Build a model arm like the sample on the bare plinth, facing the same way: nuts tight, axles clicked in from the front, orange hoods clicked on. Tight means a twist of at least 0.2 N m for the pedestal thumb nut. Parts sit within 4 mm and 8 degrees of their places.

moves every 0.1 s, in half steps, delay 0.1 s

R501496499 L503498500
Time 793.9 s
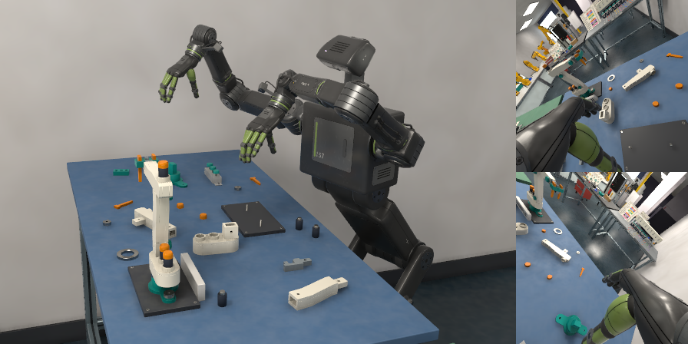C519 R436614760500600500426500433096t515488623i521606624m504606625r487607622l472604602e478623818 L501634678500600499575501566096t515512623i521394624m504394625r487393622l472396602e561584629

R499502499500494500500 L509500486500506500500
R494512500500488500500 L518502467500512500500
R487524501500478500500e470554468 L529504440501522501500
R479536501501468501500e477554472 L539506415500532500500
R477542502501464501500e487548480 L546506403500538500500
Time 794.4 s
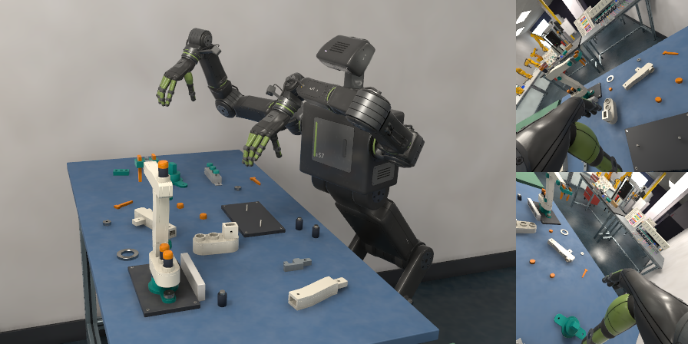C519 R432619761500600499437500422096t515488623i521606624m504606625r487607622l472604602e474631813 L507635666499600499584501554096t515512623i521394624m504394625r487393622l472396602e573590617

R477542502500464500500e495536488 L548506401501540501500
R477544505500462500500e501522499 L548506404501540501500
R476544506500462500500e505510506 L548508404500538500500
R476542506501462501500e509500510 L548504404500538500500
R476542503501464501500e508486512 L548504401500538500500
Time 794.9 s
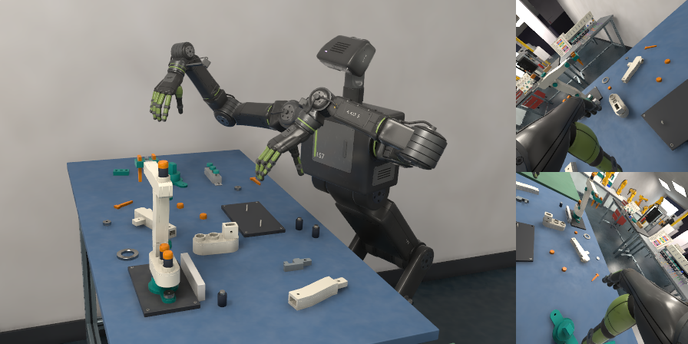C519 R426630762501600499464499407096t515488623i521606624m504606625r487607622l472604602e474637812 L518637642499600500597501524096t515512623i521394624m504394625r487393622l472396602e599604603

R476542503501462501500e511476515 L547506400500540500500
R476542503500462500500e509458516 L547508400500540500500
R477540502500464500500e518424522 L545506407499536501500
R480536505500468500500e522396518 L540506417499532501500
R483532505500472500500e510402499 L539506421499532501500
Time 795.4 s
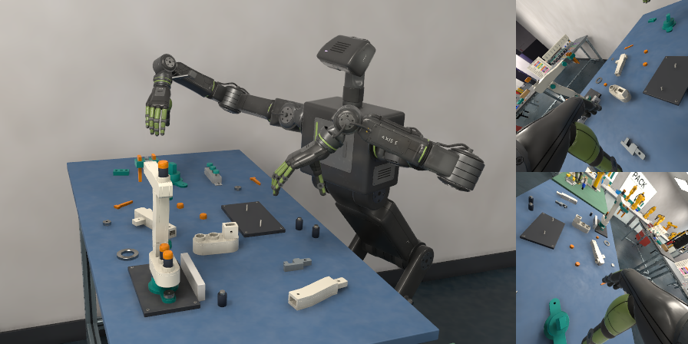C519 R419644763501600500500500400096t515488623i521606624m504606625r487607622l472604602e478620817 L530639615499600500599501487096t515512623i521394624m504394625r487393622l472396602e624618602

R479532503499470501500 L540506417499534499500
R476540500499466501500 L542508410499536499500
R473542500499464501500 L544508403499538501500
R474542502500464500500 L544508403499538501500
R482534501501468501500 L539506421499532499500
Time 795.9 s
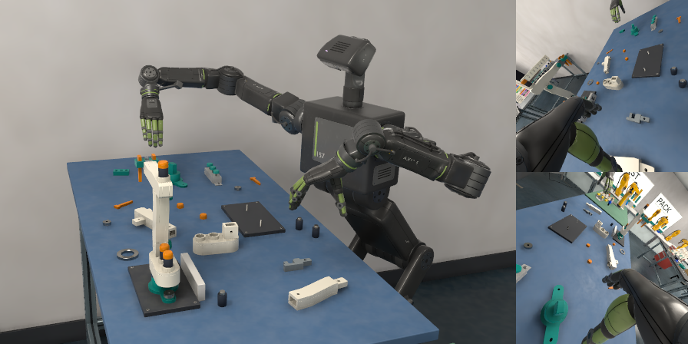C519 R412654764501600500530500405096t515488623i521606624m504606625r487607622l472604602e472606806 L541642591499600500590501455096t515512623i521394624m504394625r487393622l472396602e626621602

R487526501500476503500 L529504443499524499500
R494514503499488501500 L517500471
R500504503500496500500 L509498492499504501500
hold
L501498501499500499500
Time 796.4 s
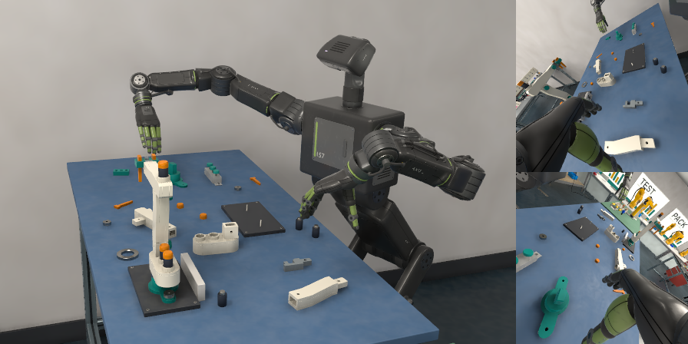C519 R410658764500600500541500409096t515488623i521606624m504606625r487607622l472604602e468606801 L545642583499600500584501446096t515512623i521394624m504394625r487393622l472396602e624622601

hold
hold
hold
hold
R504496502 L504498502
R504494502 L506496500
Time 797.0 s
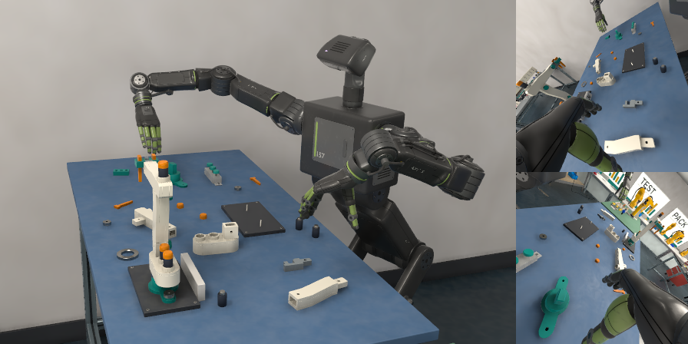C519 R410658764500600500541500409096t515488623i521606624m504606625r487607622l472604602e468606801 L545642583500600500584500446096t515512623i521394624m504394625r487393622l472396602e623622601

hold
hold
R503498500
hold
B497501500
B487505500
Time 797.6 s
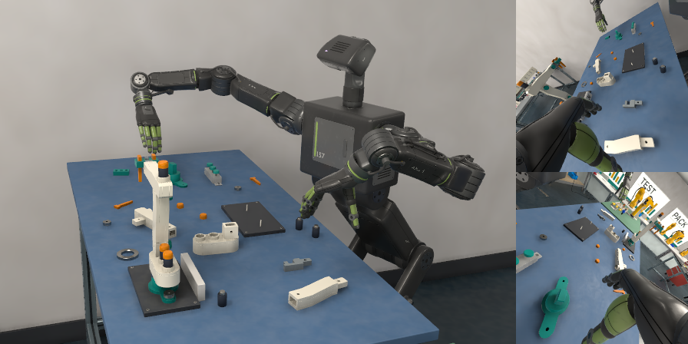C519 R410658764500600500541500409096t515488623i521606624m504606625r487607622l472604602e469606801 L545642583500600500584500446096t515512623i521394624m504394625r487393622l472396602e624621601

B473511500
B464515500
B464515500
B474511500
hold
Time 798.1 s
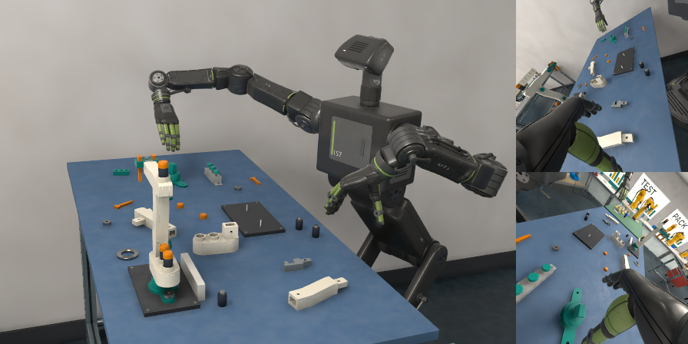C519 R429656771499600500541500409096t515488623i521606624m504606625r487607622l472604602e485606807 L564641590499600499584501446096t515512623i521394624m504394625r487393622l472396602e640621607

hold
hold
hold
hold
hold
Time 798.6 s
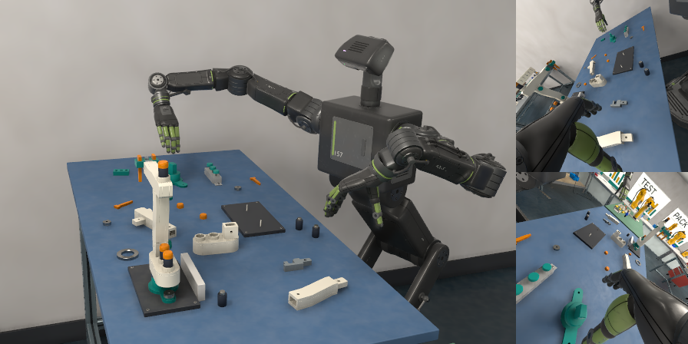C519 R426658770500600500541500409096t515488623i521606624m504606625r487607622l472604602e485606807 L561642589500600500584500446096t515512623i521394624m504394625r487393622l472396602e639621607

hold
hold
hold
hold
hold
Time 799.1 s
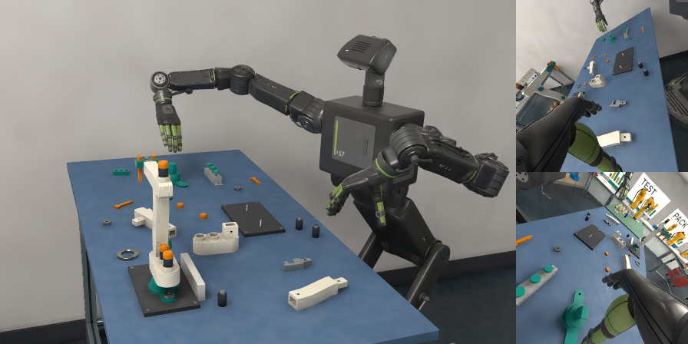C519 R426658770500600500541500409096t515488623i521606624m504606625r487607622l472604602e485606807 L561642589500600500584500446096t515512623i521394624m504394625r487393622l472396602e639622607

Re500488494
Re500478489
Re499474484
Re501474483
Re501474483
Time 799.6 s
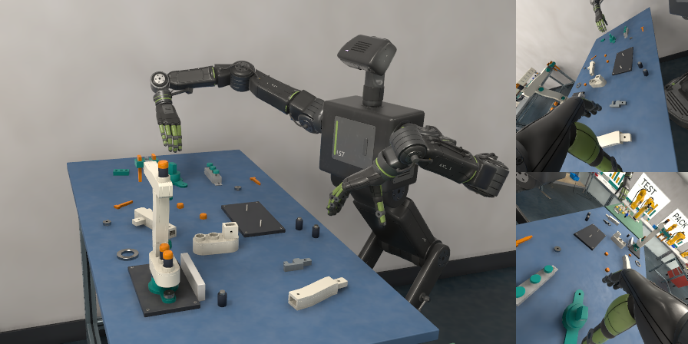C519 R427658770500600500541500409096t515488623i521606624m504606625r487607622l472604602e485601804 L562642589500600500584500446096t515512623i521394624m504394625r487393622l472396602e639622607

hold
hold
hold
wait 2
Rr500498500
Ri501500500m501500500r500475500l501490505
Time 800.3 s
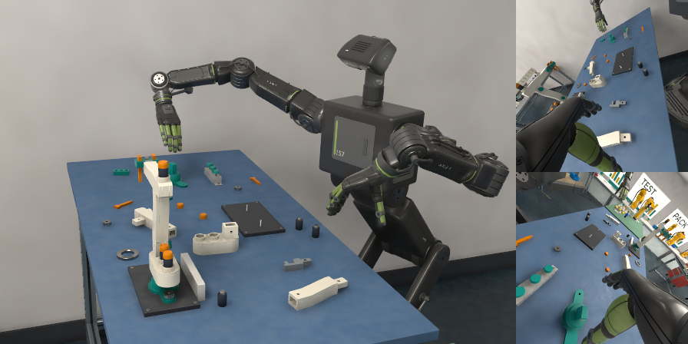C519 R427658770500600500541500409096t515488623i521606624m504606625r487606622l472604602e485599803 L562642589500600500584500446096t515512623i521394624m504394625r487393622l472396602e640621607

Ri502500500m502500500r501445484l504460505
Ri502500500r502442458l507438483
Rr502465448l506451456
Rr501490464l503479458
Rl500499479
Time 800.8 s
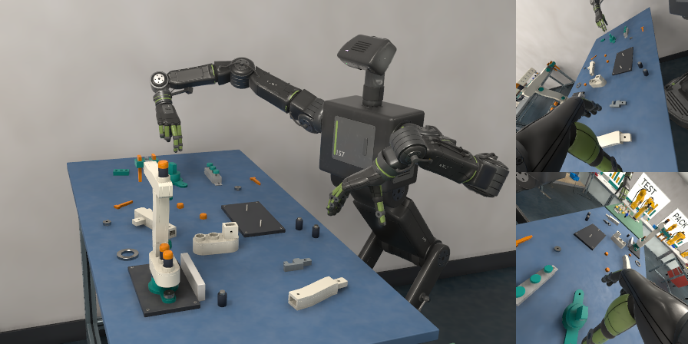C519 R427658770500600500541500409096t515488623i523606624m506606625r490540570l479538568e485599803 L562642589500600500584500446096t515512623i521394624m504394625r487393622l472396602e640621607

Rr500501497l500500494
R503506500t500506501i500491501m500493500r500500499l500501495
R503542500t500512501i500485501m500488500e495526510
R503570503t500513501m500488500e492548518
R501552504t500505500i501496500m500495500
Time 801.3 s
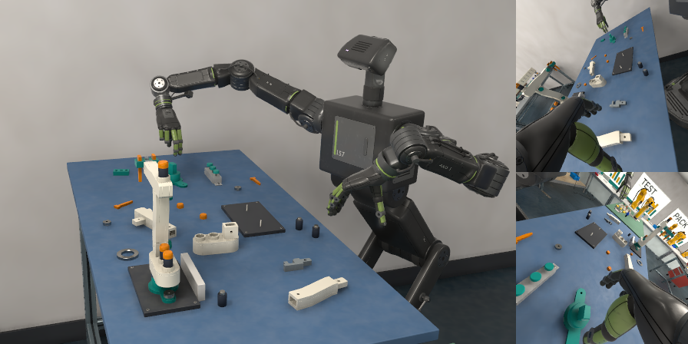C519 R427664770500600500541500409083t515497624i523593625m506597625r490540566l478539560e485601804 L562642589500600500584500446096t515512623i521394624m504394625r487393622l472396602e640621607

Rt500504500i501499500m500495500
Rt500511501i500494501m500495500r500500499l501500499
Rt500502500i500499500m501500500r501500500l501500500
Rt500512500i499495500m500495500r500500499l500500499
Rt500496499i500502499m501500500r500500501l500500501
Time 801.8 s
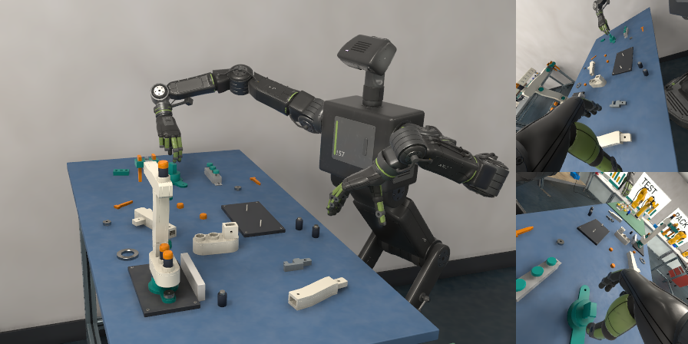C519 R427668770500600500541500409068t515506625i524588626m506591625r490540566l479539559e484605806 L562642589500600500584500446096t515512623i521394624m504394625r487393622l472396602e639621607

Rm500501500
Rm500502500
L503498500
hold
R503500500
R500512500e496514501
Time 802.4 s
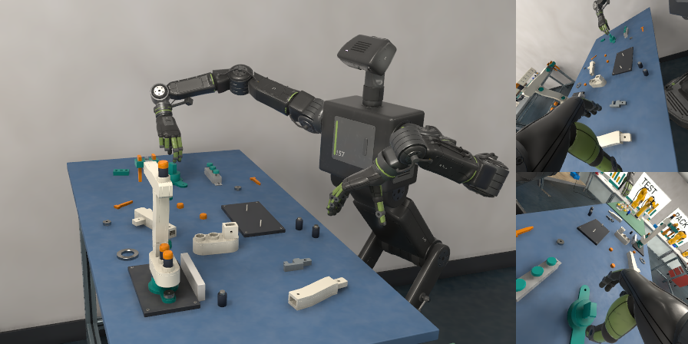C519 R427668770500600500541500409072t515503624i524590625m506590625r490540566l479539560e484605806 L562642589500600500584500446096t515512623i521394624m504394625r487393622l472396602e639621607

R499526501e496526504
R497542503e494532503
R496550501e490530495
R499550501e490522493
R500544500
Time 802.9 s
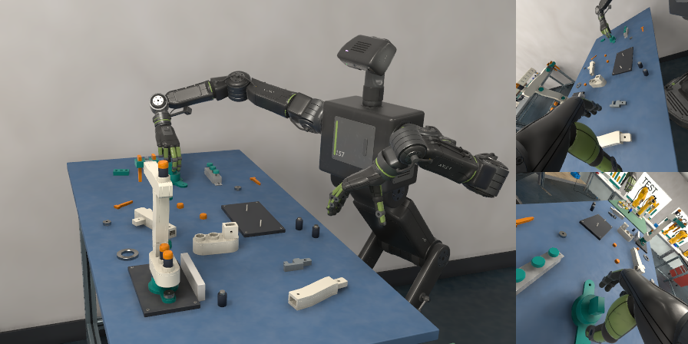C519 R426680771500600501540500409072t515503624i524590625m506590625r490540566l479539560e482612805 L562642589500600500584500446096t515512623i521394624m504394625r487393622l472396602e639622607

R503532500499500501500
R503522500
R503510500
hold
hold
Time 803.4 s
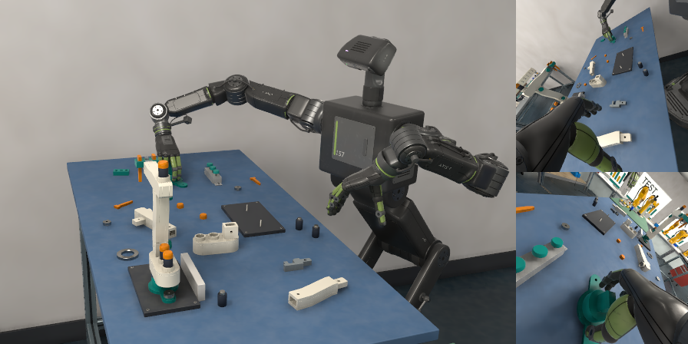C519 R426686771500600500540500409072t515503624i524590625m506590625r490540566l479539560e481614804 L562642589500600500584500446096t515512623i521394624m504394625r487393622l472396602e639622607

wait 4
Rt500507500i500494500m500495500
hold
Rt500507500i500494500m500495500
Rt500506500i500494500m500495500
Ri500494500m500495500
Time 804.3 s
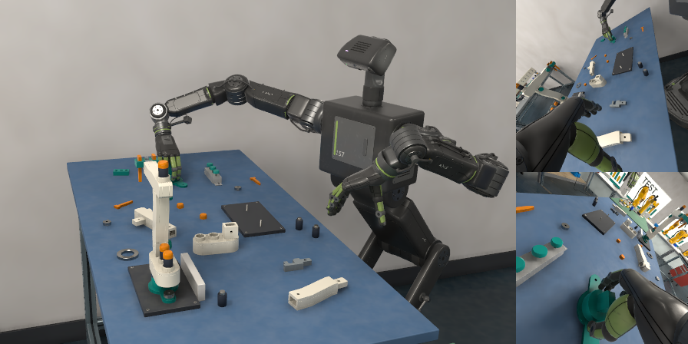C519 R426686771500600500540500409057t515511624i524582625m506584625r490540566l479539560e481614804 L562642589500600500584500446096t515512623i521394624m504394625r487393622l472396602e639622607

Rt500500501i500495500m500495500
Rt500499500i500500501m500495500
Rm500495500
Ri500501500m500495500
Rt500505500i500497499m500498499r500500499l500500499
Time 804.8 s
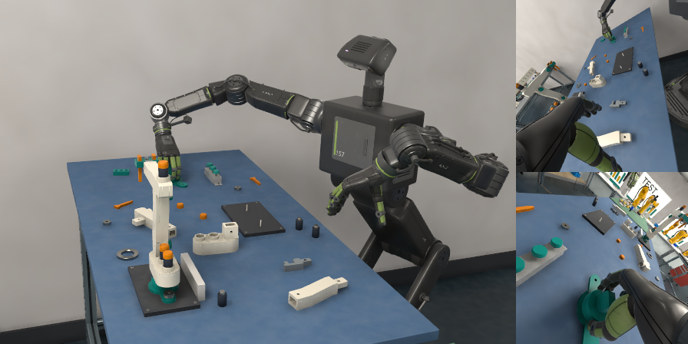C519 R426686771500600500540500409053t515510624i524580626m506577626r490540566l479539560e481614804 L562642589500600500584500446096t515512623i521394624m504394625r487393622l472396602e639622607

Rt501514499i499493499m500495498r500500497l500500498
Rt501522498i499490499m500492498l501500497
R503494500t501521497m500491498r500500497
R503486500t501521497i499489499m500489498r500500497l501501497
R503474500i499488498r500500497
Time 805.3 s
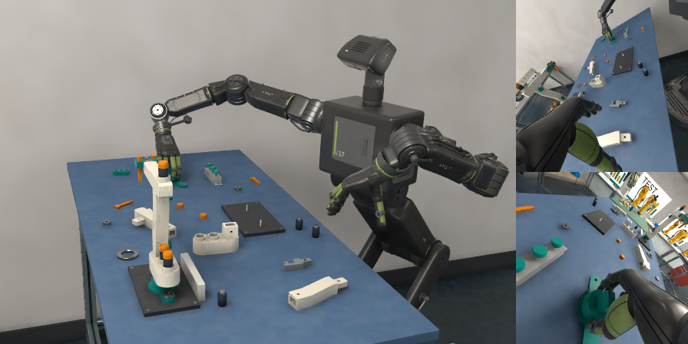C519 R426685771500600500540500409049t515514624i524578625m506577625r490540562l479540556e481614805 L562642589500600500584500446096t515512623i521394624m504394625r487393622l472396602e639622607

R503464500r500500497l500500498
R503462500r500500497l500500498
R503474500
Rr500501497l500501498
hold
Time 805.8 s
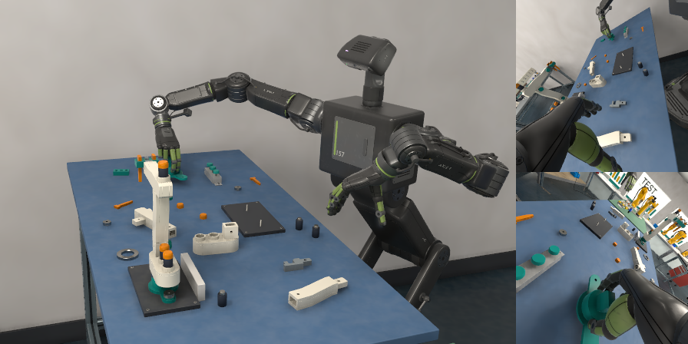C519 R426679771500600500540500409049t515513625i524577625m506577625r490541558l478541553e482612806 L562642589500600500584500446096t515512623i521394624m504394625r487393622l472396602e639622607

hold
Ri499490498r500501499l500501499
hold
hold
R503456500r499502499l500500499
R503418500e508484509
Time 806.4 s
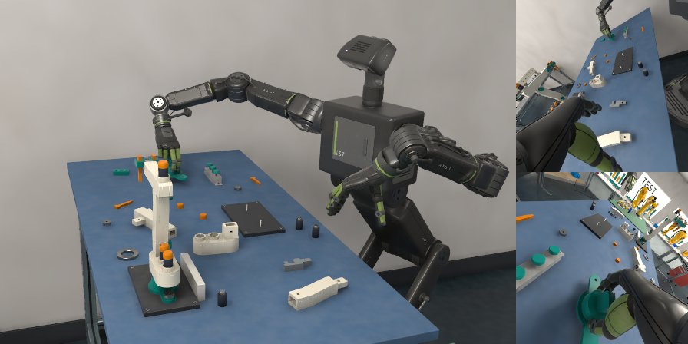C519 R426678771500600500540500409049t515513625i524577625m506577626r490542556l478542551e482612806 L562642589500600500584500446096t515512623i521394624m504394625r487393622l472396602e639622607

R503400500
R504404502
R503404500
R503410500
R503442500
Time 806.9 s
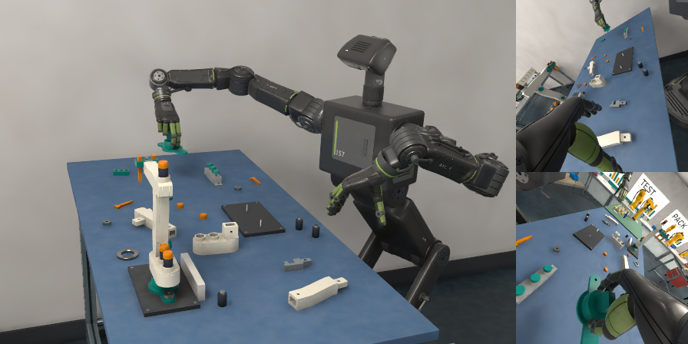C519 R425651771500600500540500409049t515513625i524577625m506577626r490543556l478542551e484605806 L562642589500600500584500446096t515512623i521394624m504394625r487393622l472396602e639621607

R503478500
hold
hold
hold
hold
R504496502
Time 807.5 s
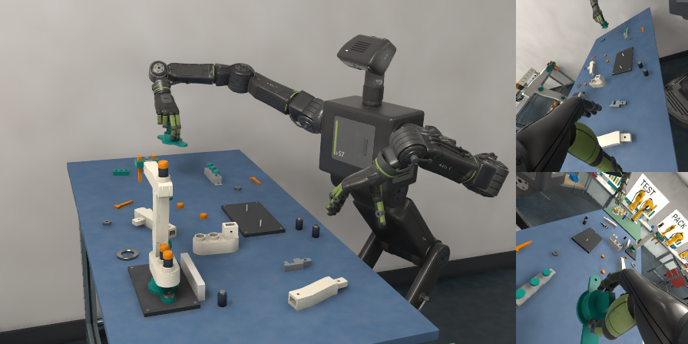C519 R425649771500600500540500409049t515513625i524577625m506577626r490543556l478542551e484604805 L562642589500600500584500446096t515512623i521394624m504394625r487393622l472396602e639621607

R504496504500502500500
R505496506500504500500
R505494506500504500500
R505494509500504500500
R507494510500506500500
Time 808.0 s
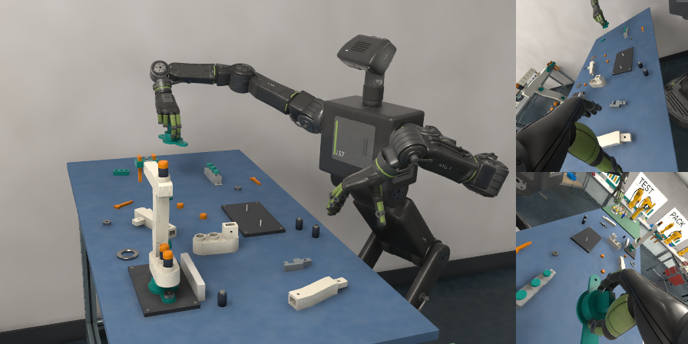C519 R426648772500600500538500407049t515513625i524577625m506577626r490543556l478542551e485604807 L562642589500600500584500446096t515512623i521394624m504394625r487393622l472396602e640621607

R507496510500508500500
R508496512500508500500e509498513
R507496513500508500500
R507496513501508501500
R509498513501508501500
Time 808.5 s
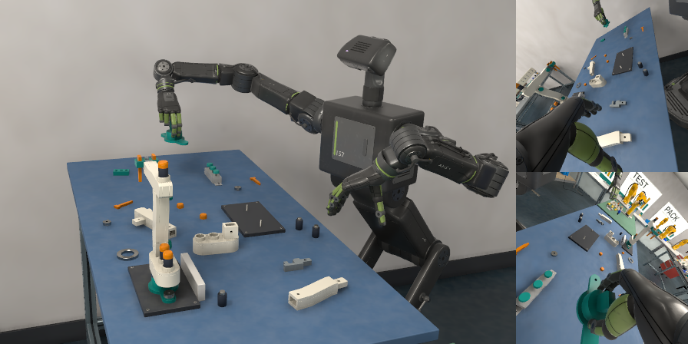C519 R427648776500600500531500405049t515513625i524577625m506577626r490543556l478542551e488605811 L562642589500600500584500446096t515512623i521394624m504394625r487393622l472396602e639622607

R509498513500508500500
R509498513500510500500e512506519
R509498510500510500500e512508519
R511500509500510500500e513512520
R511502509500510500500e513514520
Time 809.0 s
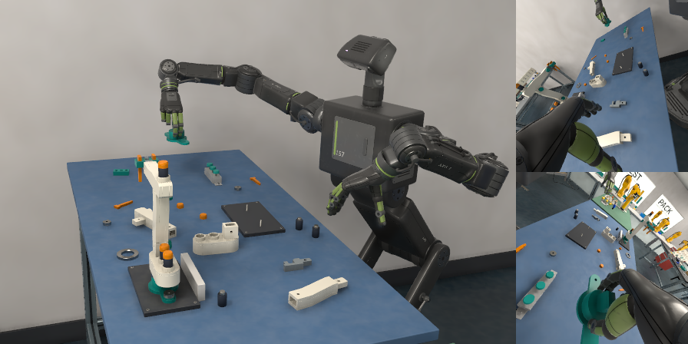C519 R429649778500600500523500403049t515513625i524577625m506577626r490543556l478542551e491608817 L562642589500600500584500446096t515512623i521394624m504394625r487393622l472396602e639622607

R511502509500508500500e512516519
R510502507500508500500e509518516
R510502507500508500500e512518516
R510502505500508500500
R510502502500506500500
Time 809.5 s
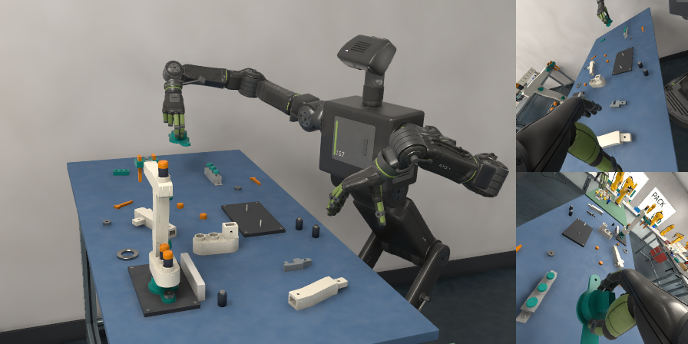C519 R431650780500600500515500401049t515513625i524577625m506577626r490543556l478542551e494613821 L562642589500600500584500446096t515512623i521394624m504394625r487393622l472396602e639622607

R508502500500506500500
R508502500500506500500
R508502500500506500500
R507502499500504500500
R509502498500504500500
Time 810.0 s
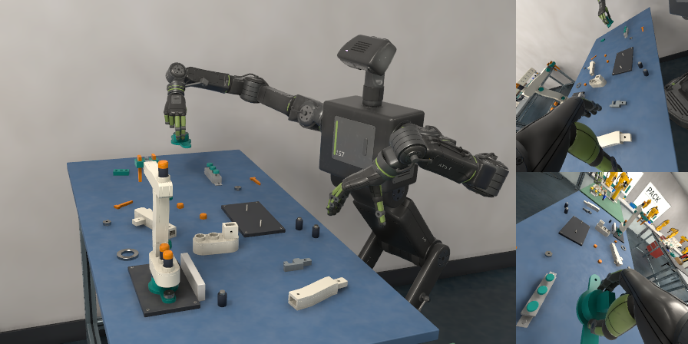C519 R432652780500600500510500401049t515513625i524577625m506577626r490543556l478542551e495618823 L562642589500600500584500446096t515512623i521394624m504394625r487393622l472396602e639622607

R512506495500508500500
R514508492501510501500e523484517
R513508491500508500500e514502512
R510506488499506501500e508512509
R511508482500506500500e510506507
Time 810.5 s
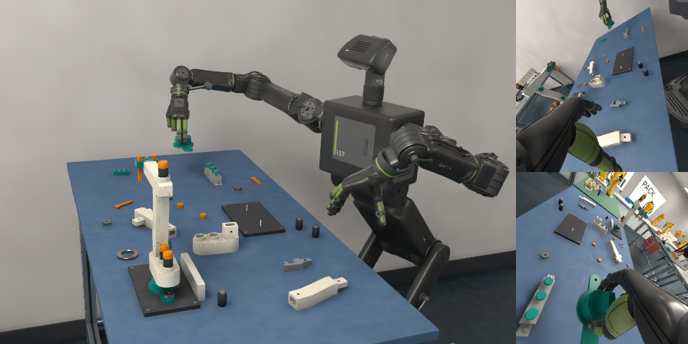C519 R434654778500600500504500400049t515513625i524577625m506577626r490543556l478542551e499616826 L562642589500600500584500446096t515512623i521394624m504394625r487393622l472396602e639621607

R511506482500506500500e511488506
R509504486500504500500e514468503
R507502490e511454498
R506500492500502500500e509446492
R506498489499502501500e508436485
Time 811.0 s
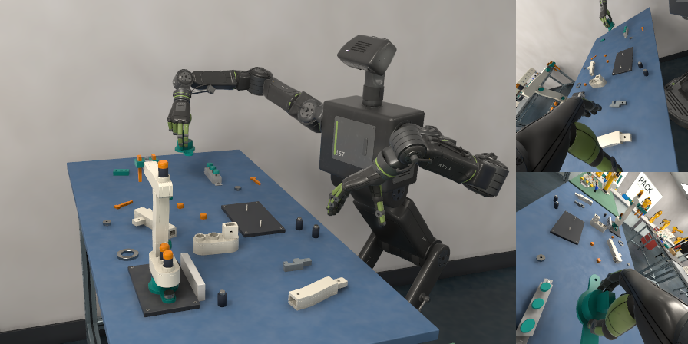C519 R436657774500600500500500400049t515513625i524577625m506577626r490543556l478542551e502608826 L562642589500600500584500446096t515512623i521394624m504394625r487393622l472396602e639621607

R508500479499504501500e507430478
R513506455500504500500e500474489
R518506437500504500500e490542509
R520500430e480590516
R517492433e472600505
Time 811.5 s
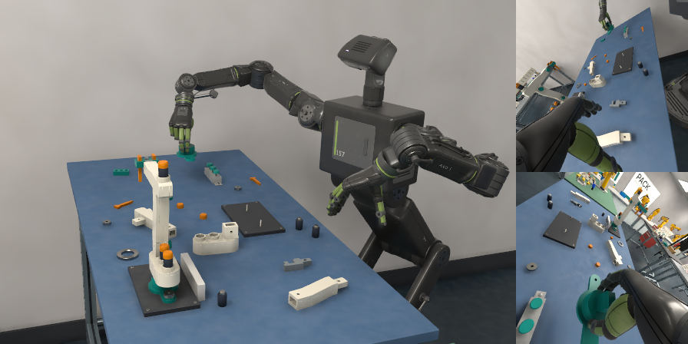C519 R439658762500600500497500400049t515513625i524577625m506577626r490543556l478542551e500609826 L562642589500600500584500446096t515512623i521394624m504394625r487393622l472396602e639621607

R515490437e471586492
R515486443499498501500e467568482
R516484444e468558475
R519480441500496500500
R521480440500496500500
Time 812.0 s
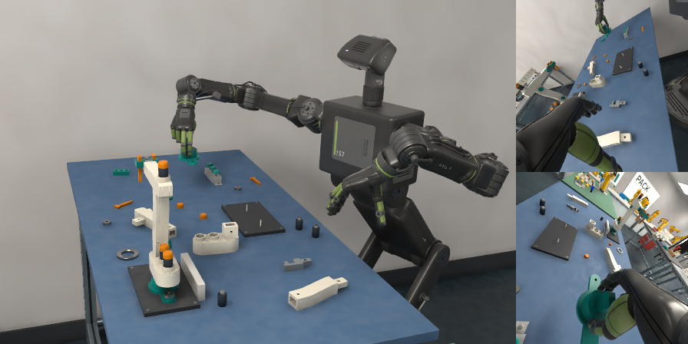C519 R443655746500600499498499400049t515513625i524577625m506577626r490543556l478542551e491629820 L562642589500600500584500446096t515512623i521394624m504394625r487393622l472396602e639621607

R522476439500496500500e466526460
R525470436500496500500e470494465
R528462433499494501500e469492461
R534460431499494501500e467498452
R537458431499494501500e467494449
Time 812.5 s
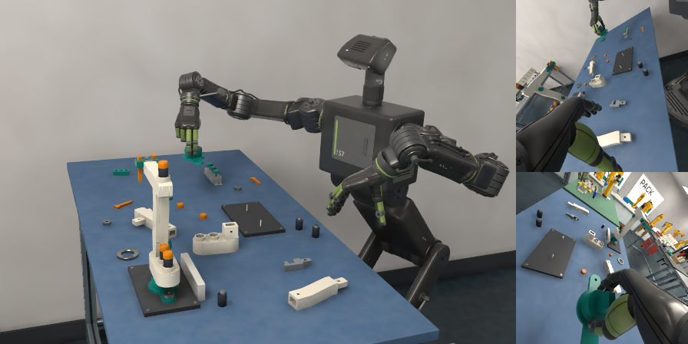C519 R450648728500600500503500400049t515513625i524577625m506577626r490543556l478542551e483632809 L562642589500600500584500446096t515512623i521394624m504394625r487393622l472396602e640621607

R538454432499494501500e469480452
R541452435500494500500e471476448
R545446437499494499500e475472449 Le501498501
R549446438e479468451
R550448443499496501500e482462451
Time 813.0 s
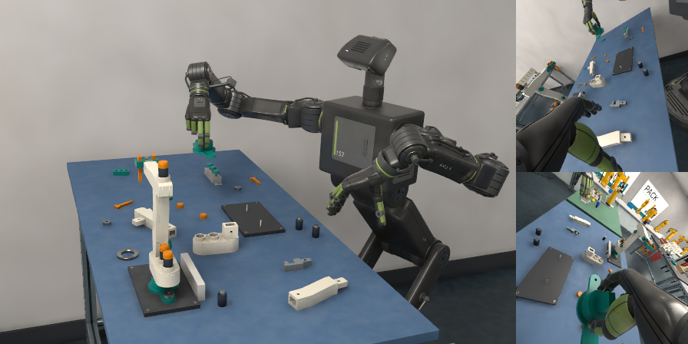C519 R461635710500600499508499400049t515513625i524577625m506577626r490543556l478542551e476625795 L562642589500600500584500446096t515512623i521394624m504394625r487393622l472396602e640621607

R555448447499496501500e486460456
R554450453e492454461
R554452458500498500500e496452466
R554452461e499450466
R554456467e501454472
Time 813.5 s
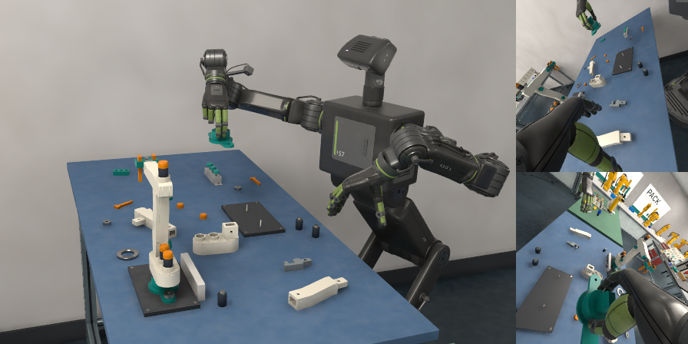C519 R475623697500600500511500401049t515513625i524577625m506577626r490543556l478542551e474613785 L562642589500600500584500446096t515512623i521394624m504394625r487393622l472396602e640621607

R551460472499502499500e504456475
R549462477e506458480
R545466481499504501500e509458483
R542470483499504501500e510460488
R540474487500504500500e510464488
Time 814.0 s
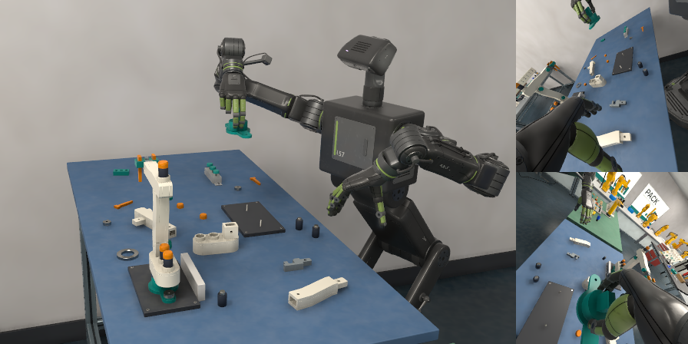C519 R488614690499600499508499400049t515513625i524577625m506577626r490543556l478542551e476601780 L562642589500600500584500446096t515512623i521394624m504394625r487393622l472396602e640621607

R534476490499504499500e510466491
R531480493499506499500e512470495
R526482495500506500500e512472495
R524486497500504500500e510476496
R520486498500504500500e509478498
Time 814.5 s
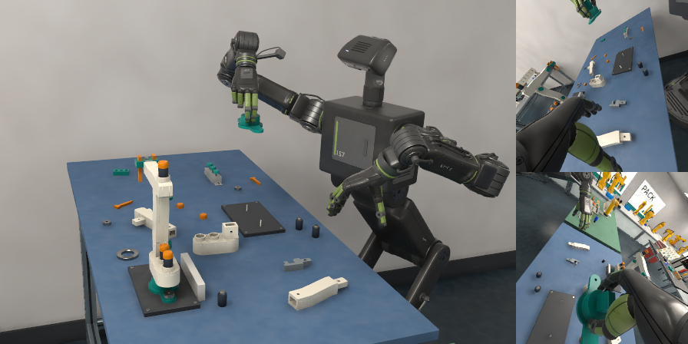C519 R496609687500600500504500400049t515513625i524577625m506577626r490543556l478542551e479593779 L562642588500600500584500446096t515512623i521394624m504394625r487393622l472396602e640621607

R516490499e507484499
R513490499500502500500e507486499
R510492502500502500500
R507492502
R504496502500502500500
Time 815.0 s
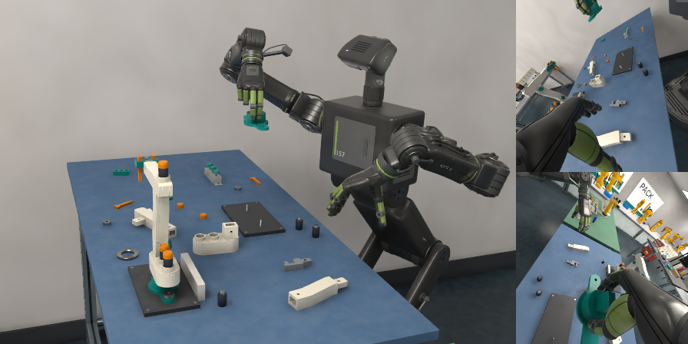C519 R499607687500600500502500400049t515513625i524577625m506577626r490543556l478542551e480590778 L562642588500600500584500446096t515512623i521394624m504394625r487393622l472396602e640621607

hold
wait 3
R500498506
R498498507
hold
hold
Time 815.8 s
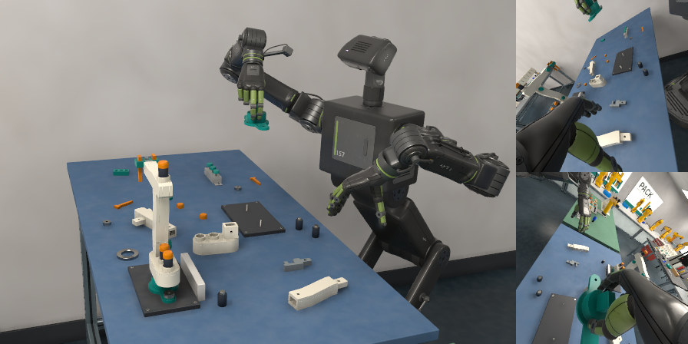C519 R499607687500600500501500400049t515513625i524577625m506577626r490543556l478542551e480590779 L562642588500600500584500446096t515512623i521394624m504394625r487393622l472396602e640621607

hold
R501522501
R501550501
R500580503e488532516
R499598501e488536522
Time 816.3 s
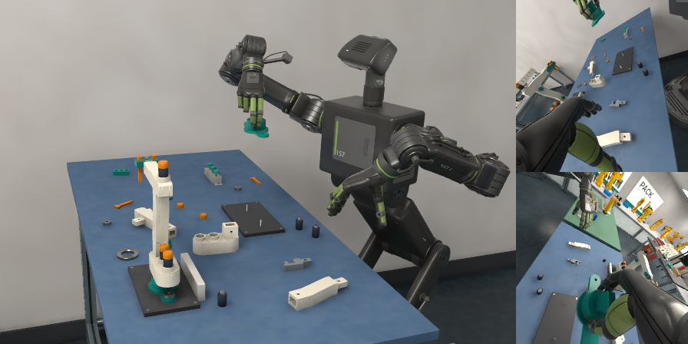C519 R499618687500600500501500400049t515513625i524577625m506577626r490543556l478542551e479594781 L562642588500600500584500446096t515512623i521394624m504394625r487393622l472396602e640621607

R500608503
R500612503499500501500
R501610501
R501610501e488542508
R501610501e490538507
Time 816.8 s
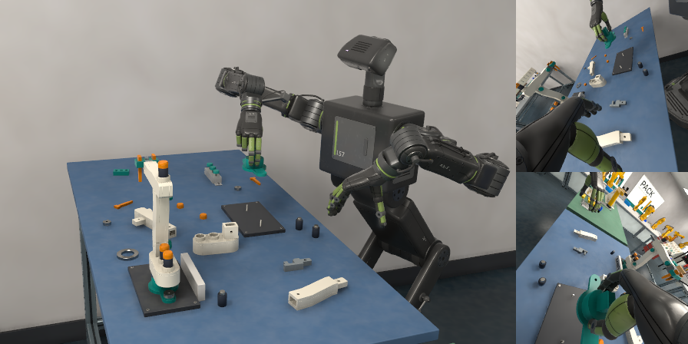C519 R499648687499600500501500400049t515513625i524577625m506577626r490543556l478542551e475606784 L562642589500600500584500446096t515512623i521394624m504394625r487393622l472396602e640621607

R501608501e490540501
R500596503e492538497
R500578503e493532495
R500554500e493524498
R501534501e496518496
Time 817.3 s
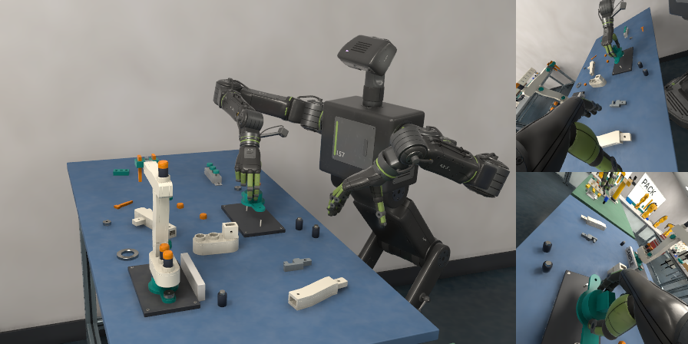C519 R499671687500600500501500400049t515513625i524577625m506577626r490543556l478542551e473614784 L562642588500600500584500446096t515512623i521394624m504394625r487393622l472396602e640621607

R500514503e499506499
hold
R501496501
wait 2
Rt502522496i499490499m499490497
hold
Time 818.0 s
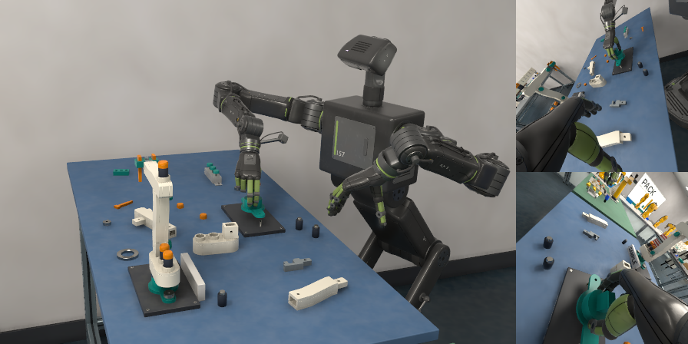C519 R499674687499600500501500400049t515513625i524577625m506577626r490543556l478542551e473616783 L562642588500600500584500446096t515512623i521394624m504394625r487393622l472396602e640621607

hold
R503504503
R506510503
R506514503501498501500
R504512502
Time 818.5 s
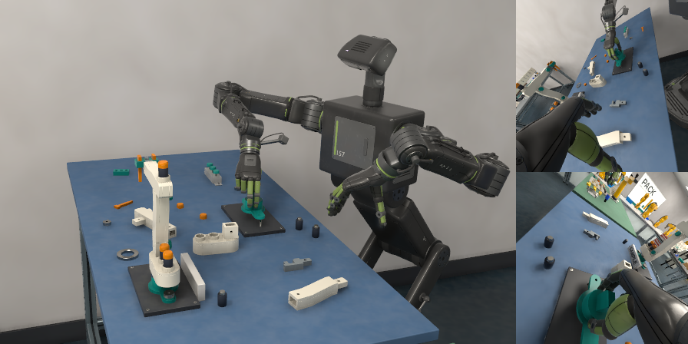C519 R499676687499600500501500400049t516514625i524578625m506577625r490543556l478542551e473617782 L562642589500600500584500446096t515512623i521394624m504394625r487393622l472396602e640621607

R501512501
R500512503
R500512503
R500510503t500522496m500491498
hold
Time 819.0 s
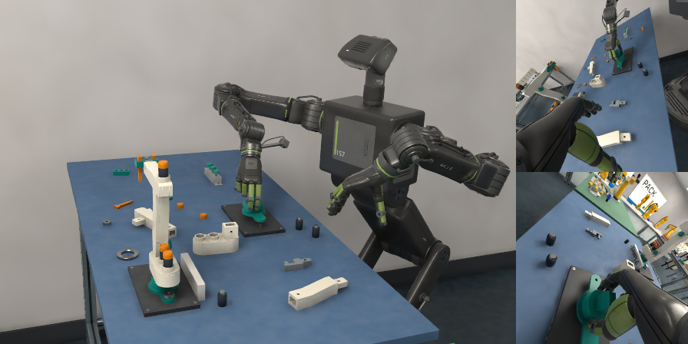C519 R499677687499600499502499400049t516513624i524577625m506576625r490543556l478542551e472617782 L562642589500600500584500446096t515512623i521394624m504394625r487393622l472396602e640621607

hold
R503504503501500499500
hold
hold
hold
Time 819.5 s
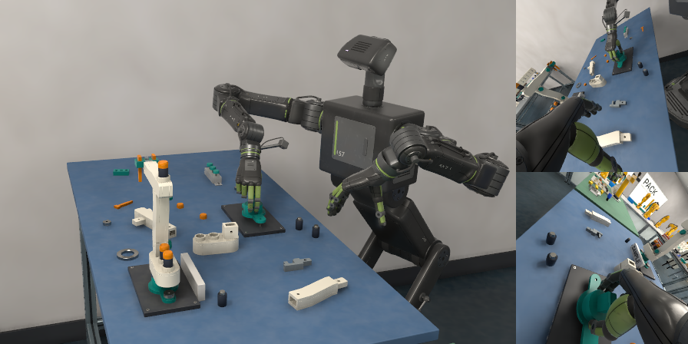C519 R499679687499600500502500400049t514513624i524577625m506577625r490543556l478542551e472618782 L562642589500600500584500446096t515512623i521394624m504394625r487393622l472396602e640621607

hold
R500508503
R500516503
R501516501
R501510501
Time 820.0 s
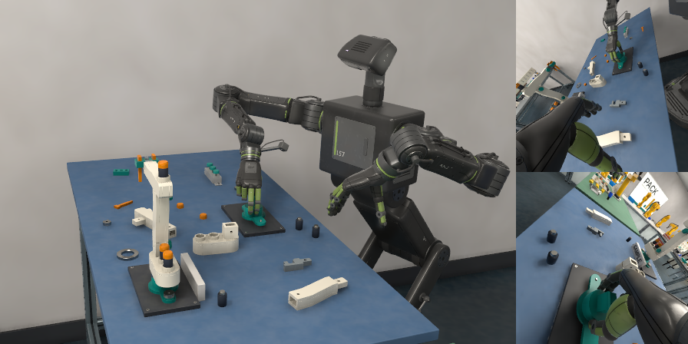C519 R499681687499600501502501400049t514513624i524577625m506577625r490543556l478542551e472619781 L562642589500600500584500446096t515512623i521394624m504394625r487393622l472396602e640621607

hold
R500500503
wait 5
Rt501511499i500495499m500495499
Rt500499500i500499500m500499500
Rt500498500i500502500m500502500
Rt500496500i500504500m500504500
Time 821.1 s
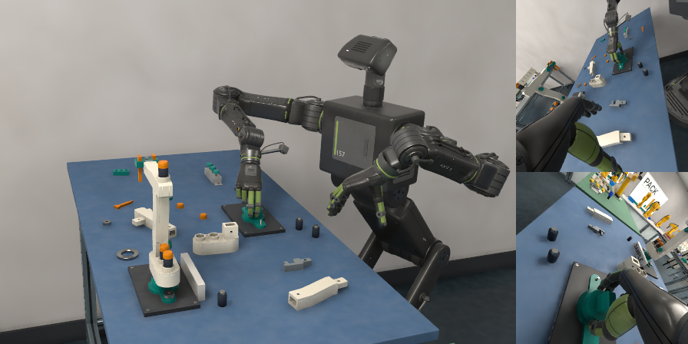C519 R499682687499600500502501400052t515511624i524578625m506578625r490543556l478542551e472620781 L562642588500600500584500446096t515512623i521394624m504394625r487393622l472396602e640621607

Rt500494500i500509500m500509500r500499502l500499501
Ri500507500r501496504l501497503
Rt500498500r500499505l500499504
Rt500501500r500499503l501499503
R501490501r500501504l501500505
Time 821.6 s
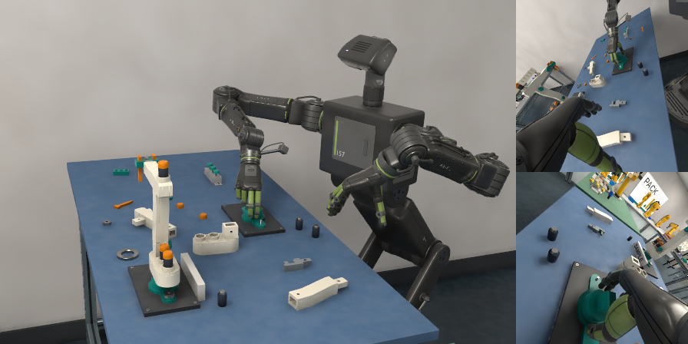C519 R499683687499600501502501400065t514506624i524587625m506586625r490541560l478540555e472620781 L562642589500600500584500446096t515512623i521394624m504394625r487393622l472396602e640621607

R501474501m501500500
R501460501r500501503l500500504
R501456501r500500502l500500502
R500466503e503480506
R500484503r500499501
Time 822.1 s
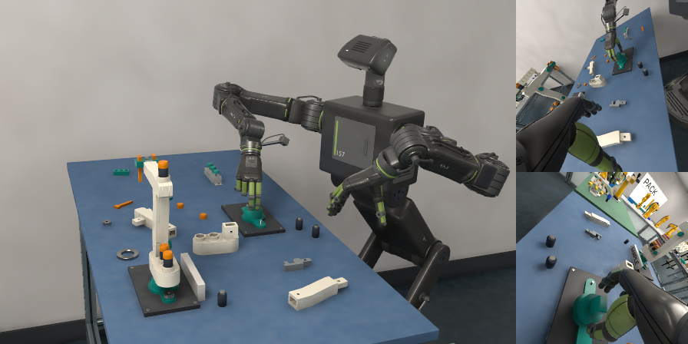C519 R500674687499600500502500400064t514507624i524587625m507586625r490541565l478539559e473616782 L562642589500600500584500446096t515512623i521394624m504394625r487393622l472396602e640621607

Rr500499501
R501498501
hold
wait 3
R472492526500508500500
R444486552499516499500
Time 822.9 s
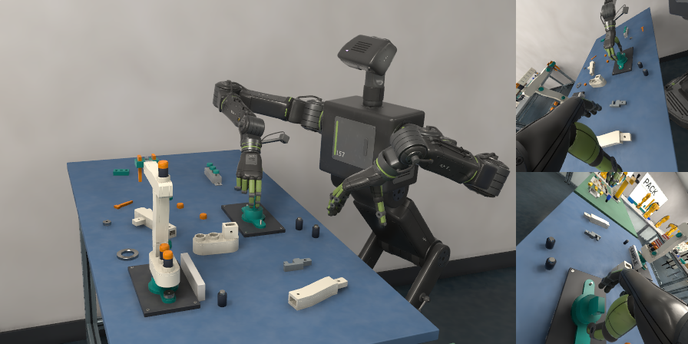C519 R499674687499600501502501400064t514507624i524587625m507586625r490540566l478539560e473616785 L562642588500600500584500446096t515512623i521394624m504394625r487393622l472396602e640621607

R431482564499520499500
R432484562499520499500
R432484560500520500500
R438486554500518500500
R463490534500512500500
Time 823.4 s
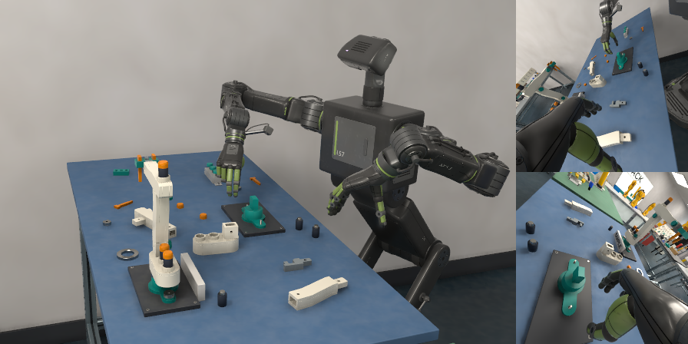C519 R481670703500600500483500401064t514507624i524587625m507586625r490540566l478539560e480620804 L562642589500600500584500446096t515512623i521394624m504394625r487393622l472396602e640621607

R488494514
hold
hold
hold
hold
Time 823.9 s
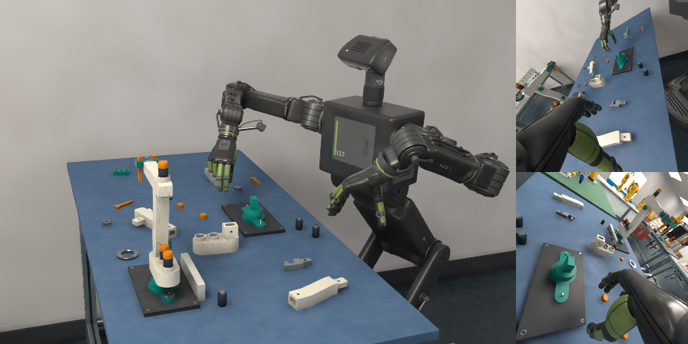C519 R478669705500600500480500402064t514507624i524587625m507586625r490540566l478539560e481620806 L562642589500600500584500446096t515512623i521394624m504394625r487393622l472396602e640621607

hold
R503498500
hold
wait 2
B499500496
B497500484
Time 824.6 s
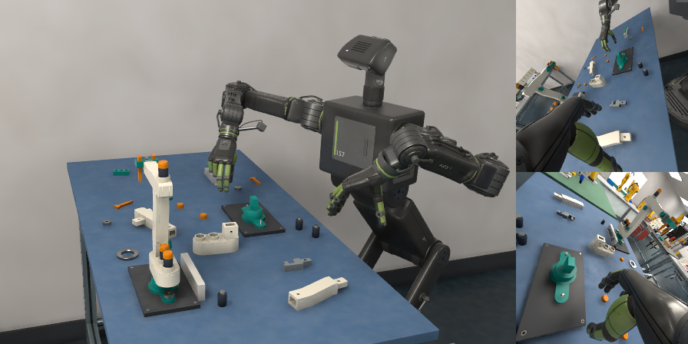C519 R478669706500600500480500402064t514507624i524587625m507586625r490540566l478539560e481620806 L561642589500600500584500445096t515512623i521394624m504394625r487393622l472396602e639621607

B494501468
B491501452
B489501440
B488502433
B488502432
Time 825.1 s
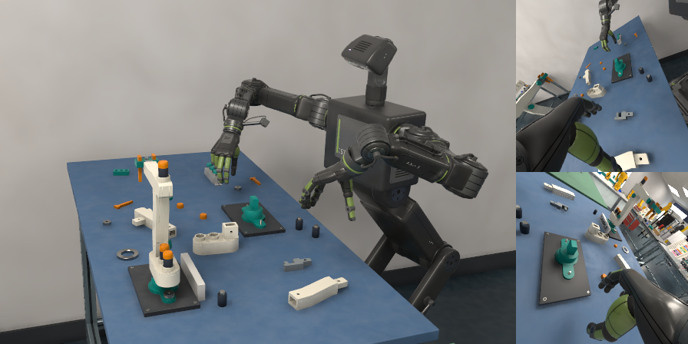C519 R479669730500600500462500407064t514507624i524587625m507586625r490540566l478539560e501620828 L540642600500600500573500431096t515512623i521394624m504394625r487393622l472396602e620621603

B488502435
B490501443
B492501455
B495501471
B497500487
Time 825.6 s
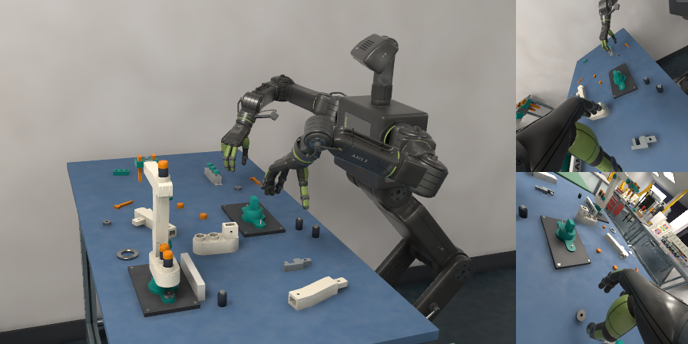C519 R485669754500600500445500416064t514507624i524587625m507586625r490540566l478539560e524620846 L520642615500600500558500419096t515512623i521394624m504394625r487393622l472396602e599621603

hold
hold
hold
R501498501
hold
hold
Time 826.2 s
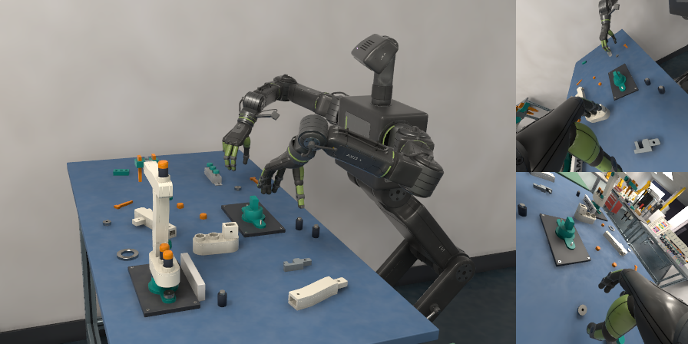C519 R485669754500600500445500416064t514507624i524587625m507586625r490540566l478539560e525620846 L520642615500600500558500418096t515512623i521394624m504394625r487393622l472396602e599621603

hold
R500538500t501506500i500494500m500494500
R500570497500498500500t501512500i500488500m500488500
R500556497t500512500i500488500m500488500
Rt500506500i499498500m500498500
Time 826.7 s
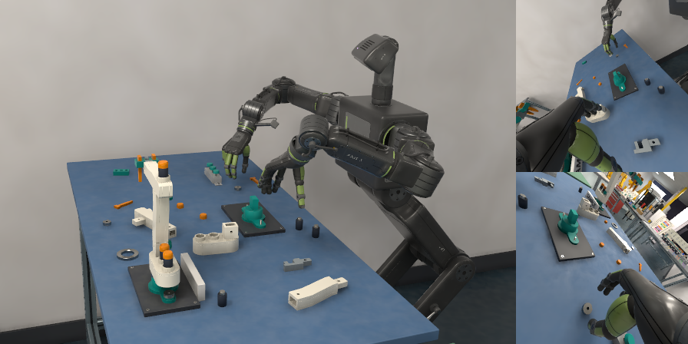C519 R485679754500600500446500416044t515517624i524576626m507576625r490540566l478539560e524623846 L520642615500600500558500419096t515512623i521394624m504394625r487393622l472396602e599621603

Rt501519496i499492498m499492497r500500498l501500498
Rt500502499i500497499m500497499r500499500l501500500
Rt501516496i499488498m500489497r500500499l500500499
R501498501t499492502i500502501m500502502r500500501l500500501
hold
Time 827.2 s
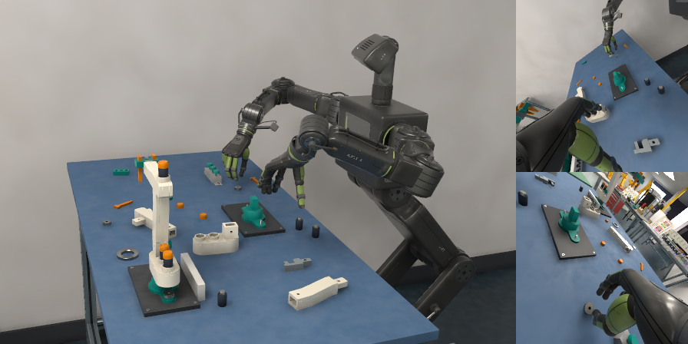C519 R485679754500600500446500416021t516531622i523567624m506567623r490540565l479539559e524623846 L520642615500600500558500418096t515512623i521394624m504394625r487393622l472396602e599621603

hold
hold
hold
R504520502
R504544502
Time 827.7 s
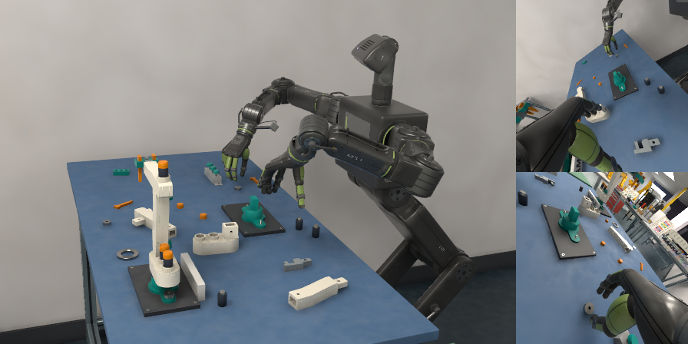C519 R485681754500600500446500416037t515521624i523573625m506573626r490540566l479539560e524623846 L520642615500600500558500418096t515512623i521394624m504394625r487393622l472396602e599621603

R503552503
R501542501
R501522501
R501506501
hold
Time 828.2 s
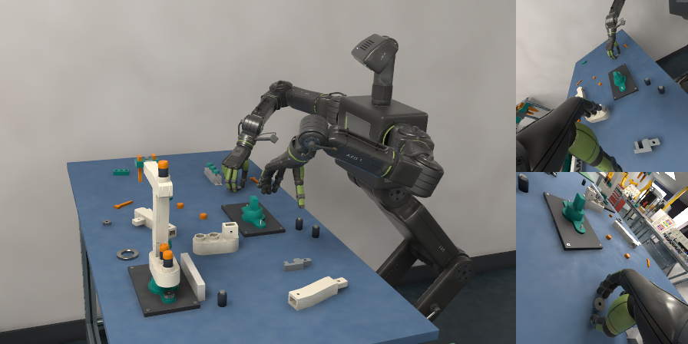C519 R485690754500600500446500416037t515521624i523573625m506573626r490540566l479539560e523626845 L520642615500600500558500418096t515512623i521394624m504394625r487393622l472396602e599621603

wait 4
Rt500506500i500495500m500495500
hold
Rt500506500i500495500m500494500
Rt500506500i500495500m500494500
Ri500495500m500494500
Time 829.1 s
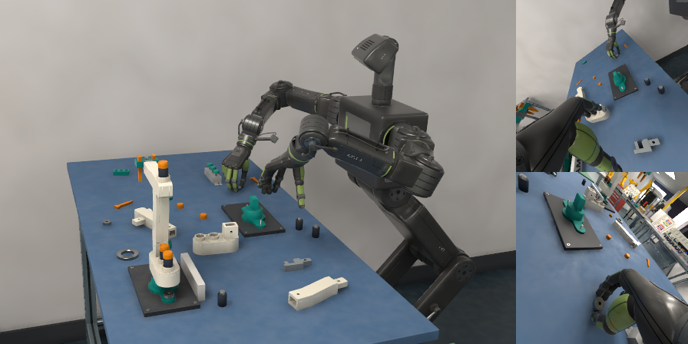C519 R485689754500600500446500416026t515525625i523566625m506566626r490540566l479539560e523626845 L520642615500600500558500418096t515512623i521394624m504394625r487393622l472396602e599621603

Rt500506500i500495500m500494500
Rt500506500i500495500m500494500
Rt500502499i500495500m500499499
Rt500506499i500499500m500498499
Rt501511497i499498499m500496498r500500499l500500499
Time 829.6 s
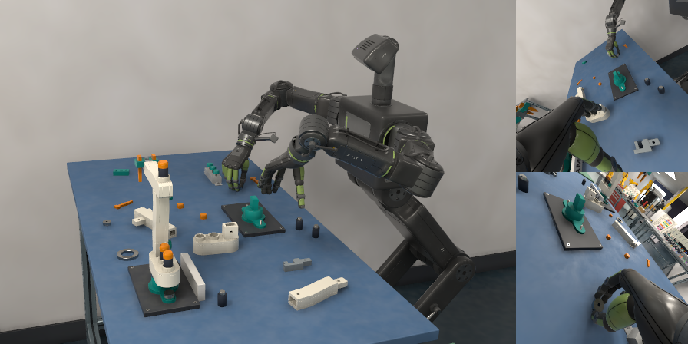C519 R485689754500600500446500416020t515527625i524561626m506561626r490540566l479539560e523626845 L520642615500600500558500418096t515512623i521394624m504394625r487393622l472396602e599621603

Rt501515496i499496498m500494498r500500497l500500497
Rt501515496i499495498
R503494500i499494498m500494497r500500497l501500497
R503484500m500493497r500500497
R500472500l501501498
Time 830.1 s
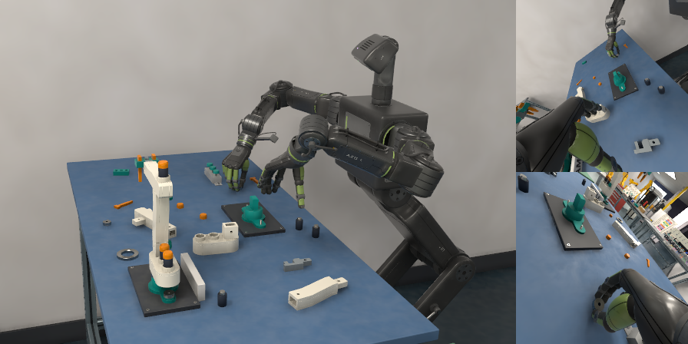C519 R485688754500600500446500416017t515529625i524562625m507561625r490540561l479539556e523625845 L520642615500600500558500418096t515512623i521394624m504394625r487393622l472396602e599621603

R501462501r500500497l500500498
R501466501
Rr500501497l500500498
hold
R503498500
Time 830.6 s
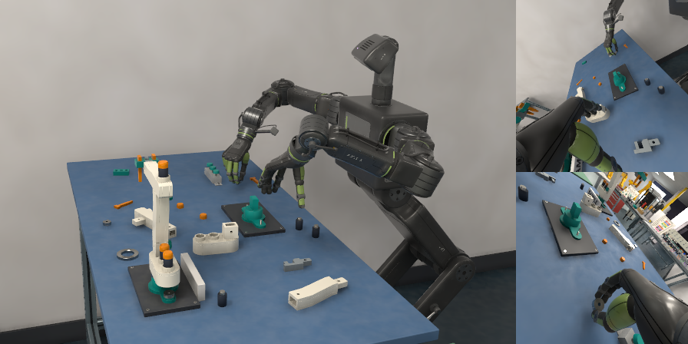C519 R485683754500600500446500416017t515529625i524562625m507561625r490541557l479540552e524624846 L520642615500600500558500419096t515512623i521394624m504394625r487393622l472396602e599621603

Rr499501499l500501499
hold
hold
Rr500501499l500501499
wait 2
R504494480
R507488458e467482470
R513484431500498500500e450476451
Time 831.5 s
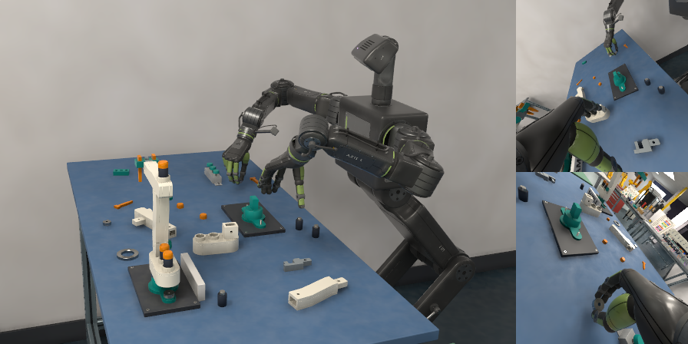C519 R486682751500600500446500416017t515529625i524562625m507561625r490542556l478542551e521623843 L520642615500600500558500418096t515512623i521394624m504394625r487393622l472396602e599621603

R516480411500496500500e438482432
R519478403500496500500e435486421
R518476402e440482414
R518478404499498501500e448480414
R518476404499496501500e454480409
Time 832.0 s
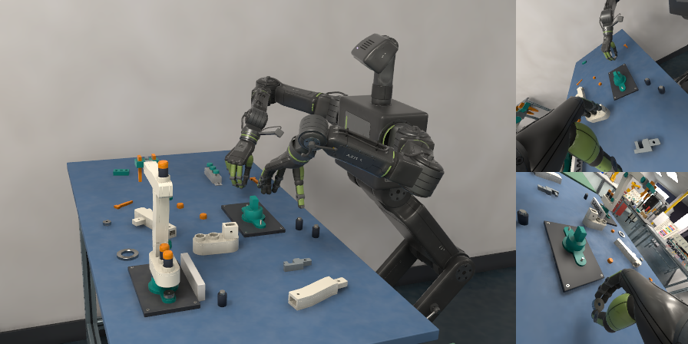C519 R490677727501600500448500414017t515529625i524562625m507561625r490542556l478542551e505618822 L520642615500600500558500418096t515512623i521394624m504394625r487393622l472396602e599621603

R518476404499496501500e461480408
R518480407499496501500
R514498427
R509514448
R507524475
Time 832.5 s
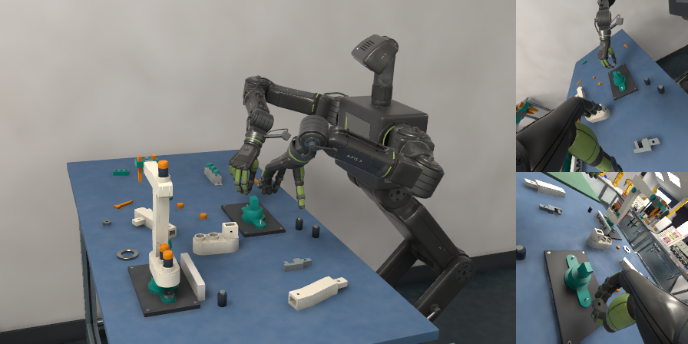C519 R494674704500600500451500413017t515529625i524562625m507561625r490542556l478542551e497615800 L520642615500600500558500418096t515512623i521394624m504394625r487393622l472396602e599621603

R503524494
hold
R501502504
R503498503
hold
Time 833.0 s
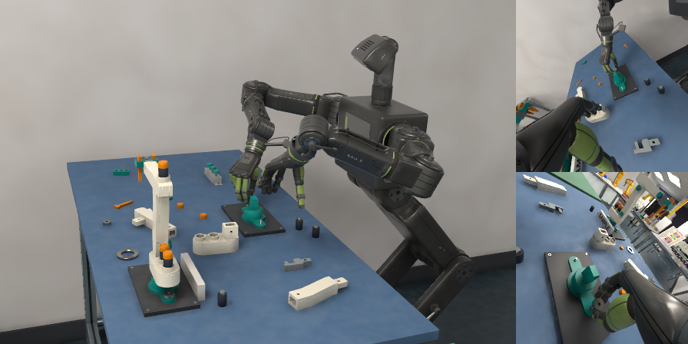C519 R494678702500600499451499413017t515529625i524562625m507561625r490542556l478542551e497618799 L520642615500600500558500418096t515512623i521394624m504394625r487393622l472396602e599621603

hold
hold
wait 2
R500498503500498500500
hold
hold
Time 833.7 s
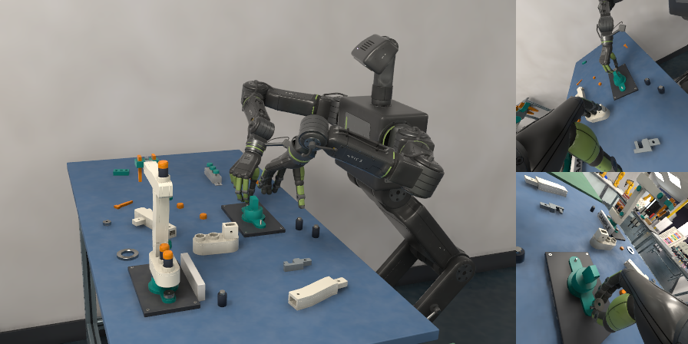C519 R494679701500600499451500413017t515529625i524562625m507561625r490542556l478542551e497618799 L520642615500600500558500418096t515512623i521394624m504394625r487393622l472396602e599621603

hold
R498504504
R497510503499500499500
R499514501
R500514503
R503516503
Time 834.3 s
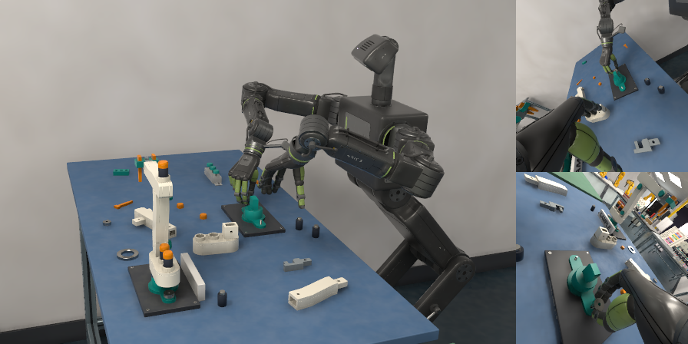C519 R494681702501600499451500413017t515529625i524562625m507561625r490542556l478542551e497620799 L520642615500600500558500418096t515512623i521394624m504394625r487393622l472396602e599621603

R501514501
hold
R500502503
hold
hold
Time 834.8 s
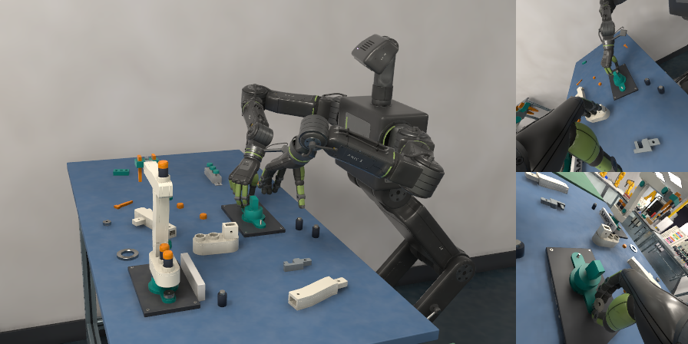C519 R494684702501600499452499413017t515529625i524562625m507560625r490542556l478542551e496621799 L520642615500600500558500419096t515512623i521394624m504394625r487393622l472396602e599621603

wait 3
R500498503501516501500t501518495i499492497m499492497r500501500
R500498503500536503500t501519494
R500500503500566503500i499491497e493500457
R500498503499592501500
R500498503499606501500e494502408
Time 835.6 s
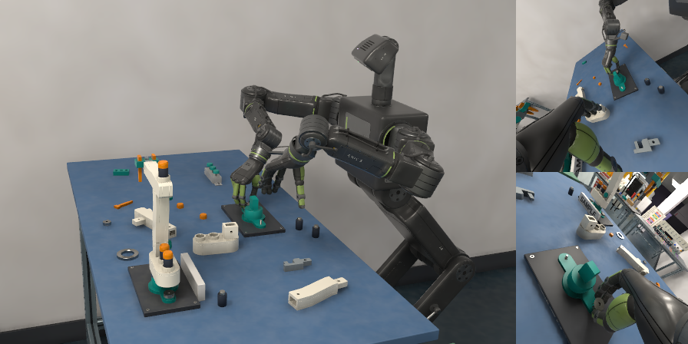C519 R494684702500600499418499442017t515529625i524561625m506560625r490543556l478542551e495621791 L520642615500600500558500418096t515512623i521394624m504394625r487393622l472396602e599621603

R499498501499610501500
R497498503500610500500
R500498503500610500500e512500401
R501498504500610500500t504520494i498494498e522464400
R501496504500604500500e528448409
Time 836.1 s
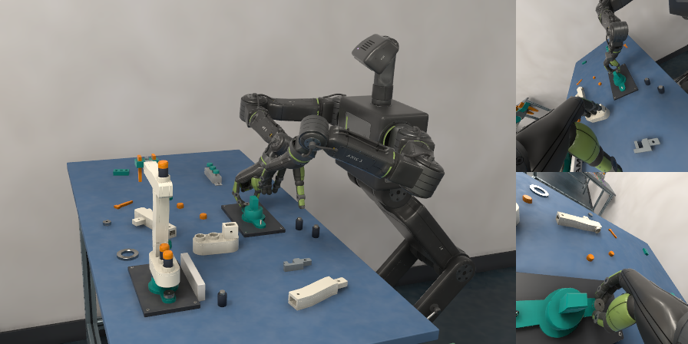C519 R494684702500600499408500538017t514528625i524560625m506560625r490543556l478542551e498621765 L520642615500600500558500418096t515512623i521394624m504394625r487393622l472396602e599621603

R500496503500566500500e521464443
hold
R500496503500504500500
hold
hold
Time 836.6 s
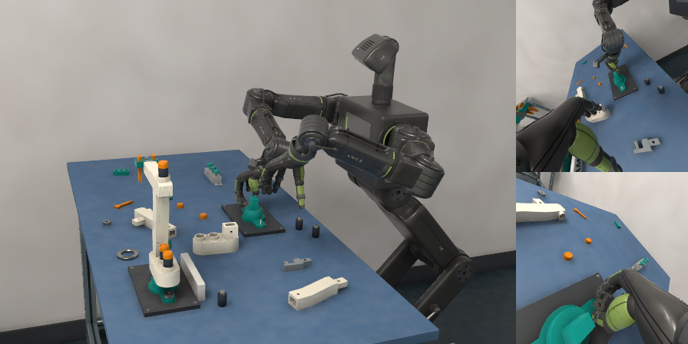C519 R494684702499600500423499563017t514528625i523560625m506560625r490543556l478542551e500616758 L520642615500600500558500418096t515512623i521394624m504394625r487393622l472396602e599621603

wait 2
R500498503499496499500t502510498i500496499m500496499
R500498503499490499500t500499500i500499500m500499500
R499496501500484497500t500498500i500502500m500502500
R499496501501472499500t500496500i500504500m500504500
R501498501501440499500i500505500m500505500e491482538
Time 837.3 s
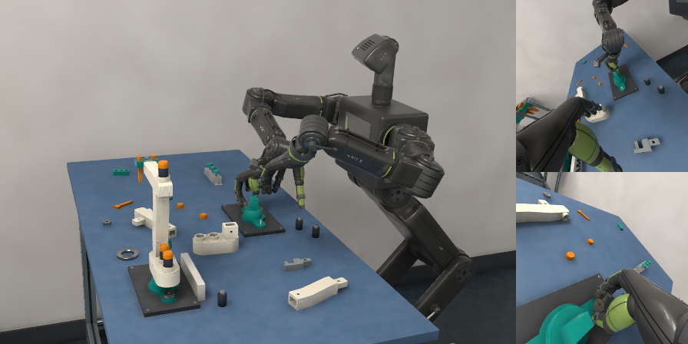C519 R494684702500600500419500558020t514526625i524561625m506561626r490543556l478542551e500616759 L520642615500600500558500418096t515512623i521394624m504394625r487393622l472396602e599621603

R501498501499408499500i500503500m500503500
R501498504499394499500t500501500i500502500m500504500r500499502l500499501e487478583
R503498503500392500500t500502499r500499504l501498505
R503498503500390500500i500501500l500499504e495488595
R503500500500390500500r500497504l500499502
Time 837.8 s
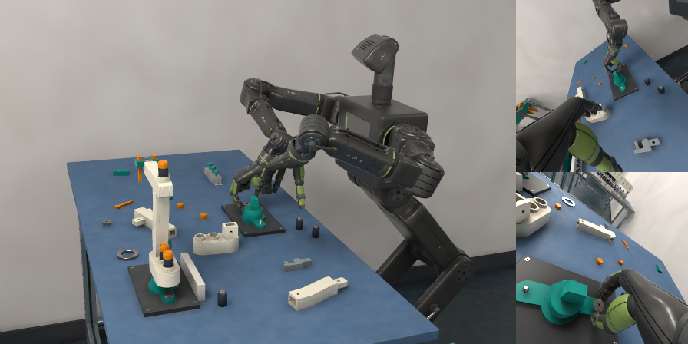C519 R494684702500600500401500484027t515524625i524566625m506567626r490542558l478540553e497611776 L520642615500600500558500418096t515512623i521394624m504394625r487393622l472396602e599621603

R501498501500392500500t500501500i500501500r500498504l500500502e504498586
R503498503499400499500e509486565
R501496501499434499500r500500502
R500496500497474500500r500500502l500500502
Rr500500502
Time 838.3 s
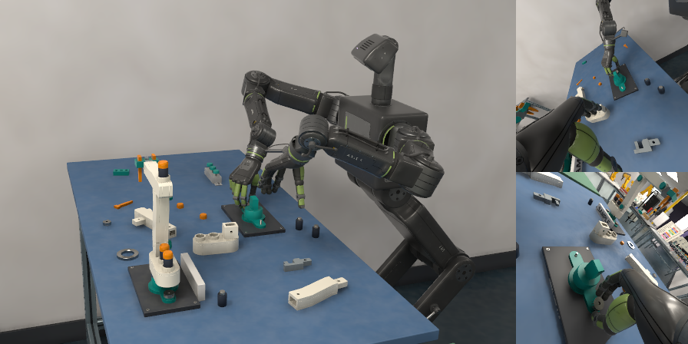C519 R494684702500600501451500413026t515526624i524567625m506568626r490540564l478540557e498608795 L520642615500600500558500418096t515512623i521394624m504394625r487393622l472396602e599621603

hold
Rl501500501
Rl501499501
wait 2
R500498503500504500500t500504500i500496500m500494499
R500498503500508500500
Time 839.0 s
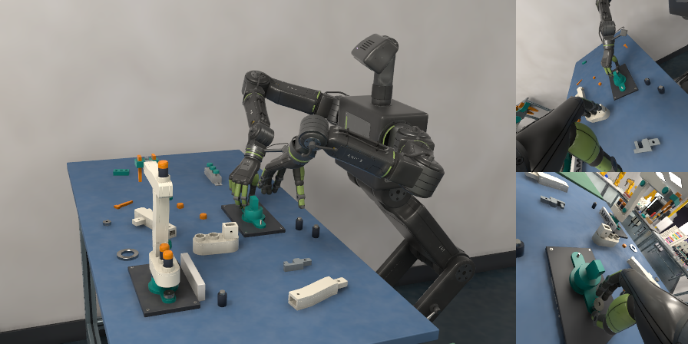C519 R494684702500600500451500413026t515526624i524567625m506567626r490540566l479539559e498608795 L520642615500600500558500418096t515512623i521394624m504394625r487393622l472396602e599621603

R503498503500516500500t500501500i500496500m500494500
R501500501500528500500t500499500i500496500m500496500e498500483
R501500501500560500500i500501500m500498500
R503500503500592500500t501508498i499498499m500498498e494502435
R503498503499606501500t502516496i498494498m500495497r500500498l500500498
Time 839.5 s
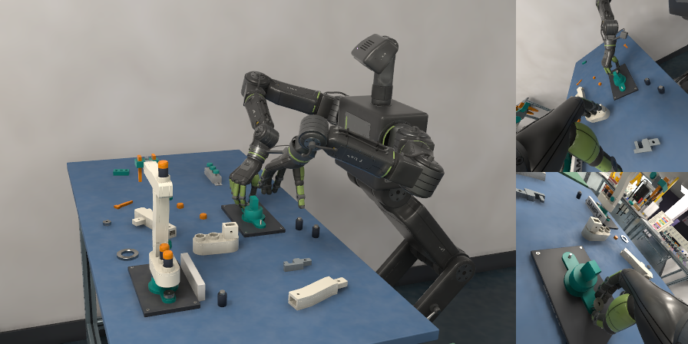C519 R494684702501600500424501435021t514527624i524564625m506561625r490540566l479539559e497609787 L520642615500600500558500418096t515512623i521394624m504394625r487393622l472396602e599621603

R503496503499610501500t503521494i498491497m500492496r500500497l501500497e504502398
R501496501500610500500r500500497
R500496500501610501500i499490497m499492497r500500497l501501497
R500496500501610501500r500500497e516522409
R501496501501602501500r500500497l500500498
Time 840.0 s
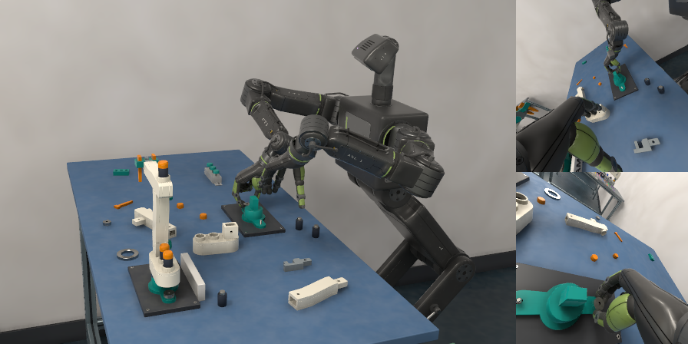C519 R494684702501600500404501529016t513530624i524562625m506559624r490540562l479540555e499613763 L520642615500600500558500418096t515512623i521394624m504394625r487393622l472396602e599621603

R501494501500566500500i499492498r500500497l500500498
R499496501500526500500
R499496501
Rt506519494i498491497r500501498l500501499
Rt504514496i499493498m500494498r500501499
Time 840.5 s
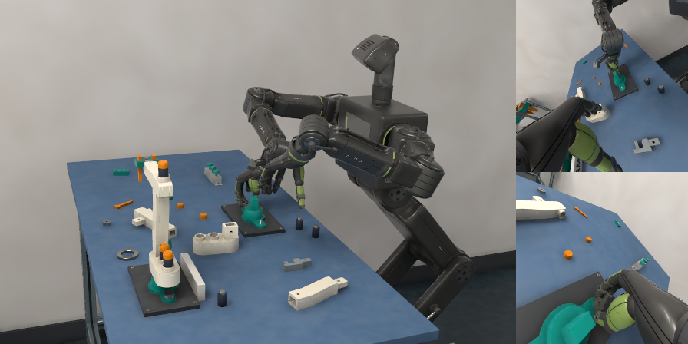C519 R495684702500600500423500563016t513530624i524562625m506559625r491539558l479540553e500615758 L520642615500600500558500418096t515512623i521394624m504394625r487393622l472396602e599621603

R499496501500496500500t501505499i500498499m500498499
R499496501500492500500t499499500i500501500m500501500r500499501l500499501
R499496501500484500500t500497500i500503500m500503500
R499496501500470500500t500497500i500504500m500504500
R500498503499440499500i500503500e491478541
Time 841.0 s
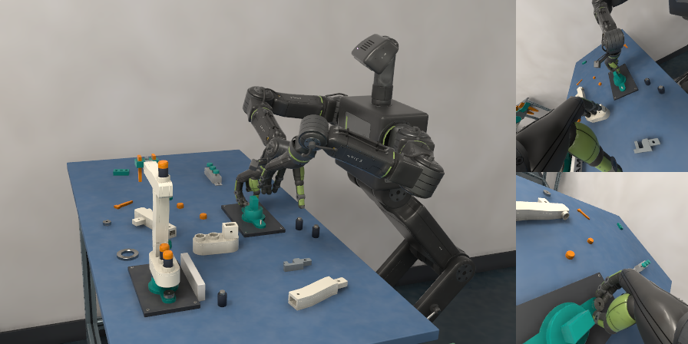C519 R494684702500600501417500556022t512527624i524565625m506562625r491539558l478540553e500614760 L520642615500600500558500418096t515512623i521394624m504394625r487393622l472396602e599621603

R500498503499410499500
R501498504500394500500t501500500m500502500r500500502l500500502
R501498504500392500500m500502500r500500504l501499502e489484592
R503498503500390500500l501499502
R501498501500390500500t501500500m501501500r500501503l501499502e497496598
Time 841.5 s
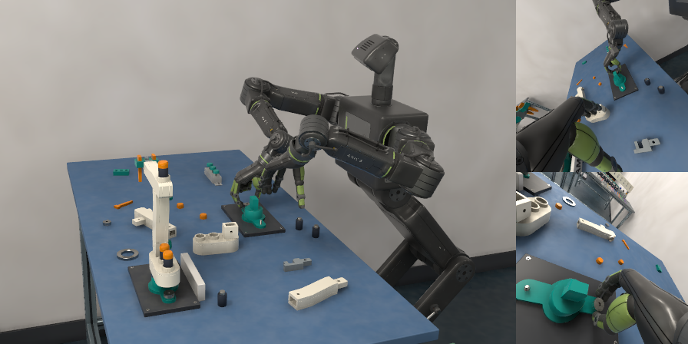C519 R494684702500600501404501474026t513526624i524567625m506566625r491539561l479539555e497609781 L520642615500600500558500419096t515512623i521394624m504394625r487393622l472396602e599621603

R501498501499394499500m501501500r499501503l500500502
R501498501499400499500t501500500r499501503l500500502e509484565
R500498503497434500500l500500502
R499496501497474500500
Rr500500501l500500501
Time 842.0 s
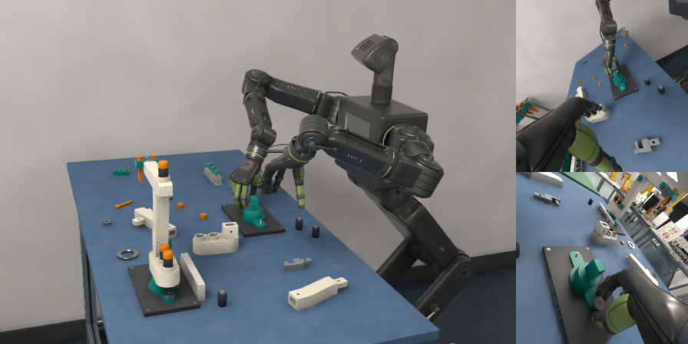C519 R494684702500600500451500413026t514526624i524567625m507567625r490540565l479539558e498607795 L520642615500600500558500418096t515512623i521394624m504394625r487393622l472396602e599621603

Rl500500501
Rt501505500i500495500m500496500
R500498503500504500500
R501498501500508500500i500495500m500495500
R501498501500516500500t500499500i499500500m500495500
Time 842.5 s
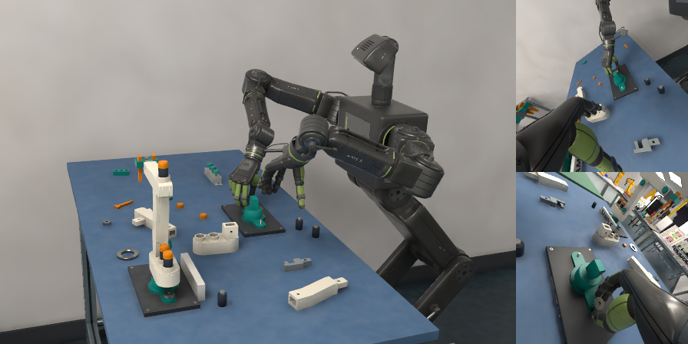C519 R494684702500600500450500414020t515529624i524564626m507564625r490540566l479539559e498607795 L520642615500600500558500419096t515512623i521394624m504394625r487393622l472396602e599621603

R501500501500526500500t500501500i499498500m499500500e498500486
R503500503500556500500t501509498i499495499m500498499r500500499l500501500
R503498503500588500500t502516496i499492498m500496498r500500497l501501498e494504437
R501498501499606501500t502513497m500495498e498498412
R500498500499610501500t502513496i499492497m499494497r500500497l501500497
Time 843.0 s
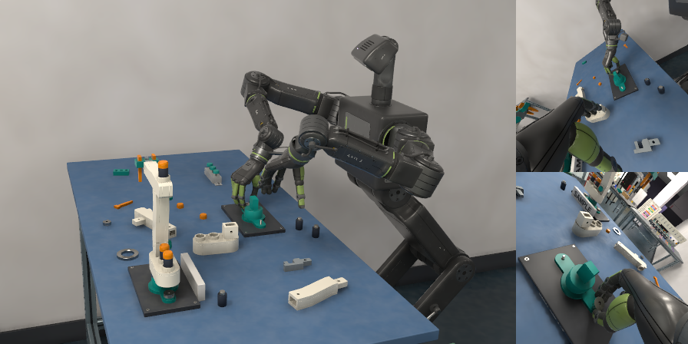C519 R494684702501600500414501449018t514530624i524563626m506562625r490540564l479539558e497608783 L520642615500600500558500418096t515512623i521394624m504394625r487393622l472396602e599621603

R500496500500610503500t503515495i498491497m499493497r500500497
R501496501501610501500t504518494m500493497r500500497l500500498e514512400
R500496503500610500500t505520494i498491497m500492497r500500497l500500498
R500496503500606500500r500501497l500501498
R500496503501570501500r500501497l500501498
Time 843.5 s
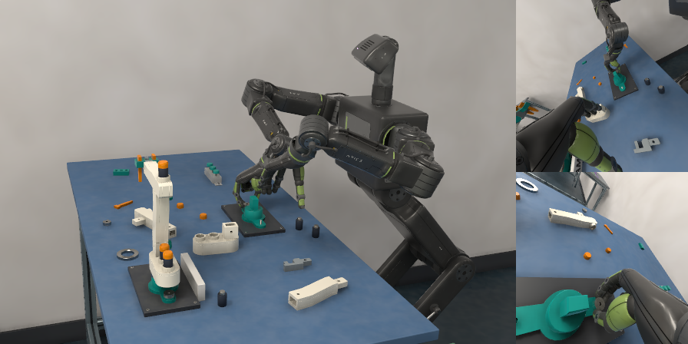C519 R495684702500600499411501545017t513530624i524562625m506561625r490540560l479540554e500613760 L520642615500600500558500418096t515512623i521394624m504394625r487393622l472396602e599621603

Rl500501498
R500496503500506500500
Rr500501499l500501498
hold
R499496501500498500500t504516495i499492497m500494497
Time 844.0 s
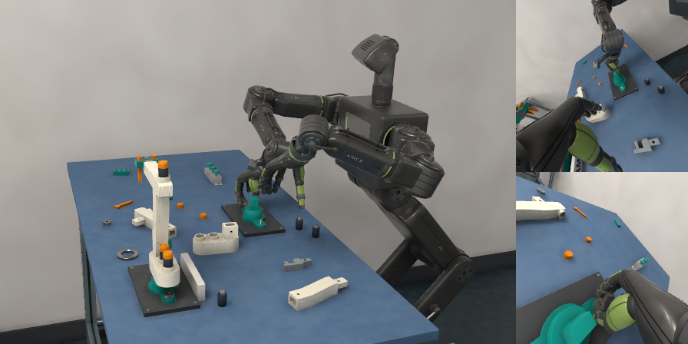C519 R495684702500600500423500564017t514530624i524562625m506561625r490541557l478541551e501614757 L520642615500600500558500418096t515512623i521394624m504394625r487393622l472396602e599621603

R499496501500496500500t501506498i500497499m500498499l500500501
R500496503500492500500t500499500i500501500m500501500r500499501l500499501
R500494503500484500500t500497500i500503500m500503500
R500494503500474500500t500497500i499504500m500504500
R500498503500444500500e494478532
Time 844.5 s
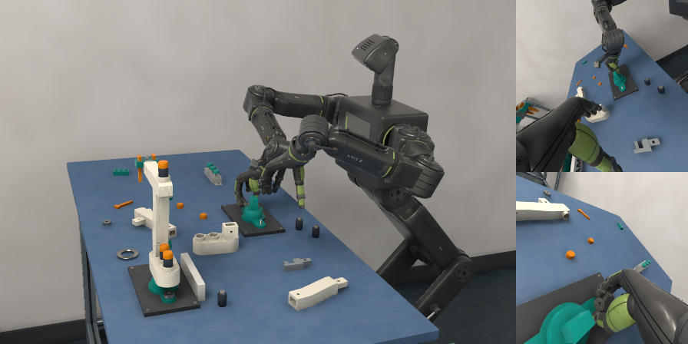C519 R494684702500600500417500556022t514527624i524564625m506563625r490541558l478541552e500613759 L520642615500600500558500418096t515512623i521394624m504394625r487393622l472396602e599621603

R501500501499412499500i500502500
R501498504500396500500i500501500m500501500l501500501
R501498504500392500500t501500500m500501500r500500503l501499502e488484590
R501498504500390500500m500501500r500500504l501499505
R501498501499390499500m500501500e498496595
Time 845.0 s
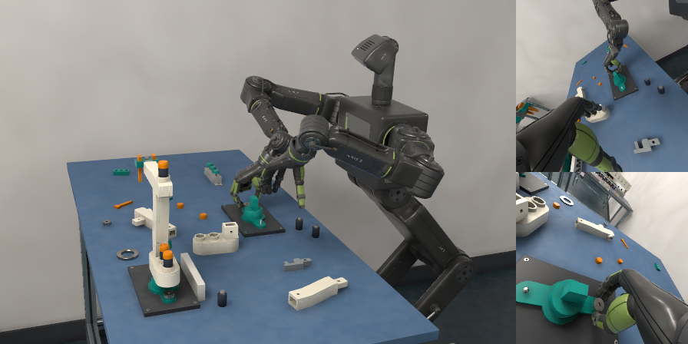C519 R494684702500600501401500486026t514526624i524567625m506566625r490541559l478540553e498608775 L520642615500600500558500418096t515512623i521394624m504394625r487393622l472396602e599621603

R501498501499392499500t501501500r500500502l500500503
R501498501499398499500r500500502l500500502e507488567
R500498503497430500500r500500502l500500502
R499496501497472500500r500500502
Rr500500502l500500501e501496501
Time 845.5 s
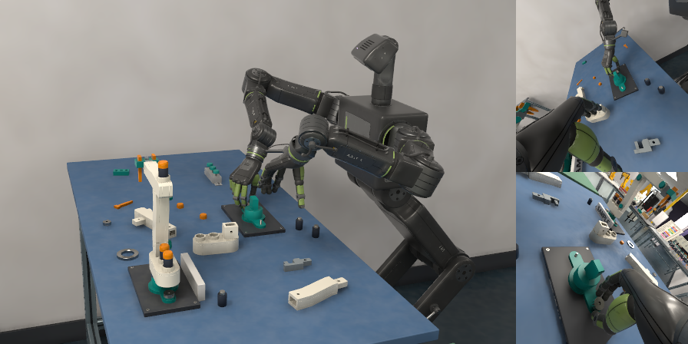C519 R494684702500600500451500413026t515527624i523567625m506567625r490541564l479539558e498606794 L520642615500600500558500419096t515512623i521394624m504394625r487393622l472396602e599621603

Rr500500502
hold
Rt500503500i500497500m500497500
R500498503500502500500t500504500i500495500m500496500
R500498503500506500500t500504500i500495500m500496500
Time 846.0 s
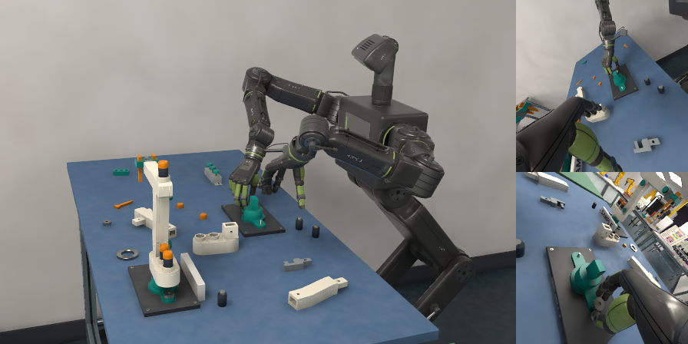C519 R494684702500600500451500413023t515528624i524565625m506565625r490540566l478539559e498605794 L520642615500600500558500419096t515512623i521394624m504394625r487393622l472396602e599621603

R501498501499514501500t500499500i500499500m500496500
R501500501499524501500m500496501
R503500503500554500500t500501500i500498500m500501500e496504466
R503500503501586499500t501509498i499495499m500499499r500500499
R501498501500604500500t501516496i499491498m500494497r500500497l501500498e498502412
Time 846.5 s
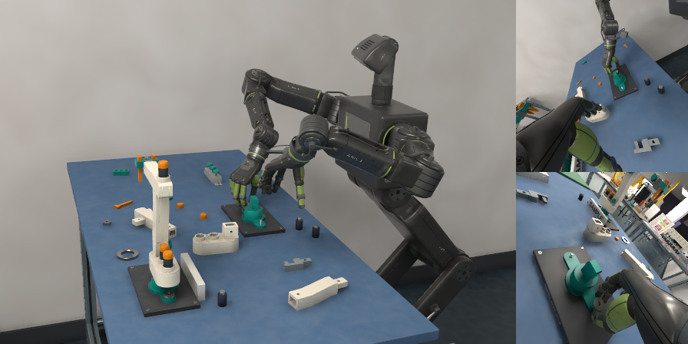C519 R494684702501600500427500432020t515528624i524564626m506563626r490540566l478539559e498607787 L520642615500600500558500418096t515512623i521394624m504394625r487393622l472396602e599621603

R501498501499610501500t502520494i498489496m500491496
R501496501500610503500t504520494r500500497l501500497e508506397
R501496501501610501500t505521494i498489497m500492497r500500497
R500496500500610500500l500500498e516520409
R500496500500606500500r500500497l500500498
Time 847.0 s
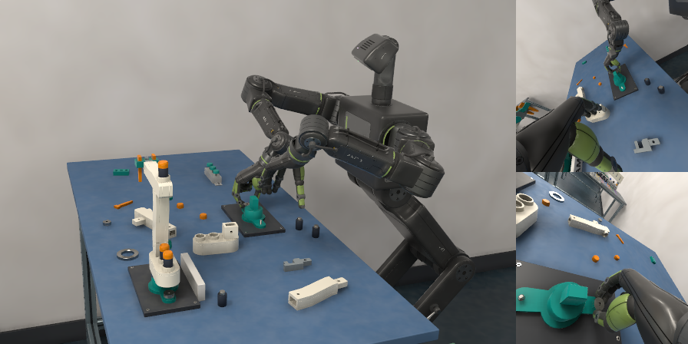C519 R494684702500600500403500525016t513530624i524562626m506560625r491540561l479539556e500610763 L520642615500600500558500418096t515512623i521394624m504394625r487393622l472396602e599621603

R500496500500572500500t506521493l500500498
R500496500500530500500r500501497l500501498
R499496501500508500500
hold
Rt506518495i498491497m499493497r499501499l500500499
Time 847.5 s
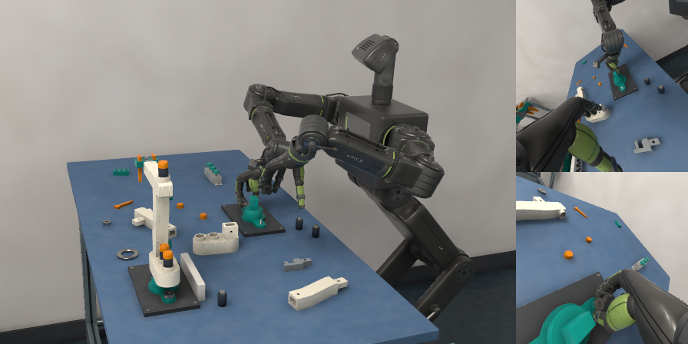C519 R495684702500600500423500564016t513530624i524562626m506560625r491541558l479540553e501613757 L520642615500600500558500418096t515512623i521394624m504394625r487393622l472396602e599621603

R499496501500496500500t502507498i499496499m500497499
R499496501500492500500t500499500i500501500m500501500r500500501l500500501
R499496501500484500500t500497500i500503500m501503500r501499501l500500501
R500496500500476500500t500496500i500505500m500505500
R501496501499446499500t501497500i500505500m500506500r500500502l500500502e495482530
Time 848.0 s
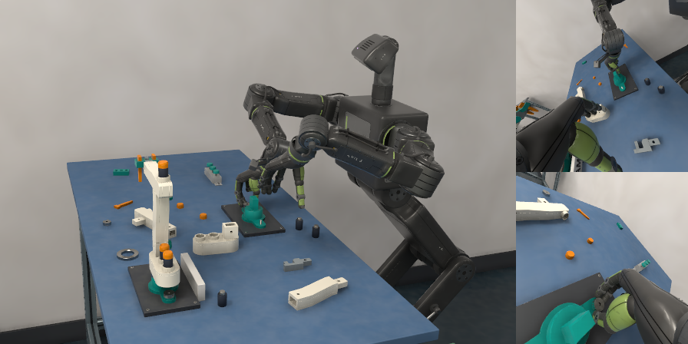C519 R494684702500600500418500557022t513527624i524564626m506563625r491541558l478540553e501612759 L520642615500600500558500418096t515512623i521394624m504394625r487393622l472396602e599621603

R500498503499414499500t502499500m500504500r499499502
R501498504500396500500t502501500i500500499r499501504e487476577
R501498504500392500500r500500504l500500502
R503498503500390500500e490490596
R501500504500390500500m500499500r500500502l500500502
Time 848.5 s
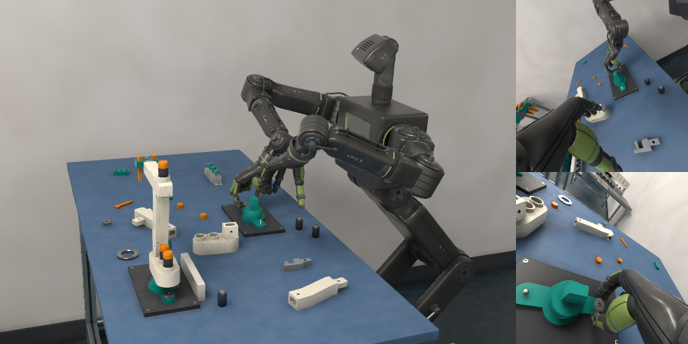C519 R494684702500600500403500478027t515526624i524567625m506568625r490541563l478540556e498607779 L520642615500600500558500418096t515512623i521394624m504394625r487393622l472396602e599621603

R501498501499392499500r500500502e502496588
R501500501499396499500l500500502e507490570
R500496503497426500500e510480540
R499496501497468500500r500499501l501499502
hold
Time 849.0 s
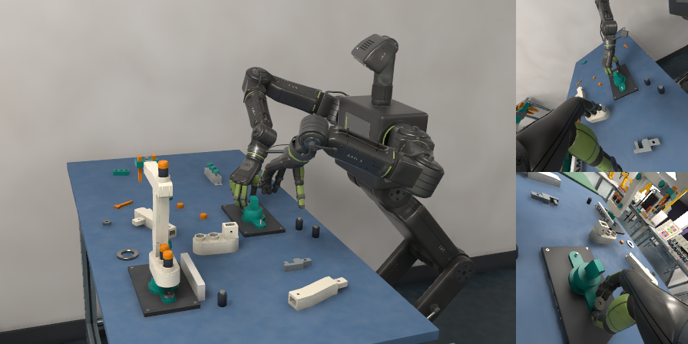C519 R494684702500600500451500413026t515526624i524567625m506567625r490541565l478540558e499604794 L520642615500600500558500418096t515512623i521394624m504394625r487393622l472396602e599621603

hold
R500498503500504500500t500503500i500498500m500498500
R501498504500510500500t500505500i500496500m500495500
R503498503500516500500t500505500i500496500m500495500
R501500501500528500500t501500500i500496500m500495500
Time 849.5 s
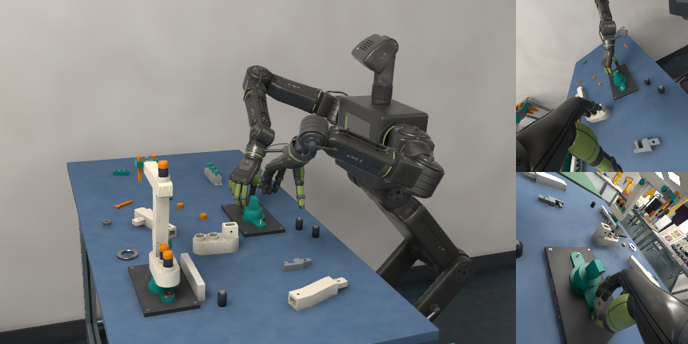C519 R494684702500600500449500414022t515528625i524565625m506565625r490540566l479539560e499604793 L520642615500600500558500419096t515512623i521394624m504394625r487393622l472396602e599621603

R501500501500560500500t501504499i500498500m500498499
R503500503500592500500t502513497i499496499m500496498r500501498l500500498e494506435
R501498501499606501500t503520493i498493497m499493496r500500497
R500496500499610501500t503520493i498491497m499492496r500500497l501500497e505502400
R499496501500610500500t503521493i499490497m500491496r500500497
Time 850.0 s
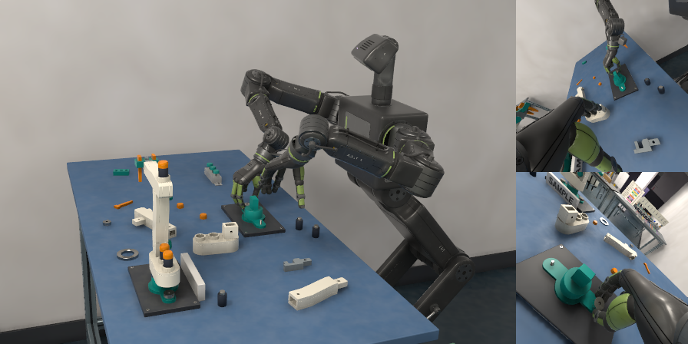C519 R495684702501600500409501460017t514530624i524563625m506562625r490540564l479539558e498606781 L520642615500600500558500418096t515512623i521394624m504394625r487393622l472396602e599621603

R499496501501610501500r500500497l501501498
R499496501501610501500r500500497l500500498e516520411
R500496503501604501500i498492497r500500497l500500498
R500496503501566501500
R500496503500526500500t505521494m499491497r500501497l500501498
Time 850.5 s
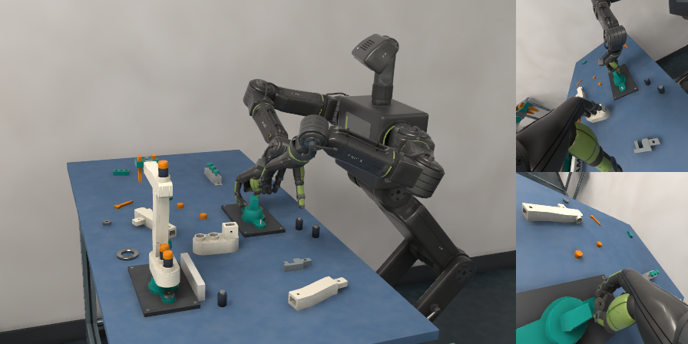C519 R495684702500600500420500559017t513531624i524562625m507562625r491540559l479540554e501611757 L520642615500600500558500418096t515512623i521394624m504394625r487393622l472396602e599621603

hold
hold
R500496503501496501500t504516495i499493498m500493497l500500499
R499496501501492501500t501506498i500498499m500498499l501500500
R499496501500484500500t499499500i500501500m500501500r500500501l500500501
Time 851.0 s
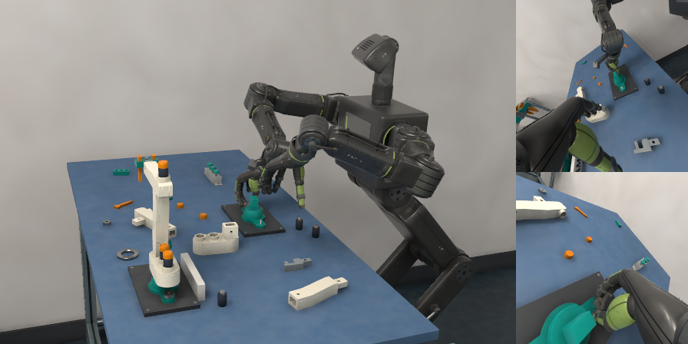C519 R495684702500600500422500563017t514530625i524563625m506562625r491541557l479541552e501611757 L520642615500600500558500418096t515512623i521394624m504394625r487393622l472396602e599621603

R498496504499472499500t499497500i500503500m500503500l500500501
R500496503500440500500t500497500i500504500m500504500e493480537
R500498503500410500500i500502500
R501498504500394500500e487476580
R501498504500390500500t500499500m500501500
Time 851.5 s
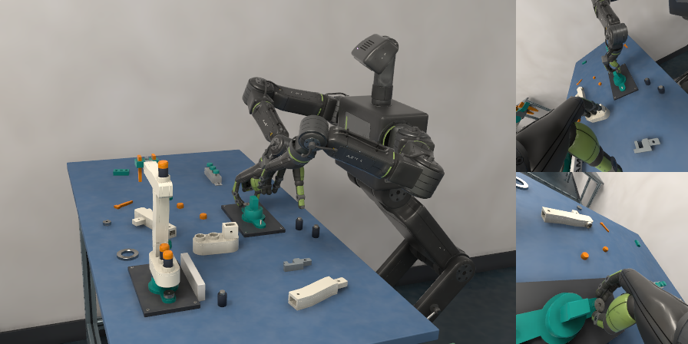C519 R494684702500600500401500514025t514526625i524566625m506566625r491541558l478541553e499606770 L520642615500600500558500418096t515512623i521394624m504394625r487393622l472396602e599621603

R503498503499390499500e492492597
R501498501499392499500r500500502l500500502
R501498501499394499500t501500500i500501500r500498503l501498503e501500586
R503500503500400500500t501501500r500498503l501498503e507486561
R500496503497434500500r500500502l500498503
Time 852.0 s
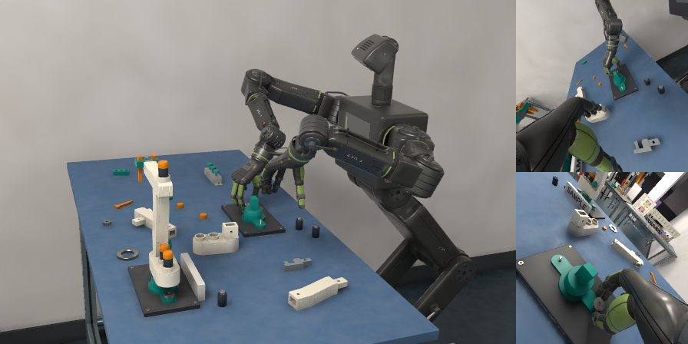C519 R494684702501600501428501431026t514525625i524566625m506567625r491540560l479540555e498605789 L520642615500600500558500418096t515512623i521394624m504394625r487393622l472396602e599621603

R499496501497474500500r500500502l500500502e505490512
Rr500500502l500500502
Rr499500502
R501498501t501505500i500498501m500496500r499501503l500500502
R501498501499502499500t501506500i500496501m500495500
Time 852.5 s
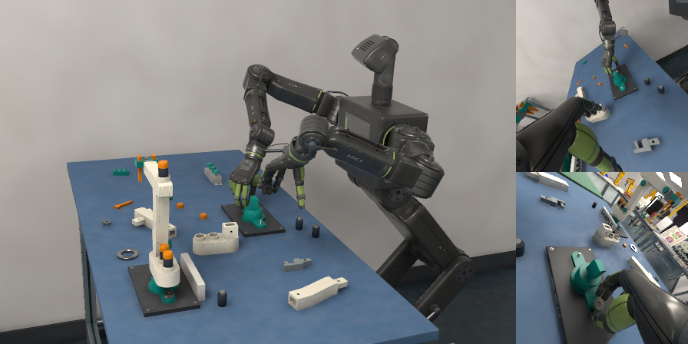C519 R494684702500600500451500413025t514527625i524567625m506567625r490539564l479538558e499603793 L520642615500600500558500419096t515512623i521394624m504394625r487393622l472396602e599621603

R501498501500506500500t500506500i500495500m500495500
R501498501500514500500t500500499i500493500m500495500
R501500501500524500500t500505499i499497499m500498499
R503500503500554500500t502513496i499495498m500496497r500500498l500501498
R503500503500586500500t503521494i498493497m500493496r500500497l501500497e495502439
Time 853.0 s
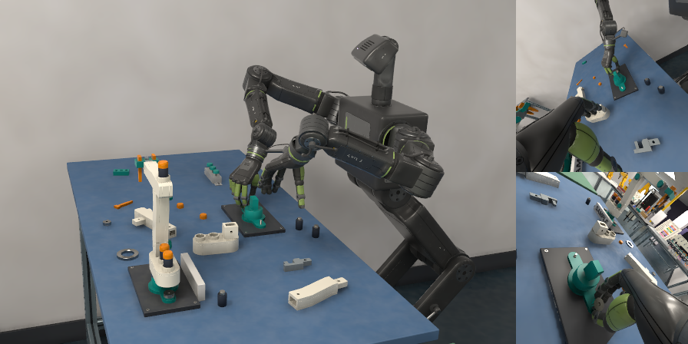C519 R494684702501600500438501421019t514529625i524562626m506562625r490540566l479539560e498604790 L520642615500600500558500418096t515512623i521394624m504394625r487393622l472396602e599621603

R501498501499604501500t504522493i498490497m499491496r500500497l501501497
R500496500499610501500r500500497l501501497e504502401
R499498501500610500500r500500497
R499498501501610501500r500500497l500500498
R500496503501610501500r500501497l500500498e516522409
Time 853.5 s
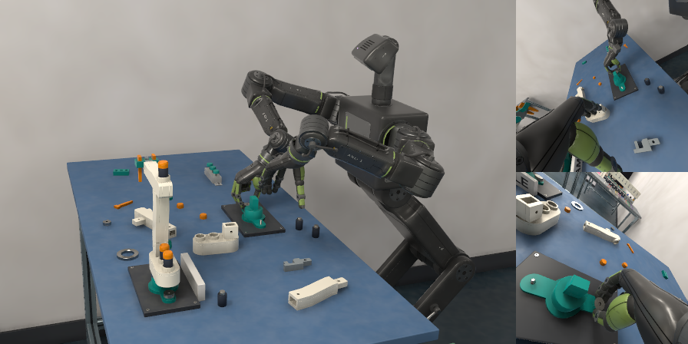C519 R495684702501600499400501505016t514530624i524562625m505561625r490540561l479540555e499607767 L520642615500600500558500419096t515512623i521394624m504394625r487393622l472396602e599621603

R500496503501608501500
R500496503501574501500r500501498l500501498
R500496503500532500500
hold
R500496503500500500500r500501498l500501498
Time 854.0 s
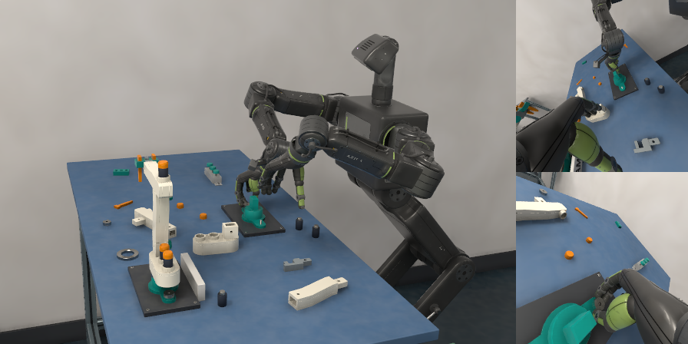C519 R495684702500600500423500563016t514530624i524562626m505561625r490541558l478541552e502610757 L520642615500600500558500418096t515512623i521394624m504394625r487393622l472396602e599621603

Rt504518494i499492497m500493497r500501499l500501499
R500496503500496500500t501508498i499496499m500497499
R500496503500492500500t500499500i500501500m500501500r500499501l500499501
R500496503500486500500t500497500i500503500m500503500
R500496503500478500500t500496500i500504500m500504500e500488508
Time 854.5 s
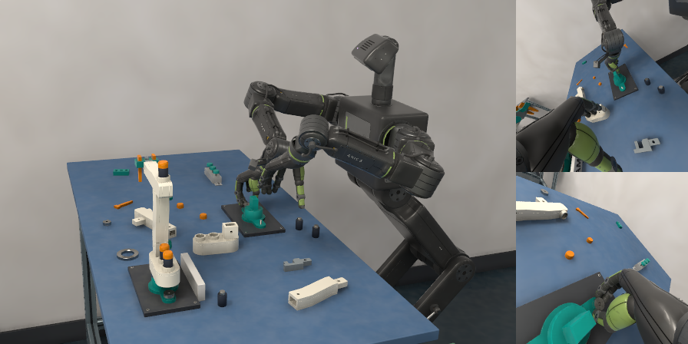C519 R495684702500600500420500560020t513528625i524563626m505563625r490541557l478541552e501610758 L520642615500600500558500418096t515512623i521394624m504394625r487393622l472396602e599621603

R500498503500448500500i500504500
R500498503500414500500
R501498504500396500500t501500500m500501500r500500502l501499502e487476577
R501498504500390500500r500499506l501499504
R503498503500390500500m501501500e490490596
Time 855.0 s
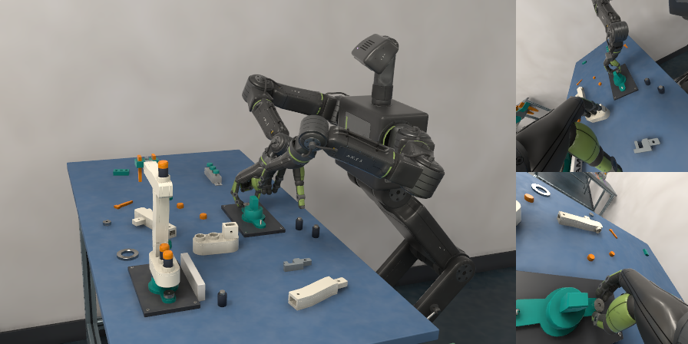C519 R494684702500600500400500498027t514525625i524568626m505566625r490541559l478540553e499605773 L520642615500600500558500418096t515512623i521394624m504394625r487393622l472396602e599621603

R501498501499392499500r500500504
R501498501499398499500r500500502l500500502e499500585
R501500501500404500500t501501500r500500502
R501498501500424500500r500500502l500500502
R500498503499462499500l500500502
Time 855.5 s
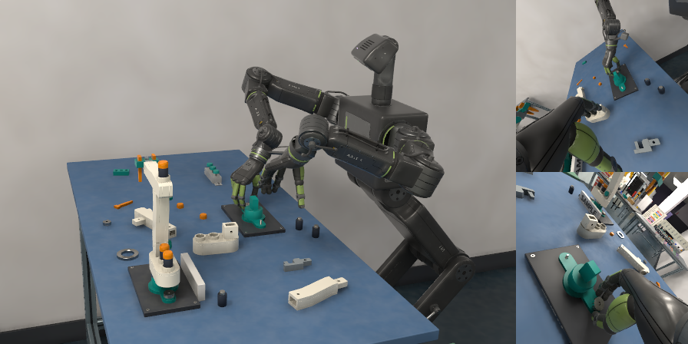C519 R494684702500600501443501418026t515526625i524568626m506567625r490540565l478540557e499604792 L520642615500600500558500419096t515512623i521394624m504394625r487393622l472396602e599621603

hold
hold
R501498501499500499500
hold
hold
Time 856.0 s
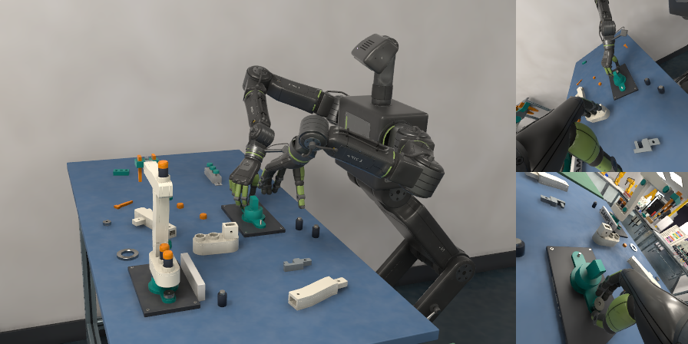C519 R494684702500600500451500413026t515526625i524568626m506567625r490540566l478540559e499604794 L520642615500600500558500419096t515512623i521394624m504394625r487393622l472396602e599621603

hold
R500498503499504501500t500506500i500494500m500495500
R500498503499508501500
R501498501500516500500t500503500i500494500m500495500e499500490
R501500501500528500500t500500499i499499499m500495500
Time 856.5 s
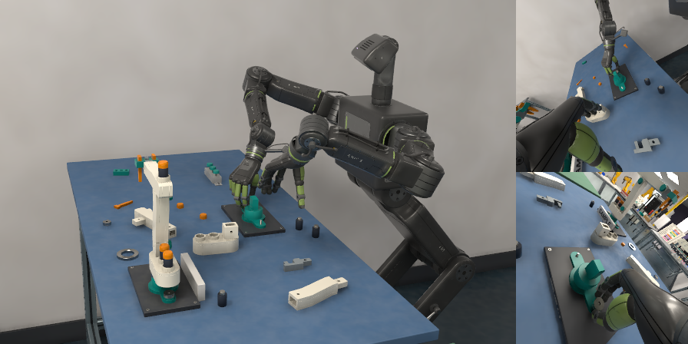C519 R494684702500600500446500416020t515529625i524563626m506563625r490540566l478540559e499604793 L520642615500600500558500418096t515512623i521394624m504394625r487393622l472396602e599621603

R503500503500560500500t500506499i499496499m500499500e497500459
R503500503500592500500t501514496i499494498m500496498r500500498l501500499
R503498500500606500500t503521494i498490497m499493496r500500497l501500497
R501498501500610500500t504522493i498489497m499490496e504506401
R501498501501610501500m499491496r500500497l500500498
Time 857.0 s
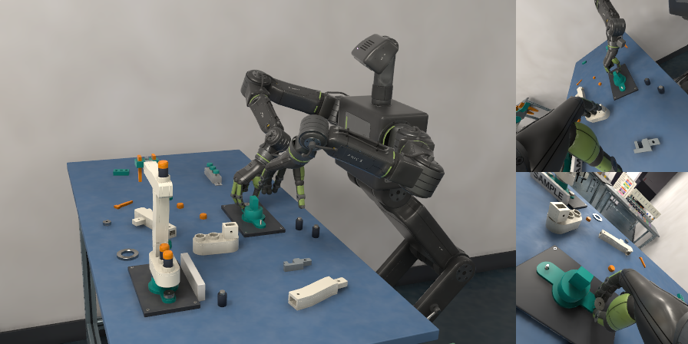C519 R495684702501600499402501479017t514530624i524562625m506562625r490540563l479540557e498605776 L520642615500600500558500418096t515512623i521394624m504394625r487393622l472396602e599621603

R501496501501610501500r500500497l500500498e515514402
R501498501501610501500r500500497l500501498
R501498501500602500500
R501496501500564500500r500501497l500501498
R501496501500524500500
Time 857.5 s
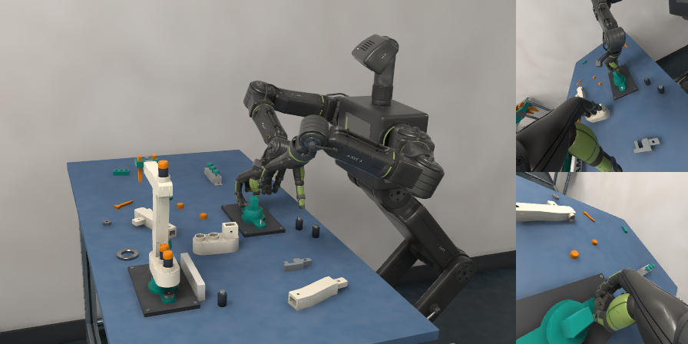C519 R495684702500600500421500561016t513531624i524562626m505562625r491540559l479541554e501611757 L520642615500600500558500418096t515512623i521394624m504394625r487393622l472396602e599621603

hold
Rt505521493i498489496r499501498l500501498
Rt504516495i498492497m500493497r499501499
R500498503500496500500t501505499i499497499m500498499r500500501l500499500
R500496503500492500500t500499500i500501500m500501500l500499501e501490501
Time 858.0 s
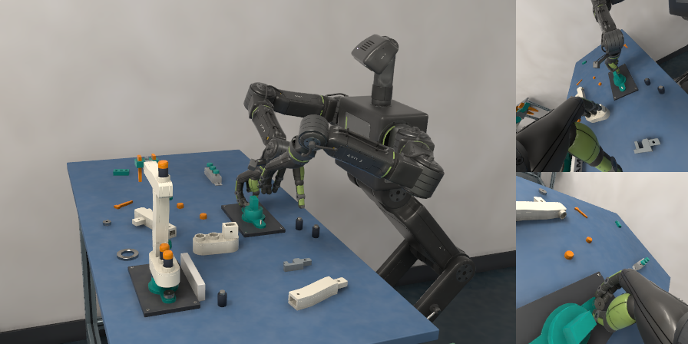C519 R495684702500600500422500562017t514530625i524563626m505562625r490541557l478541552e501611757 L520642615500600500558500418096t515512623i521394624m504394625r487393622l472396602e599621603

R500496503500484500500t500497500i500503500m500503500
R501496501500472500500t500496500i500505500m500505500
R500496503500442500500
R500498503500410500500i500503500m500502500r500499501l501500502e488478560
R501498504500394500500t501500500i500501500r500500503l500500503
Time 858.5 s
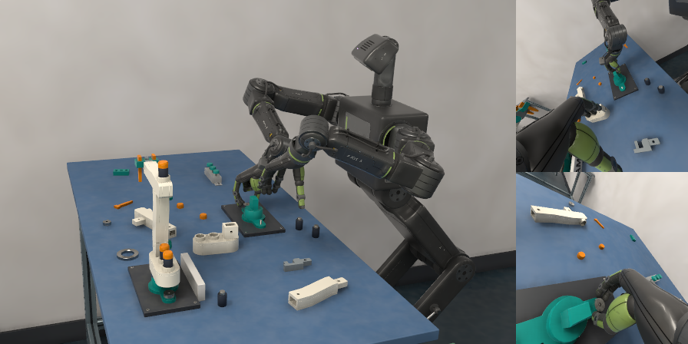C519 R494684701500600500403500523027t514525625i524568626m505567625r490541558l478541553e500607765 L520642615500600500558500419096t515512623i521394624m504394625r487393622l472396602e599621603

R501498504500392500500m501500500r500500504l500499503e488484590
R500498503500390500500i500499500r500500503l500500503
R500498503500390500500r500500502e496498596
R501500501500396500500r500500502l500500502
R501500501499402499500r500500502e507488561
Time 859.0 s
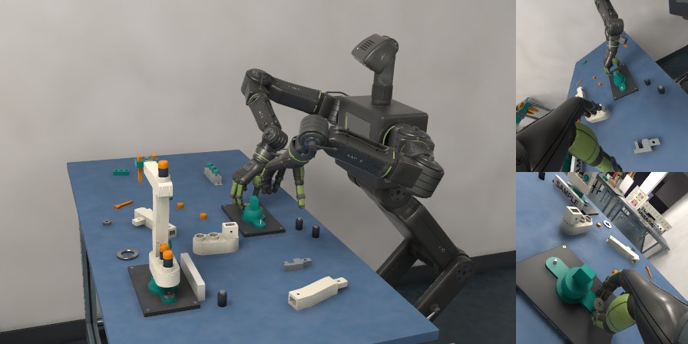C519 R494684702500600501421501438027t514526625i524567626m506567625r490540563l478541557e498605785 L520642615500600500558500419096t515512623i521394624m504394625r487393622l472396602e599621603

R500498503499434499500r500500502
R499494501497472500500r500500502l501499502
hold
hold
R500500503500504500500t501505500i500495500m500496500
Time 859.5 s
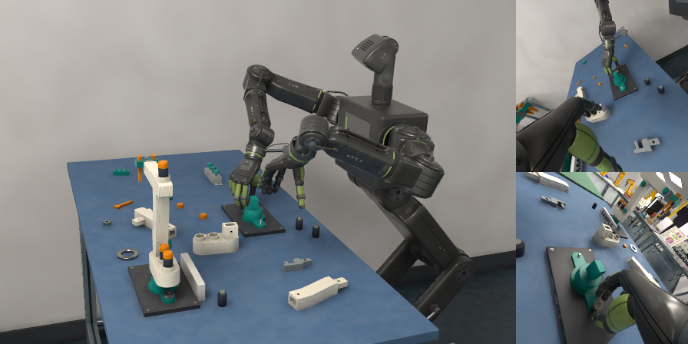C519 R494684702500600500451500413027t514526625i524567626m506567625r490540566l479539560e499603793 L520642615500600500558500419096t515512623i521394624m504394625r487393622l472396602e599621603

R500500503500510500500t501506500i500494500m500495500e500496492
R501498501500516500500t500503500i500493500m500495500
R501498501500528500500t500500499i500498500m500495500
R501500501500560500500m500495500
R503500503500592500500t501506499i499495499m500499499e494506435
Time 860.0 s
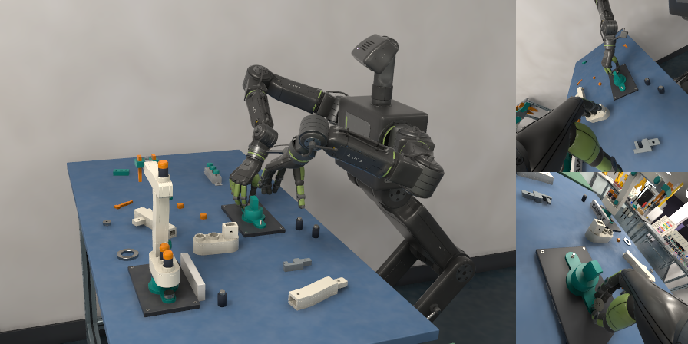C519 R494684702500600501430501428020t514527624i524563626m507561626r490540566l479539560e499604789 L520642615500600500558500418096t515512623i521394624m504394625r487393622l472396602e599621603

R503498503499606501500t502514497i499491497m500496497r500500498l500500498
R503498503499610501500t503521494i498488496m499492496r500500497e505504403
R503498503500610500500t504523493i498488496m499490496l501500497
R501496501501610501500r500500497e515512404
R501496501501610501500r500500497l501500498
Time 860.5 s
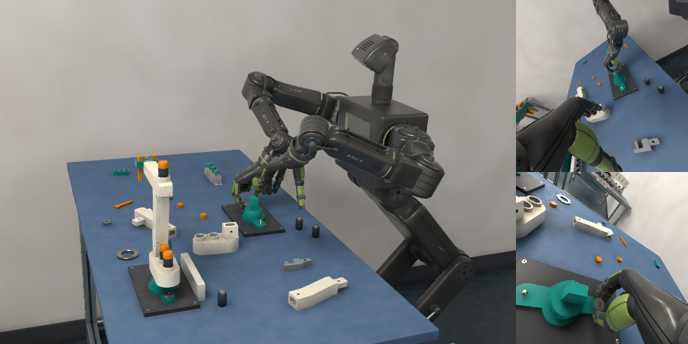C519 R494684702501600500402501519016t513529624i525561626m506560625r491540563l479539557e500606766 L520642615500600500558500418096t515512623i521394624m504394625r487393622l472396602e599621603

R501496501500602500500l500500498
R501496501500566500500r499500497l500500498
hold
R501496501500504500500t506521493i497488496r500501497l500501498
hold
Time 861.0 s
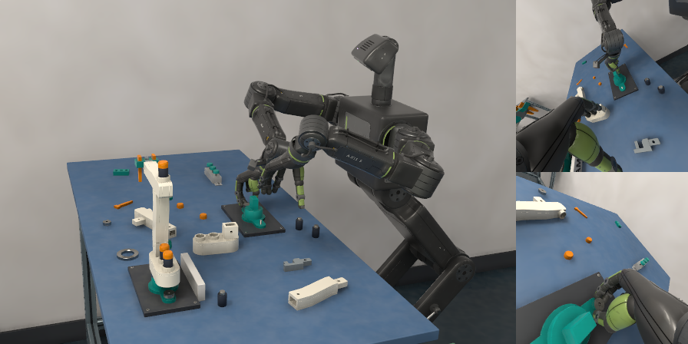C519 R494684702500600500423500563016t513530624i525561626m506561625r490540559l479540554e502610757 L520642615500600500558500418096t515512623i521394624m504394625r487393622l472396602e599621603

Rt505515496i497491497m500494497r500501498l500501498
Rr499501499
R501498501500498500500t502508498i499495498m500497498
R501498501500494500500t499500500i501500500m500499500r500500501l500500501
R500496503500488500500t500498500i501502500m500502500
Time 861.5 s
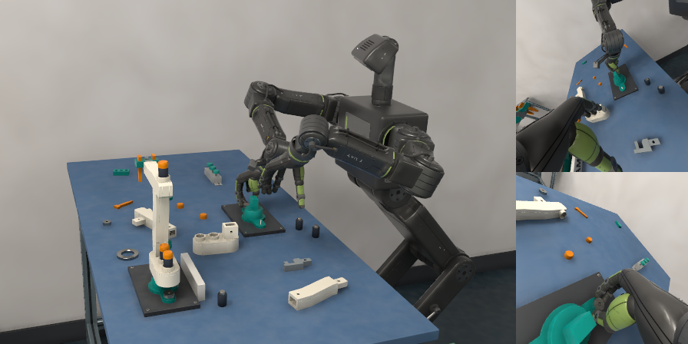C519 R495684702500600500422500562018t514529624i525562626m506562625r490541557l478541552e502610756 L520642615500600500558500418096t515512623i521394624m504394625r487393622l472396602e599621603

R500496503500482500500t500496500i500503500m500504500e500488508
R500496503500458500500t500496500i500507500m500505500r500500502l500500502
R501498501500422500500t501497500i499505500m500504500r500499504l500500503
R500500503500400500500t501501500r500499504l500500503e486478573
R501498504500394500500i499499499r500499504l501498503
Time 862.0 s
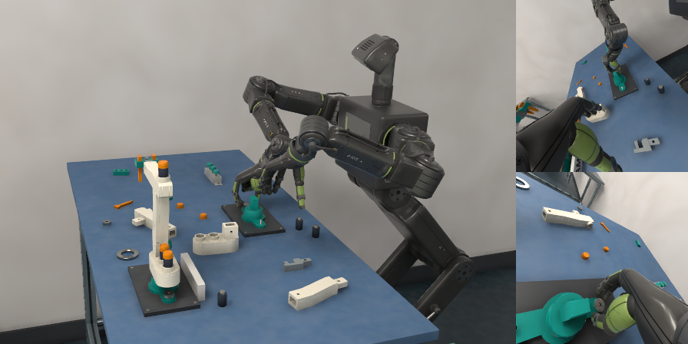C519 R494684702500600500401500513029t514525625i524568626m506567625r490540561l478541556e500606767 L520642615500600500558500419096t515512623i521394624m504394625r487393622l472396602e599621603

R501498504499392499500r500500504l501499503e489486594
R501498501499390499500r500500502l501499503
R501498501500394500500r500500502e498500589
R501498501500402500500
R500498503499416499500e506492551
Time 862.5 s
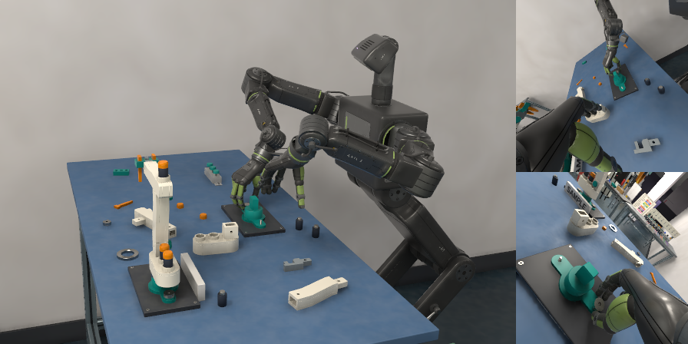C519 R494684702500600501433501426026t515526625i524567625m506567625r490540566l479539559e498604790 L520642615500600500558500419096t515512623i521394624m504394625r487393622l472396602e599621603

R499498501497450500500
hold
R501498501499498499500
hold
hold
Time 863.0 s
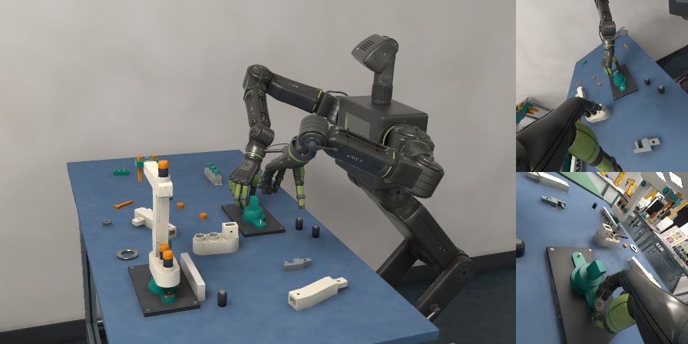C519 R494684701500600500451500413026t515526625i524567625m506567625r490540566l479539559e499603793 L520642615500600500558500419096t515512623i521394624m504394625r487393622l472396602e599621603

R500498503500504500500t500506500i500496500m500495500
R500498503500510500500
R501500501500516500500t500501500i500496500m500495500
R501500501499528501500i500495500m500495500
R501500501500560500500i499500500m500495500
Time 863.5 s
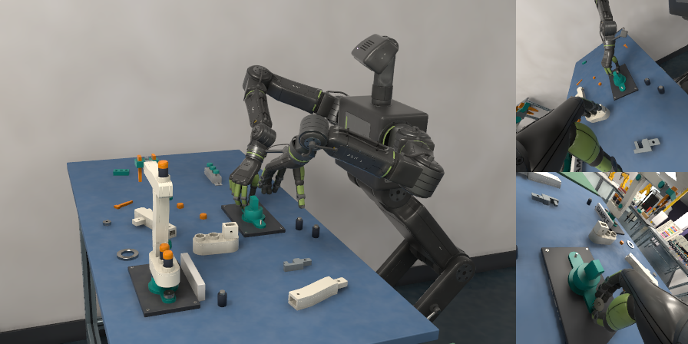C519 R494684702500600500441500420020t514527625i524563625m506562626r490540566l479539559e499604792 L520642615500600500558500418096t515512623i521394624m504394625r487393622l472396602e599621603

R503500503500592500500t501506499i499499500m500499499e496504433
R503498503500606500500t502514496i499495498m500496497r500501498l500500499
R501496501499608501500t503521494i499491497m500493496r500500497l500500497e507502398
R501496501500610503500t503522493i499490497m500491496r500500497l501500497
R501496501501610501500r500500497e514516403
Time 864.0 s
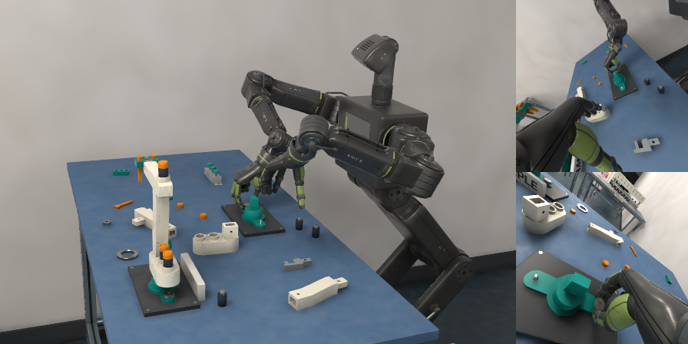C519 R494684702500600499400500499017t513530624i524562625m506561625r490540563l479539557e499606771 L520642615500600500558500418096t515512623i521394624m504394625r487393622l472396602e599621603

R501496501500610500500t504521493r500500497l501501498
R501496501500602500500m499491496r500500497l500500498e516524428
R501496501500564500500t505521493m499490496r500500497l500500498
R500496503500526500500r500501497l500500498
R500496503
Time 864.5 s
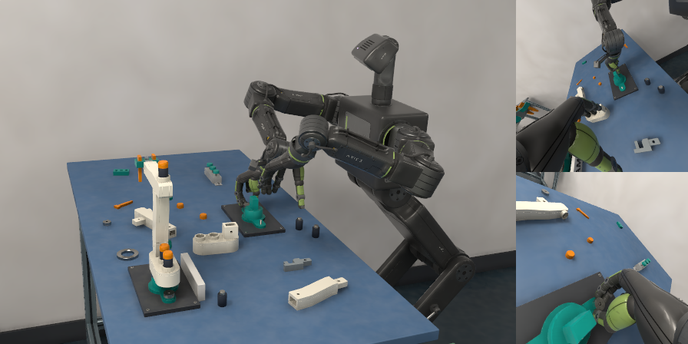C519 R495685702500600500423500563016t513530624i524562625m506561625r491540559l479539554e502610757 L520642615500600500558500418096t515512623i521394624m504394625r487393622l472396602e599621603

Rl500501498
Rt504516496i498493498m500493497
R500496503500496500500t501505499i499498499m500498499l500500501
R500496503500490500500t500499500i500501500m500501500r500500501
R500496503500484500500t500497500i501503500m500503500
R500494503500472500500t500496500i500504500m500504500
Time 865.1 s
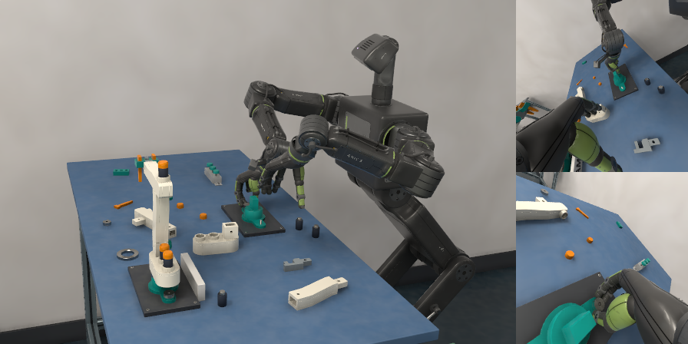C519 R494684702500600500420500560020t513528625i524563625m506562625r491541558l479540553e501610758 L520642615500600500558500418096t515512623i521394624m504394625r487393622l472396602e599621603

R501496501500440500500
R501498501500410500500i500502500e489476559
R501500504500394500500t501501500i500501500m500502500r500500502l500500502
R501498504500390500500r500498503l500500503e489482589
R501498501500392500500r500498503l500500503
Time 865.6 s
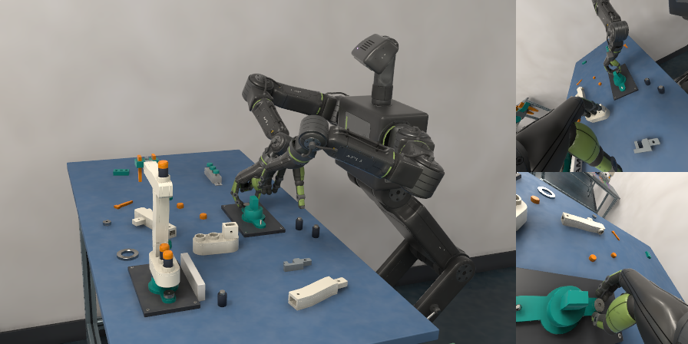C519 R494684702500600500400500493027t514525625i524567625m506566625r491541560l478540555e499605774 L520642615500600500558500418096t515512623i521394624m504394625r487393622l472396602e599621603

R501498501500392500500m501501500r500499503l500500503
R500500503500398500500t501500500e499504585
R500498503499406499500r500500502l500500502
R501498501499432499500e506490536
R500498500497468500500r500500501
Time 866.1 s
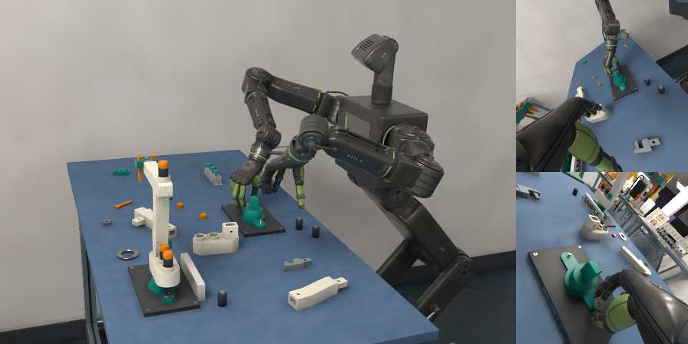C519 R494684702500600501445500417027t515526625i524567625m507568625r491539564l478540559e499604793 L520642615500600500558500418096t515512623i521394624m504394625r487393622l472396602e599621603

Rr499501502l501499501
R500498503
Rt500502500i500499500m500499500
R501498504500504500500t500506500i500495500m500495500
R501498501500506500500m500495500
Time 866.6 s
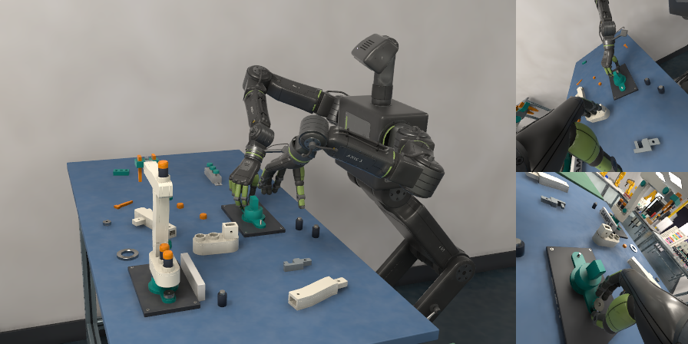C519 R494684702500600500451500413025t515527625i524567625m507567625r490540566l479539560e499604793 L520642615500600500558500419096t515512623i521394624m504394625r487393622l472396602e599621603

R501498501500512500500t500501500i500495500m500495500
R501500501500522500500i500499500m500495500
R501500501500548500500m500494500
R501500501500580500500t501509498i499496499m500498499l500500499e495506445
R503500503500602500500t502517496i498492498m499495497r500501498l500500498
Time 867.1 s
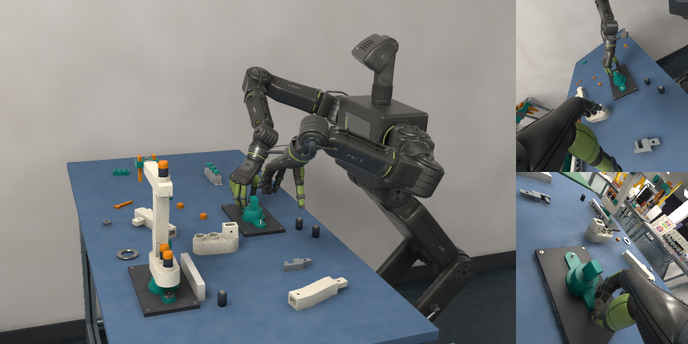C519 R494684702500600500429501430020t515527625i524563626m507561626r490540566l479539560e498605787 L520642615500600500558500418096t515512623i521394624m504394625r487393622l472396602e599621603

R503498503499608501500t503524492i498489496m499492495r500500497l501500497e504502404
R501498501499610501500r500500497
R501496501500610500500m500491496r500500497l501501497e512512401
R500496503500610500500t504522493r500500497
R500496503501610501500i498489497m499490496r500500497l500500498e517524419
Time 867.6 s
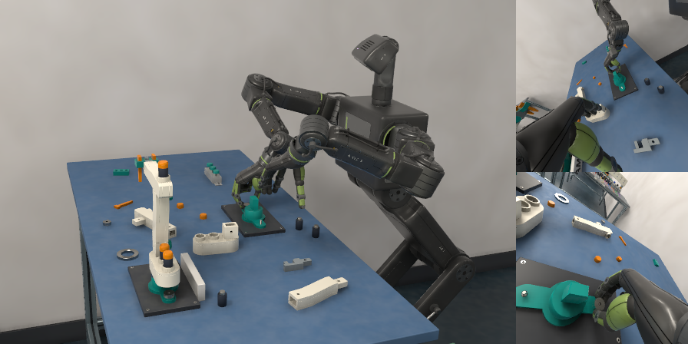C519 R494684702501600499402501521017t514530624i524562625m506561625r490540562l479540556e500608764 L520642615500600500558500418096t515512623i521394624m504394625r487393622l472396602e599621603

R501496501501582501500r500500497l500500498
R501496501501540501500
Rr500501497l500501498
hold
Rt504521493
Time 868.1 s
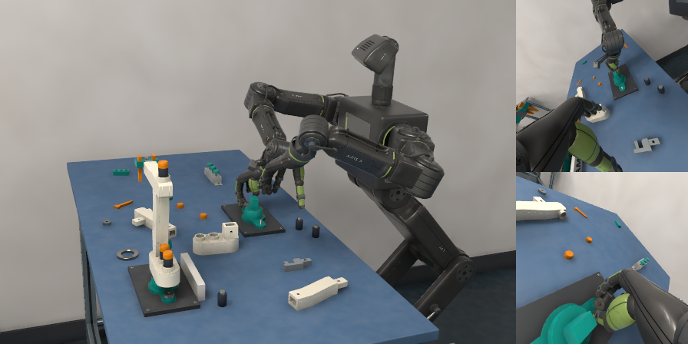C519 R495684702500600500423500563016t514530625i524562626m505561625r490540558l478540553e502611756 L520642615500600500558500418096t515512623i521394624m504394625r487393622l472396602e599621603

R500496503500498500500t502510497i499495498m500496498r500500501
R500496503500494500500t500499500i500501500m500501500l500500501
R500496503499488499500t500498500i500502500m500502500
R500496503499480499500t500496500i500504500m500504500
R500496503500454500500t501496500i500505500m500505500r500500502l500500502
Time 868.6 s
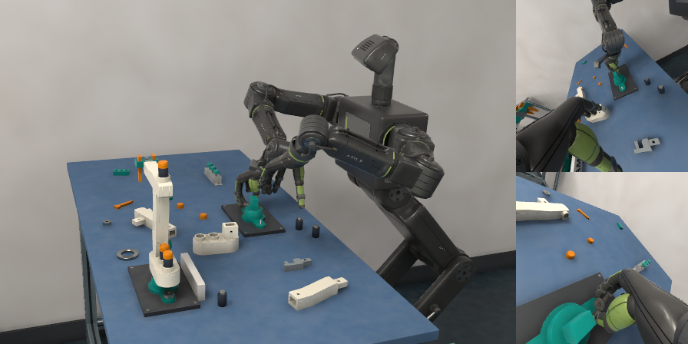C519 R494684702500600500419500558021t513527625i524563626m505563625r490541558l478541553e501610758 L520642615500600500558500418096t515512623i521394624m504394625r487393622l472396602e599621603

R500498503500420500500t501498500l500500503e491476549
R500498503500398500500t501500500m501502500r500500502
R503498503500392500500t501501500r500500502
R503498503500390500500i500499500r500500502l500500502e489490594
R501498501500390500500r500500502
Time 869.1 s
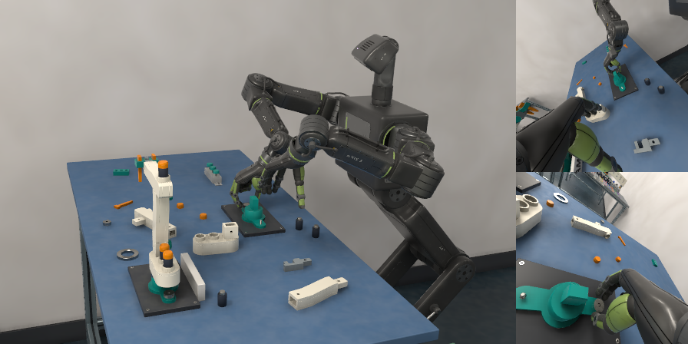C519 R494684702500600500400500492028t514525625i524568626m506567626r490540561l478541556e499606773 L520642615500600500558500418096t515512623i521394624m504394625r487393622l472396602e599621603

R501498501499394499500t500501500r500500502e499498591
R503500503499398499500r500500502l501500501
R501498501499418499500r500500502e510480543
R499496501497458500500r500500502
Rr500500502l500499501
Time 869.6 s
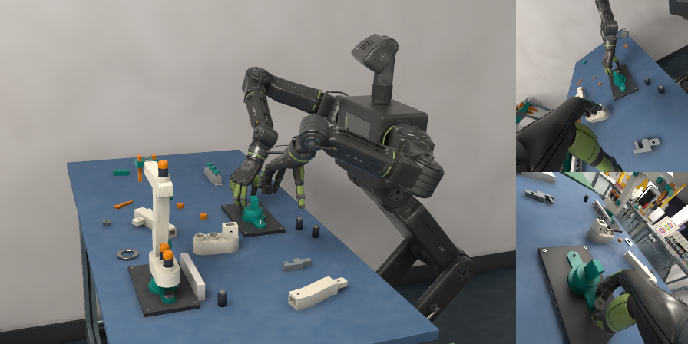C519 R494684702500600501450501413026t515526625i524567626m506568626r490540565l479540558e499603793 L520642615500600500558500419096t515512623i521394624m504394625r487393622l472396602e599621603

hold
hold
R500500503500504500500t500506500i500494500m500495500
R501500501500508500500l501500501
R501500501500516500500t500501500i500493500m500494500
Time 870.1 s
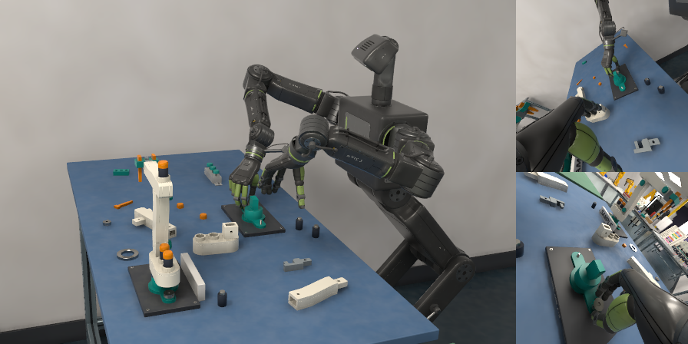C519 R494684702500600500450500414021t515528625i524564626m506565626r490540566l478539559e499603793 L520642615500600500558500419096t515512623i521394624m504394625r487393622l472396602e599621603

R501500501500528500500i499498499m500494499
R501500501500560500500m500494500e494506464
R503500503500592500500t501508498i499495499m500498499e496502433
R503498503499606501500t502516496i499491498m500496497r500500497l500500498
R503498503499610501500t503523493i498488496m499492495e505504403
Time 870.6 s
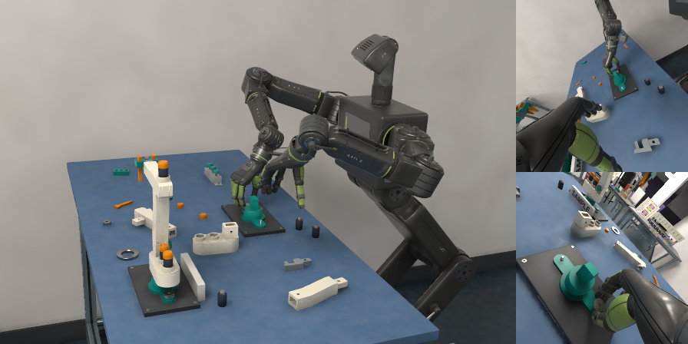C519 R494684702501600500413501451018t514528625i524561626m507561626r490540566l479539560e498604781 L520642615500600500558500418096t515512623i521394624m504394625r487393622l472396602e599621603

R503498503500610500500t504523493i498488496m499490496r500500497l500500497
R501498501501610501500r500500497e514514406
R501496501500610500500m500491496r500500497l501500498
R503496503500602500500r500500497l501501498e516524428
R503498503501564499500
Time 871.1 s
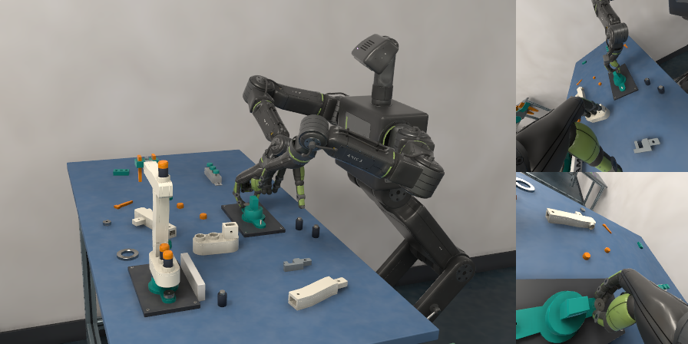C519 R494684702500600499412500547016t513529625i525560626m506561625r490540561l479540556e501609759 L520642615500600500558500418096t515512623i521394624m504394625r487393622l472396602e599621603

R501498501501524499500r500500497l500500498
R501496501t504519494i498490497m499492496l500500498
Rt504516495i498492497m499493497r500501497l500500498
R501498501500500500500l500501498
hold
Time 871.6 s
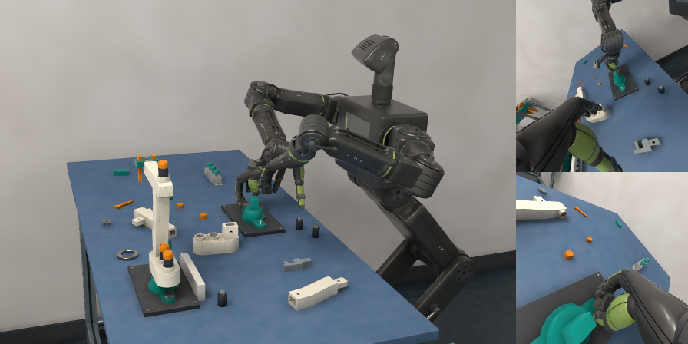C519 R494684702500600500422500563016t513529625i525560626m506561625r491540558l479540553e502610756 L520642615500600500558500418096t515512623i521394624m504394625r487393622l472396602e599621603

Rt502508498i499495499m500497499
R501496501500496500500t500500501i501500500m501500500r500499501l500499501
R501496501500488500500t500498500i500502500m500502500
R501496501500480500500t500496500i500504500m500504500
R500496503499456501500t501495499i500507499m500505499r500500502l500500502
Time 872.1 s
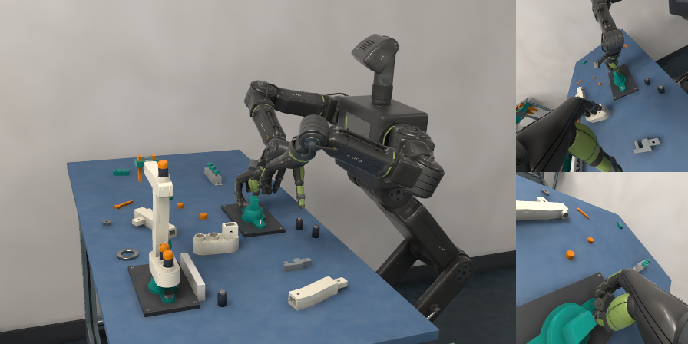C519 R494684702500600500419500558021t513527625i525563626m506563626r491540558l478540552e502609757 L520642615500600500558500418096t515512623i521394624m504394625r487393622l472396602e599621603

R500498503500422500500t501498500i499505500r500499503l500499504e489478551
R501500504500400500500t501501500i499502500m500502500r499501504l500499503
R501498504500392500500r500500504e487482586
R500498503500392500500r500500502l501500502
R500498503500392500500r500500502e493494596
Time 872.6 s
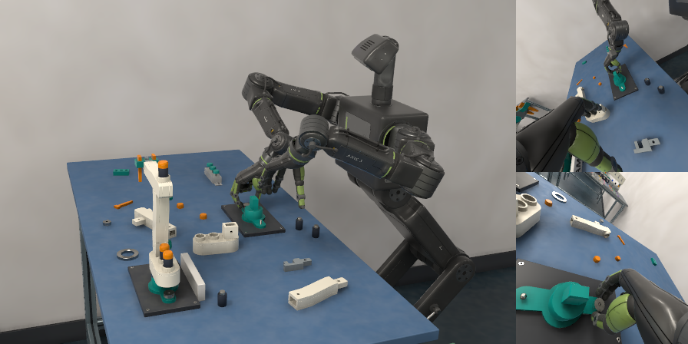C519 R494684702500600501401500483027t514526625i524568626m506568625r490540563l478539556e498605776 L520642615500600500558500418096t515512623i521394624m504394625r487393622l472396602e599621603

R501500501499394499500r500500502
R501498501499402499500r500500502l500500502e503498574
R500498503499416499500r500500502
R499496501497450500500
hold
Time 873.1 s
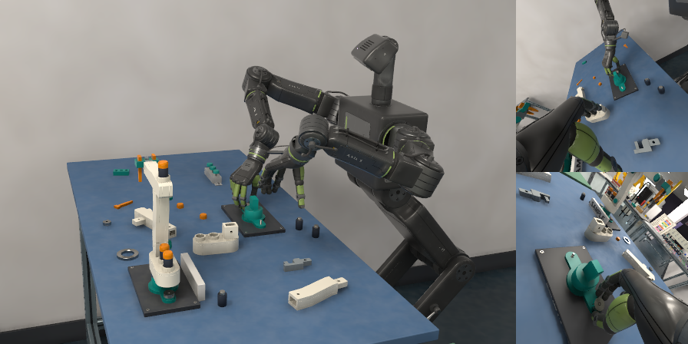C519 R494684702500600500449500414027t514526625i524568626m506568625r490540566l479539559e499604793 L520642615500600500558500418096t515512623i521394624m504394625r487393622l472396602e599621603

R500498503500498500500
hold
hold
R501498501500504500500t501506500i500494500m500495500
R501498501500510500500
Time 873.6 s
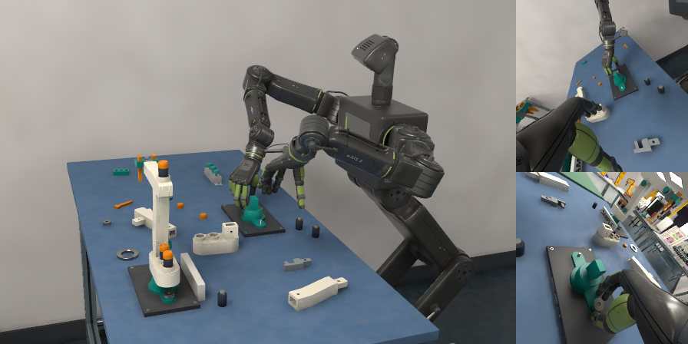C519 R494684702500600500451500413027t514526625i524568626m506568625r490540566l479539559e499603793 L520642615500600500558500419096t515512623i521394624m504394625r487393622l472396602e599621603

R501500501499516499500t500501500i500493500m500495500
R501500501499528501500m500495500
R503500503500560500500i499499499m500495500e496504463
R503500503500592500500t501503499i499497499m500499500
R503500503500606500500t502511497i499493498m500497498r500500499e499502411
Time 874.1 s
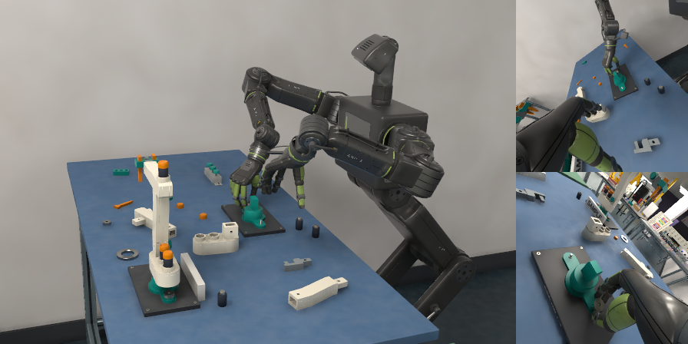C519 R494684702501600500424501435020t514527625i524562626m506561626r490540566l479539559e498605786 L520642615500600500558500419096t515512623i521394624m504394625r487393622l472396602e599621603

R501498504500610500500t502518495i498489497m500493496r500500497l500500497
R503498503500610500500t503522493i498488496m500490495l501500497e511506400
R503498503501610501500r500500497
R503498503501610501500r500500497l501501498
R501498501500602500500m499491496l500500498e516528426
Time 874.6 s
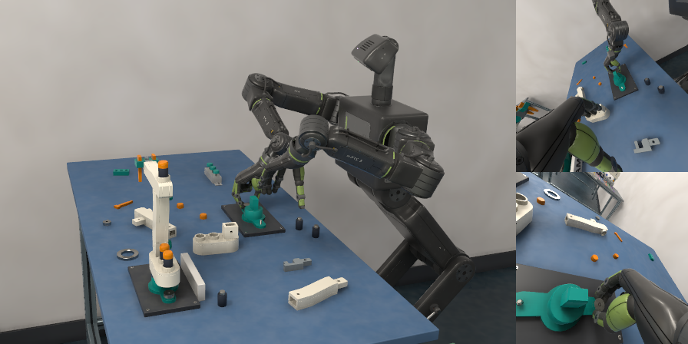C519 R494685702500600500404500529016t514529624i525560626m507561625r491540562l479539556e500608762 L520642615500600500558500418096t515512623i521394624m504394625r487393622l472396602e599621603

R501496501500564500500r500500497l500500498
R503496503500524500500l500500498
Rr500501497l500501498
Rt504515496i498492497m500493497l500501498
Rt503511497i498494498m500495498
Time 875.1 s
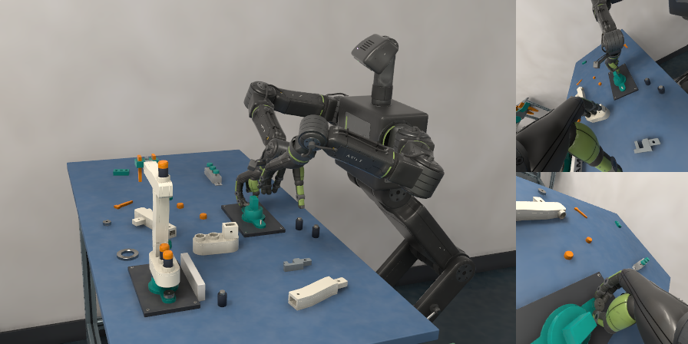C519 R494685702500600500422500563016t514529624i525560626m506561625r491540558l479540553e502610757 L520642615500600500558500418096t515512623i521394624m504394625r487393622l472396602e599621603

R501498501500496500500t501504499i499498499m500498499r500499501l500500501
R501498501500492500500t499499500i500501500m500501500
R501496501500484500500t499497500i500502500m500503500l500499501
R500496503500472500500t499496500i500503500m500504500
R500496503500440500500
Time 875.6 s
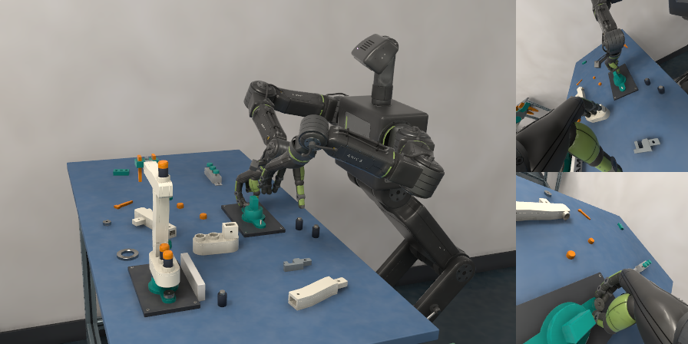C519 R494684702500600500417500556022t514527624i525563626m506564625r491540559l478540553e501609759 L520642615500600500558500419096t515512623i521394624m504394625r487393622l472396602e599621603

R500498503500410500500t500499500i500505500m500503500r500500501l500500501e488478560
R500498503500394500500t501501500i500503500r500500503l501500503
R500498503500392500500i499502500l501500504e488484590
R503500503500392500500l500500504
R501498501500392500500t501501500r500500502l500500502e496496593
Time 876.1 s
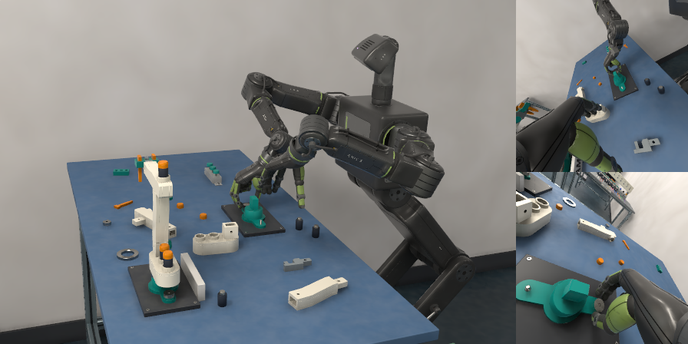C519 R494684702500600500403500474027t514526624i524568626m506567625r491540562l479539557e498605779 L520642615500600500558500419096t515512623i521394624m504394625r487393622l472396602e599621603

R500498503500398500500l500500502
R500498503499406499500r499500502
R500498503499432499500r499500502e506492538
R499496501499468499500
Rr500501502
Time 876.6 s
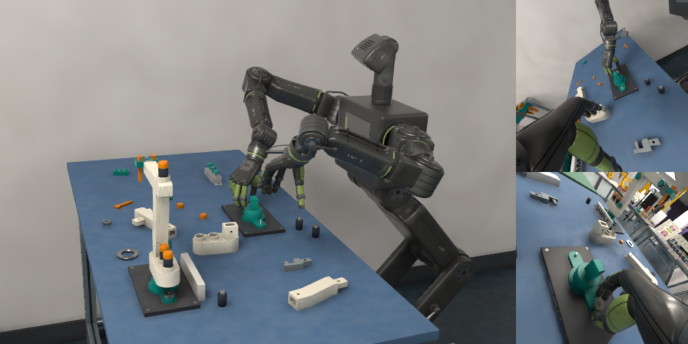C519 R494684702500600500450500413026t515526624i524568626m506567625r490539564l479539559e499603793 L520642615500600500558500418096t515512623i521394624m504394625r487393622l472396602e599621603

hold
hold
hold
hold
hold
Rt500501500i500497500m500499500
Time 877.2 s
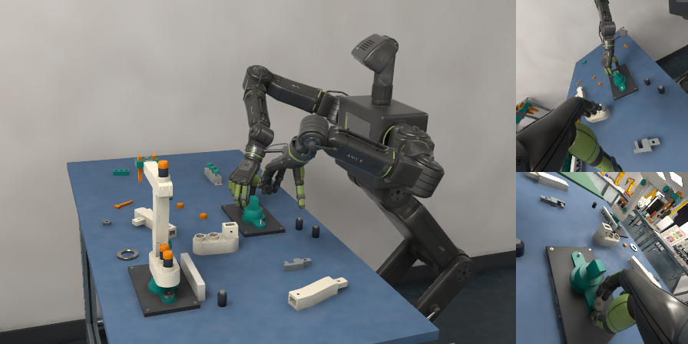C519 R494684702501600500451500413026t515526624i524568626m506567625r490540566l479539559e499603793 L520642615500600500558500418096t515512623i521394624m504394625r487393622l472396602e599621603

R501498501499504501500t500505500i500493500m500495500
R501500501499508501500
R501500501500516500500t500499500i500493499m500495500
R501500501500528500500t500499500i500498499m500495500
R503500503500560500500m500495500
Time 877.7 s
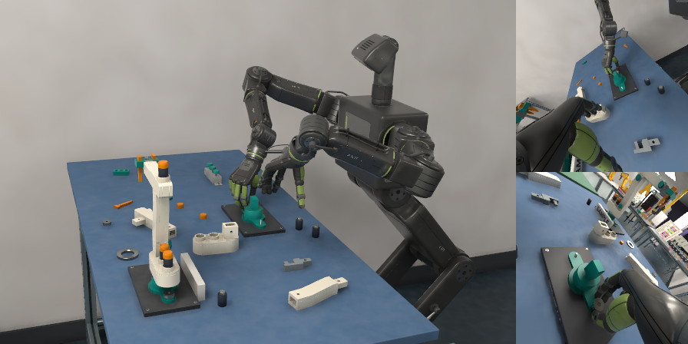C519 R494684702500600500443500418020t514527625i524562626m506562625r490540566l479539559e499604793 L520642615500600500558500418096t515512623i521394624m504394625r487393622l472396602e599621603

R501500504500592500500t501506499i499496499m500499499e496504436
R501498504500606500500t502514497i498492498m500495497r500500498l500500498
R503498503500610500500t502520494i498489497m499492496r500500497e505502400
R503498503501610501500t502521493i498489496m499491496r500500497l501500497
R503498503501610501500i498488496m499490496r500500497
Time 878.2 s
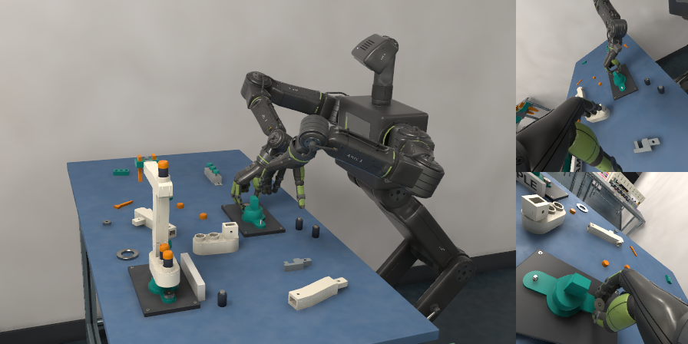C519 R494685702501600500400501499017t514529624i524560626m506561625r490540563l479539557e499606771 L520642615500600500558500418096t515512623i521394624m504394625r487393622l472396602e599621603

R501498504500610500500r500500497l501501498e516522414
R501496504500602500500r500500497l500500498
R503496503501564501500m500491496r500500497l500500498
hold
Rt503517495i498490497m500492497r500501497l500501498
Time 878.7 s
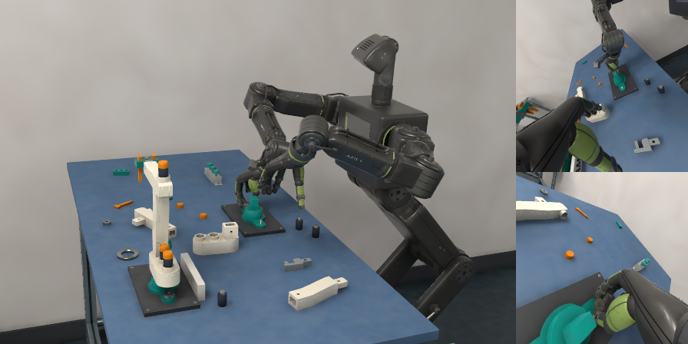C519 R494685702500600500422500563016t514529624i524560626m506560625r490540559l479540554e501611757 L520642615500600500558500418096t515512623i521394624m504394625r487393622l472396602e599621603

R501496501499500499500t503514496i498491497m500494497l500501498
Rl500501498
Rt502511497i498493498m500495498r500501499
R501498501500496500500t501504499i500498499m500498499r500500501l500500501
R501496501500492500500t500499500i500501500m500501500
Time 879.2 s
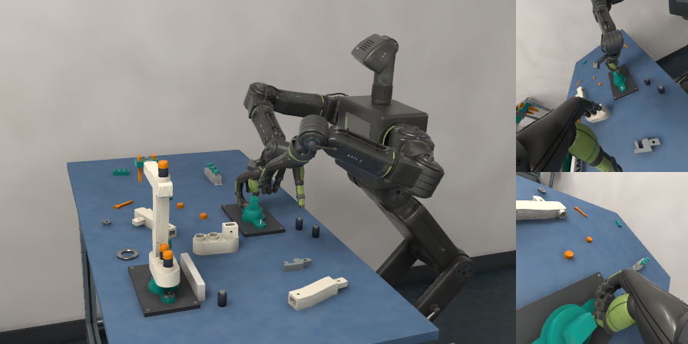C519 R494685702500600500422500563018t514528624i524561626m506561625r490541557l478541552e501611757 L520642615500600500558500418096t515512623i521394624m504394625r487393622l472396602e599621603

R503496503500484500500t500497500i500503500m500503500
R501496501500472500500t500495500i500504500m500504500
R500496503500440500500t500496500
R500498503500410500500t501500500i500505500m500503500r500500501l500499501e488474563
R501498504500394500500t501502500i500503500m500502500r500500502
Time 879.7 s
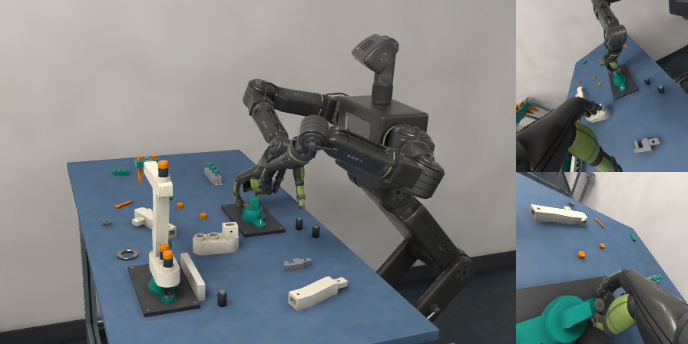C519 R494684702500600500403500523027t514524624i524566626m506566625r490541558l478541553e500608765 L520642615500600500558500419096t515512623i521394624m504394625r487393622l472396602e599621603

R501498504500392500500i499501500r499501504l501498503e488484590
R500498503499392499500r500500504l501498503
R501498501499392499500t500501500r500500504l501498503e496496596
R501498501500398500500r500500502l500500502
R501498501500404500500r500500502e506492563
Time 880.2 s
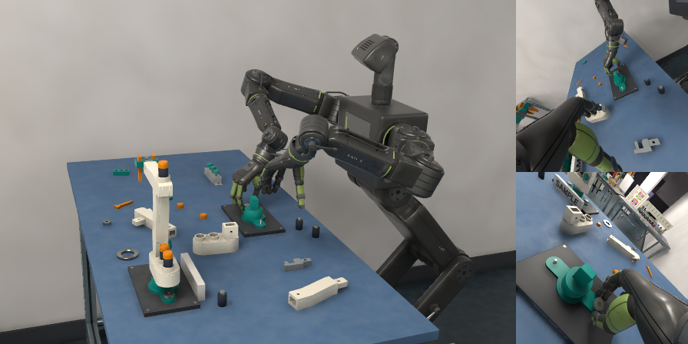C519 R494684702500600501427501432026t515526624i524567626m506567626r490541564l479538557e498605788 L520642615500600500558500418096t515512623i521394624m504394625r487393622l472396602e599621603

R500498503497432500500r500500502l500500501
R499496501497470500500l500500501
Rr500499501l500500501
hold
R501498501499500499500i500497500m500498500l501501501
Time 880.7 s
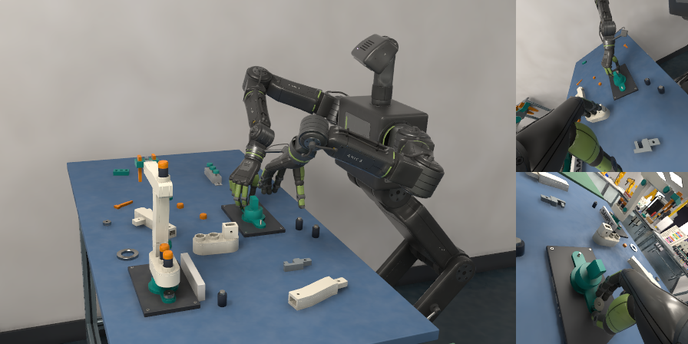C519 R494684702500600501451500413026t515526624i524567626m506567626r490540566l478538559e499604793 L520642615500600500558500419096t515512623i521394624m504394625r487393622l472396602e599621603

R500498503499502499500t500504500i500493499m500495499
R500498503500506500500m500495499
R501500501499514501500t500504500i500494500m500495500
R503500503499522501500t500499500i500499500m500496501
R501500504500546500500t501502499i500499499m500501500
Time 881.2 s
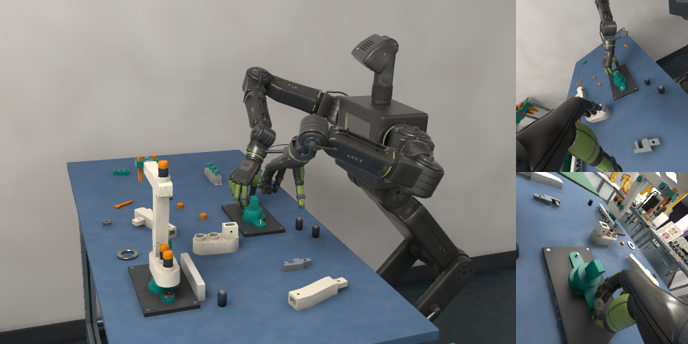C519 R494684702500600500445500416019t514528625i524562626m506562625r490540566l479539559e498605793 L520642615500600500558500418096t515512623i521394624m504394625r487393622l472396602e599621603

R501500504501580499500t502510498i499495498m500498498r500500499l500500499e495502442
R501500501500602500500t502517495i498491497m500493496r500500497l500500497
R501498501499608501500t502520494i498488496m500491496e503502402
R501498501499610501500r500500497l501500497
R501496501500610500500r500500497e514512400
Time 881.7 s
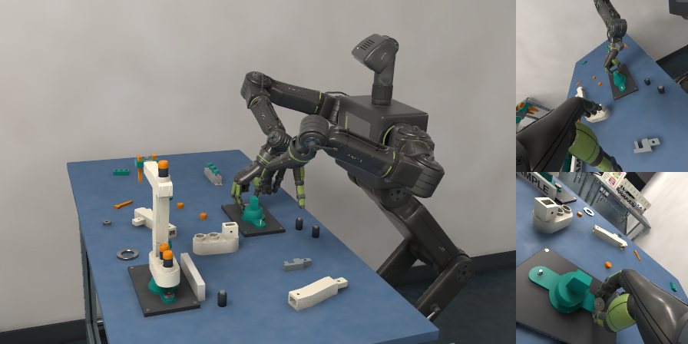C519 R494685702500600499400500491017t514530624i524561625m506561625r490540563l479539556e498607773 L520642615500600500558500418096t515512623i521394624m504394625r487393622l472396602e599621603

R500496503500610500500i498490497r500500497l501501498
R501496501500610500500r500500497l500500498
R501496501501582501500
R501498501501538499500t505520494r500501497l500500498
Rt505516495i498492497m500493497
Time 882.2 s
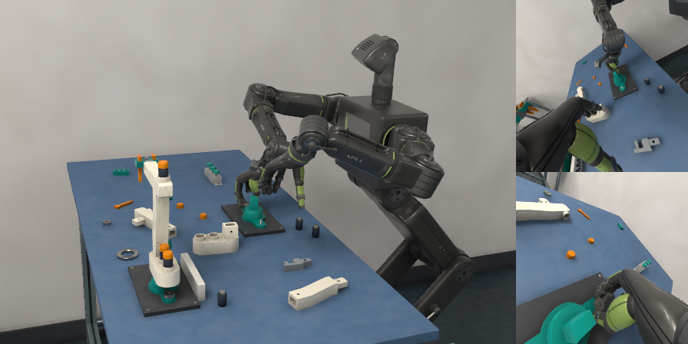C519 R494685702500600500422500562016t513530624i525561625m506561625r491540559l479539553e501612758 L520642615500600500558500418096t515512623i521394624m504394625r487393622l472396602e599621603

Rt504514496i498492498m500494498
Rt503513496i498493498m500495498l500501499
R500496503500498500500t501506499i499496499m500497499
R500496503500494500500t499500500i500500499m500500499l500500501
R500496503499488501500t500498500i500502500m500502500l500499501e501488501
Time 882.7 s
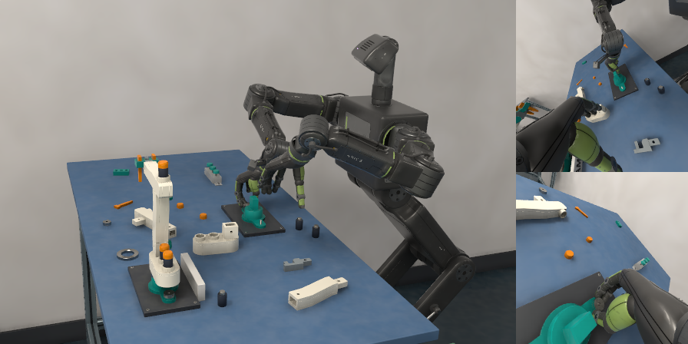C519 R494685702501600500421500562019t514528624i524562626m506562625r491541557l479540552e501612757 L520642615500600500558500418096t515512623i521394624m504394625r487393622l472396602e599621603

R501496501499480501500t500497500i500504500m500504500
R501496501500454500500
R500500503500420500500
R498498504500398500500t501500500i500502500m500501500r500499504l500500503e486480576
R501498504500392500500m500501500
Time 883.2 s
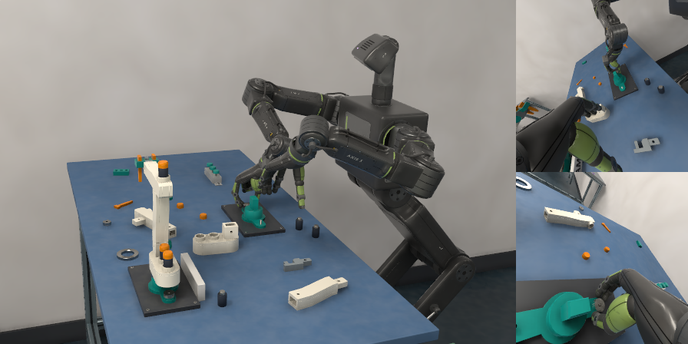C519 R494684702500600500401500512025t514526624i524566626m506566625r491540558l478540553e499608768 L520642615500600500558500419096t515512623i521394624m504394625r487393622l472396602e599621603

R503498503500392500500m500501500r500499503e491486593
R501498501500390500500r500500502l500500502
R501498501500392500500i499500500r500500502e501494589
R501498504499398499500l500500502
R500496503499418499500r500500502e509482546
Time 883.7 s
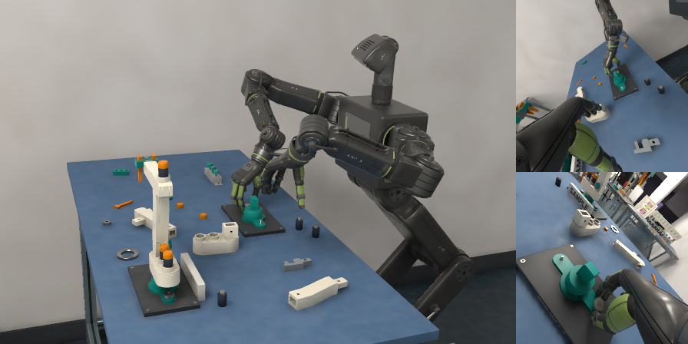C519 R494684702500600501429501429026t515526624i524567626m506567625r491540563l478539557e498606787 L520642615500600500558500419096t515512623i521394624m504394625r487393622l472396602e599621603

R499496501497458500500l501500502
Rr499501503
Rr499500502
Rr500500501l500500501
Rt500505500i500495500m500496500
R500498503500506500500
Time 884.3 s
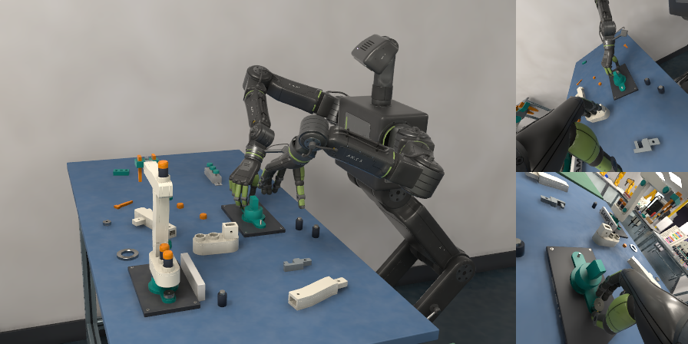C519 R494684702500600500451500413026t515526624i523567626m506567625r490540566l479539559e499604793 L520642615500600500558500419096t515512623i521394624m504394625r487393622l472396602e599621603

R501500501500512500500t500505500i500494500m500496500
R501500501500518500500t500499500i500499500m500496501
R501500501500540500500m500496500
R503500503500574500500t501506499i500496499m500499499e495504450
R503500503500598500500t502514497i499492498m500497498r500501498l500500498
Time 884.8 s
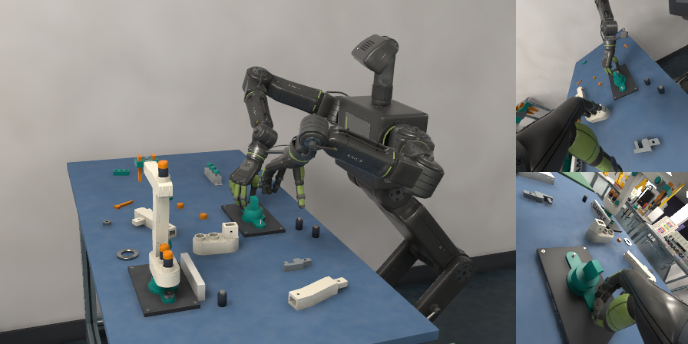C519 R494684702500600500437500422021t514527625i524563626m506562626r490540566l479539560e498605791 L520642615500600500558500418096t515512623i521394624m504394625r487393622l472396602e599621603

R501498501499608501500t502521494i498489497m499493496r500500497e503502402
R501496501499610501500t504522493i498488496m499491496r500500497l501500497
R501496501501610501500r500500497e512510401
R501496501501610501500t506522493r500500497l501501498
R501496501501610501500r500500497l500500498
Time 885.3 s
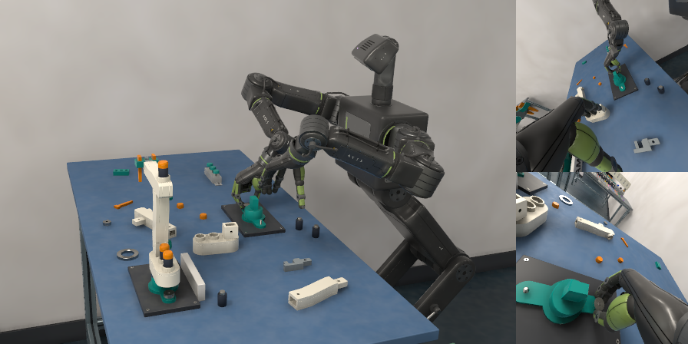C519 R494685702501600500400501507016t512530624i524561626m506560624r490540562l479539556e499606769 L520642615500600500558500418096t515512623i521394624m504394625r487393622l472396602e599621603

R501496501500588500500r500500497l500500498e514522438
R501496501500548500500
Ri497488496r499501498l500501498
hold
Rt506516495i498490497m500495498r500501498l500501498
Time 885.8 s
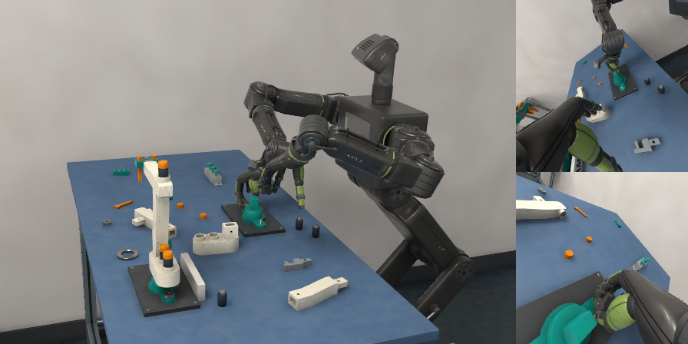C519 R495685702500600500423500563016t513530624i524562626m506560624r490540558l479540553e502611756 L520642615500600500558500418096t515512623i521394624m504394625r487393622l472396602e599621603

R499496501i498490497l500501498
Rt505513497i498492498m500496499r500501499
R499496501500498500500t501505499i499497499m500498499r500500501l500500501
R499496501500492500500t500499500i500501500m500501500
R500496503500484500500t500498500i500503500m500503500
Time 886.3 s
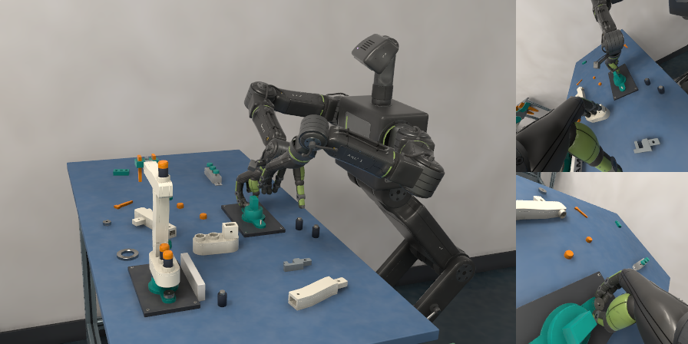C519 R495685702500600500422500563018t513529625i524562626m506561625r490541557l478542551e502611756 L520642615500600500558500419096t515512623i521394624m504394625r487393622l472396602e599621603

R500496503500474500500t500496500i500505500m500505500
R500496503500444500500
R501498501499412499500m500502500e489476559
R501498504499396499500t501500500r500500502l500500502
R501498504500392500500m500501500l501498505e488484587
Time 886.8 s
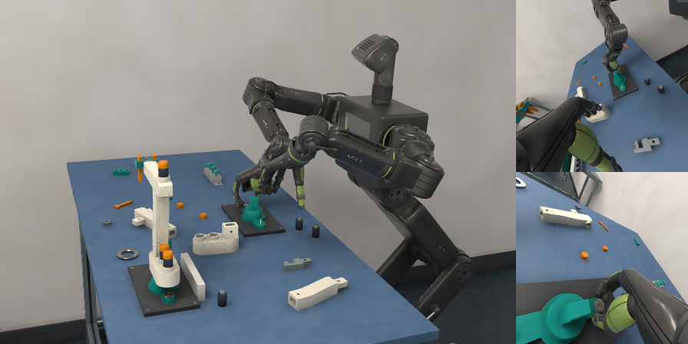C519 R494684702501600500401501516027t513525625i524568626m506566625r490541558l478541553e499606769 L520642615500600500558500418096t515512623i521394624m504394625r487393622l472396602e599621603

R501498501500390500500t502501499i500500499r500499505
R501498501500390500500l500500503e495498595
R503500503500398500500t501501500r500500504l500500502
R503498503499406499500m501500500r500500502e504496567
R500498503499428499500r500500502
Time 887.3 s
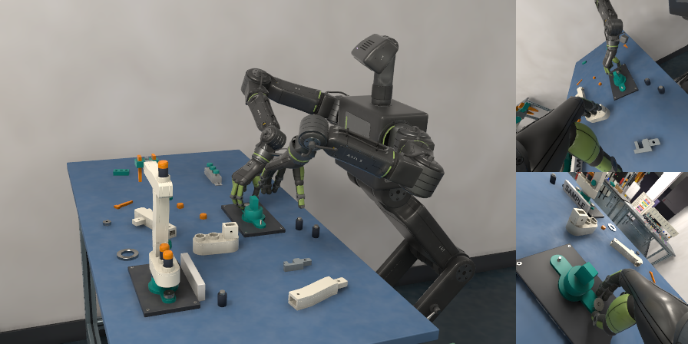C519 R494684702500600501426501433027t515526624i524568625m506567625r490540563l478540558e498605788 L520642615500600500558500418096t515512623i521394624m504394625r487393622l472396602e599621603

R499496501497464500500r500500502l500500501
hold
hold
hold
R500498503500504500500t500505500i500496500m500495500
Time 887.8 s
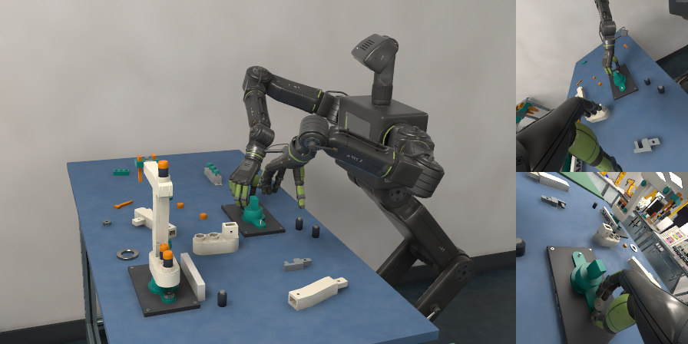C519 R494684702500600500451500413026t515526624i524568625m507567625r490540566l478540559e499604794 L520642615500600500558500419096t515512623i521394624m504394625r487393622l472396602e599621603

R500498503500510500500
R501500501500516500500t500505500i500496500m500495500
R501500501500528500500t500500499i500496500m499500500
R501500501500560500500i500498500e496504463
R501500501500592500500t502510497i499498499m500496498r500500499
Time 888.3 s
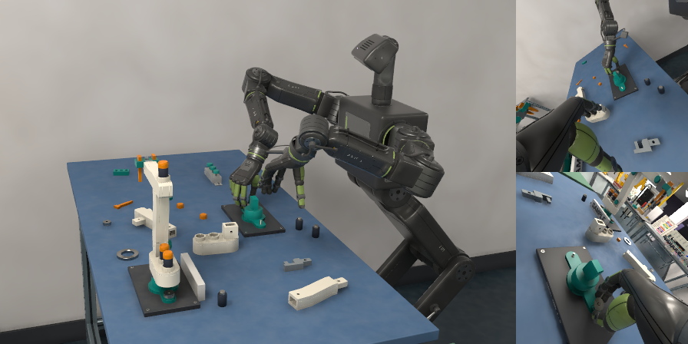C519 R494684702501600501430501428021t514528624i524563626m506563625r490540566l478540559e498605790 L520642615500600500558500418096t515512623i521394624m504394625r487393622l472396602e599621603

R501498501499606501500t502518496i499494498m500492497r500500497l501500498e499502411
R501496501499610501500t503522493i498492497m500490496
R500496503499610501500t503521494r500500497l501500497e511508397
R499496501501610501500i498492497r500500497
R499496501501610501500l500500498
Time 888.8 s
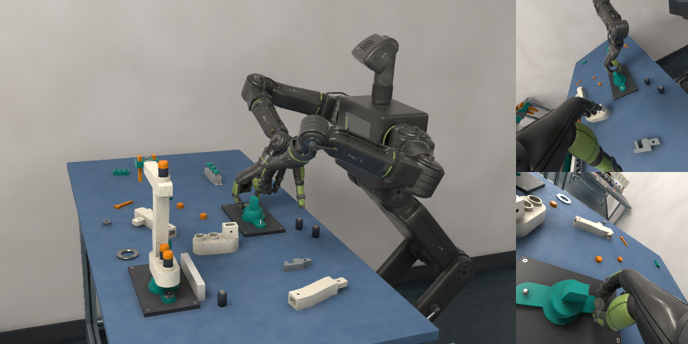C519 R495685702501600499400501509017t514530624i523563625m506562625r491540562l479540557e499607771 L520642615500600500558500418096t515512623i521394624m504394625r487393622l472396602e599621603

R500496503501602501500t504521493i499492498r499500497l500500498e517526424
R500496503500566500500
R500496503500526500500r500501497l500501498
hold
Rr500501498l500501498
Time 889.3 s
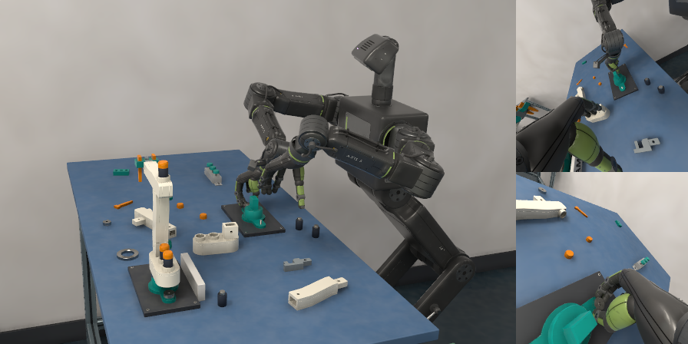C519 R495685702500600500423500563017t514531624i524563625m506562625r490541558l479541553e501611757 L520642615500600500558500418096t515512623i521394624m504394625r487393622l472396602e599621603

Rt503515495i499494498m499493497
R500496503500496500500t501505499i500498499m500498499r500500501l500499500
R500496503500492500500t500499500i500501500m500501500l500499501
R500496503500484500500t500497500i500503500m501503500l500500501
R500496503500472500500t500497500i500504500m500504500
R500498503500440500500i500502500
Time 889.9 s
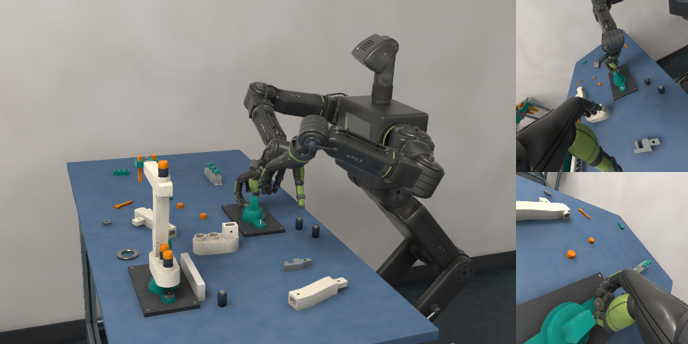C519 R494684702500600500417500556022t514527624i524565625m507564625r490541559l478540553e501610759 L520642615500600500558500418096t515512623i521394624m504394625r487393622l472396602e599621603

R500498503500410500500i500501500e488478560
R501498504500394500500
R503498503500390500500e489482589
R501498501499390499500
R501498501499392499500e496496596
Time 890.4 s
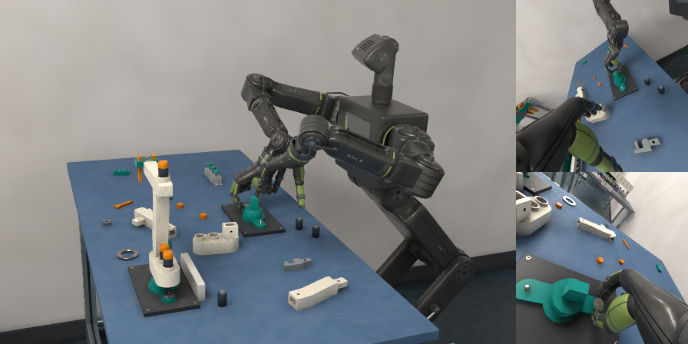C519 R494684702500600501404500473026t514526625i524567625m506567625r490541559l478541553e498606780 L520642615500600500558500418096t515512623i521394624m504394625r487393622l472396602e599621603

R501498501500396500500r500500502l500500502
R503498503500400500500m500501500r500500504e507486561
R501498501497432500500t501500500l501498503e509480533
Rr499500503l501499504
R499498501499496499500r500500502l501499503
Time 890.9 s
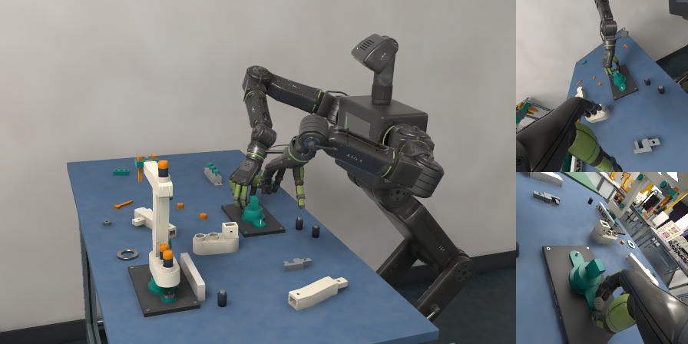C519 R494684702500600500451500413026t515526625i524567625m506567625r490541562l479539556e499603793 L520642615500600500558500418096t515512623i521394624m504394625r487393622l472396602e599621603

R500498503r500500502
Rr500500502l500500501
Rt500504500i500497500m500497500l500500501
R501498501500502500500t500506500i500496500m500495500
R501498501500506500500i500496500
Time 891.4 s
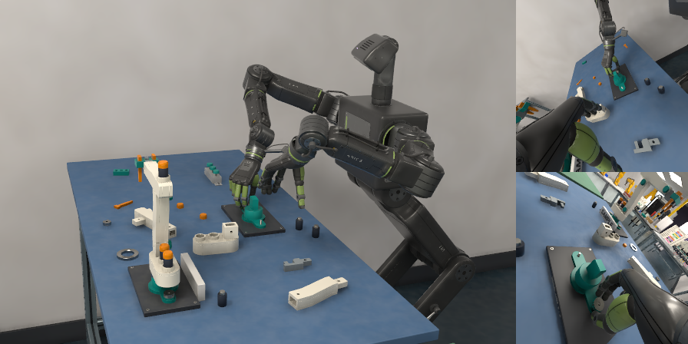C519 R494684702500600500451500413023t515528625i524565625m506566625r490541565l479539559e499603793 L520642615500600500558500419096t515512623i521394624m504394625r487393622l472396602e599621603

R501498501499514501500t500500499i500496500m500495500
R501500501499524501500t500500499i499500500m500495500
R501500501500554500500t501509498i499498499m500498499
R503500503500586500500t502517496i499495498m500496497r500500497l500500498e495504439
R503498503500604500500t503522493i499491497m500493496l501500497
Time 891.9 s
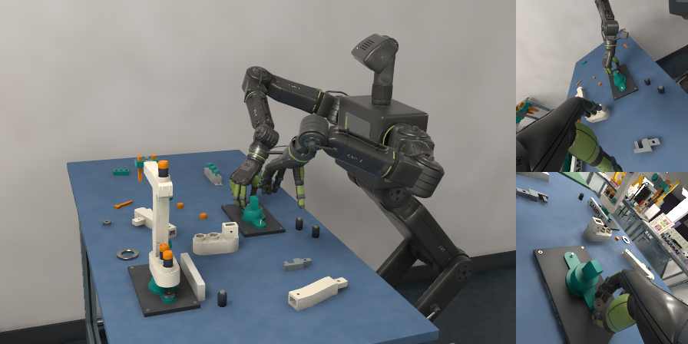C519 R494685702501600500427501432019t514529624i524563625m506562625r490541565l479539559e498605786 L520642615500600500558500418096t515512623i521394624m504394625r487393622l472396602e599621603

R500496500499610501500t503521493i499490497m499492496r500500497e504502404
R500498500499610501500i498490497r500500497l501501497
R499496501501610501500e514512403
R499496501500610500500t505520494r500500497l500500498
R500496503501606501500l500500498e517524424
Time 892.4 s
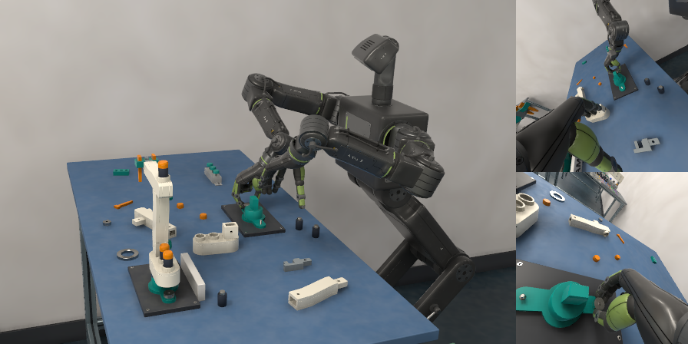C519 R495685702501600500403501525017t513531624i524562625m505562625r490541561l479540555e500608763 L520642615500600500558500419096t515512623i521394624m504394625r487393622l472396602e599621603

R500496503501574501500r500501497l500500498
R500496503500532500500
Rr500501498l500501498
hold
Rt503518495i499492498m500493498
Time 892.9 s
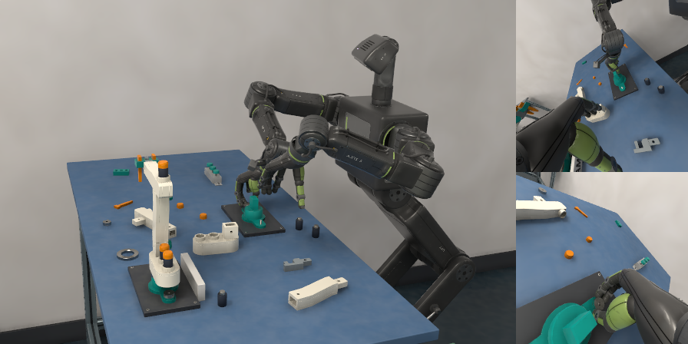C519 R495685702500600499423501563017t514531624i524563625m505562624r490542557l479540552e502610757 L520642615500600500558500418096t515512623i521394624m504394625r487393622l472396602e599621603

R500496503501498501500t501507498i499497499m500497499l500500501
R499496501501494501500t500499500i500501500m500501500r500500501l500499501
R499496501500486500500t500497500i500503500m500503500
R500496503499476499500t500497500i500503500m500504500
R500498503500448500500
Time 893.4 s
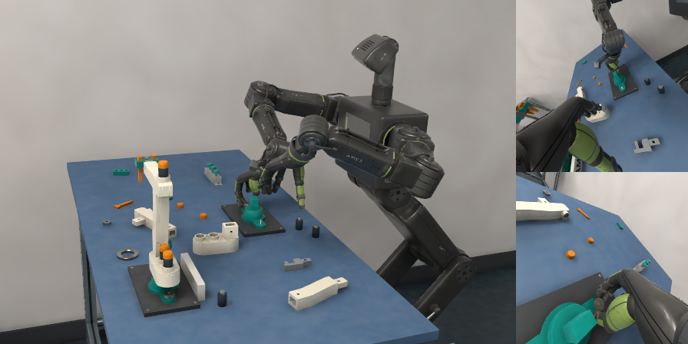C519 R494684702500600500418500557022t514528625i524565625m505564625r490542558l478540552e501609758 L520642615500600500558500418096t515512623i521394624m504394625r487393622l472396602e599621603

R500500503500416500500m500501500e489476553
R501498504500400500500
R501498504500396500500
R503498503500396500500e489492592
R501498501500398500500
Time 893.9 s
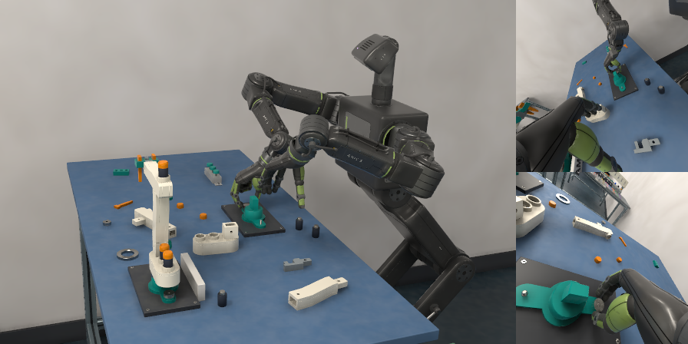C519 R494684702500600500400500490025t514526625i524567625m505566625r490542558l478540552e499606773 L520642615500600500558500418096t515512623i521394624m504394625r487393622l472396602e599621603

R501498501500430500500r500500502l501500502e499496558
R500498503499472499500t501500500m500501500r500499504l500500503
R501498501497494500500m501501500
Ri500501500
Rr500500502l500500502
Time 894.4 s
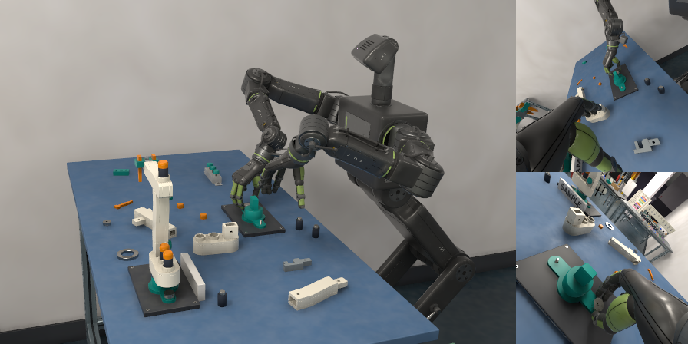C519 R494684702500600500418500443026t515526624i524567625m506567625r490541561l478540555e498605785 L520642615500600500558500418096t515512623i521394624m504394625r487393622l472396602e599621603

hold
Rr500500502
Rt500506500i500495500m500495500r500500503l501499503
hold
R501498501500502500500t500501500i500495500m500495500
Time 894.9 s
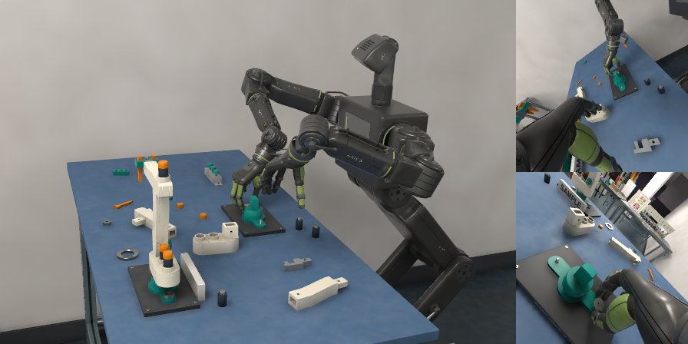C519 R494684702500600500418500443024t515527625i524566625m506566625r490541564l478539558e498605786 L520642615500600500558500418096t515512623i521394624m504394625r487393622l472396602e599621603

R501498501500506500500m499500500
R501498501500508500500t501515496i499494498m500495498r500500499l500500499
R501498501500508500500t503531488i498487495m499488494r500500497l500500498
R500498503500510500500t506542479i497481492m499481490l501500497
R500498503500514500500i497481492m499482491r499500497
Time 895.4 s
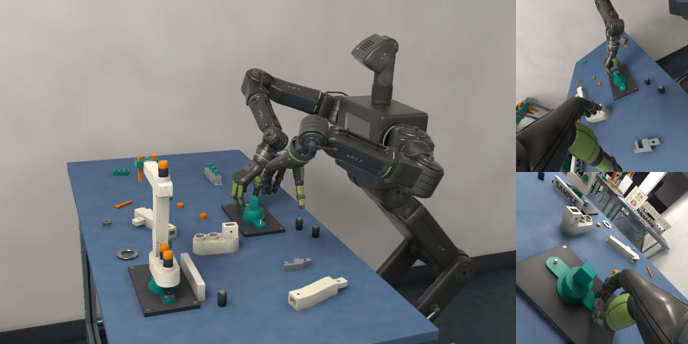C519 R495685702500600500415500448016t515531624i524562625m506561624r491541564l479539558e498605784 L520642615500600500558500418096t515512623i521394624m504394625r487393622l472396602e599621603

R499498501500520500500r499500497l501501497
R499498501500534500500i496480492r500500497
R499496501500544500500r500500497l500500498e503498459
R499498501500548500500r500501497l500500498
R499498501499548501500
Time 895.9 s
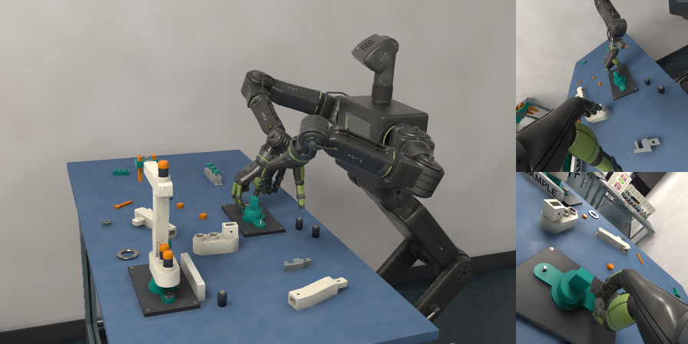C519 R495685702501600500405501469015t515532624i523562625m505561624r490541560l479539554e498605778 L520642615500600500558500419096t515512623i521394624m504394625r487393622l472396602e599621603

R498496504499548501500
R498496504500548500500t505539480r500501498l500501499e507502455
R497498503501550501500
R500496503501542501500
R498496504500524500500r500501499l500501499
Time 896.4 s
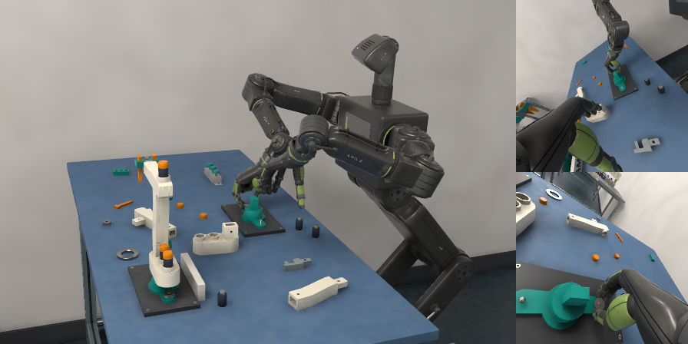C519 R495685702500600500401500517015t514532624i523562625m504561624r490542557l478540552e500607765 L520642615500600500558500418096t515512623i521394624m504394625r487393622l472396602e599621603

hold
hold
R498496504500496500500t503525490i499487495m501489495
R498496504500492500500t500504499i500498499m500498499
R498496504500484500500t500498500i500502500m500502500
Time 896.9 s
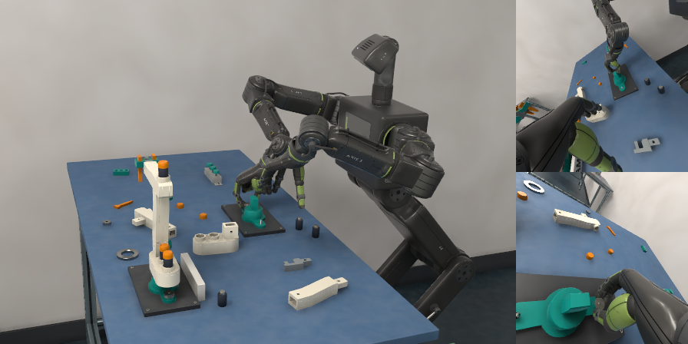C519 R495685702501600500402501521016t514531624i523562625m505561624r490543556l478541551e500607766 L520642615500600500558500418096t515512623i521394624m504394625r487393622l472396602e599621603

R500496503500472500500t500497500i499504500m499504500
R500496503500442500500t499497499i499505500m499505500e494488546
R500498503500412500500i500503500m500503500
R501498504500398500500i500501500m500501500e494492587
R503498503500396500500t500499500i500499500m501500500r500499502l500499501
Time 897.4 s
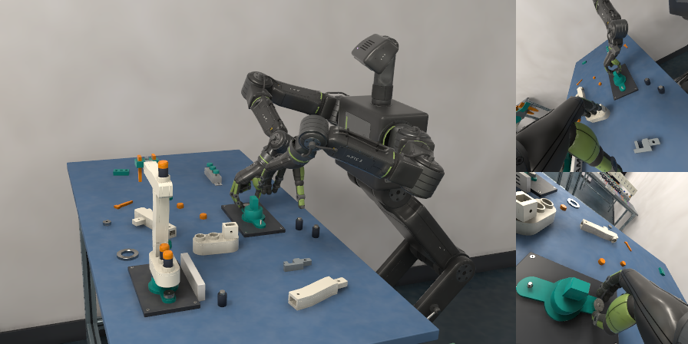C519 R494684702501600501404501471026t514526624i523568625m504566624r490543556l478541551e498605780 L520642615500600500558500418096t515512623i521394624m504394625r487393622l472396602e599621603

R501498501500400500500i500499500l501498503e501498581
R501498501499406499500t501500501i501500500m501501501r500498506l501498505
R501496501497434500500m501501501r500499504l500500504e506492536
R501496501497470500500l500500502
Rr500500502l500500502
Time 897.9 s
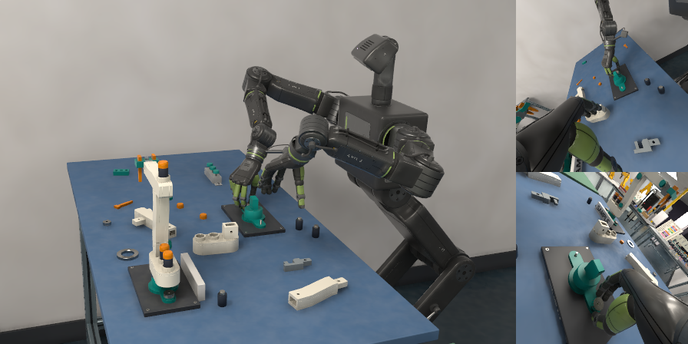C519 R494684702500600500451500413027t515525624i523567625m506567625r490541561l478540556e499603793 L520642615500600500558500419096t515512623i521394624m504394625r487393622l472396602e599621603

hold
Rt500503500i500498500m501497500r500499504l501500503
R500500503500504500500t500506500i500496500m501495500
R500500503500508500500i500496500m500495500
R501498501499514501500t501500500i500496500m500495500
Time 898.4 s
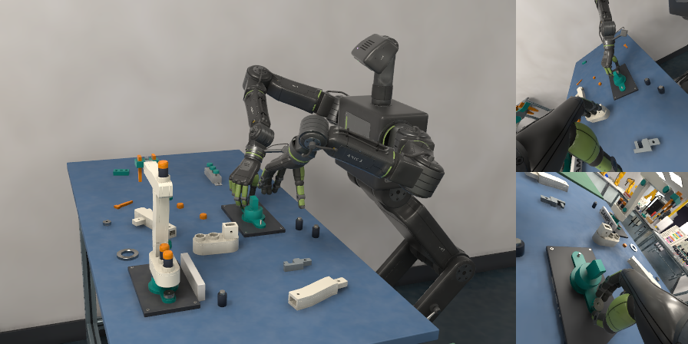C519 R494684702500600500450500413021t515529625i523565625m507563626r490540566l479539559e499604793 L520642615500600500558500419096t515512623i521394624m504394625r487393622l472396602e599621603

R501500501499522501500t501503499i500499500m500499499
R503500503500550500500t501512497i499496499m500496498r500501499l500500499
R503500503499582499500t502520494i499494498m499494497r500500497l500500497e497504440
R503498500500602500500t503521493i499491497m499492496
R501498499500610500500t505520494r500500497l501500497
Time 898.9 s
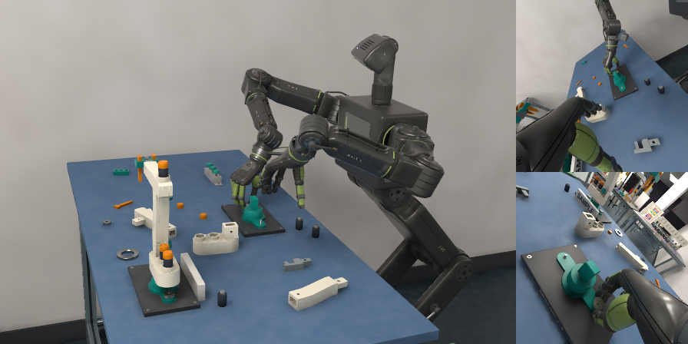C519 R494685702501600500422501438017t513530624i524563625m506561625r490540565l479539558e498605787 L520642615500600500558500418096t515512623i521394624m504394625r487393622l472396602e599621603

R500498500499612501500i498490497m500491497r500500497e508508397
R500496500500610503500t508520494i498491497l501501498
R500496503501610501500r500500497l500500498
R500496503500610500500e516528423
R501498504500580500500t510521493m499490495r499501497l500500498
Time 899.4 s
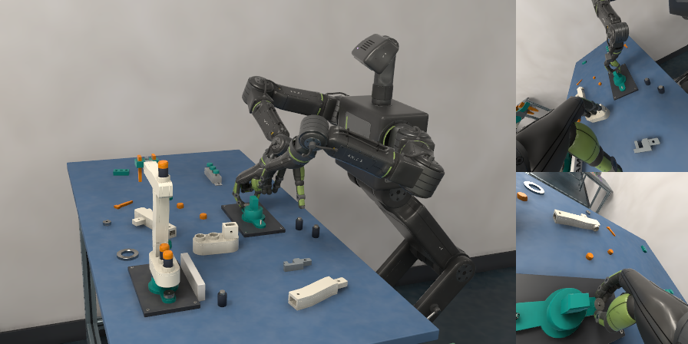C519 R494685702500600500409500542016t510531624i524562625m506561625r491540560l479540554e501610760 L520642615500600500558500419096t515512623i521394624m504394625r487393622l472396602e599621603

R500496500500536500500
hold
Rt513520494m500492497r500501499l500501499
hold
Rt514520494i498491497r500501499l500501499
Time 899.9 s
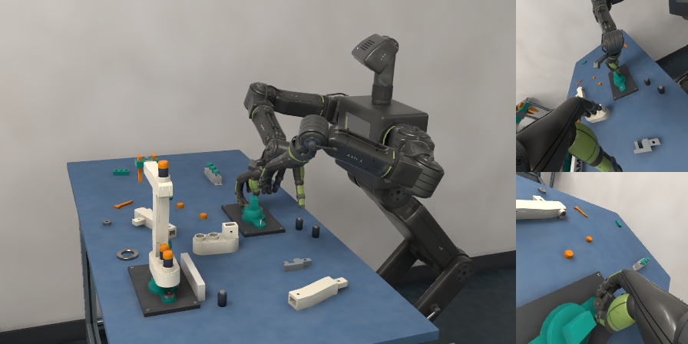C519 R495685702500600500422500563015t509532624i524562625m506560625r490541557l479541552e501611757 L520642615500600500558500418096t515512623i521394624m504394625r487393622l472396602e599621603

hold
R499496501500500500500t509513496i499494498m500494497
R497496500500496500500t502503499i500498499m500499499
R497496500500490500500t499499500i500501500m500502500
R499496501499484501500t500497500i500504500m500504500
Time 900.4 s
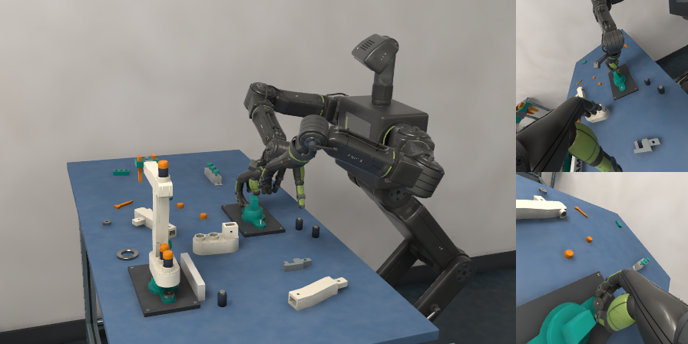C519 R495685702500600500421500561017t509531624i524563625m506561625r490542556l478541551e501611757 L520642615500600500558500419096t515512623i521394624m504394625r487393622l472396602e599621603

R499496501499468501500t501496500i500505500m500504500
R500498503500436500500i500503500e491480541
R500498503500408500500i500499500
R501498504500398500500t502499500i500499500m500502500r500499503l501498502e488476576
R501498504500396500500t503500500r500499504l501498503
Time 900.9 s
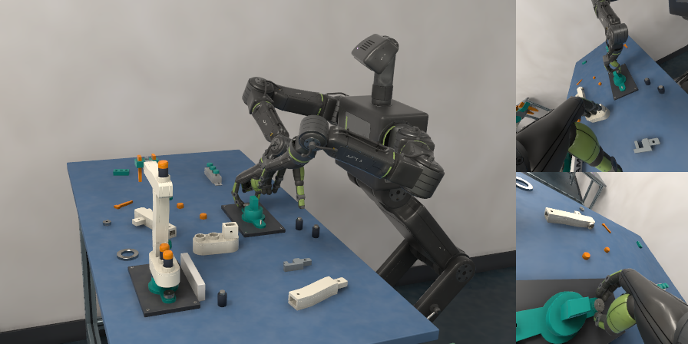C519 R494685702500600500401500511025t510526624i524566625m506566625r490541557l478541551e499606770 L520642615500600500558500418096t515512623i521394624m504394625r487393622l472396602e599621603

R501498501500396500500t503500500l501498503
R501498501500408500500t503500500i499501500r500501504l500500504e495498583
R501498501500446500500r500500504l500500503
R501496501r500501503l500500503
R501498501499498499500r500500502
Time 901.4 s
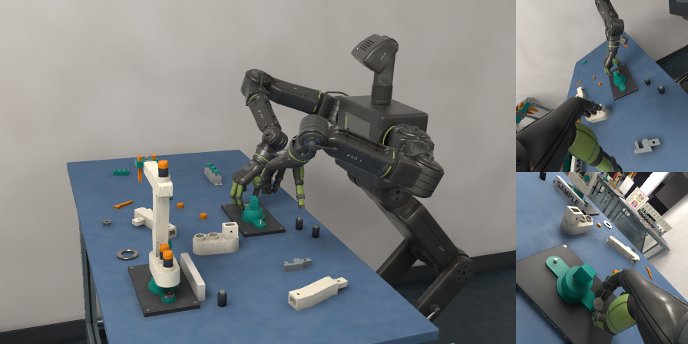C519 R494684702500600500417500444026t514526624i523567625m506567625r490541563l479539557e498605785 L520642615500600500558500418096t515512623i521394624m504394625r487393622l472396602e599621603

Rr500500502l500500502
hold
Rr500499501
hold
Rt501501500m500498500
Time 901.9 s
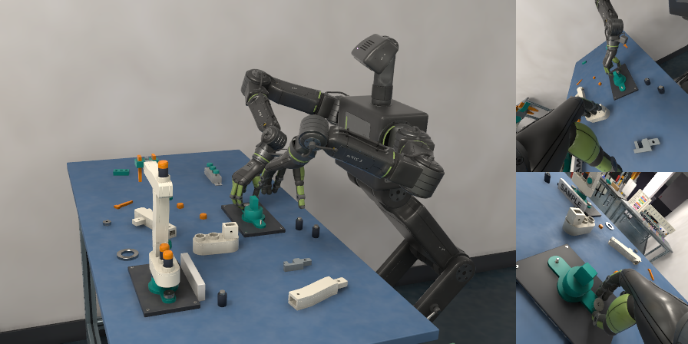C519 R494684702500600500418500443026t514526624i523567625m506567625r490541566l479539559e498605786 L520642615500600500558500419096t515512623i521394624m504394625r487393622l472396602e599621603

Rt501503500i500497500m500496500
R501498501500502500500m500496500
R501498501500504500500t500499500i500497500m500496500
R501498501500506500500i500497500m500496500
R501498501500508500500i500497500m500498500
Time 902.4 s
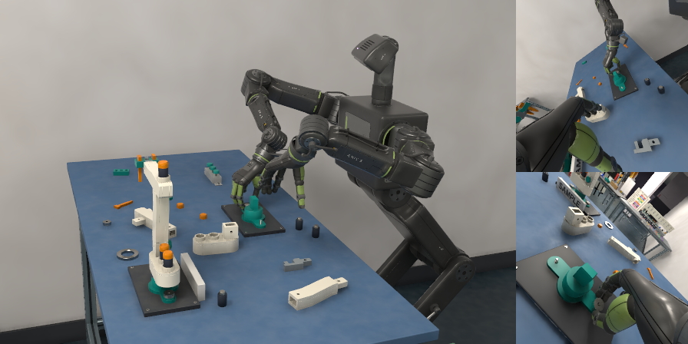C519 R494684702500600500416500445022t515526624i523564625m506562625r490540566l479539559e498606785 L520642615500600500558500418096t515512623i521394624m504394625r487393622l472396602e599621603

R501498504500510500500i500496501m500501500
R503498503499512501500t501507499i500498499m500496498
R503500503499514501500t502517496i499494497m500491496r500500497l500500498
R503500503500524500500t502519495i499492497m499490496l501500497
R500498503500538500500t502521493i498490497m499489496r500500497
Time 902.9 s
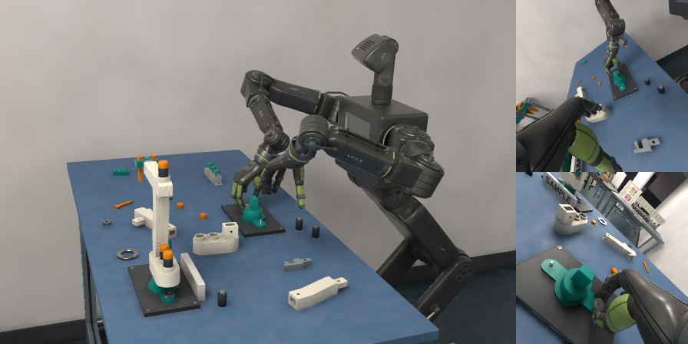C519 R494685702500600500410500457017t514529624i524562625m506561625r490540563l479539558e498606782 L520642615500600500558500418096t515512623i521394624m504394625r487393622l472396602e599621603

R500498503500546500500t503524491i498488496m499487494r500500497l501501497e503498456
R500498503500548500500t505527490i498487495m500486494r500500497
R500498503500548500500t507530487i497485494m499484492r500500497l500500498
R501498504500546500500t509534485i497485494m499482491r500500497l500500498
R501498504500548500500t511536483i497484493m499480489l500500498e507504455
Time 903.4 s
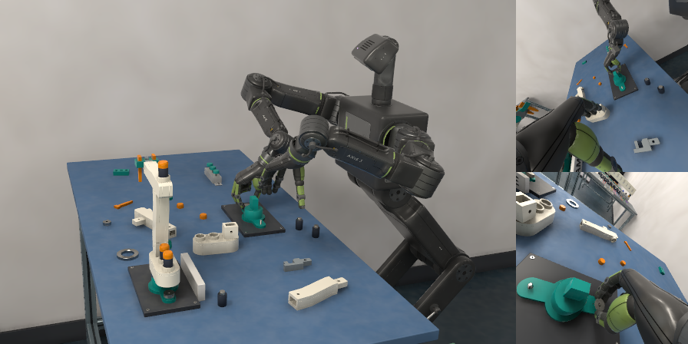C519 R494685701500600499400500499015t509531623i524560624m506561625r491540559l479540554e498607771 L520642615500600500558500419096t515512623i521394624m504394625r487393622l472396602e599621603

R501498504500548500500t512535483r499501498l500501498
R501496501500534500500t513535483
Rt514535483r500501499l500501499
R501496499
Rt516535483m495480490r500501499l500501499
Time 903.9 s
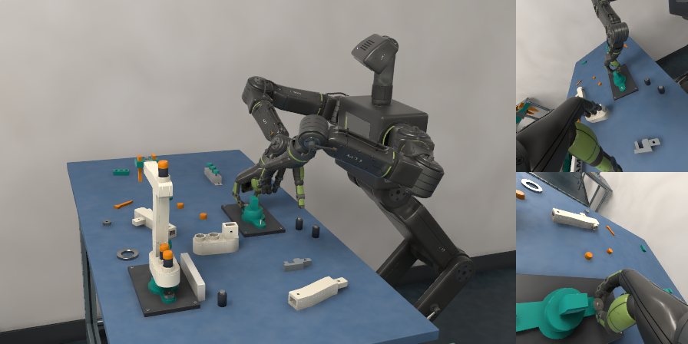C519 R494685702500600500403500523013t508532623i525560624m510560624r490541557l478541552e500608765 L520642615500600500558500418096t515512623i521394624m504394625r487393622l472396602e599621603

hold
R501496499
Rt516534482i495480491m503492495r500502499
Rt510521492i496487495m502499499r500501500
R496498496499494501500t500502500i499496499m499505503r500499500
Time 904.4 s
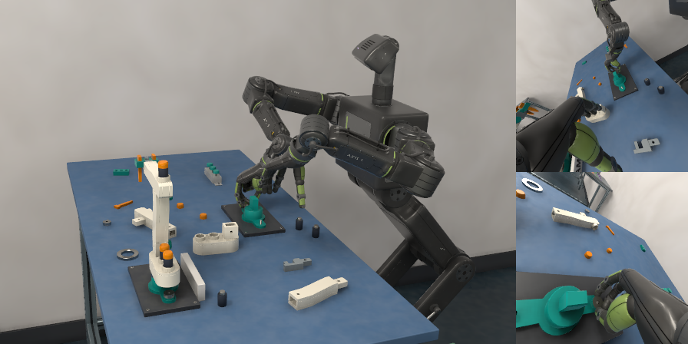C519 R495685703500600500403500523007t512534622i526564625m505548619r490543556l478542551e500608765 L520642615500600500558500419096t515512623i521394624m504394625r487393622l472396602e599621603

R495498494499488501500t498497500i499499499m498506503
R495496494500482500500t498495500i500501500m498509504
R496496496499466499500t499495500i500503500m497511504
R494496497497436500500i500502500e494488552
R494498497497412500500m497514505r500500501l500500501
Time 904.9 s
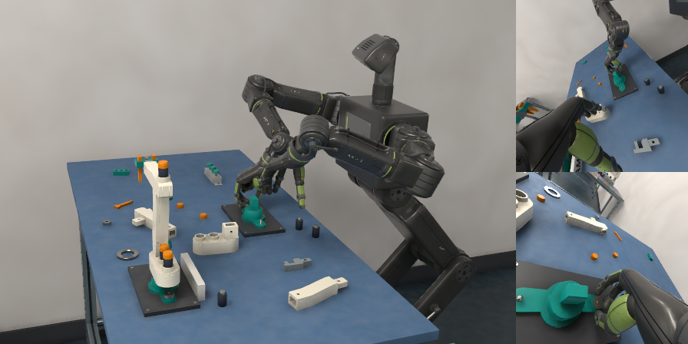C519 R495684703501600501400501496015t510528623i526567625m503549618r490541556l478542551e499606772 L520642615500600500558500418096t515512623i521394624m504394625r487393622l472396602e599621603

R496498496499402501500i500499500m497516506e494494585
R497498494499414501500i500498500m497516506
R501498499499452501500t502499501i499499500m500507503r500499502l500500501
Rt503499501m503501501
Rm503498500l500500501
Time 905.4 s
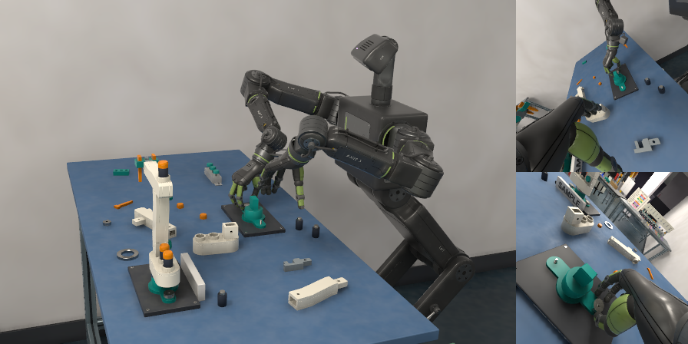C519 R494684702500600500417500444025t511526623i525566625m501566625r490540558l478542552e498606785 L520642615500600500558500419096t515512623i521394624m504394625r487393622l472396602e599621603

R503498503500498500500r500500502l500500501
Rt501500500i499501500m502500500l501497503
Rt502500500m502502500r500501504l501498503
R500498503t502504501i499496501m503497501r500500506l501498506
hold
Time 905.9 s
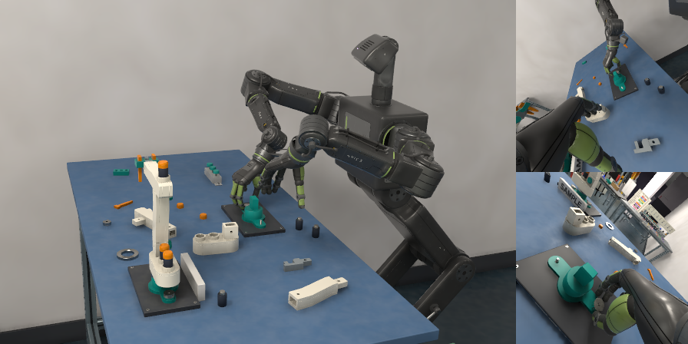C519 R494684702500600500418500443024t514527624i524566626m505565625r490541563l479539557e498606786 L520642615500600500558500418096t515512623i521394624m504394625r487393622l472396602e599621603

R501498501500502500500t501504500i499494500m501496500
R501498501500506500500t501499500i500492500m500499500
R501498501500508500500t502513496i499492497m500493497r500500499l500500499
R503500503500508500500t504529490i497486495m499487494r500500497l500500498
R503500503499510501500t504532488i497486494m499486494l501500497
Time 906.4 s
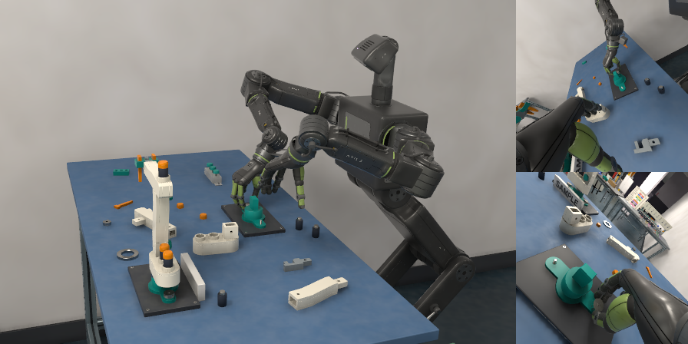C519 R494685702500600501415500447017t514529624i524561626m506560625r490540565l479539559e498606785 L520642615500600500558500418096t515512623i521394624m504394625r487393622l472396602e599621603

R503498503499514501500i497485494m499487494r500500497
R501498501499520499500t506532487i497483493m499487494r500500497l501501497
R501498501499532499500t507533485i496481492m499485492e503496468
R501498501500544500500t508534485r500500497l500500498
R501498501501548501500t510537482i496479491m500483491l500500498
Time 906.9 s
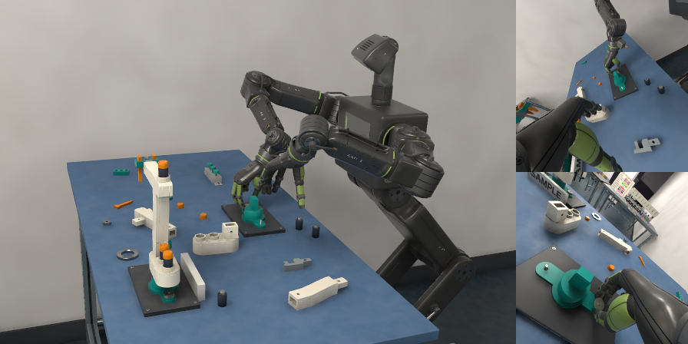C519 R494685702500600500405500470014t509531623i524561626m504560625r491540560l479540555e498606778 L520642615500600500558500419096t515512623i521394624m504394625r487393622l472396602e599621603

R500498503500548500500t512539481i497478491m501482491r499500497l500500498
R500496503500548500500t514538481r499501498l500501498
R500496500500548500500i494479490e506502456
R503496494500546500500
R503496494500540500500t518535482i491479490m495483490r500501499l500501499
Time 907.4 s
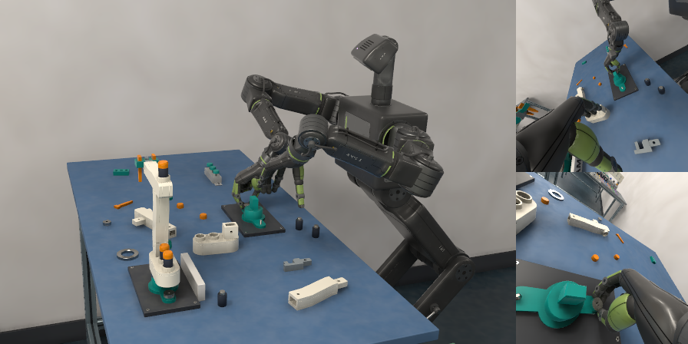C519 R494685703500600501401500514006t505537621i525559625m510557624r490541557l479540552e499608768 L520642615500600500558500418096t515512623i521394624m504394625r487393622l472396602e599621603

R505494493
R506494492497504500500t521532483r500501499l500501499
Rt511520490i499480492m496485493r500501499
R513498491499498499500t509517491m496482492r500501499
Rt509518491m496481491
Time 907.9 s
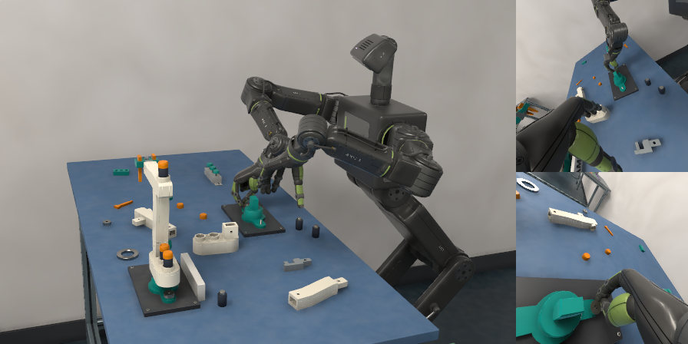C519 R493684703499600500403499524000t509553616i528553624m507558625r490542556l478542551e499608766 L520642615500600500558500418096t515512623i521394624m504394625r487393622l472396602e599621603

Rt510519490m497478489
Rt511519489i491485493
hold
R514498495499492499500t510510495i492489495m498483491r500500501l500499501
R513498493499488499500t507491503i494502499m499497496r500499504l501497503
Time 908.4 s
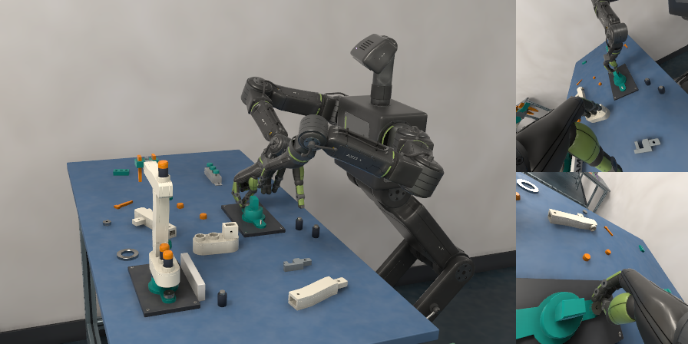C519 R493684703499600500403499524000t508554617i528552624m507558626r490542556l478542551e499608765 L520642615500600500558500418096t515512623i521394624m504394625r487393622l472396602e600621603

R513500496500482497500t505475507i498512501m500507499r500498508l501498507
R513502499500472497500t505471508i501513501m500508500l501499505
R510502499500446497500t506466509i500512500m499506500e494492541
R506508500500418497500t506467507i499505500r500500502l500500502e492492565
R508508500500404497500t506464507i499501500m500501500r500500502e492496580
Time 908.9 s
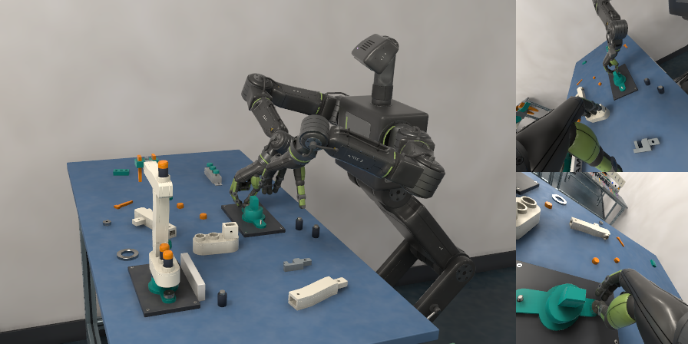C519 R493683702499600500401499486010t513543619i524569625m506567625r490540564l479539558e498606775 L520642615500600500558500418096t515512623i521394624m504394625r487393622l472396602e599621603

R513510502500406497500t507463506i499499500r500500502l500500502e495502578
R517510504500436497500t507461506
R517512504501472499500t508465504i500499500
Rt500494501
Rt496516500
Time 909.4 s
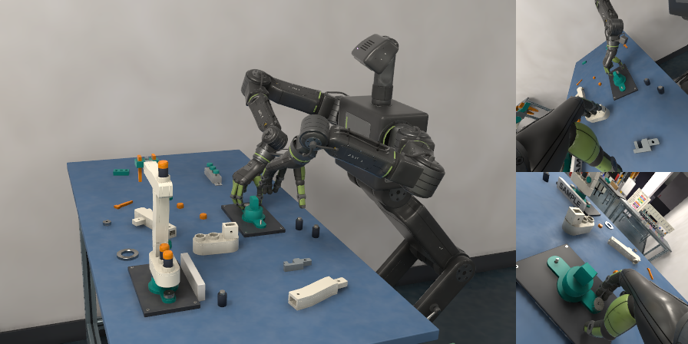C519 R495684702500600501418500443047t520506625i524567625m506567625r490540566l479539560e498606785 L521642615500600500558500419096t515512623i521394624m504394625r487393622l472396602e599621603

Rt495520499
hold
R501496504t499506499
hold
hold
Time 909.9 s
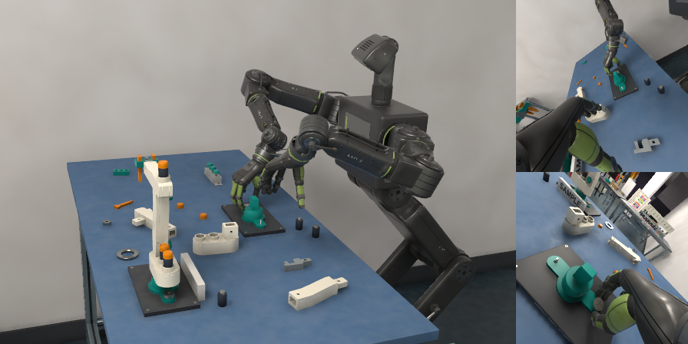C519 R494684702500600500418500443027t516526624i524567625m506567625r490540566l479539560e498606786 L520642615500600500558500418096t515512623i521394624m504394625r487393622l472396602e599621603

hold
Rt499504500i500495500m500495500
hold
R501498504500504500500t500504500i500495500m500494500
R501498504500506500500t500499500m500494500
R501500501500508500500i500499500m500494500
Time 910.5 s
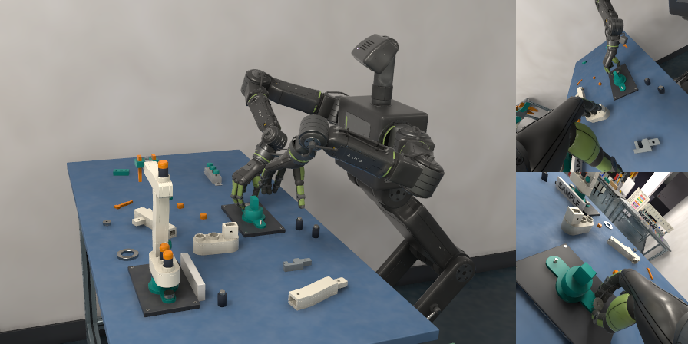C519 R494684702500600500416500445020t515527625i524563626m507561626r490540566l479539560e498606785 L520642615500600500558500419096t515512623i521394624m504394625r487393622l472396602e599621603

R501500501500510500500t501516496i498492498m499494497r500500499l500500499
R503500503499514499500t503530489i497486495m499489493r500500497l501500497
R503498503500518500500t505541480i497480491m499483489
R501498504500528500500t505534485i498483493m499486492r500500497l501501497
R501498501499540501500t507529489i497484494m499487494r500500497
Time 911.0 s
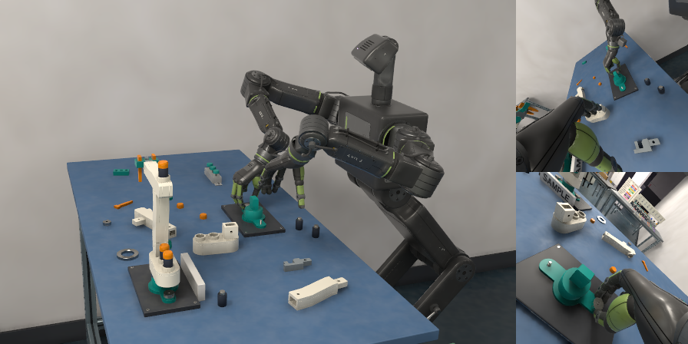C519 R494685702501600500409501459014t511532623i525561625m507559624r490540563l479539556e498606782 L520642615500600500558500418096t515512623i521394624m504394625r487393622l472396602e599621603

R501496501499546501500t509532486i495483493m499485493r500500497l500500498
R501496501500548500500t511528489i496484494m500488495r500500497l500500498e505498452
R501498501500548500500t513531486i496482492m499485492l500500498
R503496497500548500500t514535483i496479491m498486492r500501497l500501498
R503496497500548500500t514536482i495478491m499486492l500501498
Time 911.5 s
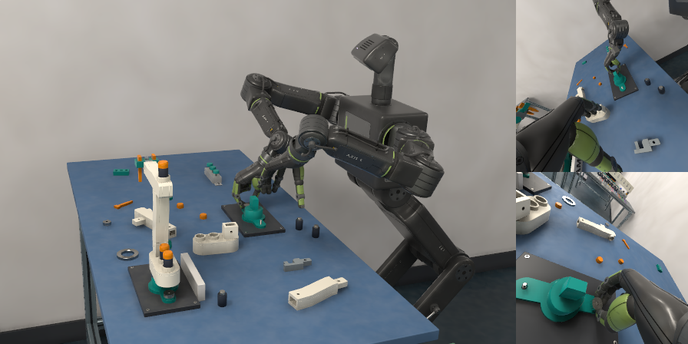C519 R494685703500600500400500502009t508534622i525561625m506555623r490541559l479540553e498607771 L520642615500600500558500418096t515512623i521394624m504394625r487393622l472396602e599621603

R502494496499544501500t516534482i495478490m499488493
R502494493497528500500t518530484i495476489m500493496r499501499l500501499
Rt510524488i497480492m499488495r499501499l500501499
Rt509522489
Ri497480492m500485493r500501499
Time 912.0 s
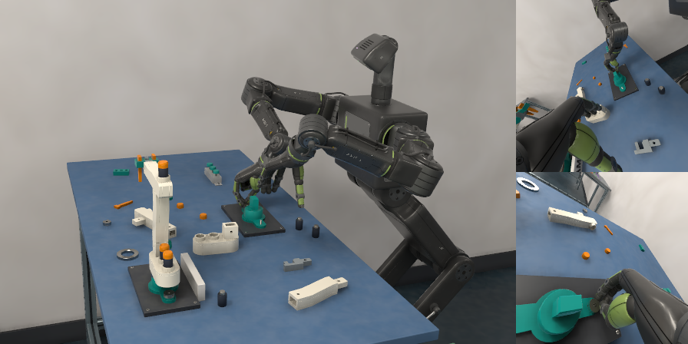C519 R493684704500600500403500524000t508548618i517557624m501553623r490542557l478542551e499609766 L520642615500600500558500418096t515512623i521394624m504394625r487393622l472396602e599621603

Rt511522488i503480492
Rt511523488m502483491
R508500488i503480492m498481490
R508500488499496499500t509519491i504483493m499485492r500500501l500500501
R506500486499492499500t506501500i503492496m500496496r500499504l500500503
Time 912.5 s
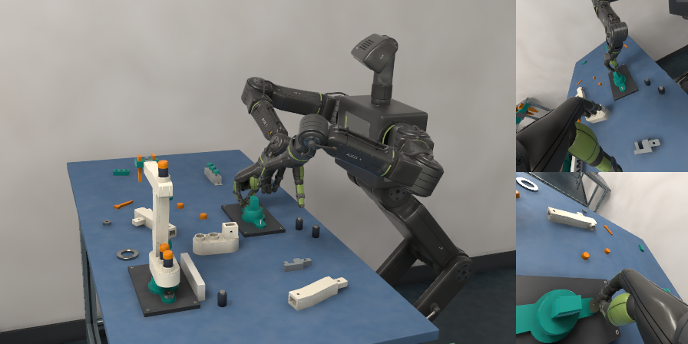C519 R493684704500600501403500524000t511550619i523556625m506555625r490543556l478542551e499609767 L520642615500600500558500418096t515512623i521394624m504394625r487393622l472396602e599621603

R509500483497484500500t504482505i500508499m500508499r500498508l501498506e501494501
R512500486497476500500t504475506i499513501m501511500r500499505l501498506e501492507
R512500489499454499500t506470507i500513501e496492528
R513500491500424497500t508467508i500506501r500500502l500499503e492492556
R512502492499406499500t511467507i500501500r500499503e493494575
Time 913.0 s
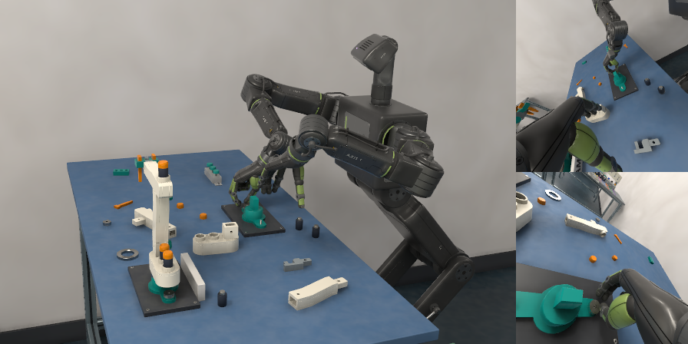C519 R494683702500600500401500490018t508535621i523568625m506567625r490541563l479539558e498606773 L520642615500600500558500418096t515512623i521394624m504394625r487393622l472396602e599621603

R506508497499404499500t514474504r500500502e494502585
R500500503500428500500t503498500r500500501
R500496506499464501500t497510499
Rt495513499
hold
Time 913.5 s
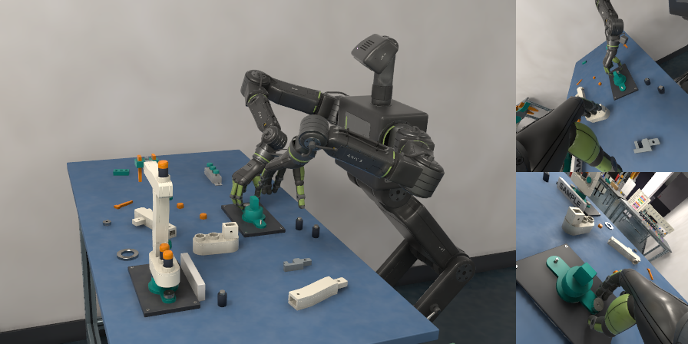C519 R494684702500600500418500443031t516522625i523568625m506568625r490540566l478539560e498606786 L520642615500600500558500418096t515512623i521394624m504394625r487393622l472396602e599621603

hold
Rt500502500
Rt500505500i500495500m500495500
Rt500505500
R500498503500502500500t500505500i500495500m500495500
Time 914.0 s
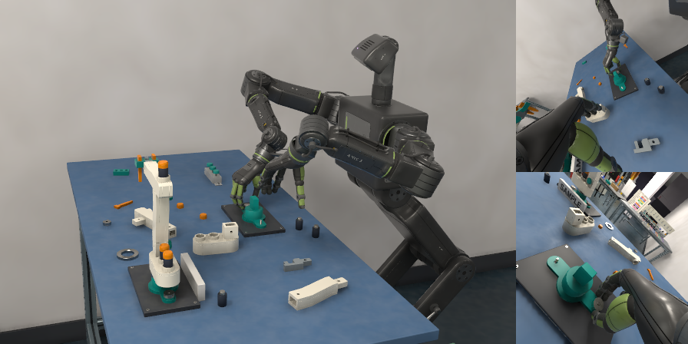C519 R494684702500600500418500443021t515528625i524564626m506564625r490540566l478539560e498606786 L520642615500600500558500419096t515512623i521394624m504394625r487393622l472396602e599621603

R500498503500506500500t500500499i500499500m500495500
R501500501500508500500m500495500
R501500501500508500500t501511497i499494498m500496498
R503498503500510500500t502526492i498487496m499491495r500500498l501501498
R503498503500512500500t504533488i498485495m499487493r500500497
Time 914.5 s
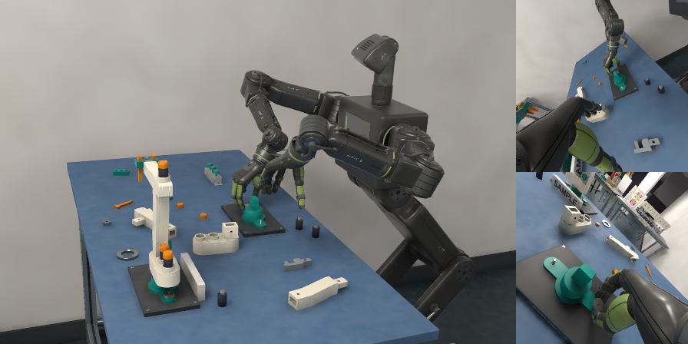C519 R494684702500600500414500449017t515530624i524563625m506561625r490540565l479539559e497606785 L520642615500600500558500418096t515512623i521394624m504394625r487393622l472396602e599621603

R501498501500518500500i498485495r500500497l501500497
R501498501500530500500t505531487i497483493m499487493r500500497l500500497
R500498500500542500500t506534485i497481493m499485493r500500497e502498460
R500498500500546500500t507537482i496479492m499483492r500500497l500500498
R500496503499548501500t509534485i497482493m500486493r500501497l501501498
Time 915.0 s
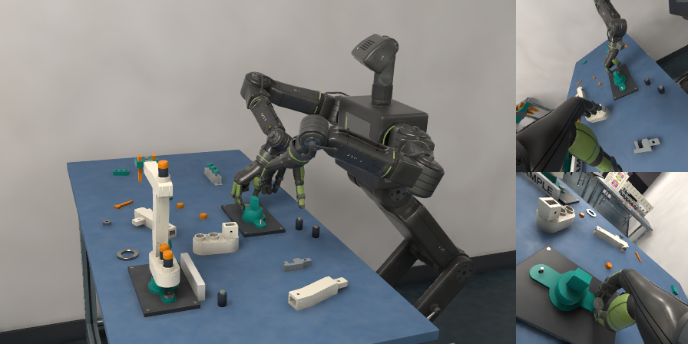C519 R494685702500600500403500476014t510532624i524562625m505559625r490540560l479540555e498607777 L520642615500600500558500418096t515512623i521394624m504394625r487393622l472396602e599621603

R500498503499548501500t511537482i496480492m500484492l501501498
R500498503500548500500t513539480i496479491m500483491r500501498l500501498e506504456
R500496500500548500500r500501498l500500498
R500496500500544500500t515537481m501486492l500501498
R499496501500528500500i496478491r499501499
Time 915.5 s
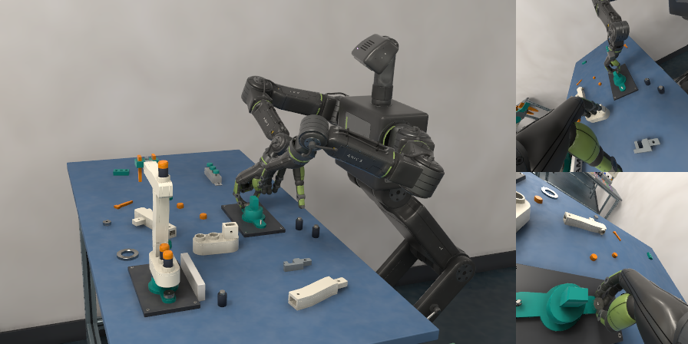C519 R495685702500600500402500519011t508534623i524562625m504557624r490542557l479541552e499609767 L520642615500600500558500418096t515512623i521394624m504394625r487393622l472396602e599621603

hold
Rt517537481i495478490r500501499
hold
hold
Rt517538480i493477490
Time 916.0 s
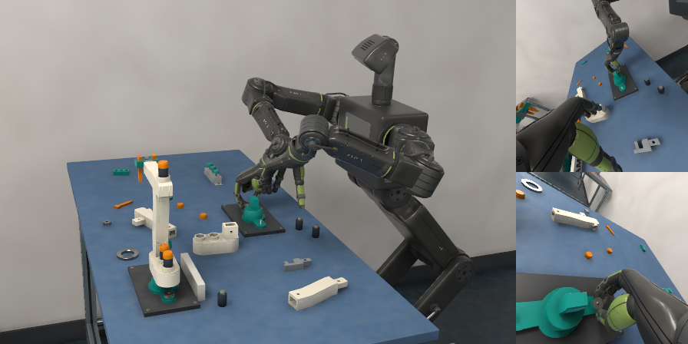C519 R495685703500600500403500523010t509534623i528560625m505557624r490543556l479542551e499609766 L520642615500600500558500418096t515512623i521394624m504394625r487393622l472396602e599621603

Rt517537482
Rt509519494i496490496m500493497
Rt499500500i499501500m500501500
Rt500498500i500503500m500503500
Rt500497500i500504500m500504500
Rt503491500i500510500m500511500r500499502l500499502
Rt506490500i498508500m501512500r500499504l500499503
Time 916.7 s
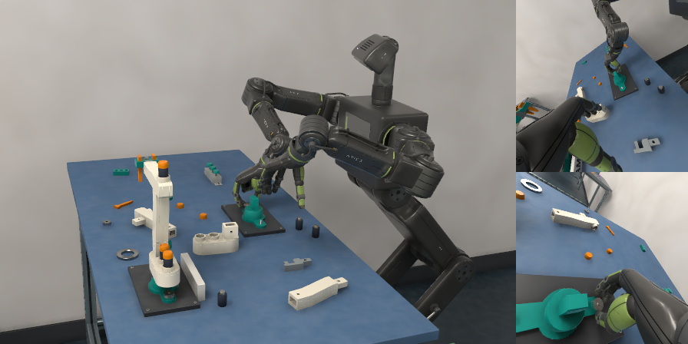C519 R494685702500600500403500523023t509527624i527567625m505564624r490542556l478541551e499609766 L520642615500600500558500418096t515512623i521394624m504394625r487393622l472396602e599621603

Rt507493500i497504500m501508500r500497505l501497504
Rt504499500m501502501r500499506l500498505
R501488504t501501501l500500503
R501472504t500502501r500501503l500500503
R503460503r500500502
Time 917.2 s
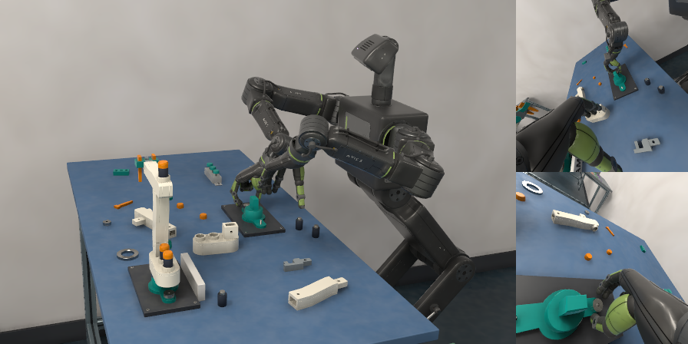C519 R494682702500600500403500523034t515522624i524571625m507571625r490541564l478539558e499608766 L520642615500600500558500418096t515512623i521394624m504394625r487393622l472396602e599621603

R501456501l500500502e507472505
R501466501r500499501
hold
hold
hold
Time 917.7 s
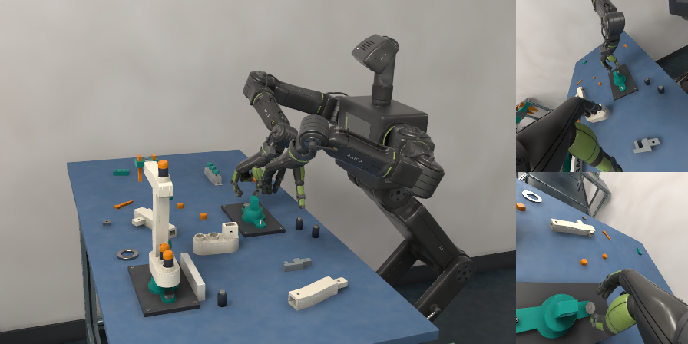C519 R494676702500600500403500523033t515523625i524571625m507571625r490540566l478539559e500603767 L520642615500600500558500419096t515512623i521394624m504394625r487393622l472396602e599621603

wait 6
R501498501
hold
hold
R498498504
R488498519
R471496540500502500500
R454494565
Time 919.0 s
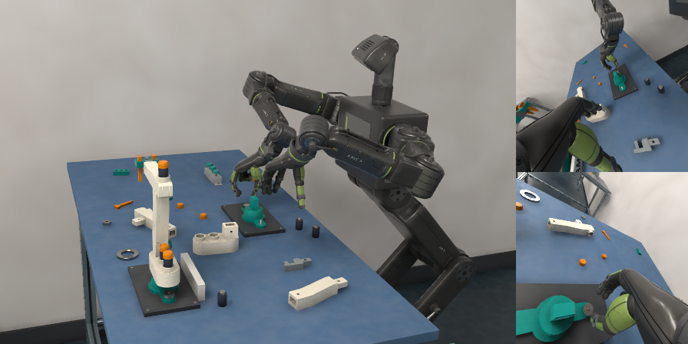C519 R491676705500600500403500524033t515523625i524571625m507571625r490540566l478539559e499604771 L520642615500600500558500419096t515512623i521394624m504394625r487393622l472396602e599621603

R440492580500504500500e492496580
R436492587500504500500e498496586
R433492586500504500500e502498588
R436494587500504500500e506504587
R436494587e511504583
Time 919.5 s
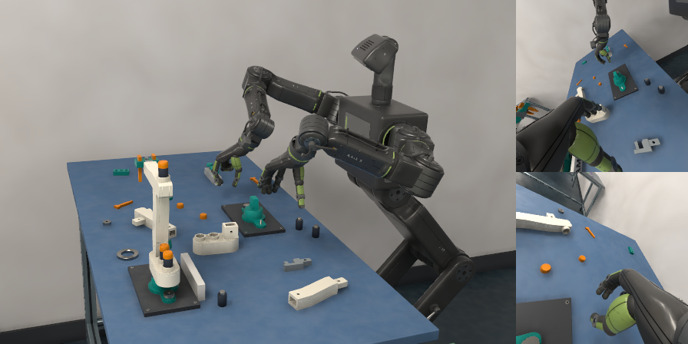C519 R474674727501600500404501527033t515523625i524571625m507571625r490540566l478539559e499603795 L520642615500600500558500418096t515512623i521394624m504394625r487393622l472396602e599621603

R434494588500504500500e514508577
R433492586e517508571
R433494586500504500500e517510563
R434492588500504503500
R434492588500506503500
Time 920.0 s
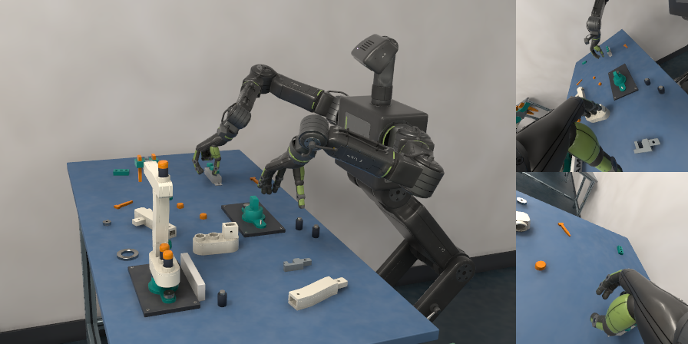C519 R455673750501600500405501530033t515523625i524571625m507571625r490540566l478539559e504606814 L520642615500600500558500419096t515512623i521394624m504394625r487393622l472396602e599621603

R434494588
R434494585500504500500e517510539
R434494585500504500500e516506532
R434492585500504500500e513508526
R436492587500504500500e511510520
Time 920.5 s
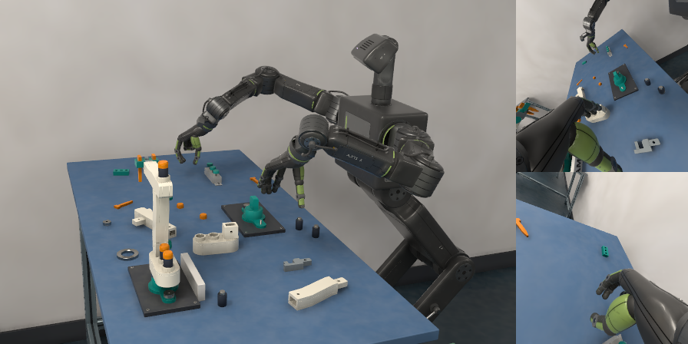C519 R437672773501600500406501534033t515523625i524571625m507571625r490540566l478539559e508609825 L520642615500600500558500418096t515512623i521394624m504394625r487393622l472396602e599621603

R436492587501504501500
R434492585500504503500
R434494585499504501500
R437494585500504500500
R434492585501504501500e484510480
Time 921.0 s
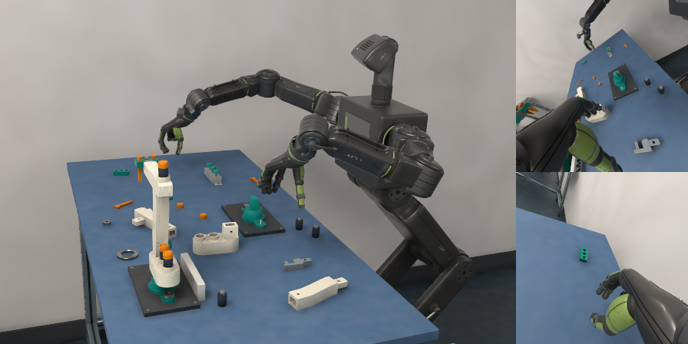C519 R419670796501600500407501537033t515523625i524571625m507571625r490540566l478539559e508613826 L520642615500600500558500418096t515512623i521394624m504394625r487393622l472396602e599621603

R436494581501504501500e481512471
R449494566500504503500e481510471
R467496547
R483494523
R495496507
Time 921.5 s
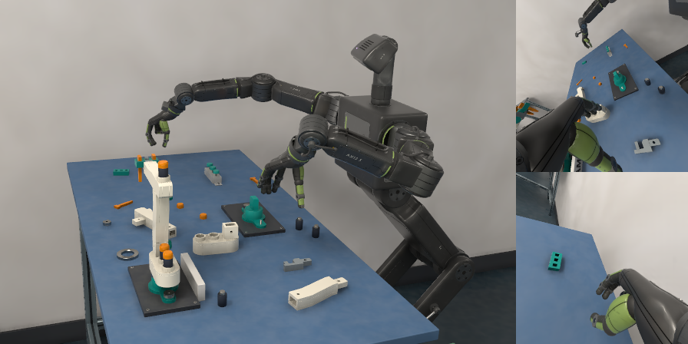C519 R407670811500600500408500539033t515523625i524571625m507571625r490540566l478539559e504615820 L520642615500600500558500418096t515512623i521394624m504394625r487393622l472396602e599621603

hold
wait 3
R501498499
hold
R503496497
hold
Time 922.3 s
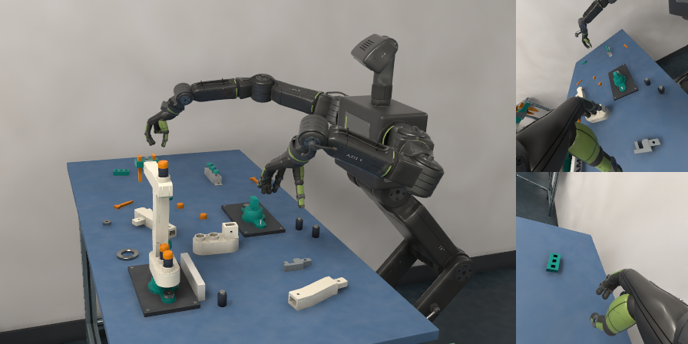C519 R406670811500600500408500539033t515523625i524571625m507571625r490540566l478539559e504615820 L520642615500600500558500419096t515512623i521394624m504394625r487393622l472396602e599621603

hold
hold
B501500507
B504501519
R501498499 B506502533
B509503545
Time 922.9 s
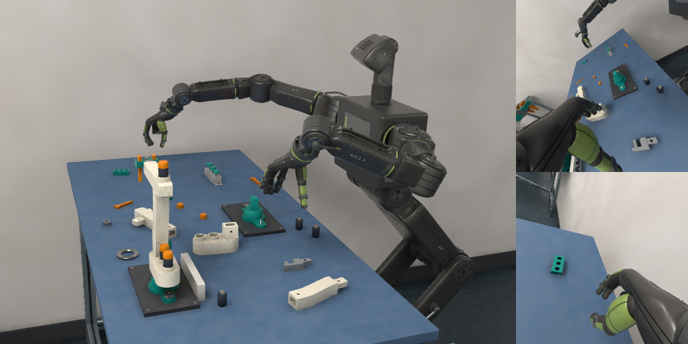C519 R403669803500600500407500536033t515523625i524571625m507571625r490540566l478539559e499615814 L524642612500600500561500421096t515512623i521394624m504394625r487393622l472396602e605621602

B511504557
B512505566
B513505571
B514505575
B514505576
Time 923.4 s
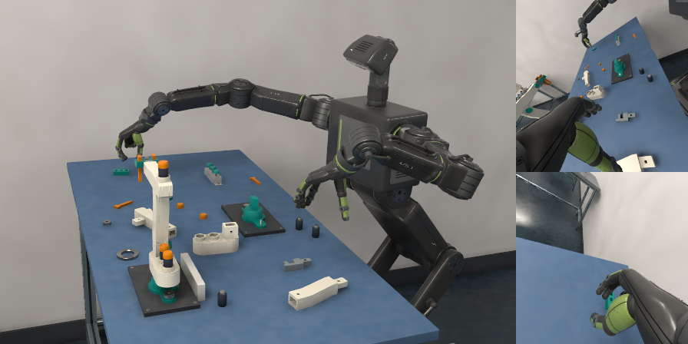C519 R388669751500600500401500513033t515523625i524571625m507571625r490540566l478539559e478615782 L550642592500600500577500437096t515512623i521394624m504394625r487393622l472396602e632621602

B514506574
B513505571
B512504564
B510504555
B508503544
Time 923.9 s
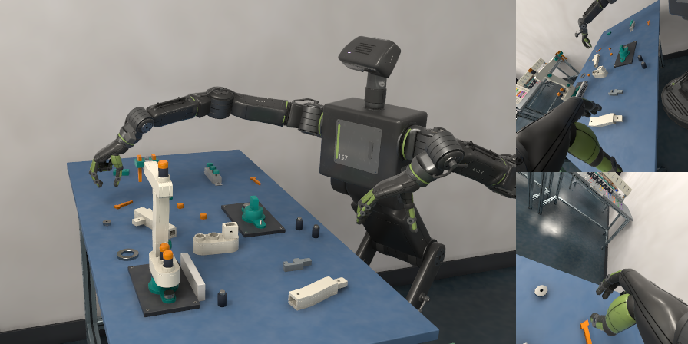C519 R386669694500600500401500489033t515523625i524571625m507571625r490540566l478539559e467615751 L580642579500600500590500457096t515512623i521394624m504394625r487393622l472396602e656621607

B506502531
B503501517
hold
hold
hold
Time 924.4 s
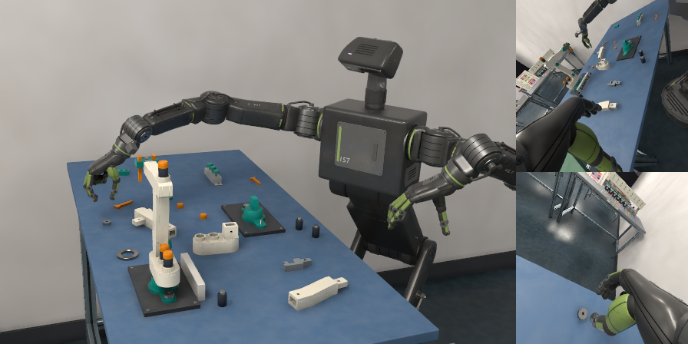C519 R389669671500600500402500480033t515523625i524571625m507571625r490540566l478539559e464615735 L594642576500600500594500466096t515512623i521394624m504394625r487393622l472396602e666621612

hold
hold
hold
hold
hold
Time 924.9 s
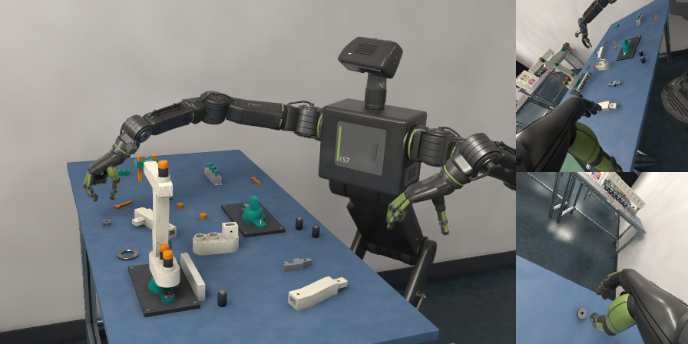C519 R389670672500600500402500480033t515523625i524571625m507571625r490540566l478539559e464615735 L594642576500600500594500466096t515512623i521394624m504394625r487393622l472396602e666621611

R502534511500502500500t500498500i499502500m500502500
R502566520
R502554517500502500500
hold
hold
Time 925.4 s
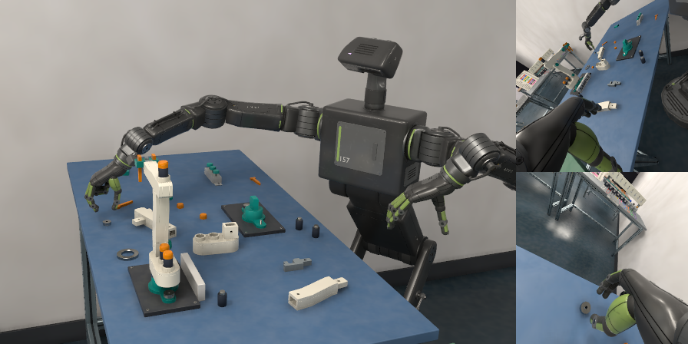C519 R389679674500600500402500481037t515521625i523572625m507573625r490540566l478539559e464619737 L594642576500600500594500466096t515512623i521394624m504394625r487393622l472396602e666621611

hold
hold
hold
hold
R506520495
R512542489
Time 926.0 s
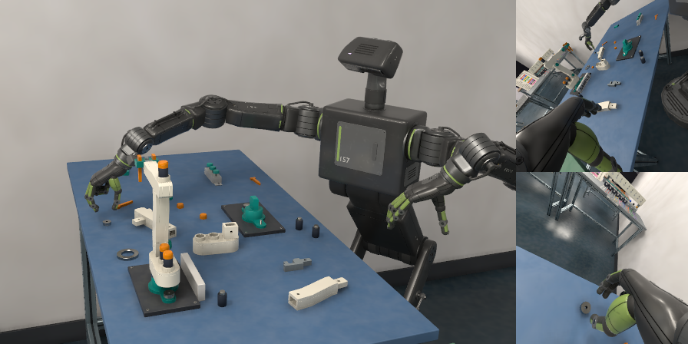C519 R390681674500600500402500481037t515521625i523573625m507573625r490540566l478539559e463619737 L594642576500600500594500466096t515512623i521394624m504394625r487393622l472396602e666621611

R510550491
R504542496
R501522501
R501506501
hold
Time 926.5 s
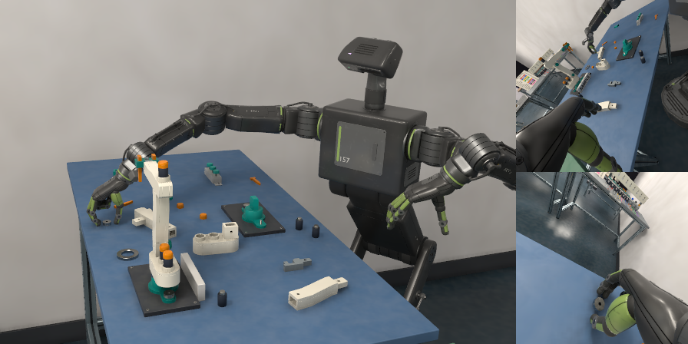C519 R391690672500600500402500481037t515521625i523573625m507573625r490540566l478539559e463623735 L594642576500600500594500466096t515512623i521394624m504394625r487393622l472396602e666621611

hold
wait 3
Rt500506500i500496500m500495500
hold
Rt500506500i500496500m500495500
Rt500505500i500496500m500495500
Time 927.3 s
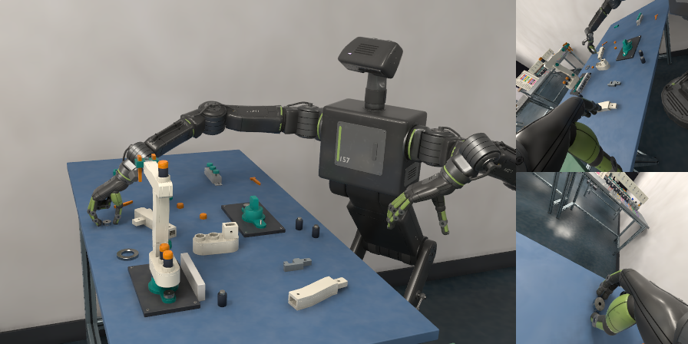C519 R391690672500600500402500481028t515526625i523569625m507568625r490540566l478539559e463624735 L594642576500600500594500466096t515512623i521394624m504394625r487393622l472396602e666621611

Rt500505500i500496500m500495500
Rt500505500i500496500m500495500
Rt500501499i500496500m500500499
Ri500496500m500500499
Rt500505499i500500499m500497499
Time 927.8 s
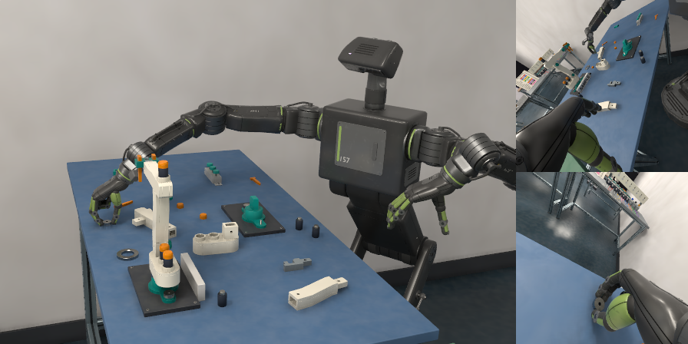C519 R391690672500600500402500481021t515528625i523564625m507564625r490540566l478539559e463624735 L594642576500600500594500466096t515512623i521394624m504394625r487393622l472396602e666621611

Rt501511498i500499499m500495499r500501499l501500499
Rt501510498r500500497l501500497
Rt501509498i500497500m499495499
R501492501t501509498i499496499m499494498r500500497l500500497
R501482501r500500497
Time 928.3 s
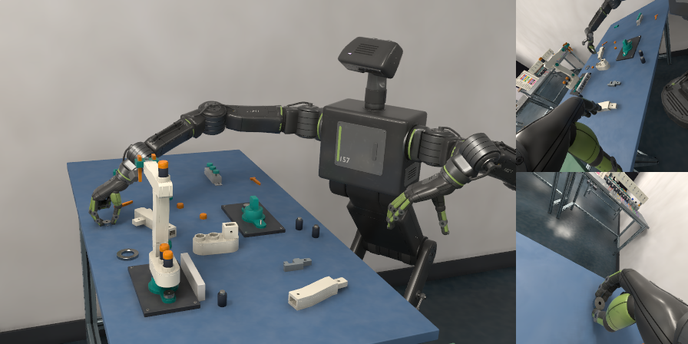C519 R391690672500600500402500481019t515530624i524564625m506564626r491540563l479539557e463623735 L594642576500600500594500466096t515512623i521394624m504394625r487393622l472396602e666621611

R501470501l501501498
R503462503r499500497l501501498e500480500
R503466503l500501498
Rr500501497l500500498
Rr500501498l500500498
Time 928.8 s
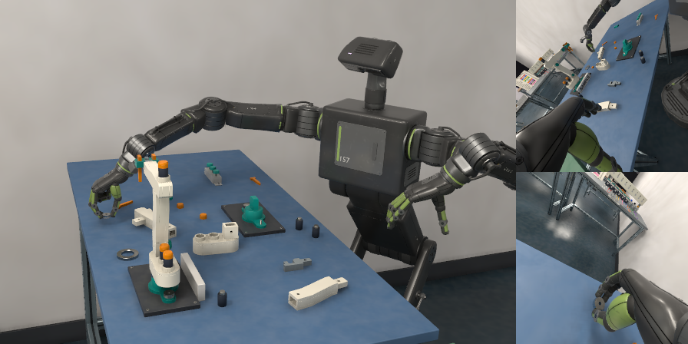C519 R391683672500600500402500481018t515530625i523564625m506563625r490540559l479541554e464620736 L594642576500600500594500466096t515512623i521394624m504394625r487393622l472396602e666621611

R501498501
hold
Rr500501499l500501499
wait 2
R508494500503494497500t500509498r499502499
R518492499506484497500
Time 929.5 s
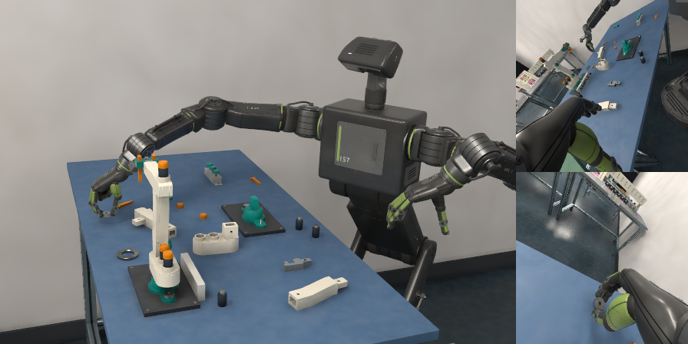C519 R391683672501600501402501479018t515530625i523564625m506563625r490542556l478541551e464620736 L594642576500600500594500466096t515512623i521394624m504394625r487393622l472396602e666621611

R530490500510474496500
R538488500513468496500
R540486499514464495500
R540486499513464493500
R543486499513464493500
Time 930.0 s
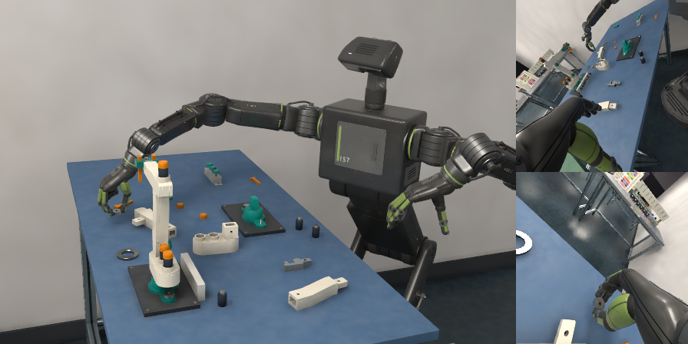C519 R400680672503599512412508453018t515530625i523564625m506563625r490543556l478542551e463618741 L594642576500600500594500466096t515512623i521394624m504394625r487393622l472396602e666621611

R543488499514464495500
R543488499514464495500e501488504
R541486497513464493500e503486503
R543486499513464493500
R540486499513464493500
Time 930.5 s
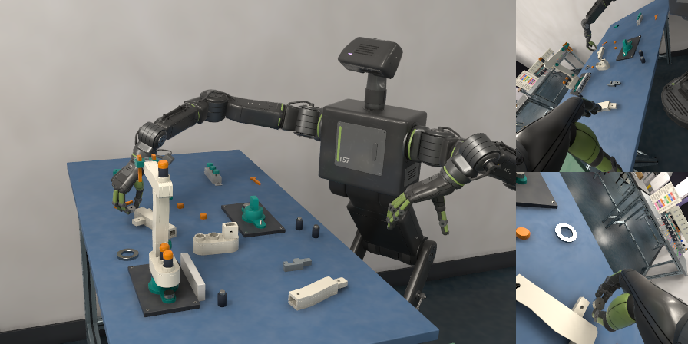C519 R410677672501597525431519430018t515530625i523564625m506563625r490543556l478542551e464616743 L594642576500600500594500466096t515512623i521394624m504394625r487393622l472396602e666621611

R541490500514464495500
R543490499513464496500
R541488500512464495500
R541488500513462493500
R541490500513462493500
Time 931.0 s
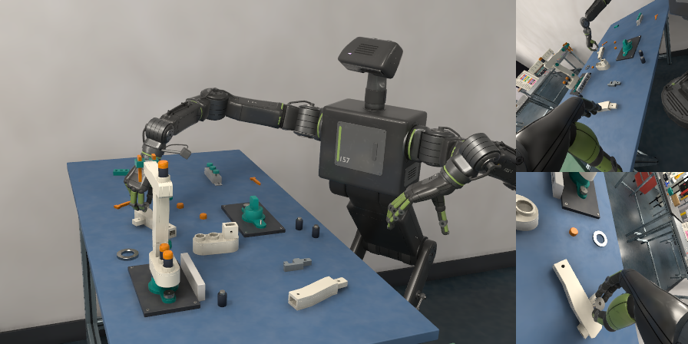C519 R422675672494593537462532413018t515530625i523564625m506563625r490543556l478542551e464614745 L594642576500600500594500466096t515512623i521394624m504394625r487393622l472396602e666621611

R540492499510464493500
R543492499509464495500
R542494502509464495500e501492499
R541492500510464493500
R541494500510462493500
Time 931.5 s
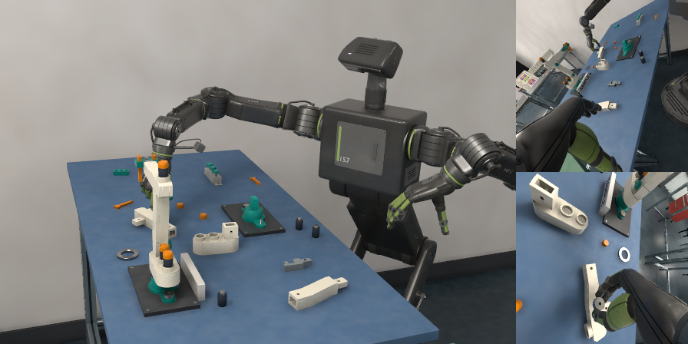C519 R432673672485590542494542409018t515530625i523564625m506563625r490543556l478542551e464613744 L594642576500600500594500466096t515512623i521394624m504394625r487393622l472396602e666621611

R541496500509462495500
R540496502509464495500
R540496502507464493500
R540496502507462493500m500494497
R540496502507462493500
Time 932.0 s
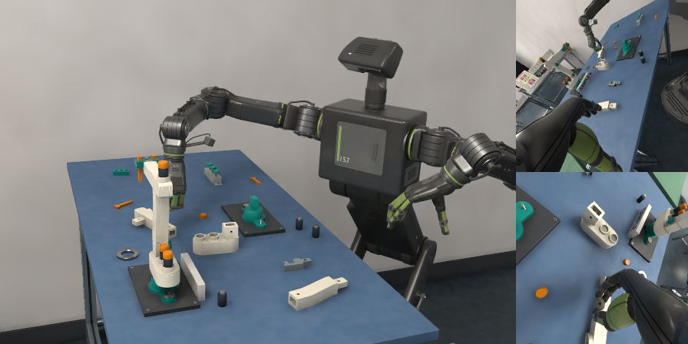C519 R442672672475587542528548417018t515530625i523564625m506563625r490543556l478542551e464613743 L594642576500600500594500466096t515512623i521394624m504394625r487393622l472396602e666621611

R541498503507462493500e502494493
R541498503506462495500t501510497
R538496503506464495500
R538498503506464492500m500494498
R538498503506462492500i499496499
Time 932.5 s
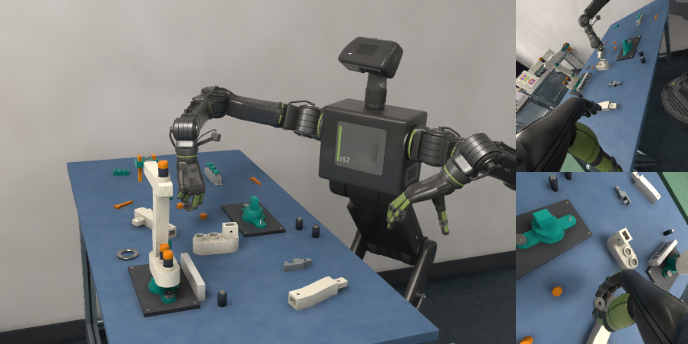C519 R452672672466587536557550435018t515530624i523564625m506563625r490543556l478542551e464613742 L594642576500600500594500466096t515512623i521394624m504394625r487393622l472396602e666621611

R538498503506462492500
R538498503506462492500t501510497m500493497
R538498503506462492500
R538498503505464490500t500511497e502494487
R538498503505464490500
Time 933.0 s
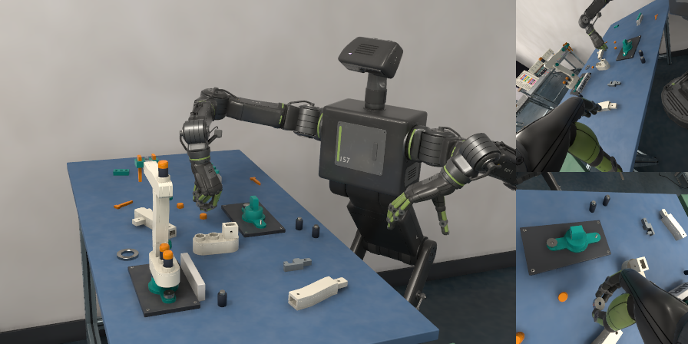C519 R462672672461588528579547462018t515530624i523564625m506563625r490543556l478542551e464613739 L594642576500600500594500466096t515512623i521394624m504394625r487393622l472396602e666621611

R538496503503462489500i500495499
R538498503503462489500
R537498504503464489500
R537498504503464489500t501512497
R537496504502464487500
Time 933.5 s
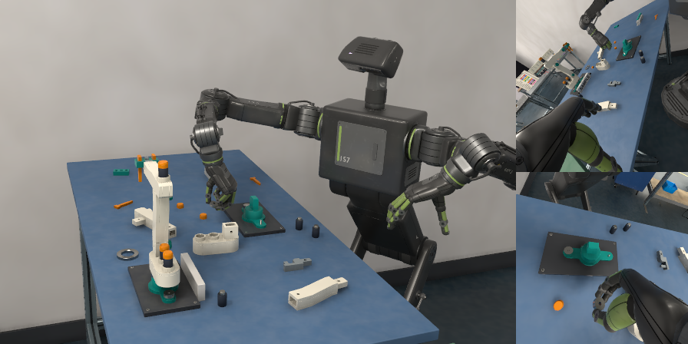C519 R471672672462591518591540490018t514530624i524563625m506563625r490543556l478542551e464613736 L594642576500600500594500466096t515512623i521394624m504394625r487393622l472396602e666621611

R535498503502464487500
R535498503503464486500e504498480
R535498503503464486500
R537496504503464486500
R537498504502464485500
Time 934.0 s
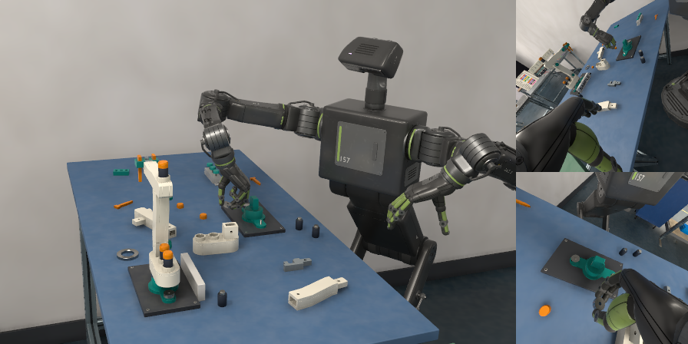C519 R482672672470595508593528526018t514530624i524563625m506563625r490543556l478542551e465614731 L594642576500600500594500466096t515512623i521394624m504394625r487393622l472396602e666621611

R535498503502464485500
R534498501502466485500
R534498501502466485500
R535498503502464485500t502511497m500492497
R535498503502464485500e507500475
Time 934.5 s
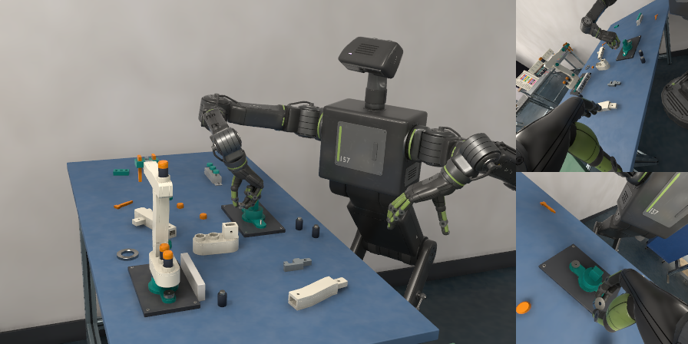C519 R492672672482598501582514556018t514530624i524563625m506563625r490543556l478542551e466616726 L594642576500600500594500466096t515512623i521394624m504394625r487393622l472396602e666621611

R534498504503466486500
R534498501502466485500
R534500501504464483500
R534500501502464485500
R531512504503468486500
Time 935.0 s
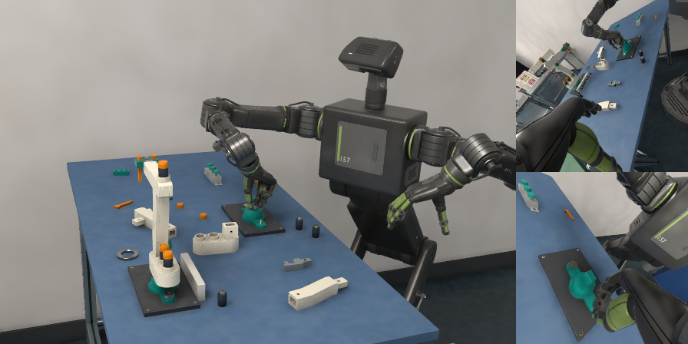C519 R502672672496600500560502580018t515530624i524563625m507563625r490543556l478542551e468618719 L594642576500600500594500466096t515512623i521394624m504394625r487393622l472396602e666621611

R527524503502474487500
R515530502502484493500e505514485
R504526502e503506492
R500514503
hold
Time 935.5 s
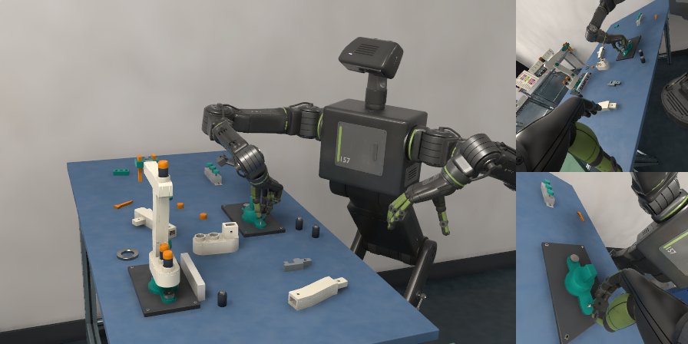C519 R506679672502600502549498587018t515530624i524563625m507563625r490543556l478542551e469621715 L594642576500600500594500466096t515512623i521394624m504394625r487393622l472396602e666621611

hold
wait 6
R497500503
hold
hold
hold
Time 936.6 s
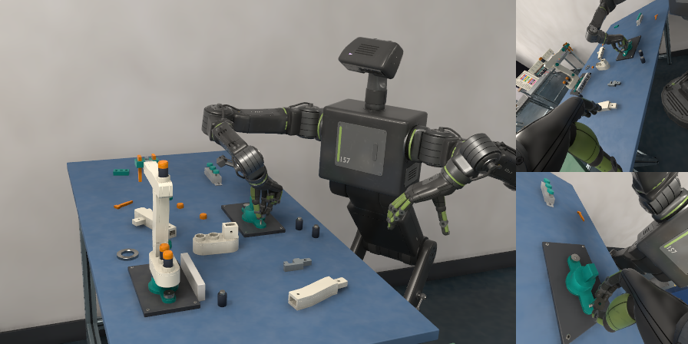C519 R506679672502600501550498587018t515530624i524563625m507563625r490543556l478542551e469621715 L594642576500600500594500466096t515512623i521394624m504394625r487393622l472396602e666621611

R498502504497500500500
R498506507
R498510507
R495514507
R497516506i498495498m500493497
R498516504
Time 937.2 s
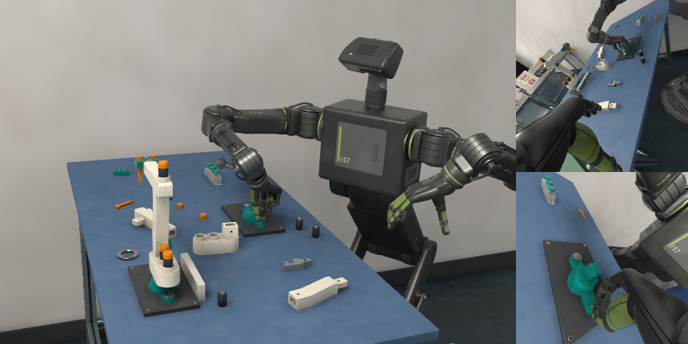C519 R505682673502600500550499587018t515530624i524563625m507563625r490543556l478542551e468623717 L594642576500600500594500466096t515512623i521394624m504394625r487393622l472396602e666621611

R500512503
R499508501499500501500
hold
R500502503
hold
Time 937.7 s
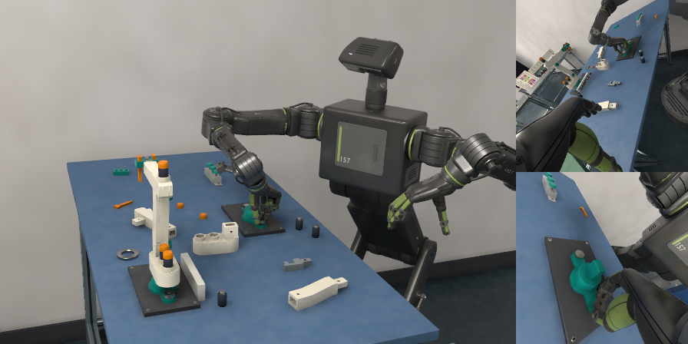C519 R505684673501600500550500587018t515530624i523563624m507563625r490543556l478542551e468624716 L595642576500600500594500466096t515512623i521394624m504394625r487393622l472396602e666621611

hold
hold
hold
hold
R500502503499514501500t501516496i499493499m499491497
R500502503497534503500t501517495i499493498
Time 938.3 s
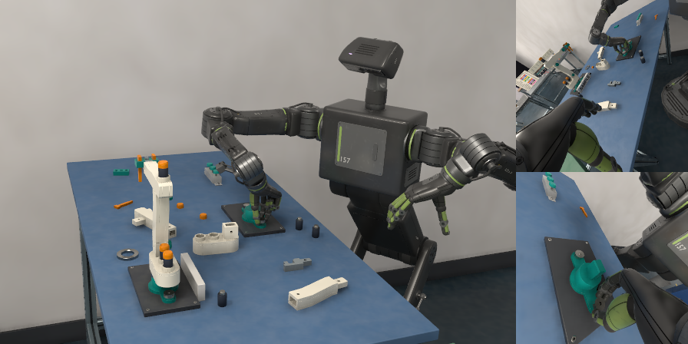C519 R505684673501600499553500585018t515530624i523563625m507562624r490543556l478542551e468624717 L594642576500600500594500466096t515512623i521394624m504394625r487393622l472396602e666621611

R500502503499566501500m499491496e484502547
R500502503499592499500
R500502503499606499500e478504588
R500502503499612499500
R500502503499612499500e487500604
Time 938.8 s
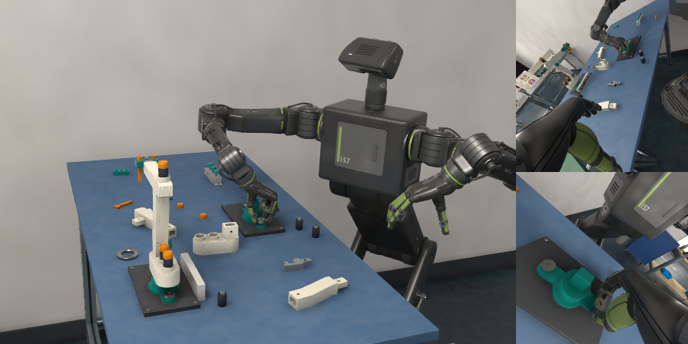C519 R505684673499600499598501521017t514530624i523563624m506562624r490543556l478542551e463624735 L594642576500600500594500466096t515512623i521394624m504394625r487393622l472396602e666621611

R500502503497610497500
R500502503497608497500
R500502503497602497500e508494582
R500502503497568497500
hold
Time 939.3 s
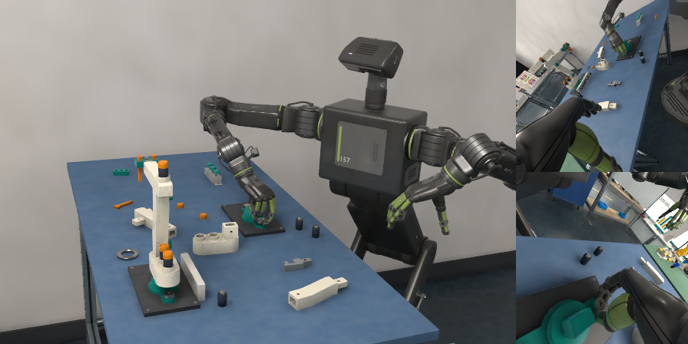C519 R505684673499600498579499438017t514531624i523563624m506562624r490543556l478542551e464623757 L595642576500600500594500466096t515512623i521394624m504394625r487393622l472396602e666622611

hold
hold
hold
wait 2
R499502501501498499500t501510498i500496499m500495498
R499500501503492500500t500501500i500499500m500499500
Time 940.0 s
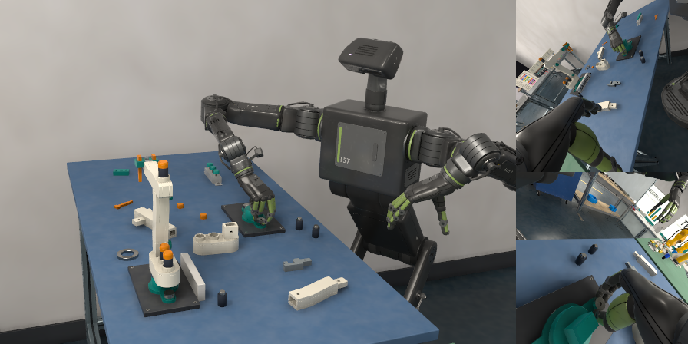C519 R505684673500600498578499437017t514530624i523563624m506562624r490543556l478542551e464623758 L594642576500600500594500466096t515512623i521394624m504394625r487393622l472396602e665622611

R501500501503484500500t500498500i500502500m500502500
R501500501503472500500t500497500i499503500m500503500
R499500501503440500500
R499498501500410500500i500501500m500501500
R501498501500394500500e499500408
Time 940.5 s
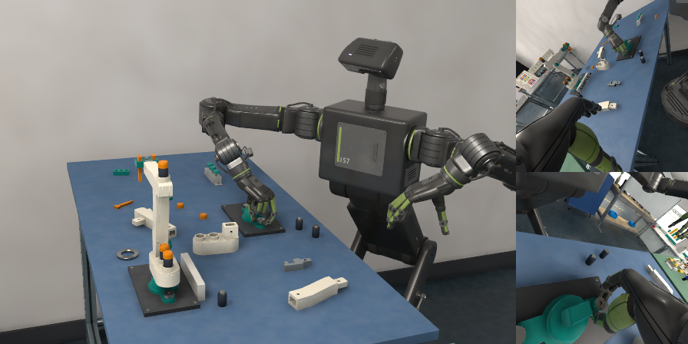C519 R505684673500600500594500467024t514527625i522566625m506566625r490543556l478542551e463624751 L594642576500600500594500466096t515512623i521394624m504394625r487393622l472396602e666622611

R501498501500390500500
R501498501500390500500i500498500e514496394
R501500501501390501500m500499500
R501496501501390501500t500499500i500499500m500501500r500499502l500499501
R501498501501398501500i501500500m500501500e524496423
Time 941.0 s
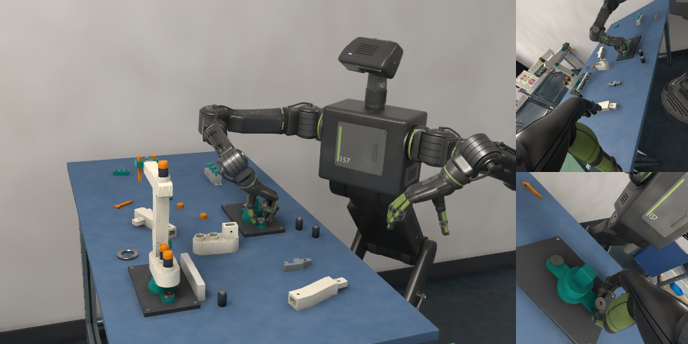C519 R505684673501600500572500570024t514527625i523565625m506566624r490543556l478541551e466624722 L594642576500600500594500466096t515512623i521394624m504394625r487393622l472396602e666621611

R499498501500436500500l500499501
Rt501500500i500502501r501497504l501499505
Rr500498506
R500498503499500501500i500501500m500501501
Rr500501503l500500502
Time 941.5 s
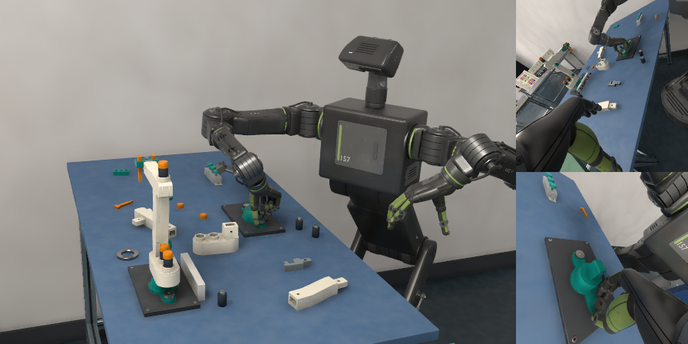C519 R505684673501600500549500587026t515526625i523567626m506567625r490540563l478540557e468624716 L594642576500600500594500466096t515512623i521394624m504394625r487393622l472396602e666621612

Rr500500502l500500502
Rr500500502
Rr500500502l500500501
Rl501500501
hold
Rt500506500i500496500m500495500
R500498503500504500500
R500498503500508500500t500506500i500496500m500494500
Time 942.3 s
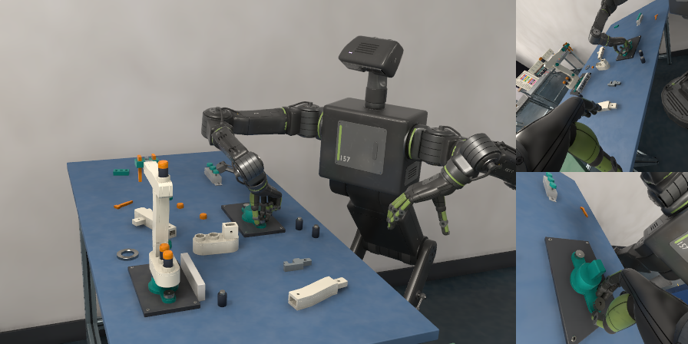C519 R505684673500600500549500587021t515529625i524565625m506565626r490540566l479540559e468624716 L594642576500600500594500466096t515512623i521394624m504394625r487393622l472396602e666621612

R498496504500516500500t501505499i500499500m500498499
R498496504500528500500t501512496i499496498m500495497r500500498l500500499
R500498503500560500500t502519494i499492498m500492496r500500497l500500497e487498539
R500498503500592500500t503520493i499492497m500491496r500500497
R501496504499606499500t503520493i499491497r500500497l501500498
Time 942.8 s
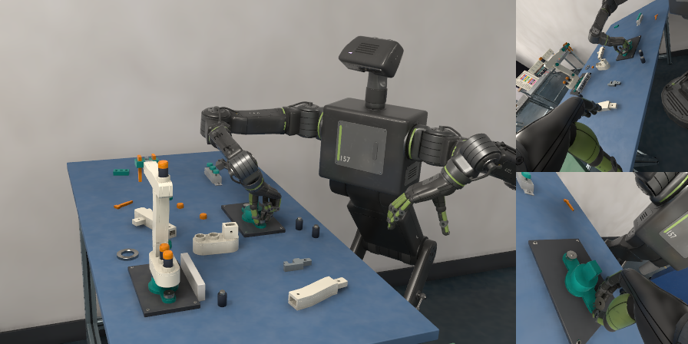C519 R505684672500600500576500565017t514531624i524563625m506563625r490540564l479540557e465624725 L594642576500600500594500466096t515512623i521394624m504394625r487393622l472396602e666621611

R501498504499608499500r500500497l501501498e482500596
R501498504499608499500r500500497l500500498
R501496504500610500500i498492498r500500497l500500498
R501498501499610501500e500496598
R501498501497602500500t505519494r500501497l500501498
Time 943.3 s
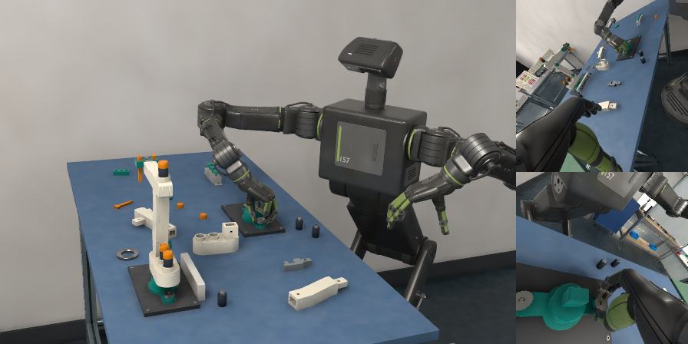C519 R505684673500600501595500470017t513532624i524563625m506563625r490540559l479540554e463624751 L594642576500600500594500466096t515512623i521394624m504394625r487393622l472396602e666621611

R501496501496564498500
R503496500499524499500
Rt504519493r499501499l500501499
hold
Rt502515495i499494498m500494498r500501499
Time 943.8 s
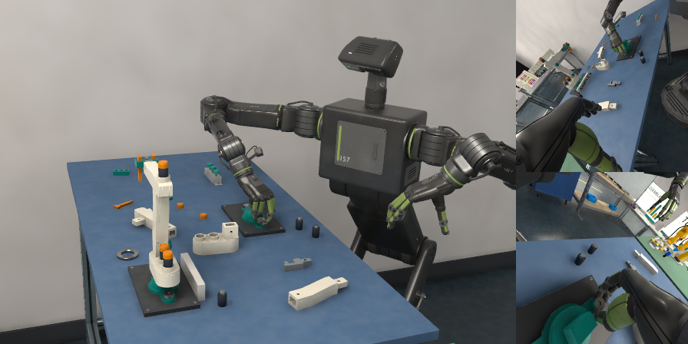C519 R505684673501600500577500436017t515531624i524563625m506563625r490541557l478542552e464623757 L594642576500600500594500466096t515512623i521394624m504394625r487393622l472396602e666621611

R503498503499496501500t501505499i500498499m500498499r501500500
R501498501500490500500t500499500i500501500m500501500l500499501
R501498501500482500500t500497500i500503500m500503500
R501500501500470500500t500497500i500504500m500504500e497496479
R500500503501440501500m500503500
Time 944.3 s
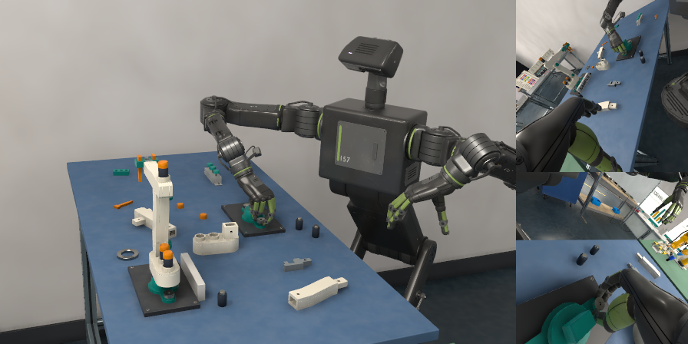C519 R505684673500600499583499444023t515528625i524565625m506565625r491542557l478541552e463623755 L594642576500600500594500466096t515512623i521394624m504394625r487393622l472396602e666621611

R500500500501410501500i500501500m500501500
R503500500500394500500t500499500r500498503l500500502e501504404
R501498501500390500500r499499506
R500496503500390500500l501497503e514498397
R501494501500390500500r500500503l501498503
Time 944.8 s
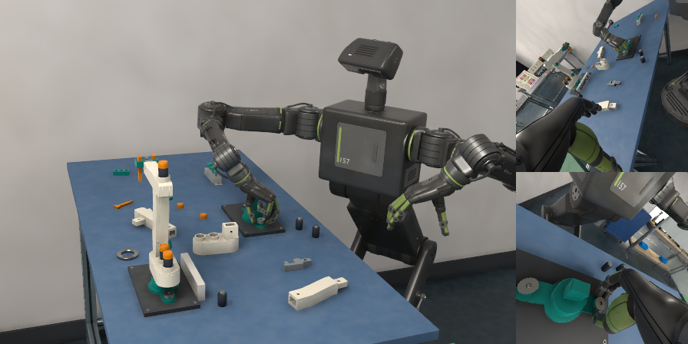C519 R505684673500600499597500526026t515526625i524567625m506567625r490540561l478541554e464624731 L594642576500600500594500466096t515512623i521394624m504394625r487393622l472396602e666622611

R500498503501392501500r500500502l501499503
R500500503503398503500r500500502e524496423
R499498501501436501500r500500502l500500502
R499498501500476503500r500500502
Rl500500502
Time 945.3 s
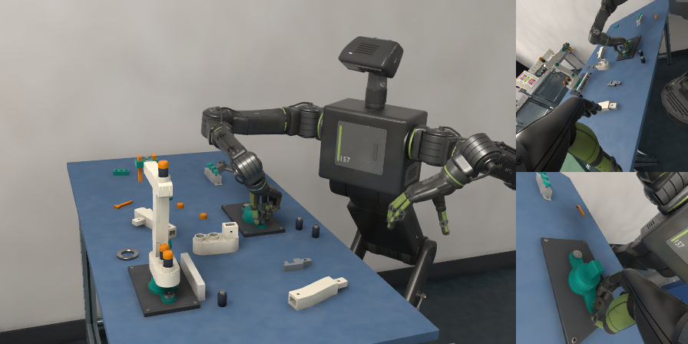C519 R505684672501600500550500587026t515526625i524567625m506567625r490540565l479539558e468623716 L595642576500600500594500466096t515512623i521394624m504394625r487393622l472396602e666621611

R498500504500500500500
hold
hold
R501498501500504500500t500506500i499496500m500496500
R501496501499508501500
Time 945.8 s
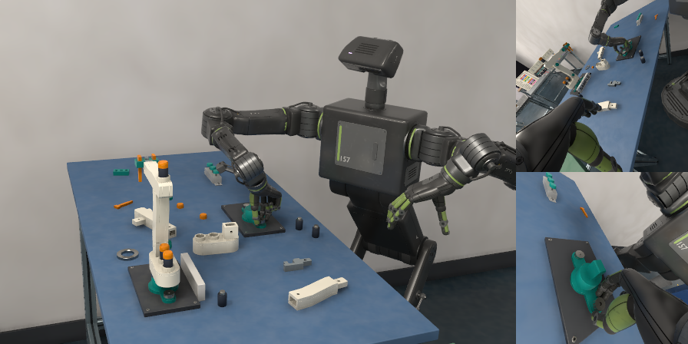C519 R505684673500600500550500587026t515526625i524567625m506567625r490540566l479539560e468623716 L594642576500600500594500466096t515512623i521394624m504394625r487393622l472396602e666621611

R500496503499516501500t500505500i500496500m500496500
R498496504500528500500t500504499i500499500m500499500
R498496504500560500500t501511497i499496499m500496498r500500498l500501498e486498543
R500496503499590499500t503519494i499493498m499492497r500500497l501500497
R500498503499606499500t504520493i499492497m499491496r500500497l501501497e478504585
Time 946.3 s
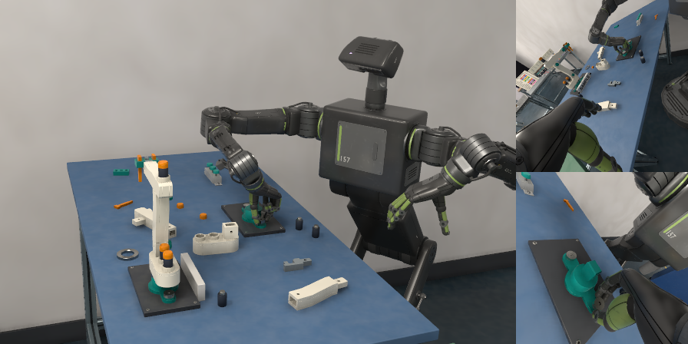C519 R505684672499600500576500565018t514531624i524564625m507564625r490540565l478539559e465624725 L594642576500600500594500466096t515512623i521394624m504394625r487393622l472396602e666621611

R501498504499610499500t504521493i498490497m499491496r500500497l501501497
R501498504499610499500r500500497e487496601
R503498503499610499500r500500497l500500498
R501498501500610500500m500492497r500500497l500500498
R501496501499602499500
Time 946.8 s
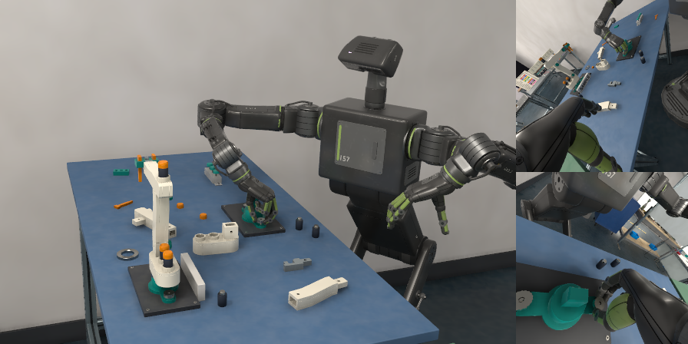C519 R505684673500600500595500470017t514531624i523563625m505562624r490540560l479540554e463623750 L594642576500600500594500466096t515512623i521394624m504394625r487393622l472396602e666621612

R501496501497564500500r500501497l500501498
R503496500497524500500
Rt503517495i499492498m500493498l500501498
Rt503519493i499491497m500492497r499501499
Rt502516495i499493498m500494498
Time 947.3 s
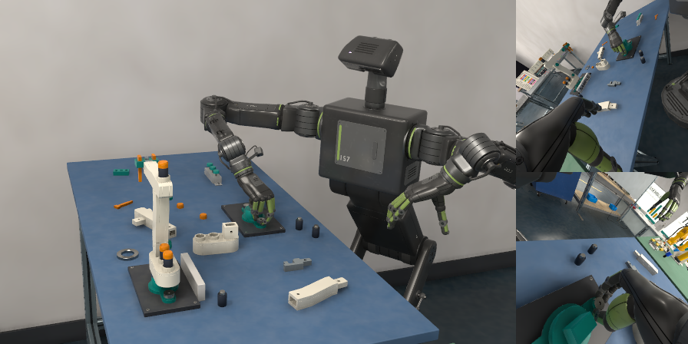C519 R505684673500600500577500436017t515531624i523563625m506562625r490541557l478541552e463623757 L594642576500600500594500466096t515512623i521394624m504394625r487393622l472396602e666621611

R503498500500496500500t501506499i499498499m500498499r500500501l500500501e500492492
R501498501500492500500t500499500i500501500m500501500r501499501
R501500501500484500500t500497500i500504500m500504500
R501502501500470500500t500497500i500504500m500504500
R501502501501438501500i500502500
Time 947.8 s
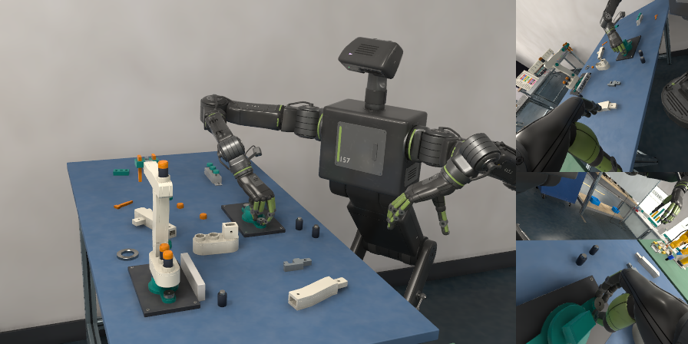C519 R505684673500600500581499441021t515528625i524565625m506564625r491541557l478541552e463623756 L594642576500600500594500466096t515512623i521394624m504394625r487393622l472396602e666621611

R501498501501408501500m500501500
R501498501500394500500t500499500r500499502l501498502e501500404
R501498501500392500500r499500504l500499504
R501496501500390500500m500501500r499500503
R500498503501390501500r499501504l500500502e520498400
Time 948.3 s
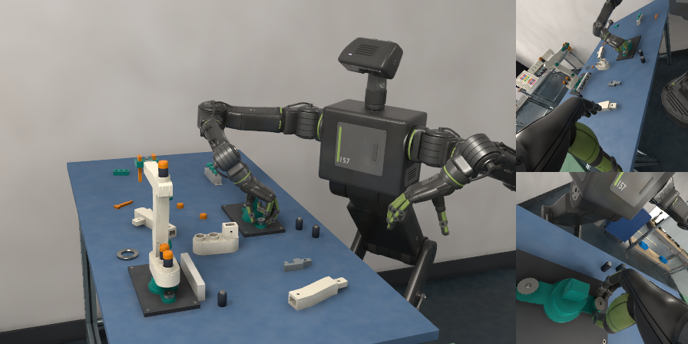C519 R505684672500600499597500525026t514526625i524567625m506566625r490540560l478540555e464624731 L594642576500600500594500466096t515512623i521394624m504394625r487393622l472396602e666622611

R500498503501390501500m501501500r500501504l500500502
R500498503501398501500e526490422
R500500503501436501500r500500502l500500502
R498498504501476501500
Rr500499501
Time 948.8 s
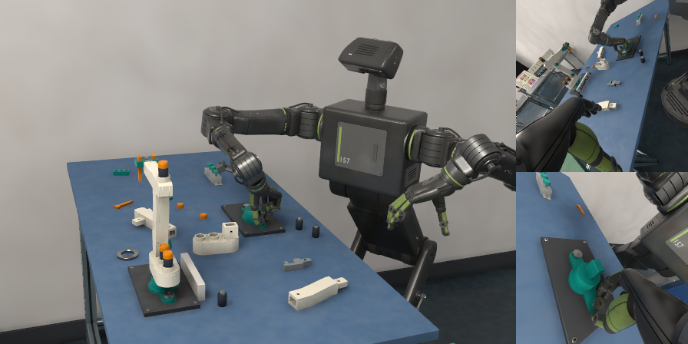C519 R506684673501600500550500587026t514526625i524567625m507568625r490541565l478540558e469623716 L595642576500600500594500466096t515512623i521394624m504394625r487393622l472396602e666622611

hold
hold
Rl501499501
R501498501499502501500t501507499i500496500m500495500
R501498501499506501500
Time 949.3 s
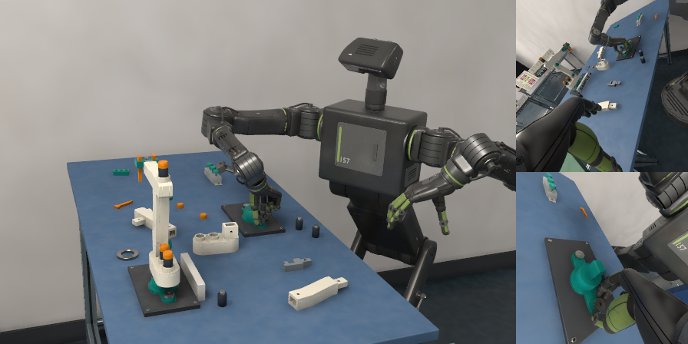C519 R505684673500600500550500587026t514526625i524567625m507567625r490540566l478539559e469623716 L594642576500600500594500466096t515512623i521394624m504394625r487393622l472396602e666622611

R499496501500512500500t501506500i500496500m500495500
R498496504500520500500t500501500i500501500m499500500
R498496504499542499500t501508498i499497499m499497499r500500499l500500499
R500496503499576499500t502515495i499493498m499493497r500500497l500500497
R500498503500602500500t502520493i499490497m500491496l501500497e478500577
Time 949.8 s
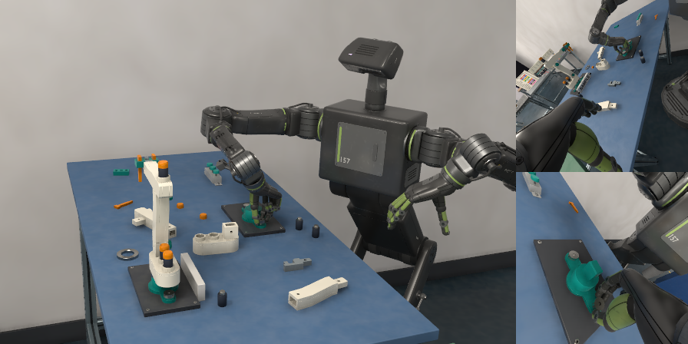C519 R505684672500600500570500572019t514530625i523564625m506563625r490540565l479539559e466624723 L594642576500600500594500466096t515512623i521394624m504394625r487393622l472396602e666622611

R500498503500610500500r500500497l501501497
R501498504499608499500t503519493i498490497m500491496r500500497l501501498
R501498504497608500500t503519494m500491497l500501498e490498604
R500498503497610500500r500500497l500500498
R501498501499610499500l500500498
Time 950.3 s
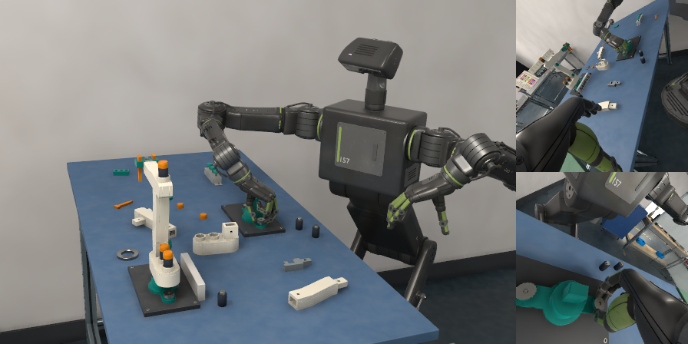C519 R505684673499600500598501480017t514531624i524563625m506562625r490540561l479540554e463623748 L594642576500600500594500466096t515512623i521394624m504394625r487393622l472396602e666621611

R501498501499586499500r500501497l500501498e506492568
R501496501499542499500
hold
Rt504520493r500501499l500501499
R501498501499500501500
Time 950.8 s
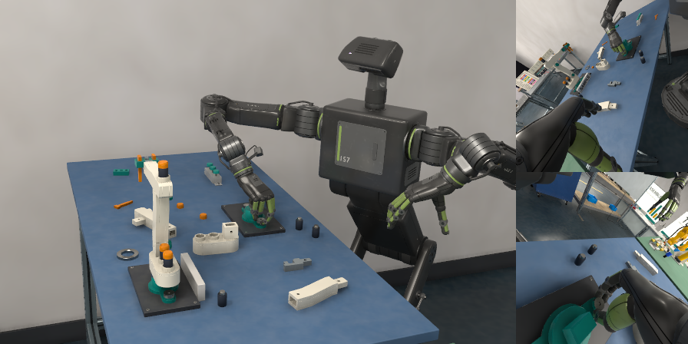C519 R505684673501600500577499436017t514531624i523563625m506562625r490541557l478541552e464622757 L594642576500600500594500466096t515512623i521394624m504394625r487393622l472396602e666621611

hold
Rr499501499
R501498501500498500500t502510497i499495499m500496498r500501499
R501498501500494500500t500499500i500499500m500499500r500499500
R501500501500488500500t500498500i500502500m500502500r500499501
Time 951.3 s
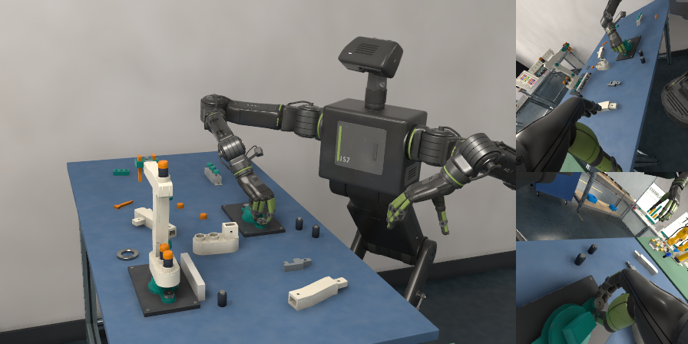C519 R505684673500600500577499437017t514531624i524563625m506562625r490542556l478542551e464622757 L594642576500600500594500466096t515512623i521394624m504394625r487393622l472396602e666621611

R501502501500480500500t500497500i500504500m500504500
R500502503501458501500
R501500501501424501500i500501500
R501498501500398500500t500499500m500502500r500500502l500499502e498504409
R500498500500390500500m500501500r500498503
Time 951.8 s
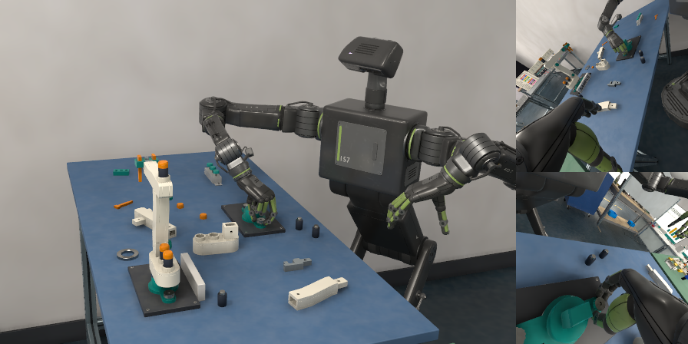C519 R505684673500600500597500476025t514527624i524567625m506566625r490541557l478542551e463624744 L594642576500600500594500466096t515512623i521394624m504394625r487393622l472396602e666621611

R500496500500390500500t501500500i500501500r500499506l501498505e510498401
R503498503501392501500t501500500l500499503
R501496504501392501500l500500503e522492406
R500498503501390501500r500500502l500500502
R499498501501414501500r500500502
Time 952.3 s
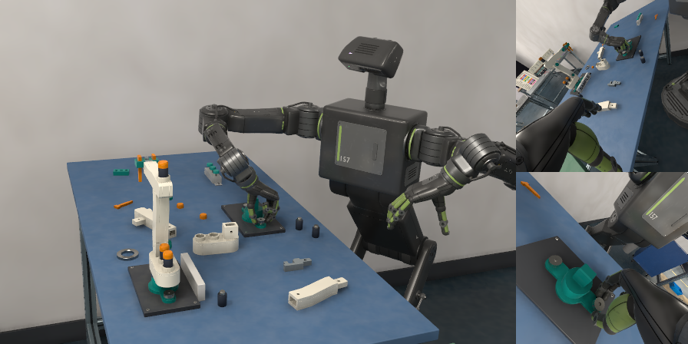C519 R505684673501600499572500569026t515526624i524567625m506567625r490540564l478540557e467623720 L594642576500600500594500466096t515512623i521394624m504394625r487393622l472396602e666621611

R499498501501458501500r500500502l500500501
Rl500500501
hold
hold
R500498503500504500500t500505500i500495500m500495500l501499501
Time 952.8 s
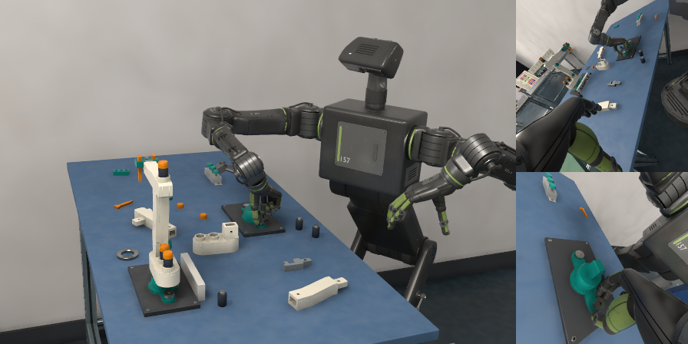C519 R505684673500600500550500587026t515526624i524567625m506567625r490540566l478540558e469623716 L594642576500600500594500466096t515512623i521394624m504394625r487393622l472396602e666621611

R501498501500508500500
R500498503500516500500i500495500m500495500
R500496503499528501500t500501500i500499500m500499500e494496517
R500496503497560500500t501508498i499496499m500497499r500500499l500500499
R500498503499590499500t502516495i499493498m499493497r500500497l500500497e480500564
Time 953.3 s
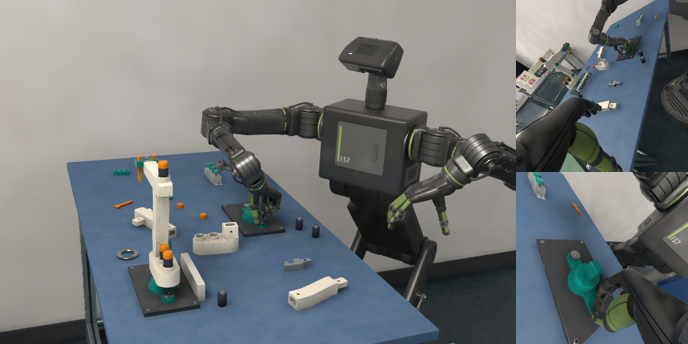C519 R505683673500600500564500577020t515529625i524564626m507564626r490540566l479539559e467623721 L594642576500600500594500466096t515512623i521394624m504394625r487393622l472396602e666621611

R498500504499606499500t502520493i498490497m499491496l501500497
R500498503500610500500r500500497
R500498503499610499500t503519493i498489496m500491496r500500497l501501498e489498594
R500498503499608499500t503519494l500500498
R500498503499608501500r500500497l500500498
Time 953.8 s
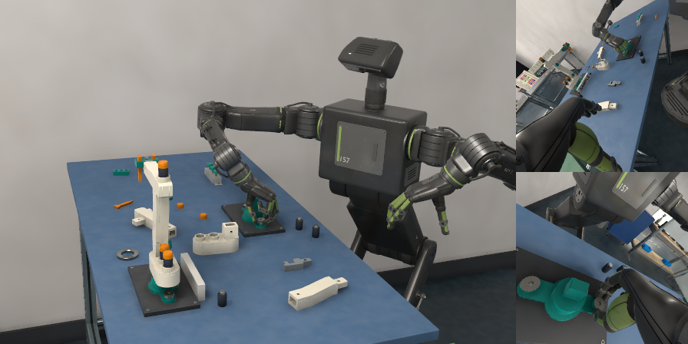C519 R505684673500600500599500490016t514531624i524563625m506562625r490540561l479540555e463623745 L594642576500600500594500466096t515512623i521394624m504394625r487393622l472396602e666621611

R501498501499602501500l500500498
R501498501499564499500r500501497l500501498e505490550
R501498501497524497500
hold
Rt504520493r500501499l500501499
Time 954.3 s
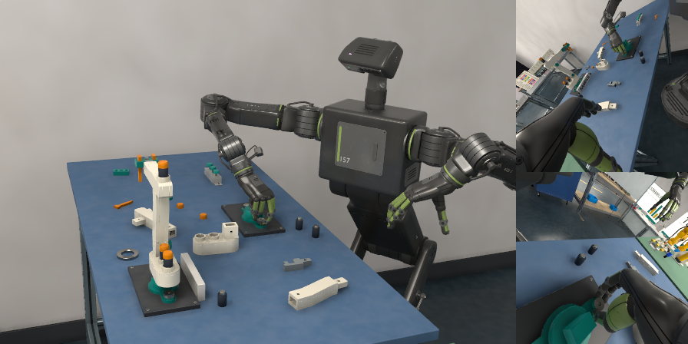C519 R505684673501600500577499436017t514531624i524562625m506562625r490541558l479540552e464622757 L594642576500600500594500466096t515512623i521394624m504394625r487393622l472396602e666621611

Rt503515496i499493498m500494498
R501498501501496501500t501505499i500498500m500498500
R501498501501492501500t500499500i500501500m500501500r500499501l500499501
R501500501500484500500t500497500i500503500m500503500
R500502503500472500500
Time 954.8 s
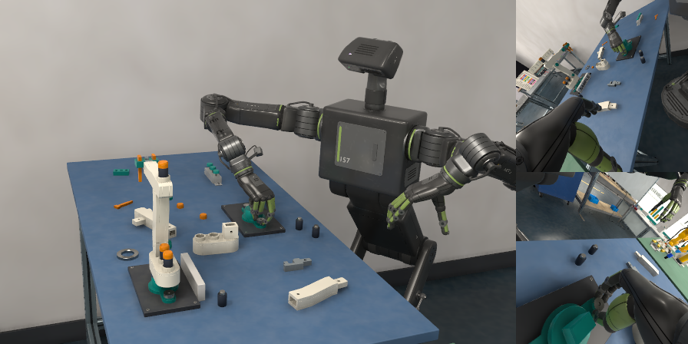C519 R505684673500600500580500439020t515528624i524563625m506563625r491541558l478541552e463622756 L594642576500600500594500466096t515512623i521394624m504394625r487393622l472396602e666621611

R500502503500440500500i500502500m500502500
R501500501500408500500t500499500m500502500r500500501l501500501
R501498499500394500500r500500502e500502405
R500498500500390500500i500501500r500500503l501499502
R501498501500390500500m500501500r500500504l500498503
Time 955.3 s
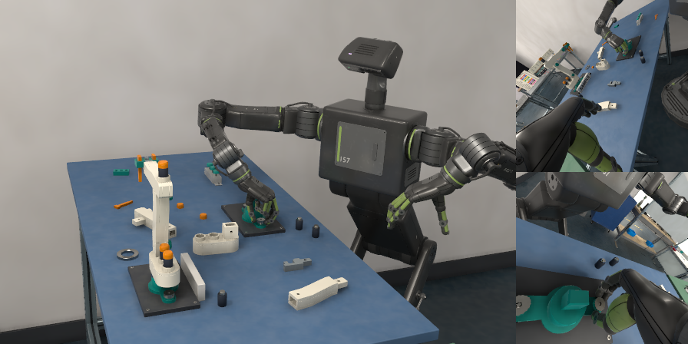C519 R505684672500600500600500506025t514527624i524566625m506566625r491540560l479540553e463624736 L594642576500600500594500466096t515512623i521394624m504394625r487393622l472396602e666621611

R503498503501390501500r500500504l500498503e519498403
R500496503500392503500r499501503l500500502
R499496501500398503500r499500502l500500502e526488422
R500498503501436501500r500500502
R500498503501476501500l500500502
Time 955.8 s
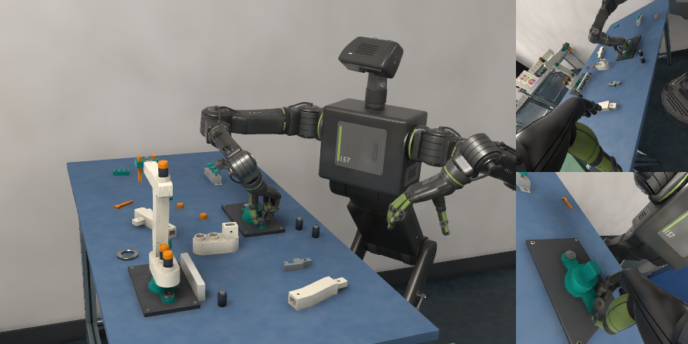C519 R506684672501600499553500585026t514527624i524567625m506567625r490540565l479538558e468622716 L594642576500600500594500466096t515512623i521394624m504394625r487393622l472396602e666621611

Rr500500501
hold
Rt501505500i500495500m500495500
R500498503500504500500
R500498503500508500500t500505500i500495500m500495500
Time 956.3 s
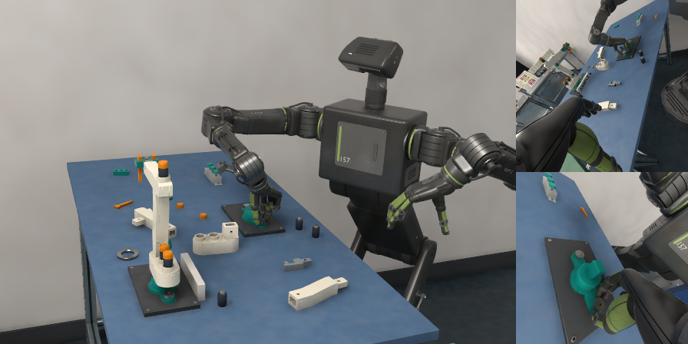C519 R505684673500600500550500587021t515528624i524564625m506564625r490540566l478538559e469622716 L594642576500600500594500466096t515512623i521394624m504394625r487393622l472396602e666621611

R500496503500516500500t500501500i499499500m500499500
R500496503500528500500t501508498i499496499m500497499r500500499l501501500
R499498501497560500500t502516495i498493497m500494497r500500497l501501498
R500498503497592500500t503521493i498490497m499491496e479504568
R498498504499606499500r500500497l501500497
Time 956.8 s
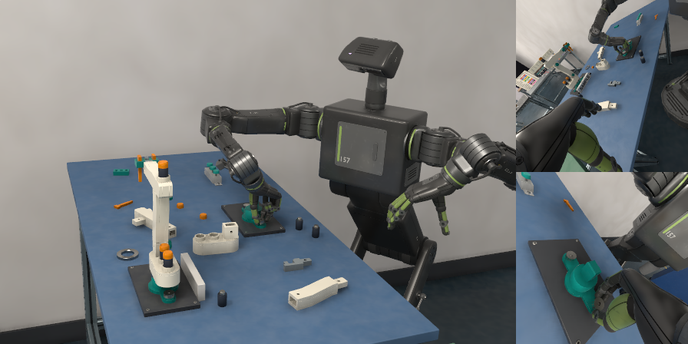C519 R505684672500600500576500565017t515531624i524563625m506562625r490540564l479539558e465623725 L594642576500600500594500466096t515512623i521394624m504394625r487393622l472396602e666621611

R500498503499608499500i498489497m500491497r500500497e484498589
R500498503500610500500r500500497l500500498
R500498503500610500500r500500497l500500498
R500498503499608499500e500494598
R500498503497602500500m499491496r500501497l500501498
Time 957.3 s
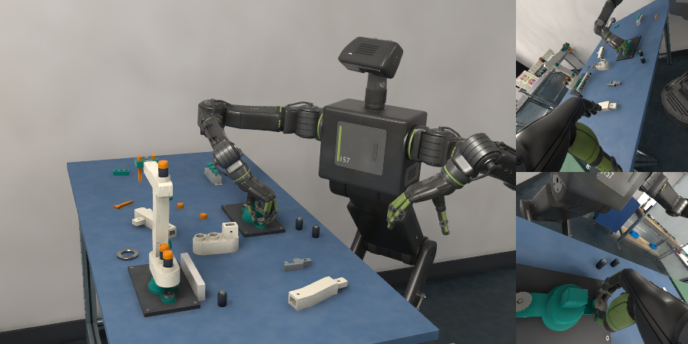C519 R505684673500600501595500470017t515531624i524563626m506562625r490540560l479539554e463623750 L594642576500600500594500466096t515512623i521394624m504394625r487393622l472396602e666621611

R501498501497564500500
R501498501499524499500
Rr500501499l500501498
hold
Rt502515495i499492497m500494497l500500499
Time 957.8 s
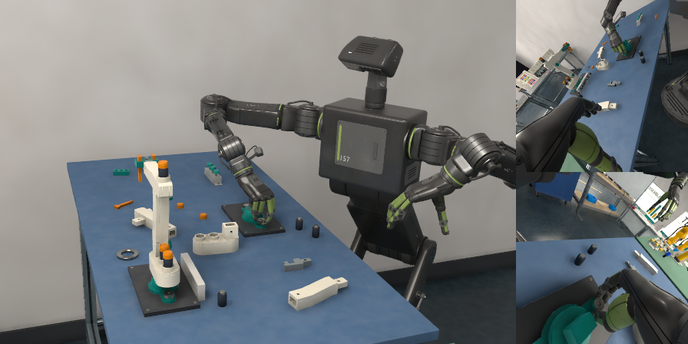C519 R505684673501600500577499436016t515531624i523562626m506561625r490541557l478541552e464622757 L594642576500600500594500466096t515512623i521394624m504394625r487393622l472396602e666621611

R501498501499496501500t500505499i500497499m500498499l500500501
R501498501499492501500t500499500i500501500m500501500r500499501
R501500501501484501500t500497500i500503500m500503500l500500501
R501502501501470501500t500497500i499504500m500504500
R500502503500440500500
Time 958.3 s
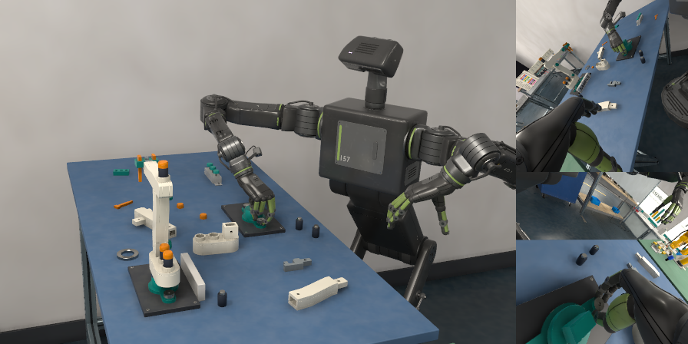C519 R505684673500600500582500443022t515528624i524565625m506564625r490541558l478541552e463623754 L594642576500600500594500466096t515512623i521394624m504394625r487393622l472396602e666621611

R500500503500410500500i500502500e498500421
R501498501500394500500m500501500r500500502l501499502
R500496500500390500500r500500504l501498503
R501496501501390501500r500499504l500499502e514500394
R501498501501390501500m501501500r500498503l500500502
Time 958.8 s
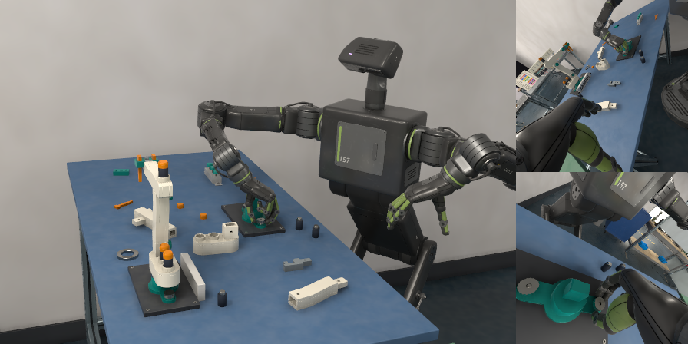C519 R505684672501600499597500526026t514526624i524567625m506567625r490540561l479539555e464624731 L594642576500600500594500466096t515512623i521394624m504394625r487393622l472396602e666621611

R500498503501390501500r500500502l500500502e525494406
R500498503501398501500r500500502
R500498503501436501500l500500502
R500498503501476501500r500500502
Rl501500502
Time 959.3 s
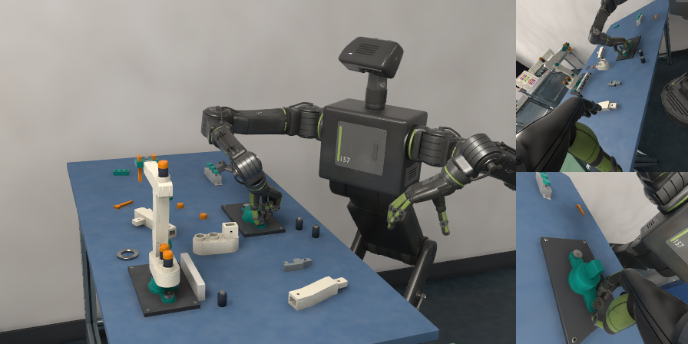C519 R506684672501600500550500587026t514526624i524567625m507567625r491539564l478539558e469623716 L595642576500600500594500466096t515512623i521394624m504394625r487393622l472396602e666621611

Rl501500502
hold
hold
hold
hold
R500498503500504500500t501506500i500495500m500495500
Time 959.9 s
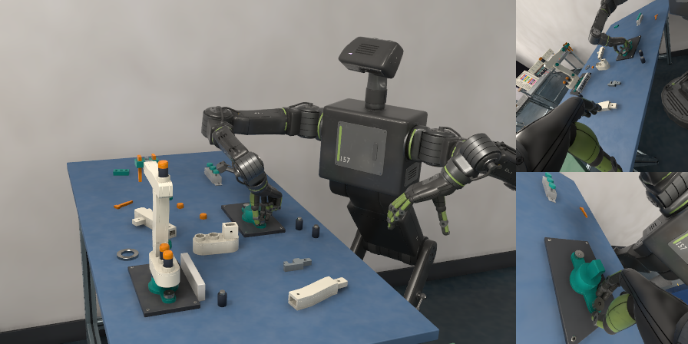C519 R505684673500600500550500587026t514526624i524567625m507567625r491540566l479539560e469623716 L594642576500600500594500466096t515512623i521394624m504394625r487393622l472396602e666621611

R500498503500508500500
R498496504500516500500t500505500i500494500m500495500
R498496504500528500500t500502500i500498500m499500500
R500498503497560500500t501510497i499496498m499497498r499501499l500500499e486498543
R500498503497590500500t503517494i499493497m500493497r500500498l500500497
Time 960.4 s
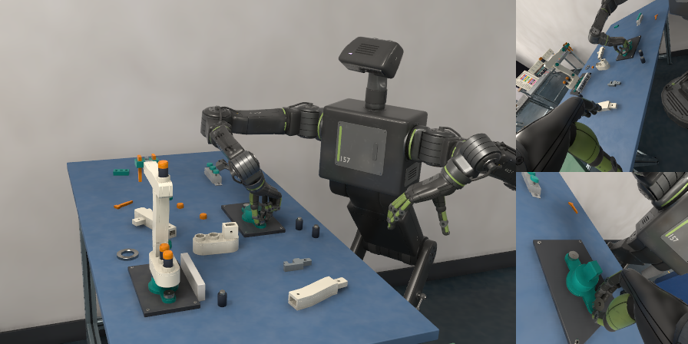C519 R505684672500600500570500571019t514530625i524563626m506563625r490540565l479539559e467623721 L594642576500600500594500466096t515512623i521394624m504394625r487393622l472396602e666621611

R498498504500606500500t503521493i498490497m500491497r500500497e478502585
R500496503499610499500m500492497r500500497l501500497
R501498504499610499500i498490497r500500497e487496601
R501498504499608499500t504520494r500500497l501501498
R500498503500606500500r500500497l500500498
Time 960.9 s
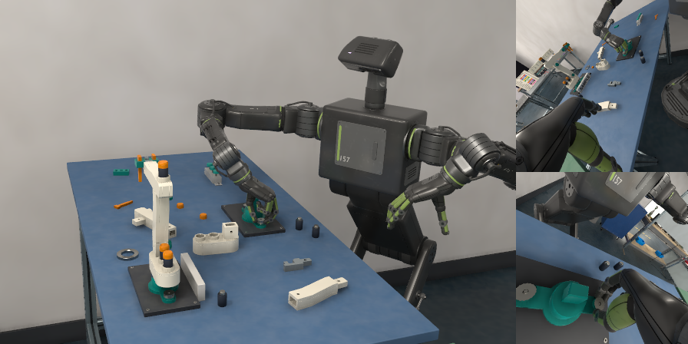C519 R505684673500600500598500480017t513531624i524563625m506562625r490540561l479540555e463623745 L594642576500600500594500466096t515512623i521394624m504394625r487393622l472396602e666621612

R501498501499600501500
R501496501497566500500t505520493r500501497l500500498
hold
R501498501499504499500
Rr499501499l500501499
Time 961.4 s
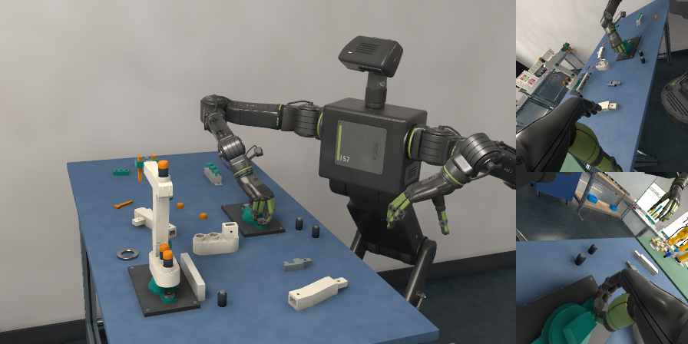C519 R505684673500600500577500436017t514531624i524563625m506562625r491540557l479540552e463623757 L594642576500600500594500466096t515512623i521394624m504394625r487393622l472396602e666621611

Rt503516495i499492498m500494498
R503498503500496503500t501506498i500497499m500498499r500501500
R503498503501492501500t500499500i500501500m500501500r501499500l500499501e499492493
R501500501500486500500t500497500i499503500m500503500
R501502501500474500500t500497500i499504500m500504500
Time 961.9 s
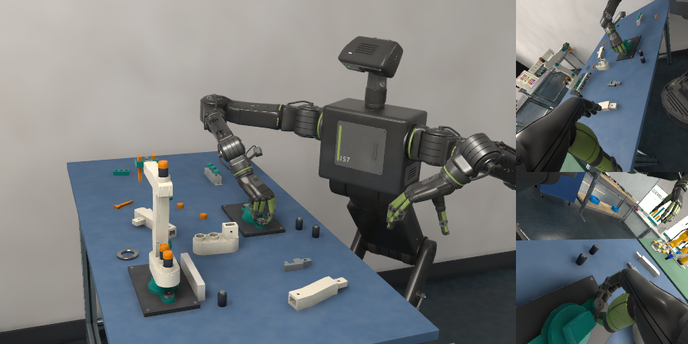C519 R505684673500600500580500439020t514529625i524564626m506563625r491541557l478540552e463622756 L594642576500600500594500466096t515512623i521394624m504394625r487393622l472396602e666621611

R501502501500444500500i500503500
R500500500500412500500m500501500
R500498500500394500500t500499500r499500503l501500502e500502405
R500498500500390500500r499499504l501499503
R501498501501390501500t501499500m500501500r499500507l500499505e512496401
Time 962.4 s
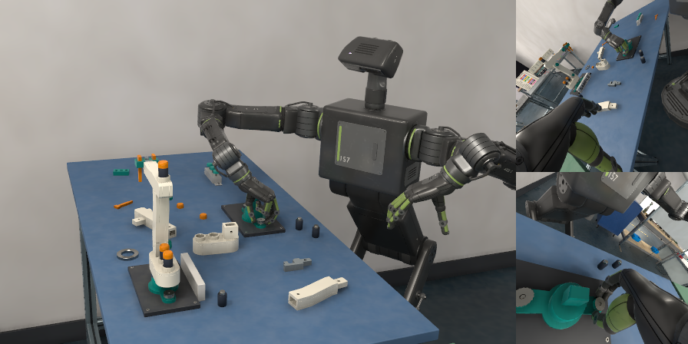C519 R505684673500600499599500514026t514526624i524567626m506567625r490540560l479539554e463624737 L594642576500600500594500466096t515512623i521394624m504394625r487393622l472396602e666621611

R503498503501390501500t501500500r500501504
R501498501501392501500r500501503l500500503e523494410
R499496501501396501500r500500502
R499498501500430503500r500500502
hold
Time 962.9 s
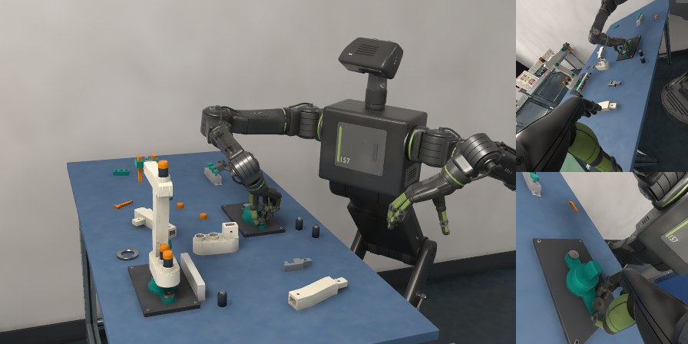C519 R506684673501600500554500584026t515526624i524567626m506568625r490540565l478539559e468623718 L594642576500600500594500466096t515512623i521394624m504394625r487393622l472396602e666621611

hold
R498498504500500500500
hold
Rt500505500i500494500m500496501
R500498503500504500500
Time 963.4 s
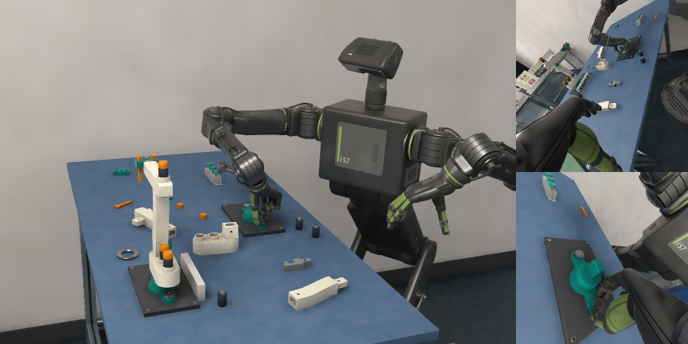C519 R506684673500600500550500587024t515527624i524566626m506567625r490540566l478539559e469623716 L594642576500600500594500466096t515512623i521394624m504394625r487393622l472396602e666621611

R500498503500508500500t500505500i500494500m500495500
R500496503500514500500t500499500i500499500m500494500
R500496503500526500500m500494499e495496513
R499498501499556501500t500506499i499495499m500498499
R499498501499588501500t501514497i499492498m500497498r500500498l501501499e479502566
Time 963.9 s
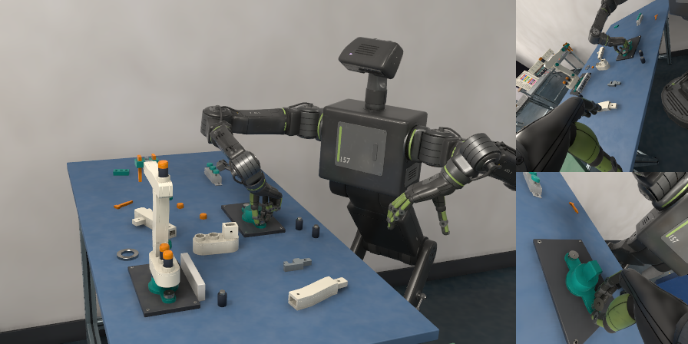C519 R506684673500600500569500573019t515528625i524563626m506561626r490540566l478539559e467623720 L594642576500600500594500466096t515512623i521394624m504394625r487393622l472396602e666621611

R497498503499606499500t502520494i498489496m499493496r500500497l501500497
R497498503499610499500t503522493i498488496m499491496r500500497l501500497e481502597
R500498503499610499500r500500497
R500498503499610499500i498488496m500490496r500500497l500500498e495494597
R500498503497606500500t504521493m500491496r500500497l500500498
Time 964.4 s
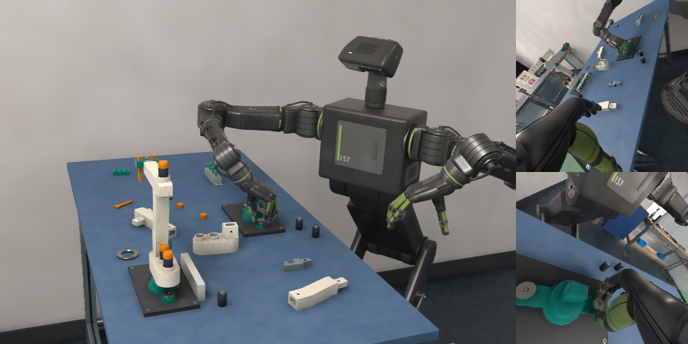C519 R505684672500600500598500482016t513531624i525562626m506561625r490540561l479539555e463623745 L594642576500600500594500466096t515512623i521394624m504394625r487393622l472396602e666621611

R500498503499602501500t505521493r500500497l500501498
R500498503499570499500
R501498501499530499500r500501498l500501498
R501498501
hold
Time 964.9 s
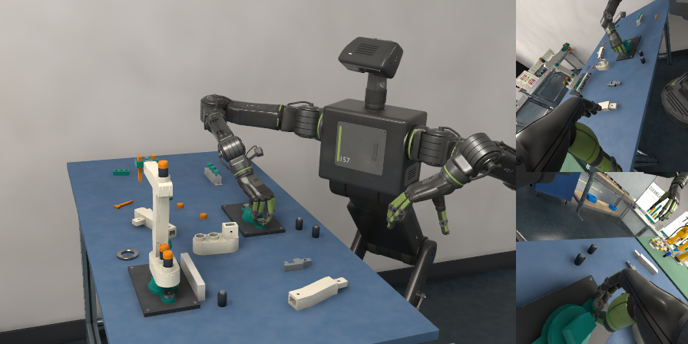C519 R505684672501600500576500436016t514530624i525562626m506561625r490541558l479540552e464622757 L594642576500600500594500466096t515512623i521394624m504394625r487393622l472396602e666621611

Rt504518495i497490497m500492497r500501499l500501499
R503498503500496500500t501508498i499496499m500497499
R501498501500492500500t500499500i500501500m500501500r500500501l500500501
R501500501500486500500t500497500i501503500m500503500r500499501l500499501
R500502503500476500500t500496500i500504500m500505500
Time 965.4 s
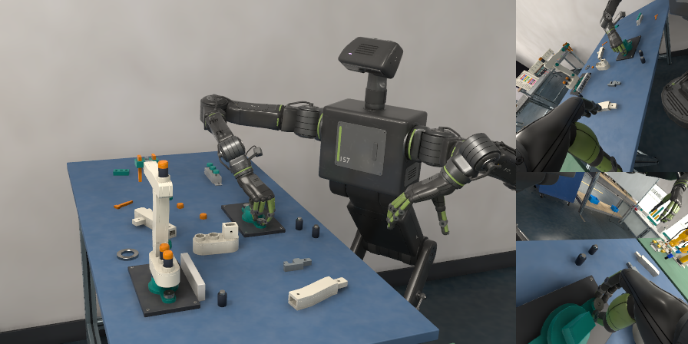C519 R505684672501600500580500440021t514528625i525564626m506563625r491541558l478541552e463623756 L594642576500600500594500466096t515512623i521394624m504394625r487393622l472396602e666621611

R500502503500446500500i500504500e496498457
R501500501499414501500i500504500r500500501l501500501
R501498499500396500500t501500500i500502500r500500503l500500503
R501498501500390500500i499500500e505502400
R501498501500390500500l500500503
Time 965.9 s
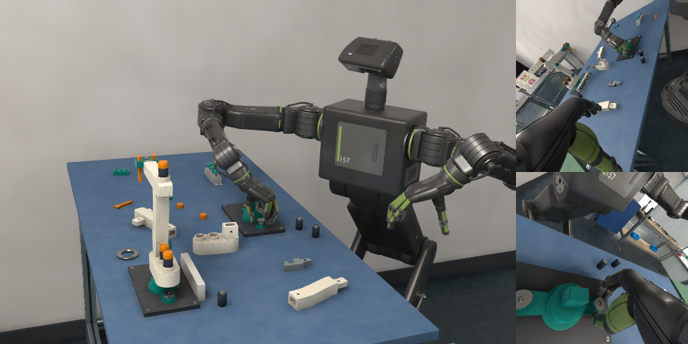C519 R505684672501600500599500512027t515526625i524568626m506567626r491540561l478540555e463623737 L594642576500600500594500466096t515512623i521394624m504394625r487393622l472396602e666621611

R501498501501390501500r500500502e518498402
R500498503501390501500l500500502
R500498503500394503500r500500502e526492419
R500500503501428501500r499500502l500500501
R500498503501470501500l501500501
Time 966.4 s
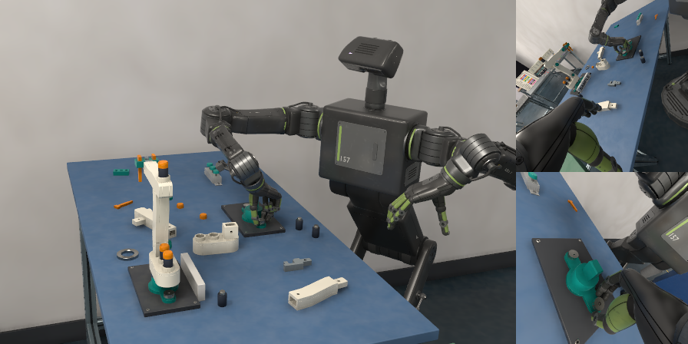C519 R506684673501600500552500586027t515526625i524568626m506567626r490540563l478540558e468622717 L595642576500600500594500466096t515512623i521394624m504394625r487393622l472396602e666621611

Rt500501500r500500502
Rr500500502l500499501
Rt500505500i500494500m500496500l500499501
R501498501500502500500t500506500i500493500m500494500
R501498501500506500500t500506500i500493500
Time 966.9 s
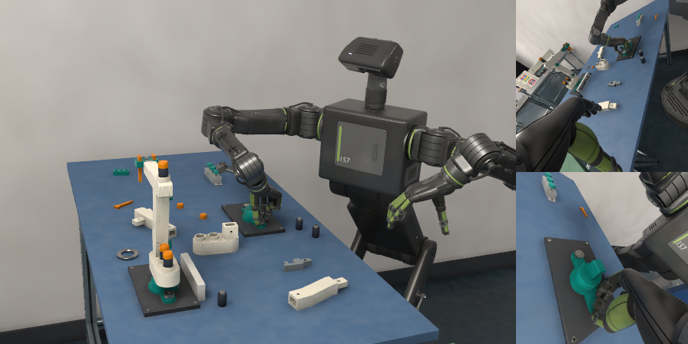C519 R506684673500600500550500587020t515529625i524564626m506563626r490540566l478539559e469622716 L594642576500600500594500466096t515512623i521394624m504394625r487393622l472396602e666621611

R500496503499514501500t500500499i500498499m500494499
R500496503499524501500t500508498i499494498m500497499
R499496501499554499500t501516495i498491497m500494497r500500498l501500498e487500536
R499496501499586499500t502519494i498490497m500493496r500500497
R499496501499604499500t502517495i498491497m500494497r500500497l501500497e478502580
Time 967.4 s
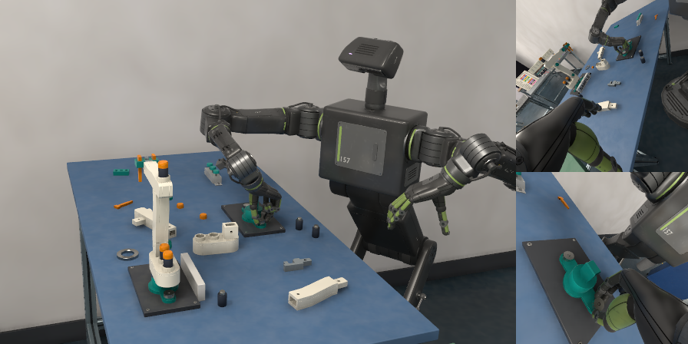C519 R505684672500600500580500560017t514530624i524562626m506562625r490540564l479539558e466623724 L594642576500600500594500466096t515512623i521394624m504394625r487393622l472396602e666621611

R500496503500608500500t503515496r500500497
R500496503500610500500r500500497l501500498
R500498503497610500500t503517495i498490497m500492497r500500497l500500498e493496602
R500498503497608500500t503520494i498489497r500500497l500500498
R500498503499604499500t504522493i498488496m499491496l500501498
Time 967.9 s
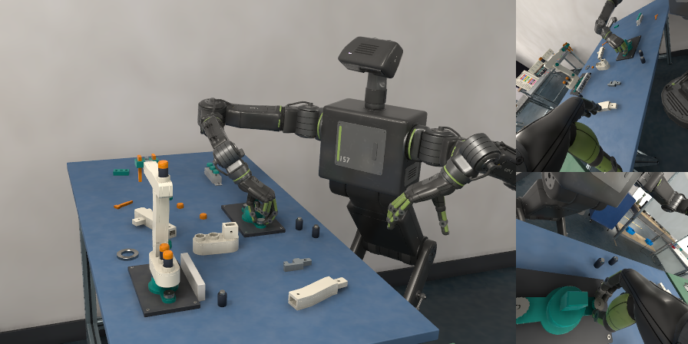C519 R505684672500600500593500464017t514530624i524562626m507562625r490540560l479539554e463622749 L594642576500600500594500466096t515512623i521394624m504394625r487393622l472396602e666621611

R500496503499574499500r500501497l500501498
R501496501t504521493m499490496l500501498
R501496501500506500500t504520493m500491496
Rt503515495i498491497m500493497r500501499l500501499
R501496501t503514496i498492497m500494497
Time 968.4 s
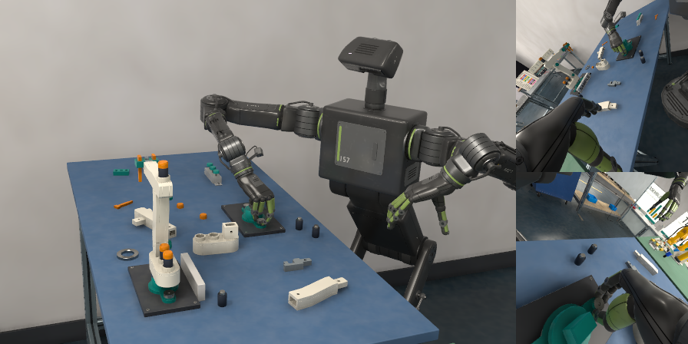C519 R505684673501600500577499436016t515530625i525562626m506561625r490541557l478541552e464622757 L594642576500600500594500466096t515512623i521394624m504394625r487393622l472396602e666621611

R501498501500498500500t501507499i499496499m500497499
R501498501500494500500t499500500i500501500m500501500r500499500l500499500
R501500501500486500500t500498500i500503500m500503500
R500502503500478500500t500496500i500504500m500504500e498496486
R500502503500450503500i500505500m500505500r500500503l500500502
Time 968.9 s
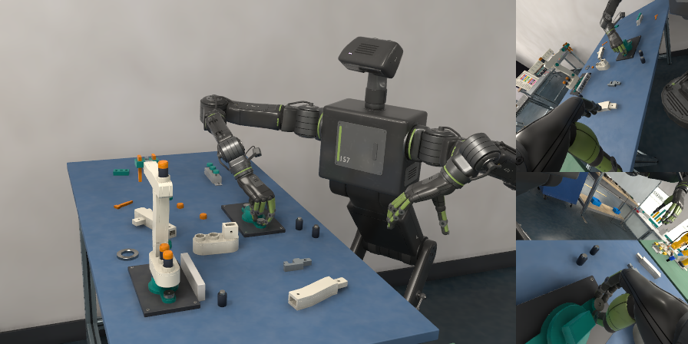C519 R505684673501600500583499444023t514527625i524565626m506564625r490540557l478541551e463622755 L594642576500600500594500466096t515512623i521394624m504394625r487393622l472396602e666621611

R501500501500416503500t501499500m500503500r500499504l501499503
R503498500500396500500i499501500r500500507l501498504e500502405
R500498500501392499500l501499505
R501496501500390500500
R503498503500390500500r500500502l500500503e518498399
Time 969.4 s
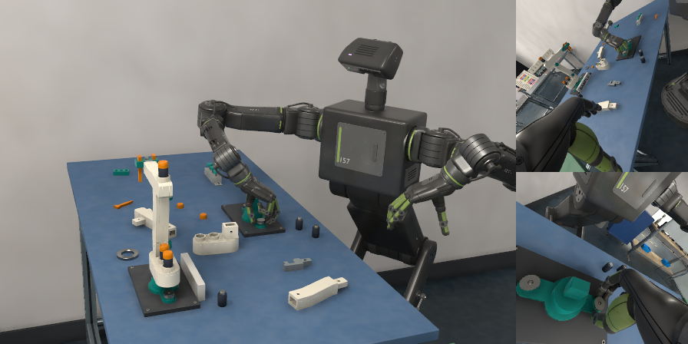C519 R505684672500600499595500530027t515526625i523567626m506567625r490540564l479539558e464623733 L594642576500600500594500466096t515512623i521394624m504394625r487393622l472396602e666622611

R501500504501392501500r500500502
R500498503501392501500
R499500501501422501500e521494443
R499498501500466503500
hold
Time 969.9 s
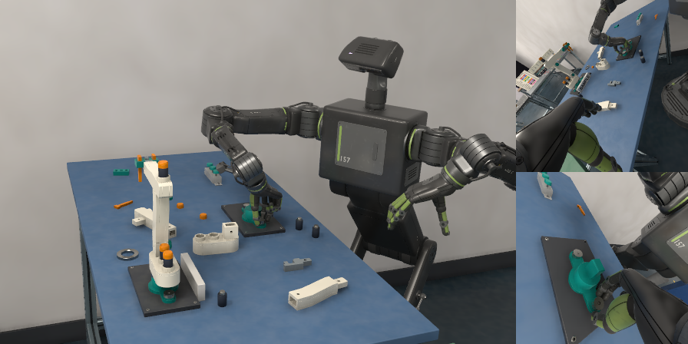C519 R506684672501600500550500587027t515526625i523567626m506567625r490540566l479539559e469622716 L595642576500600500594500466096t515512623i521394624m504394625r487393622l472396602e666621611

hold
hold
hold
R500498503500504500500t500507500i500493500m500495500
R500498503500508500500
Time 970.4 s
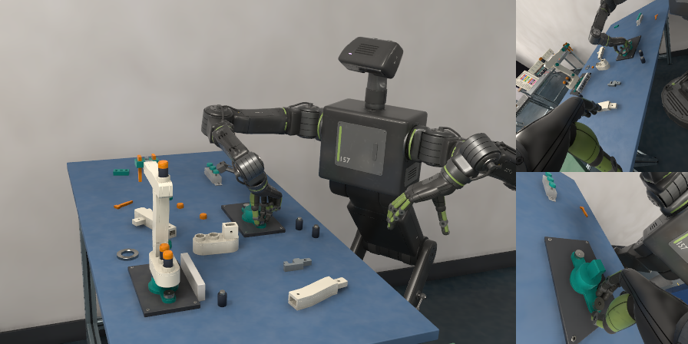C519 R505684672500600500550500586024t515527625i523566626m506566625r490540566l479539559e469622716 L594642576500600500594500466096t515512623i521394624m504394625r487393622l472396602e666621611

R500496503500516500500t500506499i500493499m500495500
R500496503500528500500t500501499i500498499m500495500
R500496503500560500500t500508498i499494498m500498499
R500498503499592499500t502516495i499491497m500495497r500500498l500501498e479502568
R499498501499606499500t503522494i498489497m500493496r500500497l501500497
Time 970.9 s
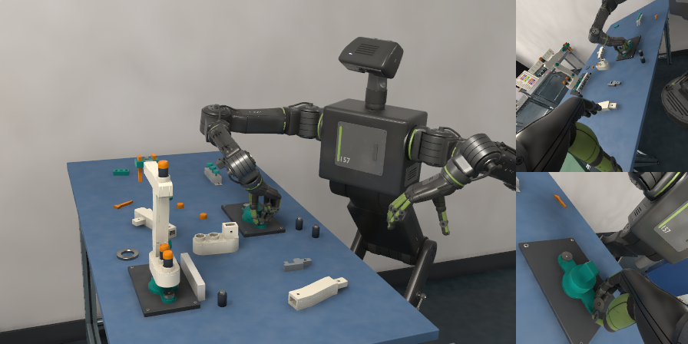C519 R505684673500600500583500556017t514530625i524562626m506562625r490540565l479539559e466622725 L594642576500600500594500466096t515512623i521394624m504394625r487393622l472396602e666621611

R500496503499608499500l501501497
R500498503500608500500t504521493i497488496m500492496r500500497l501501498e488500596
R500498503500608500500t504519494i498489497m500493497r500500497l500500498
R500498503497608500500t505521493i498488496m500492496l500500498
R500498503497602500500t505522492i498487496m499491496r499500497l500500498e507490584
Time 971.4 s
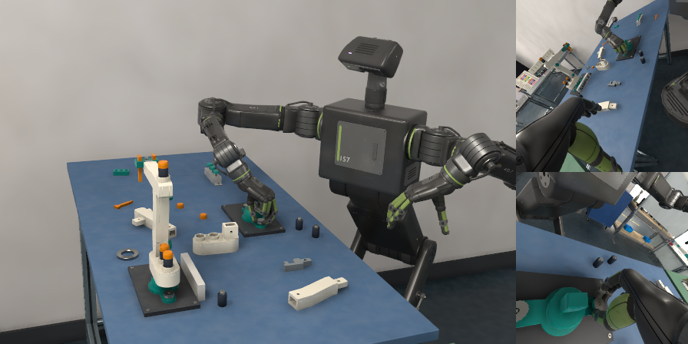C519 R505684672500600500592500461016t514531625i525562626m506562625r491540561l479540554e463623750 L594642576500600500594500466096t515512623i521394624m504394625r487393622l472396602e666621611

R501496501499566499500l500501498
Rr500501497l500501498
Rl500501498
hold
Rt503518495i497490497m500494498r500501499
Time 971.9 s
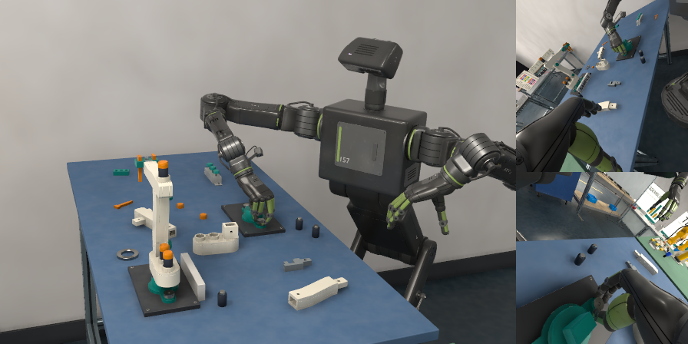C519 R505684673501600500577499436016t515531625i525562626m505561625r490541557l478541551e464621757 L594642576500600500594500466096t515512623i521394624m504394625r487393622l472396602e666621611

R503498503499496501500t501507498i499496499m500498499
R501498501499492501500t500499500i500501500m500501500r500500501l500500501
R501500501500486500500t500497500i501503500m500503500r500499501
R501502501501474501500t500496500i500505500m500505500
R501502501501444501500i499506499m500506500r500500502l500500502
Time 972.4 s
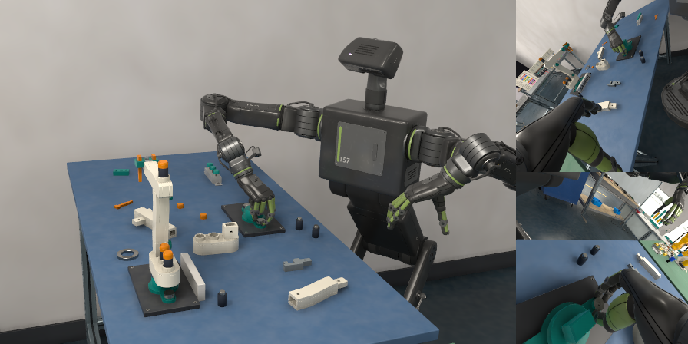C519 R505684673500600500582499442022t514528625i525564626m505564625r491541558l478541552e463621756 L594642576500600500594500466096t515512623i521394624m504394625r487393622l472396602e666621611

R501500501500412500500i499503499m501502500r500500502l501498505
R501498501500394500500t501500499r499500504e499504408
R501498501500390500500i500499500m501500500r500500504l500500503
R501498501500390500500r500500504l500500502e514498394
R501500501501390501500r500500502l500500502
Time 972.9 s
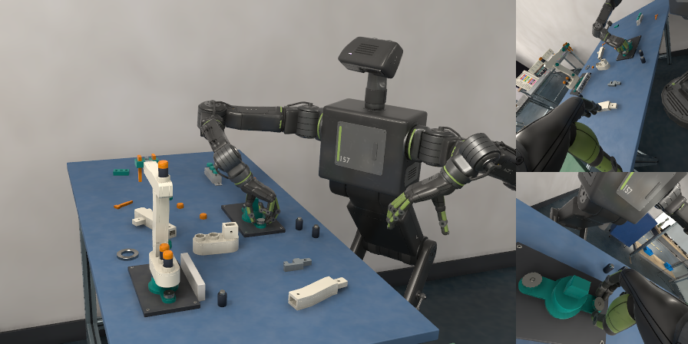C519 R505685672501600499594500533027t515526624i524568625m507567625r490541563l478540558e464623732 L594642576500600500594500466096t515512623i521394624m504394625r487393622l472396602e666621611

R500496503501390501500r500500502e523494410
R500498503501396501500r500500502
R499498501501432501500
R500500503501474501500
R498498504500496503500
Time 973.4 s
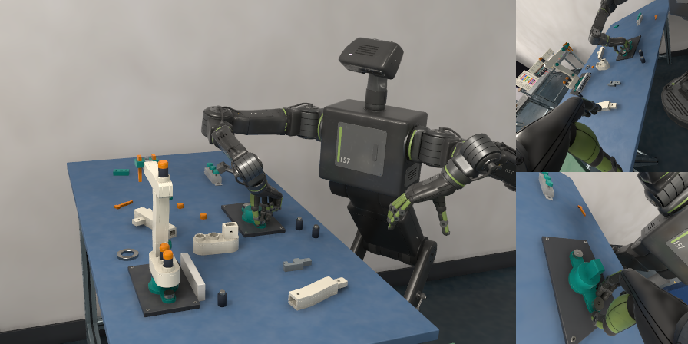C519 R506684672501600500550499587027t515526624i524567625m507568625r490541566l478540559e469623716 L595642576500600500594500466096t515512623i521394624m504394625r487393622l472396602e666621611

hold
Rt500503500i500495500m500496500
R499498501500502500500
R499498501500508500500t500503500i500495500m500495500
R500498503500516500500t500503500i500499500m500495500
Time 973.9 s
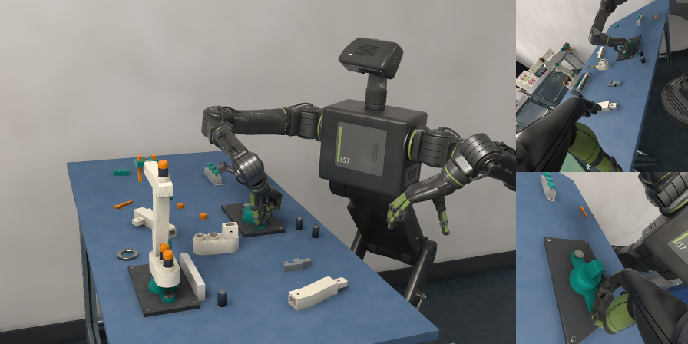C519 R506684673500600500552500586021t515528624i524564626m507564625r490541566l478540559e469623716 L594642576500600500594500466096t515512623i521394624m504394625r487393622l472396602e666621611

R500496503500526500500t500499500i499499499m499500500e494494517
R500496503499556499500t501506499i499495499m499498499r500500499
R499498501497588500500t501514496i499492498m500495497r500500497l501500498
R498500504499606499500m500494498e478504583
R500498503500608500500i498491498m500494498r500500497l501500497
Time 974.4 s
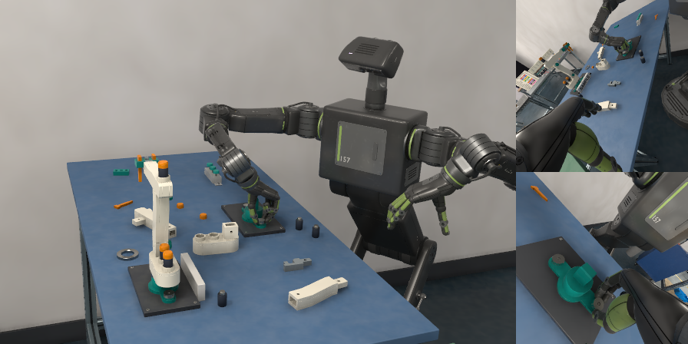C519 R505684672500600500591500541017t514530624i524562625m506562625r490540563l479540557e465623729 L594642576500600500594500466096t515512623i521394624m504394625r487393622l472396602e666621611

R500498503500610500500t503514496i498491497m500493497r500500497
R500500503497610500500t504516495i498490497m500492497r500500497l500500498e493496604
R500500503497606500500t504519494i498489496r500500497l500500498
R500498503499602499500r500500497l500500498
R500498503499570499500m499492497l500501498
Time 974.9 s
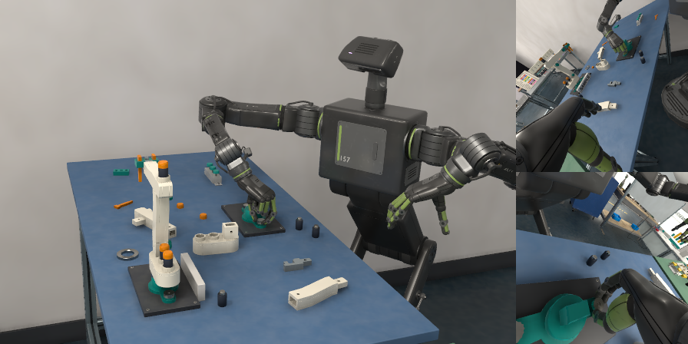C519 R505684672500600500584500446017t514530624i524561625m507561625r491540559l479540554e463622754 L594642576500600500594500466096t515512623i521394624m504394625r487393622l472396602e666621611

R500498503499528499500r499501498l500501498
hold
hold
R501500501501496501500t503516495i498491497m500494497r500501499l500501499
R500500503501492501500t501507498i499496499m500497499
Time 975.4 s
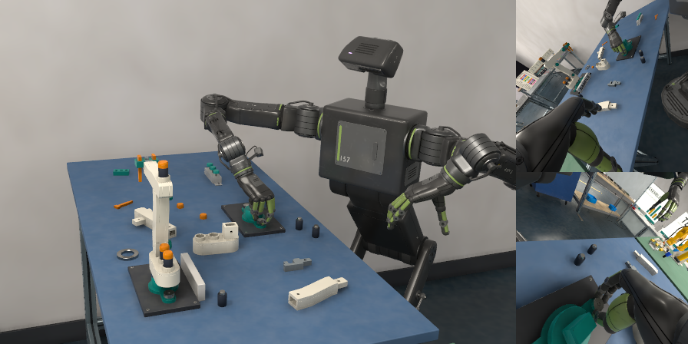C519 R505684672501600500577500437017t515530624i524561625m506561625r490541557l478541552e463622757 L594642576500600500594500466096t515512623i521394624m504394625r487393622l472396602e666621611

R500502503500484500500t500499500i500501500m500501500r500500501l500500501
R500502503500472500500t500497500i500503500m500503500r500499501l500499501
R500502503500440500500t500497500i500503500m500504500e496498449
R501500501499408501500
R503498500500394500500t499500500
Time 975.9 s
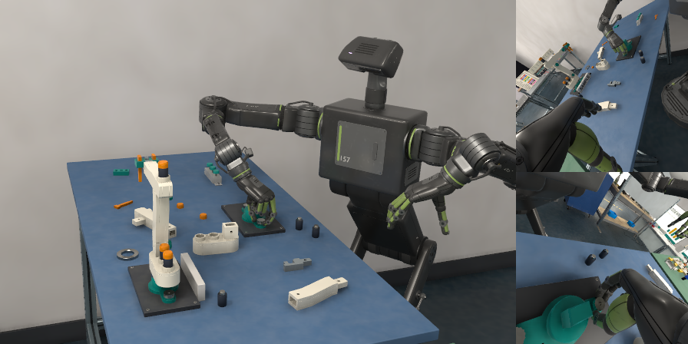C519 R505684673500600500597500476024t515526624i524565626m506565625r490541558l478541552e463622747 L594642576500600500594500466096t515512623i521394624m504394625r487393622l472396602e666621611

R501498501500390500500t500501500i500501500m500501500e507504398
R501498501500390500500i500502500m500501500r500500503l501500502
R501498501501392501500t501500500m500502500r500499504l500500502e519494406
R501498501500390503500l501499505
R500496503500398503500r500500502e526492422
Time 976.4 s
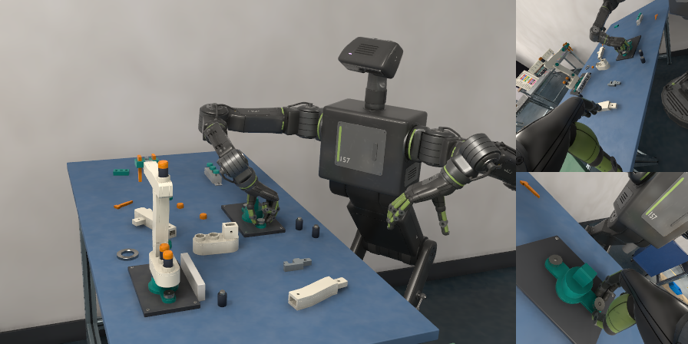C519 R506685673501600499572500569026t515527624i524567626m506567625r490540561l478540555e467623722 L594642576500600500594500466096t515512623i521394624m504394625r487393622l472396602e666622611

R500498503501436501500r500500502l501499503
R499500501501476501500r500500502l500500502
Ri499500500r500500502
R498498504r500500502l500500501
Rt500503501i500494500m501496501r500500502
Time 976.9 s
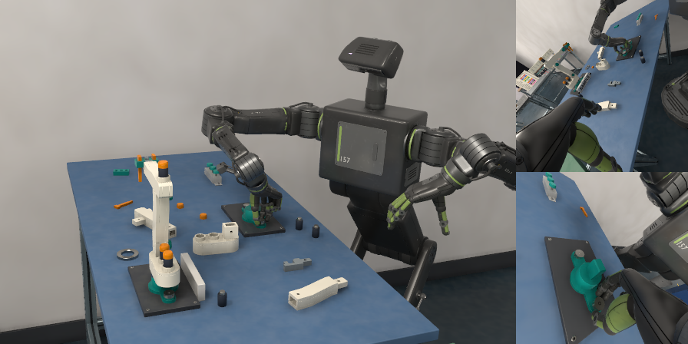C519 R505684673500600500549500587026t515527624i524567626m506567625r490540564l479540559e469622716 L594642576500600500594500466096t515512623i521394624m504394625r487393622l472396602e666621611

R500498503500504500500
R501498501500508500500t500504500i500494500m500495500
R500496503500516500500t500500499i500498500m500494500
R500496503499528499500m500494499
R499496501497560500500t500506499i499495499m500498499e486502540
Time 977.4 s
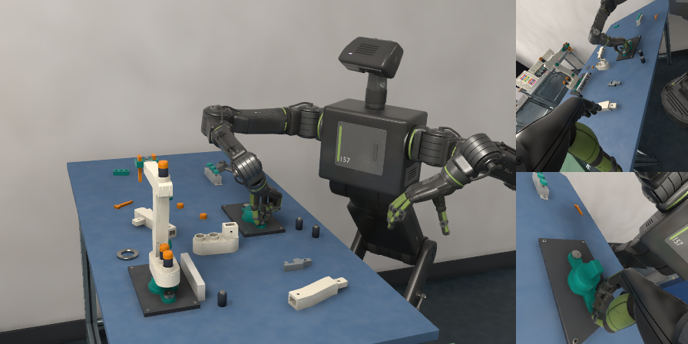C519 R506684673500600500560499580020t515527624i524563626m507562626r490540566l479539559e468622718 L594642576500600500594500466096t515512623i521394624m504394625r487393622l472396602e666621611

R499498501499592501500t501514497i499492498m499496497r500501498l500500498
R499498501500606500500t502520495i498489497m499493496r500500497e478500585
R499498501499610499500t503521493i498488495m499490495r500500497l501500497
R499496501499610499500i497488496r500500497e488498599
R500498503497608500500r500500497l501501498
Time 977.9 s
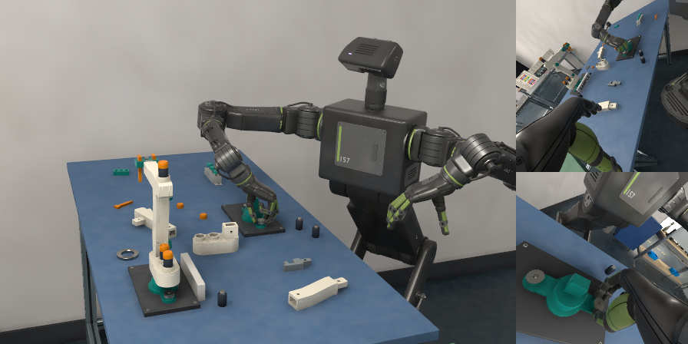C519 R505684672500600500600500499016t514531624i525562626m506562625r490540562l479539556e463623740 L594642576500600500594500466096t515512623i521394624m504394625r487393622l472396602e666621611

R500498503497606500500r500500497l500500498
R500498503499600499500t503517495i498488496m500492497r500500497l500500498e505490585
R501496501499566499500t503515496i498489496m500493497l500500498
R501496501499526499500t503517495i498488496m500492497r500501498l500501498
Rt503519494m500491496r500501498l500501498
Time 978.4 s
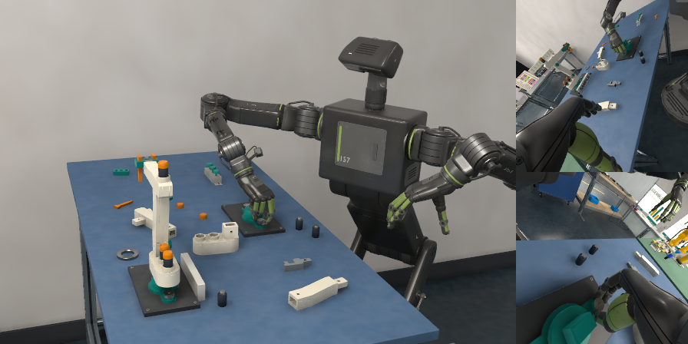C519 R505684673500600500577499436017t514530624i524561626m506561625r490540558l479540553e464621757 L594642576500600500594500466096t515512623i521394624m504394625r487393622l472396602e666621611

hold
Rt503515495i498491497m500493497r500501499
R501498501500496500500t501506499i499497499m500498499r500500501
R501498501501492501500t500499500i500501500m500501500l500500501
R500500503501484501500t500497500i500503500m500503500
R500502503500474500500t500496500i500504500m500505500
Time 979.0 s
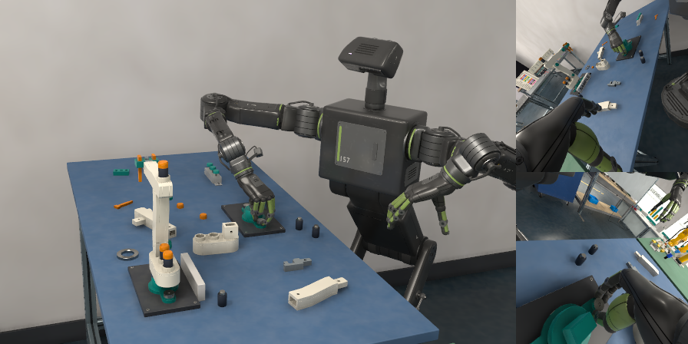C519 R505684673500600500579500439020t514528625i524563626m506563625r491541558l478541552e463621755 L594642576500600500594500466096t515512623i521394624m504394625r487393622l472396602e666621611

R501502501500444500500i500503500
R500500500500412500500t500499500i500504500r500500501l500499501
R500498500500394500500i500502500r500498503l500500503e499502408
R501498501500392500500t501501500r500499506l500500503
R501498501500390500500l500500503e512496401
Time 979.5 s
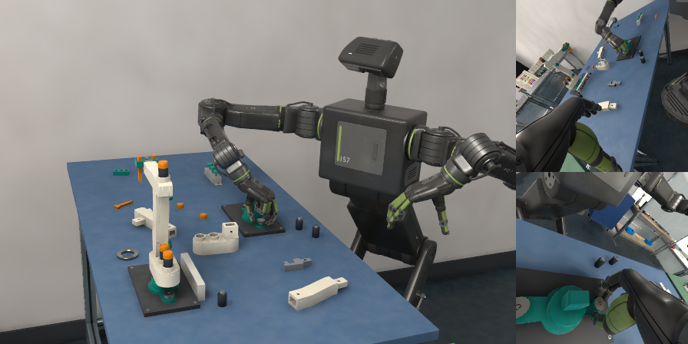C519 R505685673500600500600500504027t514525624i524568626m506567625r491539560l478540555e463623737 L594642576500600500594500466096t515512623i521394624m504394625r487393622l472396602e666621611

R503498503501390501500i500499499m501500500
R501498501501390501500r500500502l500500502
R500498503501396501500e526492422
R500498503501432501500r500501502l501499503
R500498503500474503500
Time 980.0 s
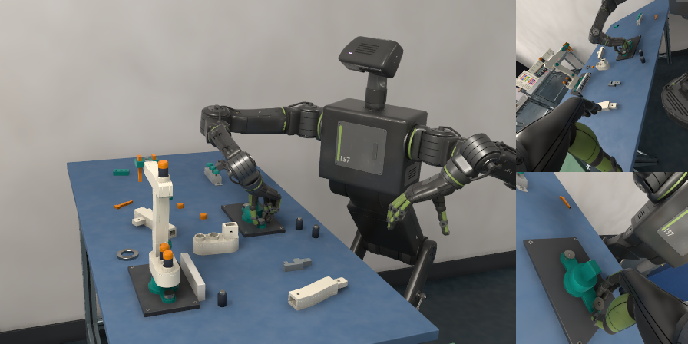C519 R506685673501600500560500580026t515526624i524567625m507567625r491539565l478540558e468622718 L594642576500600500594500466096t515512623i521394624m504394625r487393622l472396602e666621611

hold
hold
R497500503500500500500
hold
hold
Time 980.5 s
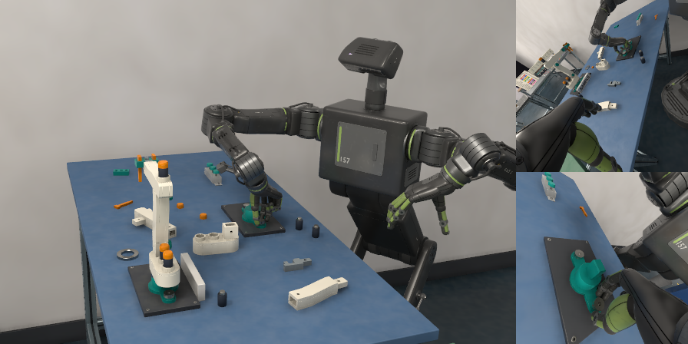C519 R505685673500600500550500587026t515526624i524567625m507567625r491540567l479539560e469622716 L594642576500600500594500466096t515512623i521394624m504394625r487393622l472396602e666621611

hold
R500498503500504500500t500505500i500496500m500495500
R500496503500508500500
R500496503500516500500t500505500i500496500m500495500
R500496503500528500500t500500499m500499500
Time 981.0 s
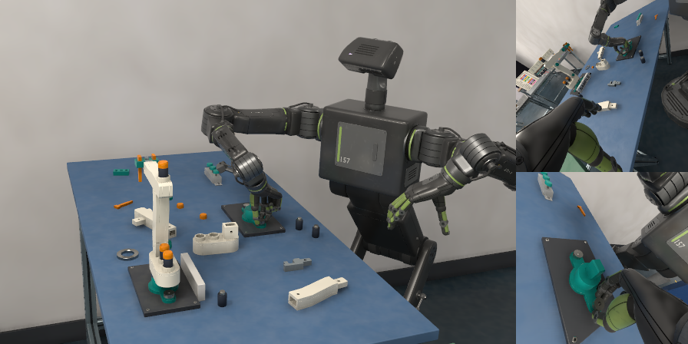C519 R505684673500600500555500583020t515529625i524564625m507563626r491540567l479539560e468622717 L594642576500600500594500466096t515512623i521394624m504394625r487393622l472396602e666621611

R500496503499560499500t501508498i499498499m499496498r499500499l500500499
R500498503497592500500t502516495i498495498m499493496r499500497l500500497e479500568
R500498503500606500500t503521493i498491497m499490496
R500498503500608500500m500492497r500500497l501500497
R500498503499608499500m500492497r500500497e488500596
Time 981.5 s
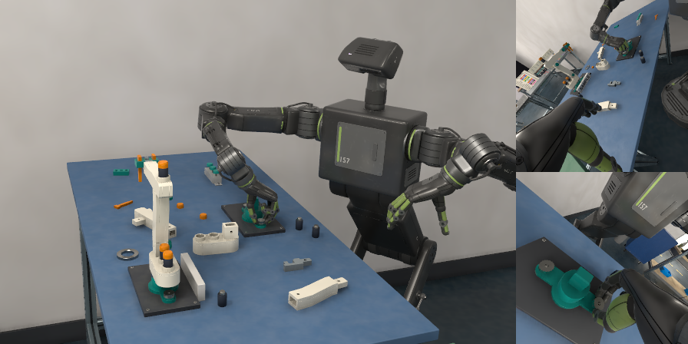C519 R505684672500600501598500520017t515531624i524563625m506562625r490540563l479539557e464623734 L594642576500600500594500466096t515512623i521394624m504394625r487393622l472396602e666621611

R500498503497608500500t502519494r500500497l501501498
R500498503497608500500r500500497l500500498
R500498503499602499500e505492585
R501496501499566499500r500501497l500500498
hold
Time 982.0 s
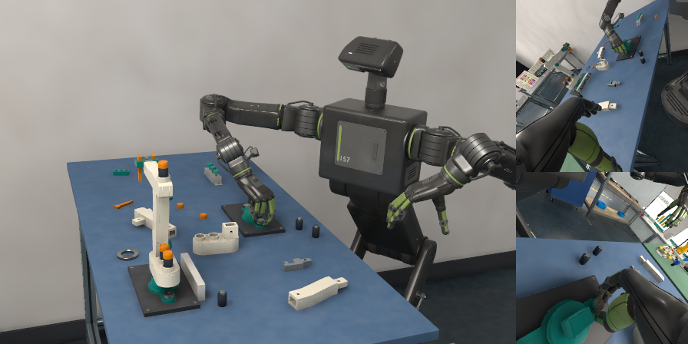C519 R505684673500600500578500437017t514531624i524563625m506562625r490540559l479540554e463621756 L594642576500600500594500466096t515512623i521394624m504394625r487393622l472396602e666621611

R503498500
Rr500501498l500501498
Rt502515495i499493498m500493497l500501499
R501498501500496500500t501506498i500497499m500498499r499500500
R501498501500492500500t500499500i500501500m500501500r500499501l500499501
R501498501500486500500t500497500i500503500m500503500
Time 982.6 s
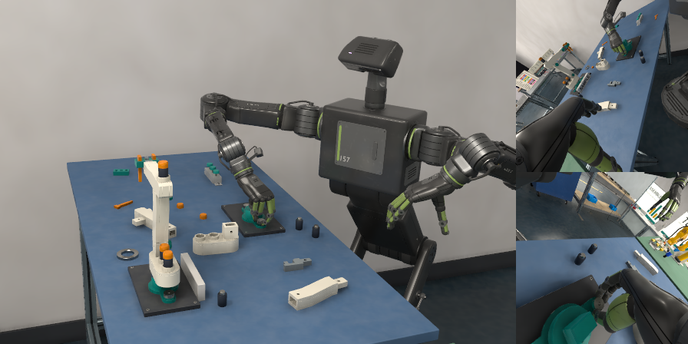C519 R505684673501600500578499437018t514530624i524563625m506562625r490541557l478541552e463621756 L594642576500600500594500466096t515512623i521394624m504394625r487393622l472396602e666621611

R501500501499474501500i500504500m500503500
R501500501499442501500
R501500501501410501500i500499500
R501498501501396501500t500499500i500499500m500502500r500500502l501500502e501500401
R501498501500392500500l501499504
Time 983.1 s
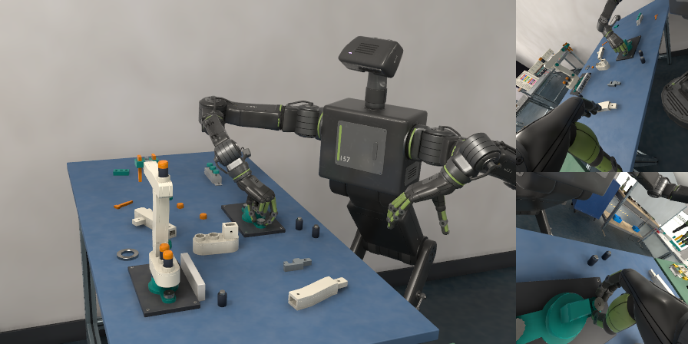C519 R505684672500600500599500483024t514527624i524566625m506565625r490540558l478540553e463622742 L594642576500600500594500466096t515512623i521394624m504394625r487393622l472396602e666621611

R501496501500390500500i500501500r500501504e514496397
R500498503501390501500r500500504l500500504
R500498503501390501500t501500500r500500504
R500498503501396501500e526496419
R500498503501432501500r500500502l501500501
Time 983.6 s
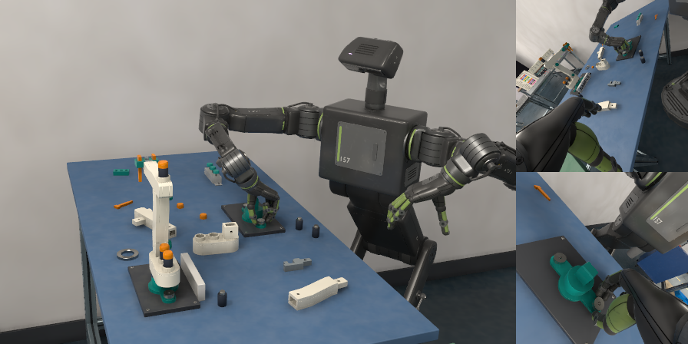C519 R505684672501600499574500568026t515526624i524567625m506567625r490541563l478539558e466623722 L594642576500600500594500466096t515512623i521394624m504394625r487393622l472396602e666621611

R499498501501472501500r500500502
R498500504l500500501
hold
hold
hold
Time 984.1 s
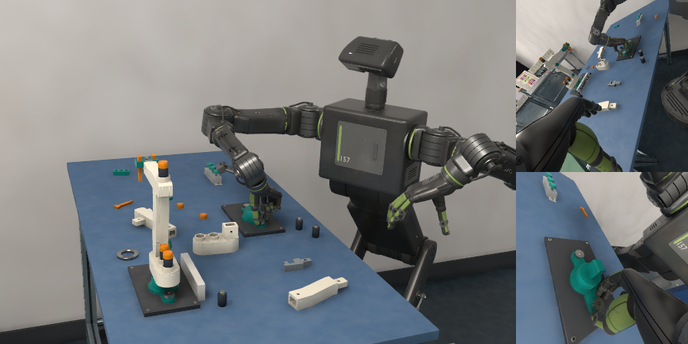C519 R505684673501600500549499587026t515526624i524567625m506567625r490541566l478539560e469622716 L594642576500600500594500466096t515512623i521394624m504394625r487393622l472396602e666621611

R500498503499504501500t500504500i499497500m500495500
R500498503499510501500
R499496501500516500500t500504500i500497500m500495500
R500496503500528500500t500499500i500501500m500495500
R500498503499560499500t500503499i500499500m500498499e486502540
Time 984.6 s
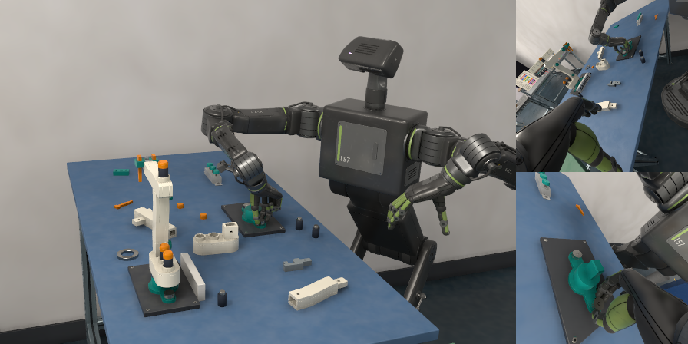C519 R505684672500600500557500582020t515529624i524565625m506563626r490541566l478539560e468622718 L594642576500600500594500466096t515512623i521394624m504394625r487393622l472396602e666621611

R500498503499592499500t501511497i499495499m500495497r500500498l501500498
R497498503500606500500t502519494i499492498m500493496r500500497e478500585
R497498506500608500500t504519494i499492498m500493497l501500497
R498498504499610499500r500500497e488498599
R500498506499610499500t505518494i499491497m499492497r500500497l500500498
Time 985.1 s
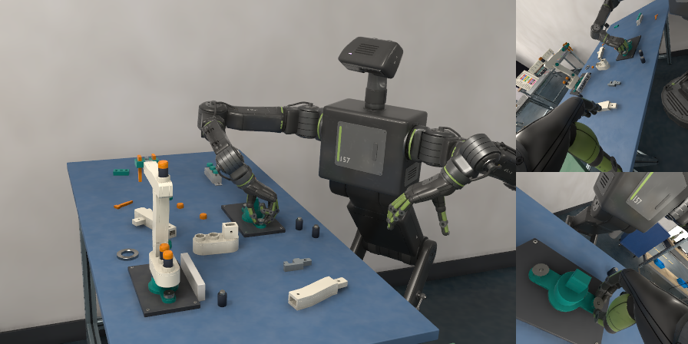C519 R505684672500600500599500510016t513531623i524564625m506561624r490540563l479539557e463622740 L594642576500600500594500466096t515512623i521394624m504394625r487393622l472396602e666621611

R500498506500608500500r500500497l500500498
R501498504500602500500r500500497l500501498e505490582
R504496504499566499500
R504496504496526498500t506518494r500501497l500501498
hold
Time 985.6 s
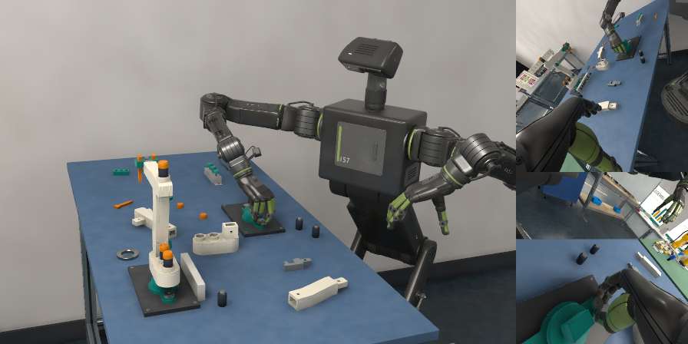C519 R505684672500600500577500436016t513531623i524563625m505560624r490540559l479540554e464621757 L594642576500600500594500466096t515512623i521394624m504394625r487393622l472396602e666621611

R504498504500500500500
Rt504515496i498493498m500495498l500501499
R504498504500496500500t501506498i499497499m500498499l500500499
R504498504500492500500t500499500i500501500m500501500r500500501l500500501
R503500503501484501500t500497500i501503500m500503500
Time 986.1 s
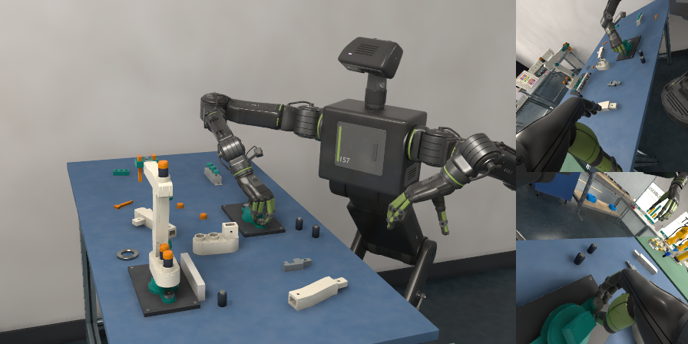C519 R505684672500600499577499436016t514531624i524564625m505560625r491541557l478541552e464621757 L594642576500600500594500466096t515512623i521394624m504394625r487393622l472396602e666621611

R503500503501472501500
R503500503500442500500
R501500501500412500500i500499500
R500500500500394500500i500499500e500504405
R500498500500390500500
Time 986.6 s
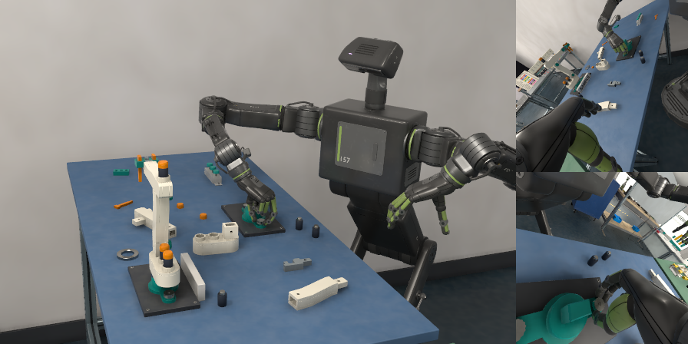C519 R505684673500600500599500483022t514528624i525566625m505563625r491541558l478541553e463623742 L594642576500600500594500466096t515512623i521394624m504394625r487393622l472396602e666621611

R501498501501390501500e514496394
R503498503501390501500
R500498503501392501500e523496410
R500498503500396500500
R499498501500432500500e519490450
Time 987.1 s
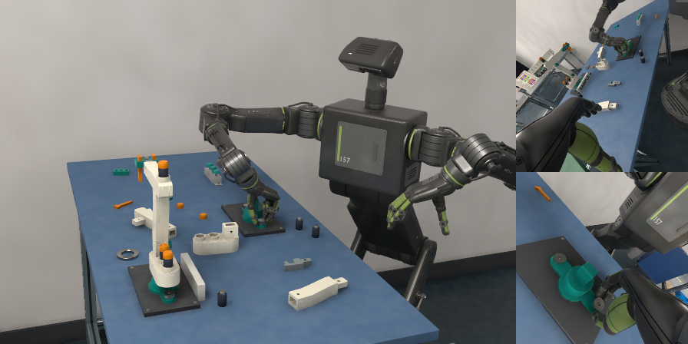C519 R505684673501600500567500574022t514527624i525566625m505563625r491541558l478541553e468622718 L594642576500600500594500466096t515512623i521394624m504394625r487393622l472396602e666621611

R500500503500474503500
R498498504500496503500m500503500r500499502l500499501
hold
Rt501503501i499497501m501497501r499499507l501498506
R500498500500504500500i499496501m501496501
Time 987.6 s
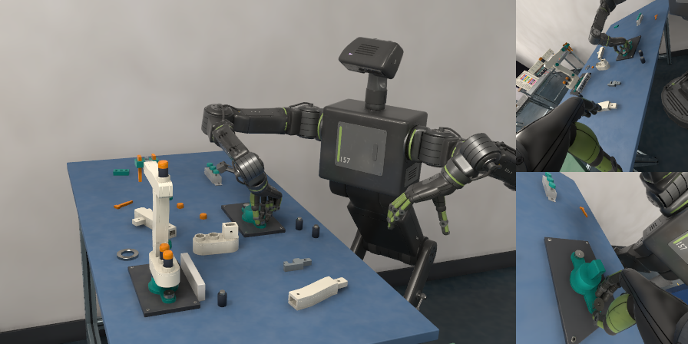C519 R505684673500600500550500587023t514528624i525566625m505566625r491540560l478540554e469621716 L594642576500600500594500466096t515512623i521394624m504394625r487393622l472396602e666621611

R501498501500508500500t501504500i499495500m501496500
R500498503500516500500i499497499m500498499
R500498503499526499500t502511497i499494498m500494497r500501499l500501499
R499498501499556499500t502518494i499491497m499491496r500500497l501500497
R499496501499588501500t503520493i498490496l501500497e479504566
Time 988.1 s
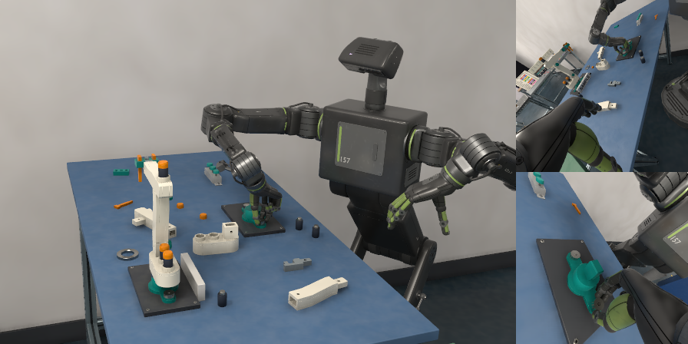C519 R505684673500600500563500577018t514530624i524563626m506563625r490540565l479539559e467622720 L594642576500600500594500466096t515512623i521394624m504394625r487393622l472396602e666621611

R500496503500606500500t502520493i498489496m500490496r500500497l501500497
R500498503499608499500t502519494m500490496r500500497e482500590
R500498503499608499500l500500498
R500496503499608501500r500501497l500500498
R500498503500608500500e499496596
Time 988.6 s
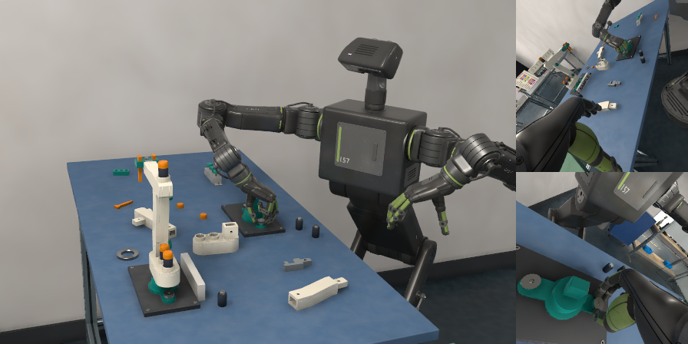C519 R505684672500600500600500491017t514531624i524563625m506562625r490540560l479539554e463622745 L594642576500600500594500466096t515512623i521394624m504394625r487393622l472396602e666622611

R500498503499602499500r500501497l500501498
R501496501499570499500
R501496501497528500500
Rt504520494r500501499l500501499
R501496501500500500500
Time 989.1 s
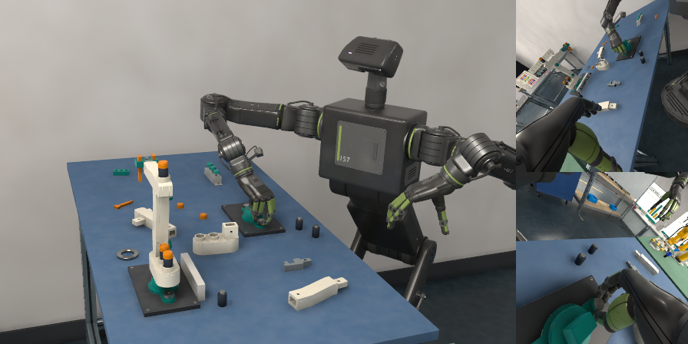C519 R505684673500600500577499436016t513531624i524562625m506562625r490541557l478540552e464622757 L594642576500600500594500466096t515512623i521394624m504394625r487393622l472396602e666621611

hold
Rt503517495i498491498m500492497r500501499l500501499
R501498501500496500500t501507498i499496499m500497499l500501500
R501498501500494500500t500499500i500501500m500501500r500499500l500499500
R501500501500486500500t500497500i500503500m500503500r500499501l500499501
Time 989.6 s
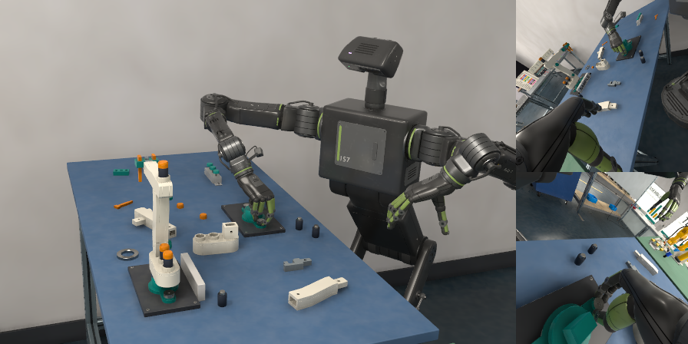C519 R505684673500600500577500437017t514530624i524563626m506562625r490542556l478542551e464622757 L594642576500600500594500466096t515512623i521394624m504394625r487393622l472396602e666621611

R501500501500476500500t500497500i500504500m500504500e498496480
R501500501500446500500
R500500503501414501500
R501500501500396500500m500501500r500499502l500500502e499504408
R500498500500390500500t501500500r500499506l501500503
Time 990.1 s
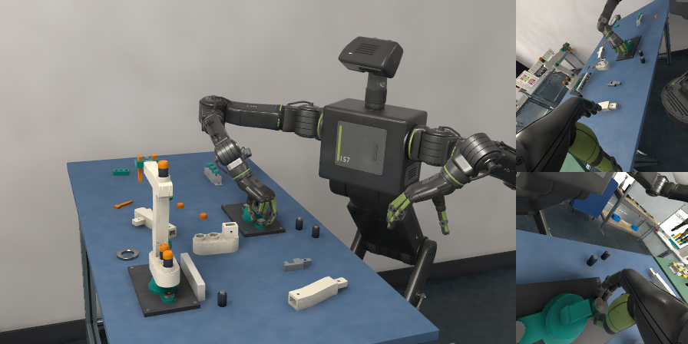C519 R505684673500600500598500481025t514526624i524567626m506566626r490541557l478541552e463622742 L594642576500600500594500466096t515512623i521394624m504394625r487393622l472396602e666621611

R501498501500390500500l501499503e513500399
R501498501501392501500i499500500l501498504
R500498503501392501500r500500502e523494410
R500498503501394501500r500500502l501499503
R500498503501426501500r500500502l500500502
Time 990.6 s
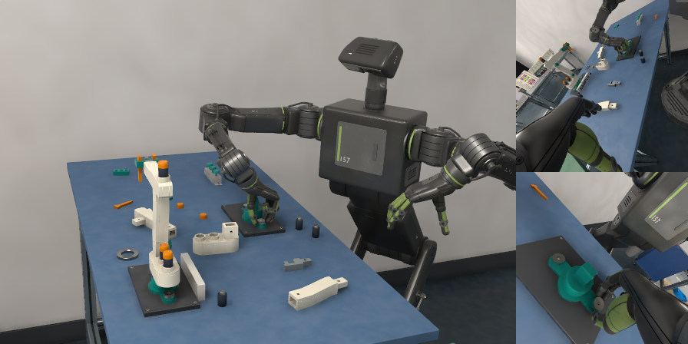C519 R505684673501600500568500573026t515526624i524567626m506567626r490540564l479539557e468622719 L594642576500600500594500466096t515512623i521394624m504394625r487393622l472396602e666622611

Rr500500502
hold
R498500504499500501500l500500501
hold
Rt500504500i500496500m500496500
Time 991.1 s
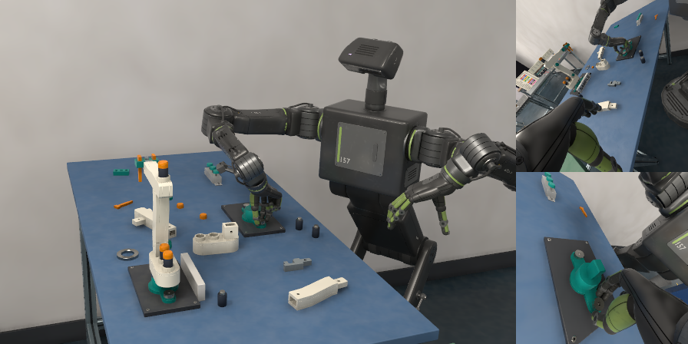C519 R505684673500600500550500587026t515526624i523567626m506567626r490540566l478539559e469622716 L594642576500600500594500466096t515512623i521394624m504394625r487393622l472396602e666622611

R501498501500502500500t500505500i500494500m500495500
R500498503500506500500t500505500i500494500m500494500
R500496503500514500500t500499500i500499500m500494500e497494508
R499496501500524500500t500504499i500497499m500498499
R499496501500554500500t501512497i499493498m500496497r500500498l501501498
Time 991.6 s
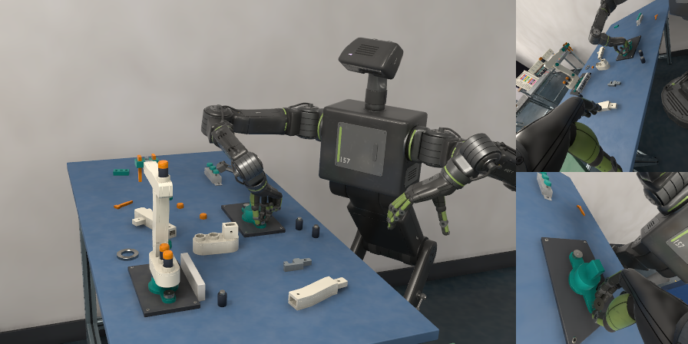C519 R506684673500600500556500583020t515528625i524563626m506562627r490540566l478539560e468621718 L594642576500600500594500466096t515512623i521394624m504394625r487393622l472396602e666621611

R499498501499586499500t502519495i498490497m500492496r500500497e479504566
R500498503499604499500t503519494i498489497m500491496r500500497l501500497
R500498503500608500500t503520493i498488496m500490496r500500497l500500497e481500591
R500498503500610500500t503521493r500500497
R500498503497610500500m499490496r500500497l500500498
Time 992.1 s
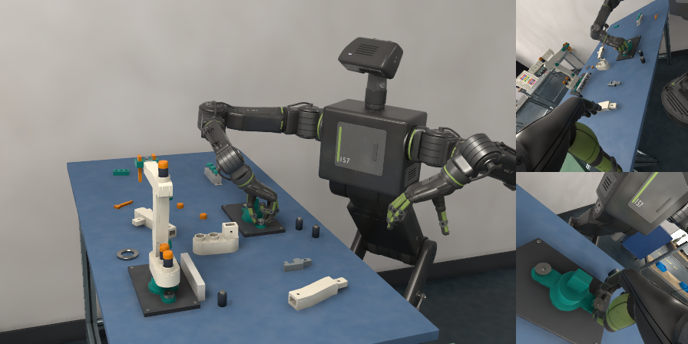C519 R505684672500600501599500514017t514531624i524562626m507562625r490540562l479539556e463622739 L594642576500600500594500466096t515512623i521394624m504394625r487393622l472396602e666621611

R500498503497608500500r500500497l501501498e500494595
R500498503499604499500l501501498
R500498503499572499500r500501498l500501498
R501498501499532499500
Rt504517495i498491497m500492497r499501498l500501498
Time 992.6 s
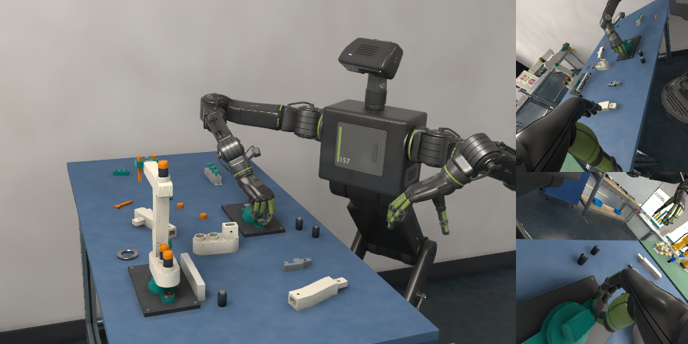C519 R505684673500600500577499437016t514531624i524562626m506561625r491541558l479541553e464621757 L594642576500600500594500466096t515512623i521394624m504394625r487393622l472396602e666622611

Rt504515495i498492497m500493497
Rt503514496i498493498m500494498
R501498501500496500500t501506498i499496499m500497499
R501498501500494500500t499500500i501500500m500501500r501500501l500499501
R501500501500486500500t499498500i500502500m500503500
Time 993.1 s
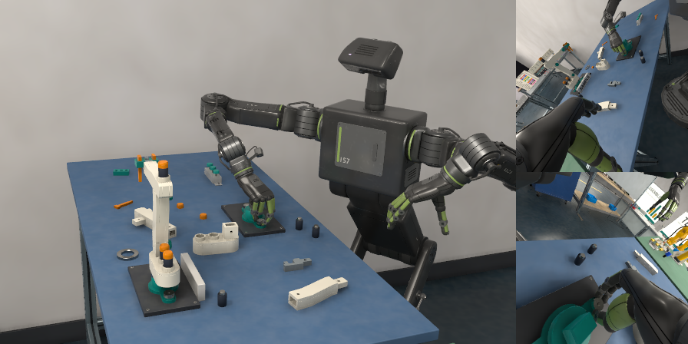C519 R505684672501600500578499437018t515529624i524563626m506561626r490541557l479541551e464621756 L594642576500600500594500466096t515512623i521394624m504394625r487393622l472396602e666622611

R500500503500478500500t499497500i500505500m500505500r500500501l500500501
R500500503501450501500t500497500
R501500501501416501500t500498500i500503500m500503500r500500501l500500501e496500425
R501500501500396500500t501500500r500499504l501499504
R501498501500392500500r500499504l500499503e505498400
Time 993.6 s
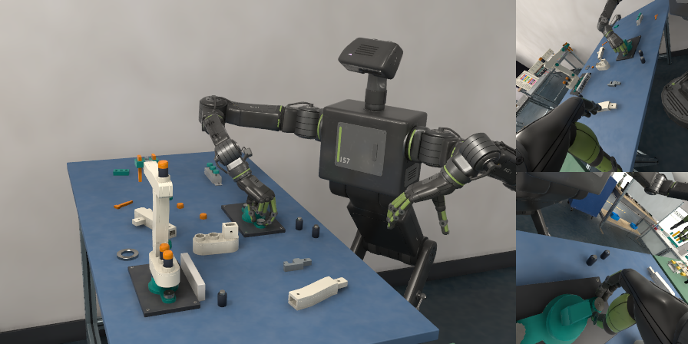C519 R505684673500600500598500480027t514525625i524568626m506567626r491541558l478541553e463622743 L594642576500600500594500466096t515512623i521394624m504394625r487393622l472396602e666622611

R501498501500392500500l500500503
R501496501500390500500r500500502l500500503
R500498503501390501500r500500502l500500502e524494408
R500498503500392503500i500499500r500500502l500500502
R500498503501424501500r500500502
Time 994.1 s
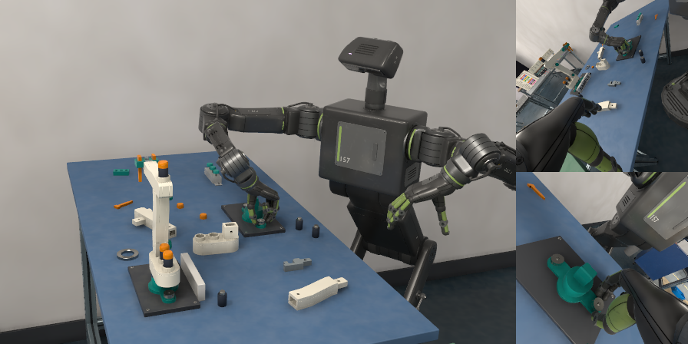C519 R505684673501600500570500572027t515526625i524568626m506567626r490540563l478540558e468621719 L594642576500600500594500466096t515512623i521394624m504394625r487393622l472396602e666621611

R500498503501466501500r500500502
Rl501499501
hold
Rt500503500i500496500m500497500
R500500500500502500500t500506500i500494500m500494500
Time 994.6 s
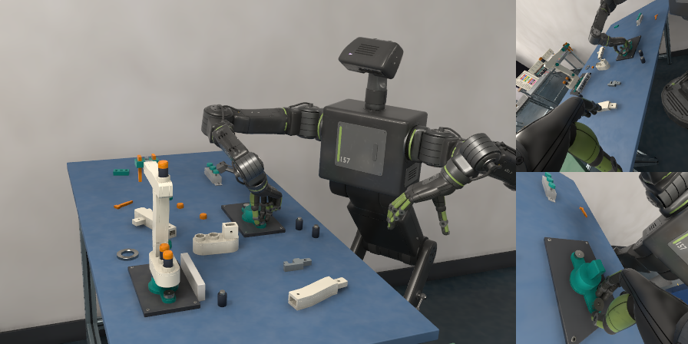C519 R505684673500600500550500587026t515526625i524567626m506567626r491540566l479539560e469621716 L594642576500600500594500466096t515512623i521394624m504394625r487393622l472396602e666621611

R500498500500506500500i500494500
R500498503500514500500t500503500i500498500m500494500
R500496503497522500500t500506498i499495498m500497498
R500496503497550500500t501514496i498491497m500494497r500501498l500500498e487496536
R500498503500584500500t502518494i498490497m500492496r500500497
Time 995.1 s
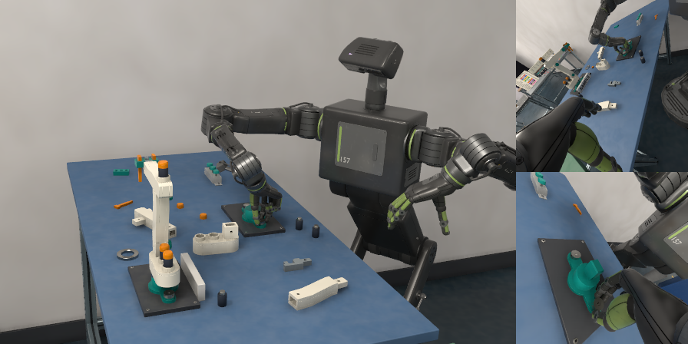C519 R506684673500600500561500579018t514530625i524563626m506562626r491540565l479539560e467621720 L594642576500600500594500466096t515512623i521394624m504394625r487393622l472396602e666621611

R500498503500604500500t503518494i498490497l501500497e478502577
R500498503499608499500r499500497
R500496503499608499500t504518494l501500498e486498594
R500498503499608499500i498490497m499492496r500500497l500500498
R500498503499608501500t505520494m499491496l500500498
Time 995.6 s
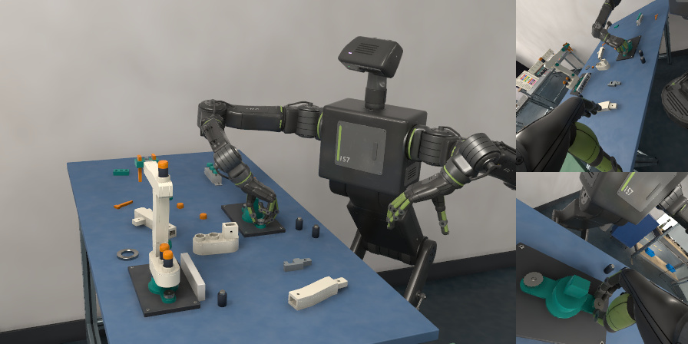C519 R505684673500600501600500496016t513531624i525562626m506562625r490540561l479539556e463622744 L594642576500600500594500466096t515512623i521394624m504394625r487393622l472396602e666621611

R500498500499606501500r500501497l500500498e503490589
R500496500499578499500t508519494l500501498
R501496499497536497500t510519494i497490496r500501498l500501498
R501498501499510499500
Rt511519494i497489496r500501499l500501499
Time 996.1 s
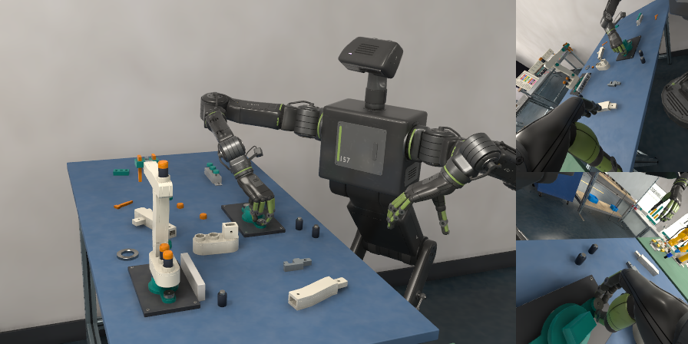C519 R505684672501600499577499436015t510531624i525562626m505560624r490541557l479540552e464621757 L594642576500600500594500466096t515512623i521394624m504394625r487393622l472396602e666621611

R503496503t511518494m500494497
R503498503500498500500t505509498i499495499m500497499
R503498503500494500500t499500500i501500500m500501500r500499500l500499500
R503498503501486501500t500498500i500502500m500502500
R501500501501480501500t501496500i500504500m500504500
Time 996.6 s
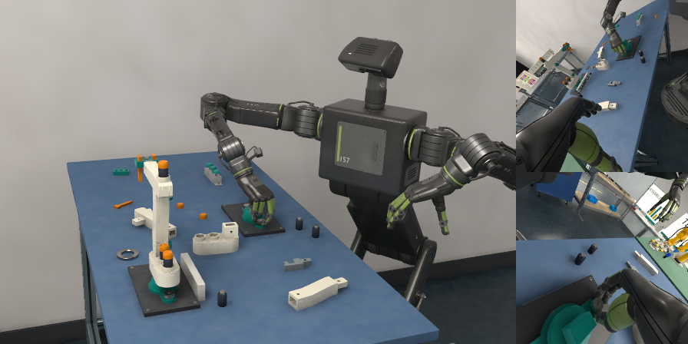C519 R505684672501600499578499437016t509531624i525562626m505561625r490541557l478541552e464621757 L594642576500600500594500466096t515512623i521394624m504394625r487393622l472396602e666621611

R500502503500456500500i500504500m500504500
R500500503500422500500i500503500
R500498500500402500500t502499500i499502500r500500502l501499503e498500415
R501498499500396500500t503499500m500501500r500501505
R501498501501396501500t503499500m501501500r500500505
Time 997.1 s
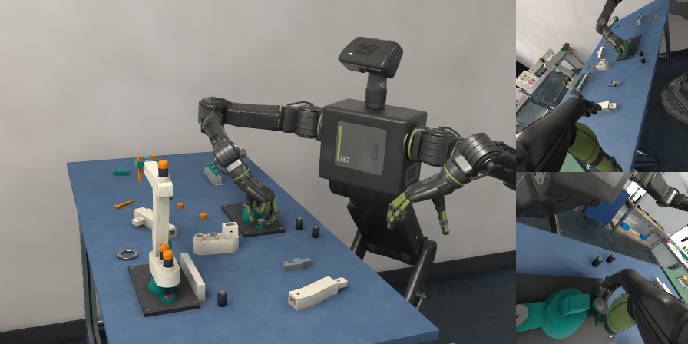C519 R505684673500600499600500495025t511527624i525567626m505566625r491541558l478539553e463622739 L594642576500600500594500466096t515512623i521394624m504394625r487393622l472396602e666621611

R503498503501396501500t503500501l500501504e517498400
R501498501501422501500r499500502l500500503
R500498503501462501500t501500500r499500502l500500504
R498498504r500500502l500500502
R498498504500500500500r500500502
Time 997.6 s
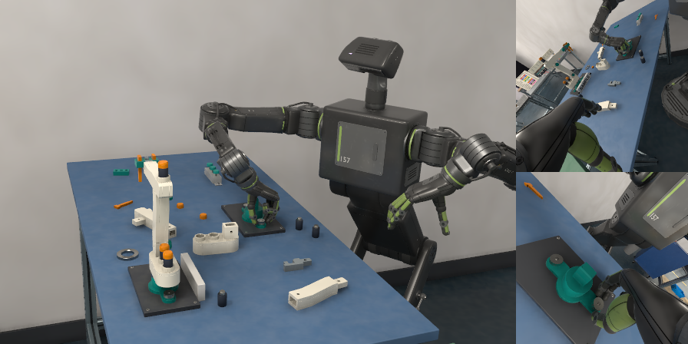C519 R505684672500600500583500556026t515526625i524568626m506567625r490541563l478539558e466622725 L594642576500600500594500466096t515512623i521394624m504394625r487393622l472396602e666621611

Rt500501500i499498500r500500502
Rt500505500i499494500m500496501
R500498500500502500500i500494500
R501498501500504500500t500505500i500494500m500495500
R500498503500506500500t500501499i500497499m500499499
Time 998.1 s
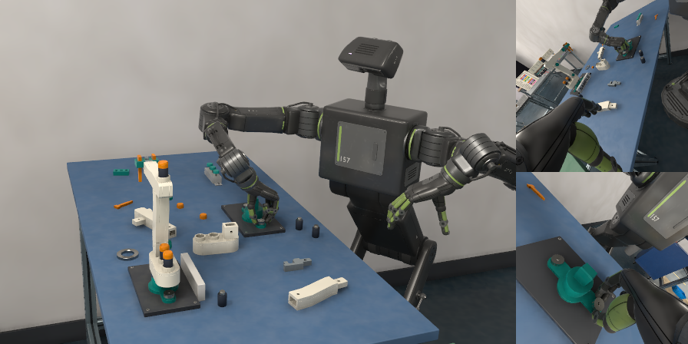C519 R505684672500600500583500556020t515529625i524564626m506564626r490541566l478539559e466622725 L594642576500600500594500466096t515512623i521394624m504394625r487393622l472396602e666621611

R500498503500508500500t502517494i498490496m499492496r500500499l501500499
R499498501500510500500t504532487i497483493m499485493r500500497l501500497
R500498503500512500500t505540480i496479491m499481491
R500496503499514501500t505539481r500500497l501500497
R501496501499522501500i497478491r500500497
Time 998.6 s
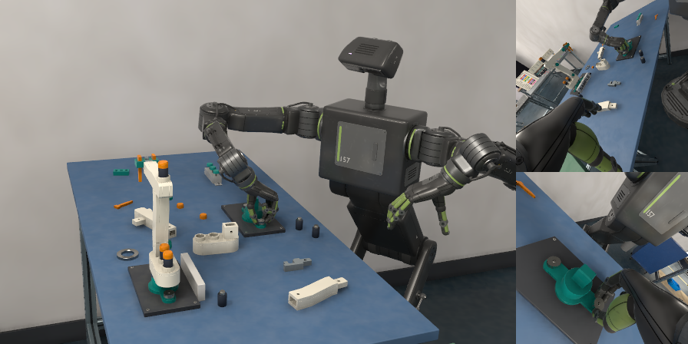C519 R505684673500600500588500548016t515531624i523562625m506562625r490540563l479540557e465622728 L594642576500600500594500466096t515512623i521394624m504394625r487393622l472396602e666621611

R501496501500536500500l500500498e495496527
R501498501499546499500i497479491r500500497l500500498
R501498501497548500500
R501496501499548501500t509538481i496481492r500501497l500501498
R501496499500548500500
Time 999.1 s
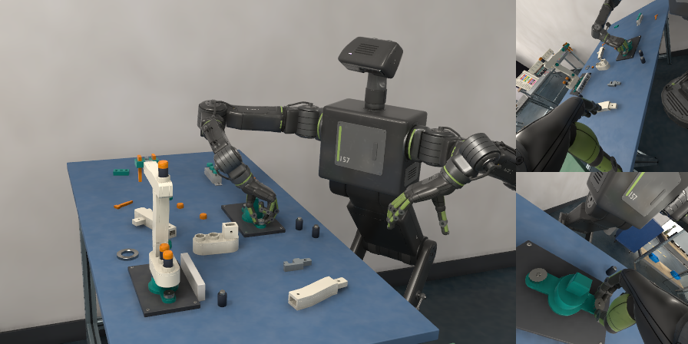C519 R505684673500600500599500514015t509532623i524560625m506562625r490540559l479540553e463622738 L594642576500600500594500466096t515512623i521394624m504394625r487393622l472396602e666621611

R500496497500548500500t514538481m499480490r500501498l500501498e497496541
R501496499499548499500
R500496500497536500500t516537481r500501499l500501499
hold
R501498501500504500500t519537481i494481491m496480489r499501499
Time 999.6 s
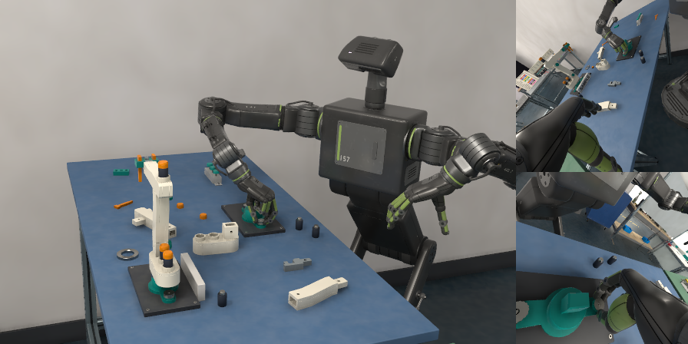C519 R505684672500600500597499477012t507534622i526560625m509562625r490542557l478541551e463622746 L594642576500600500594500466096t515512623i521394624m504394625r487393622l472396602e666621611

hold
Rt518535483i493480491m499483491r500501499
R503498506500498500500t508517494i495489496m502495498
R505500509501494501500t497498500i500497499m502509504r500499500
R504504513503486500500t494490502i502499499m501512504r500499501
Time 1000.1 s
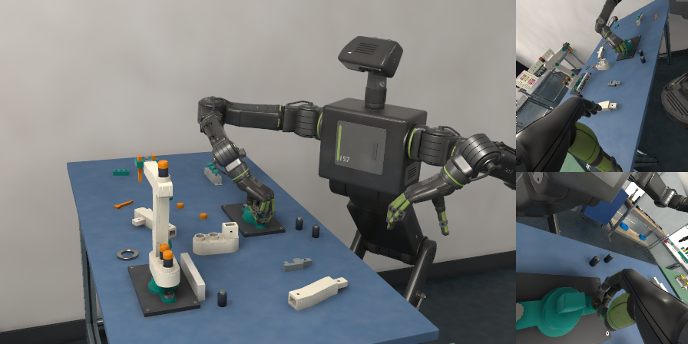C519 R505683671500600499597499476002t512541621i525564626m505551621r490543556l478542551e463622746 L594642576500600500594500466096t515512623i521394624m504394625r487393622l472396602e666621612

R502506511503478500500t495489501i501501499m501514504
R502508511503456500500t499487502i500503499m501516504r500499502l500499502e502498460
R504506513503426500500t504493502i498503500m501518505r500497503l500499503e506496432
R501498504500408500500t506497502m501507502r500499506l501497504e511500414
R500496500501404499500i498501500m500500501r500500504l501499505
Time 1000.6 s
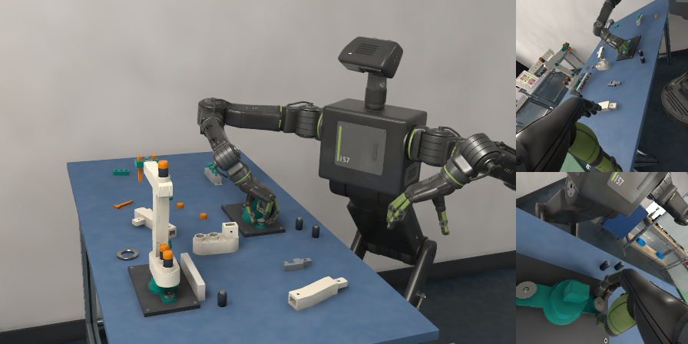C519 R505684673500600499598500518028t510526624i526567625m506570625r490540559l478541553e464622733 L594642576500600500594500466096t515512623i521394624m504394625r487393622l472396602e666621611

R500498500503428500500t503500500m500497499r500500503
R501500501501466501500t502500500m500497499r500500502l500500503
Rr500500502
Rr500500502
R500498503r500500502l500500501
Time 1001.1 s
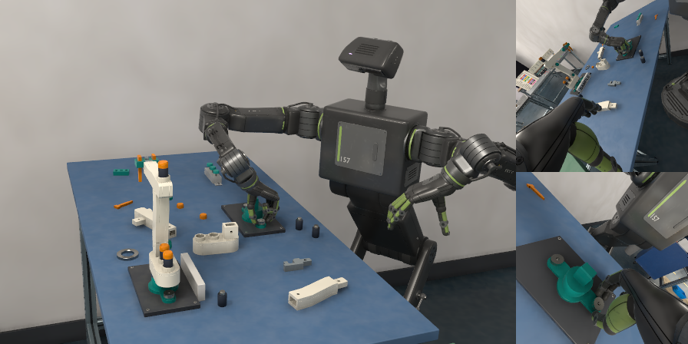C519 R505684673500600500583500556026t515526624i524568625m507567625r490540564l478539559e466622725 L594642576500600500594500466096t515512623i521394624m504394625r487393622l472396602e666621611

Rt500504500i499497500m500496500
hold
R500498503500504500500t500504500i500497500m500496500
R500498503500506500500t500499500i500497500m500495500
R500498503499508499500i500496500m499500500
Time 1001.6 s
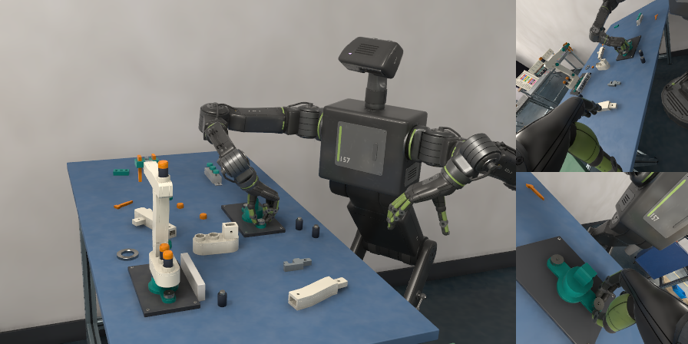C519 R505684672500600500584500554021t515528624i524565625m507564625r490540566l478539559e465622725 L594642576500600500594500466096t515512623i521394624m504394625r487393622l472396602e666621611

R500498503499510499500t500502499i500501500m499499499e498496507
R499498501500512500500t502519495i499494498m499492497r500501499l501500499
R499498501500514500500t503530489i498488495m500487494r500500497l501500497
R500498503500522500500t503524491i498488496m500489495
R501498504500536500500t503527489i498486495m499487494r500500497l501500497
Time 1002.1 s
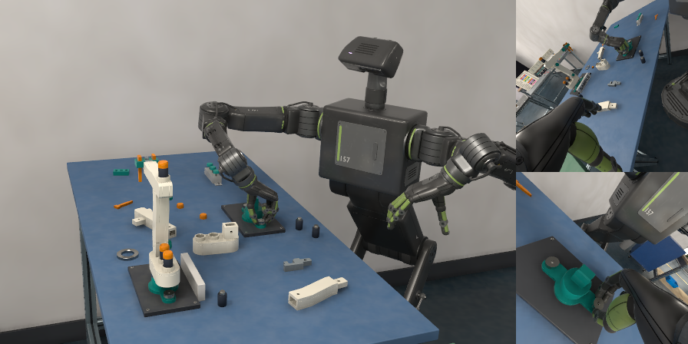C519 R505684672500600500589500545017t515531624i524563625m506562625r490540564l479539557e465622729 L594642576500600500594500466096t515512623i521394624m504394625r487393622l472396602e666621611

R501498504500546500500i498487496m499487494r500500497
R500498503500548500500t505528488i498487495m499486493r500500497l500500498e494494541
R501498501499548501500t508532486i497486495m500484493r500500497l500500498
R501496501497548500500t510535484i497484494m500482491l500500498
R501498501499548499500t512536482i496483493m500481490r500501497l500501498
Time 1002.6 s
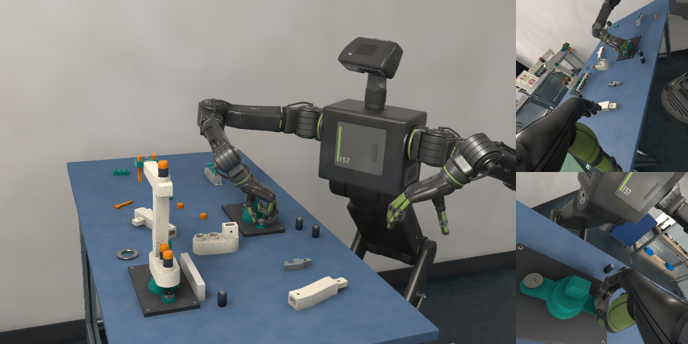C519 R505684673500600500600500505015t509532623i524561624m506562625r491540559l479539554e463622740 L594642576500600500594500466096t515512623i521394624m504394625r487393622l472396602e666621611

R501498501500548500500t513536482l500501498
R500498503500534500500t514536482
R501500504500516500500t515535483i497482493m497481490r499501499l500501499
Rt510529485i498487495m498484492
hold
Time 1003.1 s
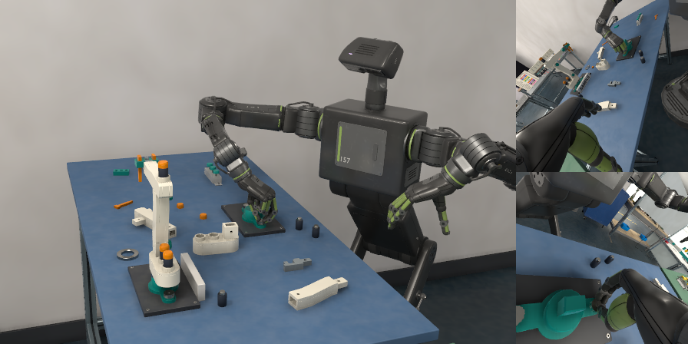C519 R505683672500600499597500476004t509539621i522557623m505558623r490541557l479541552e463622746 L595642576500600500594500466096t515512623i521394624m504394625r487393622l472396602e666621611

R498506507t509528485m501490494r500501500
R500506511501496501500t507524488i499490496m499492495
R500508511501492501500t505509497i500498500m500500499r500500502l500500503
R498508510501486501500t505492502i501507502m501510502r500499505l501497505
R500508511501478501500t504487503i501509502m501513503l500499504e501498477
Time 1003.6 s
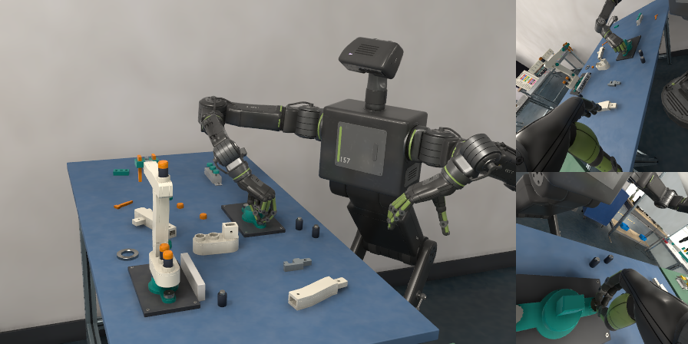C519 R505683671500600499598499478002t511540621i523558623m506555622r490542558l478541553e463622745 L594642576500600500594500466096t515512623i521394624m504394625r487393622l472396602e666621611

R500510511501454501500t504484503i501511502m501511503e502498458
R500510508501426501500t505484503i502510502r500500502l500500502e506502427
R497510506503408500500t506483504i500502501m500501501r500500502e511504411
R496510504503402500500t505483503i500499500r500500502e515502413
R494510503501426501500t504483503r500500502l501500502
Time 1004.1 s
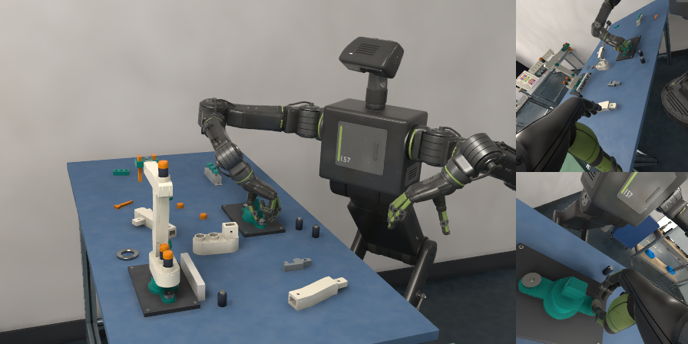C519 R506683672500600499594500534024t516530623i524569626m507568626r490541563l478539557e465621729 L595642576500600500594500466096t515512623i521394624m504394625r487393622l472396602e666621611

R497504503501464499500t500497501i500499500r500500502
R500498506t498506500r500500502
Rt497508499
hold
R500498500
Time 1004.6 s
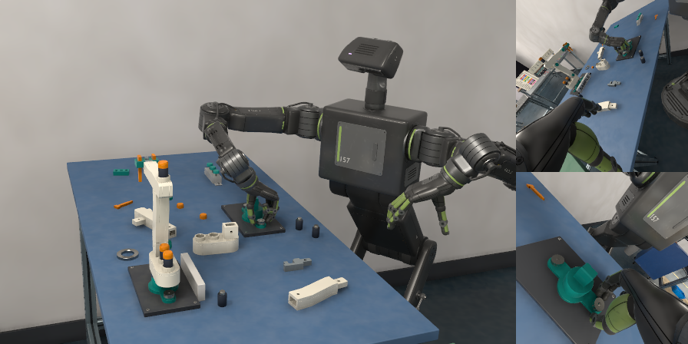C519 R505684673501600500583500556028t515525625i524568626m506568626r490541566l479539559e466622725 L594642576500600500594500466096t515512623i521394624m504394625r487393622l472396602e666621611

Rt500505500i500494500m500494500
hold
R500498503499502501500t500505500i500494500m500494500
R500498503499504501500t500501499i500497499m500498499
R500498503500506500500t501518495i498490497m499491496r500500499l500500499
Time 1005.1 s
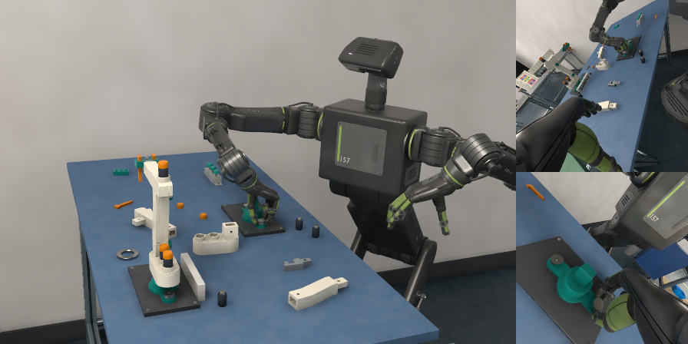C519 R505684672500600500583500555020t515528625i524563626m506563626r490541566l479539559e466621725 L594642576500600500594500466096t515512623i521394624m504394625r487393622l472396602e666621611

R500498503500510500500t503532487i497483494m499484492r500500497l500500497
R499498501500512500500t505540480i496479491m499481490
R500498503500512500500r500500497l501500497
R500496503500518500500t508539480i497477490m499481490r500500497
R500496503499530499500t509538481l501501498
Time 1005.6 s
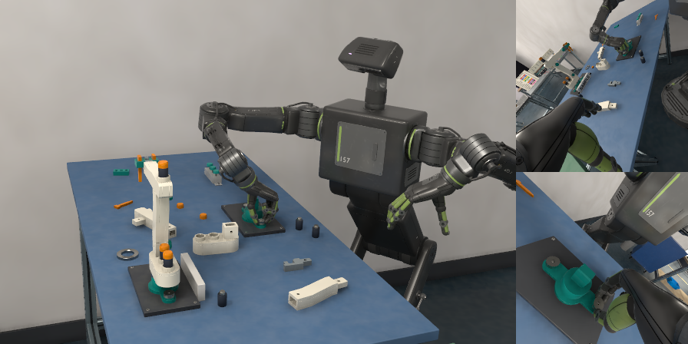C519 R505684672500600500588500548015t512532624i523563626m506561625r490541562l479539556e465622727 L594642576500600500594500466096t515512623i521394624m504394625r487393622l472396602e666621611

R500496503499542499500i496478491m499480490r500500497l500500498
R500496506500546500500e493496542
R500496506500548500500t511538481r500501497l500500498
R498496504499548501500
R498498504499548501500t517537481m497480489l500501499
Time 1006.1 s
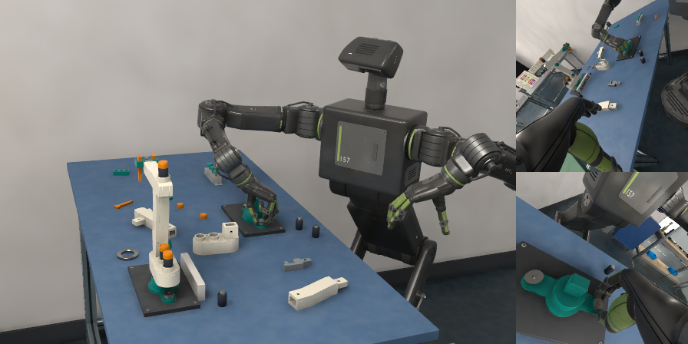C519 R505684672500600500600500510011t506535622i526560625m508561625r490541558l479540553e463622738 L594642576500600500594500466096t515512623i521394624m504394625r487393622l472396602e666621611

R497502506500548500500t512527486i495481492r499501499l500501499e498496542
R494504508501544499500
R494504511501528499500
R494504508m495484491r500501499l500501499
hold
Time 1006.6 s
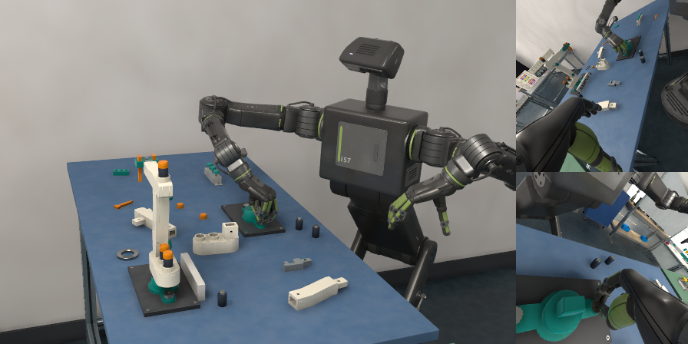C519 R506683672501600499597499476000t505543620i525556624m510558625r490542557l478541552e463621746 L595642576500600500594500466096t515512623i521394624m504394625r487393622l472396602e666621611

hold
R494504508500496503500t510518492i496489496m499490495
R494504508500490503500t503506498i499497499m500497499
R494504508501482501500t500499500i500501500m501502500
R494504508501472501500t500496500i500502499m501504500
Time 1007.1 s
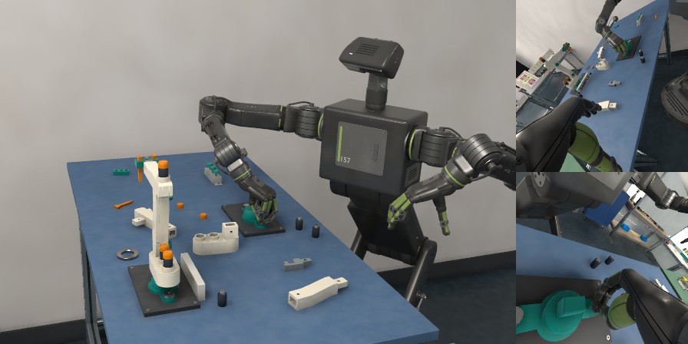C519 R506683672501600499598499480000t505544620i526558625m507557624r490543556l478542551e463622745 L595642576500600500594500466096t515512623i521394624m504394625r487393622l472396602e666621611

R495504507501446501500t501492501i500504499m501505500r500500501l500500501
R497504506501418501500t506484504i500508500m500509501r500499502l500498504e507500422
R498504504501406501500t510481505i499508501m499509501r500498506l500499503
R497504503500410500500t513480506i498505501m499506501r500499504l501499505e516498417
R500504503501442499500t512484504i498500501m499500501
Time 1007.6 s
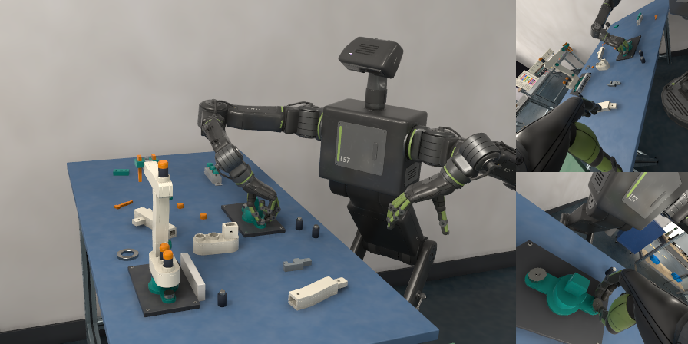C519 R505684673500600500591500540026t511528623i525568625m507569625r490541560l478540554e465622728 L594642576500600500594500466096t515512623i521394624m504394625r487393622l472396602e666621611

R500498503500478500500t504498501m500498500r500500502l500500503
Rt498505500l500500502
Rt496507499r500500502
Rt498508499i500494500m500495500r500499504l501499502
Rt499507500r500499503
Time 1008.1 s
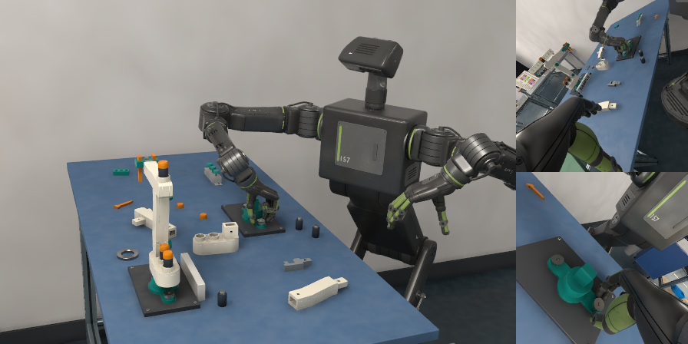C519 R505684673500600500583500556027t515525625i524567626m507567625r490541563l478540558e466621725 L594642576500600500594500466096t515512623i521394624m504394625r487393622l472396602e666621611

Rt500505500i500494500m500495500
R501500501500504500500t500501499i500497499m500499499
R500500503500506500500t501516495i498491497m499493497r500500499l500500499
R500498503500508500500t503531487i497484493m499486493r500500497l501500497
R500498503500510500500t505540480i496479491m499482491
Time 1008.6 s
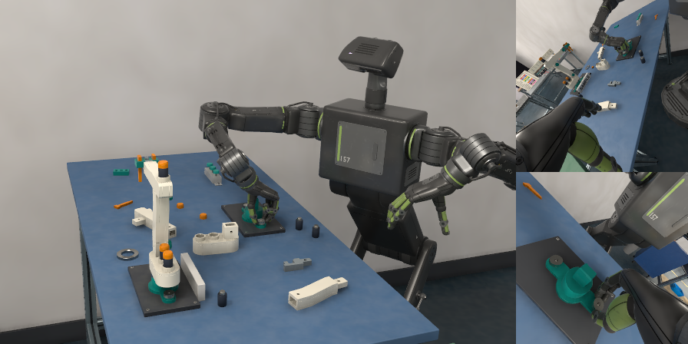C519 R505684673500600500585500553018t515530624i524562626m506562625r490540565l479539559e465622726 L594642576500600500594500466096t515512623i521394624m504394625r487393622l472396602e666621611

R501496501500514500500r500500497l501500497
R501496501500518500500i497479491m499482491r500500497
R501496501499528501500r500500497l500500498
R501496501499540501500t505538481r500500497l500500498
R501496501499546499500e494494538
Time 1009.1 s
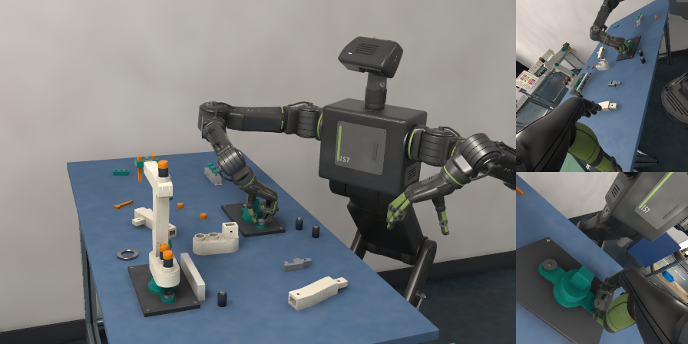C519 R505684673500600500593500536016t513531624i525561625m507563625r490540560l479539555e464622732 L594642576500600500594500466096t515512623i521394624m504394625r487393622l472396602e666621611

R501498501499548499500t508538481i496481492m498480490r500501497l500501498
R501496499500548500500
R501496499500548500500t513538481l500501498
R501496499499548501500
R500498500499546501500t516537481m496479489r500501499l500501499
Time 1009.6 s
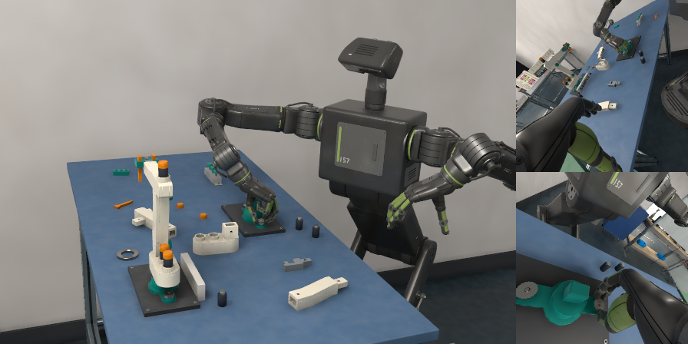C519 R505684673500600500600500493013t508533623i526558624m509563625r490541557l478540552e463622743 L594642576500600500594500466096t515512623i521394624m504394625r487393622l472396602e666621611

R501498499499530499500
Rt518536482m497478489r499502499l500501499
R499506501500502500500t510530484i495486494m499483491
R499506501
Rt509529485m500485492
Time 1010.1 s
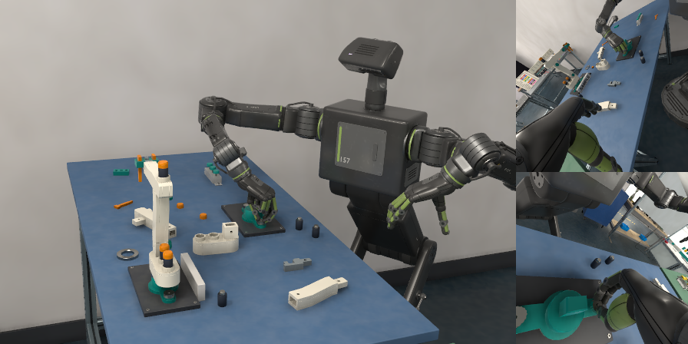C519 R505683673501600500597499476004t509538621i525556623m504559624r490543556l478542551e463622746 L594642576500600500594500466096t515512623i521394624m504394625r487393622l472396602e666622611

Rt509521491i498493497m502491495r500499502l500499501
Rt507500500i500505500m502502499r500498506l501498505
Rt506486503i501514502m501511501l501498507
Rt506483503i499516502m501512502l501499506
Rt505481503i499515502m502509502r500500502
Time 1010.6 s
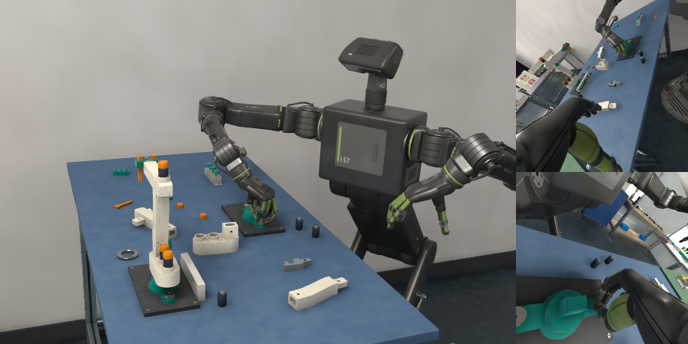C519 R505683672501600499597499476014t512536622i525564625m505565624r490541562l479539556e463622746 L594642576500600500594500466096t515512623i521394624m504394625r487393622l472396602e666622611

Rt505480503i499504501r500500502l500500502
Rt505481503i500499500r500500502
R497500506t501493501r500500502
R500482503t498504500r500500502
R501466501t498507500e501482499
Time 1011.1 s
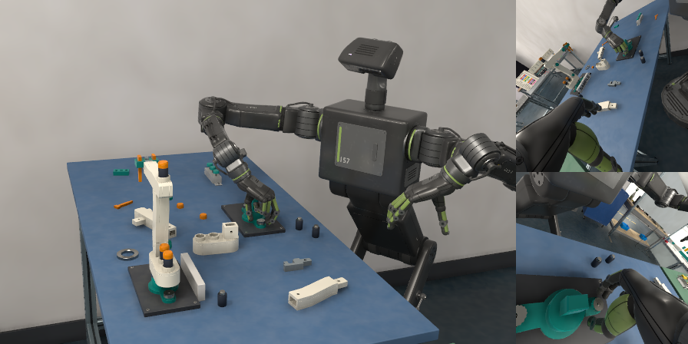C519 R505683673501600500597499476040t517516625i524571625m507571625r490541565l478539559e463622747 L594642576500600500594500466096t515512623i521394624m504394625r487393622l472396602e666622611

R501458501
R500460503
R501476504
R500490503
hold
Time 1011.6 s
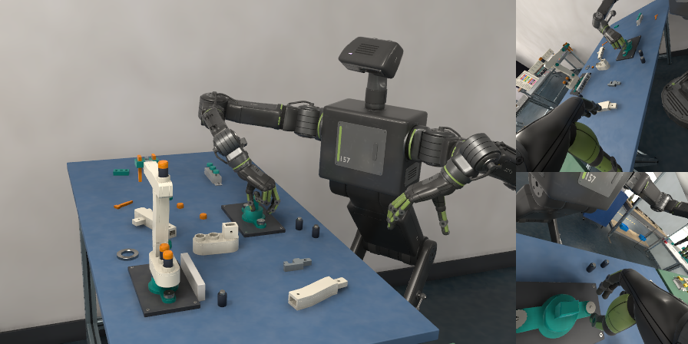C519 R505675673500600500597499476034t516522625i524571625m507571625r490541566l478539559e463618747 L594642576500600500594500466096t515512623i521394624m504394625r487393622l472396602e666621611

hold
hold
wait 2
R490496498500508500500t499489500i500511500m500511500
R479494492500518500500t499480500i500520500m500520500
R467490487500528500500
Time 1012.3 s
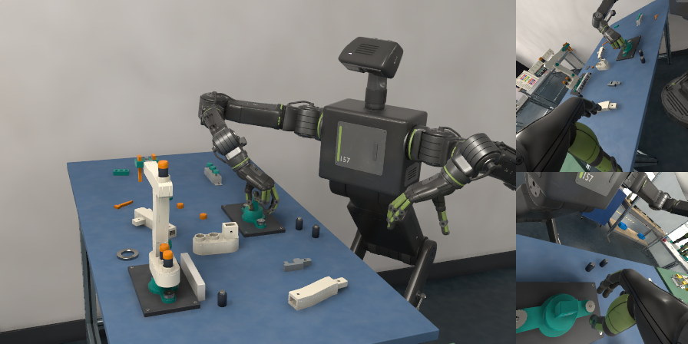C519 R503675672500600500595500470055t515512625i524582626m507582626r490541566l478539559e463618748 L594642576500600500594500466096t515512623i521394624m504394625r487393622l472396602e666621611

R457488486500534500500t500490499
R453488484500538500500
R451488482499538501500
R453488481499538501500e502490514
R454488483500538500500
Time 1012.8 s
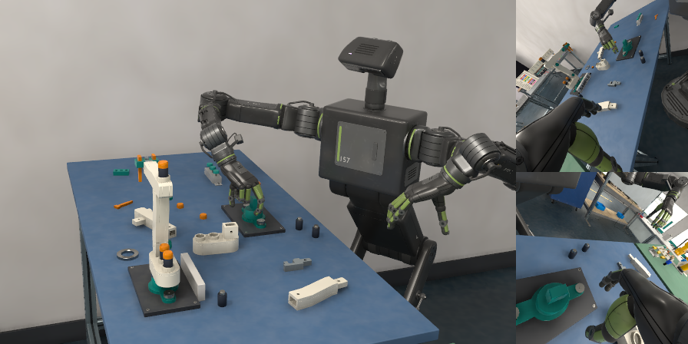C519 R490672666500600500580500440074t515502624i524591625m507591625r490541566l478539559e463618753 L594642576500600500594500466096t515512623i521394624m504394625r487393622l472396602e666621611

R454490483500538500500
R454492483500538500500
R454492483499538501500
R453492481499538501500
R454492483500538500500
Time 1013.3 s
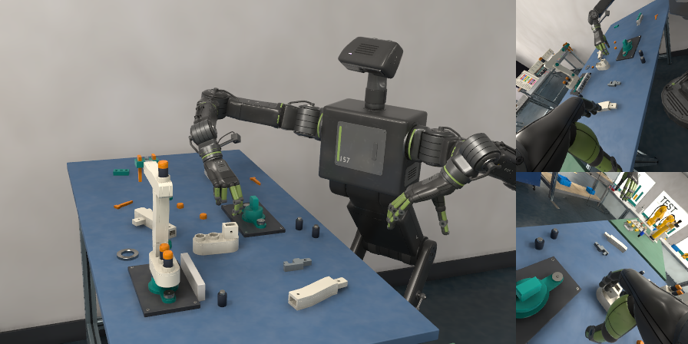C519 R478670661500600500554500416074t515502624i524591625m507591625r490541566l478539559e464617755 L594642576500600500594500466096t515512623i521394624m504394625r487393622l472396602e666621611

R455494481500538500500e502486496
R455496481499538501500
R454496480499538501500
R454496480500538500500
R454496480500538500500
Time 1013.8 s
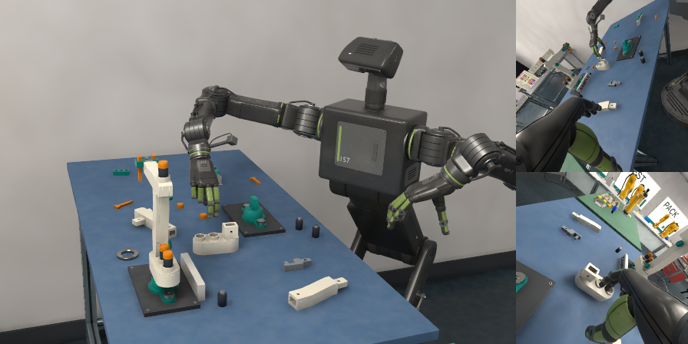C519 R465670655501600500521500402074t515502624i524591625m507591625r490541566l478539559e464614754 L594642576500600500594500466096t515512623i521394624m504394625r487393622l472396602e666621611

R453498478501538501500
R450498475500538503500
R449498474499538501500
R447498472499538501500e501486466
R443498471500538500500e503482459
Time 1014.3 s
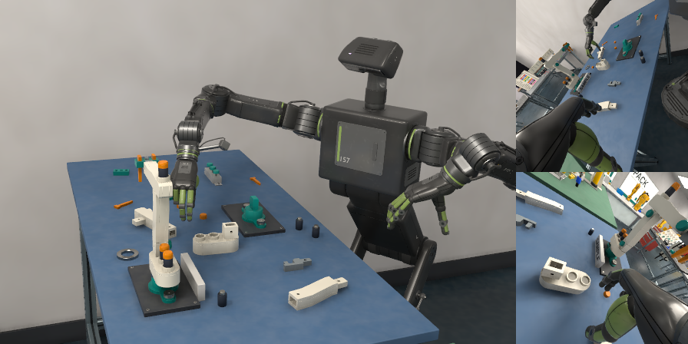C519 R452670648501600500486500401074t515502624i524591625m507591625r490541566l478539559e464612747 L594642576500600500594500466096t515512623i521394624m504394625r487393622l472396602e666621611

R439496466500538500500
R436496463499538501500
R435498459500538503500
R434500458501538501500
R432498456500538500500
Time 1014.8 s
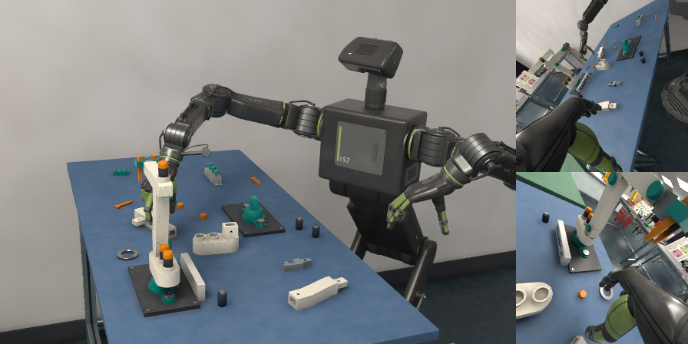C519 R434669637501600500453501412074t515502624i524591625m507591625r490541566l478539559e466610732 L594642576500600500594500466096t515512623i521394624m504394625r487393622l472396602e666621611

R431498458499538501500e519504417
R431500458500538503500
R436512461500536503500
R445526464500532500500
R463540477500520500500
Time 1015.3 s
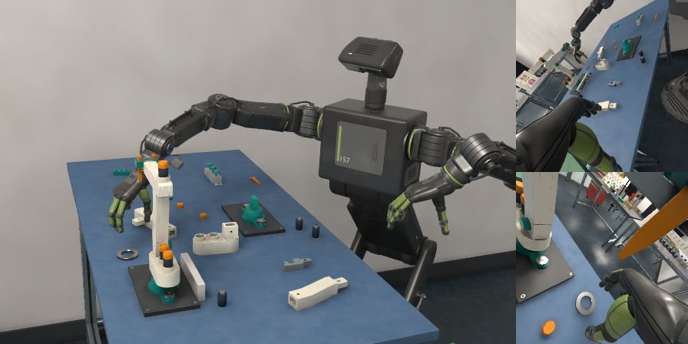C519 R417672626501600500426501432074t515502624i524591625m507591625r490541566l478539559e473616709 L594642576500600500594500466096t515512623i521394624m504394625r487393622l472396602e666621612

R488550492
R497536503
R501514504499500501500
hold
hold
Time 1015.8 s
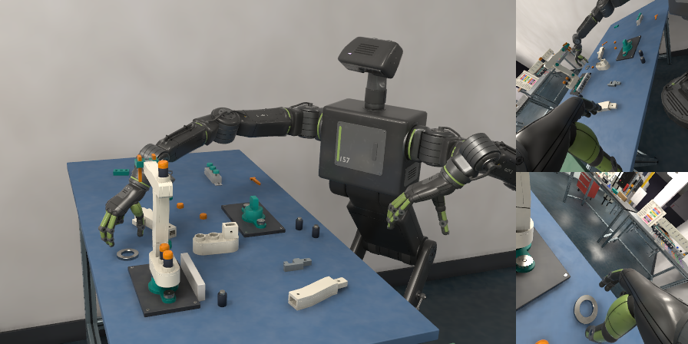C519 R415680625500600500424500435074t515502624i524591625m507591625r490541566l478539559e474621705 L594642576500600500594500466096t515512623i521394624m504394625r487393622l472396602e666621612

hold
hold
R501498504
hold
hold
hold
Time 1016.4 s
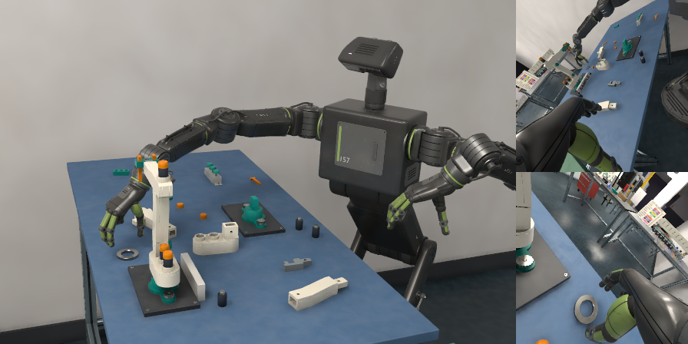C519 R415680625500600500424500435074t515502624i524591625m507591625r490541566l478539559e474621705 L594642576500600500594500466096t515512623i521394624m504394625r487393622l472396602e666621612

hold
hold
R503498503
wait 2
R507520502
R511544500
R508554500
R504544502
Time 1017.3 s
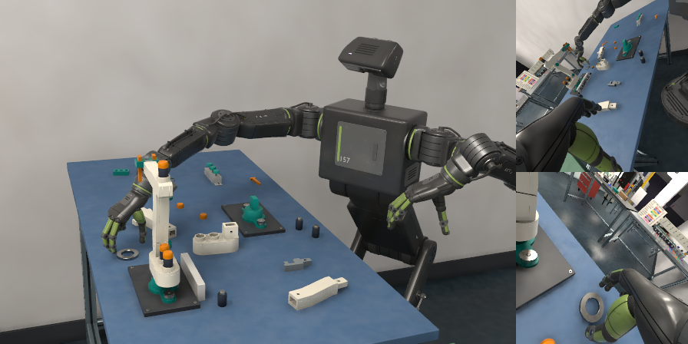C519 R416686624500600500424500435074t515502624i524591625m507591625r490541566l478539559e474623705 L594642576500600500594500466096t515512623i521394624m504394625r487393622l472396602e666621612

R503524503
R501506501
hold
Rm499502500
hold
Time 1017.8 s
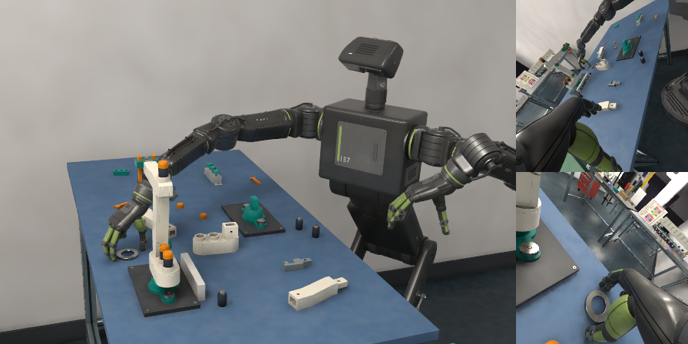C519 R416690624500600499424499435073t515502624i524591625m506590625r490541566l478539559e475627704 L594642576500600500594500466096t515512623i521394624m504394625r487393622l472396602e666621612

Rm500502501
Rm500503501
hold
hold
R501502504
R501500504m501504501
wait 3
Rt500506500i500495500m500496500
Rm500495500
Rt500506500i500495500
Rt500505500i500495500m500495500
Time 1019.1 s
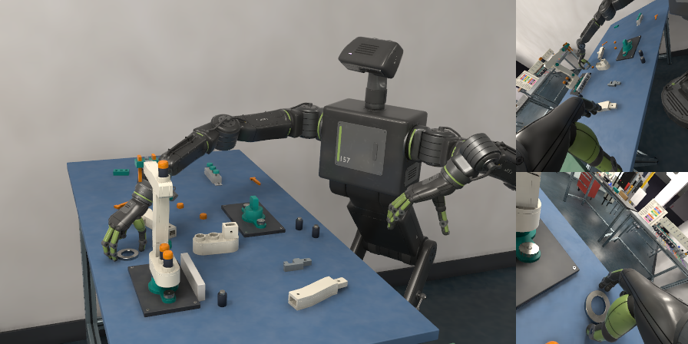C519 R416690624500600499424499435066t515507624i524586625m506590625r490541566l478539559e475626704 L594642576500600500594500466096t515512623i521394624m504394625r487393622l472396602e666621611

Rt500505500i500495500m500495500
Rt500505500i500495500m500495500
Rt500504500i500495500m500495500
R503500506t500499500i500495500m500495500
Ri499500500m500495500
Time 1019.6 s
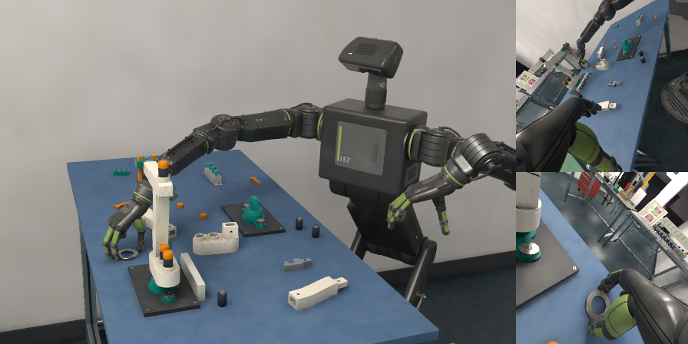C519 R416690624500600499424499435056t515512624i524580625m506585625r490541566l478539559e474626704 L594642576500600500594500466096t515512623i521394624m504394625r487393622l472396602e666621612

Ri500501500m500495500
Rm500495500
Rm500495500
Rm500495500
Rt500502500i500499500m500499500
Rt500507500i499497500m500498500r500500499l501500499
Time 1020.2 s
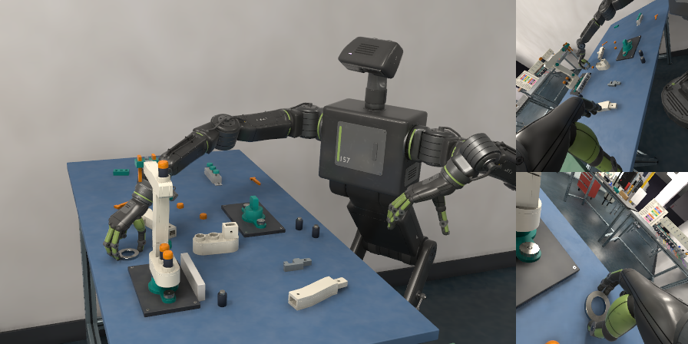C519 R416690624500600499424500435054t515512624i524580626m506581625r490541565l479539559e474626704 L594642576500600500594500466096t515512623i521394624m504394625r487393622l472396602e666621612

Rt501512499i499495499m500496499r500500497l501500497
R501496504t501512499i499495499m500494499
R501490504t501512499i500494500m500493499r500500497l501500497
R501476504t500511499i500493500r500500497
R503458503l500501498e500474497
R503460503t500512499r500501497l500500498
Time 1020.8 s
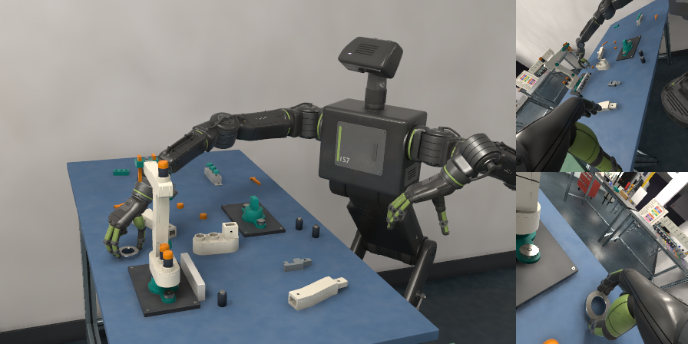C519 R416686624500600500424500435051t515513624i524578626m507580625r490540561l479540555e474623705 L594642576500600500594500466096t515512623i521394624m504394625r487393622l472396602e666621612

R503478503
Rt501509499i500494499m500494499r500501497l500501498
R500498503t500500501i500496500m500497501r500499507l500500506
Rt500500501i500497500m500497501
Rt499500501i500497501m500497501
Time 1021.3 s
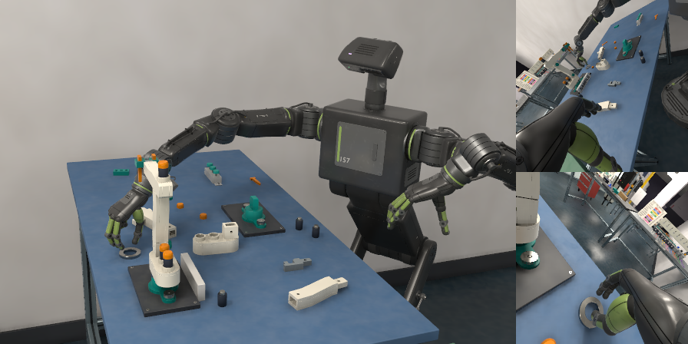C519 R416683624500600500424500435030t515525624i523569625m506571625r490540564l479539558e474622705 L594642576500600500594500466096t515512623i521394624m504394625r487393622l472396602e666621611

Rt500503500i500496500m500496500
Rt500504500i500496500m500495500
Rt500504500i500495500m500495500
Rt500504500i500496500m500495500
Rt500504500i500495500m500495500
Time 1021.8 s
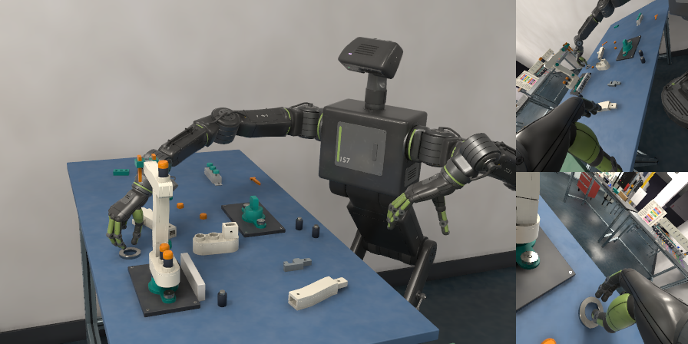C519 R416683624500600500424500435018t515530624i523562625m506563625r490540566l479539560e474622705 L594642576500600500594500466096t515512623i521394624m504394625r487393622l472396602e666621611

Rt500504500i500495500m500495500
Rt500504500i500495500m500495500
Rt500504500i500495500m500495500
Rt500504500i500495500m500495500
Rt499504500i500495500m500495500
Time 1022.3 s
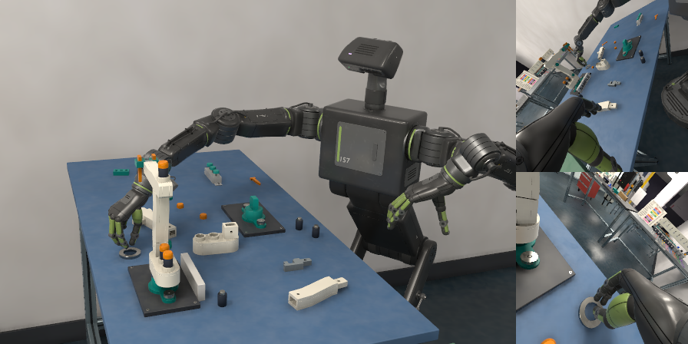C519 R416683624500600500424500435004t516536624i524555626m506555625r490540566l479539560e474622705 L594642576500600500594500466096t515512623i521394624m504394625r487393622l472396602e666621611

Rt499500500i500499500m499500500
R503488503t500485500i500516500m500517500
R501476501t500473500i500532500m500525500
R501476501t500468500i501534500m500527501
Ri500522499m500522500
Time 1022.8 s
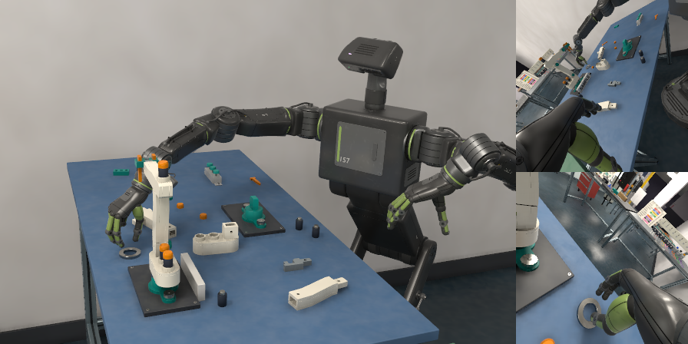C519 R416680624500600500424500435052t515513625i524582626m506578626r490540566l479539560e474620705 L594642576500600500594500466096t515512623i521394624m504394625r487393622l472396602e666621611

hold
hold
hold
hold
hold
R504520510
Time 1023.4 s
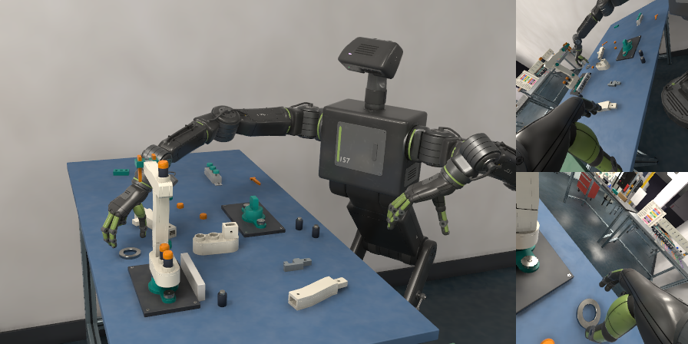C519 R416680624500600500424500435074t515502624i524591625m506591626r490540566l479539560e474620705 L594642576500600500594500466096t515512623i521394624m504394625r487393622l472396602e666621611

R505544517
R504552516
R501544507
R503526503
hold
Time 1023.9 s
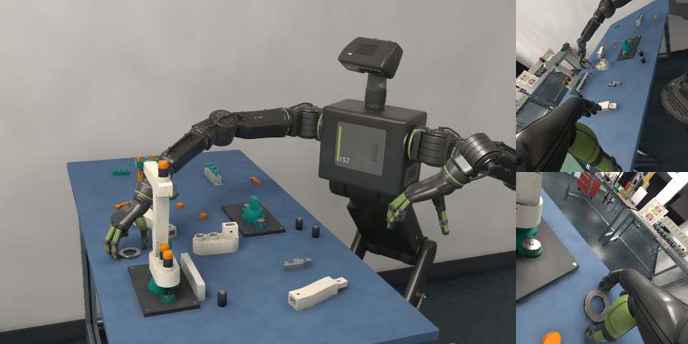C519 R417690626500600499424499435074t515502624i524591625m506591625r490540566l479539560e473624707 L594642576500600500594500466096t515512623i521394624m504394625r487393622l472396602e666621611

hold
Rm500501500
hold
hold
Rm501501501
hold
hold
R503504503
R503502503t501501500
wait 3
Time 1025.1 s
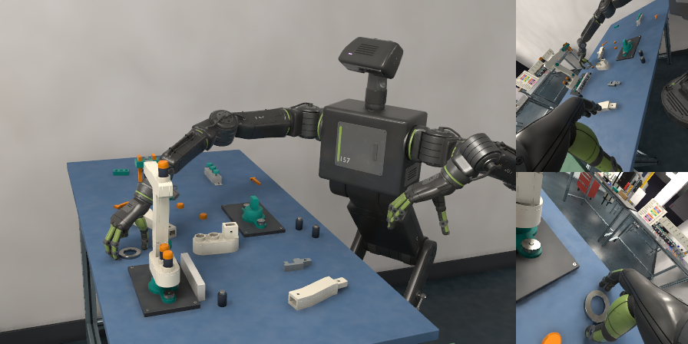C519 R417690626500600499424499435073t516503625i524591625m506591625r490540566l479539560e473624707 L594642576500600500594500466096t515512623i521394624m504394625r487393622l472396602e666621611

Rt499505500i500494500m500495500
hold
R503502503i500494500
Rt500504500i500495500m500495500
Rt500504500i500494500m500495500
Rt500505500i500495500m500495500
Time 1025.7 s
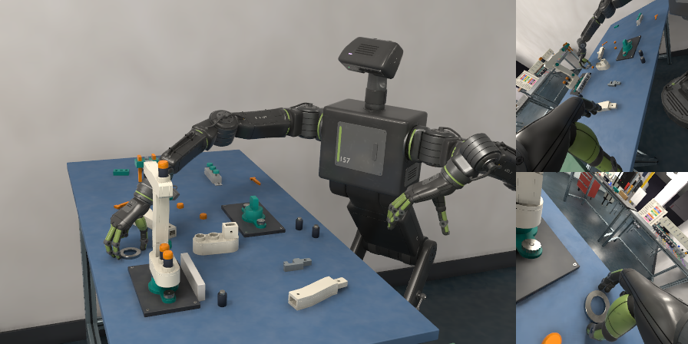C519 R417690626500600499424499435062t515507624i524581625m506587625r490540566l479539560e473624707 L594642576500600500594500466096t515512623i521394624m504394625r487393622l472396602e666621611

Ri500495500m500495500
Rt500505500i500495500m500495500
Rt500505500i500495500m500495500
Rt501500500i499500500m500495500
Rm500495500
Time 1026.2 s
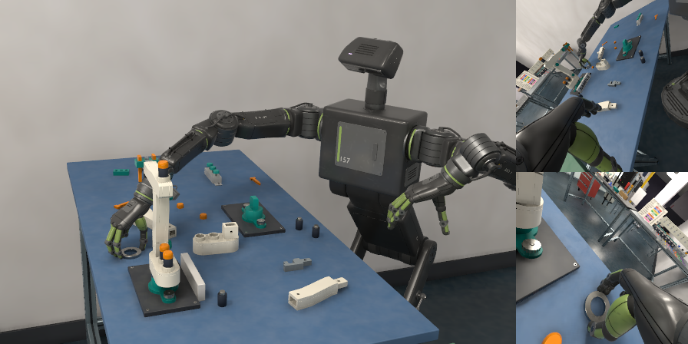C519 R417690626500600499424500435055t515510624i524578625m506580625r490540566l479539560e473624707 L594642576500600500594500466096t515512623i521394624m504394625r487393622l472396602e666621611

Rm500495500
hold
Rt500503500i500499500m501500500
Rt500508500i500497500m500498500r500500499l500500499
Rt500513499i500495499m500496499r500500497l500500497
R501498504t500513499i500494499m500495499l501500497
R501492504t500513499i500493499m500493499r500500497
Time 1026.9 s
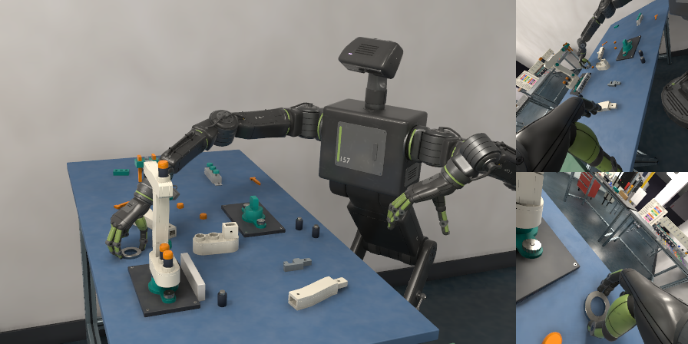C519 R417690626500600500424500435052t515511624i524577625m506578625r490540563l479540557e473624707 L594642576500600500594500466096t515512623i521394624m504394625r487393622l472396602e666621611

R500476503r500500497l501501498
R500458503t501512499l501500498
R503460503r500500497l500500498
R503478503
Rr500501497l500500498
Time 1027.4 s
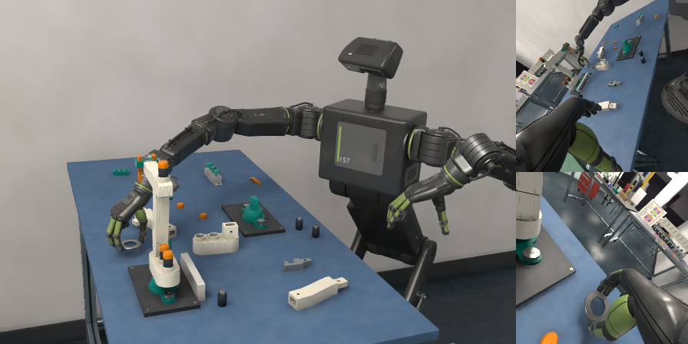C519 R417683626500600500424500435052t515511624i524577625m506578625r490540559l479540554e472621708 L594642576500600500594500466096t515512623i521394624m504394625r487393622l472396602e666621612

hold
Rl500501498
hold
Rr499501499
hold
Rr500501499l500501499
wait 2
R515494513501492501500t502513499r500501499e494482517
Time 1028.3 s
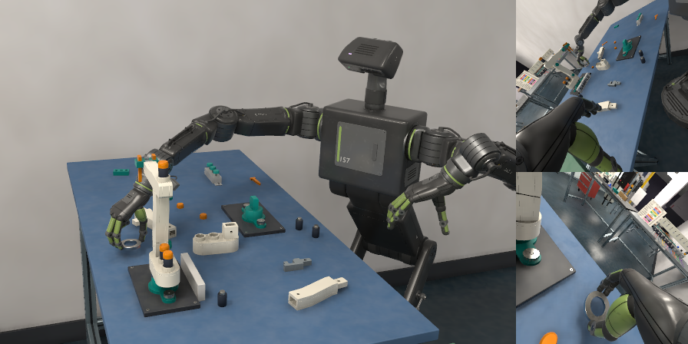C519 R417683626500600500424500435052t515511624i524577625m506578625r490542556l478542551e472621708 L594642576500600500594500466096t515512623i521394624m504394625r487393622l472396602e666621611

R530490524501482501500
R545484537500472500500
R558480545500466500500
R565478549499462499500
R567480549499460499500e483482579
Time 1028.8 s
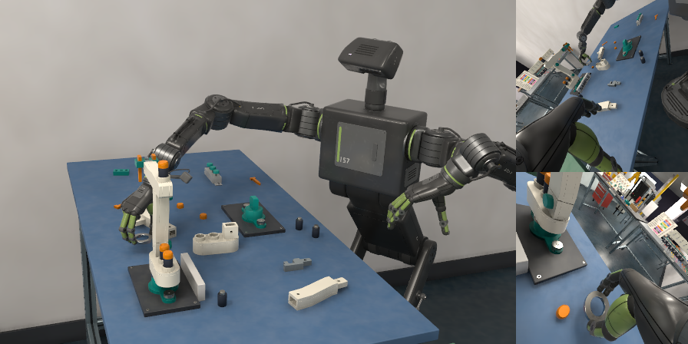C519 R426681632499600500438500422052t516511624i524577625m506578625r490543556l478542551e468614722 L594642576500600500594500466096t515512623i521394624m504394625r487393622l472396602e666621611

R566480548500460500500
R565480546500460500500
R566480548501460499500
R566480548501460499500
R566480548501460499500
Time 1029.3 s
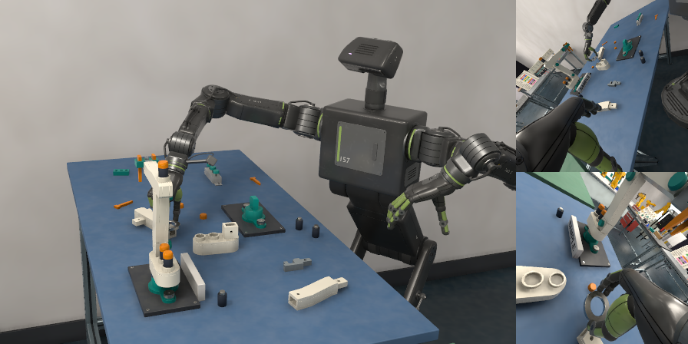C519 R445676646499600500473500404052t516511624i524577625m506577625r490543556l478542551e464612745 L594642576500600500594500466096t515512623i521394624m504394625r487393622l472396602e666621611

R566480548501460499500e502502552
R566480548501460499500
R566480548501462499500
R563480548500462500500
R563480548500460500500t500513499i498494500
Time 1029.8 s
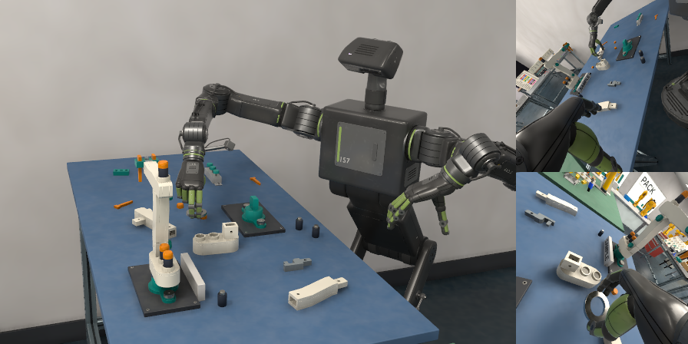C519 R462671659499600500508500400052t516511624i524577625m506577625r490543556l478542551e465614759 L594642576500600500594500466096t515512623i521394624m504394625r487393622l472396602e666621611

R565480549501460499500
R566480548501460499500e506506530
R565480546501460499500e506502527
R565480546501460499500e506502524
R566480548501460499500
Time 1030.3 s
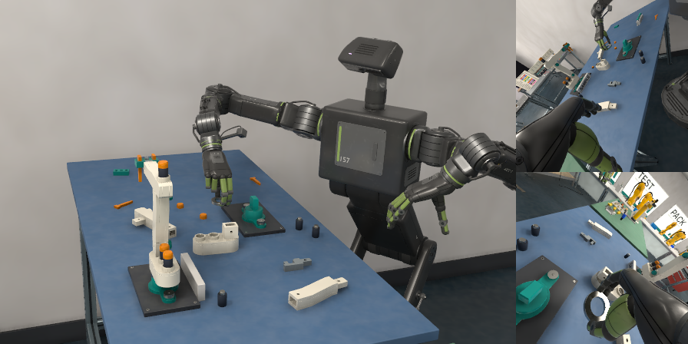C519 R479666671498600500543500410052t516511624i523577626m506578625r490543556l478542551e467616768 L594642576500600500594500466096t515512623i521394624m504394625r487393622l472396602e666621611

R565480549501460499500
R563480548500462500500
R562482546500462500500
R556496541503466500500
R545512534503472500500
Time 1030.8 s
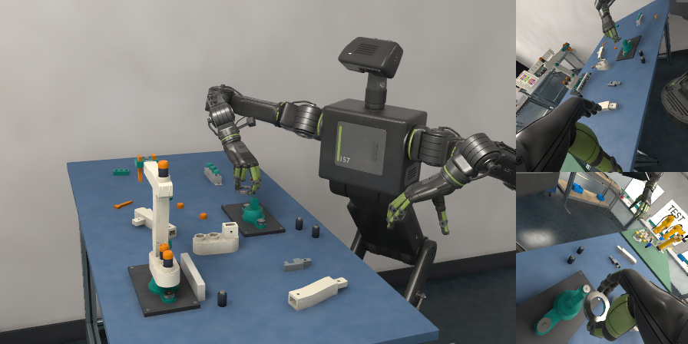C519 R496662684498600499572501430052t516511624i523577626m506578625r490543556l478542551e468618773 L594642576500600500594500466096t515512623i521394624m504394625r487393622l472396602e666621611

R527522521501484499500t499513499i500493499
R510524507
R500516503
hold
R501498501
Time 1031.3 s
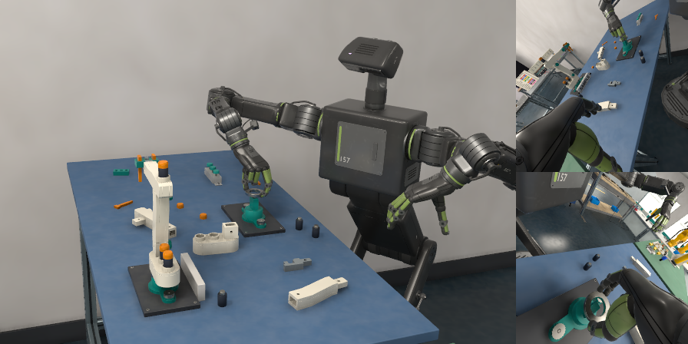C519 R500667687498600500578501437052t514511624i524577626m506578625r490543556l478542551e468619774 L594642576500600500594500466096t515512623i521394624m504394625r487393622l472396602e666621611

hold
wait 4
Rt502513499i499494499
R500498500
hold
hold
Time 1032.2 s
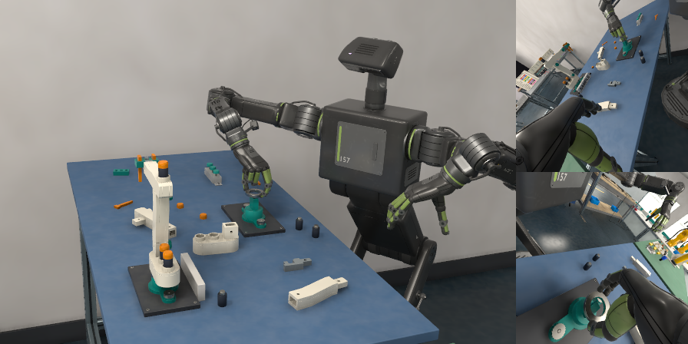C519 R500667687498600500578501437052t515511624i524577625m506577625r490543556l478542551e468619773 L594642576500600500594500466096t515512623i521394624m504394625r487393622l472396602e666621611

hold
R501508501499500501500
R501516501
R501518501
R500516503
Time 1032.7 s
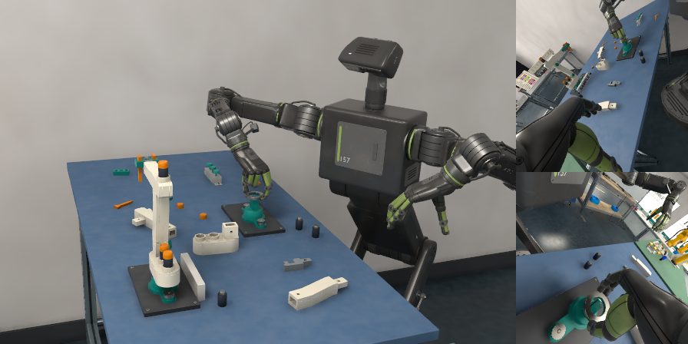C519 R500670687498600499578501437052t515511624i524577625m506577625r490543556l478542551e468620773 L594642576500600500594500466096t515512623i521394624m504394625r487393622l472396602e666621611

R500510503
hold
R501498501
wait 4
R501510501
R501522501
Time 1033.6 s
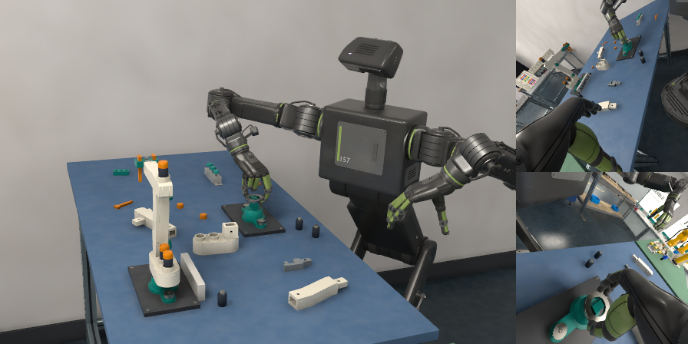C519 R500671687498600499578501437052t515511624i524577625m506577625r490543556l478542551e468620774 L594642576500600500594500466096t515512623i521394624m504394625r487393622l472396602e666621611

R500526503
R499524501e500496497
R501518501e500494497
R501510501e500498497
R501504501e499506499
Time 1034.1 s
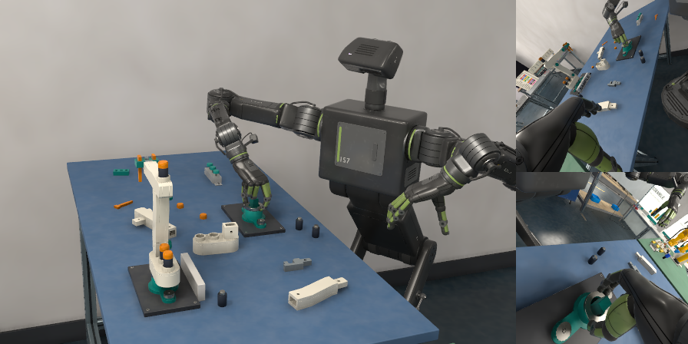C519 R500678687498600500578501437052t515511624i524577625m506577625r490543556l478542551e468620773 L594642576500600500594500466096t515512623i521394624m504394625r487393622l472396602e666622611

Re499504499
hold
hold
hold
hold
hold
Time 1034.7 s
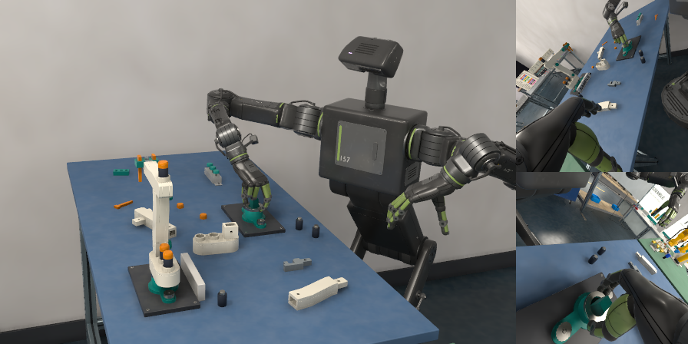C519 R500678686498600499578501437053t515510625i524577626m506578625r490543556l478542551e468621773 L594642576500600500594500466096t515512623i521394624m504394625r487393622l472396602e666621611

Rt500510500i500496500m500496499
Rt500503500i500498500m500498500
Rt500499500i500501500m500501500
R500500503t500497500i500503500m500503500
Rt500495500i500505500m500505500
Rt500494500i500509500m500509500r500500503l500498504
Rt500499500m500507500r500499504l500499503
Rr500498507l501498505
R501496501r500499504l501500503
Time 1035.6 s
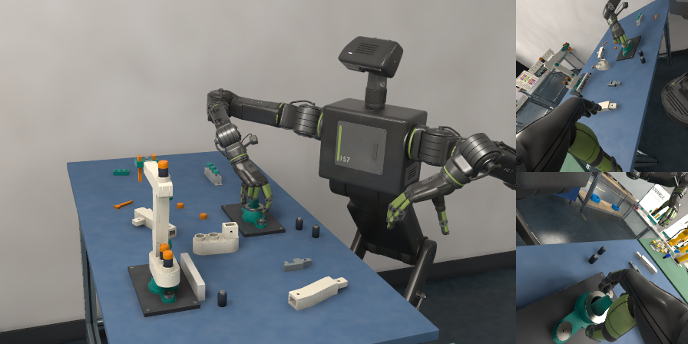C519 R500678687498600499578501437067t515505625i524587626m506587625r490541560l478540555e468621773 L594642576500600500594500466096t515512623i521394624m504394625r487393622l472396602e666621611

R501482501r500500504l500500503
R503466503r500500502l500500502
R503458503r500500502
R501458501r500500502l500500501
R501474501l500500501
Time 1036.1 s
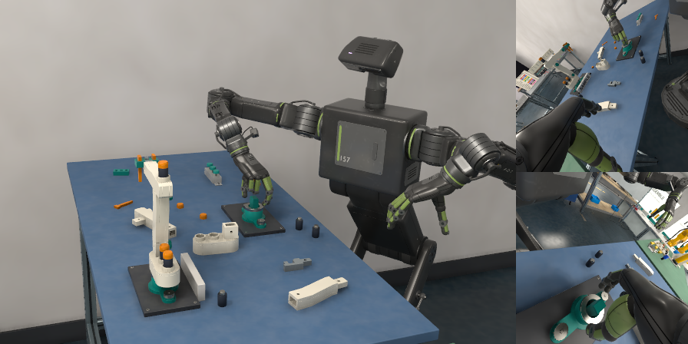C519 R500672687498600499578501437067t515506625i524587626m506587625r490541564l478540558e468620774 L594642576500600500594500466096t515512623i521394624m504394625r487393622l472396602e666621611

R501490501r500499501
hold
Rl501499501
hold
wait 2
R491494484500506500500t500497500i500504500m500503500
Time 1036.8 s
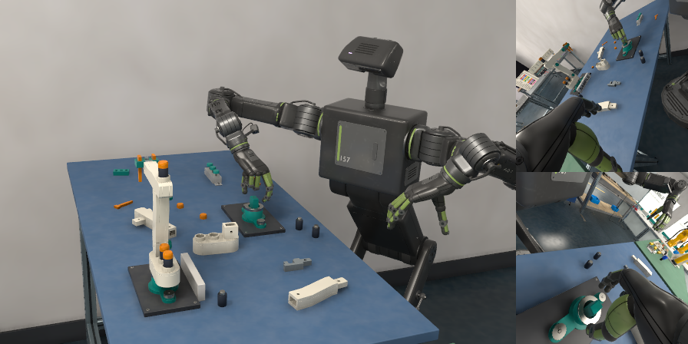C519 R500669687498600499578501437067t515506625i524587626m506587625r490540566l479539560e468620773 L594642576500600500594500466096t515512623i521394624m504394625r487393622l472396602e666621611

R480490464500514500500
R468484439500522500500e489474456
R461480425499528499500m500501500e490468444
R455476416499530499500
R455476416500530500500
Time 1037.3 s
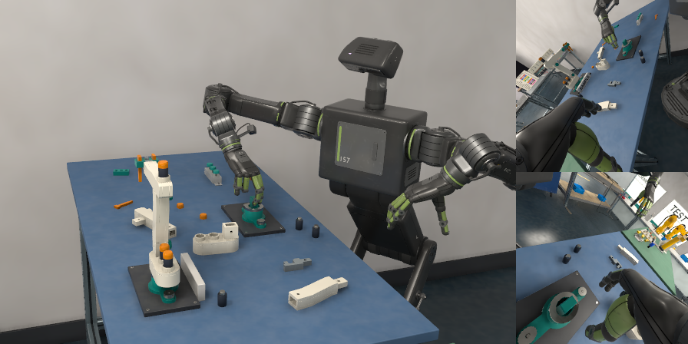C519 R492666670499600500564501423073t515503625i524591626m506590625r490540566l479539560e465614761 L594642576500600500594500466096t515512623i521394624m504394625r487393622l472396602e666621611

R457478418499530501500
R457478418497532500500e500474438
R454478417499532499500e503472435
R455480419499530499500e506476432
R459496423499528501500
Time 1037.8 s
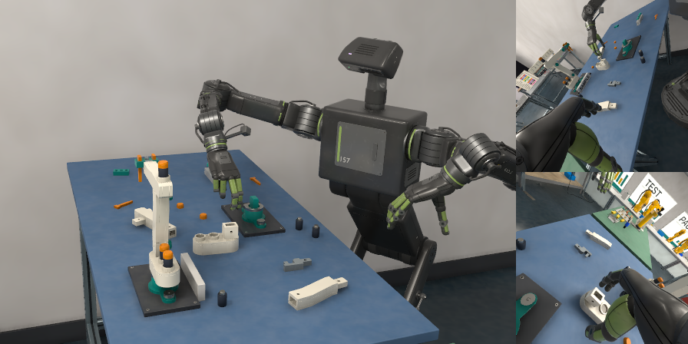C519 R480660647500600500539500408073t515503625i524591626m506591625r490540566l479539560e465607743 L594642576500600500594500466096t515512623i521394624m504394625r487393622l472396602e666621611

R464518435499526501500
R479534462
R493542490499506501500
R500528503
hold
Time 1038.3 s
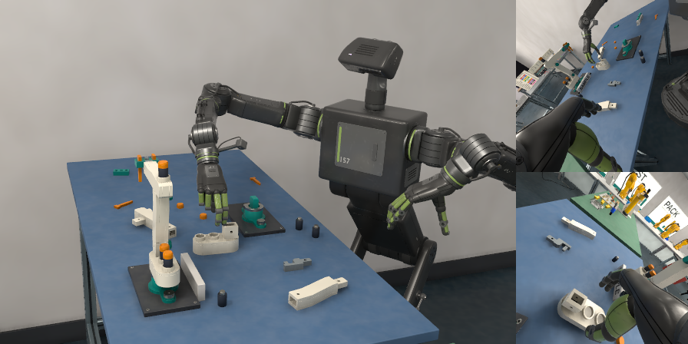C519 R475668638500600500528500404073t515503625i524591626m506591625r490540566l479539560e466609735 L594642576500600500594500466096t515512623i521394624m504394625r487393622l472396602e666621611

hold
hold
hold
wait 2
R500512503
R500526503500498497500
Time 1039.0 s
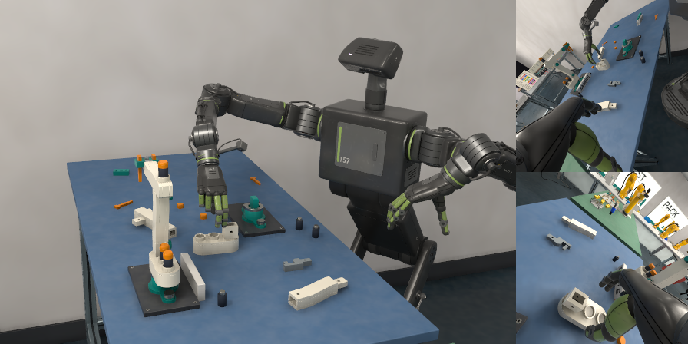C519 R475668638499600500528500404073t515503625i524591626m506591625r490540566l479539560e466609735 L594642576500600500594500466096t515512623i521394624m504394625r487393622l472396602e666621611

R501542504
R500550503e498516491
R501550504
R500544503
R501536501
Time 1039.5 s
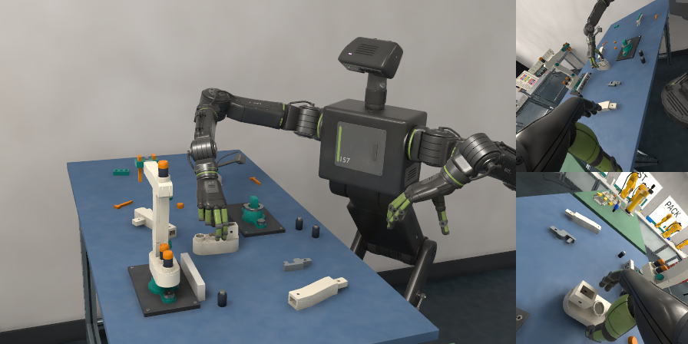C519 R475680638501600500529500404073t515503625i524591626m506591625r490540566l479539560e465614734 L594642576500600500594500466096t515512623i521394624m504394625r487393622l472396602e666621611

R501524501
R500512503
R500502503
hold
hold
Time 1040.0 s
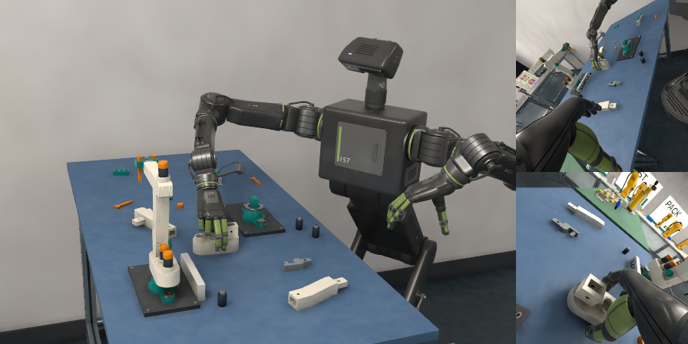C519 R475685638501600500529500404073t515503625i524591626m506591625r490540566l479539560e464616733 L594642576500600500594500466096t515512623i521394624m504394625r487393622l472396602e666621611

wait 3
Rt500504500i500496500m500495500
hold
Rt500504500i500496500m500495500
Rt500504500i500496500m500495500
Rt500504500i500496500m500495500
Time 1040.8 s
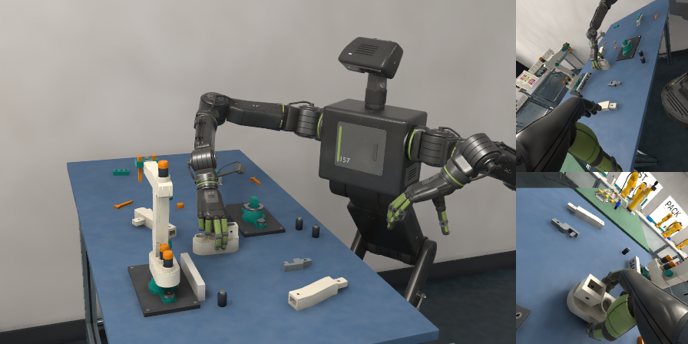C519 R475685638501600500529500404064t515507625i524587626m506585625r490540566l479539560e464616733 L594642576500600500594500466096t515512623i521394624m504394625r487393622l472396602e666621611

Rt500504500i500496500m500495500
Rt500504500i500495500m500495500
Rt500504500i500495500m500495500
Rt500499500i500495500m500500499
Ri500499500m500499500
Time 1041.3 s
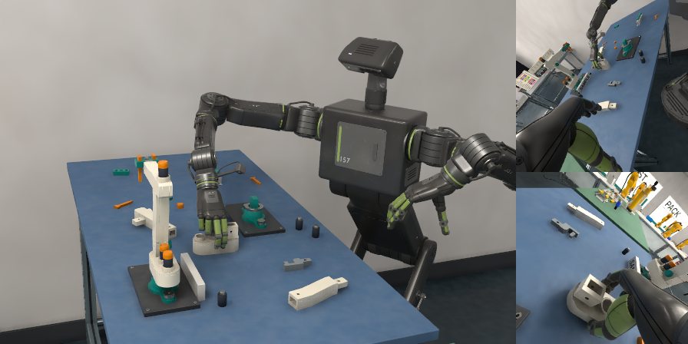C519 R475685638501600500529500404054t515510625i524579626m506580625r490540566l479539560e464616733 L594642576500600500594500466096t515512623i521394624m504394625r487393622l472396602e666621611

Rt500511499i499496499m500494499r500500499l500501499
Rt501524497i499491499m500489498r500500497l500500497
Rt502531494i499486498m499486496l501500497
Rt502529494r500500497l501500497
R501492501t502530494i499485498m499484496r500500497
R501482501m500484496r500500497l500500498
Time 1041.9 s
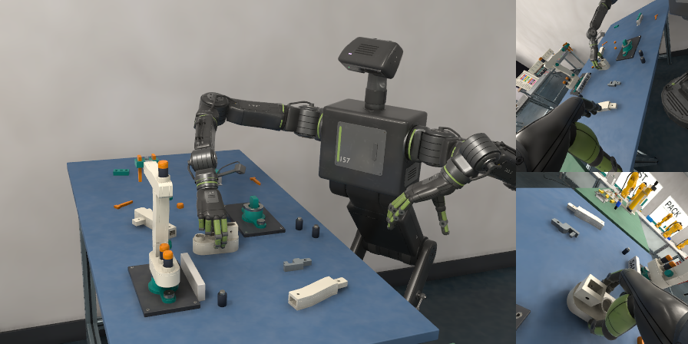C519 R475685638501600500529500404050t516513625i524578625m506578625r491540562l479539556e464616733 L594642576500600500594500466096t515512623i521394624m504394625r487393622l472396602e666621611

R501470501r500500497l500500498
R500462503
R500466503t502530493r500501497l500501498
R500480503
hold
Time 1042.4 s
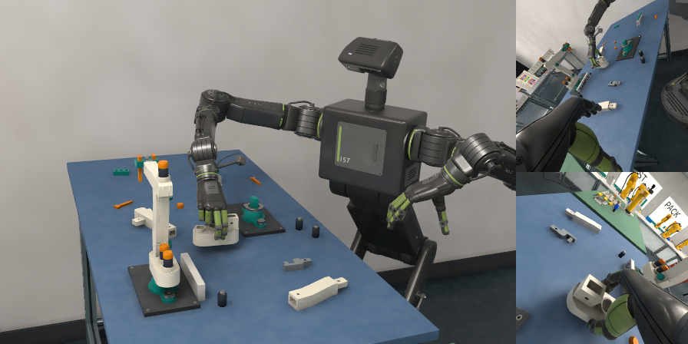C519 R475678638501600500529500404050t516513625i524578626m507578625r491540558l479540553e465613735 L594642576500600500594500466096t515512623i521394624m504394625r487393622l472396602e666621611

Rr499501499l500501499
hold
hold
Rr500502499l500501499
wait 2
R507492510500492500500
R512488519500482500500
R516482529500472500500e498502515
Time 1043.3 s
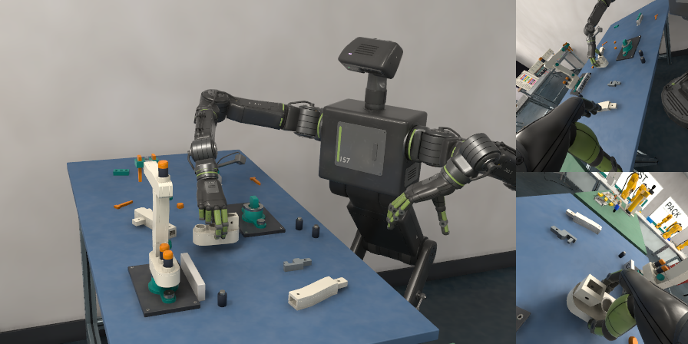C519 R476678639501600500533500405050t516513624i524578626m507578625r490543556l478542551e464614736 L594642576500600500594500466096t515512623i521394624m504394625r487393622l472396602e666621611

R518480538500464500500e498502518
R521476540500460500500
R522478542500460500500
R522478539500460500500
R521478540501462499500
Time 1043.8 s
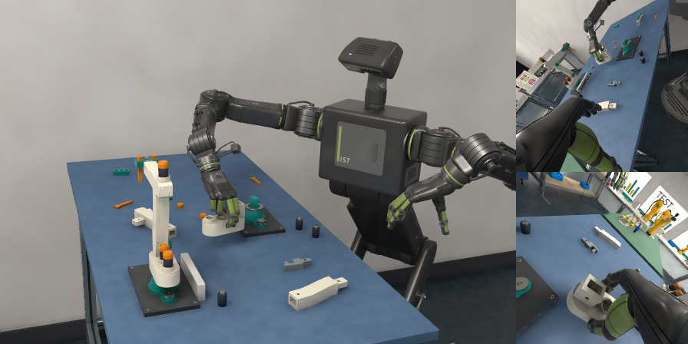C519 R481673649500600500562500422050t516513624i524578626m507578625r490543556l478542551e464615741 L594642576500600500594500466096t515512623i521394624m504394625r487393622l472396602e666621611

R521478540501462499500
R522480539501460499500
R522480539500460500500e501492504
R521478540500462500500e501490501
R521476540501462499500
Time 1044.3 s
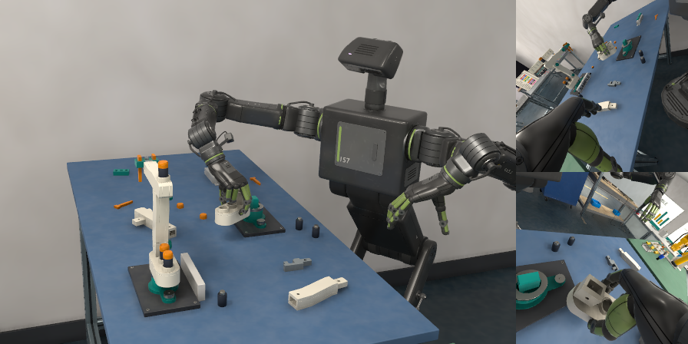C519 R486668659500600500586500449050t516513624i524578626m507578625r490543556l478542551e464615743 L594642576500600500594500466096t515512623i521394624m504394625r487393622l472396602e666621611

R522478539501460499500
R522480539501460499500
R522478539500462500500
R521478540501462501500
R521478540501460501500
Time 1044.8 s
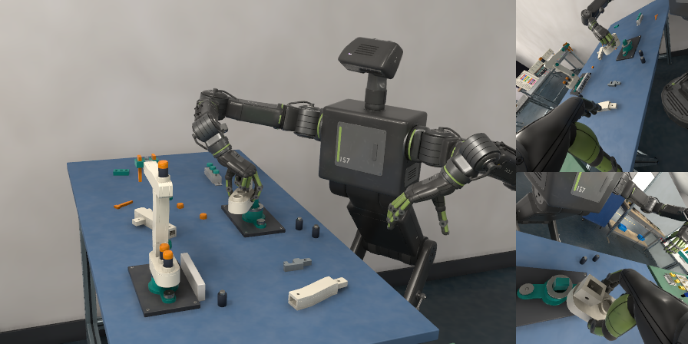C519 R492662669500600500598500483050t516513624i524578626m507578625r490543556l478542551e464615744 L594642576500600500594500466096t515512623i521394624m504394625r487393622l472396602e666621611

R522478539501460499500e502490496
R522478539501462499500e502490496
R522480539501462499500e502490496
R522482539500462500500
R520494536500464500500
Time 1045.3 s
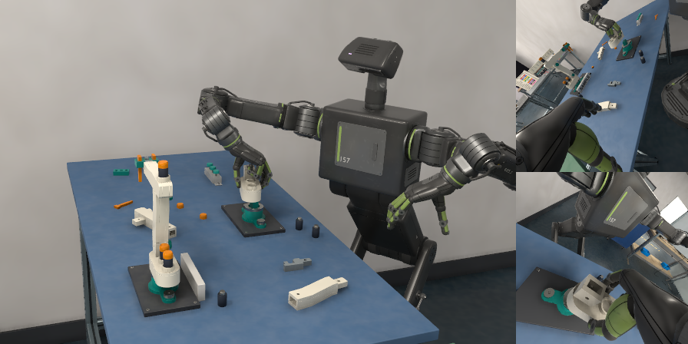C519 R498657679501600501598499519050t516513624i524578626m507578625r490543556l478542551e464613744 L594642576500600500594500466096t515512623i521394624m504394625r487393622l472396602e666621611

R516508532501470499500
R509520522503482500500
R504524510
R500516503
hold
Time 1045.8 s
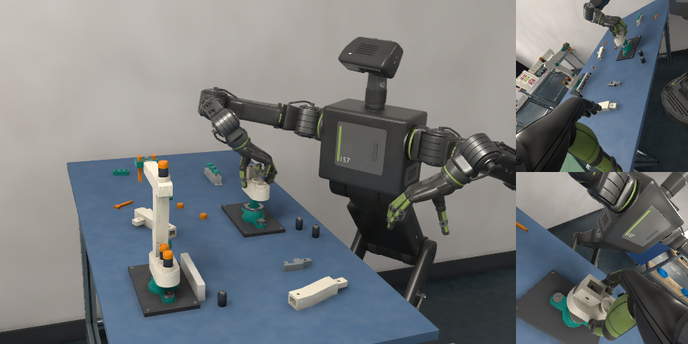C519 R501661685500600502593499537050t516513624i524578626m507578625r490543556l478542551e464615743 L594642576500600500594500466096t515512623i521394624m504394625r487393622l472396602e666621611

hold
hold
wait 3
R503502500
R503510500
R504514502499502499500
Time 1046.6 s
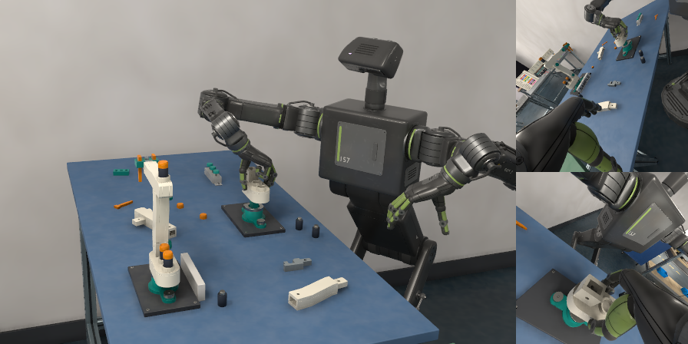C519 R501663684500600502593499536050t516513624i524578626m507578625r490543556l478542551e464615743 L594642576500600500594500466096t515512623i521394624m504394625r487393622l472396602e666621611

R503512503
R500512503
R500512503
R501506501
hold
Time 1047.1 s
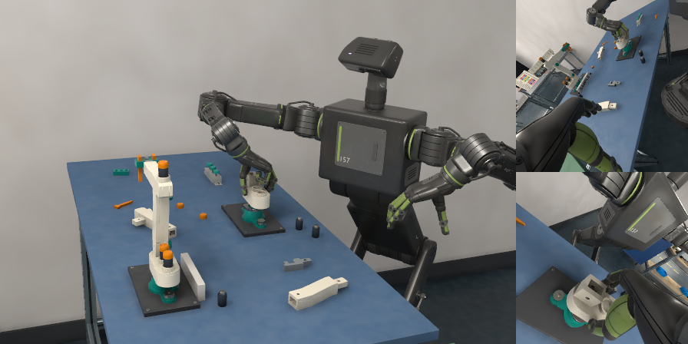C519 R501666684501600501593499536050t516513624i524578626m507578625r490543556l478542551e463617744 L594642576500600500594500466096t515512623i521394624m504394625r487393622l472396602e666621611

hold
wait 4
R501510501
R501524501e500502497
R501524501
R500516500
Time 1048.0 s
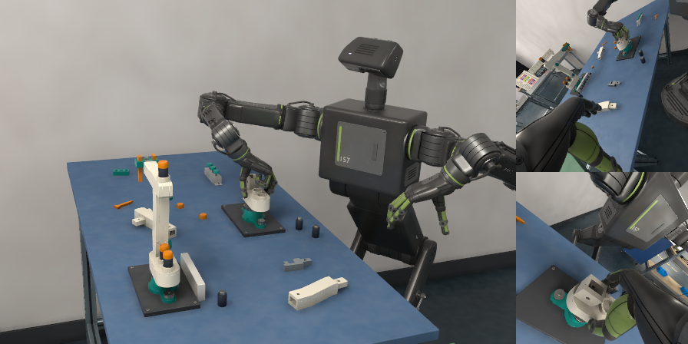C519 R501670684501600502593499536050t516513624i524578626m507578625r490543556l478542551e463617743 L594642576500600500594500466096t515512623i521394624m504394625r487393622l472396602e666621611

hold
hold
R501498501
hold
hold
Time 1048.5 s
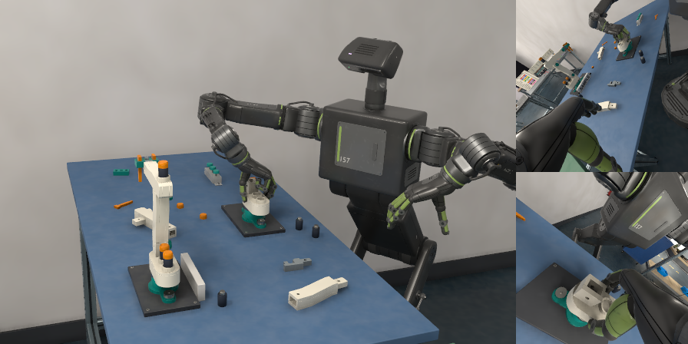C519 R501672684501600501593499536050t516513624i524578626m507578625r490543556l478542551e463618743 L594642576500600500594500466096t515512623i521394624m504394625r487393622l472396602e666621611

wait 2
Rt500515498i499492499m499492498
Rt500501500i500499500m500499500
Rt500498500i500502500m500502500
Rt500497500i500504500m500504500
Rt500493500i500509500m500509500r500499502l500499501
Rt499494500m500507500r500497503l501497503
Rt499498500i499504500m500504500r500498506l500499504
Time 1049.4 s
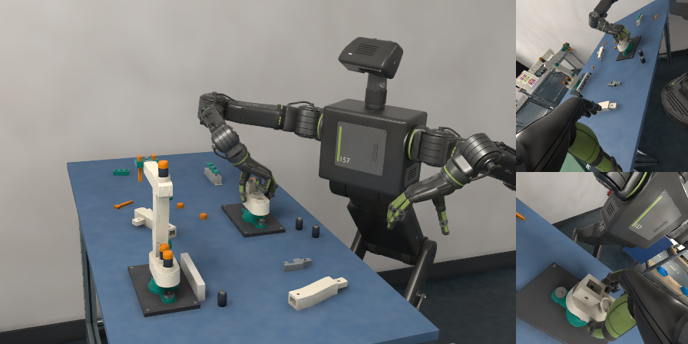C519 R501671684501600501593499536064t516507624i524586626m507586626r490542557l478541552e463618743 L594642576500600500594500466096t515512623i521394624m504394625r487393622l472396602e666621611

Ri499500500r500499504l500499503
R501490501l500501504
R501474501t500501500r500500502
R500462503l500500502
R500458503r500500502l500500501
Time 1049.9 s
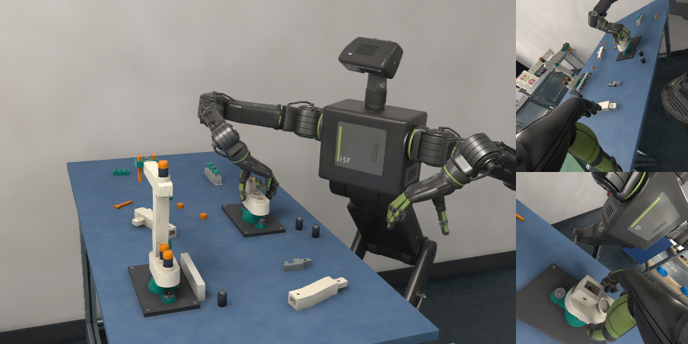C519 R501668684501600501593499536066t515506624i523587626m507587626r490540563l478541557e463616744 L594642576500600500594500466096t515512623i521394624m504394625r487393622l472396602e666621611

R500466503r500500502
Rr500500502l501500501
Rr500500502
Rl500499501
Rl500499501
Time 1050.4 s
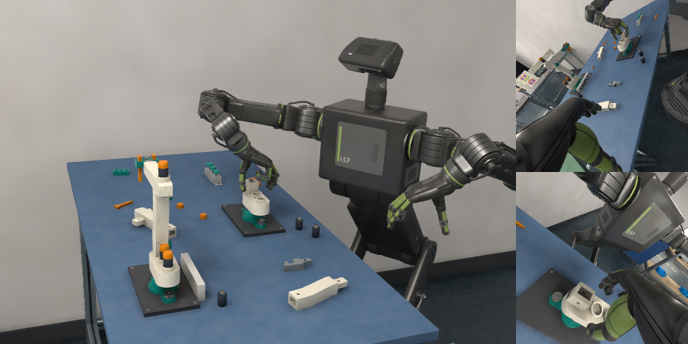C519 R501663684501600501593499535066t515506624i523587626m507587626r490540566l478539559e464615744 L594642576500600500594500466096t515512623i521394624m504394625r487393622l472396602e666621611

R501498501
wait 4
Li501500500r500508501l500501501
Li502500500m501500500r500538496l502520507
Li502500500m502500500r502562471l505552498
Lr502551450l507561471
Lr503523453l505538452
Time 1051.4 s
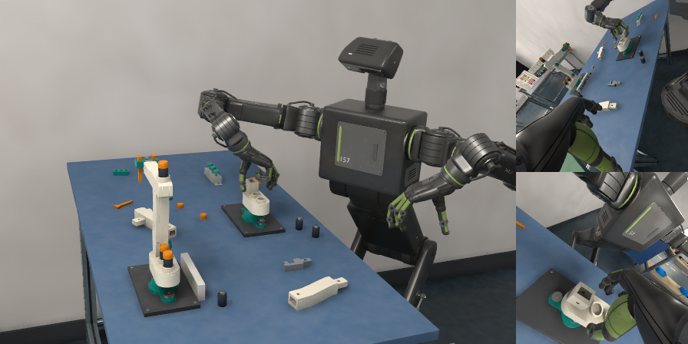C519 R501663684501600501593499536066t515506624i523587626m507587626r490540566l478539560e464615743 L594642576500600500594500466096t515512623i523395624m505394625r488449603l475438606e666621611

Ll502511465
Ll500499484
Lr500500498
R493496501500504500500 L495500513t500489501i500515501m500512500r500500499l500500497
R483492499500510500500 L483504532t500488501
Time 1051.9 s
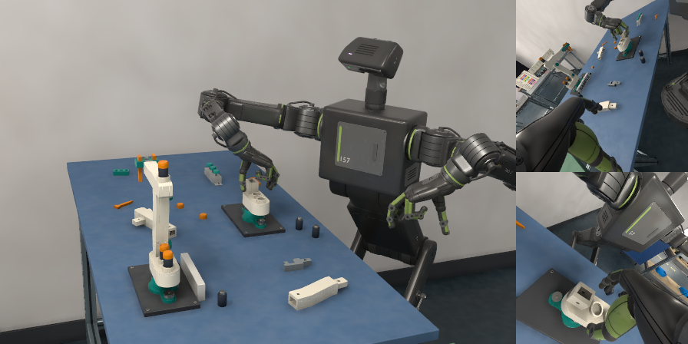C519 R501663684501600501594499535066t515506624i523587626m507587626r490540566l478539560e464615744 L594642576500600500594500466096t515512623i523396625m506394625r490460567l479461561e666621611

R473486497499520501500 L469510555t500486501i501512500m500512500
R461482496499530501500 L456514576t500488500i501511500m500512500
R454478494500536500500e502492526 L448516591t500488500i500512500m500512500
R451478494500538500500 L445518594t500488500i500512500m500512500
R451478491499538501500 L447520593t500489500i500511500m500512500
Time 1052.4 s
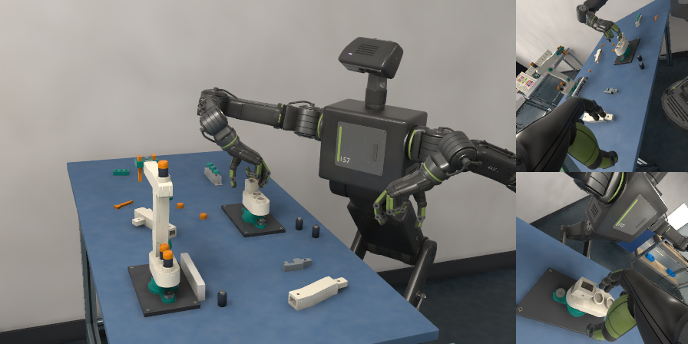C519 R493659683501600501599499515066t515506624i523587626m507587626r490540566l478539560e464615748 L585645591500600499594500466060t515492624i524418626m506415625r490460566l478461559e668623612

R451478491499536501500 L447520593t500490500i500505500m500510500e490496495
R452476492500536500500 L448520594t500498500i500504500m500505500
R452476492500536500500 L448518594t500497500m501503500
R452478492499536501500 L447518593i500503499
R454478491499538501500 L447520593t501486497i499507498m500507498r500500498l501499498
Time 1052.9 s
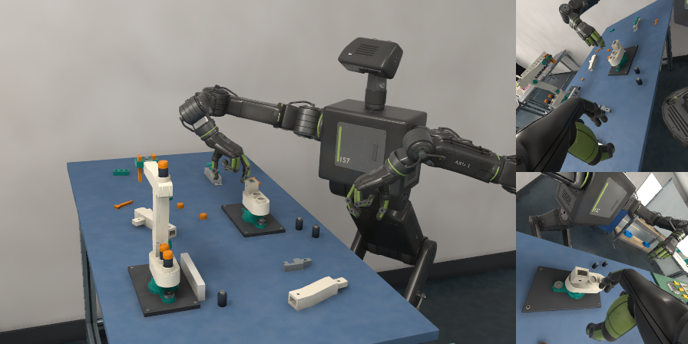C519 R478653680501600501597499478066t515506624i523587626m507587626r490540566l478539560e464614754 L569652618500600499594499466037t515480625i524429626m506428625r490460566l478461559e662623609

R454478491499538501500 L450520593t500495499i500502500m500503499r500500499l501500500
R454478491499536501500e502490509 L450520593t500502500i500497501m500498500r500500501l500500501e437490482
R454476491499536501500e502488509 L448518591501498501500m500496501r500500501
R454476491500536500500 L448518591
R454478491501536501500 L450520593500500500500
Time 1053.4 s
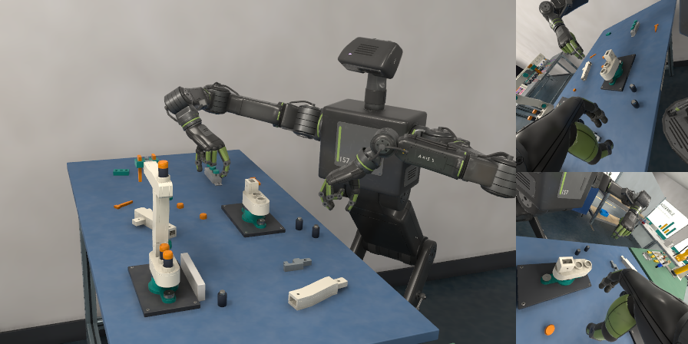C519 R465648677501600500584499446066t515506624i523587626m507587626r490540566l478539560e465613757 L554657642500600500594500467033t515477624i524429625m506429625r490460566l479461560e643620605

R454478491500538503500 L450520593
R461478493499534501500 L450518590
R469482496499526501500 L451520591
R483488496499514501500 L453528587
R494492497500506500500 L457540578e403512522
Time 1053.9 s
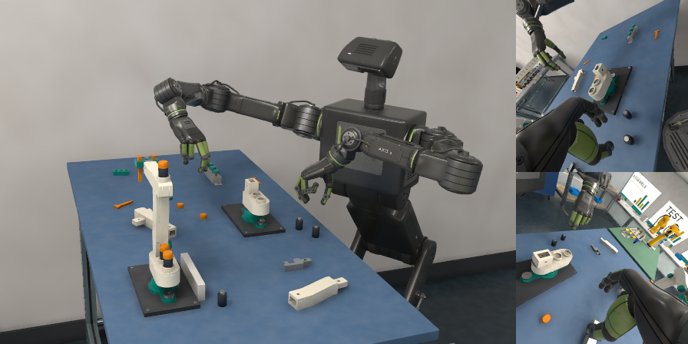C519 R454643675500600500565500424066t515506624i523587626m507587626r490540566l478539560e465612757 L540663667500600499594500467034t515478624i524429625m506429625r490460566l478461560e614620606

R501496499 L472550555e431518520
Re501496501 L489554526e468530510
L500540506
L504516499
hold
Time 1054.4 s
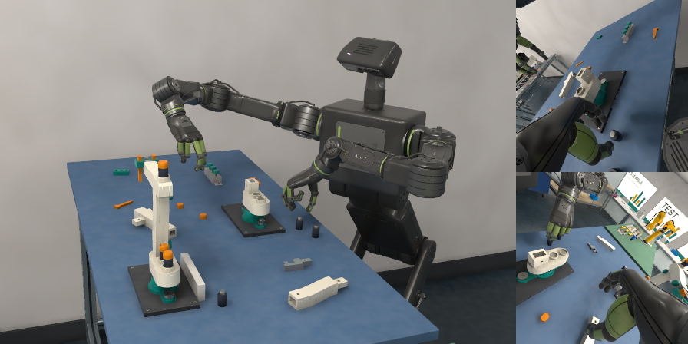C519 R453643674501600500564499423066t515506624i523587626m507587626r490540566l478539560e465611757 L534675676500600500594500467034t515478624i524429625m506428625r490460566l478461560e605625608

hold
hold
hold
hold
hold
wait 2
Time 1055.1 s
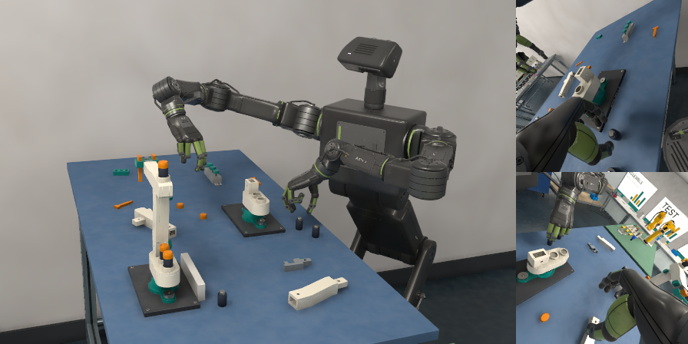C519 R453643675501600500564499423066t515506624i523587626m507587626r490540566l478539560e465611757 L534675676500600500594500467034t515478624i524429625m506428625r490460566l478461560e605625608

R506496500
R507496499
hold
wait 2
L499520501
L496542504
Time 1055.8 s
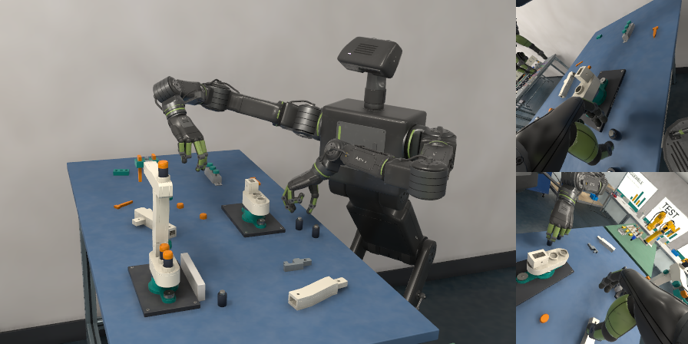C519 R454643674501600500564499423066t515506624i523587626m507587626r490540566l478539560e465611757 L534675676500600500594500467034t515478624i524429625m506428625r490460566l478461560e605625608

L497550503
L500542500
L503524500500500500500
hold
hold
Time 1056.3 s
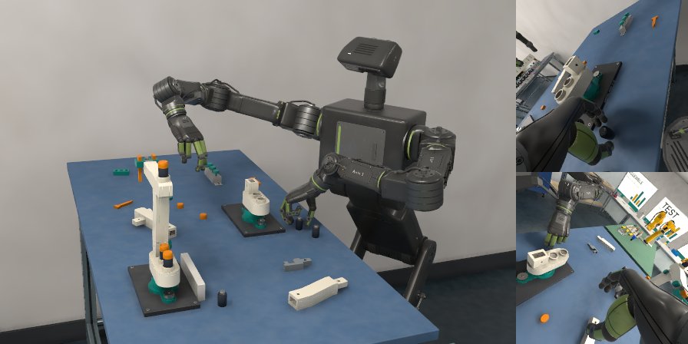C519 R454643674501600500564500423066t515506624i523587626m507587626r490540566l478539560e465611757 L533686676500600500594500467034t515478624i524429625m506428625r490460566l478461560e604633609

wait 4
Lt500495500i500505500m500505500
hold
Li500505500m500505500
Lt500497500i500505500m500505500
Lt500497500i500505500m500505500
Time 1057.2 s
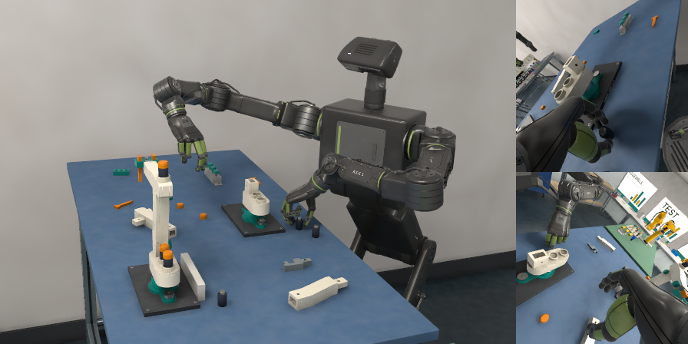C519 R454643674501600500564499423066t515506624i523587626m507587626r490540566l478539560e465611757 L533686676500600500594500467024t515473624i524434626m506434625r490460566l478461560e604633609

Lt500497500i500506500m500505500
Lt500497500i500506500m500505500
Lt500501500i500501499m500505500
Li500500499m500505500
L503500500t500497499i499504499m500500499
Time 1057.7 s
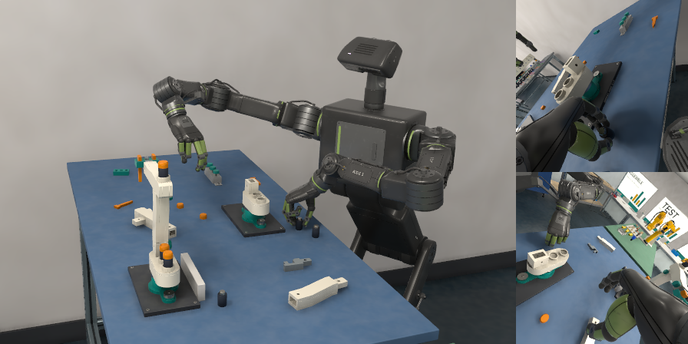C519 R454643674501600500564499423066t515506624i523587626m507587626r490540566l478539560e465611757 L533686676500600500594500467017t515472624i524439626m506441626r490460566l478461560e604633609

Lt500491498i499506499m500501498r500500498l501500499
Lm500501499r500500497l501500497
L503492500t501491498m500502499r500500497
L503482500t501491498m500503499r500500497l501500497
L503472500i499506498r500500497
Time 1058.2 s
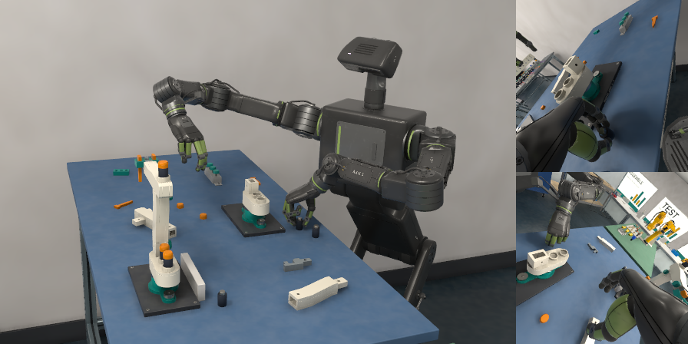C519 R454643674501600500564499423066t515506624i523587626m507587626r490540566l478539560e465611757 L533685676500600500594500467015t515471624i524440626m506441625r490460563l479461557e605632608

L501464501r500500497l500500498
L501468501t502491498r500500497l500500498
L503482500r500500497l500500498
L503494500t502490498l500499498
Lr499499498l500499498
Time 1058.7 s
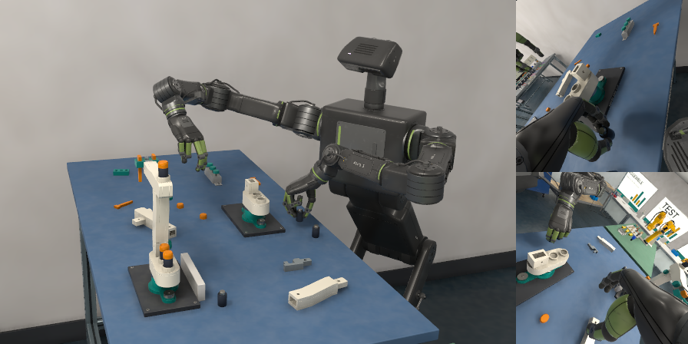C519 R454643674501600500564499423066t515506624i523587626m507587626r490540566l478539560e465611757 L533679676500600500594500467015t515471624i524440626m507442625r491460559l479461553e604628608

Li499507498
Ll500499499
Lt502490497r500499499
Lt502489497l500499499
Lm499504499r500498499l500499499
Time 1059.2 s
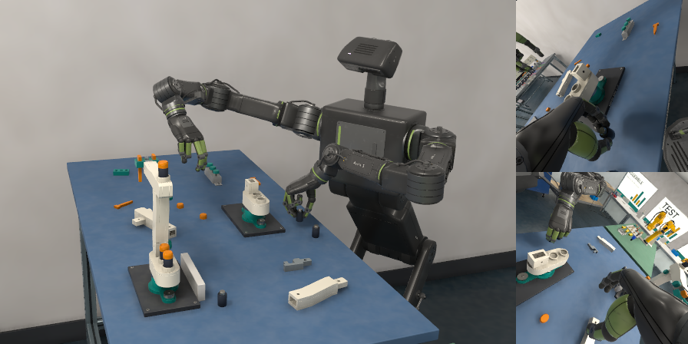C519 R454643674501600500564499423066t515506624i523587626m507587626r490540566l478539560e465611757 L533679676500600500594500467014t515470624i524440626m507442625r490459557l478459551e604628608

Li498508498
hold
L494490503500496500500i498509497
L480478505500490500500t501489497
L461464508500484500500
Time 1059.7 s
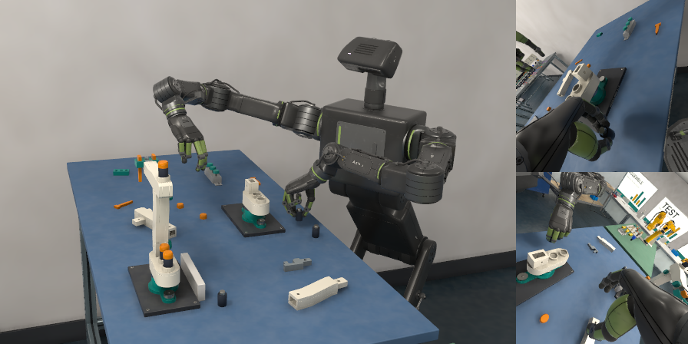C519 R454643674501600500564500423066t515506624i523587626m507587626r490540566l478539560e465611757 L531677677500600500595500470014t515471624i524441626m506442625r490457556l478458551e602627609

L443448509500478500500e448464523
L433438513503474500500e439456534
L429436514503472500500
L430438513500470500500
L430434513501470501500
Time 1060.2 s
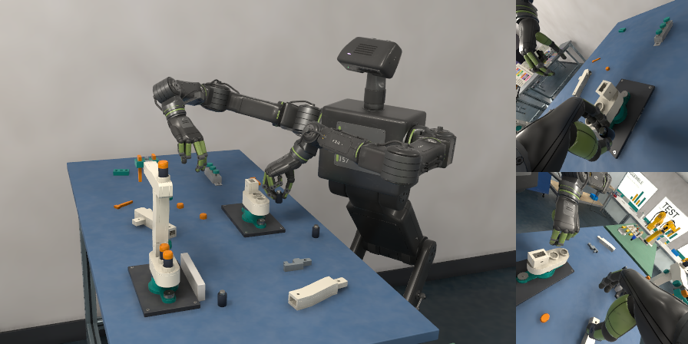C519 R454643674501600500564499423066t515506624i523587626m507587626r490540566l478539560e465611757 L513662680501600502600499494014t515471624i524441626m506442625r490457556l478458551e587617618

L439450513501474501500e451456548
L451478509500480500500e464458541
L469500504500486500500e478470529
L487514501
L500514500
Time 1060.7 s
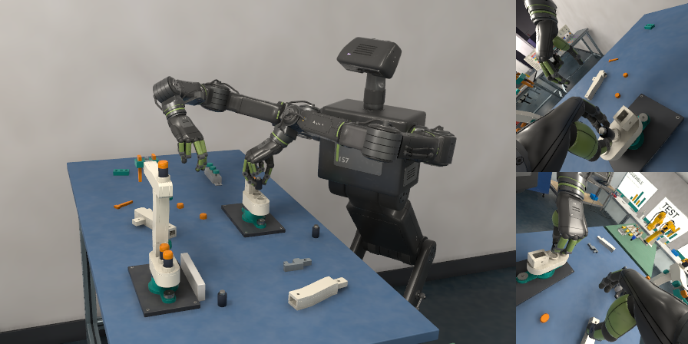C519 R454643674501600500564499423066t515506624i523587626m507587626r490540566l478539560e465611757 L501657682501600503599499510014t515471624i524441626m506442625r490457556l478458551e579609627

L503508500500500503500
hold
L504498502
hold
hold
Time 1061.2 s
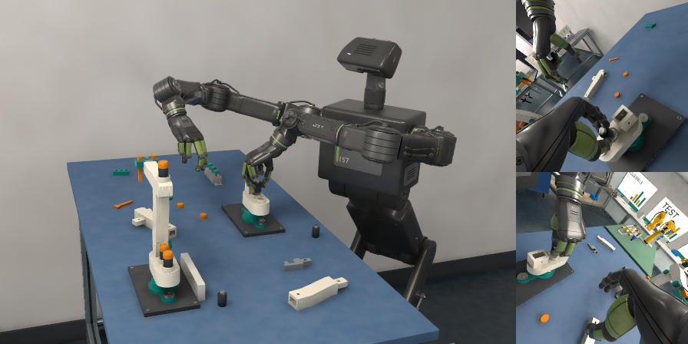C519 R454643674501600500564499423066t515506624i523587626m507587626r490540566l478539560e465611757 L501659682500600503599500510014t515471624i524441626m506442625r490457556l478458551e579609626

hold
Lt502489497i498509497m500502499
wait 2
L503506500500500503500
L500514500
L500520500
L501518501499500501500
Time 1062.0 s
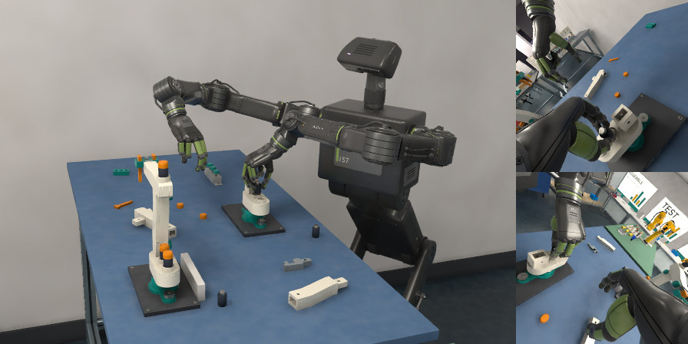C519 R454643674501600500564499423066t515506624i523587626m507587626r490540566l478539560e465611757 L501661682499600503599501510014t515471624i524441626m506442625r490457556l478458551e579611626

L504510502
hold
hold
hold
hold
hold
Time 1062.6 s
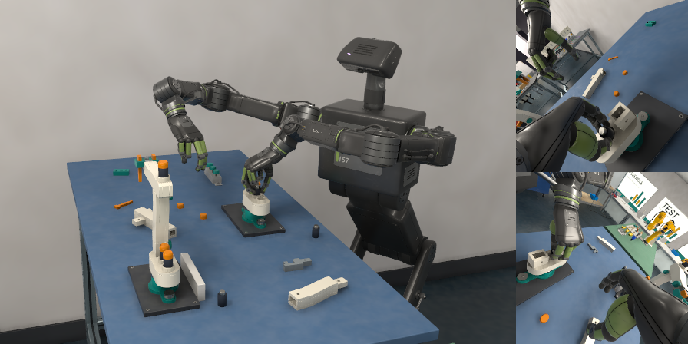C519 R454643674501600500564499423066t515506624i523587626m507587626r490540566l478539560e465611757 L501663682498600502599501510014t515471624i524441626m506442625r490457556l478458551e578612626

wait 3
L504498499
hold
hold
Lt501492498i499507497m500501499
Lt500497499i500502499m500501500
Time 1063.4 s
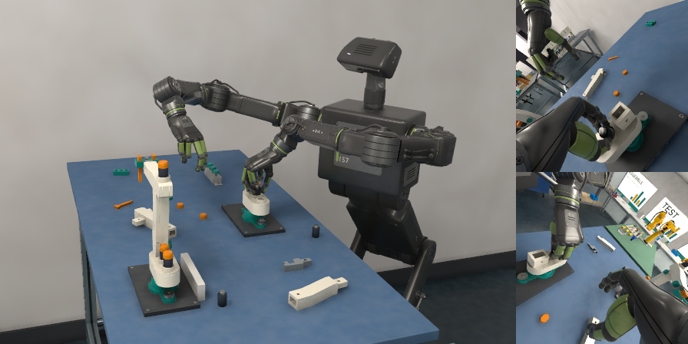C519 R454643674501600500564499423066t515506624i523587626m507587626r490540566l478539560e465611757 L501663682498600502599501510014t515471624i524440626m506442625r490457556l478458551e579612626

Lt500501500i500499500m500499500
Lt500503500i499497500m500497500
Lt500505500i499495500m500495500
Lt500507500i500490499m500490500r500500503l500502504
Lt500502500i500493500r500501504l500501503
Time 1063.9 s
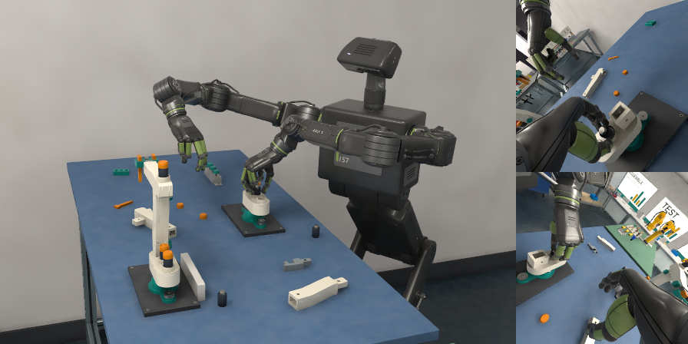C519 R454643674501600500564499423066t515506624i523587626m507587626r490540566l478539560e465611757 L501663682498600502599501510023t515475624i524436626m506438625r490457556l478458551e579612626

Lr500502507l501502505
L503494500l501500503
L503480500i500501500r500499503l500500503
L503464500r500500502l500500502
L503458500r500500502
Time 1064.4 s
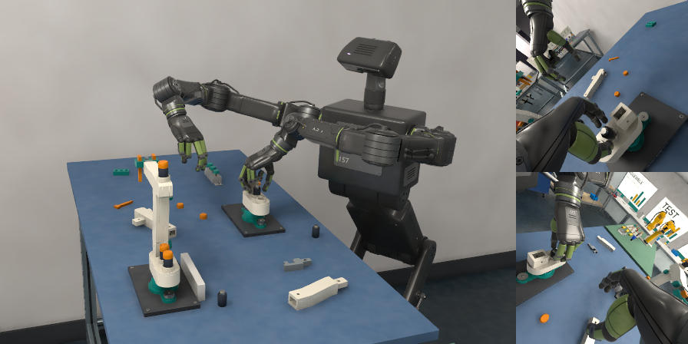C519 R454643674501600500564499423066t515506624i523587626m507587626r490540566l478539560e465611757 L501659682498600502599501510030t515476624i524430626m506431625r490459564l478460557e579610626

L504460499l500500501
L503474500r500501501l500500501
hold
hold
L504498502l501500501
hold
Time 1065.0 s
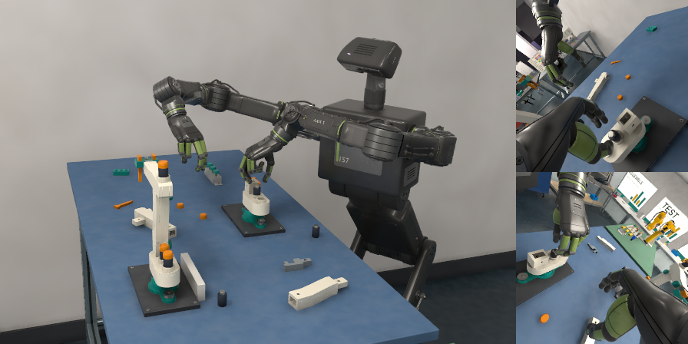C519 R454643674501600500564499423066t515506624i523587626m507587626r490540566l478539560e465611757 L501654682499600502599501510030t515476624i524431626m506431625r490460566l478460559e579608626

hold
hold
L522502491500506500500t500502500i500498500m501498500
L546508482500512500500
L573516470500520500500e559510451
L591520463500526500500
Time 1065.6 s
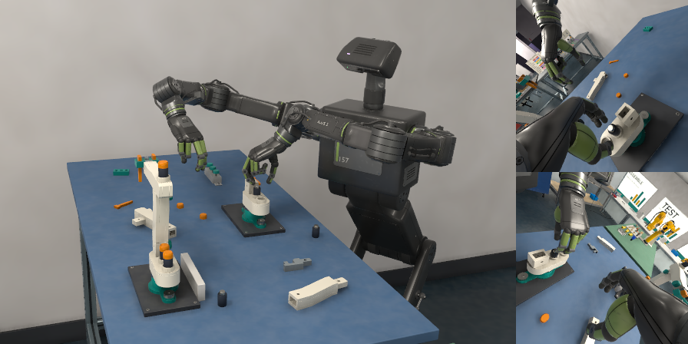C519 R454643674501600500564499423066t515506624i523587626m507587626r490540566l478539560e465611757 L507656679498600502600501504034t515478624i524429626m507429625r490460566l479460560e587609620

L599522460499526499500
L599522460499526499500
L598522462499528499500
L595524461499528499500
L588538465499524499500e599530471
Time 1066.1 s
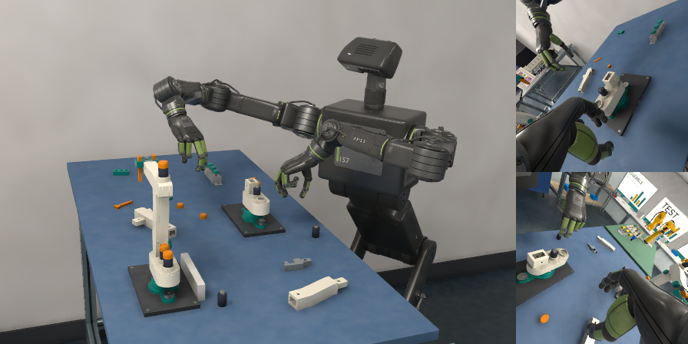C519 R454643674501600500564499423066t515506624i523587626m507587626r490540566l478539560e465611757 L533662668499600501598501479034t515478624i524429626m507429625r490460566l479460560e613617606

L576550471499520499500
L546554482499512499500
L517550495
L503530500501502499500
hold
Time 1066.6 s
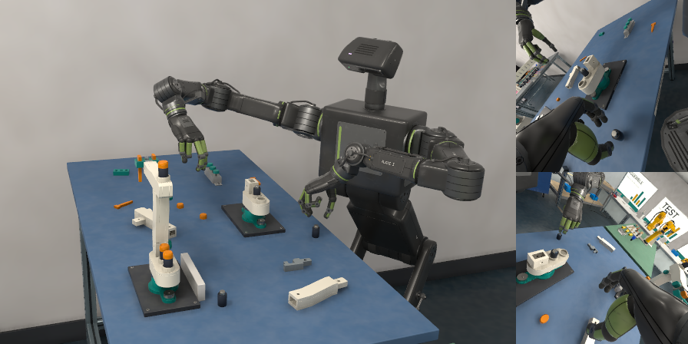C519 R454643674501600500564499423066t515506624i523587626m507587626r490540566l478539560e465611757 L546675663500600500595500467034t515478624i524429626m507429625r490460566l479460560e625625604

hold
L503498500
hold
hold
hold
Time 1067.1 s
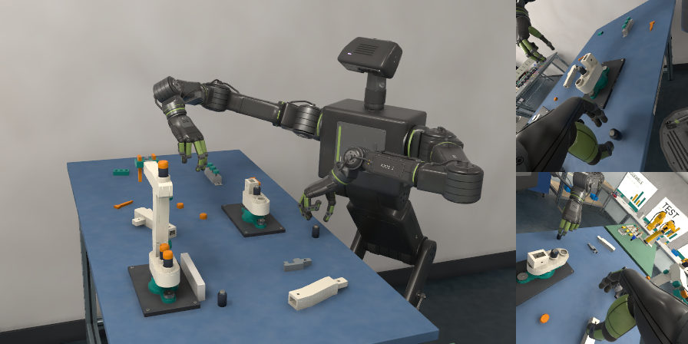C519 R454643674501600500564499423066t515506624i523587626m507587626r490540566l478539560e465611757 L545675663500600500594500467034t515478624i524429626m507429625r490460566l479460560e625625604

hold
L500520503
L497542506
L500548506
L501540501499500501500
L504524502
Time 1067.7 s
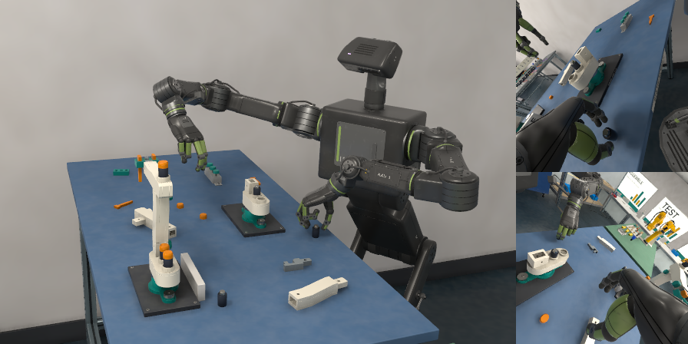C519 R454643674501600500564499423066t515506624i523587626m507587626r490540566l478539560e465611757 L544685664500600500594500467034t515478624i524429626m507429625r490460566l479460560e624632604

hold
hold
hold
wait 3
Lt500495500i500506500m500505500
hold
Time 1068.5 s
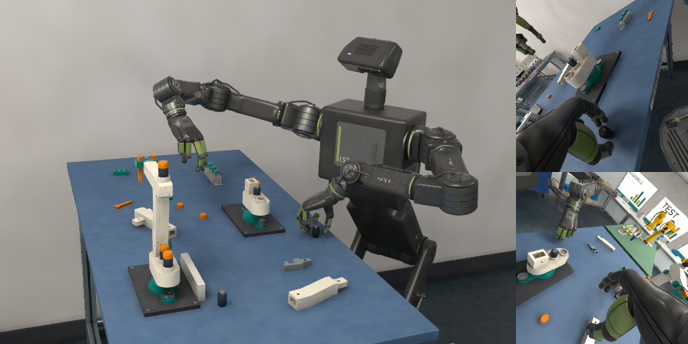C519 R454643674501600500564499423066t515506624i523587626m507587626r490540566l478539560e465611757 L545686664500600500594500467032t515477624i524430626m507430625r490460566l479460560e624632604

Li500506500m500505500
Lt500496500i500506500m500505500
Li500506500m500505500
Lt500496500i500507499m500505500
Lt500501500i500502499m500505500
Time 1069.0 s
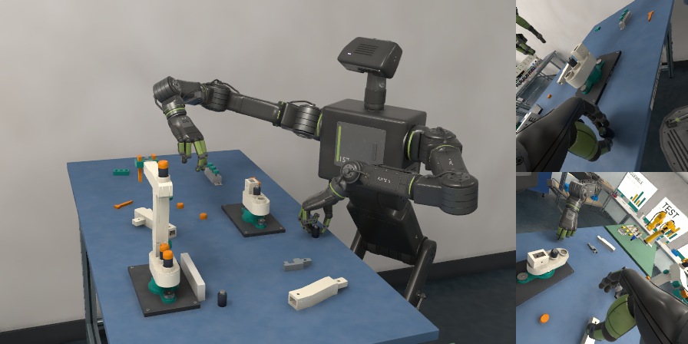C519 R454643674501600500564499423066t515506624i523587626m507587626r490540566l478539560e465611757 L545686664500600500594500467017t515471624i524439626m507439625r490460566l479460560e624632604

Lm500505500
Lm500505500
Lt500495499i499502499m499500499
Lt501490498i499504499m499501498r500499498l500500498
Li499503500r500500497
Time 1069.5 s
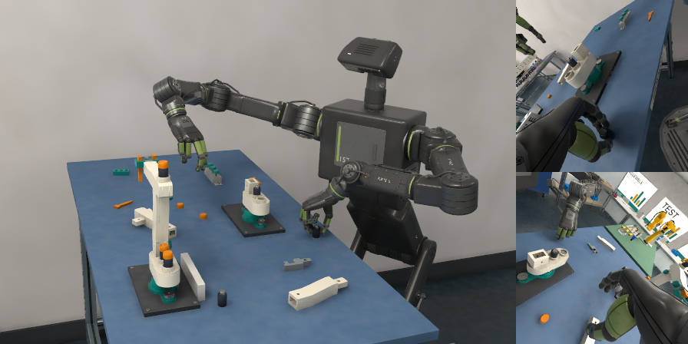C519 R454643674501600500564499423066t515506624i523587626m507587626r490540566l478539560e465611757 L545686664500600500594500467016t515472624i524440625m506441625r490460565l479460559e624632604

L503494500i499504499m500503499r500500497l500500497
L503484500i499505498r500500497
L500472500t500493498r500500497l501499498
L501462501r500500497l501499498e494468500
L503468500
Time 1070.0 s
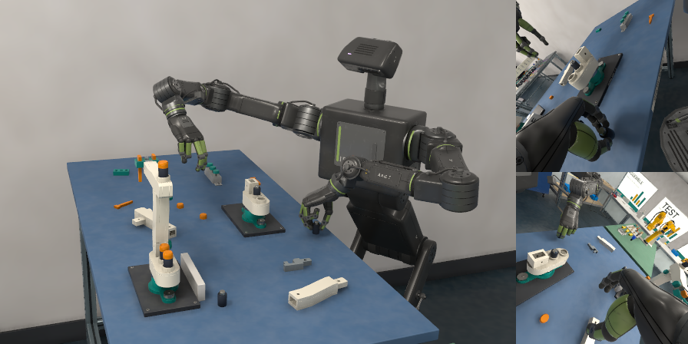C519 R454643674501600500564500423066t515506624i523587626m507587626r490540566l478539560e465611757 L544681664500600500594500467015t515471624i524440625m506442625r490460561l479459555e624629604

L503482500r500499497l500500498
hold
Ll500500498
hold
Lr499499499l500499499
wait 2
L488488505500492500500
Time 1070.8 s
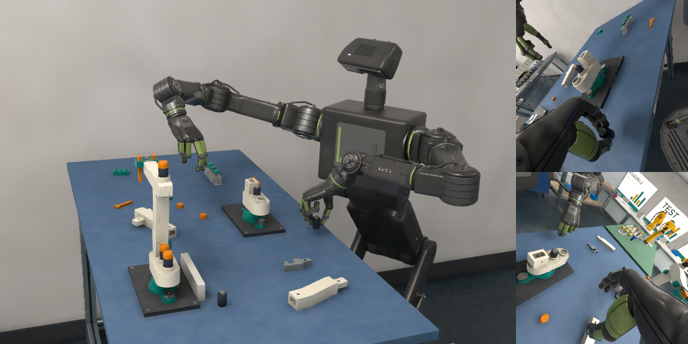C519 R454643674501600500564499423066t515506624i523587626m507587626r490540566l478539560e465611757 L545679664500600500594500467015t515471624i524440625m506442625r490458557l478458552e624627604

L470476509500484500500
L449462512500474500500
L436452516500468500500
L430448518500464500500
L431448517499464501500
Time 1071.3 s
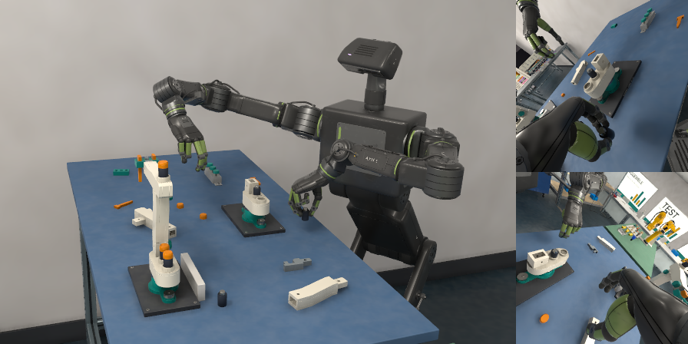C519 R454643674501600500564500423066t515506624i523587626m507587626r490540566l478539560e465611757 L534672666500600500599500484015t515471624i524440625m506442625r490458557l478458552e612623606

L431448517500464503500
L431446517501464501500
L431446517501464501500
L433452519499466501500e431456552
L441470516499470501500t500492498i499505499r500499499l500500499e441466549
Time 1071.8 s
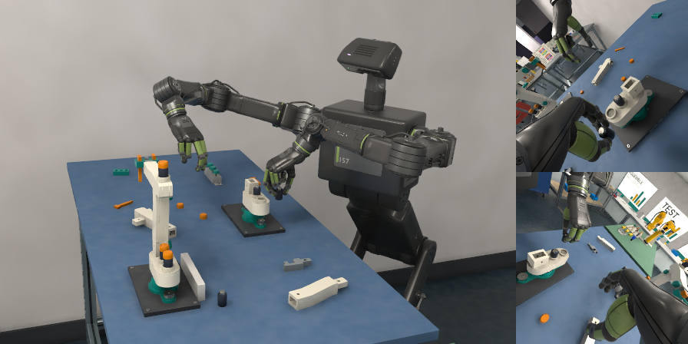C519 R454643674501600500564500423066t515506624i523587626m507587626r490540566l478539560e465611757 L513657671499600501598500521015t515471624i524440625m506442625r490458557l478458552e587611619

L454492512500476503500t500493499e456474541
L476512506500486503500e476484525
L494518503e493490510
L504512499e498494504
Le500500500
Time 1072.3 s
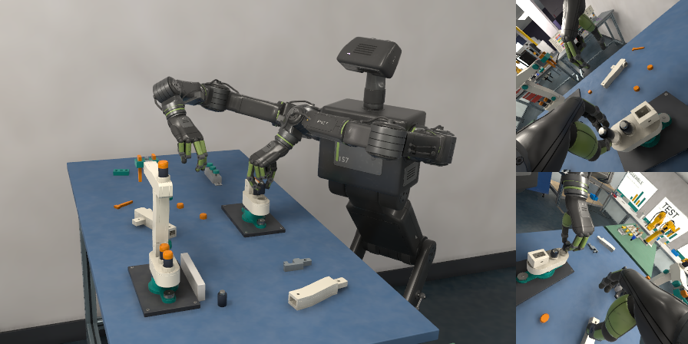C519 R454643674501600500564500423066t515506624i523587626m507587626r490540566l478539560e465611757 L504657673498600501594501535015t514471624i523440625m506442625r490457556l478458551e582606625

hold
hold
hold
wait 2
L501506501501500499500
L501512501506500497500
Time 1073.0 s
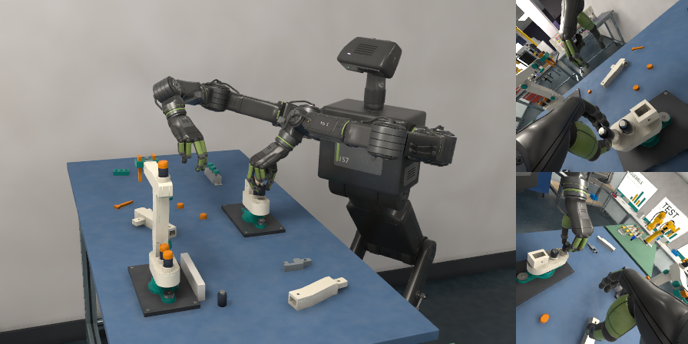C519 R454643674501600500564499423066t515506624i523587626m507587626r490540566l478539560e465611757 L504658673498600501594501534015t514471624i523440625m506442625r490457556l478458551e582606625

L501516501
L503514500
L504514502
L504514502
L503508500
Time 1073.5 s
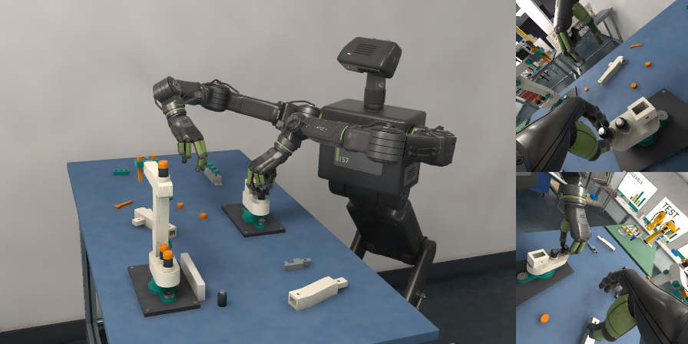C519 R454643674501600500564499423066t515506624i523587626m507587626r490540566l478539560e465611757 L504662673499600503594499535015t514471624i523440625m506442625r490457556l478458551e581610624

L503502500
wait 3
Lt501492498i499505498m500502499
hold
hold
Lt501496499i500503499m500501500
Lt500501500i500500501m500501500
Lt500502500i500498500m500498500
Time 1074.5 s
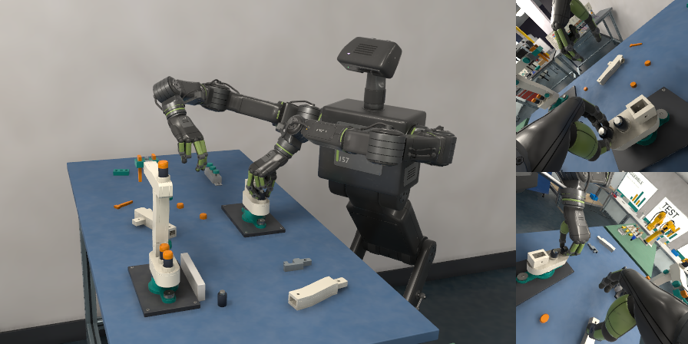C519 R454643674501600500564499423066t515506624i523587626m507587626r490540566l478539560e465611757 L504663673499600503594499535016t514472624i524440625m506441625r490457556l478458551e581610624

Lt500504500i500496500m500496500
Lt500506500i500491500m500489500r500501502l500501501
Lt501504500m500491500r500501504l501503503
Lt501500500l501502505
Li500499500r500501506l501501503
L503488500l500500502
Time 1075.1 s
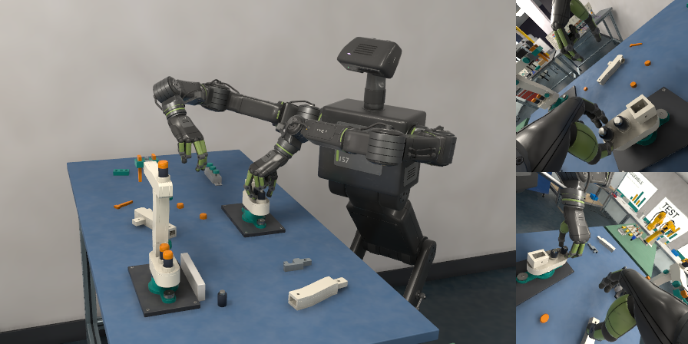C519 R454643674501600500564499423066t515506624i523587626m507587626r490540566l478539560e465611757 L504663673499600503594499535031t515477624i524431626m506431625r490459560l479461555e581610624

L503472500r500501505l500500502
L501460499r500500502
L503456497r500500502l501500502
L504466499
L503482500l500500502
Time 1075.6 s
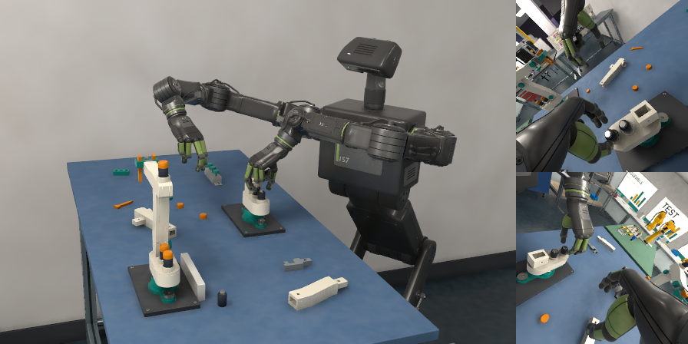C519 R454643674501600500564499423066t515506624i523587626m507587626r490540566l478539560e465611757 L504655673499600503594500535030t515476624i524431626m506431625r490460566l479461558e582606624

Le498492504
Ll500500501
hold
hold
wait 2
R505510509500494503500t500512500i500490500m500488500 L519496482500504500500
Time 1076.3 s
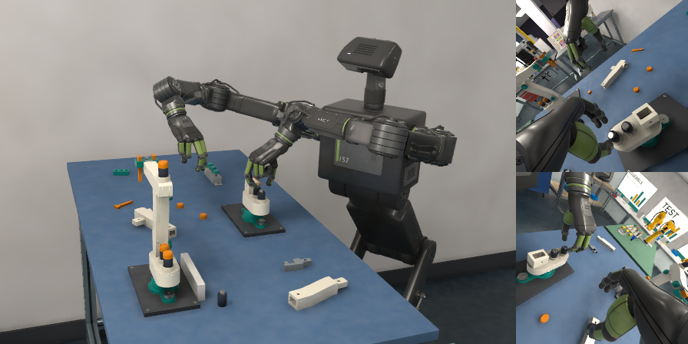C519 R454643674501600500564499423066t515506624i523587626m507587626r490540566l478539560e465611757 L504654673499600503594499534030t515476624i524431626m506431625r490460566l478461559e582605625

R511524517500484503500 L537494463500508500500
R516540526500476500500t500511500i500489500m500488500 L558490441500512500500
R517550533500470500500t500503500 L571488426500516500500
R518554538500466500500t500502500i500495500 L577488418500516500500e604510445
R520554539500464500500t500503500 L577490418500516500500
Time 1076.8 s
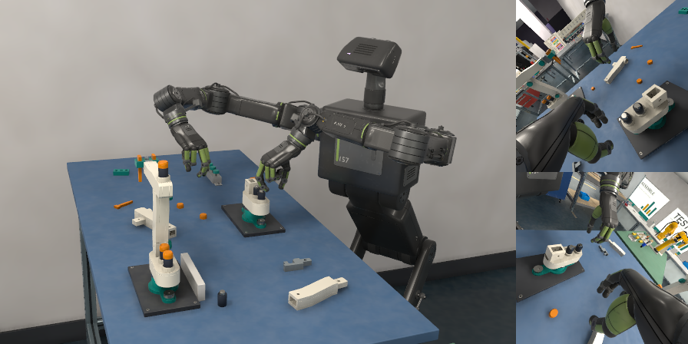C519 R456651680500600500576500435040t515519625i523574626m507573626r490540566l478539560e465615760 L515653662500600503596500527030t515476624i524431626m506431625r490460566l478461559e596607615

R517556539500466500500t500507499i500495499m499496499r500500499l500500499 L577488421500518500500
R515560537500466500500t500502500i500499500m500499500r499500500l501500500 L577488421500518500500
R514568533501470499500i500501500r499500500e500514506 L575488420500518500500
R514574527501474499500r500500501e501514507 L574488418500518500500
R509566516500486500500m500501500e500512503 L576488417497516500500
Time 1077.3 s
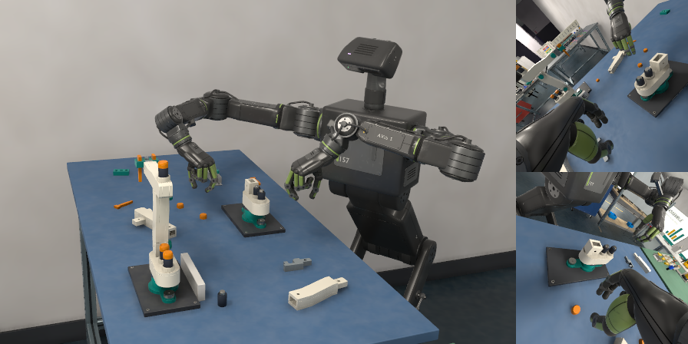C519 R460670690500600500593500463034t515522624i523571626m507571626r490540566l479539559e465621764 L537650638500600503600500509030t515476624i524431626m506431625r490460566l478461559e632614605

R504552507 L577488418497516500500
R501526501 L577488418500518500500
R503508500 L577488418500518500500
L577488418499518501500e570514517
L577490418497518500500e560508518
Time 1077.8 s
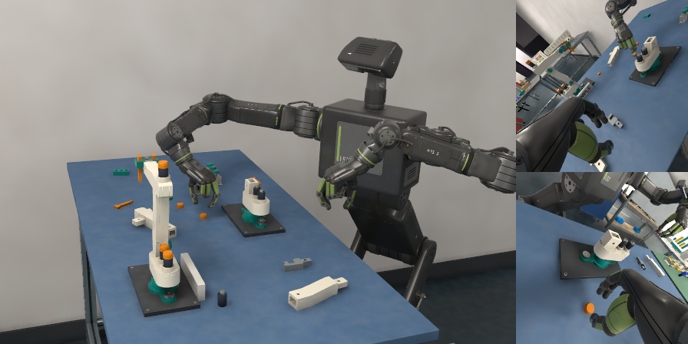C519 R461679691500600500594500467035t515522625i523572626m507572626r490540566l479539560e465623764 L557647615500600502600500493030t515476624i524431626m506431625r490460566l478461559e655620607

L577488418499516499500
L575488420499516499500
L574488418497518500500
L576490417497518500500
L577490418500518500500
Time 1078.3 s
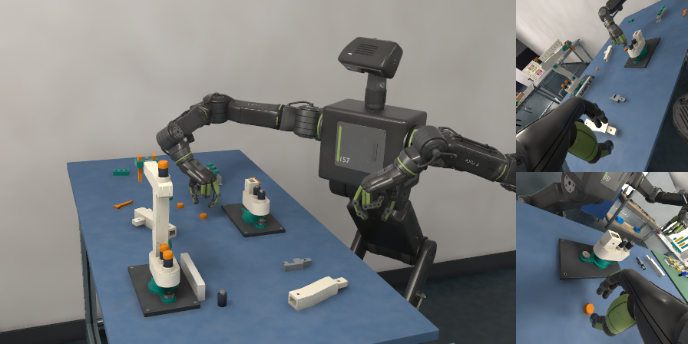C519 R461679691500600500594500467035t515522625i523572626m507572626r490540566l479539560e465623764 L577645593500600501597500478030t515476624i524431626m506431625r490460566l478461559e665622611

L573488422500518500500e501494501
L559490437499514499500
L543492455497510500500
L524496478
hold
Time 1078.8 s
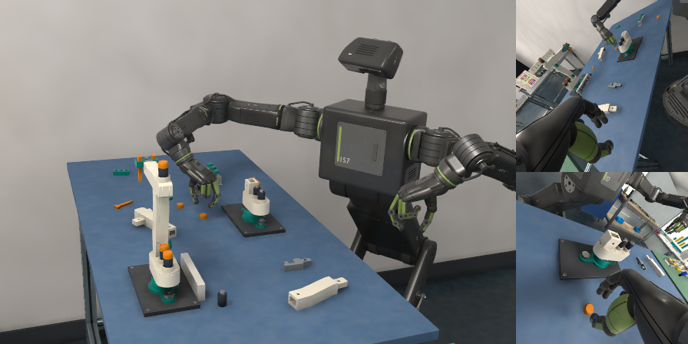C519 R461679691500600500594500467035t515522625i523572626m507572626r490540566l479539560e465623764 L592643577499600501594501466030t515476624i524431626m506431625r490460566l478461559e665622611

L501498501
hold
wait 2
R500498503 L500498503
hold
L499498501
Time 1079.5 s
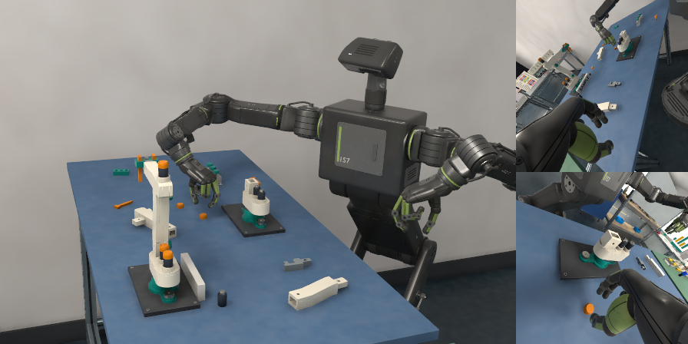C519 R461679691500600500594500467035t515522625i523572626m507572626r490540566l479539560e465623764 L593643576500600500594500465030t515476624i524431626m506431625r490460566l478461559e665622611

hold
hold
hold
R499520501500498500500
R499542501
R499550501
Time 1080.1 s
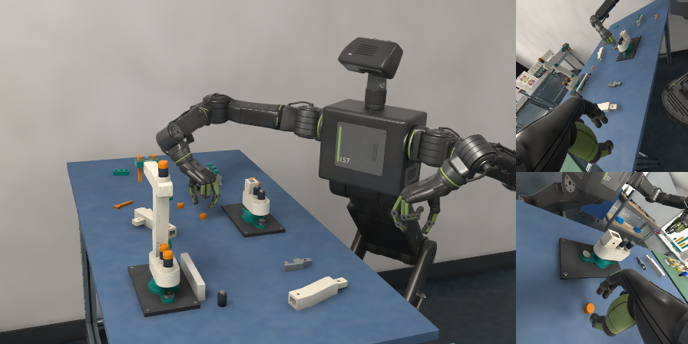C519 R460682692500600500595500468035t515522625i523572626m507572626r490540566l479539560e465624763 L592643576500600500594500466030t515476624i524431626m506431625r490460566l478461559e665622611

R500542500
R501522501
R501506501
hold
hold
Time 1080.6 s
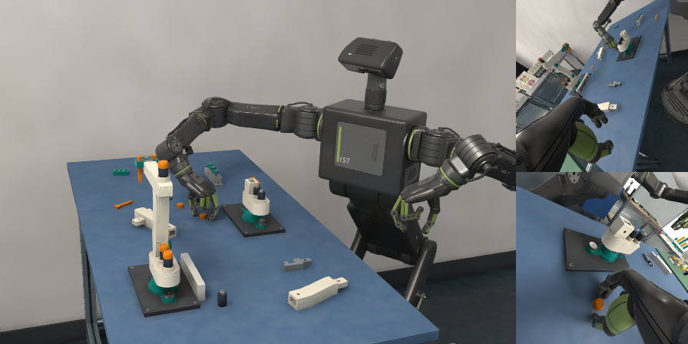C519 R460690691500600500595500468035t515522625i523572626m507572626r490540566l479539560e464626762 L592643576500600500594500466030t515476624i524431626m506431625r490460566l478461559e665622611

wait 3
Rt500505500i500494500m500494500
hold
Rt500506500i500494500m500494500
Rt500506500i500494500m500494500
Rt500506500i500494500m500494500
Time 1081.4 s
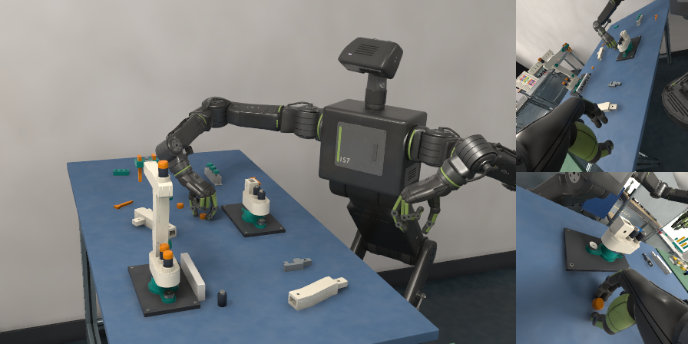C519 R460690691500600500595500468025t515525625i524565626m507564626r490540566l479539560e464626762 L592643576500600500594500466030t515476624i524431626m506431625r490460566l478461559e665622611

R504500502500500500500t500507500i500494500m500494500
Rt500508499i500494499m500494499
Rt500504499i500493500m500494500
R501500501t500509498i500497499m500498499r500500499
Rt501514497i499497498m499497498r500500497l500500498
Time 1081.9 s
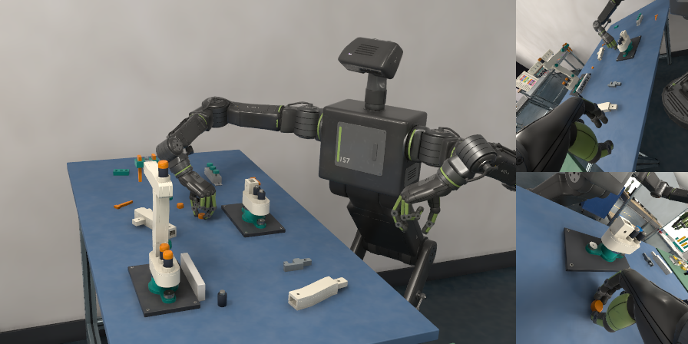C519 R460689691499600500595500468017t515526625i524558626m507558626r490540566l479539560e464626762 L592643576500600500594500466030t515476624i524431626m506431625r490460566l478461559e665622611

Rt501518495i499495497m499495497
Rr500500497l501500497
R501494501t502515496m500494497r500500497
R503484500t502514496i498493498r500500497l501500498
R503472500r500500497l500500498
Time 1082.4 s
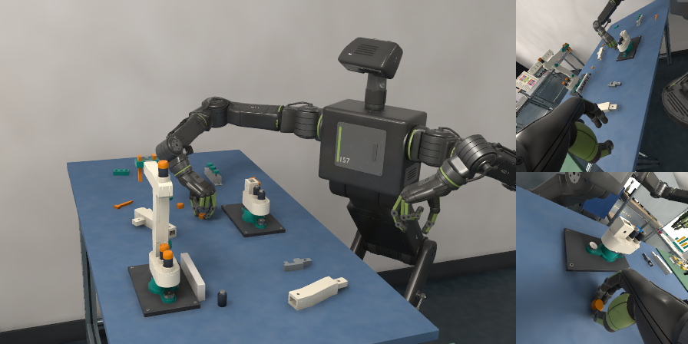C519 R460688691500600500595500468015t515529625i524560626m506559626r490540562l479539556e464625763 L592643576500600500594500466030t515476624i524431626m506431625r490460566l478461559e665622611

R501462501
R500466503i498492497r500501497l500500498
hold
R501496501r500501498l500501498
hold
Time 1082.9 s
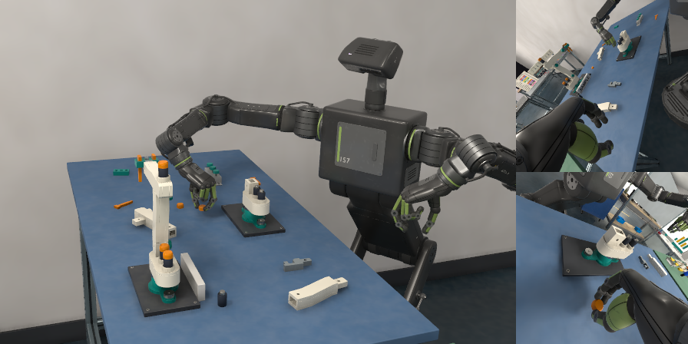C519 R460683692500600500595500468015t515529625i524560625m506559625r490541558l479539553e465624763 L592643576500600500594500466030t515476624i524431626m506431625r490460566l478461559e665622611

Rr499501498
hold
Rr500501499l500501499
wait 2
R510478502500498500500r499501499
R520456501500496500500e503484506
R531434498500492500500e501476501
R540418499500490500500
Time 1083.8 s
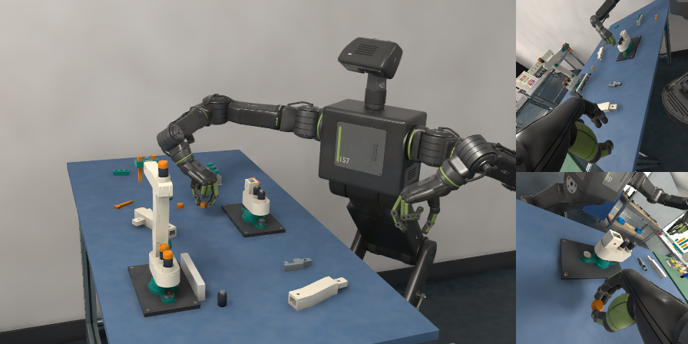C519 R463677691500600500595500470015t515529625i524560625m506559625r490543556l478541551e465621764 L592643576500600500594500466030t515476624i524431626m506431625r490460566l478461559e665621611

R544410498500490500500
R545410499500488500500
R550412495500486500500
R557420491500484500500
R570442482500478500500e498470469
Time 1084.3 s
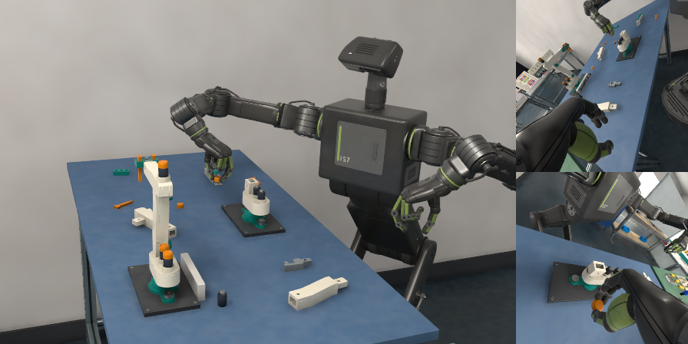C519 R475654690499600499598500481015t515529625i524560625m506559625r489543556l478541551e465616762 L592643576500600500594500466030t515476624i524431626m506431625r490460566l478461559e665621611

R583466472500472500500e498470456
R592486470500470500500e496478449
R592498475500472500500e498482450
R574514483500478500500
R549528491499486499500
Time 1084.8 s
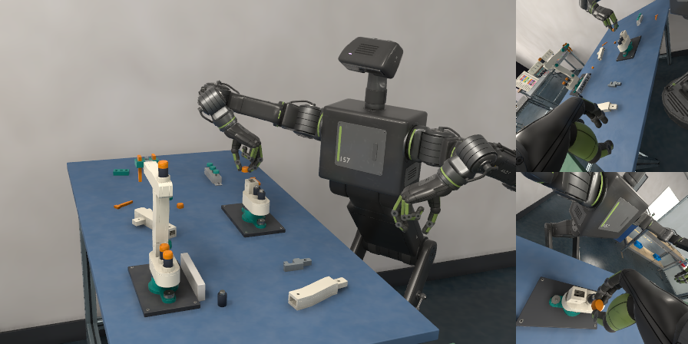C519 R497648683499600499600501505015t515529625i524560625m506559625r489543556l478541551e465610750 L592643576500600500594500466030t515476624i524431626m506431625r490460566l478461559e665621611

R524532497500492497500
R507524502
R500514503
hold
hold
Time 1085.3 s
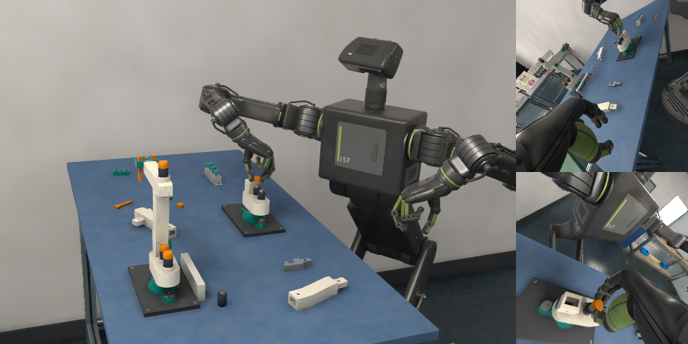C519 R502655682500600500599500510015t515529625i524560625m506559625r489543556l478541551e464612749 L592643576500600500594500466030t515476624i524431626m506431625r490460566l478461559e665621611

hold
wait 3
R501504501
R501510501497500500500
R501514501
R501514501
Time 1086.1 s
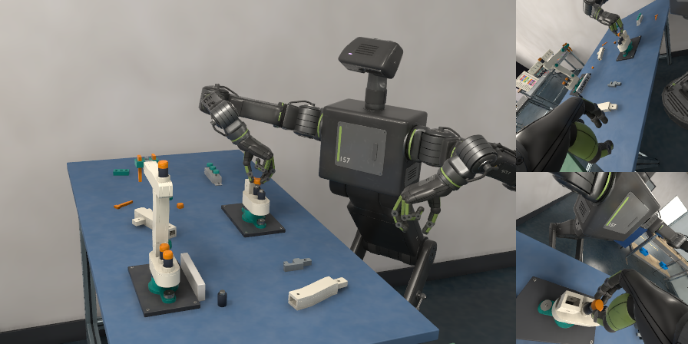C519 R502657682500600498599500510015t515529625i524560625m506559625r489543556l478541551e464613749 L593643576500600500594500466030t515476624i524431626m506431625r490460566l478461559e665621611

R501514501
R501512501
R500508503
hold
hold
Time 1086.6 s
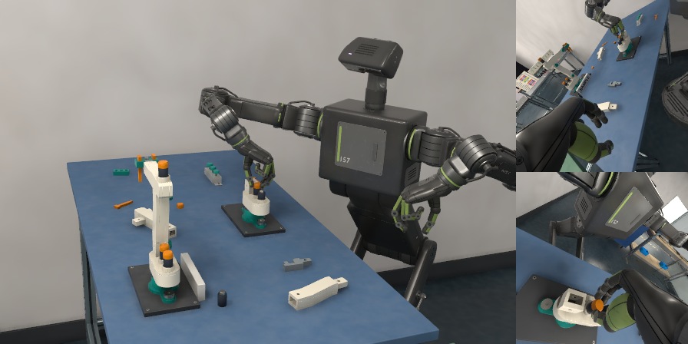C519 R502659682500600498599500510015t515529625i524559625m506559625r489543556l478541551e464614749 L593643576500600500594500466030t515476624i524431626m506431625r490460566l478461559e665621611

hold
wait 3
Rt501507499i499496499m500497499
Rt500501500i500499500m500499500
Rt500498500i500502500m500502500
Rt500496500i500504500m500504500
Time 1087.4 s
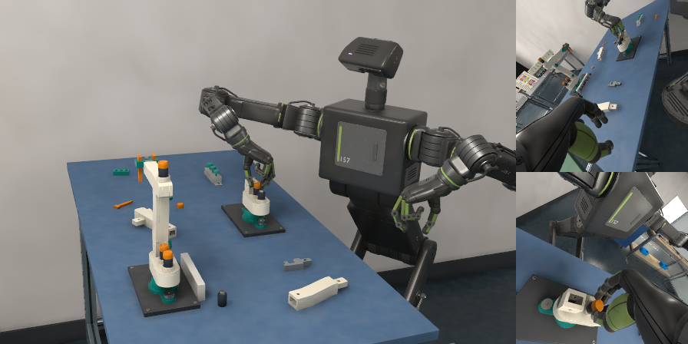C519 R502659682500600498599500510018t515527625i524560626m506560626r489543556l478541551e464614749 L593643576500600500594500466030t515476624i524431626m506431625r490460566l478461559e665621611

Rt500493499i500510499m500511499r500499502l500499502
Rt500495499i500509500m500510500r500498506l500499504
R501498501t500499499i500505500m500506500r500499505l500499503
Rt500502500m500501500l501499505
R501490501r500500502
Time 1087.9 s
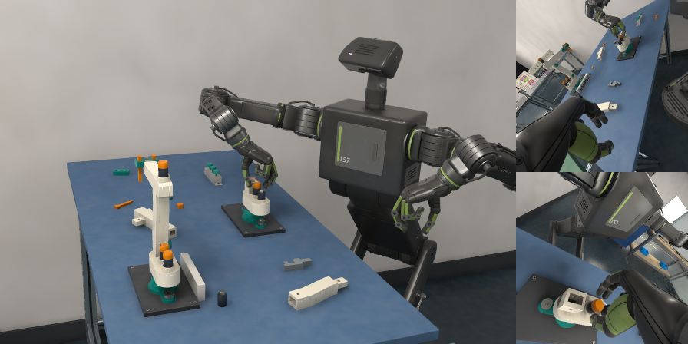C519 R502659682500600498599500510033t515522624i524570625m506570625r490541561l478540556e464614749 L592643576500600500594500466030t515476624i524431626m506431625r490460566l478461559e665621611

R500476503l501499504
R500474503r500500502
R500484503r500500502
Rr500500502
Rr500500502
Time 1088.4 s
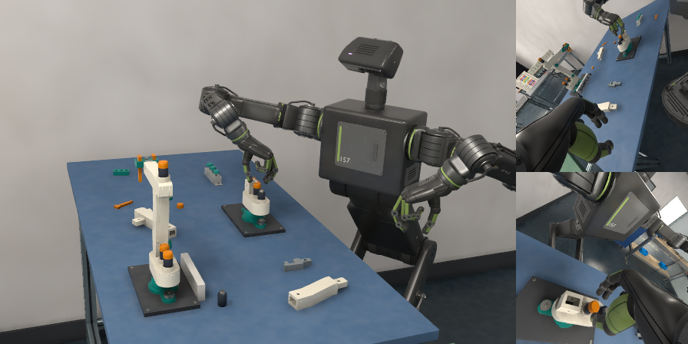C519 R502656682500600498599500510032t515523624i524570625m506570625r490541565l479539560e464613749 L593643576500600500594500466030t515476624i524431626m506431625r490460566l478461559e665621611

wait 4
Rt500505500i500495500m500495500
hold
Rt500505500i500495500m500495500
Rt500505500i500495500m500495500
Rt500504500i500495500m500495500
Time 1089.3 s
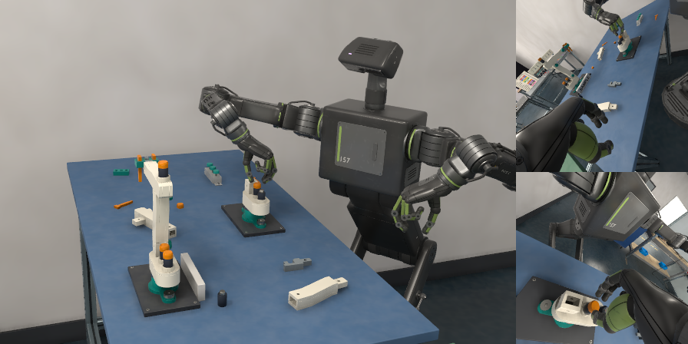C519 R502656682500600498599500510022t515528624i524565625m506565625r490541565l479539560e464613749 L592643576500600500594500466030t515476624i524431626m506431625r490460566l478461559e665621611

Rt500504500i500495500m500495500
Rt500505500i500495500m500495500
Rt500505500i500496500m500496500
Rt500504499i500498499m500498499
Rt501516494i498492497m499492496r500500498l500501498
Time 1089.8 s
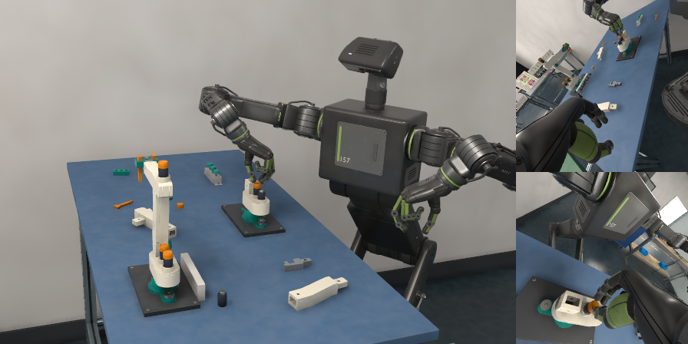C519 R502656682500600498599500510006t515536624i524557625m506557625r490541565l479539560e464613749 L592643576500600500594500466030t515476624i524431626m506431625r490460566l478461559e665621611

R499500501501500499500t500506498i499497499m500497499r500499500l501500500
R496500501503500500500t501512496i499494498m500494498r500500498l501500498
R496504501503500500500t502512495i499493498m500495498r500500497l501500497
R499506501503500500500t501504499i500497500m500499500
R500508503t499493502i501503501m500504502r500500502l500500502
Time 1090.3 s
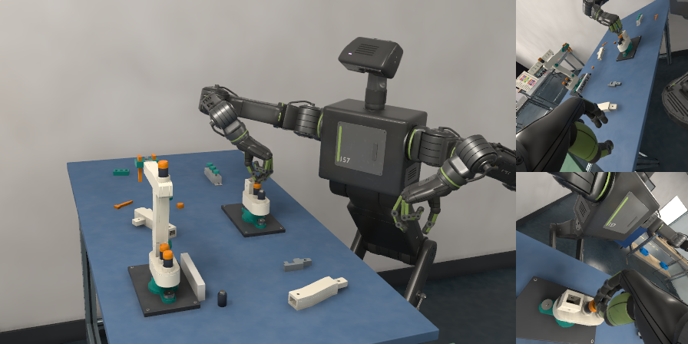C519 R501656682500600500599500510000t516545622i523553624m506552623r490540563l479539557e464613748 L592643576500600500594500466030t515476624i524431626m506431625r490460566l478461559e665621611

R500512503t499493503r500500502l500500502
R497516503i501505501r500500502 L500498503
R497520503t500494502r500500502l500500501
R497522503t500493502i501506502m500503501e500500503
R500524503t499492502
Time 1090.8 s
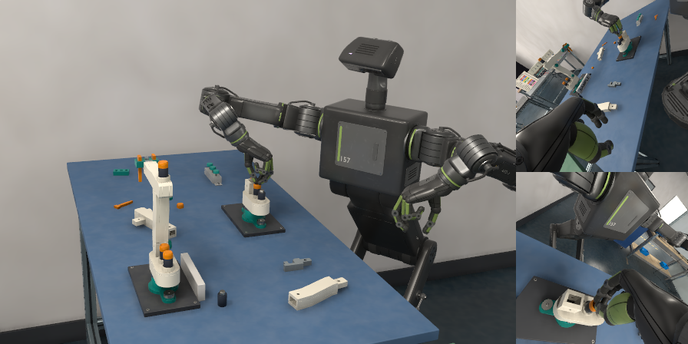C519 R501657682500600500599500510000t515543623i523553624m506554624r490540565l478539559e464613748 L593643576500600500594501466030t515476624i524431626m506431625r490460566l478461559e665621611

Rt499491503i501507503m500503502
R497524503t499490503m500503502
Rt500489503i501509503m501504502
Rt500488503m501504502
Rt500487503i502510503
Rt500487503i502511503
Rt500486504m500505503
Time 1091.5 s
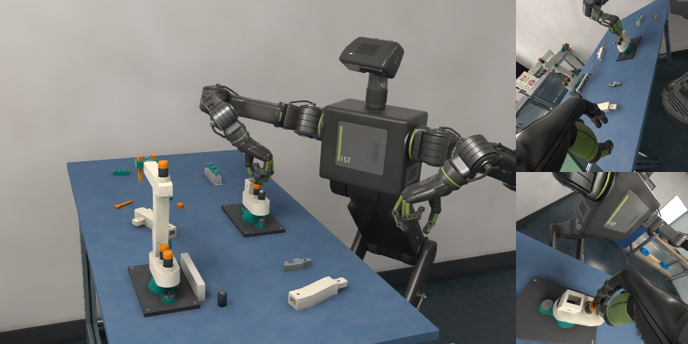C519 R502657682500600500599500510000t515542623i523553624m507555625r490540566l478539559e464613748 L593643576499600500594501466030t515476624i524431626m506431625r490460566l478461559e665622611

Rt500485504i502512504
hold
R497524503t499484503i501503501
R497514503i499494498m500506503
R494500503t499484503i499493498m500505502
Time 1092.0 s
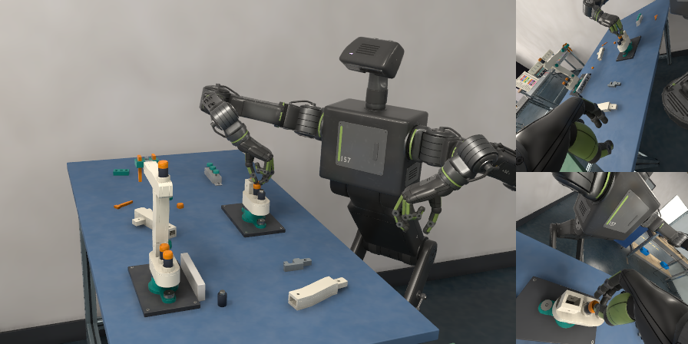C519 R502656682499600500599501510012t516533626i524561627m506559627r490540566l478539559e464612748 L593643576499600500594501466030t515476624i524431626m506431625r490460566l478461559e665622611

R496476501t499491501i499495498m500498498
R500452503t500498500m500496498
R504460504t500509499
Rt500512498
hold
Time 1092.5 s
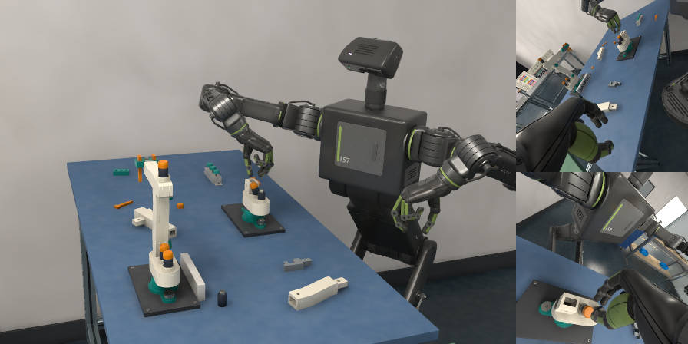C519 R501650682500600501599500510009t515532626i523556625m506556625r490540566l478539559e464611748 L593643576500600500594500466030t515476624i524431626m506431625r490460566l478461559e665621611

R499500501t500505499
hold
hold
R494494505497502494500t500495500i500506501m500506500
R487490509493502487500t500486500i500514501m500514500
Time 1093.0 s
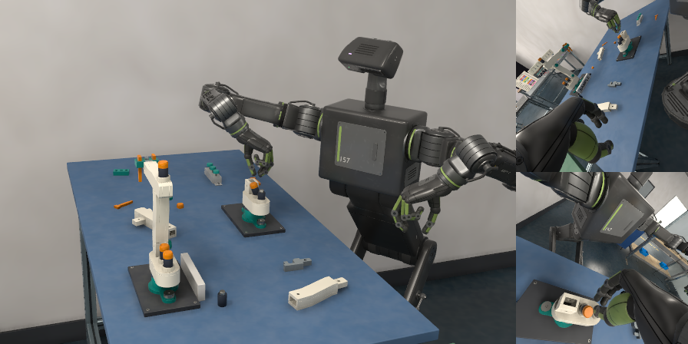C519 R501650682502600500599498510006t515536625i523557625m506558625r490540566l478539559e464611748 L593643576500600500594500466030t515476624i524431626m506431625r490460566l478461559e665621611

R480486513489502480500i500513500
R474482516487502474500
R471482516484502471500
R473484514484502471500
R480498511487502474500e502516526
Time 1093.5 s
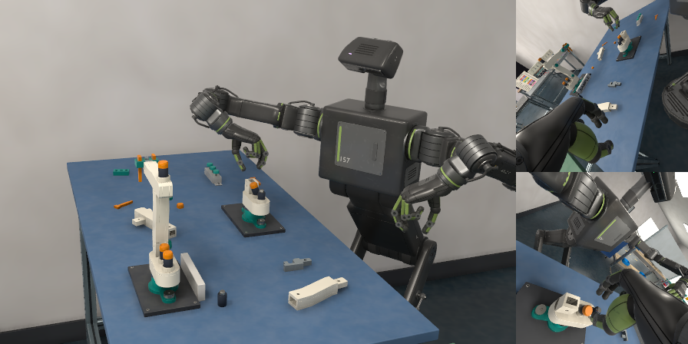C519 R495646685525596488597476509032t515524625i524570625m506570626r490540566l478539559e464617757 L592643576500600500594500466030t515476624i524431626m506431625r490460566l478461559e665621611

R490516507490502477500e502516523
R503530500494502484500e500516508
R510536496497500494500
R510524496
hold
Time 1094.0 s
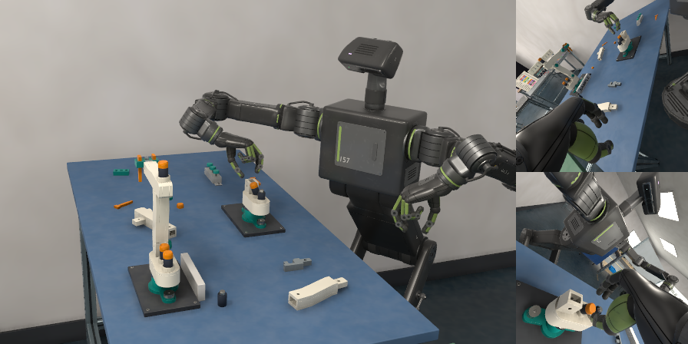C519 R495652684535592483593466510032t515523625i524570625m506570626r490540566l478539559e464620759 L592643576500600500594500466030t515476624i524431626m506431625r490460566l478461559e665622611

R503498503
hold
hold
hold
hold
R506514497
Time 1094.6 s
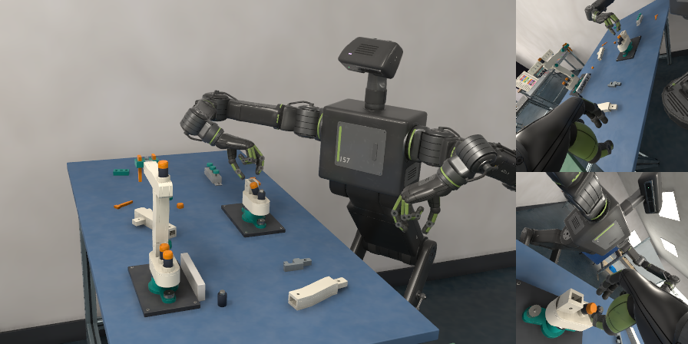C519 R495652684535592483594466510032t515523625i524570625m506570626r490540566l478539559e464620760 L592643576500600500594500466030t515476624i524431626m506431625r490460566l478461559e665622611

R512528495500502500500
R514532495
R513528496
R510524496
R509520498
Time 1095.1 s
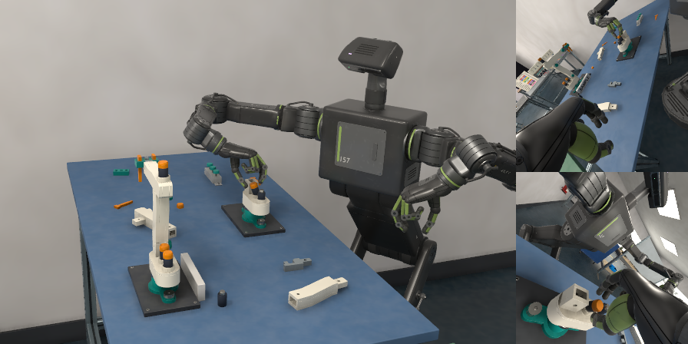C519 R498660683535592483594466509032t515523625i524570625m506570626r490540566l478539559e464622759 L592643576500600500594500466030t515476624i524431626m506431625r490460566l478461559e665622611

R506512500
hold
hold
R501498501
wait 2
Rt500507500i500495500m500495500
hold
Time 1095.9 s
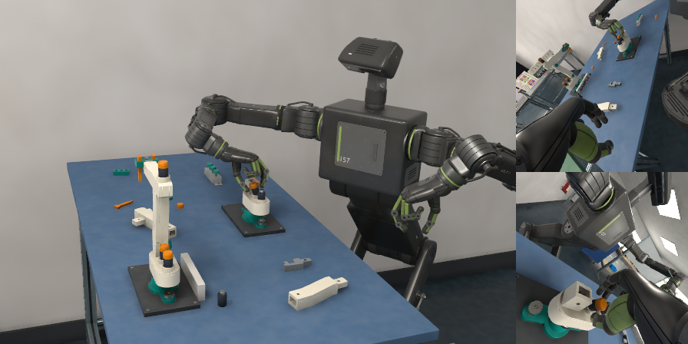C519 R499662682535592483594466509029t515525625i524569625m506569626r490540566l478539559e464623759 L592643576500600500594500466030t515476624i524431626m506431625r490460566l478461559e665622611

Rt500507500i500495500m500494500
Rt500506500i500495500m500494500
Rt500506500i500495500m500494500
Rt500501500i500497500m500499500
Rt501506498i500498499m500497498
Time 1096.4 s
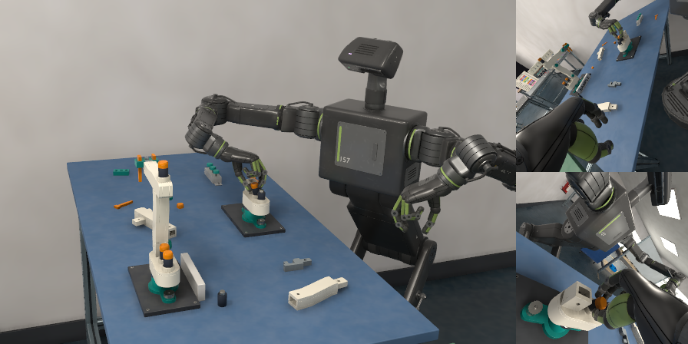C519 R499661682535592483594466509017t515531626i524563626m506563626r490540566l478539559e464623759 L593643576500600500594500466030t515476624i524431626m506431625r490460566l478461559e665622611

Rt501511496i499496498m500495497r500500497l501501498
hold
R503498503498500507500r500500497l501500497
R507496502498500515500r500500497l500500498
R510494502498500524500l500500498
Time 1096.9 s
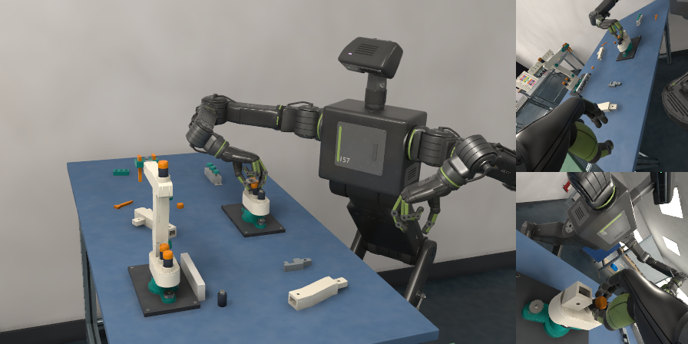C519 R499662682530594482595471509016t515532624i524563625m507562625r490540562l479540556e464622759 L592643576500600500594500466030t515476624i524431626m506431625r490460566l478461559e665622611

R513494502497500532500r500500497l500500498
R514496503497500535500e503474503
R514498503496500534500r500501497l500501498
R510500502498500521500
R504502502498500510500r500501498l500501498
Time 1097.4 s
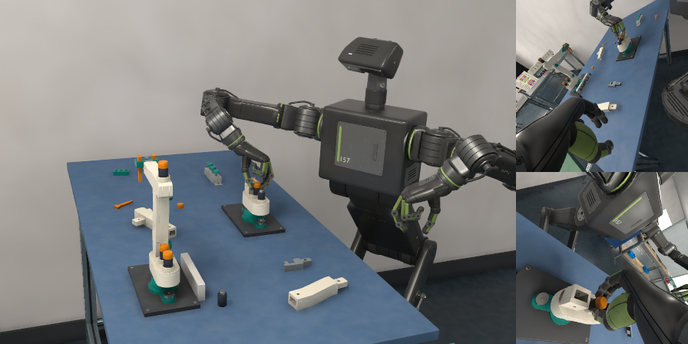C519 R501661682504598480599498510015t515532624i524563625m507562625r490541558l478541553e464618759 L593643576500600500594500466030t515476624i524431626m506431625r490460566l478461559e665622611

hold
hold
Rr500501499l500501499
hold
hold
Rt500505499i500498500m500498500
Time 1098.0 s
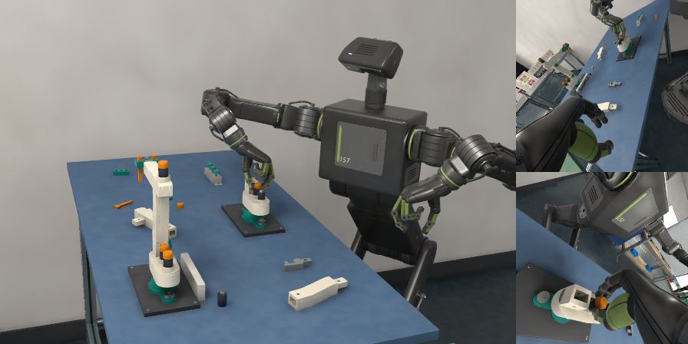C519 R501662682503598479599500510015t515532624i524563625m507562625r490542556l478542551e464618760 L592643576500600500594500466030t515476624i524431626m506431625r490460566l478461559e665622611

Rt501500500i500499500m500499500
Rt500498500i500502500m500502500r500499500
Rt500496500i500504500m500504500
Rt500493500i500508500m500508500r500499502l500499501
Ri500505500m500506500r500499504l501497503
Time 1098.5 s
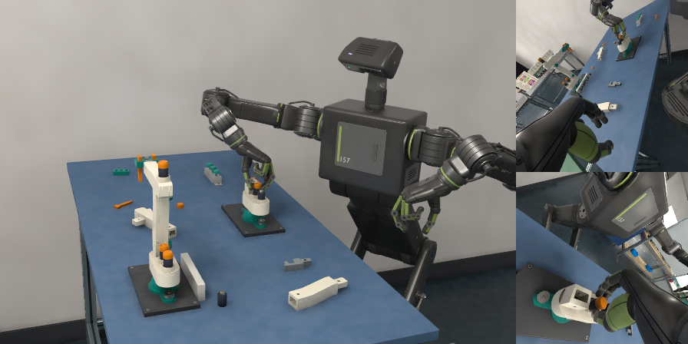C519 R501662682503598479599500510022t515529625i524566625m507566626r490541556l478542551e464618760 L592643576500600500594500466030t515476624i524431626m506431625r490460566l478461559e665622611

Ri500502500m500503500l501497504
Rr500500506l501499505
R501486504
R501466510r500500504l500500503
R501452513
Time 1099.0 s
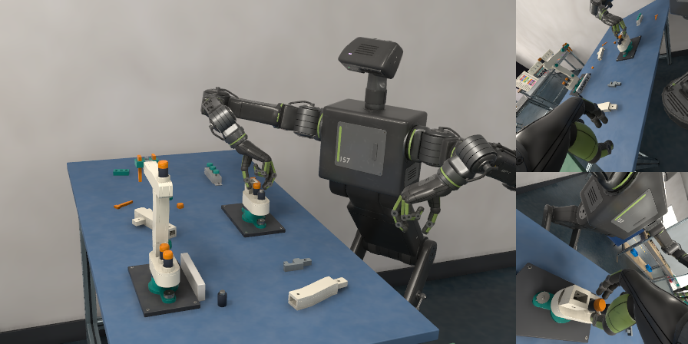C519 R501659683503598479600499510032t515524625i524570625m507570626r490540564l479539558e465617760 L592643576500600500594500466030t515476624i524431626m506431625r490460566l478461559e665622611

R501448513r500500502l500500502
R501458510
R500478506
hold
hold
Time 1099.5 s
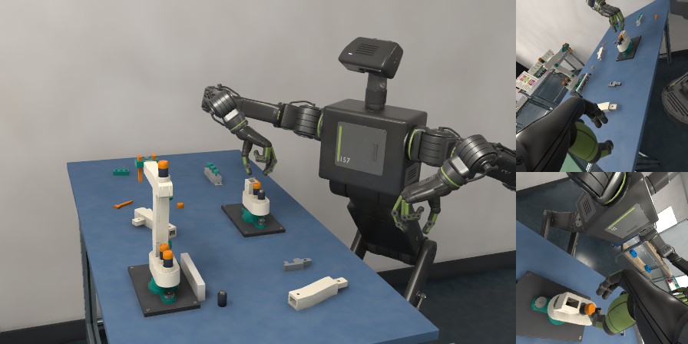C519 R501651685503598479599500510032t515524625i524570625m507570626r490540566l479539560e465615761 L593643576500600500594500466030t515476624i524431626m506431625r490460566l478461559e665622611

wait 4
Rt500506500i500495500m500494500
hold
Rt500506500i500495500m500494500
Rt500505500i500495500m500494500
Rt500505500i500495500m500494500
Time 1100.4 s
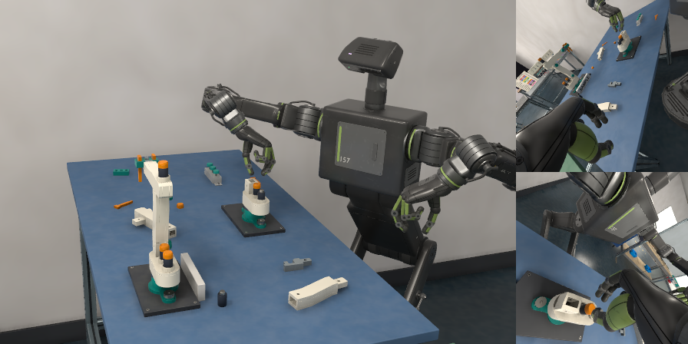C519 R501651685503598479599500510017t515531625i524564626m507562626r490540566l479539560e465615761 L592643576500600500594500466030t515476624i524431626m506431625r490460566l478461559e665622611

Rt500505500i500494500m500494500
Rt500505500i500494500
Rt500506498i499497499m500497498
Rt501517494i498492497m499491496r500500497l500500498
Rt499500500i500499500m500499500r499500500l501500500
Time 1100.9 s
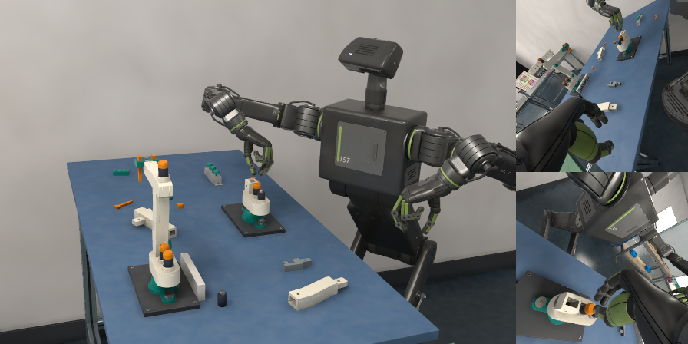C519 R501651685503598479599500510000t516542623i523555624m506554624r490540566l478539559e465615761 L592643576500600500594500466030t515476624i524431626m506431625r490460566l478461559e665622611

R500500500503500500500m500502502l500500501
R500504497507500502500r500500501l500500501
R500508494511500500500
R499512493515500502500
R498514491518500502500
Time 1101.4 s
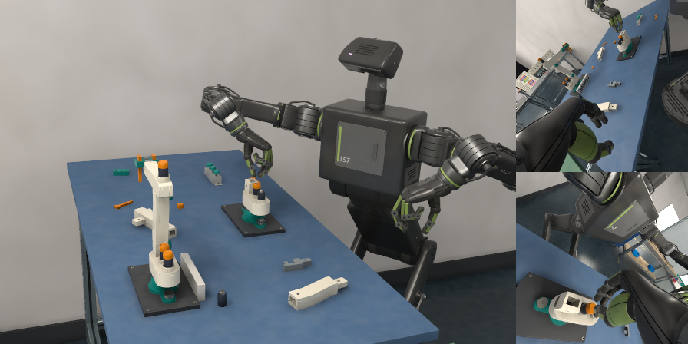C519 R501653684502599487599500510003t515538624i524556625m506555626r490540566l478539560e464614756 L593643576500600500594500466030t515476624i524431626m506431625r490460566l478461559e665622611

R499514490520500501500
R500512492517500501500
R500512494513500502500
R500512500507500502500
R500512503e500498497
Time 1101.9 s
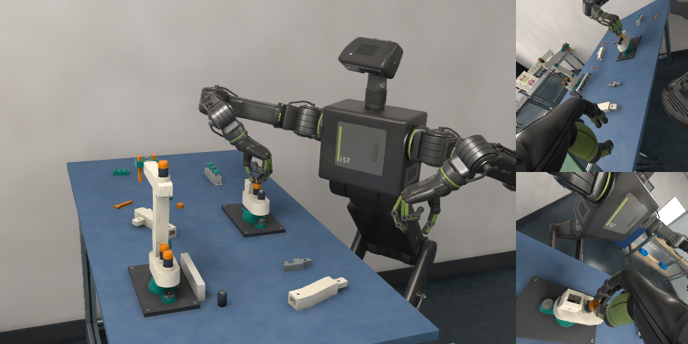C519 R501656682501600501599499510003t515538624i524555625m506555625r490540566l478539560e464614748 L593643576500600500594500466030t515476624i524431626m506431625r490460566l478461559e665622611

R500514503m500501500e500498500
R499518501
R496520501
R496522501t501500500i501503501m500503501
R494524503
Rt501501500i501504502
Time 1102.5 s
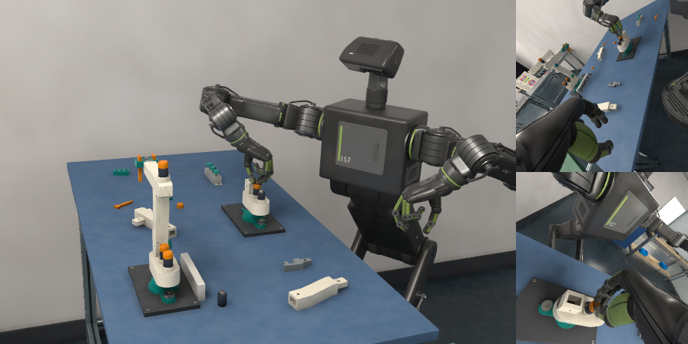C519 R502657682501600500599499510002t515537624i523553624m506554624r490540566l478539560e464613748 L593643576499600500594501466030t515476624i524431626m506431625r490460566l478461559e665621611

Ri501505502m500504502
Ri501505503
Ri501506503
Rt501501500
Ri501507502m501503502
R493524501i502508502m501503502
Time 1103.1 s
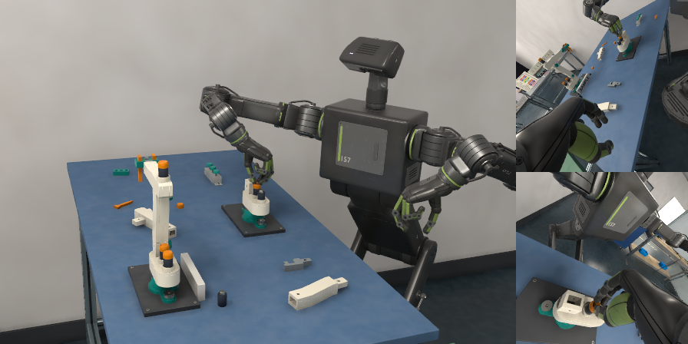C519 R502657682501600500599499510002t515538624i523553625m506556625r490540566l478539560e464613748 L593643576499600500594501466030t515476624i524431626m506431625r490460566l478461559e665621611

R493522501
R494518503i502508502
R494512503
R497508503i501508503
R497504503
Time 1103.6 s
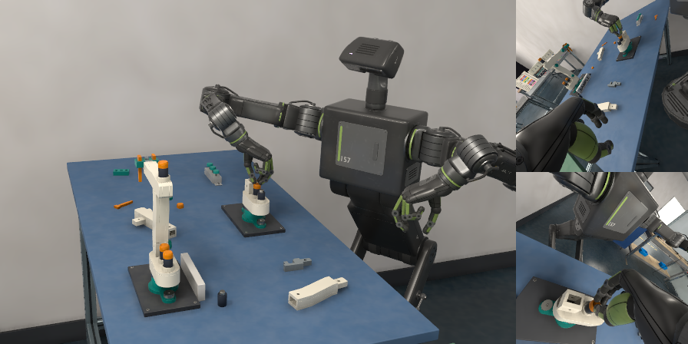C519 R501657682501600500599499510003t515538624i524555625m507558625r490540566l478539560e464613748 L593643576500600500594500466030t515476624i524431626m506431625r490460566l478461559e665621611

R498494504t500499500i501507502
R498480504i500502500m500500501
R500468503i499495498
R503466503m499498499
R503476503i500496499
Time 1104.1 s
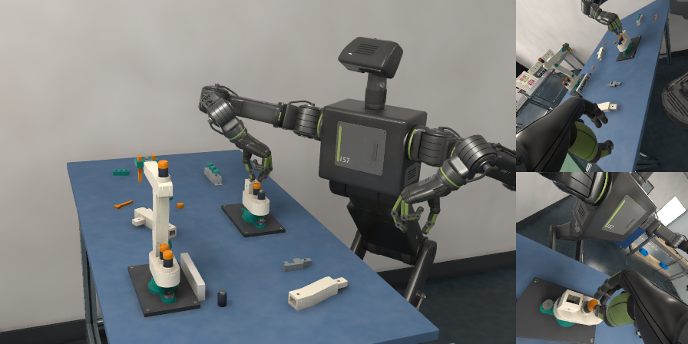C519 R501652682501600501599499510006t515538624i524558626m507558627r490540566l478539560e464612748 L592643576500600500594500466030t515476624i524431626m506431625r490460566l478461559e665621611

hold
Rm500499499
hold
R500498503
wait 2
R483504511500506500500t500488500i500512500m500512500
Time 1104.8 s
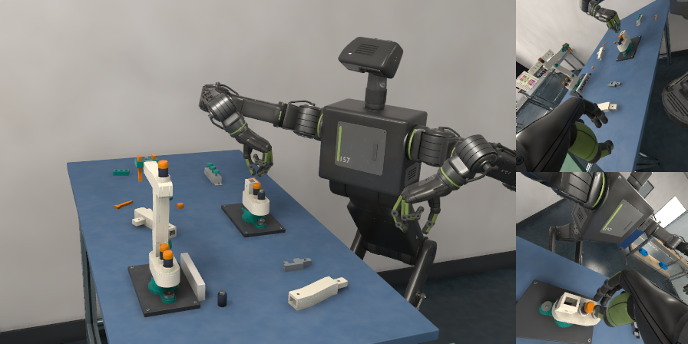C519 R501650682501600501599499510003t515538624i524556626m506556625r490540566l478539560e464611748 L593643576500600500594500466030t515476624i524431626m506431625r490460566l478461559e665621611

R460512521500514500500t500484500i500516500m500516500e501506537
R435520536499522501500
R420524543499526501500
R413526547500528500500
R410528547500530500500
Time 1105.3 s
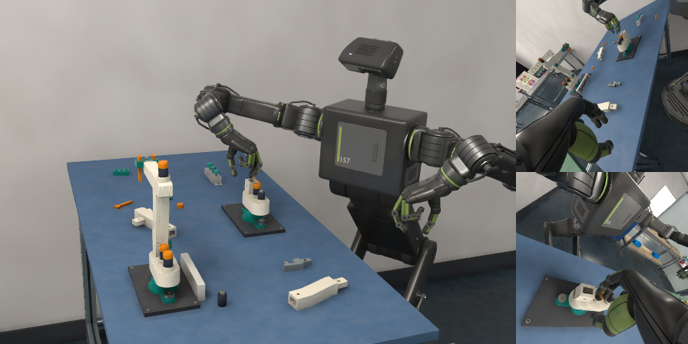C519 R486655689501600500600500493035t515522624i524572626m506572625r490540566l478539560e465616762 L593643576500600500594500466030t515476624i524431626m506431625r490460566l478461559e665622611

R412528546500530500500
R412526546501528501500
R412526546500528503500
R413526545499530501500
R413526545500530500500e509504522
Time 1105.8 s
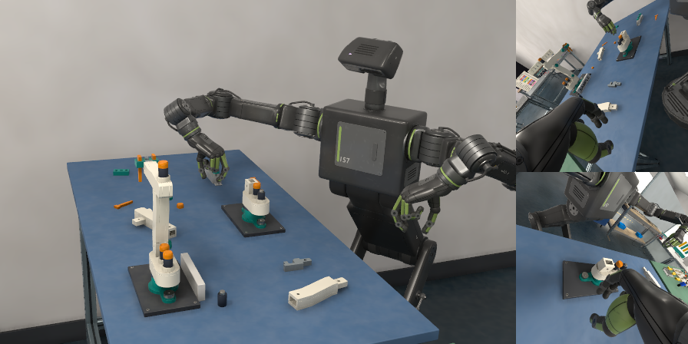C519 R461663701500600500594499466035t515522624i524572626m506572625r490540566l478539560e468622774 L592643576500600500594500466030t515476624i524431626m506431625r490460566l478461559e665622611

R415530546501528501500
R422540539500526503500
R436552534500522503500
R464554520
R490548507500504500500
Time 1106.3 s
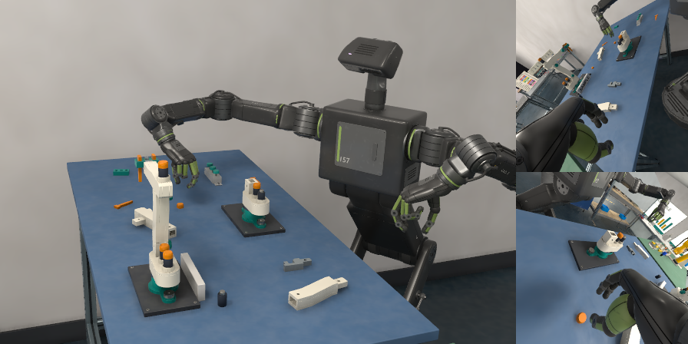C519 R441674712500600500584500445035t515522624i524572626m506572625r490540566l478539560e469624776 L592643576500600500594500466030t515476624i524431626m506431625r490460566l478461559e665622611

R501528499
R503508500
hold
hold
hold
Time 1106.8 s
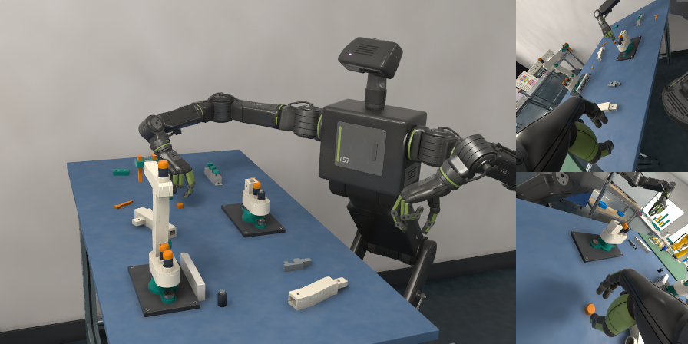C519 R440679712500600500583500445035t515522624i524572626m506572625r490540566l478539560e468625776 L592643576500600500594500466030t515476624i524431626m506431625r490460566l478461559e665622611

hold
hold
R499520499
R497542497
R497548497
R500540500
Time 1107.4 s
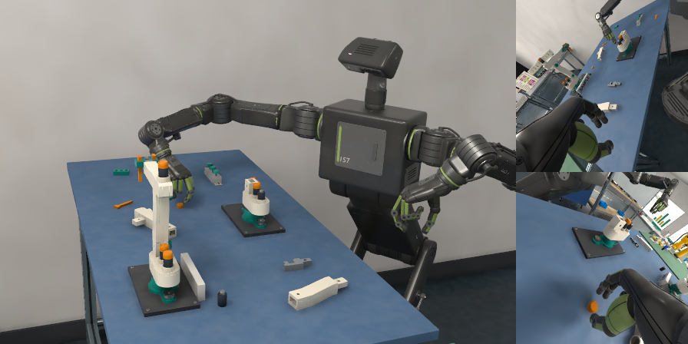C519 R440687711500600500583500445035t515522624i524572626m506572625r490540566l478539560e468626774 L592643576500600500594500466030t515476624i524431626m506431625r490460566l478461559e665622611

R501522501
R503506500
hold
Rt499500500
Rt499501500
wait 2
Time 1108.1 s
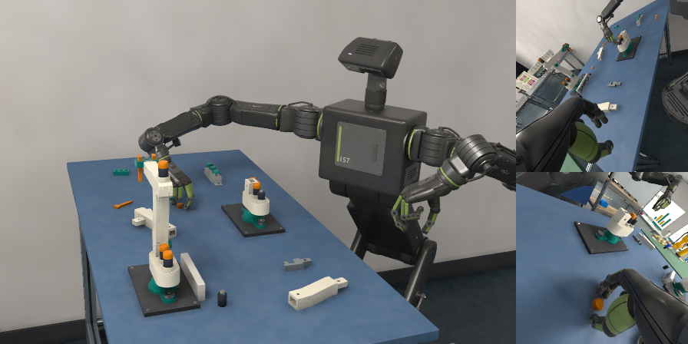C519 R440690711500600500583500445036t515521625i524572626m506572625r490540566l478539560e468627774 L592643576500600500594500466030t515476624i524431626m506431625r490460566l478461559e665622611

Rt499506500i500494500m500495500
hold
Rt500506500i500494500m500495500
Rt500506500i500494500m500495500
Rt500506499i500494499m500495500
Rt500507499i500494499m500495500
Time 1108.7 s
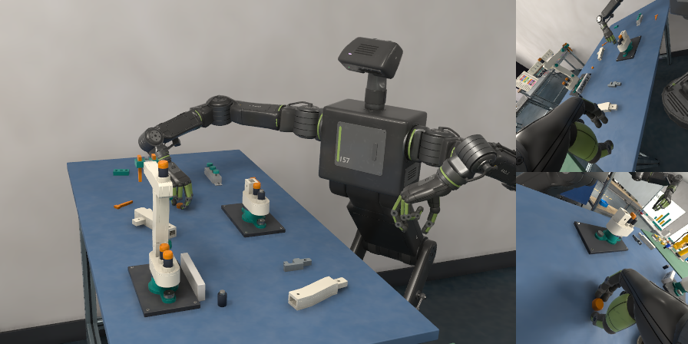C519 R440690711500600500583500444021t515527625i524562625m506563625r490540566l478539560e468627773 L592643576500600500594500466030t515476624i524431626m506431625r490460566l478461559e665622611

Rt500506499i500495500m500495500
Rt500501500i499501500m500495500
Rt500503500i499499500m500499500
Rt501507498i499497499m500499499r500500499l500500499
Rt501512497i499494499m500497498r500500497l501500497
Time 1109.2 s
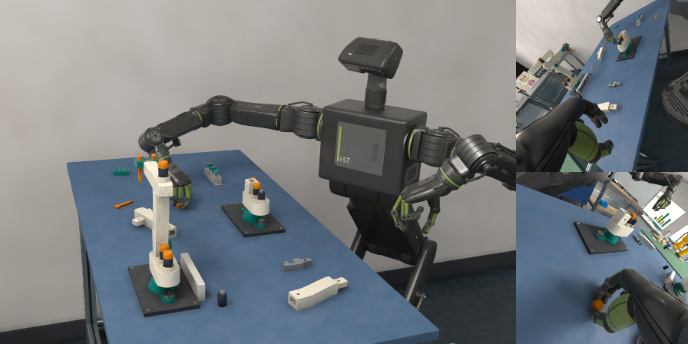C519 R440690711500600500583500445018t515528625i524560626m506560626r490540566l478539559e468627773 L592643576500600500594500466030t515476624i524431626m506431625r490460566l478461559e665622611

Rt501513496i499494498m500495497
R501494501r500500497l501501497
R501484501t501513497i499493498m500495498r500500497
R501470501r500500497l500500498
R501462501r500500497l500500498
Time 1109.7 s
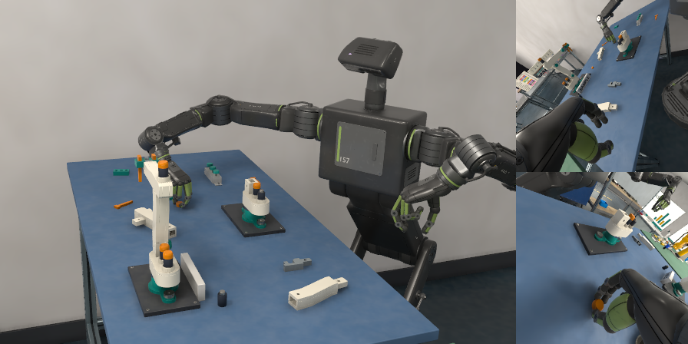C519 R440687711500600500583500445016t515530624i524560626m506560625r490540561l479540555e468626774 L592643576500600500594500466030t515476624i524431626m506431625r490460566l478461559e665622611

R501468501
R501482501t501512497r500501497l500501498
hold
hold
Rr499501499l500501498
hold
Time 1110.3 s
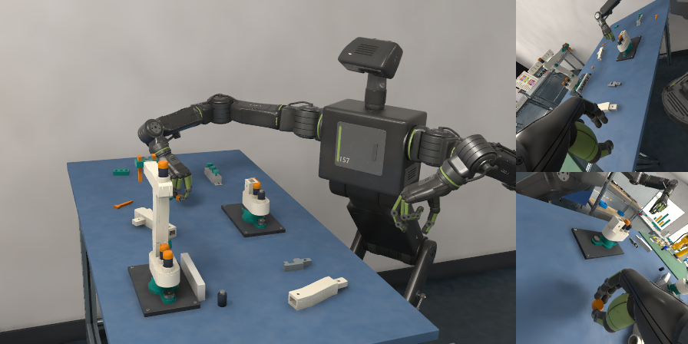C519 R440683711500600500583500445016t515530624i524560626m506560625r490542556l478542551e468626775 L592643576500600500594500466030t515476624i524431626m506431625r490460566l478461559e665622611

hold
Rr500501499
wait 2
R520488489501496501500
R540478479501492501500
R562466464500488500500e503490503
R578458455499486499500e500488497
R587452450500484500500e498486491
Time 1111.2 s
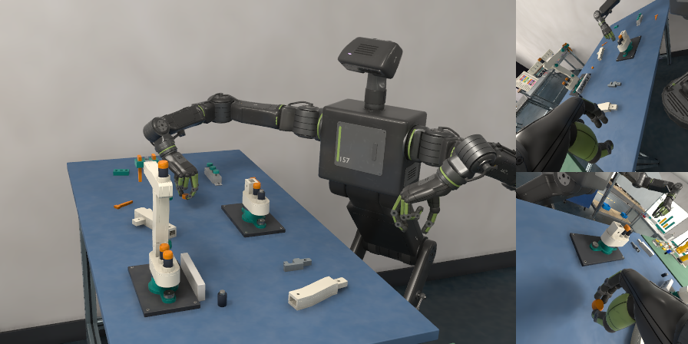C519 R447679707500600500586500449016t515530624i524560626m506560625r490542556l478542551e468625775 L592643576500600500594500466030t515476624i524431626m506431625r490460566l478461559e665621611

R588454451500484500500e496488487
R585452451500484500500e492486477
R587454453500484497500e491482470
R585454451499484499500
R585454451500484500500
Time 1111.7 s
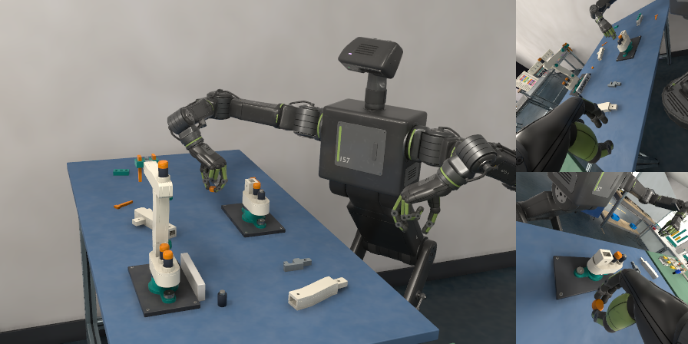C519 R472666692500600500593500464016t515530624i524560626m506560625r490542556l478542551e466620768 L592643576500600500594500466030t515476624i524431626m506431625r490460566l478461559e665622611

R587454453500484500500
R587454453499484499500
R585454451500484497500e494468437
R584458452500486497500e498462433
R572476460500488500500e500474441
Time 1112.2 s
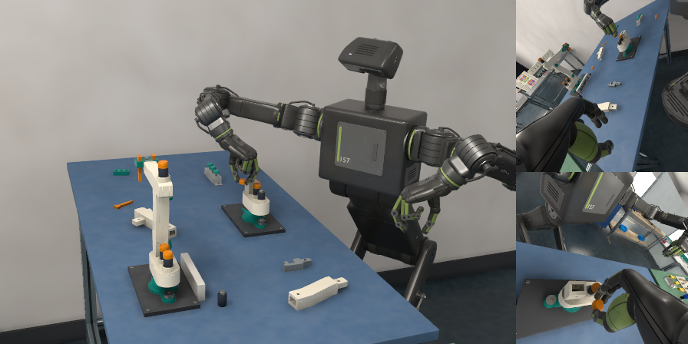C519 R495654679500600501598500478016t515530624i524560626m506560625r490542556l478542551e464612752 L592643576500600500594500466030t515476624i524431626m506431625r490460566l478461559e665622611

R556498470500490500500e499492452
R530514483499494499500e500500473
R509522498
R498514504
R498504504
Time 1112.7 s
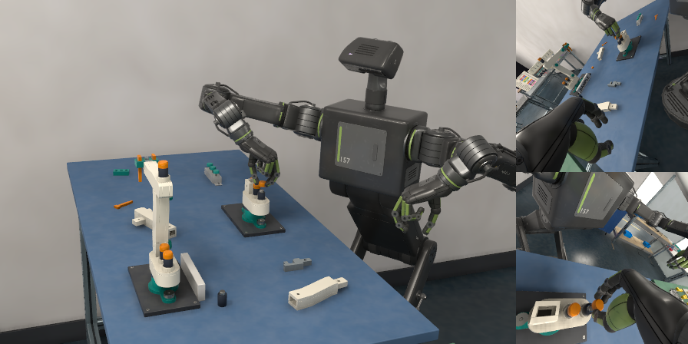C519 R505655673501600501599500484016t515530624i524560626m506560625r490542556l478542551e464611746 L593643576500600500594500466030t515476624i524431626m506431625r490460566l478461559e665622611

hold
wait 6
R500498503
hold
hold
R498506504
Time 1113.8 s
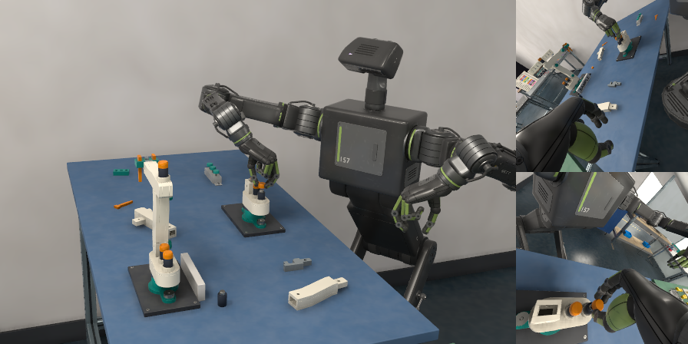C519 R505656673501600501599499484016t515530624i524560626m506560625r490542556l478542551e464611746 L593643576500600500594500466030t515476624i524431626m506431625r490460566l478461559e665622611

R500514506499500501500
R500518506
R500518503
hold
R501502501
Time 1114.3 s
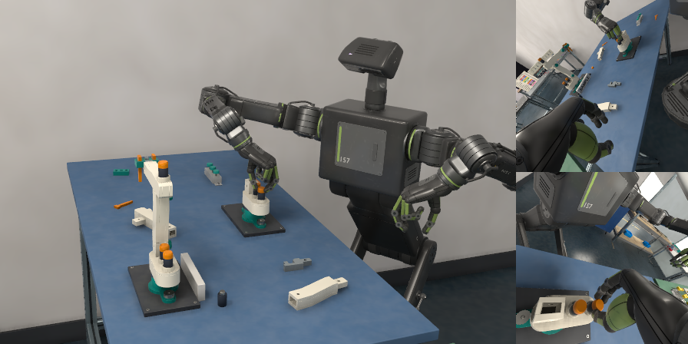C519 R505659673500600500599500484016t515530624i524560626m506560625r490542556l478542551e464613746 L593643576500600500594500466030t515476624i524431626m506431625r490460566l478461559e665622611

hold
hold
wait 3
Rt500506499i499496499m500497500
Rt500501500i500499500m500499500
Rt500498500i500502500m500502500
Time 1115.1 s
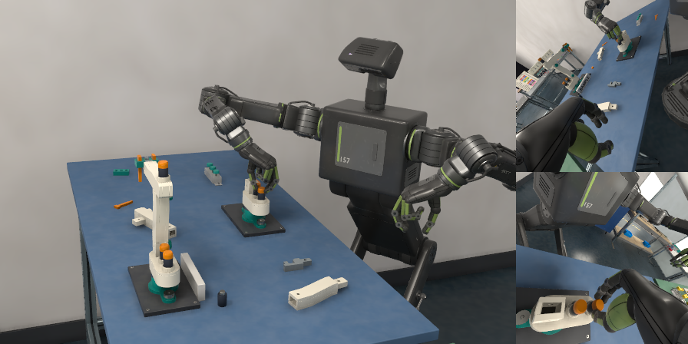C519 R505659673500600500599500484017t515528625i524560626m506560626r490542556l478542551e464613746 L593643576500600500594500466030t515476624i524431626m506431625r490460566l478461559e665622611

Rt500496500i500505500m500505500
Rt500493499i500511499m500509499r500499502l500499501
Rt500495500m500508500r500497503l501498505
Rt500499500i500505500m500504500r500499506l500499504
R500498503r500499504l501498504
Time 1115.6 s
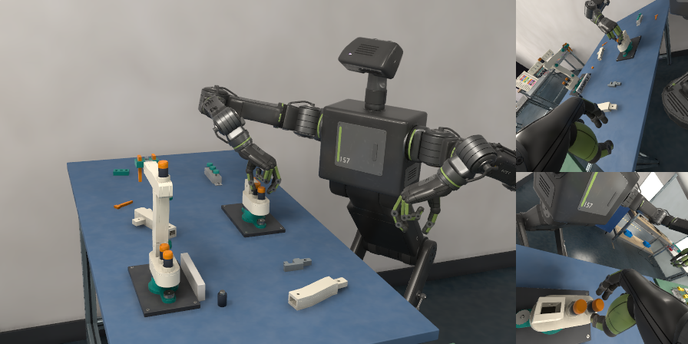C519 R505660673500600500599500484033t515522624i524571625m506570625r490540559l478540554e464613746 L592643576500600500594500466030t515476624i524431626m506431625r490460566l478461559e665622611

R500488503i500499500l500499504
R500468503r500500502l501499504
R500462503r500500502
R501478501r500500502
Rr500500502
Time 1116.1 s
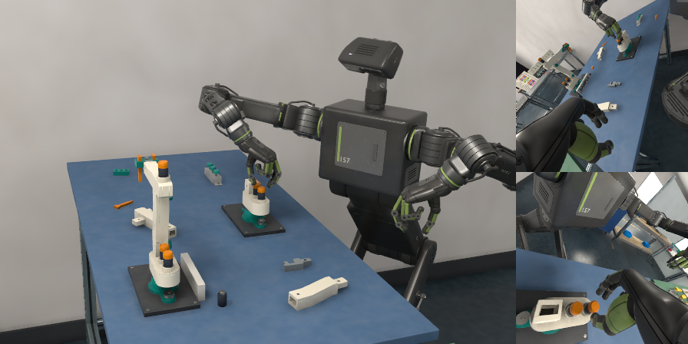C519 R505654673500600500599500484032t515523625i524570625m506570625r490540564l479539559e464611746 L593643576500600500594500466030t515476624i524431626m506431625r490460566l478461559e665622611

Rr500500502
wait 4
Rt500506500i500495500m500495500
hold
Rt500506500i500495500m500495500
Rt500505500i500495500m500495500
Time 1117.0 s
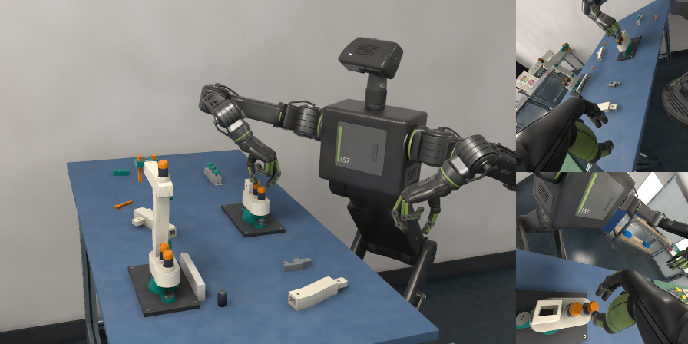C519 R505654673500600500599500484022t515528625i524566625m506565625r490540566l479539559e464611746 L593643576500600500594500466030t515476624i524431626m506431625r490460566l478461559e665622611

Rt500505500i500495500m500495500
Rt500505500i499495500m500495500
Rt500505500i499495500m500495500
Rt500505498i499497499m500498499
Rt502518493i499491497m499491496r500501498l500501498
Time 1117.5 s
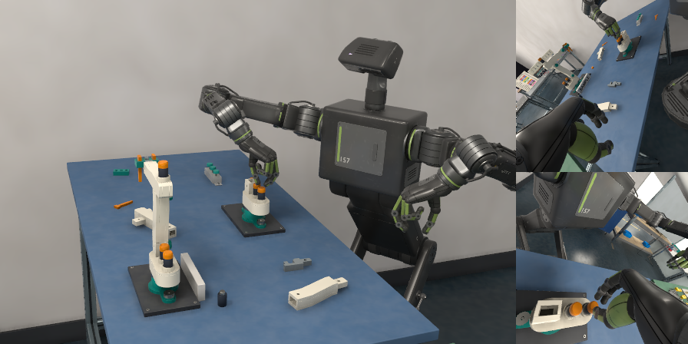C519 R505654673500600500599500484007t515536625i523558625m506558625r490540566l479539559e464611746 L593643576500600500594500466030t515476624i524431626m506431625r490460566l478461559e665622611

Rt501507498i500497499m500497499r500501500l500501500
Rt502514495i499493498m499493497r500500498l500501499
Rt501505498i499497499m500498499r500500497l501500497
R499500501t500497501i500501500m500501501l501500497
R497504503t499493503i500502501m501503502r500500503l500499502
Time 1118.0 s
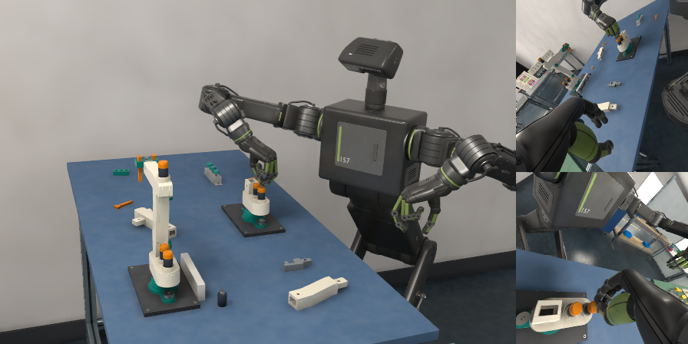C519 R505654673500600500599500484000t516545621i523554624m506553623r490541563l479540556e464612746 L593643576500600500594500466030t515476624i524431626m506431625r490460566l478461559e665622611

R497508503t500497501i500501500m500502501r500500502l500500502
R497510503t500502499i500498499m500499499r500501500l500501500
R497510503t500497501i501500501m500501501r500500502l500500501
R500510503r500500502
R500514503t500497501i500503501m500501501
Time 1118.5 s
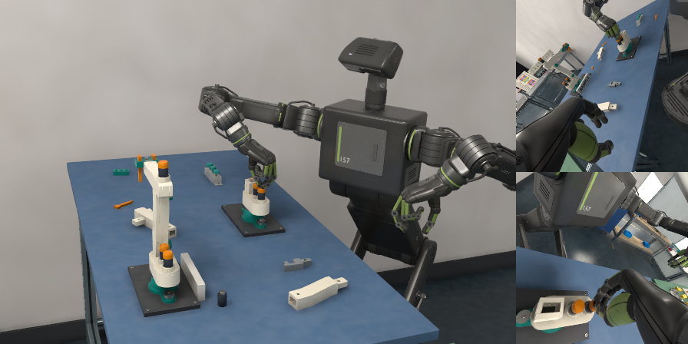C519 R504656673501600500599499484000t515541623i523554625m506555625r490541565l479539558e464613746 L593643576500600500594500466030t515476624i524431626m506431625r490460566l478461559e665622611

R498518504500498500500t500498501i500502501
R496520504m500502501
R496522504i501503501
R496524504i501504501
Ri501505501m501503501
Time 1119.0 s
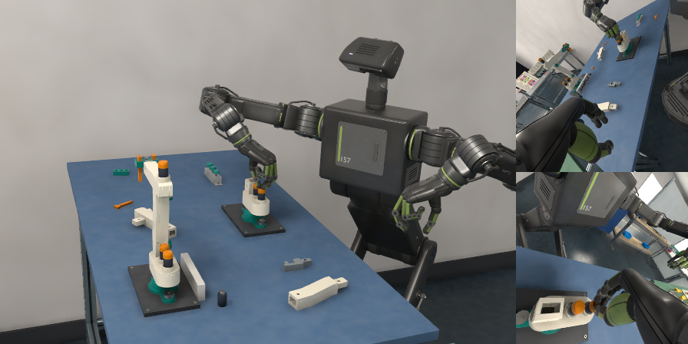C519 R505657673501600499599499484000t515538624i523553624m506554624r490541566l479539559e464613746 L593643576499600500594501466030t515476624i524431626m506431625r490460566l478461559e665622611

Rt500498500i502506502
Rm501503502
Ri502506503m500503502
Ri502507503m500504502
hold
R496522504i502509503m500504502
R496520504e500498500
R496516504501500501500i502510504m500505503
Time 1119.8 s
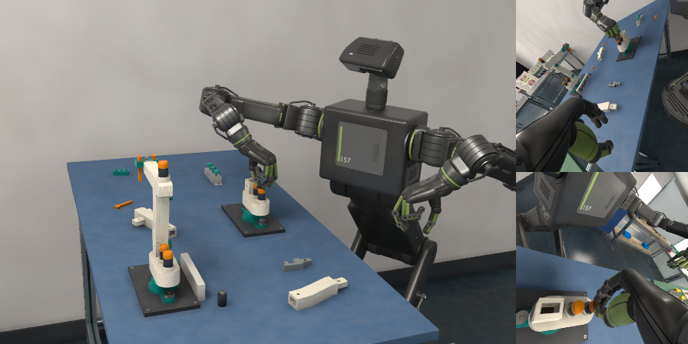C519 R505657673501600499599499484001t515538624i523553624m506555625r490541566l479539559e464613747 L593643576500600500594501466030t515476624i524431626m506431625r490460566l478461559e665622611

R496512504i502511504
R496508504
R498506504t500501500i502510502
R500496503m500501501
R500482503i502506501
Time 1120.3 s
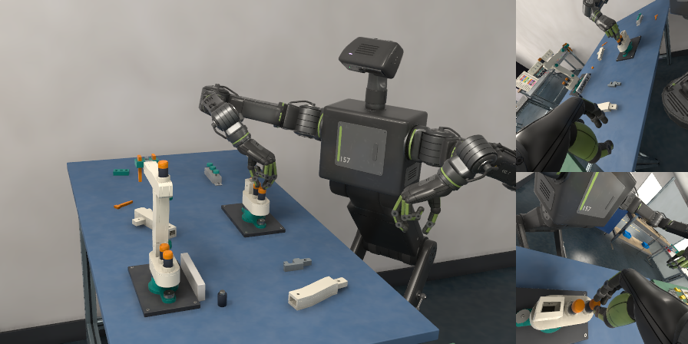C519 R504656673501600499599499484007t515537624i525561627m506558626r490541566l479539559e464612747 L593643576500600500594500466030t515476624i524431626m506431625r490460566l478461559e665622611

R501468504i499495498m500501500
R501466504i498493498m500498499
R501476504i499494498
R500488503m500498499
hold
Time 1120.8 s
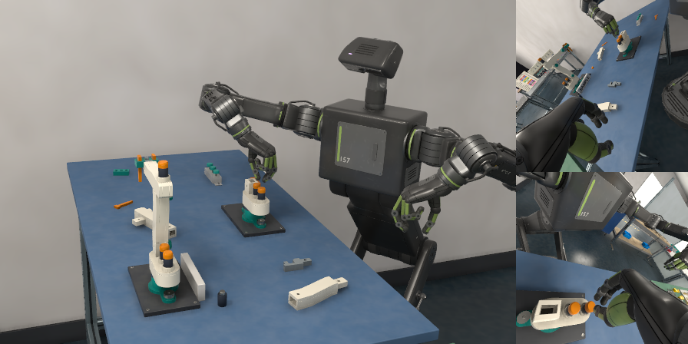C519 R504650674501600500599499484004t515538624i524557625m506557626r490541566l479539559e464610747 L593643576500600500594500466030t515476624i524431626m506431625r490460566l478461559e665621611

hold
R501498501
hold
hold
R481496503500508500500 L483508505497506500500t500511500i500488500m500488500
R457492504500518500500 L460518507496512501500t500512500
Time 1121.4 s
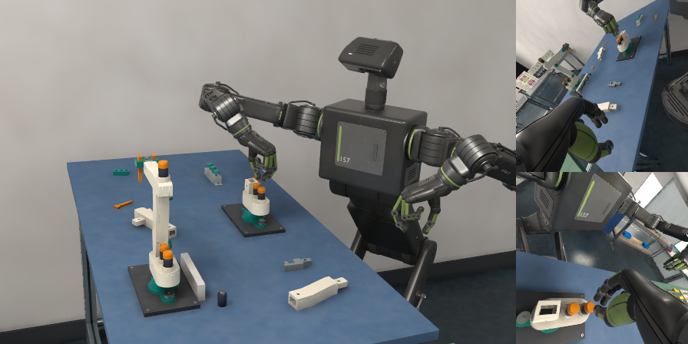C519 R503650673501600500598499482004t515538624i524556625m506556626r490541566l479539559e464610747 L591643576500600500593500464036t515478625i524428626m506428625r490460566l478461559e664622611

R430490504500528500500e502500531 L433530510494518503500
R414486504500534500500e503498535 L416536509493522504500m500497500
R406484505500538500500 L409542510493524504500
R406484505500538500500 L409542510493524507500
R408484506500538500500 L410542512493524507500
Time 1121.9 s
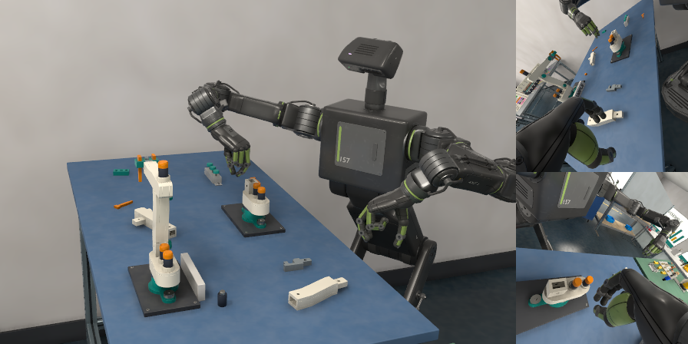C519 R481647674501600500588499453004t515538624i524556625m506556626r490541566l479539559e465611755 L570654578496600495584501446054t515488624i524419626m506419625r490460566l478461559e649625605

R409484505500538503500 L413540512491524505500
R409484505500538503500 L412540511491524505500e422510493
R414484504501538501500 L413544509491524505500e418510497
R429488503501530501500 L422552507491522505500
R449490501499522501500e501492499 L435564503494518505500
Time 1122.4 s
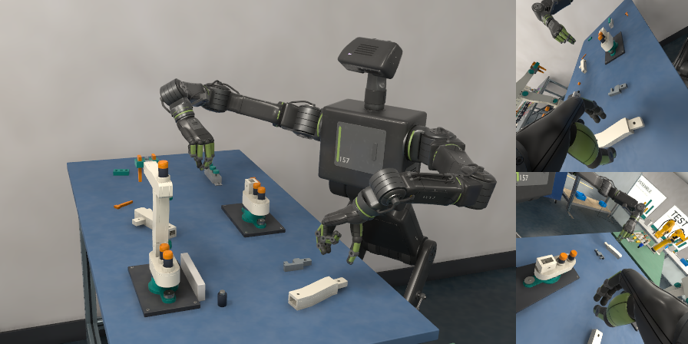C519 R457643675501600500568500427004t515538624i524556625m506556626r490541566l479539559e465612757 L546666580490599489570500429054t515488624i524419626m506419625r490460566l478461559e628629604

R476492500499512501500 L463560499
L486548497
L500526497499500501500
R504498502
hold
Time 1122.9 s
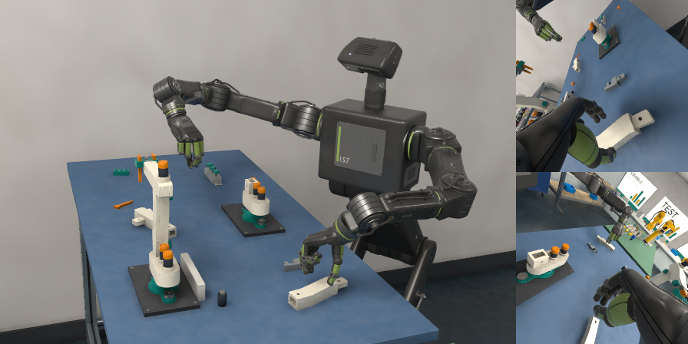C519 R453643675500600500564500423004t515538624i524556625m506556626r490541566l479539559e465611758 L540677579487599489567500426054t515488624i524419626m506419625r490460566l478461559e622634604

hold
hold
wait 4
R507496499 L504498502
L506498500
hold
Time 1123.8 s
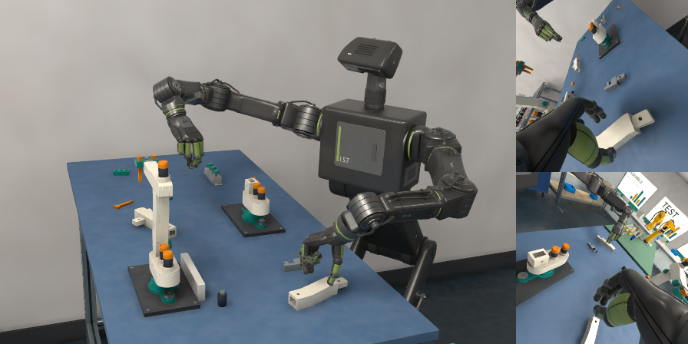C519 R454643674500600500564500423004t515538624i524556625m506556626r490541566l479539559e465611758 L540677579487599488567500426054t515488624i524419626m506419625r490460566l478461559e622634604

R503496500
hold
L501502501
L504520504
L507538505
L504544502
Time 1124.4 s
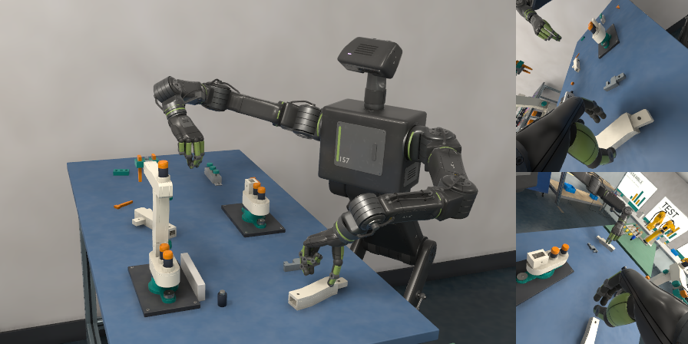C519 R454643674500600500564500423004t515538624i524556625m506556626r490541566l479539559e465611757 L541680580487599488567500426054t515488624i524419626m506419625r490460566l478461559e623637605

L501538499499500501500
L500522500
hold
hold
hold
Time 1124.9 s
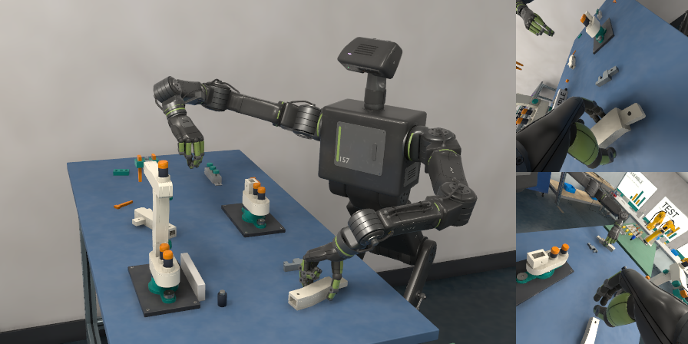C519 R454643674500600500564500423004t515538624i524556625m506556626r490541566l479539559e465611757 L540687579487598488567500426054t515488624i524419626m506419625r490460566l478461559e623639605

L503498500
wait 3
Lt500494500i500505500m500505500
hold
Lt500495500i500505500m500505500
Lt500496500i500506500m500505500
Lt500496500i500506500m500505500
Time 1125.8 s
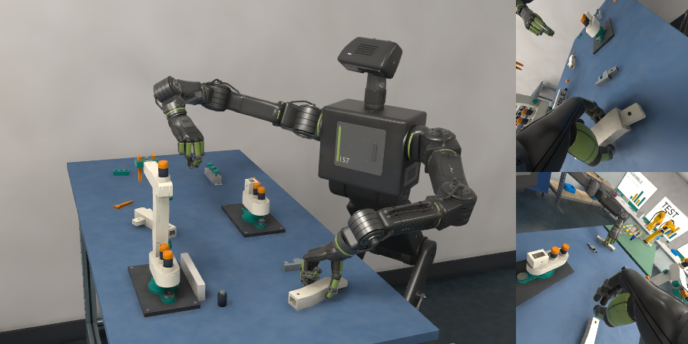C519 R454643674500600500564500423004t515538624i524556625m506556626r490541566l479539559e465611757 L540687579487598488567500426043t515482625i524424626m506424625r490460566l478461559e623639605

Lt500496500i500506500m500505500
Lt500496500i500507500m500505500
Lt500500499i500501500m500505500
Lt501493498i499504498m500502499r500500499
Lt502480495i499509497m500506497r500500497l501499498
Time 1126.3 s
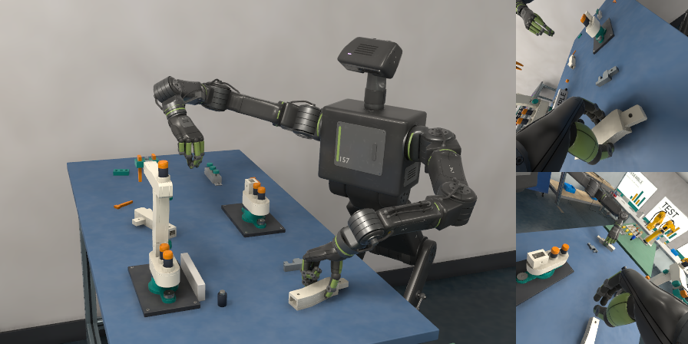C519 R454643674500600500564500423004t515538624i524556625m506556626r490541566l479539559e465611757 L540687579487598488567500426035t515481624i524430626m506430626r490460566l478461559e623639605

Lt503469491i498515496m500511495
Lt503468490i498516496m499513495r500500497l501500497
L503490500r500500497l500500498
L503482500i498517495r500500497l500500498
L501470501r500500497l500500498
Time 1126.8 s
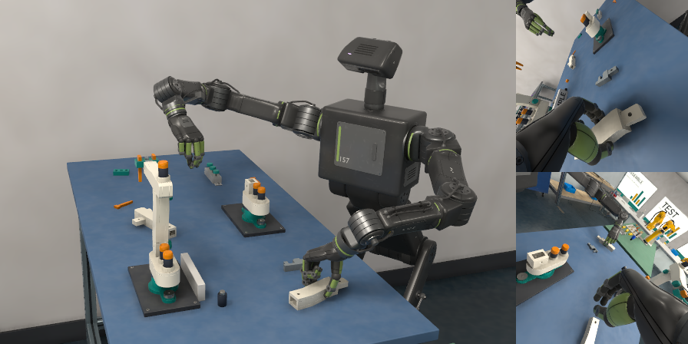C519 R454643674500600500564500423004t515538624i524556625m506556626r490541566l479539559e465611757 L540686579487598488567500426032t515477624i523430625m506430625r490460562l479460556e623639605

L503462503m500514495r500500497l501499498
L504466502e496478496
L503482500r500499497l500499498
hold
L501498501
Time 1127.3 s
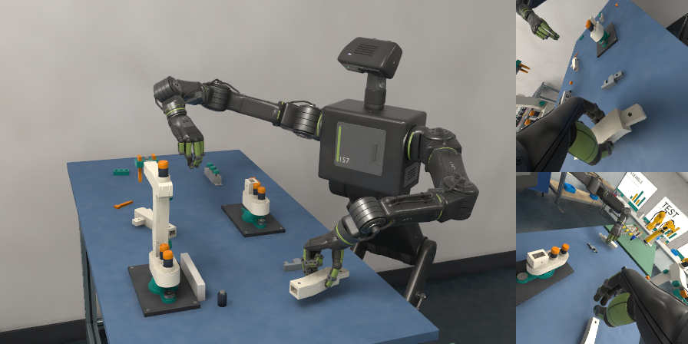C519 R454643674500600500564500423004t515538624i524556625m506556626r490541566l479539559e465611757 L540680579487598488567500426032t515477624i523431625m506430625r490459558l479459553e623635604

Lr500499499l500499499
hold
hold
Lt502470490r499499499l500500499
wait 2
L501490521497500506500
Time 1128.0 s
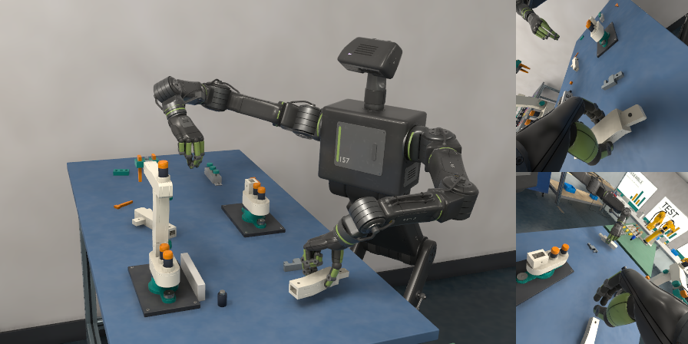C519 R454643674500600500564500423004t515538624i524556625m506556626r490541566l479539559e465611757 L540680579487598488567500426032t514477624i523431625m506430625r490458556l478458551e623635604

L497480547494500511500
L494470573491502519500
L492462595489504526500
L490460604489504529500
L489460606489504529500
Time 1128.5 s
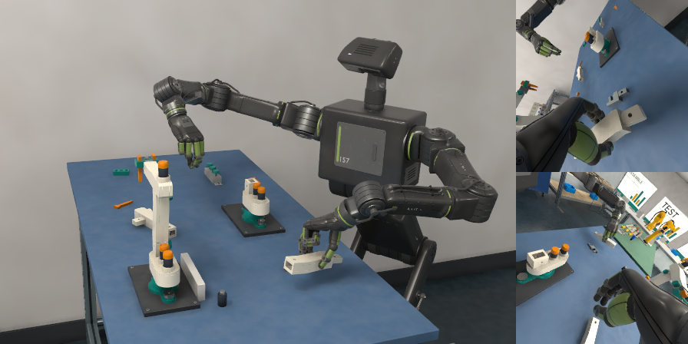C519 R454643674500600500564500423004t515538624i524556625m506556626r490541566l479539559e465611758 L538673596472594480566504425032t514477624i523431625m506430625r490458556l478458551e635637604

L487460604488504528500e535496503
L484460604486504529500e524494502
L482460601487504531500e510496502
L480460600487506531500e500498500
L476460598486506529500
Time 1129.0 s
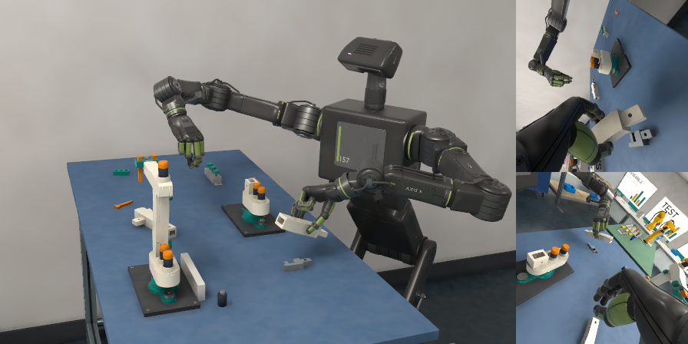C519 R454643674500600500564500423004t515538624i524556625m506556626r490541566l479539559e465611757 L531661625445578469561512421032t514477624i523431625m506430625r490458556l478458551e643636605

L472460599485504531500
L468460598486504532500
L466460596486506532500
L464460593485506531500
L462460592486504532500
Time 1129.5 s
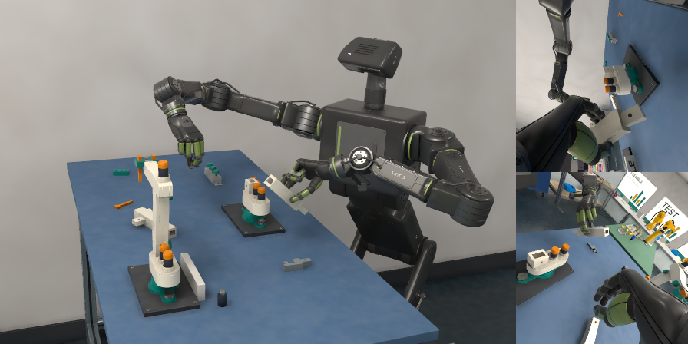C519 R454643674500600500564500423004t515538624i524556625m506556626r490541566l479539559e465611757 L521650651425555463553517417032t514477624i523431625m506430625r490458556l478458551e629642605

L458460590486504532500
L455460590485504531500
L451462589485504531500
L450464587486504529500
L448464586486504529500
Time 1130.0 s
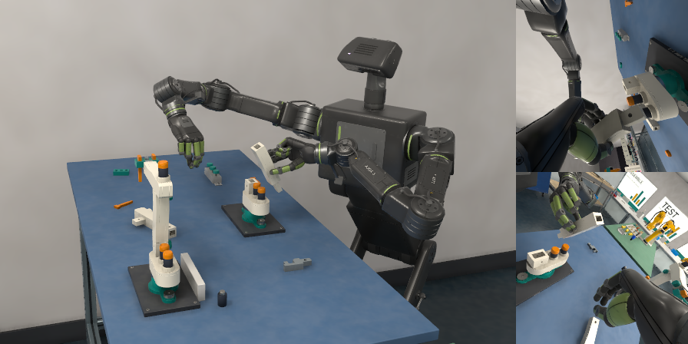C519 R454643674500600500564500423004t515538624i524556625m506556626r490541566l479539559e465611757 L507639674412527461545519413032t514477624i523431625m506430625r490458556l478458551e602654615

L451466583486504529500
L459484571488504525500
L469502555491502519500
L485516531495502513500
L498522513
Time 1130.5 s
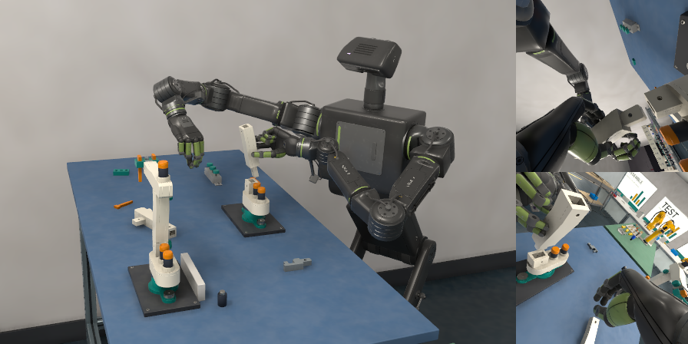C519 R454643674500600500564500423004t515538624i524556625m506556626r490541566l479539559e465611757 L496636691408507461540520410032t514477624i523431625m506430625r490458556l478458551e587663628

L504514502
L504504499
hold
hold
hold
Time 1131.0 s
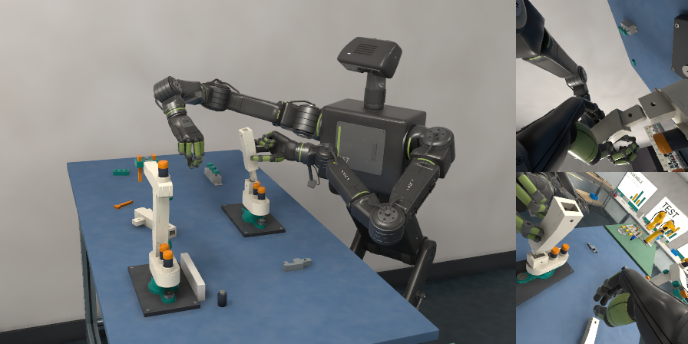C519 R454643674500600500564500423004t515538624i524556625m506556626r490541566l479539559e465611757 L496639691408506461539520410032t514477624i523431625m506430625r490458556l478458551e588665628

hold
Lt504470490r500499500
hold
hold
L503498500500498503500
L501500499503498506500
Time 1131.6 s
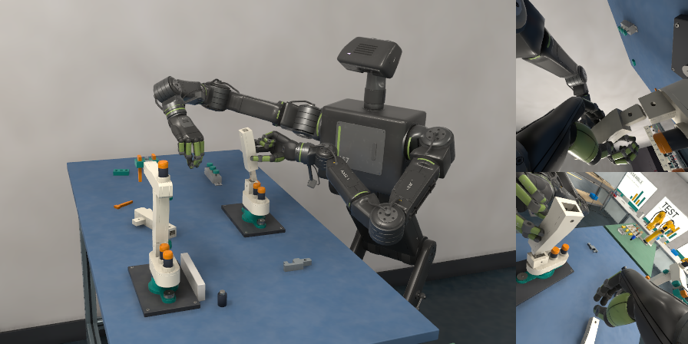C519 R454643674500600500564500423004t515538624i524556625m506556626r490541566l479539559e465611757 L496639691408505461539520410032t515477624i523431625m506430625r490457556l478458551e589665629

L499504499
L497504497
L497502497
L496500498
L499500499498500504500
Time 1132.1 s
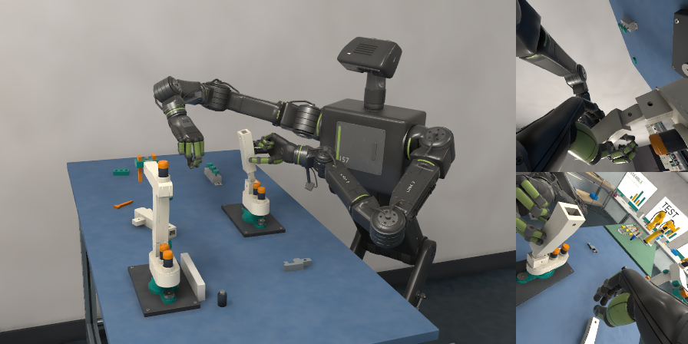C519 R454643674500600500564500423004t515538624i524556625m506556626r490541566l479539559e465611757 L495640690408504461539522411032t515477624i523431625m506430625r490457556l478458551e589667629

L504500502497500508500
L507500502497500508500
L508500503497500508500
L508500503497500508500
L508500503497500508500
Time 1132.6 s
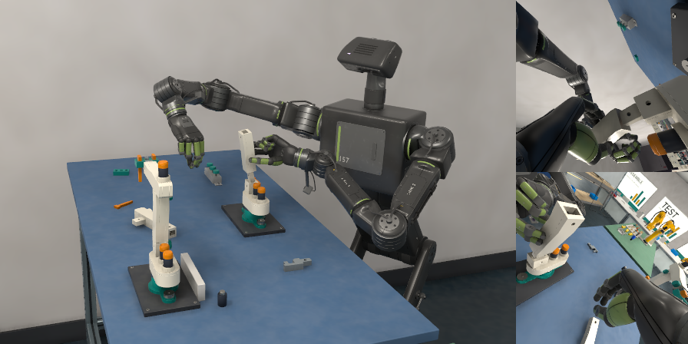C519 R454643674500600500564500423004t515538624i524556625m506556626r490541566l479539559e465611757 L495640690408497461538522410032t515477624i523431625m506430625r490457556l478458551e591671631

L508502503497500508500
L508500503497500508500
L510500502497500508500
L511502503495500510500
L513502505495500510500
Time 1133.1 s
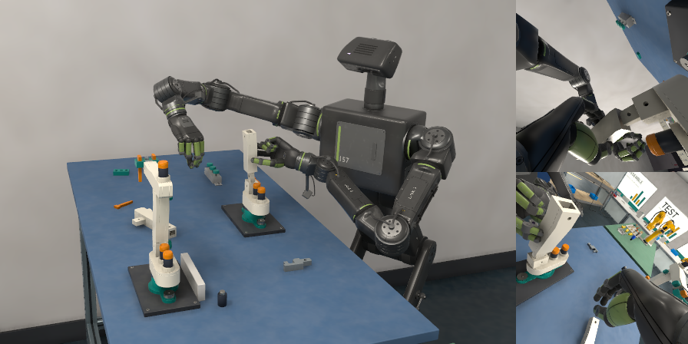C519 R454643674500600500564500423004t515538624i524556625m506556626r490541566l479539559e465611757 L497640691409489461536522409032t515477624i523431625m506430625r490457556l478458551e595676633

L513502505497500508500
L510502505498500507500
L508502503498500504500
hold
hold
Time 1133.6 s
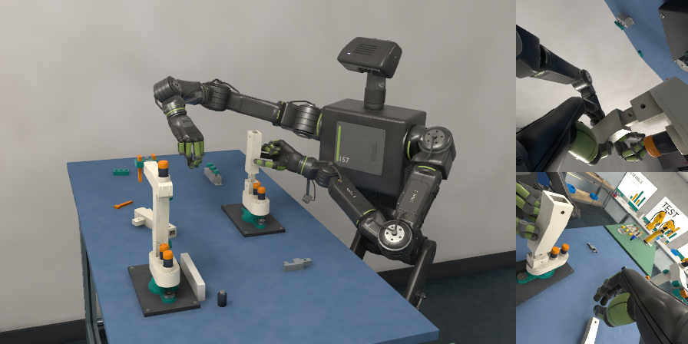C519 R454643674500600500564500423004t515538624i524556625m506556626r490541566l479539559e465611757 L499641692409484461536522409032t515477624i523431625m506430625r490457556l478458551e597680635

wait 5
L503514500e508508503
L503530500e517520509
L503534500e519524512
L504526502e515518511
hold
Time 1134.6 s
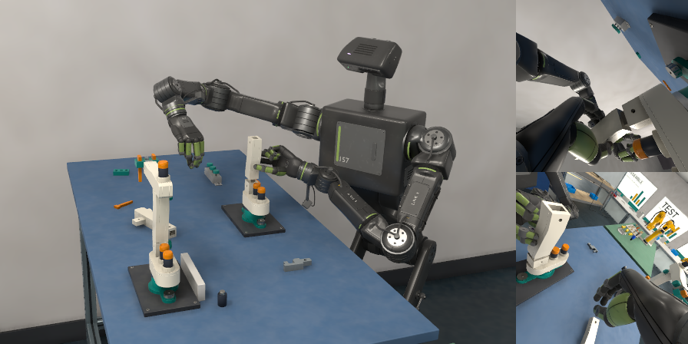C519 R454643674500600500564500423004t515538624i524556625m506556626r490541566l479539559e465611757 L499647691410484461536522409032t515477624i523431625m506430625r490457556l478458551e601684637

L503502500
hold
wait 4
Lt501484497i500508498m500507498
Lt500501500i500501500m500501500
Lt500502500i500498500m500498500
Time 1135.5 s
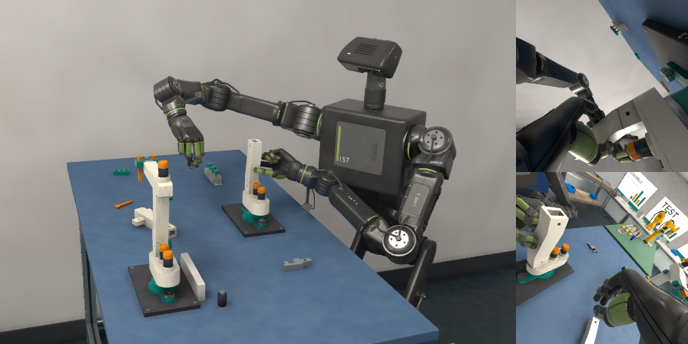C519 R454643674500600500564500423004t515538624i524556625m506556626r490541566l479539559e465611757 L499648692409484461535522409033t515478624i524430625m506430625r490457556l478458551e601684637

Lt500503500i499496500m500496500
Lt500506500i500492500m500492500r500501502l500501501
Lr500500504l501503503
Lt500503500i500497500m500497500r500501504l500501504
Lr500503504l501501503
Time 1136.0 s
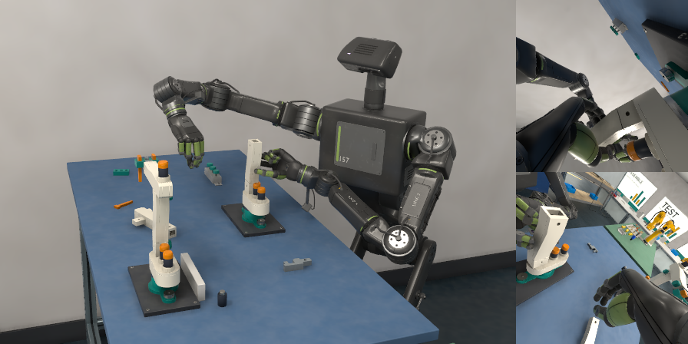C519 R454643674500600500564500423004t515538624i524556625m506556626r490541566l479539559e465611757 L499648691409484461536522409048t515485624i524422626m506422625r490457559l478460553e601684637

L513500505t500499500r500502504l501500505
L526502511r500501505
L536504516l500500504
L539504516l500500502
L531502513r500500501
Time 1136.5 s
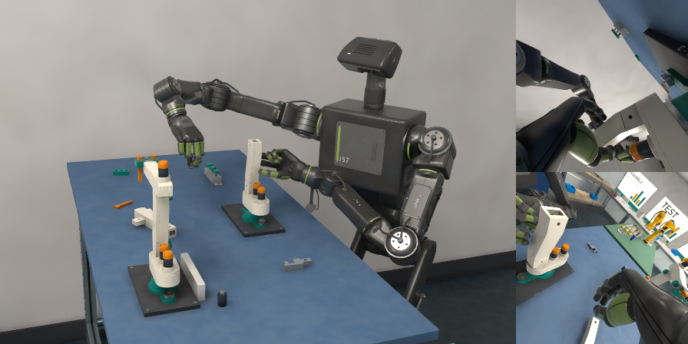C519 R454643674500600500564500423004t515538624i524556625m506556626r490541566l479539559e465611757 L504649694409484461536522409047t515484624i523422626m506422625r490460565l479461559e605686638

L517500506
hold
hold
hold
hold
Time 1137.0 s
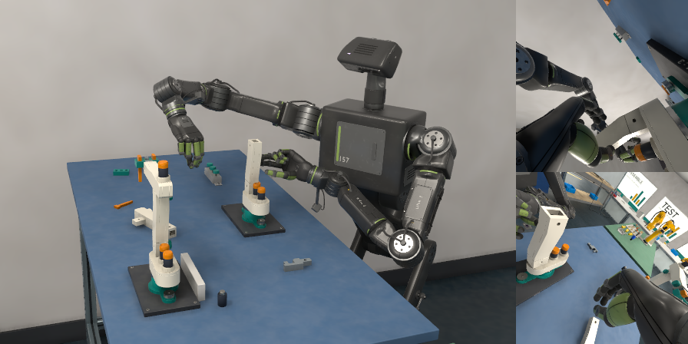C519 R454643674500600500564500423004t515538624i524556625m506556626r490541566l479539559e465611757 L507650695409484461536522409047t515484624i523422626m506422625r490460566l479461560e606687638

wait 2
L508494479504498496500
L516490455509498492500
L523486427513496485500
L526484408516494479500
L528482401518492478500
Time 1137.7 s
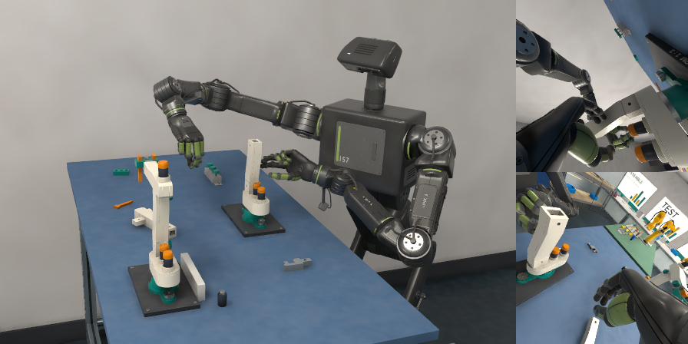C519 R454643674500600500564500423004t515538624i524556625m506556626r490541566l479539559e465611757 L511648681410497457541526412047t515484624i523422626m506422625r490460566l479461560e612680627

L530482399519492477500
L530482399519492477500
L528482398519492477500
L528484398519492477500
L530484399519492477500
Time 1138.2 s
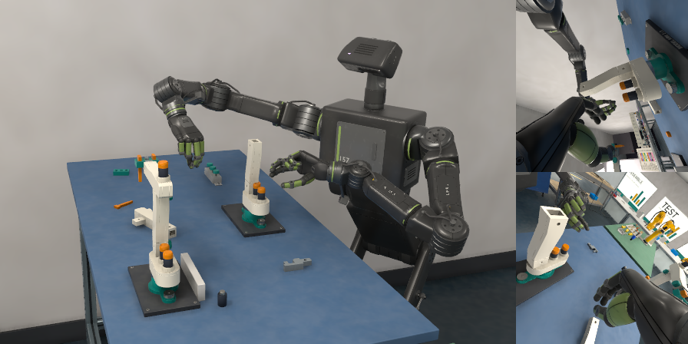C519 R454643674500600500564500423004t515538624i524556625m506556626r490541566l479539559e465611757 L518645653415524453552531421047t515484624i523422626m506422625r490460566l479461560e629660611

L535484402521490475500
L541484403521490475500
L548488404522492474500
L552490406524492473500
L555490412524490473500
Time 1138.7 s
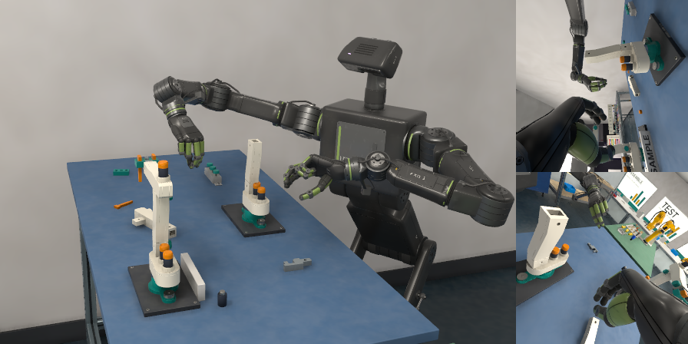C519 R454643674500600500564500423004t515538624i524556625m506556626r490541566l479539559e465611757 L530643628427552455565531431047t515484624i523422626m506422625r490460566l479461560e650634606

L556492416522490474500
L559492416522490474500
L560494418524490473500
L561494422525492471500
L565494426525492471500e524486511
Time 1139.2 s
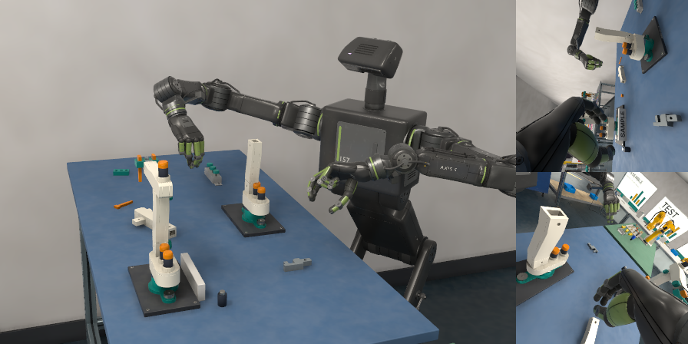C519 R454643674500600500564500423004t515538624i524556625m506556626r490541566l479539559e465611757 L546643605447576463578527444047t515484624i523422626m506422625r490460566l479461560e663623610

L571494435524492473500
L575494439524492473500
L577496445522492471500
L580498448522490471500
L583496451522490471500
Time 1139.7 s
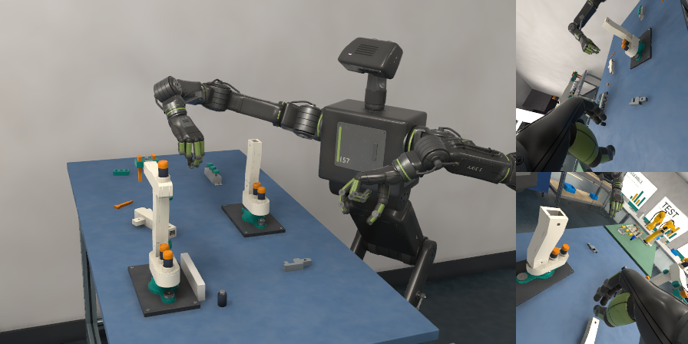C519 R454643674500600500564500423004t515538624i524556625m506556626r490541566l479539559e465611757 L567643590471593478588517455047t515484624i523422626m506422625r490460566l479461560e668621612

L584496452522492471500e503486503
L584498452522492471500e499482501
L583498454521490473500
L568498462519492477500
L551498472515494481500
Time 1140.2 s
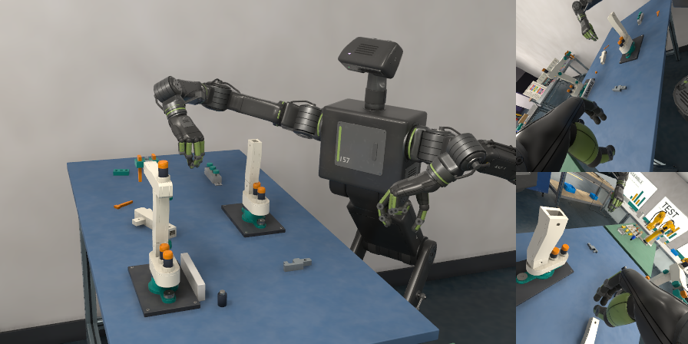C519 R454643674500600500564500423004t515538624i524556625m506556626r490541566l479539559e465611757 L589642578495600497593504464047t515484624i523422626m506422625r490460566l479461560e667618612

L527500486
hold
hold
hold
hold
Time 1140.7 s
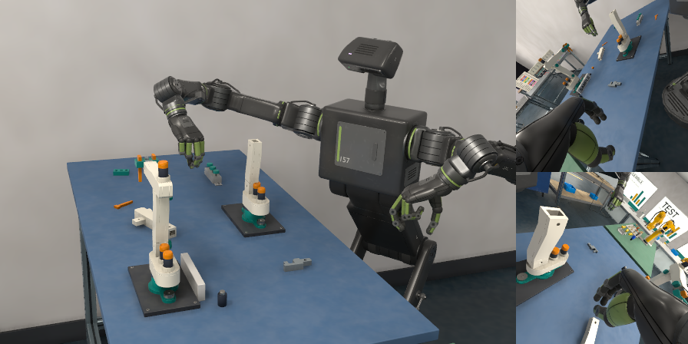C519 R454643674500600500564500423004t515538624i524556625m506556626r490541566l479539559e465611757 L592643576499600500594500465047t515484624i523422626m506422625r490460566l479461560e666617612

hold
hold
L499498501
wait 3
B499500497
B495501489
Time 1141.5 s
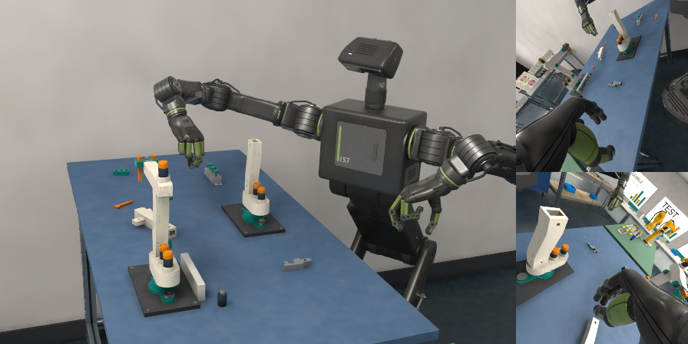C519 R454643675500600500564500423004t515538624i524556625m506556626r490541566l479539559e465611758 L592643576500600500594500465047t515484624i523422626m506422625r490460566l479461560e666617612

B489502476
B483502462
L505496506500500500500 B478503450
L503496506 B473504440
B470506432
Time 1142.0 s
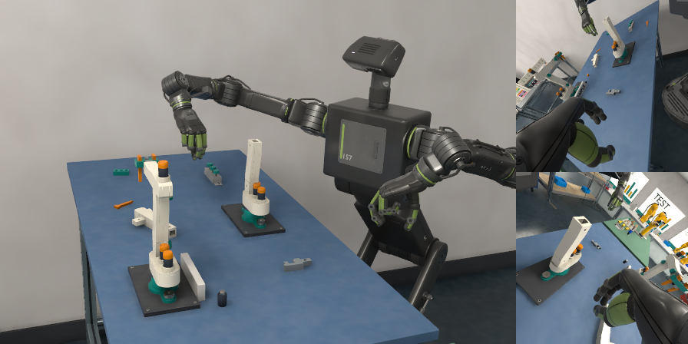C519 R455643698500600500554500416004t515538624i524556625m506556626r490541566l479539559e474611776 L579643583500600500589500454047t515484624i523422626m506422625r490460566l479461560e659617610

B467506427
B466506424
B466506424
B468506427
B470506431
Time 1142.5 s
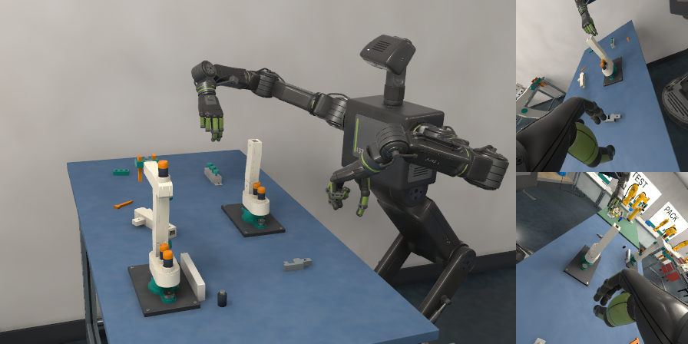C519 R469643753500600500526500403004t515538624i524556625m506556626r490541566l479539559e514611824 L553643606500600500571500429047t515484624i523422626m506422625r490460566l479461560e635617608

B473505439
B477504448
B482503460
B488502473
B494500487
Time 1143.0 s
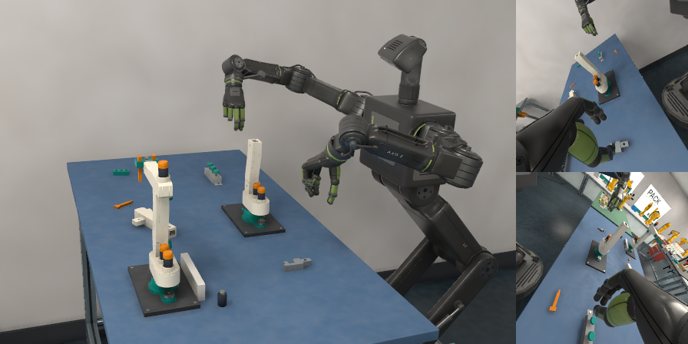C519 R485642782500600499509500400004t515538624i524556625m506556626r490541566l479539559e541611843 L542643623500600500557500418047t515484624i523422626m506422625r490460566l479461560e623617610

hold
hold
hold
hold
hold
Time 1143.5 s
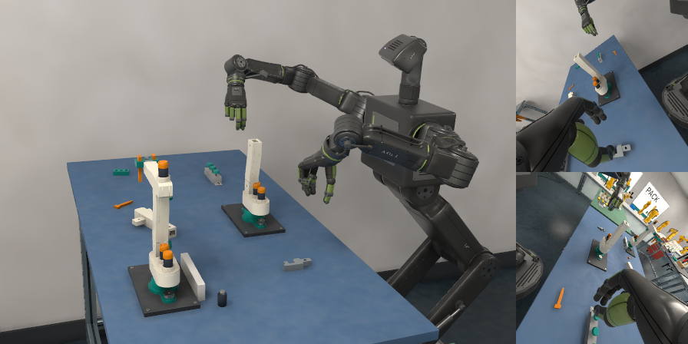C519 R484643783500600500508500400004t515538624i524556625m506556626r490541566l479539559e542611844 L541643623500600500557500418047t515484624i523422626m506422625r490460566l479461560e622617610

R496506496500506500500t500491500i500509500m500508500 L488498516497496500500
R482516489500514500500t500484500i500516500m500515500 L466498534493492501500
R471528483500524500500 L444500552490490501500
R465536480500530500500 L432500565489486502500
R463538477500532500500 L426500573487484504500
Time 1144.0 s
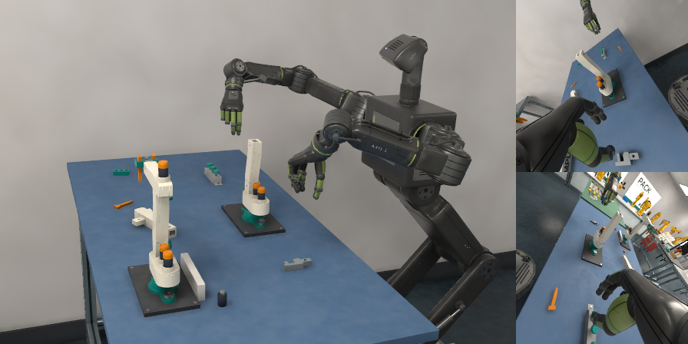C519 R479648779500600500492500400034t515523624i524571625m506571626r490541566l479539559e540612843 L530643633500600494563495423047t515484624i523422626m506422625r490460566l479461560e614616612

R463536477499532501500 L425498575487484504500e432474527
R463536477500532503500 L426498573486484502500e432472533
R463540477500532503500 L426498573484484504500e428472540
R467552479500530500500 L425500572486484505500e427474545
R472564482500524500500 L425500572487484504500e423474555
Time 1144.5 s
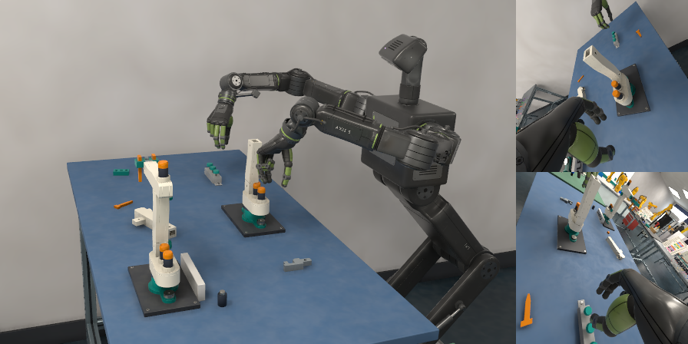C519 R469660773500600500464500407035t515522624i524572625m506571626r490541566l479539559e537614839 L510643652499598481574487434047t515484624i523422626m506422625r490460566l479461560e596609621

R485560489499514501500 L425500572487484504500e422476563
R497546497 L425498572487484504500
R503524500 L426498571486484505500
L429500568486486505500
L443500556489488502500
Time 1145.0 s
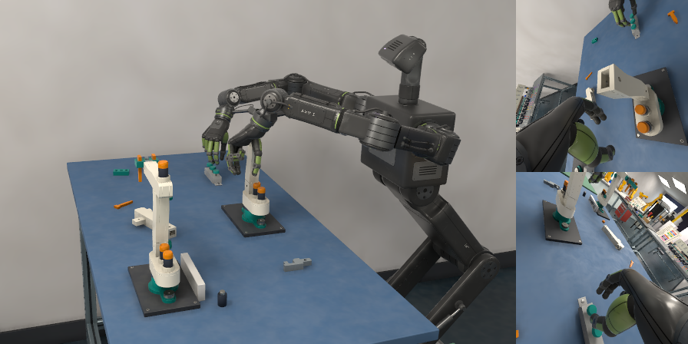C519 R466671772500600499458499409035t515522624i524572625m506571626r490541566l479539559e536617839 L489644671501595469583482447047t515484624i523422626m506422625r490460566l479461560e576603641

L459500538493490501500
L481498518
L497498503
L503498497499500501500
hold
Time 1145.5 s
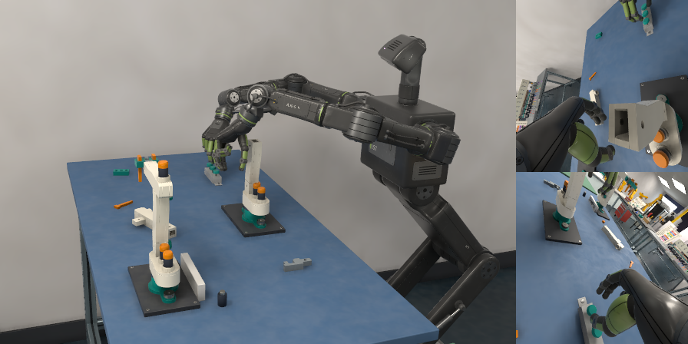C519 R466671772500600499458499409035t515522624i524572625m506571626r490541566l479539559e536617839 L483644676502594465585480452047t515484624i523422626m506422625r490460566l479461560e570603649

hold
hold
hold
hold
L504496496
hold
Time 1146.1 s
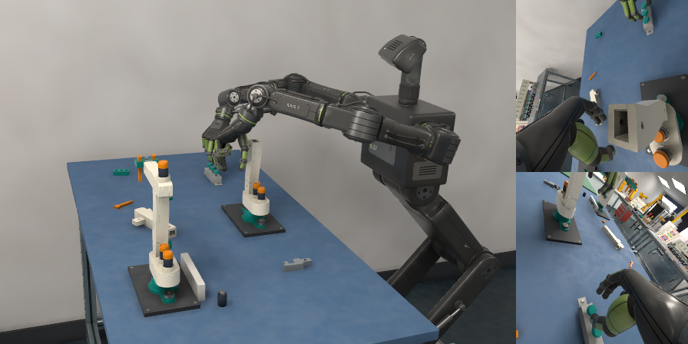C519 R466671772500600499458499409035t515522624i524572625m506571626r490541566l479539559e536617839 L483644676502594465585480452047t515484624i523422626m506422625r490460566l479461560e570603649

hold
L504498499
hold
R503502500
R497520503
R491540505501498501500e491510490
R491550502
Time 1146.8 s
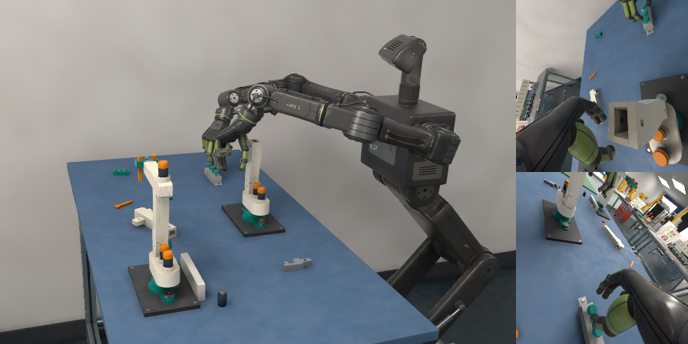C519 R466674772500600499459499409035t515522624i524572625m506571626r490541566l479539559e535618838 L483644676502594465585480452047t515484624i523422626m506422625r490460566l479461560e570603649

R496544501
R501526499
hold
hold
hold
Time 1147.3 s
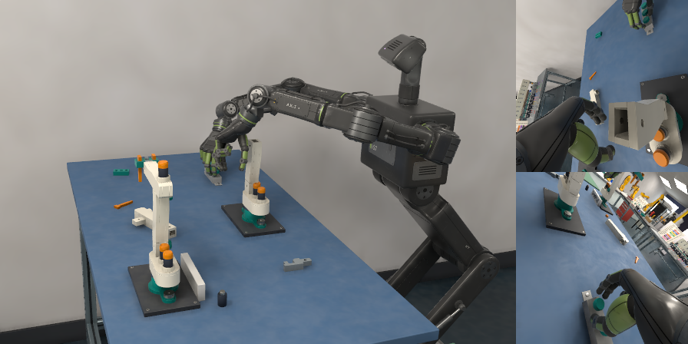C519 R464682773500600500459500409035t515522624i524572625m506571626r490541566l479539559e534621837 L483644676502594465585480452047t515484624i523422626m506422625r490460566l479461560e570603649

hold
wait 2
Rt500506500i500495500m500494500
hold
Rt500505500i500495500m500494500
Rt500504500i500495500m500494500
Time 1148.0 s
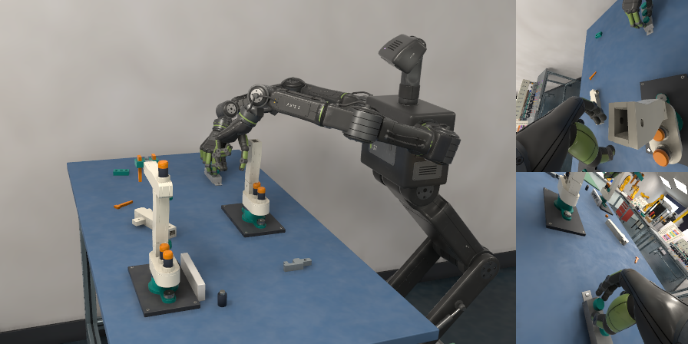C519 R464682773499600500459500409024t515527624i524567625m506565626r490541566l479539559e534621837 L483644676502594465585480452047t515484624i523422626m506422625r490460566l479461560e570603649

Rt500504500i500495500m500494500
Rt500504500i500495500m500494500
Rt500499500i500495500m500499499
Ri499495500
Rt500505499i499499500m500496499
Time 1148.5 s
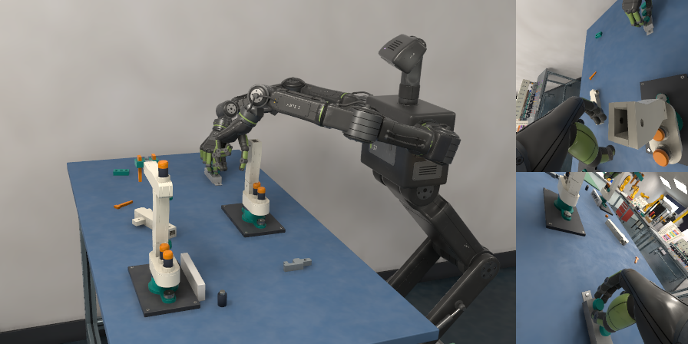C519 R464682773499600500459500409019t515527625i524560626m506561625r490541566l479539559e534621837 L483644676502594465585480452047t515484624i523422626m506422625r490460566l479461560e570603649

Rt501513497i499498499m500493498r500500498l500500499
Rt501515496i499496498m500493498r500500497l501500497
hold
R503494500i499495498m499493497r500500497l501501497
R504488499i499494498r500500497
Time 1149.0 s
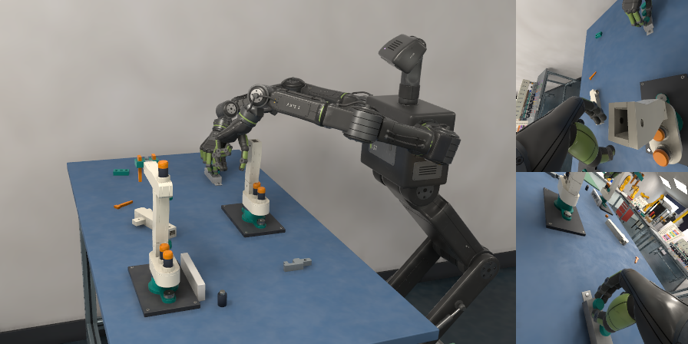C519 R464682773499600500459500409016t515530624i524561625m507560626r490541563l479539556e534621837 L483644676502594465585480452047t515484624i523422626m506422625r490460566l479461560e570603649

R504478499m499492497l500500498
R504472499r500500497l500500498
R504466499
R501462499r499501497l500501498
R501462499l500501498
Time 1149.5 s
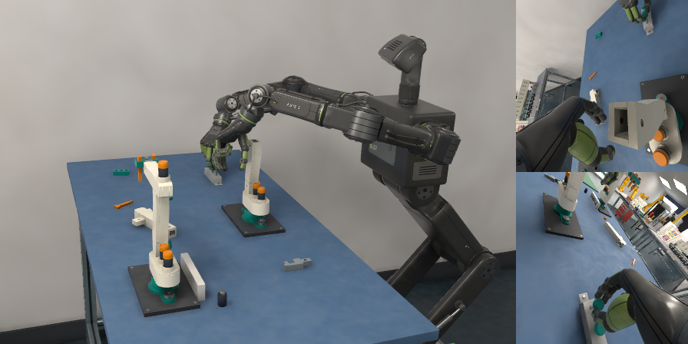C519 R464675773499600500459499409016t515530624i524561625m506560626r490541558l479540553e535618838 L483644676502594465585480452047t515484624i523422626m506422625r490460566l479461560e570603649

R503464497
R504474499r500501499l500501499
R504486499
hold
Rr500501499
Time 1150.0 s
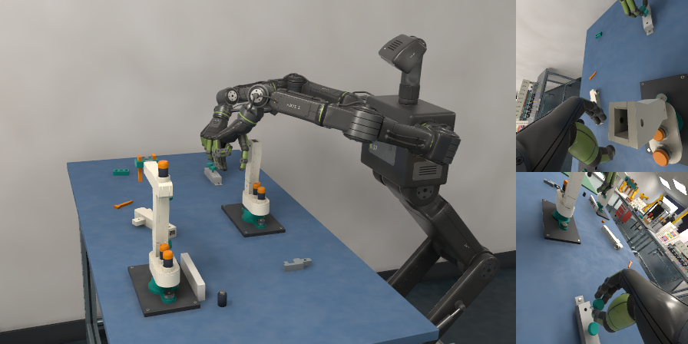C519 R465670773499600500459500409015t515530624i524561625m506560626r490542556l478542551e535617838 L483644676502594465585480452047t515484624i523422626m506422625r490460566l479461560e570603649

R501498499
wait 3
R513496488501498507500t499513496m500492496e503492503
R525496474501494516500e509488510
R536494459502490526500e516490518
R544494451502488531500
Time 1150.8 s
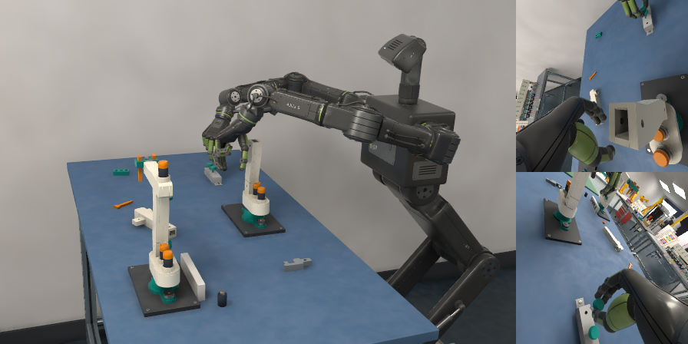C519 R467670769492600500462497408015t515530624i524561625m506560625r490543556l478542551e537615840 L483644676502594465585480452047t515484624i523422626m506422625r490460566l479461560e570603649

R548492445501486534500
R548494445500486535500
R546496444500486535500t500514496
R546494444500486535500m500491496
R549496444500486535500i499494498
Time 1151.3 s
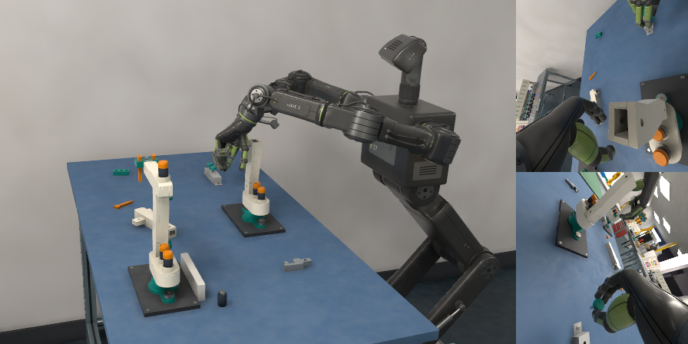C519 R478669755461592498477488404015t514530624i524561625m506560625r490543556l478542551e540614843 L483644676502594465585480452047t515484624i523422626m506422625r490460566l479461560e570603649

R549496444500486535500t500515496
R548496445501486537500
R545496445501486537500i499494498
R545494445501486537500t501516496
R545494445500486535500t501516495
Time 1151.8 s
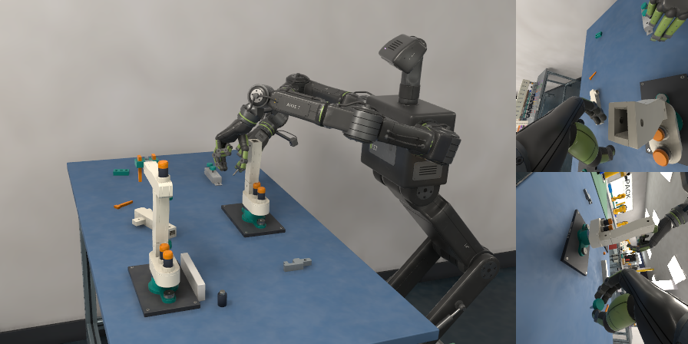C519 R489668740434575491494484401015t514530624i524560625m506560625r490543556l478542551e536620840 L483644676502594465585480452047t515484624i523422626m506422625r490460566l479461560e570603649

R545496445500486535500e474528469
R545498445501486537500e470526462 Le501496501
R545496445501486537500e469530458
R545496445501486537500e469532452 Le500496503
R545498445500486535500e472532449
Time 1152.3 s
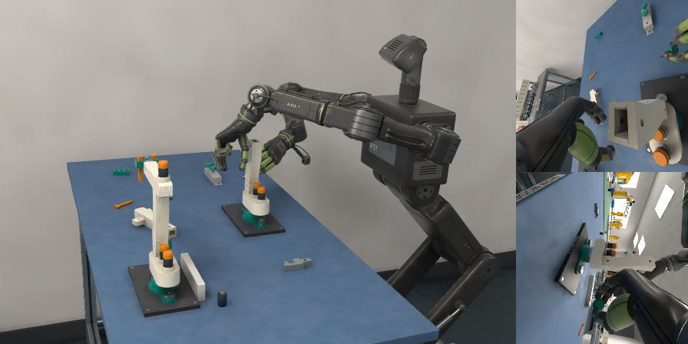C519 R500666725415550482512485402015t515530624i524561625m506560625r490543556l478542551e529627830 L483644676502594465585480452047t515484624i523422626m506422625r490460566l479461560e570602649

R545498445500486535500
R545496445501486537500
R546498447501486537500m499490495
R543498447500486535500
R539500448501488534500e483524440
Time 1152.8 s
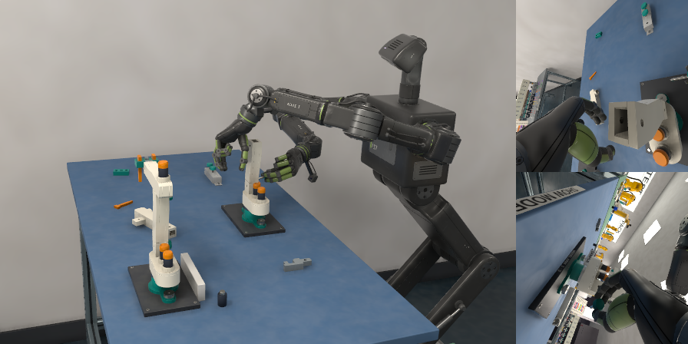C519 R512665711407521471528492404015t515530624i524560625m506559625r490543556l478542551e523637815 L483644675502594465585480452047t515484624i523422626m506422625r490460566l479461560e570602649

R523498449502488531500
R506498451502490526500
R489498467501494516500
R482498484
R486496494
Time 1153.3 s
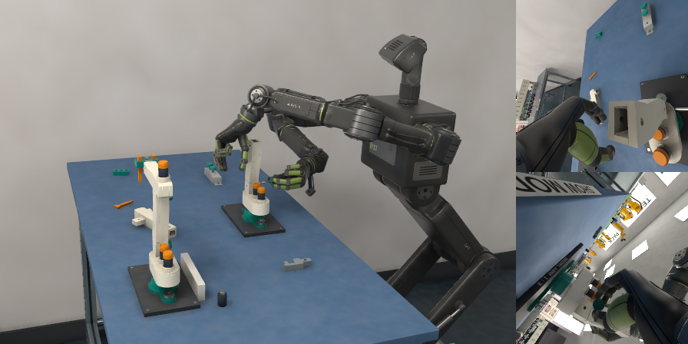C519 R514664699407500463537501407015t515530624i524560625m505559625r490543556l478542551e521639806 L483644675502594465585480452047t515484624i523422626m506422625r490460566l479461560e570602649

hold
R501498501
hold
hold
hold
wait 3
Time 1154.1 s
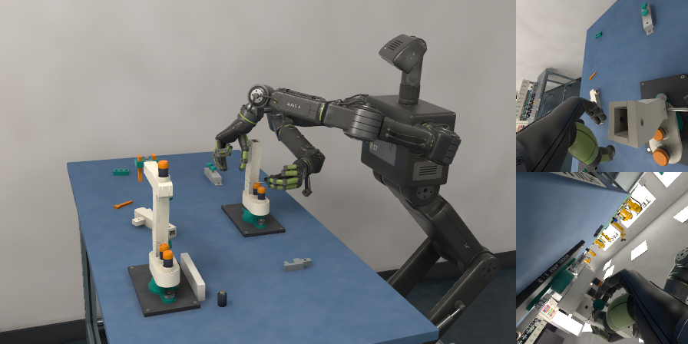C519 R512664698407500463537500407015t515530624i524560625m505559625r490543556l478542551e521639806 L483644675502594465585480452047t515484624i523422626m506422625r490460566l479461560e570602649

hold
R501500501
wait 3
R499502499501502499500
R494508497502502496500
R490506495
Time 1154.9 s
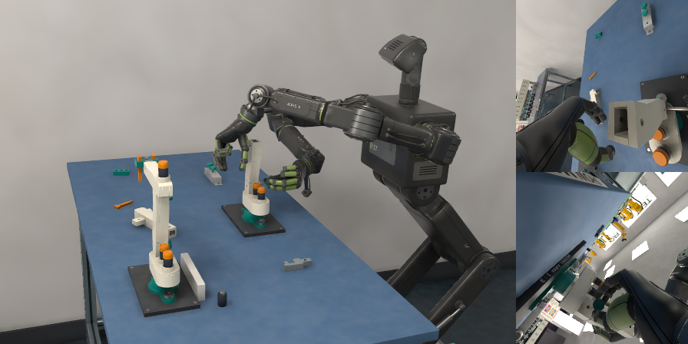C519 R511666698407502464536501407015t515530624i524560625m505559625r490543556l478542551e521640806 L483644675502594465585480452047t515484624i523422626m506422625r490460566l479461560e570602649

R487500495
R492498497
R499498499
hold
hold
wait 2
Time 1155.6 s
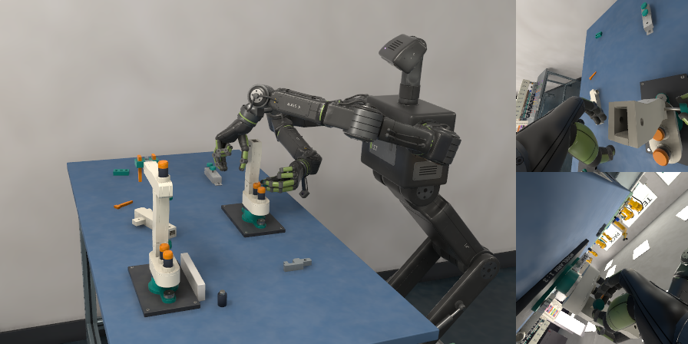C519 R509666698407503464536500407015t515530624i524560625m505559625r490543556l478542551e521640806 L483644675502594465585480452047t515484624i523422626m506422625r490460566l479461560e570602649

hold
R489498494e497490494
R478498491
R478496491t500516496
R485498495
R492498497
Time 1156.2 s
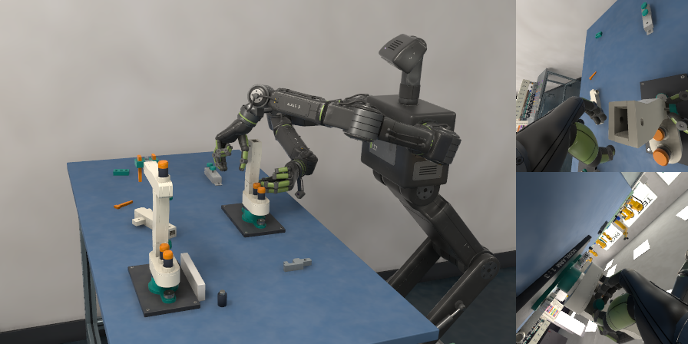C519 R505666696407503464536500407015t515530625i524560625m505559625r490543556l478542551e521638805 L483644675502594465585480452047t515484624i523422626m506422625r490460566l479461560e570602649

hold
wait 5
Rt500508498i499497499m500495498
Rt499500500i500499500m500499500
Rt500498500i500502500m500502500
Rt500497500i500505500m500504500
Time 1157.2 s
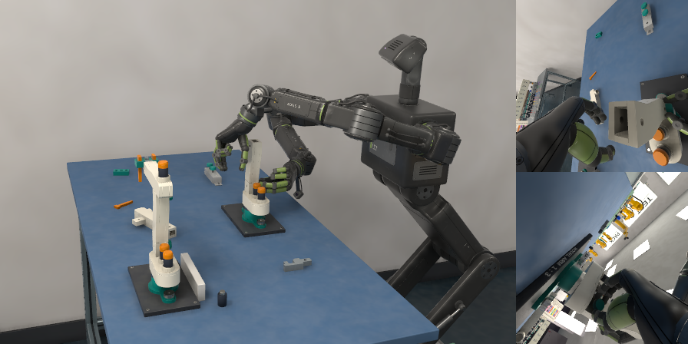C519 R505666696407503464536500407017t514528625i524561625m505560625r490543556l478542551e521638805 L483644675502594465585480452047t515484624i523422626m506422625r490460566l479461560e570602649

Rt501494499i500509500m500510500r500499502l500499501
Rt501496499i500507500r500497503l500499504
Rm501507500r500498506l500499503
Rt500501500m501504500r500499504l501499505
R510496502m501501500l500500503
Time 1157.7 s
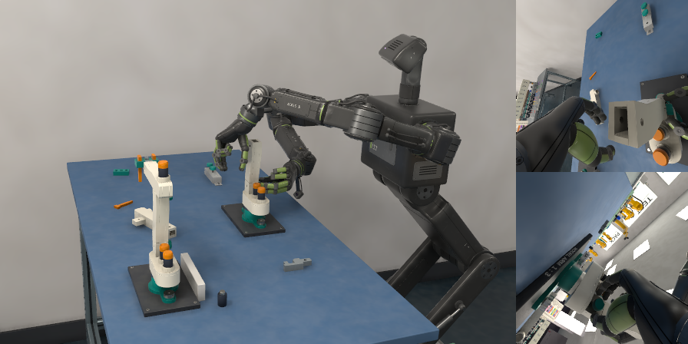C519 R505666696407503464536500407032t515523624i524569625m506570625r490540561l478540554e521638805 L483644675502594465585480452047t515484624i523422626m506422625r490460566l479461560e570602649

R524496508m500499500r500500502l500500503
R525498510r500500502
R514498506r500500502
Rr500500502l501500501
Rr500500502
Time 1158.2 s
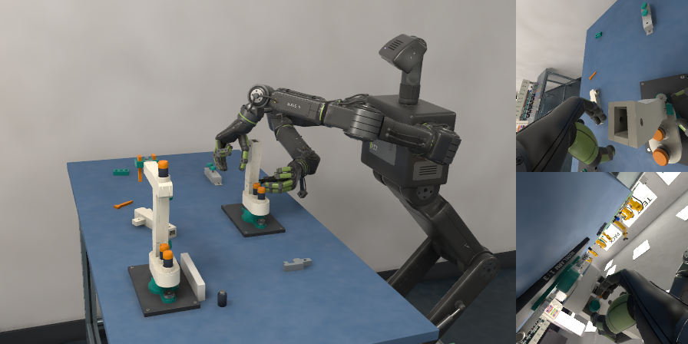C519 R508666697407503464536500407031t515524624i524570625m506570625r490540564l478540558e521639806 L483644675502594465585480452047t515484624i523422626m506422625r490460566l479461560e570602649

Rl500499501
Rl500499501
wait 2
Rt500505500i500496500m500496500
hold
Rt500505500i500496500m500496500
Rt500504500i500496500m500496500
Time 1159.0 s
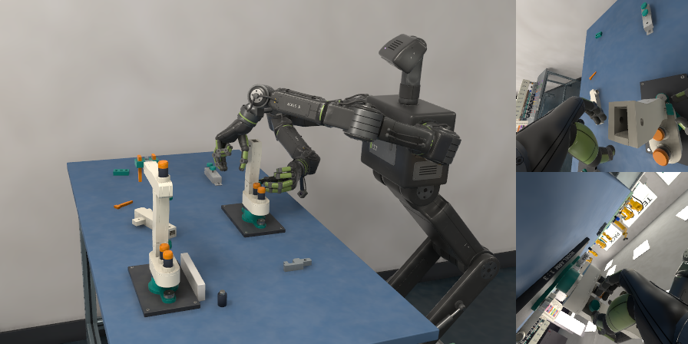C519 R508666697407503464536500407023t515528624i524566625m506566625r490540566l478539560e521639806 L483644675502594465585480452047t515484624i523422626m506422625r490460566l479461560e570602649

R503498500t500504500i500496500m500496500
Rt500504500i500496500m500496500
Rt500504500i500496500m500496500
Rt500504500i500496500m500496500
Rt500504500i500496500m500496500
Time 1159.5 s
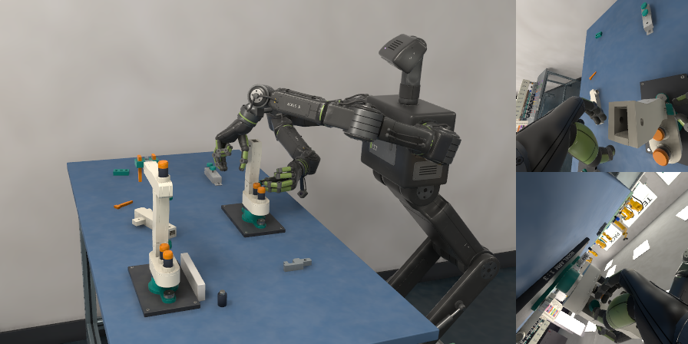C519 R508666697407503464536500407011t515534624i524560625m506560625r490540566l478539560e521639806 L483644675502594465585480452047t515484624i523422626m506422625r490460566l479461560e570602649

Rt500505498i500498499m500498499
Rt501518493i498492497m500492496r500501498l500500498
Rt500506498i499497499m500497499r500501500l500500499
Rt502514495i499493498m499493498r500500498l501500498
Rt501506498i500496499m500497499r500500497l501501497
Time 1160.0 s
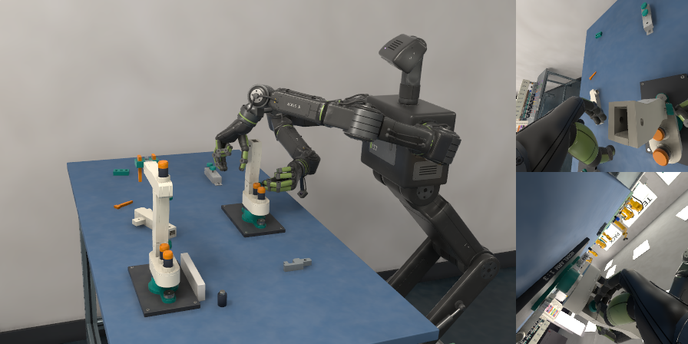C519 R508666697407503464536500407000t515545622i523555624m506554623r490541565l478539558e521639806 L483644675502594465585480452047t515484624i523422626m506422625r490460566l479461560e570602649

Rt500497501i500500501m500501500
Rt499492503i500502501m501503502r500500502l500500502
R500498500i500501501r500500502l500500503
R497500500r500500502l500500502
R493500501500500503500r500500502l500500501
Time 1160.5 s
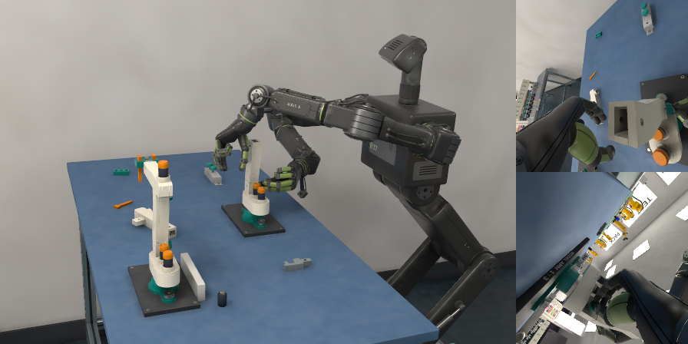C519 R508666697407503464536500407002t515539624i523556625m507556625r490541564l479540558e521639806 L483644675502594465585480452047t515484624i523422626m506422625r490460566l479461560e570602649

R492498500
R492498497
R487498495499500501500
R485498495
R480498496m499502502
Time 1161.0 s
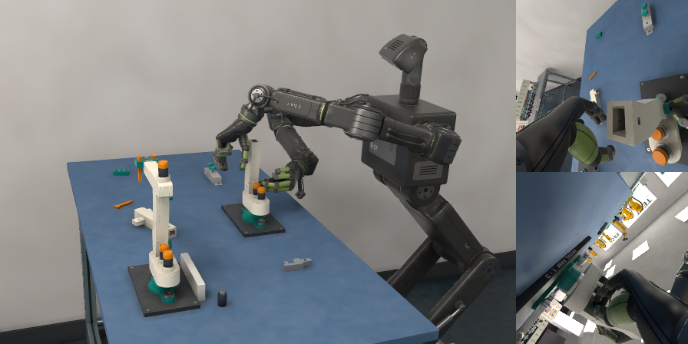C519 R507666696407501463537500407002t515538624i523555625m507554624r490540566l479539559e521640806 L483643676502594465585480452047t515484624i523422626m506422625r490460566l479461560e570602649

R479498495t501500500m499503502
R476498495i501501500
R478498496m500504503
R478498496m501505503
Rt502500500
Rm501506504
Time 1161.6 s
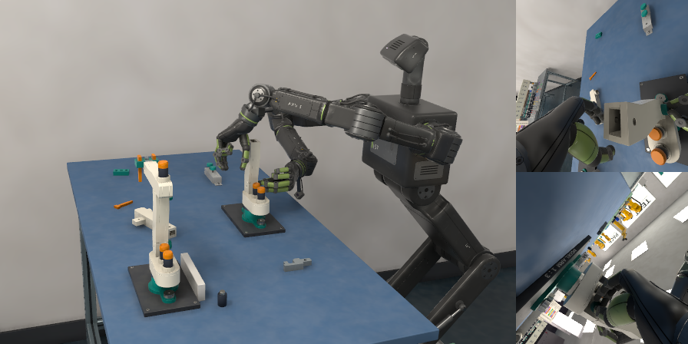C519 R506666696407501462538500407003t514537624i524556625m506553624r490540566l479539559e521640806 L484643676502594465585480452047t515484624i523422626m506422625r490460566l479461560e570602650

Rt503500500i499500500
Rm501507504
hold
R483500499m501508505
R496500504m501509505e499492501
R514500509
R536500516
R542498516t499500500
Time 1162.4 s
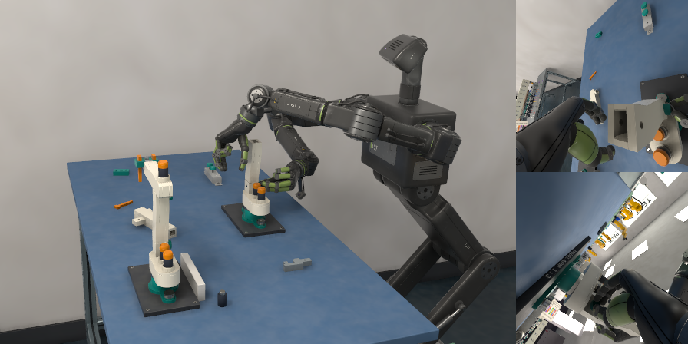C519 R508666697407501463537500407006t517538624i523556625m507560628r490540566l479539559e521639806 L483644675502594465585480452047t515484624i523422626m506422625r490460566l479461560e570602650

Rm499496498
Rt498500500m499494497
R503498500
hold
hold
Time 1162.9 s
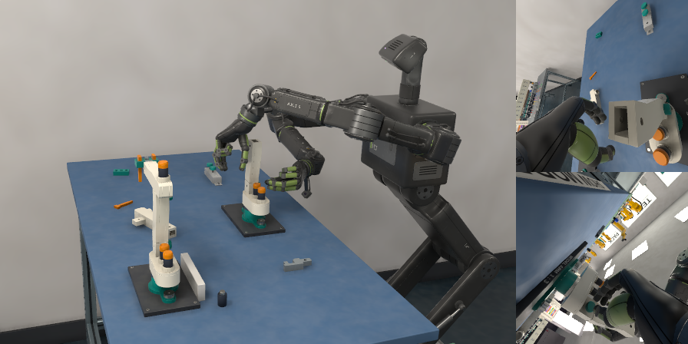C519 R512666699407501463537500407004t515537624i523556625m506556626r490540566l479539559e521640807 L483644675502594465585480452047t515484624i523422626m506422625r490460566l479461560e570602649

hold
R499492514502500493500
R494486532504502483500
R485478552505504473500e509448557
R480474564507506466500
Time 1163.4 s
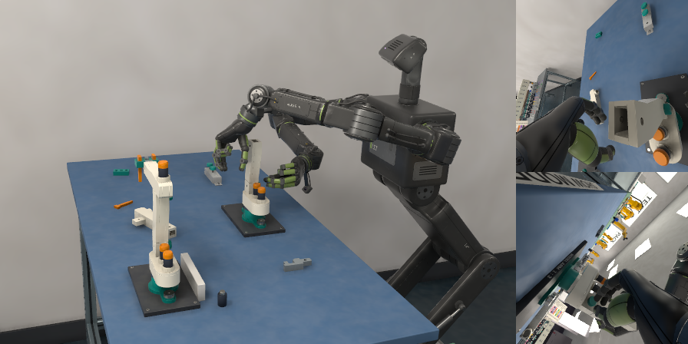C519 R510664705407512465535499406004t515537624i523556625m506556626r490540566l479539559e522635814 L483644675502594465585480452047t515484624i523422626m506422625r490460566l479461560e570602649

R477472570510506464500
R479474568509506462500
R479474568509506462500
R477474570509506462500e548428570
R479474568509506462500
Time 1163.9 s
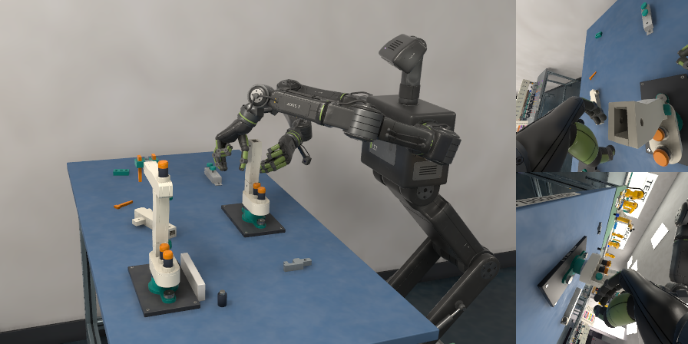C519 R504659725415545472529495404004t515537624i523556625m506556626r490540566l479539559e532617834 L483644676502594465585480452047t515484624i523422626m506422625r490460566l479461560e570602649

R477476567509506462500
R479478560508506465500
R484480553508504468500
R485480549508504471500
R484480545507506475500e532452508
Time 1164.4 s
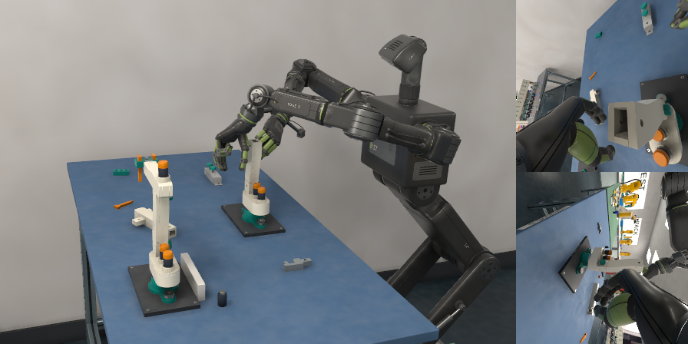C519 R498655741432570479523494403004t515537624i523556625m506556626r490540566l479539559e545600844 L483644676502594465585480452047t515484624i523422626m506422625r490460566l479461560e570602649

R487482542507506475500e521486514
R487484545507504475500e512518519
R482480554507504469500e506536521
R479478563507504463500e501542518
R479476566509504462500e495534510
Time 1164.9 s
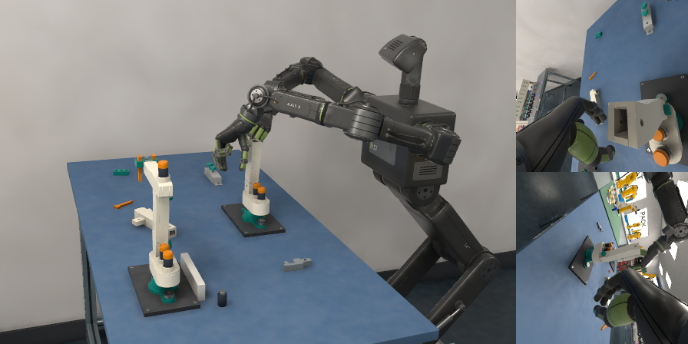C519 R493650756452587487517495402004t515537624i523556625m506556626r490540566l479539559e549605849 L483644676502594465585480452047t515484624i523422626m506422625r490460566l479461560e570602649

R477476567509506462500e492520500
R477476567509506462500e489502491
R476476568510506461500e484490482
R475476567511506462500e481484477
R476478563508506465500e478484474
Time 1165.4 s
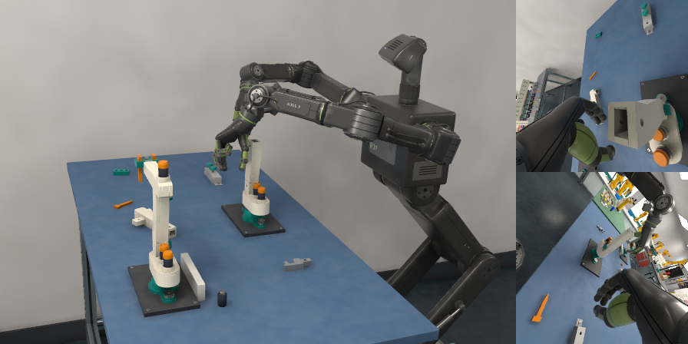C519 R487645775485599496511497401004t515537624i523556625m506556626r490540566l479539559e547606847 L483644676502594465585480452047t515484624i523422626m506422625r490460566l479461560e570602649

R482482552507504472500e478492476
R487486536506504480500e480500481
R495492518506502489500e485502487
hold
hold
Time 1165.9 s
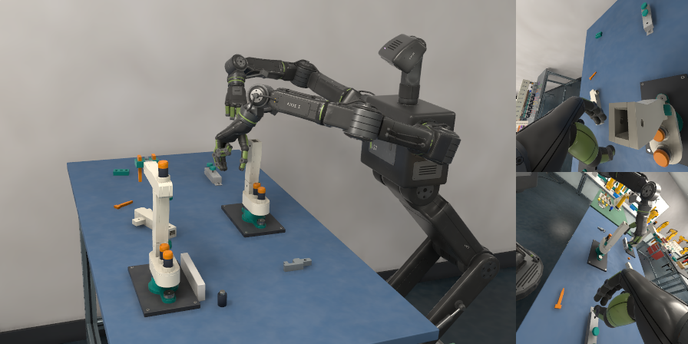C519 R485643783501600500508500400004t515537624i523556625m506556626r490540566l479539559e543605844 L483644676502594465585480452047t515484624i523422626m506422625r490460566l479461560e570602649

hold
hold
hold
B503500500
B512500500
B523499501
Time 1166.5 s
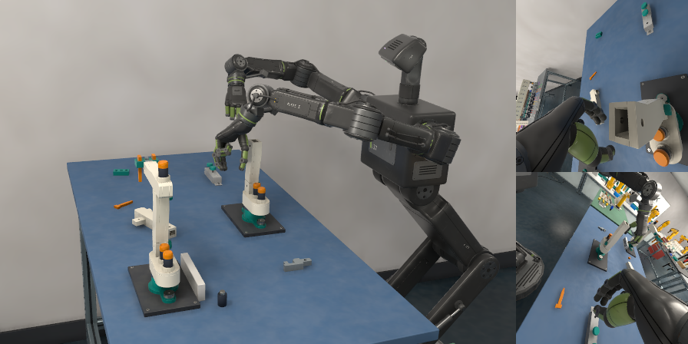C519 R484642783500600500508500400004t515537624i523556625m506556626r490540566l479539559e541605843 L482643675502594465585481452047t515484624i523422626m506422625r490460566l479461560e568602649

R493502495500500500500 B534499501
B543499501
B549499501
R500498497 B551499501
B551499501
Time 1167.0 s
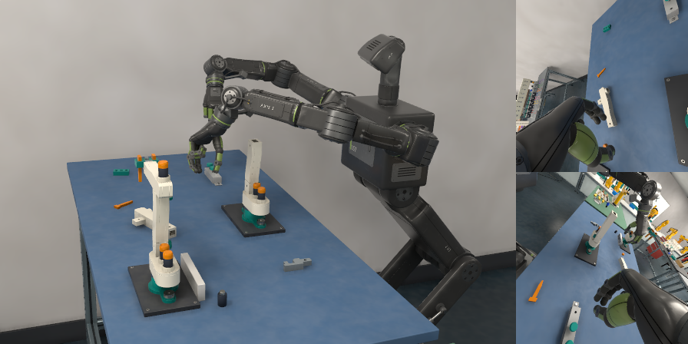C519 R460643775500600500509500400004t515537624i523556625m506556626r490540566l479539559e519605835 L459644667502594465585480452047t515484624i523422626m506422625r490460566l479461560e547602641

B547499501
B542500502
B533500501
B523500501
B511500500
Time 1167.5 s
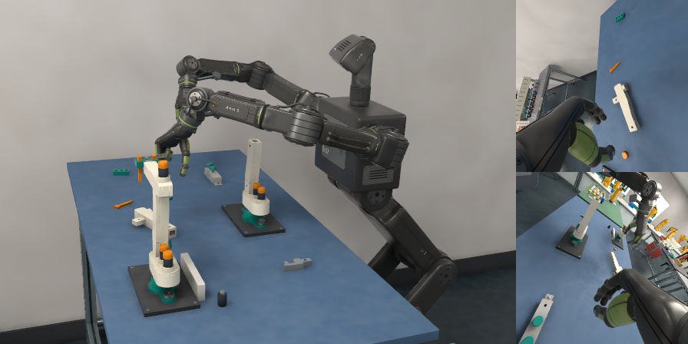C519 R441643767500600500509500400004t515537624i523556625m506556626r490540566l479539559e500605829 L440644659503594465586480452047t515484624i523422626m506422625r490460566l479461560e529602634

hold
hold
hold
hold
hold
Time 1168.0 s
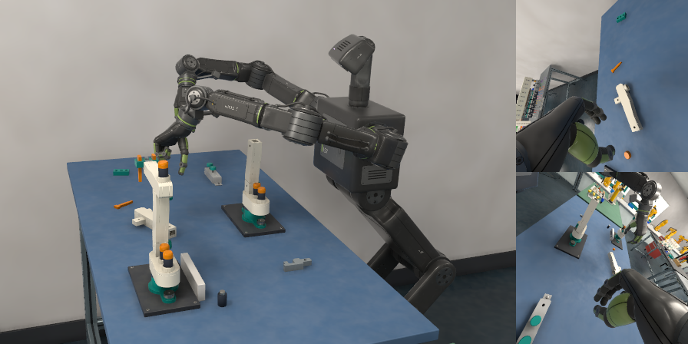C519 R442642767500600500509500400004t515537624i523556625m506556626r490540566l479539559e499605829 L441643660502594465586480452047t515484624i523422626m506422625r490460566l479461560e528602634

hold
hold
hold
R504496499 L501502501501494501500
L497508503504484504500
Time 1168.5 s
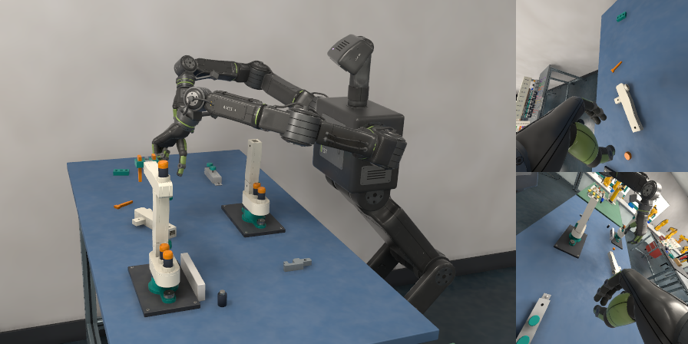C519 R441643767500600500509500400004t515537624i523556625m506556626r490540566l479539559e499605828 L440644660502594466587481454047t515484624i523422626m506422625r490460566l479461560e528602634

L491516505507476505500
L490518507508470506500
L490520507508466506500
L491520508508466506500
L491520508510466507500
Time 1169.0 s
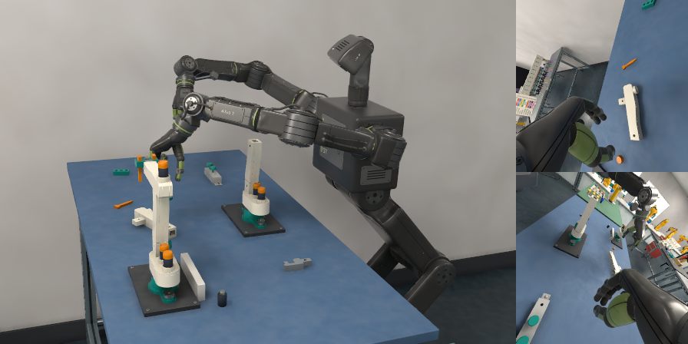C519 R441643767500600500509500400004t515537624i523556625m506556626r490540566l479539559e499605828 L437649662506596473597488478047t515484624i523422626m506422625r490460566l479461560e526604636

L490520507508466509500
L488520505507466507500
L490520507508466506500e488502522
L493520507510466507500
L491518508508466509500
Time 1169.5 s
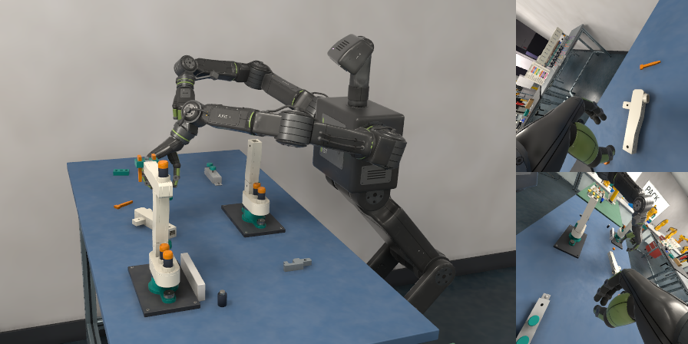C519 R441643767500600500509500400004t515537624i523556625m506556626r490540566l479539559e499605828 L434655664507598483599495509047t515484624i523422626m506422625r490460566l479461560e524605640

L491520508508466506500
L490520507508466506500
L490520507507466507500
L491520505508466509500
L493520507510466507500
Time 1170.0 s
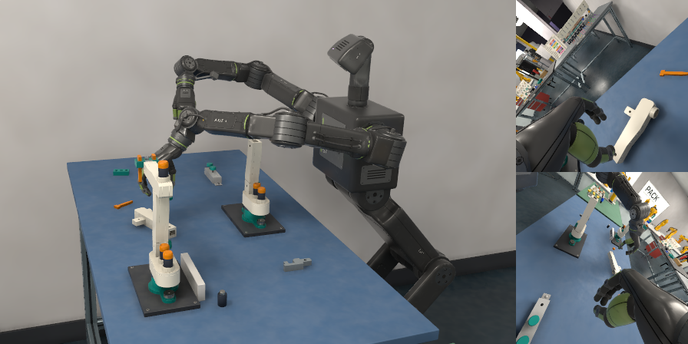C519 R441643767500600500509500400004t515537624i523556625m506556626r490540566l479539559e499605828 L431661667505600492593499537047t515484624i523422626m506422625r490460566l479461560e521607645

L493524507508466506500
L491536508508468506500e484520536
L493550507507470507500e486532529
L497554503504482504500e487546515
L501548501
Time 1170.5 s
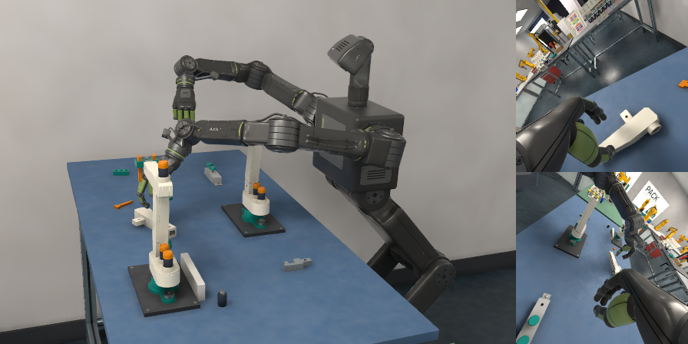C519 R441643767500600500509500400004t515537624i523556625m506556626r490540566l479539559e499605828 L427673669500600500578500562047t515484624i523422626m506422625r490460566l479461560e517615652

L504528499
L504508499
hold
hold
hold
hold
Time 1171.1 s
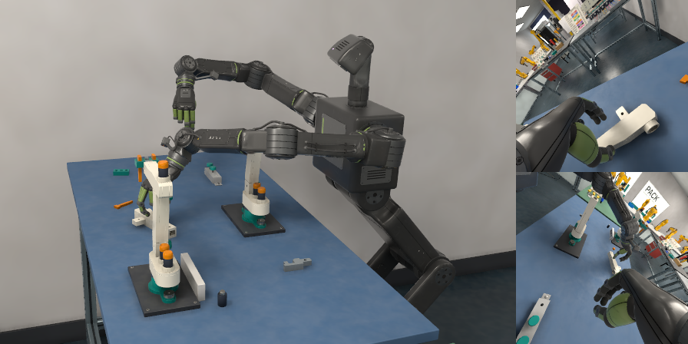C519 R441643767500600500509500400004t515537624i523556625m506556626r490540566l479539559e499605828 L427677669500600500578500562047t515484624i523422626m506422625r490460566l479461560e517618651

hold
L504518502500498500500
L506540503
L506548503e497542503
L504538502e497546500
L504524499
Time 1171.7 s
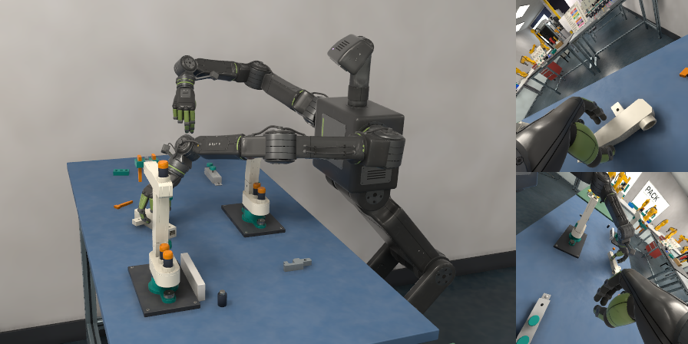C519 R441643767500600500509500400004t515537624i523556625m506556626r490540566l479539559e499605828 L428685670500600500578500563047t515484624i523422626m506422625r490460566l479461560e516625651

hold
hold
L503496500
hold
hold
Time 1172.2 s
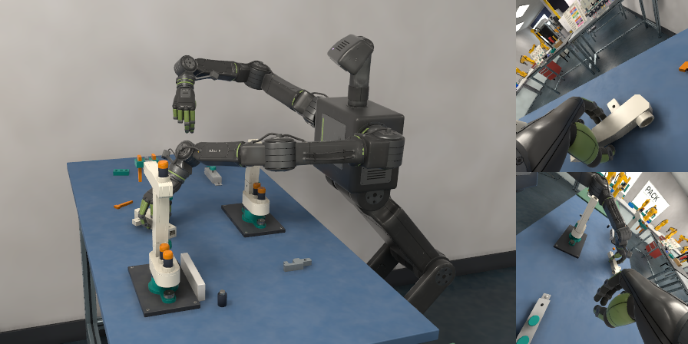C519 R441643767500600500509500400004t515537624i523556625m506556626r490540566l479539559e499605828 L428687670500600500578500563047t515484624i523422626m506422625r490460566l479461560e516626651

hold
Lt500495500i500505500m500505500
hold
Lt500495500i500506500m500505500
Lt500496500i500506500m500505500
Lt500496500i500506500m500505500
Lt500496500i500503500m500505500
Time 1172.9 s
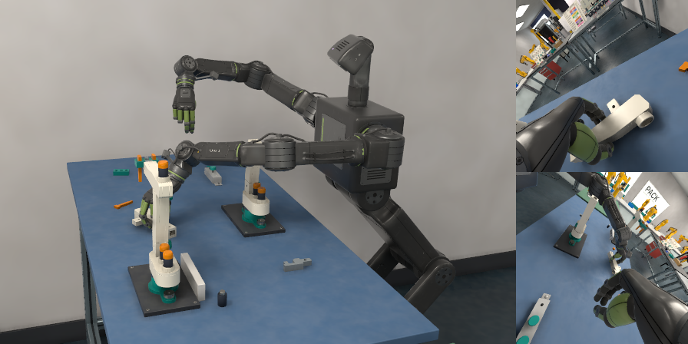C519 R441643767500600500509500400004t515537624i523556625m506556626r490540566l479539559e499605828 L428687670500600500578500563033t515478624i523430626m506430625r490460566l479461560e516626652

Lt500501500i500500499m500505500
Lt500499500i500503500m500501500
Lt501485497i500509498m500505498r500500499l500500499
Lt503472491i499514496m500510495r500500497l501500497
Lt504464486i498518494m499515493
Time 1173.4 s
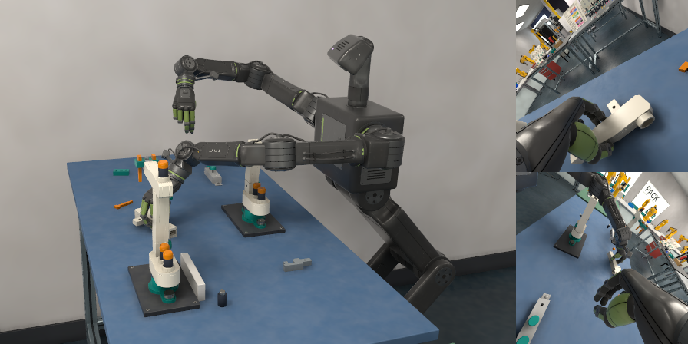C519 R441643767500600500509500400004t515537624i523556625m506556626r490540566l479539559e499605828 L428687670500600500578500563028t515477624i524433626m506433625r490460565l478461559e516626652

Lr500500497l501499497
L503492497i497520494m499516494r500500497
L503482497l500500498
L503470497r500500497l500500498
L503460500
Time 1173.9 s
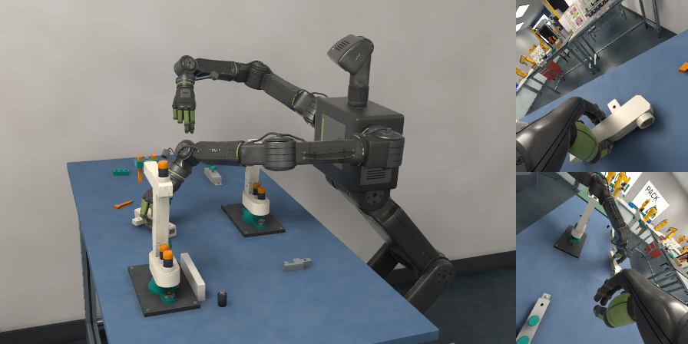C519 R441643767500600500509500400004t515537624i523556625m506556626r490540566l479539559e499605828 L428685670500600500578500563027t515475624i524432626m506433625r490460561l479460555e516625651

L503466500i497520493m499516493r500499497l500499498
L503480500
hold
Lr500499498l500499498
hold
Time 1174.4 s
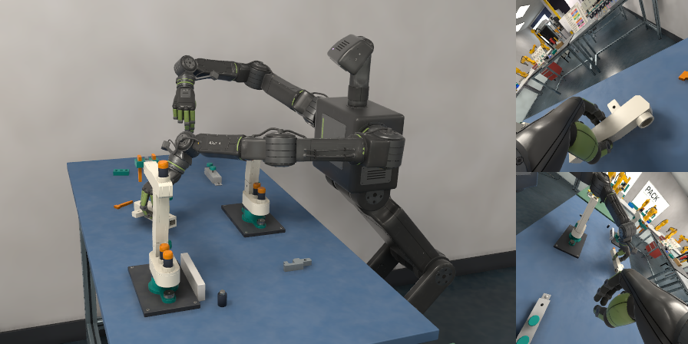C519 R441643767500600500509500400004t515537624i523556625m506556626r490540566l479539559e499605828 L428680670500600500578500563027t515475624i523432626m505433625r490459557l478459551e516623651

hold
Lr499498499
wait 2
L510478499497508497500
L518456502492516494500
L527428505488524492500
L532412508485530489500e512442489
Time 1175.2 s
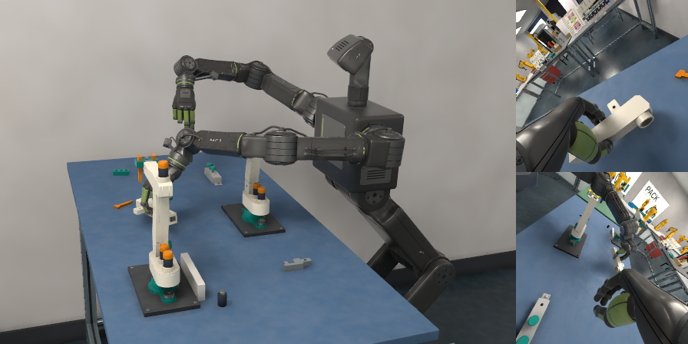C519 R441643767500600500509500400004t515537624i523556625m506556626r490540566l479539559e499605828 L429676670502600497581500559027t515475624i523432626m505433625r489457556l478458551e517620650

L534404507484532488500
L535406508484532488500
L535406508484534488500
L537406507484534488500
L538404509484534488500e517446504
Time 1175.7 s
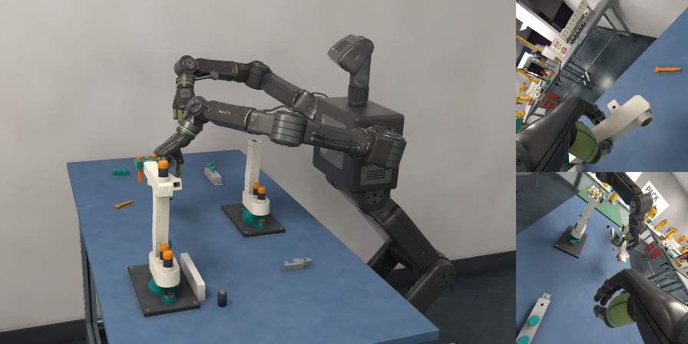C519 R441643767500600500509500400004t515537624i523556625m506556626r490540566l479539559e499605828 L439649672509597478596498529027t515475624i523432626m505433625r489457556l478458551e522603646

L536404510484532488500e519444509
L535406508484532488500
L535408508484534488500
L537412507484534488500
L534422507482532487500
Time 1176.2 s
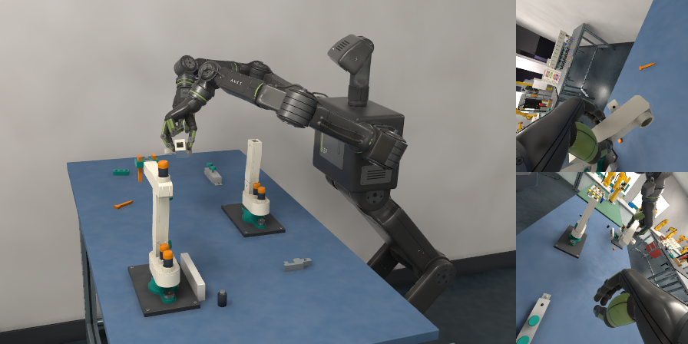C519 R441643767500600500509500400004t515537624i523556625m506556626r490540566l479539559e499605828 L447627674510592462599490503027t515475624i523432626m505433625r489457556l478458551e526592647

L531436507481532488500
L528450510482534489500
L524462508482534489500
L524470508481532488500t503467488i498521493
L522478507479532489500e508482509
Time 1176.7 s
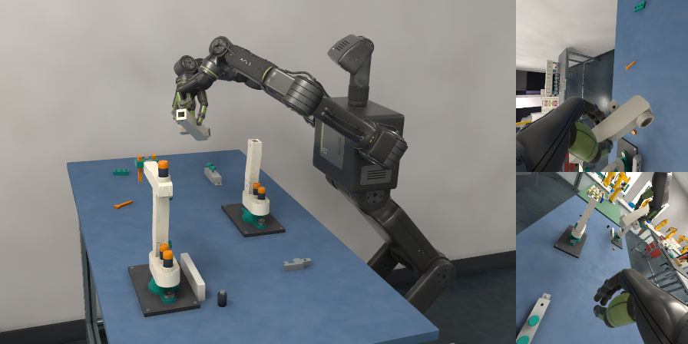C519 R441643767500600500509500400004t515537624i523556625m506556626r490540566l479539559e499605828 L454610676505582442593476473027t515475624i523432626m505433625r489457556l478458551e530584649

L521484508481532491500
L521488508482532489500
L520490506481532488500
L518494505479532489500
L520498506481532491500
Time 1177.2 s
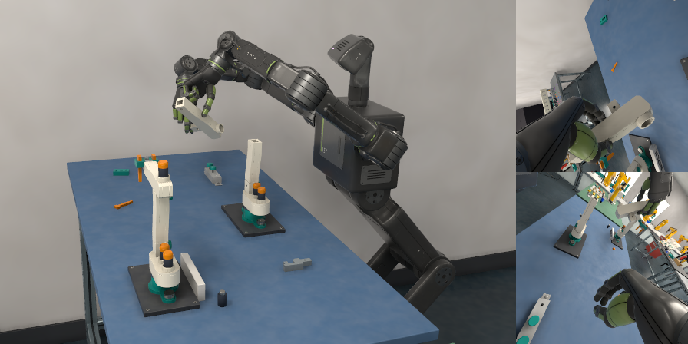C519 R441643767500600500509500400004t515537624i523556625m506556626r490540566l479539559e499605828 L459607678493569428579460453027t514475624i523433626m505434625r489457556l478458551e532581649

L518500505481532491500
L518500505479530489500
L517500506479530489500
L515500508481532488500e504494502
L514500506481532488500
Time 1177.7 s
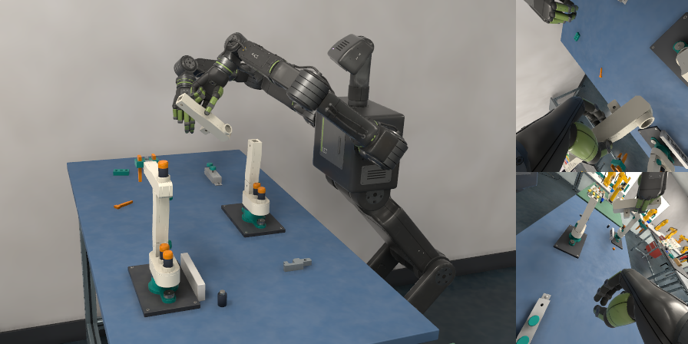C519 R441643767500600500509500400004t515537624i523556625m506556626r490540566l479539559e499605828 L462607680476556421558443442027t514475624i523433626m505434625r489457556l478458551e533580648

L515500505479532489500
L514500503481532491500
L513498505481530491500
L513500505479530489500
L513500505476530489500
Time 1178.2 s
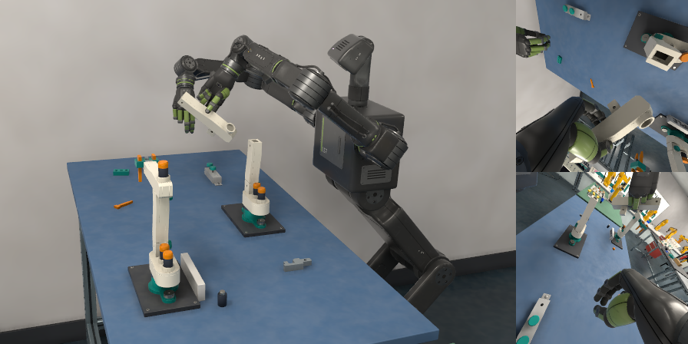C519 R441643767500600500509500400004t515537624i523556625m506556626r490540566l479539559e499605828 L464607681458544421534427441027t514475624i523433626m505434625r489457556l478458551e534580647

L511500503478532491500
L508498503479530489500
L508500503479530489500
L510500505478530488500e504494504
L508500503476530489500
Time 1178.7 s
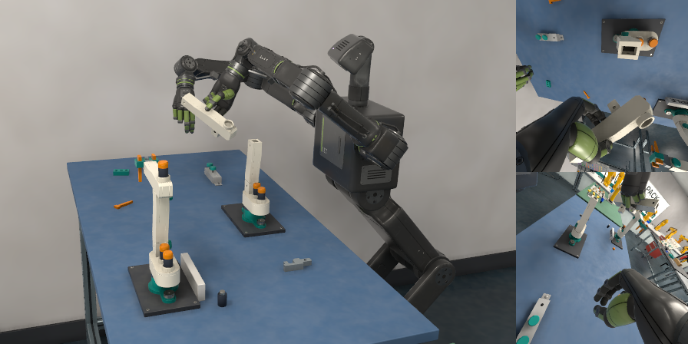C519 R441643767500600500509500400004t515537624i523556625m506556626r490540566l479539559e499605828 L465607683439533428510413451027t514475624i523433626m505434625r489457556l478458551e535579647

L507498505478530491500i498521492m500515494
L506498503478530491500
L507498502479530489500
L507498502478530488500
L506498503476530489500
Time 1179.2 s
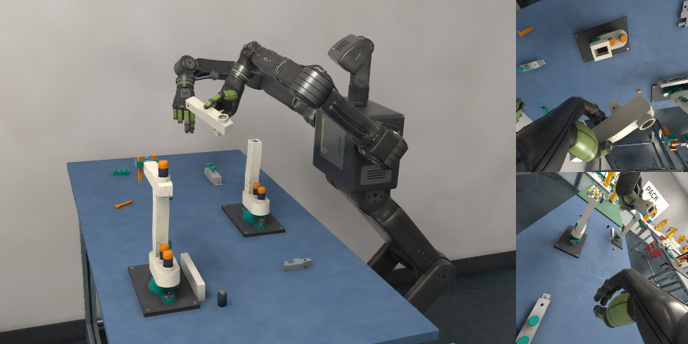C519 R441643767500600500509500400004t515537624i523556625m506556626r490540566l479539559e499605828 L465607685424526441490405471027t514475624i524433625m506434625r489457556l478458551e535579646

L506498503478530491500
L506498503478530491500
L507498502482524492500
L506498500486516494500
L503498500494508497500
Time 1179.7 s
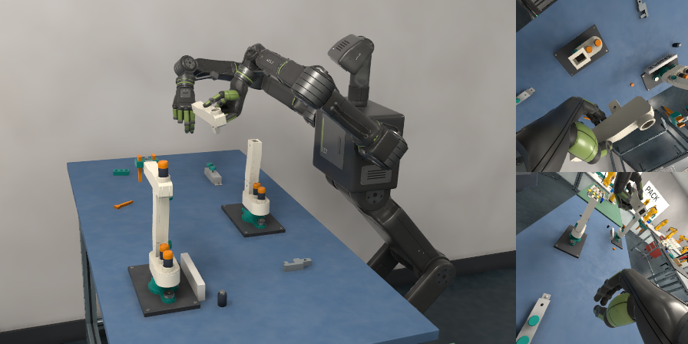C519 R441643767500600500509500400004t515537624i523556625m506556626r490540566l479539559e499605828 L466607687413524457477403494027t514475624i524433625m506434625r489457556l478458551e536579645

L501498499499504499500t505466487
Le504494502
hold
hold
hold
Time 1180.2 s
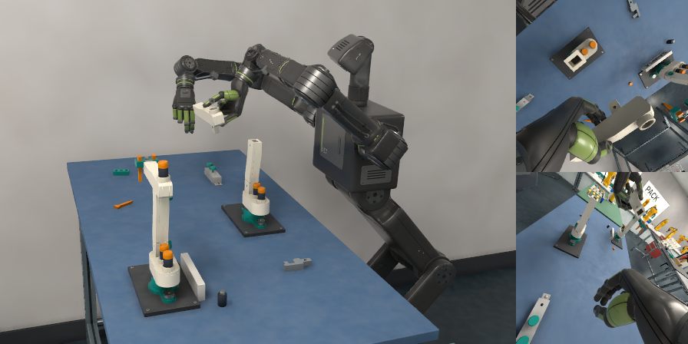C519 R441643767500600500509500400004t515537624i523556625m506556626r490540566l479539559e499605828 L465607687412524459475403496027t514475624i524433625m506434625r489457556l478458551e537578645

hold
B496500500
B484499500
B468499500
B455499499
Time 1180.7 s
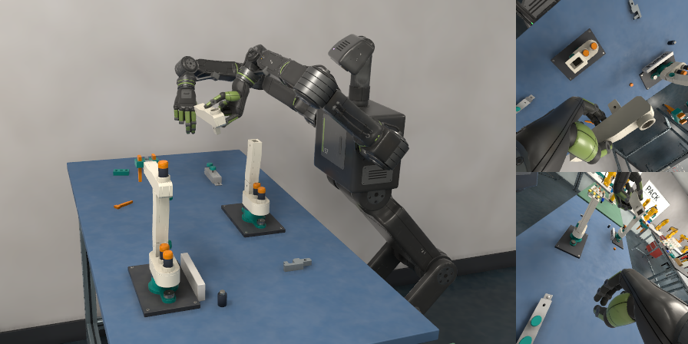C519 R445644769501600500509500400004t515537624i523556625m506556626r490540566l479539559e506605831 L469608688412525459475403496027t514475624i524433625m506434625r489457556l478458551e543578647

B448498499
L511494500 B447498499
R497502497 B454498500
Lt506466487i497521492 B468499500
B485500500
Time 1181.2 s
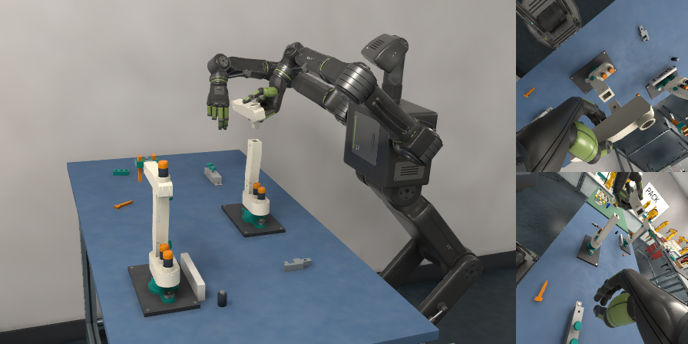C519 R472642780499600500509500400004t515537624i523556625m506556626r490540566l479539559e528605840 L496606700412523459476403497027t514475624i524433625m506434625r489457556l478458551e565578657

hold
hold
hold
hold
hold
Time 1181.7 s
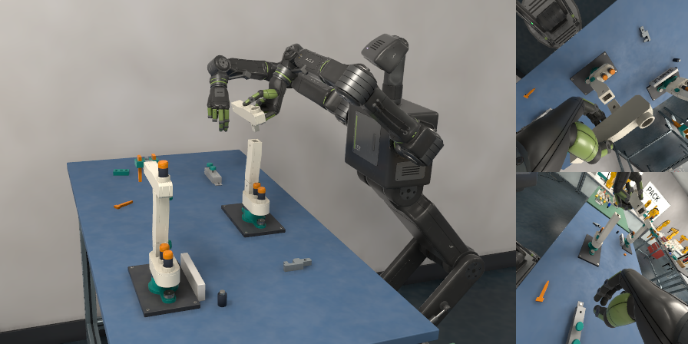C519 R470643779500600500509500400004t515537624i523556625m506556626r490540566l479539559e529605840 L494607698412524459475403496027t515475624i523433625m506434625r489457556l478458551e566578657

hold
hold
hold
hold
L503512500
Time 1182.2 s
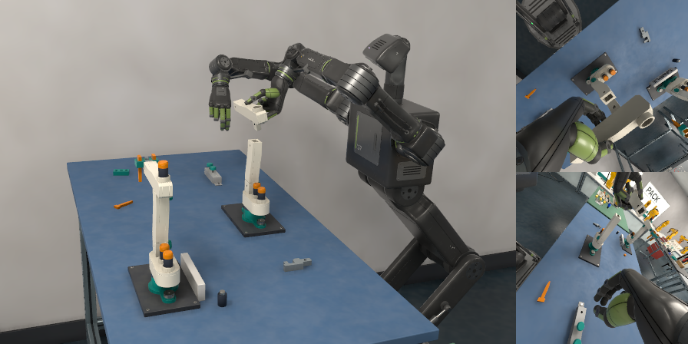C519 R471643779500600500509500400004t515537624i523556625m506556626r490540566l479539559e529605840 L495607699412524459475403496027t515475624i523433625m506434625r489457556l478458551e566578657

L507524502m500514495
L507530502
L504526499
L501516499
hold
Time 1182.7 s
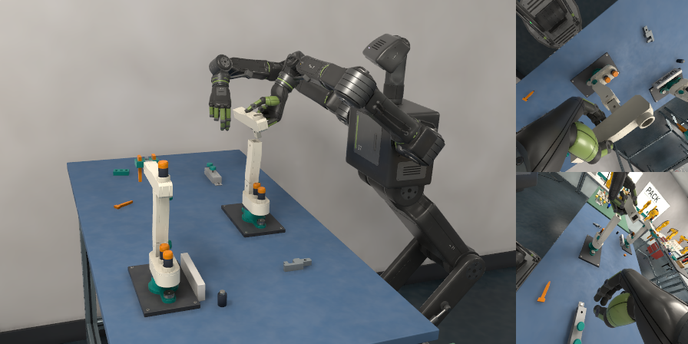C519 R471643779500600500509500400004t515537624i523556625m506556626r490540566l479539559e529605840 L495614699412524459476403496027t515475624i523433625m507434625r489457556l478458551e564581656

L504498499
hold
hold
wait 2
L503502500501506504500
L504504502501512507500
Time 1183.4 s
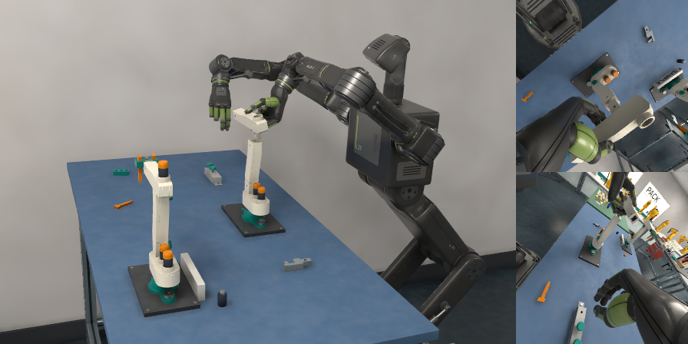C519 R471643779500600500509500400004t515537624i523556625m506556626r490540566l479539559e529605840 L495614699412524460476403496027t515475624i523433625m507434625r489457556l478458551e564581655

L504508499500510506500
L503508497500504503500
L497506497501502501500
L494502497
L497500497498500504500
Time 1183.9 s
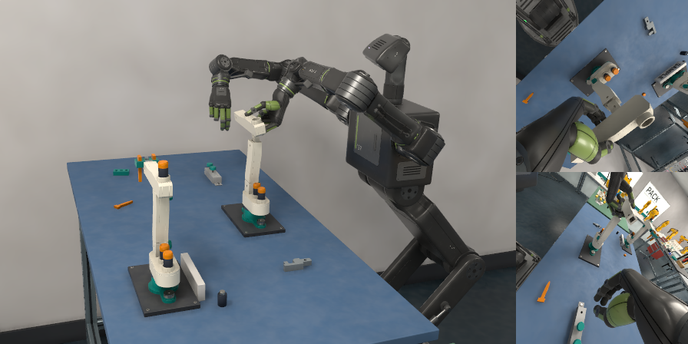C519 R471643779500600500509500400004t515537624i523556625m506556626r490540566l479539559e529605840 L494616699408521465479402497027t515475624i524433625m507434625r489457556l478458551e565582653

L501500499497500508500
L506500500497500511500
L508502500497500514500
L510502499497500514500
L510502499497500514500
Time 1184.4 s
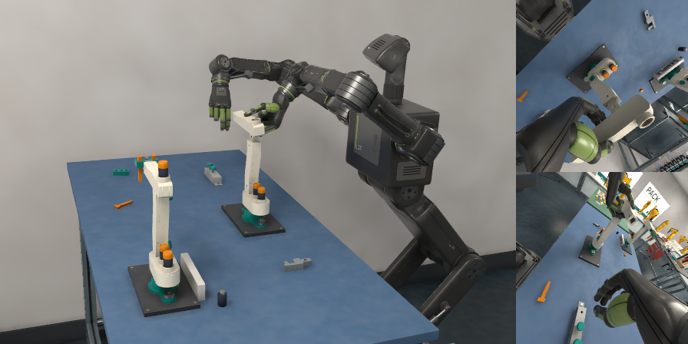C519 R471643779500600500509500400004t515537624i523556625m506556626r490540566l479539559e529605840 L495617700407511465488401500027t515475624i523433625m507434625r489457556l478458551e565582652

L510502499495500513500
L511504500497500511500
L510504502498500510500
L508502500498500507500e503494506
hold
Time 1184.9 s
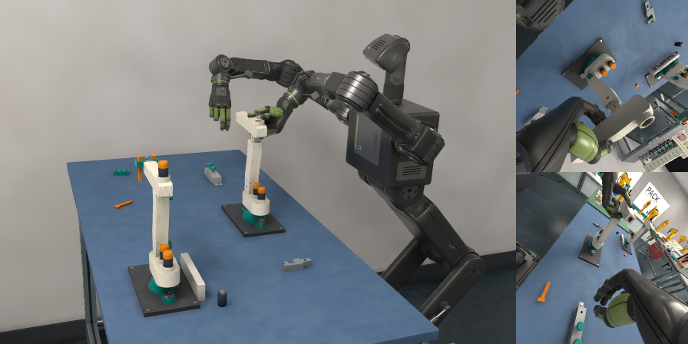C519 R471643779500600500509500400004t515537624i523556625m506556626r490540566l479539559e529605840 L496618700406501465498400502027t515475624i524433625m507434625r489457556l478458551e565581653

L506498500
hold
hold
hold
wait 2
L503512497501500501500
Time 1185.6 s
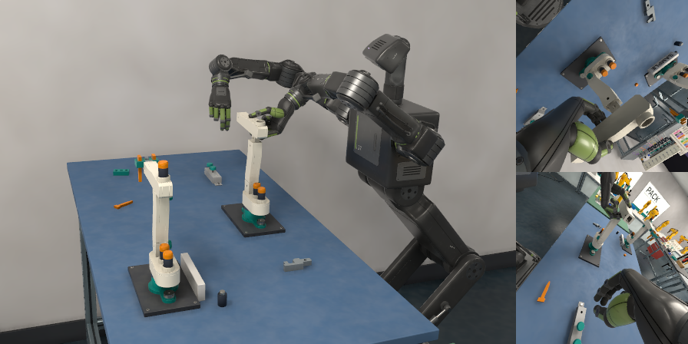C519 R471643779500600500509500400004t515537624i523556625m506556626r490540566l479539559e529605840 L497618700406500465499400503027t515475624i524433625m507434625r489457556l478458551e566581653

L503526497
L503528497
L501520499
L503510500
hold
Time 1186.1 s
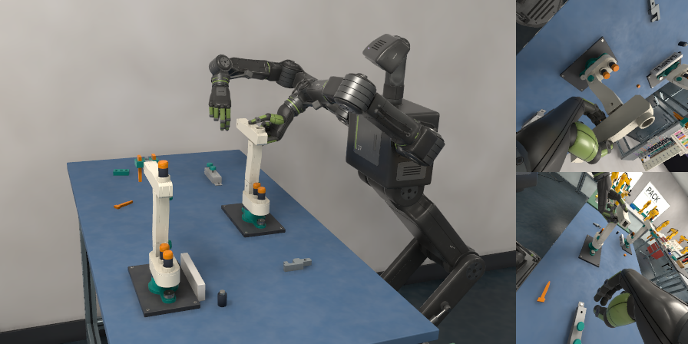C519 R471643779500600500509500400004t515537624i523556625m506556626r490540566l479539559e529605840 L496623700406500465500400502027t515475624i524433625m507434625r489457556l478458551e564584653

hold
L503498497503500500500
hold
hold
hold
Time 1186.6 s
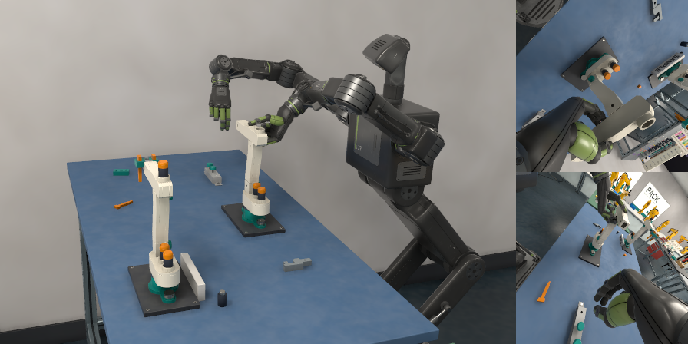C519 R471643779500600500509500400004t515537624i523556625m506556626r490540566l479539559e529605840 L497624700406500465499400501027t514475624i524434625m507434625r489457556l478458551e564584652

Lt503482496i498511497m500507498
Lt501500500i500501500m500501500
Lt500502500i500498500m500498500
Lt500503500i500496500m500496500
Lt500508499i500490499m500490499r500501502l500501501
Lt501509500i500489500m500489500r501504503l501503503
Lt501505500i500494500m499493500r500501505l500501504
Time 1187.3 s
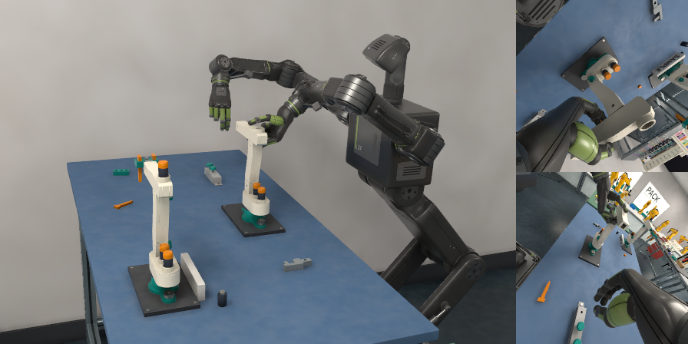C519 R471643779500600500509500400004t515537624i523556625m506556626r490540566l479539559e529605840 L497624700406500465499400501042t514483624i524425625m507426625r490458557l478459551e564584652

Lr500501504l501501503
L513498502t500499500r500499505l500499504
L527498508l501501504
L538498511t500499500r500500503l501501504
L542498513
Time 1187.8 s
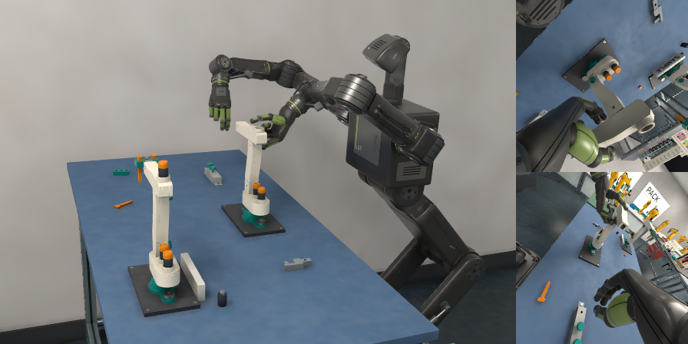C519 R471643779500600500509500400004t515537624i523556625m506556626r490540566l479539559e529605840 L500624701406500465500400501049t515485624i524422625m506421625r490459564l479461558e564583653

L534498510r500501501
Lr500501501
L506498500
hold
hold
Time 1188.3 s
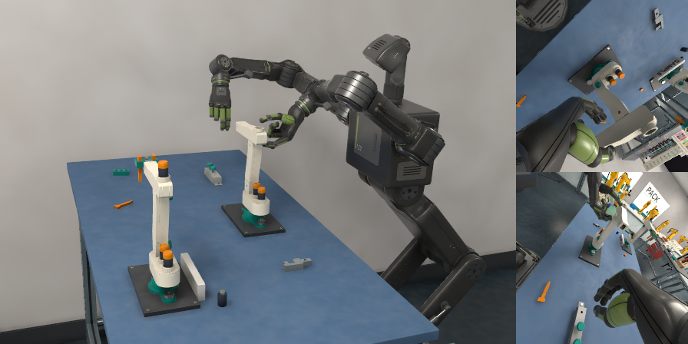C519 R471643779500600500509500400004t515537624i523556625m506556626r490540566l479539559e529605840 L505624703406500465500400501048t515485624i524422625m506421625r490460566l479461560e565582654

hold
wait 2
R497506500500506500500t500488500i500512500m500512500 L499476493506496497500
R493514501500514500500t500485500i500516500m500515500 L496450487513492496500
R489526502500524500500 L494420479523488495500
R483532502500530500500 L493400471530484494500
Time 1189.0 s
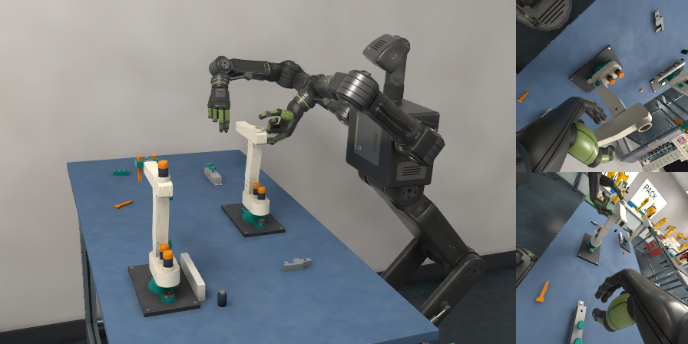C519 R469645780500600500502500400028t515526624i523569625m506568626r490540566l479539559e530607842 L504617701408504461497400495048t515485624i524422625m506421625r490460566l479461560e568580651

R481538503500532500500 L491390470531482493500e529476487
R479538503501532501500 L490390471531482493500e524474497
R480538505500534503500 L490392471531484493500e518478505
R480540505499534501500 L490398468533484491500e512482510
R481550503500530500500 L490410468533482491500
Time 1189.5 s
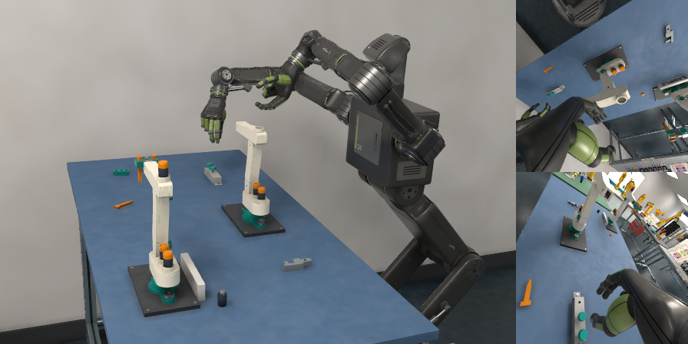C519 R463656781500600500472500404034t515522624i523572625m506571626r490540566l479539559e531610844 L501590693416524452493407465048t515485624i524422625m506421625r490460566l479461560e574574650

R486562502500524500500 L490426468531482493500
R493560501501514501500 L489444467530482494500
R500546500 L489456467533482494500
R503524497 L491470467533482494500
L491480467531482493500
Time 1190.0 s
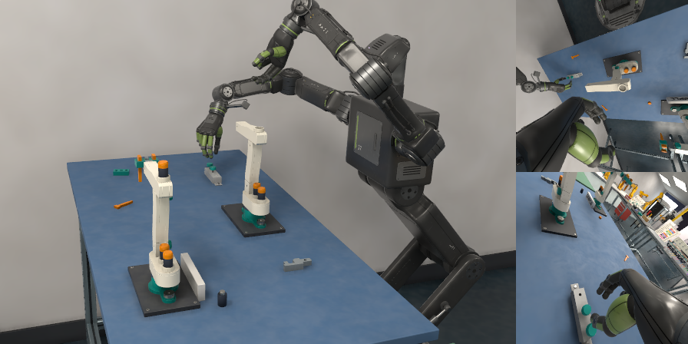C519 R460671782500600500458501409034t515522624i523572625m506571626r490540566l479539559e531614845 L498575685427546450494423437048t515485624i524422625m506421625r490460566l479461560e573573653

L490490466531482493500
L490498466531482493500
L490510466531482493500
L490522466533482491500
L490536466533482491500
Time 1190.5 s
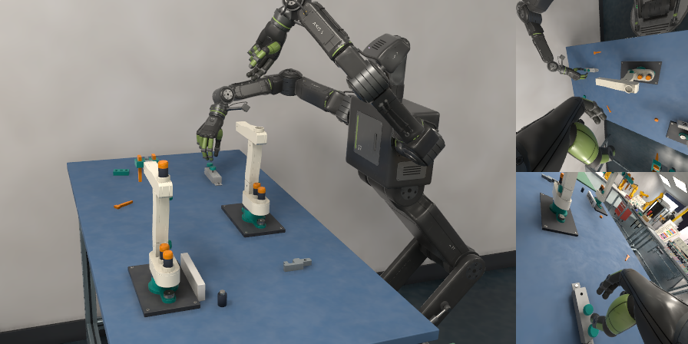C519 R460671782500600500458500409034t515522624i523572625m506571626r490540566l479539559e531614845 L495575677439566455501445417048t515485624i524422625m506421625r490460566l479461560e571577651

L490552463531482493500e499536455
L490574466531484493500e504550439
L491590467530484491500
L493598469529486493500
L494602470527486494500
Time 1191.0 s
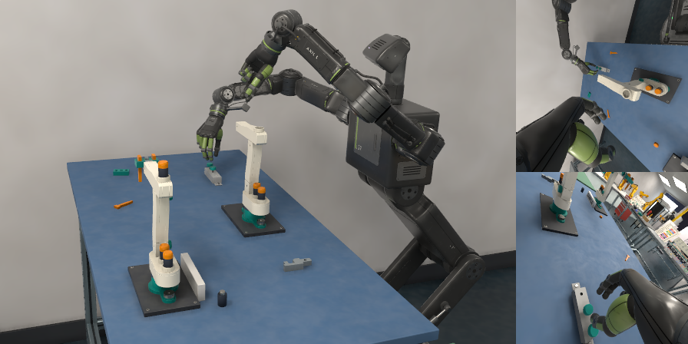C519 R460671782500600500458500409034t515522624i523572625m506571626r490540566l479539559e531614845 L493592669450580467511468406048t515485624i524422625m506421625r490460566l479461560e571587639

R503498500 L494602470527486494500e514574444
L493602471529486493500e516568453
L493602471529486493500
L494598470526486493500
L495580474520488495500
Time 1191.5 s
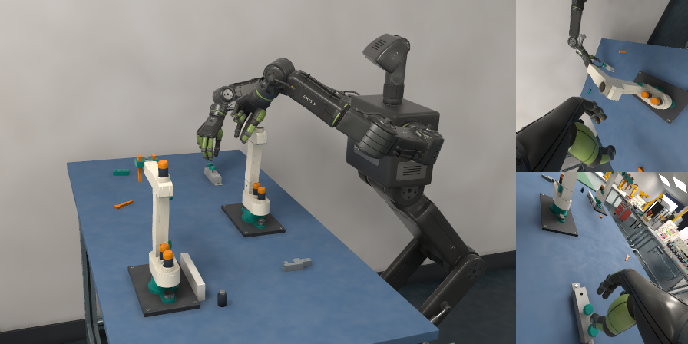C519 R461671782500600500458500409034t515522624i523572625m506571626r490540566l479539559e531614845 L490623661460590484524493403048t515485624i524422625m506421625r490460566l479461560e576610622

L498558483516492496500
L500530492
hold
hold
hold
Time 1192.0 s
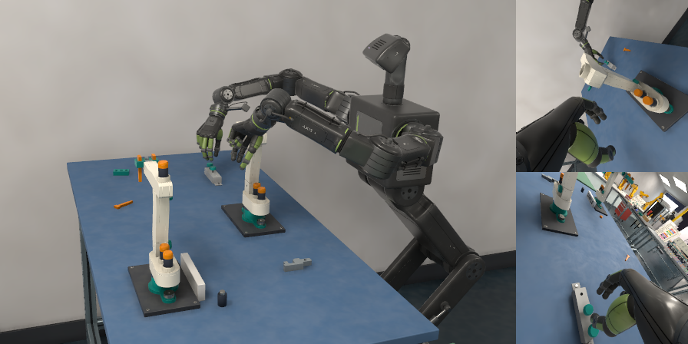C519 R461671782500600500458500409034t515522624i523572625m506571626r490540566l479539559e531614845 L489634659463592490529502404048t515485624i524422625m506421625r490460566l479461560e577616620

hold
hold
R503496497
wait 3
R503522500
R503546503
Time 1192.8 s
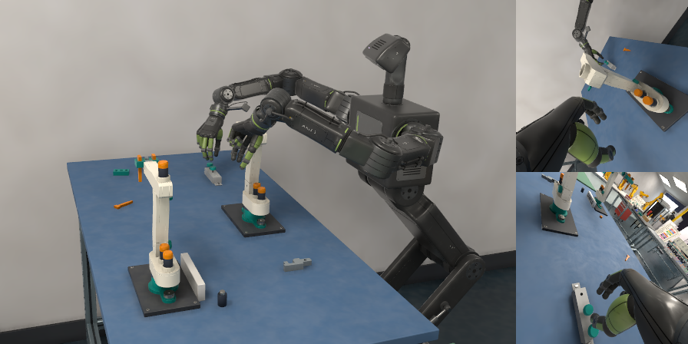C519 R461672781500600500458500409034t515522624i523572625m506571626r490540566l479539559e531614845 L489634659463592490529501404048t515485624i524422625m506421625r490460566l479461560e577616620

R503554503
R501544501499500501500
R503524500
R504506499
hold
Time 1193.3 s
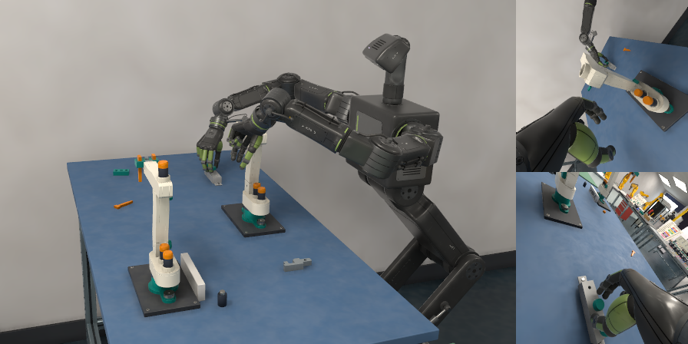C519 R461682782500600500458500409034t515522624i523572625m506571626r490540566l479539559e530618845 L489634659463592490529501404048t515485624i524422625m506421625r490460566l479461560e577616620

hold
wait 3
Rt500505500i500495500m500494500
hold
Rt500505500i500495500m500494500
Rt500504500i500495500m500494500
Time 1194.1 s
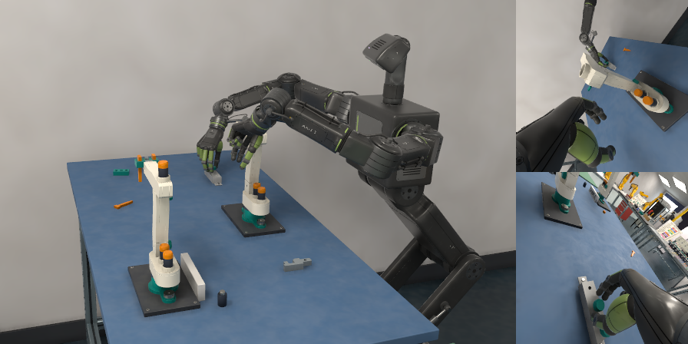C519 R461682782500600500458500409027t515526624i523568625m506567626r490540566l479539559e530618845 L489634659463592490529501404048t515485624i524422625m506421625r490460566l479461560e577616620

Rt500503500i500495500m500494500
Rt500504500i500495500m500494500
Rt500499500i500495500m500499499
Ri500494500
Rt501506499i500499500m500496499
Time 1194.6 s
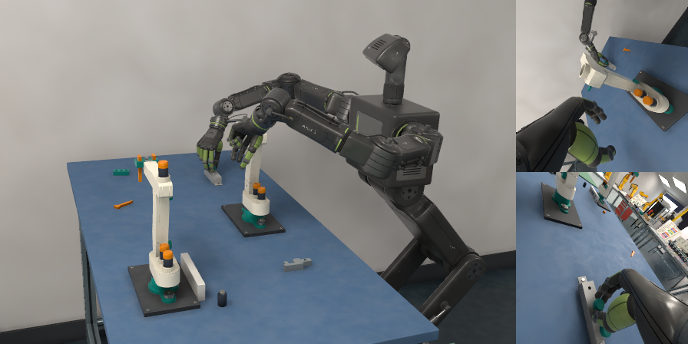C519 R461682782500600500458500409019t515527625i524561626m506561626r490540566l479539559e530618845 L489634659463592490529501404048t515485624i524422625m506421625r490460566l479461560e577616620

Rt501513497i499498498m500493498r500500498l500500498
Rm500494498r500500497
Rt501512497i499496498m500494497l501500497
R503494500t501512497i499495499m499493497r500500497
R503488500r500500497l501501498
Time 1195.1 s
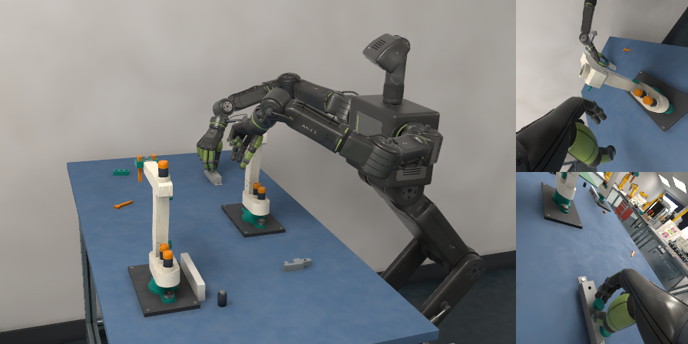C519 R461682782500600500458500409016t515529624i523561625m507560625r490540563l479540557e530618845 L489634659463592490529501404048t515485624i524422625m506421625r490460566l479461560e577616620

R501478499i500494498r500500497l500500498
R501472499t500513496r500500497l500500498
R503466500l500500498
R504462499m500493497r500501497l500501498
R503462497t500513496l500501498
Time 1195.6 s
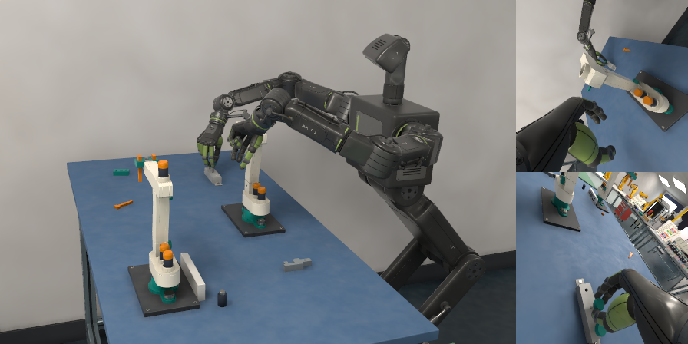C519 R461676782500600500458500409015t515530624i524560625m506560625r491540559l479540553e531616846 L489634659463592490529501404048t515485624i524422625m506421625r490460566l479461560e577616620

R501466499t500514496m500492497
R503474500i498494498r499501499l500501499
hold
R504496499t501515496r499501499
hold
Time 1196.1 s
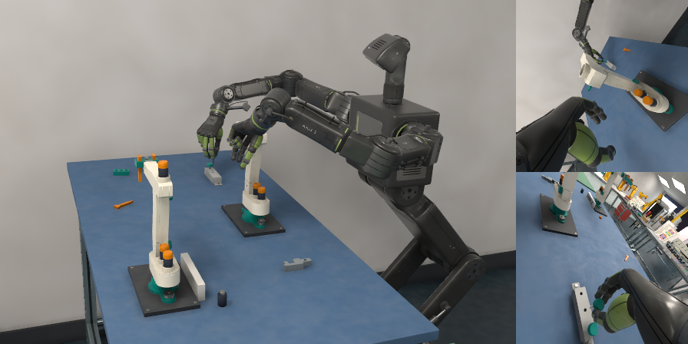C519 R461670782500600500458500409015t515530624i523561625m506559626r490542557l478542551e532615846 L489634659463592490529501404048t515485624i524422625m506421625r490460566l479461560e577616620

Rm500491496r500501499
hold
Rt501516495i499493498
hold
hold
R502474493499502501500
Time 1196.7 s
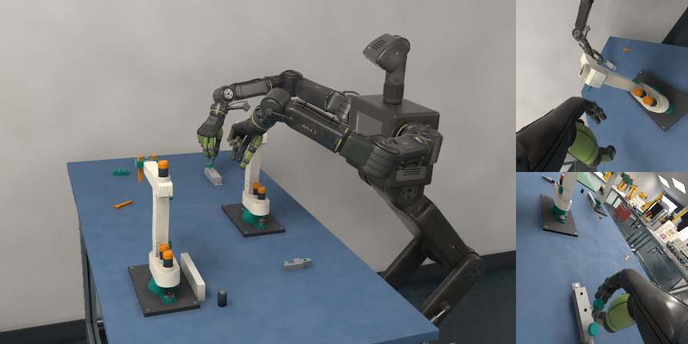C519 R461670782500600500458500409015t515530624i524561625m506559626r490543556l478542551e532615846 L489634659463592490529501404048t515485624i524422625m506421625r490460566l479461560e577616620

R502448485497502506500
R504420475495500510500e502474496
R504402469494500511500
R503392468494502511500
R503392468495502513500
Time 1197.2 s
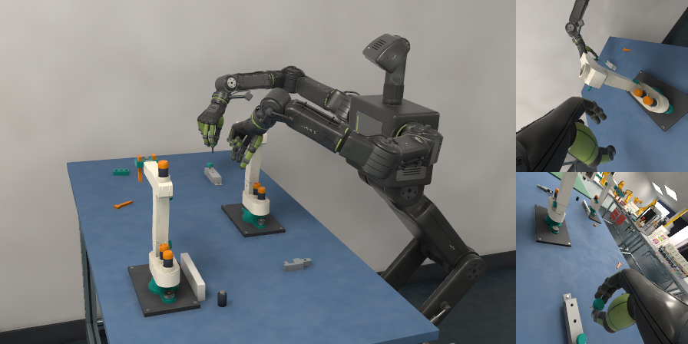C519 R461652776493600496458493410015t515530624i524561625m506559626r490543556l478542551e533610846 L489634659463592490529501404048t515485624i524422625m506421625r490460566l479461560e577616620

R503392468494502514500e499464487
R504392466492502512500e499462484
R504392466494502511500e497462481
R503392468494502511500e495462477
R503392468492502512500e497460476
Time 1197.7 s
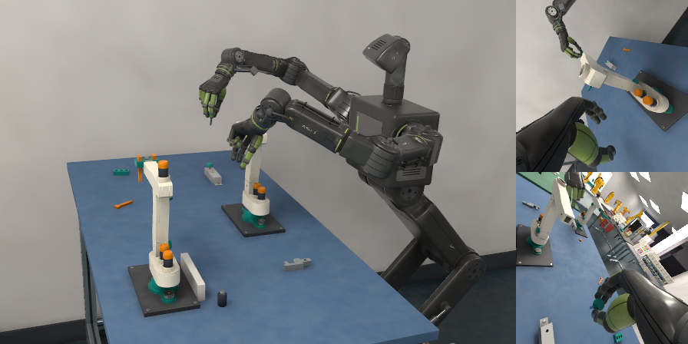C519 R460624768482598490457483411015t515530624i524561625m506559626r490543556l478542551e532600841 L489634659463592490529501404048t515485624i524422625m506421625r490460566l479461560e577616620

R504394469492502512500e497460473
R506392468494502514500e496456469
R504392466494502514500e496456466
R504392466494502514500e494454462
R503394468494502511500e496454457
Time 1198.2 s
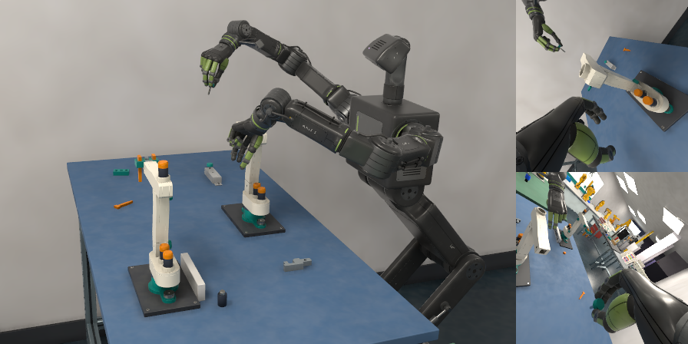C519 R460595759470594485458473413015t515530624i524561625m506559626r490543556l478542551e532588833 L489634659463592490529501404048t515485624i524422625m506421625r490460566l479461560e577616620

R503392468492502512500t500516495m499490495e498454453
R504394466494502514500e501456450
R509396462492502515500e505458452
R516404455491502519500e507462461
R528418445486504526500e516472482
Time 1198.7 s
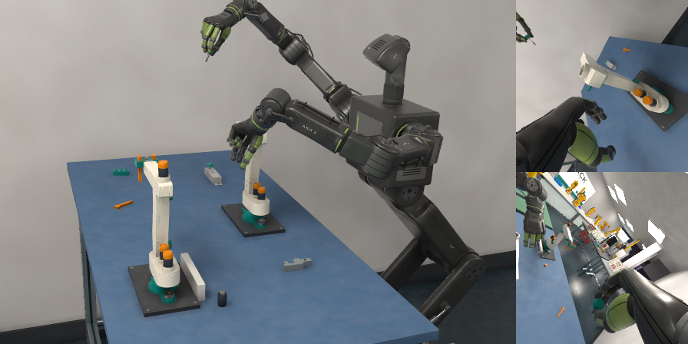C519 R460568749459589479461462416015t515530624i524561625m506559625r490543556l478542551e532577821 L489634658463592490529501404048t515485624i524422625m506421625r490460566l479461560e577616620

R541438435483504532500e521480502
R548464431482504533500e525488515
R552484430480506535500
R555504430480506535500e523494519
R558516433483506535500e516496515
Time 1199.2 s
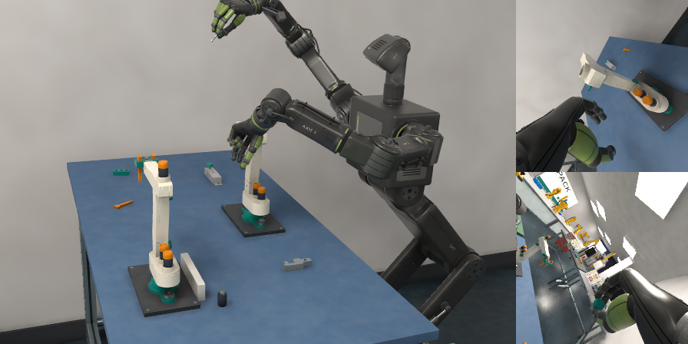C519 R470556731434569469471440426015t515530624i524560625m506559625r490543556l478542551e539573824 L489634658463592490529502404048t515485624i524422625m506421625r490460566l479461560e577616620

R558532441485504531500e508498509
R557544447485502528500e486514502
R556558454485502525500e463530499
R554574461486504524500
R555584468486502521500t499516495i499494498
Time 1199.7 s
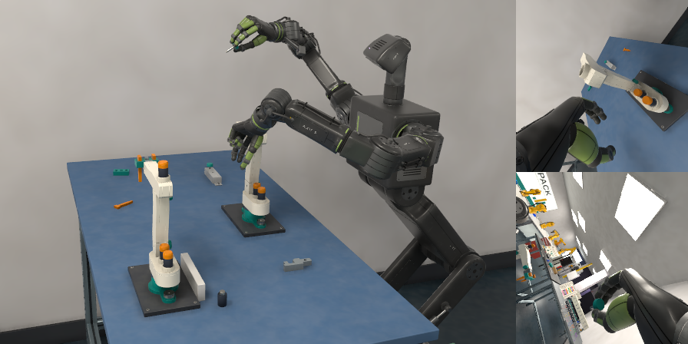C519 R485567716418545464487425435015t515530624i524560625m506559625r490543556l478542551e534577825 L489634658463592490529502404048t515485624i524422625m506421625r490460566l479461560e577616620

R556590473489502518500
R555592474489502518500e455524460
R555594474492502518500e456520443
R553596472492502518500e451522426
R552598474491504517500e447528404
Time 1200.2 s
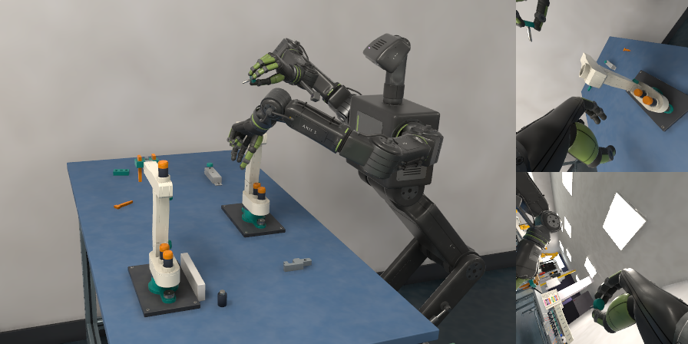C519 R498589709412529462498418442015t515530624i524560625m506559625r490543556l478542551e525583817 L489634658463592490529502404048t515485624i524422625m506421625r490460566l479461560e577616620

R551598472491504517500e448534387
R551598472492504518500e451544373
R552596474492504518500
R552598474492504518500e460594374
R539592475494504517500e467618402
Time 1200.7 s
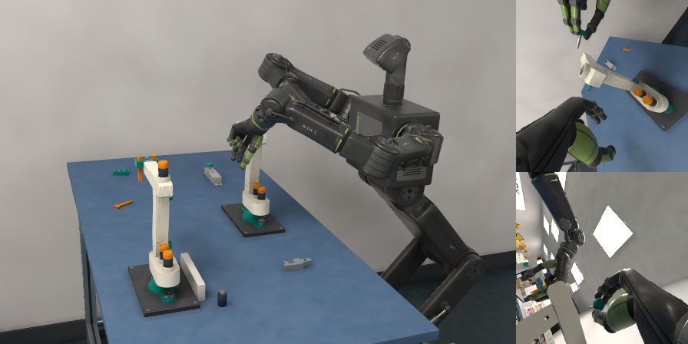C519 R512615702409512461510414450015t515530624i524560625m506559625r490543556l478542551e512594787 L489634658463592490529502404048t515485624i524422625m506421625r490460566l479461560e577616620

R518576472495504513500e478616438
R498550477497504508500e488586473
R482522487e493546504
R482504495500500503500e494518520
hold
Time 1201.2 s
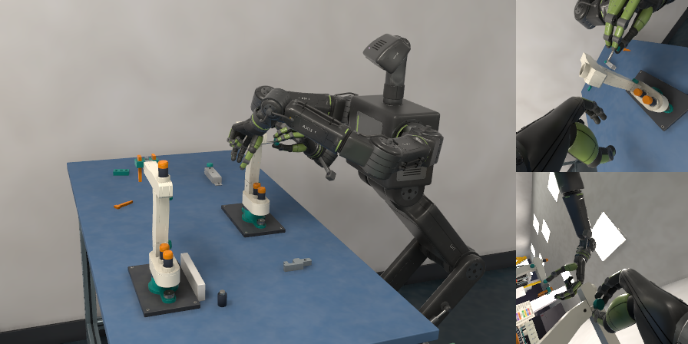C519 R515631695407501464517413454015t515530624i524560625m506559625r490543556l478542551e507618774 L489634658462592490529502404048t515485624i524422625m506421625r490460566l479461560e577616620

R499498501
hold
hold
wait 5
R503498506
hold
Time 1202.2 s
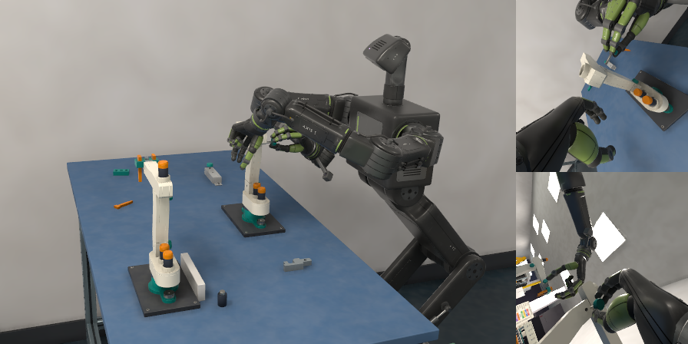C519 R514631695407501463518413453015t515530624i524560625m506559625r490543556l478542551e506618775 L489634658463592490529502404048t515485624i524422625m506421625r490460566l479461560e577616620

hold
hold
R496504498500500497500
R490508495e497518508
R486506497e495520515
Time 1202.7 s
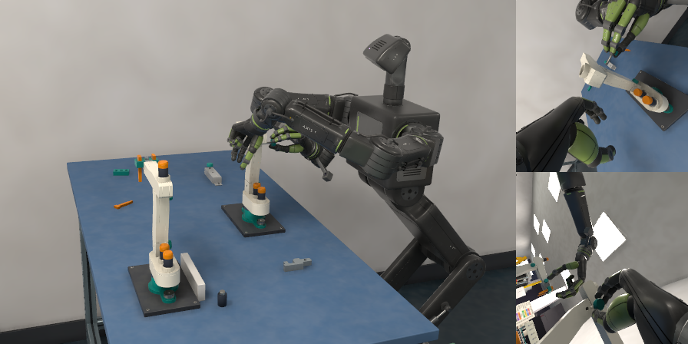C519 R513632695407502463517413453015t515530624i524560625m506559625r490543556l478542551e506620776 L489634658462592490529502404048t515485624i524422625m506421625r490460566l479461560e577616620

R486500497e495518518
R492498500
hold
hold
hold
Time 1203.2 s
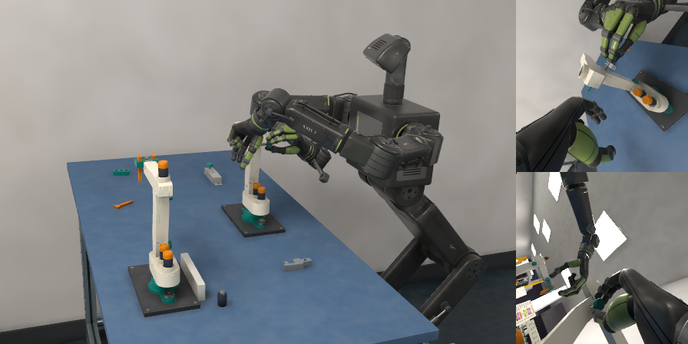C519 R511633694407502463517413453015t515530624i524560625m506559625r490543556l478542551e506623778 L489634658462592490529502404048t515485624i524422625m506421625r490460566l479461560e577616620

hold
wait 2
R489498497e497512514
R476498492e496524522
R475498493501500499500e498518521
R480498496e500504511
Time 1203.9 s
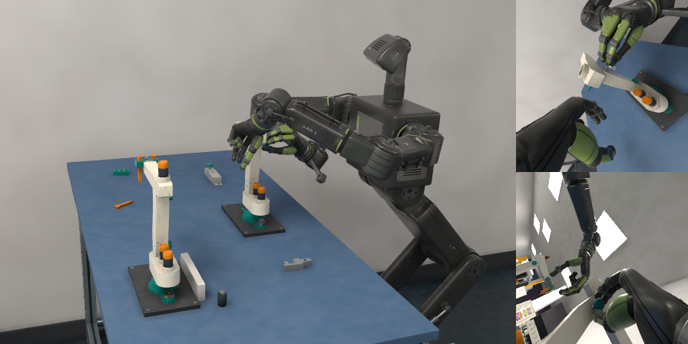C519 R507633693407503463516413453015t515530624i524560625m506559625r490543556l478542551e505626781 L489634658463592490529502404048t515485624i524422625m506421625r490460566l479461560e577616620

hold
hold
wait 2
R500498503
hold
hold
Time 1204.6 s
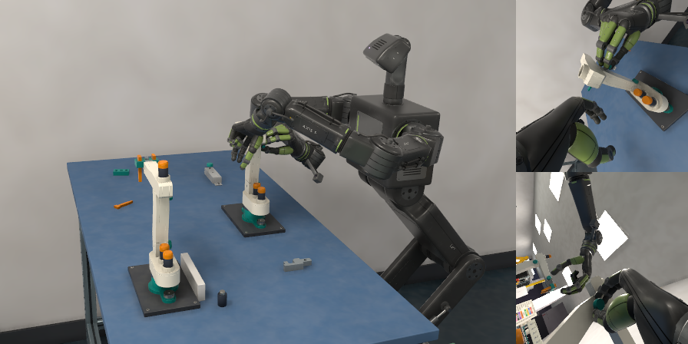C519 R506633692407503463516413453015t515530624i524560625m506559625r490543556l478542551e505625781 L489634658463592490529502404048t515485624i524422625m506421625r490460566l479461560e577616620

hold
R499498501
R497498500
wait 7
Rt500508498i499497499m500495498
Rt500499500i500499500m500499500
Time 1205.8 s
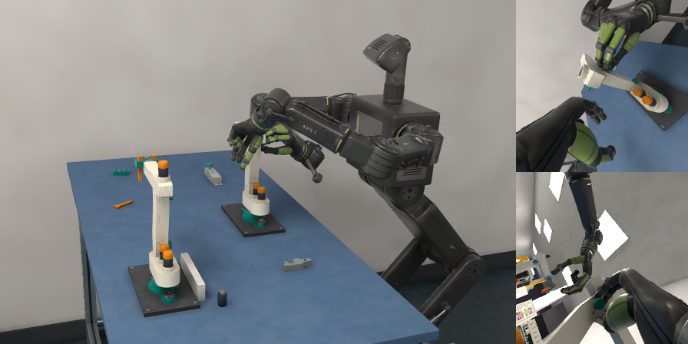C519 R505633692407503463516413453015t515530624i524560625m506559625r490543556l478542551e505625781 L489634658463592490529502404048t515485624i524422625m506421625r490460566l479461560e577616620

Rt500498500i500502500m500502500
Rt500497500i500504500m500504500
Rt500494500i500508500m500510500r500499502l500499501
Rt500494500i500507500r500497503l500500503
Rt501495500r500498506l500499503
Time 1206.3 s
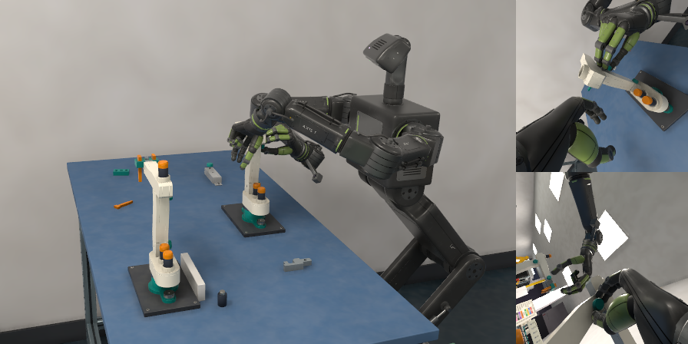C519 R505633692407503463516413453025t515526624i524565625m506565625r490542556l478542551e505625781 L489634658463592490529502404048t515485624i524422625m506421625r490460566l479461560e577616620

Rt501497500m500501500r500499504l501498506
R508498506t500499500r500500503
R522498512t500503500r500500502
R525498512m501500500r500500502l500500502e501518499
Rr500500502
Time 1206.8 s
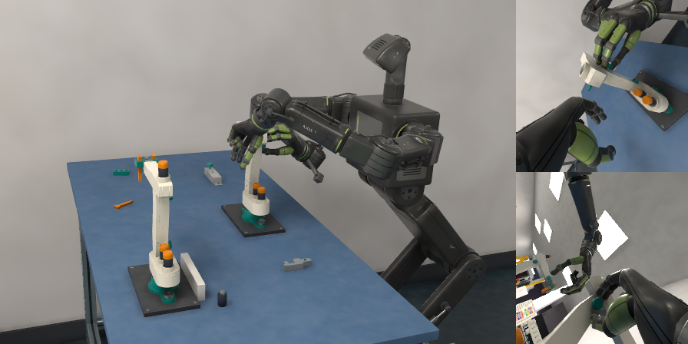C519 R508633693407503463516413453032t515522624i524570625m506570625r490540563l479539558e505627781 L489634658463592490529502404048t515485624i524422625m506421625r490460566l479461560e577616620

Rr500500502
R501496501r500500502
hold
R503498503
hold
hold
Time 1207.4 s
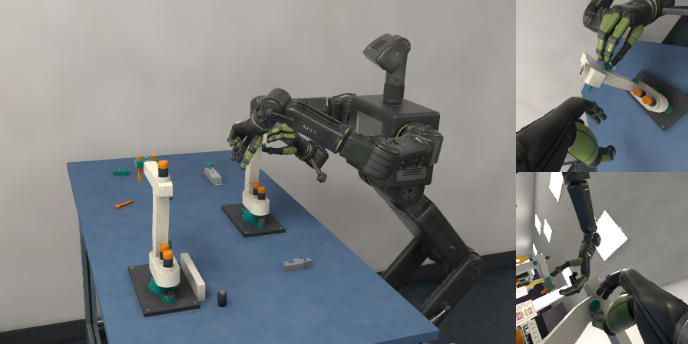C519 R509632693407503463516413453031t515524624i524570625m507570625r490540566l478539559e505628781 L489634658463592490529502404048t515485624i524422625m506421625r490460566l479461560e577616620

hold
Rt500505500i500496500m500495500
hold
Rt500505500i500496500m500495500
Rt500504500i500496500m500495500
Rt500504500i500496500m500495500
Rt500504500i500496500m500495500
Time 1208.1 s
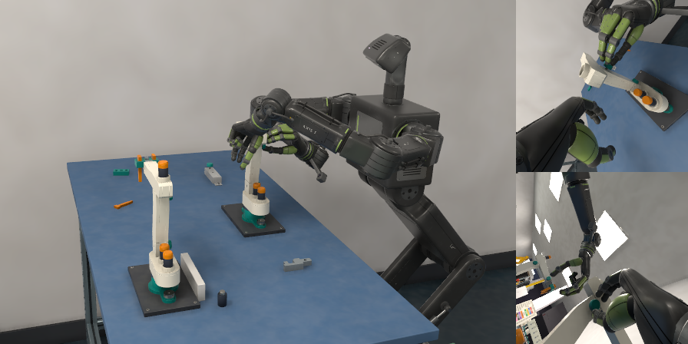C519 R509632693407503463516413453018t516531624i524564625m507562625r490540566l478539559e505628781 L489634658463592490529502404048t515485624i524422625m506421625r490460566l479461560e577616620

Rt499504500i500495500m500495500
Rt499504500i500495500
Rt500504500i500495500
Rt502514495i499494497m499493496r500500499l501500499
Rt503520491i498492496m499489494r500500497l501500497
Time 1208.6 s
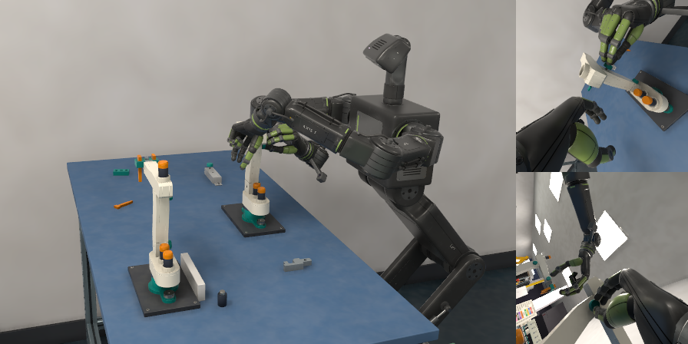C519 R509632693407503463516413453005t515537624i524557625m507557626r490540566l478539559e505628781 L489634658463592490529502404048t515485624i524422625m506421625r490460566l479461560e577616620

Rt501513495i499495498m499492497
R501500501499500501500i499496499r500500497l501500497
R499502501498498504500t499492504i501502502m500505503r500500503l500500503
R496502501498498504500t500499500i500501500m500501500r500501502l500500502
R492500500t499494502i501501501m501504501r500500502
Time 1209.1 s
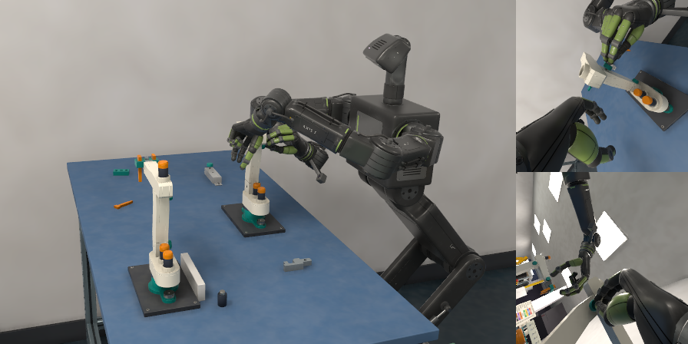C519 R508633693407501462518413453000t516542623i523555625m506553624r490540564l479539558e505628782 L489634658463592490529502404048t515485624i524422625m506421625r490460566l479461560e577616620

R492500497r500500501l500500501
R492498497
R490498498m500501501
R487498498 L501498501
R486500497i500501500
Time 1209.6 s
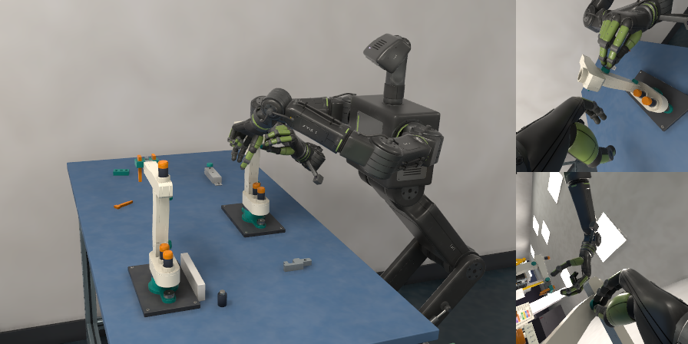C519 R506633692408500462519413454002t515538624i524555625m506556625r490540566l479539559e505628782 L489634658462592490529502404048t515485624i524422625m506421625r490460566l479461560e577616620

R483500496
R483502496i500503501
R482502498
R482502498500502500500m500502501
hold
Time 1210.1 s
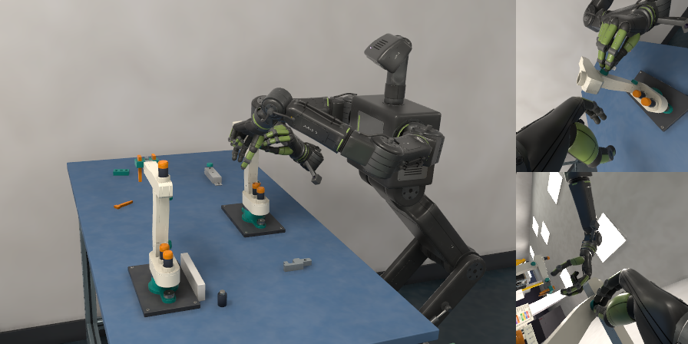C519 R505633692408500461519413454002t515538624i523554625m506555625r490540566l479539559e505628783 L490633658462592490529502404048t515485624i524422625m506421625r490460566l479461560e577616620

Ri501504501
Rt501500500i501504502
Ri501505502m500503502
hold
Ri502506502m500504502
R482502498i502507503
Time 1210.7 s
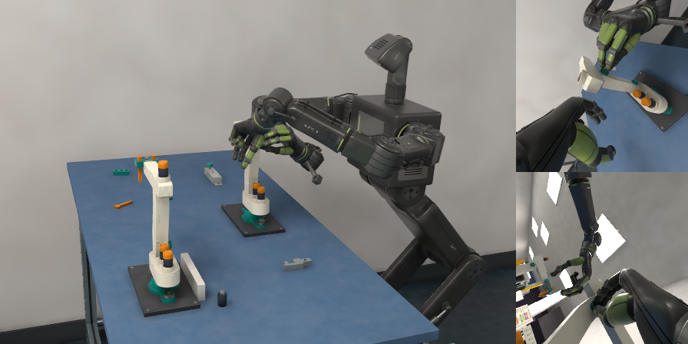C519 R506632692408499461520413455002t515537624i523554624m506554624r490540566l479539559e505628783 L490633659462592490529502404048t515485624i524422625m506421625r490460566l479461560e577616620

R491502502m501504503
R501502504m501504503e499494496
R510500507i502507502
R528498512
R540498517i499497499m500501500e500528500
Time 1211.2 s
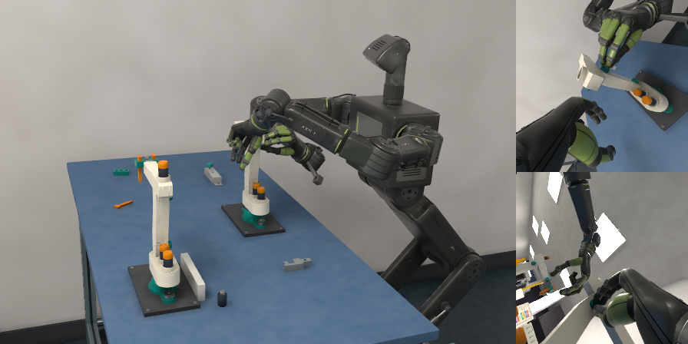C519 R508633693407500462519413454007t515538624i525561628m507558627r490540566l479539559e505629782 L489634658463592490529502404048t515485624i524422625m506421625r490460566l479461560e577616620

R531496513i499495498m500500499
Ri499496498m500498498
Rm500498499
R501498501
hold
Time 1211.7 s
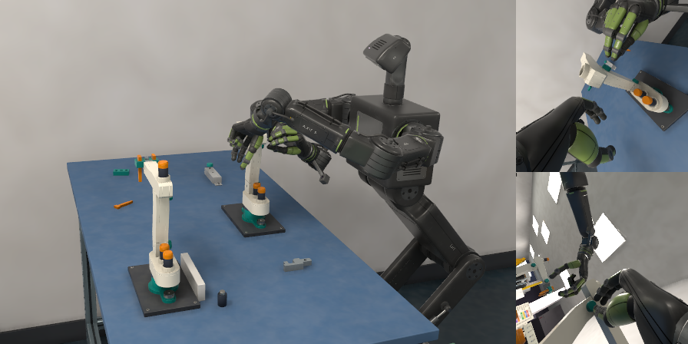C519 R512633695407500462519413454004t515538624i524556625m507557626r490540566l479539559e505632782 L489634658463592490529502404048t515485624i524422625m506421625r490460566l479461560e577616620

hold
R508498506
R514498509e501518504
R511500506
hold
hold
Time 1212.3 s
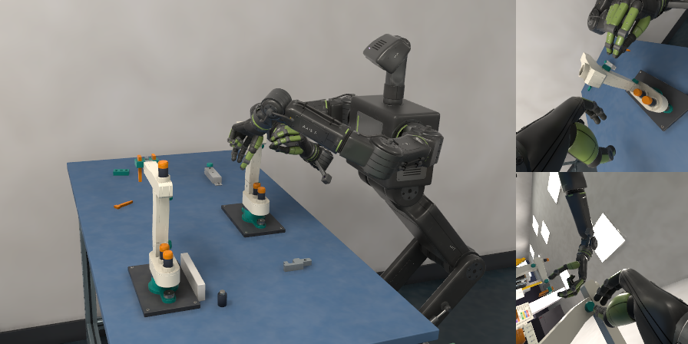C519 R514633695407500462519413454004t515538624i524556625m507557626r490540566l479539559e506634782 L489634658463592490529502404048t515485624i524422625m506421625r490460566l479461560e577616620

R503498503
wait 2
R491476508503498497500
R480452513507496493500
R468426521509494489500e499432566 Le500500500
R461408528510494488500e507414581
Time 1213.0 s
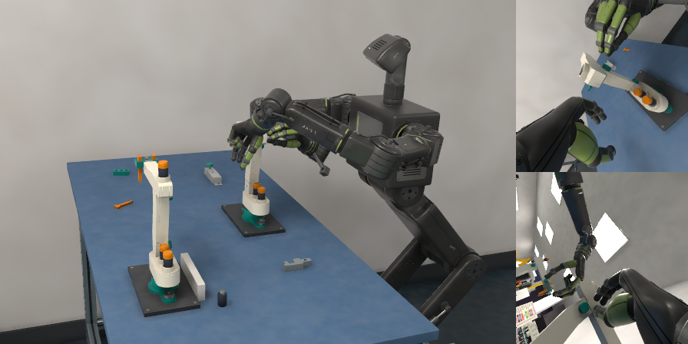C519 R509625697408506460516415450004t515538624i524556625m507557626r490540566l479539559e505626790 L489634658463592490529502404048t515485624i524422625m506421625r490460566l479461560e578616620

R458398531512492486500e517410596
R458398531513492485500e529416596
R458396531513492485500e537424591
R456398529515492486500e543434585
R455398528515492486500e547440571
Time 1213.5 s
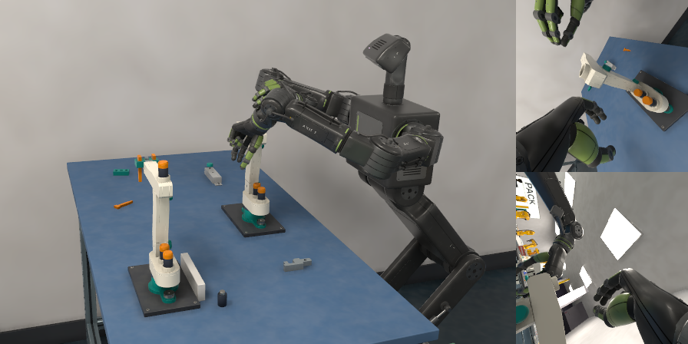C519 R497599705413523456509420441004t515538624i524556625m507557626r490540566l479539559e513604814 L489634658462592490529502404048t515485624i524422625m506421625r490460566l479461560e577616620

R455398528513492485500e547444560
R456398529513492485500e548444546
R456400529513492485500
R456408529515492484500
R458414531515492484500
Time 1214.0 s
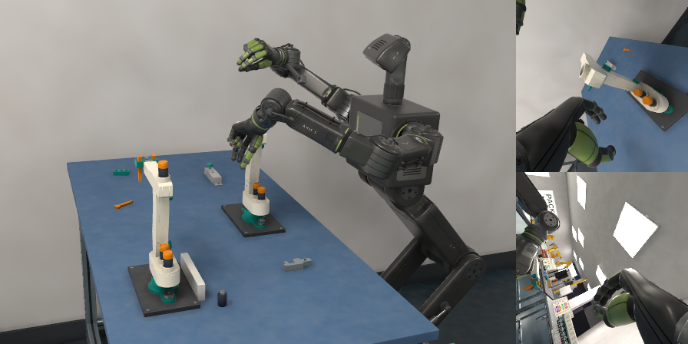C519 R485573712421540455503428431004t515538624i524556625m507557626r490540566l479539559e525589825 L489634658463592490529502404048t515485624i524422625m506421625r490460566l479461560e577616620

R462428532515492484500
R466444537515492484500e514478498
R467454541516492482500e489504488
R465466548521490478500e480510481
R464476555524486475500e483502475
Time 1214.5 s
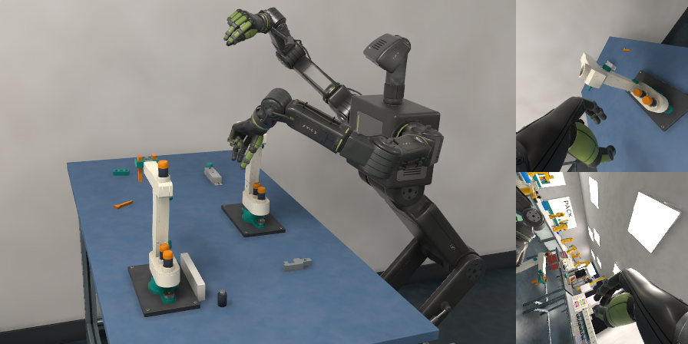C519 R475559722432559457497439421004t515538624i524556625m507557626r490540566l479539559e528584824 L489634658463592490529502404048t515485624i524422625m506421625r490460566l479461560e577616620

R466486561525484474500
R469494564525484474500
R472508564525486474500
R475524564525486474500
R480546564524488475500
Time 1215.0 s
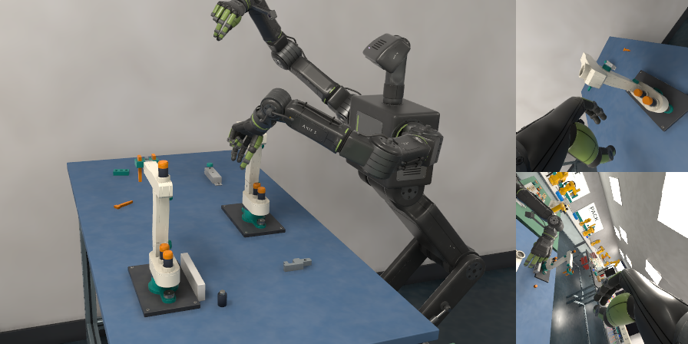C519 R467561740455582465496459409004t515538624i524556625m507557626r490540566l479539559e524583816 L489634658463592490529502404048t515485624i524422625m506421625r490460566l479461560e577616620

R489568562524488478500
R498584557521490481500e495526524
R505592550516492482500e498536540
R508596544513494485500e498544545
R508598541513494488500e495548542
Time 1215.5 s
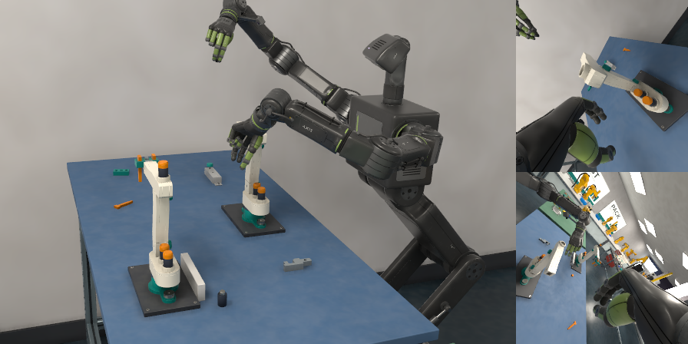C519 R466584754473593476499475403004t515538624i524556625m507557626r490540566l479539559e523591824 L489634658463592490529502404048t515485624i524422625m506421625r490460566l479461560e578616620

R508600539513494488500e498546540
R508598539513494485500e503542535
R508598539513494485500e504540531
R510598540512492486500
R510598540512492486500
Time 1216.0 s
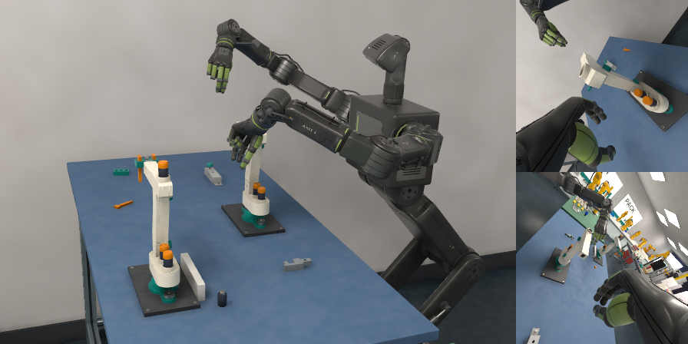C519 R468609764484598486502486401004t515538624i524556625m507557626r490540566l479539559e524601832 L489634658463592490529502404048t515485624i524422625m506421625r490460566l479461560e577616620

R508598539513494488500
R508598539515494486500
R508598539515494486500e508526517
R509584533510494488500
R507560526507494490500
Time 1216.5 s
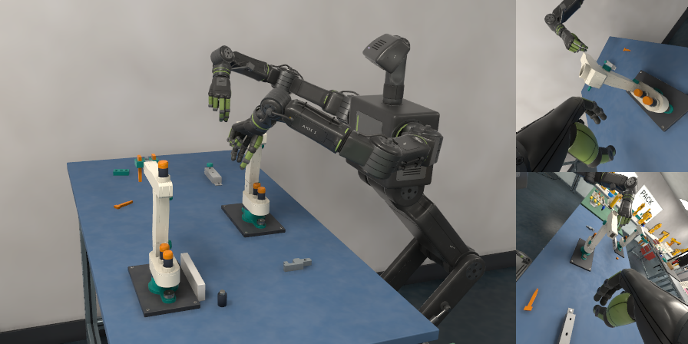C519 R470638776498600498507498400004t515538624i524556625m507557626r490540566l479539559e526612840 L489634659463592490529501404048t515485624i524422625m506421625r490460566l479461560e577616620

R505534514
R504512504
hold
hold
hold
R501496499
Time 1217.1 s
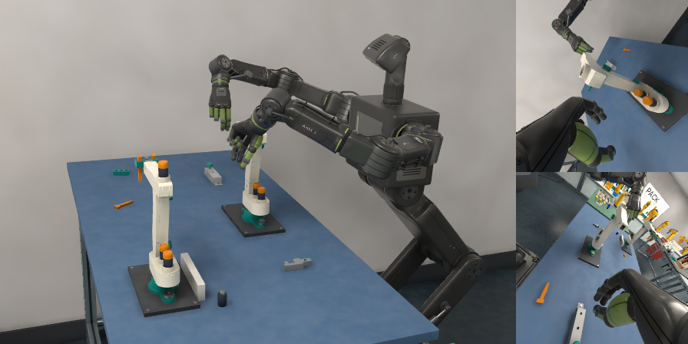C519 R471643778500600499509499400004t515538624i524556625m507557626r490540566l479539559e526614841 L489634659463592490529501404048t515485624i524422625m506421625r490460566l479461560e577616620

B501502500
B507510500
B515523501
B522534501
R501498483503500500500 B524536501
B520530501
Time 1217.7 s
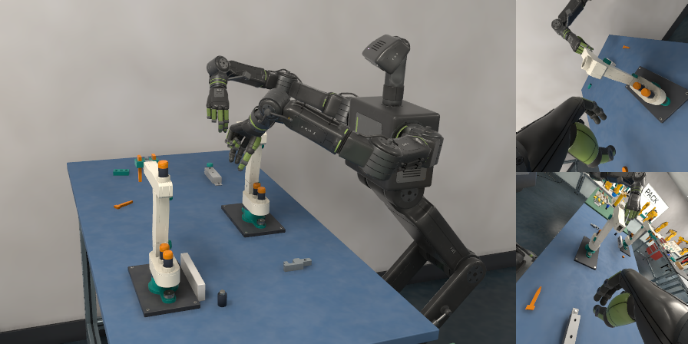C519 R468643766500600499509499400004t515538624i524556625m507557626r490540566l479539559e522614825 L487634646462592490529501404048t515485624i524422625m506421625r490460566l479461560e575616605

B511518501
R506498521
hold
hold
hold
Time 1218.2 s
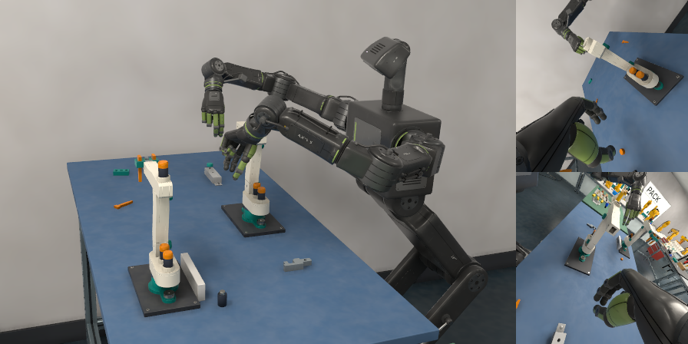C519 R467642759500600500509500400004t515538624i524556625m507557626r490540566l479539559e522614821 L485633639462592490529501404048t515485624i524422625m506421625r490460566l479461560e574616600

hold
hold
hold
hold
hold
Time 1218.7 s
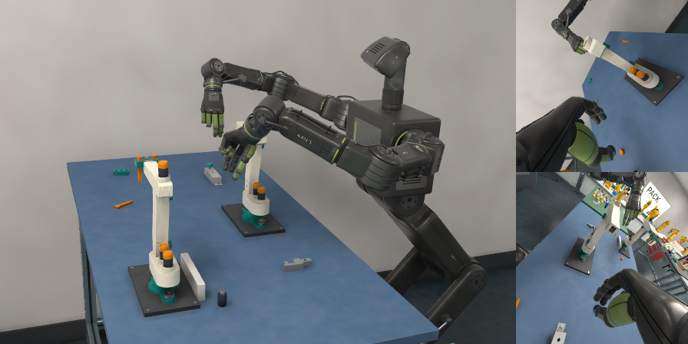C519 R466643758500600500509500400004t515538624i524556625m507557626r490540566l479539559e522614821 L485634638463592490529502404048t515485624i524422625m506421625r490460566l479461560e574616600

L501498499t500499500i500501500m500501500
L501504486501492499500t500495500i500505500m500505500
L501510475504484499500
L502516460506474497500t500495500i500505500m500505500
L501520450507466496500i500502500m500502500
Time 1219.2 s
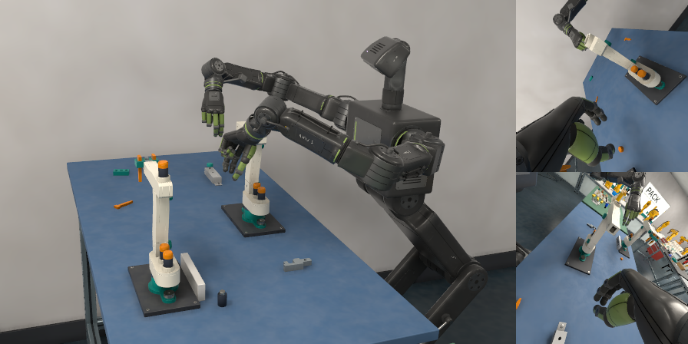C519 R466643758500600500509500400004t515538624i524556625m507557626r490540566l479539559e522614821 L485635635464593489537503407040t515481624i524426625m506426625r490460566l479461560e576617599

L499520446510464496500t501483496i499509498m500508497r500499498l500499498
L498520445510464496500t500494499i500504499m500504499r500499500l500499500
L498522445509462498500t501484496i499508498m500509498r500500498l500499498
L498522445507462496500t499508502i501496501m500497502r500500501l500500501
L499520443507464496500
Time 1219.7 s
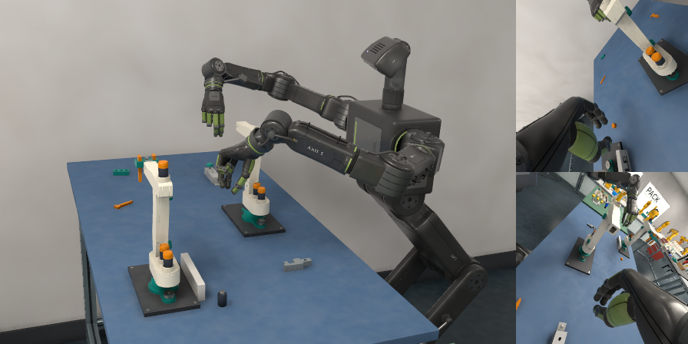C519 R466643758500600500509500400004t515538624i524556625m507557626r490540566l479539559e522614821 L484642621472595486566508425016t516466622i523435624m506435623r490459564l479460558e582620595

L498520445507464496500r500500502e513502493
L498522445509462498500e510498493
L498520445510462496500
L499520443510464496500
L499522446507464496500
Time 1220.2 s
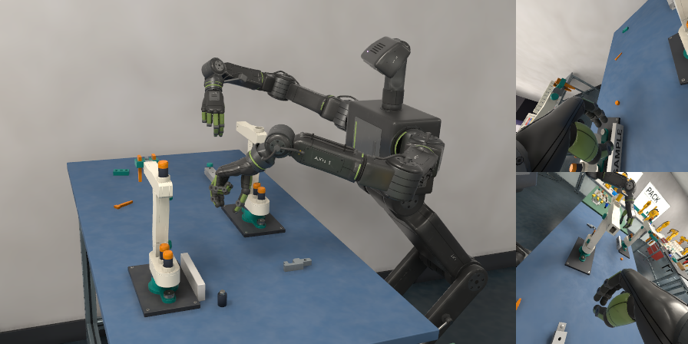C519 R466642758500600500509500400004t515538624i524556625m507557626r490540566l479539559e522614821 L483648606481597486588510453033t515477624i524429625m506429626r490460566l478461560e585621593

L498520445507464496500
L498520445507464496500
L498522445507462496500
L499522446507462496500
L499520446507464496500
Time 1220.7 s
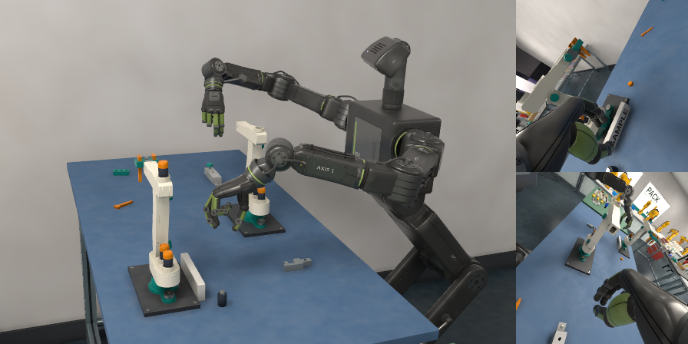C519 R466643758500600500509500400004t515538624i524556625m507557626r490540566l479539559e522614821 L483654591490599489599509486033t515477624i524429625m506429626r490460566l478461560e585622593

L498520445507464496500
L498522445507462496500e486496508
L498522445509462498500
L498518445509464498500
L498522445507464496500
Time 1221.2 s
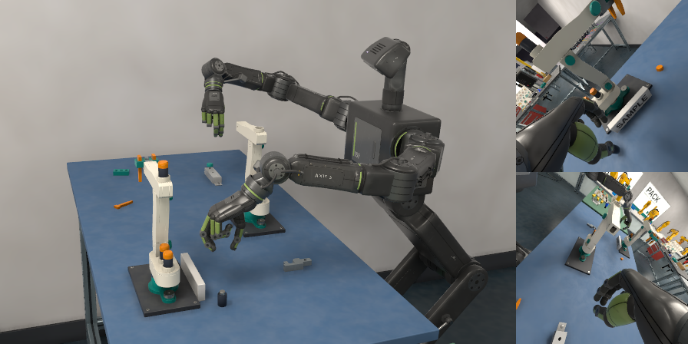C519 R466643758500600500509500400004t515538624i524556625m507557626r490540566l479539559e522614821 L482660576496600495598505521033t515477624i524429625m506429626r490460566l478461560e581622595

L499536446507464496500
L499550452506468497500
L501554469503480497500
L502550490
L503530500
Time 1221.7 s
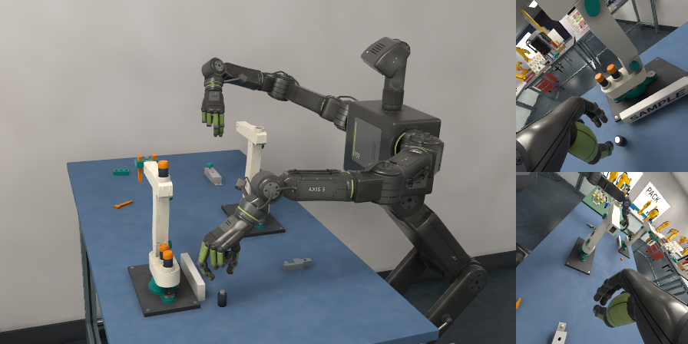C519 R466643758500600500509500400004t515538624i524556625m507557626r490540566l479539559e522614821 L481672565501600500589499545033t515477624i524429625m506429626r490460566l478461560e576627598

hold
hold
hold
hold
hold
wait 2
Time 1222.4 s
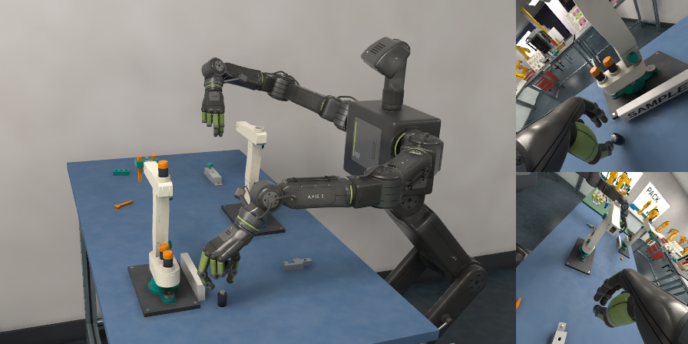C519 R466643758500600500509500400004t515538624i524556625m507557626r490540566l479539559e522614821 L481675565500600500589500545033t515477624i524429625m506429626r490460566l478461560e576627598

hold
L503498503
hold
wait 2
L507520505
L512542508
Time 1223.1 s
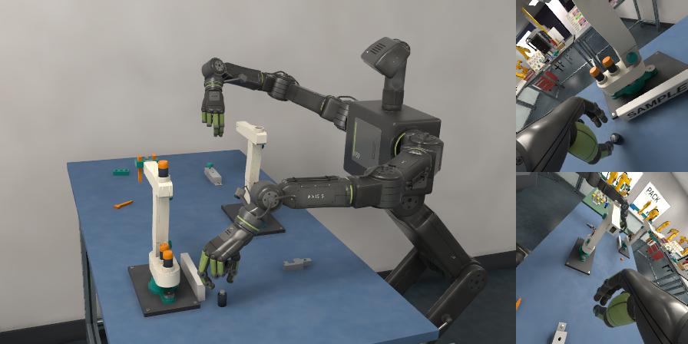C519 R466643758500600500509500400004t515538624i524556625m507557626r490540566l479539559e522614821 L482676566500600500589500545033t515477624i524429625m506429626r490460566l478461560e577628597

L511550506e510516496
L507542502
L501524501
L501508501
hold
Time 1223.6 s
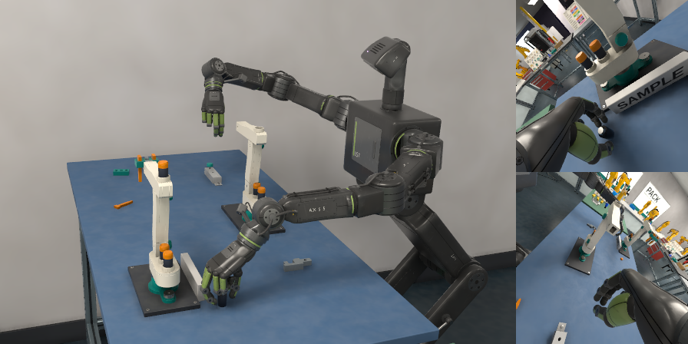C519 R466643758500600500509500400004t515538624i524556625m507557626r490540566l479539559e522614821 L483686566500600500589500545033t515477624i524429625m506429626r490460566l478461560e578631597

hold
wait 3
Lt500494500i500504500m500505500
hold
Lt500494500i500504500m500506500
Lt500495500i500504500m500506500
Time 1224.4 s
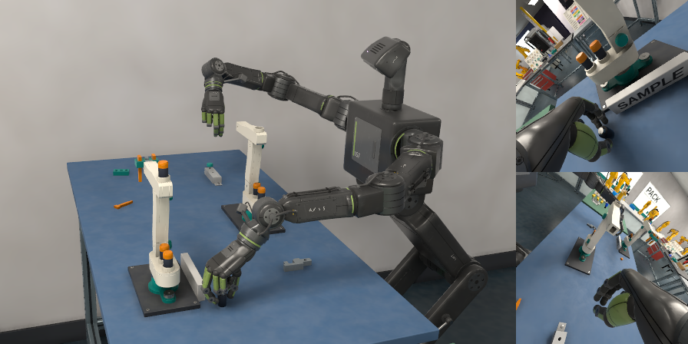C519 R466643758500600500509500400004t515538624i524556625m507557626r490540566l479539559e522614821 L483686566500600500589500545023t515472624i524433625m506434626r490460566l478461560e578631597

Lt500496500i500504500m500506500
Lt500496500i500504500m500506500
Lt500501500i500504500m500501499
Li500505500
Lt500497499i499500500m500502499
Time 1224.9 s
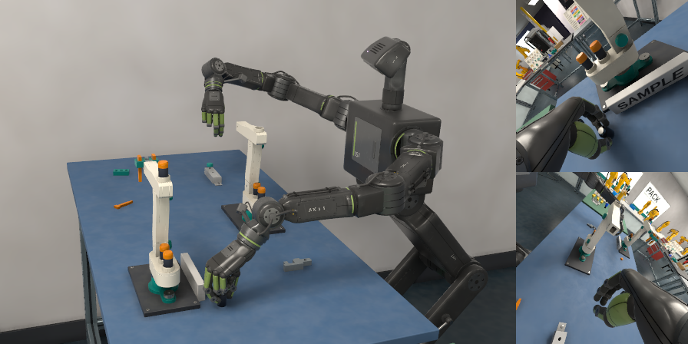C519 R466643758500600500509500400004t515538624i524556625m507557626r490540566l479539559e522614821 L483685566500600500589500545017t515471625i524439626m506439625r490460566l478461560e578631597

Lt501491498i499500499m500505499r500500499l500500499
Lt501488497i499502499m500506498r500500497l501500497
hold
L503492500t500491498i500504499r500500497l501500497
L503482500r500500497
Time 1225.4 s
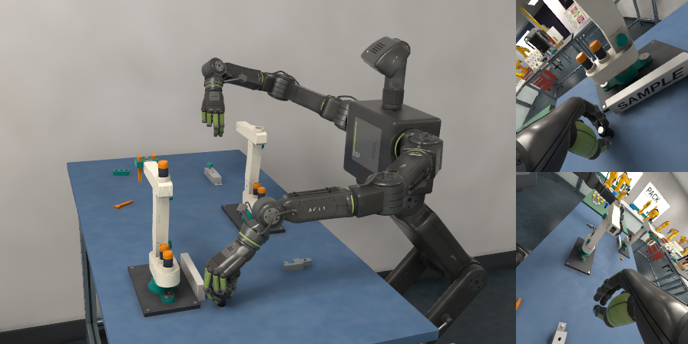C519 R466643758500600500509500400004t515538624i524556625m507557626r490540566l479539559e522614821 L483685566500600500589500545015t515469624i524438625m506439626r490460563l479461557e578631597

L503470500r500500497l500500498
L501462501
L501468501r500500497l500499498
L501482501
hold
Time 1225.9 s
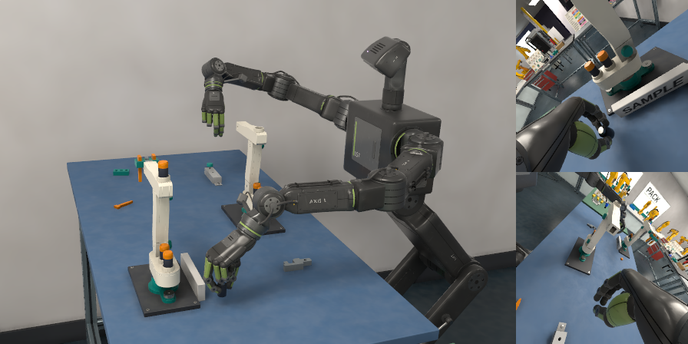C519 R466643758500600500509500400004t515538624i524556625m507557626r490540566l479539559e522614821 L483678566500600500589500545015t515469625i524438625m506439626r490460559l479460553e578628597

Lr500499498l500499498
hold
hold
Lr499498499
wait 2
L506484519500506500500
L510470540500514500500
L513454564500522500500
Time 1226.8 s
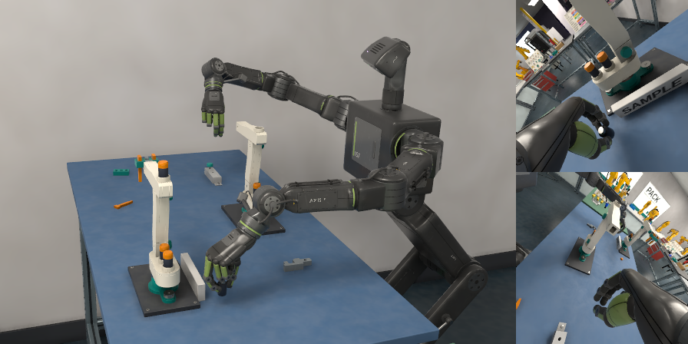C519 R466643758500600500509500400004t515538624i524556625m507557626r490540566l479539559e522614821 L483677569501600500591500542015t515469625i524438625m506439626r490457556l478459551e581627595

L517444580500528500500
L516438588501530499500t500490497i499504499m500506497e524474491
L516438588501532499500t500489497m500507497e512472495
L516438591501532499500t500488496i499505498
L518438590501530499500
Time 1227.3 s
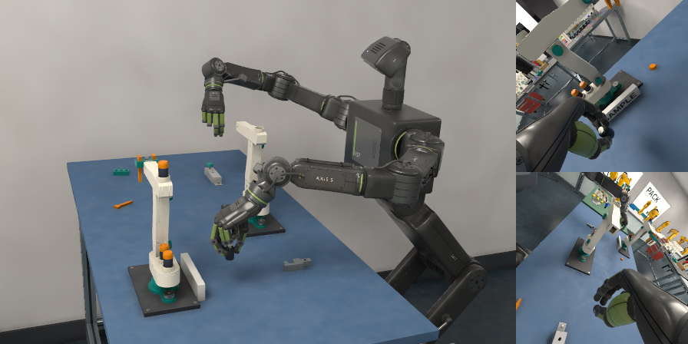C519 R466643758500600500509500400004t515538624i524556625m507557626r490540566l479539559e522614821 L487662591500600499599500517015t515469625i524438625m506440625r490457556l478459551e586621593

L516436588501530499500
L516436588503532497500t500488497i499504499m500507497
L518438590503532497500
L518438590501532499500e485472511
L515438590501532499500e482472513
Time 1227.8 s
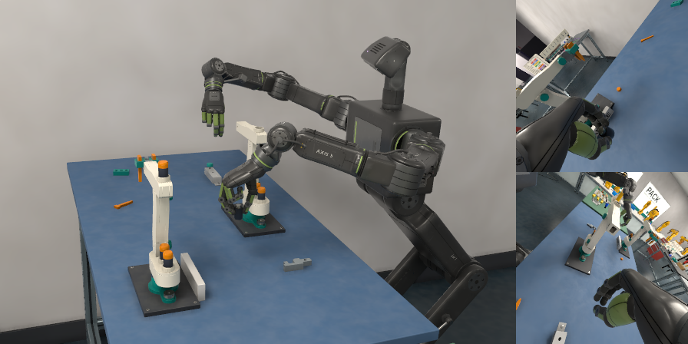C519 R466643758500600500509500400004t515538624i524556625m507557626r490540566l479539559e522614821 L490648612502600499600498491014t515469624i524438625m507440625r490457556l478459551e586617593

L516438588501530499500e475472517
L516438588501530499500t499492498i499503499m499506498e472474520
L518438587501532499500e474472522
L518436587501532499500
L518438587501530499500
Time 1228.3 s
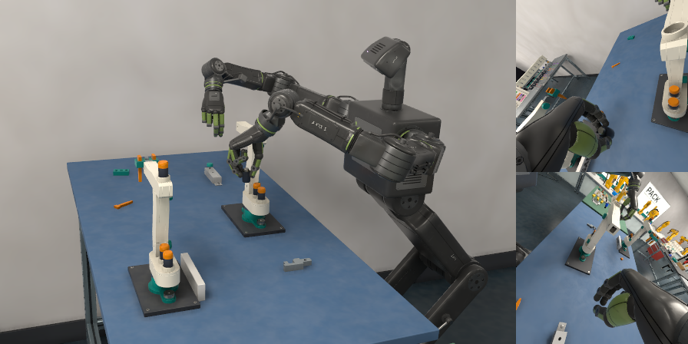C519 R466643758500600500509500400004t515538624i524556625m507557626r490540566l479539559e521614821 L495630638502600499592497460015t515469625i524438625m506440625r490457556l478459551e578607599

L516438588501530499500
L516438588500530500500
L518438587500530500500
L519438589503532500500e464464547
L519438589503532500500
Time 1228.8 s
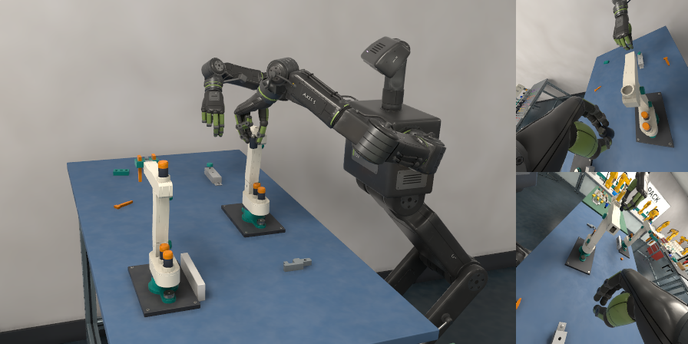C519 R466643758500600500509500400004t515538624i524556625m507557626r490540566l479539559e522614821 L499614662503600498577497436015t515469625i523438625m506440625r490457556l478459551e568599610

L518442584501530499500
L515462573500526500500
L513486559500520500500
L510506532501512499500
L507518507
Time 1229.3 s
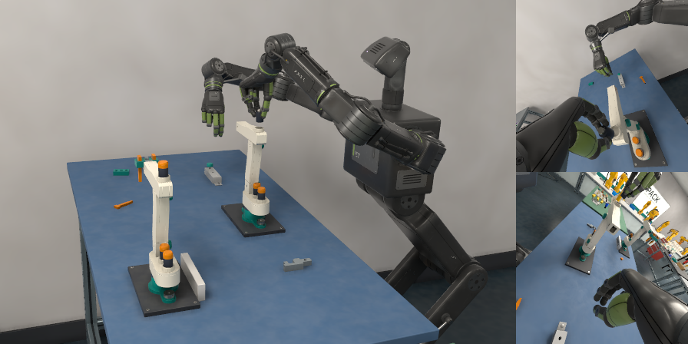C519 R466643759500600500509500400004t515538624i524556625m507557626r490540566l479539559e521614820 L502604682503600498559496420015t515469625i523438625m506440625r490457556l478459551e561595620

L504514496
hold
hold
L503498500
hold
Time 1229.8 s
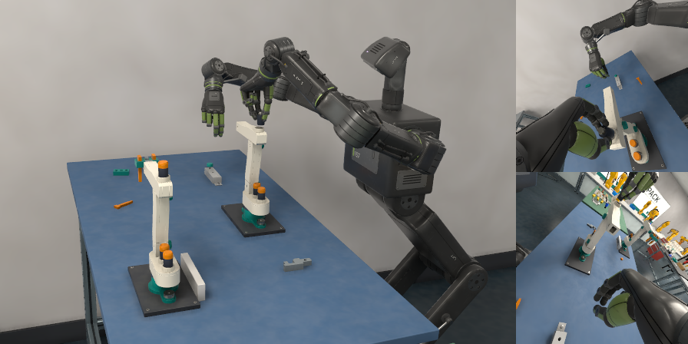C519 R466643758500600500509500400004t515538624i524556625m507557626r490540566l479539559e521614821 L502607682504600499559497419015t515469625i523438625m506440625r490457556l478459551e561596619

hold
hold
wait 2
L504498496
hold
hold
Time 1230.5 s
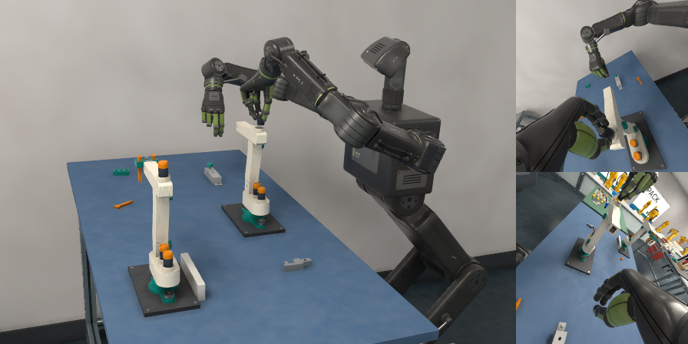C519 R466643758500600500509500400004t515538624i524556625m507557626r490540566l479539559e521614821 L502607682504600499559497419015t515469625i523438625m506440625r490457556l478459551e561596619

hold
L501504499497500503500
L499510499495500507500i500502500m500507497
L499514499
L501512499499500501500
L504512499
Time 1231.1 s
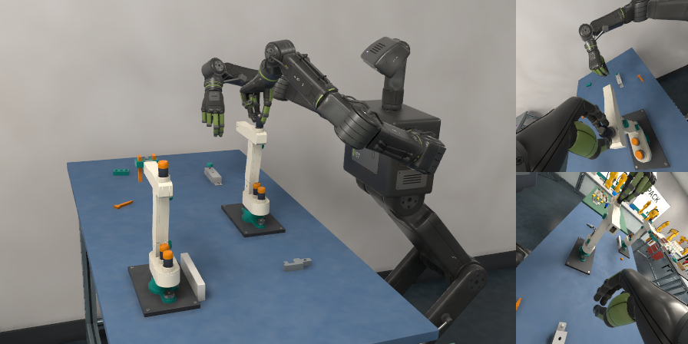C519 R466643758500600500509500400004t515538624i524556625m507557626r490540566l479539559e521614821 L501610682501600496559497419015t515469625i524438625m506440625r490457556l478459551e562597618

L504512499e503502494
L504508499
hold
hold
hold
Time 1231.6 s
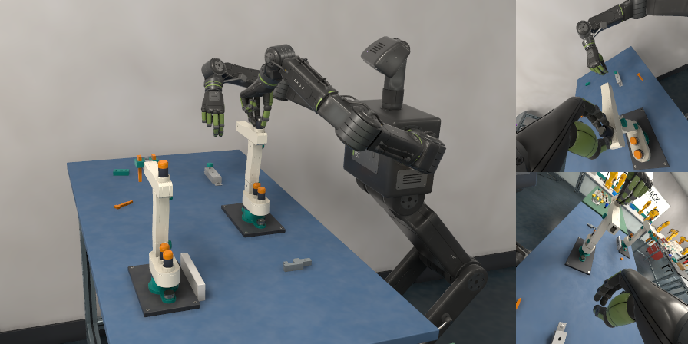C519 R466643758500600500509500400004t515538624i524556625m507557626r490540566l479539559e522614821 L502612682501600496559496419015t515469625i524438625m506440625r490457556l478459551e562597617

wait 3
Lt499496499i500501500m500503499
Lt500501500i500501500m500501500
Lt500502500i500498500m500498500
Lt500504500i500495500m500496500
Lt500506500i500491500m500490500r500501502l500501502
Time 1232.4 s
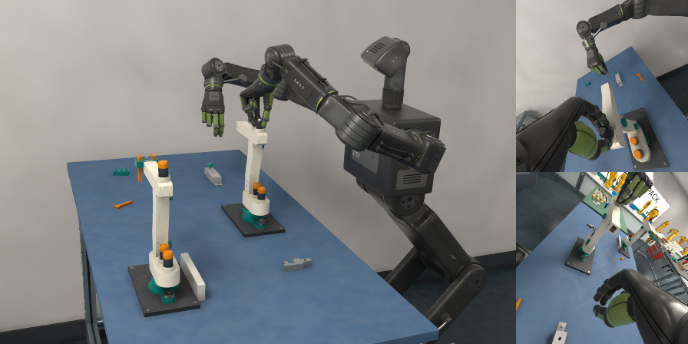C519 R466643758500600500509500400004t515538624i524556625m507557626r490540566l479539559e522614821 L502612682501600496559496419020t515472625i524436626m506438625r490457556l478459551e562597617

Li500495500m500492500r500501504l500501504
Lt500502500m500496500r500501503l500501503
Lr500501506l501502503
Ll501502503
Lr500501505l501501503
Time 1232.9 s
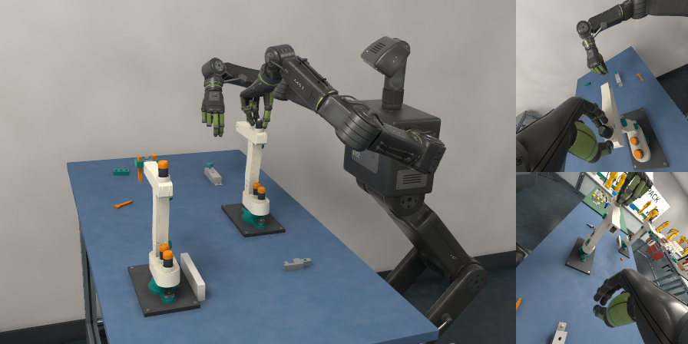C519 R466643758500600500509500400004t515538624i524556625m507557626r490540566l479539559e522614821 L502612682501600496559496419030t515476625i524430626m506431626r490459563l479461557e562597617

L501488499r500500502
L501472499r500500501l500500501
L503460500l500500501
L504458502
L503466500
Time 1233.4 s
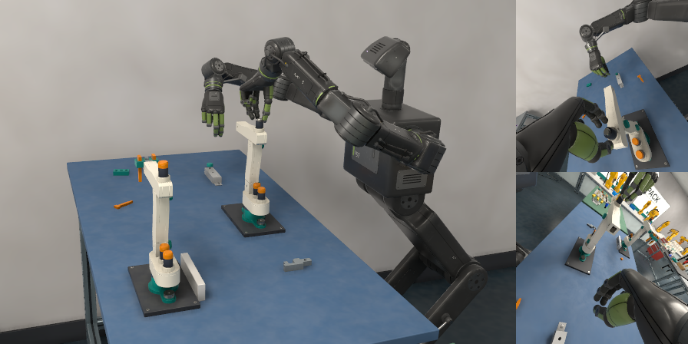C519 R466643758500600500509500400004t515538624i524556625m507557626r490540566l479539559e522614821 L501605682501600496559496419030t515476625i524430626m506431626r490460566l478462559e561594620

hold
L504494499
hold
hold
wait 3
B504500500
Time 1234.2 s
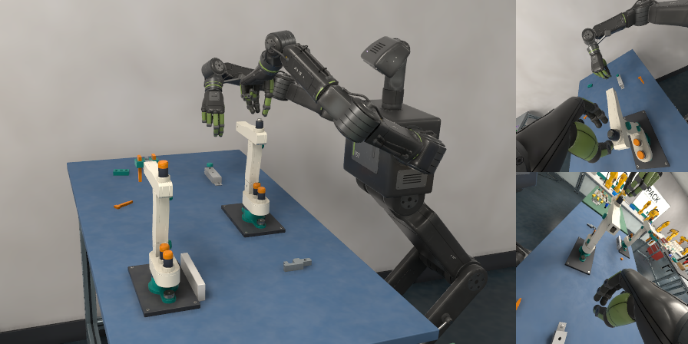C519 R466643758500600500509500400004t515538624i524556625m507557626r490540566l479539559e521614821 L502603682501600496559496419030t515476625i524430626m506431626r490460566l478462559e561593621

B514500500
B527501499
L492504494 B536501499
B538501499
B533500499
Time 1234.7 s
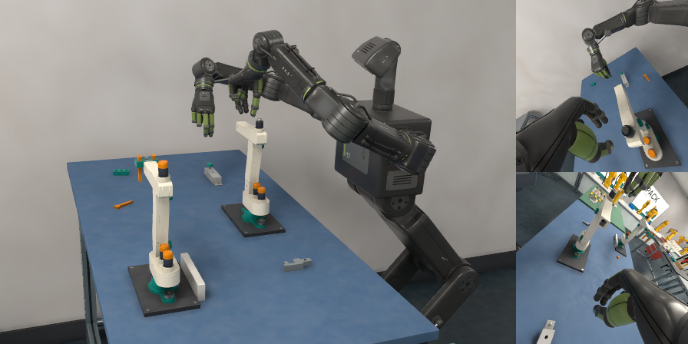C519 R456642754500600500509500400004t515538624i524556625m507557626r490540566l479539559e512614817 L491603678501600496559496419030t515476625i524430626m506431626r490460566l478462559e552593617

B520500499
hold
hold
hold
hold
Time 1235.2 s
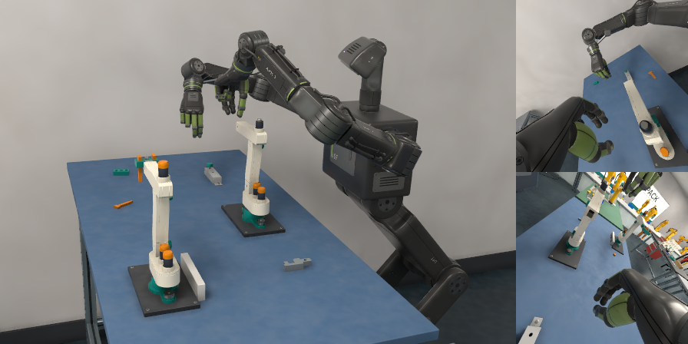C519 R451642753499600499509499400004t515538624i524556625m507557626r490540566l479539559e505614815 L486602676500600496559497419030t515476625i524430626m506431626r490460566l478462559e544593614

hold
hold
hold
hold
hold
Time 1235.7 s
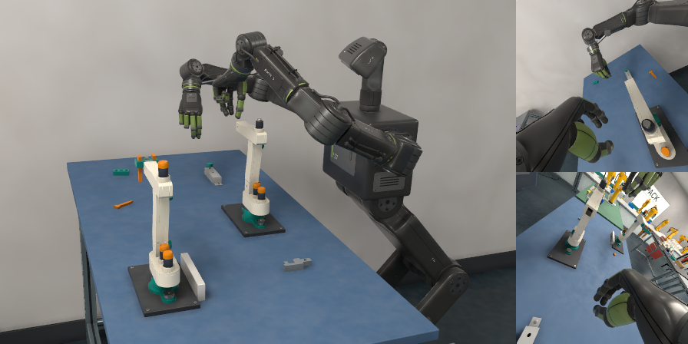C519 R449643752500600500509500400004t515538624i524556625m507557626r490540566l479539559e504614814 L484603675501600496559496419030t515476625i524430626m506431626r490460566l478462559e543593614

hold
L496518484500494500500t500502500i500498500m500497500
L491540470500486500500
L486562453501476501500
L485576443501470501500
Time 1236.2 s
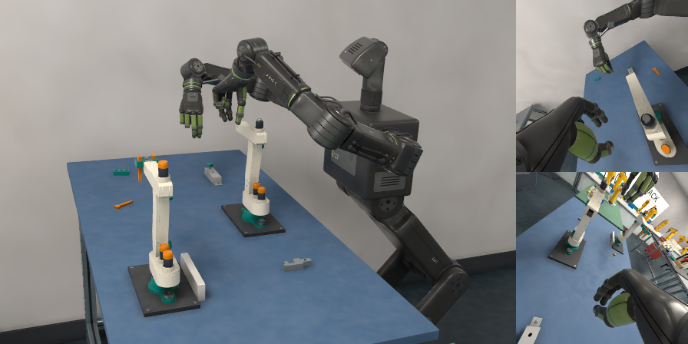C519 R449643752500600500509500400004t515538624i524556625m507557626r490540566l479539559e504614814 L482611670501600496566497425034t514478625i524429626m506428626r490460566l478462559e545597609

L481584438501466501500
L476582441501466501500e524536461
L468582442501468501500
L464582443501468501500
L460582445501468501500
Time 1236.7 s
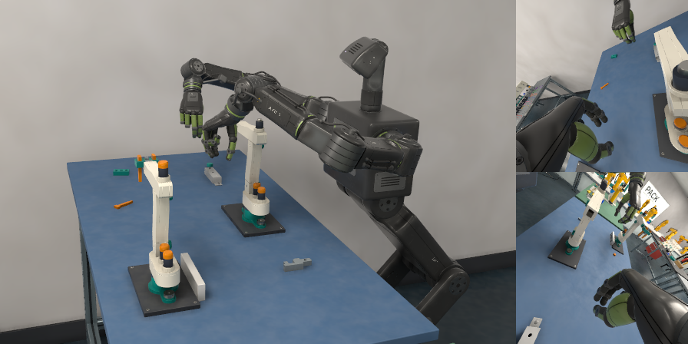C519 R449643752500600500509500400004t515538624i524556625m507557626r490540566l479539559e504614814 L474634655501600498586498449035t514478625i524429626m506428626r490460566l478462559e551608599

L454578447501470501500
L446572447500472500500
L440568449500472500500e484524509
L434566452500474503500
L430562453500476503500
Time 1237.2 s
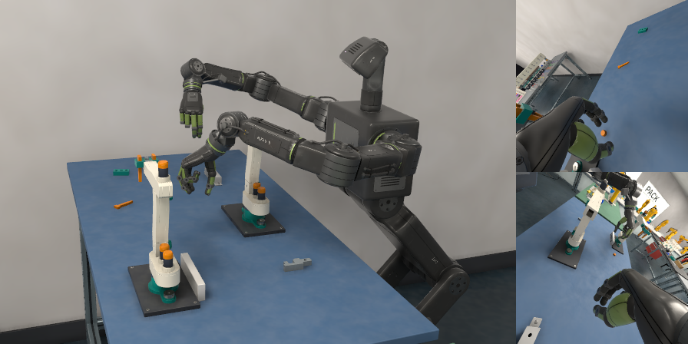C519 R449643752500600500509500400004t515538624i524556625m507557626r490540566l479539559e504614814 L460652642502600499596498471035t514478625i524429626m506428626r490460566l478462559e549615599

L427558453500476503500
L427558453500476503500
L435566459500480503500
L448572467500484503500
L471566480499490501500e481528526
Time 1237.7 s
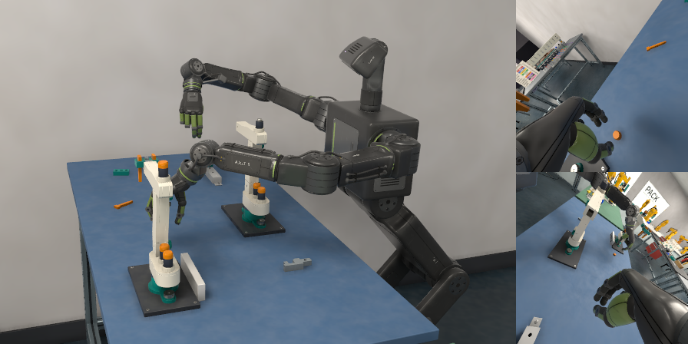C519 R449643752500600500509500400004t515538624i524556625m507557626r490540566l479539559e504614814 L440672630501600500600499492035t514478625i524429626m506428626r490460566l478462559e538626609

L492552494
L500526500
L503508500
hold
hold
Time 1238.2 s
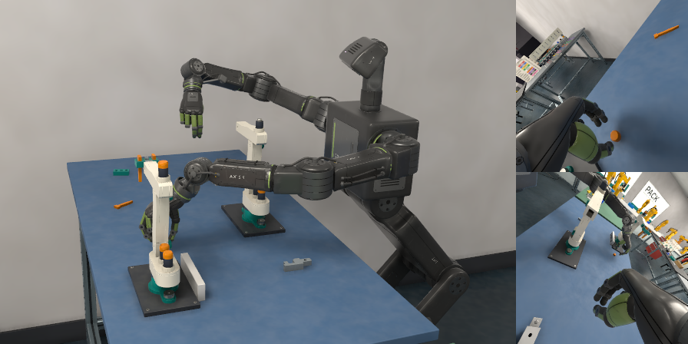C519 R449643752500600500509500400004t515538624i524556625m507557626r490540566l479539559e504614814 L438679629500600500600500494035t514478625i524429626m506428626r490460566l478462559e537629611

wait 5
L503496500
hold
hold
hold
L503520500
L503542500501500501500
L504550499
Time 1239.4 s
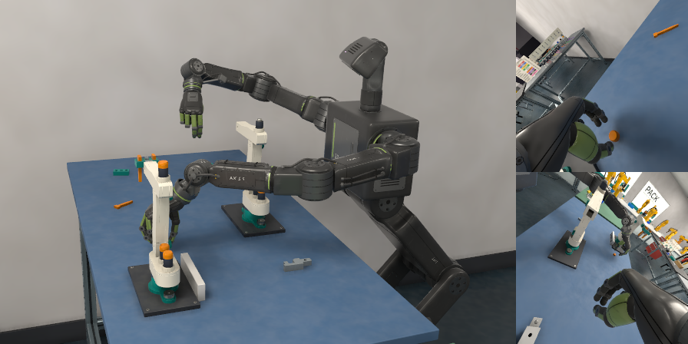C519 R449643752500600500509500400004t515538624i524556625m507557626r490540566l479539559e504614814 L438682630500600500600500494035t514478625i524429626m506428626r490460566l478462559e537629611

L504540499
L503522500
hold
hold
Lt501500500
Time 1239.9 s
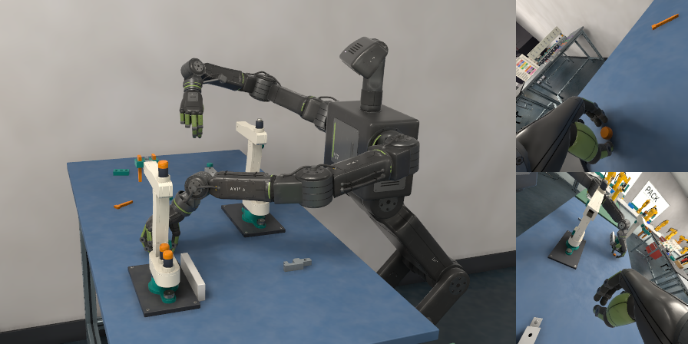C519 R449643752500600500509500400004t515538624i524556625m507557626r490540566l479539559e504614814 L438689630500600500600500494035t514478625i524429626m506428626r490460566l478462559e537634611

hold
hold
Lt502500500
hold
hold
L504502499t502500500
L504500499
L503498500
Lm501500500
Lt502500500
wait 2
Lt499495500i500506500m499505500
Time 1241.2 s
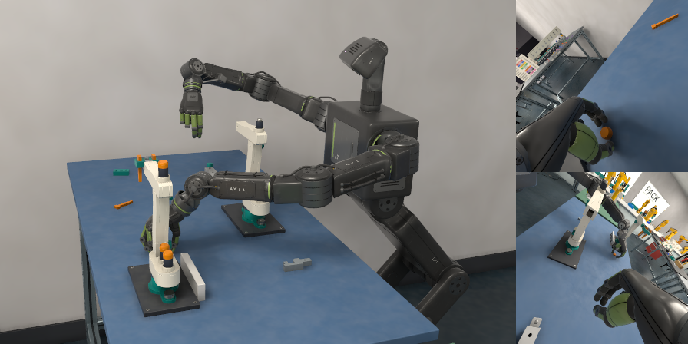C519 R449643752500600500509500400004t515538624i524556625m507557626r490540566l479539559e504614814 L438689630500600500600500494035t516478624i524429626m507428625r490460566l478462559e537634611

hold
Lt499495500i500506500m500505500
Lt499495500i500506500m500505500
Lt500495500i500506500m500505500
Lt500495500i500506500m500505500
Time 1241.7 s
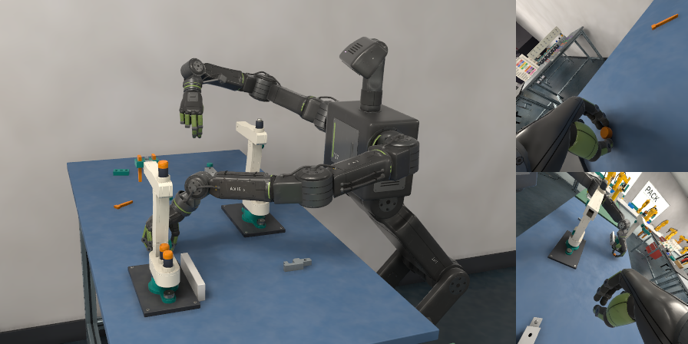C519 R449643752500600500509500400004t515538624i524556625m507557626r490540566l479539559e504614814 L438688630500600500600500494020t515472625i524438626m506436625r490460566l478462559e537634611

Lt500497500m500505500
Lt500499499i499501499m500505500
Lt500495499i499504499m500501499
Lt500490497i499506498m500502498r500500499l501499500
Lt501487497i499507498m500502498r500500497l501499498
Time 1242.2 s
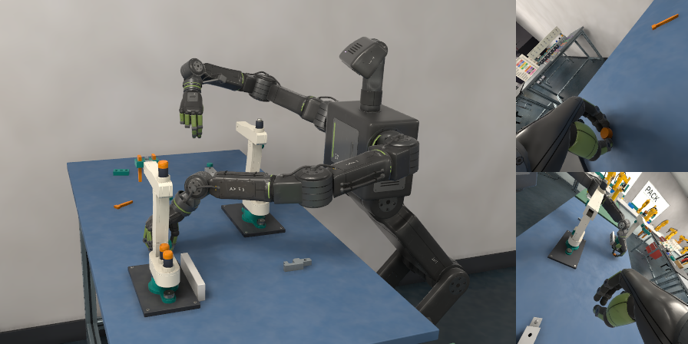C519 R449643752500600500509500400004t515538624i524556625m507557626r490540566l479539559e504614814 L438688630500600500600500494017t515472625i524440626m506440625r490460566l478462559e537634611

Lm500504498
L503494497r500500497l501500497
L504484499r500500497
L503470500l500500498
L503462500t502488497r500500497l500500498
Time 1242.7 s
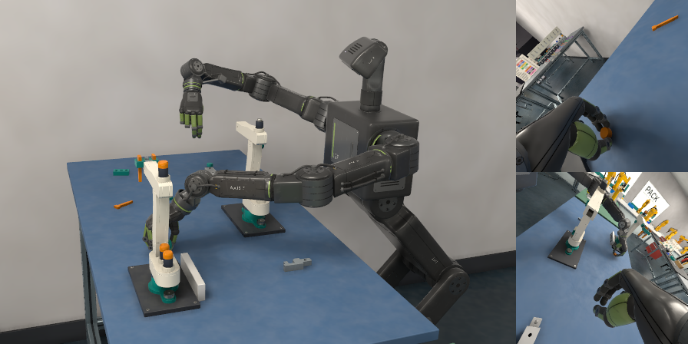C519 R449643752500600500509500400004t515538624i524556625m507557626r490540566l479539559e504614814 L438686630500600500600500494016t515471625i524440626m507439625r490460561l479461555e537633611

L501466499l500500498
Li499507498r500499497l500499498
Ll500499498
Lt502487497r500499498
L504498499
Li498508498m499505499r500499499l500499499
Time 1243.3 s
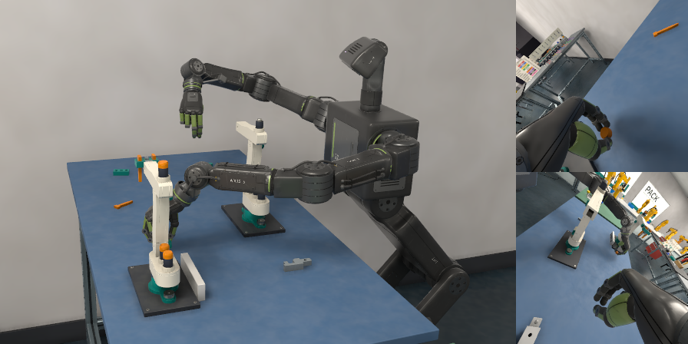C519 R449643752500600500509500400004t515538624i524556625m507557626r490540566l479539559e504614814 L438682630500600500600500494015t515470625i525440626m507439625r490459557l478460552e537631611

Lm499505498
Lm500506498r499499499l500499499
Lr499499499
hold
hold
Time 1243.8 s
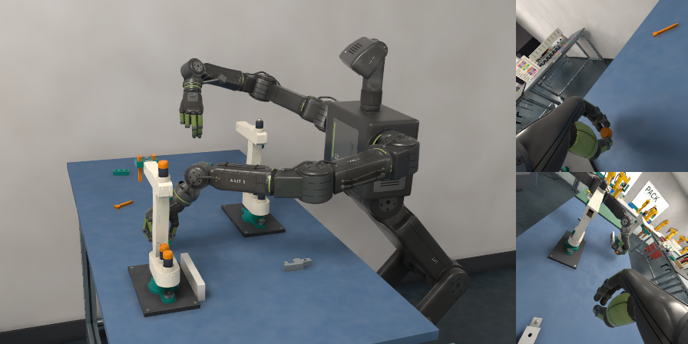C519 R449643752500600500509500400004t515538624i524556625m507557626r490540566l479539559e504614814 L438682629500600500600500494015t515470625i525440626m507440625r490458556l478458551e537631610

L515482511500506500500
Re497498497 L529462522500512500500e513478482
L544440533500520500500e520468471
L555428542500528500500e525464471
L560420548500530500500
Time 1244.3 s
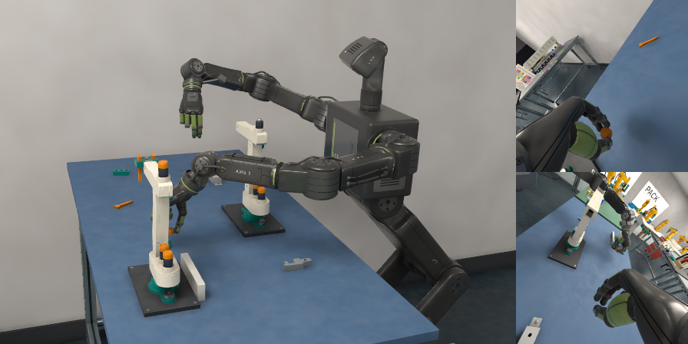C519 R449643752500600500509500400004t515538624i524556625m507557626r490540566l479539559e505614814 L446671636499600500598500480015t515470625i525440626m507440625r490457556l478458551e542625605

L562420549500530497500
L559418549500532497500
L559420549500532497500
L560418548501530499500
L560418548501530499500
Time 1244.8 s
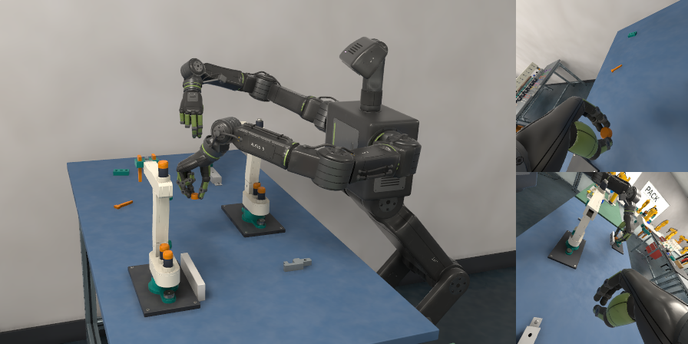C519 R449643752500600500509500400004t515538624i524556625m507557626r490540566l479539559e504614814 L462650649500600499589499454015t515470625i525440626m507440625r490457556l478458551e547617600

L560418548500532500500e508462500
L560418551499532499500
L560418548500530497500
L560418548501530499500
L560420548501530499500
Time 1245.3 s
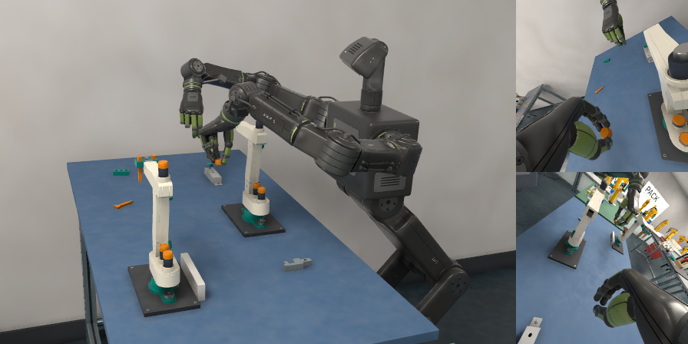C519 R449643752500600500509500400004t515538624i524556625m507557626r490540566l479539559e504614814 L477629662500600498572499431015t515470625i525440626m507440625r490457556l478458551e548607601

L560420548500530497500t503486496i498509497m499505498
L560420548500530497500
L560420548500530500500e492458527
L559420546500530500500e495456530
L559422546501530499500e492460532
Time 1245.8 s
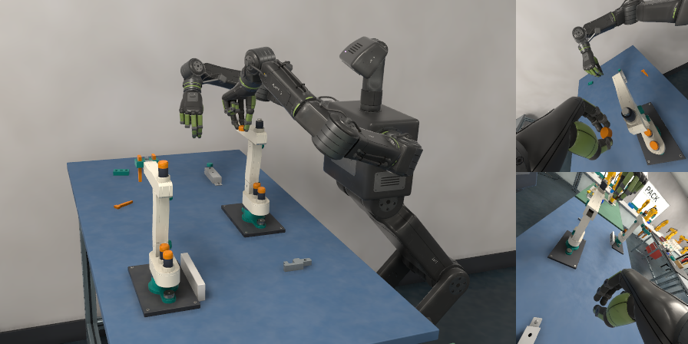C519 R449643752500600500509500400004t515538624i524556625m507557626r490540566l479539559e504614814 L493608675500600498550498414015t516470625i525440626m506440625r490457556l478458551e547597608

L554444540501528499500e490472528
L544470533500522500500
L526500517499512499500
L511514503t501487496
L503514497
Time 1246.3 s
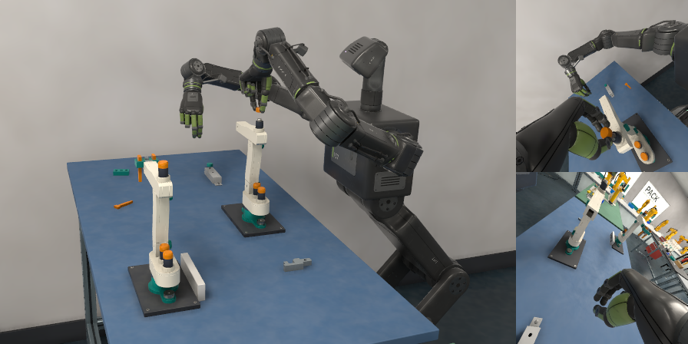C519 R449643752500600500509500400004t515538624i524556625m507557626r490540566l479539559e504614814 L502602683501600497536497407015t516470625i525440626m506440625r490457556l478458551e545594611

hold
hold
hold
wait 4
L503506497501500501500
L503514497
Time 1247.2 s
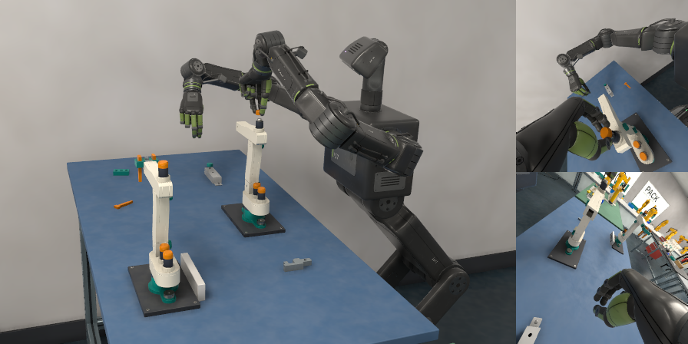C519 R449643752500600500509500400004t515538624i524556625m507557626r490540566l479539559e504614814 L501603683501600497536497407015t515470624i525441626m506440625r490457556l478458551e545595610

L504518496501500501500
L503516497
L503510497
hold
hold
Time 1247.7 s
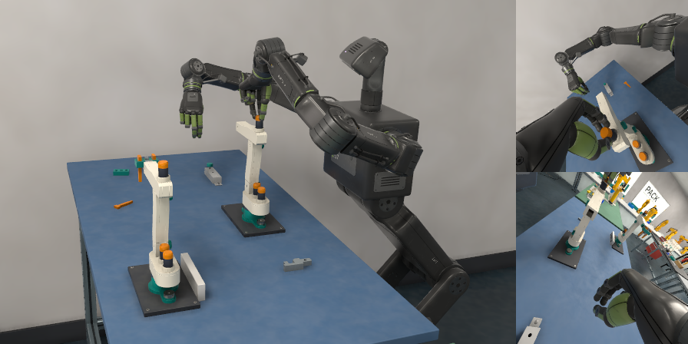C519 R449643752500600500509500400004t515538624i524556625m507557626r490540566l479539559e504614814 L501607682500600498536498407015t515470624i525441626m506440625r490457556l478458551e546597609

hold
hold
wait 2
Lt500493498i499505498m500502499
Lt500501500i500501500m500501500
Lt500502500i500498500m500498500
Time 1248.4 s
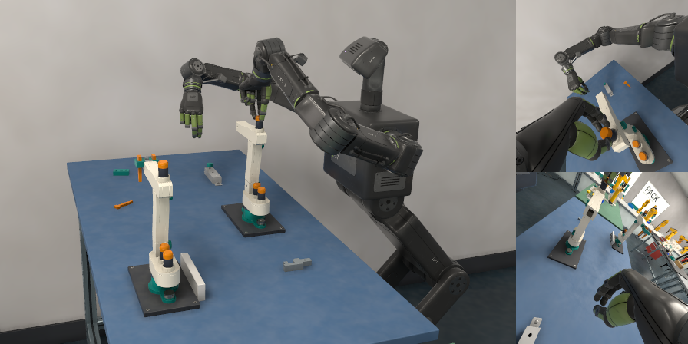C519 R449643752500600500509500400004t515538624i524556625m507557626r490540566l479539559e504614814 L501607682500600498536498407017t515472625i525440626m506439625r490457556l478458551e546597609

Lt501503500i500495500m500496500
Lt500507500i500487499m500490500r500501502l500501501
Lt500506500i499490499m500492500r501503503l501503503
Lt500501500i499495500r500502506l501502505
Li499500500r500501504
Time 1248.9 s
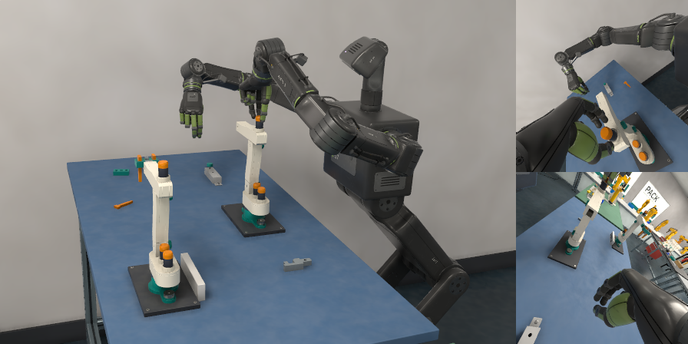C519 R449643752500600500509500400004t515538624i524556625m507557626r490540566l479539559e504614814 L501607682500600498536498407034t515478625i524429625m506430625r490460558l478461553e546597609

L503488500r500500503l500500502
L503470500i500501500r500500502l500499503
L503466500i500501500r500500502
L503480500r500500502l500500502
L504492499r500500502
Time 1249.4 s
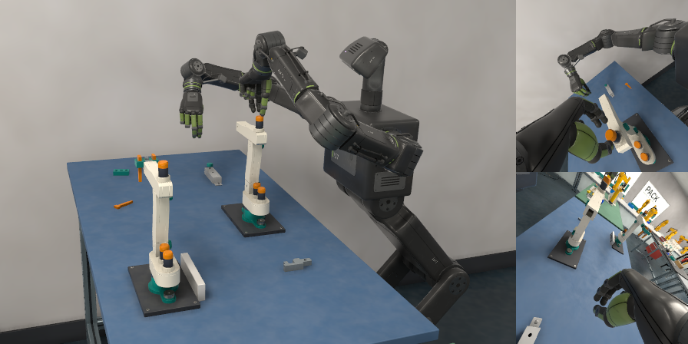C519 R449643752500600500509500400004t515538624i524556625m507557626r490540566l479539559e504614814 L501602682500600498536498407031t515476625i524430626m506430625r490460564l478460558e545595611

Lr500500502l501500501
Ll501500501
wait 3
Lt500494500i500506500m500505500
hold
Lt500494500i500506500m500505500
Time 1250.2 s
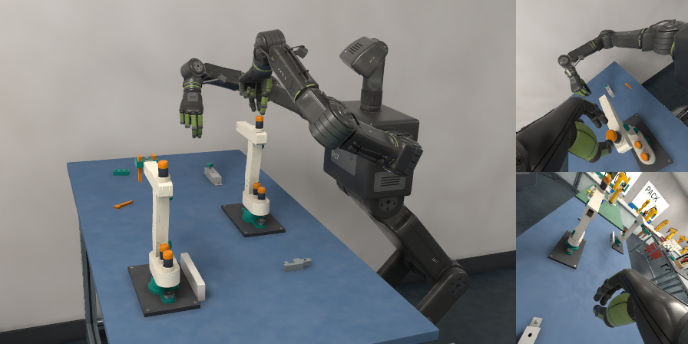C519 R449643752500600500509500400004t515538624i524556625m507557626r490540566l479539559e504614814 L501602682500600498536498407023t515472625i524435626m506433625r490460566l479460559e545595611

Lt500495500i500506500m500505500
Lt500495500i500506500m500505500
Lt499495500i500506500m500505500
Lt499495500m500505500
Lt500495499i500504499m500502499
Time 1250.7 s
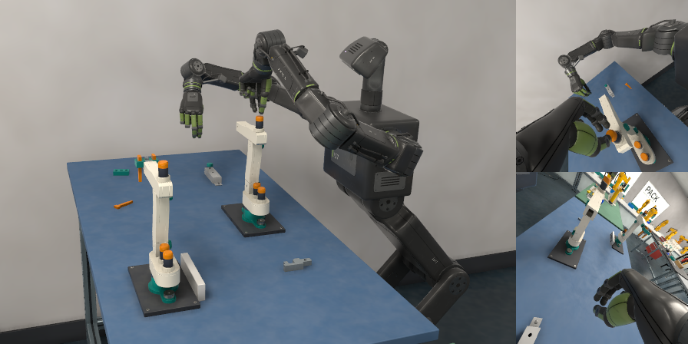C519 R449643752500600500509500400004t515538624i524556625m507557626r490540566l479539559e504614814 L501602682500600498536498407009t515465625i524443626m506440626r490460566l479460559e545595611

Lt502484495i498508497m500508497r500499498l500500498
Lt500499500i500500499m500502500r500500501l500501500
L503500497i501497501r500500501
L504504496499500501500l500500501
L505508493
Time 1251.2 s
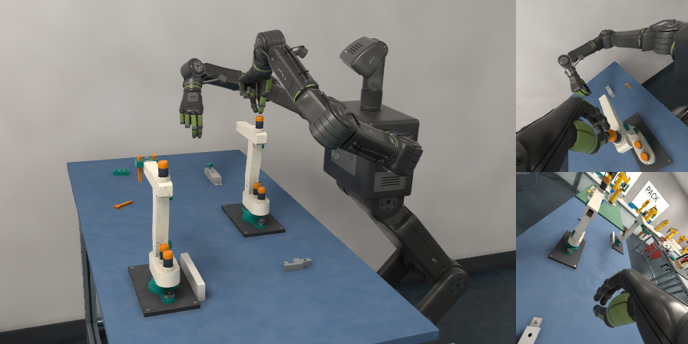C519 R449643752500600500509500400004t515538624i524556625m507557626r490540566l479539559e504614814 L501602682500600498536498407001t515461624i524444625m506445625r490460566l479461559e545595611

L505512493t500501500
L504512496
L504512499
L504512499
L503516497m501498501
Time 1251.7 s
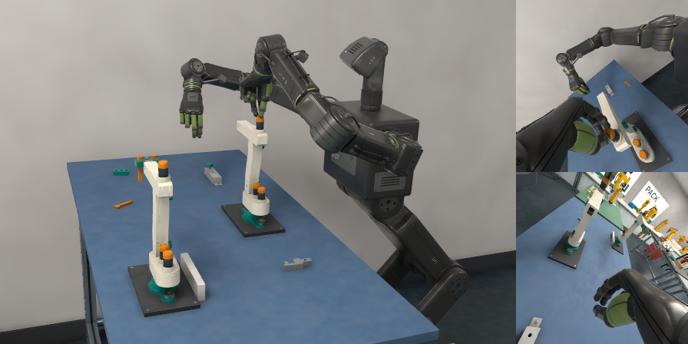C519 R449643752500600500509500400004t515538624i524556625m507557626r490540566l479539559e504614814 L502605681500600498536498407003t515463624i524444625m506446624r490460566l478461559e546596609

L501518499m501497502
L500518500i500499500m501496503
L500518500m501495503
Lt500498500
Lt500497499m501493504
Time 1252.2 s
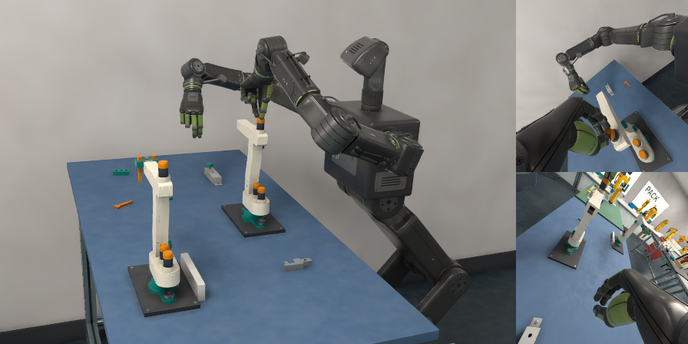C519 R449643752500600500509500400004t515538624i524556625m507557626r490540566l479539559e504614814 L502606681499600498536498407003t515464625i524444625m506448623r490460566l478461559e546597608

Lm500492504
Lt500496500m500492505
Lt500496499m500491505
Li499499501m501490506
Lt501496499m501490506
L500520500m501489506
L500524500m501488506
L500526500t501495499i501500500m501487507
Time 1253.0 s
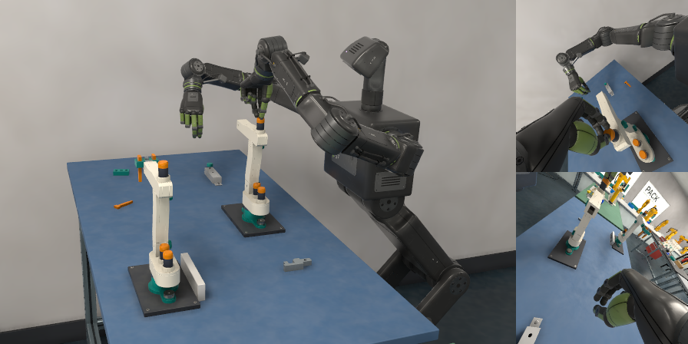C519 R449643752500600500509500400004t515538624i524556625m507557626r490540566l479539559e504614814 L502606681499600498536498407003t515463625i523444626m506448623r490460566l478461559e546597608

Lm501486507
L499526499497500497500m501485507
Li500500499m501484507
Lm501483507
Lt501494499m501482508
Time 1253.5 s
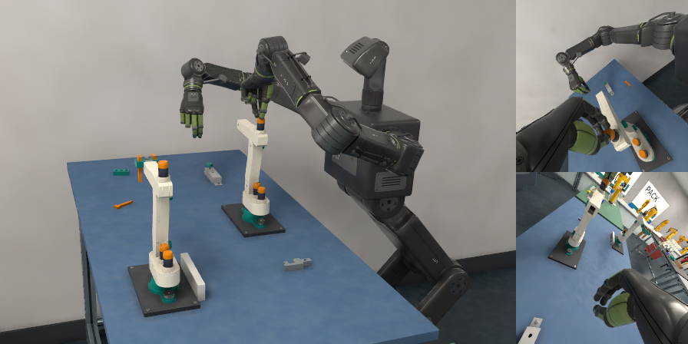C519 R449642752500600500509500400004t515538624i524556625m507557626r490540566l479539559e504614814 L502606681499600497537498407003t515463625i524443625m506447623r490460566l478461559e546597608

Li500501500
Lm502481508
Lt501495498
Li500502500m502480508
L499526501t501495498
L499524501m501479509
L499522501i499502499m501478509
L499518501e501500499
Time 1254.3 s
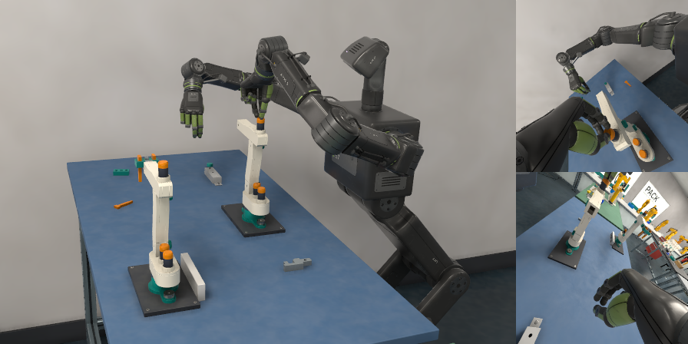C519 R449642752500600500509500400004t515538624i524556625m507557626r490540566l479539559e504614814 L502606681499600497537498407001t515462624i524444626m506447624r490460566l478461559e546597608

L499514501m501477509e501500499
L500510500t502496499
L503508500m501477508
L503504500t501500500
L503502500t499503501
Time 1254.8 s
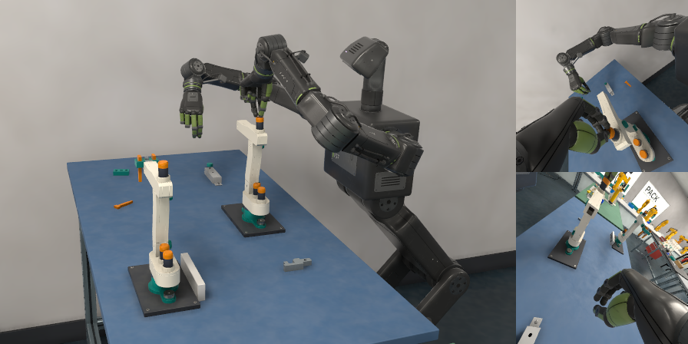C519 R449643752500600500509500400004t515538624i524556625m507557626r490540566l479539559e504614814 L502604681499600497536498407001t516458623i524442626m506442627r490460566l478461559e546596609

L503494500t499504501i499504499m502481506
L503478500i500499500m500502499
L506464500m499517495
L506466500m499517494
L504474499m499511496
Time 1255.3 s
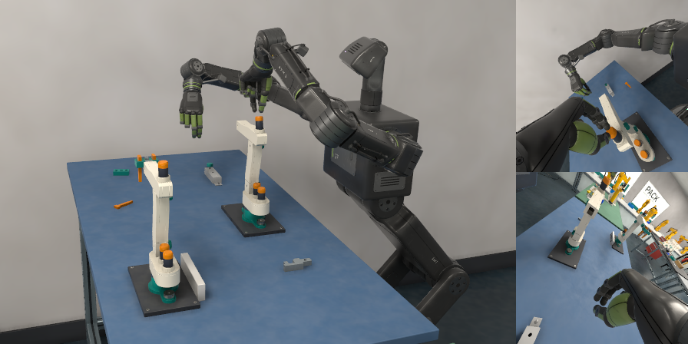C519 R449643752500600500509500400004t515538624i524556625m507557626r490540566l479539559e504614814 L502599682500600497536497407005t516462624i523445625m507440628r490460566l478461559e546593611

hold
Lm500502499
hold
hold
hold
L501492504494494500500t500513500i500487500m500487500
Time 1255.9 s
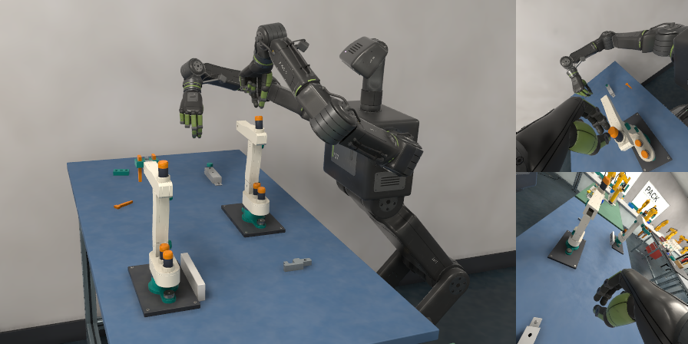C519 R449643752500600500509500400004t515538624i524556625m507557626r490540566l479539559e504614814 L502598681500600497536497407002t515462624i523445625m506444625r490460566l478461559e546592612

L498484513490488498500t500515500i500485500m500485500
L498474521485480498500
L496470525479474498500
L496480522476474498500
L496498517479476498500
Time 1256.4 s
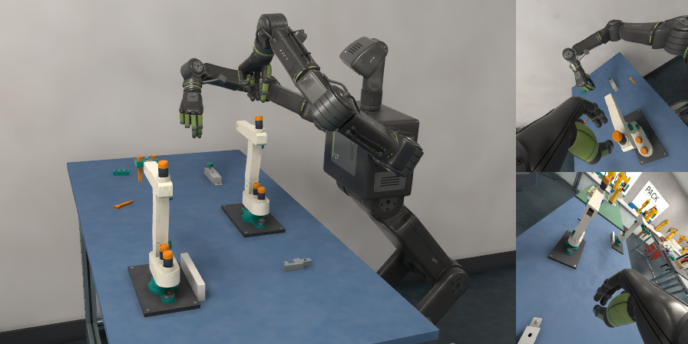C519 R449643752500600500509500400004t515538624i524556625m507557626r490540566l479539559e504614814 L500593686504599484550484415032t515476624i523430625m506430625r490460566l478461559e545581623

L500522503487484498500e504488510
L505538490
L505528487
L505510493
hold
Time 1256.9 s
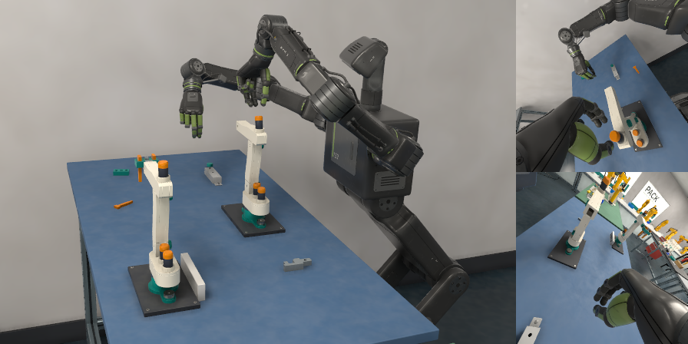C519 R449643752500600500509500400004t515538624i524556625m507557626r490540566l479539559e504613814 L500599686507597477558477422032t515477624i523430625m506429625r490460566l478461559e546581622

hold
hold
hold
hold
hold
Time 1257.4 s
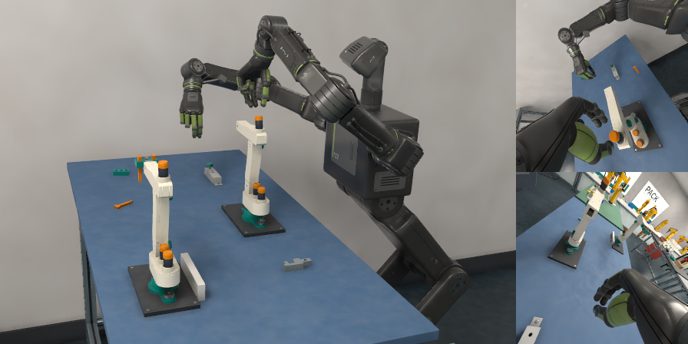C519 R449643752500600500509500400004t515538624i524556625m507557626r490540566l479539559e504613814 L500599686507597477558477422032t515477624i523430625m506429625r490460566l478461559e546581622

hold
L504514496
L505530490
L505534487501500499500
L506528489
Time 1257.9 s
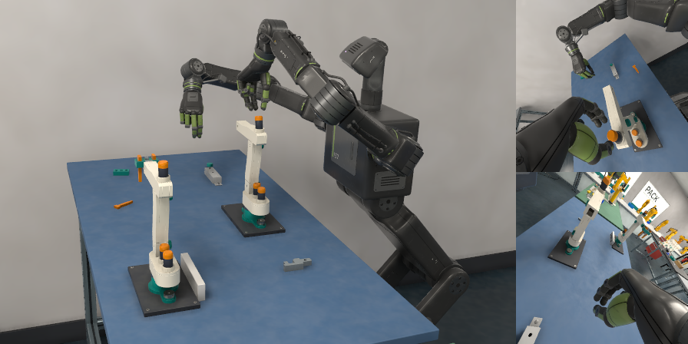C519 R449643752500600500509500400004t515538624i524556625m507557626r490540566l479539559e504613814 L500603685507597477558477422032t515477624i523430625m506429625r490460566l478461559e546584619

L506526492
L505522493
L504514496
hold
hold
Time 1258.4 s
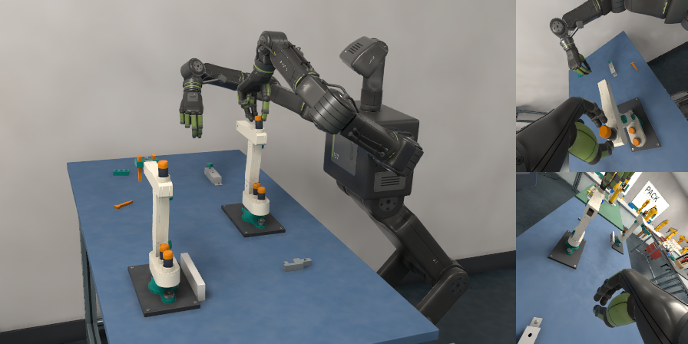C519 R449643752500600500509500400004t515538624i524556625m507557626r490540566l479539559e504613814 L501609683508597477558477422032t515477624i523430625m506429625r490460566l478461559e545587616

hold
Lt500495500i500503500m500505500
hold
Li500503500m500505500
Lt500497500i500503500m500505500
Lt499497500i500503500m500505500
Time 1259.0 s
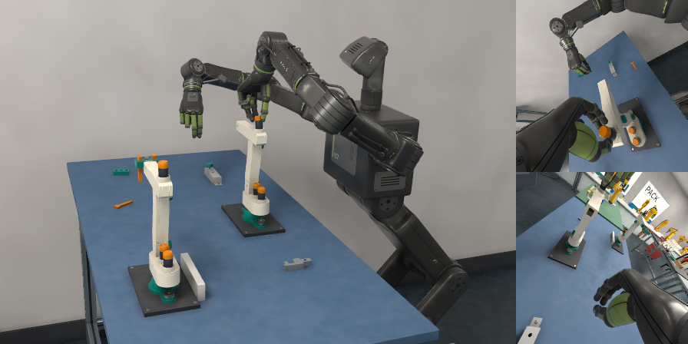C519 R449643752500600500509500400004t515538624i524556625m507557626r490540566l479539559e504613814 L501609683508597477558477422022t516472624i523433625m506436625r490460566l478461559e545587616

Lt499497500i500503500m500505500
Lt500501500i500503500
Li500503500m500500499
Li500503500
Li500503501
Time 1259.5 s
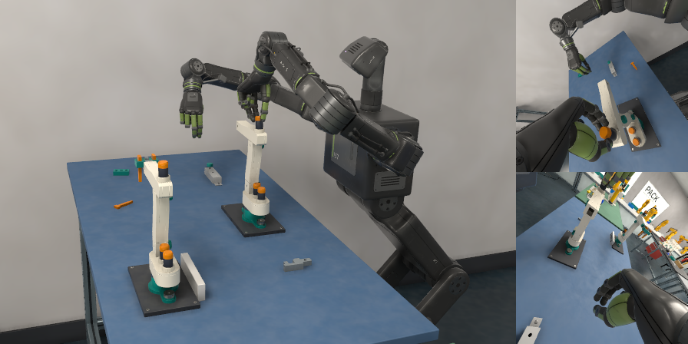C519 R449643752500600500509500400004t515538624i524556625m507557626r490540566l479539559e504613814 L501609683508597477558477422019t515472624i523438625m506438625r490460566l478461559e545587616

Li500499500
Lt500494499i500500499m500502499r500500499
Lr500500497l501500497
Lt500496499i500501500m500502500
L506496495508500503500i500502500r500500497
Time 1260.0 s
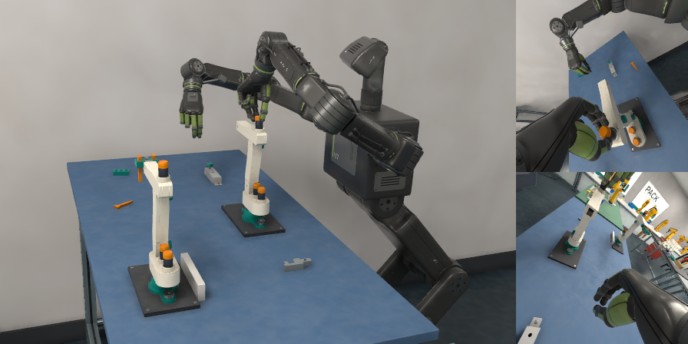C519 R449643752500600500509500400004t515538624i524556625m507557626r490540566l479539559e504613814 L501609683508597477558477422017t515470624i524437625m506438625r490460564l479461557e545587616

L506494489521500508500t500496499i500503499m500503499r500500497l500499498
L508496485526500511500
L508500485526500511500t500495499i499503499m500503499r500499498l500499498e522530456
L507500490520500506500r500499498l500499498
Lt501494499
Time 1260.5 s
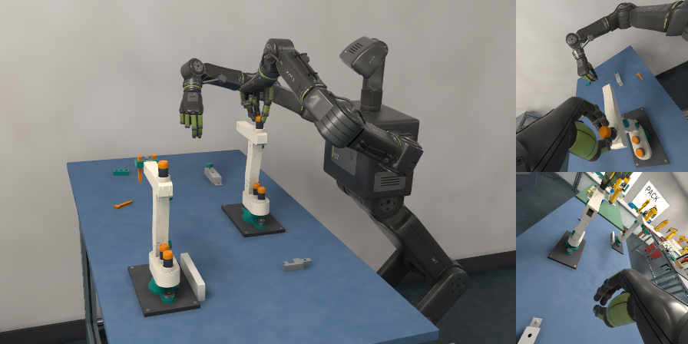C519 R449643752500600500509500400004t515538624i524556625m507557626r490540566l479539559e504614814 L502609681500600497559497419017t515471624i523438625m507439625r490459560l479459554e550594606

Lr500499498l500500499
L501500501l500500499
Lm499504499
Lr499499499
hold
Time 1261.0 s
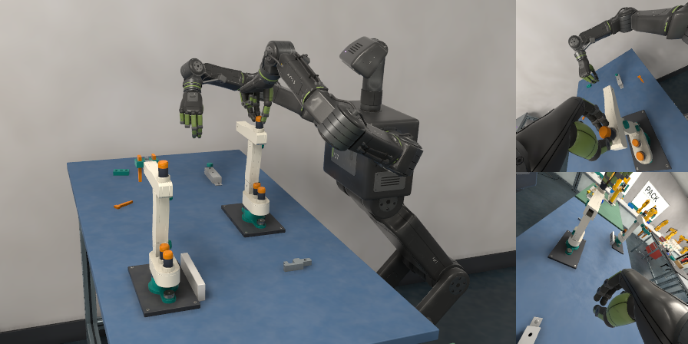C519 R449643752500600500509500400004t515538624i524556625m507557626r490540566l479539559e504614814 L501609682500600497558498419016t515470624i523438625m506440625r490458558l478459553e550594606

Lt501493498l500500499
Li500504499r500500499
Lt500496499i500502500m500502499
Lt500501500i499500500m500501500r500500501l500500501
Lt500503500i500498500m500498500r500500501
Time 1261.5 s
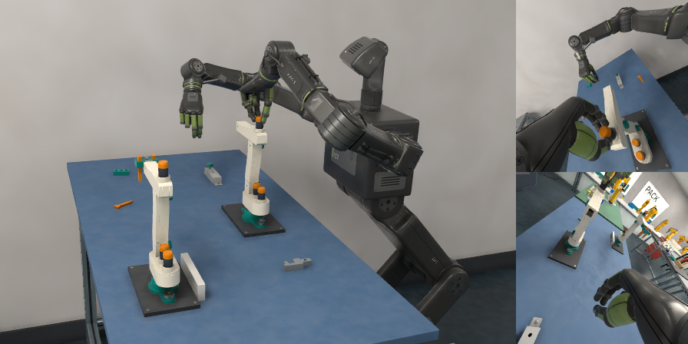C519 R449643752500600500509500400004t515538624i524556625m507557626r490540566l479539559e504614814 L501609682500600497558498419017t515471624i523438625m506440625r490458557l478459552e550594606

Lt500504500i500496500m500495500
Lt500505500i500493500m500490500r500501502l501500501
Lt500503500i500495500m500493500r500501504l501502503
Lr500501505l500501502
Lr500501505l500500502
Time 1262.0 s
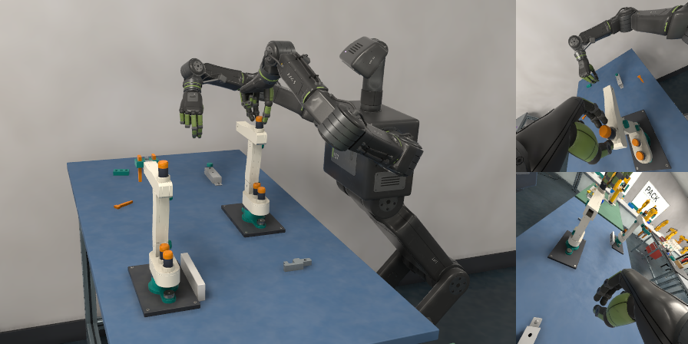C519 R449643752500600500509500400004t515538624i524556625m507557626r490540566l479539559e504614814 L501609682500600497558498419030t515476624i523431625m506431625r490459562l478460555e550594606

L503486497i500499500r500501503l500500502
L503466500r500500502
L504450502m501500500l500500502
L504444502r500500501l501500502
L503456500
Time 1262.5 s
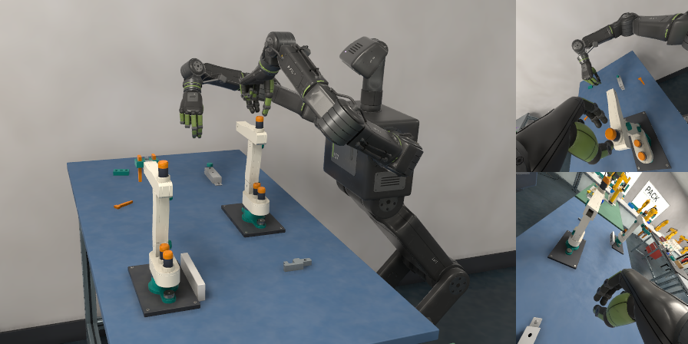C519 R449643752500600500509500400004t515538624i524556625m507557626r490540566l479539559e504614814 L501600682500600497558498419031t515476624i523430625m507431625r490460566l478460558e550590609

L503478497
Ll500501501
hold
hold
hold
hold
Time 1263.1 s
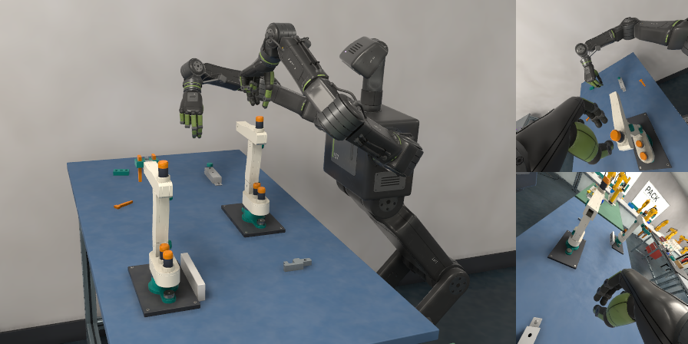C519 R449643752500600500509500400004t515538624i524556625m507557626r490540566l479539559e504614814 L501597682500600497558498419031t515476624i523430625m507431625r490460566l478461560e550589610

hold
L524504491t500497500i500501500m500501500
L545510481501500499500t501490498i500504499m499505498r500500498l501499498
L562524464503502497500t500496500i500502500m500502500r500500499l501500500e539522451
L567542449503506494500t499503501i500500501m500499501r500500501e548536440
L551562437506508492500r500500501l500500501
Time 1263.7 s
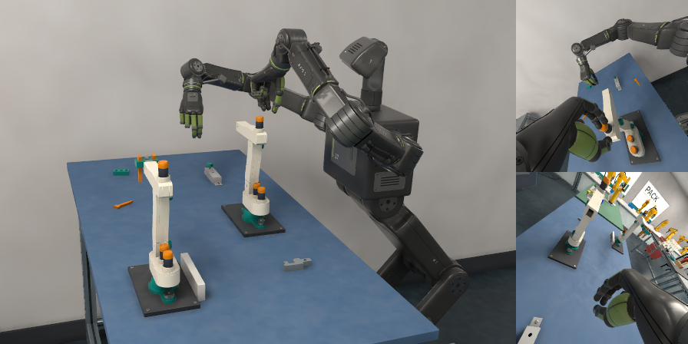C519 R449643752500600500509500400004t515538624i524556625m507557626r490540566l479539559e504614814 L513603675502600499557498418024t515472624i523432625m506433625r490460565l479461559e557594600

L525574433506508489500i500499500
L510580431506508489500t500501500
L507582431506510489500
L510582428506510489500
L513580428505510490500e548558467
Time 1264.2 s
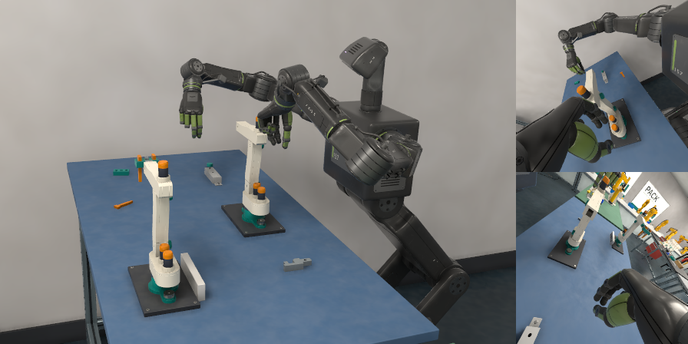C519 R449643752500600500509500400004t515538624i524556625m507557626r490540566l479539559e504614814 L517625657512599504550498413029t515475625i523431625m506432626r490460566l479461559e568613587

L513578428505508490500e552550471
L514578427506508489500e548546478
L517578427506508489500e546544482
L518578429506508492500e546542485
L521578429506508492500e544534489
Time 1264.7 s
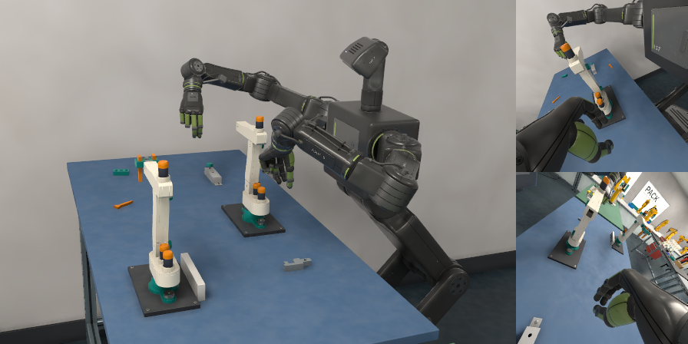C519 R449643752500600500509500400004t515538624i524556625m507557626r490540566l479539559e504614814 L521646638521597509543499410029t515475625i523431625m506432626r490460566l479461559e582625581

L524578429505510490500
L526576427505510490500
L527576432505508490500
L528580442503506492500
L529582454503506494500
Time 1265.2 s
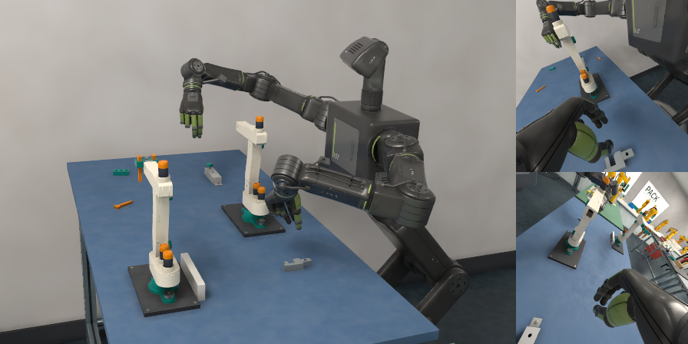C519 R449643752500600500509500400004t515538624i524556625m507557626r490540566l479539559e504614814 L528667620531595512535500407029t515475625i523431625m506432626r490460566l479461559e591633580

L526570478
L521552497
L513528505
hold
hold
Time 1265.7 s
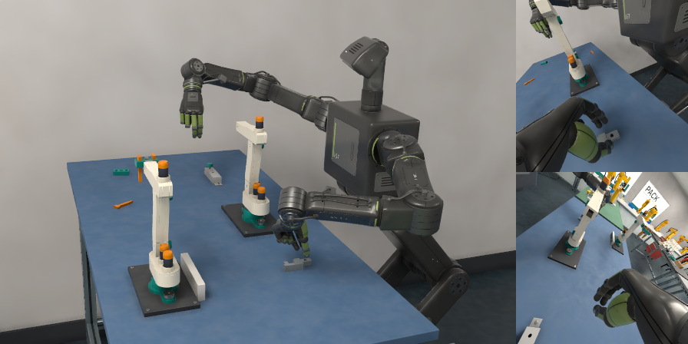C519 R449642752500600500509500400004t515538624i524556625m507557626r490540566l479539559e504614814 L532679618532594512534500406029t515475625i523431625m506432626r490460566l479461559e595636580

hold
L503498500
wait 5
L500500500
hold
hold
L501498501
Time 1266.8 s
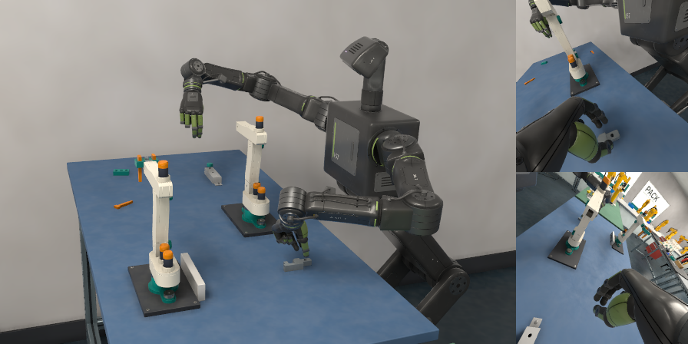C519 R449643752500600500509500400004t515538624i524556625m507557626r490540566l479539559e504614814 L532679618532594512534500406029t515475625i523431625m506432626r490460566l479461559e595636580

hold
L503502503
L510518505
L518536508499502499500
L520542506
L517536504e513500499
L511520503
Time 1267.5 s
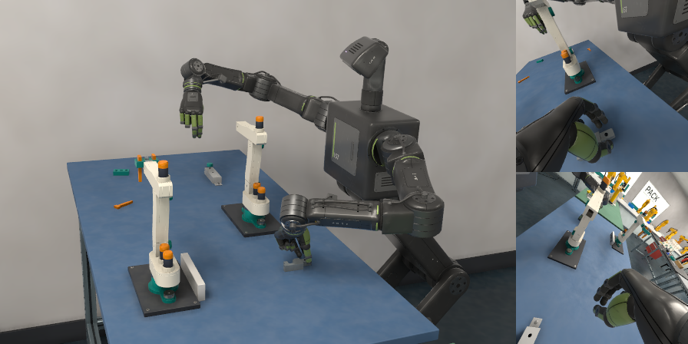C519 R449643752500600500509500400004t515538624i524556625m507557626r490540566l479539559e504614814 L535687619533594511533500406029t515475625i523431625m506432626r490460566l479461559e598637580

hold
L503504500
Lm500498501
hold
Lm500497501
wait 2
L503502500m500497502
L503500500
hold
Lm499496502
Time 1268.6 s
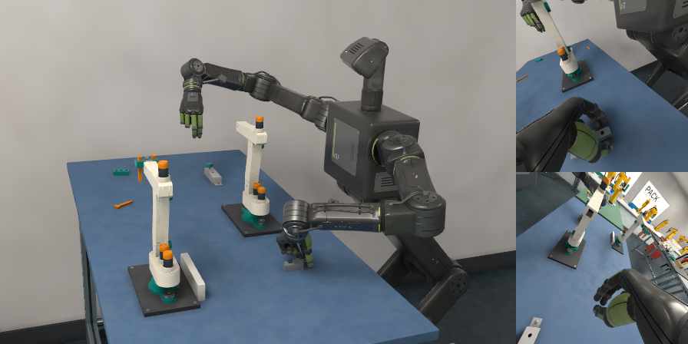C519 R449643752500600500509500400004t515538624i524556625m507557626r490540566l479539559e504614814 L535688619532594511533500406028t515475625i523431625m506432625r490460566l479461559e598637580

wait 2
Lt500494500i500505500m500503501
Lm501504500
L503502500t500495500i500505500m500505500
Lt500495500i500505500m500505500
Lt500495500i500505500m500505500
Lt500495500i500505500m500505500
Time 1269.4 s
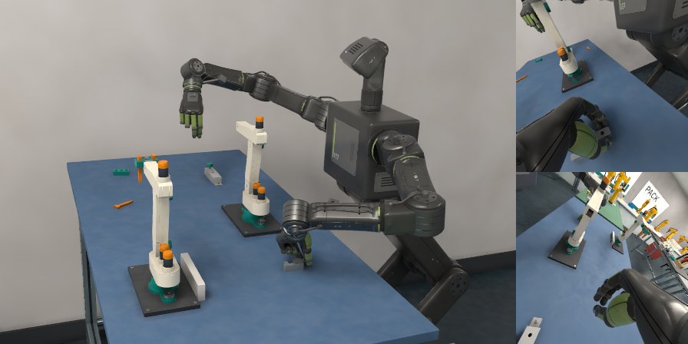C519 R449643752500600500509500400004t515538624i524556625m507557626r490540566l479539559e504614814 L535688620532594511533500406016t515468625i524438626m506436625r490460566l479461559e598637580

Lt500500499i500500499m500505500
Lt500501499i500500499m500505500
Lt501493498i499504499m500502499
Lt501484496i499508499m499504498r500500498l500500498
Lt502478493i498511497m499507496r500500497
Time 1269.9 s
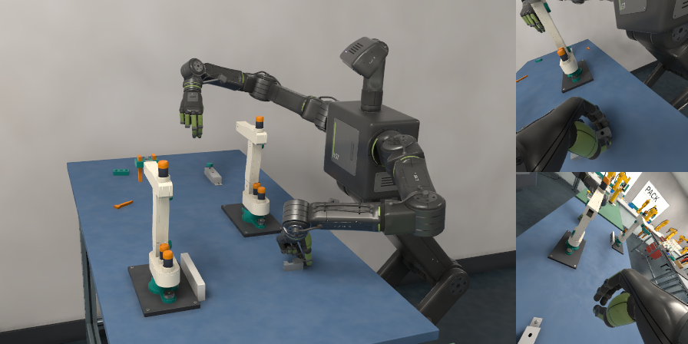C519 R449643752500600500509500400004t515538624i524556625m507557626r490540566l479539559e504614814 L535688620532594511533500406013t515467624i524440625m507439625r490460566l479461559e598637580

Lt502478492i498512496m499509496r500500497l501500497
L501496499t503480493r500500497
L501486499r500500497l501499498
L501472499t503483494i499510496m499508497r500500497l501499498
L503462500t503486496i499509497m500506498r500500497l500500498
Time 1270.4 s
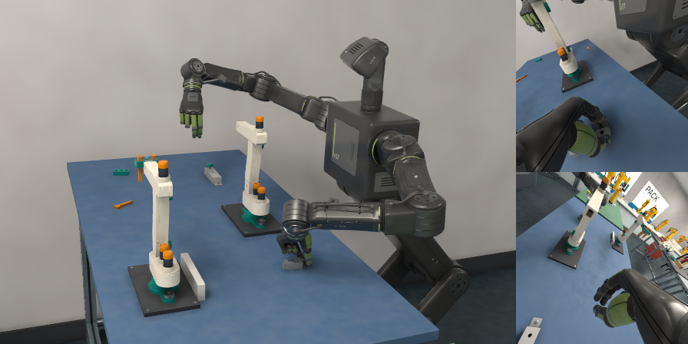C519 R449643752500600500509500400004t515538624i524556625m507557626r490540566l479539559e504614814 L535686619533594511533500406011t514465624i524440626m506439625r490460561l479460555e598636580

L501466501l500500498
L501482501r500499497l500500498
Ll500499498
hold
hold
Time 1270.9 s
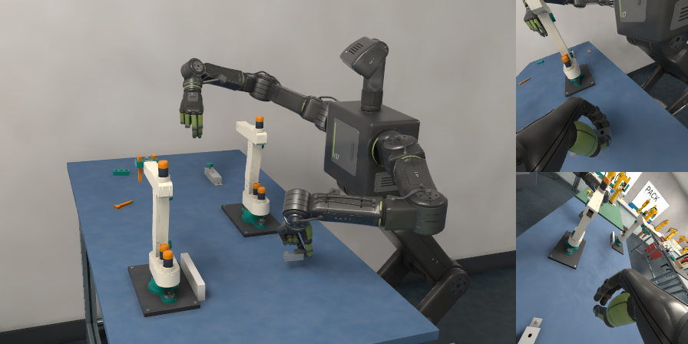C519 R449643752500600500509500400004t515538624i524556625m507557626r490540566l479539559e504614814 L535681619532594511533500406011t515466625i524440626m507439625r490459557l478459551e598635580

Lr500499499l500499499
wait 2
R504494478497502494500t500488500i500512500m500512499 L488492514498504507500t503485495r499498499
R503490451493504487500t500478500i500520500m500521499 L473484527497508514500
R505488422491508478500i500519500 L454474542495514521500
R505484403488510475500 L440470553492518527500
R506482391487510474500 L435466560490518531500
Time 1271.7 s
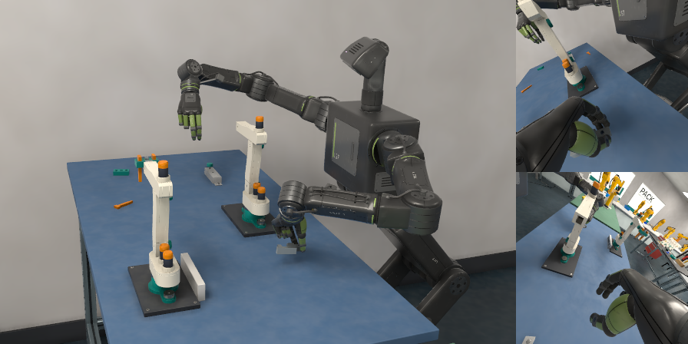C519 R450641739512599495504494400044t515518624i524576625m507576625r490540566l479539559e498613806 L528678626522597506526500403011t515466625i524440626m507439625r490457556l478458551e590636580

R506482391487510471500e463492436 L437464561490518531500e437492512
R509482391487510471500e466494434 L438466560490520531500t503483495i498510497m499507497e436490516
R509482391486510473500e469500434 L437466558490520531500t503484495e433490519
R509484391486510473500 L437468558490518531500t503482494i498511496m499508497
R507484393486510473500e470520427 L437468558492518529500t503481493i498512495m499509496
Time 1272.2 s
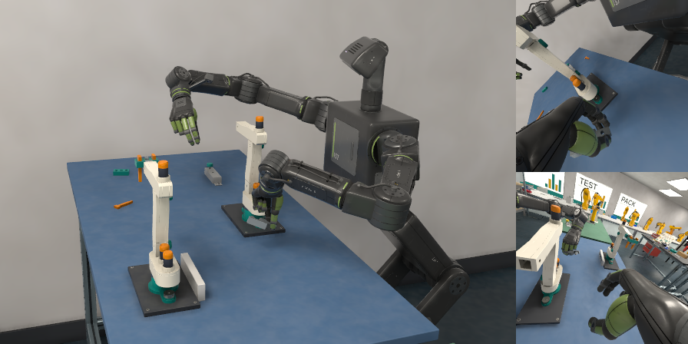C519 R452636709536591481492483402047t515516624i524578625m507578625r490540566l479539559e489612788 L508669641494600495509495400011t515466625i524440626m506439625r490457556l478458551e572634585

R506484391486512473500e471534424 L435468560493518531500t503482494i498511496m500508497
R510488393487512471500e475542423 L437468558492520532500t504480493i497511496m500508496
R520502400488510475500e481542436 L437466558492520532500t504479492i497512495m499509496
R530522412491508481500e489540456 L440470558490518531500
R536530439493504490500e496528484 L437466558490518531500t503483494i499511496m499507497
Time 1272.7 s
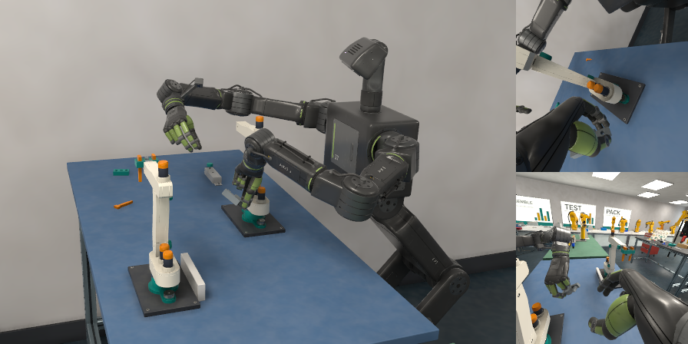C519 R456635680555577468478476405047t515516624i524578625m507578625r490540566l479539559e484622771 L490661656466594491493488401010t515465625i523440625m506439625r490457556l478458551e555630593

R534536469 L440470556492518529500t503481493i498512496m500508497
R522522491 L449474547493516525500t503480493
L465484533495512518500
L482488516497506511500t503483494i498511496m500507497
Lt503486496i499510497m500505498
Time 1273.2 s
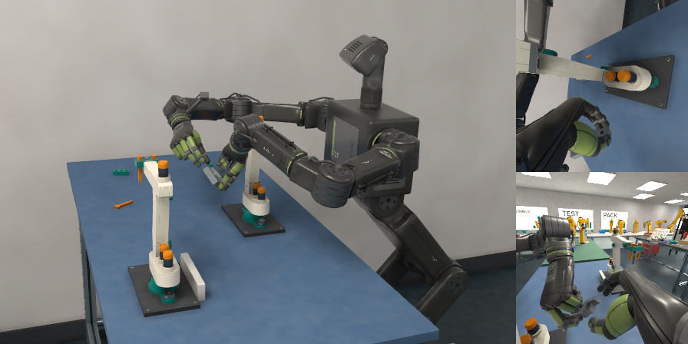C519 R461641674557575465476475406047t515516624i524578625m507578625r490540566l479539559e484625772 L475655668446584491483479404011t515466625i523440626m506439625r490457556l478458551e546628601

hold
R503498500
Lt502485495
hold
hold
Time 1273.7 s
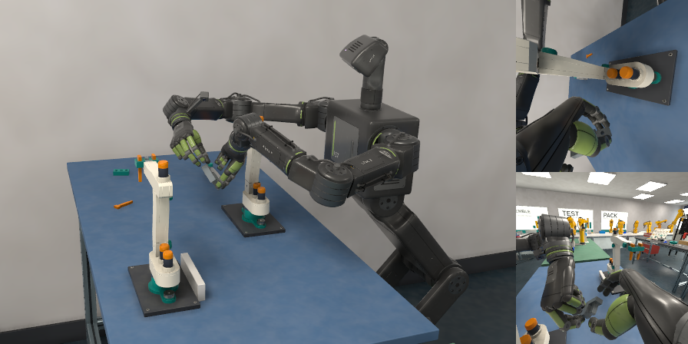C519 R461641674557575465476475406047t515516624i524578625m507578625r490540566l479539559e484625772 L475655668445583491484478404011t515466625i524441626m507439625r490457556l478458551e546628601

hold
hold
R501498499
hold
R503498497
hold
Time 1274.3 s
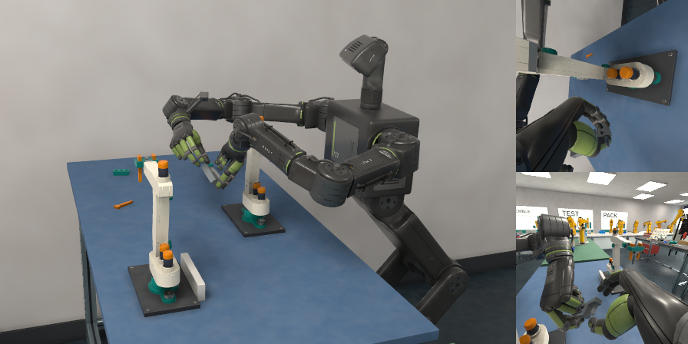C519 R461641674557575465476475406047t515516624i524578625m507578625r490540566l479539559e484625771 L475655668445583491484478404011t515466625i524441626m507439625r490457556l478458551e546628601

hold
R507506496
R514516492
R519526488500498503500
R523530487
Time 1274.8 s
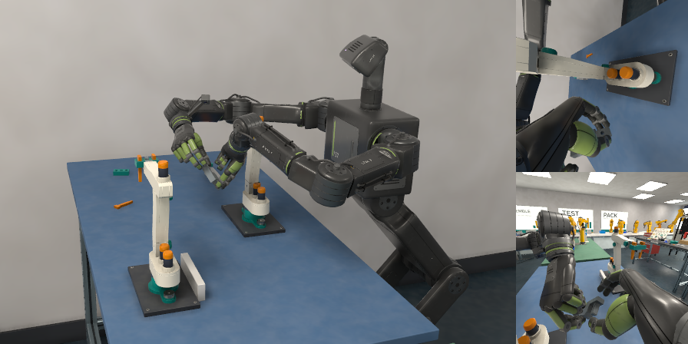C519 R463644672557575466477474406047t515516624i524578625m507578625r490540566l479539559e484627772 L475655668445583491484478404011t515466625i524441626m507439625r490457556l478458551e546628601

R525530485500498503500
R522526488
R519520491
R513512493
R507506496
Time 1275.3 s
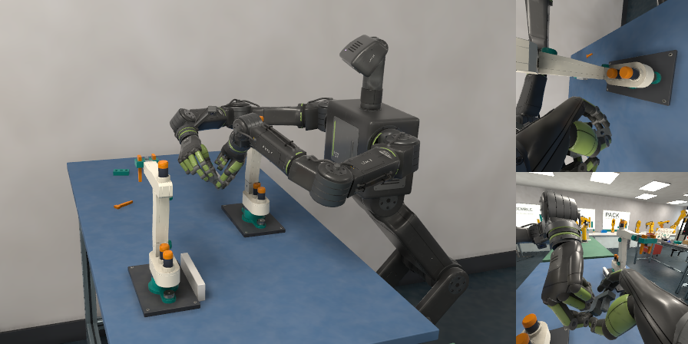C519 R468651669556576466478474406047t515516624i524578625m507578625r490540566l479539559e484630772 L475655668445583491484478404011t515466625i524441626m507439625r490457556l478458551e546628601

hold
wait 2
Rt500506500i500495500m499496500
hold
Rt500505500i500495500m500496500
Rt500504500i500495500m500496500
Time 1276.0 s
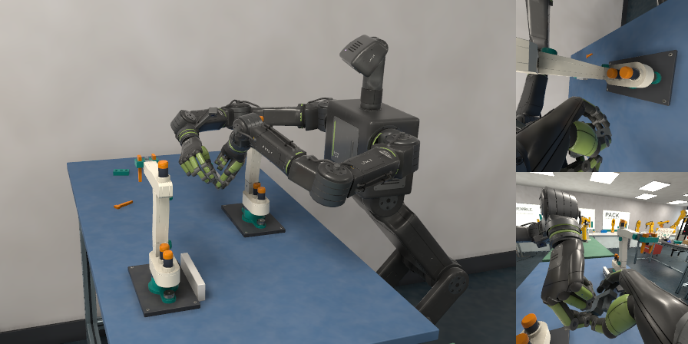C519 R468651669556576466478474406040t515520624i524574625m506575625r490540566l479539559e484631772 L475655668445583491484478404011t515466625i524441626m507439625r490457556l478458551e546628601

Rt500503500i500495500m500496500
Rt500504500i500495500m500496500
Rt500499500i500495500m500496501
Ri500495500m500496501
Ri499500500m500495500
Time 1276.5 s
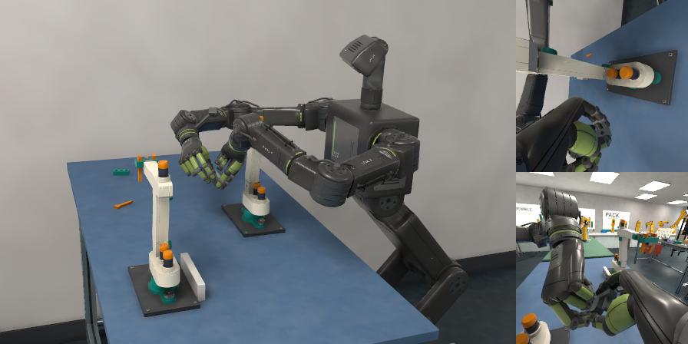C519 R468651669556576466478474406031t515522624i524567626m506568625r490540566l479539559e484631772 L475655668445583491484478404011t515466625i524441626m507439625r490457556l478458551e546628601

Rm500494500 Lt503486496i498510496
Rt500504499i499497499m500498499 L501498501
Rt500513498i500493499m500496498r500501498l500500498
Rt501520495i499490497m500492496r500500497
Rt502521495i499490497m500491496r500500497l501500497
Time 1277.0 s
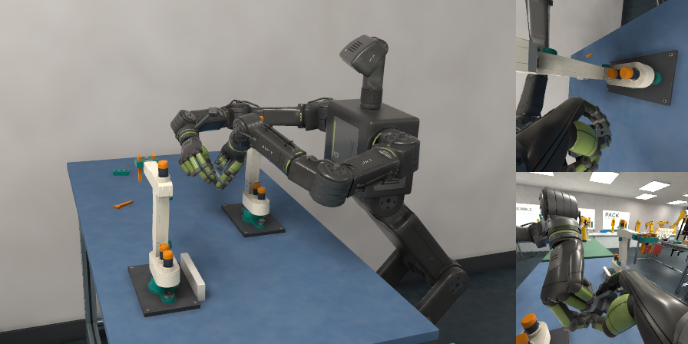C519 R468651669556576466478474406028t515523624i524565625m506565625r490540565l479539558e484631772 L475655668445583491483478404011t515466625i524441625m507439625r490457556l478458551e546628601

Rt502521495i499489497m499490496r500500497
Rr500500497l501501498
Rr500500497l500500498 L503498500
Ri498489497r500500497l500500498
hold
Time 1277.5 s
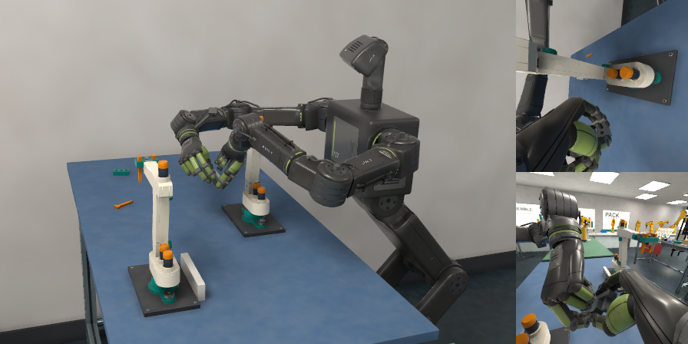C519 R468651669556576466478474406027t515523624i524565625m506565625r490540560l479540555e484631772 L475655668445583491484478404011t515466625i524441625m507439625r490457556l478458551e546628601

Rr500501497l500501498 Lt502493498i499505498m499503499
Lt500499500i500500501m500501500
Lt500502500i500498500m500498500
Rr499501499l500501499 Lt500504500i500496500m500496500
Lt500508499i500493499m500492499r500501502l500501501
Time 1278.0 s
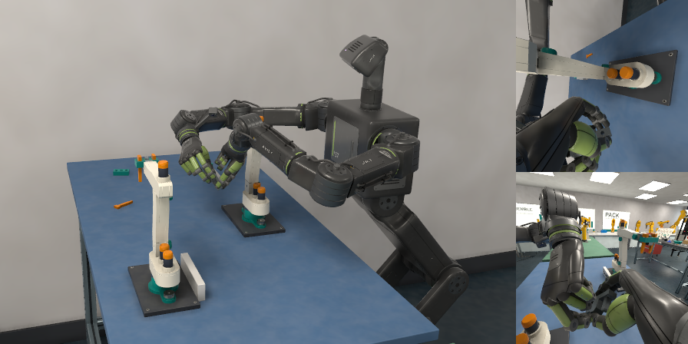C519 R468651669556576466478474406027t515523624i524565626m506565625r490541557l478541552e484631772 L475655668445583491484478404016t515469625i524438626m507437625r490457556l478458551e546628601

Lt500506500m500495500r501504503l501503503
Rr500502499l500501499 Lt500503500m500498500r500501505l501502505
Li500499500r500501504
L510486502r500499505l500500502
L525464504l500500502
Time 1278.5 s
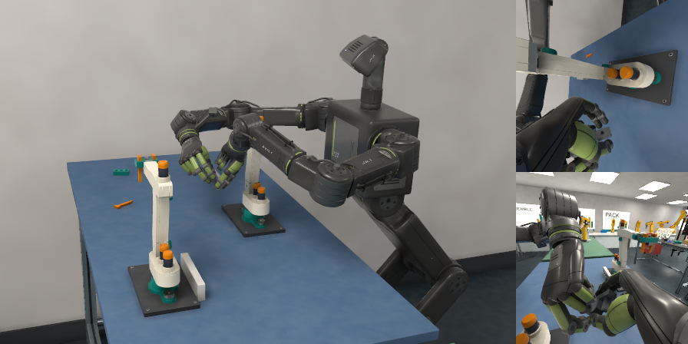C519 R468651669556576466478474406027t515523624i524565626m506565625r490543556l478542551e484631772 L475654668445583491483478404027t515474625i524433625m507432625r490459562l479461556e546627601

L535448506t500499500r500500502
R504496502 L538444506r500500502l500500502
L530458505
L514476503r500501501l501500502
Lr500501501
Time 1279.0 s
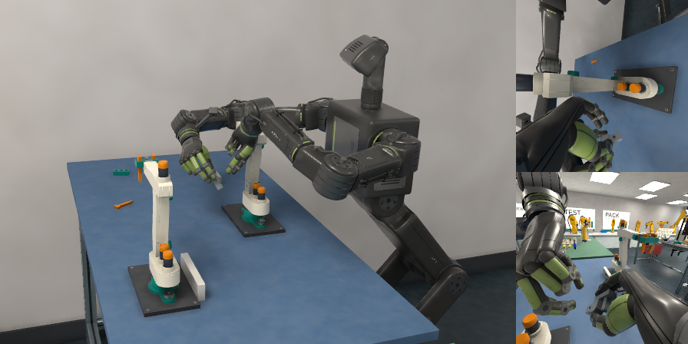C519 R468651669556576466478474406027t515523624i524565626m506565625r490543556l478542551e484631772 L483643669445583491484478404026t515473625i524433625m507432625r490459565l478461559e548622599

hold
hold
hold
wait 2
R494496505503504494500
R487492512506508486500
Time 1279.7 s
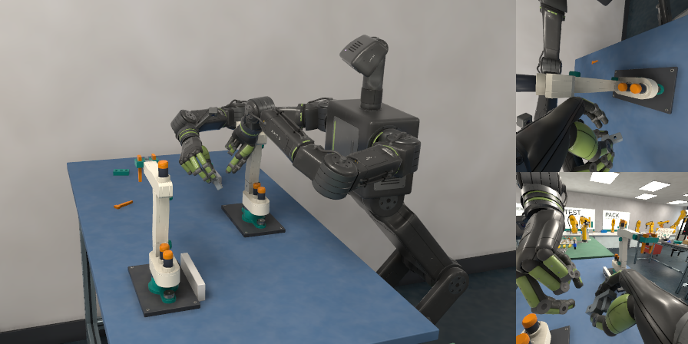C519 R468651669556576466478474406027t515523624i524565626m506565625r490543556l478542551e484630772 L482643669445583491484478404026t515473625i524433625m507432625r490460566l479461559e547622599

R478488520511514479500
R474486524515516475500i498488496m501491497
R471484527517518471500 L503498500
R471486527517518471500
R471488527515520472500
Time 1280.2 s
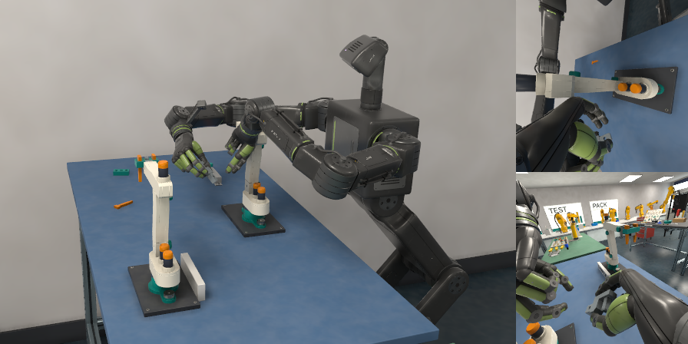C519 R461648675567566466461493408027t515523624i524564625m507565625r490543556l478542551e484627773 L482643669445583491484478404026t515473625i524433625m507432625r490460566l479461559e547622599

R472486526515520472500
R475484529517518471500
R479486530517518471500
R483486532515518472500
R486486532515518472500
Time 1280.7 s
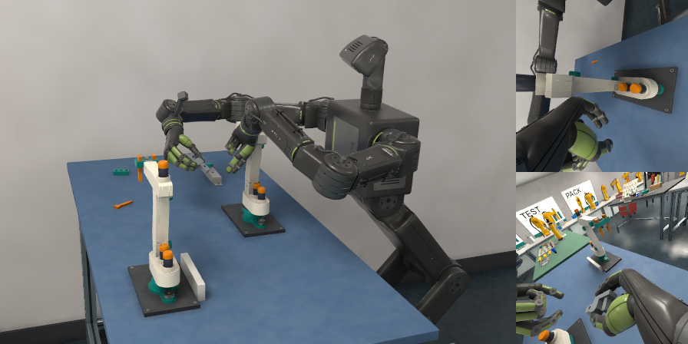C519 R454644682577552462447518417027t515523624i524564625m507565625r490543556l478542551e484624774 L482643669445583491484478404026t515473625i524433625m507432625r490460566l479461559e547622599

R490486534517518471500
R494486535517518471500e502500511
R497486535515518472500e505500517
R500488538517520471500
R504480540515520472500
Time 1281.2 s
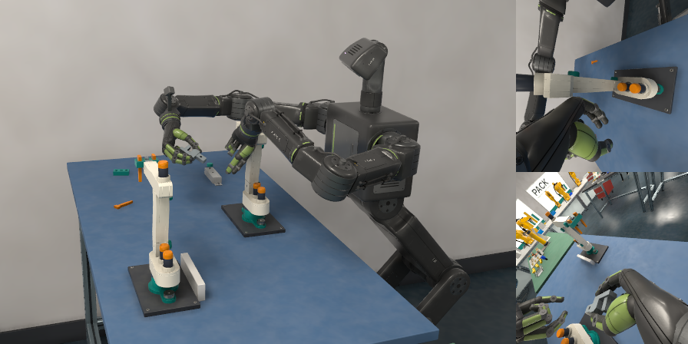C519 R452642690581538456442542430027t515523624i524564625m507565625r490543556l478542551e485624778 L482644669445583491484478404026t515473625i524433625m507432625r490460566l479461559e547624599

R507488540515518472500
R510488540517516471500
R514486542517518471500
R518486543517518471500t503521495m499491497
R521486546515518472500
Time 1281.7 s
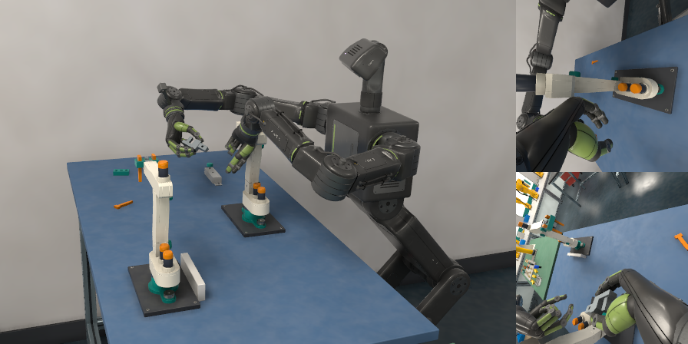C519 R454637702580522445447569450027t515523624i524564625m507565625r490543556l478542551e489620790 L482643669445583491484478404026t515473625i524433625m507432625r490460566l479461559e547623599

R524486546515518472500
R528486548517518471500e524486546
R532486547517518471500e528486548
R536486548515518472500e529490549
R540486550517518471500e532496549
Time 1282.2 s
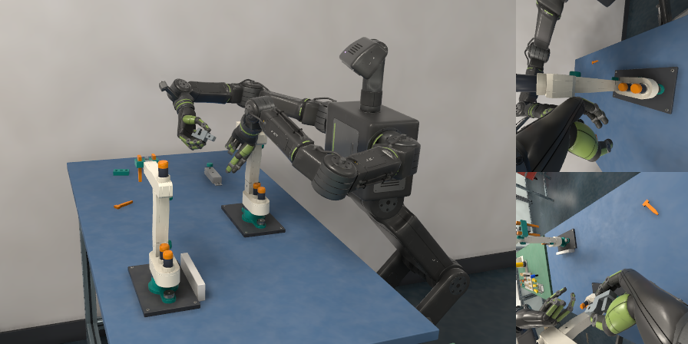C519 R460633714574510433461587470027t516523624i524564625m507565626r490543556l478542551e496618803 L482643670445583491484478404026t515473625i524433625m507432625r490460566l479461559e547623599

R543484553517518471500e533494548
R546486553515518472500
R546486553515518472500
R547484551517518471500
R546484547517516471500
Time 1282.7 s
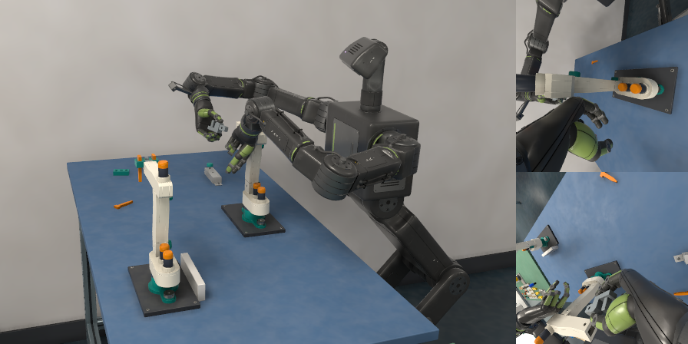C519 R471630728562502422483598489027t516523624i524564625m507565626r490543556l478542551e507617817 L482643670445583491484478404026t515473625i524433625m507432625r490460566l479461559e547623599

R547486533514514474500
R545488513511512479500
R533492491506508489500
R519494480502502496500
R509496483
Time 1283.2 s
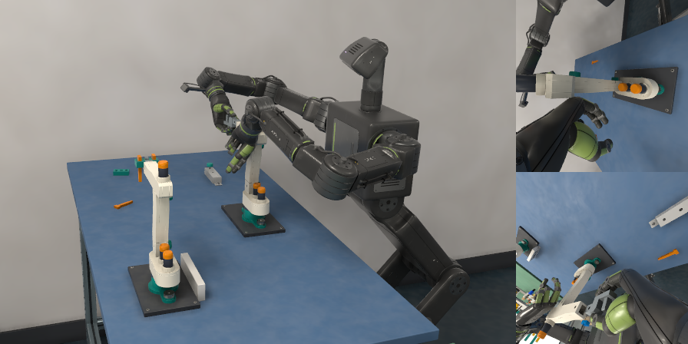C519 R480627733553500415500600499027t516523624i524564625m507565626r490543556l478542551e512618822 L482643670445583491484478404026t515473625i524433625m507432625r490460566l479461559e547623599

hold
hold
hold
hold
hold
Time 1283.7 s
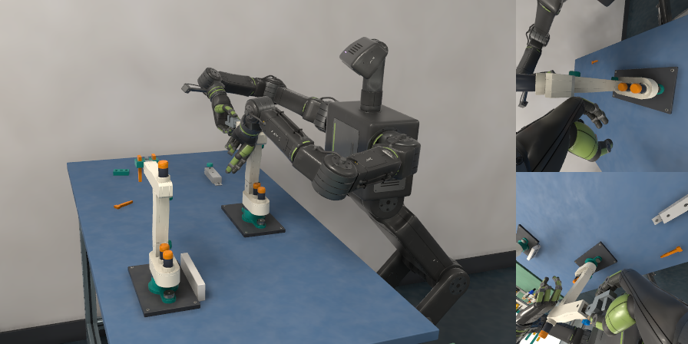C519 R481627732554499416500600499027t516523624i523564625m507565626r490543556l478542551e512618822 L482643670445583491484478404026t515473625i524433625m507432625r490460566l479461559e547623599

hold
hold
hold
R502498496
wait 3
R504498496
R506500492500498500500
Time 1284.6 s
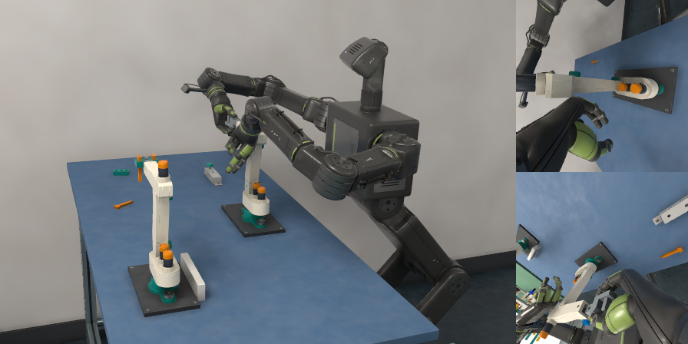C519 R480627731554499416500600499027t516523624i523564625m507565626r490543556l478542551e512618822 L482643670445583491484478404026t515473625i524433625m507432625r490460566l479461559e547623599

R506502486500496497500
R505502485
R502500487
R500498492
R499498493500502500500
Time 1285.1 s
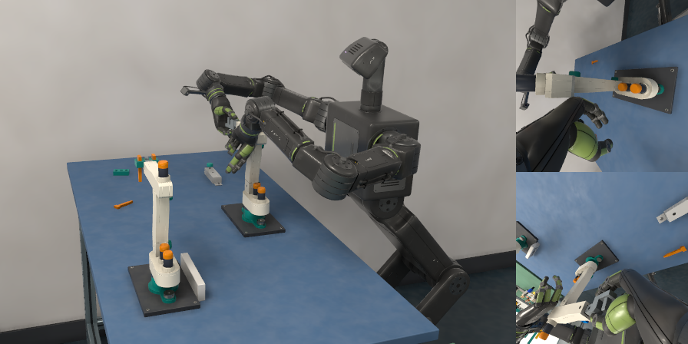C519 R481628728555498417502600499027t516523624i524564625m507565626r490543556l478542551e510618820 L482643669445583491484478404026t515473625i524433625m507432625r490460566l479461559e547623599

R500498494500506500500
R503498497500510500500
R508496500500514500500
R511496500500516500500
R511498500500516500500
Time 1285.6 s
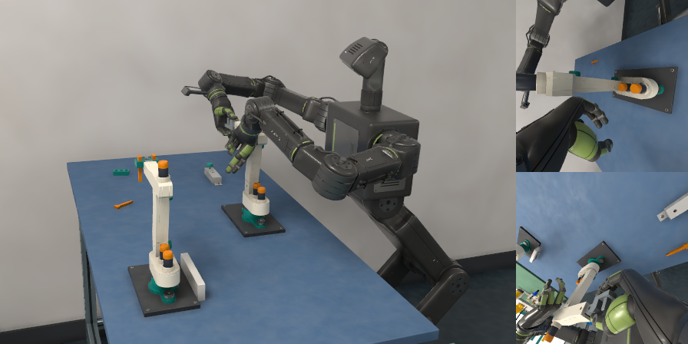C519 R481628728548498412502600499027t516523624i523564625m507565626r490543556l478542551e513619823 L482643670445583491484478404026t515473625i524433625m507432625r490460566l479461559e547623599

R513498499500514500500
R514498498500512500500
R513498499501510501500
R510498499501508501500
R507496499
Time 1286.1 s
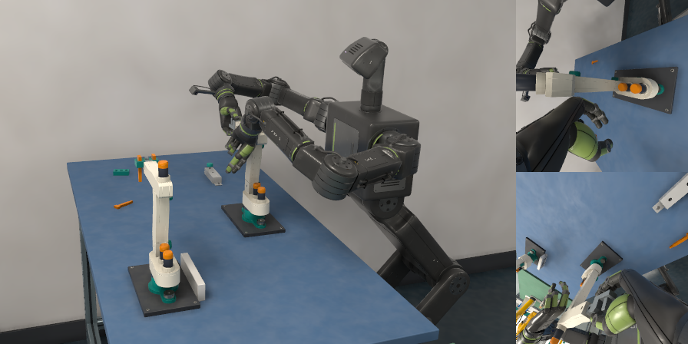C519 R483628728538498408502600499027t516523624i523564625m507565626r490543556l478542551e517620826 L482643670445583491484478404026t515473625i524433625m507432625r490460566l479461559e547623599

hold
hold
hold
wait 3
R508498485
R512498475
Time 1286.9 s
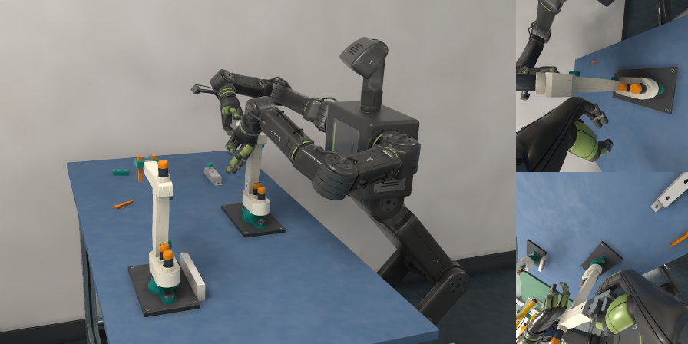C519 R483628727537498407502600499027t516523624i523564625m507565626r490543556l478542551e517620826 L482643670445583491484478404026t515473625i524433625m507432625r490460566l479461559e547623599

R512496475
R508496482
R505498490
hold
hold
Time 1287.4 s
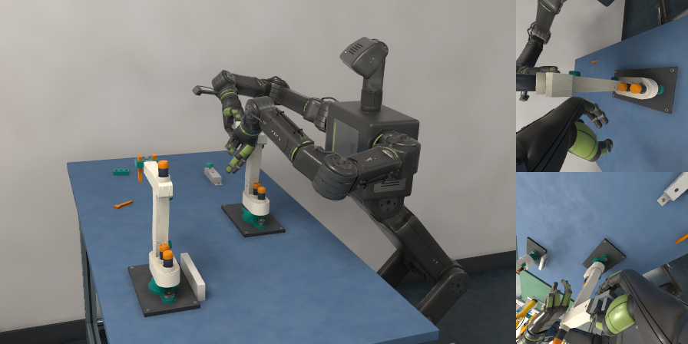C519 R485628723537498407502600499027t516523624i523564625m507565626r490543556l478542551e516619825 L482643669445583491484478404026t515473625i524433625m507432625r490460566l479461559e547623599

hold
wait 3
Rt501511498i499494499m500496499
Rt501500500i500499500m500499500
Rt500498500i500502500m500502500
Rt500496500i500504500m500504500
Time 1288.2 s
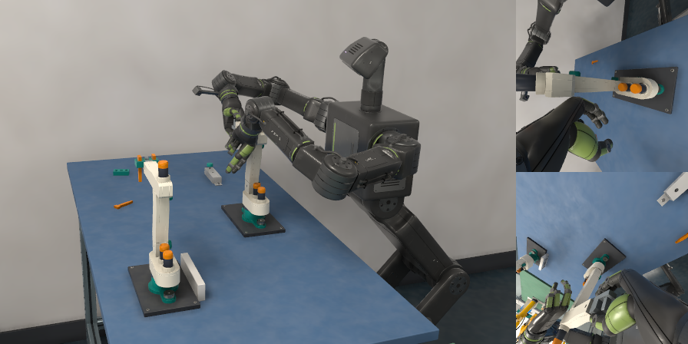C519 R485628723537498407502600499030t516521625i524566626m507566626r490543556l478542551e516619825 L482643670445583491484478404026t515473625i524433625m507432625r490460566l479461559e547623599

Rt500491499i500512499m500513499r500499502l500499501
Rt499487499i500517499m500517499r500496504l501498505
Rt499492500i500513500m500513500r500499505l500499503
Ri500506500m500506500r500499503l501499505
Rm500501500r500500502l500500503
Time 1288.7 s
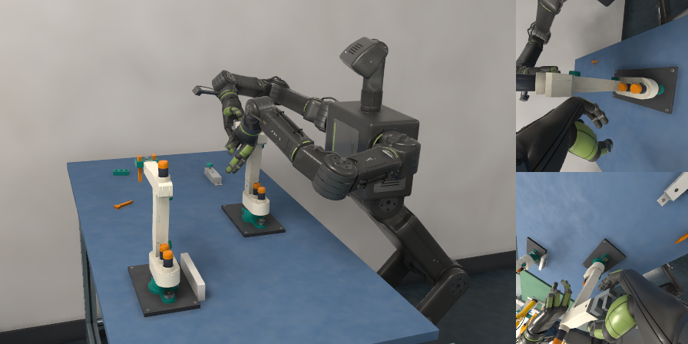C519 R485628723537498407502600499059t515509624i524583625m507583625r490541560l478541555e516619825 L482643670445583491484478404026t515473625i524433625m507432625r490460566l479461559e547623599

Rt500501500r500500502l500500502
R501500507r500500502l500500502
R495504521r500500502
R487504539r500500502
R482502554r500500502l501499501
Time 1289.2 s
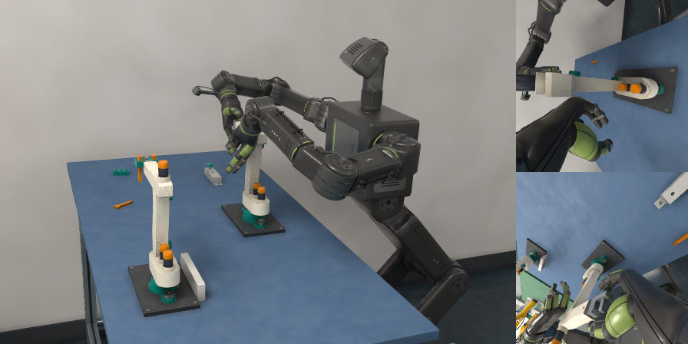C519 R483628727537499407502600499059t515510624i524583625m507584625r490541564l478540559e518621827 L482643669445583491484478404026t515473625i524433625m507432625r490460566l479461559e547623599

R482500549r500500502
R492498524
hold
hold
hold
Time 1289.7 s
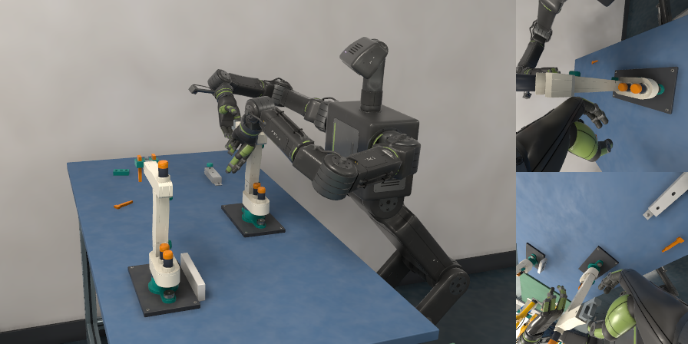C519 R481629734537499407502600499059t515510624i524583625m507584625r490541566l479539559e520621828 L482643669445583491484478404026t515473625i524433625m507432625r490460566l479461559e547623599

hold
hold
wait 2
R494502503504496504500 L509498478504494496500
R484506506508492512500e488486490 L516496453506486492500
R471510510515488519500 L523496424509478486500
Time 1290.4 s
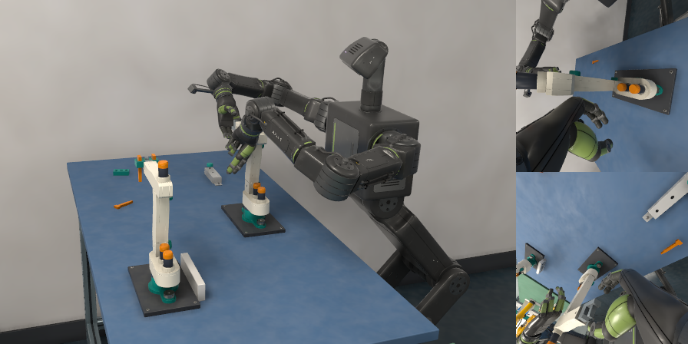C519 R479630735539502408498600502059t515510624i524583625m507584625r490541566l479539559e518620827 L484643665448585490488481403026t515473625i524433625m507432625r490460566l479461559e550624597

R464512514520486525500 L529496408512472484500
R461516517522484526500 L532496399512468481500
R461516517522484526500 L534496398514468479500e564502463
R461516517522484526500 L531496398514468479500e566496466
R461516517523484528500 L531496398512468481500e559498473
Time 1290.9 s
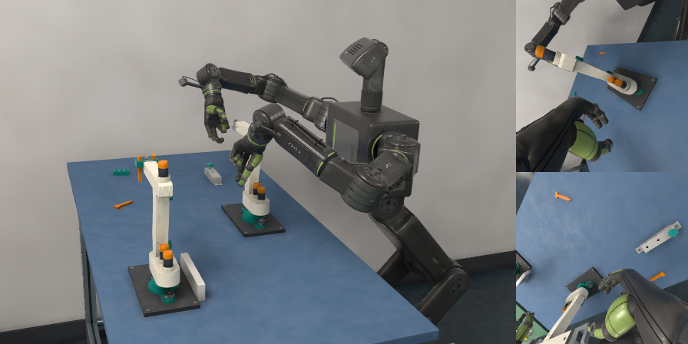C519 R468635740548529418473595518059t515510624i524583625m507584625r490541566l479539559e511616821 L492643639467594489513493401026t515473625i524433625m507432625r490460566l479461559e567625586

R461516517523484528500 L533496397512470481500
R463516515522484526500 L533496397512470481500
R463518515522484526500 L531498398512468481500
R463516515522484526500 L531498398512468481500
R463516515522484526500 L533498397512468481500
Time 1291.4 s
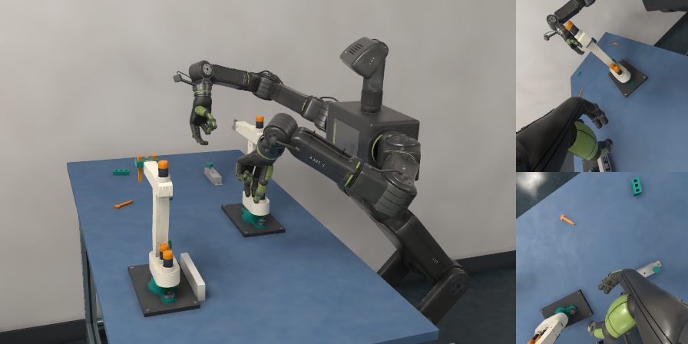C519 R458641745550554432450582529059t515510624i524583625m507584625r490541566l479539559e507613817 L500643614485599493538499407026t515473625i524433625m507432625r490460566l479461559e578626582

R463516515520484528500 L531496401512470481500e530492494
R463518515520484528500 L526496419509476483500
R464518517522484526500 L519496441506482489500
R462520518522486526500 L511500471
R462518518520486528500
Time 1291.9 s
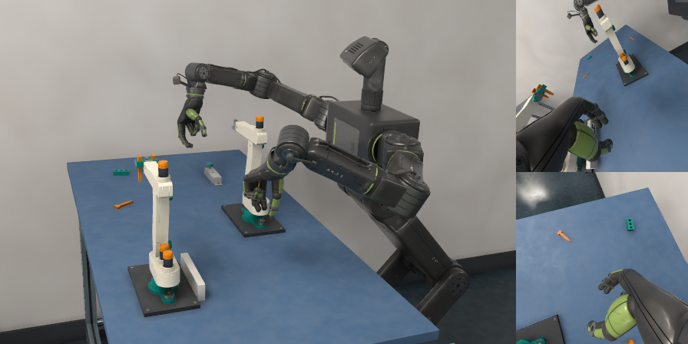C519 R446648750541579454426558533059t515510624i524583625m507584625r490541566l479539559e504611813 L508643593499600501558501418026t515473625i524433625m507432625r490460566l479461559e586625580

R464518517523484528500 L501498501
R465518516523484528500 L501498501499500499500
R465518516522484526500
R464520517520484528500
R464520517520484528500
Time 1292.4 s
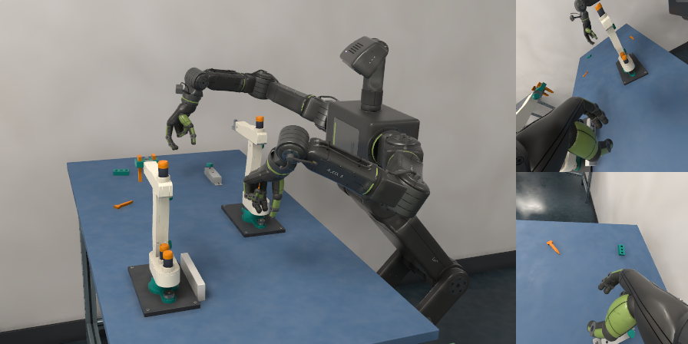C519 R435654755525594477409531529059t515510624i524583625m507584625r490541566l479539559e503612812 L508643593500600500558500418026t515473625i524433625m507432625r490460566l479461559e585625580

R467520517522484526500
R467520517522484526500
R467520517519484526500
R473516514516488523500e503502503
R481510512512492516500
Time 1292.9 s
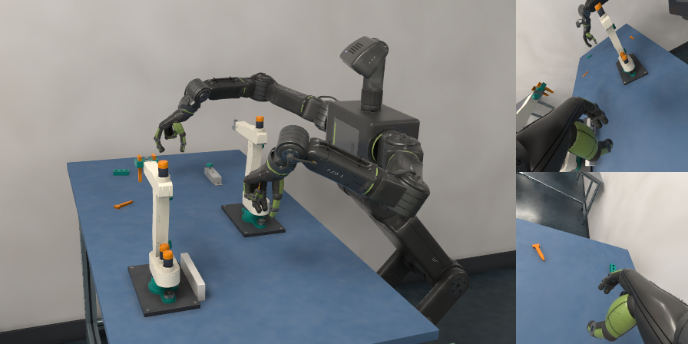C519 R425660760504600497402504519059t515510624i524583625m507584625r490541566l479539559e503613812 L507643593500600500558500418026t515473625i524433625m507432625r490460566l479461559e585625581

R493504504505496509500
R499500501503498503500
hold
hold
R503498500
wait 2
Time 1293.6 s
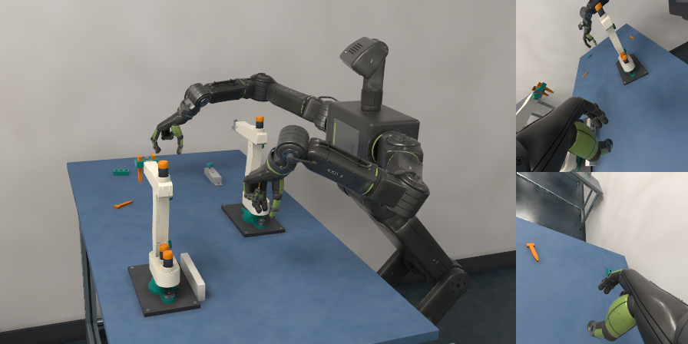C519 R424661761500600500401500517059t515510624i524583625m507584625r490541566l479539559e503613812 L508643593500600500557500418026t515473625i524433625m507432625r490460566l479461559e585625581

R503498503
hold
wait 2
B497499500
B487495500
B473489500
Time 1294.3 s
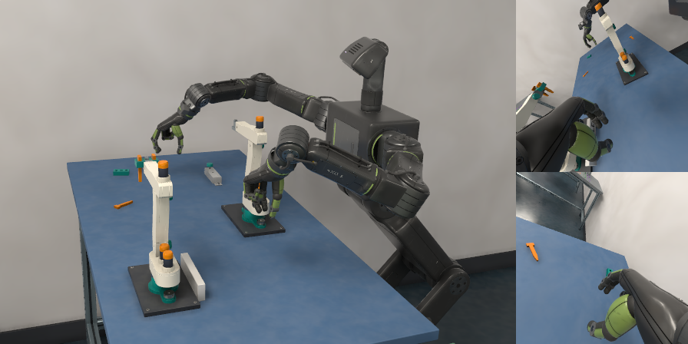C519 R424661761500600500401500517059t515510624i524583625m507584625r490541566l479539559e505613814 L508643593500600500557500418026t515473625i524433625m507432625r490460566l479461559e587625582

B460484501
B451480501
B446478501
B445477500
B448479500
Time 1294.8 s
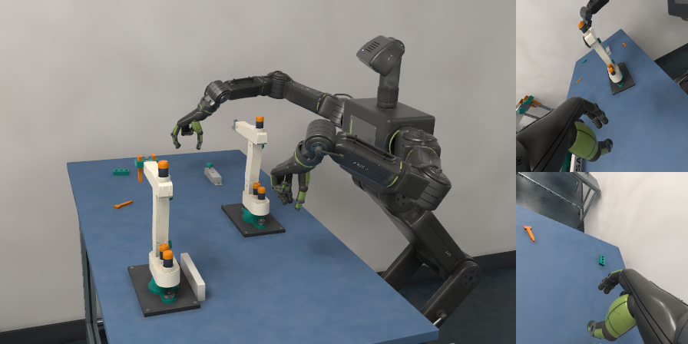C519 R444660779500600500401500517059t515510624i524583625m507584625r490541566l479539559e525613833 L529642611500600500558500418026t515473625i524433625m507432625r490460566l479461559e608625600

B456482501
B467487501
B480492500
hold
hold
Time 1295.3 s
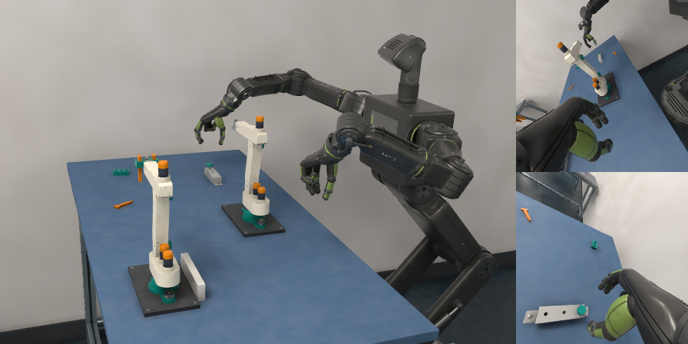C519 R459660793500600500401500516059t515510624i524583625m507584625r490541566l479539559e537613843 L543642625500600500558500418026t515473625i524433625m507432625r490460566l479461559e620625612

hold
hold
hold
hold
hold
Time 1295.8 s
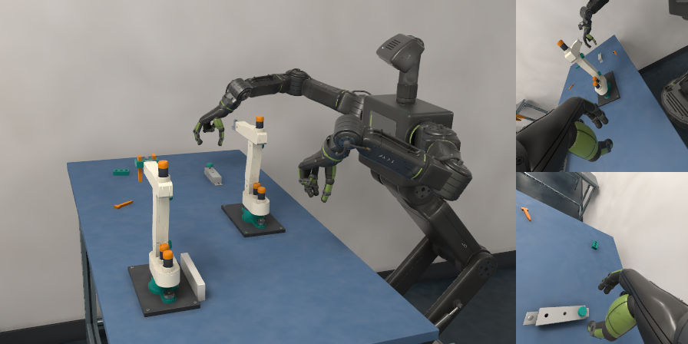C519 R458661791500600500401500516059t515510624i524583625m507584625r490541566l479539559e537613843 L542643624500600500558500418026t515473625i524433625m507432625r490460566l479461559e620625611

hold
hold
hold
R504536502t500510500i500490500m500490500 L492484512501498501500
R506570503t500506500i500497500m500497500 L479466527504496502500
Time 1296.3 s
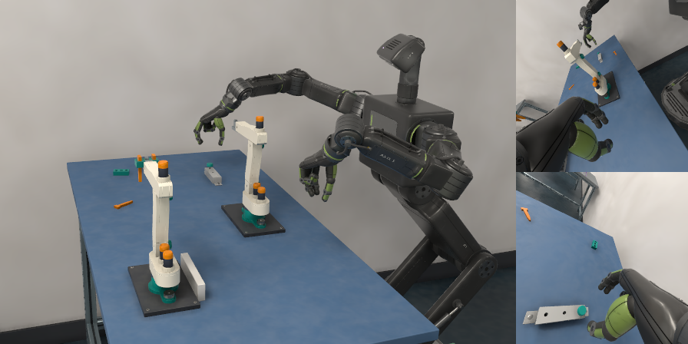C519 R458661791500600500401500516058t515510624i524583625m507583625r490541566l479539559e537614843 L542643624500600500558500418026t515473625i524433625m507432625r490460566l479461559e619625612

R504558504t501520497i499490499m499491498r500500498l500500498 L461448544506492503500
Rt500503500i500495500m500495500r500500501l500499500 L450438555507490505500
Rt500502500r500500501l500500501 L447432557510488505500
Rt500502500i500499500m500499500r500500501l500500501 L447434557511488506500
Rt502522494i499490498m499491497r500500498l500501498 L445440561511488506500
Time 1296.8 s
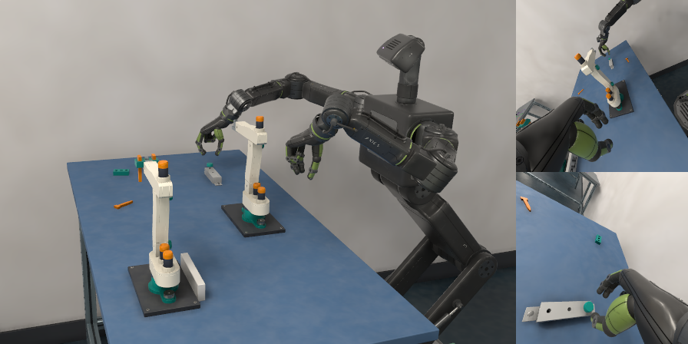C519 R458671792500600500401500516036t515522624i524573625m507573625r490540566l479539560e537617844 L529628637497600507565508424026t515473625i524433625m507432625r490460566l479461559e606619616

Rt500506499i500496499m500496499r500500499l500500499 L442448564510488505500e448474526
Rt499492502i501502501m500501501r500500501l500500501 L438460568511488506500e451476526
L435470571510486507500e456484527
Ri500503501 L433484572511486506500e455494528
L432494574512486508500e455500528
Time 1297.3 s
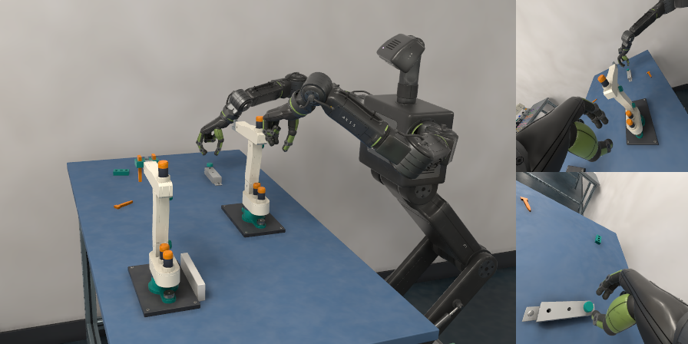C519 R458671792500600500401500516033t515524624i524571625m506571625r490540566l478539560e537617844 L512617655490598516572518433026t515473625i524433625m507432625r490460566l479461559e593614623

L431498572512486508500
L432500571512486508500
L432500574512484508500
L432500574512484508500
L432498574512486508500
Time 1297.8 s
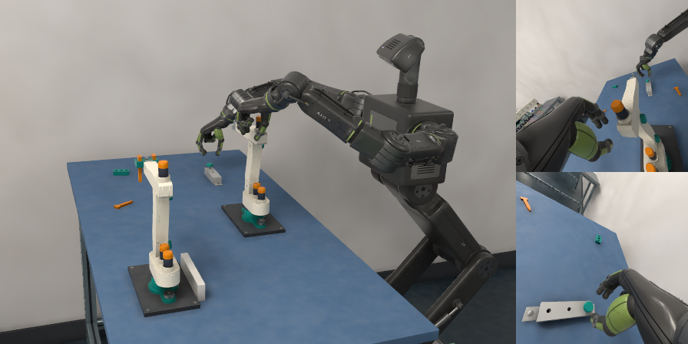C519 R458671792500600500401500516034t515522624i524571625m506571625r490540566l478539560e537617844 L492617675482595525579529446026t515473625i524433625m507432625r490460566l479461559e581615632

L436500570512486508500e459496544
L450500557508488506500
L463498540505490506500
L482498519
hold
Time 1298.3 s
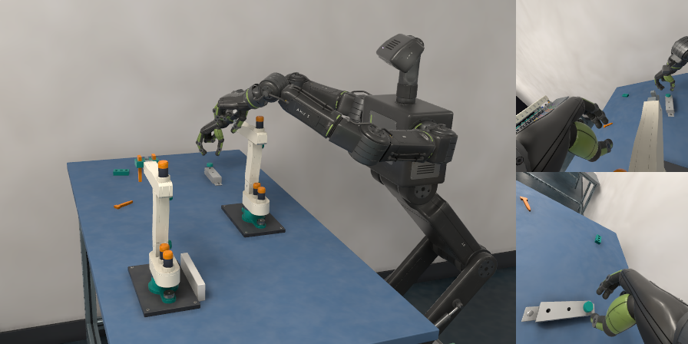C519 R458671792500600500401500516034t515522624i524571625m506571625r490540566l478539560e537617844 L477617691475592531583537457026t515473625i524433625m507432625r490460566l479461559e573614641

L503498497501500501500
hold
R501502499
R499522499
R497544497
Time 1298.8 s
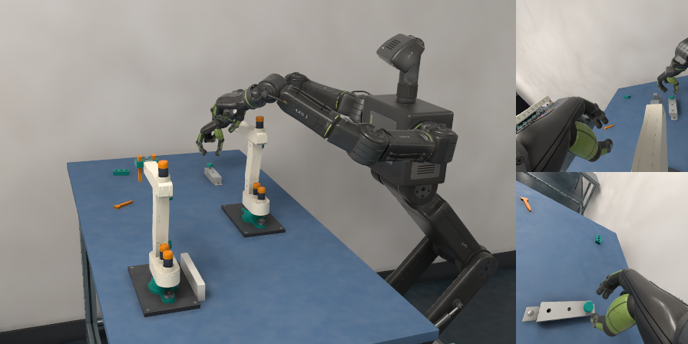C519 R458672792500600500401500516034t515522624i524571625m506571625r490540566l478539560e536618843 L477617691475591531582537457026t515473625i524433625m507432625r490460566l479461559e573614641

R499552496
R500544497
R503524497e496504496
Re499498499
hold
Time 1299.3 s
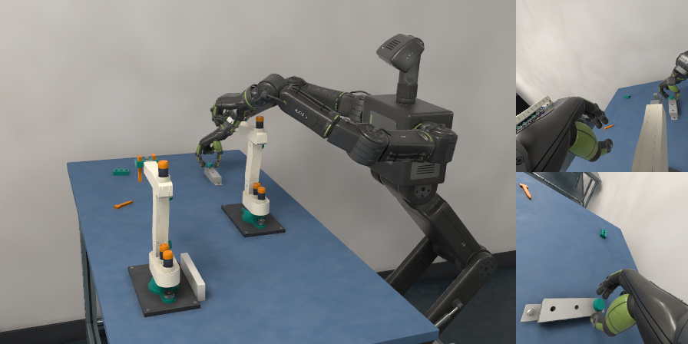C519 R457683791500600500401500516034t515522624i524571625m506571625r490540566l478539560e535620842 L477617691475592531582537457026t515473625i524433625m507432625r490460566l479461559e573614641

hold
hold
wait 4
R501496499
hold
hold
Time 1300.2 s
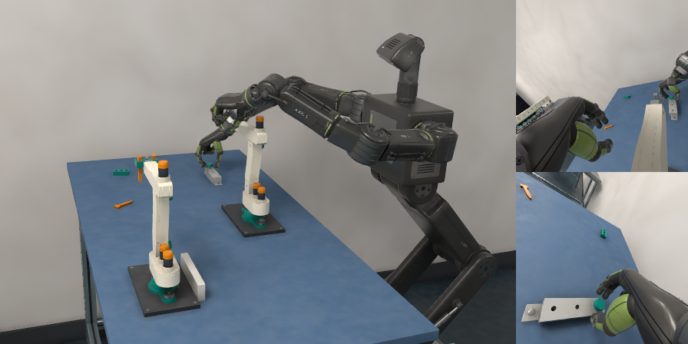C519 R457682791500600500401500516034t515522624i524571625m506571625r490540566l478539560e535620842 L477617691475592531582537457026t515473625i524433625m507432625r490460566l479461559e573614641

hold
Rt500506500i500495500m500496500
hold
Rt500506500i500495500m500496500
Rt500505500i500495500m500496500
Rt500504500i500495500m500496500
Rt500504500i500494500m500496500
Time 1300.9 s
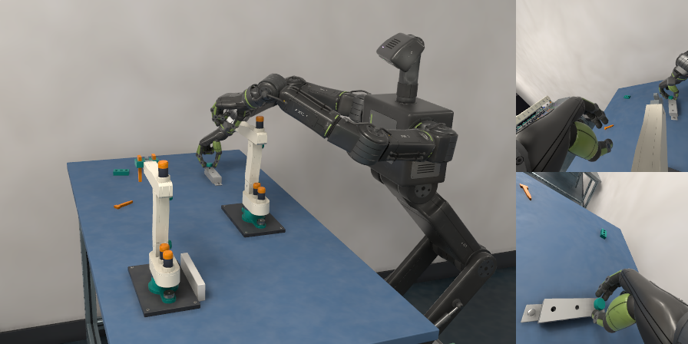C519 R457682791500600500401500516020t515530625i524564626m506565625r490540566l478539560e535620842 L477617691475592531582537457026t515473625i524433625m507432625r490460566l479461559e573614641

Rt501500500i500499500m500496500
Rt500502499i500498499m501500500
Rt501509498i499496499m500498499r500500499l501500499
Rt501515496i499493498m500496498r500500497l501500497
R504492499t501515496m499494498
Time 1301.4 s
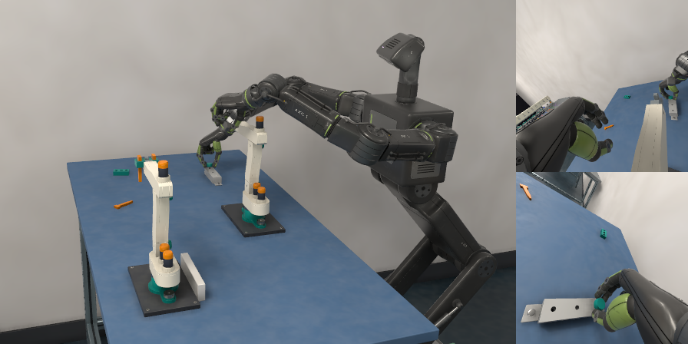C519 R457682791500600500401500516017t515531625i524562626m506563625r490540566l479539559e535620842 L477617691475592531582537457026t515473625i524433625m507432625r490460566l479461559e573614641

R504486499t501515495i499492497m500493497r500500497l501500497
R501478499r500500497
R501472499r500500497l501500498
R501466499r500500497l500500498
R504462499
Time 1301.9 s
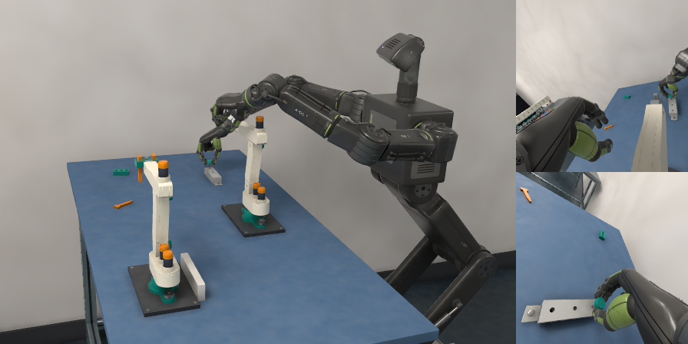C519 R457679791500600500401500516015t515532624i524561625m507563625r490540561l479539555e535619843 L477617691475592531582537457026t515473625i524433625m507432625r490460566l479461559e573614641

R504462499r500501497l500500498
R504464499
R503474500
R501488499t502515496r499501498l500501499
hold
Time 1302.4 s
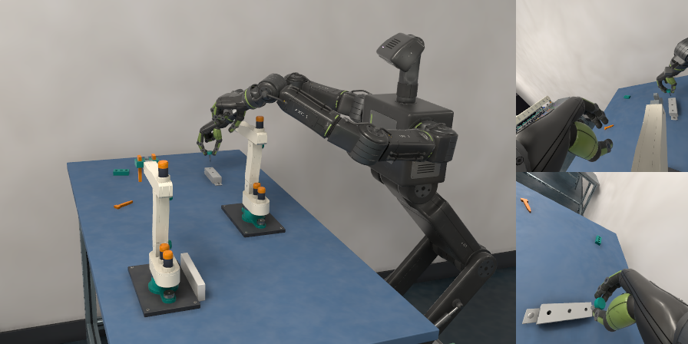C519 R457670791500600500401500516015t515532624i524561625m507563625r490541558l479539553e536617843 L477617691475591531582537457026t515473625i524433625m507432625r490460566l479461559e573614641

hold
Rr500501499l500501499
hold
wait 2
R503474492500498506500e501490499
R502450482498498510500e503480497
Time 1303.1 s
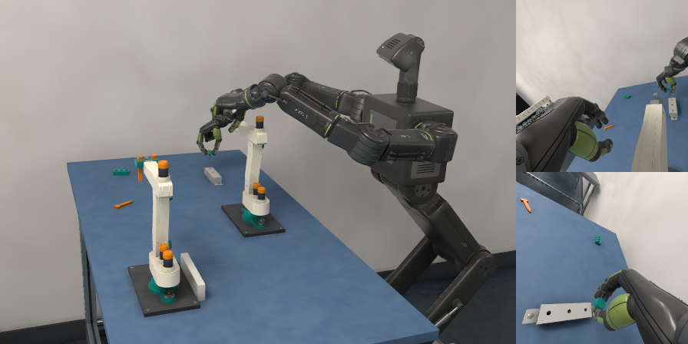C519 R457670791500600500401500516015t515532625i524561625m507563625r490542556l478541551e536616843 L477617691475592531582537457026t515473625i524433625m507432625r490460566l479461559e573614641

R501422469498496515500
R502404460498496518500
R502394458498494521500
R500394459498494521500
R500394459498496521500e495466483
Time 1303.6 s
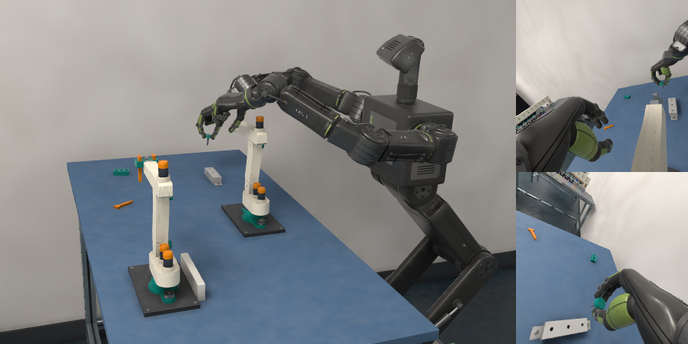C519 R456647782484599497402485512015t515532625i524561625m507563625r490542556l478541551e536610841 L477617691475591531582537457026t515473625i524433625m507432625r490460566l479461559e573614641

R502396458498496521500e495462480
R502396458498494521500e494462476
R500396459498494521500
R500394459499496523500
R503398456498496524500
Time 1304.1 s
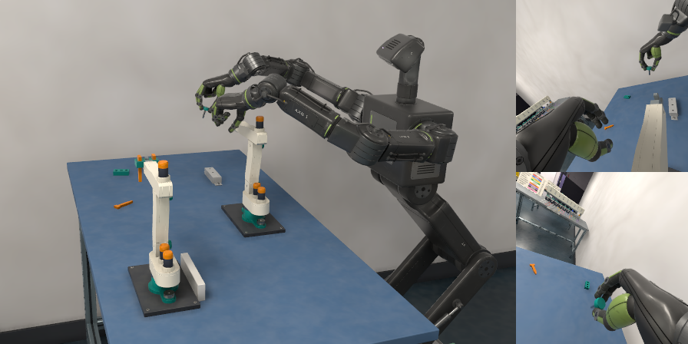C519 R455620771466594494406466508015t515532625i524561625m507563625r490542556l478541551e535600835 L477617691475592531582537457026t515473625i524433625m507432625r490460566l479461559e573614641

R511402449496494528500
R518414446496492531500e501472480
R529434443497490535500
R538458443497492538500
R542478442496492539500t503516495i498492498m499493497r500501500l500501500
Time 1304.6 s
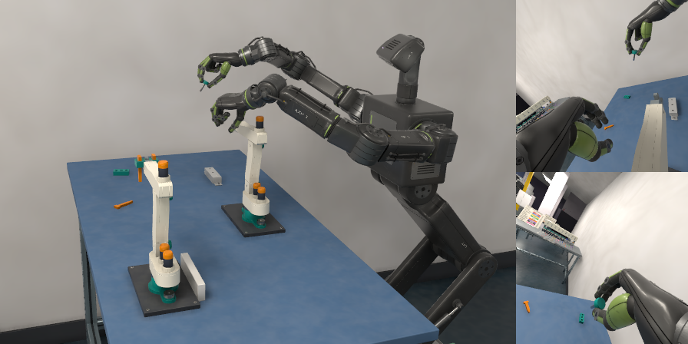C519 R458598757442580489419442504015t515532625i524561625m507563625r490542556l478541551e535595831 L477617691475592531582537457026t515473625i524433625m507432625r490460566l479461559e573614641

R545494445494490538500m499492497
R549506447496490537500
R554514450496492537500m500493497e486512488
R563522450497492538500e484512482
R568532453497490538500e480520478
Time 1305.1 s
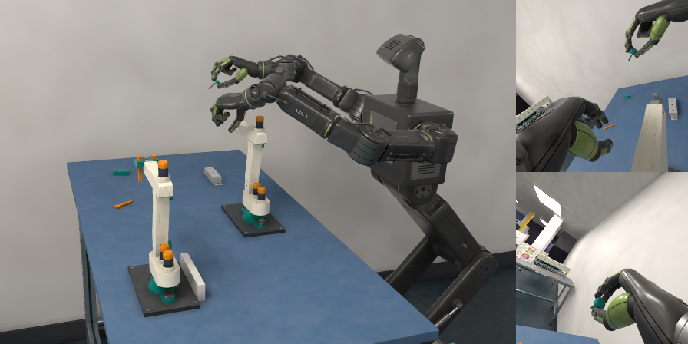C519 R470598743419555480444417501015t516532625i524562626m506562625r490543556l478542551e532598829 L477617691475592531582537457026t515473625i524433625m507432625r490460566l479461559e573614641

R574546456496490537500e474526469
R579558459496492537500t500517494e468530456
R584566464496492537500e464536446
R585568465497492535500e461546438
R585570468497492532500e462570432
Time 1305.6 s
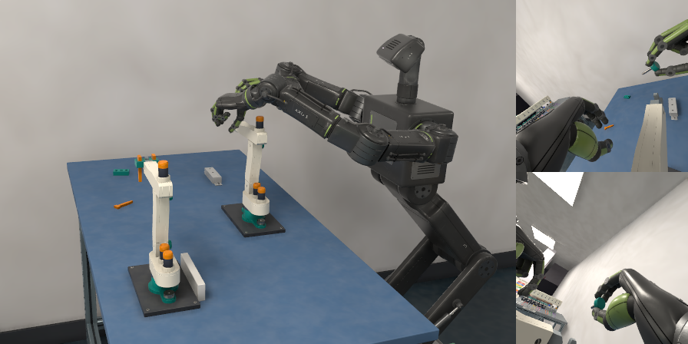C519 R490611732408524471474403502015t515532624i524562626m506563625r490543556l478542551e523607817 L477617691475592531582537457026t515473625i524433625m507432625r490460566l479461559e573614641

R581570469497494532500e465596432
R561562468497494530500e475602447
R534550469498496524500e487588463 Le497502503
R505530476499498514500e496558484
R486508485e501530499
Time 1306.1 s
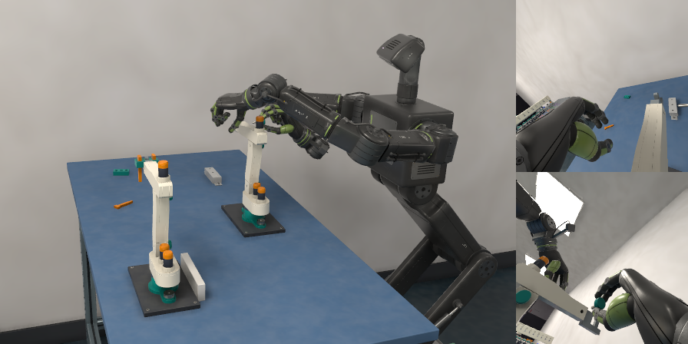C519 R506626723407500464499400504015t515532624i524562626m506563625r490543556l478542551e518629805 L477617690475592531582537457026t515473625i524433625m507432625r490460566l479461559e573614641

R486500494
hold
hold
R501498501
hold
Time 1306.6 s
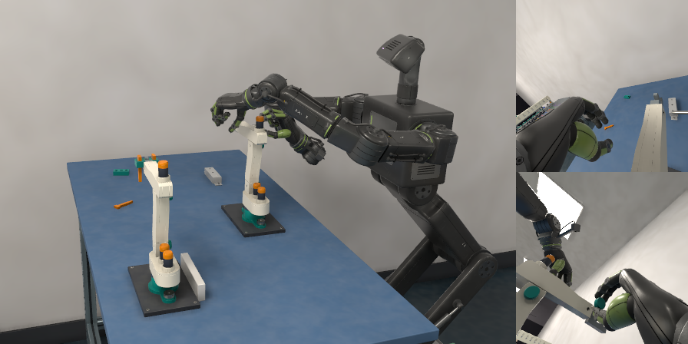C519 R503626722407499464500400504015t515532624i524562626m506563625r490543556l478542551e518630805 L477617690475591531582538457026t515473625i524433625m507432625r490460566l479461559e573614641

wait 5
R503500500
hold
hold
hold
R496498498501498499500t501516495i499491497
R486498497502496496500e504506516
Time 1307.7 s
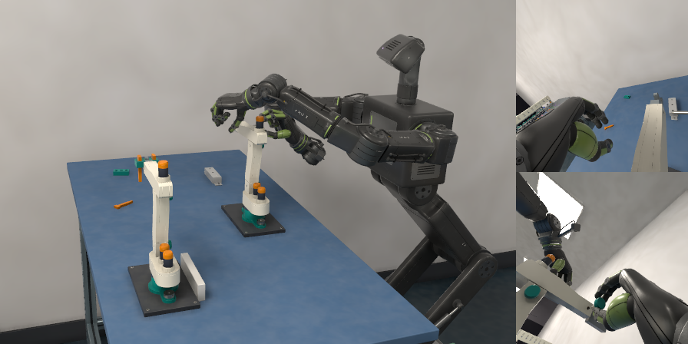C519 R503627722407499464500400503015t515532624i524562626m506563625r490543556l478542551e518630806 L477617690475591531582537457026t515473625i524433625m507432625r490460566l479461559e573614641

R482498495500496497500e503514519
R485498495e502512511
R492498497e501508504
R499496499
hold
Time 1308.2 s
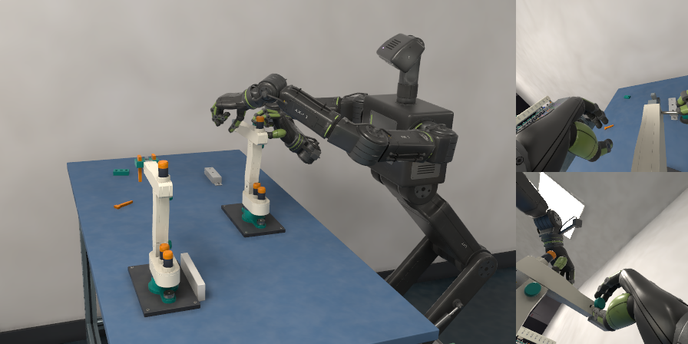C519 R499627721407501462498400503015t515532624i524561625m506563625r490543556l478542551e519632808 L477617690475591531582537457026t515473625i524433625m507432625r490460566l479461559e573614641

hold
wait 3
R507498502
R514498503e501514507
R517498506e504522507
R515498505e502520509
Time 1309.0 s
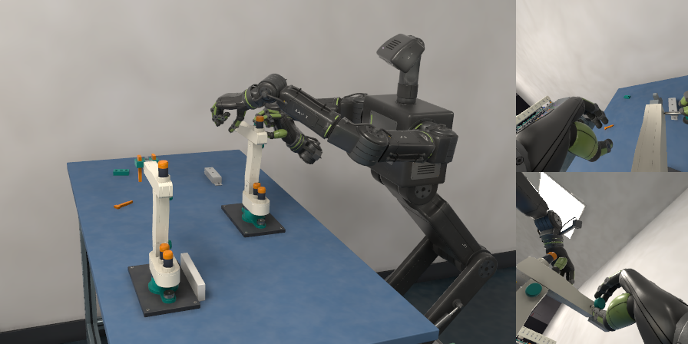C519 R501627721407501462498400503015t515532624i524561625m506563625r490543556l478542551e519635809 L477617690475591531582538457026t515473625i524433625m507432625r490460566l479461559e573614641

R511498503
hold
hold
hold
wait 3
R494498497
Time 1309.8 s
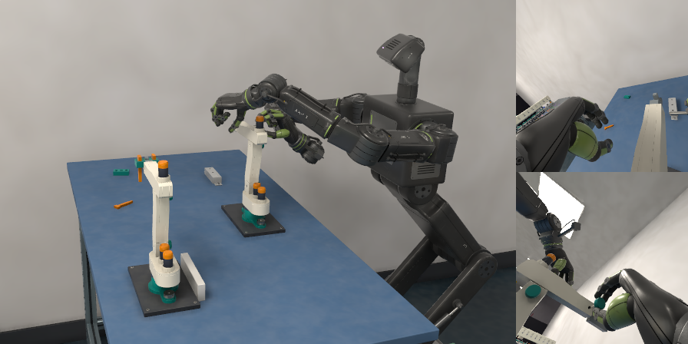C519 R502627722407501462498400503015t515532624i524561625m506563625r490543556l478542551e519636809 L477617690475591531582537457026t515473625i524433625m507432625r490460566l479461559e573614641

R489498494500502503500e501514501
R486498494e503518500
R487498495e503514503
Re503510503
R500498500
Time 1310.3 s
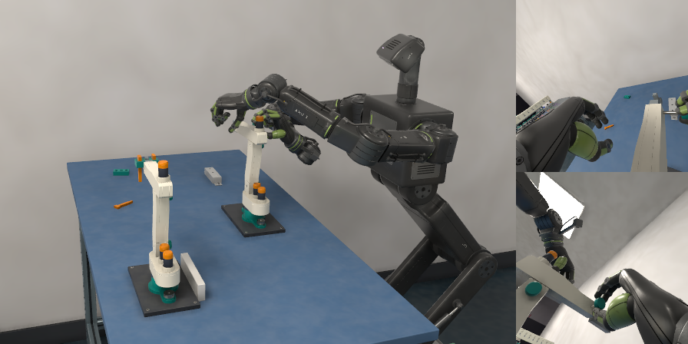C519 R499627720407500463499400503015t515532624i524561625m506563625r490543556l478542551e520639810 L477617690475591531582537457026t515473625i524433625m507432625r490460566l479461559e573614641

hold
hold
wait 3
R489498494
R478498491
R479498489
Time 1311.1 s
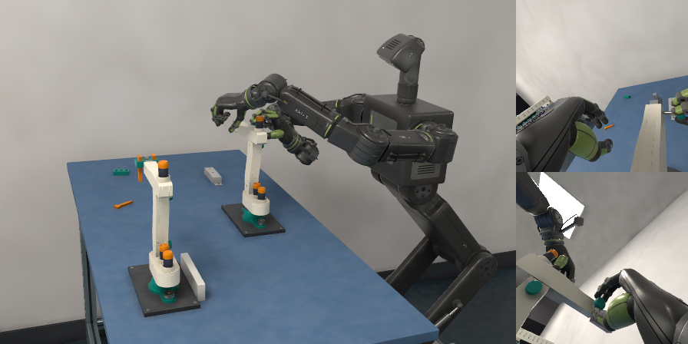C519 R496627719407499463499400503015t515532624i524561625m506563625r490543556l478542551e520639809 L477617690475591531582538457026t515473625i524433625m507432625r490460566l479461559e573614641

R486498494
R494498497
hold
hold
hold
R501498499
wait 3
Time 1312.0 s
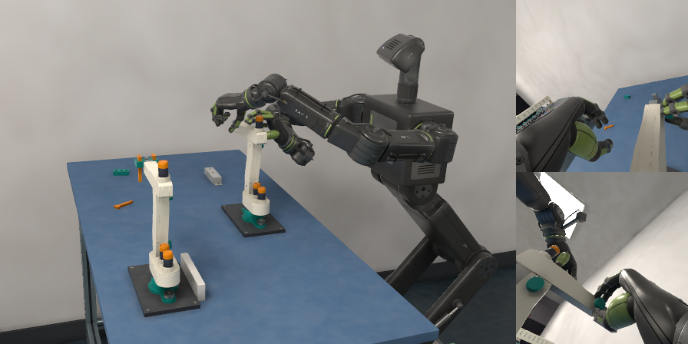C519 R494627718407499463499400503015t515532624i524561625m506563625r490543556l478542551e520640809 L477617690475591531582537457026t515473625i524433625m507432625r490460566l479461559e573614641

Rt500508498i499496499m500497499
Rt501500500i500499500m500499500
Rt500498500i500502500m500502500
Rt500496500i500504500m500504500
Rt500493500i500508500m500508500r500499502l500499501
Rr500500504l501498505
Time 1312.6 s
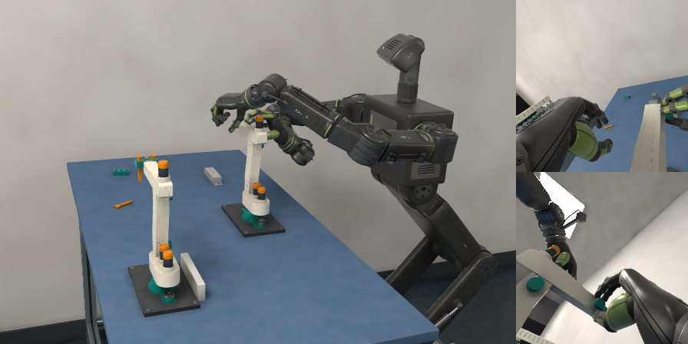C519 R494627718407500463499400503022t515528625i524564626m506566625r490543556l478542551e520640809 L477617690475591531582537457026t515473625i524433625m507432625r490460566l479461559e573614641

Rt500497500i499504500m500502501r500499504l500499503
Rr500497504l501499505
R510496505r500498504l501499504
R525498510r500499505e500498503
R526498511e500496500
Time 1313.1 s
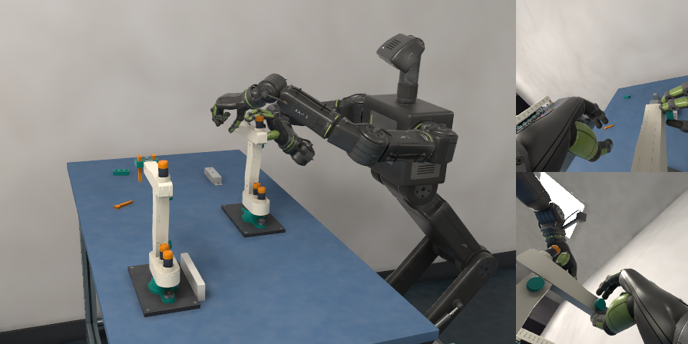C519 R495627719407500463499400503031t515524625i524570626m506570626r490540563l479539558e520639809 L477617690475591531582537457026t515473625i524433625m507432625r490460566l479461559e573614641

R515498505l500500501
hold
hold
hold
hold
hold
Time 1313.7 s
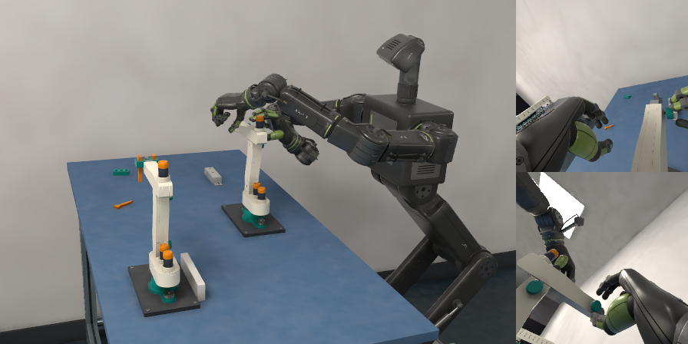C519 R498627720407500463499400503031t515524625i524570626m506570626r490540566l479539559e520639809 L477617691475591531582537457026t515473625i524433625m507432625r490460566l479461559e573614641

hold
Rt500506500i500494500m500494500
hold
Rt500506500i500494500m500494500
Rt500505500i500494500m500494500
Rt500505500i500494500m500494500
Rt500505499i500494499m500494499
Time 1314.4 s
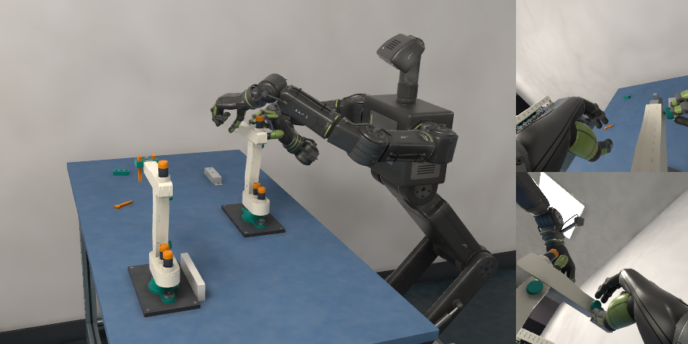C519 R498627720407500463499400503013t515533625i524560626m506560626r490540566l479539559e520639809 L477617690475591531582537457026t515473625i524433625m507432625r490460566l479461559e573614641

Rt500502499i500498499m500498499
Rt501507498i499496499m500496498r500500499
Rr500500498l500500499
Rt500505499l500500498
Rt500504499i500498499m500498499r500500498
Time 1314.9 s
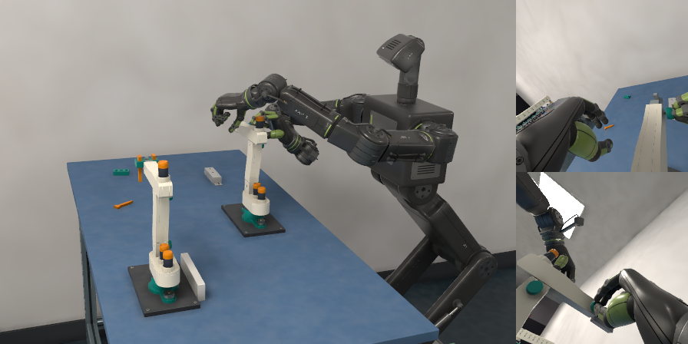C519 R498627720407500463499400503000t516540623i523555625m506555624r490540564l478539558e520639809 L477617690475591531582537457026t515473625i524433625m507432625r490460566l479461559e573614641

Rt499497502i501501501m500501501r500500502l501500501
R501498501500498500500t501507498i500496499m499496499r500500501l501500501
R497498503500496497500t499497501i501502501m500502501r500500502l500500502
R494498503500496497500m500502501
R492496500501498499500
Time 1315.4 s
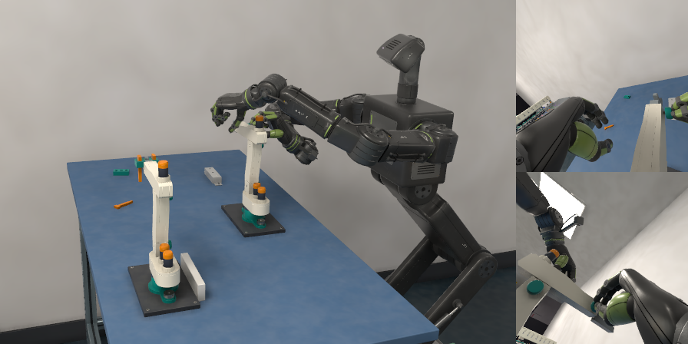C519 R497627720408501461498400503000t515540624i524555625m506555625r490540566l479539559e520639811 L477617691475591531582538457026t515473625i524433625m507432625r490460566l479461559e573614641

R490496498t500498501
R490498495
R490500495
R490500495
R489500494
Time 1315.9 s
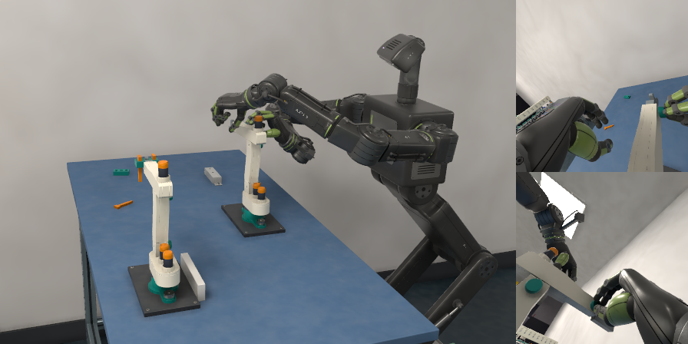C519 R495626719408501461498400503003t515538624i524556626m506556625r490540566l478539560e520638811 L477617691474591531582538457026t515473625i524433625m507432625r490460566l479461559e573614641

R486500494
R485502492m500501501
R483502494t500499500
R482502492m501501502
R482502492
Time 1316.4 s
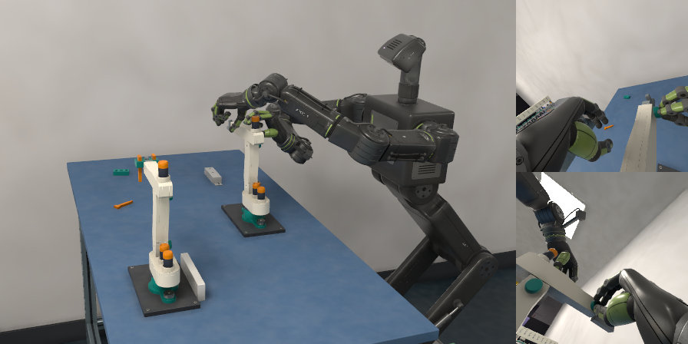C519 R493626718408501461498400503003t515538624i524556626m506556624r490540566l478539560e520638811 L478617691474591531582538457026t515473625i524433625m507432625r490460566l479461559e572614641

Ri499500500
hold
hold
Ri500499500m500502503
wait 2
R482506492m500503503
R479506492
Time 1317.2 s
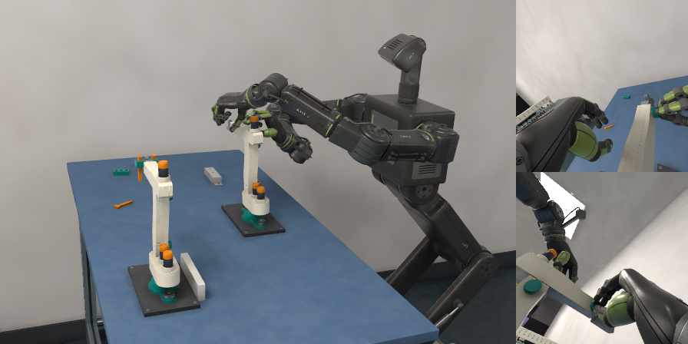C519 R493626718408500461498400503003t515537624i523555626m506554625r490540566l478539560e520638810 L478616691474591531582538457026t515473625i524433625m507432625r490460566l479461559e572614641

R481506491m500504503
hold
Rm500505503
hold
Rm501505503
hold
Ri500501500m501506504
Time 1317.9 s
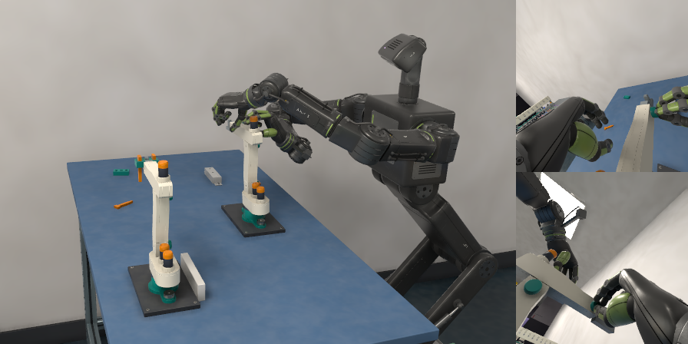C519 R492626718408500461498400503003t515538624i523556626m506555625r490540566l478539560e520639810 L478616691474591531582538457026t515473625i524433625m507432625r490460566l479461559e572614641

hold
Rt500500501i501500500
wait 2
R487506495
R493506498t500498500m500506503
R503506503i499500500m500506503e500494503
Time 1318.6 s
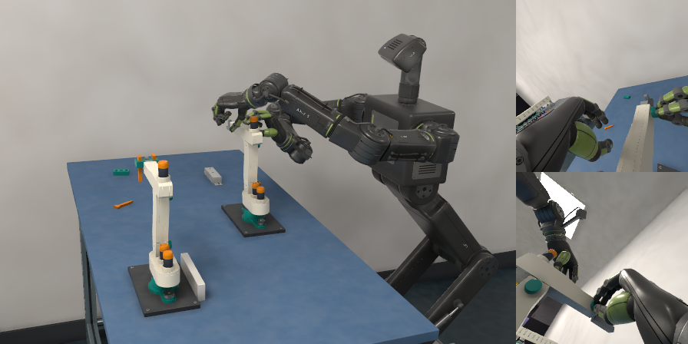C519 R493626718408501461498400503002t515539625i524556626m506556625r490540566l478539560e520639810 L478617691474591531582538457026t515473625i524433625m507432625r490460566l479461559e572614641

R514504506
R526500511
R538498517t500501500m500503502
R540496517m500501501
R538496514m500498499
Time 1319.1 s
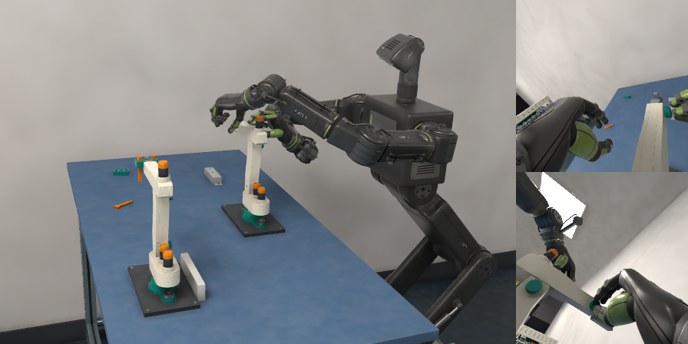C519 R499627721408501461498400502006t515538625i523556626m506561628r490540566l478539560e520639812 L477617690475591531582537457026t515473625i524433625m507432625r490460566l479461559e573614641

R524498508m500496498
Rm500496498
hold
Rm500499499
hold
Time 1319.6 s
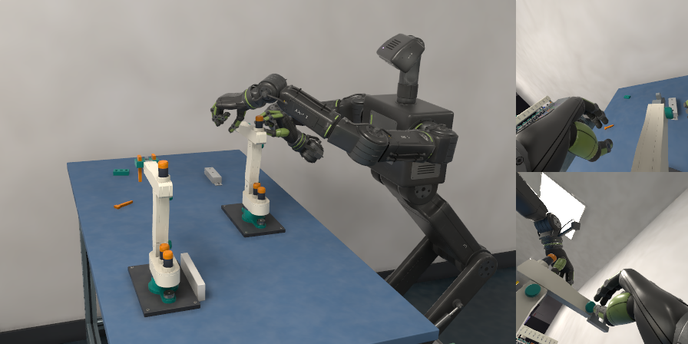C519 R502627722408501461498400502003t515538625i523556626m506556626r490540566l478539560e521640812 L477617690475591531582537457026t515473625i524433625m507432625r490460566l479461559e573614641

hold
R491496514502500493500e502484517
R475494529505502485500
R458492546510506475500
R447492557511508468500
R441492563514508465500e529456576
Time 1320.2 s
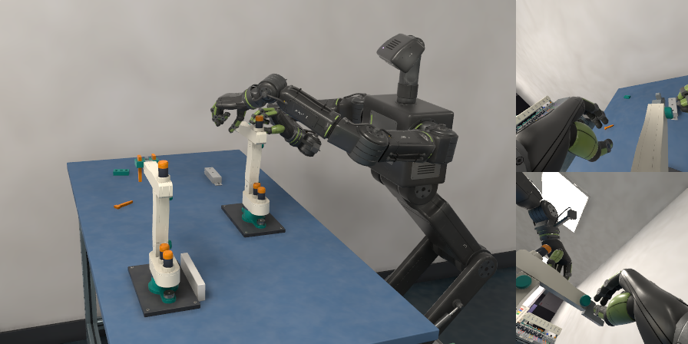C519 R497627728408513463487401499003t515538625i523556626m506556625r490540566l478539560e522636820 L477617690475591531582538457026t515473625i524433625m507432625r490460566l479461559e573614641

R439492564514508465500e534454569
R441492563513508464500e536460565
R439490561513508464500e537464558 Le499500501
R438492563514508465500e536470548
R438494563514508465500e534470542
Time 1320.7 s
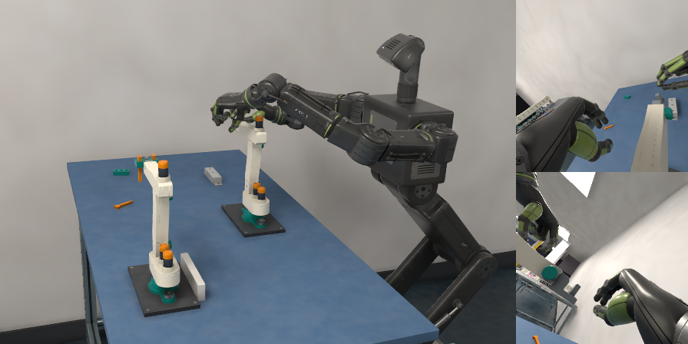C519 R478626747417549475452413488003t515538625i523556626m506556625r490540566l478539560e533624841 L477617691475591531582537457026t515473625i524433625m507432625r490460566l479461559e573614641

R439492561513508464500
R439494561513508464500
R438496560514508465500
R438502560514508465500
R438512560513508464500
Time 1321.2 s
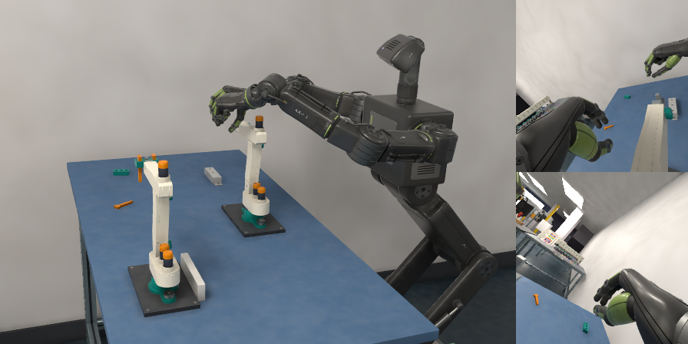C519 R461627764436576488426435483003t515538625i523556626m506556625r490540566l478539560e538618845 L477617691475591531582537457026t515473625i524433625m507432625r490460566l479461559e572615641

R438524560511508465500
R440540558513508467500e488488484
R440554556514508468500e482490478
R443566553513508469500
R447578549511506471500
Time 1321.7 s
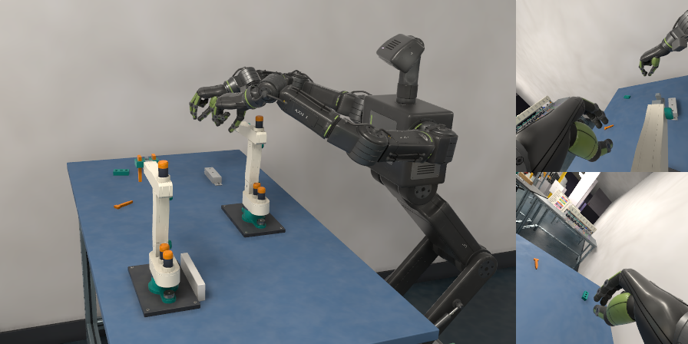C519 R445638780463593502409463483003t515538625i523556626m506556625r490540566l478539560e534616841 L477617691475591531582537457026t515473625i524433625m507432625r490460566l479461559e573614641

R451582548511506474500
R451580548511506474500
R450578546511506474500
R451576545510506475500
R460562537508506479500
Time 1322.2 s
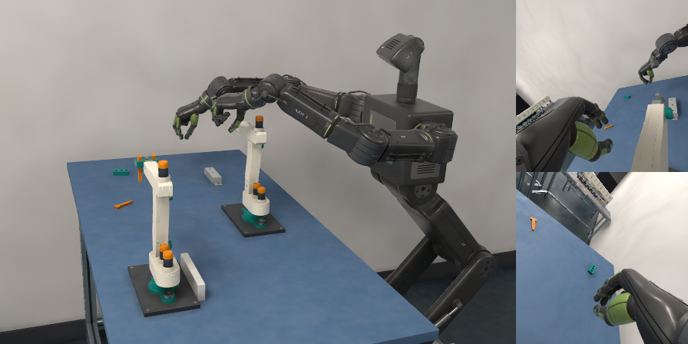C519 R431661794489599513401490486003t515538625i523556626m506556625r490540566l478539560e526620829 L477617691475592531582537457026t515473625i524433625m507432625r490460566l479461559e573614641

R472544526506504486500
R488520514505502493500
R498504504
hold
hold
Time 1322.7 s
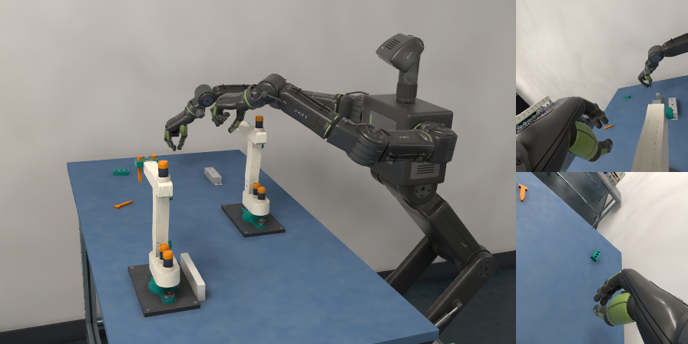C519 R426669799499599517401501488003t515538625i523556626m506556625r490540566l478539560e523622822 L477617691475592531582537457026t515473625i524433625m507432625r490460566l479461559e573614641

hold
hold
B502500500
B509500500
B520500500
B530500500
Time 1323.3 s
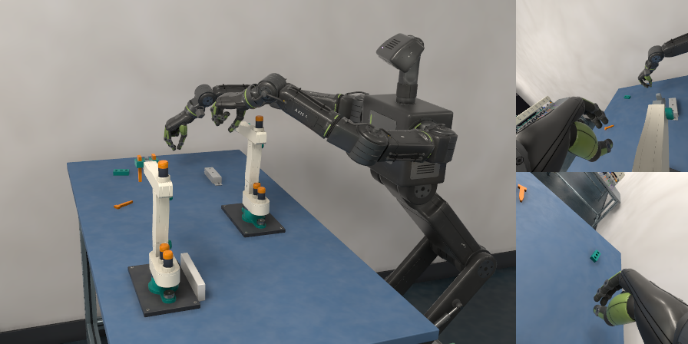C519 R424669799498599517401500488003t515538625i523556626m506556625r490540566l478539560e519623820 L476616690474591531582538457026t515473625i524433625m507432625r490460566l479461559e569614640

B539499500
B545499500
B549499500
B551500499
B550500499
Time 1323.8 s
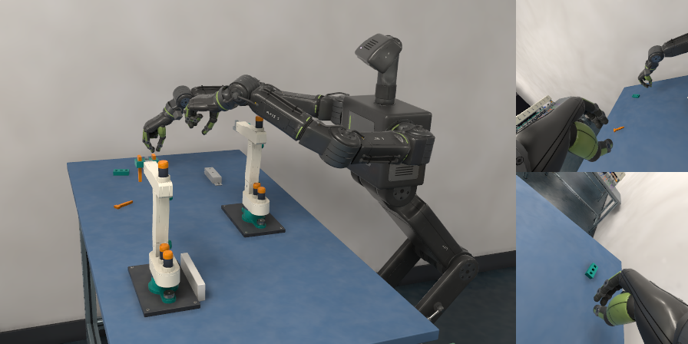C519 R402670791498599517401500488003t515538625i523556626m506556625r490540566l478539560e496623812 L453617682475592531582537457026t515473625i524433625m507432625r490460566l479461559e546614632

B548500500
B543499500
B536499500
B527500500
B518500500
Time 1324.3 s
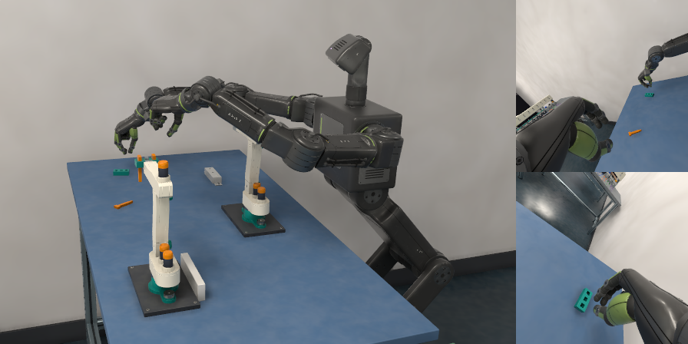C519 R380670783499599517401501488003t515538625i523556626m506556625r490540566l478539560e477622806 L431617675475592531582537457026t515473625i524433625m507432625r490460566l479461559e527614624

hold
hold
hold
hold
hold
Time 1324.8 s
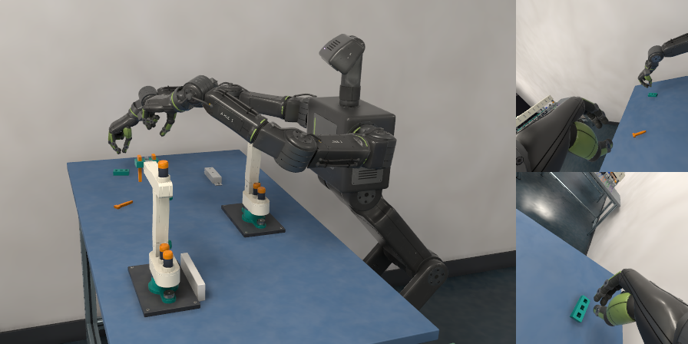C519 R379669783498599517401500488003t515538625i523556626m506556625r490540566l478539560e475622806 L430616674474591531582538457026t515473625i524433625m507432625r490460566l479461559e525614623

hold
hold
hold
hold
hold
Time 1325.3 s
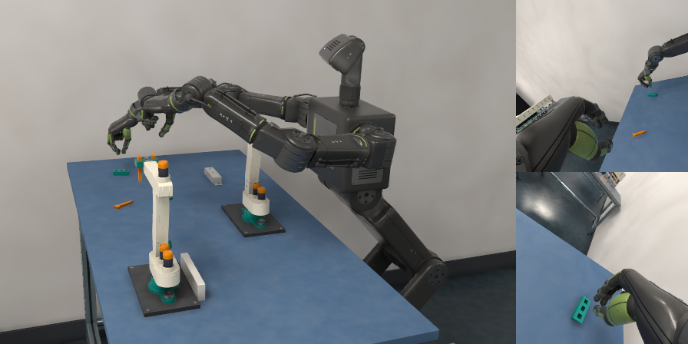C519 R378669782498599517401500488003t515538625i523556626m506556625r490540566l478539560e475622805 L429617674475592531582537457026t515473625i524433625m507432625r490460566l479461559e525614624

R497534500t500495500i500505500m500505500
R492568500t500483500i500517500m500517500
R496556501t500472500i500528500m500526500
Rt500471500i500527500m500526500
Rt500481499i500518499m500518499
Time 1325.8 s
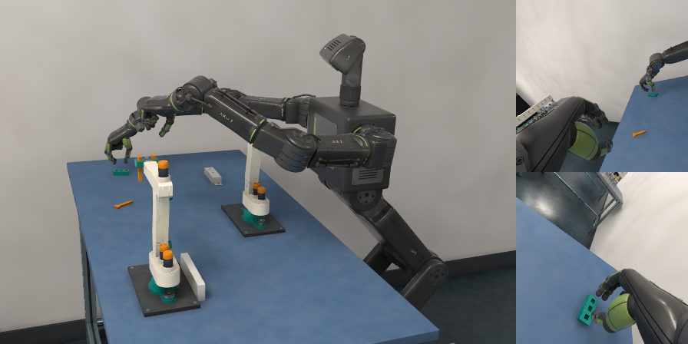C519 R376679783499599517401501488047t515517625i523578626m506578626r490540566l478539560e474627803 L429617674475592531582537457026t515473625i524433625m507432625r490460566l479461559e525614624

hold
Rm500503500
hold
hold
hold
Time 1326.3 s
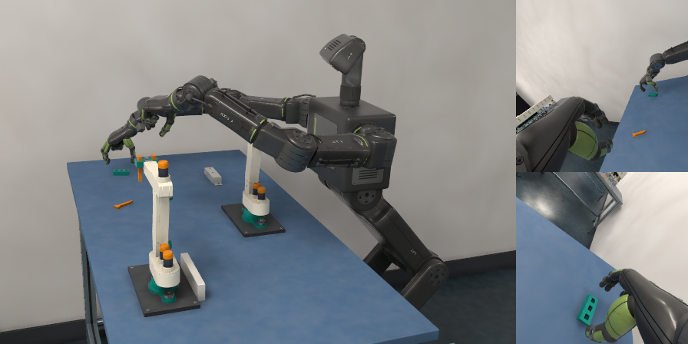C519 R377679783498599517401500488073t515503624i524591625m506591625r490540566l478539560e474627803 L429617674475592531582537457026t515473625i524433625m507432625r490460566l479461559e525614624

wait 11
R503496497
hold
R503496497
hold
hold
R506520503501500501500
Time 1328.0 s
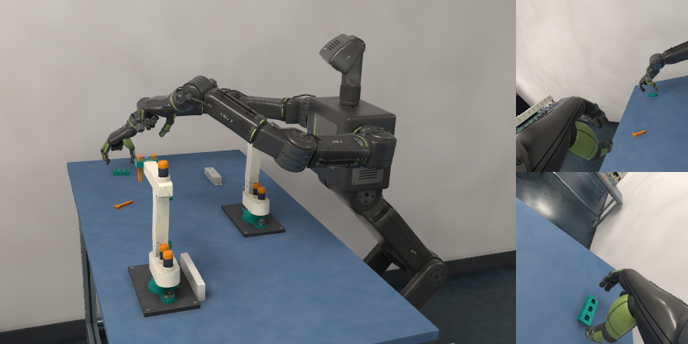C519 R377679782498599517401500488073t515503624i524591625m506591625r490540566l478539560e474627803 L429617674475592531582537457026t515473625i524433625m507432625r490460566l479461559e525614624

R504542507
R504550510
R503540506
R503522503
hold
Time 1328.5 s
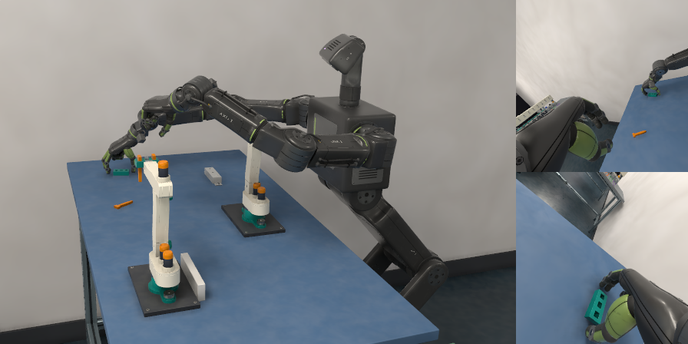C519 R377690784498598517401500488073t515503624i524591625m506591625r490540566l478539560e474632803 L429617674475592531582537457026t515473625i524433625m507432625r490460566l479461559e525614624

R504498499
hold
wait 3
Rt500506500i500494500m500495500
hold
Rt500506500i500493500m500495500
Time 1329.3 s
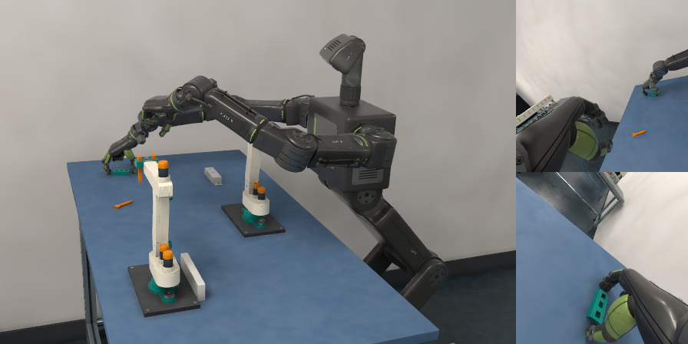C519 R377690784498598517401500488067t515506624i523589625m506588625r490540566l478539560e474632803 L429617674475592531582537457026t515473625i524433625m507432625r490460566l479461559e525614624

Rt500505500i500493500m500495500
Rt500505500m500495500
Rt500504500i500494500m500495500
Rt500504500i500494500m500495500
Rt500499500m500500499
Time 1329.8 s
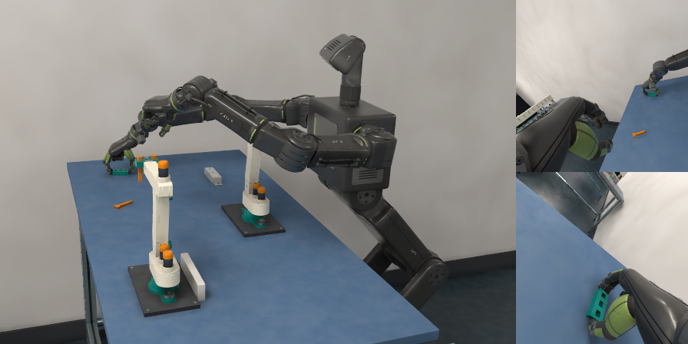C519 R377690784497598517401500488054t515512624i523582625m506581626r490540566l478539560e474632803 L429617674475592531582537457026t515473625i524433625m507432625r490460566l479461559e525614624

Ri500495500
Rt500504500i500499500m500498500
Rt501512499i500496500m500494500r500500498l501500498
Rt501518498i500493500m500491499r500500497
R504492499t501518498i500491500m500491498r500500497l501500497
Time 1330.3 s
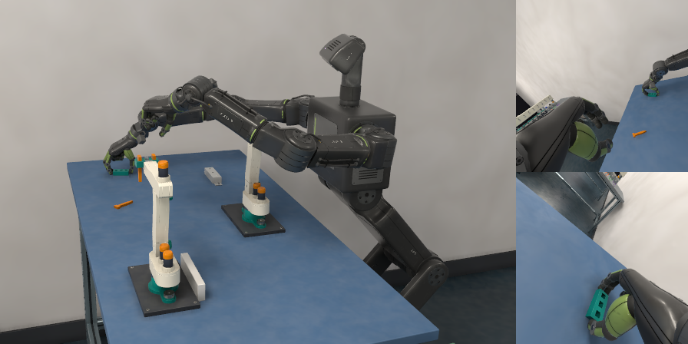C519 R377690784497598517401500488052t515513624i523581625m506580625r490540565l479539559e474632803 L429617674475592531582537457026t515473625i524433625m507432625r490460566l479461559e525614624

R504482499t501518498i499490499m500490498r500500497
R504470499m499489498r500500497l500500498
R504460499r500500497l500500498
R503464497m500490498r500500497l500500498
R503480497
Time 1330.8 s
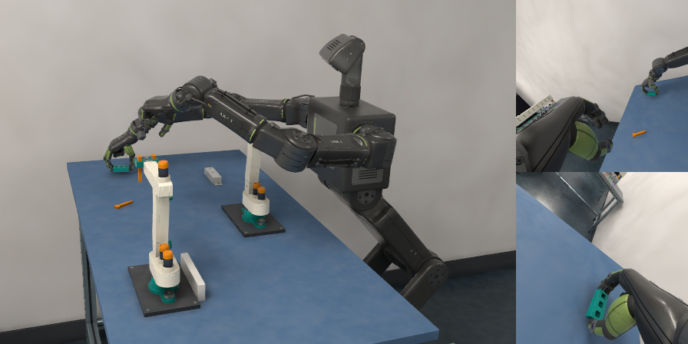C519 R377684784498598517401500488051t515513625i523579625m506579625r490540560l479540555e475629804 L429617674475592531582537457026t515473625i524433625m507432625r490460566l479461559e525614624

Ri500492499m500491498r500501498l500501498
hold
hold
Rt500519497r499501498l500501498
hold
hold
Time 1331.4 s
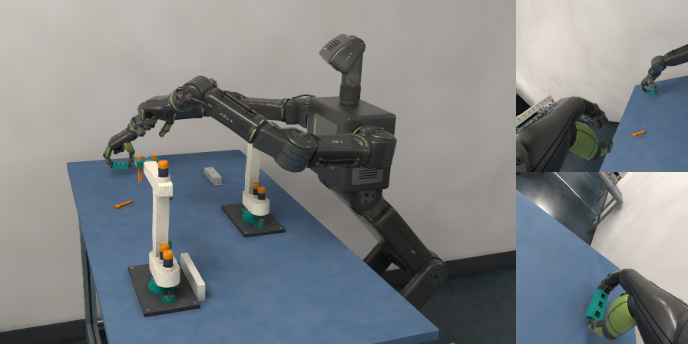C519 R377683784498598517401500488051t515513624i524579625m506579625r490541556l478541551e474629804 L429617674475592531582537457026t515473625i524433625m507432625r490460566l479461559e525614624

Rr500502499 B502500500
B506500501
B508499502
R500498497
hold
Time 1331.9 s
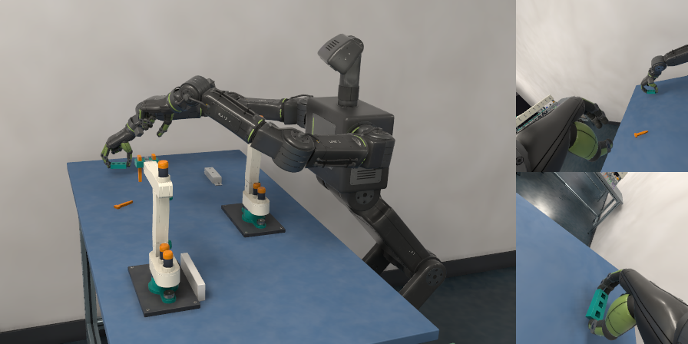C519 R374683783498598518401500488051t515513624i524579625m506579625r490543556l478541551e472629803 L426617672475592531583537458026t515473625i524433625m507432625r490460566l479461559e523614623

hold
hold
hold
hold
hold
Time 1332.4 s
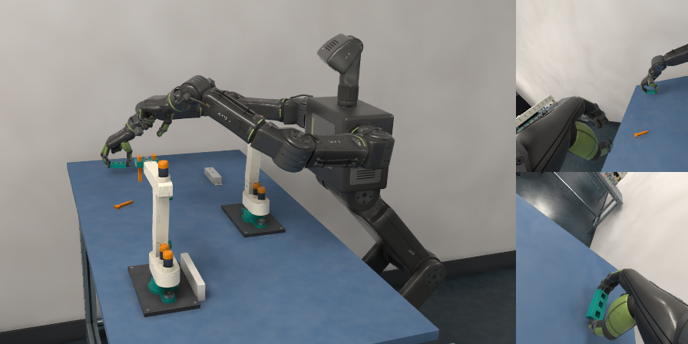C519 R375682783498598517401500488051t515513624i524579625m506579625r490543556l478541551e472629803 L427617673474591531582538458026t515473625i524433625m507432625r490460566l479461559e523614623

hold
hold
hold
R520484489500498500500
R539472480t502519497
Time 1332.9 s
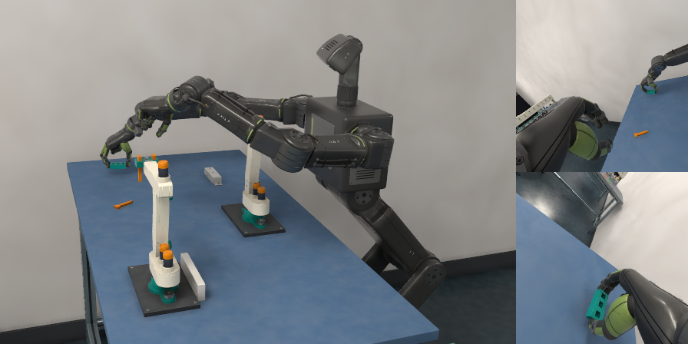C519 R375683783498598517401500488051t515513624i524579625m506579625r490543556l478541551e472629803 L427617673475592531582537457026t515473625i524433625m507432625r490460566l479461559e523614623

R561456471500496500500
R575446463499494499500
R582440459497494500500
R584440458499494499500
R581442458497494497500
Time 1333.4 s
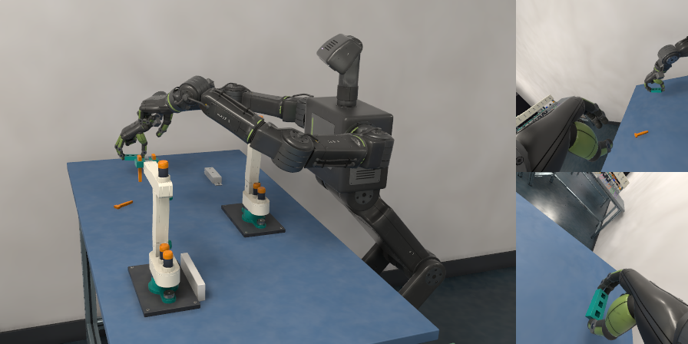C519 R394669773496599516402499483051t516513624i524579625m506579625r490543556l478541551e480624818 L427617673475591531582537457026t515473625i524433625m507432625r490460566l479461559e523614623

R582440457497494497500
R582440457497494497500e516474518
R582440457497494497500
R582440459500494497500
R582440457500494497500
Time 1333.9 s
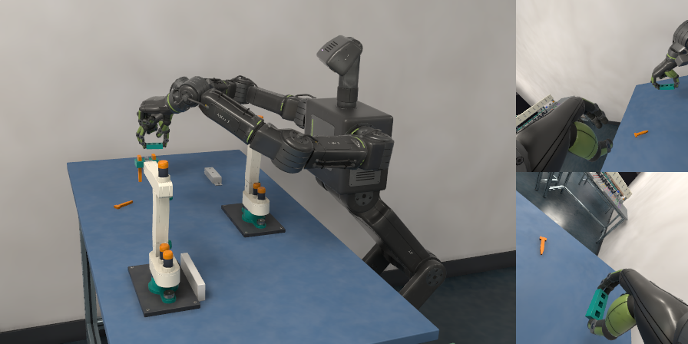C519 R415654762496599514403500477051t516513624i524579625m506579625r490543556l478541551e484618824 L427617673475591531582537457026t515473625i524433625m507432625r490460566l479461559e523615623

R582442457497494497500
R581440458497494497500
R581438458499494499500
R582440457499492499500
R584440455499492496500
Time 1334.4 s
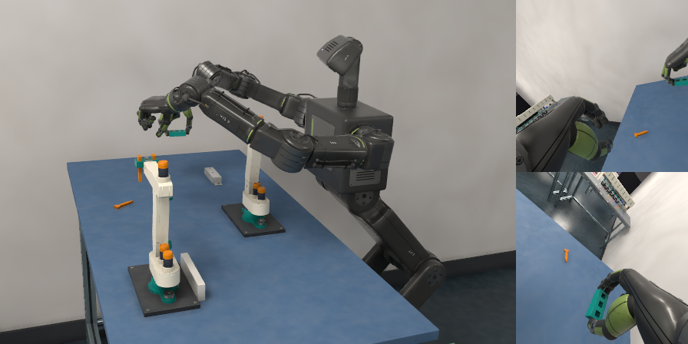C519 R437639752496599512404500472051t516513624i524579625m506579625r490543556l478541551e485612823 L427617673475592531582537457026t515473625i524433625m507432625r490460566l479461559e523615624

R582440457499494496500
R581440455499494499500e491456473
R582440457499494499500
R584440455499494499500
R582442457499492499500e499446463
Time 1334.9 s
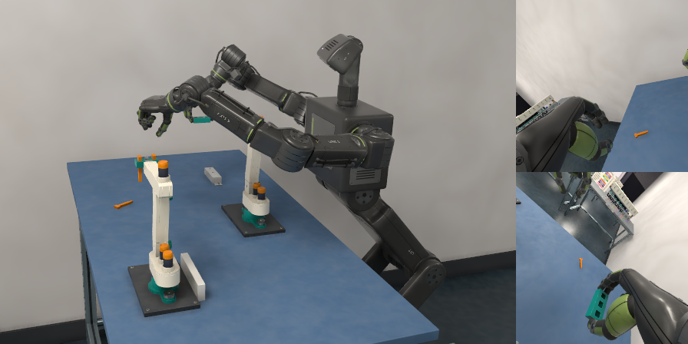C519 R458623740497599511406500467051t516513624i524579625m506579625r490543556l478541551e483602816 L427617673475592531582537457026t515473625i524433625m507432625r490460566l479461559e523614623

R582440457499492499500e511430465
R581440458497494497500t500518497e521422467
R581444458497494497500e523428466
R574452462499494499500e528434469 L503498500
R549480474e521458481
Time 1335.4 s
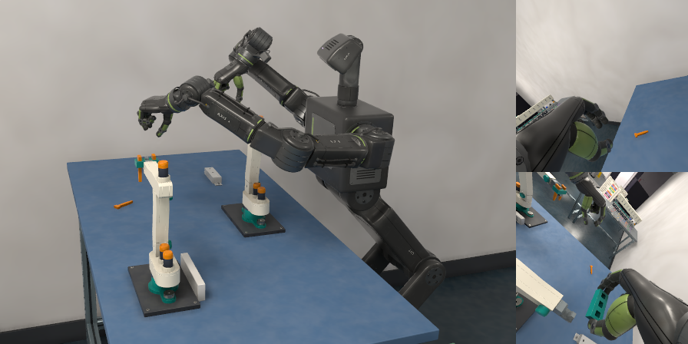C519 R479609730497600509408501461051t515513624i524579625m506579625r490543556l478541551e488583807 L427617673475591531582537458026t515473625i524433625m507432625r490460566l479461559e523614623

R523504490e507486493
R507510499
hold
hold
hold
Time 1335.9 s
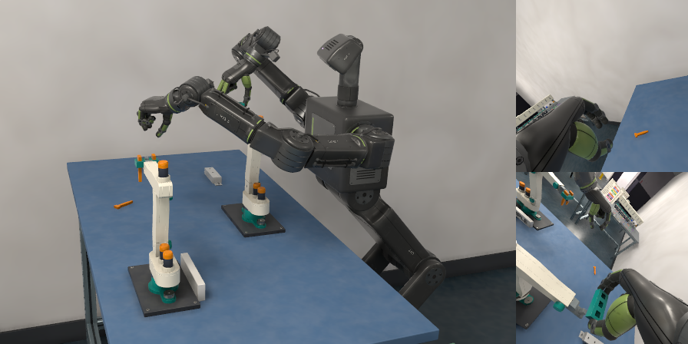C519 R481610728497600509408501460051t515513624i524579625m506579625r490543556l478541551e489581806 L427617673475592531582537458026t515473625i524433625m507432625r490460566l479461559e522614623

hold
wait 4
R503500500
hold
hold
hold
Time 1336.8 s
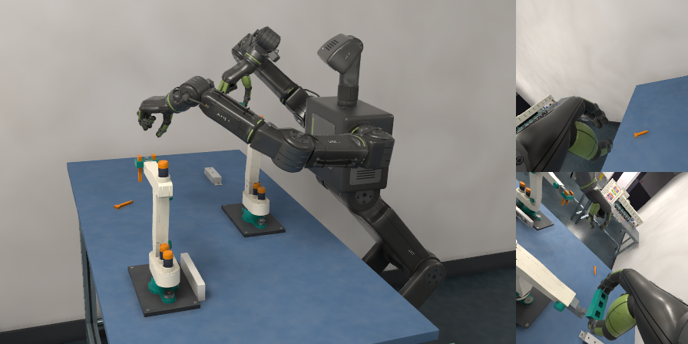C519 R482610728497600509408501460051t515513624i524579625m506579625r490543556l478541551e489581807 L427617673475591531582537458026t515473625i524433625m507432625r490460566l479461559e523614623

R504514502500502500500
R507530505499504501500
R510536507497504503500
R511532506497504503500
R508520503
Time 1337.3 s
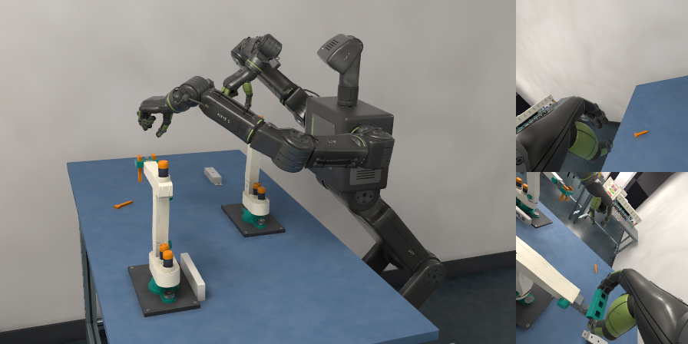C519 R483618729496600508407500463051t515513624i524579625m506579625r490543556l478541551e489583808 L427617673475591531582537458026t515473625i524433625m507432625r490460566l479461559e523614623

hold
hold
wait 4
R503504500499502499500
R503510500
R503514500499500499500
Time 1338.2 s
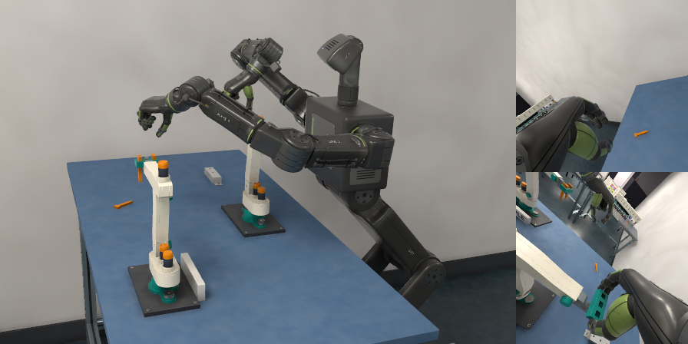C519 R483619729497600507407500464051t515513624i524579625m506579625r490543556l478541551e488584809 L427617673475591531582537458026t515473625i524433625m507432625r490460566l479461559e523614623

R503514497
hold
hold
hold
hold
R503498500
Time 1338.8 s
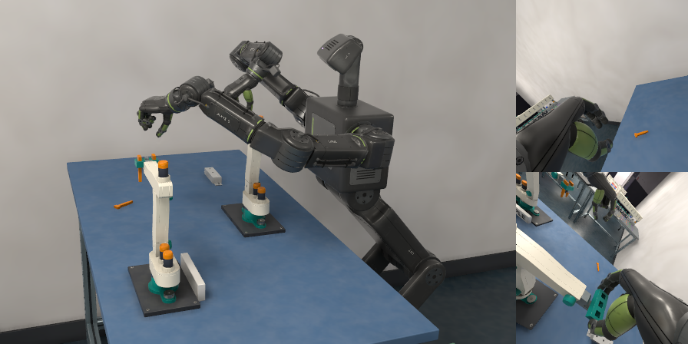C519 R483622729498600507407500464051t515513624i524579625m506579625r490543556l478541551e487585809 L427617673475591531582537458026t515473625i524433625m507432625r490460566l479461559e523614623

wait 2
R504508499
R504516499
R504516499
R501512499
hold
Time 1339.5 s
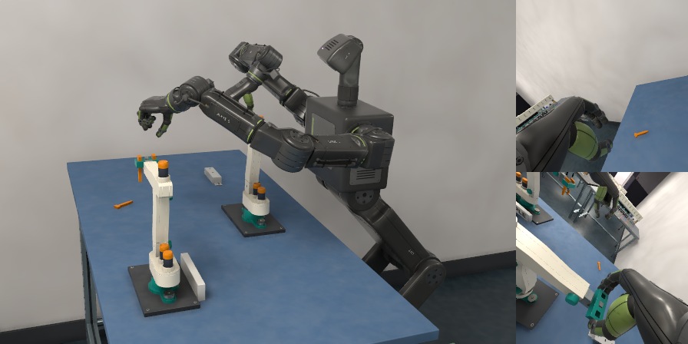C519 R483625729498600507407500464051t515513624i524579625m506579625r490543556l478541551e487586808 L427617673475591531582537458026t515473625i524433625m507432625r490460566l479461559e523614623

R503500500
hold
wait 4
Rt501509499i499496500m500495499
Rt500501500i500499500m500499500
Rt500498500i500502500m500502500
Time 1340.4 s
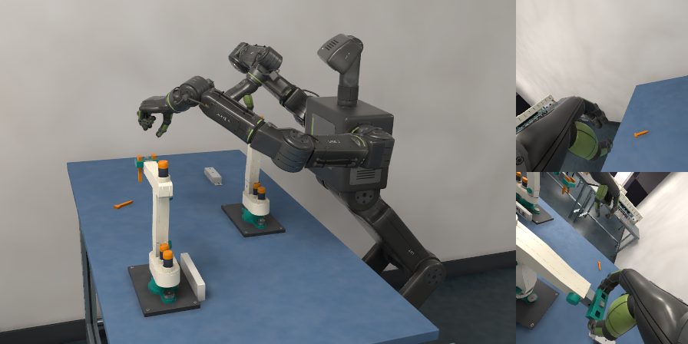C519 R483626729498600507407500464053t515512624i523580625m506579625r490543556l478541551e487586808 L427617673475591531582537458026t515473625i524433625m507432625r490460566l479461559e523614623

Rt500496500i500504500m500504500
Rt500494500i500507500m500507500r500499502l500499501
Rt500495500r500497503l501497503
Rt500498500i500503500r500498506l501498505
Rr500499504
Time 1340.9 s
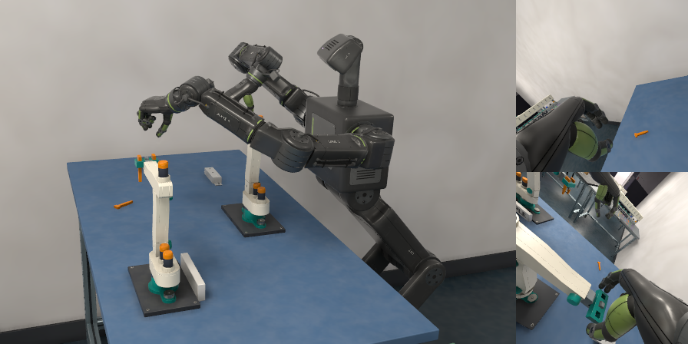C519 R483626729498600507407500464066t515506624i524587625m506587625r490541558l479539553e487586808 L427617673475591531582537458026t515473625i524433625m507432625r490460566l479461559e523614623

R501490499l500500502
R503472497r500500502l500500502
R504460496e512482495
R506458497r500500502
R504466499r500500502l501500502
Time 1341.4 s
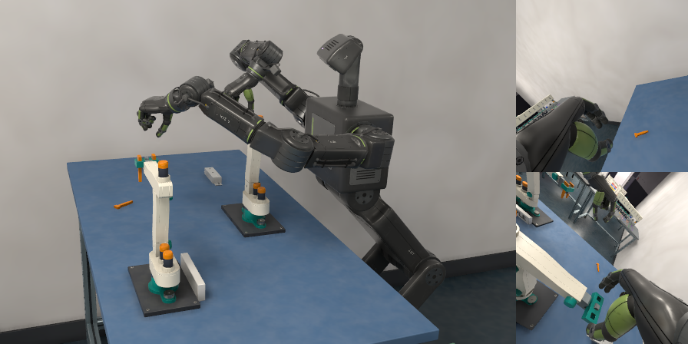C519 R484620728498600507407500464066t515506624i523587625m506587625r490540563l478539557e488584808 L427617673475592531582537458026t515473625i524433625m507432625r490460566l479461559e523614623

Rr500500502
Rr500500502
Rl500500501
hold
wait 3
R484522515504500502500 L518504484497504500500
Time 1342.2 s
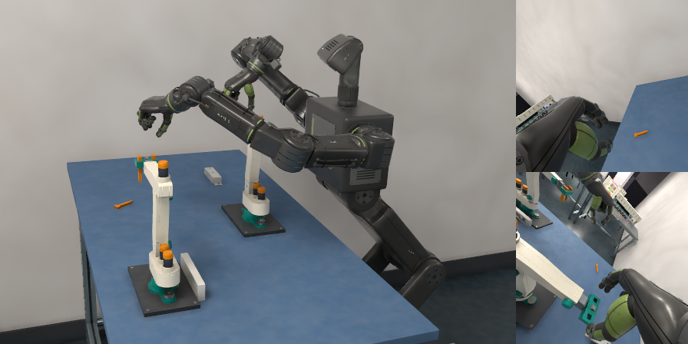C519 R484617728498600507407500464066t515506624i523587625m506587625r490540566l479539560e489583808 L427617673475591531582537457026t515473625i524433625m507432625r490460566l479461559e523614623

R463546531510498505500 L535512465494506497500
R455558536513496505500 L555520444492510494500
R456556535513496505500 L569524431489514494500
R457556536513498505500 L578526422487516495500
R460552534511498506500 L580528421487516495500e554514450
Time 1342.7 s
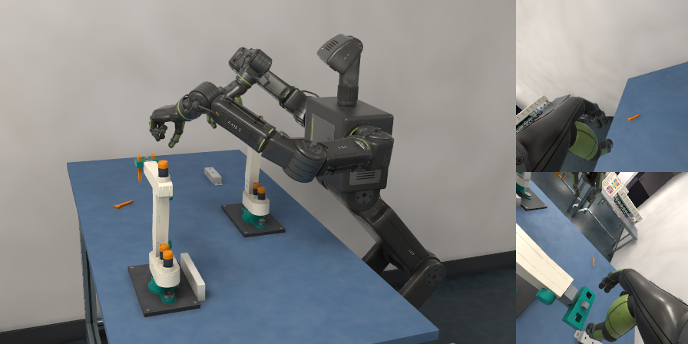C519 R472631738494598517408501462066t515506624i523587625m506587625r490540566l479539560e486593815 L442623658481595525579531447026t515473625i524433625m507432625r490460566l479461559e533619612

R476532522 L578526422488516492500e557510456
R494510508 L577526424488516492500e554510461
L577528424488516492500
L578528422488516492500
L577530421488514492500
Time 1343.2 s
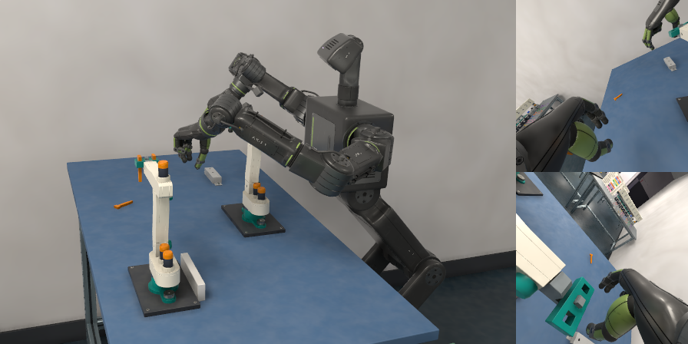C519 R469636741492598519408500461066t515506624i523587625m506587625r490540566l479539560e486596817 L462631637489598516572519433026t515473625i524433625m507432625r490460566l479461559e548623601

L577528424488514492500
L577528424488516492500
Re500500497 L575526425486516494500e553502481
L577528424486516494500
L574526427488514492500
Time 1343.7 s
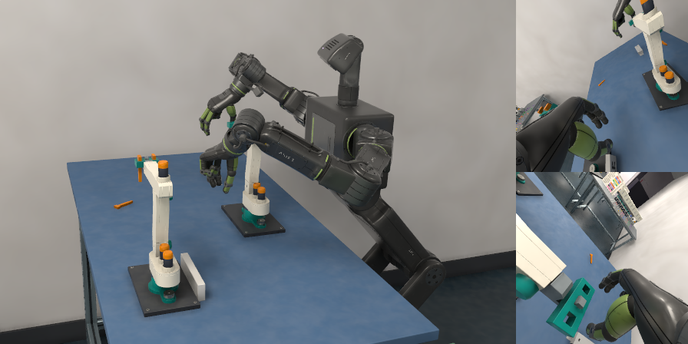C519 R469636740492598519408500461066t515506624i523587625m506587625r490540566l479539560e486596817 L480638618495600507564508424026t515473625i524433625m507432625r490460566l479461559e560625596

L559522440490512493500
L541516459493508495500
R500500503 L523506481496504498500
L509500495
hold
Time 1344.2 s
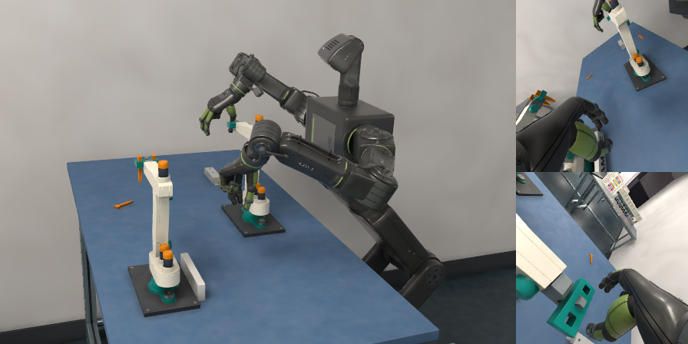C519 R469636740492598519408500461066t515506624i523587625m506587625r490540566l479539560e486596817 L492643605499600500558501418026t515473625i524433625m507432625r490460566l479461559e570626594

hold
hold
hold
L501496504
R500498503
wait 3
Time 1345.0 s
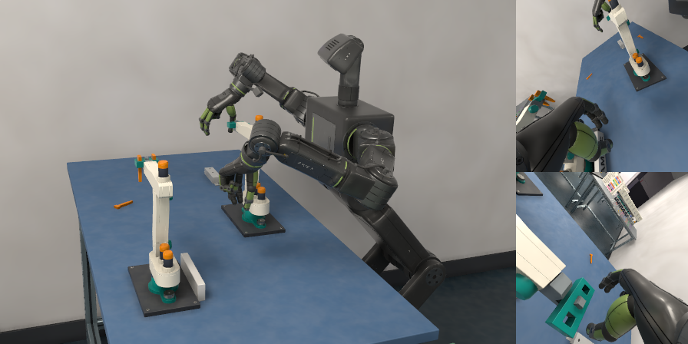C519 R468636740492598519408500461066t515506624i523587625m506587625r490540566l479539560e486596817 L492643606499600500558501418026t515473625i524433625m507432625r490460566l479461559e570626594

B497500500
B487500500
B473500500
B459500500
B449500501
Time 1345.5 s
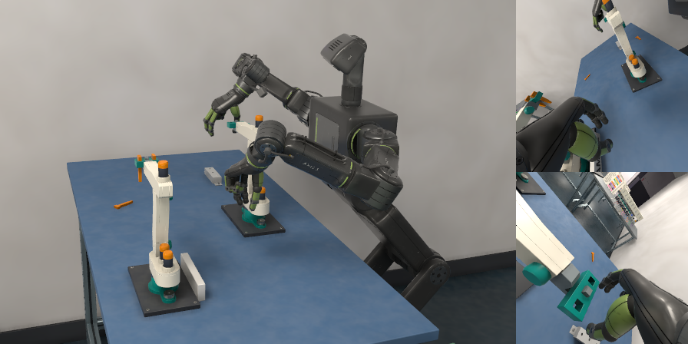C519 R477636744493598519408501461066t515506624i523587625m506587625r490540566l479539560e496596821 L501643609500600500558500418026t515473625i524433625m507432625r490460566l479461559e580626597

B441500501
B438500501
B439500500
B443500500
B450501500
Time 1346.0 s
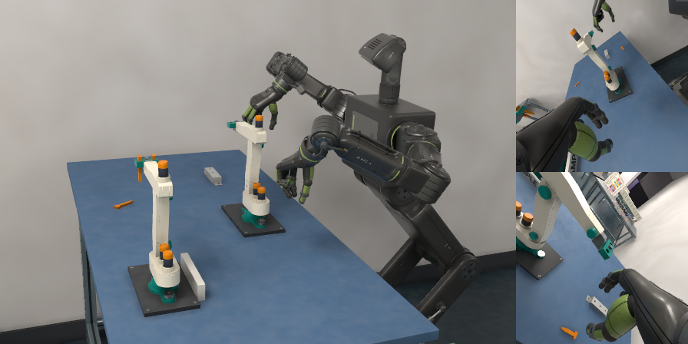C519 R508635755492598519408500461066t515506624i523587625m506587625r490540566l479539560e525596832 L532643620499600500558501419026t515473625i524433625m507432625r490460566l479461559e609626608

R499500501 B460501500
B473500500
B487500500
hold
hold
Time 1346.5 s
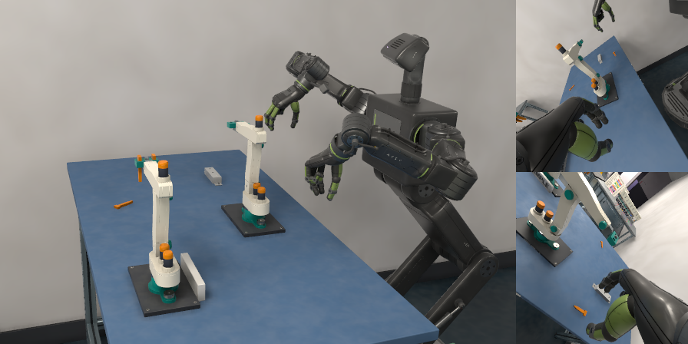C519 R521635760491598519408499461066t515506624i523587625m506587625r490540566l479539560e537597836 L545642625499600500558501419026t515473625i524433625m507432625r490460566l479461559e621626613

hold
hold
hold
hold
hold
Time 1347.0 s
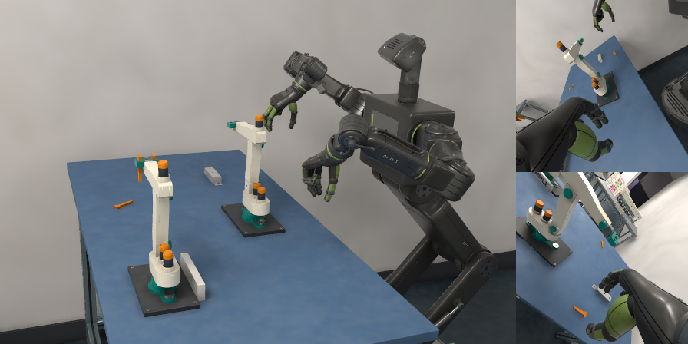C519 R520636759492598519408500461066t515506624i523587625m506587625r490540566l479539560e537596836 L544643624499600500558501419026t515473625i524433625m507432625r490460566l479461559e621626612

hold
hold
hold
Rt500499500i500502500m500497499
Rt500494501i497508501m499480492
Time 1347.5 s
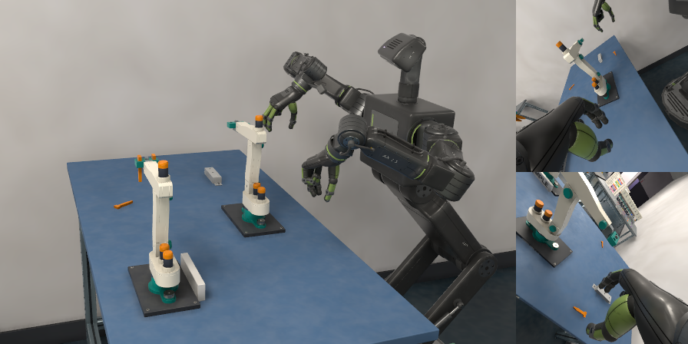C519 R519636759492598519408500461066t515506624i523587625m506587625r490540566l479539560e537596836 L543643624500600500558501419026t515473625i524433625m507432625r490460566l479461559e621626612

Rt500487500i494514500m499463475
Rt500485499i493514498m500464460
Rt500488498i496509497m497479463
Rm501492476
Ri498504498m501499491
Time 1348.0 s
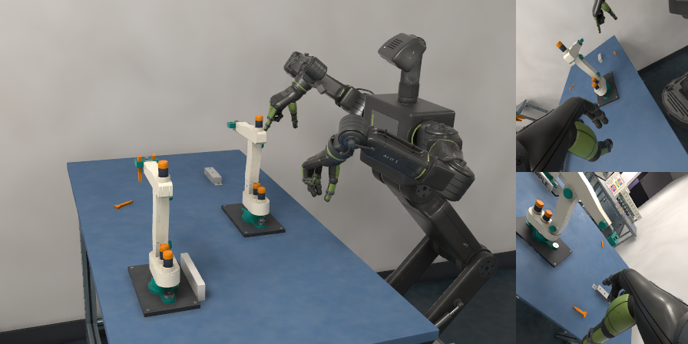C519 R519636759492598519408500461069t515488623i517601625m505543578r490540566l479539560e537596836 L543643624499600500558501419026t515473625i524433625m507432625r490460566l479461559e621626612

Rm501500496
hold
hold
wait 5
R494516508501500501500t500516501i499489500
R487538515504500502500
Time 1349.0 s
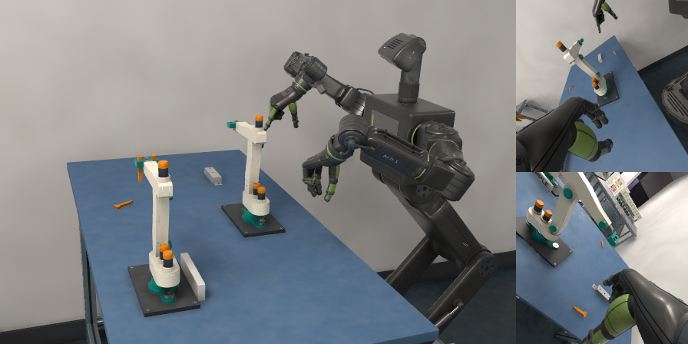C519 R519637759492598520408500461064t515492624i515599626m506543575r490540566l479539560e537597836 L543643624499600500558501419026t515473625i524433625m507432625r490460566l479461559e621626612

R476564522506498503500t500513498i500491498
R469580526507498505500t500509493i500490487
R468588527508498503500t501512485i501488483
R468588527508498503500t500510485i501490486e498542515
R468588527507498505500t501510490i502491494e501540516
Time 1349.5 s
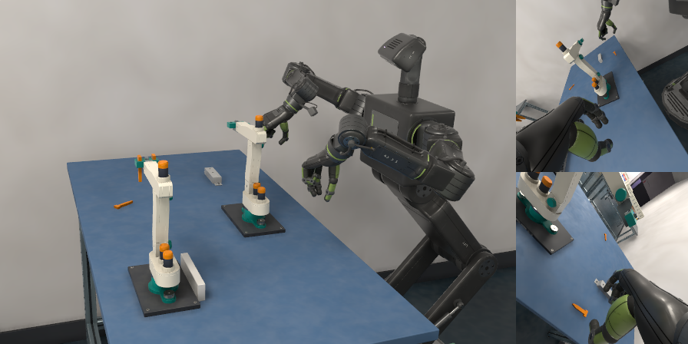C519 R511658766489596526409501459031t516515610i516577609m506543575r490540566l479539560e536608841 L543643624499600500558501419026t515473625i524433625m507432625r490460566l479461559e621626612

R469588528507498505500t501510496i501491499e502540517
R470588530507498505500t502512499i501495500
R475586529506498503500i501495500
R483572526t499499500i500497499
R491550519t500503497i502489495m500500497r500500498l500501498
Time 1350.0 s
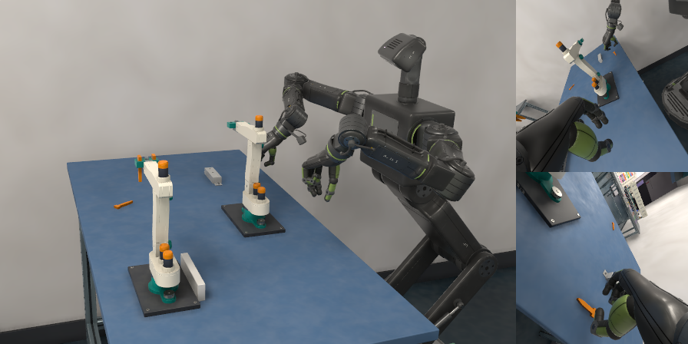C519 R503681773486594531409501458013t517527607i517567608m506543574r490540566l479539560e536619844 L543643624499600500558501419026t515473625i524433625m507432625r490460566l479461559e621626612

R497526511t500500499i500498500m500500499r500500501l500501500
Rt501502500m500500501r500500501
Rt500506498i500495499m499500500r500500499l501500500
Rt500500501i500501501m500500501r500499500l500499500
Rt500499501r500500501
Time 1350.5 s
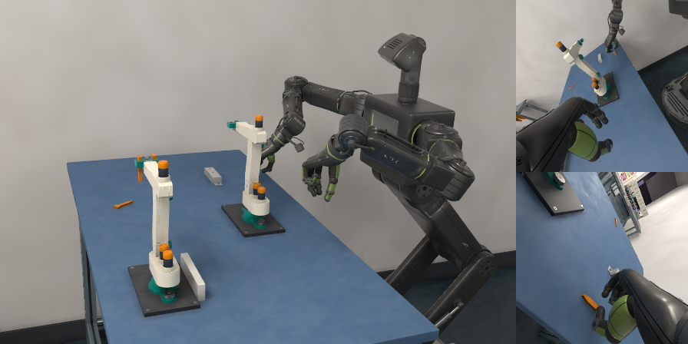C519 R503685774486594531409500458006t517532605i518561606m506543573r490540565l479539559e537621845 L543643624499600500558501419026t515473625i524433625m507432625r490460566l479461559e621626612

Rr500500501
hold
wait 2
R494520505
R487540512501498501500
R488548516
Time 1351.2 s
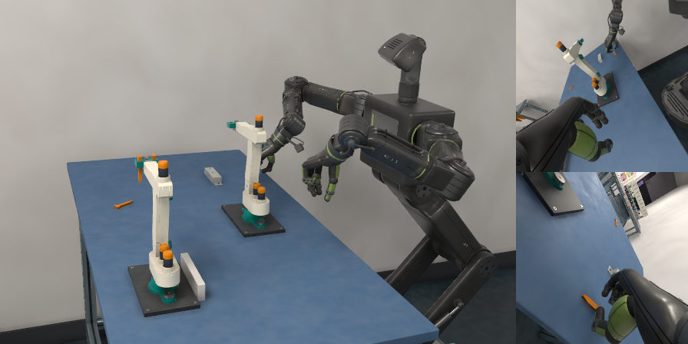C519 R502687775486594531409500458010t518529606i518565608m506543574r490540566l478539559e537623845 L543643624499600500558501419026t515473625i524433625m507432625r490460566l479461559e621626612

R492540515e503508506
R498524510
hold
hold
Ri499501501
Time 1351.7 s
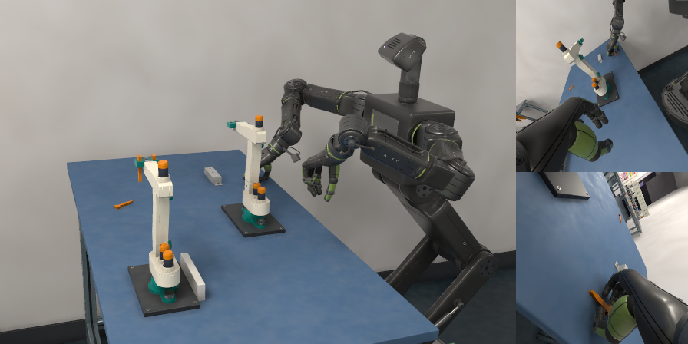C519 R500694777485594531410500457010t518529606i518564607m506543574r490540566l478539559e537624846 L544643624499600500558501419026t515473625i524433625m507432625r490460566l479461559e621626612

Rt500499500
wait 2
Rt500504501i500496501
hold
Rt500504500i500496500
Rt500503500i500495500
hold
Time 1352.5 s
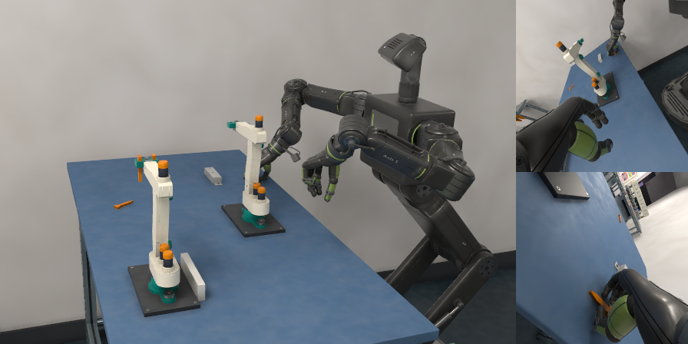C519 R500694777485594531410499457005t517533607i518561607m506543574r490540566l478539559e537624846 L543643624499600500558501419026t515473625i524433625m507432625r490460566l479461559e621626612

Rt500498500i500496501
Rt500496500i500496501
Ri500495500
hold
Ri500495500
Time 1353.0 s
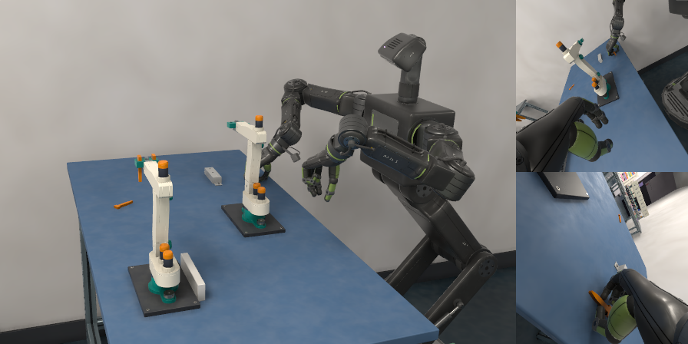C519 R500694777485594531410499457004t517530606i519556607m506543574r490540566l478539559e537624846 L543643624499600500558501419026t515473625i524433625m507432625r490460566l479461559e621626612

Ri500500501
Rt500503499i500499499m500500499r500500499l501501499
Rt501505499i501498499m500500497r500500497l501500497
Rl501500497
R503498503i500497499m500500497r500500497
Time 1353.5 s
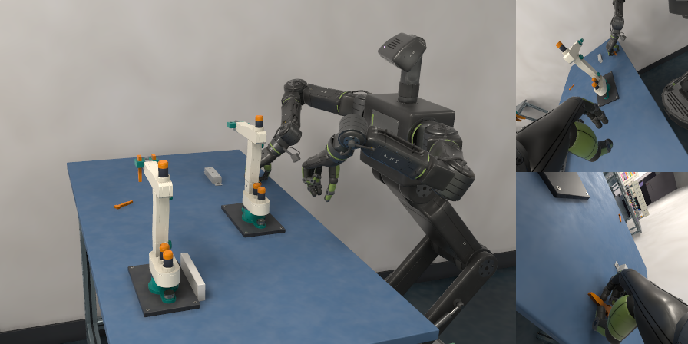C519 R500694777485594531410500457001t518533606i519554607m506543572r490540564l479539557e537624846 L543643624499600500558501419026t515473625i524433625m507432625r490460566l479461559e621626612

R504492502t500502499i500496499m500500497r500500497l500500498
R503478503m500500497r500500497l500500498
R501462501t500500499i501497498m500500497r500500497l500501498
R503462500r500501498
Rt499500499
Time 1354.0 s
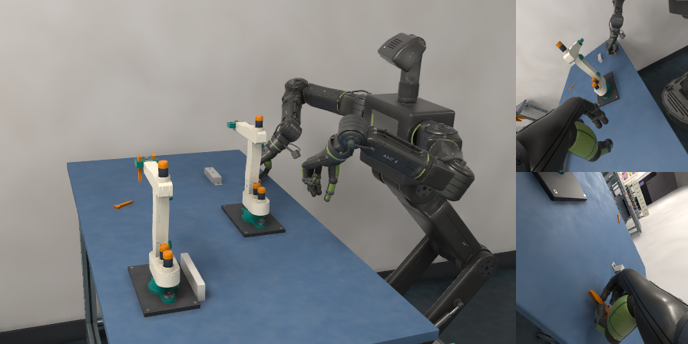C519 R500689777485594531410500457001t518533606i519554608m507543568r490540560l479540554e539622847 L543643624500600500558501419026t515473625i524433625m507432625r490460566l479461559e621626612

Ri500497499r499501500
Rm500500501l500500501
hold
hold
hold
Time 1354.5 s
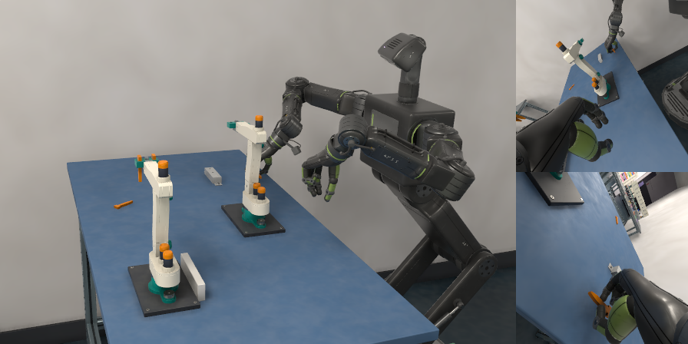C519 R500688777485594531410500457001t517533606i519554608m507543568r490541560l478540554e539622847 L543643624499600500558501419026t515473625i524433625m507432625r490460566l479461559e621626612

hold
Lt500501500i499498501m500501500
Lt500509501i498489502m499508496
Lt500523502i497476502m498521477
Lt501532499i496469499m499522461
Lt501528497i495475496m499512460
Lm501503475
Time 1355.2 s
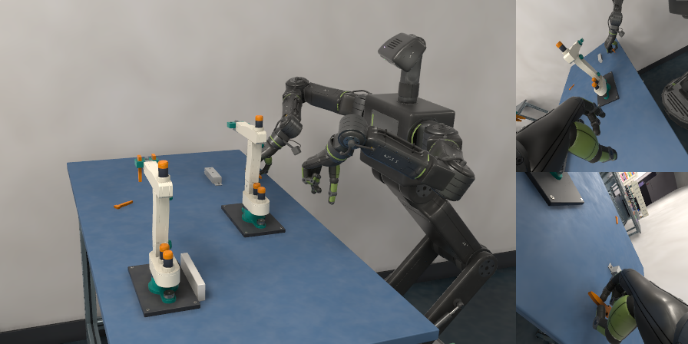C519 R500688777485594531410500457001t517533606i519554608m507543568r490541560l478540555e539622847 L543643624499600500558501419057t515501626i521402627m504456592r490460566l479461559e621626612

Lt500507498i496495498m501501491
Lm501500496
hold
hold
R505478490498494504500 L492482515496500501500t500484501i500511501
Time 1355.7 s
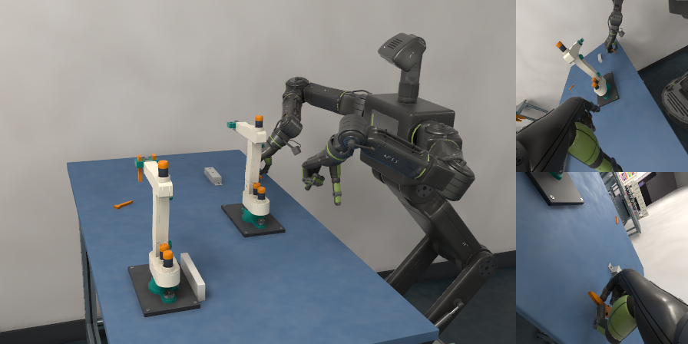C519 R500688777485594531410500457001t517533606i519554608m507543568r490541560l478540555e539622847 L543643624499600500558501419071t515512623i515394624m506456574r490460566l479461559e621626612

R508454476497488508500 L480464532492498500500
R512428459498484513500 L468444551485498498500t500486500i500514500
R513412450499480517500e487464482 L461430564482498498500t500488500i500513500
R515404445498476518500e489460483 L455424569480498499500t499485500i499514500
R515402445496476520500e492458483 L455424569479498498500t500485500i500513500
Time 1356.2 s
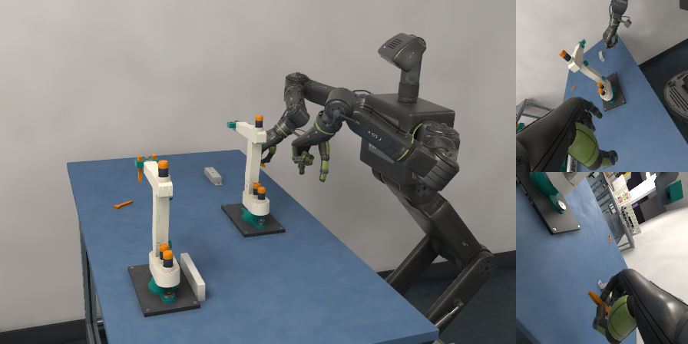C519 R502669766469592526419488443001t517533606i519554608m507543568r490541560l478540555e537615844 L534629636501599487560489420036t515488624i515417625m506456574r490460566l479461559e608618617

R516402447496476520500 L458424569479498498500t500499500i500505500
R518404446498476518500 L458424569480498499500t501491499i501511499m500500499r500500499l500500499
R516404444498476518500 L456424568480498499500t500499500i500504500m499500500r499500500l500500501
R515404443496476520500 L455428566479498498500t500497500i500503500l500500501
R515414437496474522500e494460473 L458448558479496498500t501491499i501509499m500500499l500500499
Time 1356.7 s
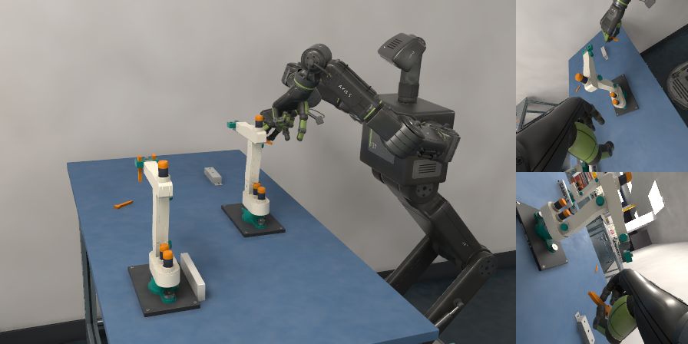C519 R505643750449585514437473427001t517533606i519554608m507543568r490541560l478540555e535605838 L522609654504595469561473425022t515479624i516428625m506457574r490460566l479461560e588601632

R517428433498472524500 L464472544482498501500t502475493i503525493m501500497r500500497l500500497e462458554
R518446429498470524500 L481506515490500501500t500494499i500506499m501500500r501500500l500500499e487488518
R519462426496468525500 L496530490496500501500t499510502i498488502m500500502l500500501
R519478426496468525500 L504530483
R519490426496468525500 Li499491502
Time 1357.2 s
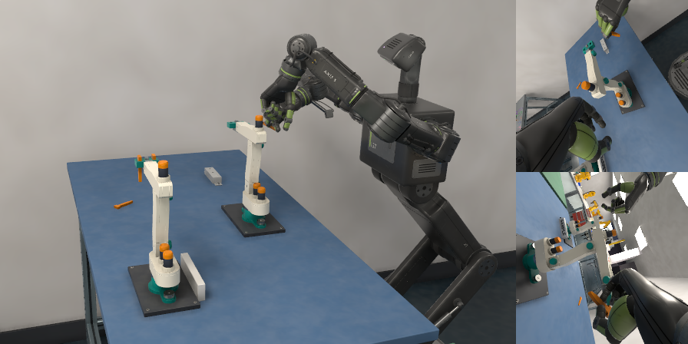C519 R508630730430571495466460415001t517533606i519554608m507543568r490541560l478540555e531599829 L517610657504592460561466429016t515475624i515430625m506457574r490460566l478461559e585598636

R517496430496470525500i501497498
R516500431495470524500t500501500i501496498m500501499e477514464
R516502431495468524500t500502500i501495497r500501499l500501499e480518464 Lt500501500
R514502430496468525500t500503499m500501498e479522465
R516502428496468525500i501495497m500500498r500501498l501501498e479526462
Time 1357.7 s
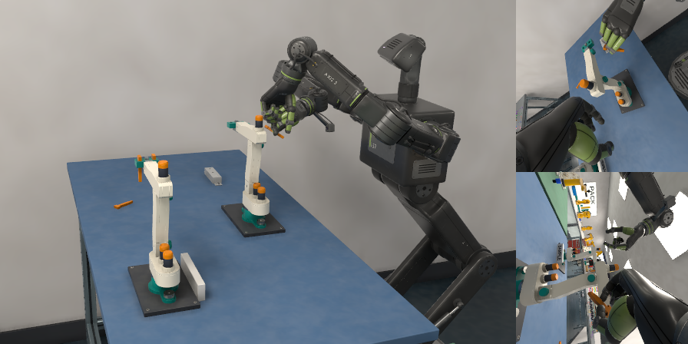C519 R512629710420553471501454411001t517533607i519554608m507544567r490542559l478541554e525603818 L517610657504592461561466429021t515478624i515428626m506457574r490460566l478461559e585598636

R516502428496470525500e479528462
R514502430496470525500m500500499e480532464
R513500431496468525500e485530463 L504498502
R513500431496468525500
R514502430496468525500
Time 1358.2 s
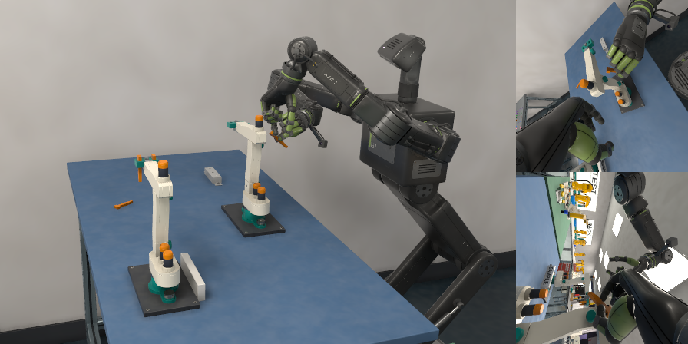C519 R516629690422533447537455418001t517534607i519554608m507544565r490542558l479541552e521610808 L517610657504592461561467429021t515478624i515428626m506457574r490460566l478461559e585598636

R513500428496468525500
R511500433496470522500
R509500445496476520500
R507498461497482514500
R505496482498490507500t500501499
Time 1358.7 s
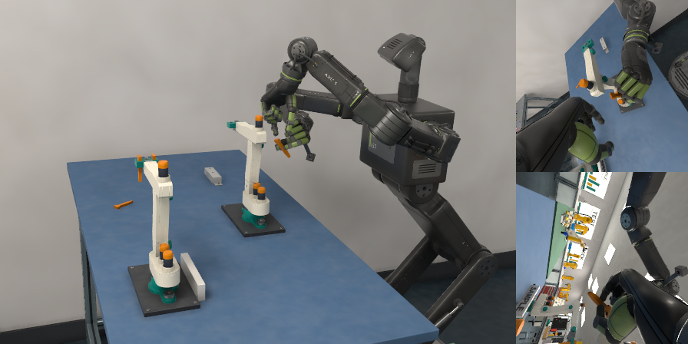C519 R519630673432518429563463431001t517534607i519554608m507544565r490542558l479541552e518619798 L517610657504592461561467429021t515478624i515428626m506457574r490460566l478461559e585598636

Rt500500499i500496498m500500501
R503498503m500500502r500500501l500499501
Rr500500502l500499502
R501498501
hold
L501498501
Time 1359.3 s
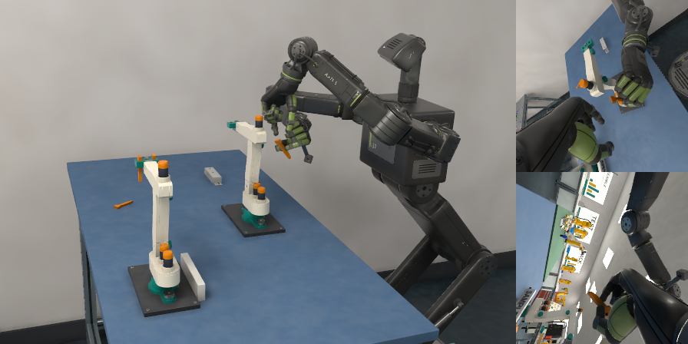C519 R519629672433517428564463432002t517533607i519554608m507544567r490542560l478540554e518620798 L517610657504592461561467429021t515478624i515428626m506457574r490460566l478461559e585598636

hold
hold
R505494473e500490470
R508492447e499490446
R510492434m500499501e503490432
R511492435e506496432
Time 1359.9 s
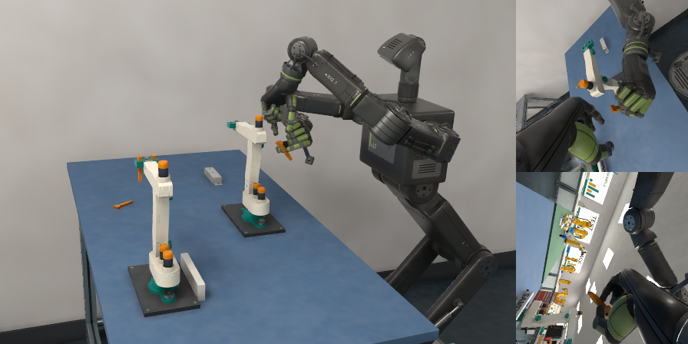C519 R520629663433517428564463432002t517533607i519554608m507544567r490542560l478540554e518618788 L517610657504592461561467429021t515478624i515428626m506457574r490460566l478461559e585598636

R511492438e508498432
R508492444e510498440
R507492466e507500461
R505496490e502502490
Re500504497
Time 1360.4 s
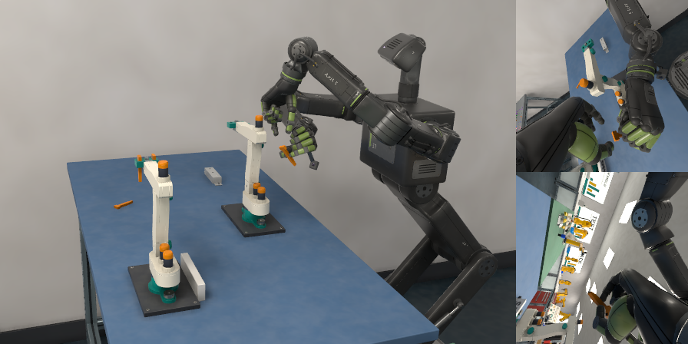C519 R521628651433517428564463432001t517533607i519554608m507543568r490542560l478540554e520617776 L517610657504592461561467429021t515478624i515428626m506457574r490460566l478461559e585598636

hold
hold
hold
hold
L503514497497502500500
L506528492497504500500
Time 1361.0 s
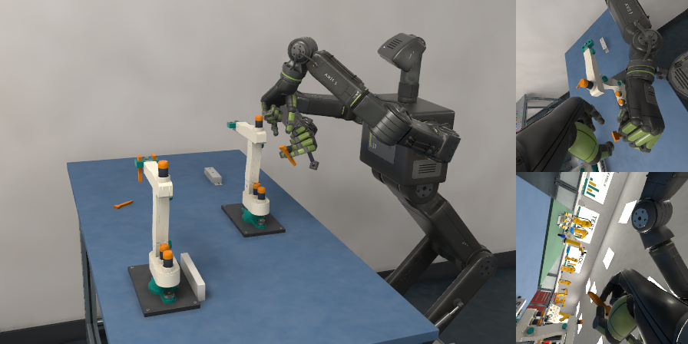C519 R521628651433517428564463432001t517533607i519554608m507543568r490542560l478540554e520617776 L517610657504592461561466428021t515478624i515428626m506457574r490460566l478461559e585599635

L506532489497504500500
L503530489
L502526490
L503524492
hold
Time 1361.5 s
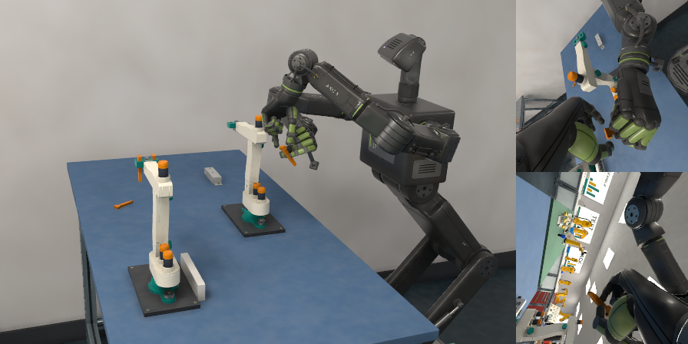C519 R521628651433517428564463432001t517533607i519554608m507543568r490542560l478540554e520617776 L518619653503591459560465428021t515478624i515428626m506457574r490460566l478461559e587604631

L501502501
hold
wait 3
Lt500495500i500506500
hold
Li500506500
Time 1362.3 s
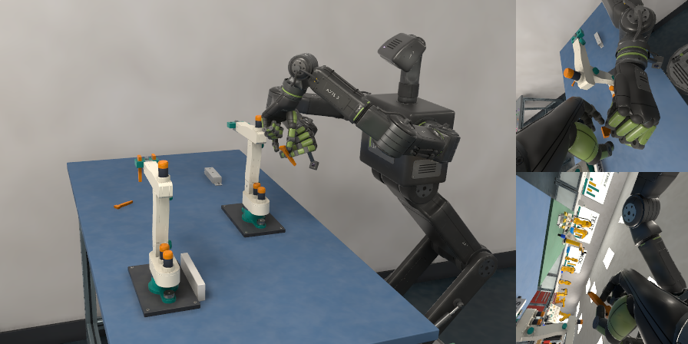C519 R521628651433517428564463432001t517533607i519554608m507543568r490542560l478540554e520617776 L518620652503591459560465428017t515476624i515431626m506457574r490460566l478461559e587605631

Lt500496500i500506500
Lt500496500i500506500
Lt500496500i500506500
Lt500496500i500502499
Lt500499500i501504499
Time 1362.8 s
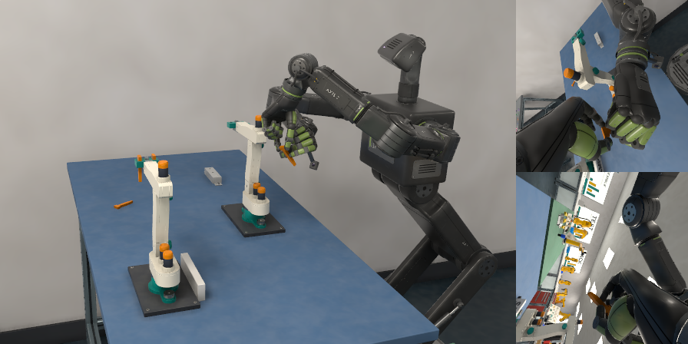C519 R521628651433517428564463432001t517533607i519554608m507543568r490542560l478540554e520617776 L518620652503591459560465428008t515471624i515438626m506457574r490460566l478461559e587605631

Lt500495498i501508497m500500498r500500499l501500499
Lt501492497i502511497m500500497r500500497l501500497
Lm500500497
Li501509498m500500497r500500497l501500497
Lt500492498m500500497r500500497
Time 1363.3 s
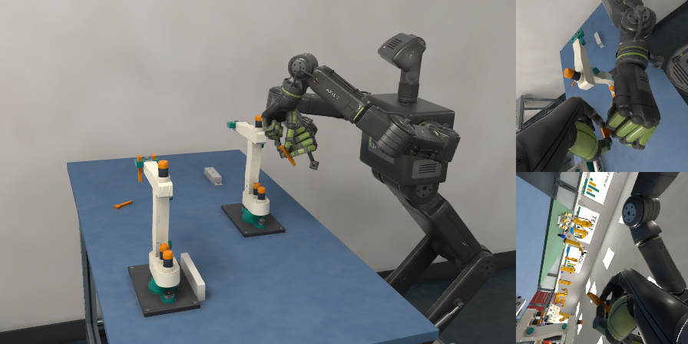C519 R521628651433517428564463432001t517533607i519554608m507543568r490542560l478540554e520617776 L518620652503591459560465428007t516470624i516439626m506456571r491460563l479461557e587605631

Lm500500497l500500498
Lm500500497r500500497l500500498
Rt500501500i500498499
Rt501500500i500499500 Lm500500497r499499497l500499498
Rt500498500i500502500
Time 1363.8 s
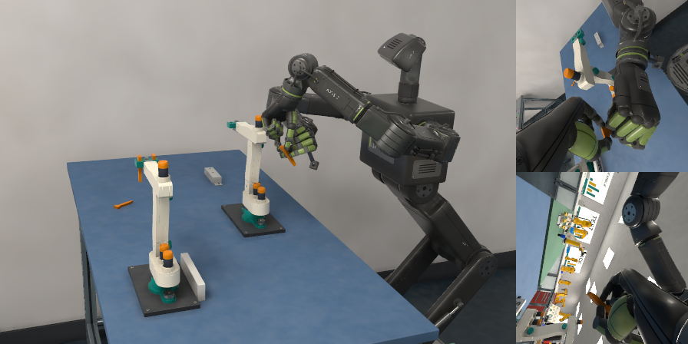C519 R521628651433517428564463432001t517533607i519554608m507543568r490542560l478540554e520617776 L518620652503591459560465428007t515470624i515439626m506456567r491460559l479461553e587605631

Rt500495501i500504500 Lm500500497
Rt499493501i499510499m500500502r500499502l500500501 Lr500499499l500499499
Rt500497499i499509499m500500504r500498503l500500502
Rt500502499i499505500m500500505r500499504l500500502 Lm500499499r500499499l500499499
Rr500499503
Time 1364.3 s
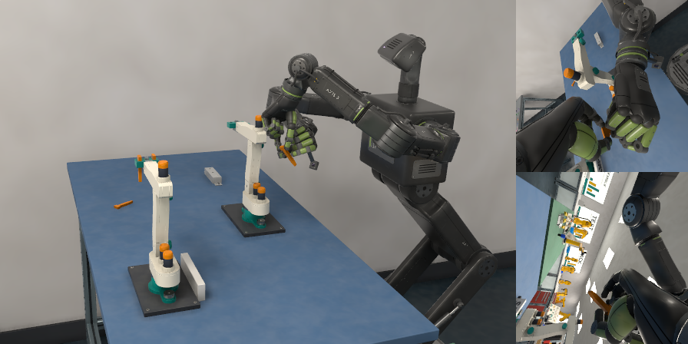C519 R521628651433517428564463432012t517527607i518564607m507543571r490540562l478540556e520617776 L518620652503591459560465428007t515470624i515439626m507456564r490459557l478459552e587605631

R509494513m500500502r500500502l500500502
R527490532r500500502 Lr500498499
R542488546
R546488550m499500501e499474531
R535490538l501499501
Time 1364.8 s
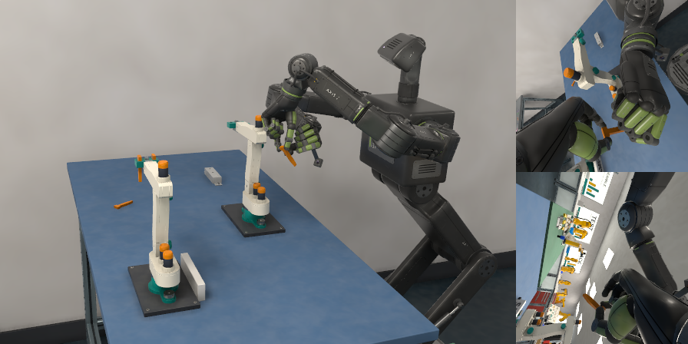C519 R526626656433517428564463432009t517530607i518565608m507543573r490540566l478540558e519615780 L518620652503591459560465428008t515470624i515439626m507455563r490457556l478458551e587605631

R518494519
hold
hold
Rl500500501
L503498503
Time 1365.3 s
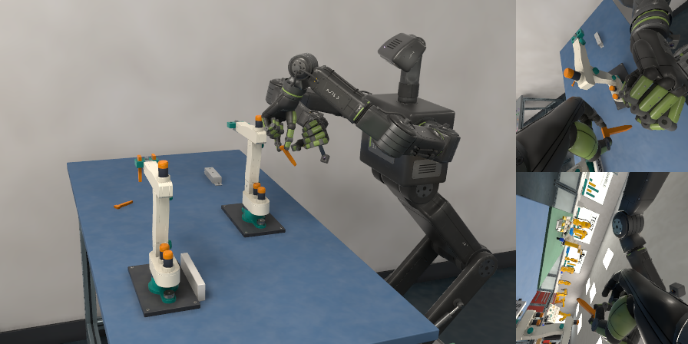C519 R530625661433517428564463432009t517530607i518565608m506543574r490540566l479539559e519612783 L517620652503591459560465428008t515470624i515439626m507455563r490457556l478458551e587605631

hold
hold
hold
R492490521502500496500
R480482543503500492500
R466472569505502487500
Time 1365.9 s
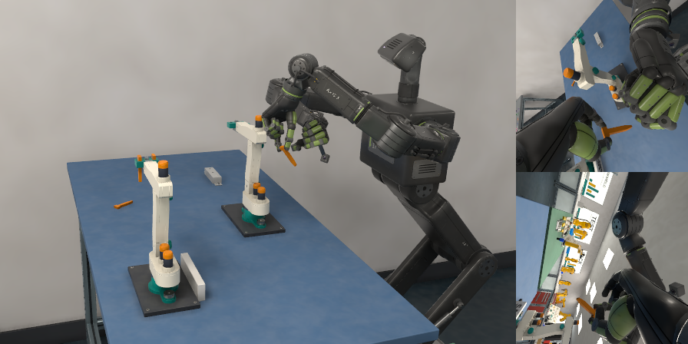C519 R530625662433518428563463432009t517530607i518565608m506543574r490540566l478539560e519611785 L518620652503591459560465428008t515470624i515439626m507455563r490457556l478458551e587605631

R458466587508502482500e512458598 L502494509499502501500
R454462594508502479500e521452606 L502484523500504506500
R454464594508502479500e530454603 L501470543498506513500
R451468591508504479500e538456598 L500454565496510520500
R445472591509504478500 L501442584495512524500
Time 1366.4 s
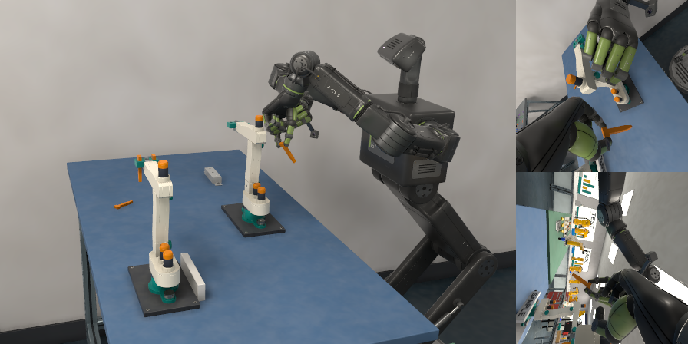C519 R517617686437535431555457428009t517530607i518565608m506543574r490540566l478539560e526599815 L517616658496591458559468426008t515470624i515439626m507455563r490457556l478458551e587603632

R441476590511502476500 L501440592495514527500
R438478587509502478500 L498444595495516527500e486468526
R433486581509504478500 L490456596495516530500e485474528
R427492578511504476500 L483468597494518532500e480482529
R425500575512504475500 L476484598494518532500e476494530
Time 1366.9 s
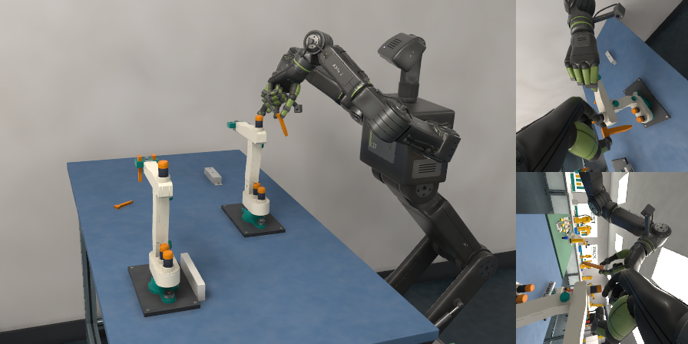C519 R500613709444553436544453423009t517530607i518565608m506543574r490540566l478539560e539588831 L514602683467583456555479419008t515470624i515439626m507455563r490457556l478458551e583596639

R424506570511504476500 L471492598494518532500e472498531
R422518566511502479500e500500500 L462500595496516531500e467504535
R420528560511502479500e482524498 L454502592496516531500e466506540
R418540556511504479500e470540495 L445504588495516530500
R420544549508504482500e464548490 L443502585495516527500
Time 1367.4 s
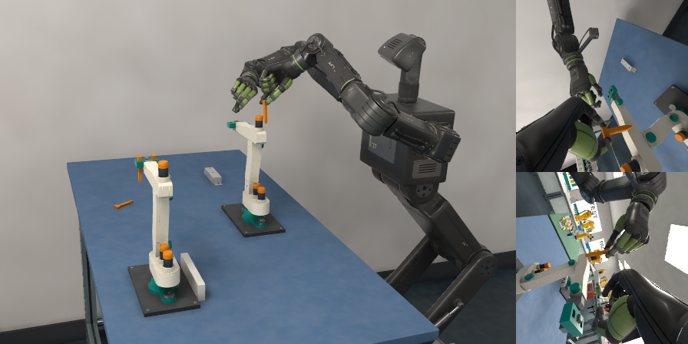C519 R479618728456569443532453418009t517530607i518565608m506543574r490540566l478539560e538589831 L502601709439568459547489412008t515470624i515439626m507455563r490457556l478458551e574596650

R420548546506502483500e460552483 L442502581496514525500
R420550543508502485500e459552473 L440502577496514525500
R422552542509502483500e458550460 L448512564496512522500
R425550542509504483500e460542450 L458522549498508518500
R438540533506504486500e467532449 L478526523500504511500
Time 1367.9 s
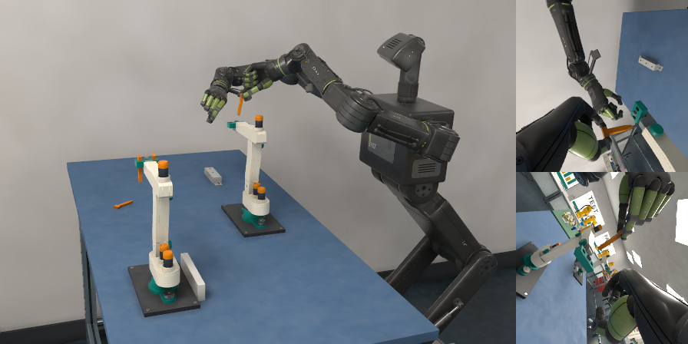C519 R457633741467580449523455414009t517530607i518565608m506543574r490540566l478539560e528602823 L486603730422552465538494408008t515470624i515439626m507455563r490457556l478458551e566599663

R458526522503502492500 L496524504
R480512511 L504514496
L506502497
hold
hold
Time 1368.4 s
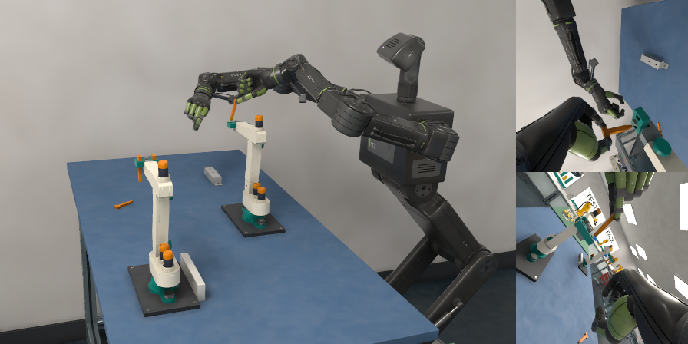C519 R449638745471583451519455413009t517530607i518565608m506543574r490540566l478539560e524605818 L484607732420549466537495407008t515470624i515439626m507455563r490457556l478458551e565601663

hold
hold
R503498497501500499500
R504496499
hold
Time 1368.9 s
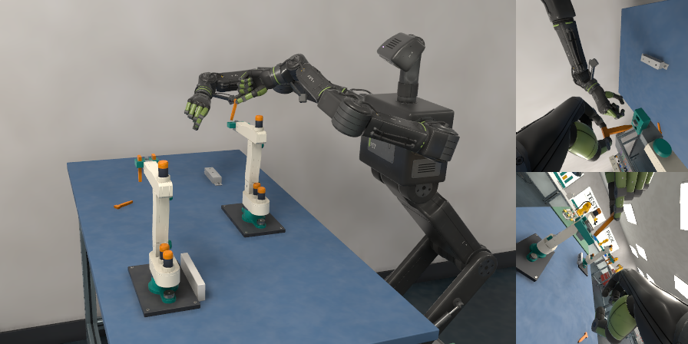C519 R449638746471583452519456412009t517530607i518565608m506543574r490540566l478539560e524605818 L484607732420549466537495407008t515470624i515439626m507455563r490457556l478458551e565601663

hold
Lt502493499
hold
L504498496
R504496496 Lt500491498
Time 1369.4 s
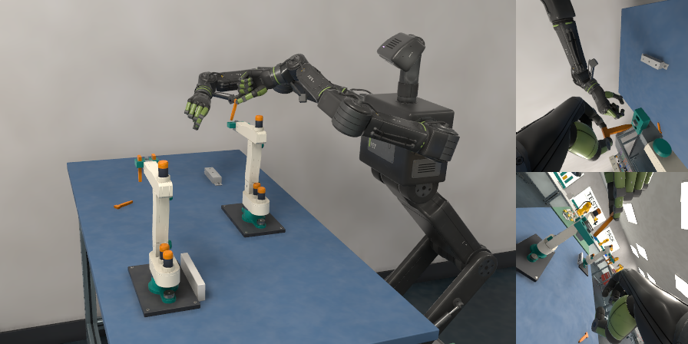C519 R449638746472583452519456412009t517530607i518565608m506543574r490540566l478539560e524605818 L484607732420549466537495407008t516471624i515440626m507455563r490457556l478458551e565601663

L504498496
hold
hold
R504498499
L501500499496500501500
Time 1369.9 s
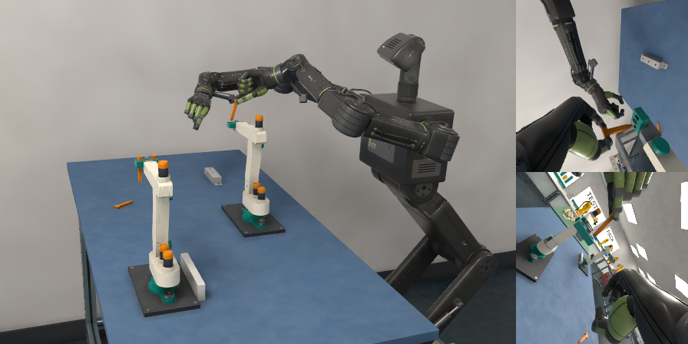C519 R449638745472583452519456412009t517530607i518565608m506543574r490540566l478539560e524605818 L484607732420549466537495407008t516470624i515440626m507455563r490457556l478458551e565602663

L503502500489500502500
L504506502487500504500
L506508500491500502500
L507508499496500501500
L508504500
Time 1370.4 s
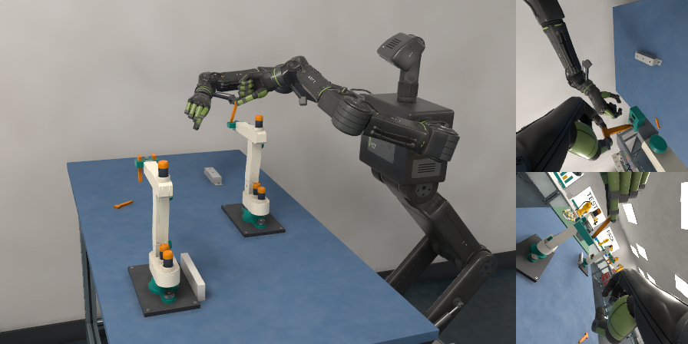C519 R449638745472583452519456412009t517530607i518565608m506543574r490540566l478539560e524605818 L484609732419545462537489408008t516470624i515440626m507455563r490457556l478458551e565601664

L507500499500500497500
L503496500503500492500
L499494499505500490500
L497496497505500490500
L496496496505498490500
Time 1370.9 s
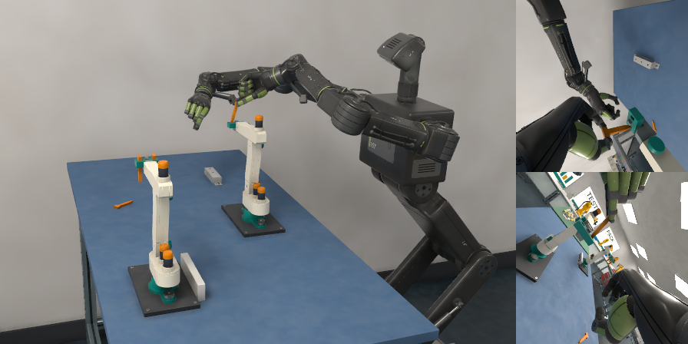C519 R449638745472583452519456412009t517530607i518565608m506543574r490540566l478539560e524605818 L484609732422551463536488408008t516470624i515440626m507455563r490457556l478458551e565601665

L496496496505498490500
L496494496505500490500
L497494497503500489500
L497496497503498489500
L497496497503498492500
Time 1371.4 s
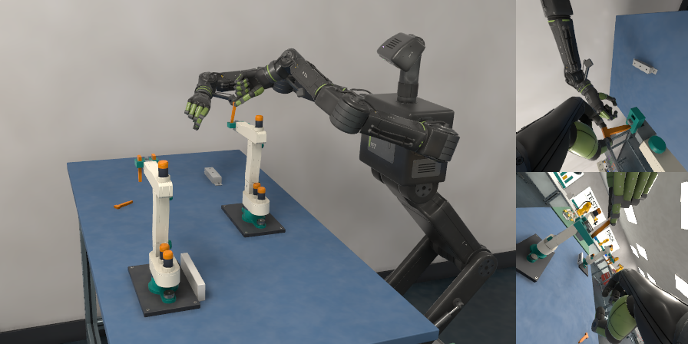C519 R449638745472583452519456412009t517530607i518565608m506543574r490540566l478539560e524605818 L482609731428560464536488408008t516470624i515440626m507455563r490457556l478458551e564600668

L497496494503500492500
L497494494505500490500
L495496494505498490500
L493498495505498490500e501490516
L493500495503500492500e501488513
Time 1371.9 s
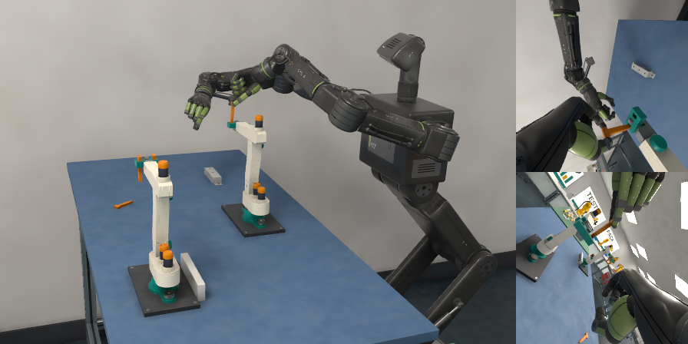C519 R449638745472583452519456412009t517530607i518565608m506543574r490540566l478539560e524605818 L481609730434566465536488407008t516470624i515440626m507455563r490457556l478458551e563600670

L496500496503500494500e501490510
L499500496e500494506
L502498496501500499500
L503496497
hold
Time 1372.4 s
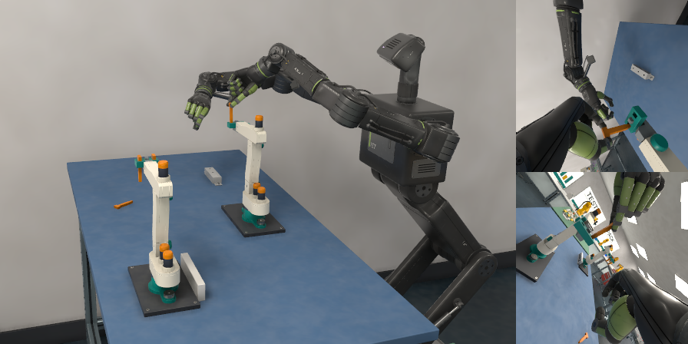C519 R449638745472583452519456412009t517530607i518565608m506543574r490540566l478539560e524605818 L479609730436570467536488407008t516470624i515440626m507455563r490457556l478458551e564597671

hold
hold
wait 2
L504504499
L504512499
L504522496
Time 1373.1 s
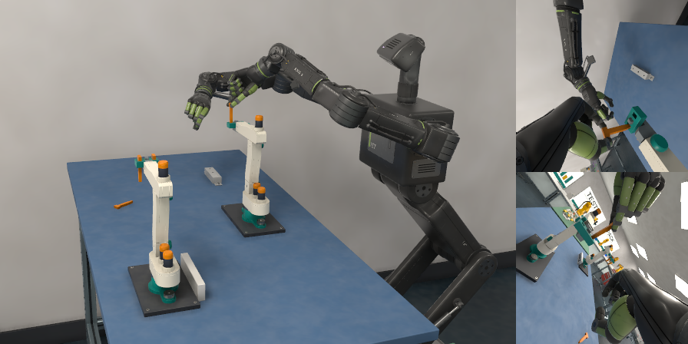C519 R449638745472583452519456412009t517530607i518565608m506543574r490540566l478539560e524605818 L479610730436570467535488407008t516470624i515440626m507455563r490457556l478458551e564598671

L503526494
L503528494
L504530496
L504526496
L504520496
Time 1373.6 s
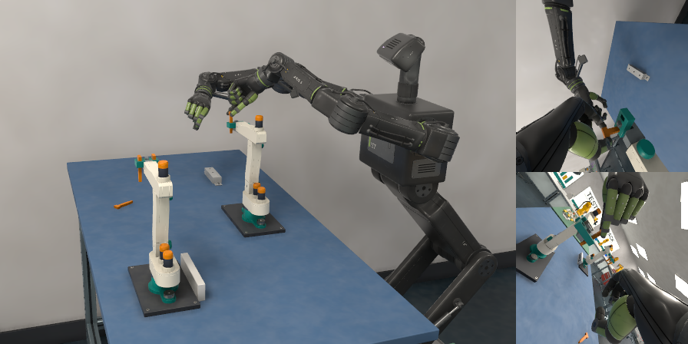C519 R449638745472583452519456412009t517530607i518565608m506543574r490540566l478539560e524605818 L479618729436570467536488407008t516470624i515440626m507455563r490457556l478458551e563602668

L503514497
L503508497
hold
hold
hold
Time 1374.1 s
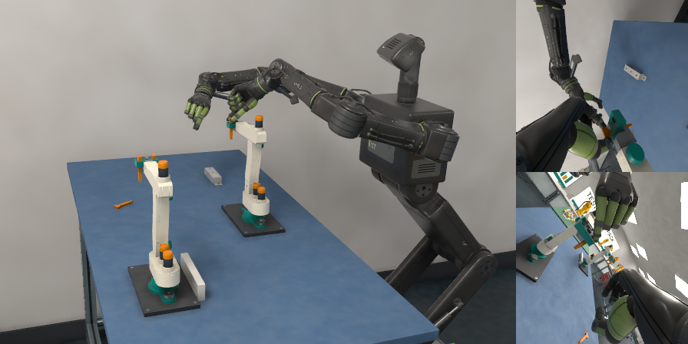C519 R449638745472583452519456412009t517530607i518565608m506543574r490540566l478539560e524605818 L479621729436570467536488407008t516470624i515440626m507455563r490457556l478458551e563604667

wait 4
Lt500496499i501504499
Lt500499500i500501500
Lt500502500i500498500
Lt500504500i499496500
Lt500504500
Li500495500m500500502r500501501l500501501
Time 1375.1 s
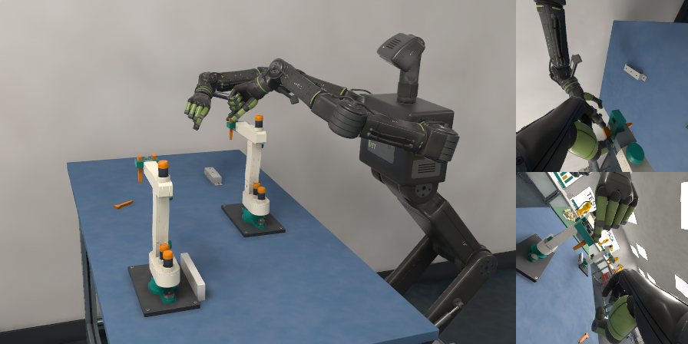C519 R449638745472583452519456412009t517530607i518565608m506543574r490540566l478539560e524605818 L479621729436570467536488407014t515474625i515436626m507455563r490457556l478458551e563604667

Lt500499500i500497499m500499504r500501502l501502503
Lm500501506r500502506l501502505
Lm500501503r500501504
Lm500502505r500501506
L510492502i500501500m499501505r500501505l500500502
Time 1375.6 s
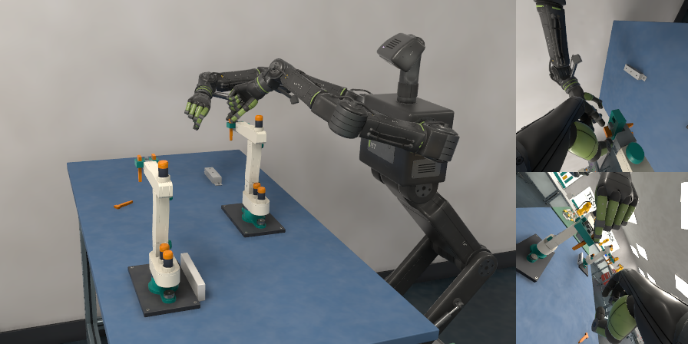C519 R449638745472583452519456412009t517530607i518565608m506543574r490540566l478539560e524605818 L479621729436570467536488407014t516473625i515432625m507456568r490459561l479461556e563604667

L520480506m499500505r500501503
L526470511m500500502r500500502l500500502
L531468513m500500501
L525476510l500500502
hold
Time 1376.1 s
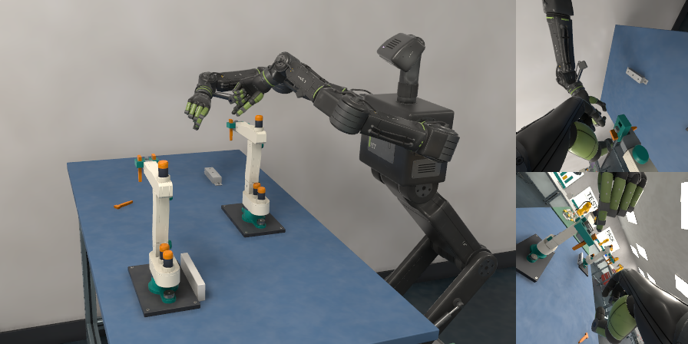C519 R449638745471583452519456412009t517530607i518565608m506543574r490540566l478539560e524605818 L485615732436569467535488407013t516473625i515433625m506457574r490460566l478461559e564600667

hold
hold
hold
hold
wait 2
R507488505
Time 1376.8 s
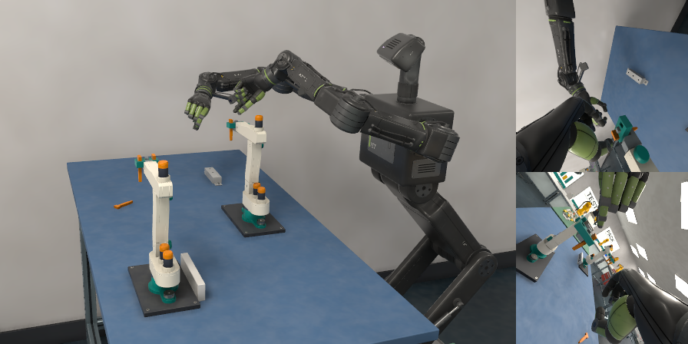C519 R449638745472583452519456412009t517530607i518565608m506543574r490540566l478539560e524605818 L485615732436570467536488407013t516473625i515433625m506457574r490460566l478461560e564600667

R512478510
R529468520
R550466525
R577476530
R596490531e557498594
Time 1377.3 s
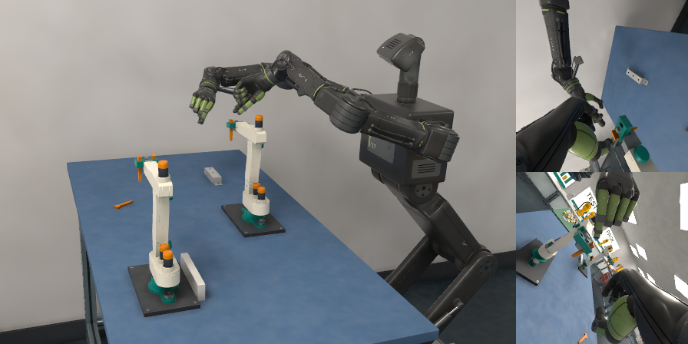C519 R456632750471583452519456412009t517530607i518565608m506543574r490540566l478539560e531601830 L485615732436570467535488407013t516473625i515433625m506457574r490460566l478461560e564600667

R606496530e560516594
R609498527e562526587 Le501492504
R608498526e562534579
R608498526e564540572 L503496497
R608498528e562552565 L504498499500500500500
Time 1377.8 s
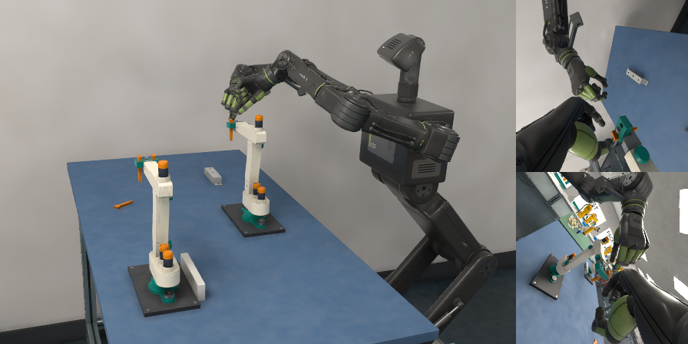C519 R484632759471583452518456412009t517530607i518565608m506543574r490540566l478539560e549608853 L485615732436570467536488407013t516473625i515433625m506457574r490460566l478461560e565599667

R608498528500498500500e561564558
R608498528e566564551
R608500528 L501498499
R608498528
R604498527
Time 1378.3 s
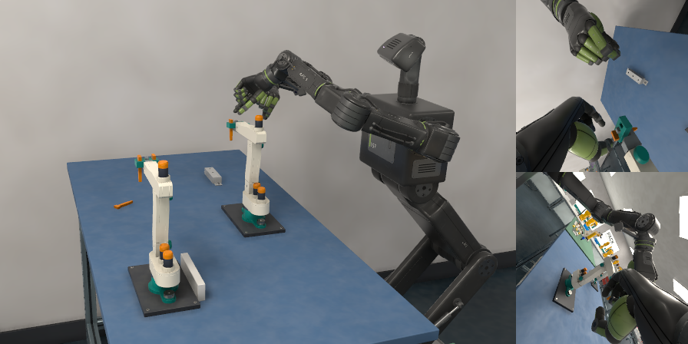C519 R509632766470583452519456412009t517530607i518565608m506543574r490540566l478539560e563622865 L485615732437570467536488407013t516473625i515433625m506457574r490460566l478461560e565599667

R585500522
R562500517
R532500508
hold
R503498497
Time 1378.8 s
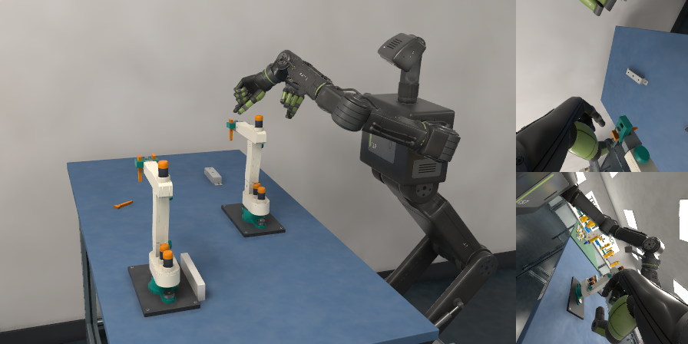C519 R528632772470583452519456412009t517530607i518565608m506543574r490540566l478539560e574636869 L485615732437570467536488407013t516473625i515433625m506457574r490460566l478461560e565599667

hold
hold
R504496499499500499500
R503490497494498500500
R500484492491498502500
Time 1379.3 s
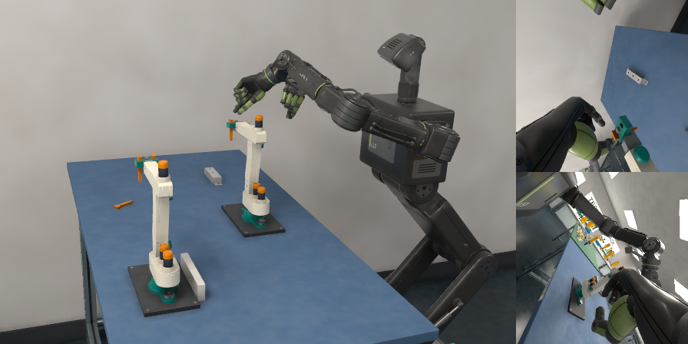C519 R528631771471582451519454413009t517530607i518565608m506543574r490540566l478539560e574636869 L485615732437570467536488407013t516473625i515433625m506457574r490460566l478461560e565599667

R498476489487496501500
R496466487483496502500
R493458487477496502500
R489450485473498503500
R482440487469500504500
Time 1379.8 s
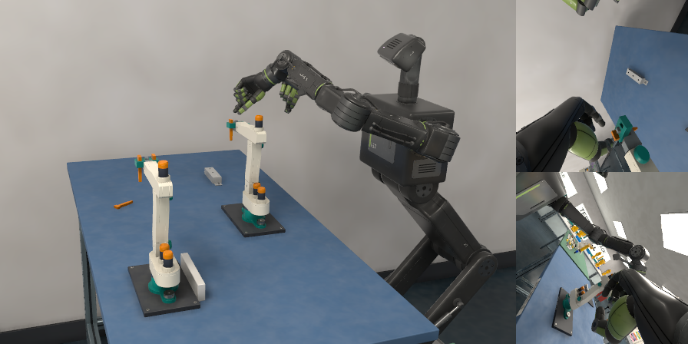C519 R526622768472572436522440423009t517530607i518565608m506543574r490540566l478539560e573635868 L485615732437570467536488407013t516473625i515433625m506457574r490460566l478461560e565599667

R474430489464502506500
R465424494461506508500
R455418501459514508500
R443410509457520510500
R431408517459526511500
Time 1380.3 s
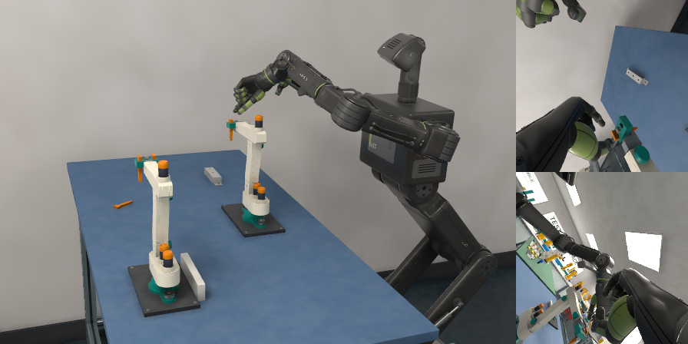C519 R514600766461543418522418447009t517530607i518565608m506543574r490540566l478539560e570632868 L485615732437570467536488407013t516473625i515433625m506457574r490460566l478461560e565599667

R420410528460536510500
R406414540463544507500
R399424553469550504500
R394438562477556499500
R394458568486560491500
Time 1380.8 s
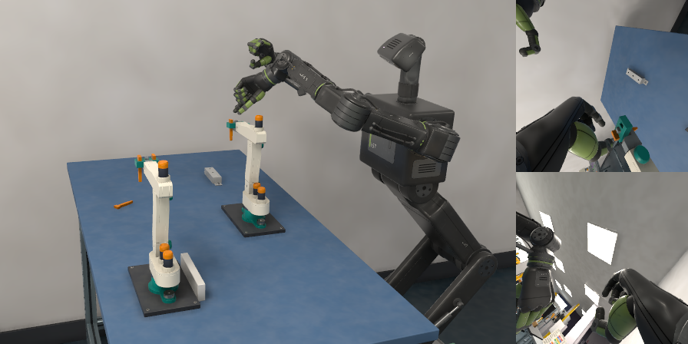C519 R486579778428518432508406467009t517530607i518565608m506543574r490540566l478539560e566626866 L485615732437570467536488407013t516473625i515433625m506457574r490460566l478461560e565599667

R397478571495560486500
R405502571505556476500e483474494
R417524566514550468500e482480492
R431546555523542460500e478480488
R449558545530532456500
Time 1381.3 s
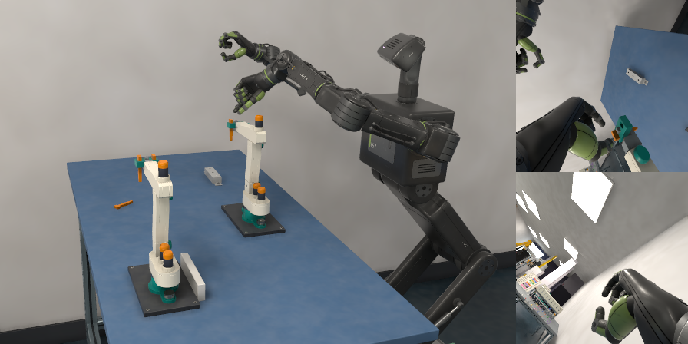C519 R460582798412540474470411465009t517530607i518565608m506543574r490540566l478539560e561619864 L485615732436570467536488407013t516473625i515433625m506457574r490460566l478461560e565599667

R472570531535520452500
R492574518537508449500
R510576507542496448500
R524572500542484448500
R538566494537474449500
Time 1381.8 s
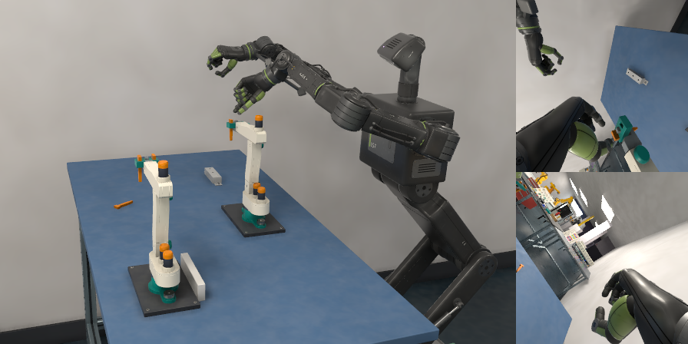C519 R459604804439579499436451441009t517530607i518565608m506543574r490540566l478539560e556612860 L485615732437570467536488407013t516473625i515433625m506457574r490460566l478461560e565599667

R550556492532468452500
R556546492529462454500
R557534494523458457500
R557526497516456461500
R554516502508456465500
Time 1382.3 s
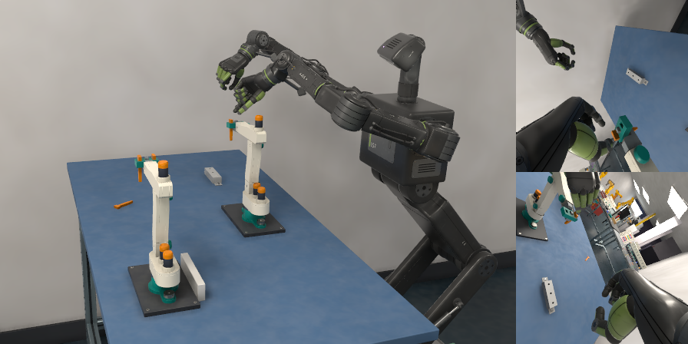C519 R474617803474596506452492413009t517530607i518565608m506543574r490540566l478539560e552607856 L485615732437570467536488407013t516473625i515433625m506457574r490460566l478461560e565599667

R551508505505458470500
R545500505503462473500
R538498506499468479500
R532494506498472483500
R527494505498478486500
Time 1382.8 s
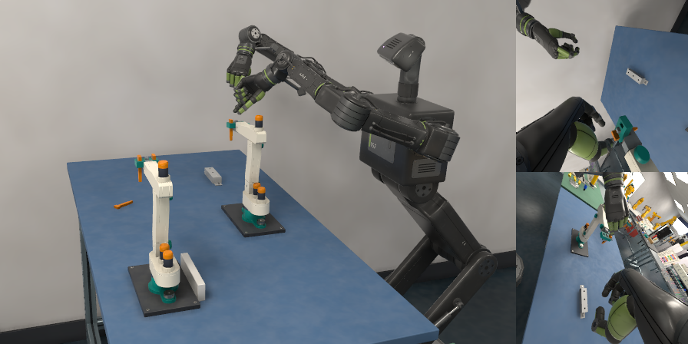C519 R485619804493600502480501402009t517530607i518565608m506543574r490540566l478539560e549606854 L485615732437570467536488407013t516473625i515433625m506457574r490460566l478461560e565599667

R520492504498482489500
R514494503497488494500
R510496502
R507498499499498499500
R504496499
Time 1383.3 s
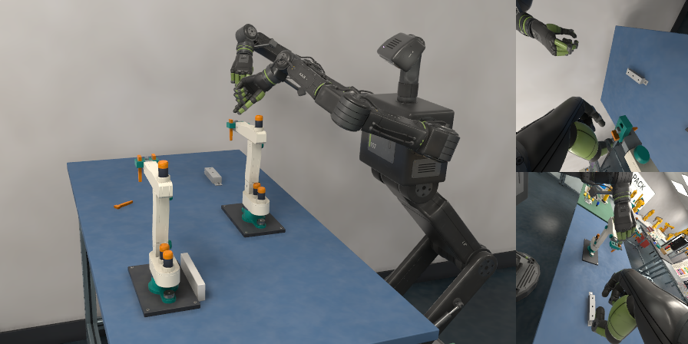C519 R488618805500600500492500400009t517530607i518565608m506543574r490540566l478539560e548605852 L485615732437570467536488407013t516473625i515433625m506457574r490460566l478461560e565599667

hold
hold
L520500484502498496500
L540504466503498494500
L560510444506496492500
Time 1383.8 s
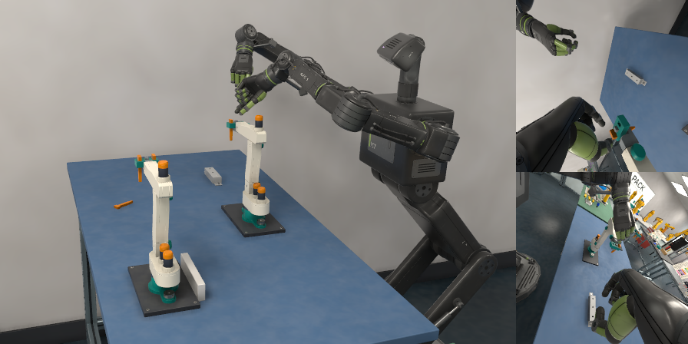C519 R488618806500600499493499400009t517530607i518565608m506543574r490540566l478539560e548605852 L489616729438571467536488408013t516473625i515433625m506457574r490460566l478461560e566599663

L574514429509494489500
L582514421509494486500
L582514424509494486500
L582516427509494486500
L581516425511494485500e558518427
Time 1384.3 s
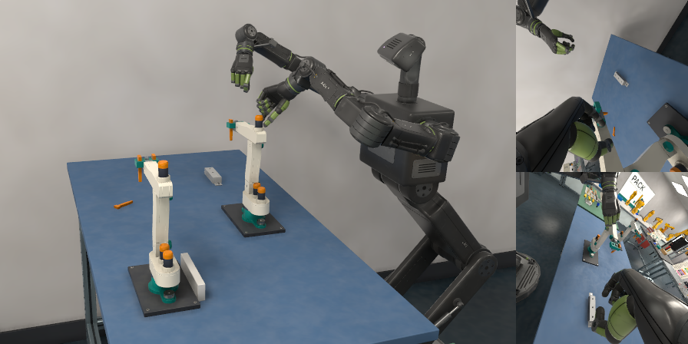C519 R488618805500600499493499400009t517530607i518565608m506543574r490540566l478539560e548605852 L509621710447580470540492409013t516473625i515433625m506457574r490460566l478461560e578604640

L578516420511494485500e567520428
L574516415512494484500e571524432
L566520409512492481500
L558522406512492481500
L549524403512492481500
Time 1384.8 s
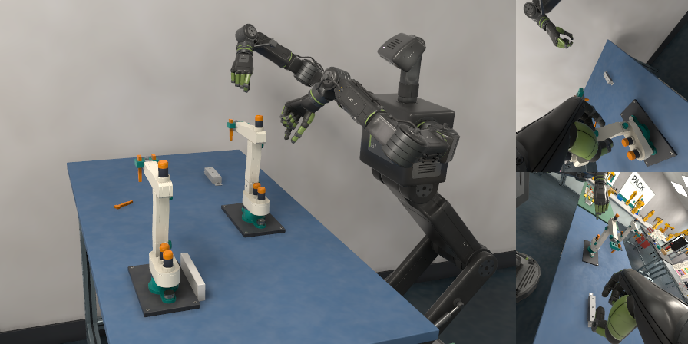C519 R488618805500600499493499400009t517530607i518565608m506543574r490540566l478539560e548605852 L528626687461589476545495411013t516473625i515433625m506457574r490460566l478461560e597612622

L542524398514492479500
L537526395515492481500
L533526394515492481500
L528524392514490479500e560522480
L523522392512490481500e550512486
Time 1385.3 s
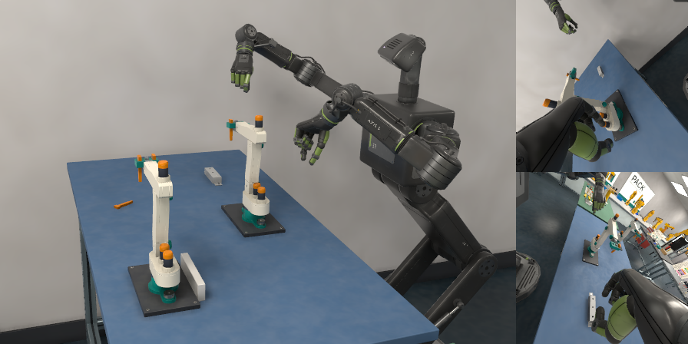C519 R488618805500600499492499400009t517530607i518565608m506543574r490540566l478539560e548605852 L538634660479597486551499414013t516473625i515433625m506457574r490460566l478461560e616621614

L518524393512492484500e540514490
L516524390512492484500e527512494
L514524389512492484500
L514522394511494482500
L512518413509494486500
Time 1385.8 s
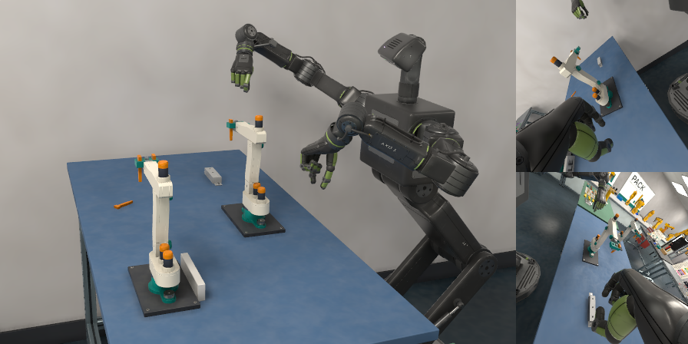C519 R488618805500600500493500400009t517530607i518565608m506543574r490540566l478539560e548605852 L543641631496600497557500418013t516473625i515433625m506457574r490460566l478461560e623624612

L508512438505496490500
L507506469502498496500
hold
hold
hold
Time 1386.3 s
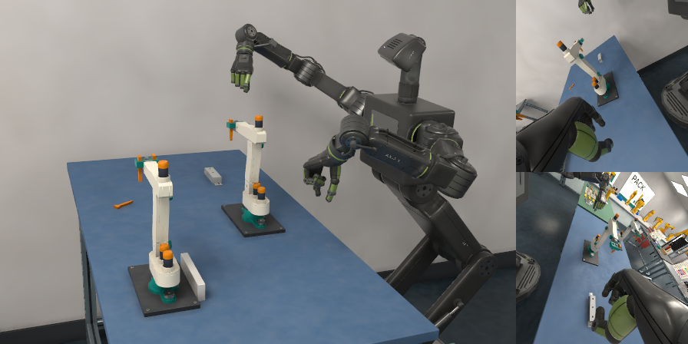C519 R489618805500600500493500400009t517530607i518565608m506543574r490540566l478539560e548605852 L544643623500600500558500419013t516473625i515433625m506457574r490460566l478461560e622624612

L500498500
hold
B503499504
B511495515
B522491532
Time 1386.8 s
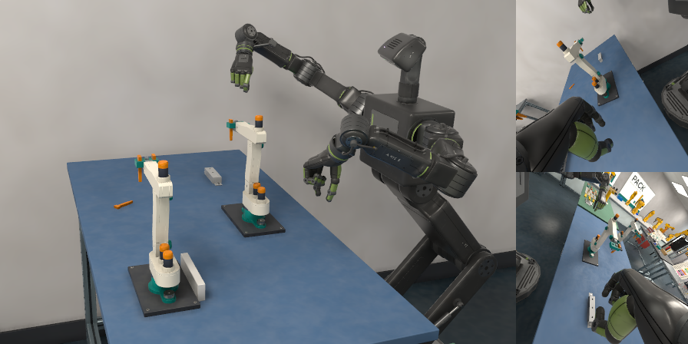C519 R488617804500600499493499400009t517530607i518565608m506543574r490540566l478539560e547605852 L545642622500600500559500419013t516473625i515433625m506457574r490460566l478461560e622624612

R492504500501500499500 B533487548
B541484559
B547482566
R499498499 B549481569
B547482568
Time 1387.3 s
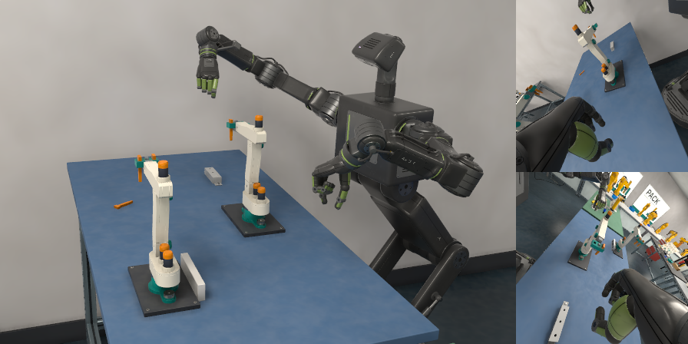C519 R456618775500600500513500401009t517530607i518565608m506543574r490540566l478539560e510605835 L548643608500600500574500433013t516473625i515433625m506457574r490460566l478461560e626624613

L506498500500500500500 B542484561
B534487549
B525490535
B513495519
hold
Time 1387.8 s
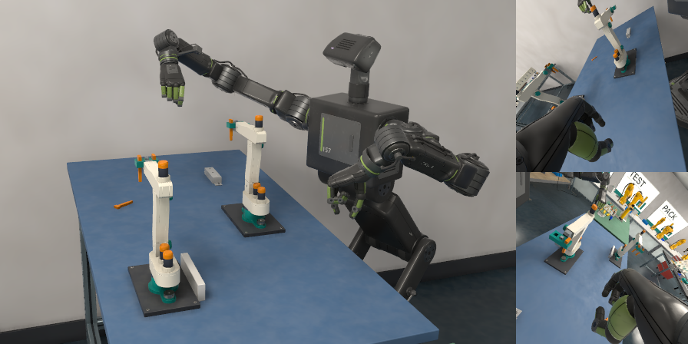C519 R433618741501600500532500405009t517530607i518565608m506543574r490540566l478539560e471605808 L555643595500600500585500448013t516473625i515433625m506457574r490460566l478461560e632624616

hold
hold
hold
hold
hold
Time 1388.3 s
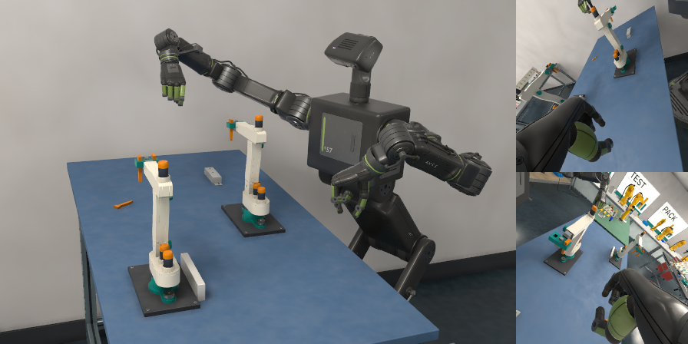C519 R434618742500600500532500405009t517530607i518565608m506543574r490540566l478539560e471605808 L556643595500600500585500448013t516473625i515433625m506457574r490460566l478461560e632624616

hold
hold
hold
R501498501500502500500t500499500
R497504497500508500500
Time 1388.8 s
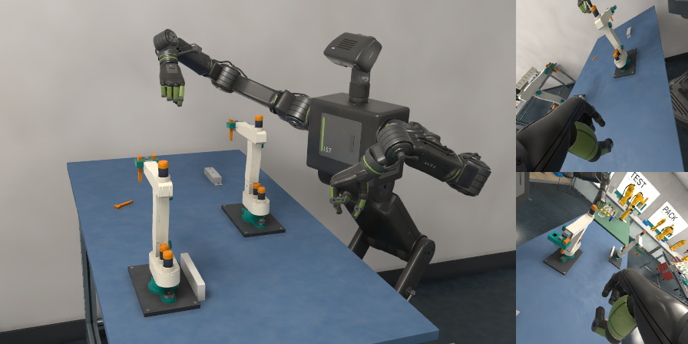C519 R434618742500600500531500405010t517530607i518565608m506543574r490540566l478539560e471605808 L556643595500600500585500448013t516473625i515433625m506457574r490460566l478461560e632624616

R493512493500516500500
R488520490500526500500
R484526488500536500500
R482528487500540500500
R481528485499540501500
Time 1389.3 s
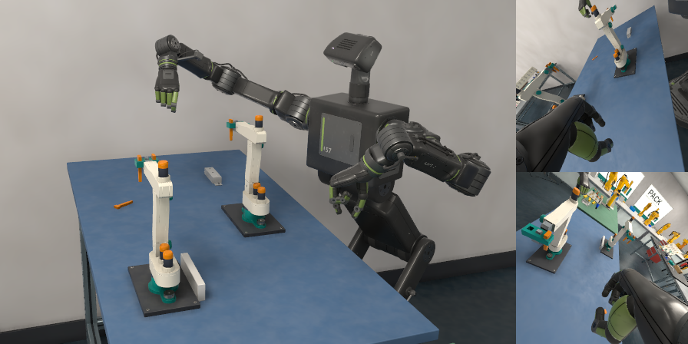C519 R430624739501600501506501400010t517529607i518565608m506543574r490540566l478539560e471608811 L556643595500600500585500448013t516473625i515433625m506457574r490460566l478461560e632624616

R481528485499538501500
R481528485500538500500
R481528485500540500500
R481526485499540501500
R482526487499538501500
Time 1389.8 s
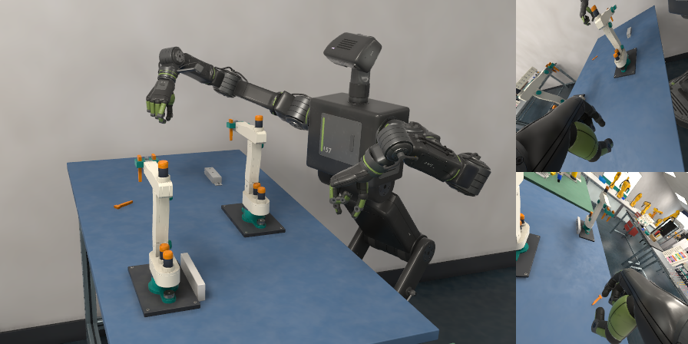C519 R424632734501600500470500405010t517529607i518565608m506543574r490540566l478539560e472611813 L556643595500600500585500448013t516473625i515433625m506457574r490460566l478461560e632624616

R482528487500538500500e501498501
R481528485501540501500e500492497
R482526484501540501500
R482528484500540500500
R481528485499540501500
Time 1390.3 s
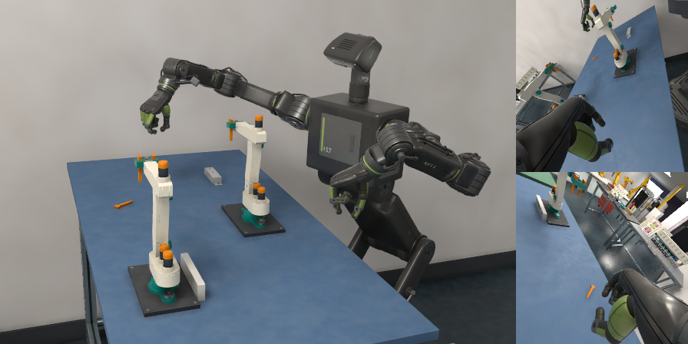C519 R419640730501600500438501422010t517529607i518565608m506543574r490540566l478539560e472611812 L556643595500600500585500448013t516473625i515433625m506457574r490460566l478461560e632624616

R482528487499538501500
R482526487499538501500
R481528485500540500500
R481528485501540501500
R481526485501540501500
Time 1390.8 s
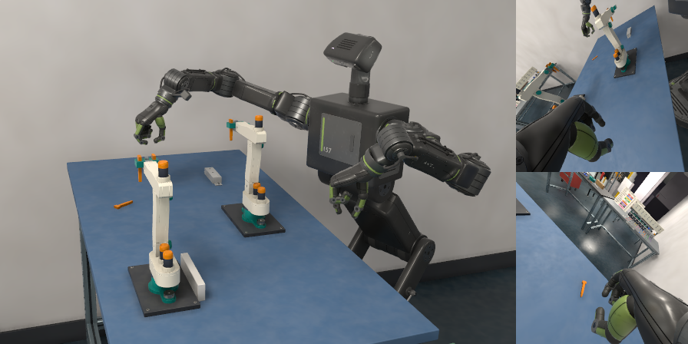C519 R413648726500600500414500449010t517529607i518565608m506543574r490540566l478539560e469609807 L556643595500600500585500448013t516473625i515433625m506457574r490460566l478461560e632624616

R481526485500540500500
R481528485500540500500e489486464
R482528487499538501500e489484461
R482526487499538501500
R479526486500540500500
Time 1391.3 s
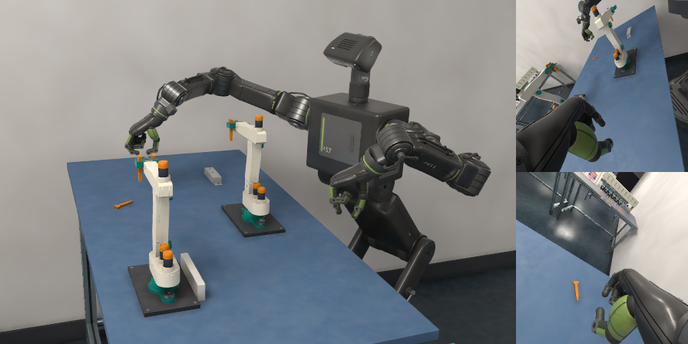C519 R408656722500600499401500483010t517529607i518565608m506543574r490540566l478539560e466606797 L556643595500600500585500448013t516473625i515433625m506457574r490460566l478461560e632624616

R481528485501540501500
R481528485501540501500
R481528485500538500500
R481526485500538500500
R482526487500540500500
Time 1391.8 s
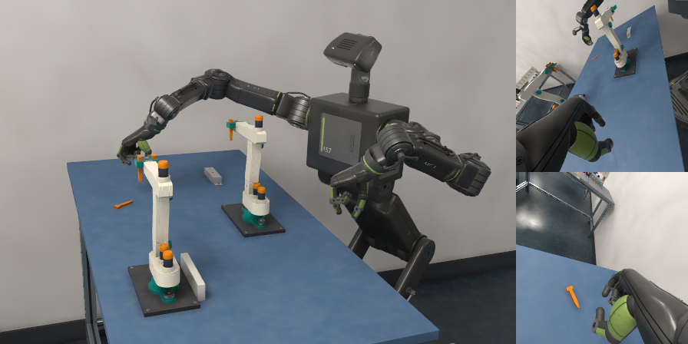C519 R402664717500600500402500519010t517529607i518565608m506543574r490540566l478539560e462606782 L556643595500600500585500448013t516473625i515433625m506457574r490460566l478461560e632624616

R482528487500540500500e494506432
R481528485500538500500e497508429
R481530485501538501500
R482542487500538503500
R484556488500534500500
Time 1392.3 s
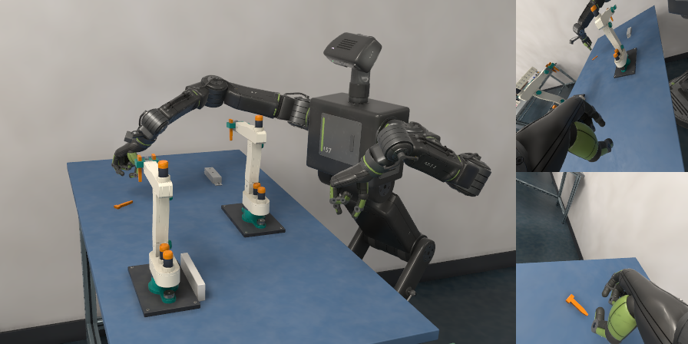C519 R397673713500600500415500553010t517529607i518565608m506543574r490540566l478539560e461610764 L556643595500600500585500448013t516473625i515433625m506457574r490460566l478461560e632624616

R489558494500522500500
R496552498
R500530503
hold
hold
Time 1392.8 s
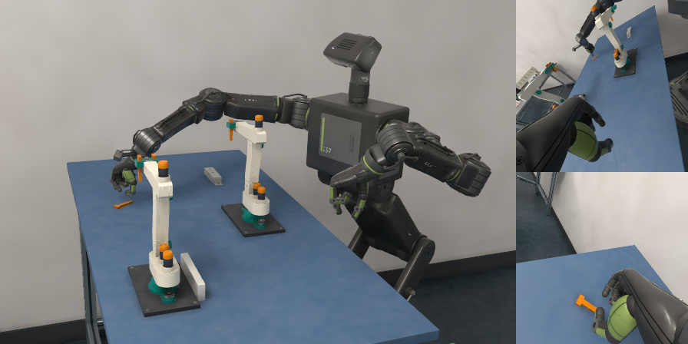C519 R395684712500600500421500561010t517529607i518565608m506543574r490540566l478539560e461617757 L556643595500600500585500448013t516473625i515433625m506457574r490460566l478461560e632624616

hold
hold
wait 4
R500498503
R498500504
hold
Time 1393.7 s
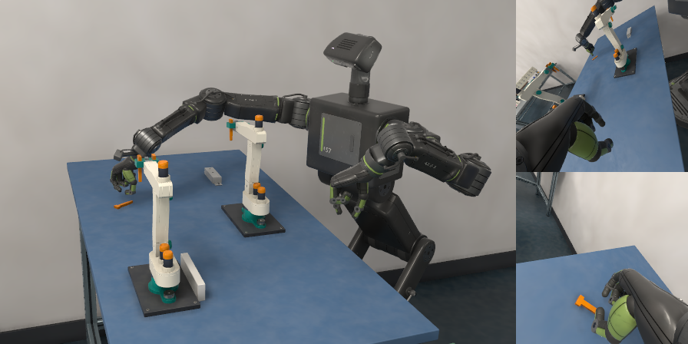C519 R395684712500600500421500561010t517529607i518565608m506543574r490540566l478539560e461617757 L556643595500600500585500448013t516473625i515433625m506457574r490460566l478461560e632624616

hold
hold
R504520499500502500500
R506542497
R506550497
R501542499e503520486
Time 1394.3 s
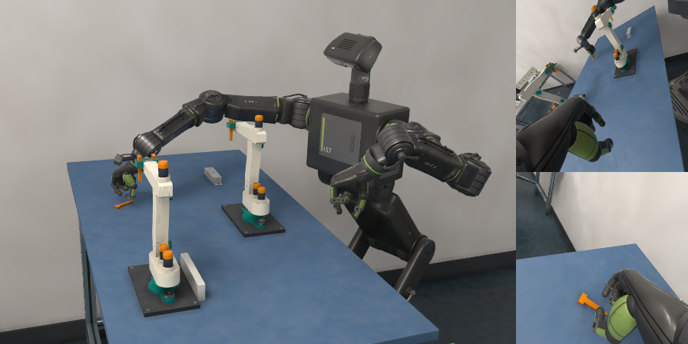C519 R396690712500600500421500561010t517529607i518565608m506543574r490540566l478539560e461622755 L556643595500600500585500448013t516473625i515433625m506457574r490460566l478461560e632624616

R501524501
hold
Ri500501500
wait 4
R501500501
R501502501i499500501
hold
hold
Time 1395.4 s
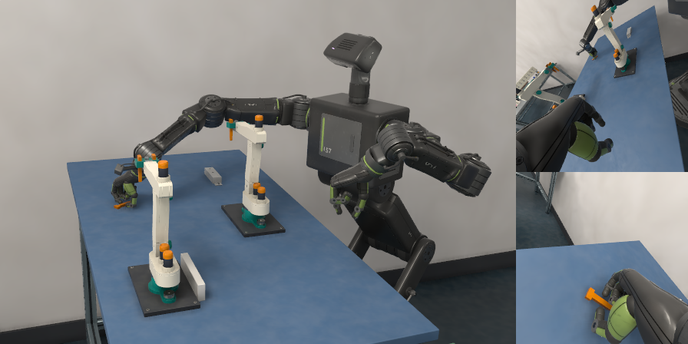C519 R396695711500600500421500561010t518529606i518565607m506543574r490540566l478539560e462623754 L556643595500600500585500448013t516473625i515433625m506457574r490460566l478461560e632624616

Rt501500500
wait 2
Rt500505500i500496501
hold
Ri501495500
Rt500502500i501495500
Ri501495500
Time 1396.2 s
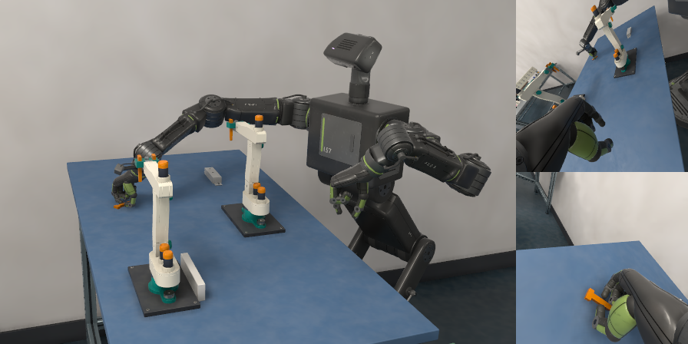C519 R395695712500600500421500562003t518534607i518560608m506543574r490540566l478539560e462623754 L556643595500600500585500448013t516473625i515433625m506457574r490460566l478461560e632624616

Rt500498500i500495500
Rt500496500i500495500
Ri500495500
Ri501495500
hold
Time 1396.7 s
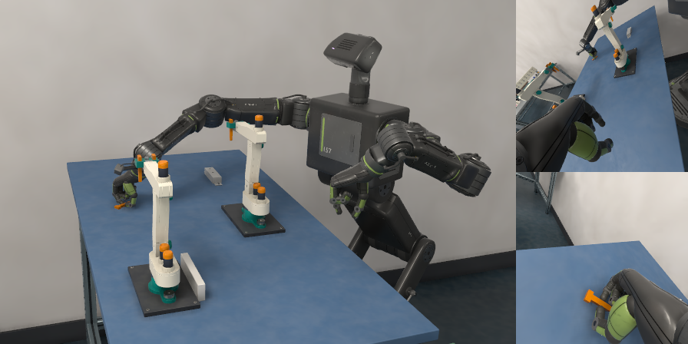C519 R395695712500600500421500562003t518531607i519555608m506543574r490540566l478539560e462623754 L556643595500600500585500448013t516473625i515433625m506457574r490460566l478461560e632624616

Rt500503499i500499499l500500499
Rt500505498i500498498m500500497r500500497l500500498
R501498501l501500497
R501490501t500503499m501500497r500500497
R501478501m500500497r500500497l501501498
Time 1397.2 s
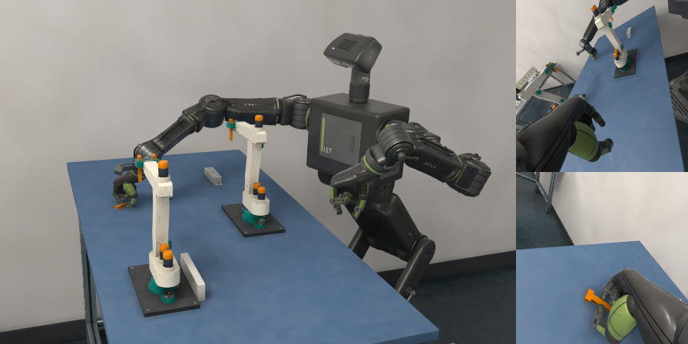C519 R396694711500600500421500561000t518534606i519555607m506543571r490540563l479539557e462622754 L556643595500600500585500448013t516473625i515433625m506457574r490460566l478461560e632624616

R501462501i501496498m500500497r500500497l500500498
R501462504m500500497r500500497l500500498
R501476504m500500497r500501497l500500498
hold
Rt500501499m500501498l500501498
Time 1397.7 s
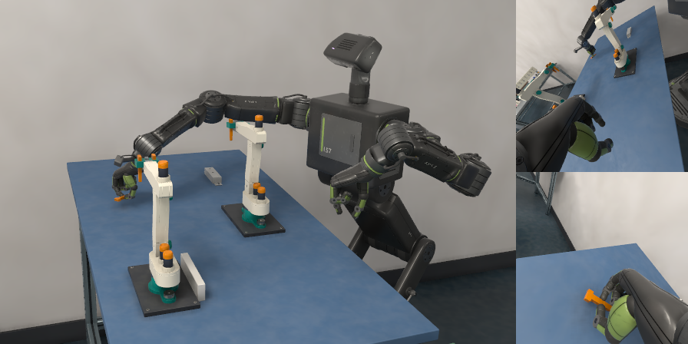C519 R396688712500600500421500561000t518534606i519555608m506543566r490541559l479540554e461619756 L556643595500600500585500448013t516473625i515433625m506457574r490460566l478461560e632624616

hold
Rm500501498r500501499
hold
R501498501
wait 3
R507482490497494503500 L487488515504496502500t500505500i500495500
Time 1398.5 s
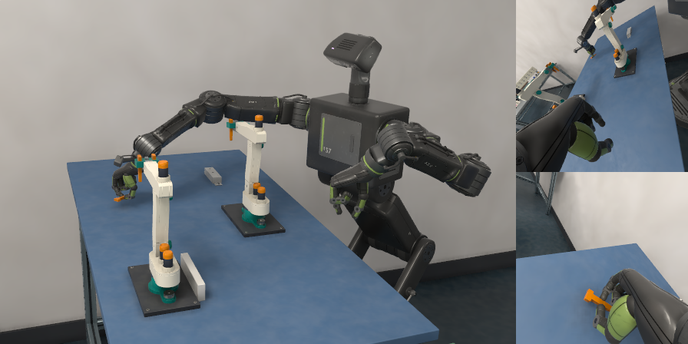C519 R396688711500600500421500561001t518534606i519555608m506545564r490542558l478541552e461619756 L556643595500600500585500448013t516473625i515433625m506457574r490460566l478461560e632624616

R512462478493486507500 L470476530508492503500
R518438464491476511500 L451460545513486505500
R523426454490470512500e503454524 L438450557517482506500
R530418450488466514500e505450526 L431448564518480508500
R534418455488466514500 L432448562518480508500
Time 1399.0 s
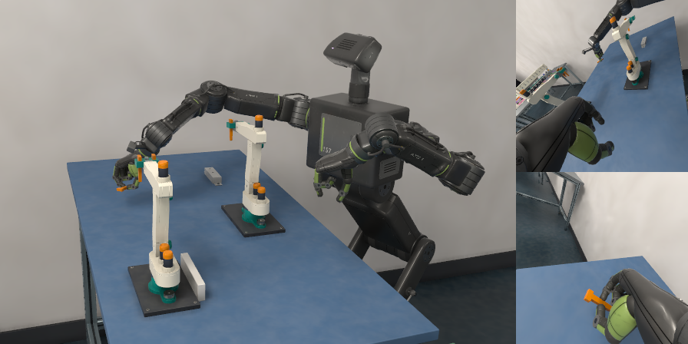C519 R400673701492599491410496542001t518534606i519555608m506545564r490542558l478541552e462609763 L542633607495599512591510460020t515478625i515428625m506457574r490460566l478461560e626622615

R541418462487466512500 L434448561519480509500
R548416469485466514500 L434448564519480509500e465484497
R559418478485466514500 L434448564518480508500e463482499
R569418486488466514500 L434448564518480508500e465482500
R574420495488468514500 L434450561519480509500e463482501
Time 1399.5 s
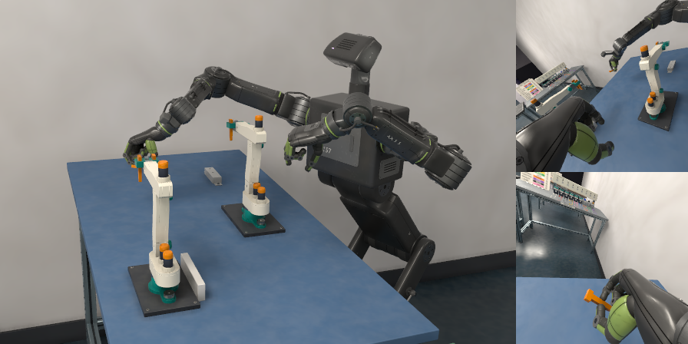C519 R414651692484596475402487513001t518534606i519555608m506545564r490542558l478541552e464600776 L523619624484595527596522480020t515478625i515428625m506457574r490460566l478461560e617618614

R578422499487468512500 L434450561518480508500
R582426506488468511500e514484563 L434448561518480508500
R584428512488470511500e516486562 L434448564517480509500
R588432519491472511500e517494560 L434452564518480511500
R590438526491474511500e517502557 L435452562519480509500
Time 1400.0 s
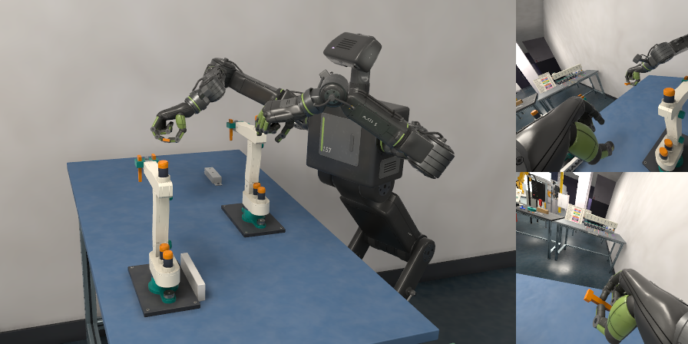C519 R436631694482590461404476488001t518534606i519555608m506545564r490542558l478541552e468597793 L504606641471588538595531502020t515478625i515428625m506457574r490460566l478461560e605611615

R591440528491474508500e518504554 L435450562518480508500
R592442529491474508500e519504550 L435448562518480508500
R591444531491476508500 L435450562519480509500
R588444528491476508500 L434450561519480509500
R573454523494480505500 L437450561518480508500
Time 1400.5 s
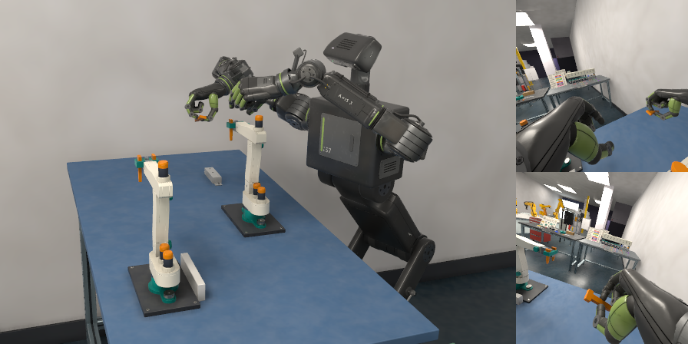C519 R460615701485585449412465469001t518534606i519555608m506545564r490542558l478541552e473599807 L485593658458578546591535524020t515478625i515428625m506457574r490460566l478461560e591602621

R553466516496486504500 L437454561518480508500
R529482508 L434474564515482508500
R510494502500498500500 L434498561511486506500
L450518549507492505500e461490525
R501498499 L470528530
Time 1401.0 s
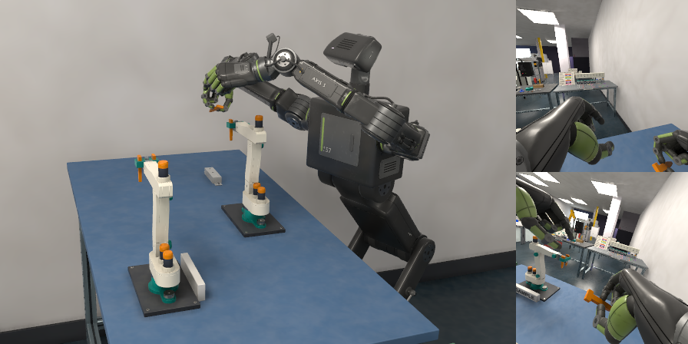C519 R467611703486583447414463464001t518534606i519555608m506545564r490542558l478541552e474599810 L469588673448570549585535540020t515478625i515428625m506457574r490460566l478461560e579596628

L491518514
L501506504
hold
hold
hold
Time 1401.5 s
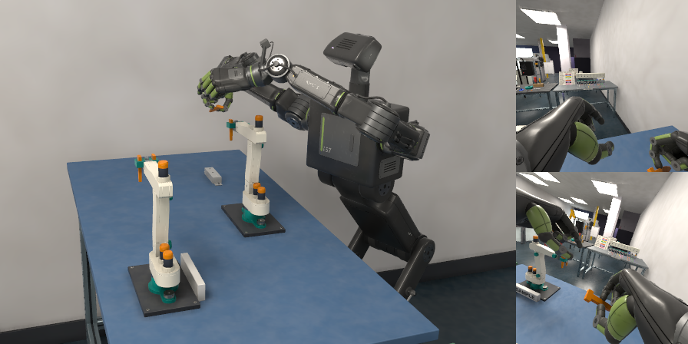C519 R467611703486583447414463464001t518534606i519555608m506545564r490542558l478541552e474599810 L466591676447569549584536541020t515478625i515428625m506457574r490460566l478461560e576596630

hold
hold
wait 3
R506496497
hold
hold
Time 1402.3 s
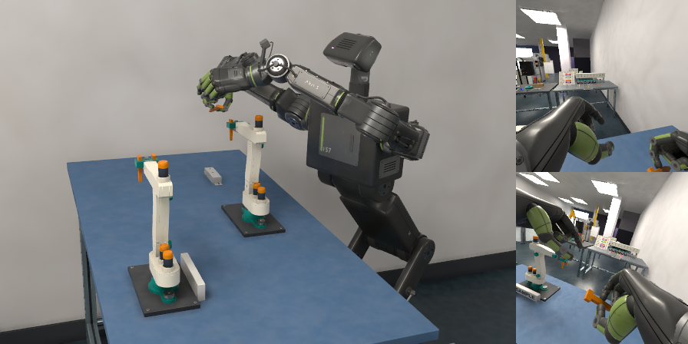C519 R467611703486583447414463464001t518534606i519555608m506545564r490542558l478541552e474599810 L466591676447569549584536541020t515478625i515428625m506457574r490460566l478461560e576596630

Ri501495497r499501500
hold
R500496497
R488490481
R473482462
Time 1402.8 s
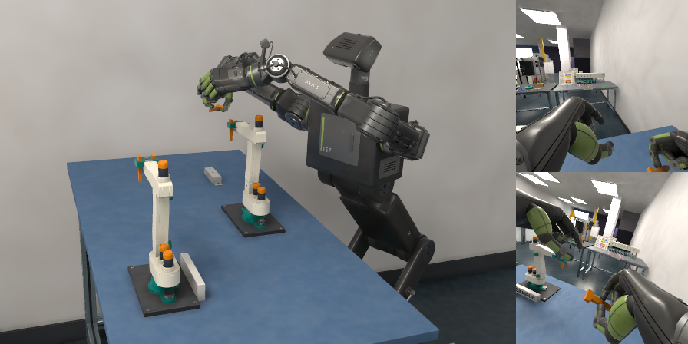C519 R465610701486583447414463464001t518534606i519555608m506545564r490542558l478541552e473598808 L466591676447569549584536541020t515478625i515428625m506457574r490460566l478461560e576596630

R464478452e494474464
R462476450e496472463
R464476452
R468478456 L504496502
R480486472
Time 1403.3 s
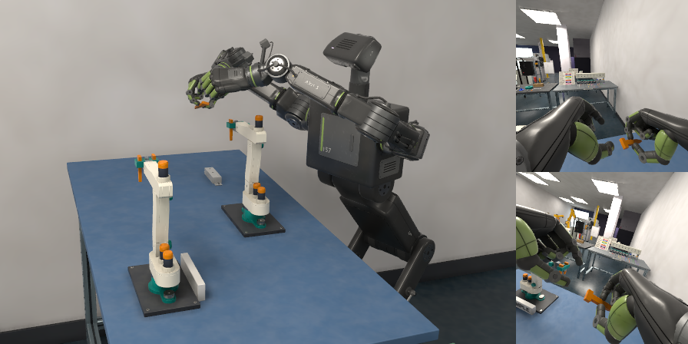C519 R455605688487584447414463464001t518534606i519555608m506545564r490542558l478541552e472592798 L466591676447569549584536541020t515478625i515428625m506457574r490460566l478461560e576596630

hold
hold
hold
hold
hold
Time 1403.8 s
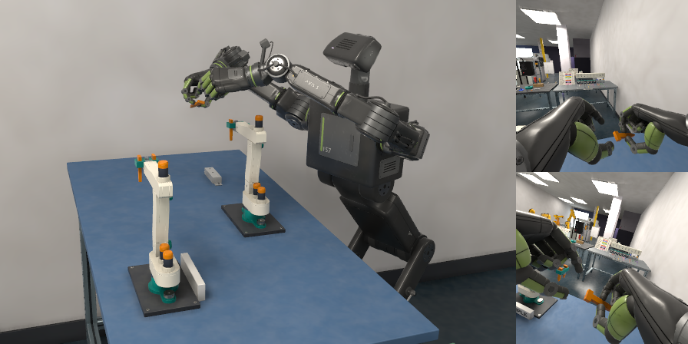C519 R454605687486583447414463464001t518534606i519555608m506545564r490542558l478541552e471591797 L466591676447569549584536541020t515478625i515428625m506457574r490460566l478461560e576596630

hold
L494508511
L485520522500500497500
L482524525
L485520519
L488520516
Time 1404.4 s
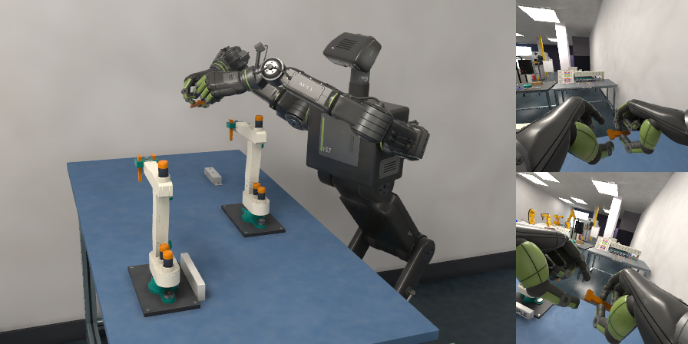C519 R454605687486583447414463464001t518534606i519555608m506545564r490542558l478541552e471591797 L462595680448570549585534541020t515478625i515428625m506457574r490460566l478461560e572597632

L491518514
L495510510
hold
L503498500
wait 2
Lt500494500i500504500
hold
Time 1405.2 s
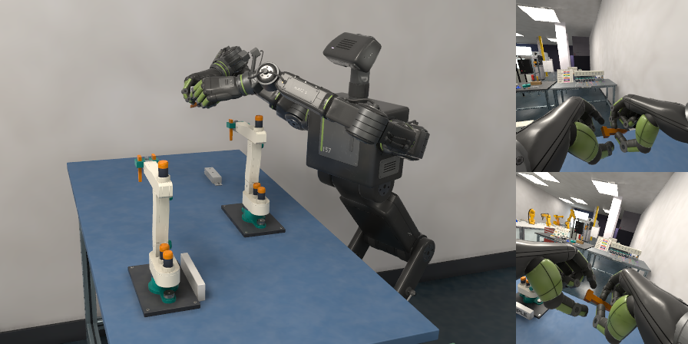C519 R454605687486583447414463464001t518534606i519555608m506545564r490542558l478541552e471591797 L460599682448570549585534541020t515478625i515428625m506457574r490460566l478461560e570598633

Lt500494500i500504500
Lt500495500i500505500
Lt500496500
Lt500496500i500505500
Li500505500
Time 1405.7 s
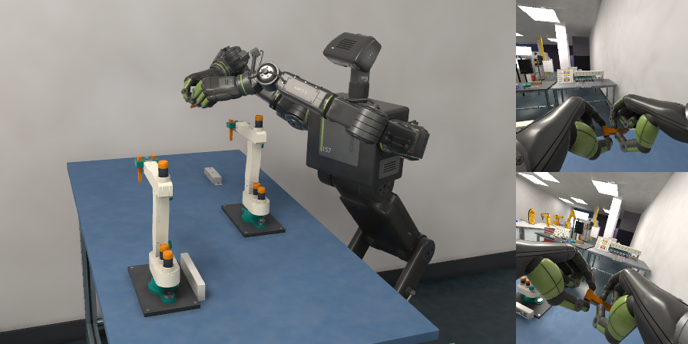C519 R454605687486583447414463464001t518534606i519555607m506545564r490542558l478541552e471591797 L460599682448570549585534541008t515469625i516435625m506457574r490460566l478461560e570598633

Lt500501500i500505500
Lt500496499i500503499
Lt501490497i501506497m500500498r500500497l501500498
Lt501488497i501507498m500500497
Lm500500497r500500497l501499497
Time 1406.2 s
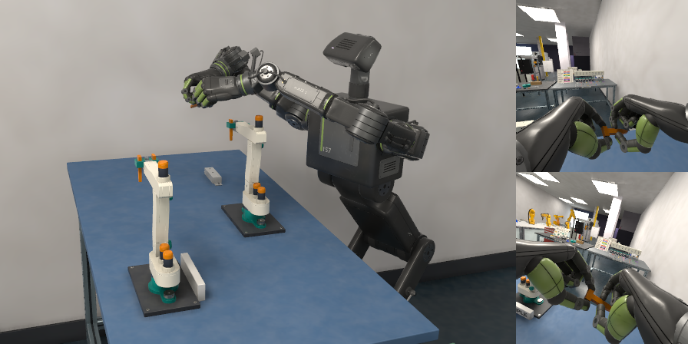C519 R454605687486583447414463464001t518534606i519555607m506545564r490542558l478541552e471591797 L460599682448570549585534541007t515469625i515438625m506457573r490460565l479461559e570598633

Lt500491498i501508498m500500497r500500497
Li501509497m500500497l501500498
Lm500500497r500500497l500500498
Rt499500500i500497499
Rt501500500i500499500 Lm500500497r500500497l500500498
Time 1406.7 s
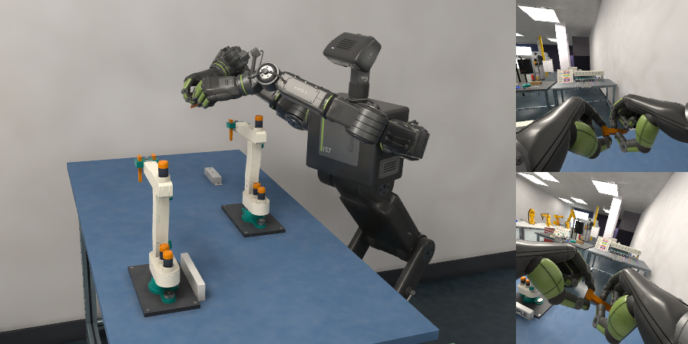C519 R454605687486583447414463464001t518534606i519555607m506545564r490542558l478541552e471591797 L460599682448570549585534541006t515468625i515438625m506457568r491460560l479460555e570598633

Rt500498500i500502500
Rt500496501i500504500 Li501507498m500500497r499499498l500499498
Rt499493501i499509500m500499503r500500502l500500502
Rt500496500i499508500m500499506l500500503
Rt500500499i499505500m500499507r501497504l500500503 Li501508498m500499498r500499499l500499499
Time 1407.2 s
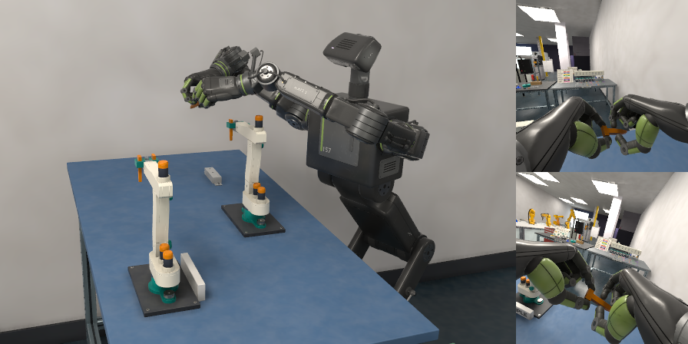C519 R454605687486583447414463464010t518528607i519562608m506544566r490542559l478541554e471591797 L460599682448570549585534541006t515468625i515437625m506457564r490459557l479459552e570598633

Rt500502499i499501500m500500506r500498504l500500503
R505486509m500500504r500499505
R509464522 Lt501491497m500499500r500499499l500500499
R513448532l500500501
R513442534r500500501
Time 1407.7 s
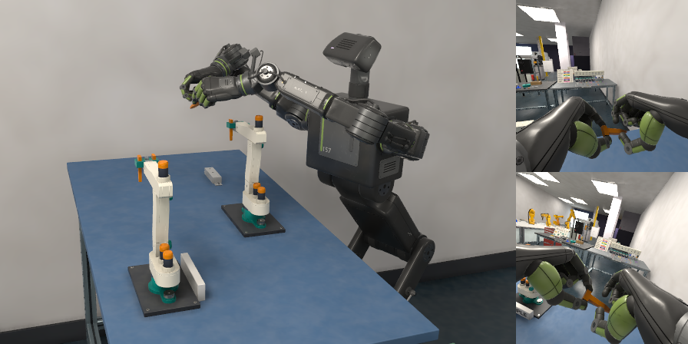C519 R455600690486583447414463464010t518529606i517565608m506543573r490540565l478541557e473591799 L460599682448570549585534541006t515467624i515437625m506455562r490458556l478458551e570598633

R510456526e512490516
R508478512m500500501l501499501
R504494502
hold
Rl500499501
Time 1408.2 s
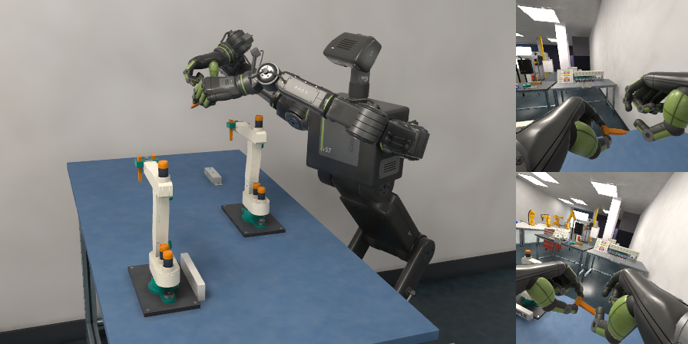C519 R456593694486583447414463464010t518529606i517565608m506543574r490540566l478540559e474589801 L460599682448570549585534541006t515467624i515437625m506455563r490457556l478458551e570598633

hold
hold
Rl501500500
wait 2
R496496498503492503500
R486496499506484503500 L506498500
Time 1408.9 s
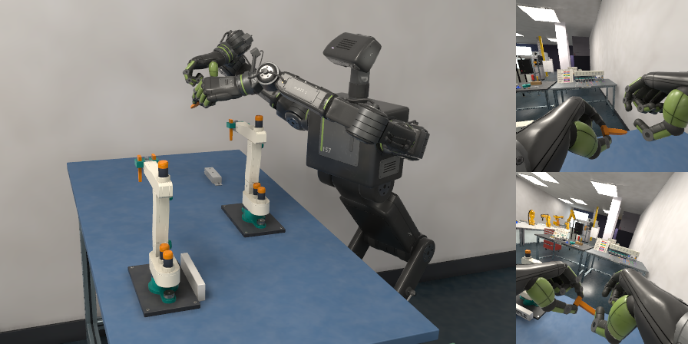C519 R456593694486584447415463463010t518529606i517565608m506543574r490540566l479539559e474589801 L460599682448570549585534541006t515467624i515437625m506455563r490457556l478458551e570598633

R474498502508476503500 L512498508493504501500
R467498503510468505500 L523496517486508502500
R466496501511464506500 L536496527479516503500e516484496
R466496501512464508500 L547496533474520505500
R469496502512464508500 L552496536472522505500
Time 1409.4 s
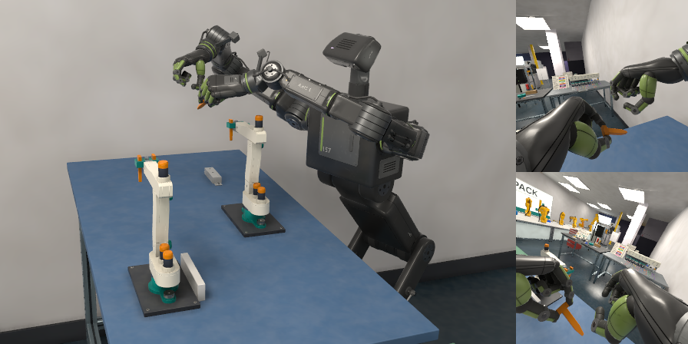C519 R447593695497588453431464437010t518529606i517565608m506543574r490540566l479539559e472594801 L466599687451575543587541527006t515467624i515437625m506455563r490457556l478458551e573595632

R472496505511464506500 L551496537469522504500
R474496510511464506500 L548496537469524504500
R480496516512464508500 L545496540470524503500
R485496519512464508500 L542496537470522503500
R489498521512464508500 L541496538469522504500e507480507
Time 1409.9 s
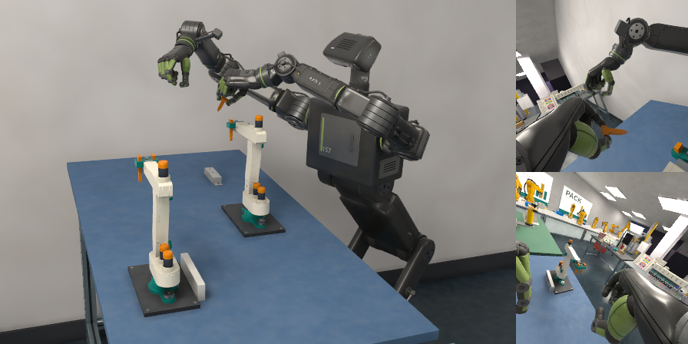C519 R440593698506593464458469415010t518529606i517565608m506543574r490540566l479539559e469596797 L478599697456584530588548495006t515467624i515437625m506455563r490457556l478458551e576592632

R493498525511464506500 L537498537469524504500e504478510
R497498530511464506500 L534498537469524504500
R501502534512464508500 L530498538472522505500
R506508536512464508500 L527498538472522505500
R508516539511464506500e499502496 L523498536470522503500
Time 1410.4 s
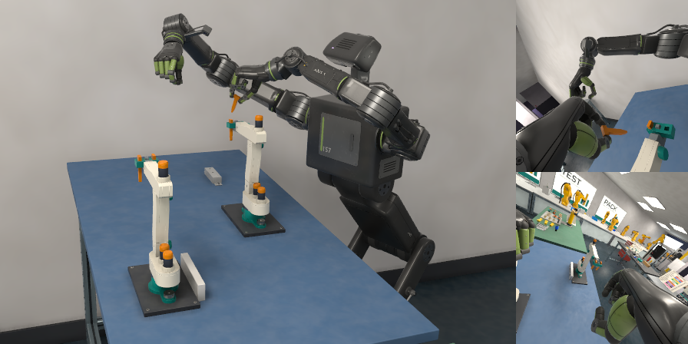C519 R438594707510597476491477403010t518529606i517565608m506543574r490540566l479539559e468597792 L486599706457589514581545464006t515467624i515437625m506455563r490457556l478458551e576587635

R512526543511466506500e498506504 L521498538469522504500
R518538549512466508500e498512513 L520498539469524504500
R525552553514464506500 L517498539469524504500
R527566556513466505500 L514498539472522505500
R530576559513468505500 L513498540472522505500
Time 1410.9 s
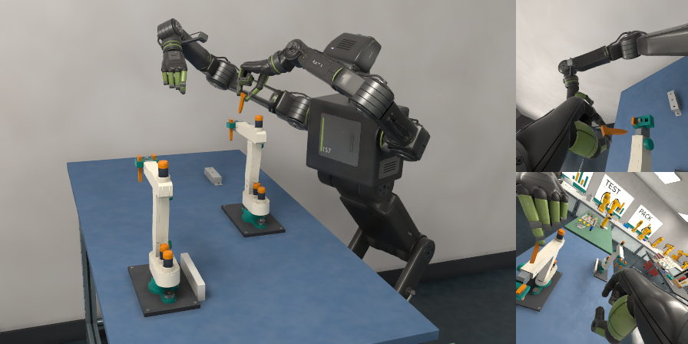C519 R443607721510599490523488403010t518529606i517565608m506543574r490540566l479539559e467602798 L490599716455589498569534436006t515467624i515437625m506455563r490457556l478458551e572582642

R534580561511468506500 L510500540469522504500
R536580559511468506500 L508498541469522504500
R534580558511468503500 L507498543470522506500e480480540
R535578555511470503500 L505500541470522506500e480480543
R529564546510474505500 L505500541470522506500e478482544
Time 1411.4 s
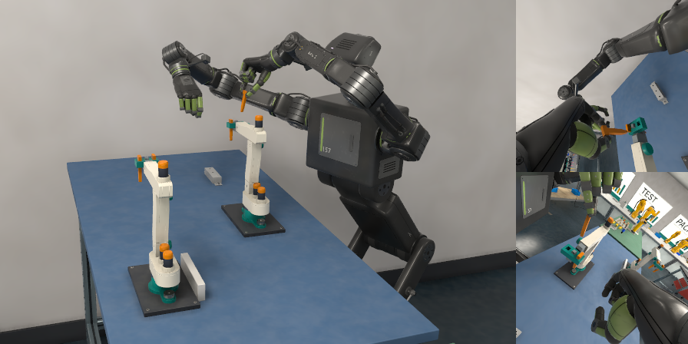C519 R450627736507600502548498412010t518529606i517565608m506543574r490540566l479539559e469611808 L490599725449585484555517418006t515467624i515437625m506455563r490457556l478458551e568579649

R520544533506482503500 L504502543472522505500e484478547
R512522516503490500500 L504512537472522505500e495472548
R507506505 L504522531476518503500e501472543
L505526517486510502500e503482527
L504524504e504490510
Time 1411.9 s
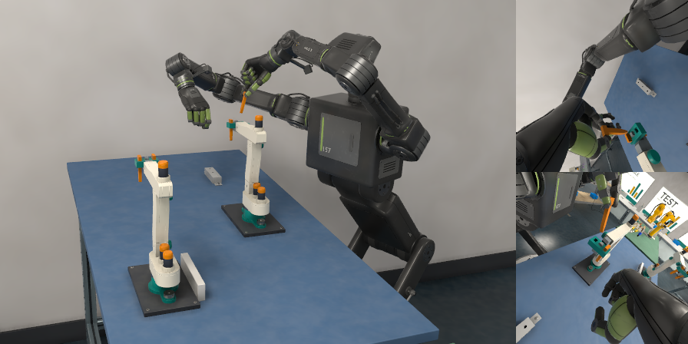C519 R453636742504600506558502419010t518529606i517565608m506543574r490540566l479539559e471616814 L490603735443577473538496408006t515467624i515437625m506455563r490457556l478458551e566571662

L504514499500502500500e503496503
L503502497e499498501
L504500499500500500500e497502503
hold
hold
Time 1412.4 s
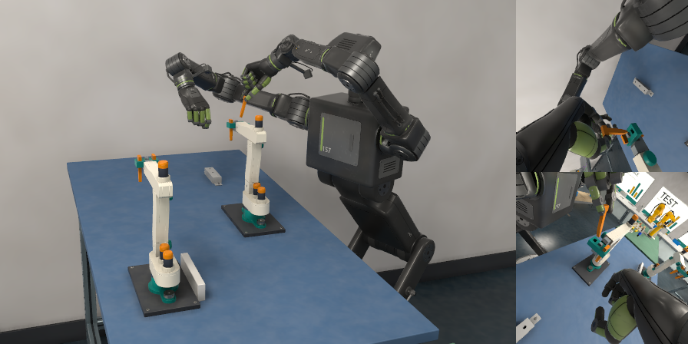C519 R453636742505600506558502419010t518529606i517565608m506543574r490540566l479539559e471616814 L491606735443577473537495407006t515467624i515437625m506455563r490457556l478458551e566571661

L503496500t501493498i502510497
hold
hold
hold
L504502499e503494503
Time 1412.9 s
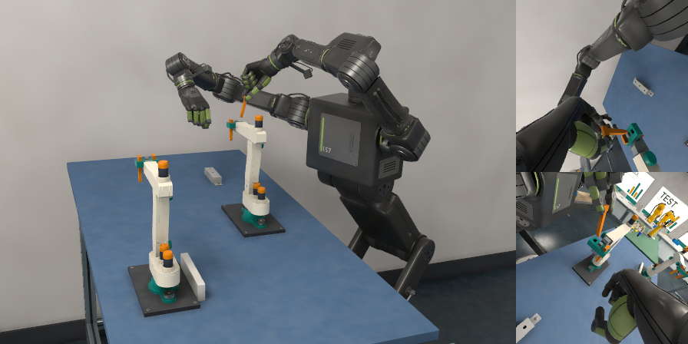C519 R453635742505600506558502419010t518529606i517565608m506543574r490540566l479539559e471616814 L491605735443577473537495407007t515468624i516438625m506455563r490457556l478458551e566571661

L506508497500502503500e508490503
L507512499498502507500e513488502
L509514498498502507500e514488503
L509512498e513488505
L507508499e510490507
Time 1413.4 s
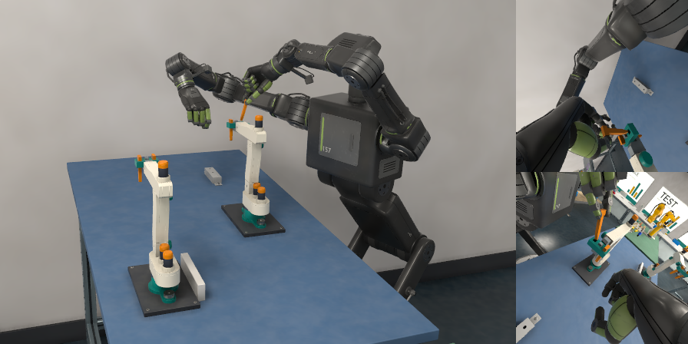C519 R453636742505600506558502419010t518529606i517565608m506543574r490540566l479539559e471616814 L491609734440575473536496407007t515468624i516438625m506455563r490457556l478458551e570568662

L507504502e503494506
L507502502503500497500e500498503
L504498499503500494500e497500503
R503498500 L500496497503500492500e493504504
L497496497505500490500
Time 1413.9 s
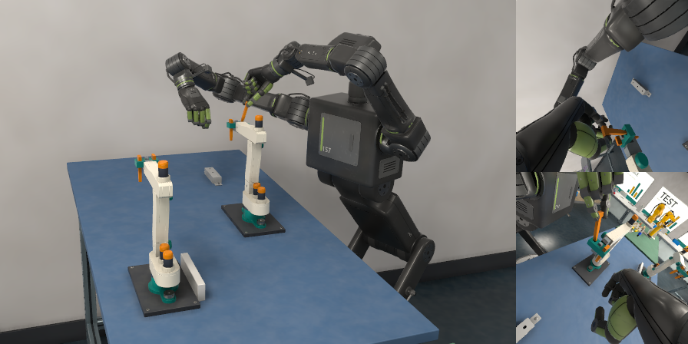C519 R453635742505600506558502419010t518529606i517565608m506543574r490540566l479539559e471616814 L492610734442578475536496407007t515468624i516438625m506455563r490457556l478458551e570567662

L496498498505500490500
L496498498505498490500e488506505
L497496497505498490500e493500510
L496496496505498490500
L496496496505500490500e491502508
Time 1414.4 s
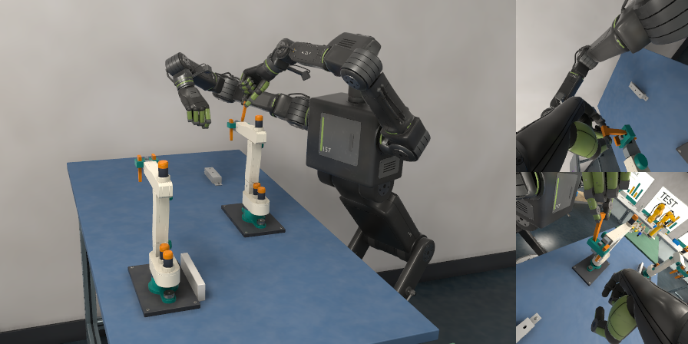C519 R453635742505600506558502419010t518529606i517565608m506543574r490540566l479539559e472616814 L490610734450584478537497407007t515468624i516438625m506455563r490457556l478458551e568569662

L497496497505500490500
L497496497503500492500
L497498497503498492500
L494498497505498490500
L493498495505498490500
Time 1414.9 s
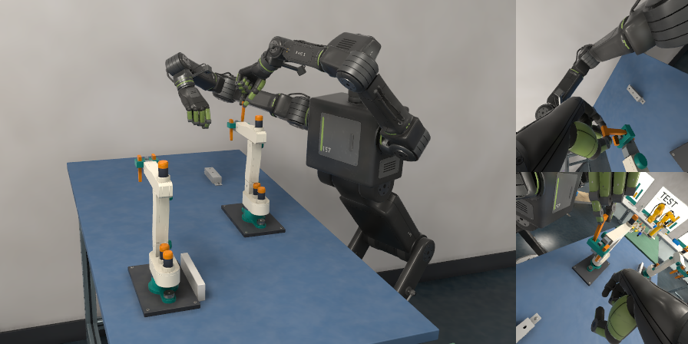C519 R453635742505600506558502419010t518529606i517565608m506543574r490540566l479539559e471616814 L489610733457588480537497407007t515468624i516438625m506455563r490457556l478458551e566570663

L493500495505500490500
L496502496502500493500t502491498i501508498
L497500497502500496500
hold
hold
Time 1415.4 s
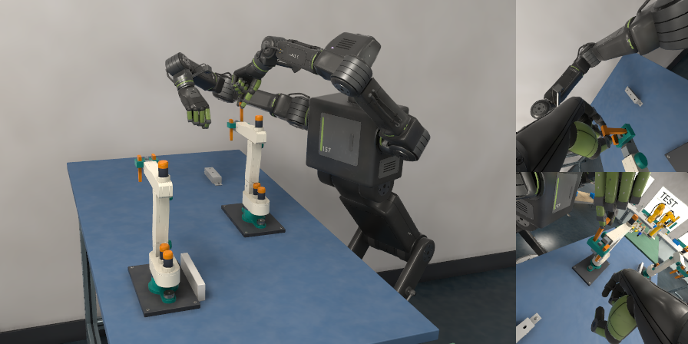C519 R453635742505600506558502419010t518529606i517565608m506543574r490540566l479539559e472616814 L487610732464592483537497407007t516468624i516437625m506455563r490457556l478458551e562574663

L504498499500500500500
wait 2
L503498500
hold
Lt500492498i501509497
hold
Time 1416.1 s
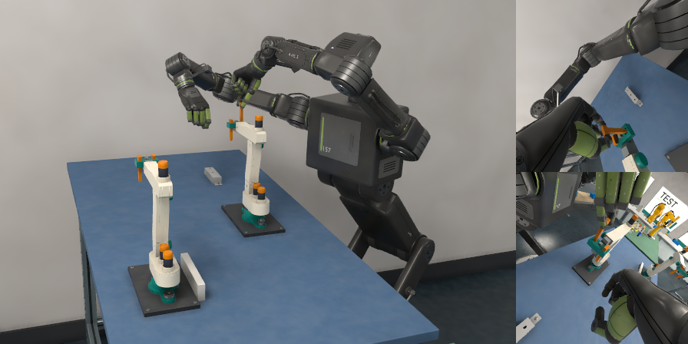C519 R453635742505600506558502419010t518529606i517565608m506543574r490540566l479539559e472616814 L487610732464592483537497407007t516468624i516437625m506455563r490457556l478458551e562574663

hold
L504506499
L504518499
L504528496
L504534496
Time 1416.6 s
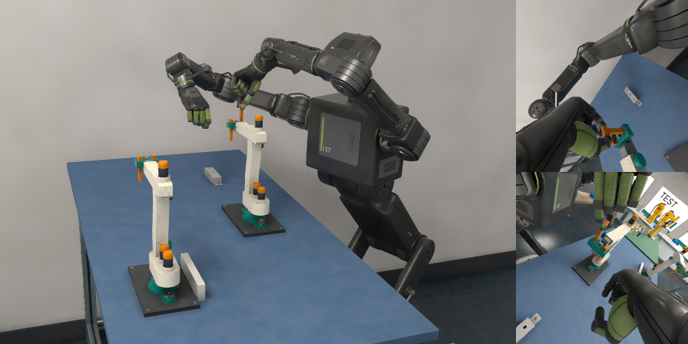C519 R453635742505600506558502419010t518529606i517565608m506543574r490540566l479539559e472616814 L487613732464592483537497407007t516468625i516438625m506455563r490457556l478458551e562575662

L504536496e497506497
L506534497
L504522499
L503512500
hold
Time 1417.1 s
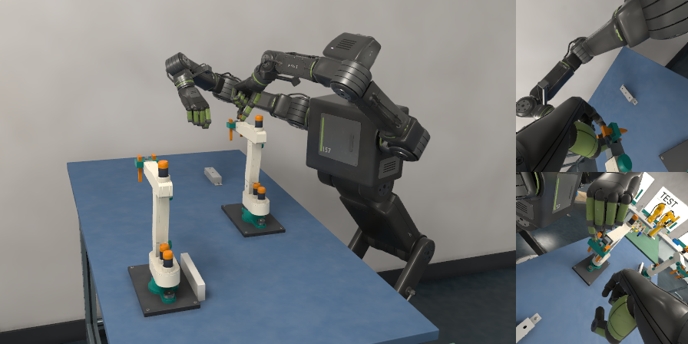C519 R453635742505600506558502419010t518529606i517565608m506543574r490540566l479539559e472616814 L487621731464592483537497407007t516468625i516438625m506455563r490457556l478458551e562576660

L504500499
hold
hold
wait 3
Lt500496499i501504499
Lt500499500i500501500
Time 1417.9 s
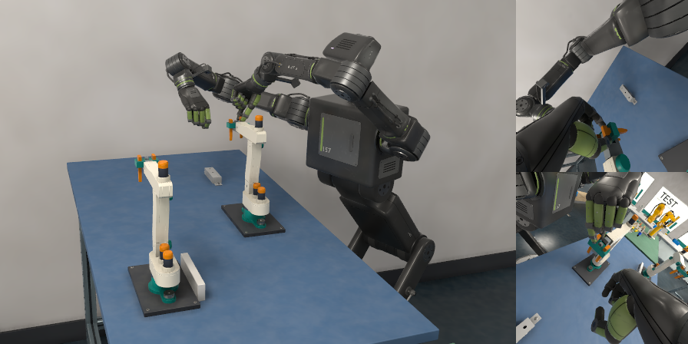C519 R453635742505600506558502419010t518529606i517565608m506543574r490540566l479539559e471616814 L487622731464592483537497407007t516468625i516438625m506455563r490457556l478458551e562576660

Lt500502500i500498500
Lt500504500i500497500
hold
hold
Li500501500
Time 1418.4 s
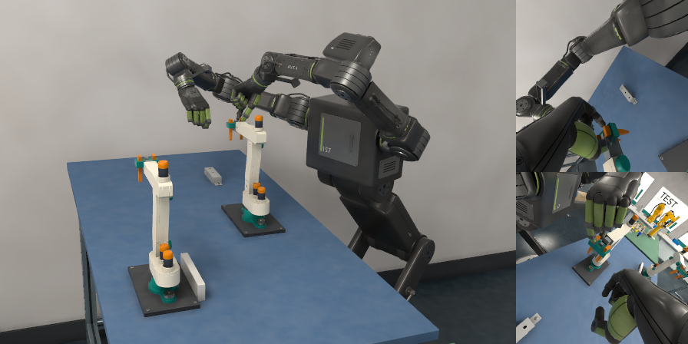C519 R453635742505600506558502419010t518529606i517565608m506543574r490540566l479539559e471616814 L487622731464592483537497407011t516471624i516434625m506455563r490457556l478458551e562576660

hold
L507490502t501503500
L513476505
L517464506t500503500m500501502r500501501l500501501
L518460508t499501500i499499500m500501504r500500503l500501503
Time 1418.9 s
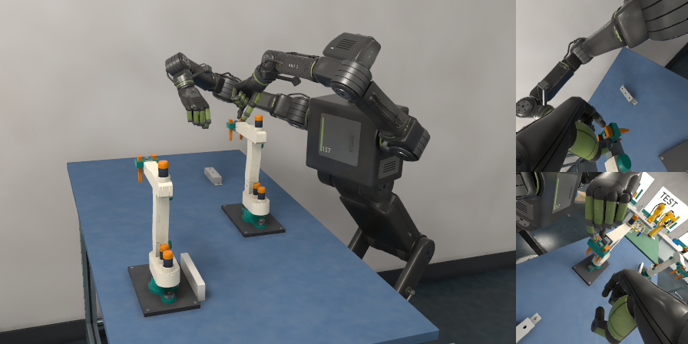C519 R453635742505600506558502419010t518529606i517565608m506543574r490540566l479539559e471616814 L488619732464592483537497407013t517473624i516435625m506455563r490457556l478458551e563575660

L515468505t499500500r500501504
L508482503m500501507r500503504l501502503
Li500499500r500501506l501501505
Lm500499504r500500504
Lm500500502r500499503l500500503
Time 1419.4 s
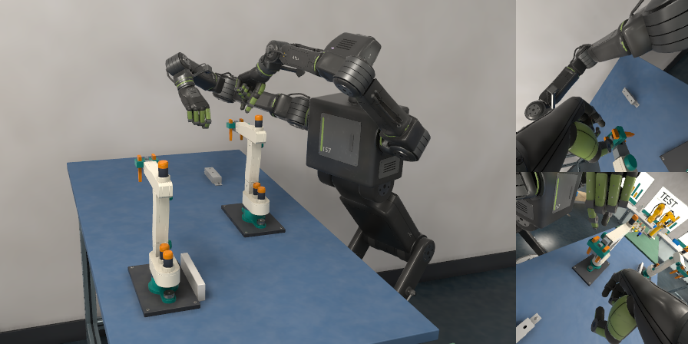C519 R453635742505600506558502419010t518529606i517565608m506543574r490540566l479539559e471616814 L490614733464592483537497407014t516474624i515433625m506457570r490460562l478461556e564574661

Lm500500502r500500502l500500502
Lm500500502
Lm500500502
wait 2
R478474523t499489501i499512500 L508464500t500512500i500488500e511480515
R456450546t497483508i497521511 L514430503t500524500i500476500e523464528
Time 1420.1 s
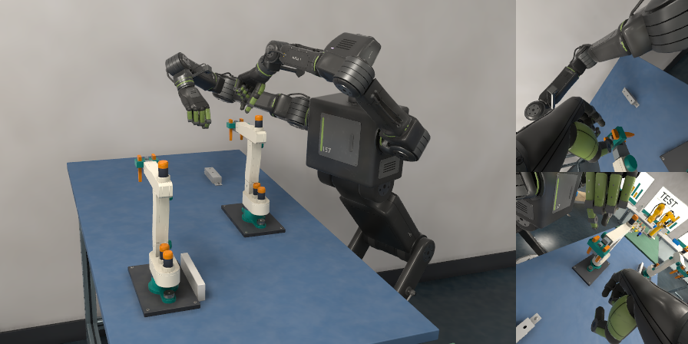C519 R453635743505600506558502419011t518529606i517565608m506543574r490540566l479539559e471615813 L490613733464592483537497407015t516474624i515432625m507457574r490460566l478461559e565572662

R447438557t498478515i497530517 L518412508t500531500i500471500e523464531
R451442553t498471514i499529511 L519416509t500527498i500474498e520468533
R470462533t500476508i501517503 L517416506e521468538
R491484511 L515422505e514476536
Rt500495499 L513450502
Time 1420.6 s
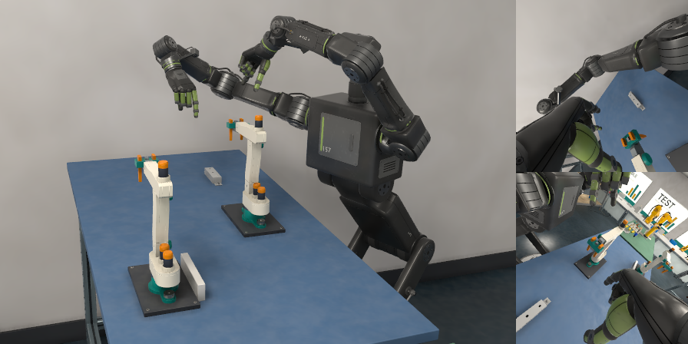C519 R441623754505600505558501418066t515493624i515605624m506543574r490540566l479539559e470611810 L494593735464592483537497407069t515510624i515395624m507457574r490460566l478461559e570564668

L507480502
hold
hold
hold
hold
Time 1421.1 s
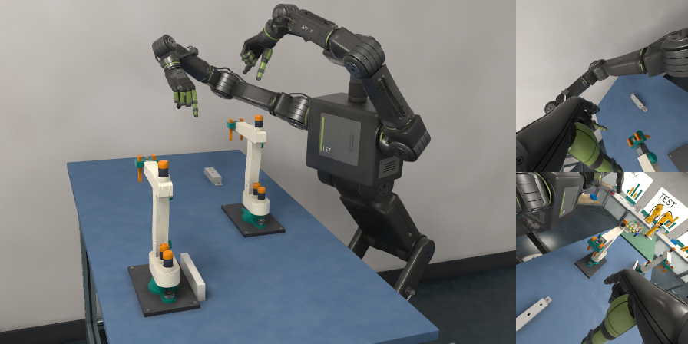C519 R441623754505600506558502419072t515488623i515605624m506543574r490540566l479539559e470611810 L495587735464592483537497407071t515512623i515394624m507457574r490460566l478461559e571563671

hold
hold
hold
hold
hold
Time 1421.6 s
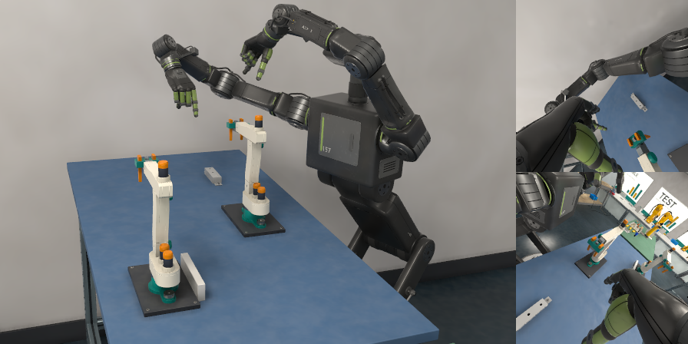C519 R441623754504600506558502419072t515488623i515605624m506543574r490540566l479539559e470611810 L495587735464592483537497407071t515512623i515394624m507457574r490460566l478461559e571563671

done
